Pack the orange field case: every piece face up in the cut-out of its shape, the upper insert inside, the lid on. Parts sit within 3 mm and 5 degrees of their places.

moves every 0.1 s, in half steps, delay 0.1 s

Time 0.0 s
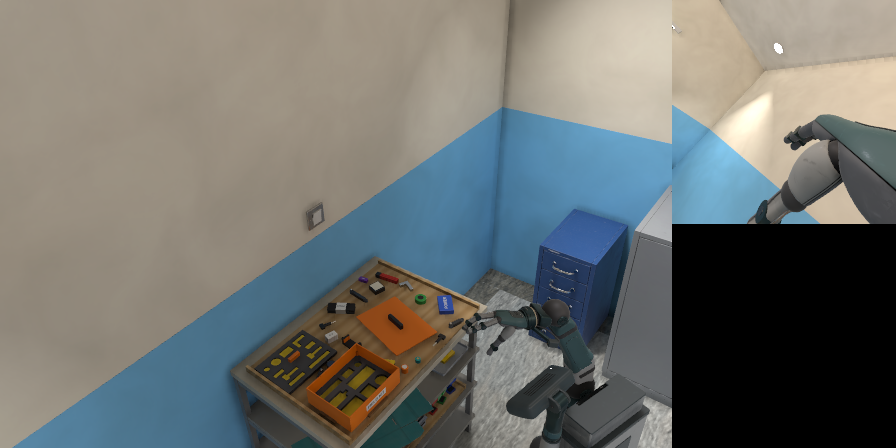C534 R578795535420554474445416495096t515488623i521606624m504606625e663875561

hold
Rm500498500
Ri498500500m500481499
Ri496500500m500456485
Ri495500500m501445462
Rm502459456
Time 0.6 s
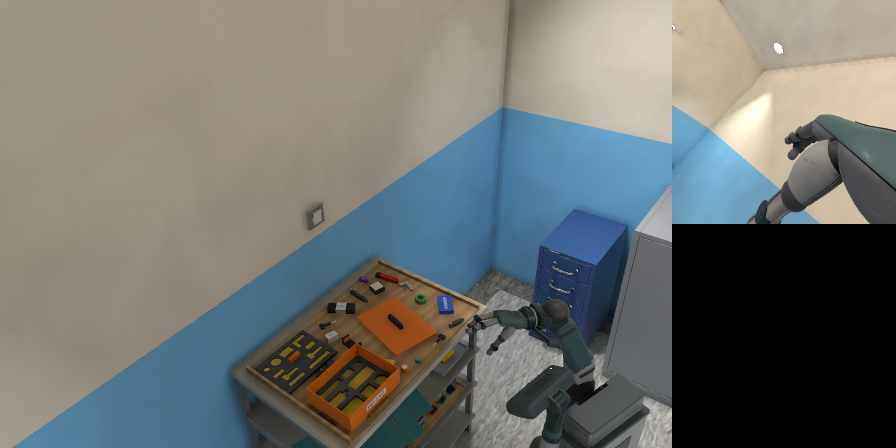C534 R578795535420554474445416495086t515488623i518605624m504573618e663875561

Ri498500500m502482469
hold
Rm500498493
Rm500500495
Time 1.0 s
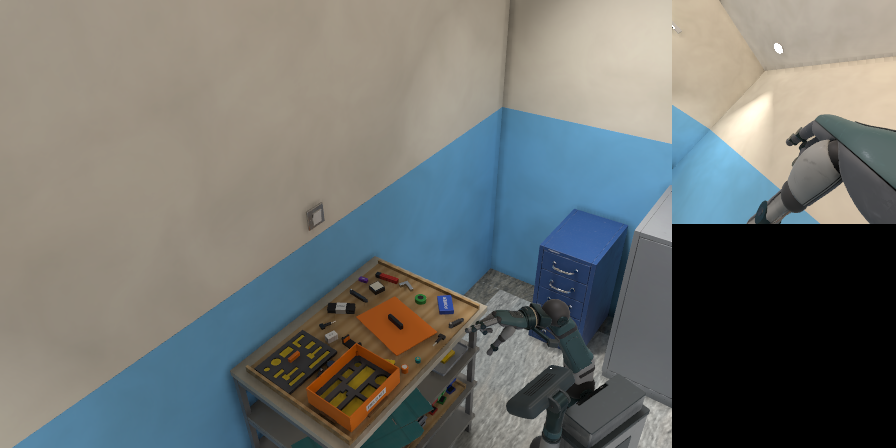C534 R578795535420554474445416495072t515488623i516605624m506544579e663875561

R500498500
R500492500e500492500
R500484500e503482501
R500474500e503474501
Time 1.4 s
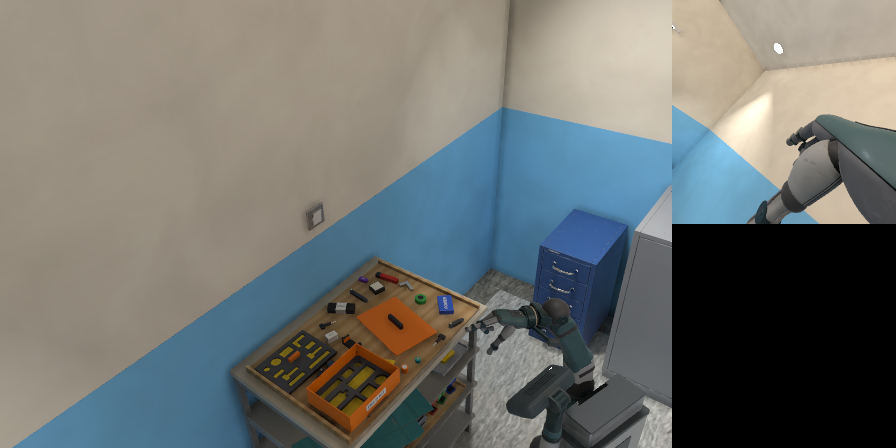C534 R578794535420554474445416495072t515488623i516605624m506544574e663875561

R500466500e503466501
R500460500e502460499
R500454500e493456499
R500448500e480454494
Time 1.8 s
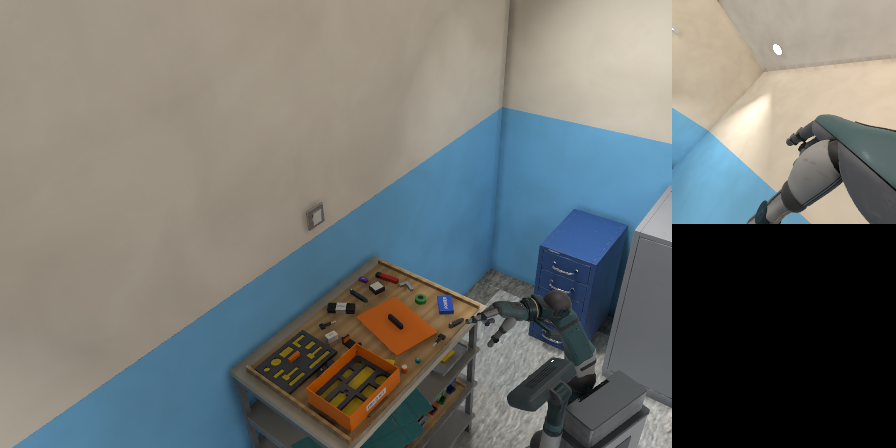C534 R578787535420554474445416495072t515488623i516605624m506544574e663867561

R500450500e482456495
R500456500e495458498
R500460500e503460501
R500460500e502460499
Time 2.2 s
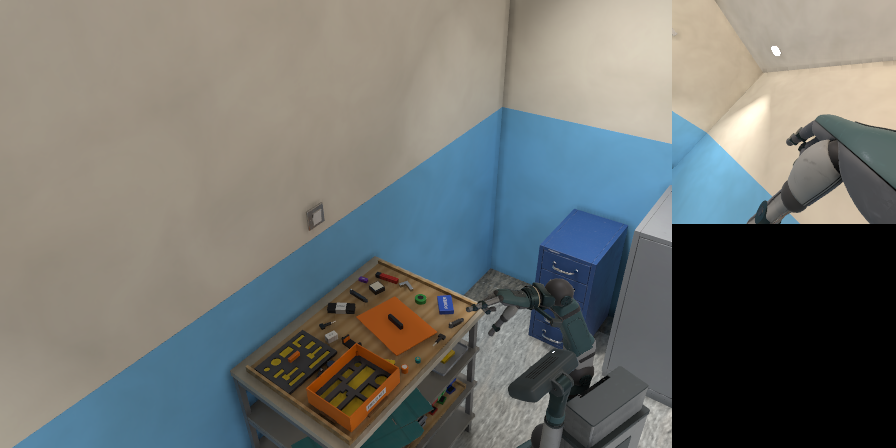C534 R578775535420554474445416495072t515488623i516605624m506544574e659858560

R500460500e503460501
R500460500e500460500
R500460500e502460499
R500458500e497458499
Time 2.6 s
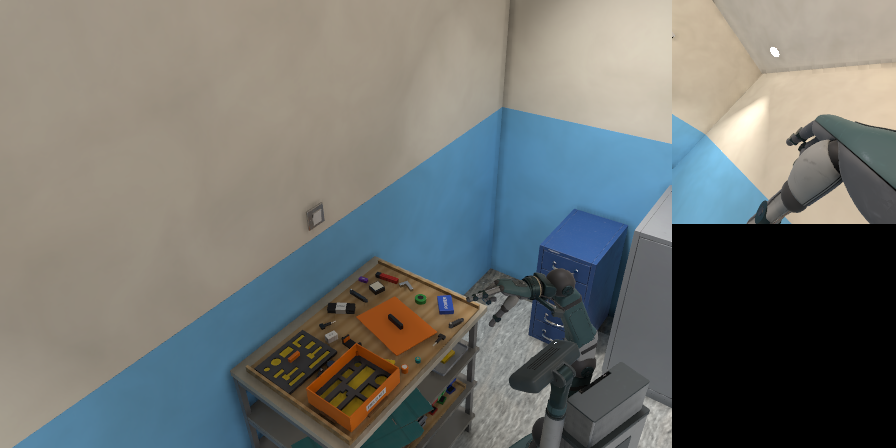C534 R578767535420554474445416495072t515488623i516605624m506544574e660849560

R500458500e500460500
R500460500e505460502
R501460502e503458501
R501458502e500460500
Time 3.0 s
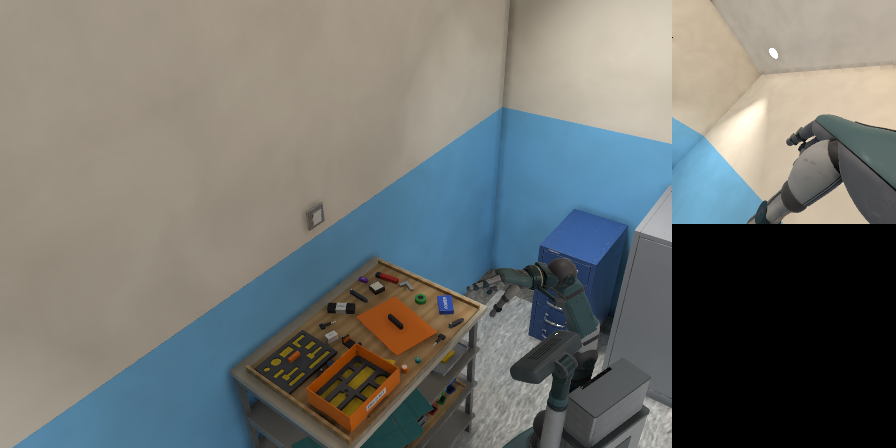C534 R578758535420554474445416495072t515488623i516605624m506544574e660840560

R500460500e503460501
R500460500e503460501
R500460500e503460501
R500458500e500460500
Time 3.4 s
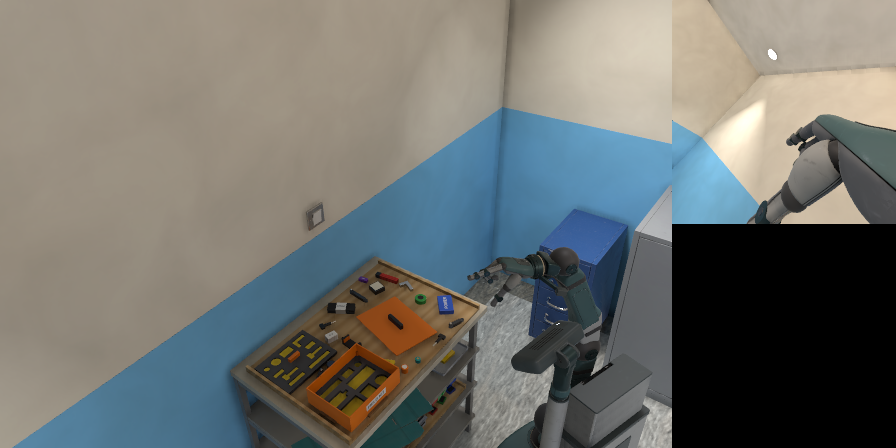C534 R578749535420554474445416495072t515488623i516605624m506544574e660831560

R500458500e500458500
R500458500e500458500
R500460500e503460501
R500458500e500460500
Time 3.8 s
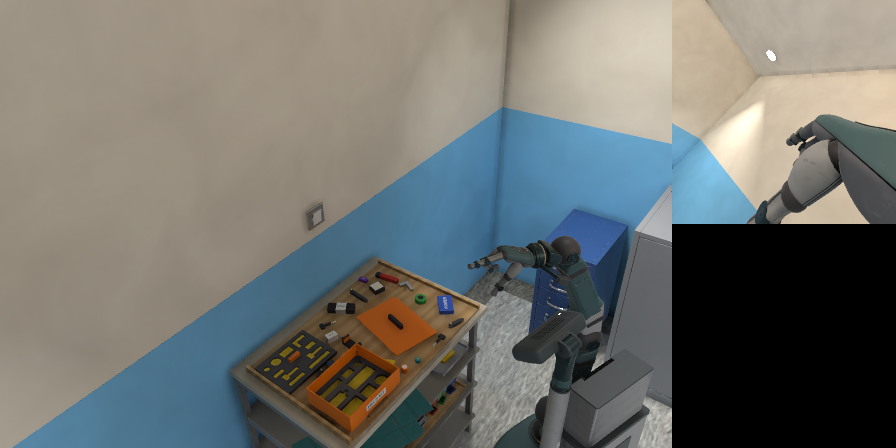C534 R578740535420554474445416495072t515488623i516605624m506544574e660822560

R500458500e500458500
R500460500e503458501
R500458500e500458500
R500458500e500458500
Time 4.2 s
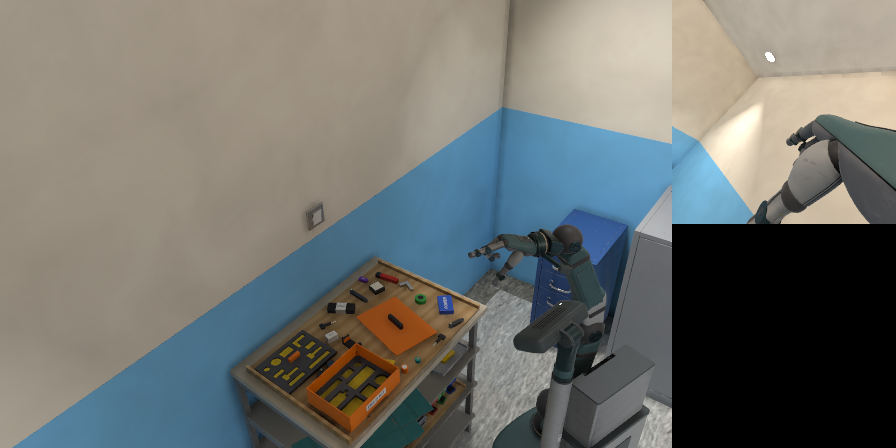C534 R578731535420554474445416495072t515488623i516605624m506544574e660813560

R500462500e507460501
R503466501e517462503
R501474502e522466505
R500482500e512478503
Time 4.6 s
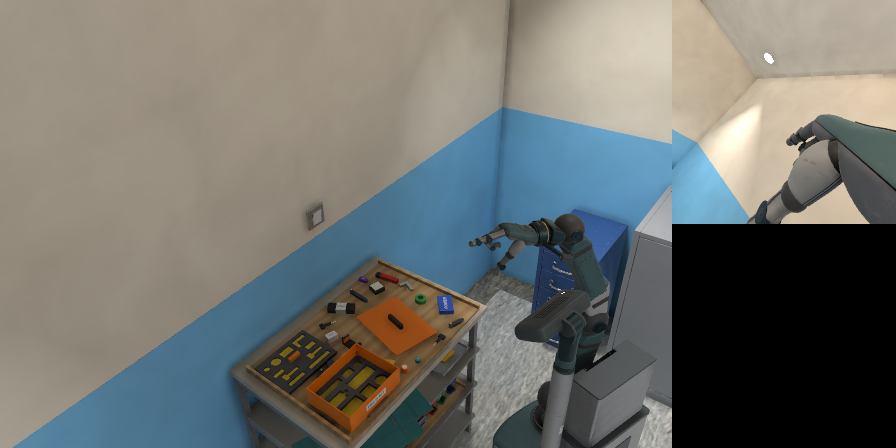C534 R578723535420554474445416495072t515488623i516605624m506544574e661804561

R500490500e500490500
R500496500
hold
hold
hold
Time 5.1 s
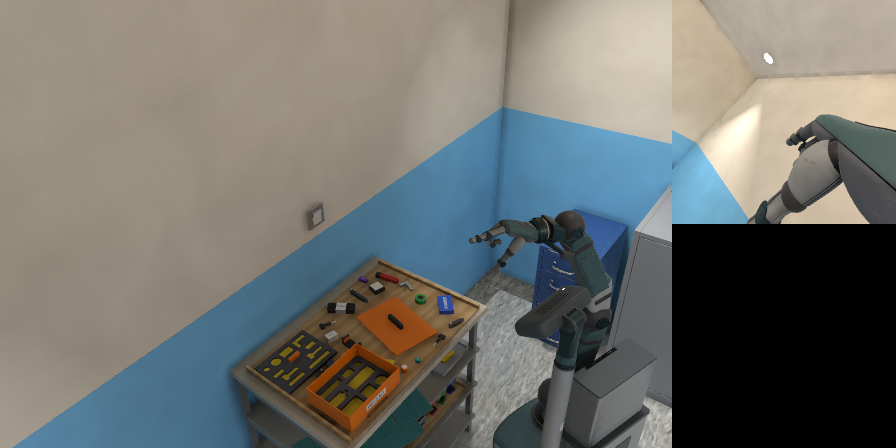C534 R578721535420554474445416495072t515488623i516605624m506544574e663801561

R500498500
R500494500e500494500
R500488500e500488500
R500478500e500478500
R500470500e500470500
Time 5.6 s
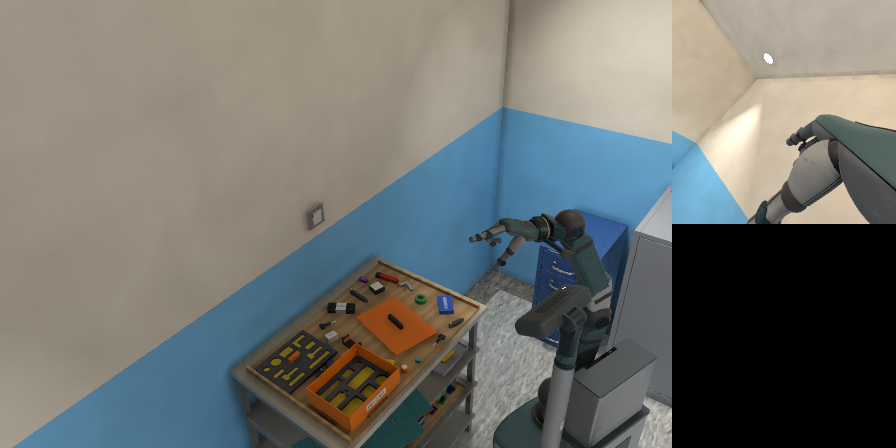C534 R578720535420554474445416495072t515488623i516605624m506544574e663800561

R500464500e503462501
R500456500e497458499
R500450500e488454497
R500446500e478454495
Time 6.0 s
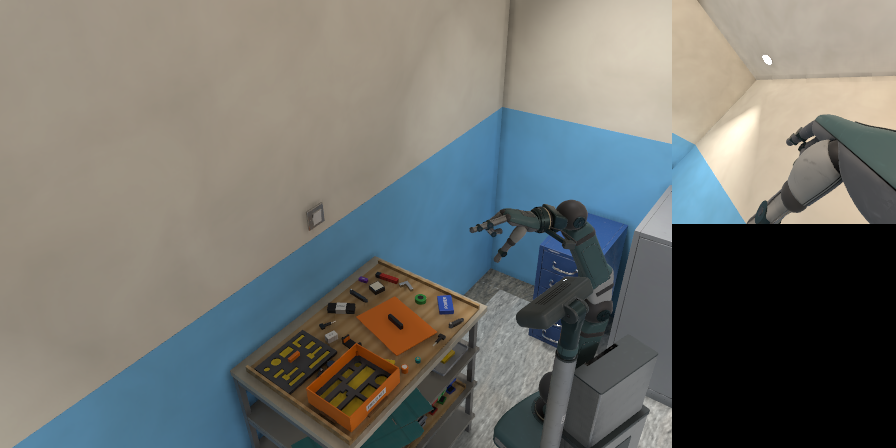C534 R578712535420554474445416495072t515488623i516605624m506544574e662792561

R500452500e488456497
R500456500e496458500
R501460502e504460500
R500460500e503460501
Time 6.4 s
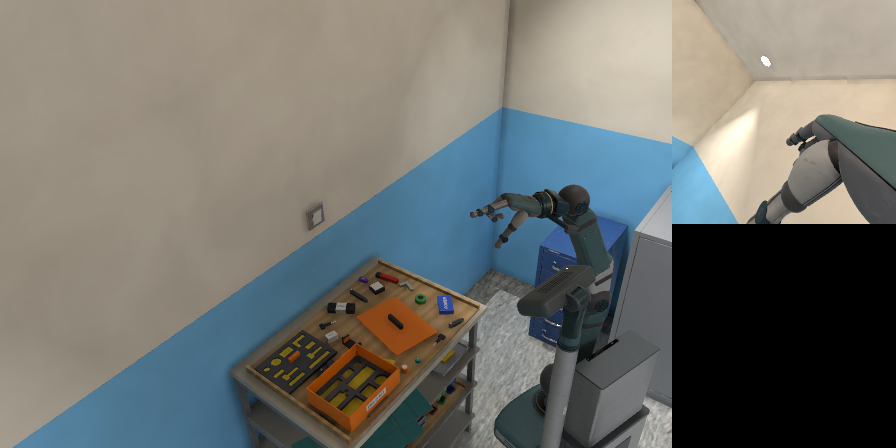C534 R578701535420554474445416495072t515488623i516605624m506544574e659782560

R500458500e498458501
R500460500e502458499
R500458500e500458500
R502458499e503458501
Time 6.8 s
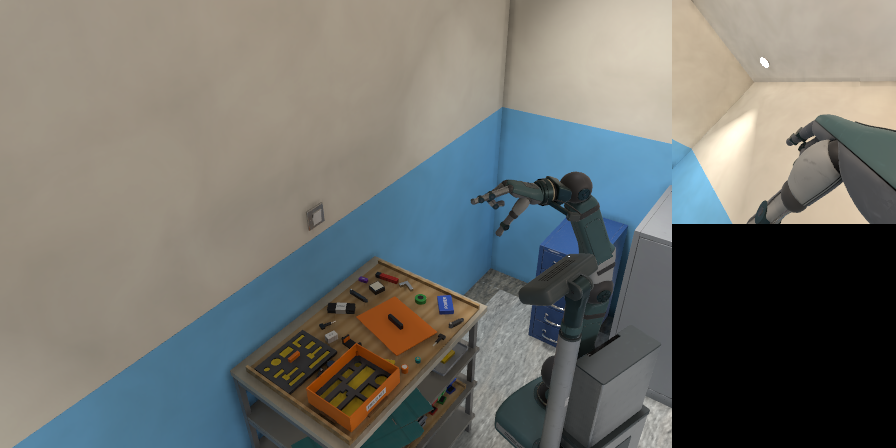C534 R577692535420554474445417495072t515488623i516605624m506544574e660773560

R500458500e500458500
R500458500e500460500
R500460500e503460501
R500460500e500460500
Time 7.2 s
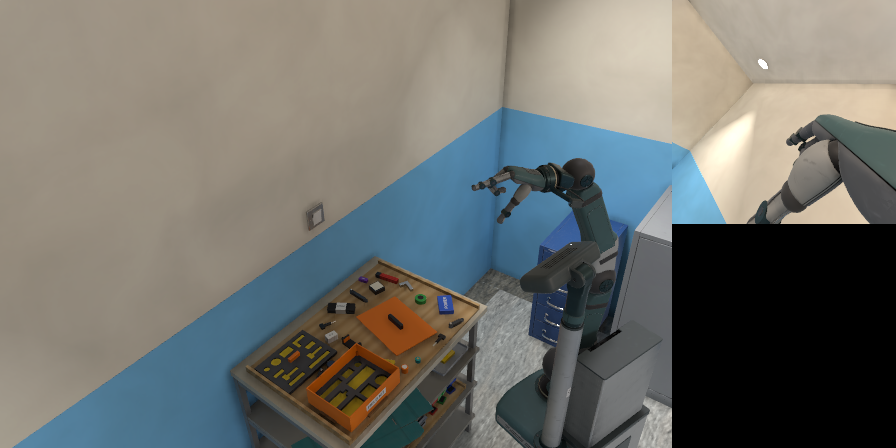C534 R578683535420554474445416495072t515488623i516605624m506544574e660764560

R501458502e500460500
R500458500e500458500
R500458500e497458499
R500460500e500460500
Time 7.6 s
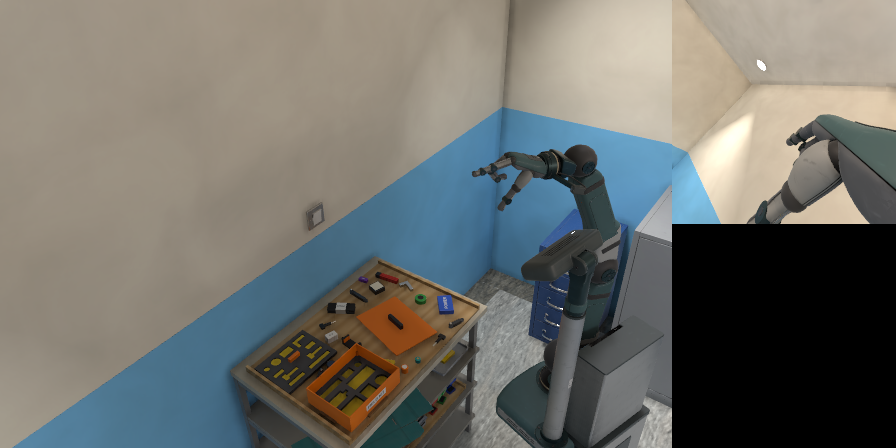C534 R578674535420554474445416495072t515488623i516605624m506544574e660755560

R500460500e503460501
R500460500e504460500
R500458500e500458500
R500456500e497458499
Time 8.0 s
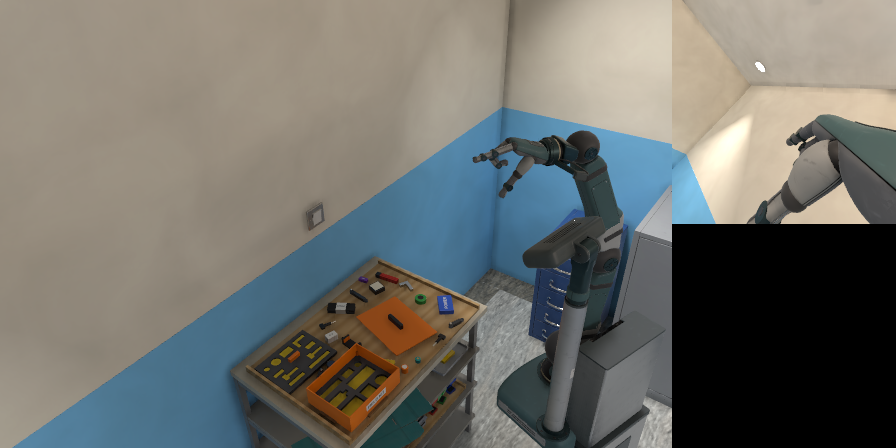C534 R578666535420554474445416495072t515488623i516605624m506544574e660746560

R500458500e502458499
R500460500e504460500
R501460502e503460501
R500460500e500460500
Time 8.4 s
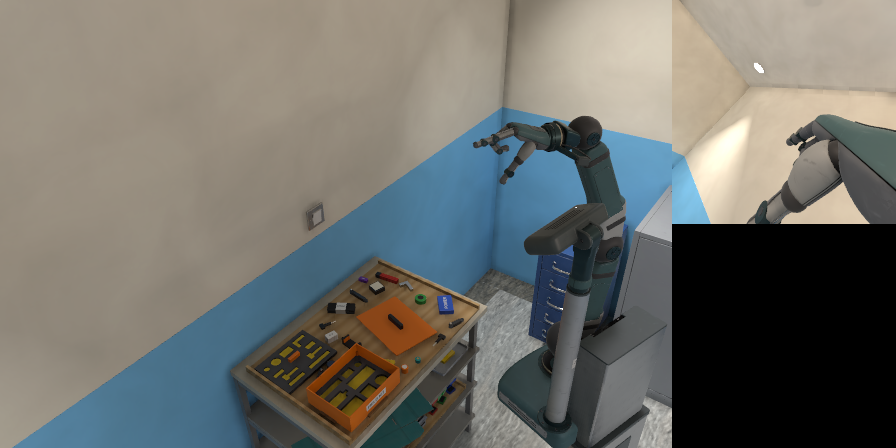C534 R578656535420554474445416495072t515488623i516605624m506544574e660737560

R500464500e507462501
R500470500e520464506
R503478501e519472504
R503488501e510486502
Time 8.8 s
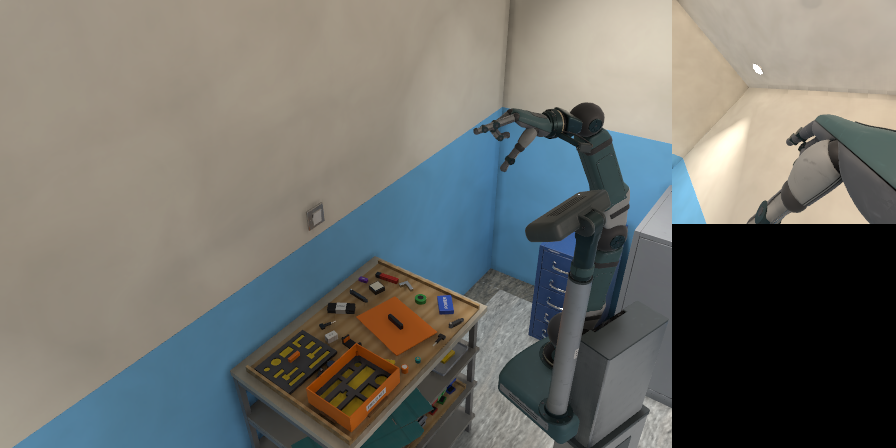C534 R577648535420554474445416495072t515488623i516605624m506544574e662729561

hold
hold
hold
hold
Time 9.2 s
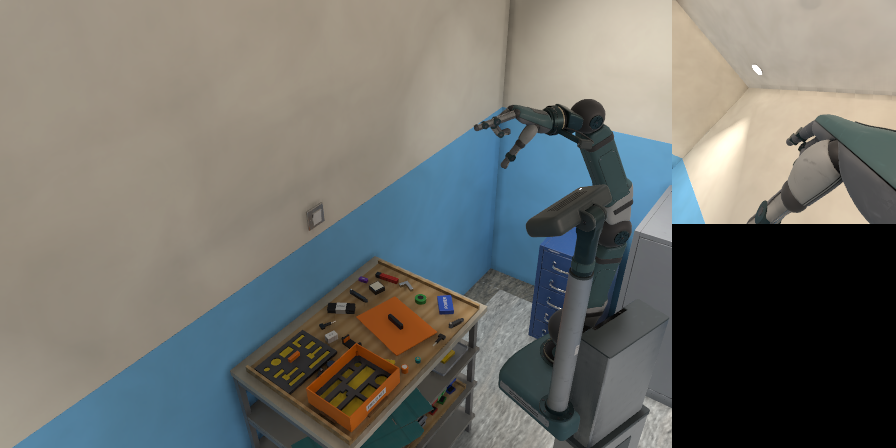C534 R577647535420554474445416495072t515488623i516605624m506544574e663727561

B500500502
B500500508
B500500519
B500500531
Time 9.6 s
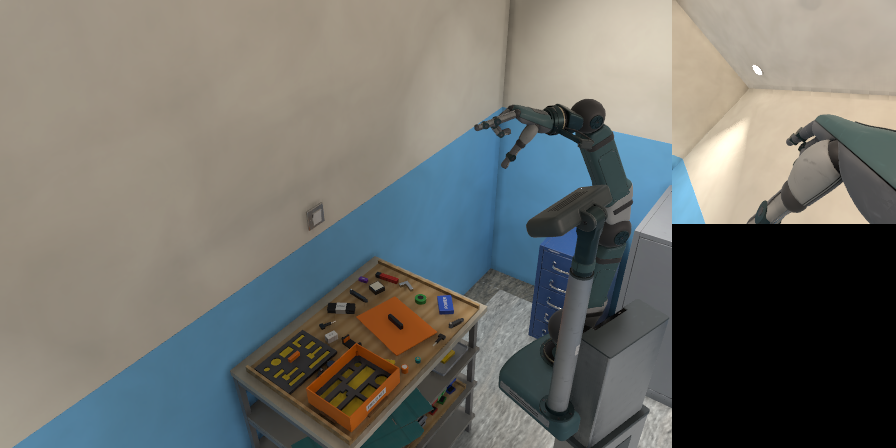C534 R578647535420554473445416494072t515488623i516605624m506544574e663727561

B500500542
R499500498 B500500551
B500500559
B500500566
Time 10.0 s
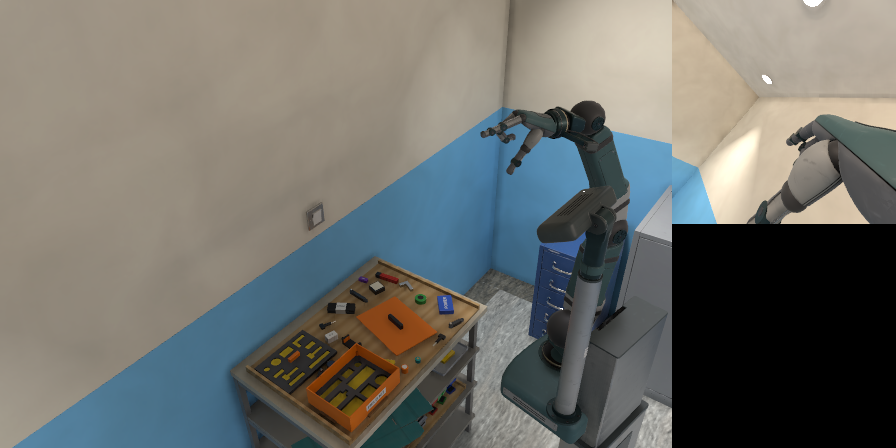C534 R579647527423554466446416489072t515488623i516605624m506544574e661727562

R502498499 B500500572
B500500576
R500500500500500500500 B500500578
R500500500 B500500579
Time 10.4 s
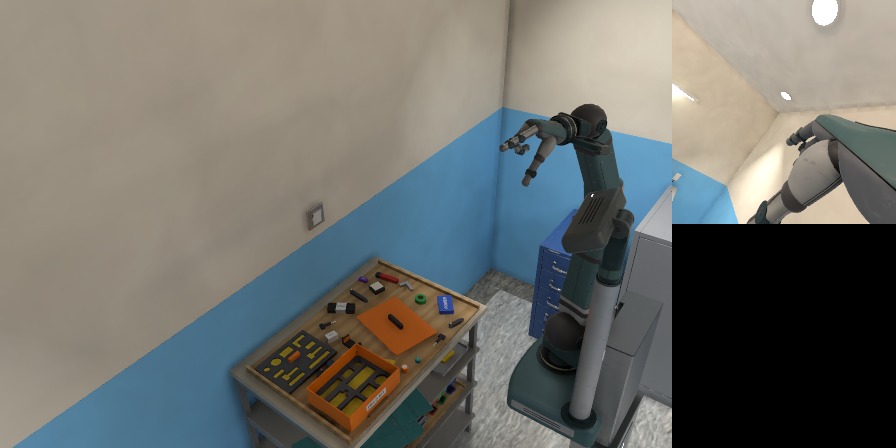C534 R585647510433554449450416476072t515488623i516605624m506544574e657727563

B500500578
B500500575
B500500570
B500500564
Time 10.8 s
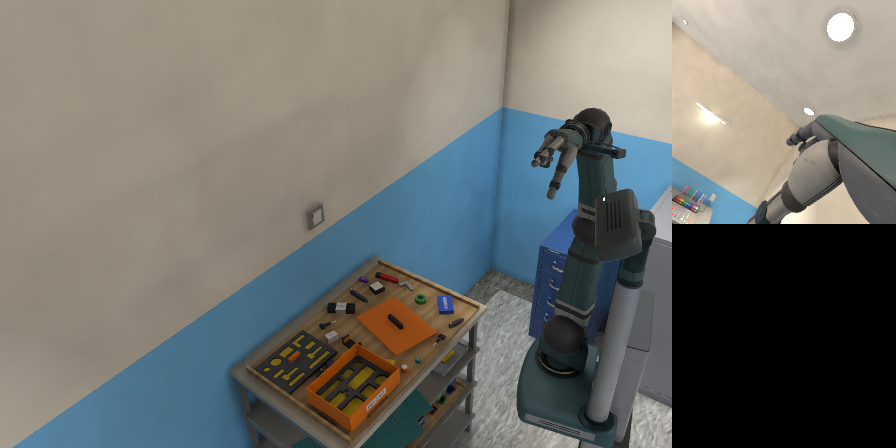C534 R595647495447554434457416465072t515488623i516605624m506544574e652727563

B500500557
B500500549
B500500539
B500500529
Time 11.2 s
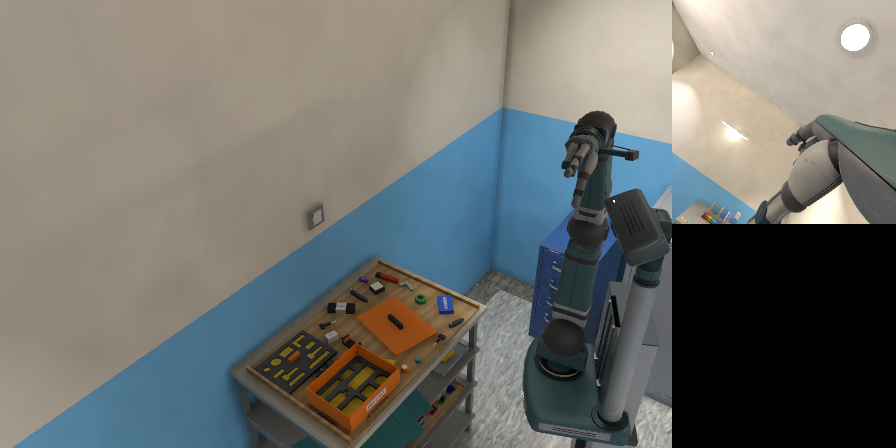C534 R605647485460554426464416459072t515488623i516605624m506544574e649727562

B500500517
R498500501 B501500506
B509500500
B523500499
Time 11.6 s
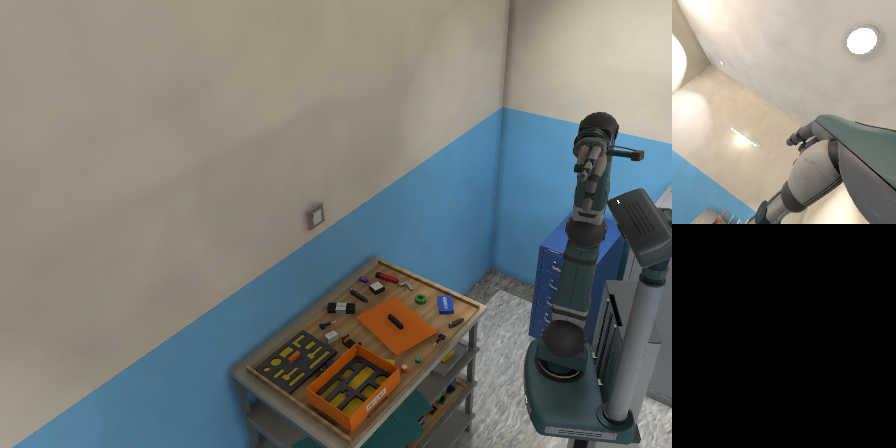C534 R609647482464554424467416456072t515488623i516605624m506544574e648727562

B538500500
B549500500
B556500500
B557500500
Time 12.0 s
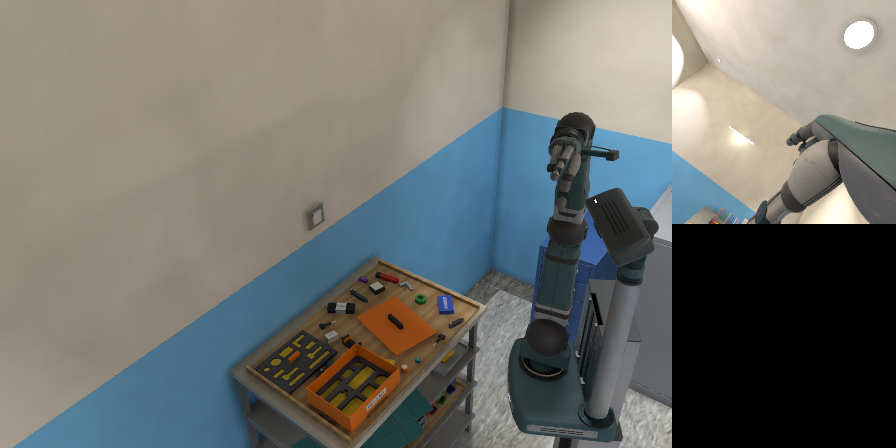C534 R594647485464554424466416457072t515488623i516605624m506544574e634727565

B554500500
B547500500
B535500500
B521500500
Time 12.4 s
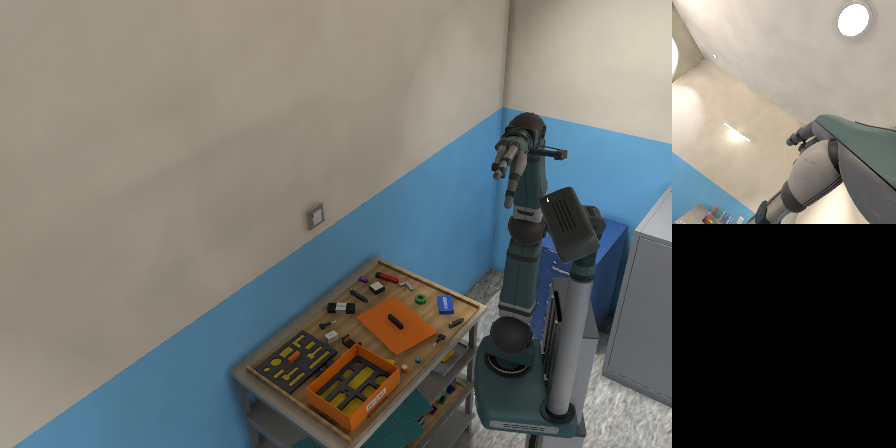C534 R570647490464554424466416457072t515488623i516605624m506544574e611727569

B507500497
B500500486
B499500469
R497500503 B500500452
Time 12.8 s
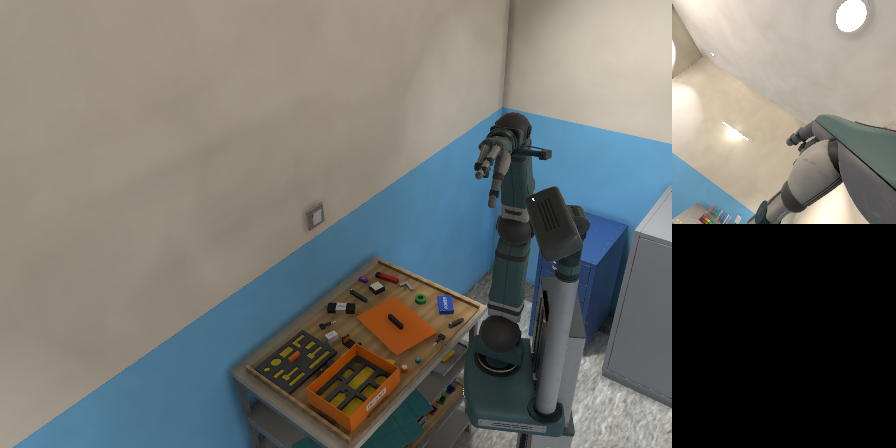C534 R565647491463554424466416457072t515488623i516605624m506544574e606727570

B500500440
R499500503500500500500 B500500435
B500500436
B500500443
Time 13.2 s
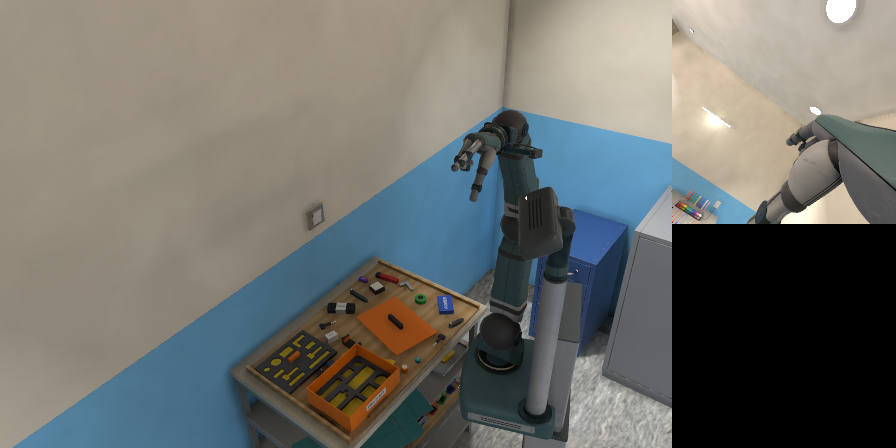C534 R555647500451554432459416463072t515488623i516605624m506544574e609727571

B500500454
B500500470
R502498499 B500500487
R501500497
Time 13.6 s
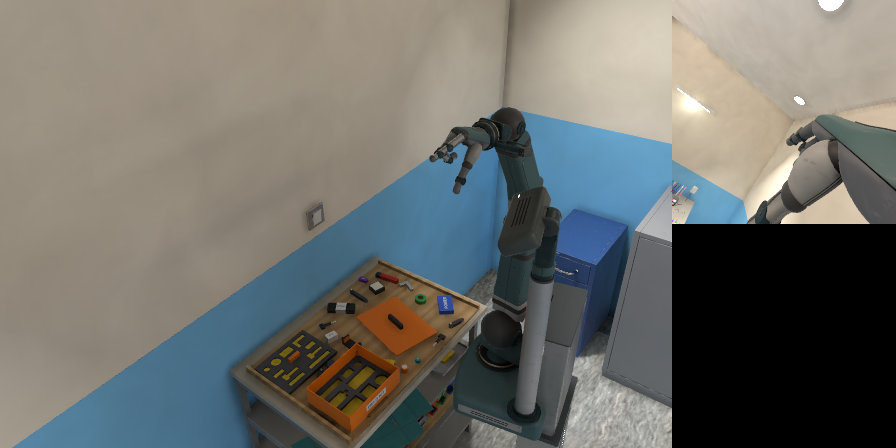C534 R548647509441554440454416470072t515488623i516605624m506544574e612727572

hold
R500500500
hold
hold
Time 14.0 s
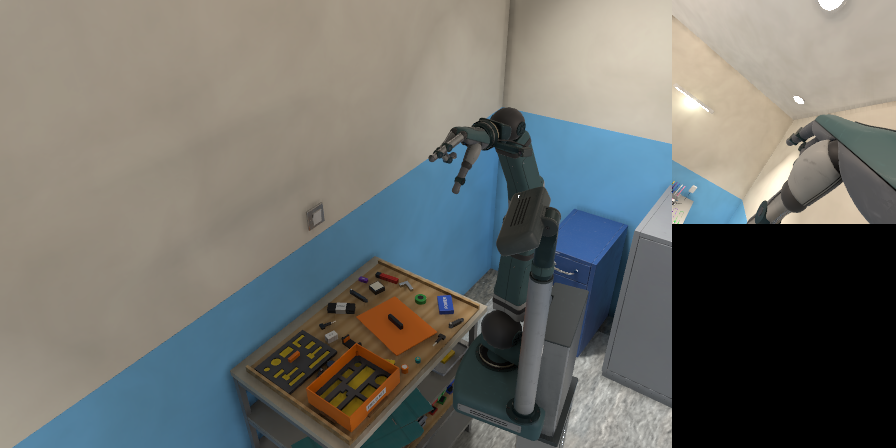C534 R548647509441554440454416470072t515488623i516605624m506544574e612727571

hold
R479508496502504499500
R456518494505510498500t500505501i499495501
R431528492508514499500t500512501i499489501
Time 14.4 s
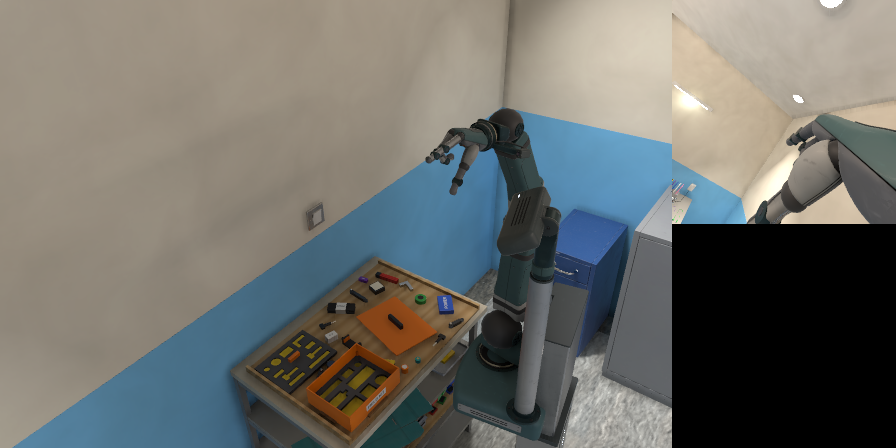C534 R545648508440555442453417470072t515488623i516605624m506544574e611727571

R412536493510518498500t500513501i500487501
R402542502509520496500t500513500i500487500
R398546508511520495500t500512500i500488500
R399548514511520495500t500505500i500495500
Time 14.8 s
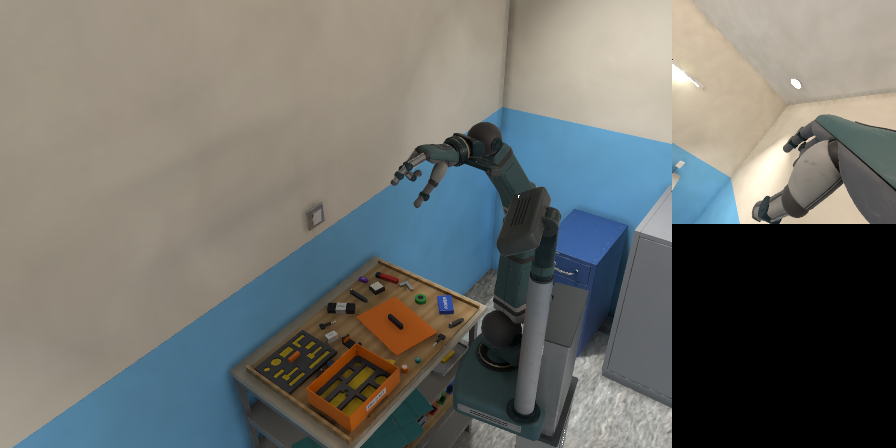C534 R529655507436559452448420470051t515502624i515591625m506544574e609726567

R402548522509520496500t500516500i501485500m500500498
R407550528509520496500t500505500i500494500m500500499
R409552536509520496500t501517498i501483498m500500498
R410554540511518495500t500496500i500505500m500500501
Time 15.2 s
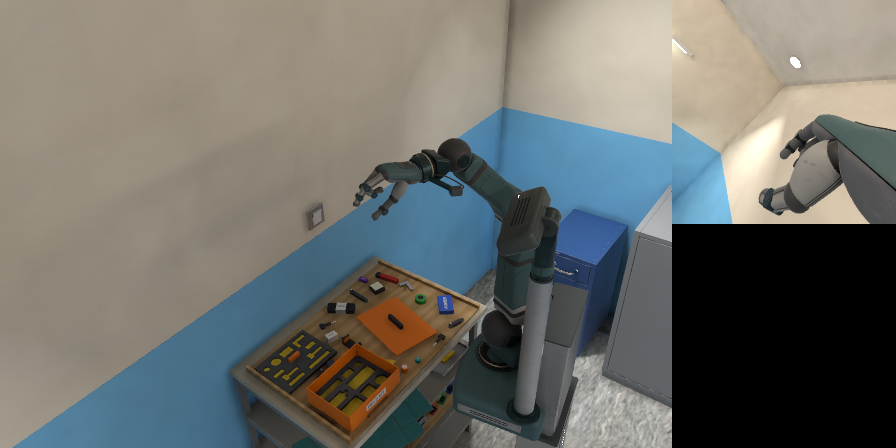C534 R505668512432566468440425473030t515515624i515577625m506544573e606726564

R415554545511518495500
R417554550508518494500
R421556555508518494500
R426558559508518494500
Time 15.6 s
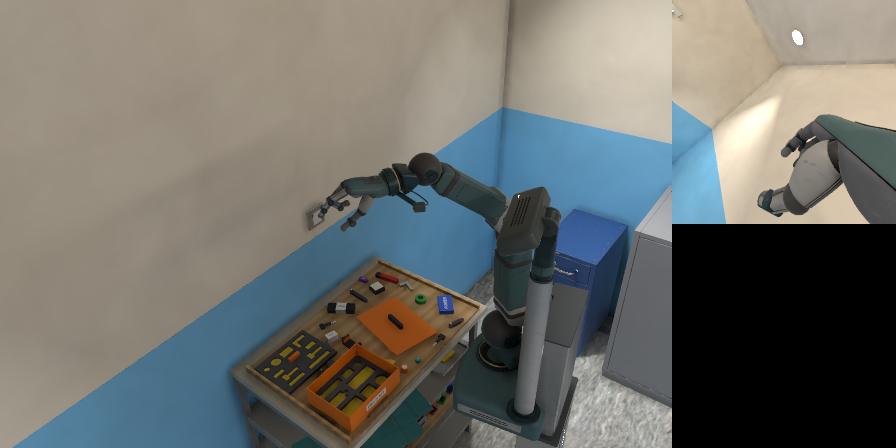C534 R487680522431570482434429476036t515512625i516581625m506544574e602725561

R428558565508518494500
R433558567506518495500
R437560570506516493500
R441560574508516492500
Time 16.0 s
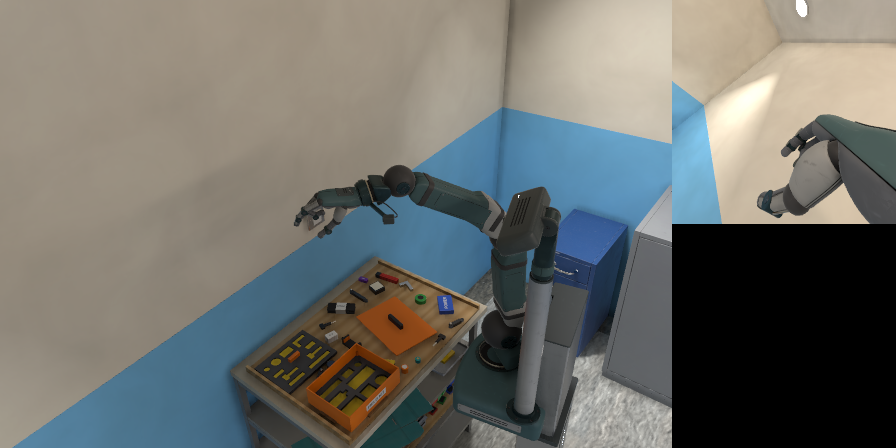C534 R471693536433574494428433481036t515511625i516582625m506544574e598725560

R445562577508516492500
R450562579506516493500
R455562581506516493500
R460564583506516493500
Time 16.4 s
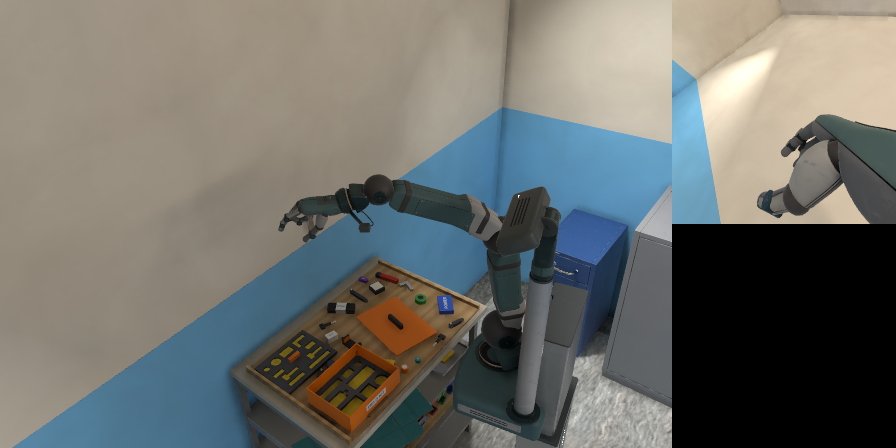C534 R461705550437578504423438486036t515511625i516582625m506544574e593725560

R463564584506516493500
R468564586506514493500
R474564588505514491500
R478564589505514491500
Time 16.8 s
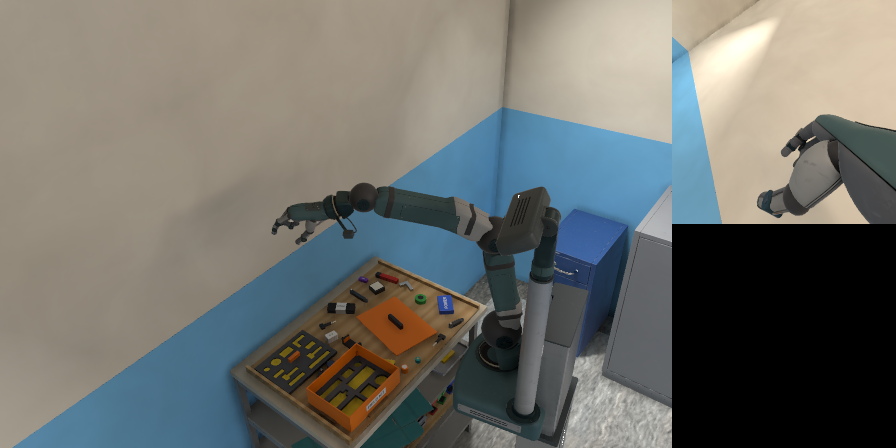C534 R453719568442581514418443493036t515511625i516582625m506544574e589726561

R481566590505514491500
R485566590503514492500
R492568589503514492500
R497568591503514492500
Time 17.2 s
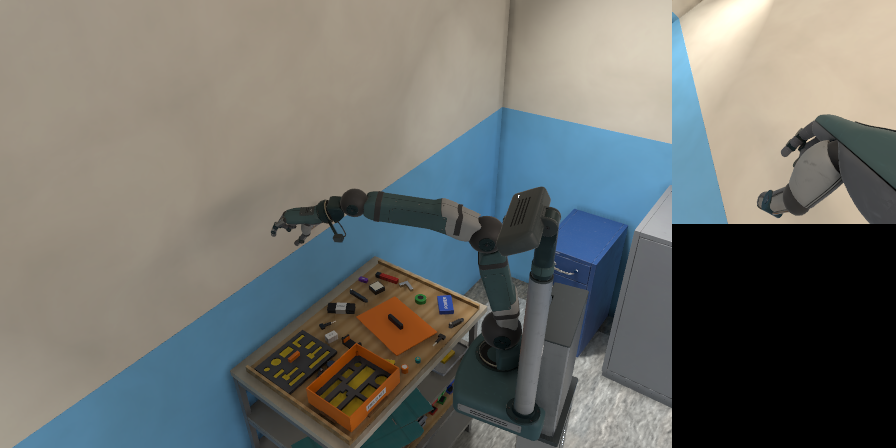C534 R448736589451584522414449501036t515511625i516582625m506544574e584727563

R500566590503514492500
R505566590503514492500
R509568590503514492500
R513568588503512492500
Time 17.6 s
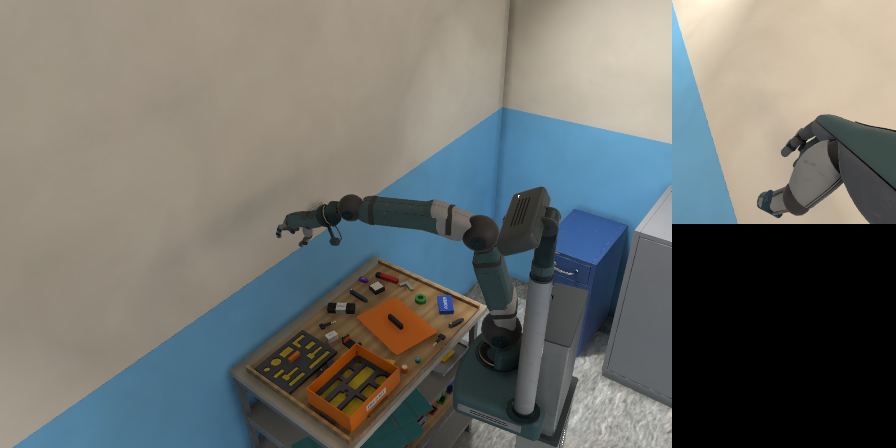C534 R449751608458586529412454509036t515511625i516582625m506544574e581727566

R517568587503512492500
R521570587502514490500
R526568587500514491500
R531568585501514493500
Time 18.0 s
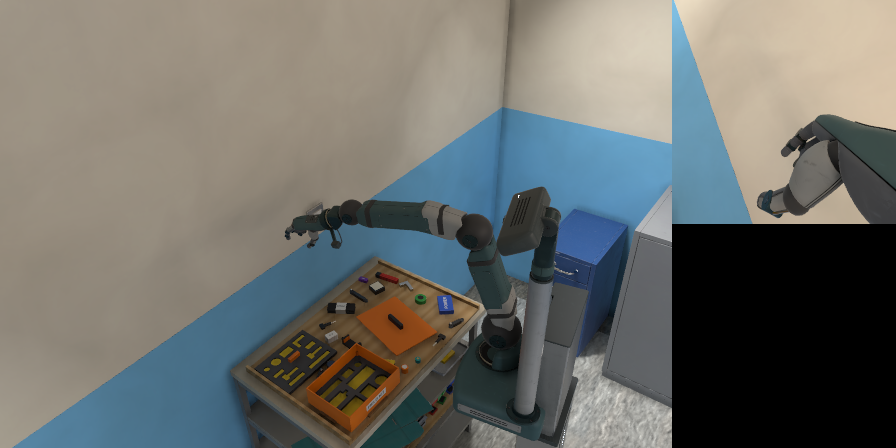C534 R452766626467588534410460517036t515511625i516582625m506544574e577729570

R534568581503512492500
R538570580502512490500
R539570579500512491500
R545568576499514492500
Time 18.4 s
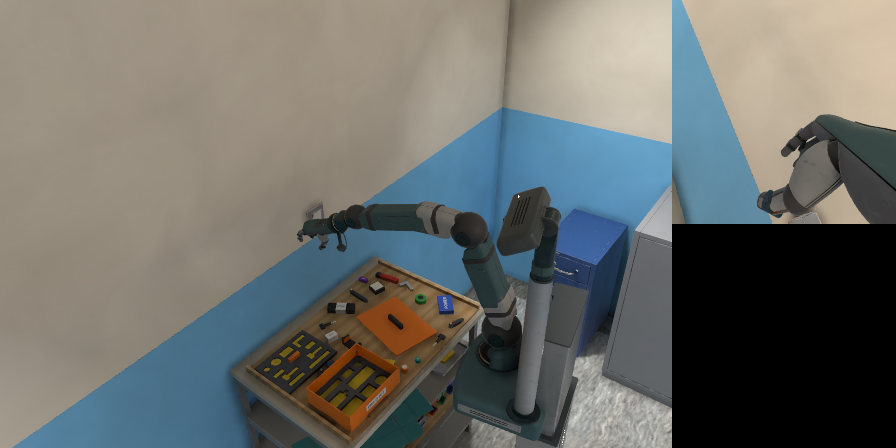C534 R460781644476590537410465525036t515511625i516582625m506544574e575730574

R549570575499512492500
R551570571500512491500
R554570568500512491500
R560570565499512492500
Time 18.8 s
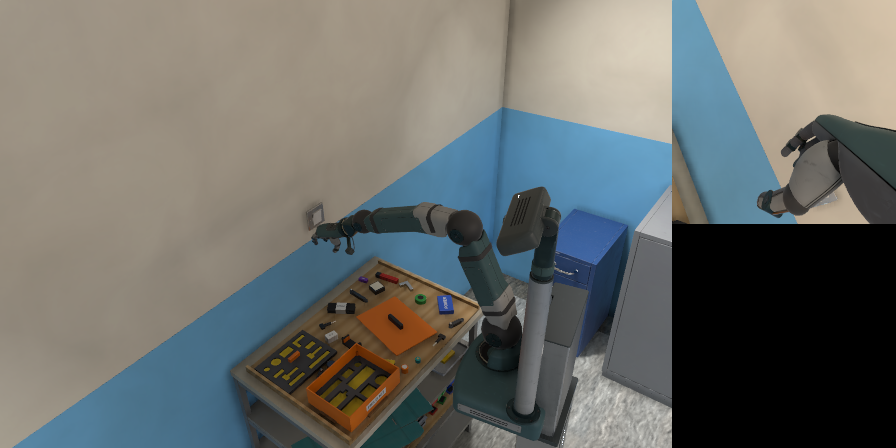C534 R469795657484591538410470533036t515511625i516582625m506544574e573732580

R563570564499512492500
R564570561499512492500
R567570558499512492500
R569570552499512492500
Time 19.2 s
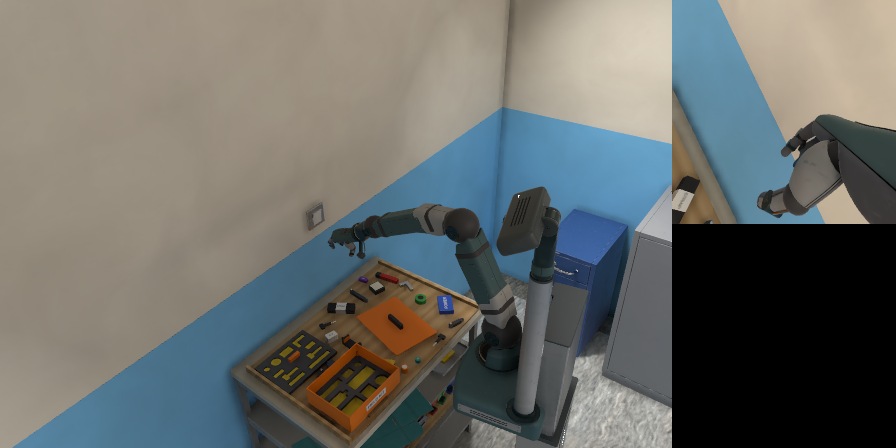C534 R484812672494592538413477542036t515511625i516582625m506544574e572734586

R572568549499512492500
R575572545497512493500
R576570543497512493500
R578570538497512493500
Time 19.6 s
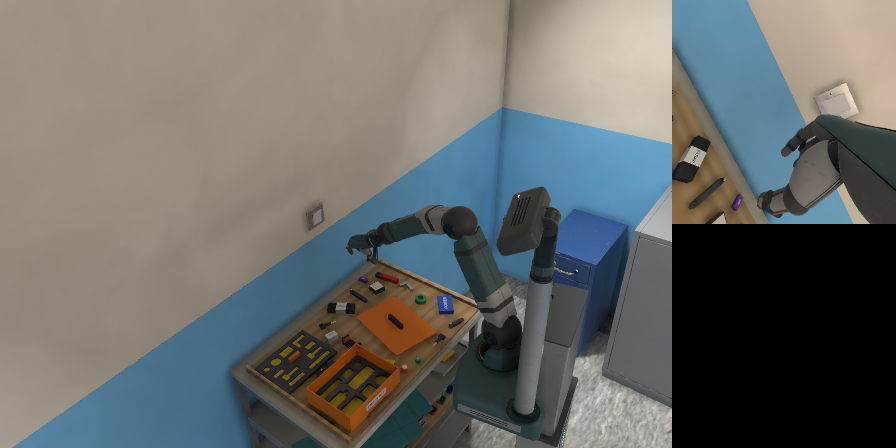C534 R499828682503593536416482551036t515511625i516582625m506544574e572736592

R581570534497512493500
R582570531497512493500
R584572526497512493500
R584572522497512493500
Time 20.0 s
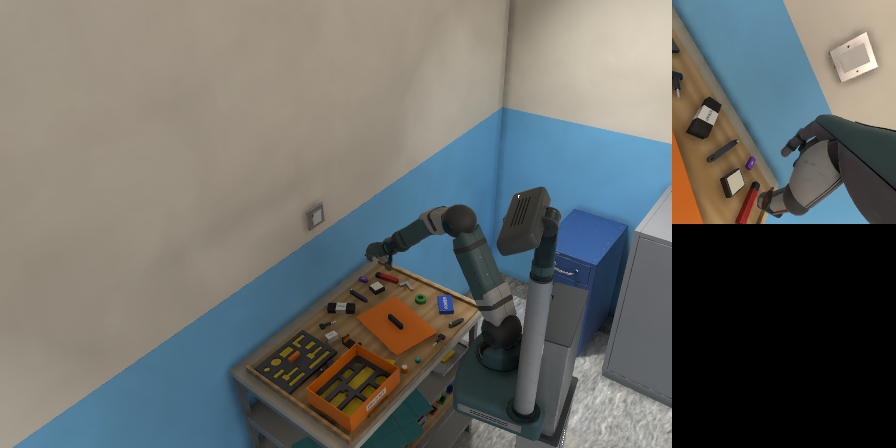C534 R517843689511594533420488559036t515511625i516582625m506544574e573739599

R583572515497510493500
R584572511495510494500
R583574509495512494500
R582576503495510494500
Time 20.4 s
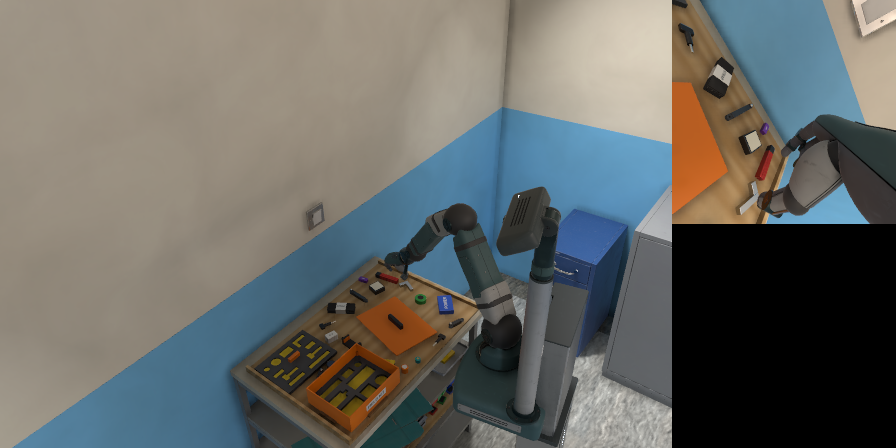C534 R532857691517594530424493564036t515511625i516582625m506544574e575743607

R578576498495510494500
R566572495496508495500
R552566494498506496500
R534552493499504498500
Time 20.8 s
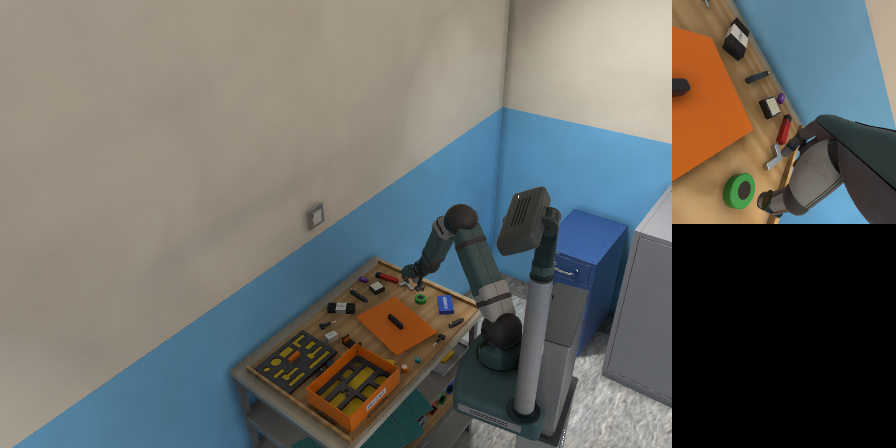C534 R550876691523594525429499570036t515511625i516582625m506544574e577750616

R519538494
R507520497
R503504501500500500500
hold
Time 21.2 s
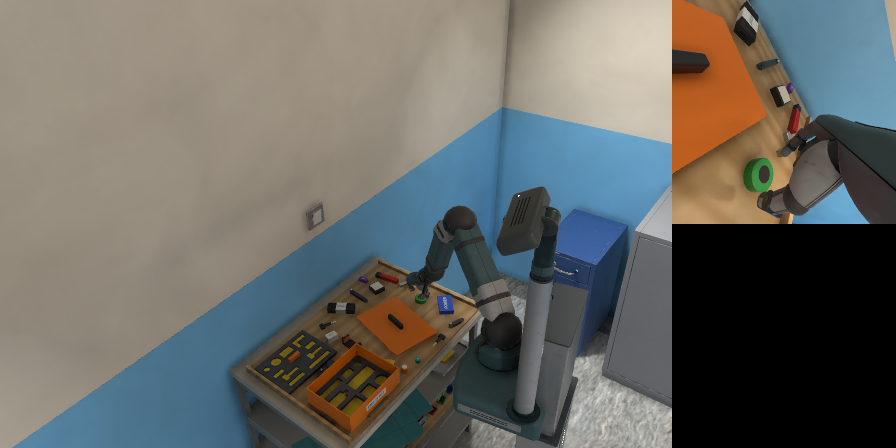C534 R553882690524594524430500571036t515511625i516582625m506544574e577754620

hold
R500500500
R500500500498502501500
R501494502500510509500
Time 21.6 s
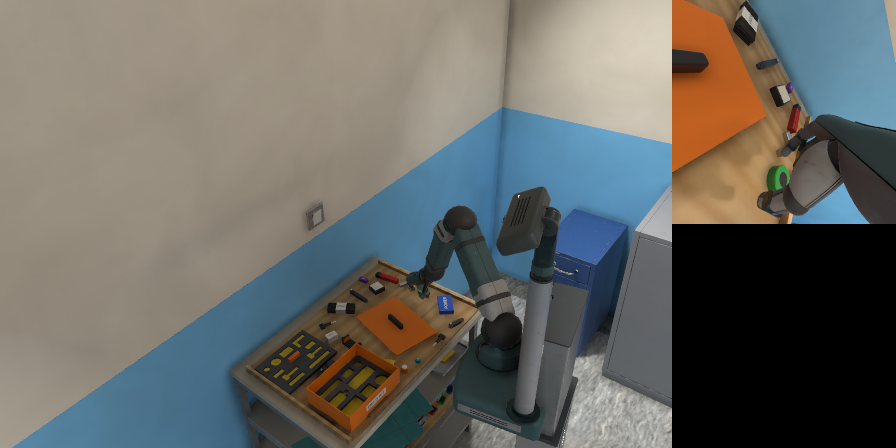C534 R553882690524594524430500572036t515511625i516582625m506544574e577754620

R503486503499520518500
R508484508499532527500
R510484513498542536500
R512488517499546542500
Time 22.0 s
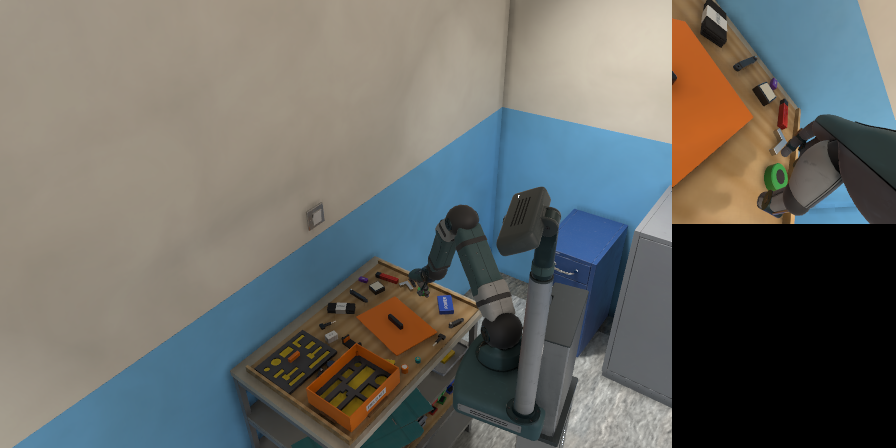C534 R554880691513597519446491583036t515511625i516582625m506544574e579753620

R512494517500546544500
R514498516500546544500
R514500516501544546500
R513502514501544546500
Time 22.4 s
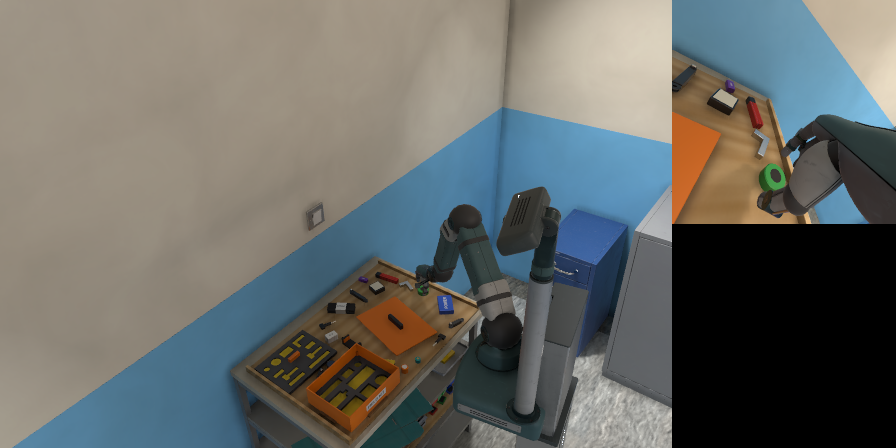C534 R555878695487597518483479596036t515511625i516582625m506544574e581754621

R513504514500542548500
R514506516500540548500
R515508513500538548500
R512512512502534545500
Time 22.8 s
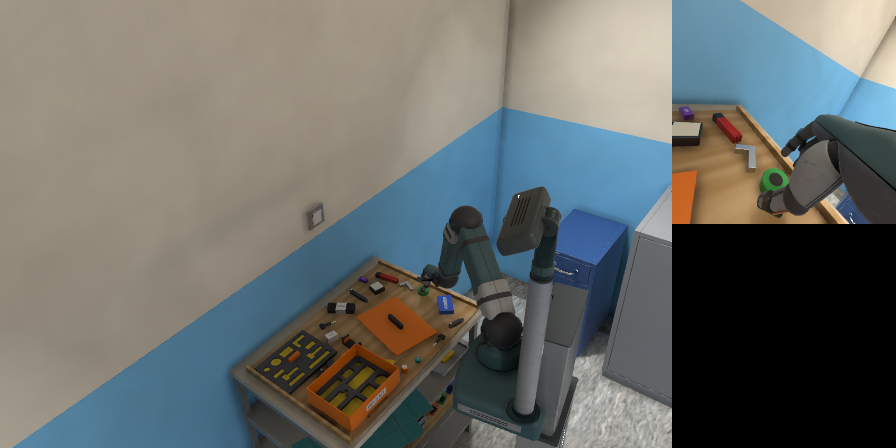C534 R557879698463590525516480597036t515511625i516582625m506544574e583757625

R511514510502528539500
R508514508500520529500
R505512502500514520500
R503508501500506511500
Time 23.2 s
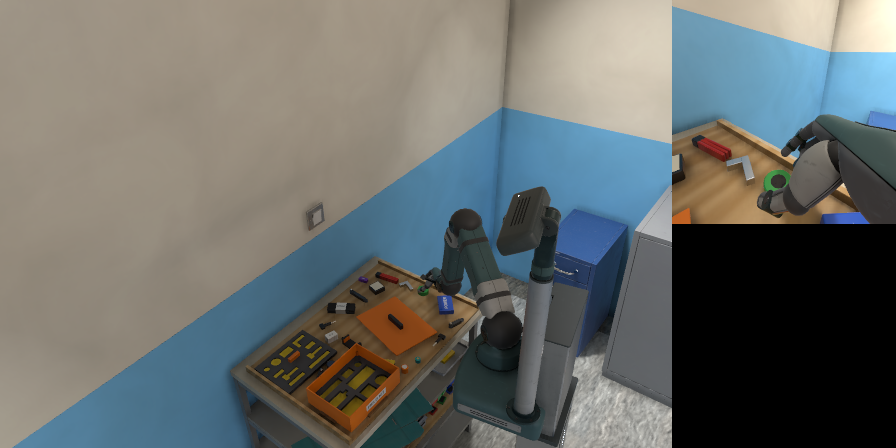C534 R558881700445575536542489590036t515511625i516582625m506544574e583763629

hold
R500500500500500500500
hold
R500498500501498497500
R500496500502494490500
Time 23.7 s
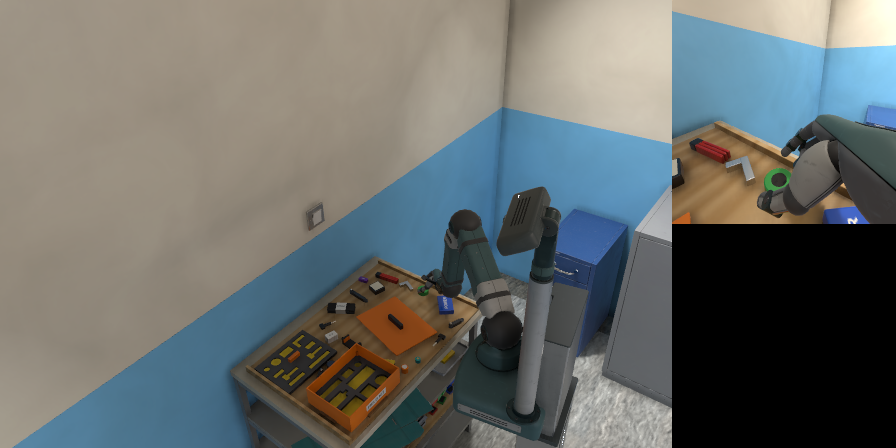C534 R558882700443574537544490589036t515511625i516582625m506544574e583764630

R498494501502488479500
R497492503501478467500
R494490505501470458500
R494490505503466453500
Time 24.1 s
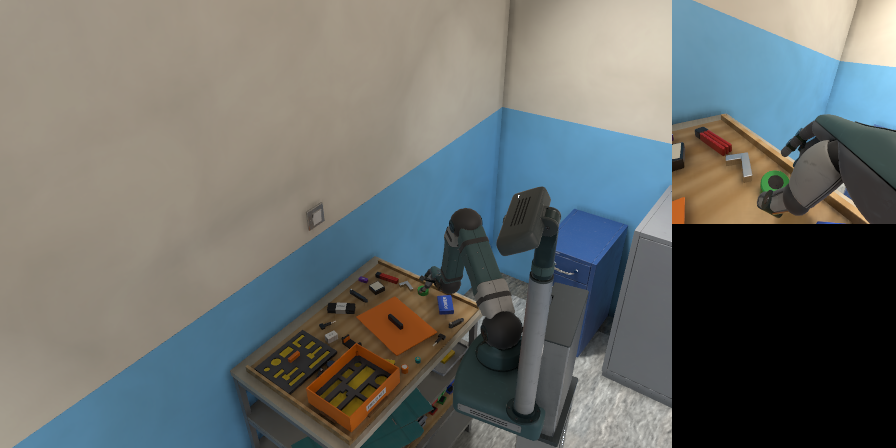C534 R558881701454583531530481594036t515511625i516582625m506544574e583762628

R494492505502464451500
R494496505502464451500
R494498507503462453500
R494500505503462453500
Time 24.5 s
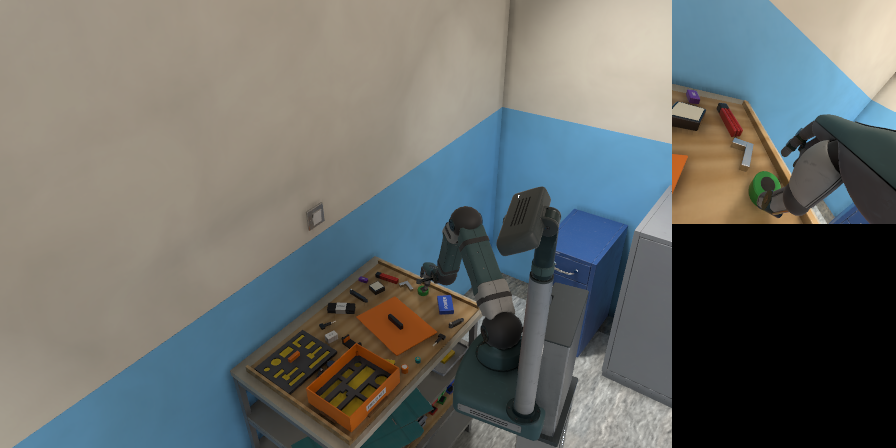C534 R558880702479595524496474597036t515511625i516582625m506544574e583759626

R494500505502462455500
R494500505502460455500
R493502503504458455500
R495504502505458456500
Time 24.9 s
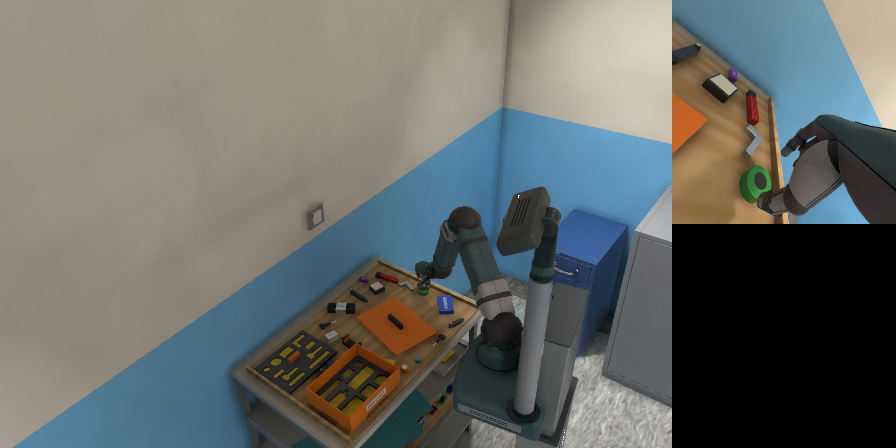C534 R558880703506597524459480589036t515511625i516582625m506544574e581758625

R496504502504460459500
R496504502502464464500
R496506500502470471500
R496506500501476478500
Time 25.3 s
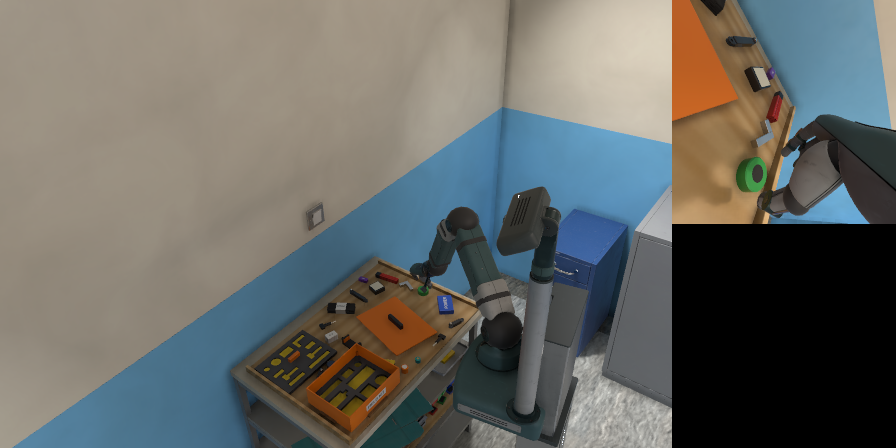C534 R558881703526592531432494573036t515511625i516582625m506544574e580758624

R498504501502484484500
R500502500501492493500
hold
hold
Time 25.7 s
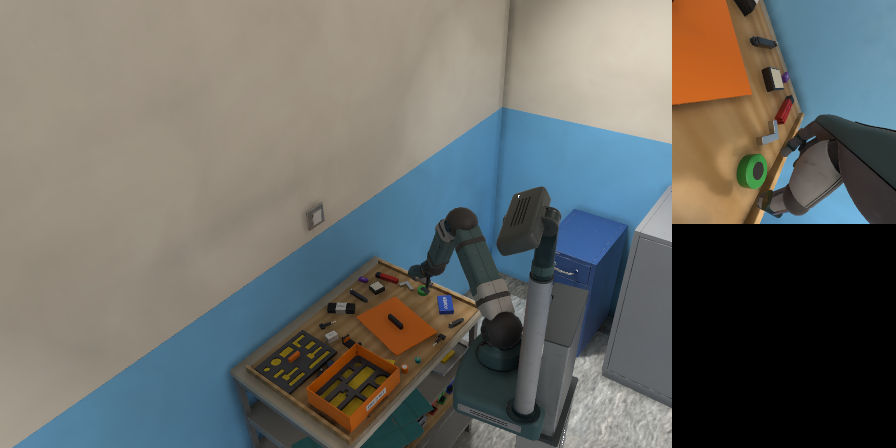C534 R557882704531588535424500565036t515511625i516582625m506544574e579758625

R500522500
R500544500
R500546500
R500534500
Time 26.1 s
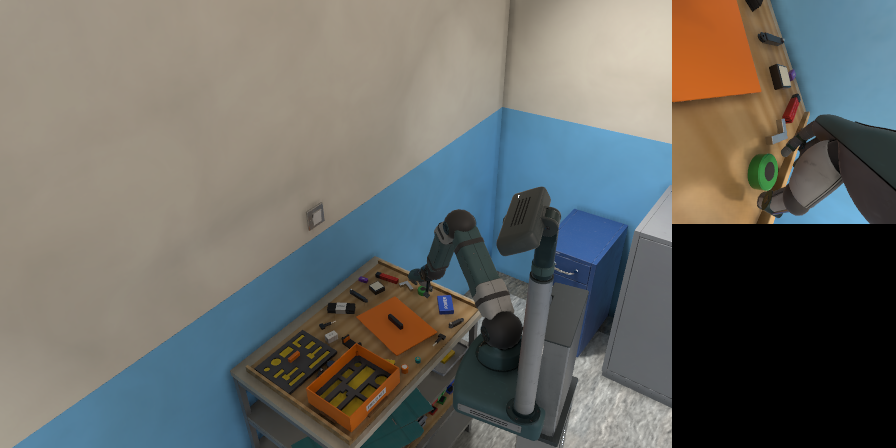C534 R557888704531589535425500566036t515511625i516582625m506544574e578762627

R501518497
hold
R500500500
Rt500506500i500495500
hold
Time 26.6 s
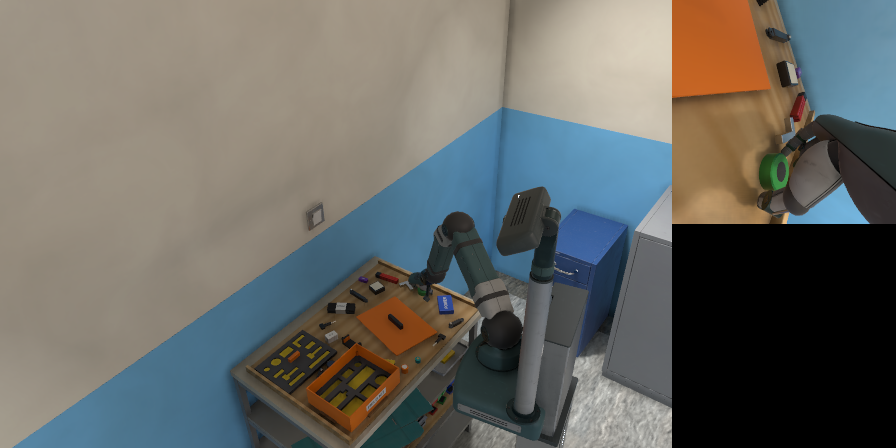C534 R558891703531588535425500566036t515511625i516582625m506544574e578765629

Ri500495500
Rt500504500i500495500
Rt500504500i500495500
Rt500504500i500499500
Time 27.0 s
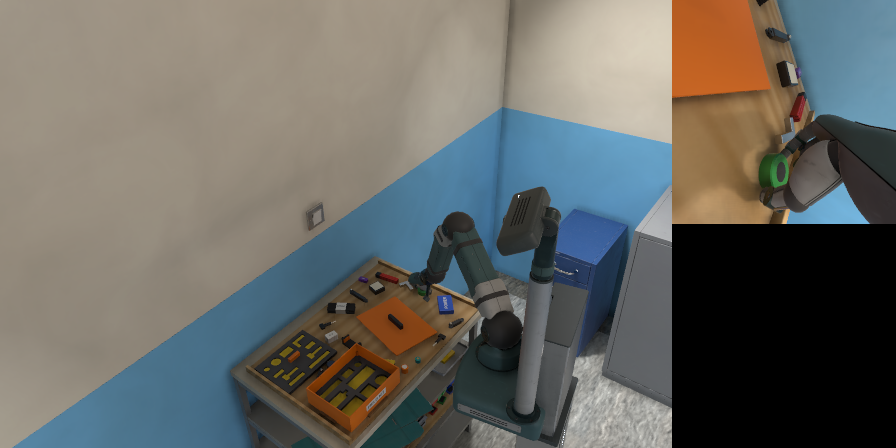C534 R558891704531588535425500566028t515517625i516576625m506544574e578765629

Rt500503499i500497499
Rt500507499i500492499m500500497
Rt501511498i501488498
Rm500500497
Rt500513498i501488498m500500497
Rm500500497
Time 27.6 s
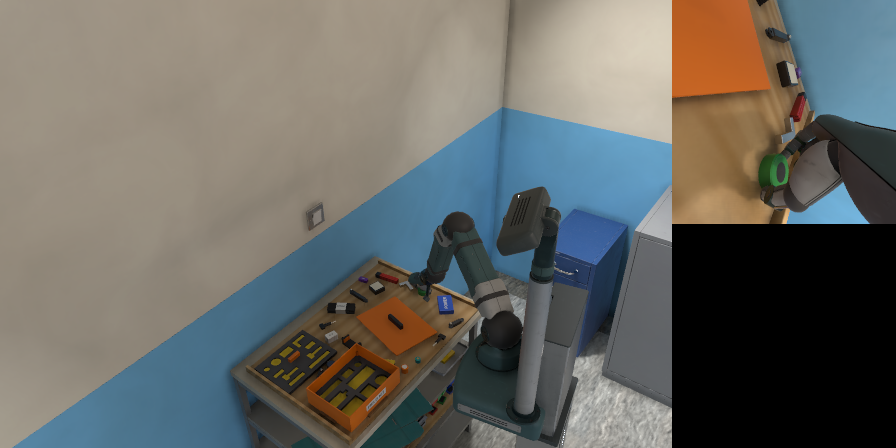C534 R558891704531588535425500566025t515519624i515574625m506544570e578765629

Rm500500497
Rt501512498m500500497
R500496500
R500490500m500500497
R500484500
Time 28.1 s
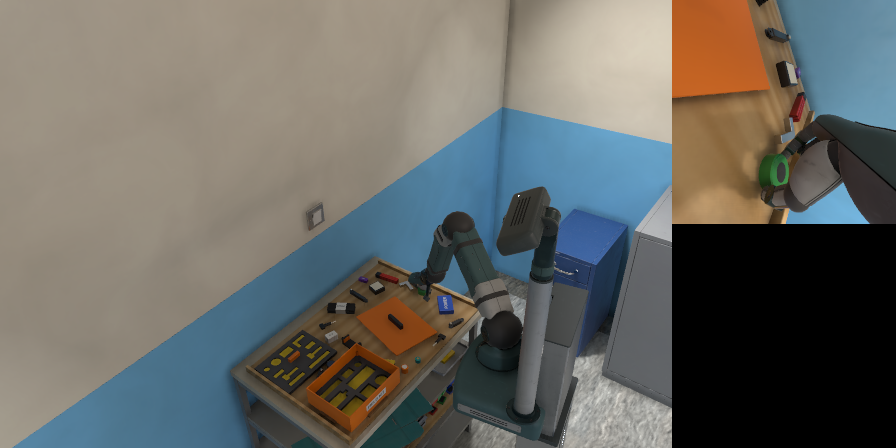C534 R558891704531588535425500566025t515519624i515574625m506544566e578765629

R500480500m500500497
R500476500
R500478500
R500488500
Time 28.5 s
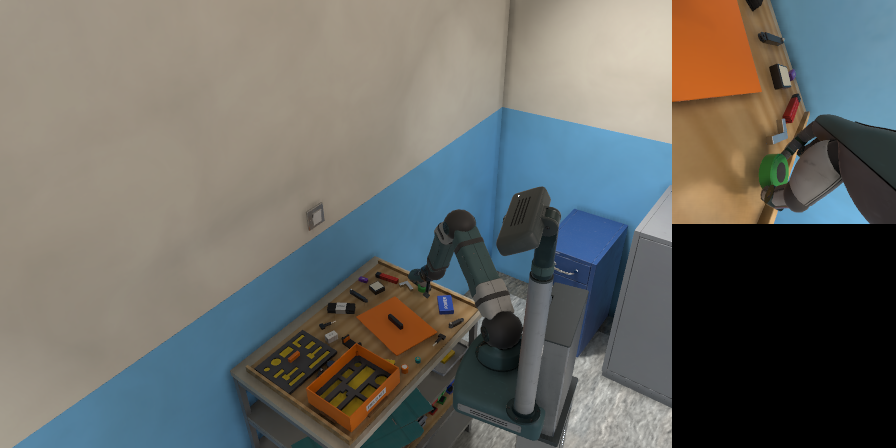C534 R558887704531588535425500566025t515519624i515574625m506544563e578762627

R500496500
hold
hold
R500492500500510509500
R501486497499520518500
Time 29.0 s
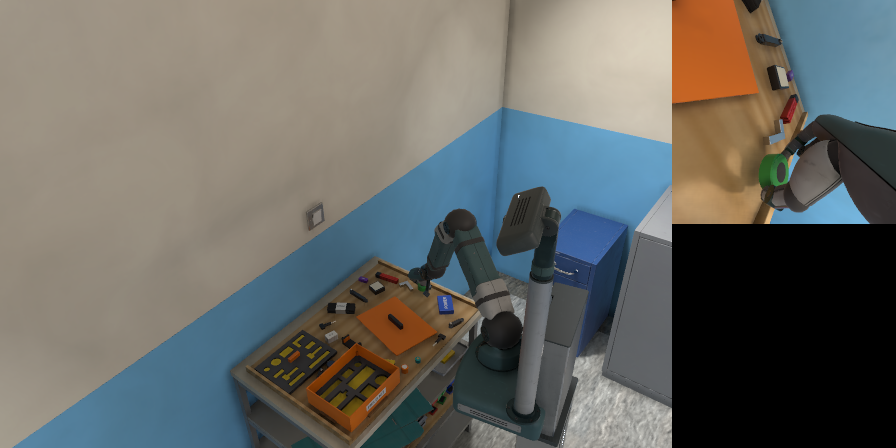C534 R557885703531588535425500566025t515519624i515574625m506544563e578761626

R500486491498528529500
R498488486497536538500
R498490486497540543500
R500496485496540545500
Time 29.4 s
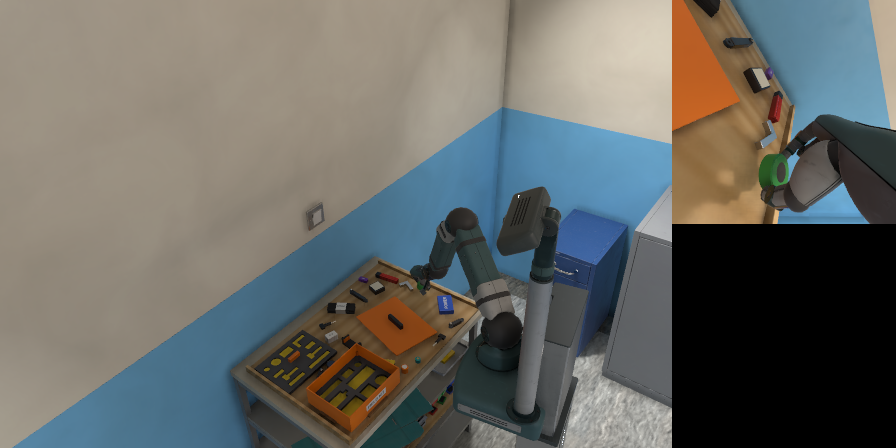C534 R557883702518594529441487580025t515519624i515574625m506544563e580759625

R500500485497540547500
R500502485497540547500
R502504484497538547500
R502506484498538549500
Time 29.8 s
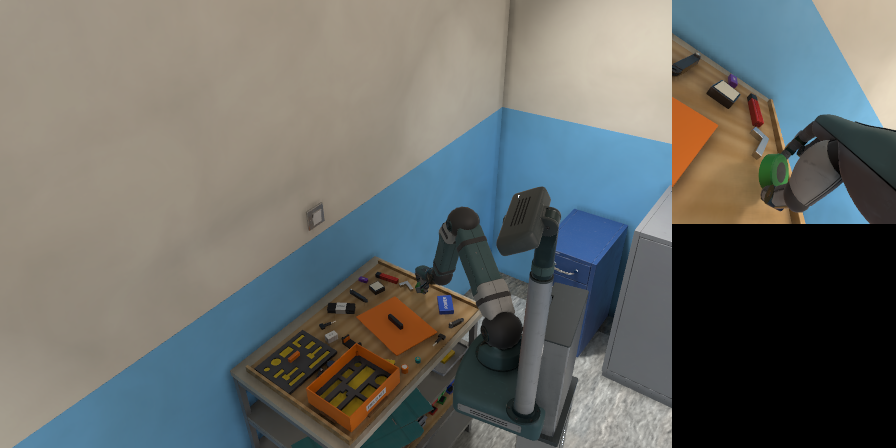C534 R556882698492597524475475593025t515519624i515574625m506544563e580758625

R502508484496538550500
R502508484496536550500
R501510482497534552500
R499512483497534552500
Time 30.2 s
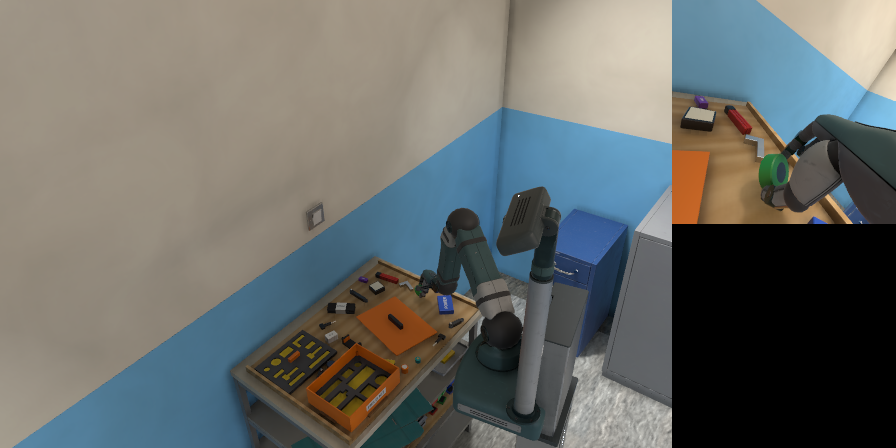C534 R555884695464589528511475596025t515519624i515574625m506544563e581761627

R499516483497532552500
R500518485499530551500
R501520487498524545500
R500518489497520537500
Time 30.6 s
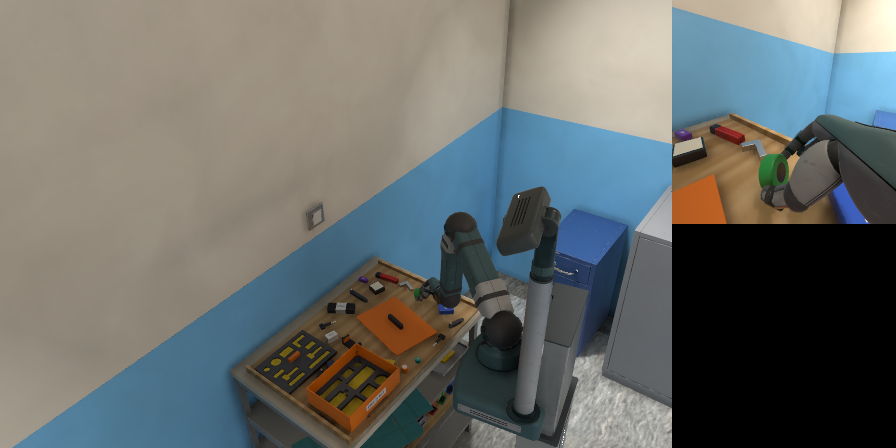C534 R554886691440571537541488590025t515519624i515574625m506544563e579768631

R501516493497514528500
R501512497498508516500
R502506499499504507500
hold
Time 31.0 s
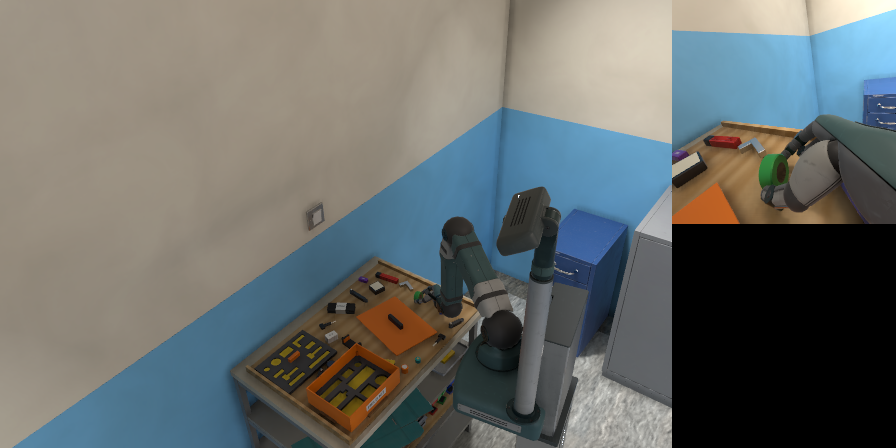C534 R554889690431558543553499585025t515519624i515574625m506544563e578774634

hold
R500500500
Rt500509499i501491499m500501500
Rt500503500i500497500
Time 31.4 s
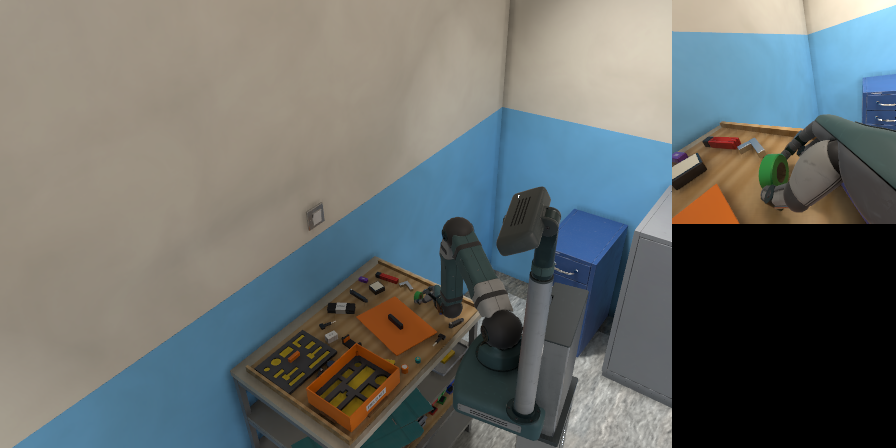C534 R554889690431557543553500585025t515519624i515574625m506544563e579774634

Rt500499500i500501500m500499500
Rt500497500i500503500m500499500
Rt500495500i500505500
Rt500494500i500506500m500500505
Rt500496500i500504500m500499507
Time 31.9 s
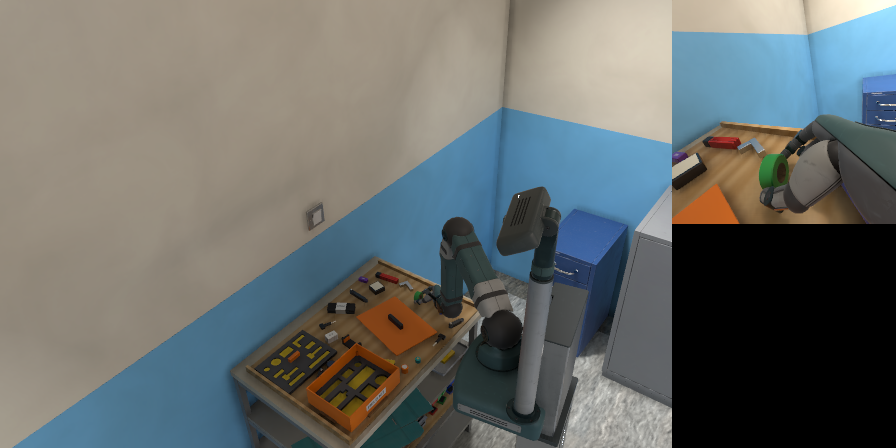C534 R554889690431558543553500585029t515516625i515577625m506544563e578774634

Rm500500508
Rm500500506
hold
Rm500500502
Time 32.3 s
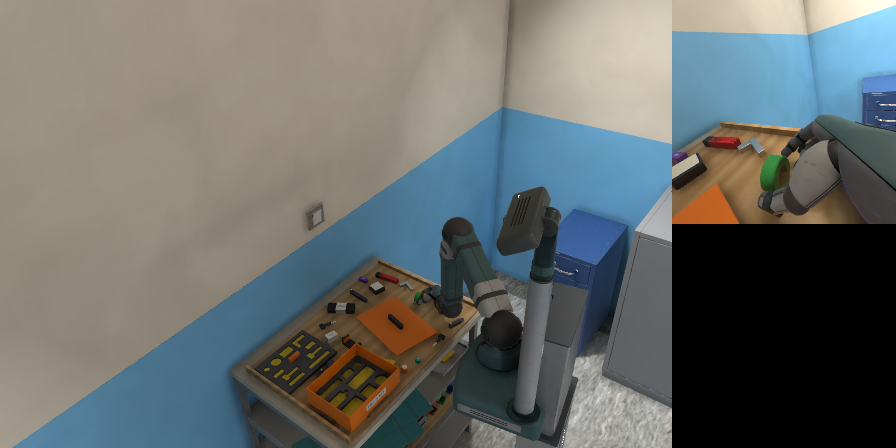C534 R554889690431558543553500585035t515512625i515581625m506543572e578774634

hold
Rm500500501
R500492500
R500484500
R500472500
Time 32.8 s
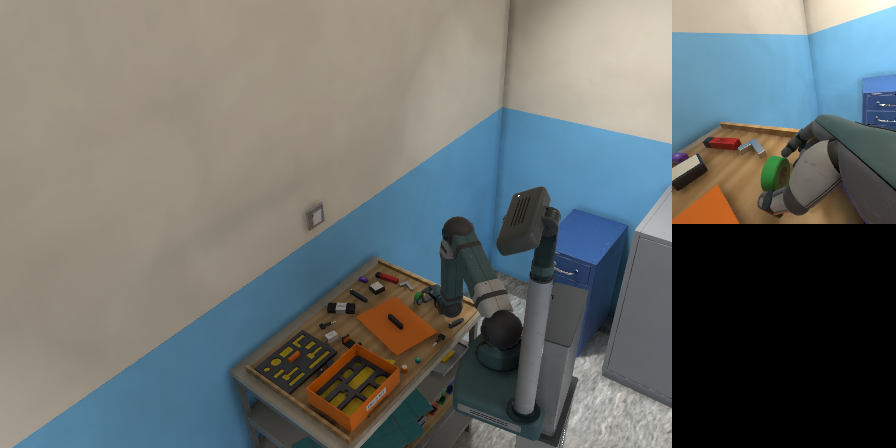C534 R554888690431558543553500585036t515512625i515581625m506543574e579773634

R500464500
R500456500
R500452500
R498456501
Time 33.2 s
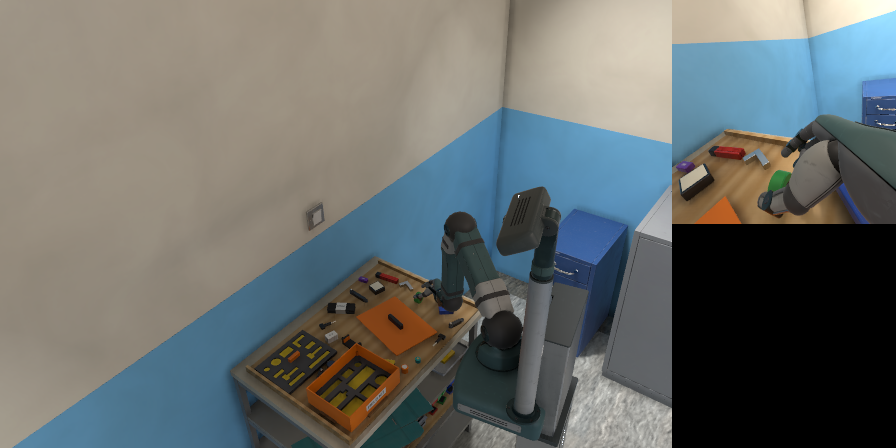C534 R554880690431558543553500585036t515512625i515581625m506543574e580766630

R499470498
R498484501
hold
R500500500
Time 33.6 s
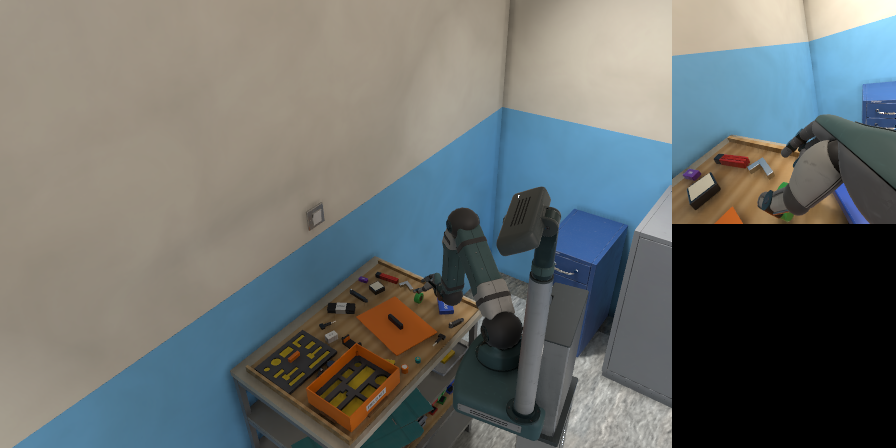C534 R554874690431558543553500585036t515512625i515581625m506543574e581760626

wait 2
R498498501498494490500
R496494502496488476500
R495490504492480462500
R495490504489472455500
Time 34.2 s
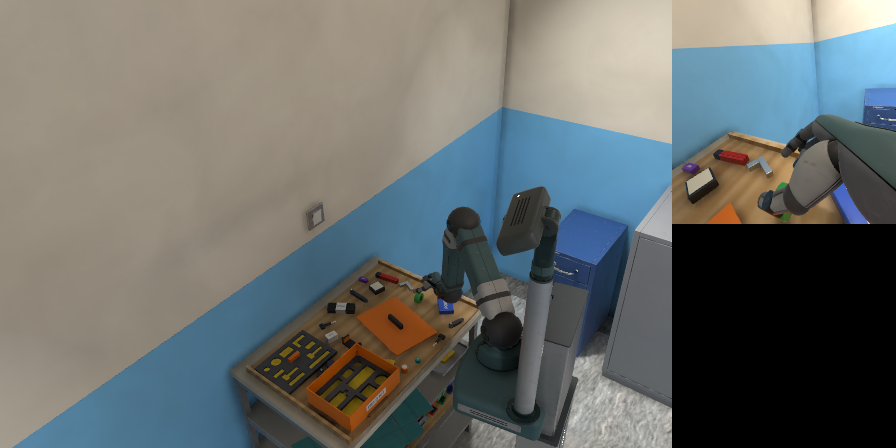C534 R553874690434564539549497587036t515512625i515581625m506543574e581758625

R494488505489466450500
R493490503486464449500
R493492503485460452500
R490494502486458454500
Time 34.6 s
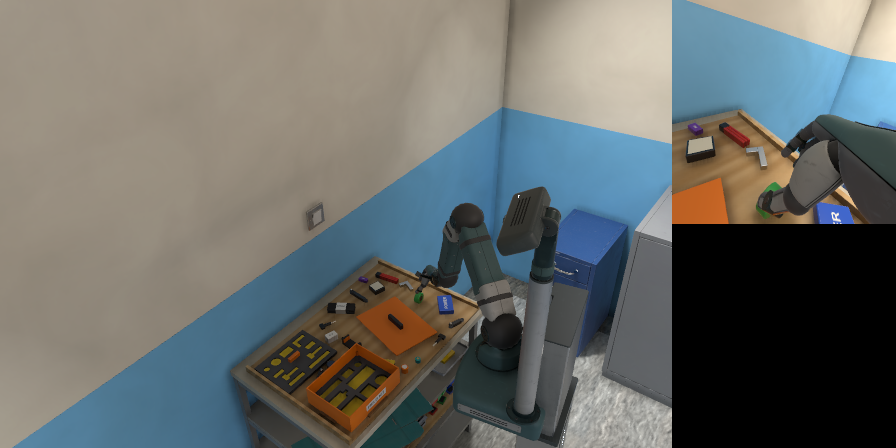C534 R553873690455587520525491596036t515512625i515581625m506543574e582750618

R490498502487456456500
R490500502486454458500
R490500502486452458500
R492500501485450461500
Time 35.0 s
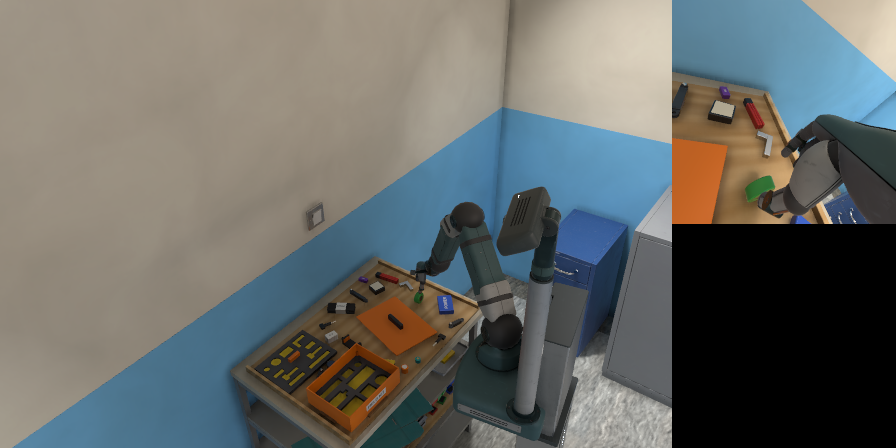C534 R552873690484599500490498600036t515512625i515581625m506543574e581748616

R491502500484450463500
R489502500485448465500
R489502500484448468500
R493502499484448470500
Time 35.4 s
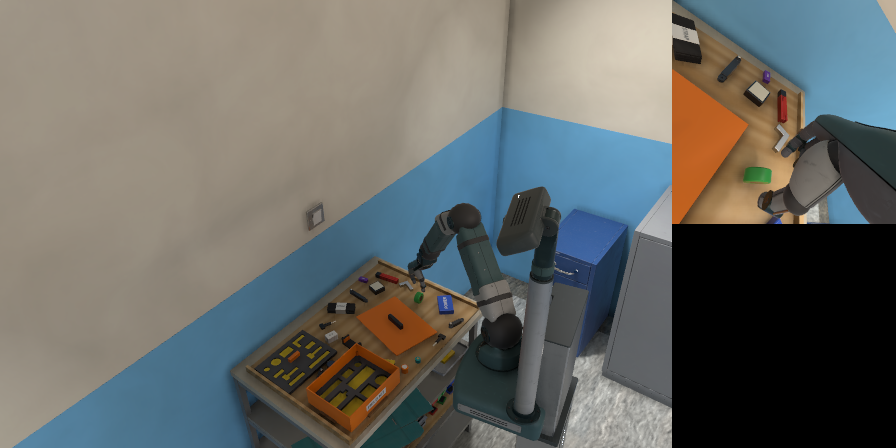C534 R551873690514598488456517588036t515512625i515581625m506543574e579750617

R493502499483444472500
R492504497482444475500
R492504497481444478500
R494504496482444479500
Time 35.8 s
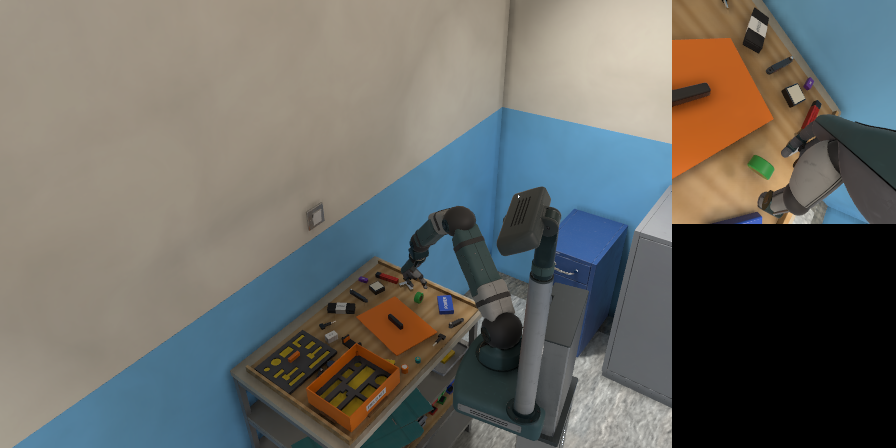C534 R551873689540591488430539560036t515512625i515581625m506543574e576755620

R494504496481442482500
R494504496479442483500
R496504495478442486500
R498504496477442488500
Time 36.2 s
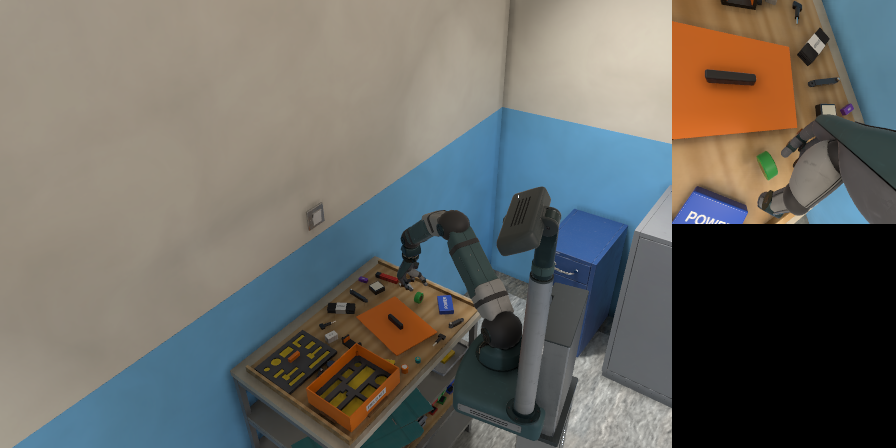C534 R550874689556583497419556520036t515512625i515581625m506543574e572760624

R498504496476442491500
R498504496475442494500
R498504496476442495500
R500502496475444498500
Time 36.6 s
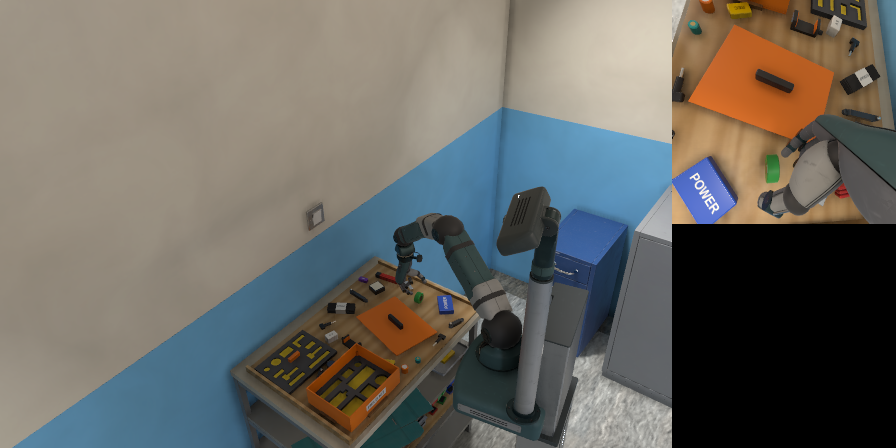C534 R550875689561579509425561474036t515512625i515581625m506543574e569767627

R500502496475452498500
R499504498478460499500
R500504500483468501500
R501502497489478500500
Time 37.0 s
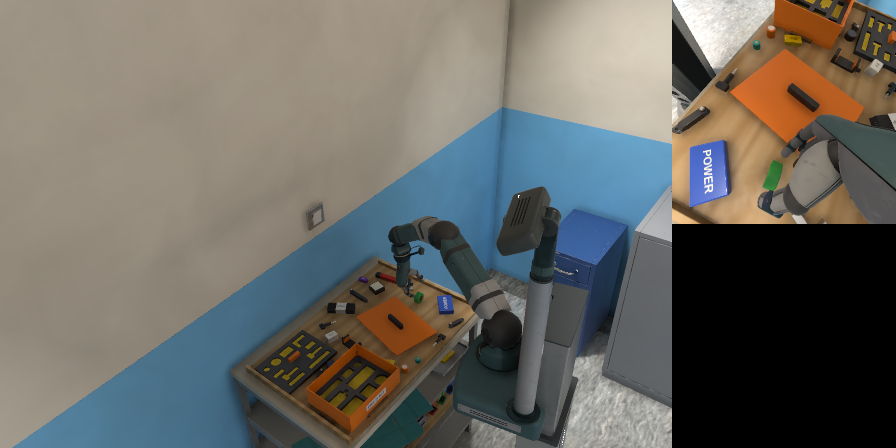C534 R550875688557580517442554439036t515512625i515581625m506543574e567774630

R501500497494490501500
hold
hold
R498522501
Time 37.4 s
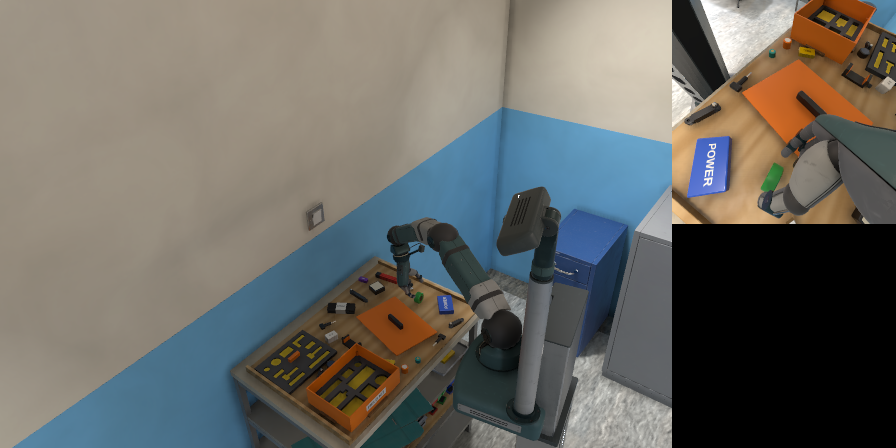C534 R550876688555582518449550430036t515512625i515581625m506543574e566776631

R498544501503498501500
R500546500
R500532500
R502518499
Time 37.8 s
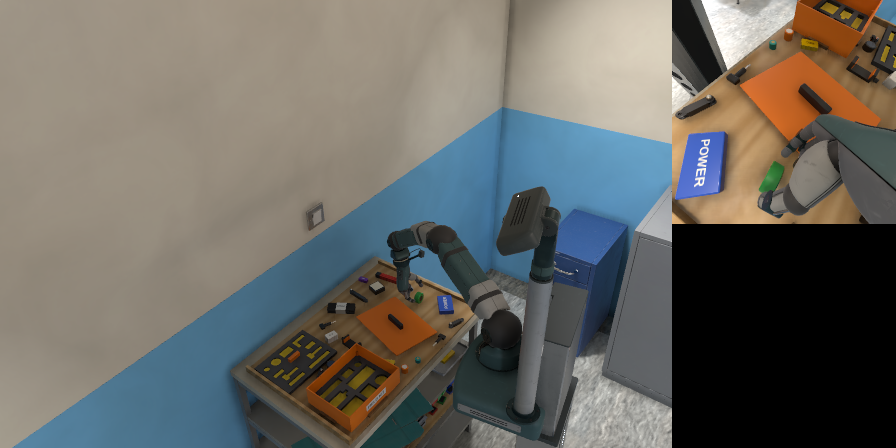C534 R550882688554582519449550430036t515512625i515581625m506543574e565780632

R500506500
hold
Rt500505500i500495500
hold
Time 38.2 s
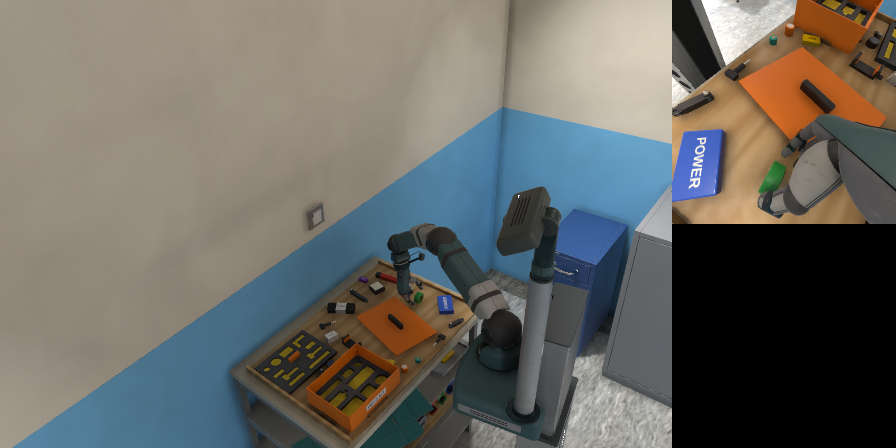C534 R550885688554582519449550430036t515512625i515581625m506543574e565781633

Ri500495500
Rt500504500i500495500
Rt500504500i500494500
Rt500504500i500494500
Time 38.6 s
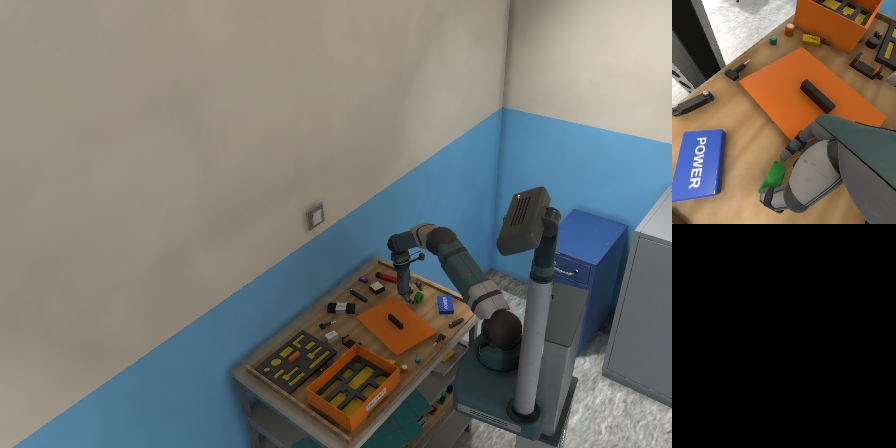C534 R550885688554582519449550430028t515517625i515575626m506543574e565781633

Rt500505500i500494500
Rt500505500i500494500
Rt500505500i500494500
Rt500505500i500494500
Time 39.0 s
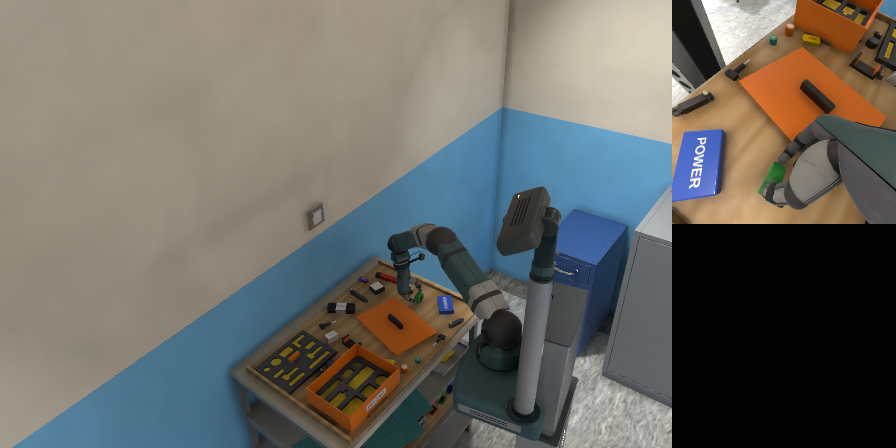C534 R550885688554582519449550430018t515523625i515567626m506543574e565781633

Rt500505500i500494500
Rt500502499i500498499
Rt500505498i501495498m500500499
Rt500507498i501494498m500500497
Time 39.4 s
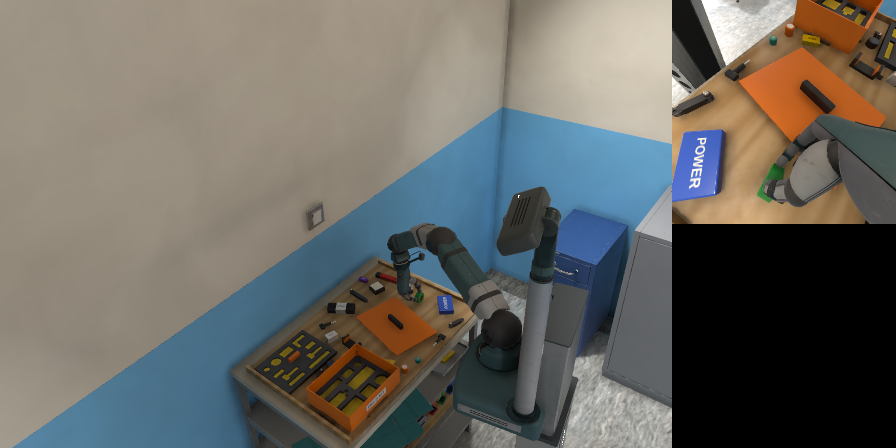C534 R550885688554582519449550430013t515525625i515563626m506543574e565781633

hold
Rm500500497
Rm500500497
Rm500500497
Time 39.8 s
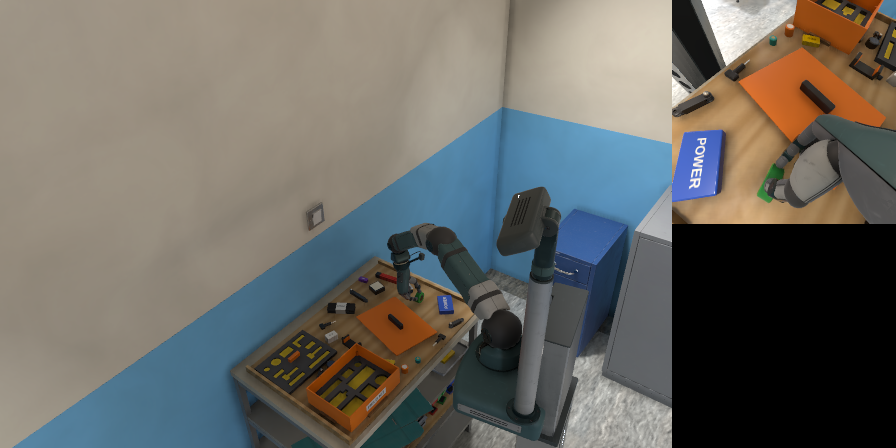C534 R550885688554582519449550430009t515527624i516560625m506543571e565781633

hold
Rt500504499
Rt500499500i500503500m500500501
Rt500491501i499513501m500500502
Rt500485501i499520501
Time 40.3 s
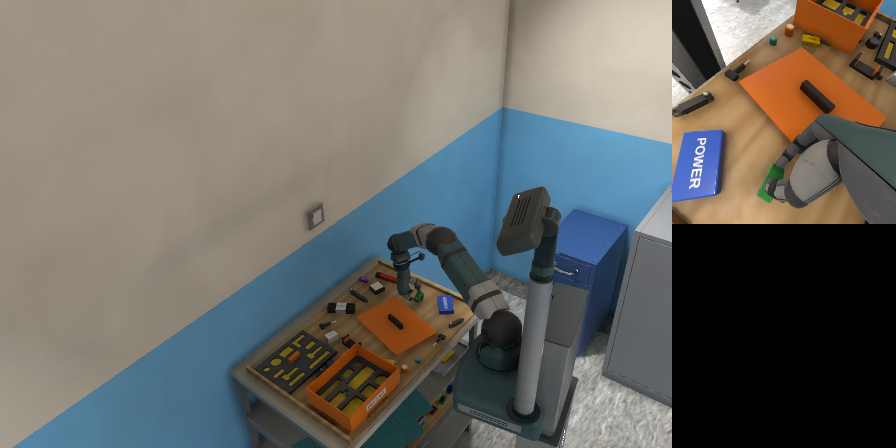C534 R550885688554582519449550430011t515527624i516561625m507543569e565781633

Rt500485500i500518500m500500502
Rt500491500i500510500m500500502
Rm500500504
Rt500499500
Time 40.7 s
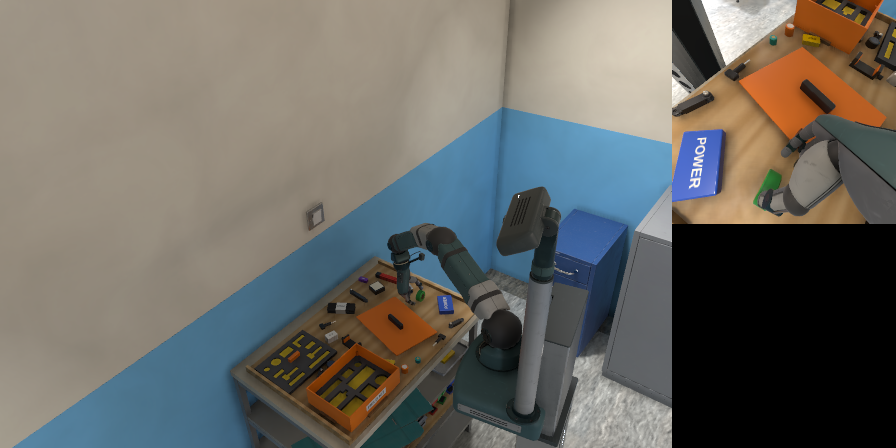C534 R550885688554582519449550430036t515512624i515581625m507543572e565781633

hold
hold
hold
hold
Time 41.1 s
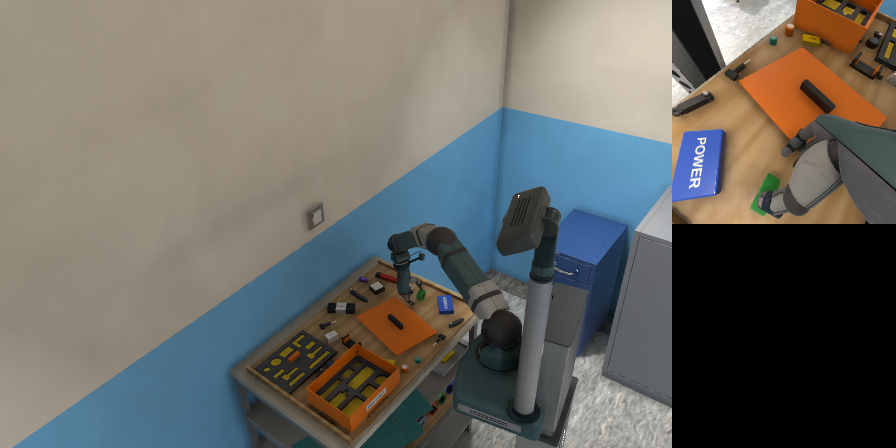C534 R550885688554582519449550430036t515511624i515582626m507543574e565781633

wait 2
R500498500
R500492500
R500484500
R500472500
R500464500
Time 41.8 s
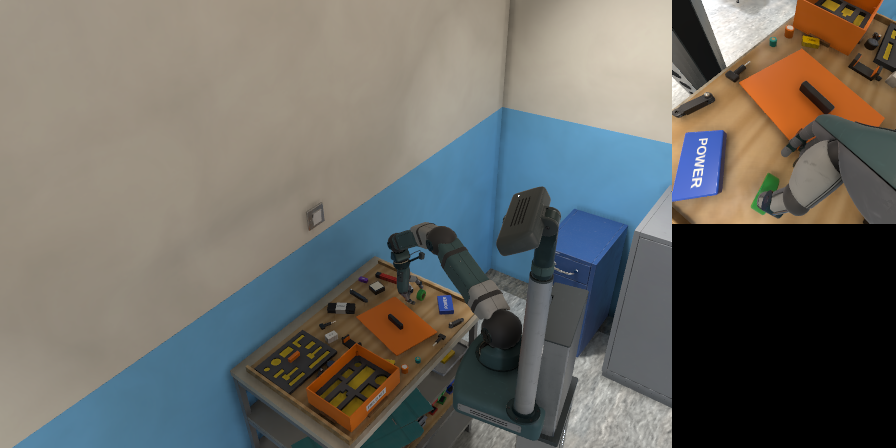C534 R550883688554582519449550430036t515511624i515582626m507543574e565780632

R500456500
R500452500
R502458499
R500470500
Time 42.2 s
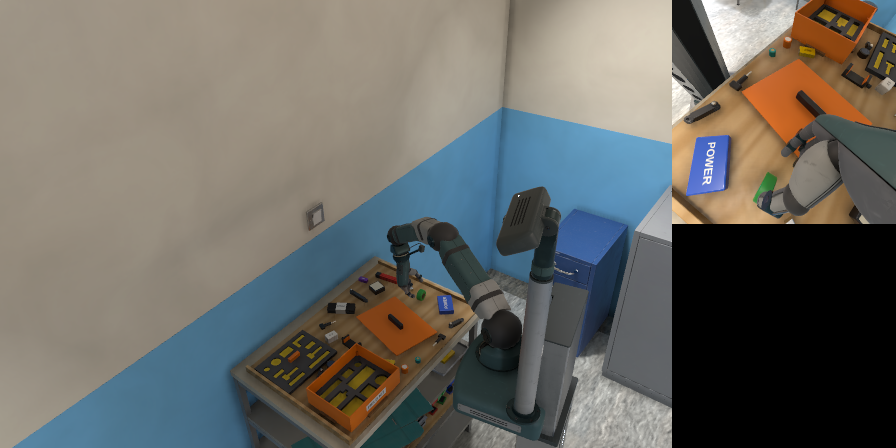C534 R550874688554582519449550430036t515511624i515582626m507543574e566774630

R500484500
hold
hold
hold
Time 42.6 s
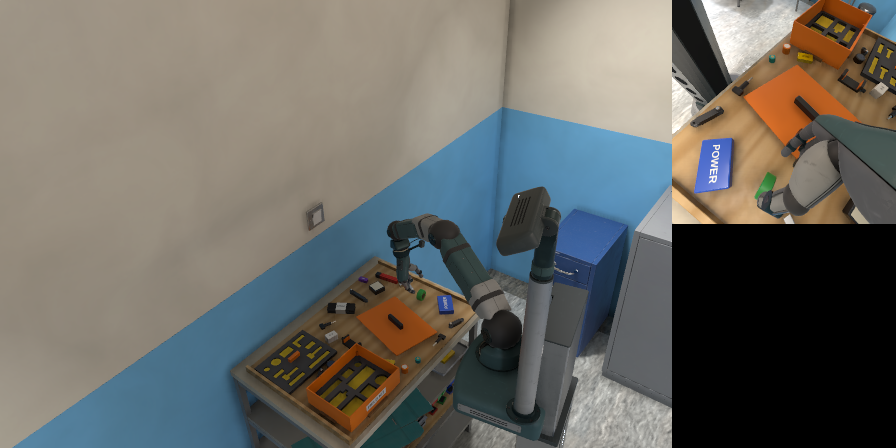C534 R550870688554582519449550430036t515511624i515582626m507543574e567772629

R507508510501500502500
R514518518502498504500
R514524518502496504500
R509526511
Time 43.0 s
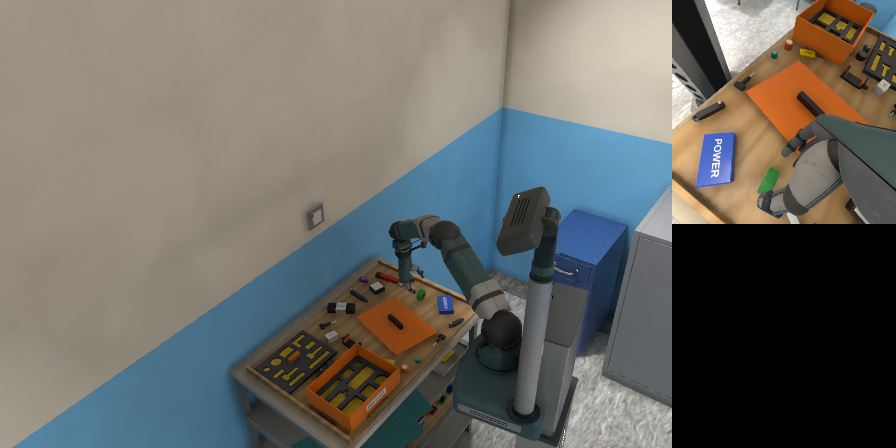C534 R552872691553583520449550430036t515511624i515582626m507543574e568774630

R504518505
R501506502503500501500
hold
hold
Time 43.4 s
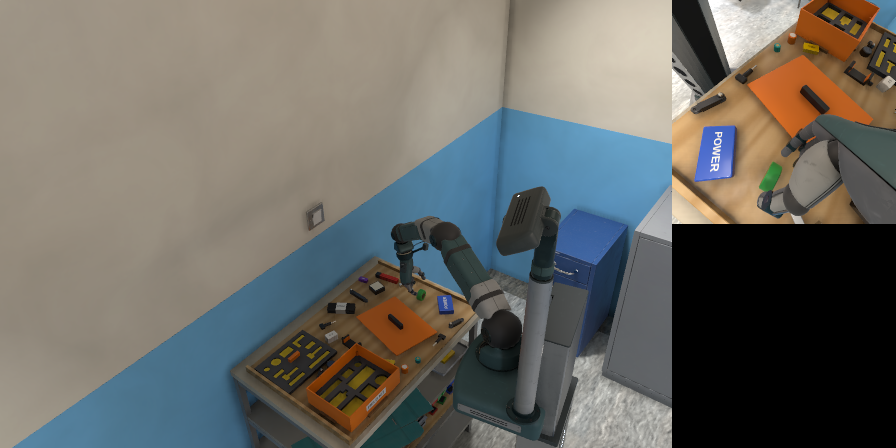C534 R553875692552583521449550430036t515511624i515582626m507543574e568776632

R500514500500498500500
R500528500
R500536500500498500500
R500534500
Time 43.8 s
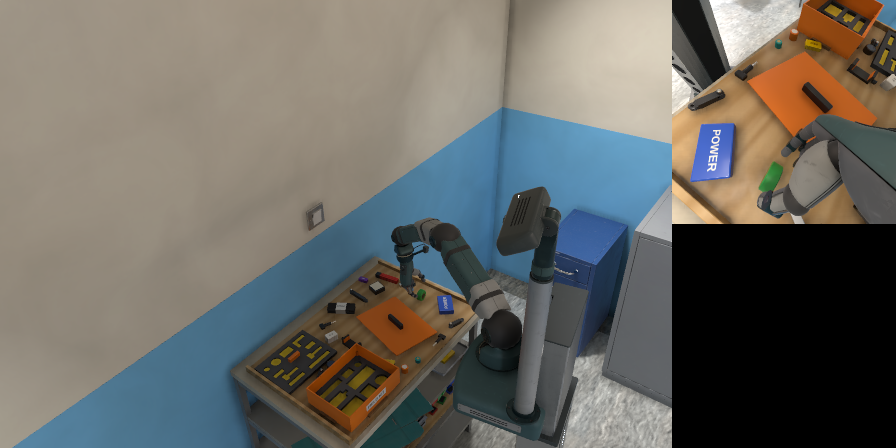C534 R553878692551583522449550430036t515511624i515582626m507543574e568777632

R500526500
R502520499
hold
R500502500
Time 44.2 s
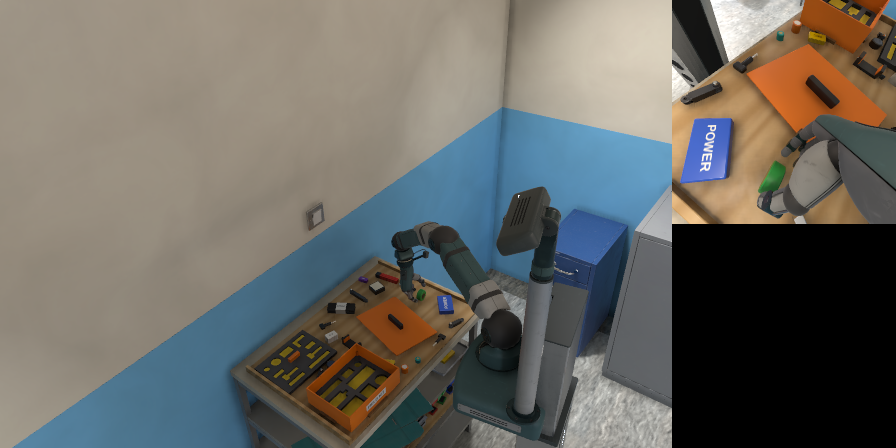C534 R553885692551583522450550429036t515511624i515582626m507543574e567781634

R500500500t500505500i500495500
hold
Rt500505500i500495500
Rt500504500i500494500
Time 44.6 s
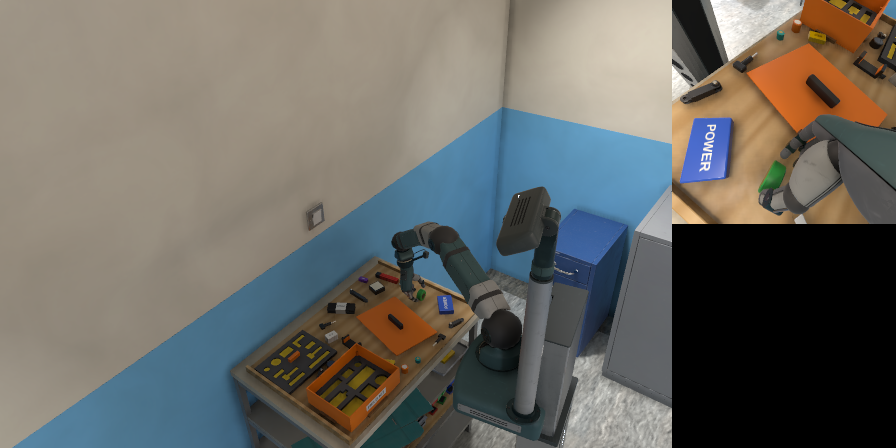C534 R553885692551583522450550429030t515515624i515578626m507543574e567781634

Rt500504500i500494500
Rt500504500i500494500
Rt500504500i500494500
Rt500504500i500494500
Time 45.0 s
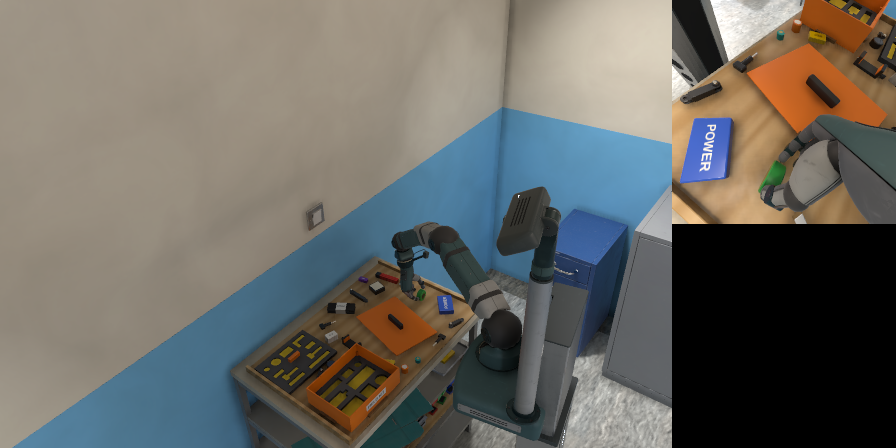C534 R553885692551583522450550429023t515520624i515571626m507543574e567781634

Rt500504500i500494500
Rt500504500i500494500
Rt499505500i500494500
Rt500505500i501494500
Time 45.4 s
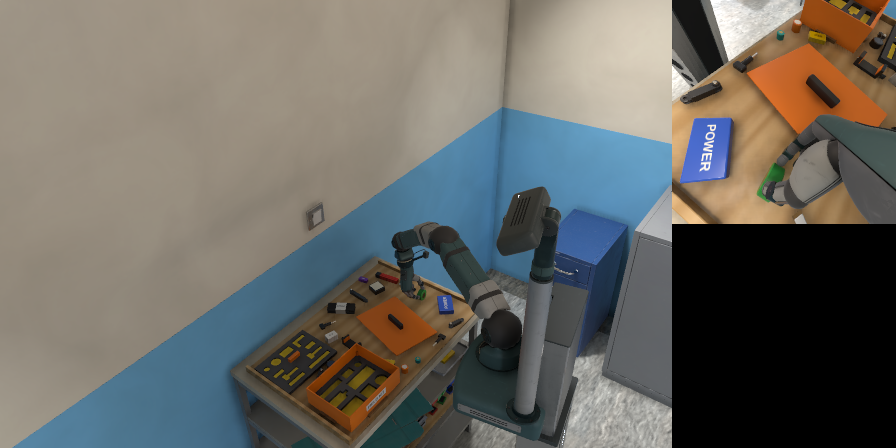C534 R553885692551583522450550429015t516524625i515564626m507543574e567781634

Rt500502499i500497499
Rt501505499i501494498m500500499
Rt501507498i501494497m500500497
Rt500508498i501494498
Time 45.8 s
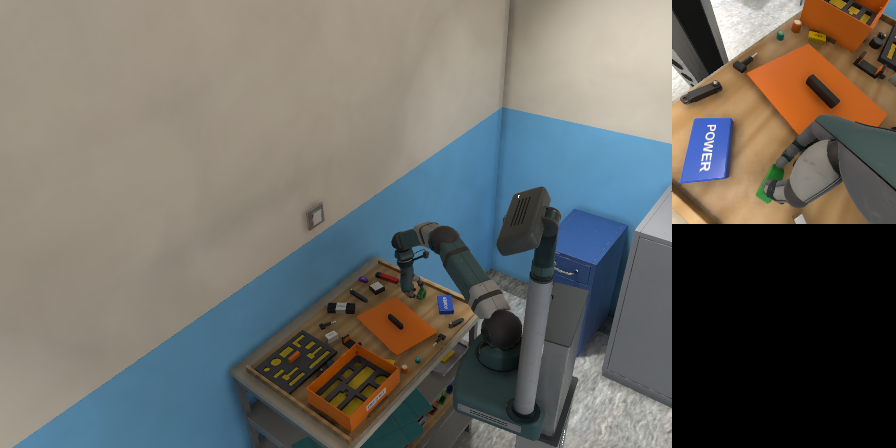C534 R553885692551583522450550429011t516526624i516560625m507544574e567781634

Rm500500497
Rt500505499m500500497
Rm500500497
R500500500m500500497
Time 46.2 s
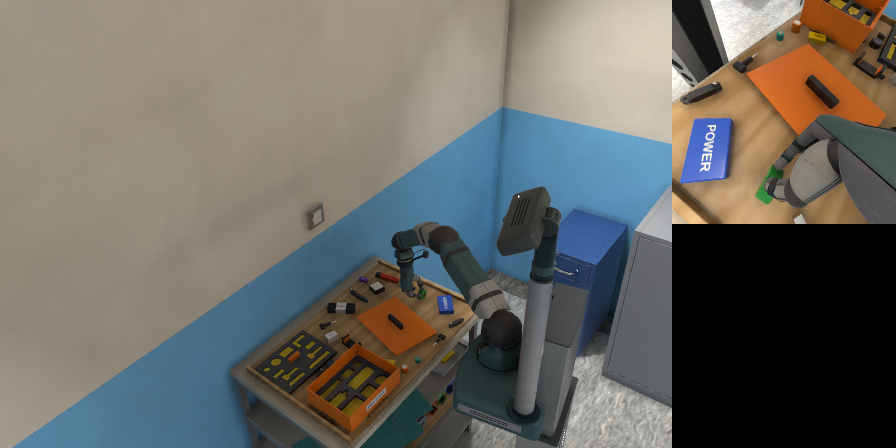C534 R553884692551583522450550430007t516528624i516556624m507544570e567781634

Ri500498500
hold
hold
R500500500
hold
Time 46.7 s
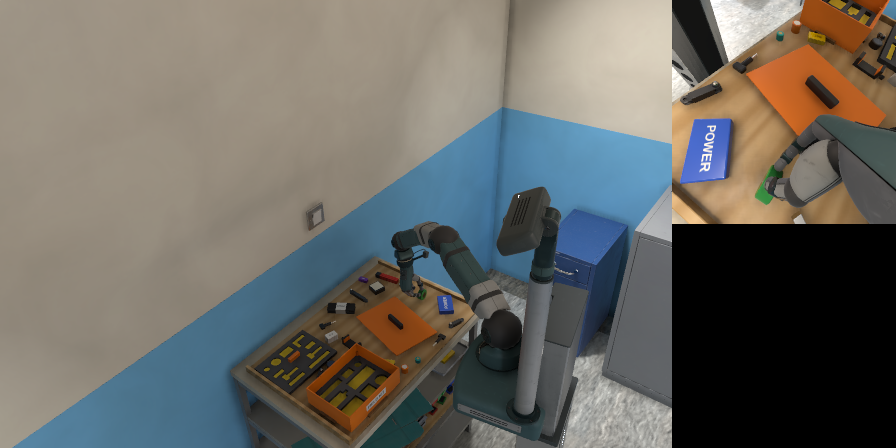C534 R552884692551583522450550430005t516529624i516555624m507544568e567780633

hold
hold
hold
Rt499500500i500502500m500500501
Rt499492501i499513502m500500502
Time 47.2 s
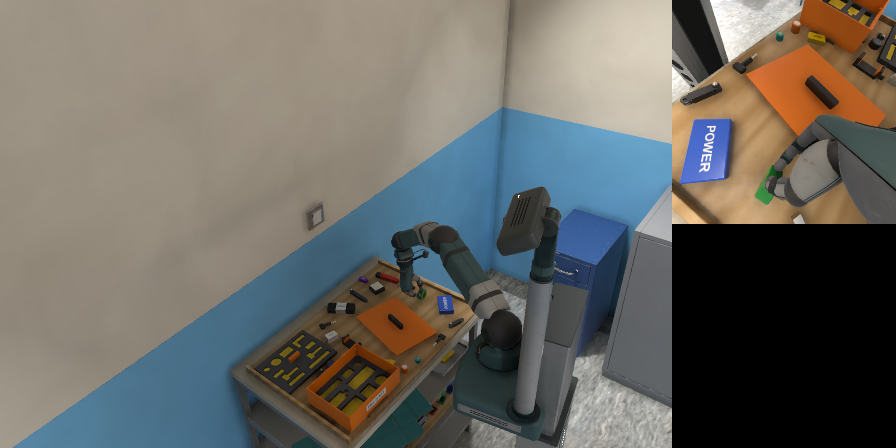C534 R552884692551583522450550429004t516530623i516555624m507544567e567780633

Rt499484501i499524502m500498504
Rt499483501i499524501m500498504
Rm500499503
Rt500495500i500506499m499502503
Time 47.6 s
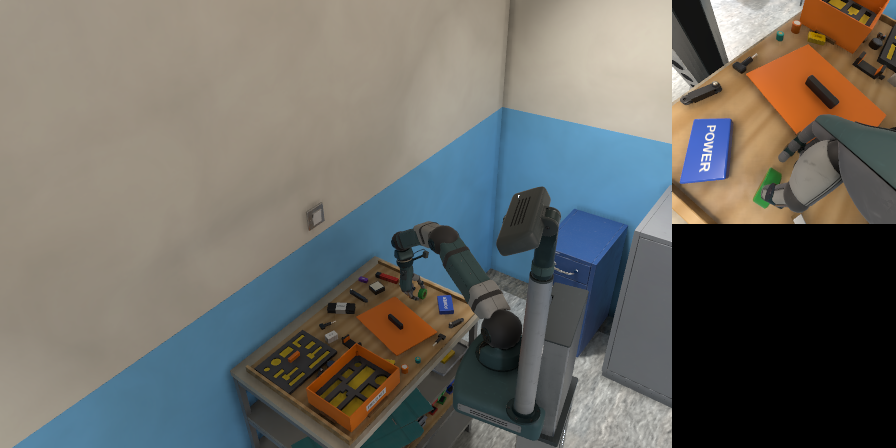C534 R552884692551583522450550429027t515517624i515576626m507542571e567780633

hold
hold
hold
hold
hold
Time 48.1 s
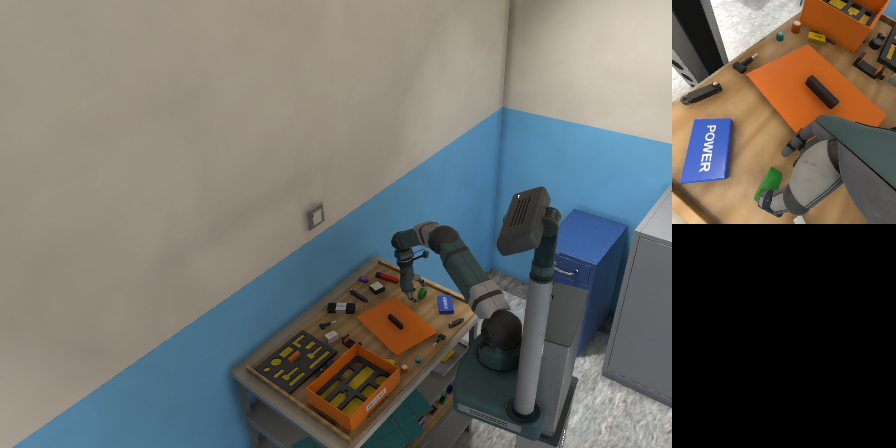C534 R552884692551583522450550429036t515512624i515582625m506544574e567780633

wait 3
R500496500
R503490501
R503480501
R500470500
R500460500
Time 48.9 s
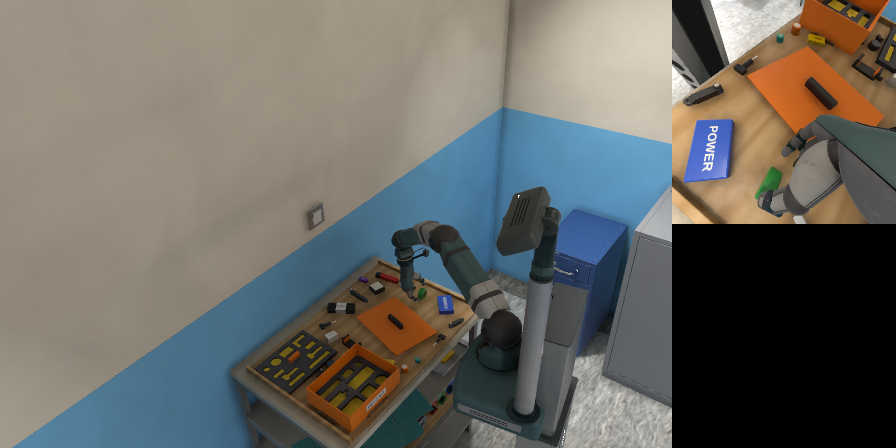C534 R553882692551583522450550429036t515512624i515582625m506544574e568779633

R500452500
R500454500
R500464500
R500480500
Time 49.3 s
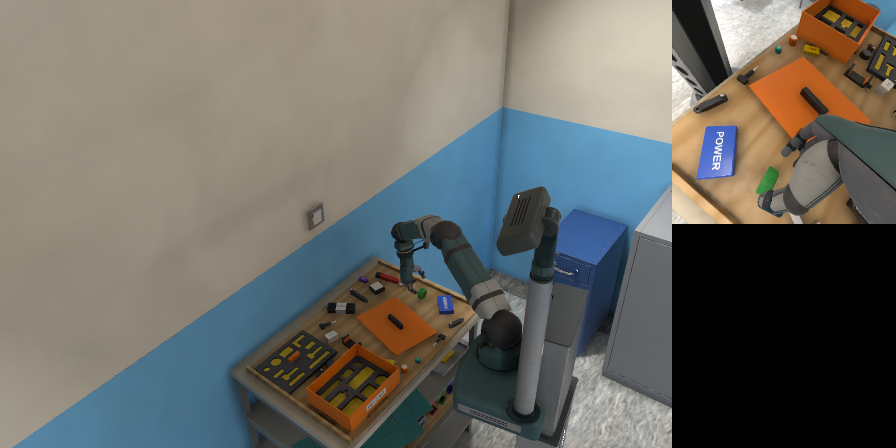C534 R553873692551583522450550430036t515512624i515582625m506544574e569774631

R500492500
hold
hold
R491486489498494501500
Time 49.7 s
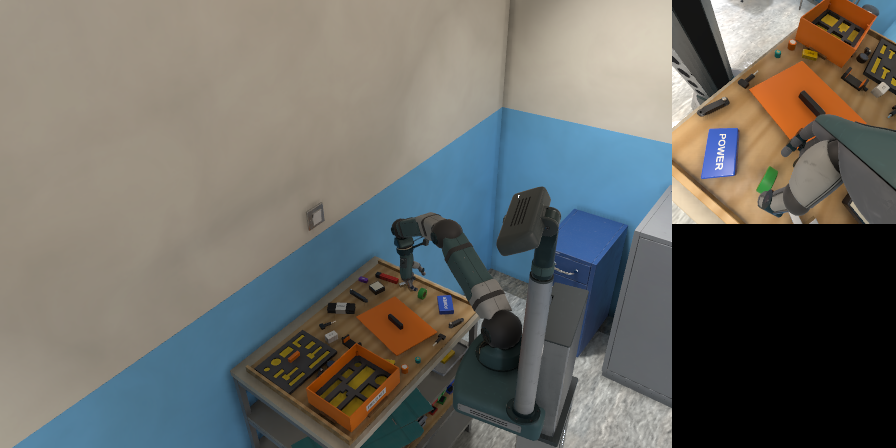C534 R553870692551583522450550429036t515512624i515582625m506544574e569772630

R482470473496486500500
R466468454494478501500
R456474441492472501500
R453480438489468500500
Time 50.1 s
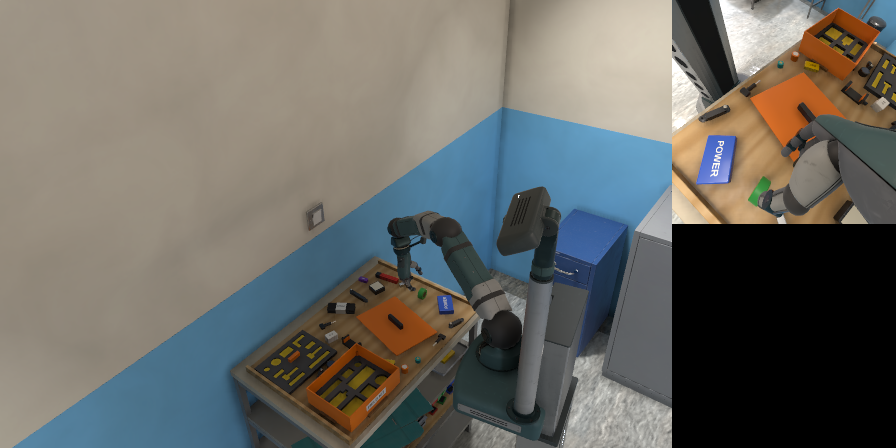C534 R549865686549584525457548424036t515512624i515582625m506544574e567767627

R455484439487466501500
R459486442487466501500
R461486443487466501500
R463488446487466501500
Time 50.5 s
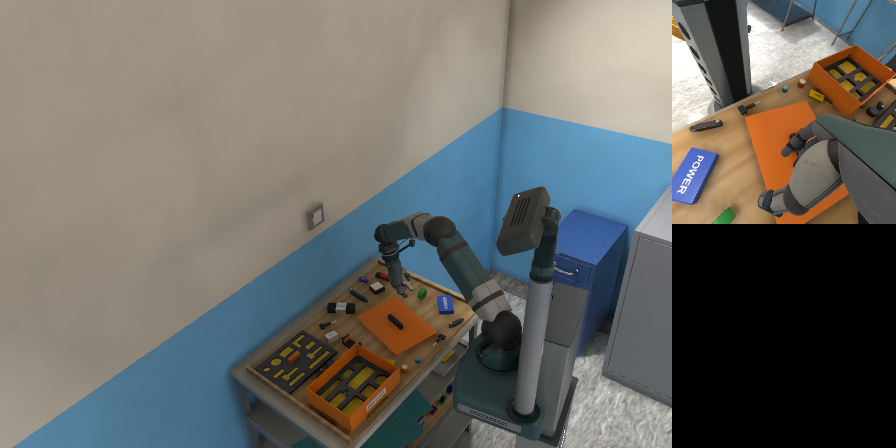C534 R538861673541586529477541412036t515512624i515582625m506544574e561762619

R464488448487468501500
R465488450487468499500
R465486452485466500500
R465488452485466500500
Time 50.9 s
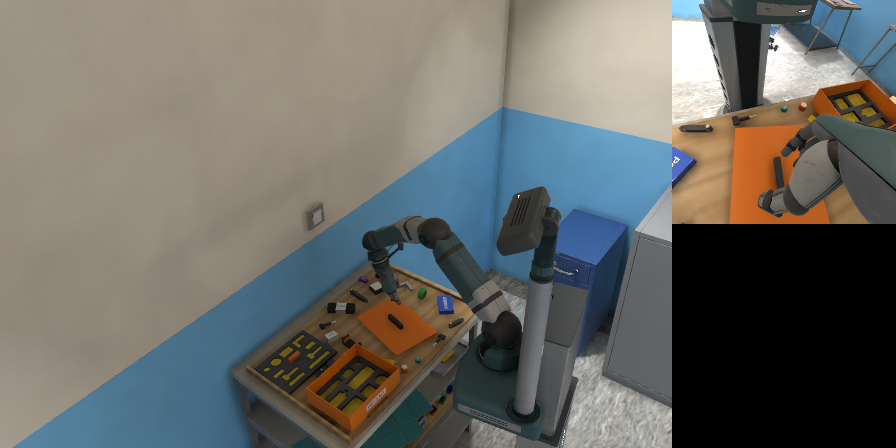C534 R529859661533589530500532405036t515512624i515582625m506544574e556759613

R465488452485468500500
R465488452487468499500
R465488452487468501500
R463488451485468500500
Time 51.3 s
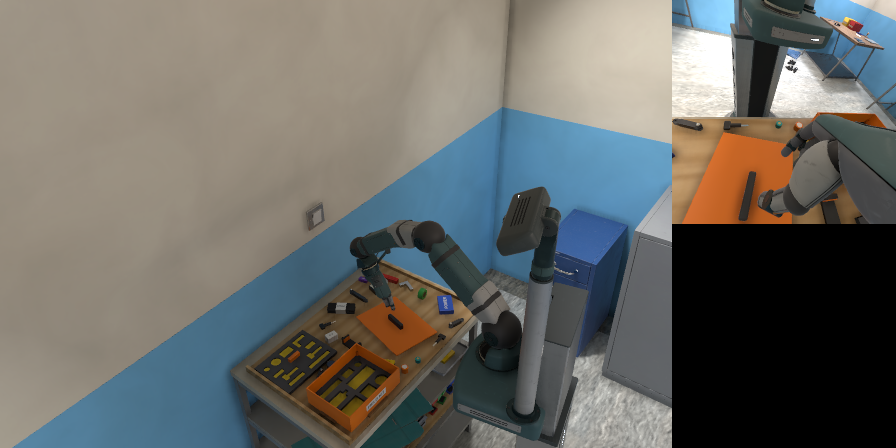C534 R521856650525593528524522405036t515512624i515582625m506544574e552758607

R461486452485468500500
R460488450485468500500
R461486447485468500500
R459486446487468499500
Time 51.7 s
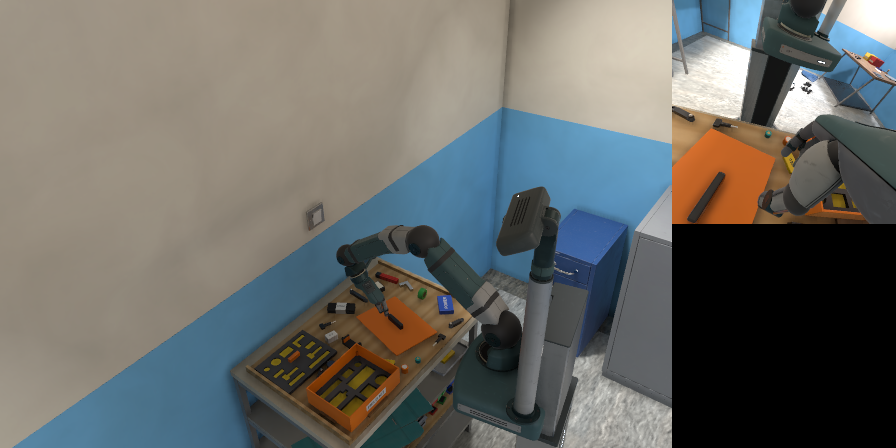C534 R513854640520595524544513411036t515512624i515582625m506544574e546758602

R456488445487468499500
R459492448487470499500
R464496453490476498500
R474504466493482499500
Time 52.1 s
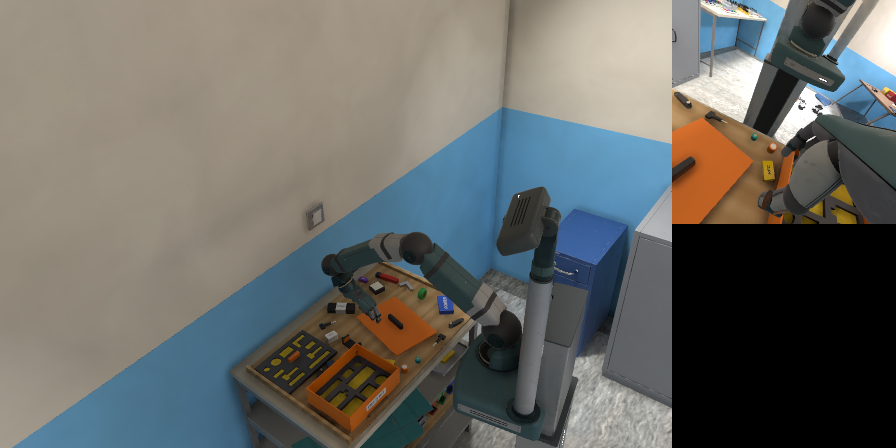C534 R502851626515597517567503426036t515512624i515582625m506544574e541759595

R484510479496488500500
R494508492
hold
R501500502
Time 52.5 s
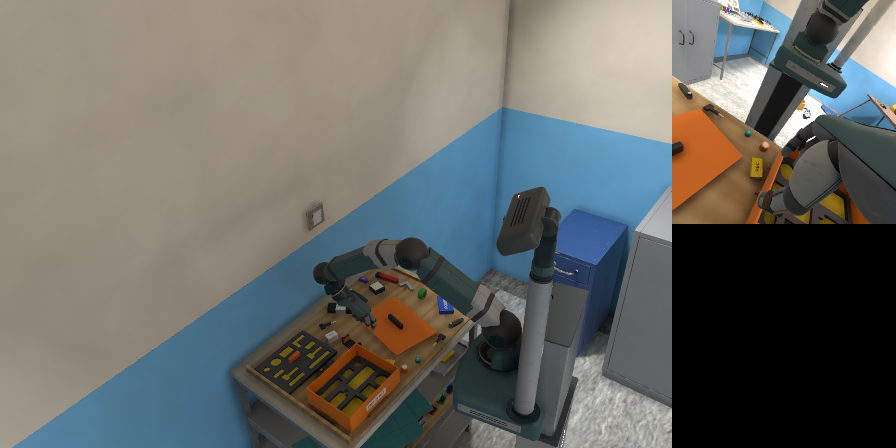C534 R498852620514598515573500432036t515512624i515582625m506544574e538761592

hold
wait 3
R501500502
hold
hold
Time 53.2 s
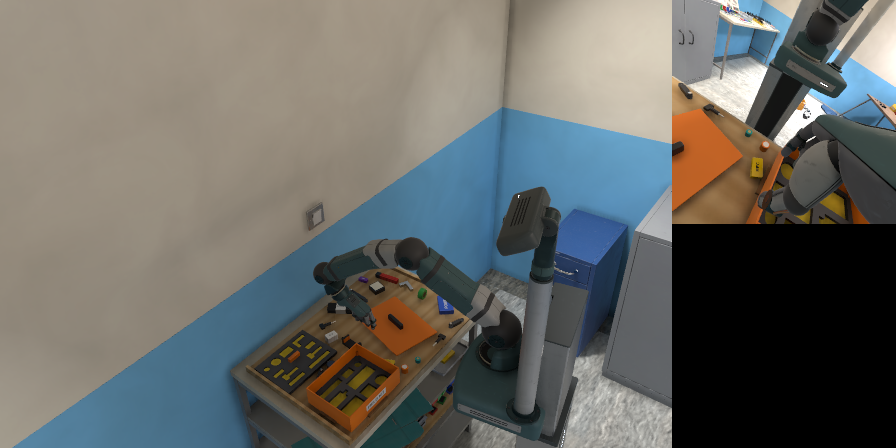C534 R498852620514598515573500432036t515512624i515582625m506544574e538761592

hold
R510492513503506501500
R521486528504512500500
R536494545507520501500
R546508558512528501500
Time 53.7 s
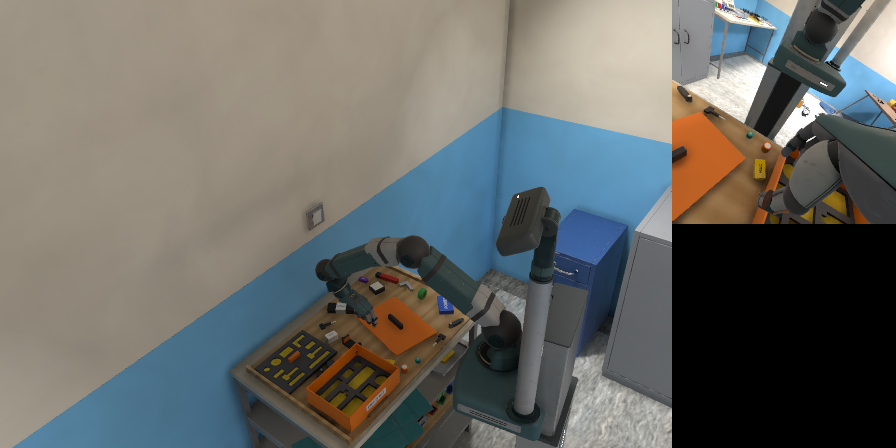C534 R500851623514598516570501429036t515512624i515582625m506544574e539759594

R547516562513532501500
R546518558513532501500
R542520556515532500500
R541520552515532500500
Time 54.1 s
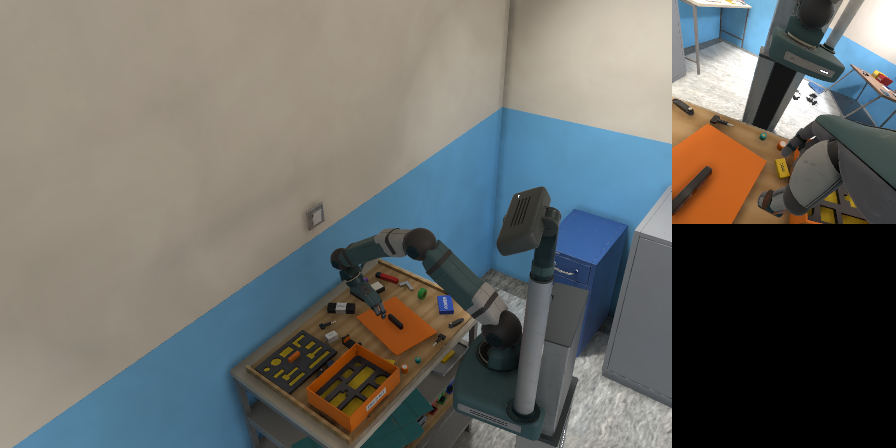C534 R511854636517596521552509415036t515512624i515582625m506544574e545758601

R541518552515532500500
R538518551515532500500
R537518549515532500500
R537518549515532500500
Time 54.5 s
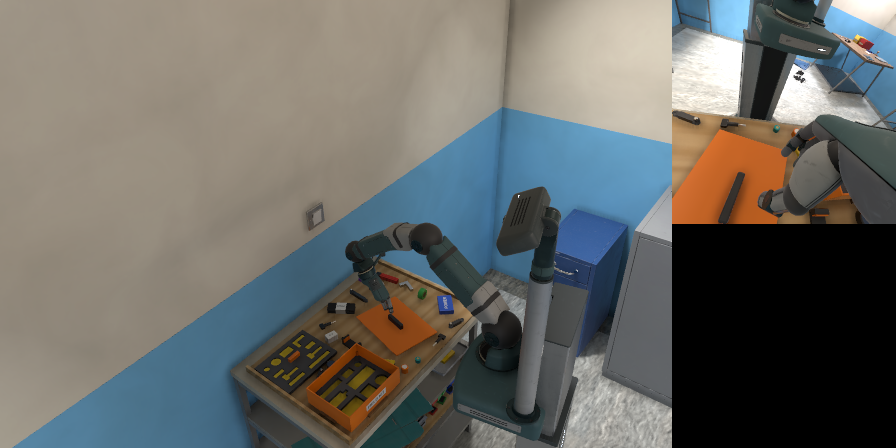C534 R520858649523594526530519406036t515512624i515582625m506544574e550759607

R537516549515534500500
R535516550515534500500
R536518552513532501500
R536518552513532501500
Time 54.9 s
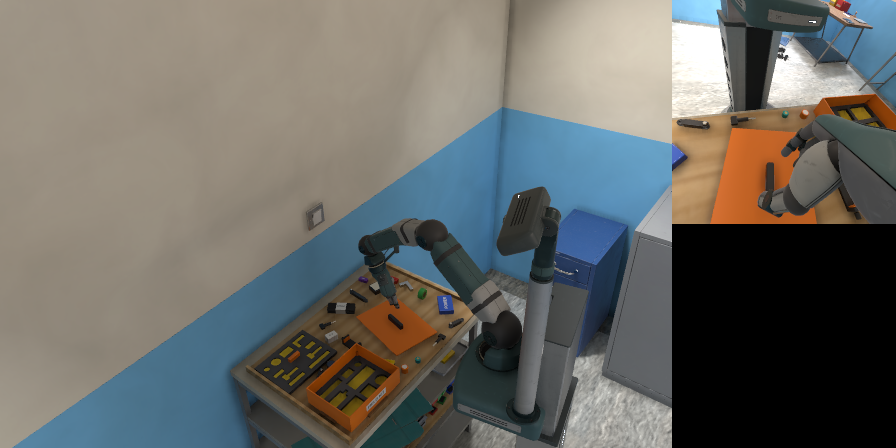C534 R529861660530591530506529405036t515512624i515582625m506544574e555760613

R537518554513534499500
R537518554513534499500
R540520555513532501500
R540518556513532501500
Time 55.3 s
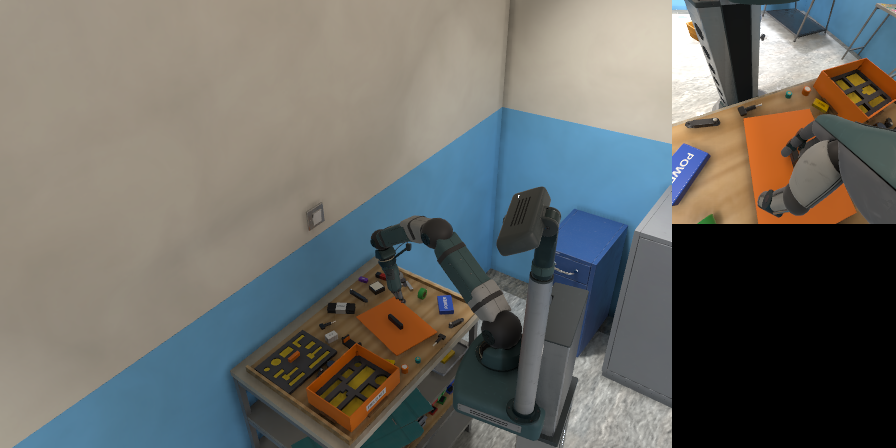C534 R537865672539587529482538409036t515512624i515582625m506544574e560764620

R542518560513534499500
R546522563511534500500
R542524560509528500500
R536524552508524499500
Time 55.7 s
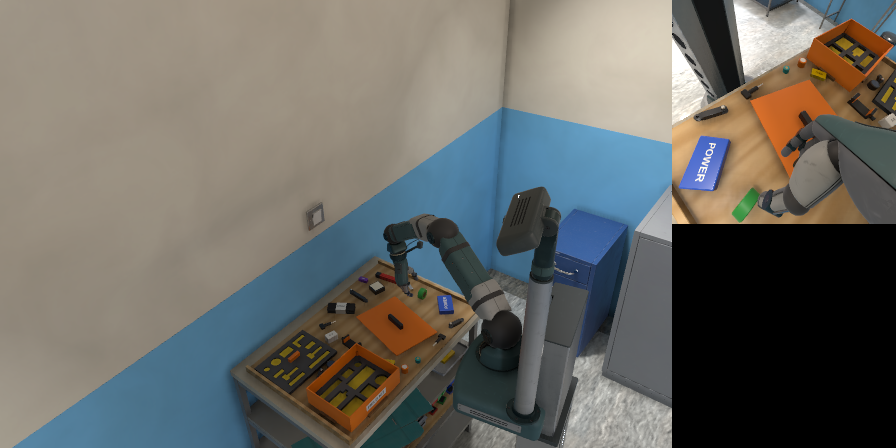C534 R546869683545585527463546419036t515512624i515582625m506544574e566769627

R525524537506516499500
R514524522504510500500
R506514508
hold
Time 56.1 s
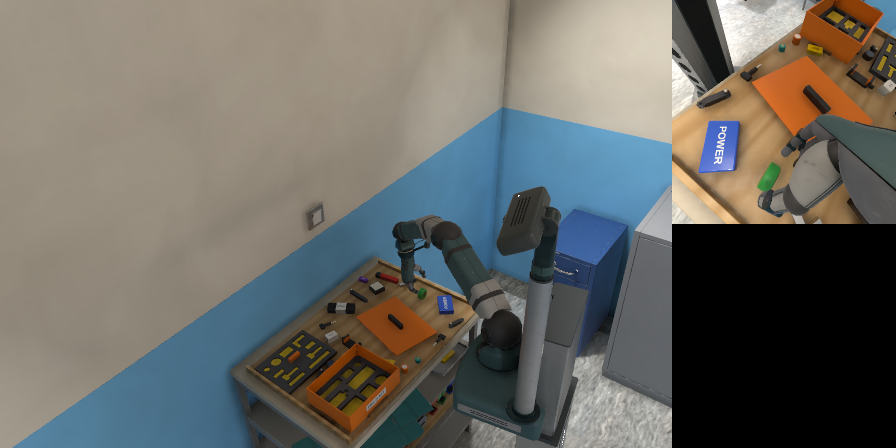C534 R554875693550584523451549428036t515512624i515582625m506544574e569776632

hold
hold
hold
R499500498
hold
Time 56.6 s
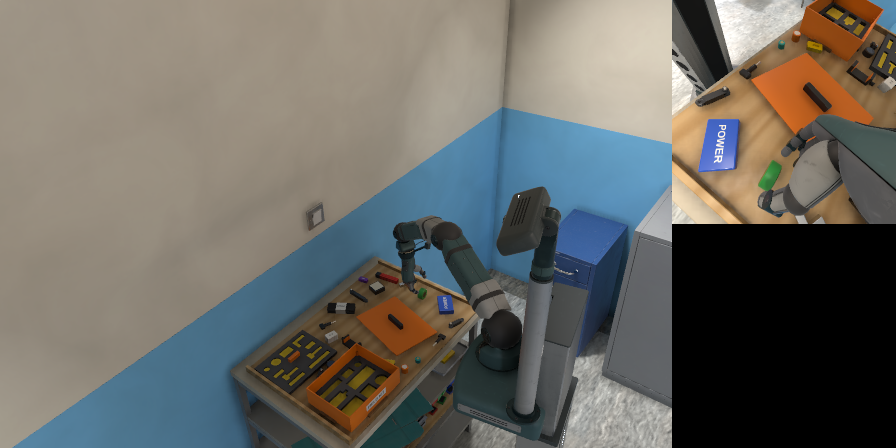C534 R554876694550583523450550429036t515512624i515582625m506544574e569776632

hold
hold
R499522498
R499544498
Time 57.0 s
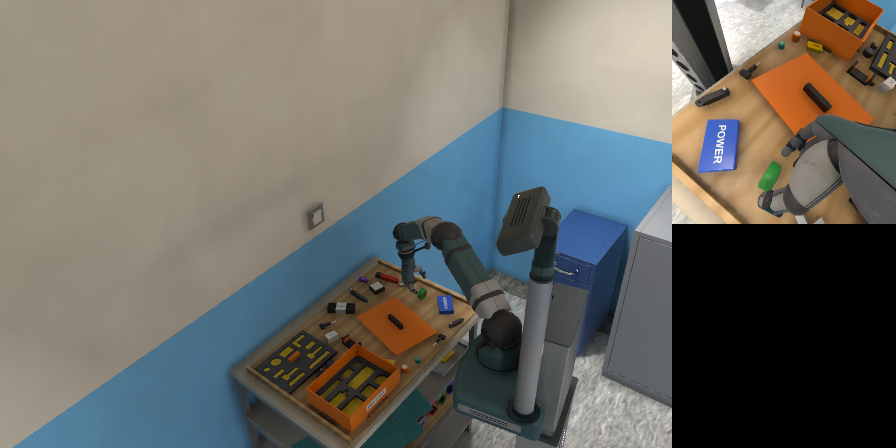C534 R554876694550583524450550429036t515512624i515582625m506544574e569776632

R499546498
R500534500
R502518499
hold
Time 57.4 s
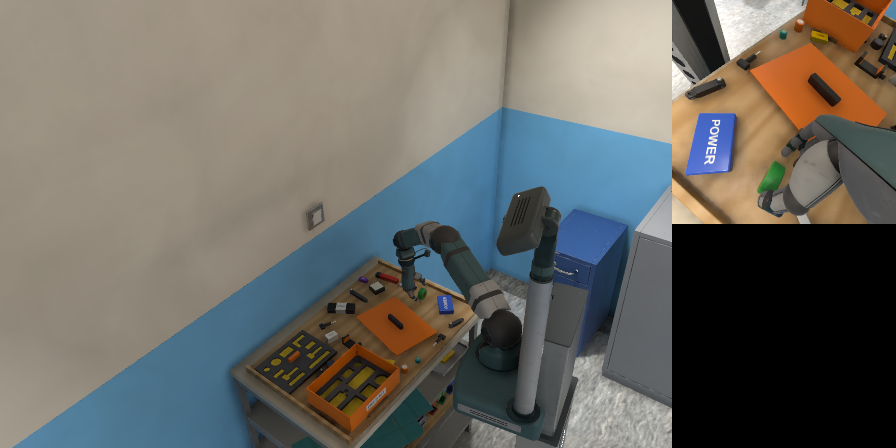C534 R554885693550583523450550429036t515512624i515582625m506544574e568781634

hold
Rt500507500i500495500
hold
Ri500495500
Rt500504500i500495500
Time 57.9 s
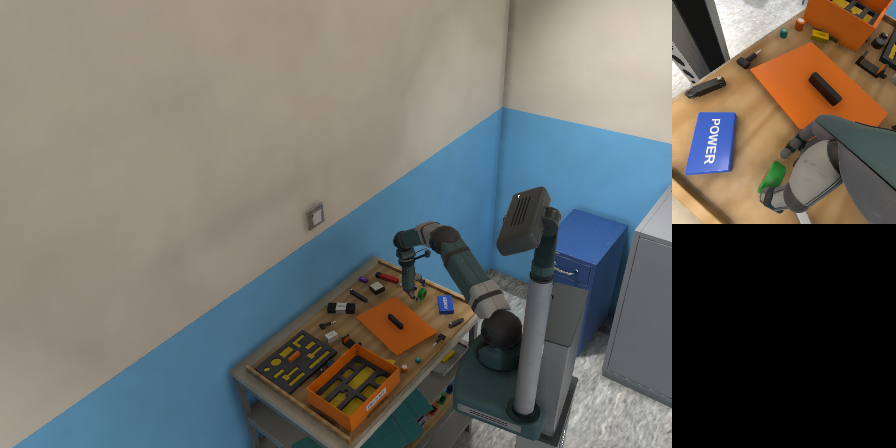C534 R554885693550583523450550429028t515518625i515578625m506544574e568781634

Rt500504500
Rt500504500i500496500
Rt500504500i500496500
Rt500504500i500496500
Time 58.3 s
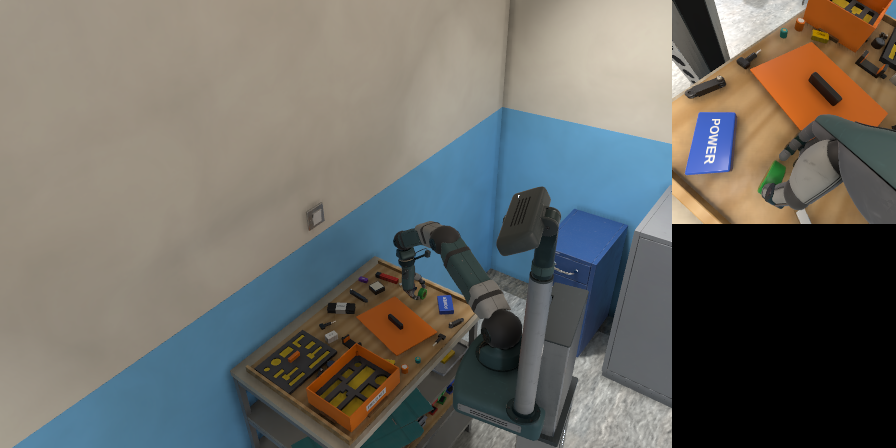C534 R554885693550583523450550429022t515522625i516573625m506544574e568781634

Rt500505500i500496500
Rt500505500i500496500
Rt500502500i499496500
Rt500499500i500496500
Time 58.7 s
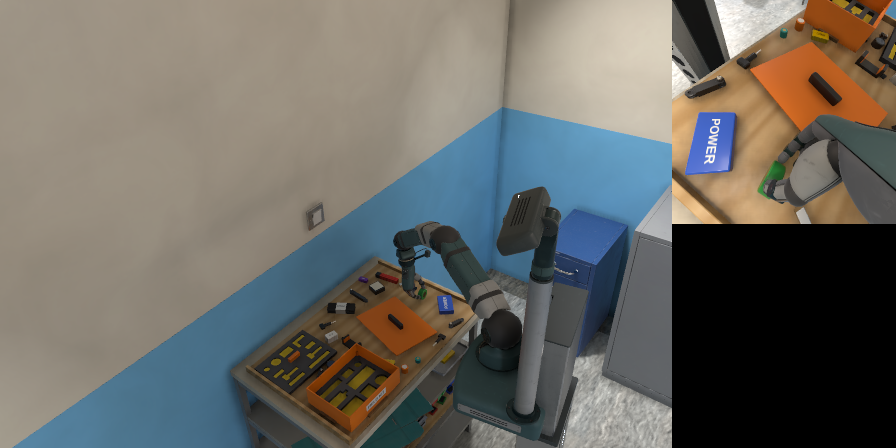C534 R554885694550583524450550429015t515526625i516569625m506544574e568781634

Ri500495500
Rt500503500i500499500
Rt500508498i500497499m500500499
Rt500510498i500496499m500500497
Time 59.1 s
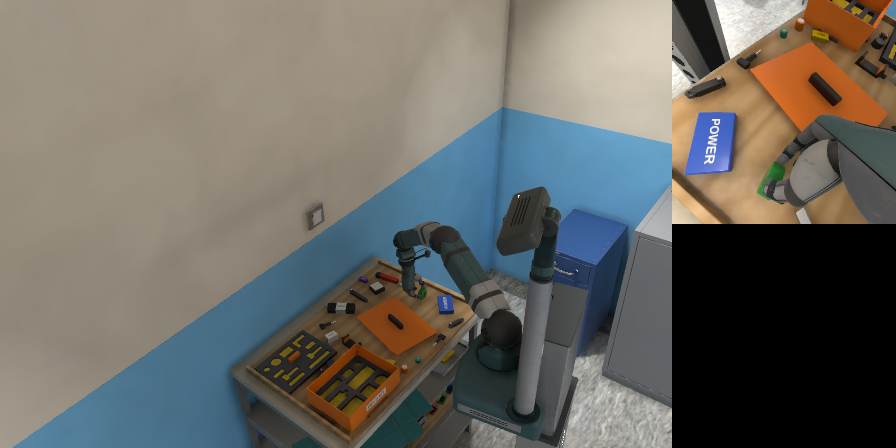C534 R554885693550583523450550429015t515525625i516566626m506544574e568781634

Rt500508498i500495499
R500502500i501494499m500500497
Rm500500497
Rm500500497
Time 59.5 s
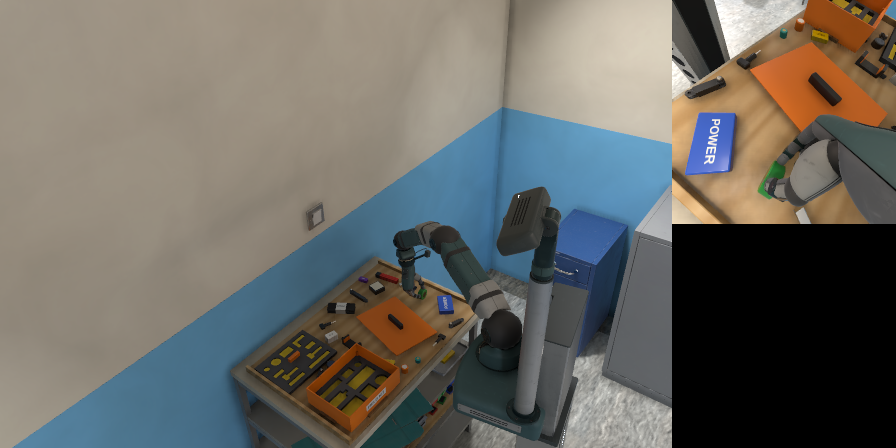C534 R554885693550583524450550429012t515528624i516565625m506544571e568781634

Rm500500497
Rt500505499i500496499
Rt500502500i500499500m500500501
Rt500499500i500501500
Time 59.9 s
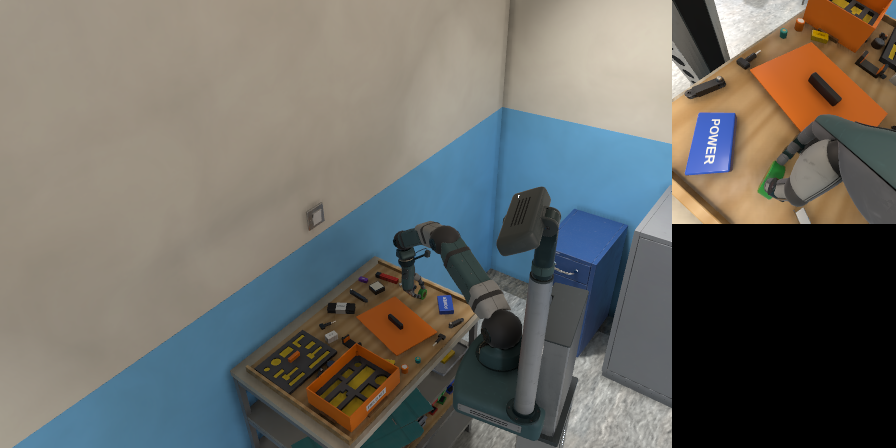C534 R554885693550583524450550429012t515528624i516565625m506544568e568781634

Rt500497500i500503500
Rt500495500i500505500
Rt500484500i500517500m500500502
Rt500483499i500515500
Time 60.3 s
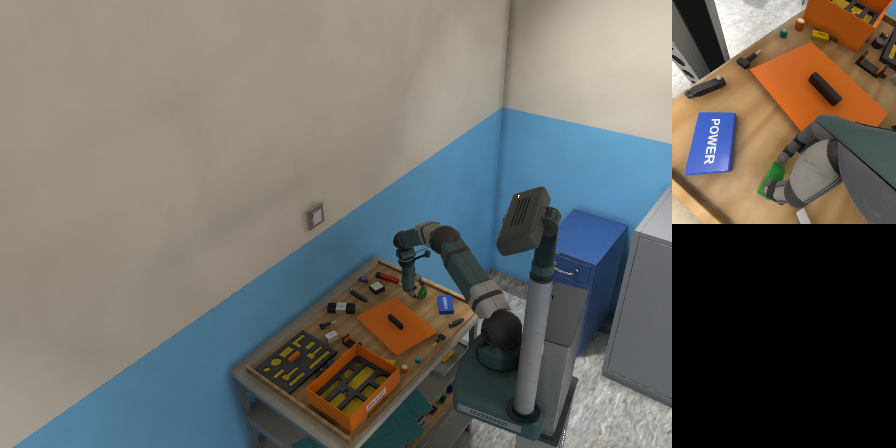C534 R554885693550583523450550429019t515523625i516570626m506544569e568781634

Rt500489500i499509500m500500504
Rt500498500
hold
Rm500500501
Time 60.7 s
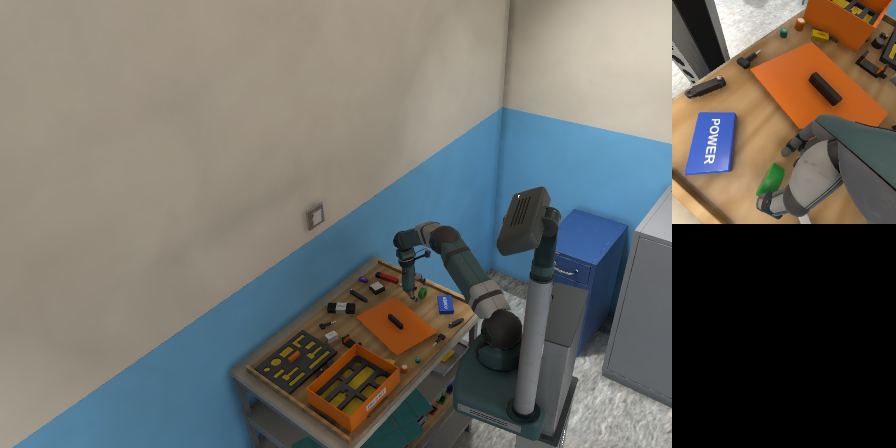C534 R554885693550583523450550429037t515511625i515582626m506544573e568781634

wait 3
R500498500
R500492500
R500484500
R500472500
R500464500
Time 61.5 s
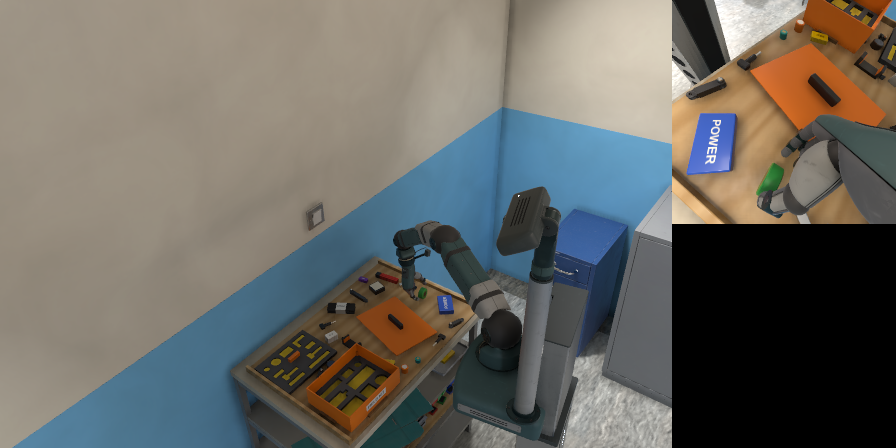C534 R554883693550583524450550429036t515512625i515582626m506544574e568780634

R499456498
R500452500
R500458500
R500468500
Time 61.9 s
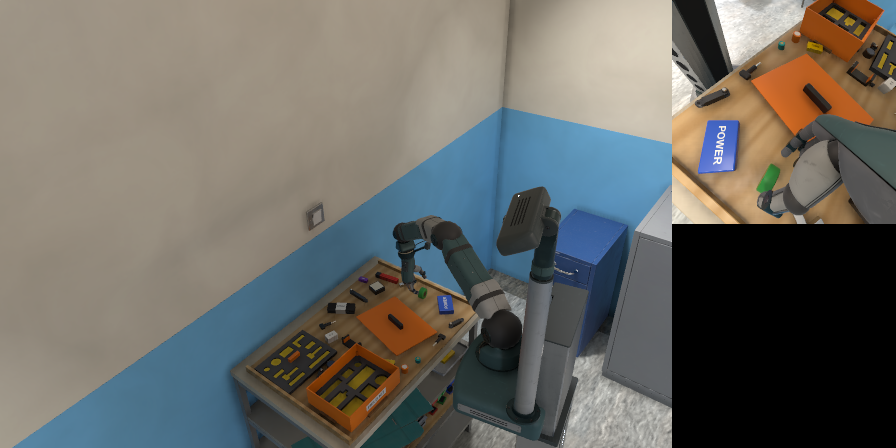C534 R554874693550583524450550429036t515512625i515582626m506544574e569775632

R500484500
hold
hold
R491486489498494501500
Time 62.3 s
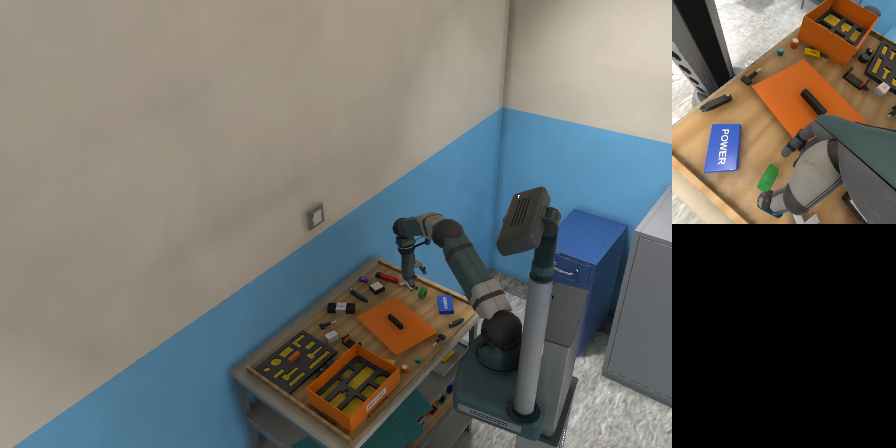C534 R554870693550583524450550429036t515512625i515582626m506544574e570772631

R480472474496488502500i500501500
R466468454494478501500
R456474441491470500500
R452480436489468500500
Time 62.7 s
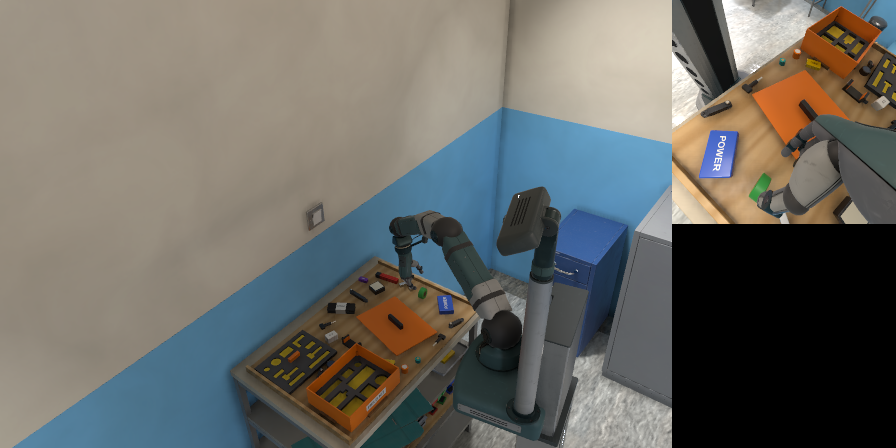C534 R550865688547584526457548423037t515512625i515582626m506544574e568768627

R453484438489468500500
R457486443487466501500
R460486445487466501500
R461486447487466499500
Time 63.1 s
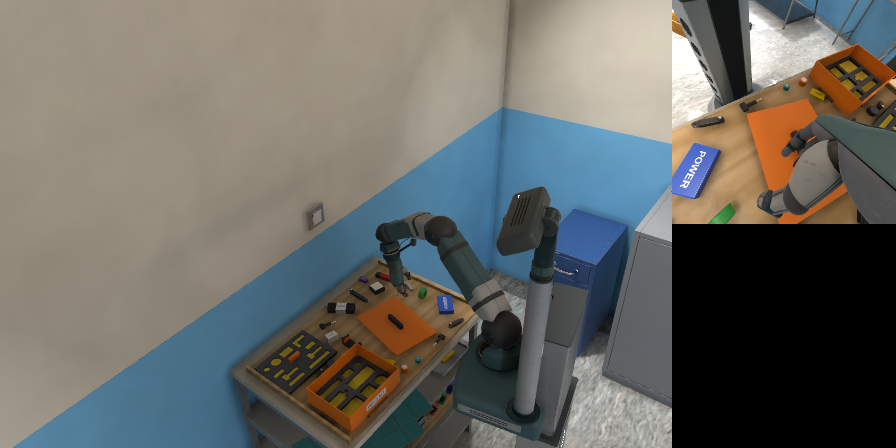C534 R539862674539587530478541412037t515512625i515582626m506544574e562762620

R464488448487468499500
R465488450487468499500
R464488453486466502500
R464488453486466502500
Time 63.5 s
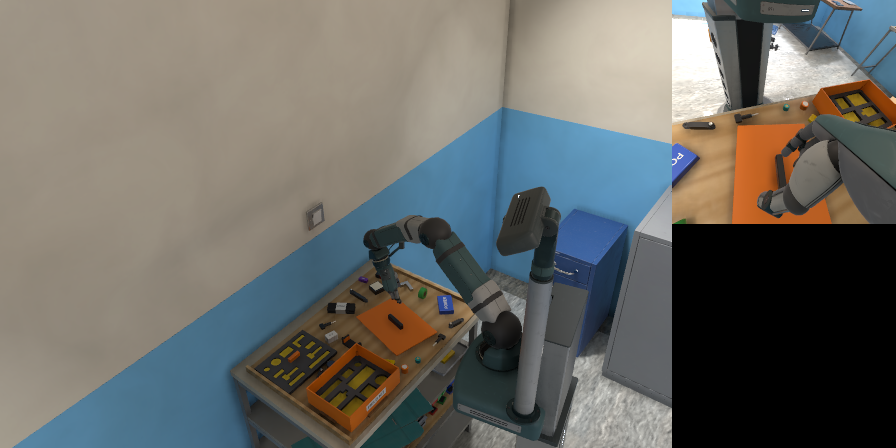C534 R530859663532590530501532405037t515512625i515582626m506544574e557759614

R465488452487468499500
R464488453485468500500
R463488451485468500500
R463488451485468500500
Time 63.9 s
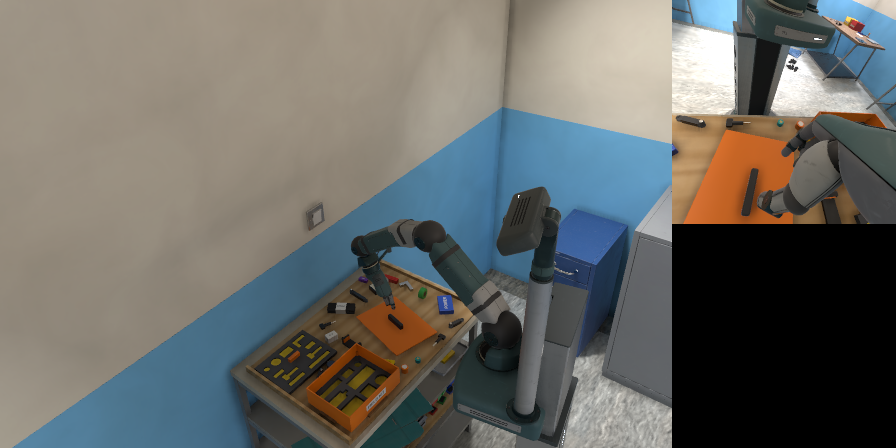C534 R521856652524593528525522406037t515512625i515582626m506544574e552758608

R461486452485468500500
R460486450485468500500
R459488446487468499500
R456488445487468499500
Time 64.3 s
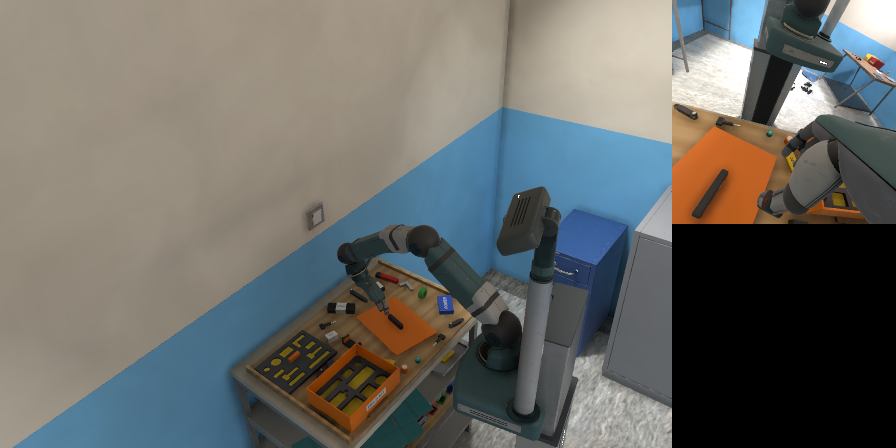C534 R512853640517596522548512413037t515512625i515582626m506544574e547758602

R456486445487468499500
R459490448488472499500
R464496453490476498500
R472504467493482499500
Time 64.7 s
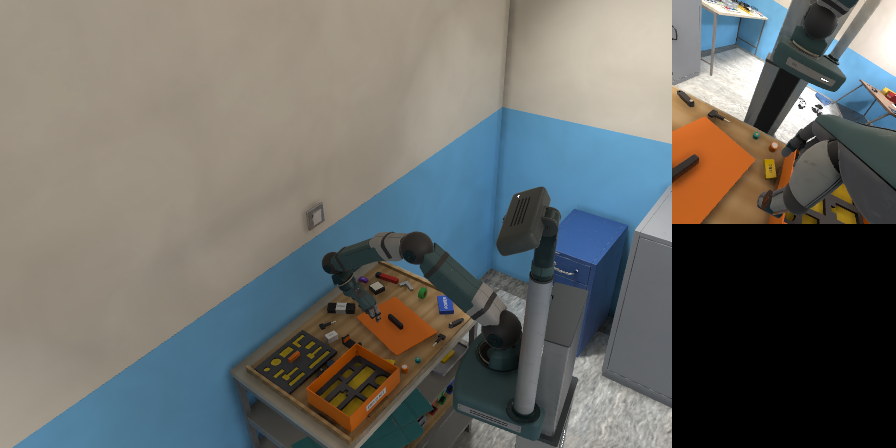C534 R503851629514598517565504424037t515512625i515582626m506544574e541759596

R482510479496488500500
R492508492
R497504499498498501500
R501500502
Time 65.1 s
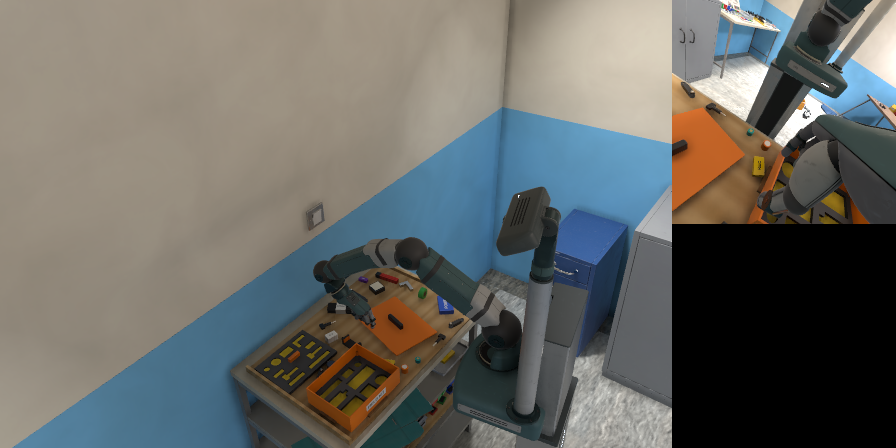C534 R498852622513598514573500432037t515512625i515582626m506544574e538761593

hold
hold
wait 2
R501500502
hold
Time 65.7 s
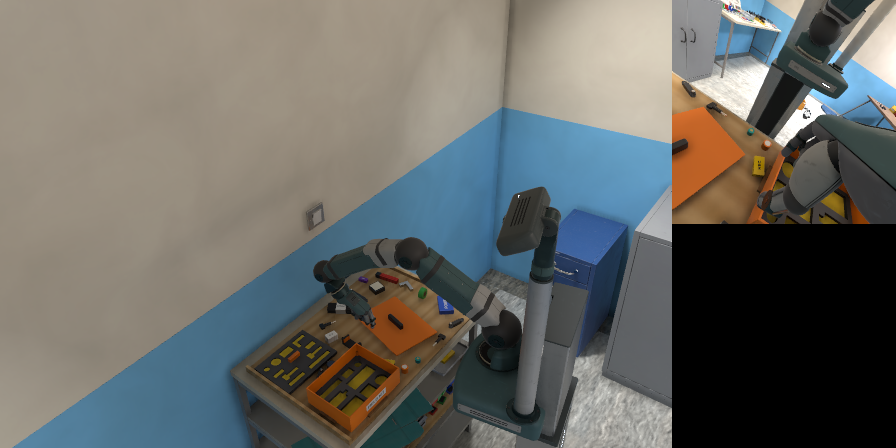C534 R498852622512598514574500433037t515512625i515582626m506544574e538761593

hold
hold
R509492509506512499500
R518484521514524498500t500501500i500499500
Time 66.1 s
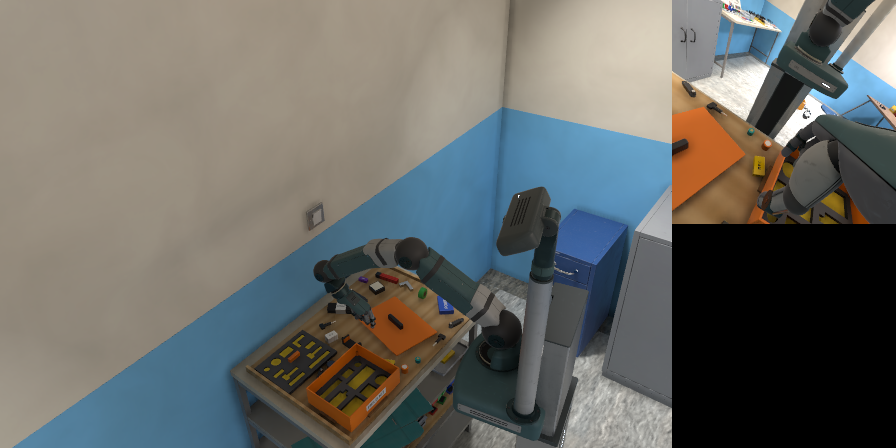C534 R498852622513598514573501432037t515512625i515582626m506544574e538761593

R525492532522536495500t500505500i500495500m500500499
R531504541526546495500t500501500i501500500m500500501
R533512544530552493500t500499500i500501500
R532512543530554493500m500500501
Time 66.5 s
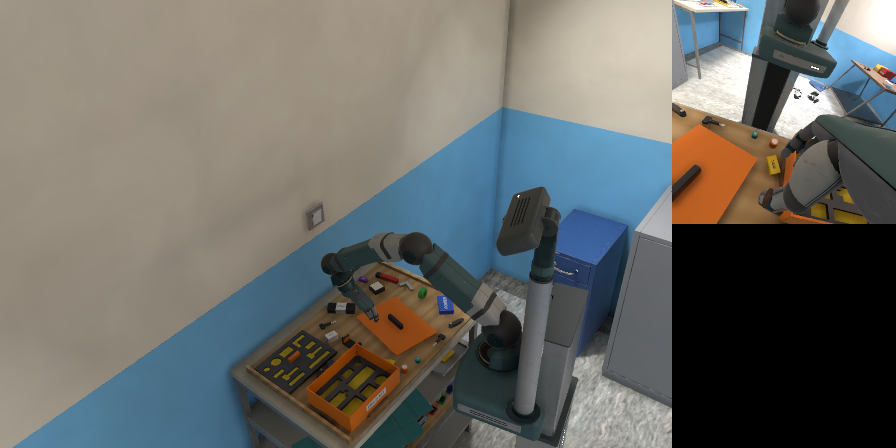C534 R504851630522594526550512414033t515514625i515580626m506544574e541759596

R530514539530556493500
R525514537530556493500
R524514535528556494500
R524514535528556494500
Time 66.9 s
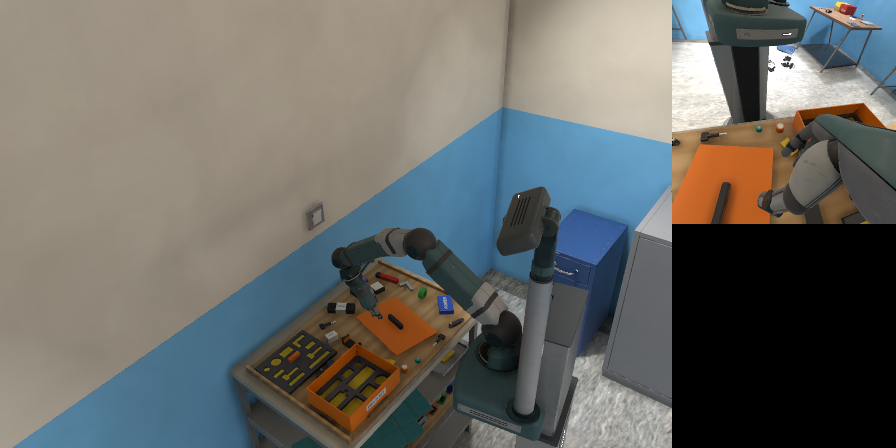C534 R511854639540586533512531406036t515512625i515582626m506544575e545759601

R523514536526556495500
R522512534525556493500
R522512534524558494500
R521510537524558494500
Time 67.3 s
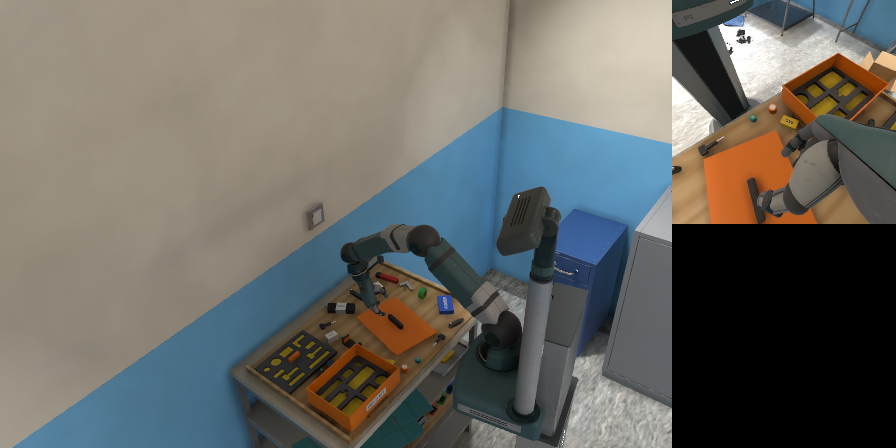C534 R516856646555578529480547414036t515512625i515582626m506544575e548759605

R521510537522558495500
R522512534522560495500
R522510534522560495500
R522510534521558497500
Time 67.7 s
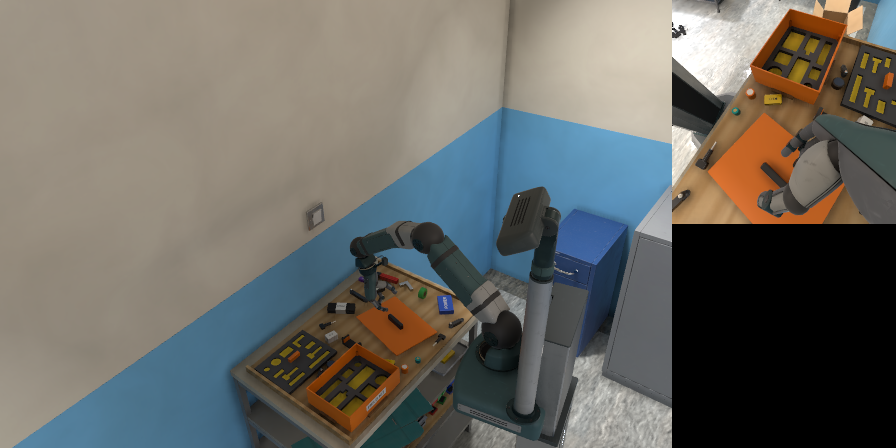C534 R522859654570571511445562444036t515512625i515582626m506544575e552760610

R523510536519558498500
R522508534518560496500
R524508533516560497500
R524510535516560497500
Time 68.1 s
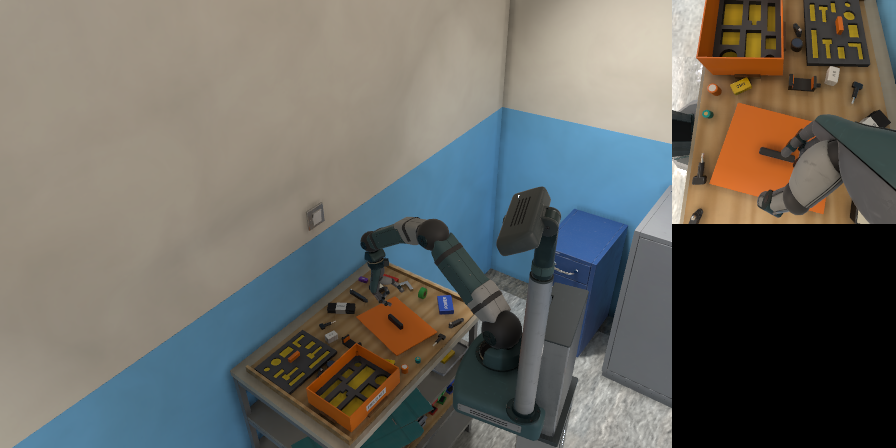C534 R527860660572569492431569477036t515512625i515582626m506544575e556761614

R524510535517562499500
R526508534515560500500
R526506534515560500500
R528508533513562501500
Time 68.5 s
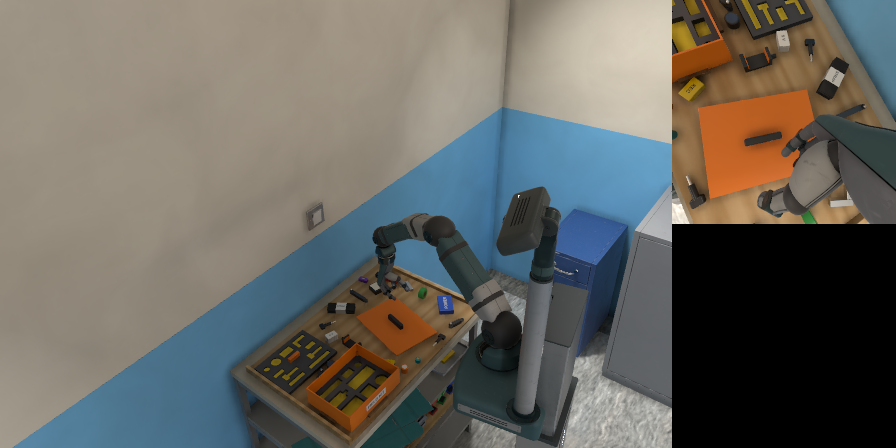C534 R533863668562571466432570523036t515512625i515582626m506544575e561760618

R528508533513562501500
R528508533513560501500
R530508533512560501500
R531508535512562503500
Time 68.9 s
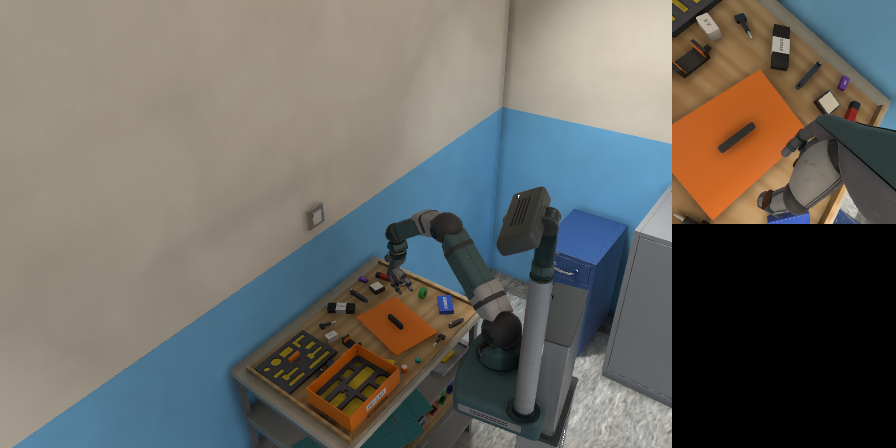C534 R538865675541575448452566557036t515512625i515582626m506544575e567759620

R533508534512562503500
R534508531511560504500
R534510533511562506500
R535510535511562506500
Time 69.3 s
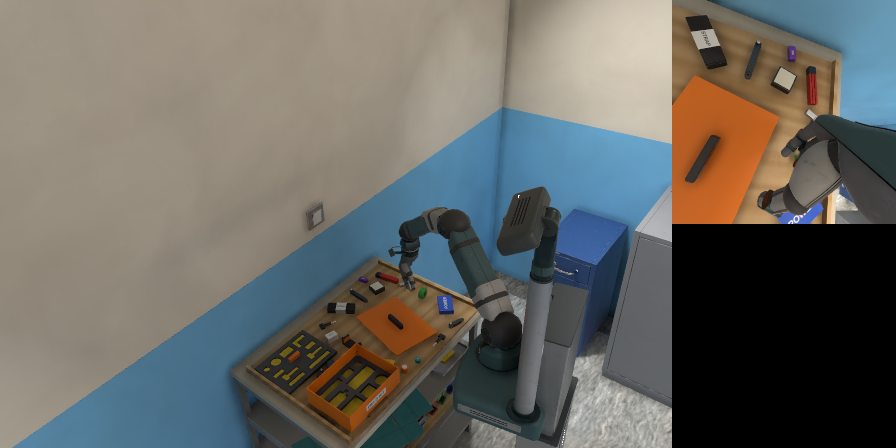C534 R544867682513581442483559579036t515512625i515582626m506544575e573758622

R536510537511562506500
R538512536510560507500
R541512539510560509500
R541514539510560509500
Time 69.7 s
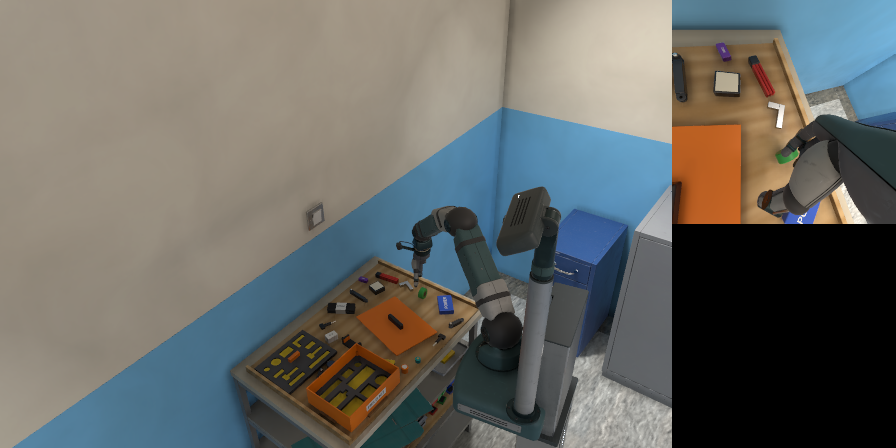C534 R550869689486584448514554583036t515512625i515582626m506544575e578757624

R540516537509554509500
R534520533508546508500
R524522524507534506500
R517520514504522505500
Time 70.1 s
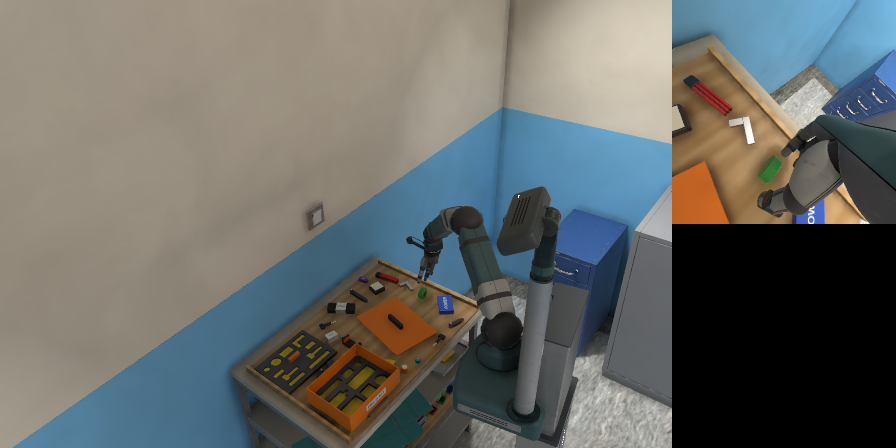C534 R558873698461585466545550574036t515512625i515582626m506544575e583758626

R510512507
R503504503501504502500
hold
R500500500500500500500
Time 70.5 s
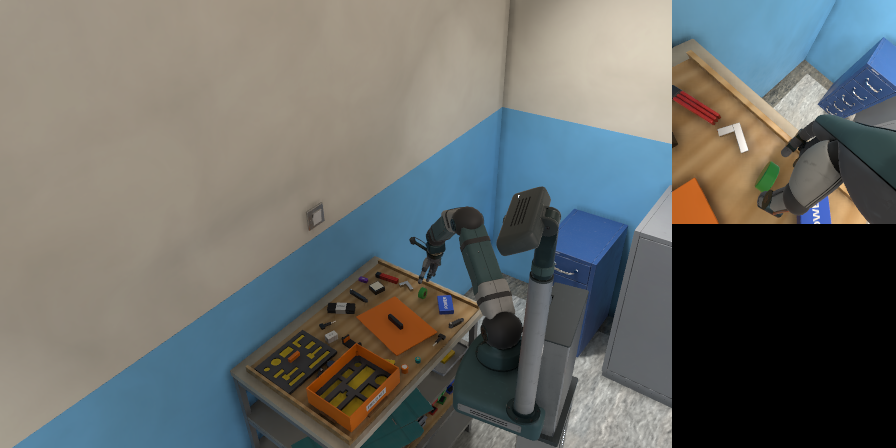C534 R559876700457585470550550571036t515512625i515582626m506544575e584760627

R500500500500496500500
R500498500498486496500
R498496501498474495500
R495494502494458492500
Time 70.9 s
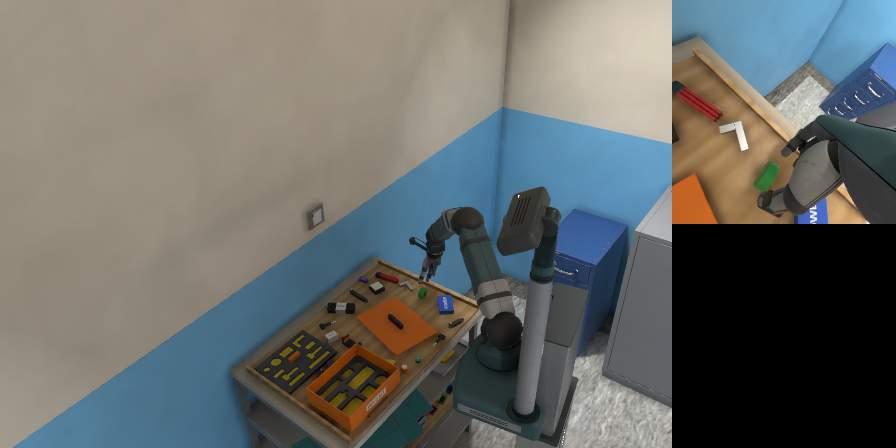C534 R559875700461586467546550574036t515512625i515582626m506544575e584760627

R492494501493444490500
R490494502493438490500
R489496500491436491500
R488498499491434491500
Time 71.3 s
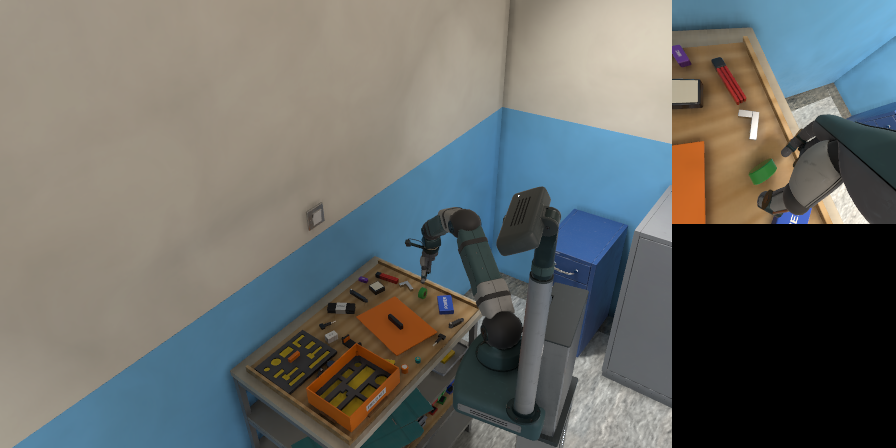C534 R558874700484586451516551584036t515512625i515582626m506544575e583763629

R488498499492434492500
R490498498490436493500
R491500495491436495500
R489502496491436495500
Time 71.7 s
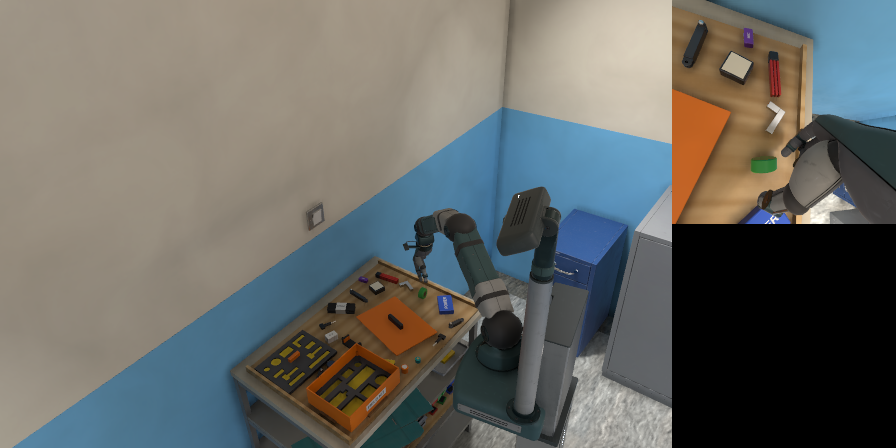C534 R557874699512583445482556581036t515512625i515582626m506544575e580769632

R490502493492436497500
R490502493490436498500
R492502492490434498500
R492502492491434500500
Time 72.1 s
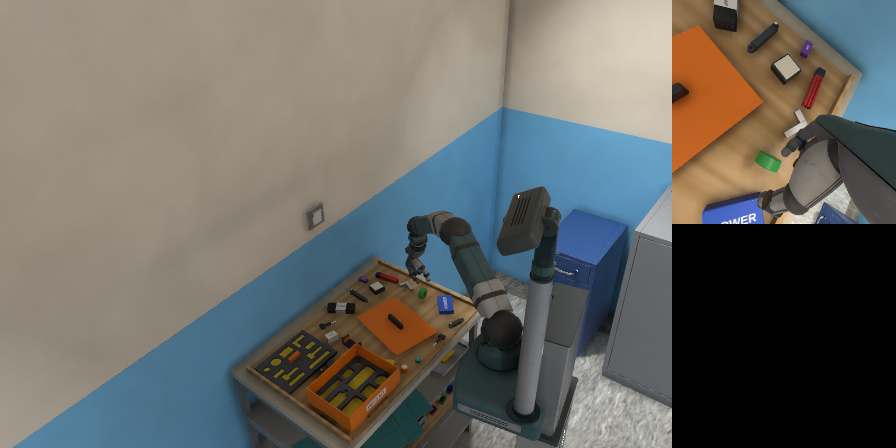C534 R556874698542578454445562556036t515512625i515582626m506544575e576773633

R492502492489436500500
R494502492489436500500
R494502492488436503500
R496502491488436503500
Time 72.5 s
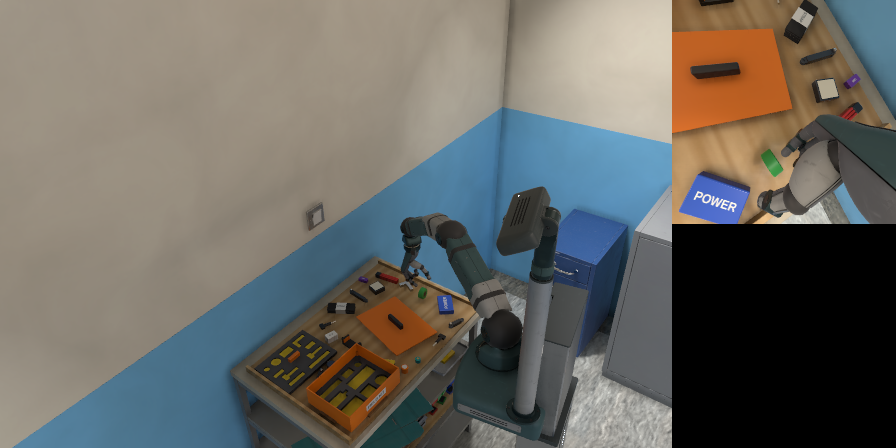C534 R555874697560576474426565519036t515512625i515582626m506544575e573776634

R496502491489436505500
R498502490487436506500
R498502490487436506500
R498502490488436508500
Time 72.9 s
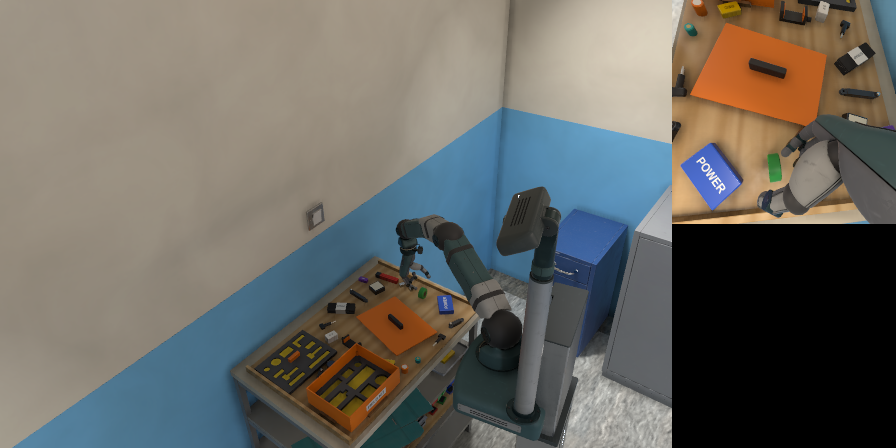C534 R555875696564576495424563481036t515512625i515582626m506544575e571777634

R500502491486438508500
R501504493486446508500
R500506496488452508500
R500504496492464506500
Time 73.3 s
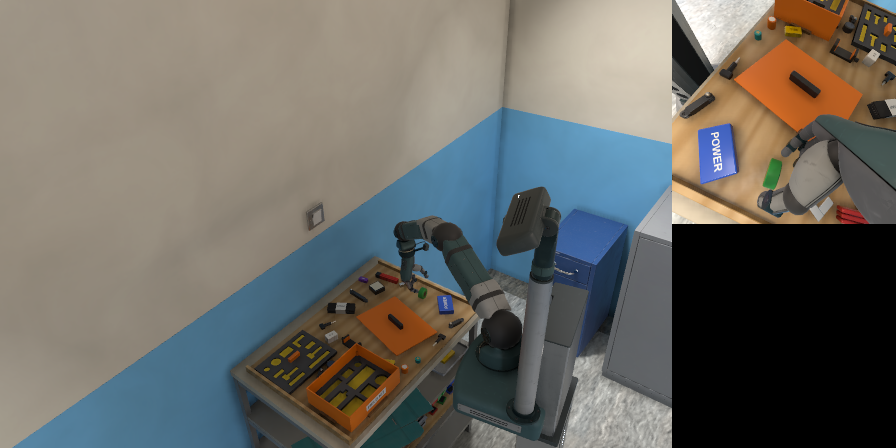C534 R555876695556581517440554440036t515512625i515582626m506544575e570777633

R500502496495476504500
R499500498496488502500
R500500500
hold
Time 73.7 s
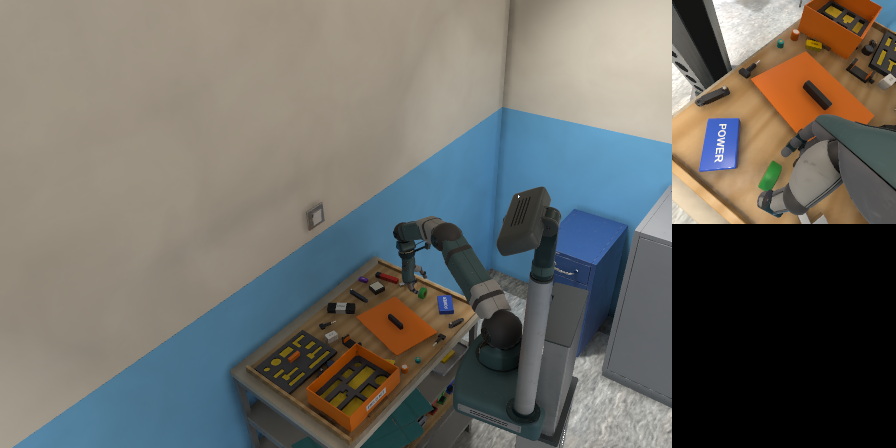C534 R554876695551583522449550429036t515512625i515582626m506544575e569777633

hold
R500498500504514498500
R499496503508528494500
R498496505510544493500
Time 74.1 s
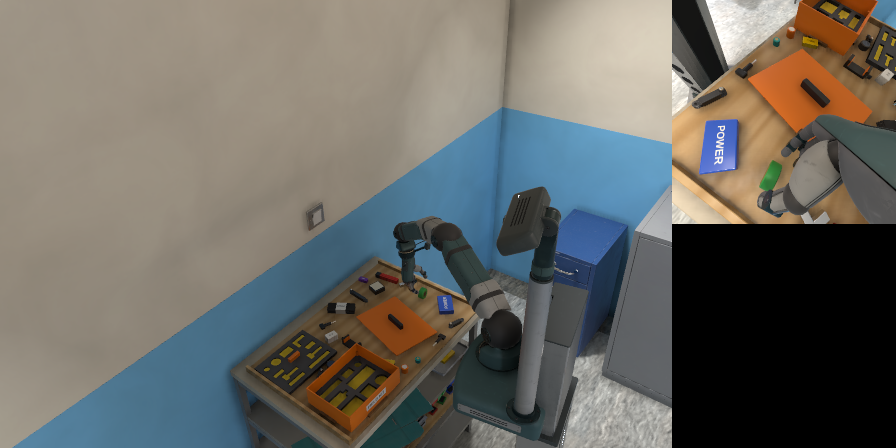C534 R554876695553582520445552434036t515512625i515582626m506544575e569778633

R498496505512554492500
R499496507514560492500
R501494508514564492500
R501496508512564492500
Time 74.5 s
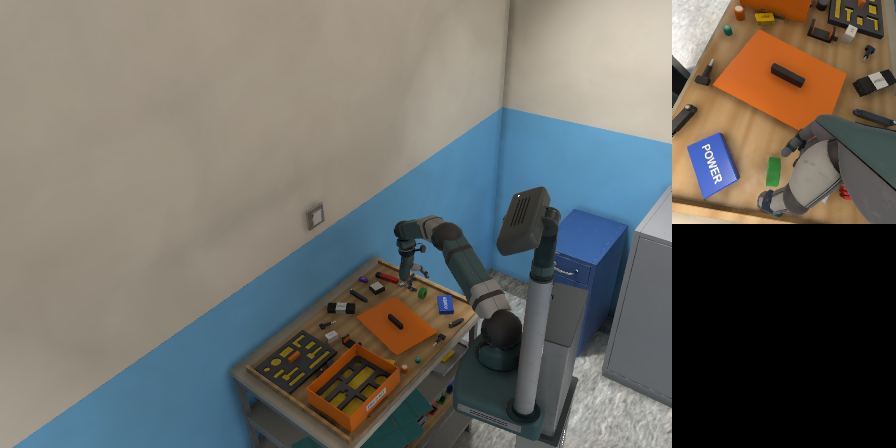C534 R554875695563577503428560466036t515512625i515582626m506544575e570777633

R502498510513564494500
R504498509513564494500
R506498508512564497500
R506498508512564497500
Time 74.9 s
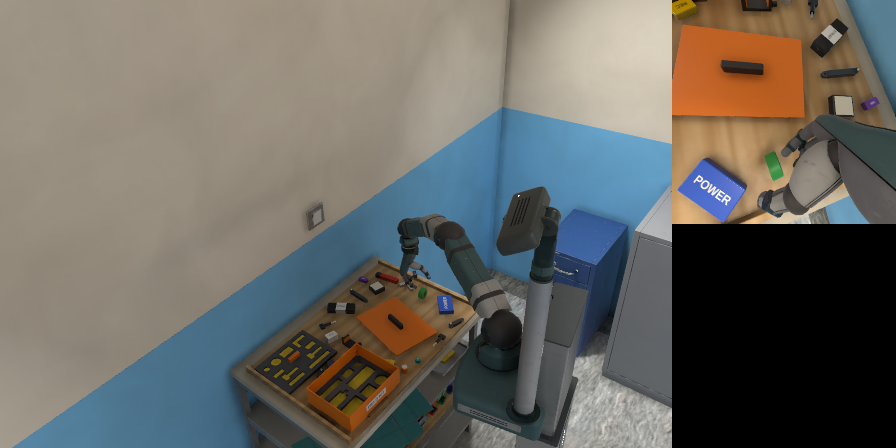C534 R555874696562575479424565509036t515512625i515582626m506544575e572777634

R507498510510564498500
R509498509511564500500
R508500508511564500500
R507498506509564500500
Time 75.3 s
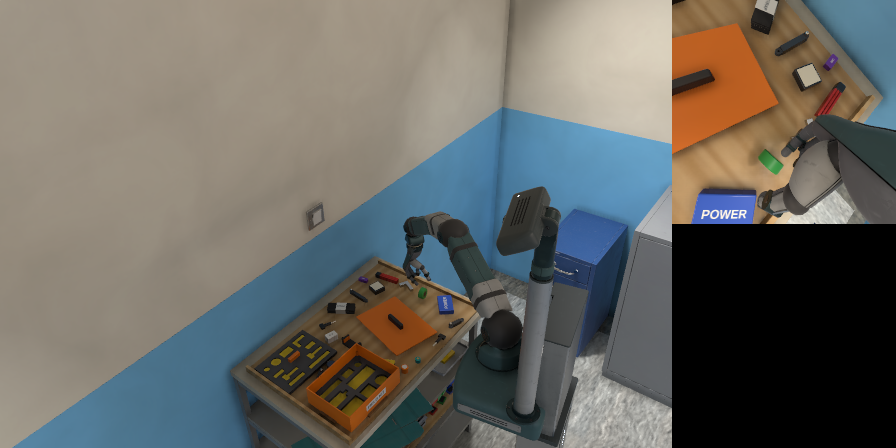C534 R556874698547577458439563548036t515512625i515582626m506544575e575775634

R509500505510564502500
R510500507510564502500
R509498505510564502500
R511500504509564505500
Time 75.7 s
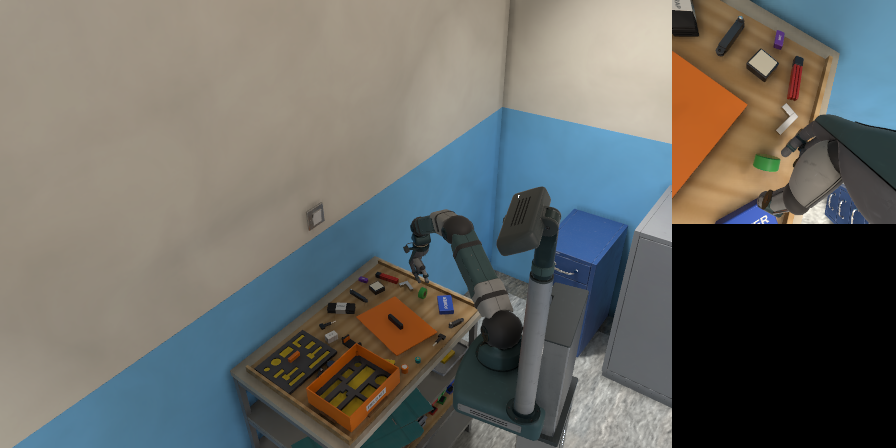C534 R557874698522581446469559575036t515512625i515582626m506544575e578771633

R512500503509564505500
R510500502510564507500
R509500500510564507500
R511502500509564509500
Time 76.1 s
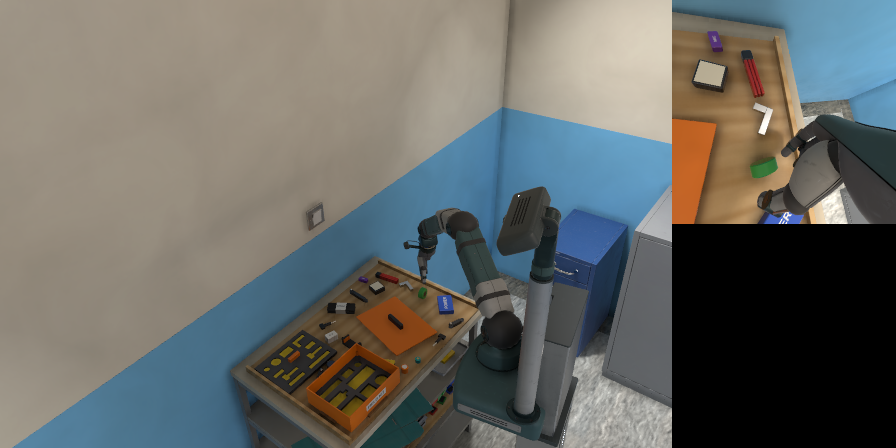C534 R558874699492585448506553585036t515512625i515582626m506544575e581766631

R511504500507564510500
R508504499507556510500
R505504498506548508500
R504502498505536506500
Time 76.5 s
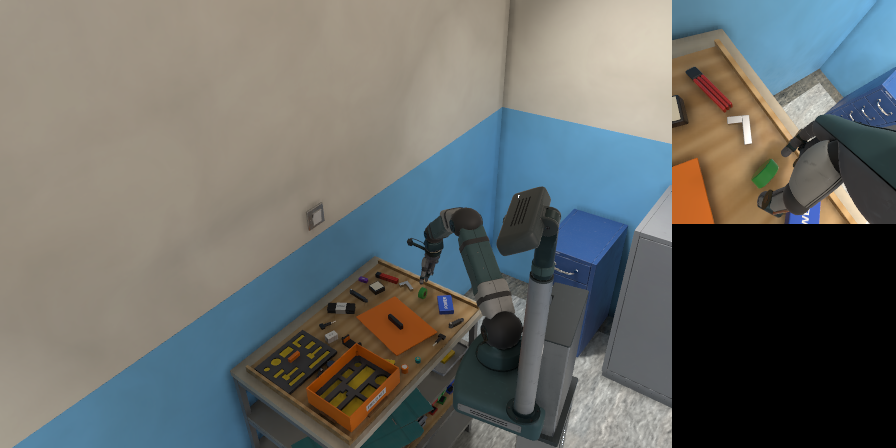C534 R559875699466586462540550577036t515512625i515582626m506544575e583761628

R504504500502524505500
R502504499501512502500
hold
R500498500500500500500
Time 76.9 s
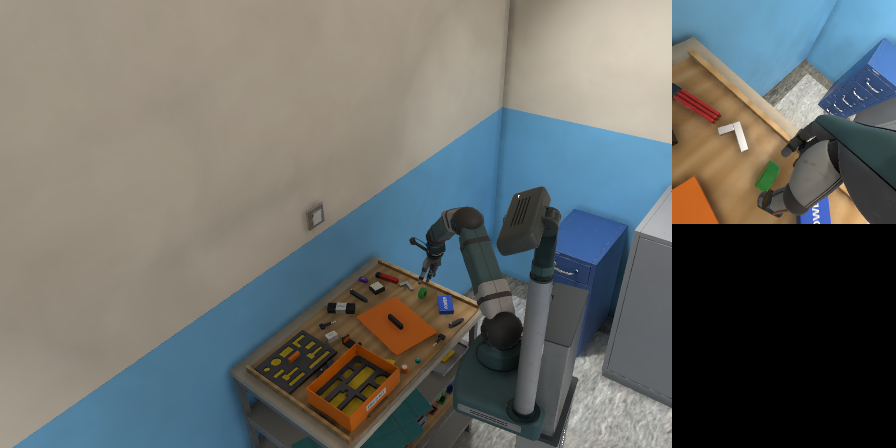C534 R559876700457585470550550571036t515512625i515582626m506544575e584760627

hold
R502504499
R500522500500496500500
R498540501499494498500
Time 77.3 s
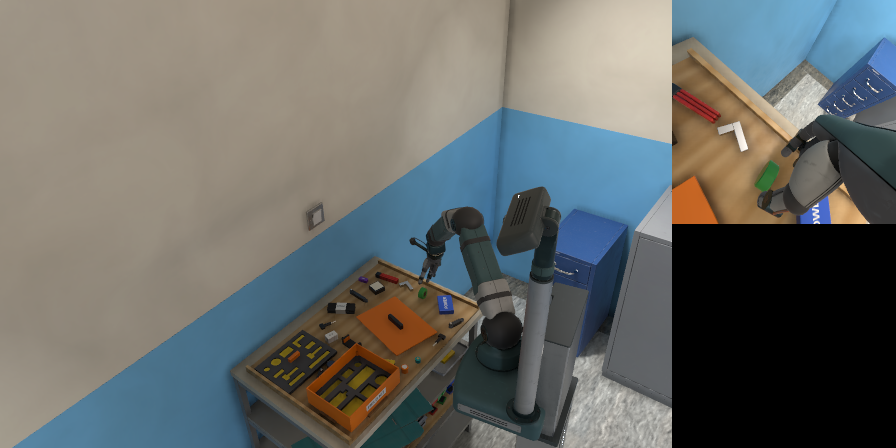C534 R559877700458585470550550571036t515512625i515582626m506544575e584760627

R498542501
R498532501
R499518498
hold
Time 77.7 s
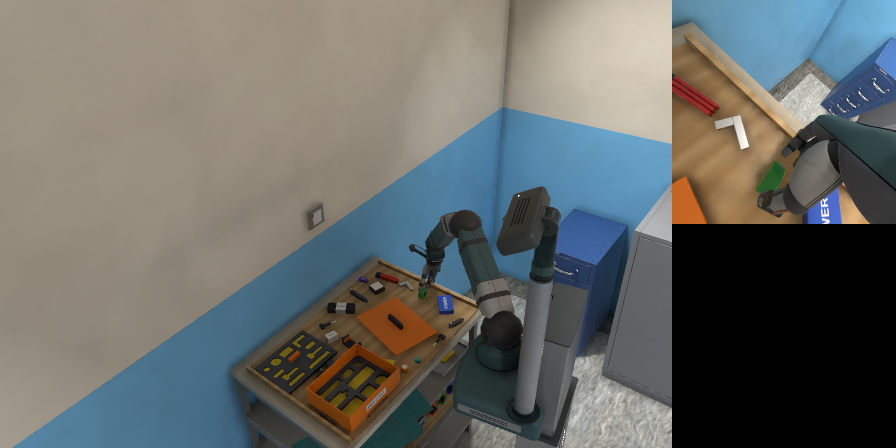C534 R559884700459585468548550572036t515512625i515582626m506544575e583765630

hold
Rt500505500i500495500
hold
Rt500505500i500495500
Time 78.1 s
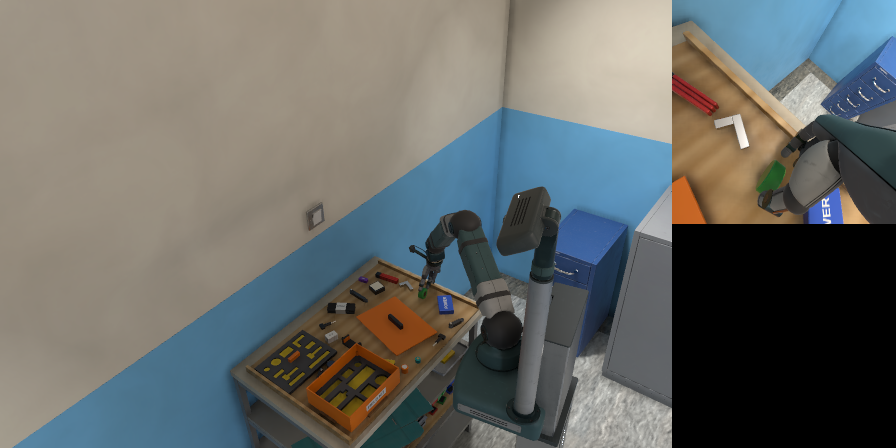C534 R559885699459585468548550572033t515514625i515580626m506544575e583765631

Rt500504500i500494500
Rt500504500i500494500
Rt500504500i500494500
Rt500504500i500493500
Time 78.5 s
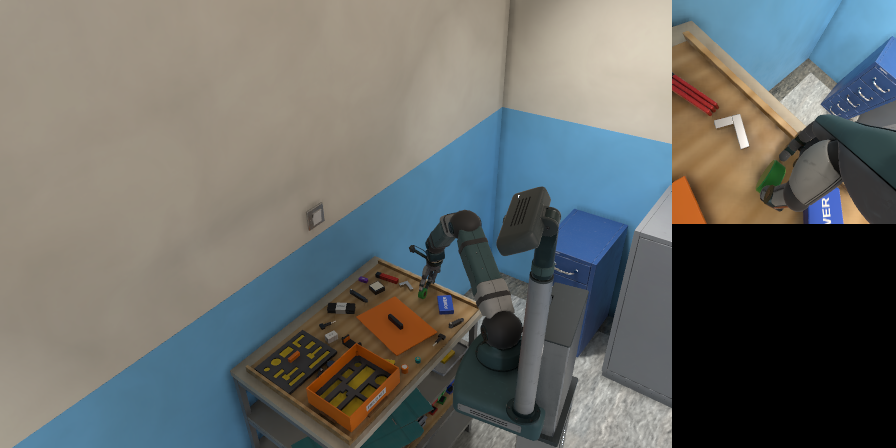C534 R559885699459585468548550572024t515519625i515573626m506544574e583765631

Rt500504500i500493500
Rt500505500i500493500
Rt499505500i500493500
Rt499505500i500493500
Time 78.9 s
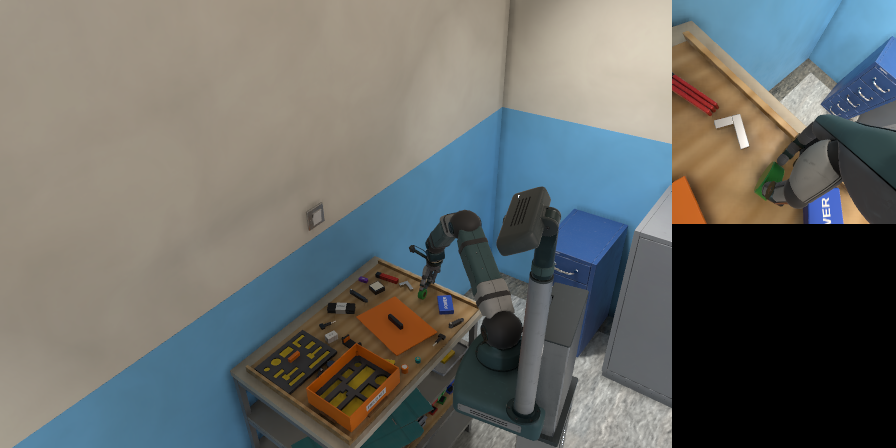C534 R559885699459585468548550572016t516524625i515565626m506544574e583765631

Rt500502499i500496499
R500500500t501507498i501493497m500500498
Rt501507498m500500497
Rt501508499i501495499m500500497
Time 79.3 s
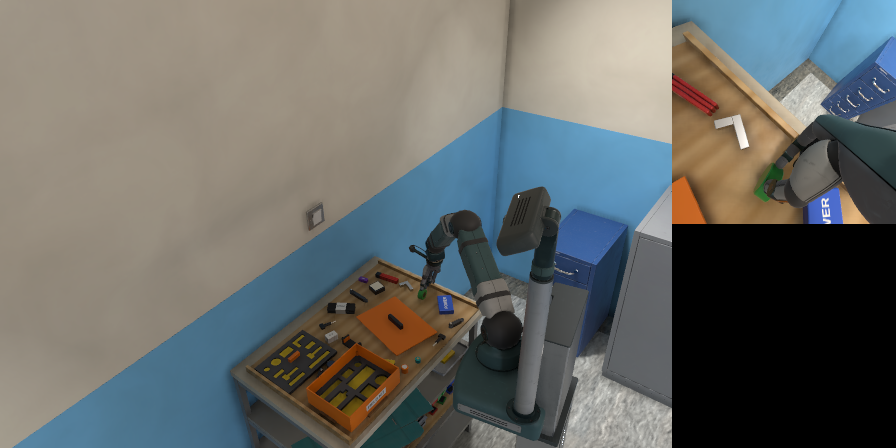C534 R559885700459585468548550572011t515526624i516560625m506544574e583765631

Rt500506499i501495499m500500497
Rm500500497
Rm500500497
hold
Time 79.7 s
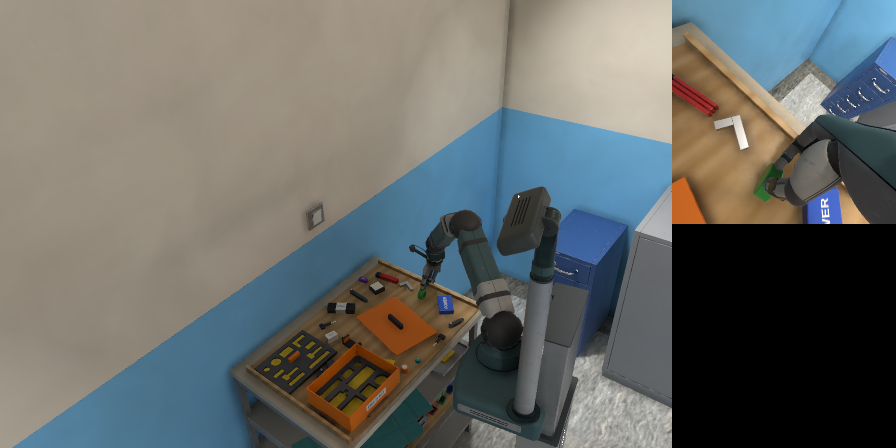C534 R559884700459585468548550572007t516529624i516557625m506544570e583765631

Rt500504499i500498499
Rt500499500i499504501m500499501
Rt500490501i499516502m500500502
Rt500484500i499524501m500500502
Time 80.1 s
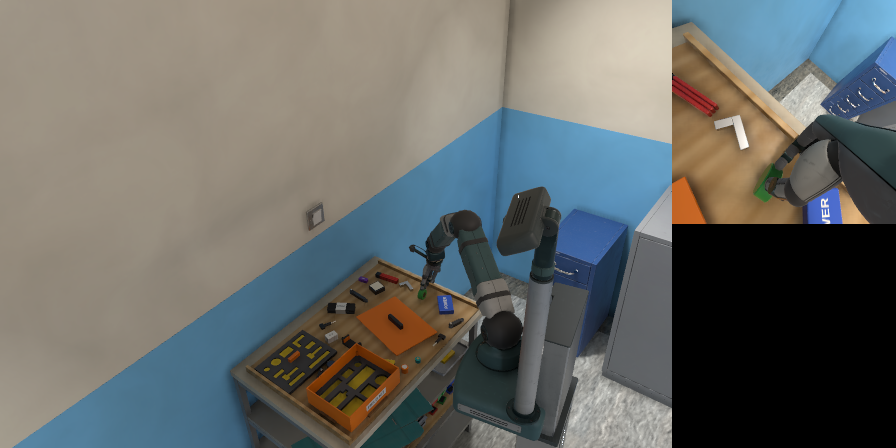C534 R559884700459585468548550572008t515528624i516558625m506544569e583765631

Rt499484500i499520500m500500502
Rt500489500m500500502
Rt500496500i500504500m500500504
Rm500500503
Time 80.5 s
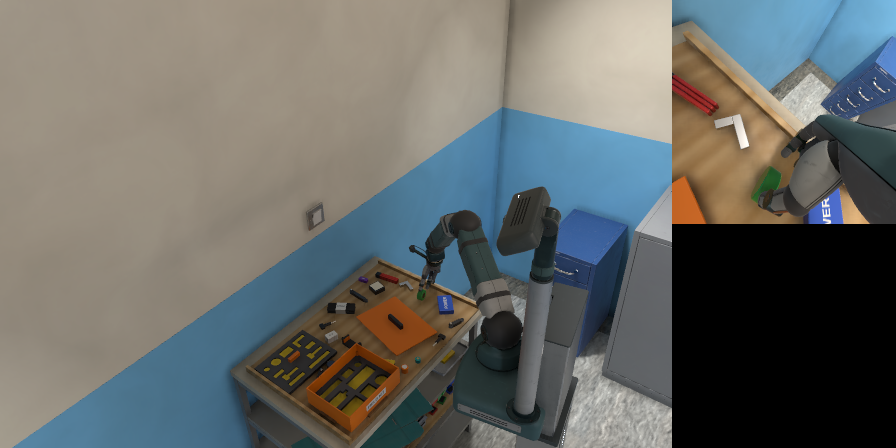C534 R559885700459585468548550572036t515511624i515581625m506544572e583765631

hold
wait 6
R500492500
R500484500
R500472500
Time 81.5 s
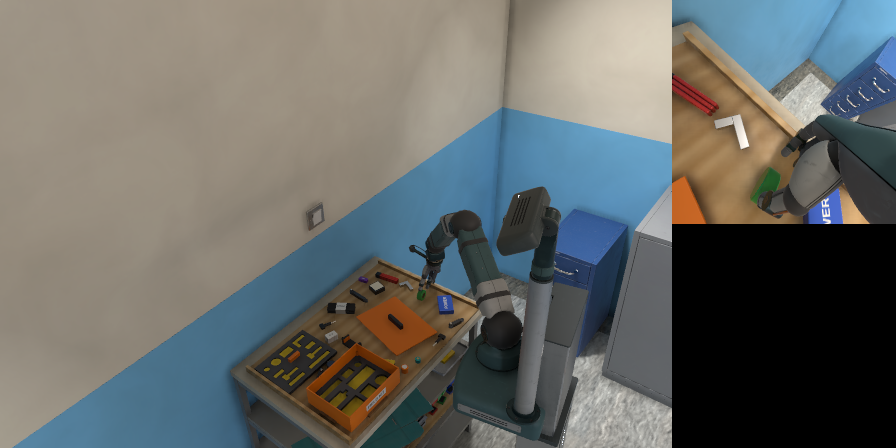C534 R559884700459585468548550572036t515511624i515582626m506544574e583765630

R500464500
R500454500
R500452500
R500458500
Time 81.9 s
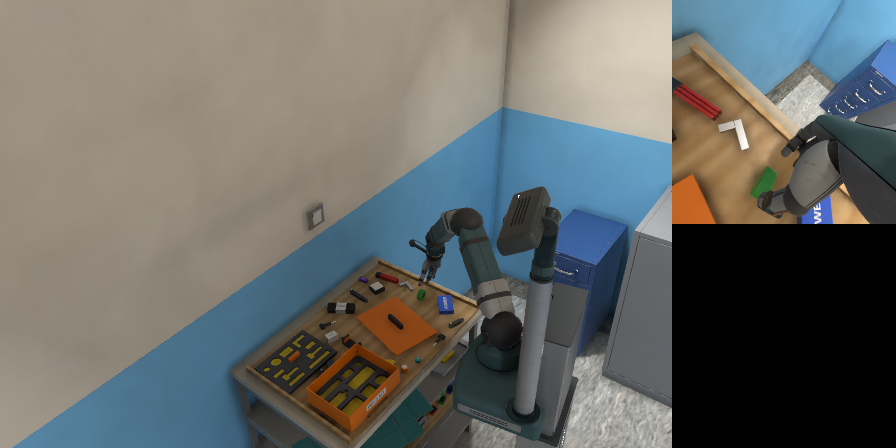C534 R559878700459585468548550572036t515511624i515582626m506544574e584760627

R500470500
R500484500
hold
hold
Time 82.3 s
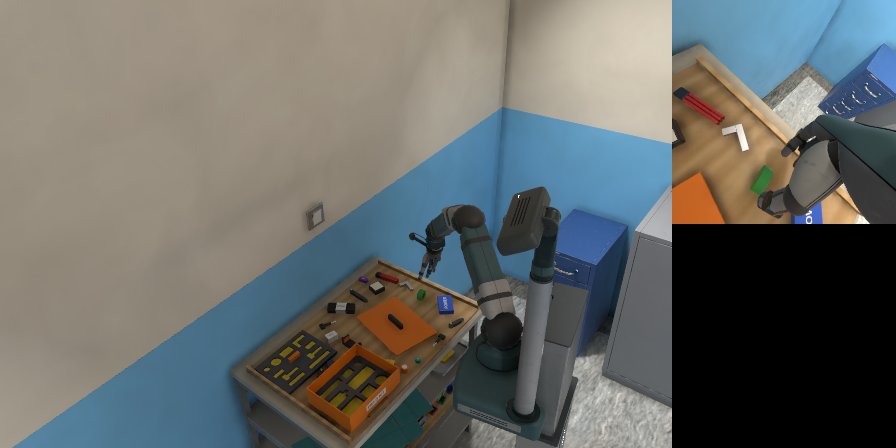C534 R559870700459585468548550572036t515511624i515582626m506544574e585757625

hold
hold
hold
R499500498
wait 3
R498496496510502502500
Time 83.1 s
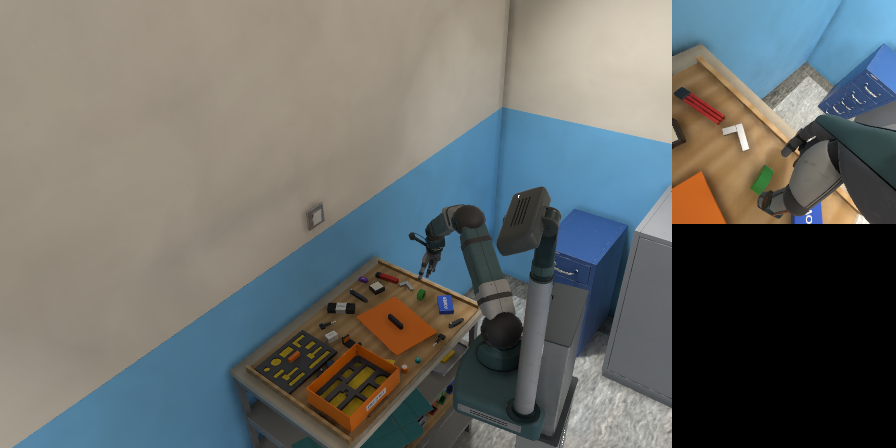C534 R559870699459585468548550572036t515511624i515582626m506544574e584757625

R498492490522506505500
R497498484535508511500
R496508480544510515500
R495516478550512519500
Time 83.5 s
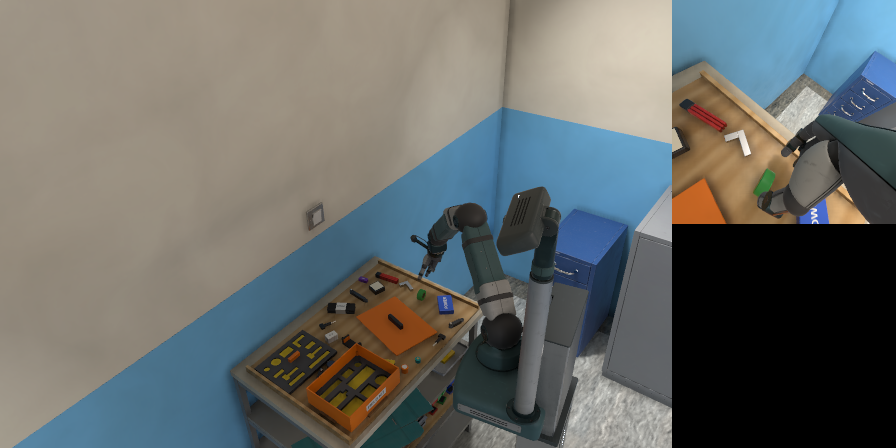C534 R558869699455587479549543576036t515511624i515582626m506544574e585752620

R496518480551512521500
R497518484552512523500
R496518486550510524500
R496518486543508523500
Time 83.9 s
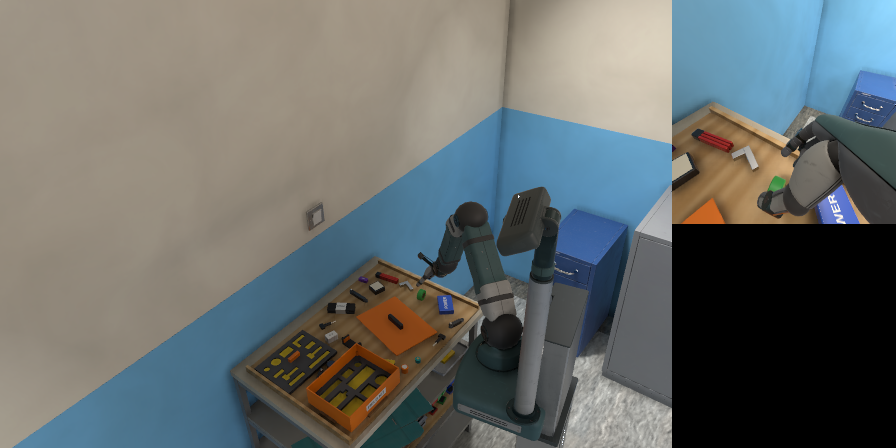C534 R557873695441579519551518584036t515511624i515582626m506544574e585750619

R498518490537506519500
R499516494528504514500
R498512496517502510500
R499506498510502507500
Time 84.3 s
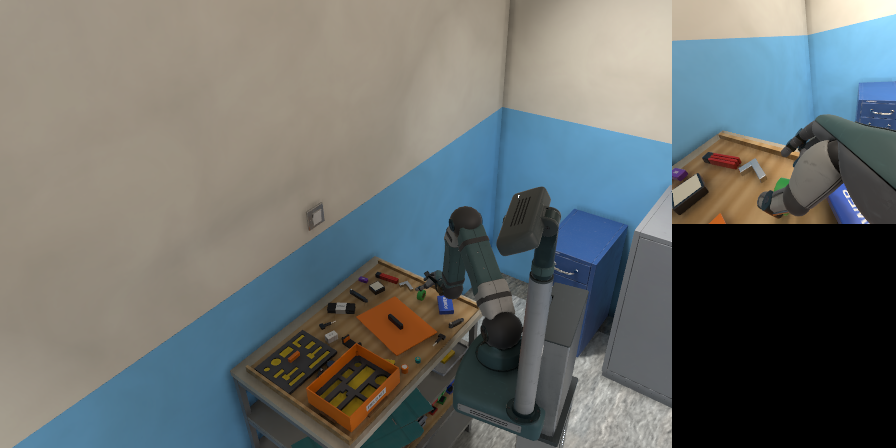C534 R556876694433562541554502584036t515511624i515582626m506544574e582759626

hold
hold
hold
hold
R499522503
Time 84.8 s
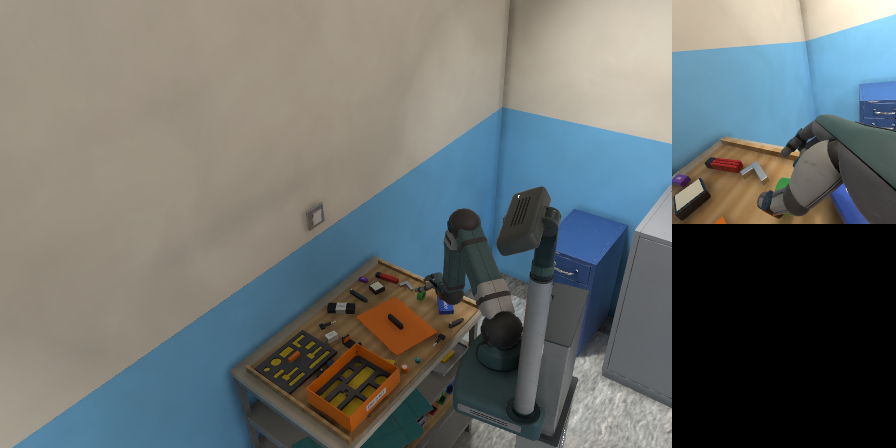C534 R556876693432558545555500584036t515511624i515582626m506544574e582762628

R499544503
R501546502
R500534500
R502516499
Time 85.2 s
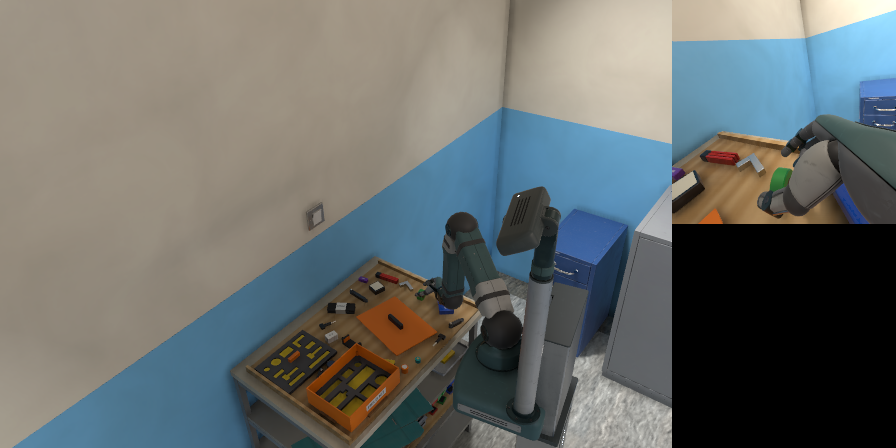C534 R556883694432558545555500584036t515511624i515582626m506544574e581768632

R502506499
hold
Rt500505500i500495500
hold
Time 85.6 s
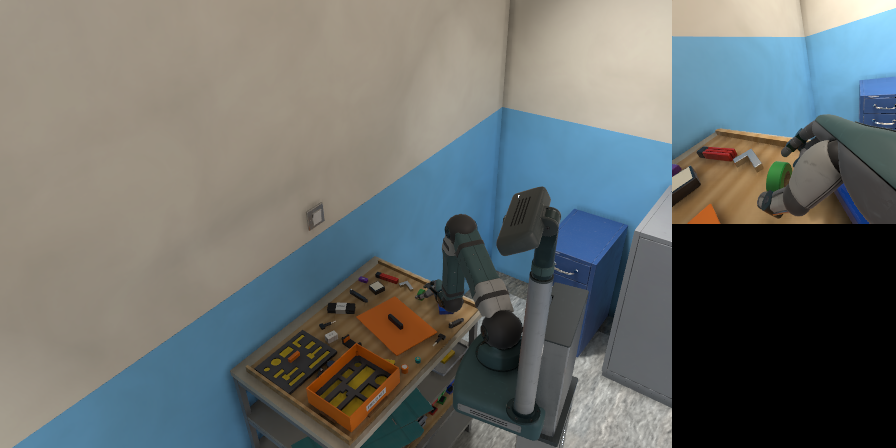C534 R556885694432558545555500584036t515511624i515582626m506544574e581770633

Rt500505500i500495500
Rt500504500i500495500
Rt500504500i500495500
Ri500494500
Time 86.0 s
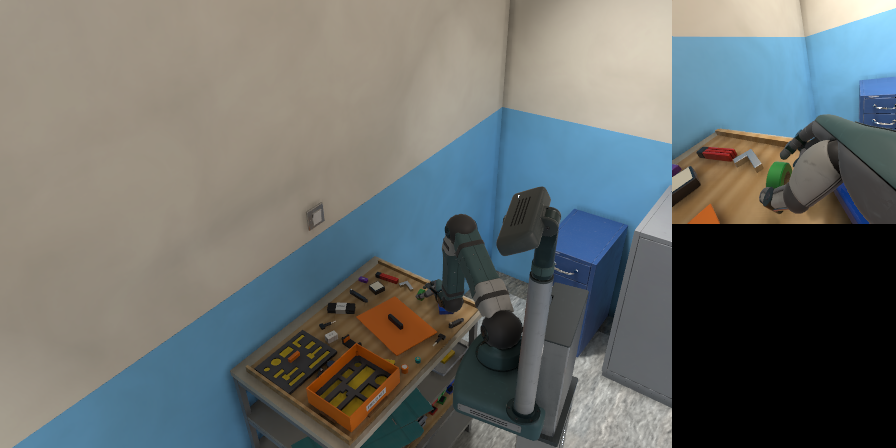C534 R556885694432558545555500584028t515517624i515576626m506544574e581770633

Rt500504500i500494500
Rt500504500i500494500
Rt500504500i500494500
Rt500501500i500498500
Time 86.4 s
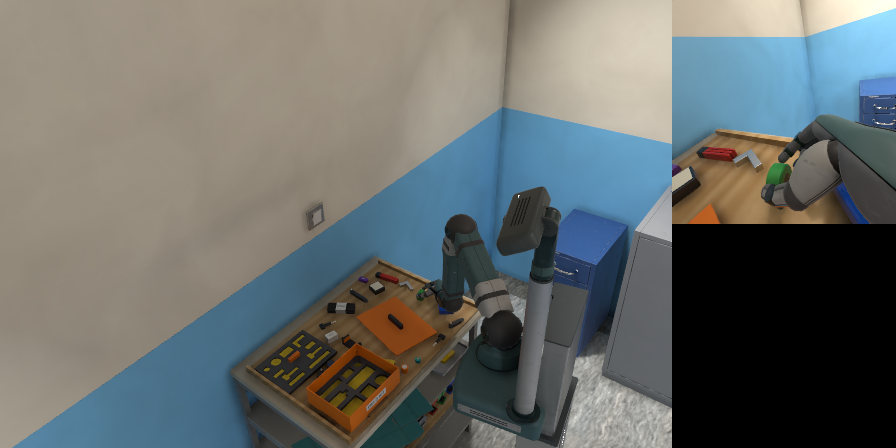C534 R556885694432558545555500584021t515521624i515569626m506544574e581770633

Rt500504499i500495498m500500499
Rt500508498i501492497m500500497
Ri501492498
Rt500509499i501492499m500500497
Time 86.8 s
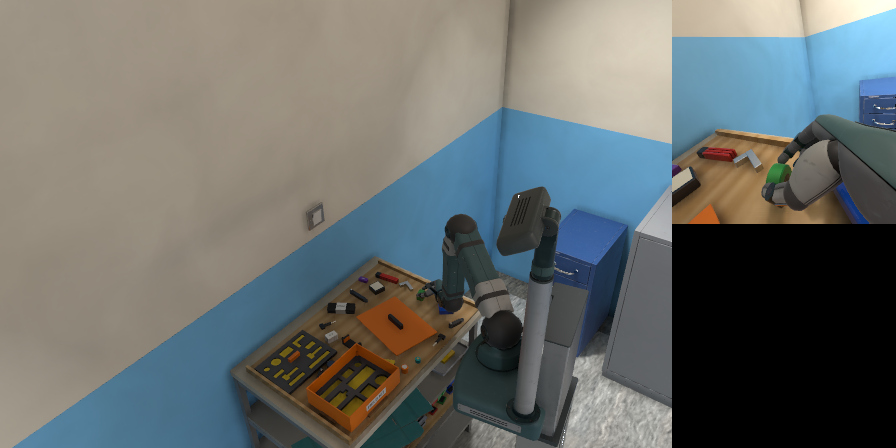C534 R556885694432558545555500584018t516522624i515566625m506544573e581770633

Rt500509499i501492499m500500497
Rt500510498i501491497m500500497
Ri501490497m500500497
Rt500507498i501493498
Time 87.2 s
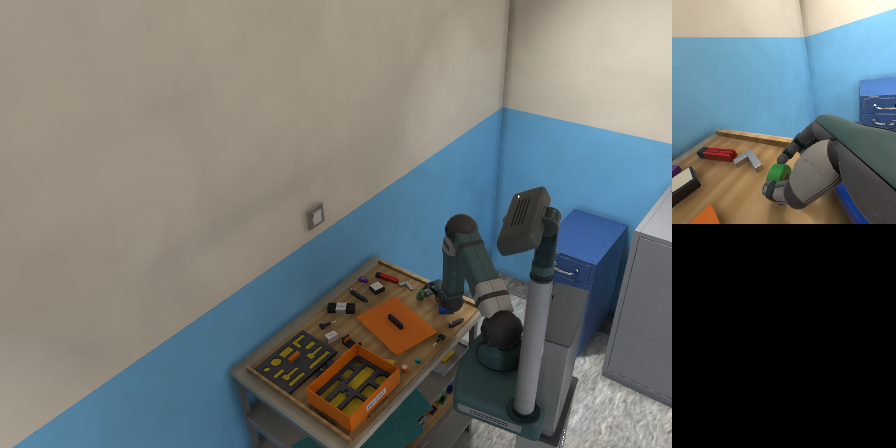C534 R556885694432558545555500584015t516524624i516565625m506544569e581770633

Rt500502500i500498500m500500501
Rt500498500i500502500
Rt500496500i500504500
Rt500495500i500505500
Rt499486500i500517500m500500502
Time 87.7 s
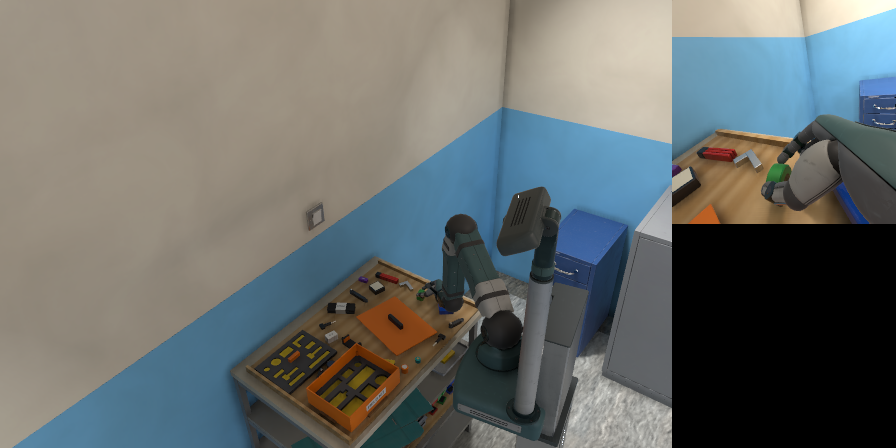C534 R556885694432558545555500584019t517522624i516568625m506544569e581770633

Rt499488500i499516500m500500504
Rt499494500i499510500
Ri499502500m500500503
Ri500499500
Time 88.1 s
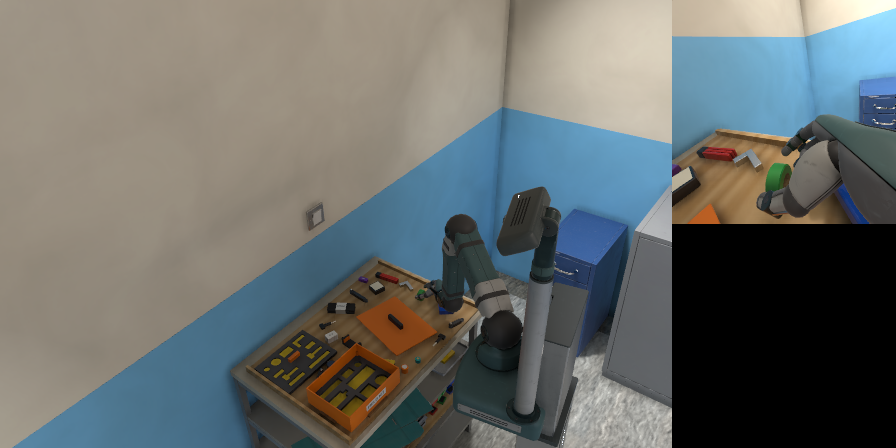C534 R556885694432558545555500584038t516511624i515583625m506544573e581770633

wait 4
R500498500
R500492500
R500484500
R500474500
R500464500
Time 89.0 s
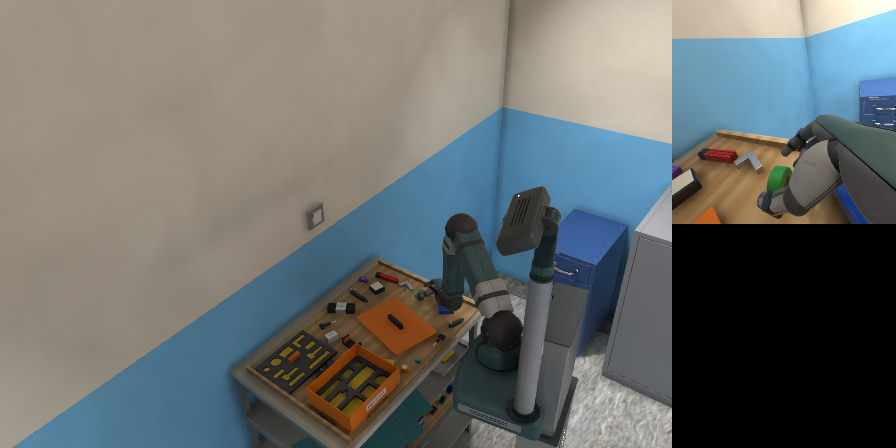C534 R556884694432558545555500584037t515512624i515582625m506544574e581769632

R500454500
R500452500
R500458500
R498470501
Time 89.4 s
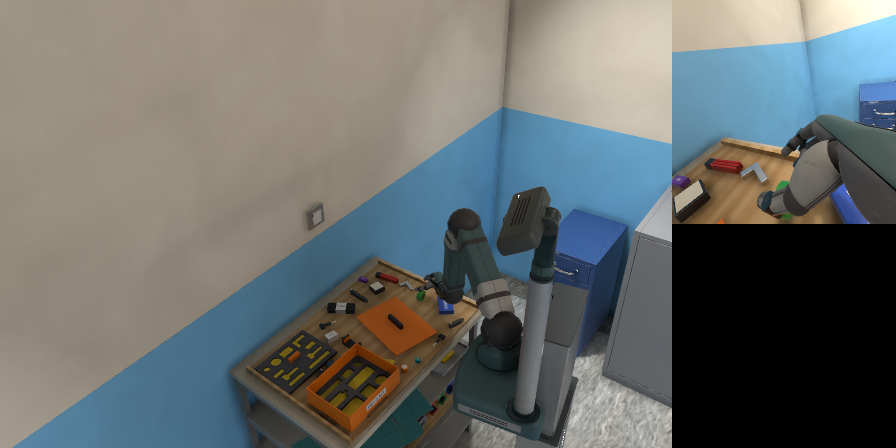C534 R556876694432558545555500584037t515512624i515582625m506544574e582761627

R497484499
hold
R500498500
hold
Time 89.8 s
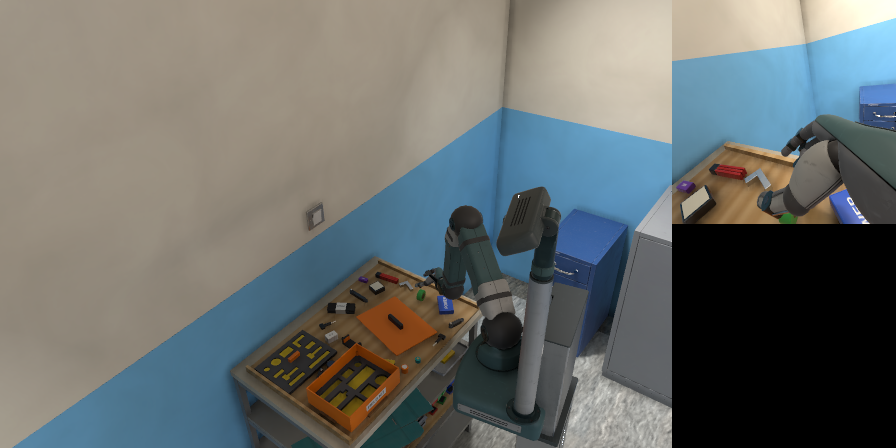C534 R556870694432558545555500584037t515512624i515582625m506544574e583757625

hold
hold
R500518500
R499538498
R499554498
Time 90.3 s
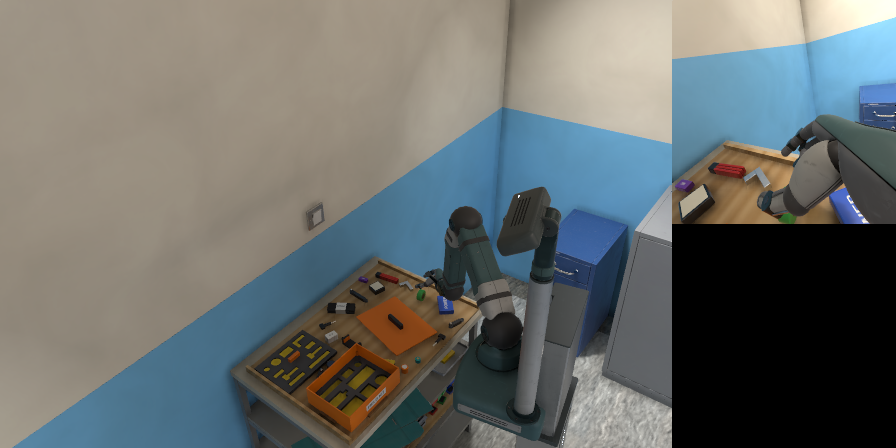C534 R556873694432558545555500584037t515512624i515582625m506544574e583758625

R499560498
R501556497502500499500
R501550497
R502536499
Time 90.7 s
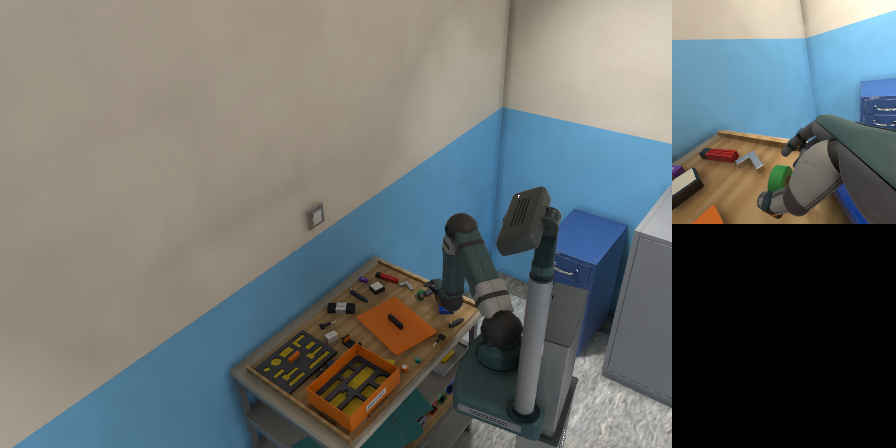C534 R556885693432558545554500584037t515512624i515582625m506544574e581769632

R500524500
R500512500
hold
hold
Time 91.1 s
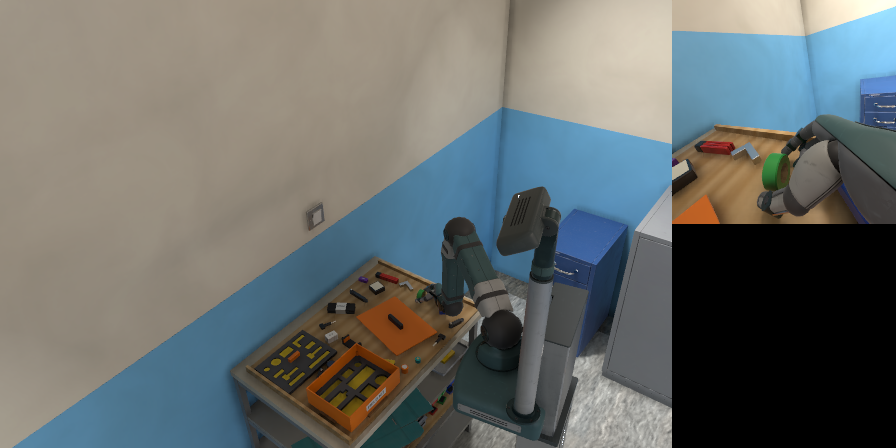C534 R556890693432558545554499584037t515512624i515582625m506544574e580774635

Rt500505500i500495500
hold
Ri500495500
Rt500504500i500495500
hold
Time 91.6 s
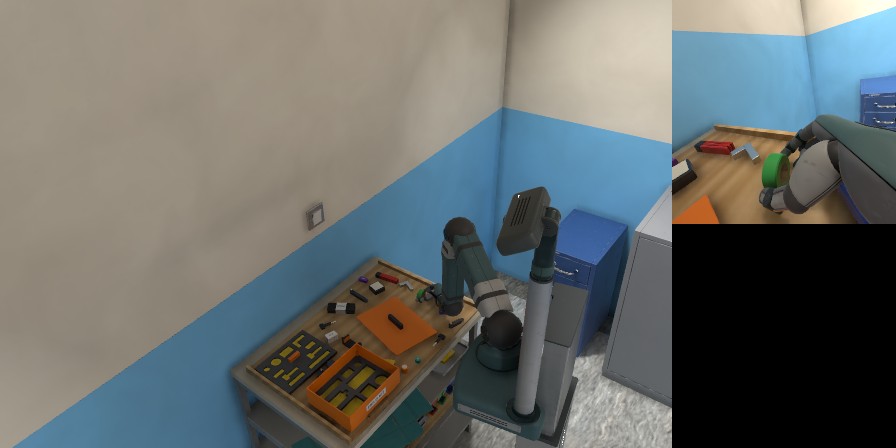C534 R556890693432558545554499584029t515516624i515577625m506544574e580774635

Rt500504500i500496500
Rt500501500i500499500
Rt500505499i500494499m500500499
Rt500510498i501490498m500500497
Rt500511498i501489498
Rt500512498i501488498m500500497
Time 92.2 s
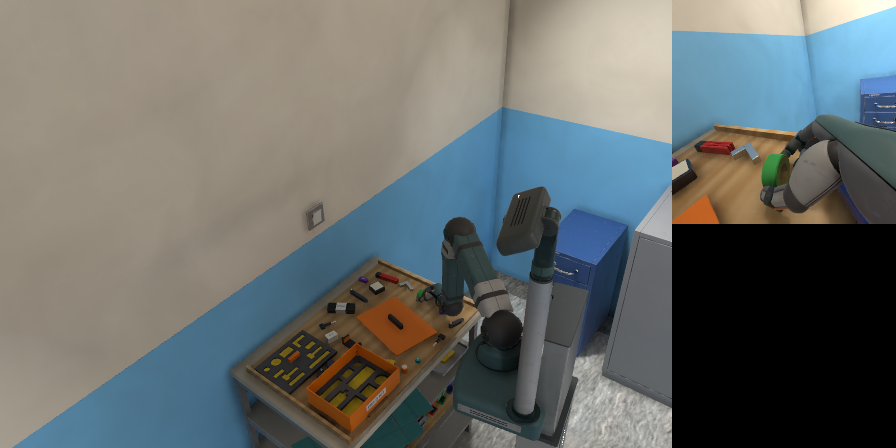C534 R556890693432558545554499584026t515518624i515574625m506544573e580774635

Rm500500497
Rm500500497
Rm500500497
hold
Rm500500497
R500496500
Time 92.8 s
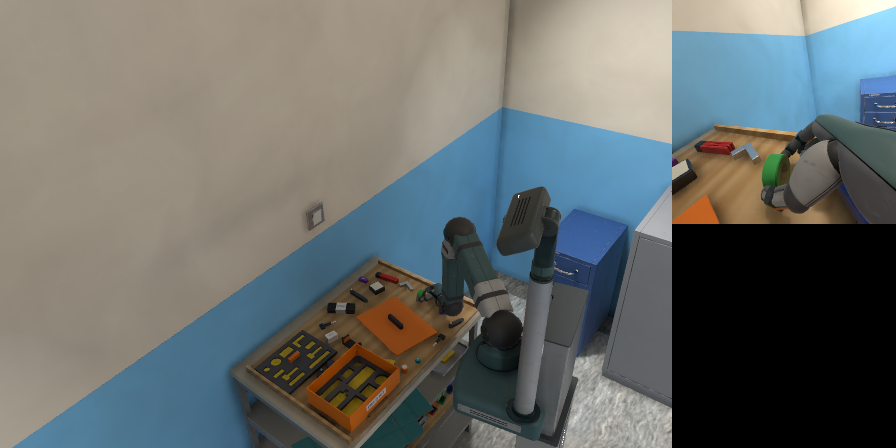C534 R556890693432558545554499584025t515519624i515574625m506544567e580774635

R500490500m500500497
R500482500
R500478500
R500478500t502511498m500501498
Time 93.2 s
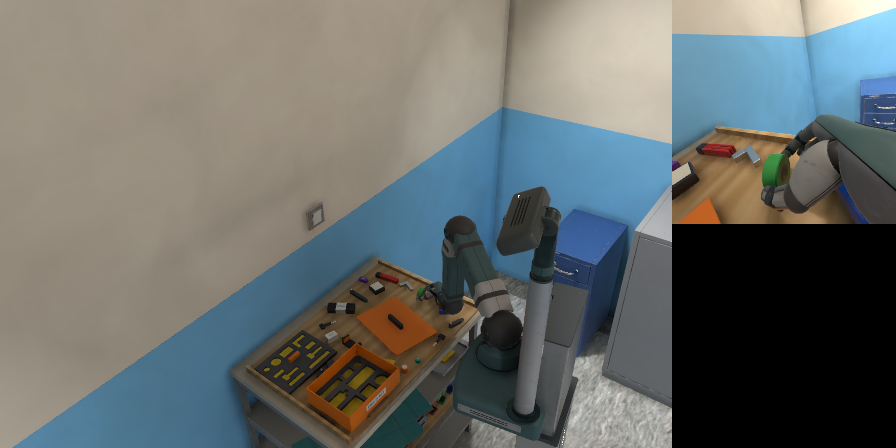C534 R556887693432558545555500584025t515519624i515574625m506544564e580772634

R500480500
R500486500
hold
hold
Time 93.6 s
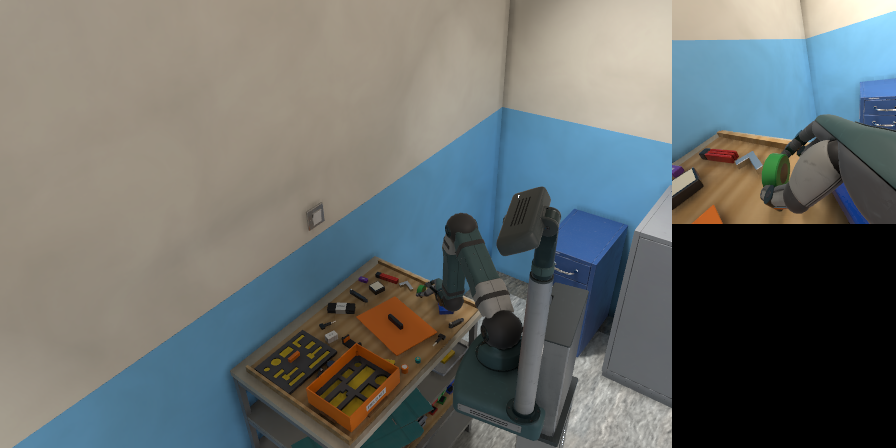C534 R556883693432558545555499584026t516519624i515574625m506545562e581769632

hold
R497496499500494489500
R496492500501488478500t500511498
R492492497504480465500
R489498494505474456500
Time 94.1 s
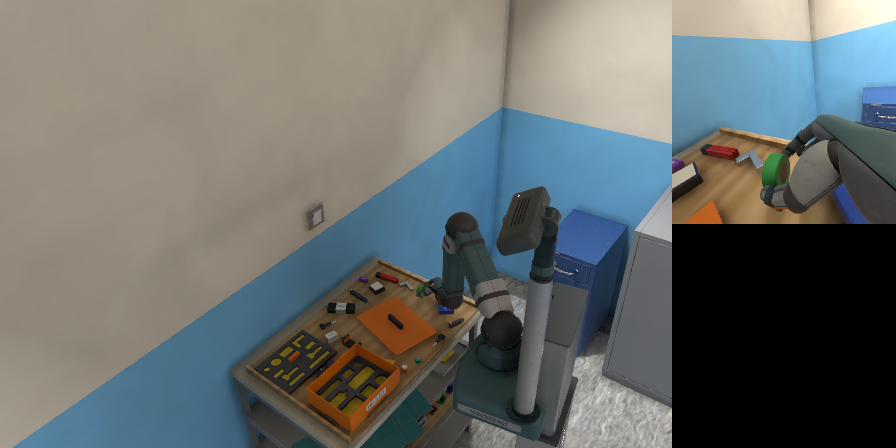C534 R556883693435563542551495586026t516519624i515574625m506545562e581767631

R489500496507470451500
R489502496506468449500
R488504497506466449500
R488506497507466451500
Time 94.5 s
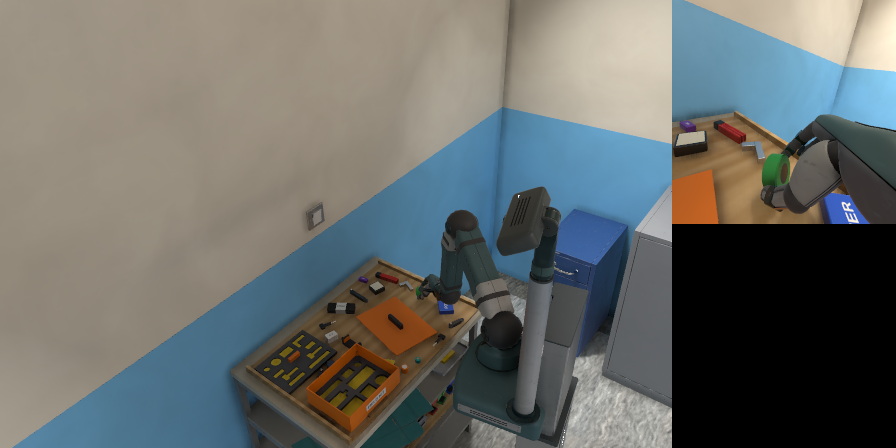C534 R555884692450579534529479593026t515519624i515574625m506545562e580763629

R490508498507466451500
R490508498507464451500
R490506498507464453500
R490506498507464453500
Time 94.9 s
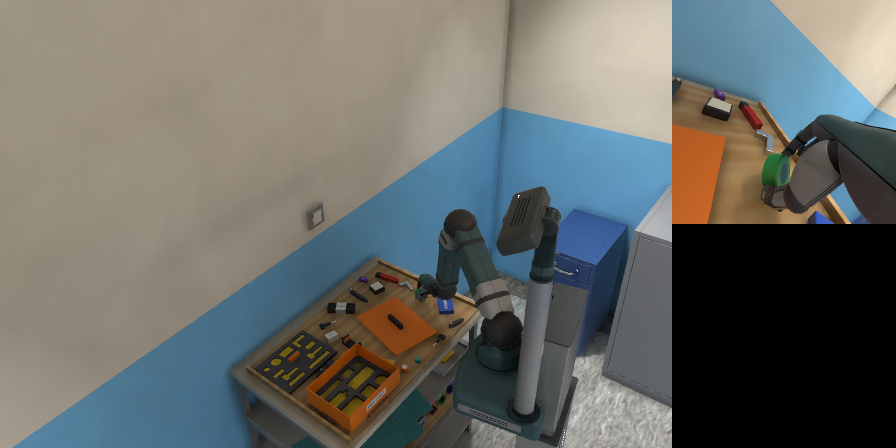C534 R553886691478593528490469595026t515519624i515574625m506545562e579761627

R492508497507462453500
R492510497508462455500
R492512497508462455500
R494512496506460456500
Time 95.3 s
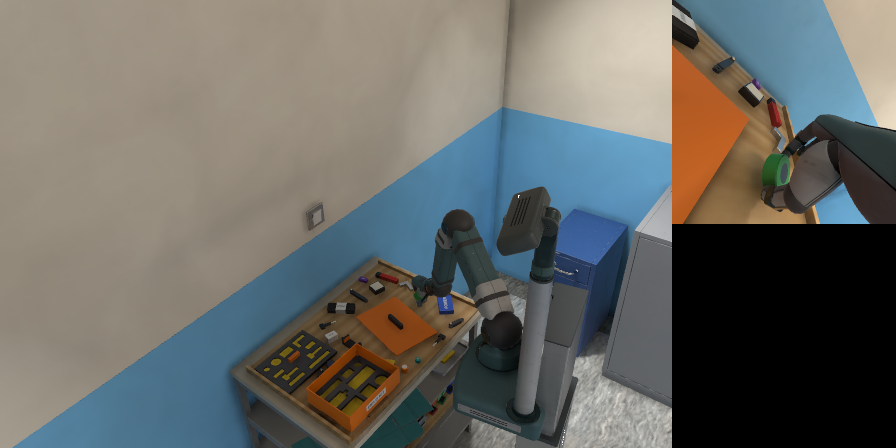C534 R553888691503595531454473585026t515519624i515574625m506545562e577761626

R494512496507460457500
R494514496508462459500
R496514495508466464500
R497512497507472471500
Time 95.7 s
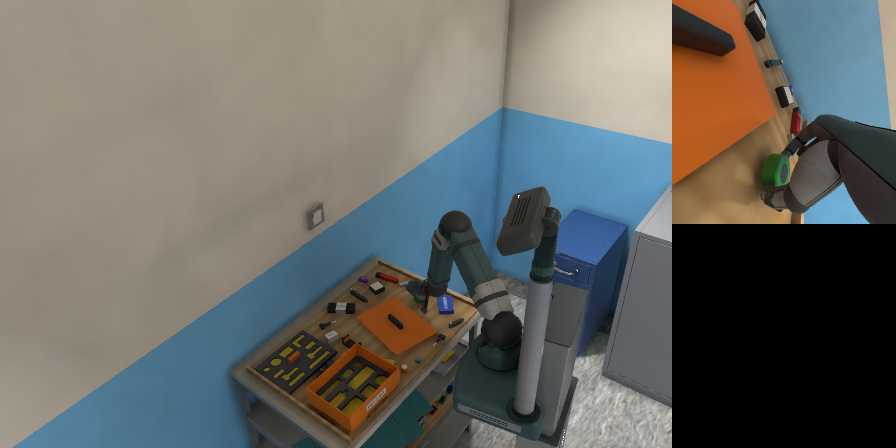C534 R552890690523588541425489565026t515519624i515574625m506545562e574762626

R499510498504480481500
R499506498501488488500
R499502498500494496500
R500500500
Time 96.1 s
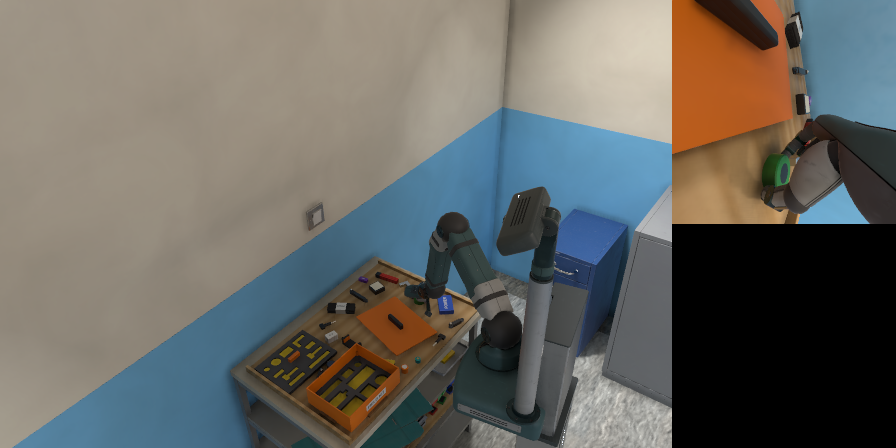C534 R552892690530582548415500552026t515519624i515574625m506545562e573763626

R500500500500500500500
hold
R500500500t499508499i501491499
Rt500503500i501497500
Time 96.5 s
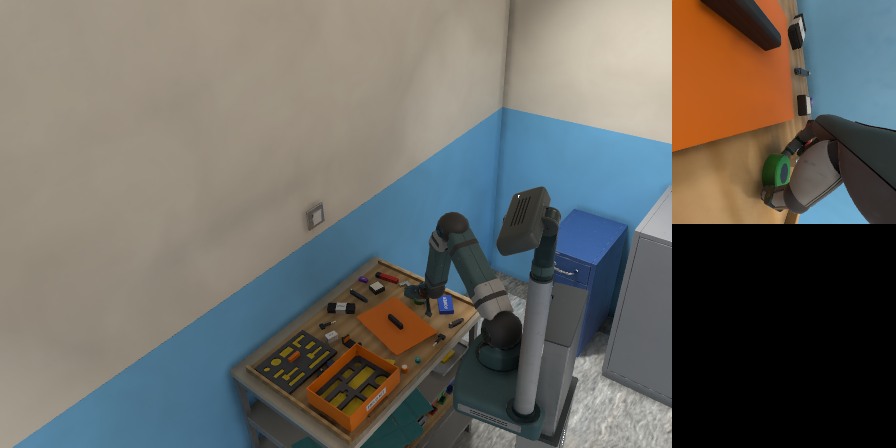C534 R552892690530582549414501552026t515519624i515574625m506545562e573763626

Rt500499500i500501500
Rt501497500i500503500
Rt501495500i500505500
Rt500495500i500506500m500499505
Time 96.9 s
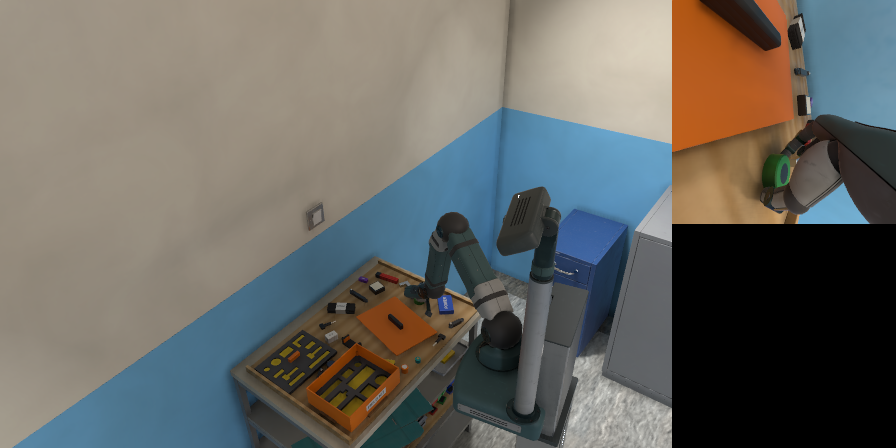C534 R552892690530582549414501552029t515516624i515576625m506545562e573763626

Ri500504500m500499506
Rm500501507
Rm500500506
Rm500500505
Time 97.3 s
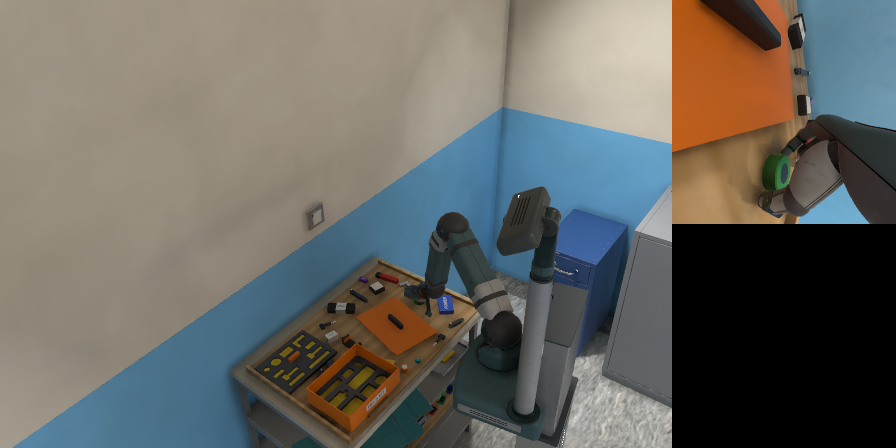C534 R552892690530582549415501552036t515512624i515581625m506545569e573763626

Rm500499504
hold
R500498500
R500492500
R500484500
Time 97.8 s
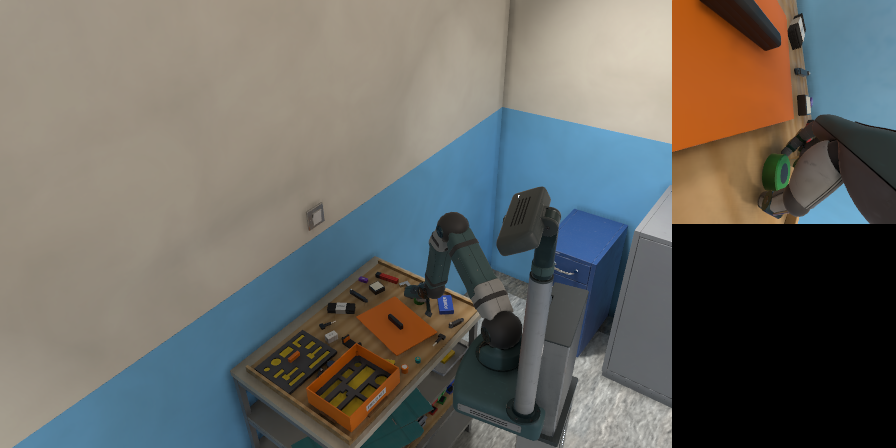C534 R552892690530582549415501552035t515512624i515581625m506544574e573763626

R500480500495506504500
R501480502489512509500
R502478504483518512500
R502478504481522515500
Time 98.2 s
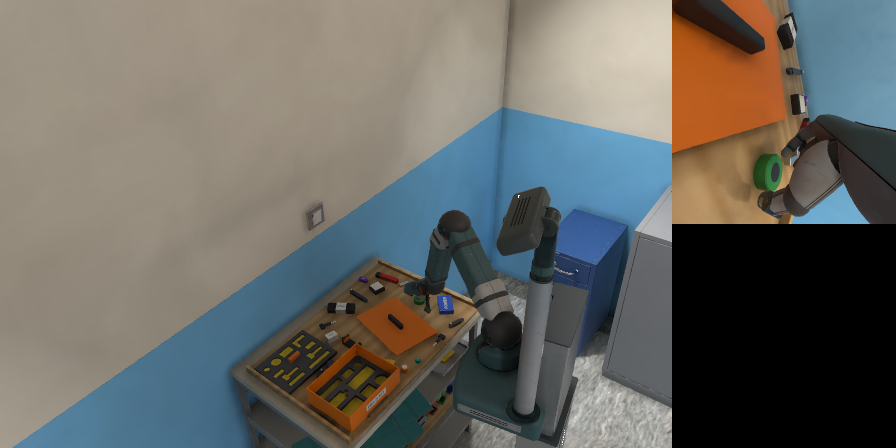C534 R552889690529585544417500556035t515512624i515581625m506544574e574760624

R502480504482522514500
R502482504485518511500i500501500
R502484504488514508500
R501488502492510506500
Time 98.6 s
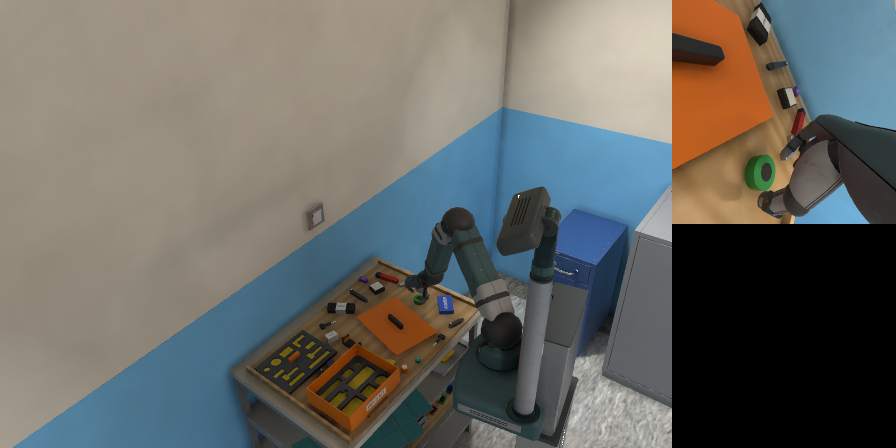C534 R552885690526592528426500568036t515512624i515581625m506544574e576756621

hold
R500498500
hold
hold
R501520502
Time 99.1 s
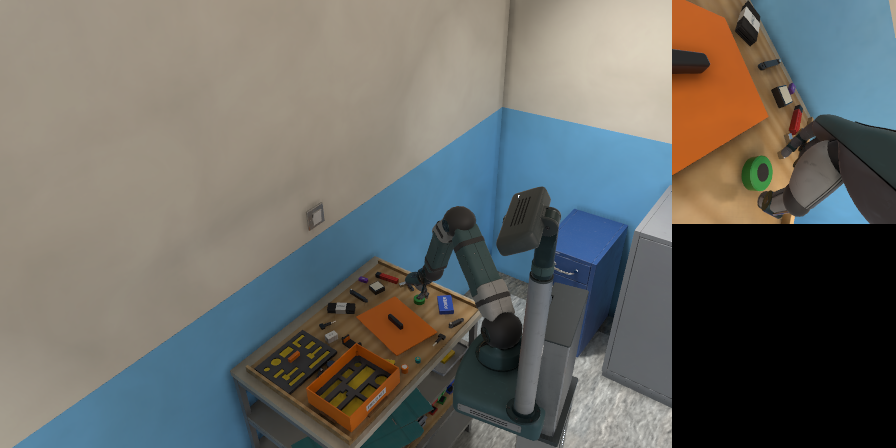C534 R552883690525594524429501571036t515512624i515582625m506544574e577755621

R501538502500502500500
R499540503
R500530500
R500516500
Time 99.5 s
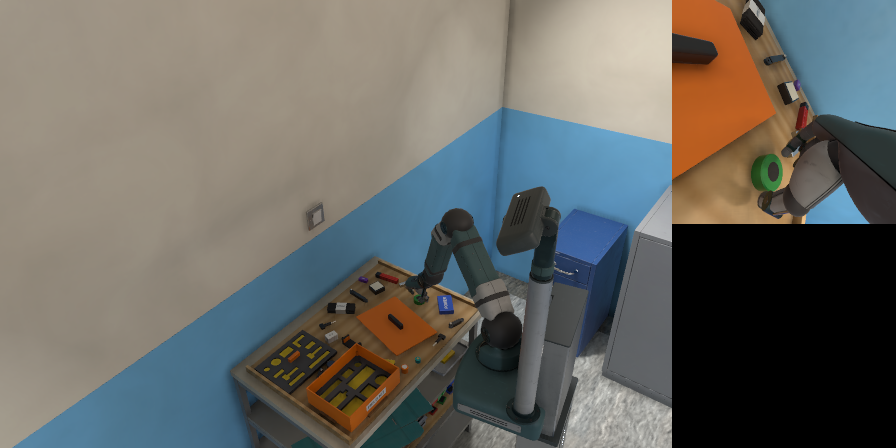C534 R552888691525594523430501571036t515512624i515582625m506544574e576759624

R500504500
R500500500500500500500
Rt500505500i500495500
hold
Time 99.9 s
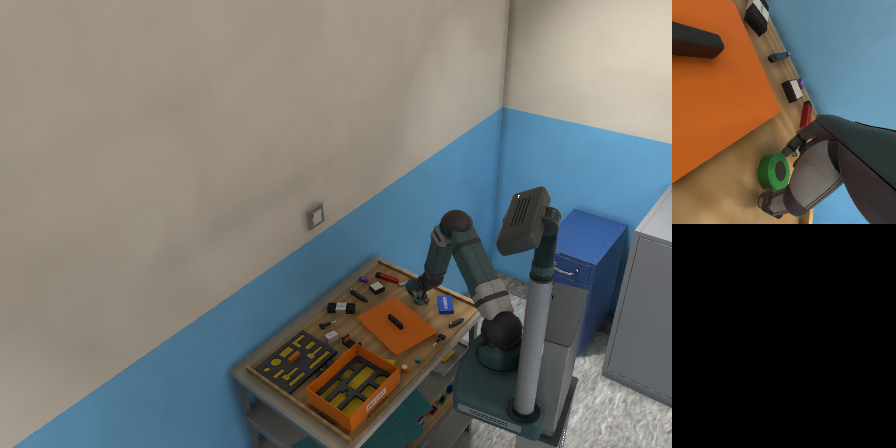C534 R552891691525594523430501571036t515512624i515582625m506544574e575761625

Rt500505500i500495500
Rt500504500i500495500
Rt500504500i500495500
Rt500499500i501500500
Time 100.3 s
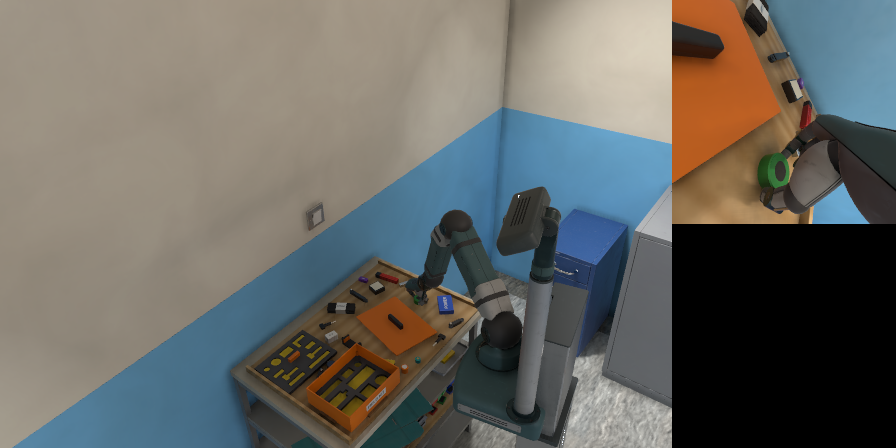C534 R552891691525594523430501571028t515517624i515576625m506544574e575761625

Rt500503500i501497500
Rt501508499i501492499m500500497
Rt501512498i501488498
Rm500500497
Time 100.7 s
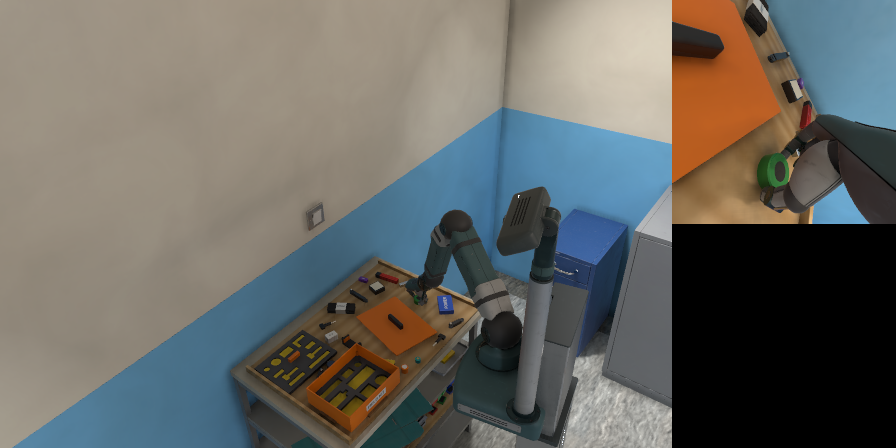C534 R552891691525594523430501571026t515518624i515574625m506544572e575761625

Rt501512498i501488498m500500497
Rm500500497
Rm500500497
R499496498m500500497
R495482489500498500500
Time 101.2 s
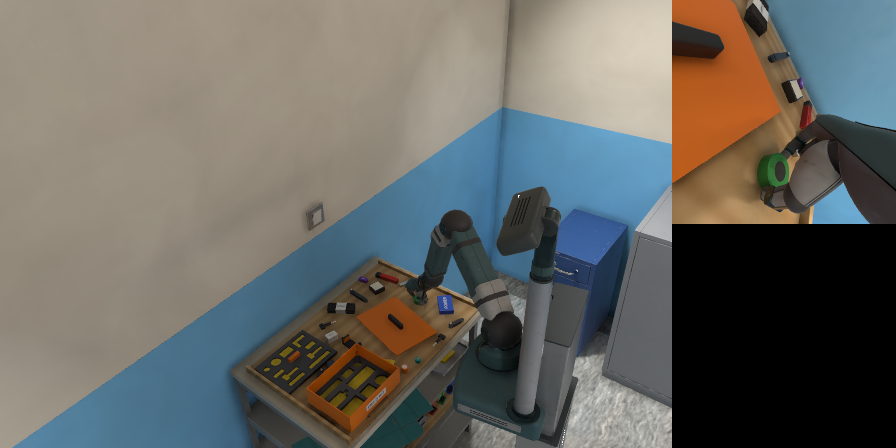C534 R552891691525594523430501571025t515518624i515574625m506544568e575761625

R489466474500496500500m500500497
R476458447499490498500
R467460421498484496500
R460468406498482496500m500501498
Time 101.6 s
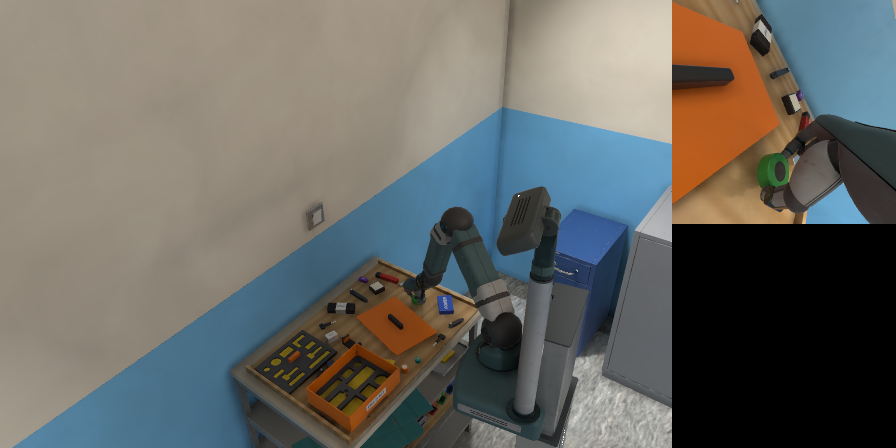C534 R549884682524594525426501567025t515518624i515574625m507544565e575755620

R456476401497480497500
R455480400497478497500
R455480400497476497500
R454480398497474497500
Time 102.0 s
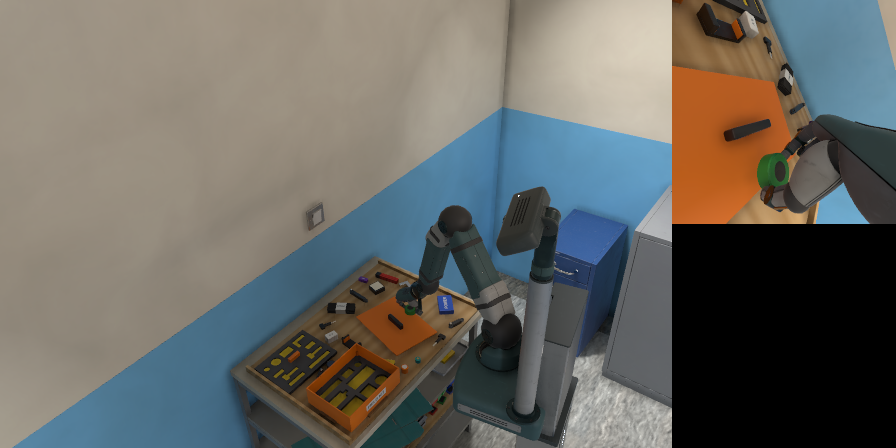C534 R540879661522594527416504555026t515518624i515574625m507545563e571746608

R454482396496474495500
R454482396496472495500
R452482397498470496500
R452482397498468496500
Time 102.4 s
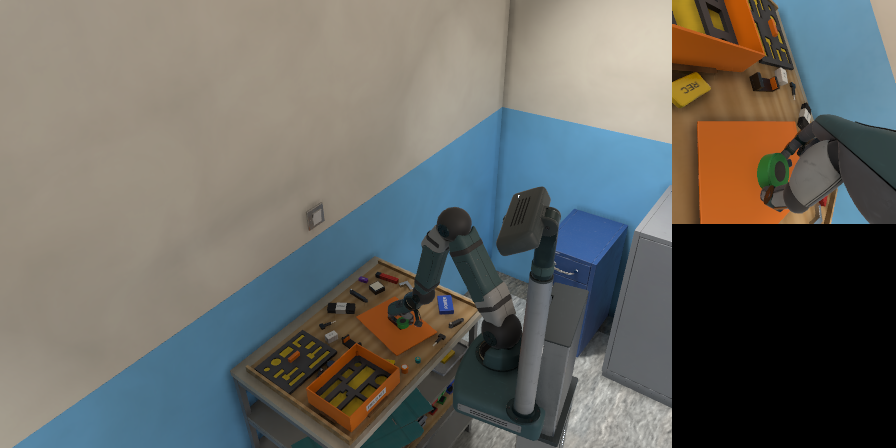C534 R531874640519593530407508536026t515518624i515574625m507545563e569739596

R454482396496468495500
R453480394496468495500
R453480394498466496500
R453484394498464496500
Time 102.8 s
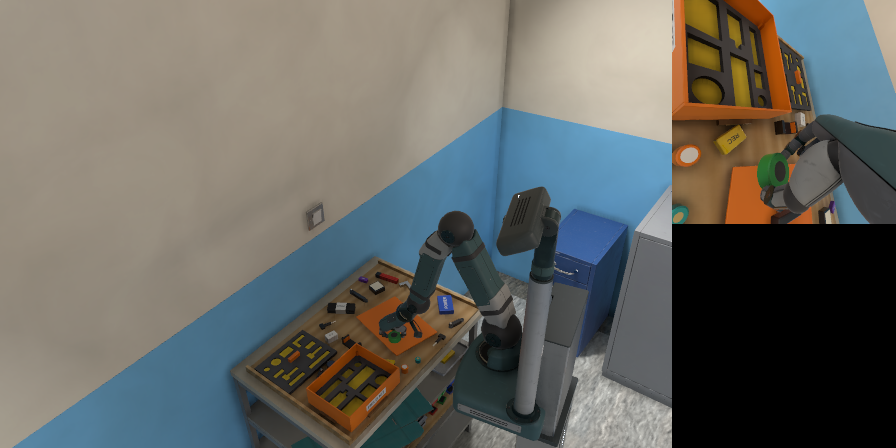C534 R522870618515593533402511513026t515518624i515574625m507545563e568735584

R452490392498464496500
R453502394498464496500
R455516400499466498500
R469540426499476498500
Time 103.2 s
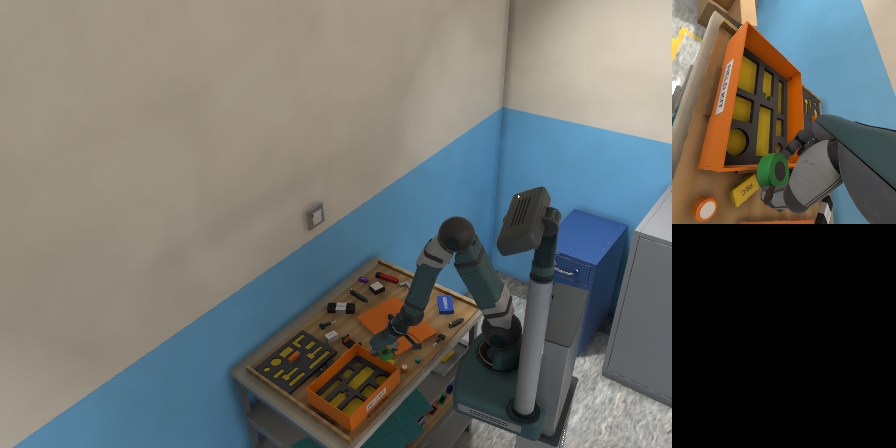C534 R512869597508593536402514487026t515518624i515574625m507545563e567733574

R482560455497488499500
R490558478498496501500
R493542490
R498520496
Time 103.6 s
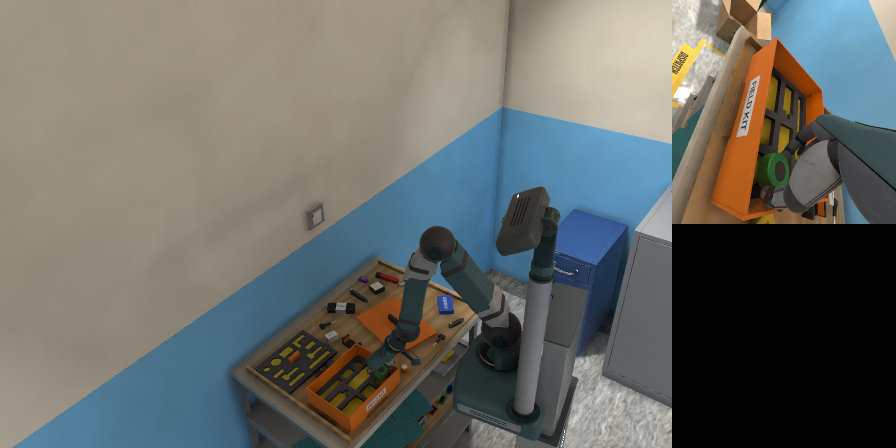C534 R509880589506593536403515478026t515518624i515574625m507545563e554739574

R501506497
hold
hold
R498510501
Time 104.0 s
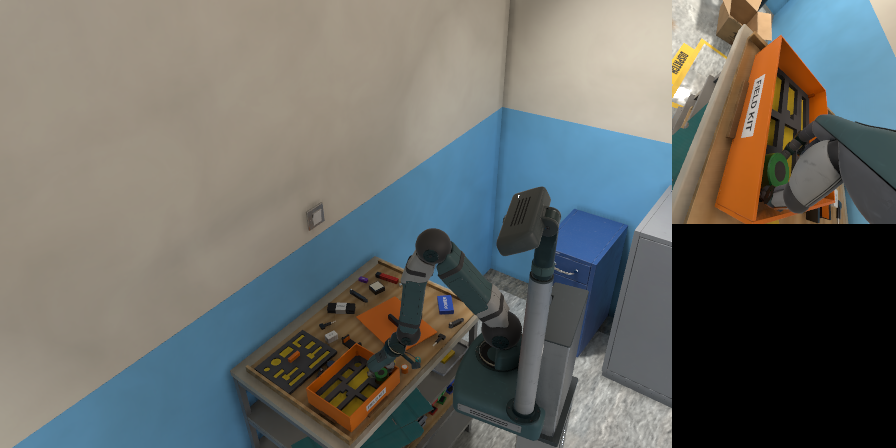C534 R509882589506593536403514478026t515518624i515574625m507545563e551741574

R498520501
R498520501
R500514500
R500508500
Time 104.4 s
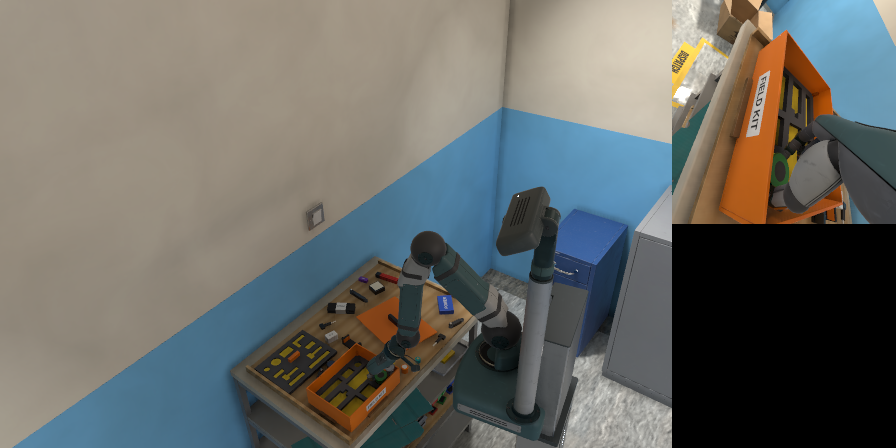C534 R509885589506593536403514478026t515518624i515574625m507545563e548744575

R500506500
hold
R500502500
R500502500
hold
Rt501509499i501491499
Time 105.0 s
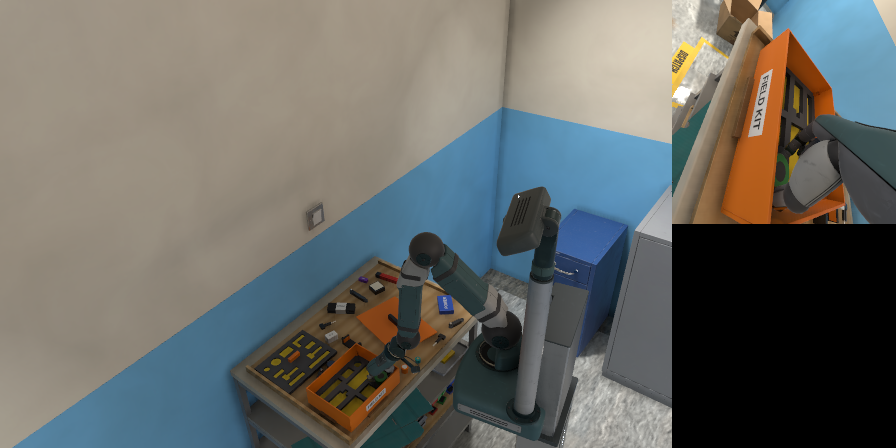C534 R509886589505593536403514478026t515518624i515573625m507545563e546745576

R498502501t500503500i500497500
R496500502t500499500i500501500
R496500502t500497500i500504500
Rt500497500i500504500
hold
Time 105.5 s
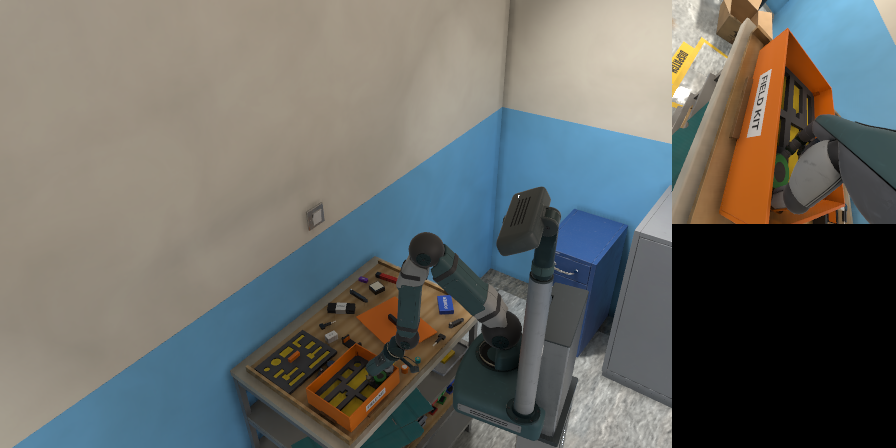C534 R508886589505593536403514478030t515515624i515575625m507545563e546745575

R500500500t500499500i500503500
R500492500
R500480500i500502500
R501460502i500502500m500499504
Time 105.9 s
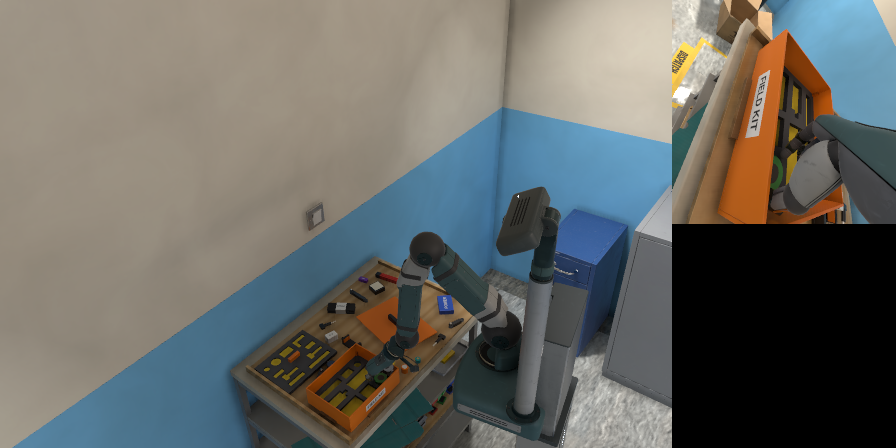C534 R508885589505593536403514478032t515514624i515578625m507545563e547745575

R501444508500502500500t500495500i500506500m500498507
R501440537498514501500m500498507
R500446568496526502500m500500506
R500464590495534502500m500501505
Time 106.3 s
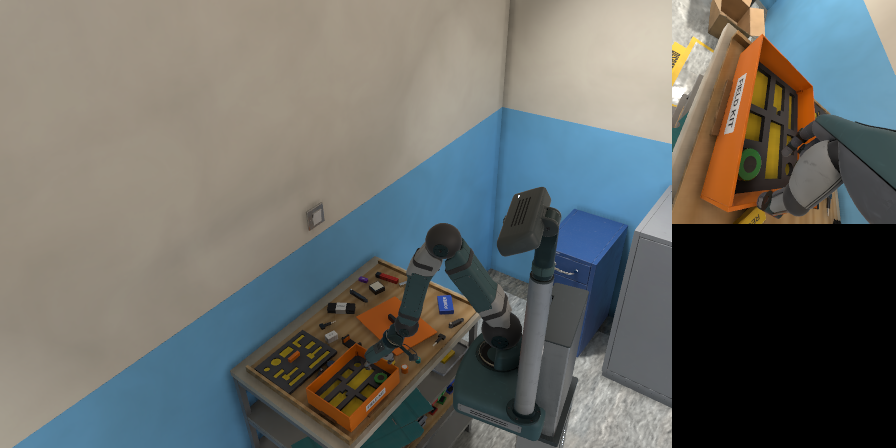C534 R508874594507594535402513485038t515510624i515583625m507543570e558737574

R503484600495536502500
R502498604494538505500
R503504606494538505500
R505508605494536505500
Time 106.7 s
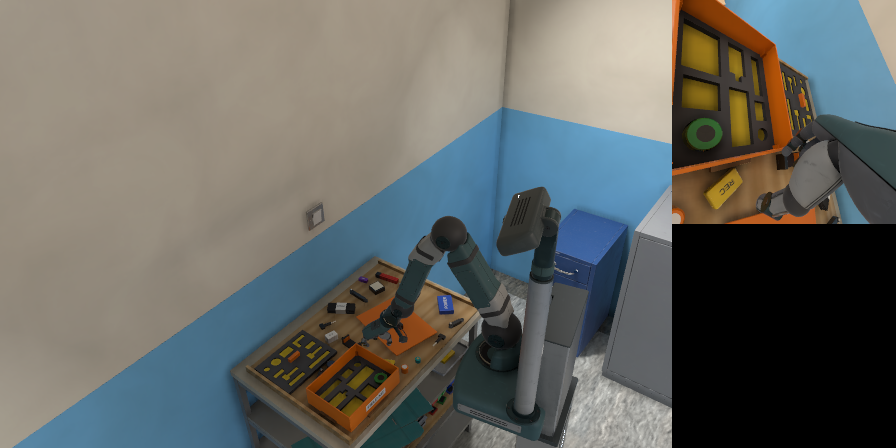C534 R508871614513595527401510512040t515509624i515584625m506544574e562736580

R505510605494536507500
R506510607494536507500
R508510610494536507500
R508510612495536509500
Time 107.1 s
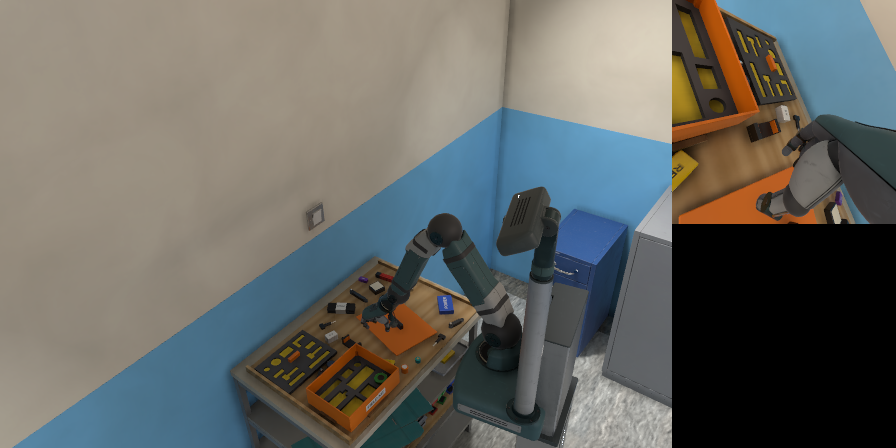C534 R508872636515597517408508538040t515509624i515584625m506544574e561740590

R507510613493536510500
R507512615493536510500
R508512617496534511500
R507512615496532511500
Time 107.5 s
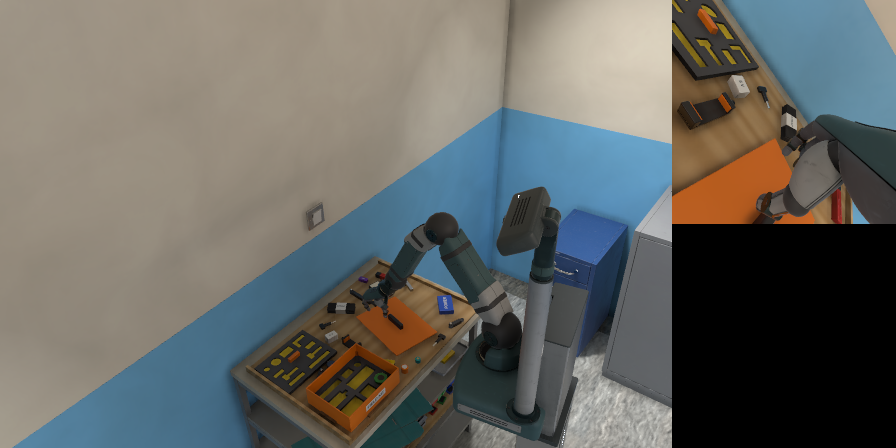C534 R509875660512599508421505561040t515509624i515584625m506544574e561747602

R507510615496532511500
R507510615496530511500
R507512615497528508500
R507512613497524508500
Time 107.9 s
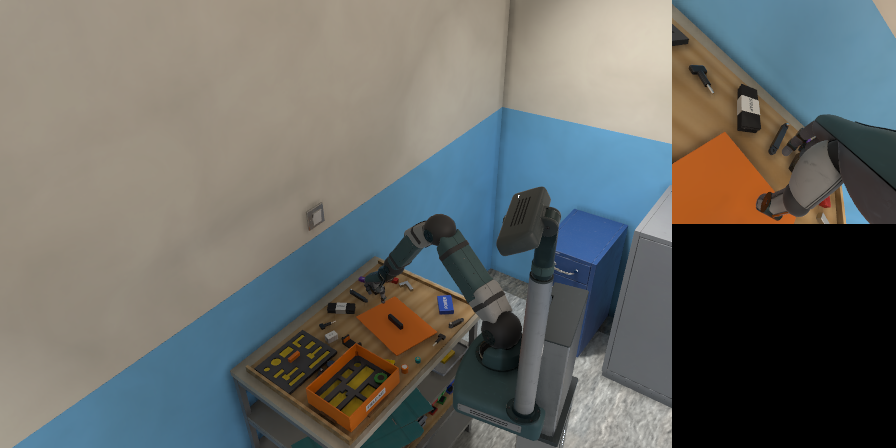C534 R510877684506600502437502577040t515509624i515584625m506544574e561756614

R507512609499522507500
R506512598499520507500
R504514583501516506500
R503520560500510504500
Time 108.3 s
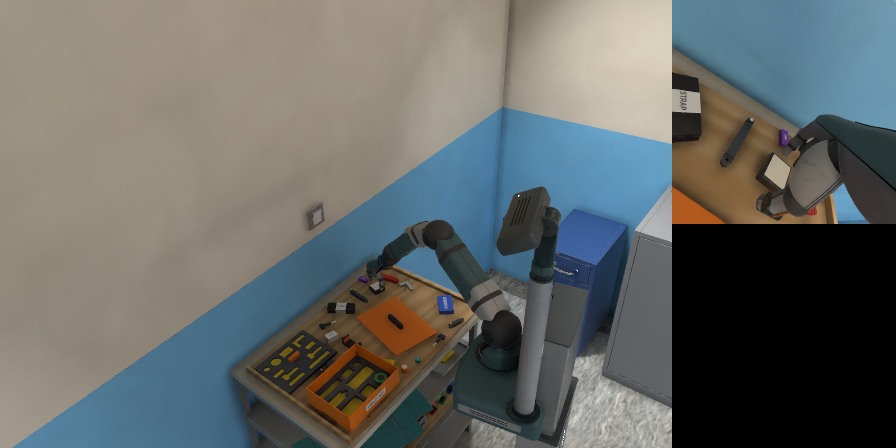C534 R511879706501600499450502587040t515509624i515584625m506544574e562768624

R503522536501506502500
R503514516
hold
R500500500
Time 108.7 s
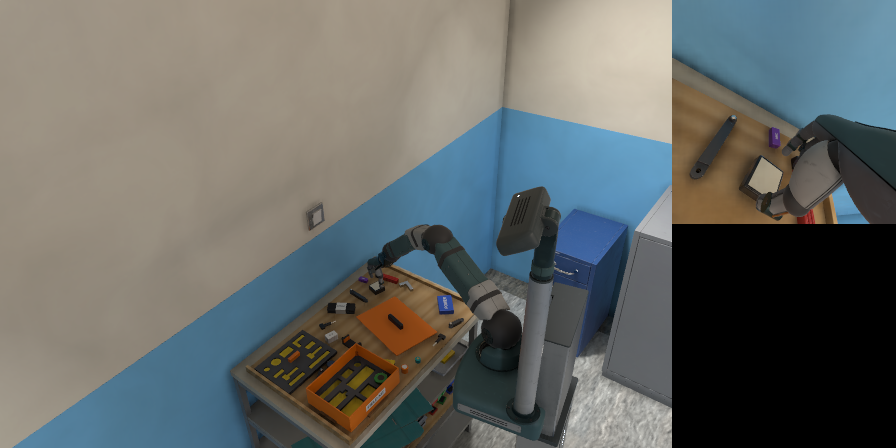C534 R511883713500600499453501588040t515509624i515584625m506544574e561776629

hold
R500504500
R502520499
R504534498501502502500
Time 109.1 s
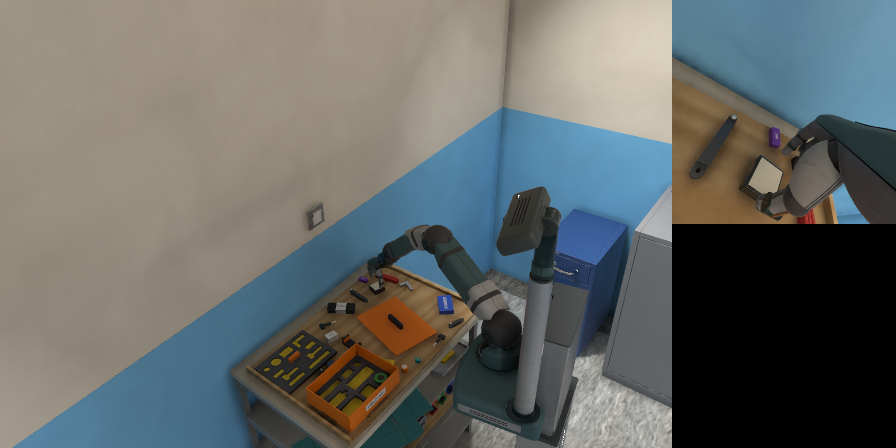C534 R511883713499600499453500588040t515509624i515584625m506544574e561776629

R501538497
R500530500500500500500
R502516499
hold
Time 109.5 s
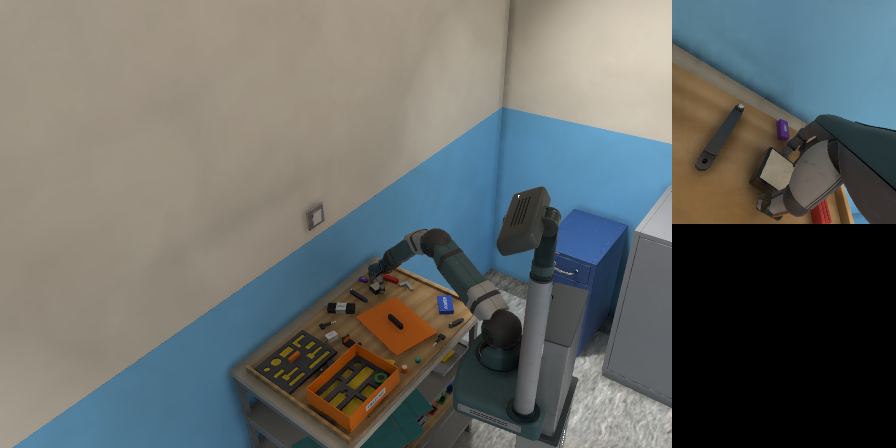C534 R511891713499600499454500589040t515509624i515584625m506544574e561781630

hold
Rt500505500i501495500
R498500501
Rt500505500i500495500
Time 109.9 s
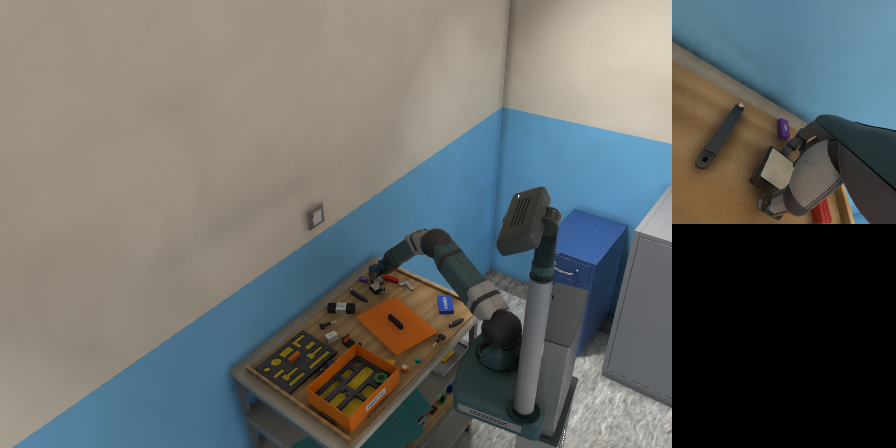C534 R511891713499600499454500589036t515511624i515582625m506544574e561781630

Rt500504500i500495500
Rt500503500i500495500
Rt500499500i500500501
Rt500503500i500497500
Rt501508499i501492499m500500497
Rt501512499i501488498
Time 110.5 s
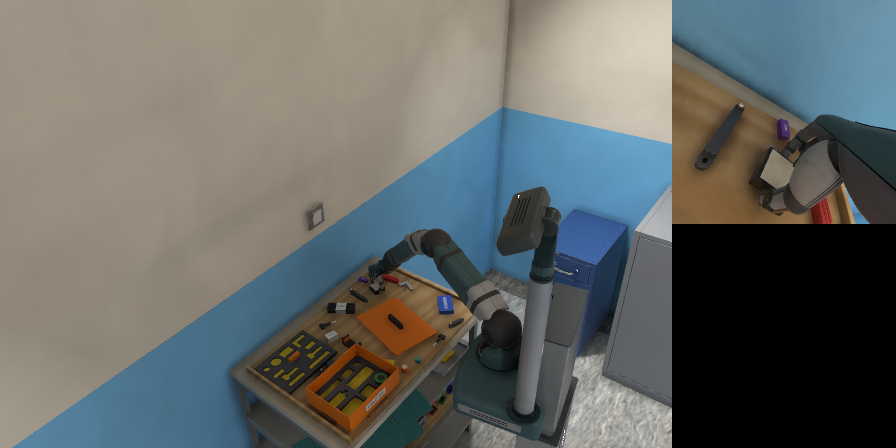C534 R511891713499600499454500589031t515514624i515577626m506544574e561781630

Rm500500497
Rt500513498i501487498m500500497
Rm500500497
Rm500500497
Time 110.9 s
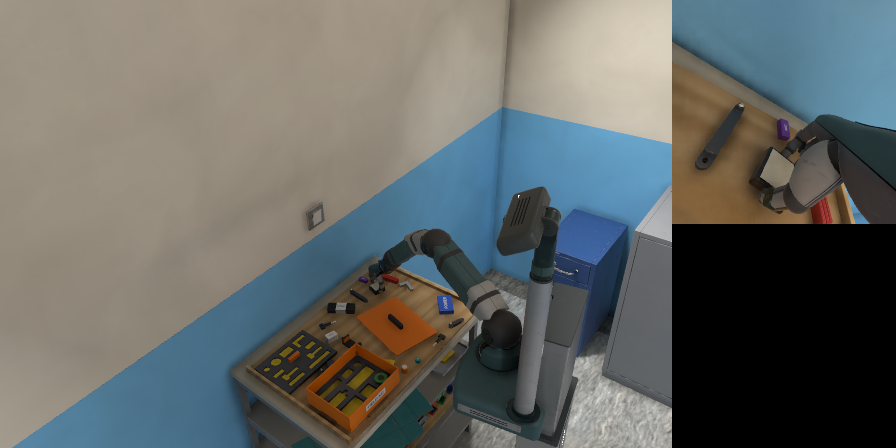C534 R511891713499600499454500589029t515516624i515576625m507544570e561781630

R501496497m500500497
R500478491
R498460481498500501500m500500497
R494450452496500500500
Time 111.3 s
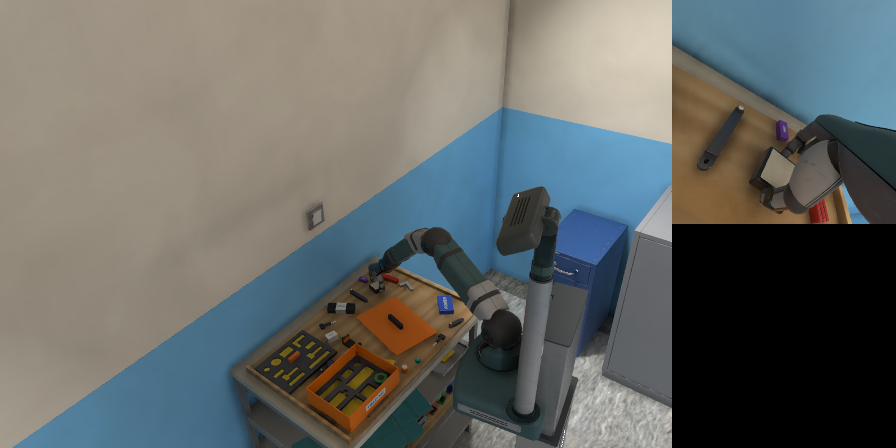C534 R511888712499600499454500589029t515516624i515576625m507544566e561779630

R491450421492498501500
R489458402492498501500m500501498
R489470396489498500500
R487480392489498500500
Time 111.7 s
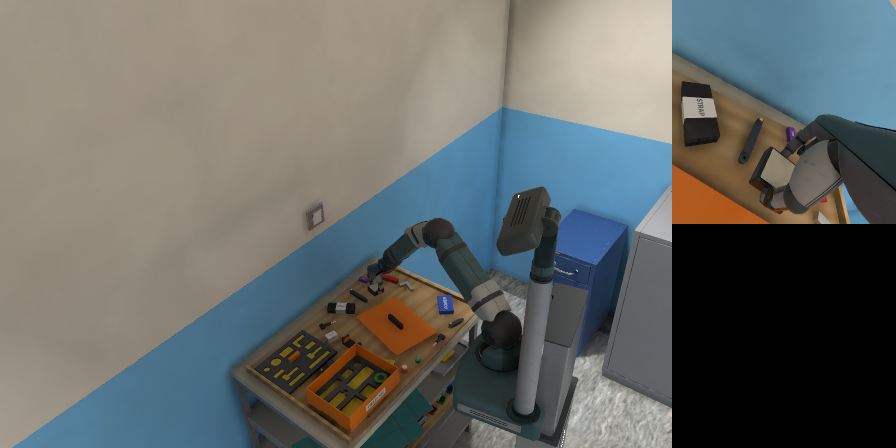C534 R510878694498600494453504588029t515516624i515576625m507544564e561765622

R486484390489498500500
R484484391487496499500
R484486391486496498500
R485486388487496499500
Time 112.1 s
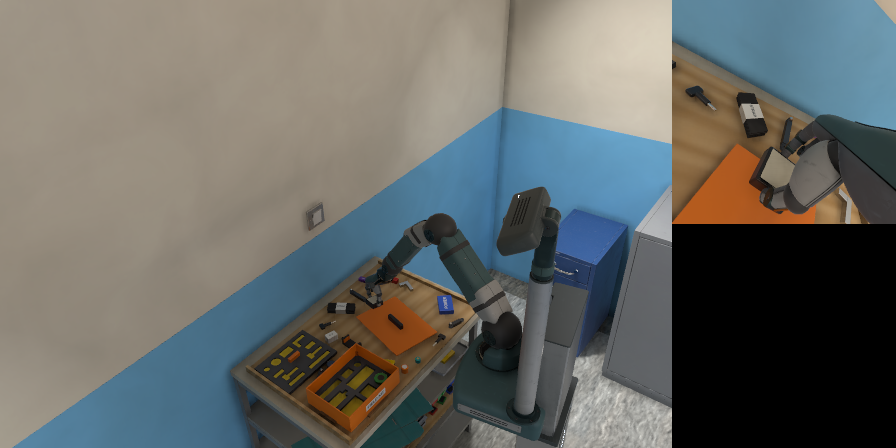C534 R507874671498599486451511586029t515516624i515576625m507545563e561754611

R485486388487496499500
R485486388486496498500
R483486389486496498500
R483486389488494497500
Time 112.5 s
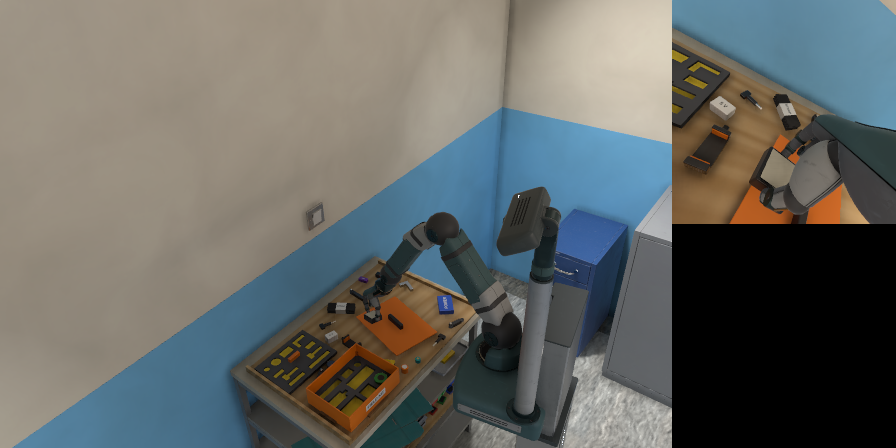C534 R505871647499597477449519584029t515516624i515576625m507545563e561746600

R483484389487492495500
R483486389489492494500
R483486387489490496500
R482486385489488496500
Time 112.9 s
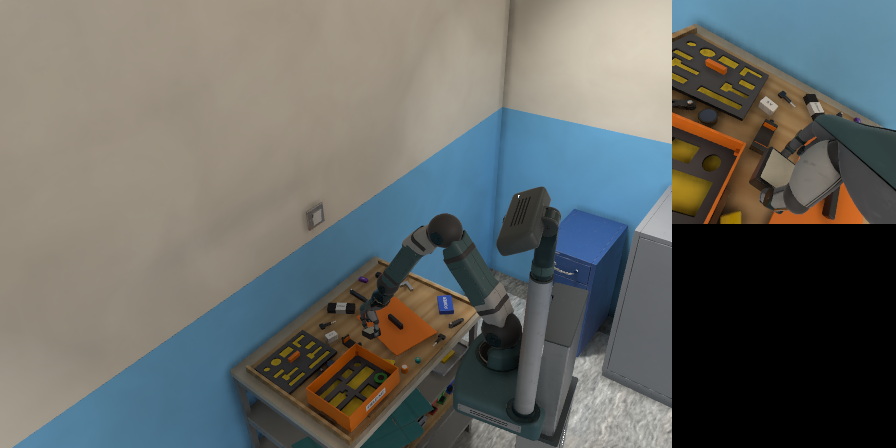C534 R503868624503595469445527579029t515516624i515576625m507545563e561740589

R480486386490486493500
R483488387490484493500
R482494385493484494500
R482504385494482496500
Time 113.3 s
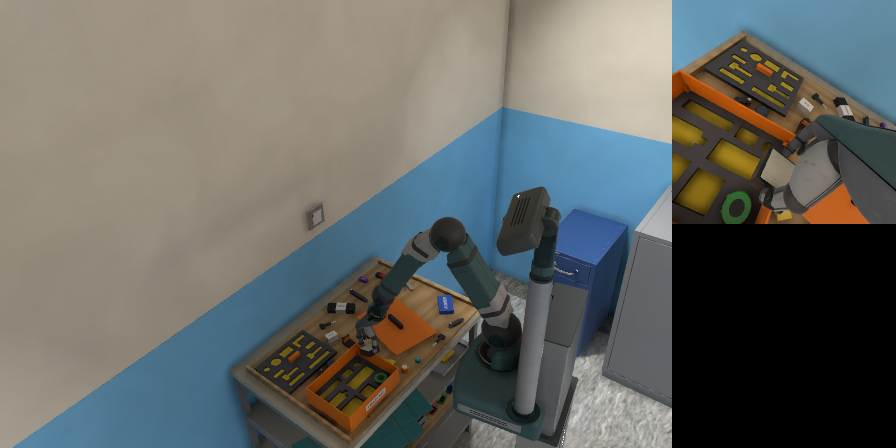C534 R500865600511593464438535570029t515516624i515576625m507545563e562736579

R482520392496482495500
R487544422496486495500
R490560454
R495556478
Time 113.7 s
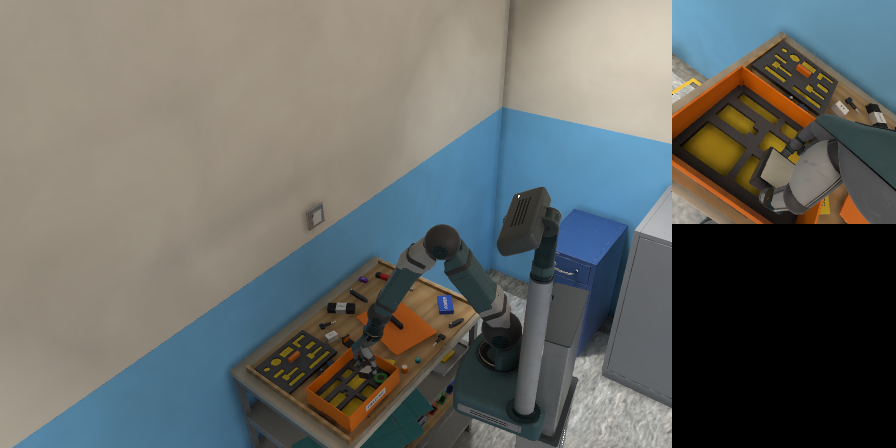C534 R498872582518591463432539562029t515516624i515576625m507545563e557737573

R499542492500498500500
R501522497
R499506498500500500500
hold
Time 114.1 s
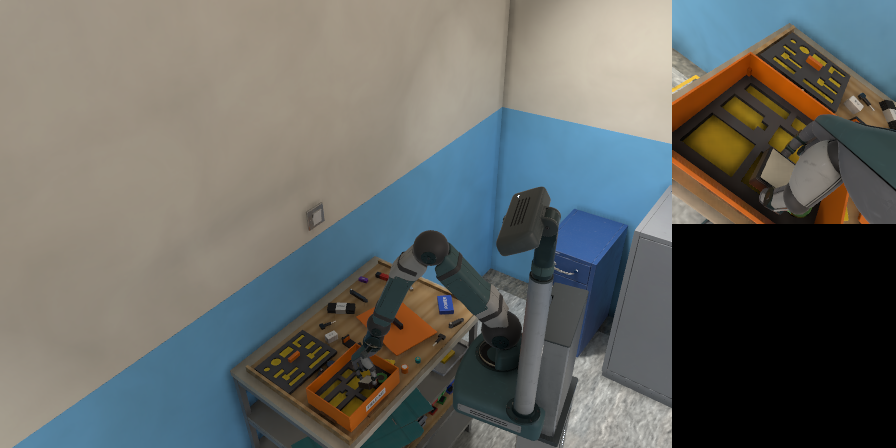C534 R497879580519591463431539561029t515516624i515576625m507545563e549742574

hold
R498510501500502500500
R498522501498504501500
R498520501
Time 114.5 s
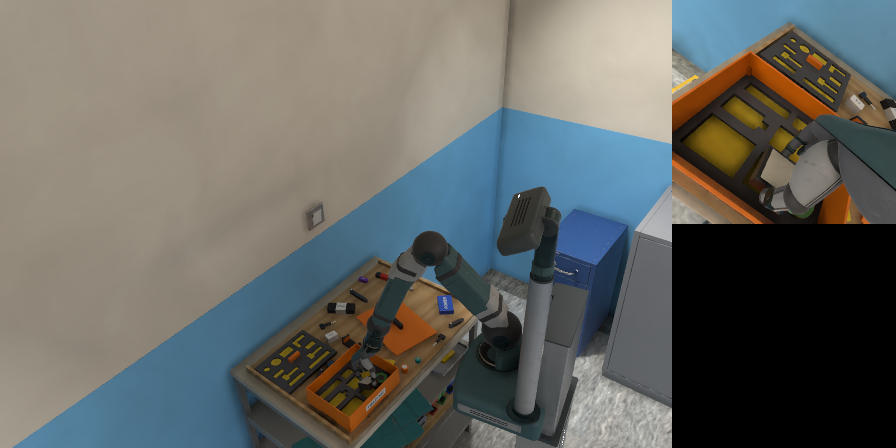C534 R497881580518591462432539562029t515516624i515576625m507545563e549743574

R500514500
R503510501
R503510501
R501506502
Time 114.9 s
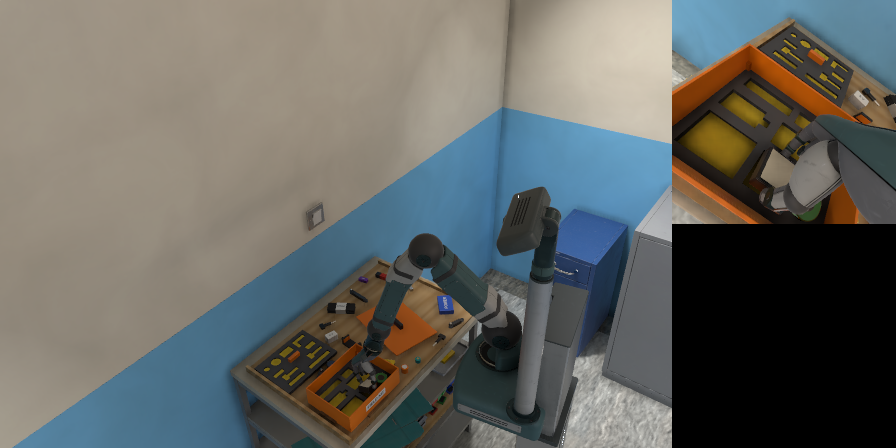C534 R497884580518591462432539562029t515516624i515576625m507545563e546745574

hold
hold
R496500502t502513498i501488498
hold
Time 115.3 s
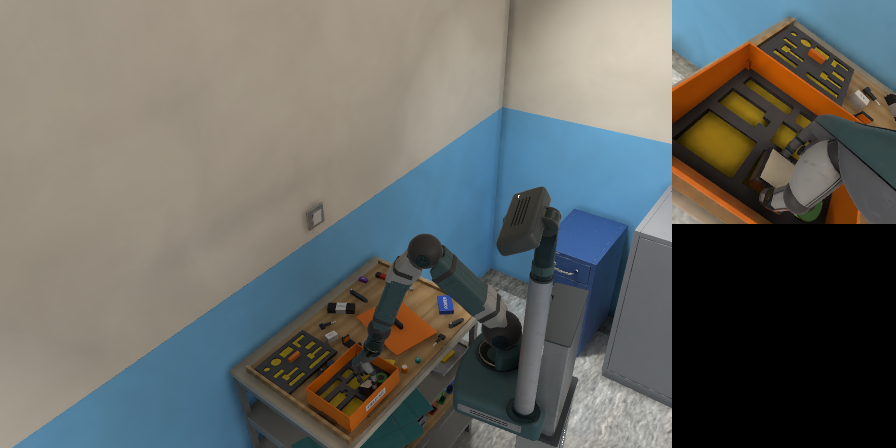C534 R497884580518591462432539562030t515516624i515576625m507545563e545746575

hold
Rt500510499i501491499
R497498503t499503500i500497500
Rt499499500i500501500
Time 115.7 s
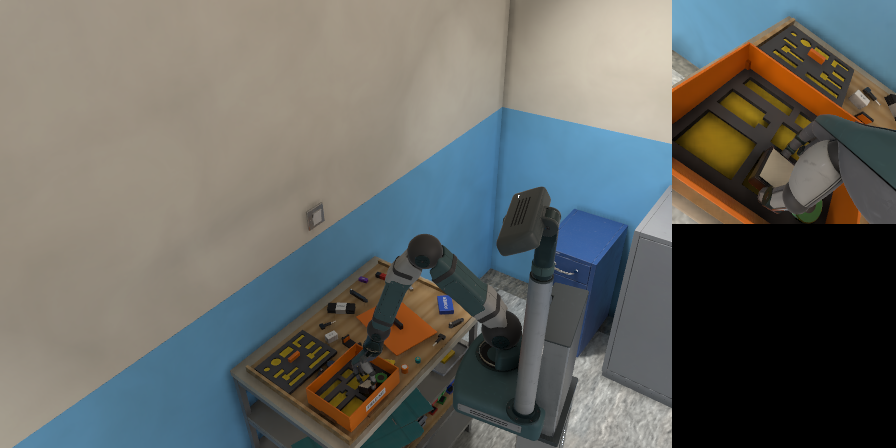C534 R497884580518591462432539562030t517515624i515576625m507545563e545746575

R497498503t499497500i500503500
R498498501500500500500t499497500i500505500
Rt500498500
Rt500499500i500503500m500499502
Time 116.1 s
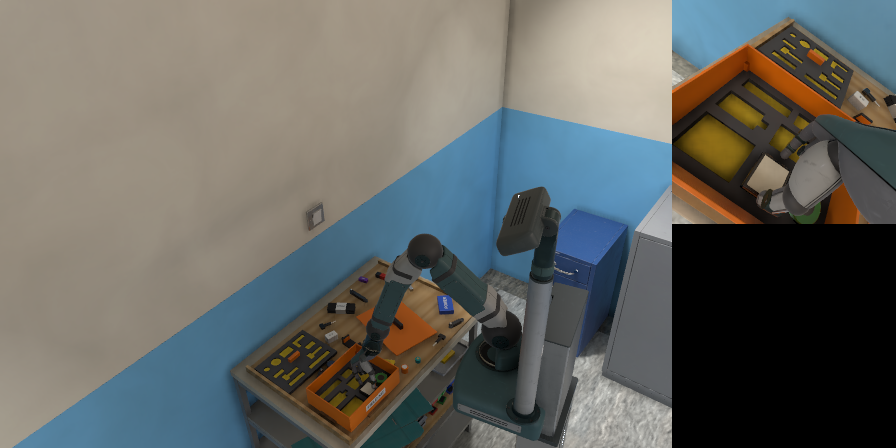C534 R496884580518591462432539562035t516512624i515579626m507545563e545746575

R500492500t499500500m500499506
R500480500t499501500m500498507
R501462502501500502500m500499507
R498448510t500505500i501495500m500500506
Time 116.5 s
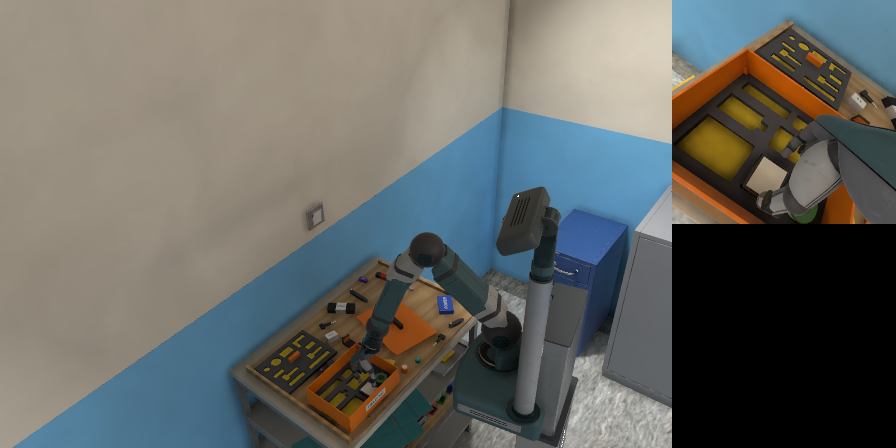C534 R496881580518591462432539562035t515512624i515581625m507543569e547744574

R485444535502506505500t500505500
R472448565504512509500i500495500
R461464585506516513500t500504500i500496500
R458482593507516515500t500504500
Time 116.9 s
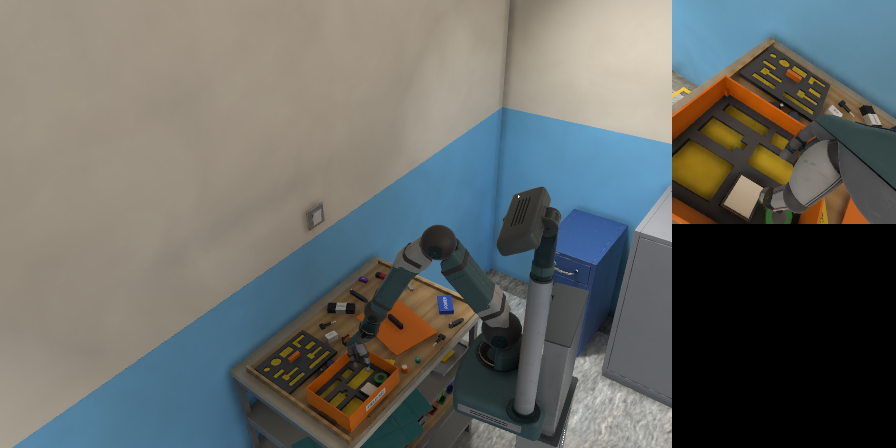C534 R493871588512592463434535566029t516516625i515576625m507543574e554739575

R460492597509514516500t499500500
R461498599510512517500t500504499i501494499m500500499
R461502599510512517500t499500500i500499500m499500500
R459504599512512517500t500505499i500496499
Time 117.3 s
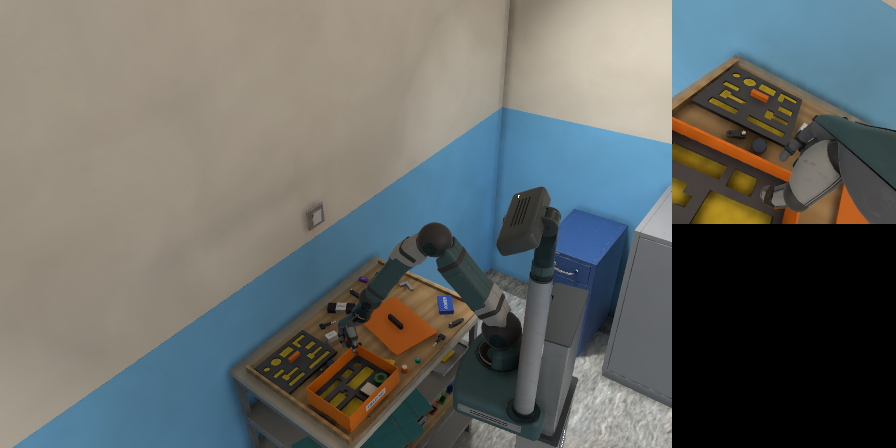C534 R482868611496595469438522576023t515520624i516571625m507543574e553742582

R459506599512510517500t500501500i499502500m500500501
R459508599512510517500
R460516597511510515500
R463528589510508513500t500499500
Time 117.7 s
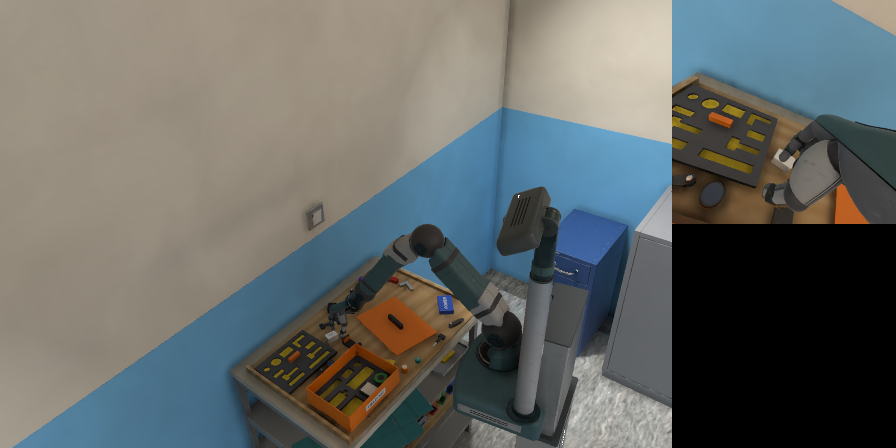C534 R472869632482596477443509582022t515521624i515572625m506543574e549749591

R470542570509506511500
R480550548508504508500
R492548526504502505500
R500538509
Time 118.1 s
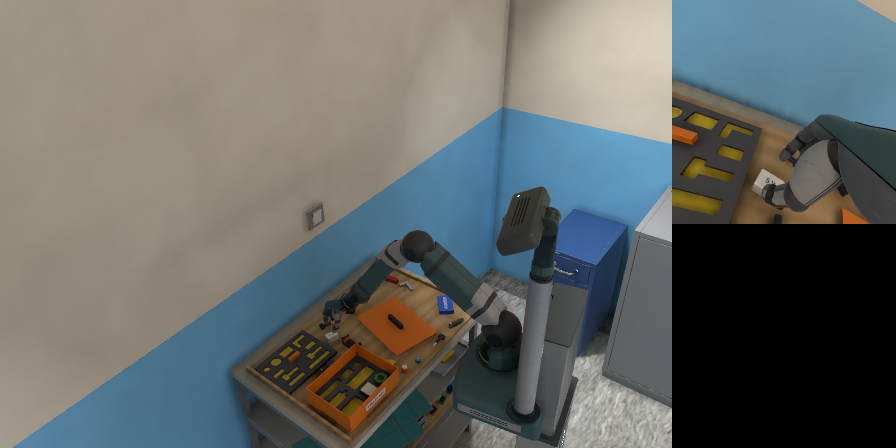C534 R465878645476595483446501584023t515520624i515573625m506543574e543760599

R502522504
R501506502
hold
hold
R500520500
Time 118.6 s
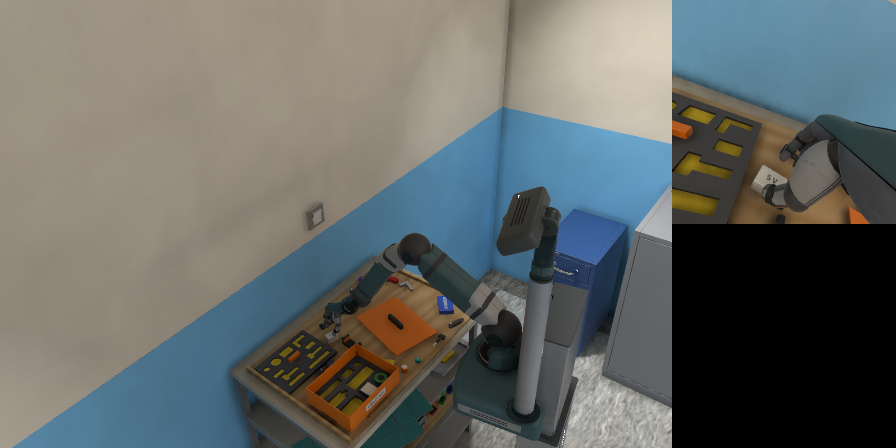C534 R465882646475595483446500584023t515520624i515573625m506543574e541763601

R500538500501502502500
R500538500
R502528499
R501514497500500500500
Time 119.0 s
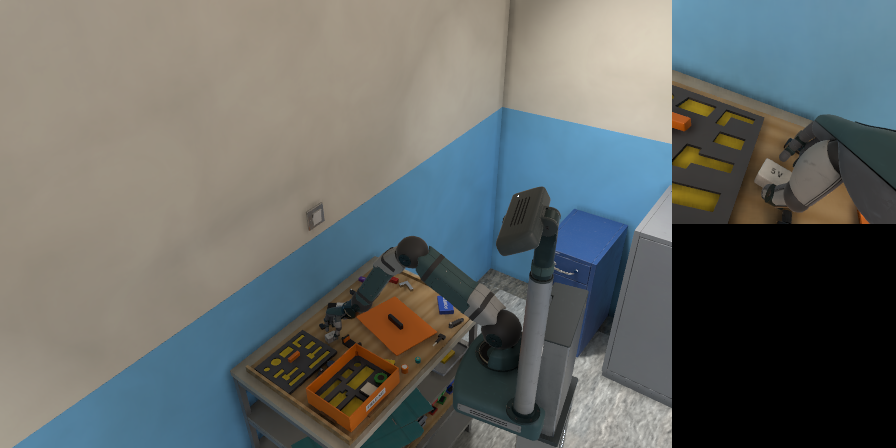C534 R465888646474595484446500584023t515520624i515573625m506543574e539767603

R500504500
R500500500
Rt500504500i500496500
hold
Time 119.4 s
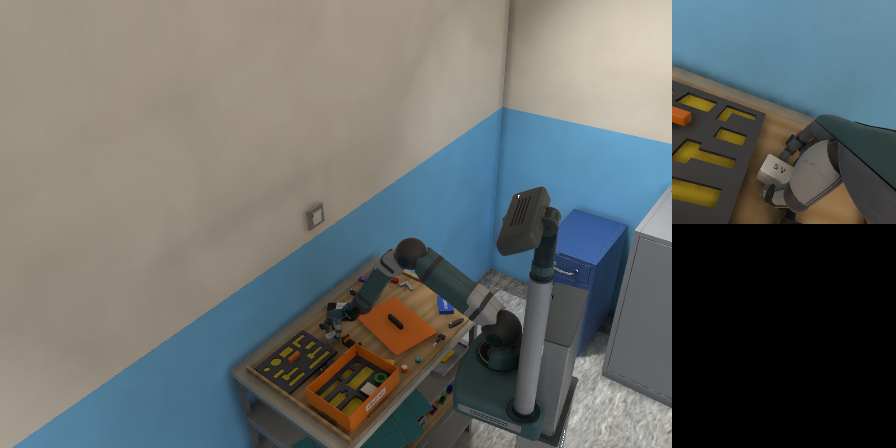C534 R465890646474595484446500584023t515520624i515573625m506543574e538769603

Rt500504500i500496500
Rt500503500i500496500
Rt500503500i500496500
Rt500503500i500496500
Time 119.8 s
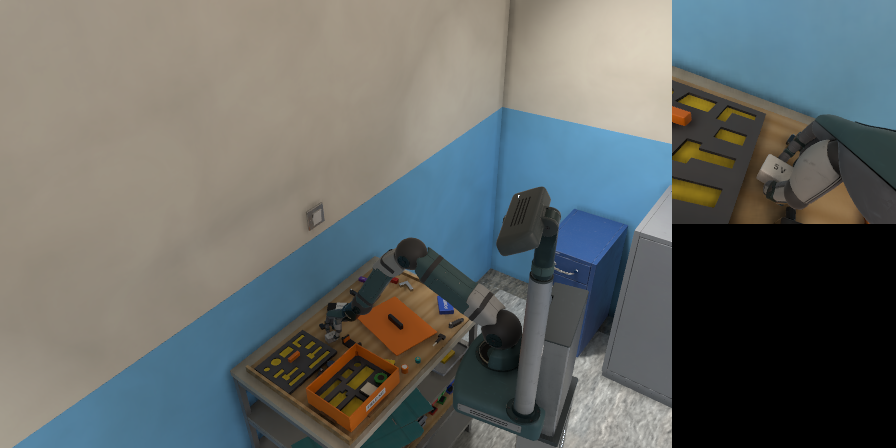C534 R465890646474595484446500584016t515525624i515568625m506543574e538769603

Rt500503500i500496500
Rt500502500i500498500m500500499
Rt500506498i501494498m500500497
Rt501510498i502489497
Rt501510497m500500497
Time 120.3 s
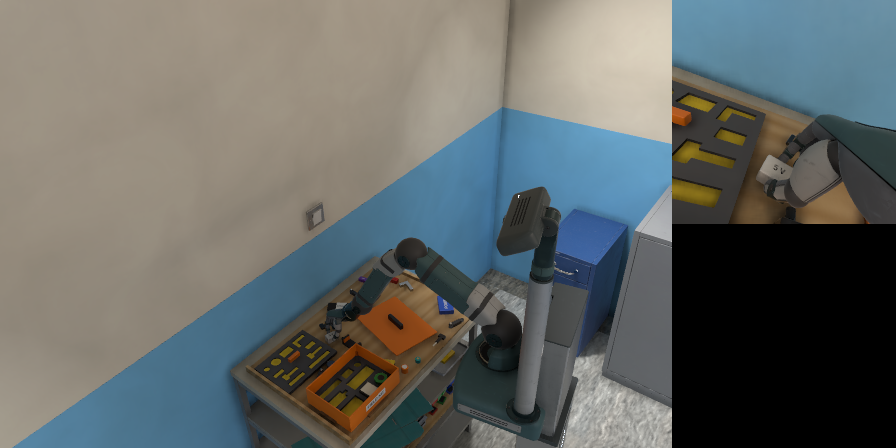C534 R465890646474595484446500584013t515526624i515566625m506543573e538769603

Rt501511497m500500497
Ri501490497m500500497
Rt501511498m500500497
Ri501489497m500500497
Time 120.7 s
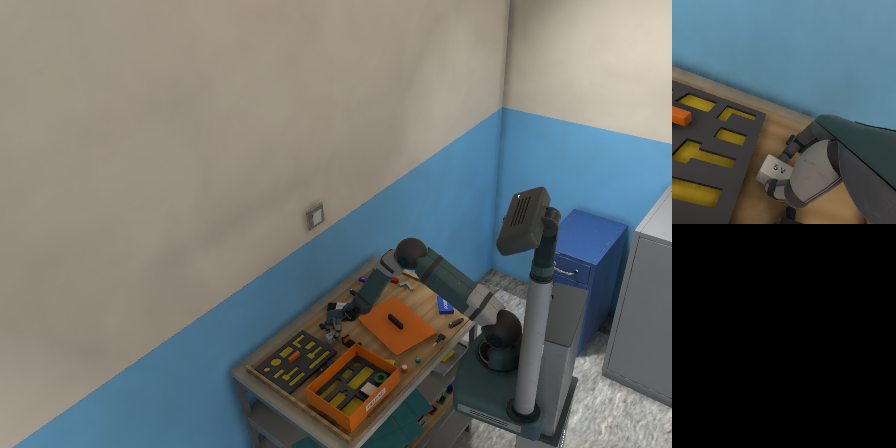C534 R465890646474595484446500584012t515527624i516565625m507543569e538769603

R500496500
R500478500m500500497
R501456497
R504432489501498502500
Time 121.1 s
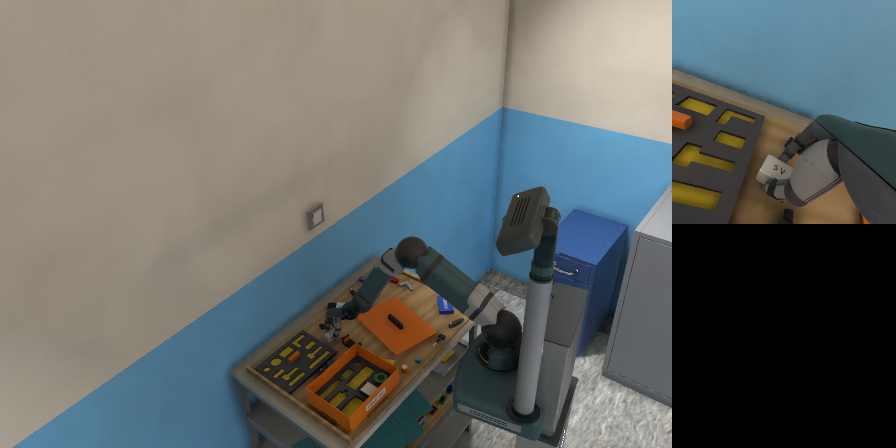C534 R465887646474595484446500584012t515527624i515565625m507544566e539767603

R509418476504498505500m500501498
R518428448507494510500
R529448422508490514500
R533468407512488517500
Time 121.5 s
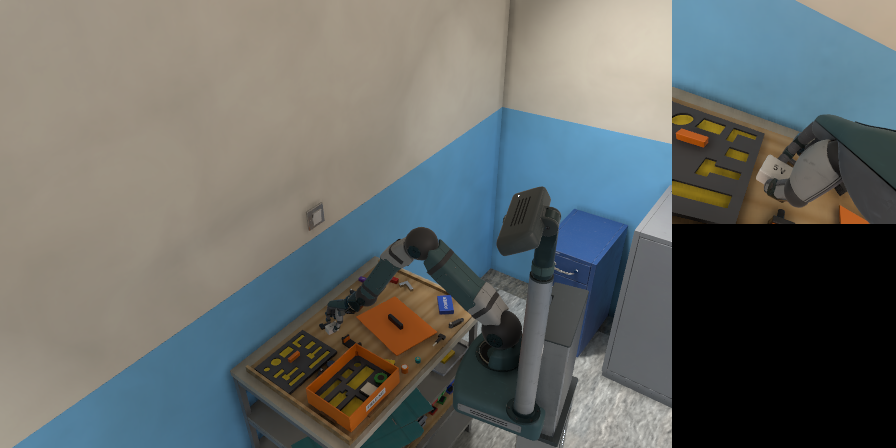C534 R468872638469594486444493582013t515527624i515565625m507544563e545755596

R535480401511486519500
R535488397511486519500
R535496397511484519500
R533508398508484518500
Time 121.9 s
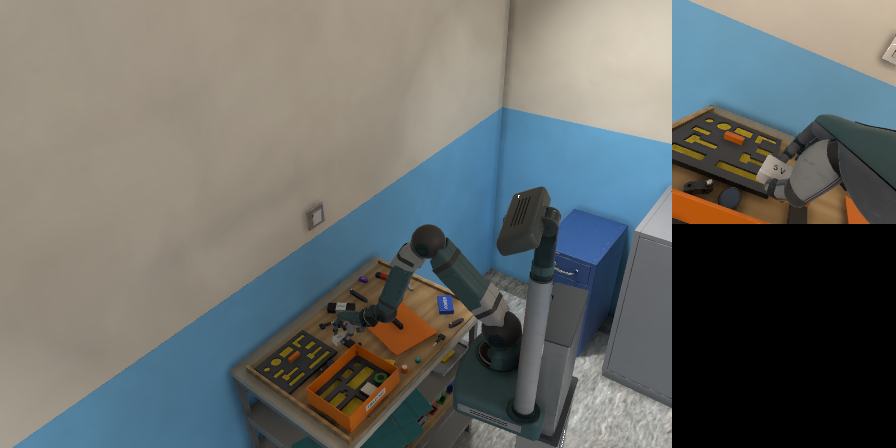C534 R475867620458590491439480576013t515527624i515565625m507545563e549747587

R530522406507484516500
R521542429506488513500
R512554458502492510500
R504552479
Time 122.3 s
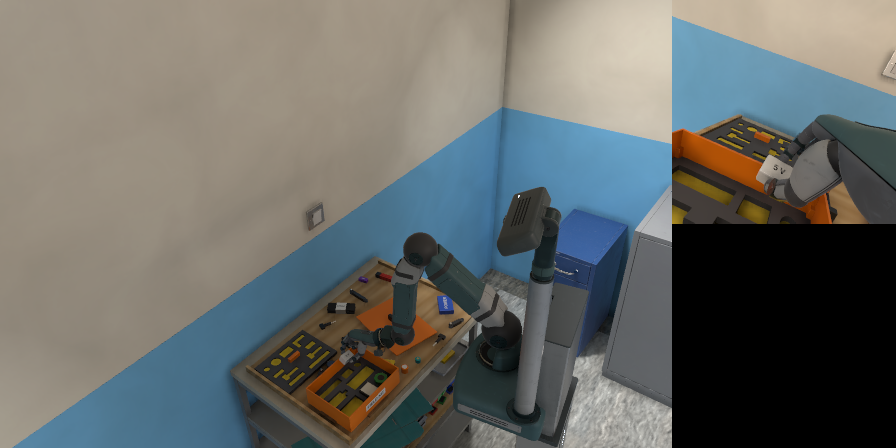C534 R482873600448585491434466567013t515527624i515565625m507545563e543750583

R501538493
R499518498
hold
R500500500
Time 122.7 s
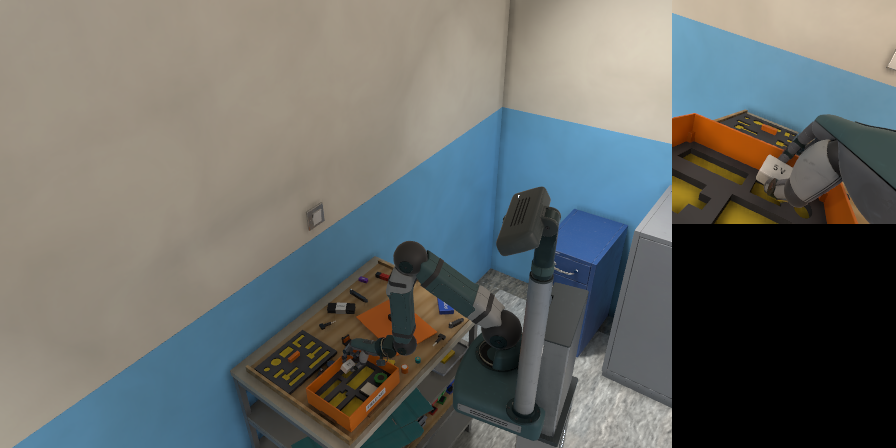C534 R482880599447584491434466567013t515527624i515565625m507545563e536759585

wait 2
R500500500
R499506498501498497500
R498516496505496496500
R497520499505496496500
R498516501
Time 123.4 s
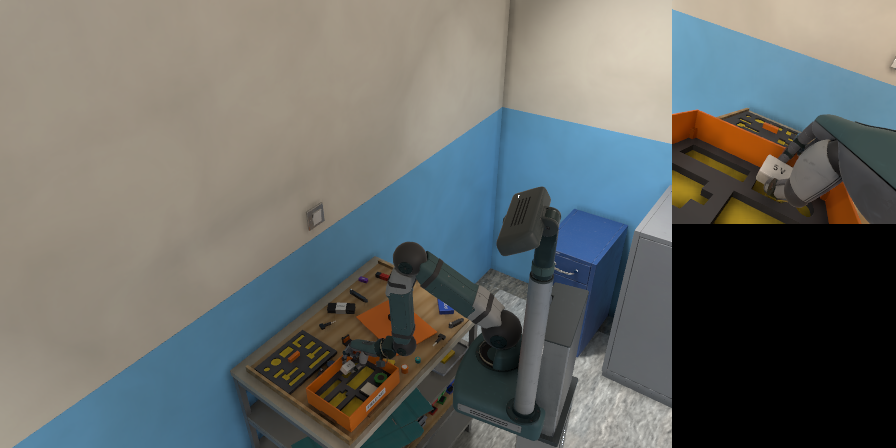C534 R482881598448585491432466565013t515527624i515565625m507545563e535760585

R500514500
R501514502502500499500
R499512503
R501508502
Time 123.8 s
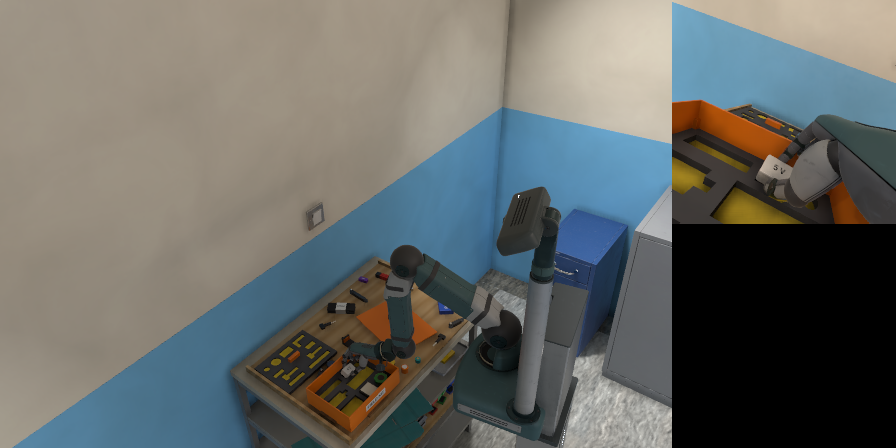C534 R482885598450586492431466564013t515527624i515565625m507545563e533763586

hold
hold
R502500499t500508498i501492498
R504500498t500503499i500497499
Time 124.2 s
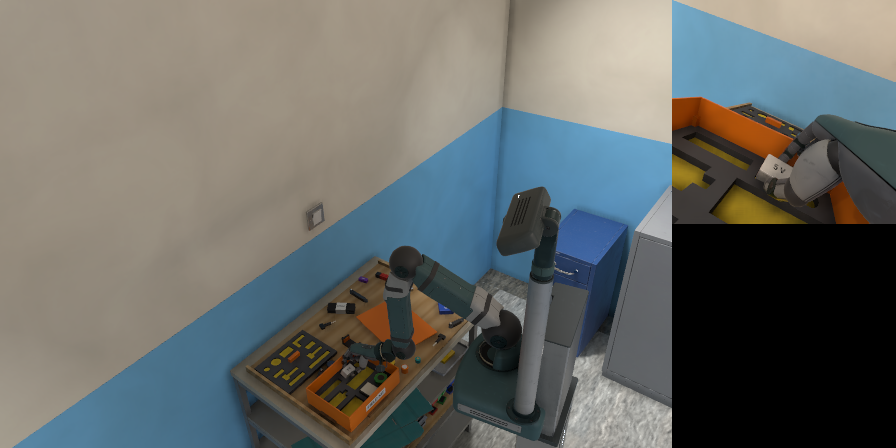C534 R482886599450586492431466564012t516528624i515566625m507545563e533763586

R504500498500500500500t500499500i500501500
Rt500496500i500503500
hold
R502498499
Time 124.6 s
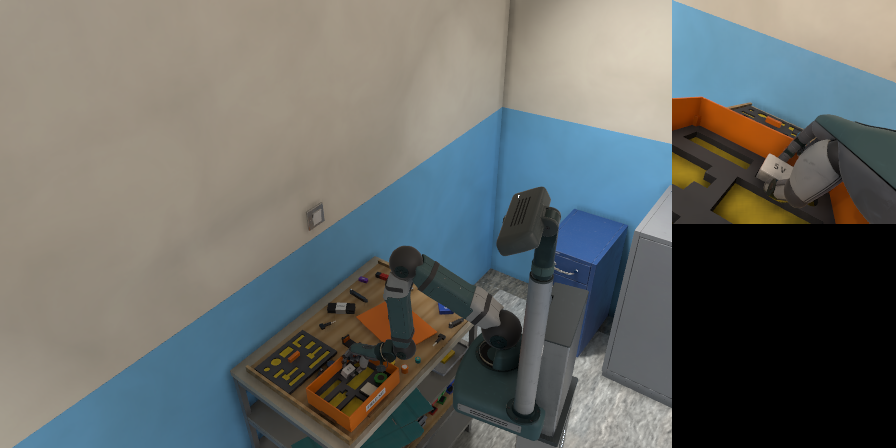C534 R482886598450586492431466564015t516527624i515569625m507545563e533763586

R503492497
R506486495499500498500t500498500
R511488491493500490500
R511492486488502483500m500500501
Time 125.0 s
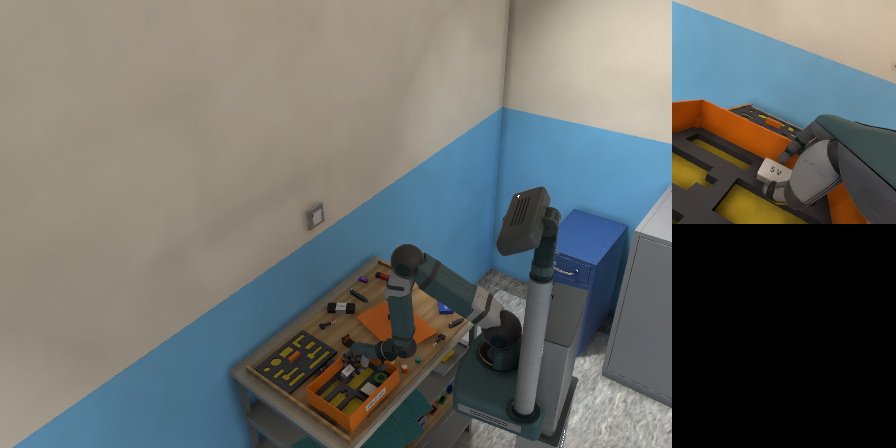C534 R483884597451587491431467564018t516524624i515569625m507545563e534761585

R502504495492502486500m500499505
R492516506i500501500m500500506
R492514506m500500506
R496504502m500500506
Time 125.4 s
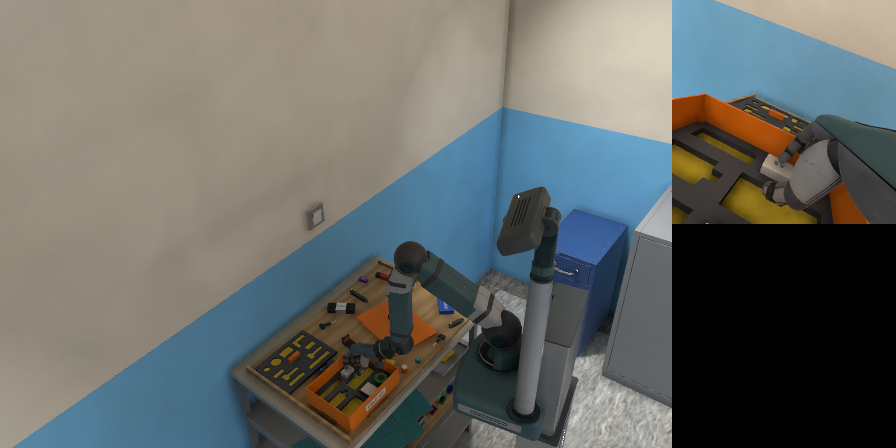C534 R483885597457590487429476566018t516524624i515570625m507544568e536758584

R500496500m500499504
R498484501m500500502
R498462501m500500501
R502444505500502500500t500498500i500501500
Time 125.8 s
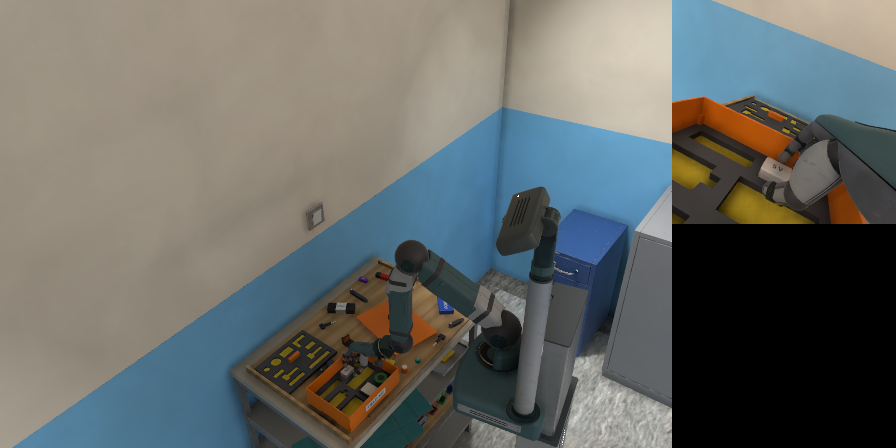C534 R483883597458590487429476566019t516524624i515571625m507543573e537757584

R512440532498510501500m500500501
R520444564496518500500
R527464586496524500500
R531484600496526500500
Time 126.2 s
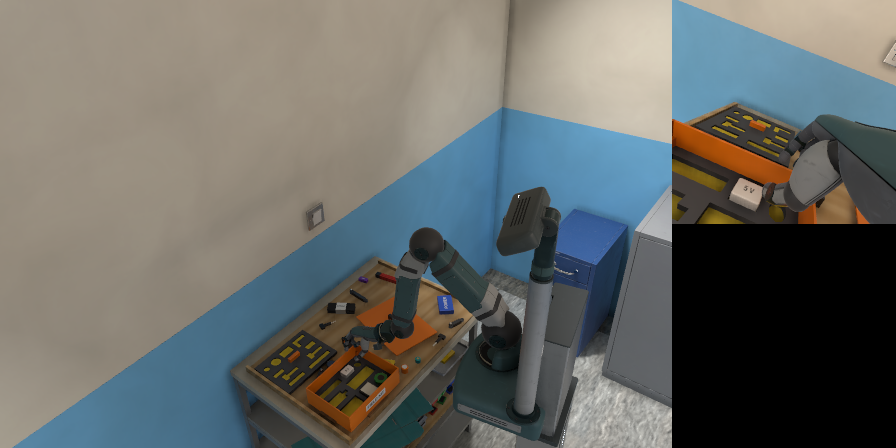C534 R486870606456589489435477573021t516522624i515572625m507543574e547747584

R532500606496528500500
R535506607495528498500
R535508607494528501500
R535510607494528501500
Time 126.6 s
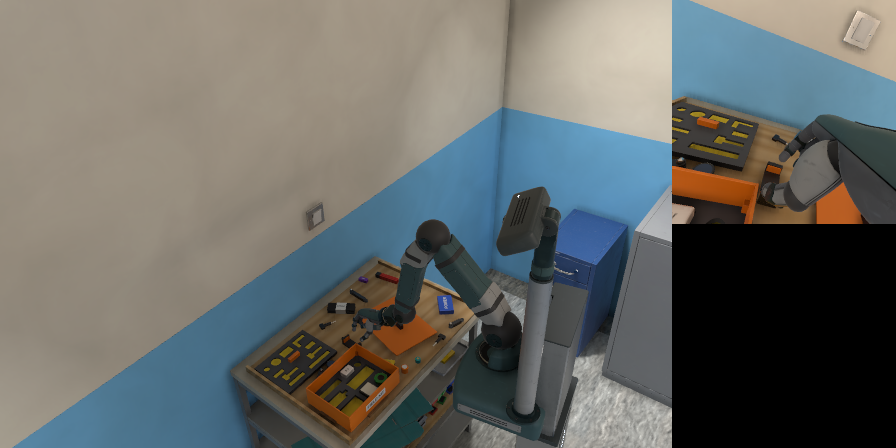C534 R492870628455589495452481586021t516522624i515572625m507543574e553746592

R535512607494528501500
R536510606494526501500
R536510606494526501500
R536510606495526502500
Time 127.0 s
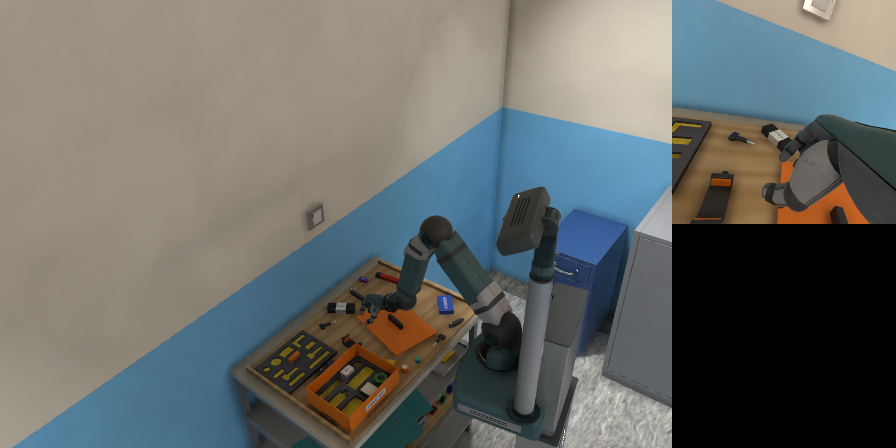C534 R498872648454589498468485594021t516522624i515572625m507543574e557749602

R536512606495524502500
R536510606495524502500
R536510606494522501500
R536510606495522502500
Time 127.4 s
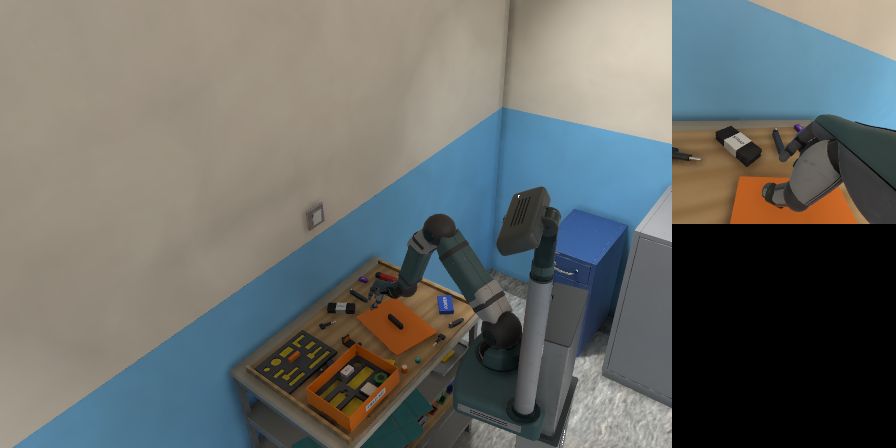C534 R506875674452588503488490599021t516522624i515572625m507543574e560754611

R536510606495522502500
R538510606495520502500
R537510604495520502500
R537510604497518503500
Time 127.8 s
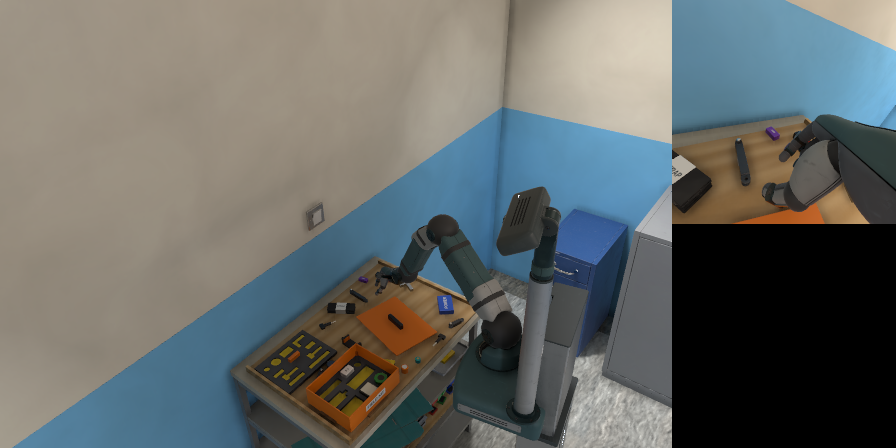C534 R513877696452587506504495600021t516522624i515572625m507543574e564761620

R536510605497516503500
R534510601496516502500
R532510591496514502500
R529512575498510501500
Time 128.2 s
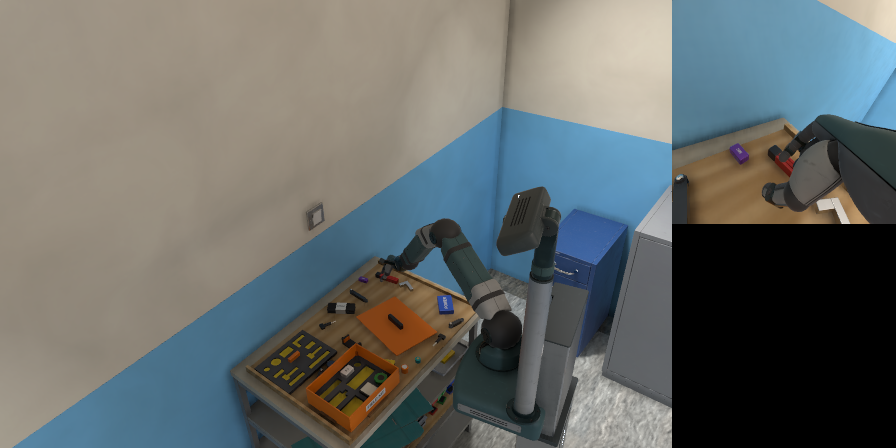C534 R519880718451587509516499599021t516522624i515572625m507543574e568771629

R521518552501508502500
R514520531
R507512515
R504504505
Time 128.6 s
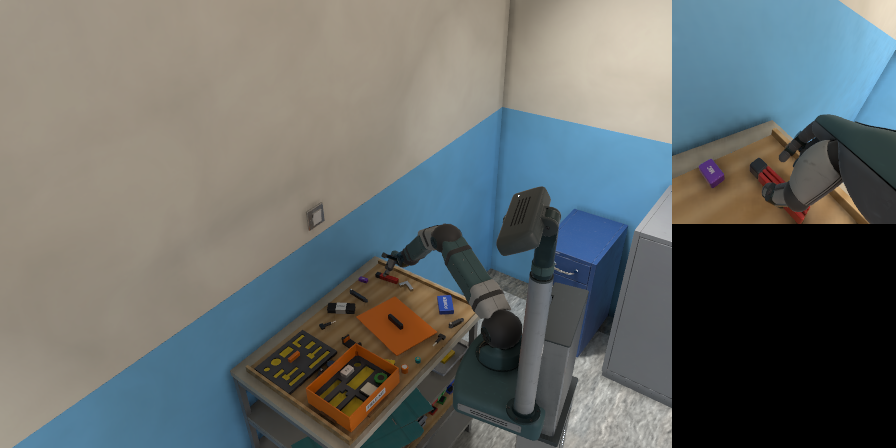C534 R523883728451586511521500598021t516522624i515572625m507543574e569779634

R503500501500500500500
hold
hold
R500518500
R499536498
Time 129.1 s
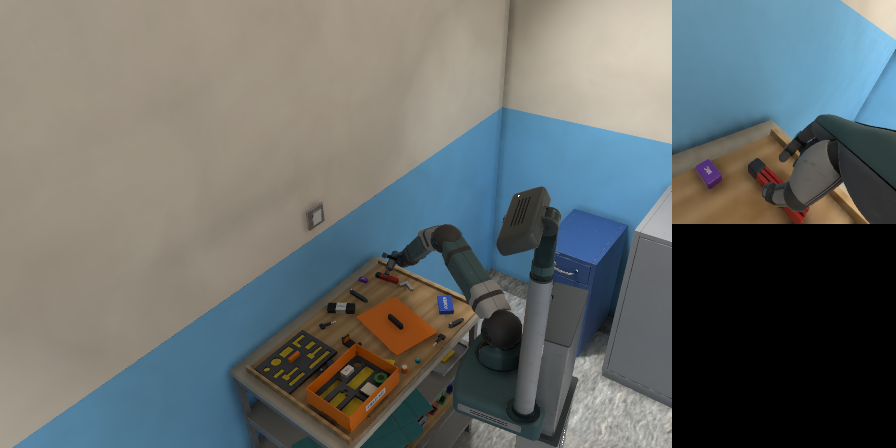C534 R523883729451586511521500598021t516522624i515572625m507543574e570780634

R497540499
R500530500
R500514500
hold
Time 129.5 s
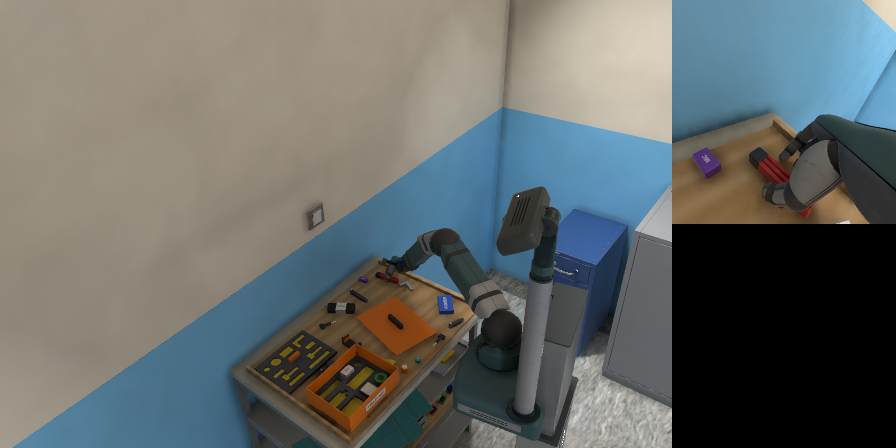C534 R523891729451586511521500598021t516522624i515572625m507543574e569785636

R500500500
Rt500504500i500495500
hold
Ri500495500
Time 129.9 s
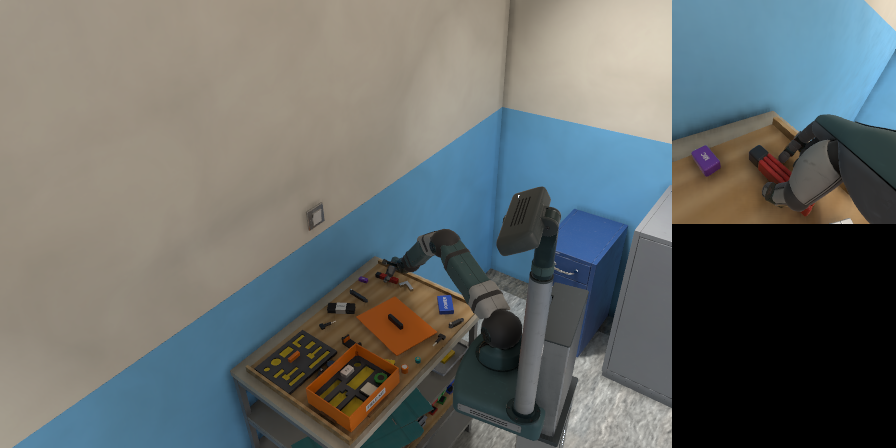C534 R523891729451586511521500598020t516522624i515571625m507543574e569786636

Rt500503501i500495500
Rt499503501i500495500
Rt499503500i500495500
Rt500505500i500499500
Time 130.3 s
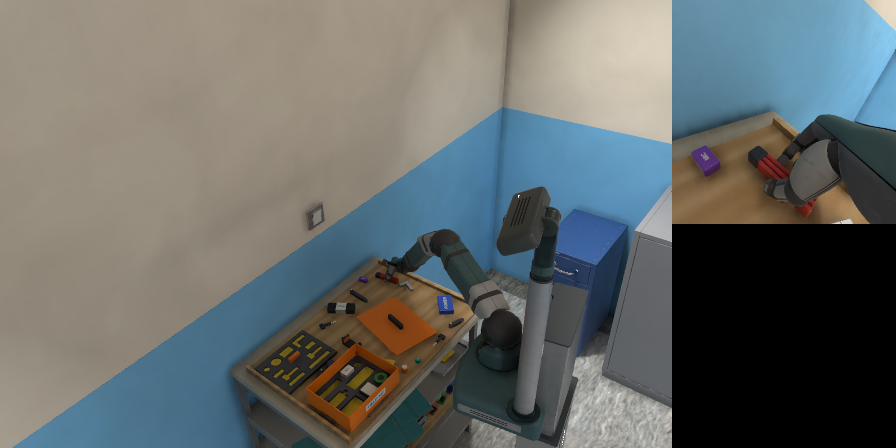C534 R523891729451586511521500598013t516527625i515565626m507543574e569786636

Rt500505499i500496499
Rt501509498i501492498m500500498
Rt501511497i502487496m500500497
Rm500500497
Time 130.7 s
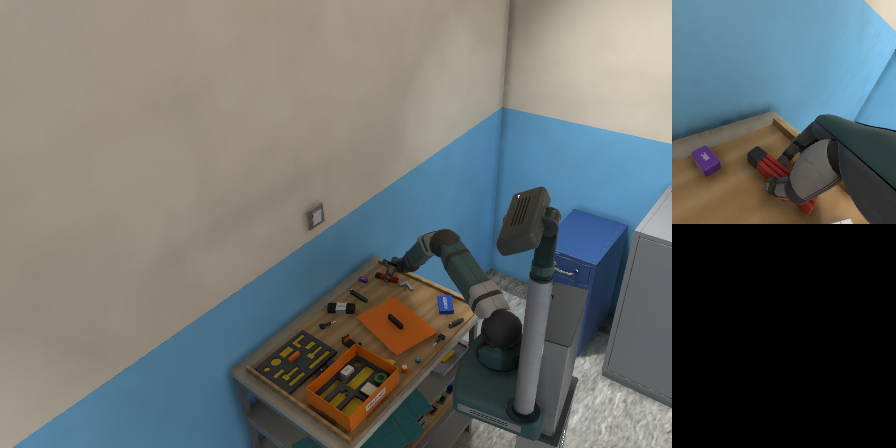C534 R523891729451586511521500598009t515529624i515563626m507543573e569786636

Rt501512497i502487496m500500497
Rm500500497
Rm500500497
hold
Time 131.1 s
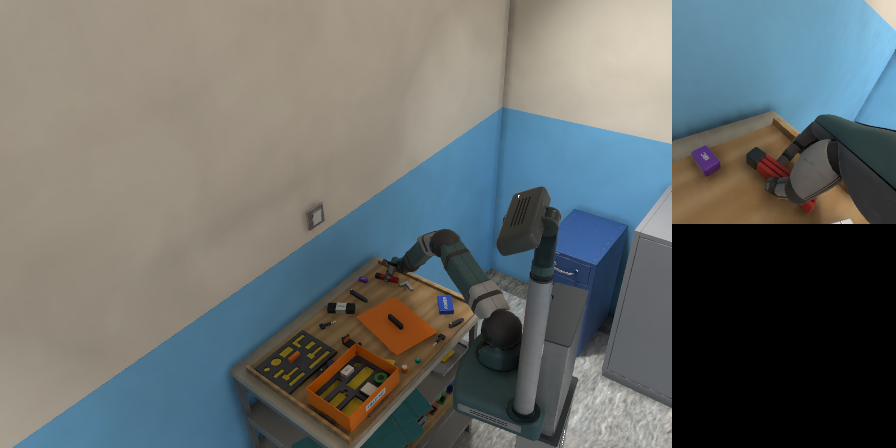C534 R523891729451586511521500598009t515529624i515562625m507544568e569786636

R499498498m500500497
R495486485500498500500
R488472468502494499500m500500497
R476468441504490498500
R464472415505484496500m500501498
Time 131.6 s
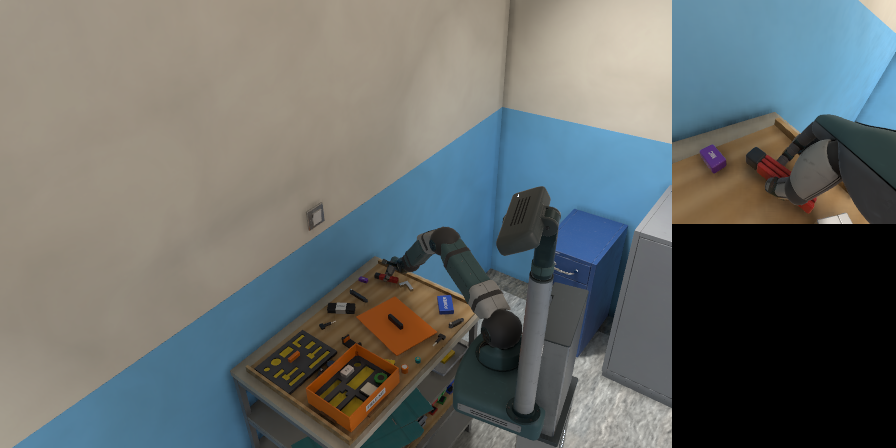C534 R522889727451586510520500598009t515529624i515562625m507544566e568782634

R459478402505482496500
R457480399505480496500
R457482399506478495500
R456482397507478497500
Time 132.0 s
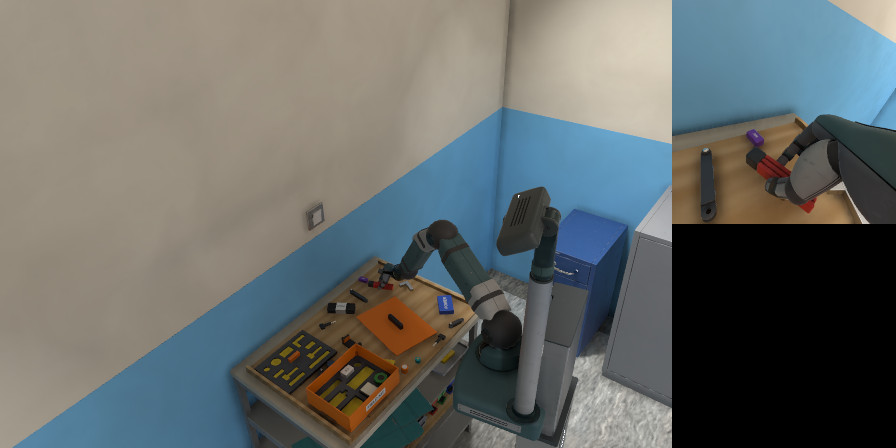C534 R514883705452587508506495600009t515529624i515562625m507545564e564769626

R454482396507476497500
R454482396509476496500
R454482398509474496500
R455482395508474494500t503513497m500500499
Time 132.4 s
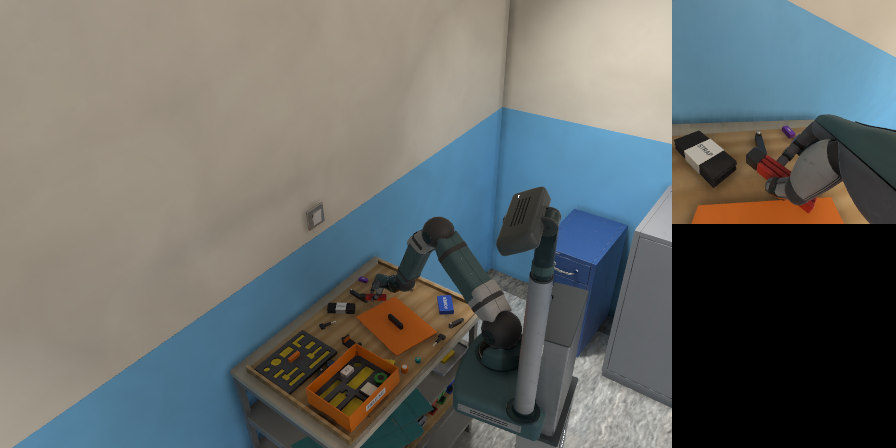C534 R506879683454589506489488599010t515529624i515562625m507545564e560761617

R455482395509472496500
R454482396511472495500
R454482398511472495500
R455482395510472498500
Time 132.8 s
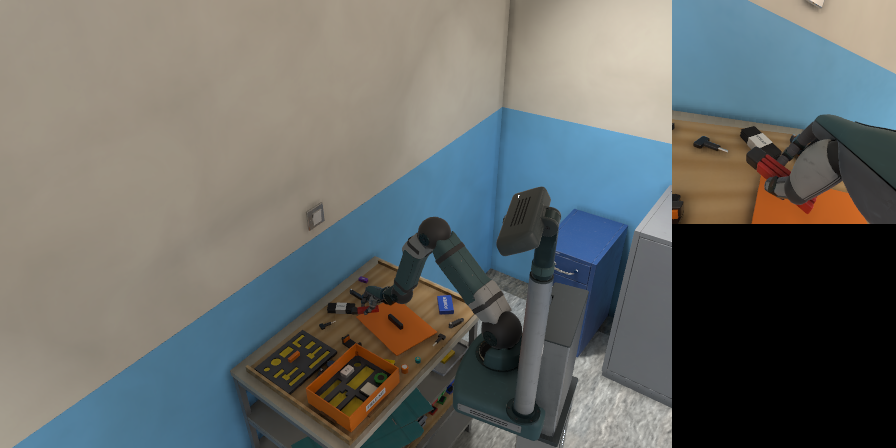C534 R497875661456590504469481593009t516529625i515562625m507545563e556754608

R455482393510470498500
R455482395512470497500
R455482395513470499500
R455484393511470500500
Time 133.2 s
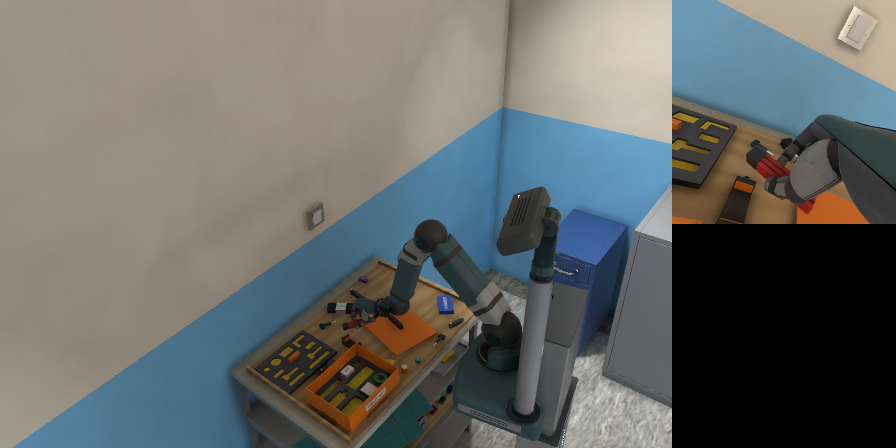C534 R488871639458591502449474582009t516529625i515562625m507545563e552750597

R455482395511470500500
R457482394511470500500
R457482394511468500500
R456484392509470500500
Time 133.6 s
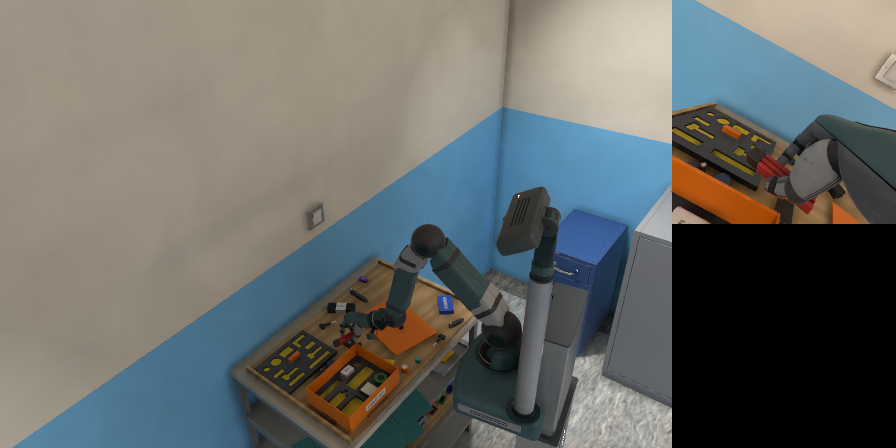C534 R480868617458591501432468566009t516529625i515562625m507545563e549747587

R456486392507470501500
R457490394507470501500
R458504396507472501500
R461520403505474502500
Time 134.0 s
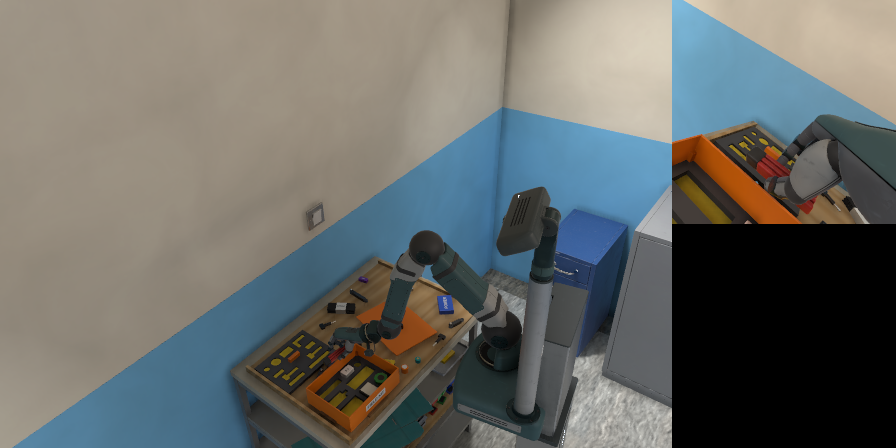C534 R471865595458591498419464546009t516529625i515562625m507545563e546745577

R472544432505482502500
R486562463503490501500
R495558485
R498542495
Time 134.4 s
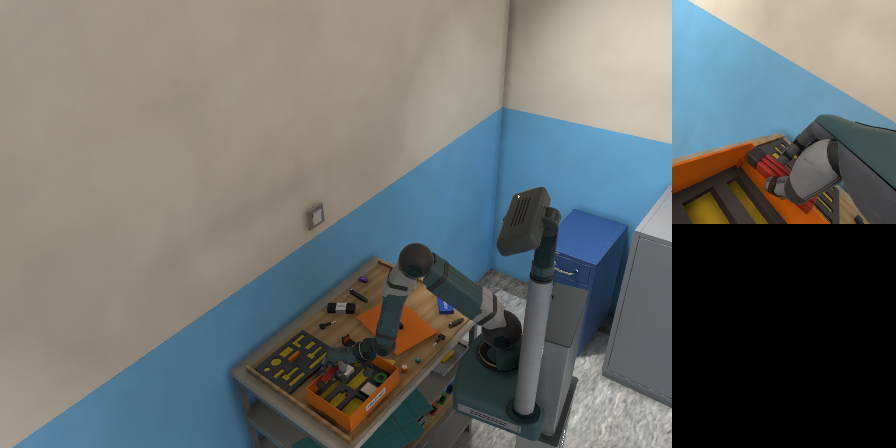C534 R465873580458591496414461533009t516529625i515562625m507545563e537753572

R499522498
hold
hold
hold
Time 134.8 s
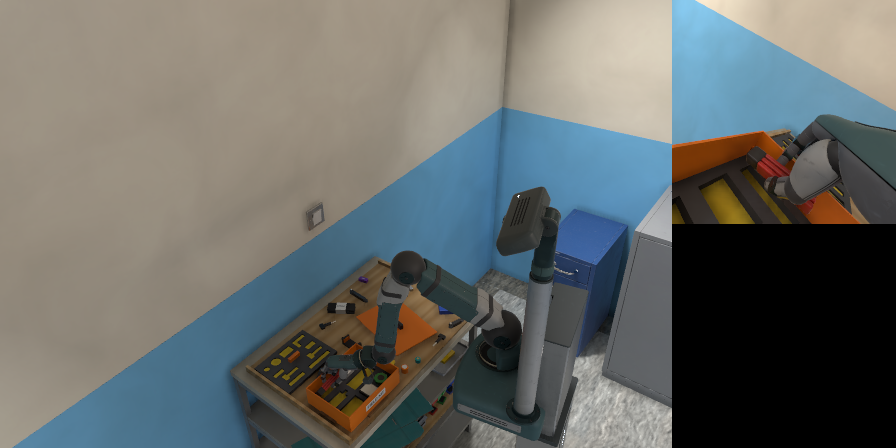C534 R465879580458590495414461533009t516529625i515562625m507545563e533758572

hold
hold
hold
R501498502
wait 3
R499508498506496499500
R499516498512492497500
R500516500
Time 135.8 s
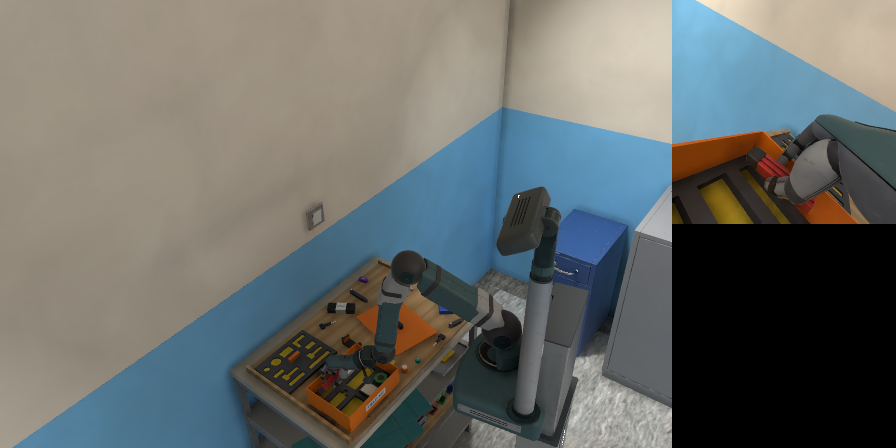C534 R465880580458591496414461531009t516529625i515562625m507545563e533758572

R501512502
R499512503
R499516503
R500518504495504502500
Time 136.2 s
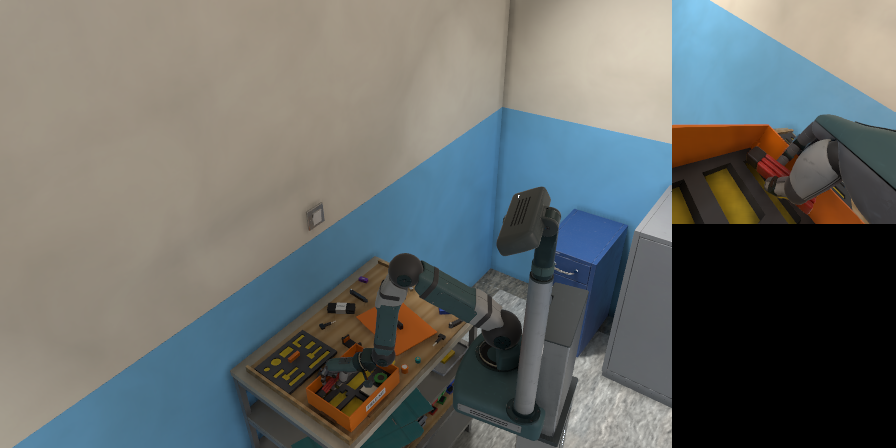C534 R465883580459591499412461528009t516529625i515562625m507545563e531760573

R501514506490508502500
R502508504492506501500
hold
Rt501512496
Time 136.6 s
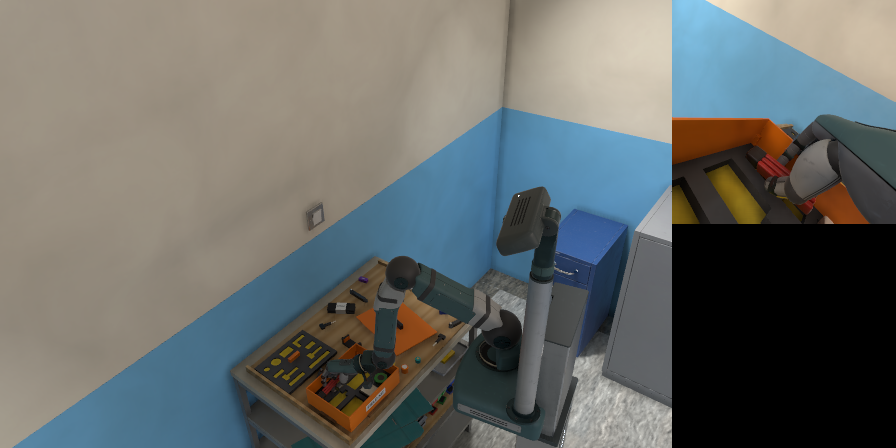C534 R465886581458590496414461533009t516530625i515562625m507545563e529763574

hold
Rt500509498i501491498
R502500499t500503499i500497499
R504498498t500499501i500501500
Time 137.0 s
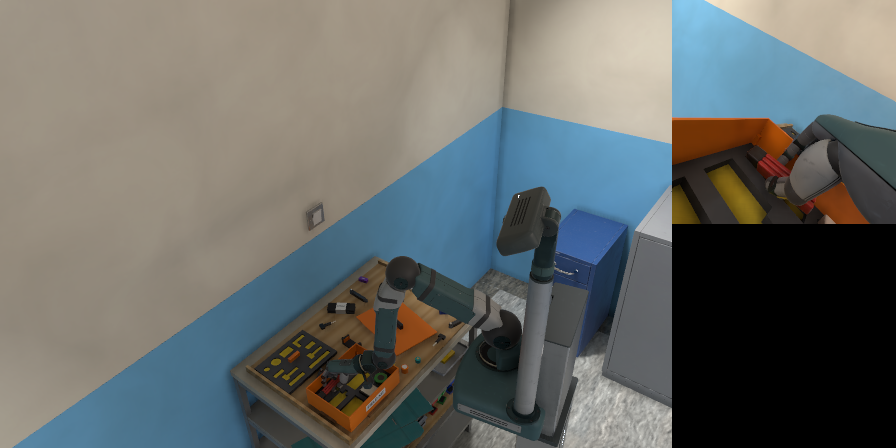C534 R465886581458590496414461533009t516530624i515563625m507545563e529763574

Rt500496500i500502499
Rt500495500i500503499
Ri500503500
hold
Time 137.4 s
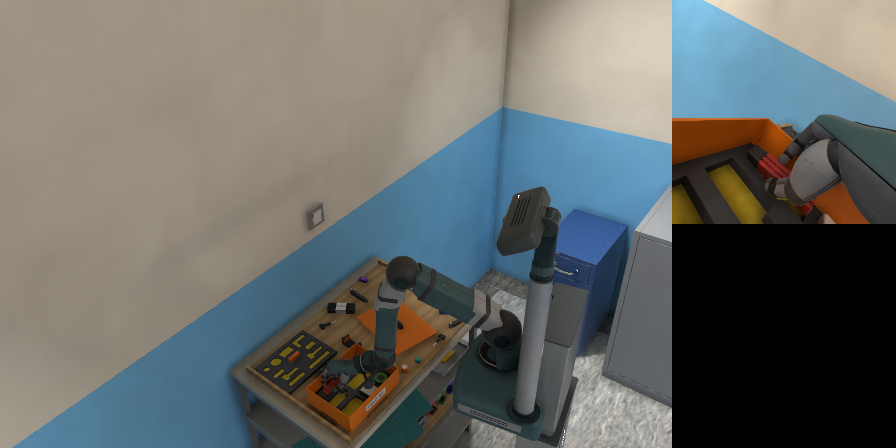C534 R465885581458590496414461533013t516528624i515566625m507545563e529763574

R503496497t500497500
R507490497498500496500t500497501
R517492499495500474500m500499502
R525500502490502454500t500501500m500499506
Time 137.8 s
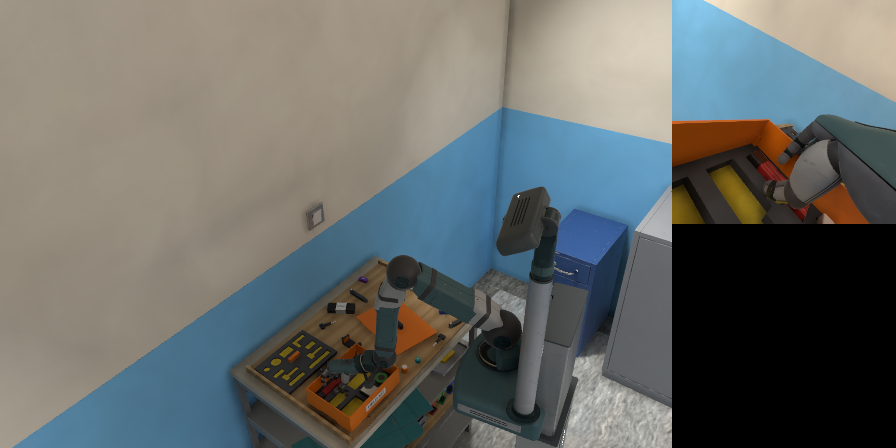C534 R466885580459591495414462534017t516524624i515568626m507545563e530761573

R512506508493502466500m499498507
R494510511m499499507
R491510509m499500505
R497504503499500498500m500501504
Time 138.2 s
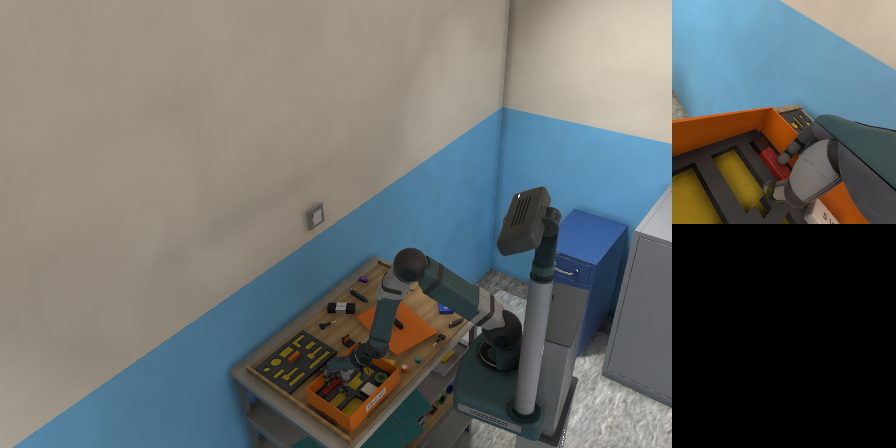C534 R469886581479597492408483536015t516525624i515568625m506542570e534756573

R501496502
R503486501
R512472508502500499500
R530464517503502497500t499496500i500504500
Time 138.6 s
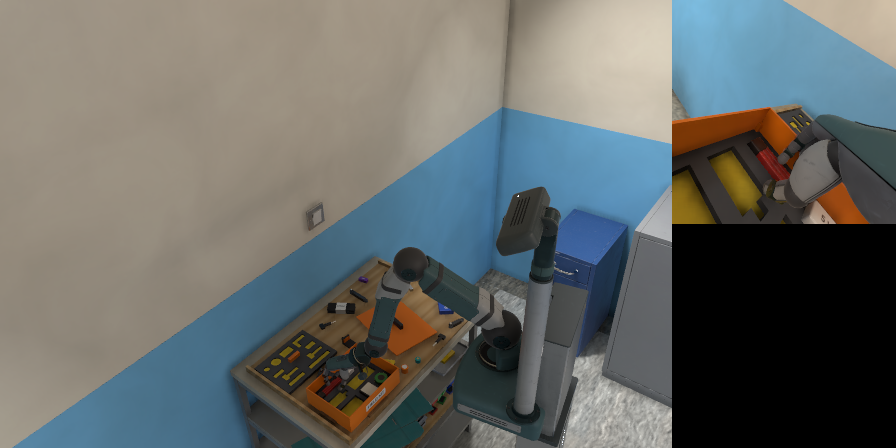C534 R469885582480598492408484536015t516525624i515568626m506543573e536755573

R553466531506502493500m500500501
R570470543509502490500
R580472547510502489500
R584476550510502487500
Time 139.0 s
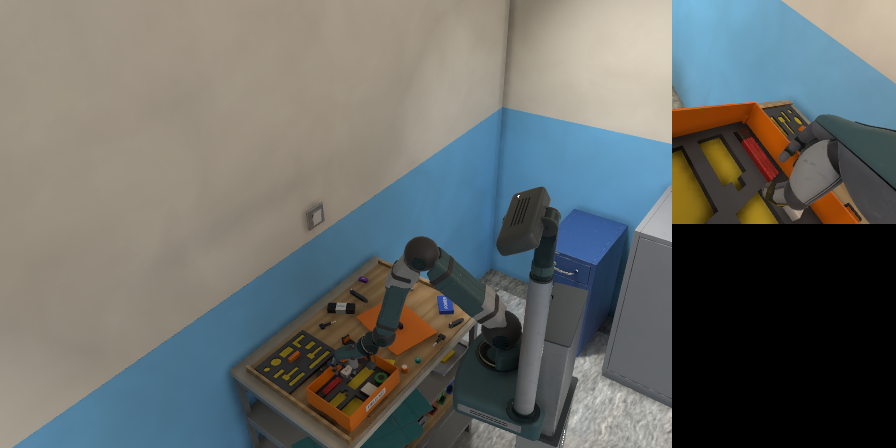C534 R479877588484599496408487536021t515522624i515572626m506543574e544747575

R582478551509504485500
R583480553509504485500
R585486554509506485500
R583494553507506486500
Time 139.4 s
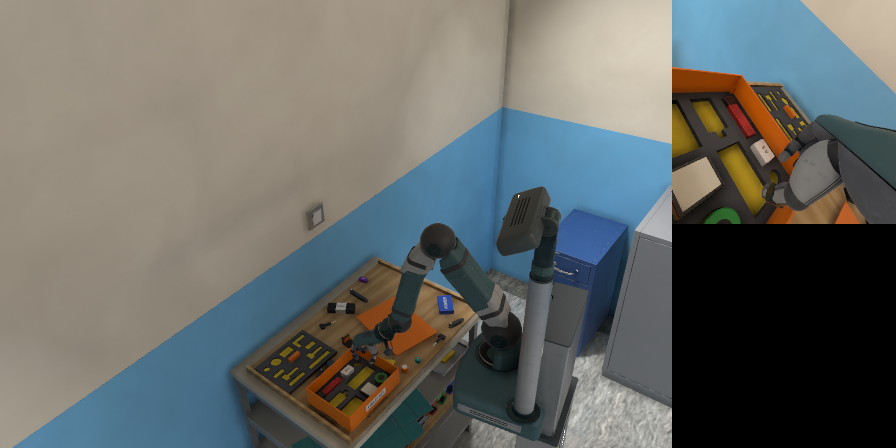C534 R495873597493600502408492538021t515521624i515572626m506543574e556739578

R570508545506508489500
R556522537503508492500
R535528524501504493500
R517528514
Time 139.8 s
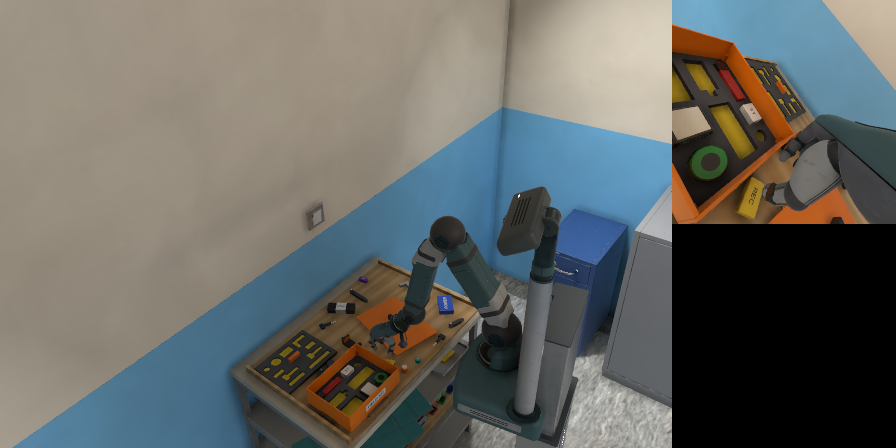C534 R513874608502600507410499543021t515521624i515572626m506543574e562737582

R508516508
hold
R501500502500500500500
hold
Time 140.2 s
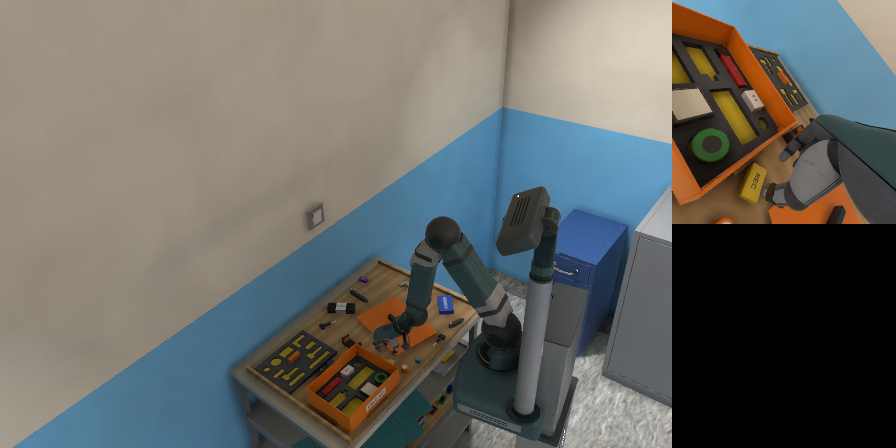C534 R515878610504600508410500543021t515521624i515572626m506543574e559739585

hold
hold
R502494499
R500482500e500482500
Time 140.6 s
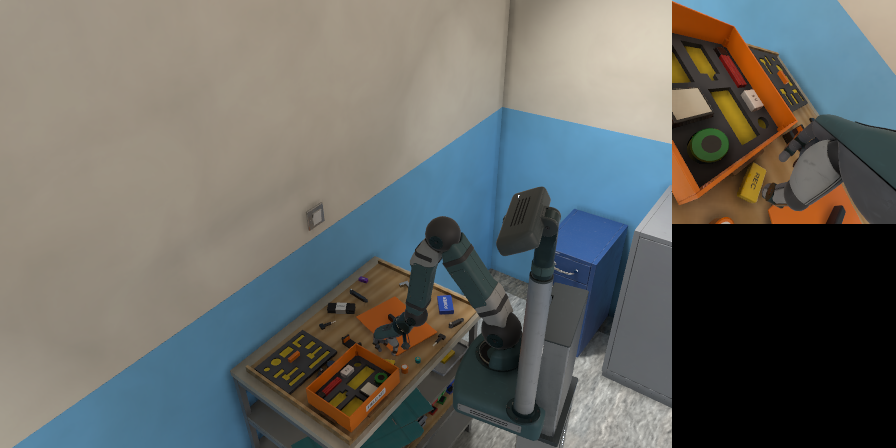C534 R515878610504600508410500543021t515521624i515572626m506543574e559739585

R500470500e496470502
R500468500e495466502
R500478500e496476502
hold
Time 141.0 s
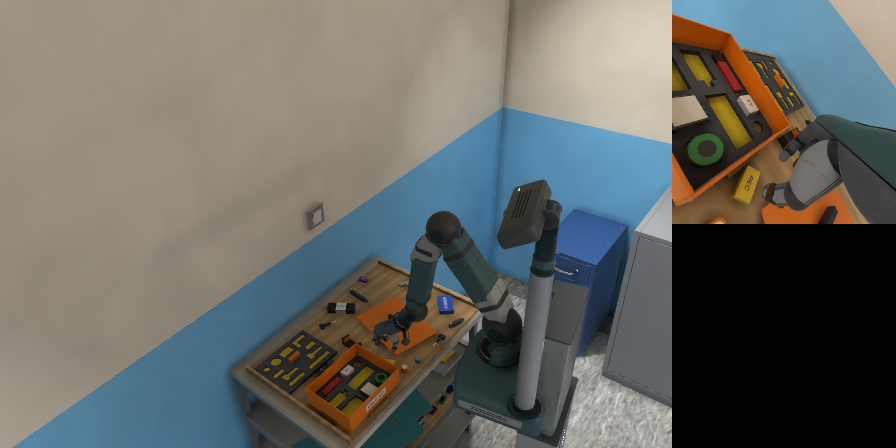C534 R515873610504600508410500543021t515521624i515572626m506543574e559734585

hold
hold
hold
hold
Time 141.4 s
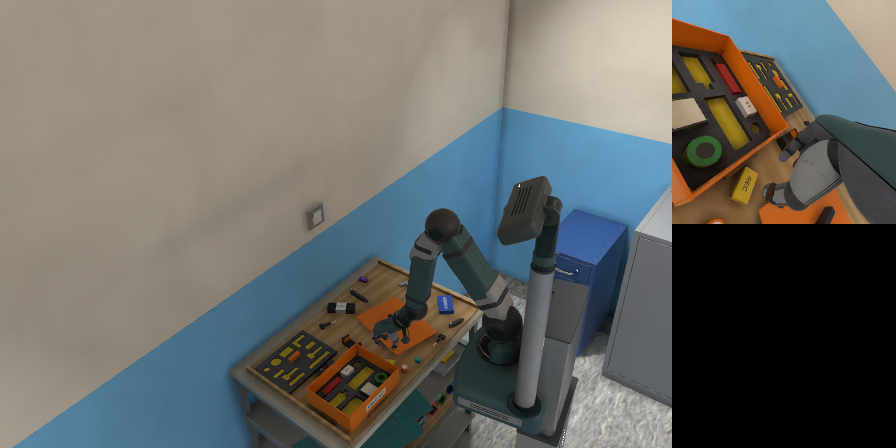C534 R515871610504600508410500543021t515521624i515572626m506543574e559733585

B493500500
B478500500
B465500500
B461500500
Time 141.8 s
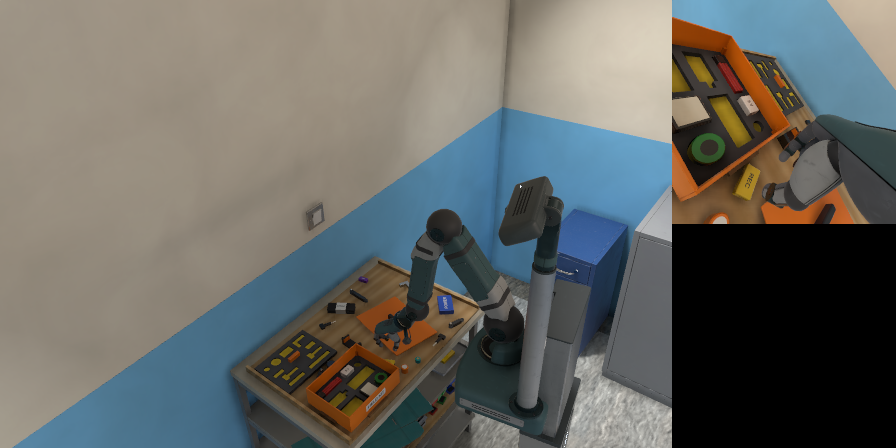C534 R518871608505600507410501543021t515521624i515572626m506543574e562733583

R502498499 B468500500
B483500500
hold
hold
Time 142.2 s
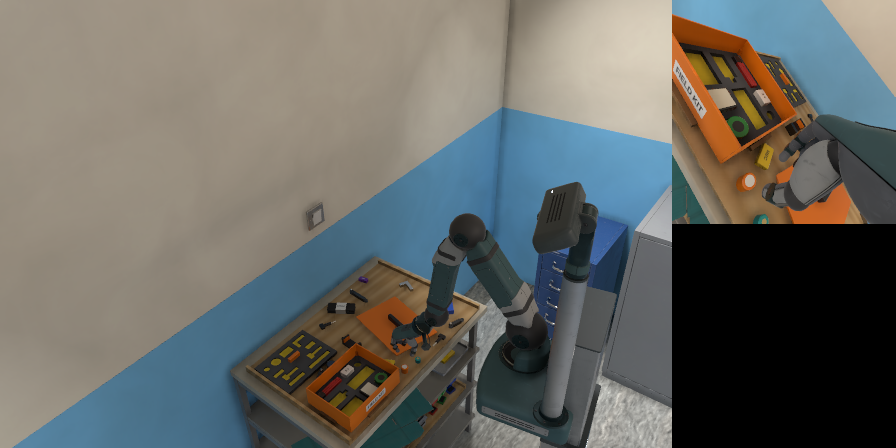C534 R531871601504600508410500543021t515521624i515572626m506543574e574733577

hold
hold
hold
hold
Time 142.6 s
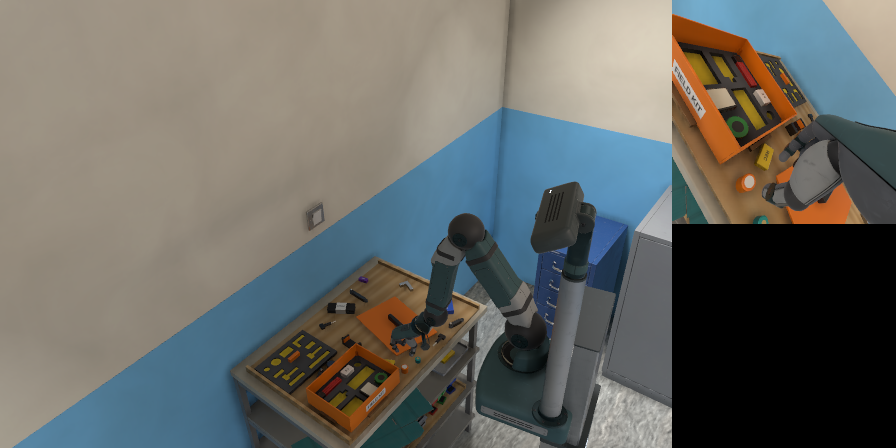C534 R530871601504600508410500543021t515521624i515572626m506543574e574733577

hold
hold
R500514500
R500530500
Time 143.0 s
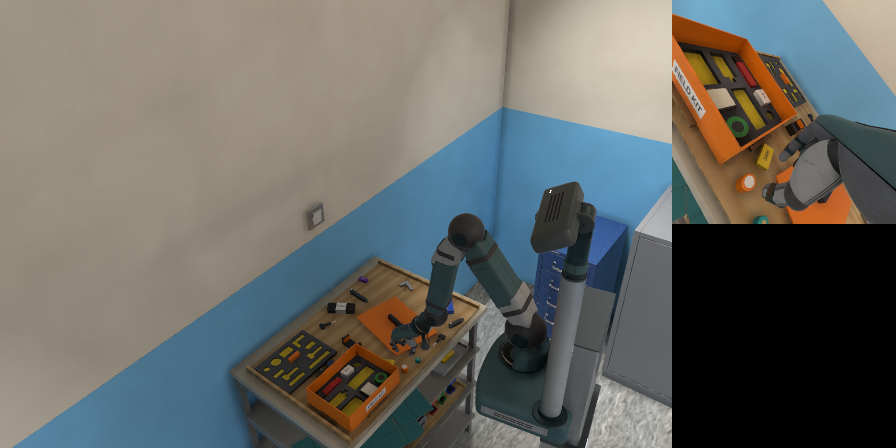C534 R530871601504600508410500543021t515521624i515572626m506543574e574733577

R500540500
R502542499
R502536499
R500526500
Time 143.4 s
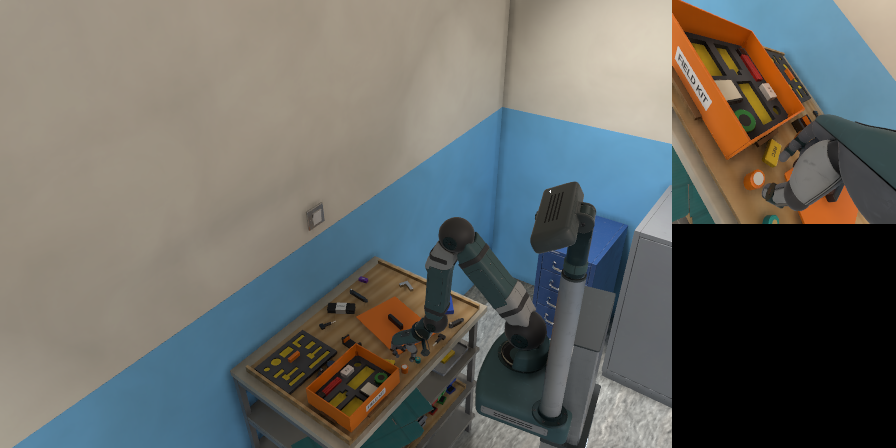C534 R530879601504600507410501543021t515521624i515572626m506543574e567739581

R500514500
hold
hold
hold
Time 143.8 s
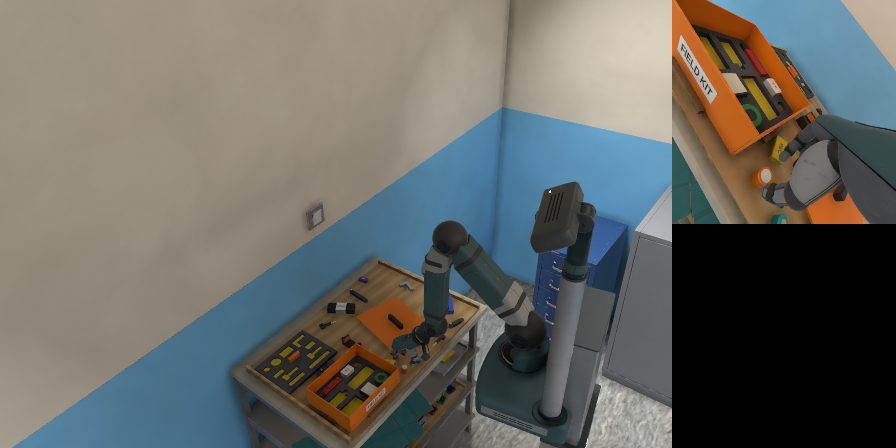C534 R530882601504600508410500543021t515521624i515572626m506543574e564742583

R500518500
R500538500
R500538500
R500528500
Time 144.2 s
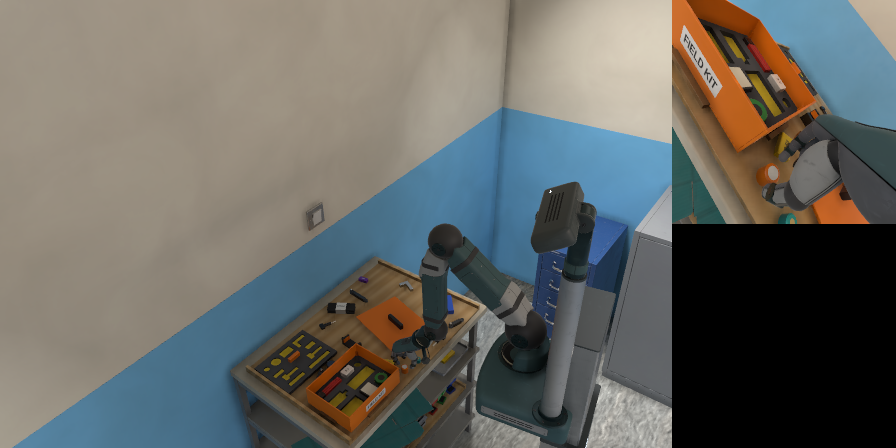C534 R530887601504600507410501543021t515521624i515572626m506543574e561745585

R502516499
hold
hold
Rt500506500i500494500
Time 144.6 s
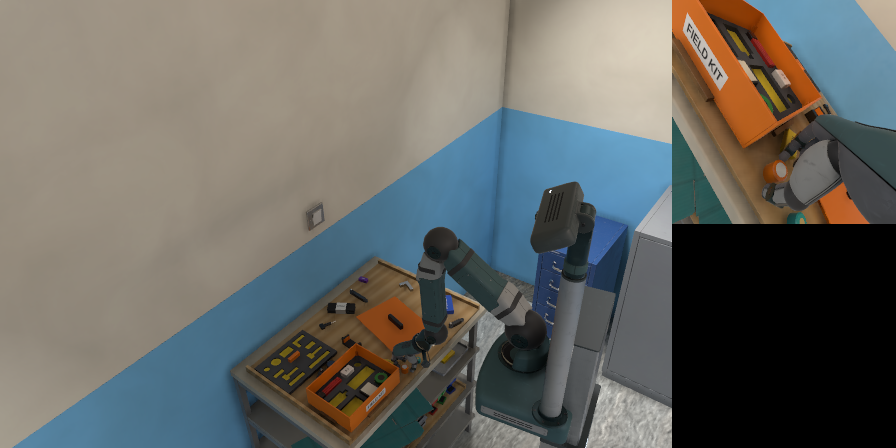C534 R530890601504600508410500543021t515521624i515572626m506543574e558749587

hold
Rt500506500i500494500
Rt500505500i500494500
Rt500504500i500494500
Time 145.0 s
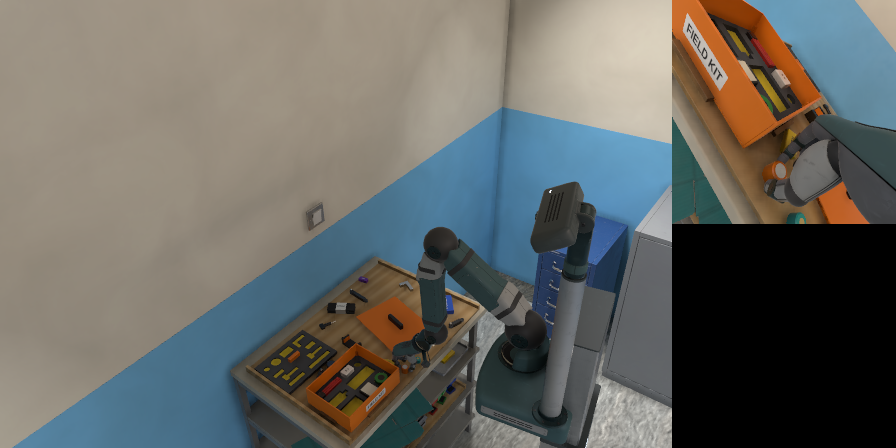C534 R530890601504600508410500543013t515527624i515566626m506543574e558749587

Rt500502499i500496499
Rt501506498i501493497m500500498
Rt501511497i502489496m500500497
Rt501512497i502489497m500500497
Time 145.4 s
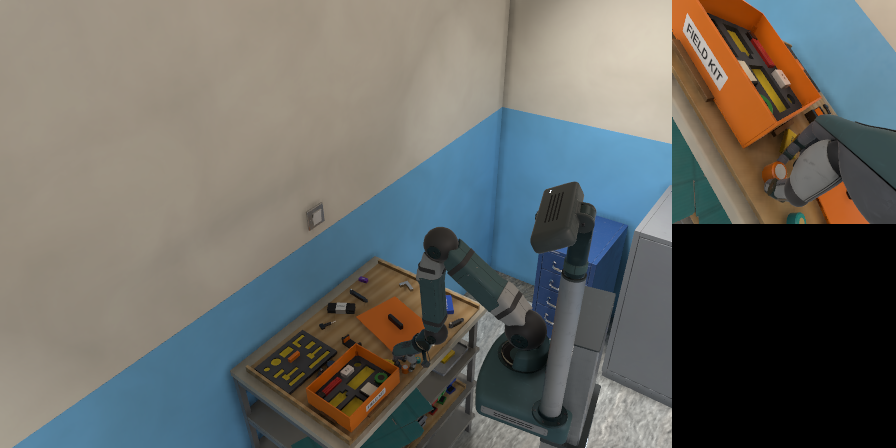C534 R530890601504600508410500543011t515527624i515564625m506543573e558749587

Rt501512497m500500497
Rm500500497
Rm500500497
Rm500500497
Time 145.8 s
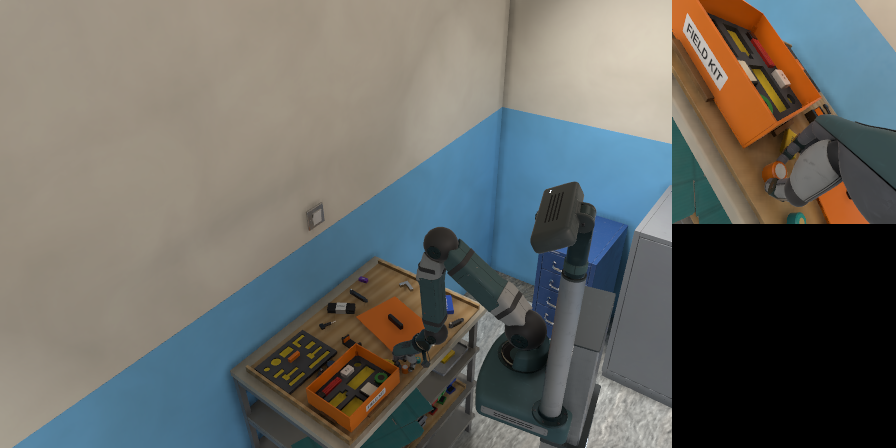C534 R530890601504600508410500543011t515528624i516564625m507544569e558749587

R500496500
R500476500m500500497
R498454501
R490430502501500502500m500500497
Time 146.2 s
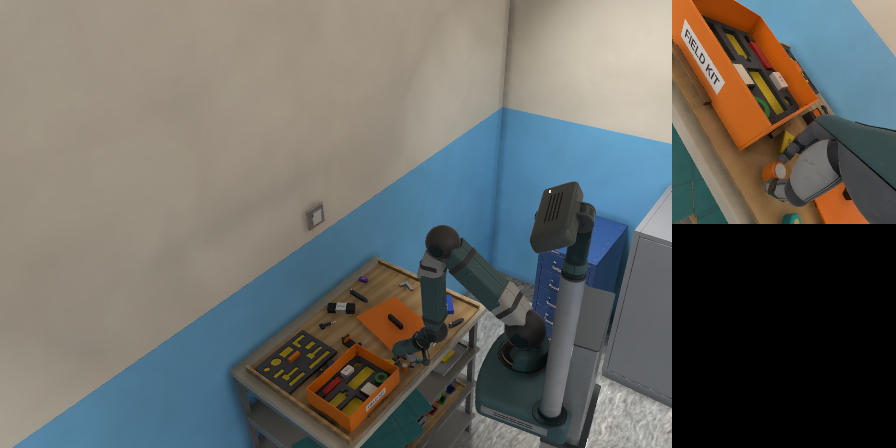C534 R530887601504600508410500543011t515528624i516564625m507544566e559747586

R474414505502498505500
R445426509504494509500
R418448512506494513500m500501498
R400468516507494516500
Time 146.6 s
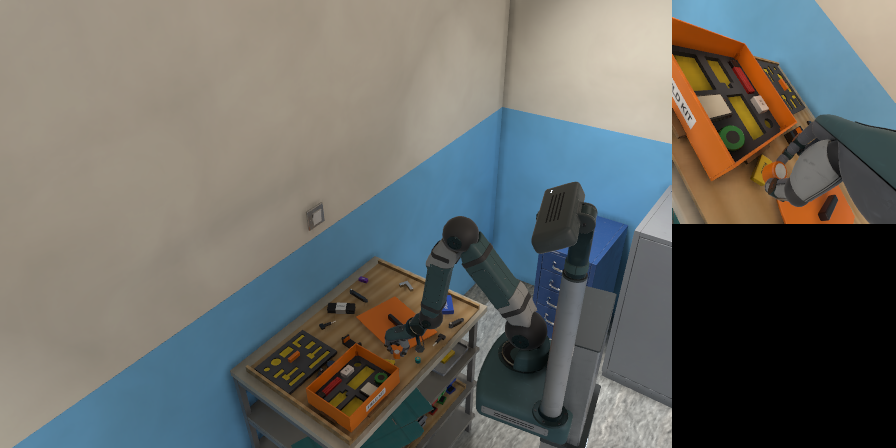C534 R521871603499599510409495541011t515528624i516564625m507544564e570735578

R395484516507492516500
R395500516507494516500
R402516515505494517500
R428540510506496513500
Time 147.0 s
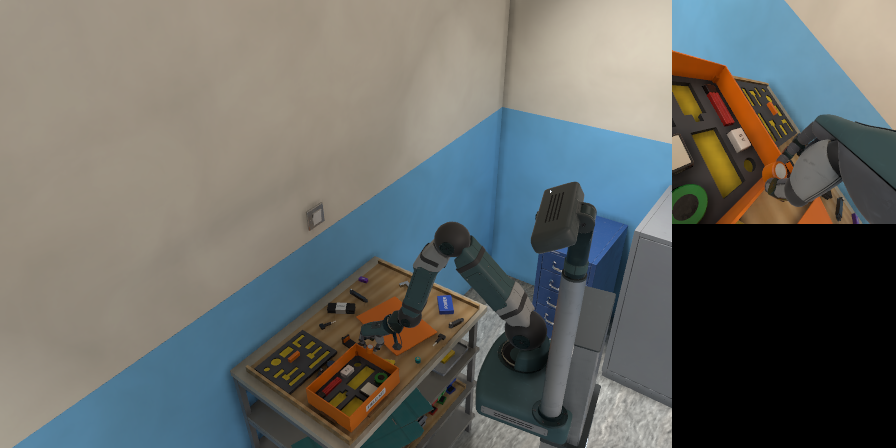C534 R498868607486598515408482536011t515528624i516564625m507545562e564739577

R457558506504498509500
R481554502
R494540501
R500522500
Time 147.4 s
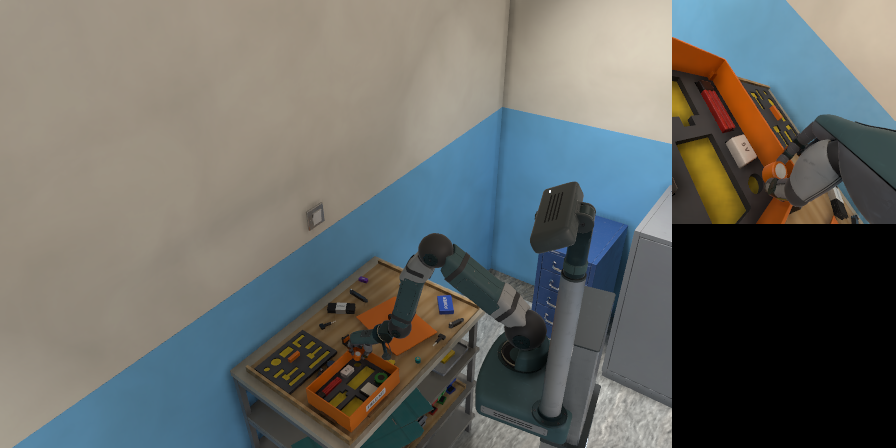C534 R490879608481597516409477534011t515528624i516564625m507545562e554750580

hold
hold
hold
R500512500
R501522502
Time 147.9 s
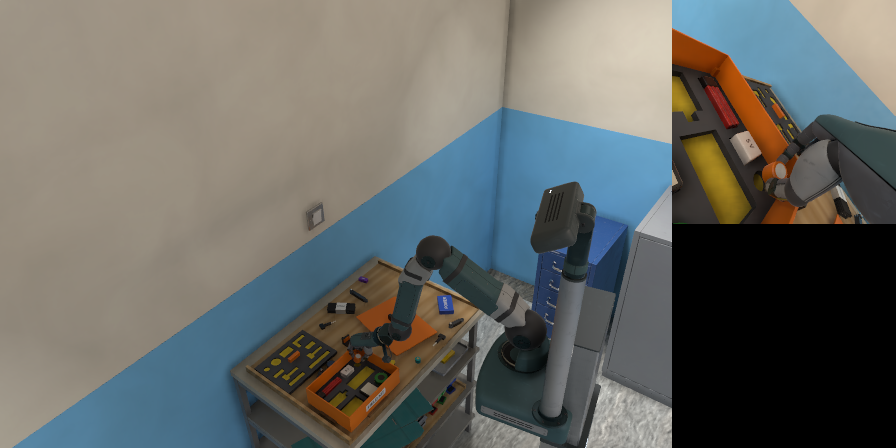C534 R490881608481597516409476534011t515528624i516564625m507545562e552752581

R501520502
R500514500
R502508499
R502506499
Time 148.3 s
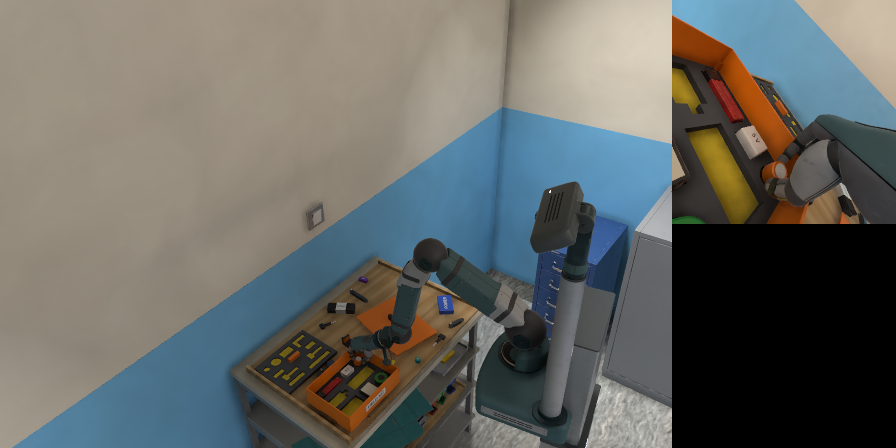C534 R490885608481597516409476534011t515528624i516564625m507545562e550756582

R500508500
R498508501t502511497
hold
hold
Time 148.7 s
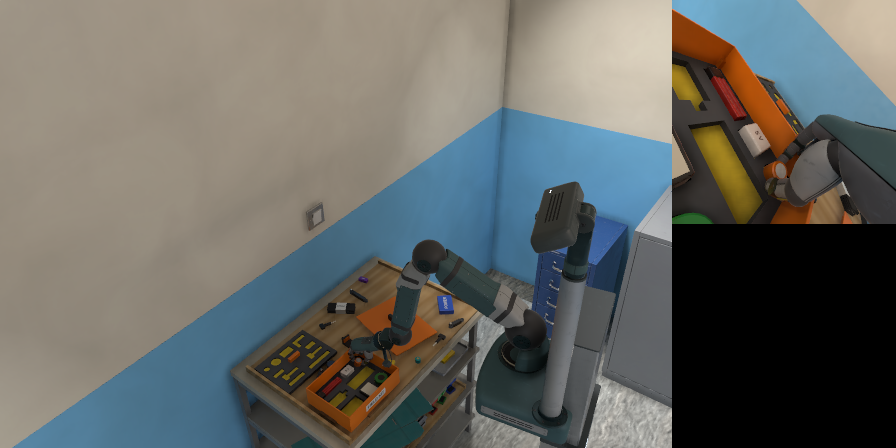C534 R490886608481597516409476534011t515529624i516564626m507545562e549757583

R502502499t501505499i500494499
Rt499500500i500499500
Rt500497500i500502500
R502500499t500495500i501503499
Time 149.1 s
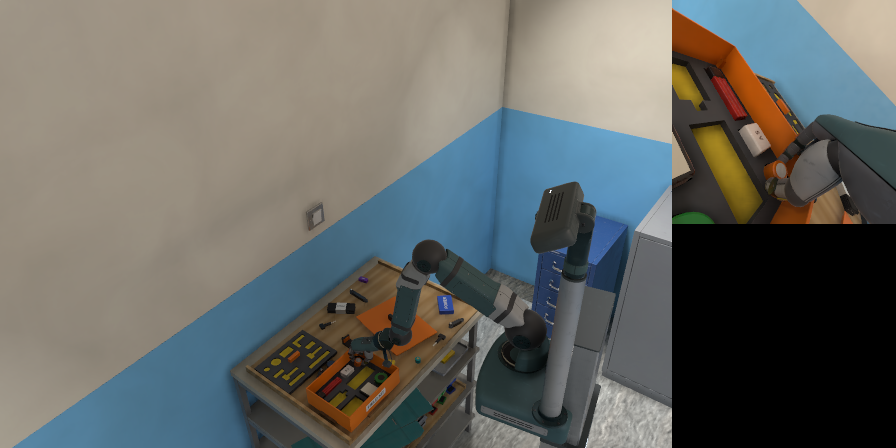C534 R490886608481597516409476534011t515529624i515566626m507545562e549757583

hold
Ri500501500
R504492498
R507484497
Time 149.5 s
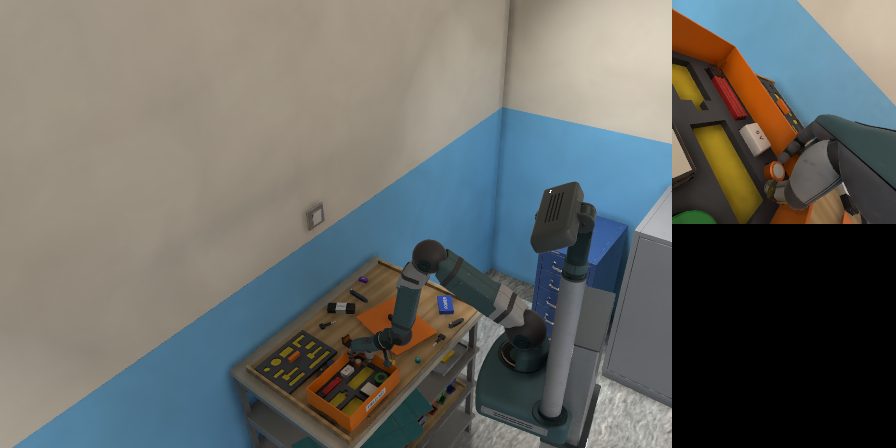C534 R490886608481597516409476534016t515525624i516568625m507545562e549757583

R515486493497500493500i500501500m500499502
R518494492494500487500m500499506
R507504497496500491500
R495512502m500500506
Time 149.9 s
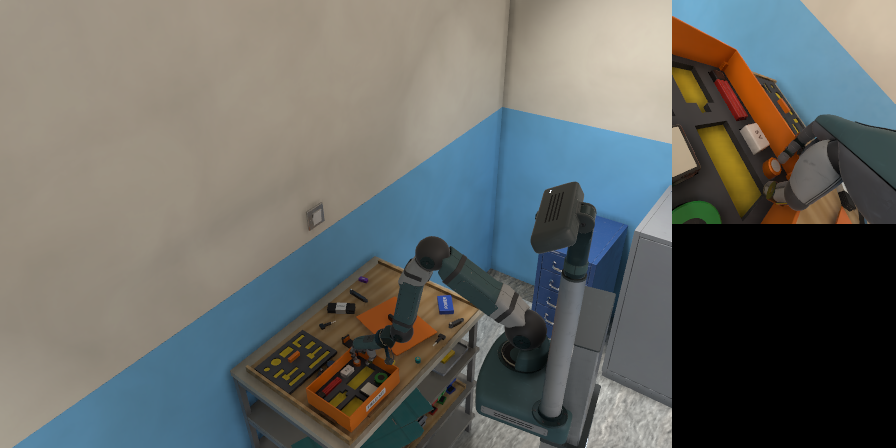C534 R493884607484598515408480534017t515524624i516569626m507544563e552753582

R493510503m500500506
R496502502m500500505
R500496500i499500500m500500502
R500484500m500500501
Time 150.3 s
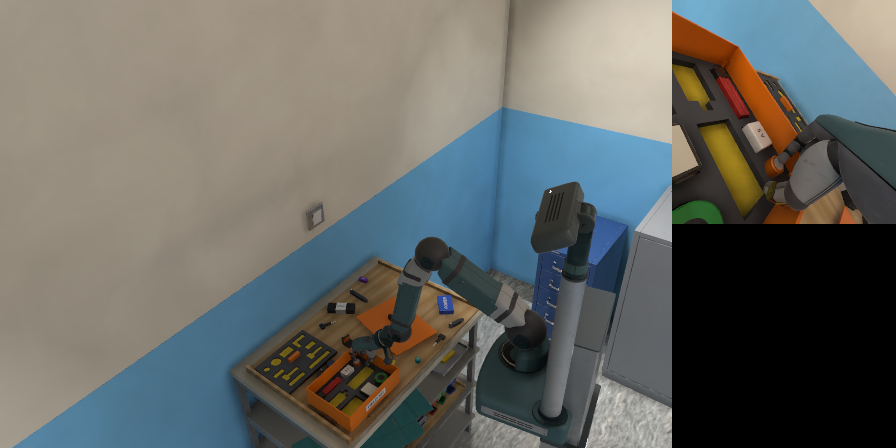C534 R492885607487598514408483535017t515524624i516569625m507543572e551754582

R500462500
R500444504498502501500t501493501i500507500m500500501
R496436526495512502500t500489501i500512500
R490440551490522507500i500510500
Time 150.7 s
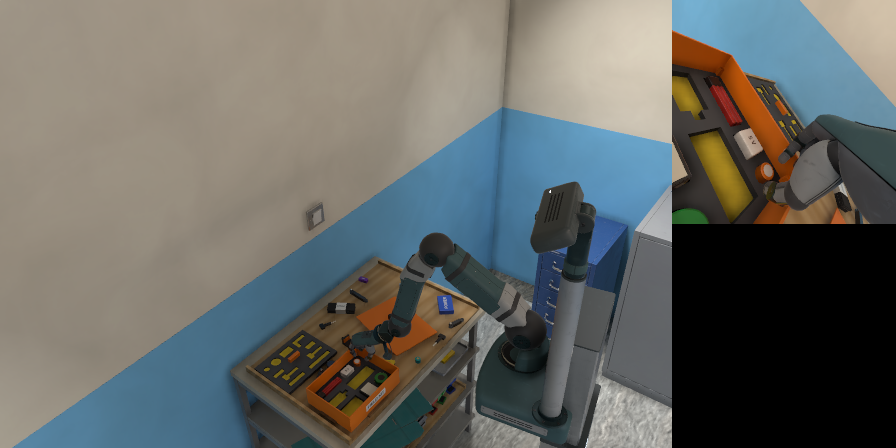C534 R492878607487598513408483535019t515523624i515571625m507543573e555748580

R486460567486528508500t500494500
R486484576485530511500
R486500576486530513500
R488508576484530514500
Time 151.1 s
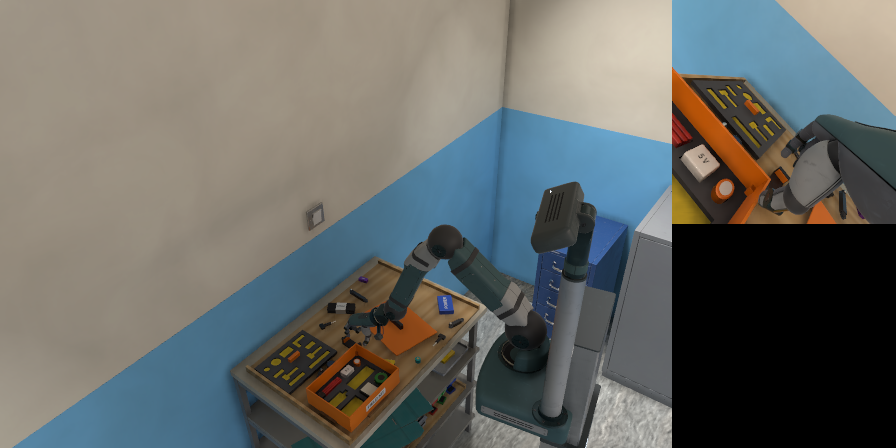C534 R489869620482598507418482554033t515513625i515580625m507543574e560745583

R489510573484530514500
R490510570485530515500
R491512568485528515500
R491512568485528515500
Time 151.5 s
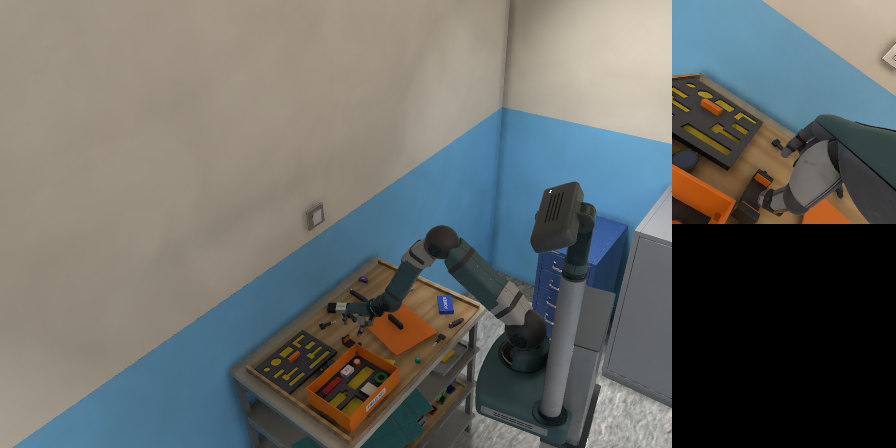C534 R486871635473596500434482573034t515513625i515580625m507543574e559751590

R491512568485528515500
R491514568486528517500
R492514569484528518500
R490514570484528518500
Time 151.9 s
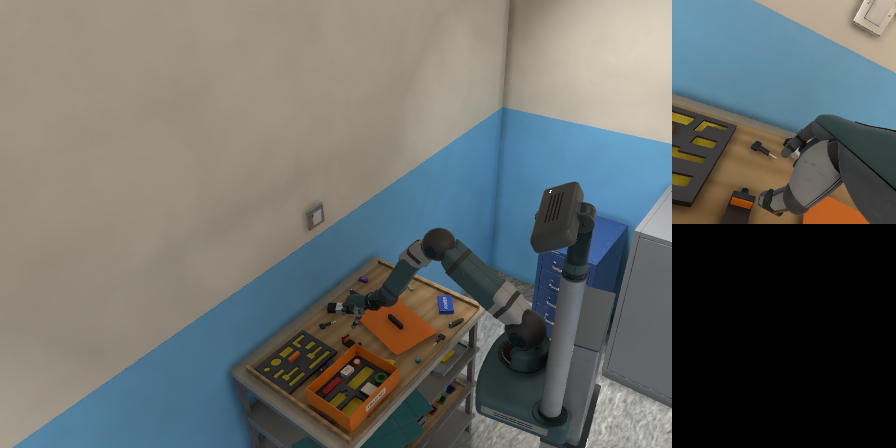C534 R483873649461592495453485587034t515513625i515580625m507543574e558758597

R490514572487528519500
R489514575487528519500
R489516579487528519500
R488516582487526519500
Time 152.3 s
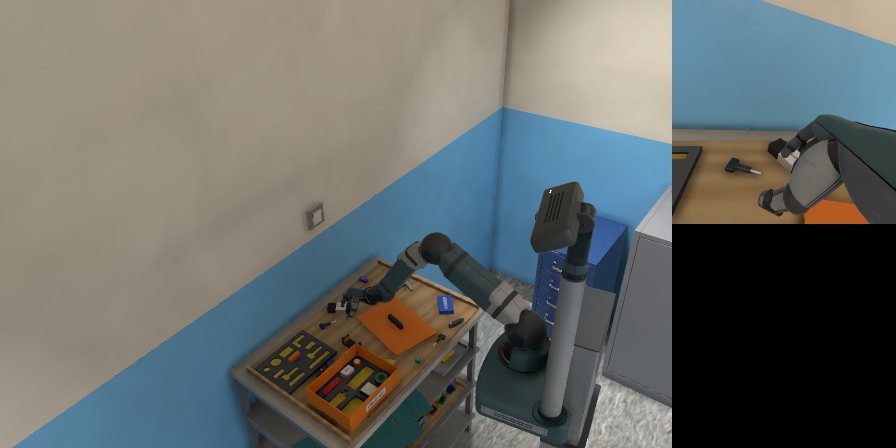C534 R480876662449586494472490595034t515513625i515580625m507543574e557767604

R489518579488524516500
R489520573490520513500
R493524553493514510500
R499522531496508506500
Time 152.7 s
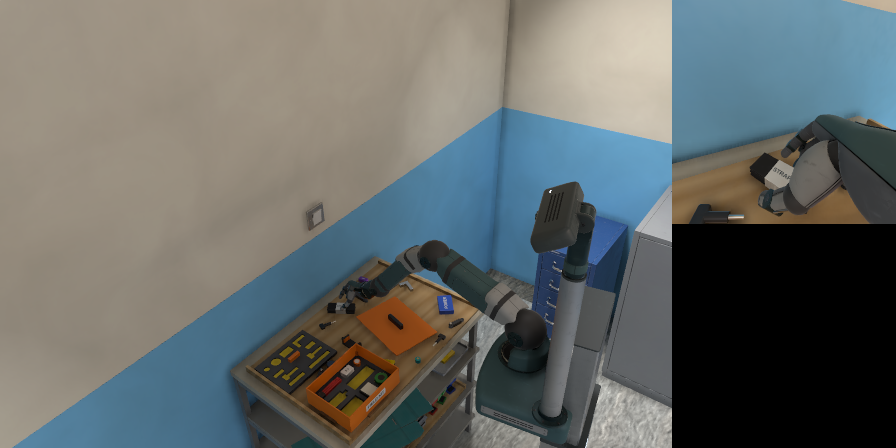C534 R476880681437578496492499600034t515513625i515580625m507543574e557779610

R500514515
hold
hold
hold
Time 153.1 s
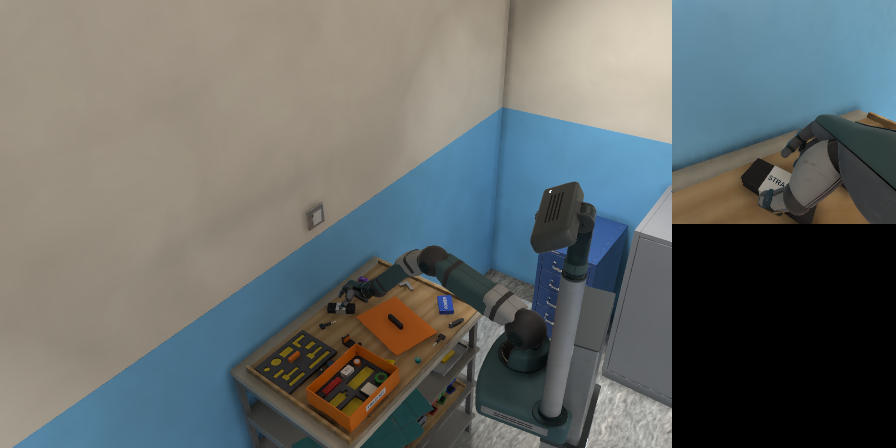C534 R475883685435576497496500600034t515513625i515580625m507543574e556784612

R502518499
R502536499
R500538500
R500528500501500502500
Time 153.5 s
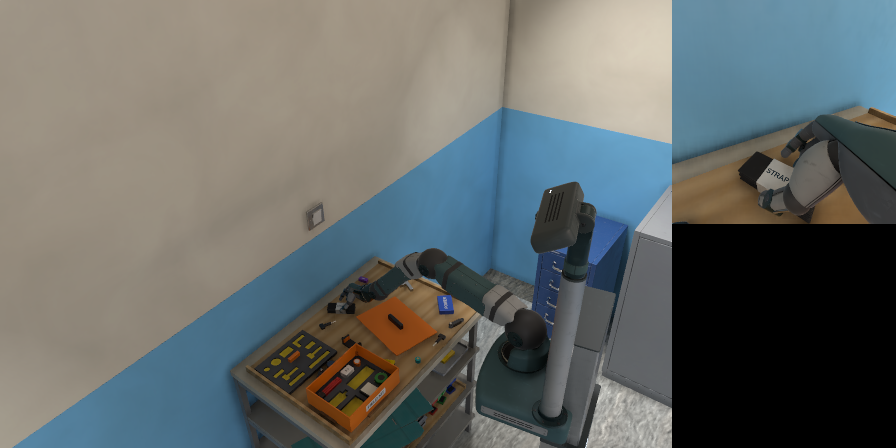C534 R475888685435576497496500600034t515513625i515580625m507543574e556787613

R502516499
hold
hold
R500500500t500507500i500495500
hold
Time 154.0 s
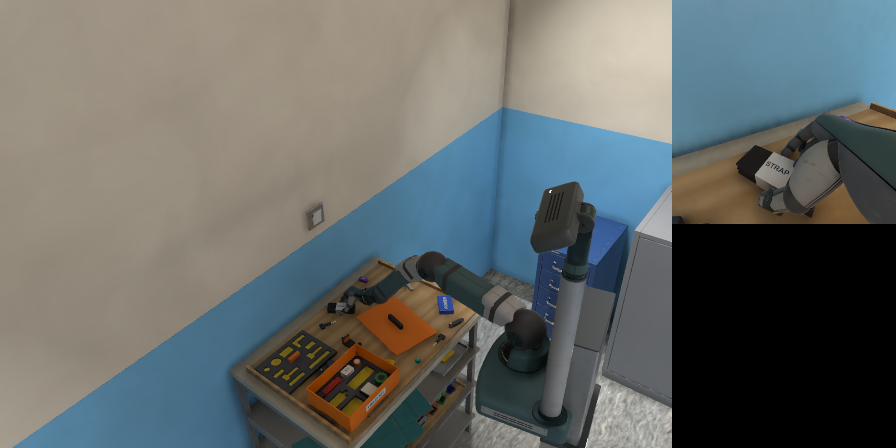C534 R475891685434575498496500600034t515513625i515580625m507543574e556790613

Ri500495500
Rt500505500i500495500
Rt500504500i500494500
Rt500502499i500497499
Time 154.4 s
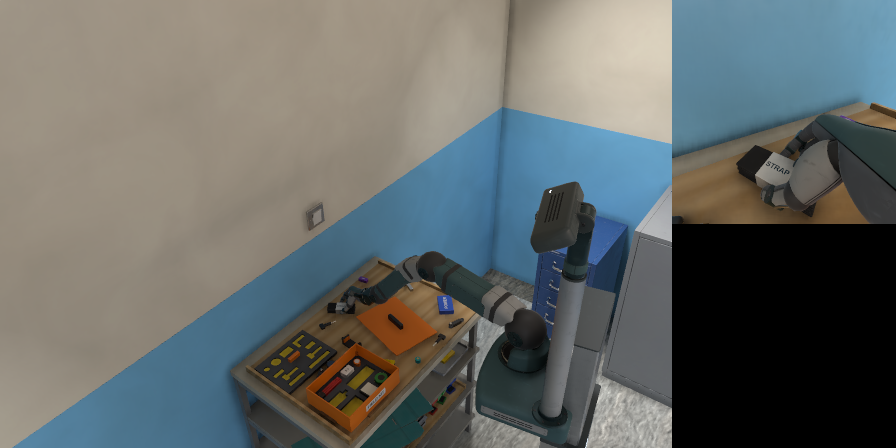C534 R475891685434575498496500600025t515519625i515575626m507543574e556791613

Rt500507498i501492498m500500498
Rt501512497i502488497m500500497
Rt501513498i502488498m500500497
Rt501513498i501488498m500500497
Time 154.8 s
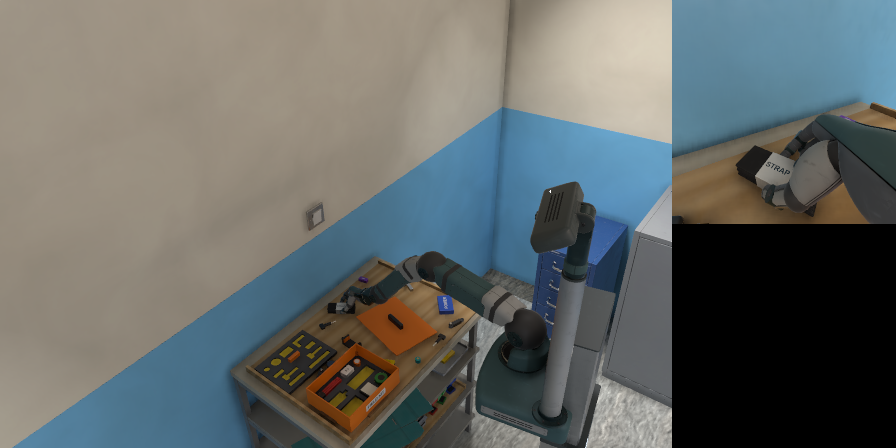C534 R475891685434575498496500600023t515520624i515573625m507543571e556791613

Rm500500497
Ri501487498m500500497
Rm500500497
R500498500499500498500
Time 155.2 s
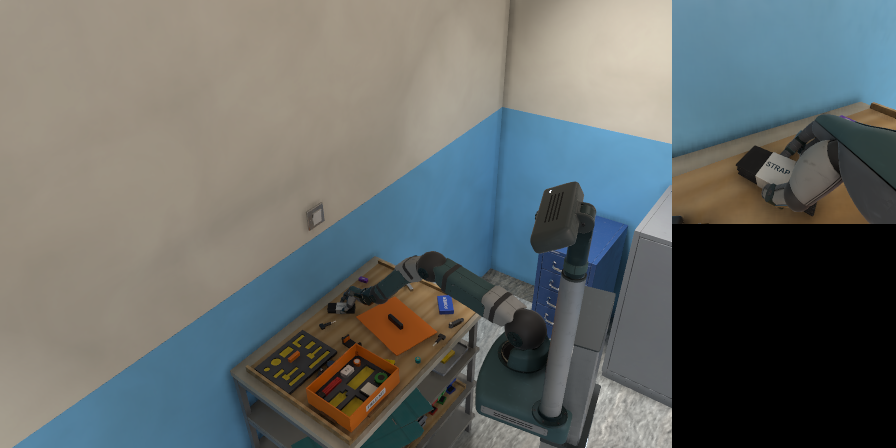C534 R475891685434575498496500600023t515521624i515573625m507544568e556791613

R498496501500494489500m500500497
R496494502502488479500
R496494502503482477500
R496494502504480474500m500501498
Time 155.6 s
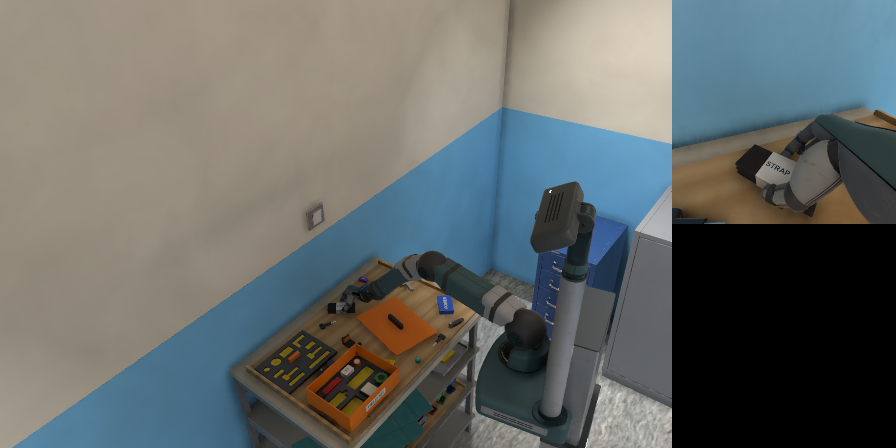C534 R475890685443582494490500599023t515521624i515573625m507544565e556790613

R496496502504478474500
R496498500504478474500
R496498500506476475500
R496498500507476477500
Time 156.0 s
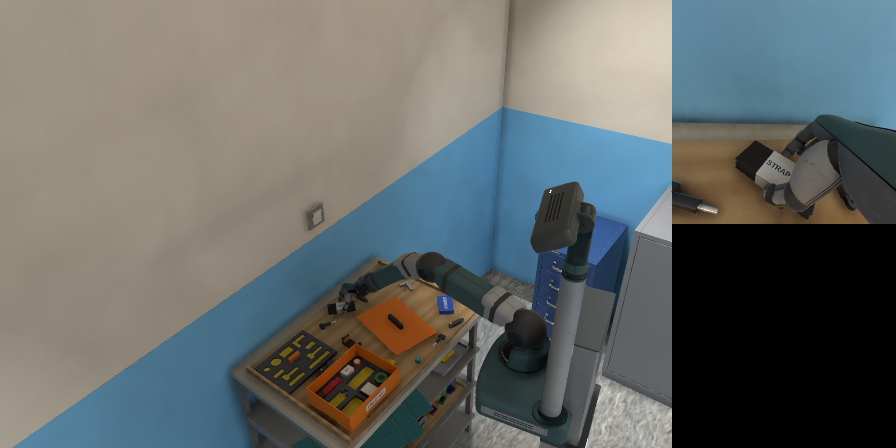C534 R475890686461591489474500597023t515521624i515573625m507545563e555791613

R496498500508476479500
R496498500508474479500
R495500498509474481500
R495500498509474481500
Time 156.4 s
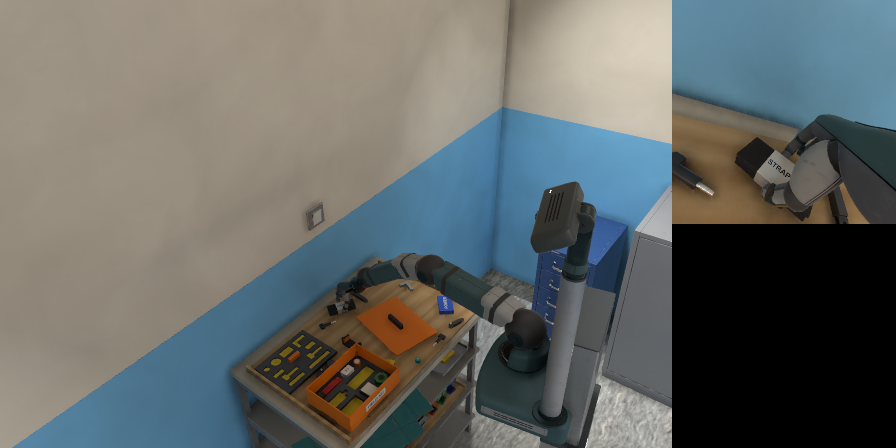C534 R475890686476596489458500591023t516521624i515573625m507545563e555793613

R497500499510476483500
R497500499509478485500
R497500499507482490500
R499498498506488493500
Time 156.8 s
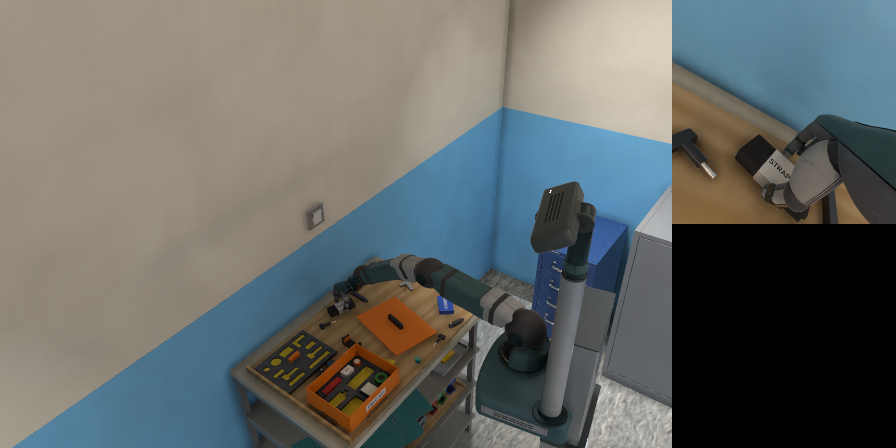C534 R474890685491599493441500581023t516521624i515573625m507545563e554796612

R500486500503494497500
R500468500501498497500
R500440500
R502418495500500500500
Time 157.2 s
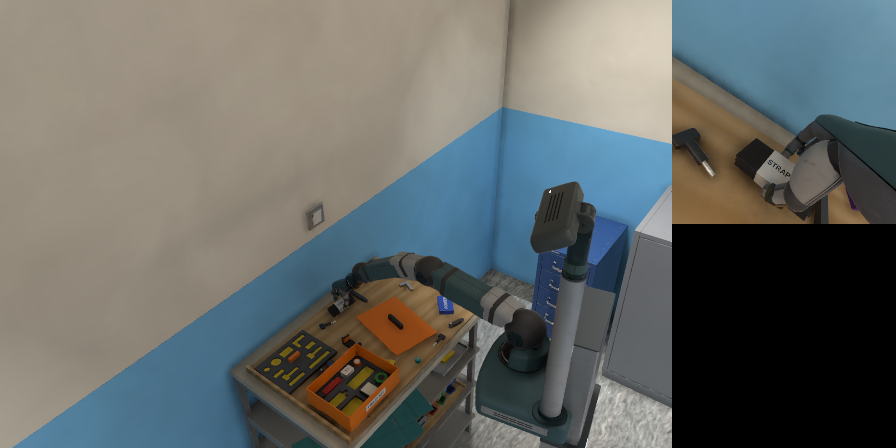C534 R474885685494600495438500578023t515521624i515573625m507545563e554794612

R507418466501498502500
R513430435501496502500
R516452414501494502500
R519472400502492504500
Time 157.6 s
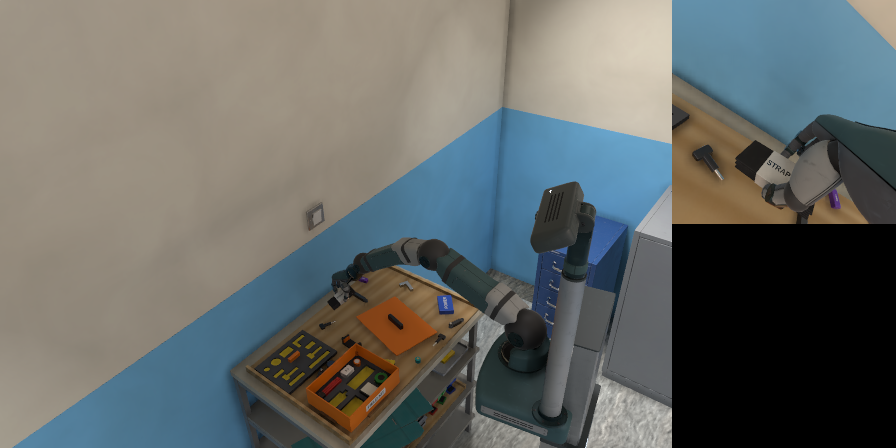C534 R476869676492600496436498577023t515521624i515573625m507545563e556775608

R518486393500492504500
R517492392500492504500
R519496391500492504500
R519498391500490504500
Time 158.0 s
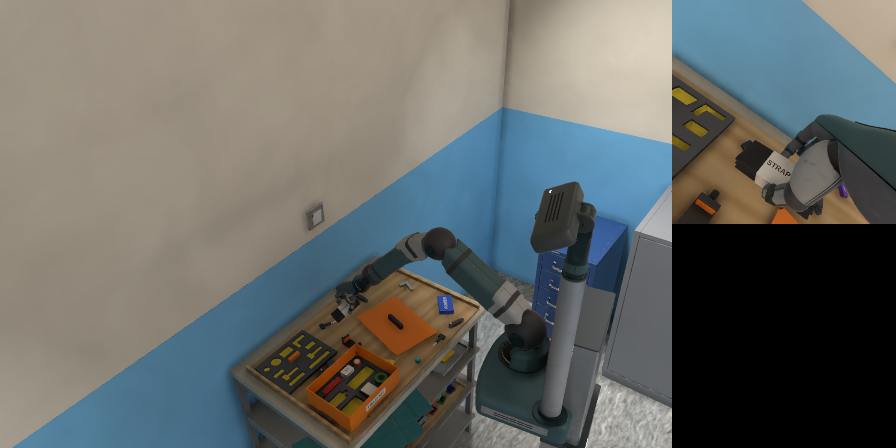C534 R481866653489599497432495573023t515521624i515573625m507545563e559757598

R517498392501490506500
R517498392501490506500
R517498392500488504500
R517498392500488504500
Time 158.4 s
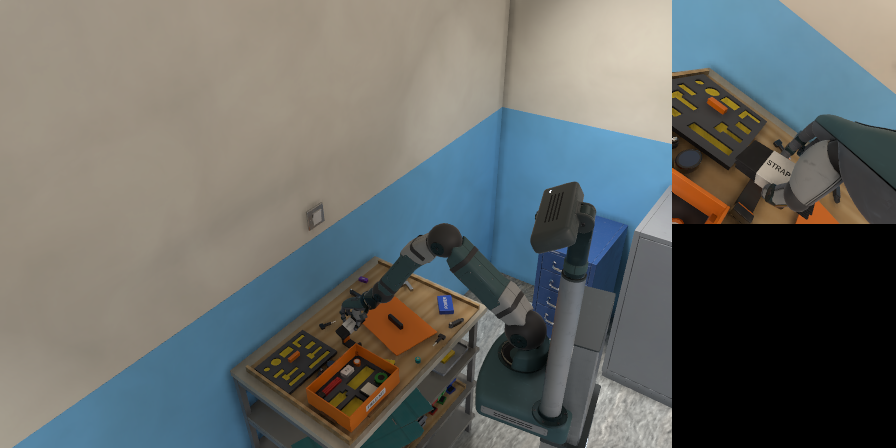C534 R485866630484599497427491567023t515521624i515573625m507545563e561747588

R517500392500486504500
R517504392500486504500
R517514392498486505500
R516526399498486505500
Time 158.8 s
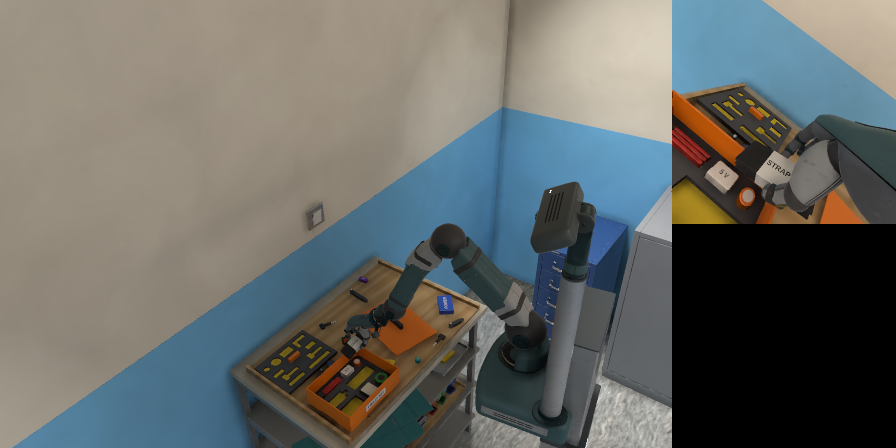C534 R490866607481598495420487559023t515521624i515573625m507545563e562741579

R511544425499488503500
R506556454498492501500
R502552475
R500538491
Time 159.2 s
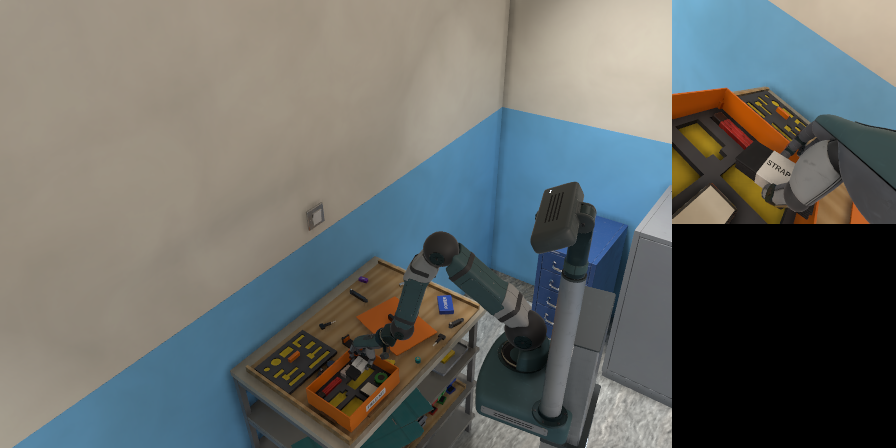C534 R492876594479598493416486553023t515521624i515573625m507545563e556745575

R499520498
hold
hold
hold
R496496495502496499500
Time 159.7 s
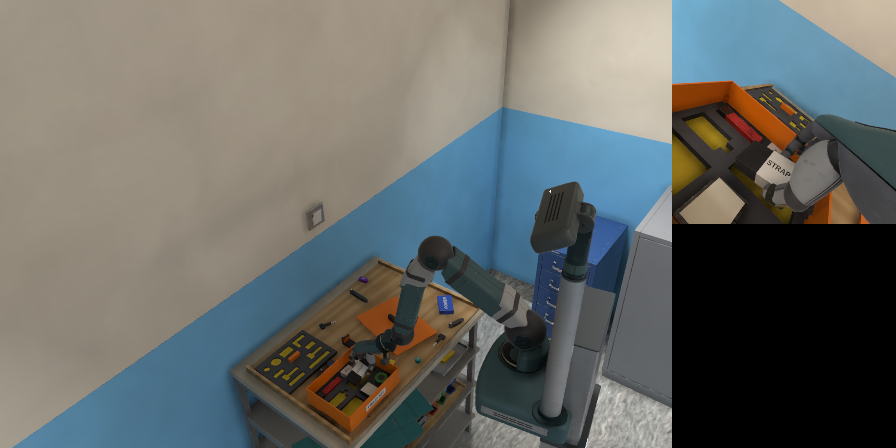C534 R492880593479598493416486553023t515521624i515573625m507545563e553749575

R490496491504492498500
R493500494504494498500
R497506499
R500510500
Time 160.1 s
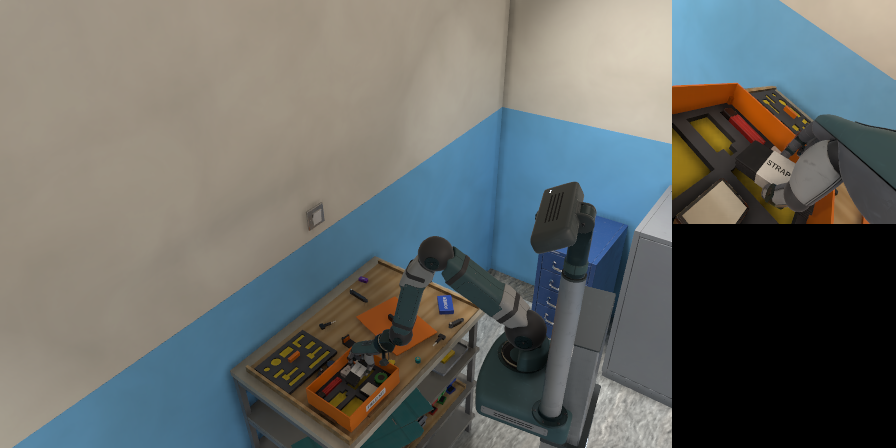C534 R491879592481598494414486550023t515521624i515573625m507545563e553748575

R503510501
R503512501
R503512501
R503514503500502500500
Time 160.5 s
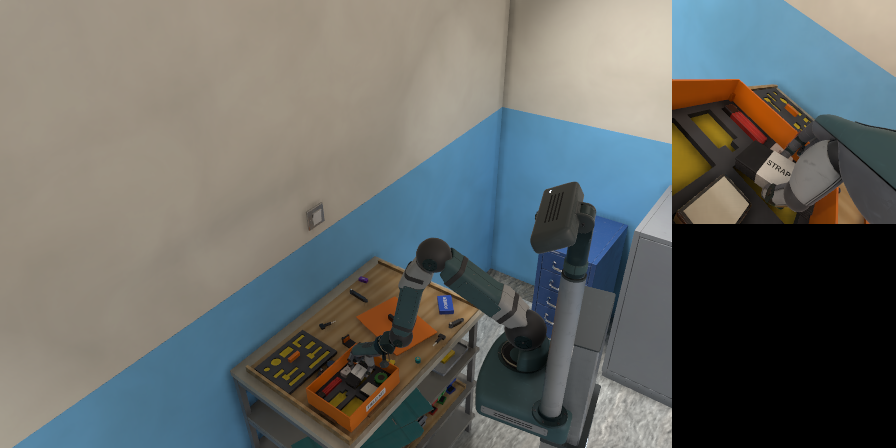C534 R491882592481598494414486550023t515521624i515573625m507545563e551750575

R502516505498504501500
R502518505496504502500
R503516503497504503500
R503508503
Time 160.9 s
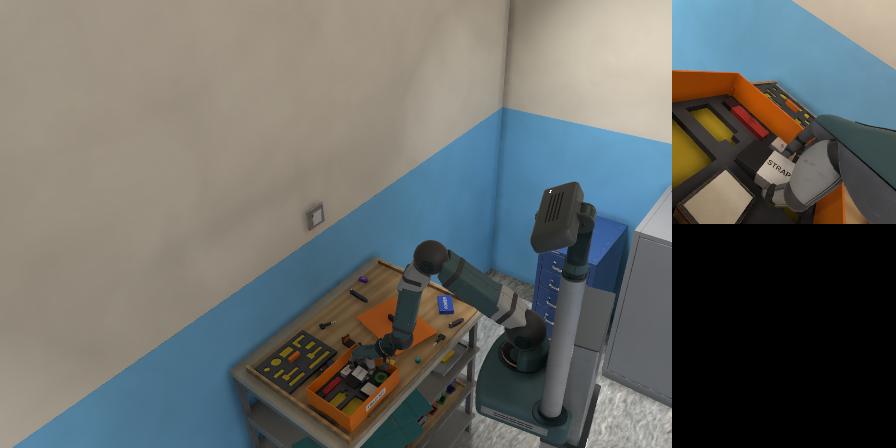C534 R491885593480598493416486552023t515521624i515573625m507545563e549753577

hold
hold
R502500499t501509498i501490498
R504500498t500503500i500497500
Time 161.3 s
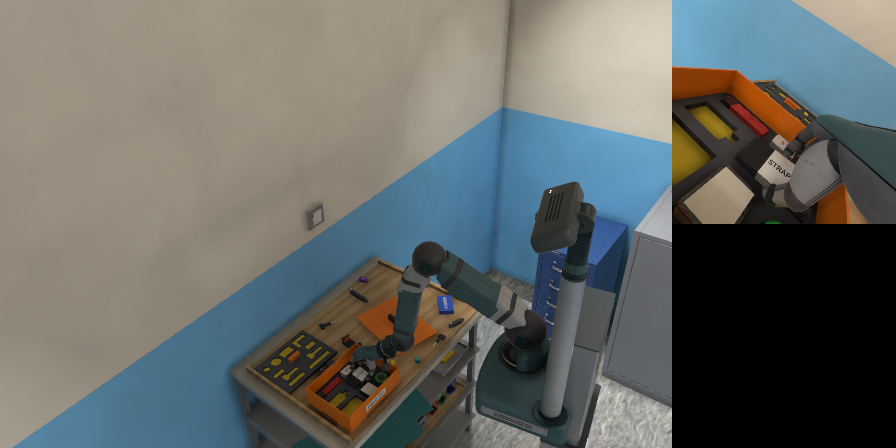C534 R492886593479597493416486553023t515521624i515573625m507545563e549754577

Rt500499500i500501500
R503500501t500497500i500503500
Rt500496500i500503500
hold
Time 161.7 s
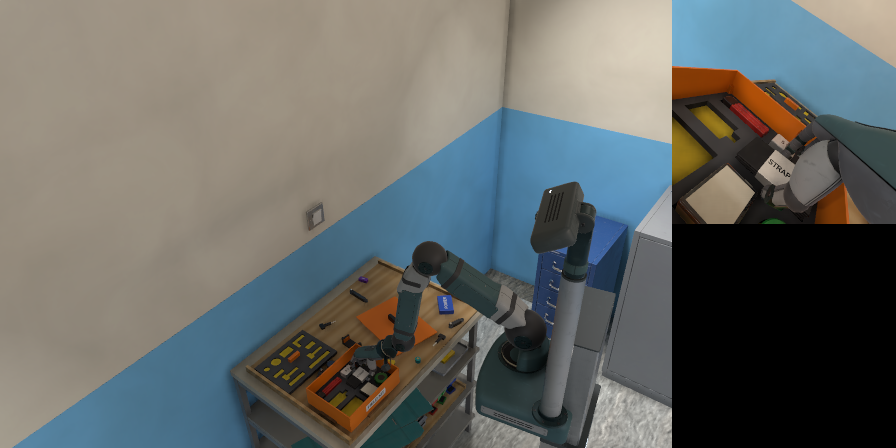C534 R492886593479597493416486553026t515519624i515576626m507545563e549754577

R500492500
R500480500t500498500
R500462500m500499504
R503444503500502500500t500495500i500505500m500499507
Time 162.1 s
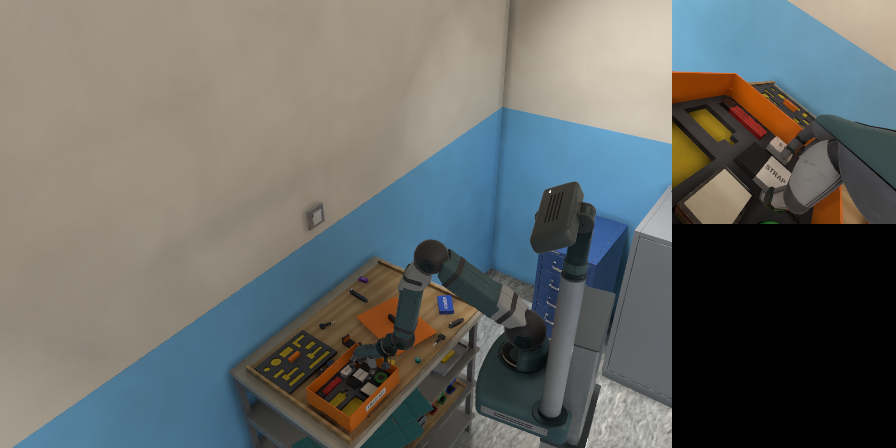C534 R492884593479597493416486553029t515517624i515578626m507545563e550752577

R520434520497506499500t500483500i500517500m500499507
R539436539497512499500t501477500i501523499m500500506
R557456560497518499500m499500504
R569480572497524499500t500487499i501511499m499500503
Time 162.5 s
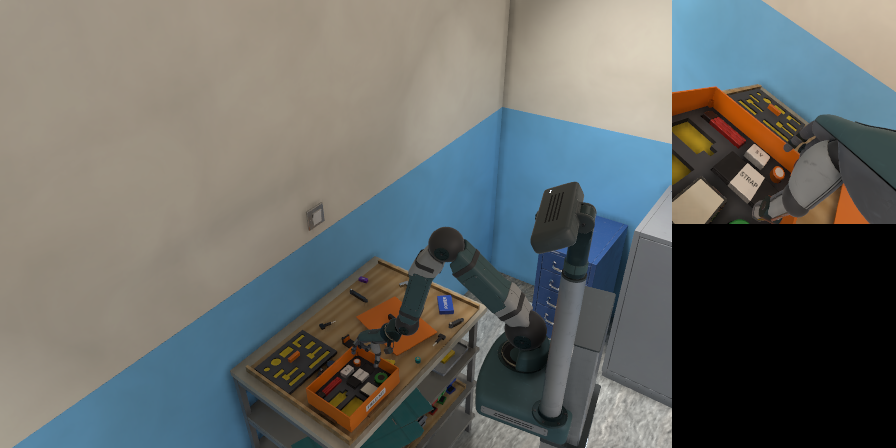C534 R498870599479597493420487559057t515498625i515597626m507543572e560742575

R574498579497526497500
R575506580498526496500
R577510580498526496500
R578512581497528497500
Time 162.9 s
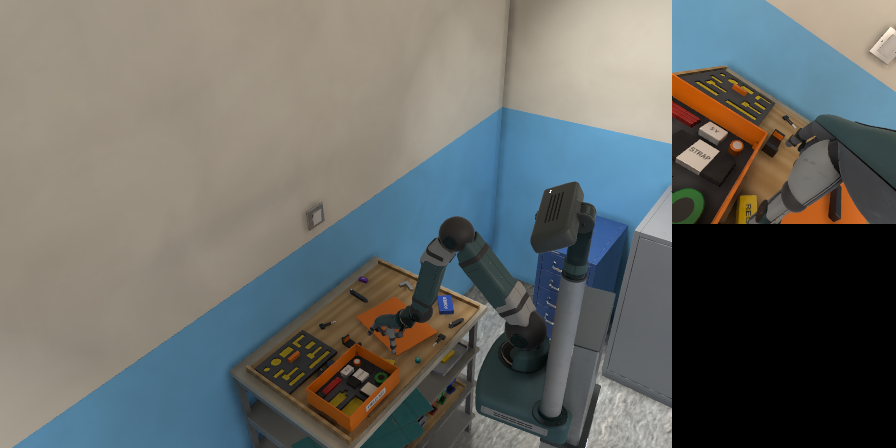C534 R513870615479598495433489573069t515489623i516603625m506543574e568738582

R578514581497528497500
R578514581497528499500
R580512581497530499500
R580510581497528497500
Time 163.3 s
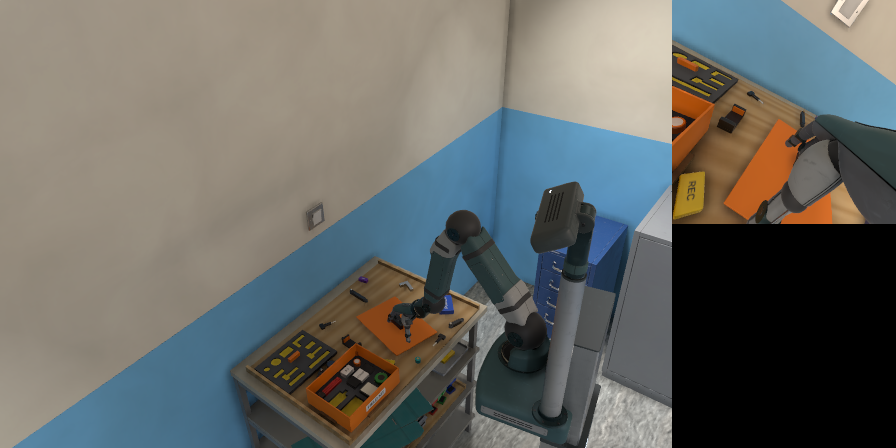C534 R527872629479598497447492585069t515489623i516602625m506543574e574739591

R580512581497528497500
R580512581497528499500
R580512581497528499500
R580510581497528499500
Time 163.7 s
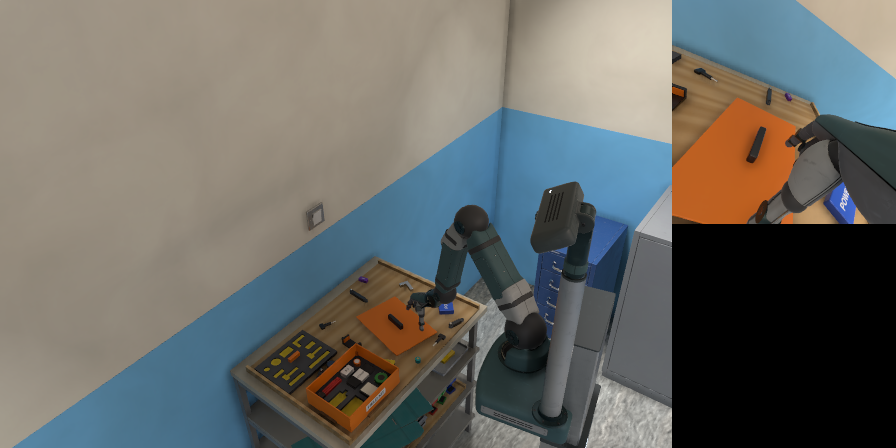C534 R546875648480598498469495595069t515489623i516602625m506543574e582741600

R579512579497526499500
R580512581497524499500
R581512580497524499500
R580510576497522499500
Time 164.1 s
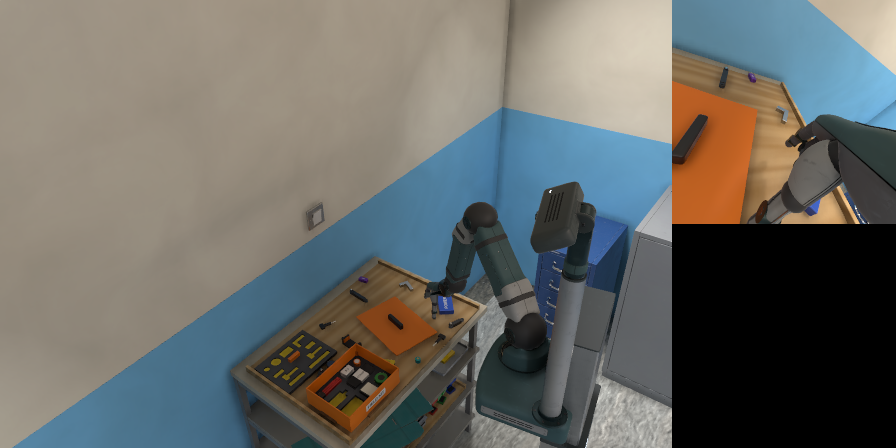C534 R562877665480598499488498599069t515489623i516602625m506543574e590744608

R569512568497520499500
R557514555500516500500
R541518539500510500500
R527518525500506500500
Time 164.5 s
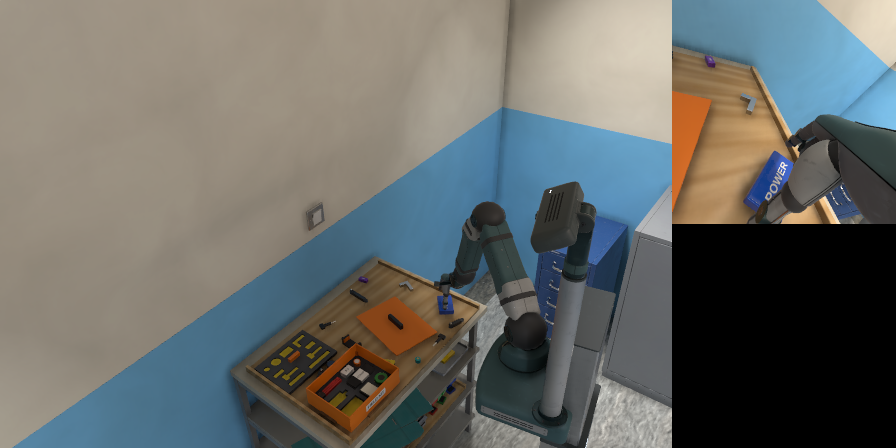C534 R575880679480598500502500600069t515489623i516602625m506543574e597748615

R514512511
hold
hold
R502500499
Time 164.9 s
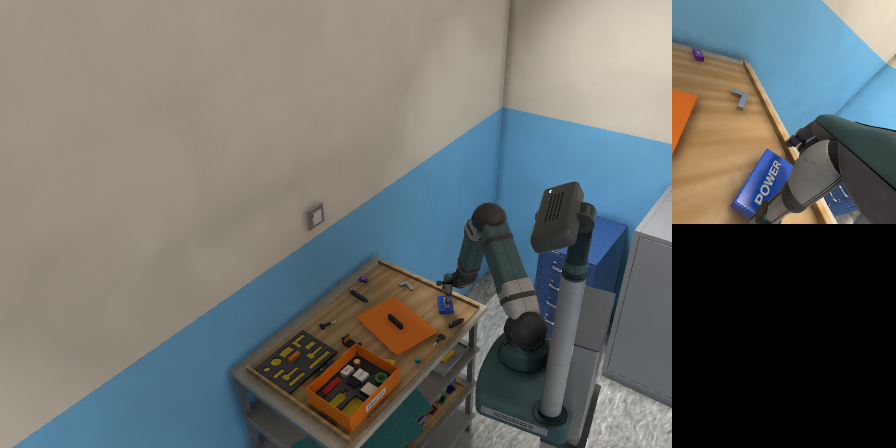C534 R577882681480598501503500600069t515489623i516602625m506543574e598751617

R502500499500500500500
R500500500
R500510500
R500530500
R500540500
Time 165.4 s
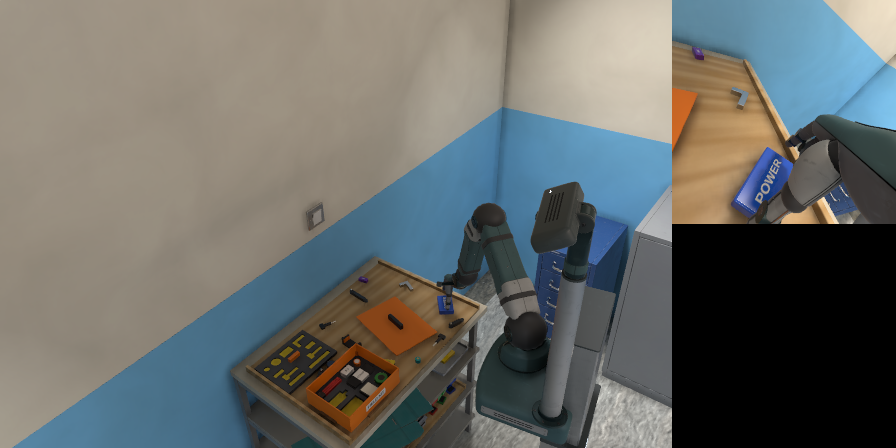C534 R577884681480598501504500600069t515489623i516602625m506543574e598752618

R500536500
R500522500
hold
R500502500
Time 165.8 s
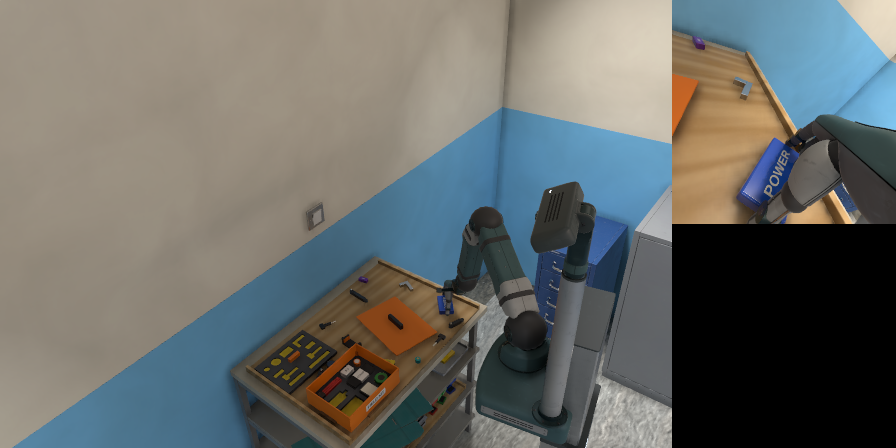C534 R577891681480598501504500600069t515489623i516602625m506543574e597757621

Rt500508501i499495501
hold
Ri500499500
Rt500504501i500501500
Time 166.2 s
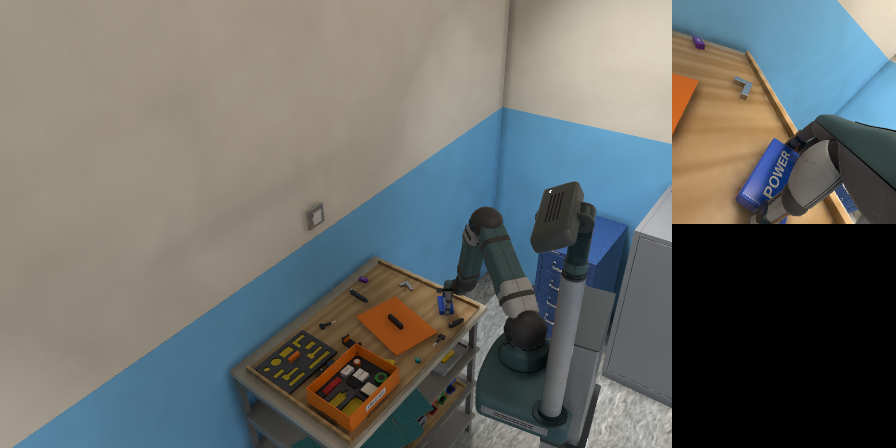C534 R577891681480598501504500600062t515493624i515598626m506543574e597757622

Rt500511502i500495501m501500498
Rt500517503i500488502m501500497
Rt500517502i500485502m500500497
Rt500517501i500484502m500500497
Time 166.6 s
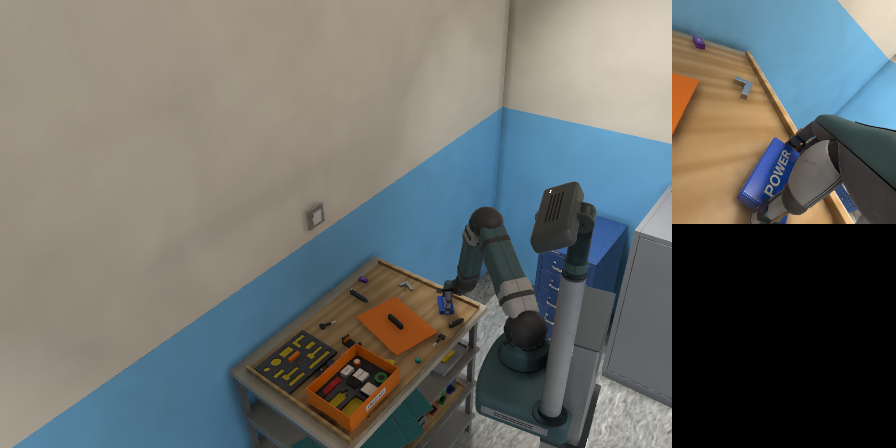C534 R577891681480598501504500600059t515496625i515598626m507543571e597757622

Rm500500497
Rm500500497
Rt501516502m500500497
hold
R500498500500494496500i501486502m500500497
R498498501500488491500
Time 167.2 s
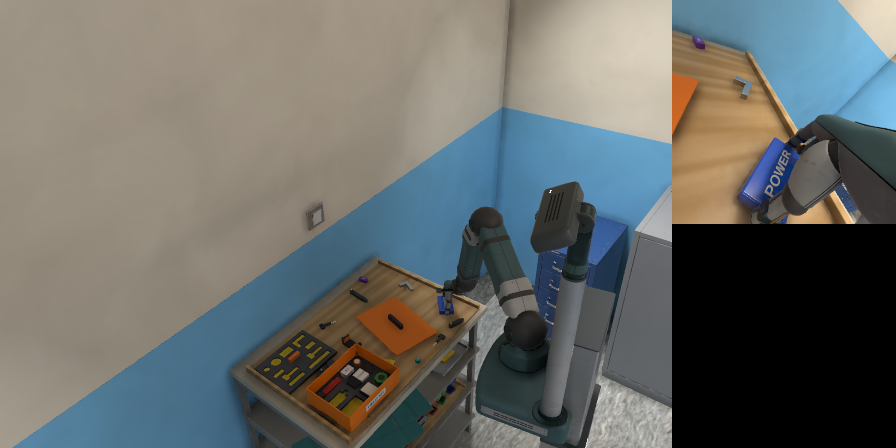C534 R577891681480598500503500600059t515496625i515597626m506543566e597758622

R497498499501480487500
R496498500503474481500m500501498
R496498500502470479500
R496498500504470479500
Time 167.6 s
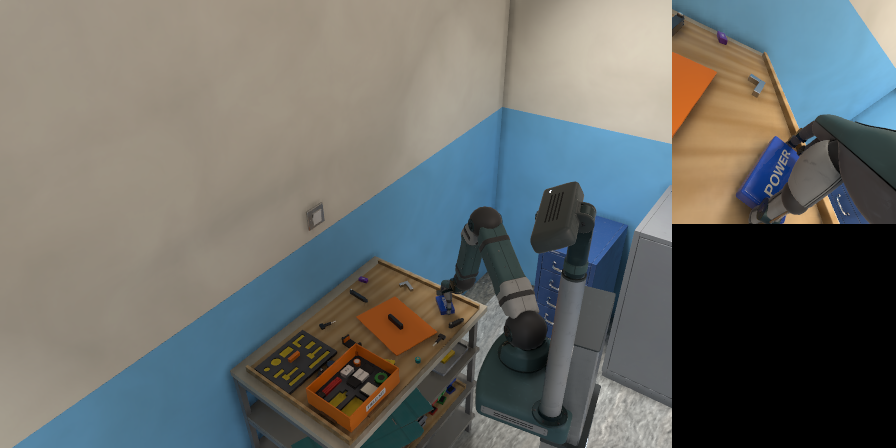C534 R577891681490599499490500599059t516497625i515597626m506544564e597757621

R497498499504470481500
R497500499506470480500
R497500499507470482500
R497500497507472482500
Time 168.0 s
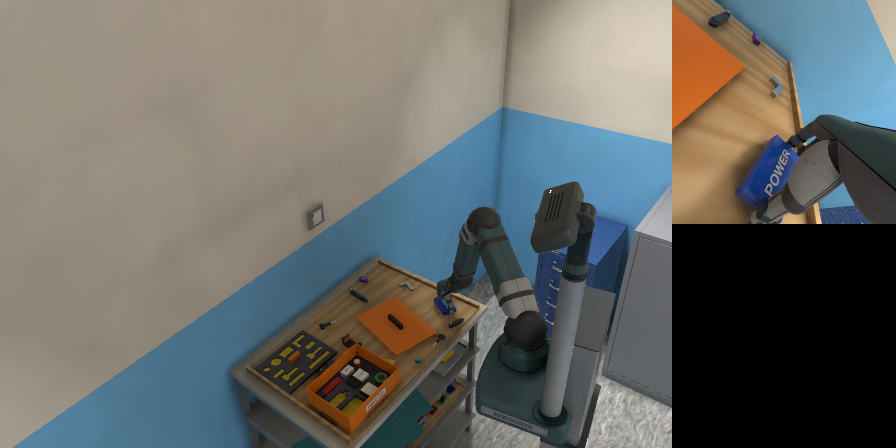C534 R577891681507600503465500594059t516497625i515597626m506544563e596757621

R497500497509470481500t498516501m500501500
R497500497511470480500
R496502495512472482500
R498502495513472481500
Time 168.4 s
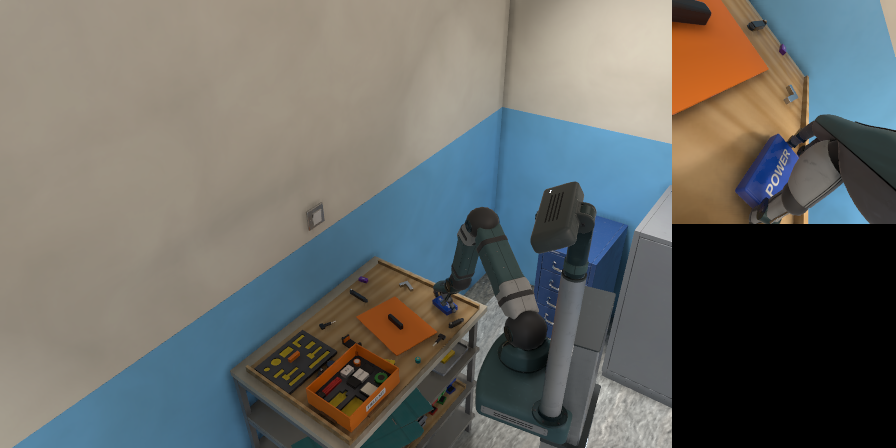C534 R577891681520597513445500584059t516497625i515597626m506545563e594757620

R498502495513472481500
R498502496516474482500
R499502494516474482500
R499502494518474481500
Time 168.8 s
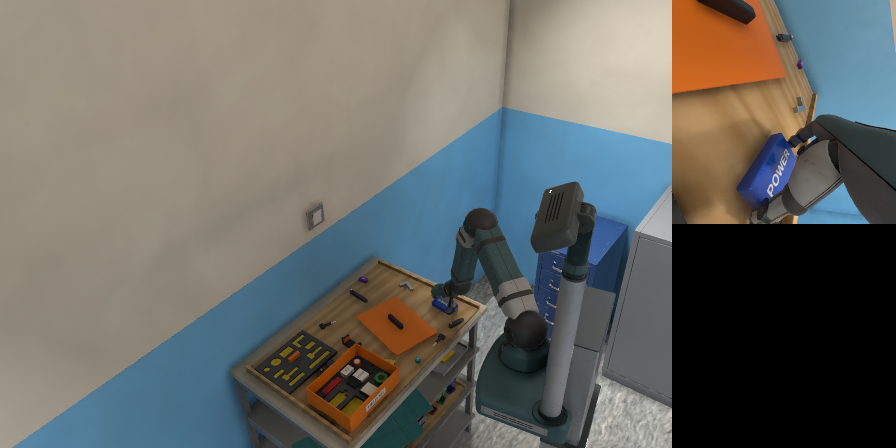C534 R577891681529591529429500571059t515497625i515598626m506545563e593757620

R498504495521476482500
R499506494521478484500
R500504496519480485500
R500502496518484487500
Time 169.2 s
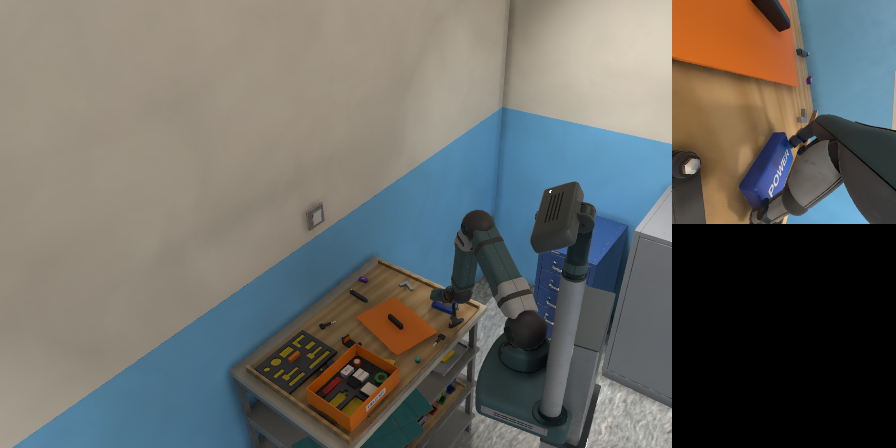C534 R577891680533582548418500557059t515497625i515598626m506545563e591760621

R500502496513488490500
R501502497508492494500
R499502498505496496500
hold
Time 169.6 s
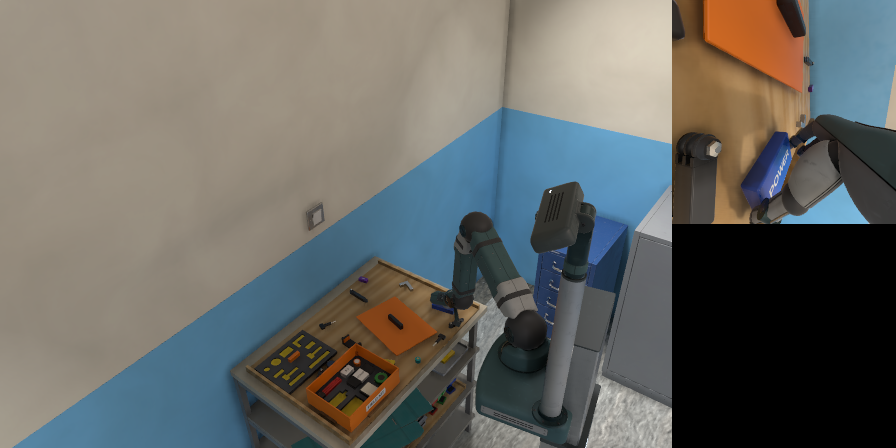C534 R577891680534575557414500551059t515497625i514598626m506545563e590762622

hold
Rt499511501i502489502
Rt500504501i501496501
Rt500499500i500501500
Rt500497500i500503499
Rt500497500i500503499
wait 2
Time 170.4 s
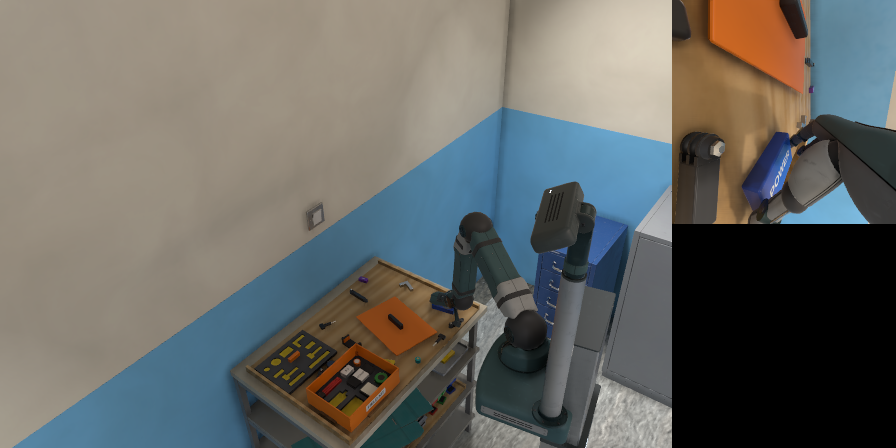C534 R577891680534575557414500550065t515494624i514601625m506545563e590762623

Rt500498500m500499505
Ri501500500m500500506
Rm500500506
Rm500500506
Ri500501500m500499505
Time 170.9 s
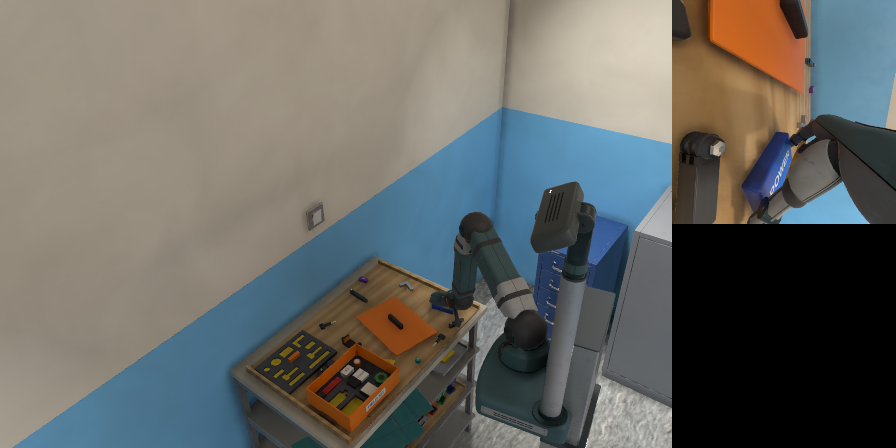C534 R577891680534575557414500550067t515491624i515602624m506545569e590762623

Rt500499500m500499504
hold
hold
hold
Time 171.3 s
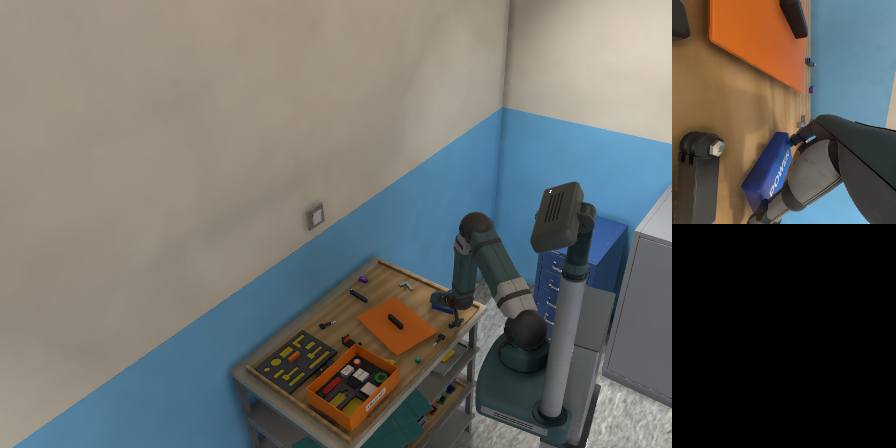C534 R576891680534574557414500550068t515490624i515603624m506544574e590762623

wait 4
R500498500
R500492500
R500484500499502503500
R501476502496508511500
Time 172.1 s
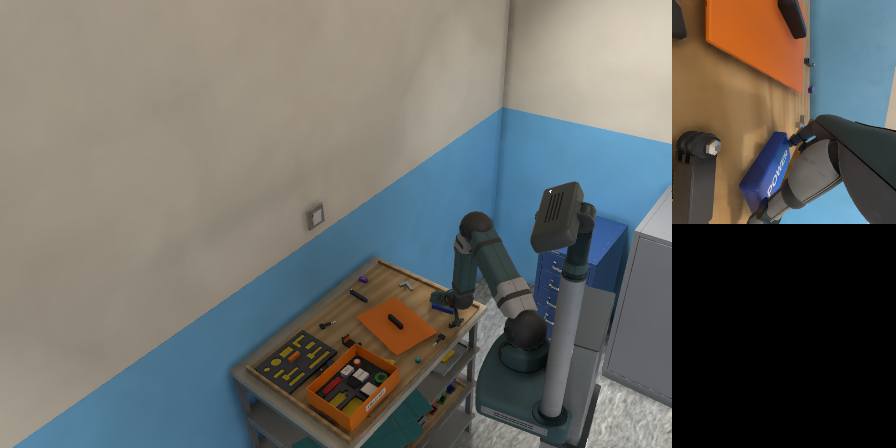C534 R577890680534575557414500550068t515491624i515603624m506544574e590762622

R502474504491518519500
R503472503488528532500
R504472505485536540500
R504474505482540543500
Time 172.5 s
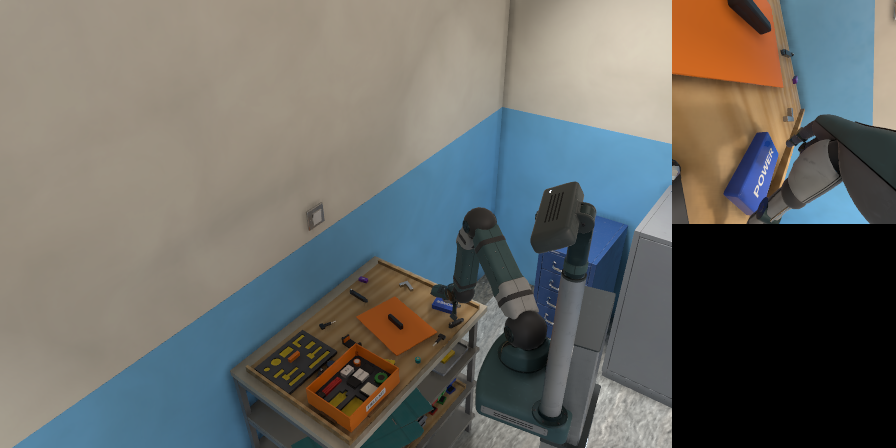C534 R577884680528584547424490564068t515491624i515603624m506544574e592756619

R504476505482542543500
R504478505482542543500
R504480505483542545500t500506501i500492501
R505480502485544544500t500513501i500485501
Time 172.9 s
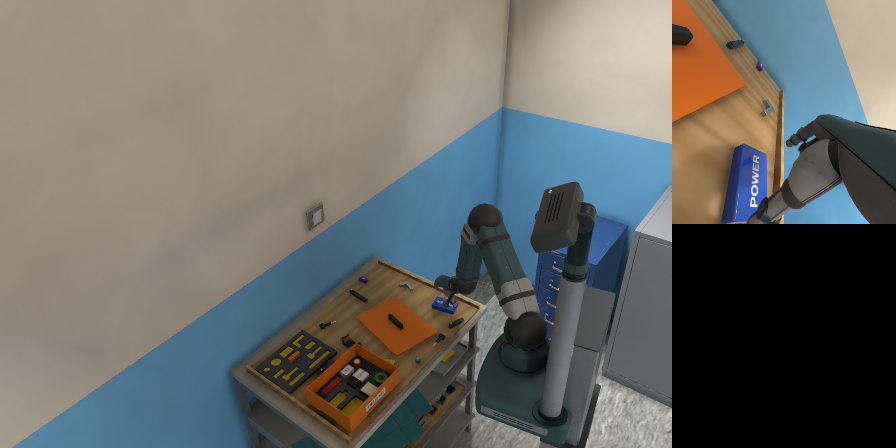C534 R577880680510596528453480586068t515491624i515603625m506544574e595751616

R505482502485542544500t500512500
R506490499484542542500i500496500
R505498498484544542500t500492499i500508500
R506508499486544543500t500487499i500511500
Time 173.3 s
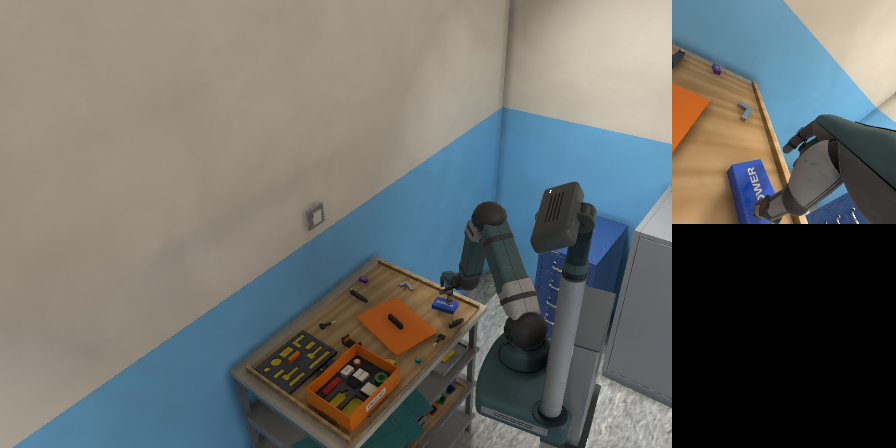C534 R577877680485597517491482598049t515503625i515590626m506544574e598748615

R504518500487542541500i500511499
R504522500488538536500
R506522499490532531500t500506500i500495500
R506518499493524523500t500514501i500488501
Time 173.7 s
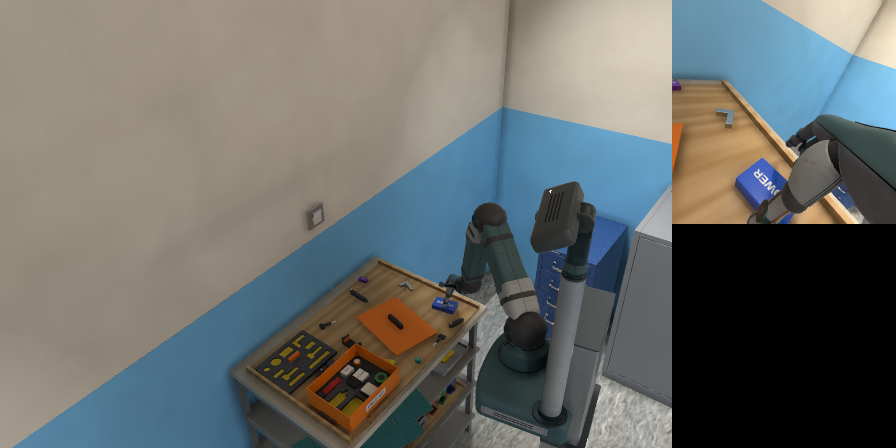C534 R577880680462591515524494597067t515491624i515602625m506544574e599751617

R504514498496516515500t500513500
R502508499497510508500t500504500
Rt500503500i500501499
R500500500500500500500i500498499
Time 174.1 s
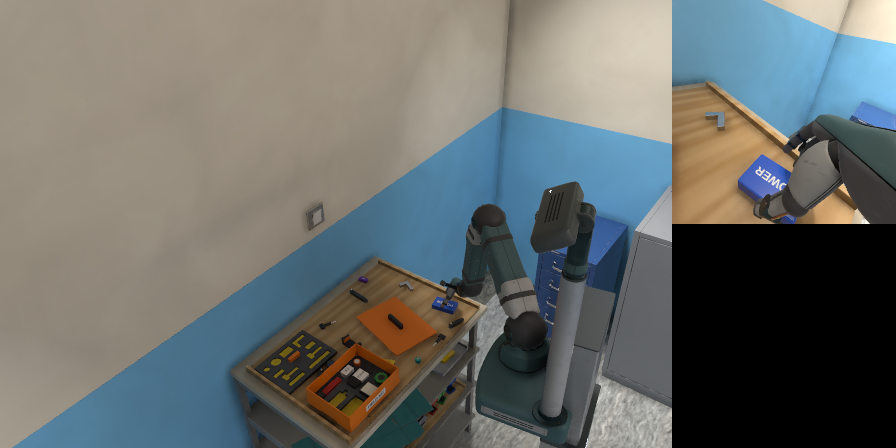C534 R577883680455587517535500594048t515504625i515590626m506544574e599754619

Rt500502500i500501500
Rt500507500i501495500m500500499
R500502500t500502500i500496500m499500500
R500518500t500507500i500490500m500500498
R501536502499498498500t500497500i500501500m500500501
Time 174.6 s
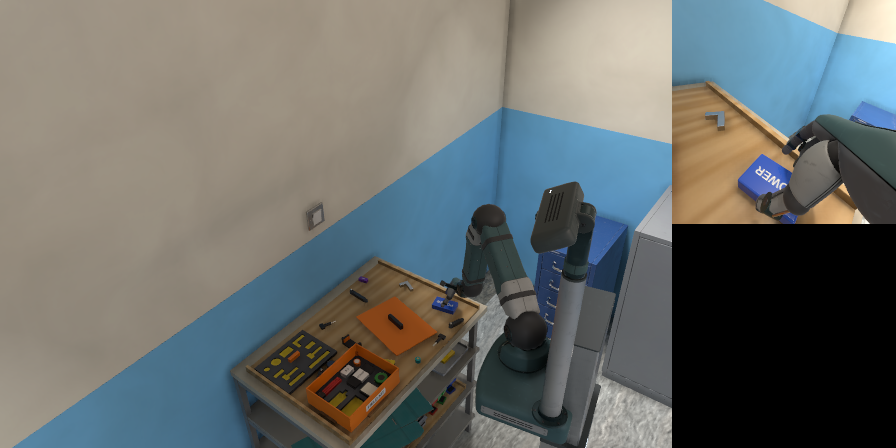C534 R577883680455588517535500594041t515509625i515586626m506544574e599754619

R501538502
R500530500
hold
R500504500
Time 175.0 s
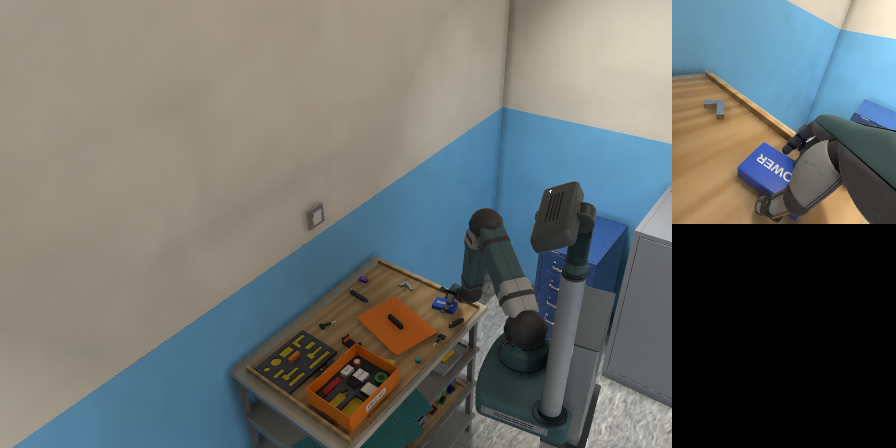C534 R577891680455588516534500594044t515506625i515587626m506544575e598760623

hold
Rt500503500i500496500
hold
Ri500496500
Rt500503500i500496500
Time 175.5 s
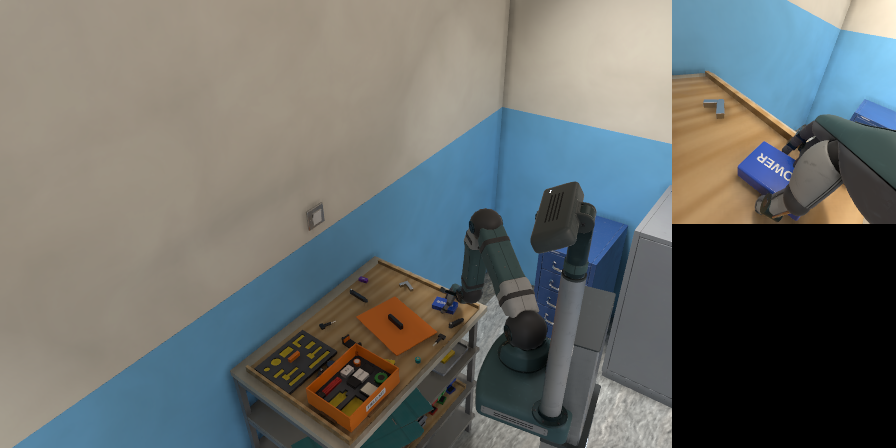C534 R577891680455588516534500594041t515508625i515585626m506544575e598760624

Ri500495500
Rt500503500
Rt500503500i500501500
Rt500498500
Rt500504499i500494499m500500499
Rt501510499i501487499m500500497
Rt501515499i501483498
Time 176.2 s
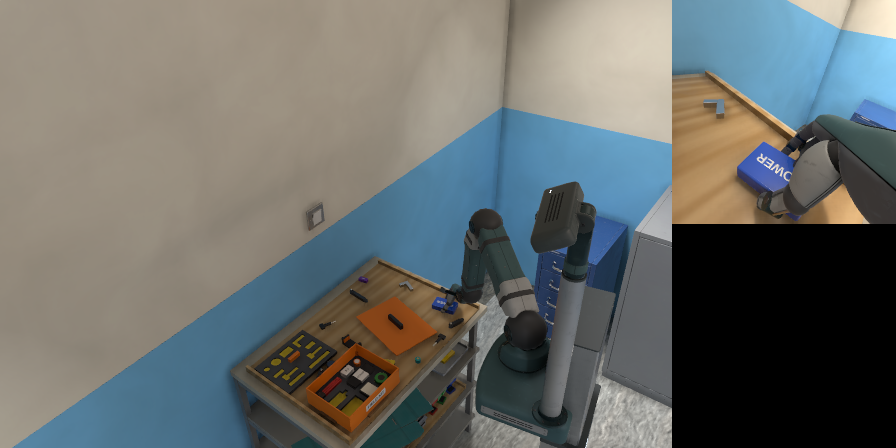C534 R577891680455588516534500594036t515511624i515580625m506544574e598760624

Rm500500497
Rt501517498i502483498m500500497
Rm500500497
Rm500500497
Ri501483497m500500497
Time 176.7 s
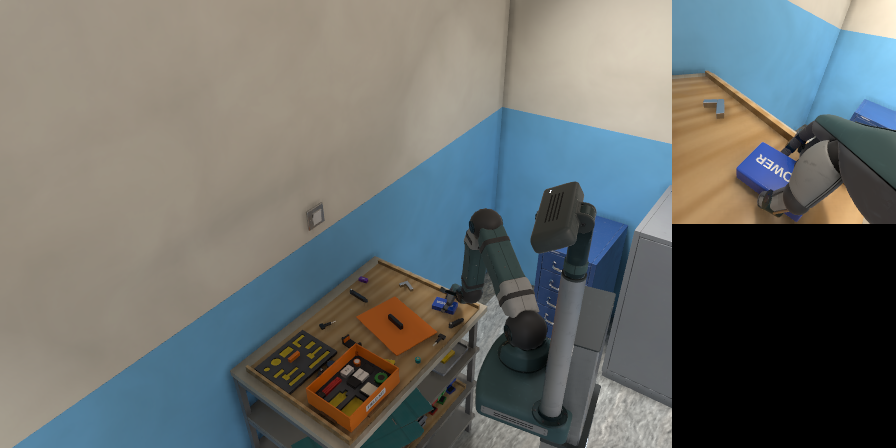C534 R577891680455588516534500594034t515512625i516579626m506544570e598760624

hold
R500498500498494495500m500500497
R499496503496486486500
R497496503496480480500m500500497
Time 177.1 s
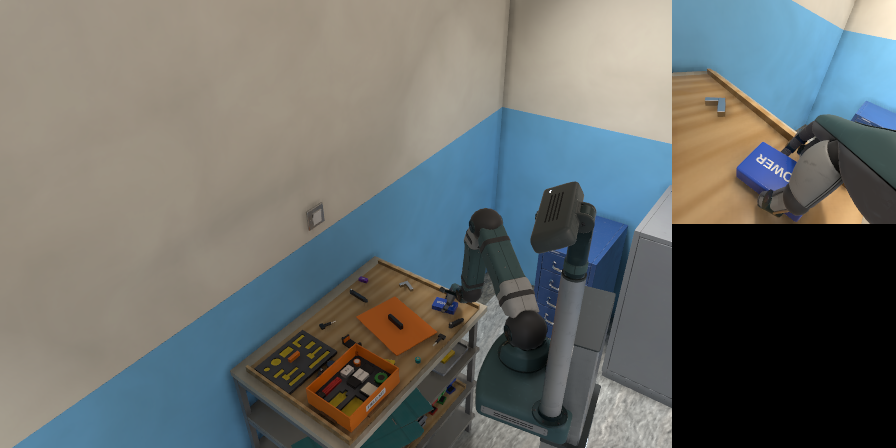C534 R577891680458590514531500595034t515512624i515578626m506544566e598760623

R495496502495476478500
R495496502494474476500
R496496502497474477500m500501499
R496498502497474479500
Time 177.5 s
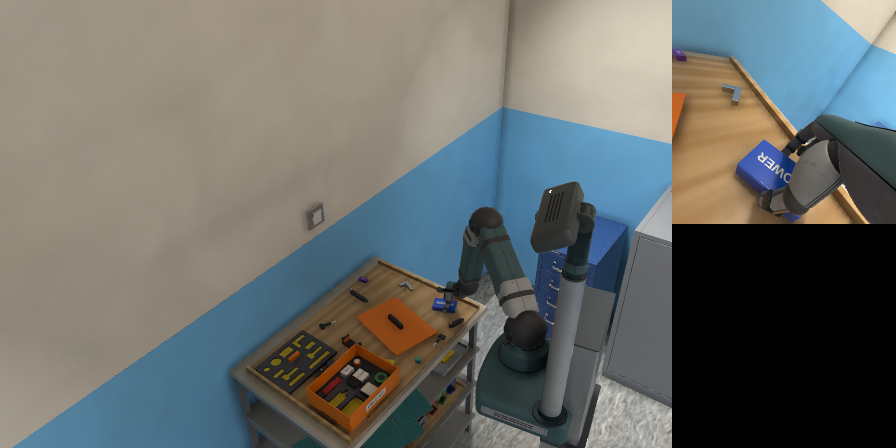C534 R577891680472596504514500599034t516512624i515578626m506544563e597758622

R496498502498474481500
R496498500499478483500
R497498499499484487500
R498492501500490491500
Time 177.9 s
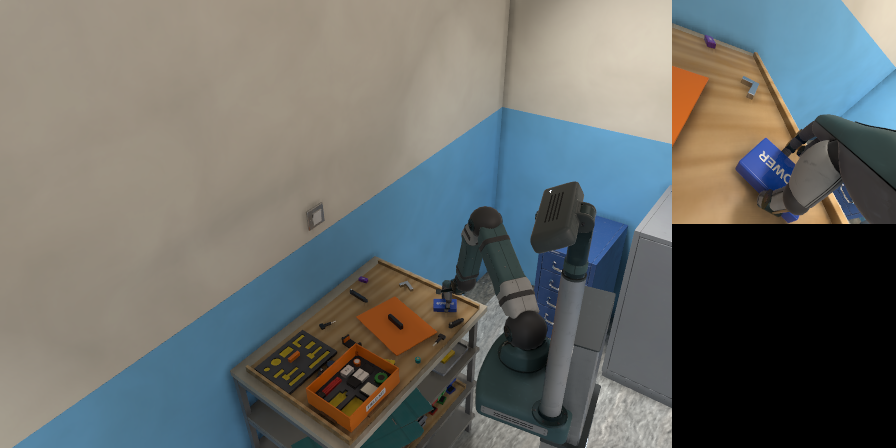C534 R577890680485599499496500600034t516512624i515578625m506545563e597757621

R500478500
R499456498
R499428498500500500500
R486418484498498501500
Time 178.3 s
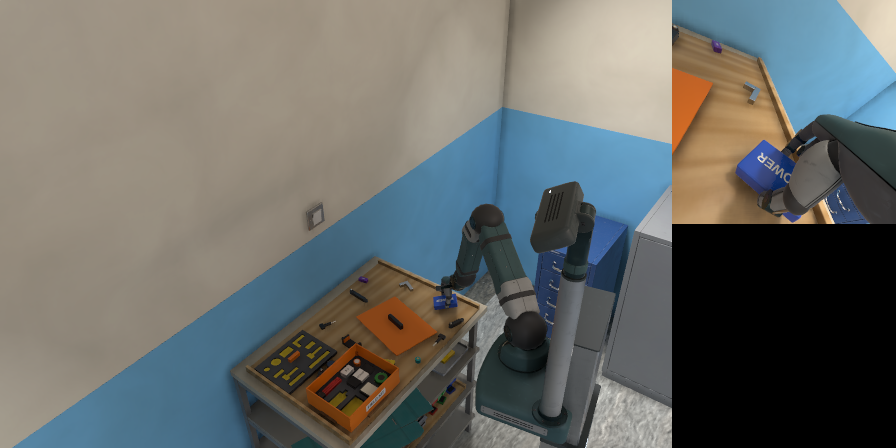C534 R576884680487599499493500600034t516512624i515578625m506545563e597753618

R466426458496494502500
R449446435496490502500
R438466425496486502500
R434480420496484502500
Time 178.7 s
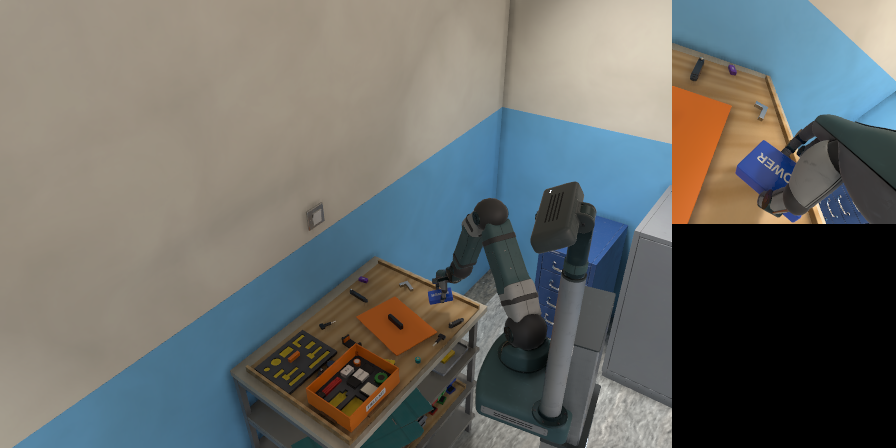C534 R569870670486599497487502599034t515512624i515578625m506545563e597740606

R431490419495484502500
R428496418495484502500
R428496416495482502500
R429496414493482503500
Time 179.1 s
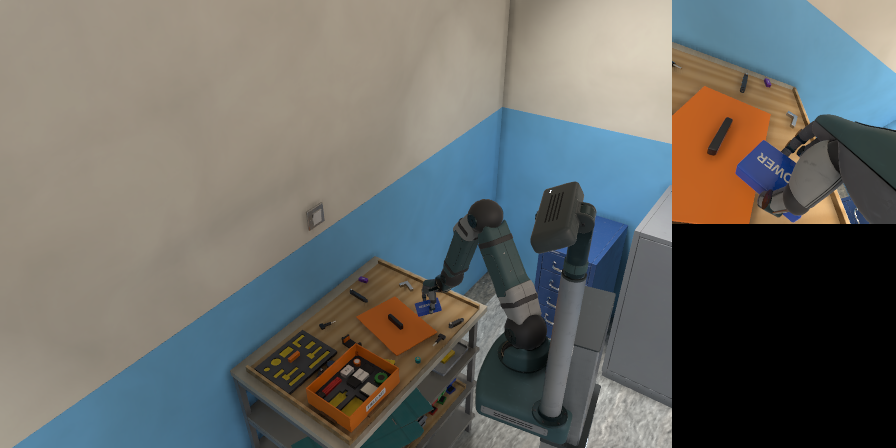C534 R557868655486599492477504597034t515512624i515578625m506545563e591736598

R429496415492482501500
R428496416492482501500
R427496414492480501500
R427498414494480501500
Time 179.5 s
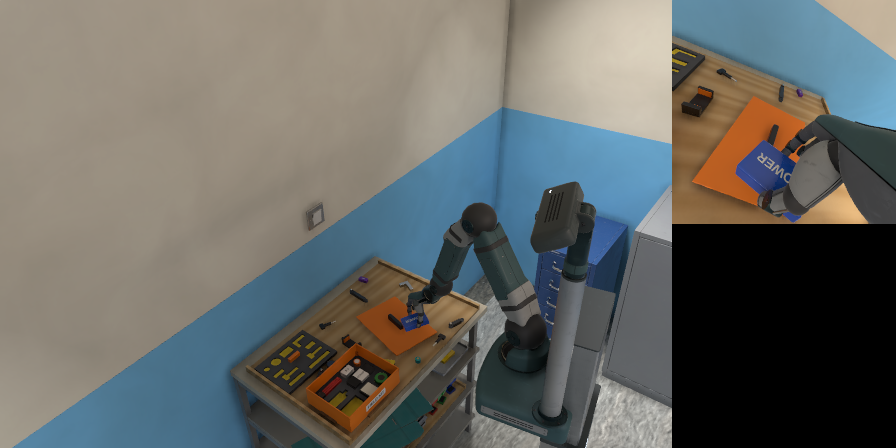C534 R541867634486598485462509592034t515512624i515578625m506545563e585733590

R427498414494480501500
R427496414492480501500
R427496414492480501500
R428496412494480501500
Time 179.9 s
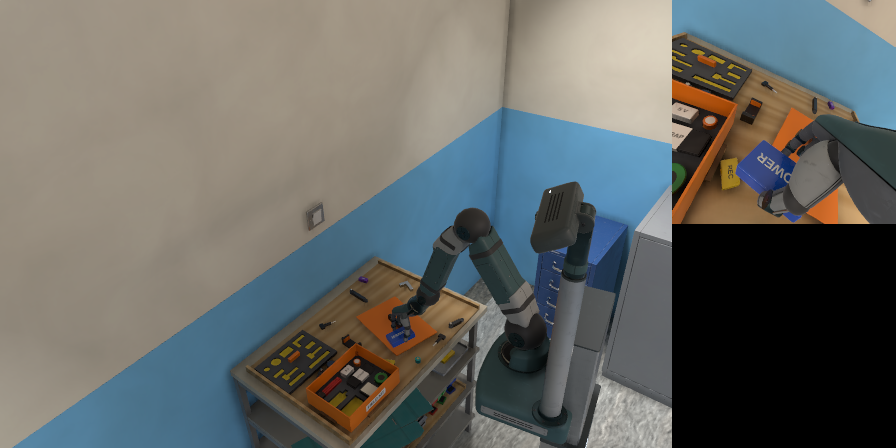C534 R528866618489597479450513586034t515512624i515578625m506545563e579732583

R429496414493480499500
R427496414493480499500
R426496413493480499500
R426496413493482499500
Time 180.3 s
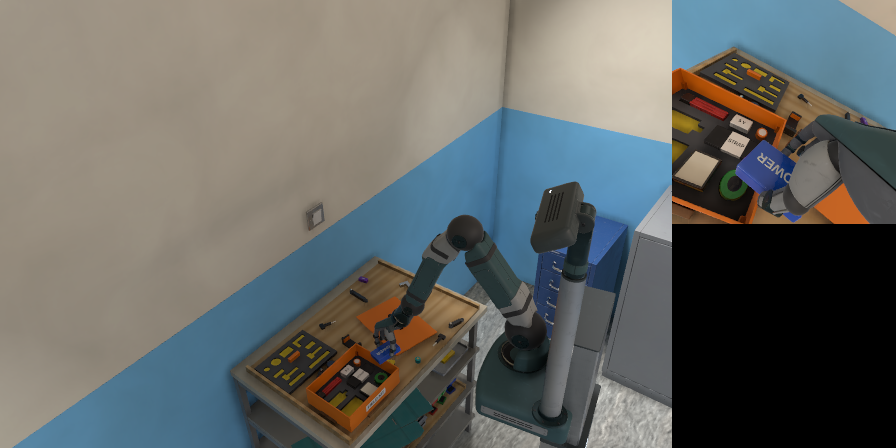C534 R512866598494596472436518575034t515512624i515578625m506545563e573733575

R429496414495482498500
R428498412496482500500
R428500412496482500500
R431508413495484498500
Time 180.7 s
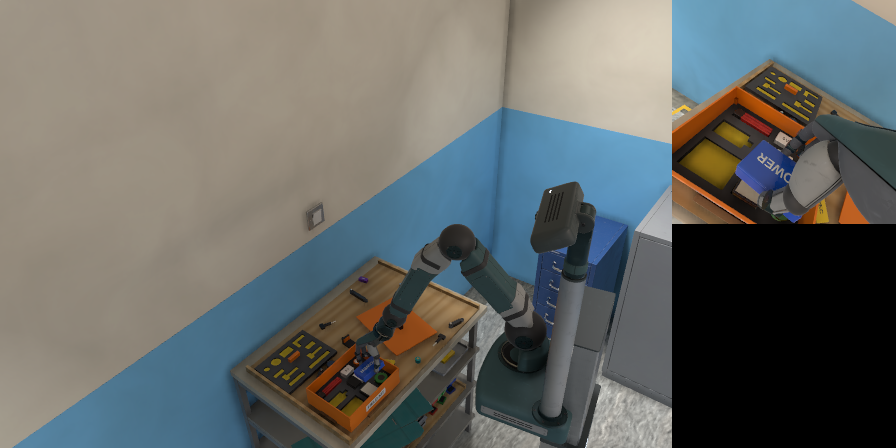C534 R497865580499595468427521565034t515512624i515578625m506545563e566735568

R432520416497484497500
R442536429497486499500
R463550451498492501500
R482552473498496501500
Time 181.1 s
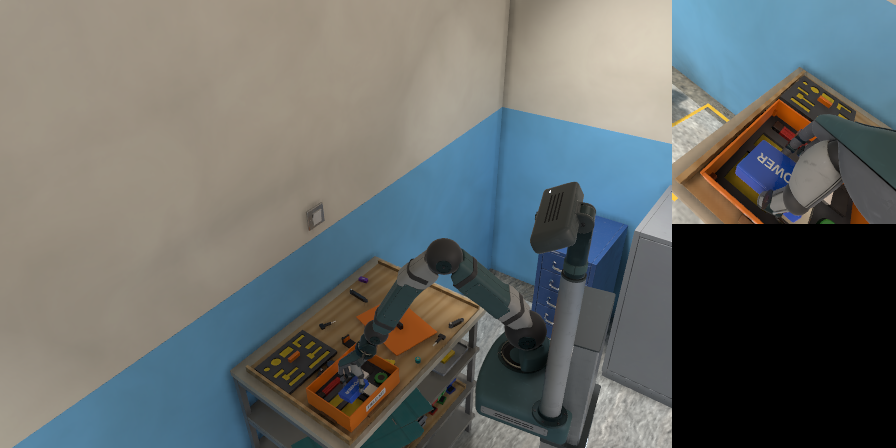C534 R484871564505594466421524556034t515512624i515578625m506545563e557741561

R493544490
R498528496
R500510500
hold
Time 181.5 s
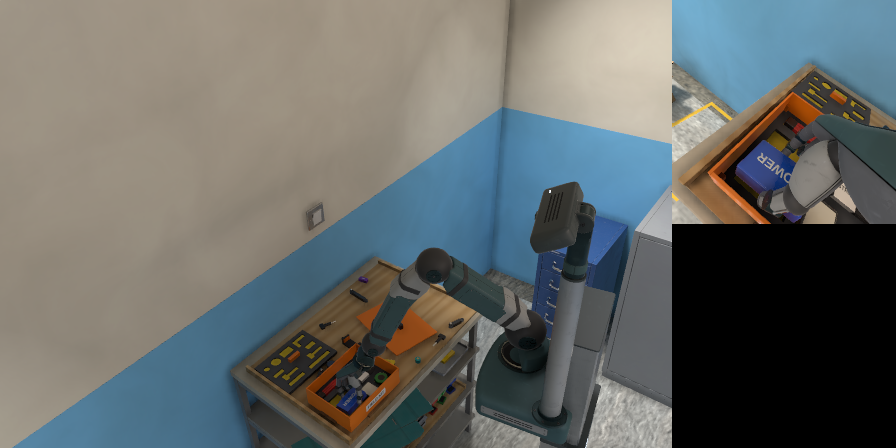C534 R483879562505594466420524555034t515512624i515578625m506545563e550748561

hold
R498510501
R497518499
R497518499
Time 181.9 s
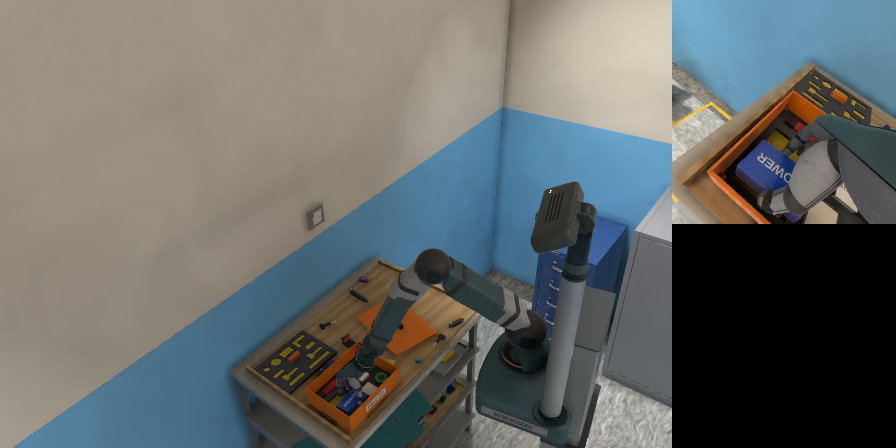C534 R483880562505594466420524555034t515512624i515578625m506545563e549748561

R500512500
R501508502
R500508500
R500510500
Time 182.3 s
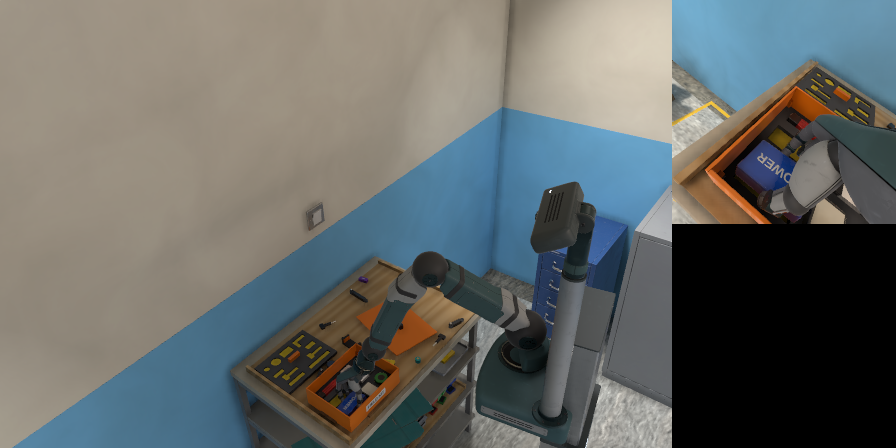C534 R482884562505594466420524555034t515512624i515578625m506545563e547751561

R500510500
hold
hold
R498500501t500513499i501488499
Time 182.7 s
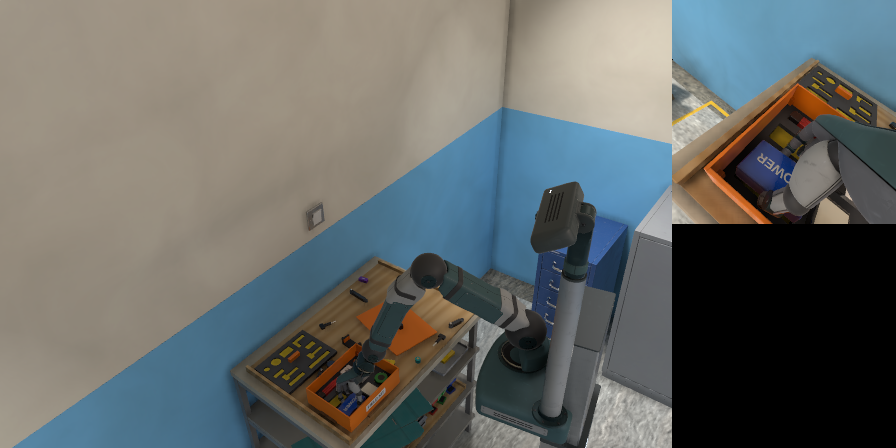C534 R482885562505594466420524555034t515512624i515578625m506545563e546752561

R496500502t500504500i500496500
Rt500499500i500501500
R498500501t501497500i500504500
Rt501497500i500505500
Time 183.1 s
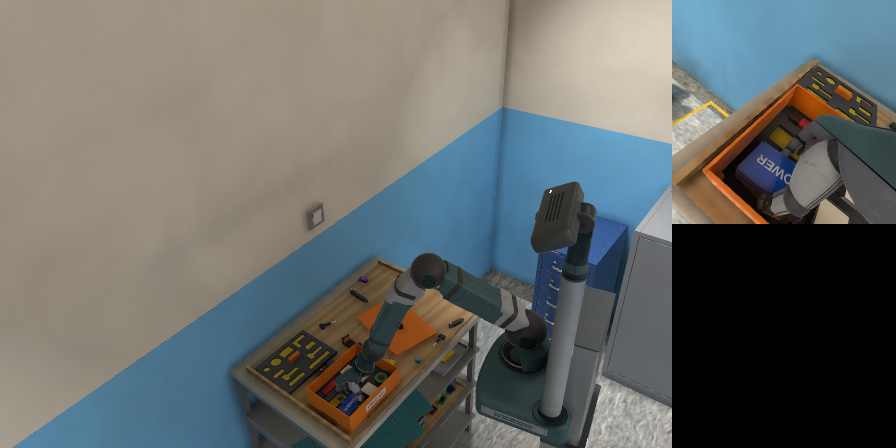C534 R482885562505594466420524555037t514510624i515578626m506545563e546752561

R500498500
R500492500t500499500i500504500
R501482502i500503500m500500501
R509468509503498501500t500501500m500499505
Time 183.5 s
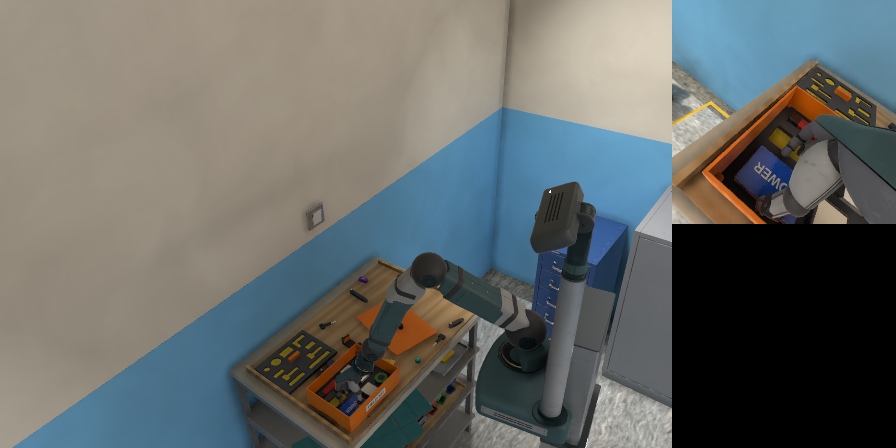C534 R482884562505594466420524555042t515508625i515583626m506545563e546752561

R521456522505496502500t501495500i500507500m500498507
R537452543508496503500t501490500i500511500m500499507
R552454562512494503500t500491500m500500506
R560460572515492504500m500501504
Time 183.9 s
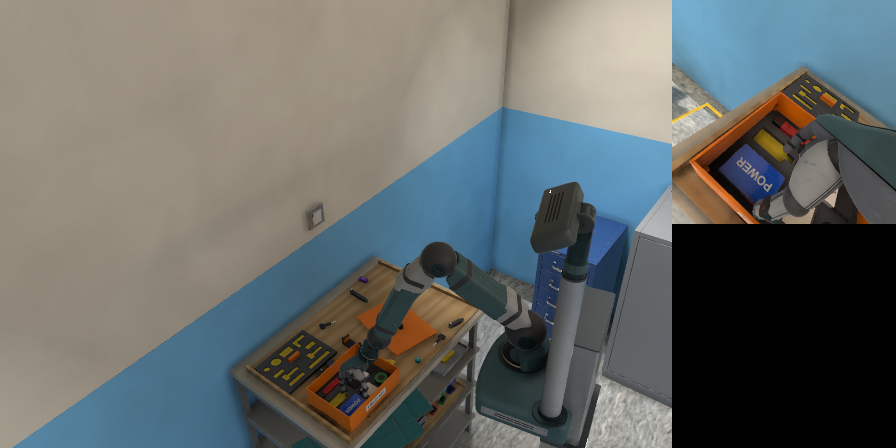C534 R488875569504596471418520554052t515501625i515593626m506543570e553745563

R564466574518492505500m500500503
R565468576519492504500
R565468578519494504500m500500501
R565470578519496503500
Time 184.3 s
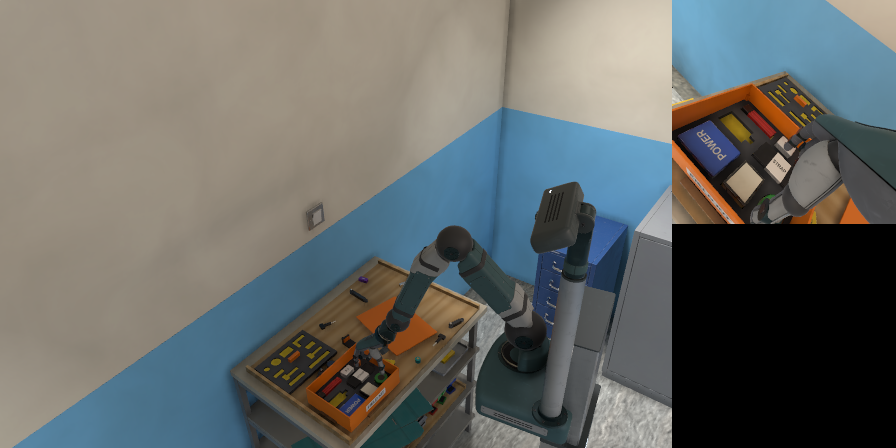C534 R501867586501599484415509551056t515498625i515595626m506543574e564736568

R563472577520498500500
R557478569515500500500
R548484559513502499500
R536496545508504499500
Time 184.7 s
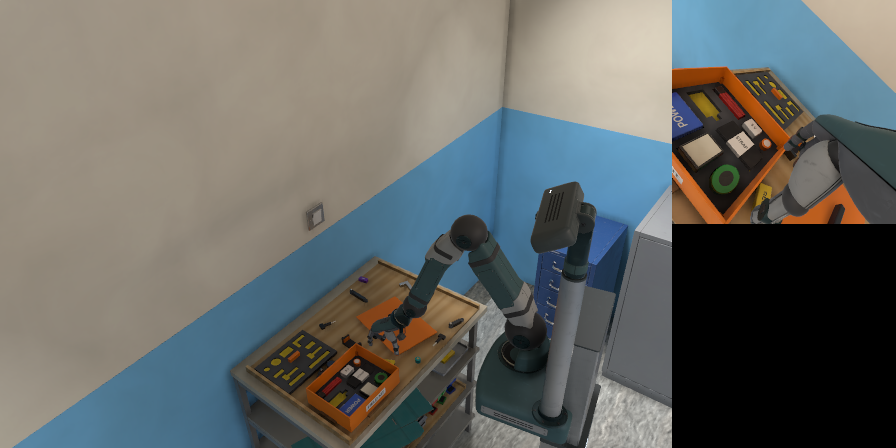C534 R512862599500600495414502551056t515498625i515595626m506543574e574731572

R525508531504504500500
R512508517
R503502507502500499500
hold
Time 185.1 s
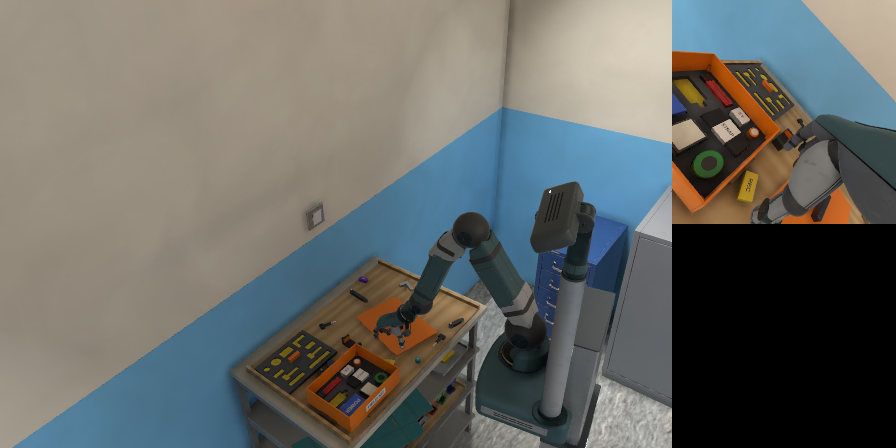C534 R518862606500600500415500553056t515498625i515595626m506544574e577730574

hold
hold
B500500503
B500500509
B500500517
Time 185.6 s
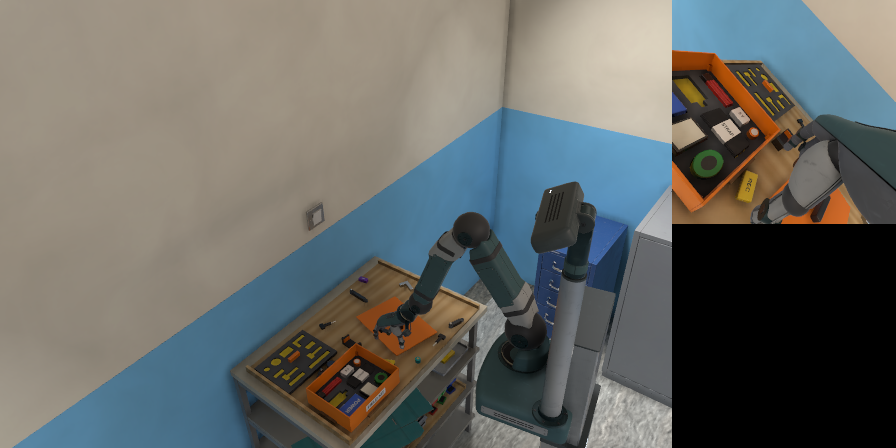C534 R517862606500600500415500552056t515498625i515595626m506544574e576730574

B500500524
B500500530
B500500536
R499500498 B500500542
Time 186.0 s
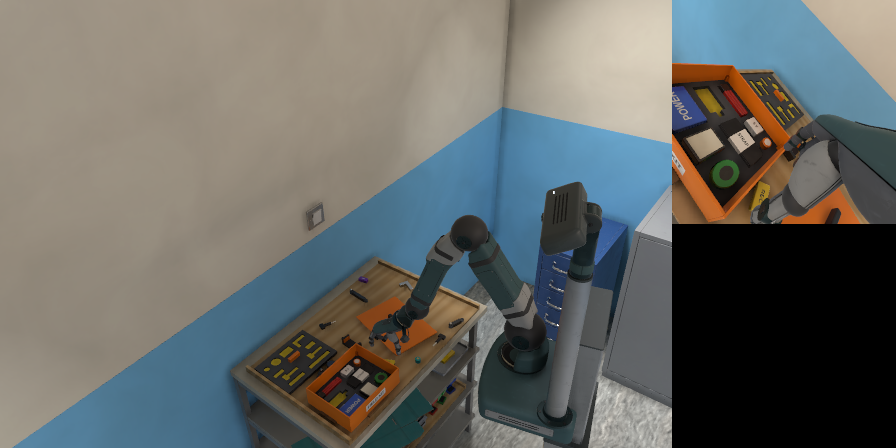C534 R514862599500600500412500547056t515498625i515595626m506544574e575730571

B500500548
B500500554
B500500558
B500500562
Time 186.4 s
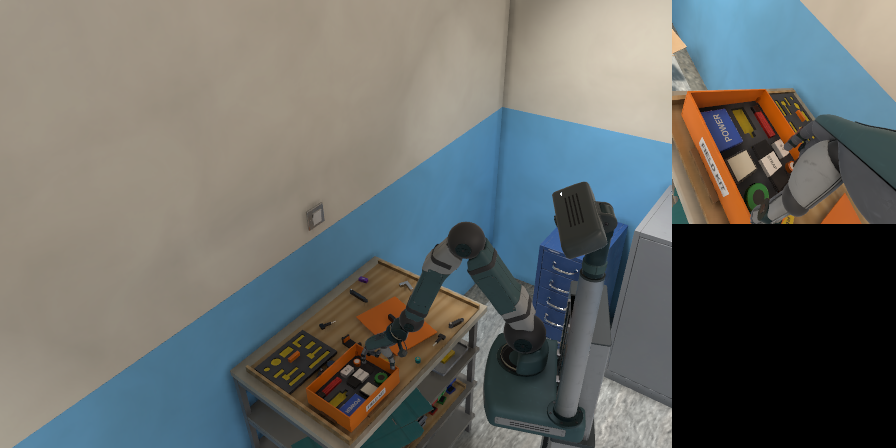C534 R506862579500600500405500531056t515498625i515595626m506544574e571730563

B500500567
B500500572
R501500497 B500500575
B500500578
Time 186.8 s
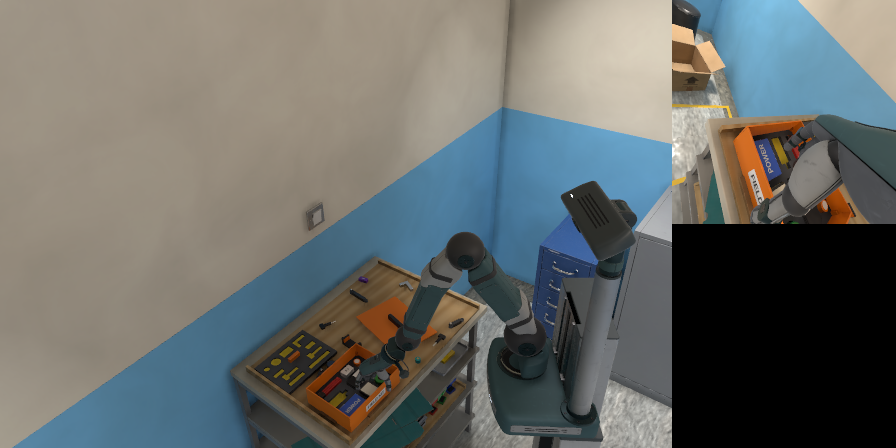C534 R502862554500600500401500511056t515498625i515595626m506544574e569730552

R500500500500500500500 B500500580
R500500500 B500500582
B500500583
B500500585
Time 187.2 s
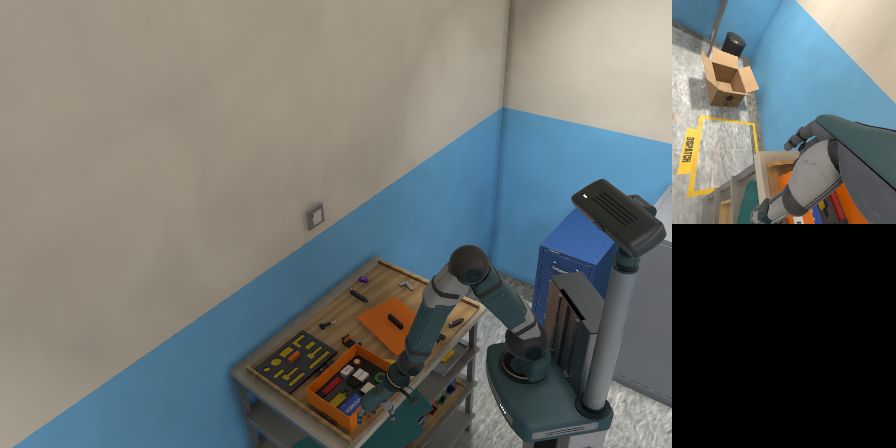C534 R503863523500600500401500487056t515498625i515595626m506544574e568730538

B500500584
B500500584
B500500584
B500500582
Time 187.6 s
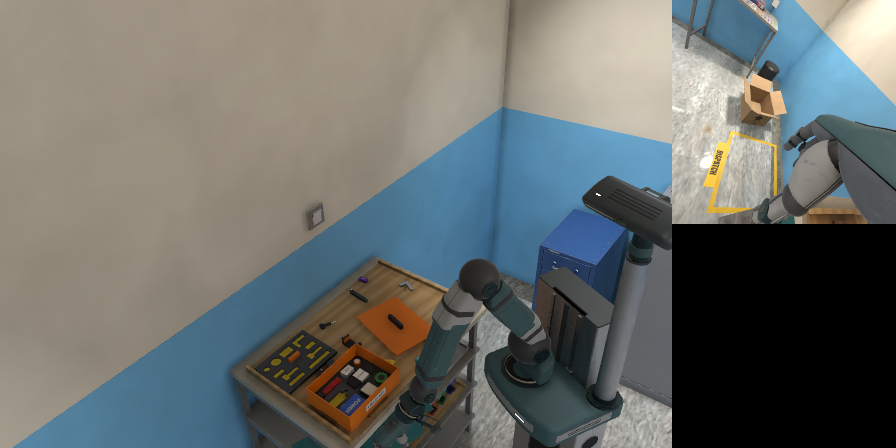C534 R513863492500600500408500462056t515498625i515595626m506544574e572730523

B500500581
B500500577
B500500575
B500500572
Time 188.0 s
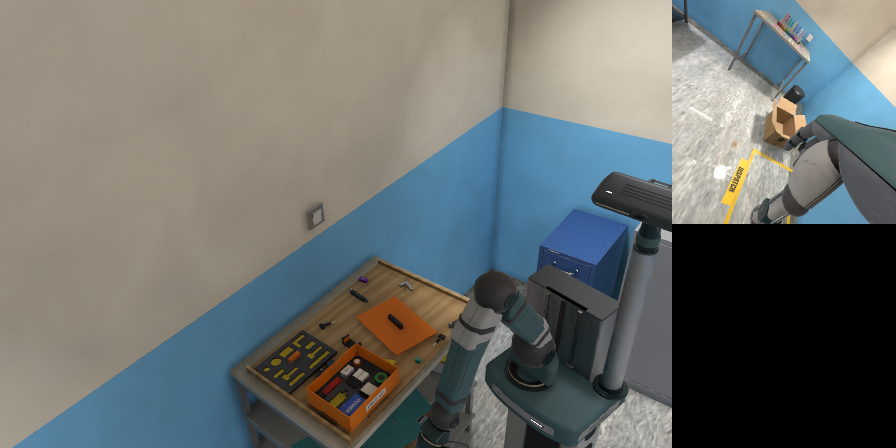C534 R528863467500600500419500441056t515498625i515595626m506544574e579730511

B500500568
B500500563
B500500558
B500500553
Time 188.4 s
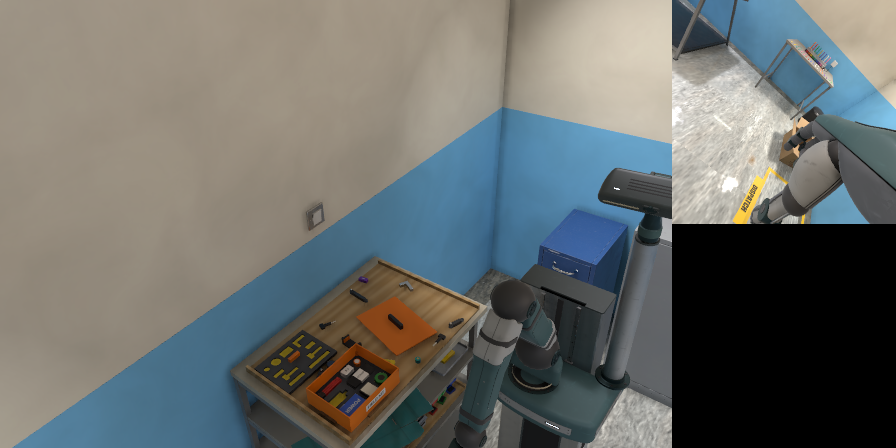C534 R546863448500600500433500426056t515498625i515595626m506544574e587730501

R500500500 B500500547
R498500501 B500500541
B500500536
B500500530
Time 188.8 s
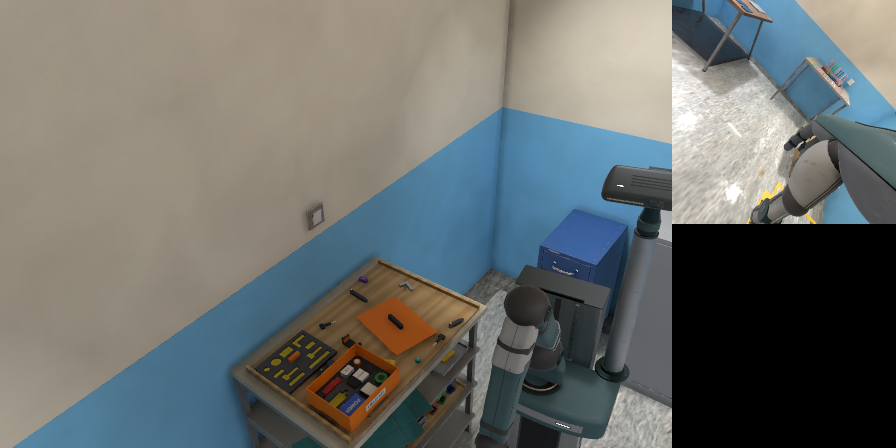C534 R558863439500600500443500418056t515498625i515595626m506544574e593730496

B500500523
B500500516
R498500501 B500500509
B502500503
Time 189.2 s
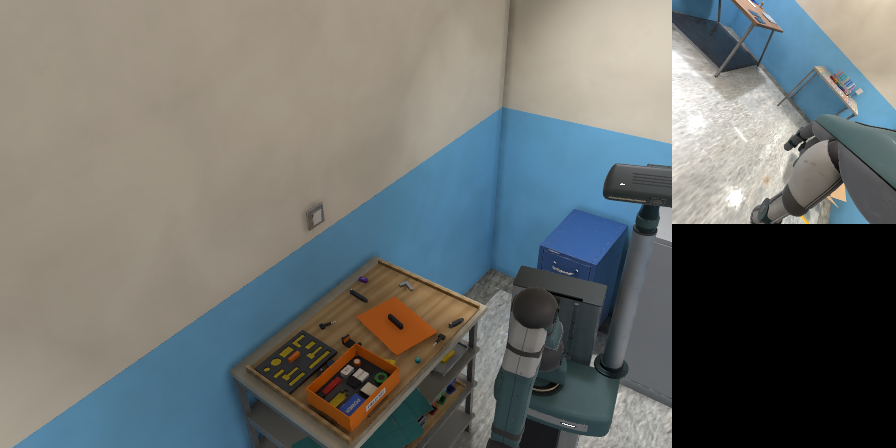C534 R567863434500600500449500414056t515498625i515595626m506544574e597730494

B511500500
B526500500
B541500500
B550500500
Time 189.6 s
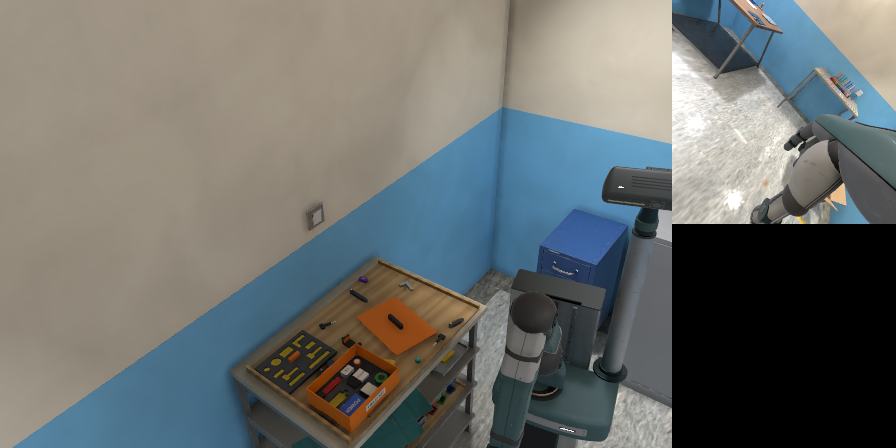C534 R565862430500600500449500414056t515498625i515595626m506544574e595730489

B553500500
B551500500
B543500500
B529500500
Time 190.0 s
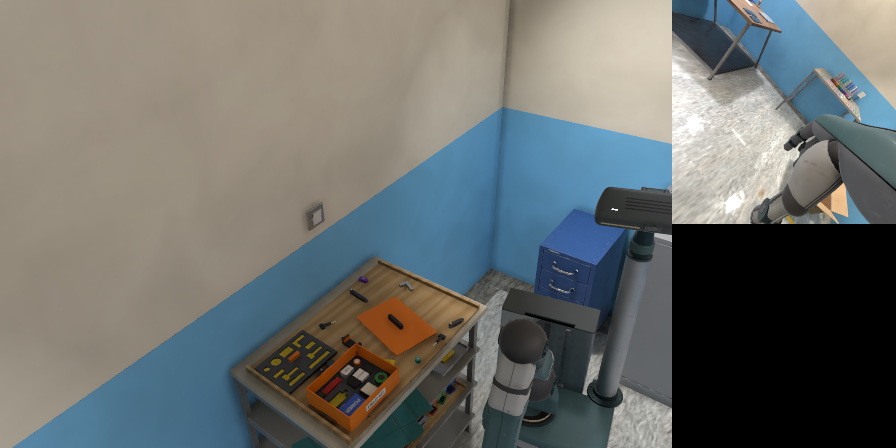C534 R553863408500600500449500414056t515498625i515595626m506544574e584730470

B513500499
B502500497
B498500492
B499500486
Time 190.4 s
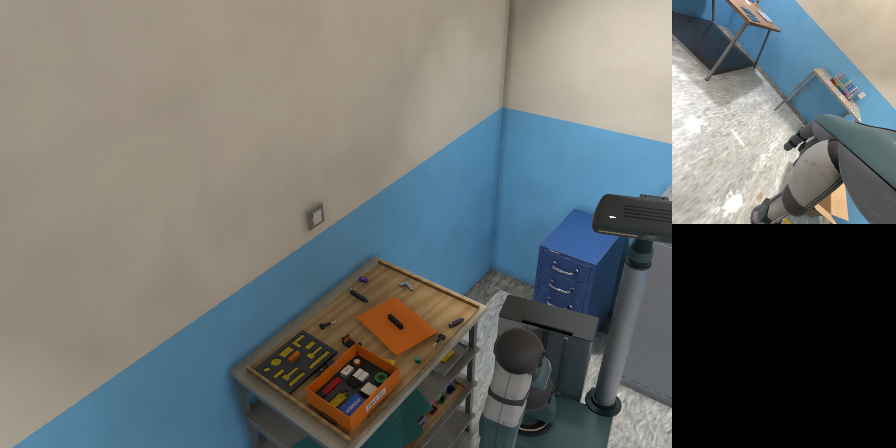C534 R550862404500600500449500414056t515498625i515595626m506544574e580730463

B500500479
R498500501 B500500473
B500500467
B500500462
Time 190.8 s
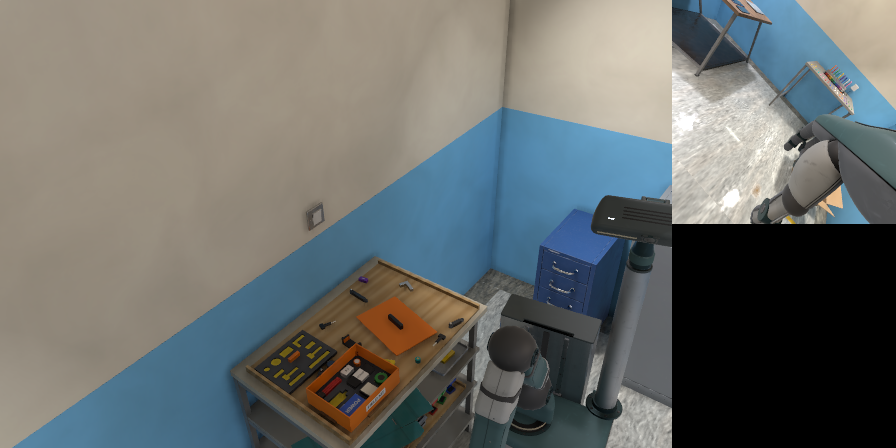C534 R542862408500600500443500418056t515498625i515595626m506544574e578730465

B500500457
B500500452
B500500446
B500500441
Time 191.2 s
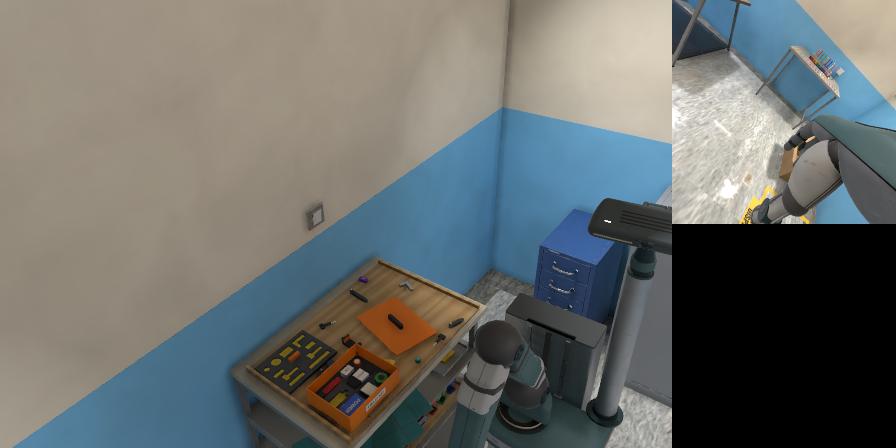C534 R529862419500600500433500426056t515498625i515595626m506544574e572730469

R498500501 B500500437
B500500433
B500500430
B500500427
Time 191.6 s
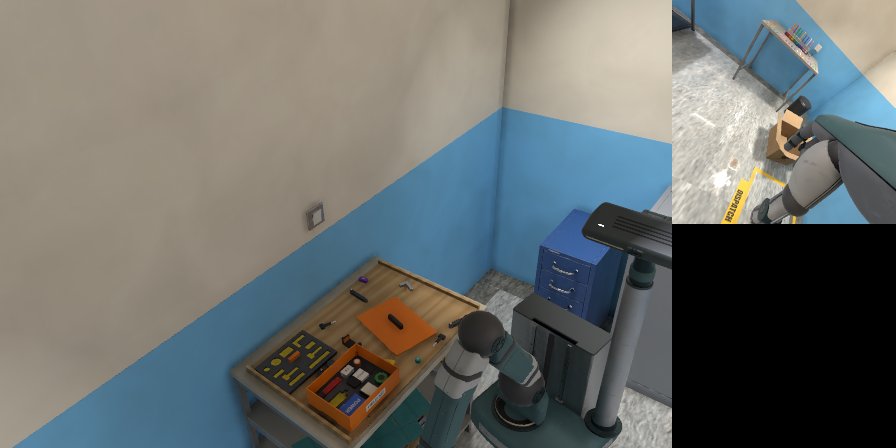C534 R511862436500600500419500441056t515498625i515595626m506544574e564730478

R501500502500500500500 B500500423
B500500421
B500500418
R498500501 B500500417
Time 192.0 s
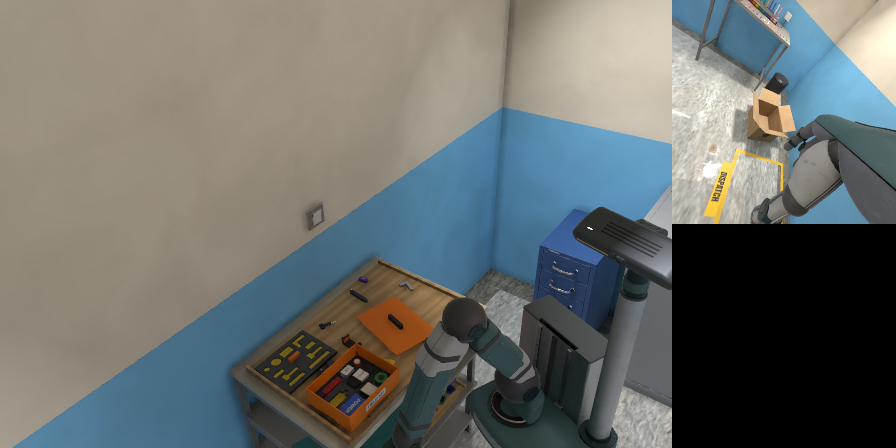C534 R496863461500600500408500461056t515498625i515595626m506544574e557730489

B500500415
B500500415
B500500414
B500500415
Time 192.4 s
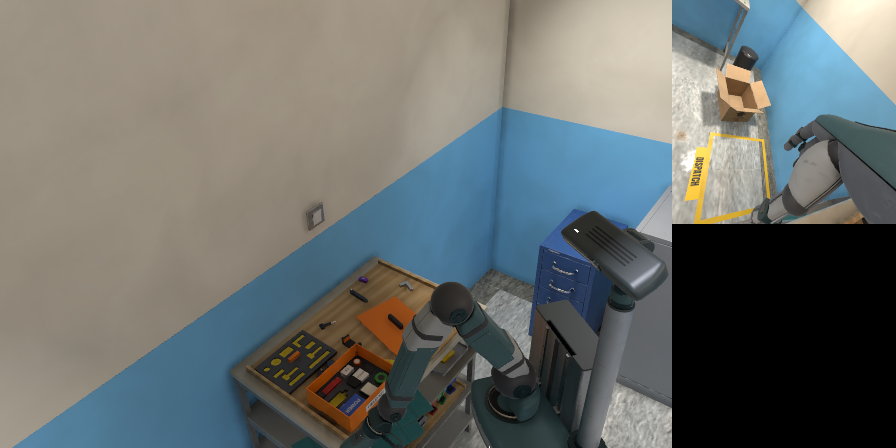C534 R487863492500600500401500486056t515498625i515595626m506544574e552730503

B500500415
B500500416
B500500418
B500500420
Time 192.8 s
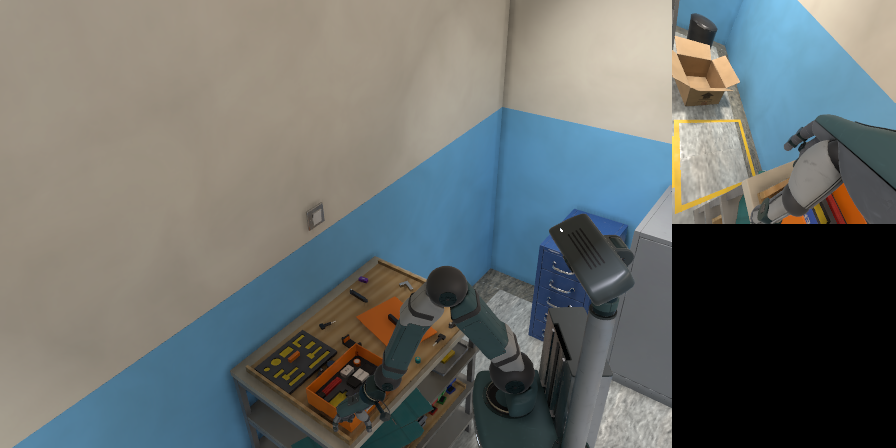C534 R485863524500600500401500512056t515498625i515595626m506544574e552730518

B500500422
B500500425
B500500429
B500500432
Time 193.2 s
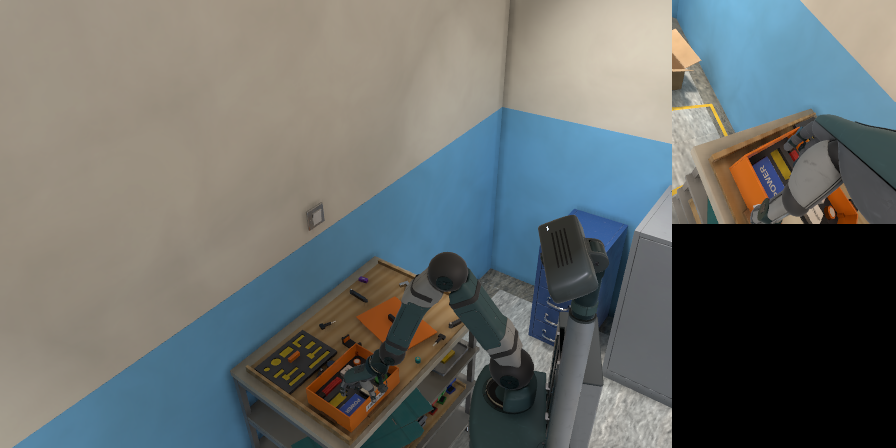C534 R491863553500600500406500534056t515498625i515595626m506544574e554730532

B500500436
B500500440
R500500500 B500500445
B500500450
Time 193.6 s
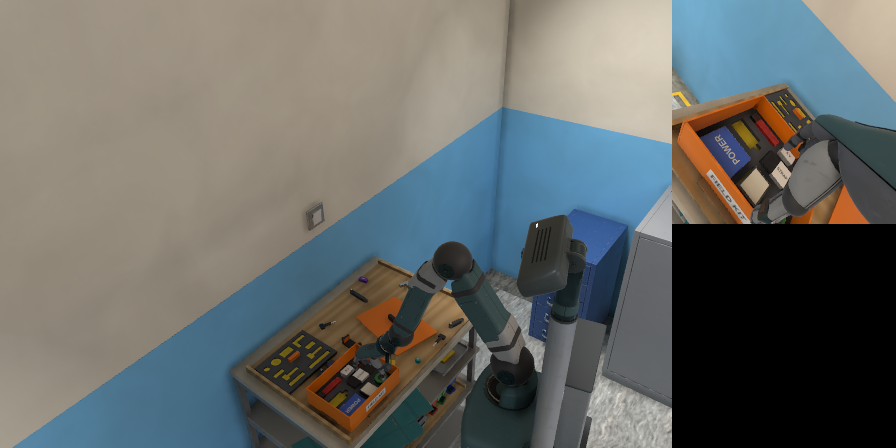C534 R501863575500600500414500552056t515498625i515595626m506544574e559730542

B500500454
B500500459
R500498500 B500500466
R499498498 B500500472
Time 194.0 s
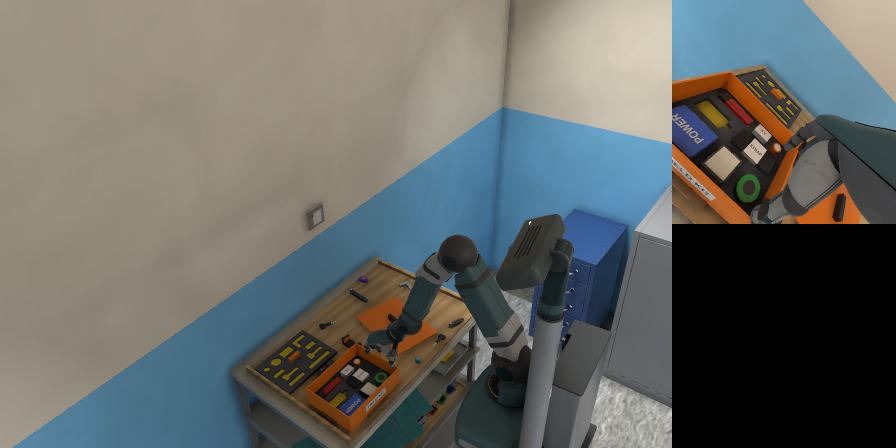C534 R510863589500600500422500563056t515498625i515595626m506544574e563730549

B500500478
B500500483
R500500500 B500500489
hold
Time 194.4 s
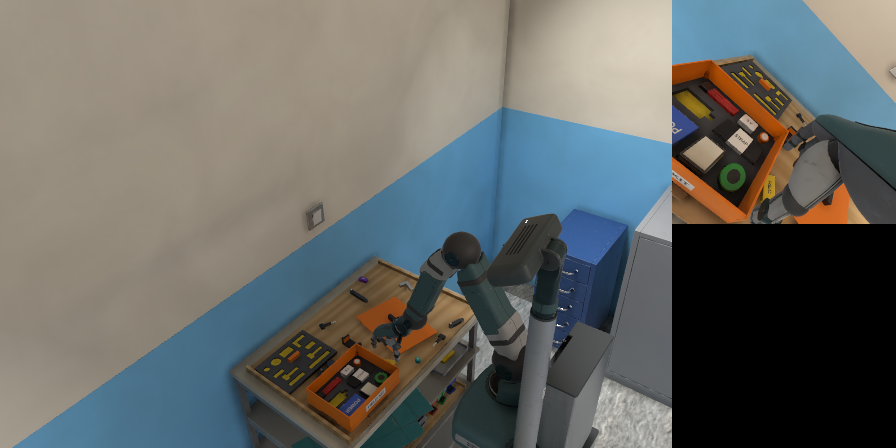C534 R514862595500600500426500567056t515498625i515595626m506544574e566730552

hold
hold
R490494513 B500500500
R479490527
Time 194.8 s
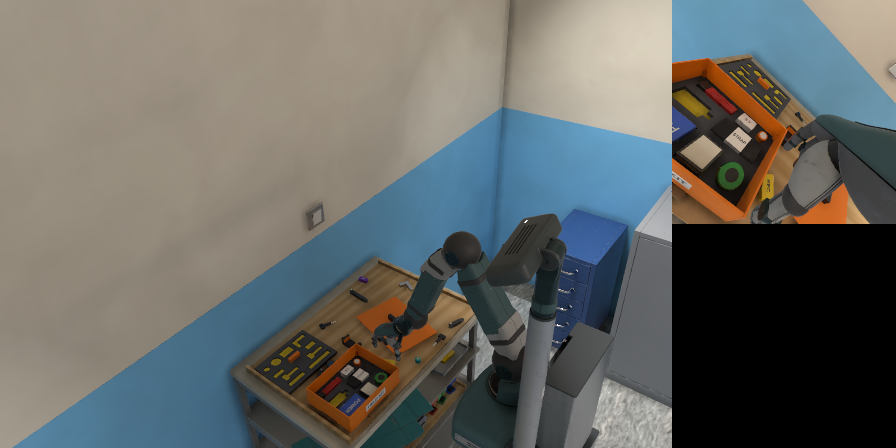C534 R515862595500600500426500568056t515498625i515595626m506544574e567730553

R466502546
R453518562502500499500
R448530569
R447534572504498498500
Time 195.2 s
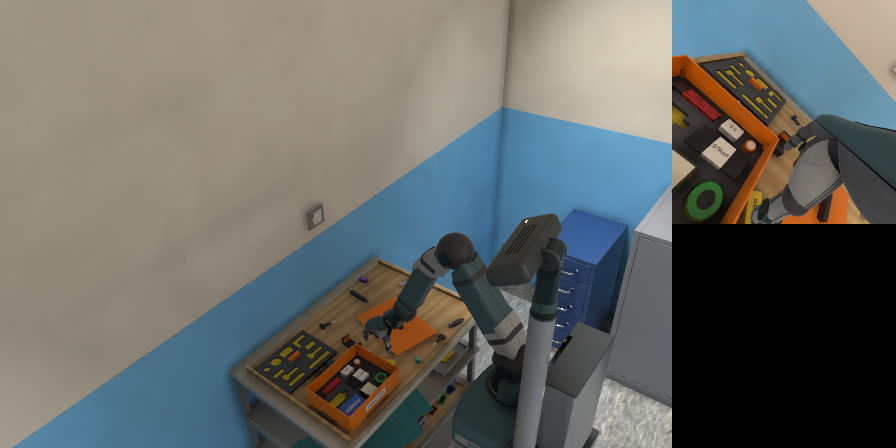C534 R506864606501600501426500568056t515498625i515595626m506544574e563734557

R446534575504498498500
R445536573504498498500
R447536572504498498500
R449534568504498498500
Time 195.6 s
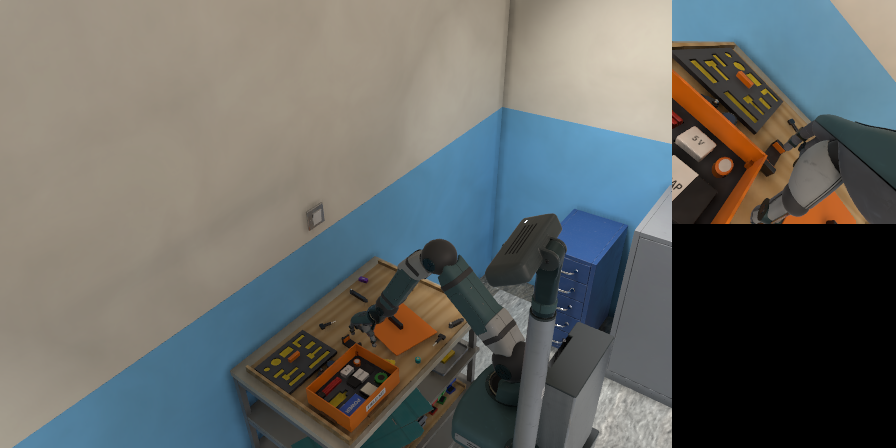C534 R494872622503600502425501567056t515498625i515595626m506544574e554746567

R456532559
R464530547
R477526532503498501500
R487522519
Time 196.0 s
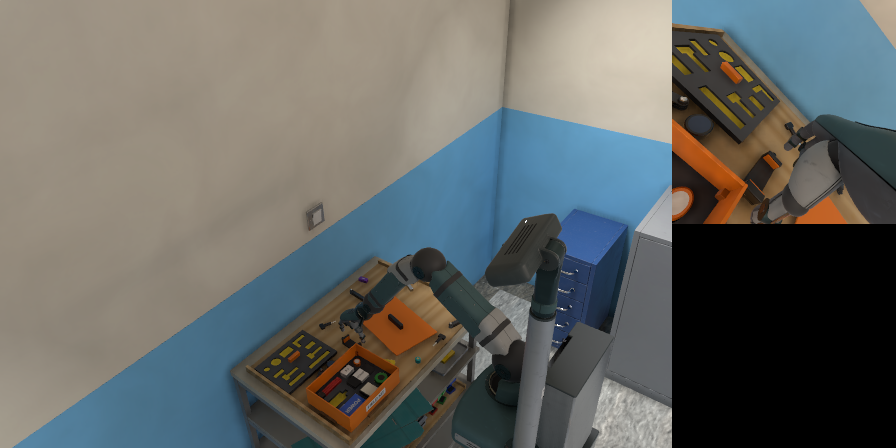C534 R485879634504600503425501566056t515498625i515595626m506544574e548758574

R495514509
R501506502500500500500
hold
R500498500
R500502500
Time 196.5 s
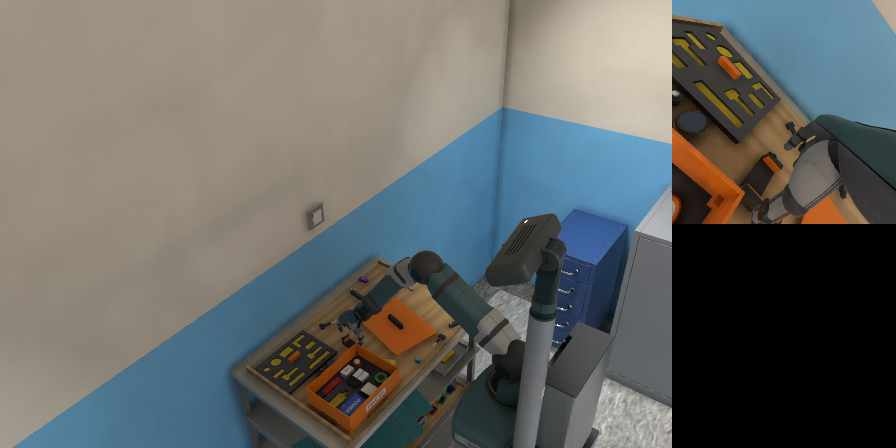C534 R484881635504600504425500566056t515498625i515595626m506544574e546762576

R500518500
R501534497
R502536499
R500528500
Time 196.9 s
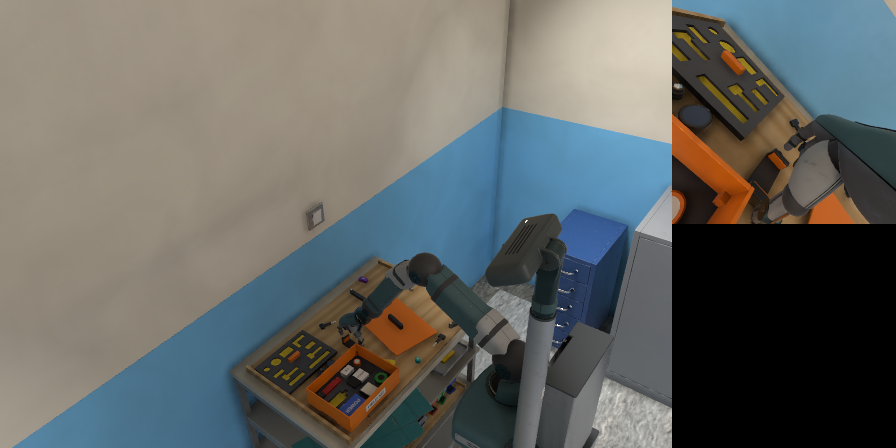C534 R484886635504600504425500566056t515498625i515595626m506544574e545764577

R502516499
hold
R500500500
Rt501504500i500496500
hold
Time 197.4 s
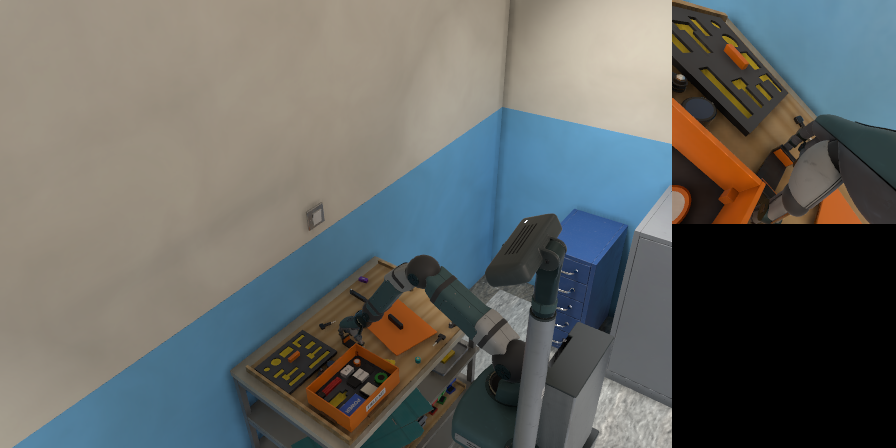C534 R484889635504600504425500566056t515498625i515595626m506544574e544767578

Rt500504500i500496500
Rt500504500i500496500
Rt500504500i500496500
Rt500504500i500496500
Rt500501500i500499500
Rt500507500i500493500m500500498
Rt501514500i501486500m500500497
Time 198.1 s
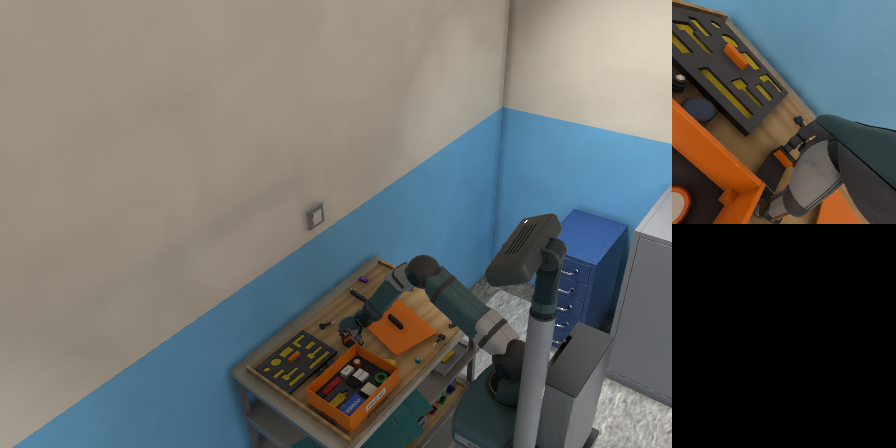C534 R484889635504600504425500566047t515504624i515589626m506544574e544767578

Rt501516500i501484500m500500497
Rt501517499i501483499m500500497
Rt500517499m500500497
Rm500500497
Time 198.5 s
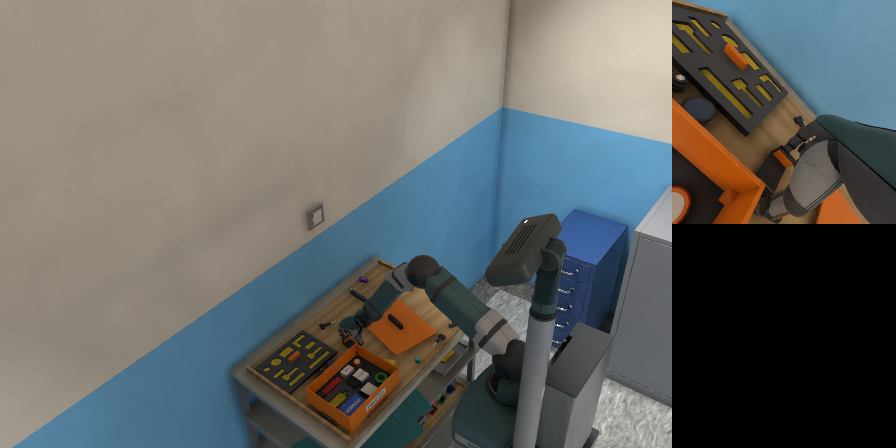C534 R484889635504600504425500566045t516505624i515587626m506544570e544767578

Rm500500497
hold
Rt501515500i501486500m500500497
R501500502497506503500t501513500i501488500m500500497
R501500502494514507500t501511500i500490500m500500497
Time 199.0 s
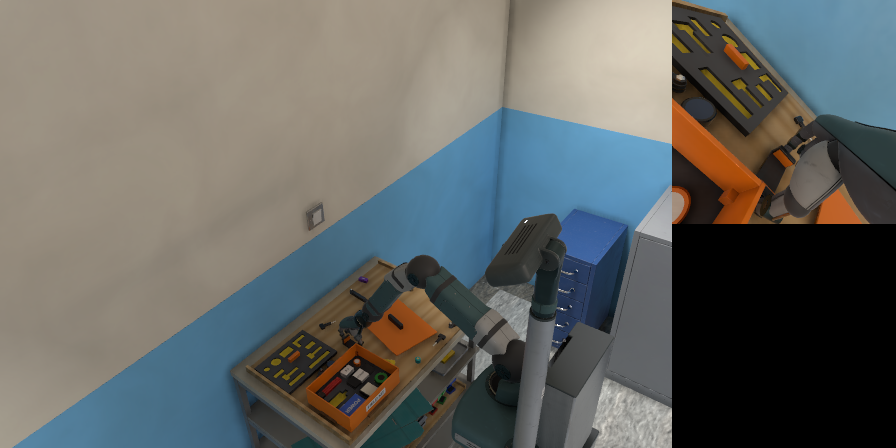C534 R484889635504600504425500566045t515505624i515587626m506544566e544767578

R501500502490520511500t501510500i500490500m500501498
R501500502487526515500t501509500i500491500
R502500504486530517500i501492500m500501499
R502500504486530517500t501508500
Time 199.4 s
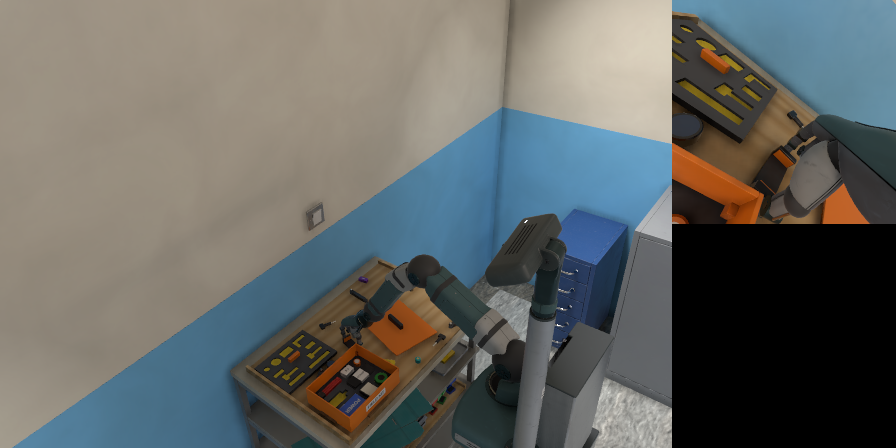C534 R484889635495600496437500578046t515505624i515588625m506545563e545767579

R502502504488530518500
R501502502489530520500i500492500
R501502502490530522500t501507500i500493500
R501502502490528522500m500500501
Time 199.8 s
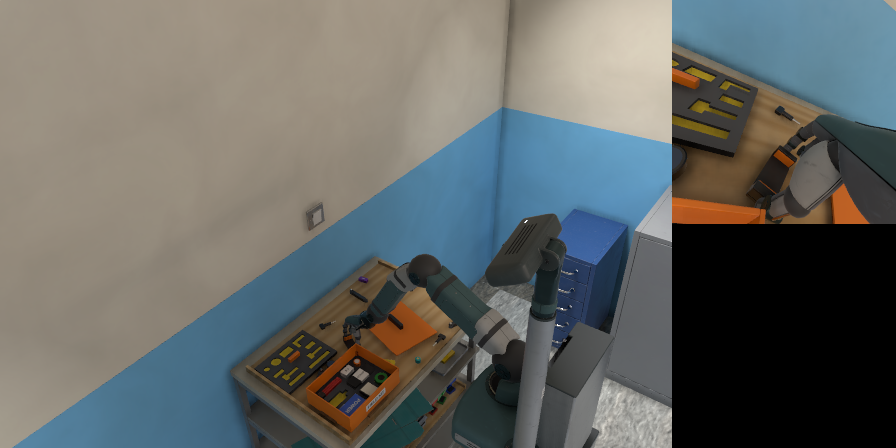C534 R483889636478597490457500590046t515505624i516588625m506545563e546767579

R503502501491528524500
R503502503492528526500
R503504501494526525500
R503504501494524527500
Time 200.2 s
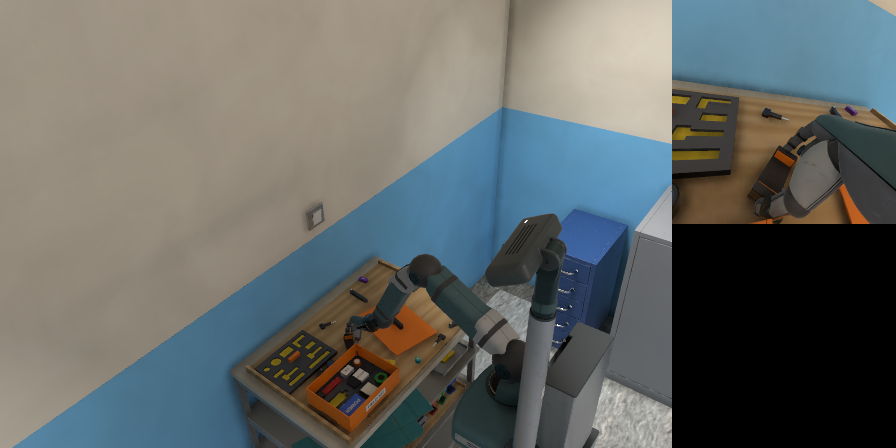C534 R483889636461592490474500597046t515505624i516588625m506545564e546768580

R504504500495524528500
R504504498496522530500
R504504498499520531500
R504506498499518531500
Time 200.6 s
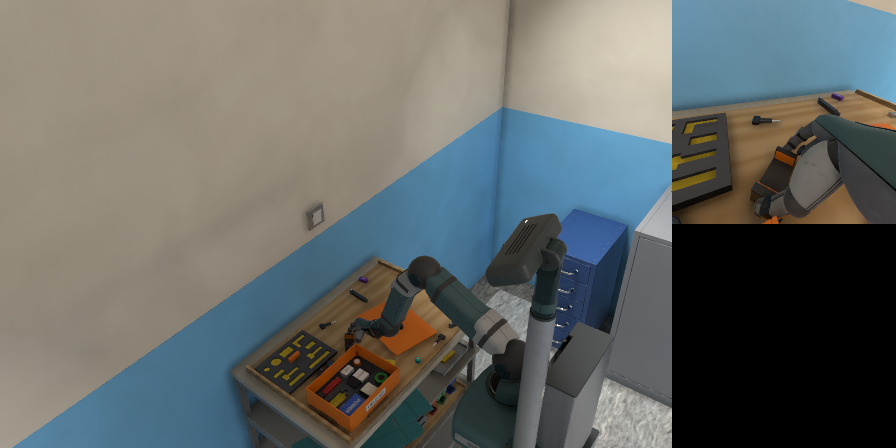C534 R483889636439579496494500600046t515505624i516588625m506545564e546770581

R504504498500516529500
R504504498501512526500
R504504498501510522500
R502502499502506514500
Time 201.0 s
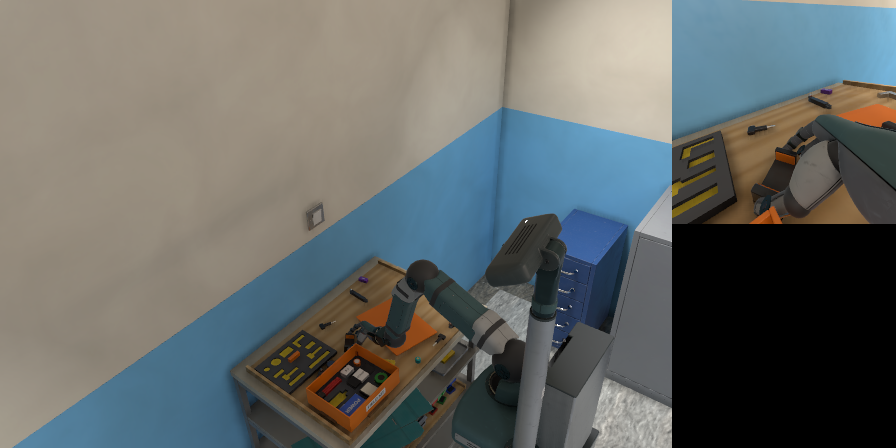C534 R483889636424565504505500600046t515505624i516588625m506545564e544774583

R502502499501502506500
hold
hold
hold
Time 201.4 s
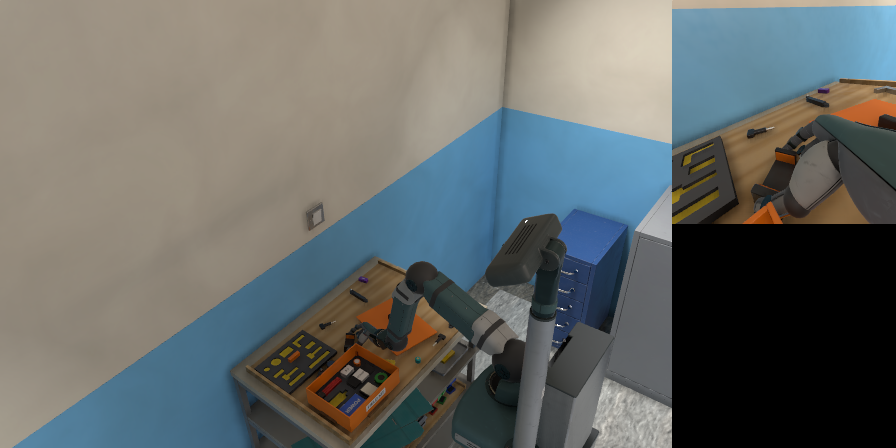C534 R483889636421562505507500600046t516505624i516588625m506545564e544776583

Rt500505500i500495500
Rt500502500i500498500
Rt500499500i500501500
Rt500497500i500503500
Rt500495500i500504500
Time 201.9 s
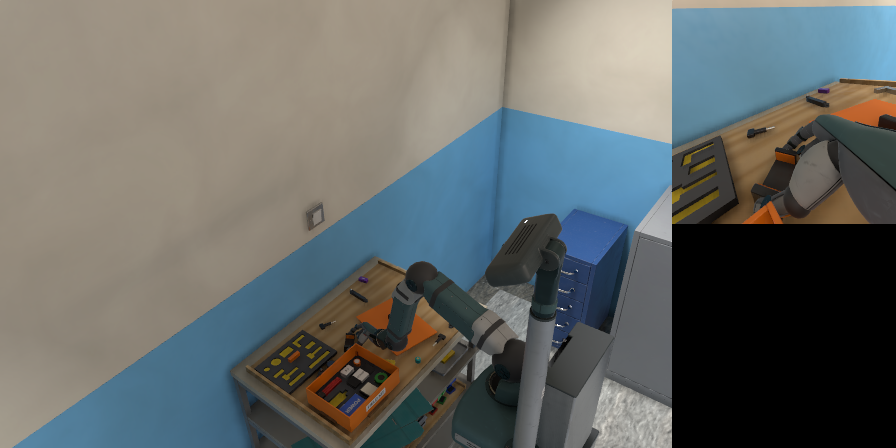C534 R483890636421562505507500600047t516505624i516589625m506545564e544776583

hold
Ri500502500
hold
Rt500498500
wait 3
R501498502
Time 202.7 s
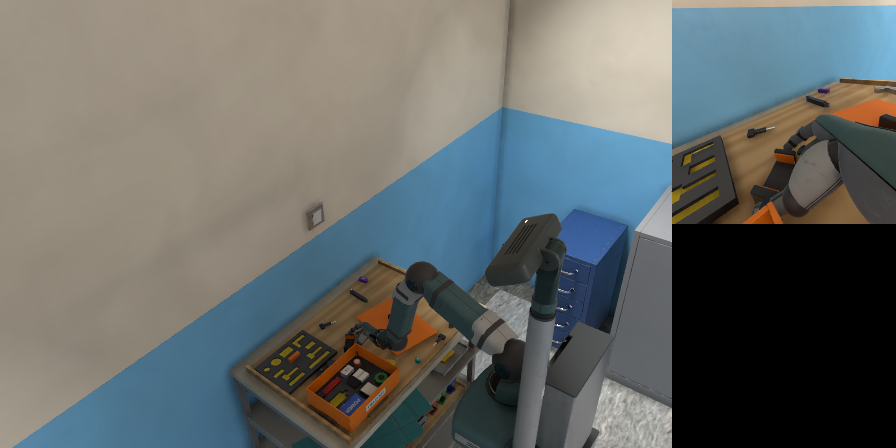C534 R483890636421562505507500600054t515500624i516593625m506545564e544777583

R501490502
R501480502t501498499
R503462501499500498500
R502446499499498494500t501496500i500503500m500499503
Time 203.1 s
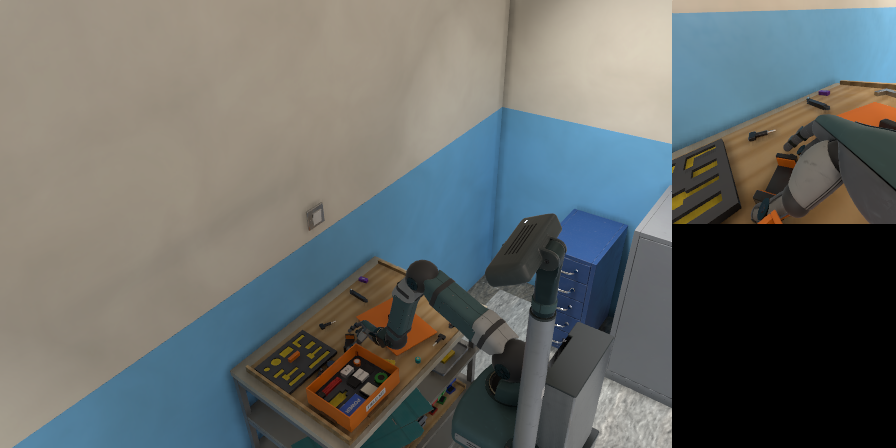C534 R483887636422562505507500600054t516500624i516593625m506545564e544775583

R497436499502492484500t500495500m500499506
R496440500501486473500t500499500i500499500m500500506
R494476501499486472500t499503500m500500506
R494514501498488477500t499501500i499501500m500500505
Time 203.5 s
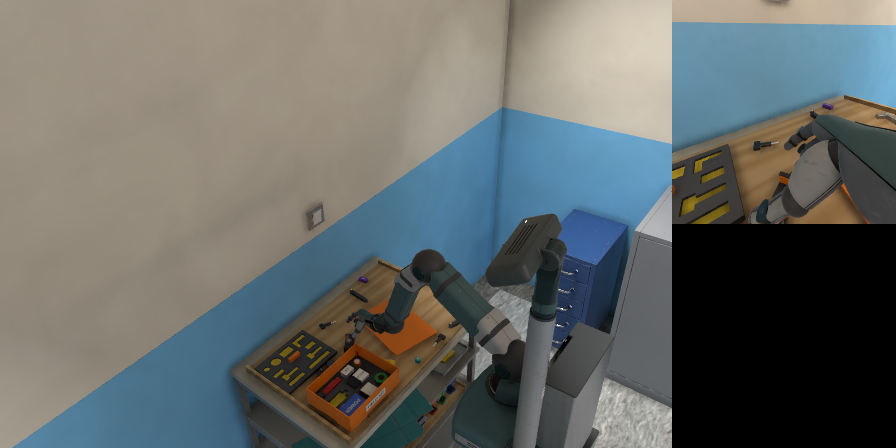C534 R483875636431572501500499600058t516497624i516595625m506544570e548762578

R494532501499490483500
R496530502500492489500i500502500
R500518500
hold
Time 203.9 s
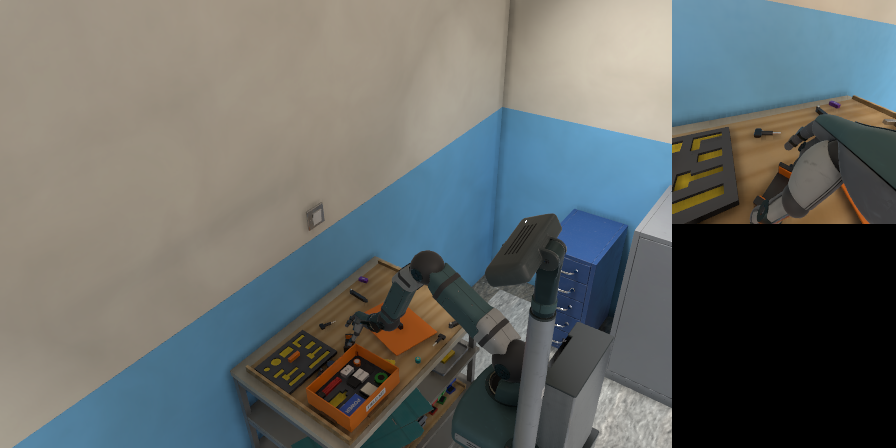C534 R482881636440580496493500600058t515497624i515596625m506544574e547763579

R501500502500500500500
hold
R500502500
R500520500
R503536501
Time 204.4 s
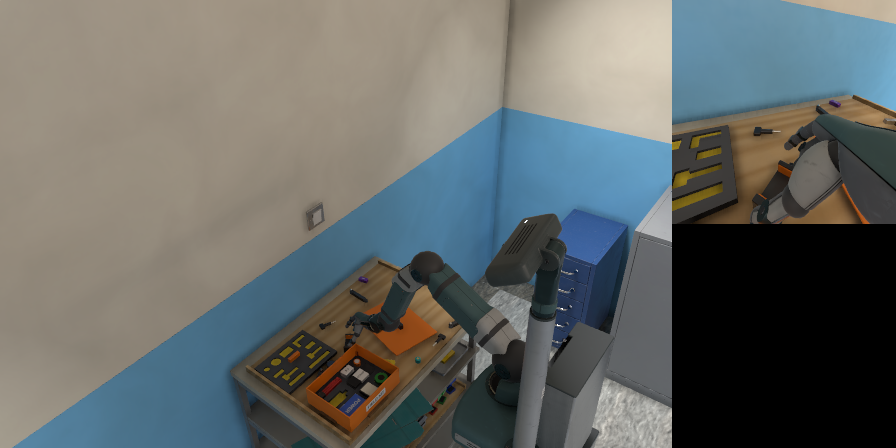C534 R482882636440580496493500600058t515497624i515596625m506544574e547764579

R503538501
R502528499
R500516500
hold
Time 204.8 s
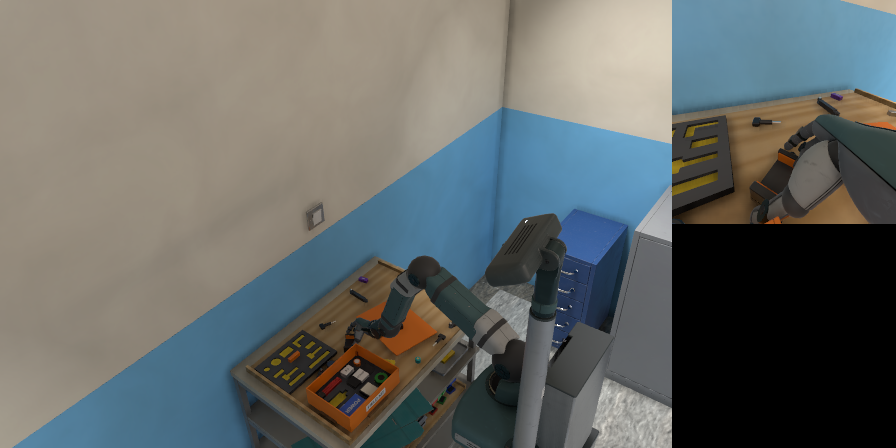C534 R483889636440580496493500600058t515497624i515596625m506544574e545770581

hold
Rt500507500i500495500
hold
Rt500506500i500495500
Rt500506500i500495500
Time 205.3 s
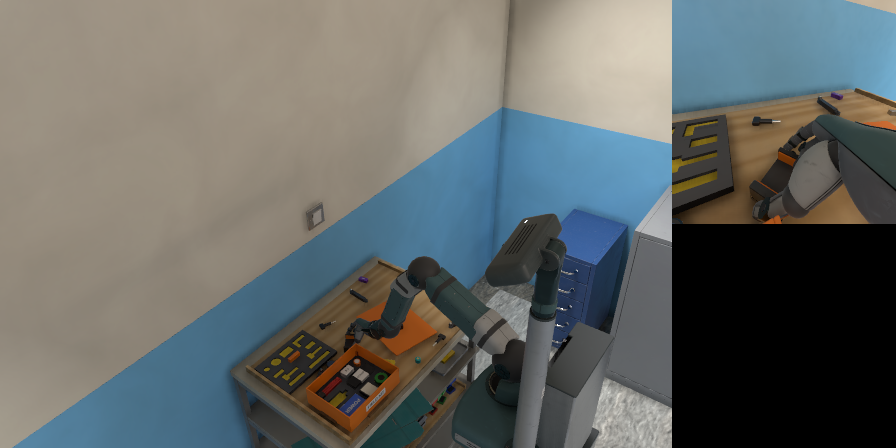C534 R483889636440580496493500600050t515503624i515592625m506544574e545770581

Rt500506500i500494500
Rt500503500i500497500
Rt500509501i500492501m500500499
Rt501515500i501485500m500500497
Rt501517500i501483500
Rt501517499m500500497
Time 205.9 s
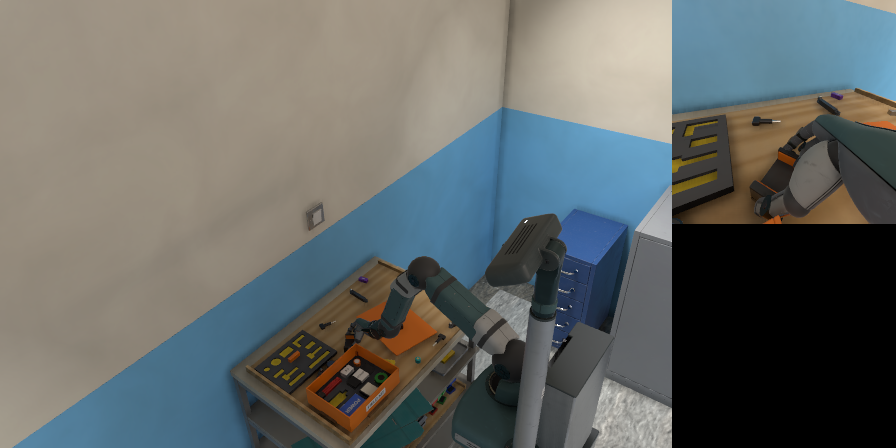C534 R483889636440580496493500600046t515506624i515589625m506544573e545770581

Ri501483500m500500497
Rm500500497
Rm500500497
Rt501515500i501485500m500500497
R502500499500502504500t500512500i500487500m500500497
R502500499500506511500t500511500i500489500m500500497
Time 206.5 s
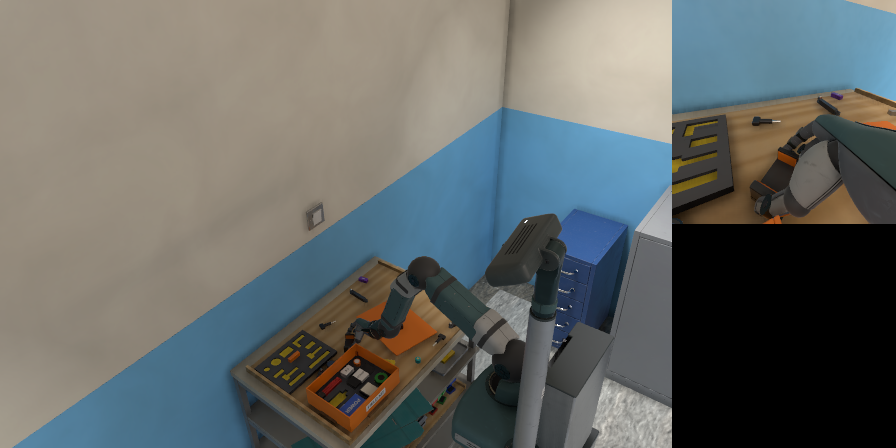C534 R483889636440580496493500600045t515506624i515589626m506544567e545770581

R504502498500510515500t500510500i500490500m500500497
R504504498500512520500t501509500i501491500m500501498
R502504499500510520500t501508500
R502504499499508518500i501492500
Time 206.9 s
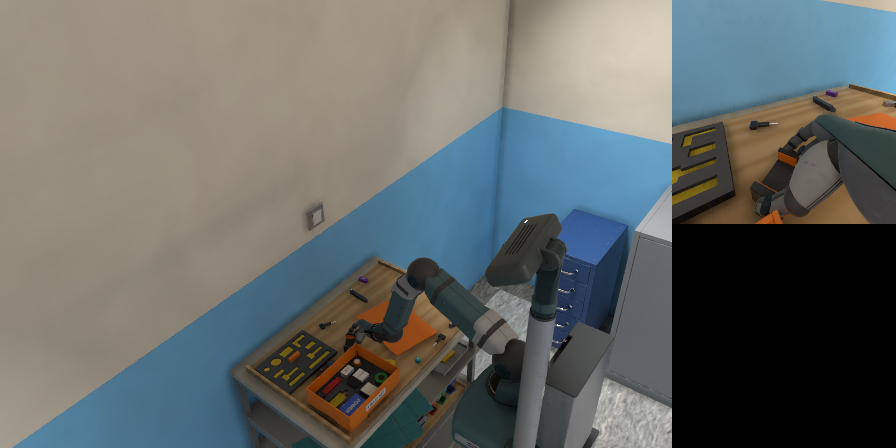C534 R483889636431573500500500600046t515506625i515589625m506544563e545772582

R502502499499506513500t500507500
R502502499500504511500
hold
hold
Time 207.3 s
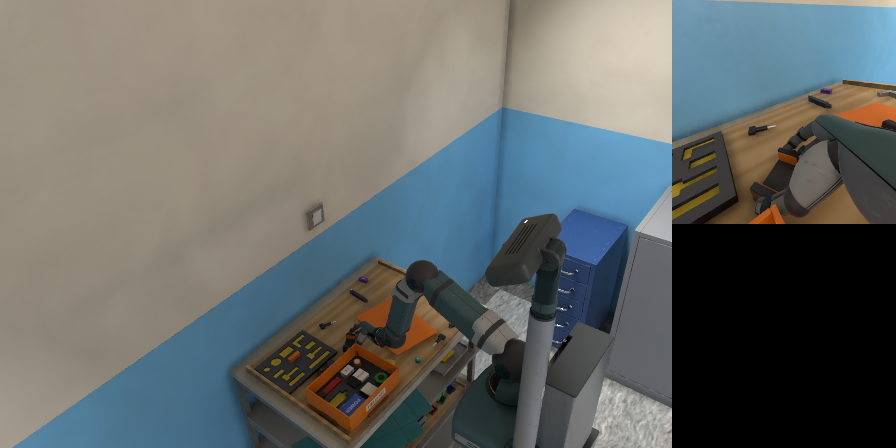C534 R483889636424565504505500600047t515506624i516589625m506545563e544775583

R500500500500500500500m500500501
hold
Rt500505500i500494500
Rt500502500i500498500
Rt500499500i500501500m500500499
Rt500497500i500503500
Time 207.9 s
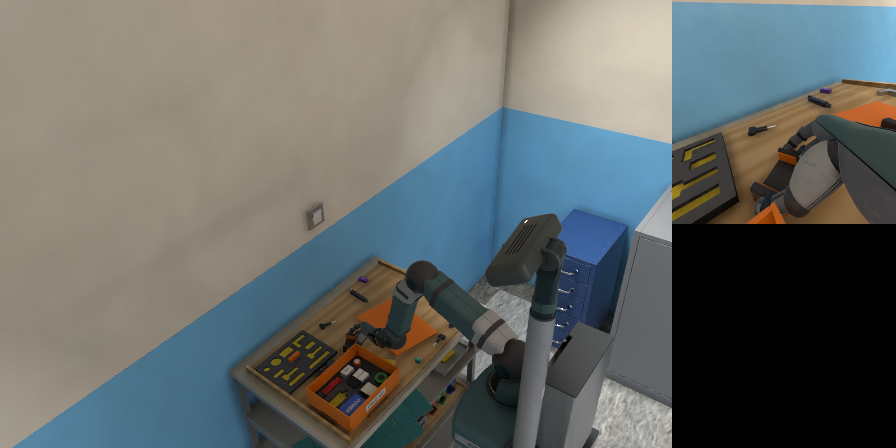C534 R483889636424564504505500600047t515505624i516590625m506545564e544775583

Rt500496500i500504500
hold
Ri500501500m500499504
Rt500498500
Rm500499504
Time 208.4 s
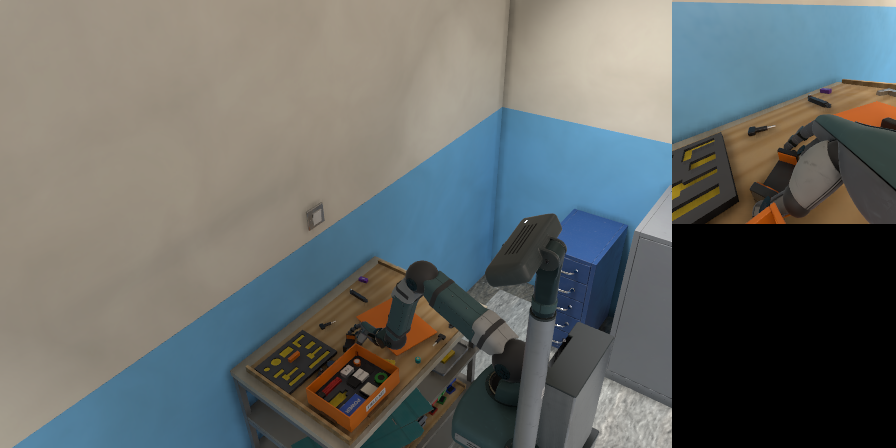C534 R483890636424564504505500600053t515502624i516594625m506545563e544775583

Rt500498500
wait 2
R500498500
R500492500t501499500
R503480501
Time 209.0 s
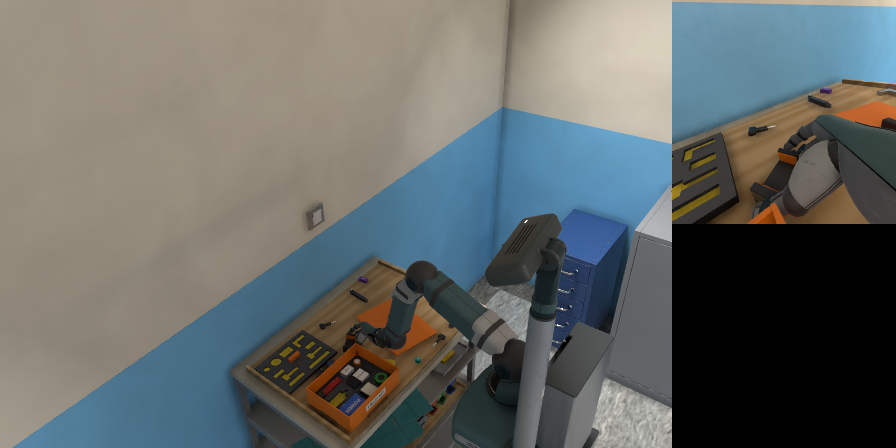C534 R483889636424564504505500600053t515501625i516594625m506544568e544775583

R503462501
R500446500503498497500t500504500i500492501m500500507
R498448501512486482500t500511500i500486500
R496458502522474466500m500500505
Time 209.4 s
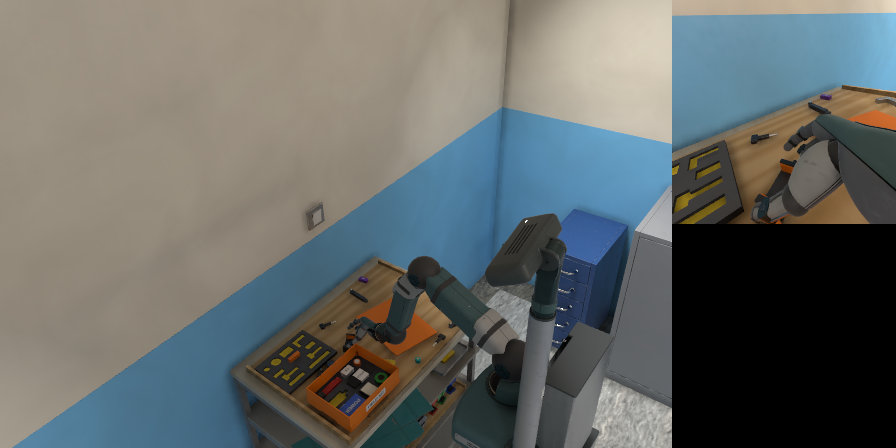C534 R483884636424565504505500600054t516500625i516594625m506544568e546769581

R495466502530468458500t500510500i500490500
R493472503529464457500t500508500
R492478508529464457500t500501500
R495482509530464458500t500501500
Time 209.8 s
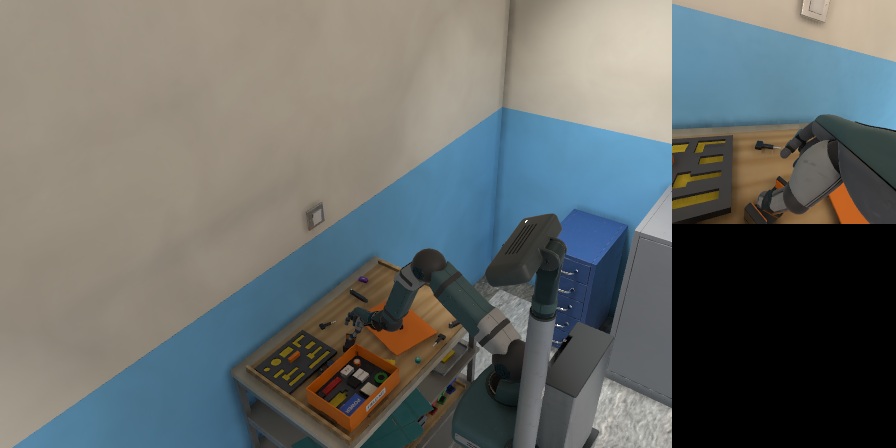C534 R483875636445583504479482596032t516513625i516578626m506543574e549760577

R496492511530464458500i500498500
R495500513527462457500t500505499i500494499m500500498
R494508511527462457500t500501500i500499500m500500501
R495512509528460459500t500502500i500502500m500500501
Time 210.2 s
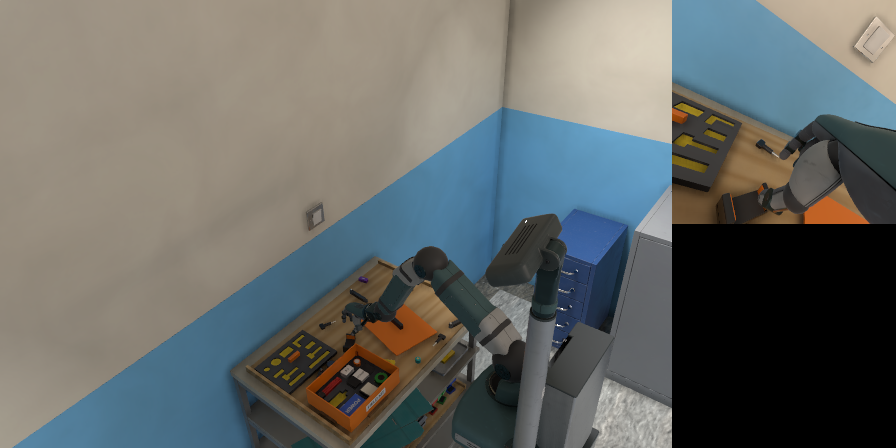C534 R483873639472595512447474581029t515515625i516575626m506543574e549758576

R497514508529460461500m500500501
R497516508527458462500
R498518505527458462500
R497520503525458463500t500495500i500506500
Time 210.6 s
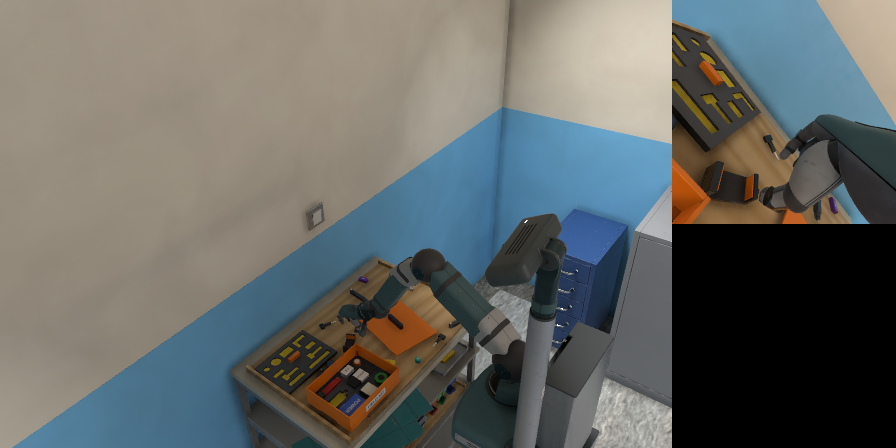C534 R483876642492596525422478559029t516516625i516576626m506543574e548760576

R498522501523462468500t500484500i500517500
R498520501519468474500t500501500i500499500
R500518500513476481500
R500512500510484487500
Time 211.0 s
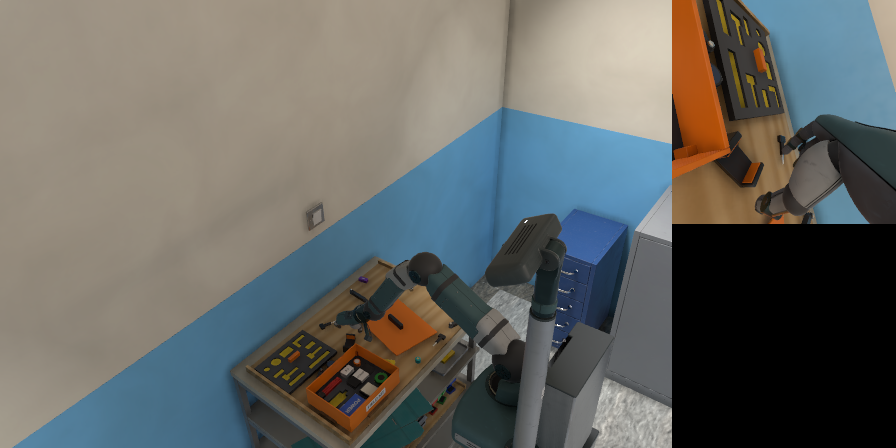C534 R483881643508589544404495528043t515508625i515587626m506543574e545764577

R500508500506492493500
R499502498501496497500
R499500498
R500500500
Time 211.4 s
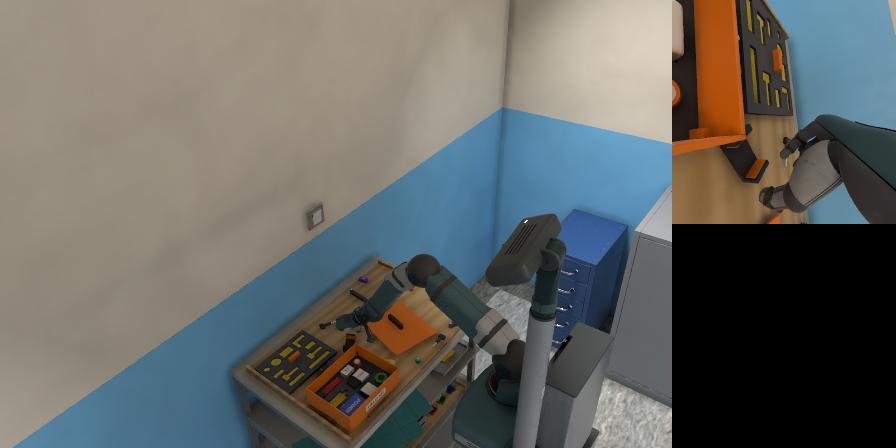C534 R483882643510587549402500520029t516516625i516577626m506543574e545765577

R500504500
R502520499498502501500
R502536499
R501536502
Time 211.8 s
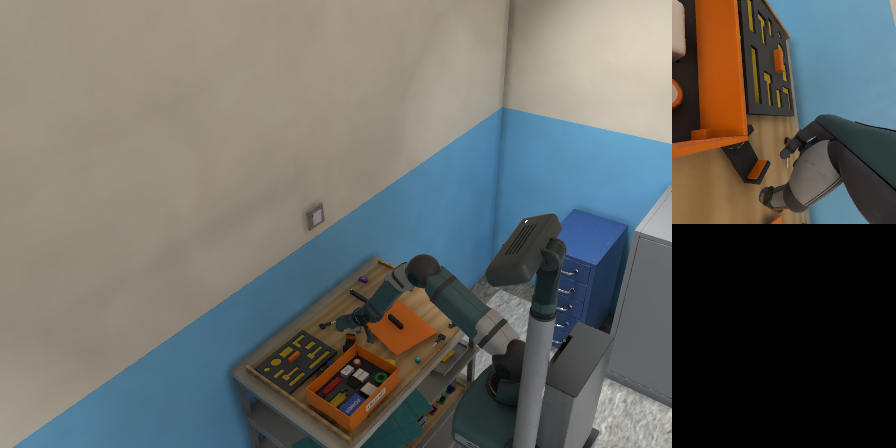C534 R483884643510587549402500520029t516517625i516577626m506543574e544766578

R500528500
R502514499
hold
R500500500
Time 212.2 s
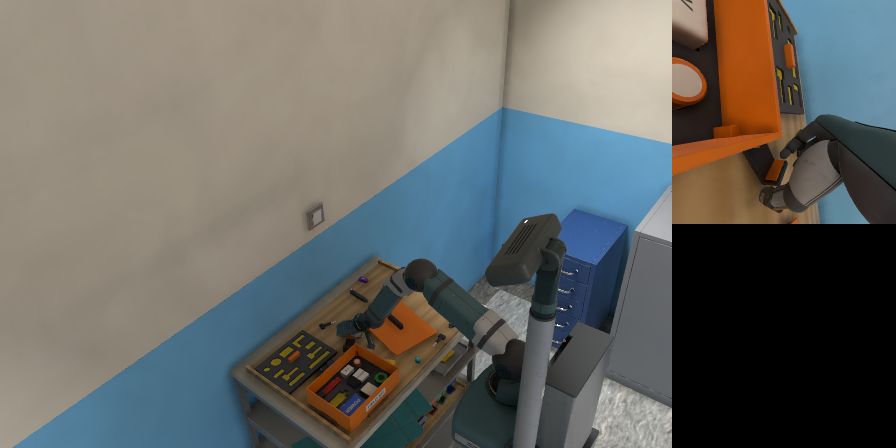C534 R483890643510587548402500520029t516517625i516577626m506543574e543771579

Rt499505500i499495500
hold
Rt500505500i500495500
Rt500505500i500494500
Rt500505500i500494500
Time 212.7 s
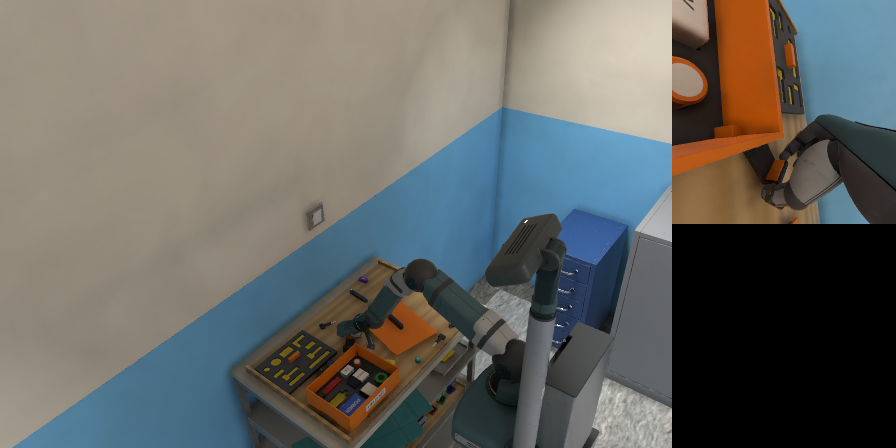C534 R483890643510587548402500520022t515521625i515573626m506543574e543771579

Rt500505500i500494500
Rt500504499i500495499
Rt501510497i502490497m500500497
Rt501515496i502484495
Rt501516496m500500497
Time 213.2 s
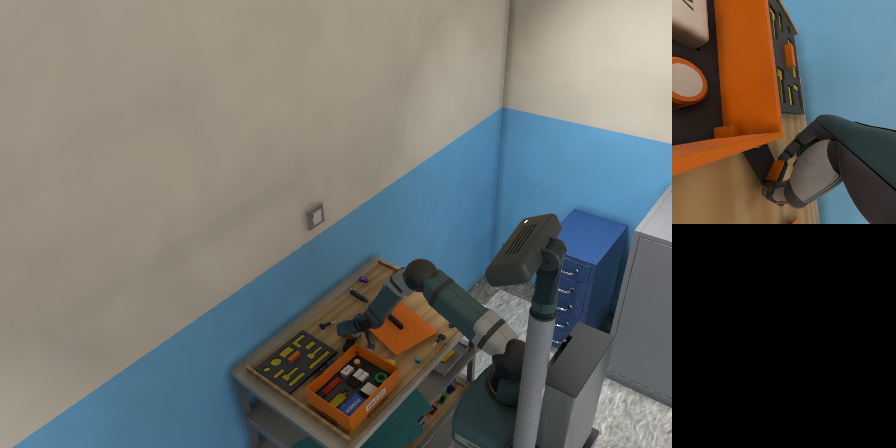C534 R483890643510587548402500520018t515523625i515569626m506543574e543771579

Rt501516496i502484496m500500497
Ri502485496m500500497
Rm500500497
Rm500500497
hold
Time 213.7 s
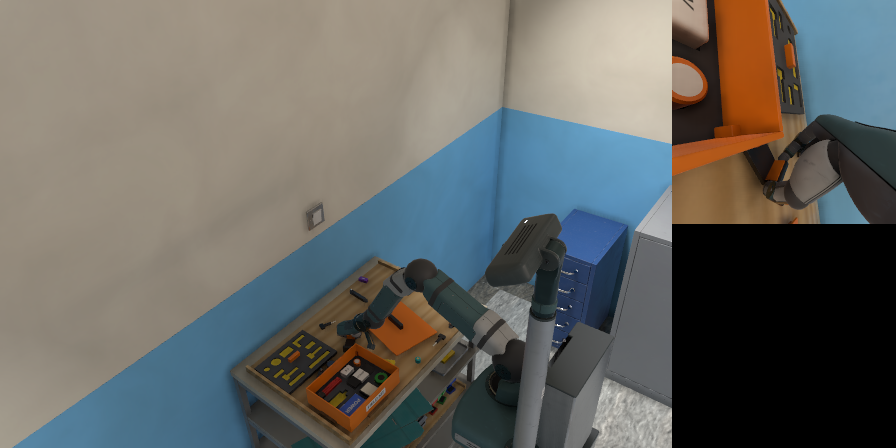C534 R483890643510587548402500520017t515524624i515568625m506543569e543771579

R500500500498502501500m500500497
R499500503490510502500
R500498504482518504500
R500498504479524507500m500501498
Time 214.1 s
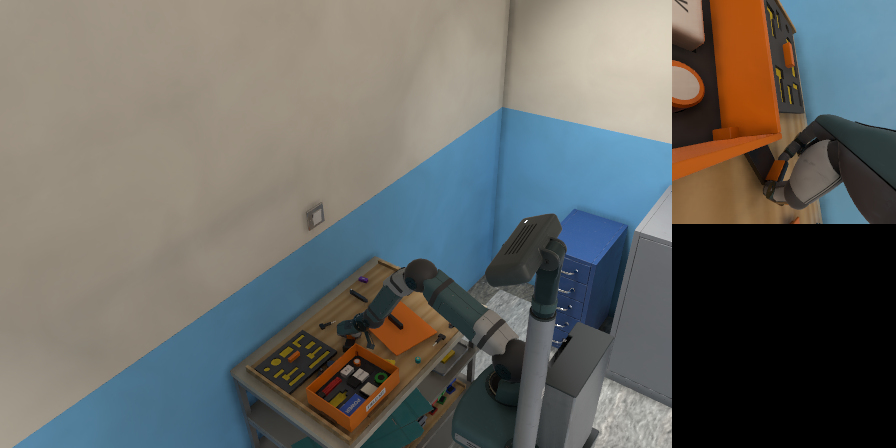C534 R483891643511589545403500523017t515524624i515568625m506544565e543771579

R500498504477526508500
R500498504477528508500
R500498504478528510500
R500498504479528512500
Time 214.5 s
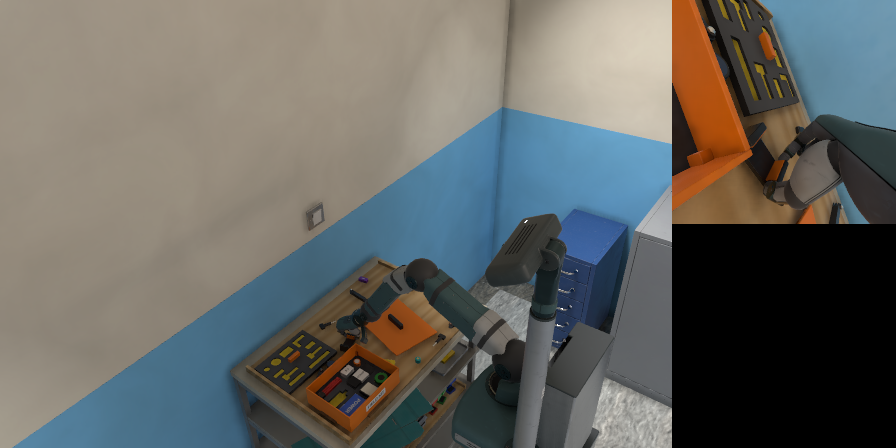C534 R483890643512595527409500541017t515524624i515568625m506545563e544771580

R502500504482530513500
R502500504482530513500
R502500504482530513500
R503500503484530514500
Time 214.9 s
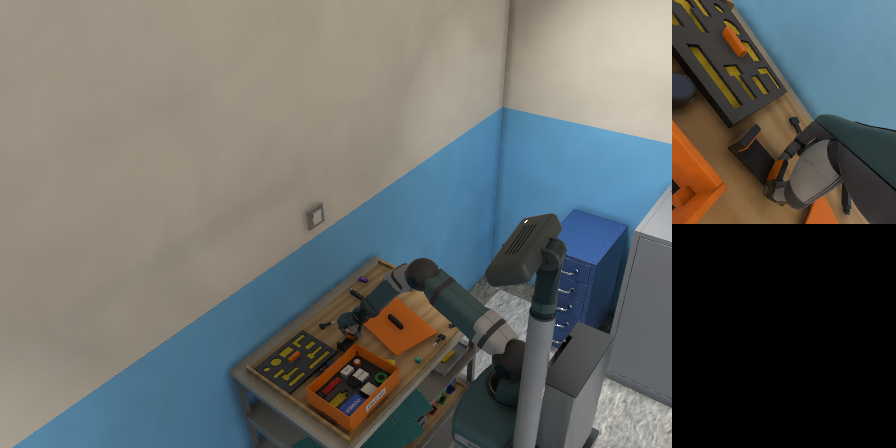C534 R483890644508599510420500560017t515524624i515568625m506545563e544772581

R503500503485530515500
R503500503485530515500
R504502500488530516500
R504502500488530518500
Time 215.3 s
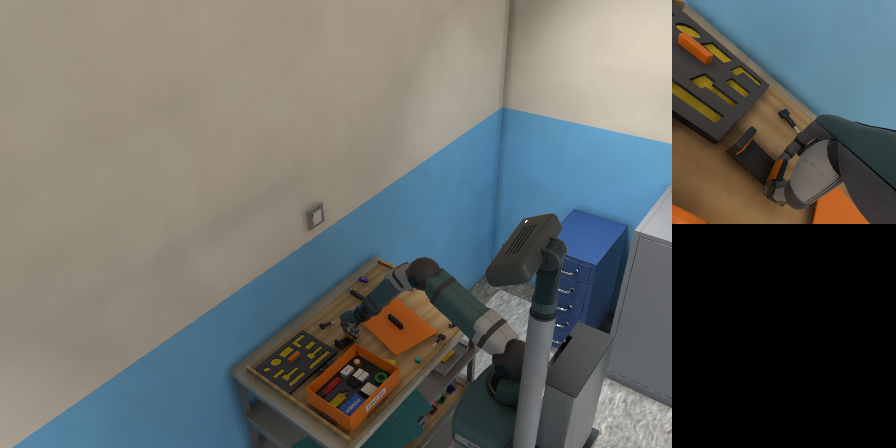C534 R483890644497600498436500577017t515524624i515568625m506545563e545772582

R504502500488530518500
R503502501488528518500
R504502500489528520500
R504502500492528521500
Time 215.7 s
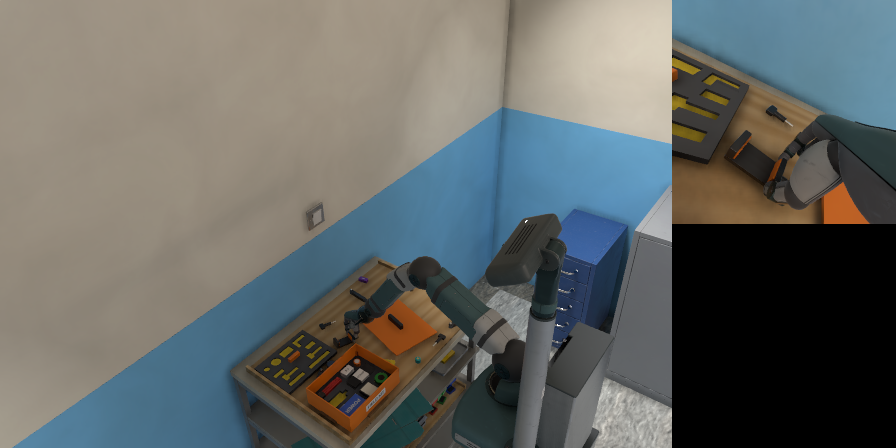C534 R483890644484598492453500588017t515524624i515568625m506545563e546771583

R504502500493528523500
R506502499493528523500
R506502499494526525500
R505502498494526527500
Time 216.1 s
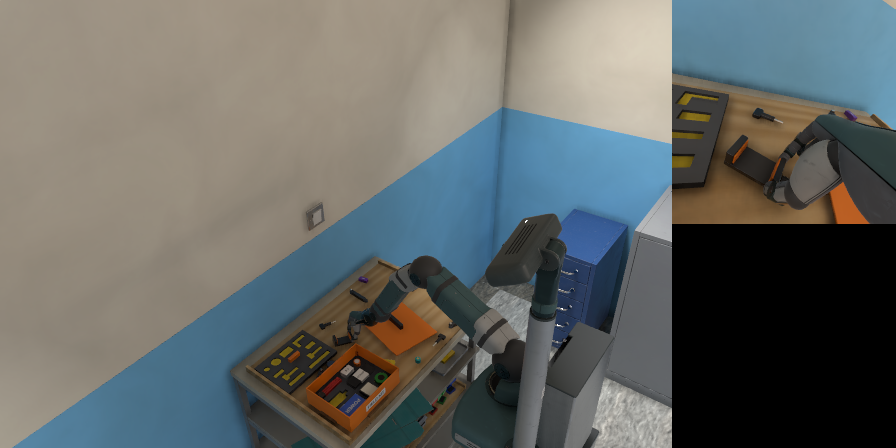C534 R484890644464593491475500597017t515524624i515568625m506545563e547771583

R505504498495524528500
R504504498497522528500
R503504497498518525500
R503504497500514520500
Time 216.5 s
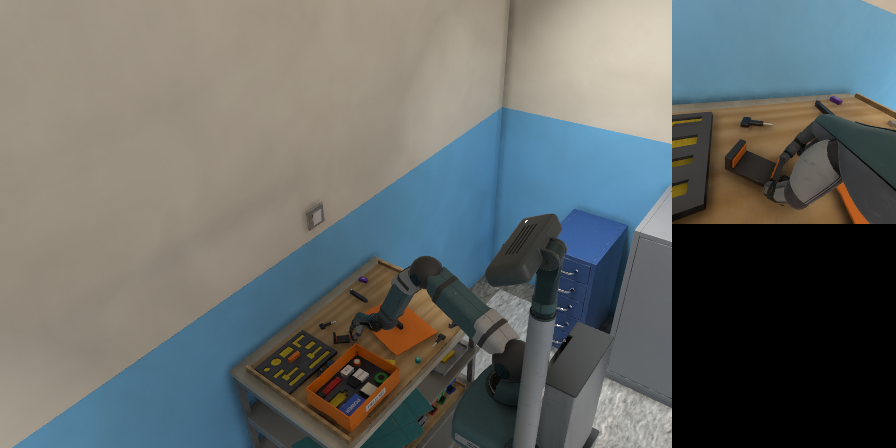C534 R484890644445583496493500600017t515524624i515568625m506545563e547772584

R502502499500510515500
R500490500
R499470498
R499440498
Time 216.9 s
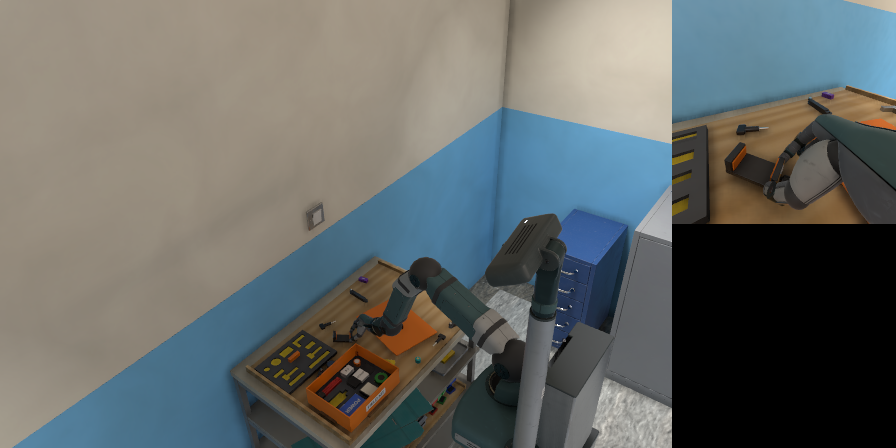C534 R484890644436577500500500600017t515524624i515568625m506545563e547773584

R499418492501498497500
R493420464500488491500
R488434433502480484500
R484452415503474481500
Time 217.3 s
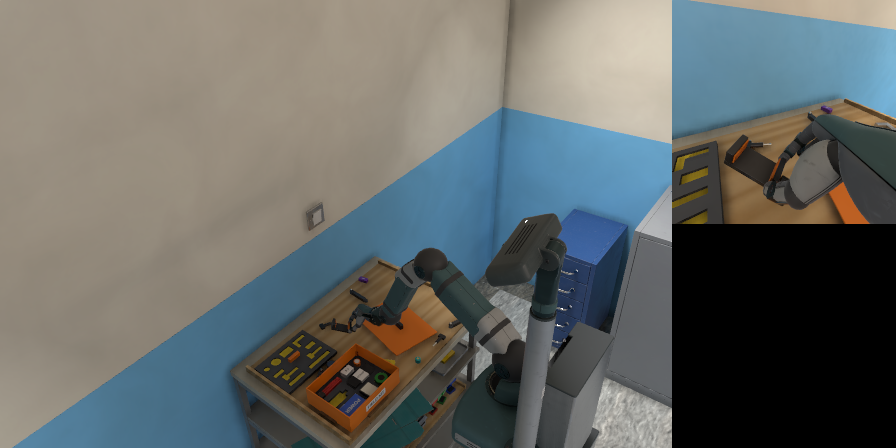C534 R484875640438578498497500600017t515524624i515568625m506545563e550760579

R482470410504472479500
R482484411504470479500
R481490414504470479500
R482492416504468479500
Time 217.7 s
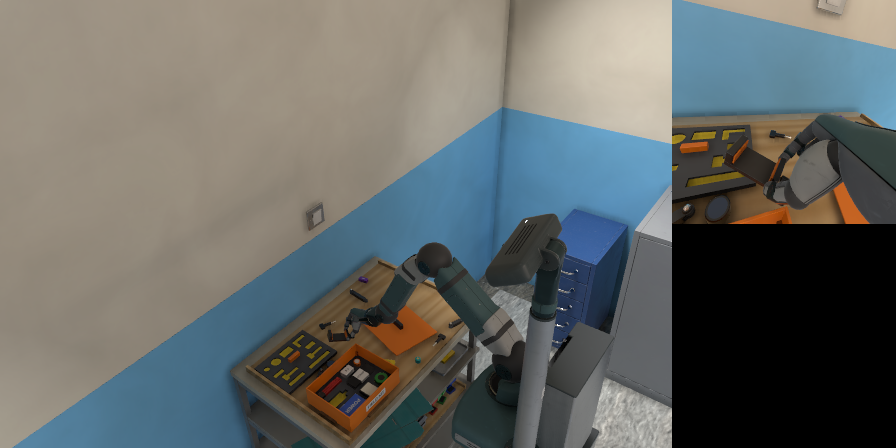C534 R482867622451587489476499597017t515524624i515568625m506545563e551749568

R483492418504468481500
R483494418505468482500
R482496420503470483500
R482498420503468483500
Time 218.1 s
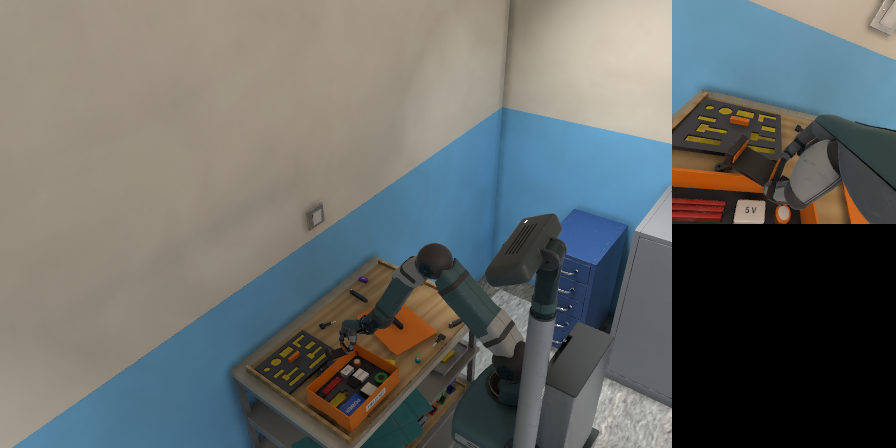C534 R479866604468593484454500589017t515524624i515568625m506545563e550744560

R482502416503468483500
R483510413504468485500
R484522415504468485500
R488540433503474488500
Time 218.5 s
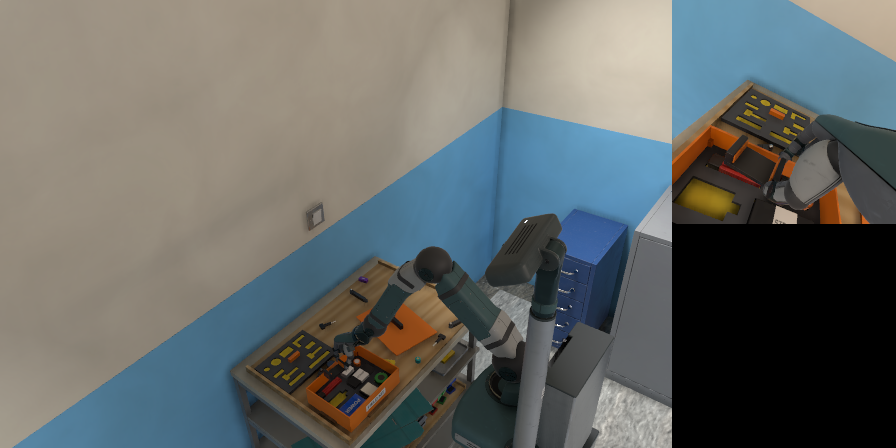C534 R477867587484597481435504575017t515524624i515568625m506545563e548742553

R490552454501482493500
R494550476501492497500
R496538491
R499520498
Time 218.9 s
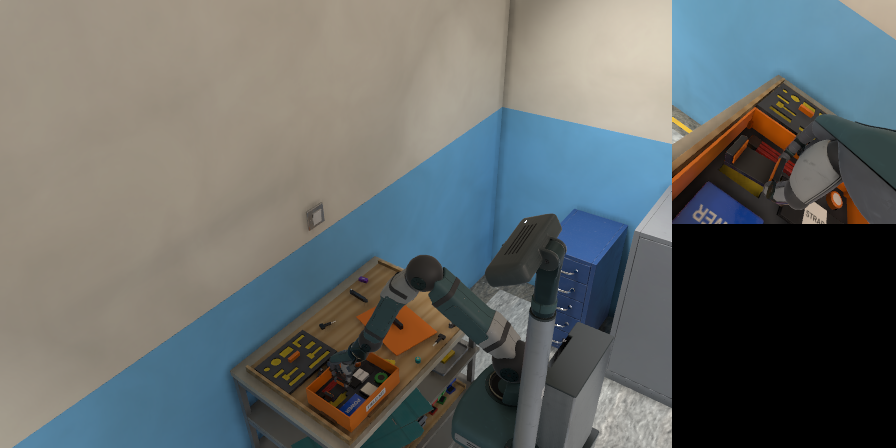C534 R475877577493598482425507566017t515524624i515568625m506545563e541747551

R500506500500500500500
hold
hold
R500510500499504503500
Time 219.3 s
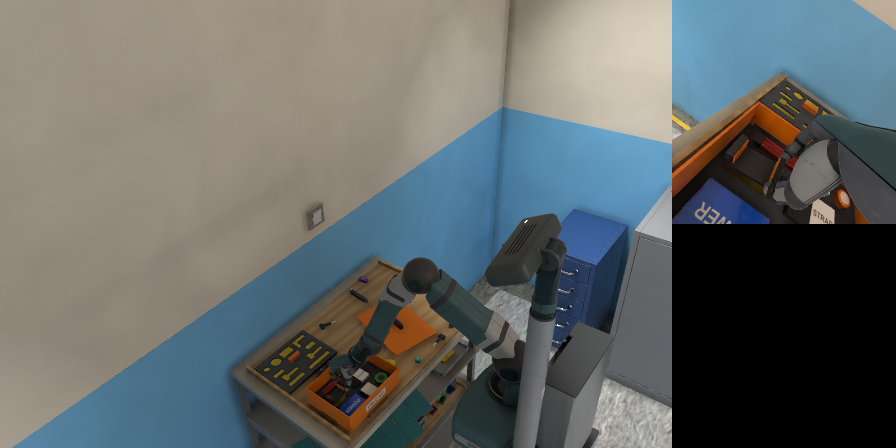C534 R475880576493598482425507565017t515524624i515568625m506545563e540749552

R500520500495508504500
R502520499
R500512500
R500510500
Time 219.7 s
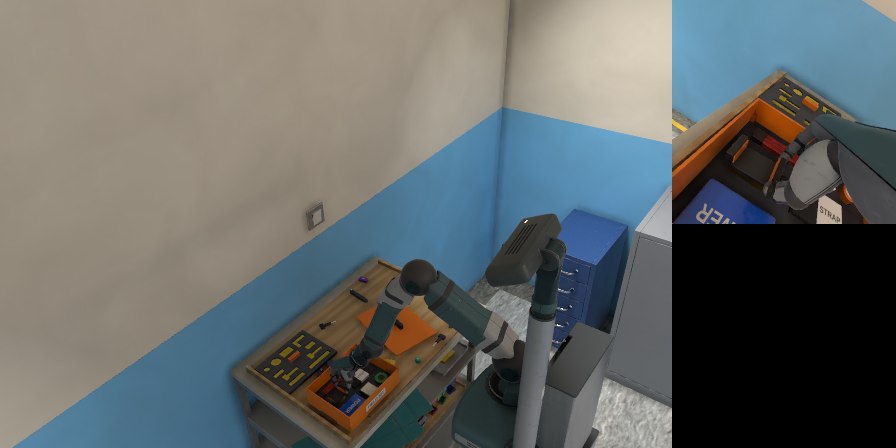C534 R475883576491598480427507568017t515524624i515568625m506545563e538751553

R499514498
R500516500
R501514502
R503508501
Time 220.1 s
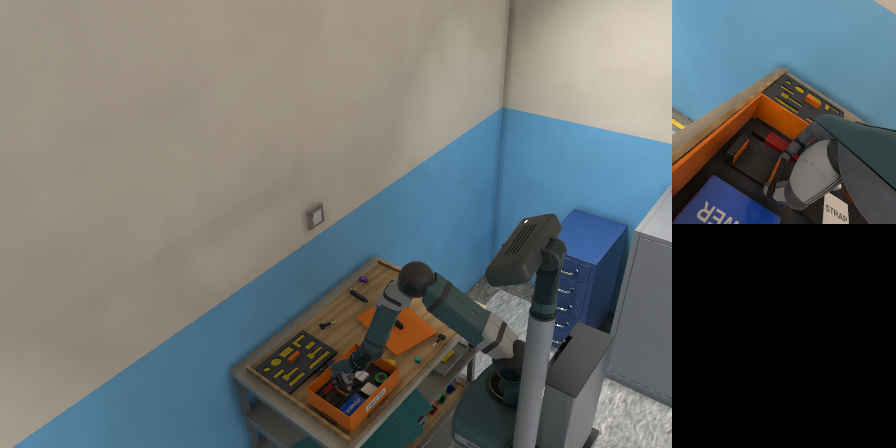C534 R475886576491598480427507568017t515524624i515568625m506545563e537753553

hold
hold
R500500500
Rt501512497i502488497
Rt500504499i501496499
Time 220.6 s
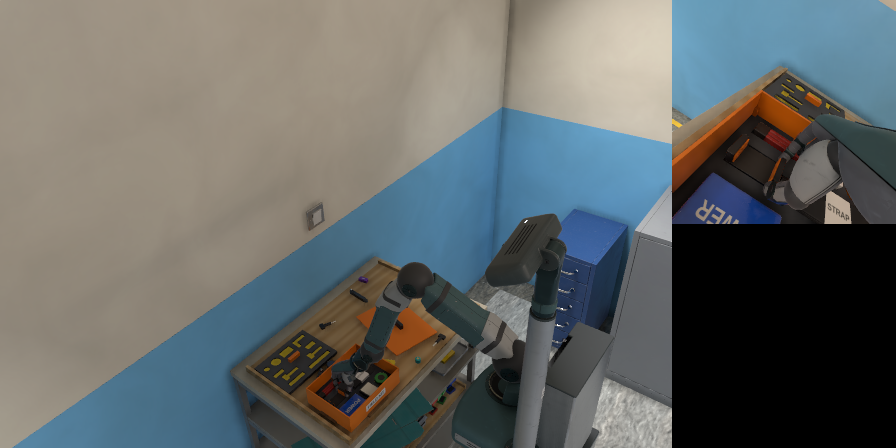C534 R475887576491598480427507568017t515524624i515568625m506545563e536754554

Rt500499500i500501500
Rt500497500i500503500
Rt500497500i500503500
hold
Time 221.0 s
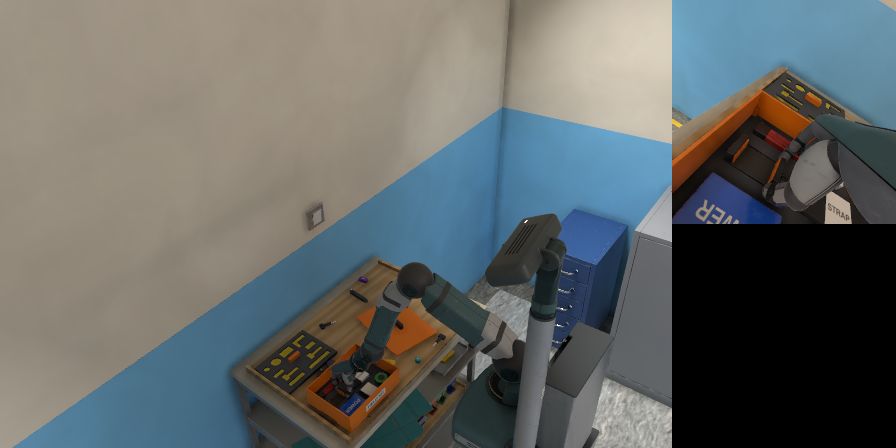C534 R475887576491598480427507568021t515522624i515571625m506545563e536754554

Rt500499500i500502500m500500501
Rm500499502
R499500503
Rm500500501
R500498500m500500504
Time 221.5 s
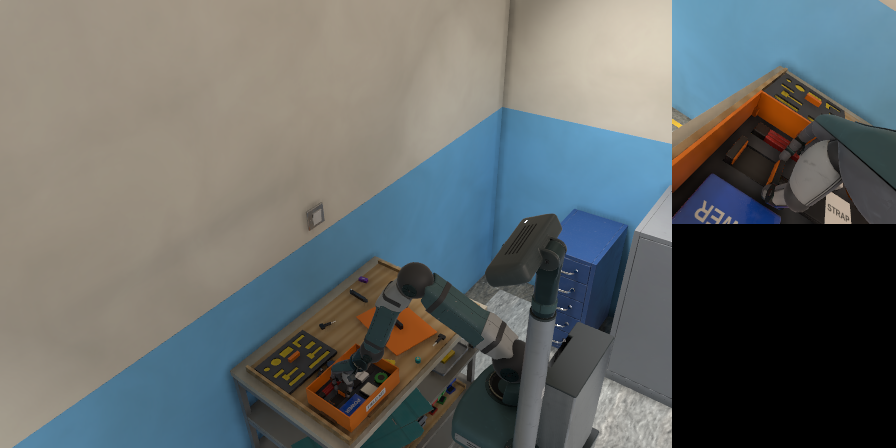C534 R475887577491598480427507568023t515520624i515573625m506544565e536754554

R502490499
R500480500m500500504
R500462500m500500504
R495446504t500505500i500495500m500500506
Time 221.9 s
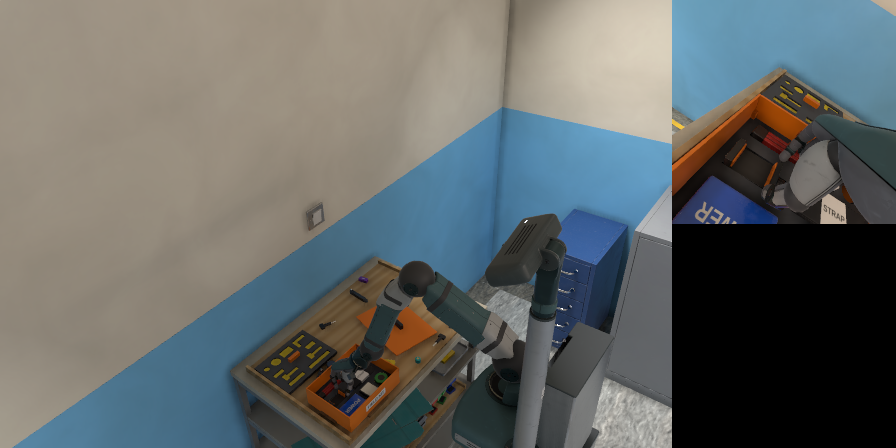C534 R475884576491598480427507568023t515520624i515573625m506544569e537752553

R477440523502500499500
R457444546i500495500
R440464562504500500500t500504500i500496500
R431484572504500500500t501503500i501496500m500500499
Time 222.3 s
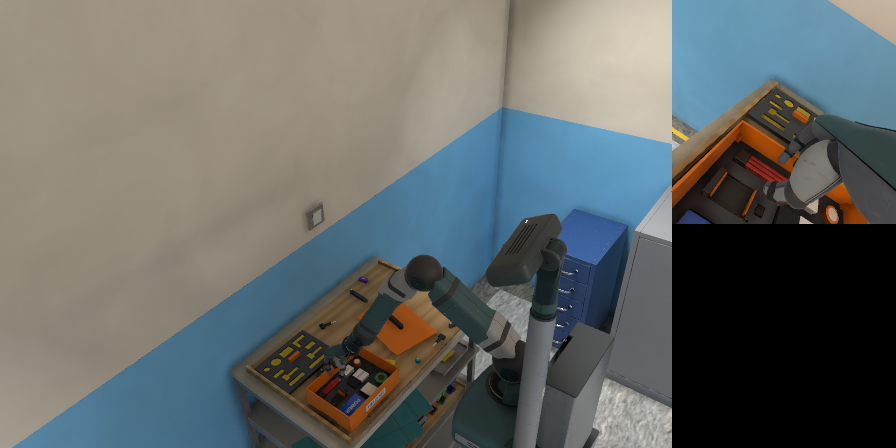C534 R470873581491598481427507568017t515525624i515569625m506543574e542747552

R429498576504500500500t500502500i500498500m499500500
R429504576505500502500t501504499i501495499m500500499
R429506576507498501500t500501500i500501500m500500501
R429508576507498501500
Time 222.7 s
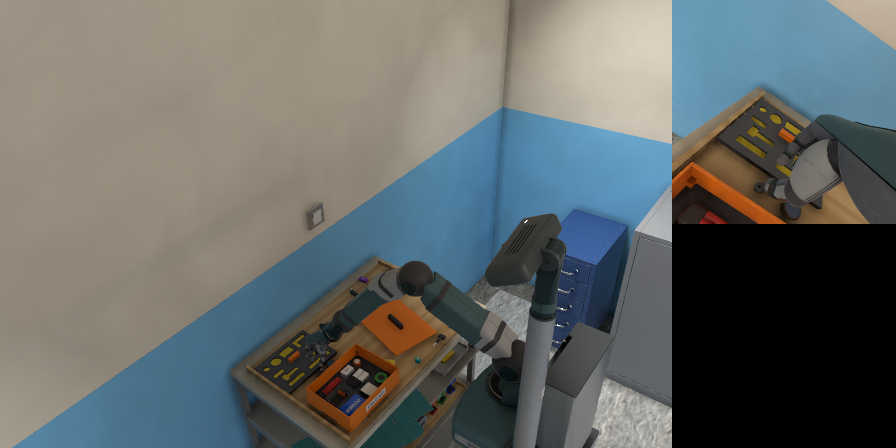C534 R453871599491598485427504568010t515528624i516564625m506543574e537756558

R429514576505498502500t500499501
R431518572505500502500
R443524563505500502500
R455530551
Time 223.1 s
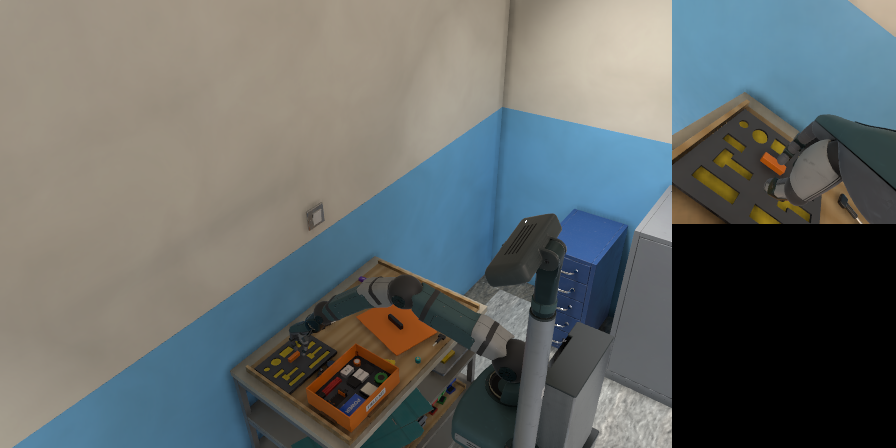C534 R438874615492599488426502567012t515528625i516566625m506543575e530773565

R471532533503500501500
R483530516503498501500
R494518507
hold
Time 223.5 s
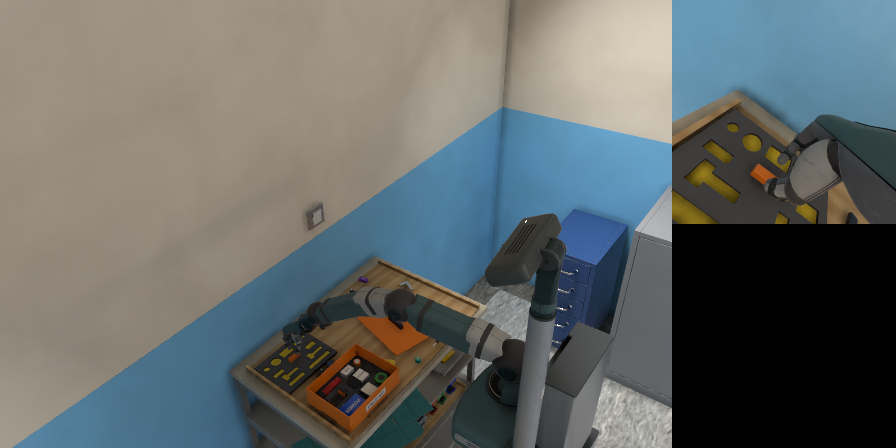C534 R432881621492599490426501567012t515528625i516566625m506543575e527788568

R500500500
hold
R500504500
R501518502
R501534502
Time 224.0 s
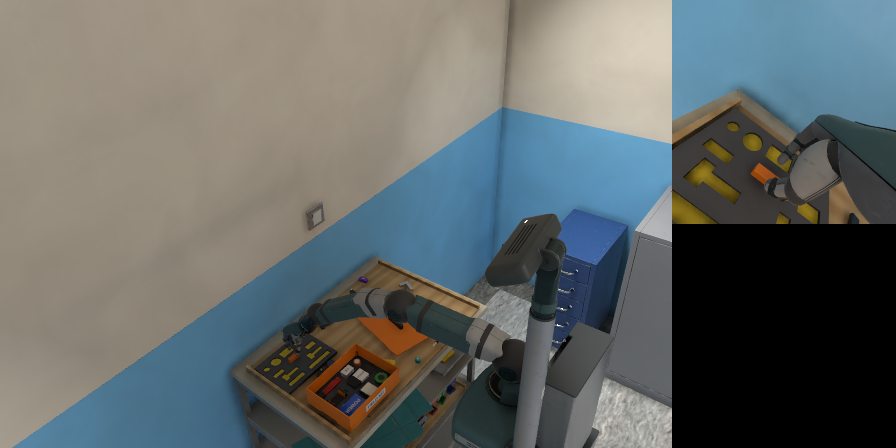C534 R432881621491599490426500567012t515528625i516566625m506543575e527789568

R500538500
R500530500
R500516500
R500506500
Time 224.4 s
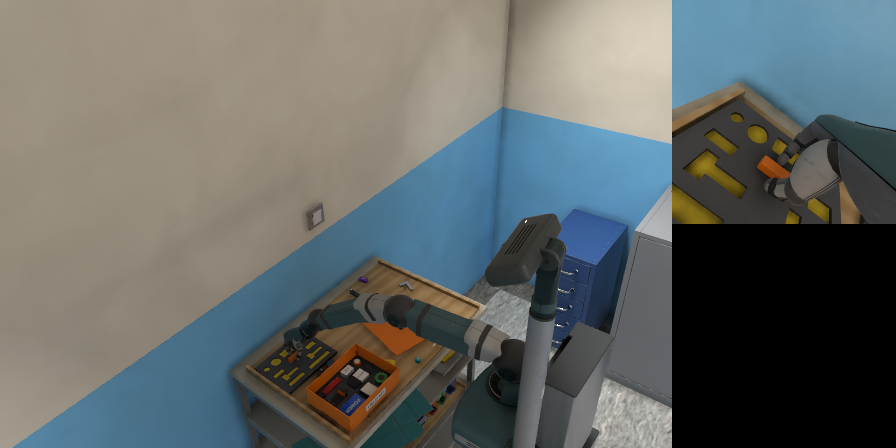C534 R432888621491599490426500567012t515528625i516566625m506543575e526795568

hold
Rt500506500i500496500
hold
Rt500506500i500495500
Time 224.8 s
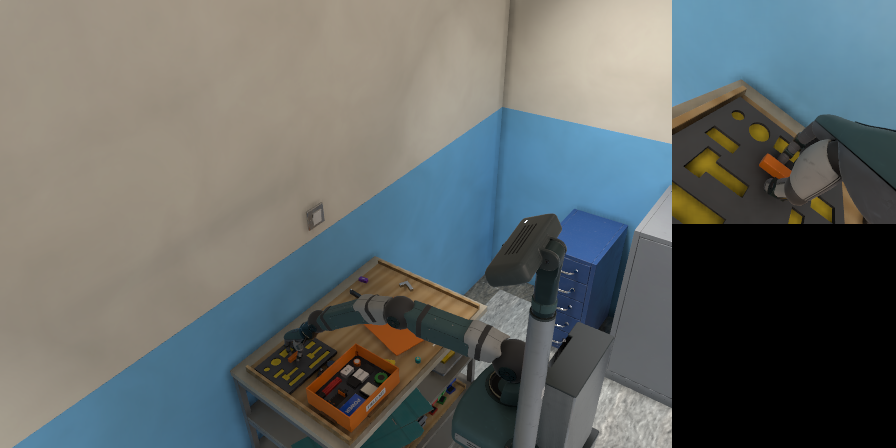C534 R432889621491599490426500567012t515528625i516566625m506543575e526796568

Rt500506500i500495500
Rt500505500i500499500
Rt500505500
Rt500504499i500496499m500500499
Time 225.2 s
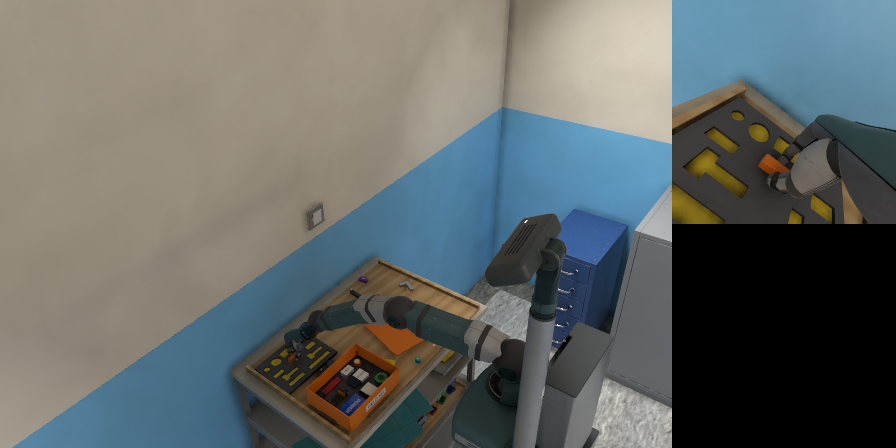C534 R432889621491599490426500567002t515535625i515562626m506543575e526796568

Rt500506497i501491497m500500497
Rt501510496i502487496
Rm500500497
Rm500500497
Rm500500497
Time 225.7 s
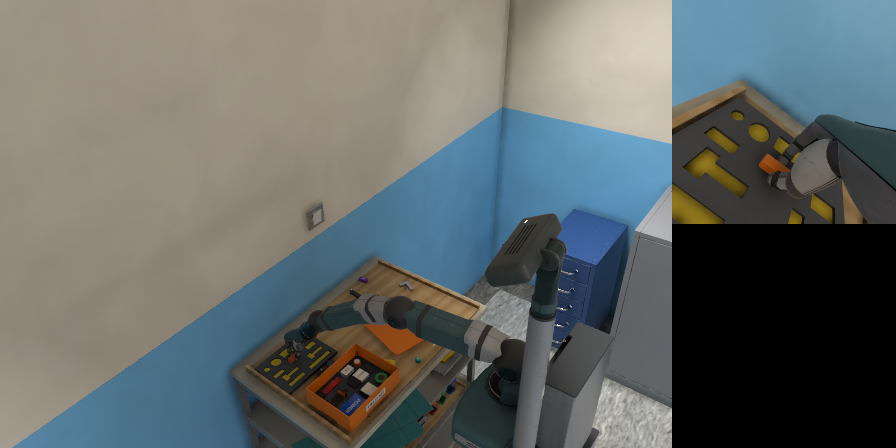C534 R432889621491599490426500567001t515536624i516560625m506544571e526796568

Rm500500497
hold
Rm500500497
R500494500
R500476500m500500497
R500452500
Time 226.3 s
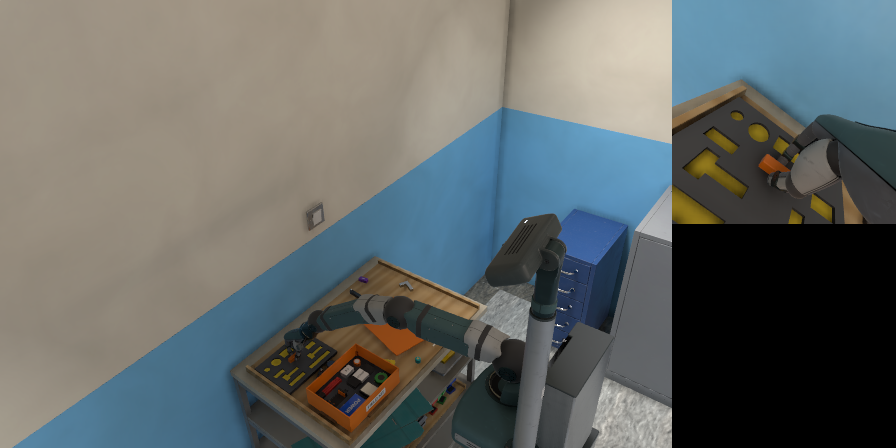C534 R432889621491599490426500567001t515536624i516560625m507544567e526795568

R500422500i501490497m500500497
R500400500
R502388499
R505390496501496497500m500501499
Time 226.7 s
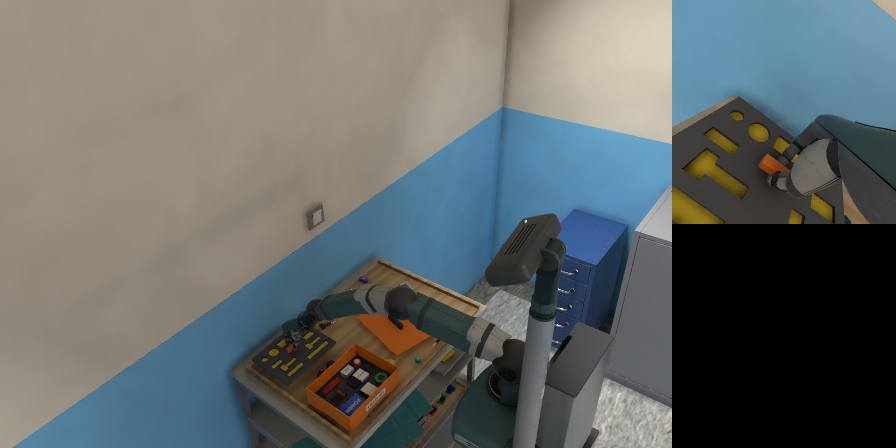C534 R432877621491599490426500567001t515536624i516560625m507544564e528784567

R517410484506482484500
R531434471509464472500
R536456467512454464500
R534474467512448464500
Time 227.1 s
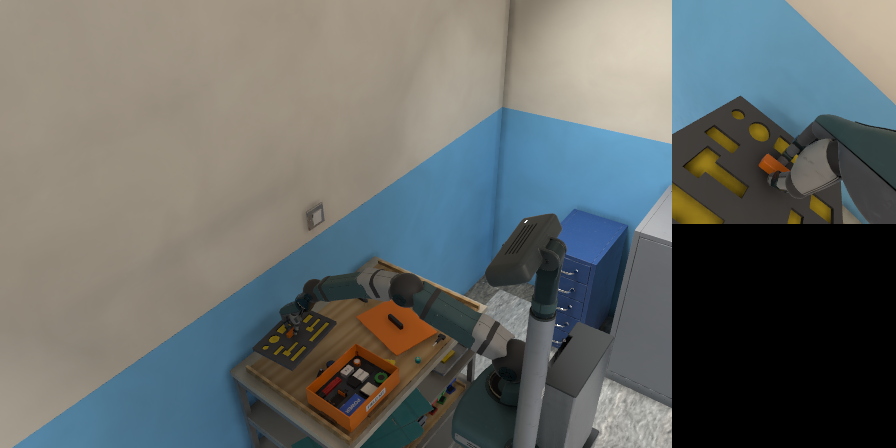C534 R436854618502600494418505556001t515536624i516560625m507545563e531770564

R529488472511446465500
R525492473509444465500
R525496473506442464500
R524496474503442468500
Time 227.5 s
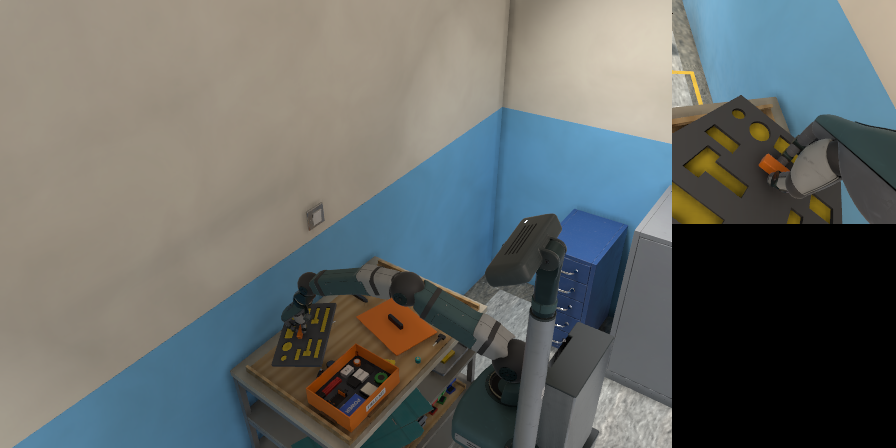C534 R444850612528596509406525521002t515536624i516560625m507545563e531769562

R524498476501442469500
R524500476500442471500
R524498476499442472500
R525498478497440473500
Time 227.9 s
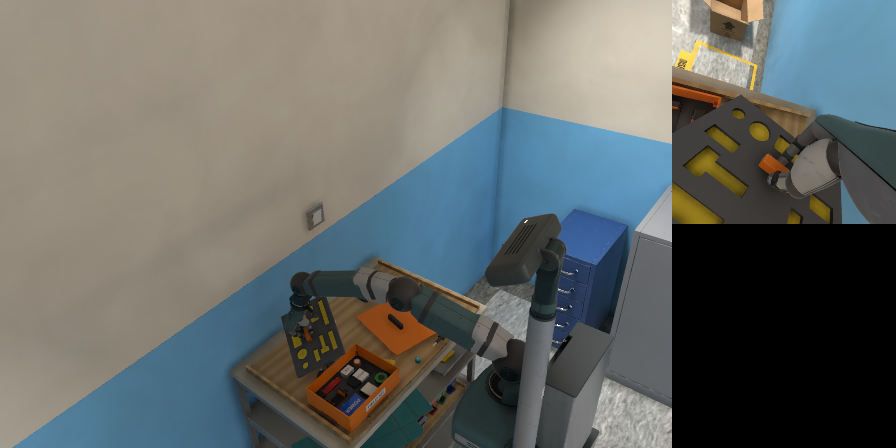C534 R449849608541587527413546481002t515536624i516560625m507545563e529772561

R526500480495440474500
R528500479491440475500
R528498479489440476500
R528498479488440477500
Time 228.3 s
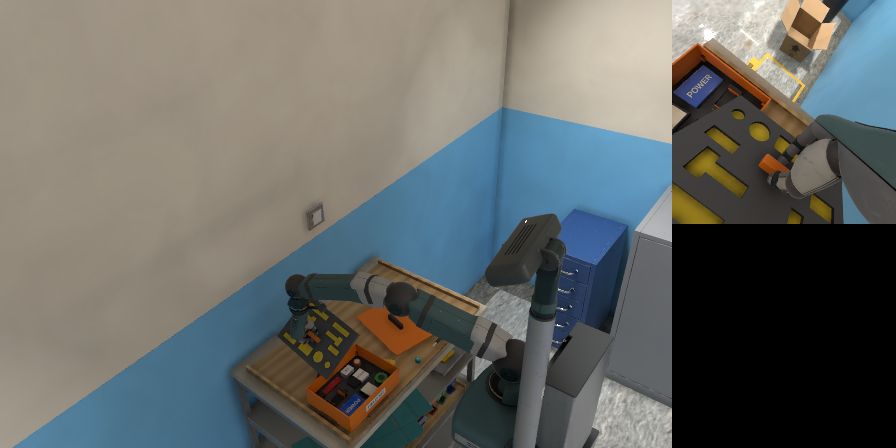C534 R455849603541580543441559445001t515536624i516560625m507545563e527776560

R528498479485440481500
R528498479483440481500
R530496480480440480500
R531496482478442481500
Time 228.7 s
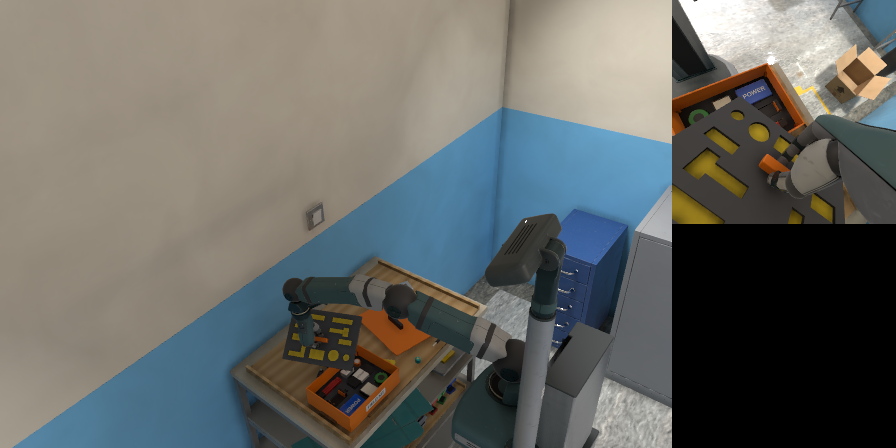C534 R461849599531580551481558421001t515536624i516560625m507545563e526776558

R531496482475444483500
R533494481473444484500
R534496478469444485500
R536498477468444488500
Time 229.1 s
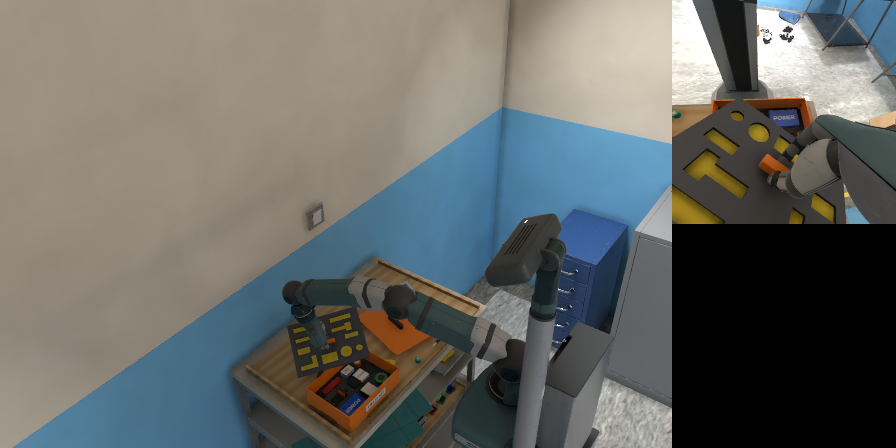C534 R467848595520586547525542413001t515536624i516560625m507545563e525776558

R541500475466446487500
R547502473464450488500
R558512463467456490500
R566526457473466494500
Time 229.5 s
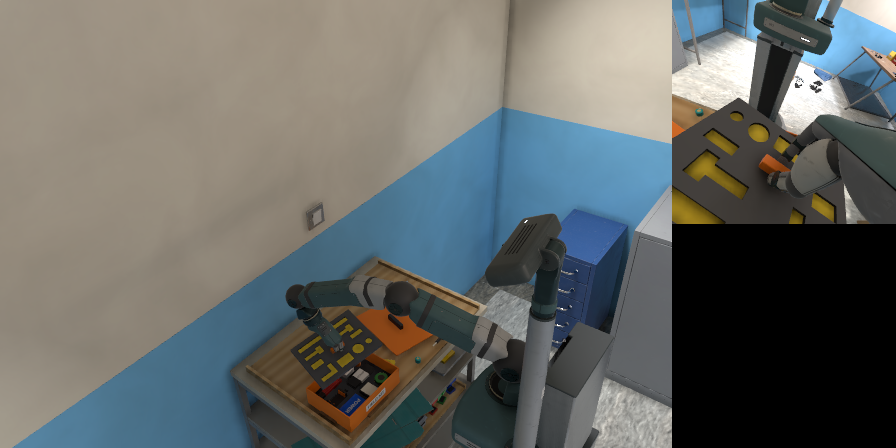C534 R476849589512595530562517424001t515536624i516560625m507545563e527771557

R551548466483480497500
R527562482
R508558494
R502542499
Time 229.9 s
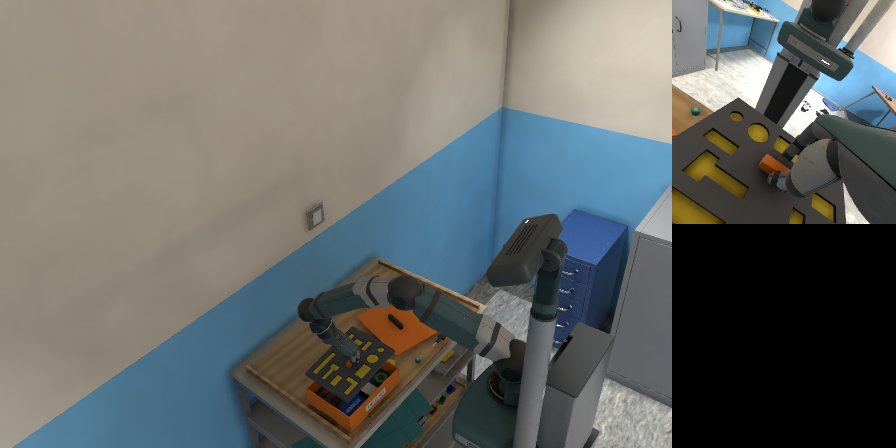C534 R486858582510598520575505434001t515536624i516560625m507545563e529766555

R503520501
hold
hold
R500498500500500500500
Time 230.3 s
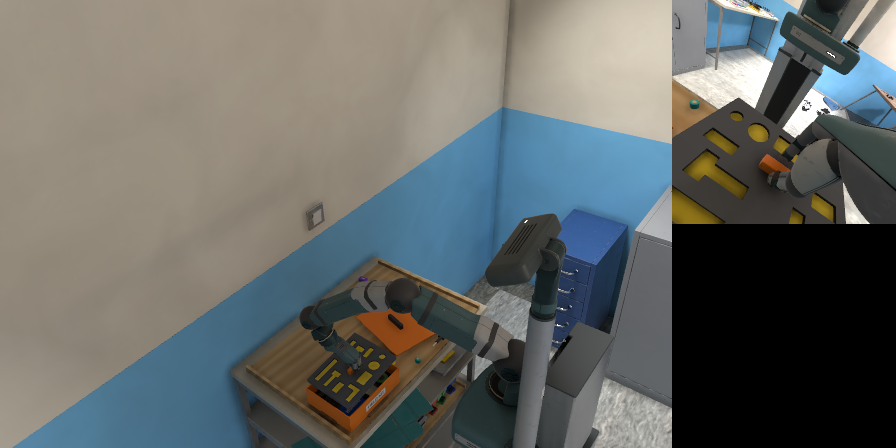C534 R487864582511597520575505434001t515536624i516560625m507545563e528768556

R500500500
R500510500501500502500
R500522500503502503500
R500524500503502503500
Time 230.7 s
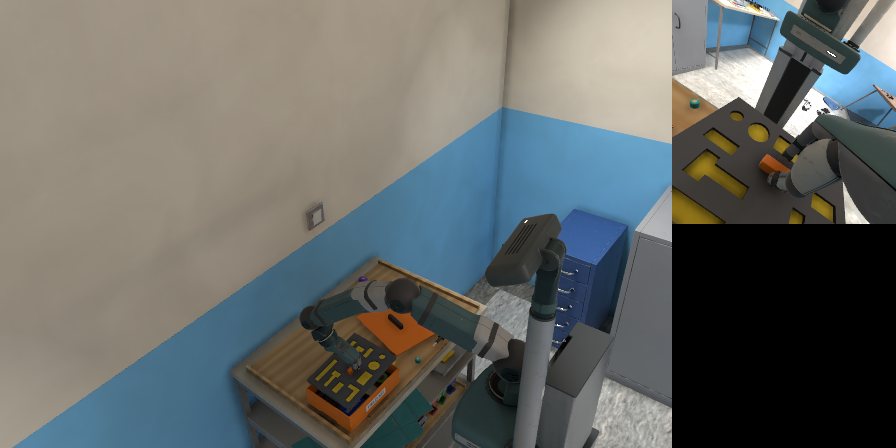C534 R486865582510597520575506434001t515536624i516560625m507545563e528769556

R499518498
R499510494
R501504487502500499500
R501500482
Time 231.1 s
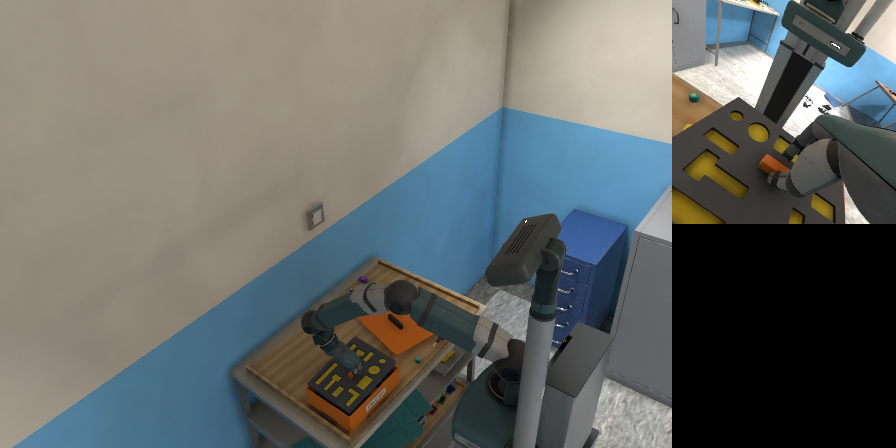C534 R486869581509597521574508433001t515536624i516560625m507545563e527770556

R500502485501500497500
R499512494499500494500
R498522501497500493500
R496526502498500495500
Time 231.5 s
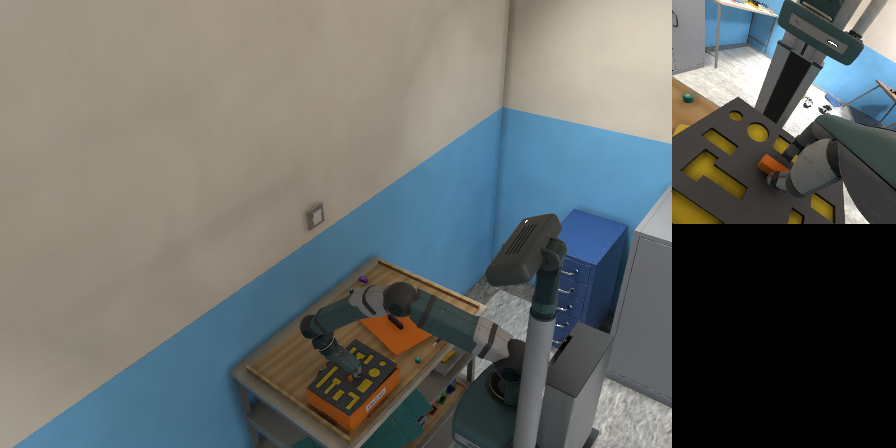C534 R486871579512597522574506433002t516535625i516559625m507545563e526771554

R496528502498500495500
R497532503
R500532504
R500518504
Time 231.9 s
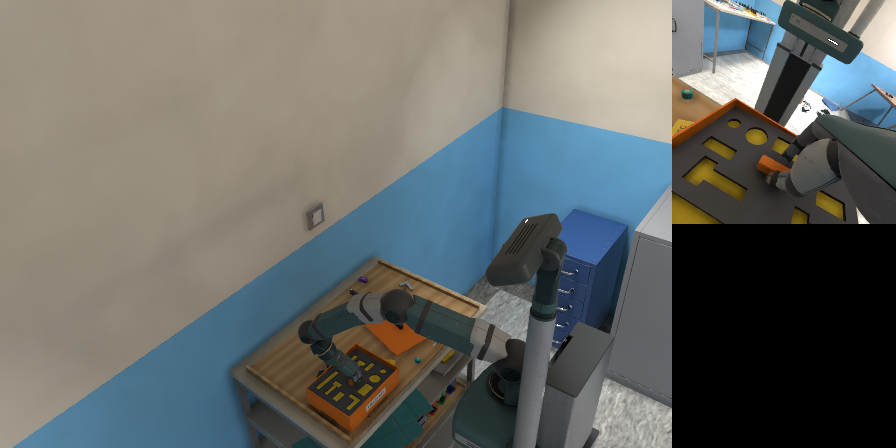C534 R486877579516597520574502433002t516536625i516560625m507545563e523779556

hold
hold
hold
Rt500509497i501493498
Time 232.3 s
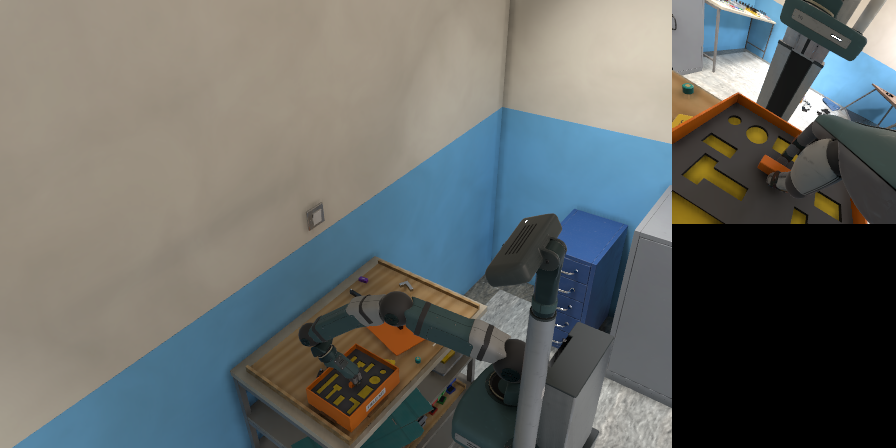C534 R486879580515597520574502433002t516536625i516560625m507545563e523781556

R502498499t500503499i500498499
Rt500499500i500501500
Rt500497500i500503500
Rt500495500i500504500
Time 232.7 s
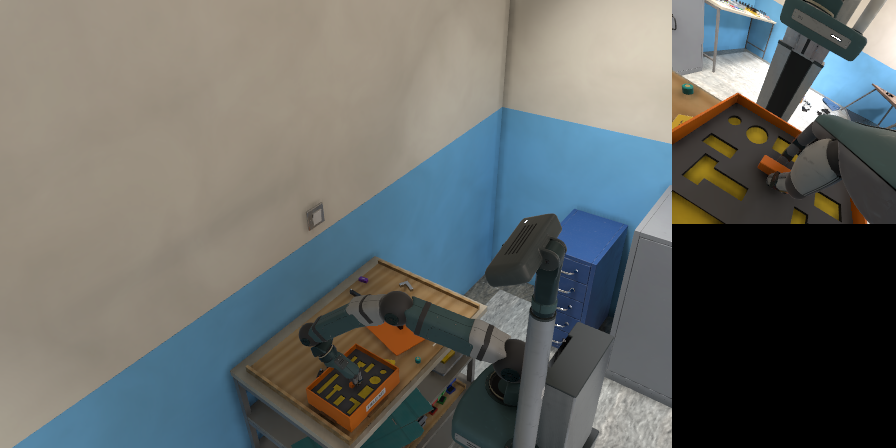C534 R486879580515597520574502433004t515534625i515561625m507545563e523780556

R500498500t500492500i500507500m500499505
R500490500t500494500i500503500m500499504
R500482500503502501500m500499507
R506474504510512502500m500500506
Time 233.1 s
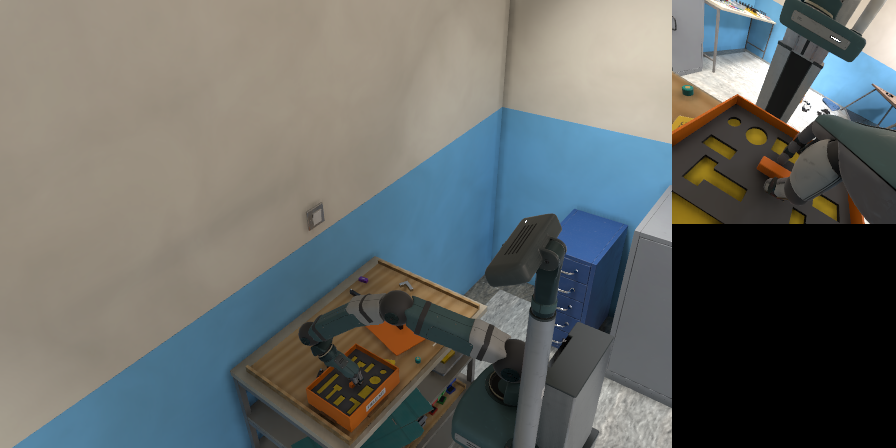C534 R486878580515597520574502433013t515527625i516567625m507544567e523780556

R514468507519524504500m500500506
R527470512527536506500m500499503
R535476515532546508500t500497500i500503500m499500502
R539484518535552509500
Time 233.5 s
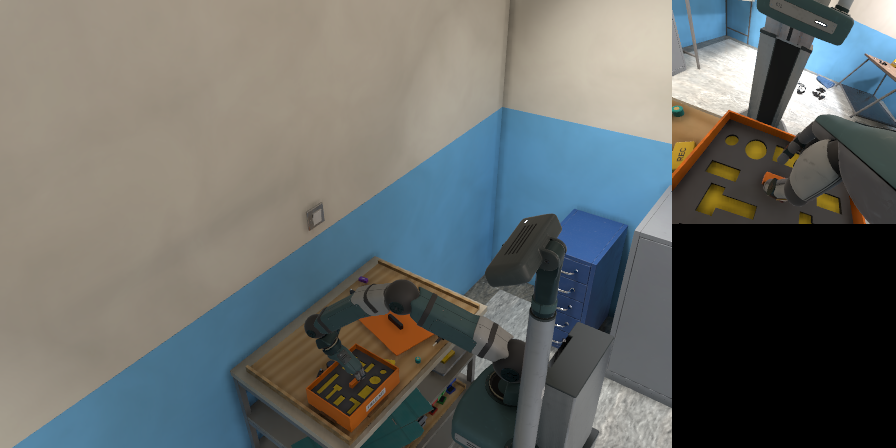C534 R490871582517593532558517420013t515527625i516566625m507543573e527770556

R537490519532554508500
R532494518530554509500m500500501
R530496517528556509500
R530498517526558510500
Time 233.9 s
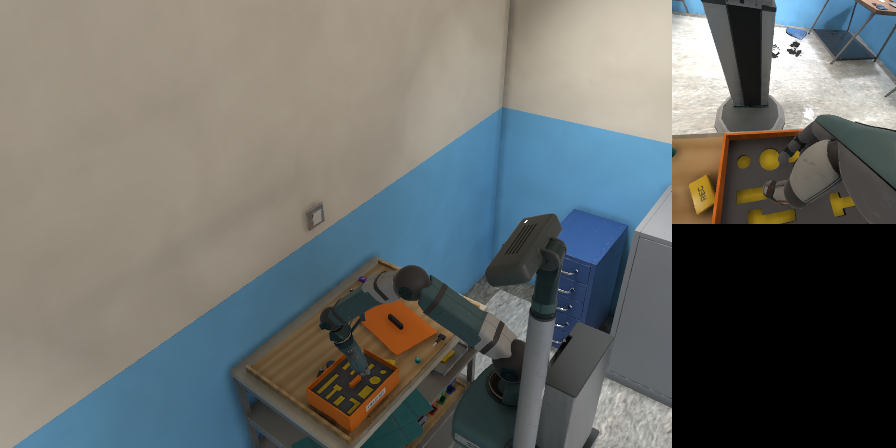C534 R498869586527585545521541411017t515524625i516569625m506543574e534758556

R530498517525558511500
R528498518523558512500
R526500519521558513500
R526500519519558513500
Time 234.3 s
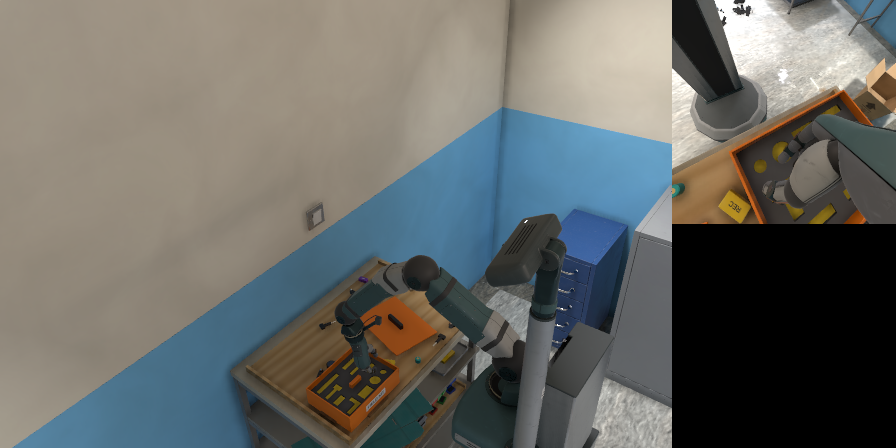C534 R505869590541579545478557420017t515524625i516569625m506543574e541751558

R526498519519558513500
R525498517517560514500
R525500517515560515500
R526500519514558516500
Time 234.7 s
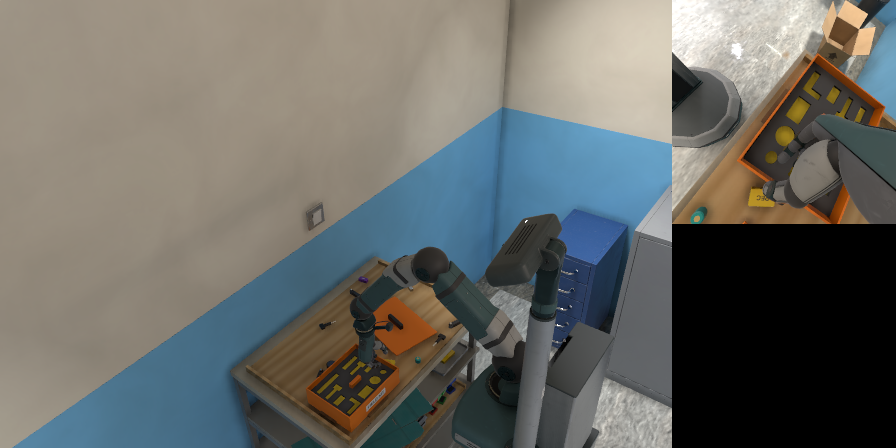C534 R511869594551579535441561447017t515524625i516569625m506543574e547746559

R526498519512558517500
R528498518512560517500
R528498518511560519500
R528498518509560520500
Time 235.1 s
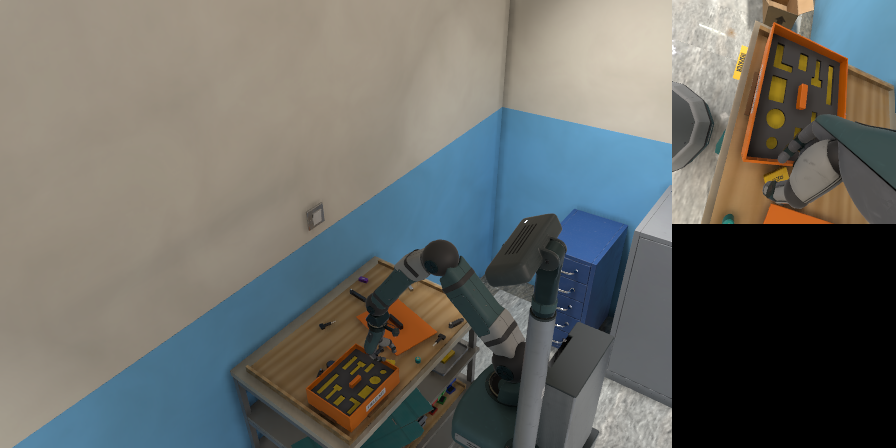C534 R517869597553583519418556485017t515524625i516569625m506543574e554741560

R529498520509558520500
R529498520507558521500
R530498519505558522500
R532500518506560524500
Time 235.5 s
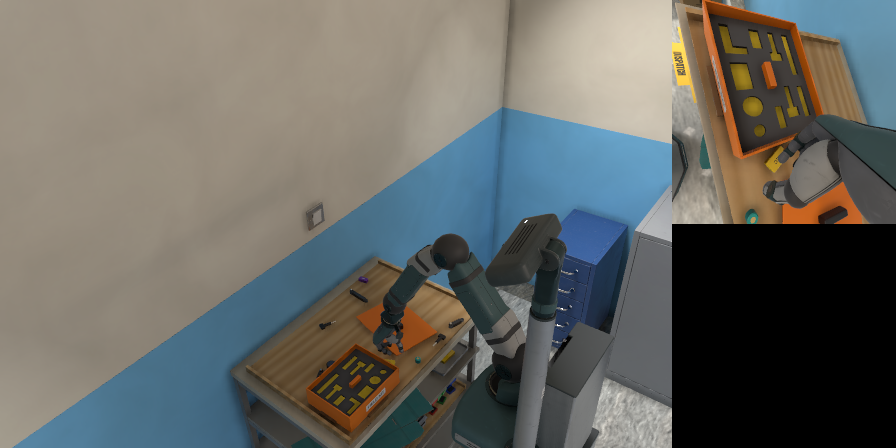C534 R522869601544590502413542526017t515524625i516569625m506543574e560737560

R535502519505558526500
R535500519505556526500
R535502519503556527500
R538504520504556529500
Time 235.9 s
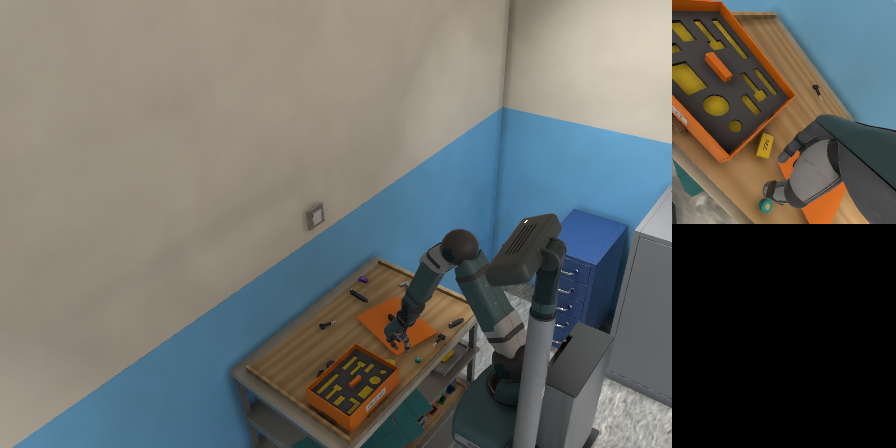C534 R528869604526596491424526560017t515524625i516569625m506543574e567734561

R539506520504556529500
R541508519502556530500
R543512518503554531500
R543520518504554533500
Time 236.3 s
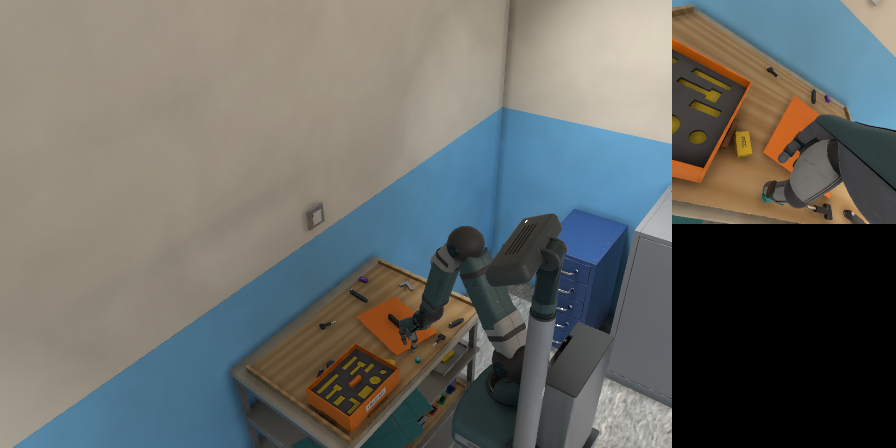C534 R536871608496599488457509590017t515524625i516569625m506543574e571734563

R543528518504552533500
R534538513502542530500
R524546509502532523500
R513544505502518514500
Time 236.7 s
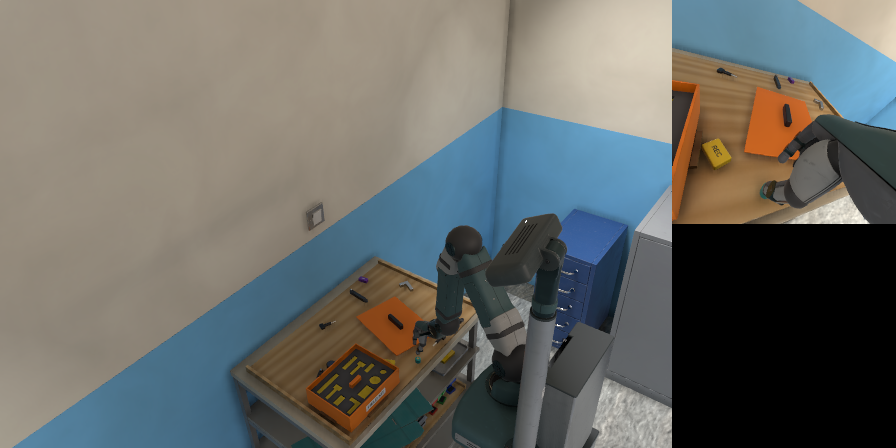C534 R542877611470595496489501599017t515524625i516569625m506543574e571739572

R505534502
R502520499
hold
hold
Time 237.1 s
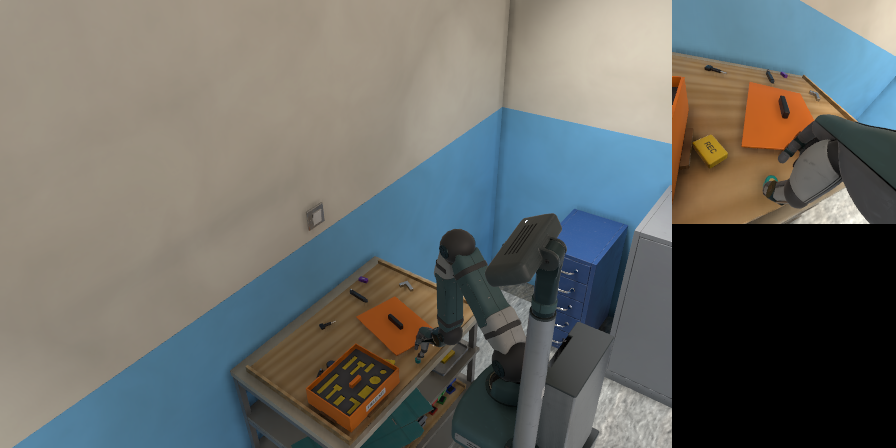C534 R543883612465594498494500600017t515524625i516569625m506543574e568747580

hold
R500520500
R500540500
R501540502
R500530500
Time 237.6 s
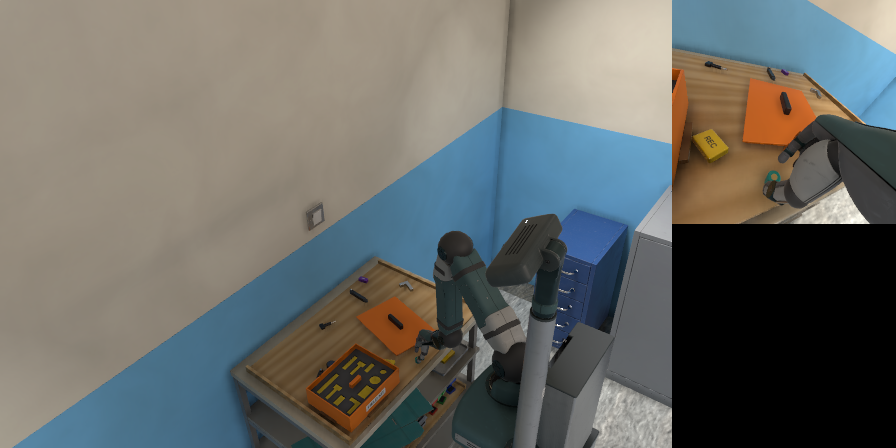C534 R543888612466594498494500600017t515524625i516569625m506543574e567751583

R500516500
R500504500
hold
Rt500506500i499496500
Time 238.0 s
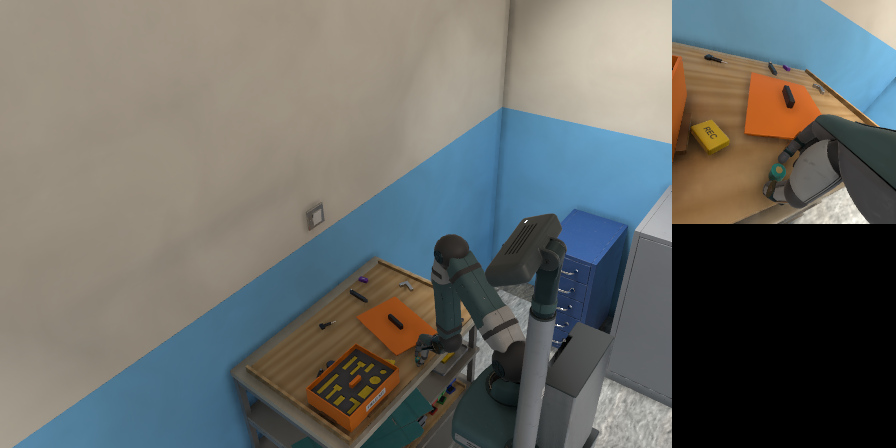C534 R543892612466594498494500600017t515524625i516569625m506543574e565755585

hold
Rt500506500i500495500
Rt500505500i500495500
Rt500504500i501495500
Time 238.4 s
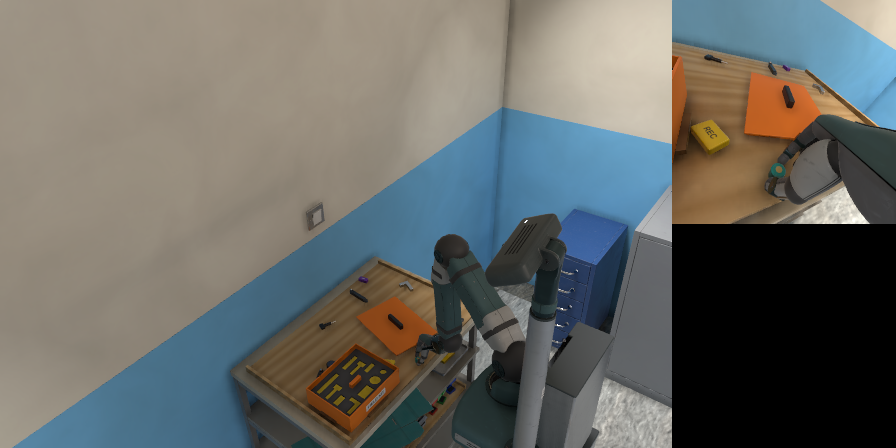C534 R543892612466594498494500600011t515529625i515566625m506543574e566755585

Rt500505500i501495500
Rt500504499i500496499m500500499
Rt501508497i501492497m500500497
Rt501512496i501488496
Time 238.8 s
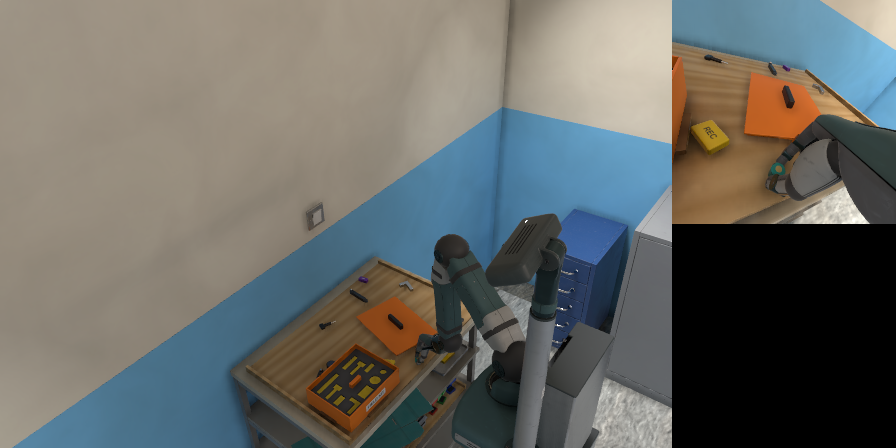C534 R543892612466594498494500600006t515532625i516563626m506543574e566755585

Ri502489496m500500497
Rt501512496m500500497
Ri502489497m500500497
Rm500500497
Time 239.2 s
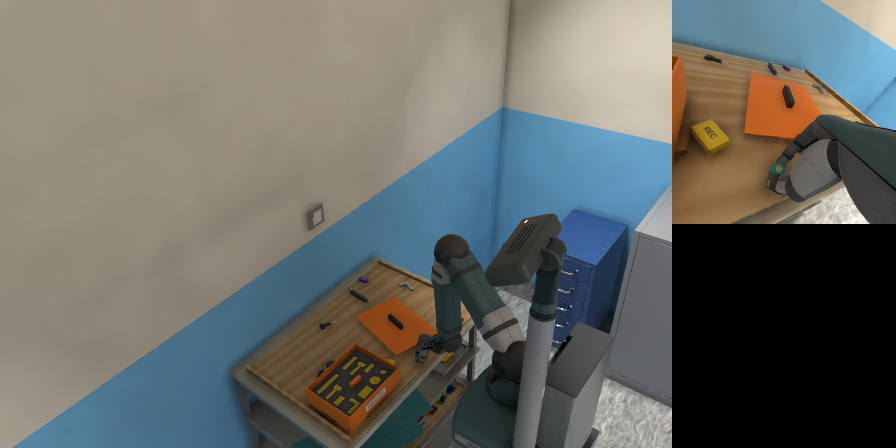C534 R543892612466594498494500600005t515533624i516562625m506544570e566755585

R500498500
R494480496500498500500t501511497m500500497
R485460491500494500500
R466444478500488500500m500500497
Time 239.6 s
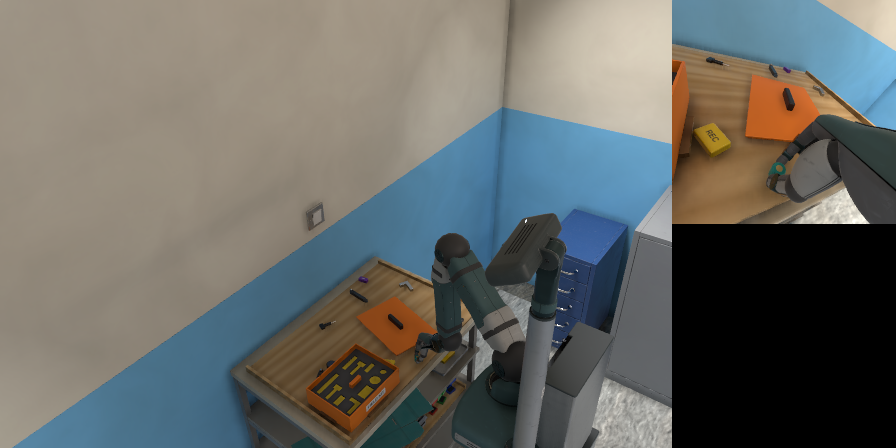C534 R542889611466594498493500600005t516533624i516563625m506544567e566754584

R448438466500482500500
R433440458500478500500m500501497
R424444453498476501500
R418452449498474501500
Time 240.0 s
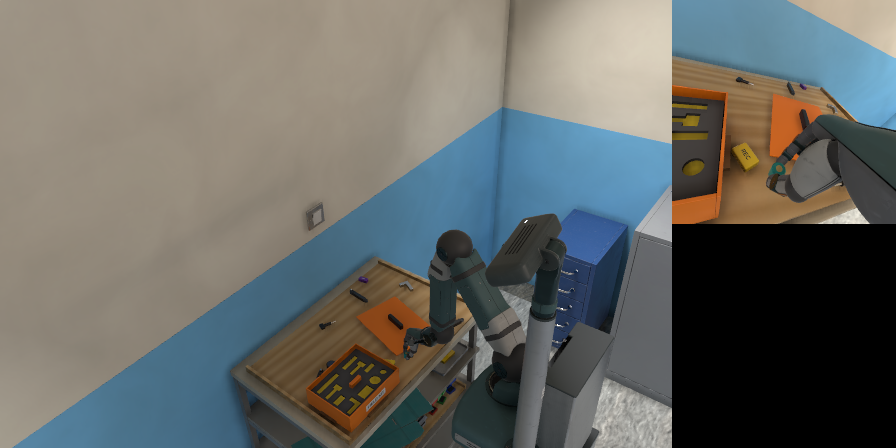C534 R531876604467594493479500598006t515533624i516562625m506544564e565742572

R417464447500474500500
R424486453500478500500
R439508461498482501500
R461524476
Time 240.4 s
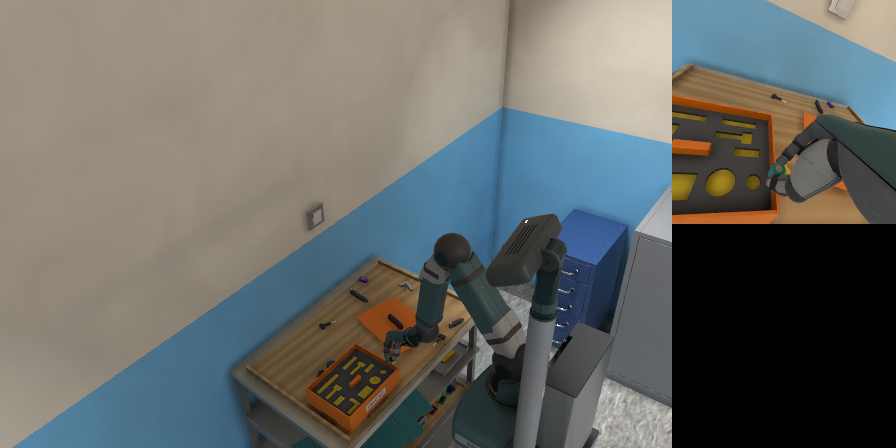C534 R515870593469594487463500593006t515533624i516562625m506545563e562736560

R482528488
R496520495501498502500
hold
hold
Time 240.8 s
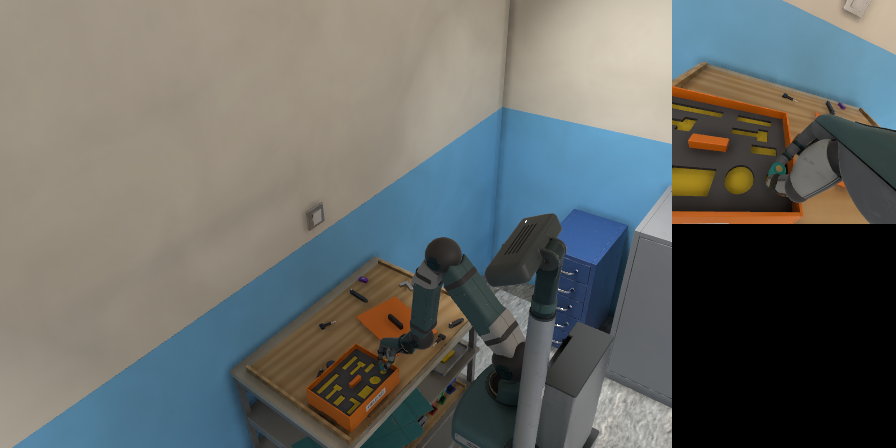C534 R511875591469594486460500591006t515533624i516562625m506545563e556740561

hold
R500510500
R500520500
R500520500
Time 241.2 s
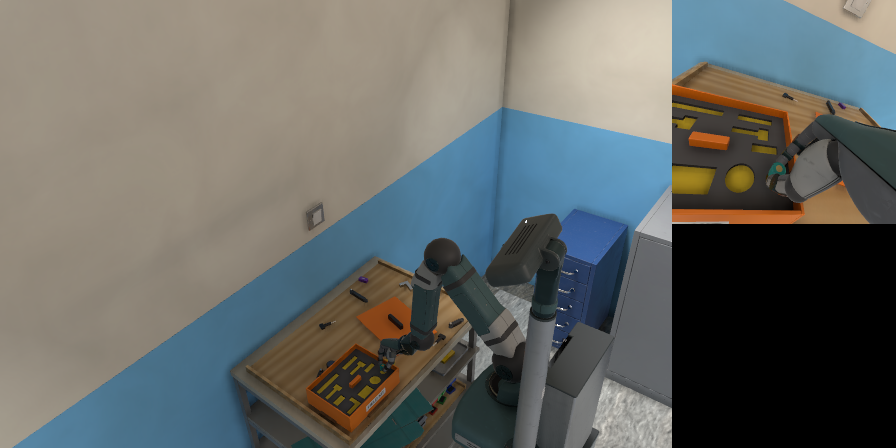C534 R511876591468594486460500591006t515533624i516562625m506545563e555741562

R501514502
R503508501
R502506499
hold
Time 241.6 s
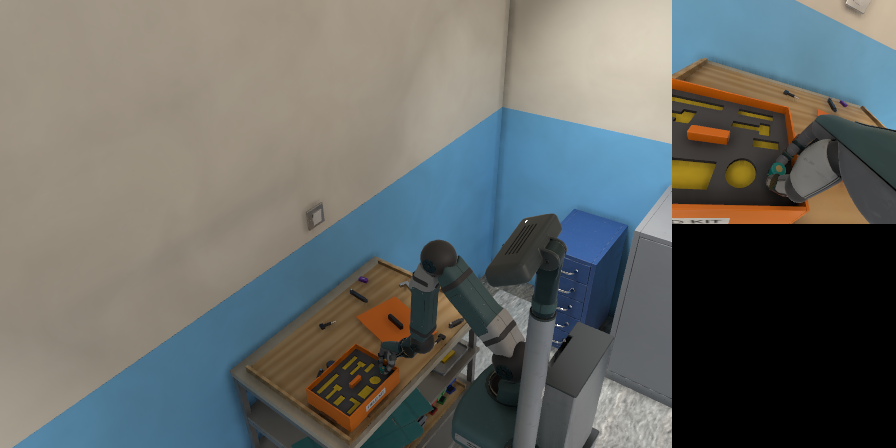C534 R512879591468594486460500592006t516533624i516562625m506545563e553744564

hold
Rt501505498i501494498
Rt500499500i500499500
Rt500498500i500502500
Rt500496500i500504500
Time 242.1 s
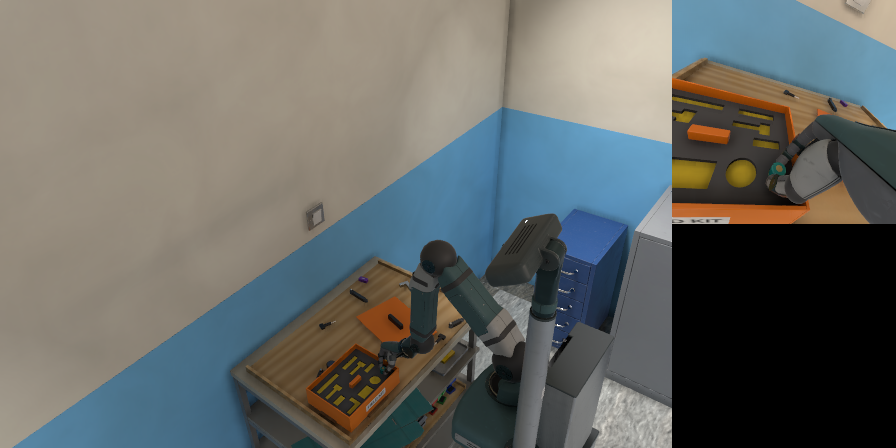C534 R512879591468594486460500592007t516532624i516563626m506545563e553744564

Rt500496500i500504500
hold
Rt500497500i500503500
hold
Rt500497500
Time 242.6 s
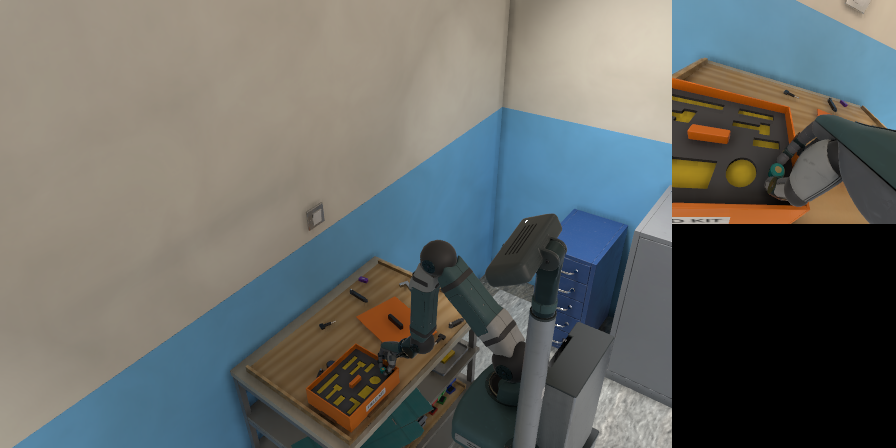C534 R512879591468594486460500592012t516529624i516567625m506545563e553744564

hold
Rt499498501
Rt499500501i499499500m500499511
R500496500t500505499i500495499m500499510
R500488500t499499500i499499500m500500506
R500476511500502500500m500500502
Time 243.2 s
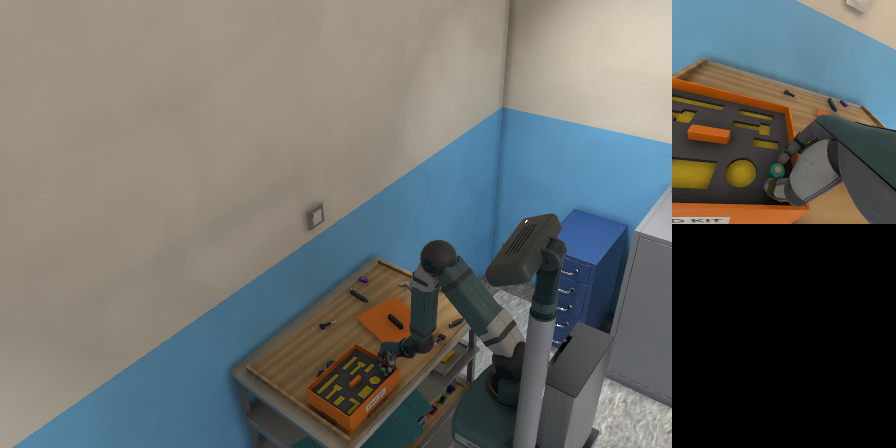C534 R512879591469594486460500592013t516527624i515568625m506543568e553744564

R502464525498506501500m500500502
R503466551499514503500t500496500i500504500
R505476581500520504500i500503500m500500502
R507492600500522504500
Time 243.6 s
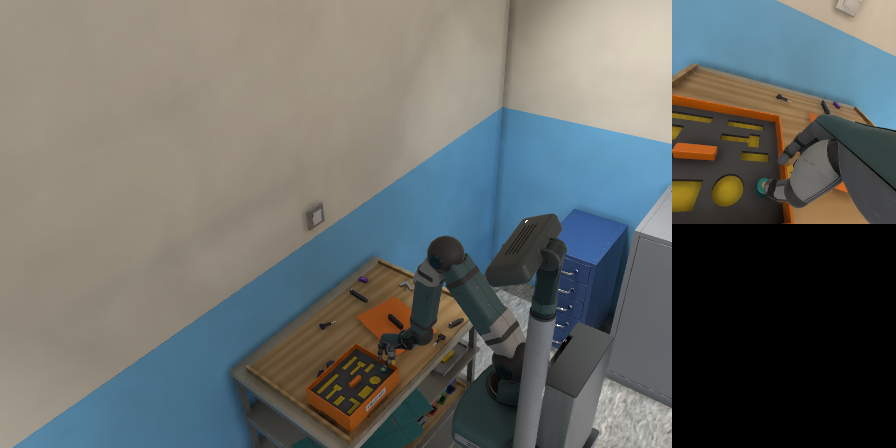C534 R512873597467594488465500594015t515526624i515568625m506543573e558739562

R509502608500524504500
R509508610500524504500
R509508610501522506500
R509510610501522506500
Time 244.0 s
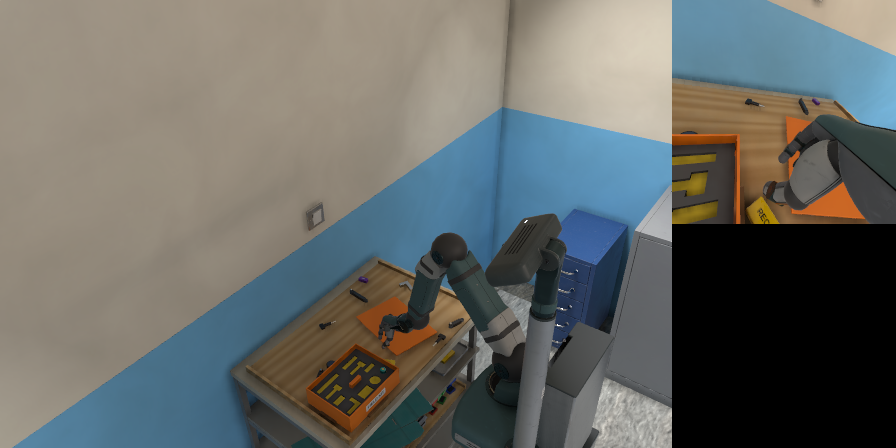C534 R512872619462592492481500598018t515524624i515570625m507543574e561743570

R512510611501522508500
R512510611501520508500
R511510609501518508500
R510510607501518508500
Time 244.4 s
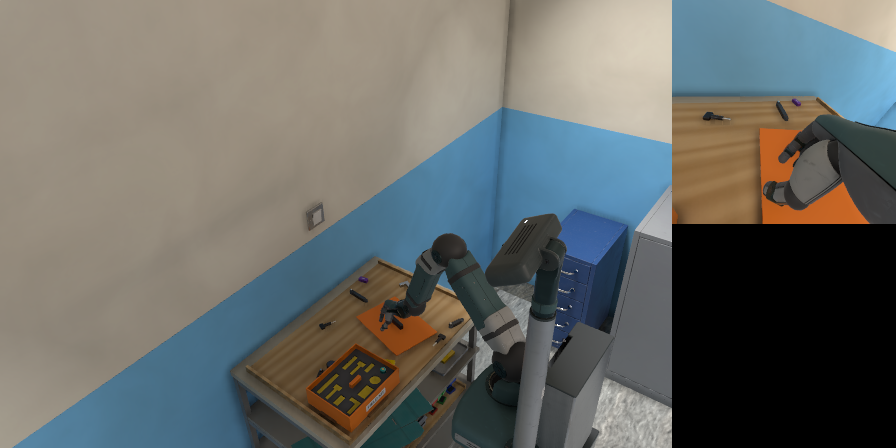C534 R513874643456590499497500600018t515524624i515570625m507543574e563751580

R511510609501518508500
R511510609501518508500
R511510609501516508500
R510512607501516508500
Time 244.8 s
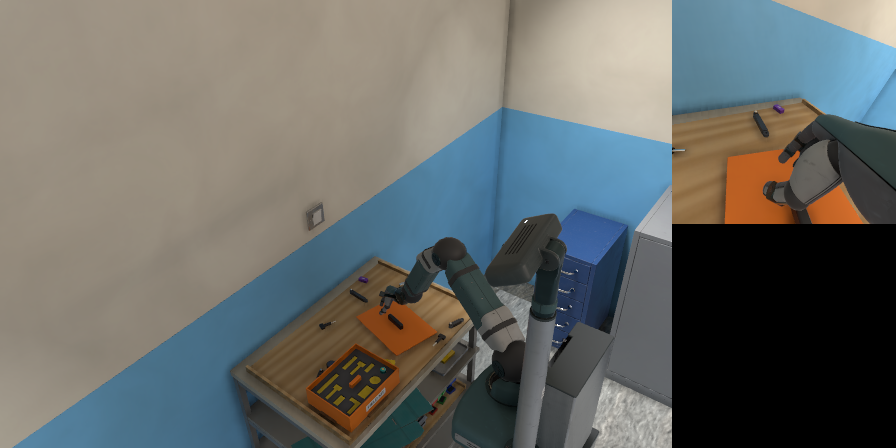C534 R515876667451587505510500600018t515524624i515570625m507543574e564761589

R511512609503514507500
R510510607502512505500
R510510607502512505500
R507510600502512505500
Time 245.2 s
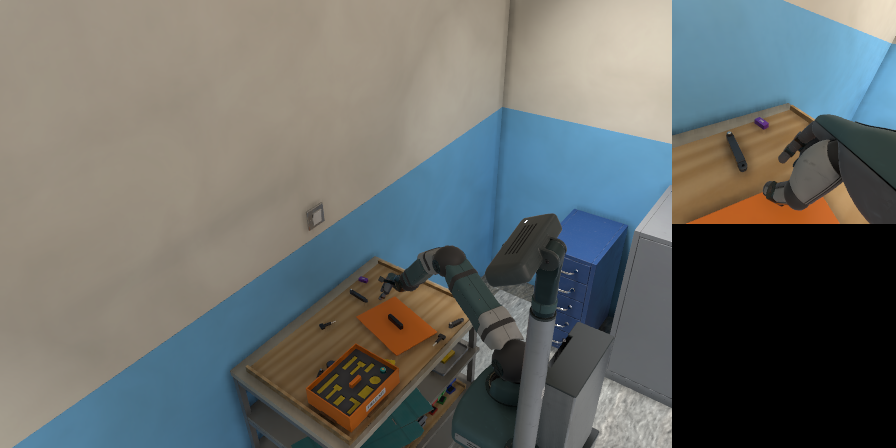C534 R516879687448585510519500598018t515524624i515570625m507543574e566775597

R509512588502510505500
R506516567502506504500
R504520544501504502500
R503516523
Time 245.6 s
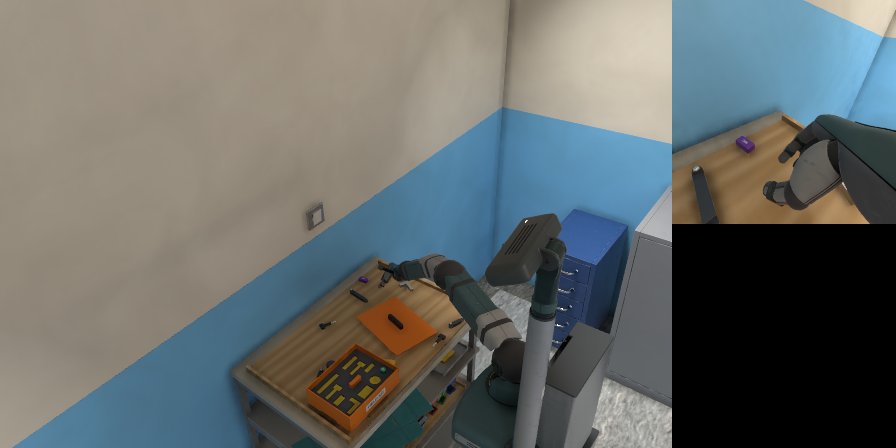C534 R517881709446583515527501596018t515524624i515570625m507543574e568794602

R503508507503502501500
hold
R500500500
R500500500500500500500
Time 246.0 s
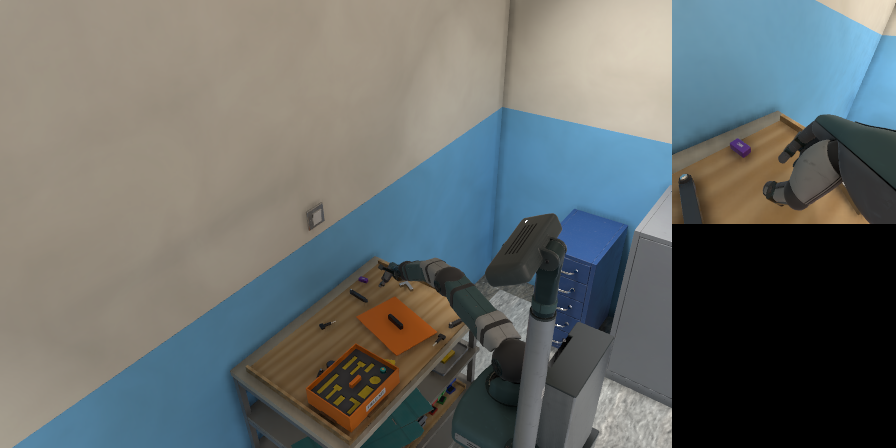C534 R517884712445582516528500596018t515524624i515570625m507543574e568799603

B504500500
R500500500 B517500500
B533500500
B544500500
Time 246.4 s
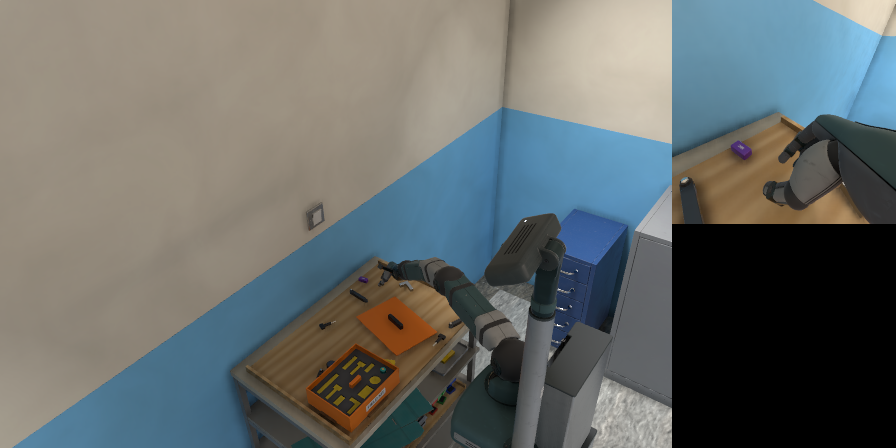C534 R516883713445582516528500596018t515524624i515570625m507543574e566799605

B547500500
B542500500
B529500500
B513500500
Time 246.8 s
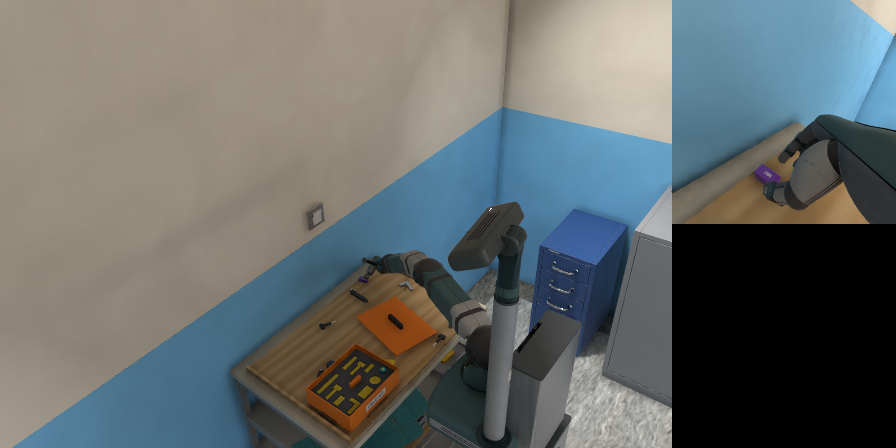C534 R501884726445582516528500596018t515524624i515570625m507543574e552799617

hold
hold
hold
hold
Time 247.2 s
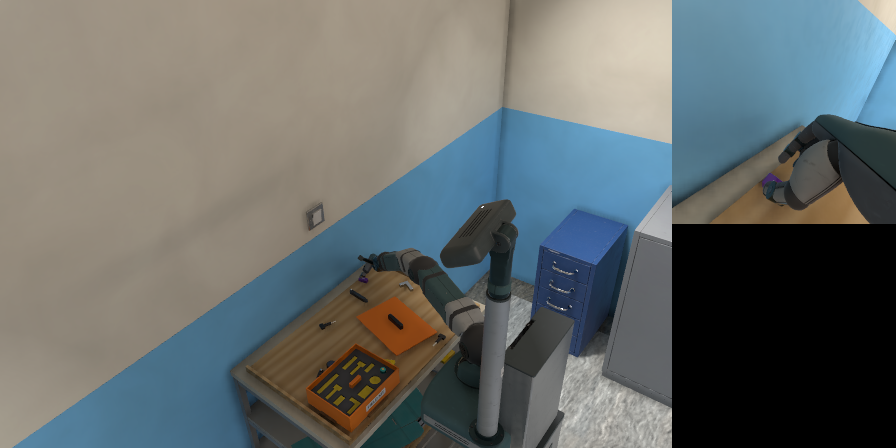C534 R499883728445582516528500596018t515524624i515570625m507543574e549799619

hold
hold
R500498500498496496500
R498496501499494492500
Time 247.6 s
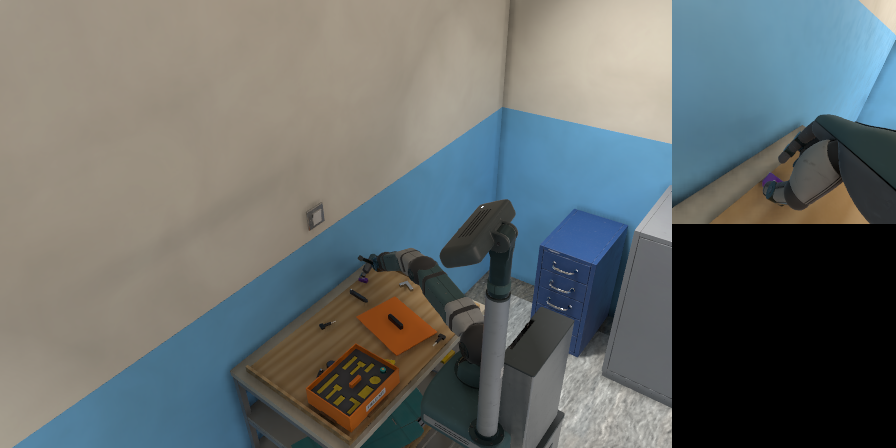C534 R498884728445582516528500596018t515524624i515570625m507543574e549799619

R498494501498492490500
R500498500497490488500t500499500i500501500
R500502500498492490500
R500502500497494493500
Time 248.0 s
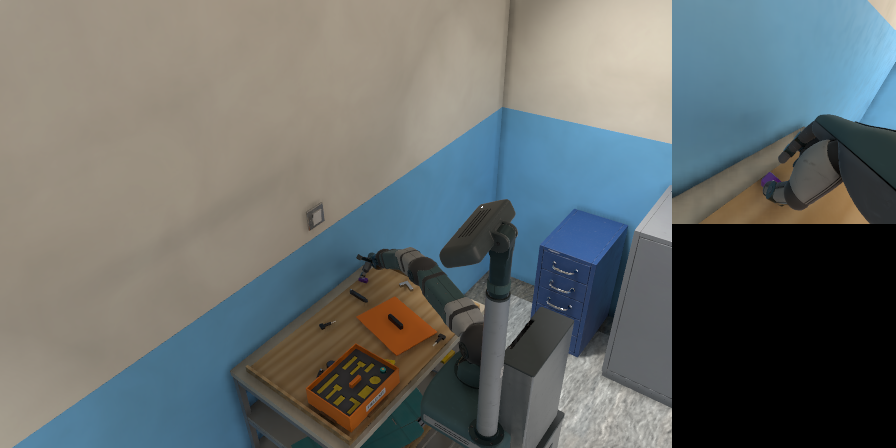C534 R498883728451586512523500597018t515524624i515570625m507543574e549800619

hold
hold
R500500500
hold
R500504500
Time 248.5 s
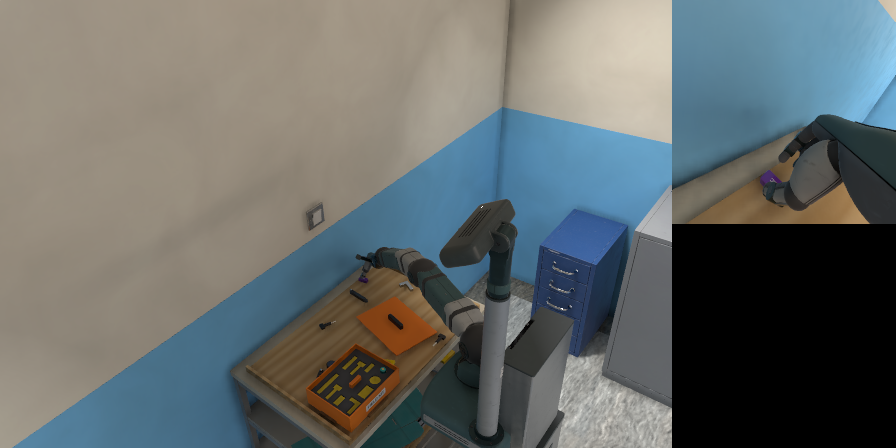C534 R498884728453588509520500598019t515523624i515571625m507543574e549802619

R500520500501498497500
R499538503500496496500
R499542503
R500532500
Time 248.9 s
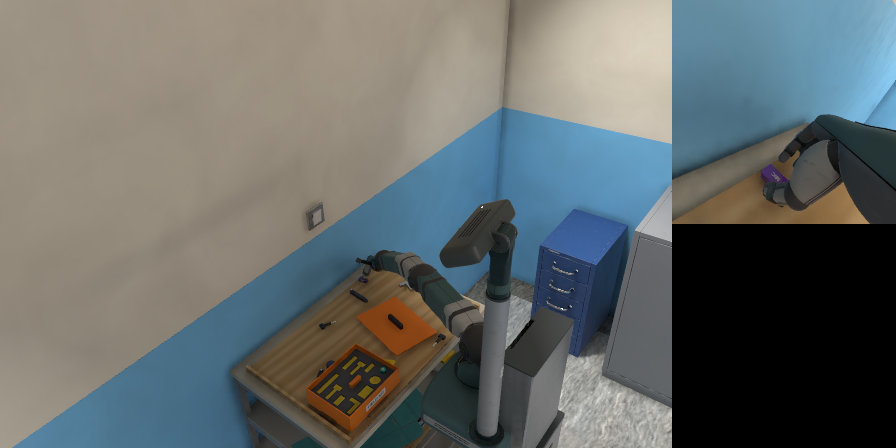C534 R498889728455589508518500598019t515523624i515571625m507543574e549807619

R499516498
hold
hold
Rt500504500i500495500
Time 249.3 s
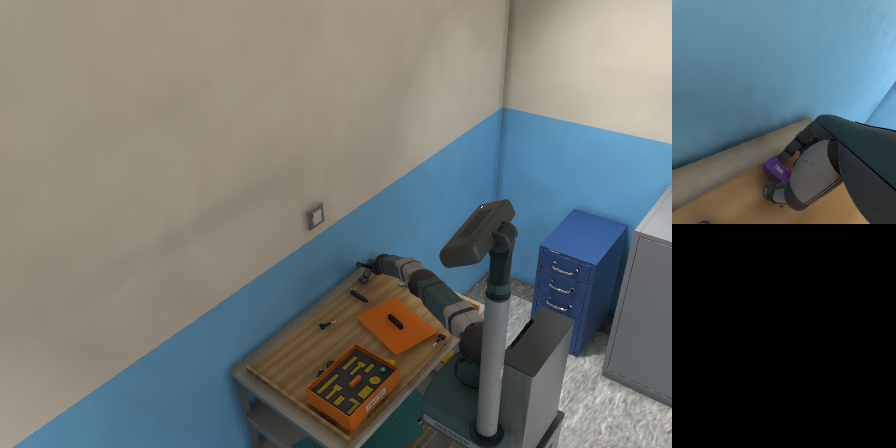C534 R498892728455589508518500598019t515523624i515571625m507543574e549813619

hold
Ri500495500
Rt500503500i500495500
Rt500503500i500495500
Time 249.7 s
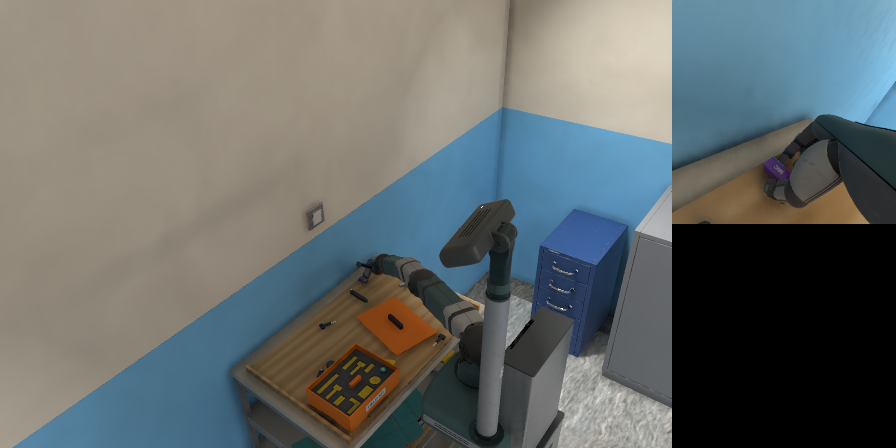C534 R498892728455589508518500598013t515527624i515566625m507543574e549812619

Ri500495500
Rt500500501
Rt500503500i501496499m500500499
Rt501508498i502492497m500500497
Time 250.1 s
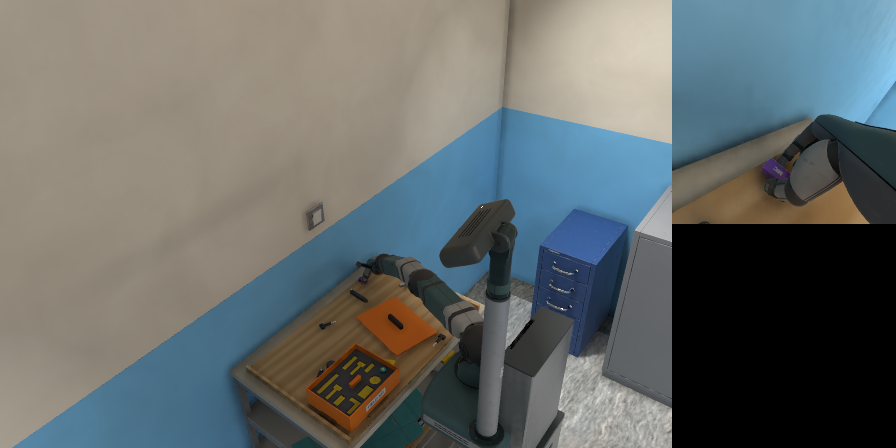C534 R498892728455589508518500598010t515528625i515562626m507543574e549812619

Rt501512496i502489496
Rm500500497
Rt501512497i501489497m500500497
Rm500500497
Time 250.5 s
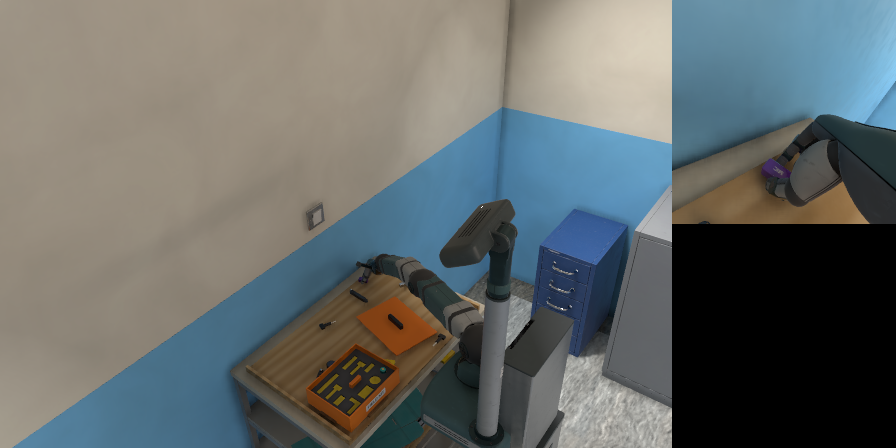C534 R498892728455589508518500598007t515530624i516561625m507543571e549812619

Rm500500497
Rm500500497
R500496500
R500478500t502511497m500500497
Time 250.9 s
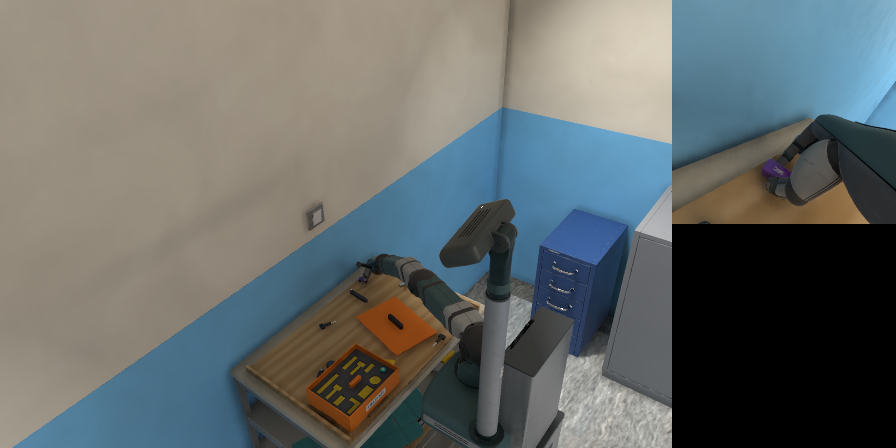C534 R498892728455589508518500598007t515530624i515561625m507544567e549812619

R501456497
R497436477500498500500m500500497
R492428453501494497500
R489442426500490496500
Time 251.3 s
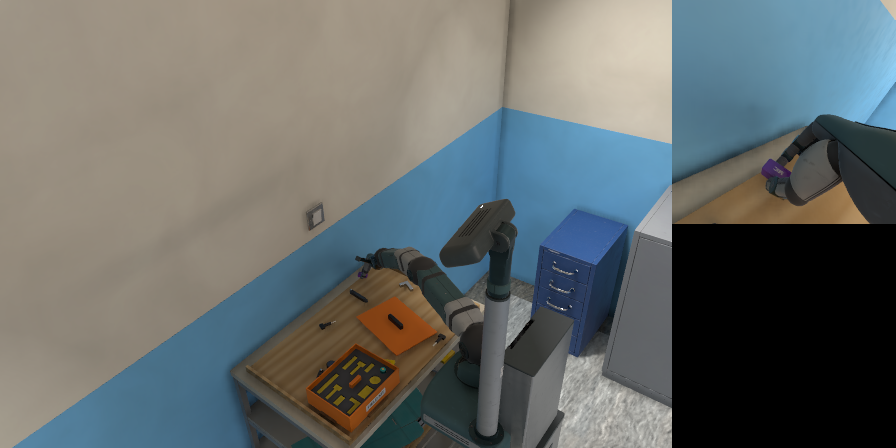C534 R498882725455589508517500599007t515530624i515561625m507544564e548800619

R485464406498488495500m500501499
R480480395498488495500
R481486393499486494500
R481492393499484494500
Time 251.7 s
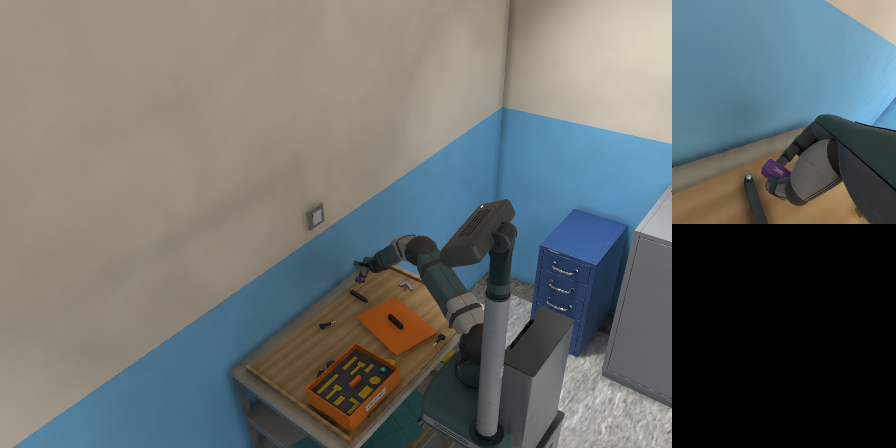C534 R495874705457590505509499600008t515530624i515561625m507545563e547774613

R479496393499484494500
R476496392499484494500
R478496392499482494500
R478496392499480494500
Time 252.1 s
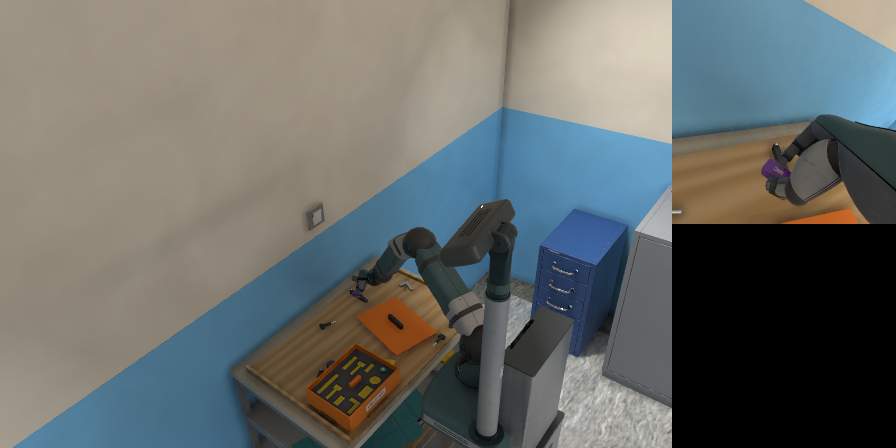C534 R492873682460592501497498600008t515530624i515561625m507545563e544760604

R476496392499480492500
R476494392499480492500
R478494392499478494500
R478496392501478493500
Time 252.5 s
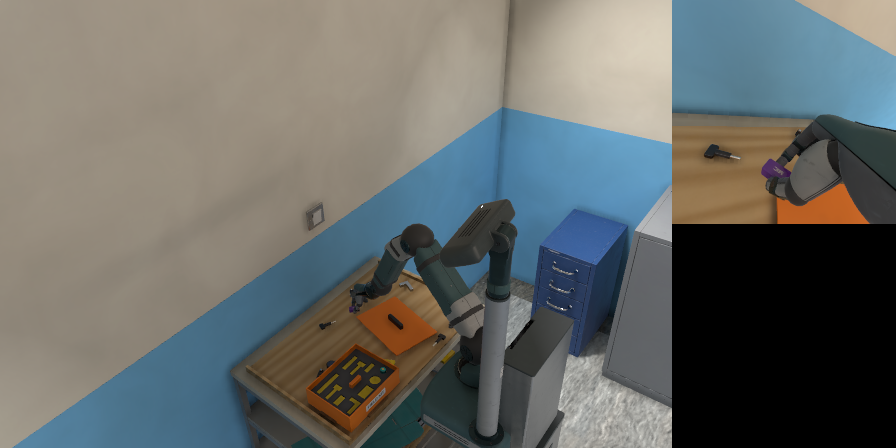C534 R488872658466594495482498598008t515530624i515561625m507545563e542751595

R476496392501476493500
R476496392501476493500
R478494392499476494500
R477494390499474494500t503511497
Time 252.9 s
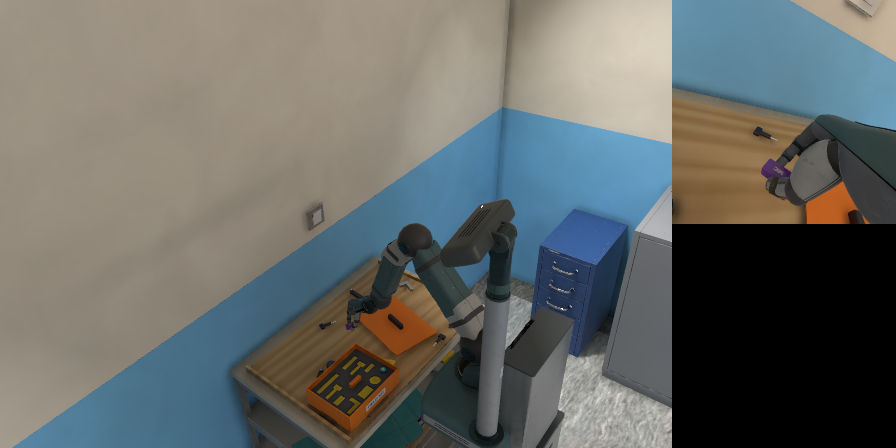C534 R485871638471595492467498594008t515530624i515561625m507545563e540744586

R475494391502472495500
R476494392502472495500
R478494392502472495500
R477496390502470495500
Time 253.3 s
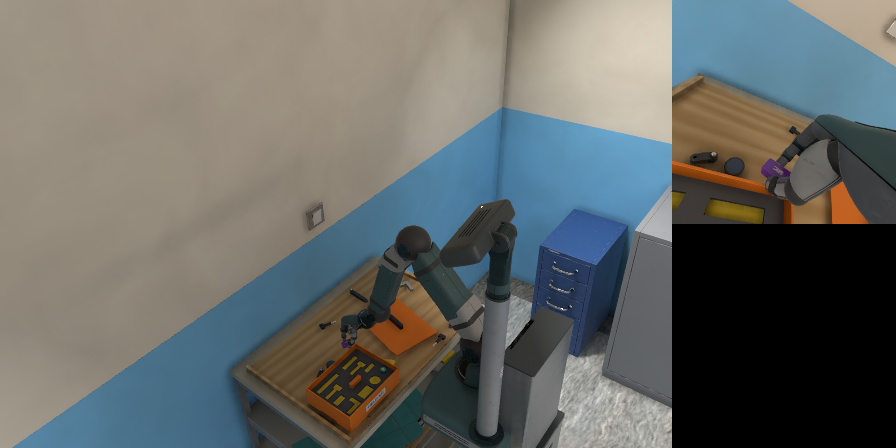C534 R481869615477597488449498586008t516530624i515561625m507545563e537739576

R477496390500470496500
R477494390500470496500
R479494389500468496500
R479496389501468497500
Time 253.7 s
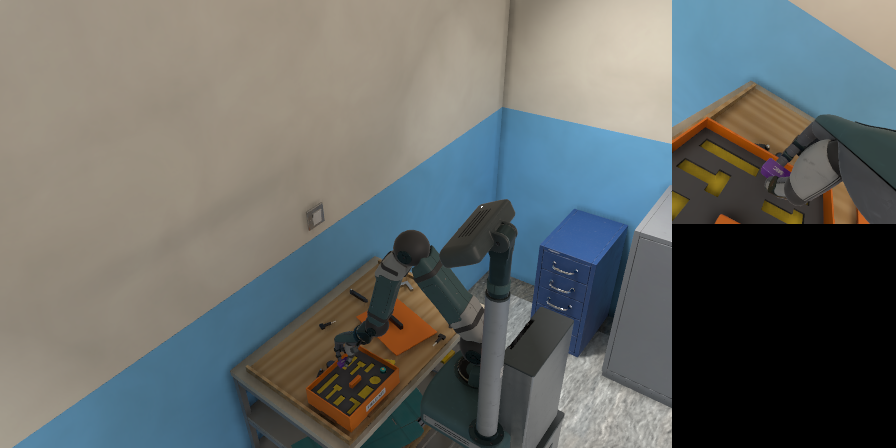C534 R477868589485598486429499570008t516530624i515561625m507545563e535735566

R478502392501470497500
R479512404501472497500
R484520420502478499500
R489526446500486500500
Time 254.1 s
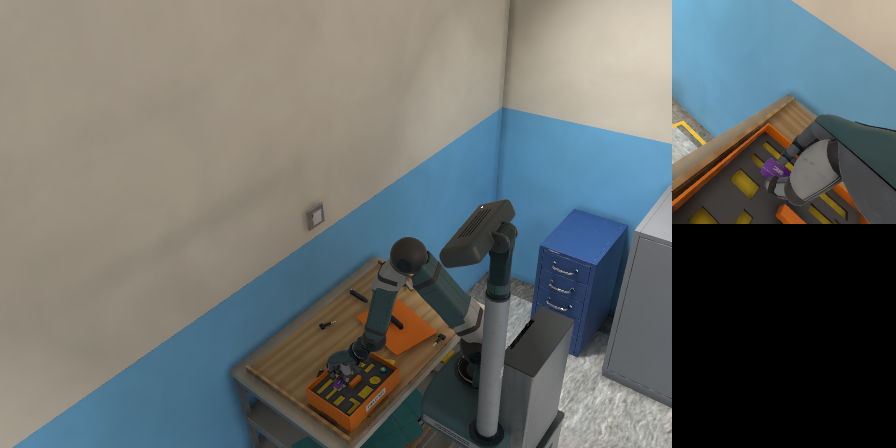C534 R474870569490598485415500553008t516530624i515561625m507545563e532735556

R493526470500492500500
R496516486
hold
hold
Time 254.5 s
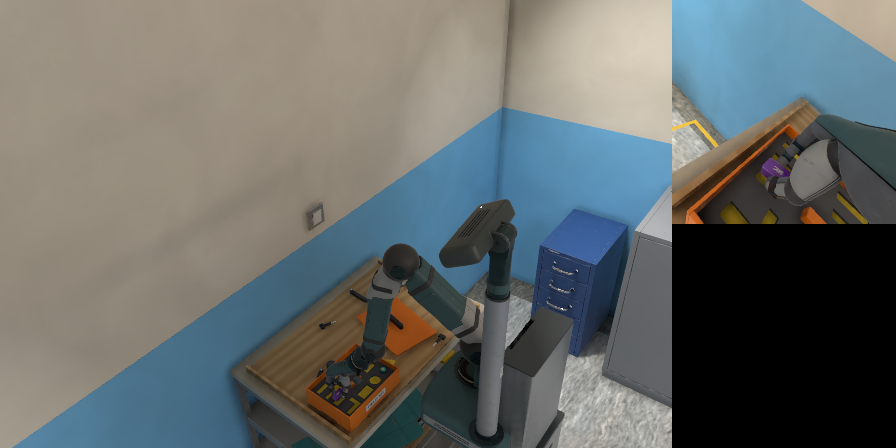C534 R473874563491598484412500548008t516530624i515561625m507545563e527738554

R499500498
hold
hold
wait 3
R499510498503494497500
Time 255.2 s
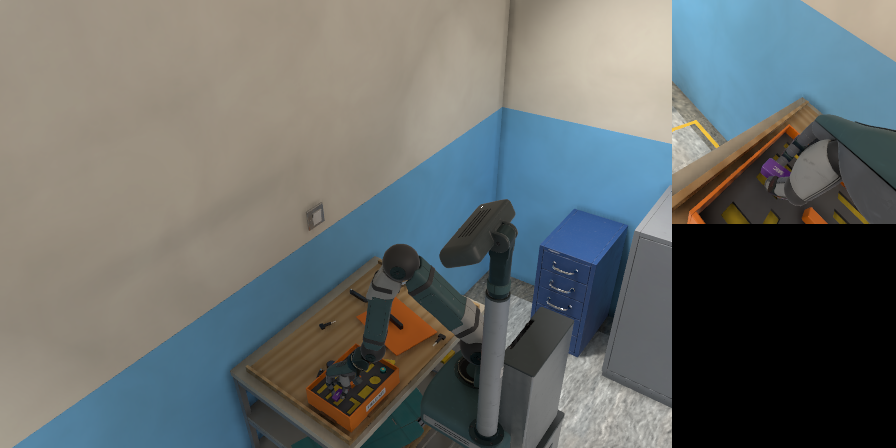C534 R473874563491598484412500548008t516530624i515561625m507545563e527738554

R497518499505490496500
R498518501504494498500
R501514502
R501512502
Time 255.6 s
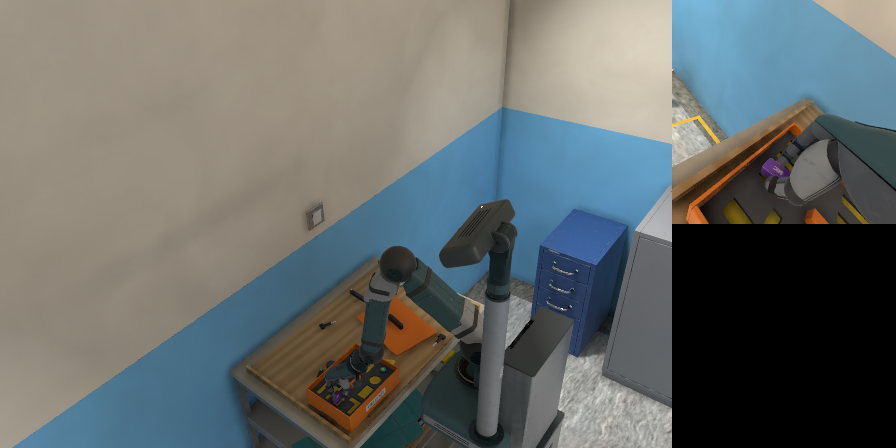C534 R473876563493599486411500545008t516530624i515561625m507545563e525740554

R499512503498502501500
R501510502
hold
hold
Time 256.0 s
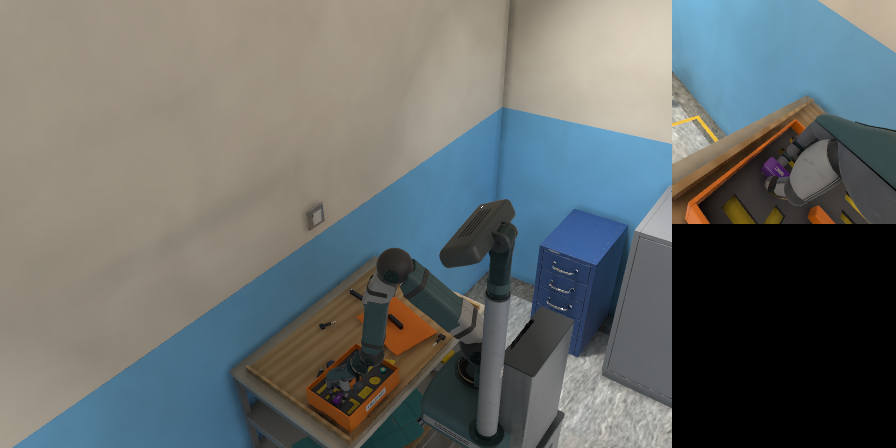C534 R473879563493599486411500546008t516530624i515561625m507545563e523742555

hold
R500496500
R500490500
R500484500
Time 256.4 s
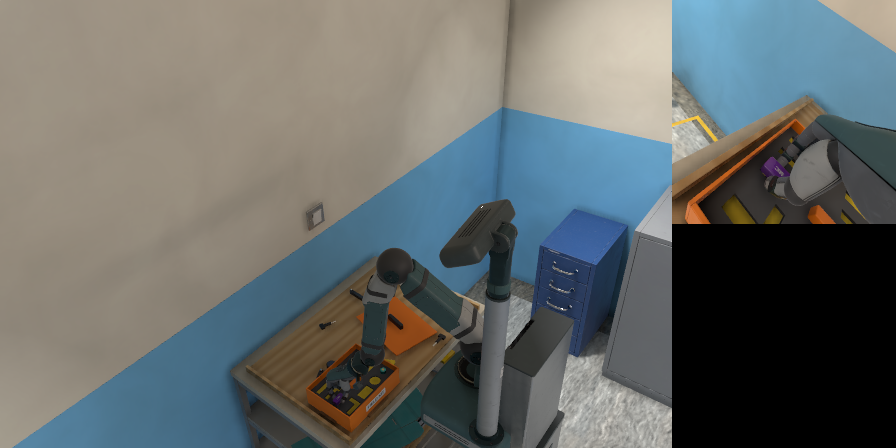C534 R473879563493599486411500546008t516530624i515561625m507545563e523742555

R500480500t500511497
R500486500
hold
hold
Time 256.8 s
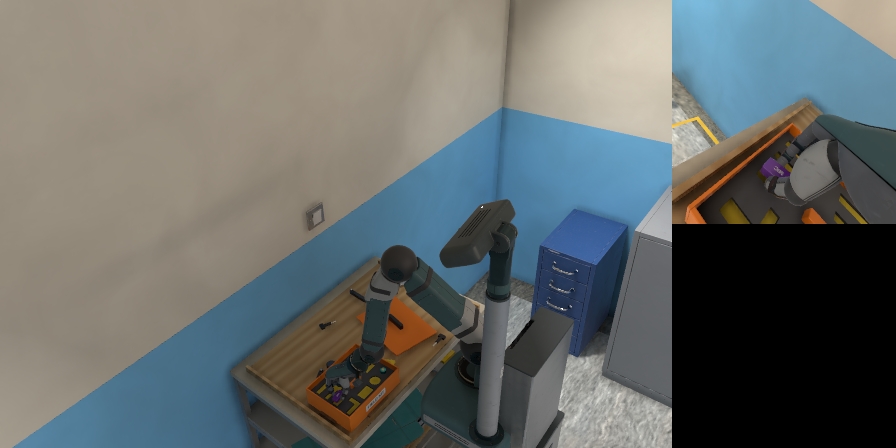C534 R473876563493599486411500546008t516530624i515561625m507545563e526739554

R501508502496506502500
R502514504494510505500
R502516504495508502500
R501512502
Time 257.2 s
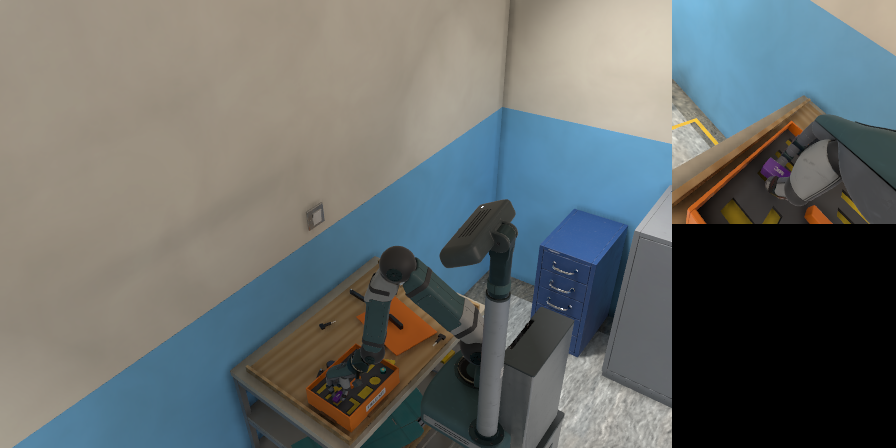C534 R473877563491598484413500549008t515530624i515561625m507545563e524740555

R500508500
R499506498
hold
R497500499
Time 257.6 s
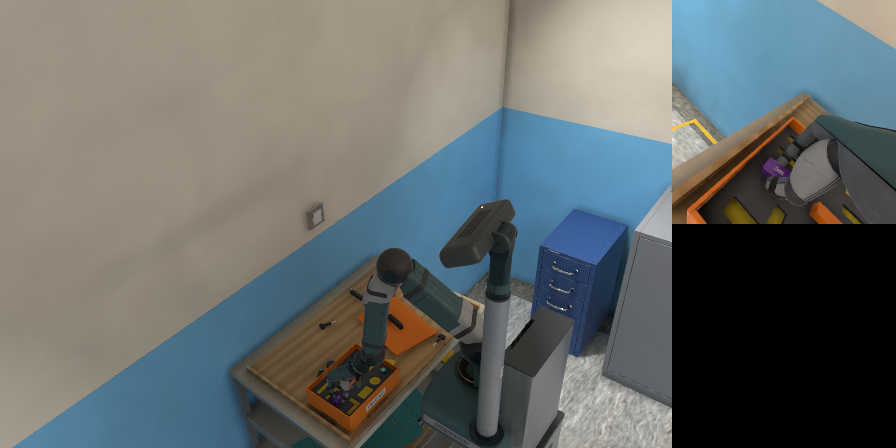C534 R473879563491598483413500550008t515530624i515561625m507545563e523742556

hold
hold
Rt501508498i501492497
Rt500503499i500497499
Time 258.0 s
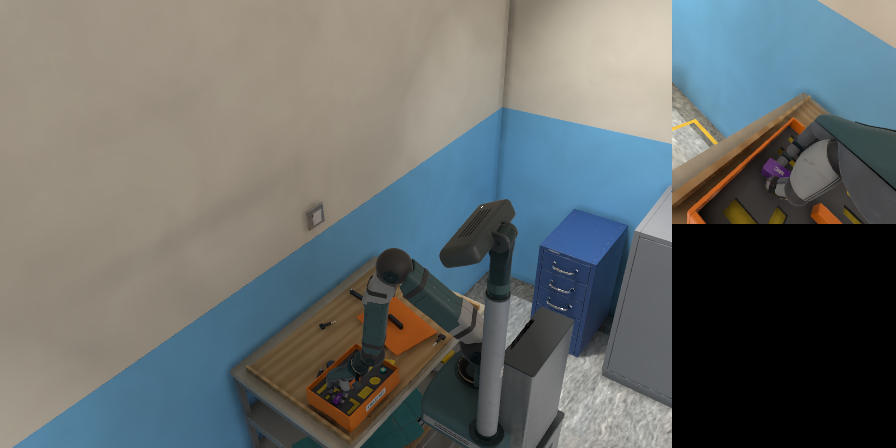C534 R472879563491598483413500550008t515530624i515561625m507545563e522742556

Rt500499500i500501500
Rt500497500i500503500
Rt501496500i500504500
hold
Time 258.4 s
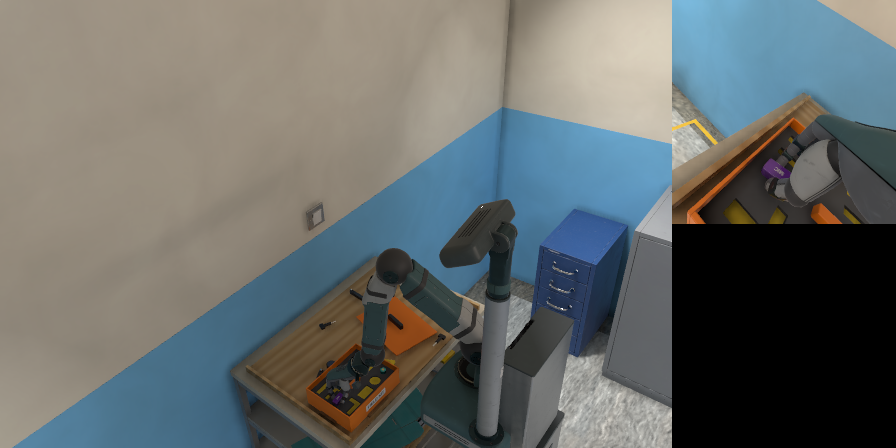C534 R472879563491598483413500550010t515529624i515562625m507545563e522742556

Rt500499500i500504500m500499503
Rm500499507
Rm500498507
Rm499500506
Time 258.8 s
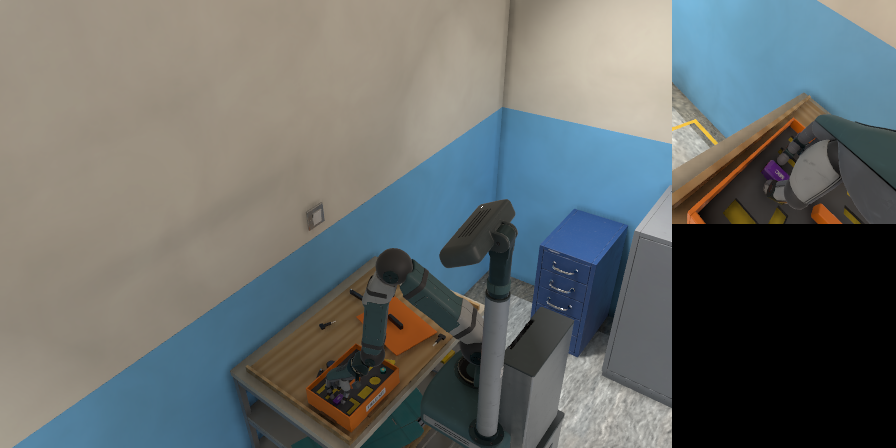C534 R472879563491598483413500550015t515526624i515567625m507544566e522742556

Rm499500504
hold
hold
R500492500
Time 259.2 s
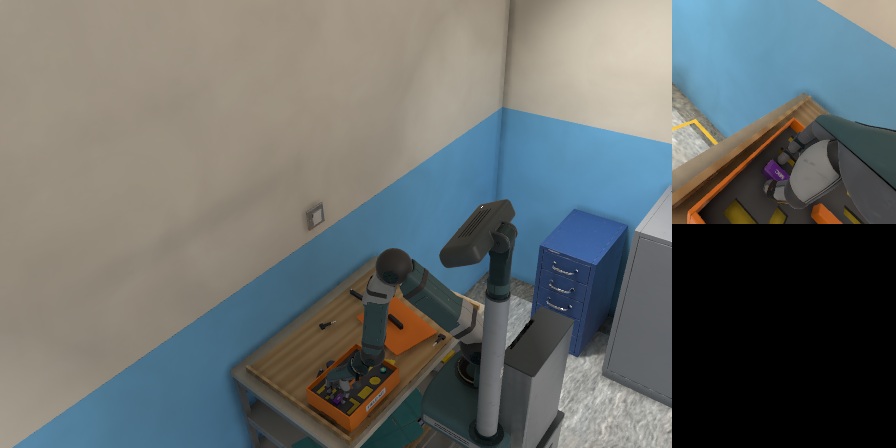C534 R472879563491598483413500550015t515526624i516568625m506543572e522742556

R499482503501502502500
R503470516499506503500m500501501
R507462536498512501500t500493500i500507500
R512468567498520501500m500500502
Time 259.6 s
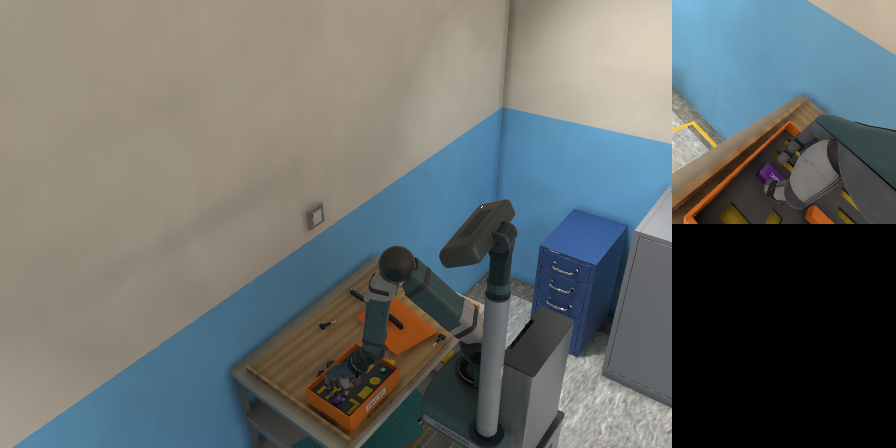C534 R472876564489598483414500552015t515526624i516568625m506543573e526739555

R515482594498526501500m500500501
R516492609498530501500
R518498610499530503500
R519500612499530503500
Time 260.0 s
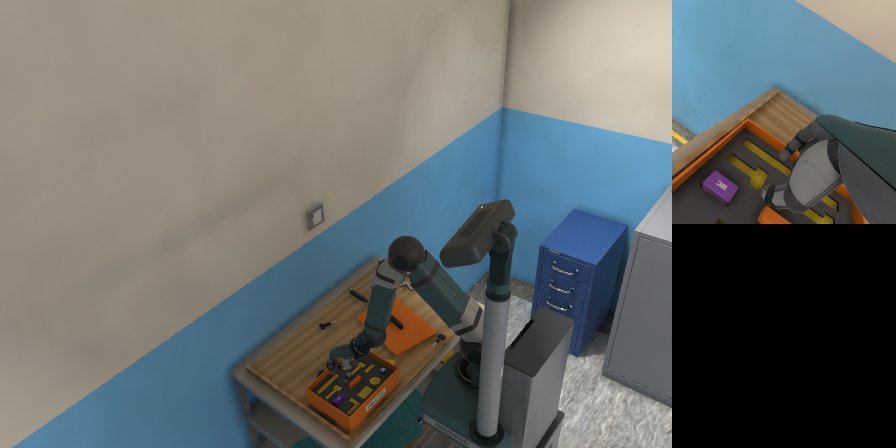C534 R474871579486598483423500564025t515519624i516575625m506543574e532737562

R520502614497530503500
R522504613497530503500
R522502613500528504500
R521502611500528504500
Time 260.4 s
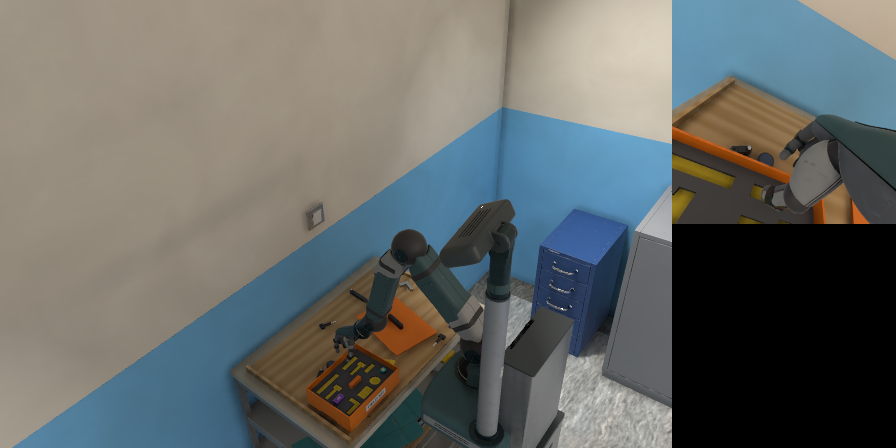C534 R478871605480597485442500582025t515519624i516575625m506543574e534739573

R521502611498528505500
R521502611500526504500
R521502611500524504500
R521502611500524504500
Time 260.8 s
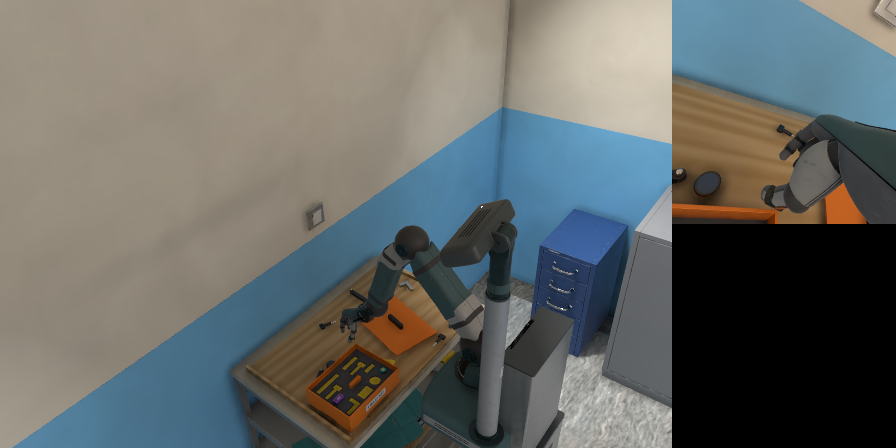C534 R481871626474596488458500591025t515519624i516575625m506543574e537743582

R521502611500522504500
R523502610500522504500
R522500608500522504500
R520500609500520504500
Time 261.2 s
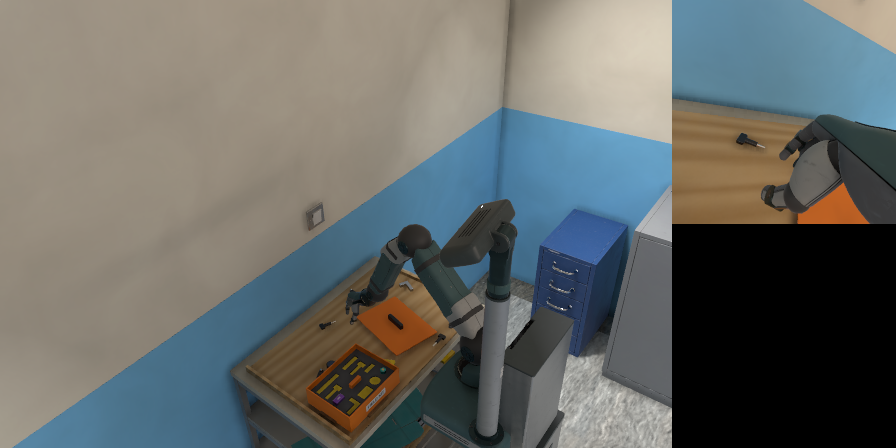C534 R485872653469595492476500597025t515519624i516575625m506543574e540749592

R520502609500518504500
R520504609500518504500
R520506609500518504500
R520512605502516504500
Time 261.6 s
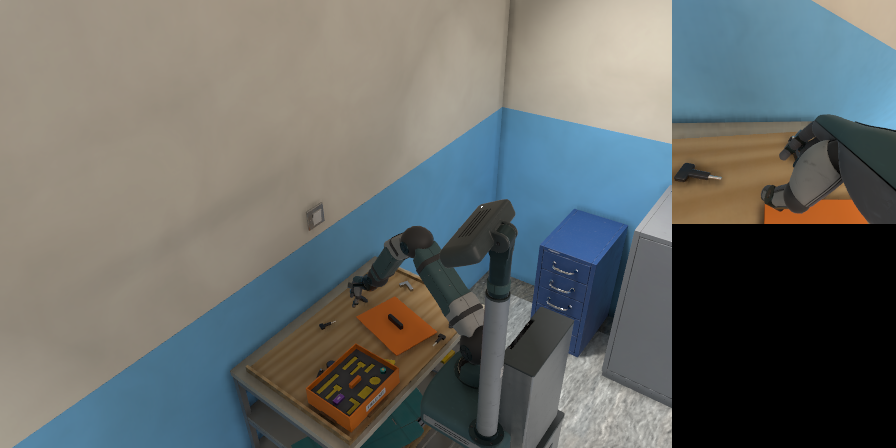C534 R488872676465593496490500600025t515519624i516575625m506543574e542757601

R519520601502514504500
R517530587502512504500
R514540566501508502500
R508540538503504501500
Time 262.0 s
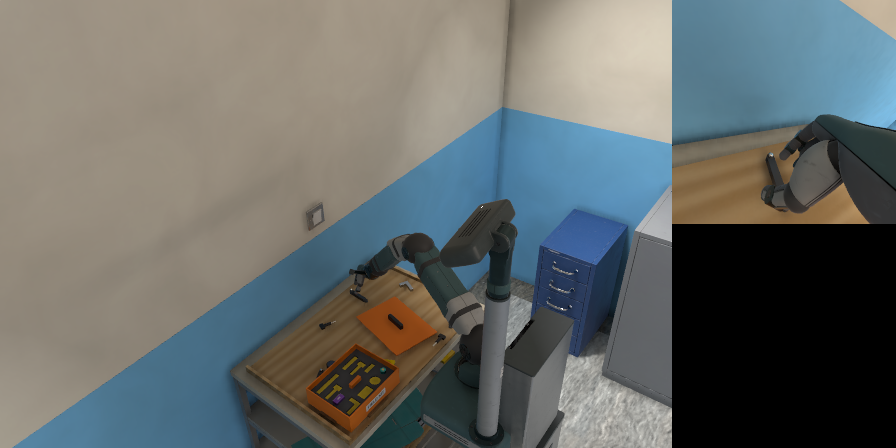C534 R491876698462592500501501600025t515519624i516575625m506543574e544770610

R505534515503502501500
R502520504
hold
hold
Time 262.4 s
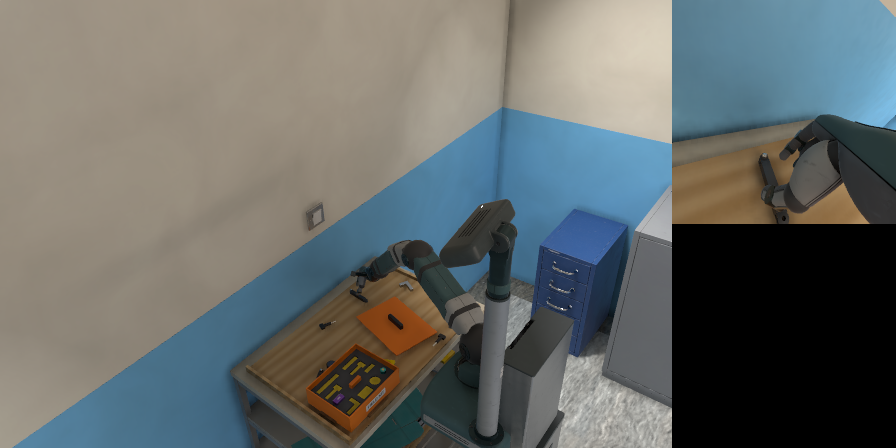C534 R492884703461592501503500600025t515519624i516575625m506543574e544779613

hold
R502520499
R502540499
R500542500
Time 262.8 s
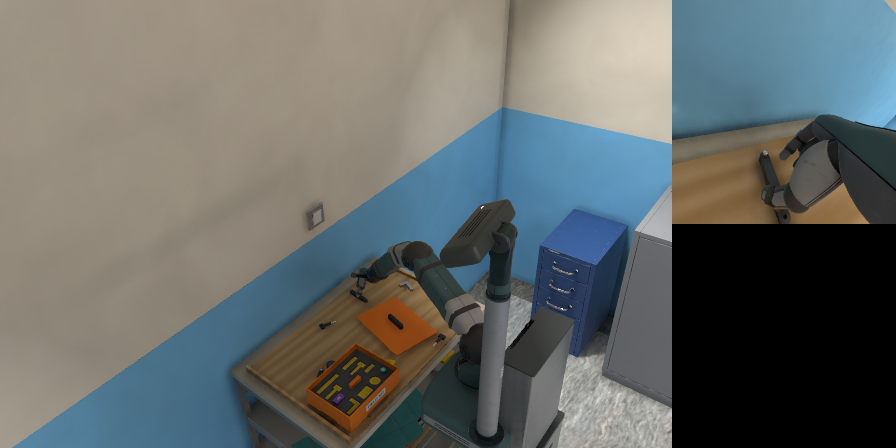C534 R493886703461592501503500600025t515519624i516575625m506543574e544780614

R500528500
R502516499
hold
hold
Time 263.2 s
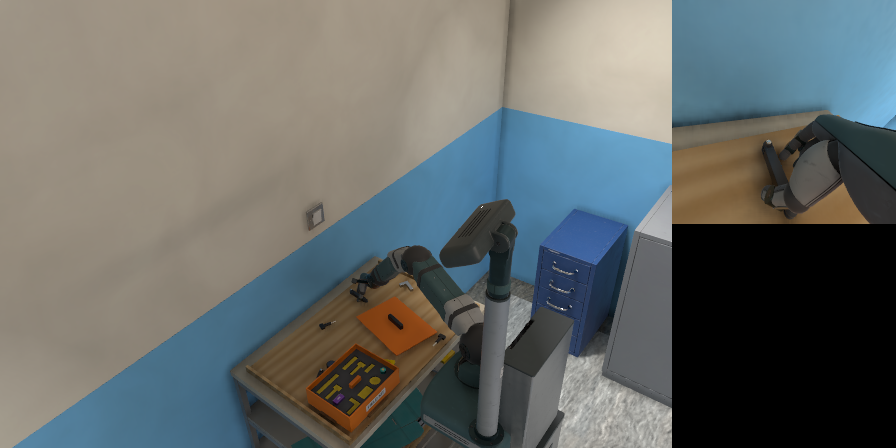C534 R493892703461592501503500600025t515519624i516575625m506543574e543785615

Rt500505501i499495500
hold
Ri500495500
Rt500505500i500494500
Rt500506500i500494500
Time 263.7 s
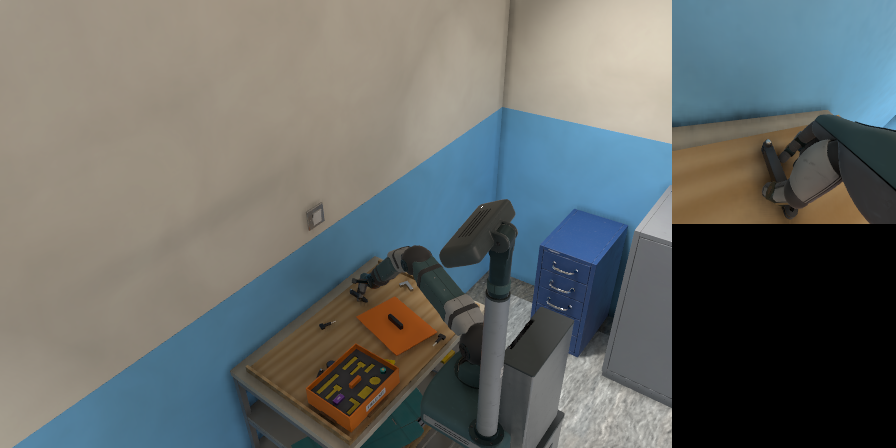C534 R493892703461592501503500600019t515523625i515571625m506543574e543785615

Ri500494500
Rt500506500i500494500
Rt500503499i500497499
Rt500506498i501494498m500500498
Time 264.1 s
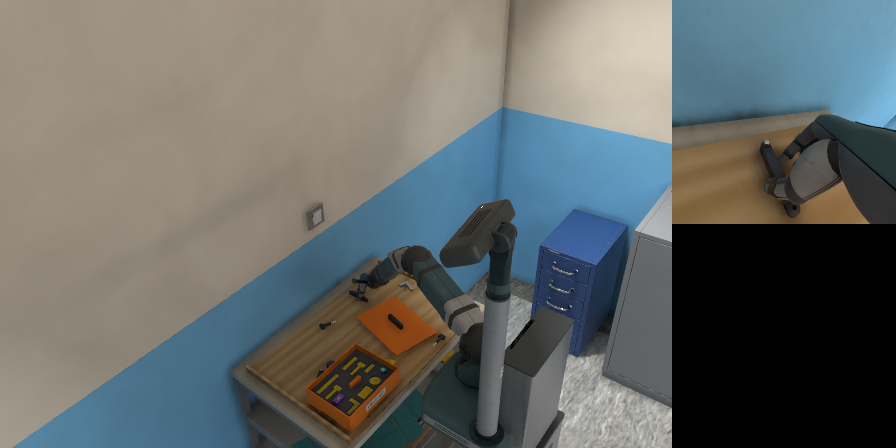C534 R493892703461592501503500600011t515529625i515565626m506543574e543785615

Rt501510497i502490497m500500497
Rt501511497i502489497m500500497
Rm500500497
Rm500500497
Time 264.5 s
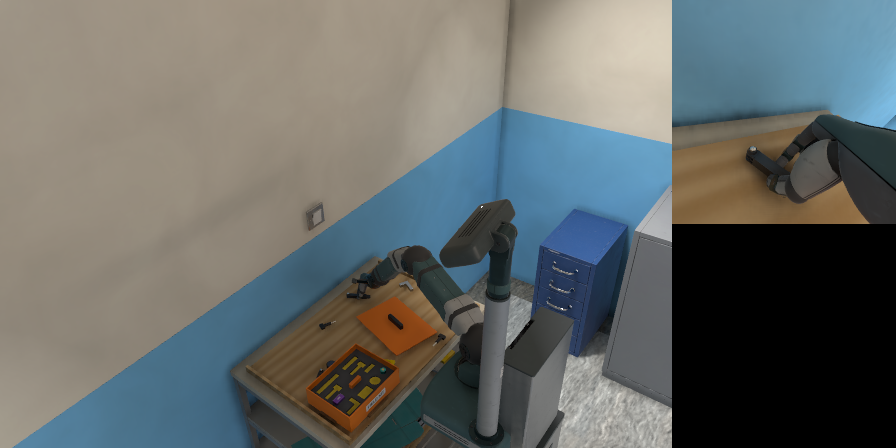C534 R493892703461592501503500600003t515533624i516560624m506543571e543785615

Rm500500497
Rt501509497m500500497
R499496498m500500497
R496484486500498500500
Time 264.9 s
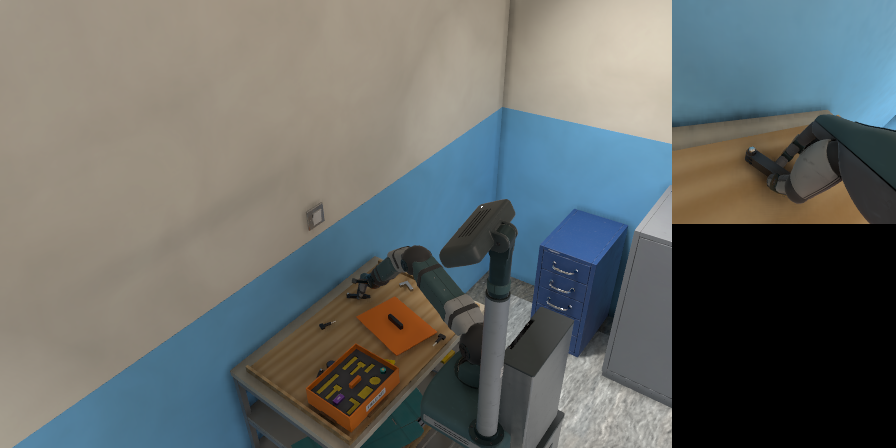C534 R493892703461592501503500600003t515534624i516559624m506544568e543785615

R492472468502496499500m500500497
R485468441502490499500
R479470418503486497500
R476474406505484496500t502509498m500501498
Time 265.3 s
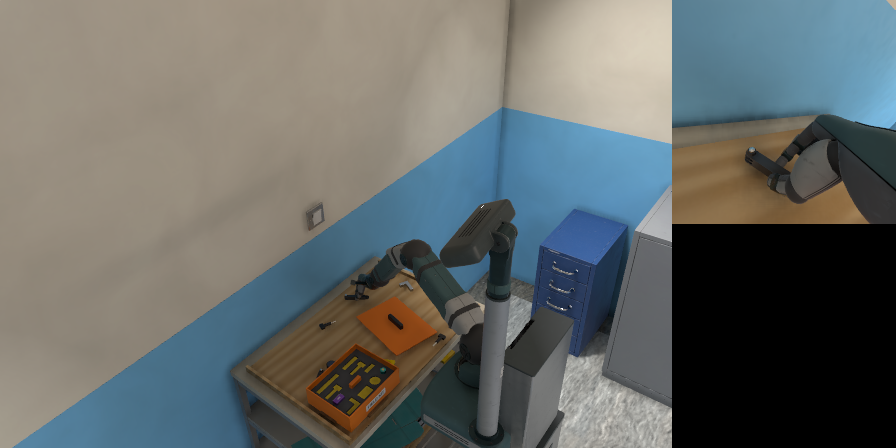C534 R491887696462592501499499600003t515534623i516560624m506544564e543777612

R473478400505482496500
R472478397505480496500
R472478397505480496500
R472480397506478495500
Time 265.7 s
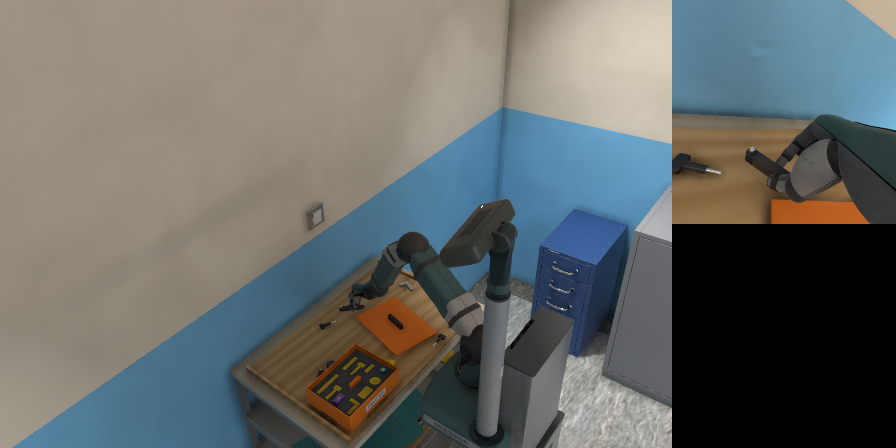C534 R486881672465594500484494598003t515534624i516560625m506545563e539764604

R472480397506476495500
R472480397506476495500
R472478397506474495500
R471478395506474495500
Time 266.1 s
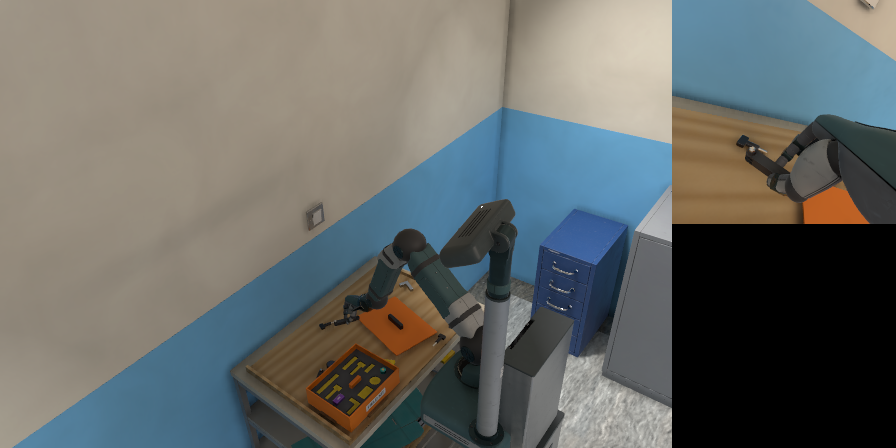C534 R481877650468595499466489594003t515534624i516560625m506545563e536754594

R471480395506474495500
R470480397507472497500
R471480395507472497500
R471480395507472497500
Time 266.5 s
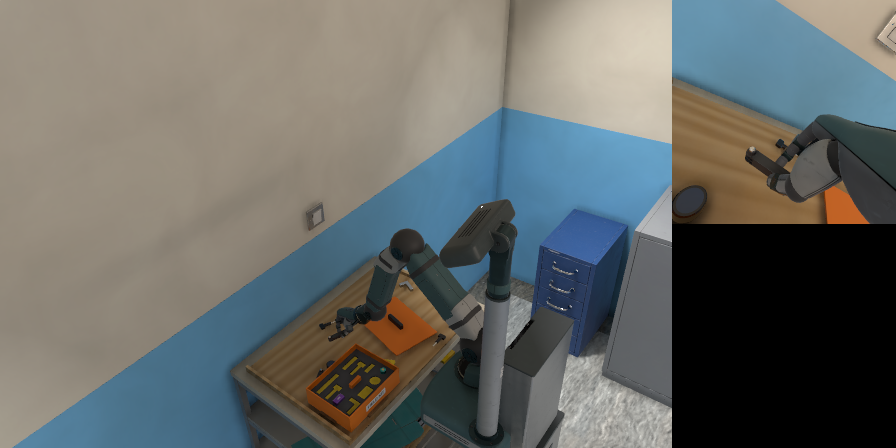C534 R475872628472596499448485584003t515534624i516560625m506545563e534747584

R471478395507472497500
R471478395507470497500
R473482394508470499500
R473486394506472499500
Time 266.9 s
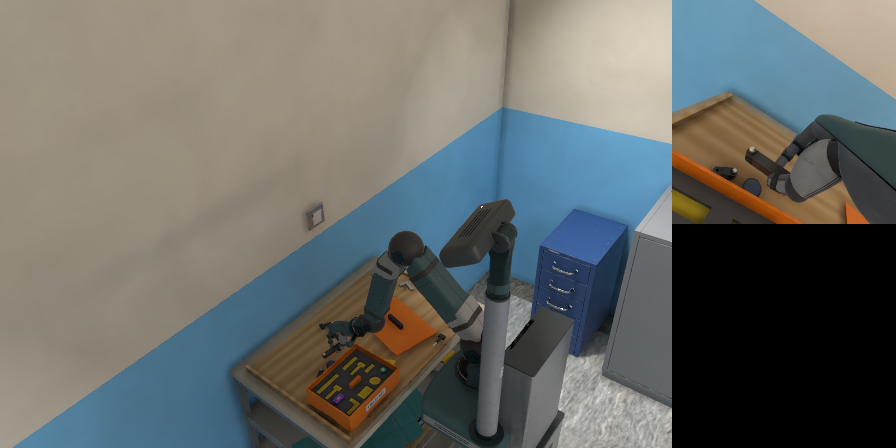C534 R470868606474597500430482570003t515534624i516560625m506545563e532741573

R474492398504472498500
R475504410504474498500
R480518426503480501500t503509497i501491497
R486528449503486501500
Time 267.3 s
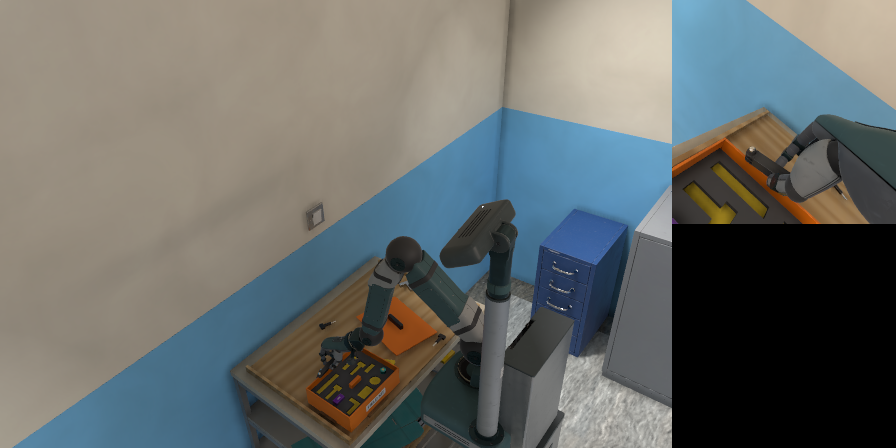C534 R466867586475597499418480554003t516534624i516560625m506545563e530739563

R492526473
R497516488500498500500
hold
R499500498
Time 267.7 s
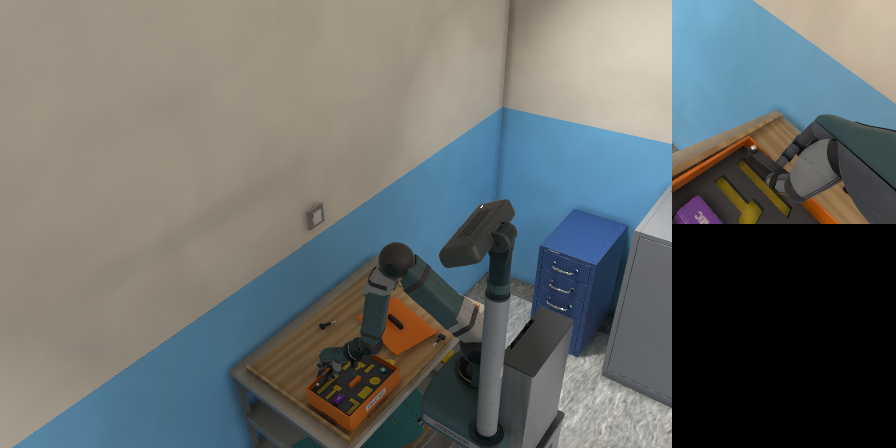C534 R464872581475597499416479550003t517534624i516560624m506545562e525742562

hold
R498500501500500500500
R498506501505494498500
R499510498510490493500
R499510498506492495500
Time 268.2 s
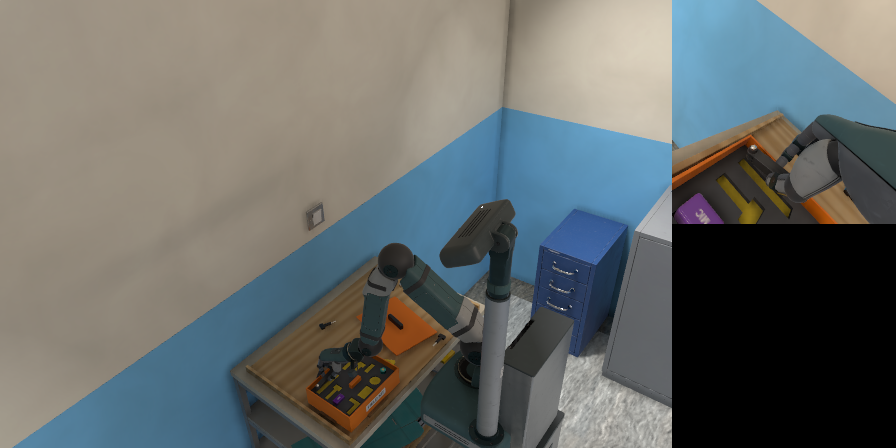C534 R464873581477597500414479547003t517534624i516560624m506545562e524743562

R500510500
R500510500
R501510502
R501512502
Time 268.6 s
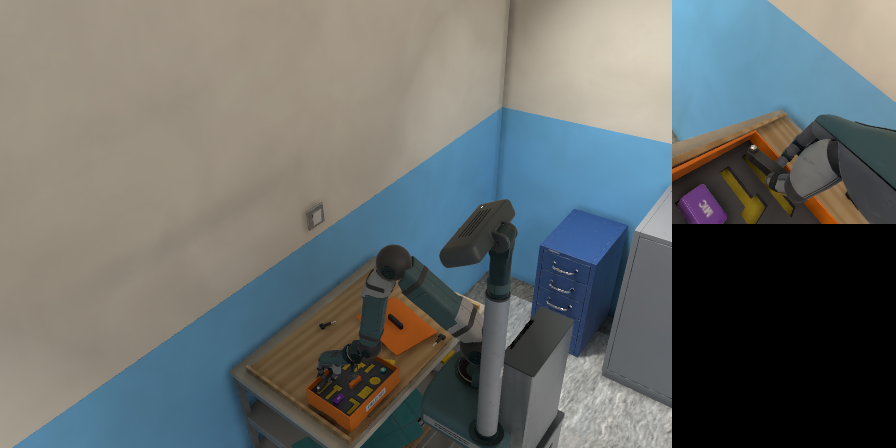C534 R464875581478598502413480544003t517534624i516560624m506545562e523744562

R503514501499502503500
R503514501497504503500
R503512501495506502500
R501508502
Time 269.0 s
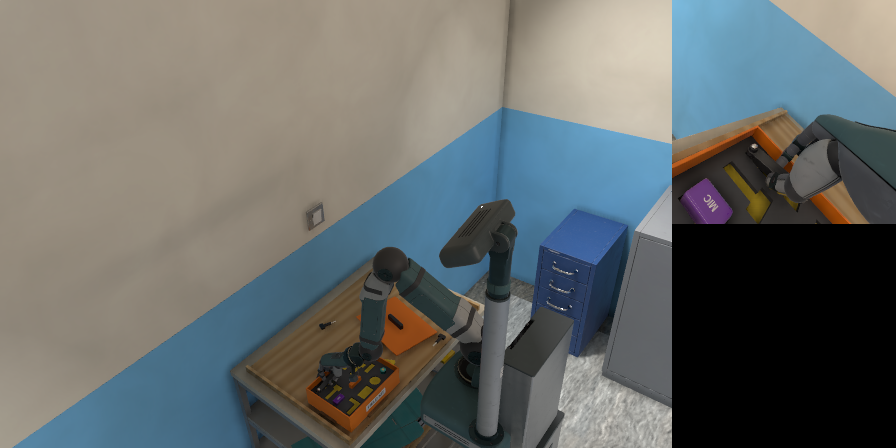C534 R464878581477597501414479546003t517534624i516560624m506545562e521747563

hold
Rt500509497
hold
hold
R500500500502498499500
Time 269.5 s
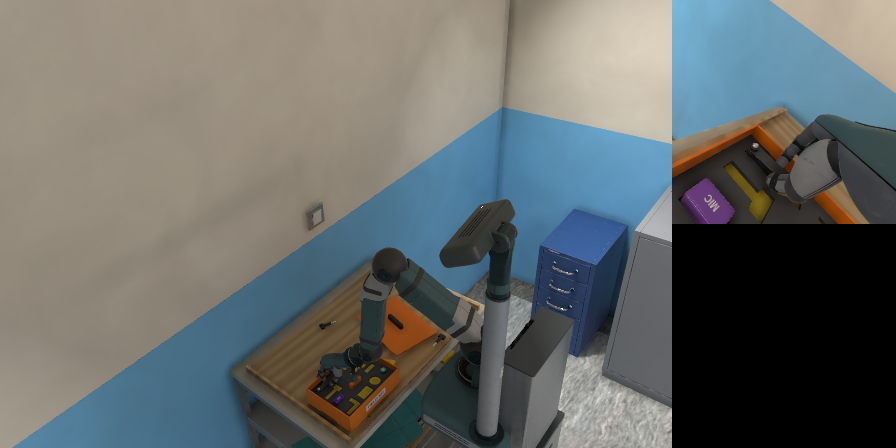C534 R464879581476597500415479548003t516534624i516560624m506545562e520748564

hold
R500500500502498499500
Rt501507498i501493498
R502498499t500502499i500498499
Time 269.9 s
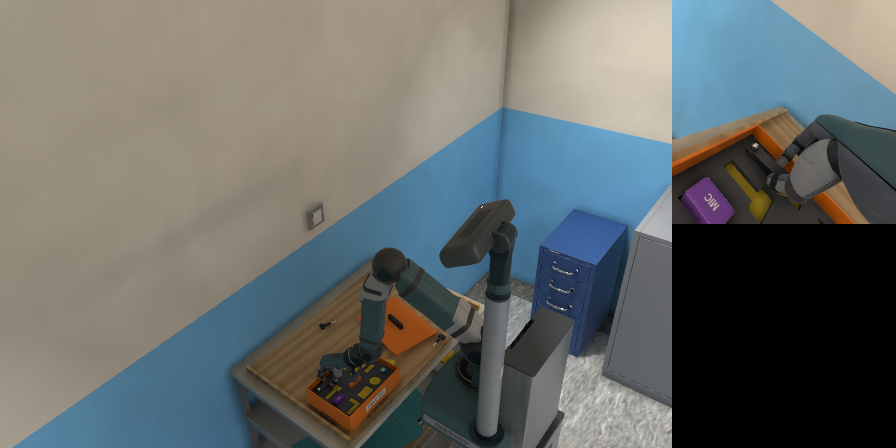C534 R464879581477597501414479546003t516534624i516560624m506545562e520748564

Rt500499500i500501500
Rt500497500i500503500
Rt500497500i500503500
hold
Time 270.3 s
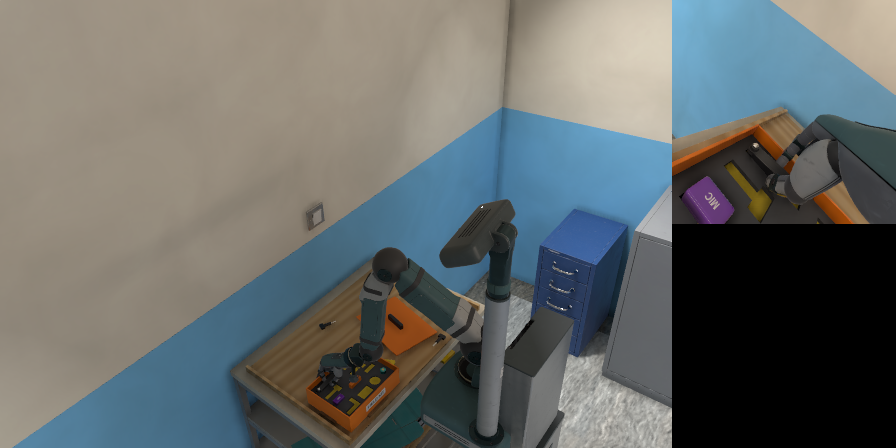C534 R465878581477597501414479546006t516532624i516562625m506545562e520747564

R500498500t500498500m500500501
R500492500t500498500i500501500m500500502
R501482502i500502501m500498505
R499468513497504499500t499498501m500500506
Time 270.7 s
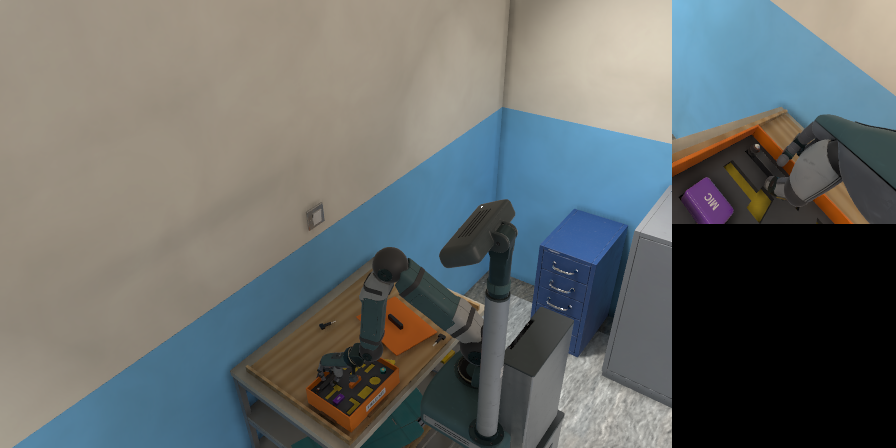C534 R464878581477597501414479546009t516530624i516564625m506545563e521747564

R497458532497508499500t499492501i499508501m500500504
R493466562497516497500t499492501m500500502
R492480589495522498500i500506500m500500502
R489496603492524497500t500497500m500500502
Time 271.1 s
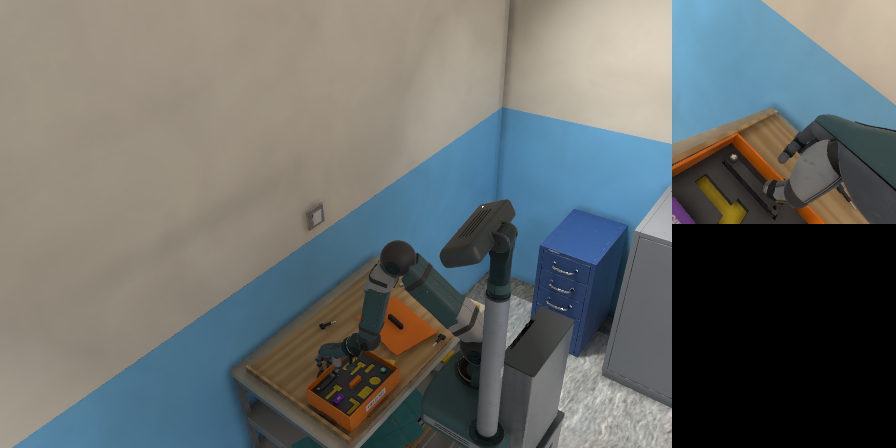C534 R464871588478598500417481552019t515523625i515571626m506544569e526742564

R491508607492524497500m500500502
R492514609492524497500m500500504
R492516609492524497500
R492516609492522497500
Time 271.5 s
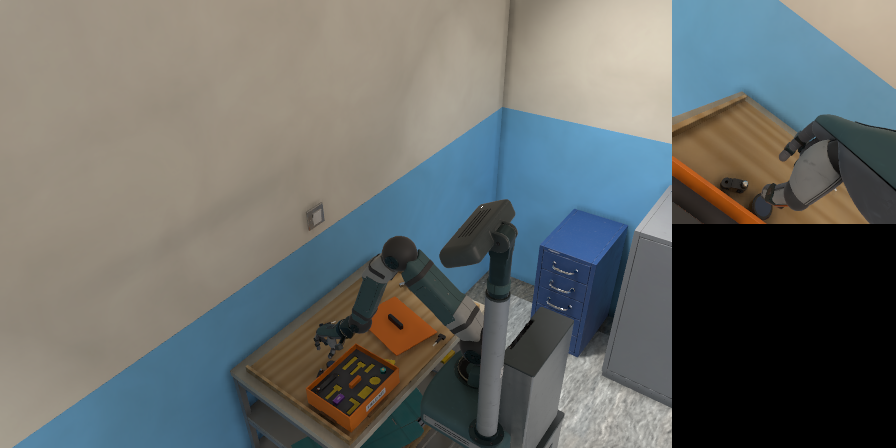C534 R461871607480598498426486566023t515521625i515573626m506544571e527745574

R494518610492522497500
R494518610492522497500
R493518608493520499500
R493516606493520499500
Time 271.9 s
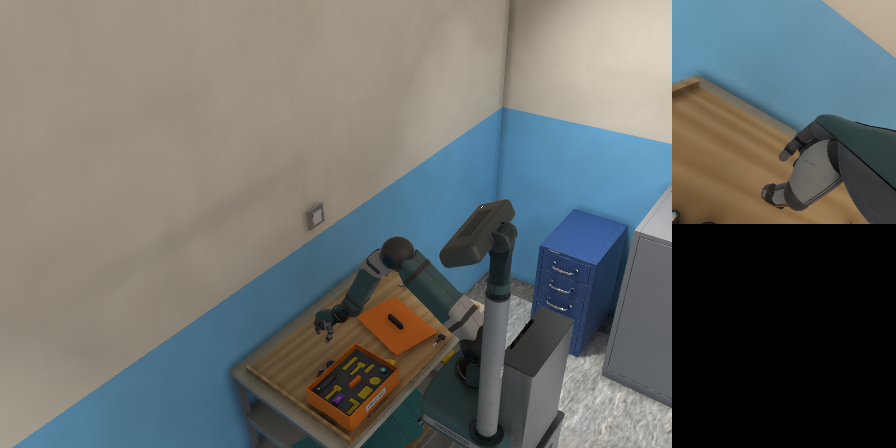C534 R459875633482598494439494579023t515521624i516573626m506544574e527753584

R493516602493518499500
R495518592496514500500
R497520576497510499500
R498522554498508501500
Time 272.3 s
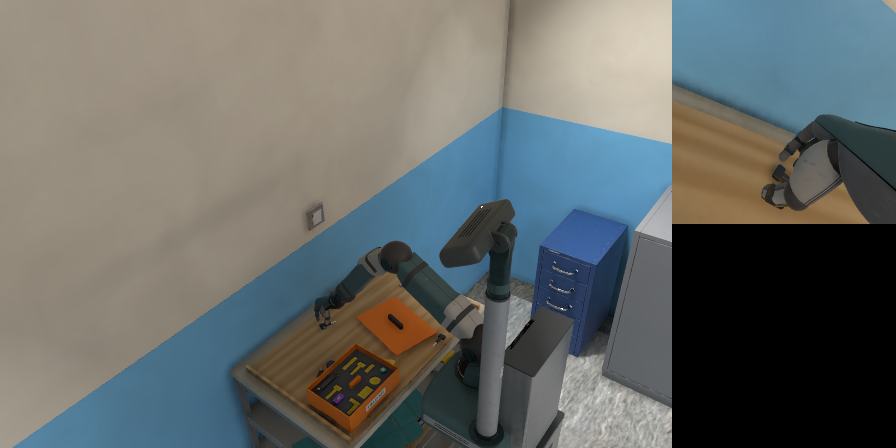C534 R457879654482598491450499587023t515521624i516573626m506544574e526764593

R499520531
R502512514
hold
R501500502500500500500
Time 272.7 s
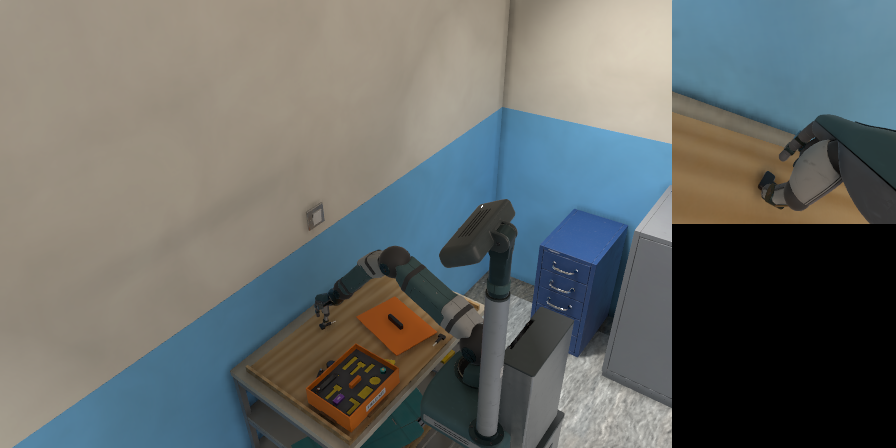C534 R456883662482598490453500588023t515521624i516573626m506544574e525771597

R500500500
hold
R500502500
R500520500
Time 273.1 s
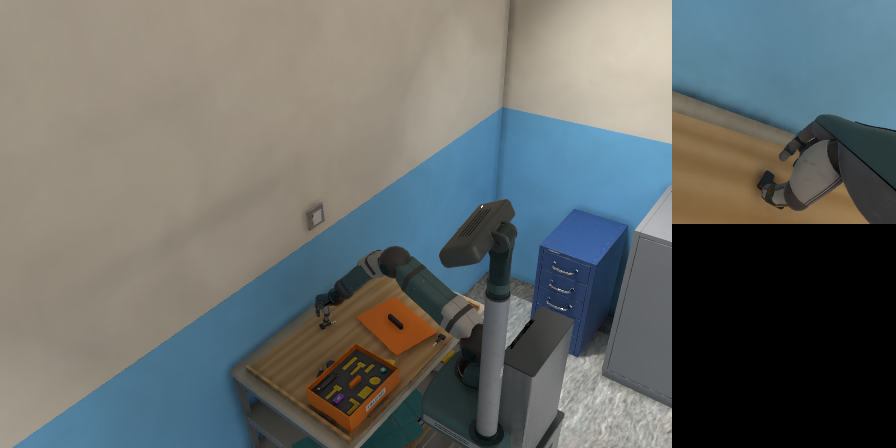C534 R456884662482598490453500588023t515521624i516573626m506544574e526771597

R500540500501502502500
R500542500
R500530500
R500516500500500500500
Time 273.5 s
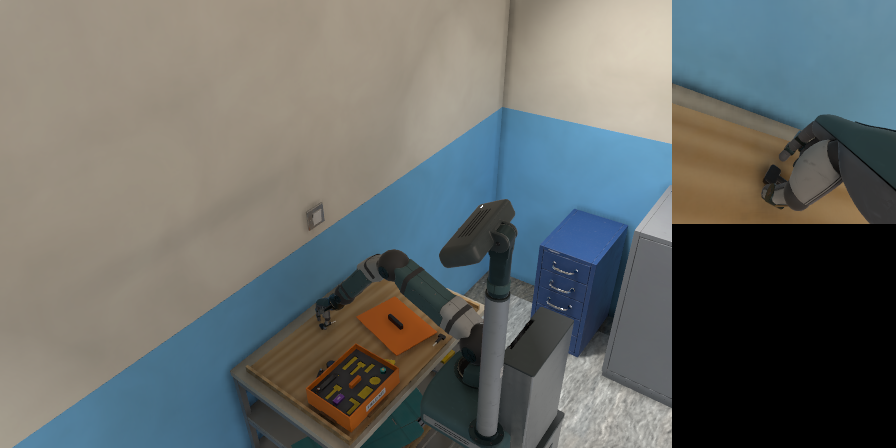C534 R456890662481598490454500589023t515521624i516573626m506544574e524776599

hold
hold
Rt500506500i499494500
hold
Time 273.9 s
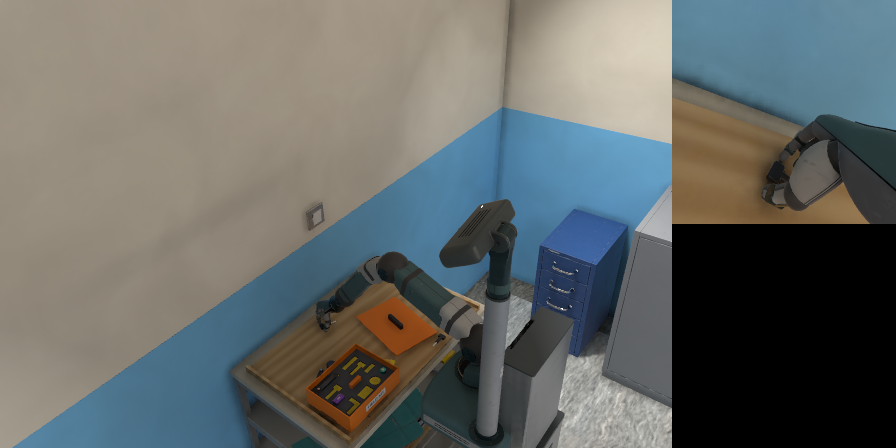C534 R456892662481598490454500589023t515521625i515573626m506544574e524778599

Ri500494500
Rt500505500i500493500
Rt500504500i501493500
Rt500502499i500496499
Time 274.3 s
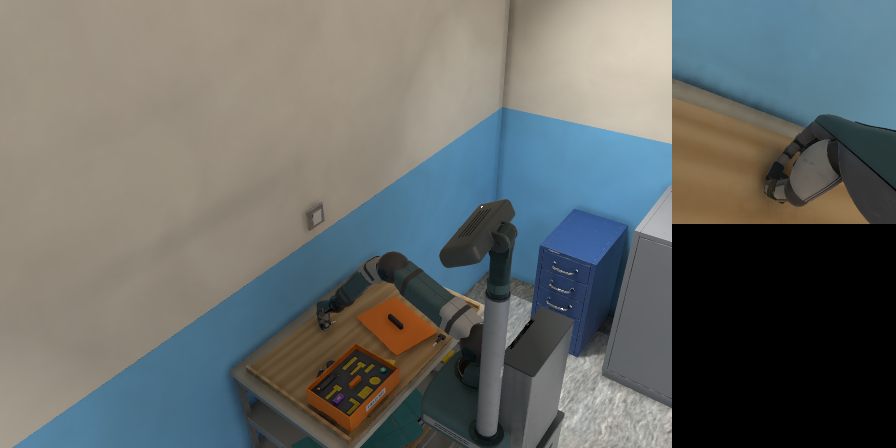C534 R456892662481598491454500589014t515526625i515567626m506544574e524778599

Rt500506498i501493497m500500499
Rt501511497i502489496m500500497
Rt501513497i502489497
Rm500500497
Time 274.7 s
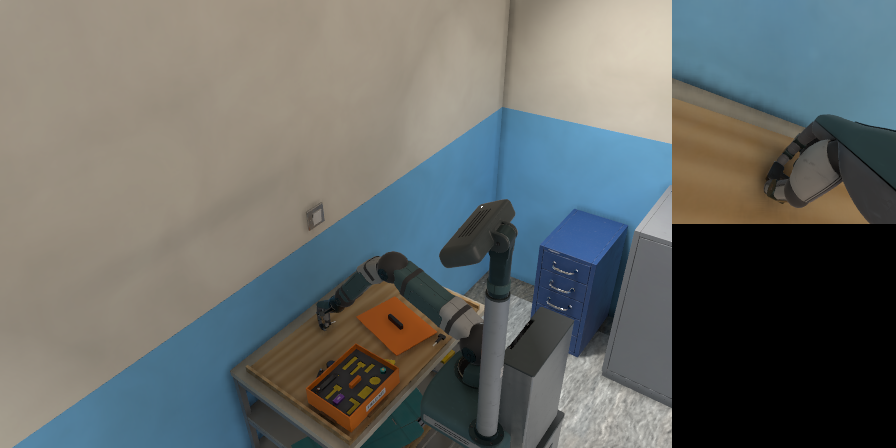C534 R456892662481598490454500589013t515526624i515565625m507544572e524778599

Rm500500497
Rm500500497
Rm500500497
R502498499499498498500t501511497m500500497
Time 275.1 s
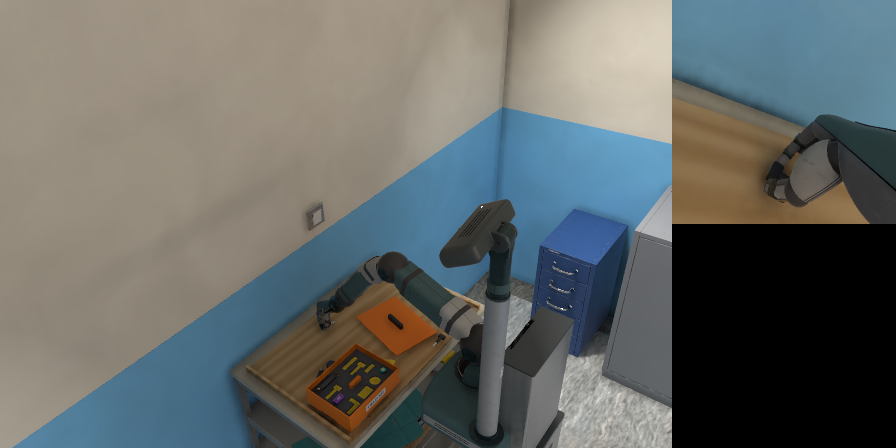C534 R456892662481598490454500589013t515527624i516565625m507544568e524778599

R502484495500490491500t501509498i501491498m500500497
R501466488503480483500t501508498m500500497
R507458477504466474500i501492498m500500497
R513458466504456465500t501507499m500501498
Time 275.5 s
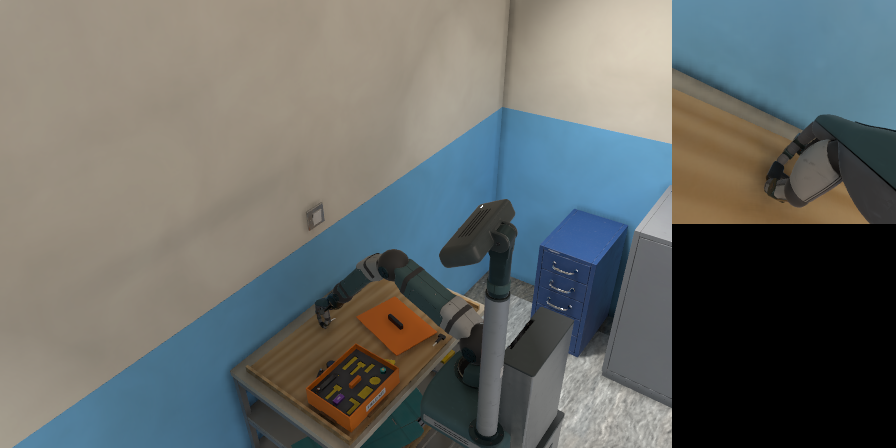C534 R457887661491599491445503583013t515527624i515565626m507544565e524775598

R514466459503450463500i501493498
R514472457502448464500
R514478459500446465500t501507498
R514482459501444467500
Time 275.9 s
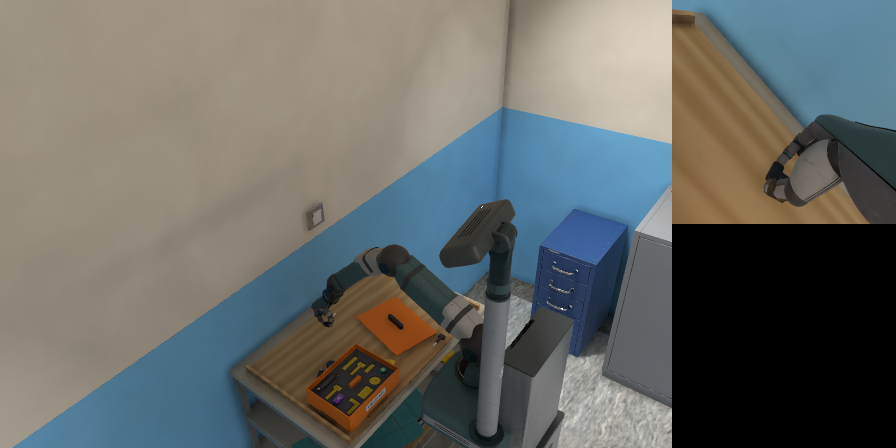C534 R462880652520598496421519558014t515527625i516565625m507545563e525767594

R515486460500442470500
R517488460498444470500
R515490460496442471500
R516490462494442472500
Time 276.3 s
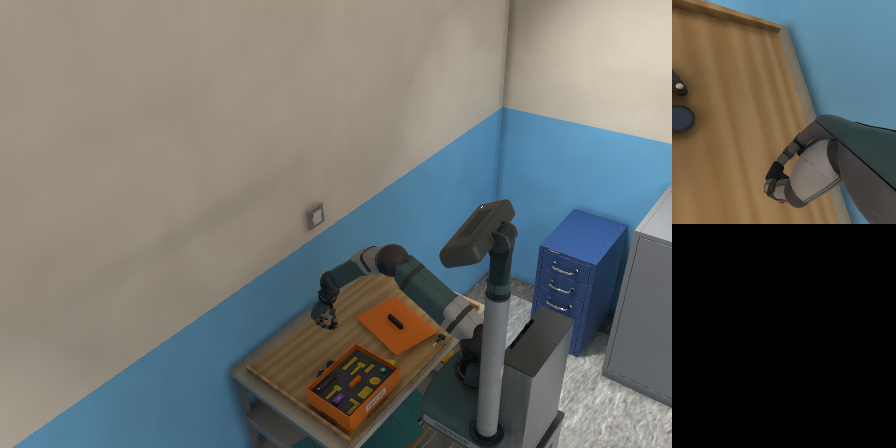C534 R466877644541591509410539520014t515527624i516565625m507545563e523764591

R517490464493442475500
R519492463492442477500
R519492463490440478500
R519492463488440479500
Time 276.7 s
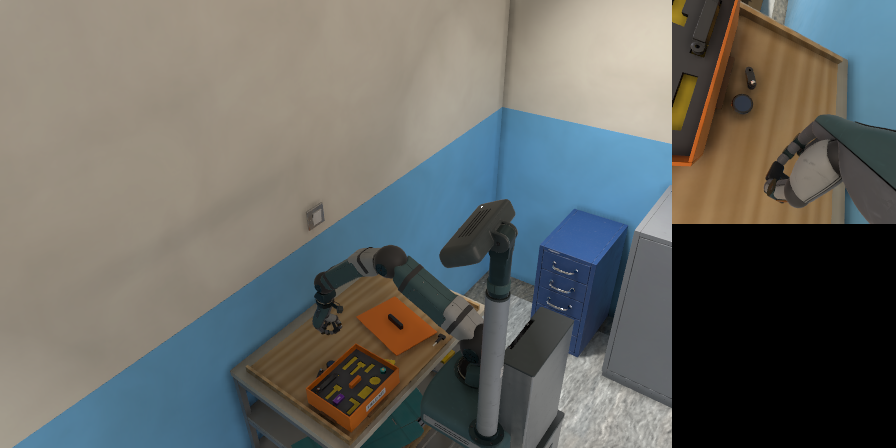C534 R470875637550583525419555479014t515527624i516565625m507545563e522763588

R519492463487440480500
R521492464486440482500t501506499i500494499m500500501
R521492464484442483500
R521490464482442484500t501507499
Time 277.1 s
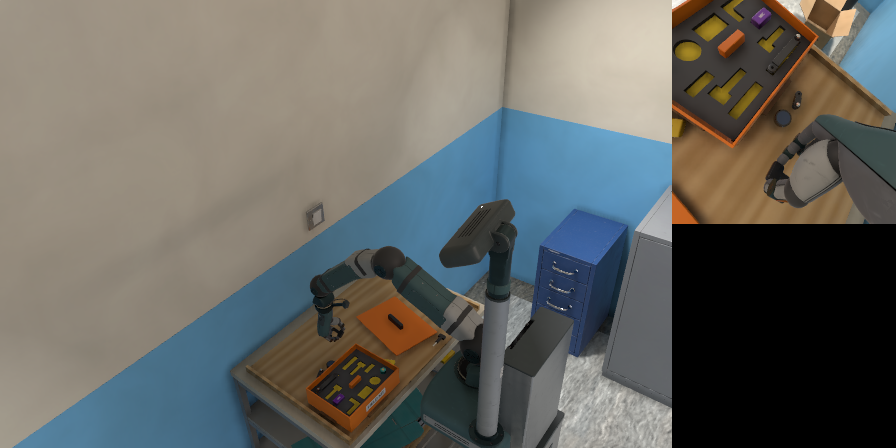C534 R475873629546579540446561442014t516527624i515566626m507545564e520762585

R522490466480440485500
R522488466479442487500
R524488465477442488500
R524490465475442489500
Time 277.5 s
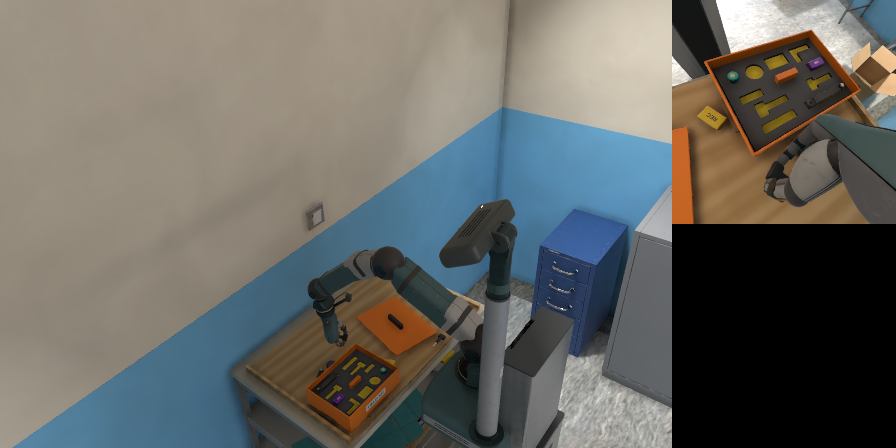C534 R478871623536581546479555419013t516527624i515566626m507545564e520760582

R524490465474444490500
R526490464472444491500
R527492462468444492500
R529492461466446493500
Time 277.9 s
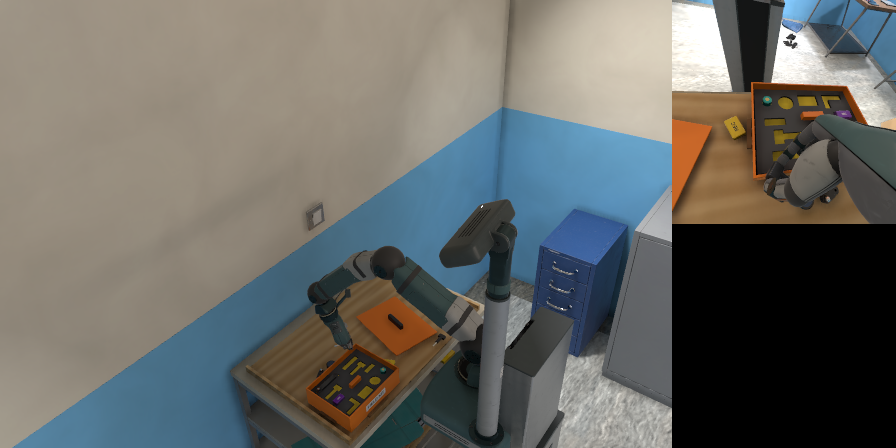C534 R484869614521589541526535410013t516527624i515566626m507545564e520758580

R530496458466448493500
R530502458465450496500
R527512462465456496500
R523522468470462496500
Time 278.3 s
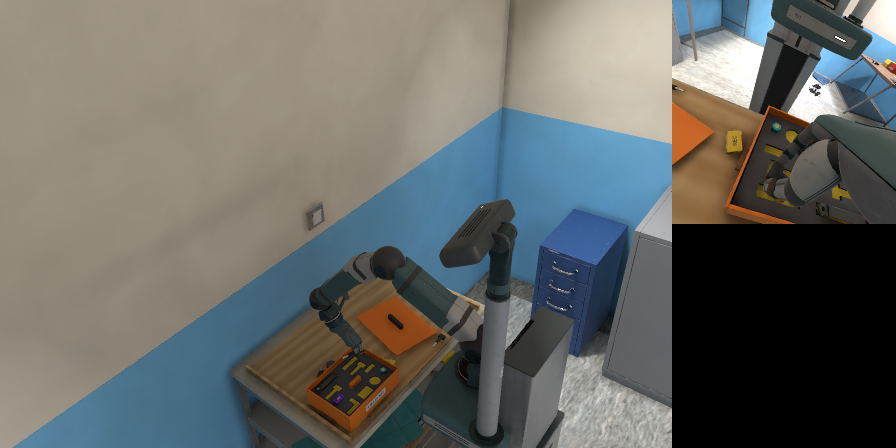C534 R490869604511597523561512421013t516527624i515566626m507545564e519756577

R513530481478474499500
R506528493487486499500t499506499i501493498
R504518498
R500506500
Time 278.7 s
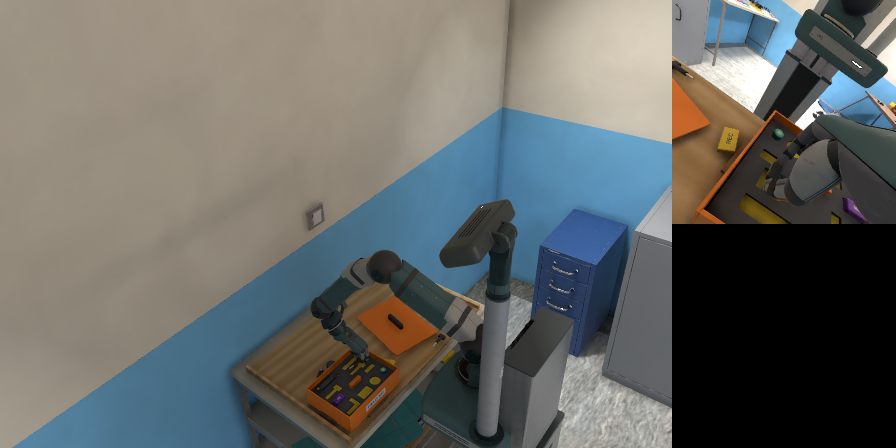C534 R493875600510599511574500432013t515527624i515566626m507545564e517760578

R500500500500500500500
R500500500
hold
R501508502497496503500
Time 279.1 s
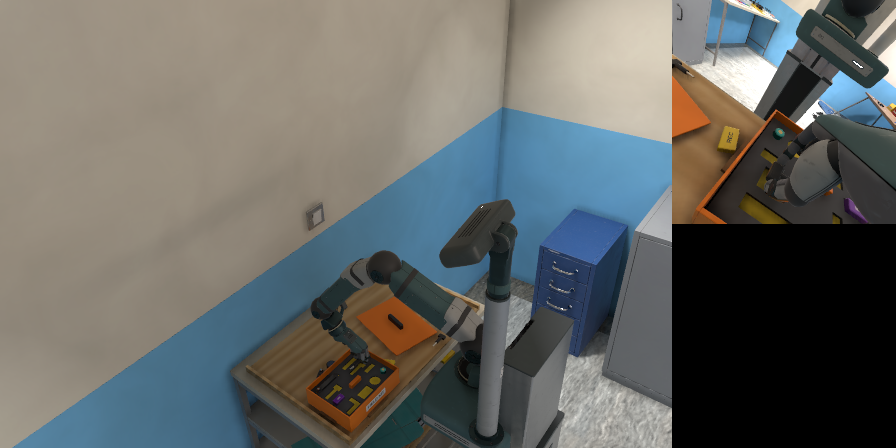C534 R493875600510599511574500432014t515527625i515565625m507545564e517761578

R502514504495494504500
R501514502497496503500
R500510500
R502508499
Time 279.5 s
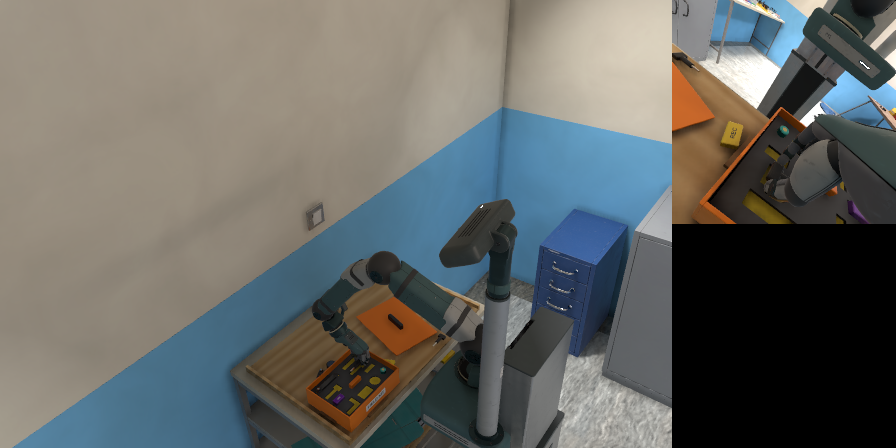C534 R493878600508599509576500435014t515527625i515565625m507545564e516762579

R501506502
R501506502
R500504500t501507498
hold
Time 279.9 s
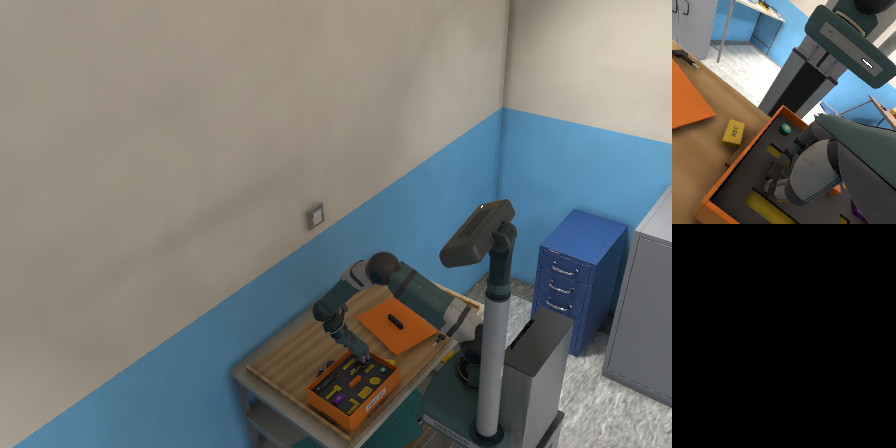C534 R493879600507599509576500435014t515527625i515565625m507545564e516762579

hold
hold
Rt501505499i501495499
Rt500502500i500498500
Rt500499500i500501500
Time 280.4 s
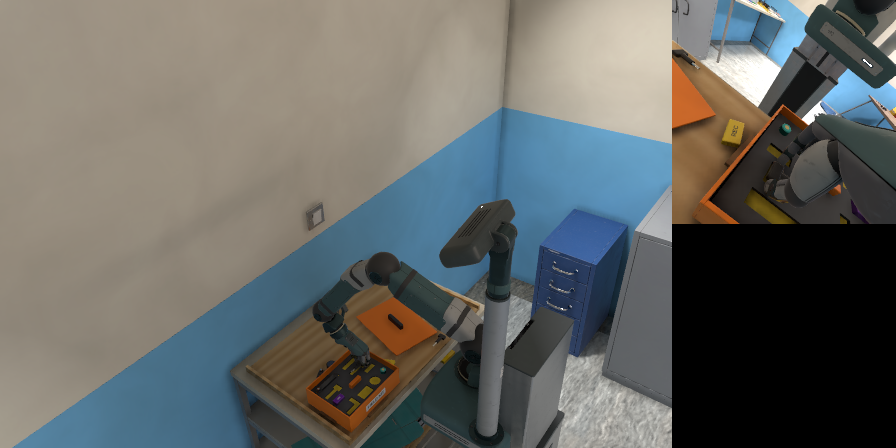C534 R493879600507599509576500435014t515527624i515566625m507545564e516763579

Rt500497500i500503500
Rt500496500i500504500
hold
Rt500499500
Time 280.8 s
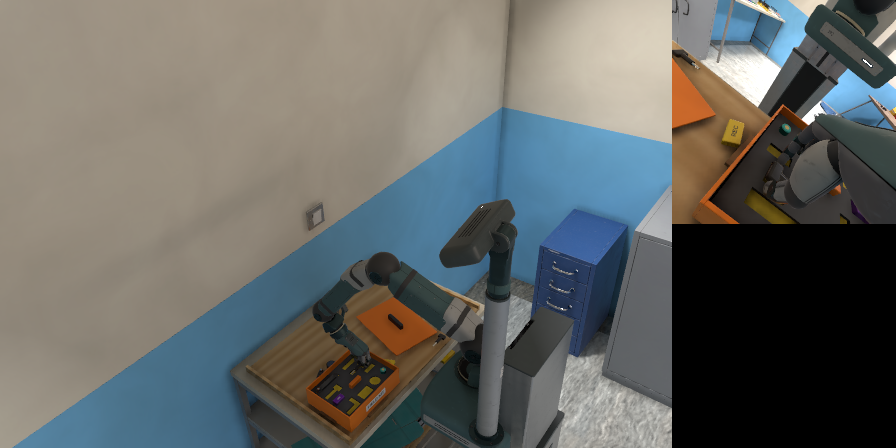C534 R493879600507599509576500435018t515524624i515568626m507545564e516763579

Ri500502500m500499503
Rm500499506
Rm500500506
Rm500500506
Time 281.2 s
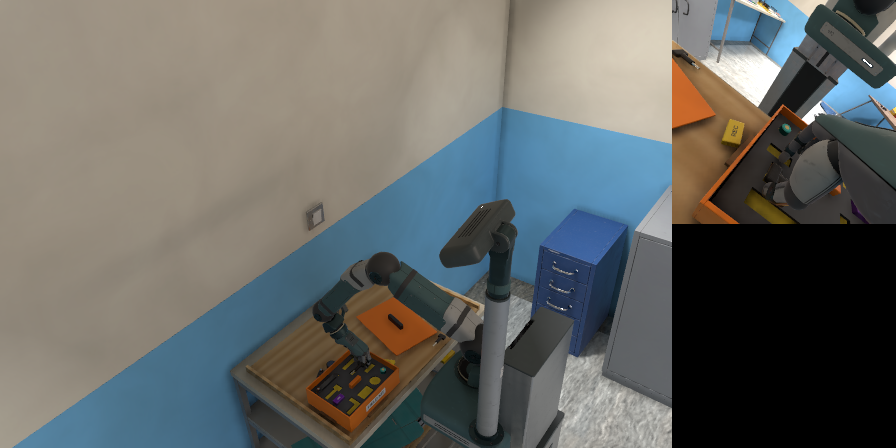C534 R493879600507599509576500435020t515523624i515571626m507544567e516763579

Rm500500502
R500498500m499500502
R500492500m499500502
R501482502500502500500
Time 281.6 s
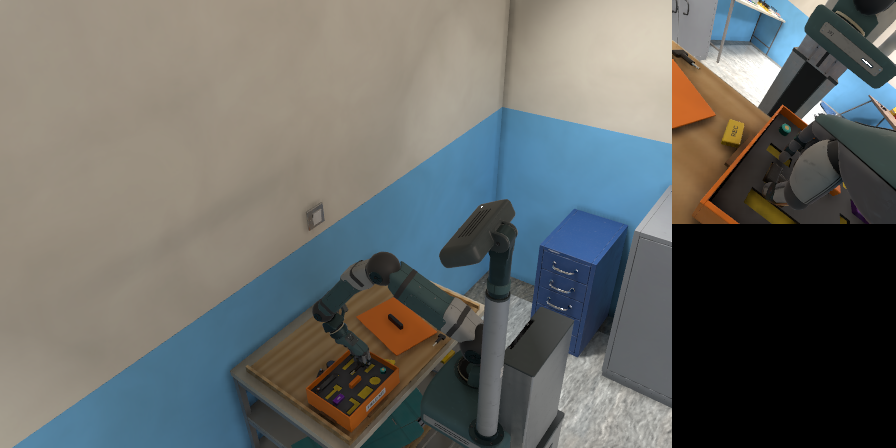C534 R493879600507599509576500435020t515523624i515572626m506544572e516762579

R505468511509512500500m500500502
R512460521518526501500i500499500
R519466538524540500500
R525476552529550500500
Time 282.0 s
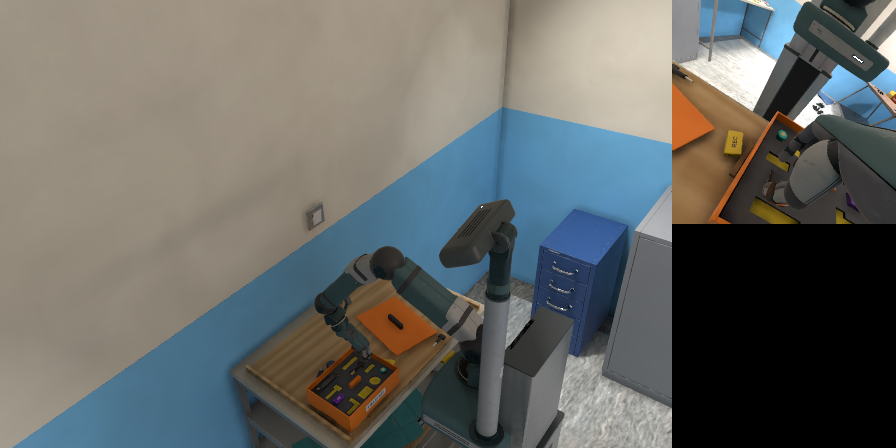C534 R495872604509598517566507425020t515523624i515572626m506544574e519757579

R525490557530554500500
R524496555531556501500
R522502549531556501500
R521504548529558500500
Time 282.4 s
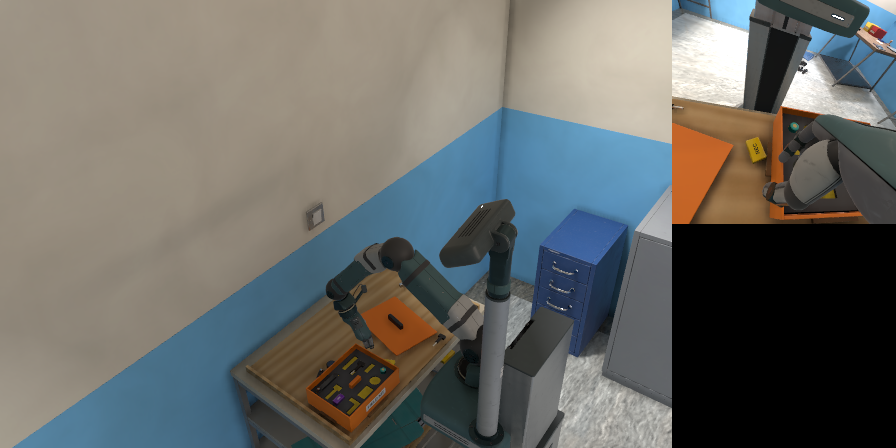C534 R500870617519592533531527409020t515523624i515571626m506544574e526753583

R519506546527558501500
R519506546528558503500
R518506545526558504500
R516506545524558505500
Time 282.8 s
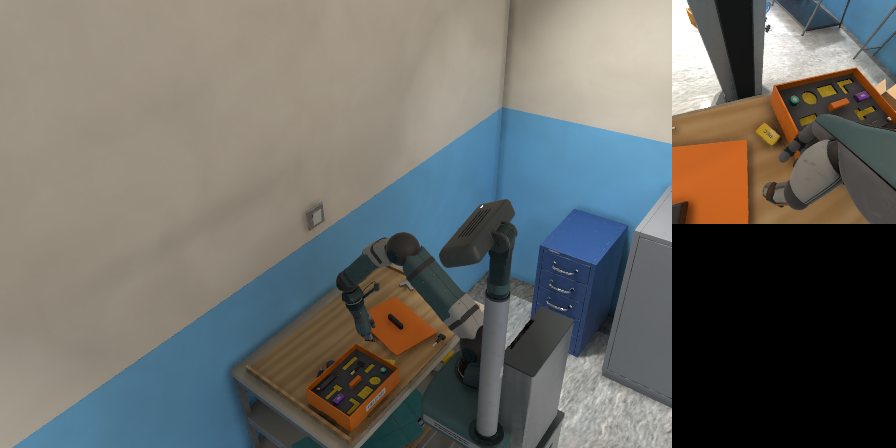C534 R505871627534585540490546412020t515523624i515571626m506544574e531752587

R516506545522558505500
R518506545522560505500
R518504545520560506500
R518504545521560508500
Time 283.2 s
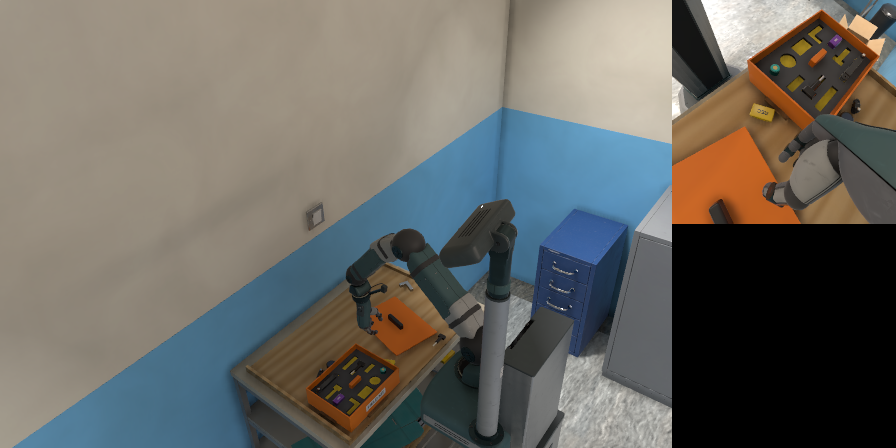C534 R510872637549580535452558434020t515523624i515571626m506544574e535752591

R518506545519560509500
R518504545517560510500
R518504545518560512500
R520504544516560512500
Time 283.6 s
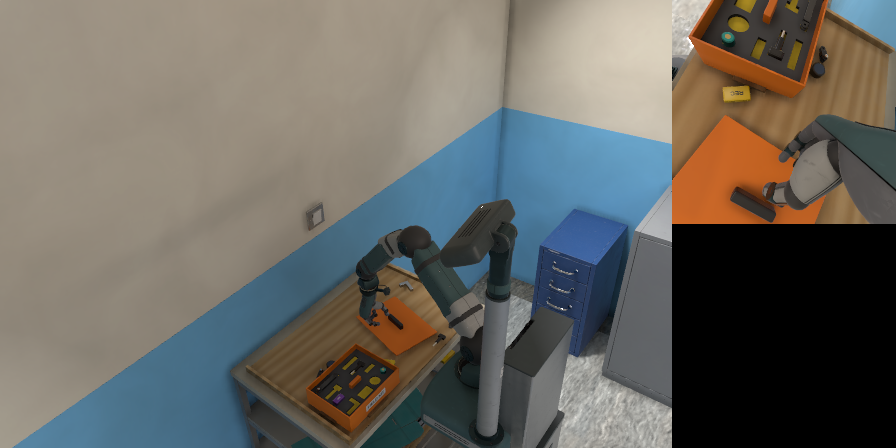C534 R514873647556580522426560471020t515523624i515571626m506544574e540752595

R520504544515562513500
R520502544515560515500
R521502543516560517500
R522502545514560518500
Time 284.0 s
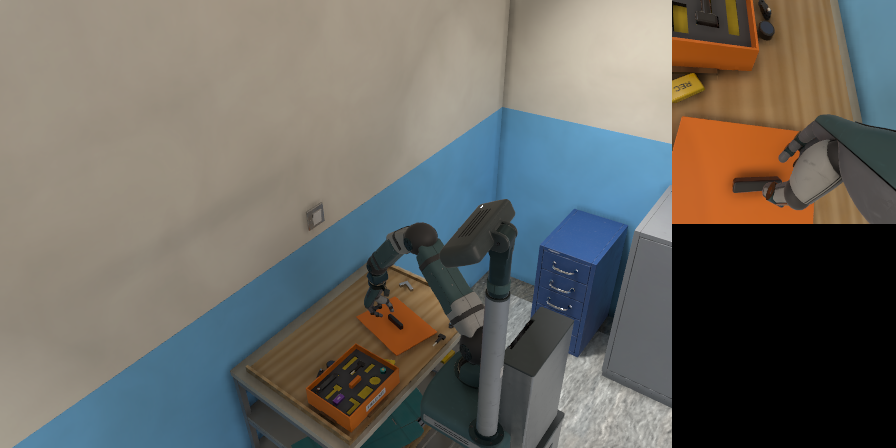C534 R518874656554584505416553515020t515523624i515571626m506544574e545752598

R524504544513558518500
R524504544513558520500
R523504542514558522500
R526502543512558523500
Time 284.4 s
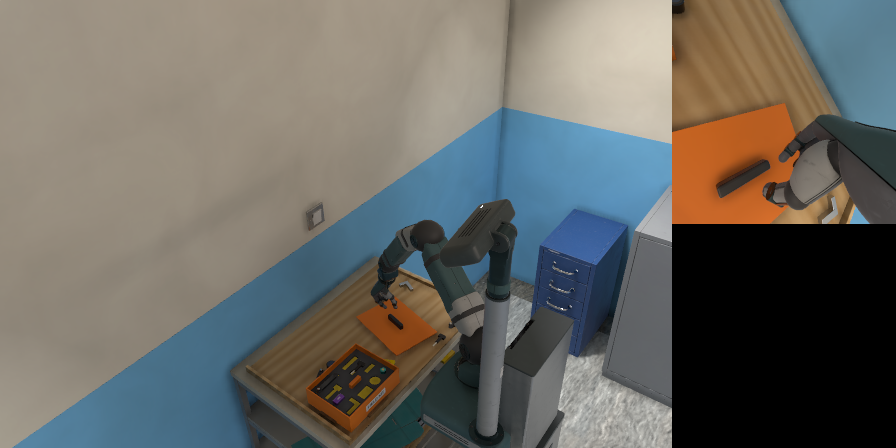C534 R522875665540591492426537556020t515523624i515571626m506544574e550752601

R528502542511558526500
R528504544512558527500
R528504544513556529500
R528504544513554529500
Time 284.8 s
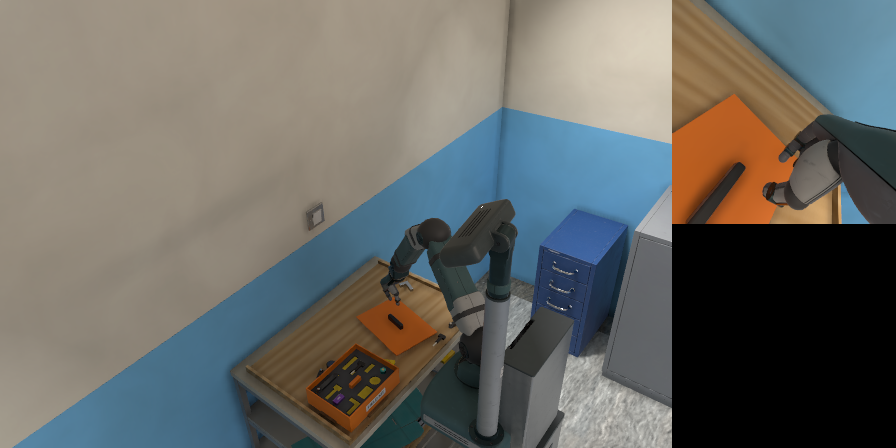C534 R527876674516598488452519586020t515523624i515571626m506544574e555752603

R530504543512554532500
R531506545513554534500
R532508547513552534500
R535508548514552536500
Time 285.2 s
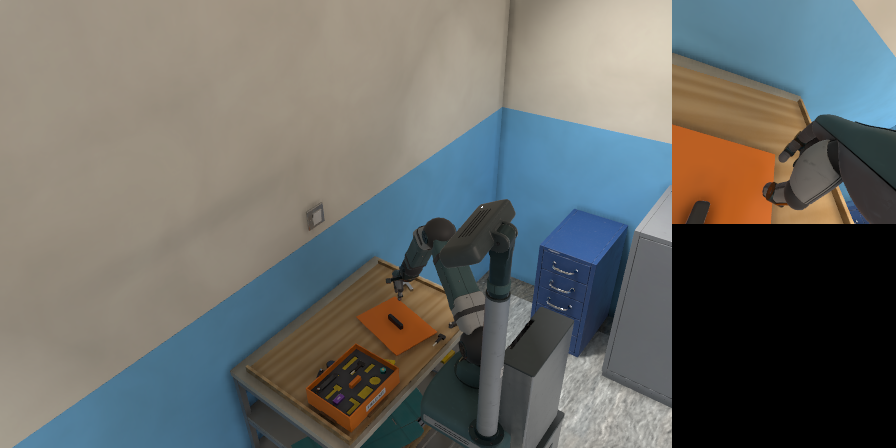C534 R532877684488599496488503599020t515523624i515571626m506544574e559754606

R535508550514550537500
R534510553513548540500
R537510558514548542500
R539512559514544542500
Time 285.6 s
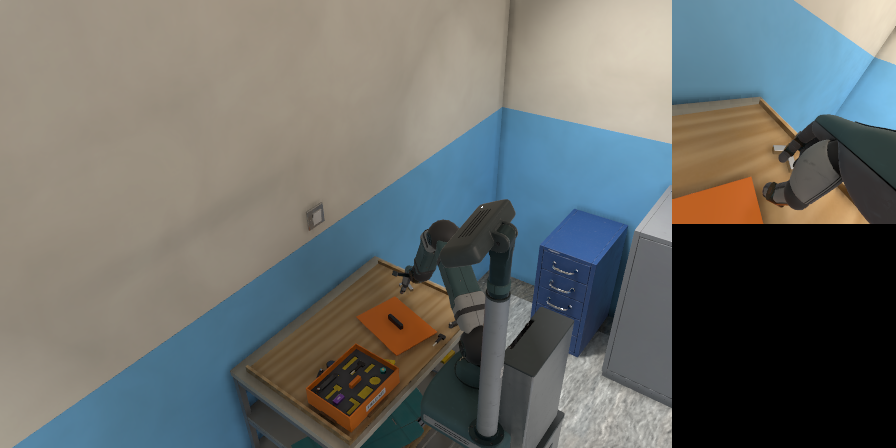C534 R538879696462591514526496596020t515523624i515571626m506544574e563760611

R539514557514540537500
R534518551513532534500
R526522539509524525500
R518522525505516517500
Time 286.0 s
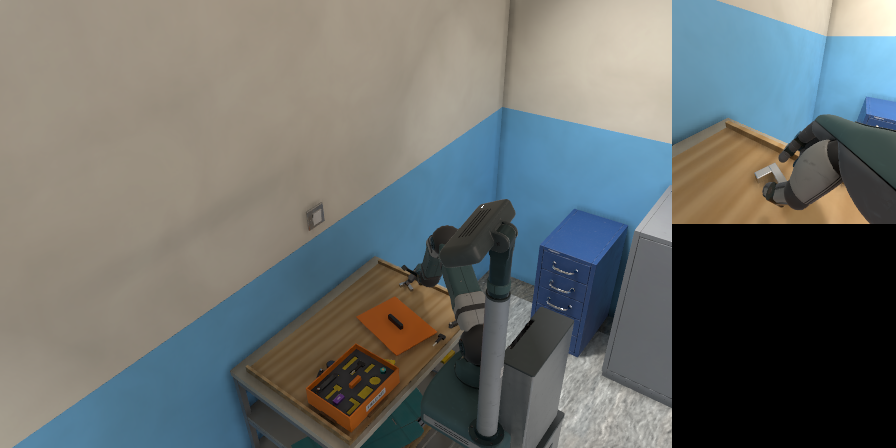C534 R544882709445576535552499585020t515523624i515571626m506544574e567769617

R509514511504508509500
hold
hold
hold
hold
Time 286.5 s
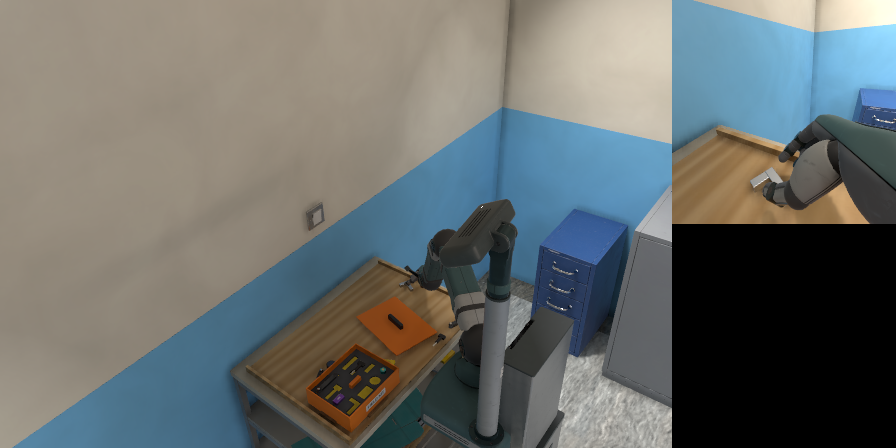C534 R546884711443572539556500583020t515523624i515571626m506544574e568774619

R502520499
R502540499
R500542500501500502500
R500530500
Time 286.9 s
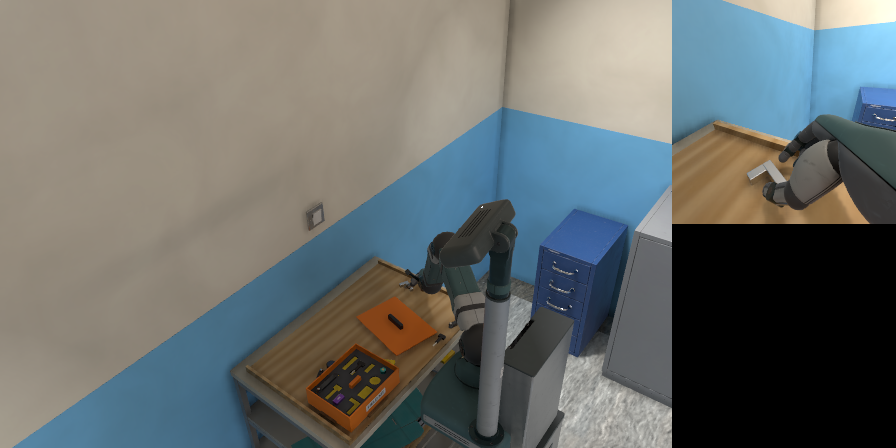C534 R546889711443572539557500582020t515523624i515571626m506544574e568777620

R500516500
R502506499500500500500
hold
Rt500505500i500494500
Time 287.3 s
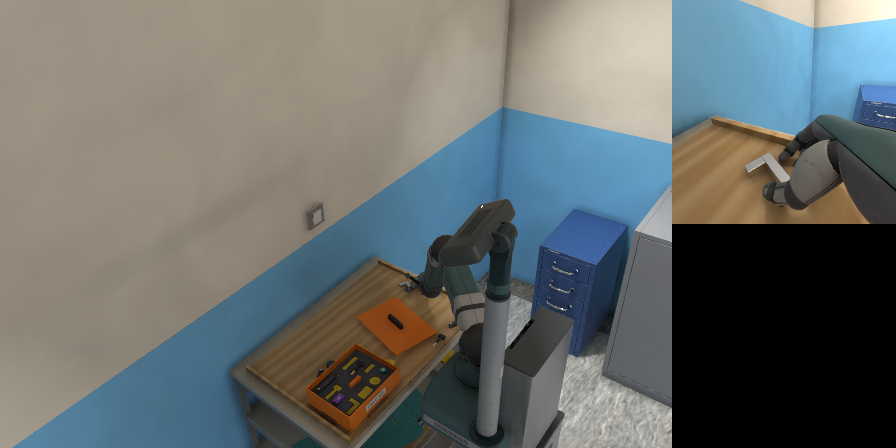C534 R546893711443572540557500582020t515523624i515571626m506544574e568781621

hold
Ri500493500
Rt500504500i500493500
Rt500504500i500493500
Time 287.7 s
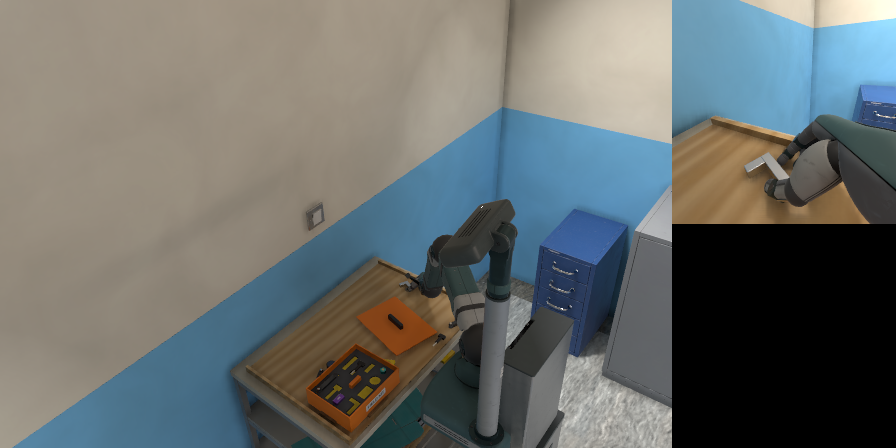C534 R546892711443572540557500582012t515527624i515565626m506544574e568781621

Rt500504500i501493499
Rt500501500i500497499
Rt501504499i501494498m500500499
Rt501509497i501491497m500500497
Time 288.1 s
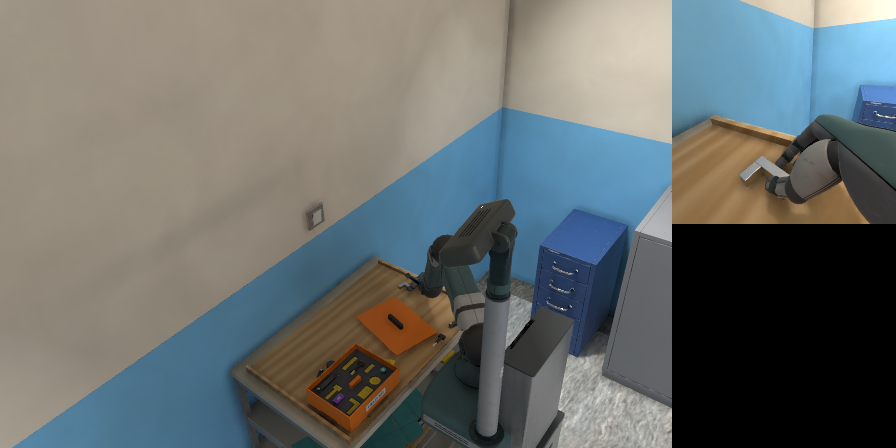C534 R546892711443572540557500582007t515530625i516559625m506544574e568781621

Rt501511497i502490497
Rm500500497
Rt501510497i502490497m500500497
Rm500500497
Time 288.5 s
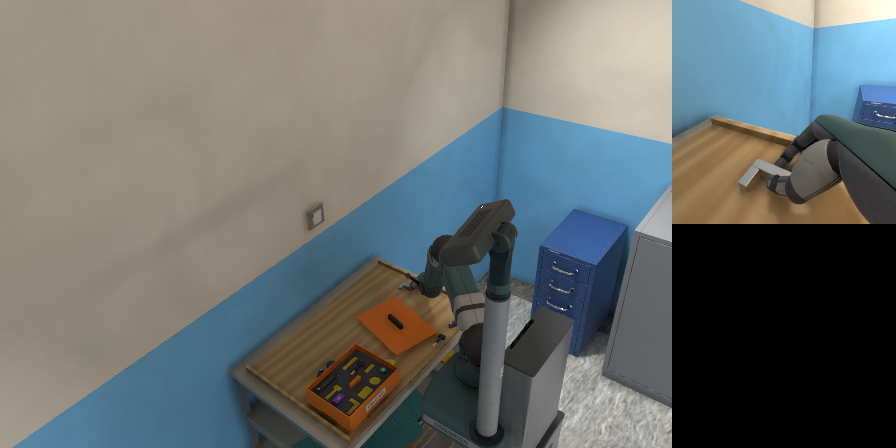C534 R546892711443572540557500582003t515532624i516557625m506544571e568781621

Ri501489496m500500497
hold
R500496500m500500497
R500476500
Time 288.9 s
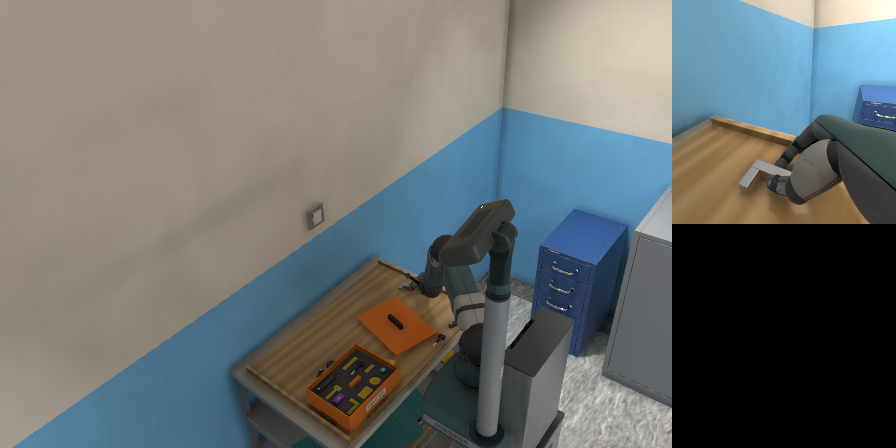C534 R546892711443572540557500582003t514533623i516557625m506544568e568781621

R496454495498496496500
R485438472491486484500t503510498m500500497
R474432446485474472500
R464444424482464464500
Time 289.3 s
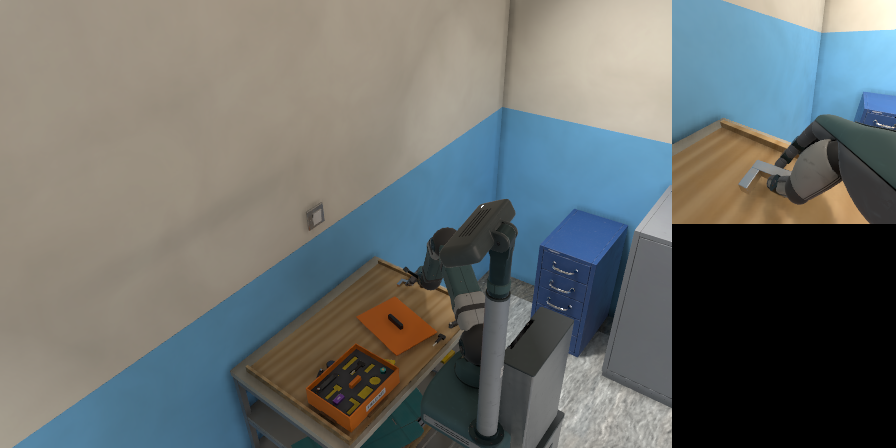C534 R544882707446578533551499586003t515533624i516557625m506544565e568772618

R457464414478458461500
R455478413478454460500
R454486417478450461500
R456490421478448461500
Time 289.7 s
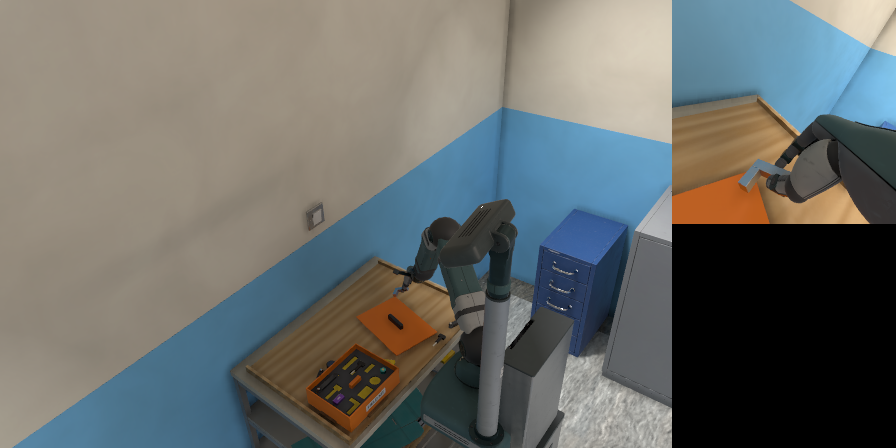C534 R537875688465594506521501598003t515532624i516557625m506544563e564756608

R457492423477446464500
R459494427478446466500
R460494430480444470500
R459494433480442470500
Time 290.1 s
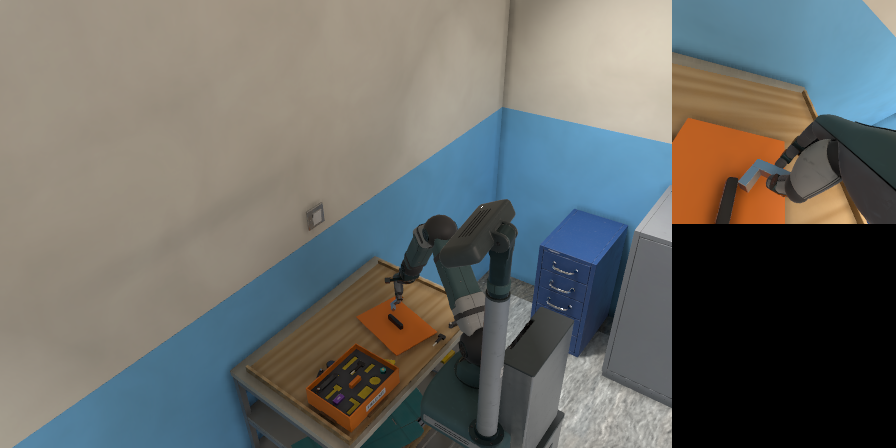C534 R530874671493598483484515598003t515532624i516557625m506544563e559749602

R460496435481442471500
R463498436480442474500
R464496435480442476500
R465496437481440478500
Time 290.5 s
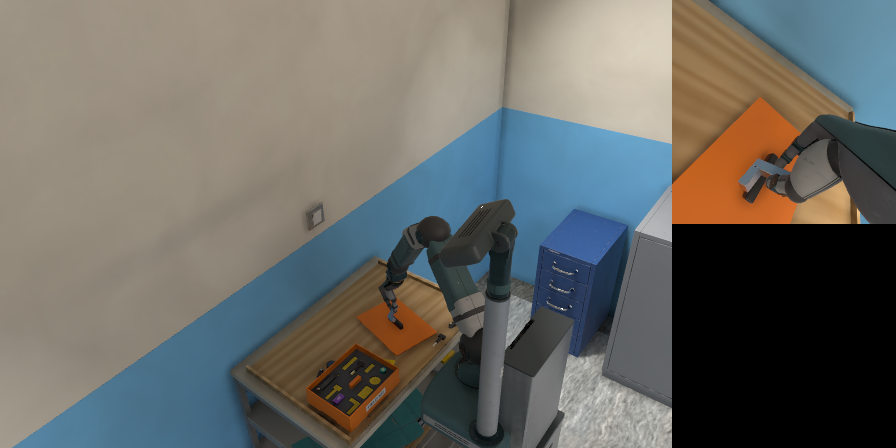C534 R524873657523594473450535579003t515532624i516557625m506544563e554747598

R466498438479440478500
R469498440478440481500
R471498439479440483500
R471498439480440485500t502511497i502490497m500501499
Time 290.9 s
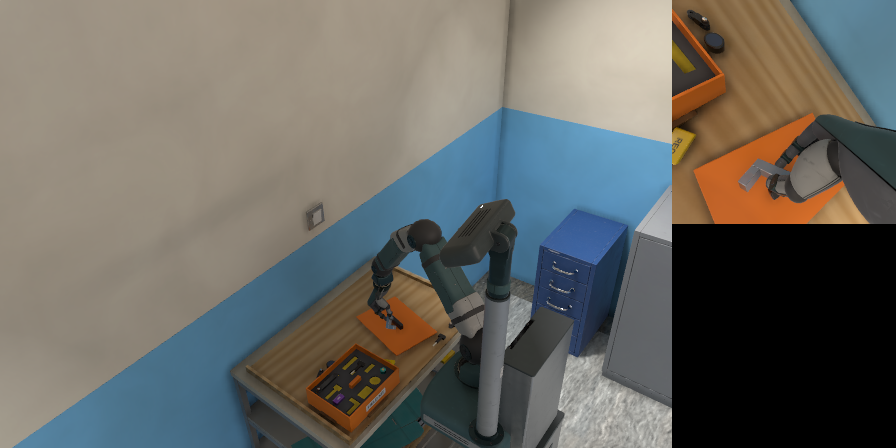C534 R518872644548584477428553544003t515532624i516557625m506544563e547747595

R472498438478442486500
R473498440478440486500
R474498442477440488500
R476498441477442488500
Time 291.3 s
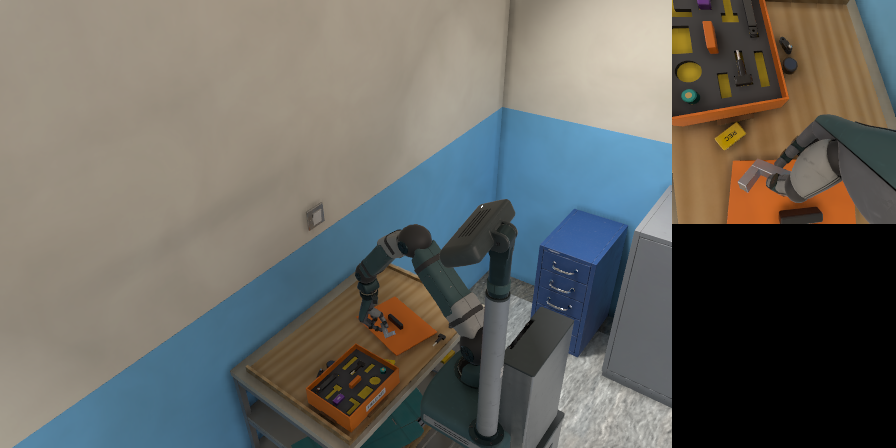C534 R512871631565576491424565500004t516533624i517558626m506545563e540749592

R478496440475442489500
R479496439475440489500
R480496441474440490500
R480496441474442490500
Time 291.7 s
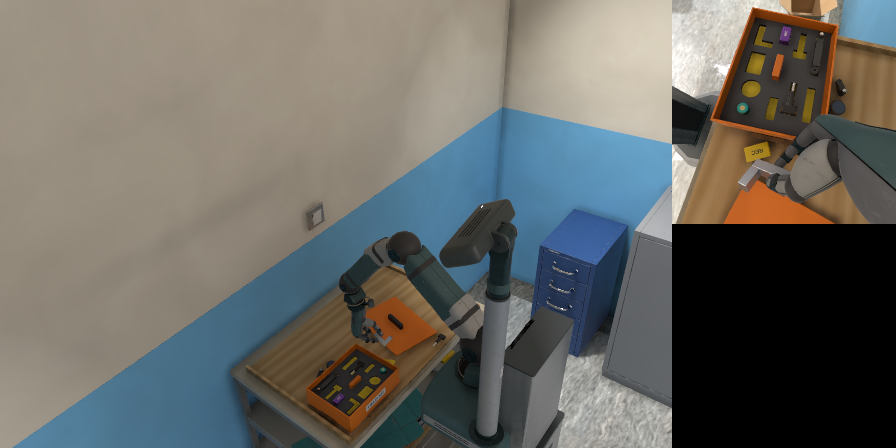C534 R508870618571570509440566456004t516533624i517558626m506545563e532751587

R480496441473442493500
R480496441472442491500
R480496441470444491500
R480496441470444491500
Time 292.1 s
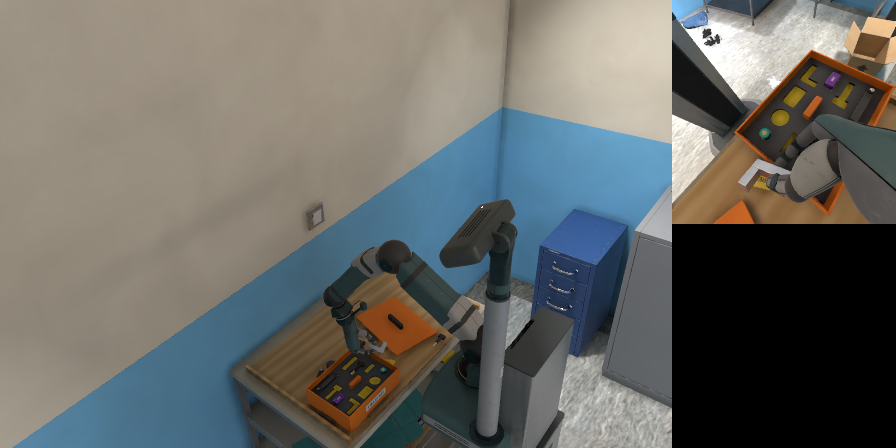C534 R503869605568569525472556422004t516533624i517558626m506545563e524754581

R479494439468444492500
R480494436467446490500
R480494436466446489500
R478494435465446489500
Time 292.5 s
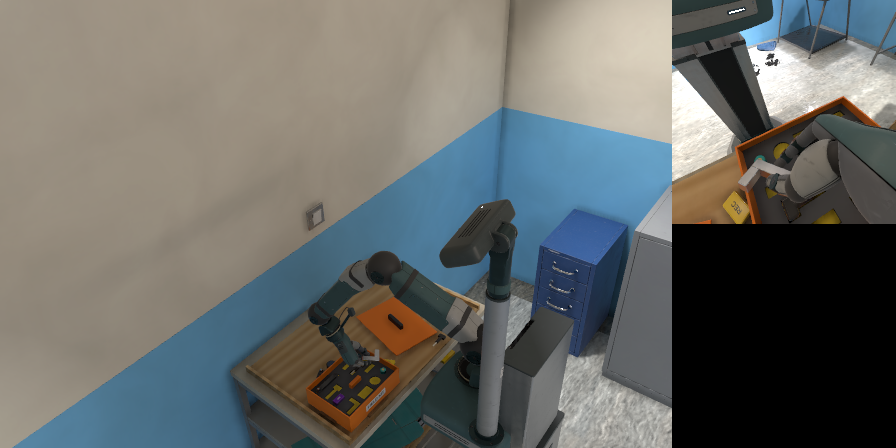C534 R498868593560572535507539408004t516533624i517558626m506545563e516757573

R476494432465446489500
R475494430464448488500
R475494428463448486500
R470494423465450485500
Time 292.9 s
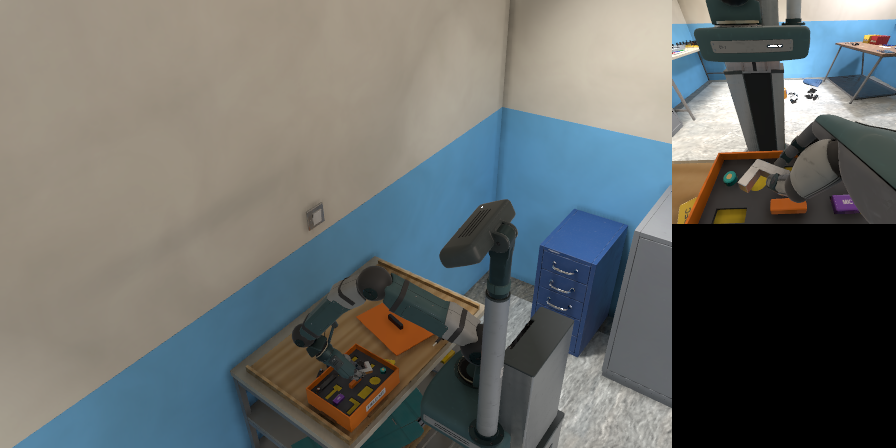C534 R492867576551578538551508414004t516533624i517558626m506545563e509762563

R469498420465452485500
R471508425468456486500
R475518434472464486500
R483524457480476489500
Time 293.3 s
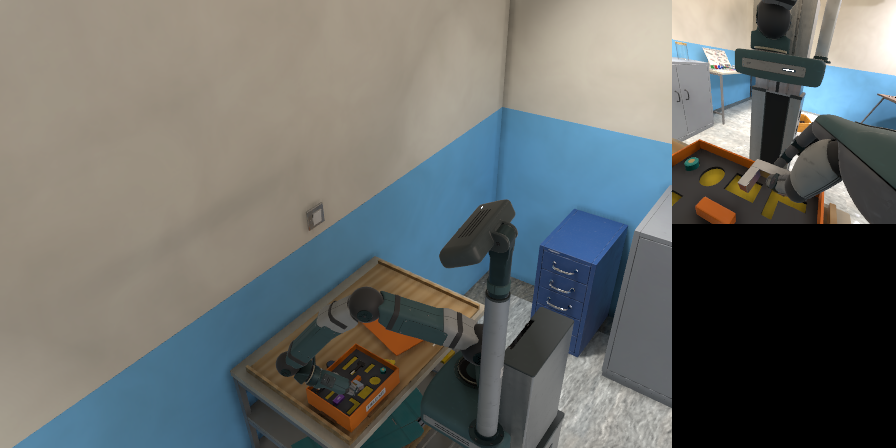C534 R486867560546581535575485436004t516533624i517558626m506545563e502769550

R490526478488486492500
R497518493494494496500t503510496
hold
hold
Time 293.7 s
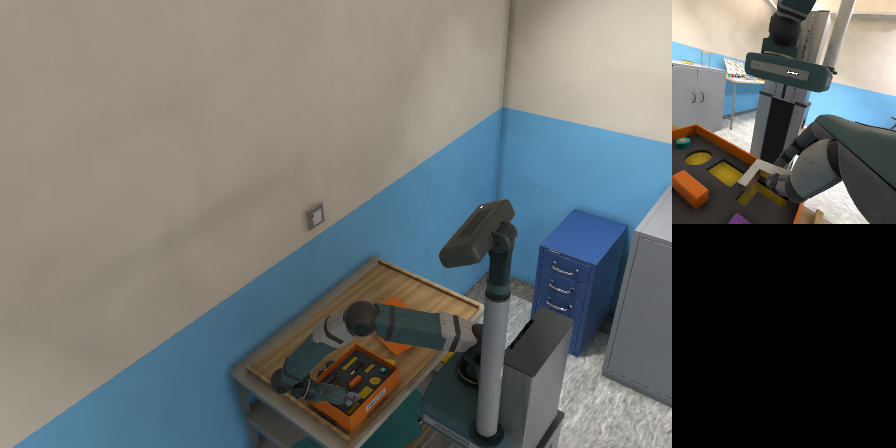C534 R483872553547582533581474448003t516533624i517558626m506545563e498777545

hold
hold
hold
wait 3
R501504502491496500500
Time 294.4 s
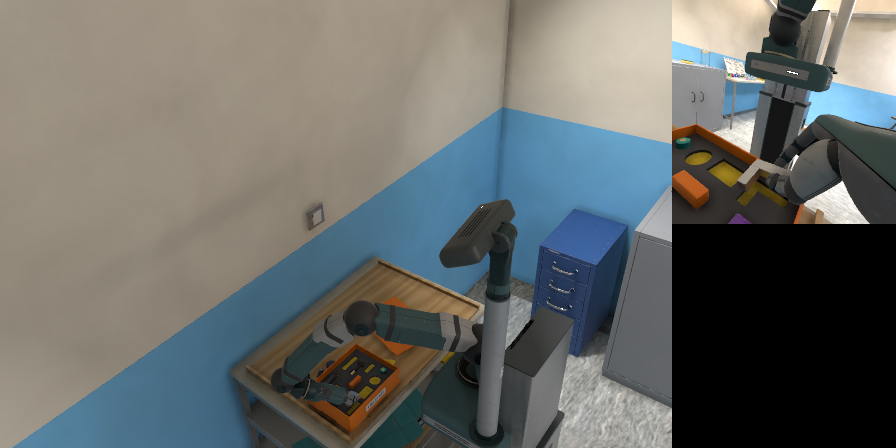C534 R483872554547582533581474448003t517533623i517558626m506545563e499777545

R499510503484492498500
R499512503
R501510502
R502508499
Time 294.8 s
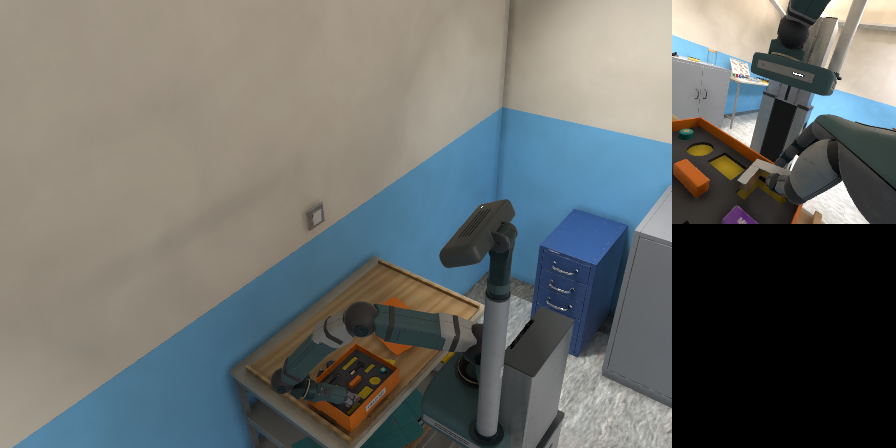C534 R483874554547584528583470453003t517533623i517558626m506545563e498779545

R500510500
R499512498501500497500
R499514498505502496500
R497514497510504493500
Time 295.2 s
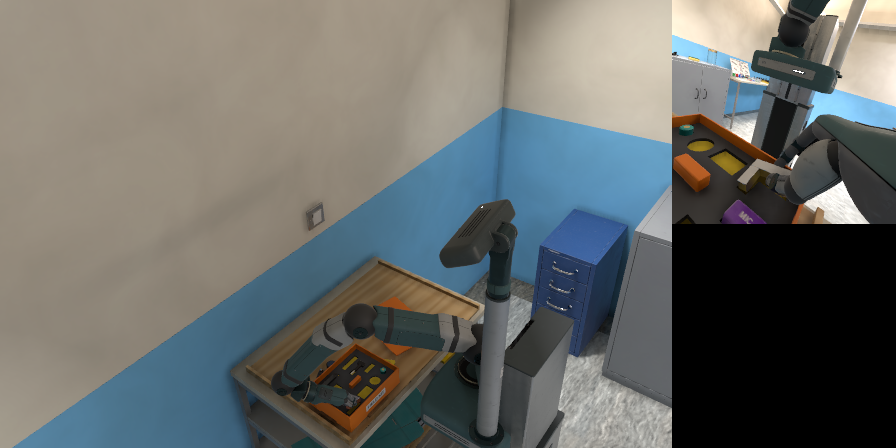C534 R483876554548583528582469453003t517533623i517558626m506545563e497781545

R494514496514506492500
R495510498511504495500
hold
R500498500500500500500
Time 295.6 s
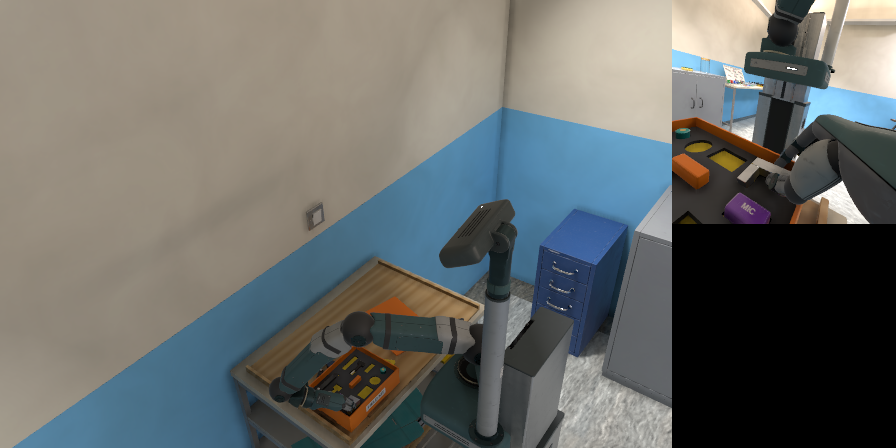C534 R483878553552579533579469448003t517533623i517558626m506545563e496787545

hold
R500500500t501509498i501489496
R503500501493498503500
R504498500490494507500
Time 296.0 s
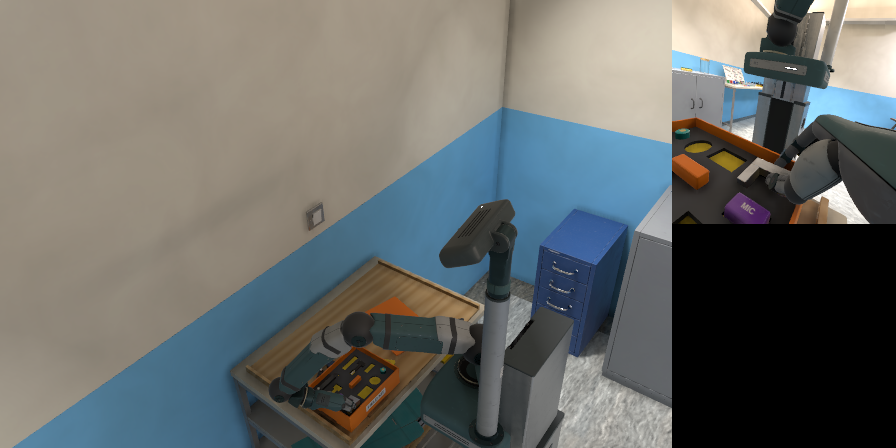C534 R482878553553578533579469447003t517533623i516558626m506545563e496787545

R504498500492496506500
Rt500507498i501492497
R498498501t500503499i500497499
Rt500499500i500501500
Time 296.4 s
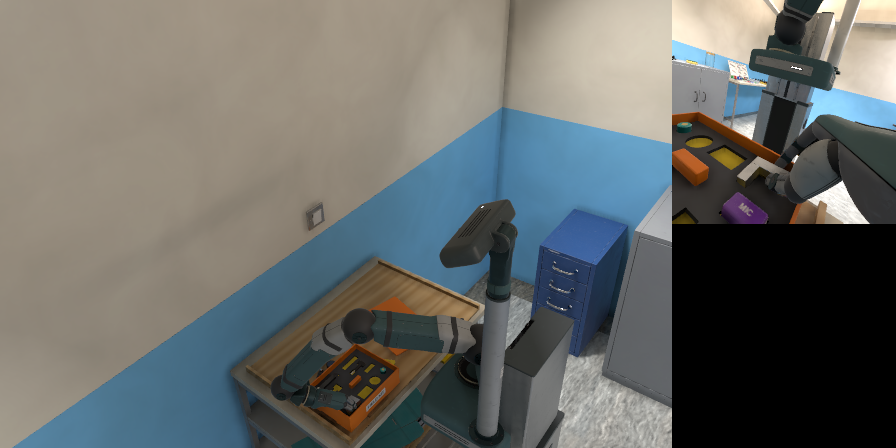C534 R483878553549582530582469451004t517533624i516557625m506545563e496784545

Rt500497500i499503500
Rt500496500i499504500
hold
R500498500t500499500i500504500m500500502
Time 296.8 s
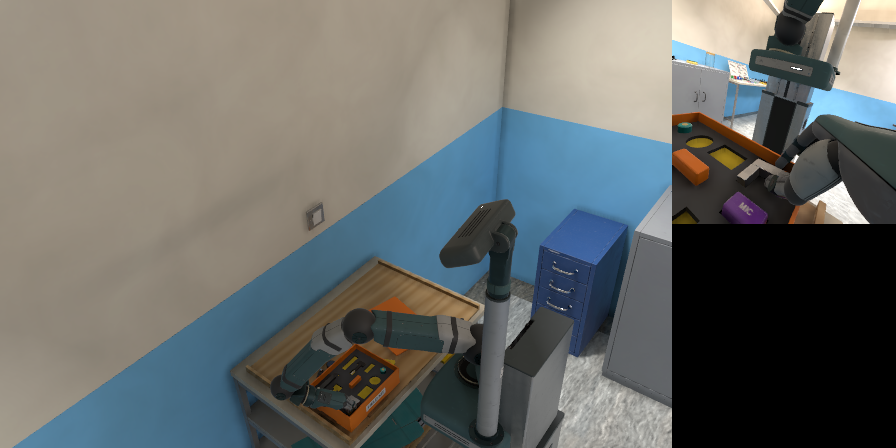C534 R483878553549582530582469451007t517531624i516560626m506545563e497784545

R500490500
R502480504501502502500t500501500i500502500m500500503
R510468513507508506500t499501501m500499506
R521460528516516512500t499499501i500499500m500498510
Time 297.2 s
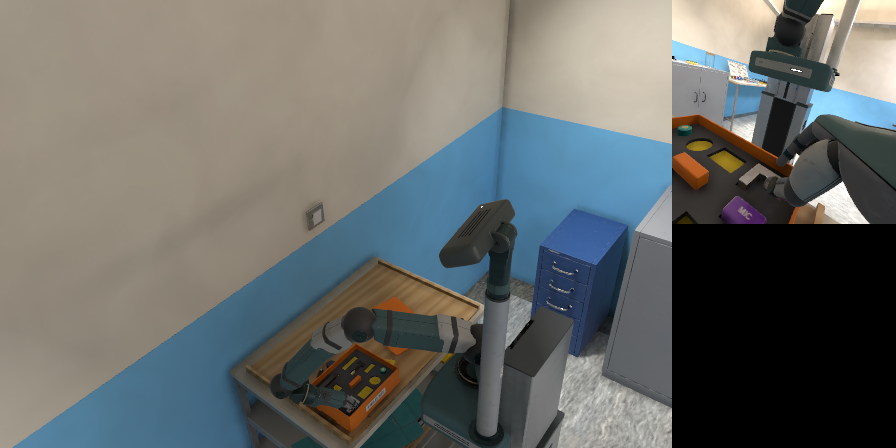C534 R483876553549582530582470451011t517529624i515564626m506545565e497782545

R538464551524528520500t499503500i500495499m500499507
R552472567530540524500t499501500i500498500m500500504
R553484570536546526500
R549494566536548526500m500500501
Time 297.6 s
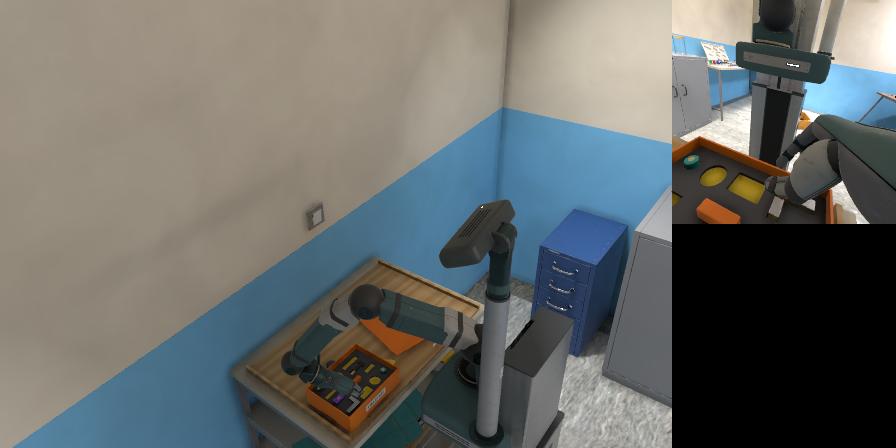C534 R490869564544583535572490432007t516530624i515561625m506544573e504765553

R547498560535548524500i500501500
R543498557534550522500
R540500555532550523500
R538500551531550521500
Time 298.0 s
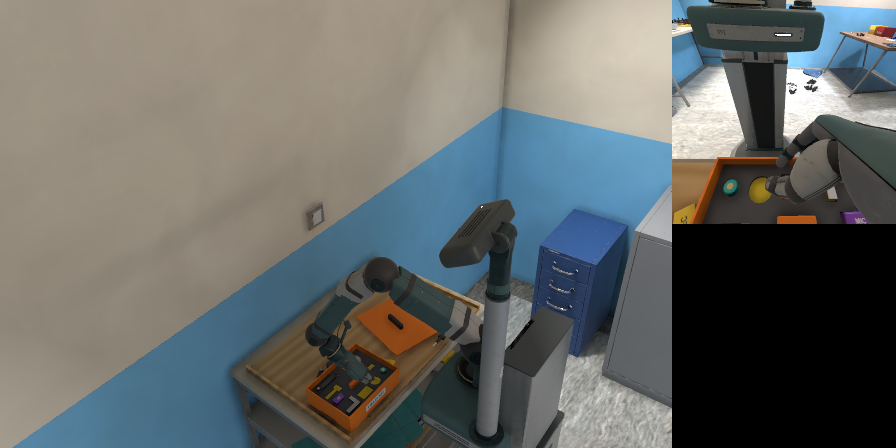C534 R500868578543581540541522412008t515530625i516563625m507544574e515752563

R535500550531552521500
R535500550529552520500
R535500548529554520500
R533500549529554520500
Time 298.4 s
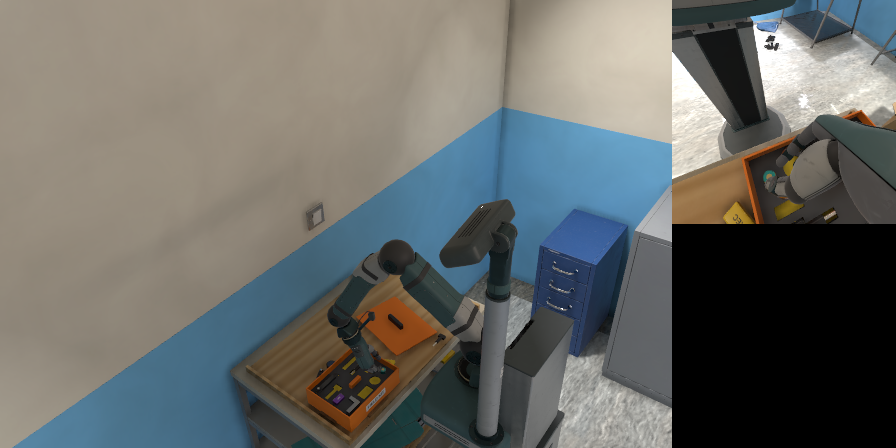C534 R509868589546578541500546411008t515530625i516563625m507544574e526744569

R532498547526554519500
R532498547526554519500
R532500547524556520500
R534500546524556520500
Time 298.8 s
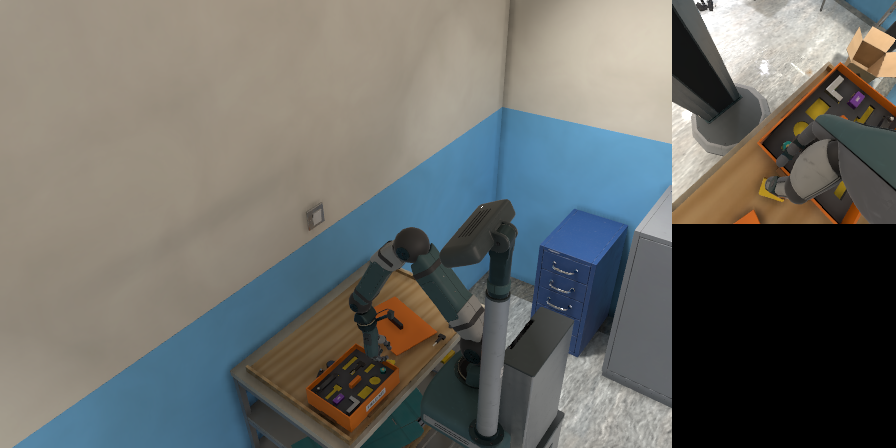C534 R516868600551578536458560431008t515530625i516563625m507544574e537737573

R534498546522554521500
R533498549522554521500
R535498550523556523500
R538498551521556523500
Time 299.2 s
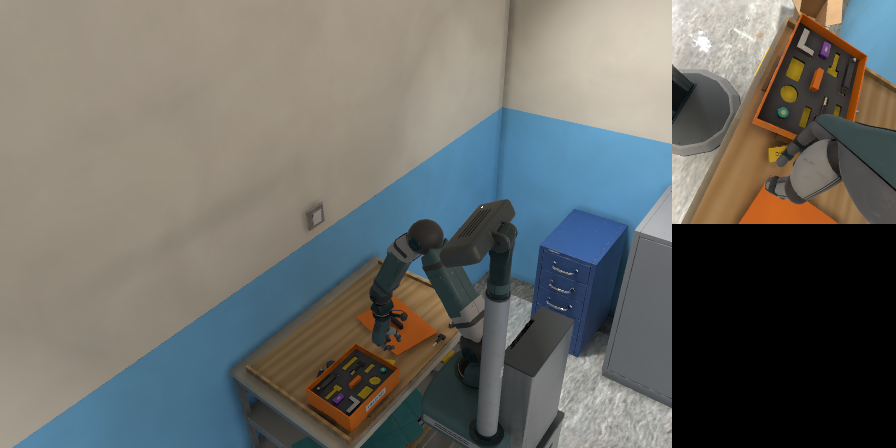C534 R524868610553580528427559467008t515530625i516563625m507544574e547733575

R538498551521556523500
R539500553521554523500
R542500556521554523500
R546500558520554526500
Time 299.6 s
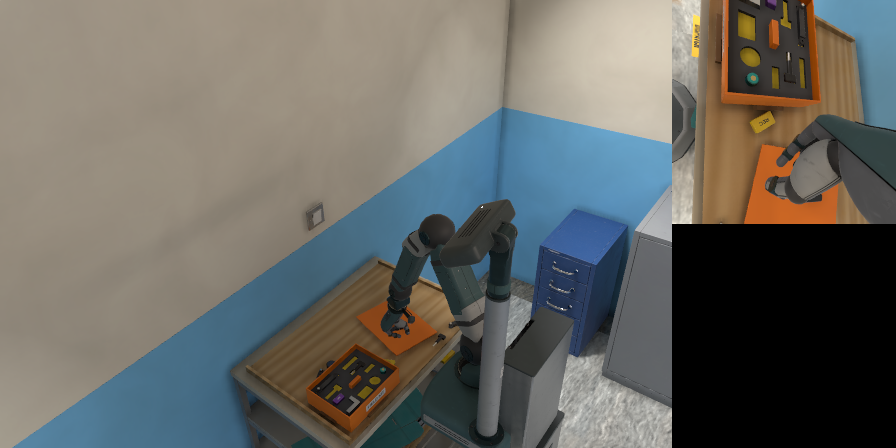C534 R531868621548586519412547511008t515530625i516563625m507544574e555731577

R548502559520554526500
R550506563523554527500
R556516567523552527500
R556526567523550527500
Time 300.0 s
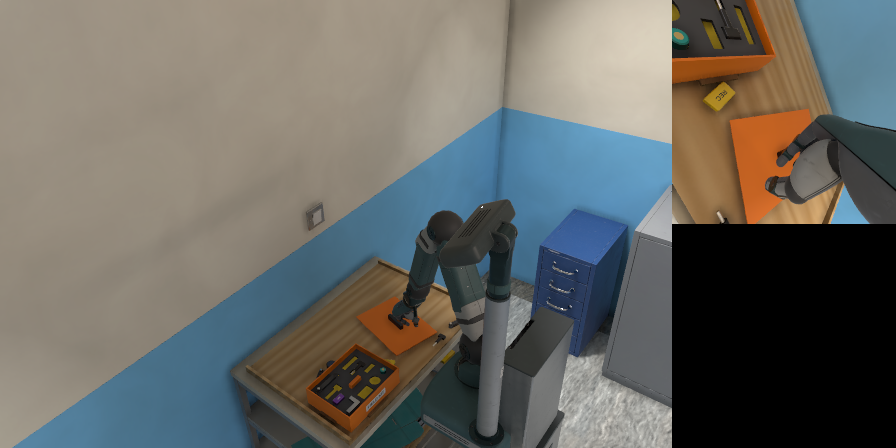C534 R540869634537592515419524553008t515530625i516563625m507544574e561732582

R546544554520540524500
R533558536514528518500
R516554517509514509500
R506540504
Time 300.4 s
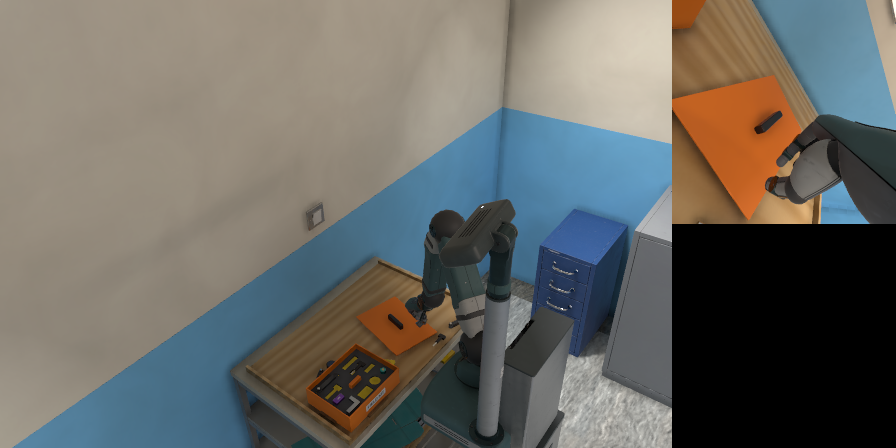C534 R549878645525595518437502577008t515530625i516563625m507544574e563740595

R502522499
hold
R500502500500500500500
R500500500
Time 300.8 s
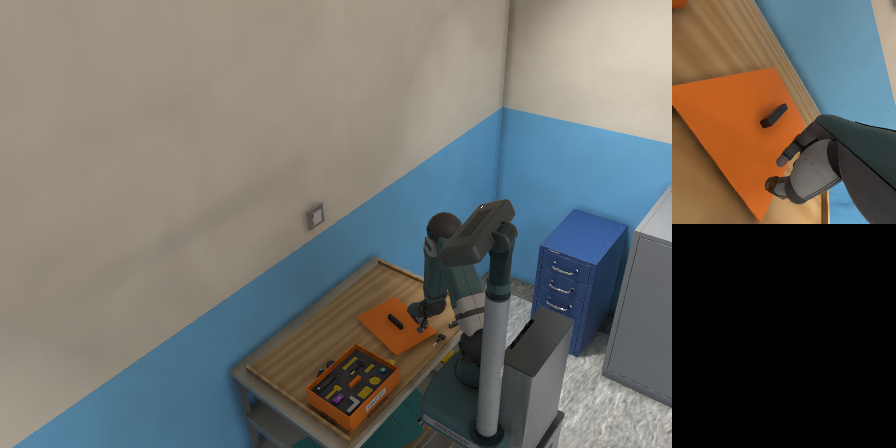C534 R550883646524595519438500579008t515530625i516563625m507544574e562745600

B499500500
B490500500
B475500500
B463500500
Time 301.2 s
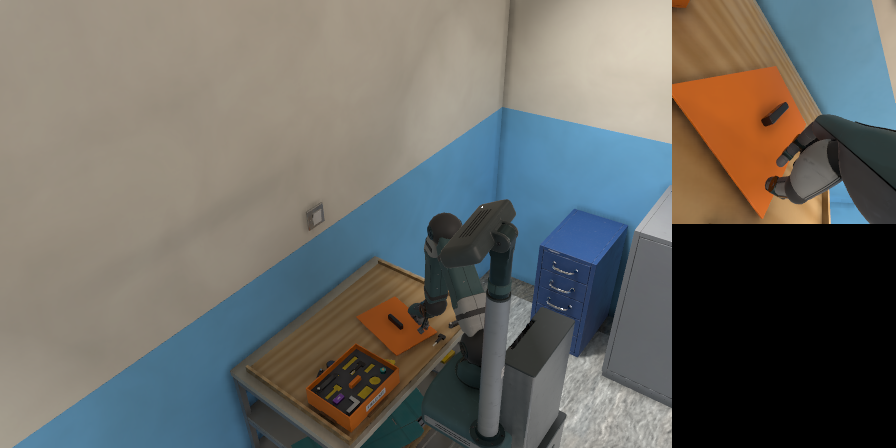C534 R551884644525595518438501579008t515530625i516563625m507544574e563745599

B460500500
R500500500 B468500500
B485500500
hold
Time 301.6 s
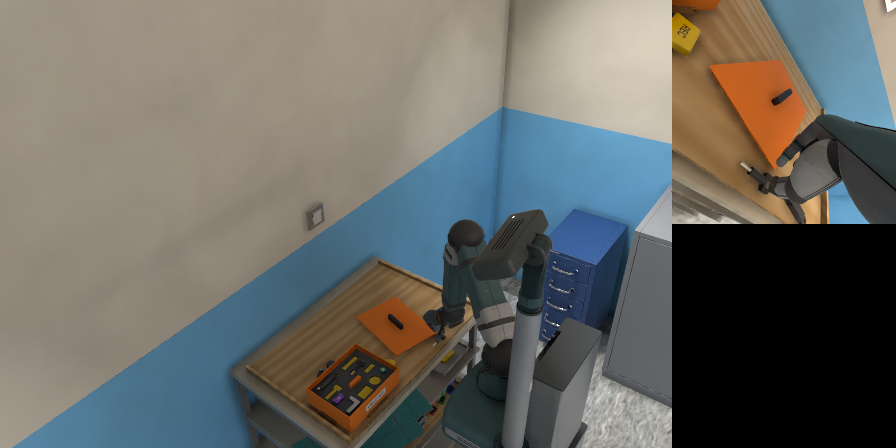C534 R563883634524595519438500579008t515530625i516563625m507544574e575745589

hold
R500524500498502501500 B499500500
R503542497
R500544500
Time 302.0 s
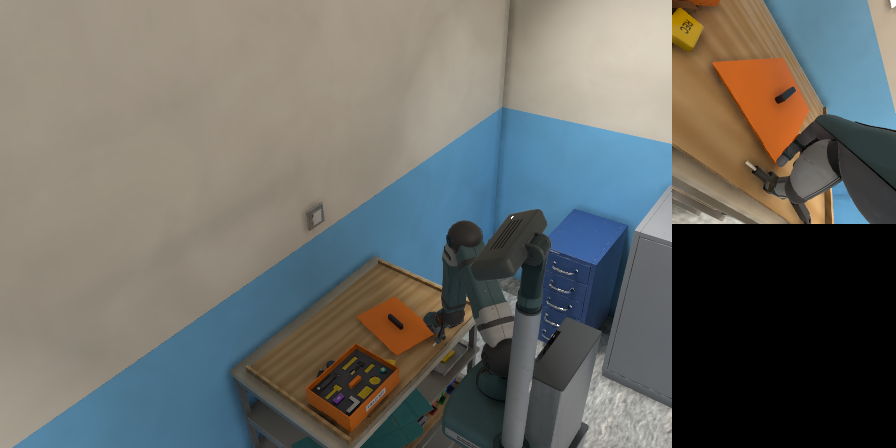C534 R563885634524595518439501579008t515530625i516563625m507544574e575747589

R498534501
R500518500
hold
Rt500506500i500495500
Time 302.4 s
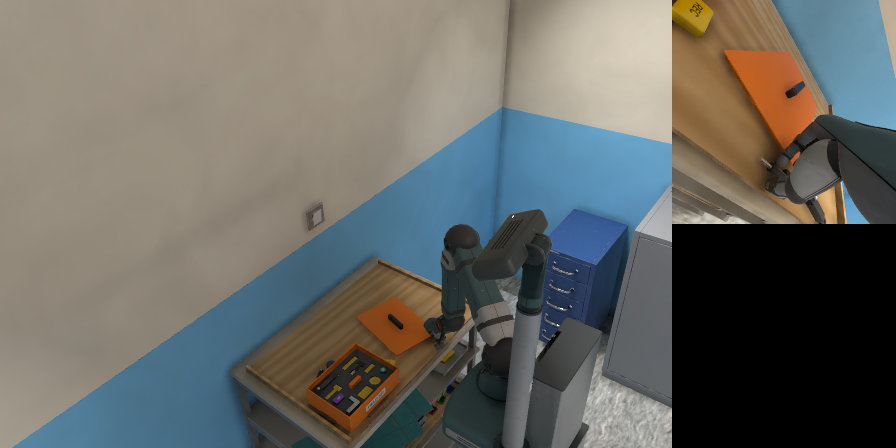C534 R563892634524595518439500579008t515530625i516563625m507544574e574753594

R500502500
Ri500494500
Rt500505500i501493500
Rt500505500i501492500
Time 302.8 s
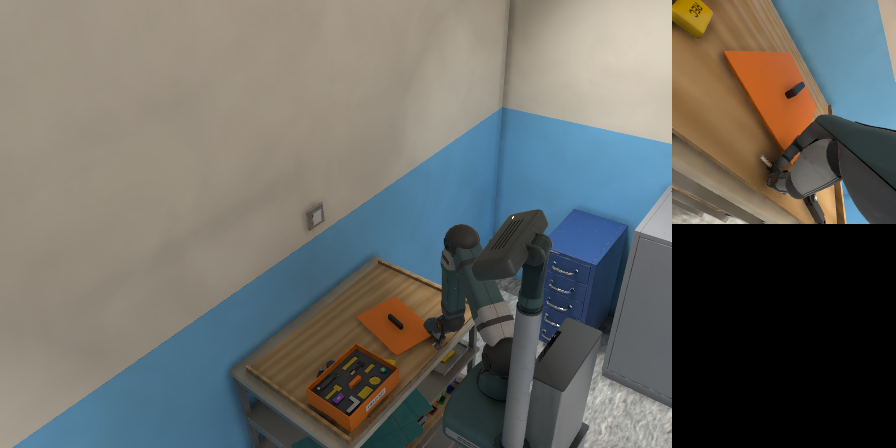C534 R563892634524595518439500579002t515535625i515561626m507544574e574753594

Rt500503499i501494498
Rt501507497i502490496m500500498
Rt501512495i502486494m500500497
Rm500500497
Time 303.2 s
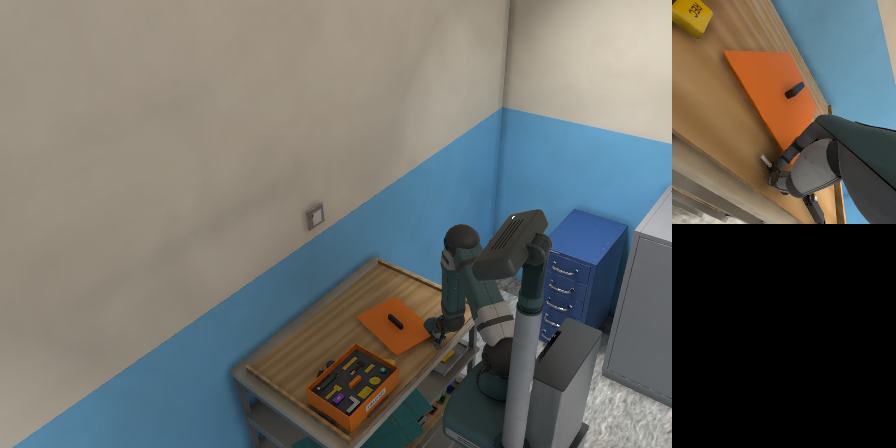C534 R563892634524595518439500579000t515537624i515559626m507544573e574753594

Ri503485495m500500497
Rm500500497
Rm500500497
hold
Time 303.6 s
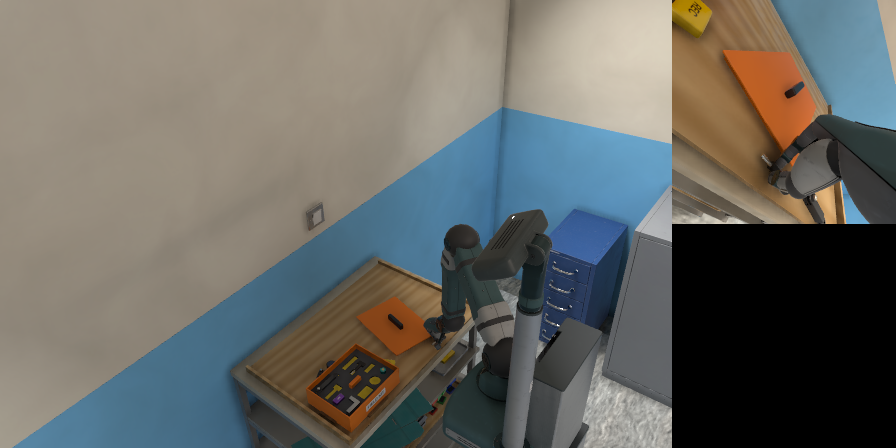C534 R563892634524595518439500579000t516538624i516559626m507544569e574753594

R501504497498502501500m500500497
R501504497495508504500
R502502499492514508500
R503502501490520513500m500500497
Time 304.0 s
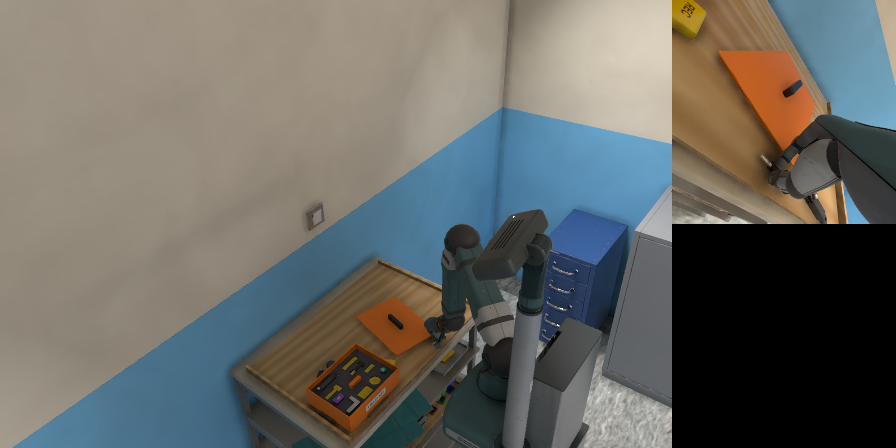C534 R563892634522596516442500582000t515538624i516559626m507544566e574753594

R504502500489526516500
R504502500488530518500
R504502500489532520500t502511497m500501498
R504502500491532519500
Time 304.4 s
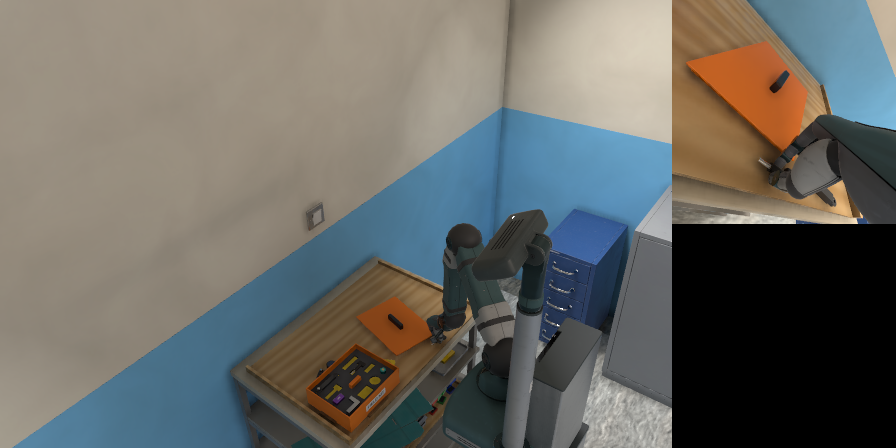C534 R563892634511599505459500591000t514537624i517559626m507544564e576752594

R504502500492532521500
R506502499494532520500
R506502499496532519500
R506502499496532521500
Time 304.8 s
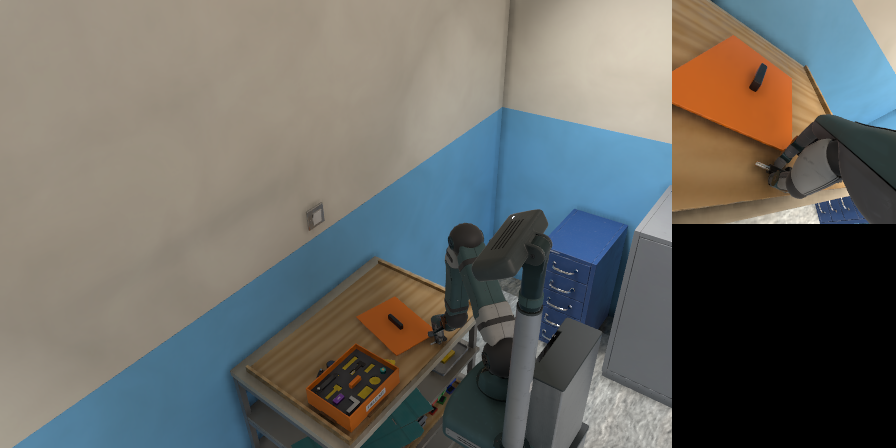C534 R564892634497600499482500598000t514536624i517558626m507545562e577753594

R504500500498530521500t504512496i501487495
R504500500500528520500
R504502498499524518500t504511497i501489496
R504502498499518513500t504507498i501492498
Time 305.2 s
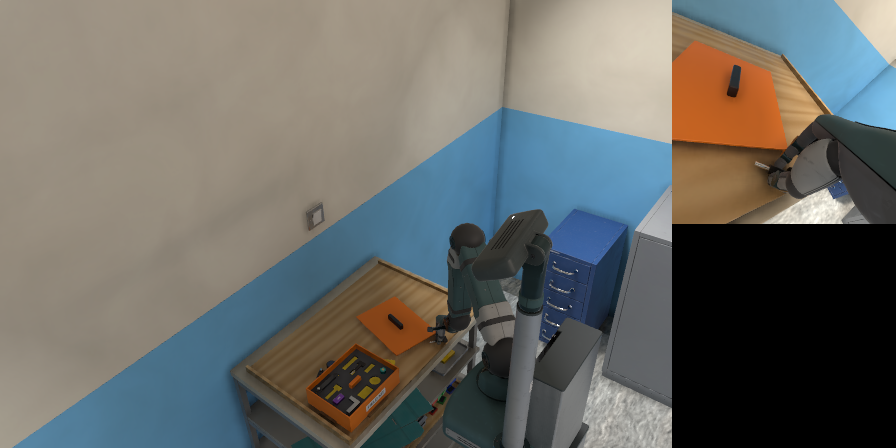C534 R564892634483599500501500600000t515536624i516558626m507545562e578753595

R502502499500512509500t503506498i500494498m500500501
Rm500499502
Rt502508498i501493498m500499503
Rt502507498
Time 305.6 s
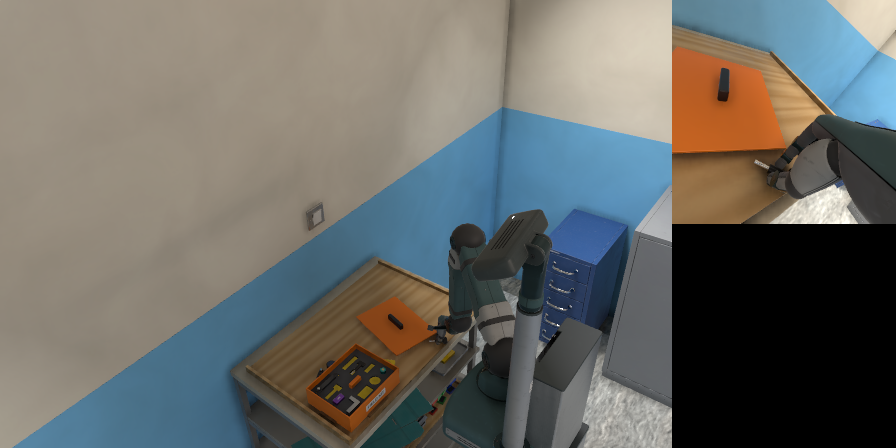C534 R564892634476597502511501599001t516536624i516558626m507544564e579754596

hold
R500500500t501506498i500495498
Rt500502499i500498499
Rt500499500i500501500m500500499
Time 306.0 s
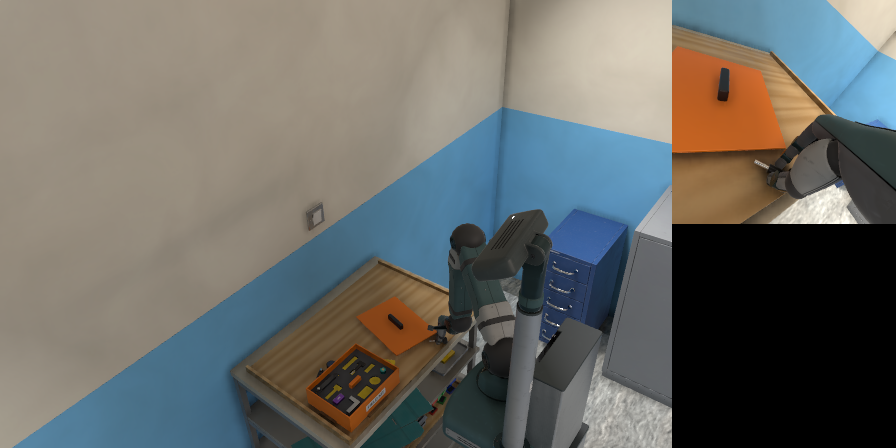C534 R564892634476597502511501599001t516536624i516559626m507544565e579754596

Rt500497500i500503500
Rt500495500i499505500
Rt500495500i499505500m500500502
Rt500497500
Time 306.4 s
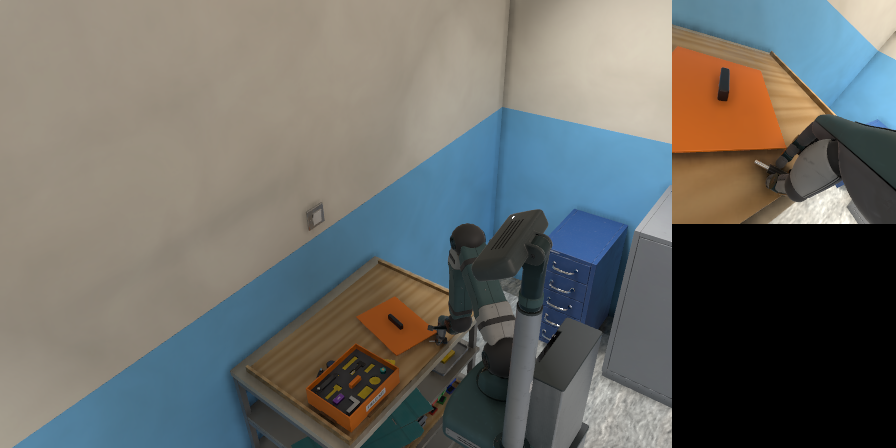C534 R564892634476597502511501599006t516532624i515562626m507544565e579754596

Ri500502500m500499507
hold
Rt499500500m499501504
Ri500499500m499500502
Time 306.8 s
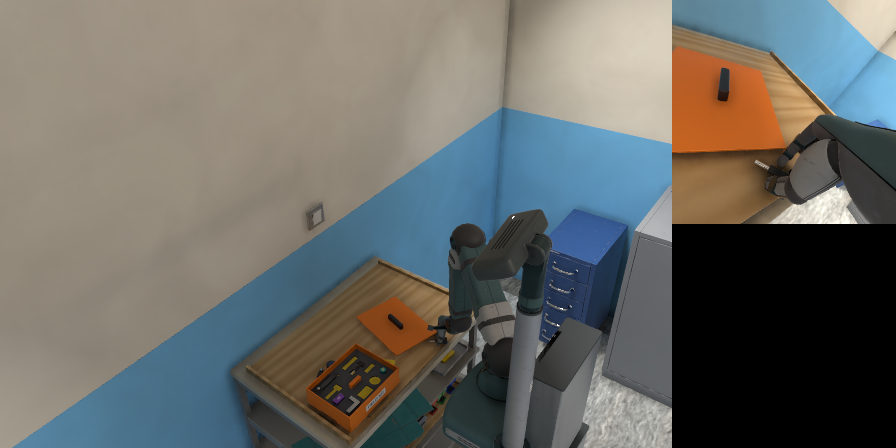C534 R564892634476597502511501599009t516530624i515564626m507543571e579754596

Rm500500502
Rt500501500m500500502
R500492500
R502482499m500500501
R511468500500504500500m500500501
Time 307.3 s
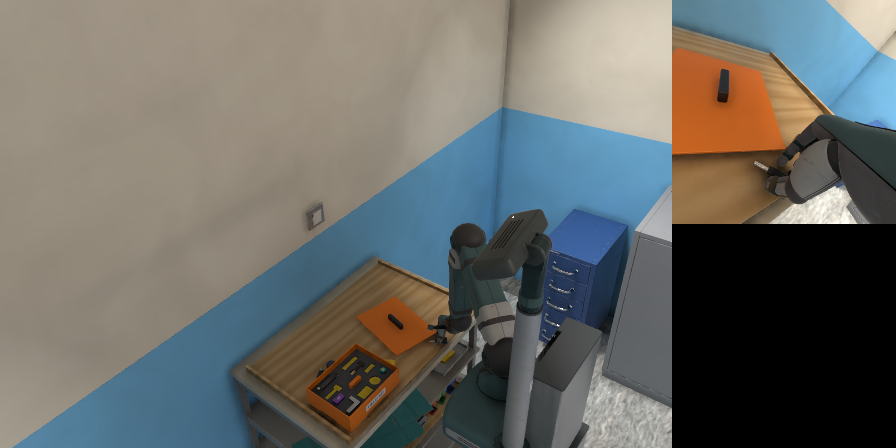C534 R564891634476597502511501599008t515530624i515564626m506543573e579754596

R518460501501506502500t500494500i500505500
R522468501500506500500t500489500i500510500
R523482503500506500500
R516494502
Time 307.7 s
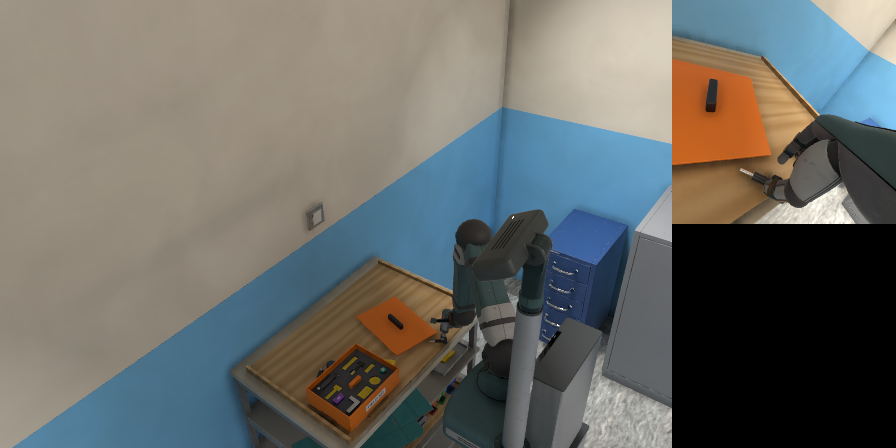C534 R568884635476597503514500599018t515523625i516570626m506543574e582747591

R506498499500502500500t500498500
hold
hold
R502520499501504502500
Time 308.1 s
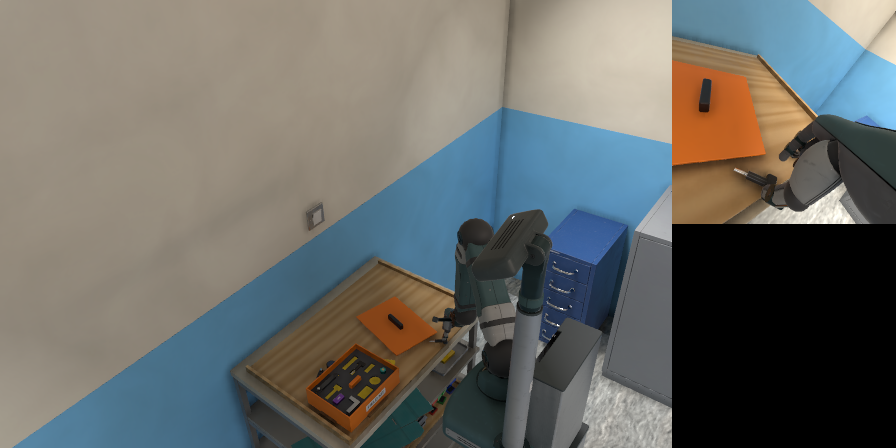C534 R569884634476597504516500599024t515520624i515573626m506543574e583746590

R503540497502506504500
R503542497502504504500
R502532499
R500516500
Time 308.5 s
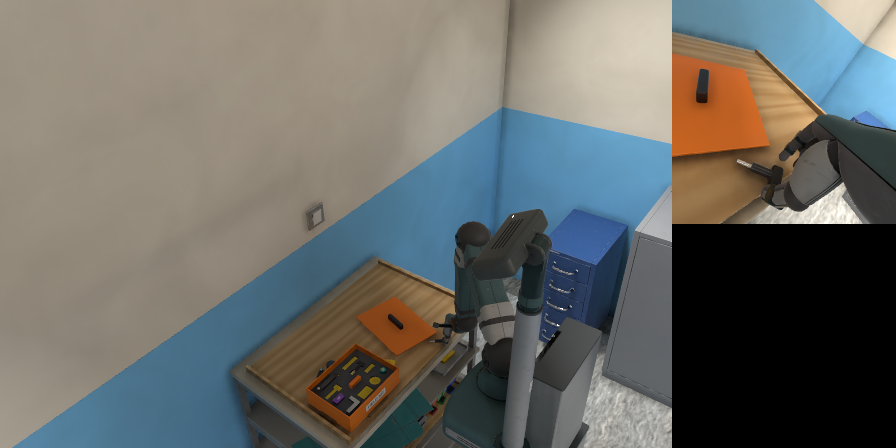C534 R570891634474596505519500598024t515520625i515573626m506543574e583752595

R500506500
hold
Rt500506500i499494500
hold
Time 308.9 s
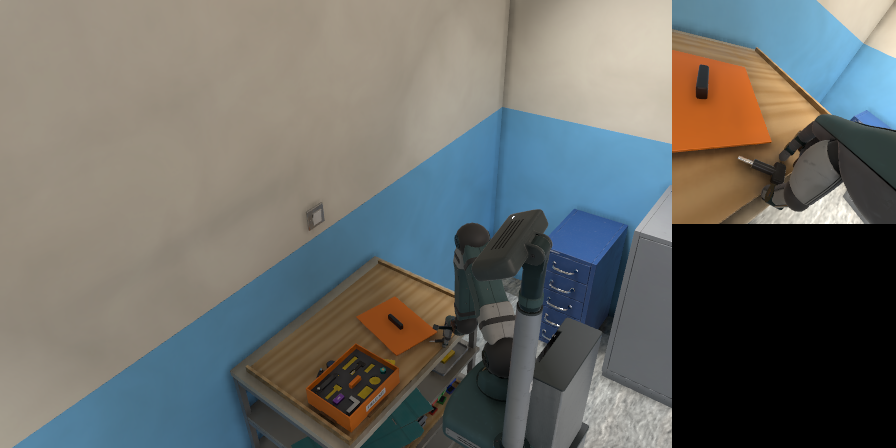C534 R570892634474596505519500598024t515520625i515573626m506543574e582755597

Rt500506500i500493500
Rt500505500i500493500
Rt500505500i501493500
Rt500503499i500495499
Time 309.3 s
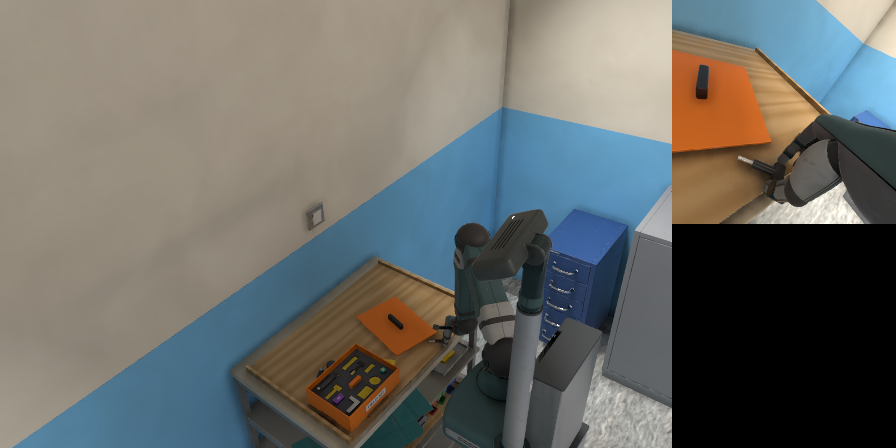C534 R570892634474596505519500598014t515526625i515567626m506543574e582755597

Rt500507498i501492497m500500498
Rt501512497i502488496m500500497
Rt501513497m500500497
Rt501514497i502488497m500500497
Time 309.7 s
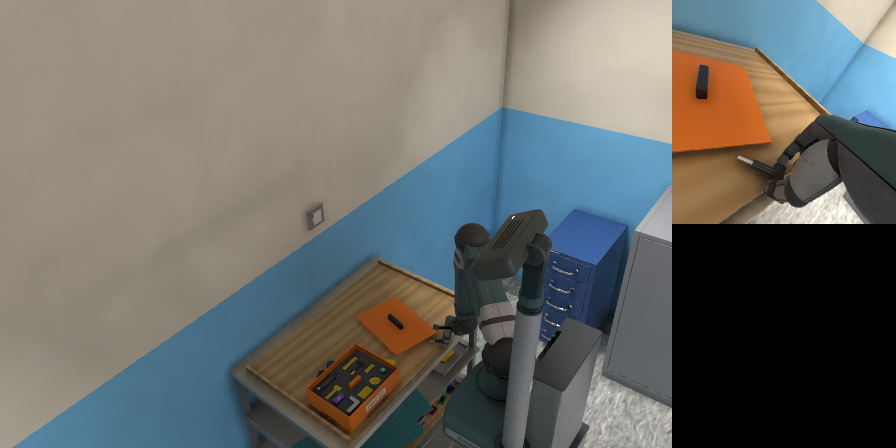C534 R570892634474596505519500598013t515526625i515565625m506544573e582755597

Rm500500497
Rm500500497
Rm500500497
hold
Rm500500497
hold
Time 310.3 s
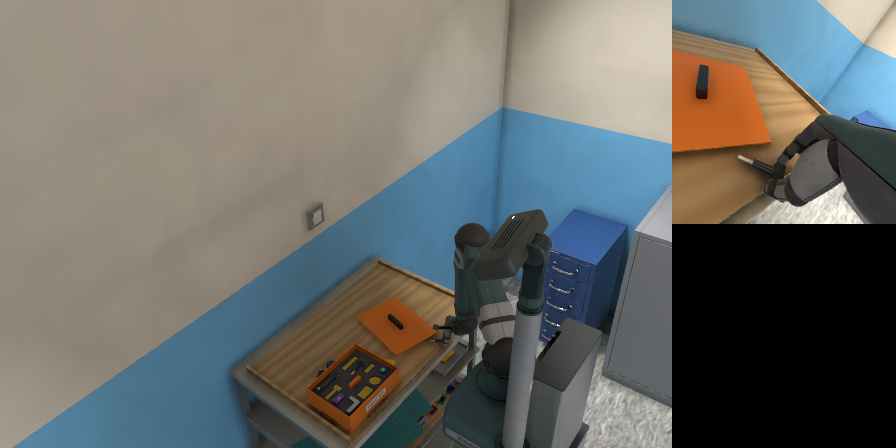C534 R570892634474596505519500598013t515527625i515565626m507544567e582755597

R501500497m500500497
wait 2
Rm500501498
hold
R500500500500506504500t501511497i501489497
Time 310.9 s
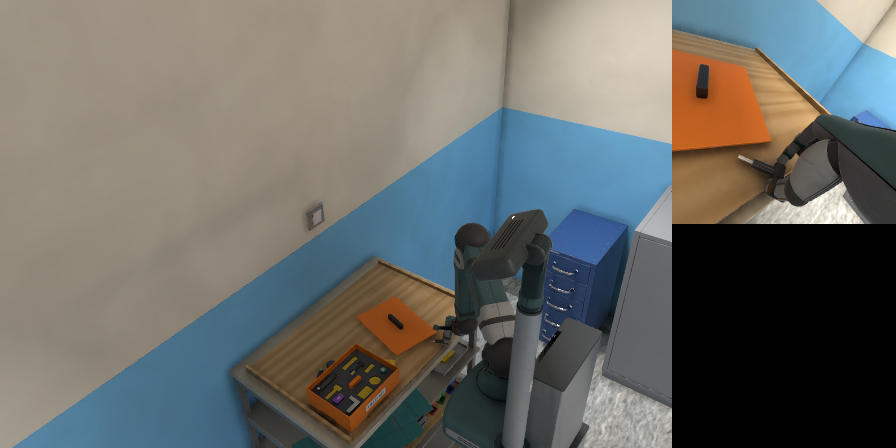C534 R570892634474596505519500598013t515527625i515565626m507544564e582755597

R501500497503514512500t501509497i501490497
R503502492505520517500t501509498
R502502490507524521500t501508498i502491498
R502502490508524523500i501492498
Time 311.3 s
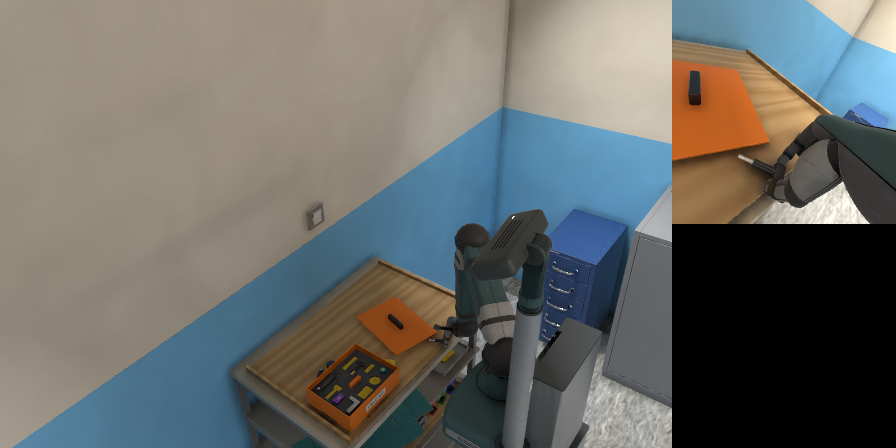C534 R570892633467594510528500596014t515526624i515565625m507545562e583756598

R502502490508524523500m500500501
R502504490511522524500t500508498i501492498
R502504490512520523500
R502504490512518523500
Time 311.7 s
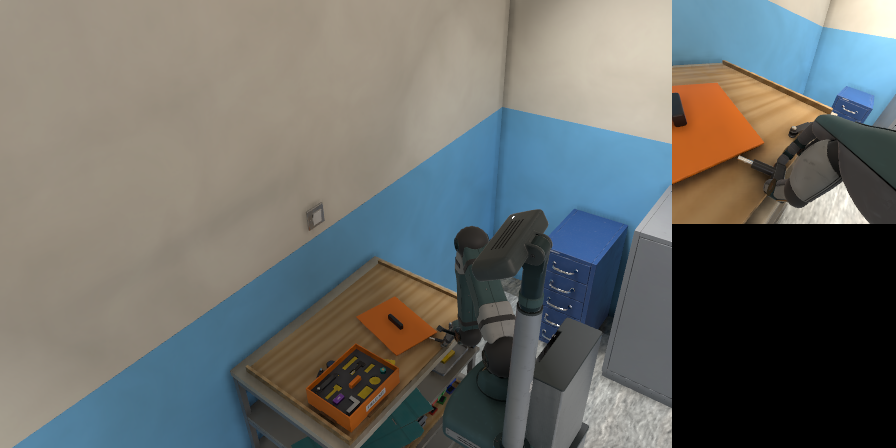C534 R570892632454586523544500590014t516526624i515565626m507545563e583761601

R503504492512516521500
R502504495510514517500
R501504497508510514500
R499496498506506508500
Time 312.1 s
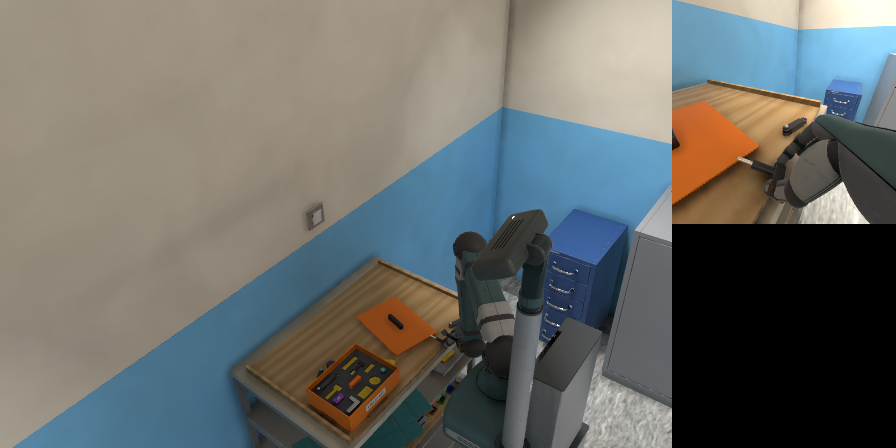C534 R570892631445575536555500583014t515526624i515565626m507545563e583769605

R500480500
R495454502
R489428505500496500500
R467422499500488496500
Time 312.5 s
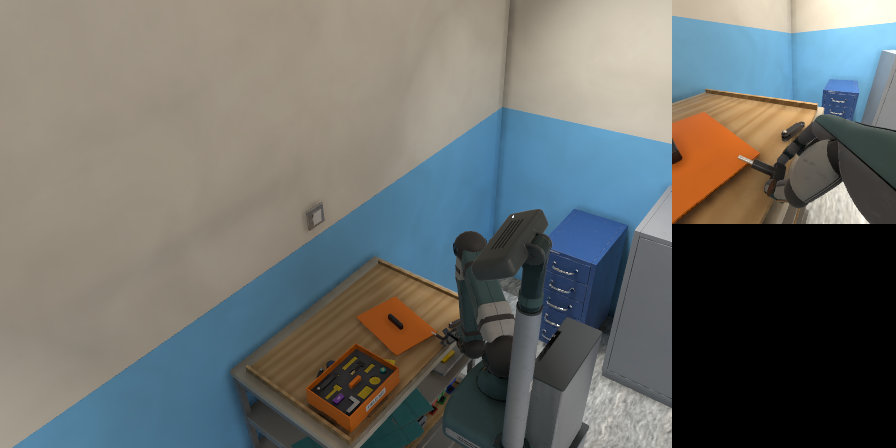C534 R570887631443572539557500582014t515526624i515565626m507545563e583765603

R433434488499478494500t501507499i501493498m500500501
R409454477499470492500
R399470470498466490500
R398482462498464490500
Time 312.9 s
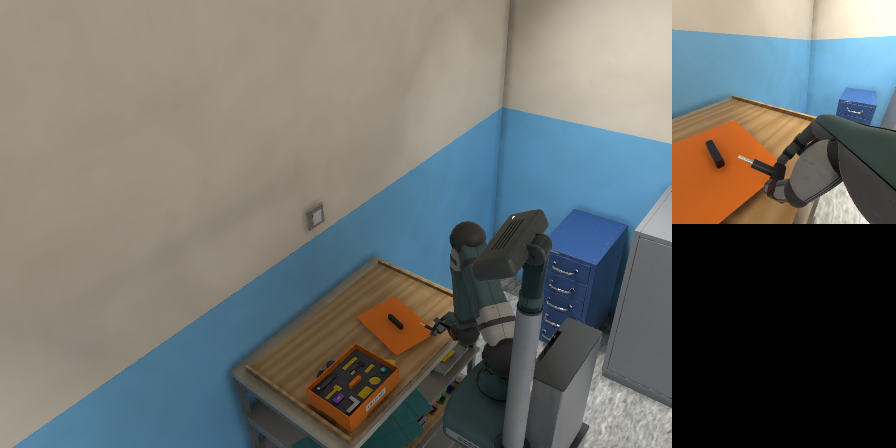C534 R557873628441575530544498590014t515526624i515565625m507545564e577749591

R402490456498464490500
R404492451500464489500
R406492446500464491500
R409494442500464491500
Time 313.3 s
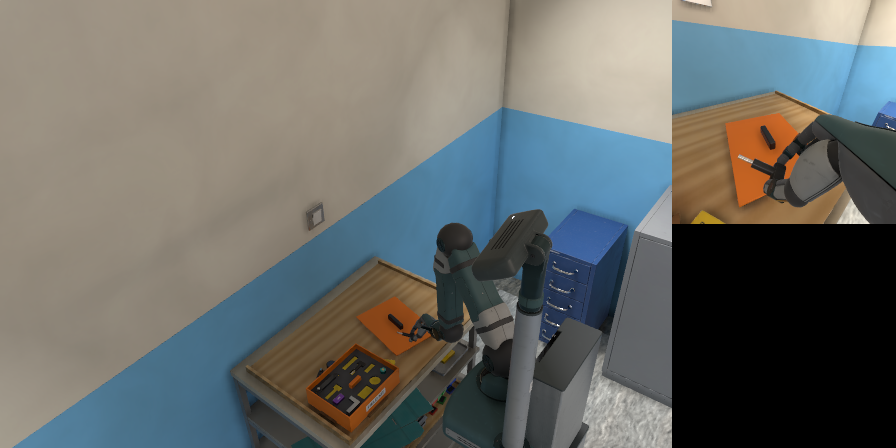C534 R537871619441580514519497598014t515526624i515565625m507545564e566743582

R414494440501462488500
R417494436501462488500
R417494436502464490500
R414492440502464490500
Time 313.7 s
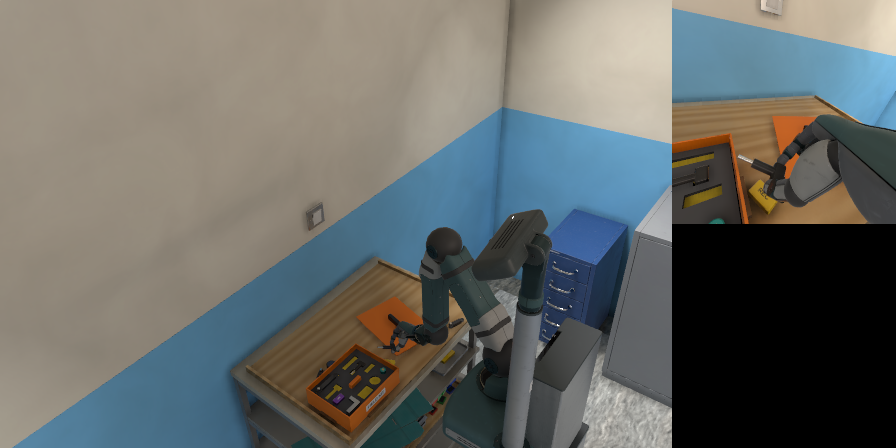C534 R519869606447585499491495599014t515526624i515565625m507545564e557740572

R410492441502464490500
R406494441504464489500
R400494444504464489500
R399494444505466491500
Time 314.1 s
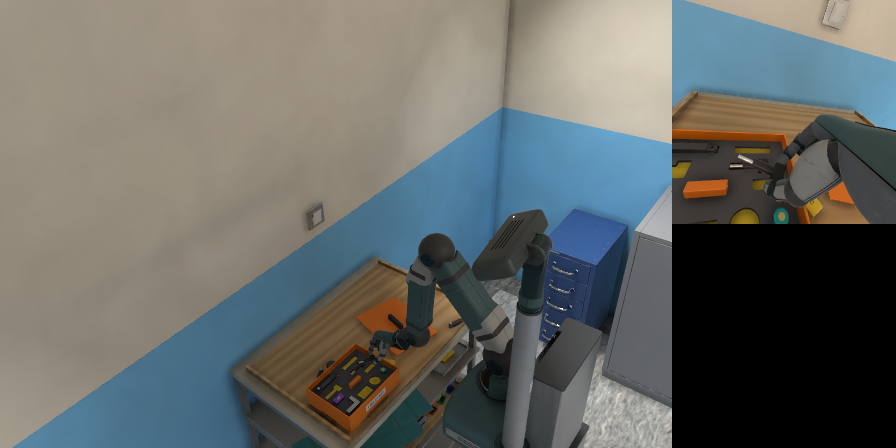C534 R501868593456589488465495593014t516526624i515565625m507545564e551738563

R396496443503466492500
R404504446504470494500
R418514453502476495500
R439522466501484497500
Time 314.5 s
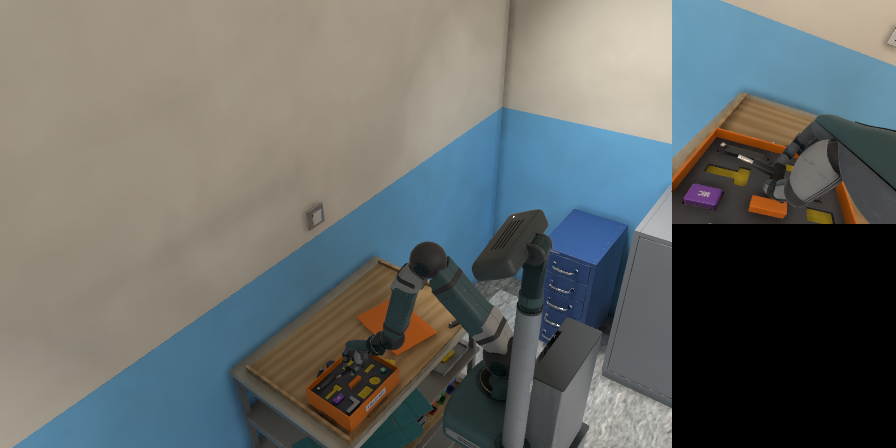C534 R481868582465592482443495582014t516526624i515565625m507545564e544739555

R462528480502490499500
R482522488
R494510496500498500500
R499502498
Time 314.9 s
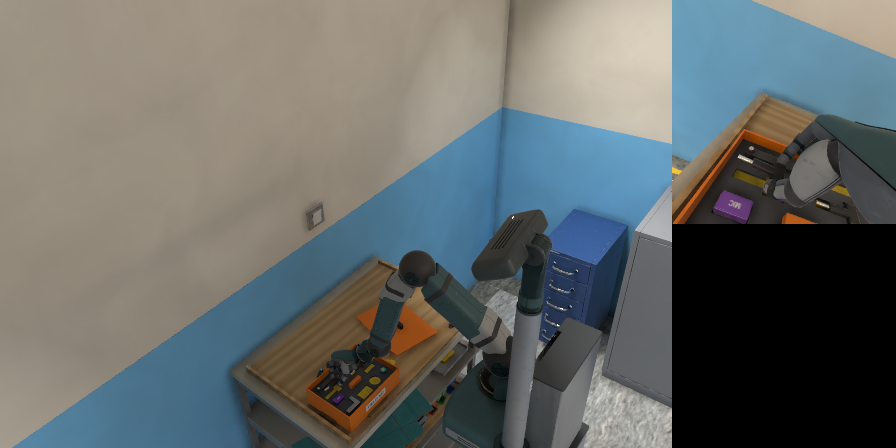C534 R472873576469593480436495576014t516526624i515565625m507545564e538744554

hold
hold
R503514501499502503500
R505526502
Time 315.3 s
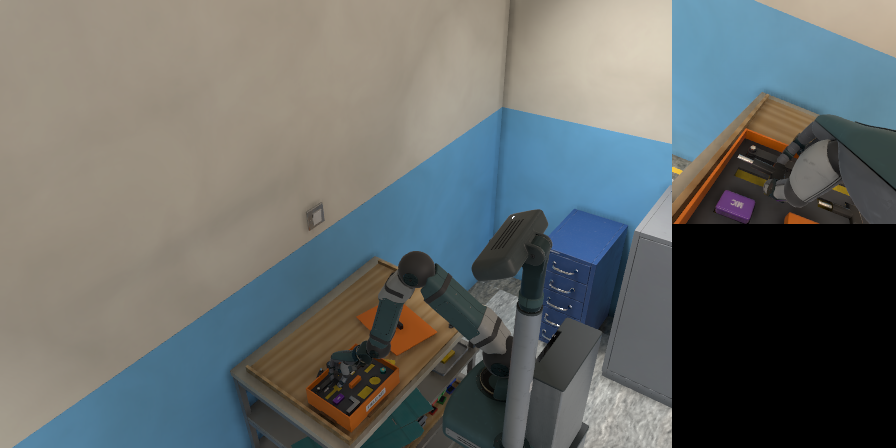C534 R471873576469593480435495576014t516526624i515565625m507545564e537745554

R505526502
R501514502
R501510502
R501508502
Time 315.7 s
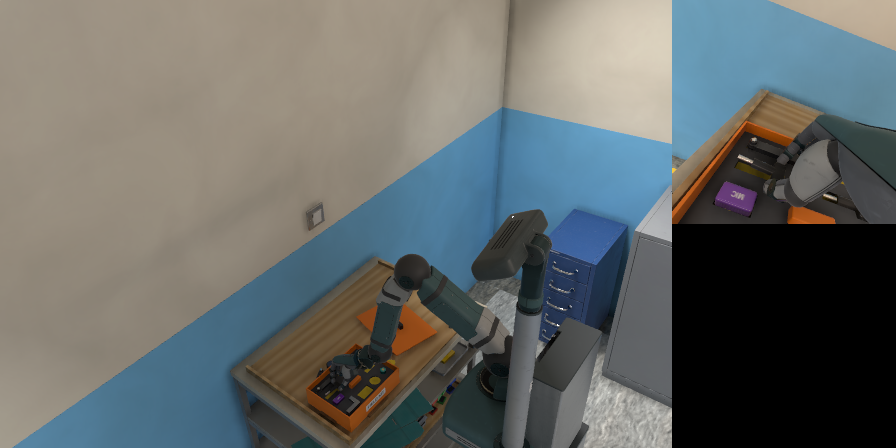C534 R472878576468593480436495577014t516526624i515565625m507545564e534748556

hold
hold
R502502499t500506499i500495499
Rt500502500i500498500
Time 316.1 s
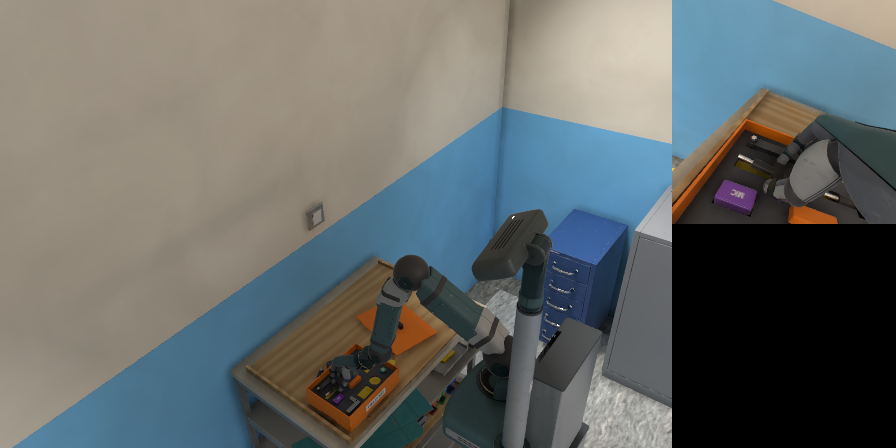C534 R472879577468593480436494577014t516526624i515565625m507545564e534749556

R502502499t500499500i500501500
Rt500496500i501503500
Rt500495500
R502500499
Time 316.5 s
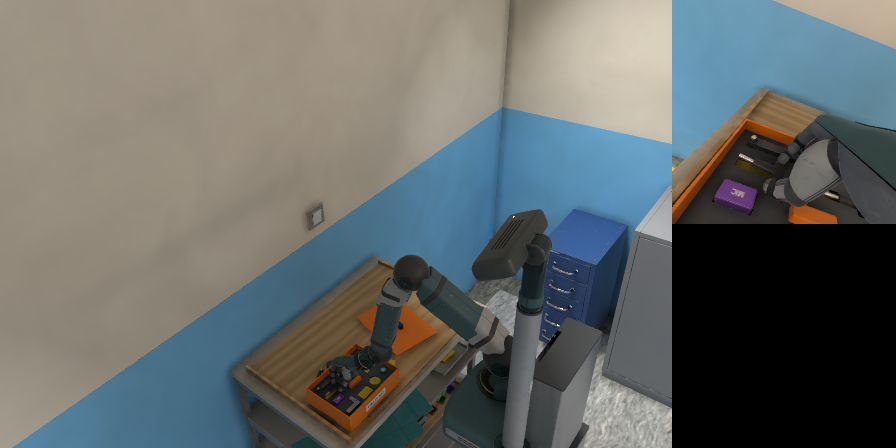C534 R472879576468592480436494577015t516526624i515568626m507545564e534749556

R502492499i500501500
R503482501500500500500t499497500
R513470510502502499500t499500500m500499503
R529462520501504497500t499501500i500499500m500499510
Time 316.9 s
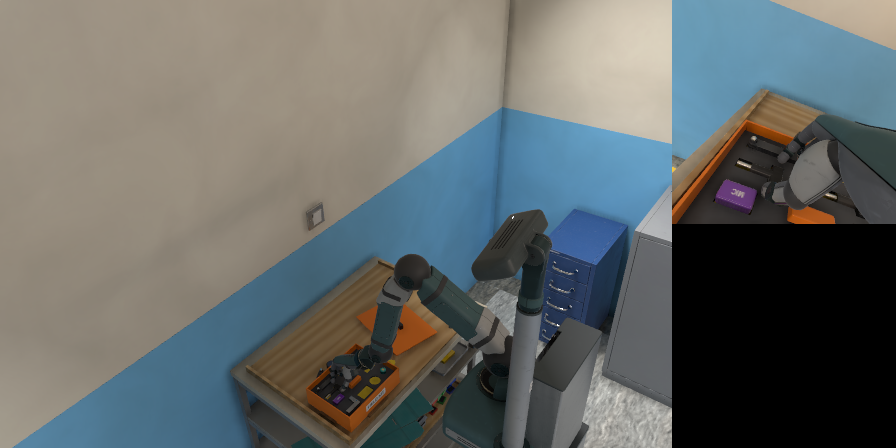C534 R473877576468593480436495577020t516522624i516569626m507545564e535748555

R554466537505508496500t500506499i500495499m500499509
R574478553506510495500t500504500i500498500m500500507
R584490561508512492500t500504499i500496499m500500502
R587496562508512492500t499500500i499501500
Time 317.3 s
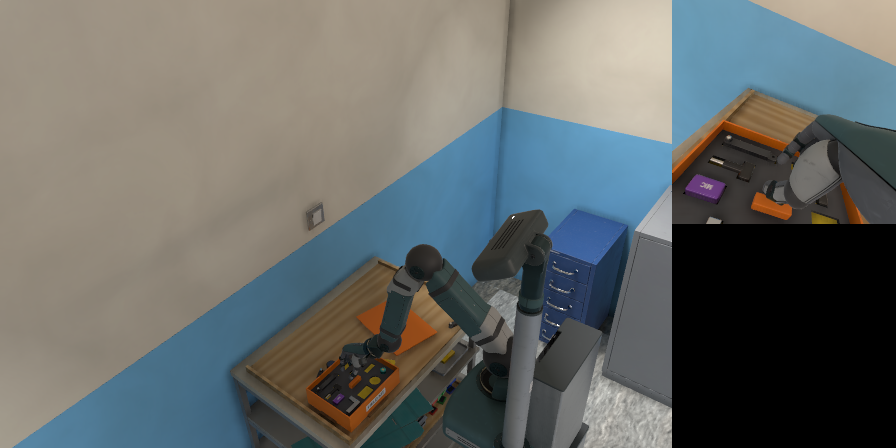C534 R483871584469594484440494580014t516526624i516567625m507543573e544741557

R587498562509512490500
R589498563509512490500
R589500563508510488500
R590500565508510488500
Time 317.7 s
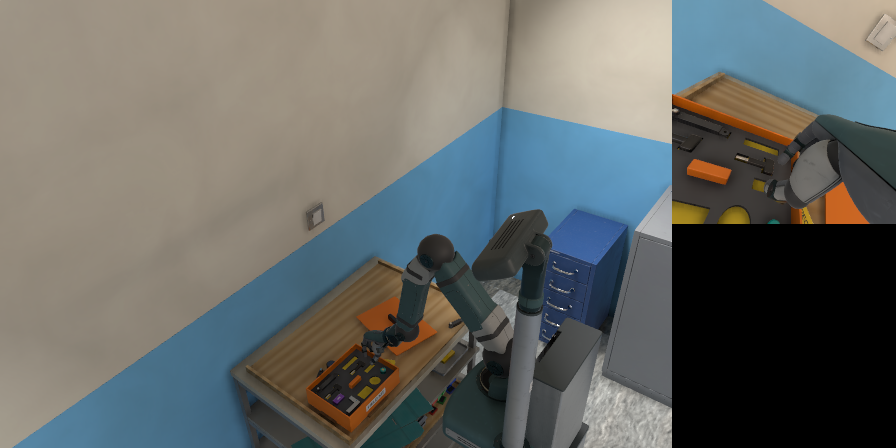C534 R502870597474596492447493585014t515526624i515567625m507543574e552738563

R588500566507510486500
R588500566507510486500
R590500565507510486500
R590498565507510486500
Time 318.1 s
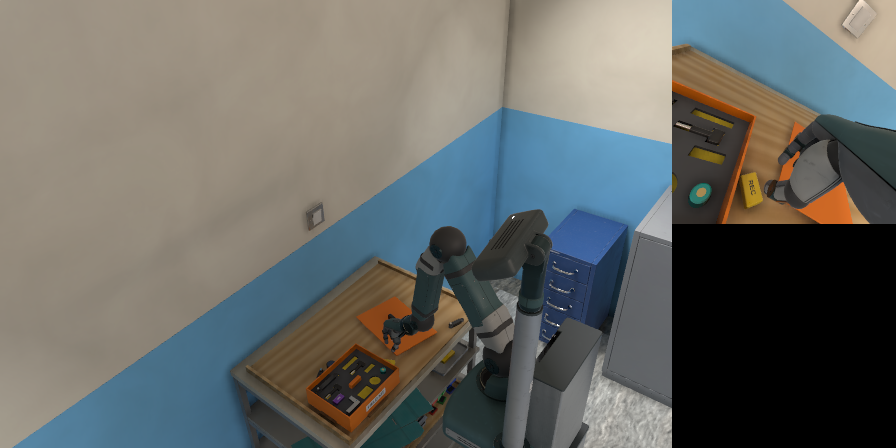C534 R521870611484599499453493588014t515526624i515567625m507543574e561736569

R590498565504510485500
R590500565504510485500
R590500565504510485500
R590500565502510486500
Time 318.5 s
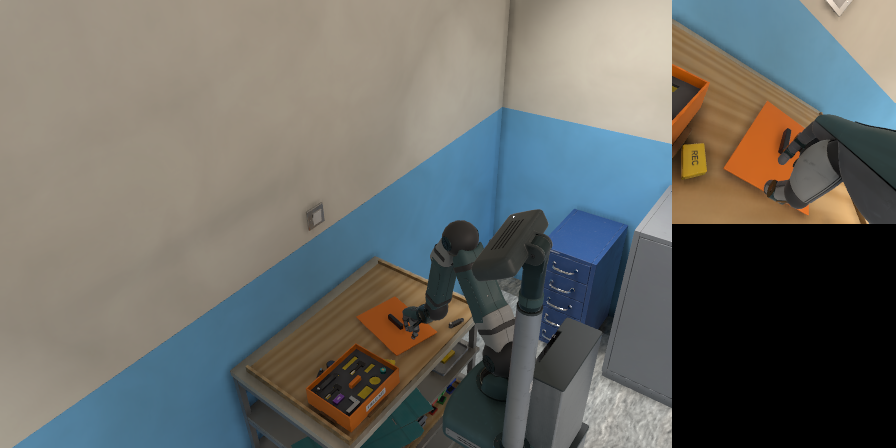C534 R540870625494600504459494591014t515526624i515567625m507543574e570735574

R592500564502510486500
R592500564501510487500
R590502565501510488500
R589506563501510488500
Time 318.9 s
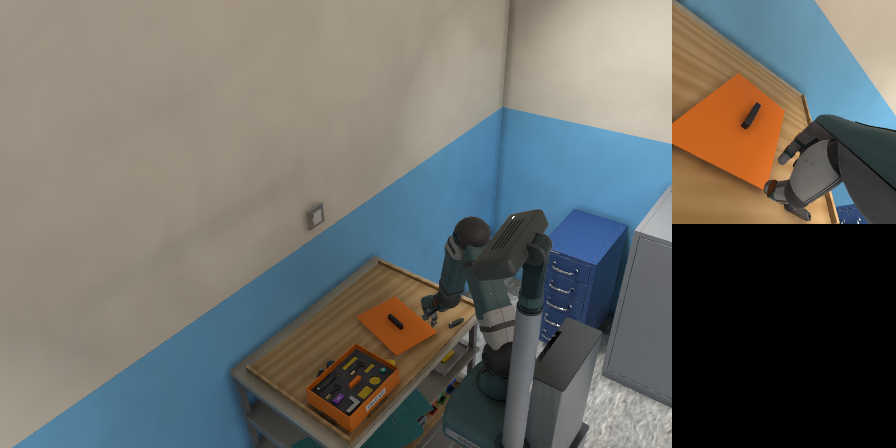C534 R559870638504600505466497594014t515526624i515567625m507543574e579736578

R589514561500510489500
R585524558500508489500
R567538547500506491500
R546550530500504496500
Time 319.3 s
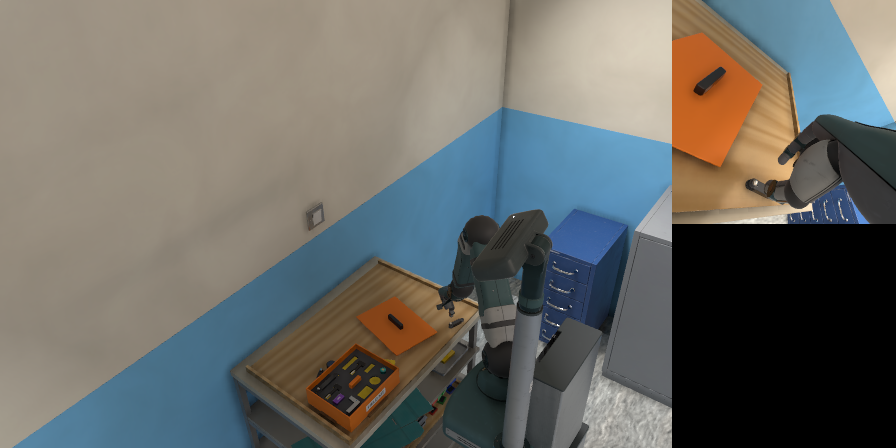C534 R577873652512599504472500596014t515526624i515567625m507543574e587741585

R524548514
R509536505
R503518501
hold
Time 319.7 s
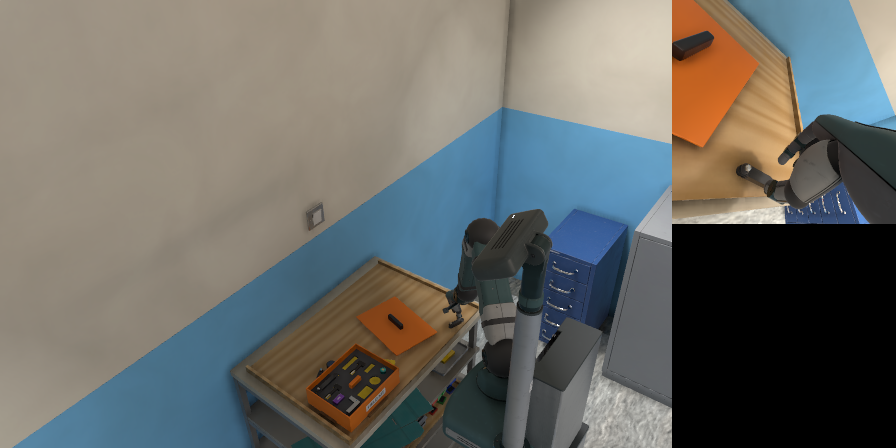C534 R583883656515599503474500597014t515526624i515567625m507543574e589749593

hold
R501520497500500500500
R499540498
R500542500
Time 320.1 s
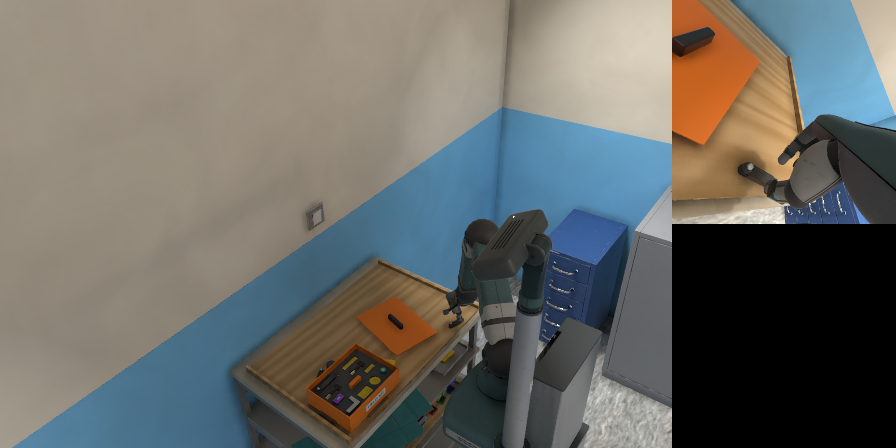C534 R583885656515599504474500597014t515526624i515567625m507543574e589750595

R500530500
R499514498
R500504500
hold
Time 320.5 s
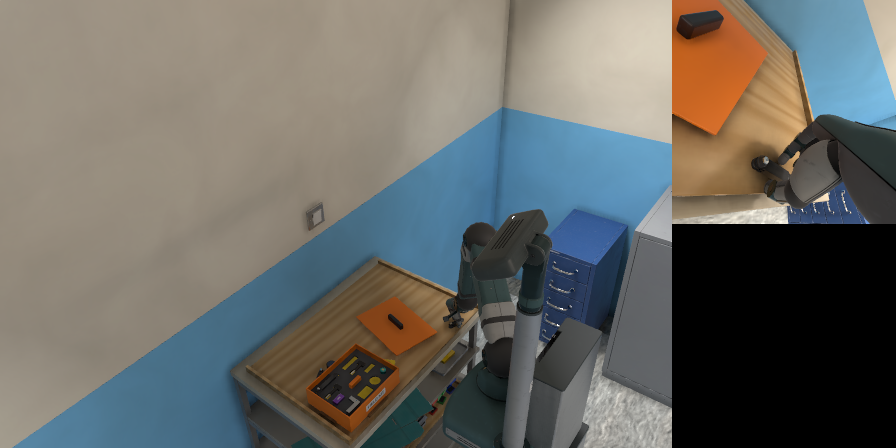C534 R583892656515599504474500597014t515526624i515567625m507543574e589756598

R500500500t500504500i500496500
hold
Ri500495500
Rt500503500i500495500
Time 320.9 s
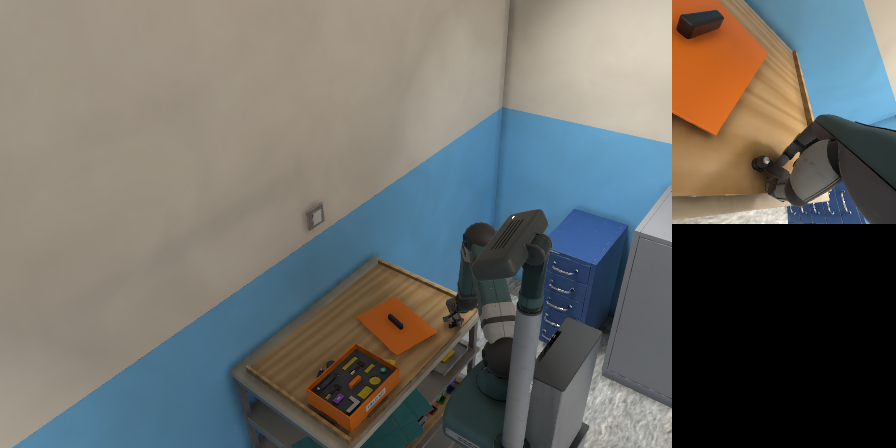C534 R583892656515599504474500597010t515529624i515564625m507543574e589756598

Rt500503500i501495500
Rt500503500i501495500
Rt500503500i501495500
Rt500502500i500497499
Rt501506498i501493497m500500498
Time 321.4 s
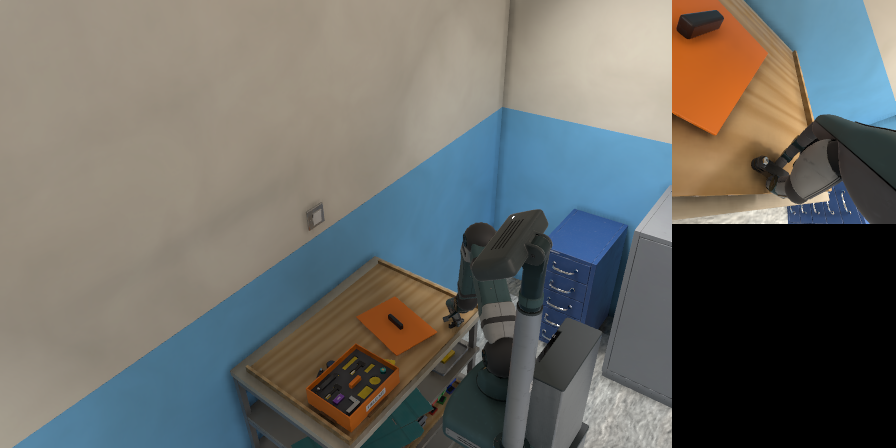C534 R583892656515599504474500597005t515531624i516560626m507543574e589756598

Rt501511497i501489496m500500497
Ri502490496m500500497
Rt501511497i502489497m500500497
Rm500500497
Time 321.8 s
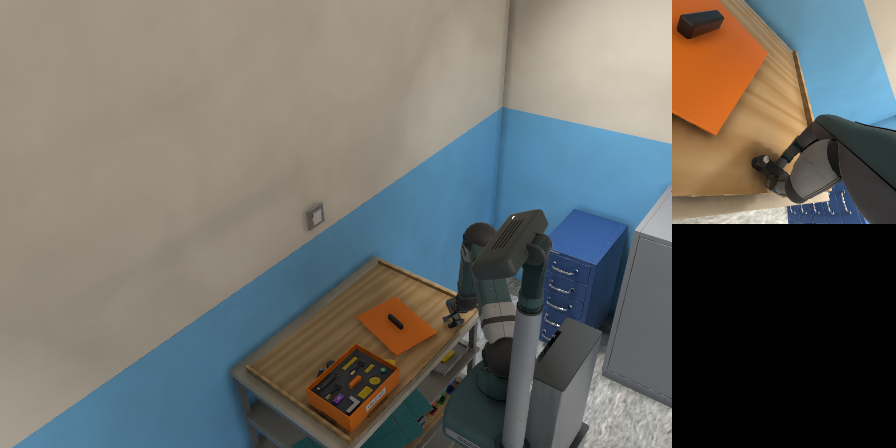C534 R583892656515599504474500597003t515532624i516558625m507543572e589756598

Rm500500497
Rm500500497
hold
R501500502499510507500m500500497
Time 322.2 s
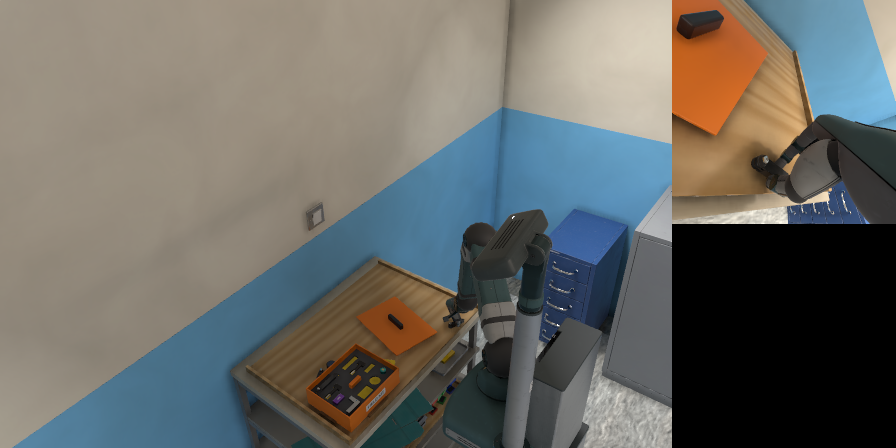C534 R583892656515599504474500597003t515532624i516558626m507544568e589756598

R503500501498520514500
R504500500497524517500m500500497
R504500500497526519500
R504500500497528519500
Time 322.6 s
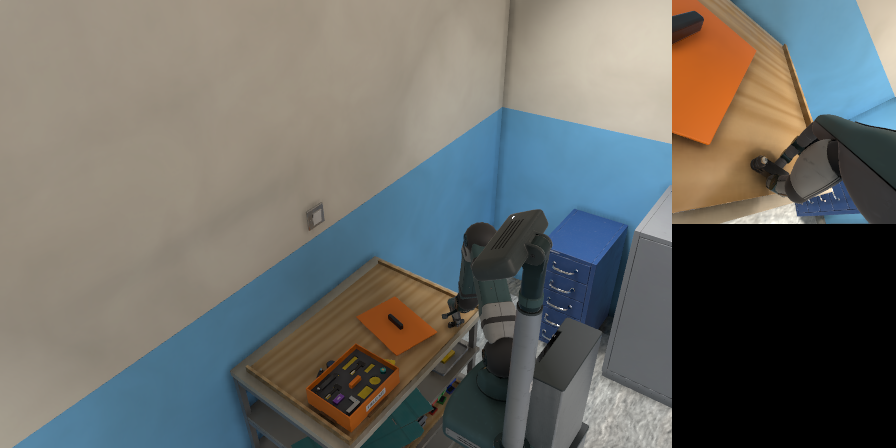C534 R583892656508600502484500599003t515532624i516558626m507544565e589756598

R504502498500528520500m500501499
R504500498502528519500
R504500498502528519500
R504500498502526519500
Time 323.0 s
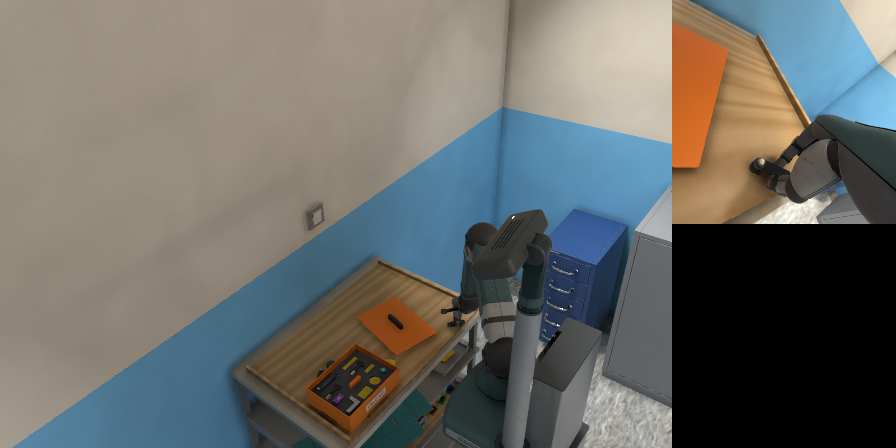C534 R584892656492600501507500600004t515532624i516558626m507544563e591756599

R504502498504526518500
R504502498504524518500
R504502498505522515500
R504500498504518514500
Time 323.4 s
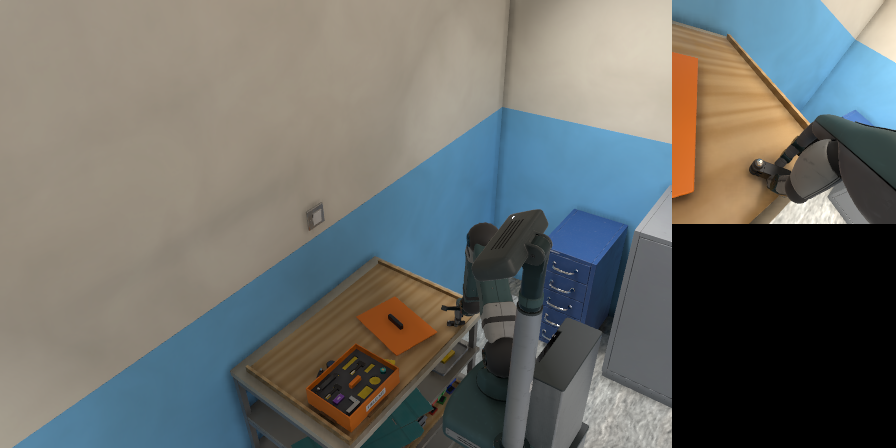C534 R584892656479598506526500597004t515532624i516558626m507545563e592757599

R501500497502512510500
R494490496502504505500
R481478491503498501500
R455470478502490499500
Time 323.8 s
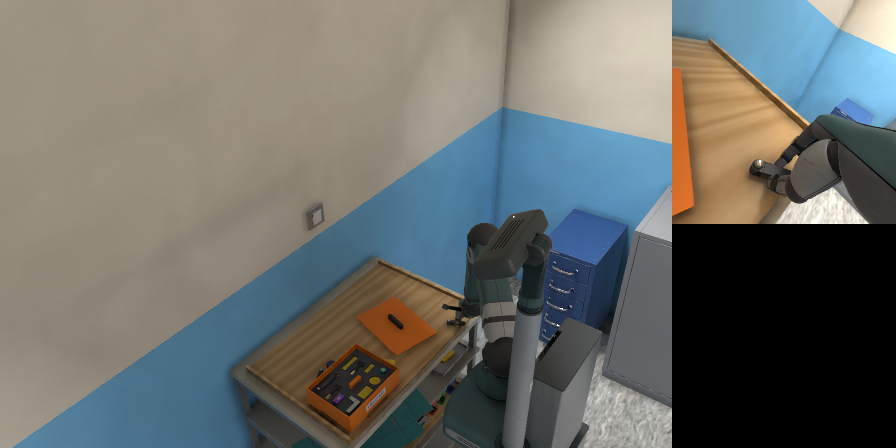C534 R584891655472595510535500594004t515532624i516558626m507545563e592757599

R433470467502482499500
R415472457504478498500
R407476454504476500500t502511497
R402478452504474500500
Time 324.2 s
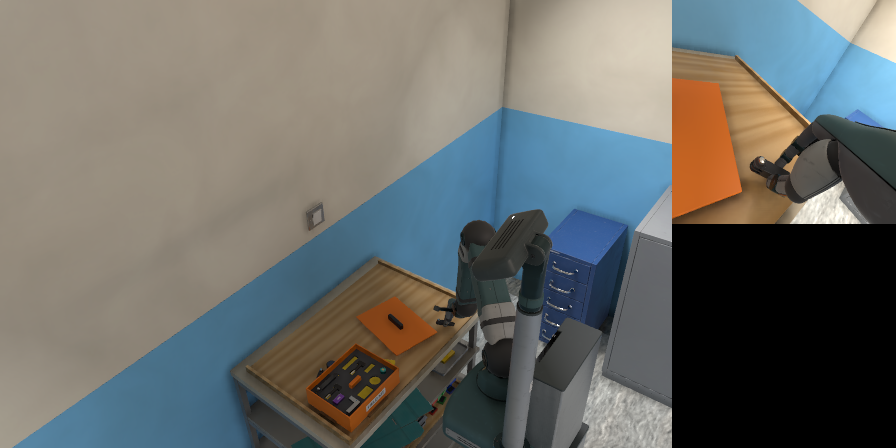C534 R571885649472596509524498597004t515532624i516558626m507545563e585750594

R401480450506472499500
R401478450506472499500
R402478452504472500500
R399478451504472500500
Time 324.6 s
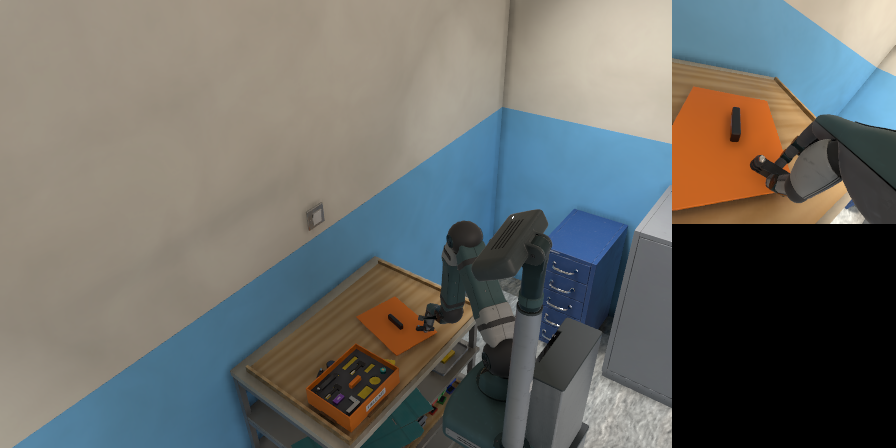C534 R551880638471595508504493600004t516533624i516558626m507545563e574746588

R401480450507472501500
R401478450507470501500
R401478450507470501500
R400478448505472502500
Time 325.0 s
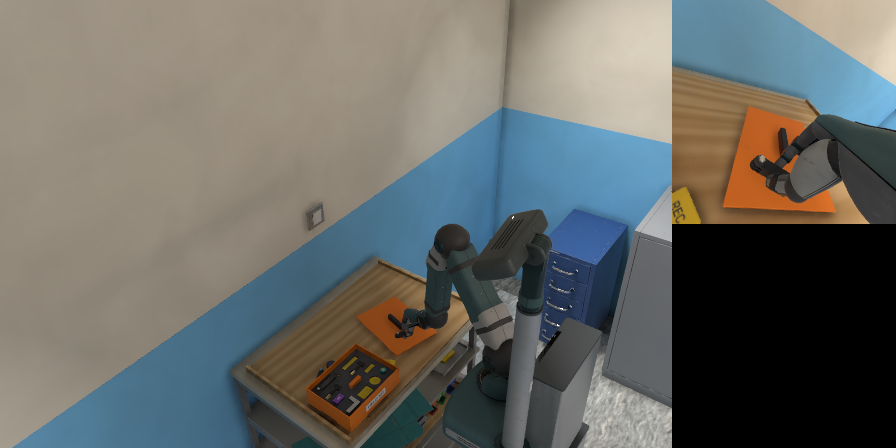C534 R530875628470595506482488598004t516533624i516558626m507545563e564743581

R401478450505472502500
R401478450505472502500
R403480449506474504500
R403484449504474505500
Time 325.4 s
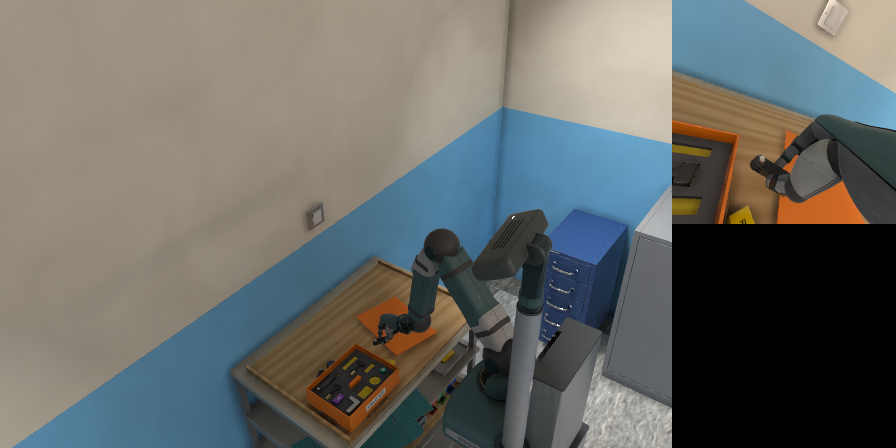C534 R510870617468595503462484591004t516533624i516558626m507545563e556741573

R403488449503476503500
R414502455503480503500
R431516463503484501500
R454524475501490502500
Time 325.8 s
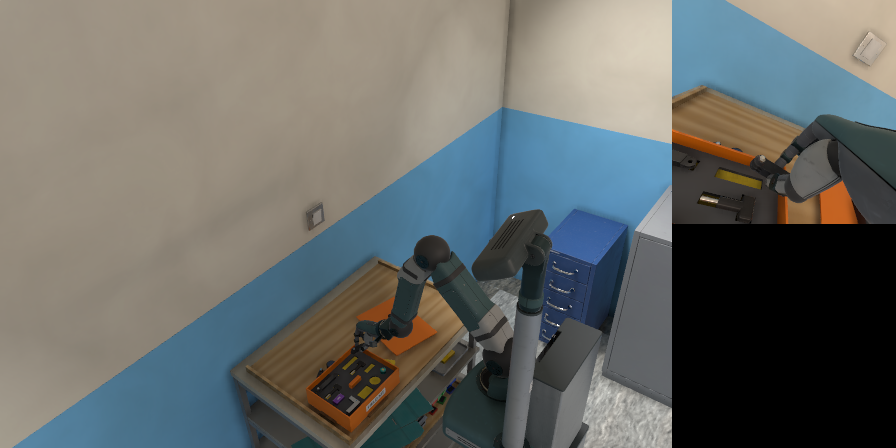C534 R490868607466594501447480583004t516533624i516558626m507545563e548742566

R476526486501494502500
R491516495
hold
R499500498
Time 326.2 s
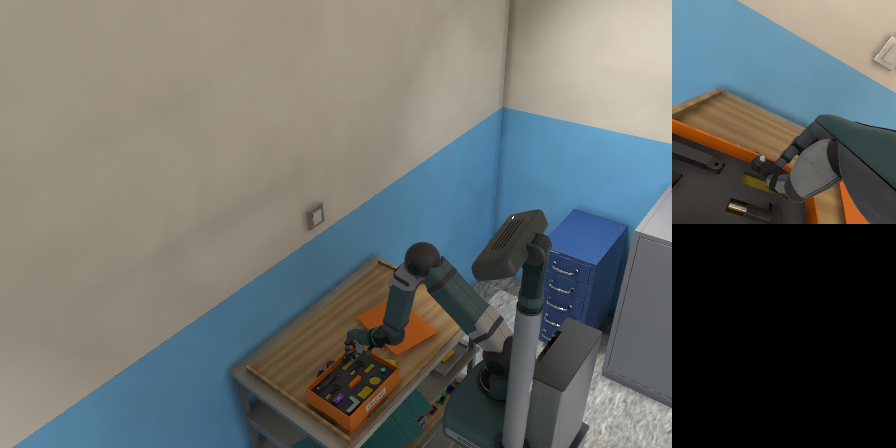C534 R484873603465594500443479579004t516533624i516558626m507545563e543747567

hold
R500502500
R500510500503496497500
R500520500504494494500
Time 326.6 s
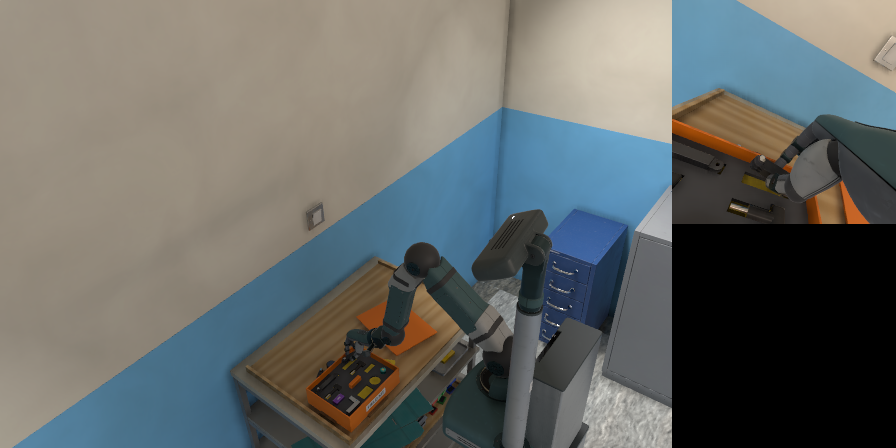C534 R484874603465594500443479579004t516533624i516558626m507545563e542747567

R498520501502496495500
R499514503
R503510501502498499500
R503510501
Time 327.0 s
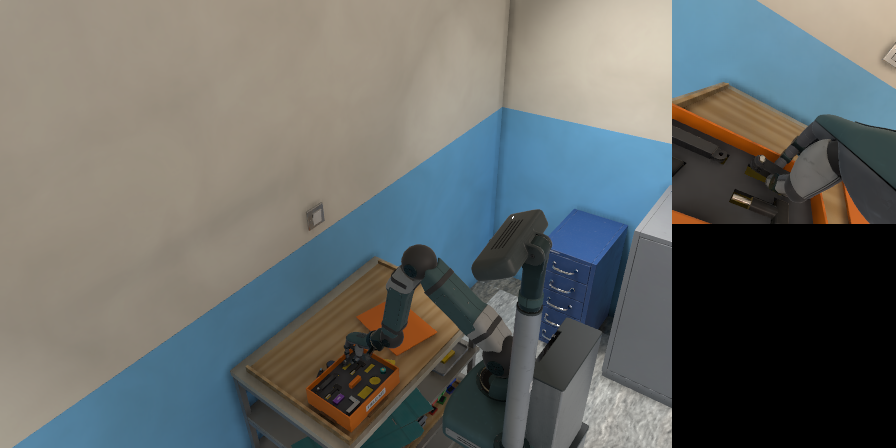C534 R484877604468595501440479577004t516533624i516558626m507545563e541750568

R502508499
R500502500
hold
hold
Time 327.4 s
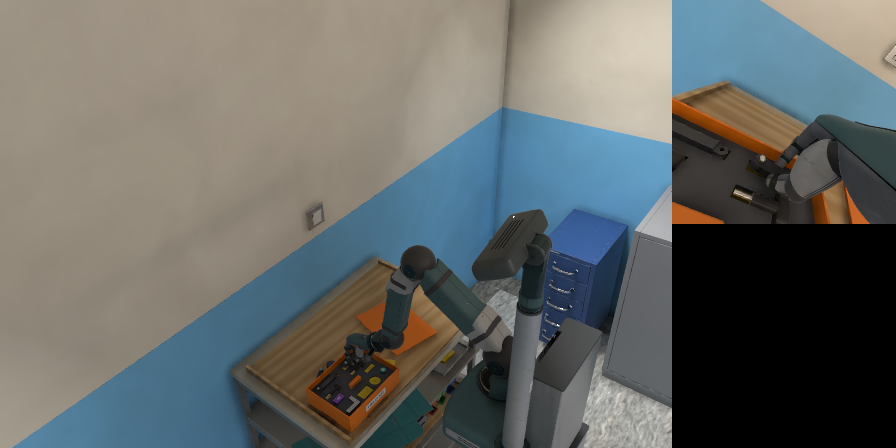C534 R484879603468595501439479577003t516533624i516558626m507545563e540751569

R503500501
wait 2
Rt500508498i501492497
R502500499t500503499i500497499
Rt500499500i500501500
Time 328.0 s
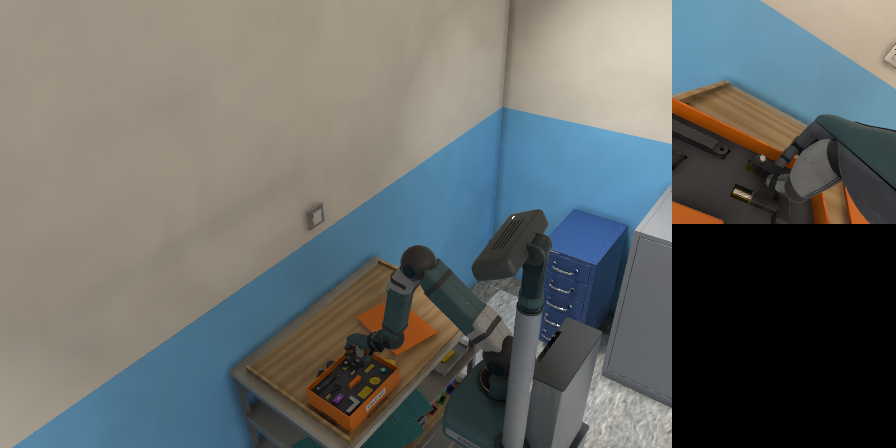C534 R484879604469595501439479577004t516533624i516558626m507545563e540751569

Rt500497500i500503500
Rt500496500i500504500
Rt500496500
R500498500t500496500
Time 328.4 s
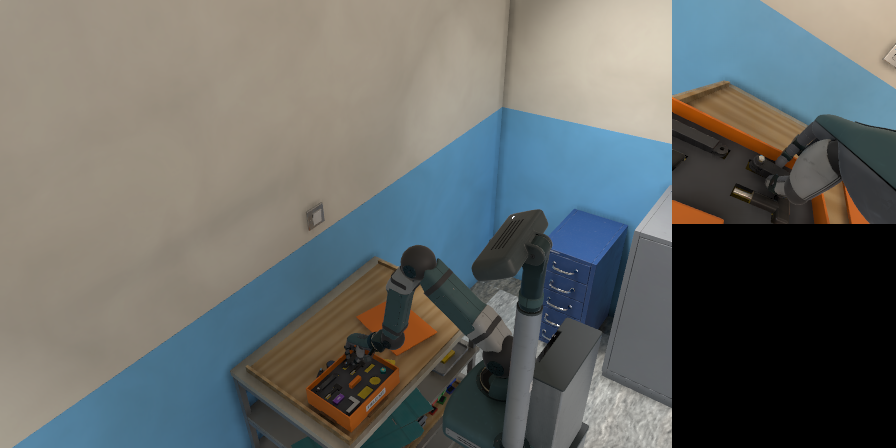C534 R484878603469595501439479577008t516531624i516562626m507545563e540751569

R502490499
R500482500497502499500i500501500m500500501
R497476503486510498500t500501501m500498504
R494474507474518496500t499502501i499501500m500499507
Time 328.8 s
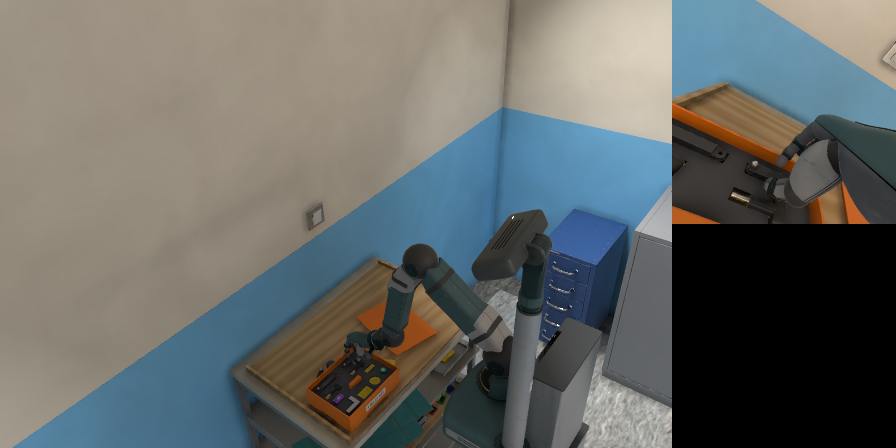C534 R484876603469595499440481578012t516528624i516564626m507544564e541749568

R490472511462528493500m499500505
R482476513454534490500t499501500m499500503
R476482515450538487500m500500502
R474492516453542484500t500497500i500503500m500500502
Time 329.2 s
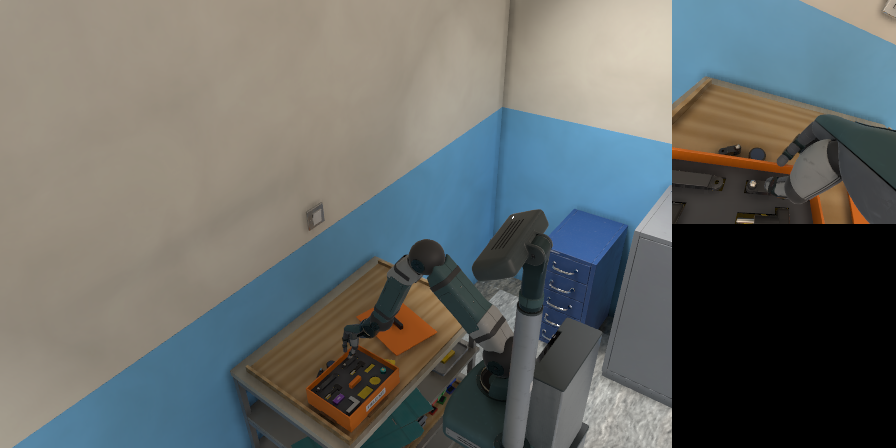C534 R481871605472593477459510591010t515529625i515564626m506543569e545744565

R476498515455544483500m500500502
R478502514458544479500m500500502
R478506514462546478500m500500502
R477510512463548477500m500500502
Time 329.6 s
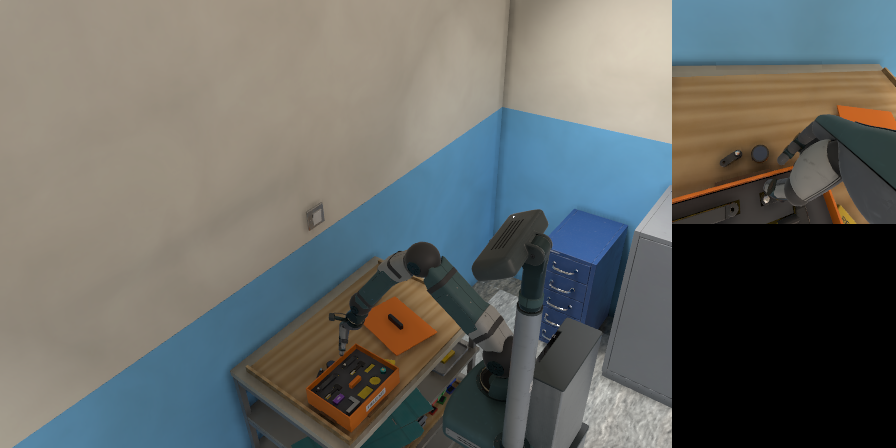C534 R476870607473586457494543590014t515527625i515567626m506543572e543747567

R479514512466548473500m500500502
R480518509469548470500
R484524507473548468500
R487528506476548467500
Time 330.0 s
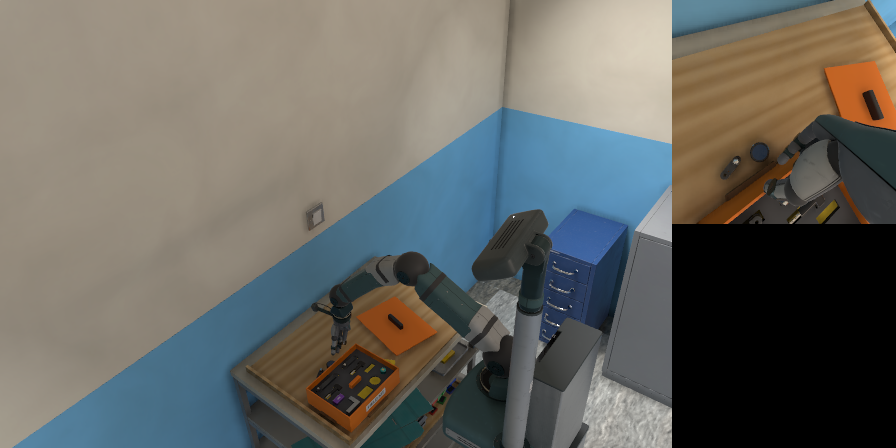C534 R471873609472580447535560572014t515527625i515568626m507543574e536758571

R490528502481542467500
R494528501487536471500
R498524501493526479500
R498520501496516486500
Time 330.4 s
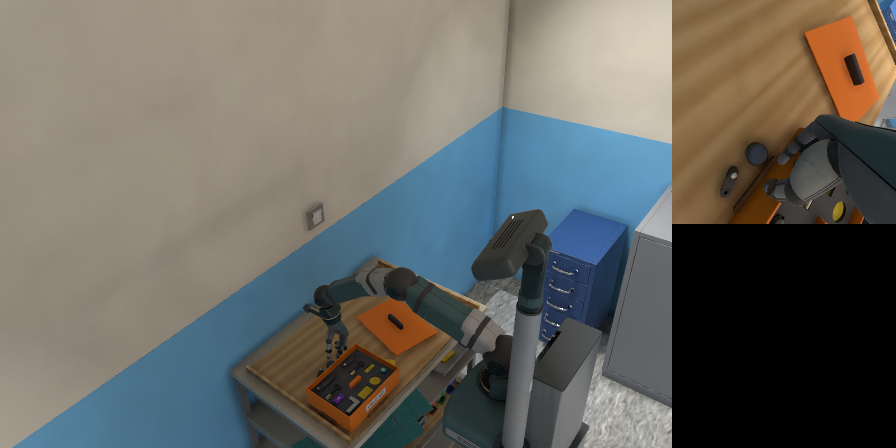C534 R469879609474579445568556549014t515527625i515568626m507543574e528775576

R500512500497508493500
hold
hold
R501498502
hold
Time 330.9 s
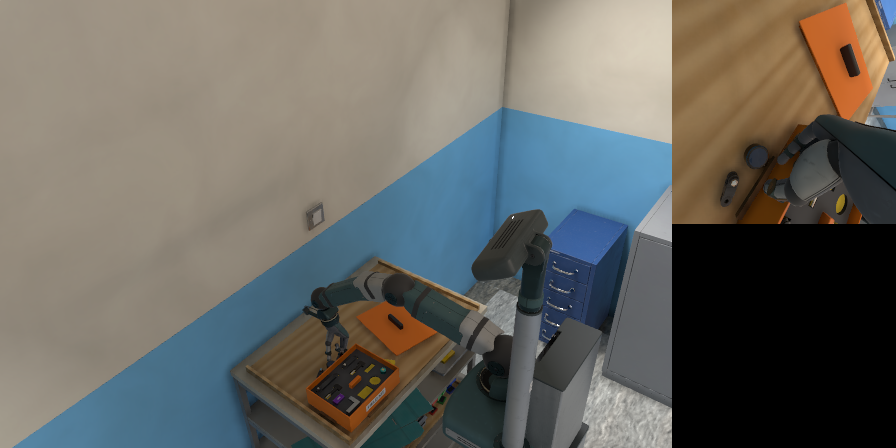C534 R469881609475580445573553544014t515527625i515568626m507543574e527781577

hold
R498516501
R498532501
R500538500
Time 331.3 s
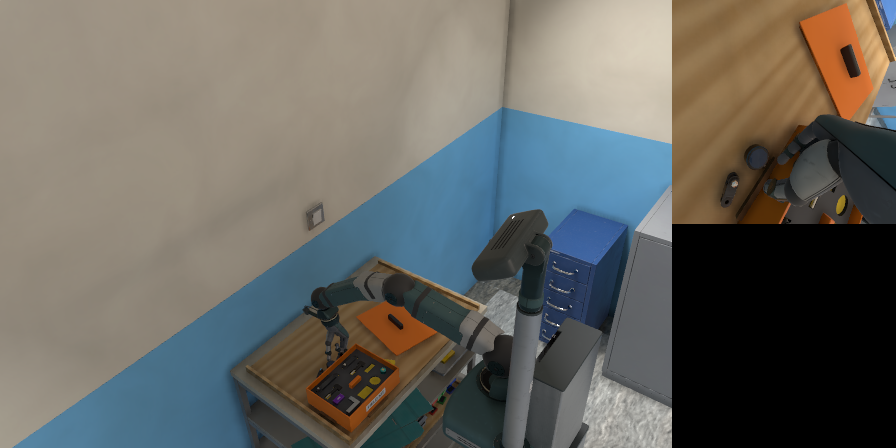C534 R469882610475580445572553544014t515527625i515568626m507543574e526782577

R500532500
R500522500
R500514500
hold
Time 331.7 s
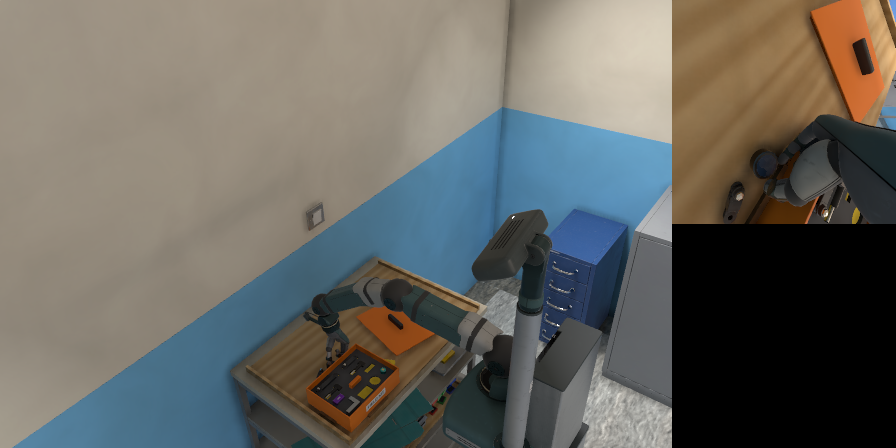C534 R469889610475580445572553544014t515527625i515568626m507543574e526787577

R500502500
R496502502
R491500504
R487500506500498500500
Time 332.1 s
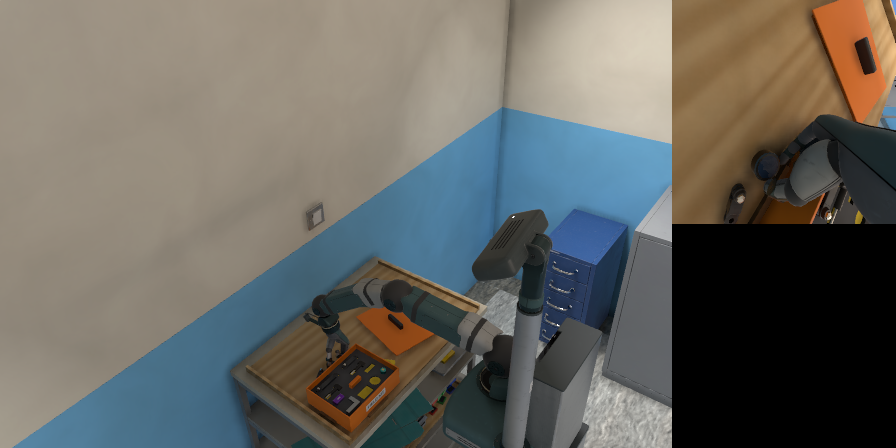C534 R468890610475580445572553544014t515527625i515567626m507543574e525788578

R488502503i500500499
R488500503
R489500505
R489500505
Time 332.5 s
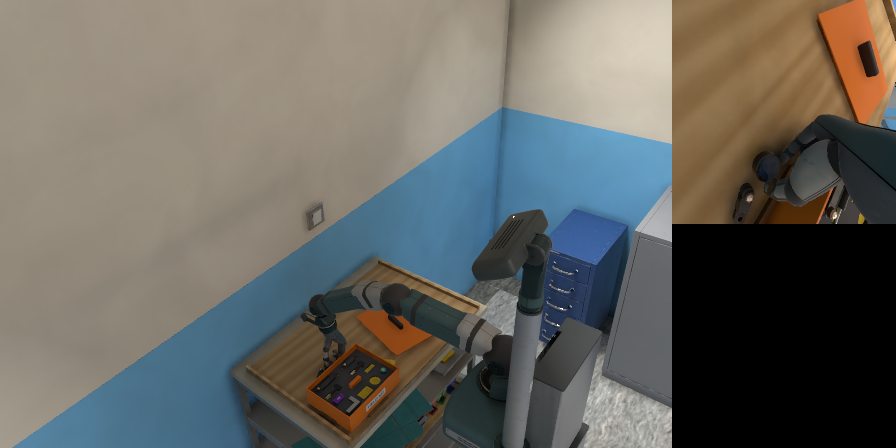C534 R466890611476580445572553545014t515527625i515567625m507543574e525792577

R489500505
R489500505
R489500505
hold
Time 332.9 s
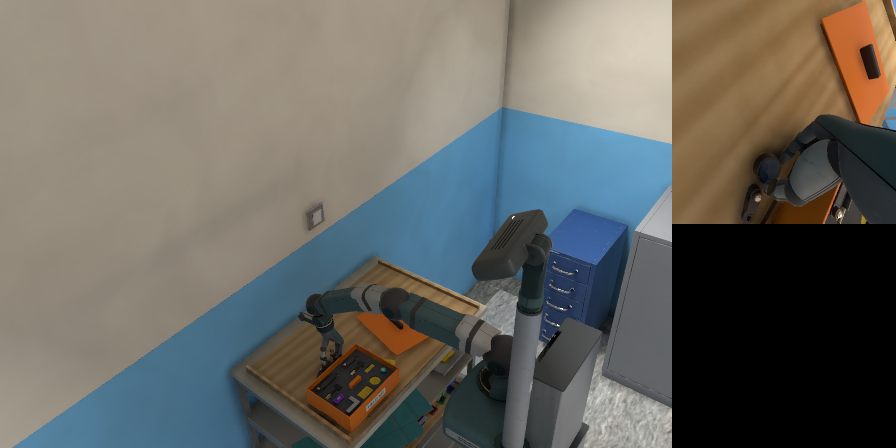C534 R463890612476580445572553545014t515527625i515567625m507543574e524796578

hold
R502496499i500500501
R504492498
R504480498
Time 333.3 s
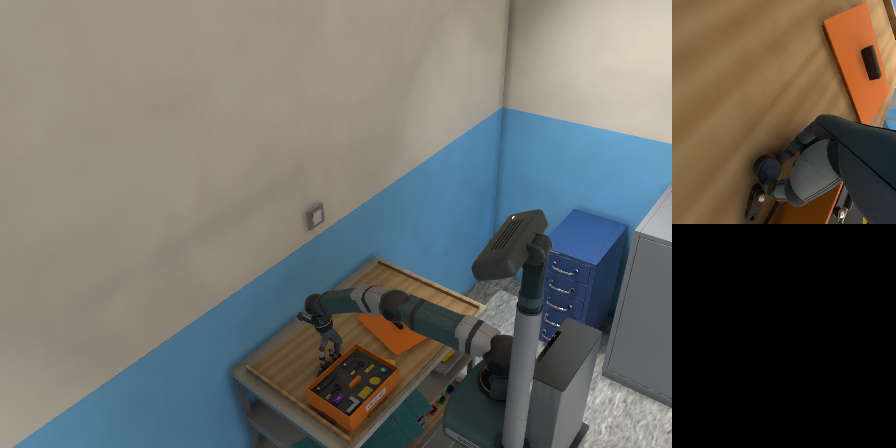C534 R463890612476580445572553545014t515527625i515567625m507543574e524797577

R502470499
R500464500
R500468500
R500478500
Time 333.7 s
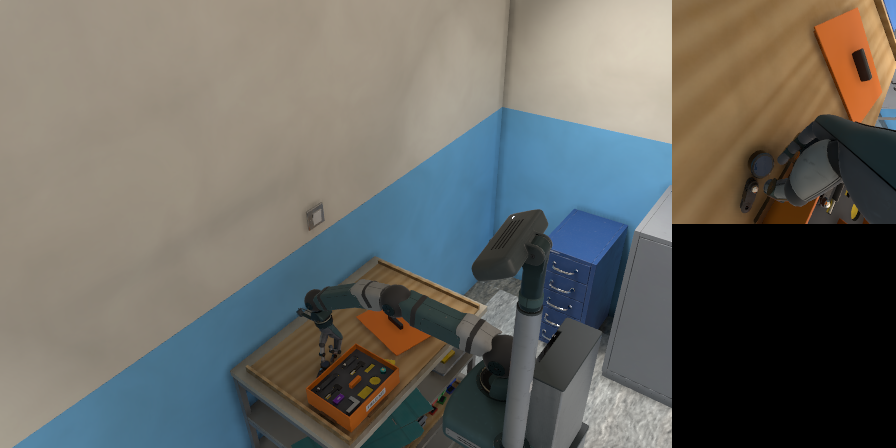C534 R463884612476580445572553545014t515527625i515568626m507543574e524791577

hold
hold
hold
R501498502502490510500
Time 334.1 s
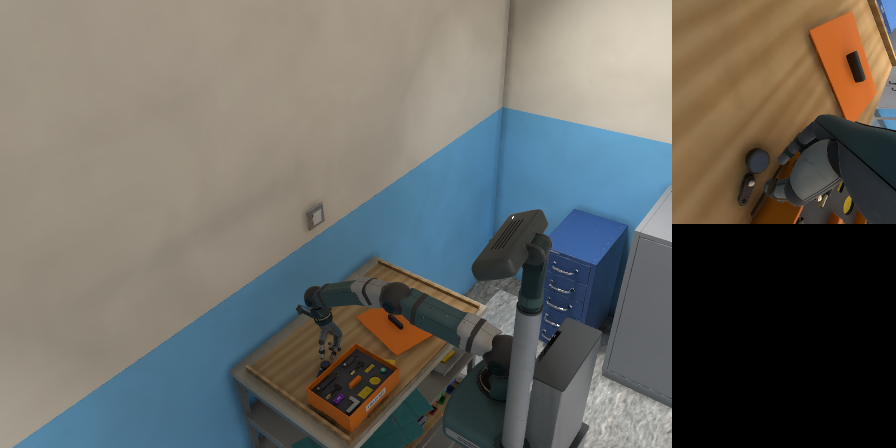C534 R463882612476580445572553545014t515527625i515568626m507543574e525789577

R501496502506478519500
R500494500510466528500
R496496500516458532500
R496498500520454535500
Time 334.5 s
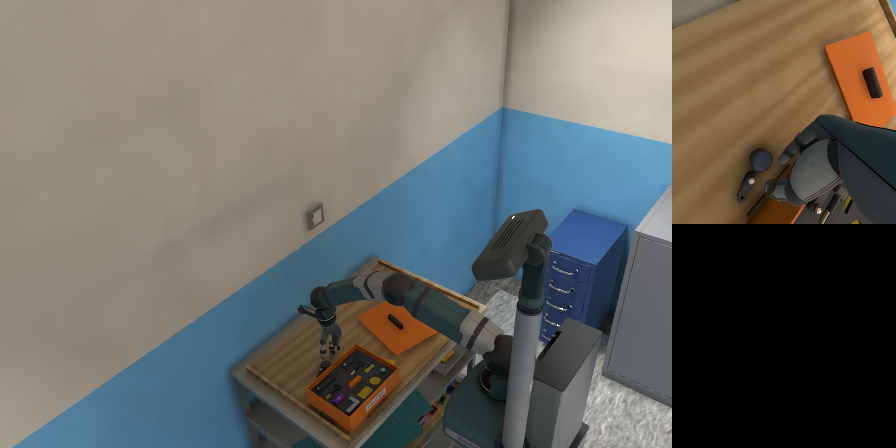C534 R463881612474579445553560560014t515527625i515568626m507543574e527780576

R496500500524450535500
R496500500527450532500
R495502498531452530500
R495502498534452527500
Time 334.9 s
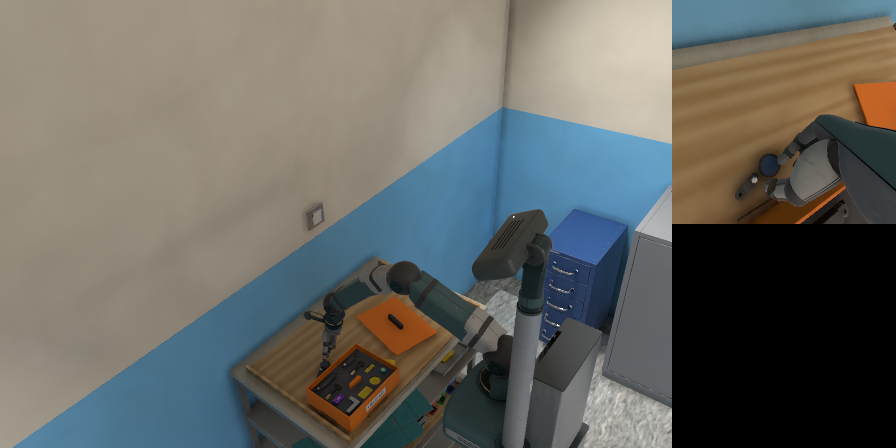C534 R462881612474583450511554583014t515527625i515568626m507543574e531767573

R495502498537452525500
R497502497539454524500
R497504497540458522500
R497504497539462518500
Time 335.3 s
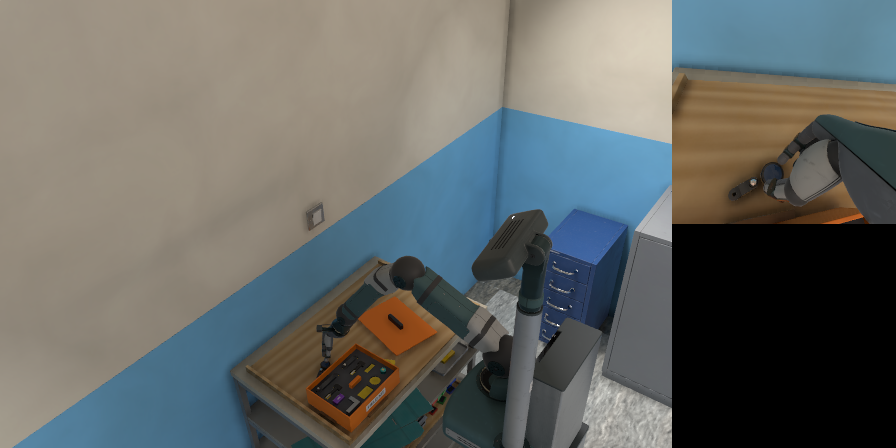C534 R461882612474589463476531592014t515527625i515568626m507543574e533761571

R496504495534468513500t500495500i500504500
R498504496526478510500t500490500i500510500
R499504498518486507500
R499502498510492502500
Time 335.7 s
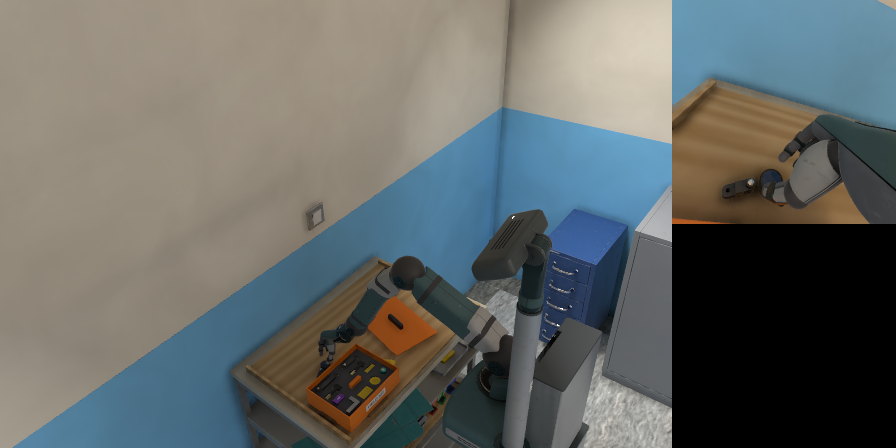C534 R460883612471594480452504588020t515522625i515572626m507543574e533761570

hold
hold
hold
R500520500
R498540501
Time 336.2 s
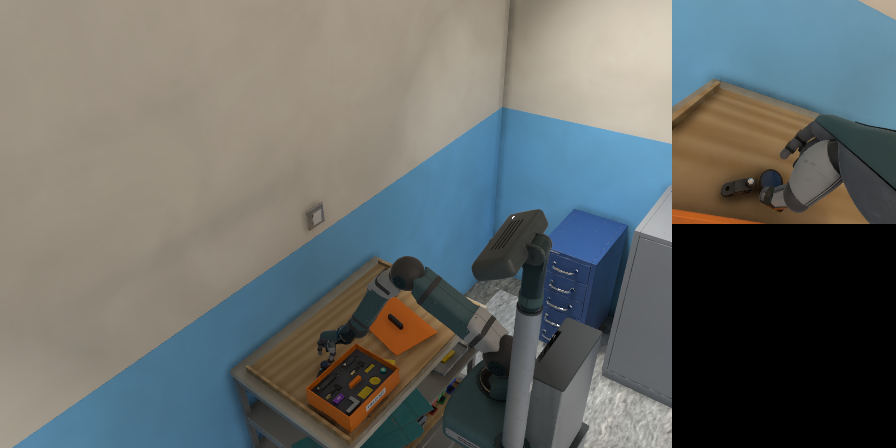C534 R460883611471594483449500586029t515517625i515577626m506543574e533761570

R498540501
R500530500
R502516499
hold
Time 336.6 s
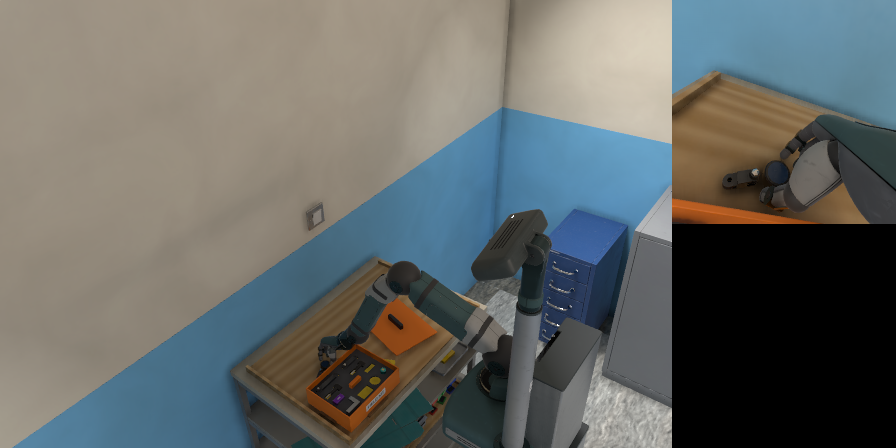C534 R460891611471594482449500586029t515517625i515577626m506543574e530767572

hold
Rt500508500i500494500
hold
Ri500494500
Rt500506500i500493500
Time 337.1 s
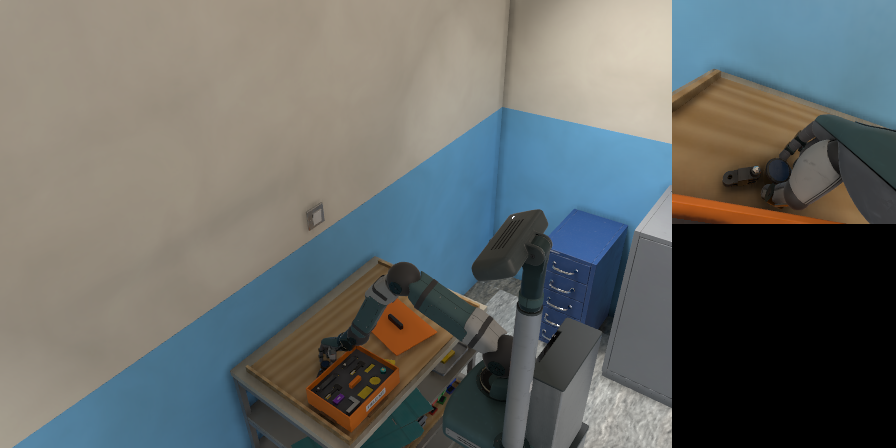C534 R460892611471594483449500586021t515522625i515573626m507543574e530767572

Rt500502499i500497499
Rt500506498i500493498m500500499
Rt501510497i501489497m500500497
Rt501513497i502488497
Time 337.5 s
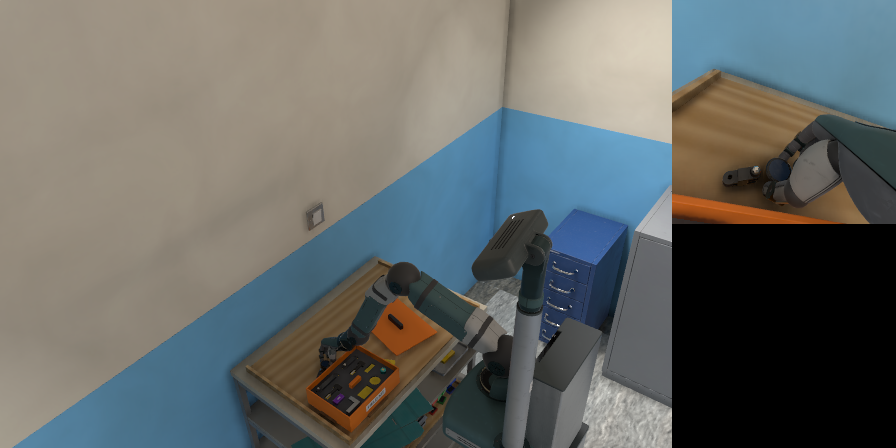C534 R460892612471594483449500586018t515524624i515571625m507543574e530767572

Rm500500497
Rm500500497
Rm500500497
Rm500500497
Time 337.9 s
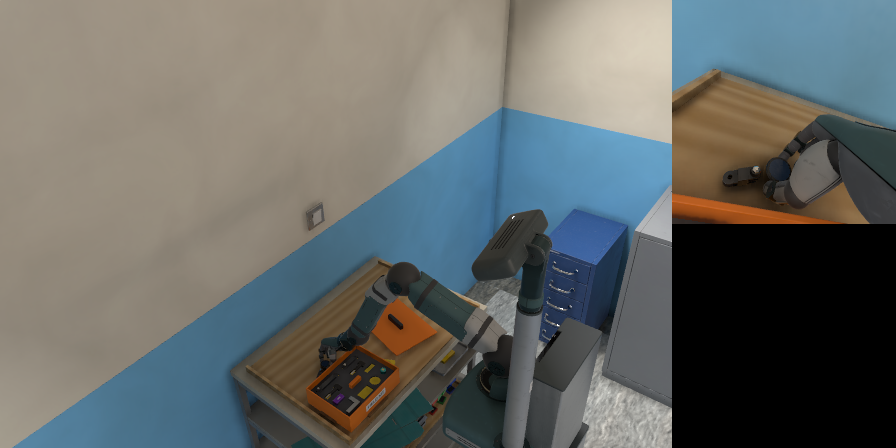C534 R460892611471594483449500586017t515524624i516570625m507543571e530767572

hold
R500496500i501489498m500500497
R500480500
R500458500m500500497
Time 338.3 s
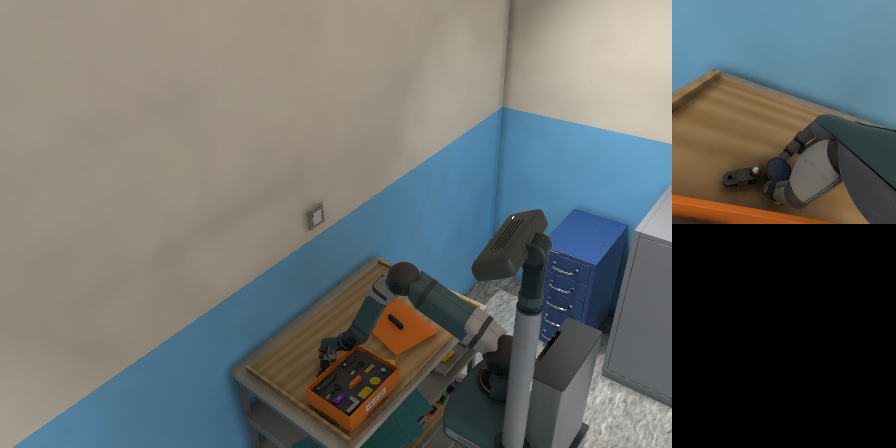C534 R460891611471594482449500586017t515525624i516570625m507543566e530767572

R502428499
R509412496
R532420479498502501500m500501499
R556438460497502499500
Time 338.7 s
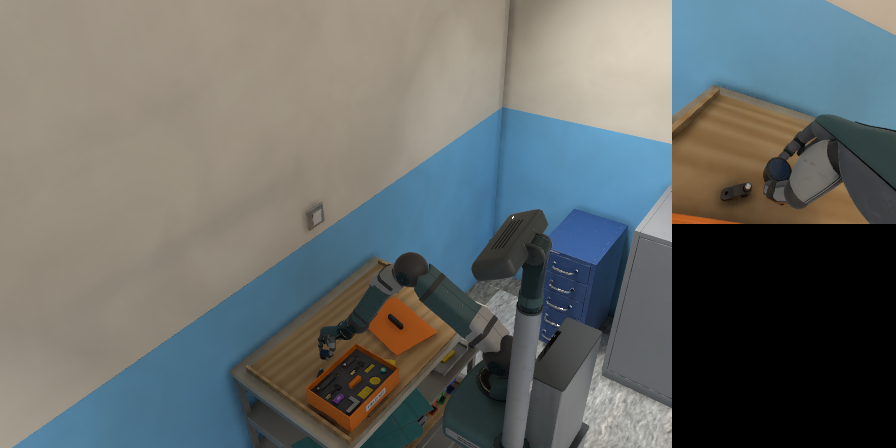C534 R462875611471594483449500586017t515525624i516570625m507543564e535757569

R575462447
R581480442497502497500
R585492440
R585498440497502497500
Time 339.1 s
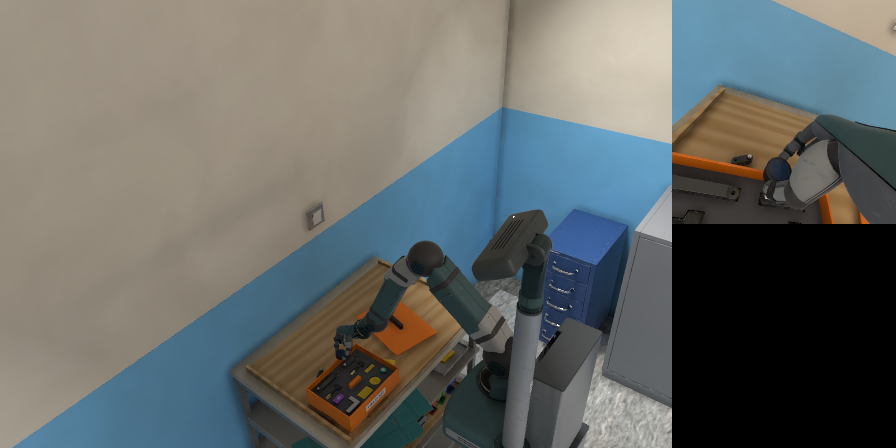C534 R478868600471594481450502587018t515525624i516570625m507544563e544743562

R585504440497502497500
R581508442497502497500
R572516450
R556524460
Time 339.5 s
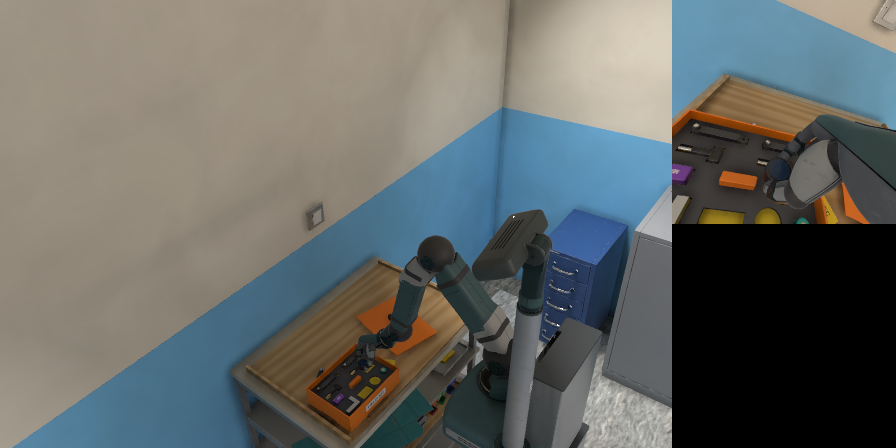C534 R497869587472594480452504587018t515525624i516570625m507544563e551736558

R534528474497500499500
R518528486
R508518494499500498500
hold
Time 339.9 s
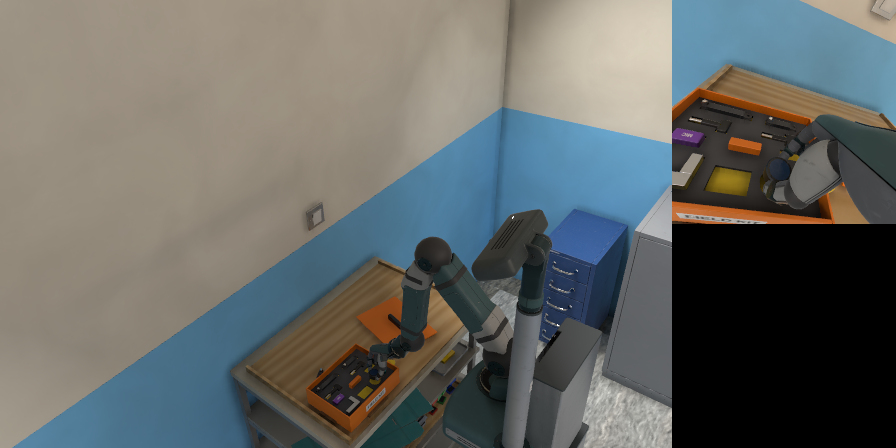C534 R504875582472594479452505588018t515525624i516570625m507544563e549738560

hold
hold
R498510501
R500522500
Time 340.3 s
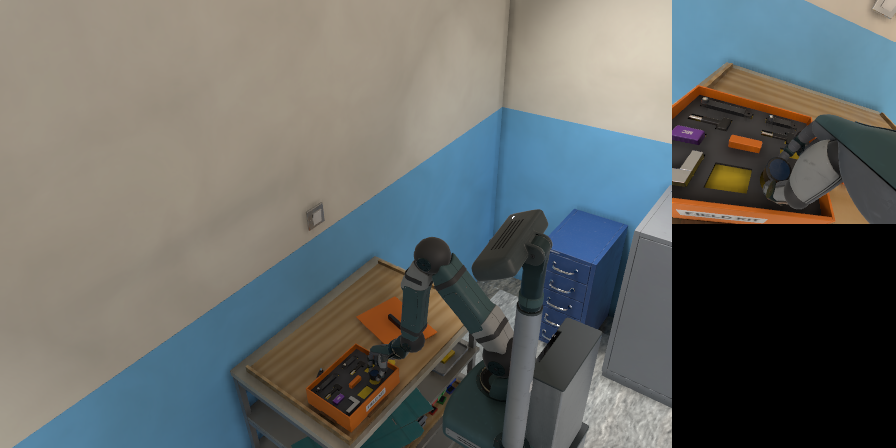C534 R504875582473594479452505587018t515525624i516570625m507544563e548738560

R500520500
R501514502
R501508502
hold
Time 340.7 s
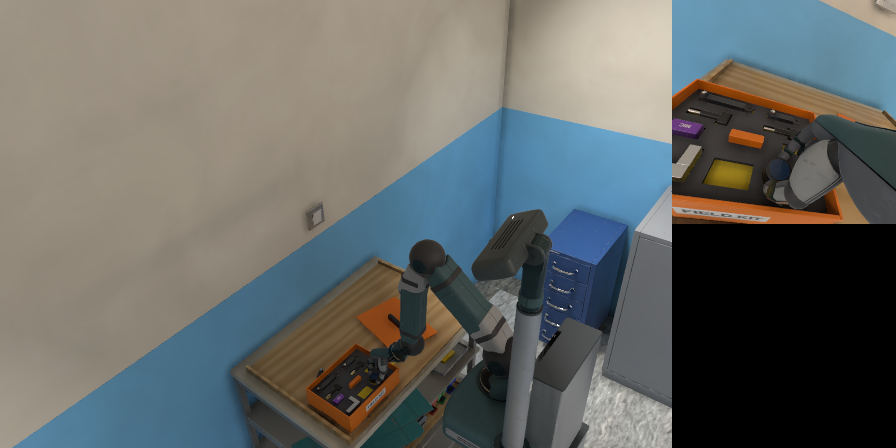C534 R504879582473594479452505587018t515525624i516570625m507544563e545742562

hold
R498502501t501509498i500491498m500501499
R499502503t500503500i500497500m500501500
R499502503t500499500i500501500m500499500
Rt500497500i501504500m500499501
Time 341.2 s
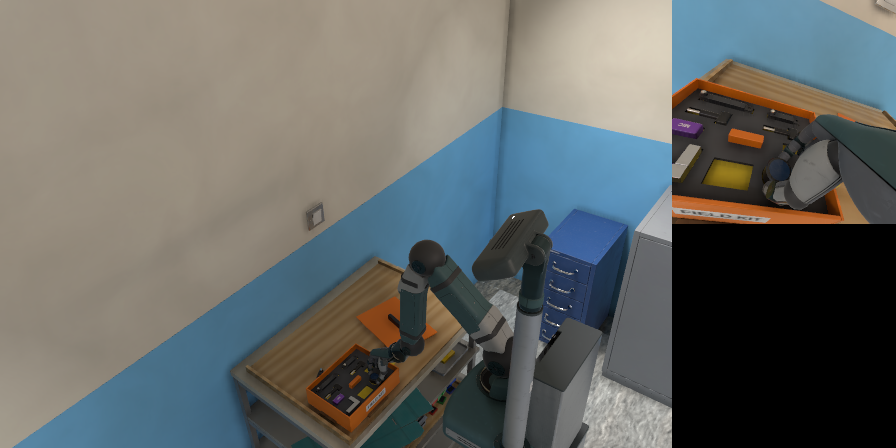C534 R504879583473594480452505588019t515524624i515570625m507545563e545742562

Rt500498500i500505500
R498500501
R498492501
R498484501499498498500i500503500
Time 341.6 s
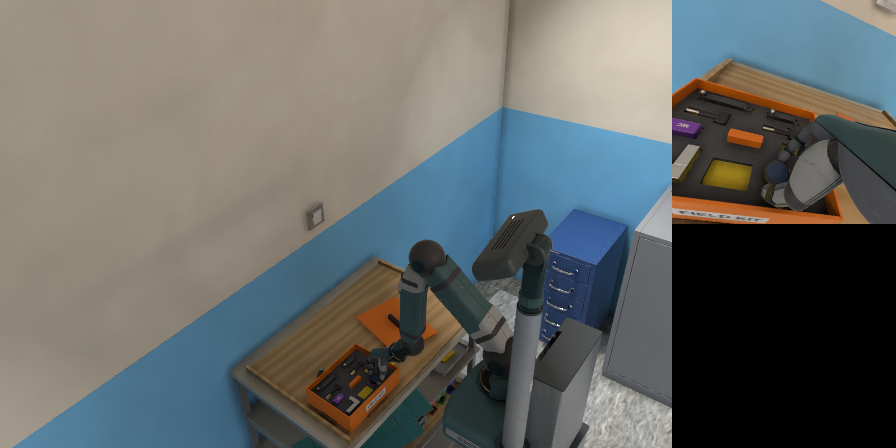C534 R504879583473594480452505588023t515521625i516572625m507544564e545742562

R496480500503488492500i500501500
R491478500508476483500t500499500m500500503
R483478501510464474500m500500506
R475478502510454469500m500499507
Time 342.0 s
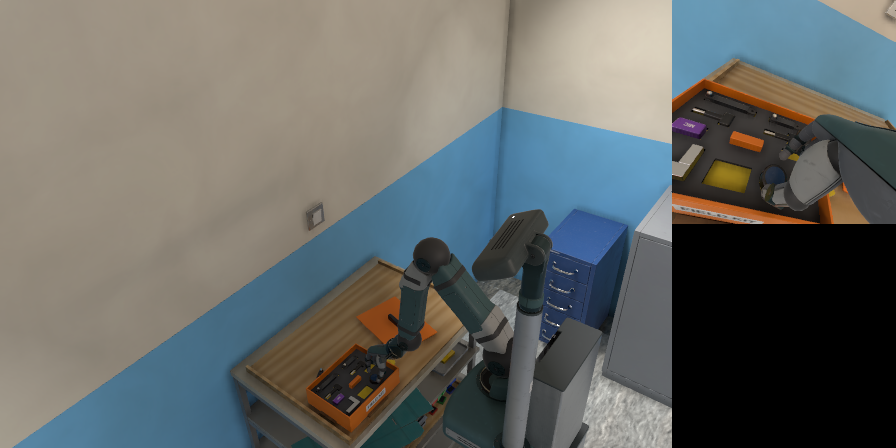C534 R503875583481596480445506583024t515520625i516575625m507544564e548738560

R472482501511450466500m500500506
R472488501510448467500m500500504
R474490501509446470500m500500503
R476492500509446472500t500506500i499494500
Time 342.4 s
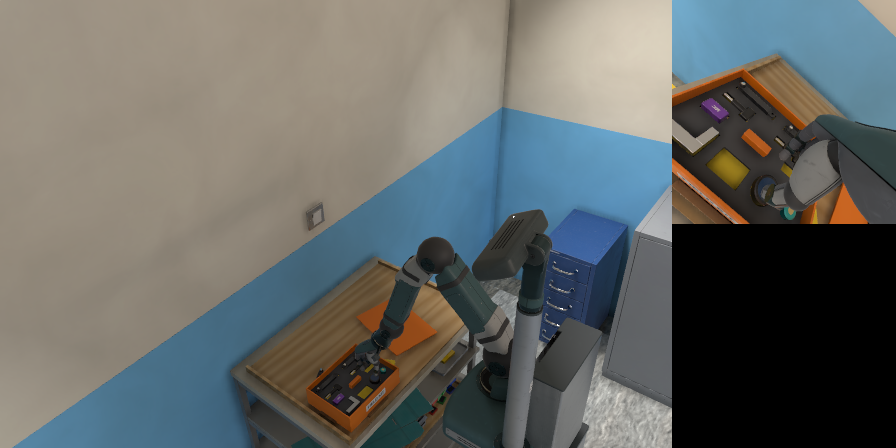C534 R499872584511599487421517559025t515520625i516575625m507544572e550736556

R476494500507446473500i499490500
R475496498506444473500i500495500
R477496497504444474500t500505500i500495500
R479496498502444475500t501504499i501496499
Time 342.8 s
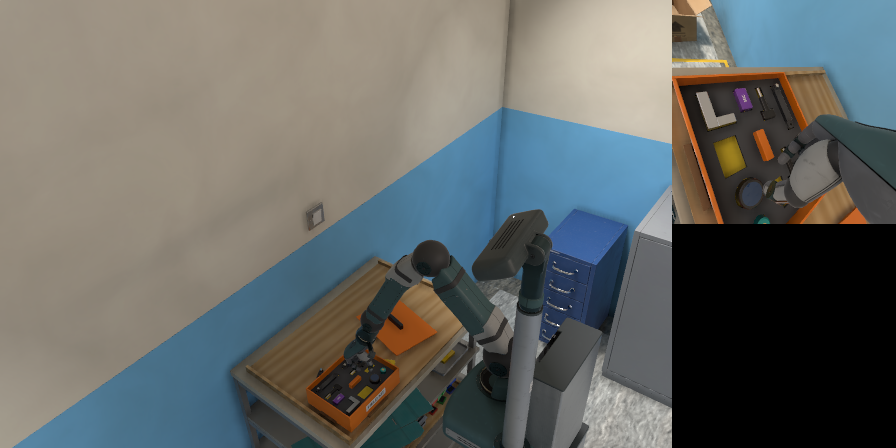C534 R494870584534594502408532524015t515525625i515568625m507543574e546738555

R479498498502442475500t500503500i500497500
R480498500501442478500t500504499i500496499
R482498499499442478500t500499500i500501500
R484498498497442477500t500499500i500501500
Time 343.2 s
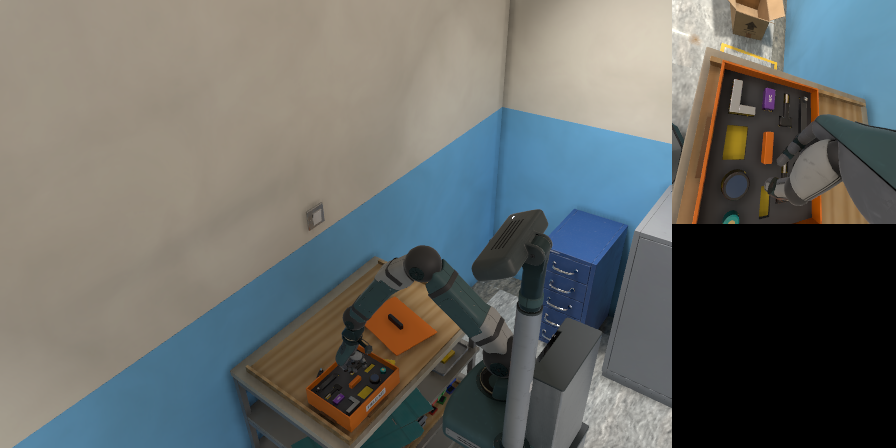C534 R490869585545587521414549485010t515529624i515564625m507543574e541742555

R484498498495442478500
R484500498494442481500
R485498500492442482500
R486498502490442483500
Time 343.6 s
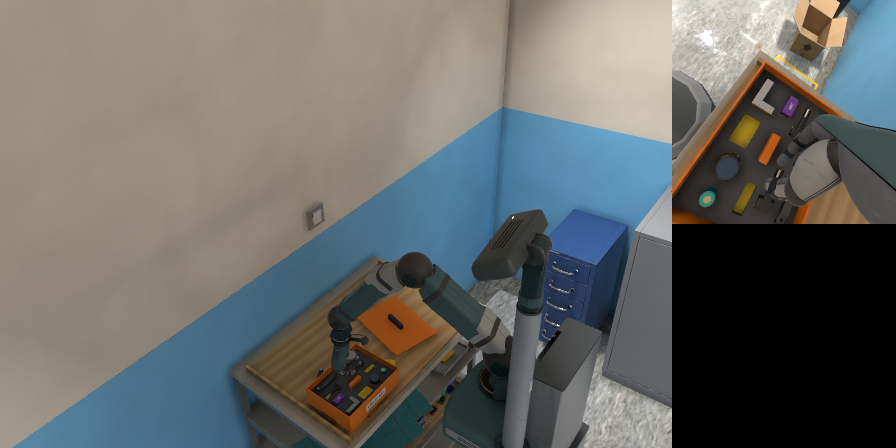C534 R487869585546581537434559454011t515529624i516565625m507543574e536747555

R486498502488442483500
R485498500486442482500
R486496502484442483500
R486498504482444484500
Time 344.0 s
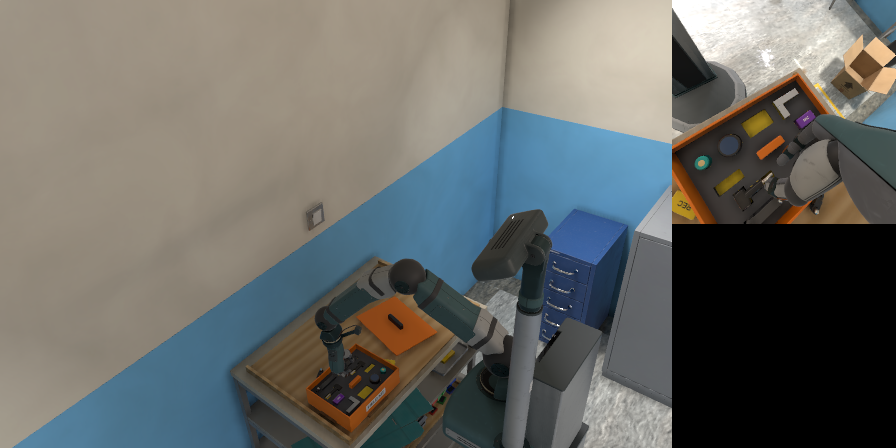C534 R483868586536579550474560424011t515529624i516565625m507543574e531753556

R486496504480444485500
R484496503477444488500
R483496505475444489500
R483496505473446488500
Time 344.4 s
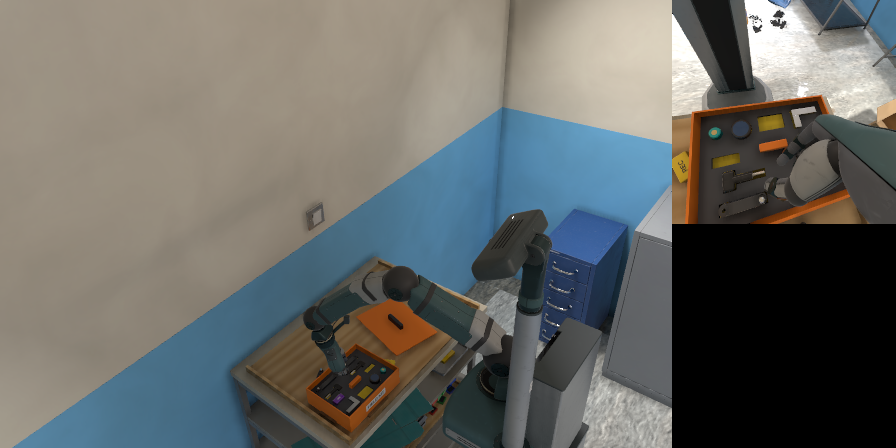C534 R479867587523583550516548414011t515529624i516565625m507543574e526759557

R481496506471446489500
R479496507469448490500
R477498508467450490500
R475500509465452491500
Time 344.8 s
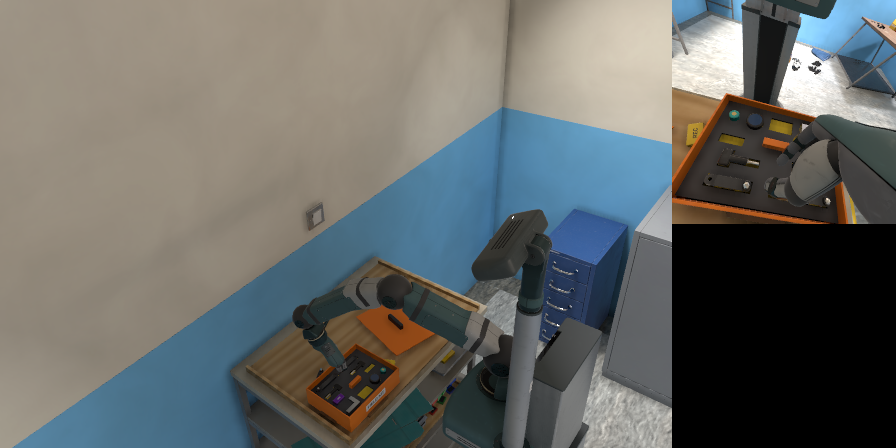C534 R476867588512591540549530418011t515529624i516565625m507543574e522768559

R475502509468458492500
R477506508472464495500
R485508505479474496500
R492510501486484498500
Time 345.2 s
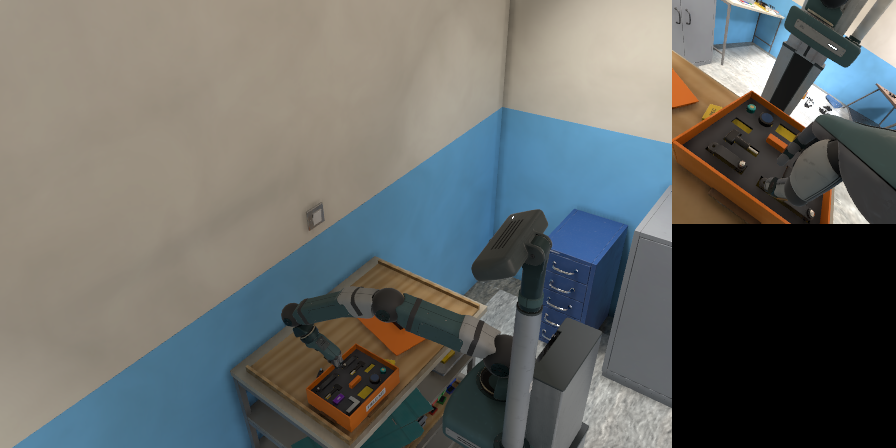C534 R470867589508598518578505438011t515529624i516565625m507543574e517783562

R496506502493492499500
R498502501
hold
hold
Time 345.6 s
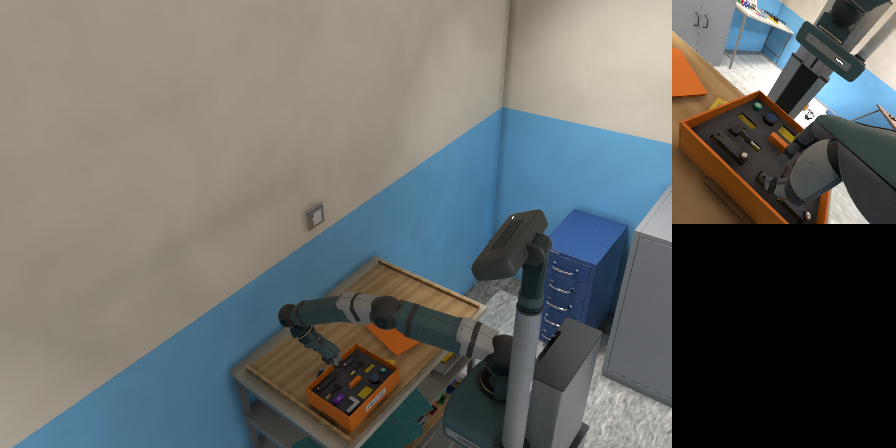C534 R469868590508599511583500444011t515529624i516565625m507543574e516789562

B505500500
B517500500
B532500500
B540500500
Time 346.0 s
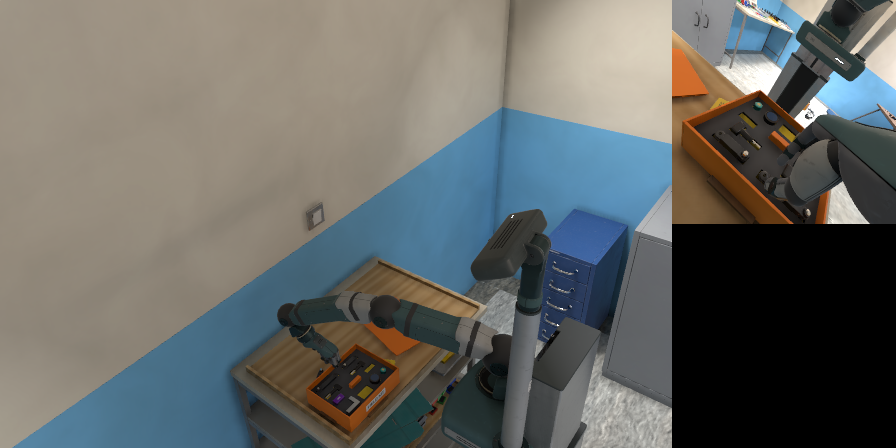C534 R467868591508599512582500443011t515529624i516565625m507543574e514789564

B538500500
B525500500
hold
hold
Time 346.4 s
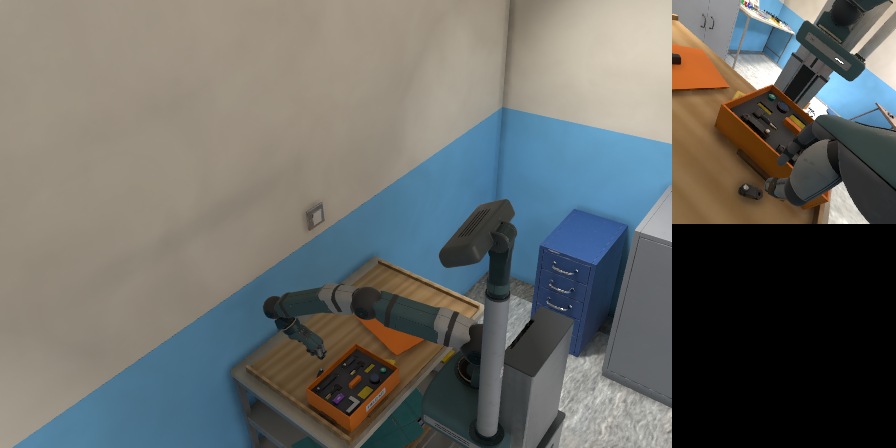C534 R454869602508599511582500443011t515529624i516565625m507543574e503789574

hold
hold
hold
hold
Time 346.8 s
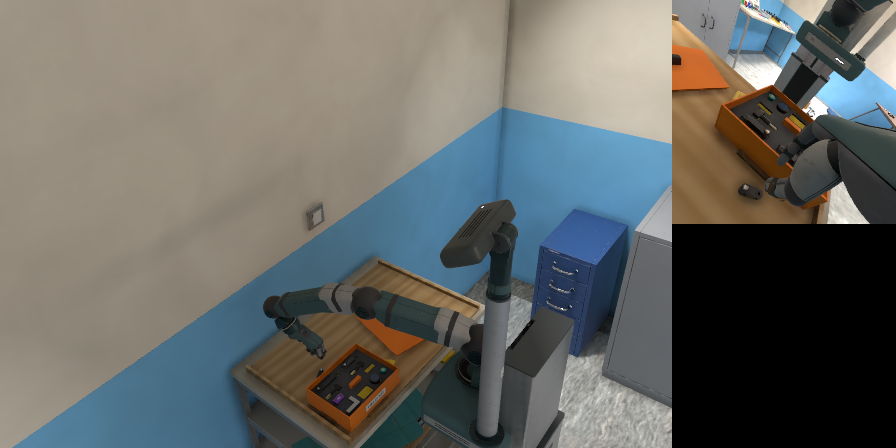C534 R455869601508599512582500443011t515529624i516565625m507543574e503789574

hold
hold
R500518500
R500538500
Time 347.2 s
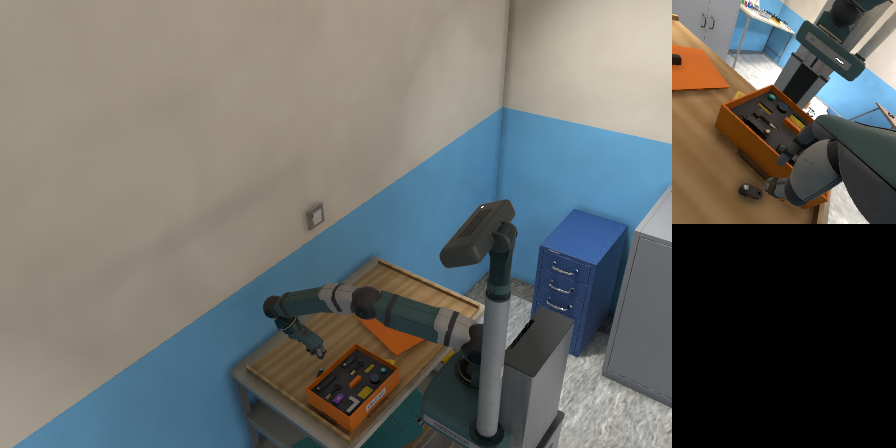C534 R455868601508599512582500443011t515529624i516565625m507543574e503789574

R500554500
R500558500
R500548500
R501534502
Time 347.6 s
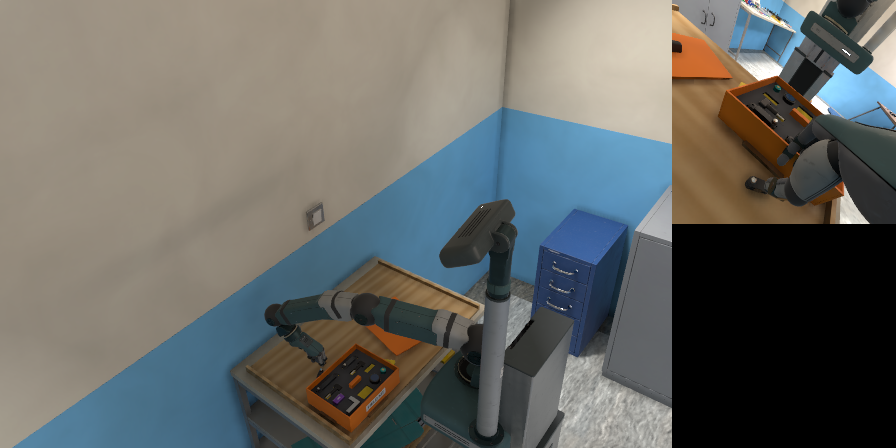C534 R455879601508599511582500443011t515529624i516565625m507543574e502797574

R501518502
hold
hold
hold
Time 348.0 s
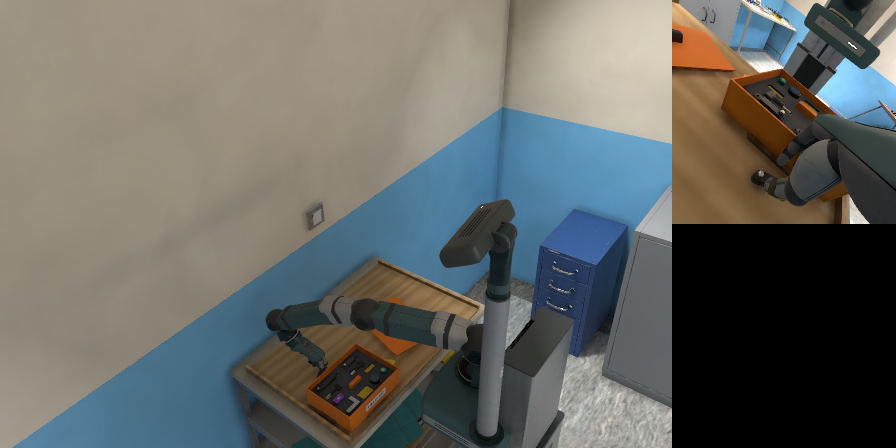C534 R455883601508599511582500443011t515529624i516565625m507543574e502801574

R500520500502502499500t500499500i500501500
R499538498
R499540498502502499500
R500530500
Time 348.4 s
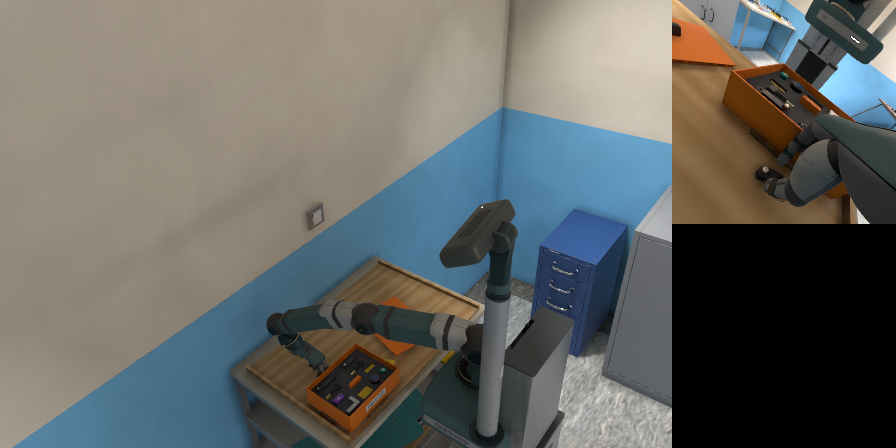C534 R455889601509599512582500443012t515528624i516566625m507543574e501806574

R503516501
hold
hold
Rt500505500i500496500
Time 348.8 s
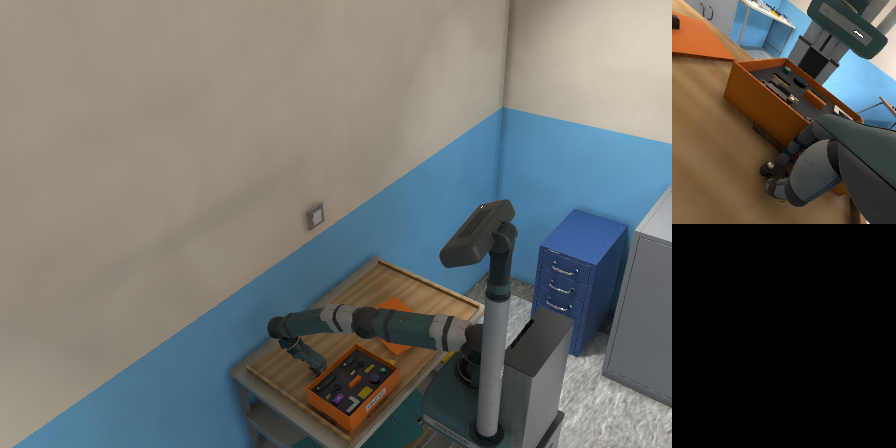C534 R455892601509599513581500442012t515528624i516566625m507543574e502809574

hold
R500500500i500496500
Rt500504500i500496500
Rt500504500i500496500
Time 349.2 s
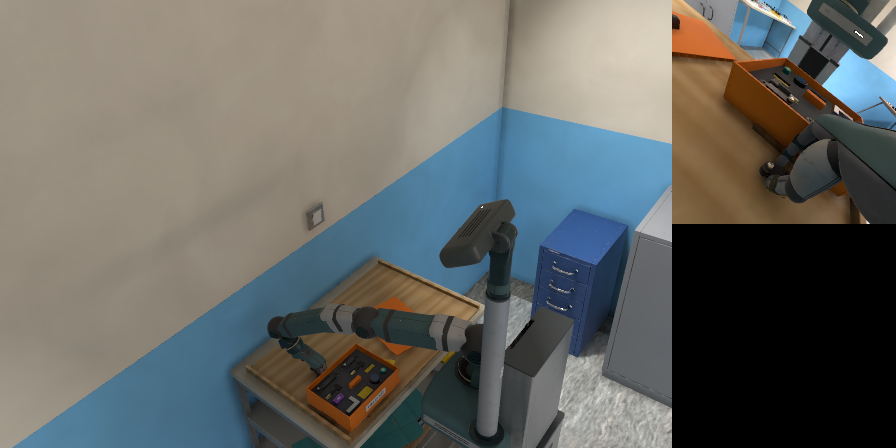C534 R455892601509599513582500442006t515532624i516562625m507543574e502809574

Rt500499500i500499500
Rt500503499i500496499
Rt500508497i501492497m500500497
Rt501512496i502489496
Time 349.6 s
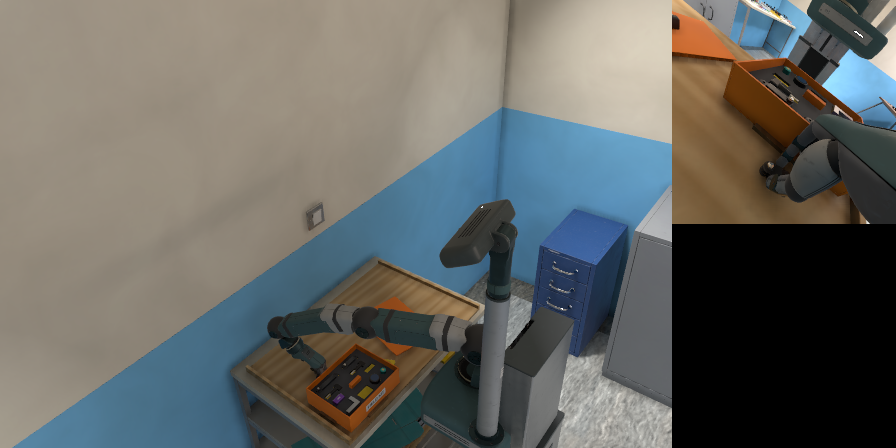C534 R455892601509599513582500442005t515532624i515561626m507543574e502809574

Rm500500497
Rt501511497m500500497
Rm500500497
Rm500500497
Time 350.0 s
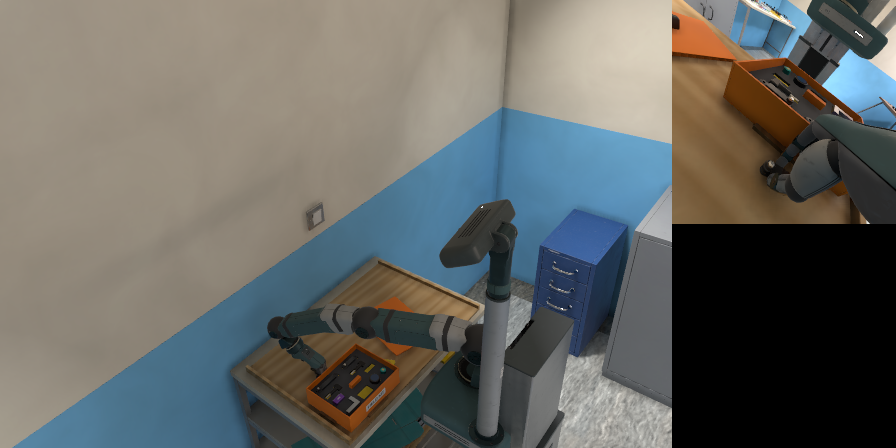C534 R455892601509599513582500442002t515534624i516559625m507544570e502810574

R500496500m500500497
R500478500
R500454500m500500497
R504424500
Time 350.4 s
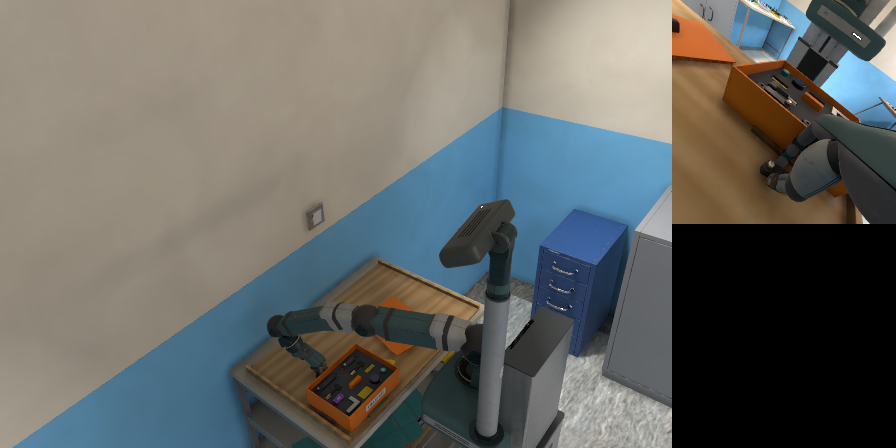C534 R455888601509599513582500442002t515534624i516560625m507544567e501807574

R513408499500502500500m500500497
R540422496503506503500
R568444490506510504500
R590464486508512503500m500501499
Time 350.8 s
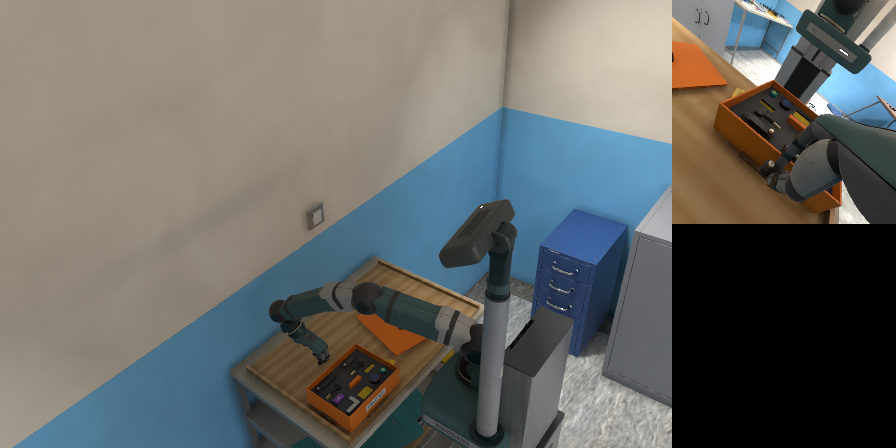C534 R459873601508599514580502441002t515534624i516560625m507544564e504785574

R603480485509516505500
R610492486509518505500
R610500486509518505500
R599510487508516503500
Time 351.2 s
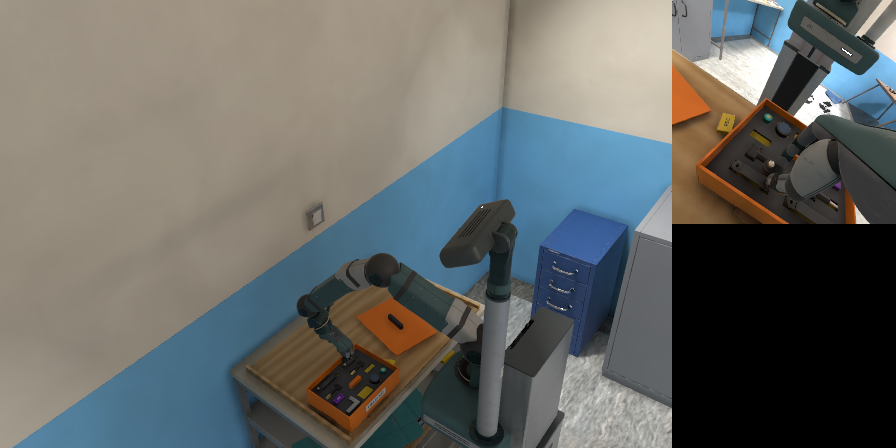C534 R483868598505598521572511431003t515534624i516560625m507545563e515759573

R584518487505514502500
R558526492503510501500
R532528494503506501500
R514520498
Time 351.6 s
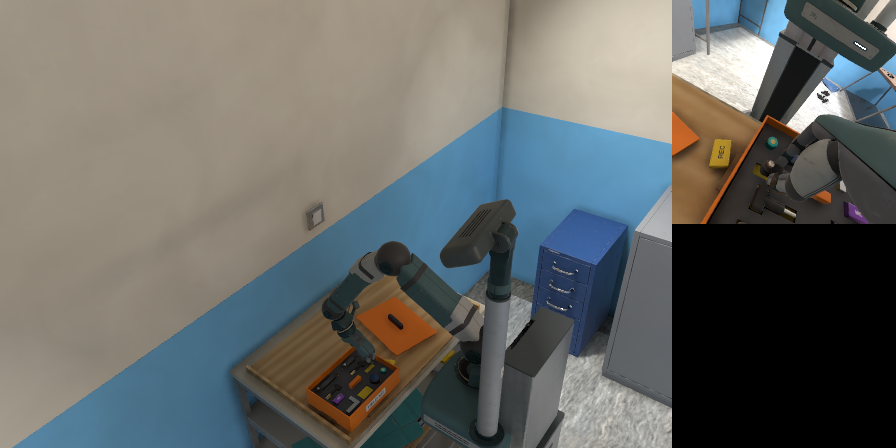C534 R499872596504597524565516426003t515534624i516560625m507545563e523749573

R505508498
R502502499
hold
hold
R500506500501502497500
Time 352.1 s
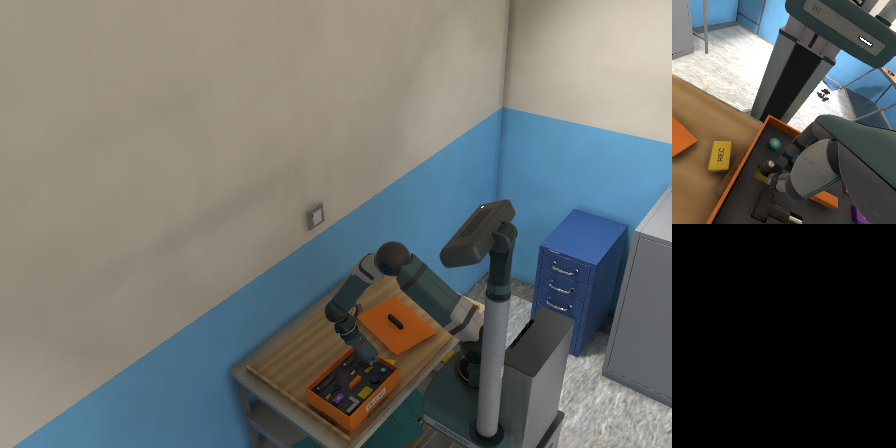C534 R500874595504597524565516425003t515534624i516560625m507545563e523750574

R500516500501504497500
R500518500
R500514500
R499510498
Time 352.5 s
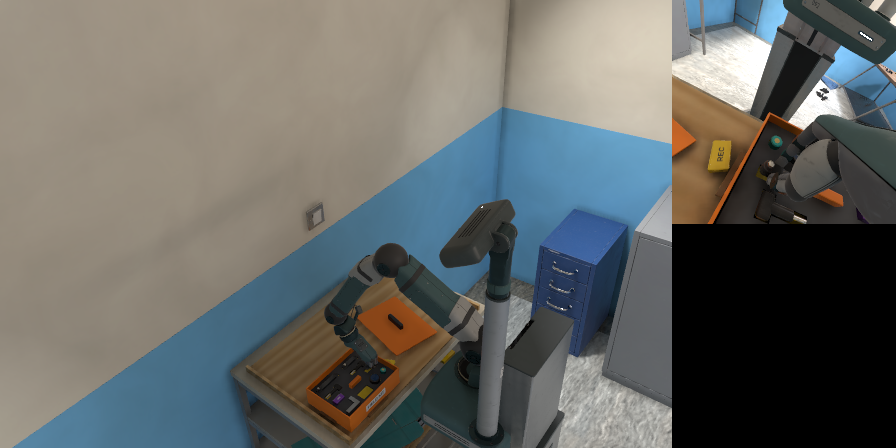C534 R500876595506597525563515424003t515534624i516560625m507545563e521752574

R499508498
R499504498
hold
R500500500
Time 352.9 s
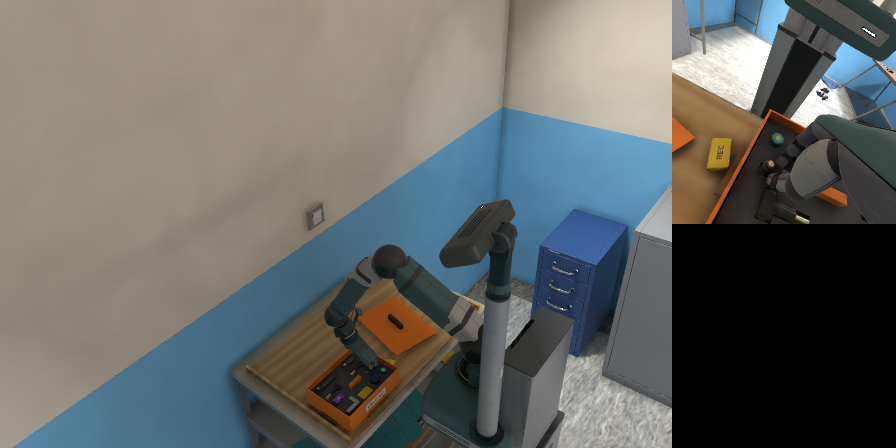C534 R500879595506597525564516424003t516534624i516560625m507545563e521753575

hold
Rt500509497i501491497
Rt500504499i500496499
R501498497t500499500i500501500
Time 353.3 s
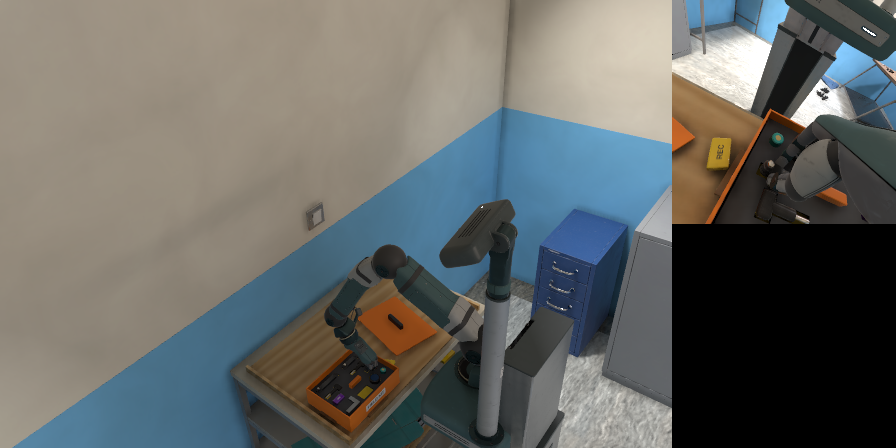C534 R500879595506597525564516424003t516534624i516560625m507545563e520753575

Rt500497500i500503500
Rt500497500i500503500
hold
Rt500498500i500501500m500500502
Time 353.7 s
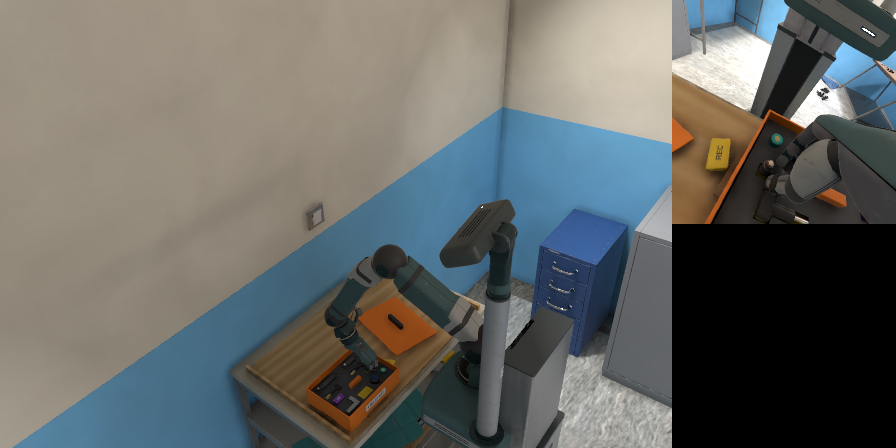C534 R500878595506597525564516424007t515532624i516562625m507545563e521753574

R500494500i500501500
R500486500500502500500t500498500m500499507
R499478503506510499500m499499504
R496474506514524498500m500498505
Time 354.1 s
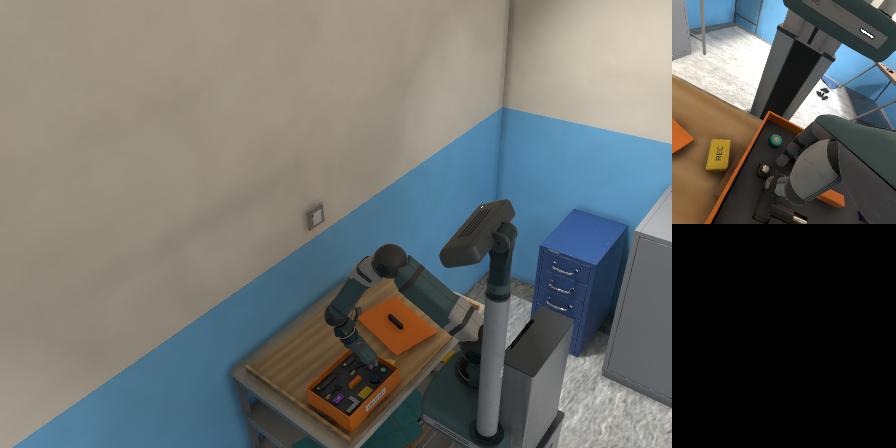C534 R500877595506597525563516424009t515530624i516564625m507544566e521752574

R490474513522538499500m500499504
R486476522528548499500t500497500i500503500
R485484526529556500500
R486490528529558500500m499500502
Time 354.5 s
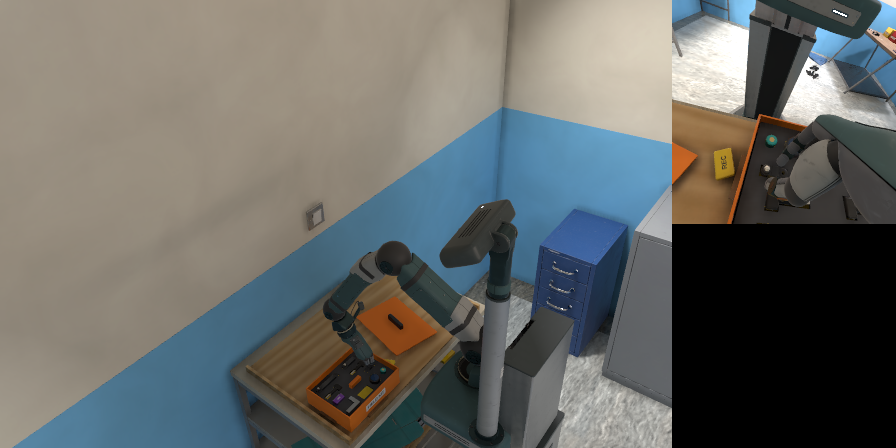C534 R498871598515592537542528414010t515528624i516565625m507542571e524749573

R486492528527558501500m499501502
R484494527525558502500
R484498527525560502500m500501501
R486498528523562503500
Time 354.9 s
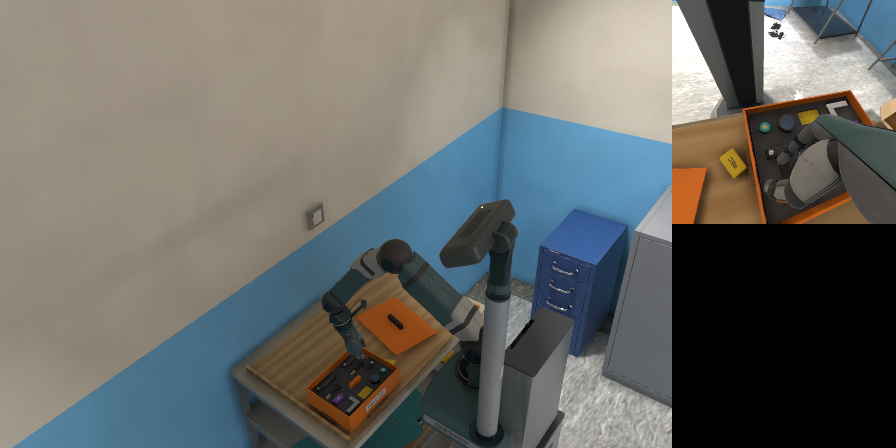C534 R496869604531584544508544411014t515526624i516567625m506543573e525748575

R488498527521560504500
R487500525519560504500
R488500527519562504500
R488500527518562505500
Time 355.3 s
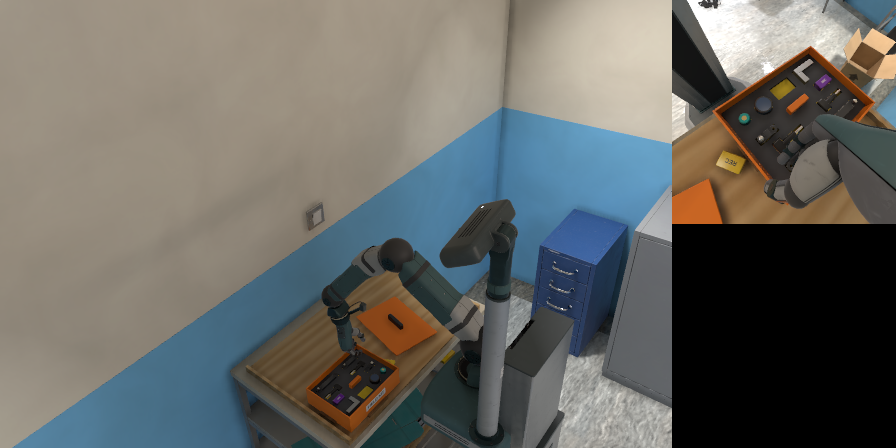C534 R493869610551577538463559428014t515526624i516568625m506543574e526749577

R488500527517562508500
R491500528517562508500
R491498528514562507500
R491498528512562508500
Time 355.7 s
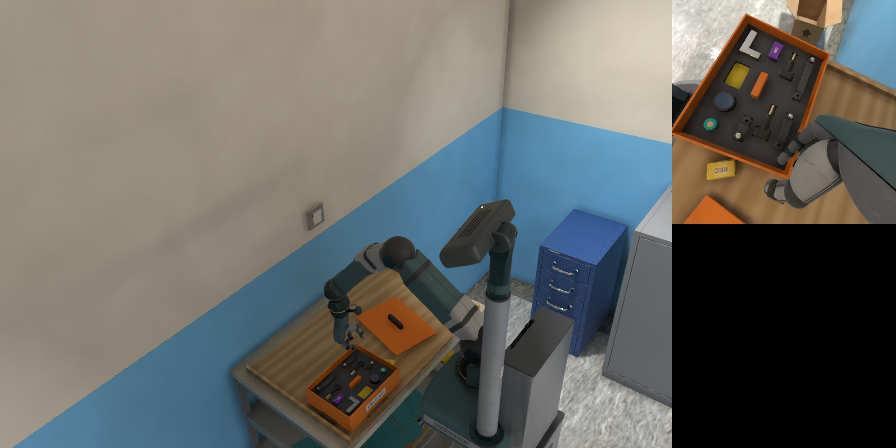C534 R491869615561576521434564461014t515526624i516568625m506543574e527750580

R493500527513562510500
R493500527511564510500
R493500529509564511500
R493500529509562511500
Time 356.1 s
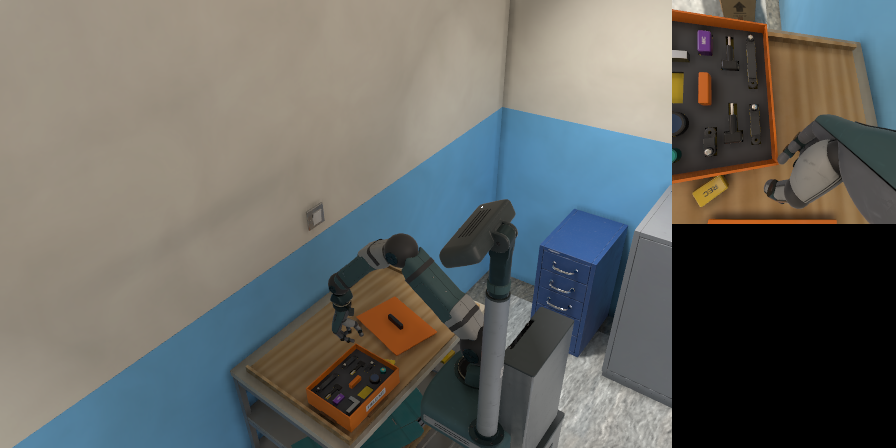C534 R489869620561580498421561502014t515526624i516568625m506543574e530749583

R496500530508562514500
R498502529507562515500
R496502530507562515500
R494504531505562515500
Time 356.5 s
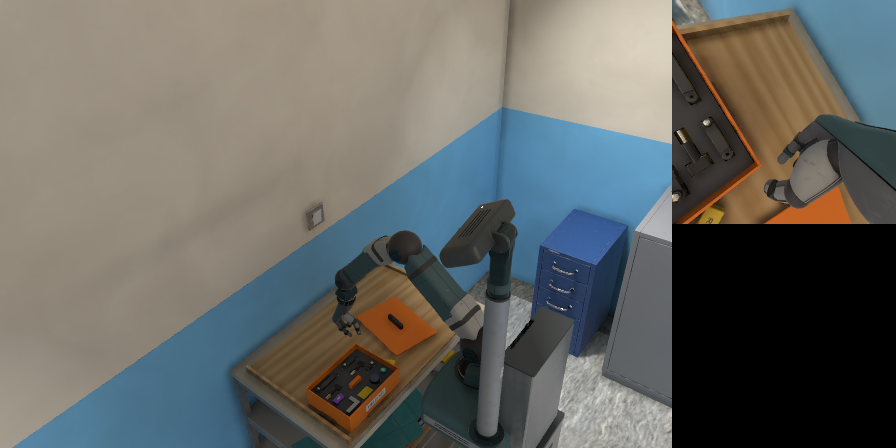C534 R487869626547585476426552543014t515526624i516568625m506543574e532749585

R494506531505562517500
R497510532504562518500
R498514529503556516500
R498518525501550517500
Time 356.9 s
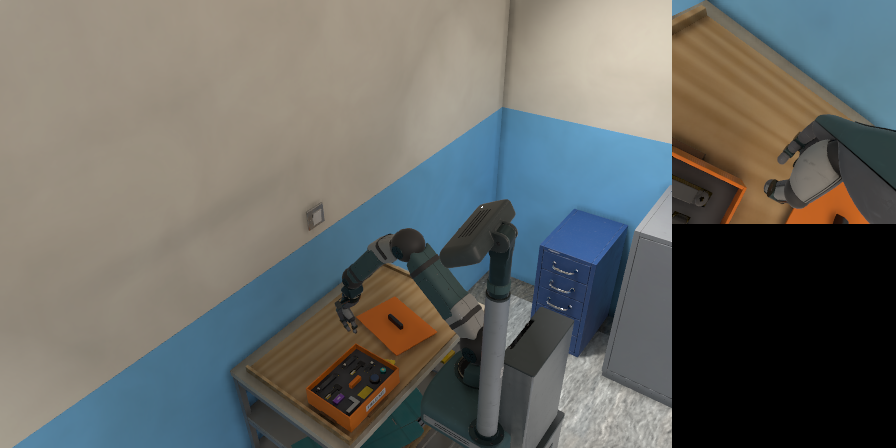C534 R485871632521591463448542575014t515526624i516568625m506543574e535749587

R501520517501538513500
R501518508500526509500
R502512504501514506500
hold
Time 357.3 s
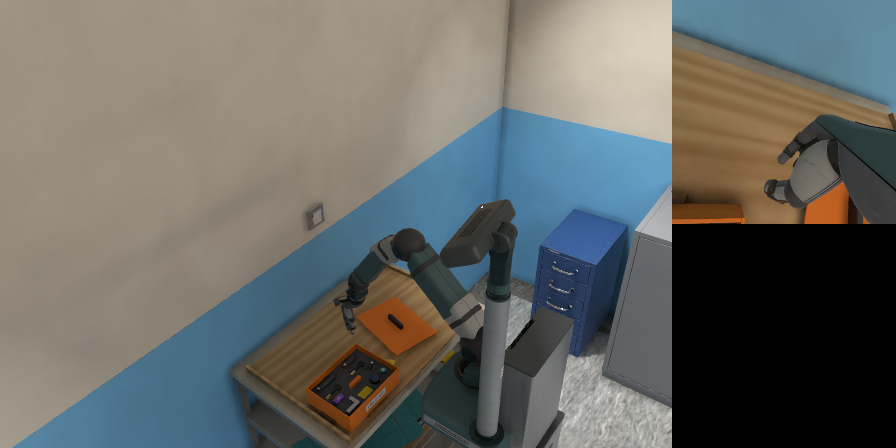C534 R484875636500592460469538587014t515526624i516568625m506543574e535750589

hold
R500500500500500500500
hold
hold
B494500500
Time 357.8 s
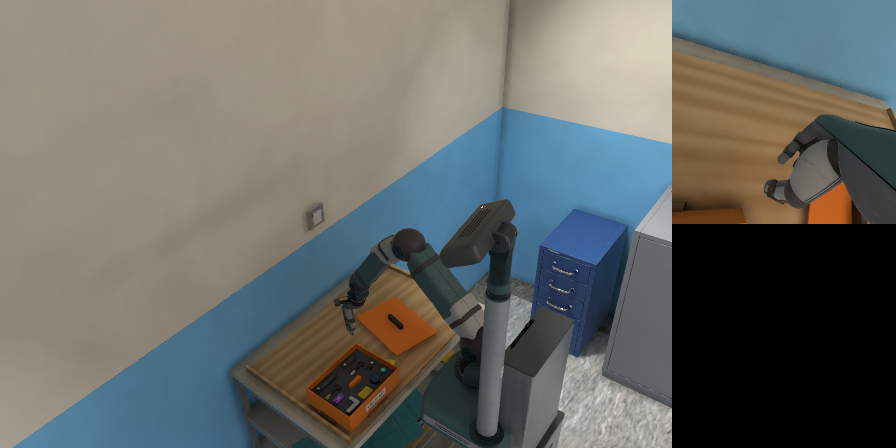C534 R484875636498592460471537588014t515526624i516568625m506543574e535750589

B481500500
B466500500
B454500500
B448500500
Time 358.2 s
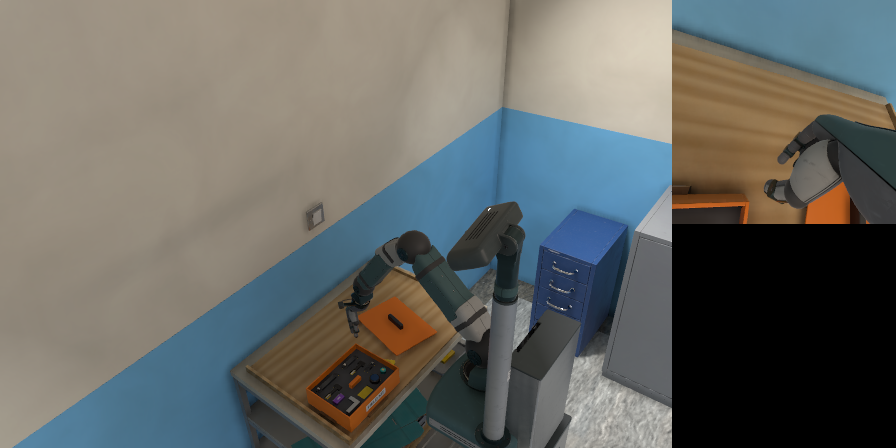C534 R488876633499592460471538588014t515526624i516568625m506543574e541750584

B447500500
B453500500
B463500501
B479500501
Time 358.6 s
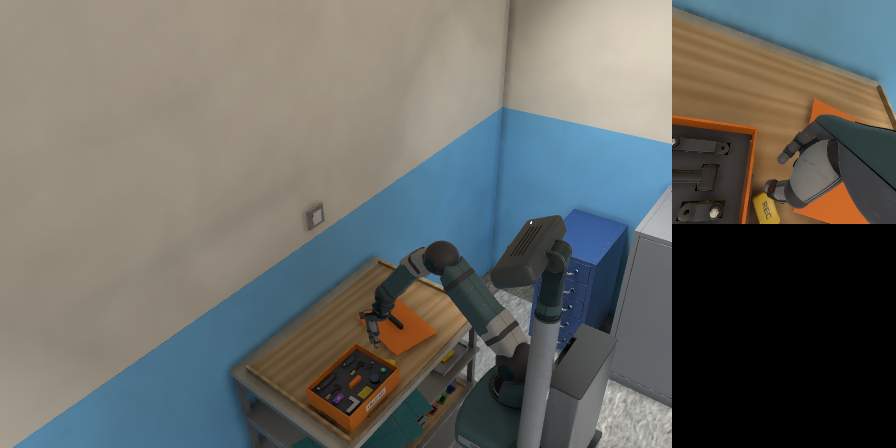C534 R507875617498592461471537588014t515526624i516568625m506543574e558750570

hold
hold
hold
hold
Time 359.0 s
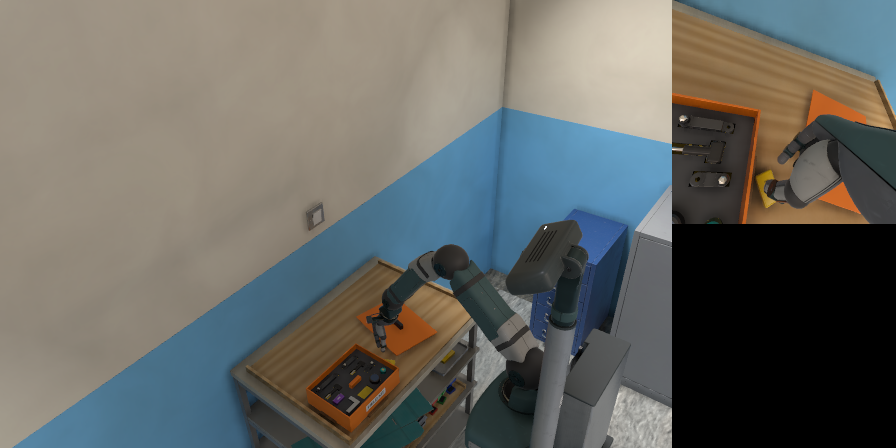C534 R510876613499592460470537588014t515526624i516568625m506543574e562750566

hold
hold
R501514502
R501526502
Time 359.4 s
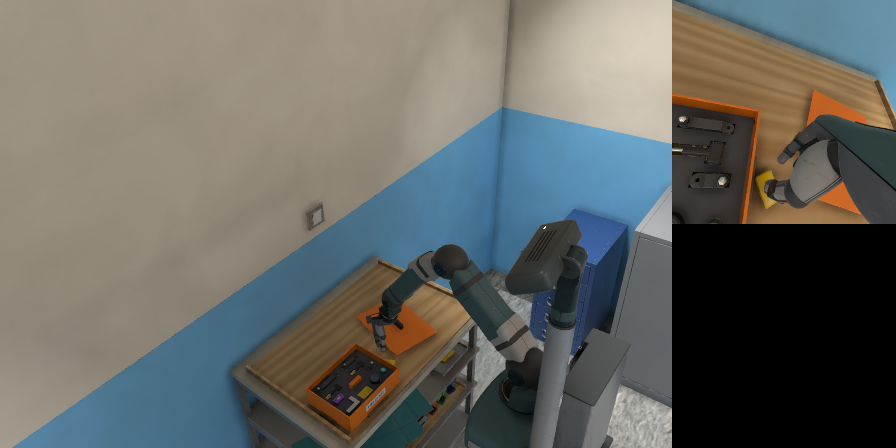C534 R510876613499592460470537588014t515526624i516568625m506543574e562750566

R501528502
R500524500
R500512500
hold
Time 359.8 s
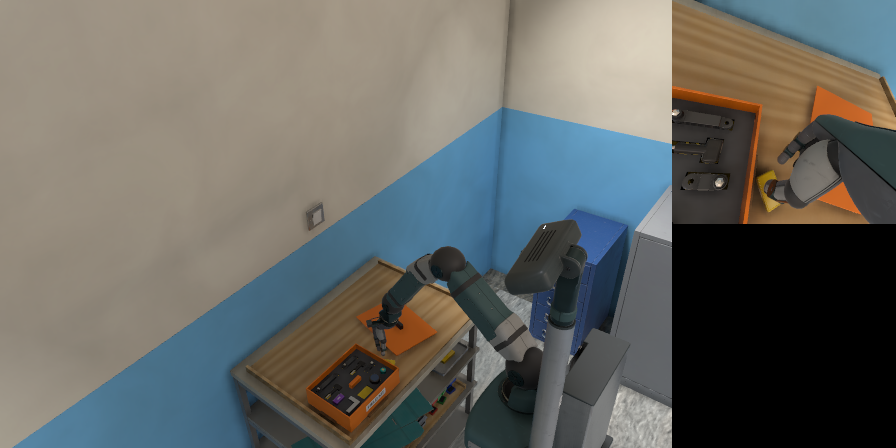C534 R510881614499592460470537588014t515526624i516568625m506543574e560754569

hold
R501520497
R501536497
R499538498
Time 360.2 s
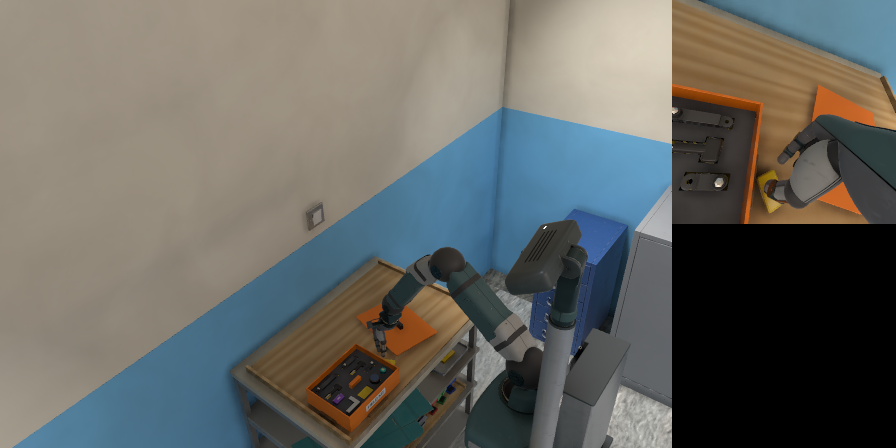C534 R511883613499592460470537588014t515526624i516568625m506543574e559755569

R500532500
R500522500
R500514500
hold
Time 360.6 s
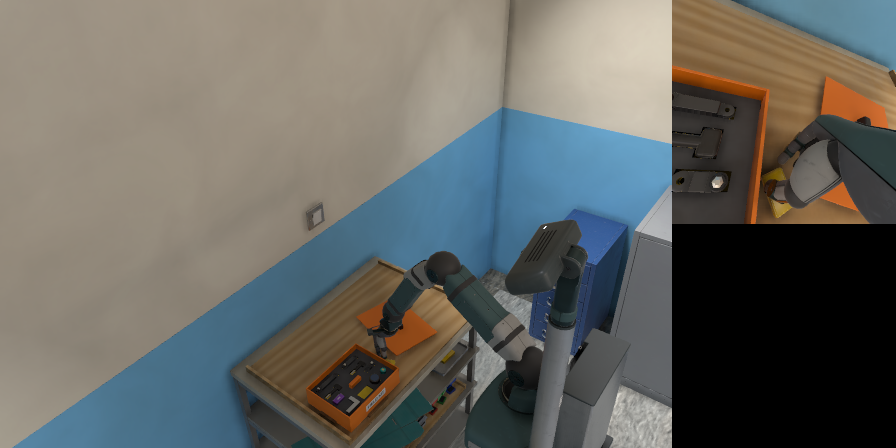C534 R510890613499592460470538588014t515526624i516568625m506543574e557760571

hold
R505500496
R509500490
R510500487
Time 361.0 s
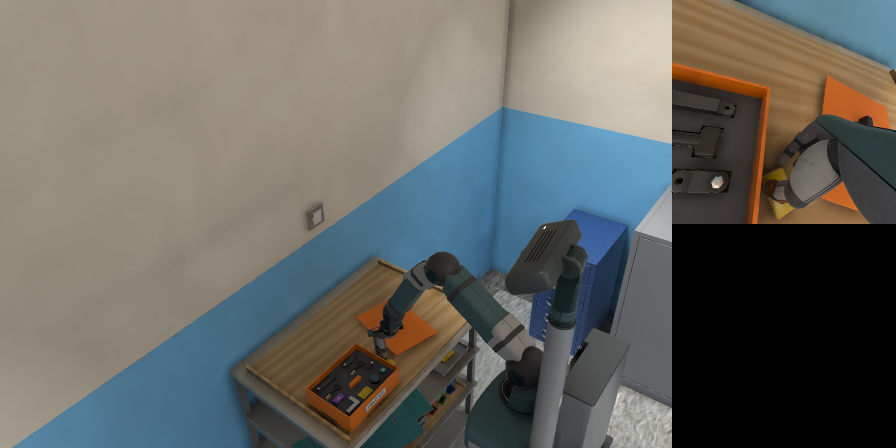C534 R511891613499592460470537588014t515526624i516568625m506543574e557760571

R509500485
R510498487
R511500486
R511500484
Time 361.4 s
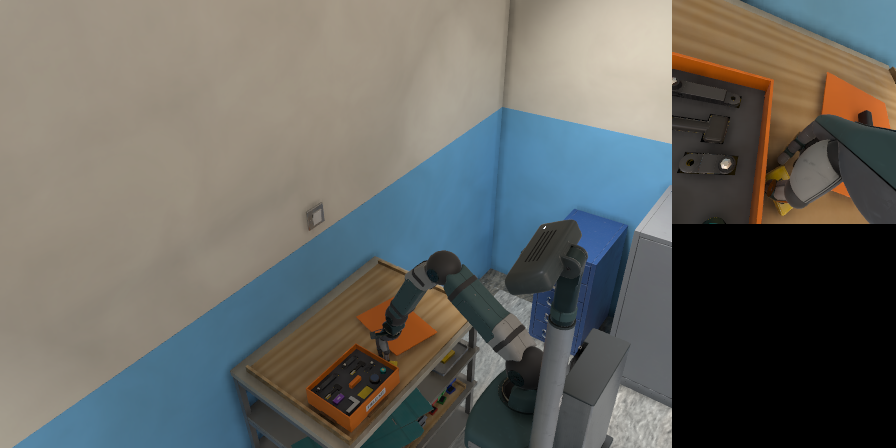C534 R512891610498592460470537588014t515526624i516568625m506543574e558758571

R509500485500498500500
R510500487
R510500487
R510500487
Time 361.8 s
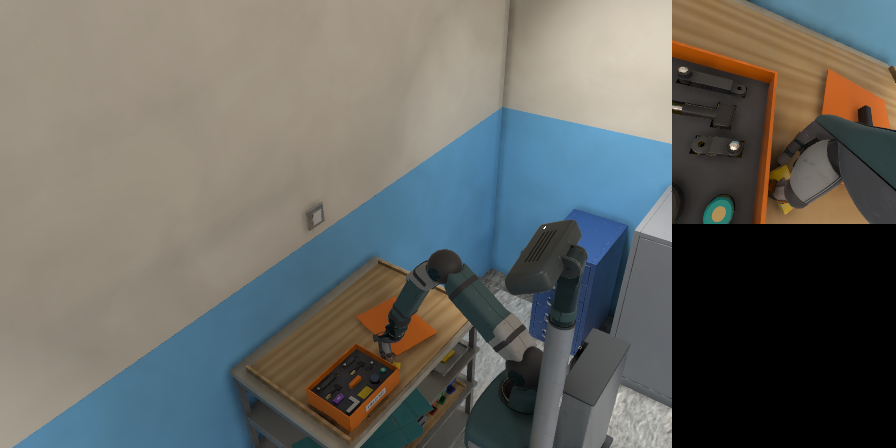C534 R515891607499592461470537588014t515526624i516568625m506543574e558756570

R508500488
R505500491
hold
R499496503
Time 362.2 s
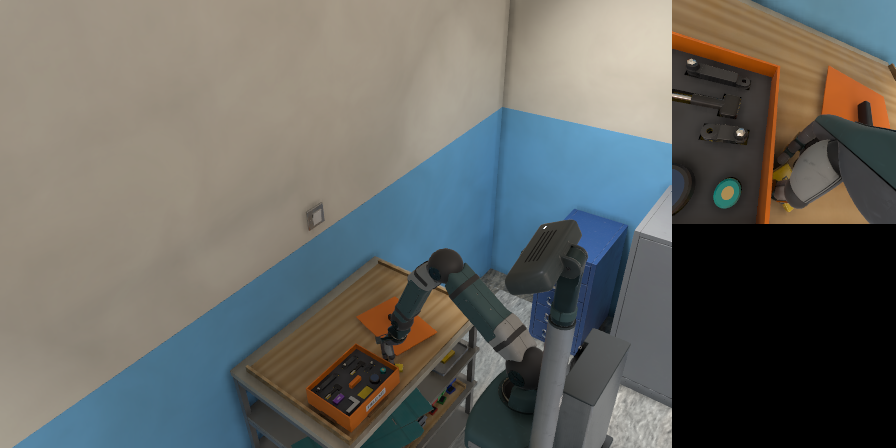C534 R517891604499592461470537588014t515526624i516568625m506543574e559755569

R498492505
R497482503
R499470503
R500464500
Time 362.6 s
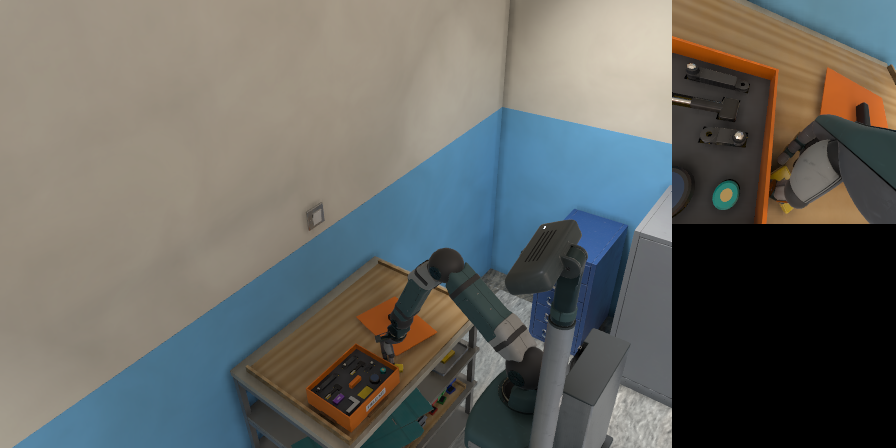C534 R516889605499592460470537588014t515526624i516568625m506543574e559754568

R502466499
R500480500
hold
hold
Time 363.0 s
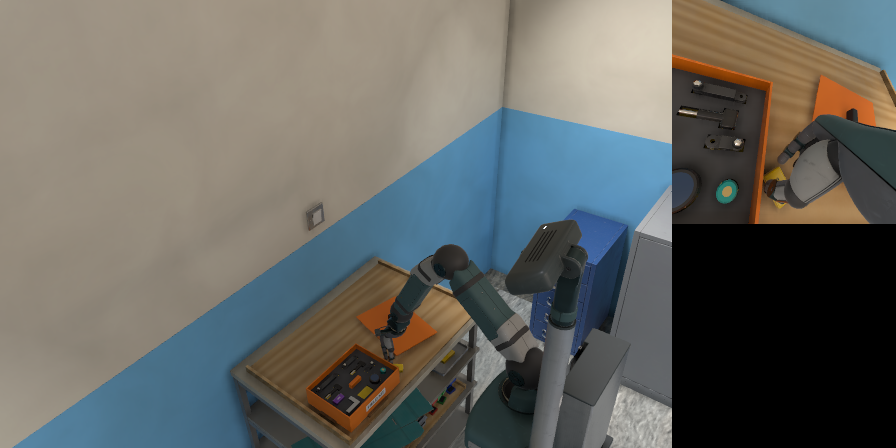C534 R516882605499592461470537588014t515526624i516568625m506543574e562750566

hold
R504494498504500505500
R507488497510502509500
R514488496515502515500
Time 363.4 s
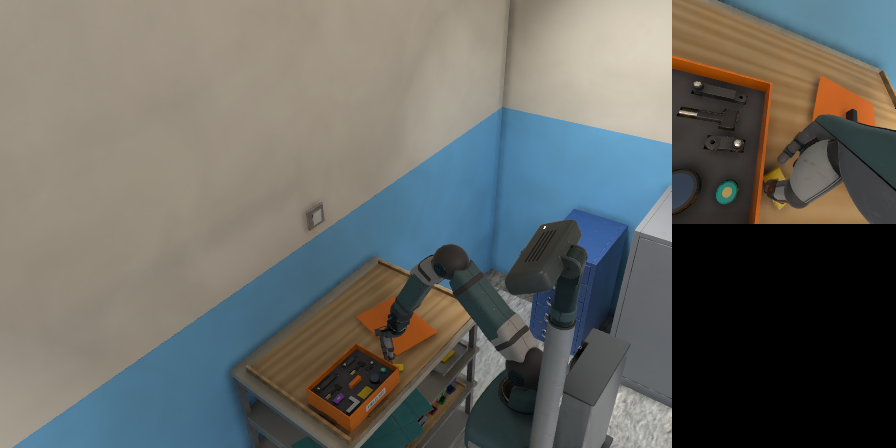C534 R516882605498592462469536588014t515526624i516568625m506543574e562749566

R520494496522504519500
R522502495522504521500
R522506495522504521500
R520510496522504519500
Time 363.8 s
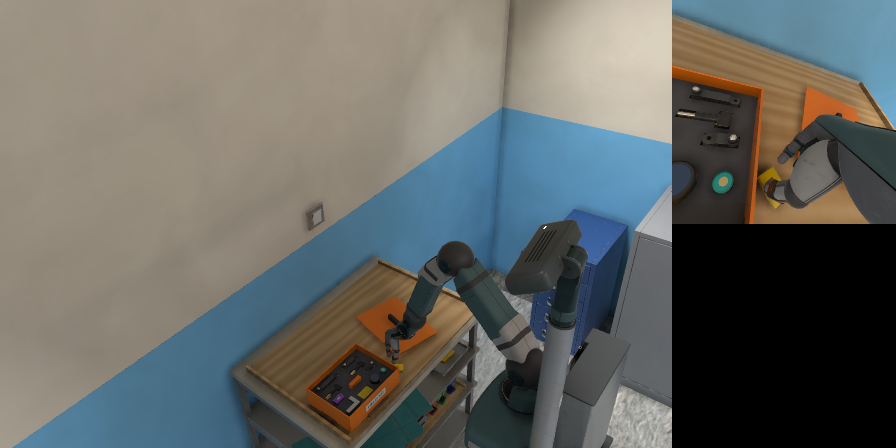C534 R520881605485596475468519593014t515526624i516568625m506543574e565746564

R516510497518504516500t500493500i499507500
R510510498512502512500t500490500i499509500
R507510497508502508500
R504508498i500504500
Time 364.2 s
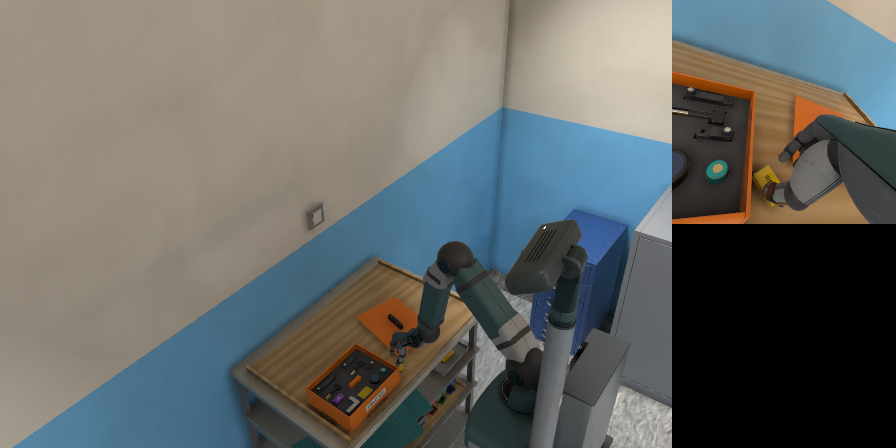C534 R522882604472595489469502595022t515521624i515573625m506543574e564748566

hold
hold
hold
R502520499
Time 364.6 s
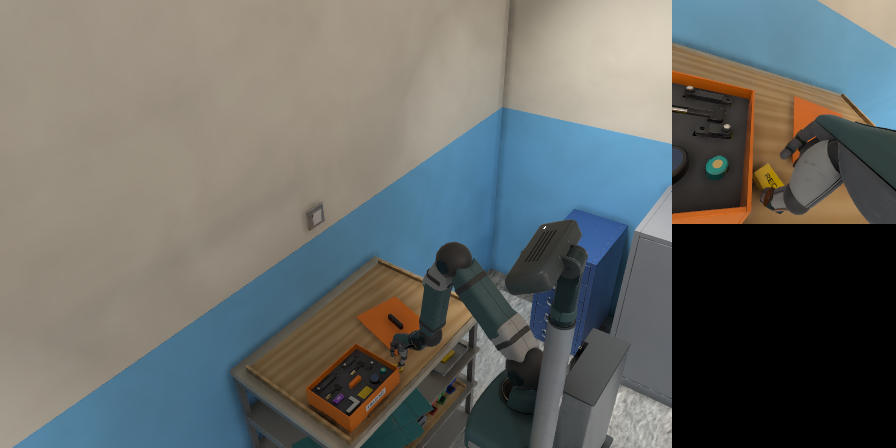C534 R523884604471595490469500595029t515517624i515577625m506543574e564749567

R503540501
R503542501
R500532500501500502500
R502518499
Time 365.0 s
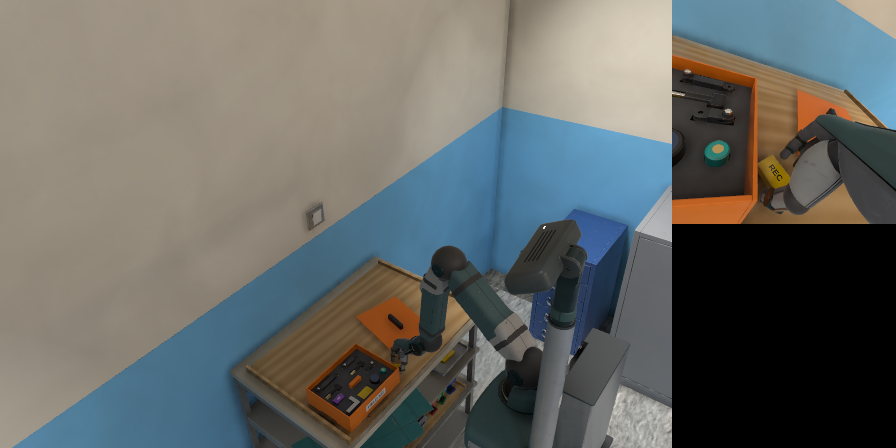C534 R523891604471595490469501595029t515516624i515577625m506543574e561754570

hold
R500500500500500500500
Rt500505500i500495500
hold
Ri500495500
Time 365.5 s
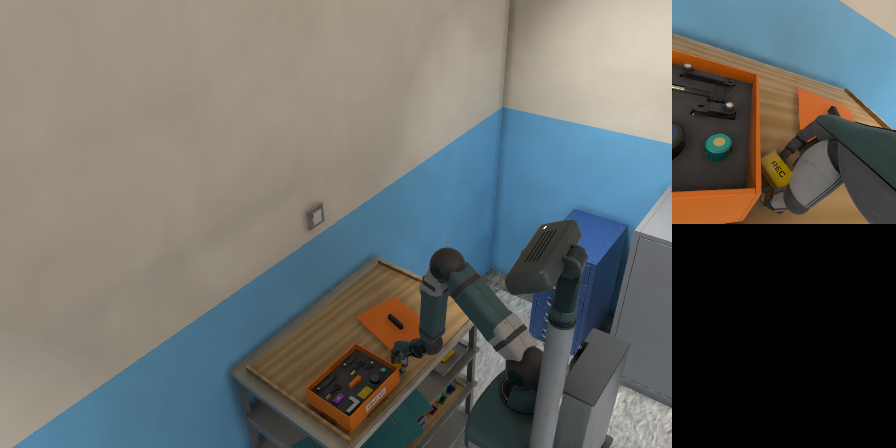C534 R523892604471595491470500595028t515517624i515576625m506543574e560756571

Rt500504500i500495500
Ri500495500
Rt500503500i500495500
Rt500500501i500498500
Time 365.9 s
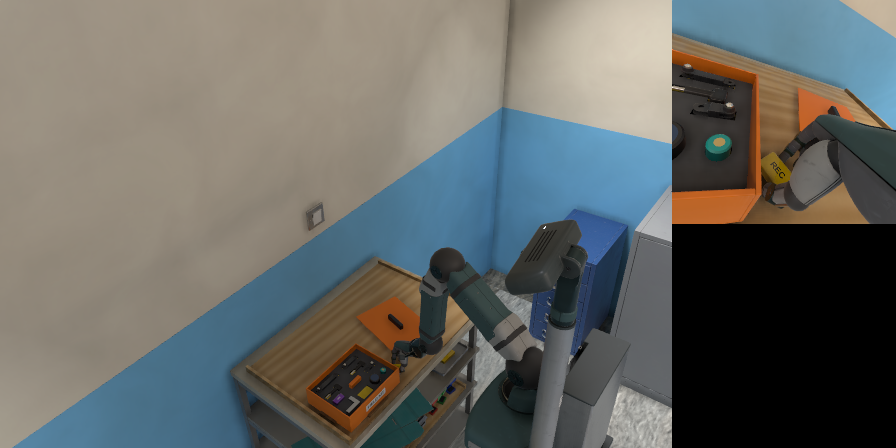C534 R523892604471595491470500595020t515522624i515570625m506543574e560756571

Rt500503500i500496499
Rt501508499i501492498m500500497
Rt501512497i501489497
Rm500500497
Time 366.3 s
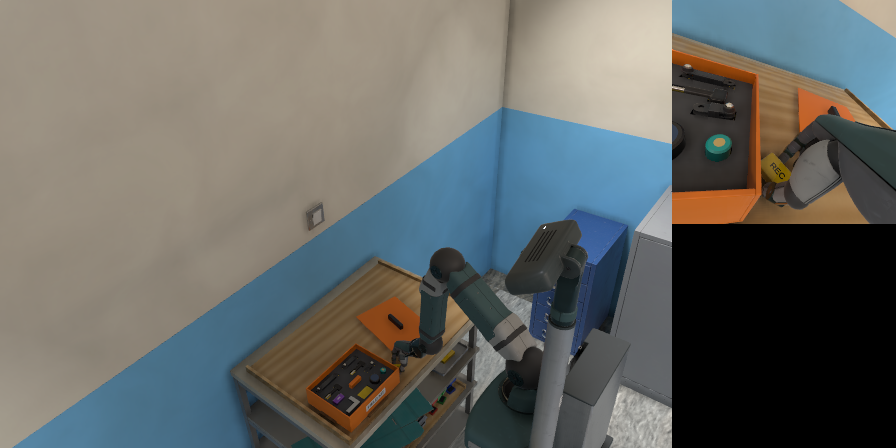C534 R523892604471595491470500595018t515523625i515568625m506543573e560756571

Rt501512497i501489497m500500497
Rm500500497
Rt501511498m500500497
Rm500500497
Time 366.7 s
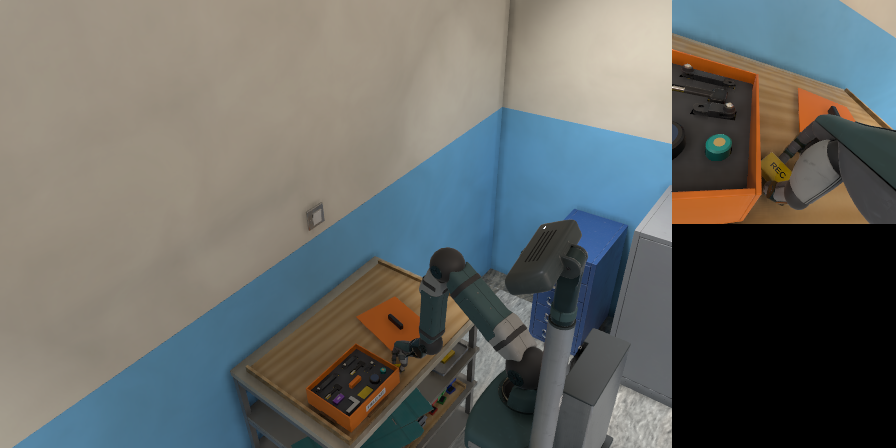C534 R523892604471595491470500595016t515525624i515567625m506544569e560756571

R500500500499498498500
R500498500503490492500m500500497
R498498501507480486500
R496498500507476482500
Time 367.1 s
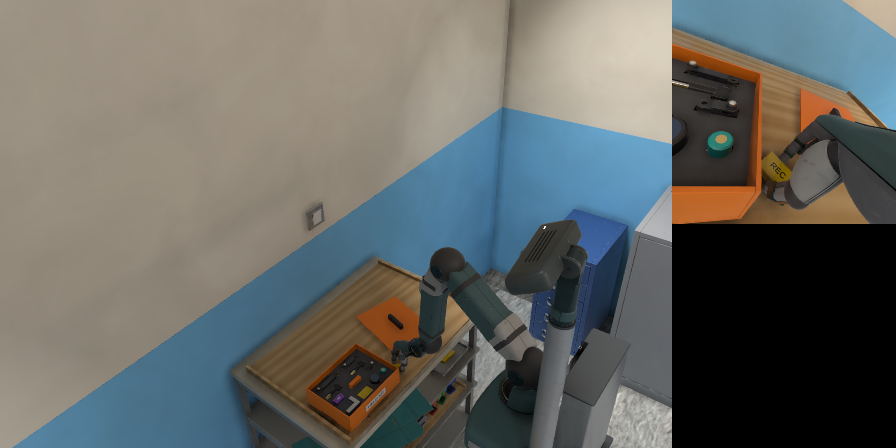C534 R523892604475596491465500594016t515525624i515567625m506544565e560756571

R496500500509472481500m500501498
R496500500509472481500
R497500497510472483500
R497498497512470484500
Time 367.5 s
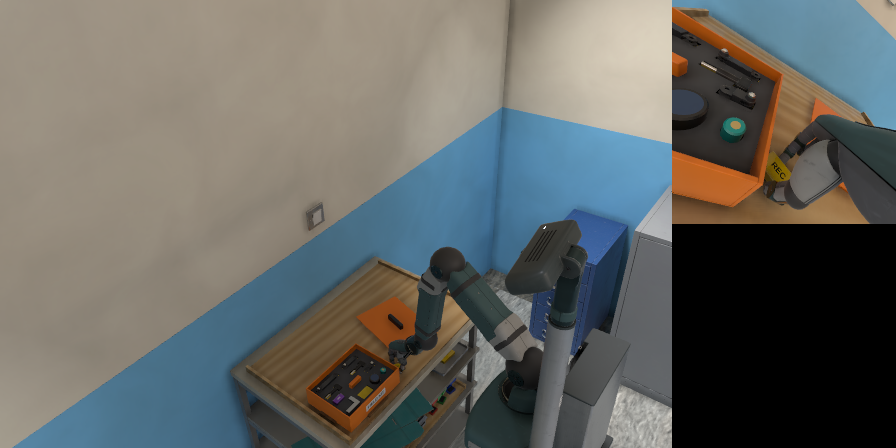C534 R523892604489599493449500586016t515525624i515567625m506544563e560755570

R497498497512470484500
R497500499511472486500
R497502499512476488500
R498502496509480491500
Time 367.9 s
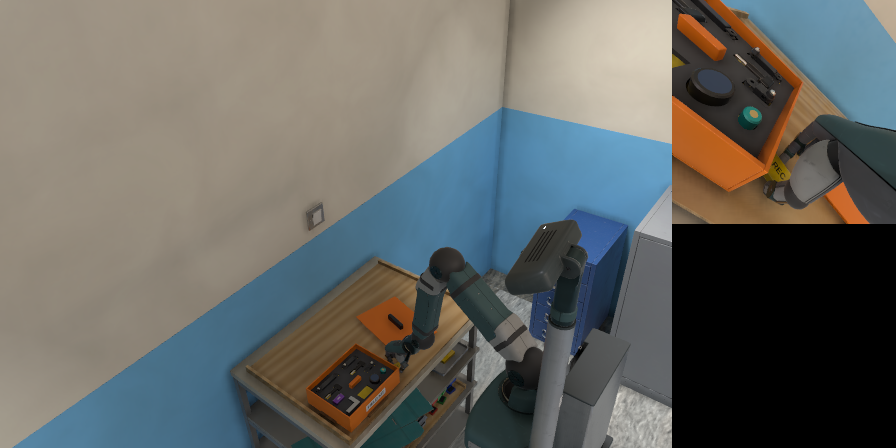C534 R523892604502600503430500571016t515525624i515567625m506545563e560754569

R498498496506486493500
R499486498503492497500
R500472500
R501446502500500500500
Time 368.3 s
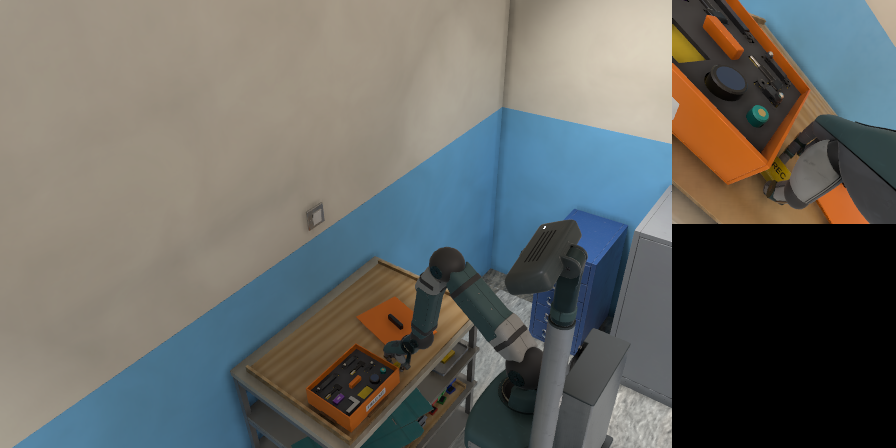C534 R523890604506600507424500565016t515525624i515567625m506545563e560753567

R499424498
R492414488497498499500
R480414476497494499500
R460436454495488498500
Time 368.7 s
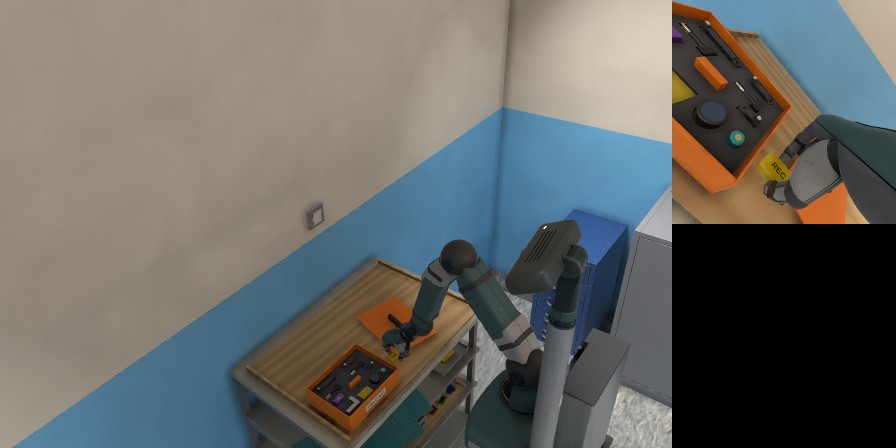C534 R522874602506600507423501564016t515525624i515567625m506545563e566742560

R443462436492484497500
R434484426492482497500
R432496421492482497500
R432504421492482497500
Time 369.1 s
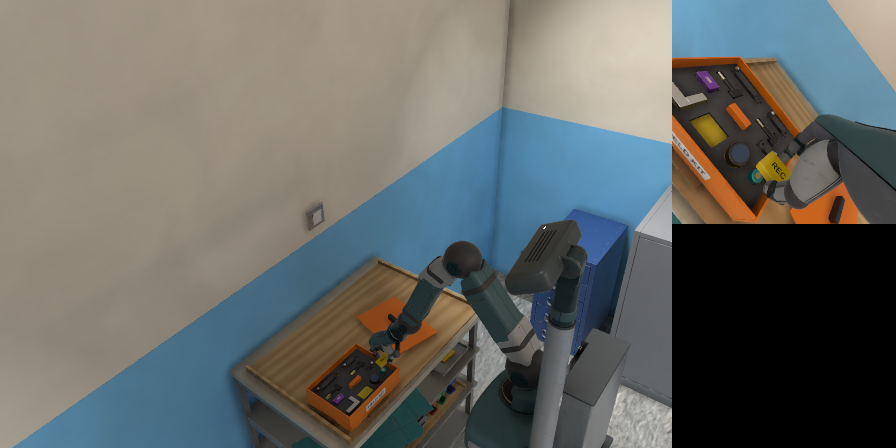C534 R510866589508600503416505554016t515525624i515567625m506545563e567735549

R433510423494482496500
R441520432495484498500
R456528445495488498500
R471528465
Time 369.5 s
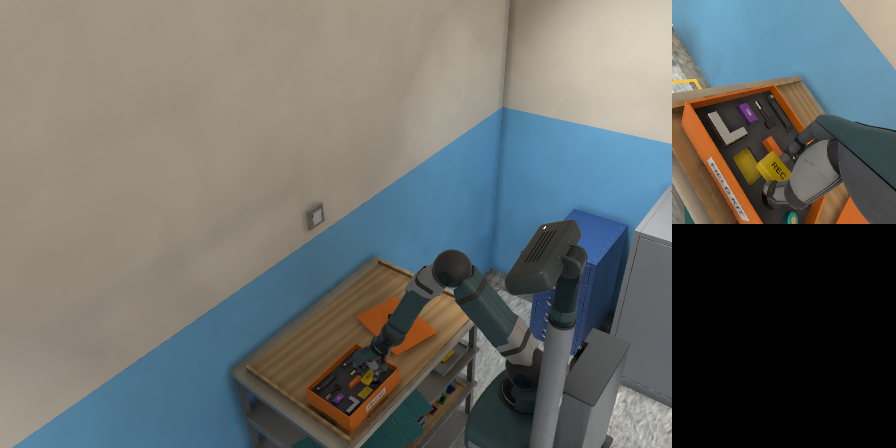C534 R497870574511599500410510543016t515525624i515567625m506545563e559738544

R484526479498496501500
R493516490
hold
R499500498
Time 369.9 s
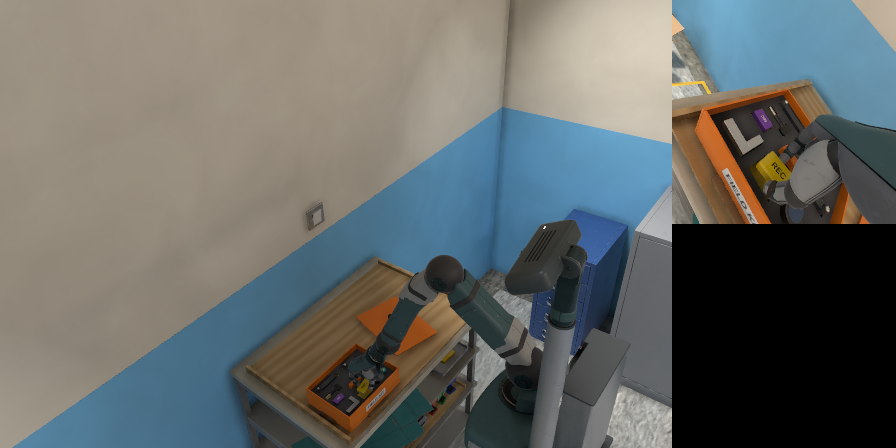C534 R494874570511599499409510540016t515525624i515567625m506545563e554741543

hold
R500502500
R501510502498504501500
R502518504496506502500
R501518502
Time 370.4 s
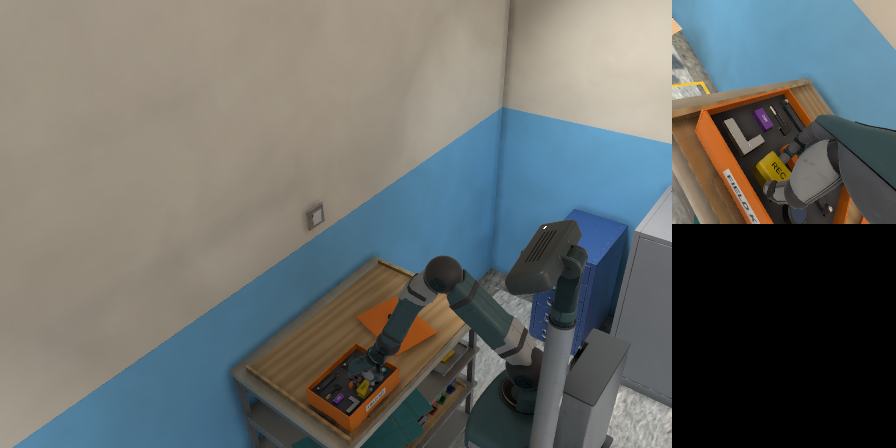C534 R494875570511599498409510541016t515525624i515567625m506545563e554742544

R500512500
R500508500
R499506498
hold
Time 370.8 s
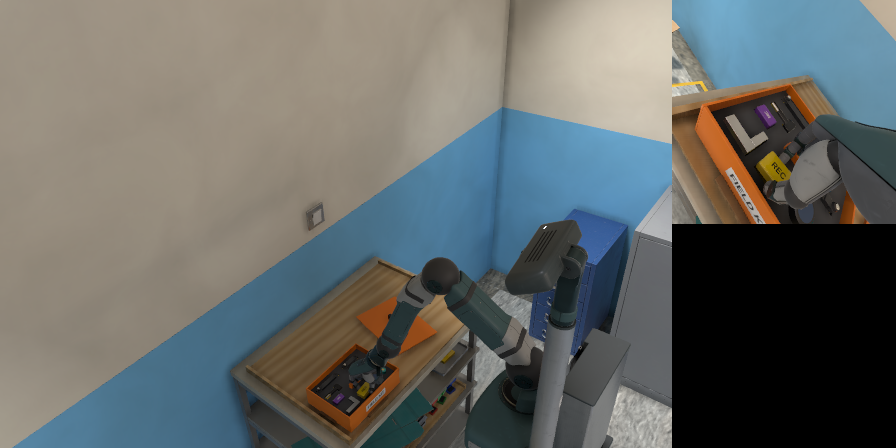C534 R494878570510599497410510543016t515525624i515567625m506545563e552744545

hold
hold
hold
R500496500
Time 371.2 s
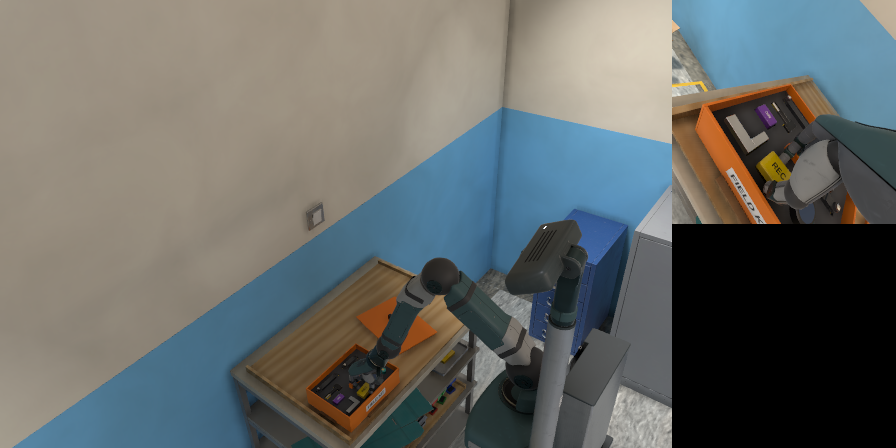C534 R494878570510599497410510543016t515525624i515567625m506545563e552744545

R500490500
R500486500
R500488500
R500494500
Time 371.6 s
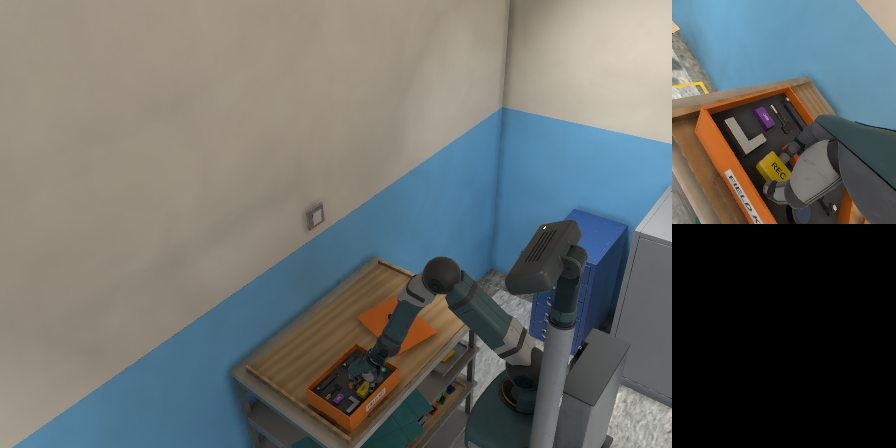C534 R494876570510599497410510543016t515525624i515567625m506545563e553743544

R500498500
hold
hold
R502504504498504501500
R502510505
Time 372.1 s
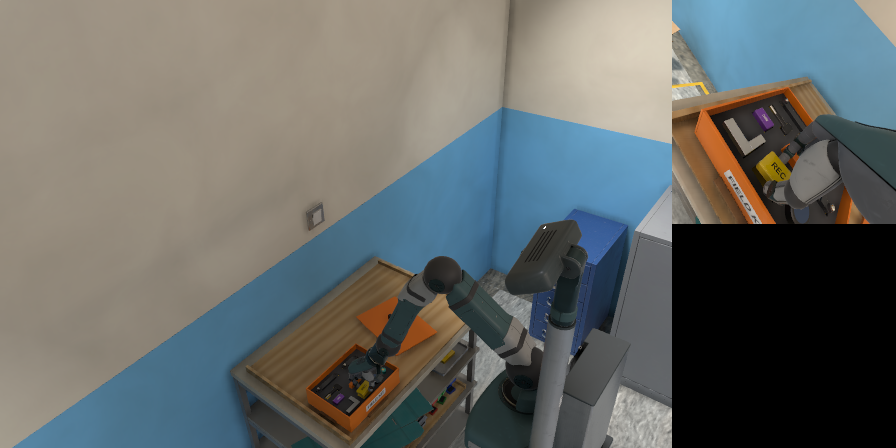C534 R494876570510599497410510543016t515525624i515567625m506545563e553743544

R503512503
R501510502500502500500
R498506501t500511497i502490498
R496504500
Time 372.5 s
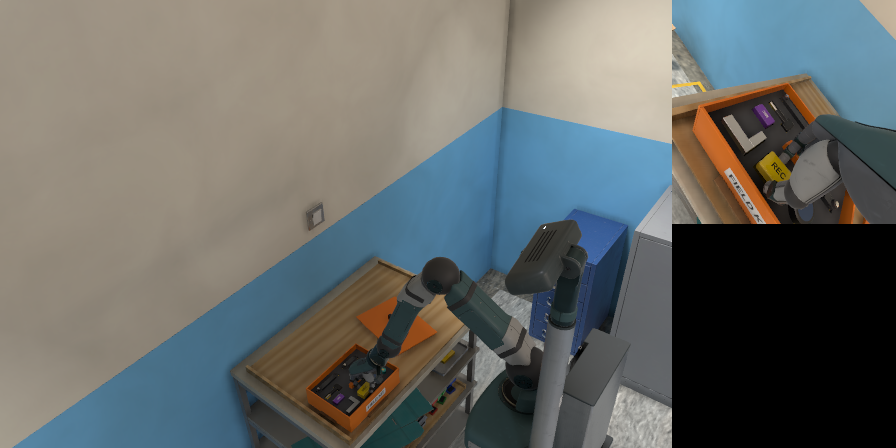C534 R494878570510599496411511545016t515525624i515567625m506545563e552744545

R496502500500500500500
hold
hold
R500500500498506501500
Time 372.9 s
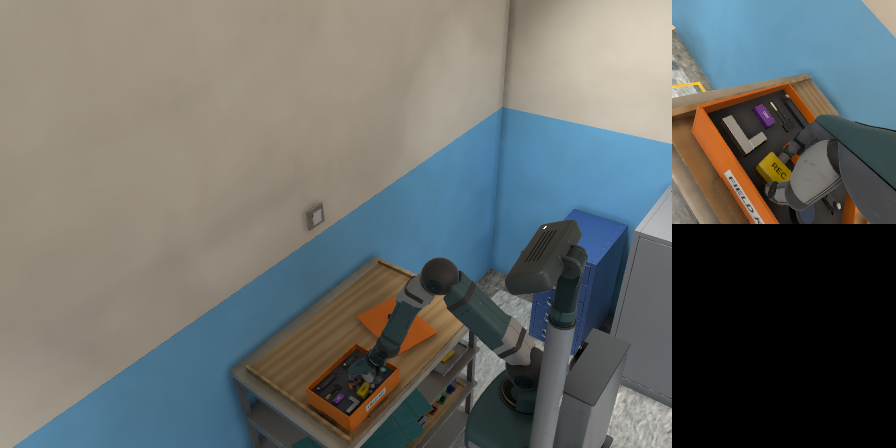C534 R494879570510599496411511545016t513525624i516567625m506545563e551745545

R501500502495510502500
Rt503511498
Rt502508498i500492498
Rt501503500i500497500
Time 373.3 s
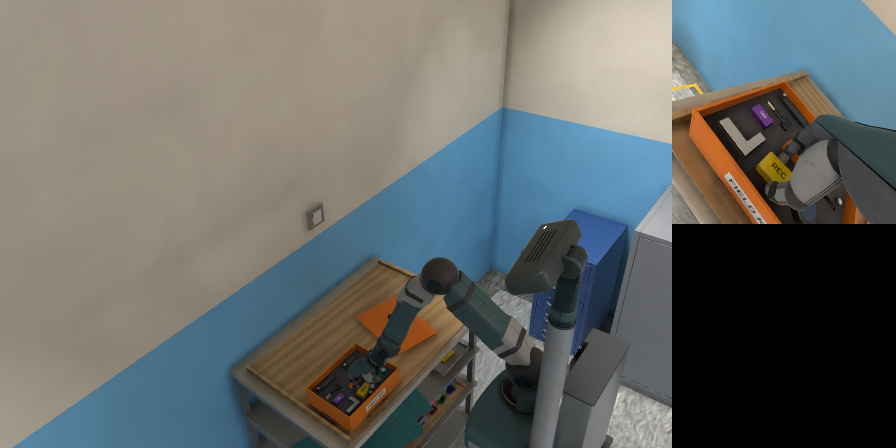C534 R494879570509599493413511548016t513525624i516567625m506545563e551745545

R500498500t499499500i500501500
Rt500497500i501503500
hold
hold
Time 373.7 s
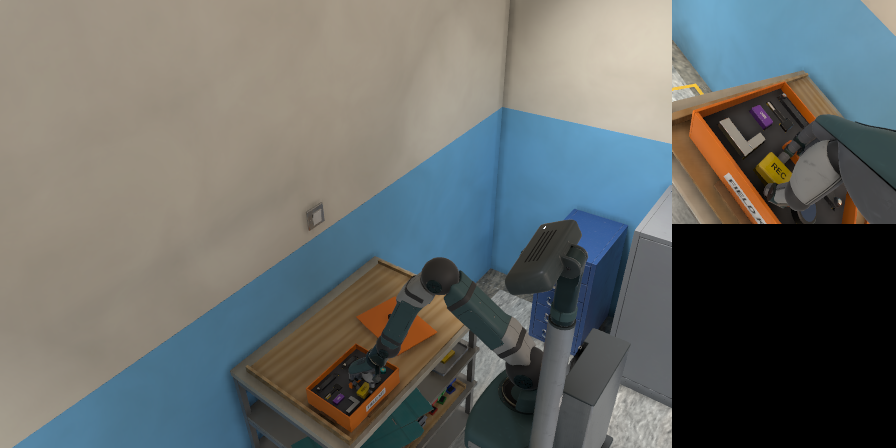C534 R494878570509599493413511548019t513523624i516569625m506545563e552744545

Rt501500500i499502500m500499502
Rm500499506
Rm500498507
Rt501500500i500501500m500499507
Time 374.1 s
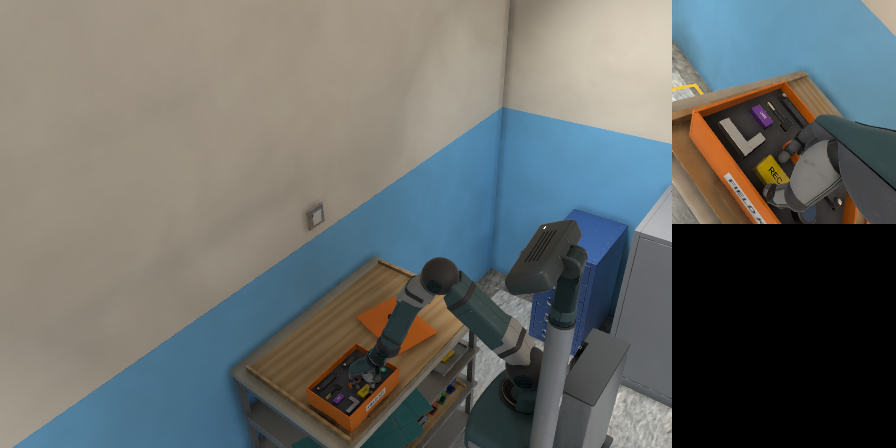C534 R494878570509599493413511548020t514522624i515571625m506543567e552744545

Rm500500505
R500492500m500500502
R502482504500502500500m500501502
R507470516499508503500
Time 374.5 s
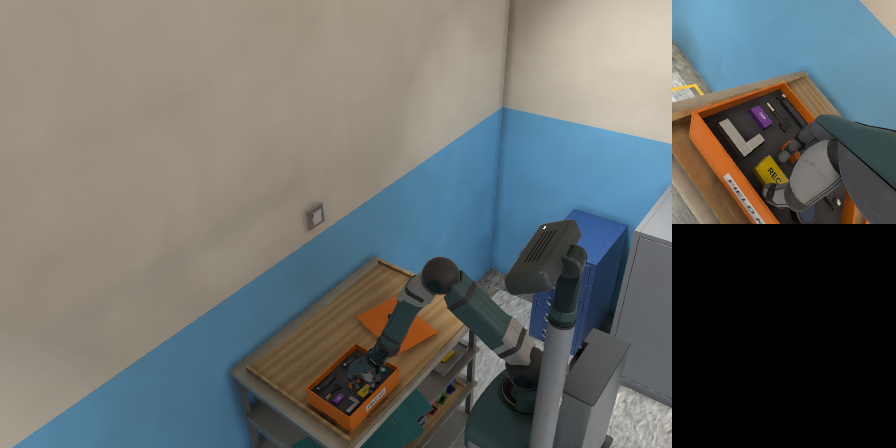C534 R494877570508599493413511548020t515522624i515572625m506543572e552744545

R515464533498516505500t501496500i500504500m500501502
R523468556497524508500
R530480572497530508500
R533492579496534511500
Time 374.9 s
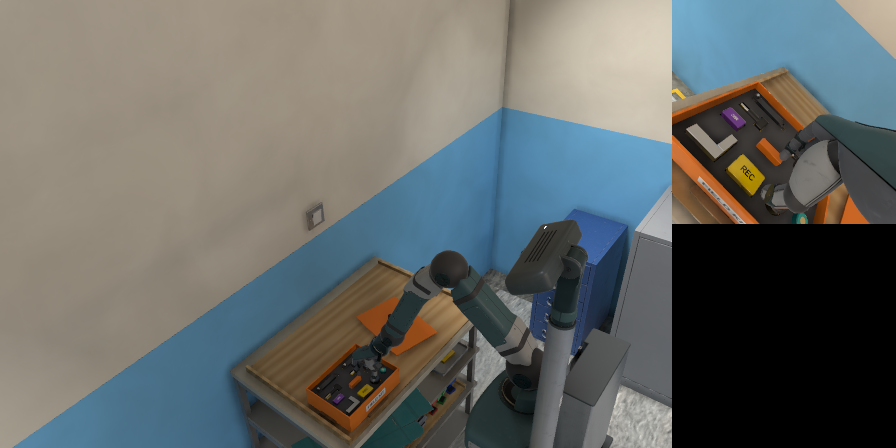C534 R496871577504600491419508558025t515520624i515575625m506544574e557740546

R533498579497534512500
R534500577497534512500
R533502575497534512500
R533502573498534514500
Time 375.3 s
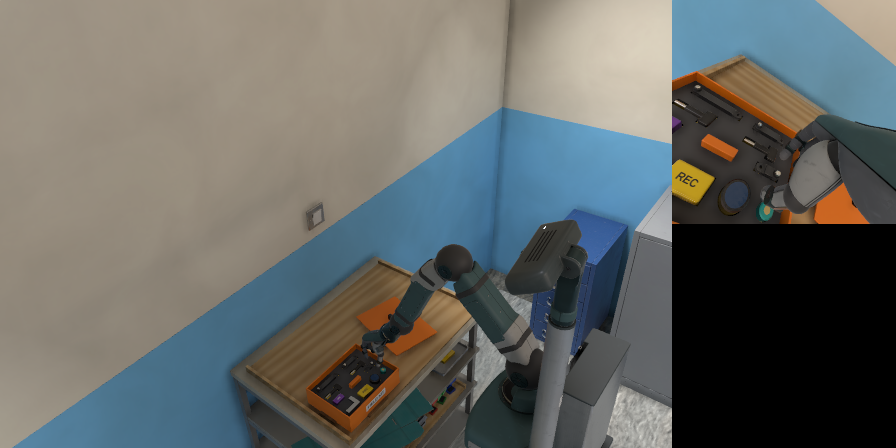C534 R503870595491599488438504578027t515518624i515576625m506544574e562740553

R533502573498534514500
R533502573498534514500
R533502573498532516500
R534500572498532516500
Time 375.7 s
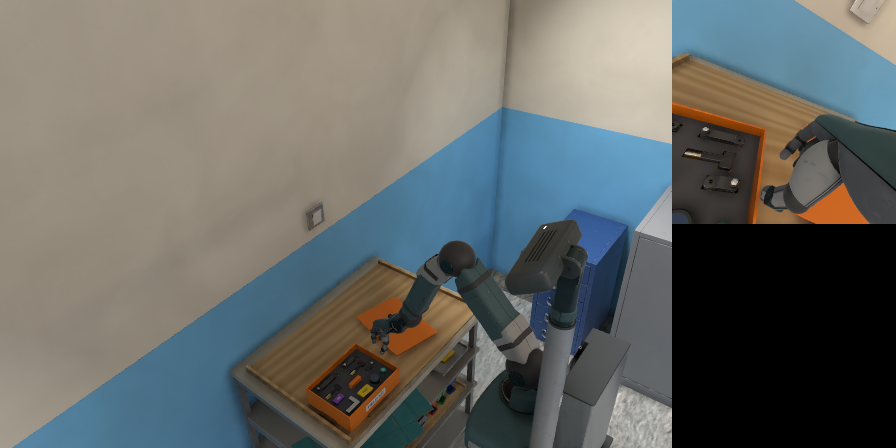C534 R509870611477597489459500591027t515518624i515576625m506544574e565743560

R534502572497532517500
R533502575499532518500
R536502576499532518500
R538504580499532518500
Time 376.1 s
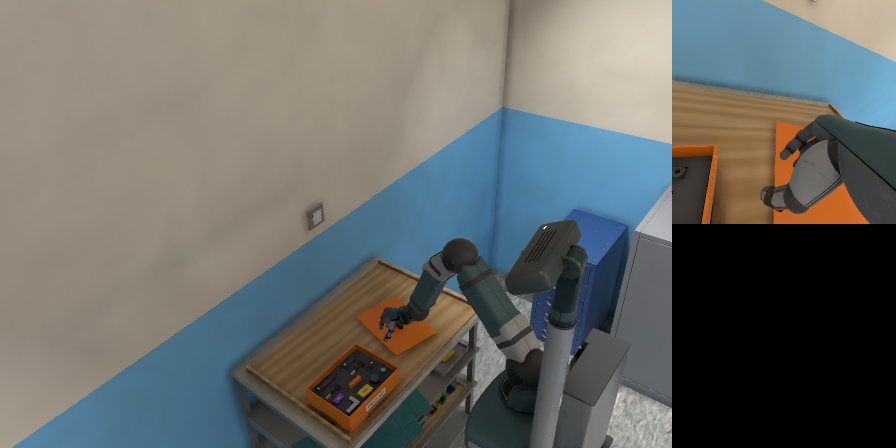C534 R515870627462592495483498598027t515518624i515576625m506544574e568746567

R539506583499532518500
R539510588500532520500
R539516588500530520500
R535526579500524515500
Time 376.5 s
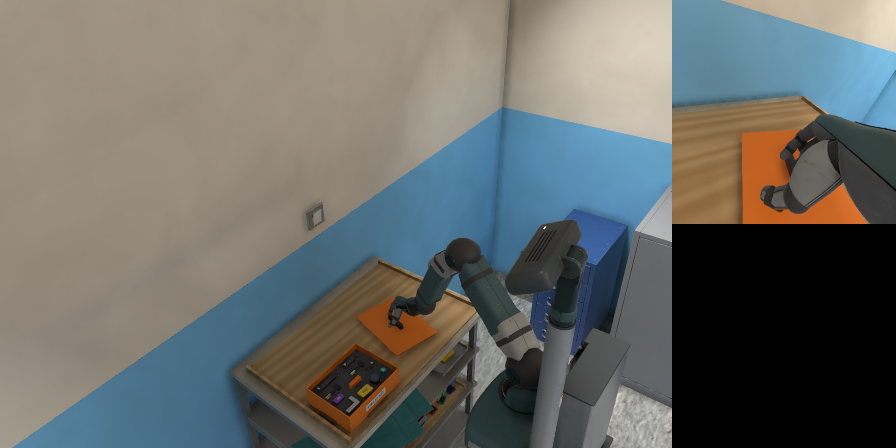C534 R522872645449586504507499600027t515518624i515576625m506544574e572751575

R530536563500520511500
R521538541501512508500
R512532521502508505500
R508518508
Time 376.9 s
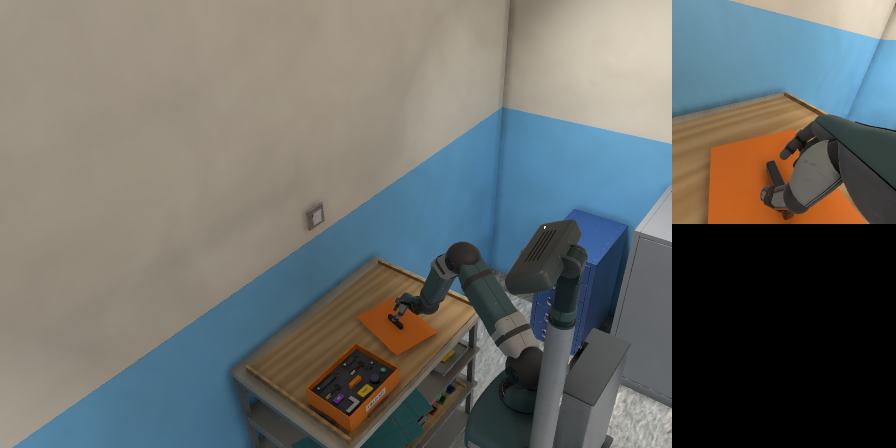C534 R527879657443582511519500598027t515518624i515576625m506544574e573761583

hold
hold
R500500500
R500504500
R500520500
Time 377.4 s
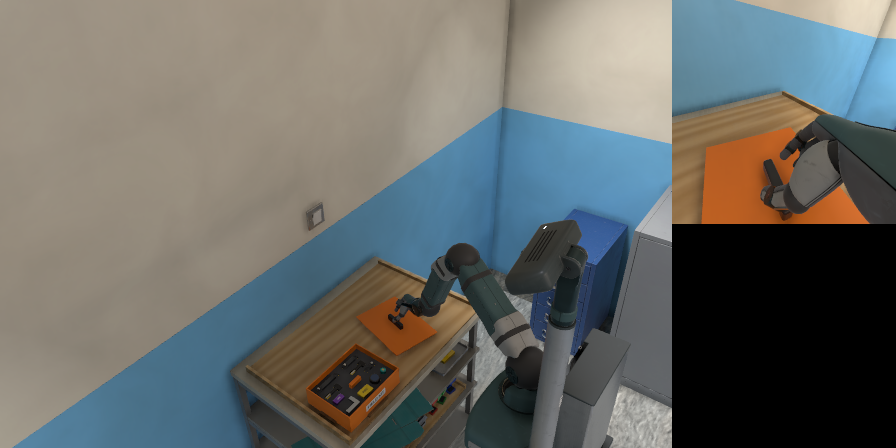C534 R527881658443581512520500598027t515518624i515576625m506544574e573763584

R500536500
R500538500
R500528500
R502514499
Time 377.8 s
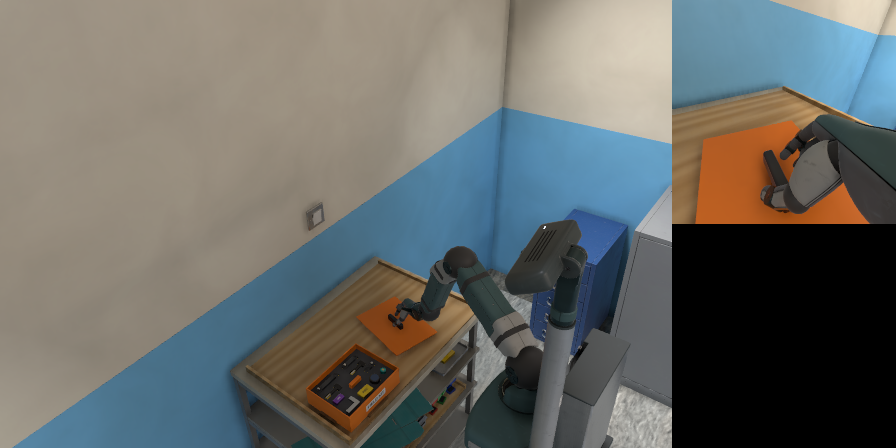C534 R527887658443581512520500598027t515518624i515576625m506544574e572768586

hold
hold
R500500500t500504501i500495500
hold
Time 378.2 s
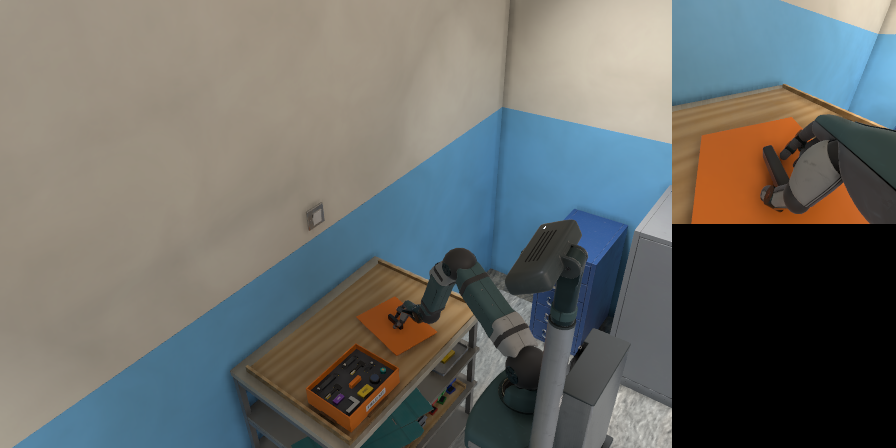C534 R528889658443581512520500598026t515518624i515576625m506544574e572769587

Rt500504500i500495500
Rt500505500i500495500
Rt500505500i500495500
Ri500495500
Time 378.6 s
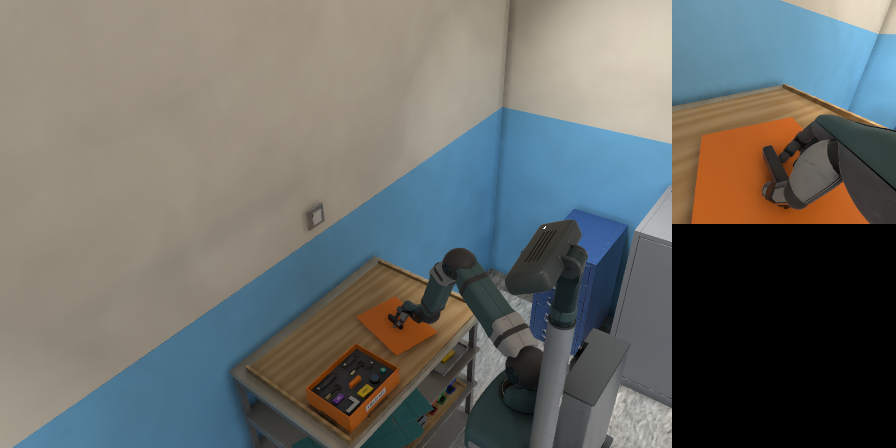C534 R527889658443581512520500598018t516524624i515569625m506544574e572769587

Rt500499500i500495500
Rt499503499i500497499
Rt500507498i501494498m500500497
Rt500512497i501491497
Rt500510498m500500497
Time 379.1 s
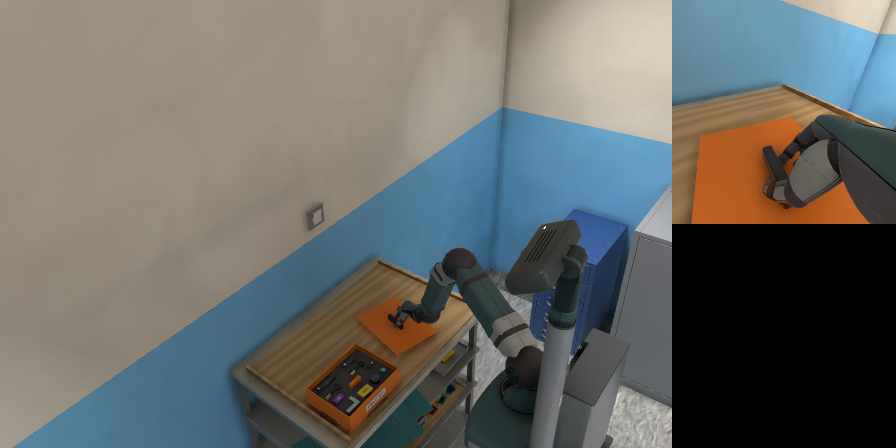C534 R528889658443581512520500598014t516526624i515566625m506544574e572769587

Rm500500497
Rm500500497
Ri502491498m500500497
Rm500500497
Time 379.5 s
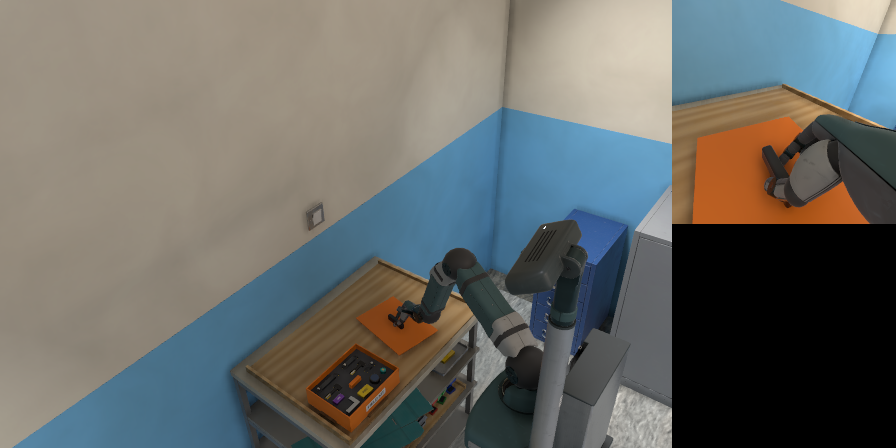C534 R528889658443581512520500598011t516529624i515565625m507544570e572769587

hold
Rt500508498m500500497
R497500497
R495498498i501491498m500500497
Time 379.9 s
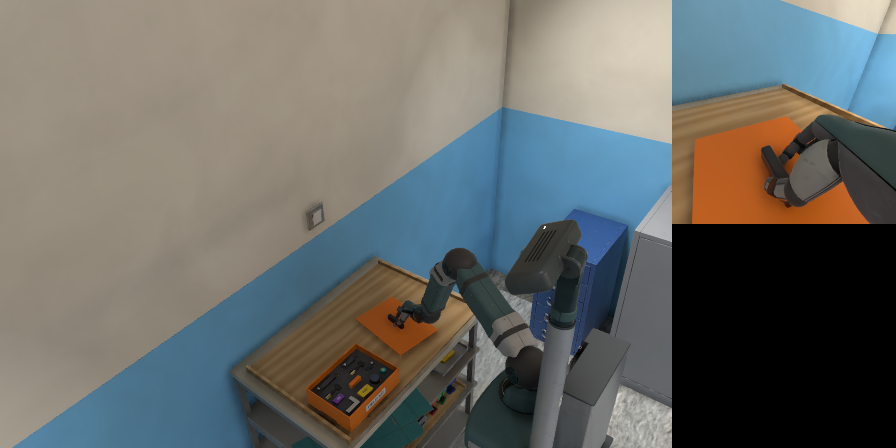C534 R528889658443581512520500598011t516529624i516565625m507544566e572769587

hold
hold
Rt500508498m500501499
hold
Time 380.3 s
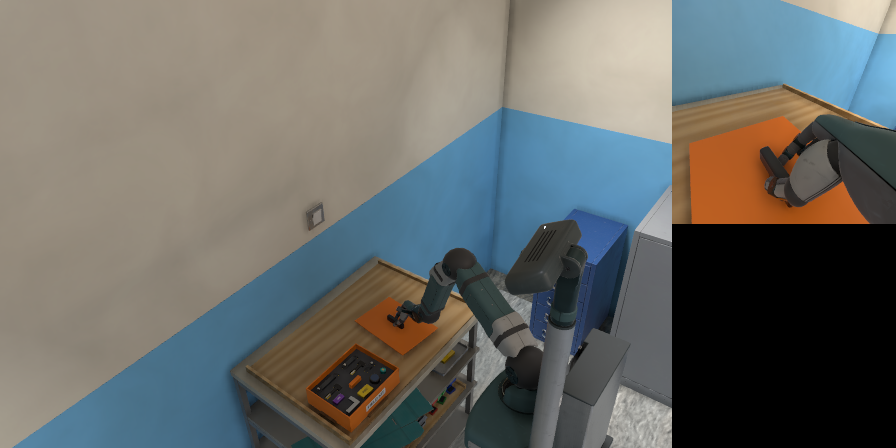C534 R527889658443581512520500598010t516529624i516563625m507544564e572769587

R497498499498498496500
R497496499499494492500
R497490499499490487500
R496486502498484481500
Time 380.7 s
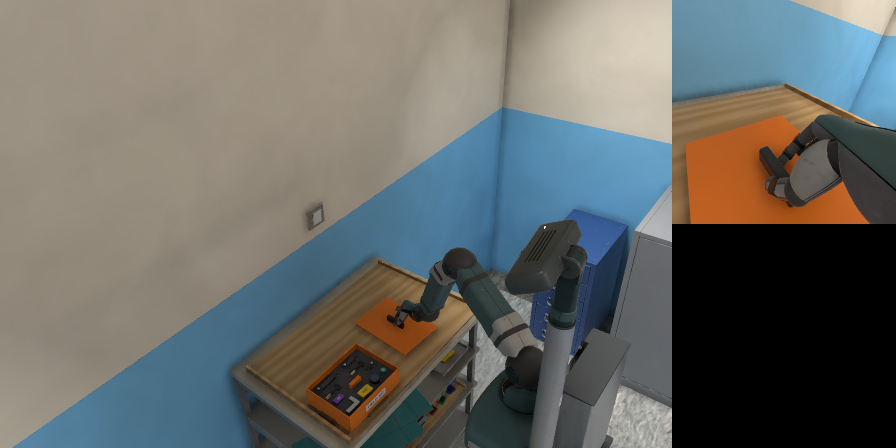C534 R527888658446584510517500598009t516530623i516563625m507545563e572769587

R495488502496480476500
R495492502498478475500t500507499i500493498
R496494502500476476500
R496494502500476476500t501507499i501493498
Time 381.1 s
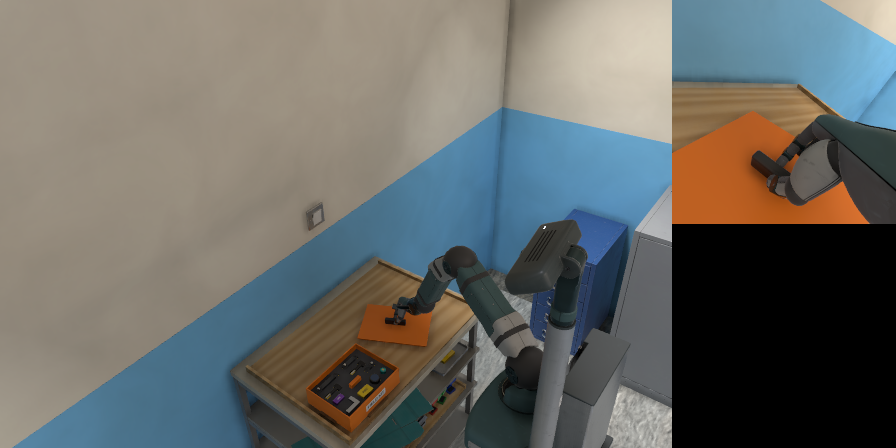C534 R527887658460592501502500600005t515532623i516560624m507545563e572766586

R496496500501476478500
R496496500501474478500t502507498i501493498
R496500500504474479500i501492498
R496502502504474481500
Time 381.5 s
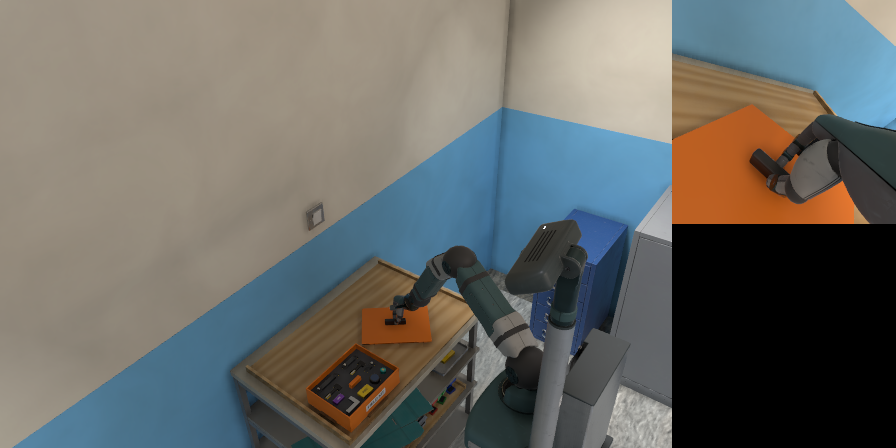C534 R527886658477597496483500599005t516533624i516560624m507545563e571766585

R496504500503476481500t501507498
R496504500504478485500
R497506499504482489500
R497506499503488492500
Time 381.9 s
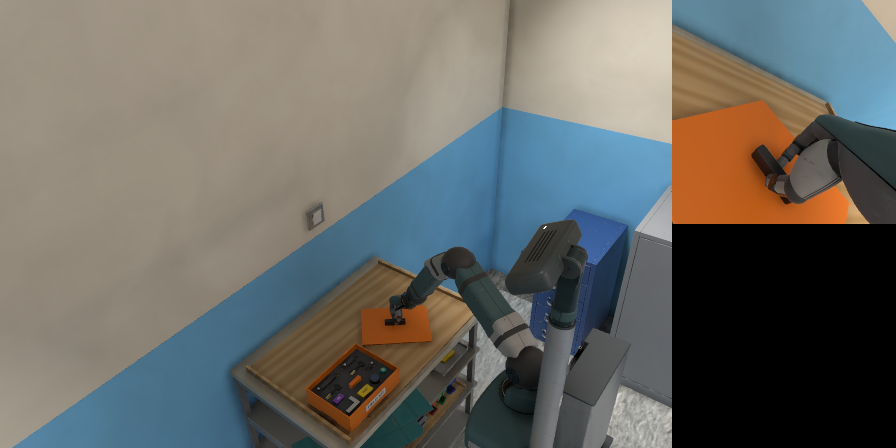C534 R526887658490599497466500594005t517532624i516560624m507545563e570767585

R499506498500492496500t498508498
hold
R499506498
hold
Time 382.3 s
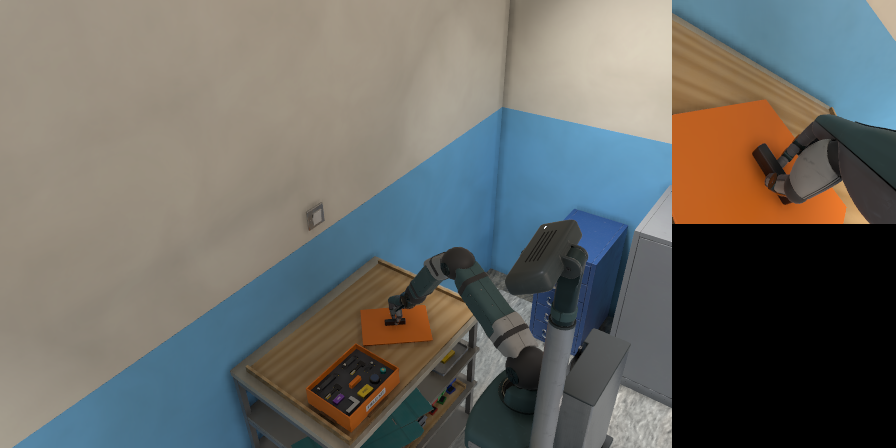C534 R526887658494600497462500592005t518533624i516560624m507545563e570767585

hold
R500500500500500500500
hold
hold
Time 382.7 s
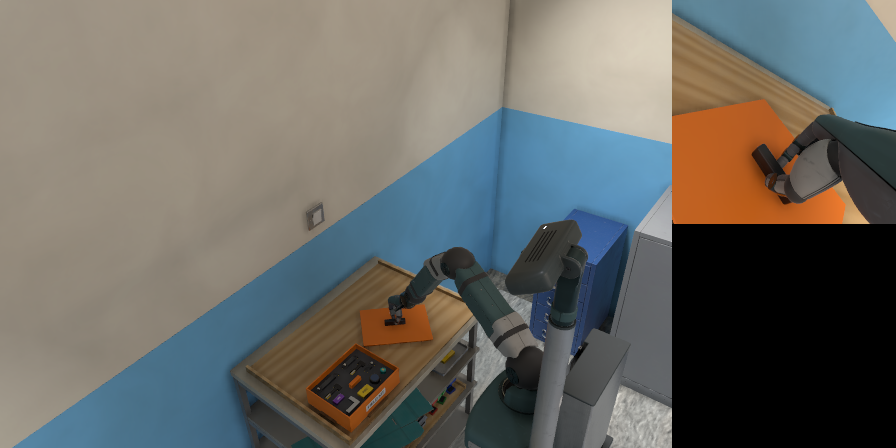C534 R526887658494600498462500592005t517533624i516560625m507545563e570767585

R500500500
R500498500
hold
hold
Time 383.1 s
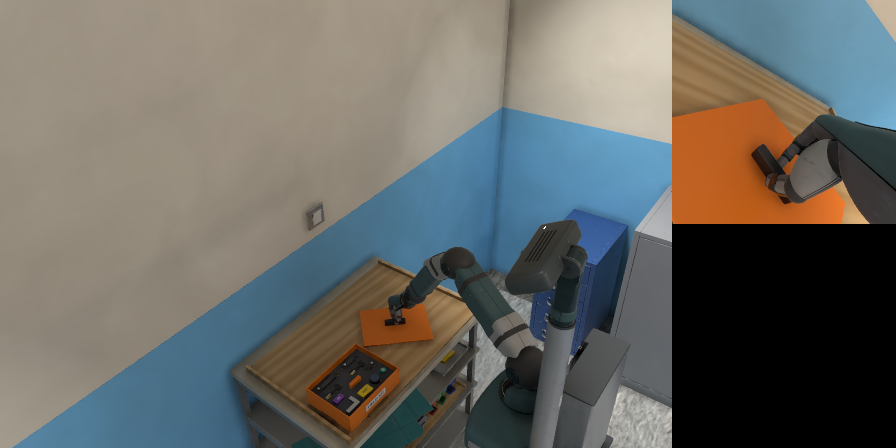C534 R526887658494600497462500592005t517533624i516560625m507545563e570767585

hold
R500500500t498506498i501494498
Rt499502500i500498500
Rt500499500i500501500
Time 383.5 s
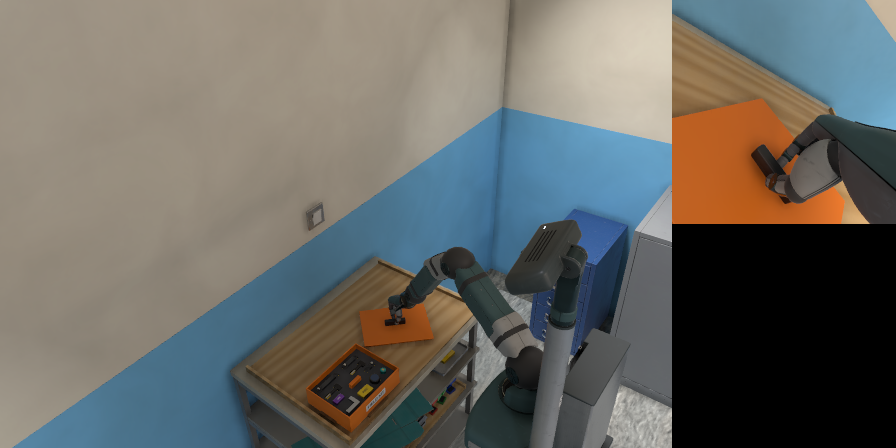C534 R526887658493600497462500592005t517532624i516560625m507545563e570767585

Rt500497500i500503500
Rt500496500i500504500
hold
Rt500497500i500503500m500499503
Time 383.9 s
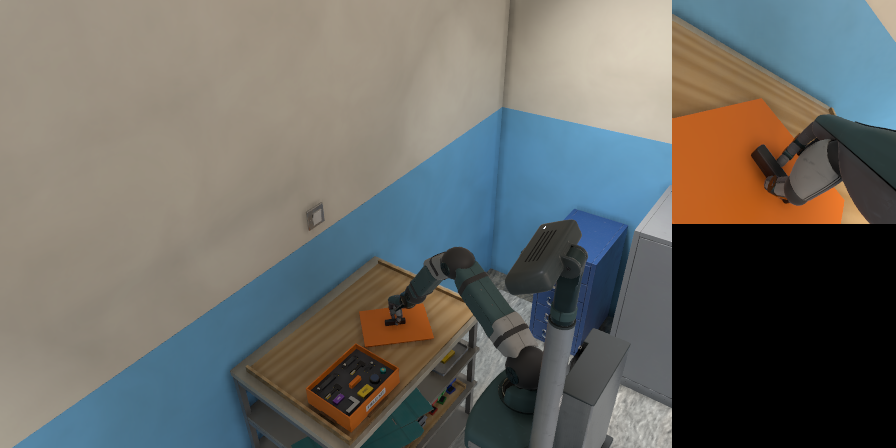C534 R526887658494600497462500592010t517529624i516564625m507545563e570767585

Rt499498500i500502500m500499506
Rt499498500i500502500
hold
Ri499501500m500500502
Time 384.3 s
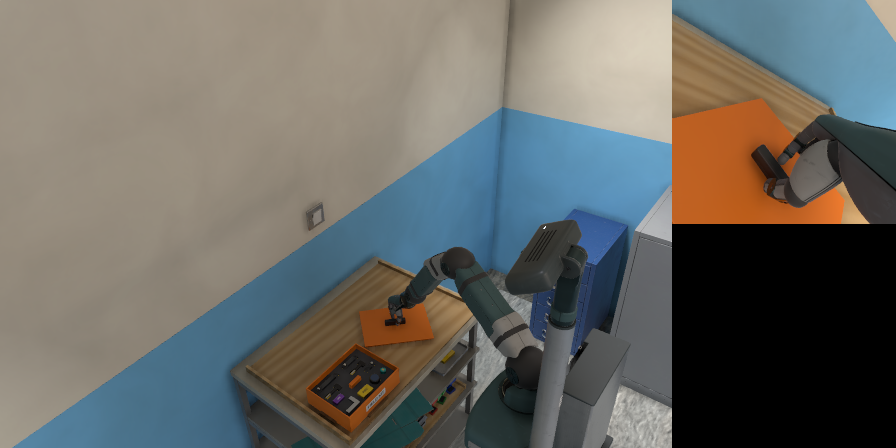C534 R526887658494600497462500592014t516527624i516567625m507544568e570767585

Rm500500502
hold
Rm500500502
Rm499500502
R499496498m499500502
R501492497498502501500m500500502
R501488497498508505500m500500502
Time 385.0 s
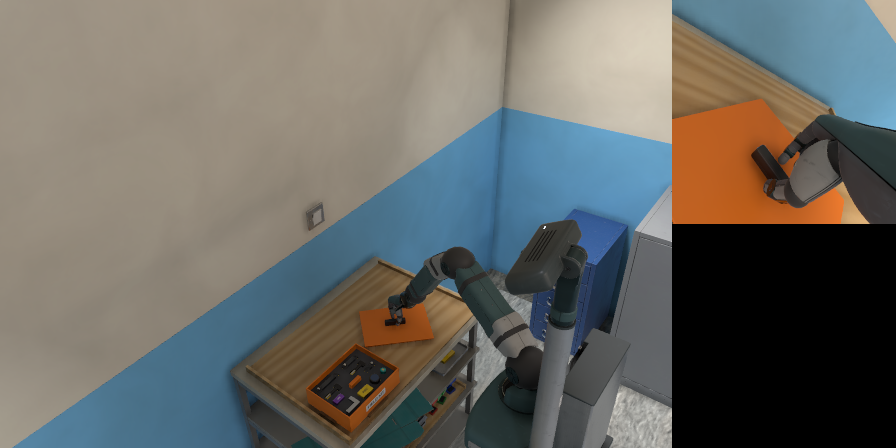C534 R526887658493600497462500592014t516526624i515568625m506543572e570766585

R502488499499514512500m500500502
R503488501498520516500
R503490501496524519500
R502488499496526519500
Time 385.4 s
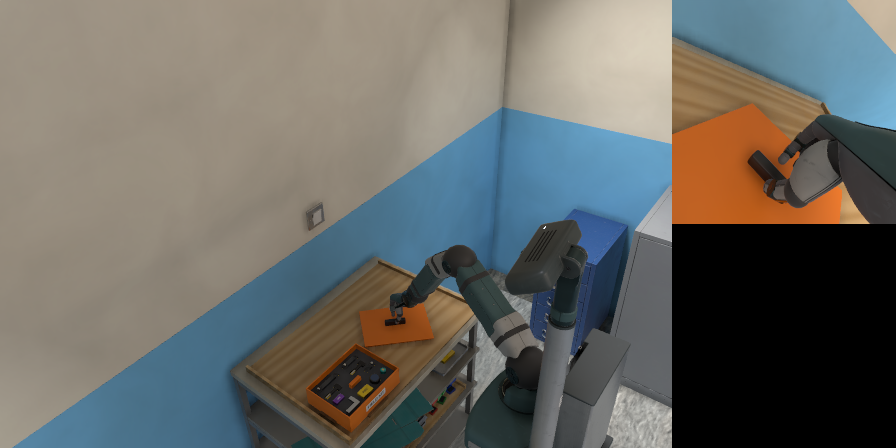C534 R526884658484599497474499596014t516526624i515568625m506543574e571764584

R504488498496526521500
R504490498496524519500
R504492498496518515500
R502492499499514512500t500504499i501496499m500500499
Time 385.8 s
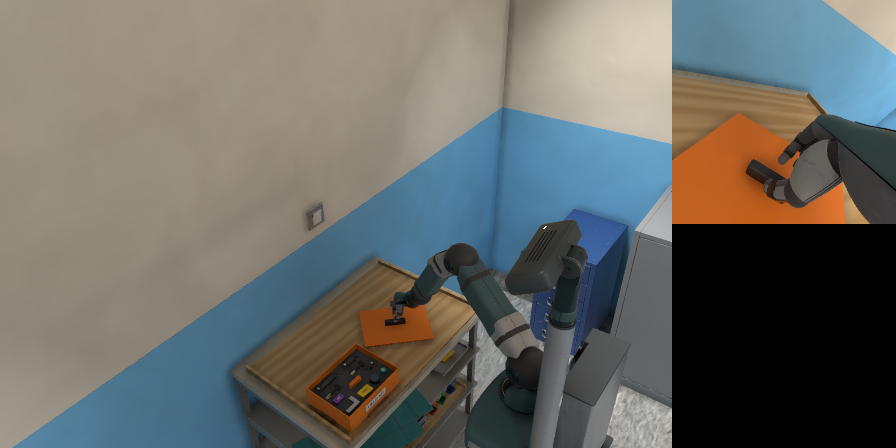C534 R526882658470595498490499600014t516526624i515568625m506543574e572762583

R500494500499508507500t499500500i501500500m500500501
R500496500499504503500t500503500i501497500m500501500
Rt500506499i501494499m500500498
Rt501509498i501491498m500500497
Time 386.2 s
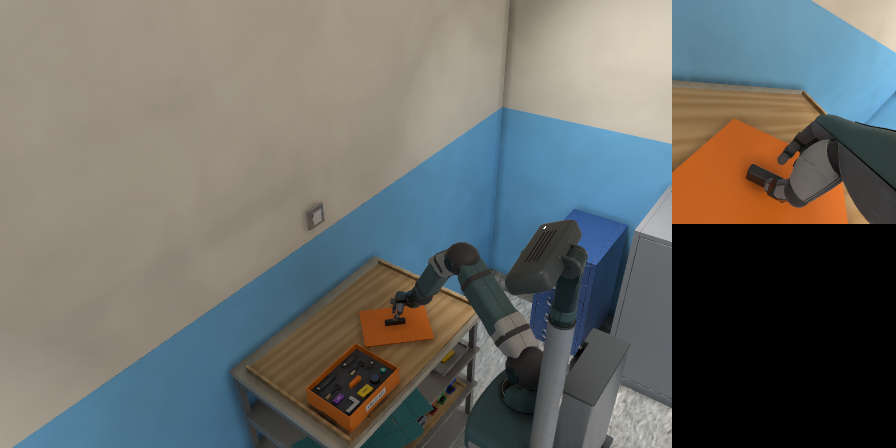C534 R526880658464593499497500600011t516528624i516566625m506544574e573761583

R500500500500500500500t499497501i499503501m500500501
R500502500
R500510500500496496500
R501518502501492493500t500497500
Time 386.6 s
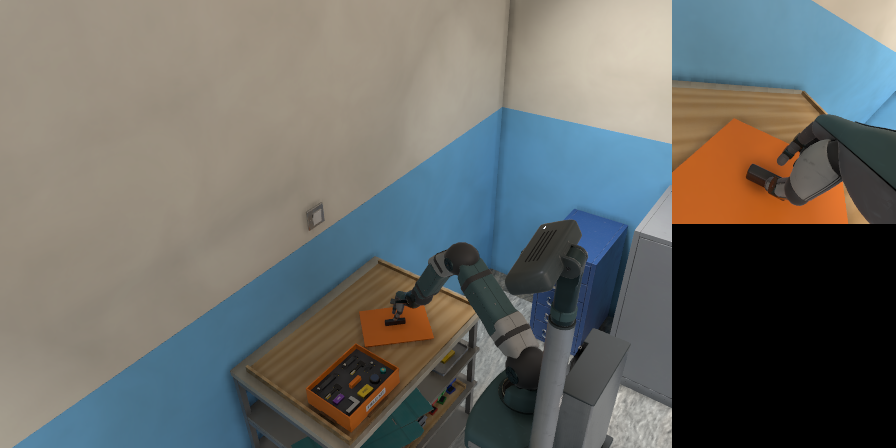C534 R526881658465594499497500600012t515528624i515566625m506543574e573761583

R499526503500492491500
R501530502499492494500
R500526500
R500520500
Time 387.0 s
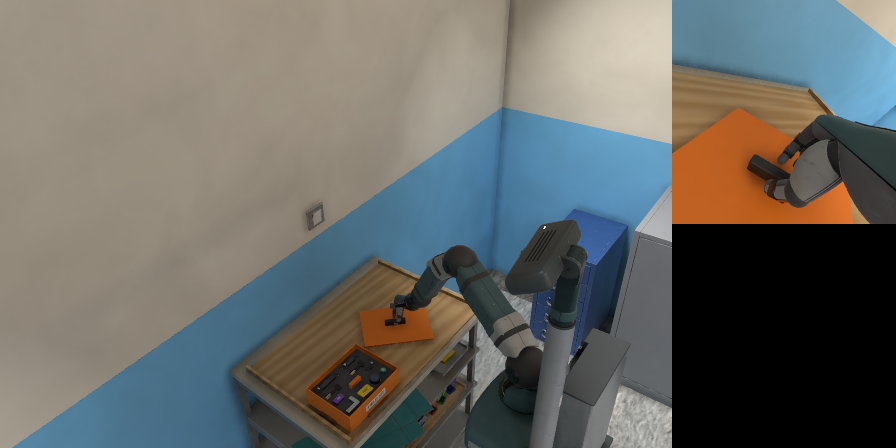C534 R526886658470595497491500600014t515526624i515567626m506544574e572765585

R500510500
R500504500500500500500
hold
Rt500505500i500494500
hold
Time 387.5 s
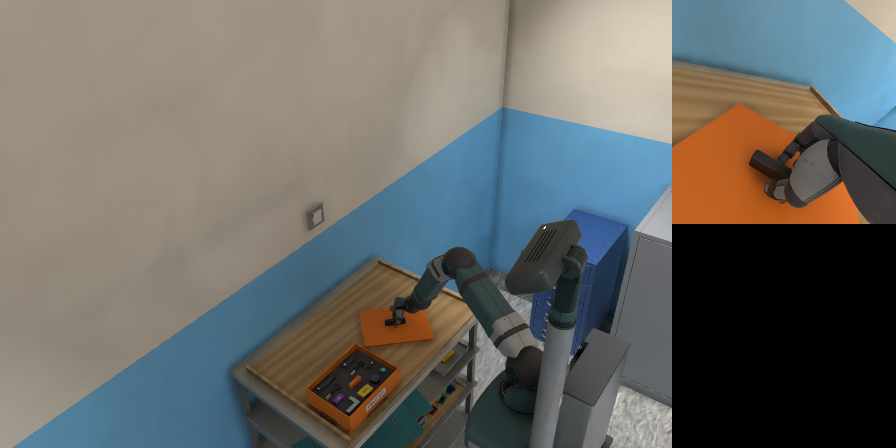C534 R526888658470595497491500600014t515526624i515567626m506544574e571767586

Rt500505500i500494500
Rt500504500i501494500
Rt500504500i500499499
Rt500504500i500499499
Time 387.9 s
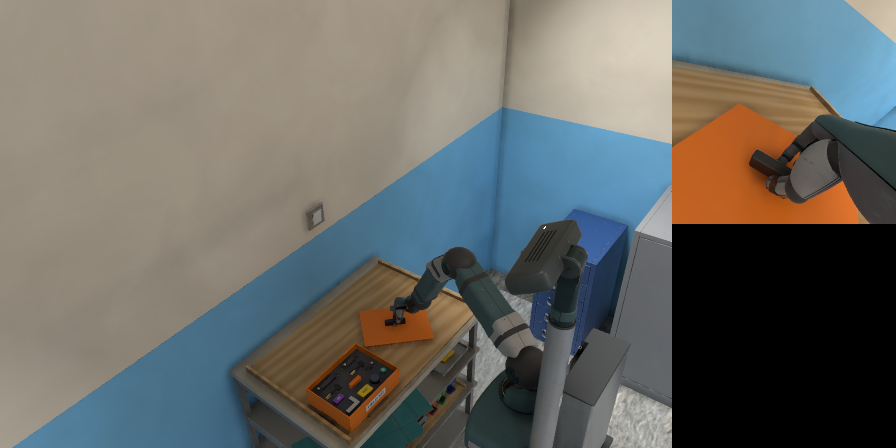C534 R526888658470595497491500600006t515532624i515562626m506544574e571767586

Rt500501500i501494499
Rt500504498i501490498m500500498
Rt501508497i502486496m500500497
Rt501510497i502487496m500500497
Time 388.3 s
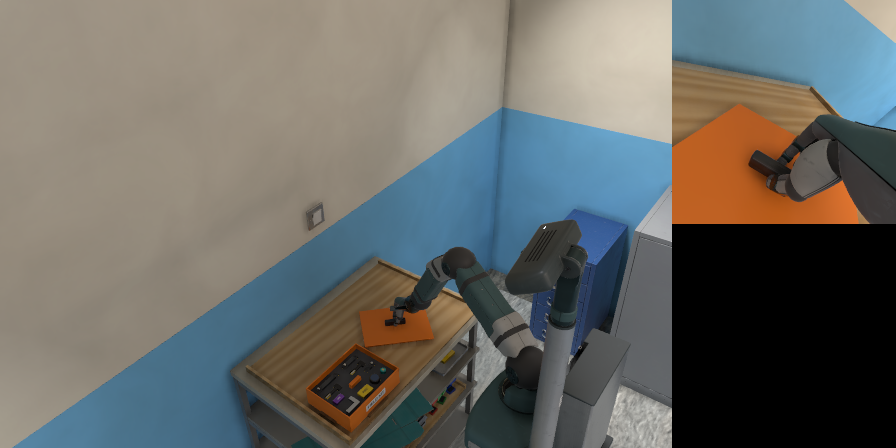C534 R526888658470595497491500600004t515533624i516559626m506544573e571767586

Rm500500497
Rt501511497m500500497
Rm500500497
Rm500500497
hold
Rm500500497
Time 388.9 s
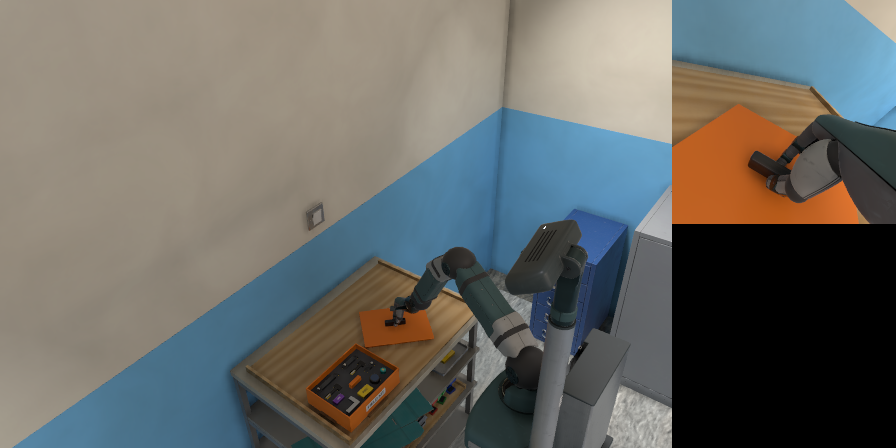C534 R526888658470595497491500600004t515532624i516558626m506544567e571767586

hold
R503500501m500500497
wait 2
R500496500i502490497m500501498
R500480500
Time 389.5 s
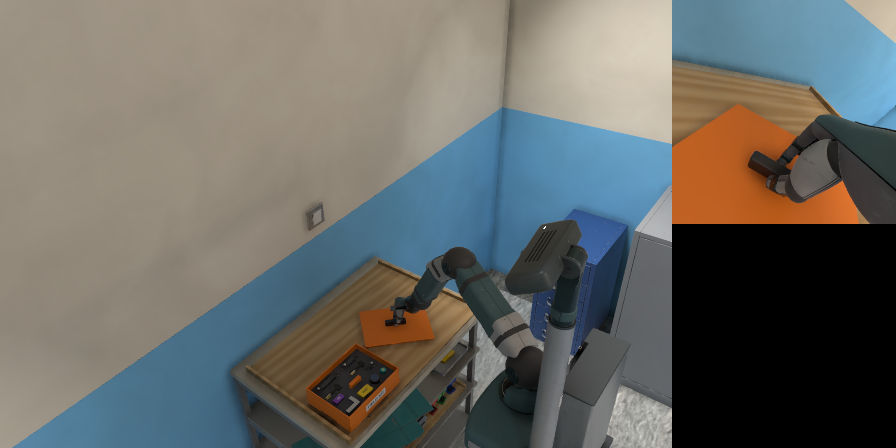C534 R527888658470595497491500600004t515532624i516558626m507544564e571767586

R500456500
R500428500
R497412493500498500500
R483416471502492499500
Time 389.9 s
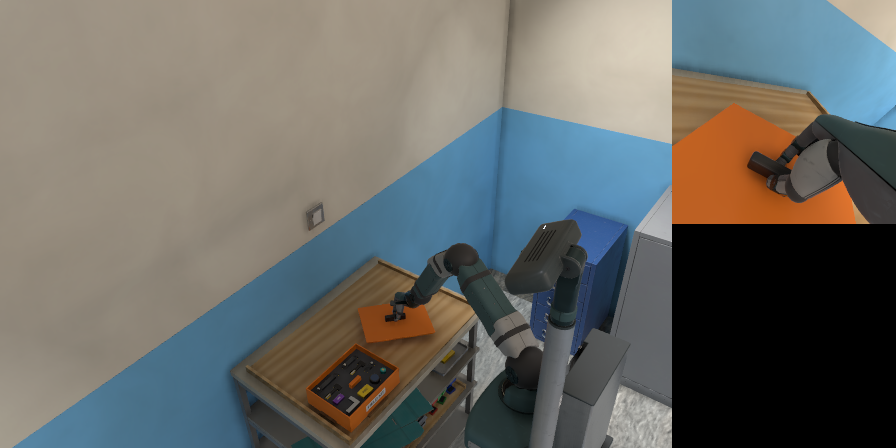C534 R527880658470595497491500600004t515533624i516559626m507545562e573761583

R467432445501486497500
R455452424501482497500
R449468415502478495500
R448482412504474494500
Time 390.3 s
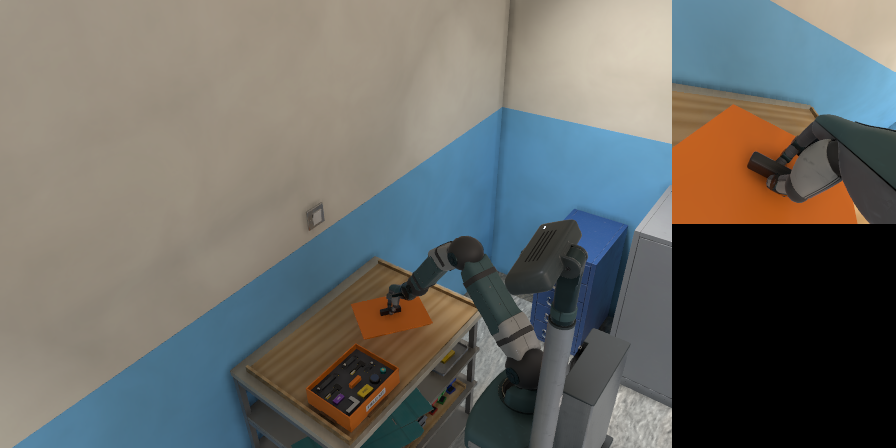C534 R521865647472596496483499598004t515533624i516559626m507545562e573749573

R445488411504474494500
R444490409504472494500
R444490409504472494500
R443490407505472496500
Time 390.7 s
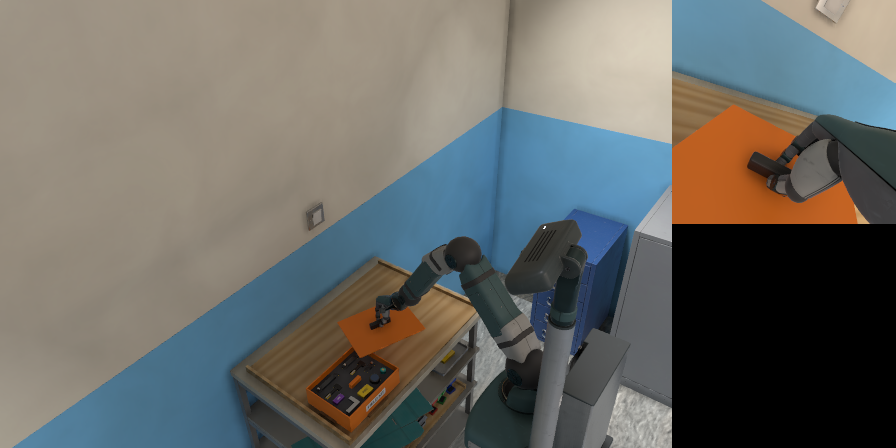C534 R510862629477597494463497593004t515533624i516559626m507545562e569743564

R443490407505470496500
R446490408505470496500
R446490408503472497500t503511497
R446492408503474497500
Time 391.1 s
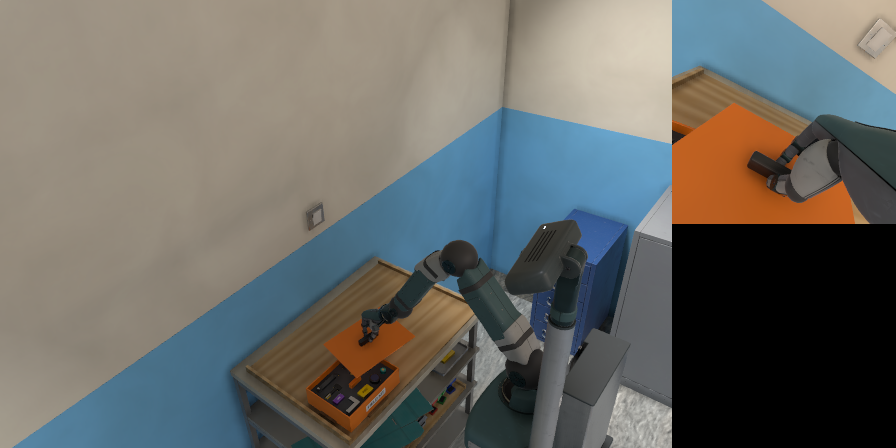C534 R499860609482598494444495583004t515533624i516559626m507545562e565739555

R448492412502476499500
R453496420500480500500
R462500434500484500500
R472506451500490500500
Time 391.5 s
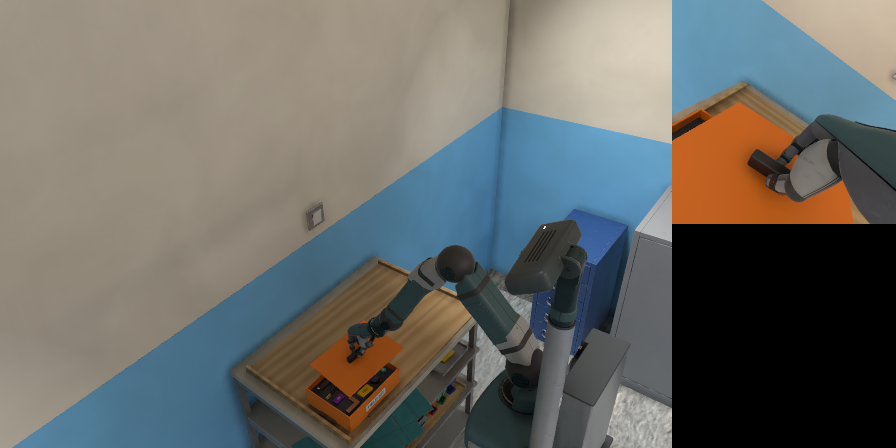C534 R489859591485599493430495571004t516533624i516559626m507545562e562738548

R482512469498494501500
R491508484
hold
R499498498
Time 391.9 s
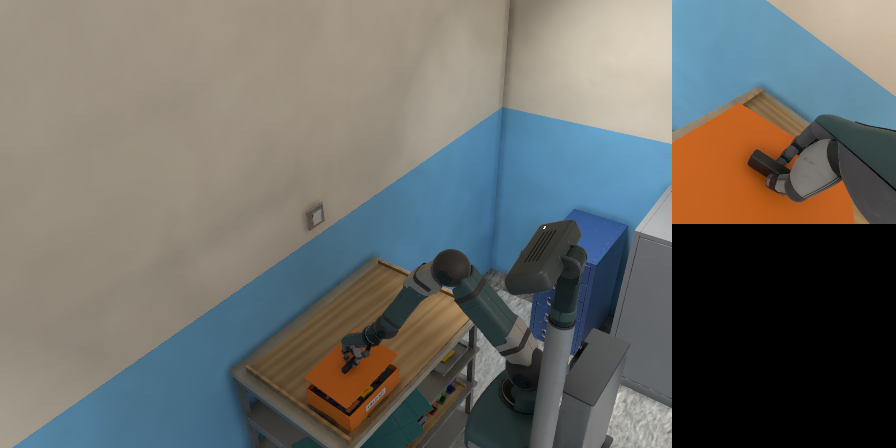C534 R485861584486599492426495567004t517533624i516559626m507545562e559739546

hold
R500500500
R503510501503498503500
R505518502508496503500
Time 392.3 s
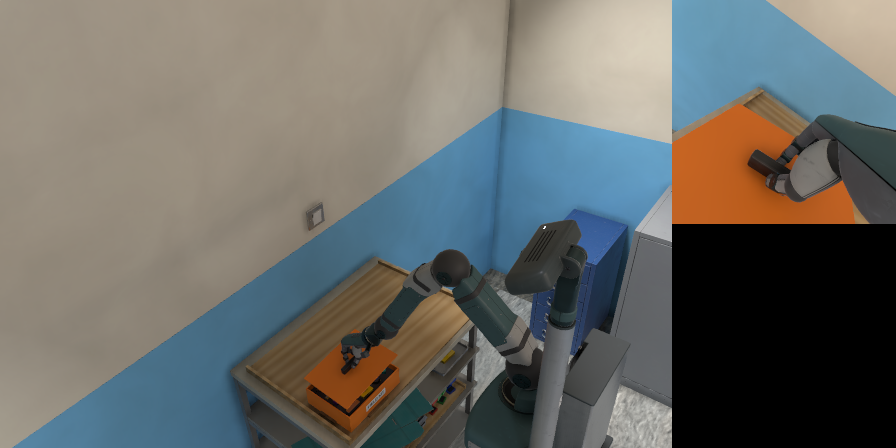C534 R485861583485599492426495567004t516533624i516559626m507545562e559739546

R503516501505496502500
R500512500
R495514494
R491518489499500503500
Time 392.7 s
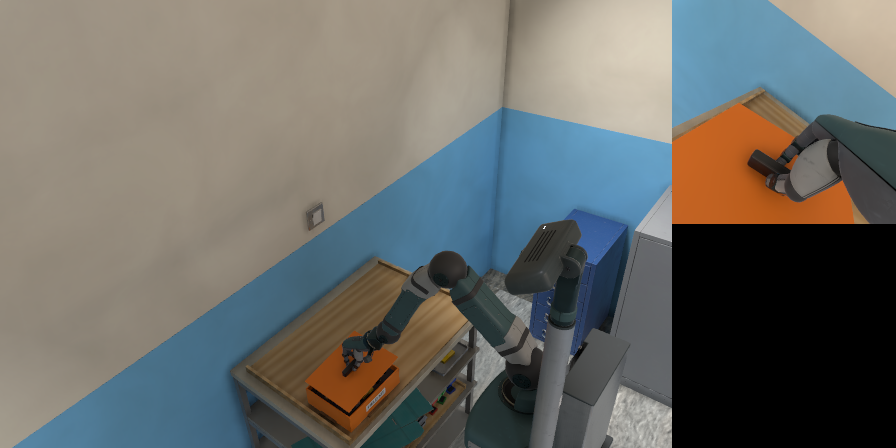C534 R485865584484599495425491565004t517533624i516559626m507545562e557741547

R494516492
R500508496
R506502495
R508500492
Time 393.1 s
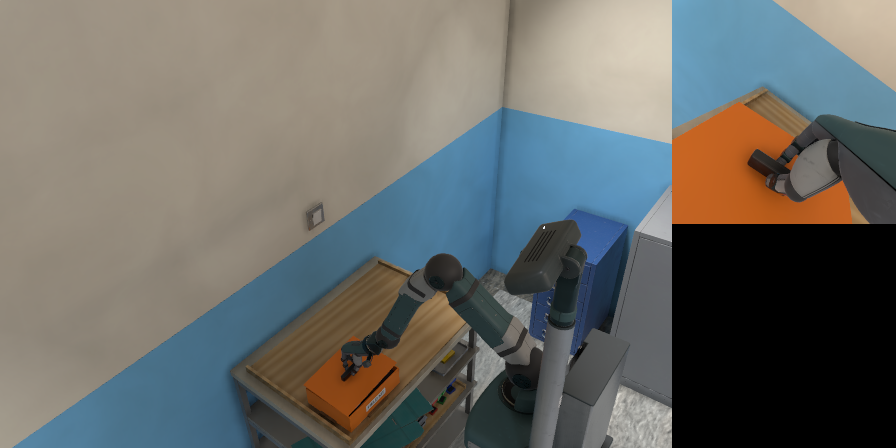C534 R484868582483598494425491565004t517533624i516559626m507545562e554743547

R507500490
R505502491497500499500
R502510499496500495500
R500518504496500491500
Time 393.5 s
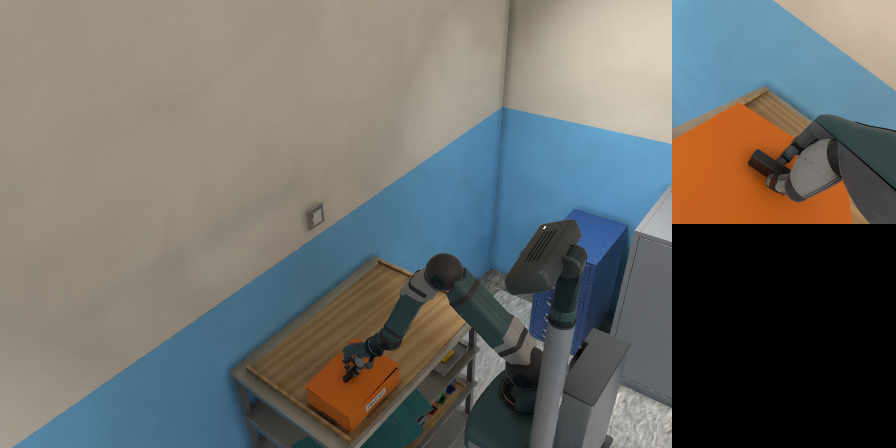C534 R485869581483598493425491565004t516533624i516559626m507545562e554743547

R499518503497500493500
R501510502
R501506502
R501506502
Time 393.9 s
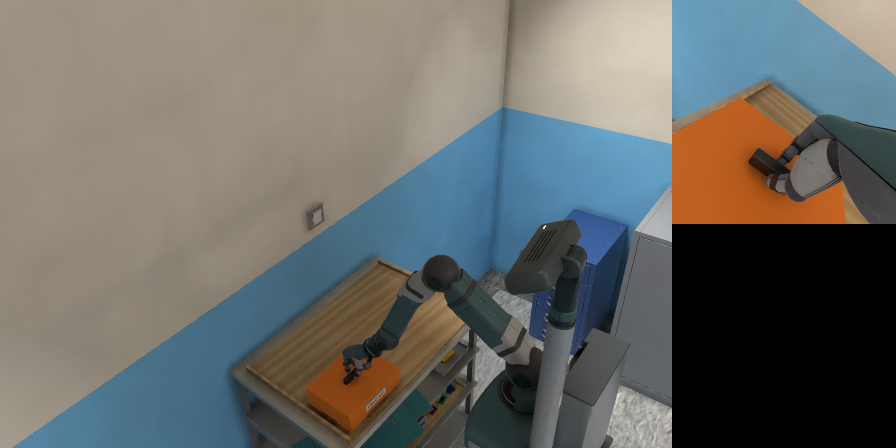C534 R485872581488599491425496566004t516533624i516559626m507545562e553745548

Rt500510497i501488496
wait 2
R501502502t500505499i501494499
R503500501t501500500i501500500
R503498501t500498500i500502500
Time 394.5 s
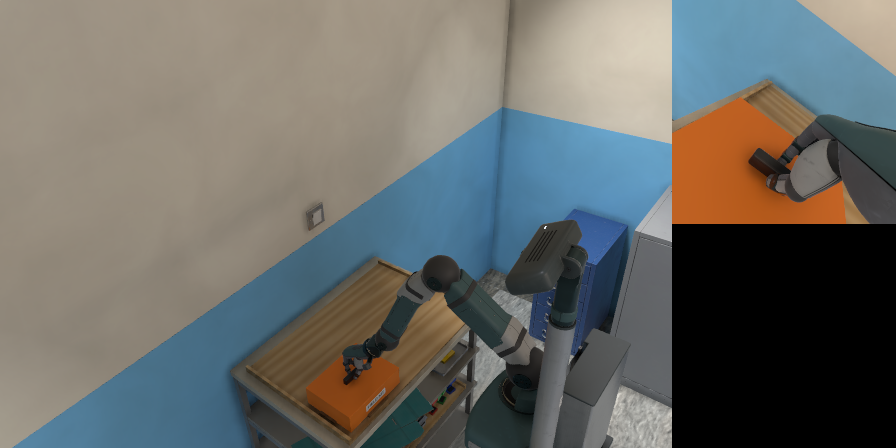C534 R485872581487599491425496566004t516533624i516559626m507545562e553745548

R501500502t501496500i500504500
Rt500492500i499509499m500500502
R500498500i499508499m500497504
R500490500t499498500i499504499m500500506
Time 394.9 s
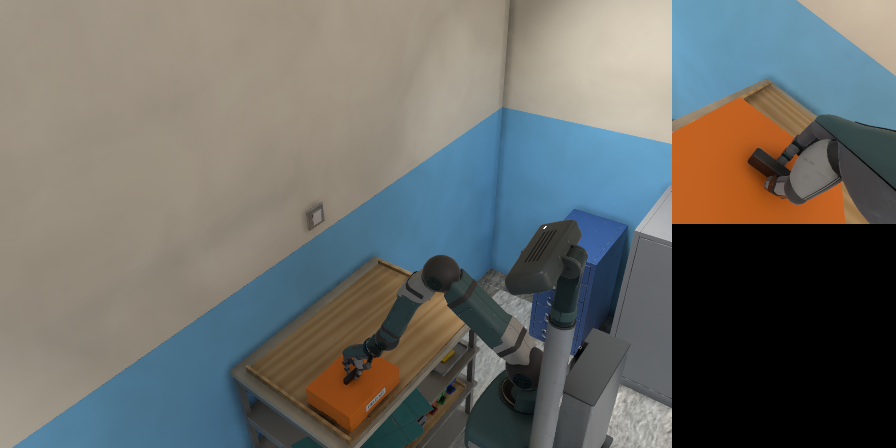C534 R485872581487599491425496566009t516530624i516562626m507545562e553745548

R502482499m500498508
R507468497499500498500i500499500m500500503
R516456493501498497500t499494500i500505500m500500502
R530444484501498497500t499482500i500517500m500500502
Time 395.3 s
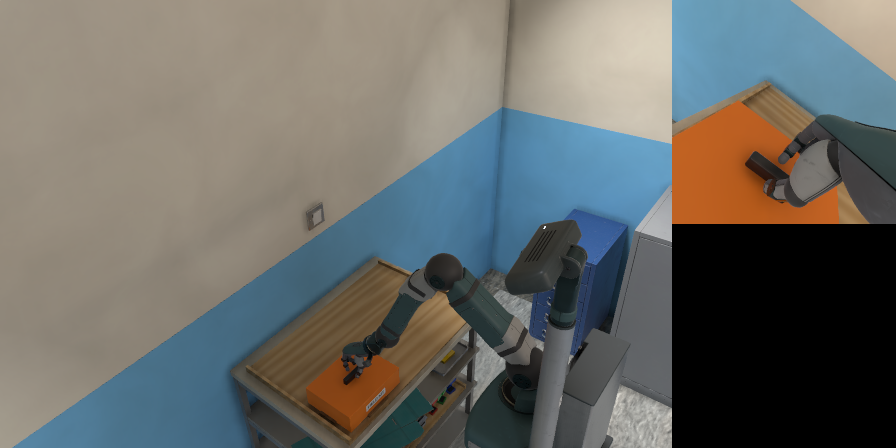C534 R486870581488599491425496566015t516526624i515568625m507543570e555742547

R544436476500498496500t500471500i500528500
R551434471500496496500t500469499i500531499m499500504
R552438470500496496500
R547448473500496496500t500489498m500501502
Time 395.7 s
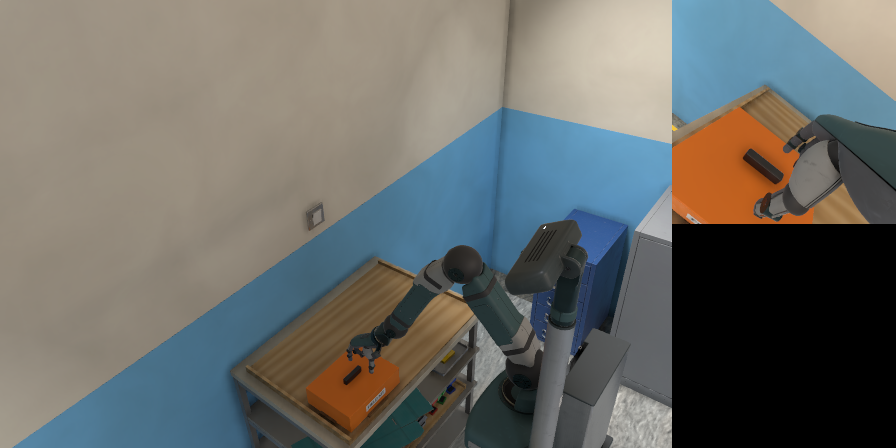C534 R495855577490599492423498564055t515499625i515596626m506543573e567731540

R539458478500498496500
R530476484500498496500i500501500
R523492488
R512498492t500499500
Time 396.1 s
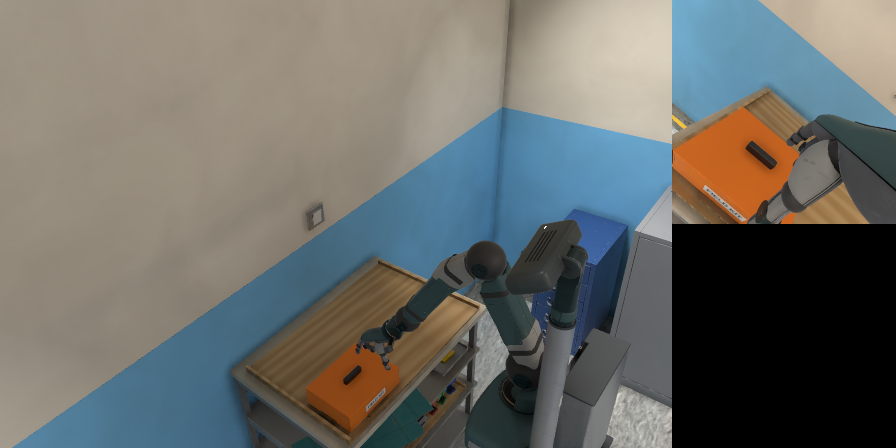C534 R504846572493599492422499562071t515489623i515605624m506544575e578725533

hold
hold
hold
hold
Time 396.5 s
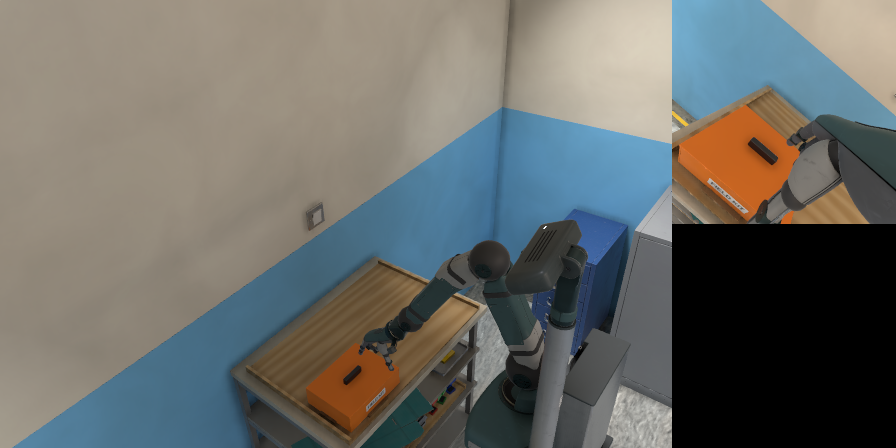C534 R505846571494599492422500562072t515488623i515605624m506544575e580724533

hold
hold
hold
hold
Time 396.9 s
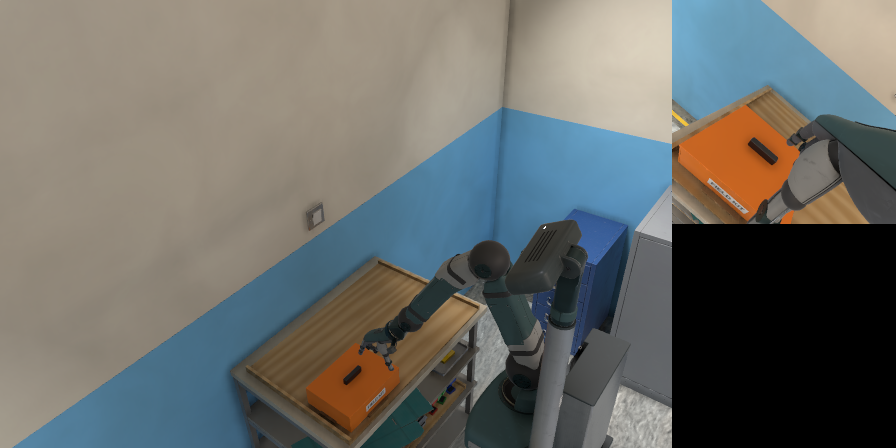C534 R505846571494599492422500562072t515488623i515605624m506544575e580724533

hold
hold
hold
hold
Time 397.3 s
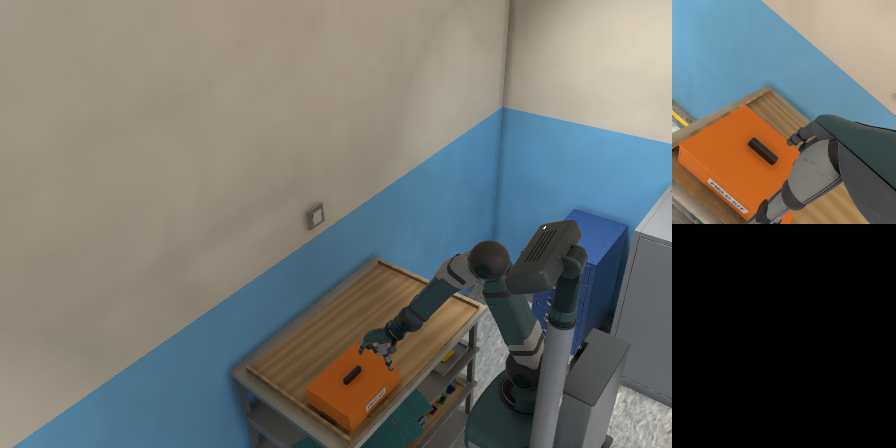C534 R505846571494599492422500562072t515488623i515605624m506544575e580724533

done
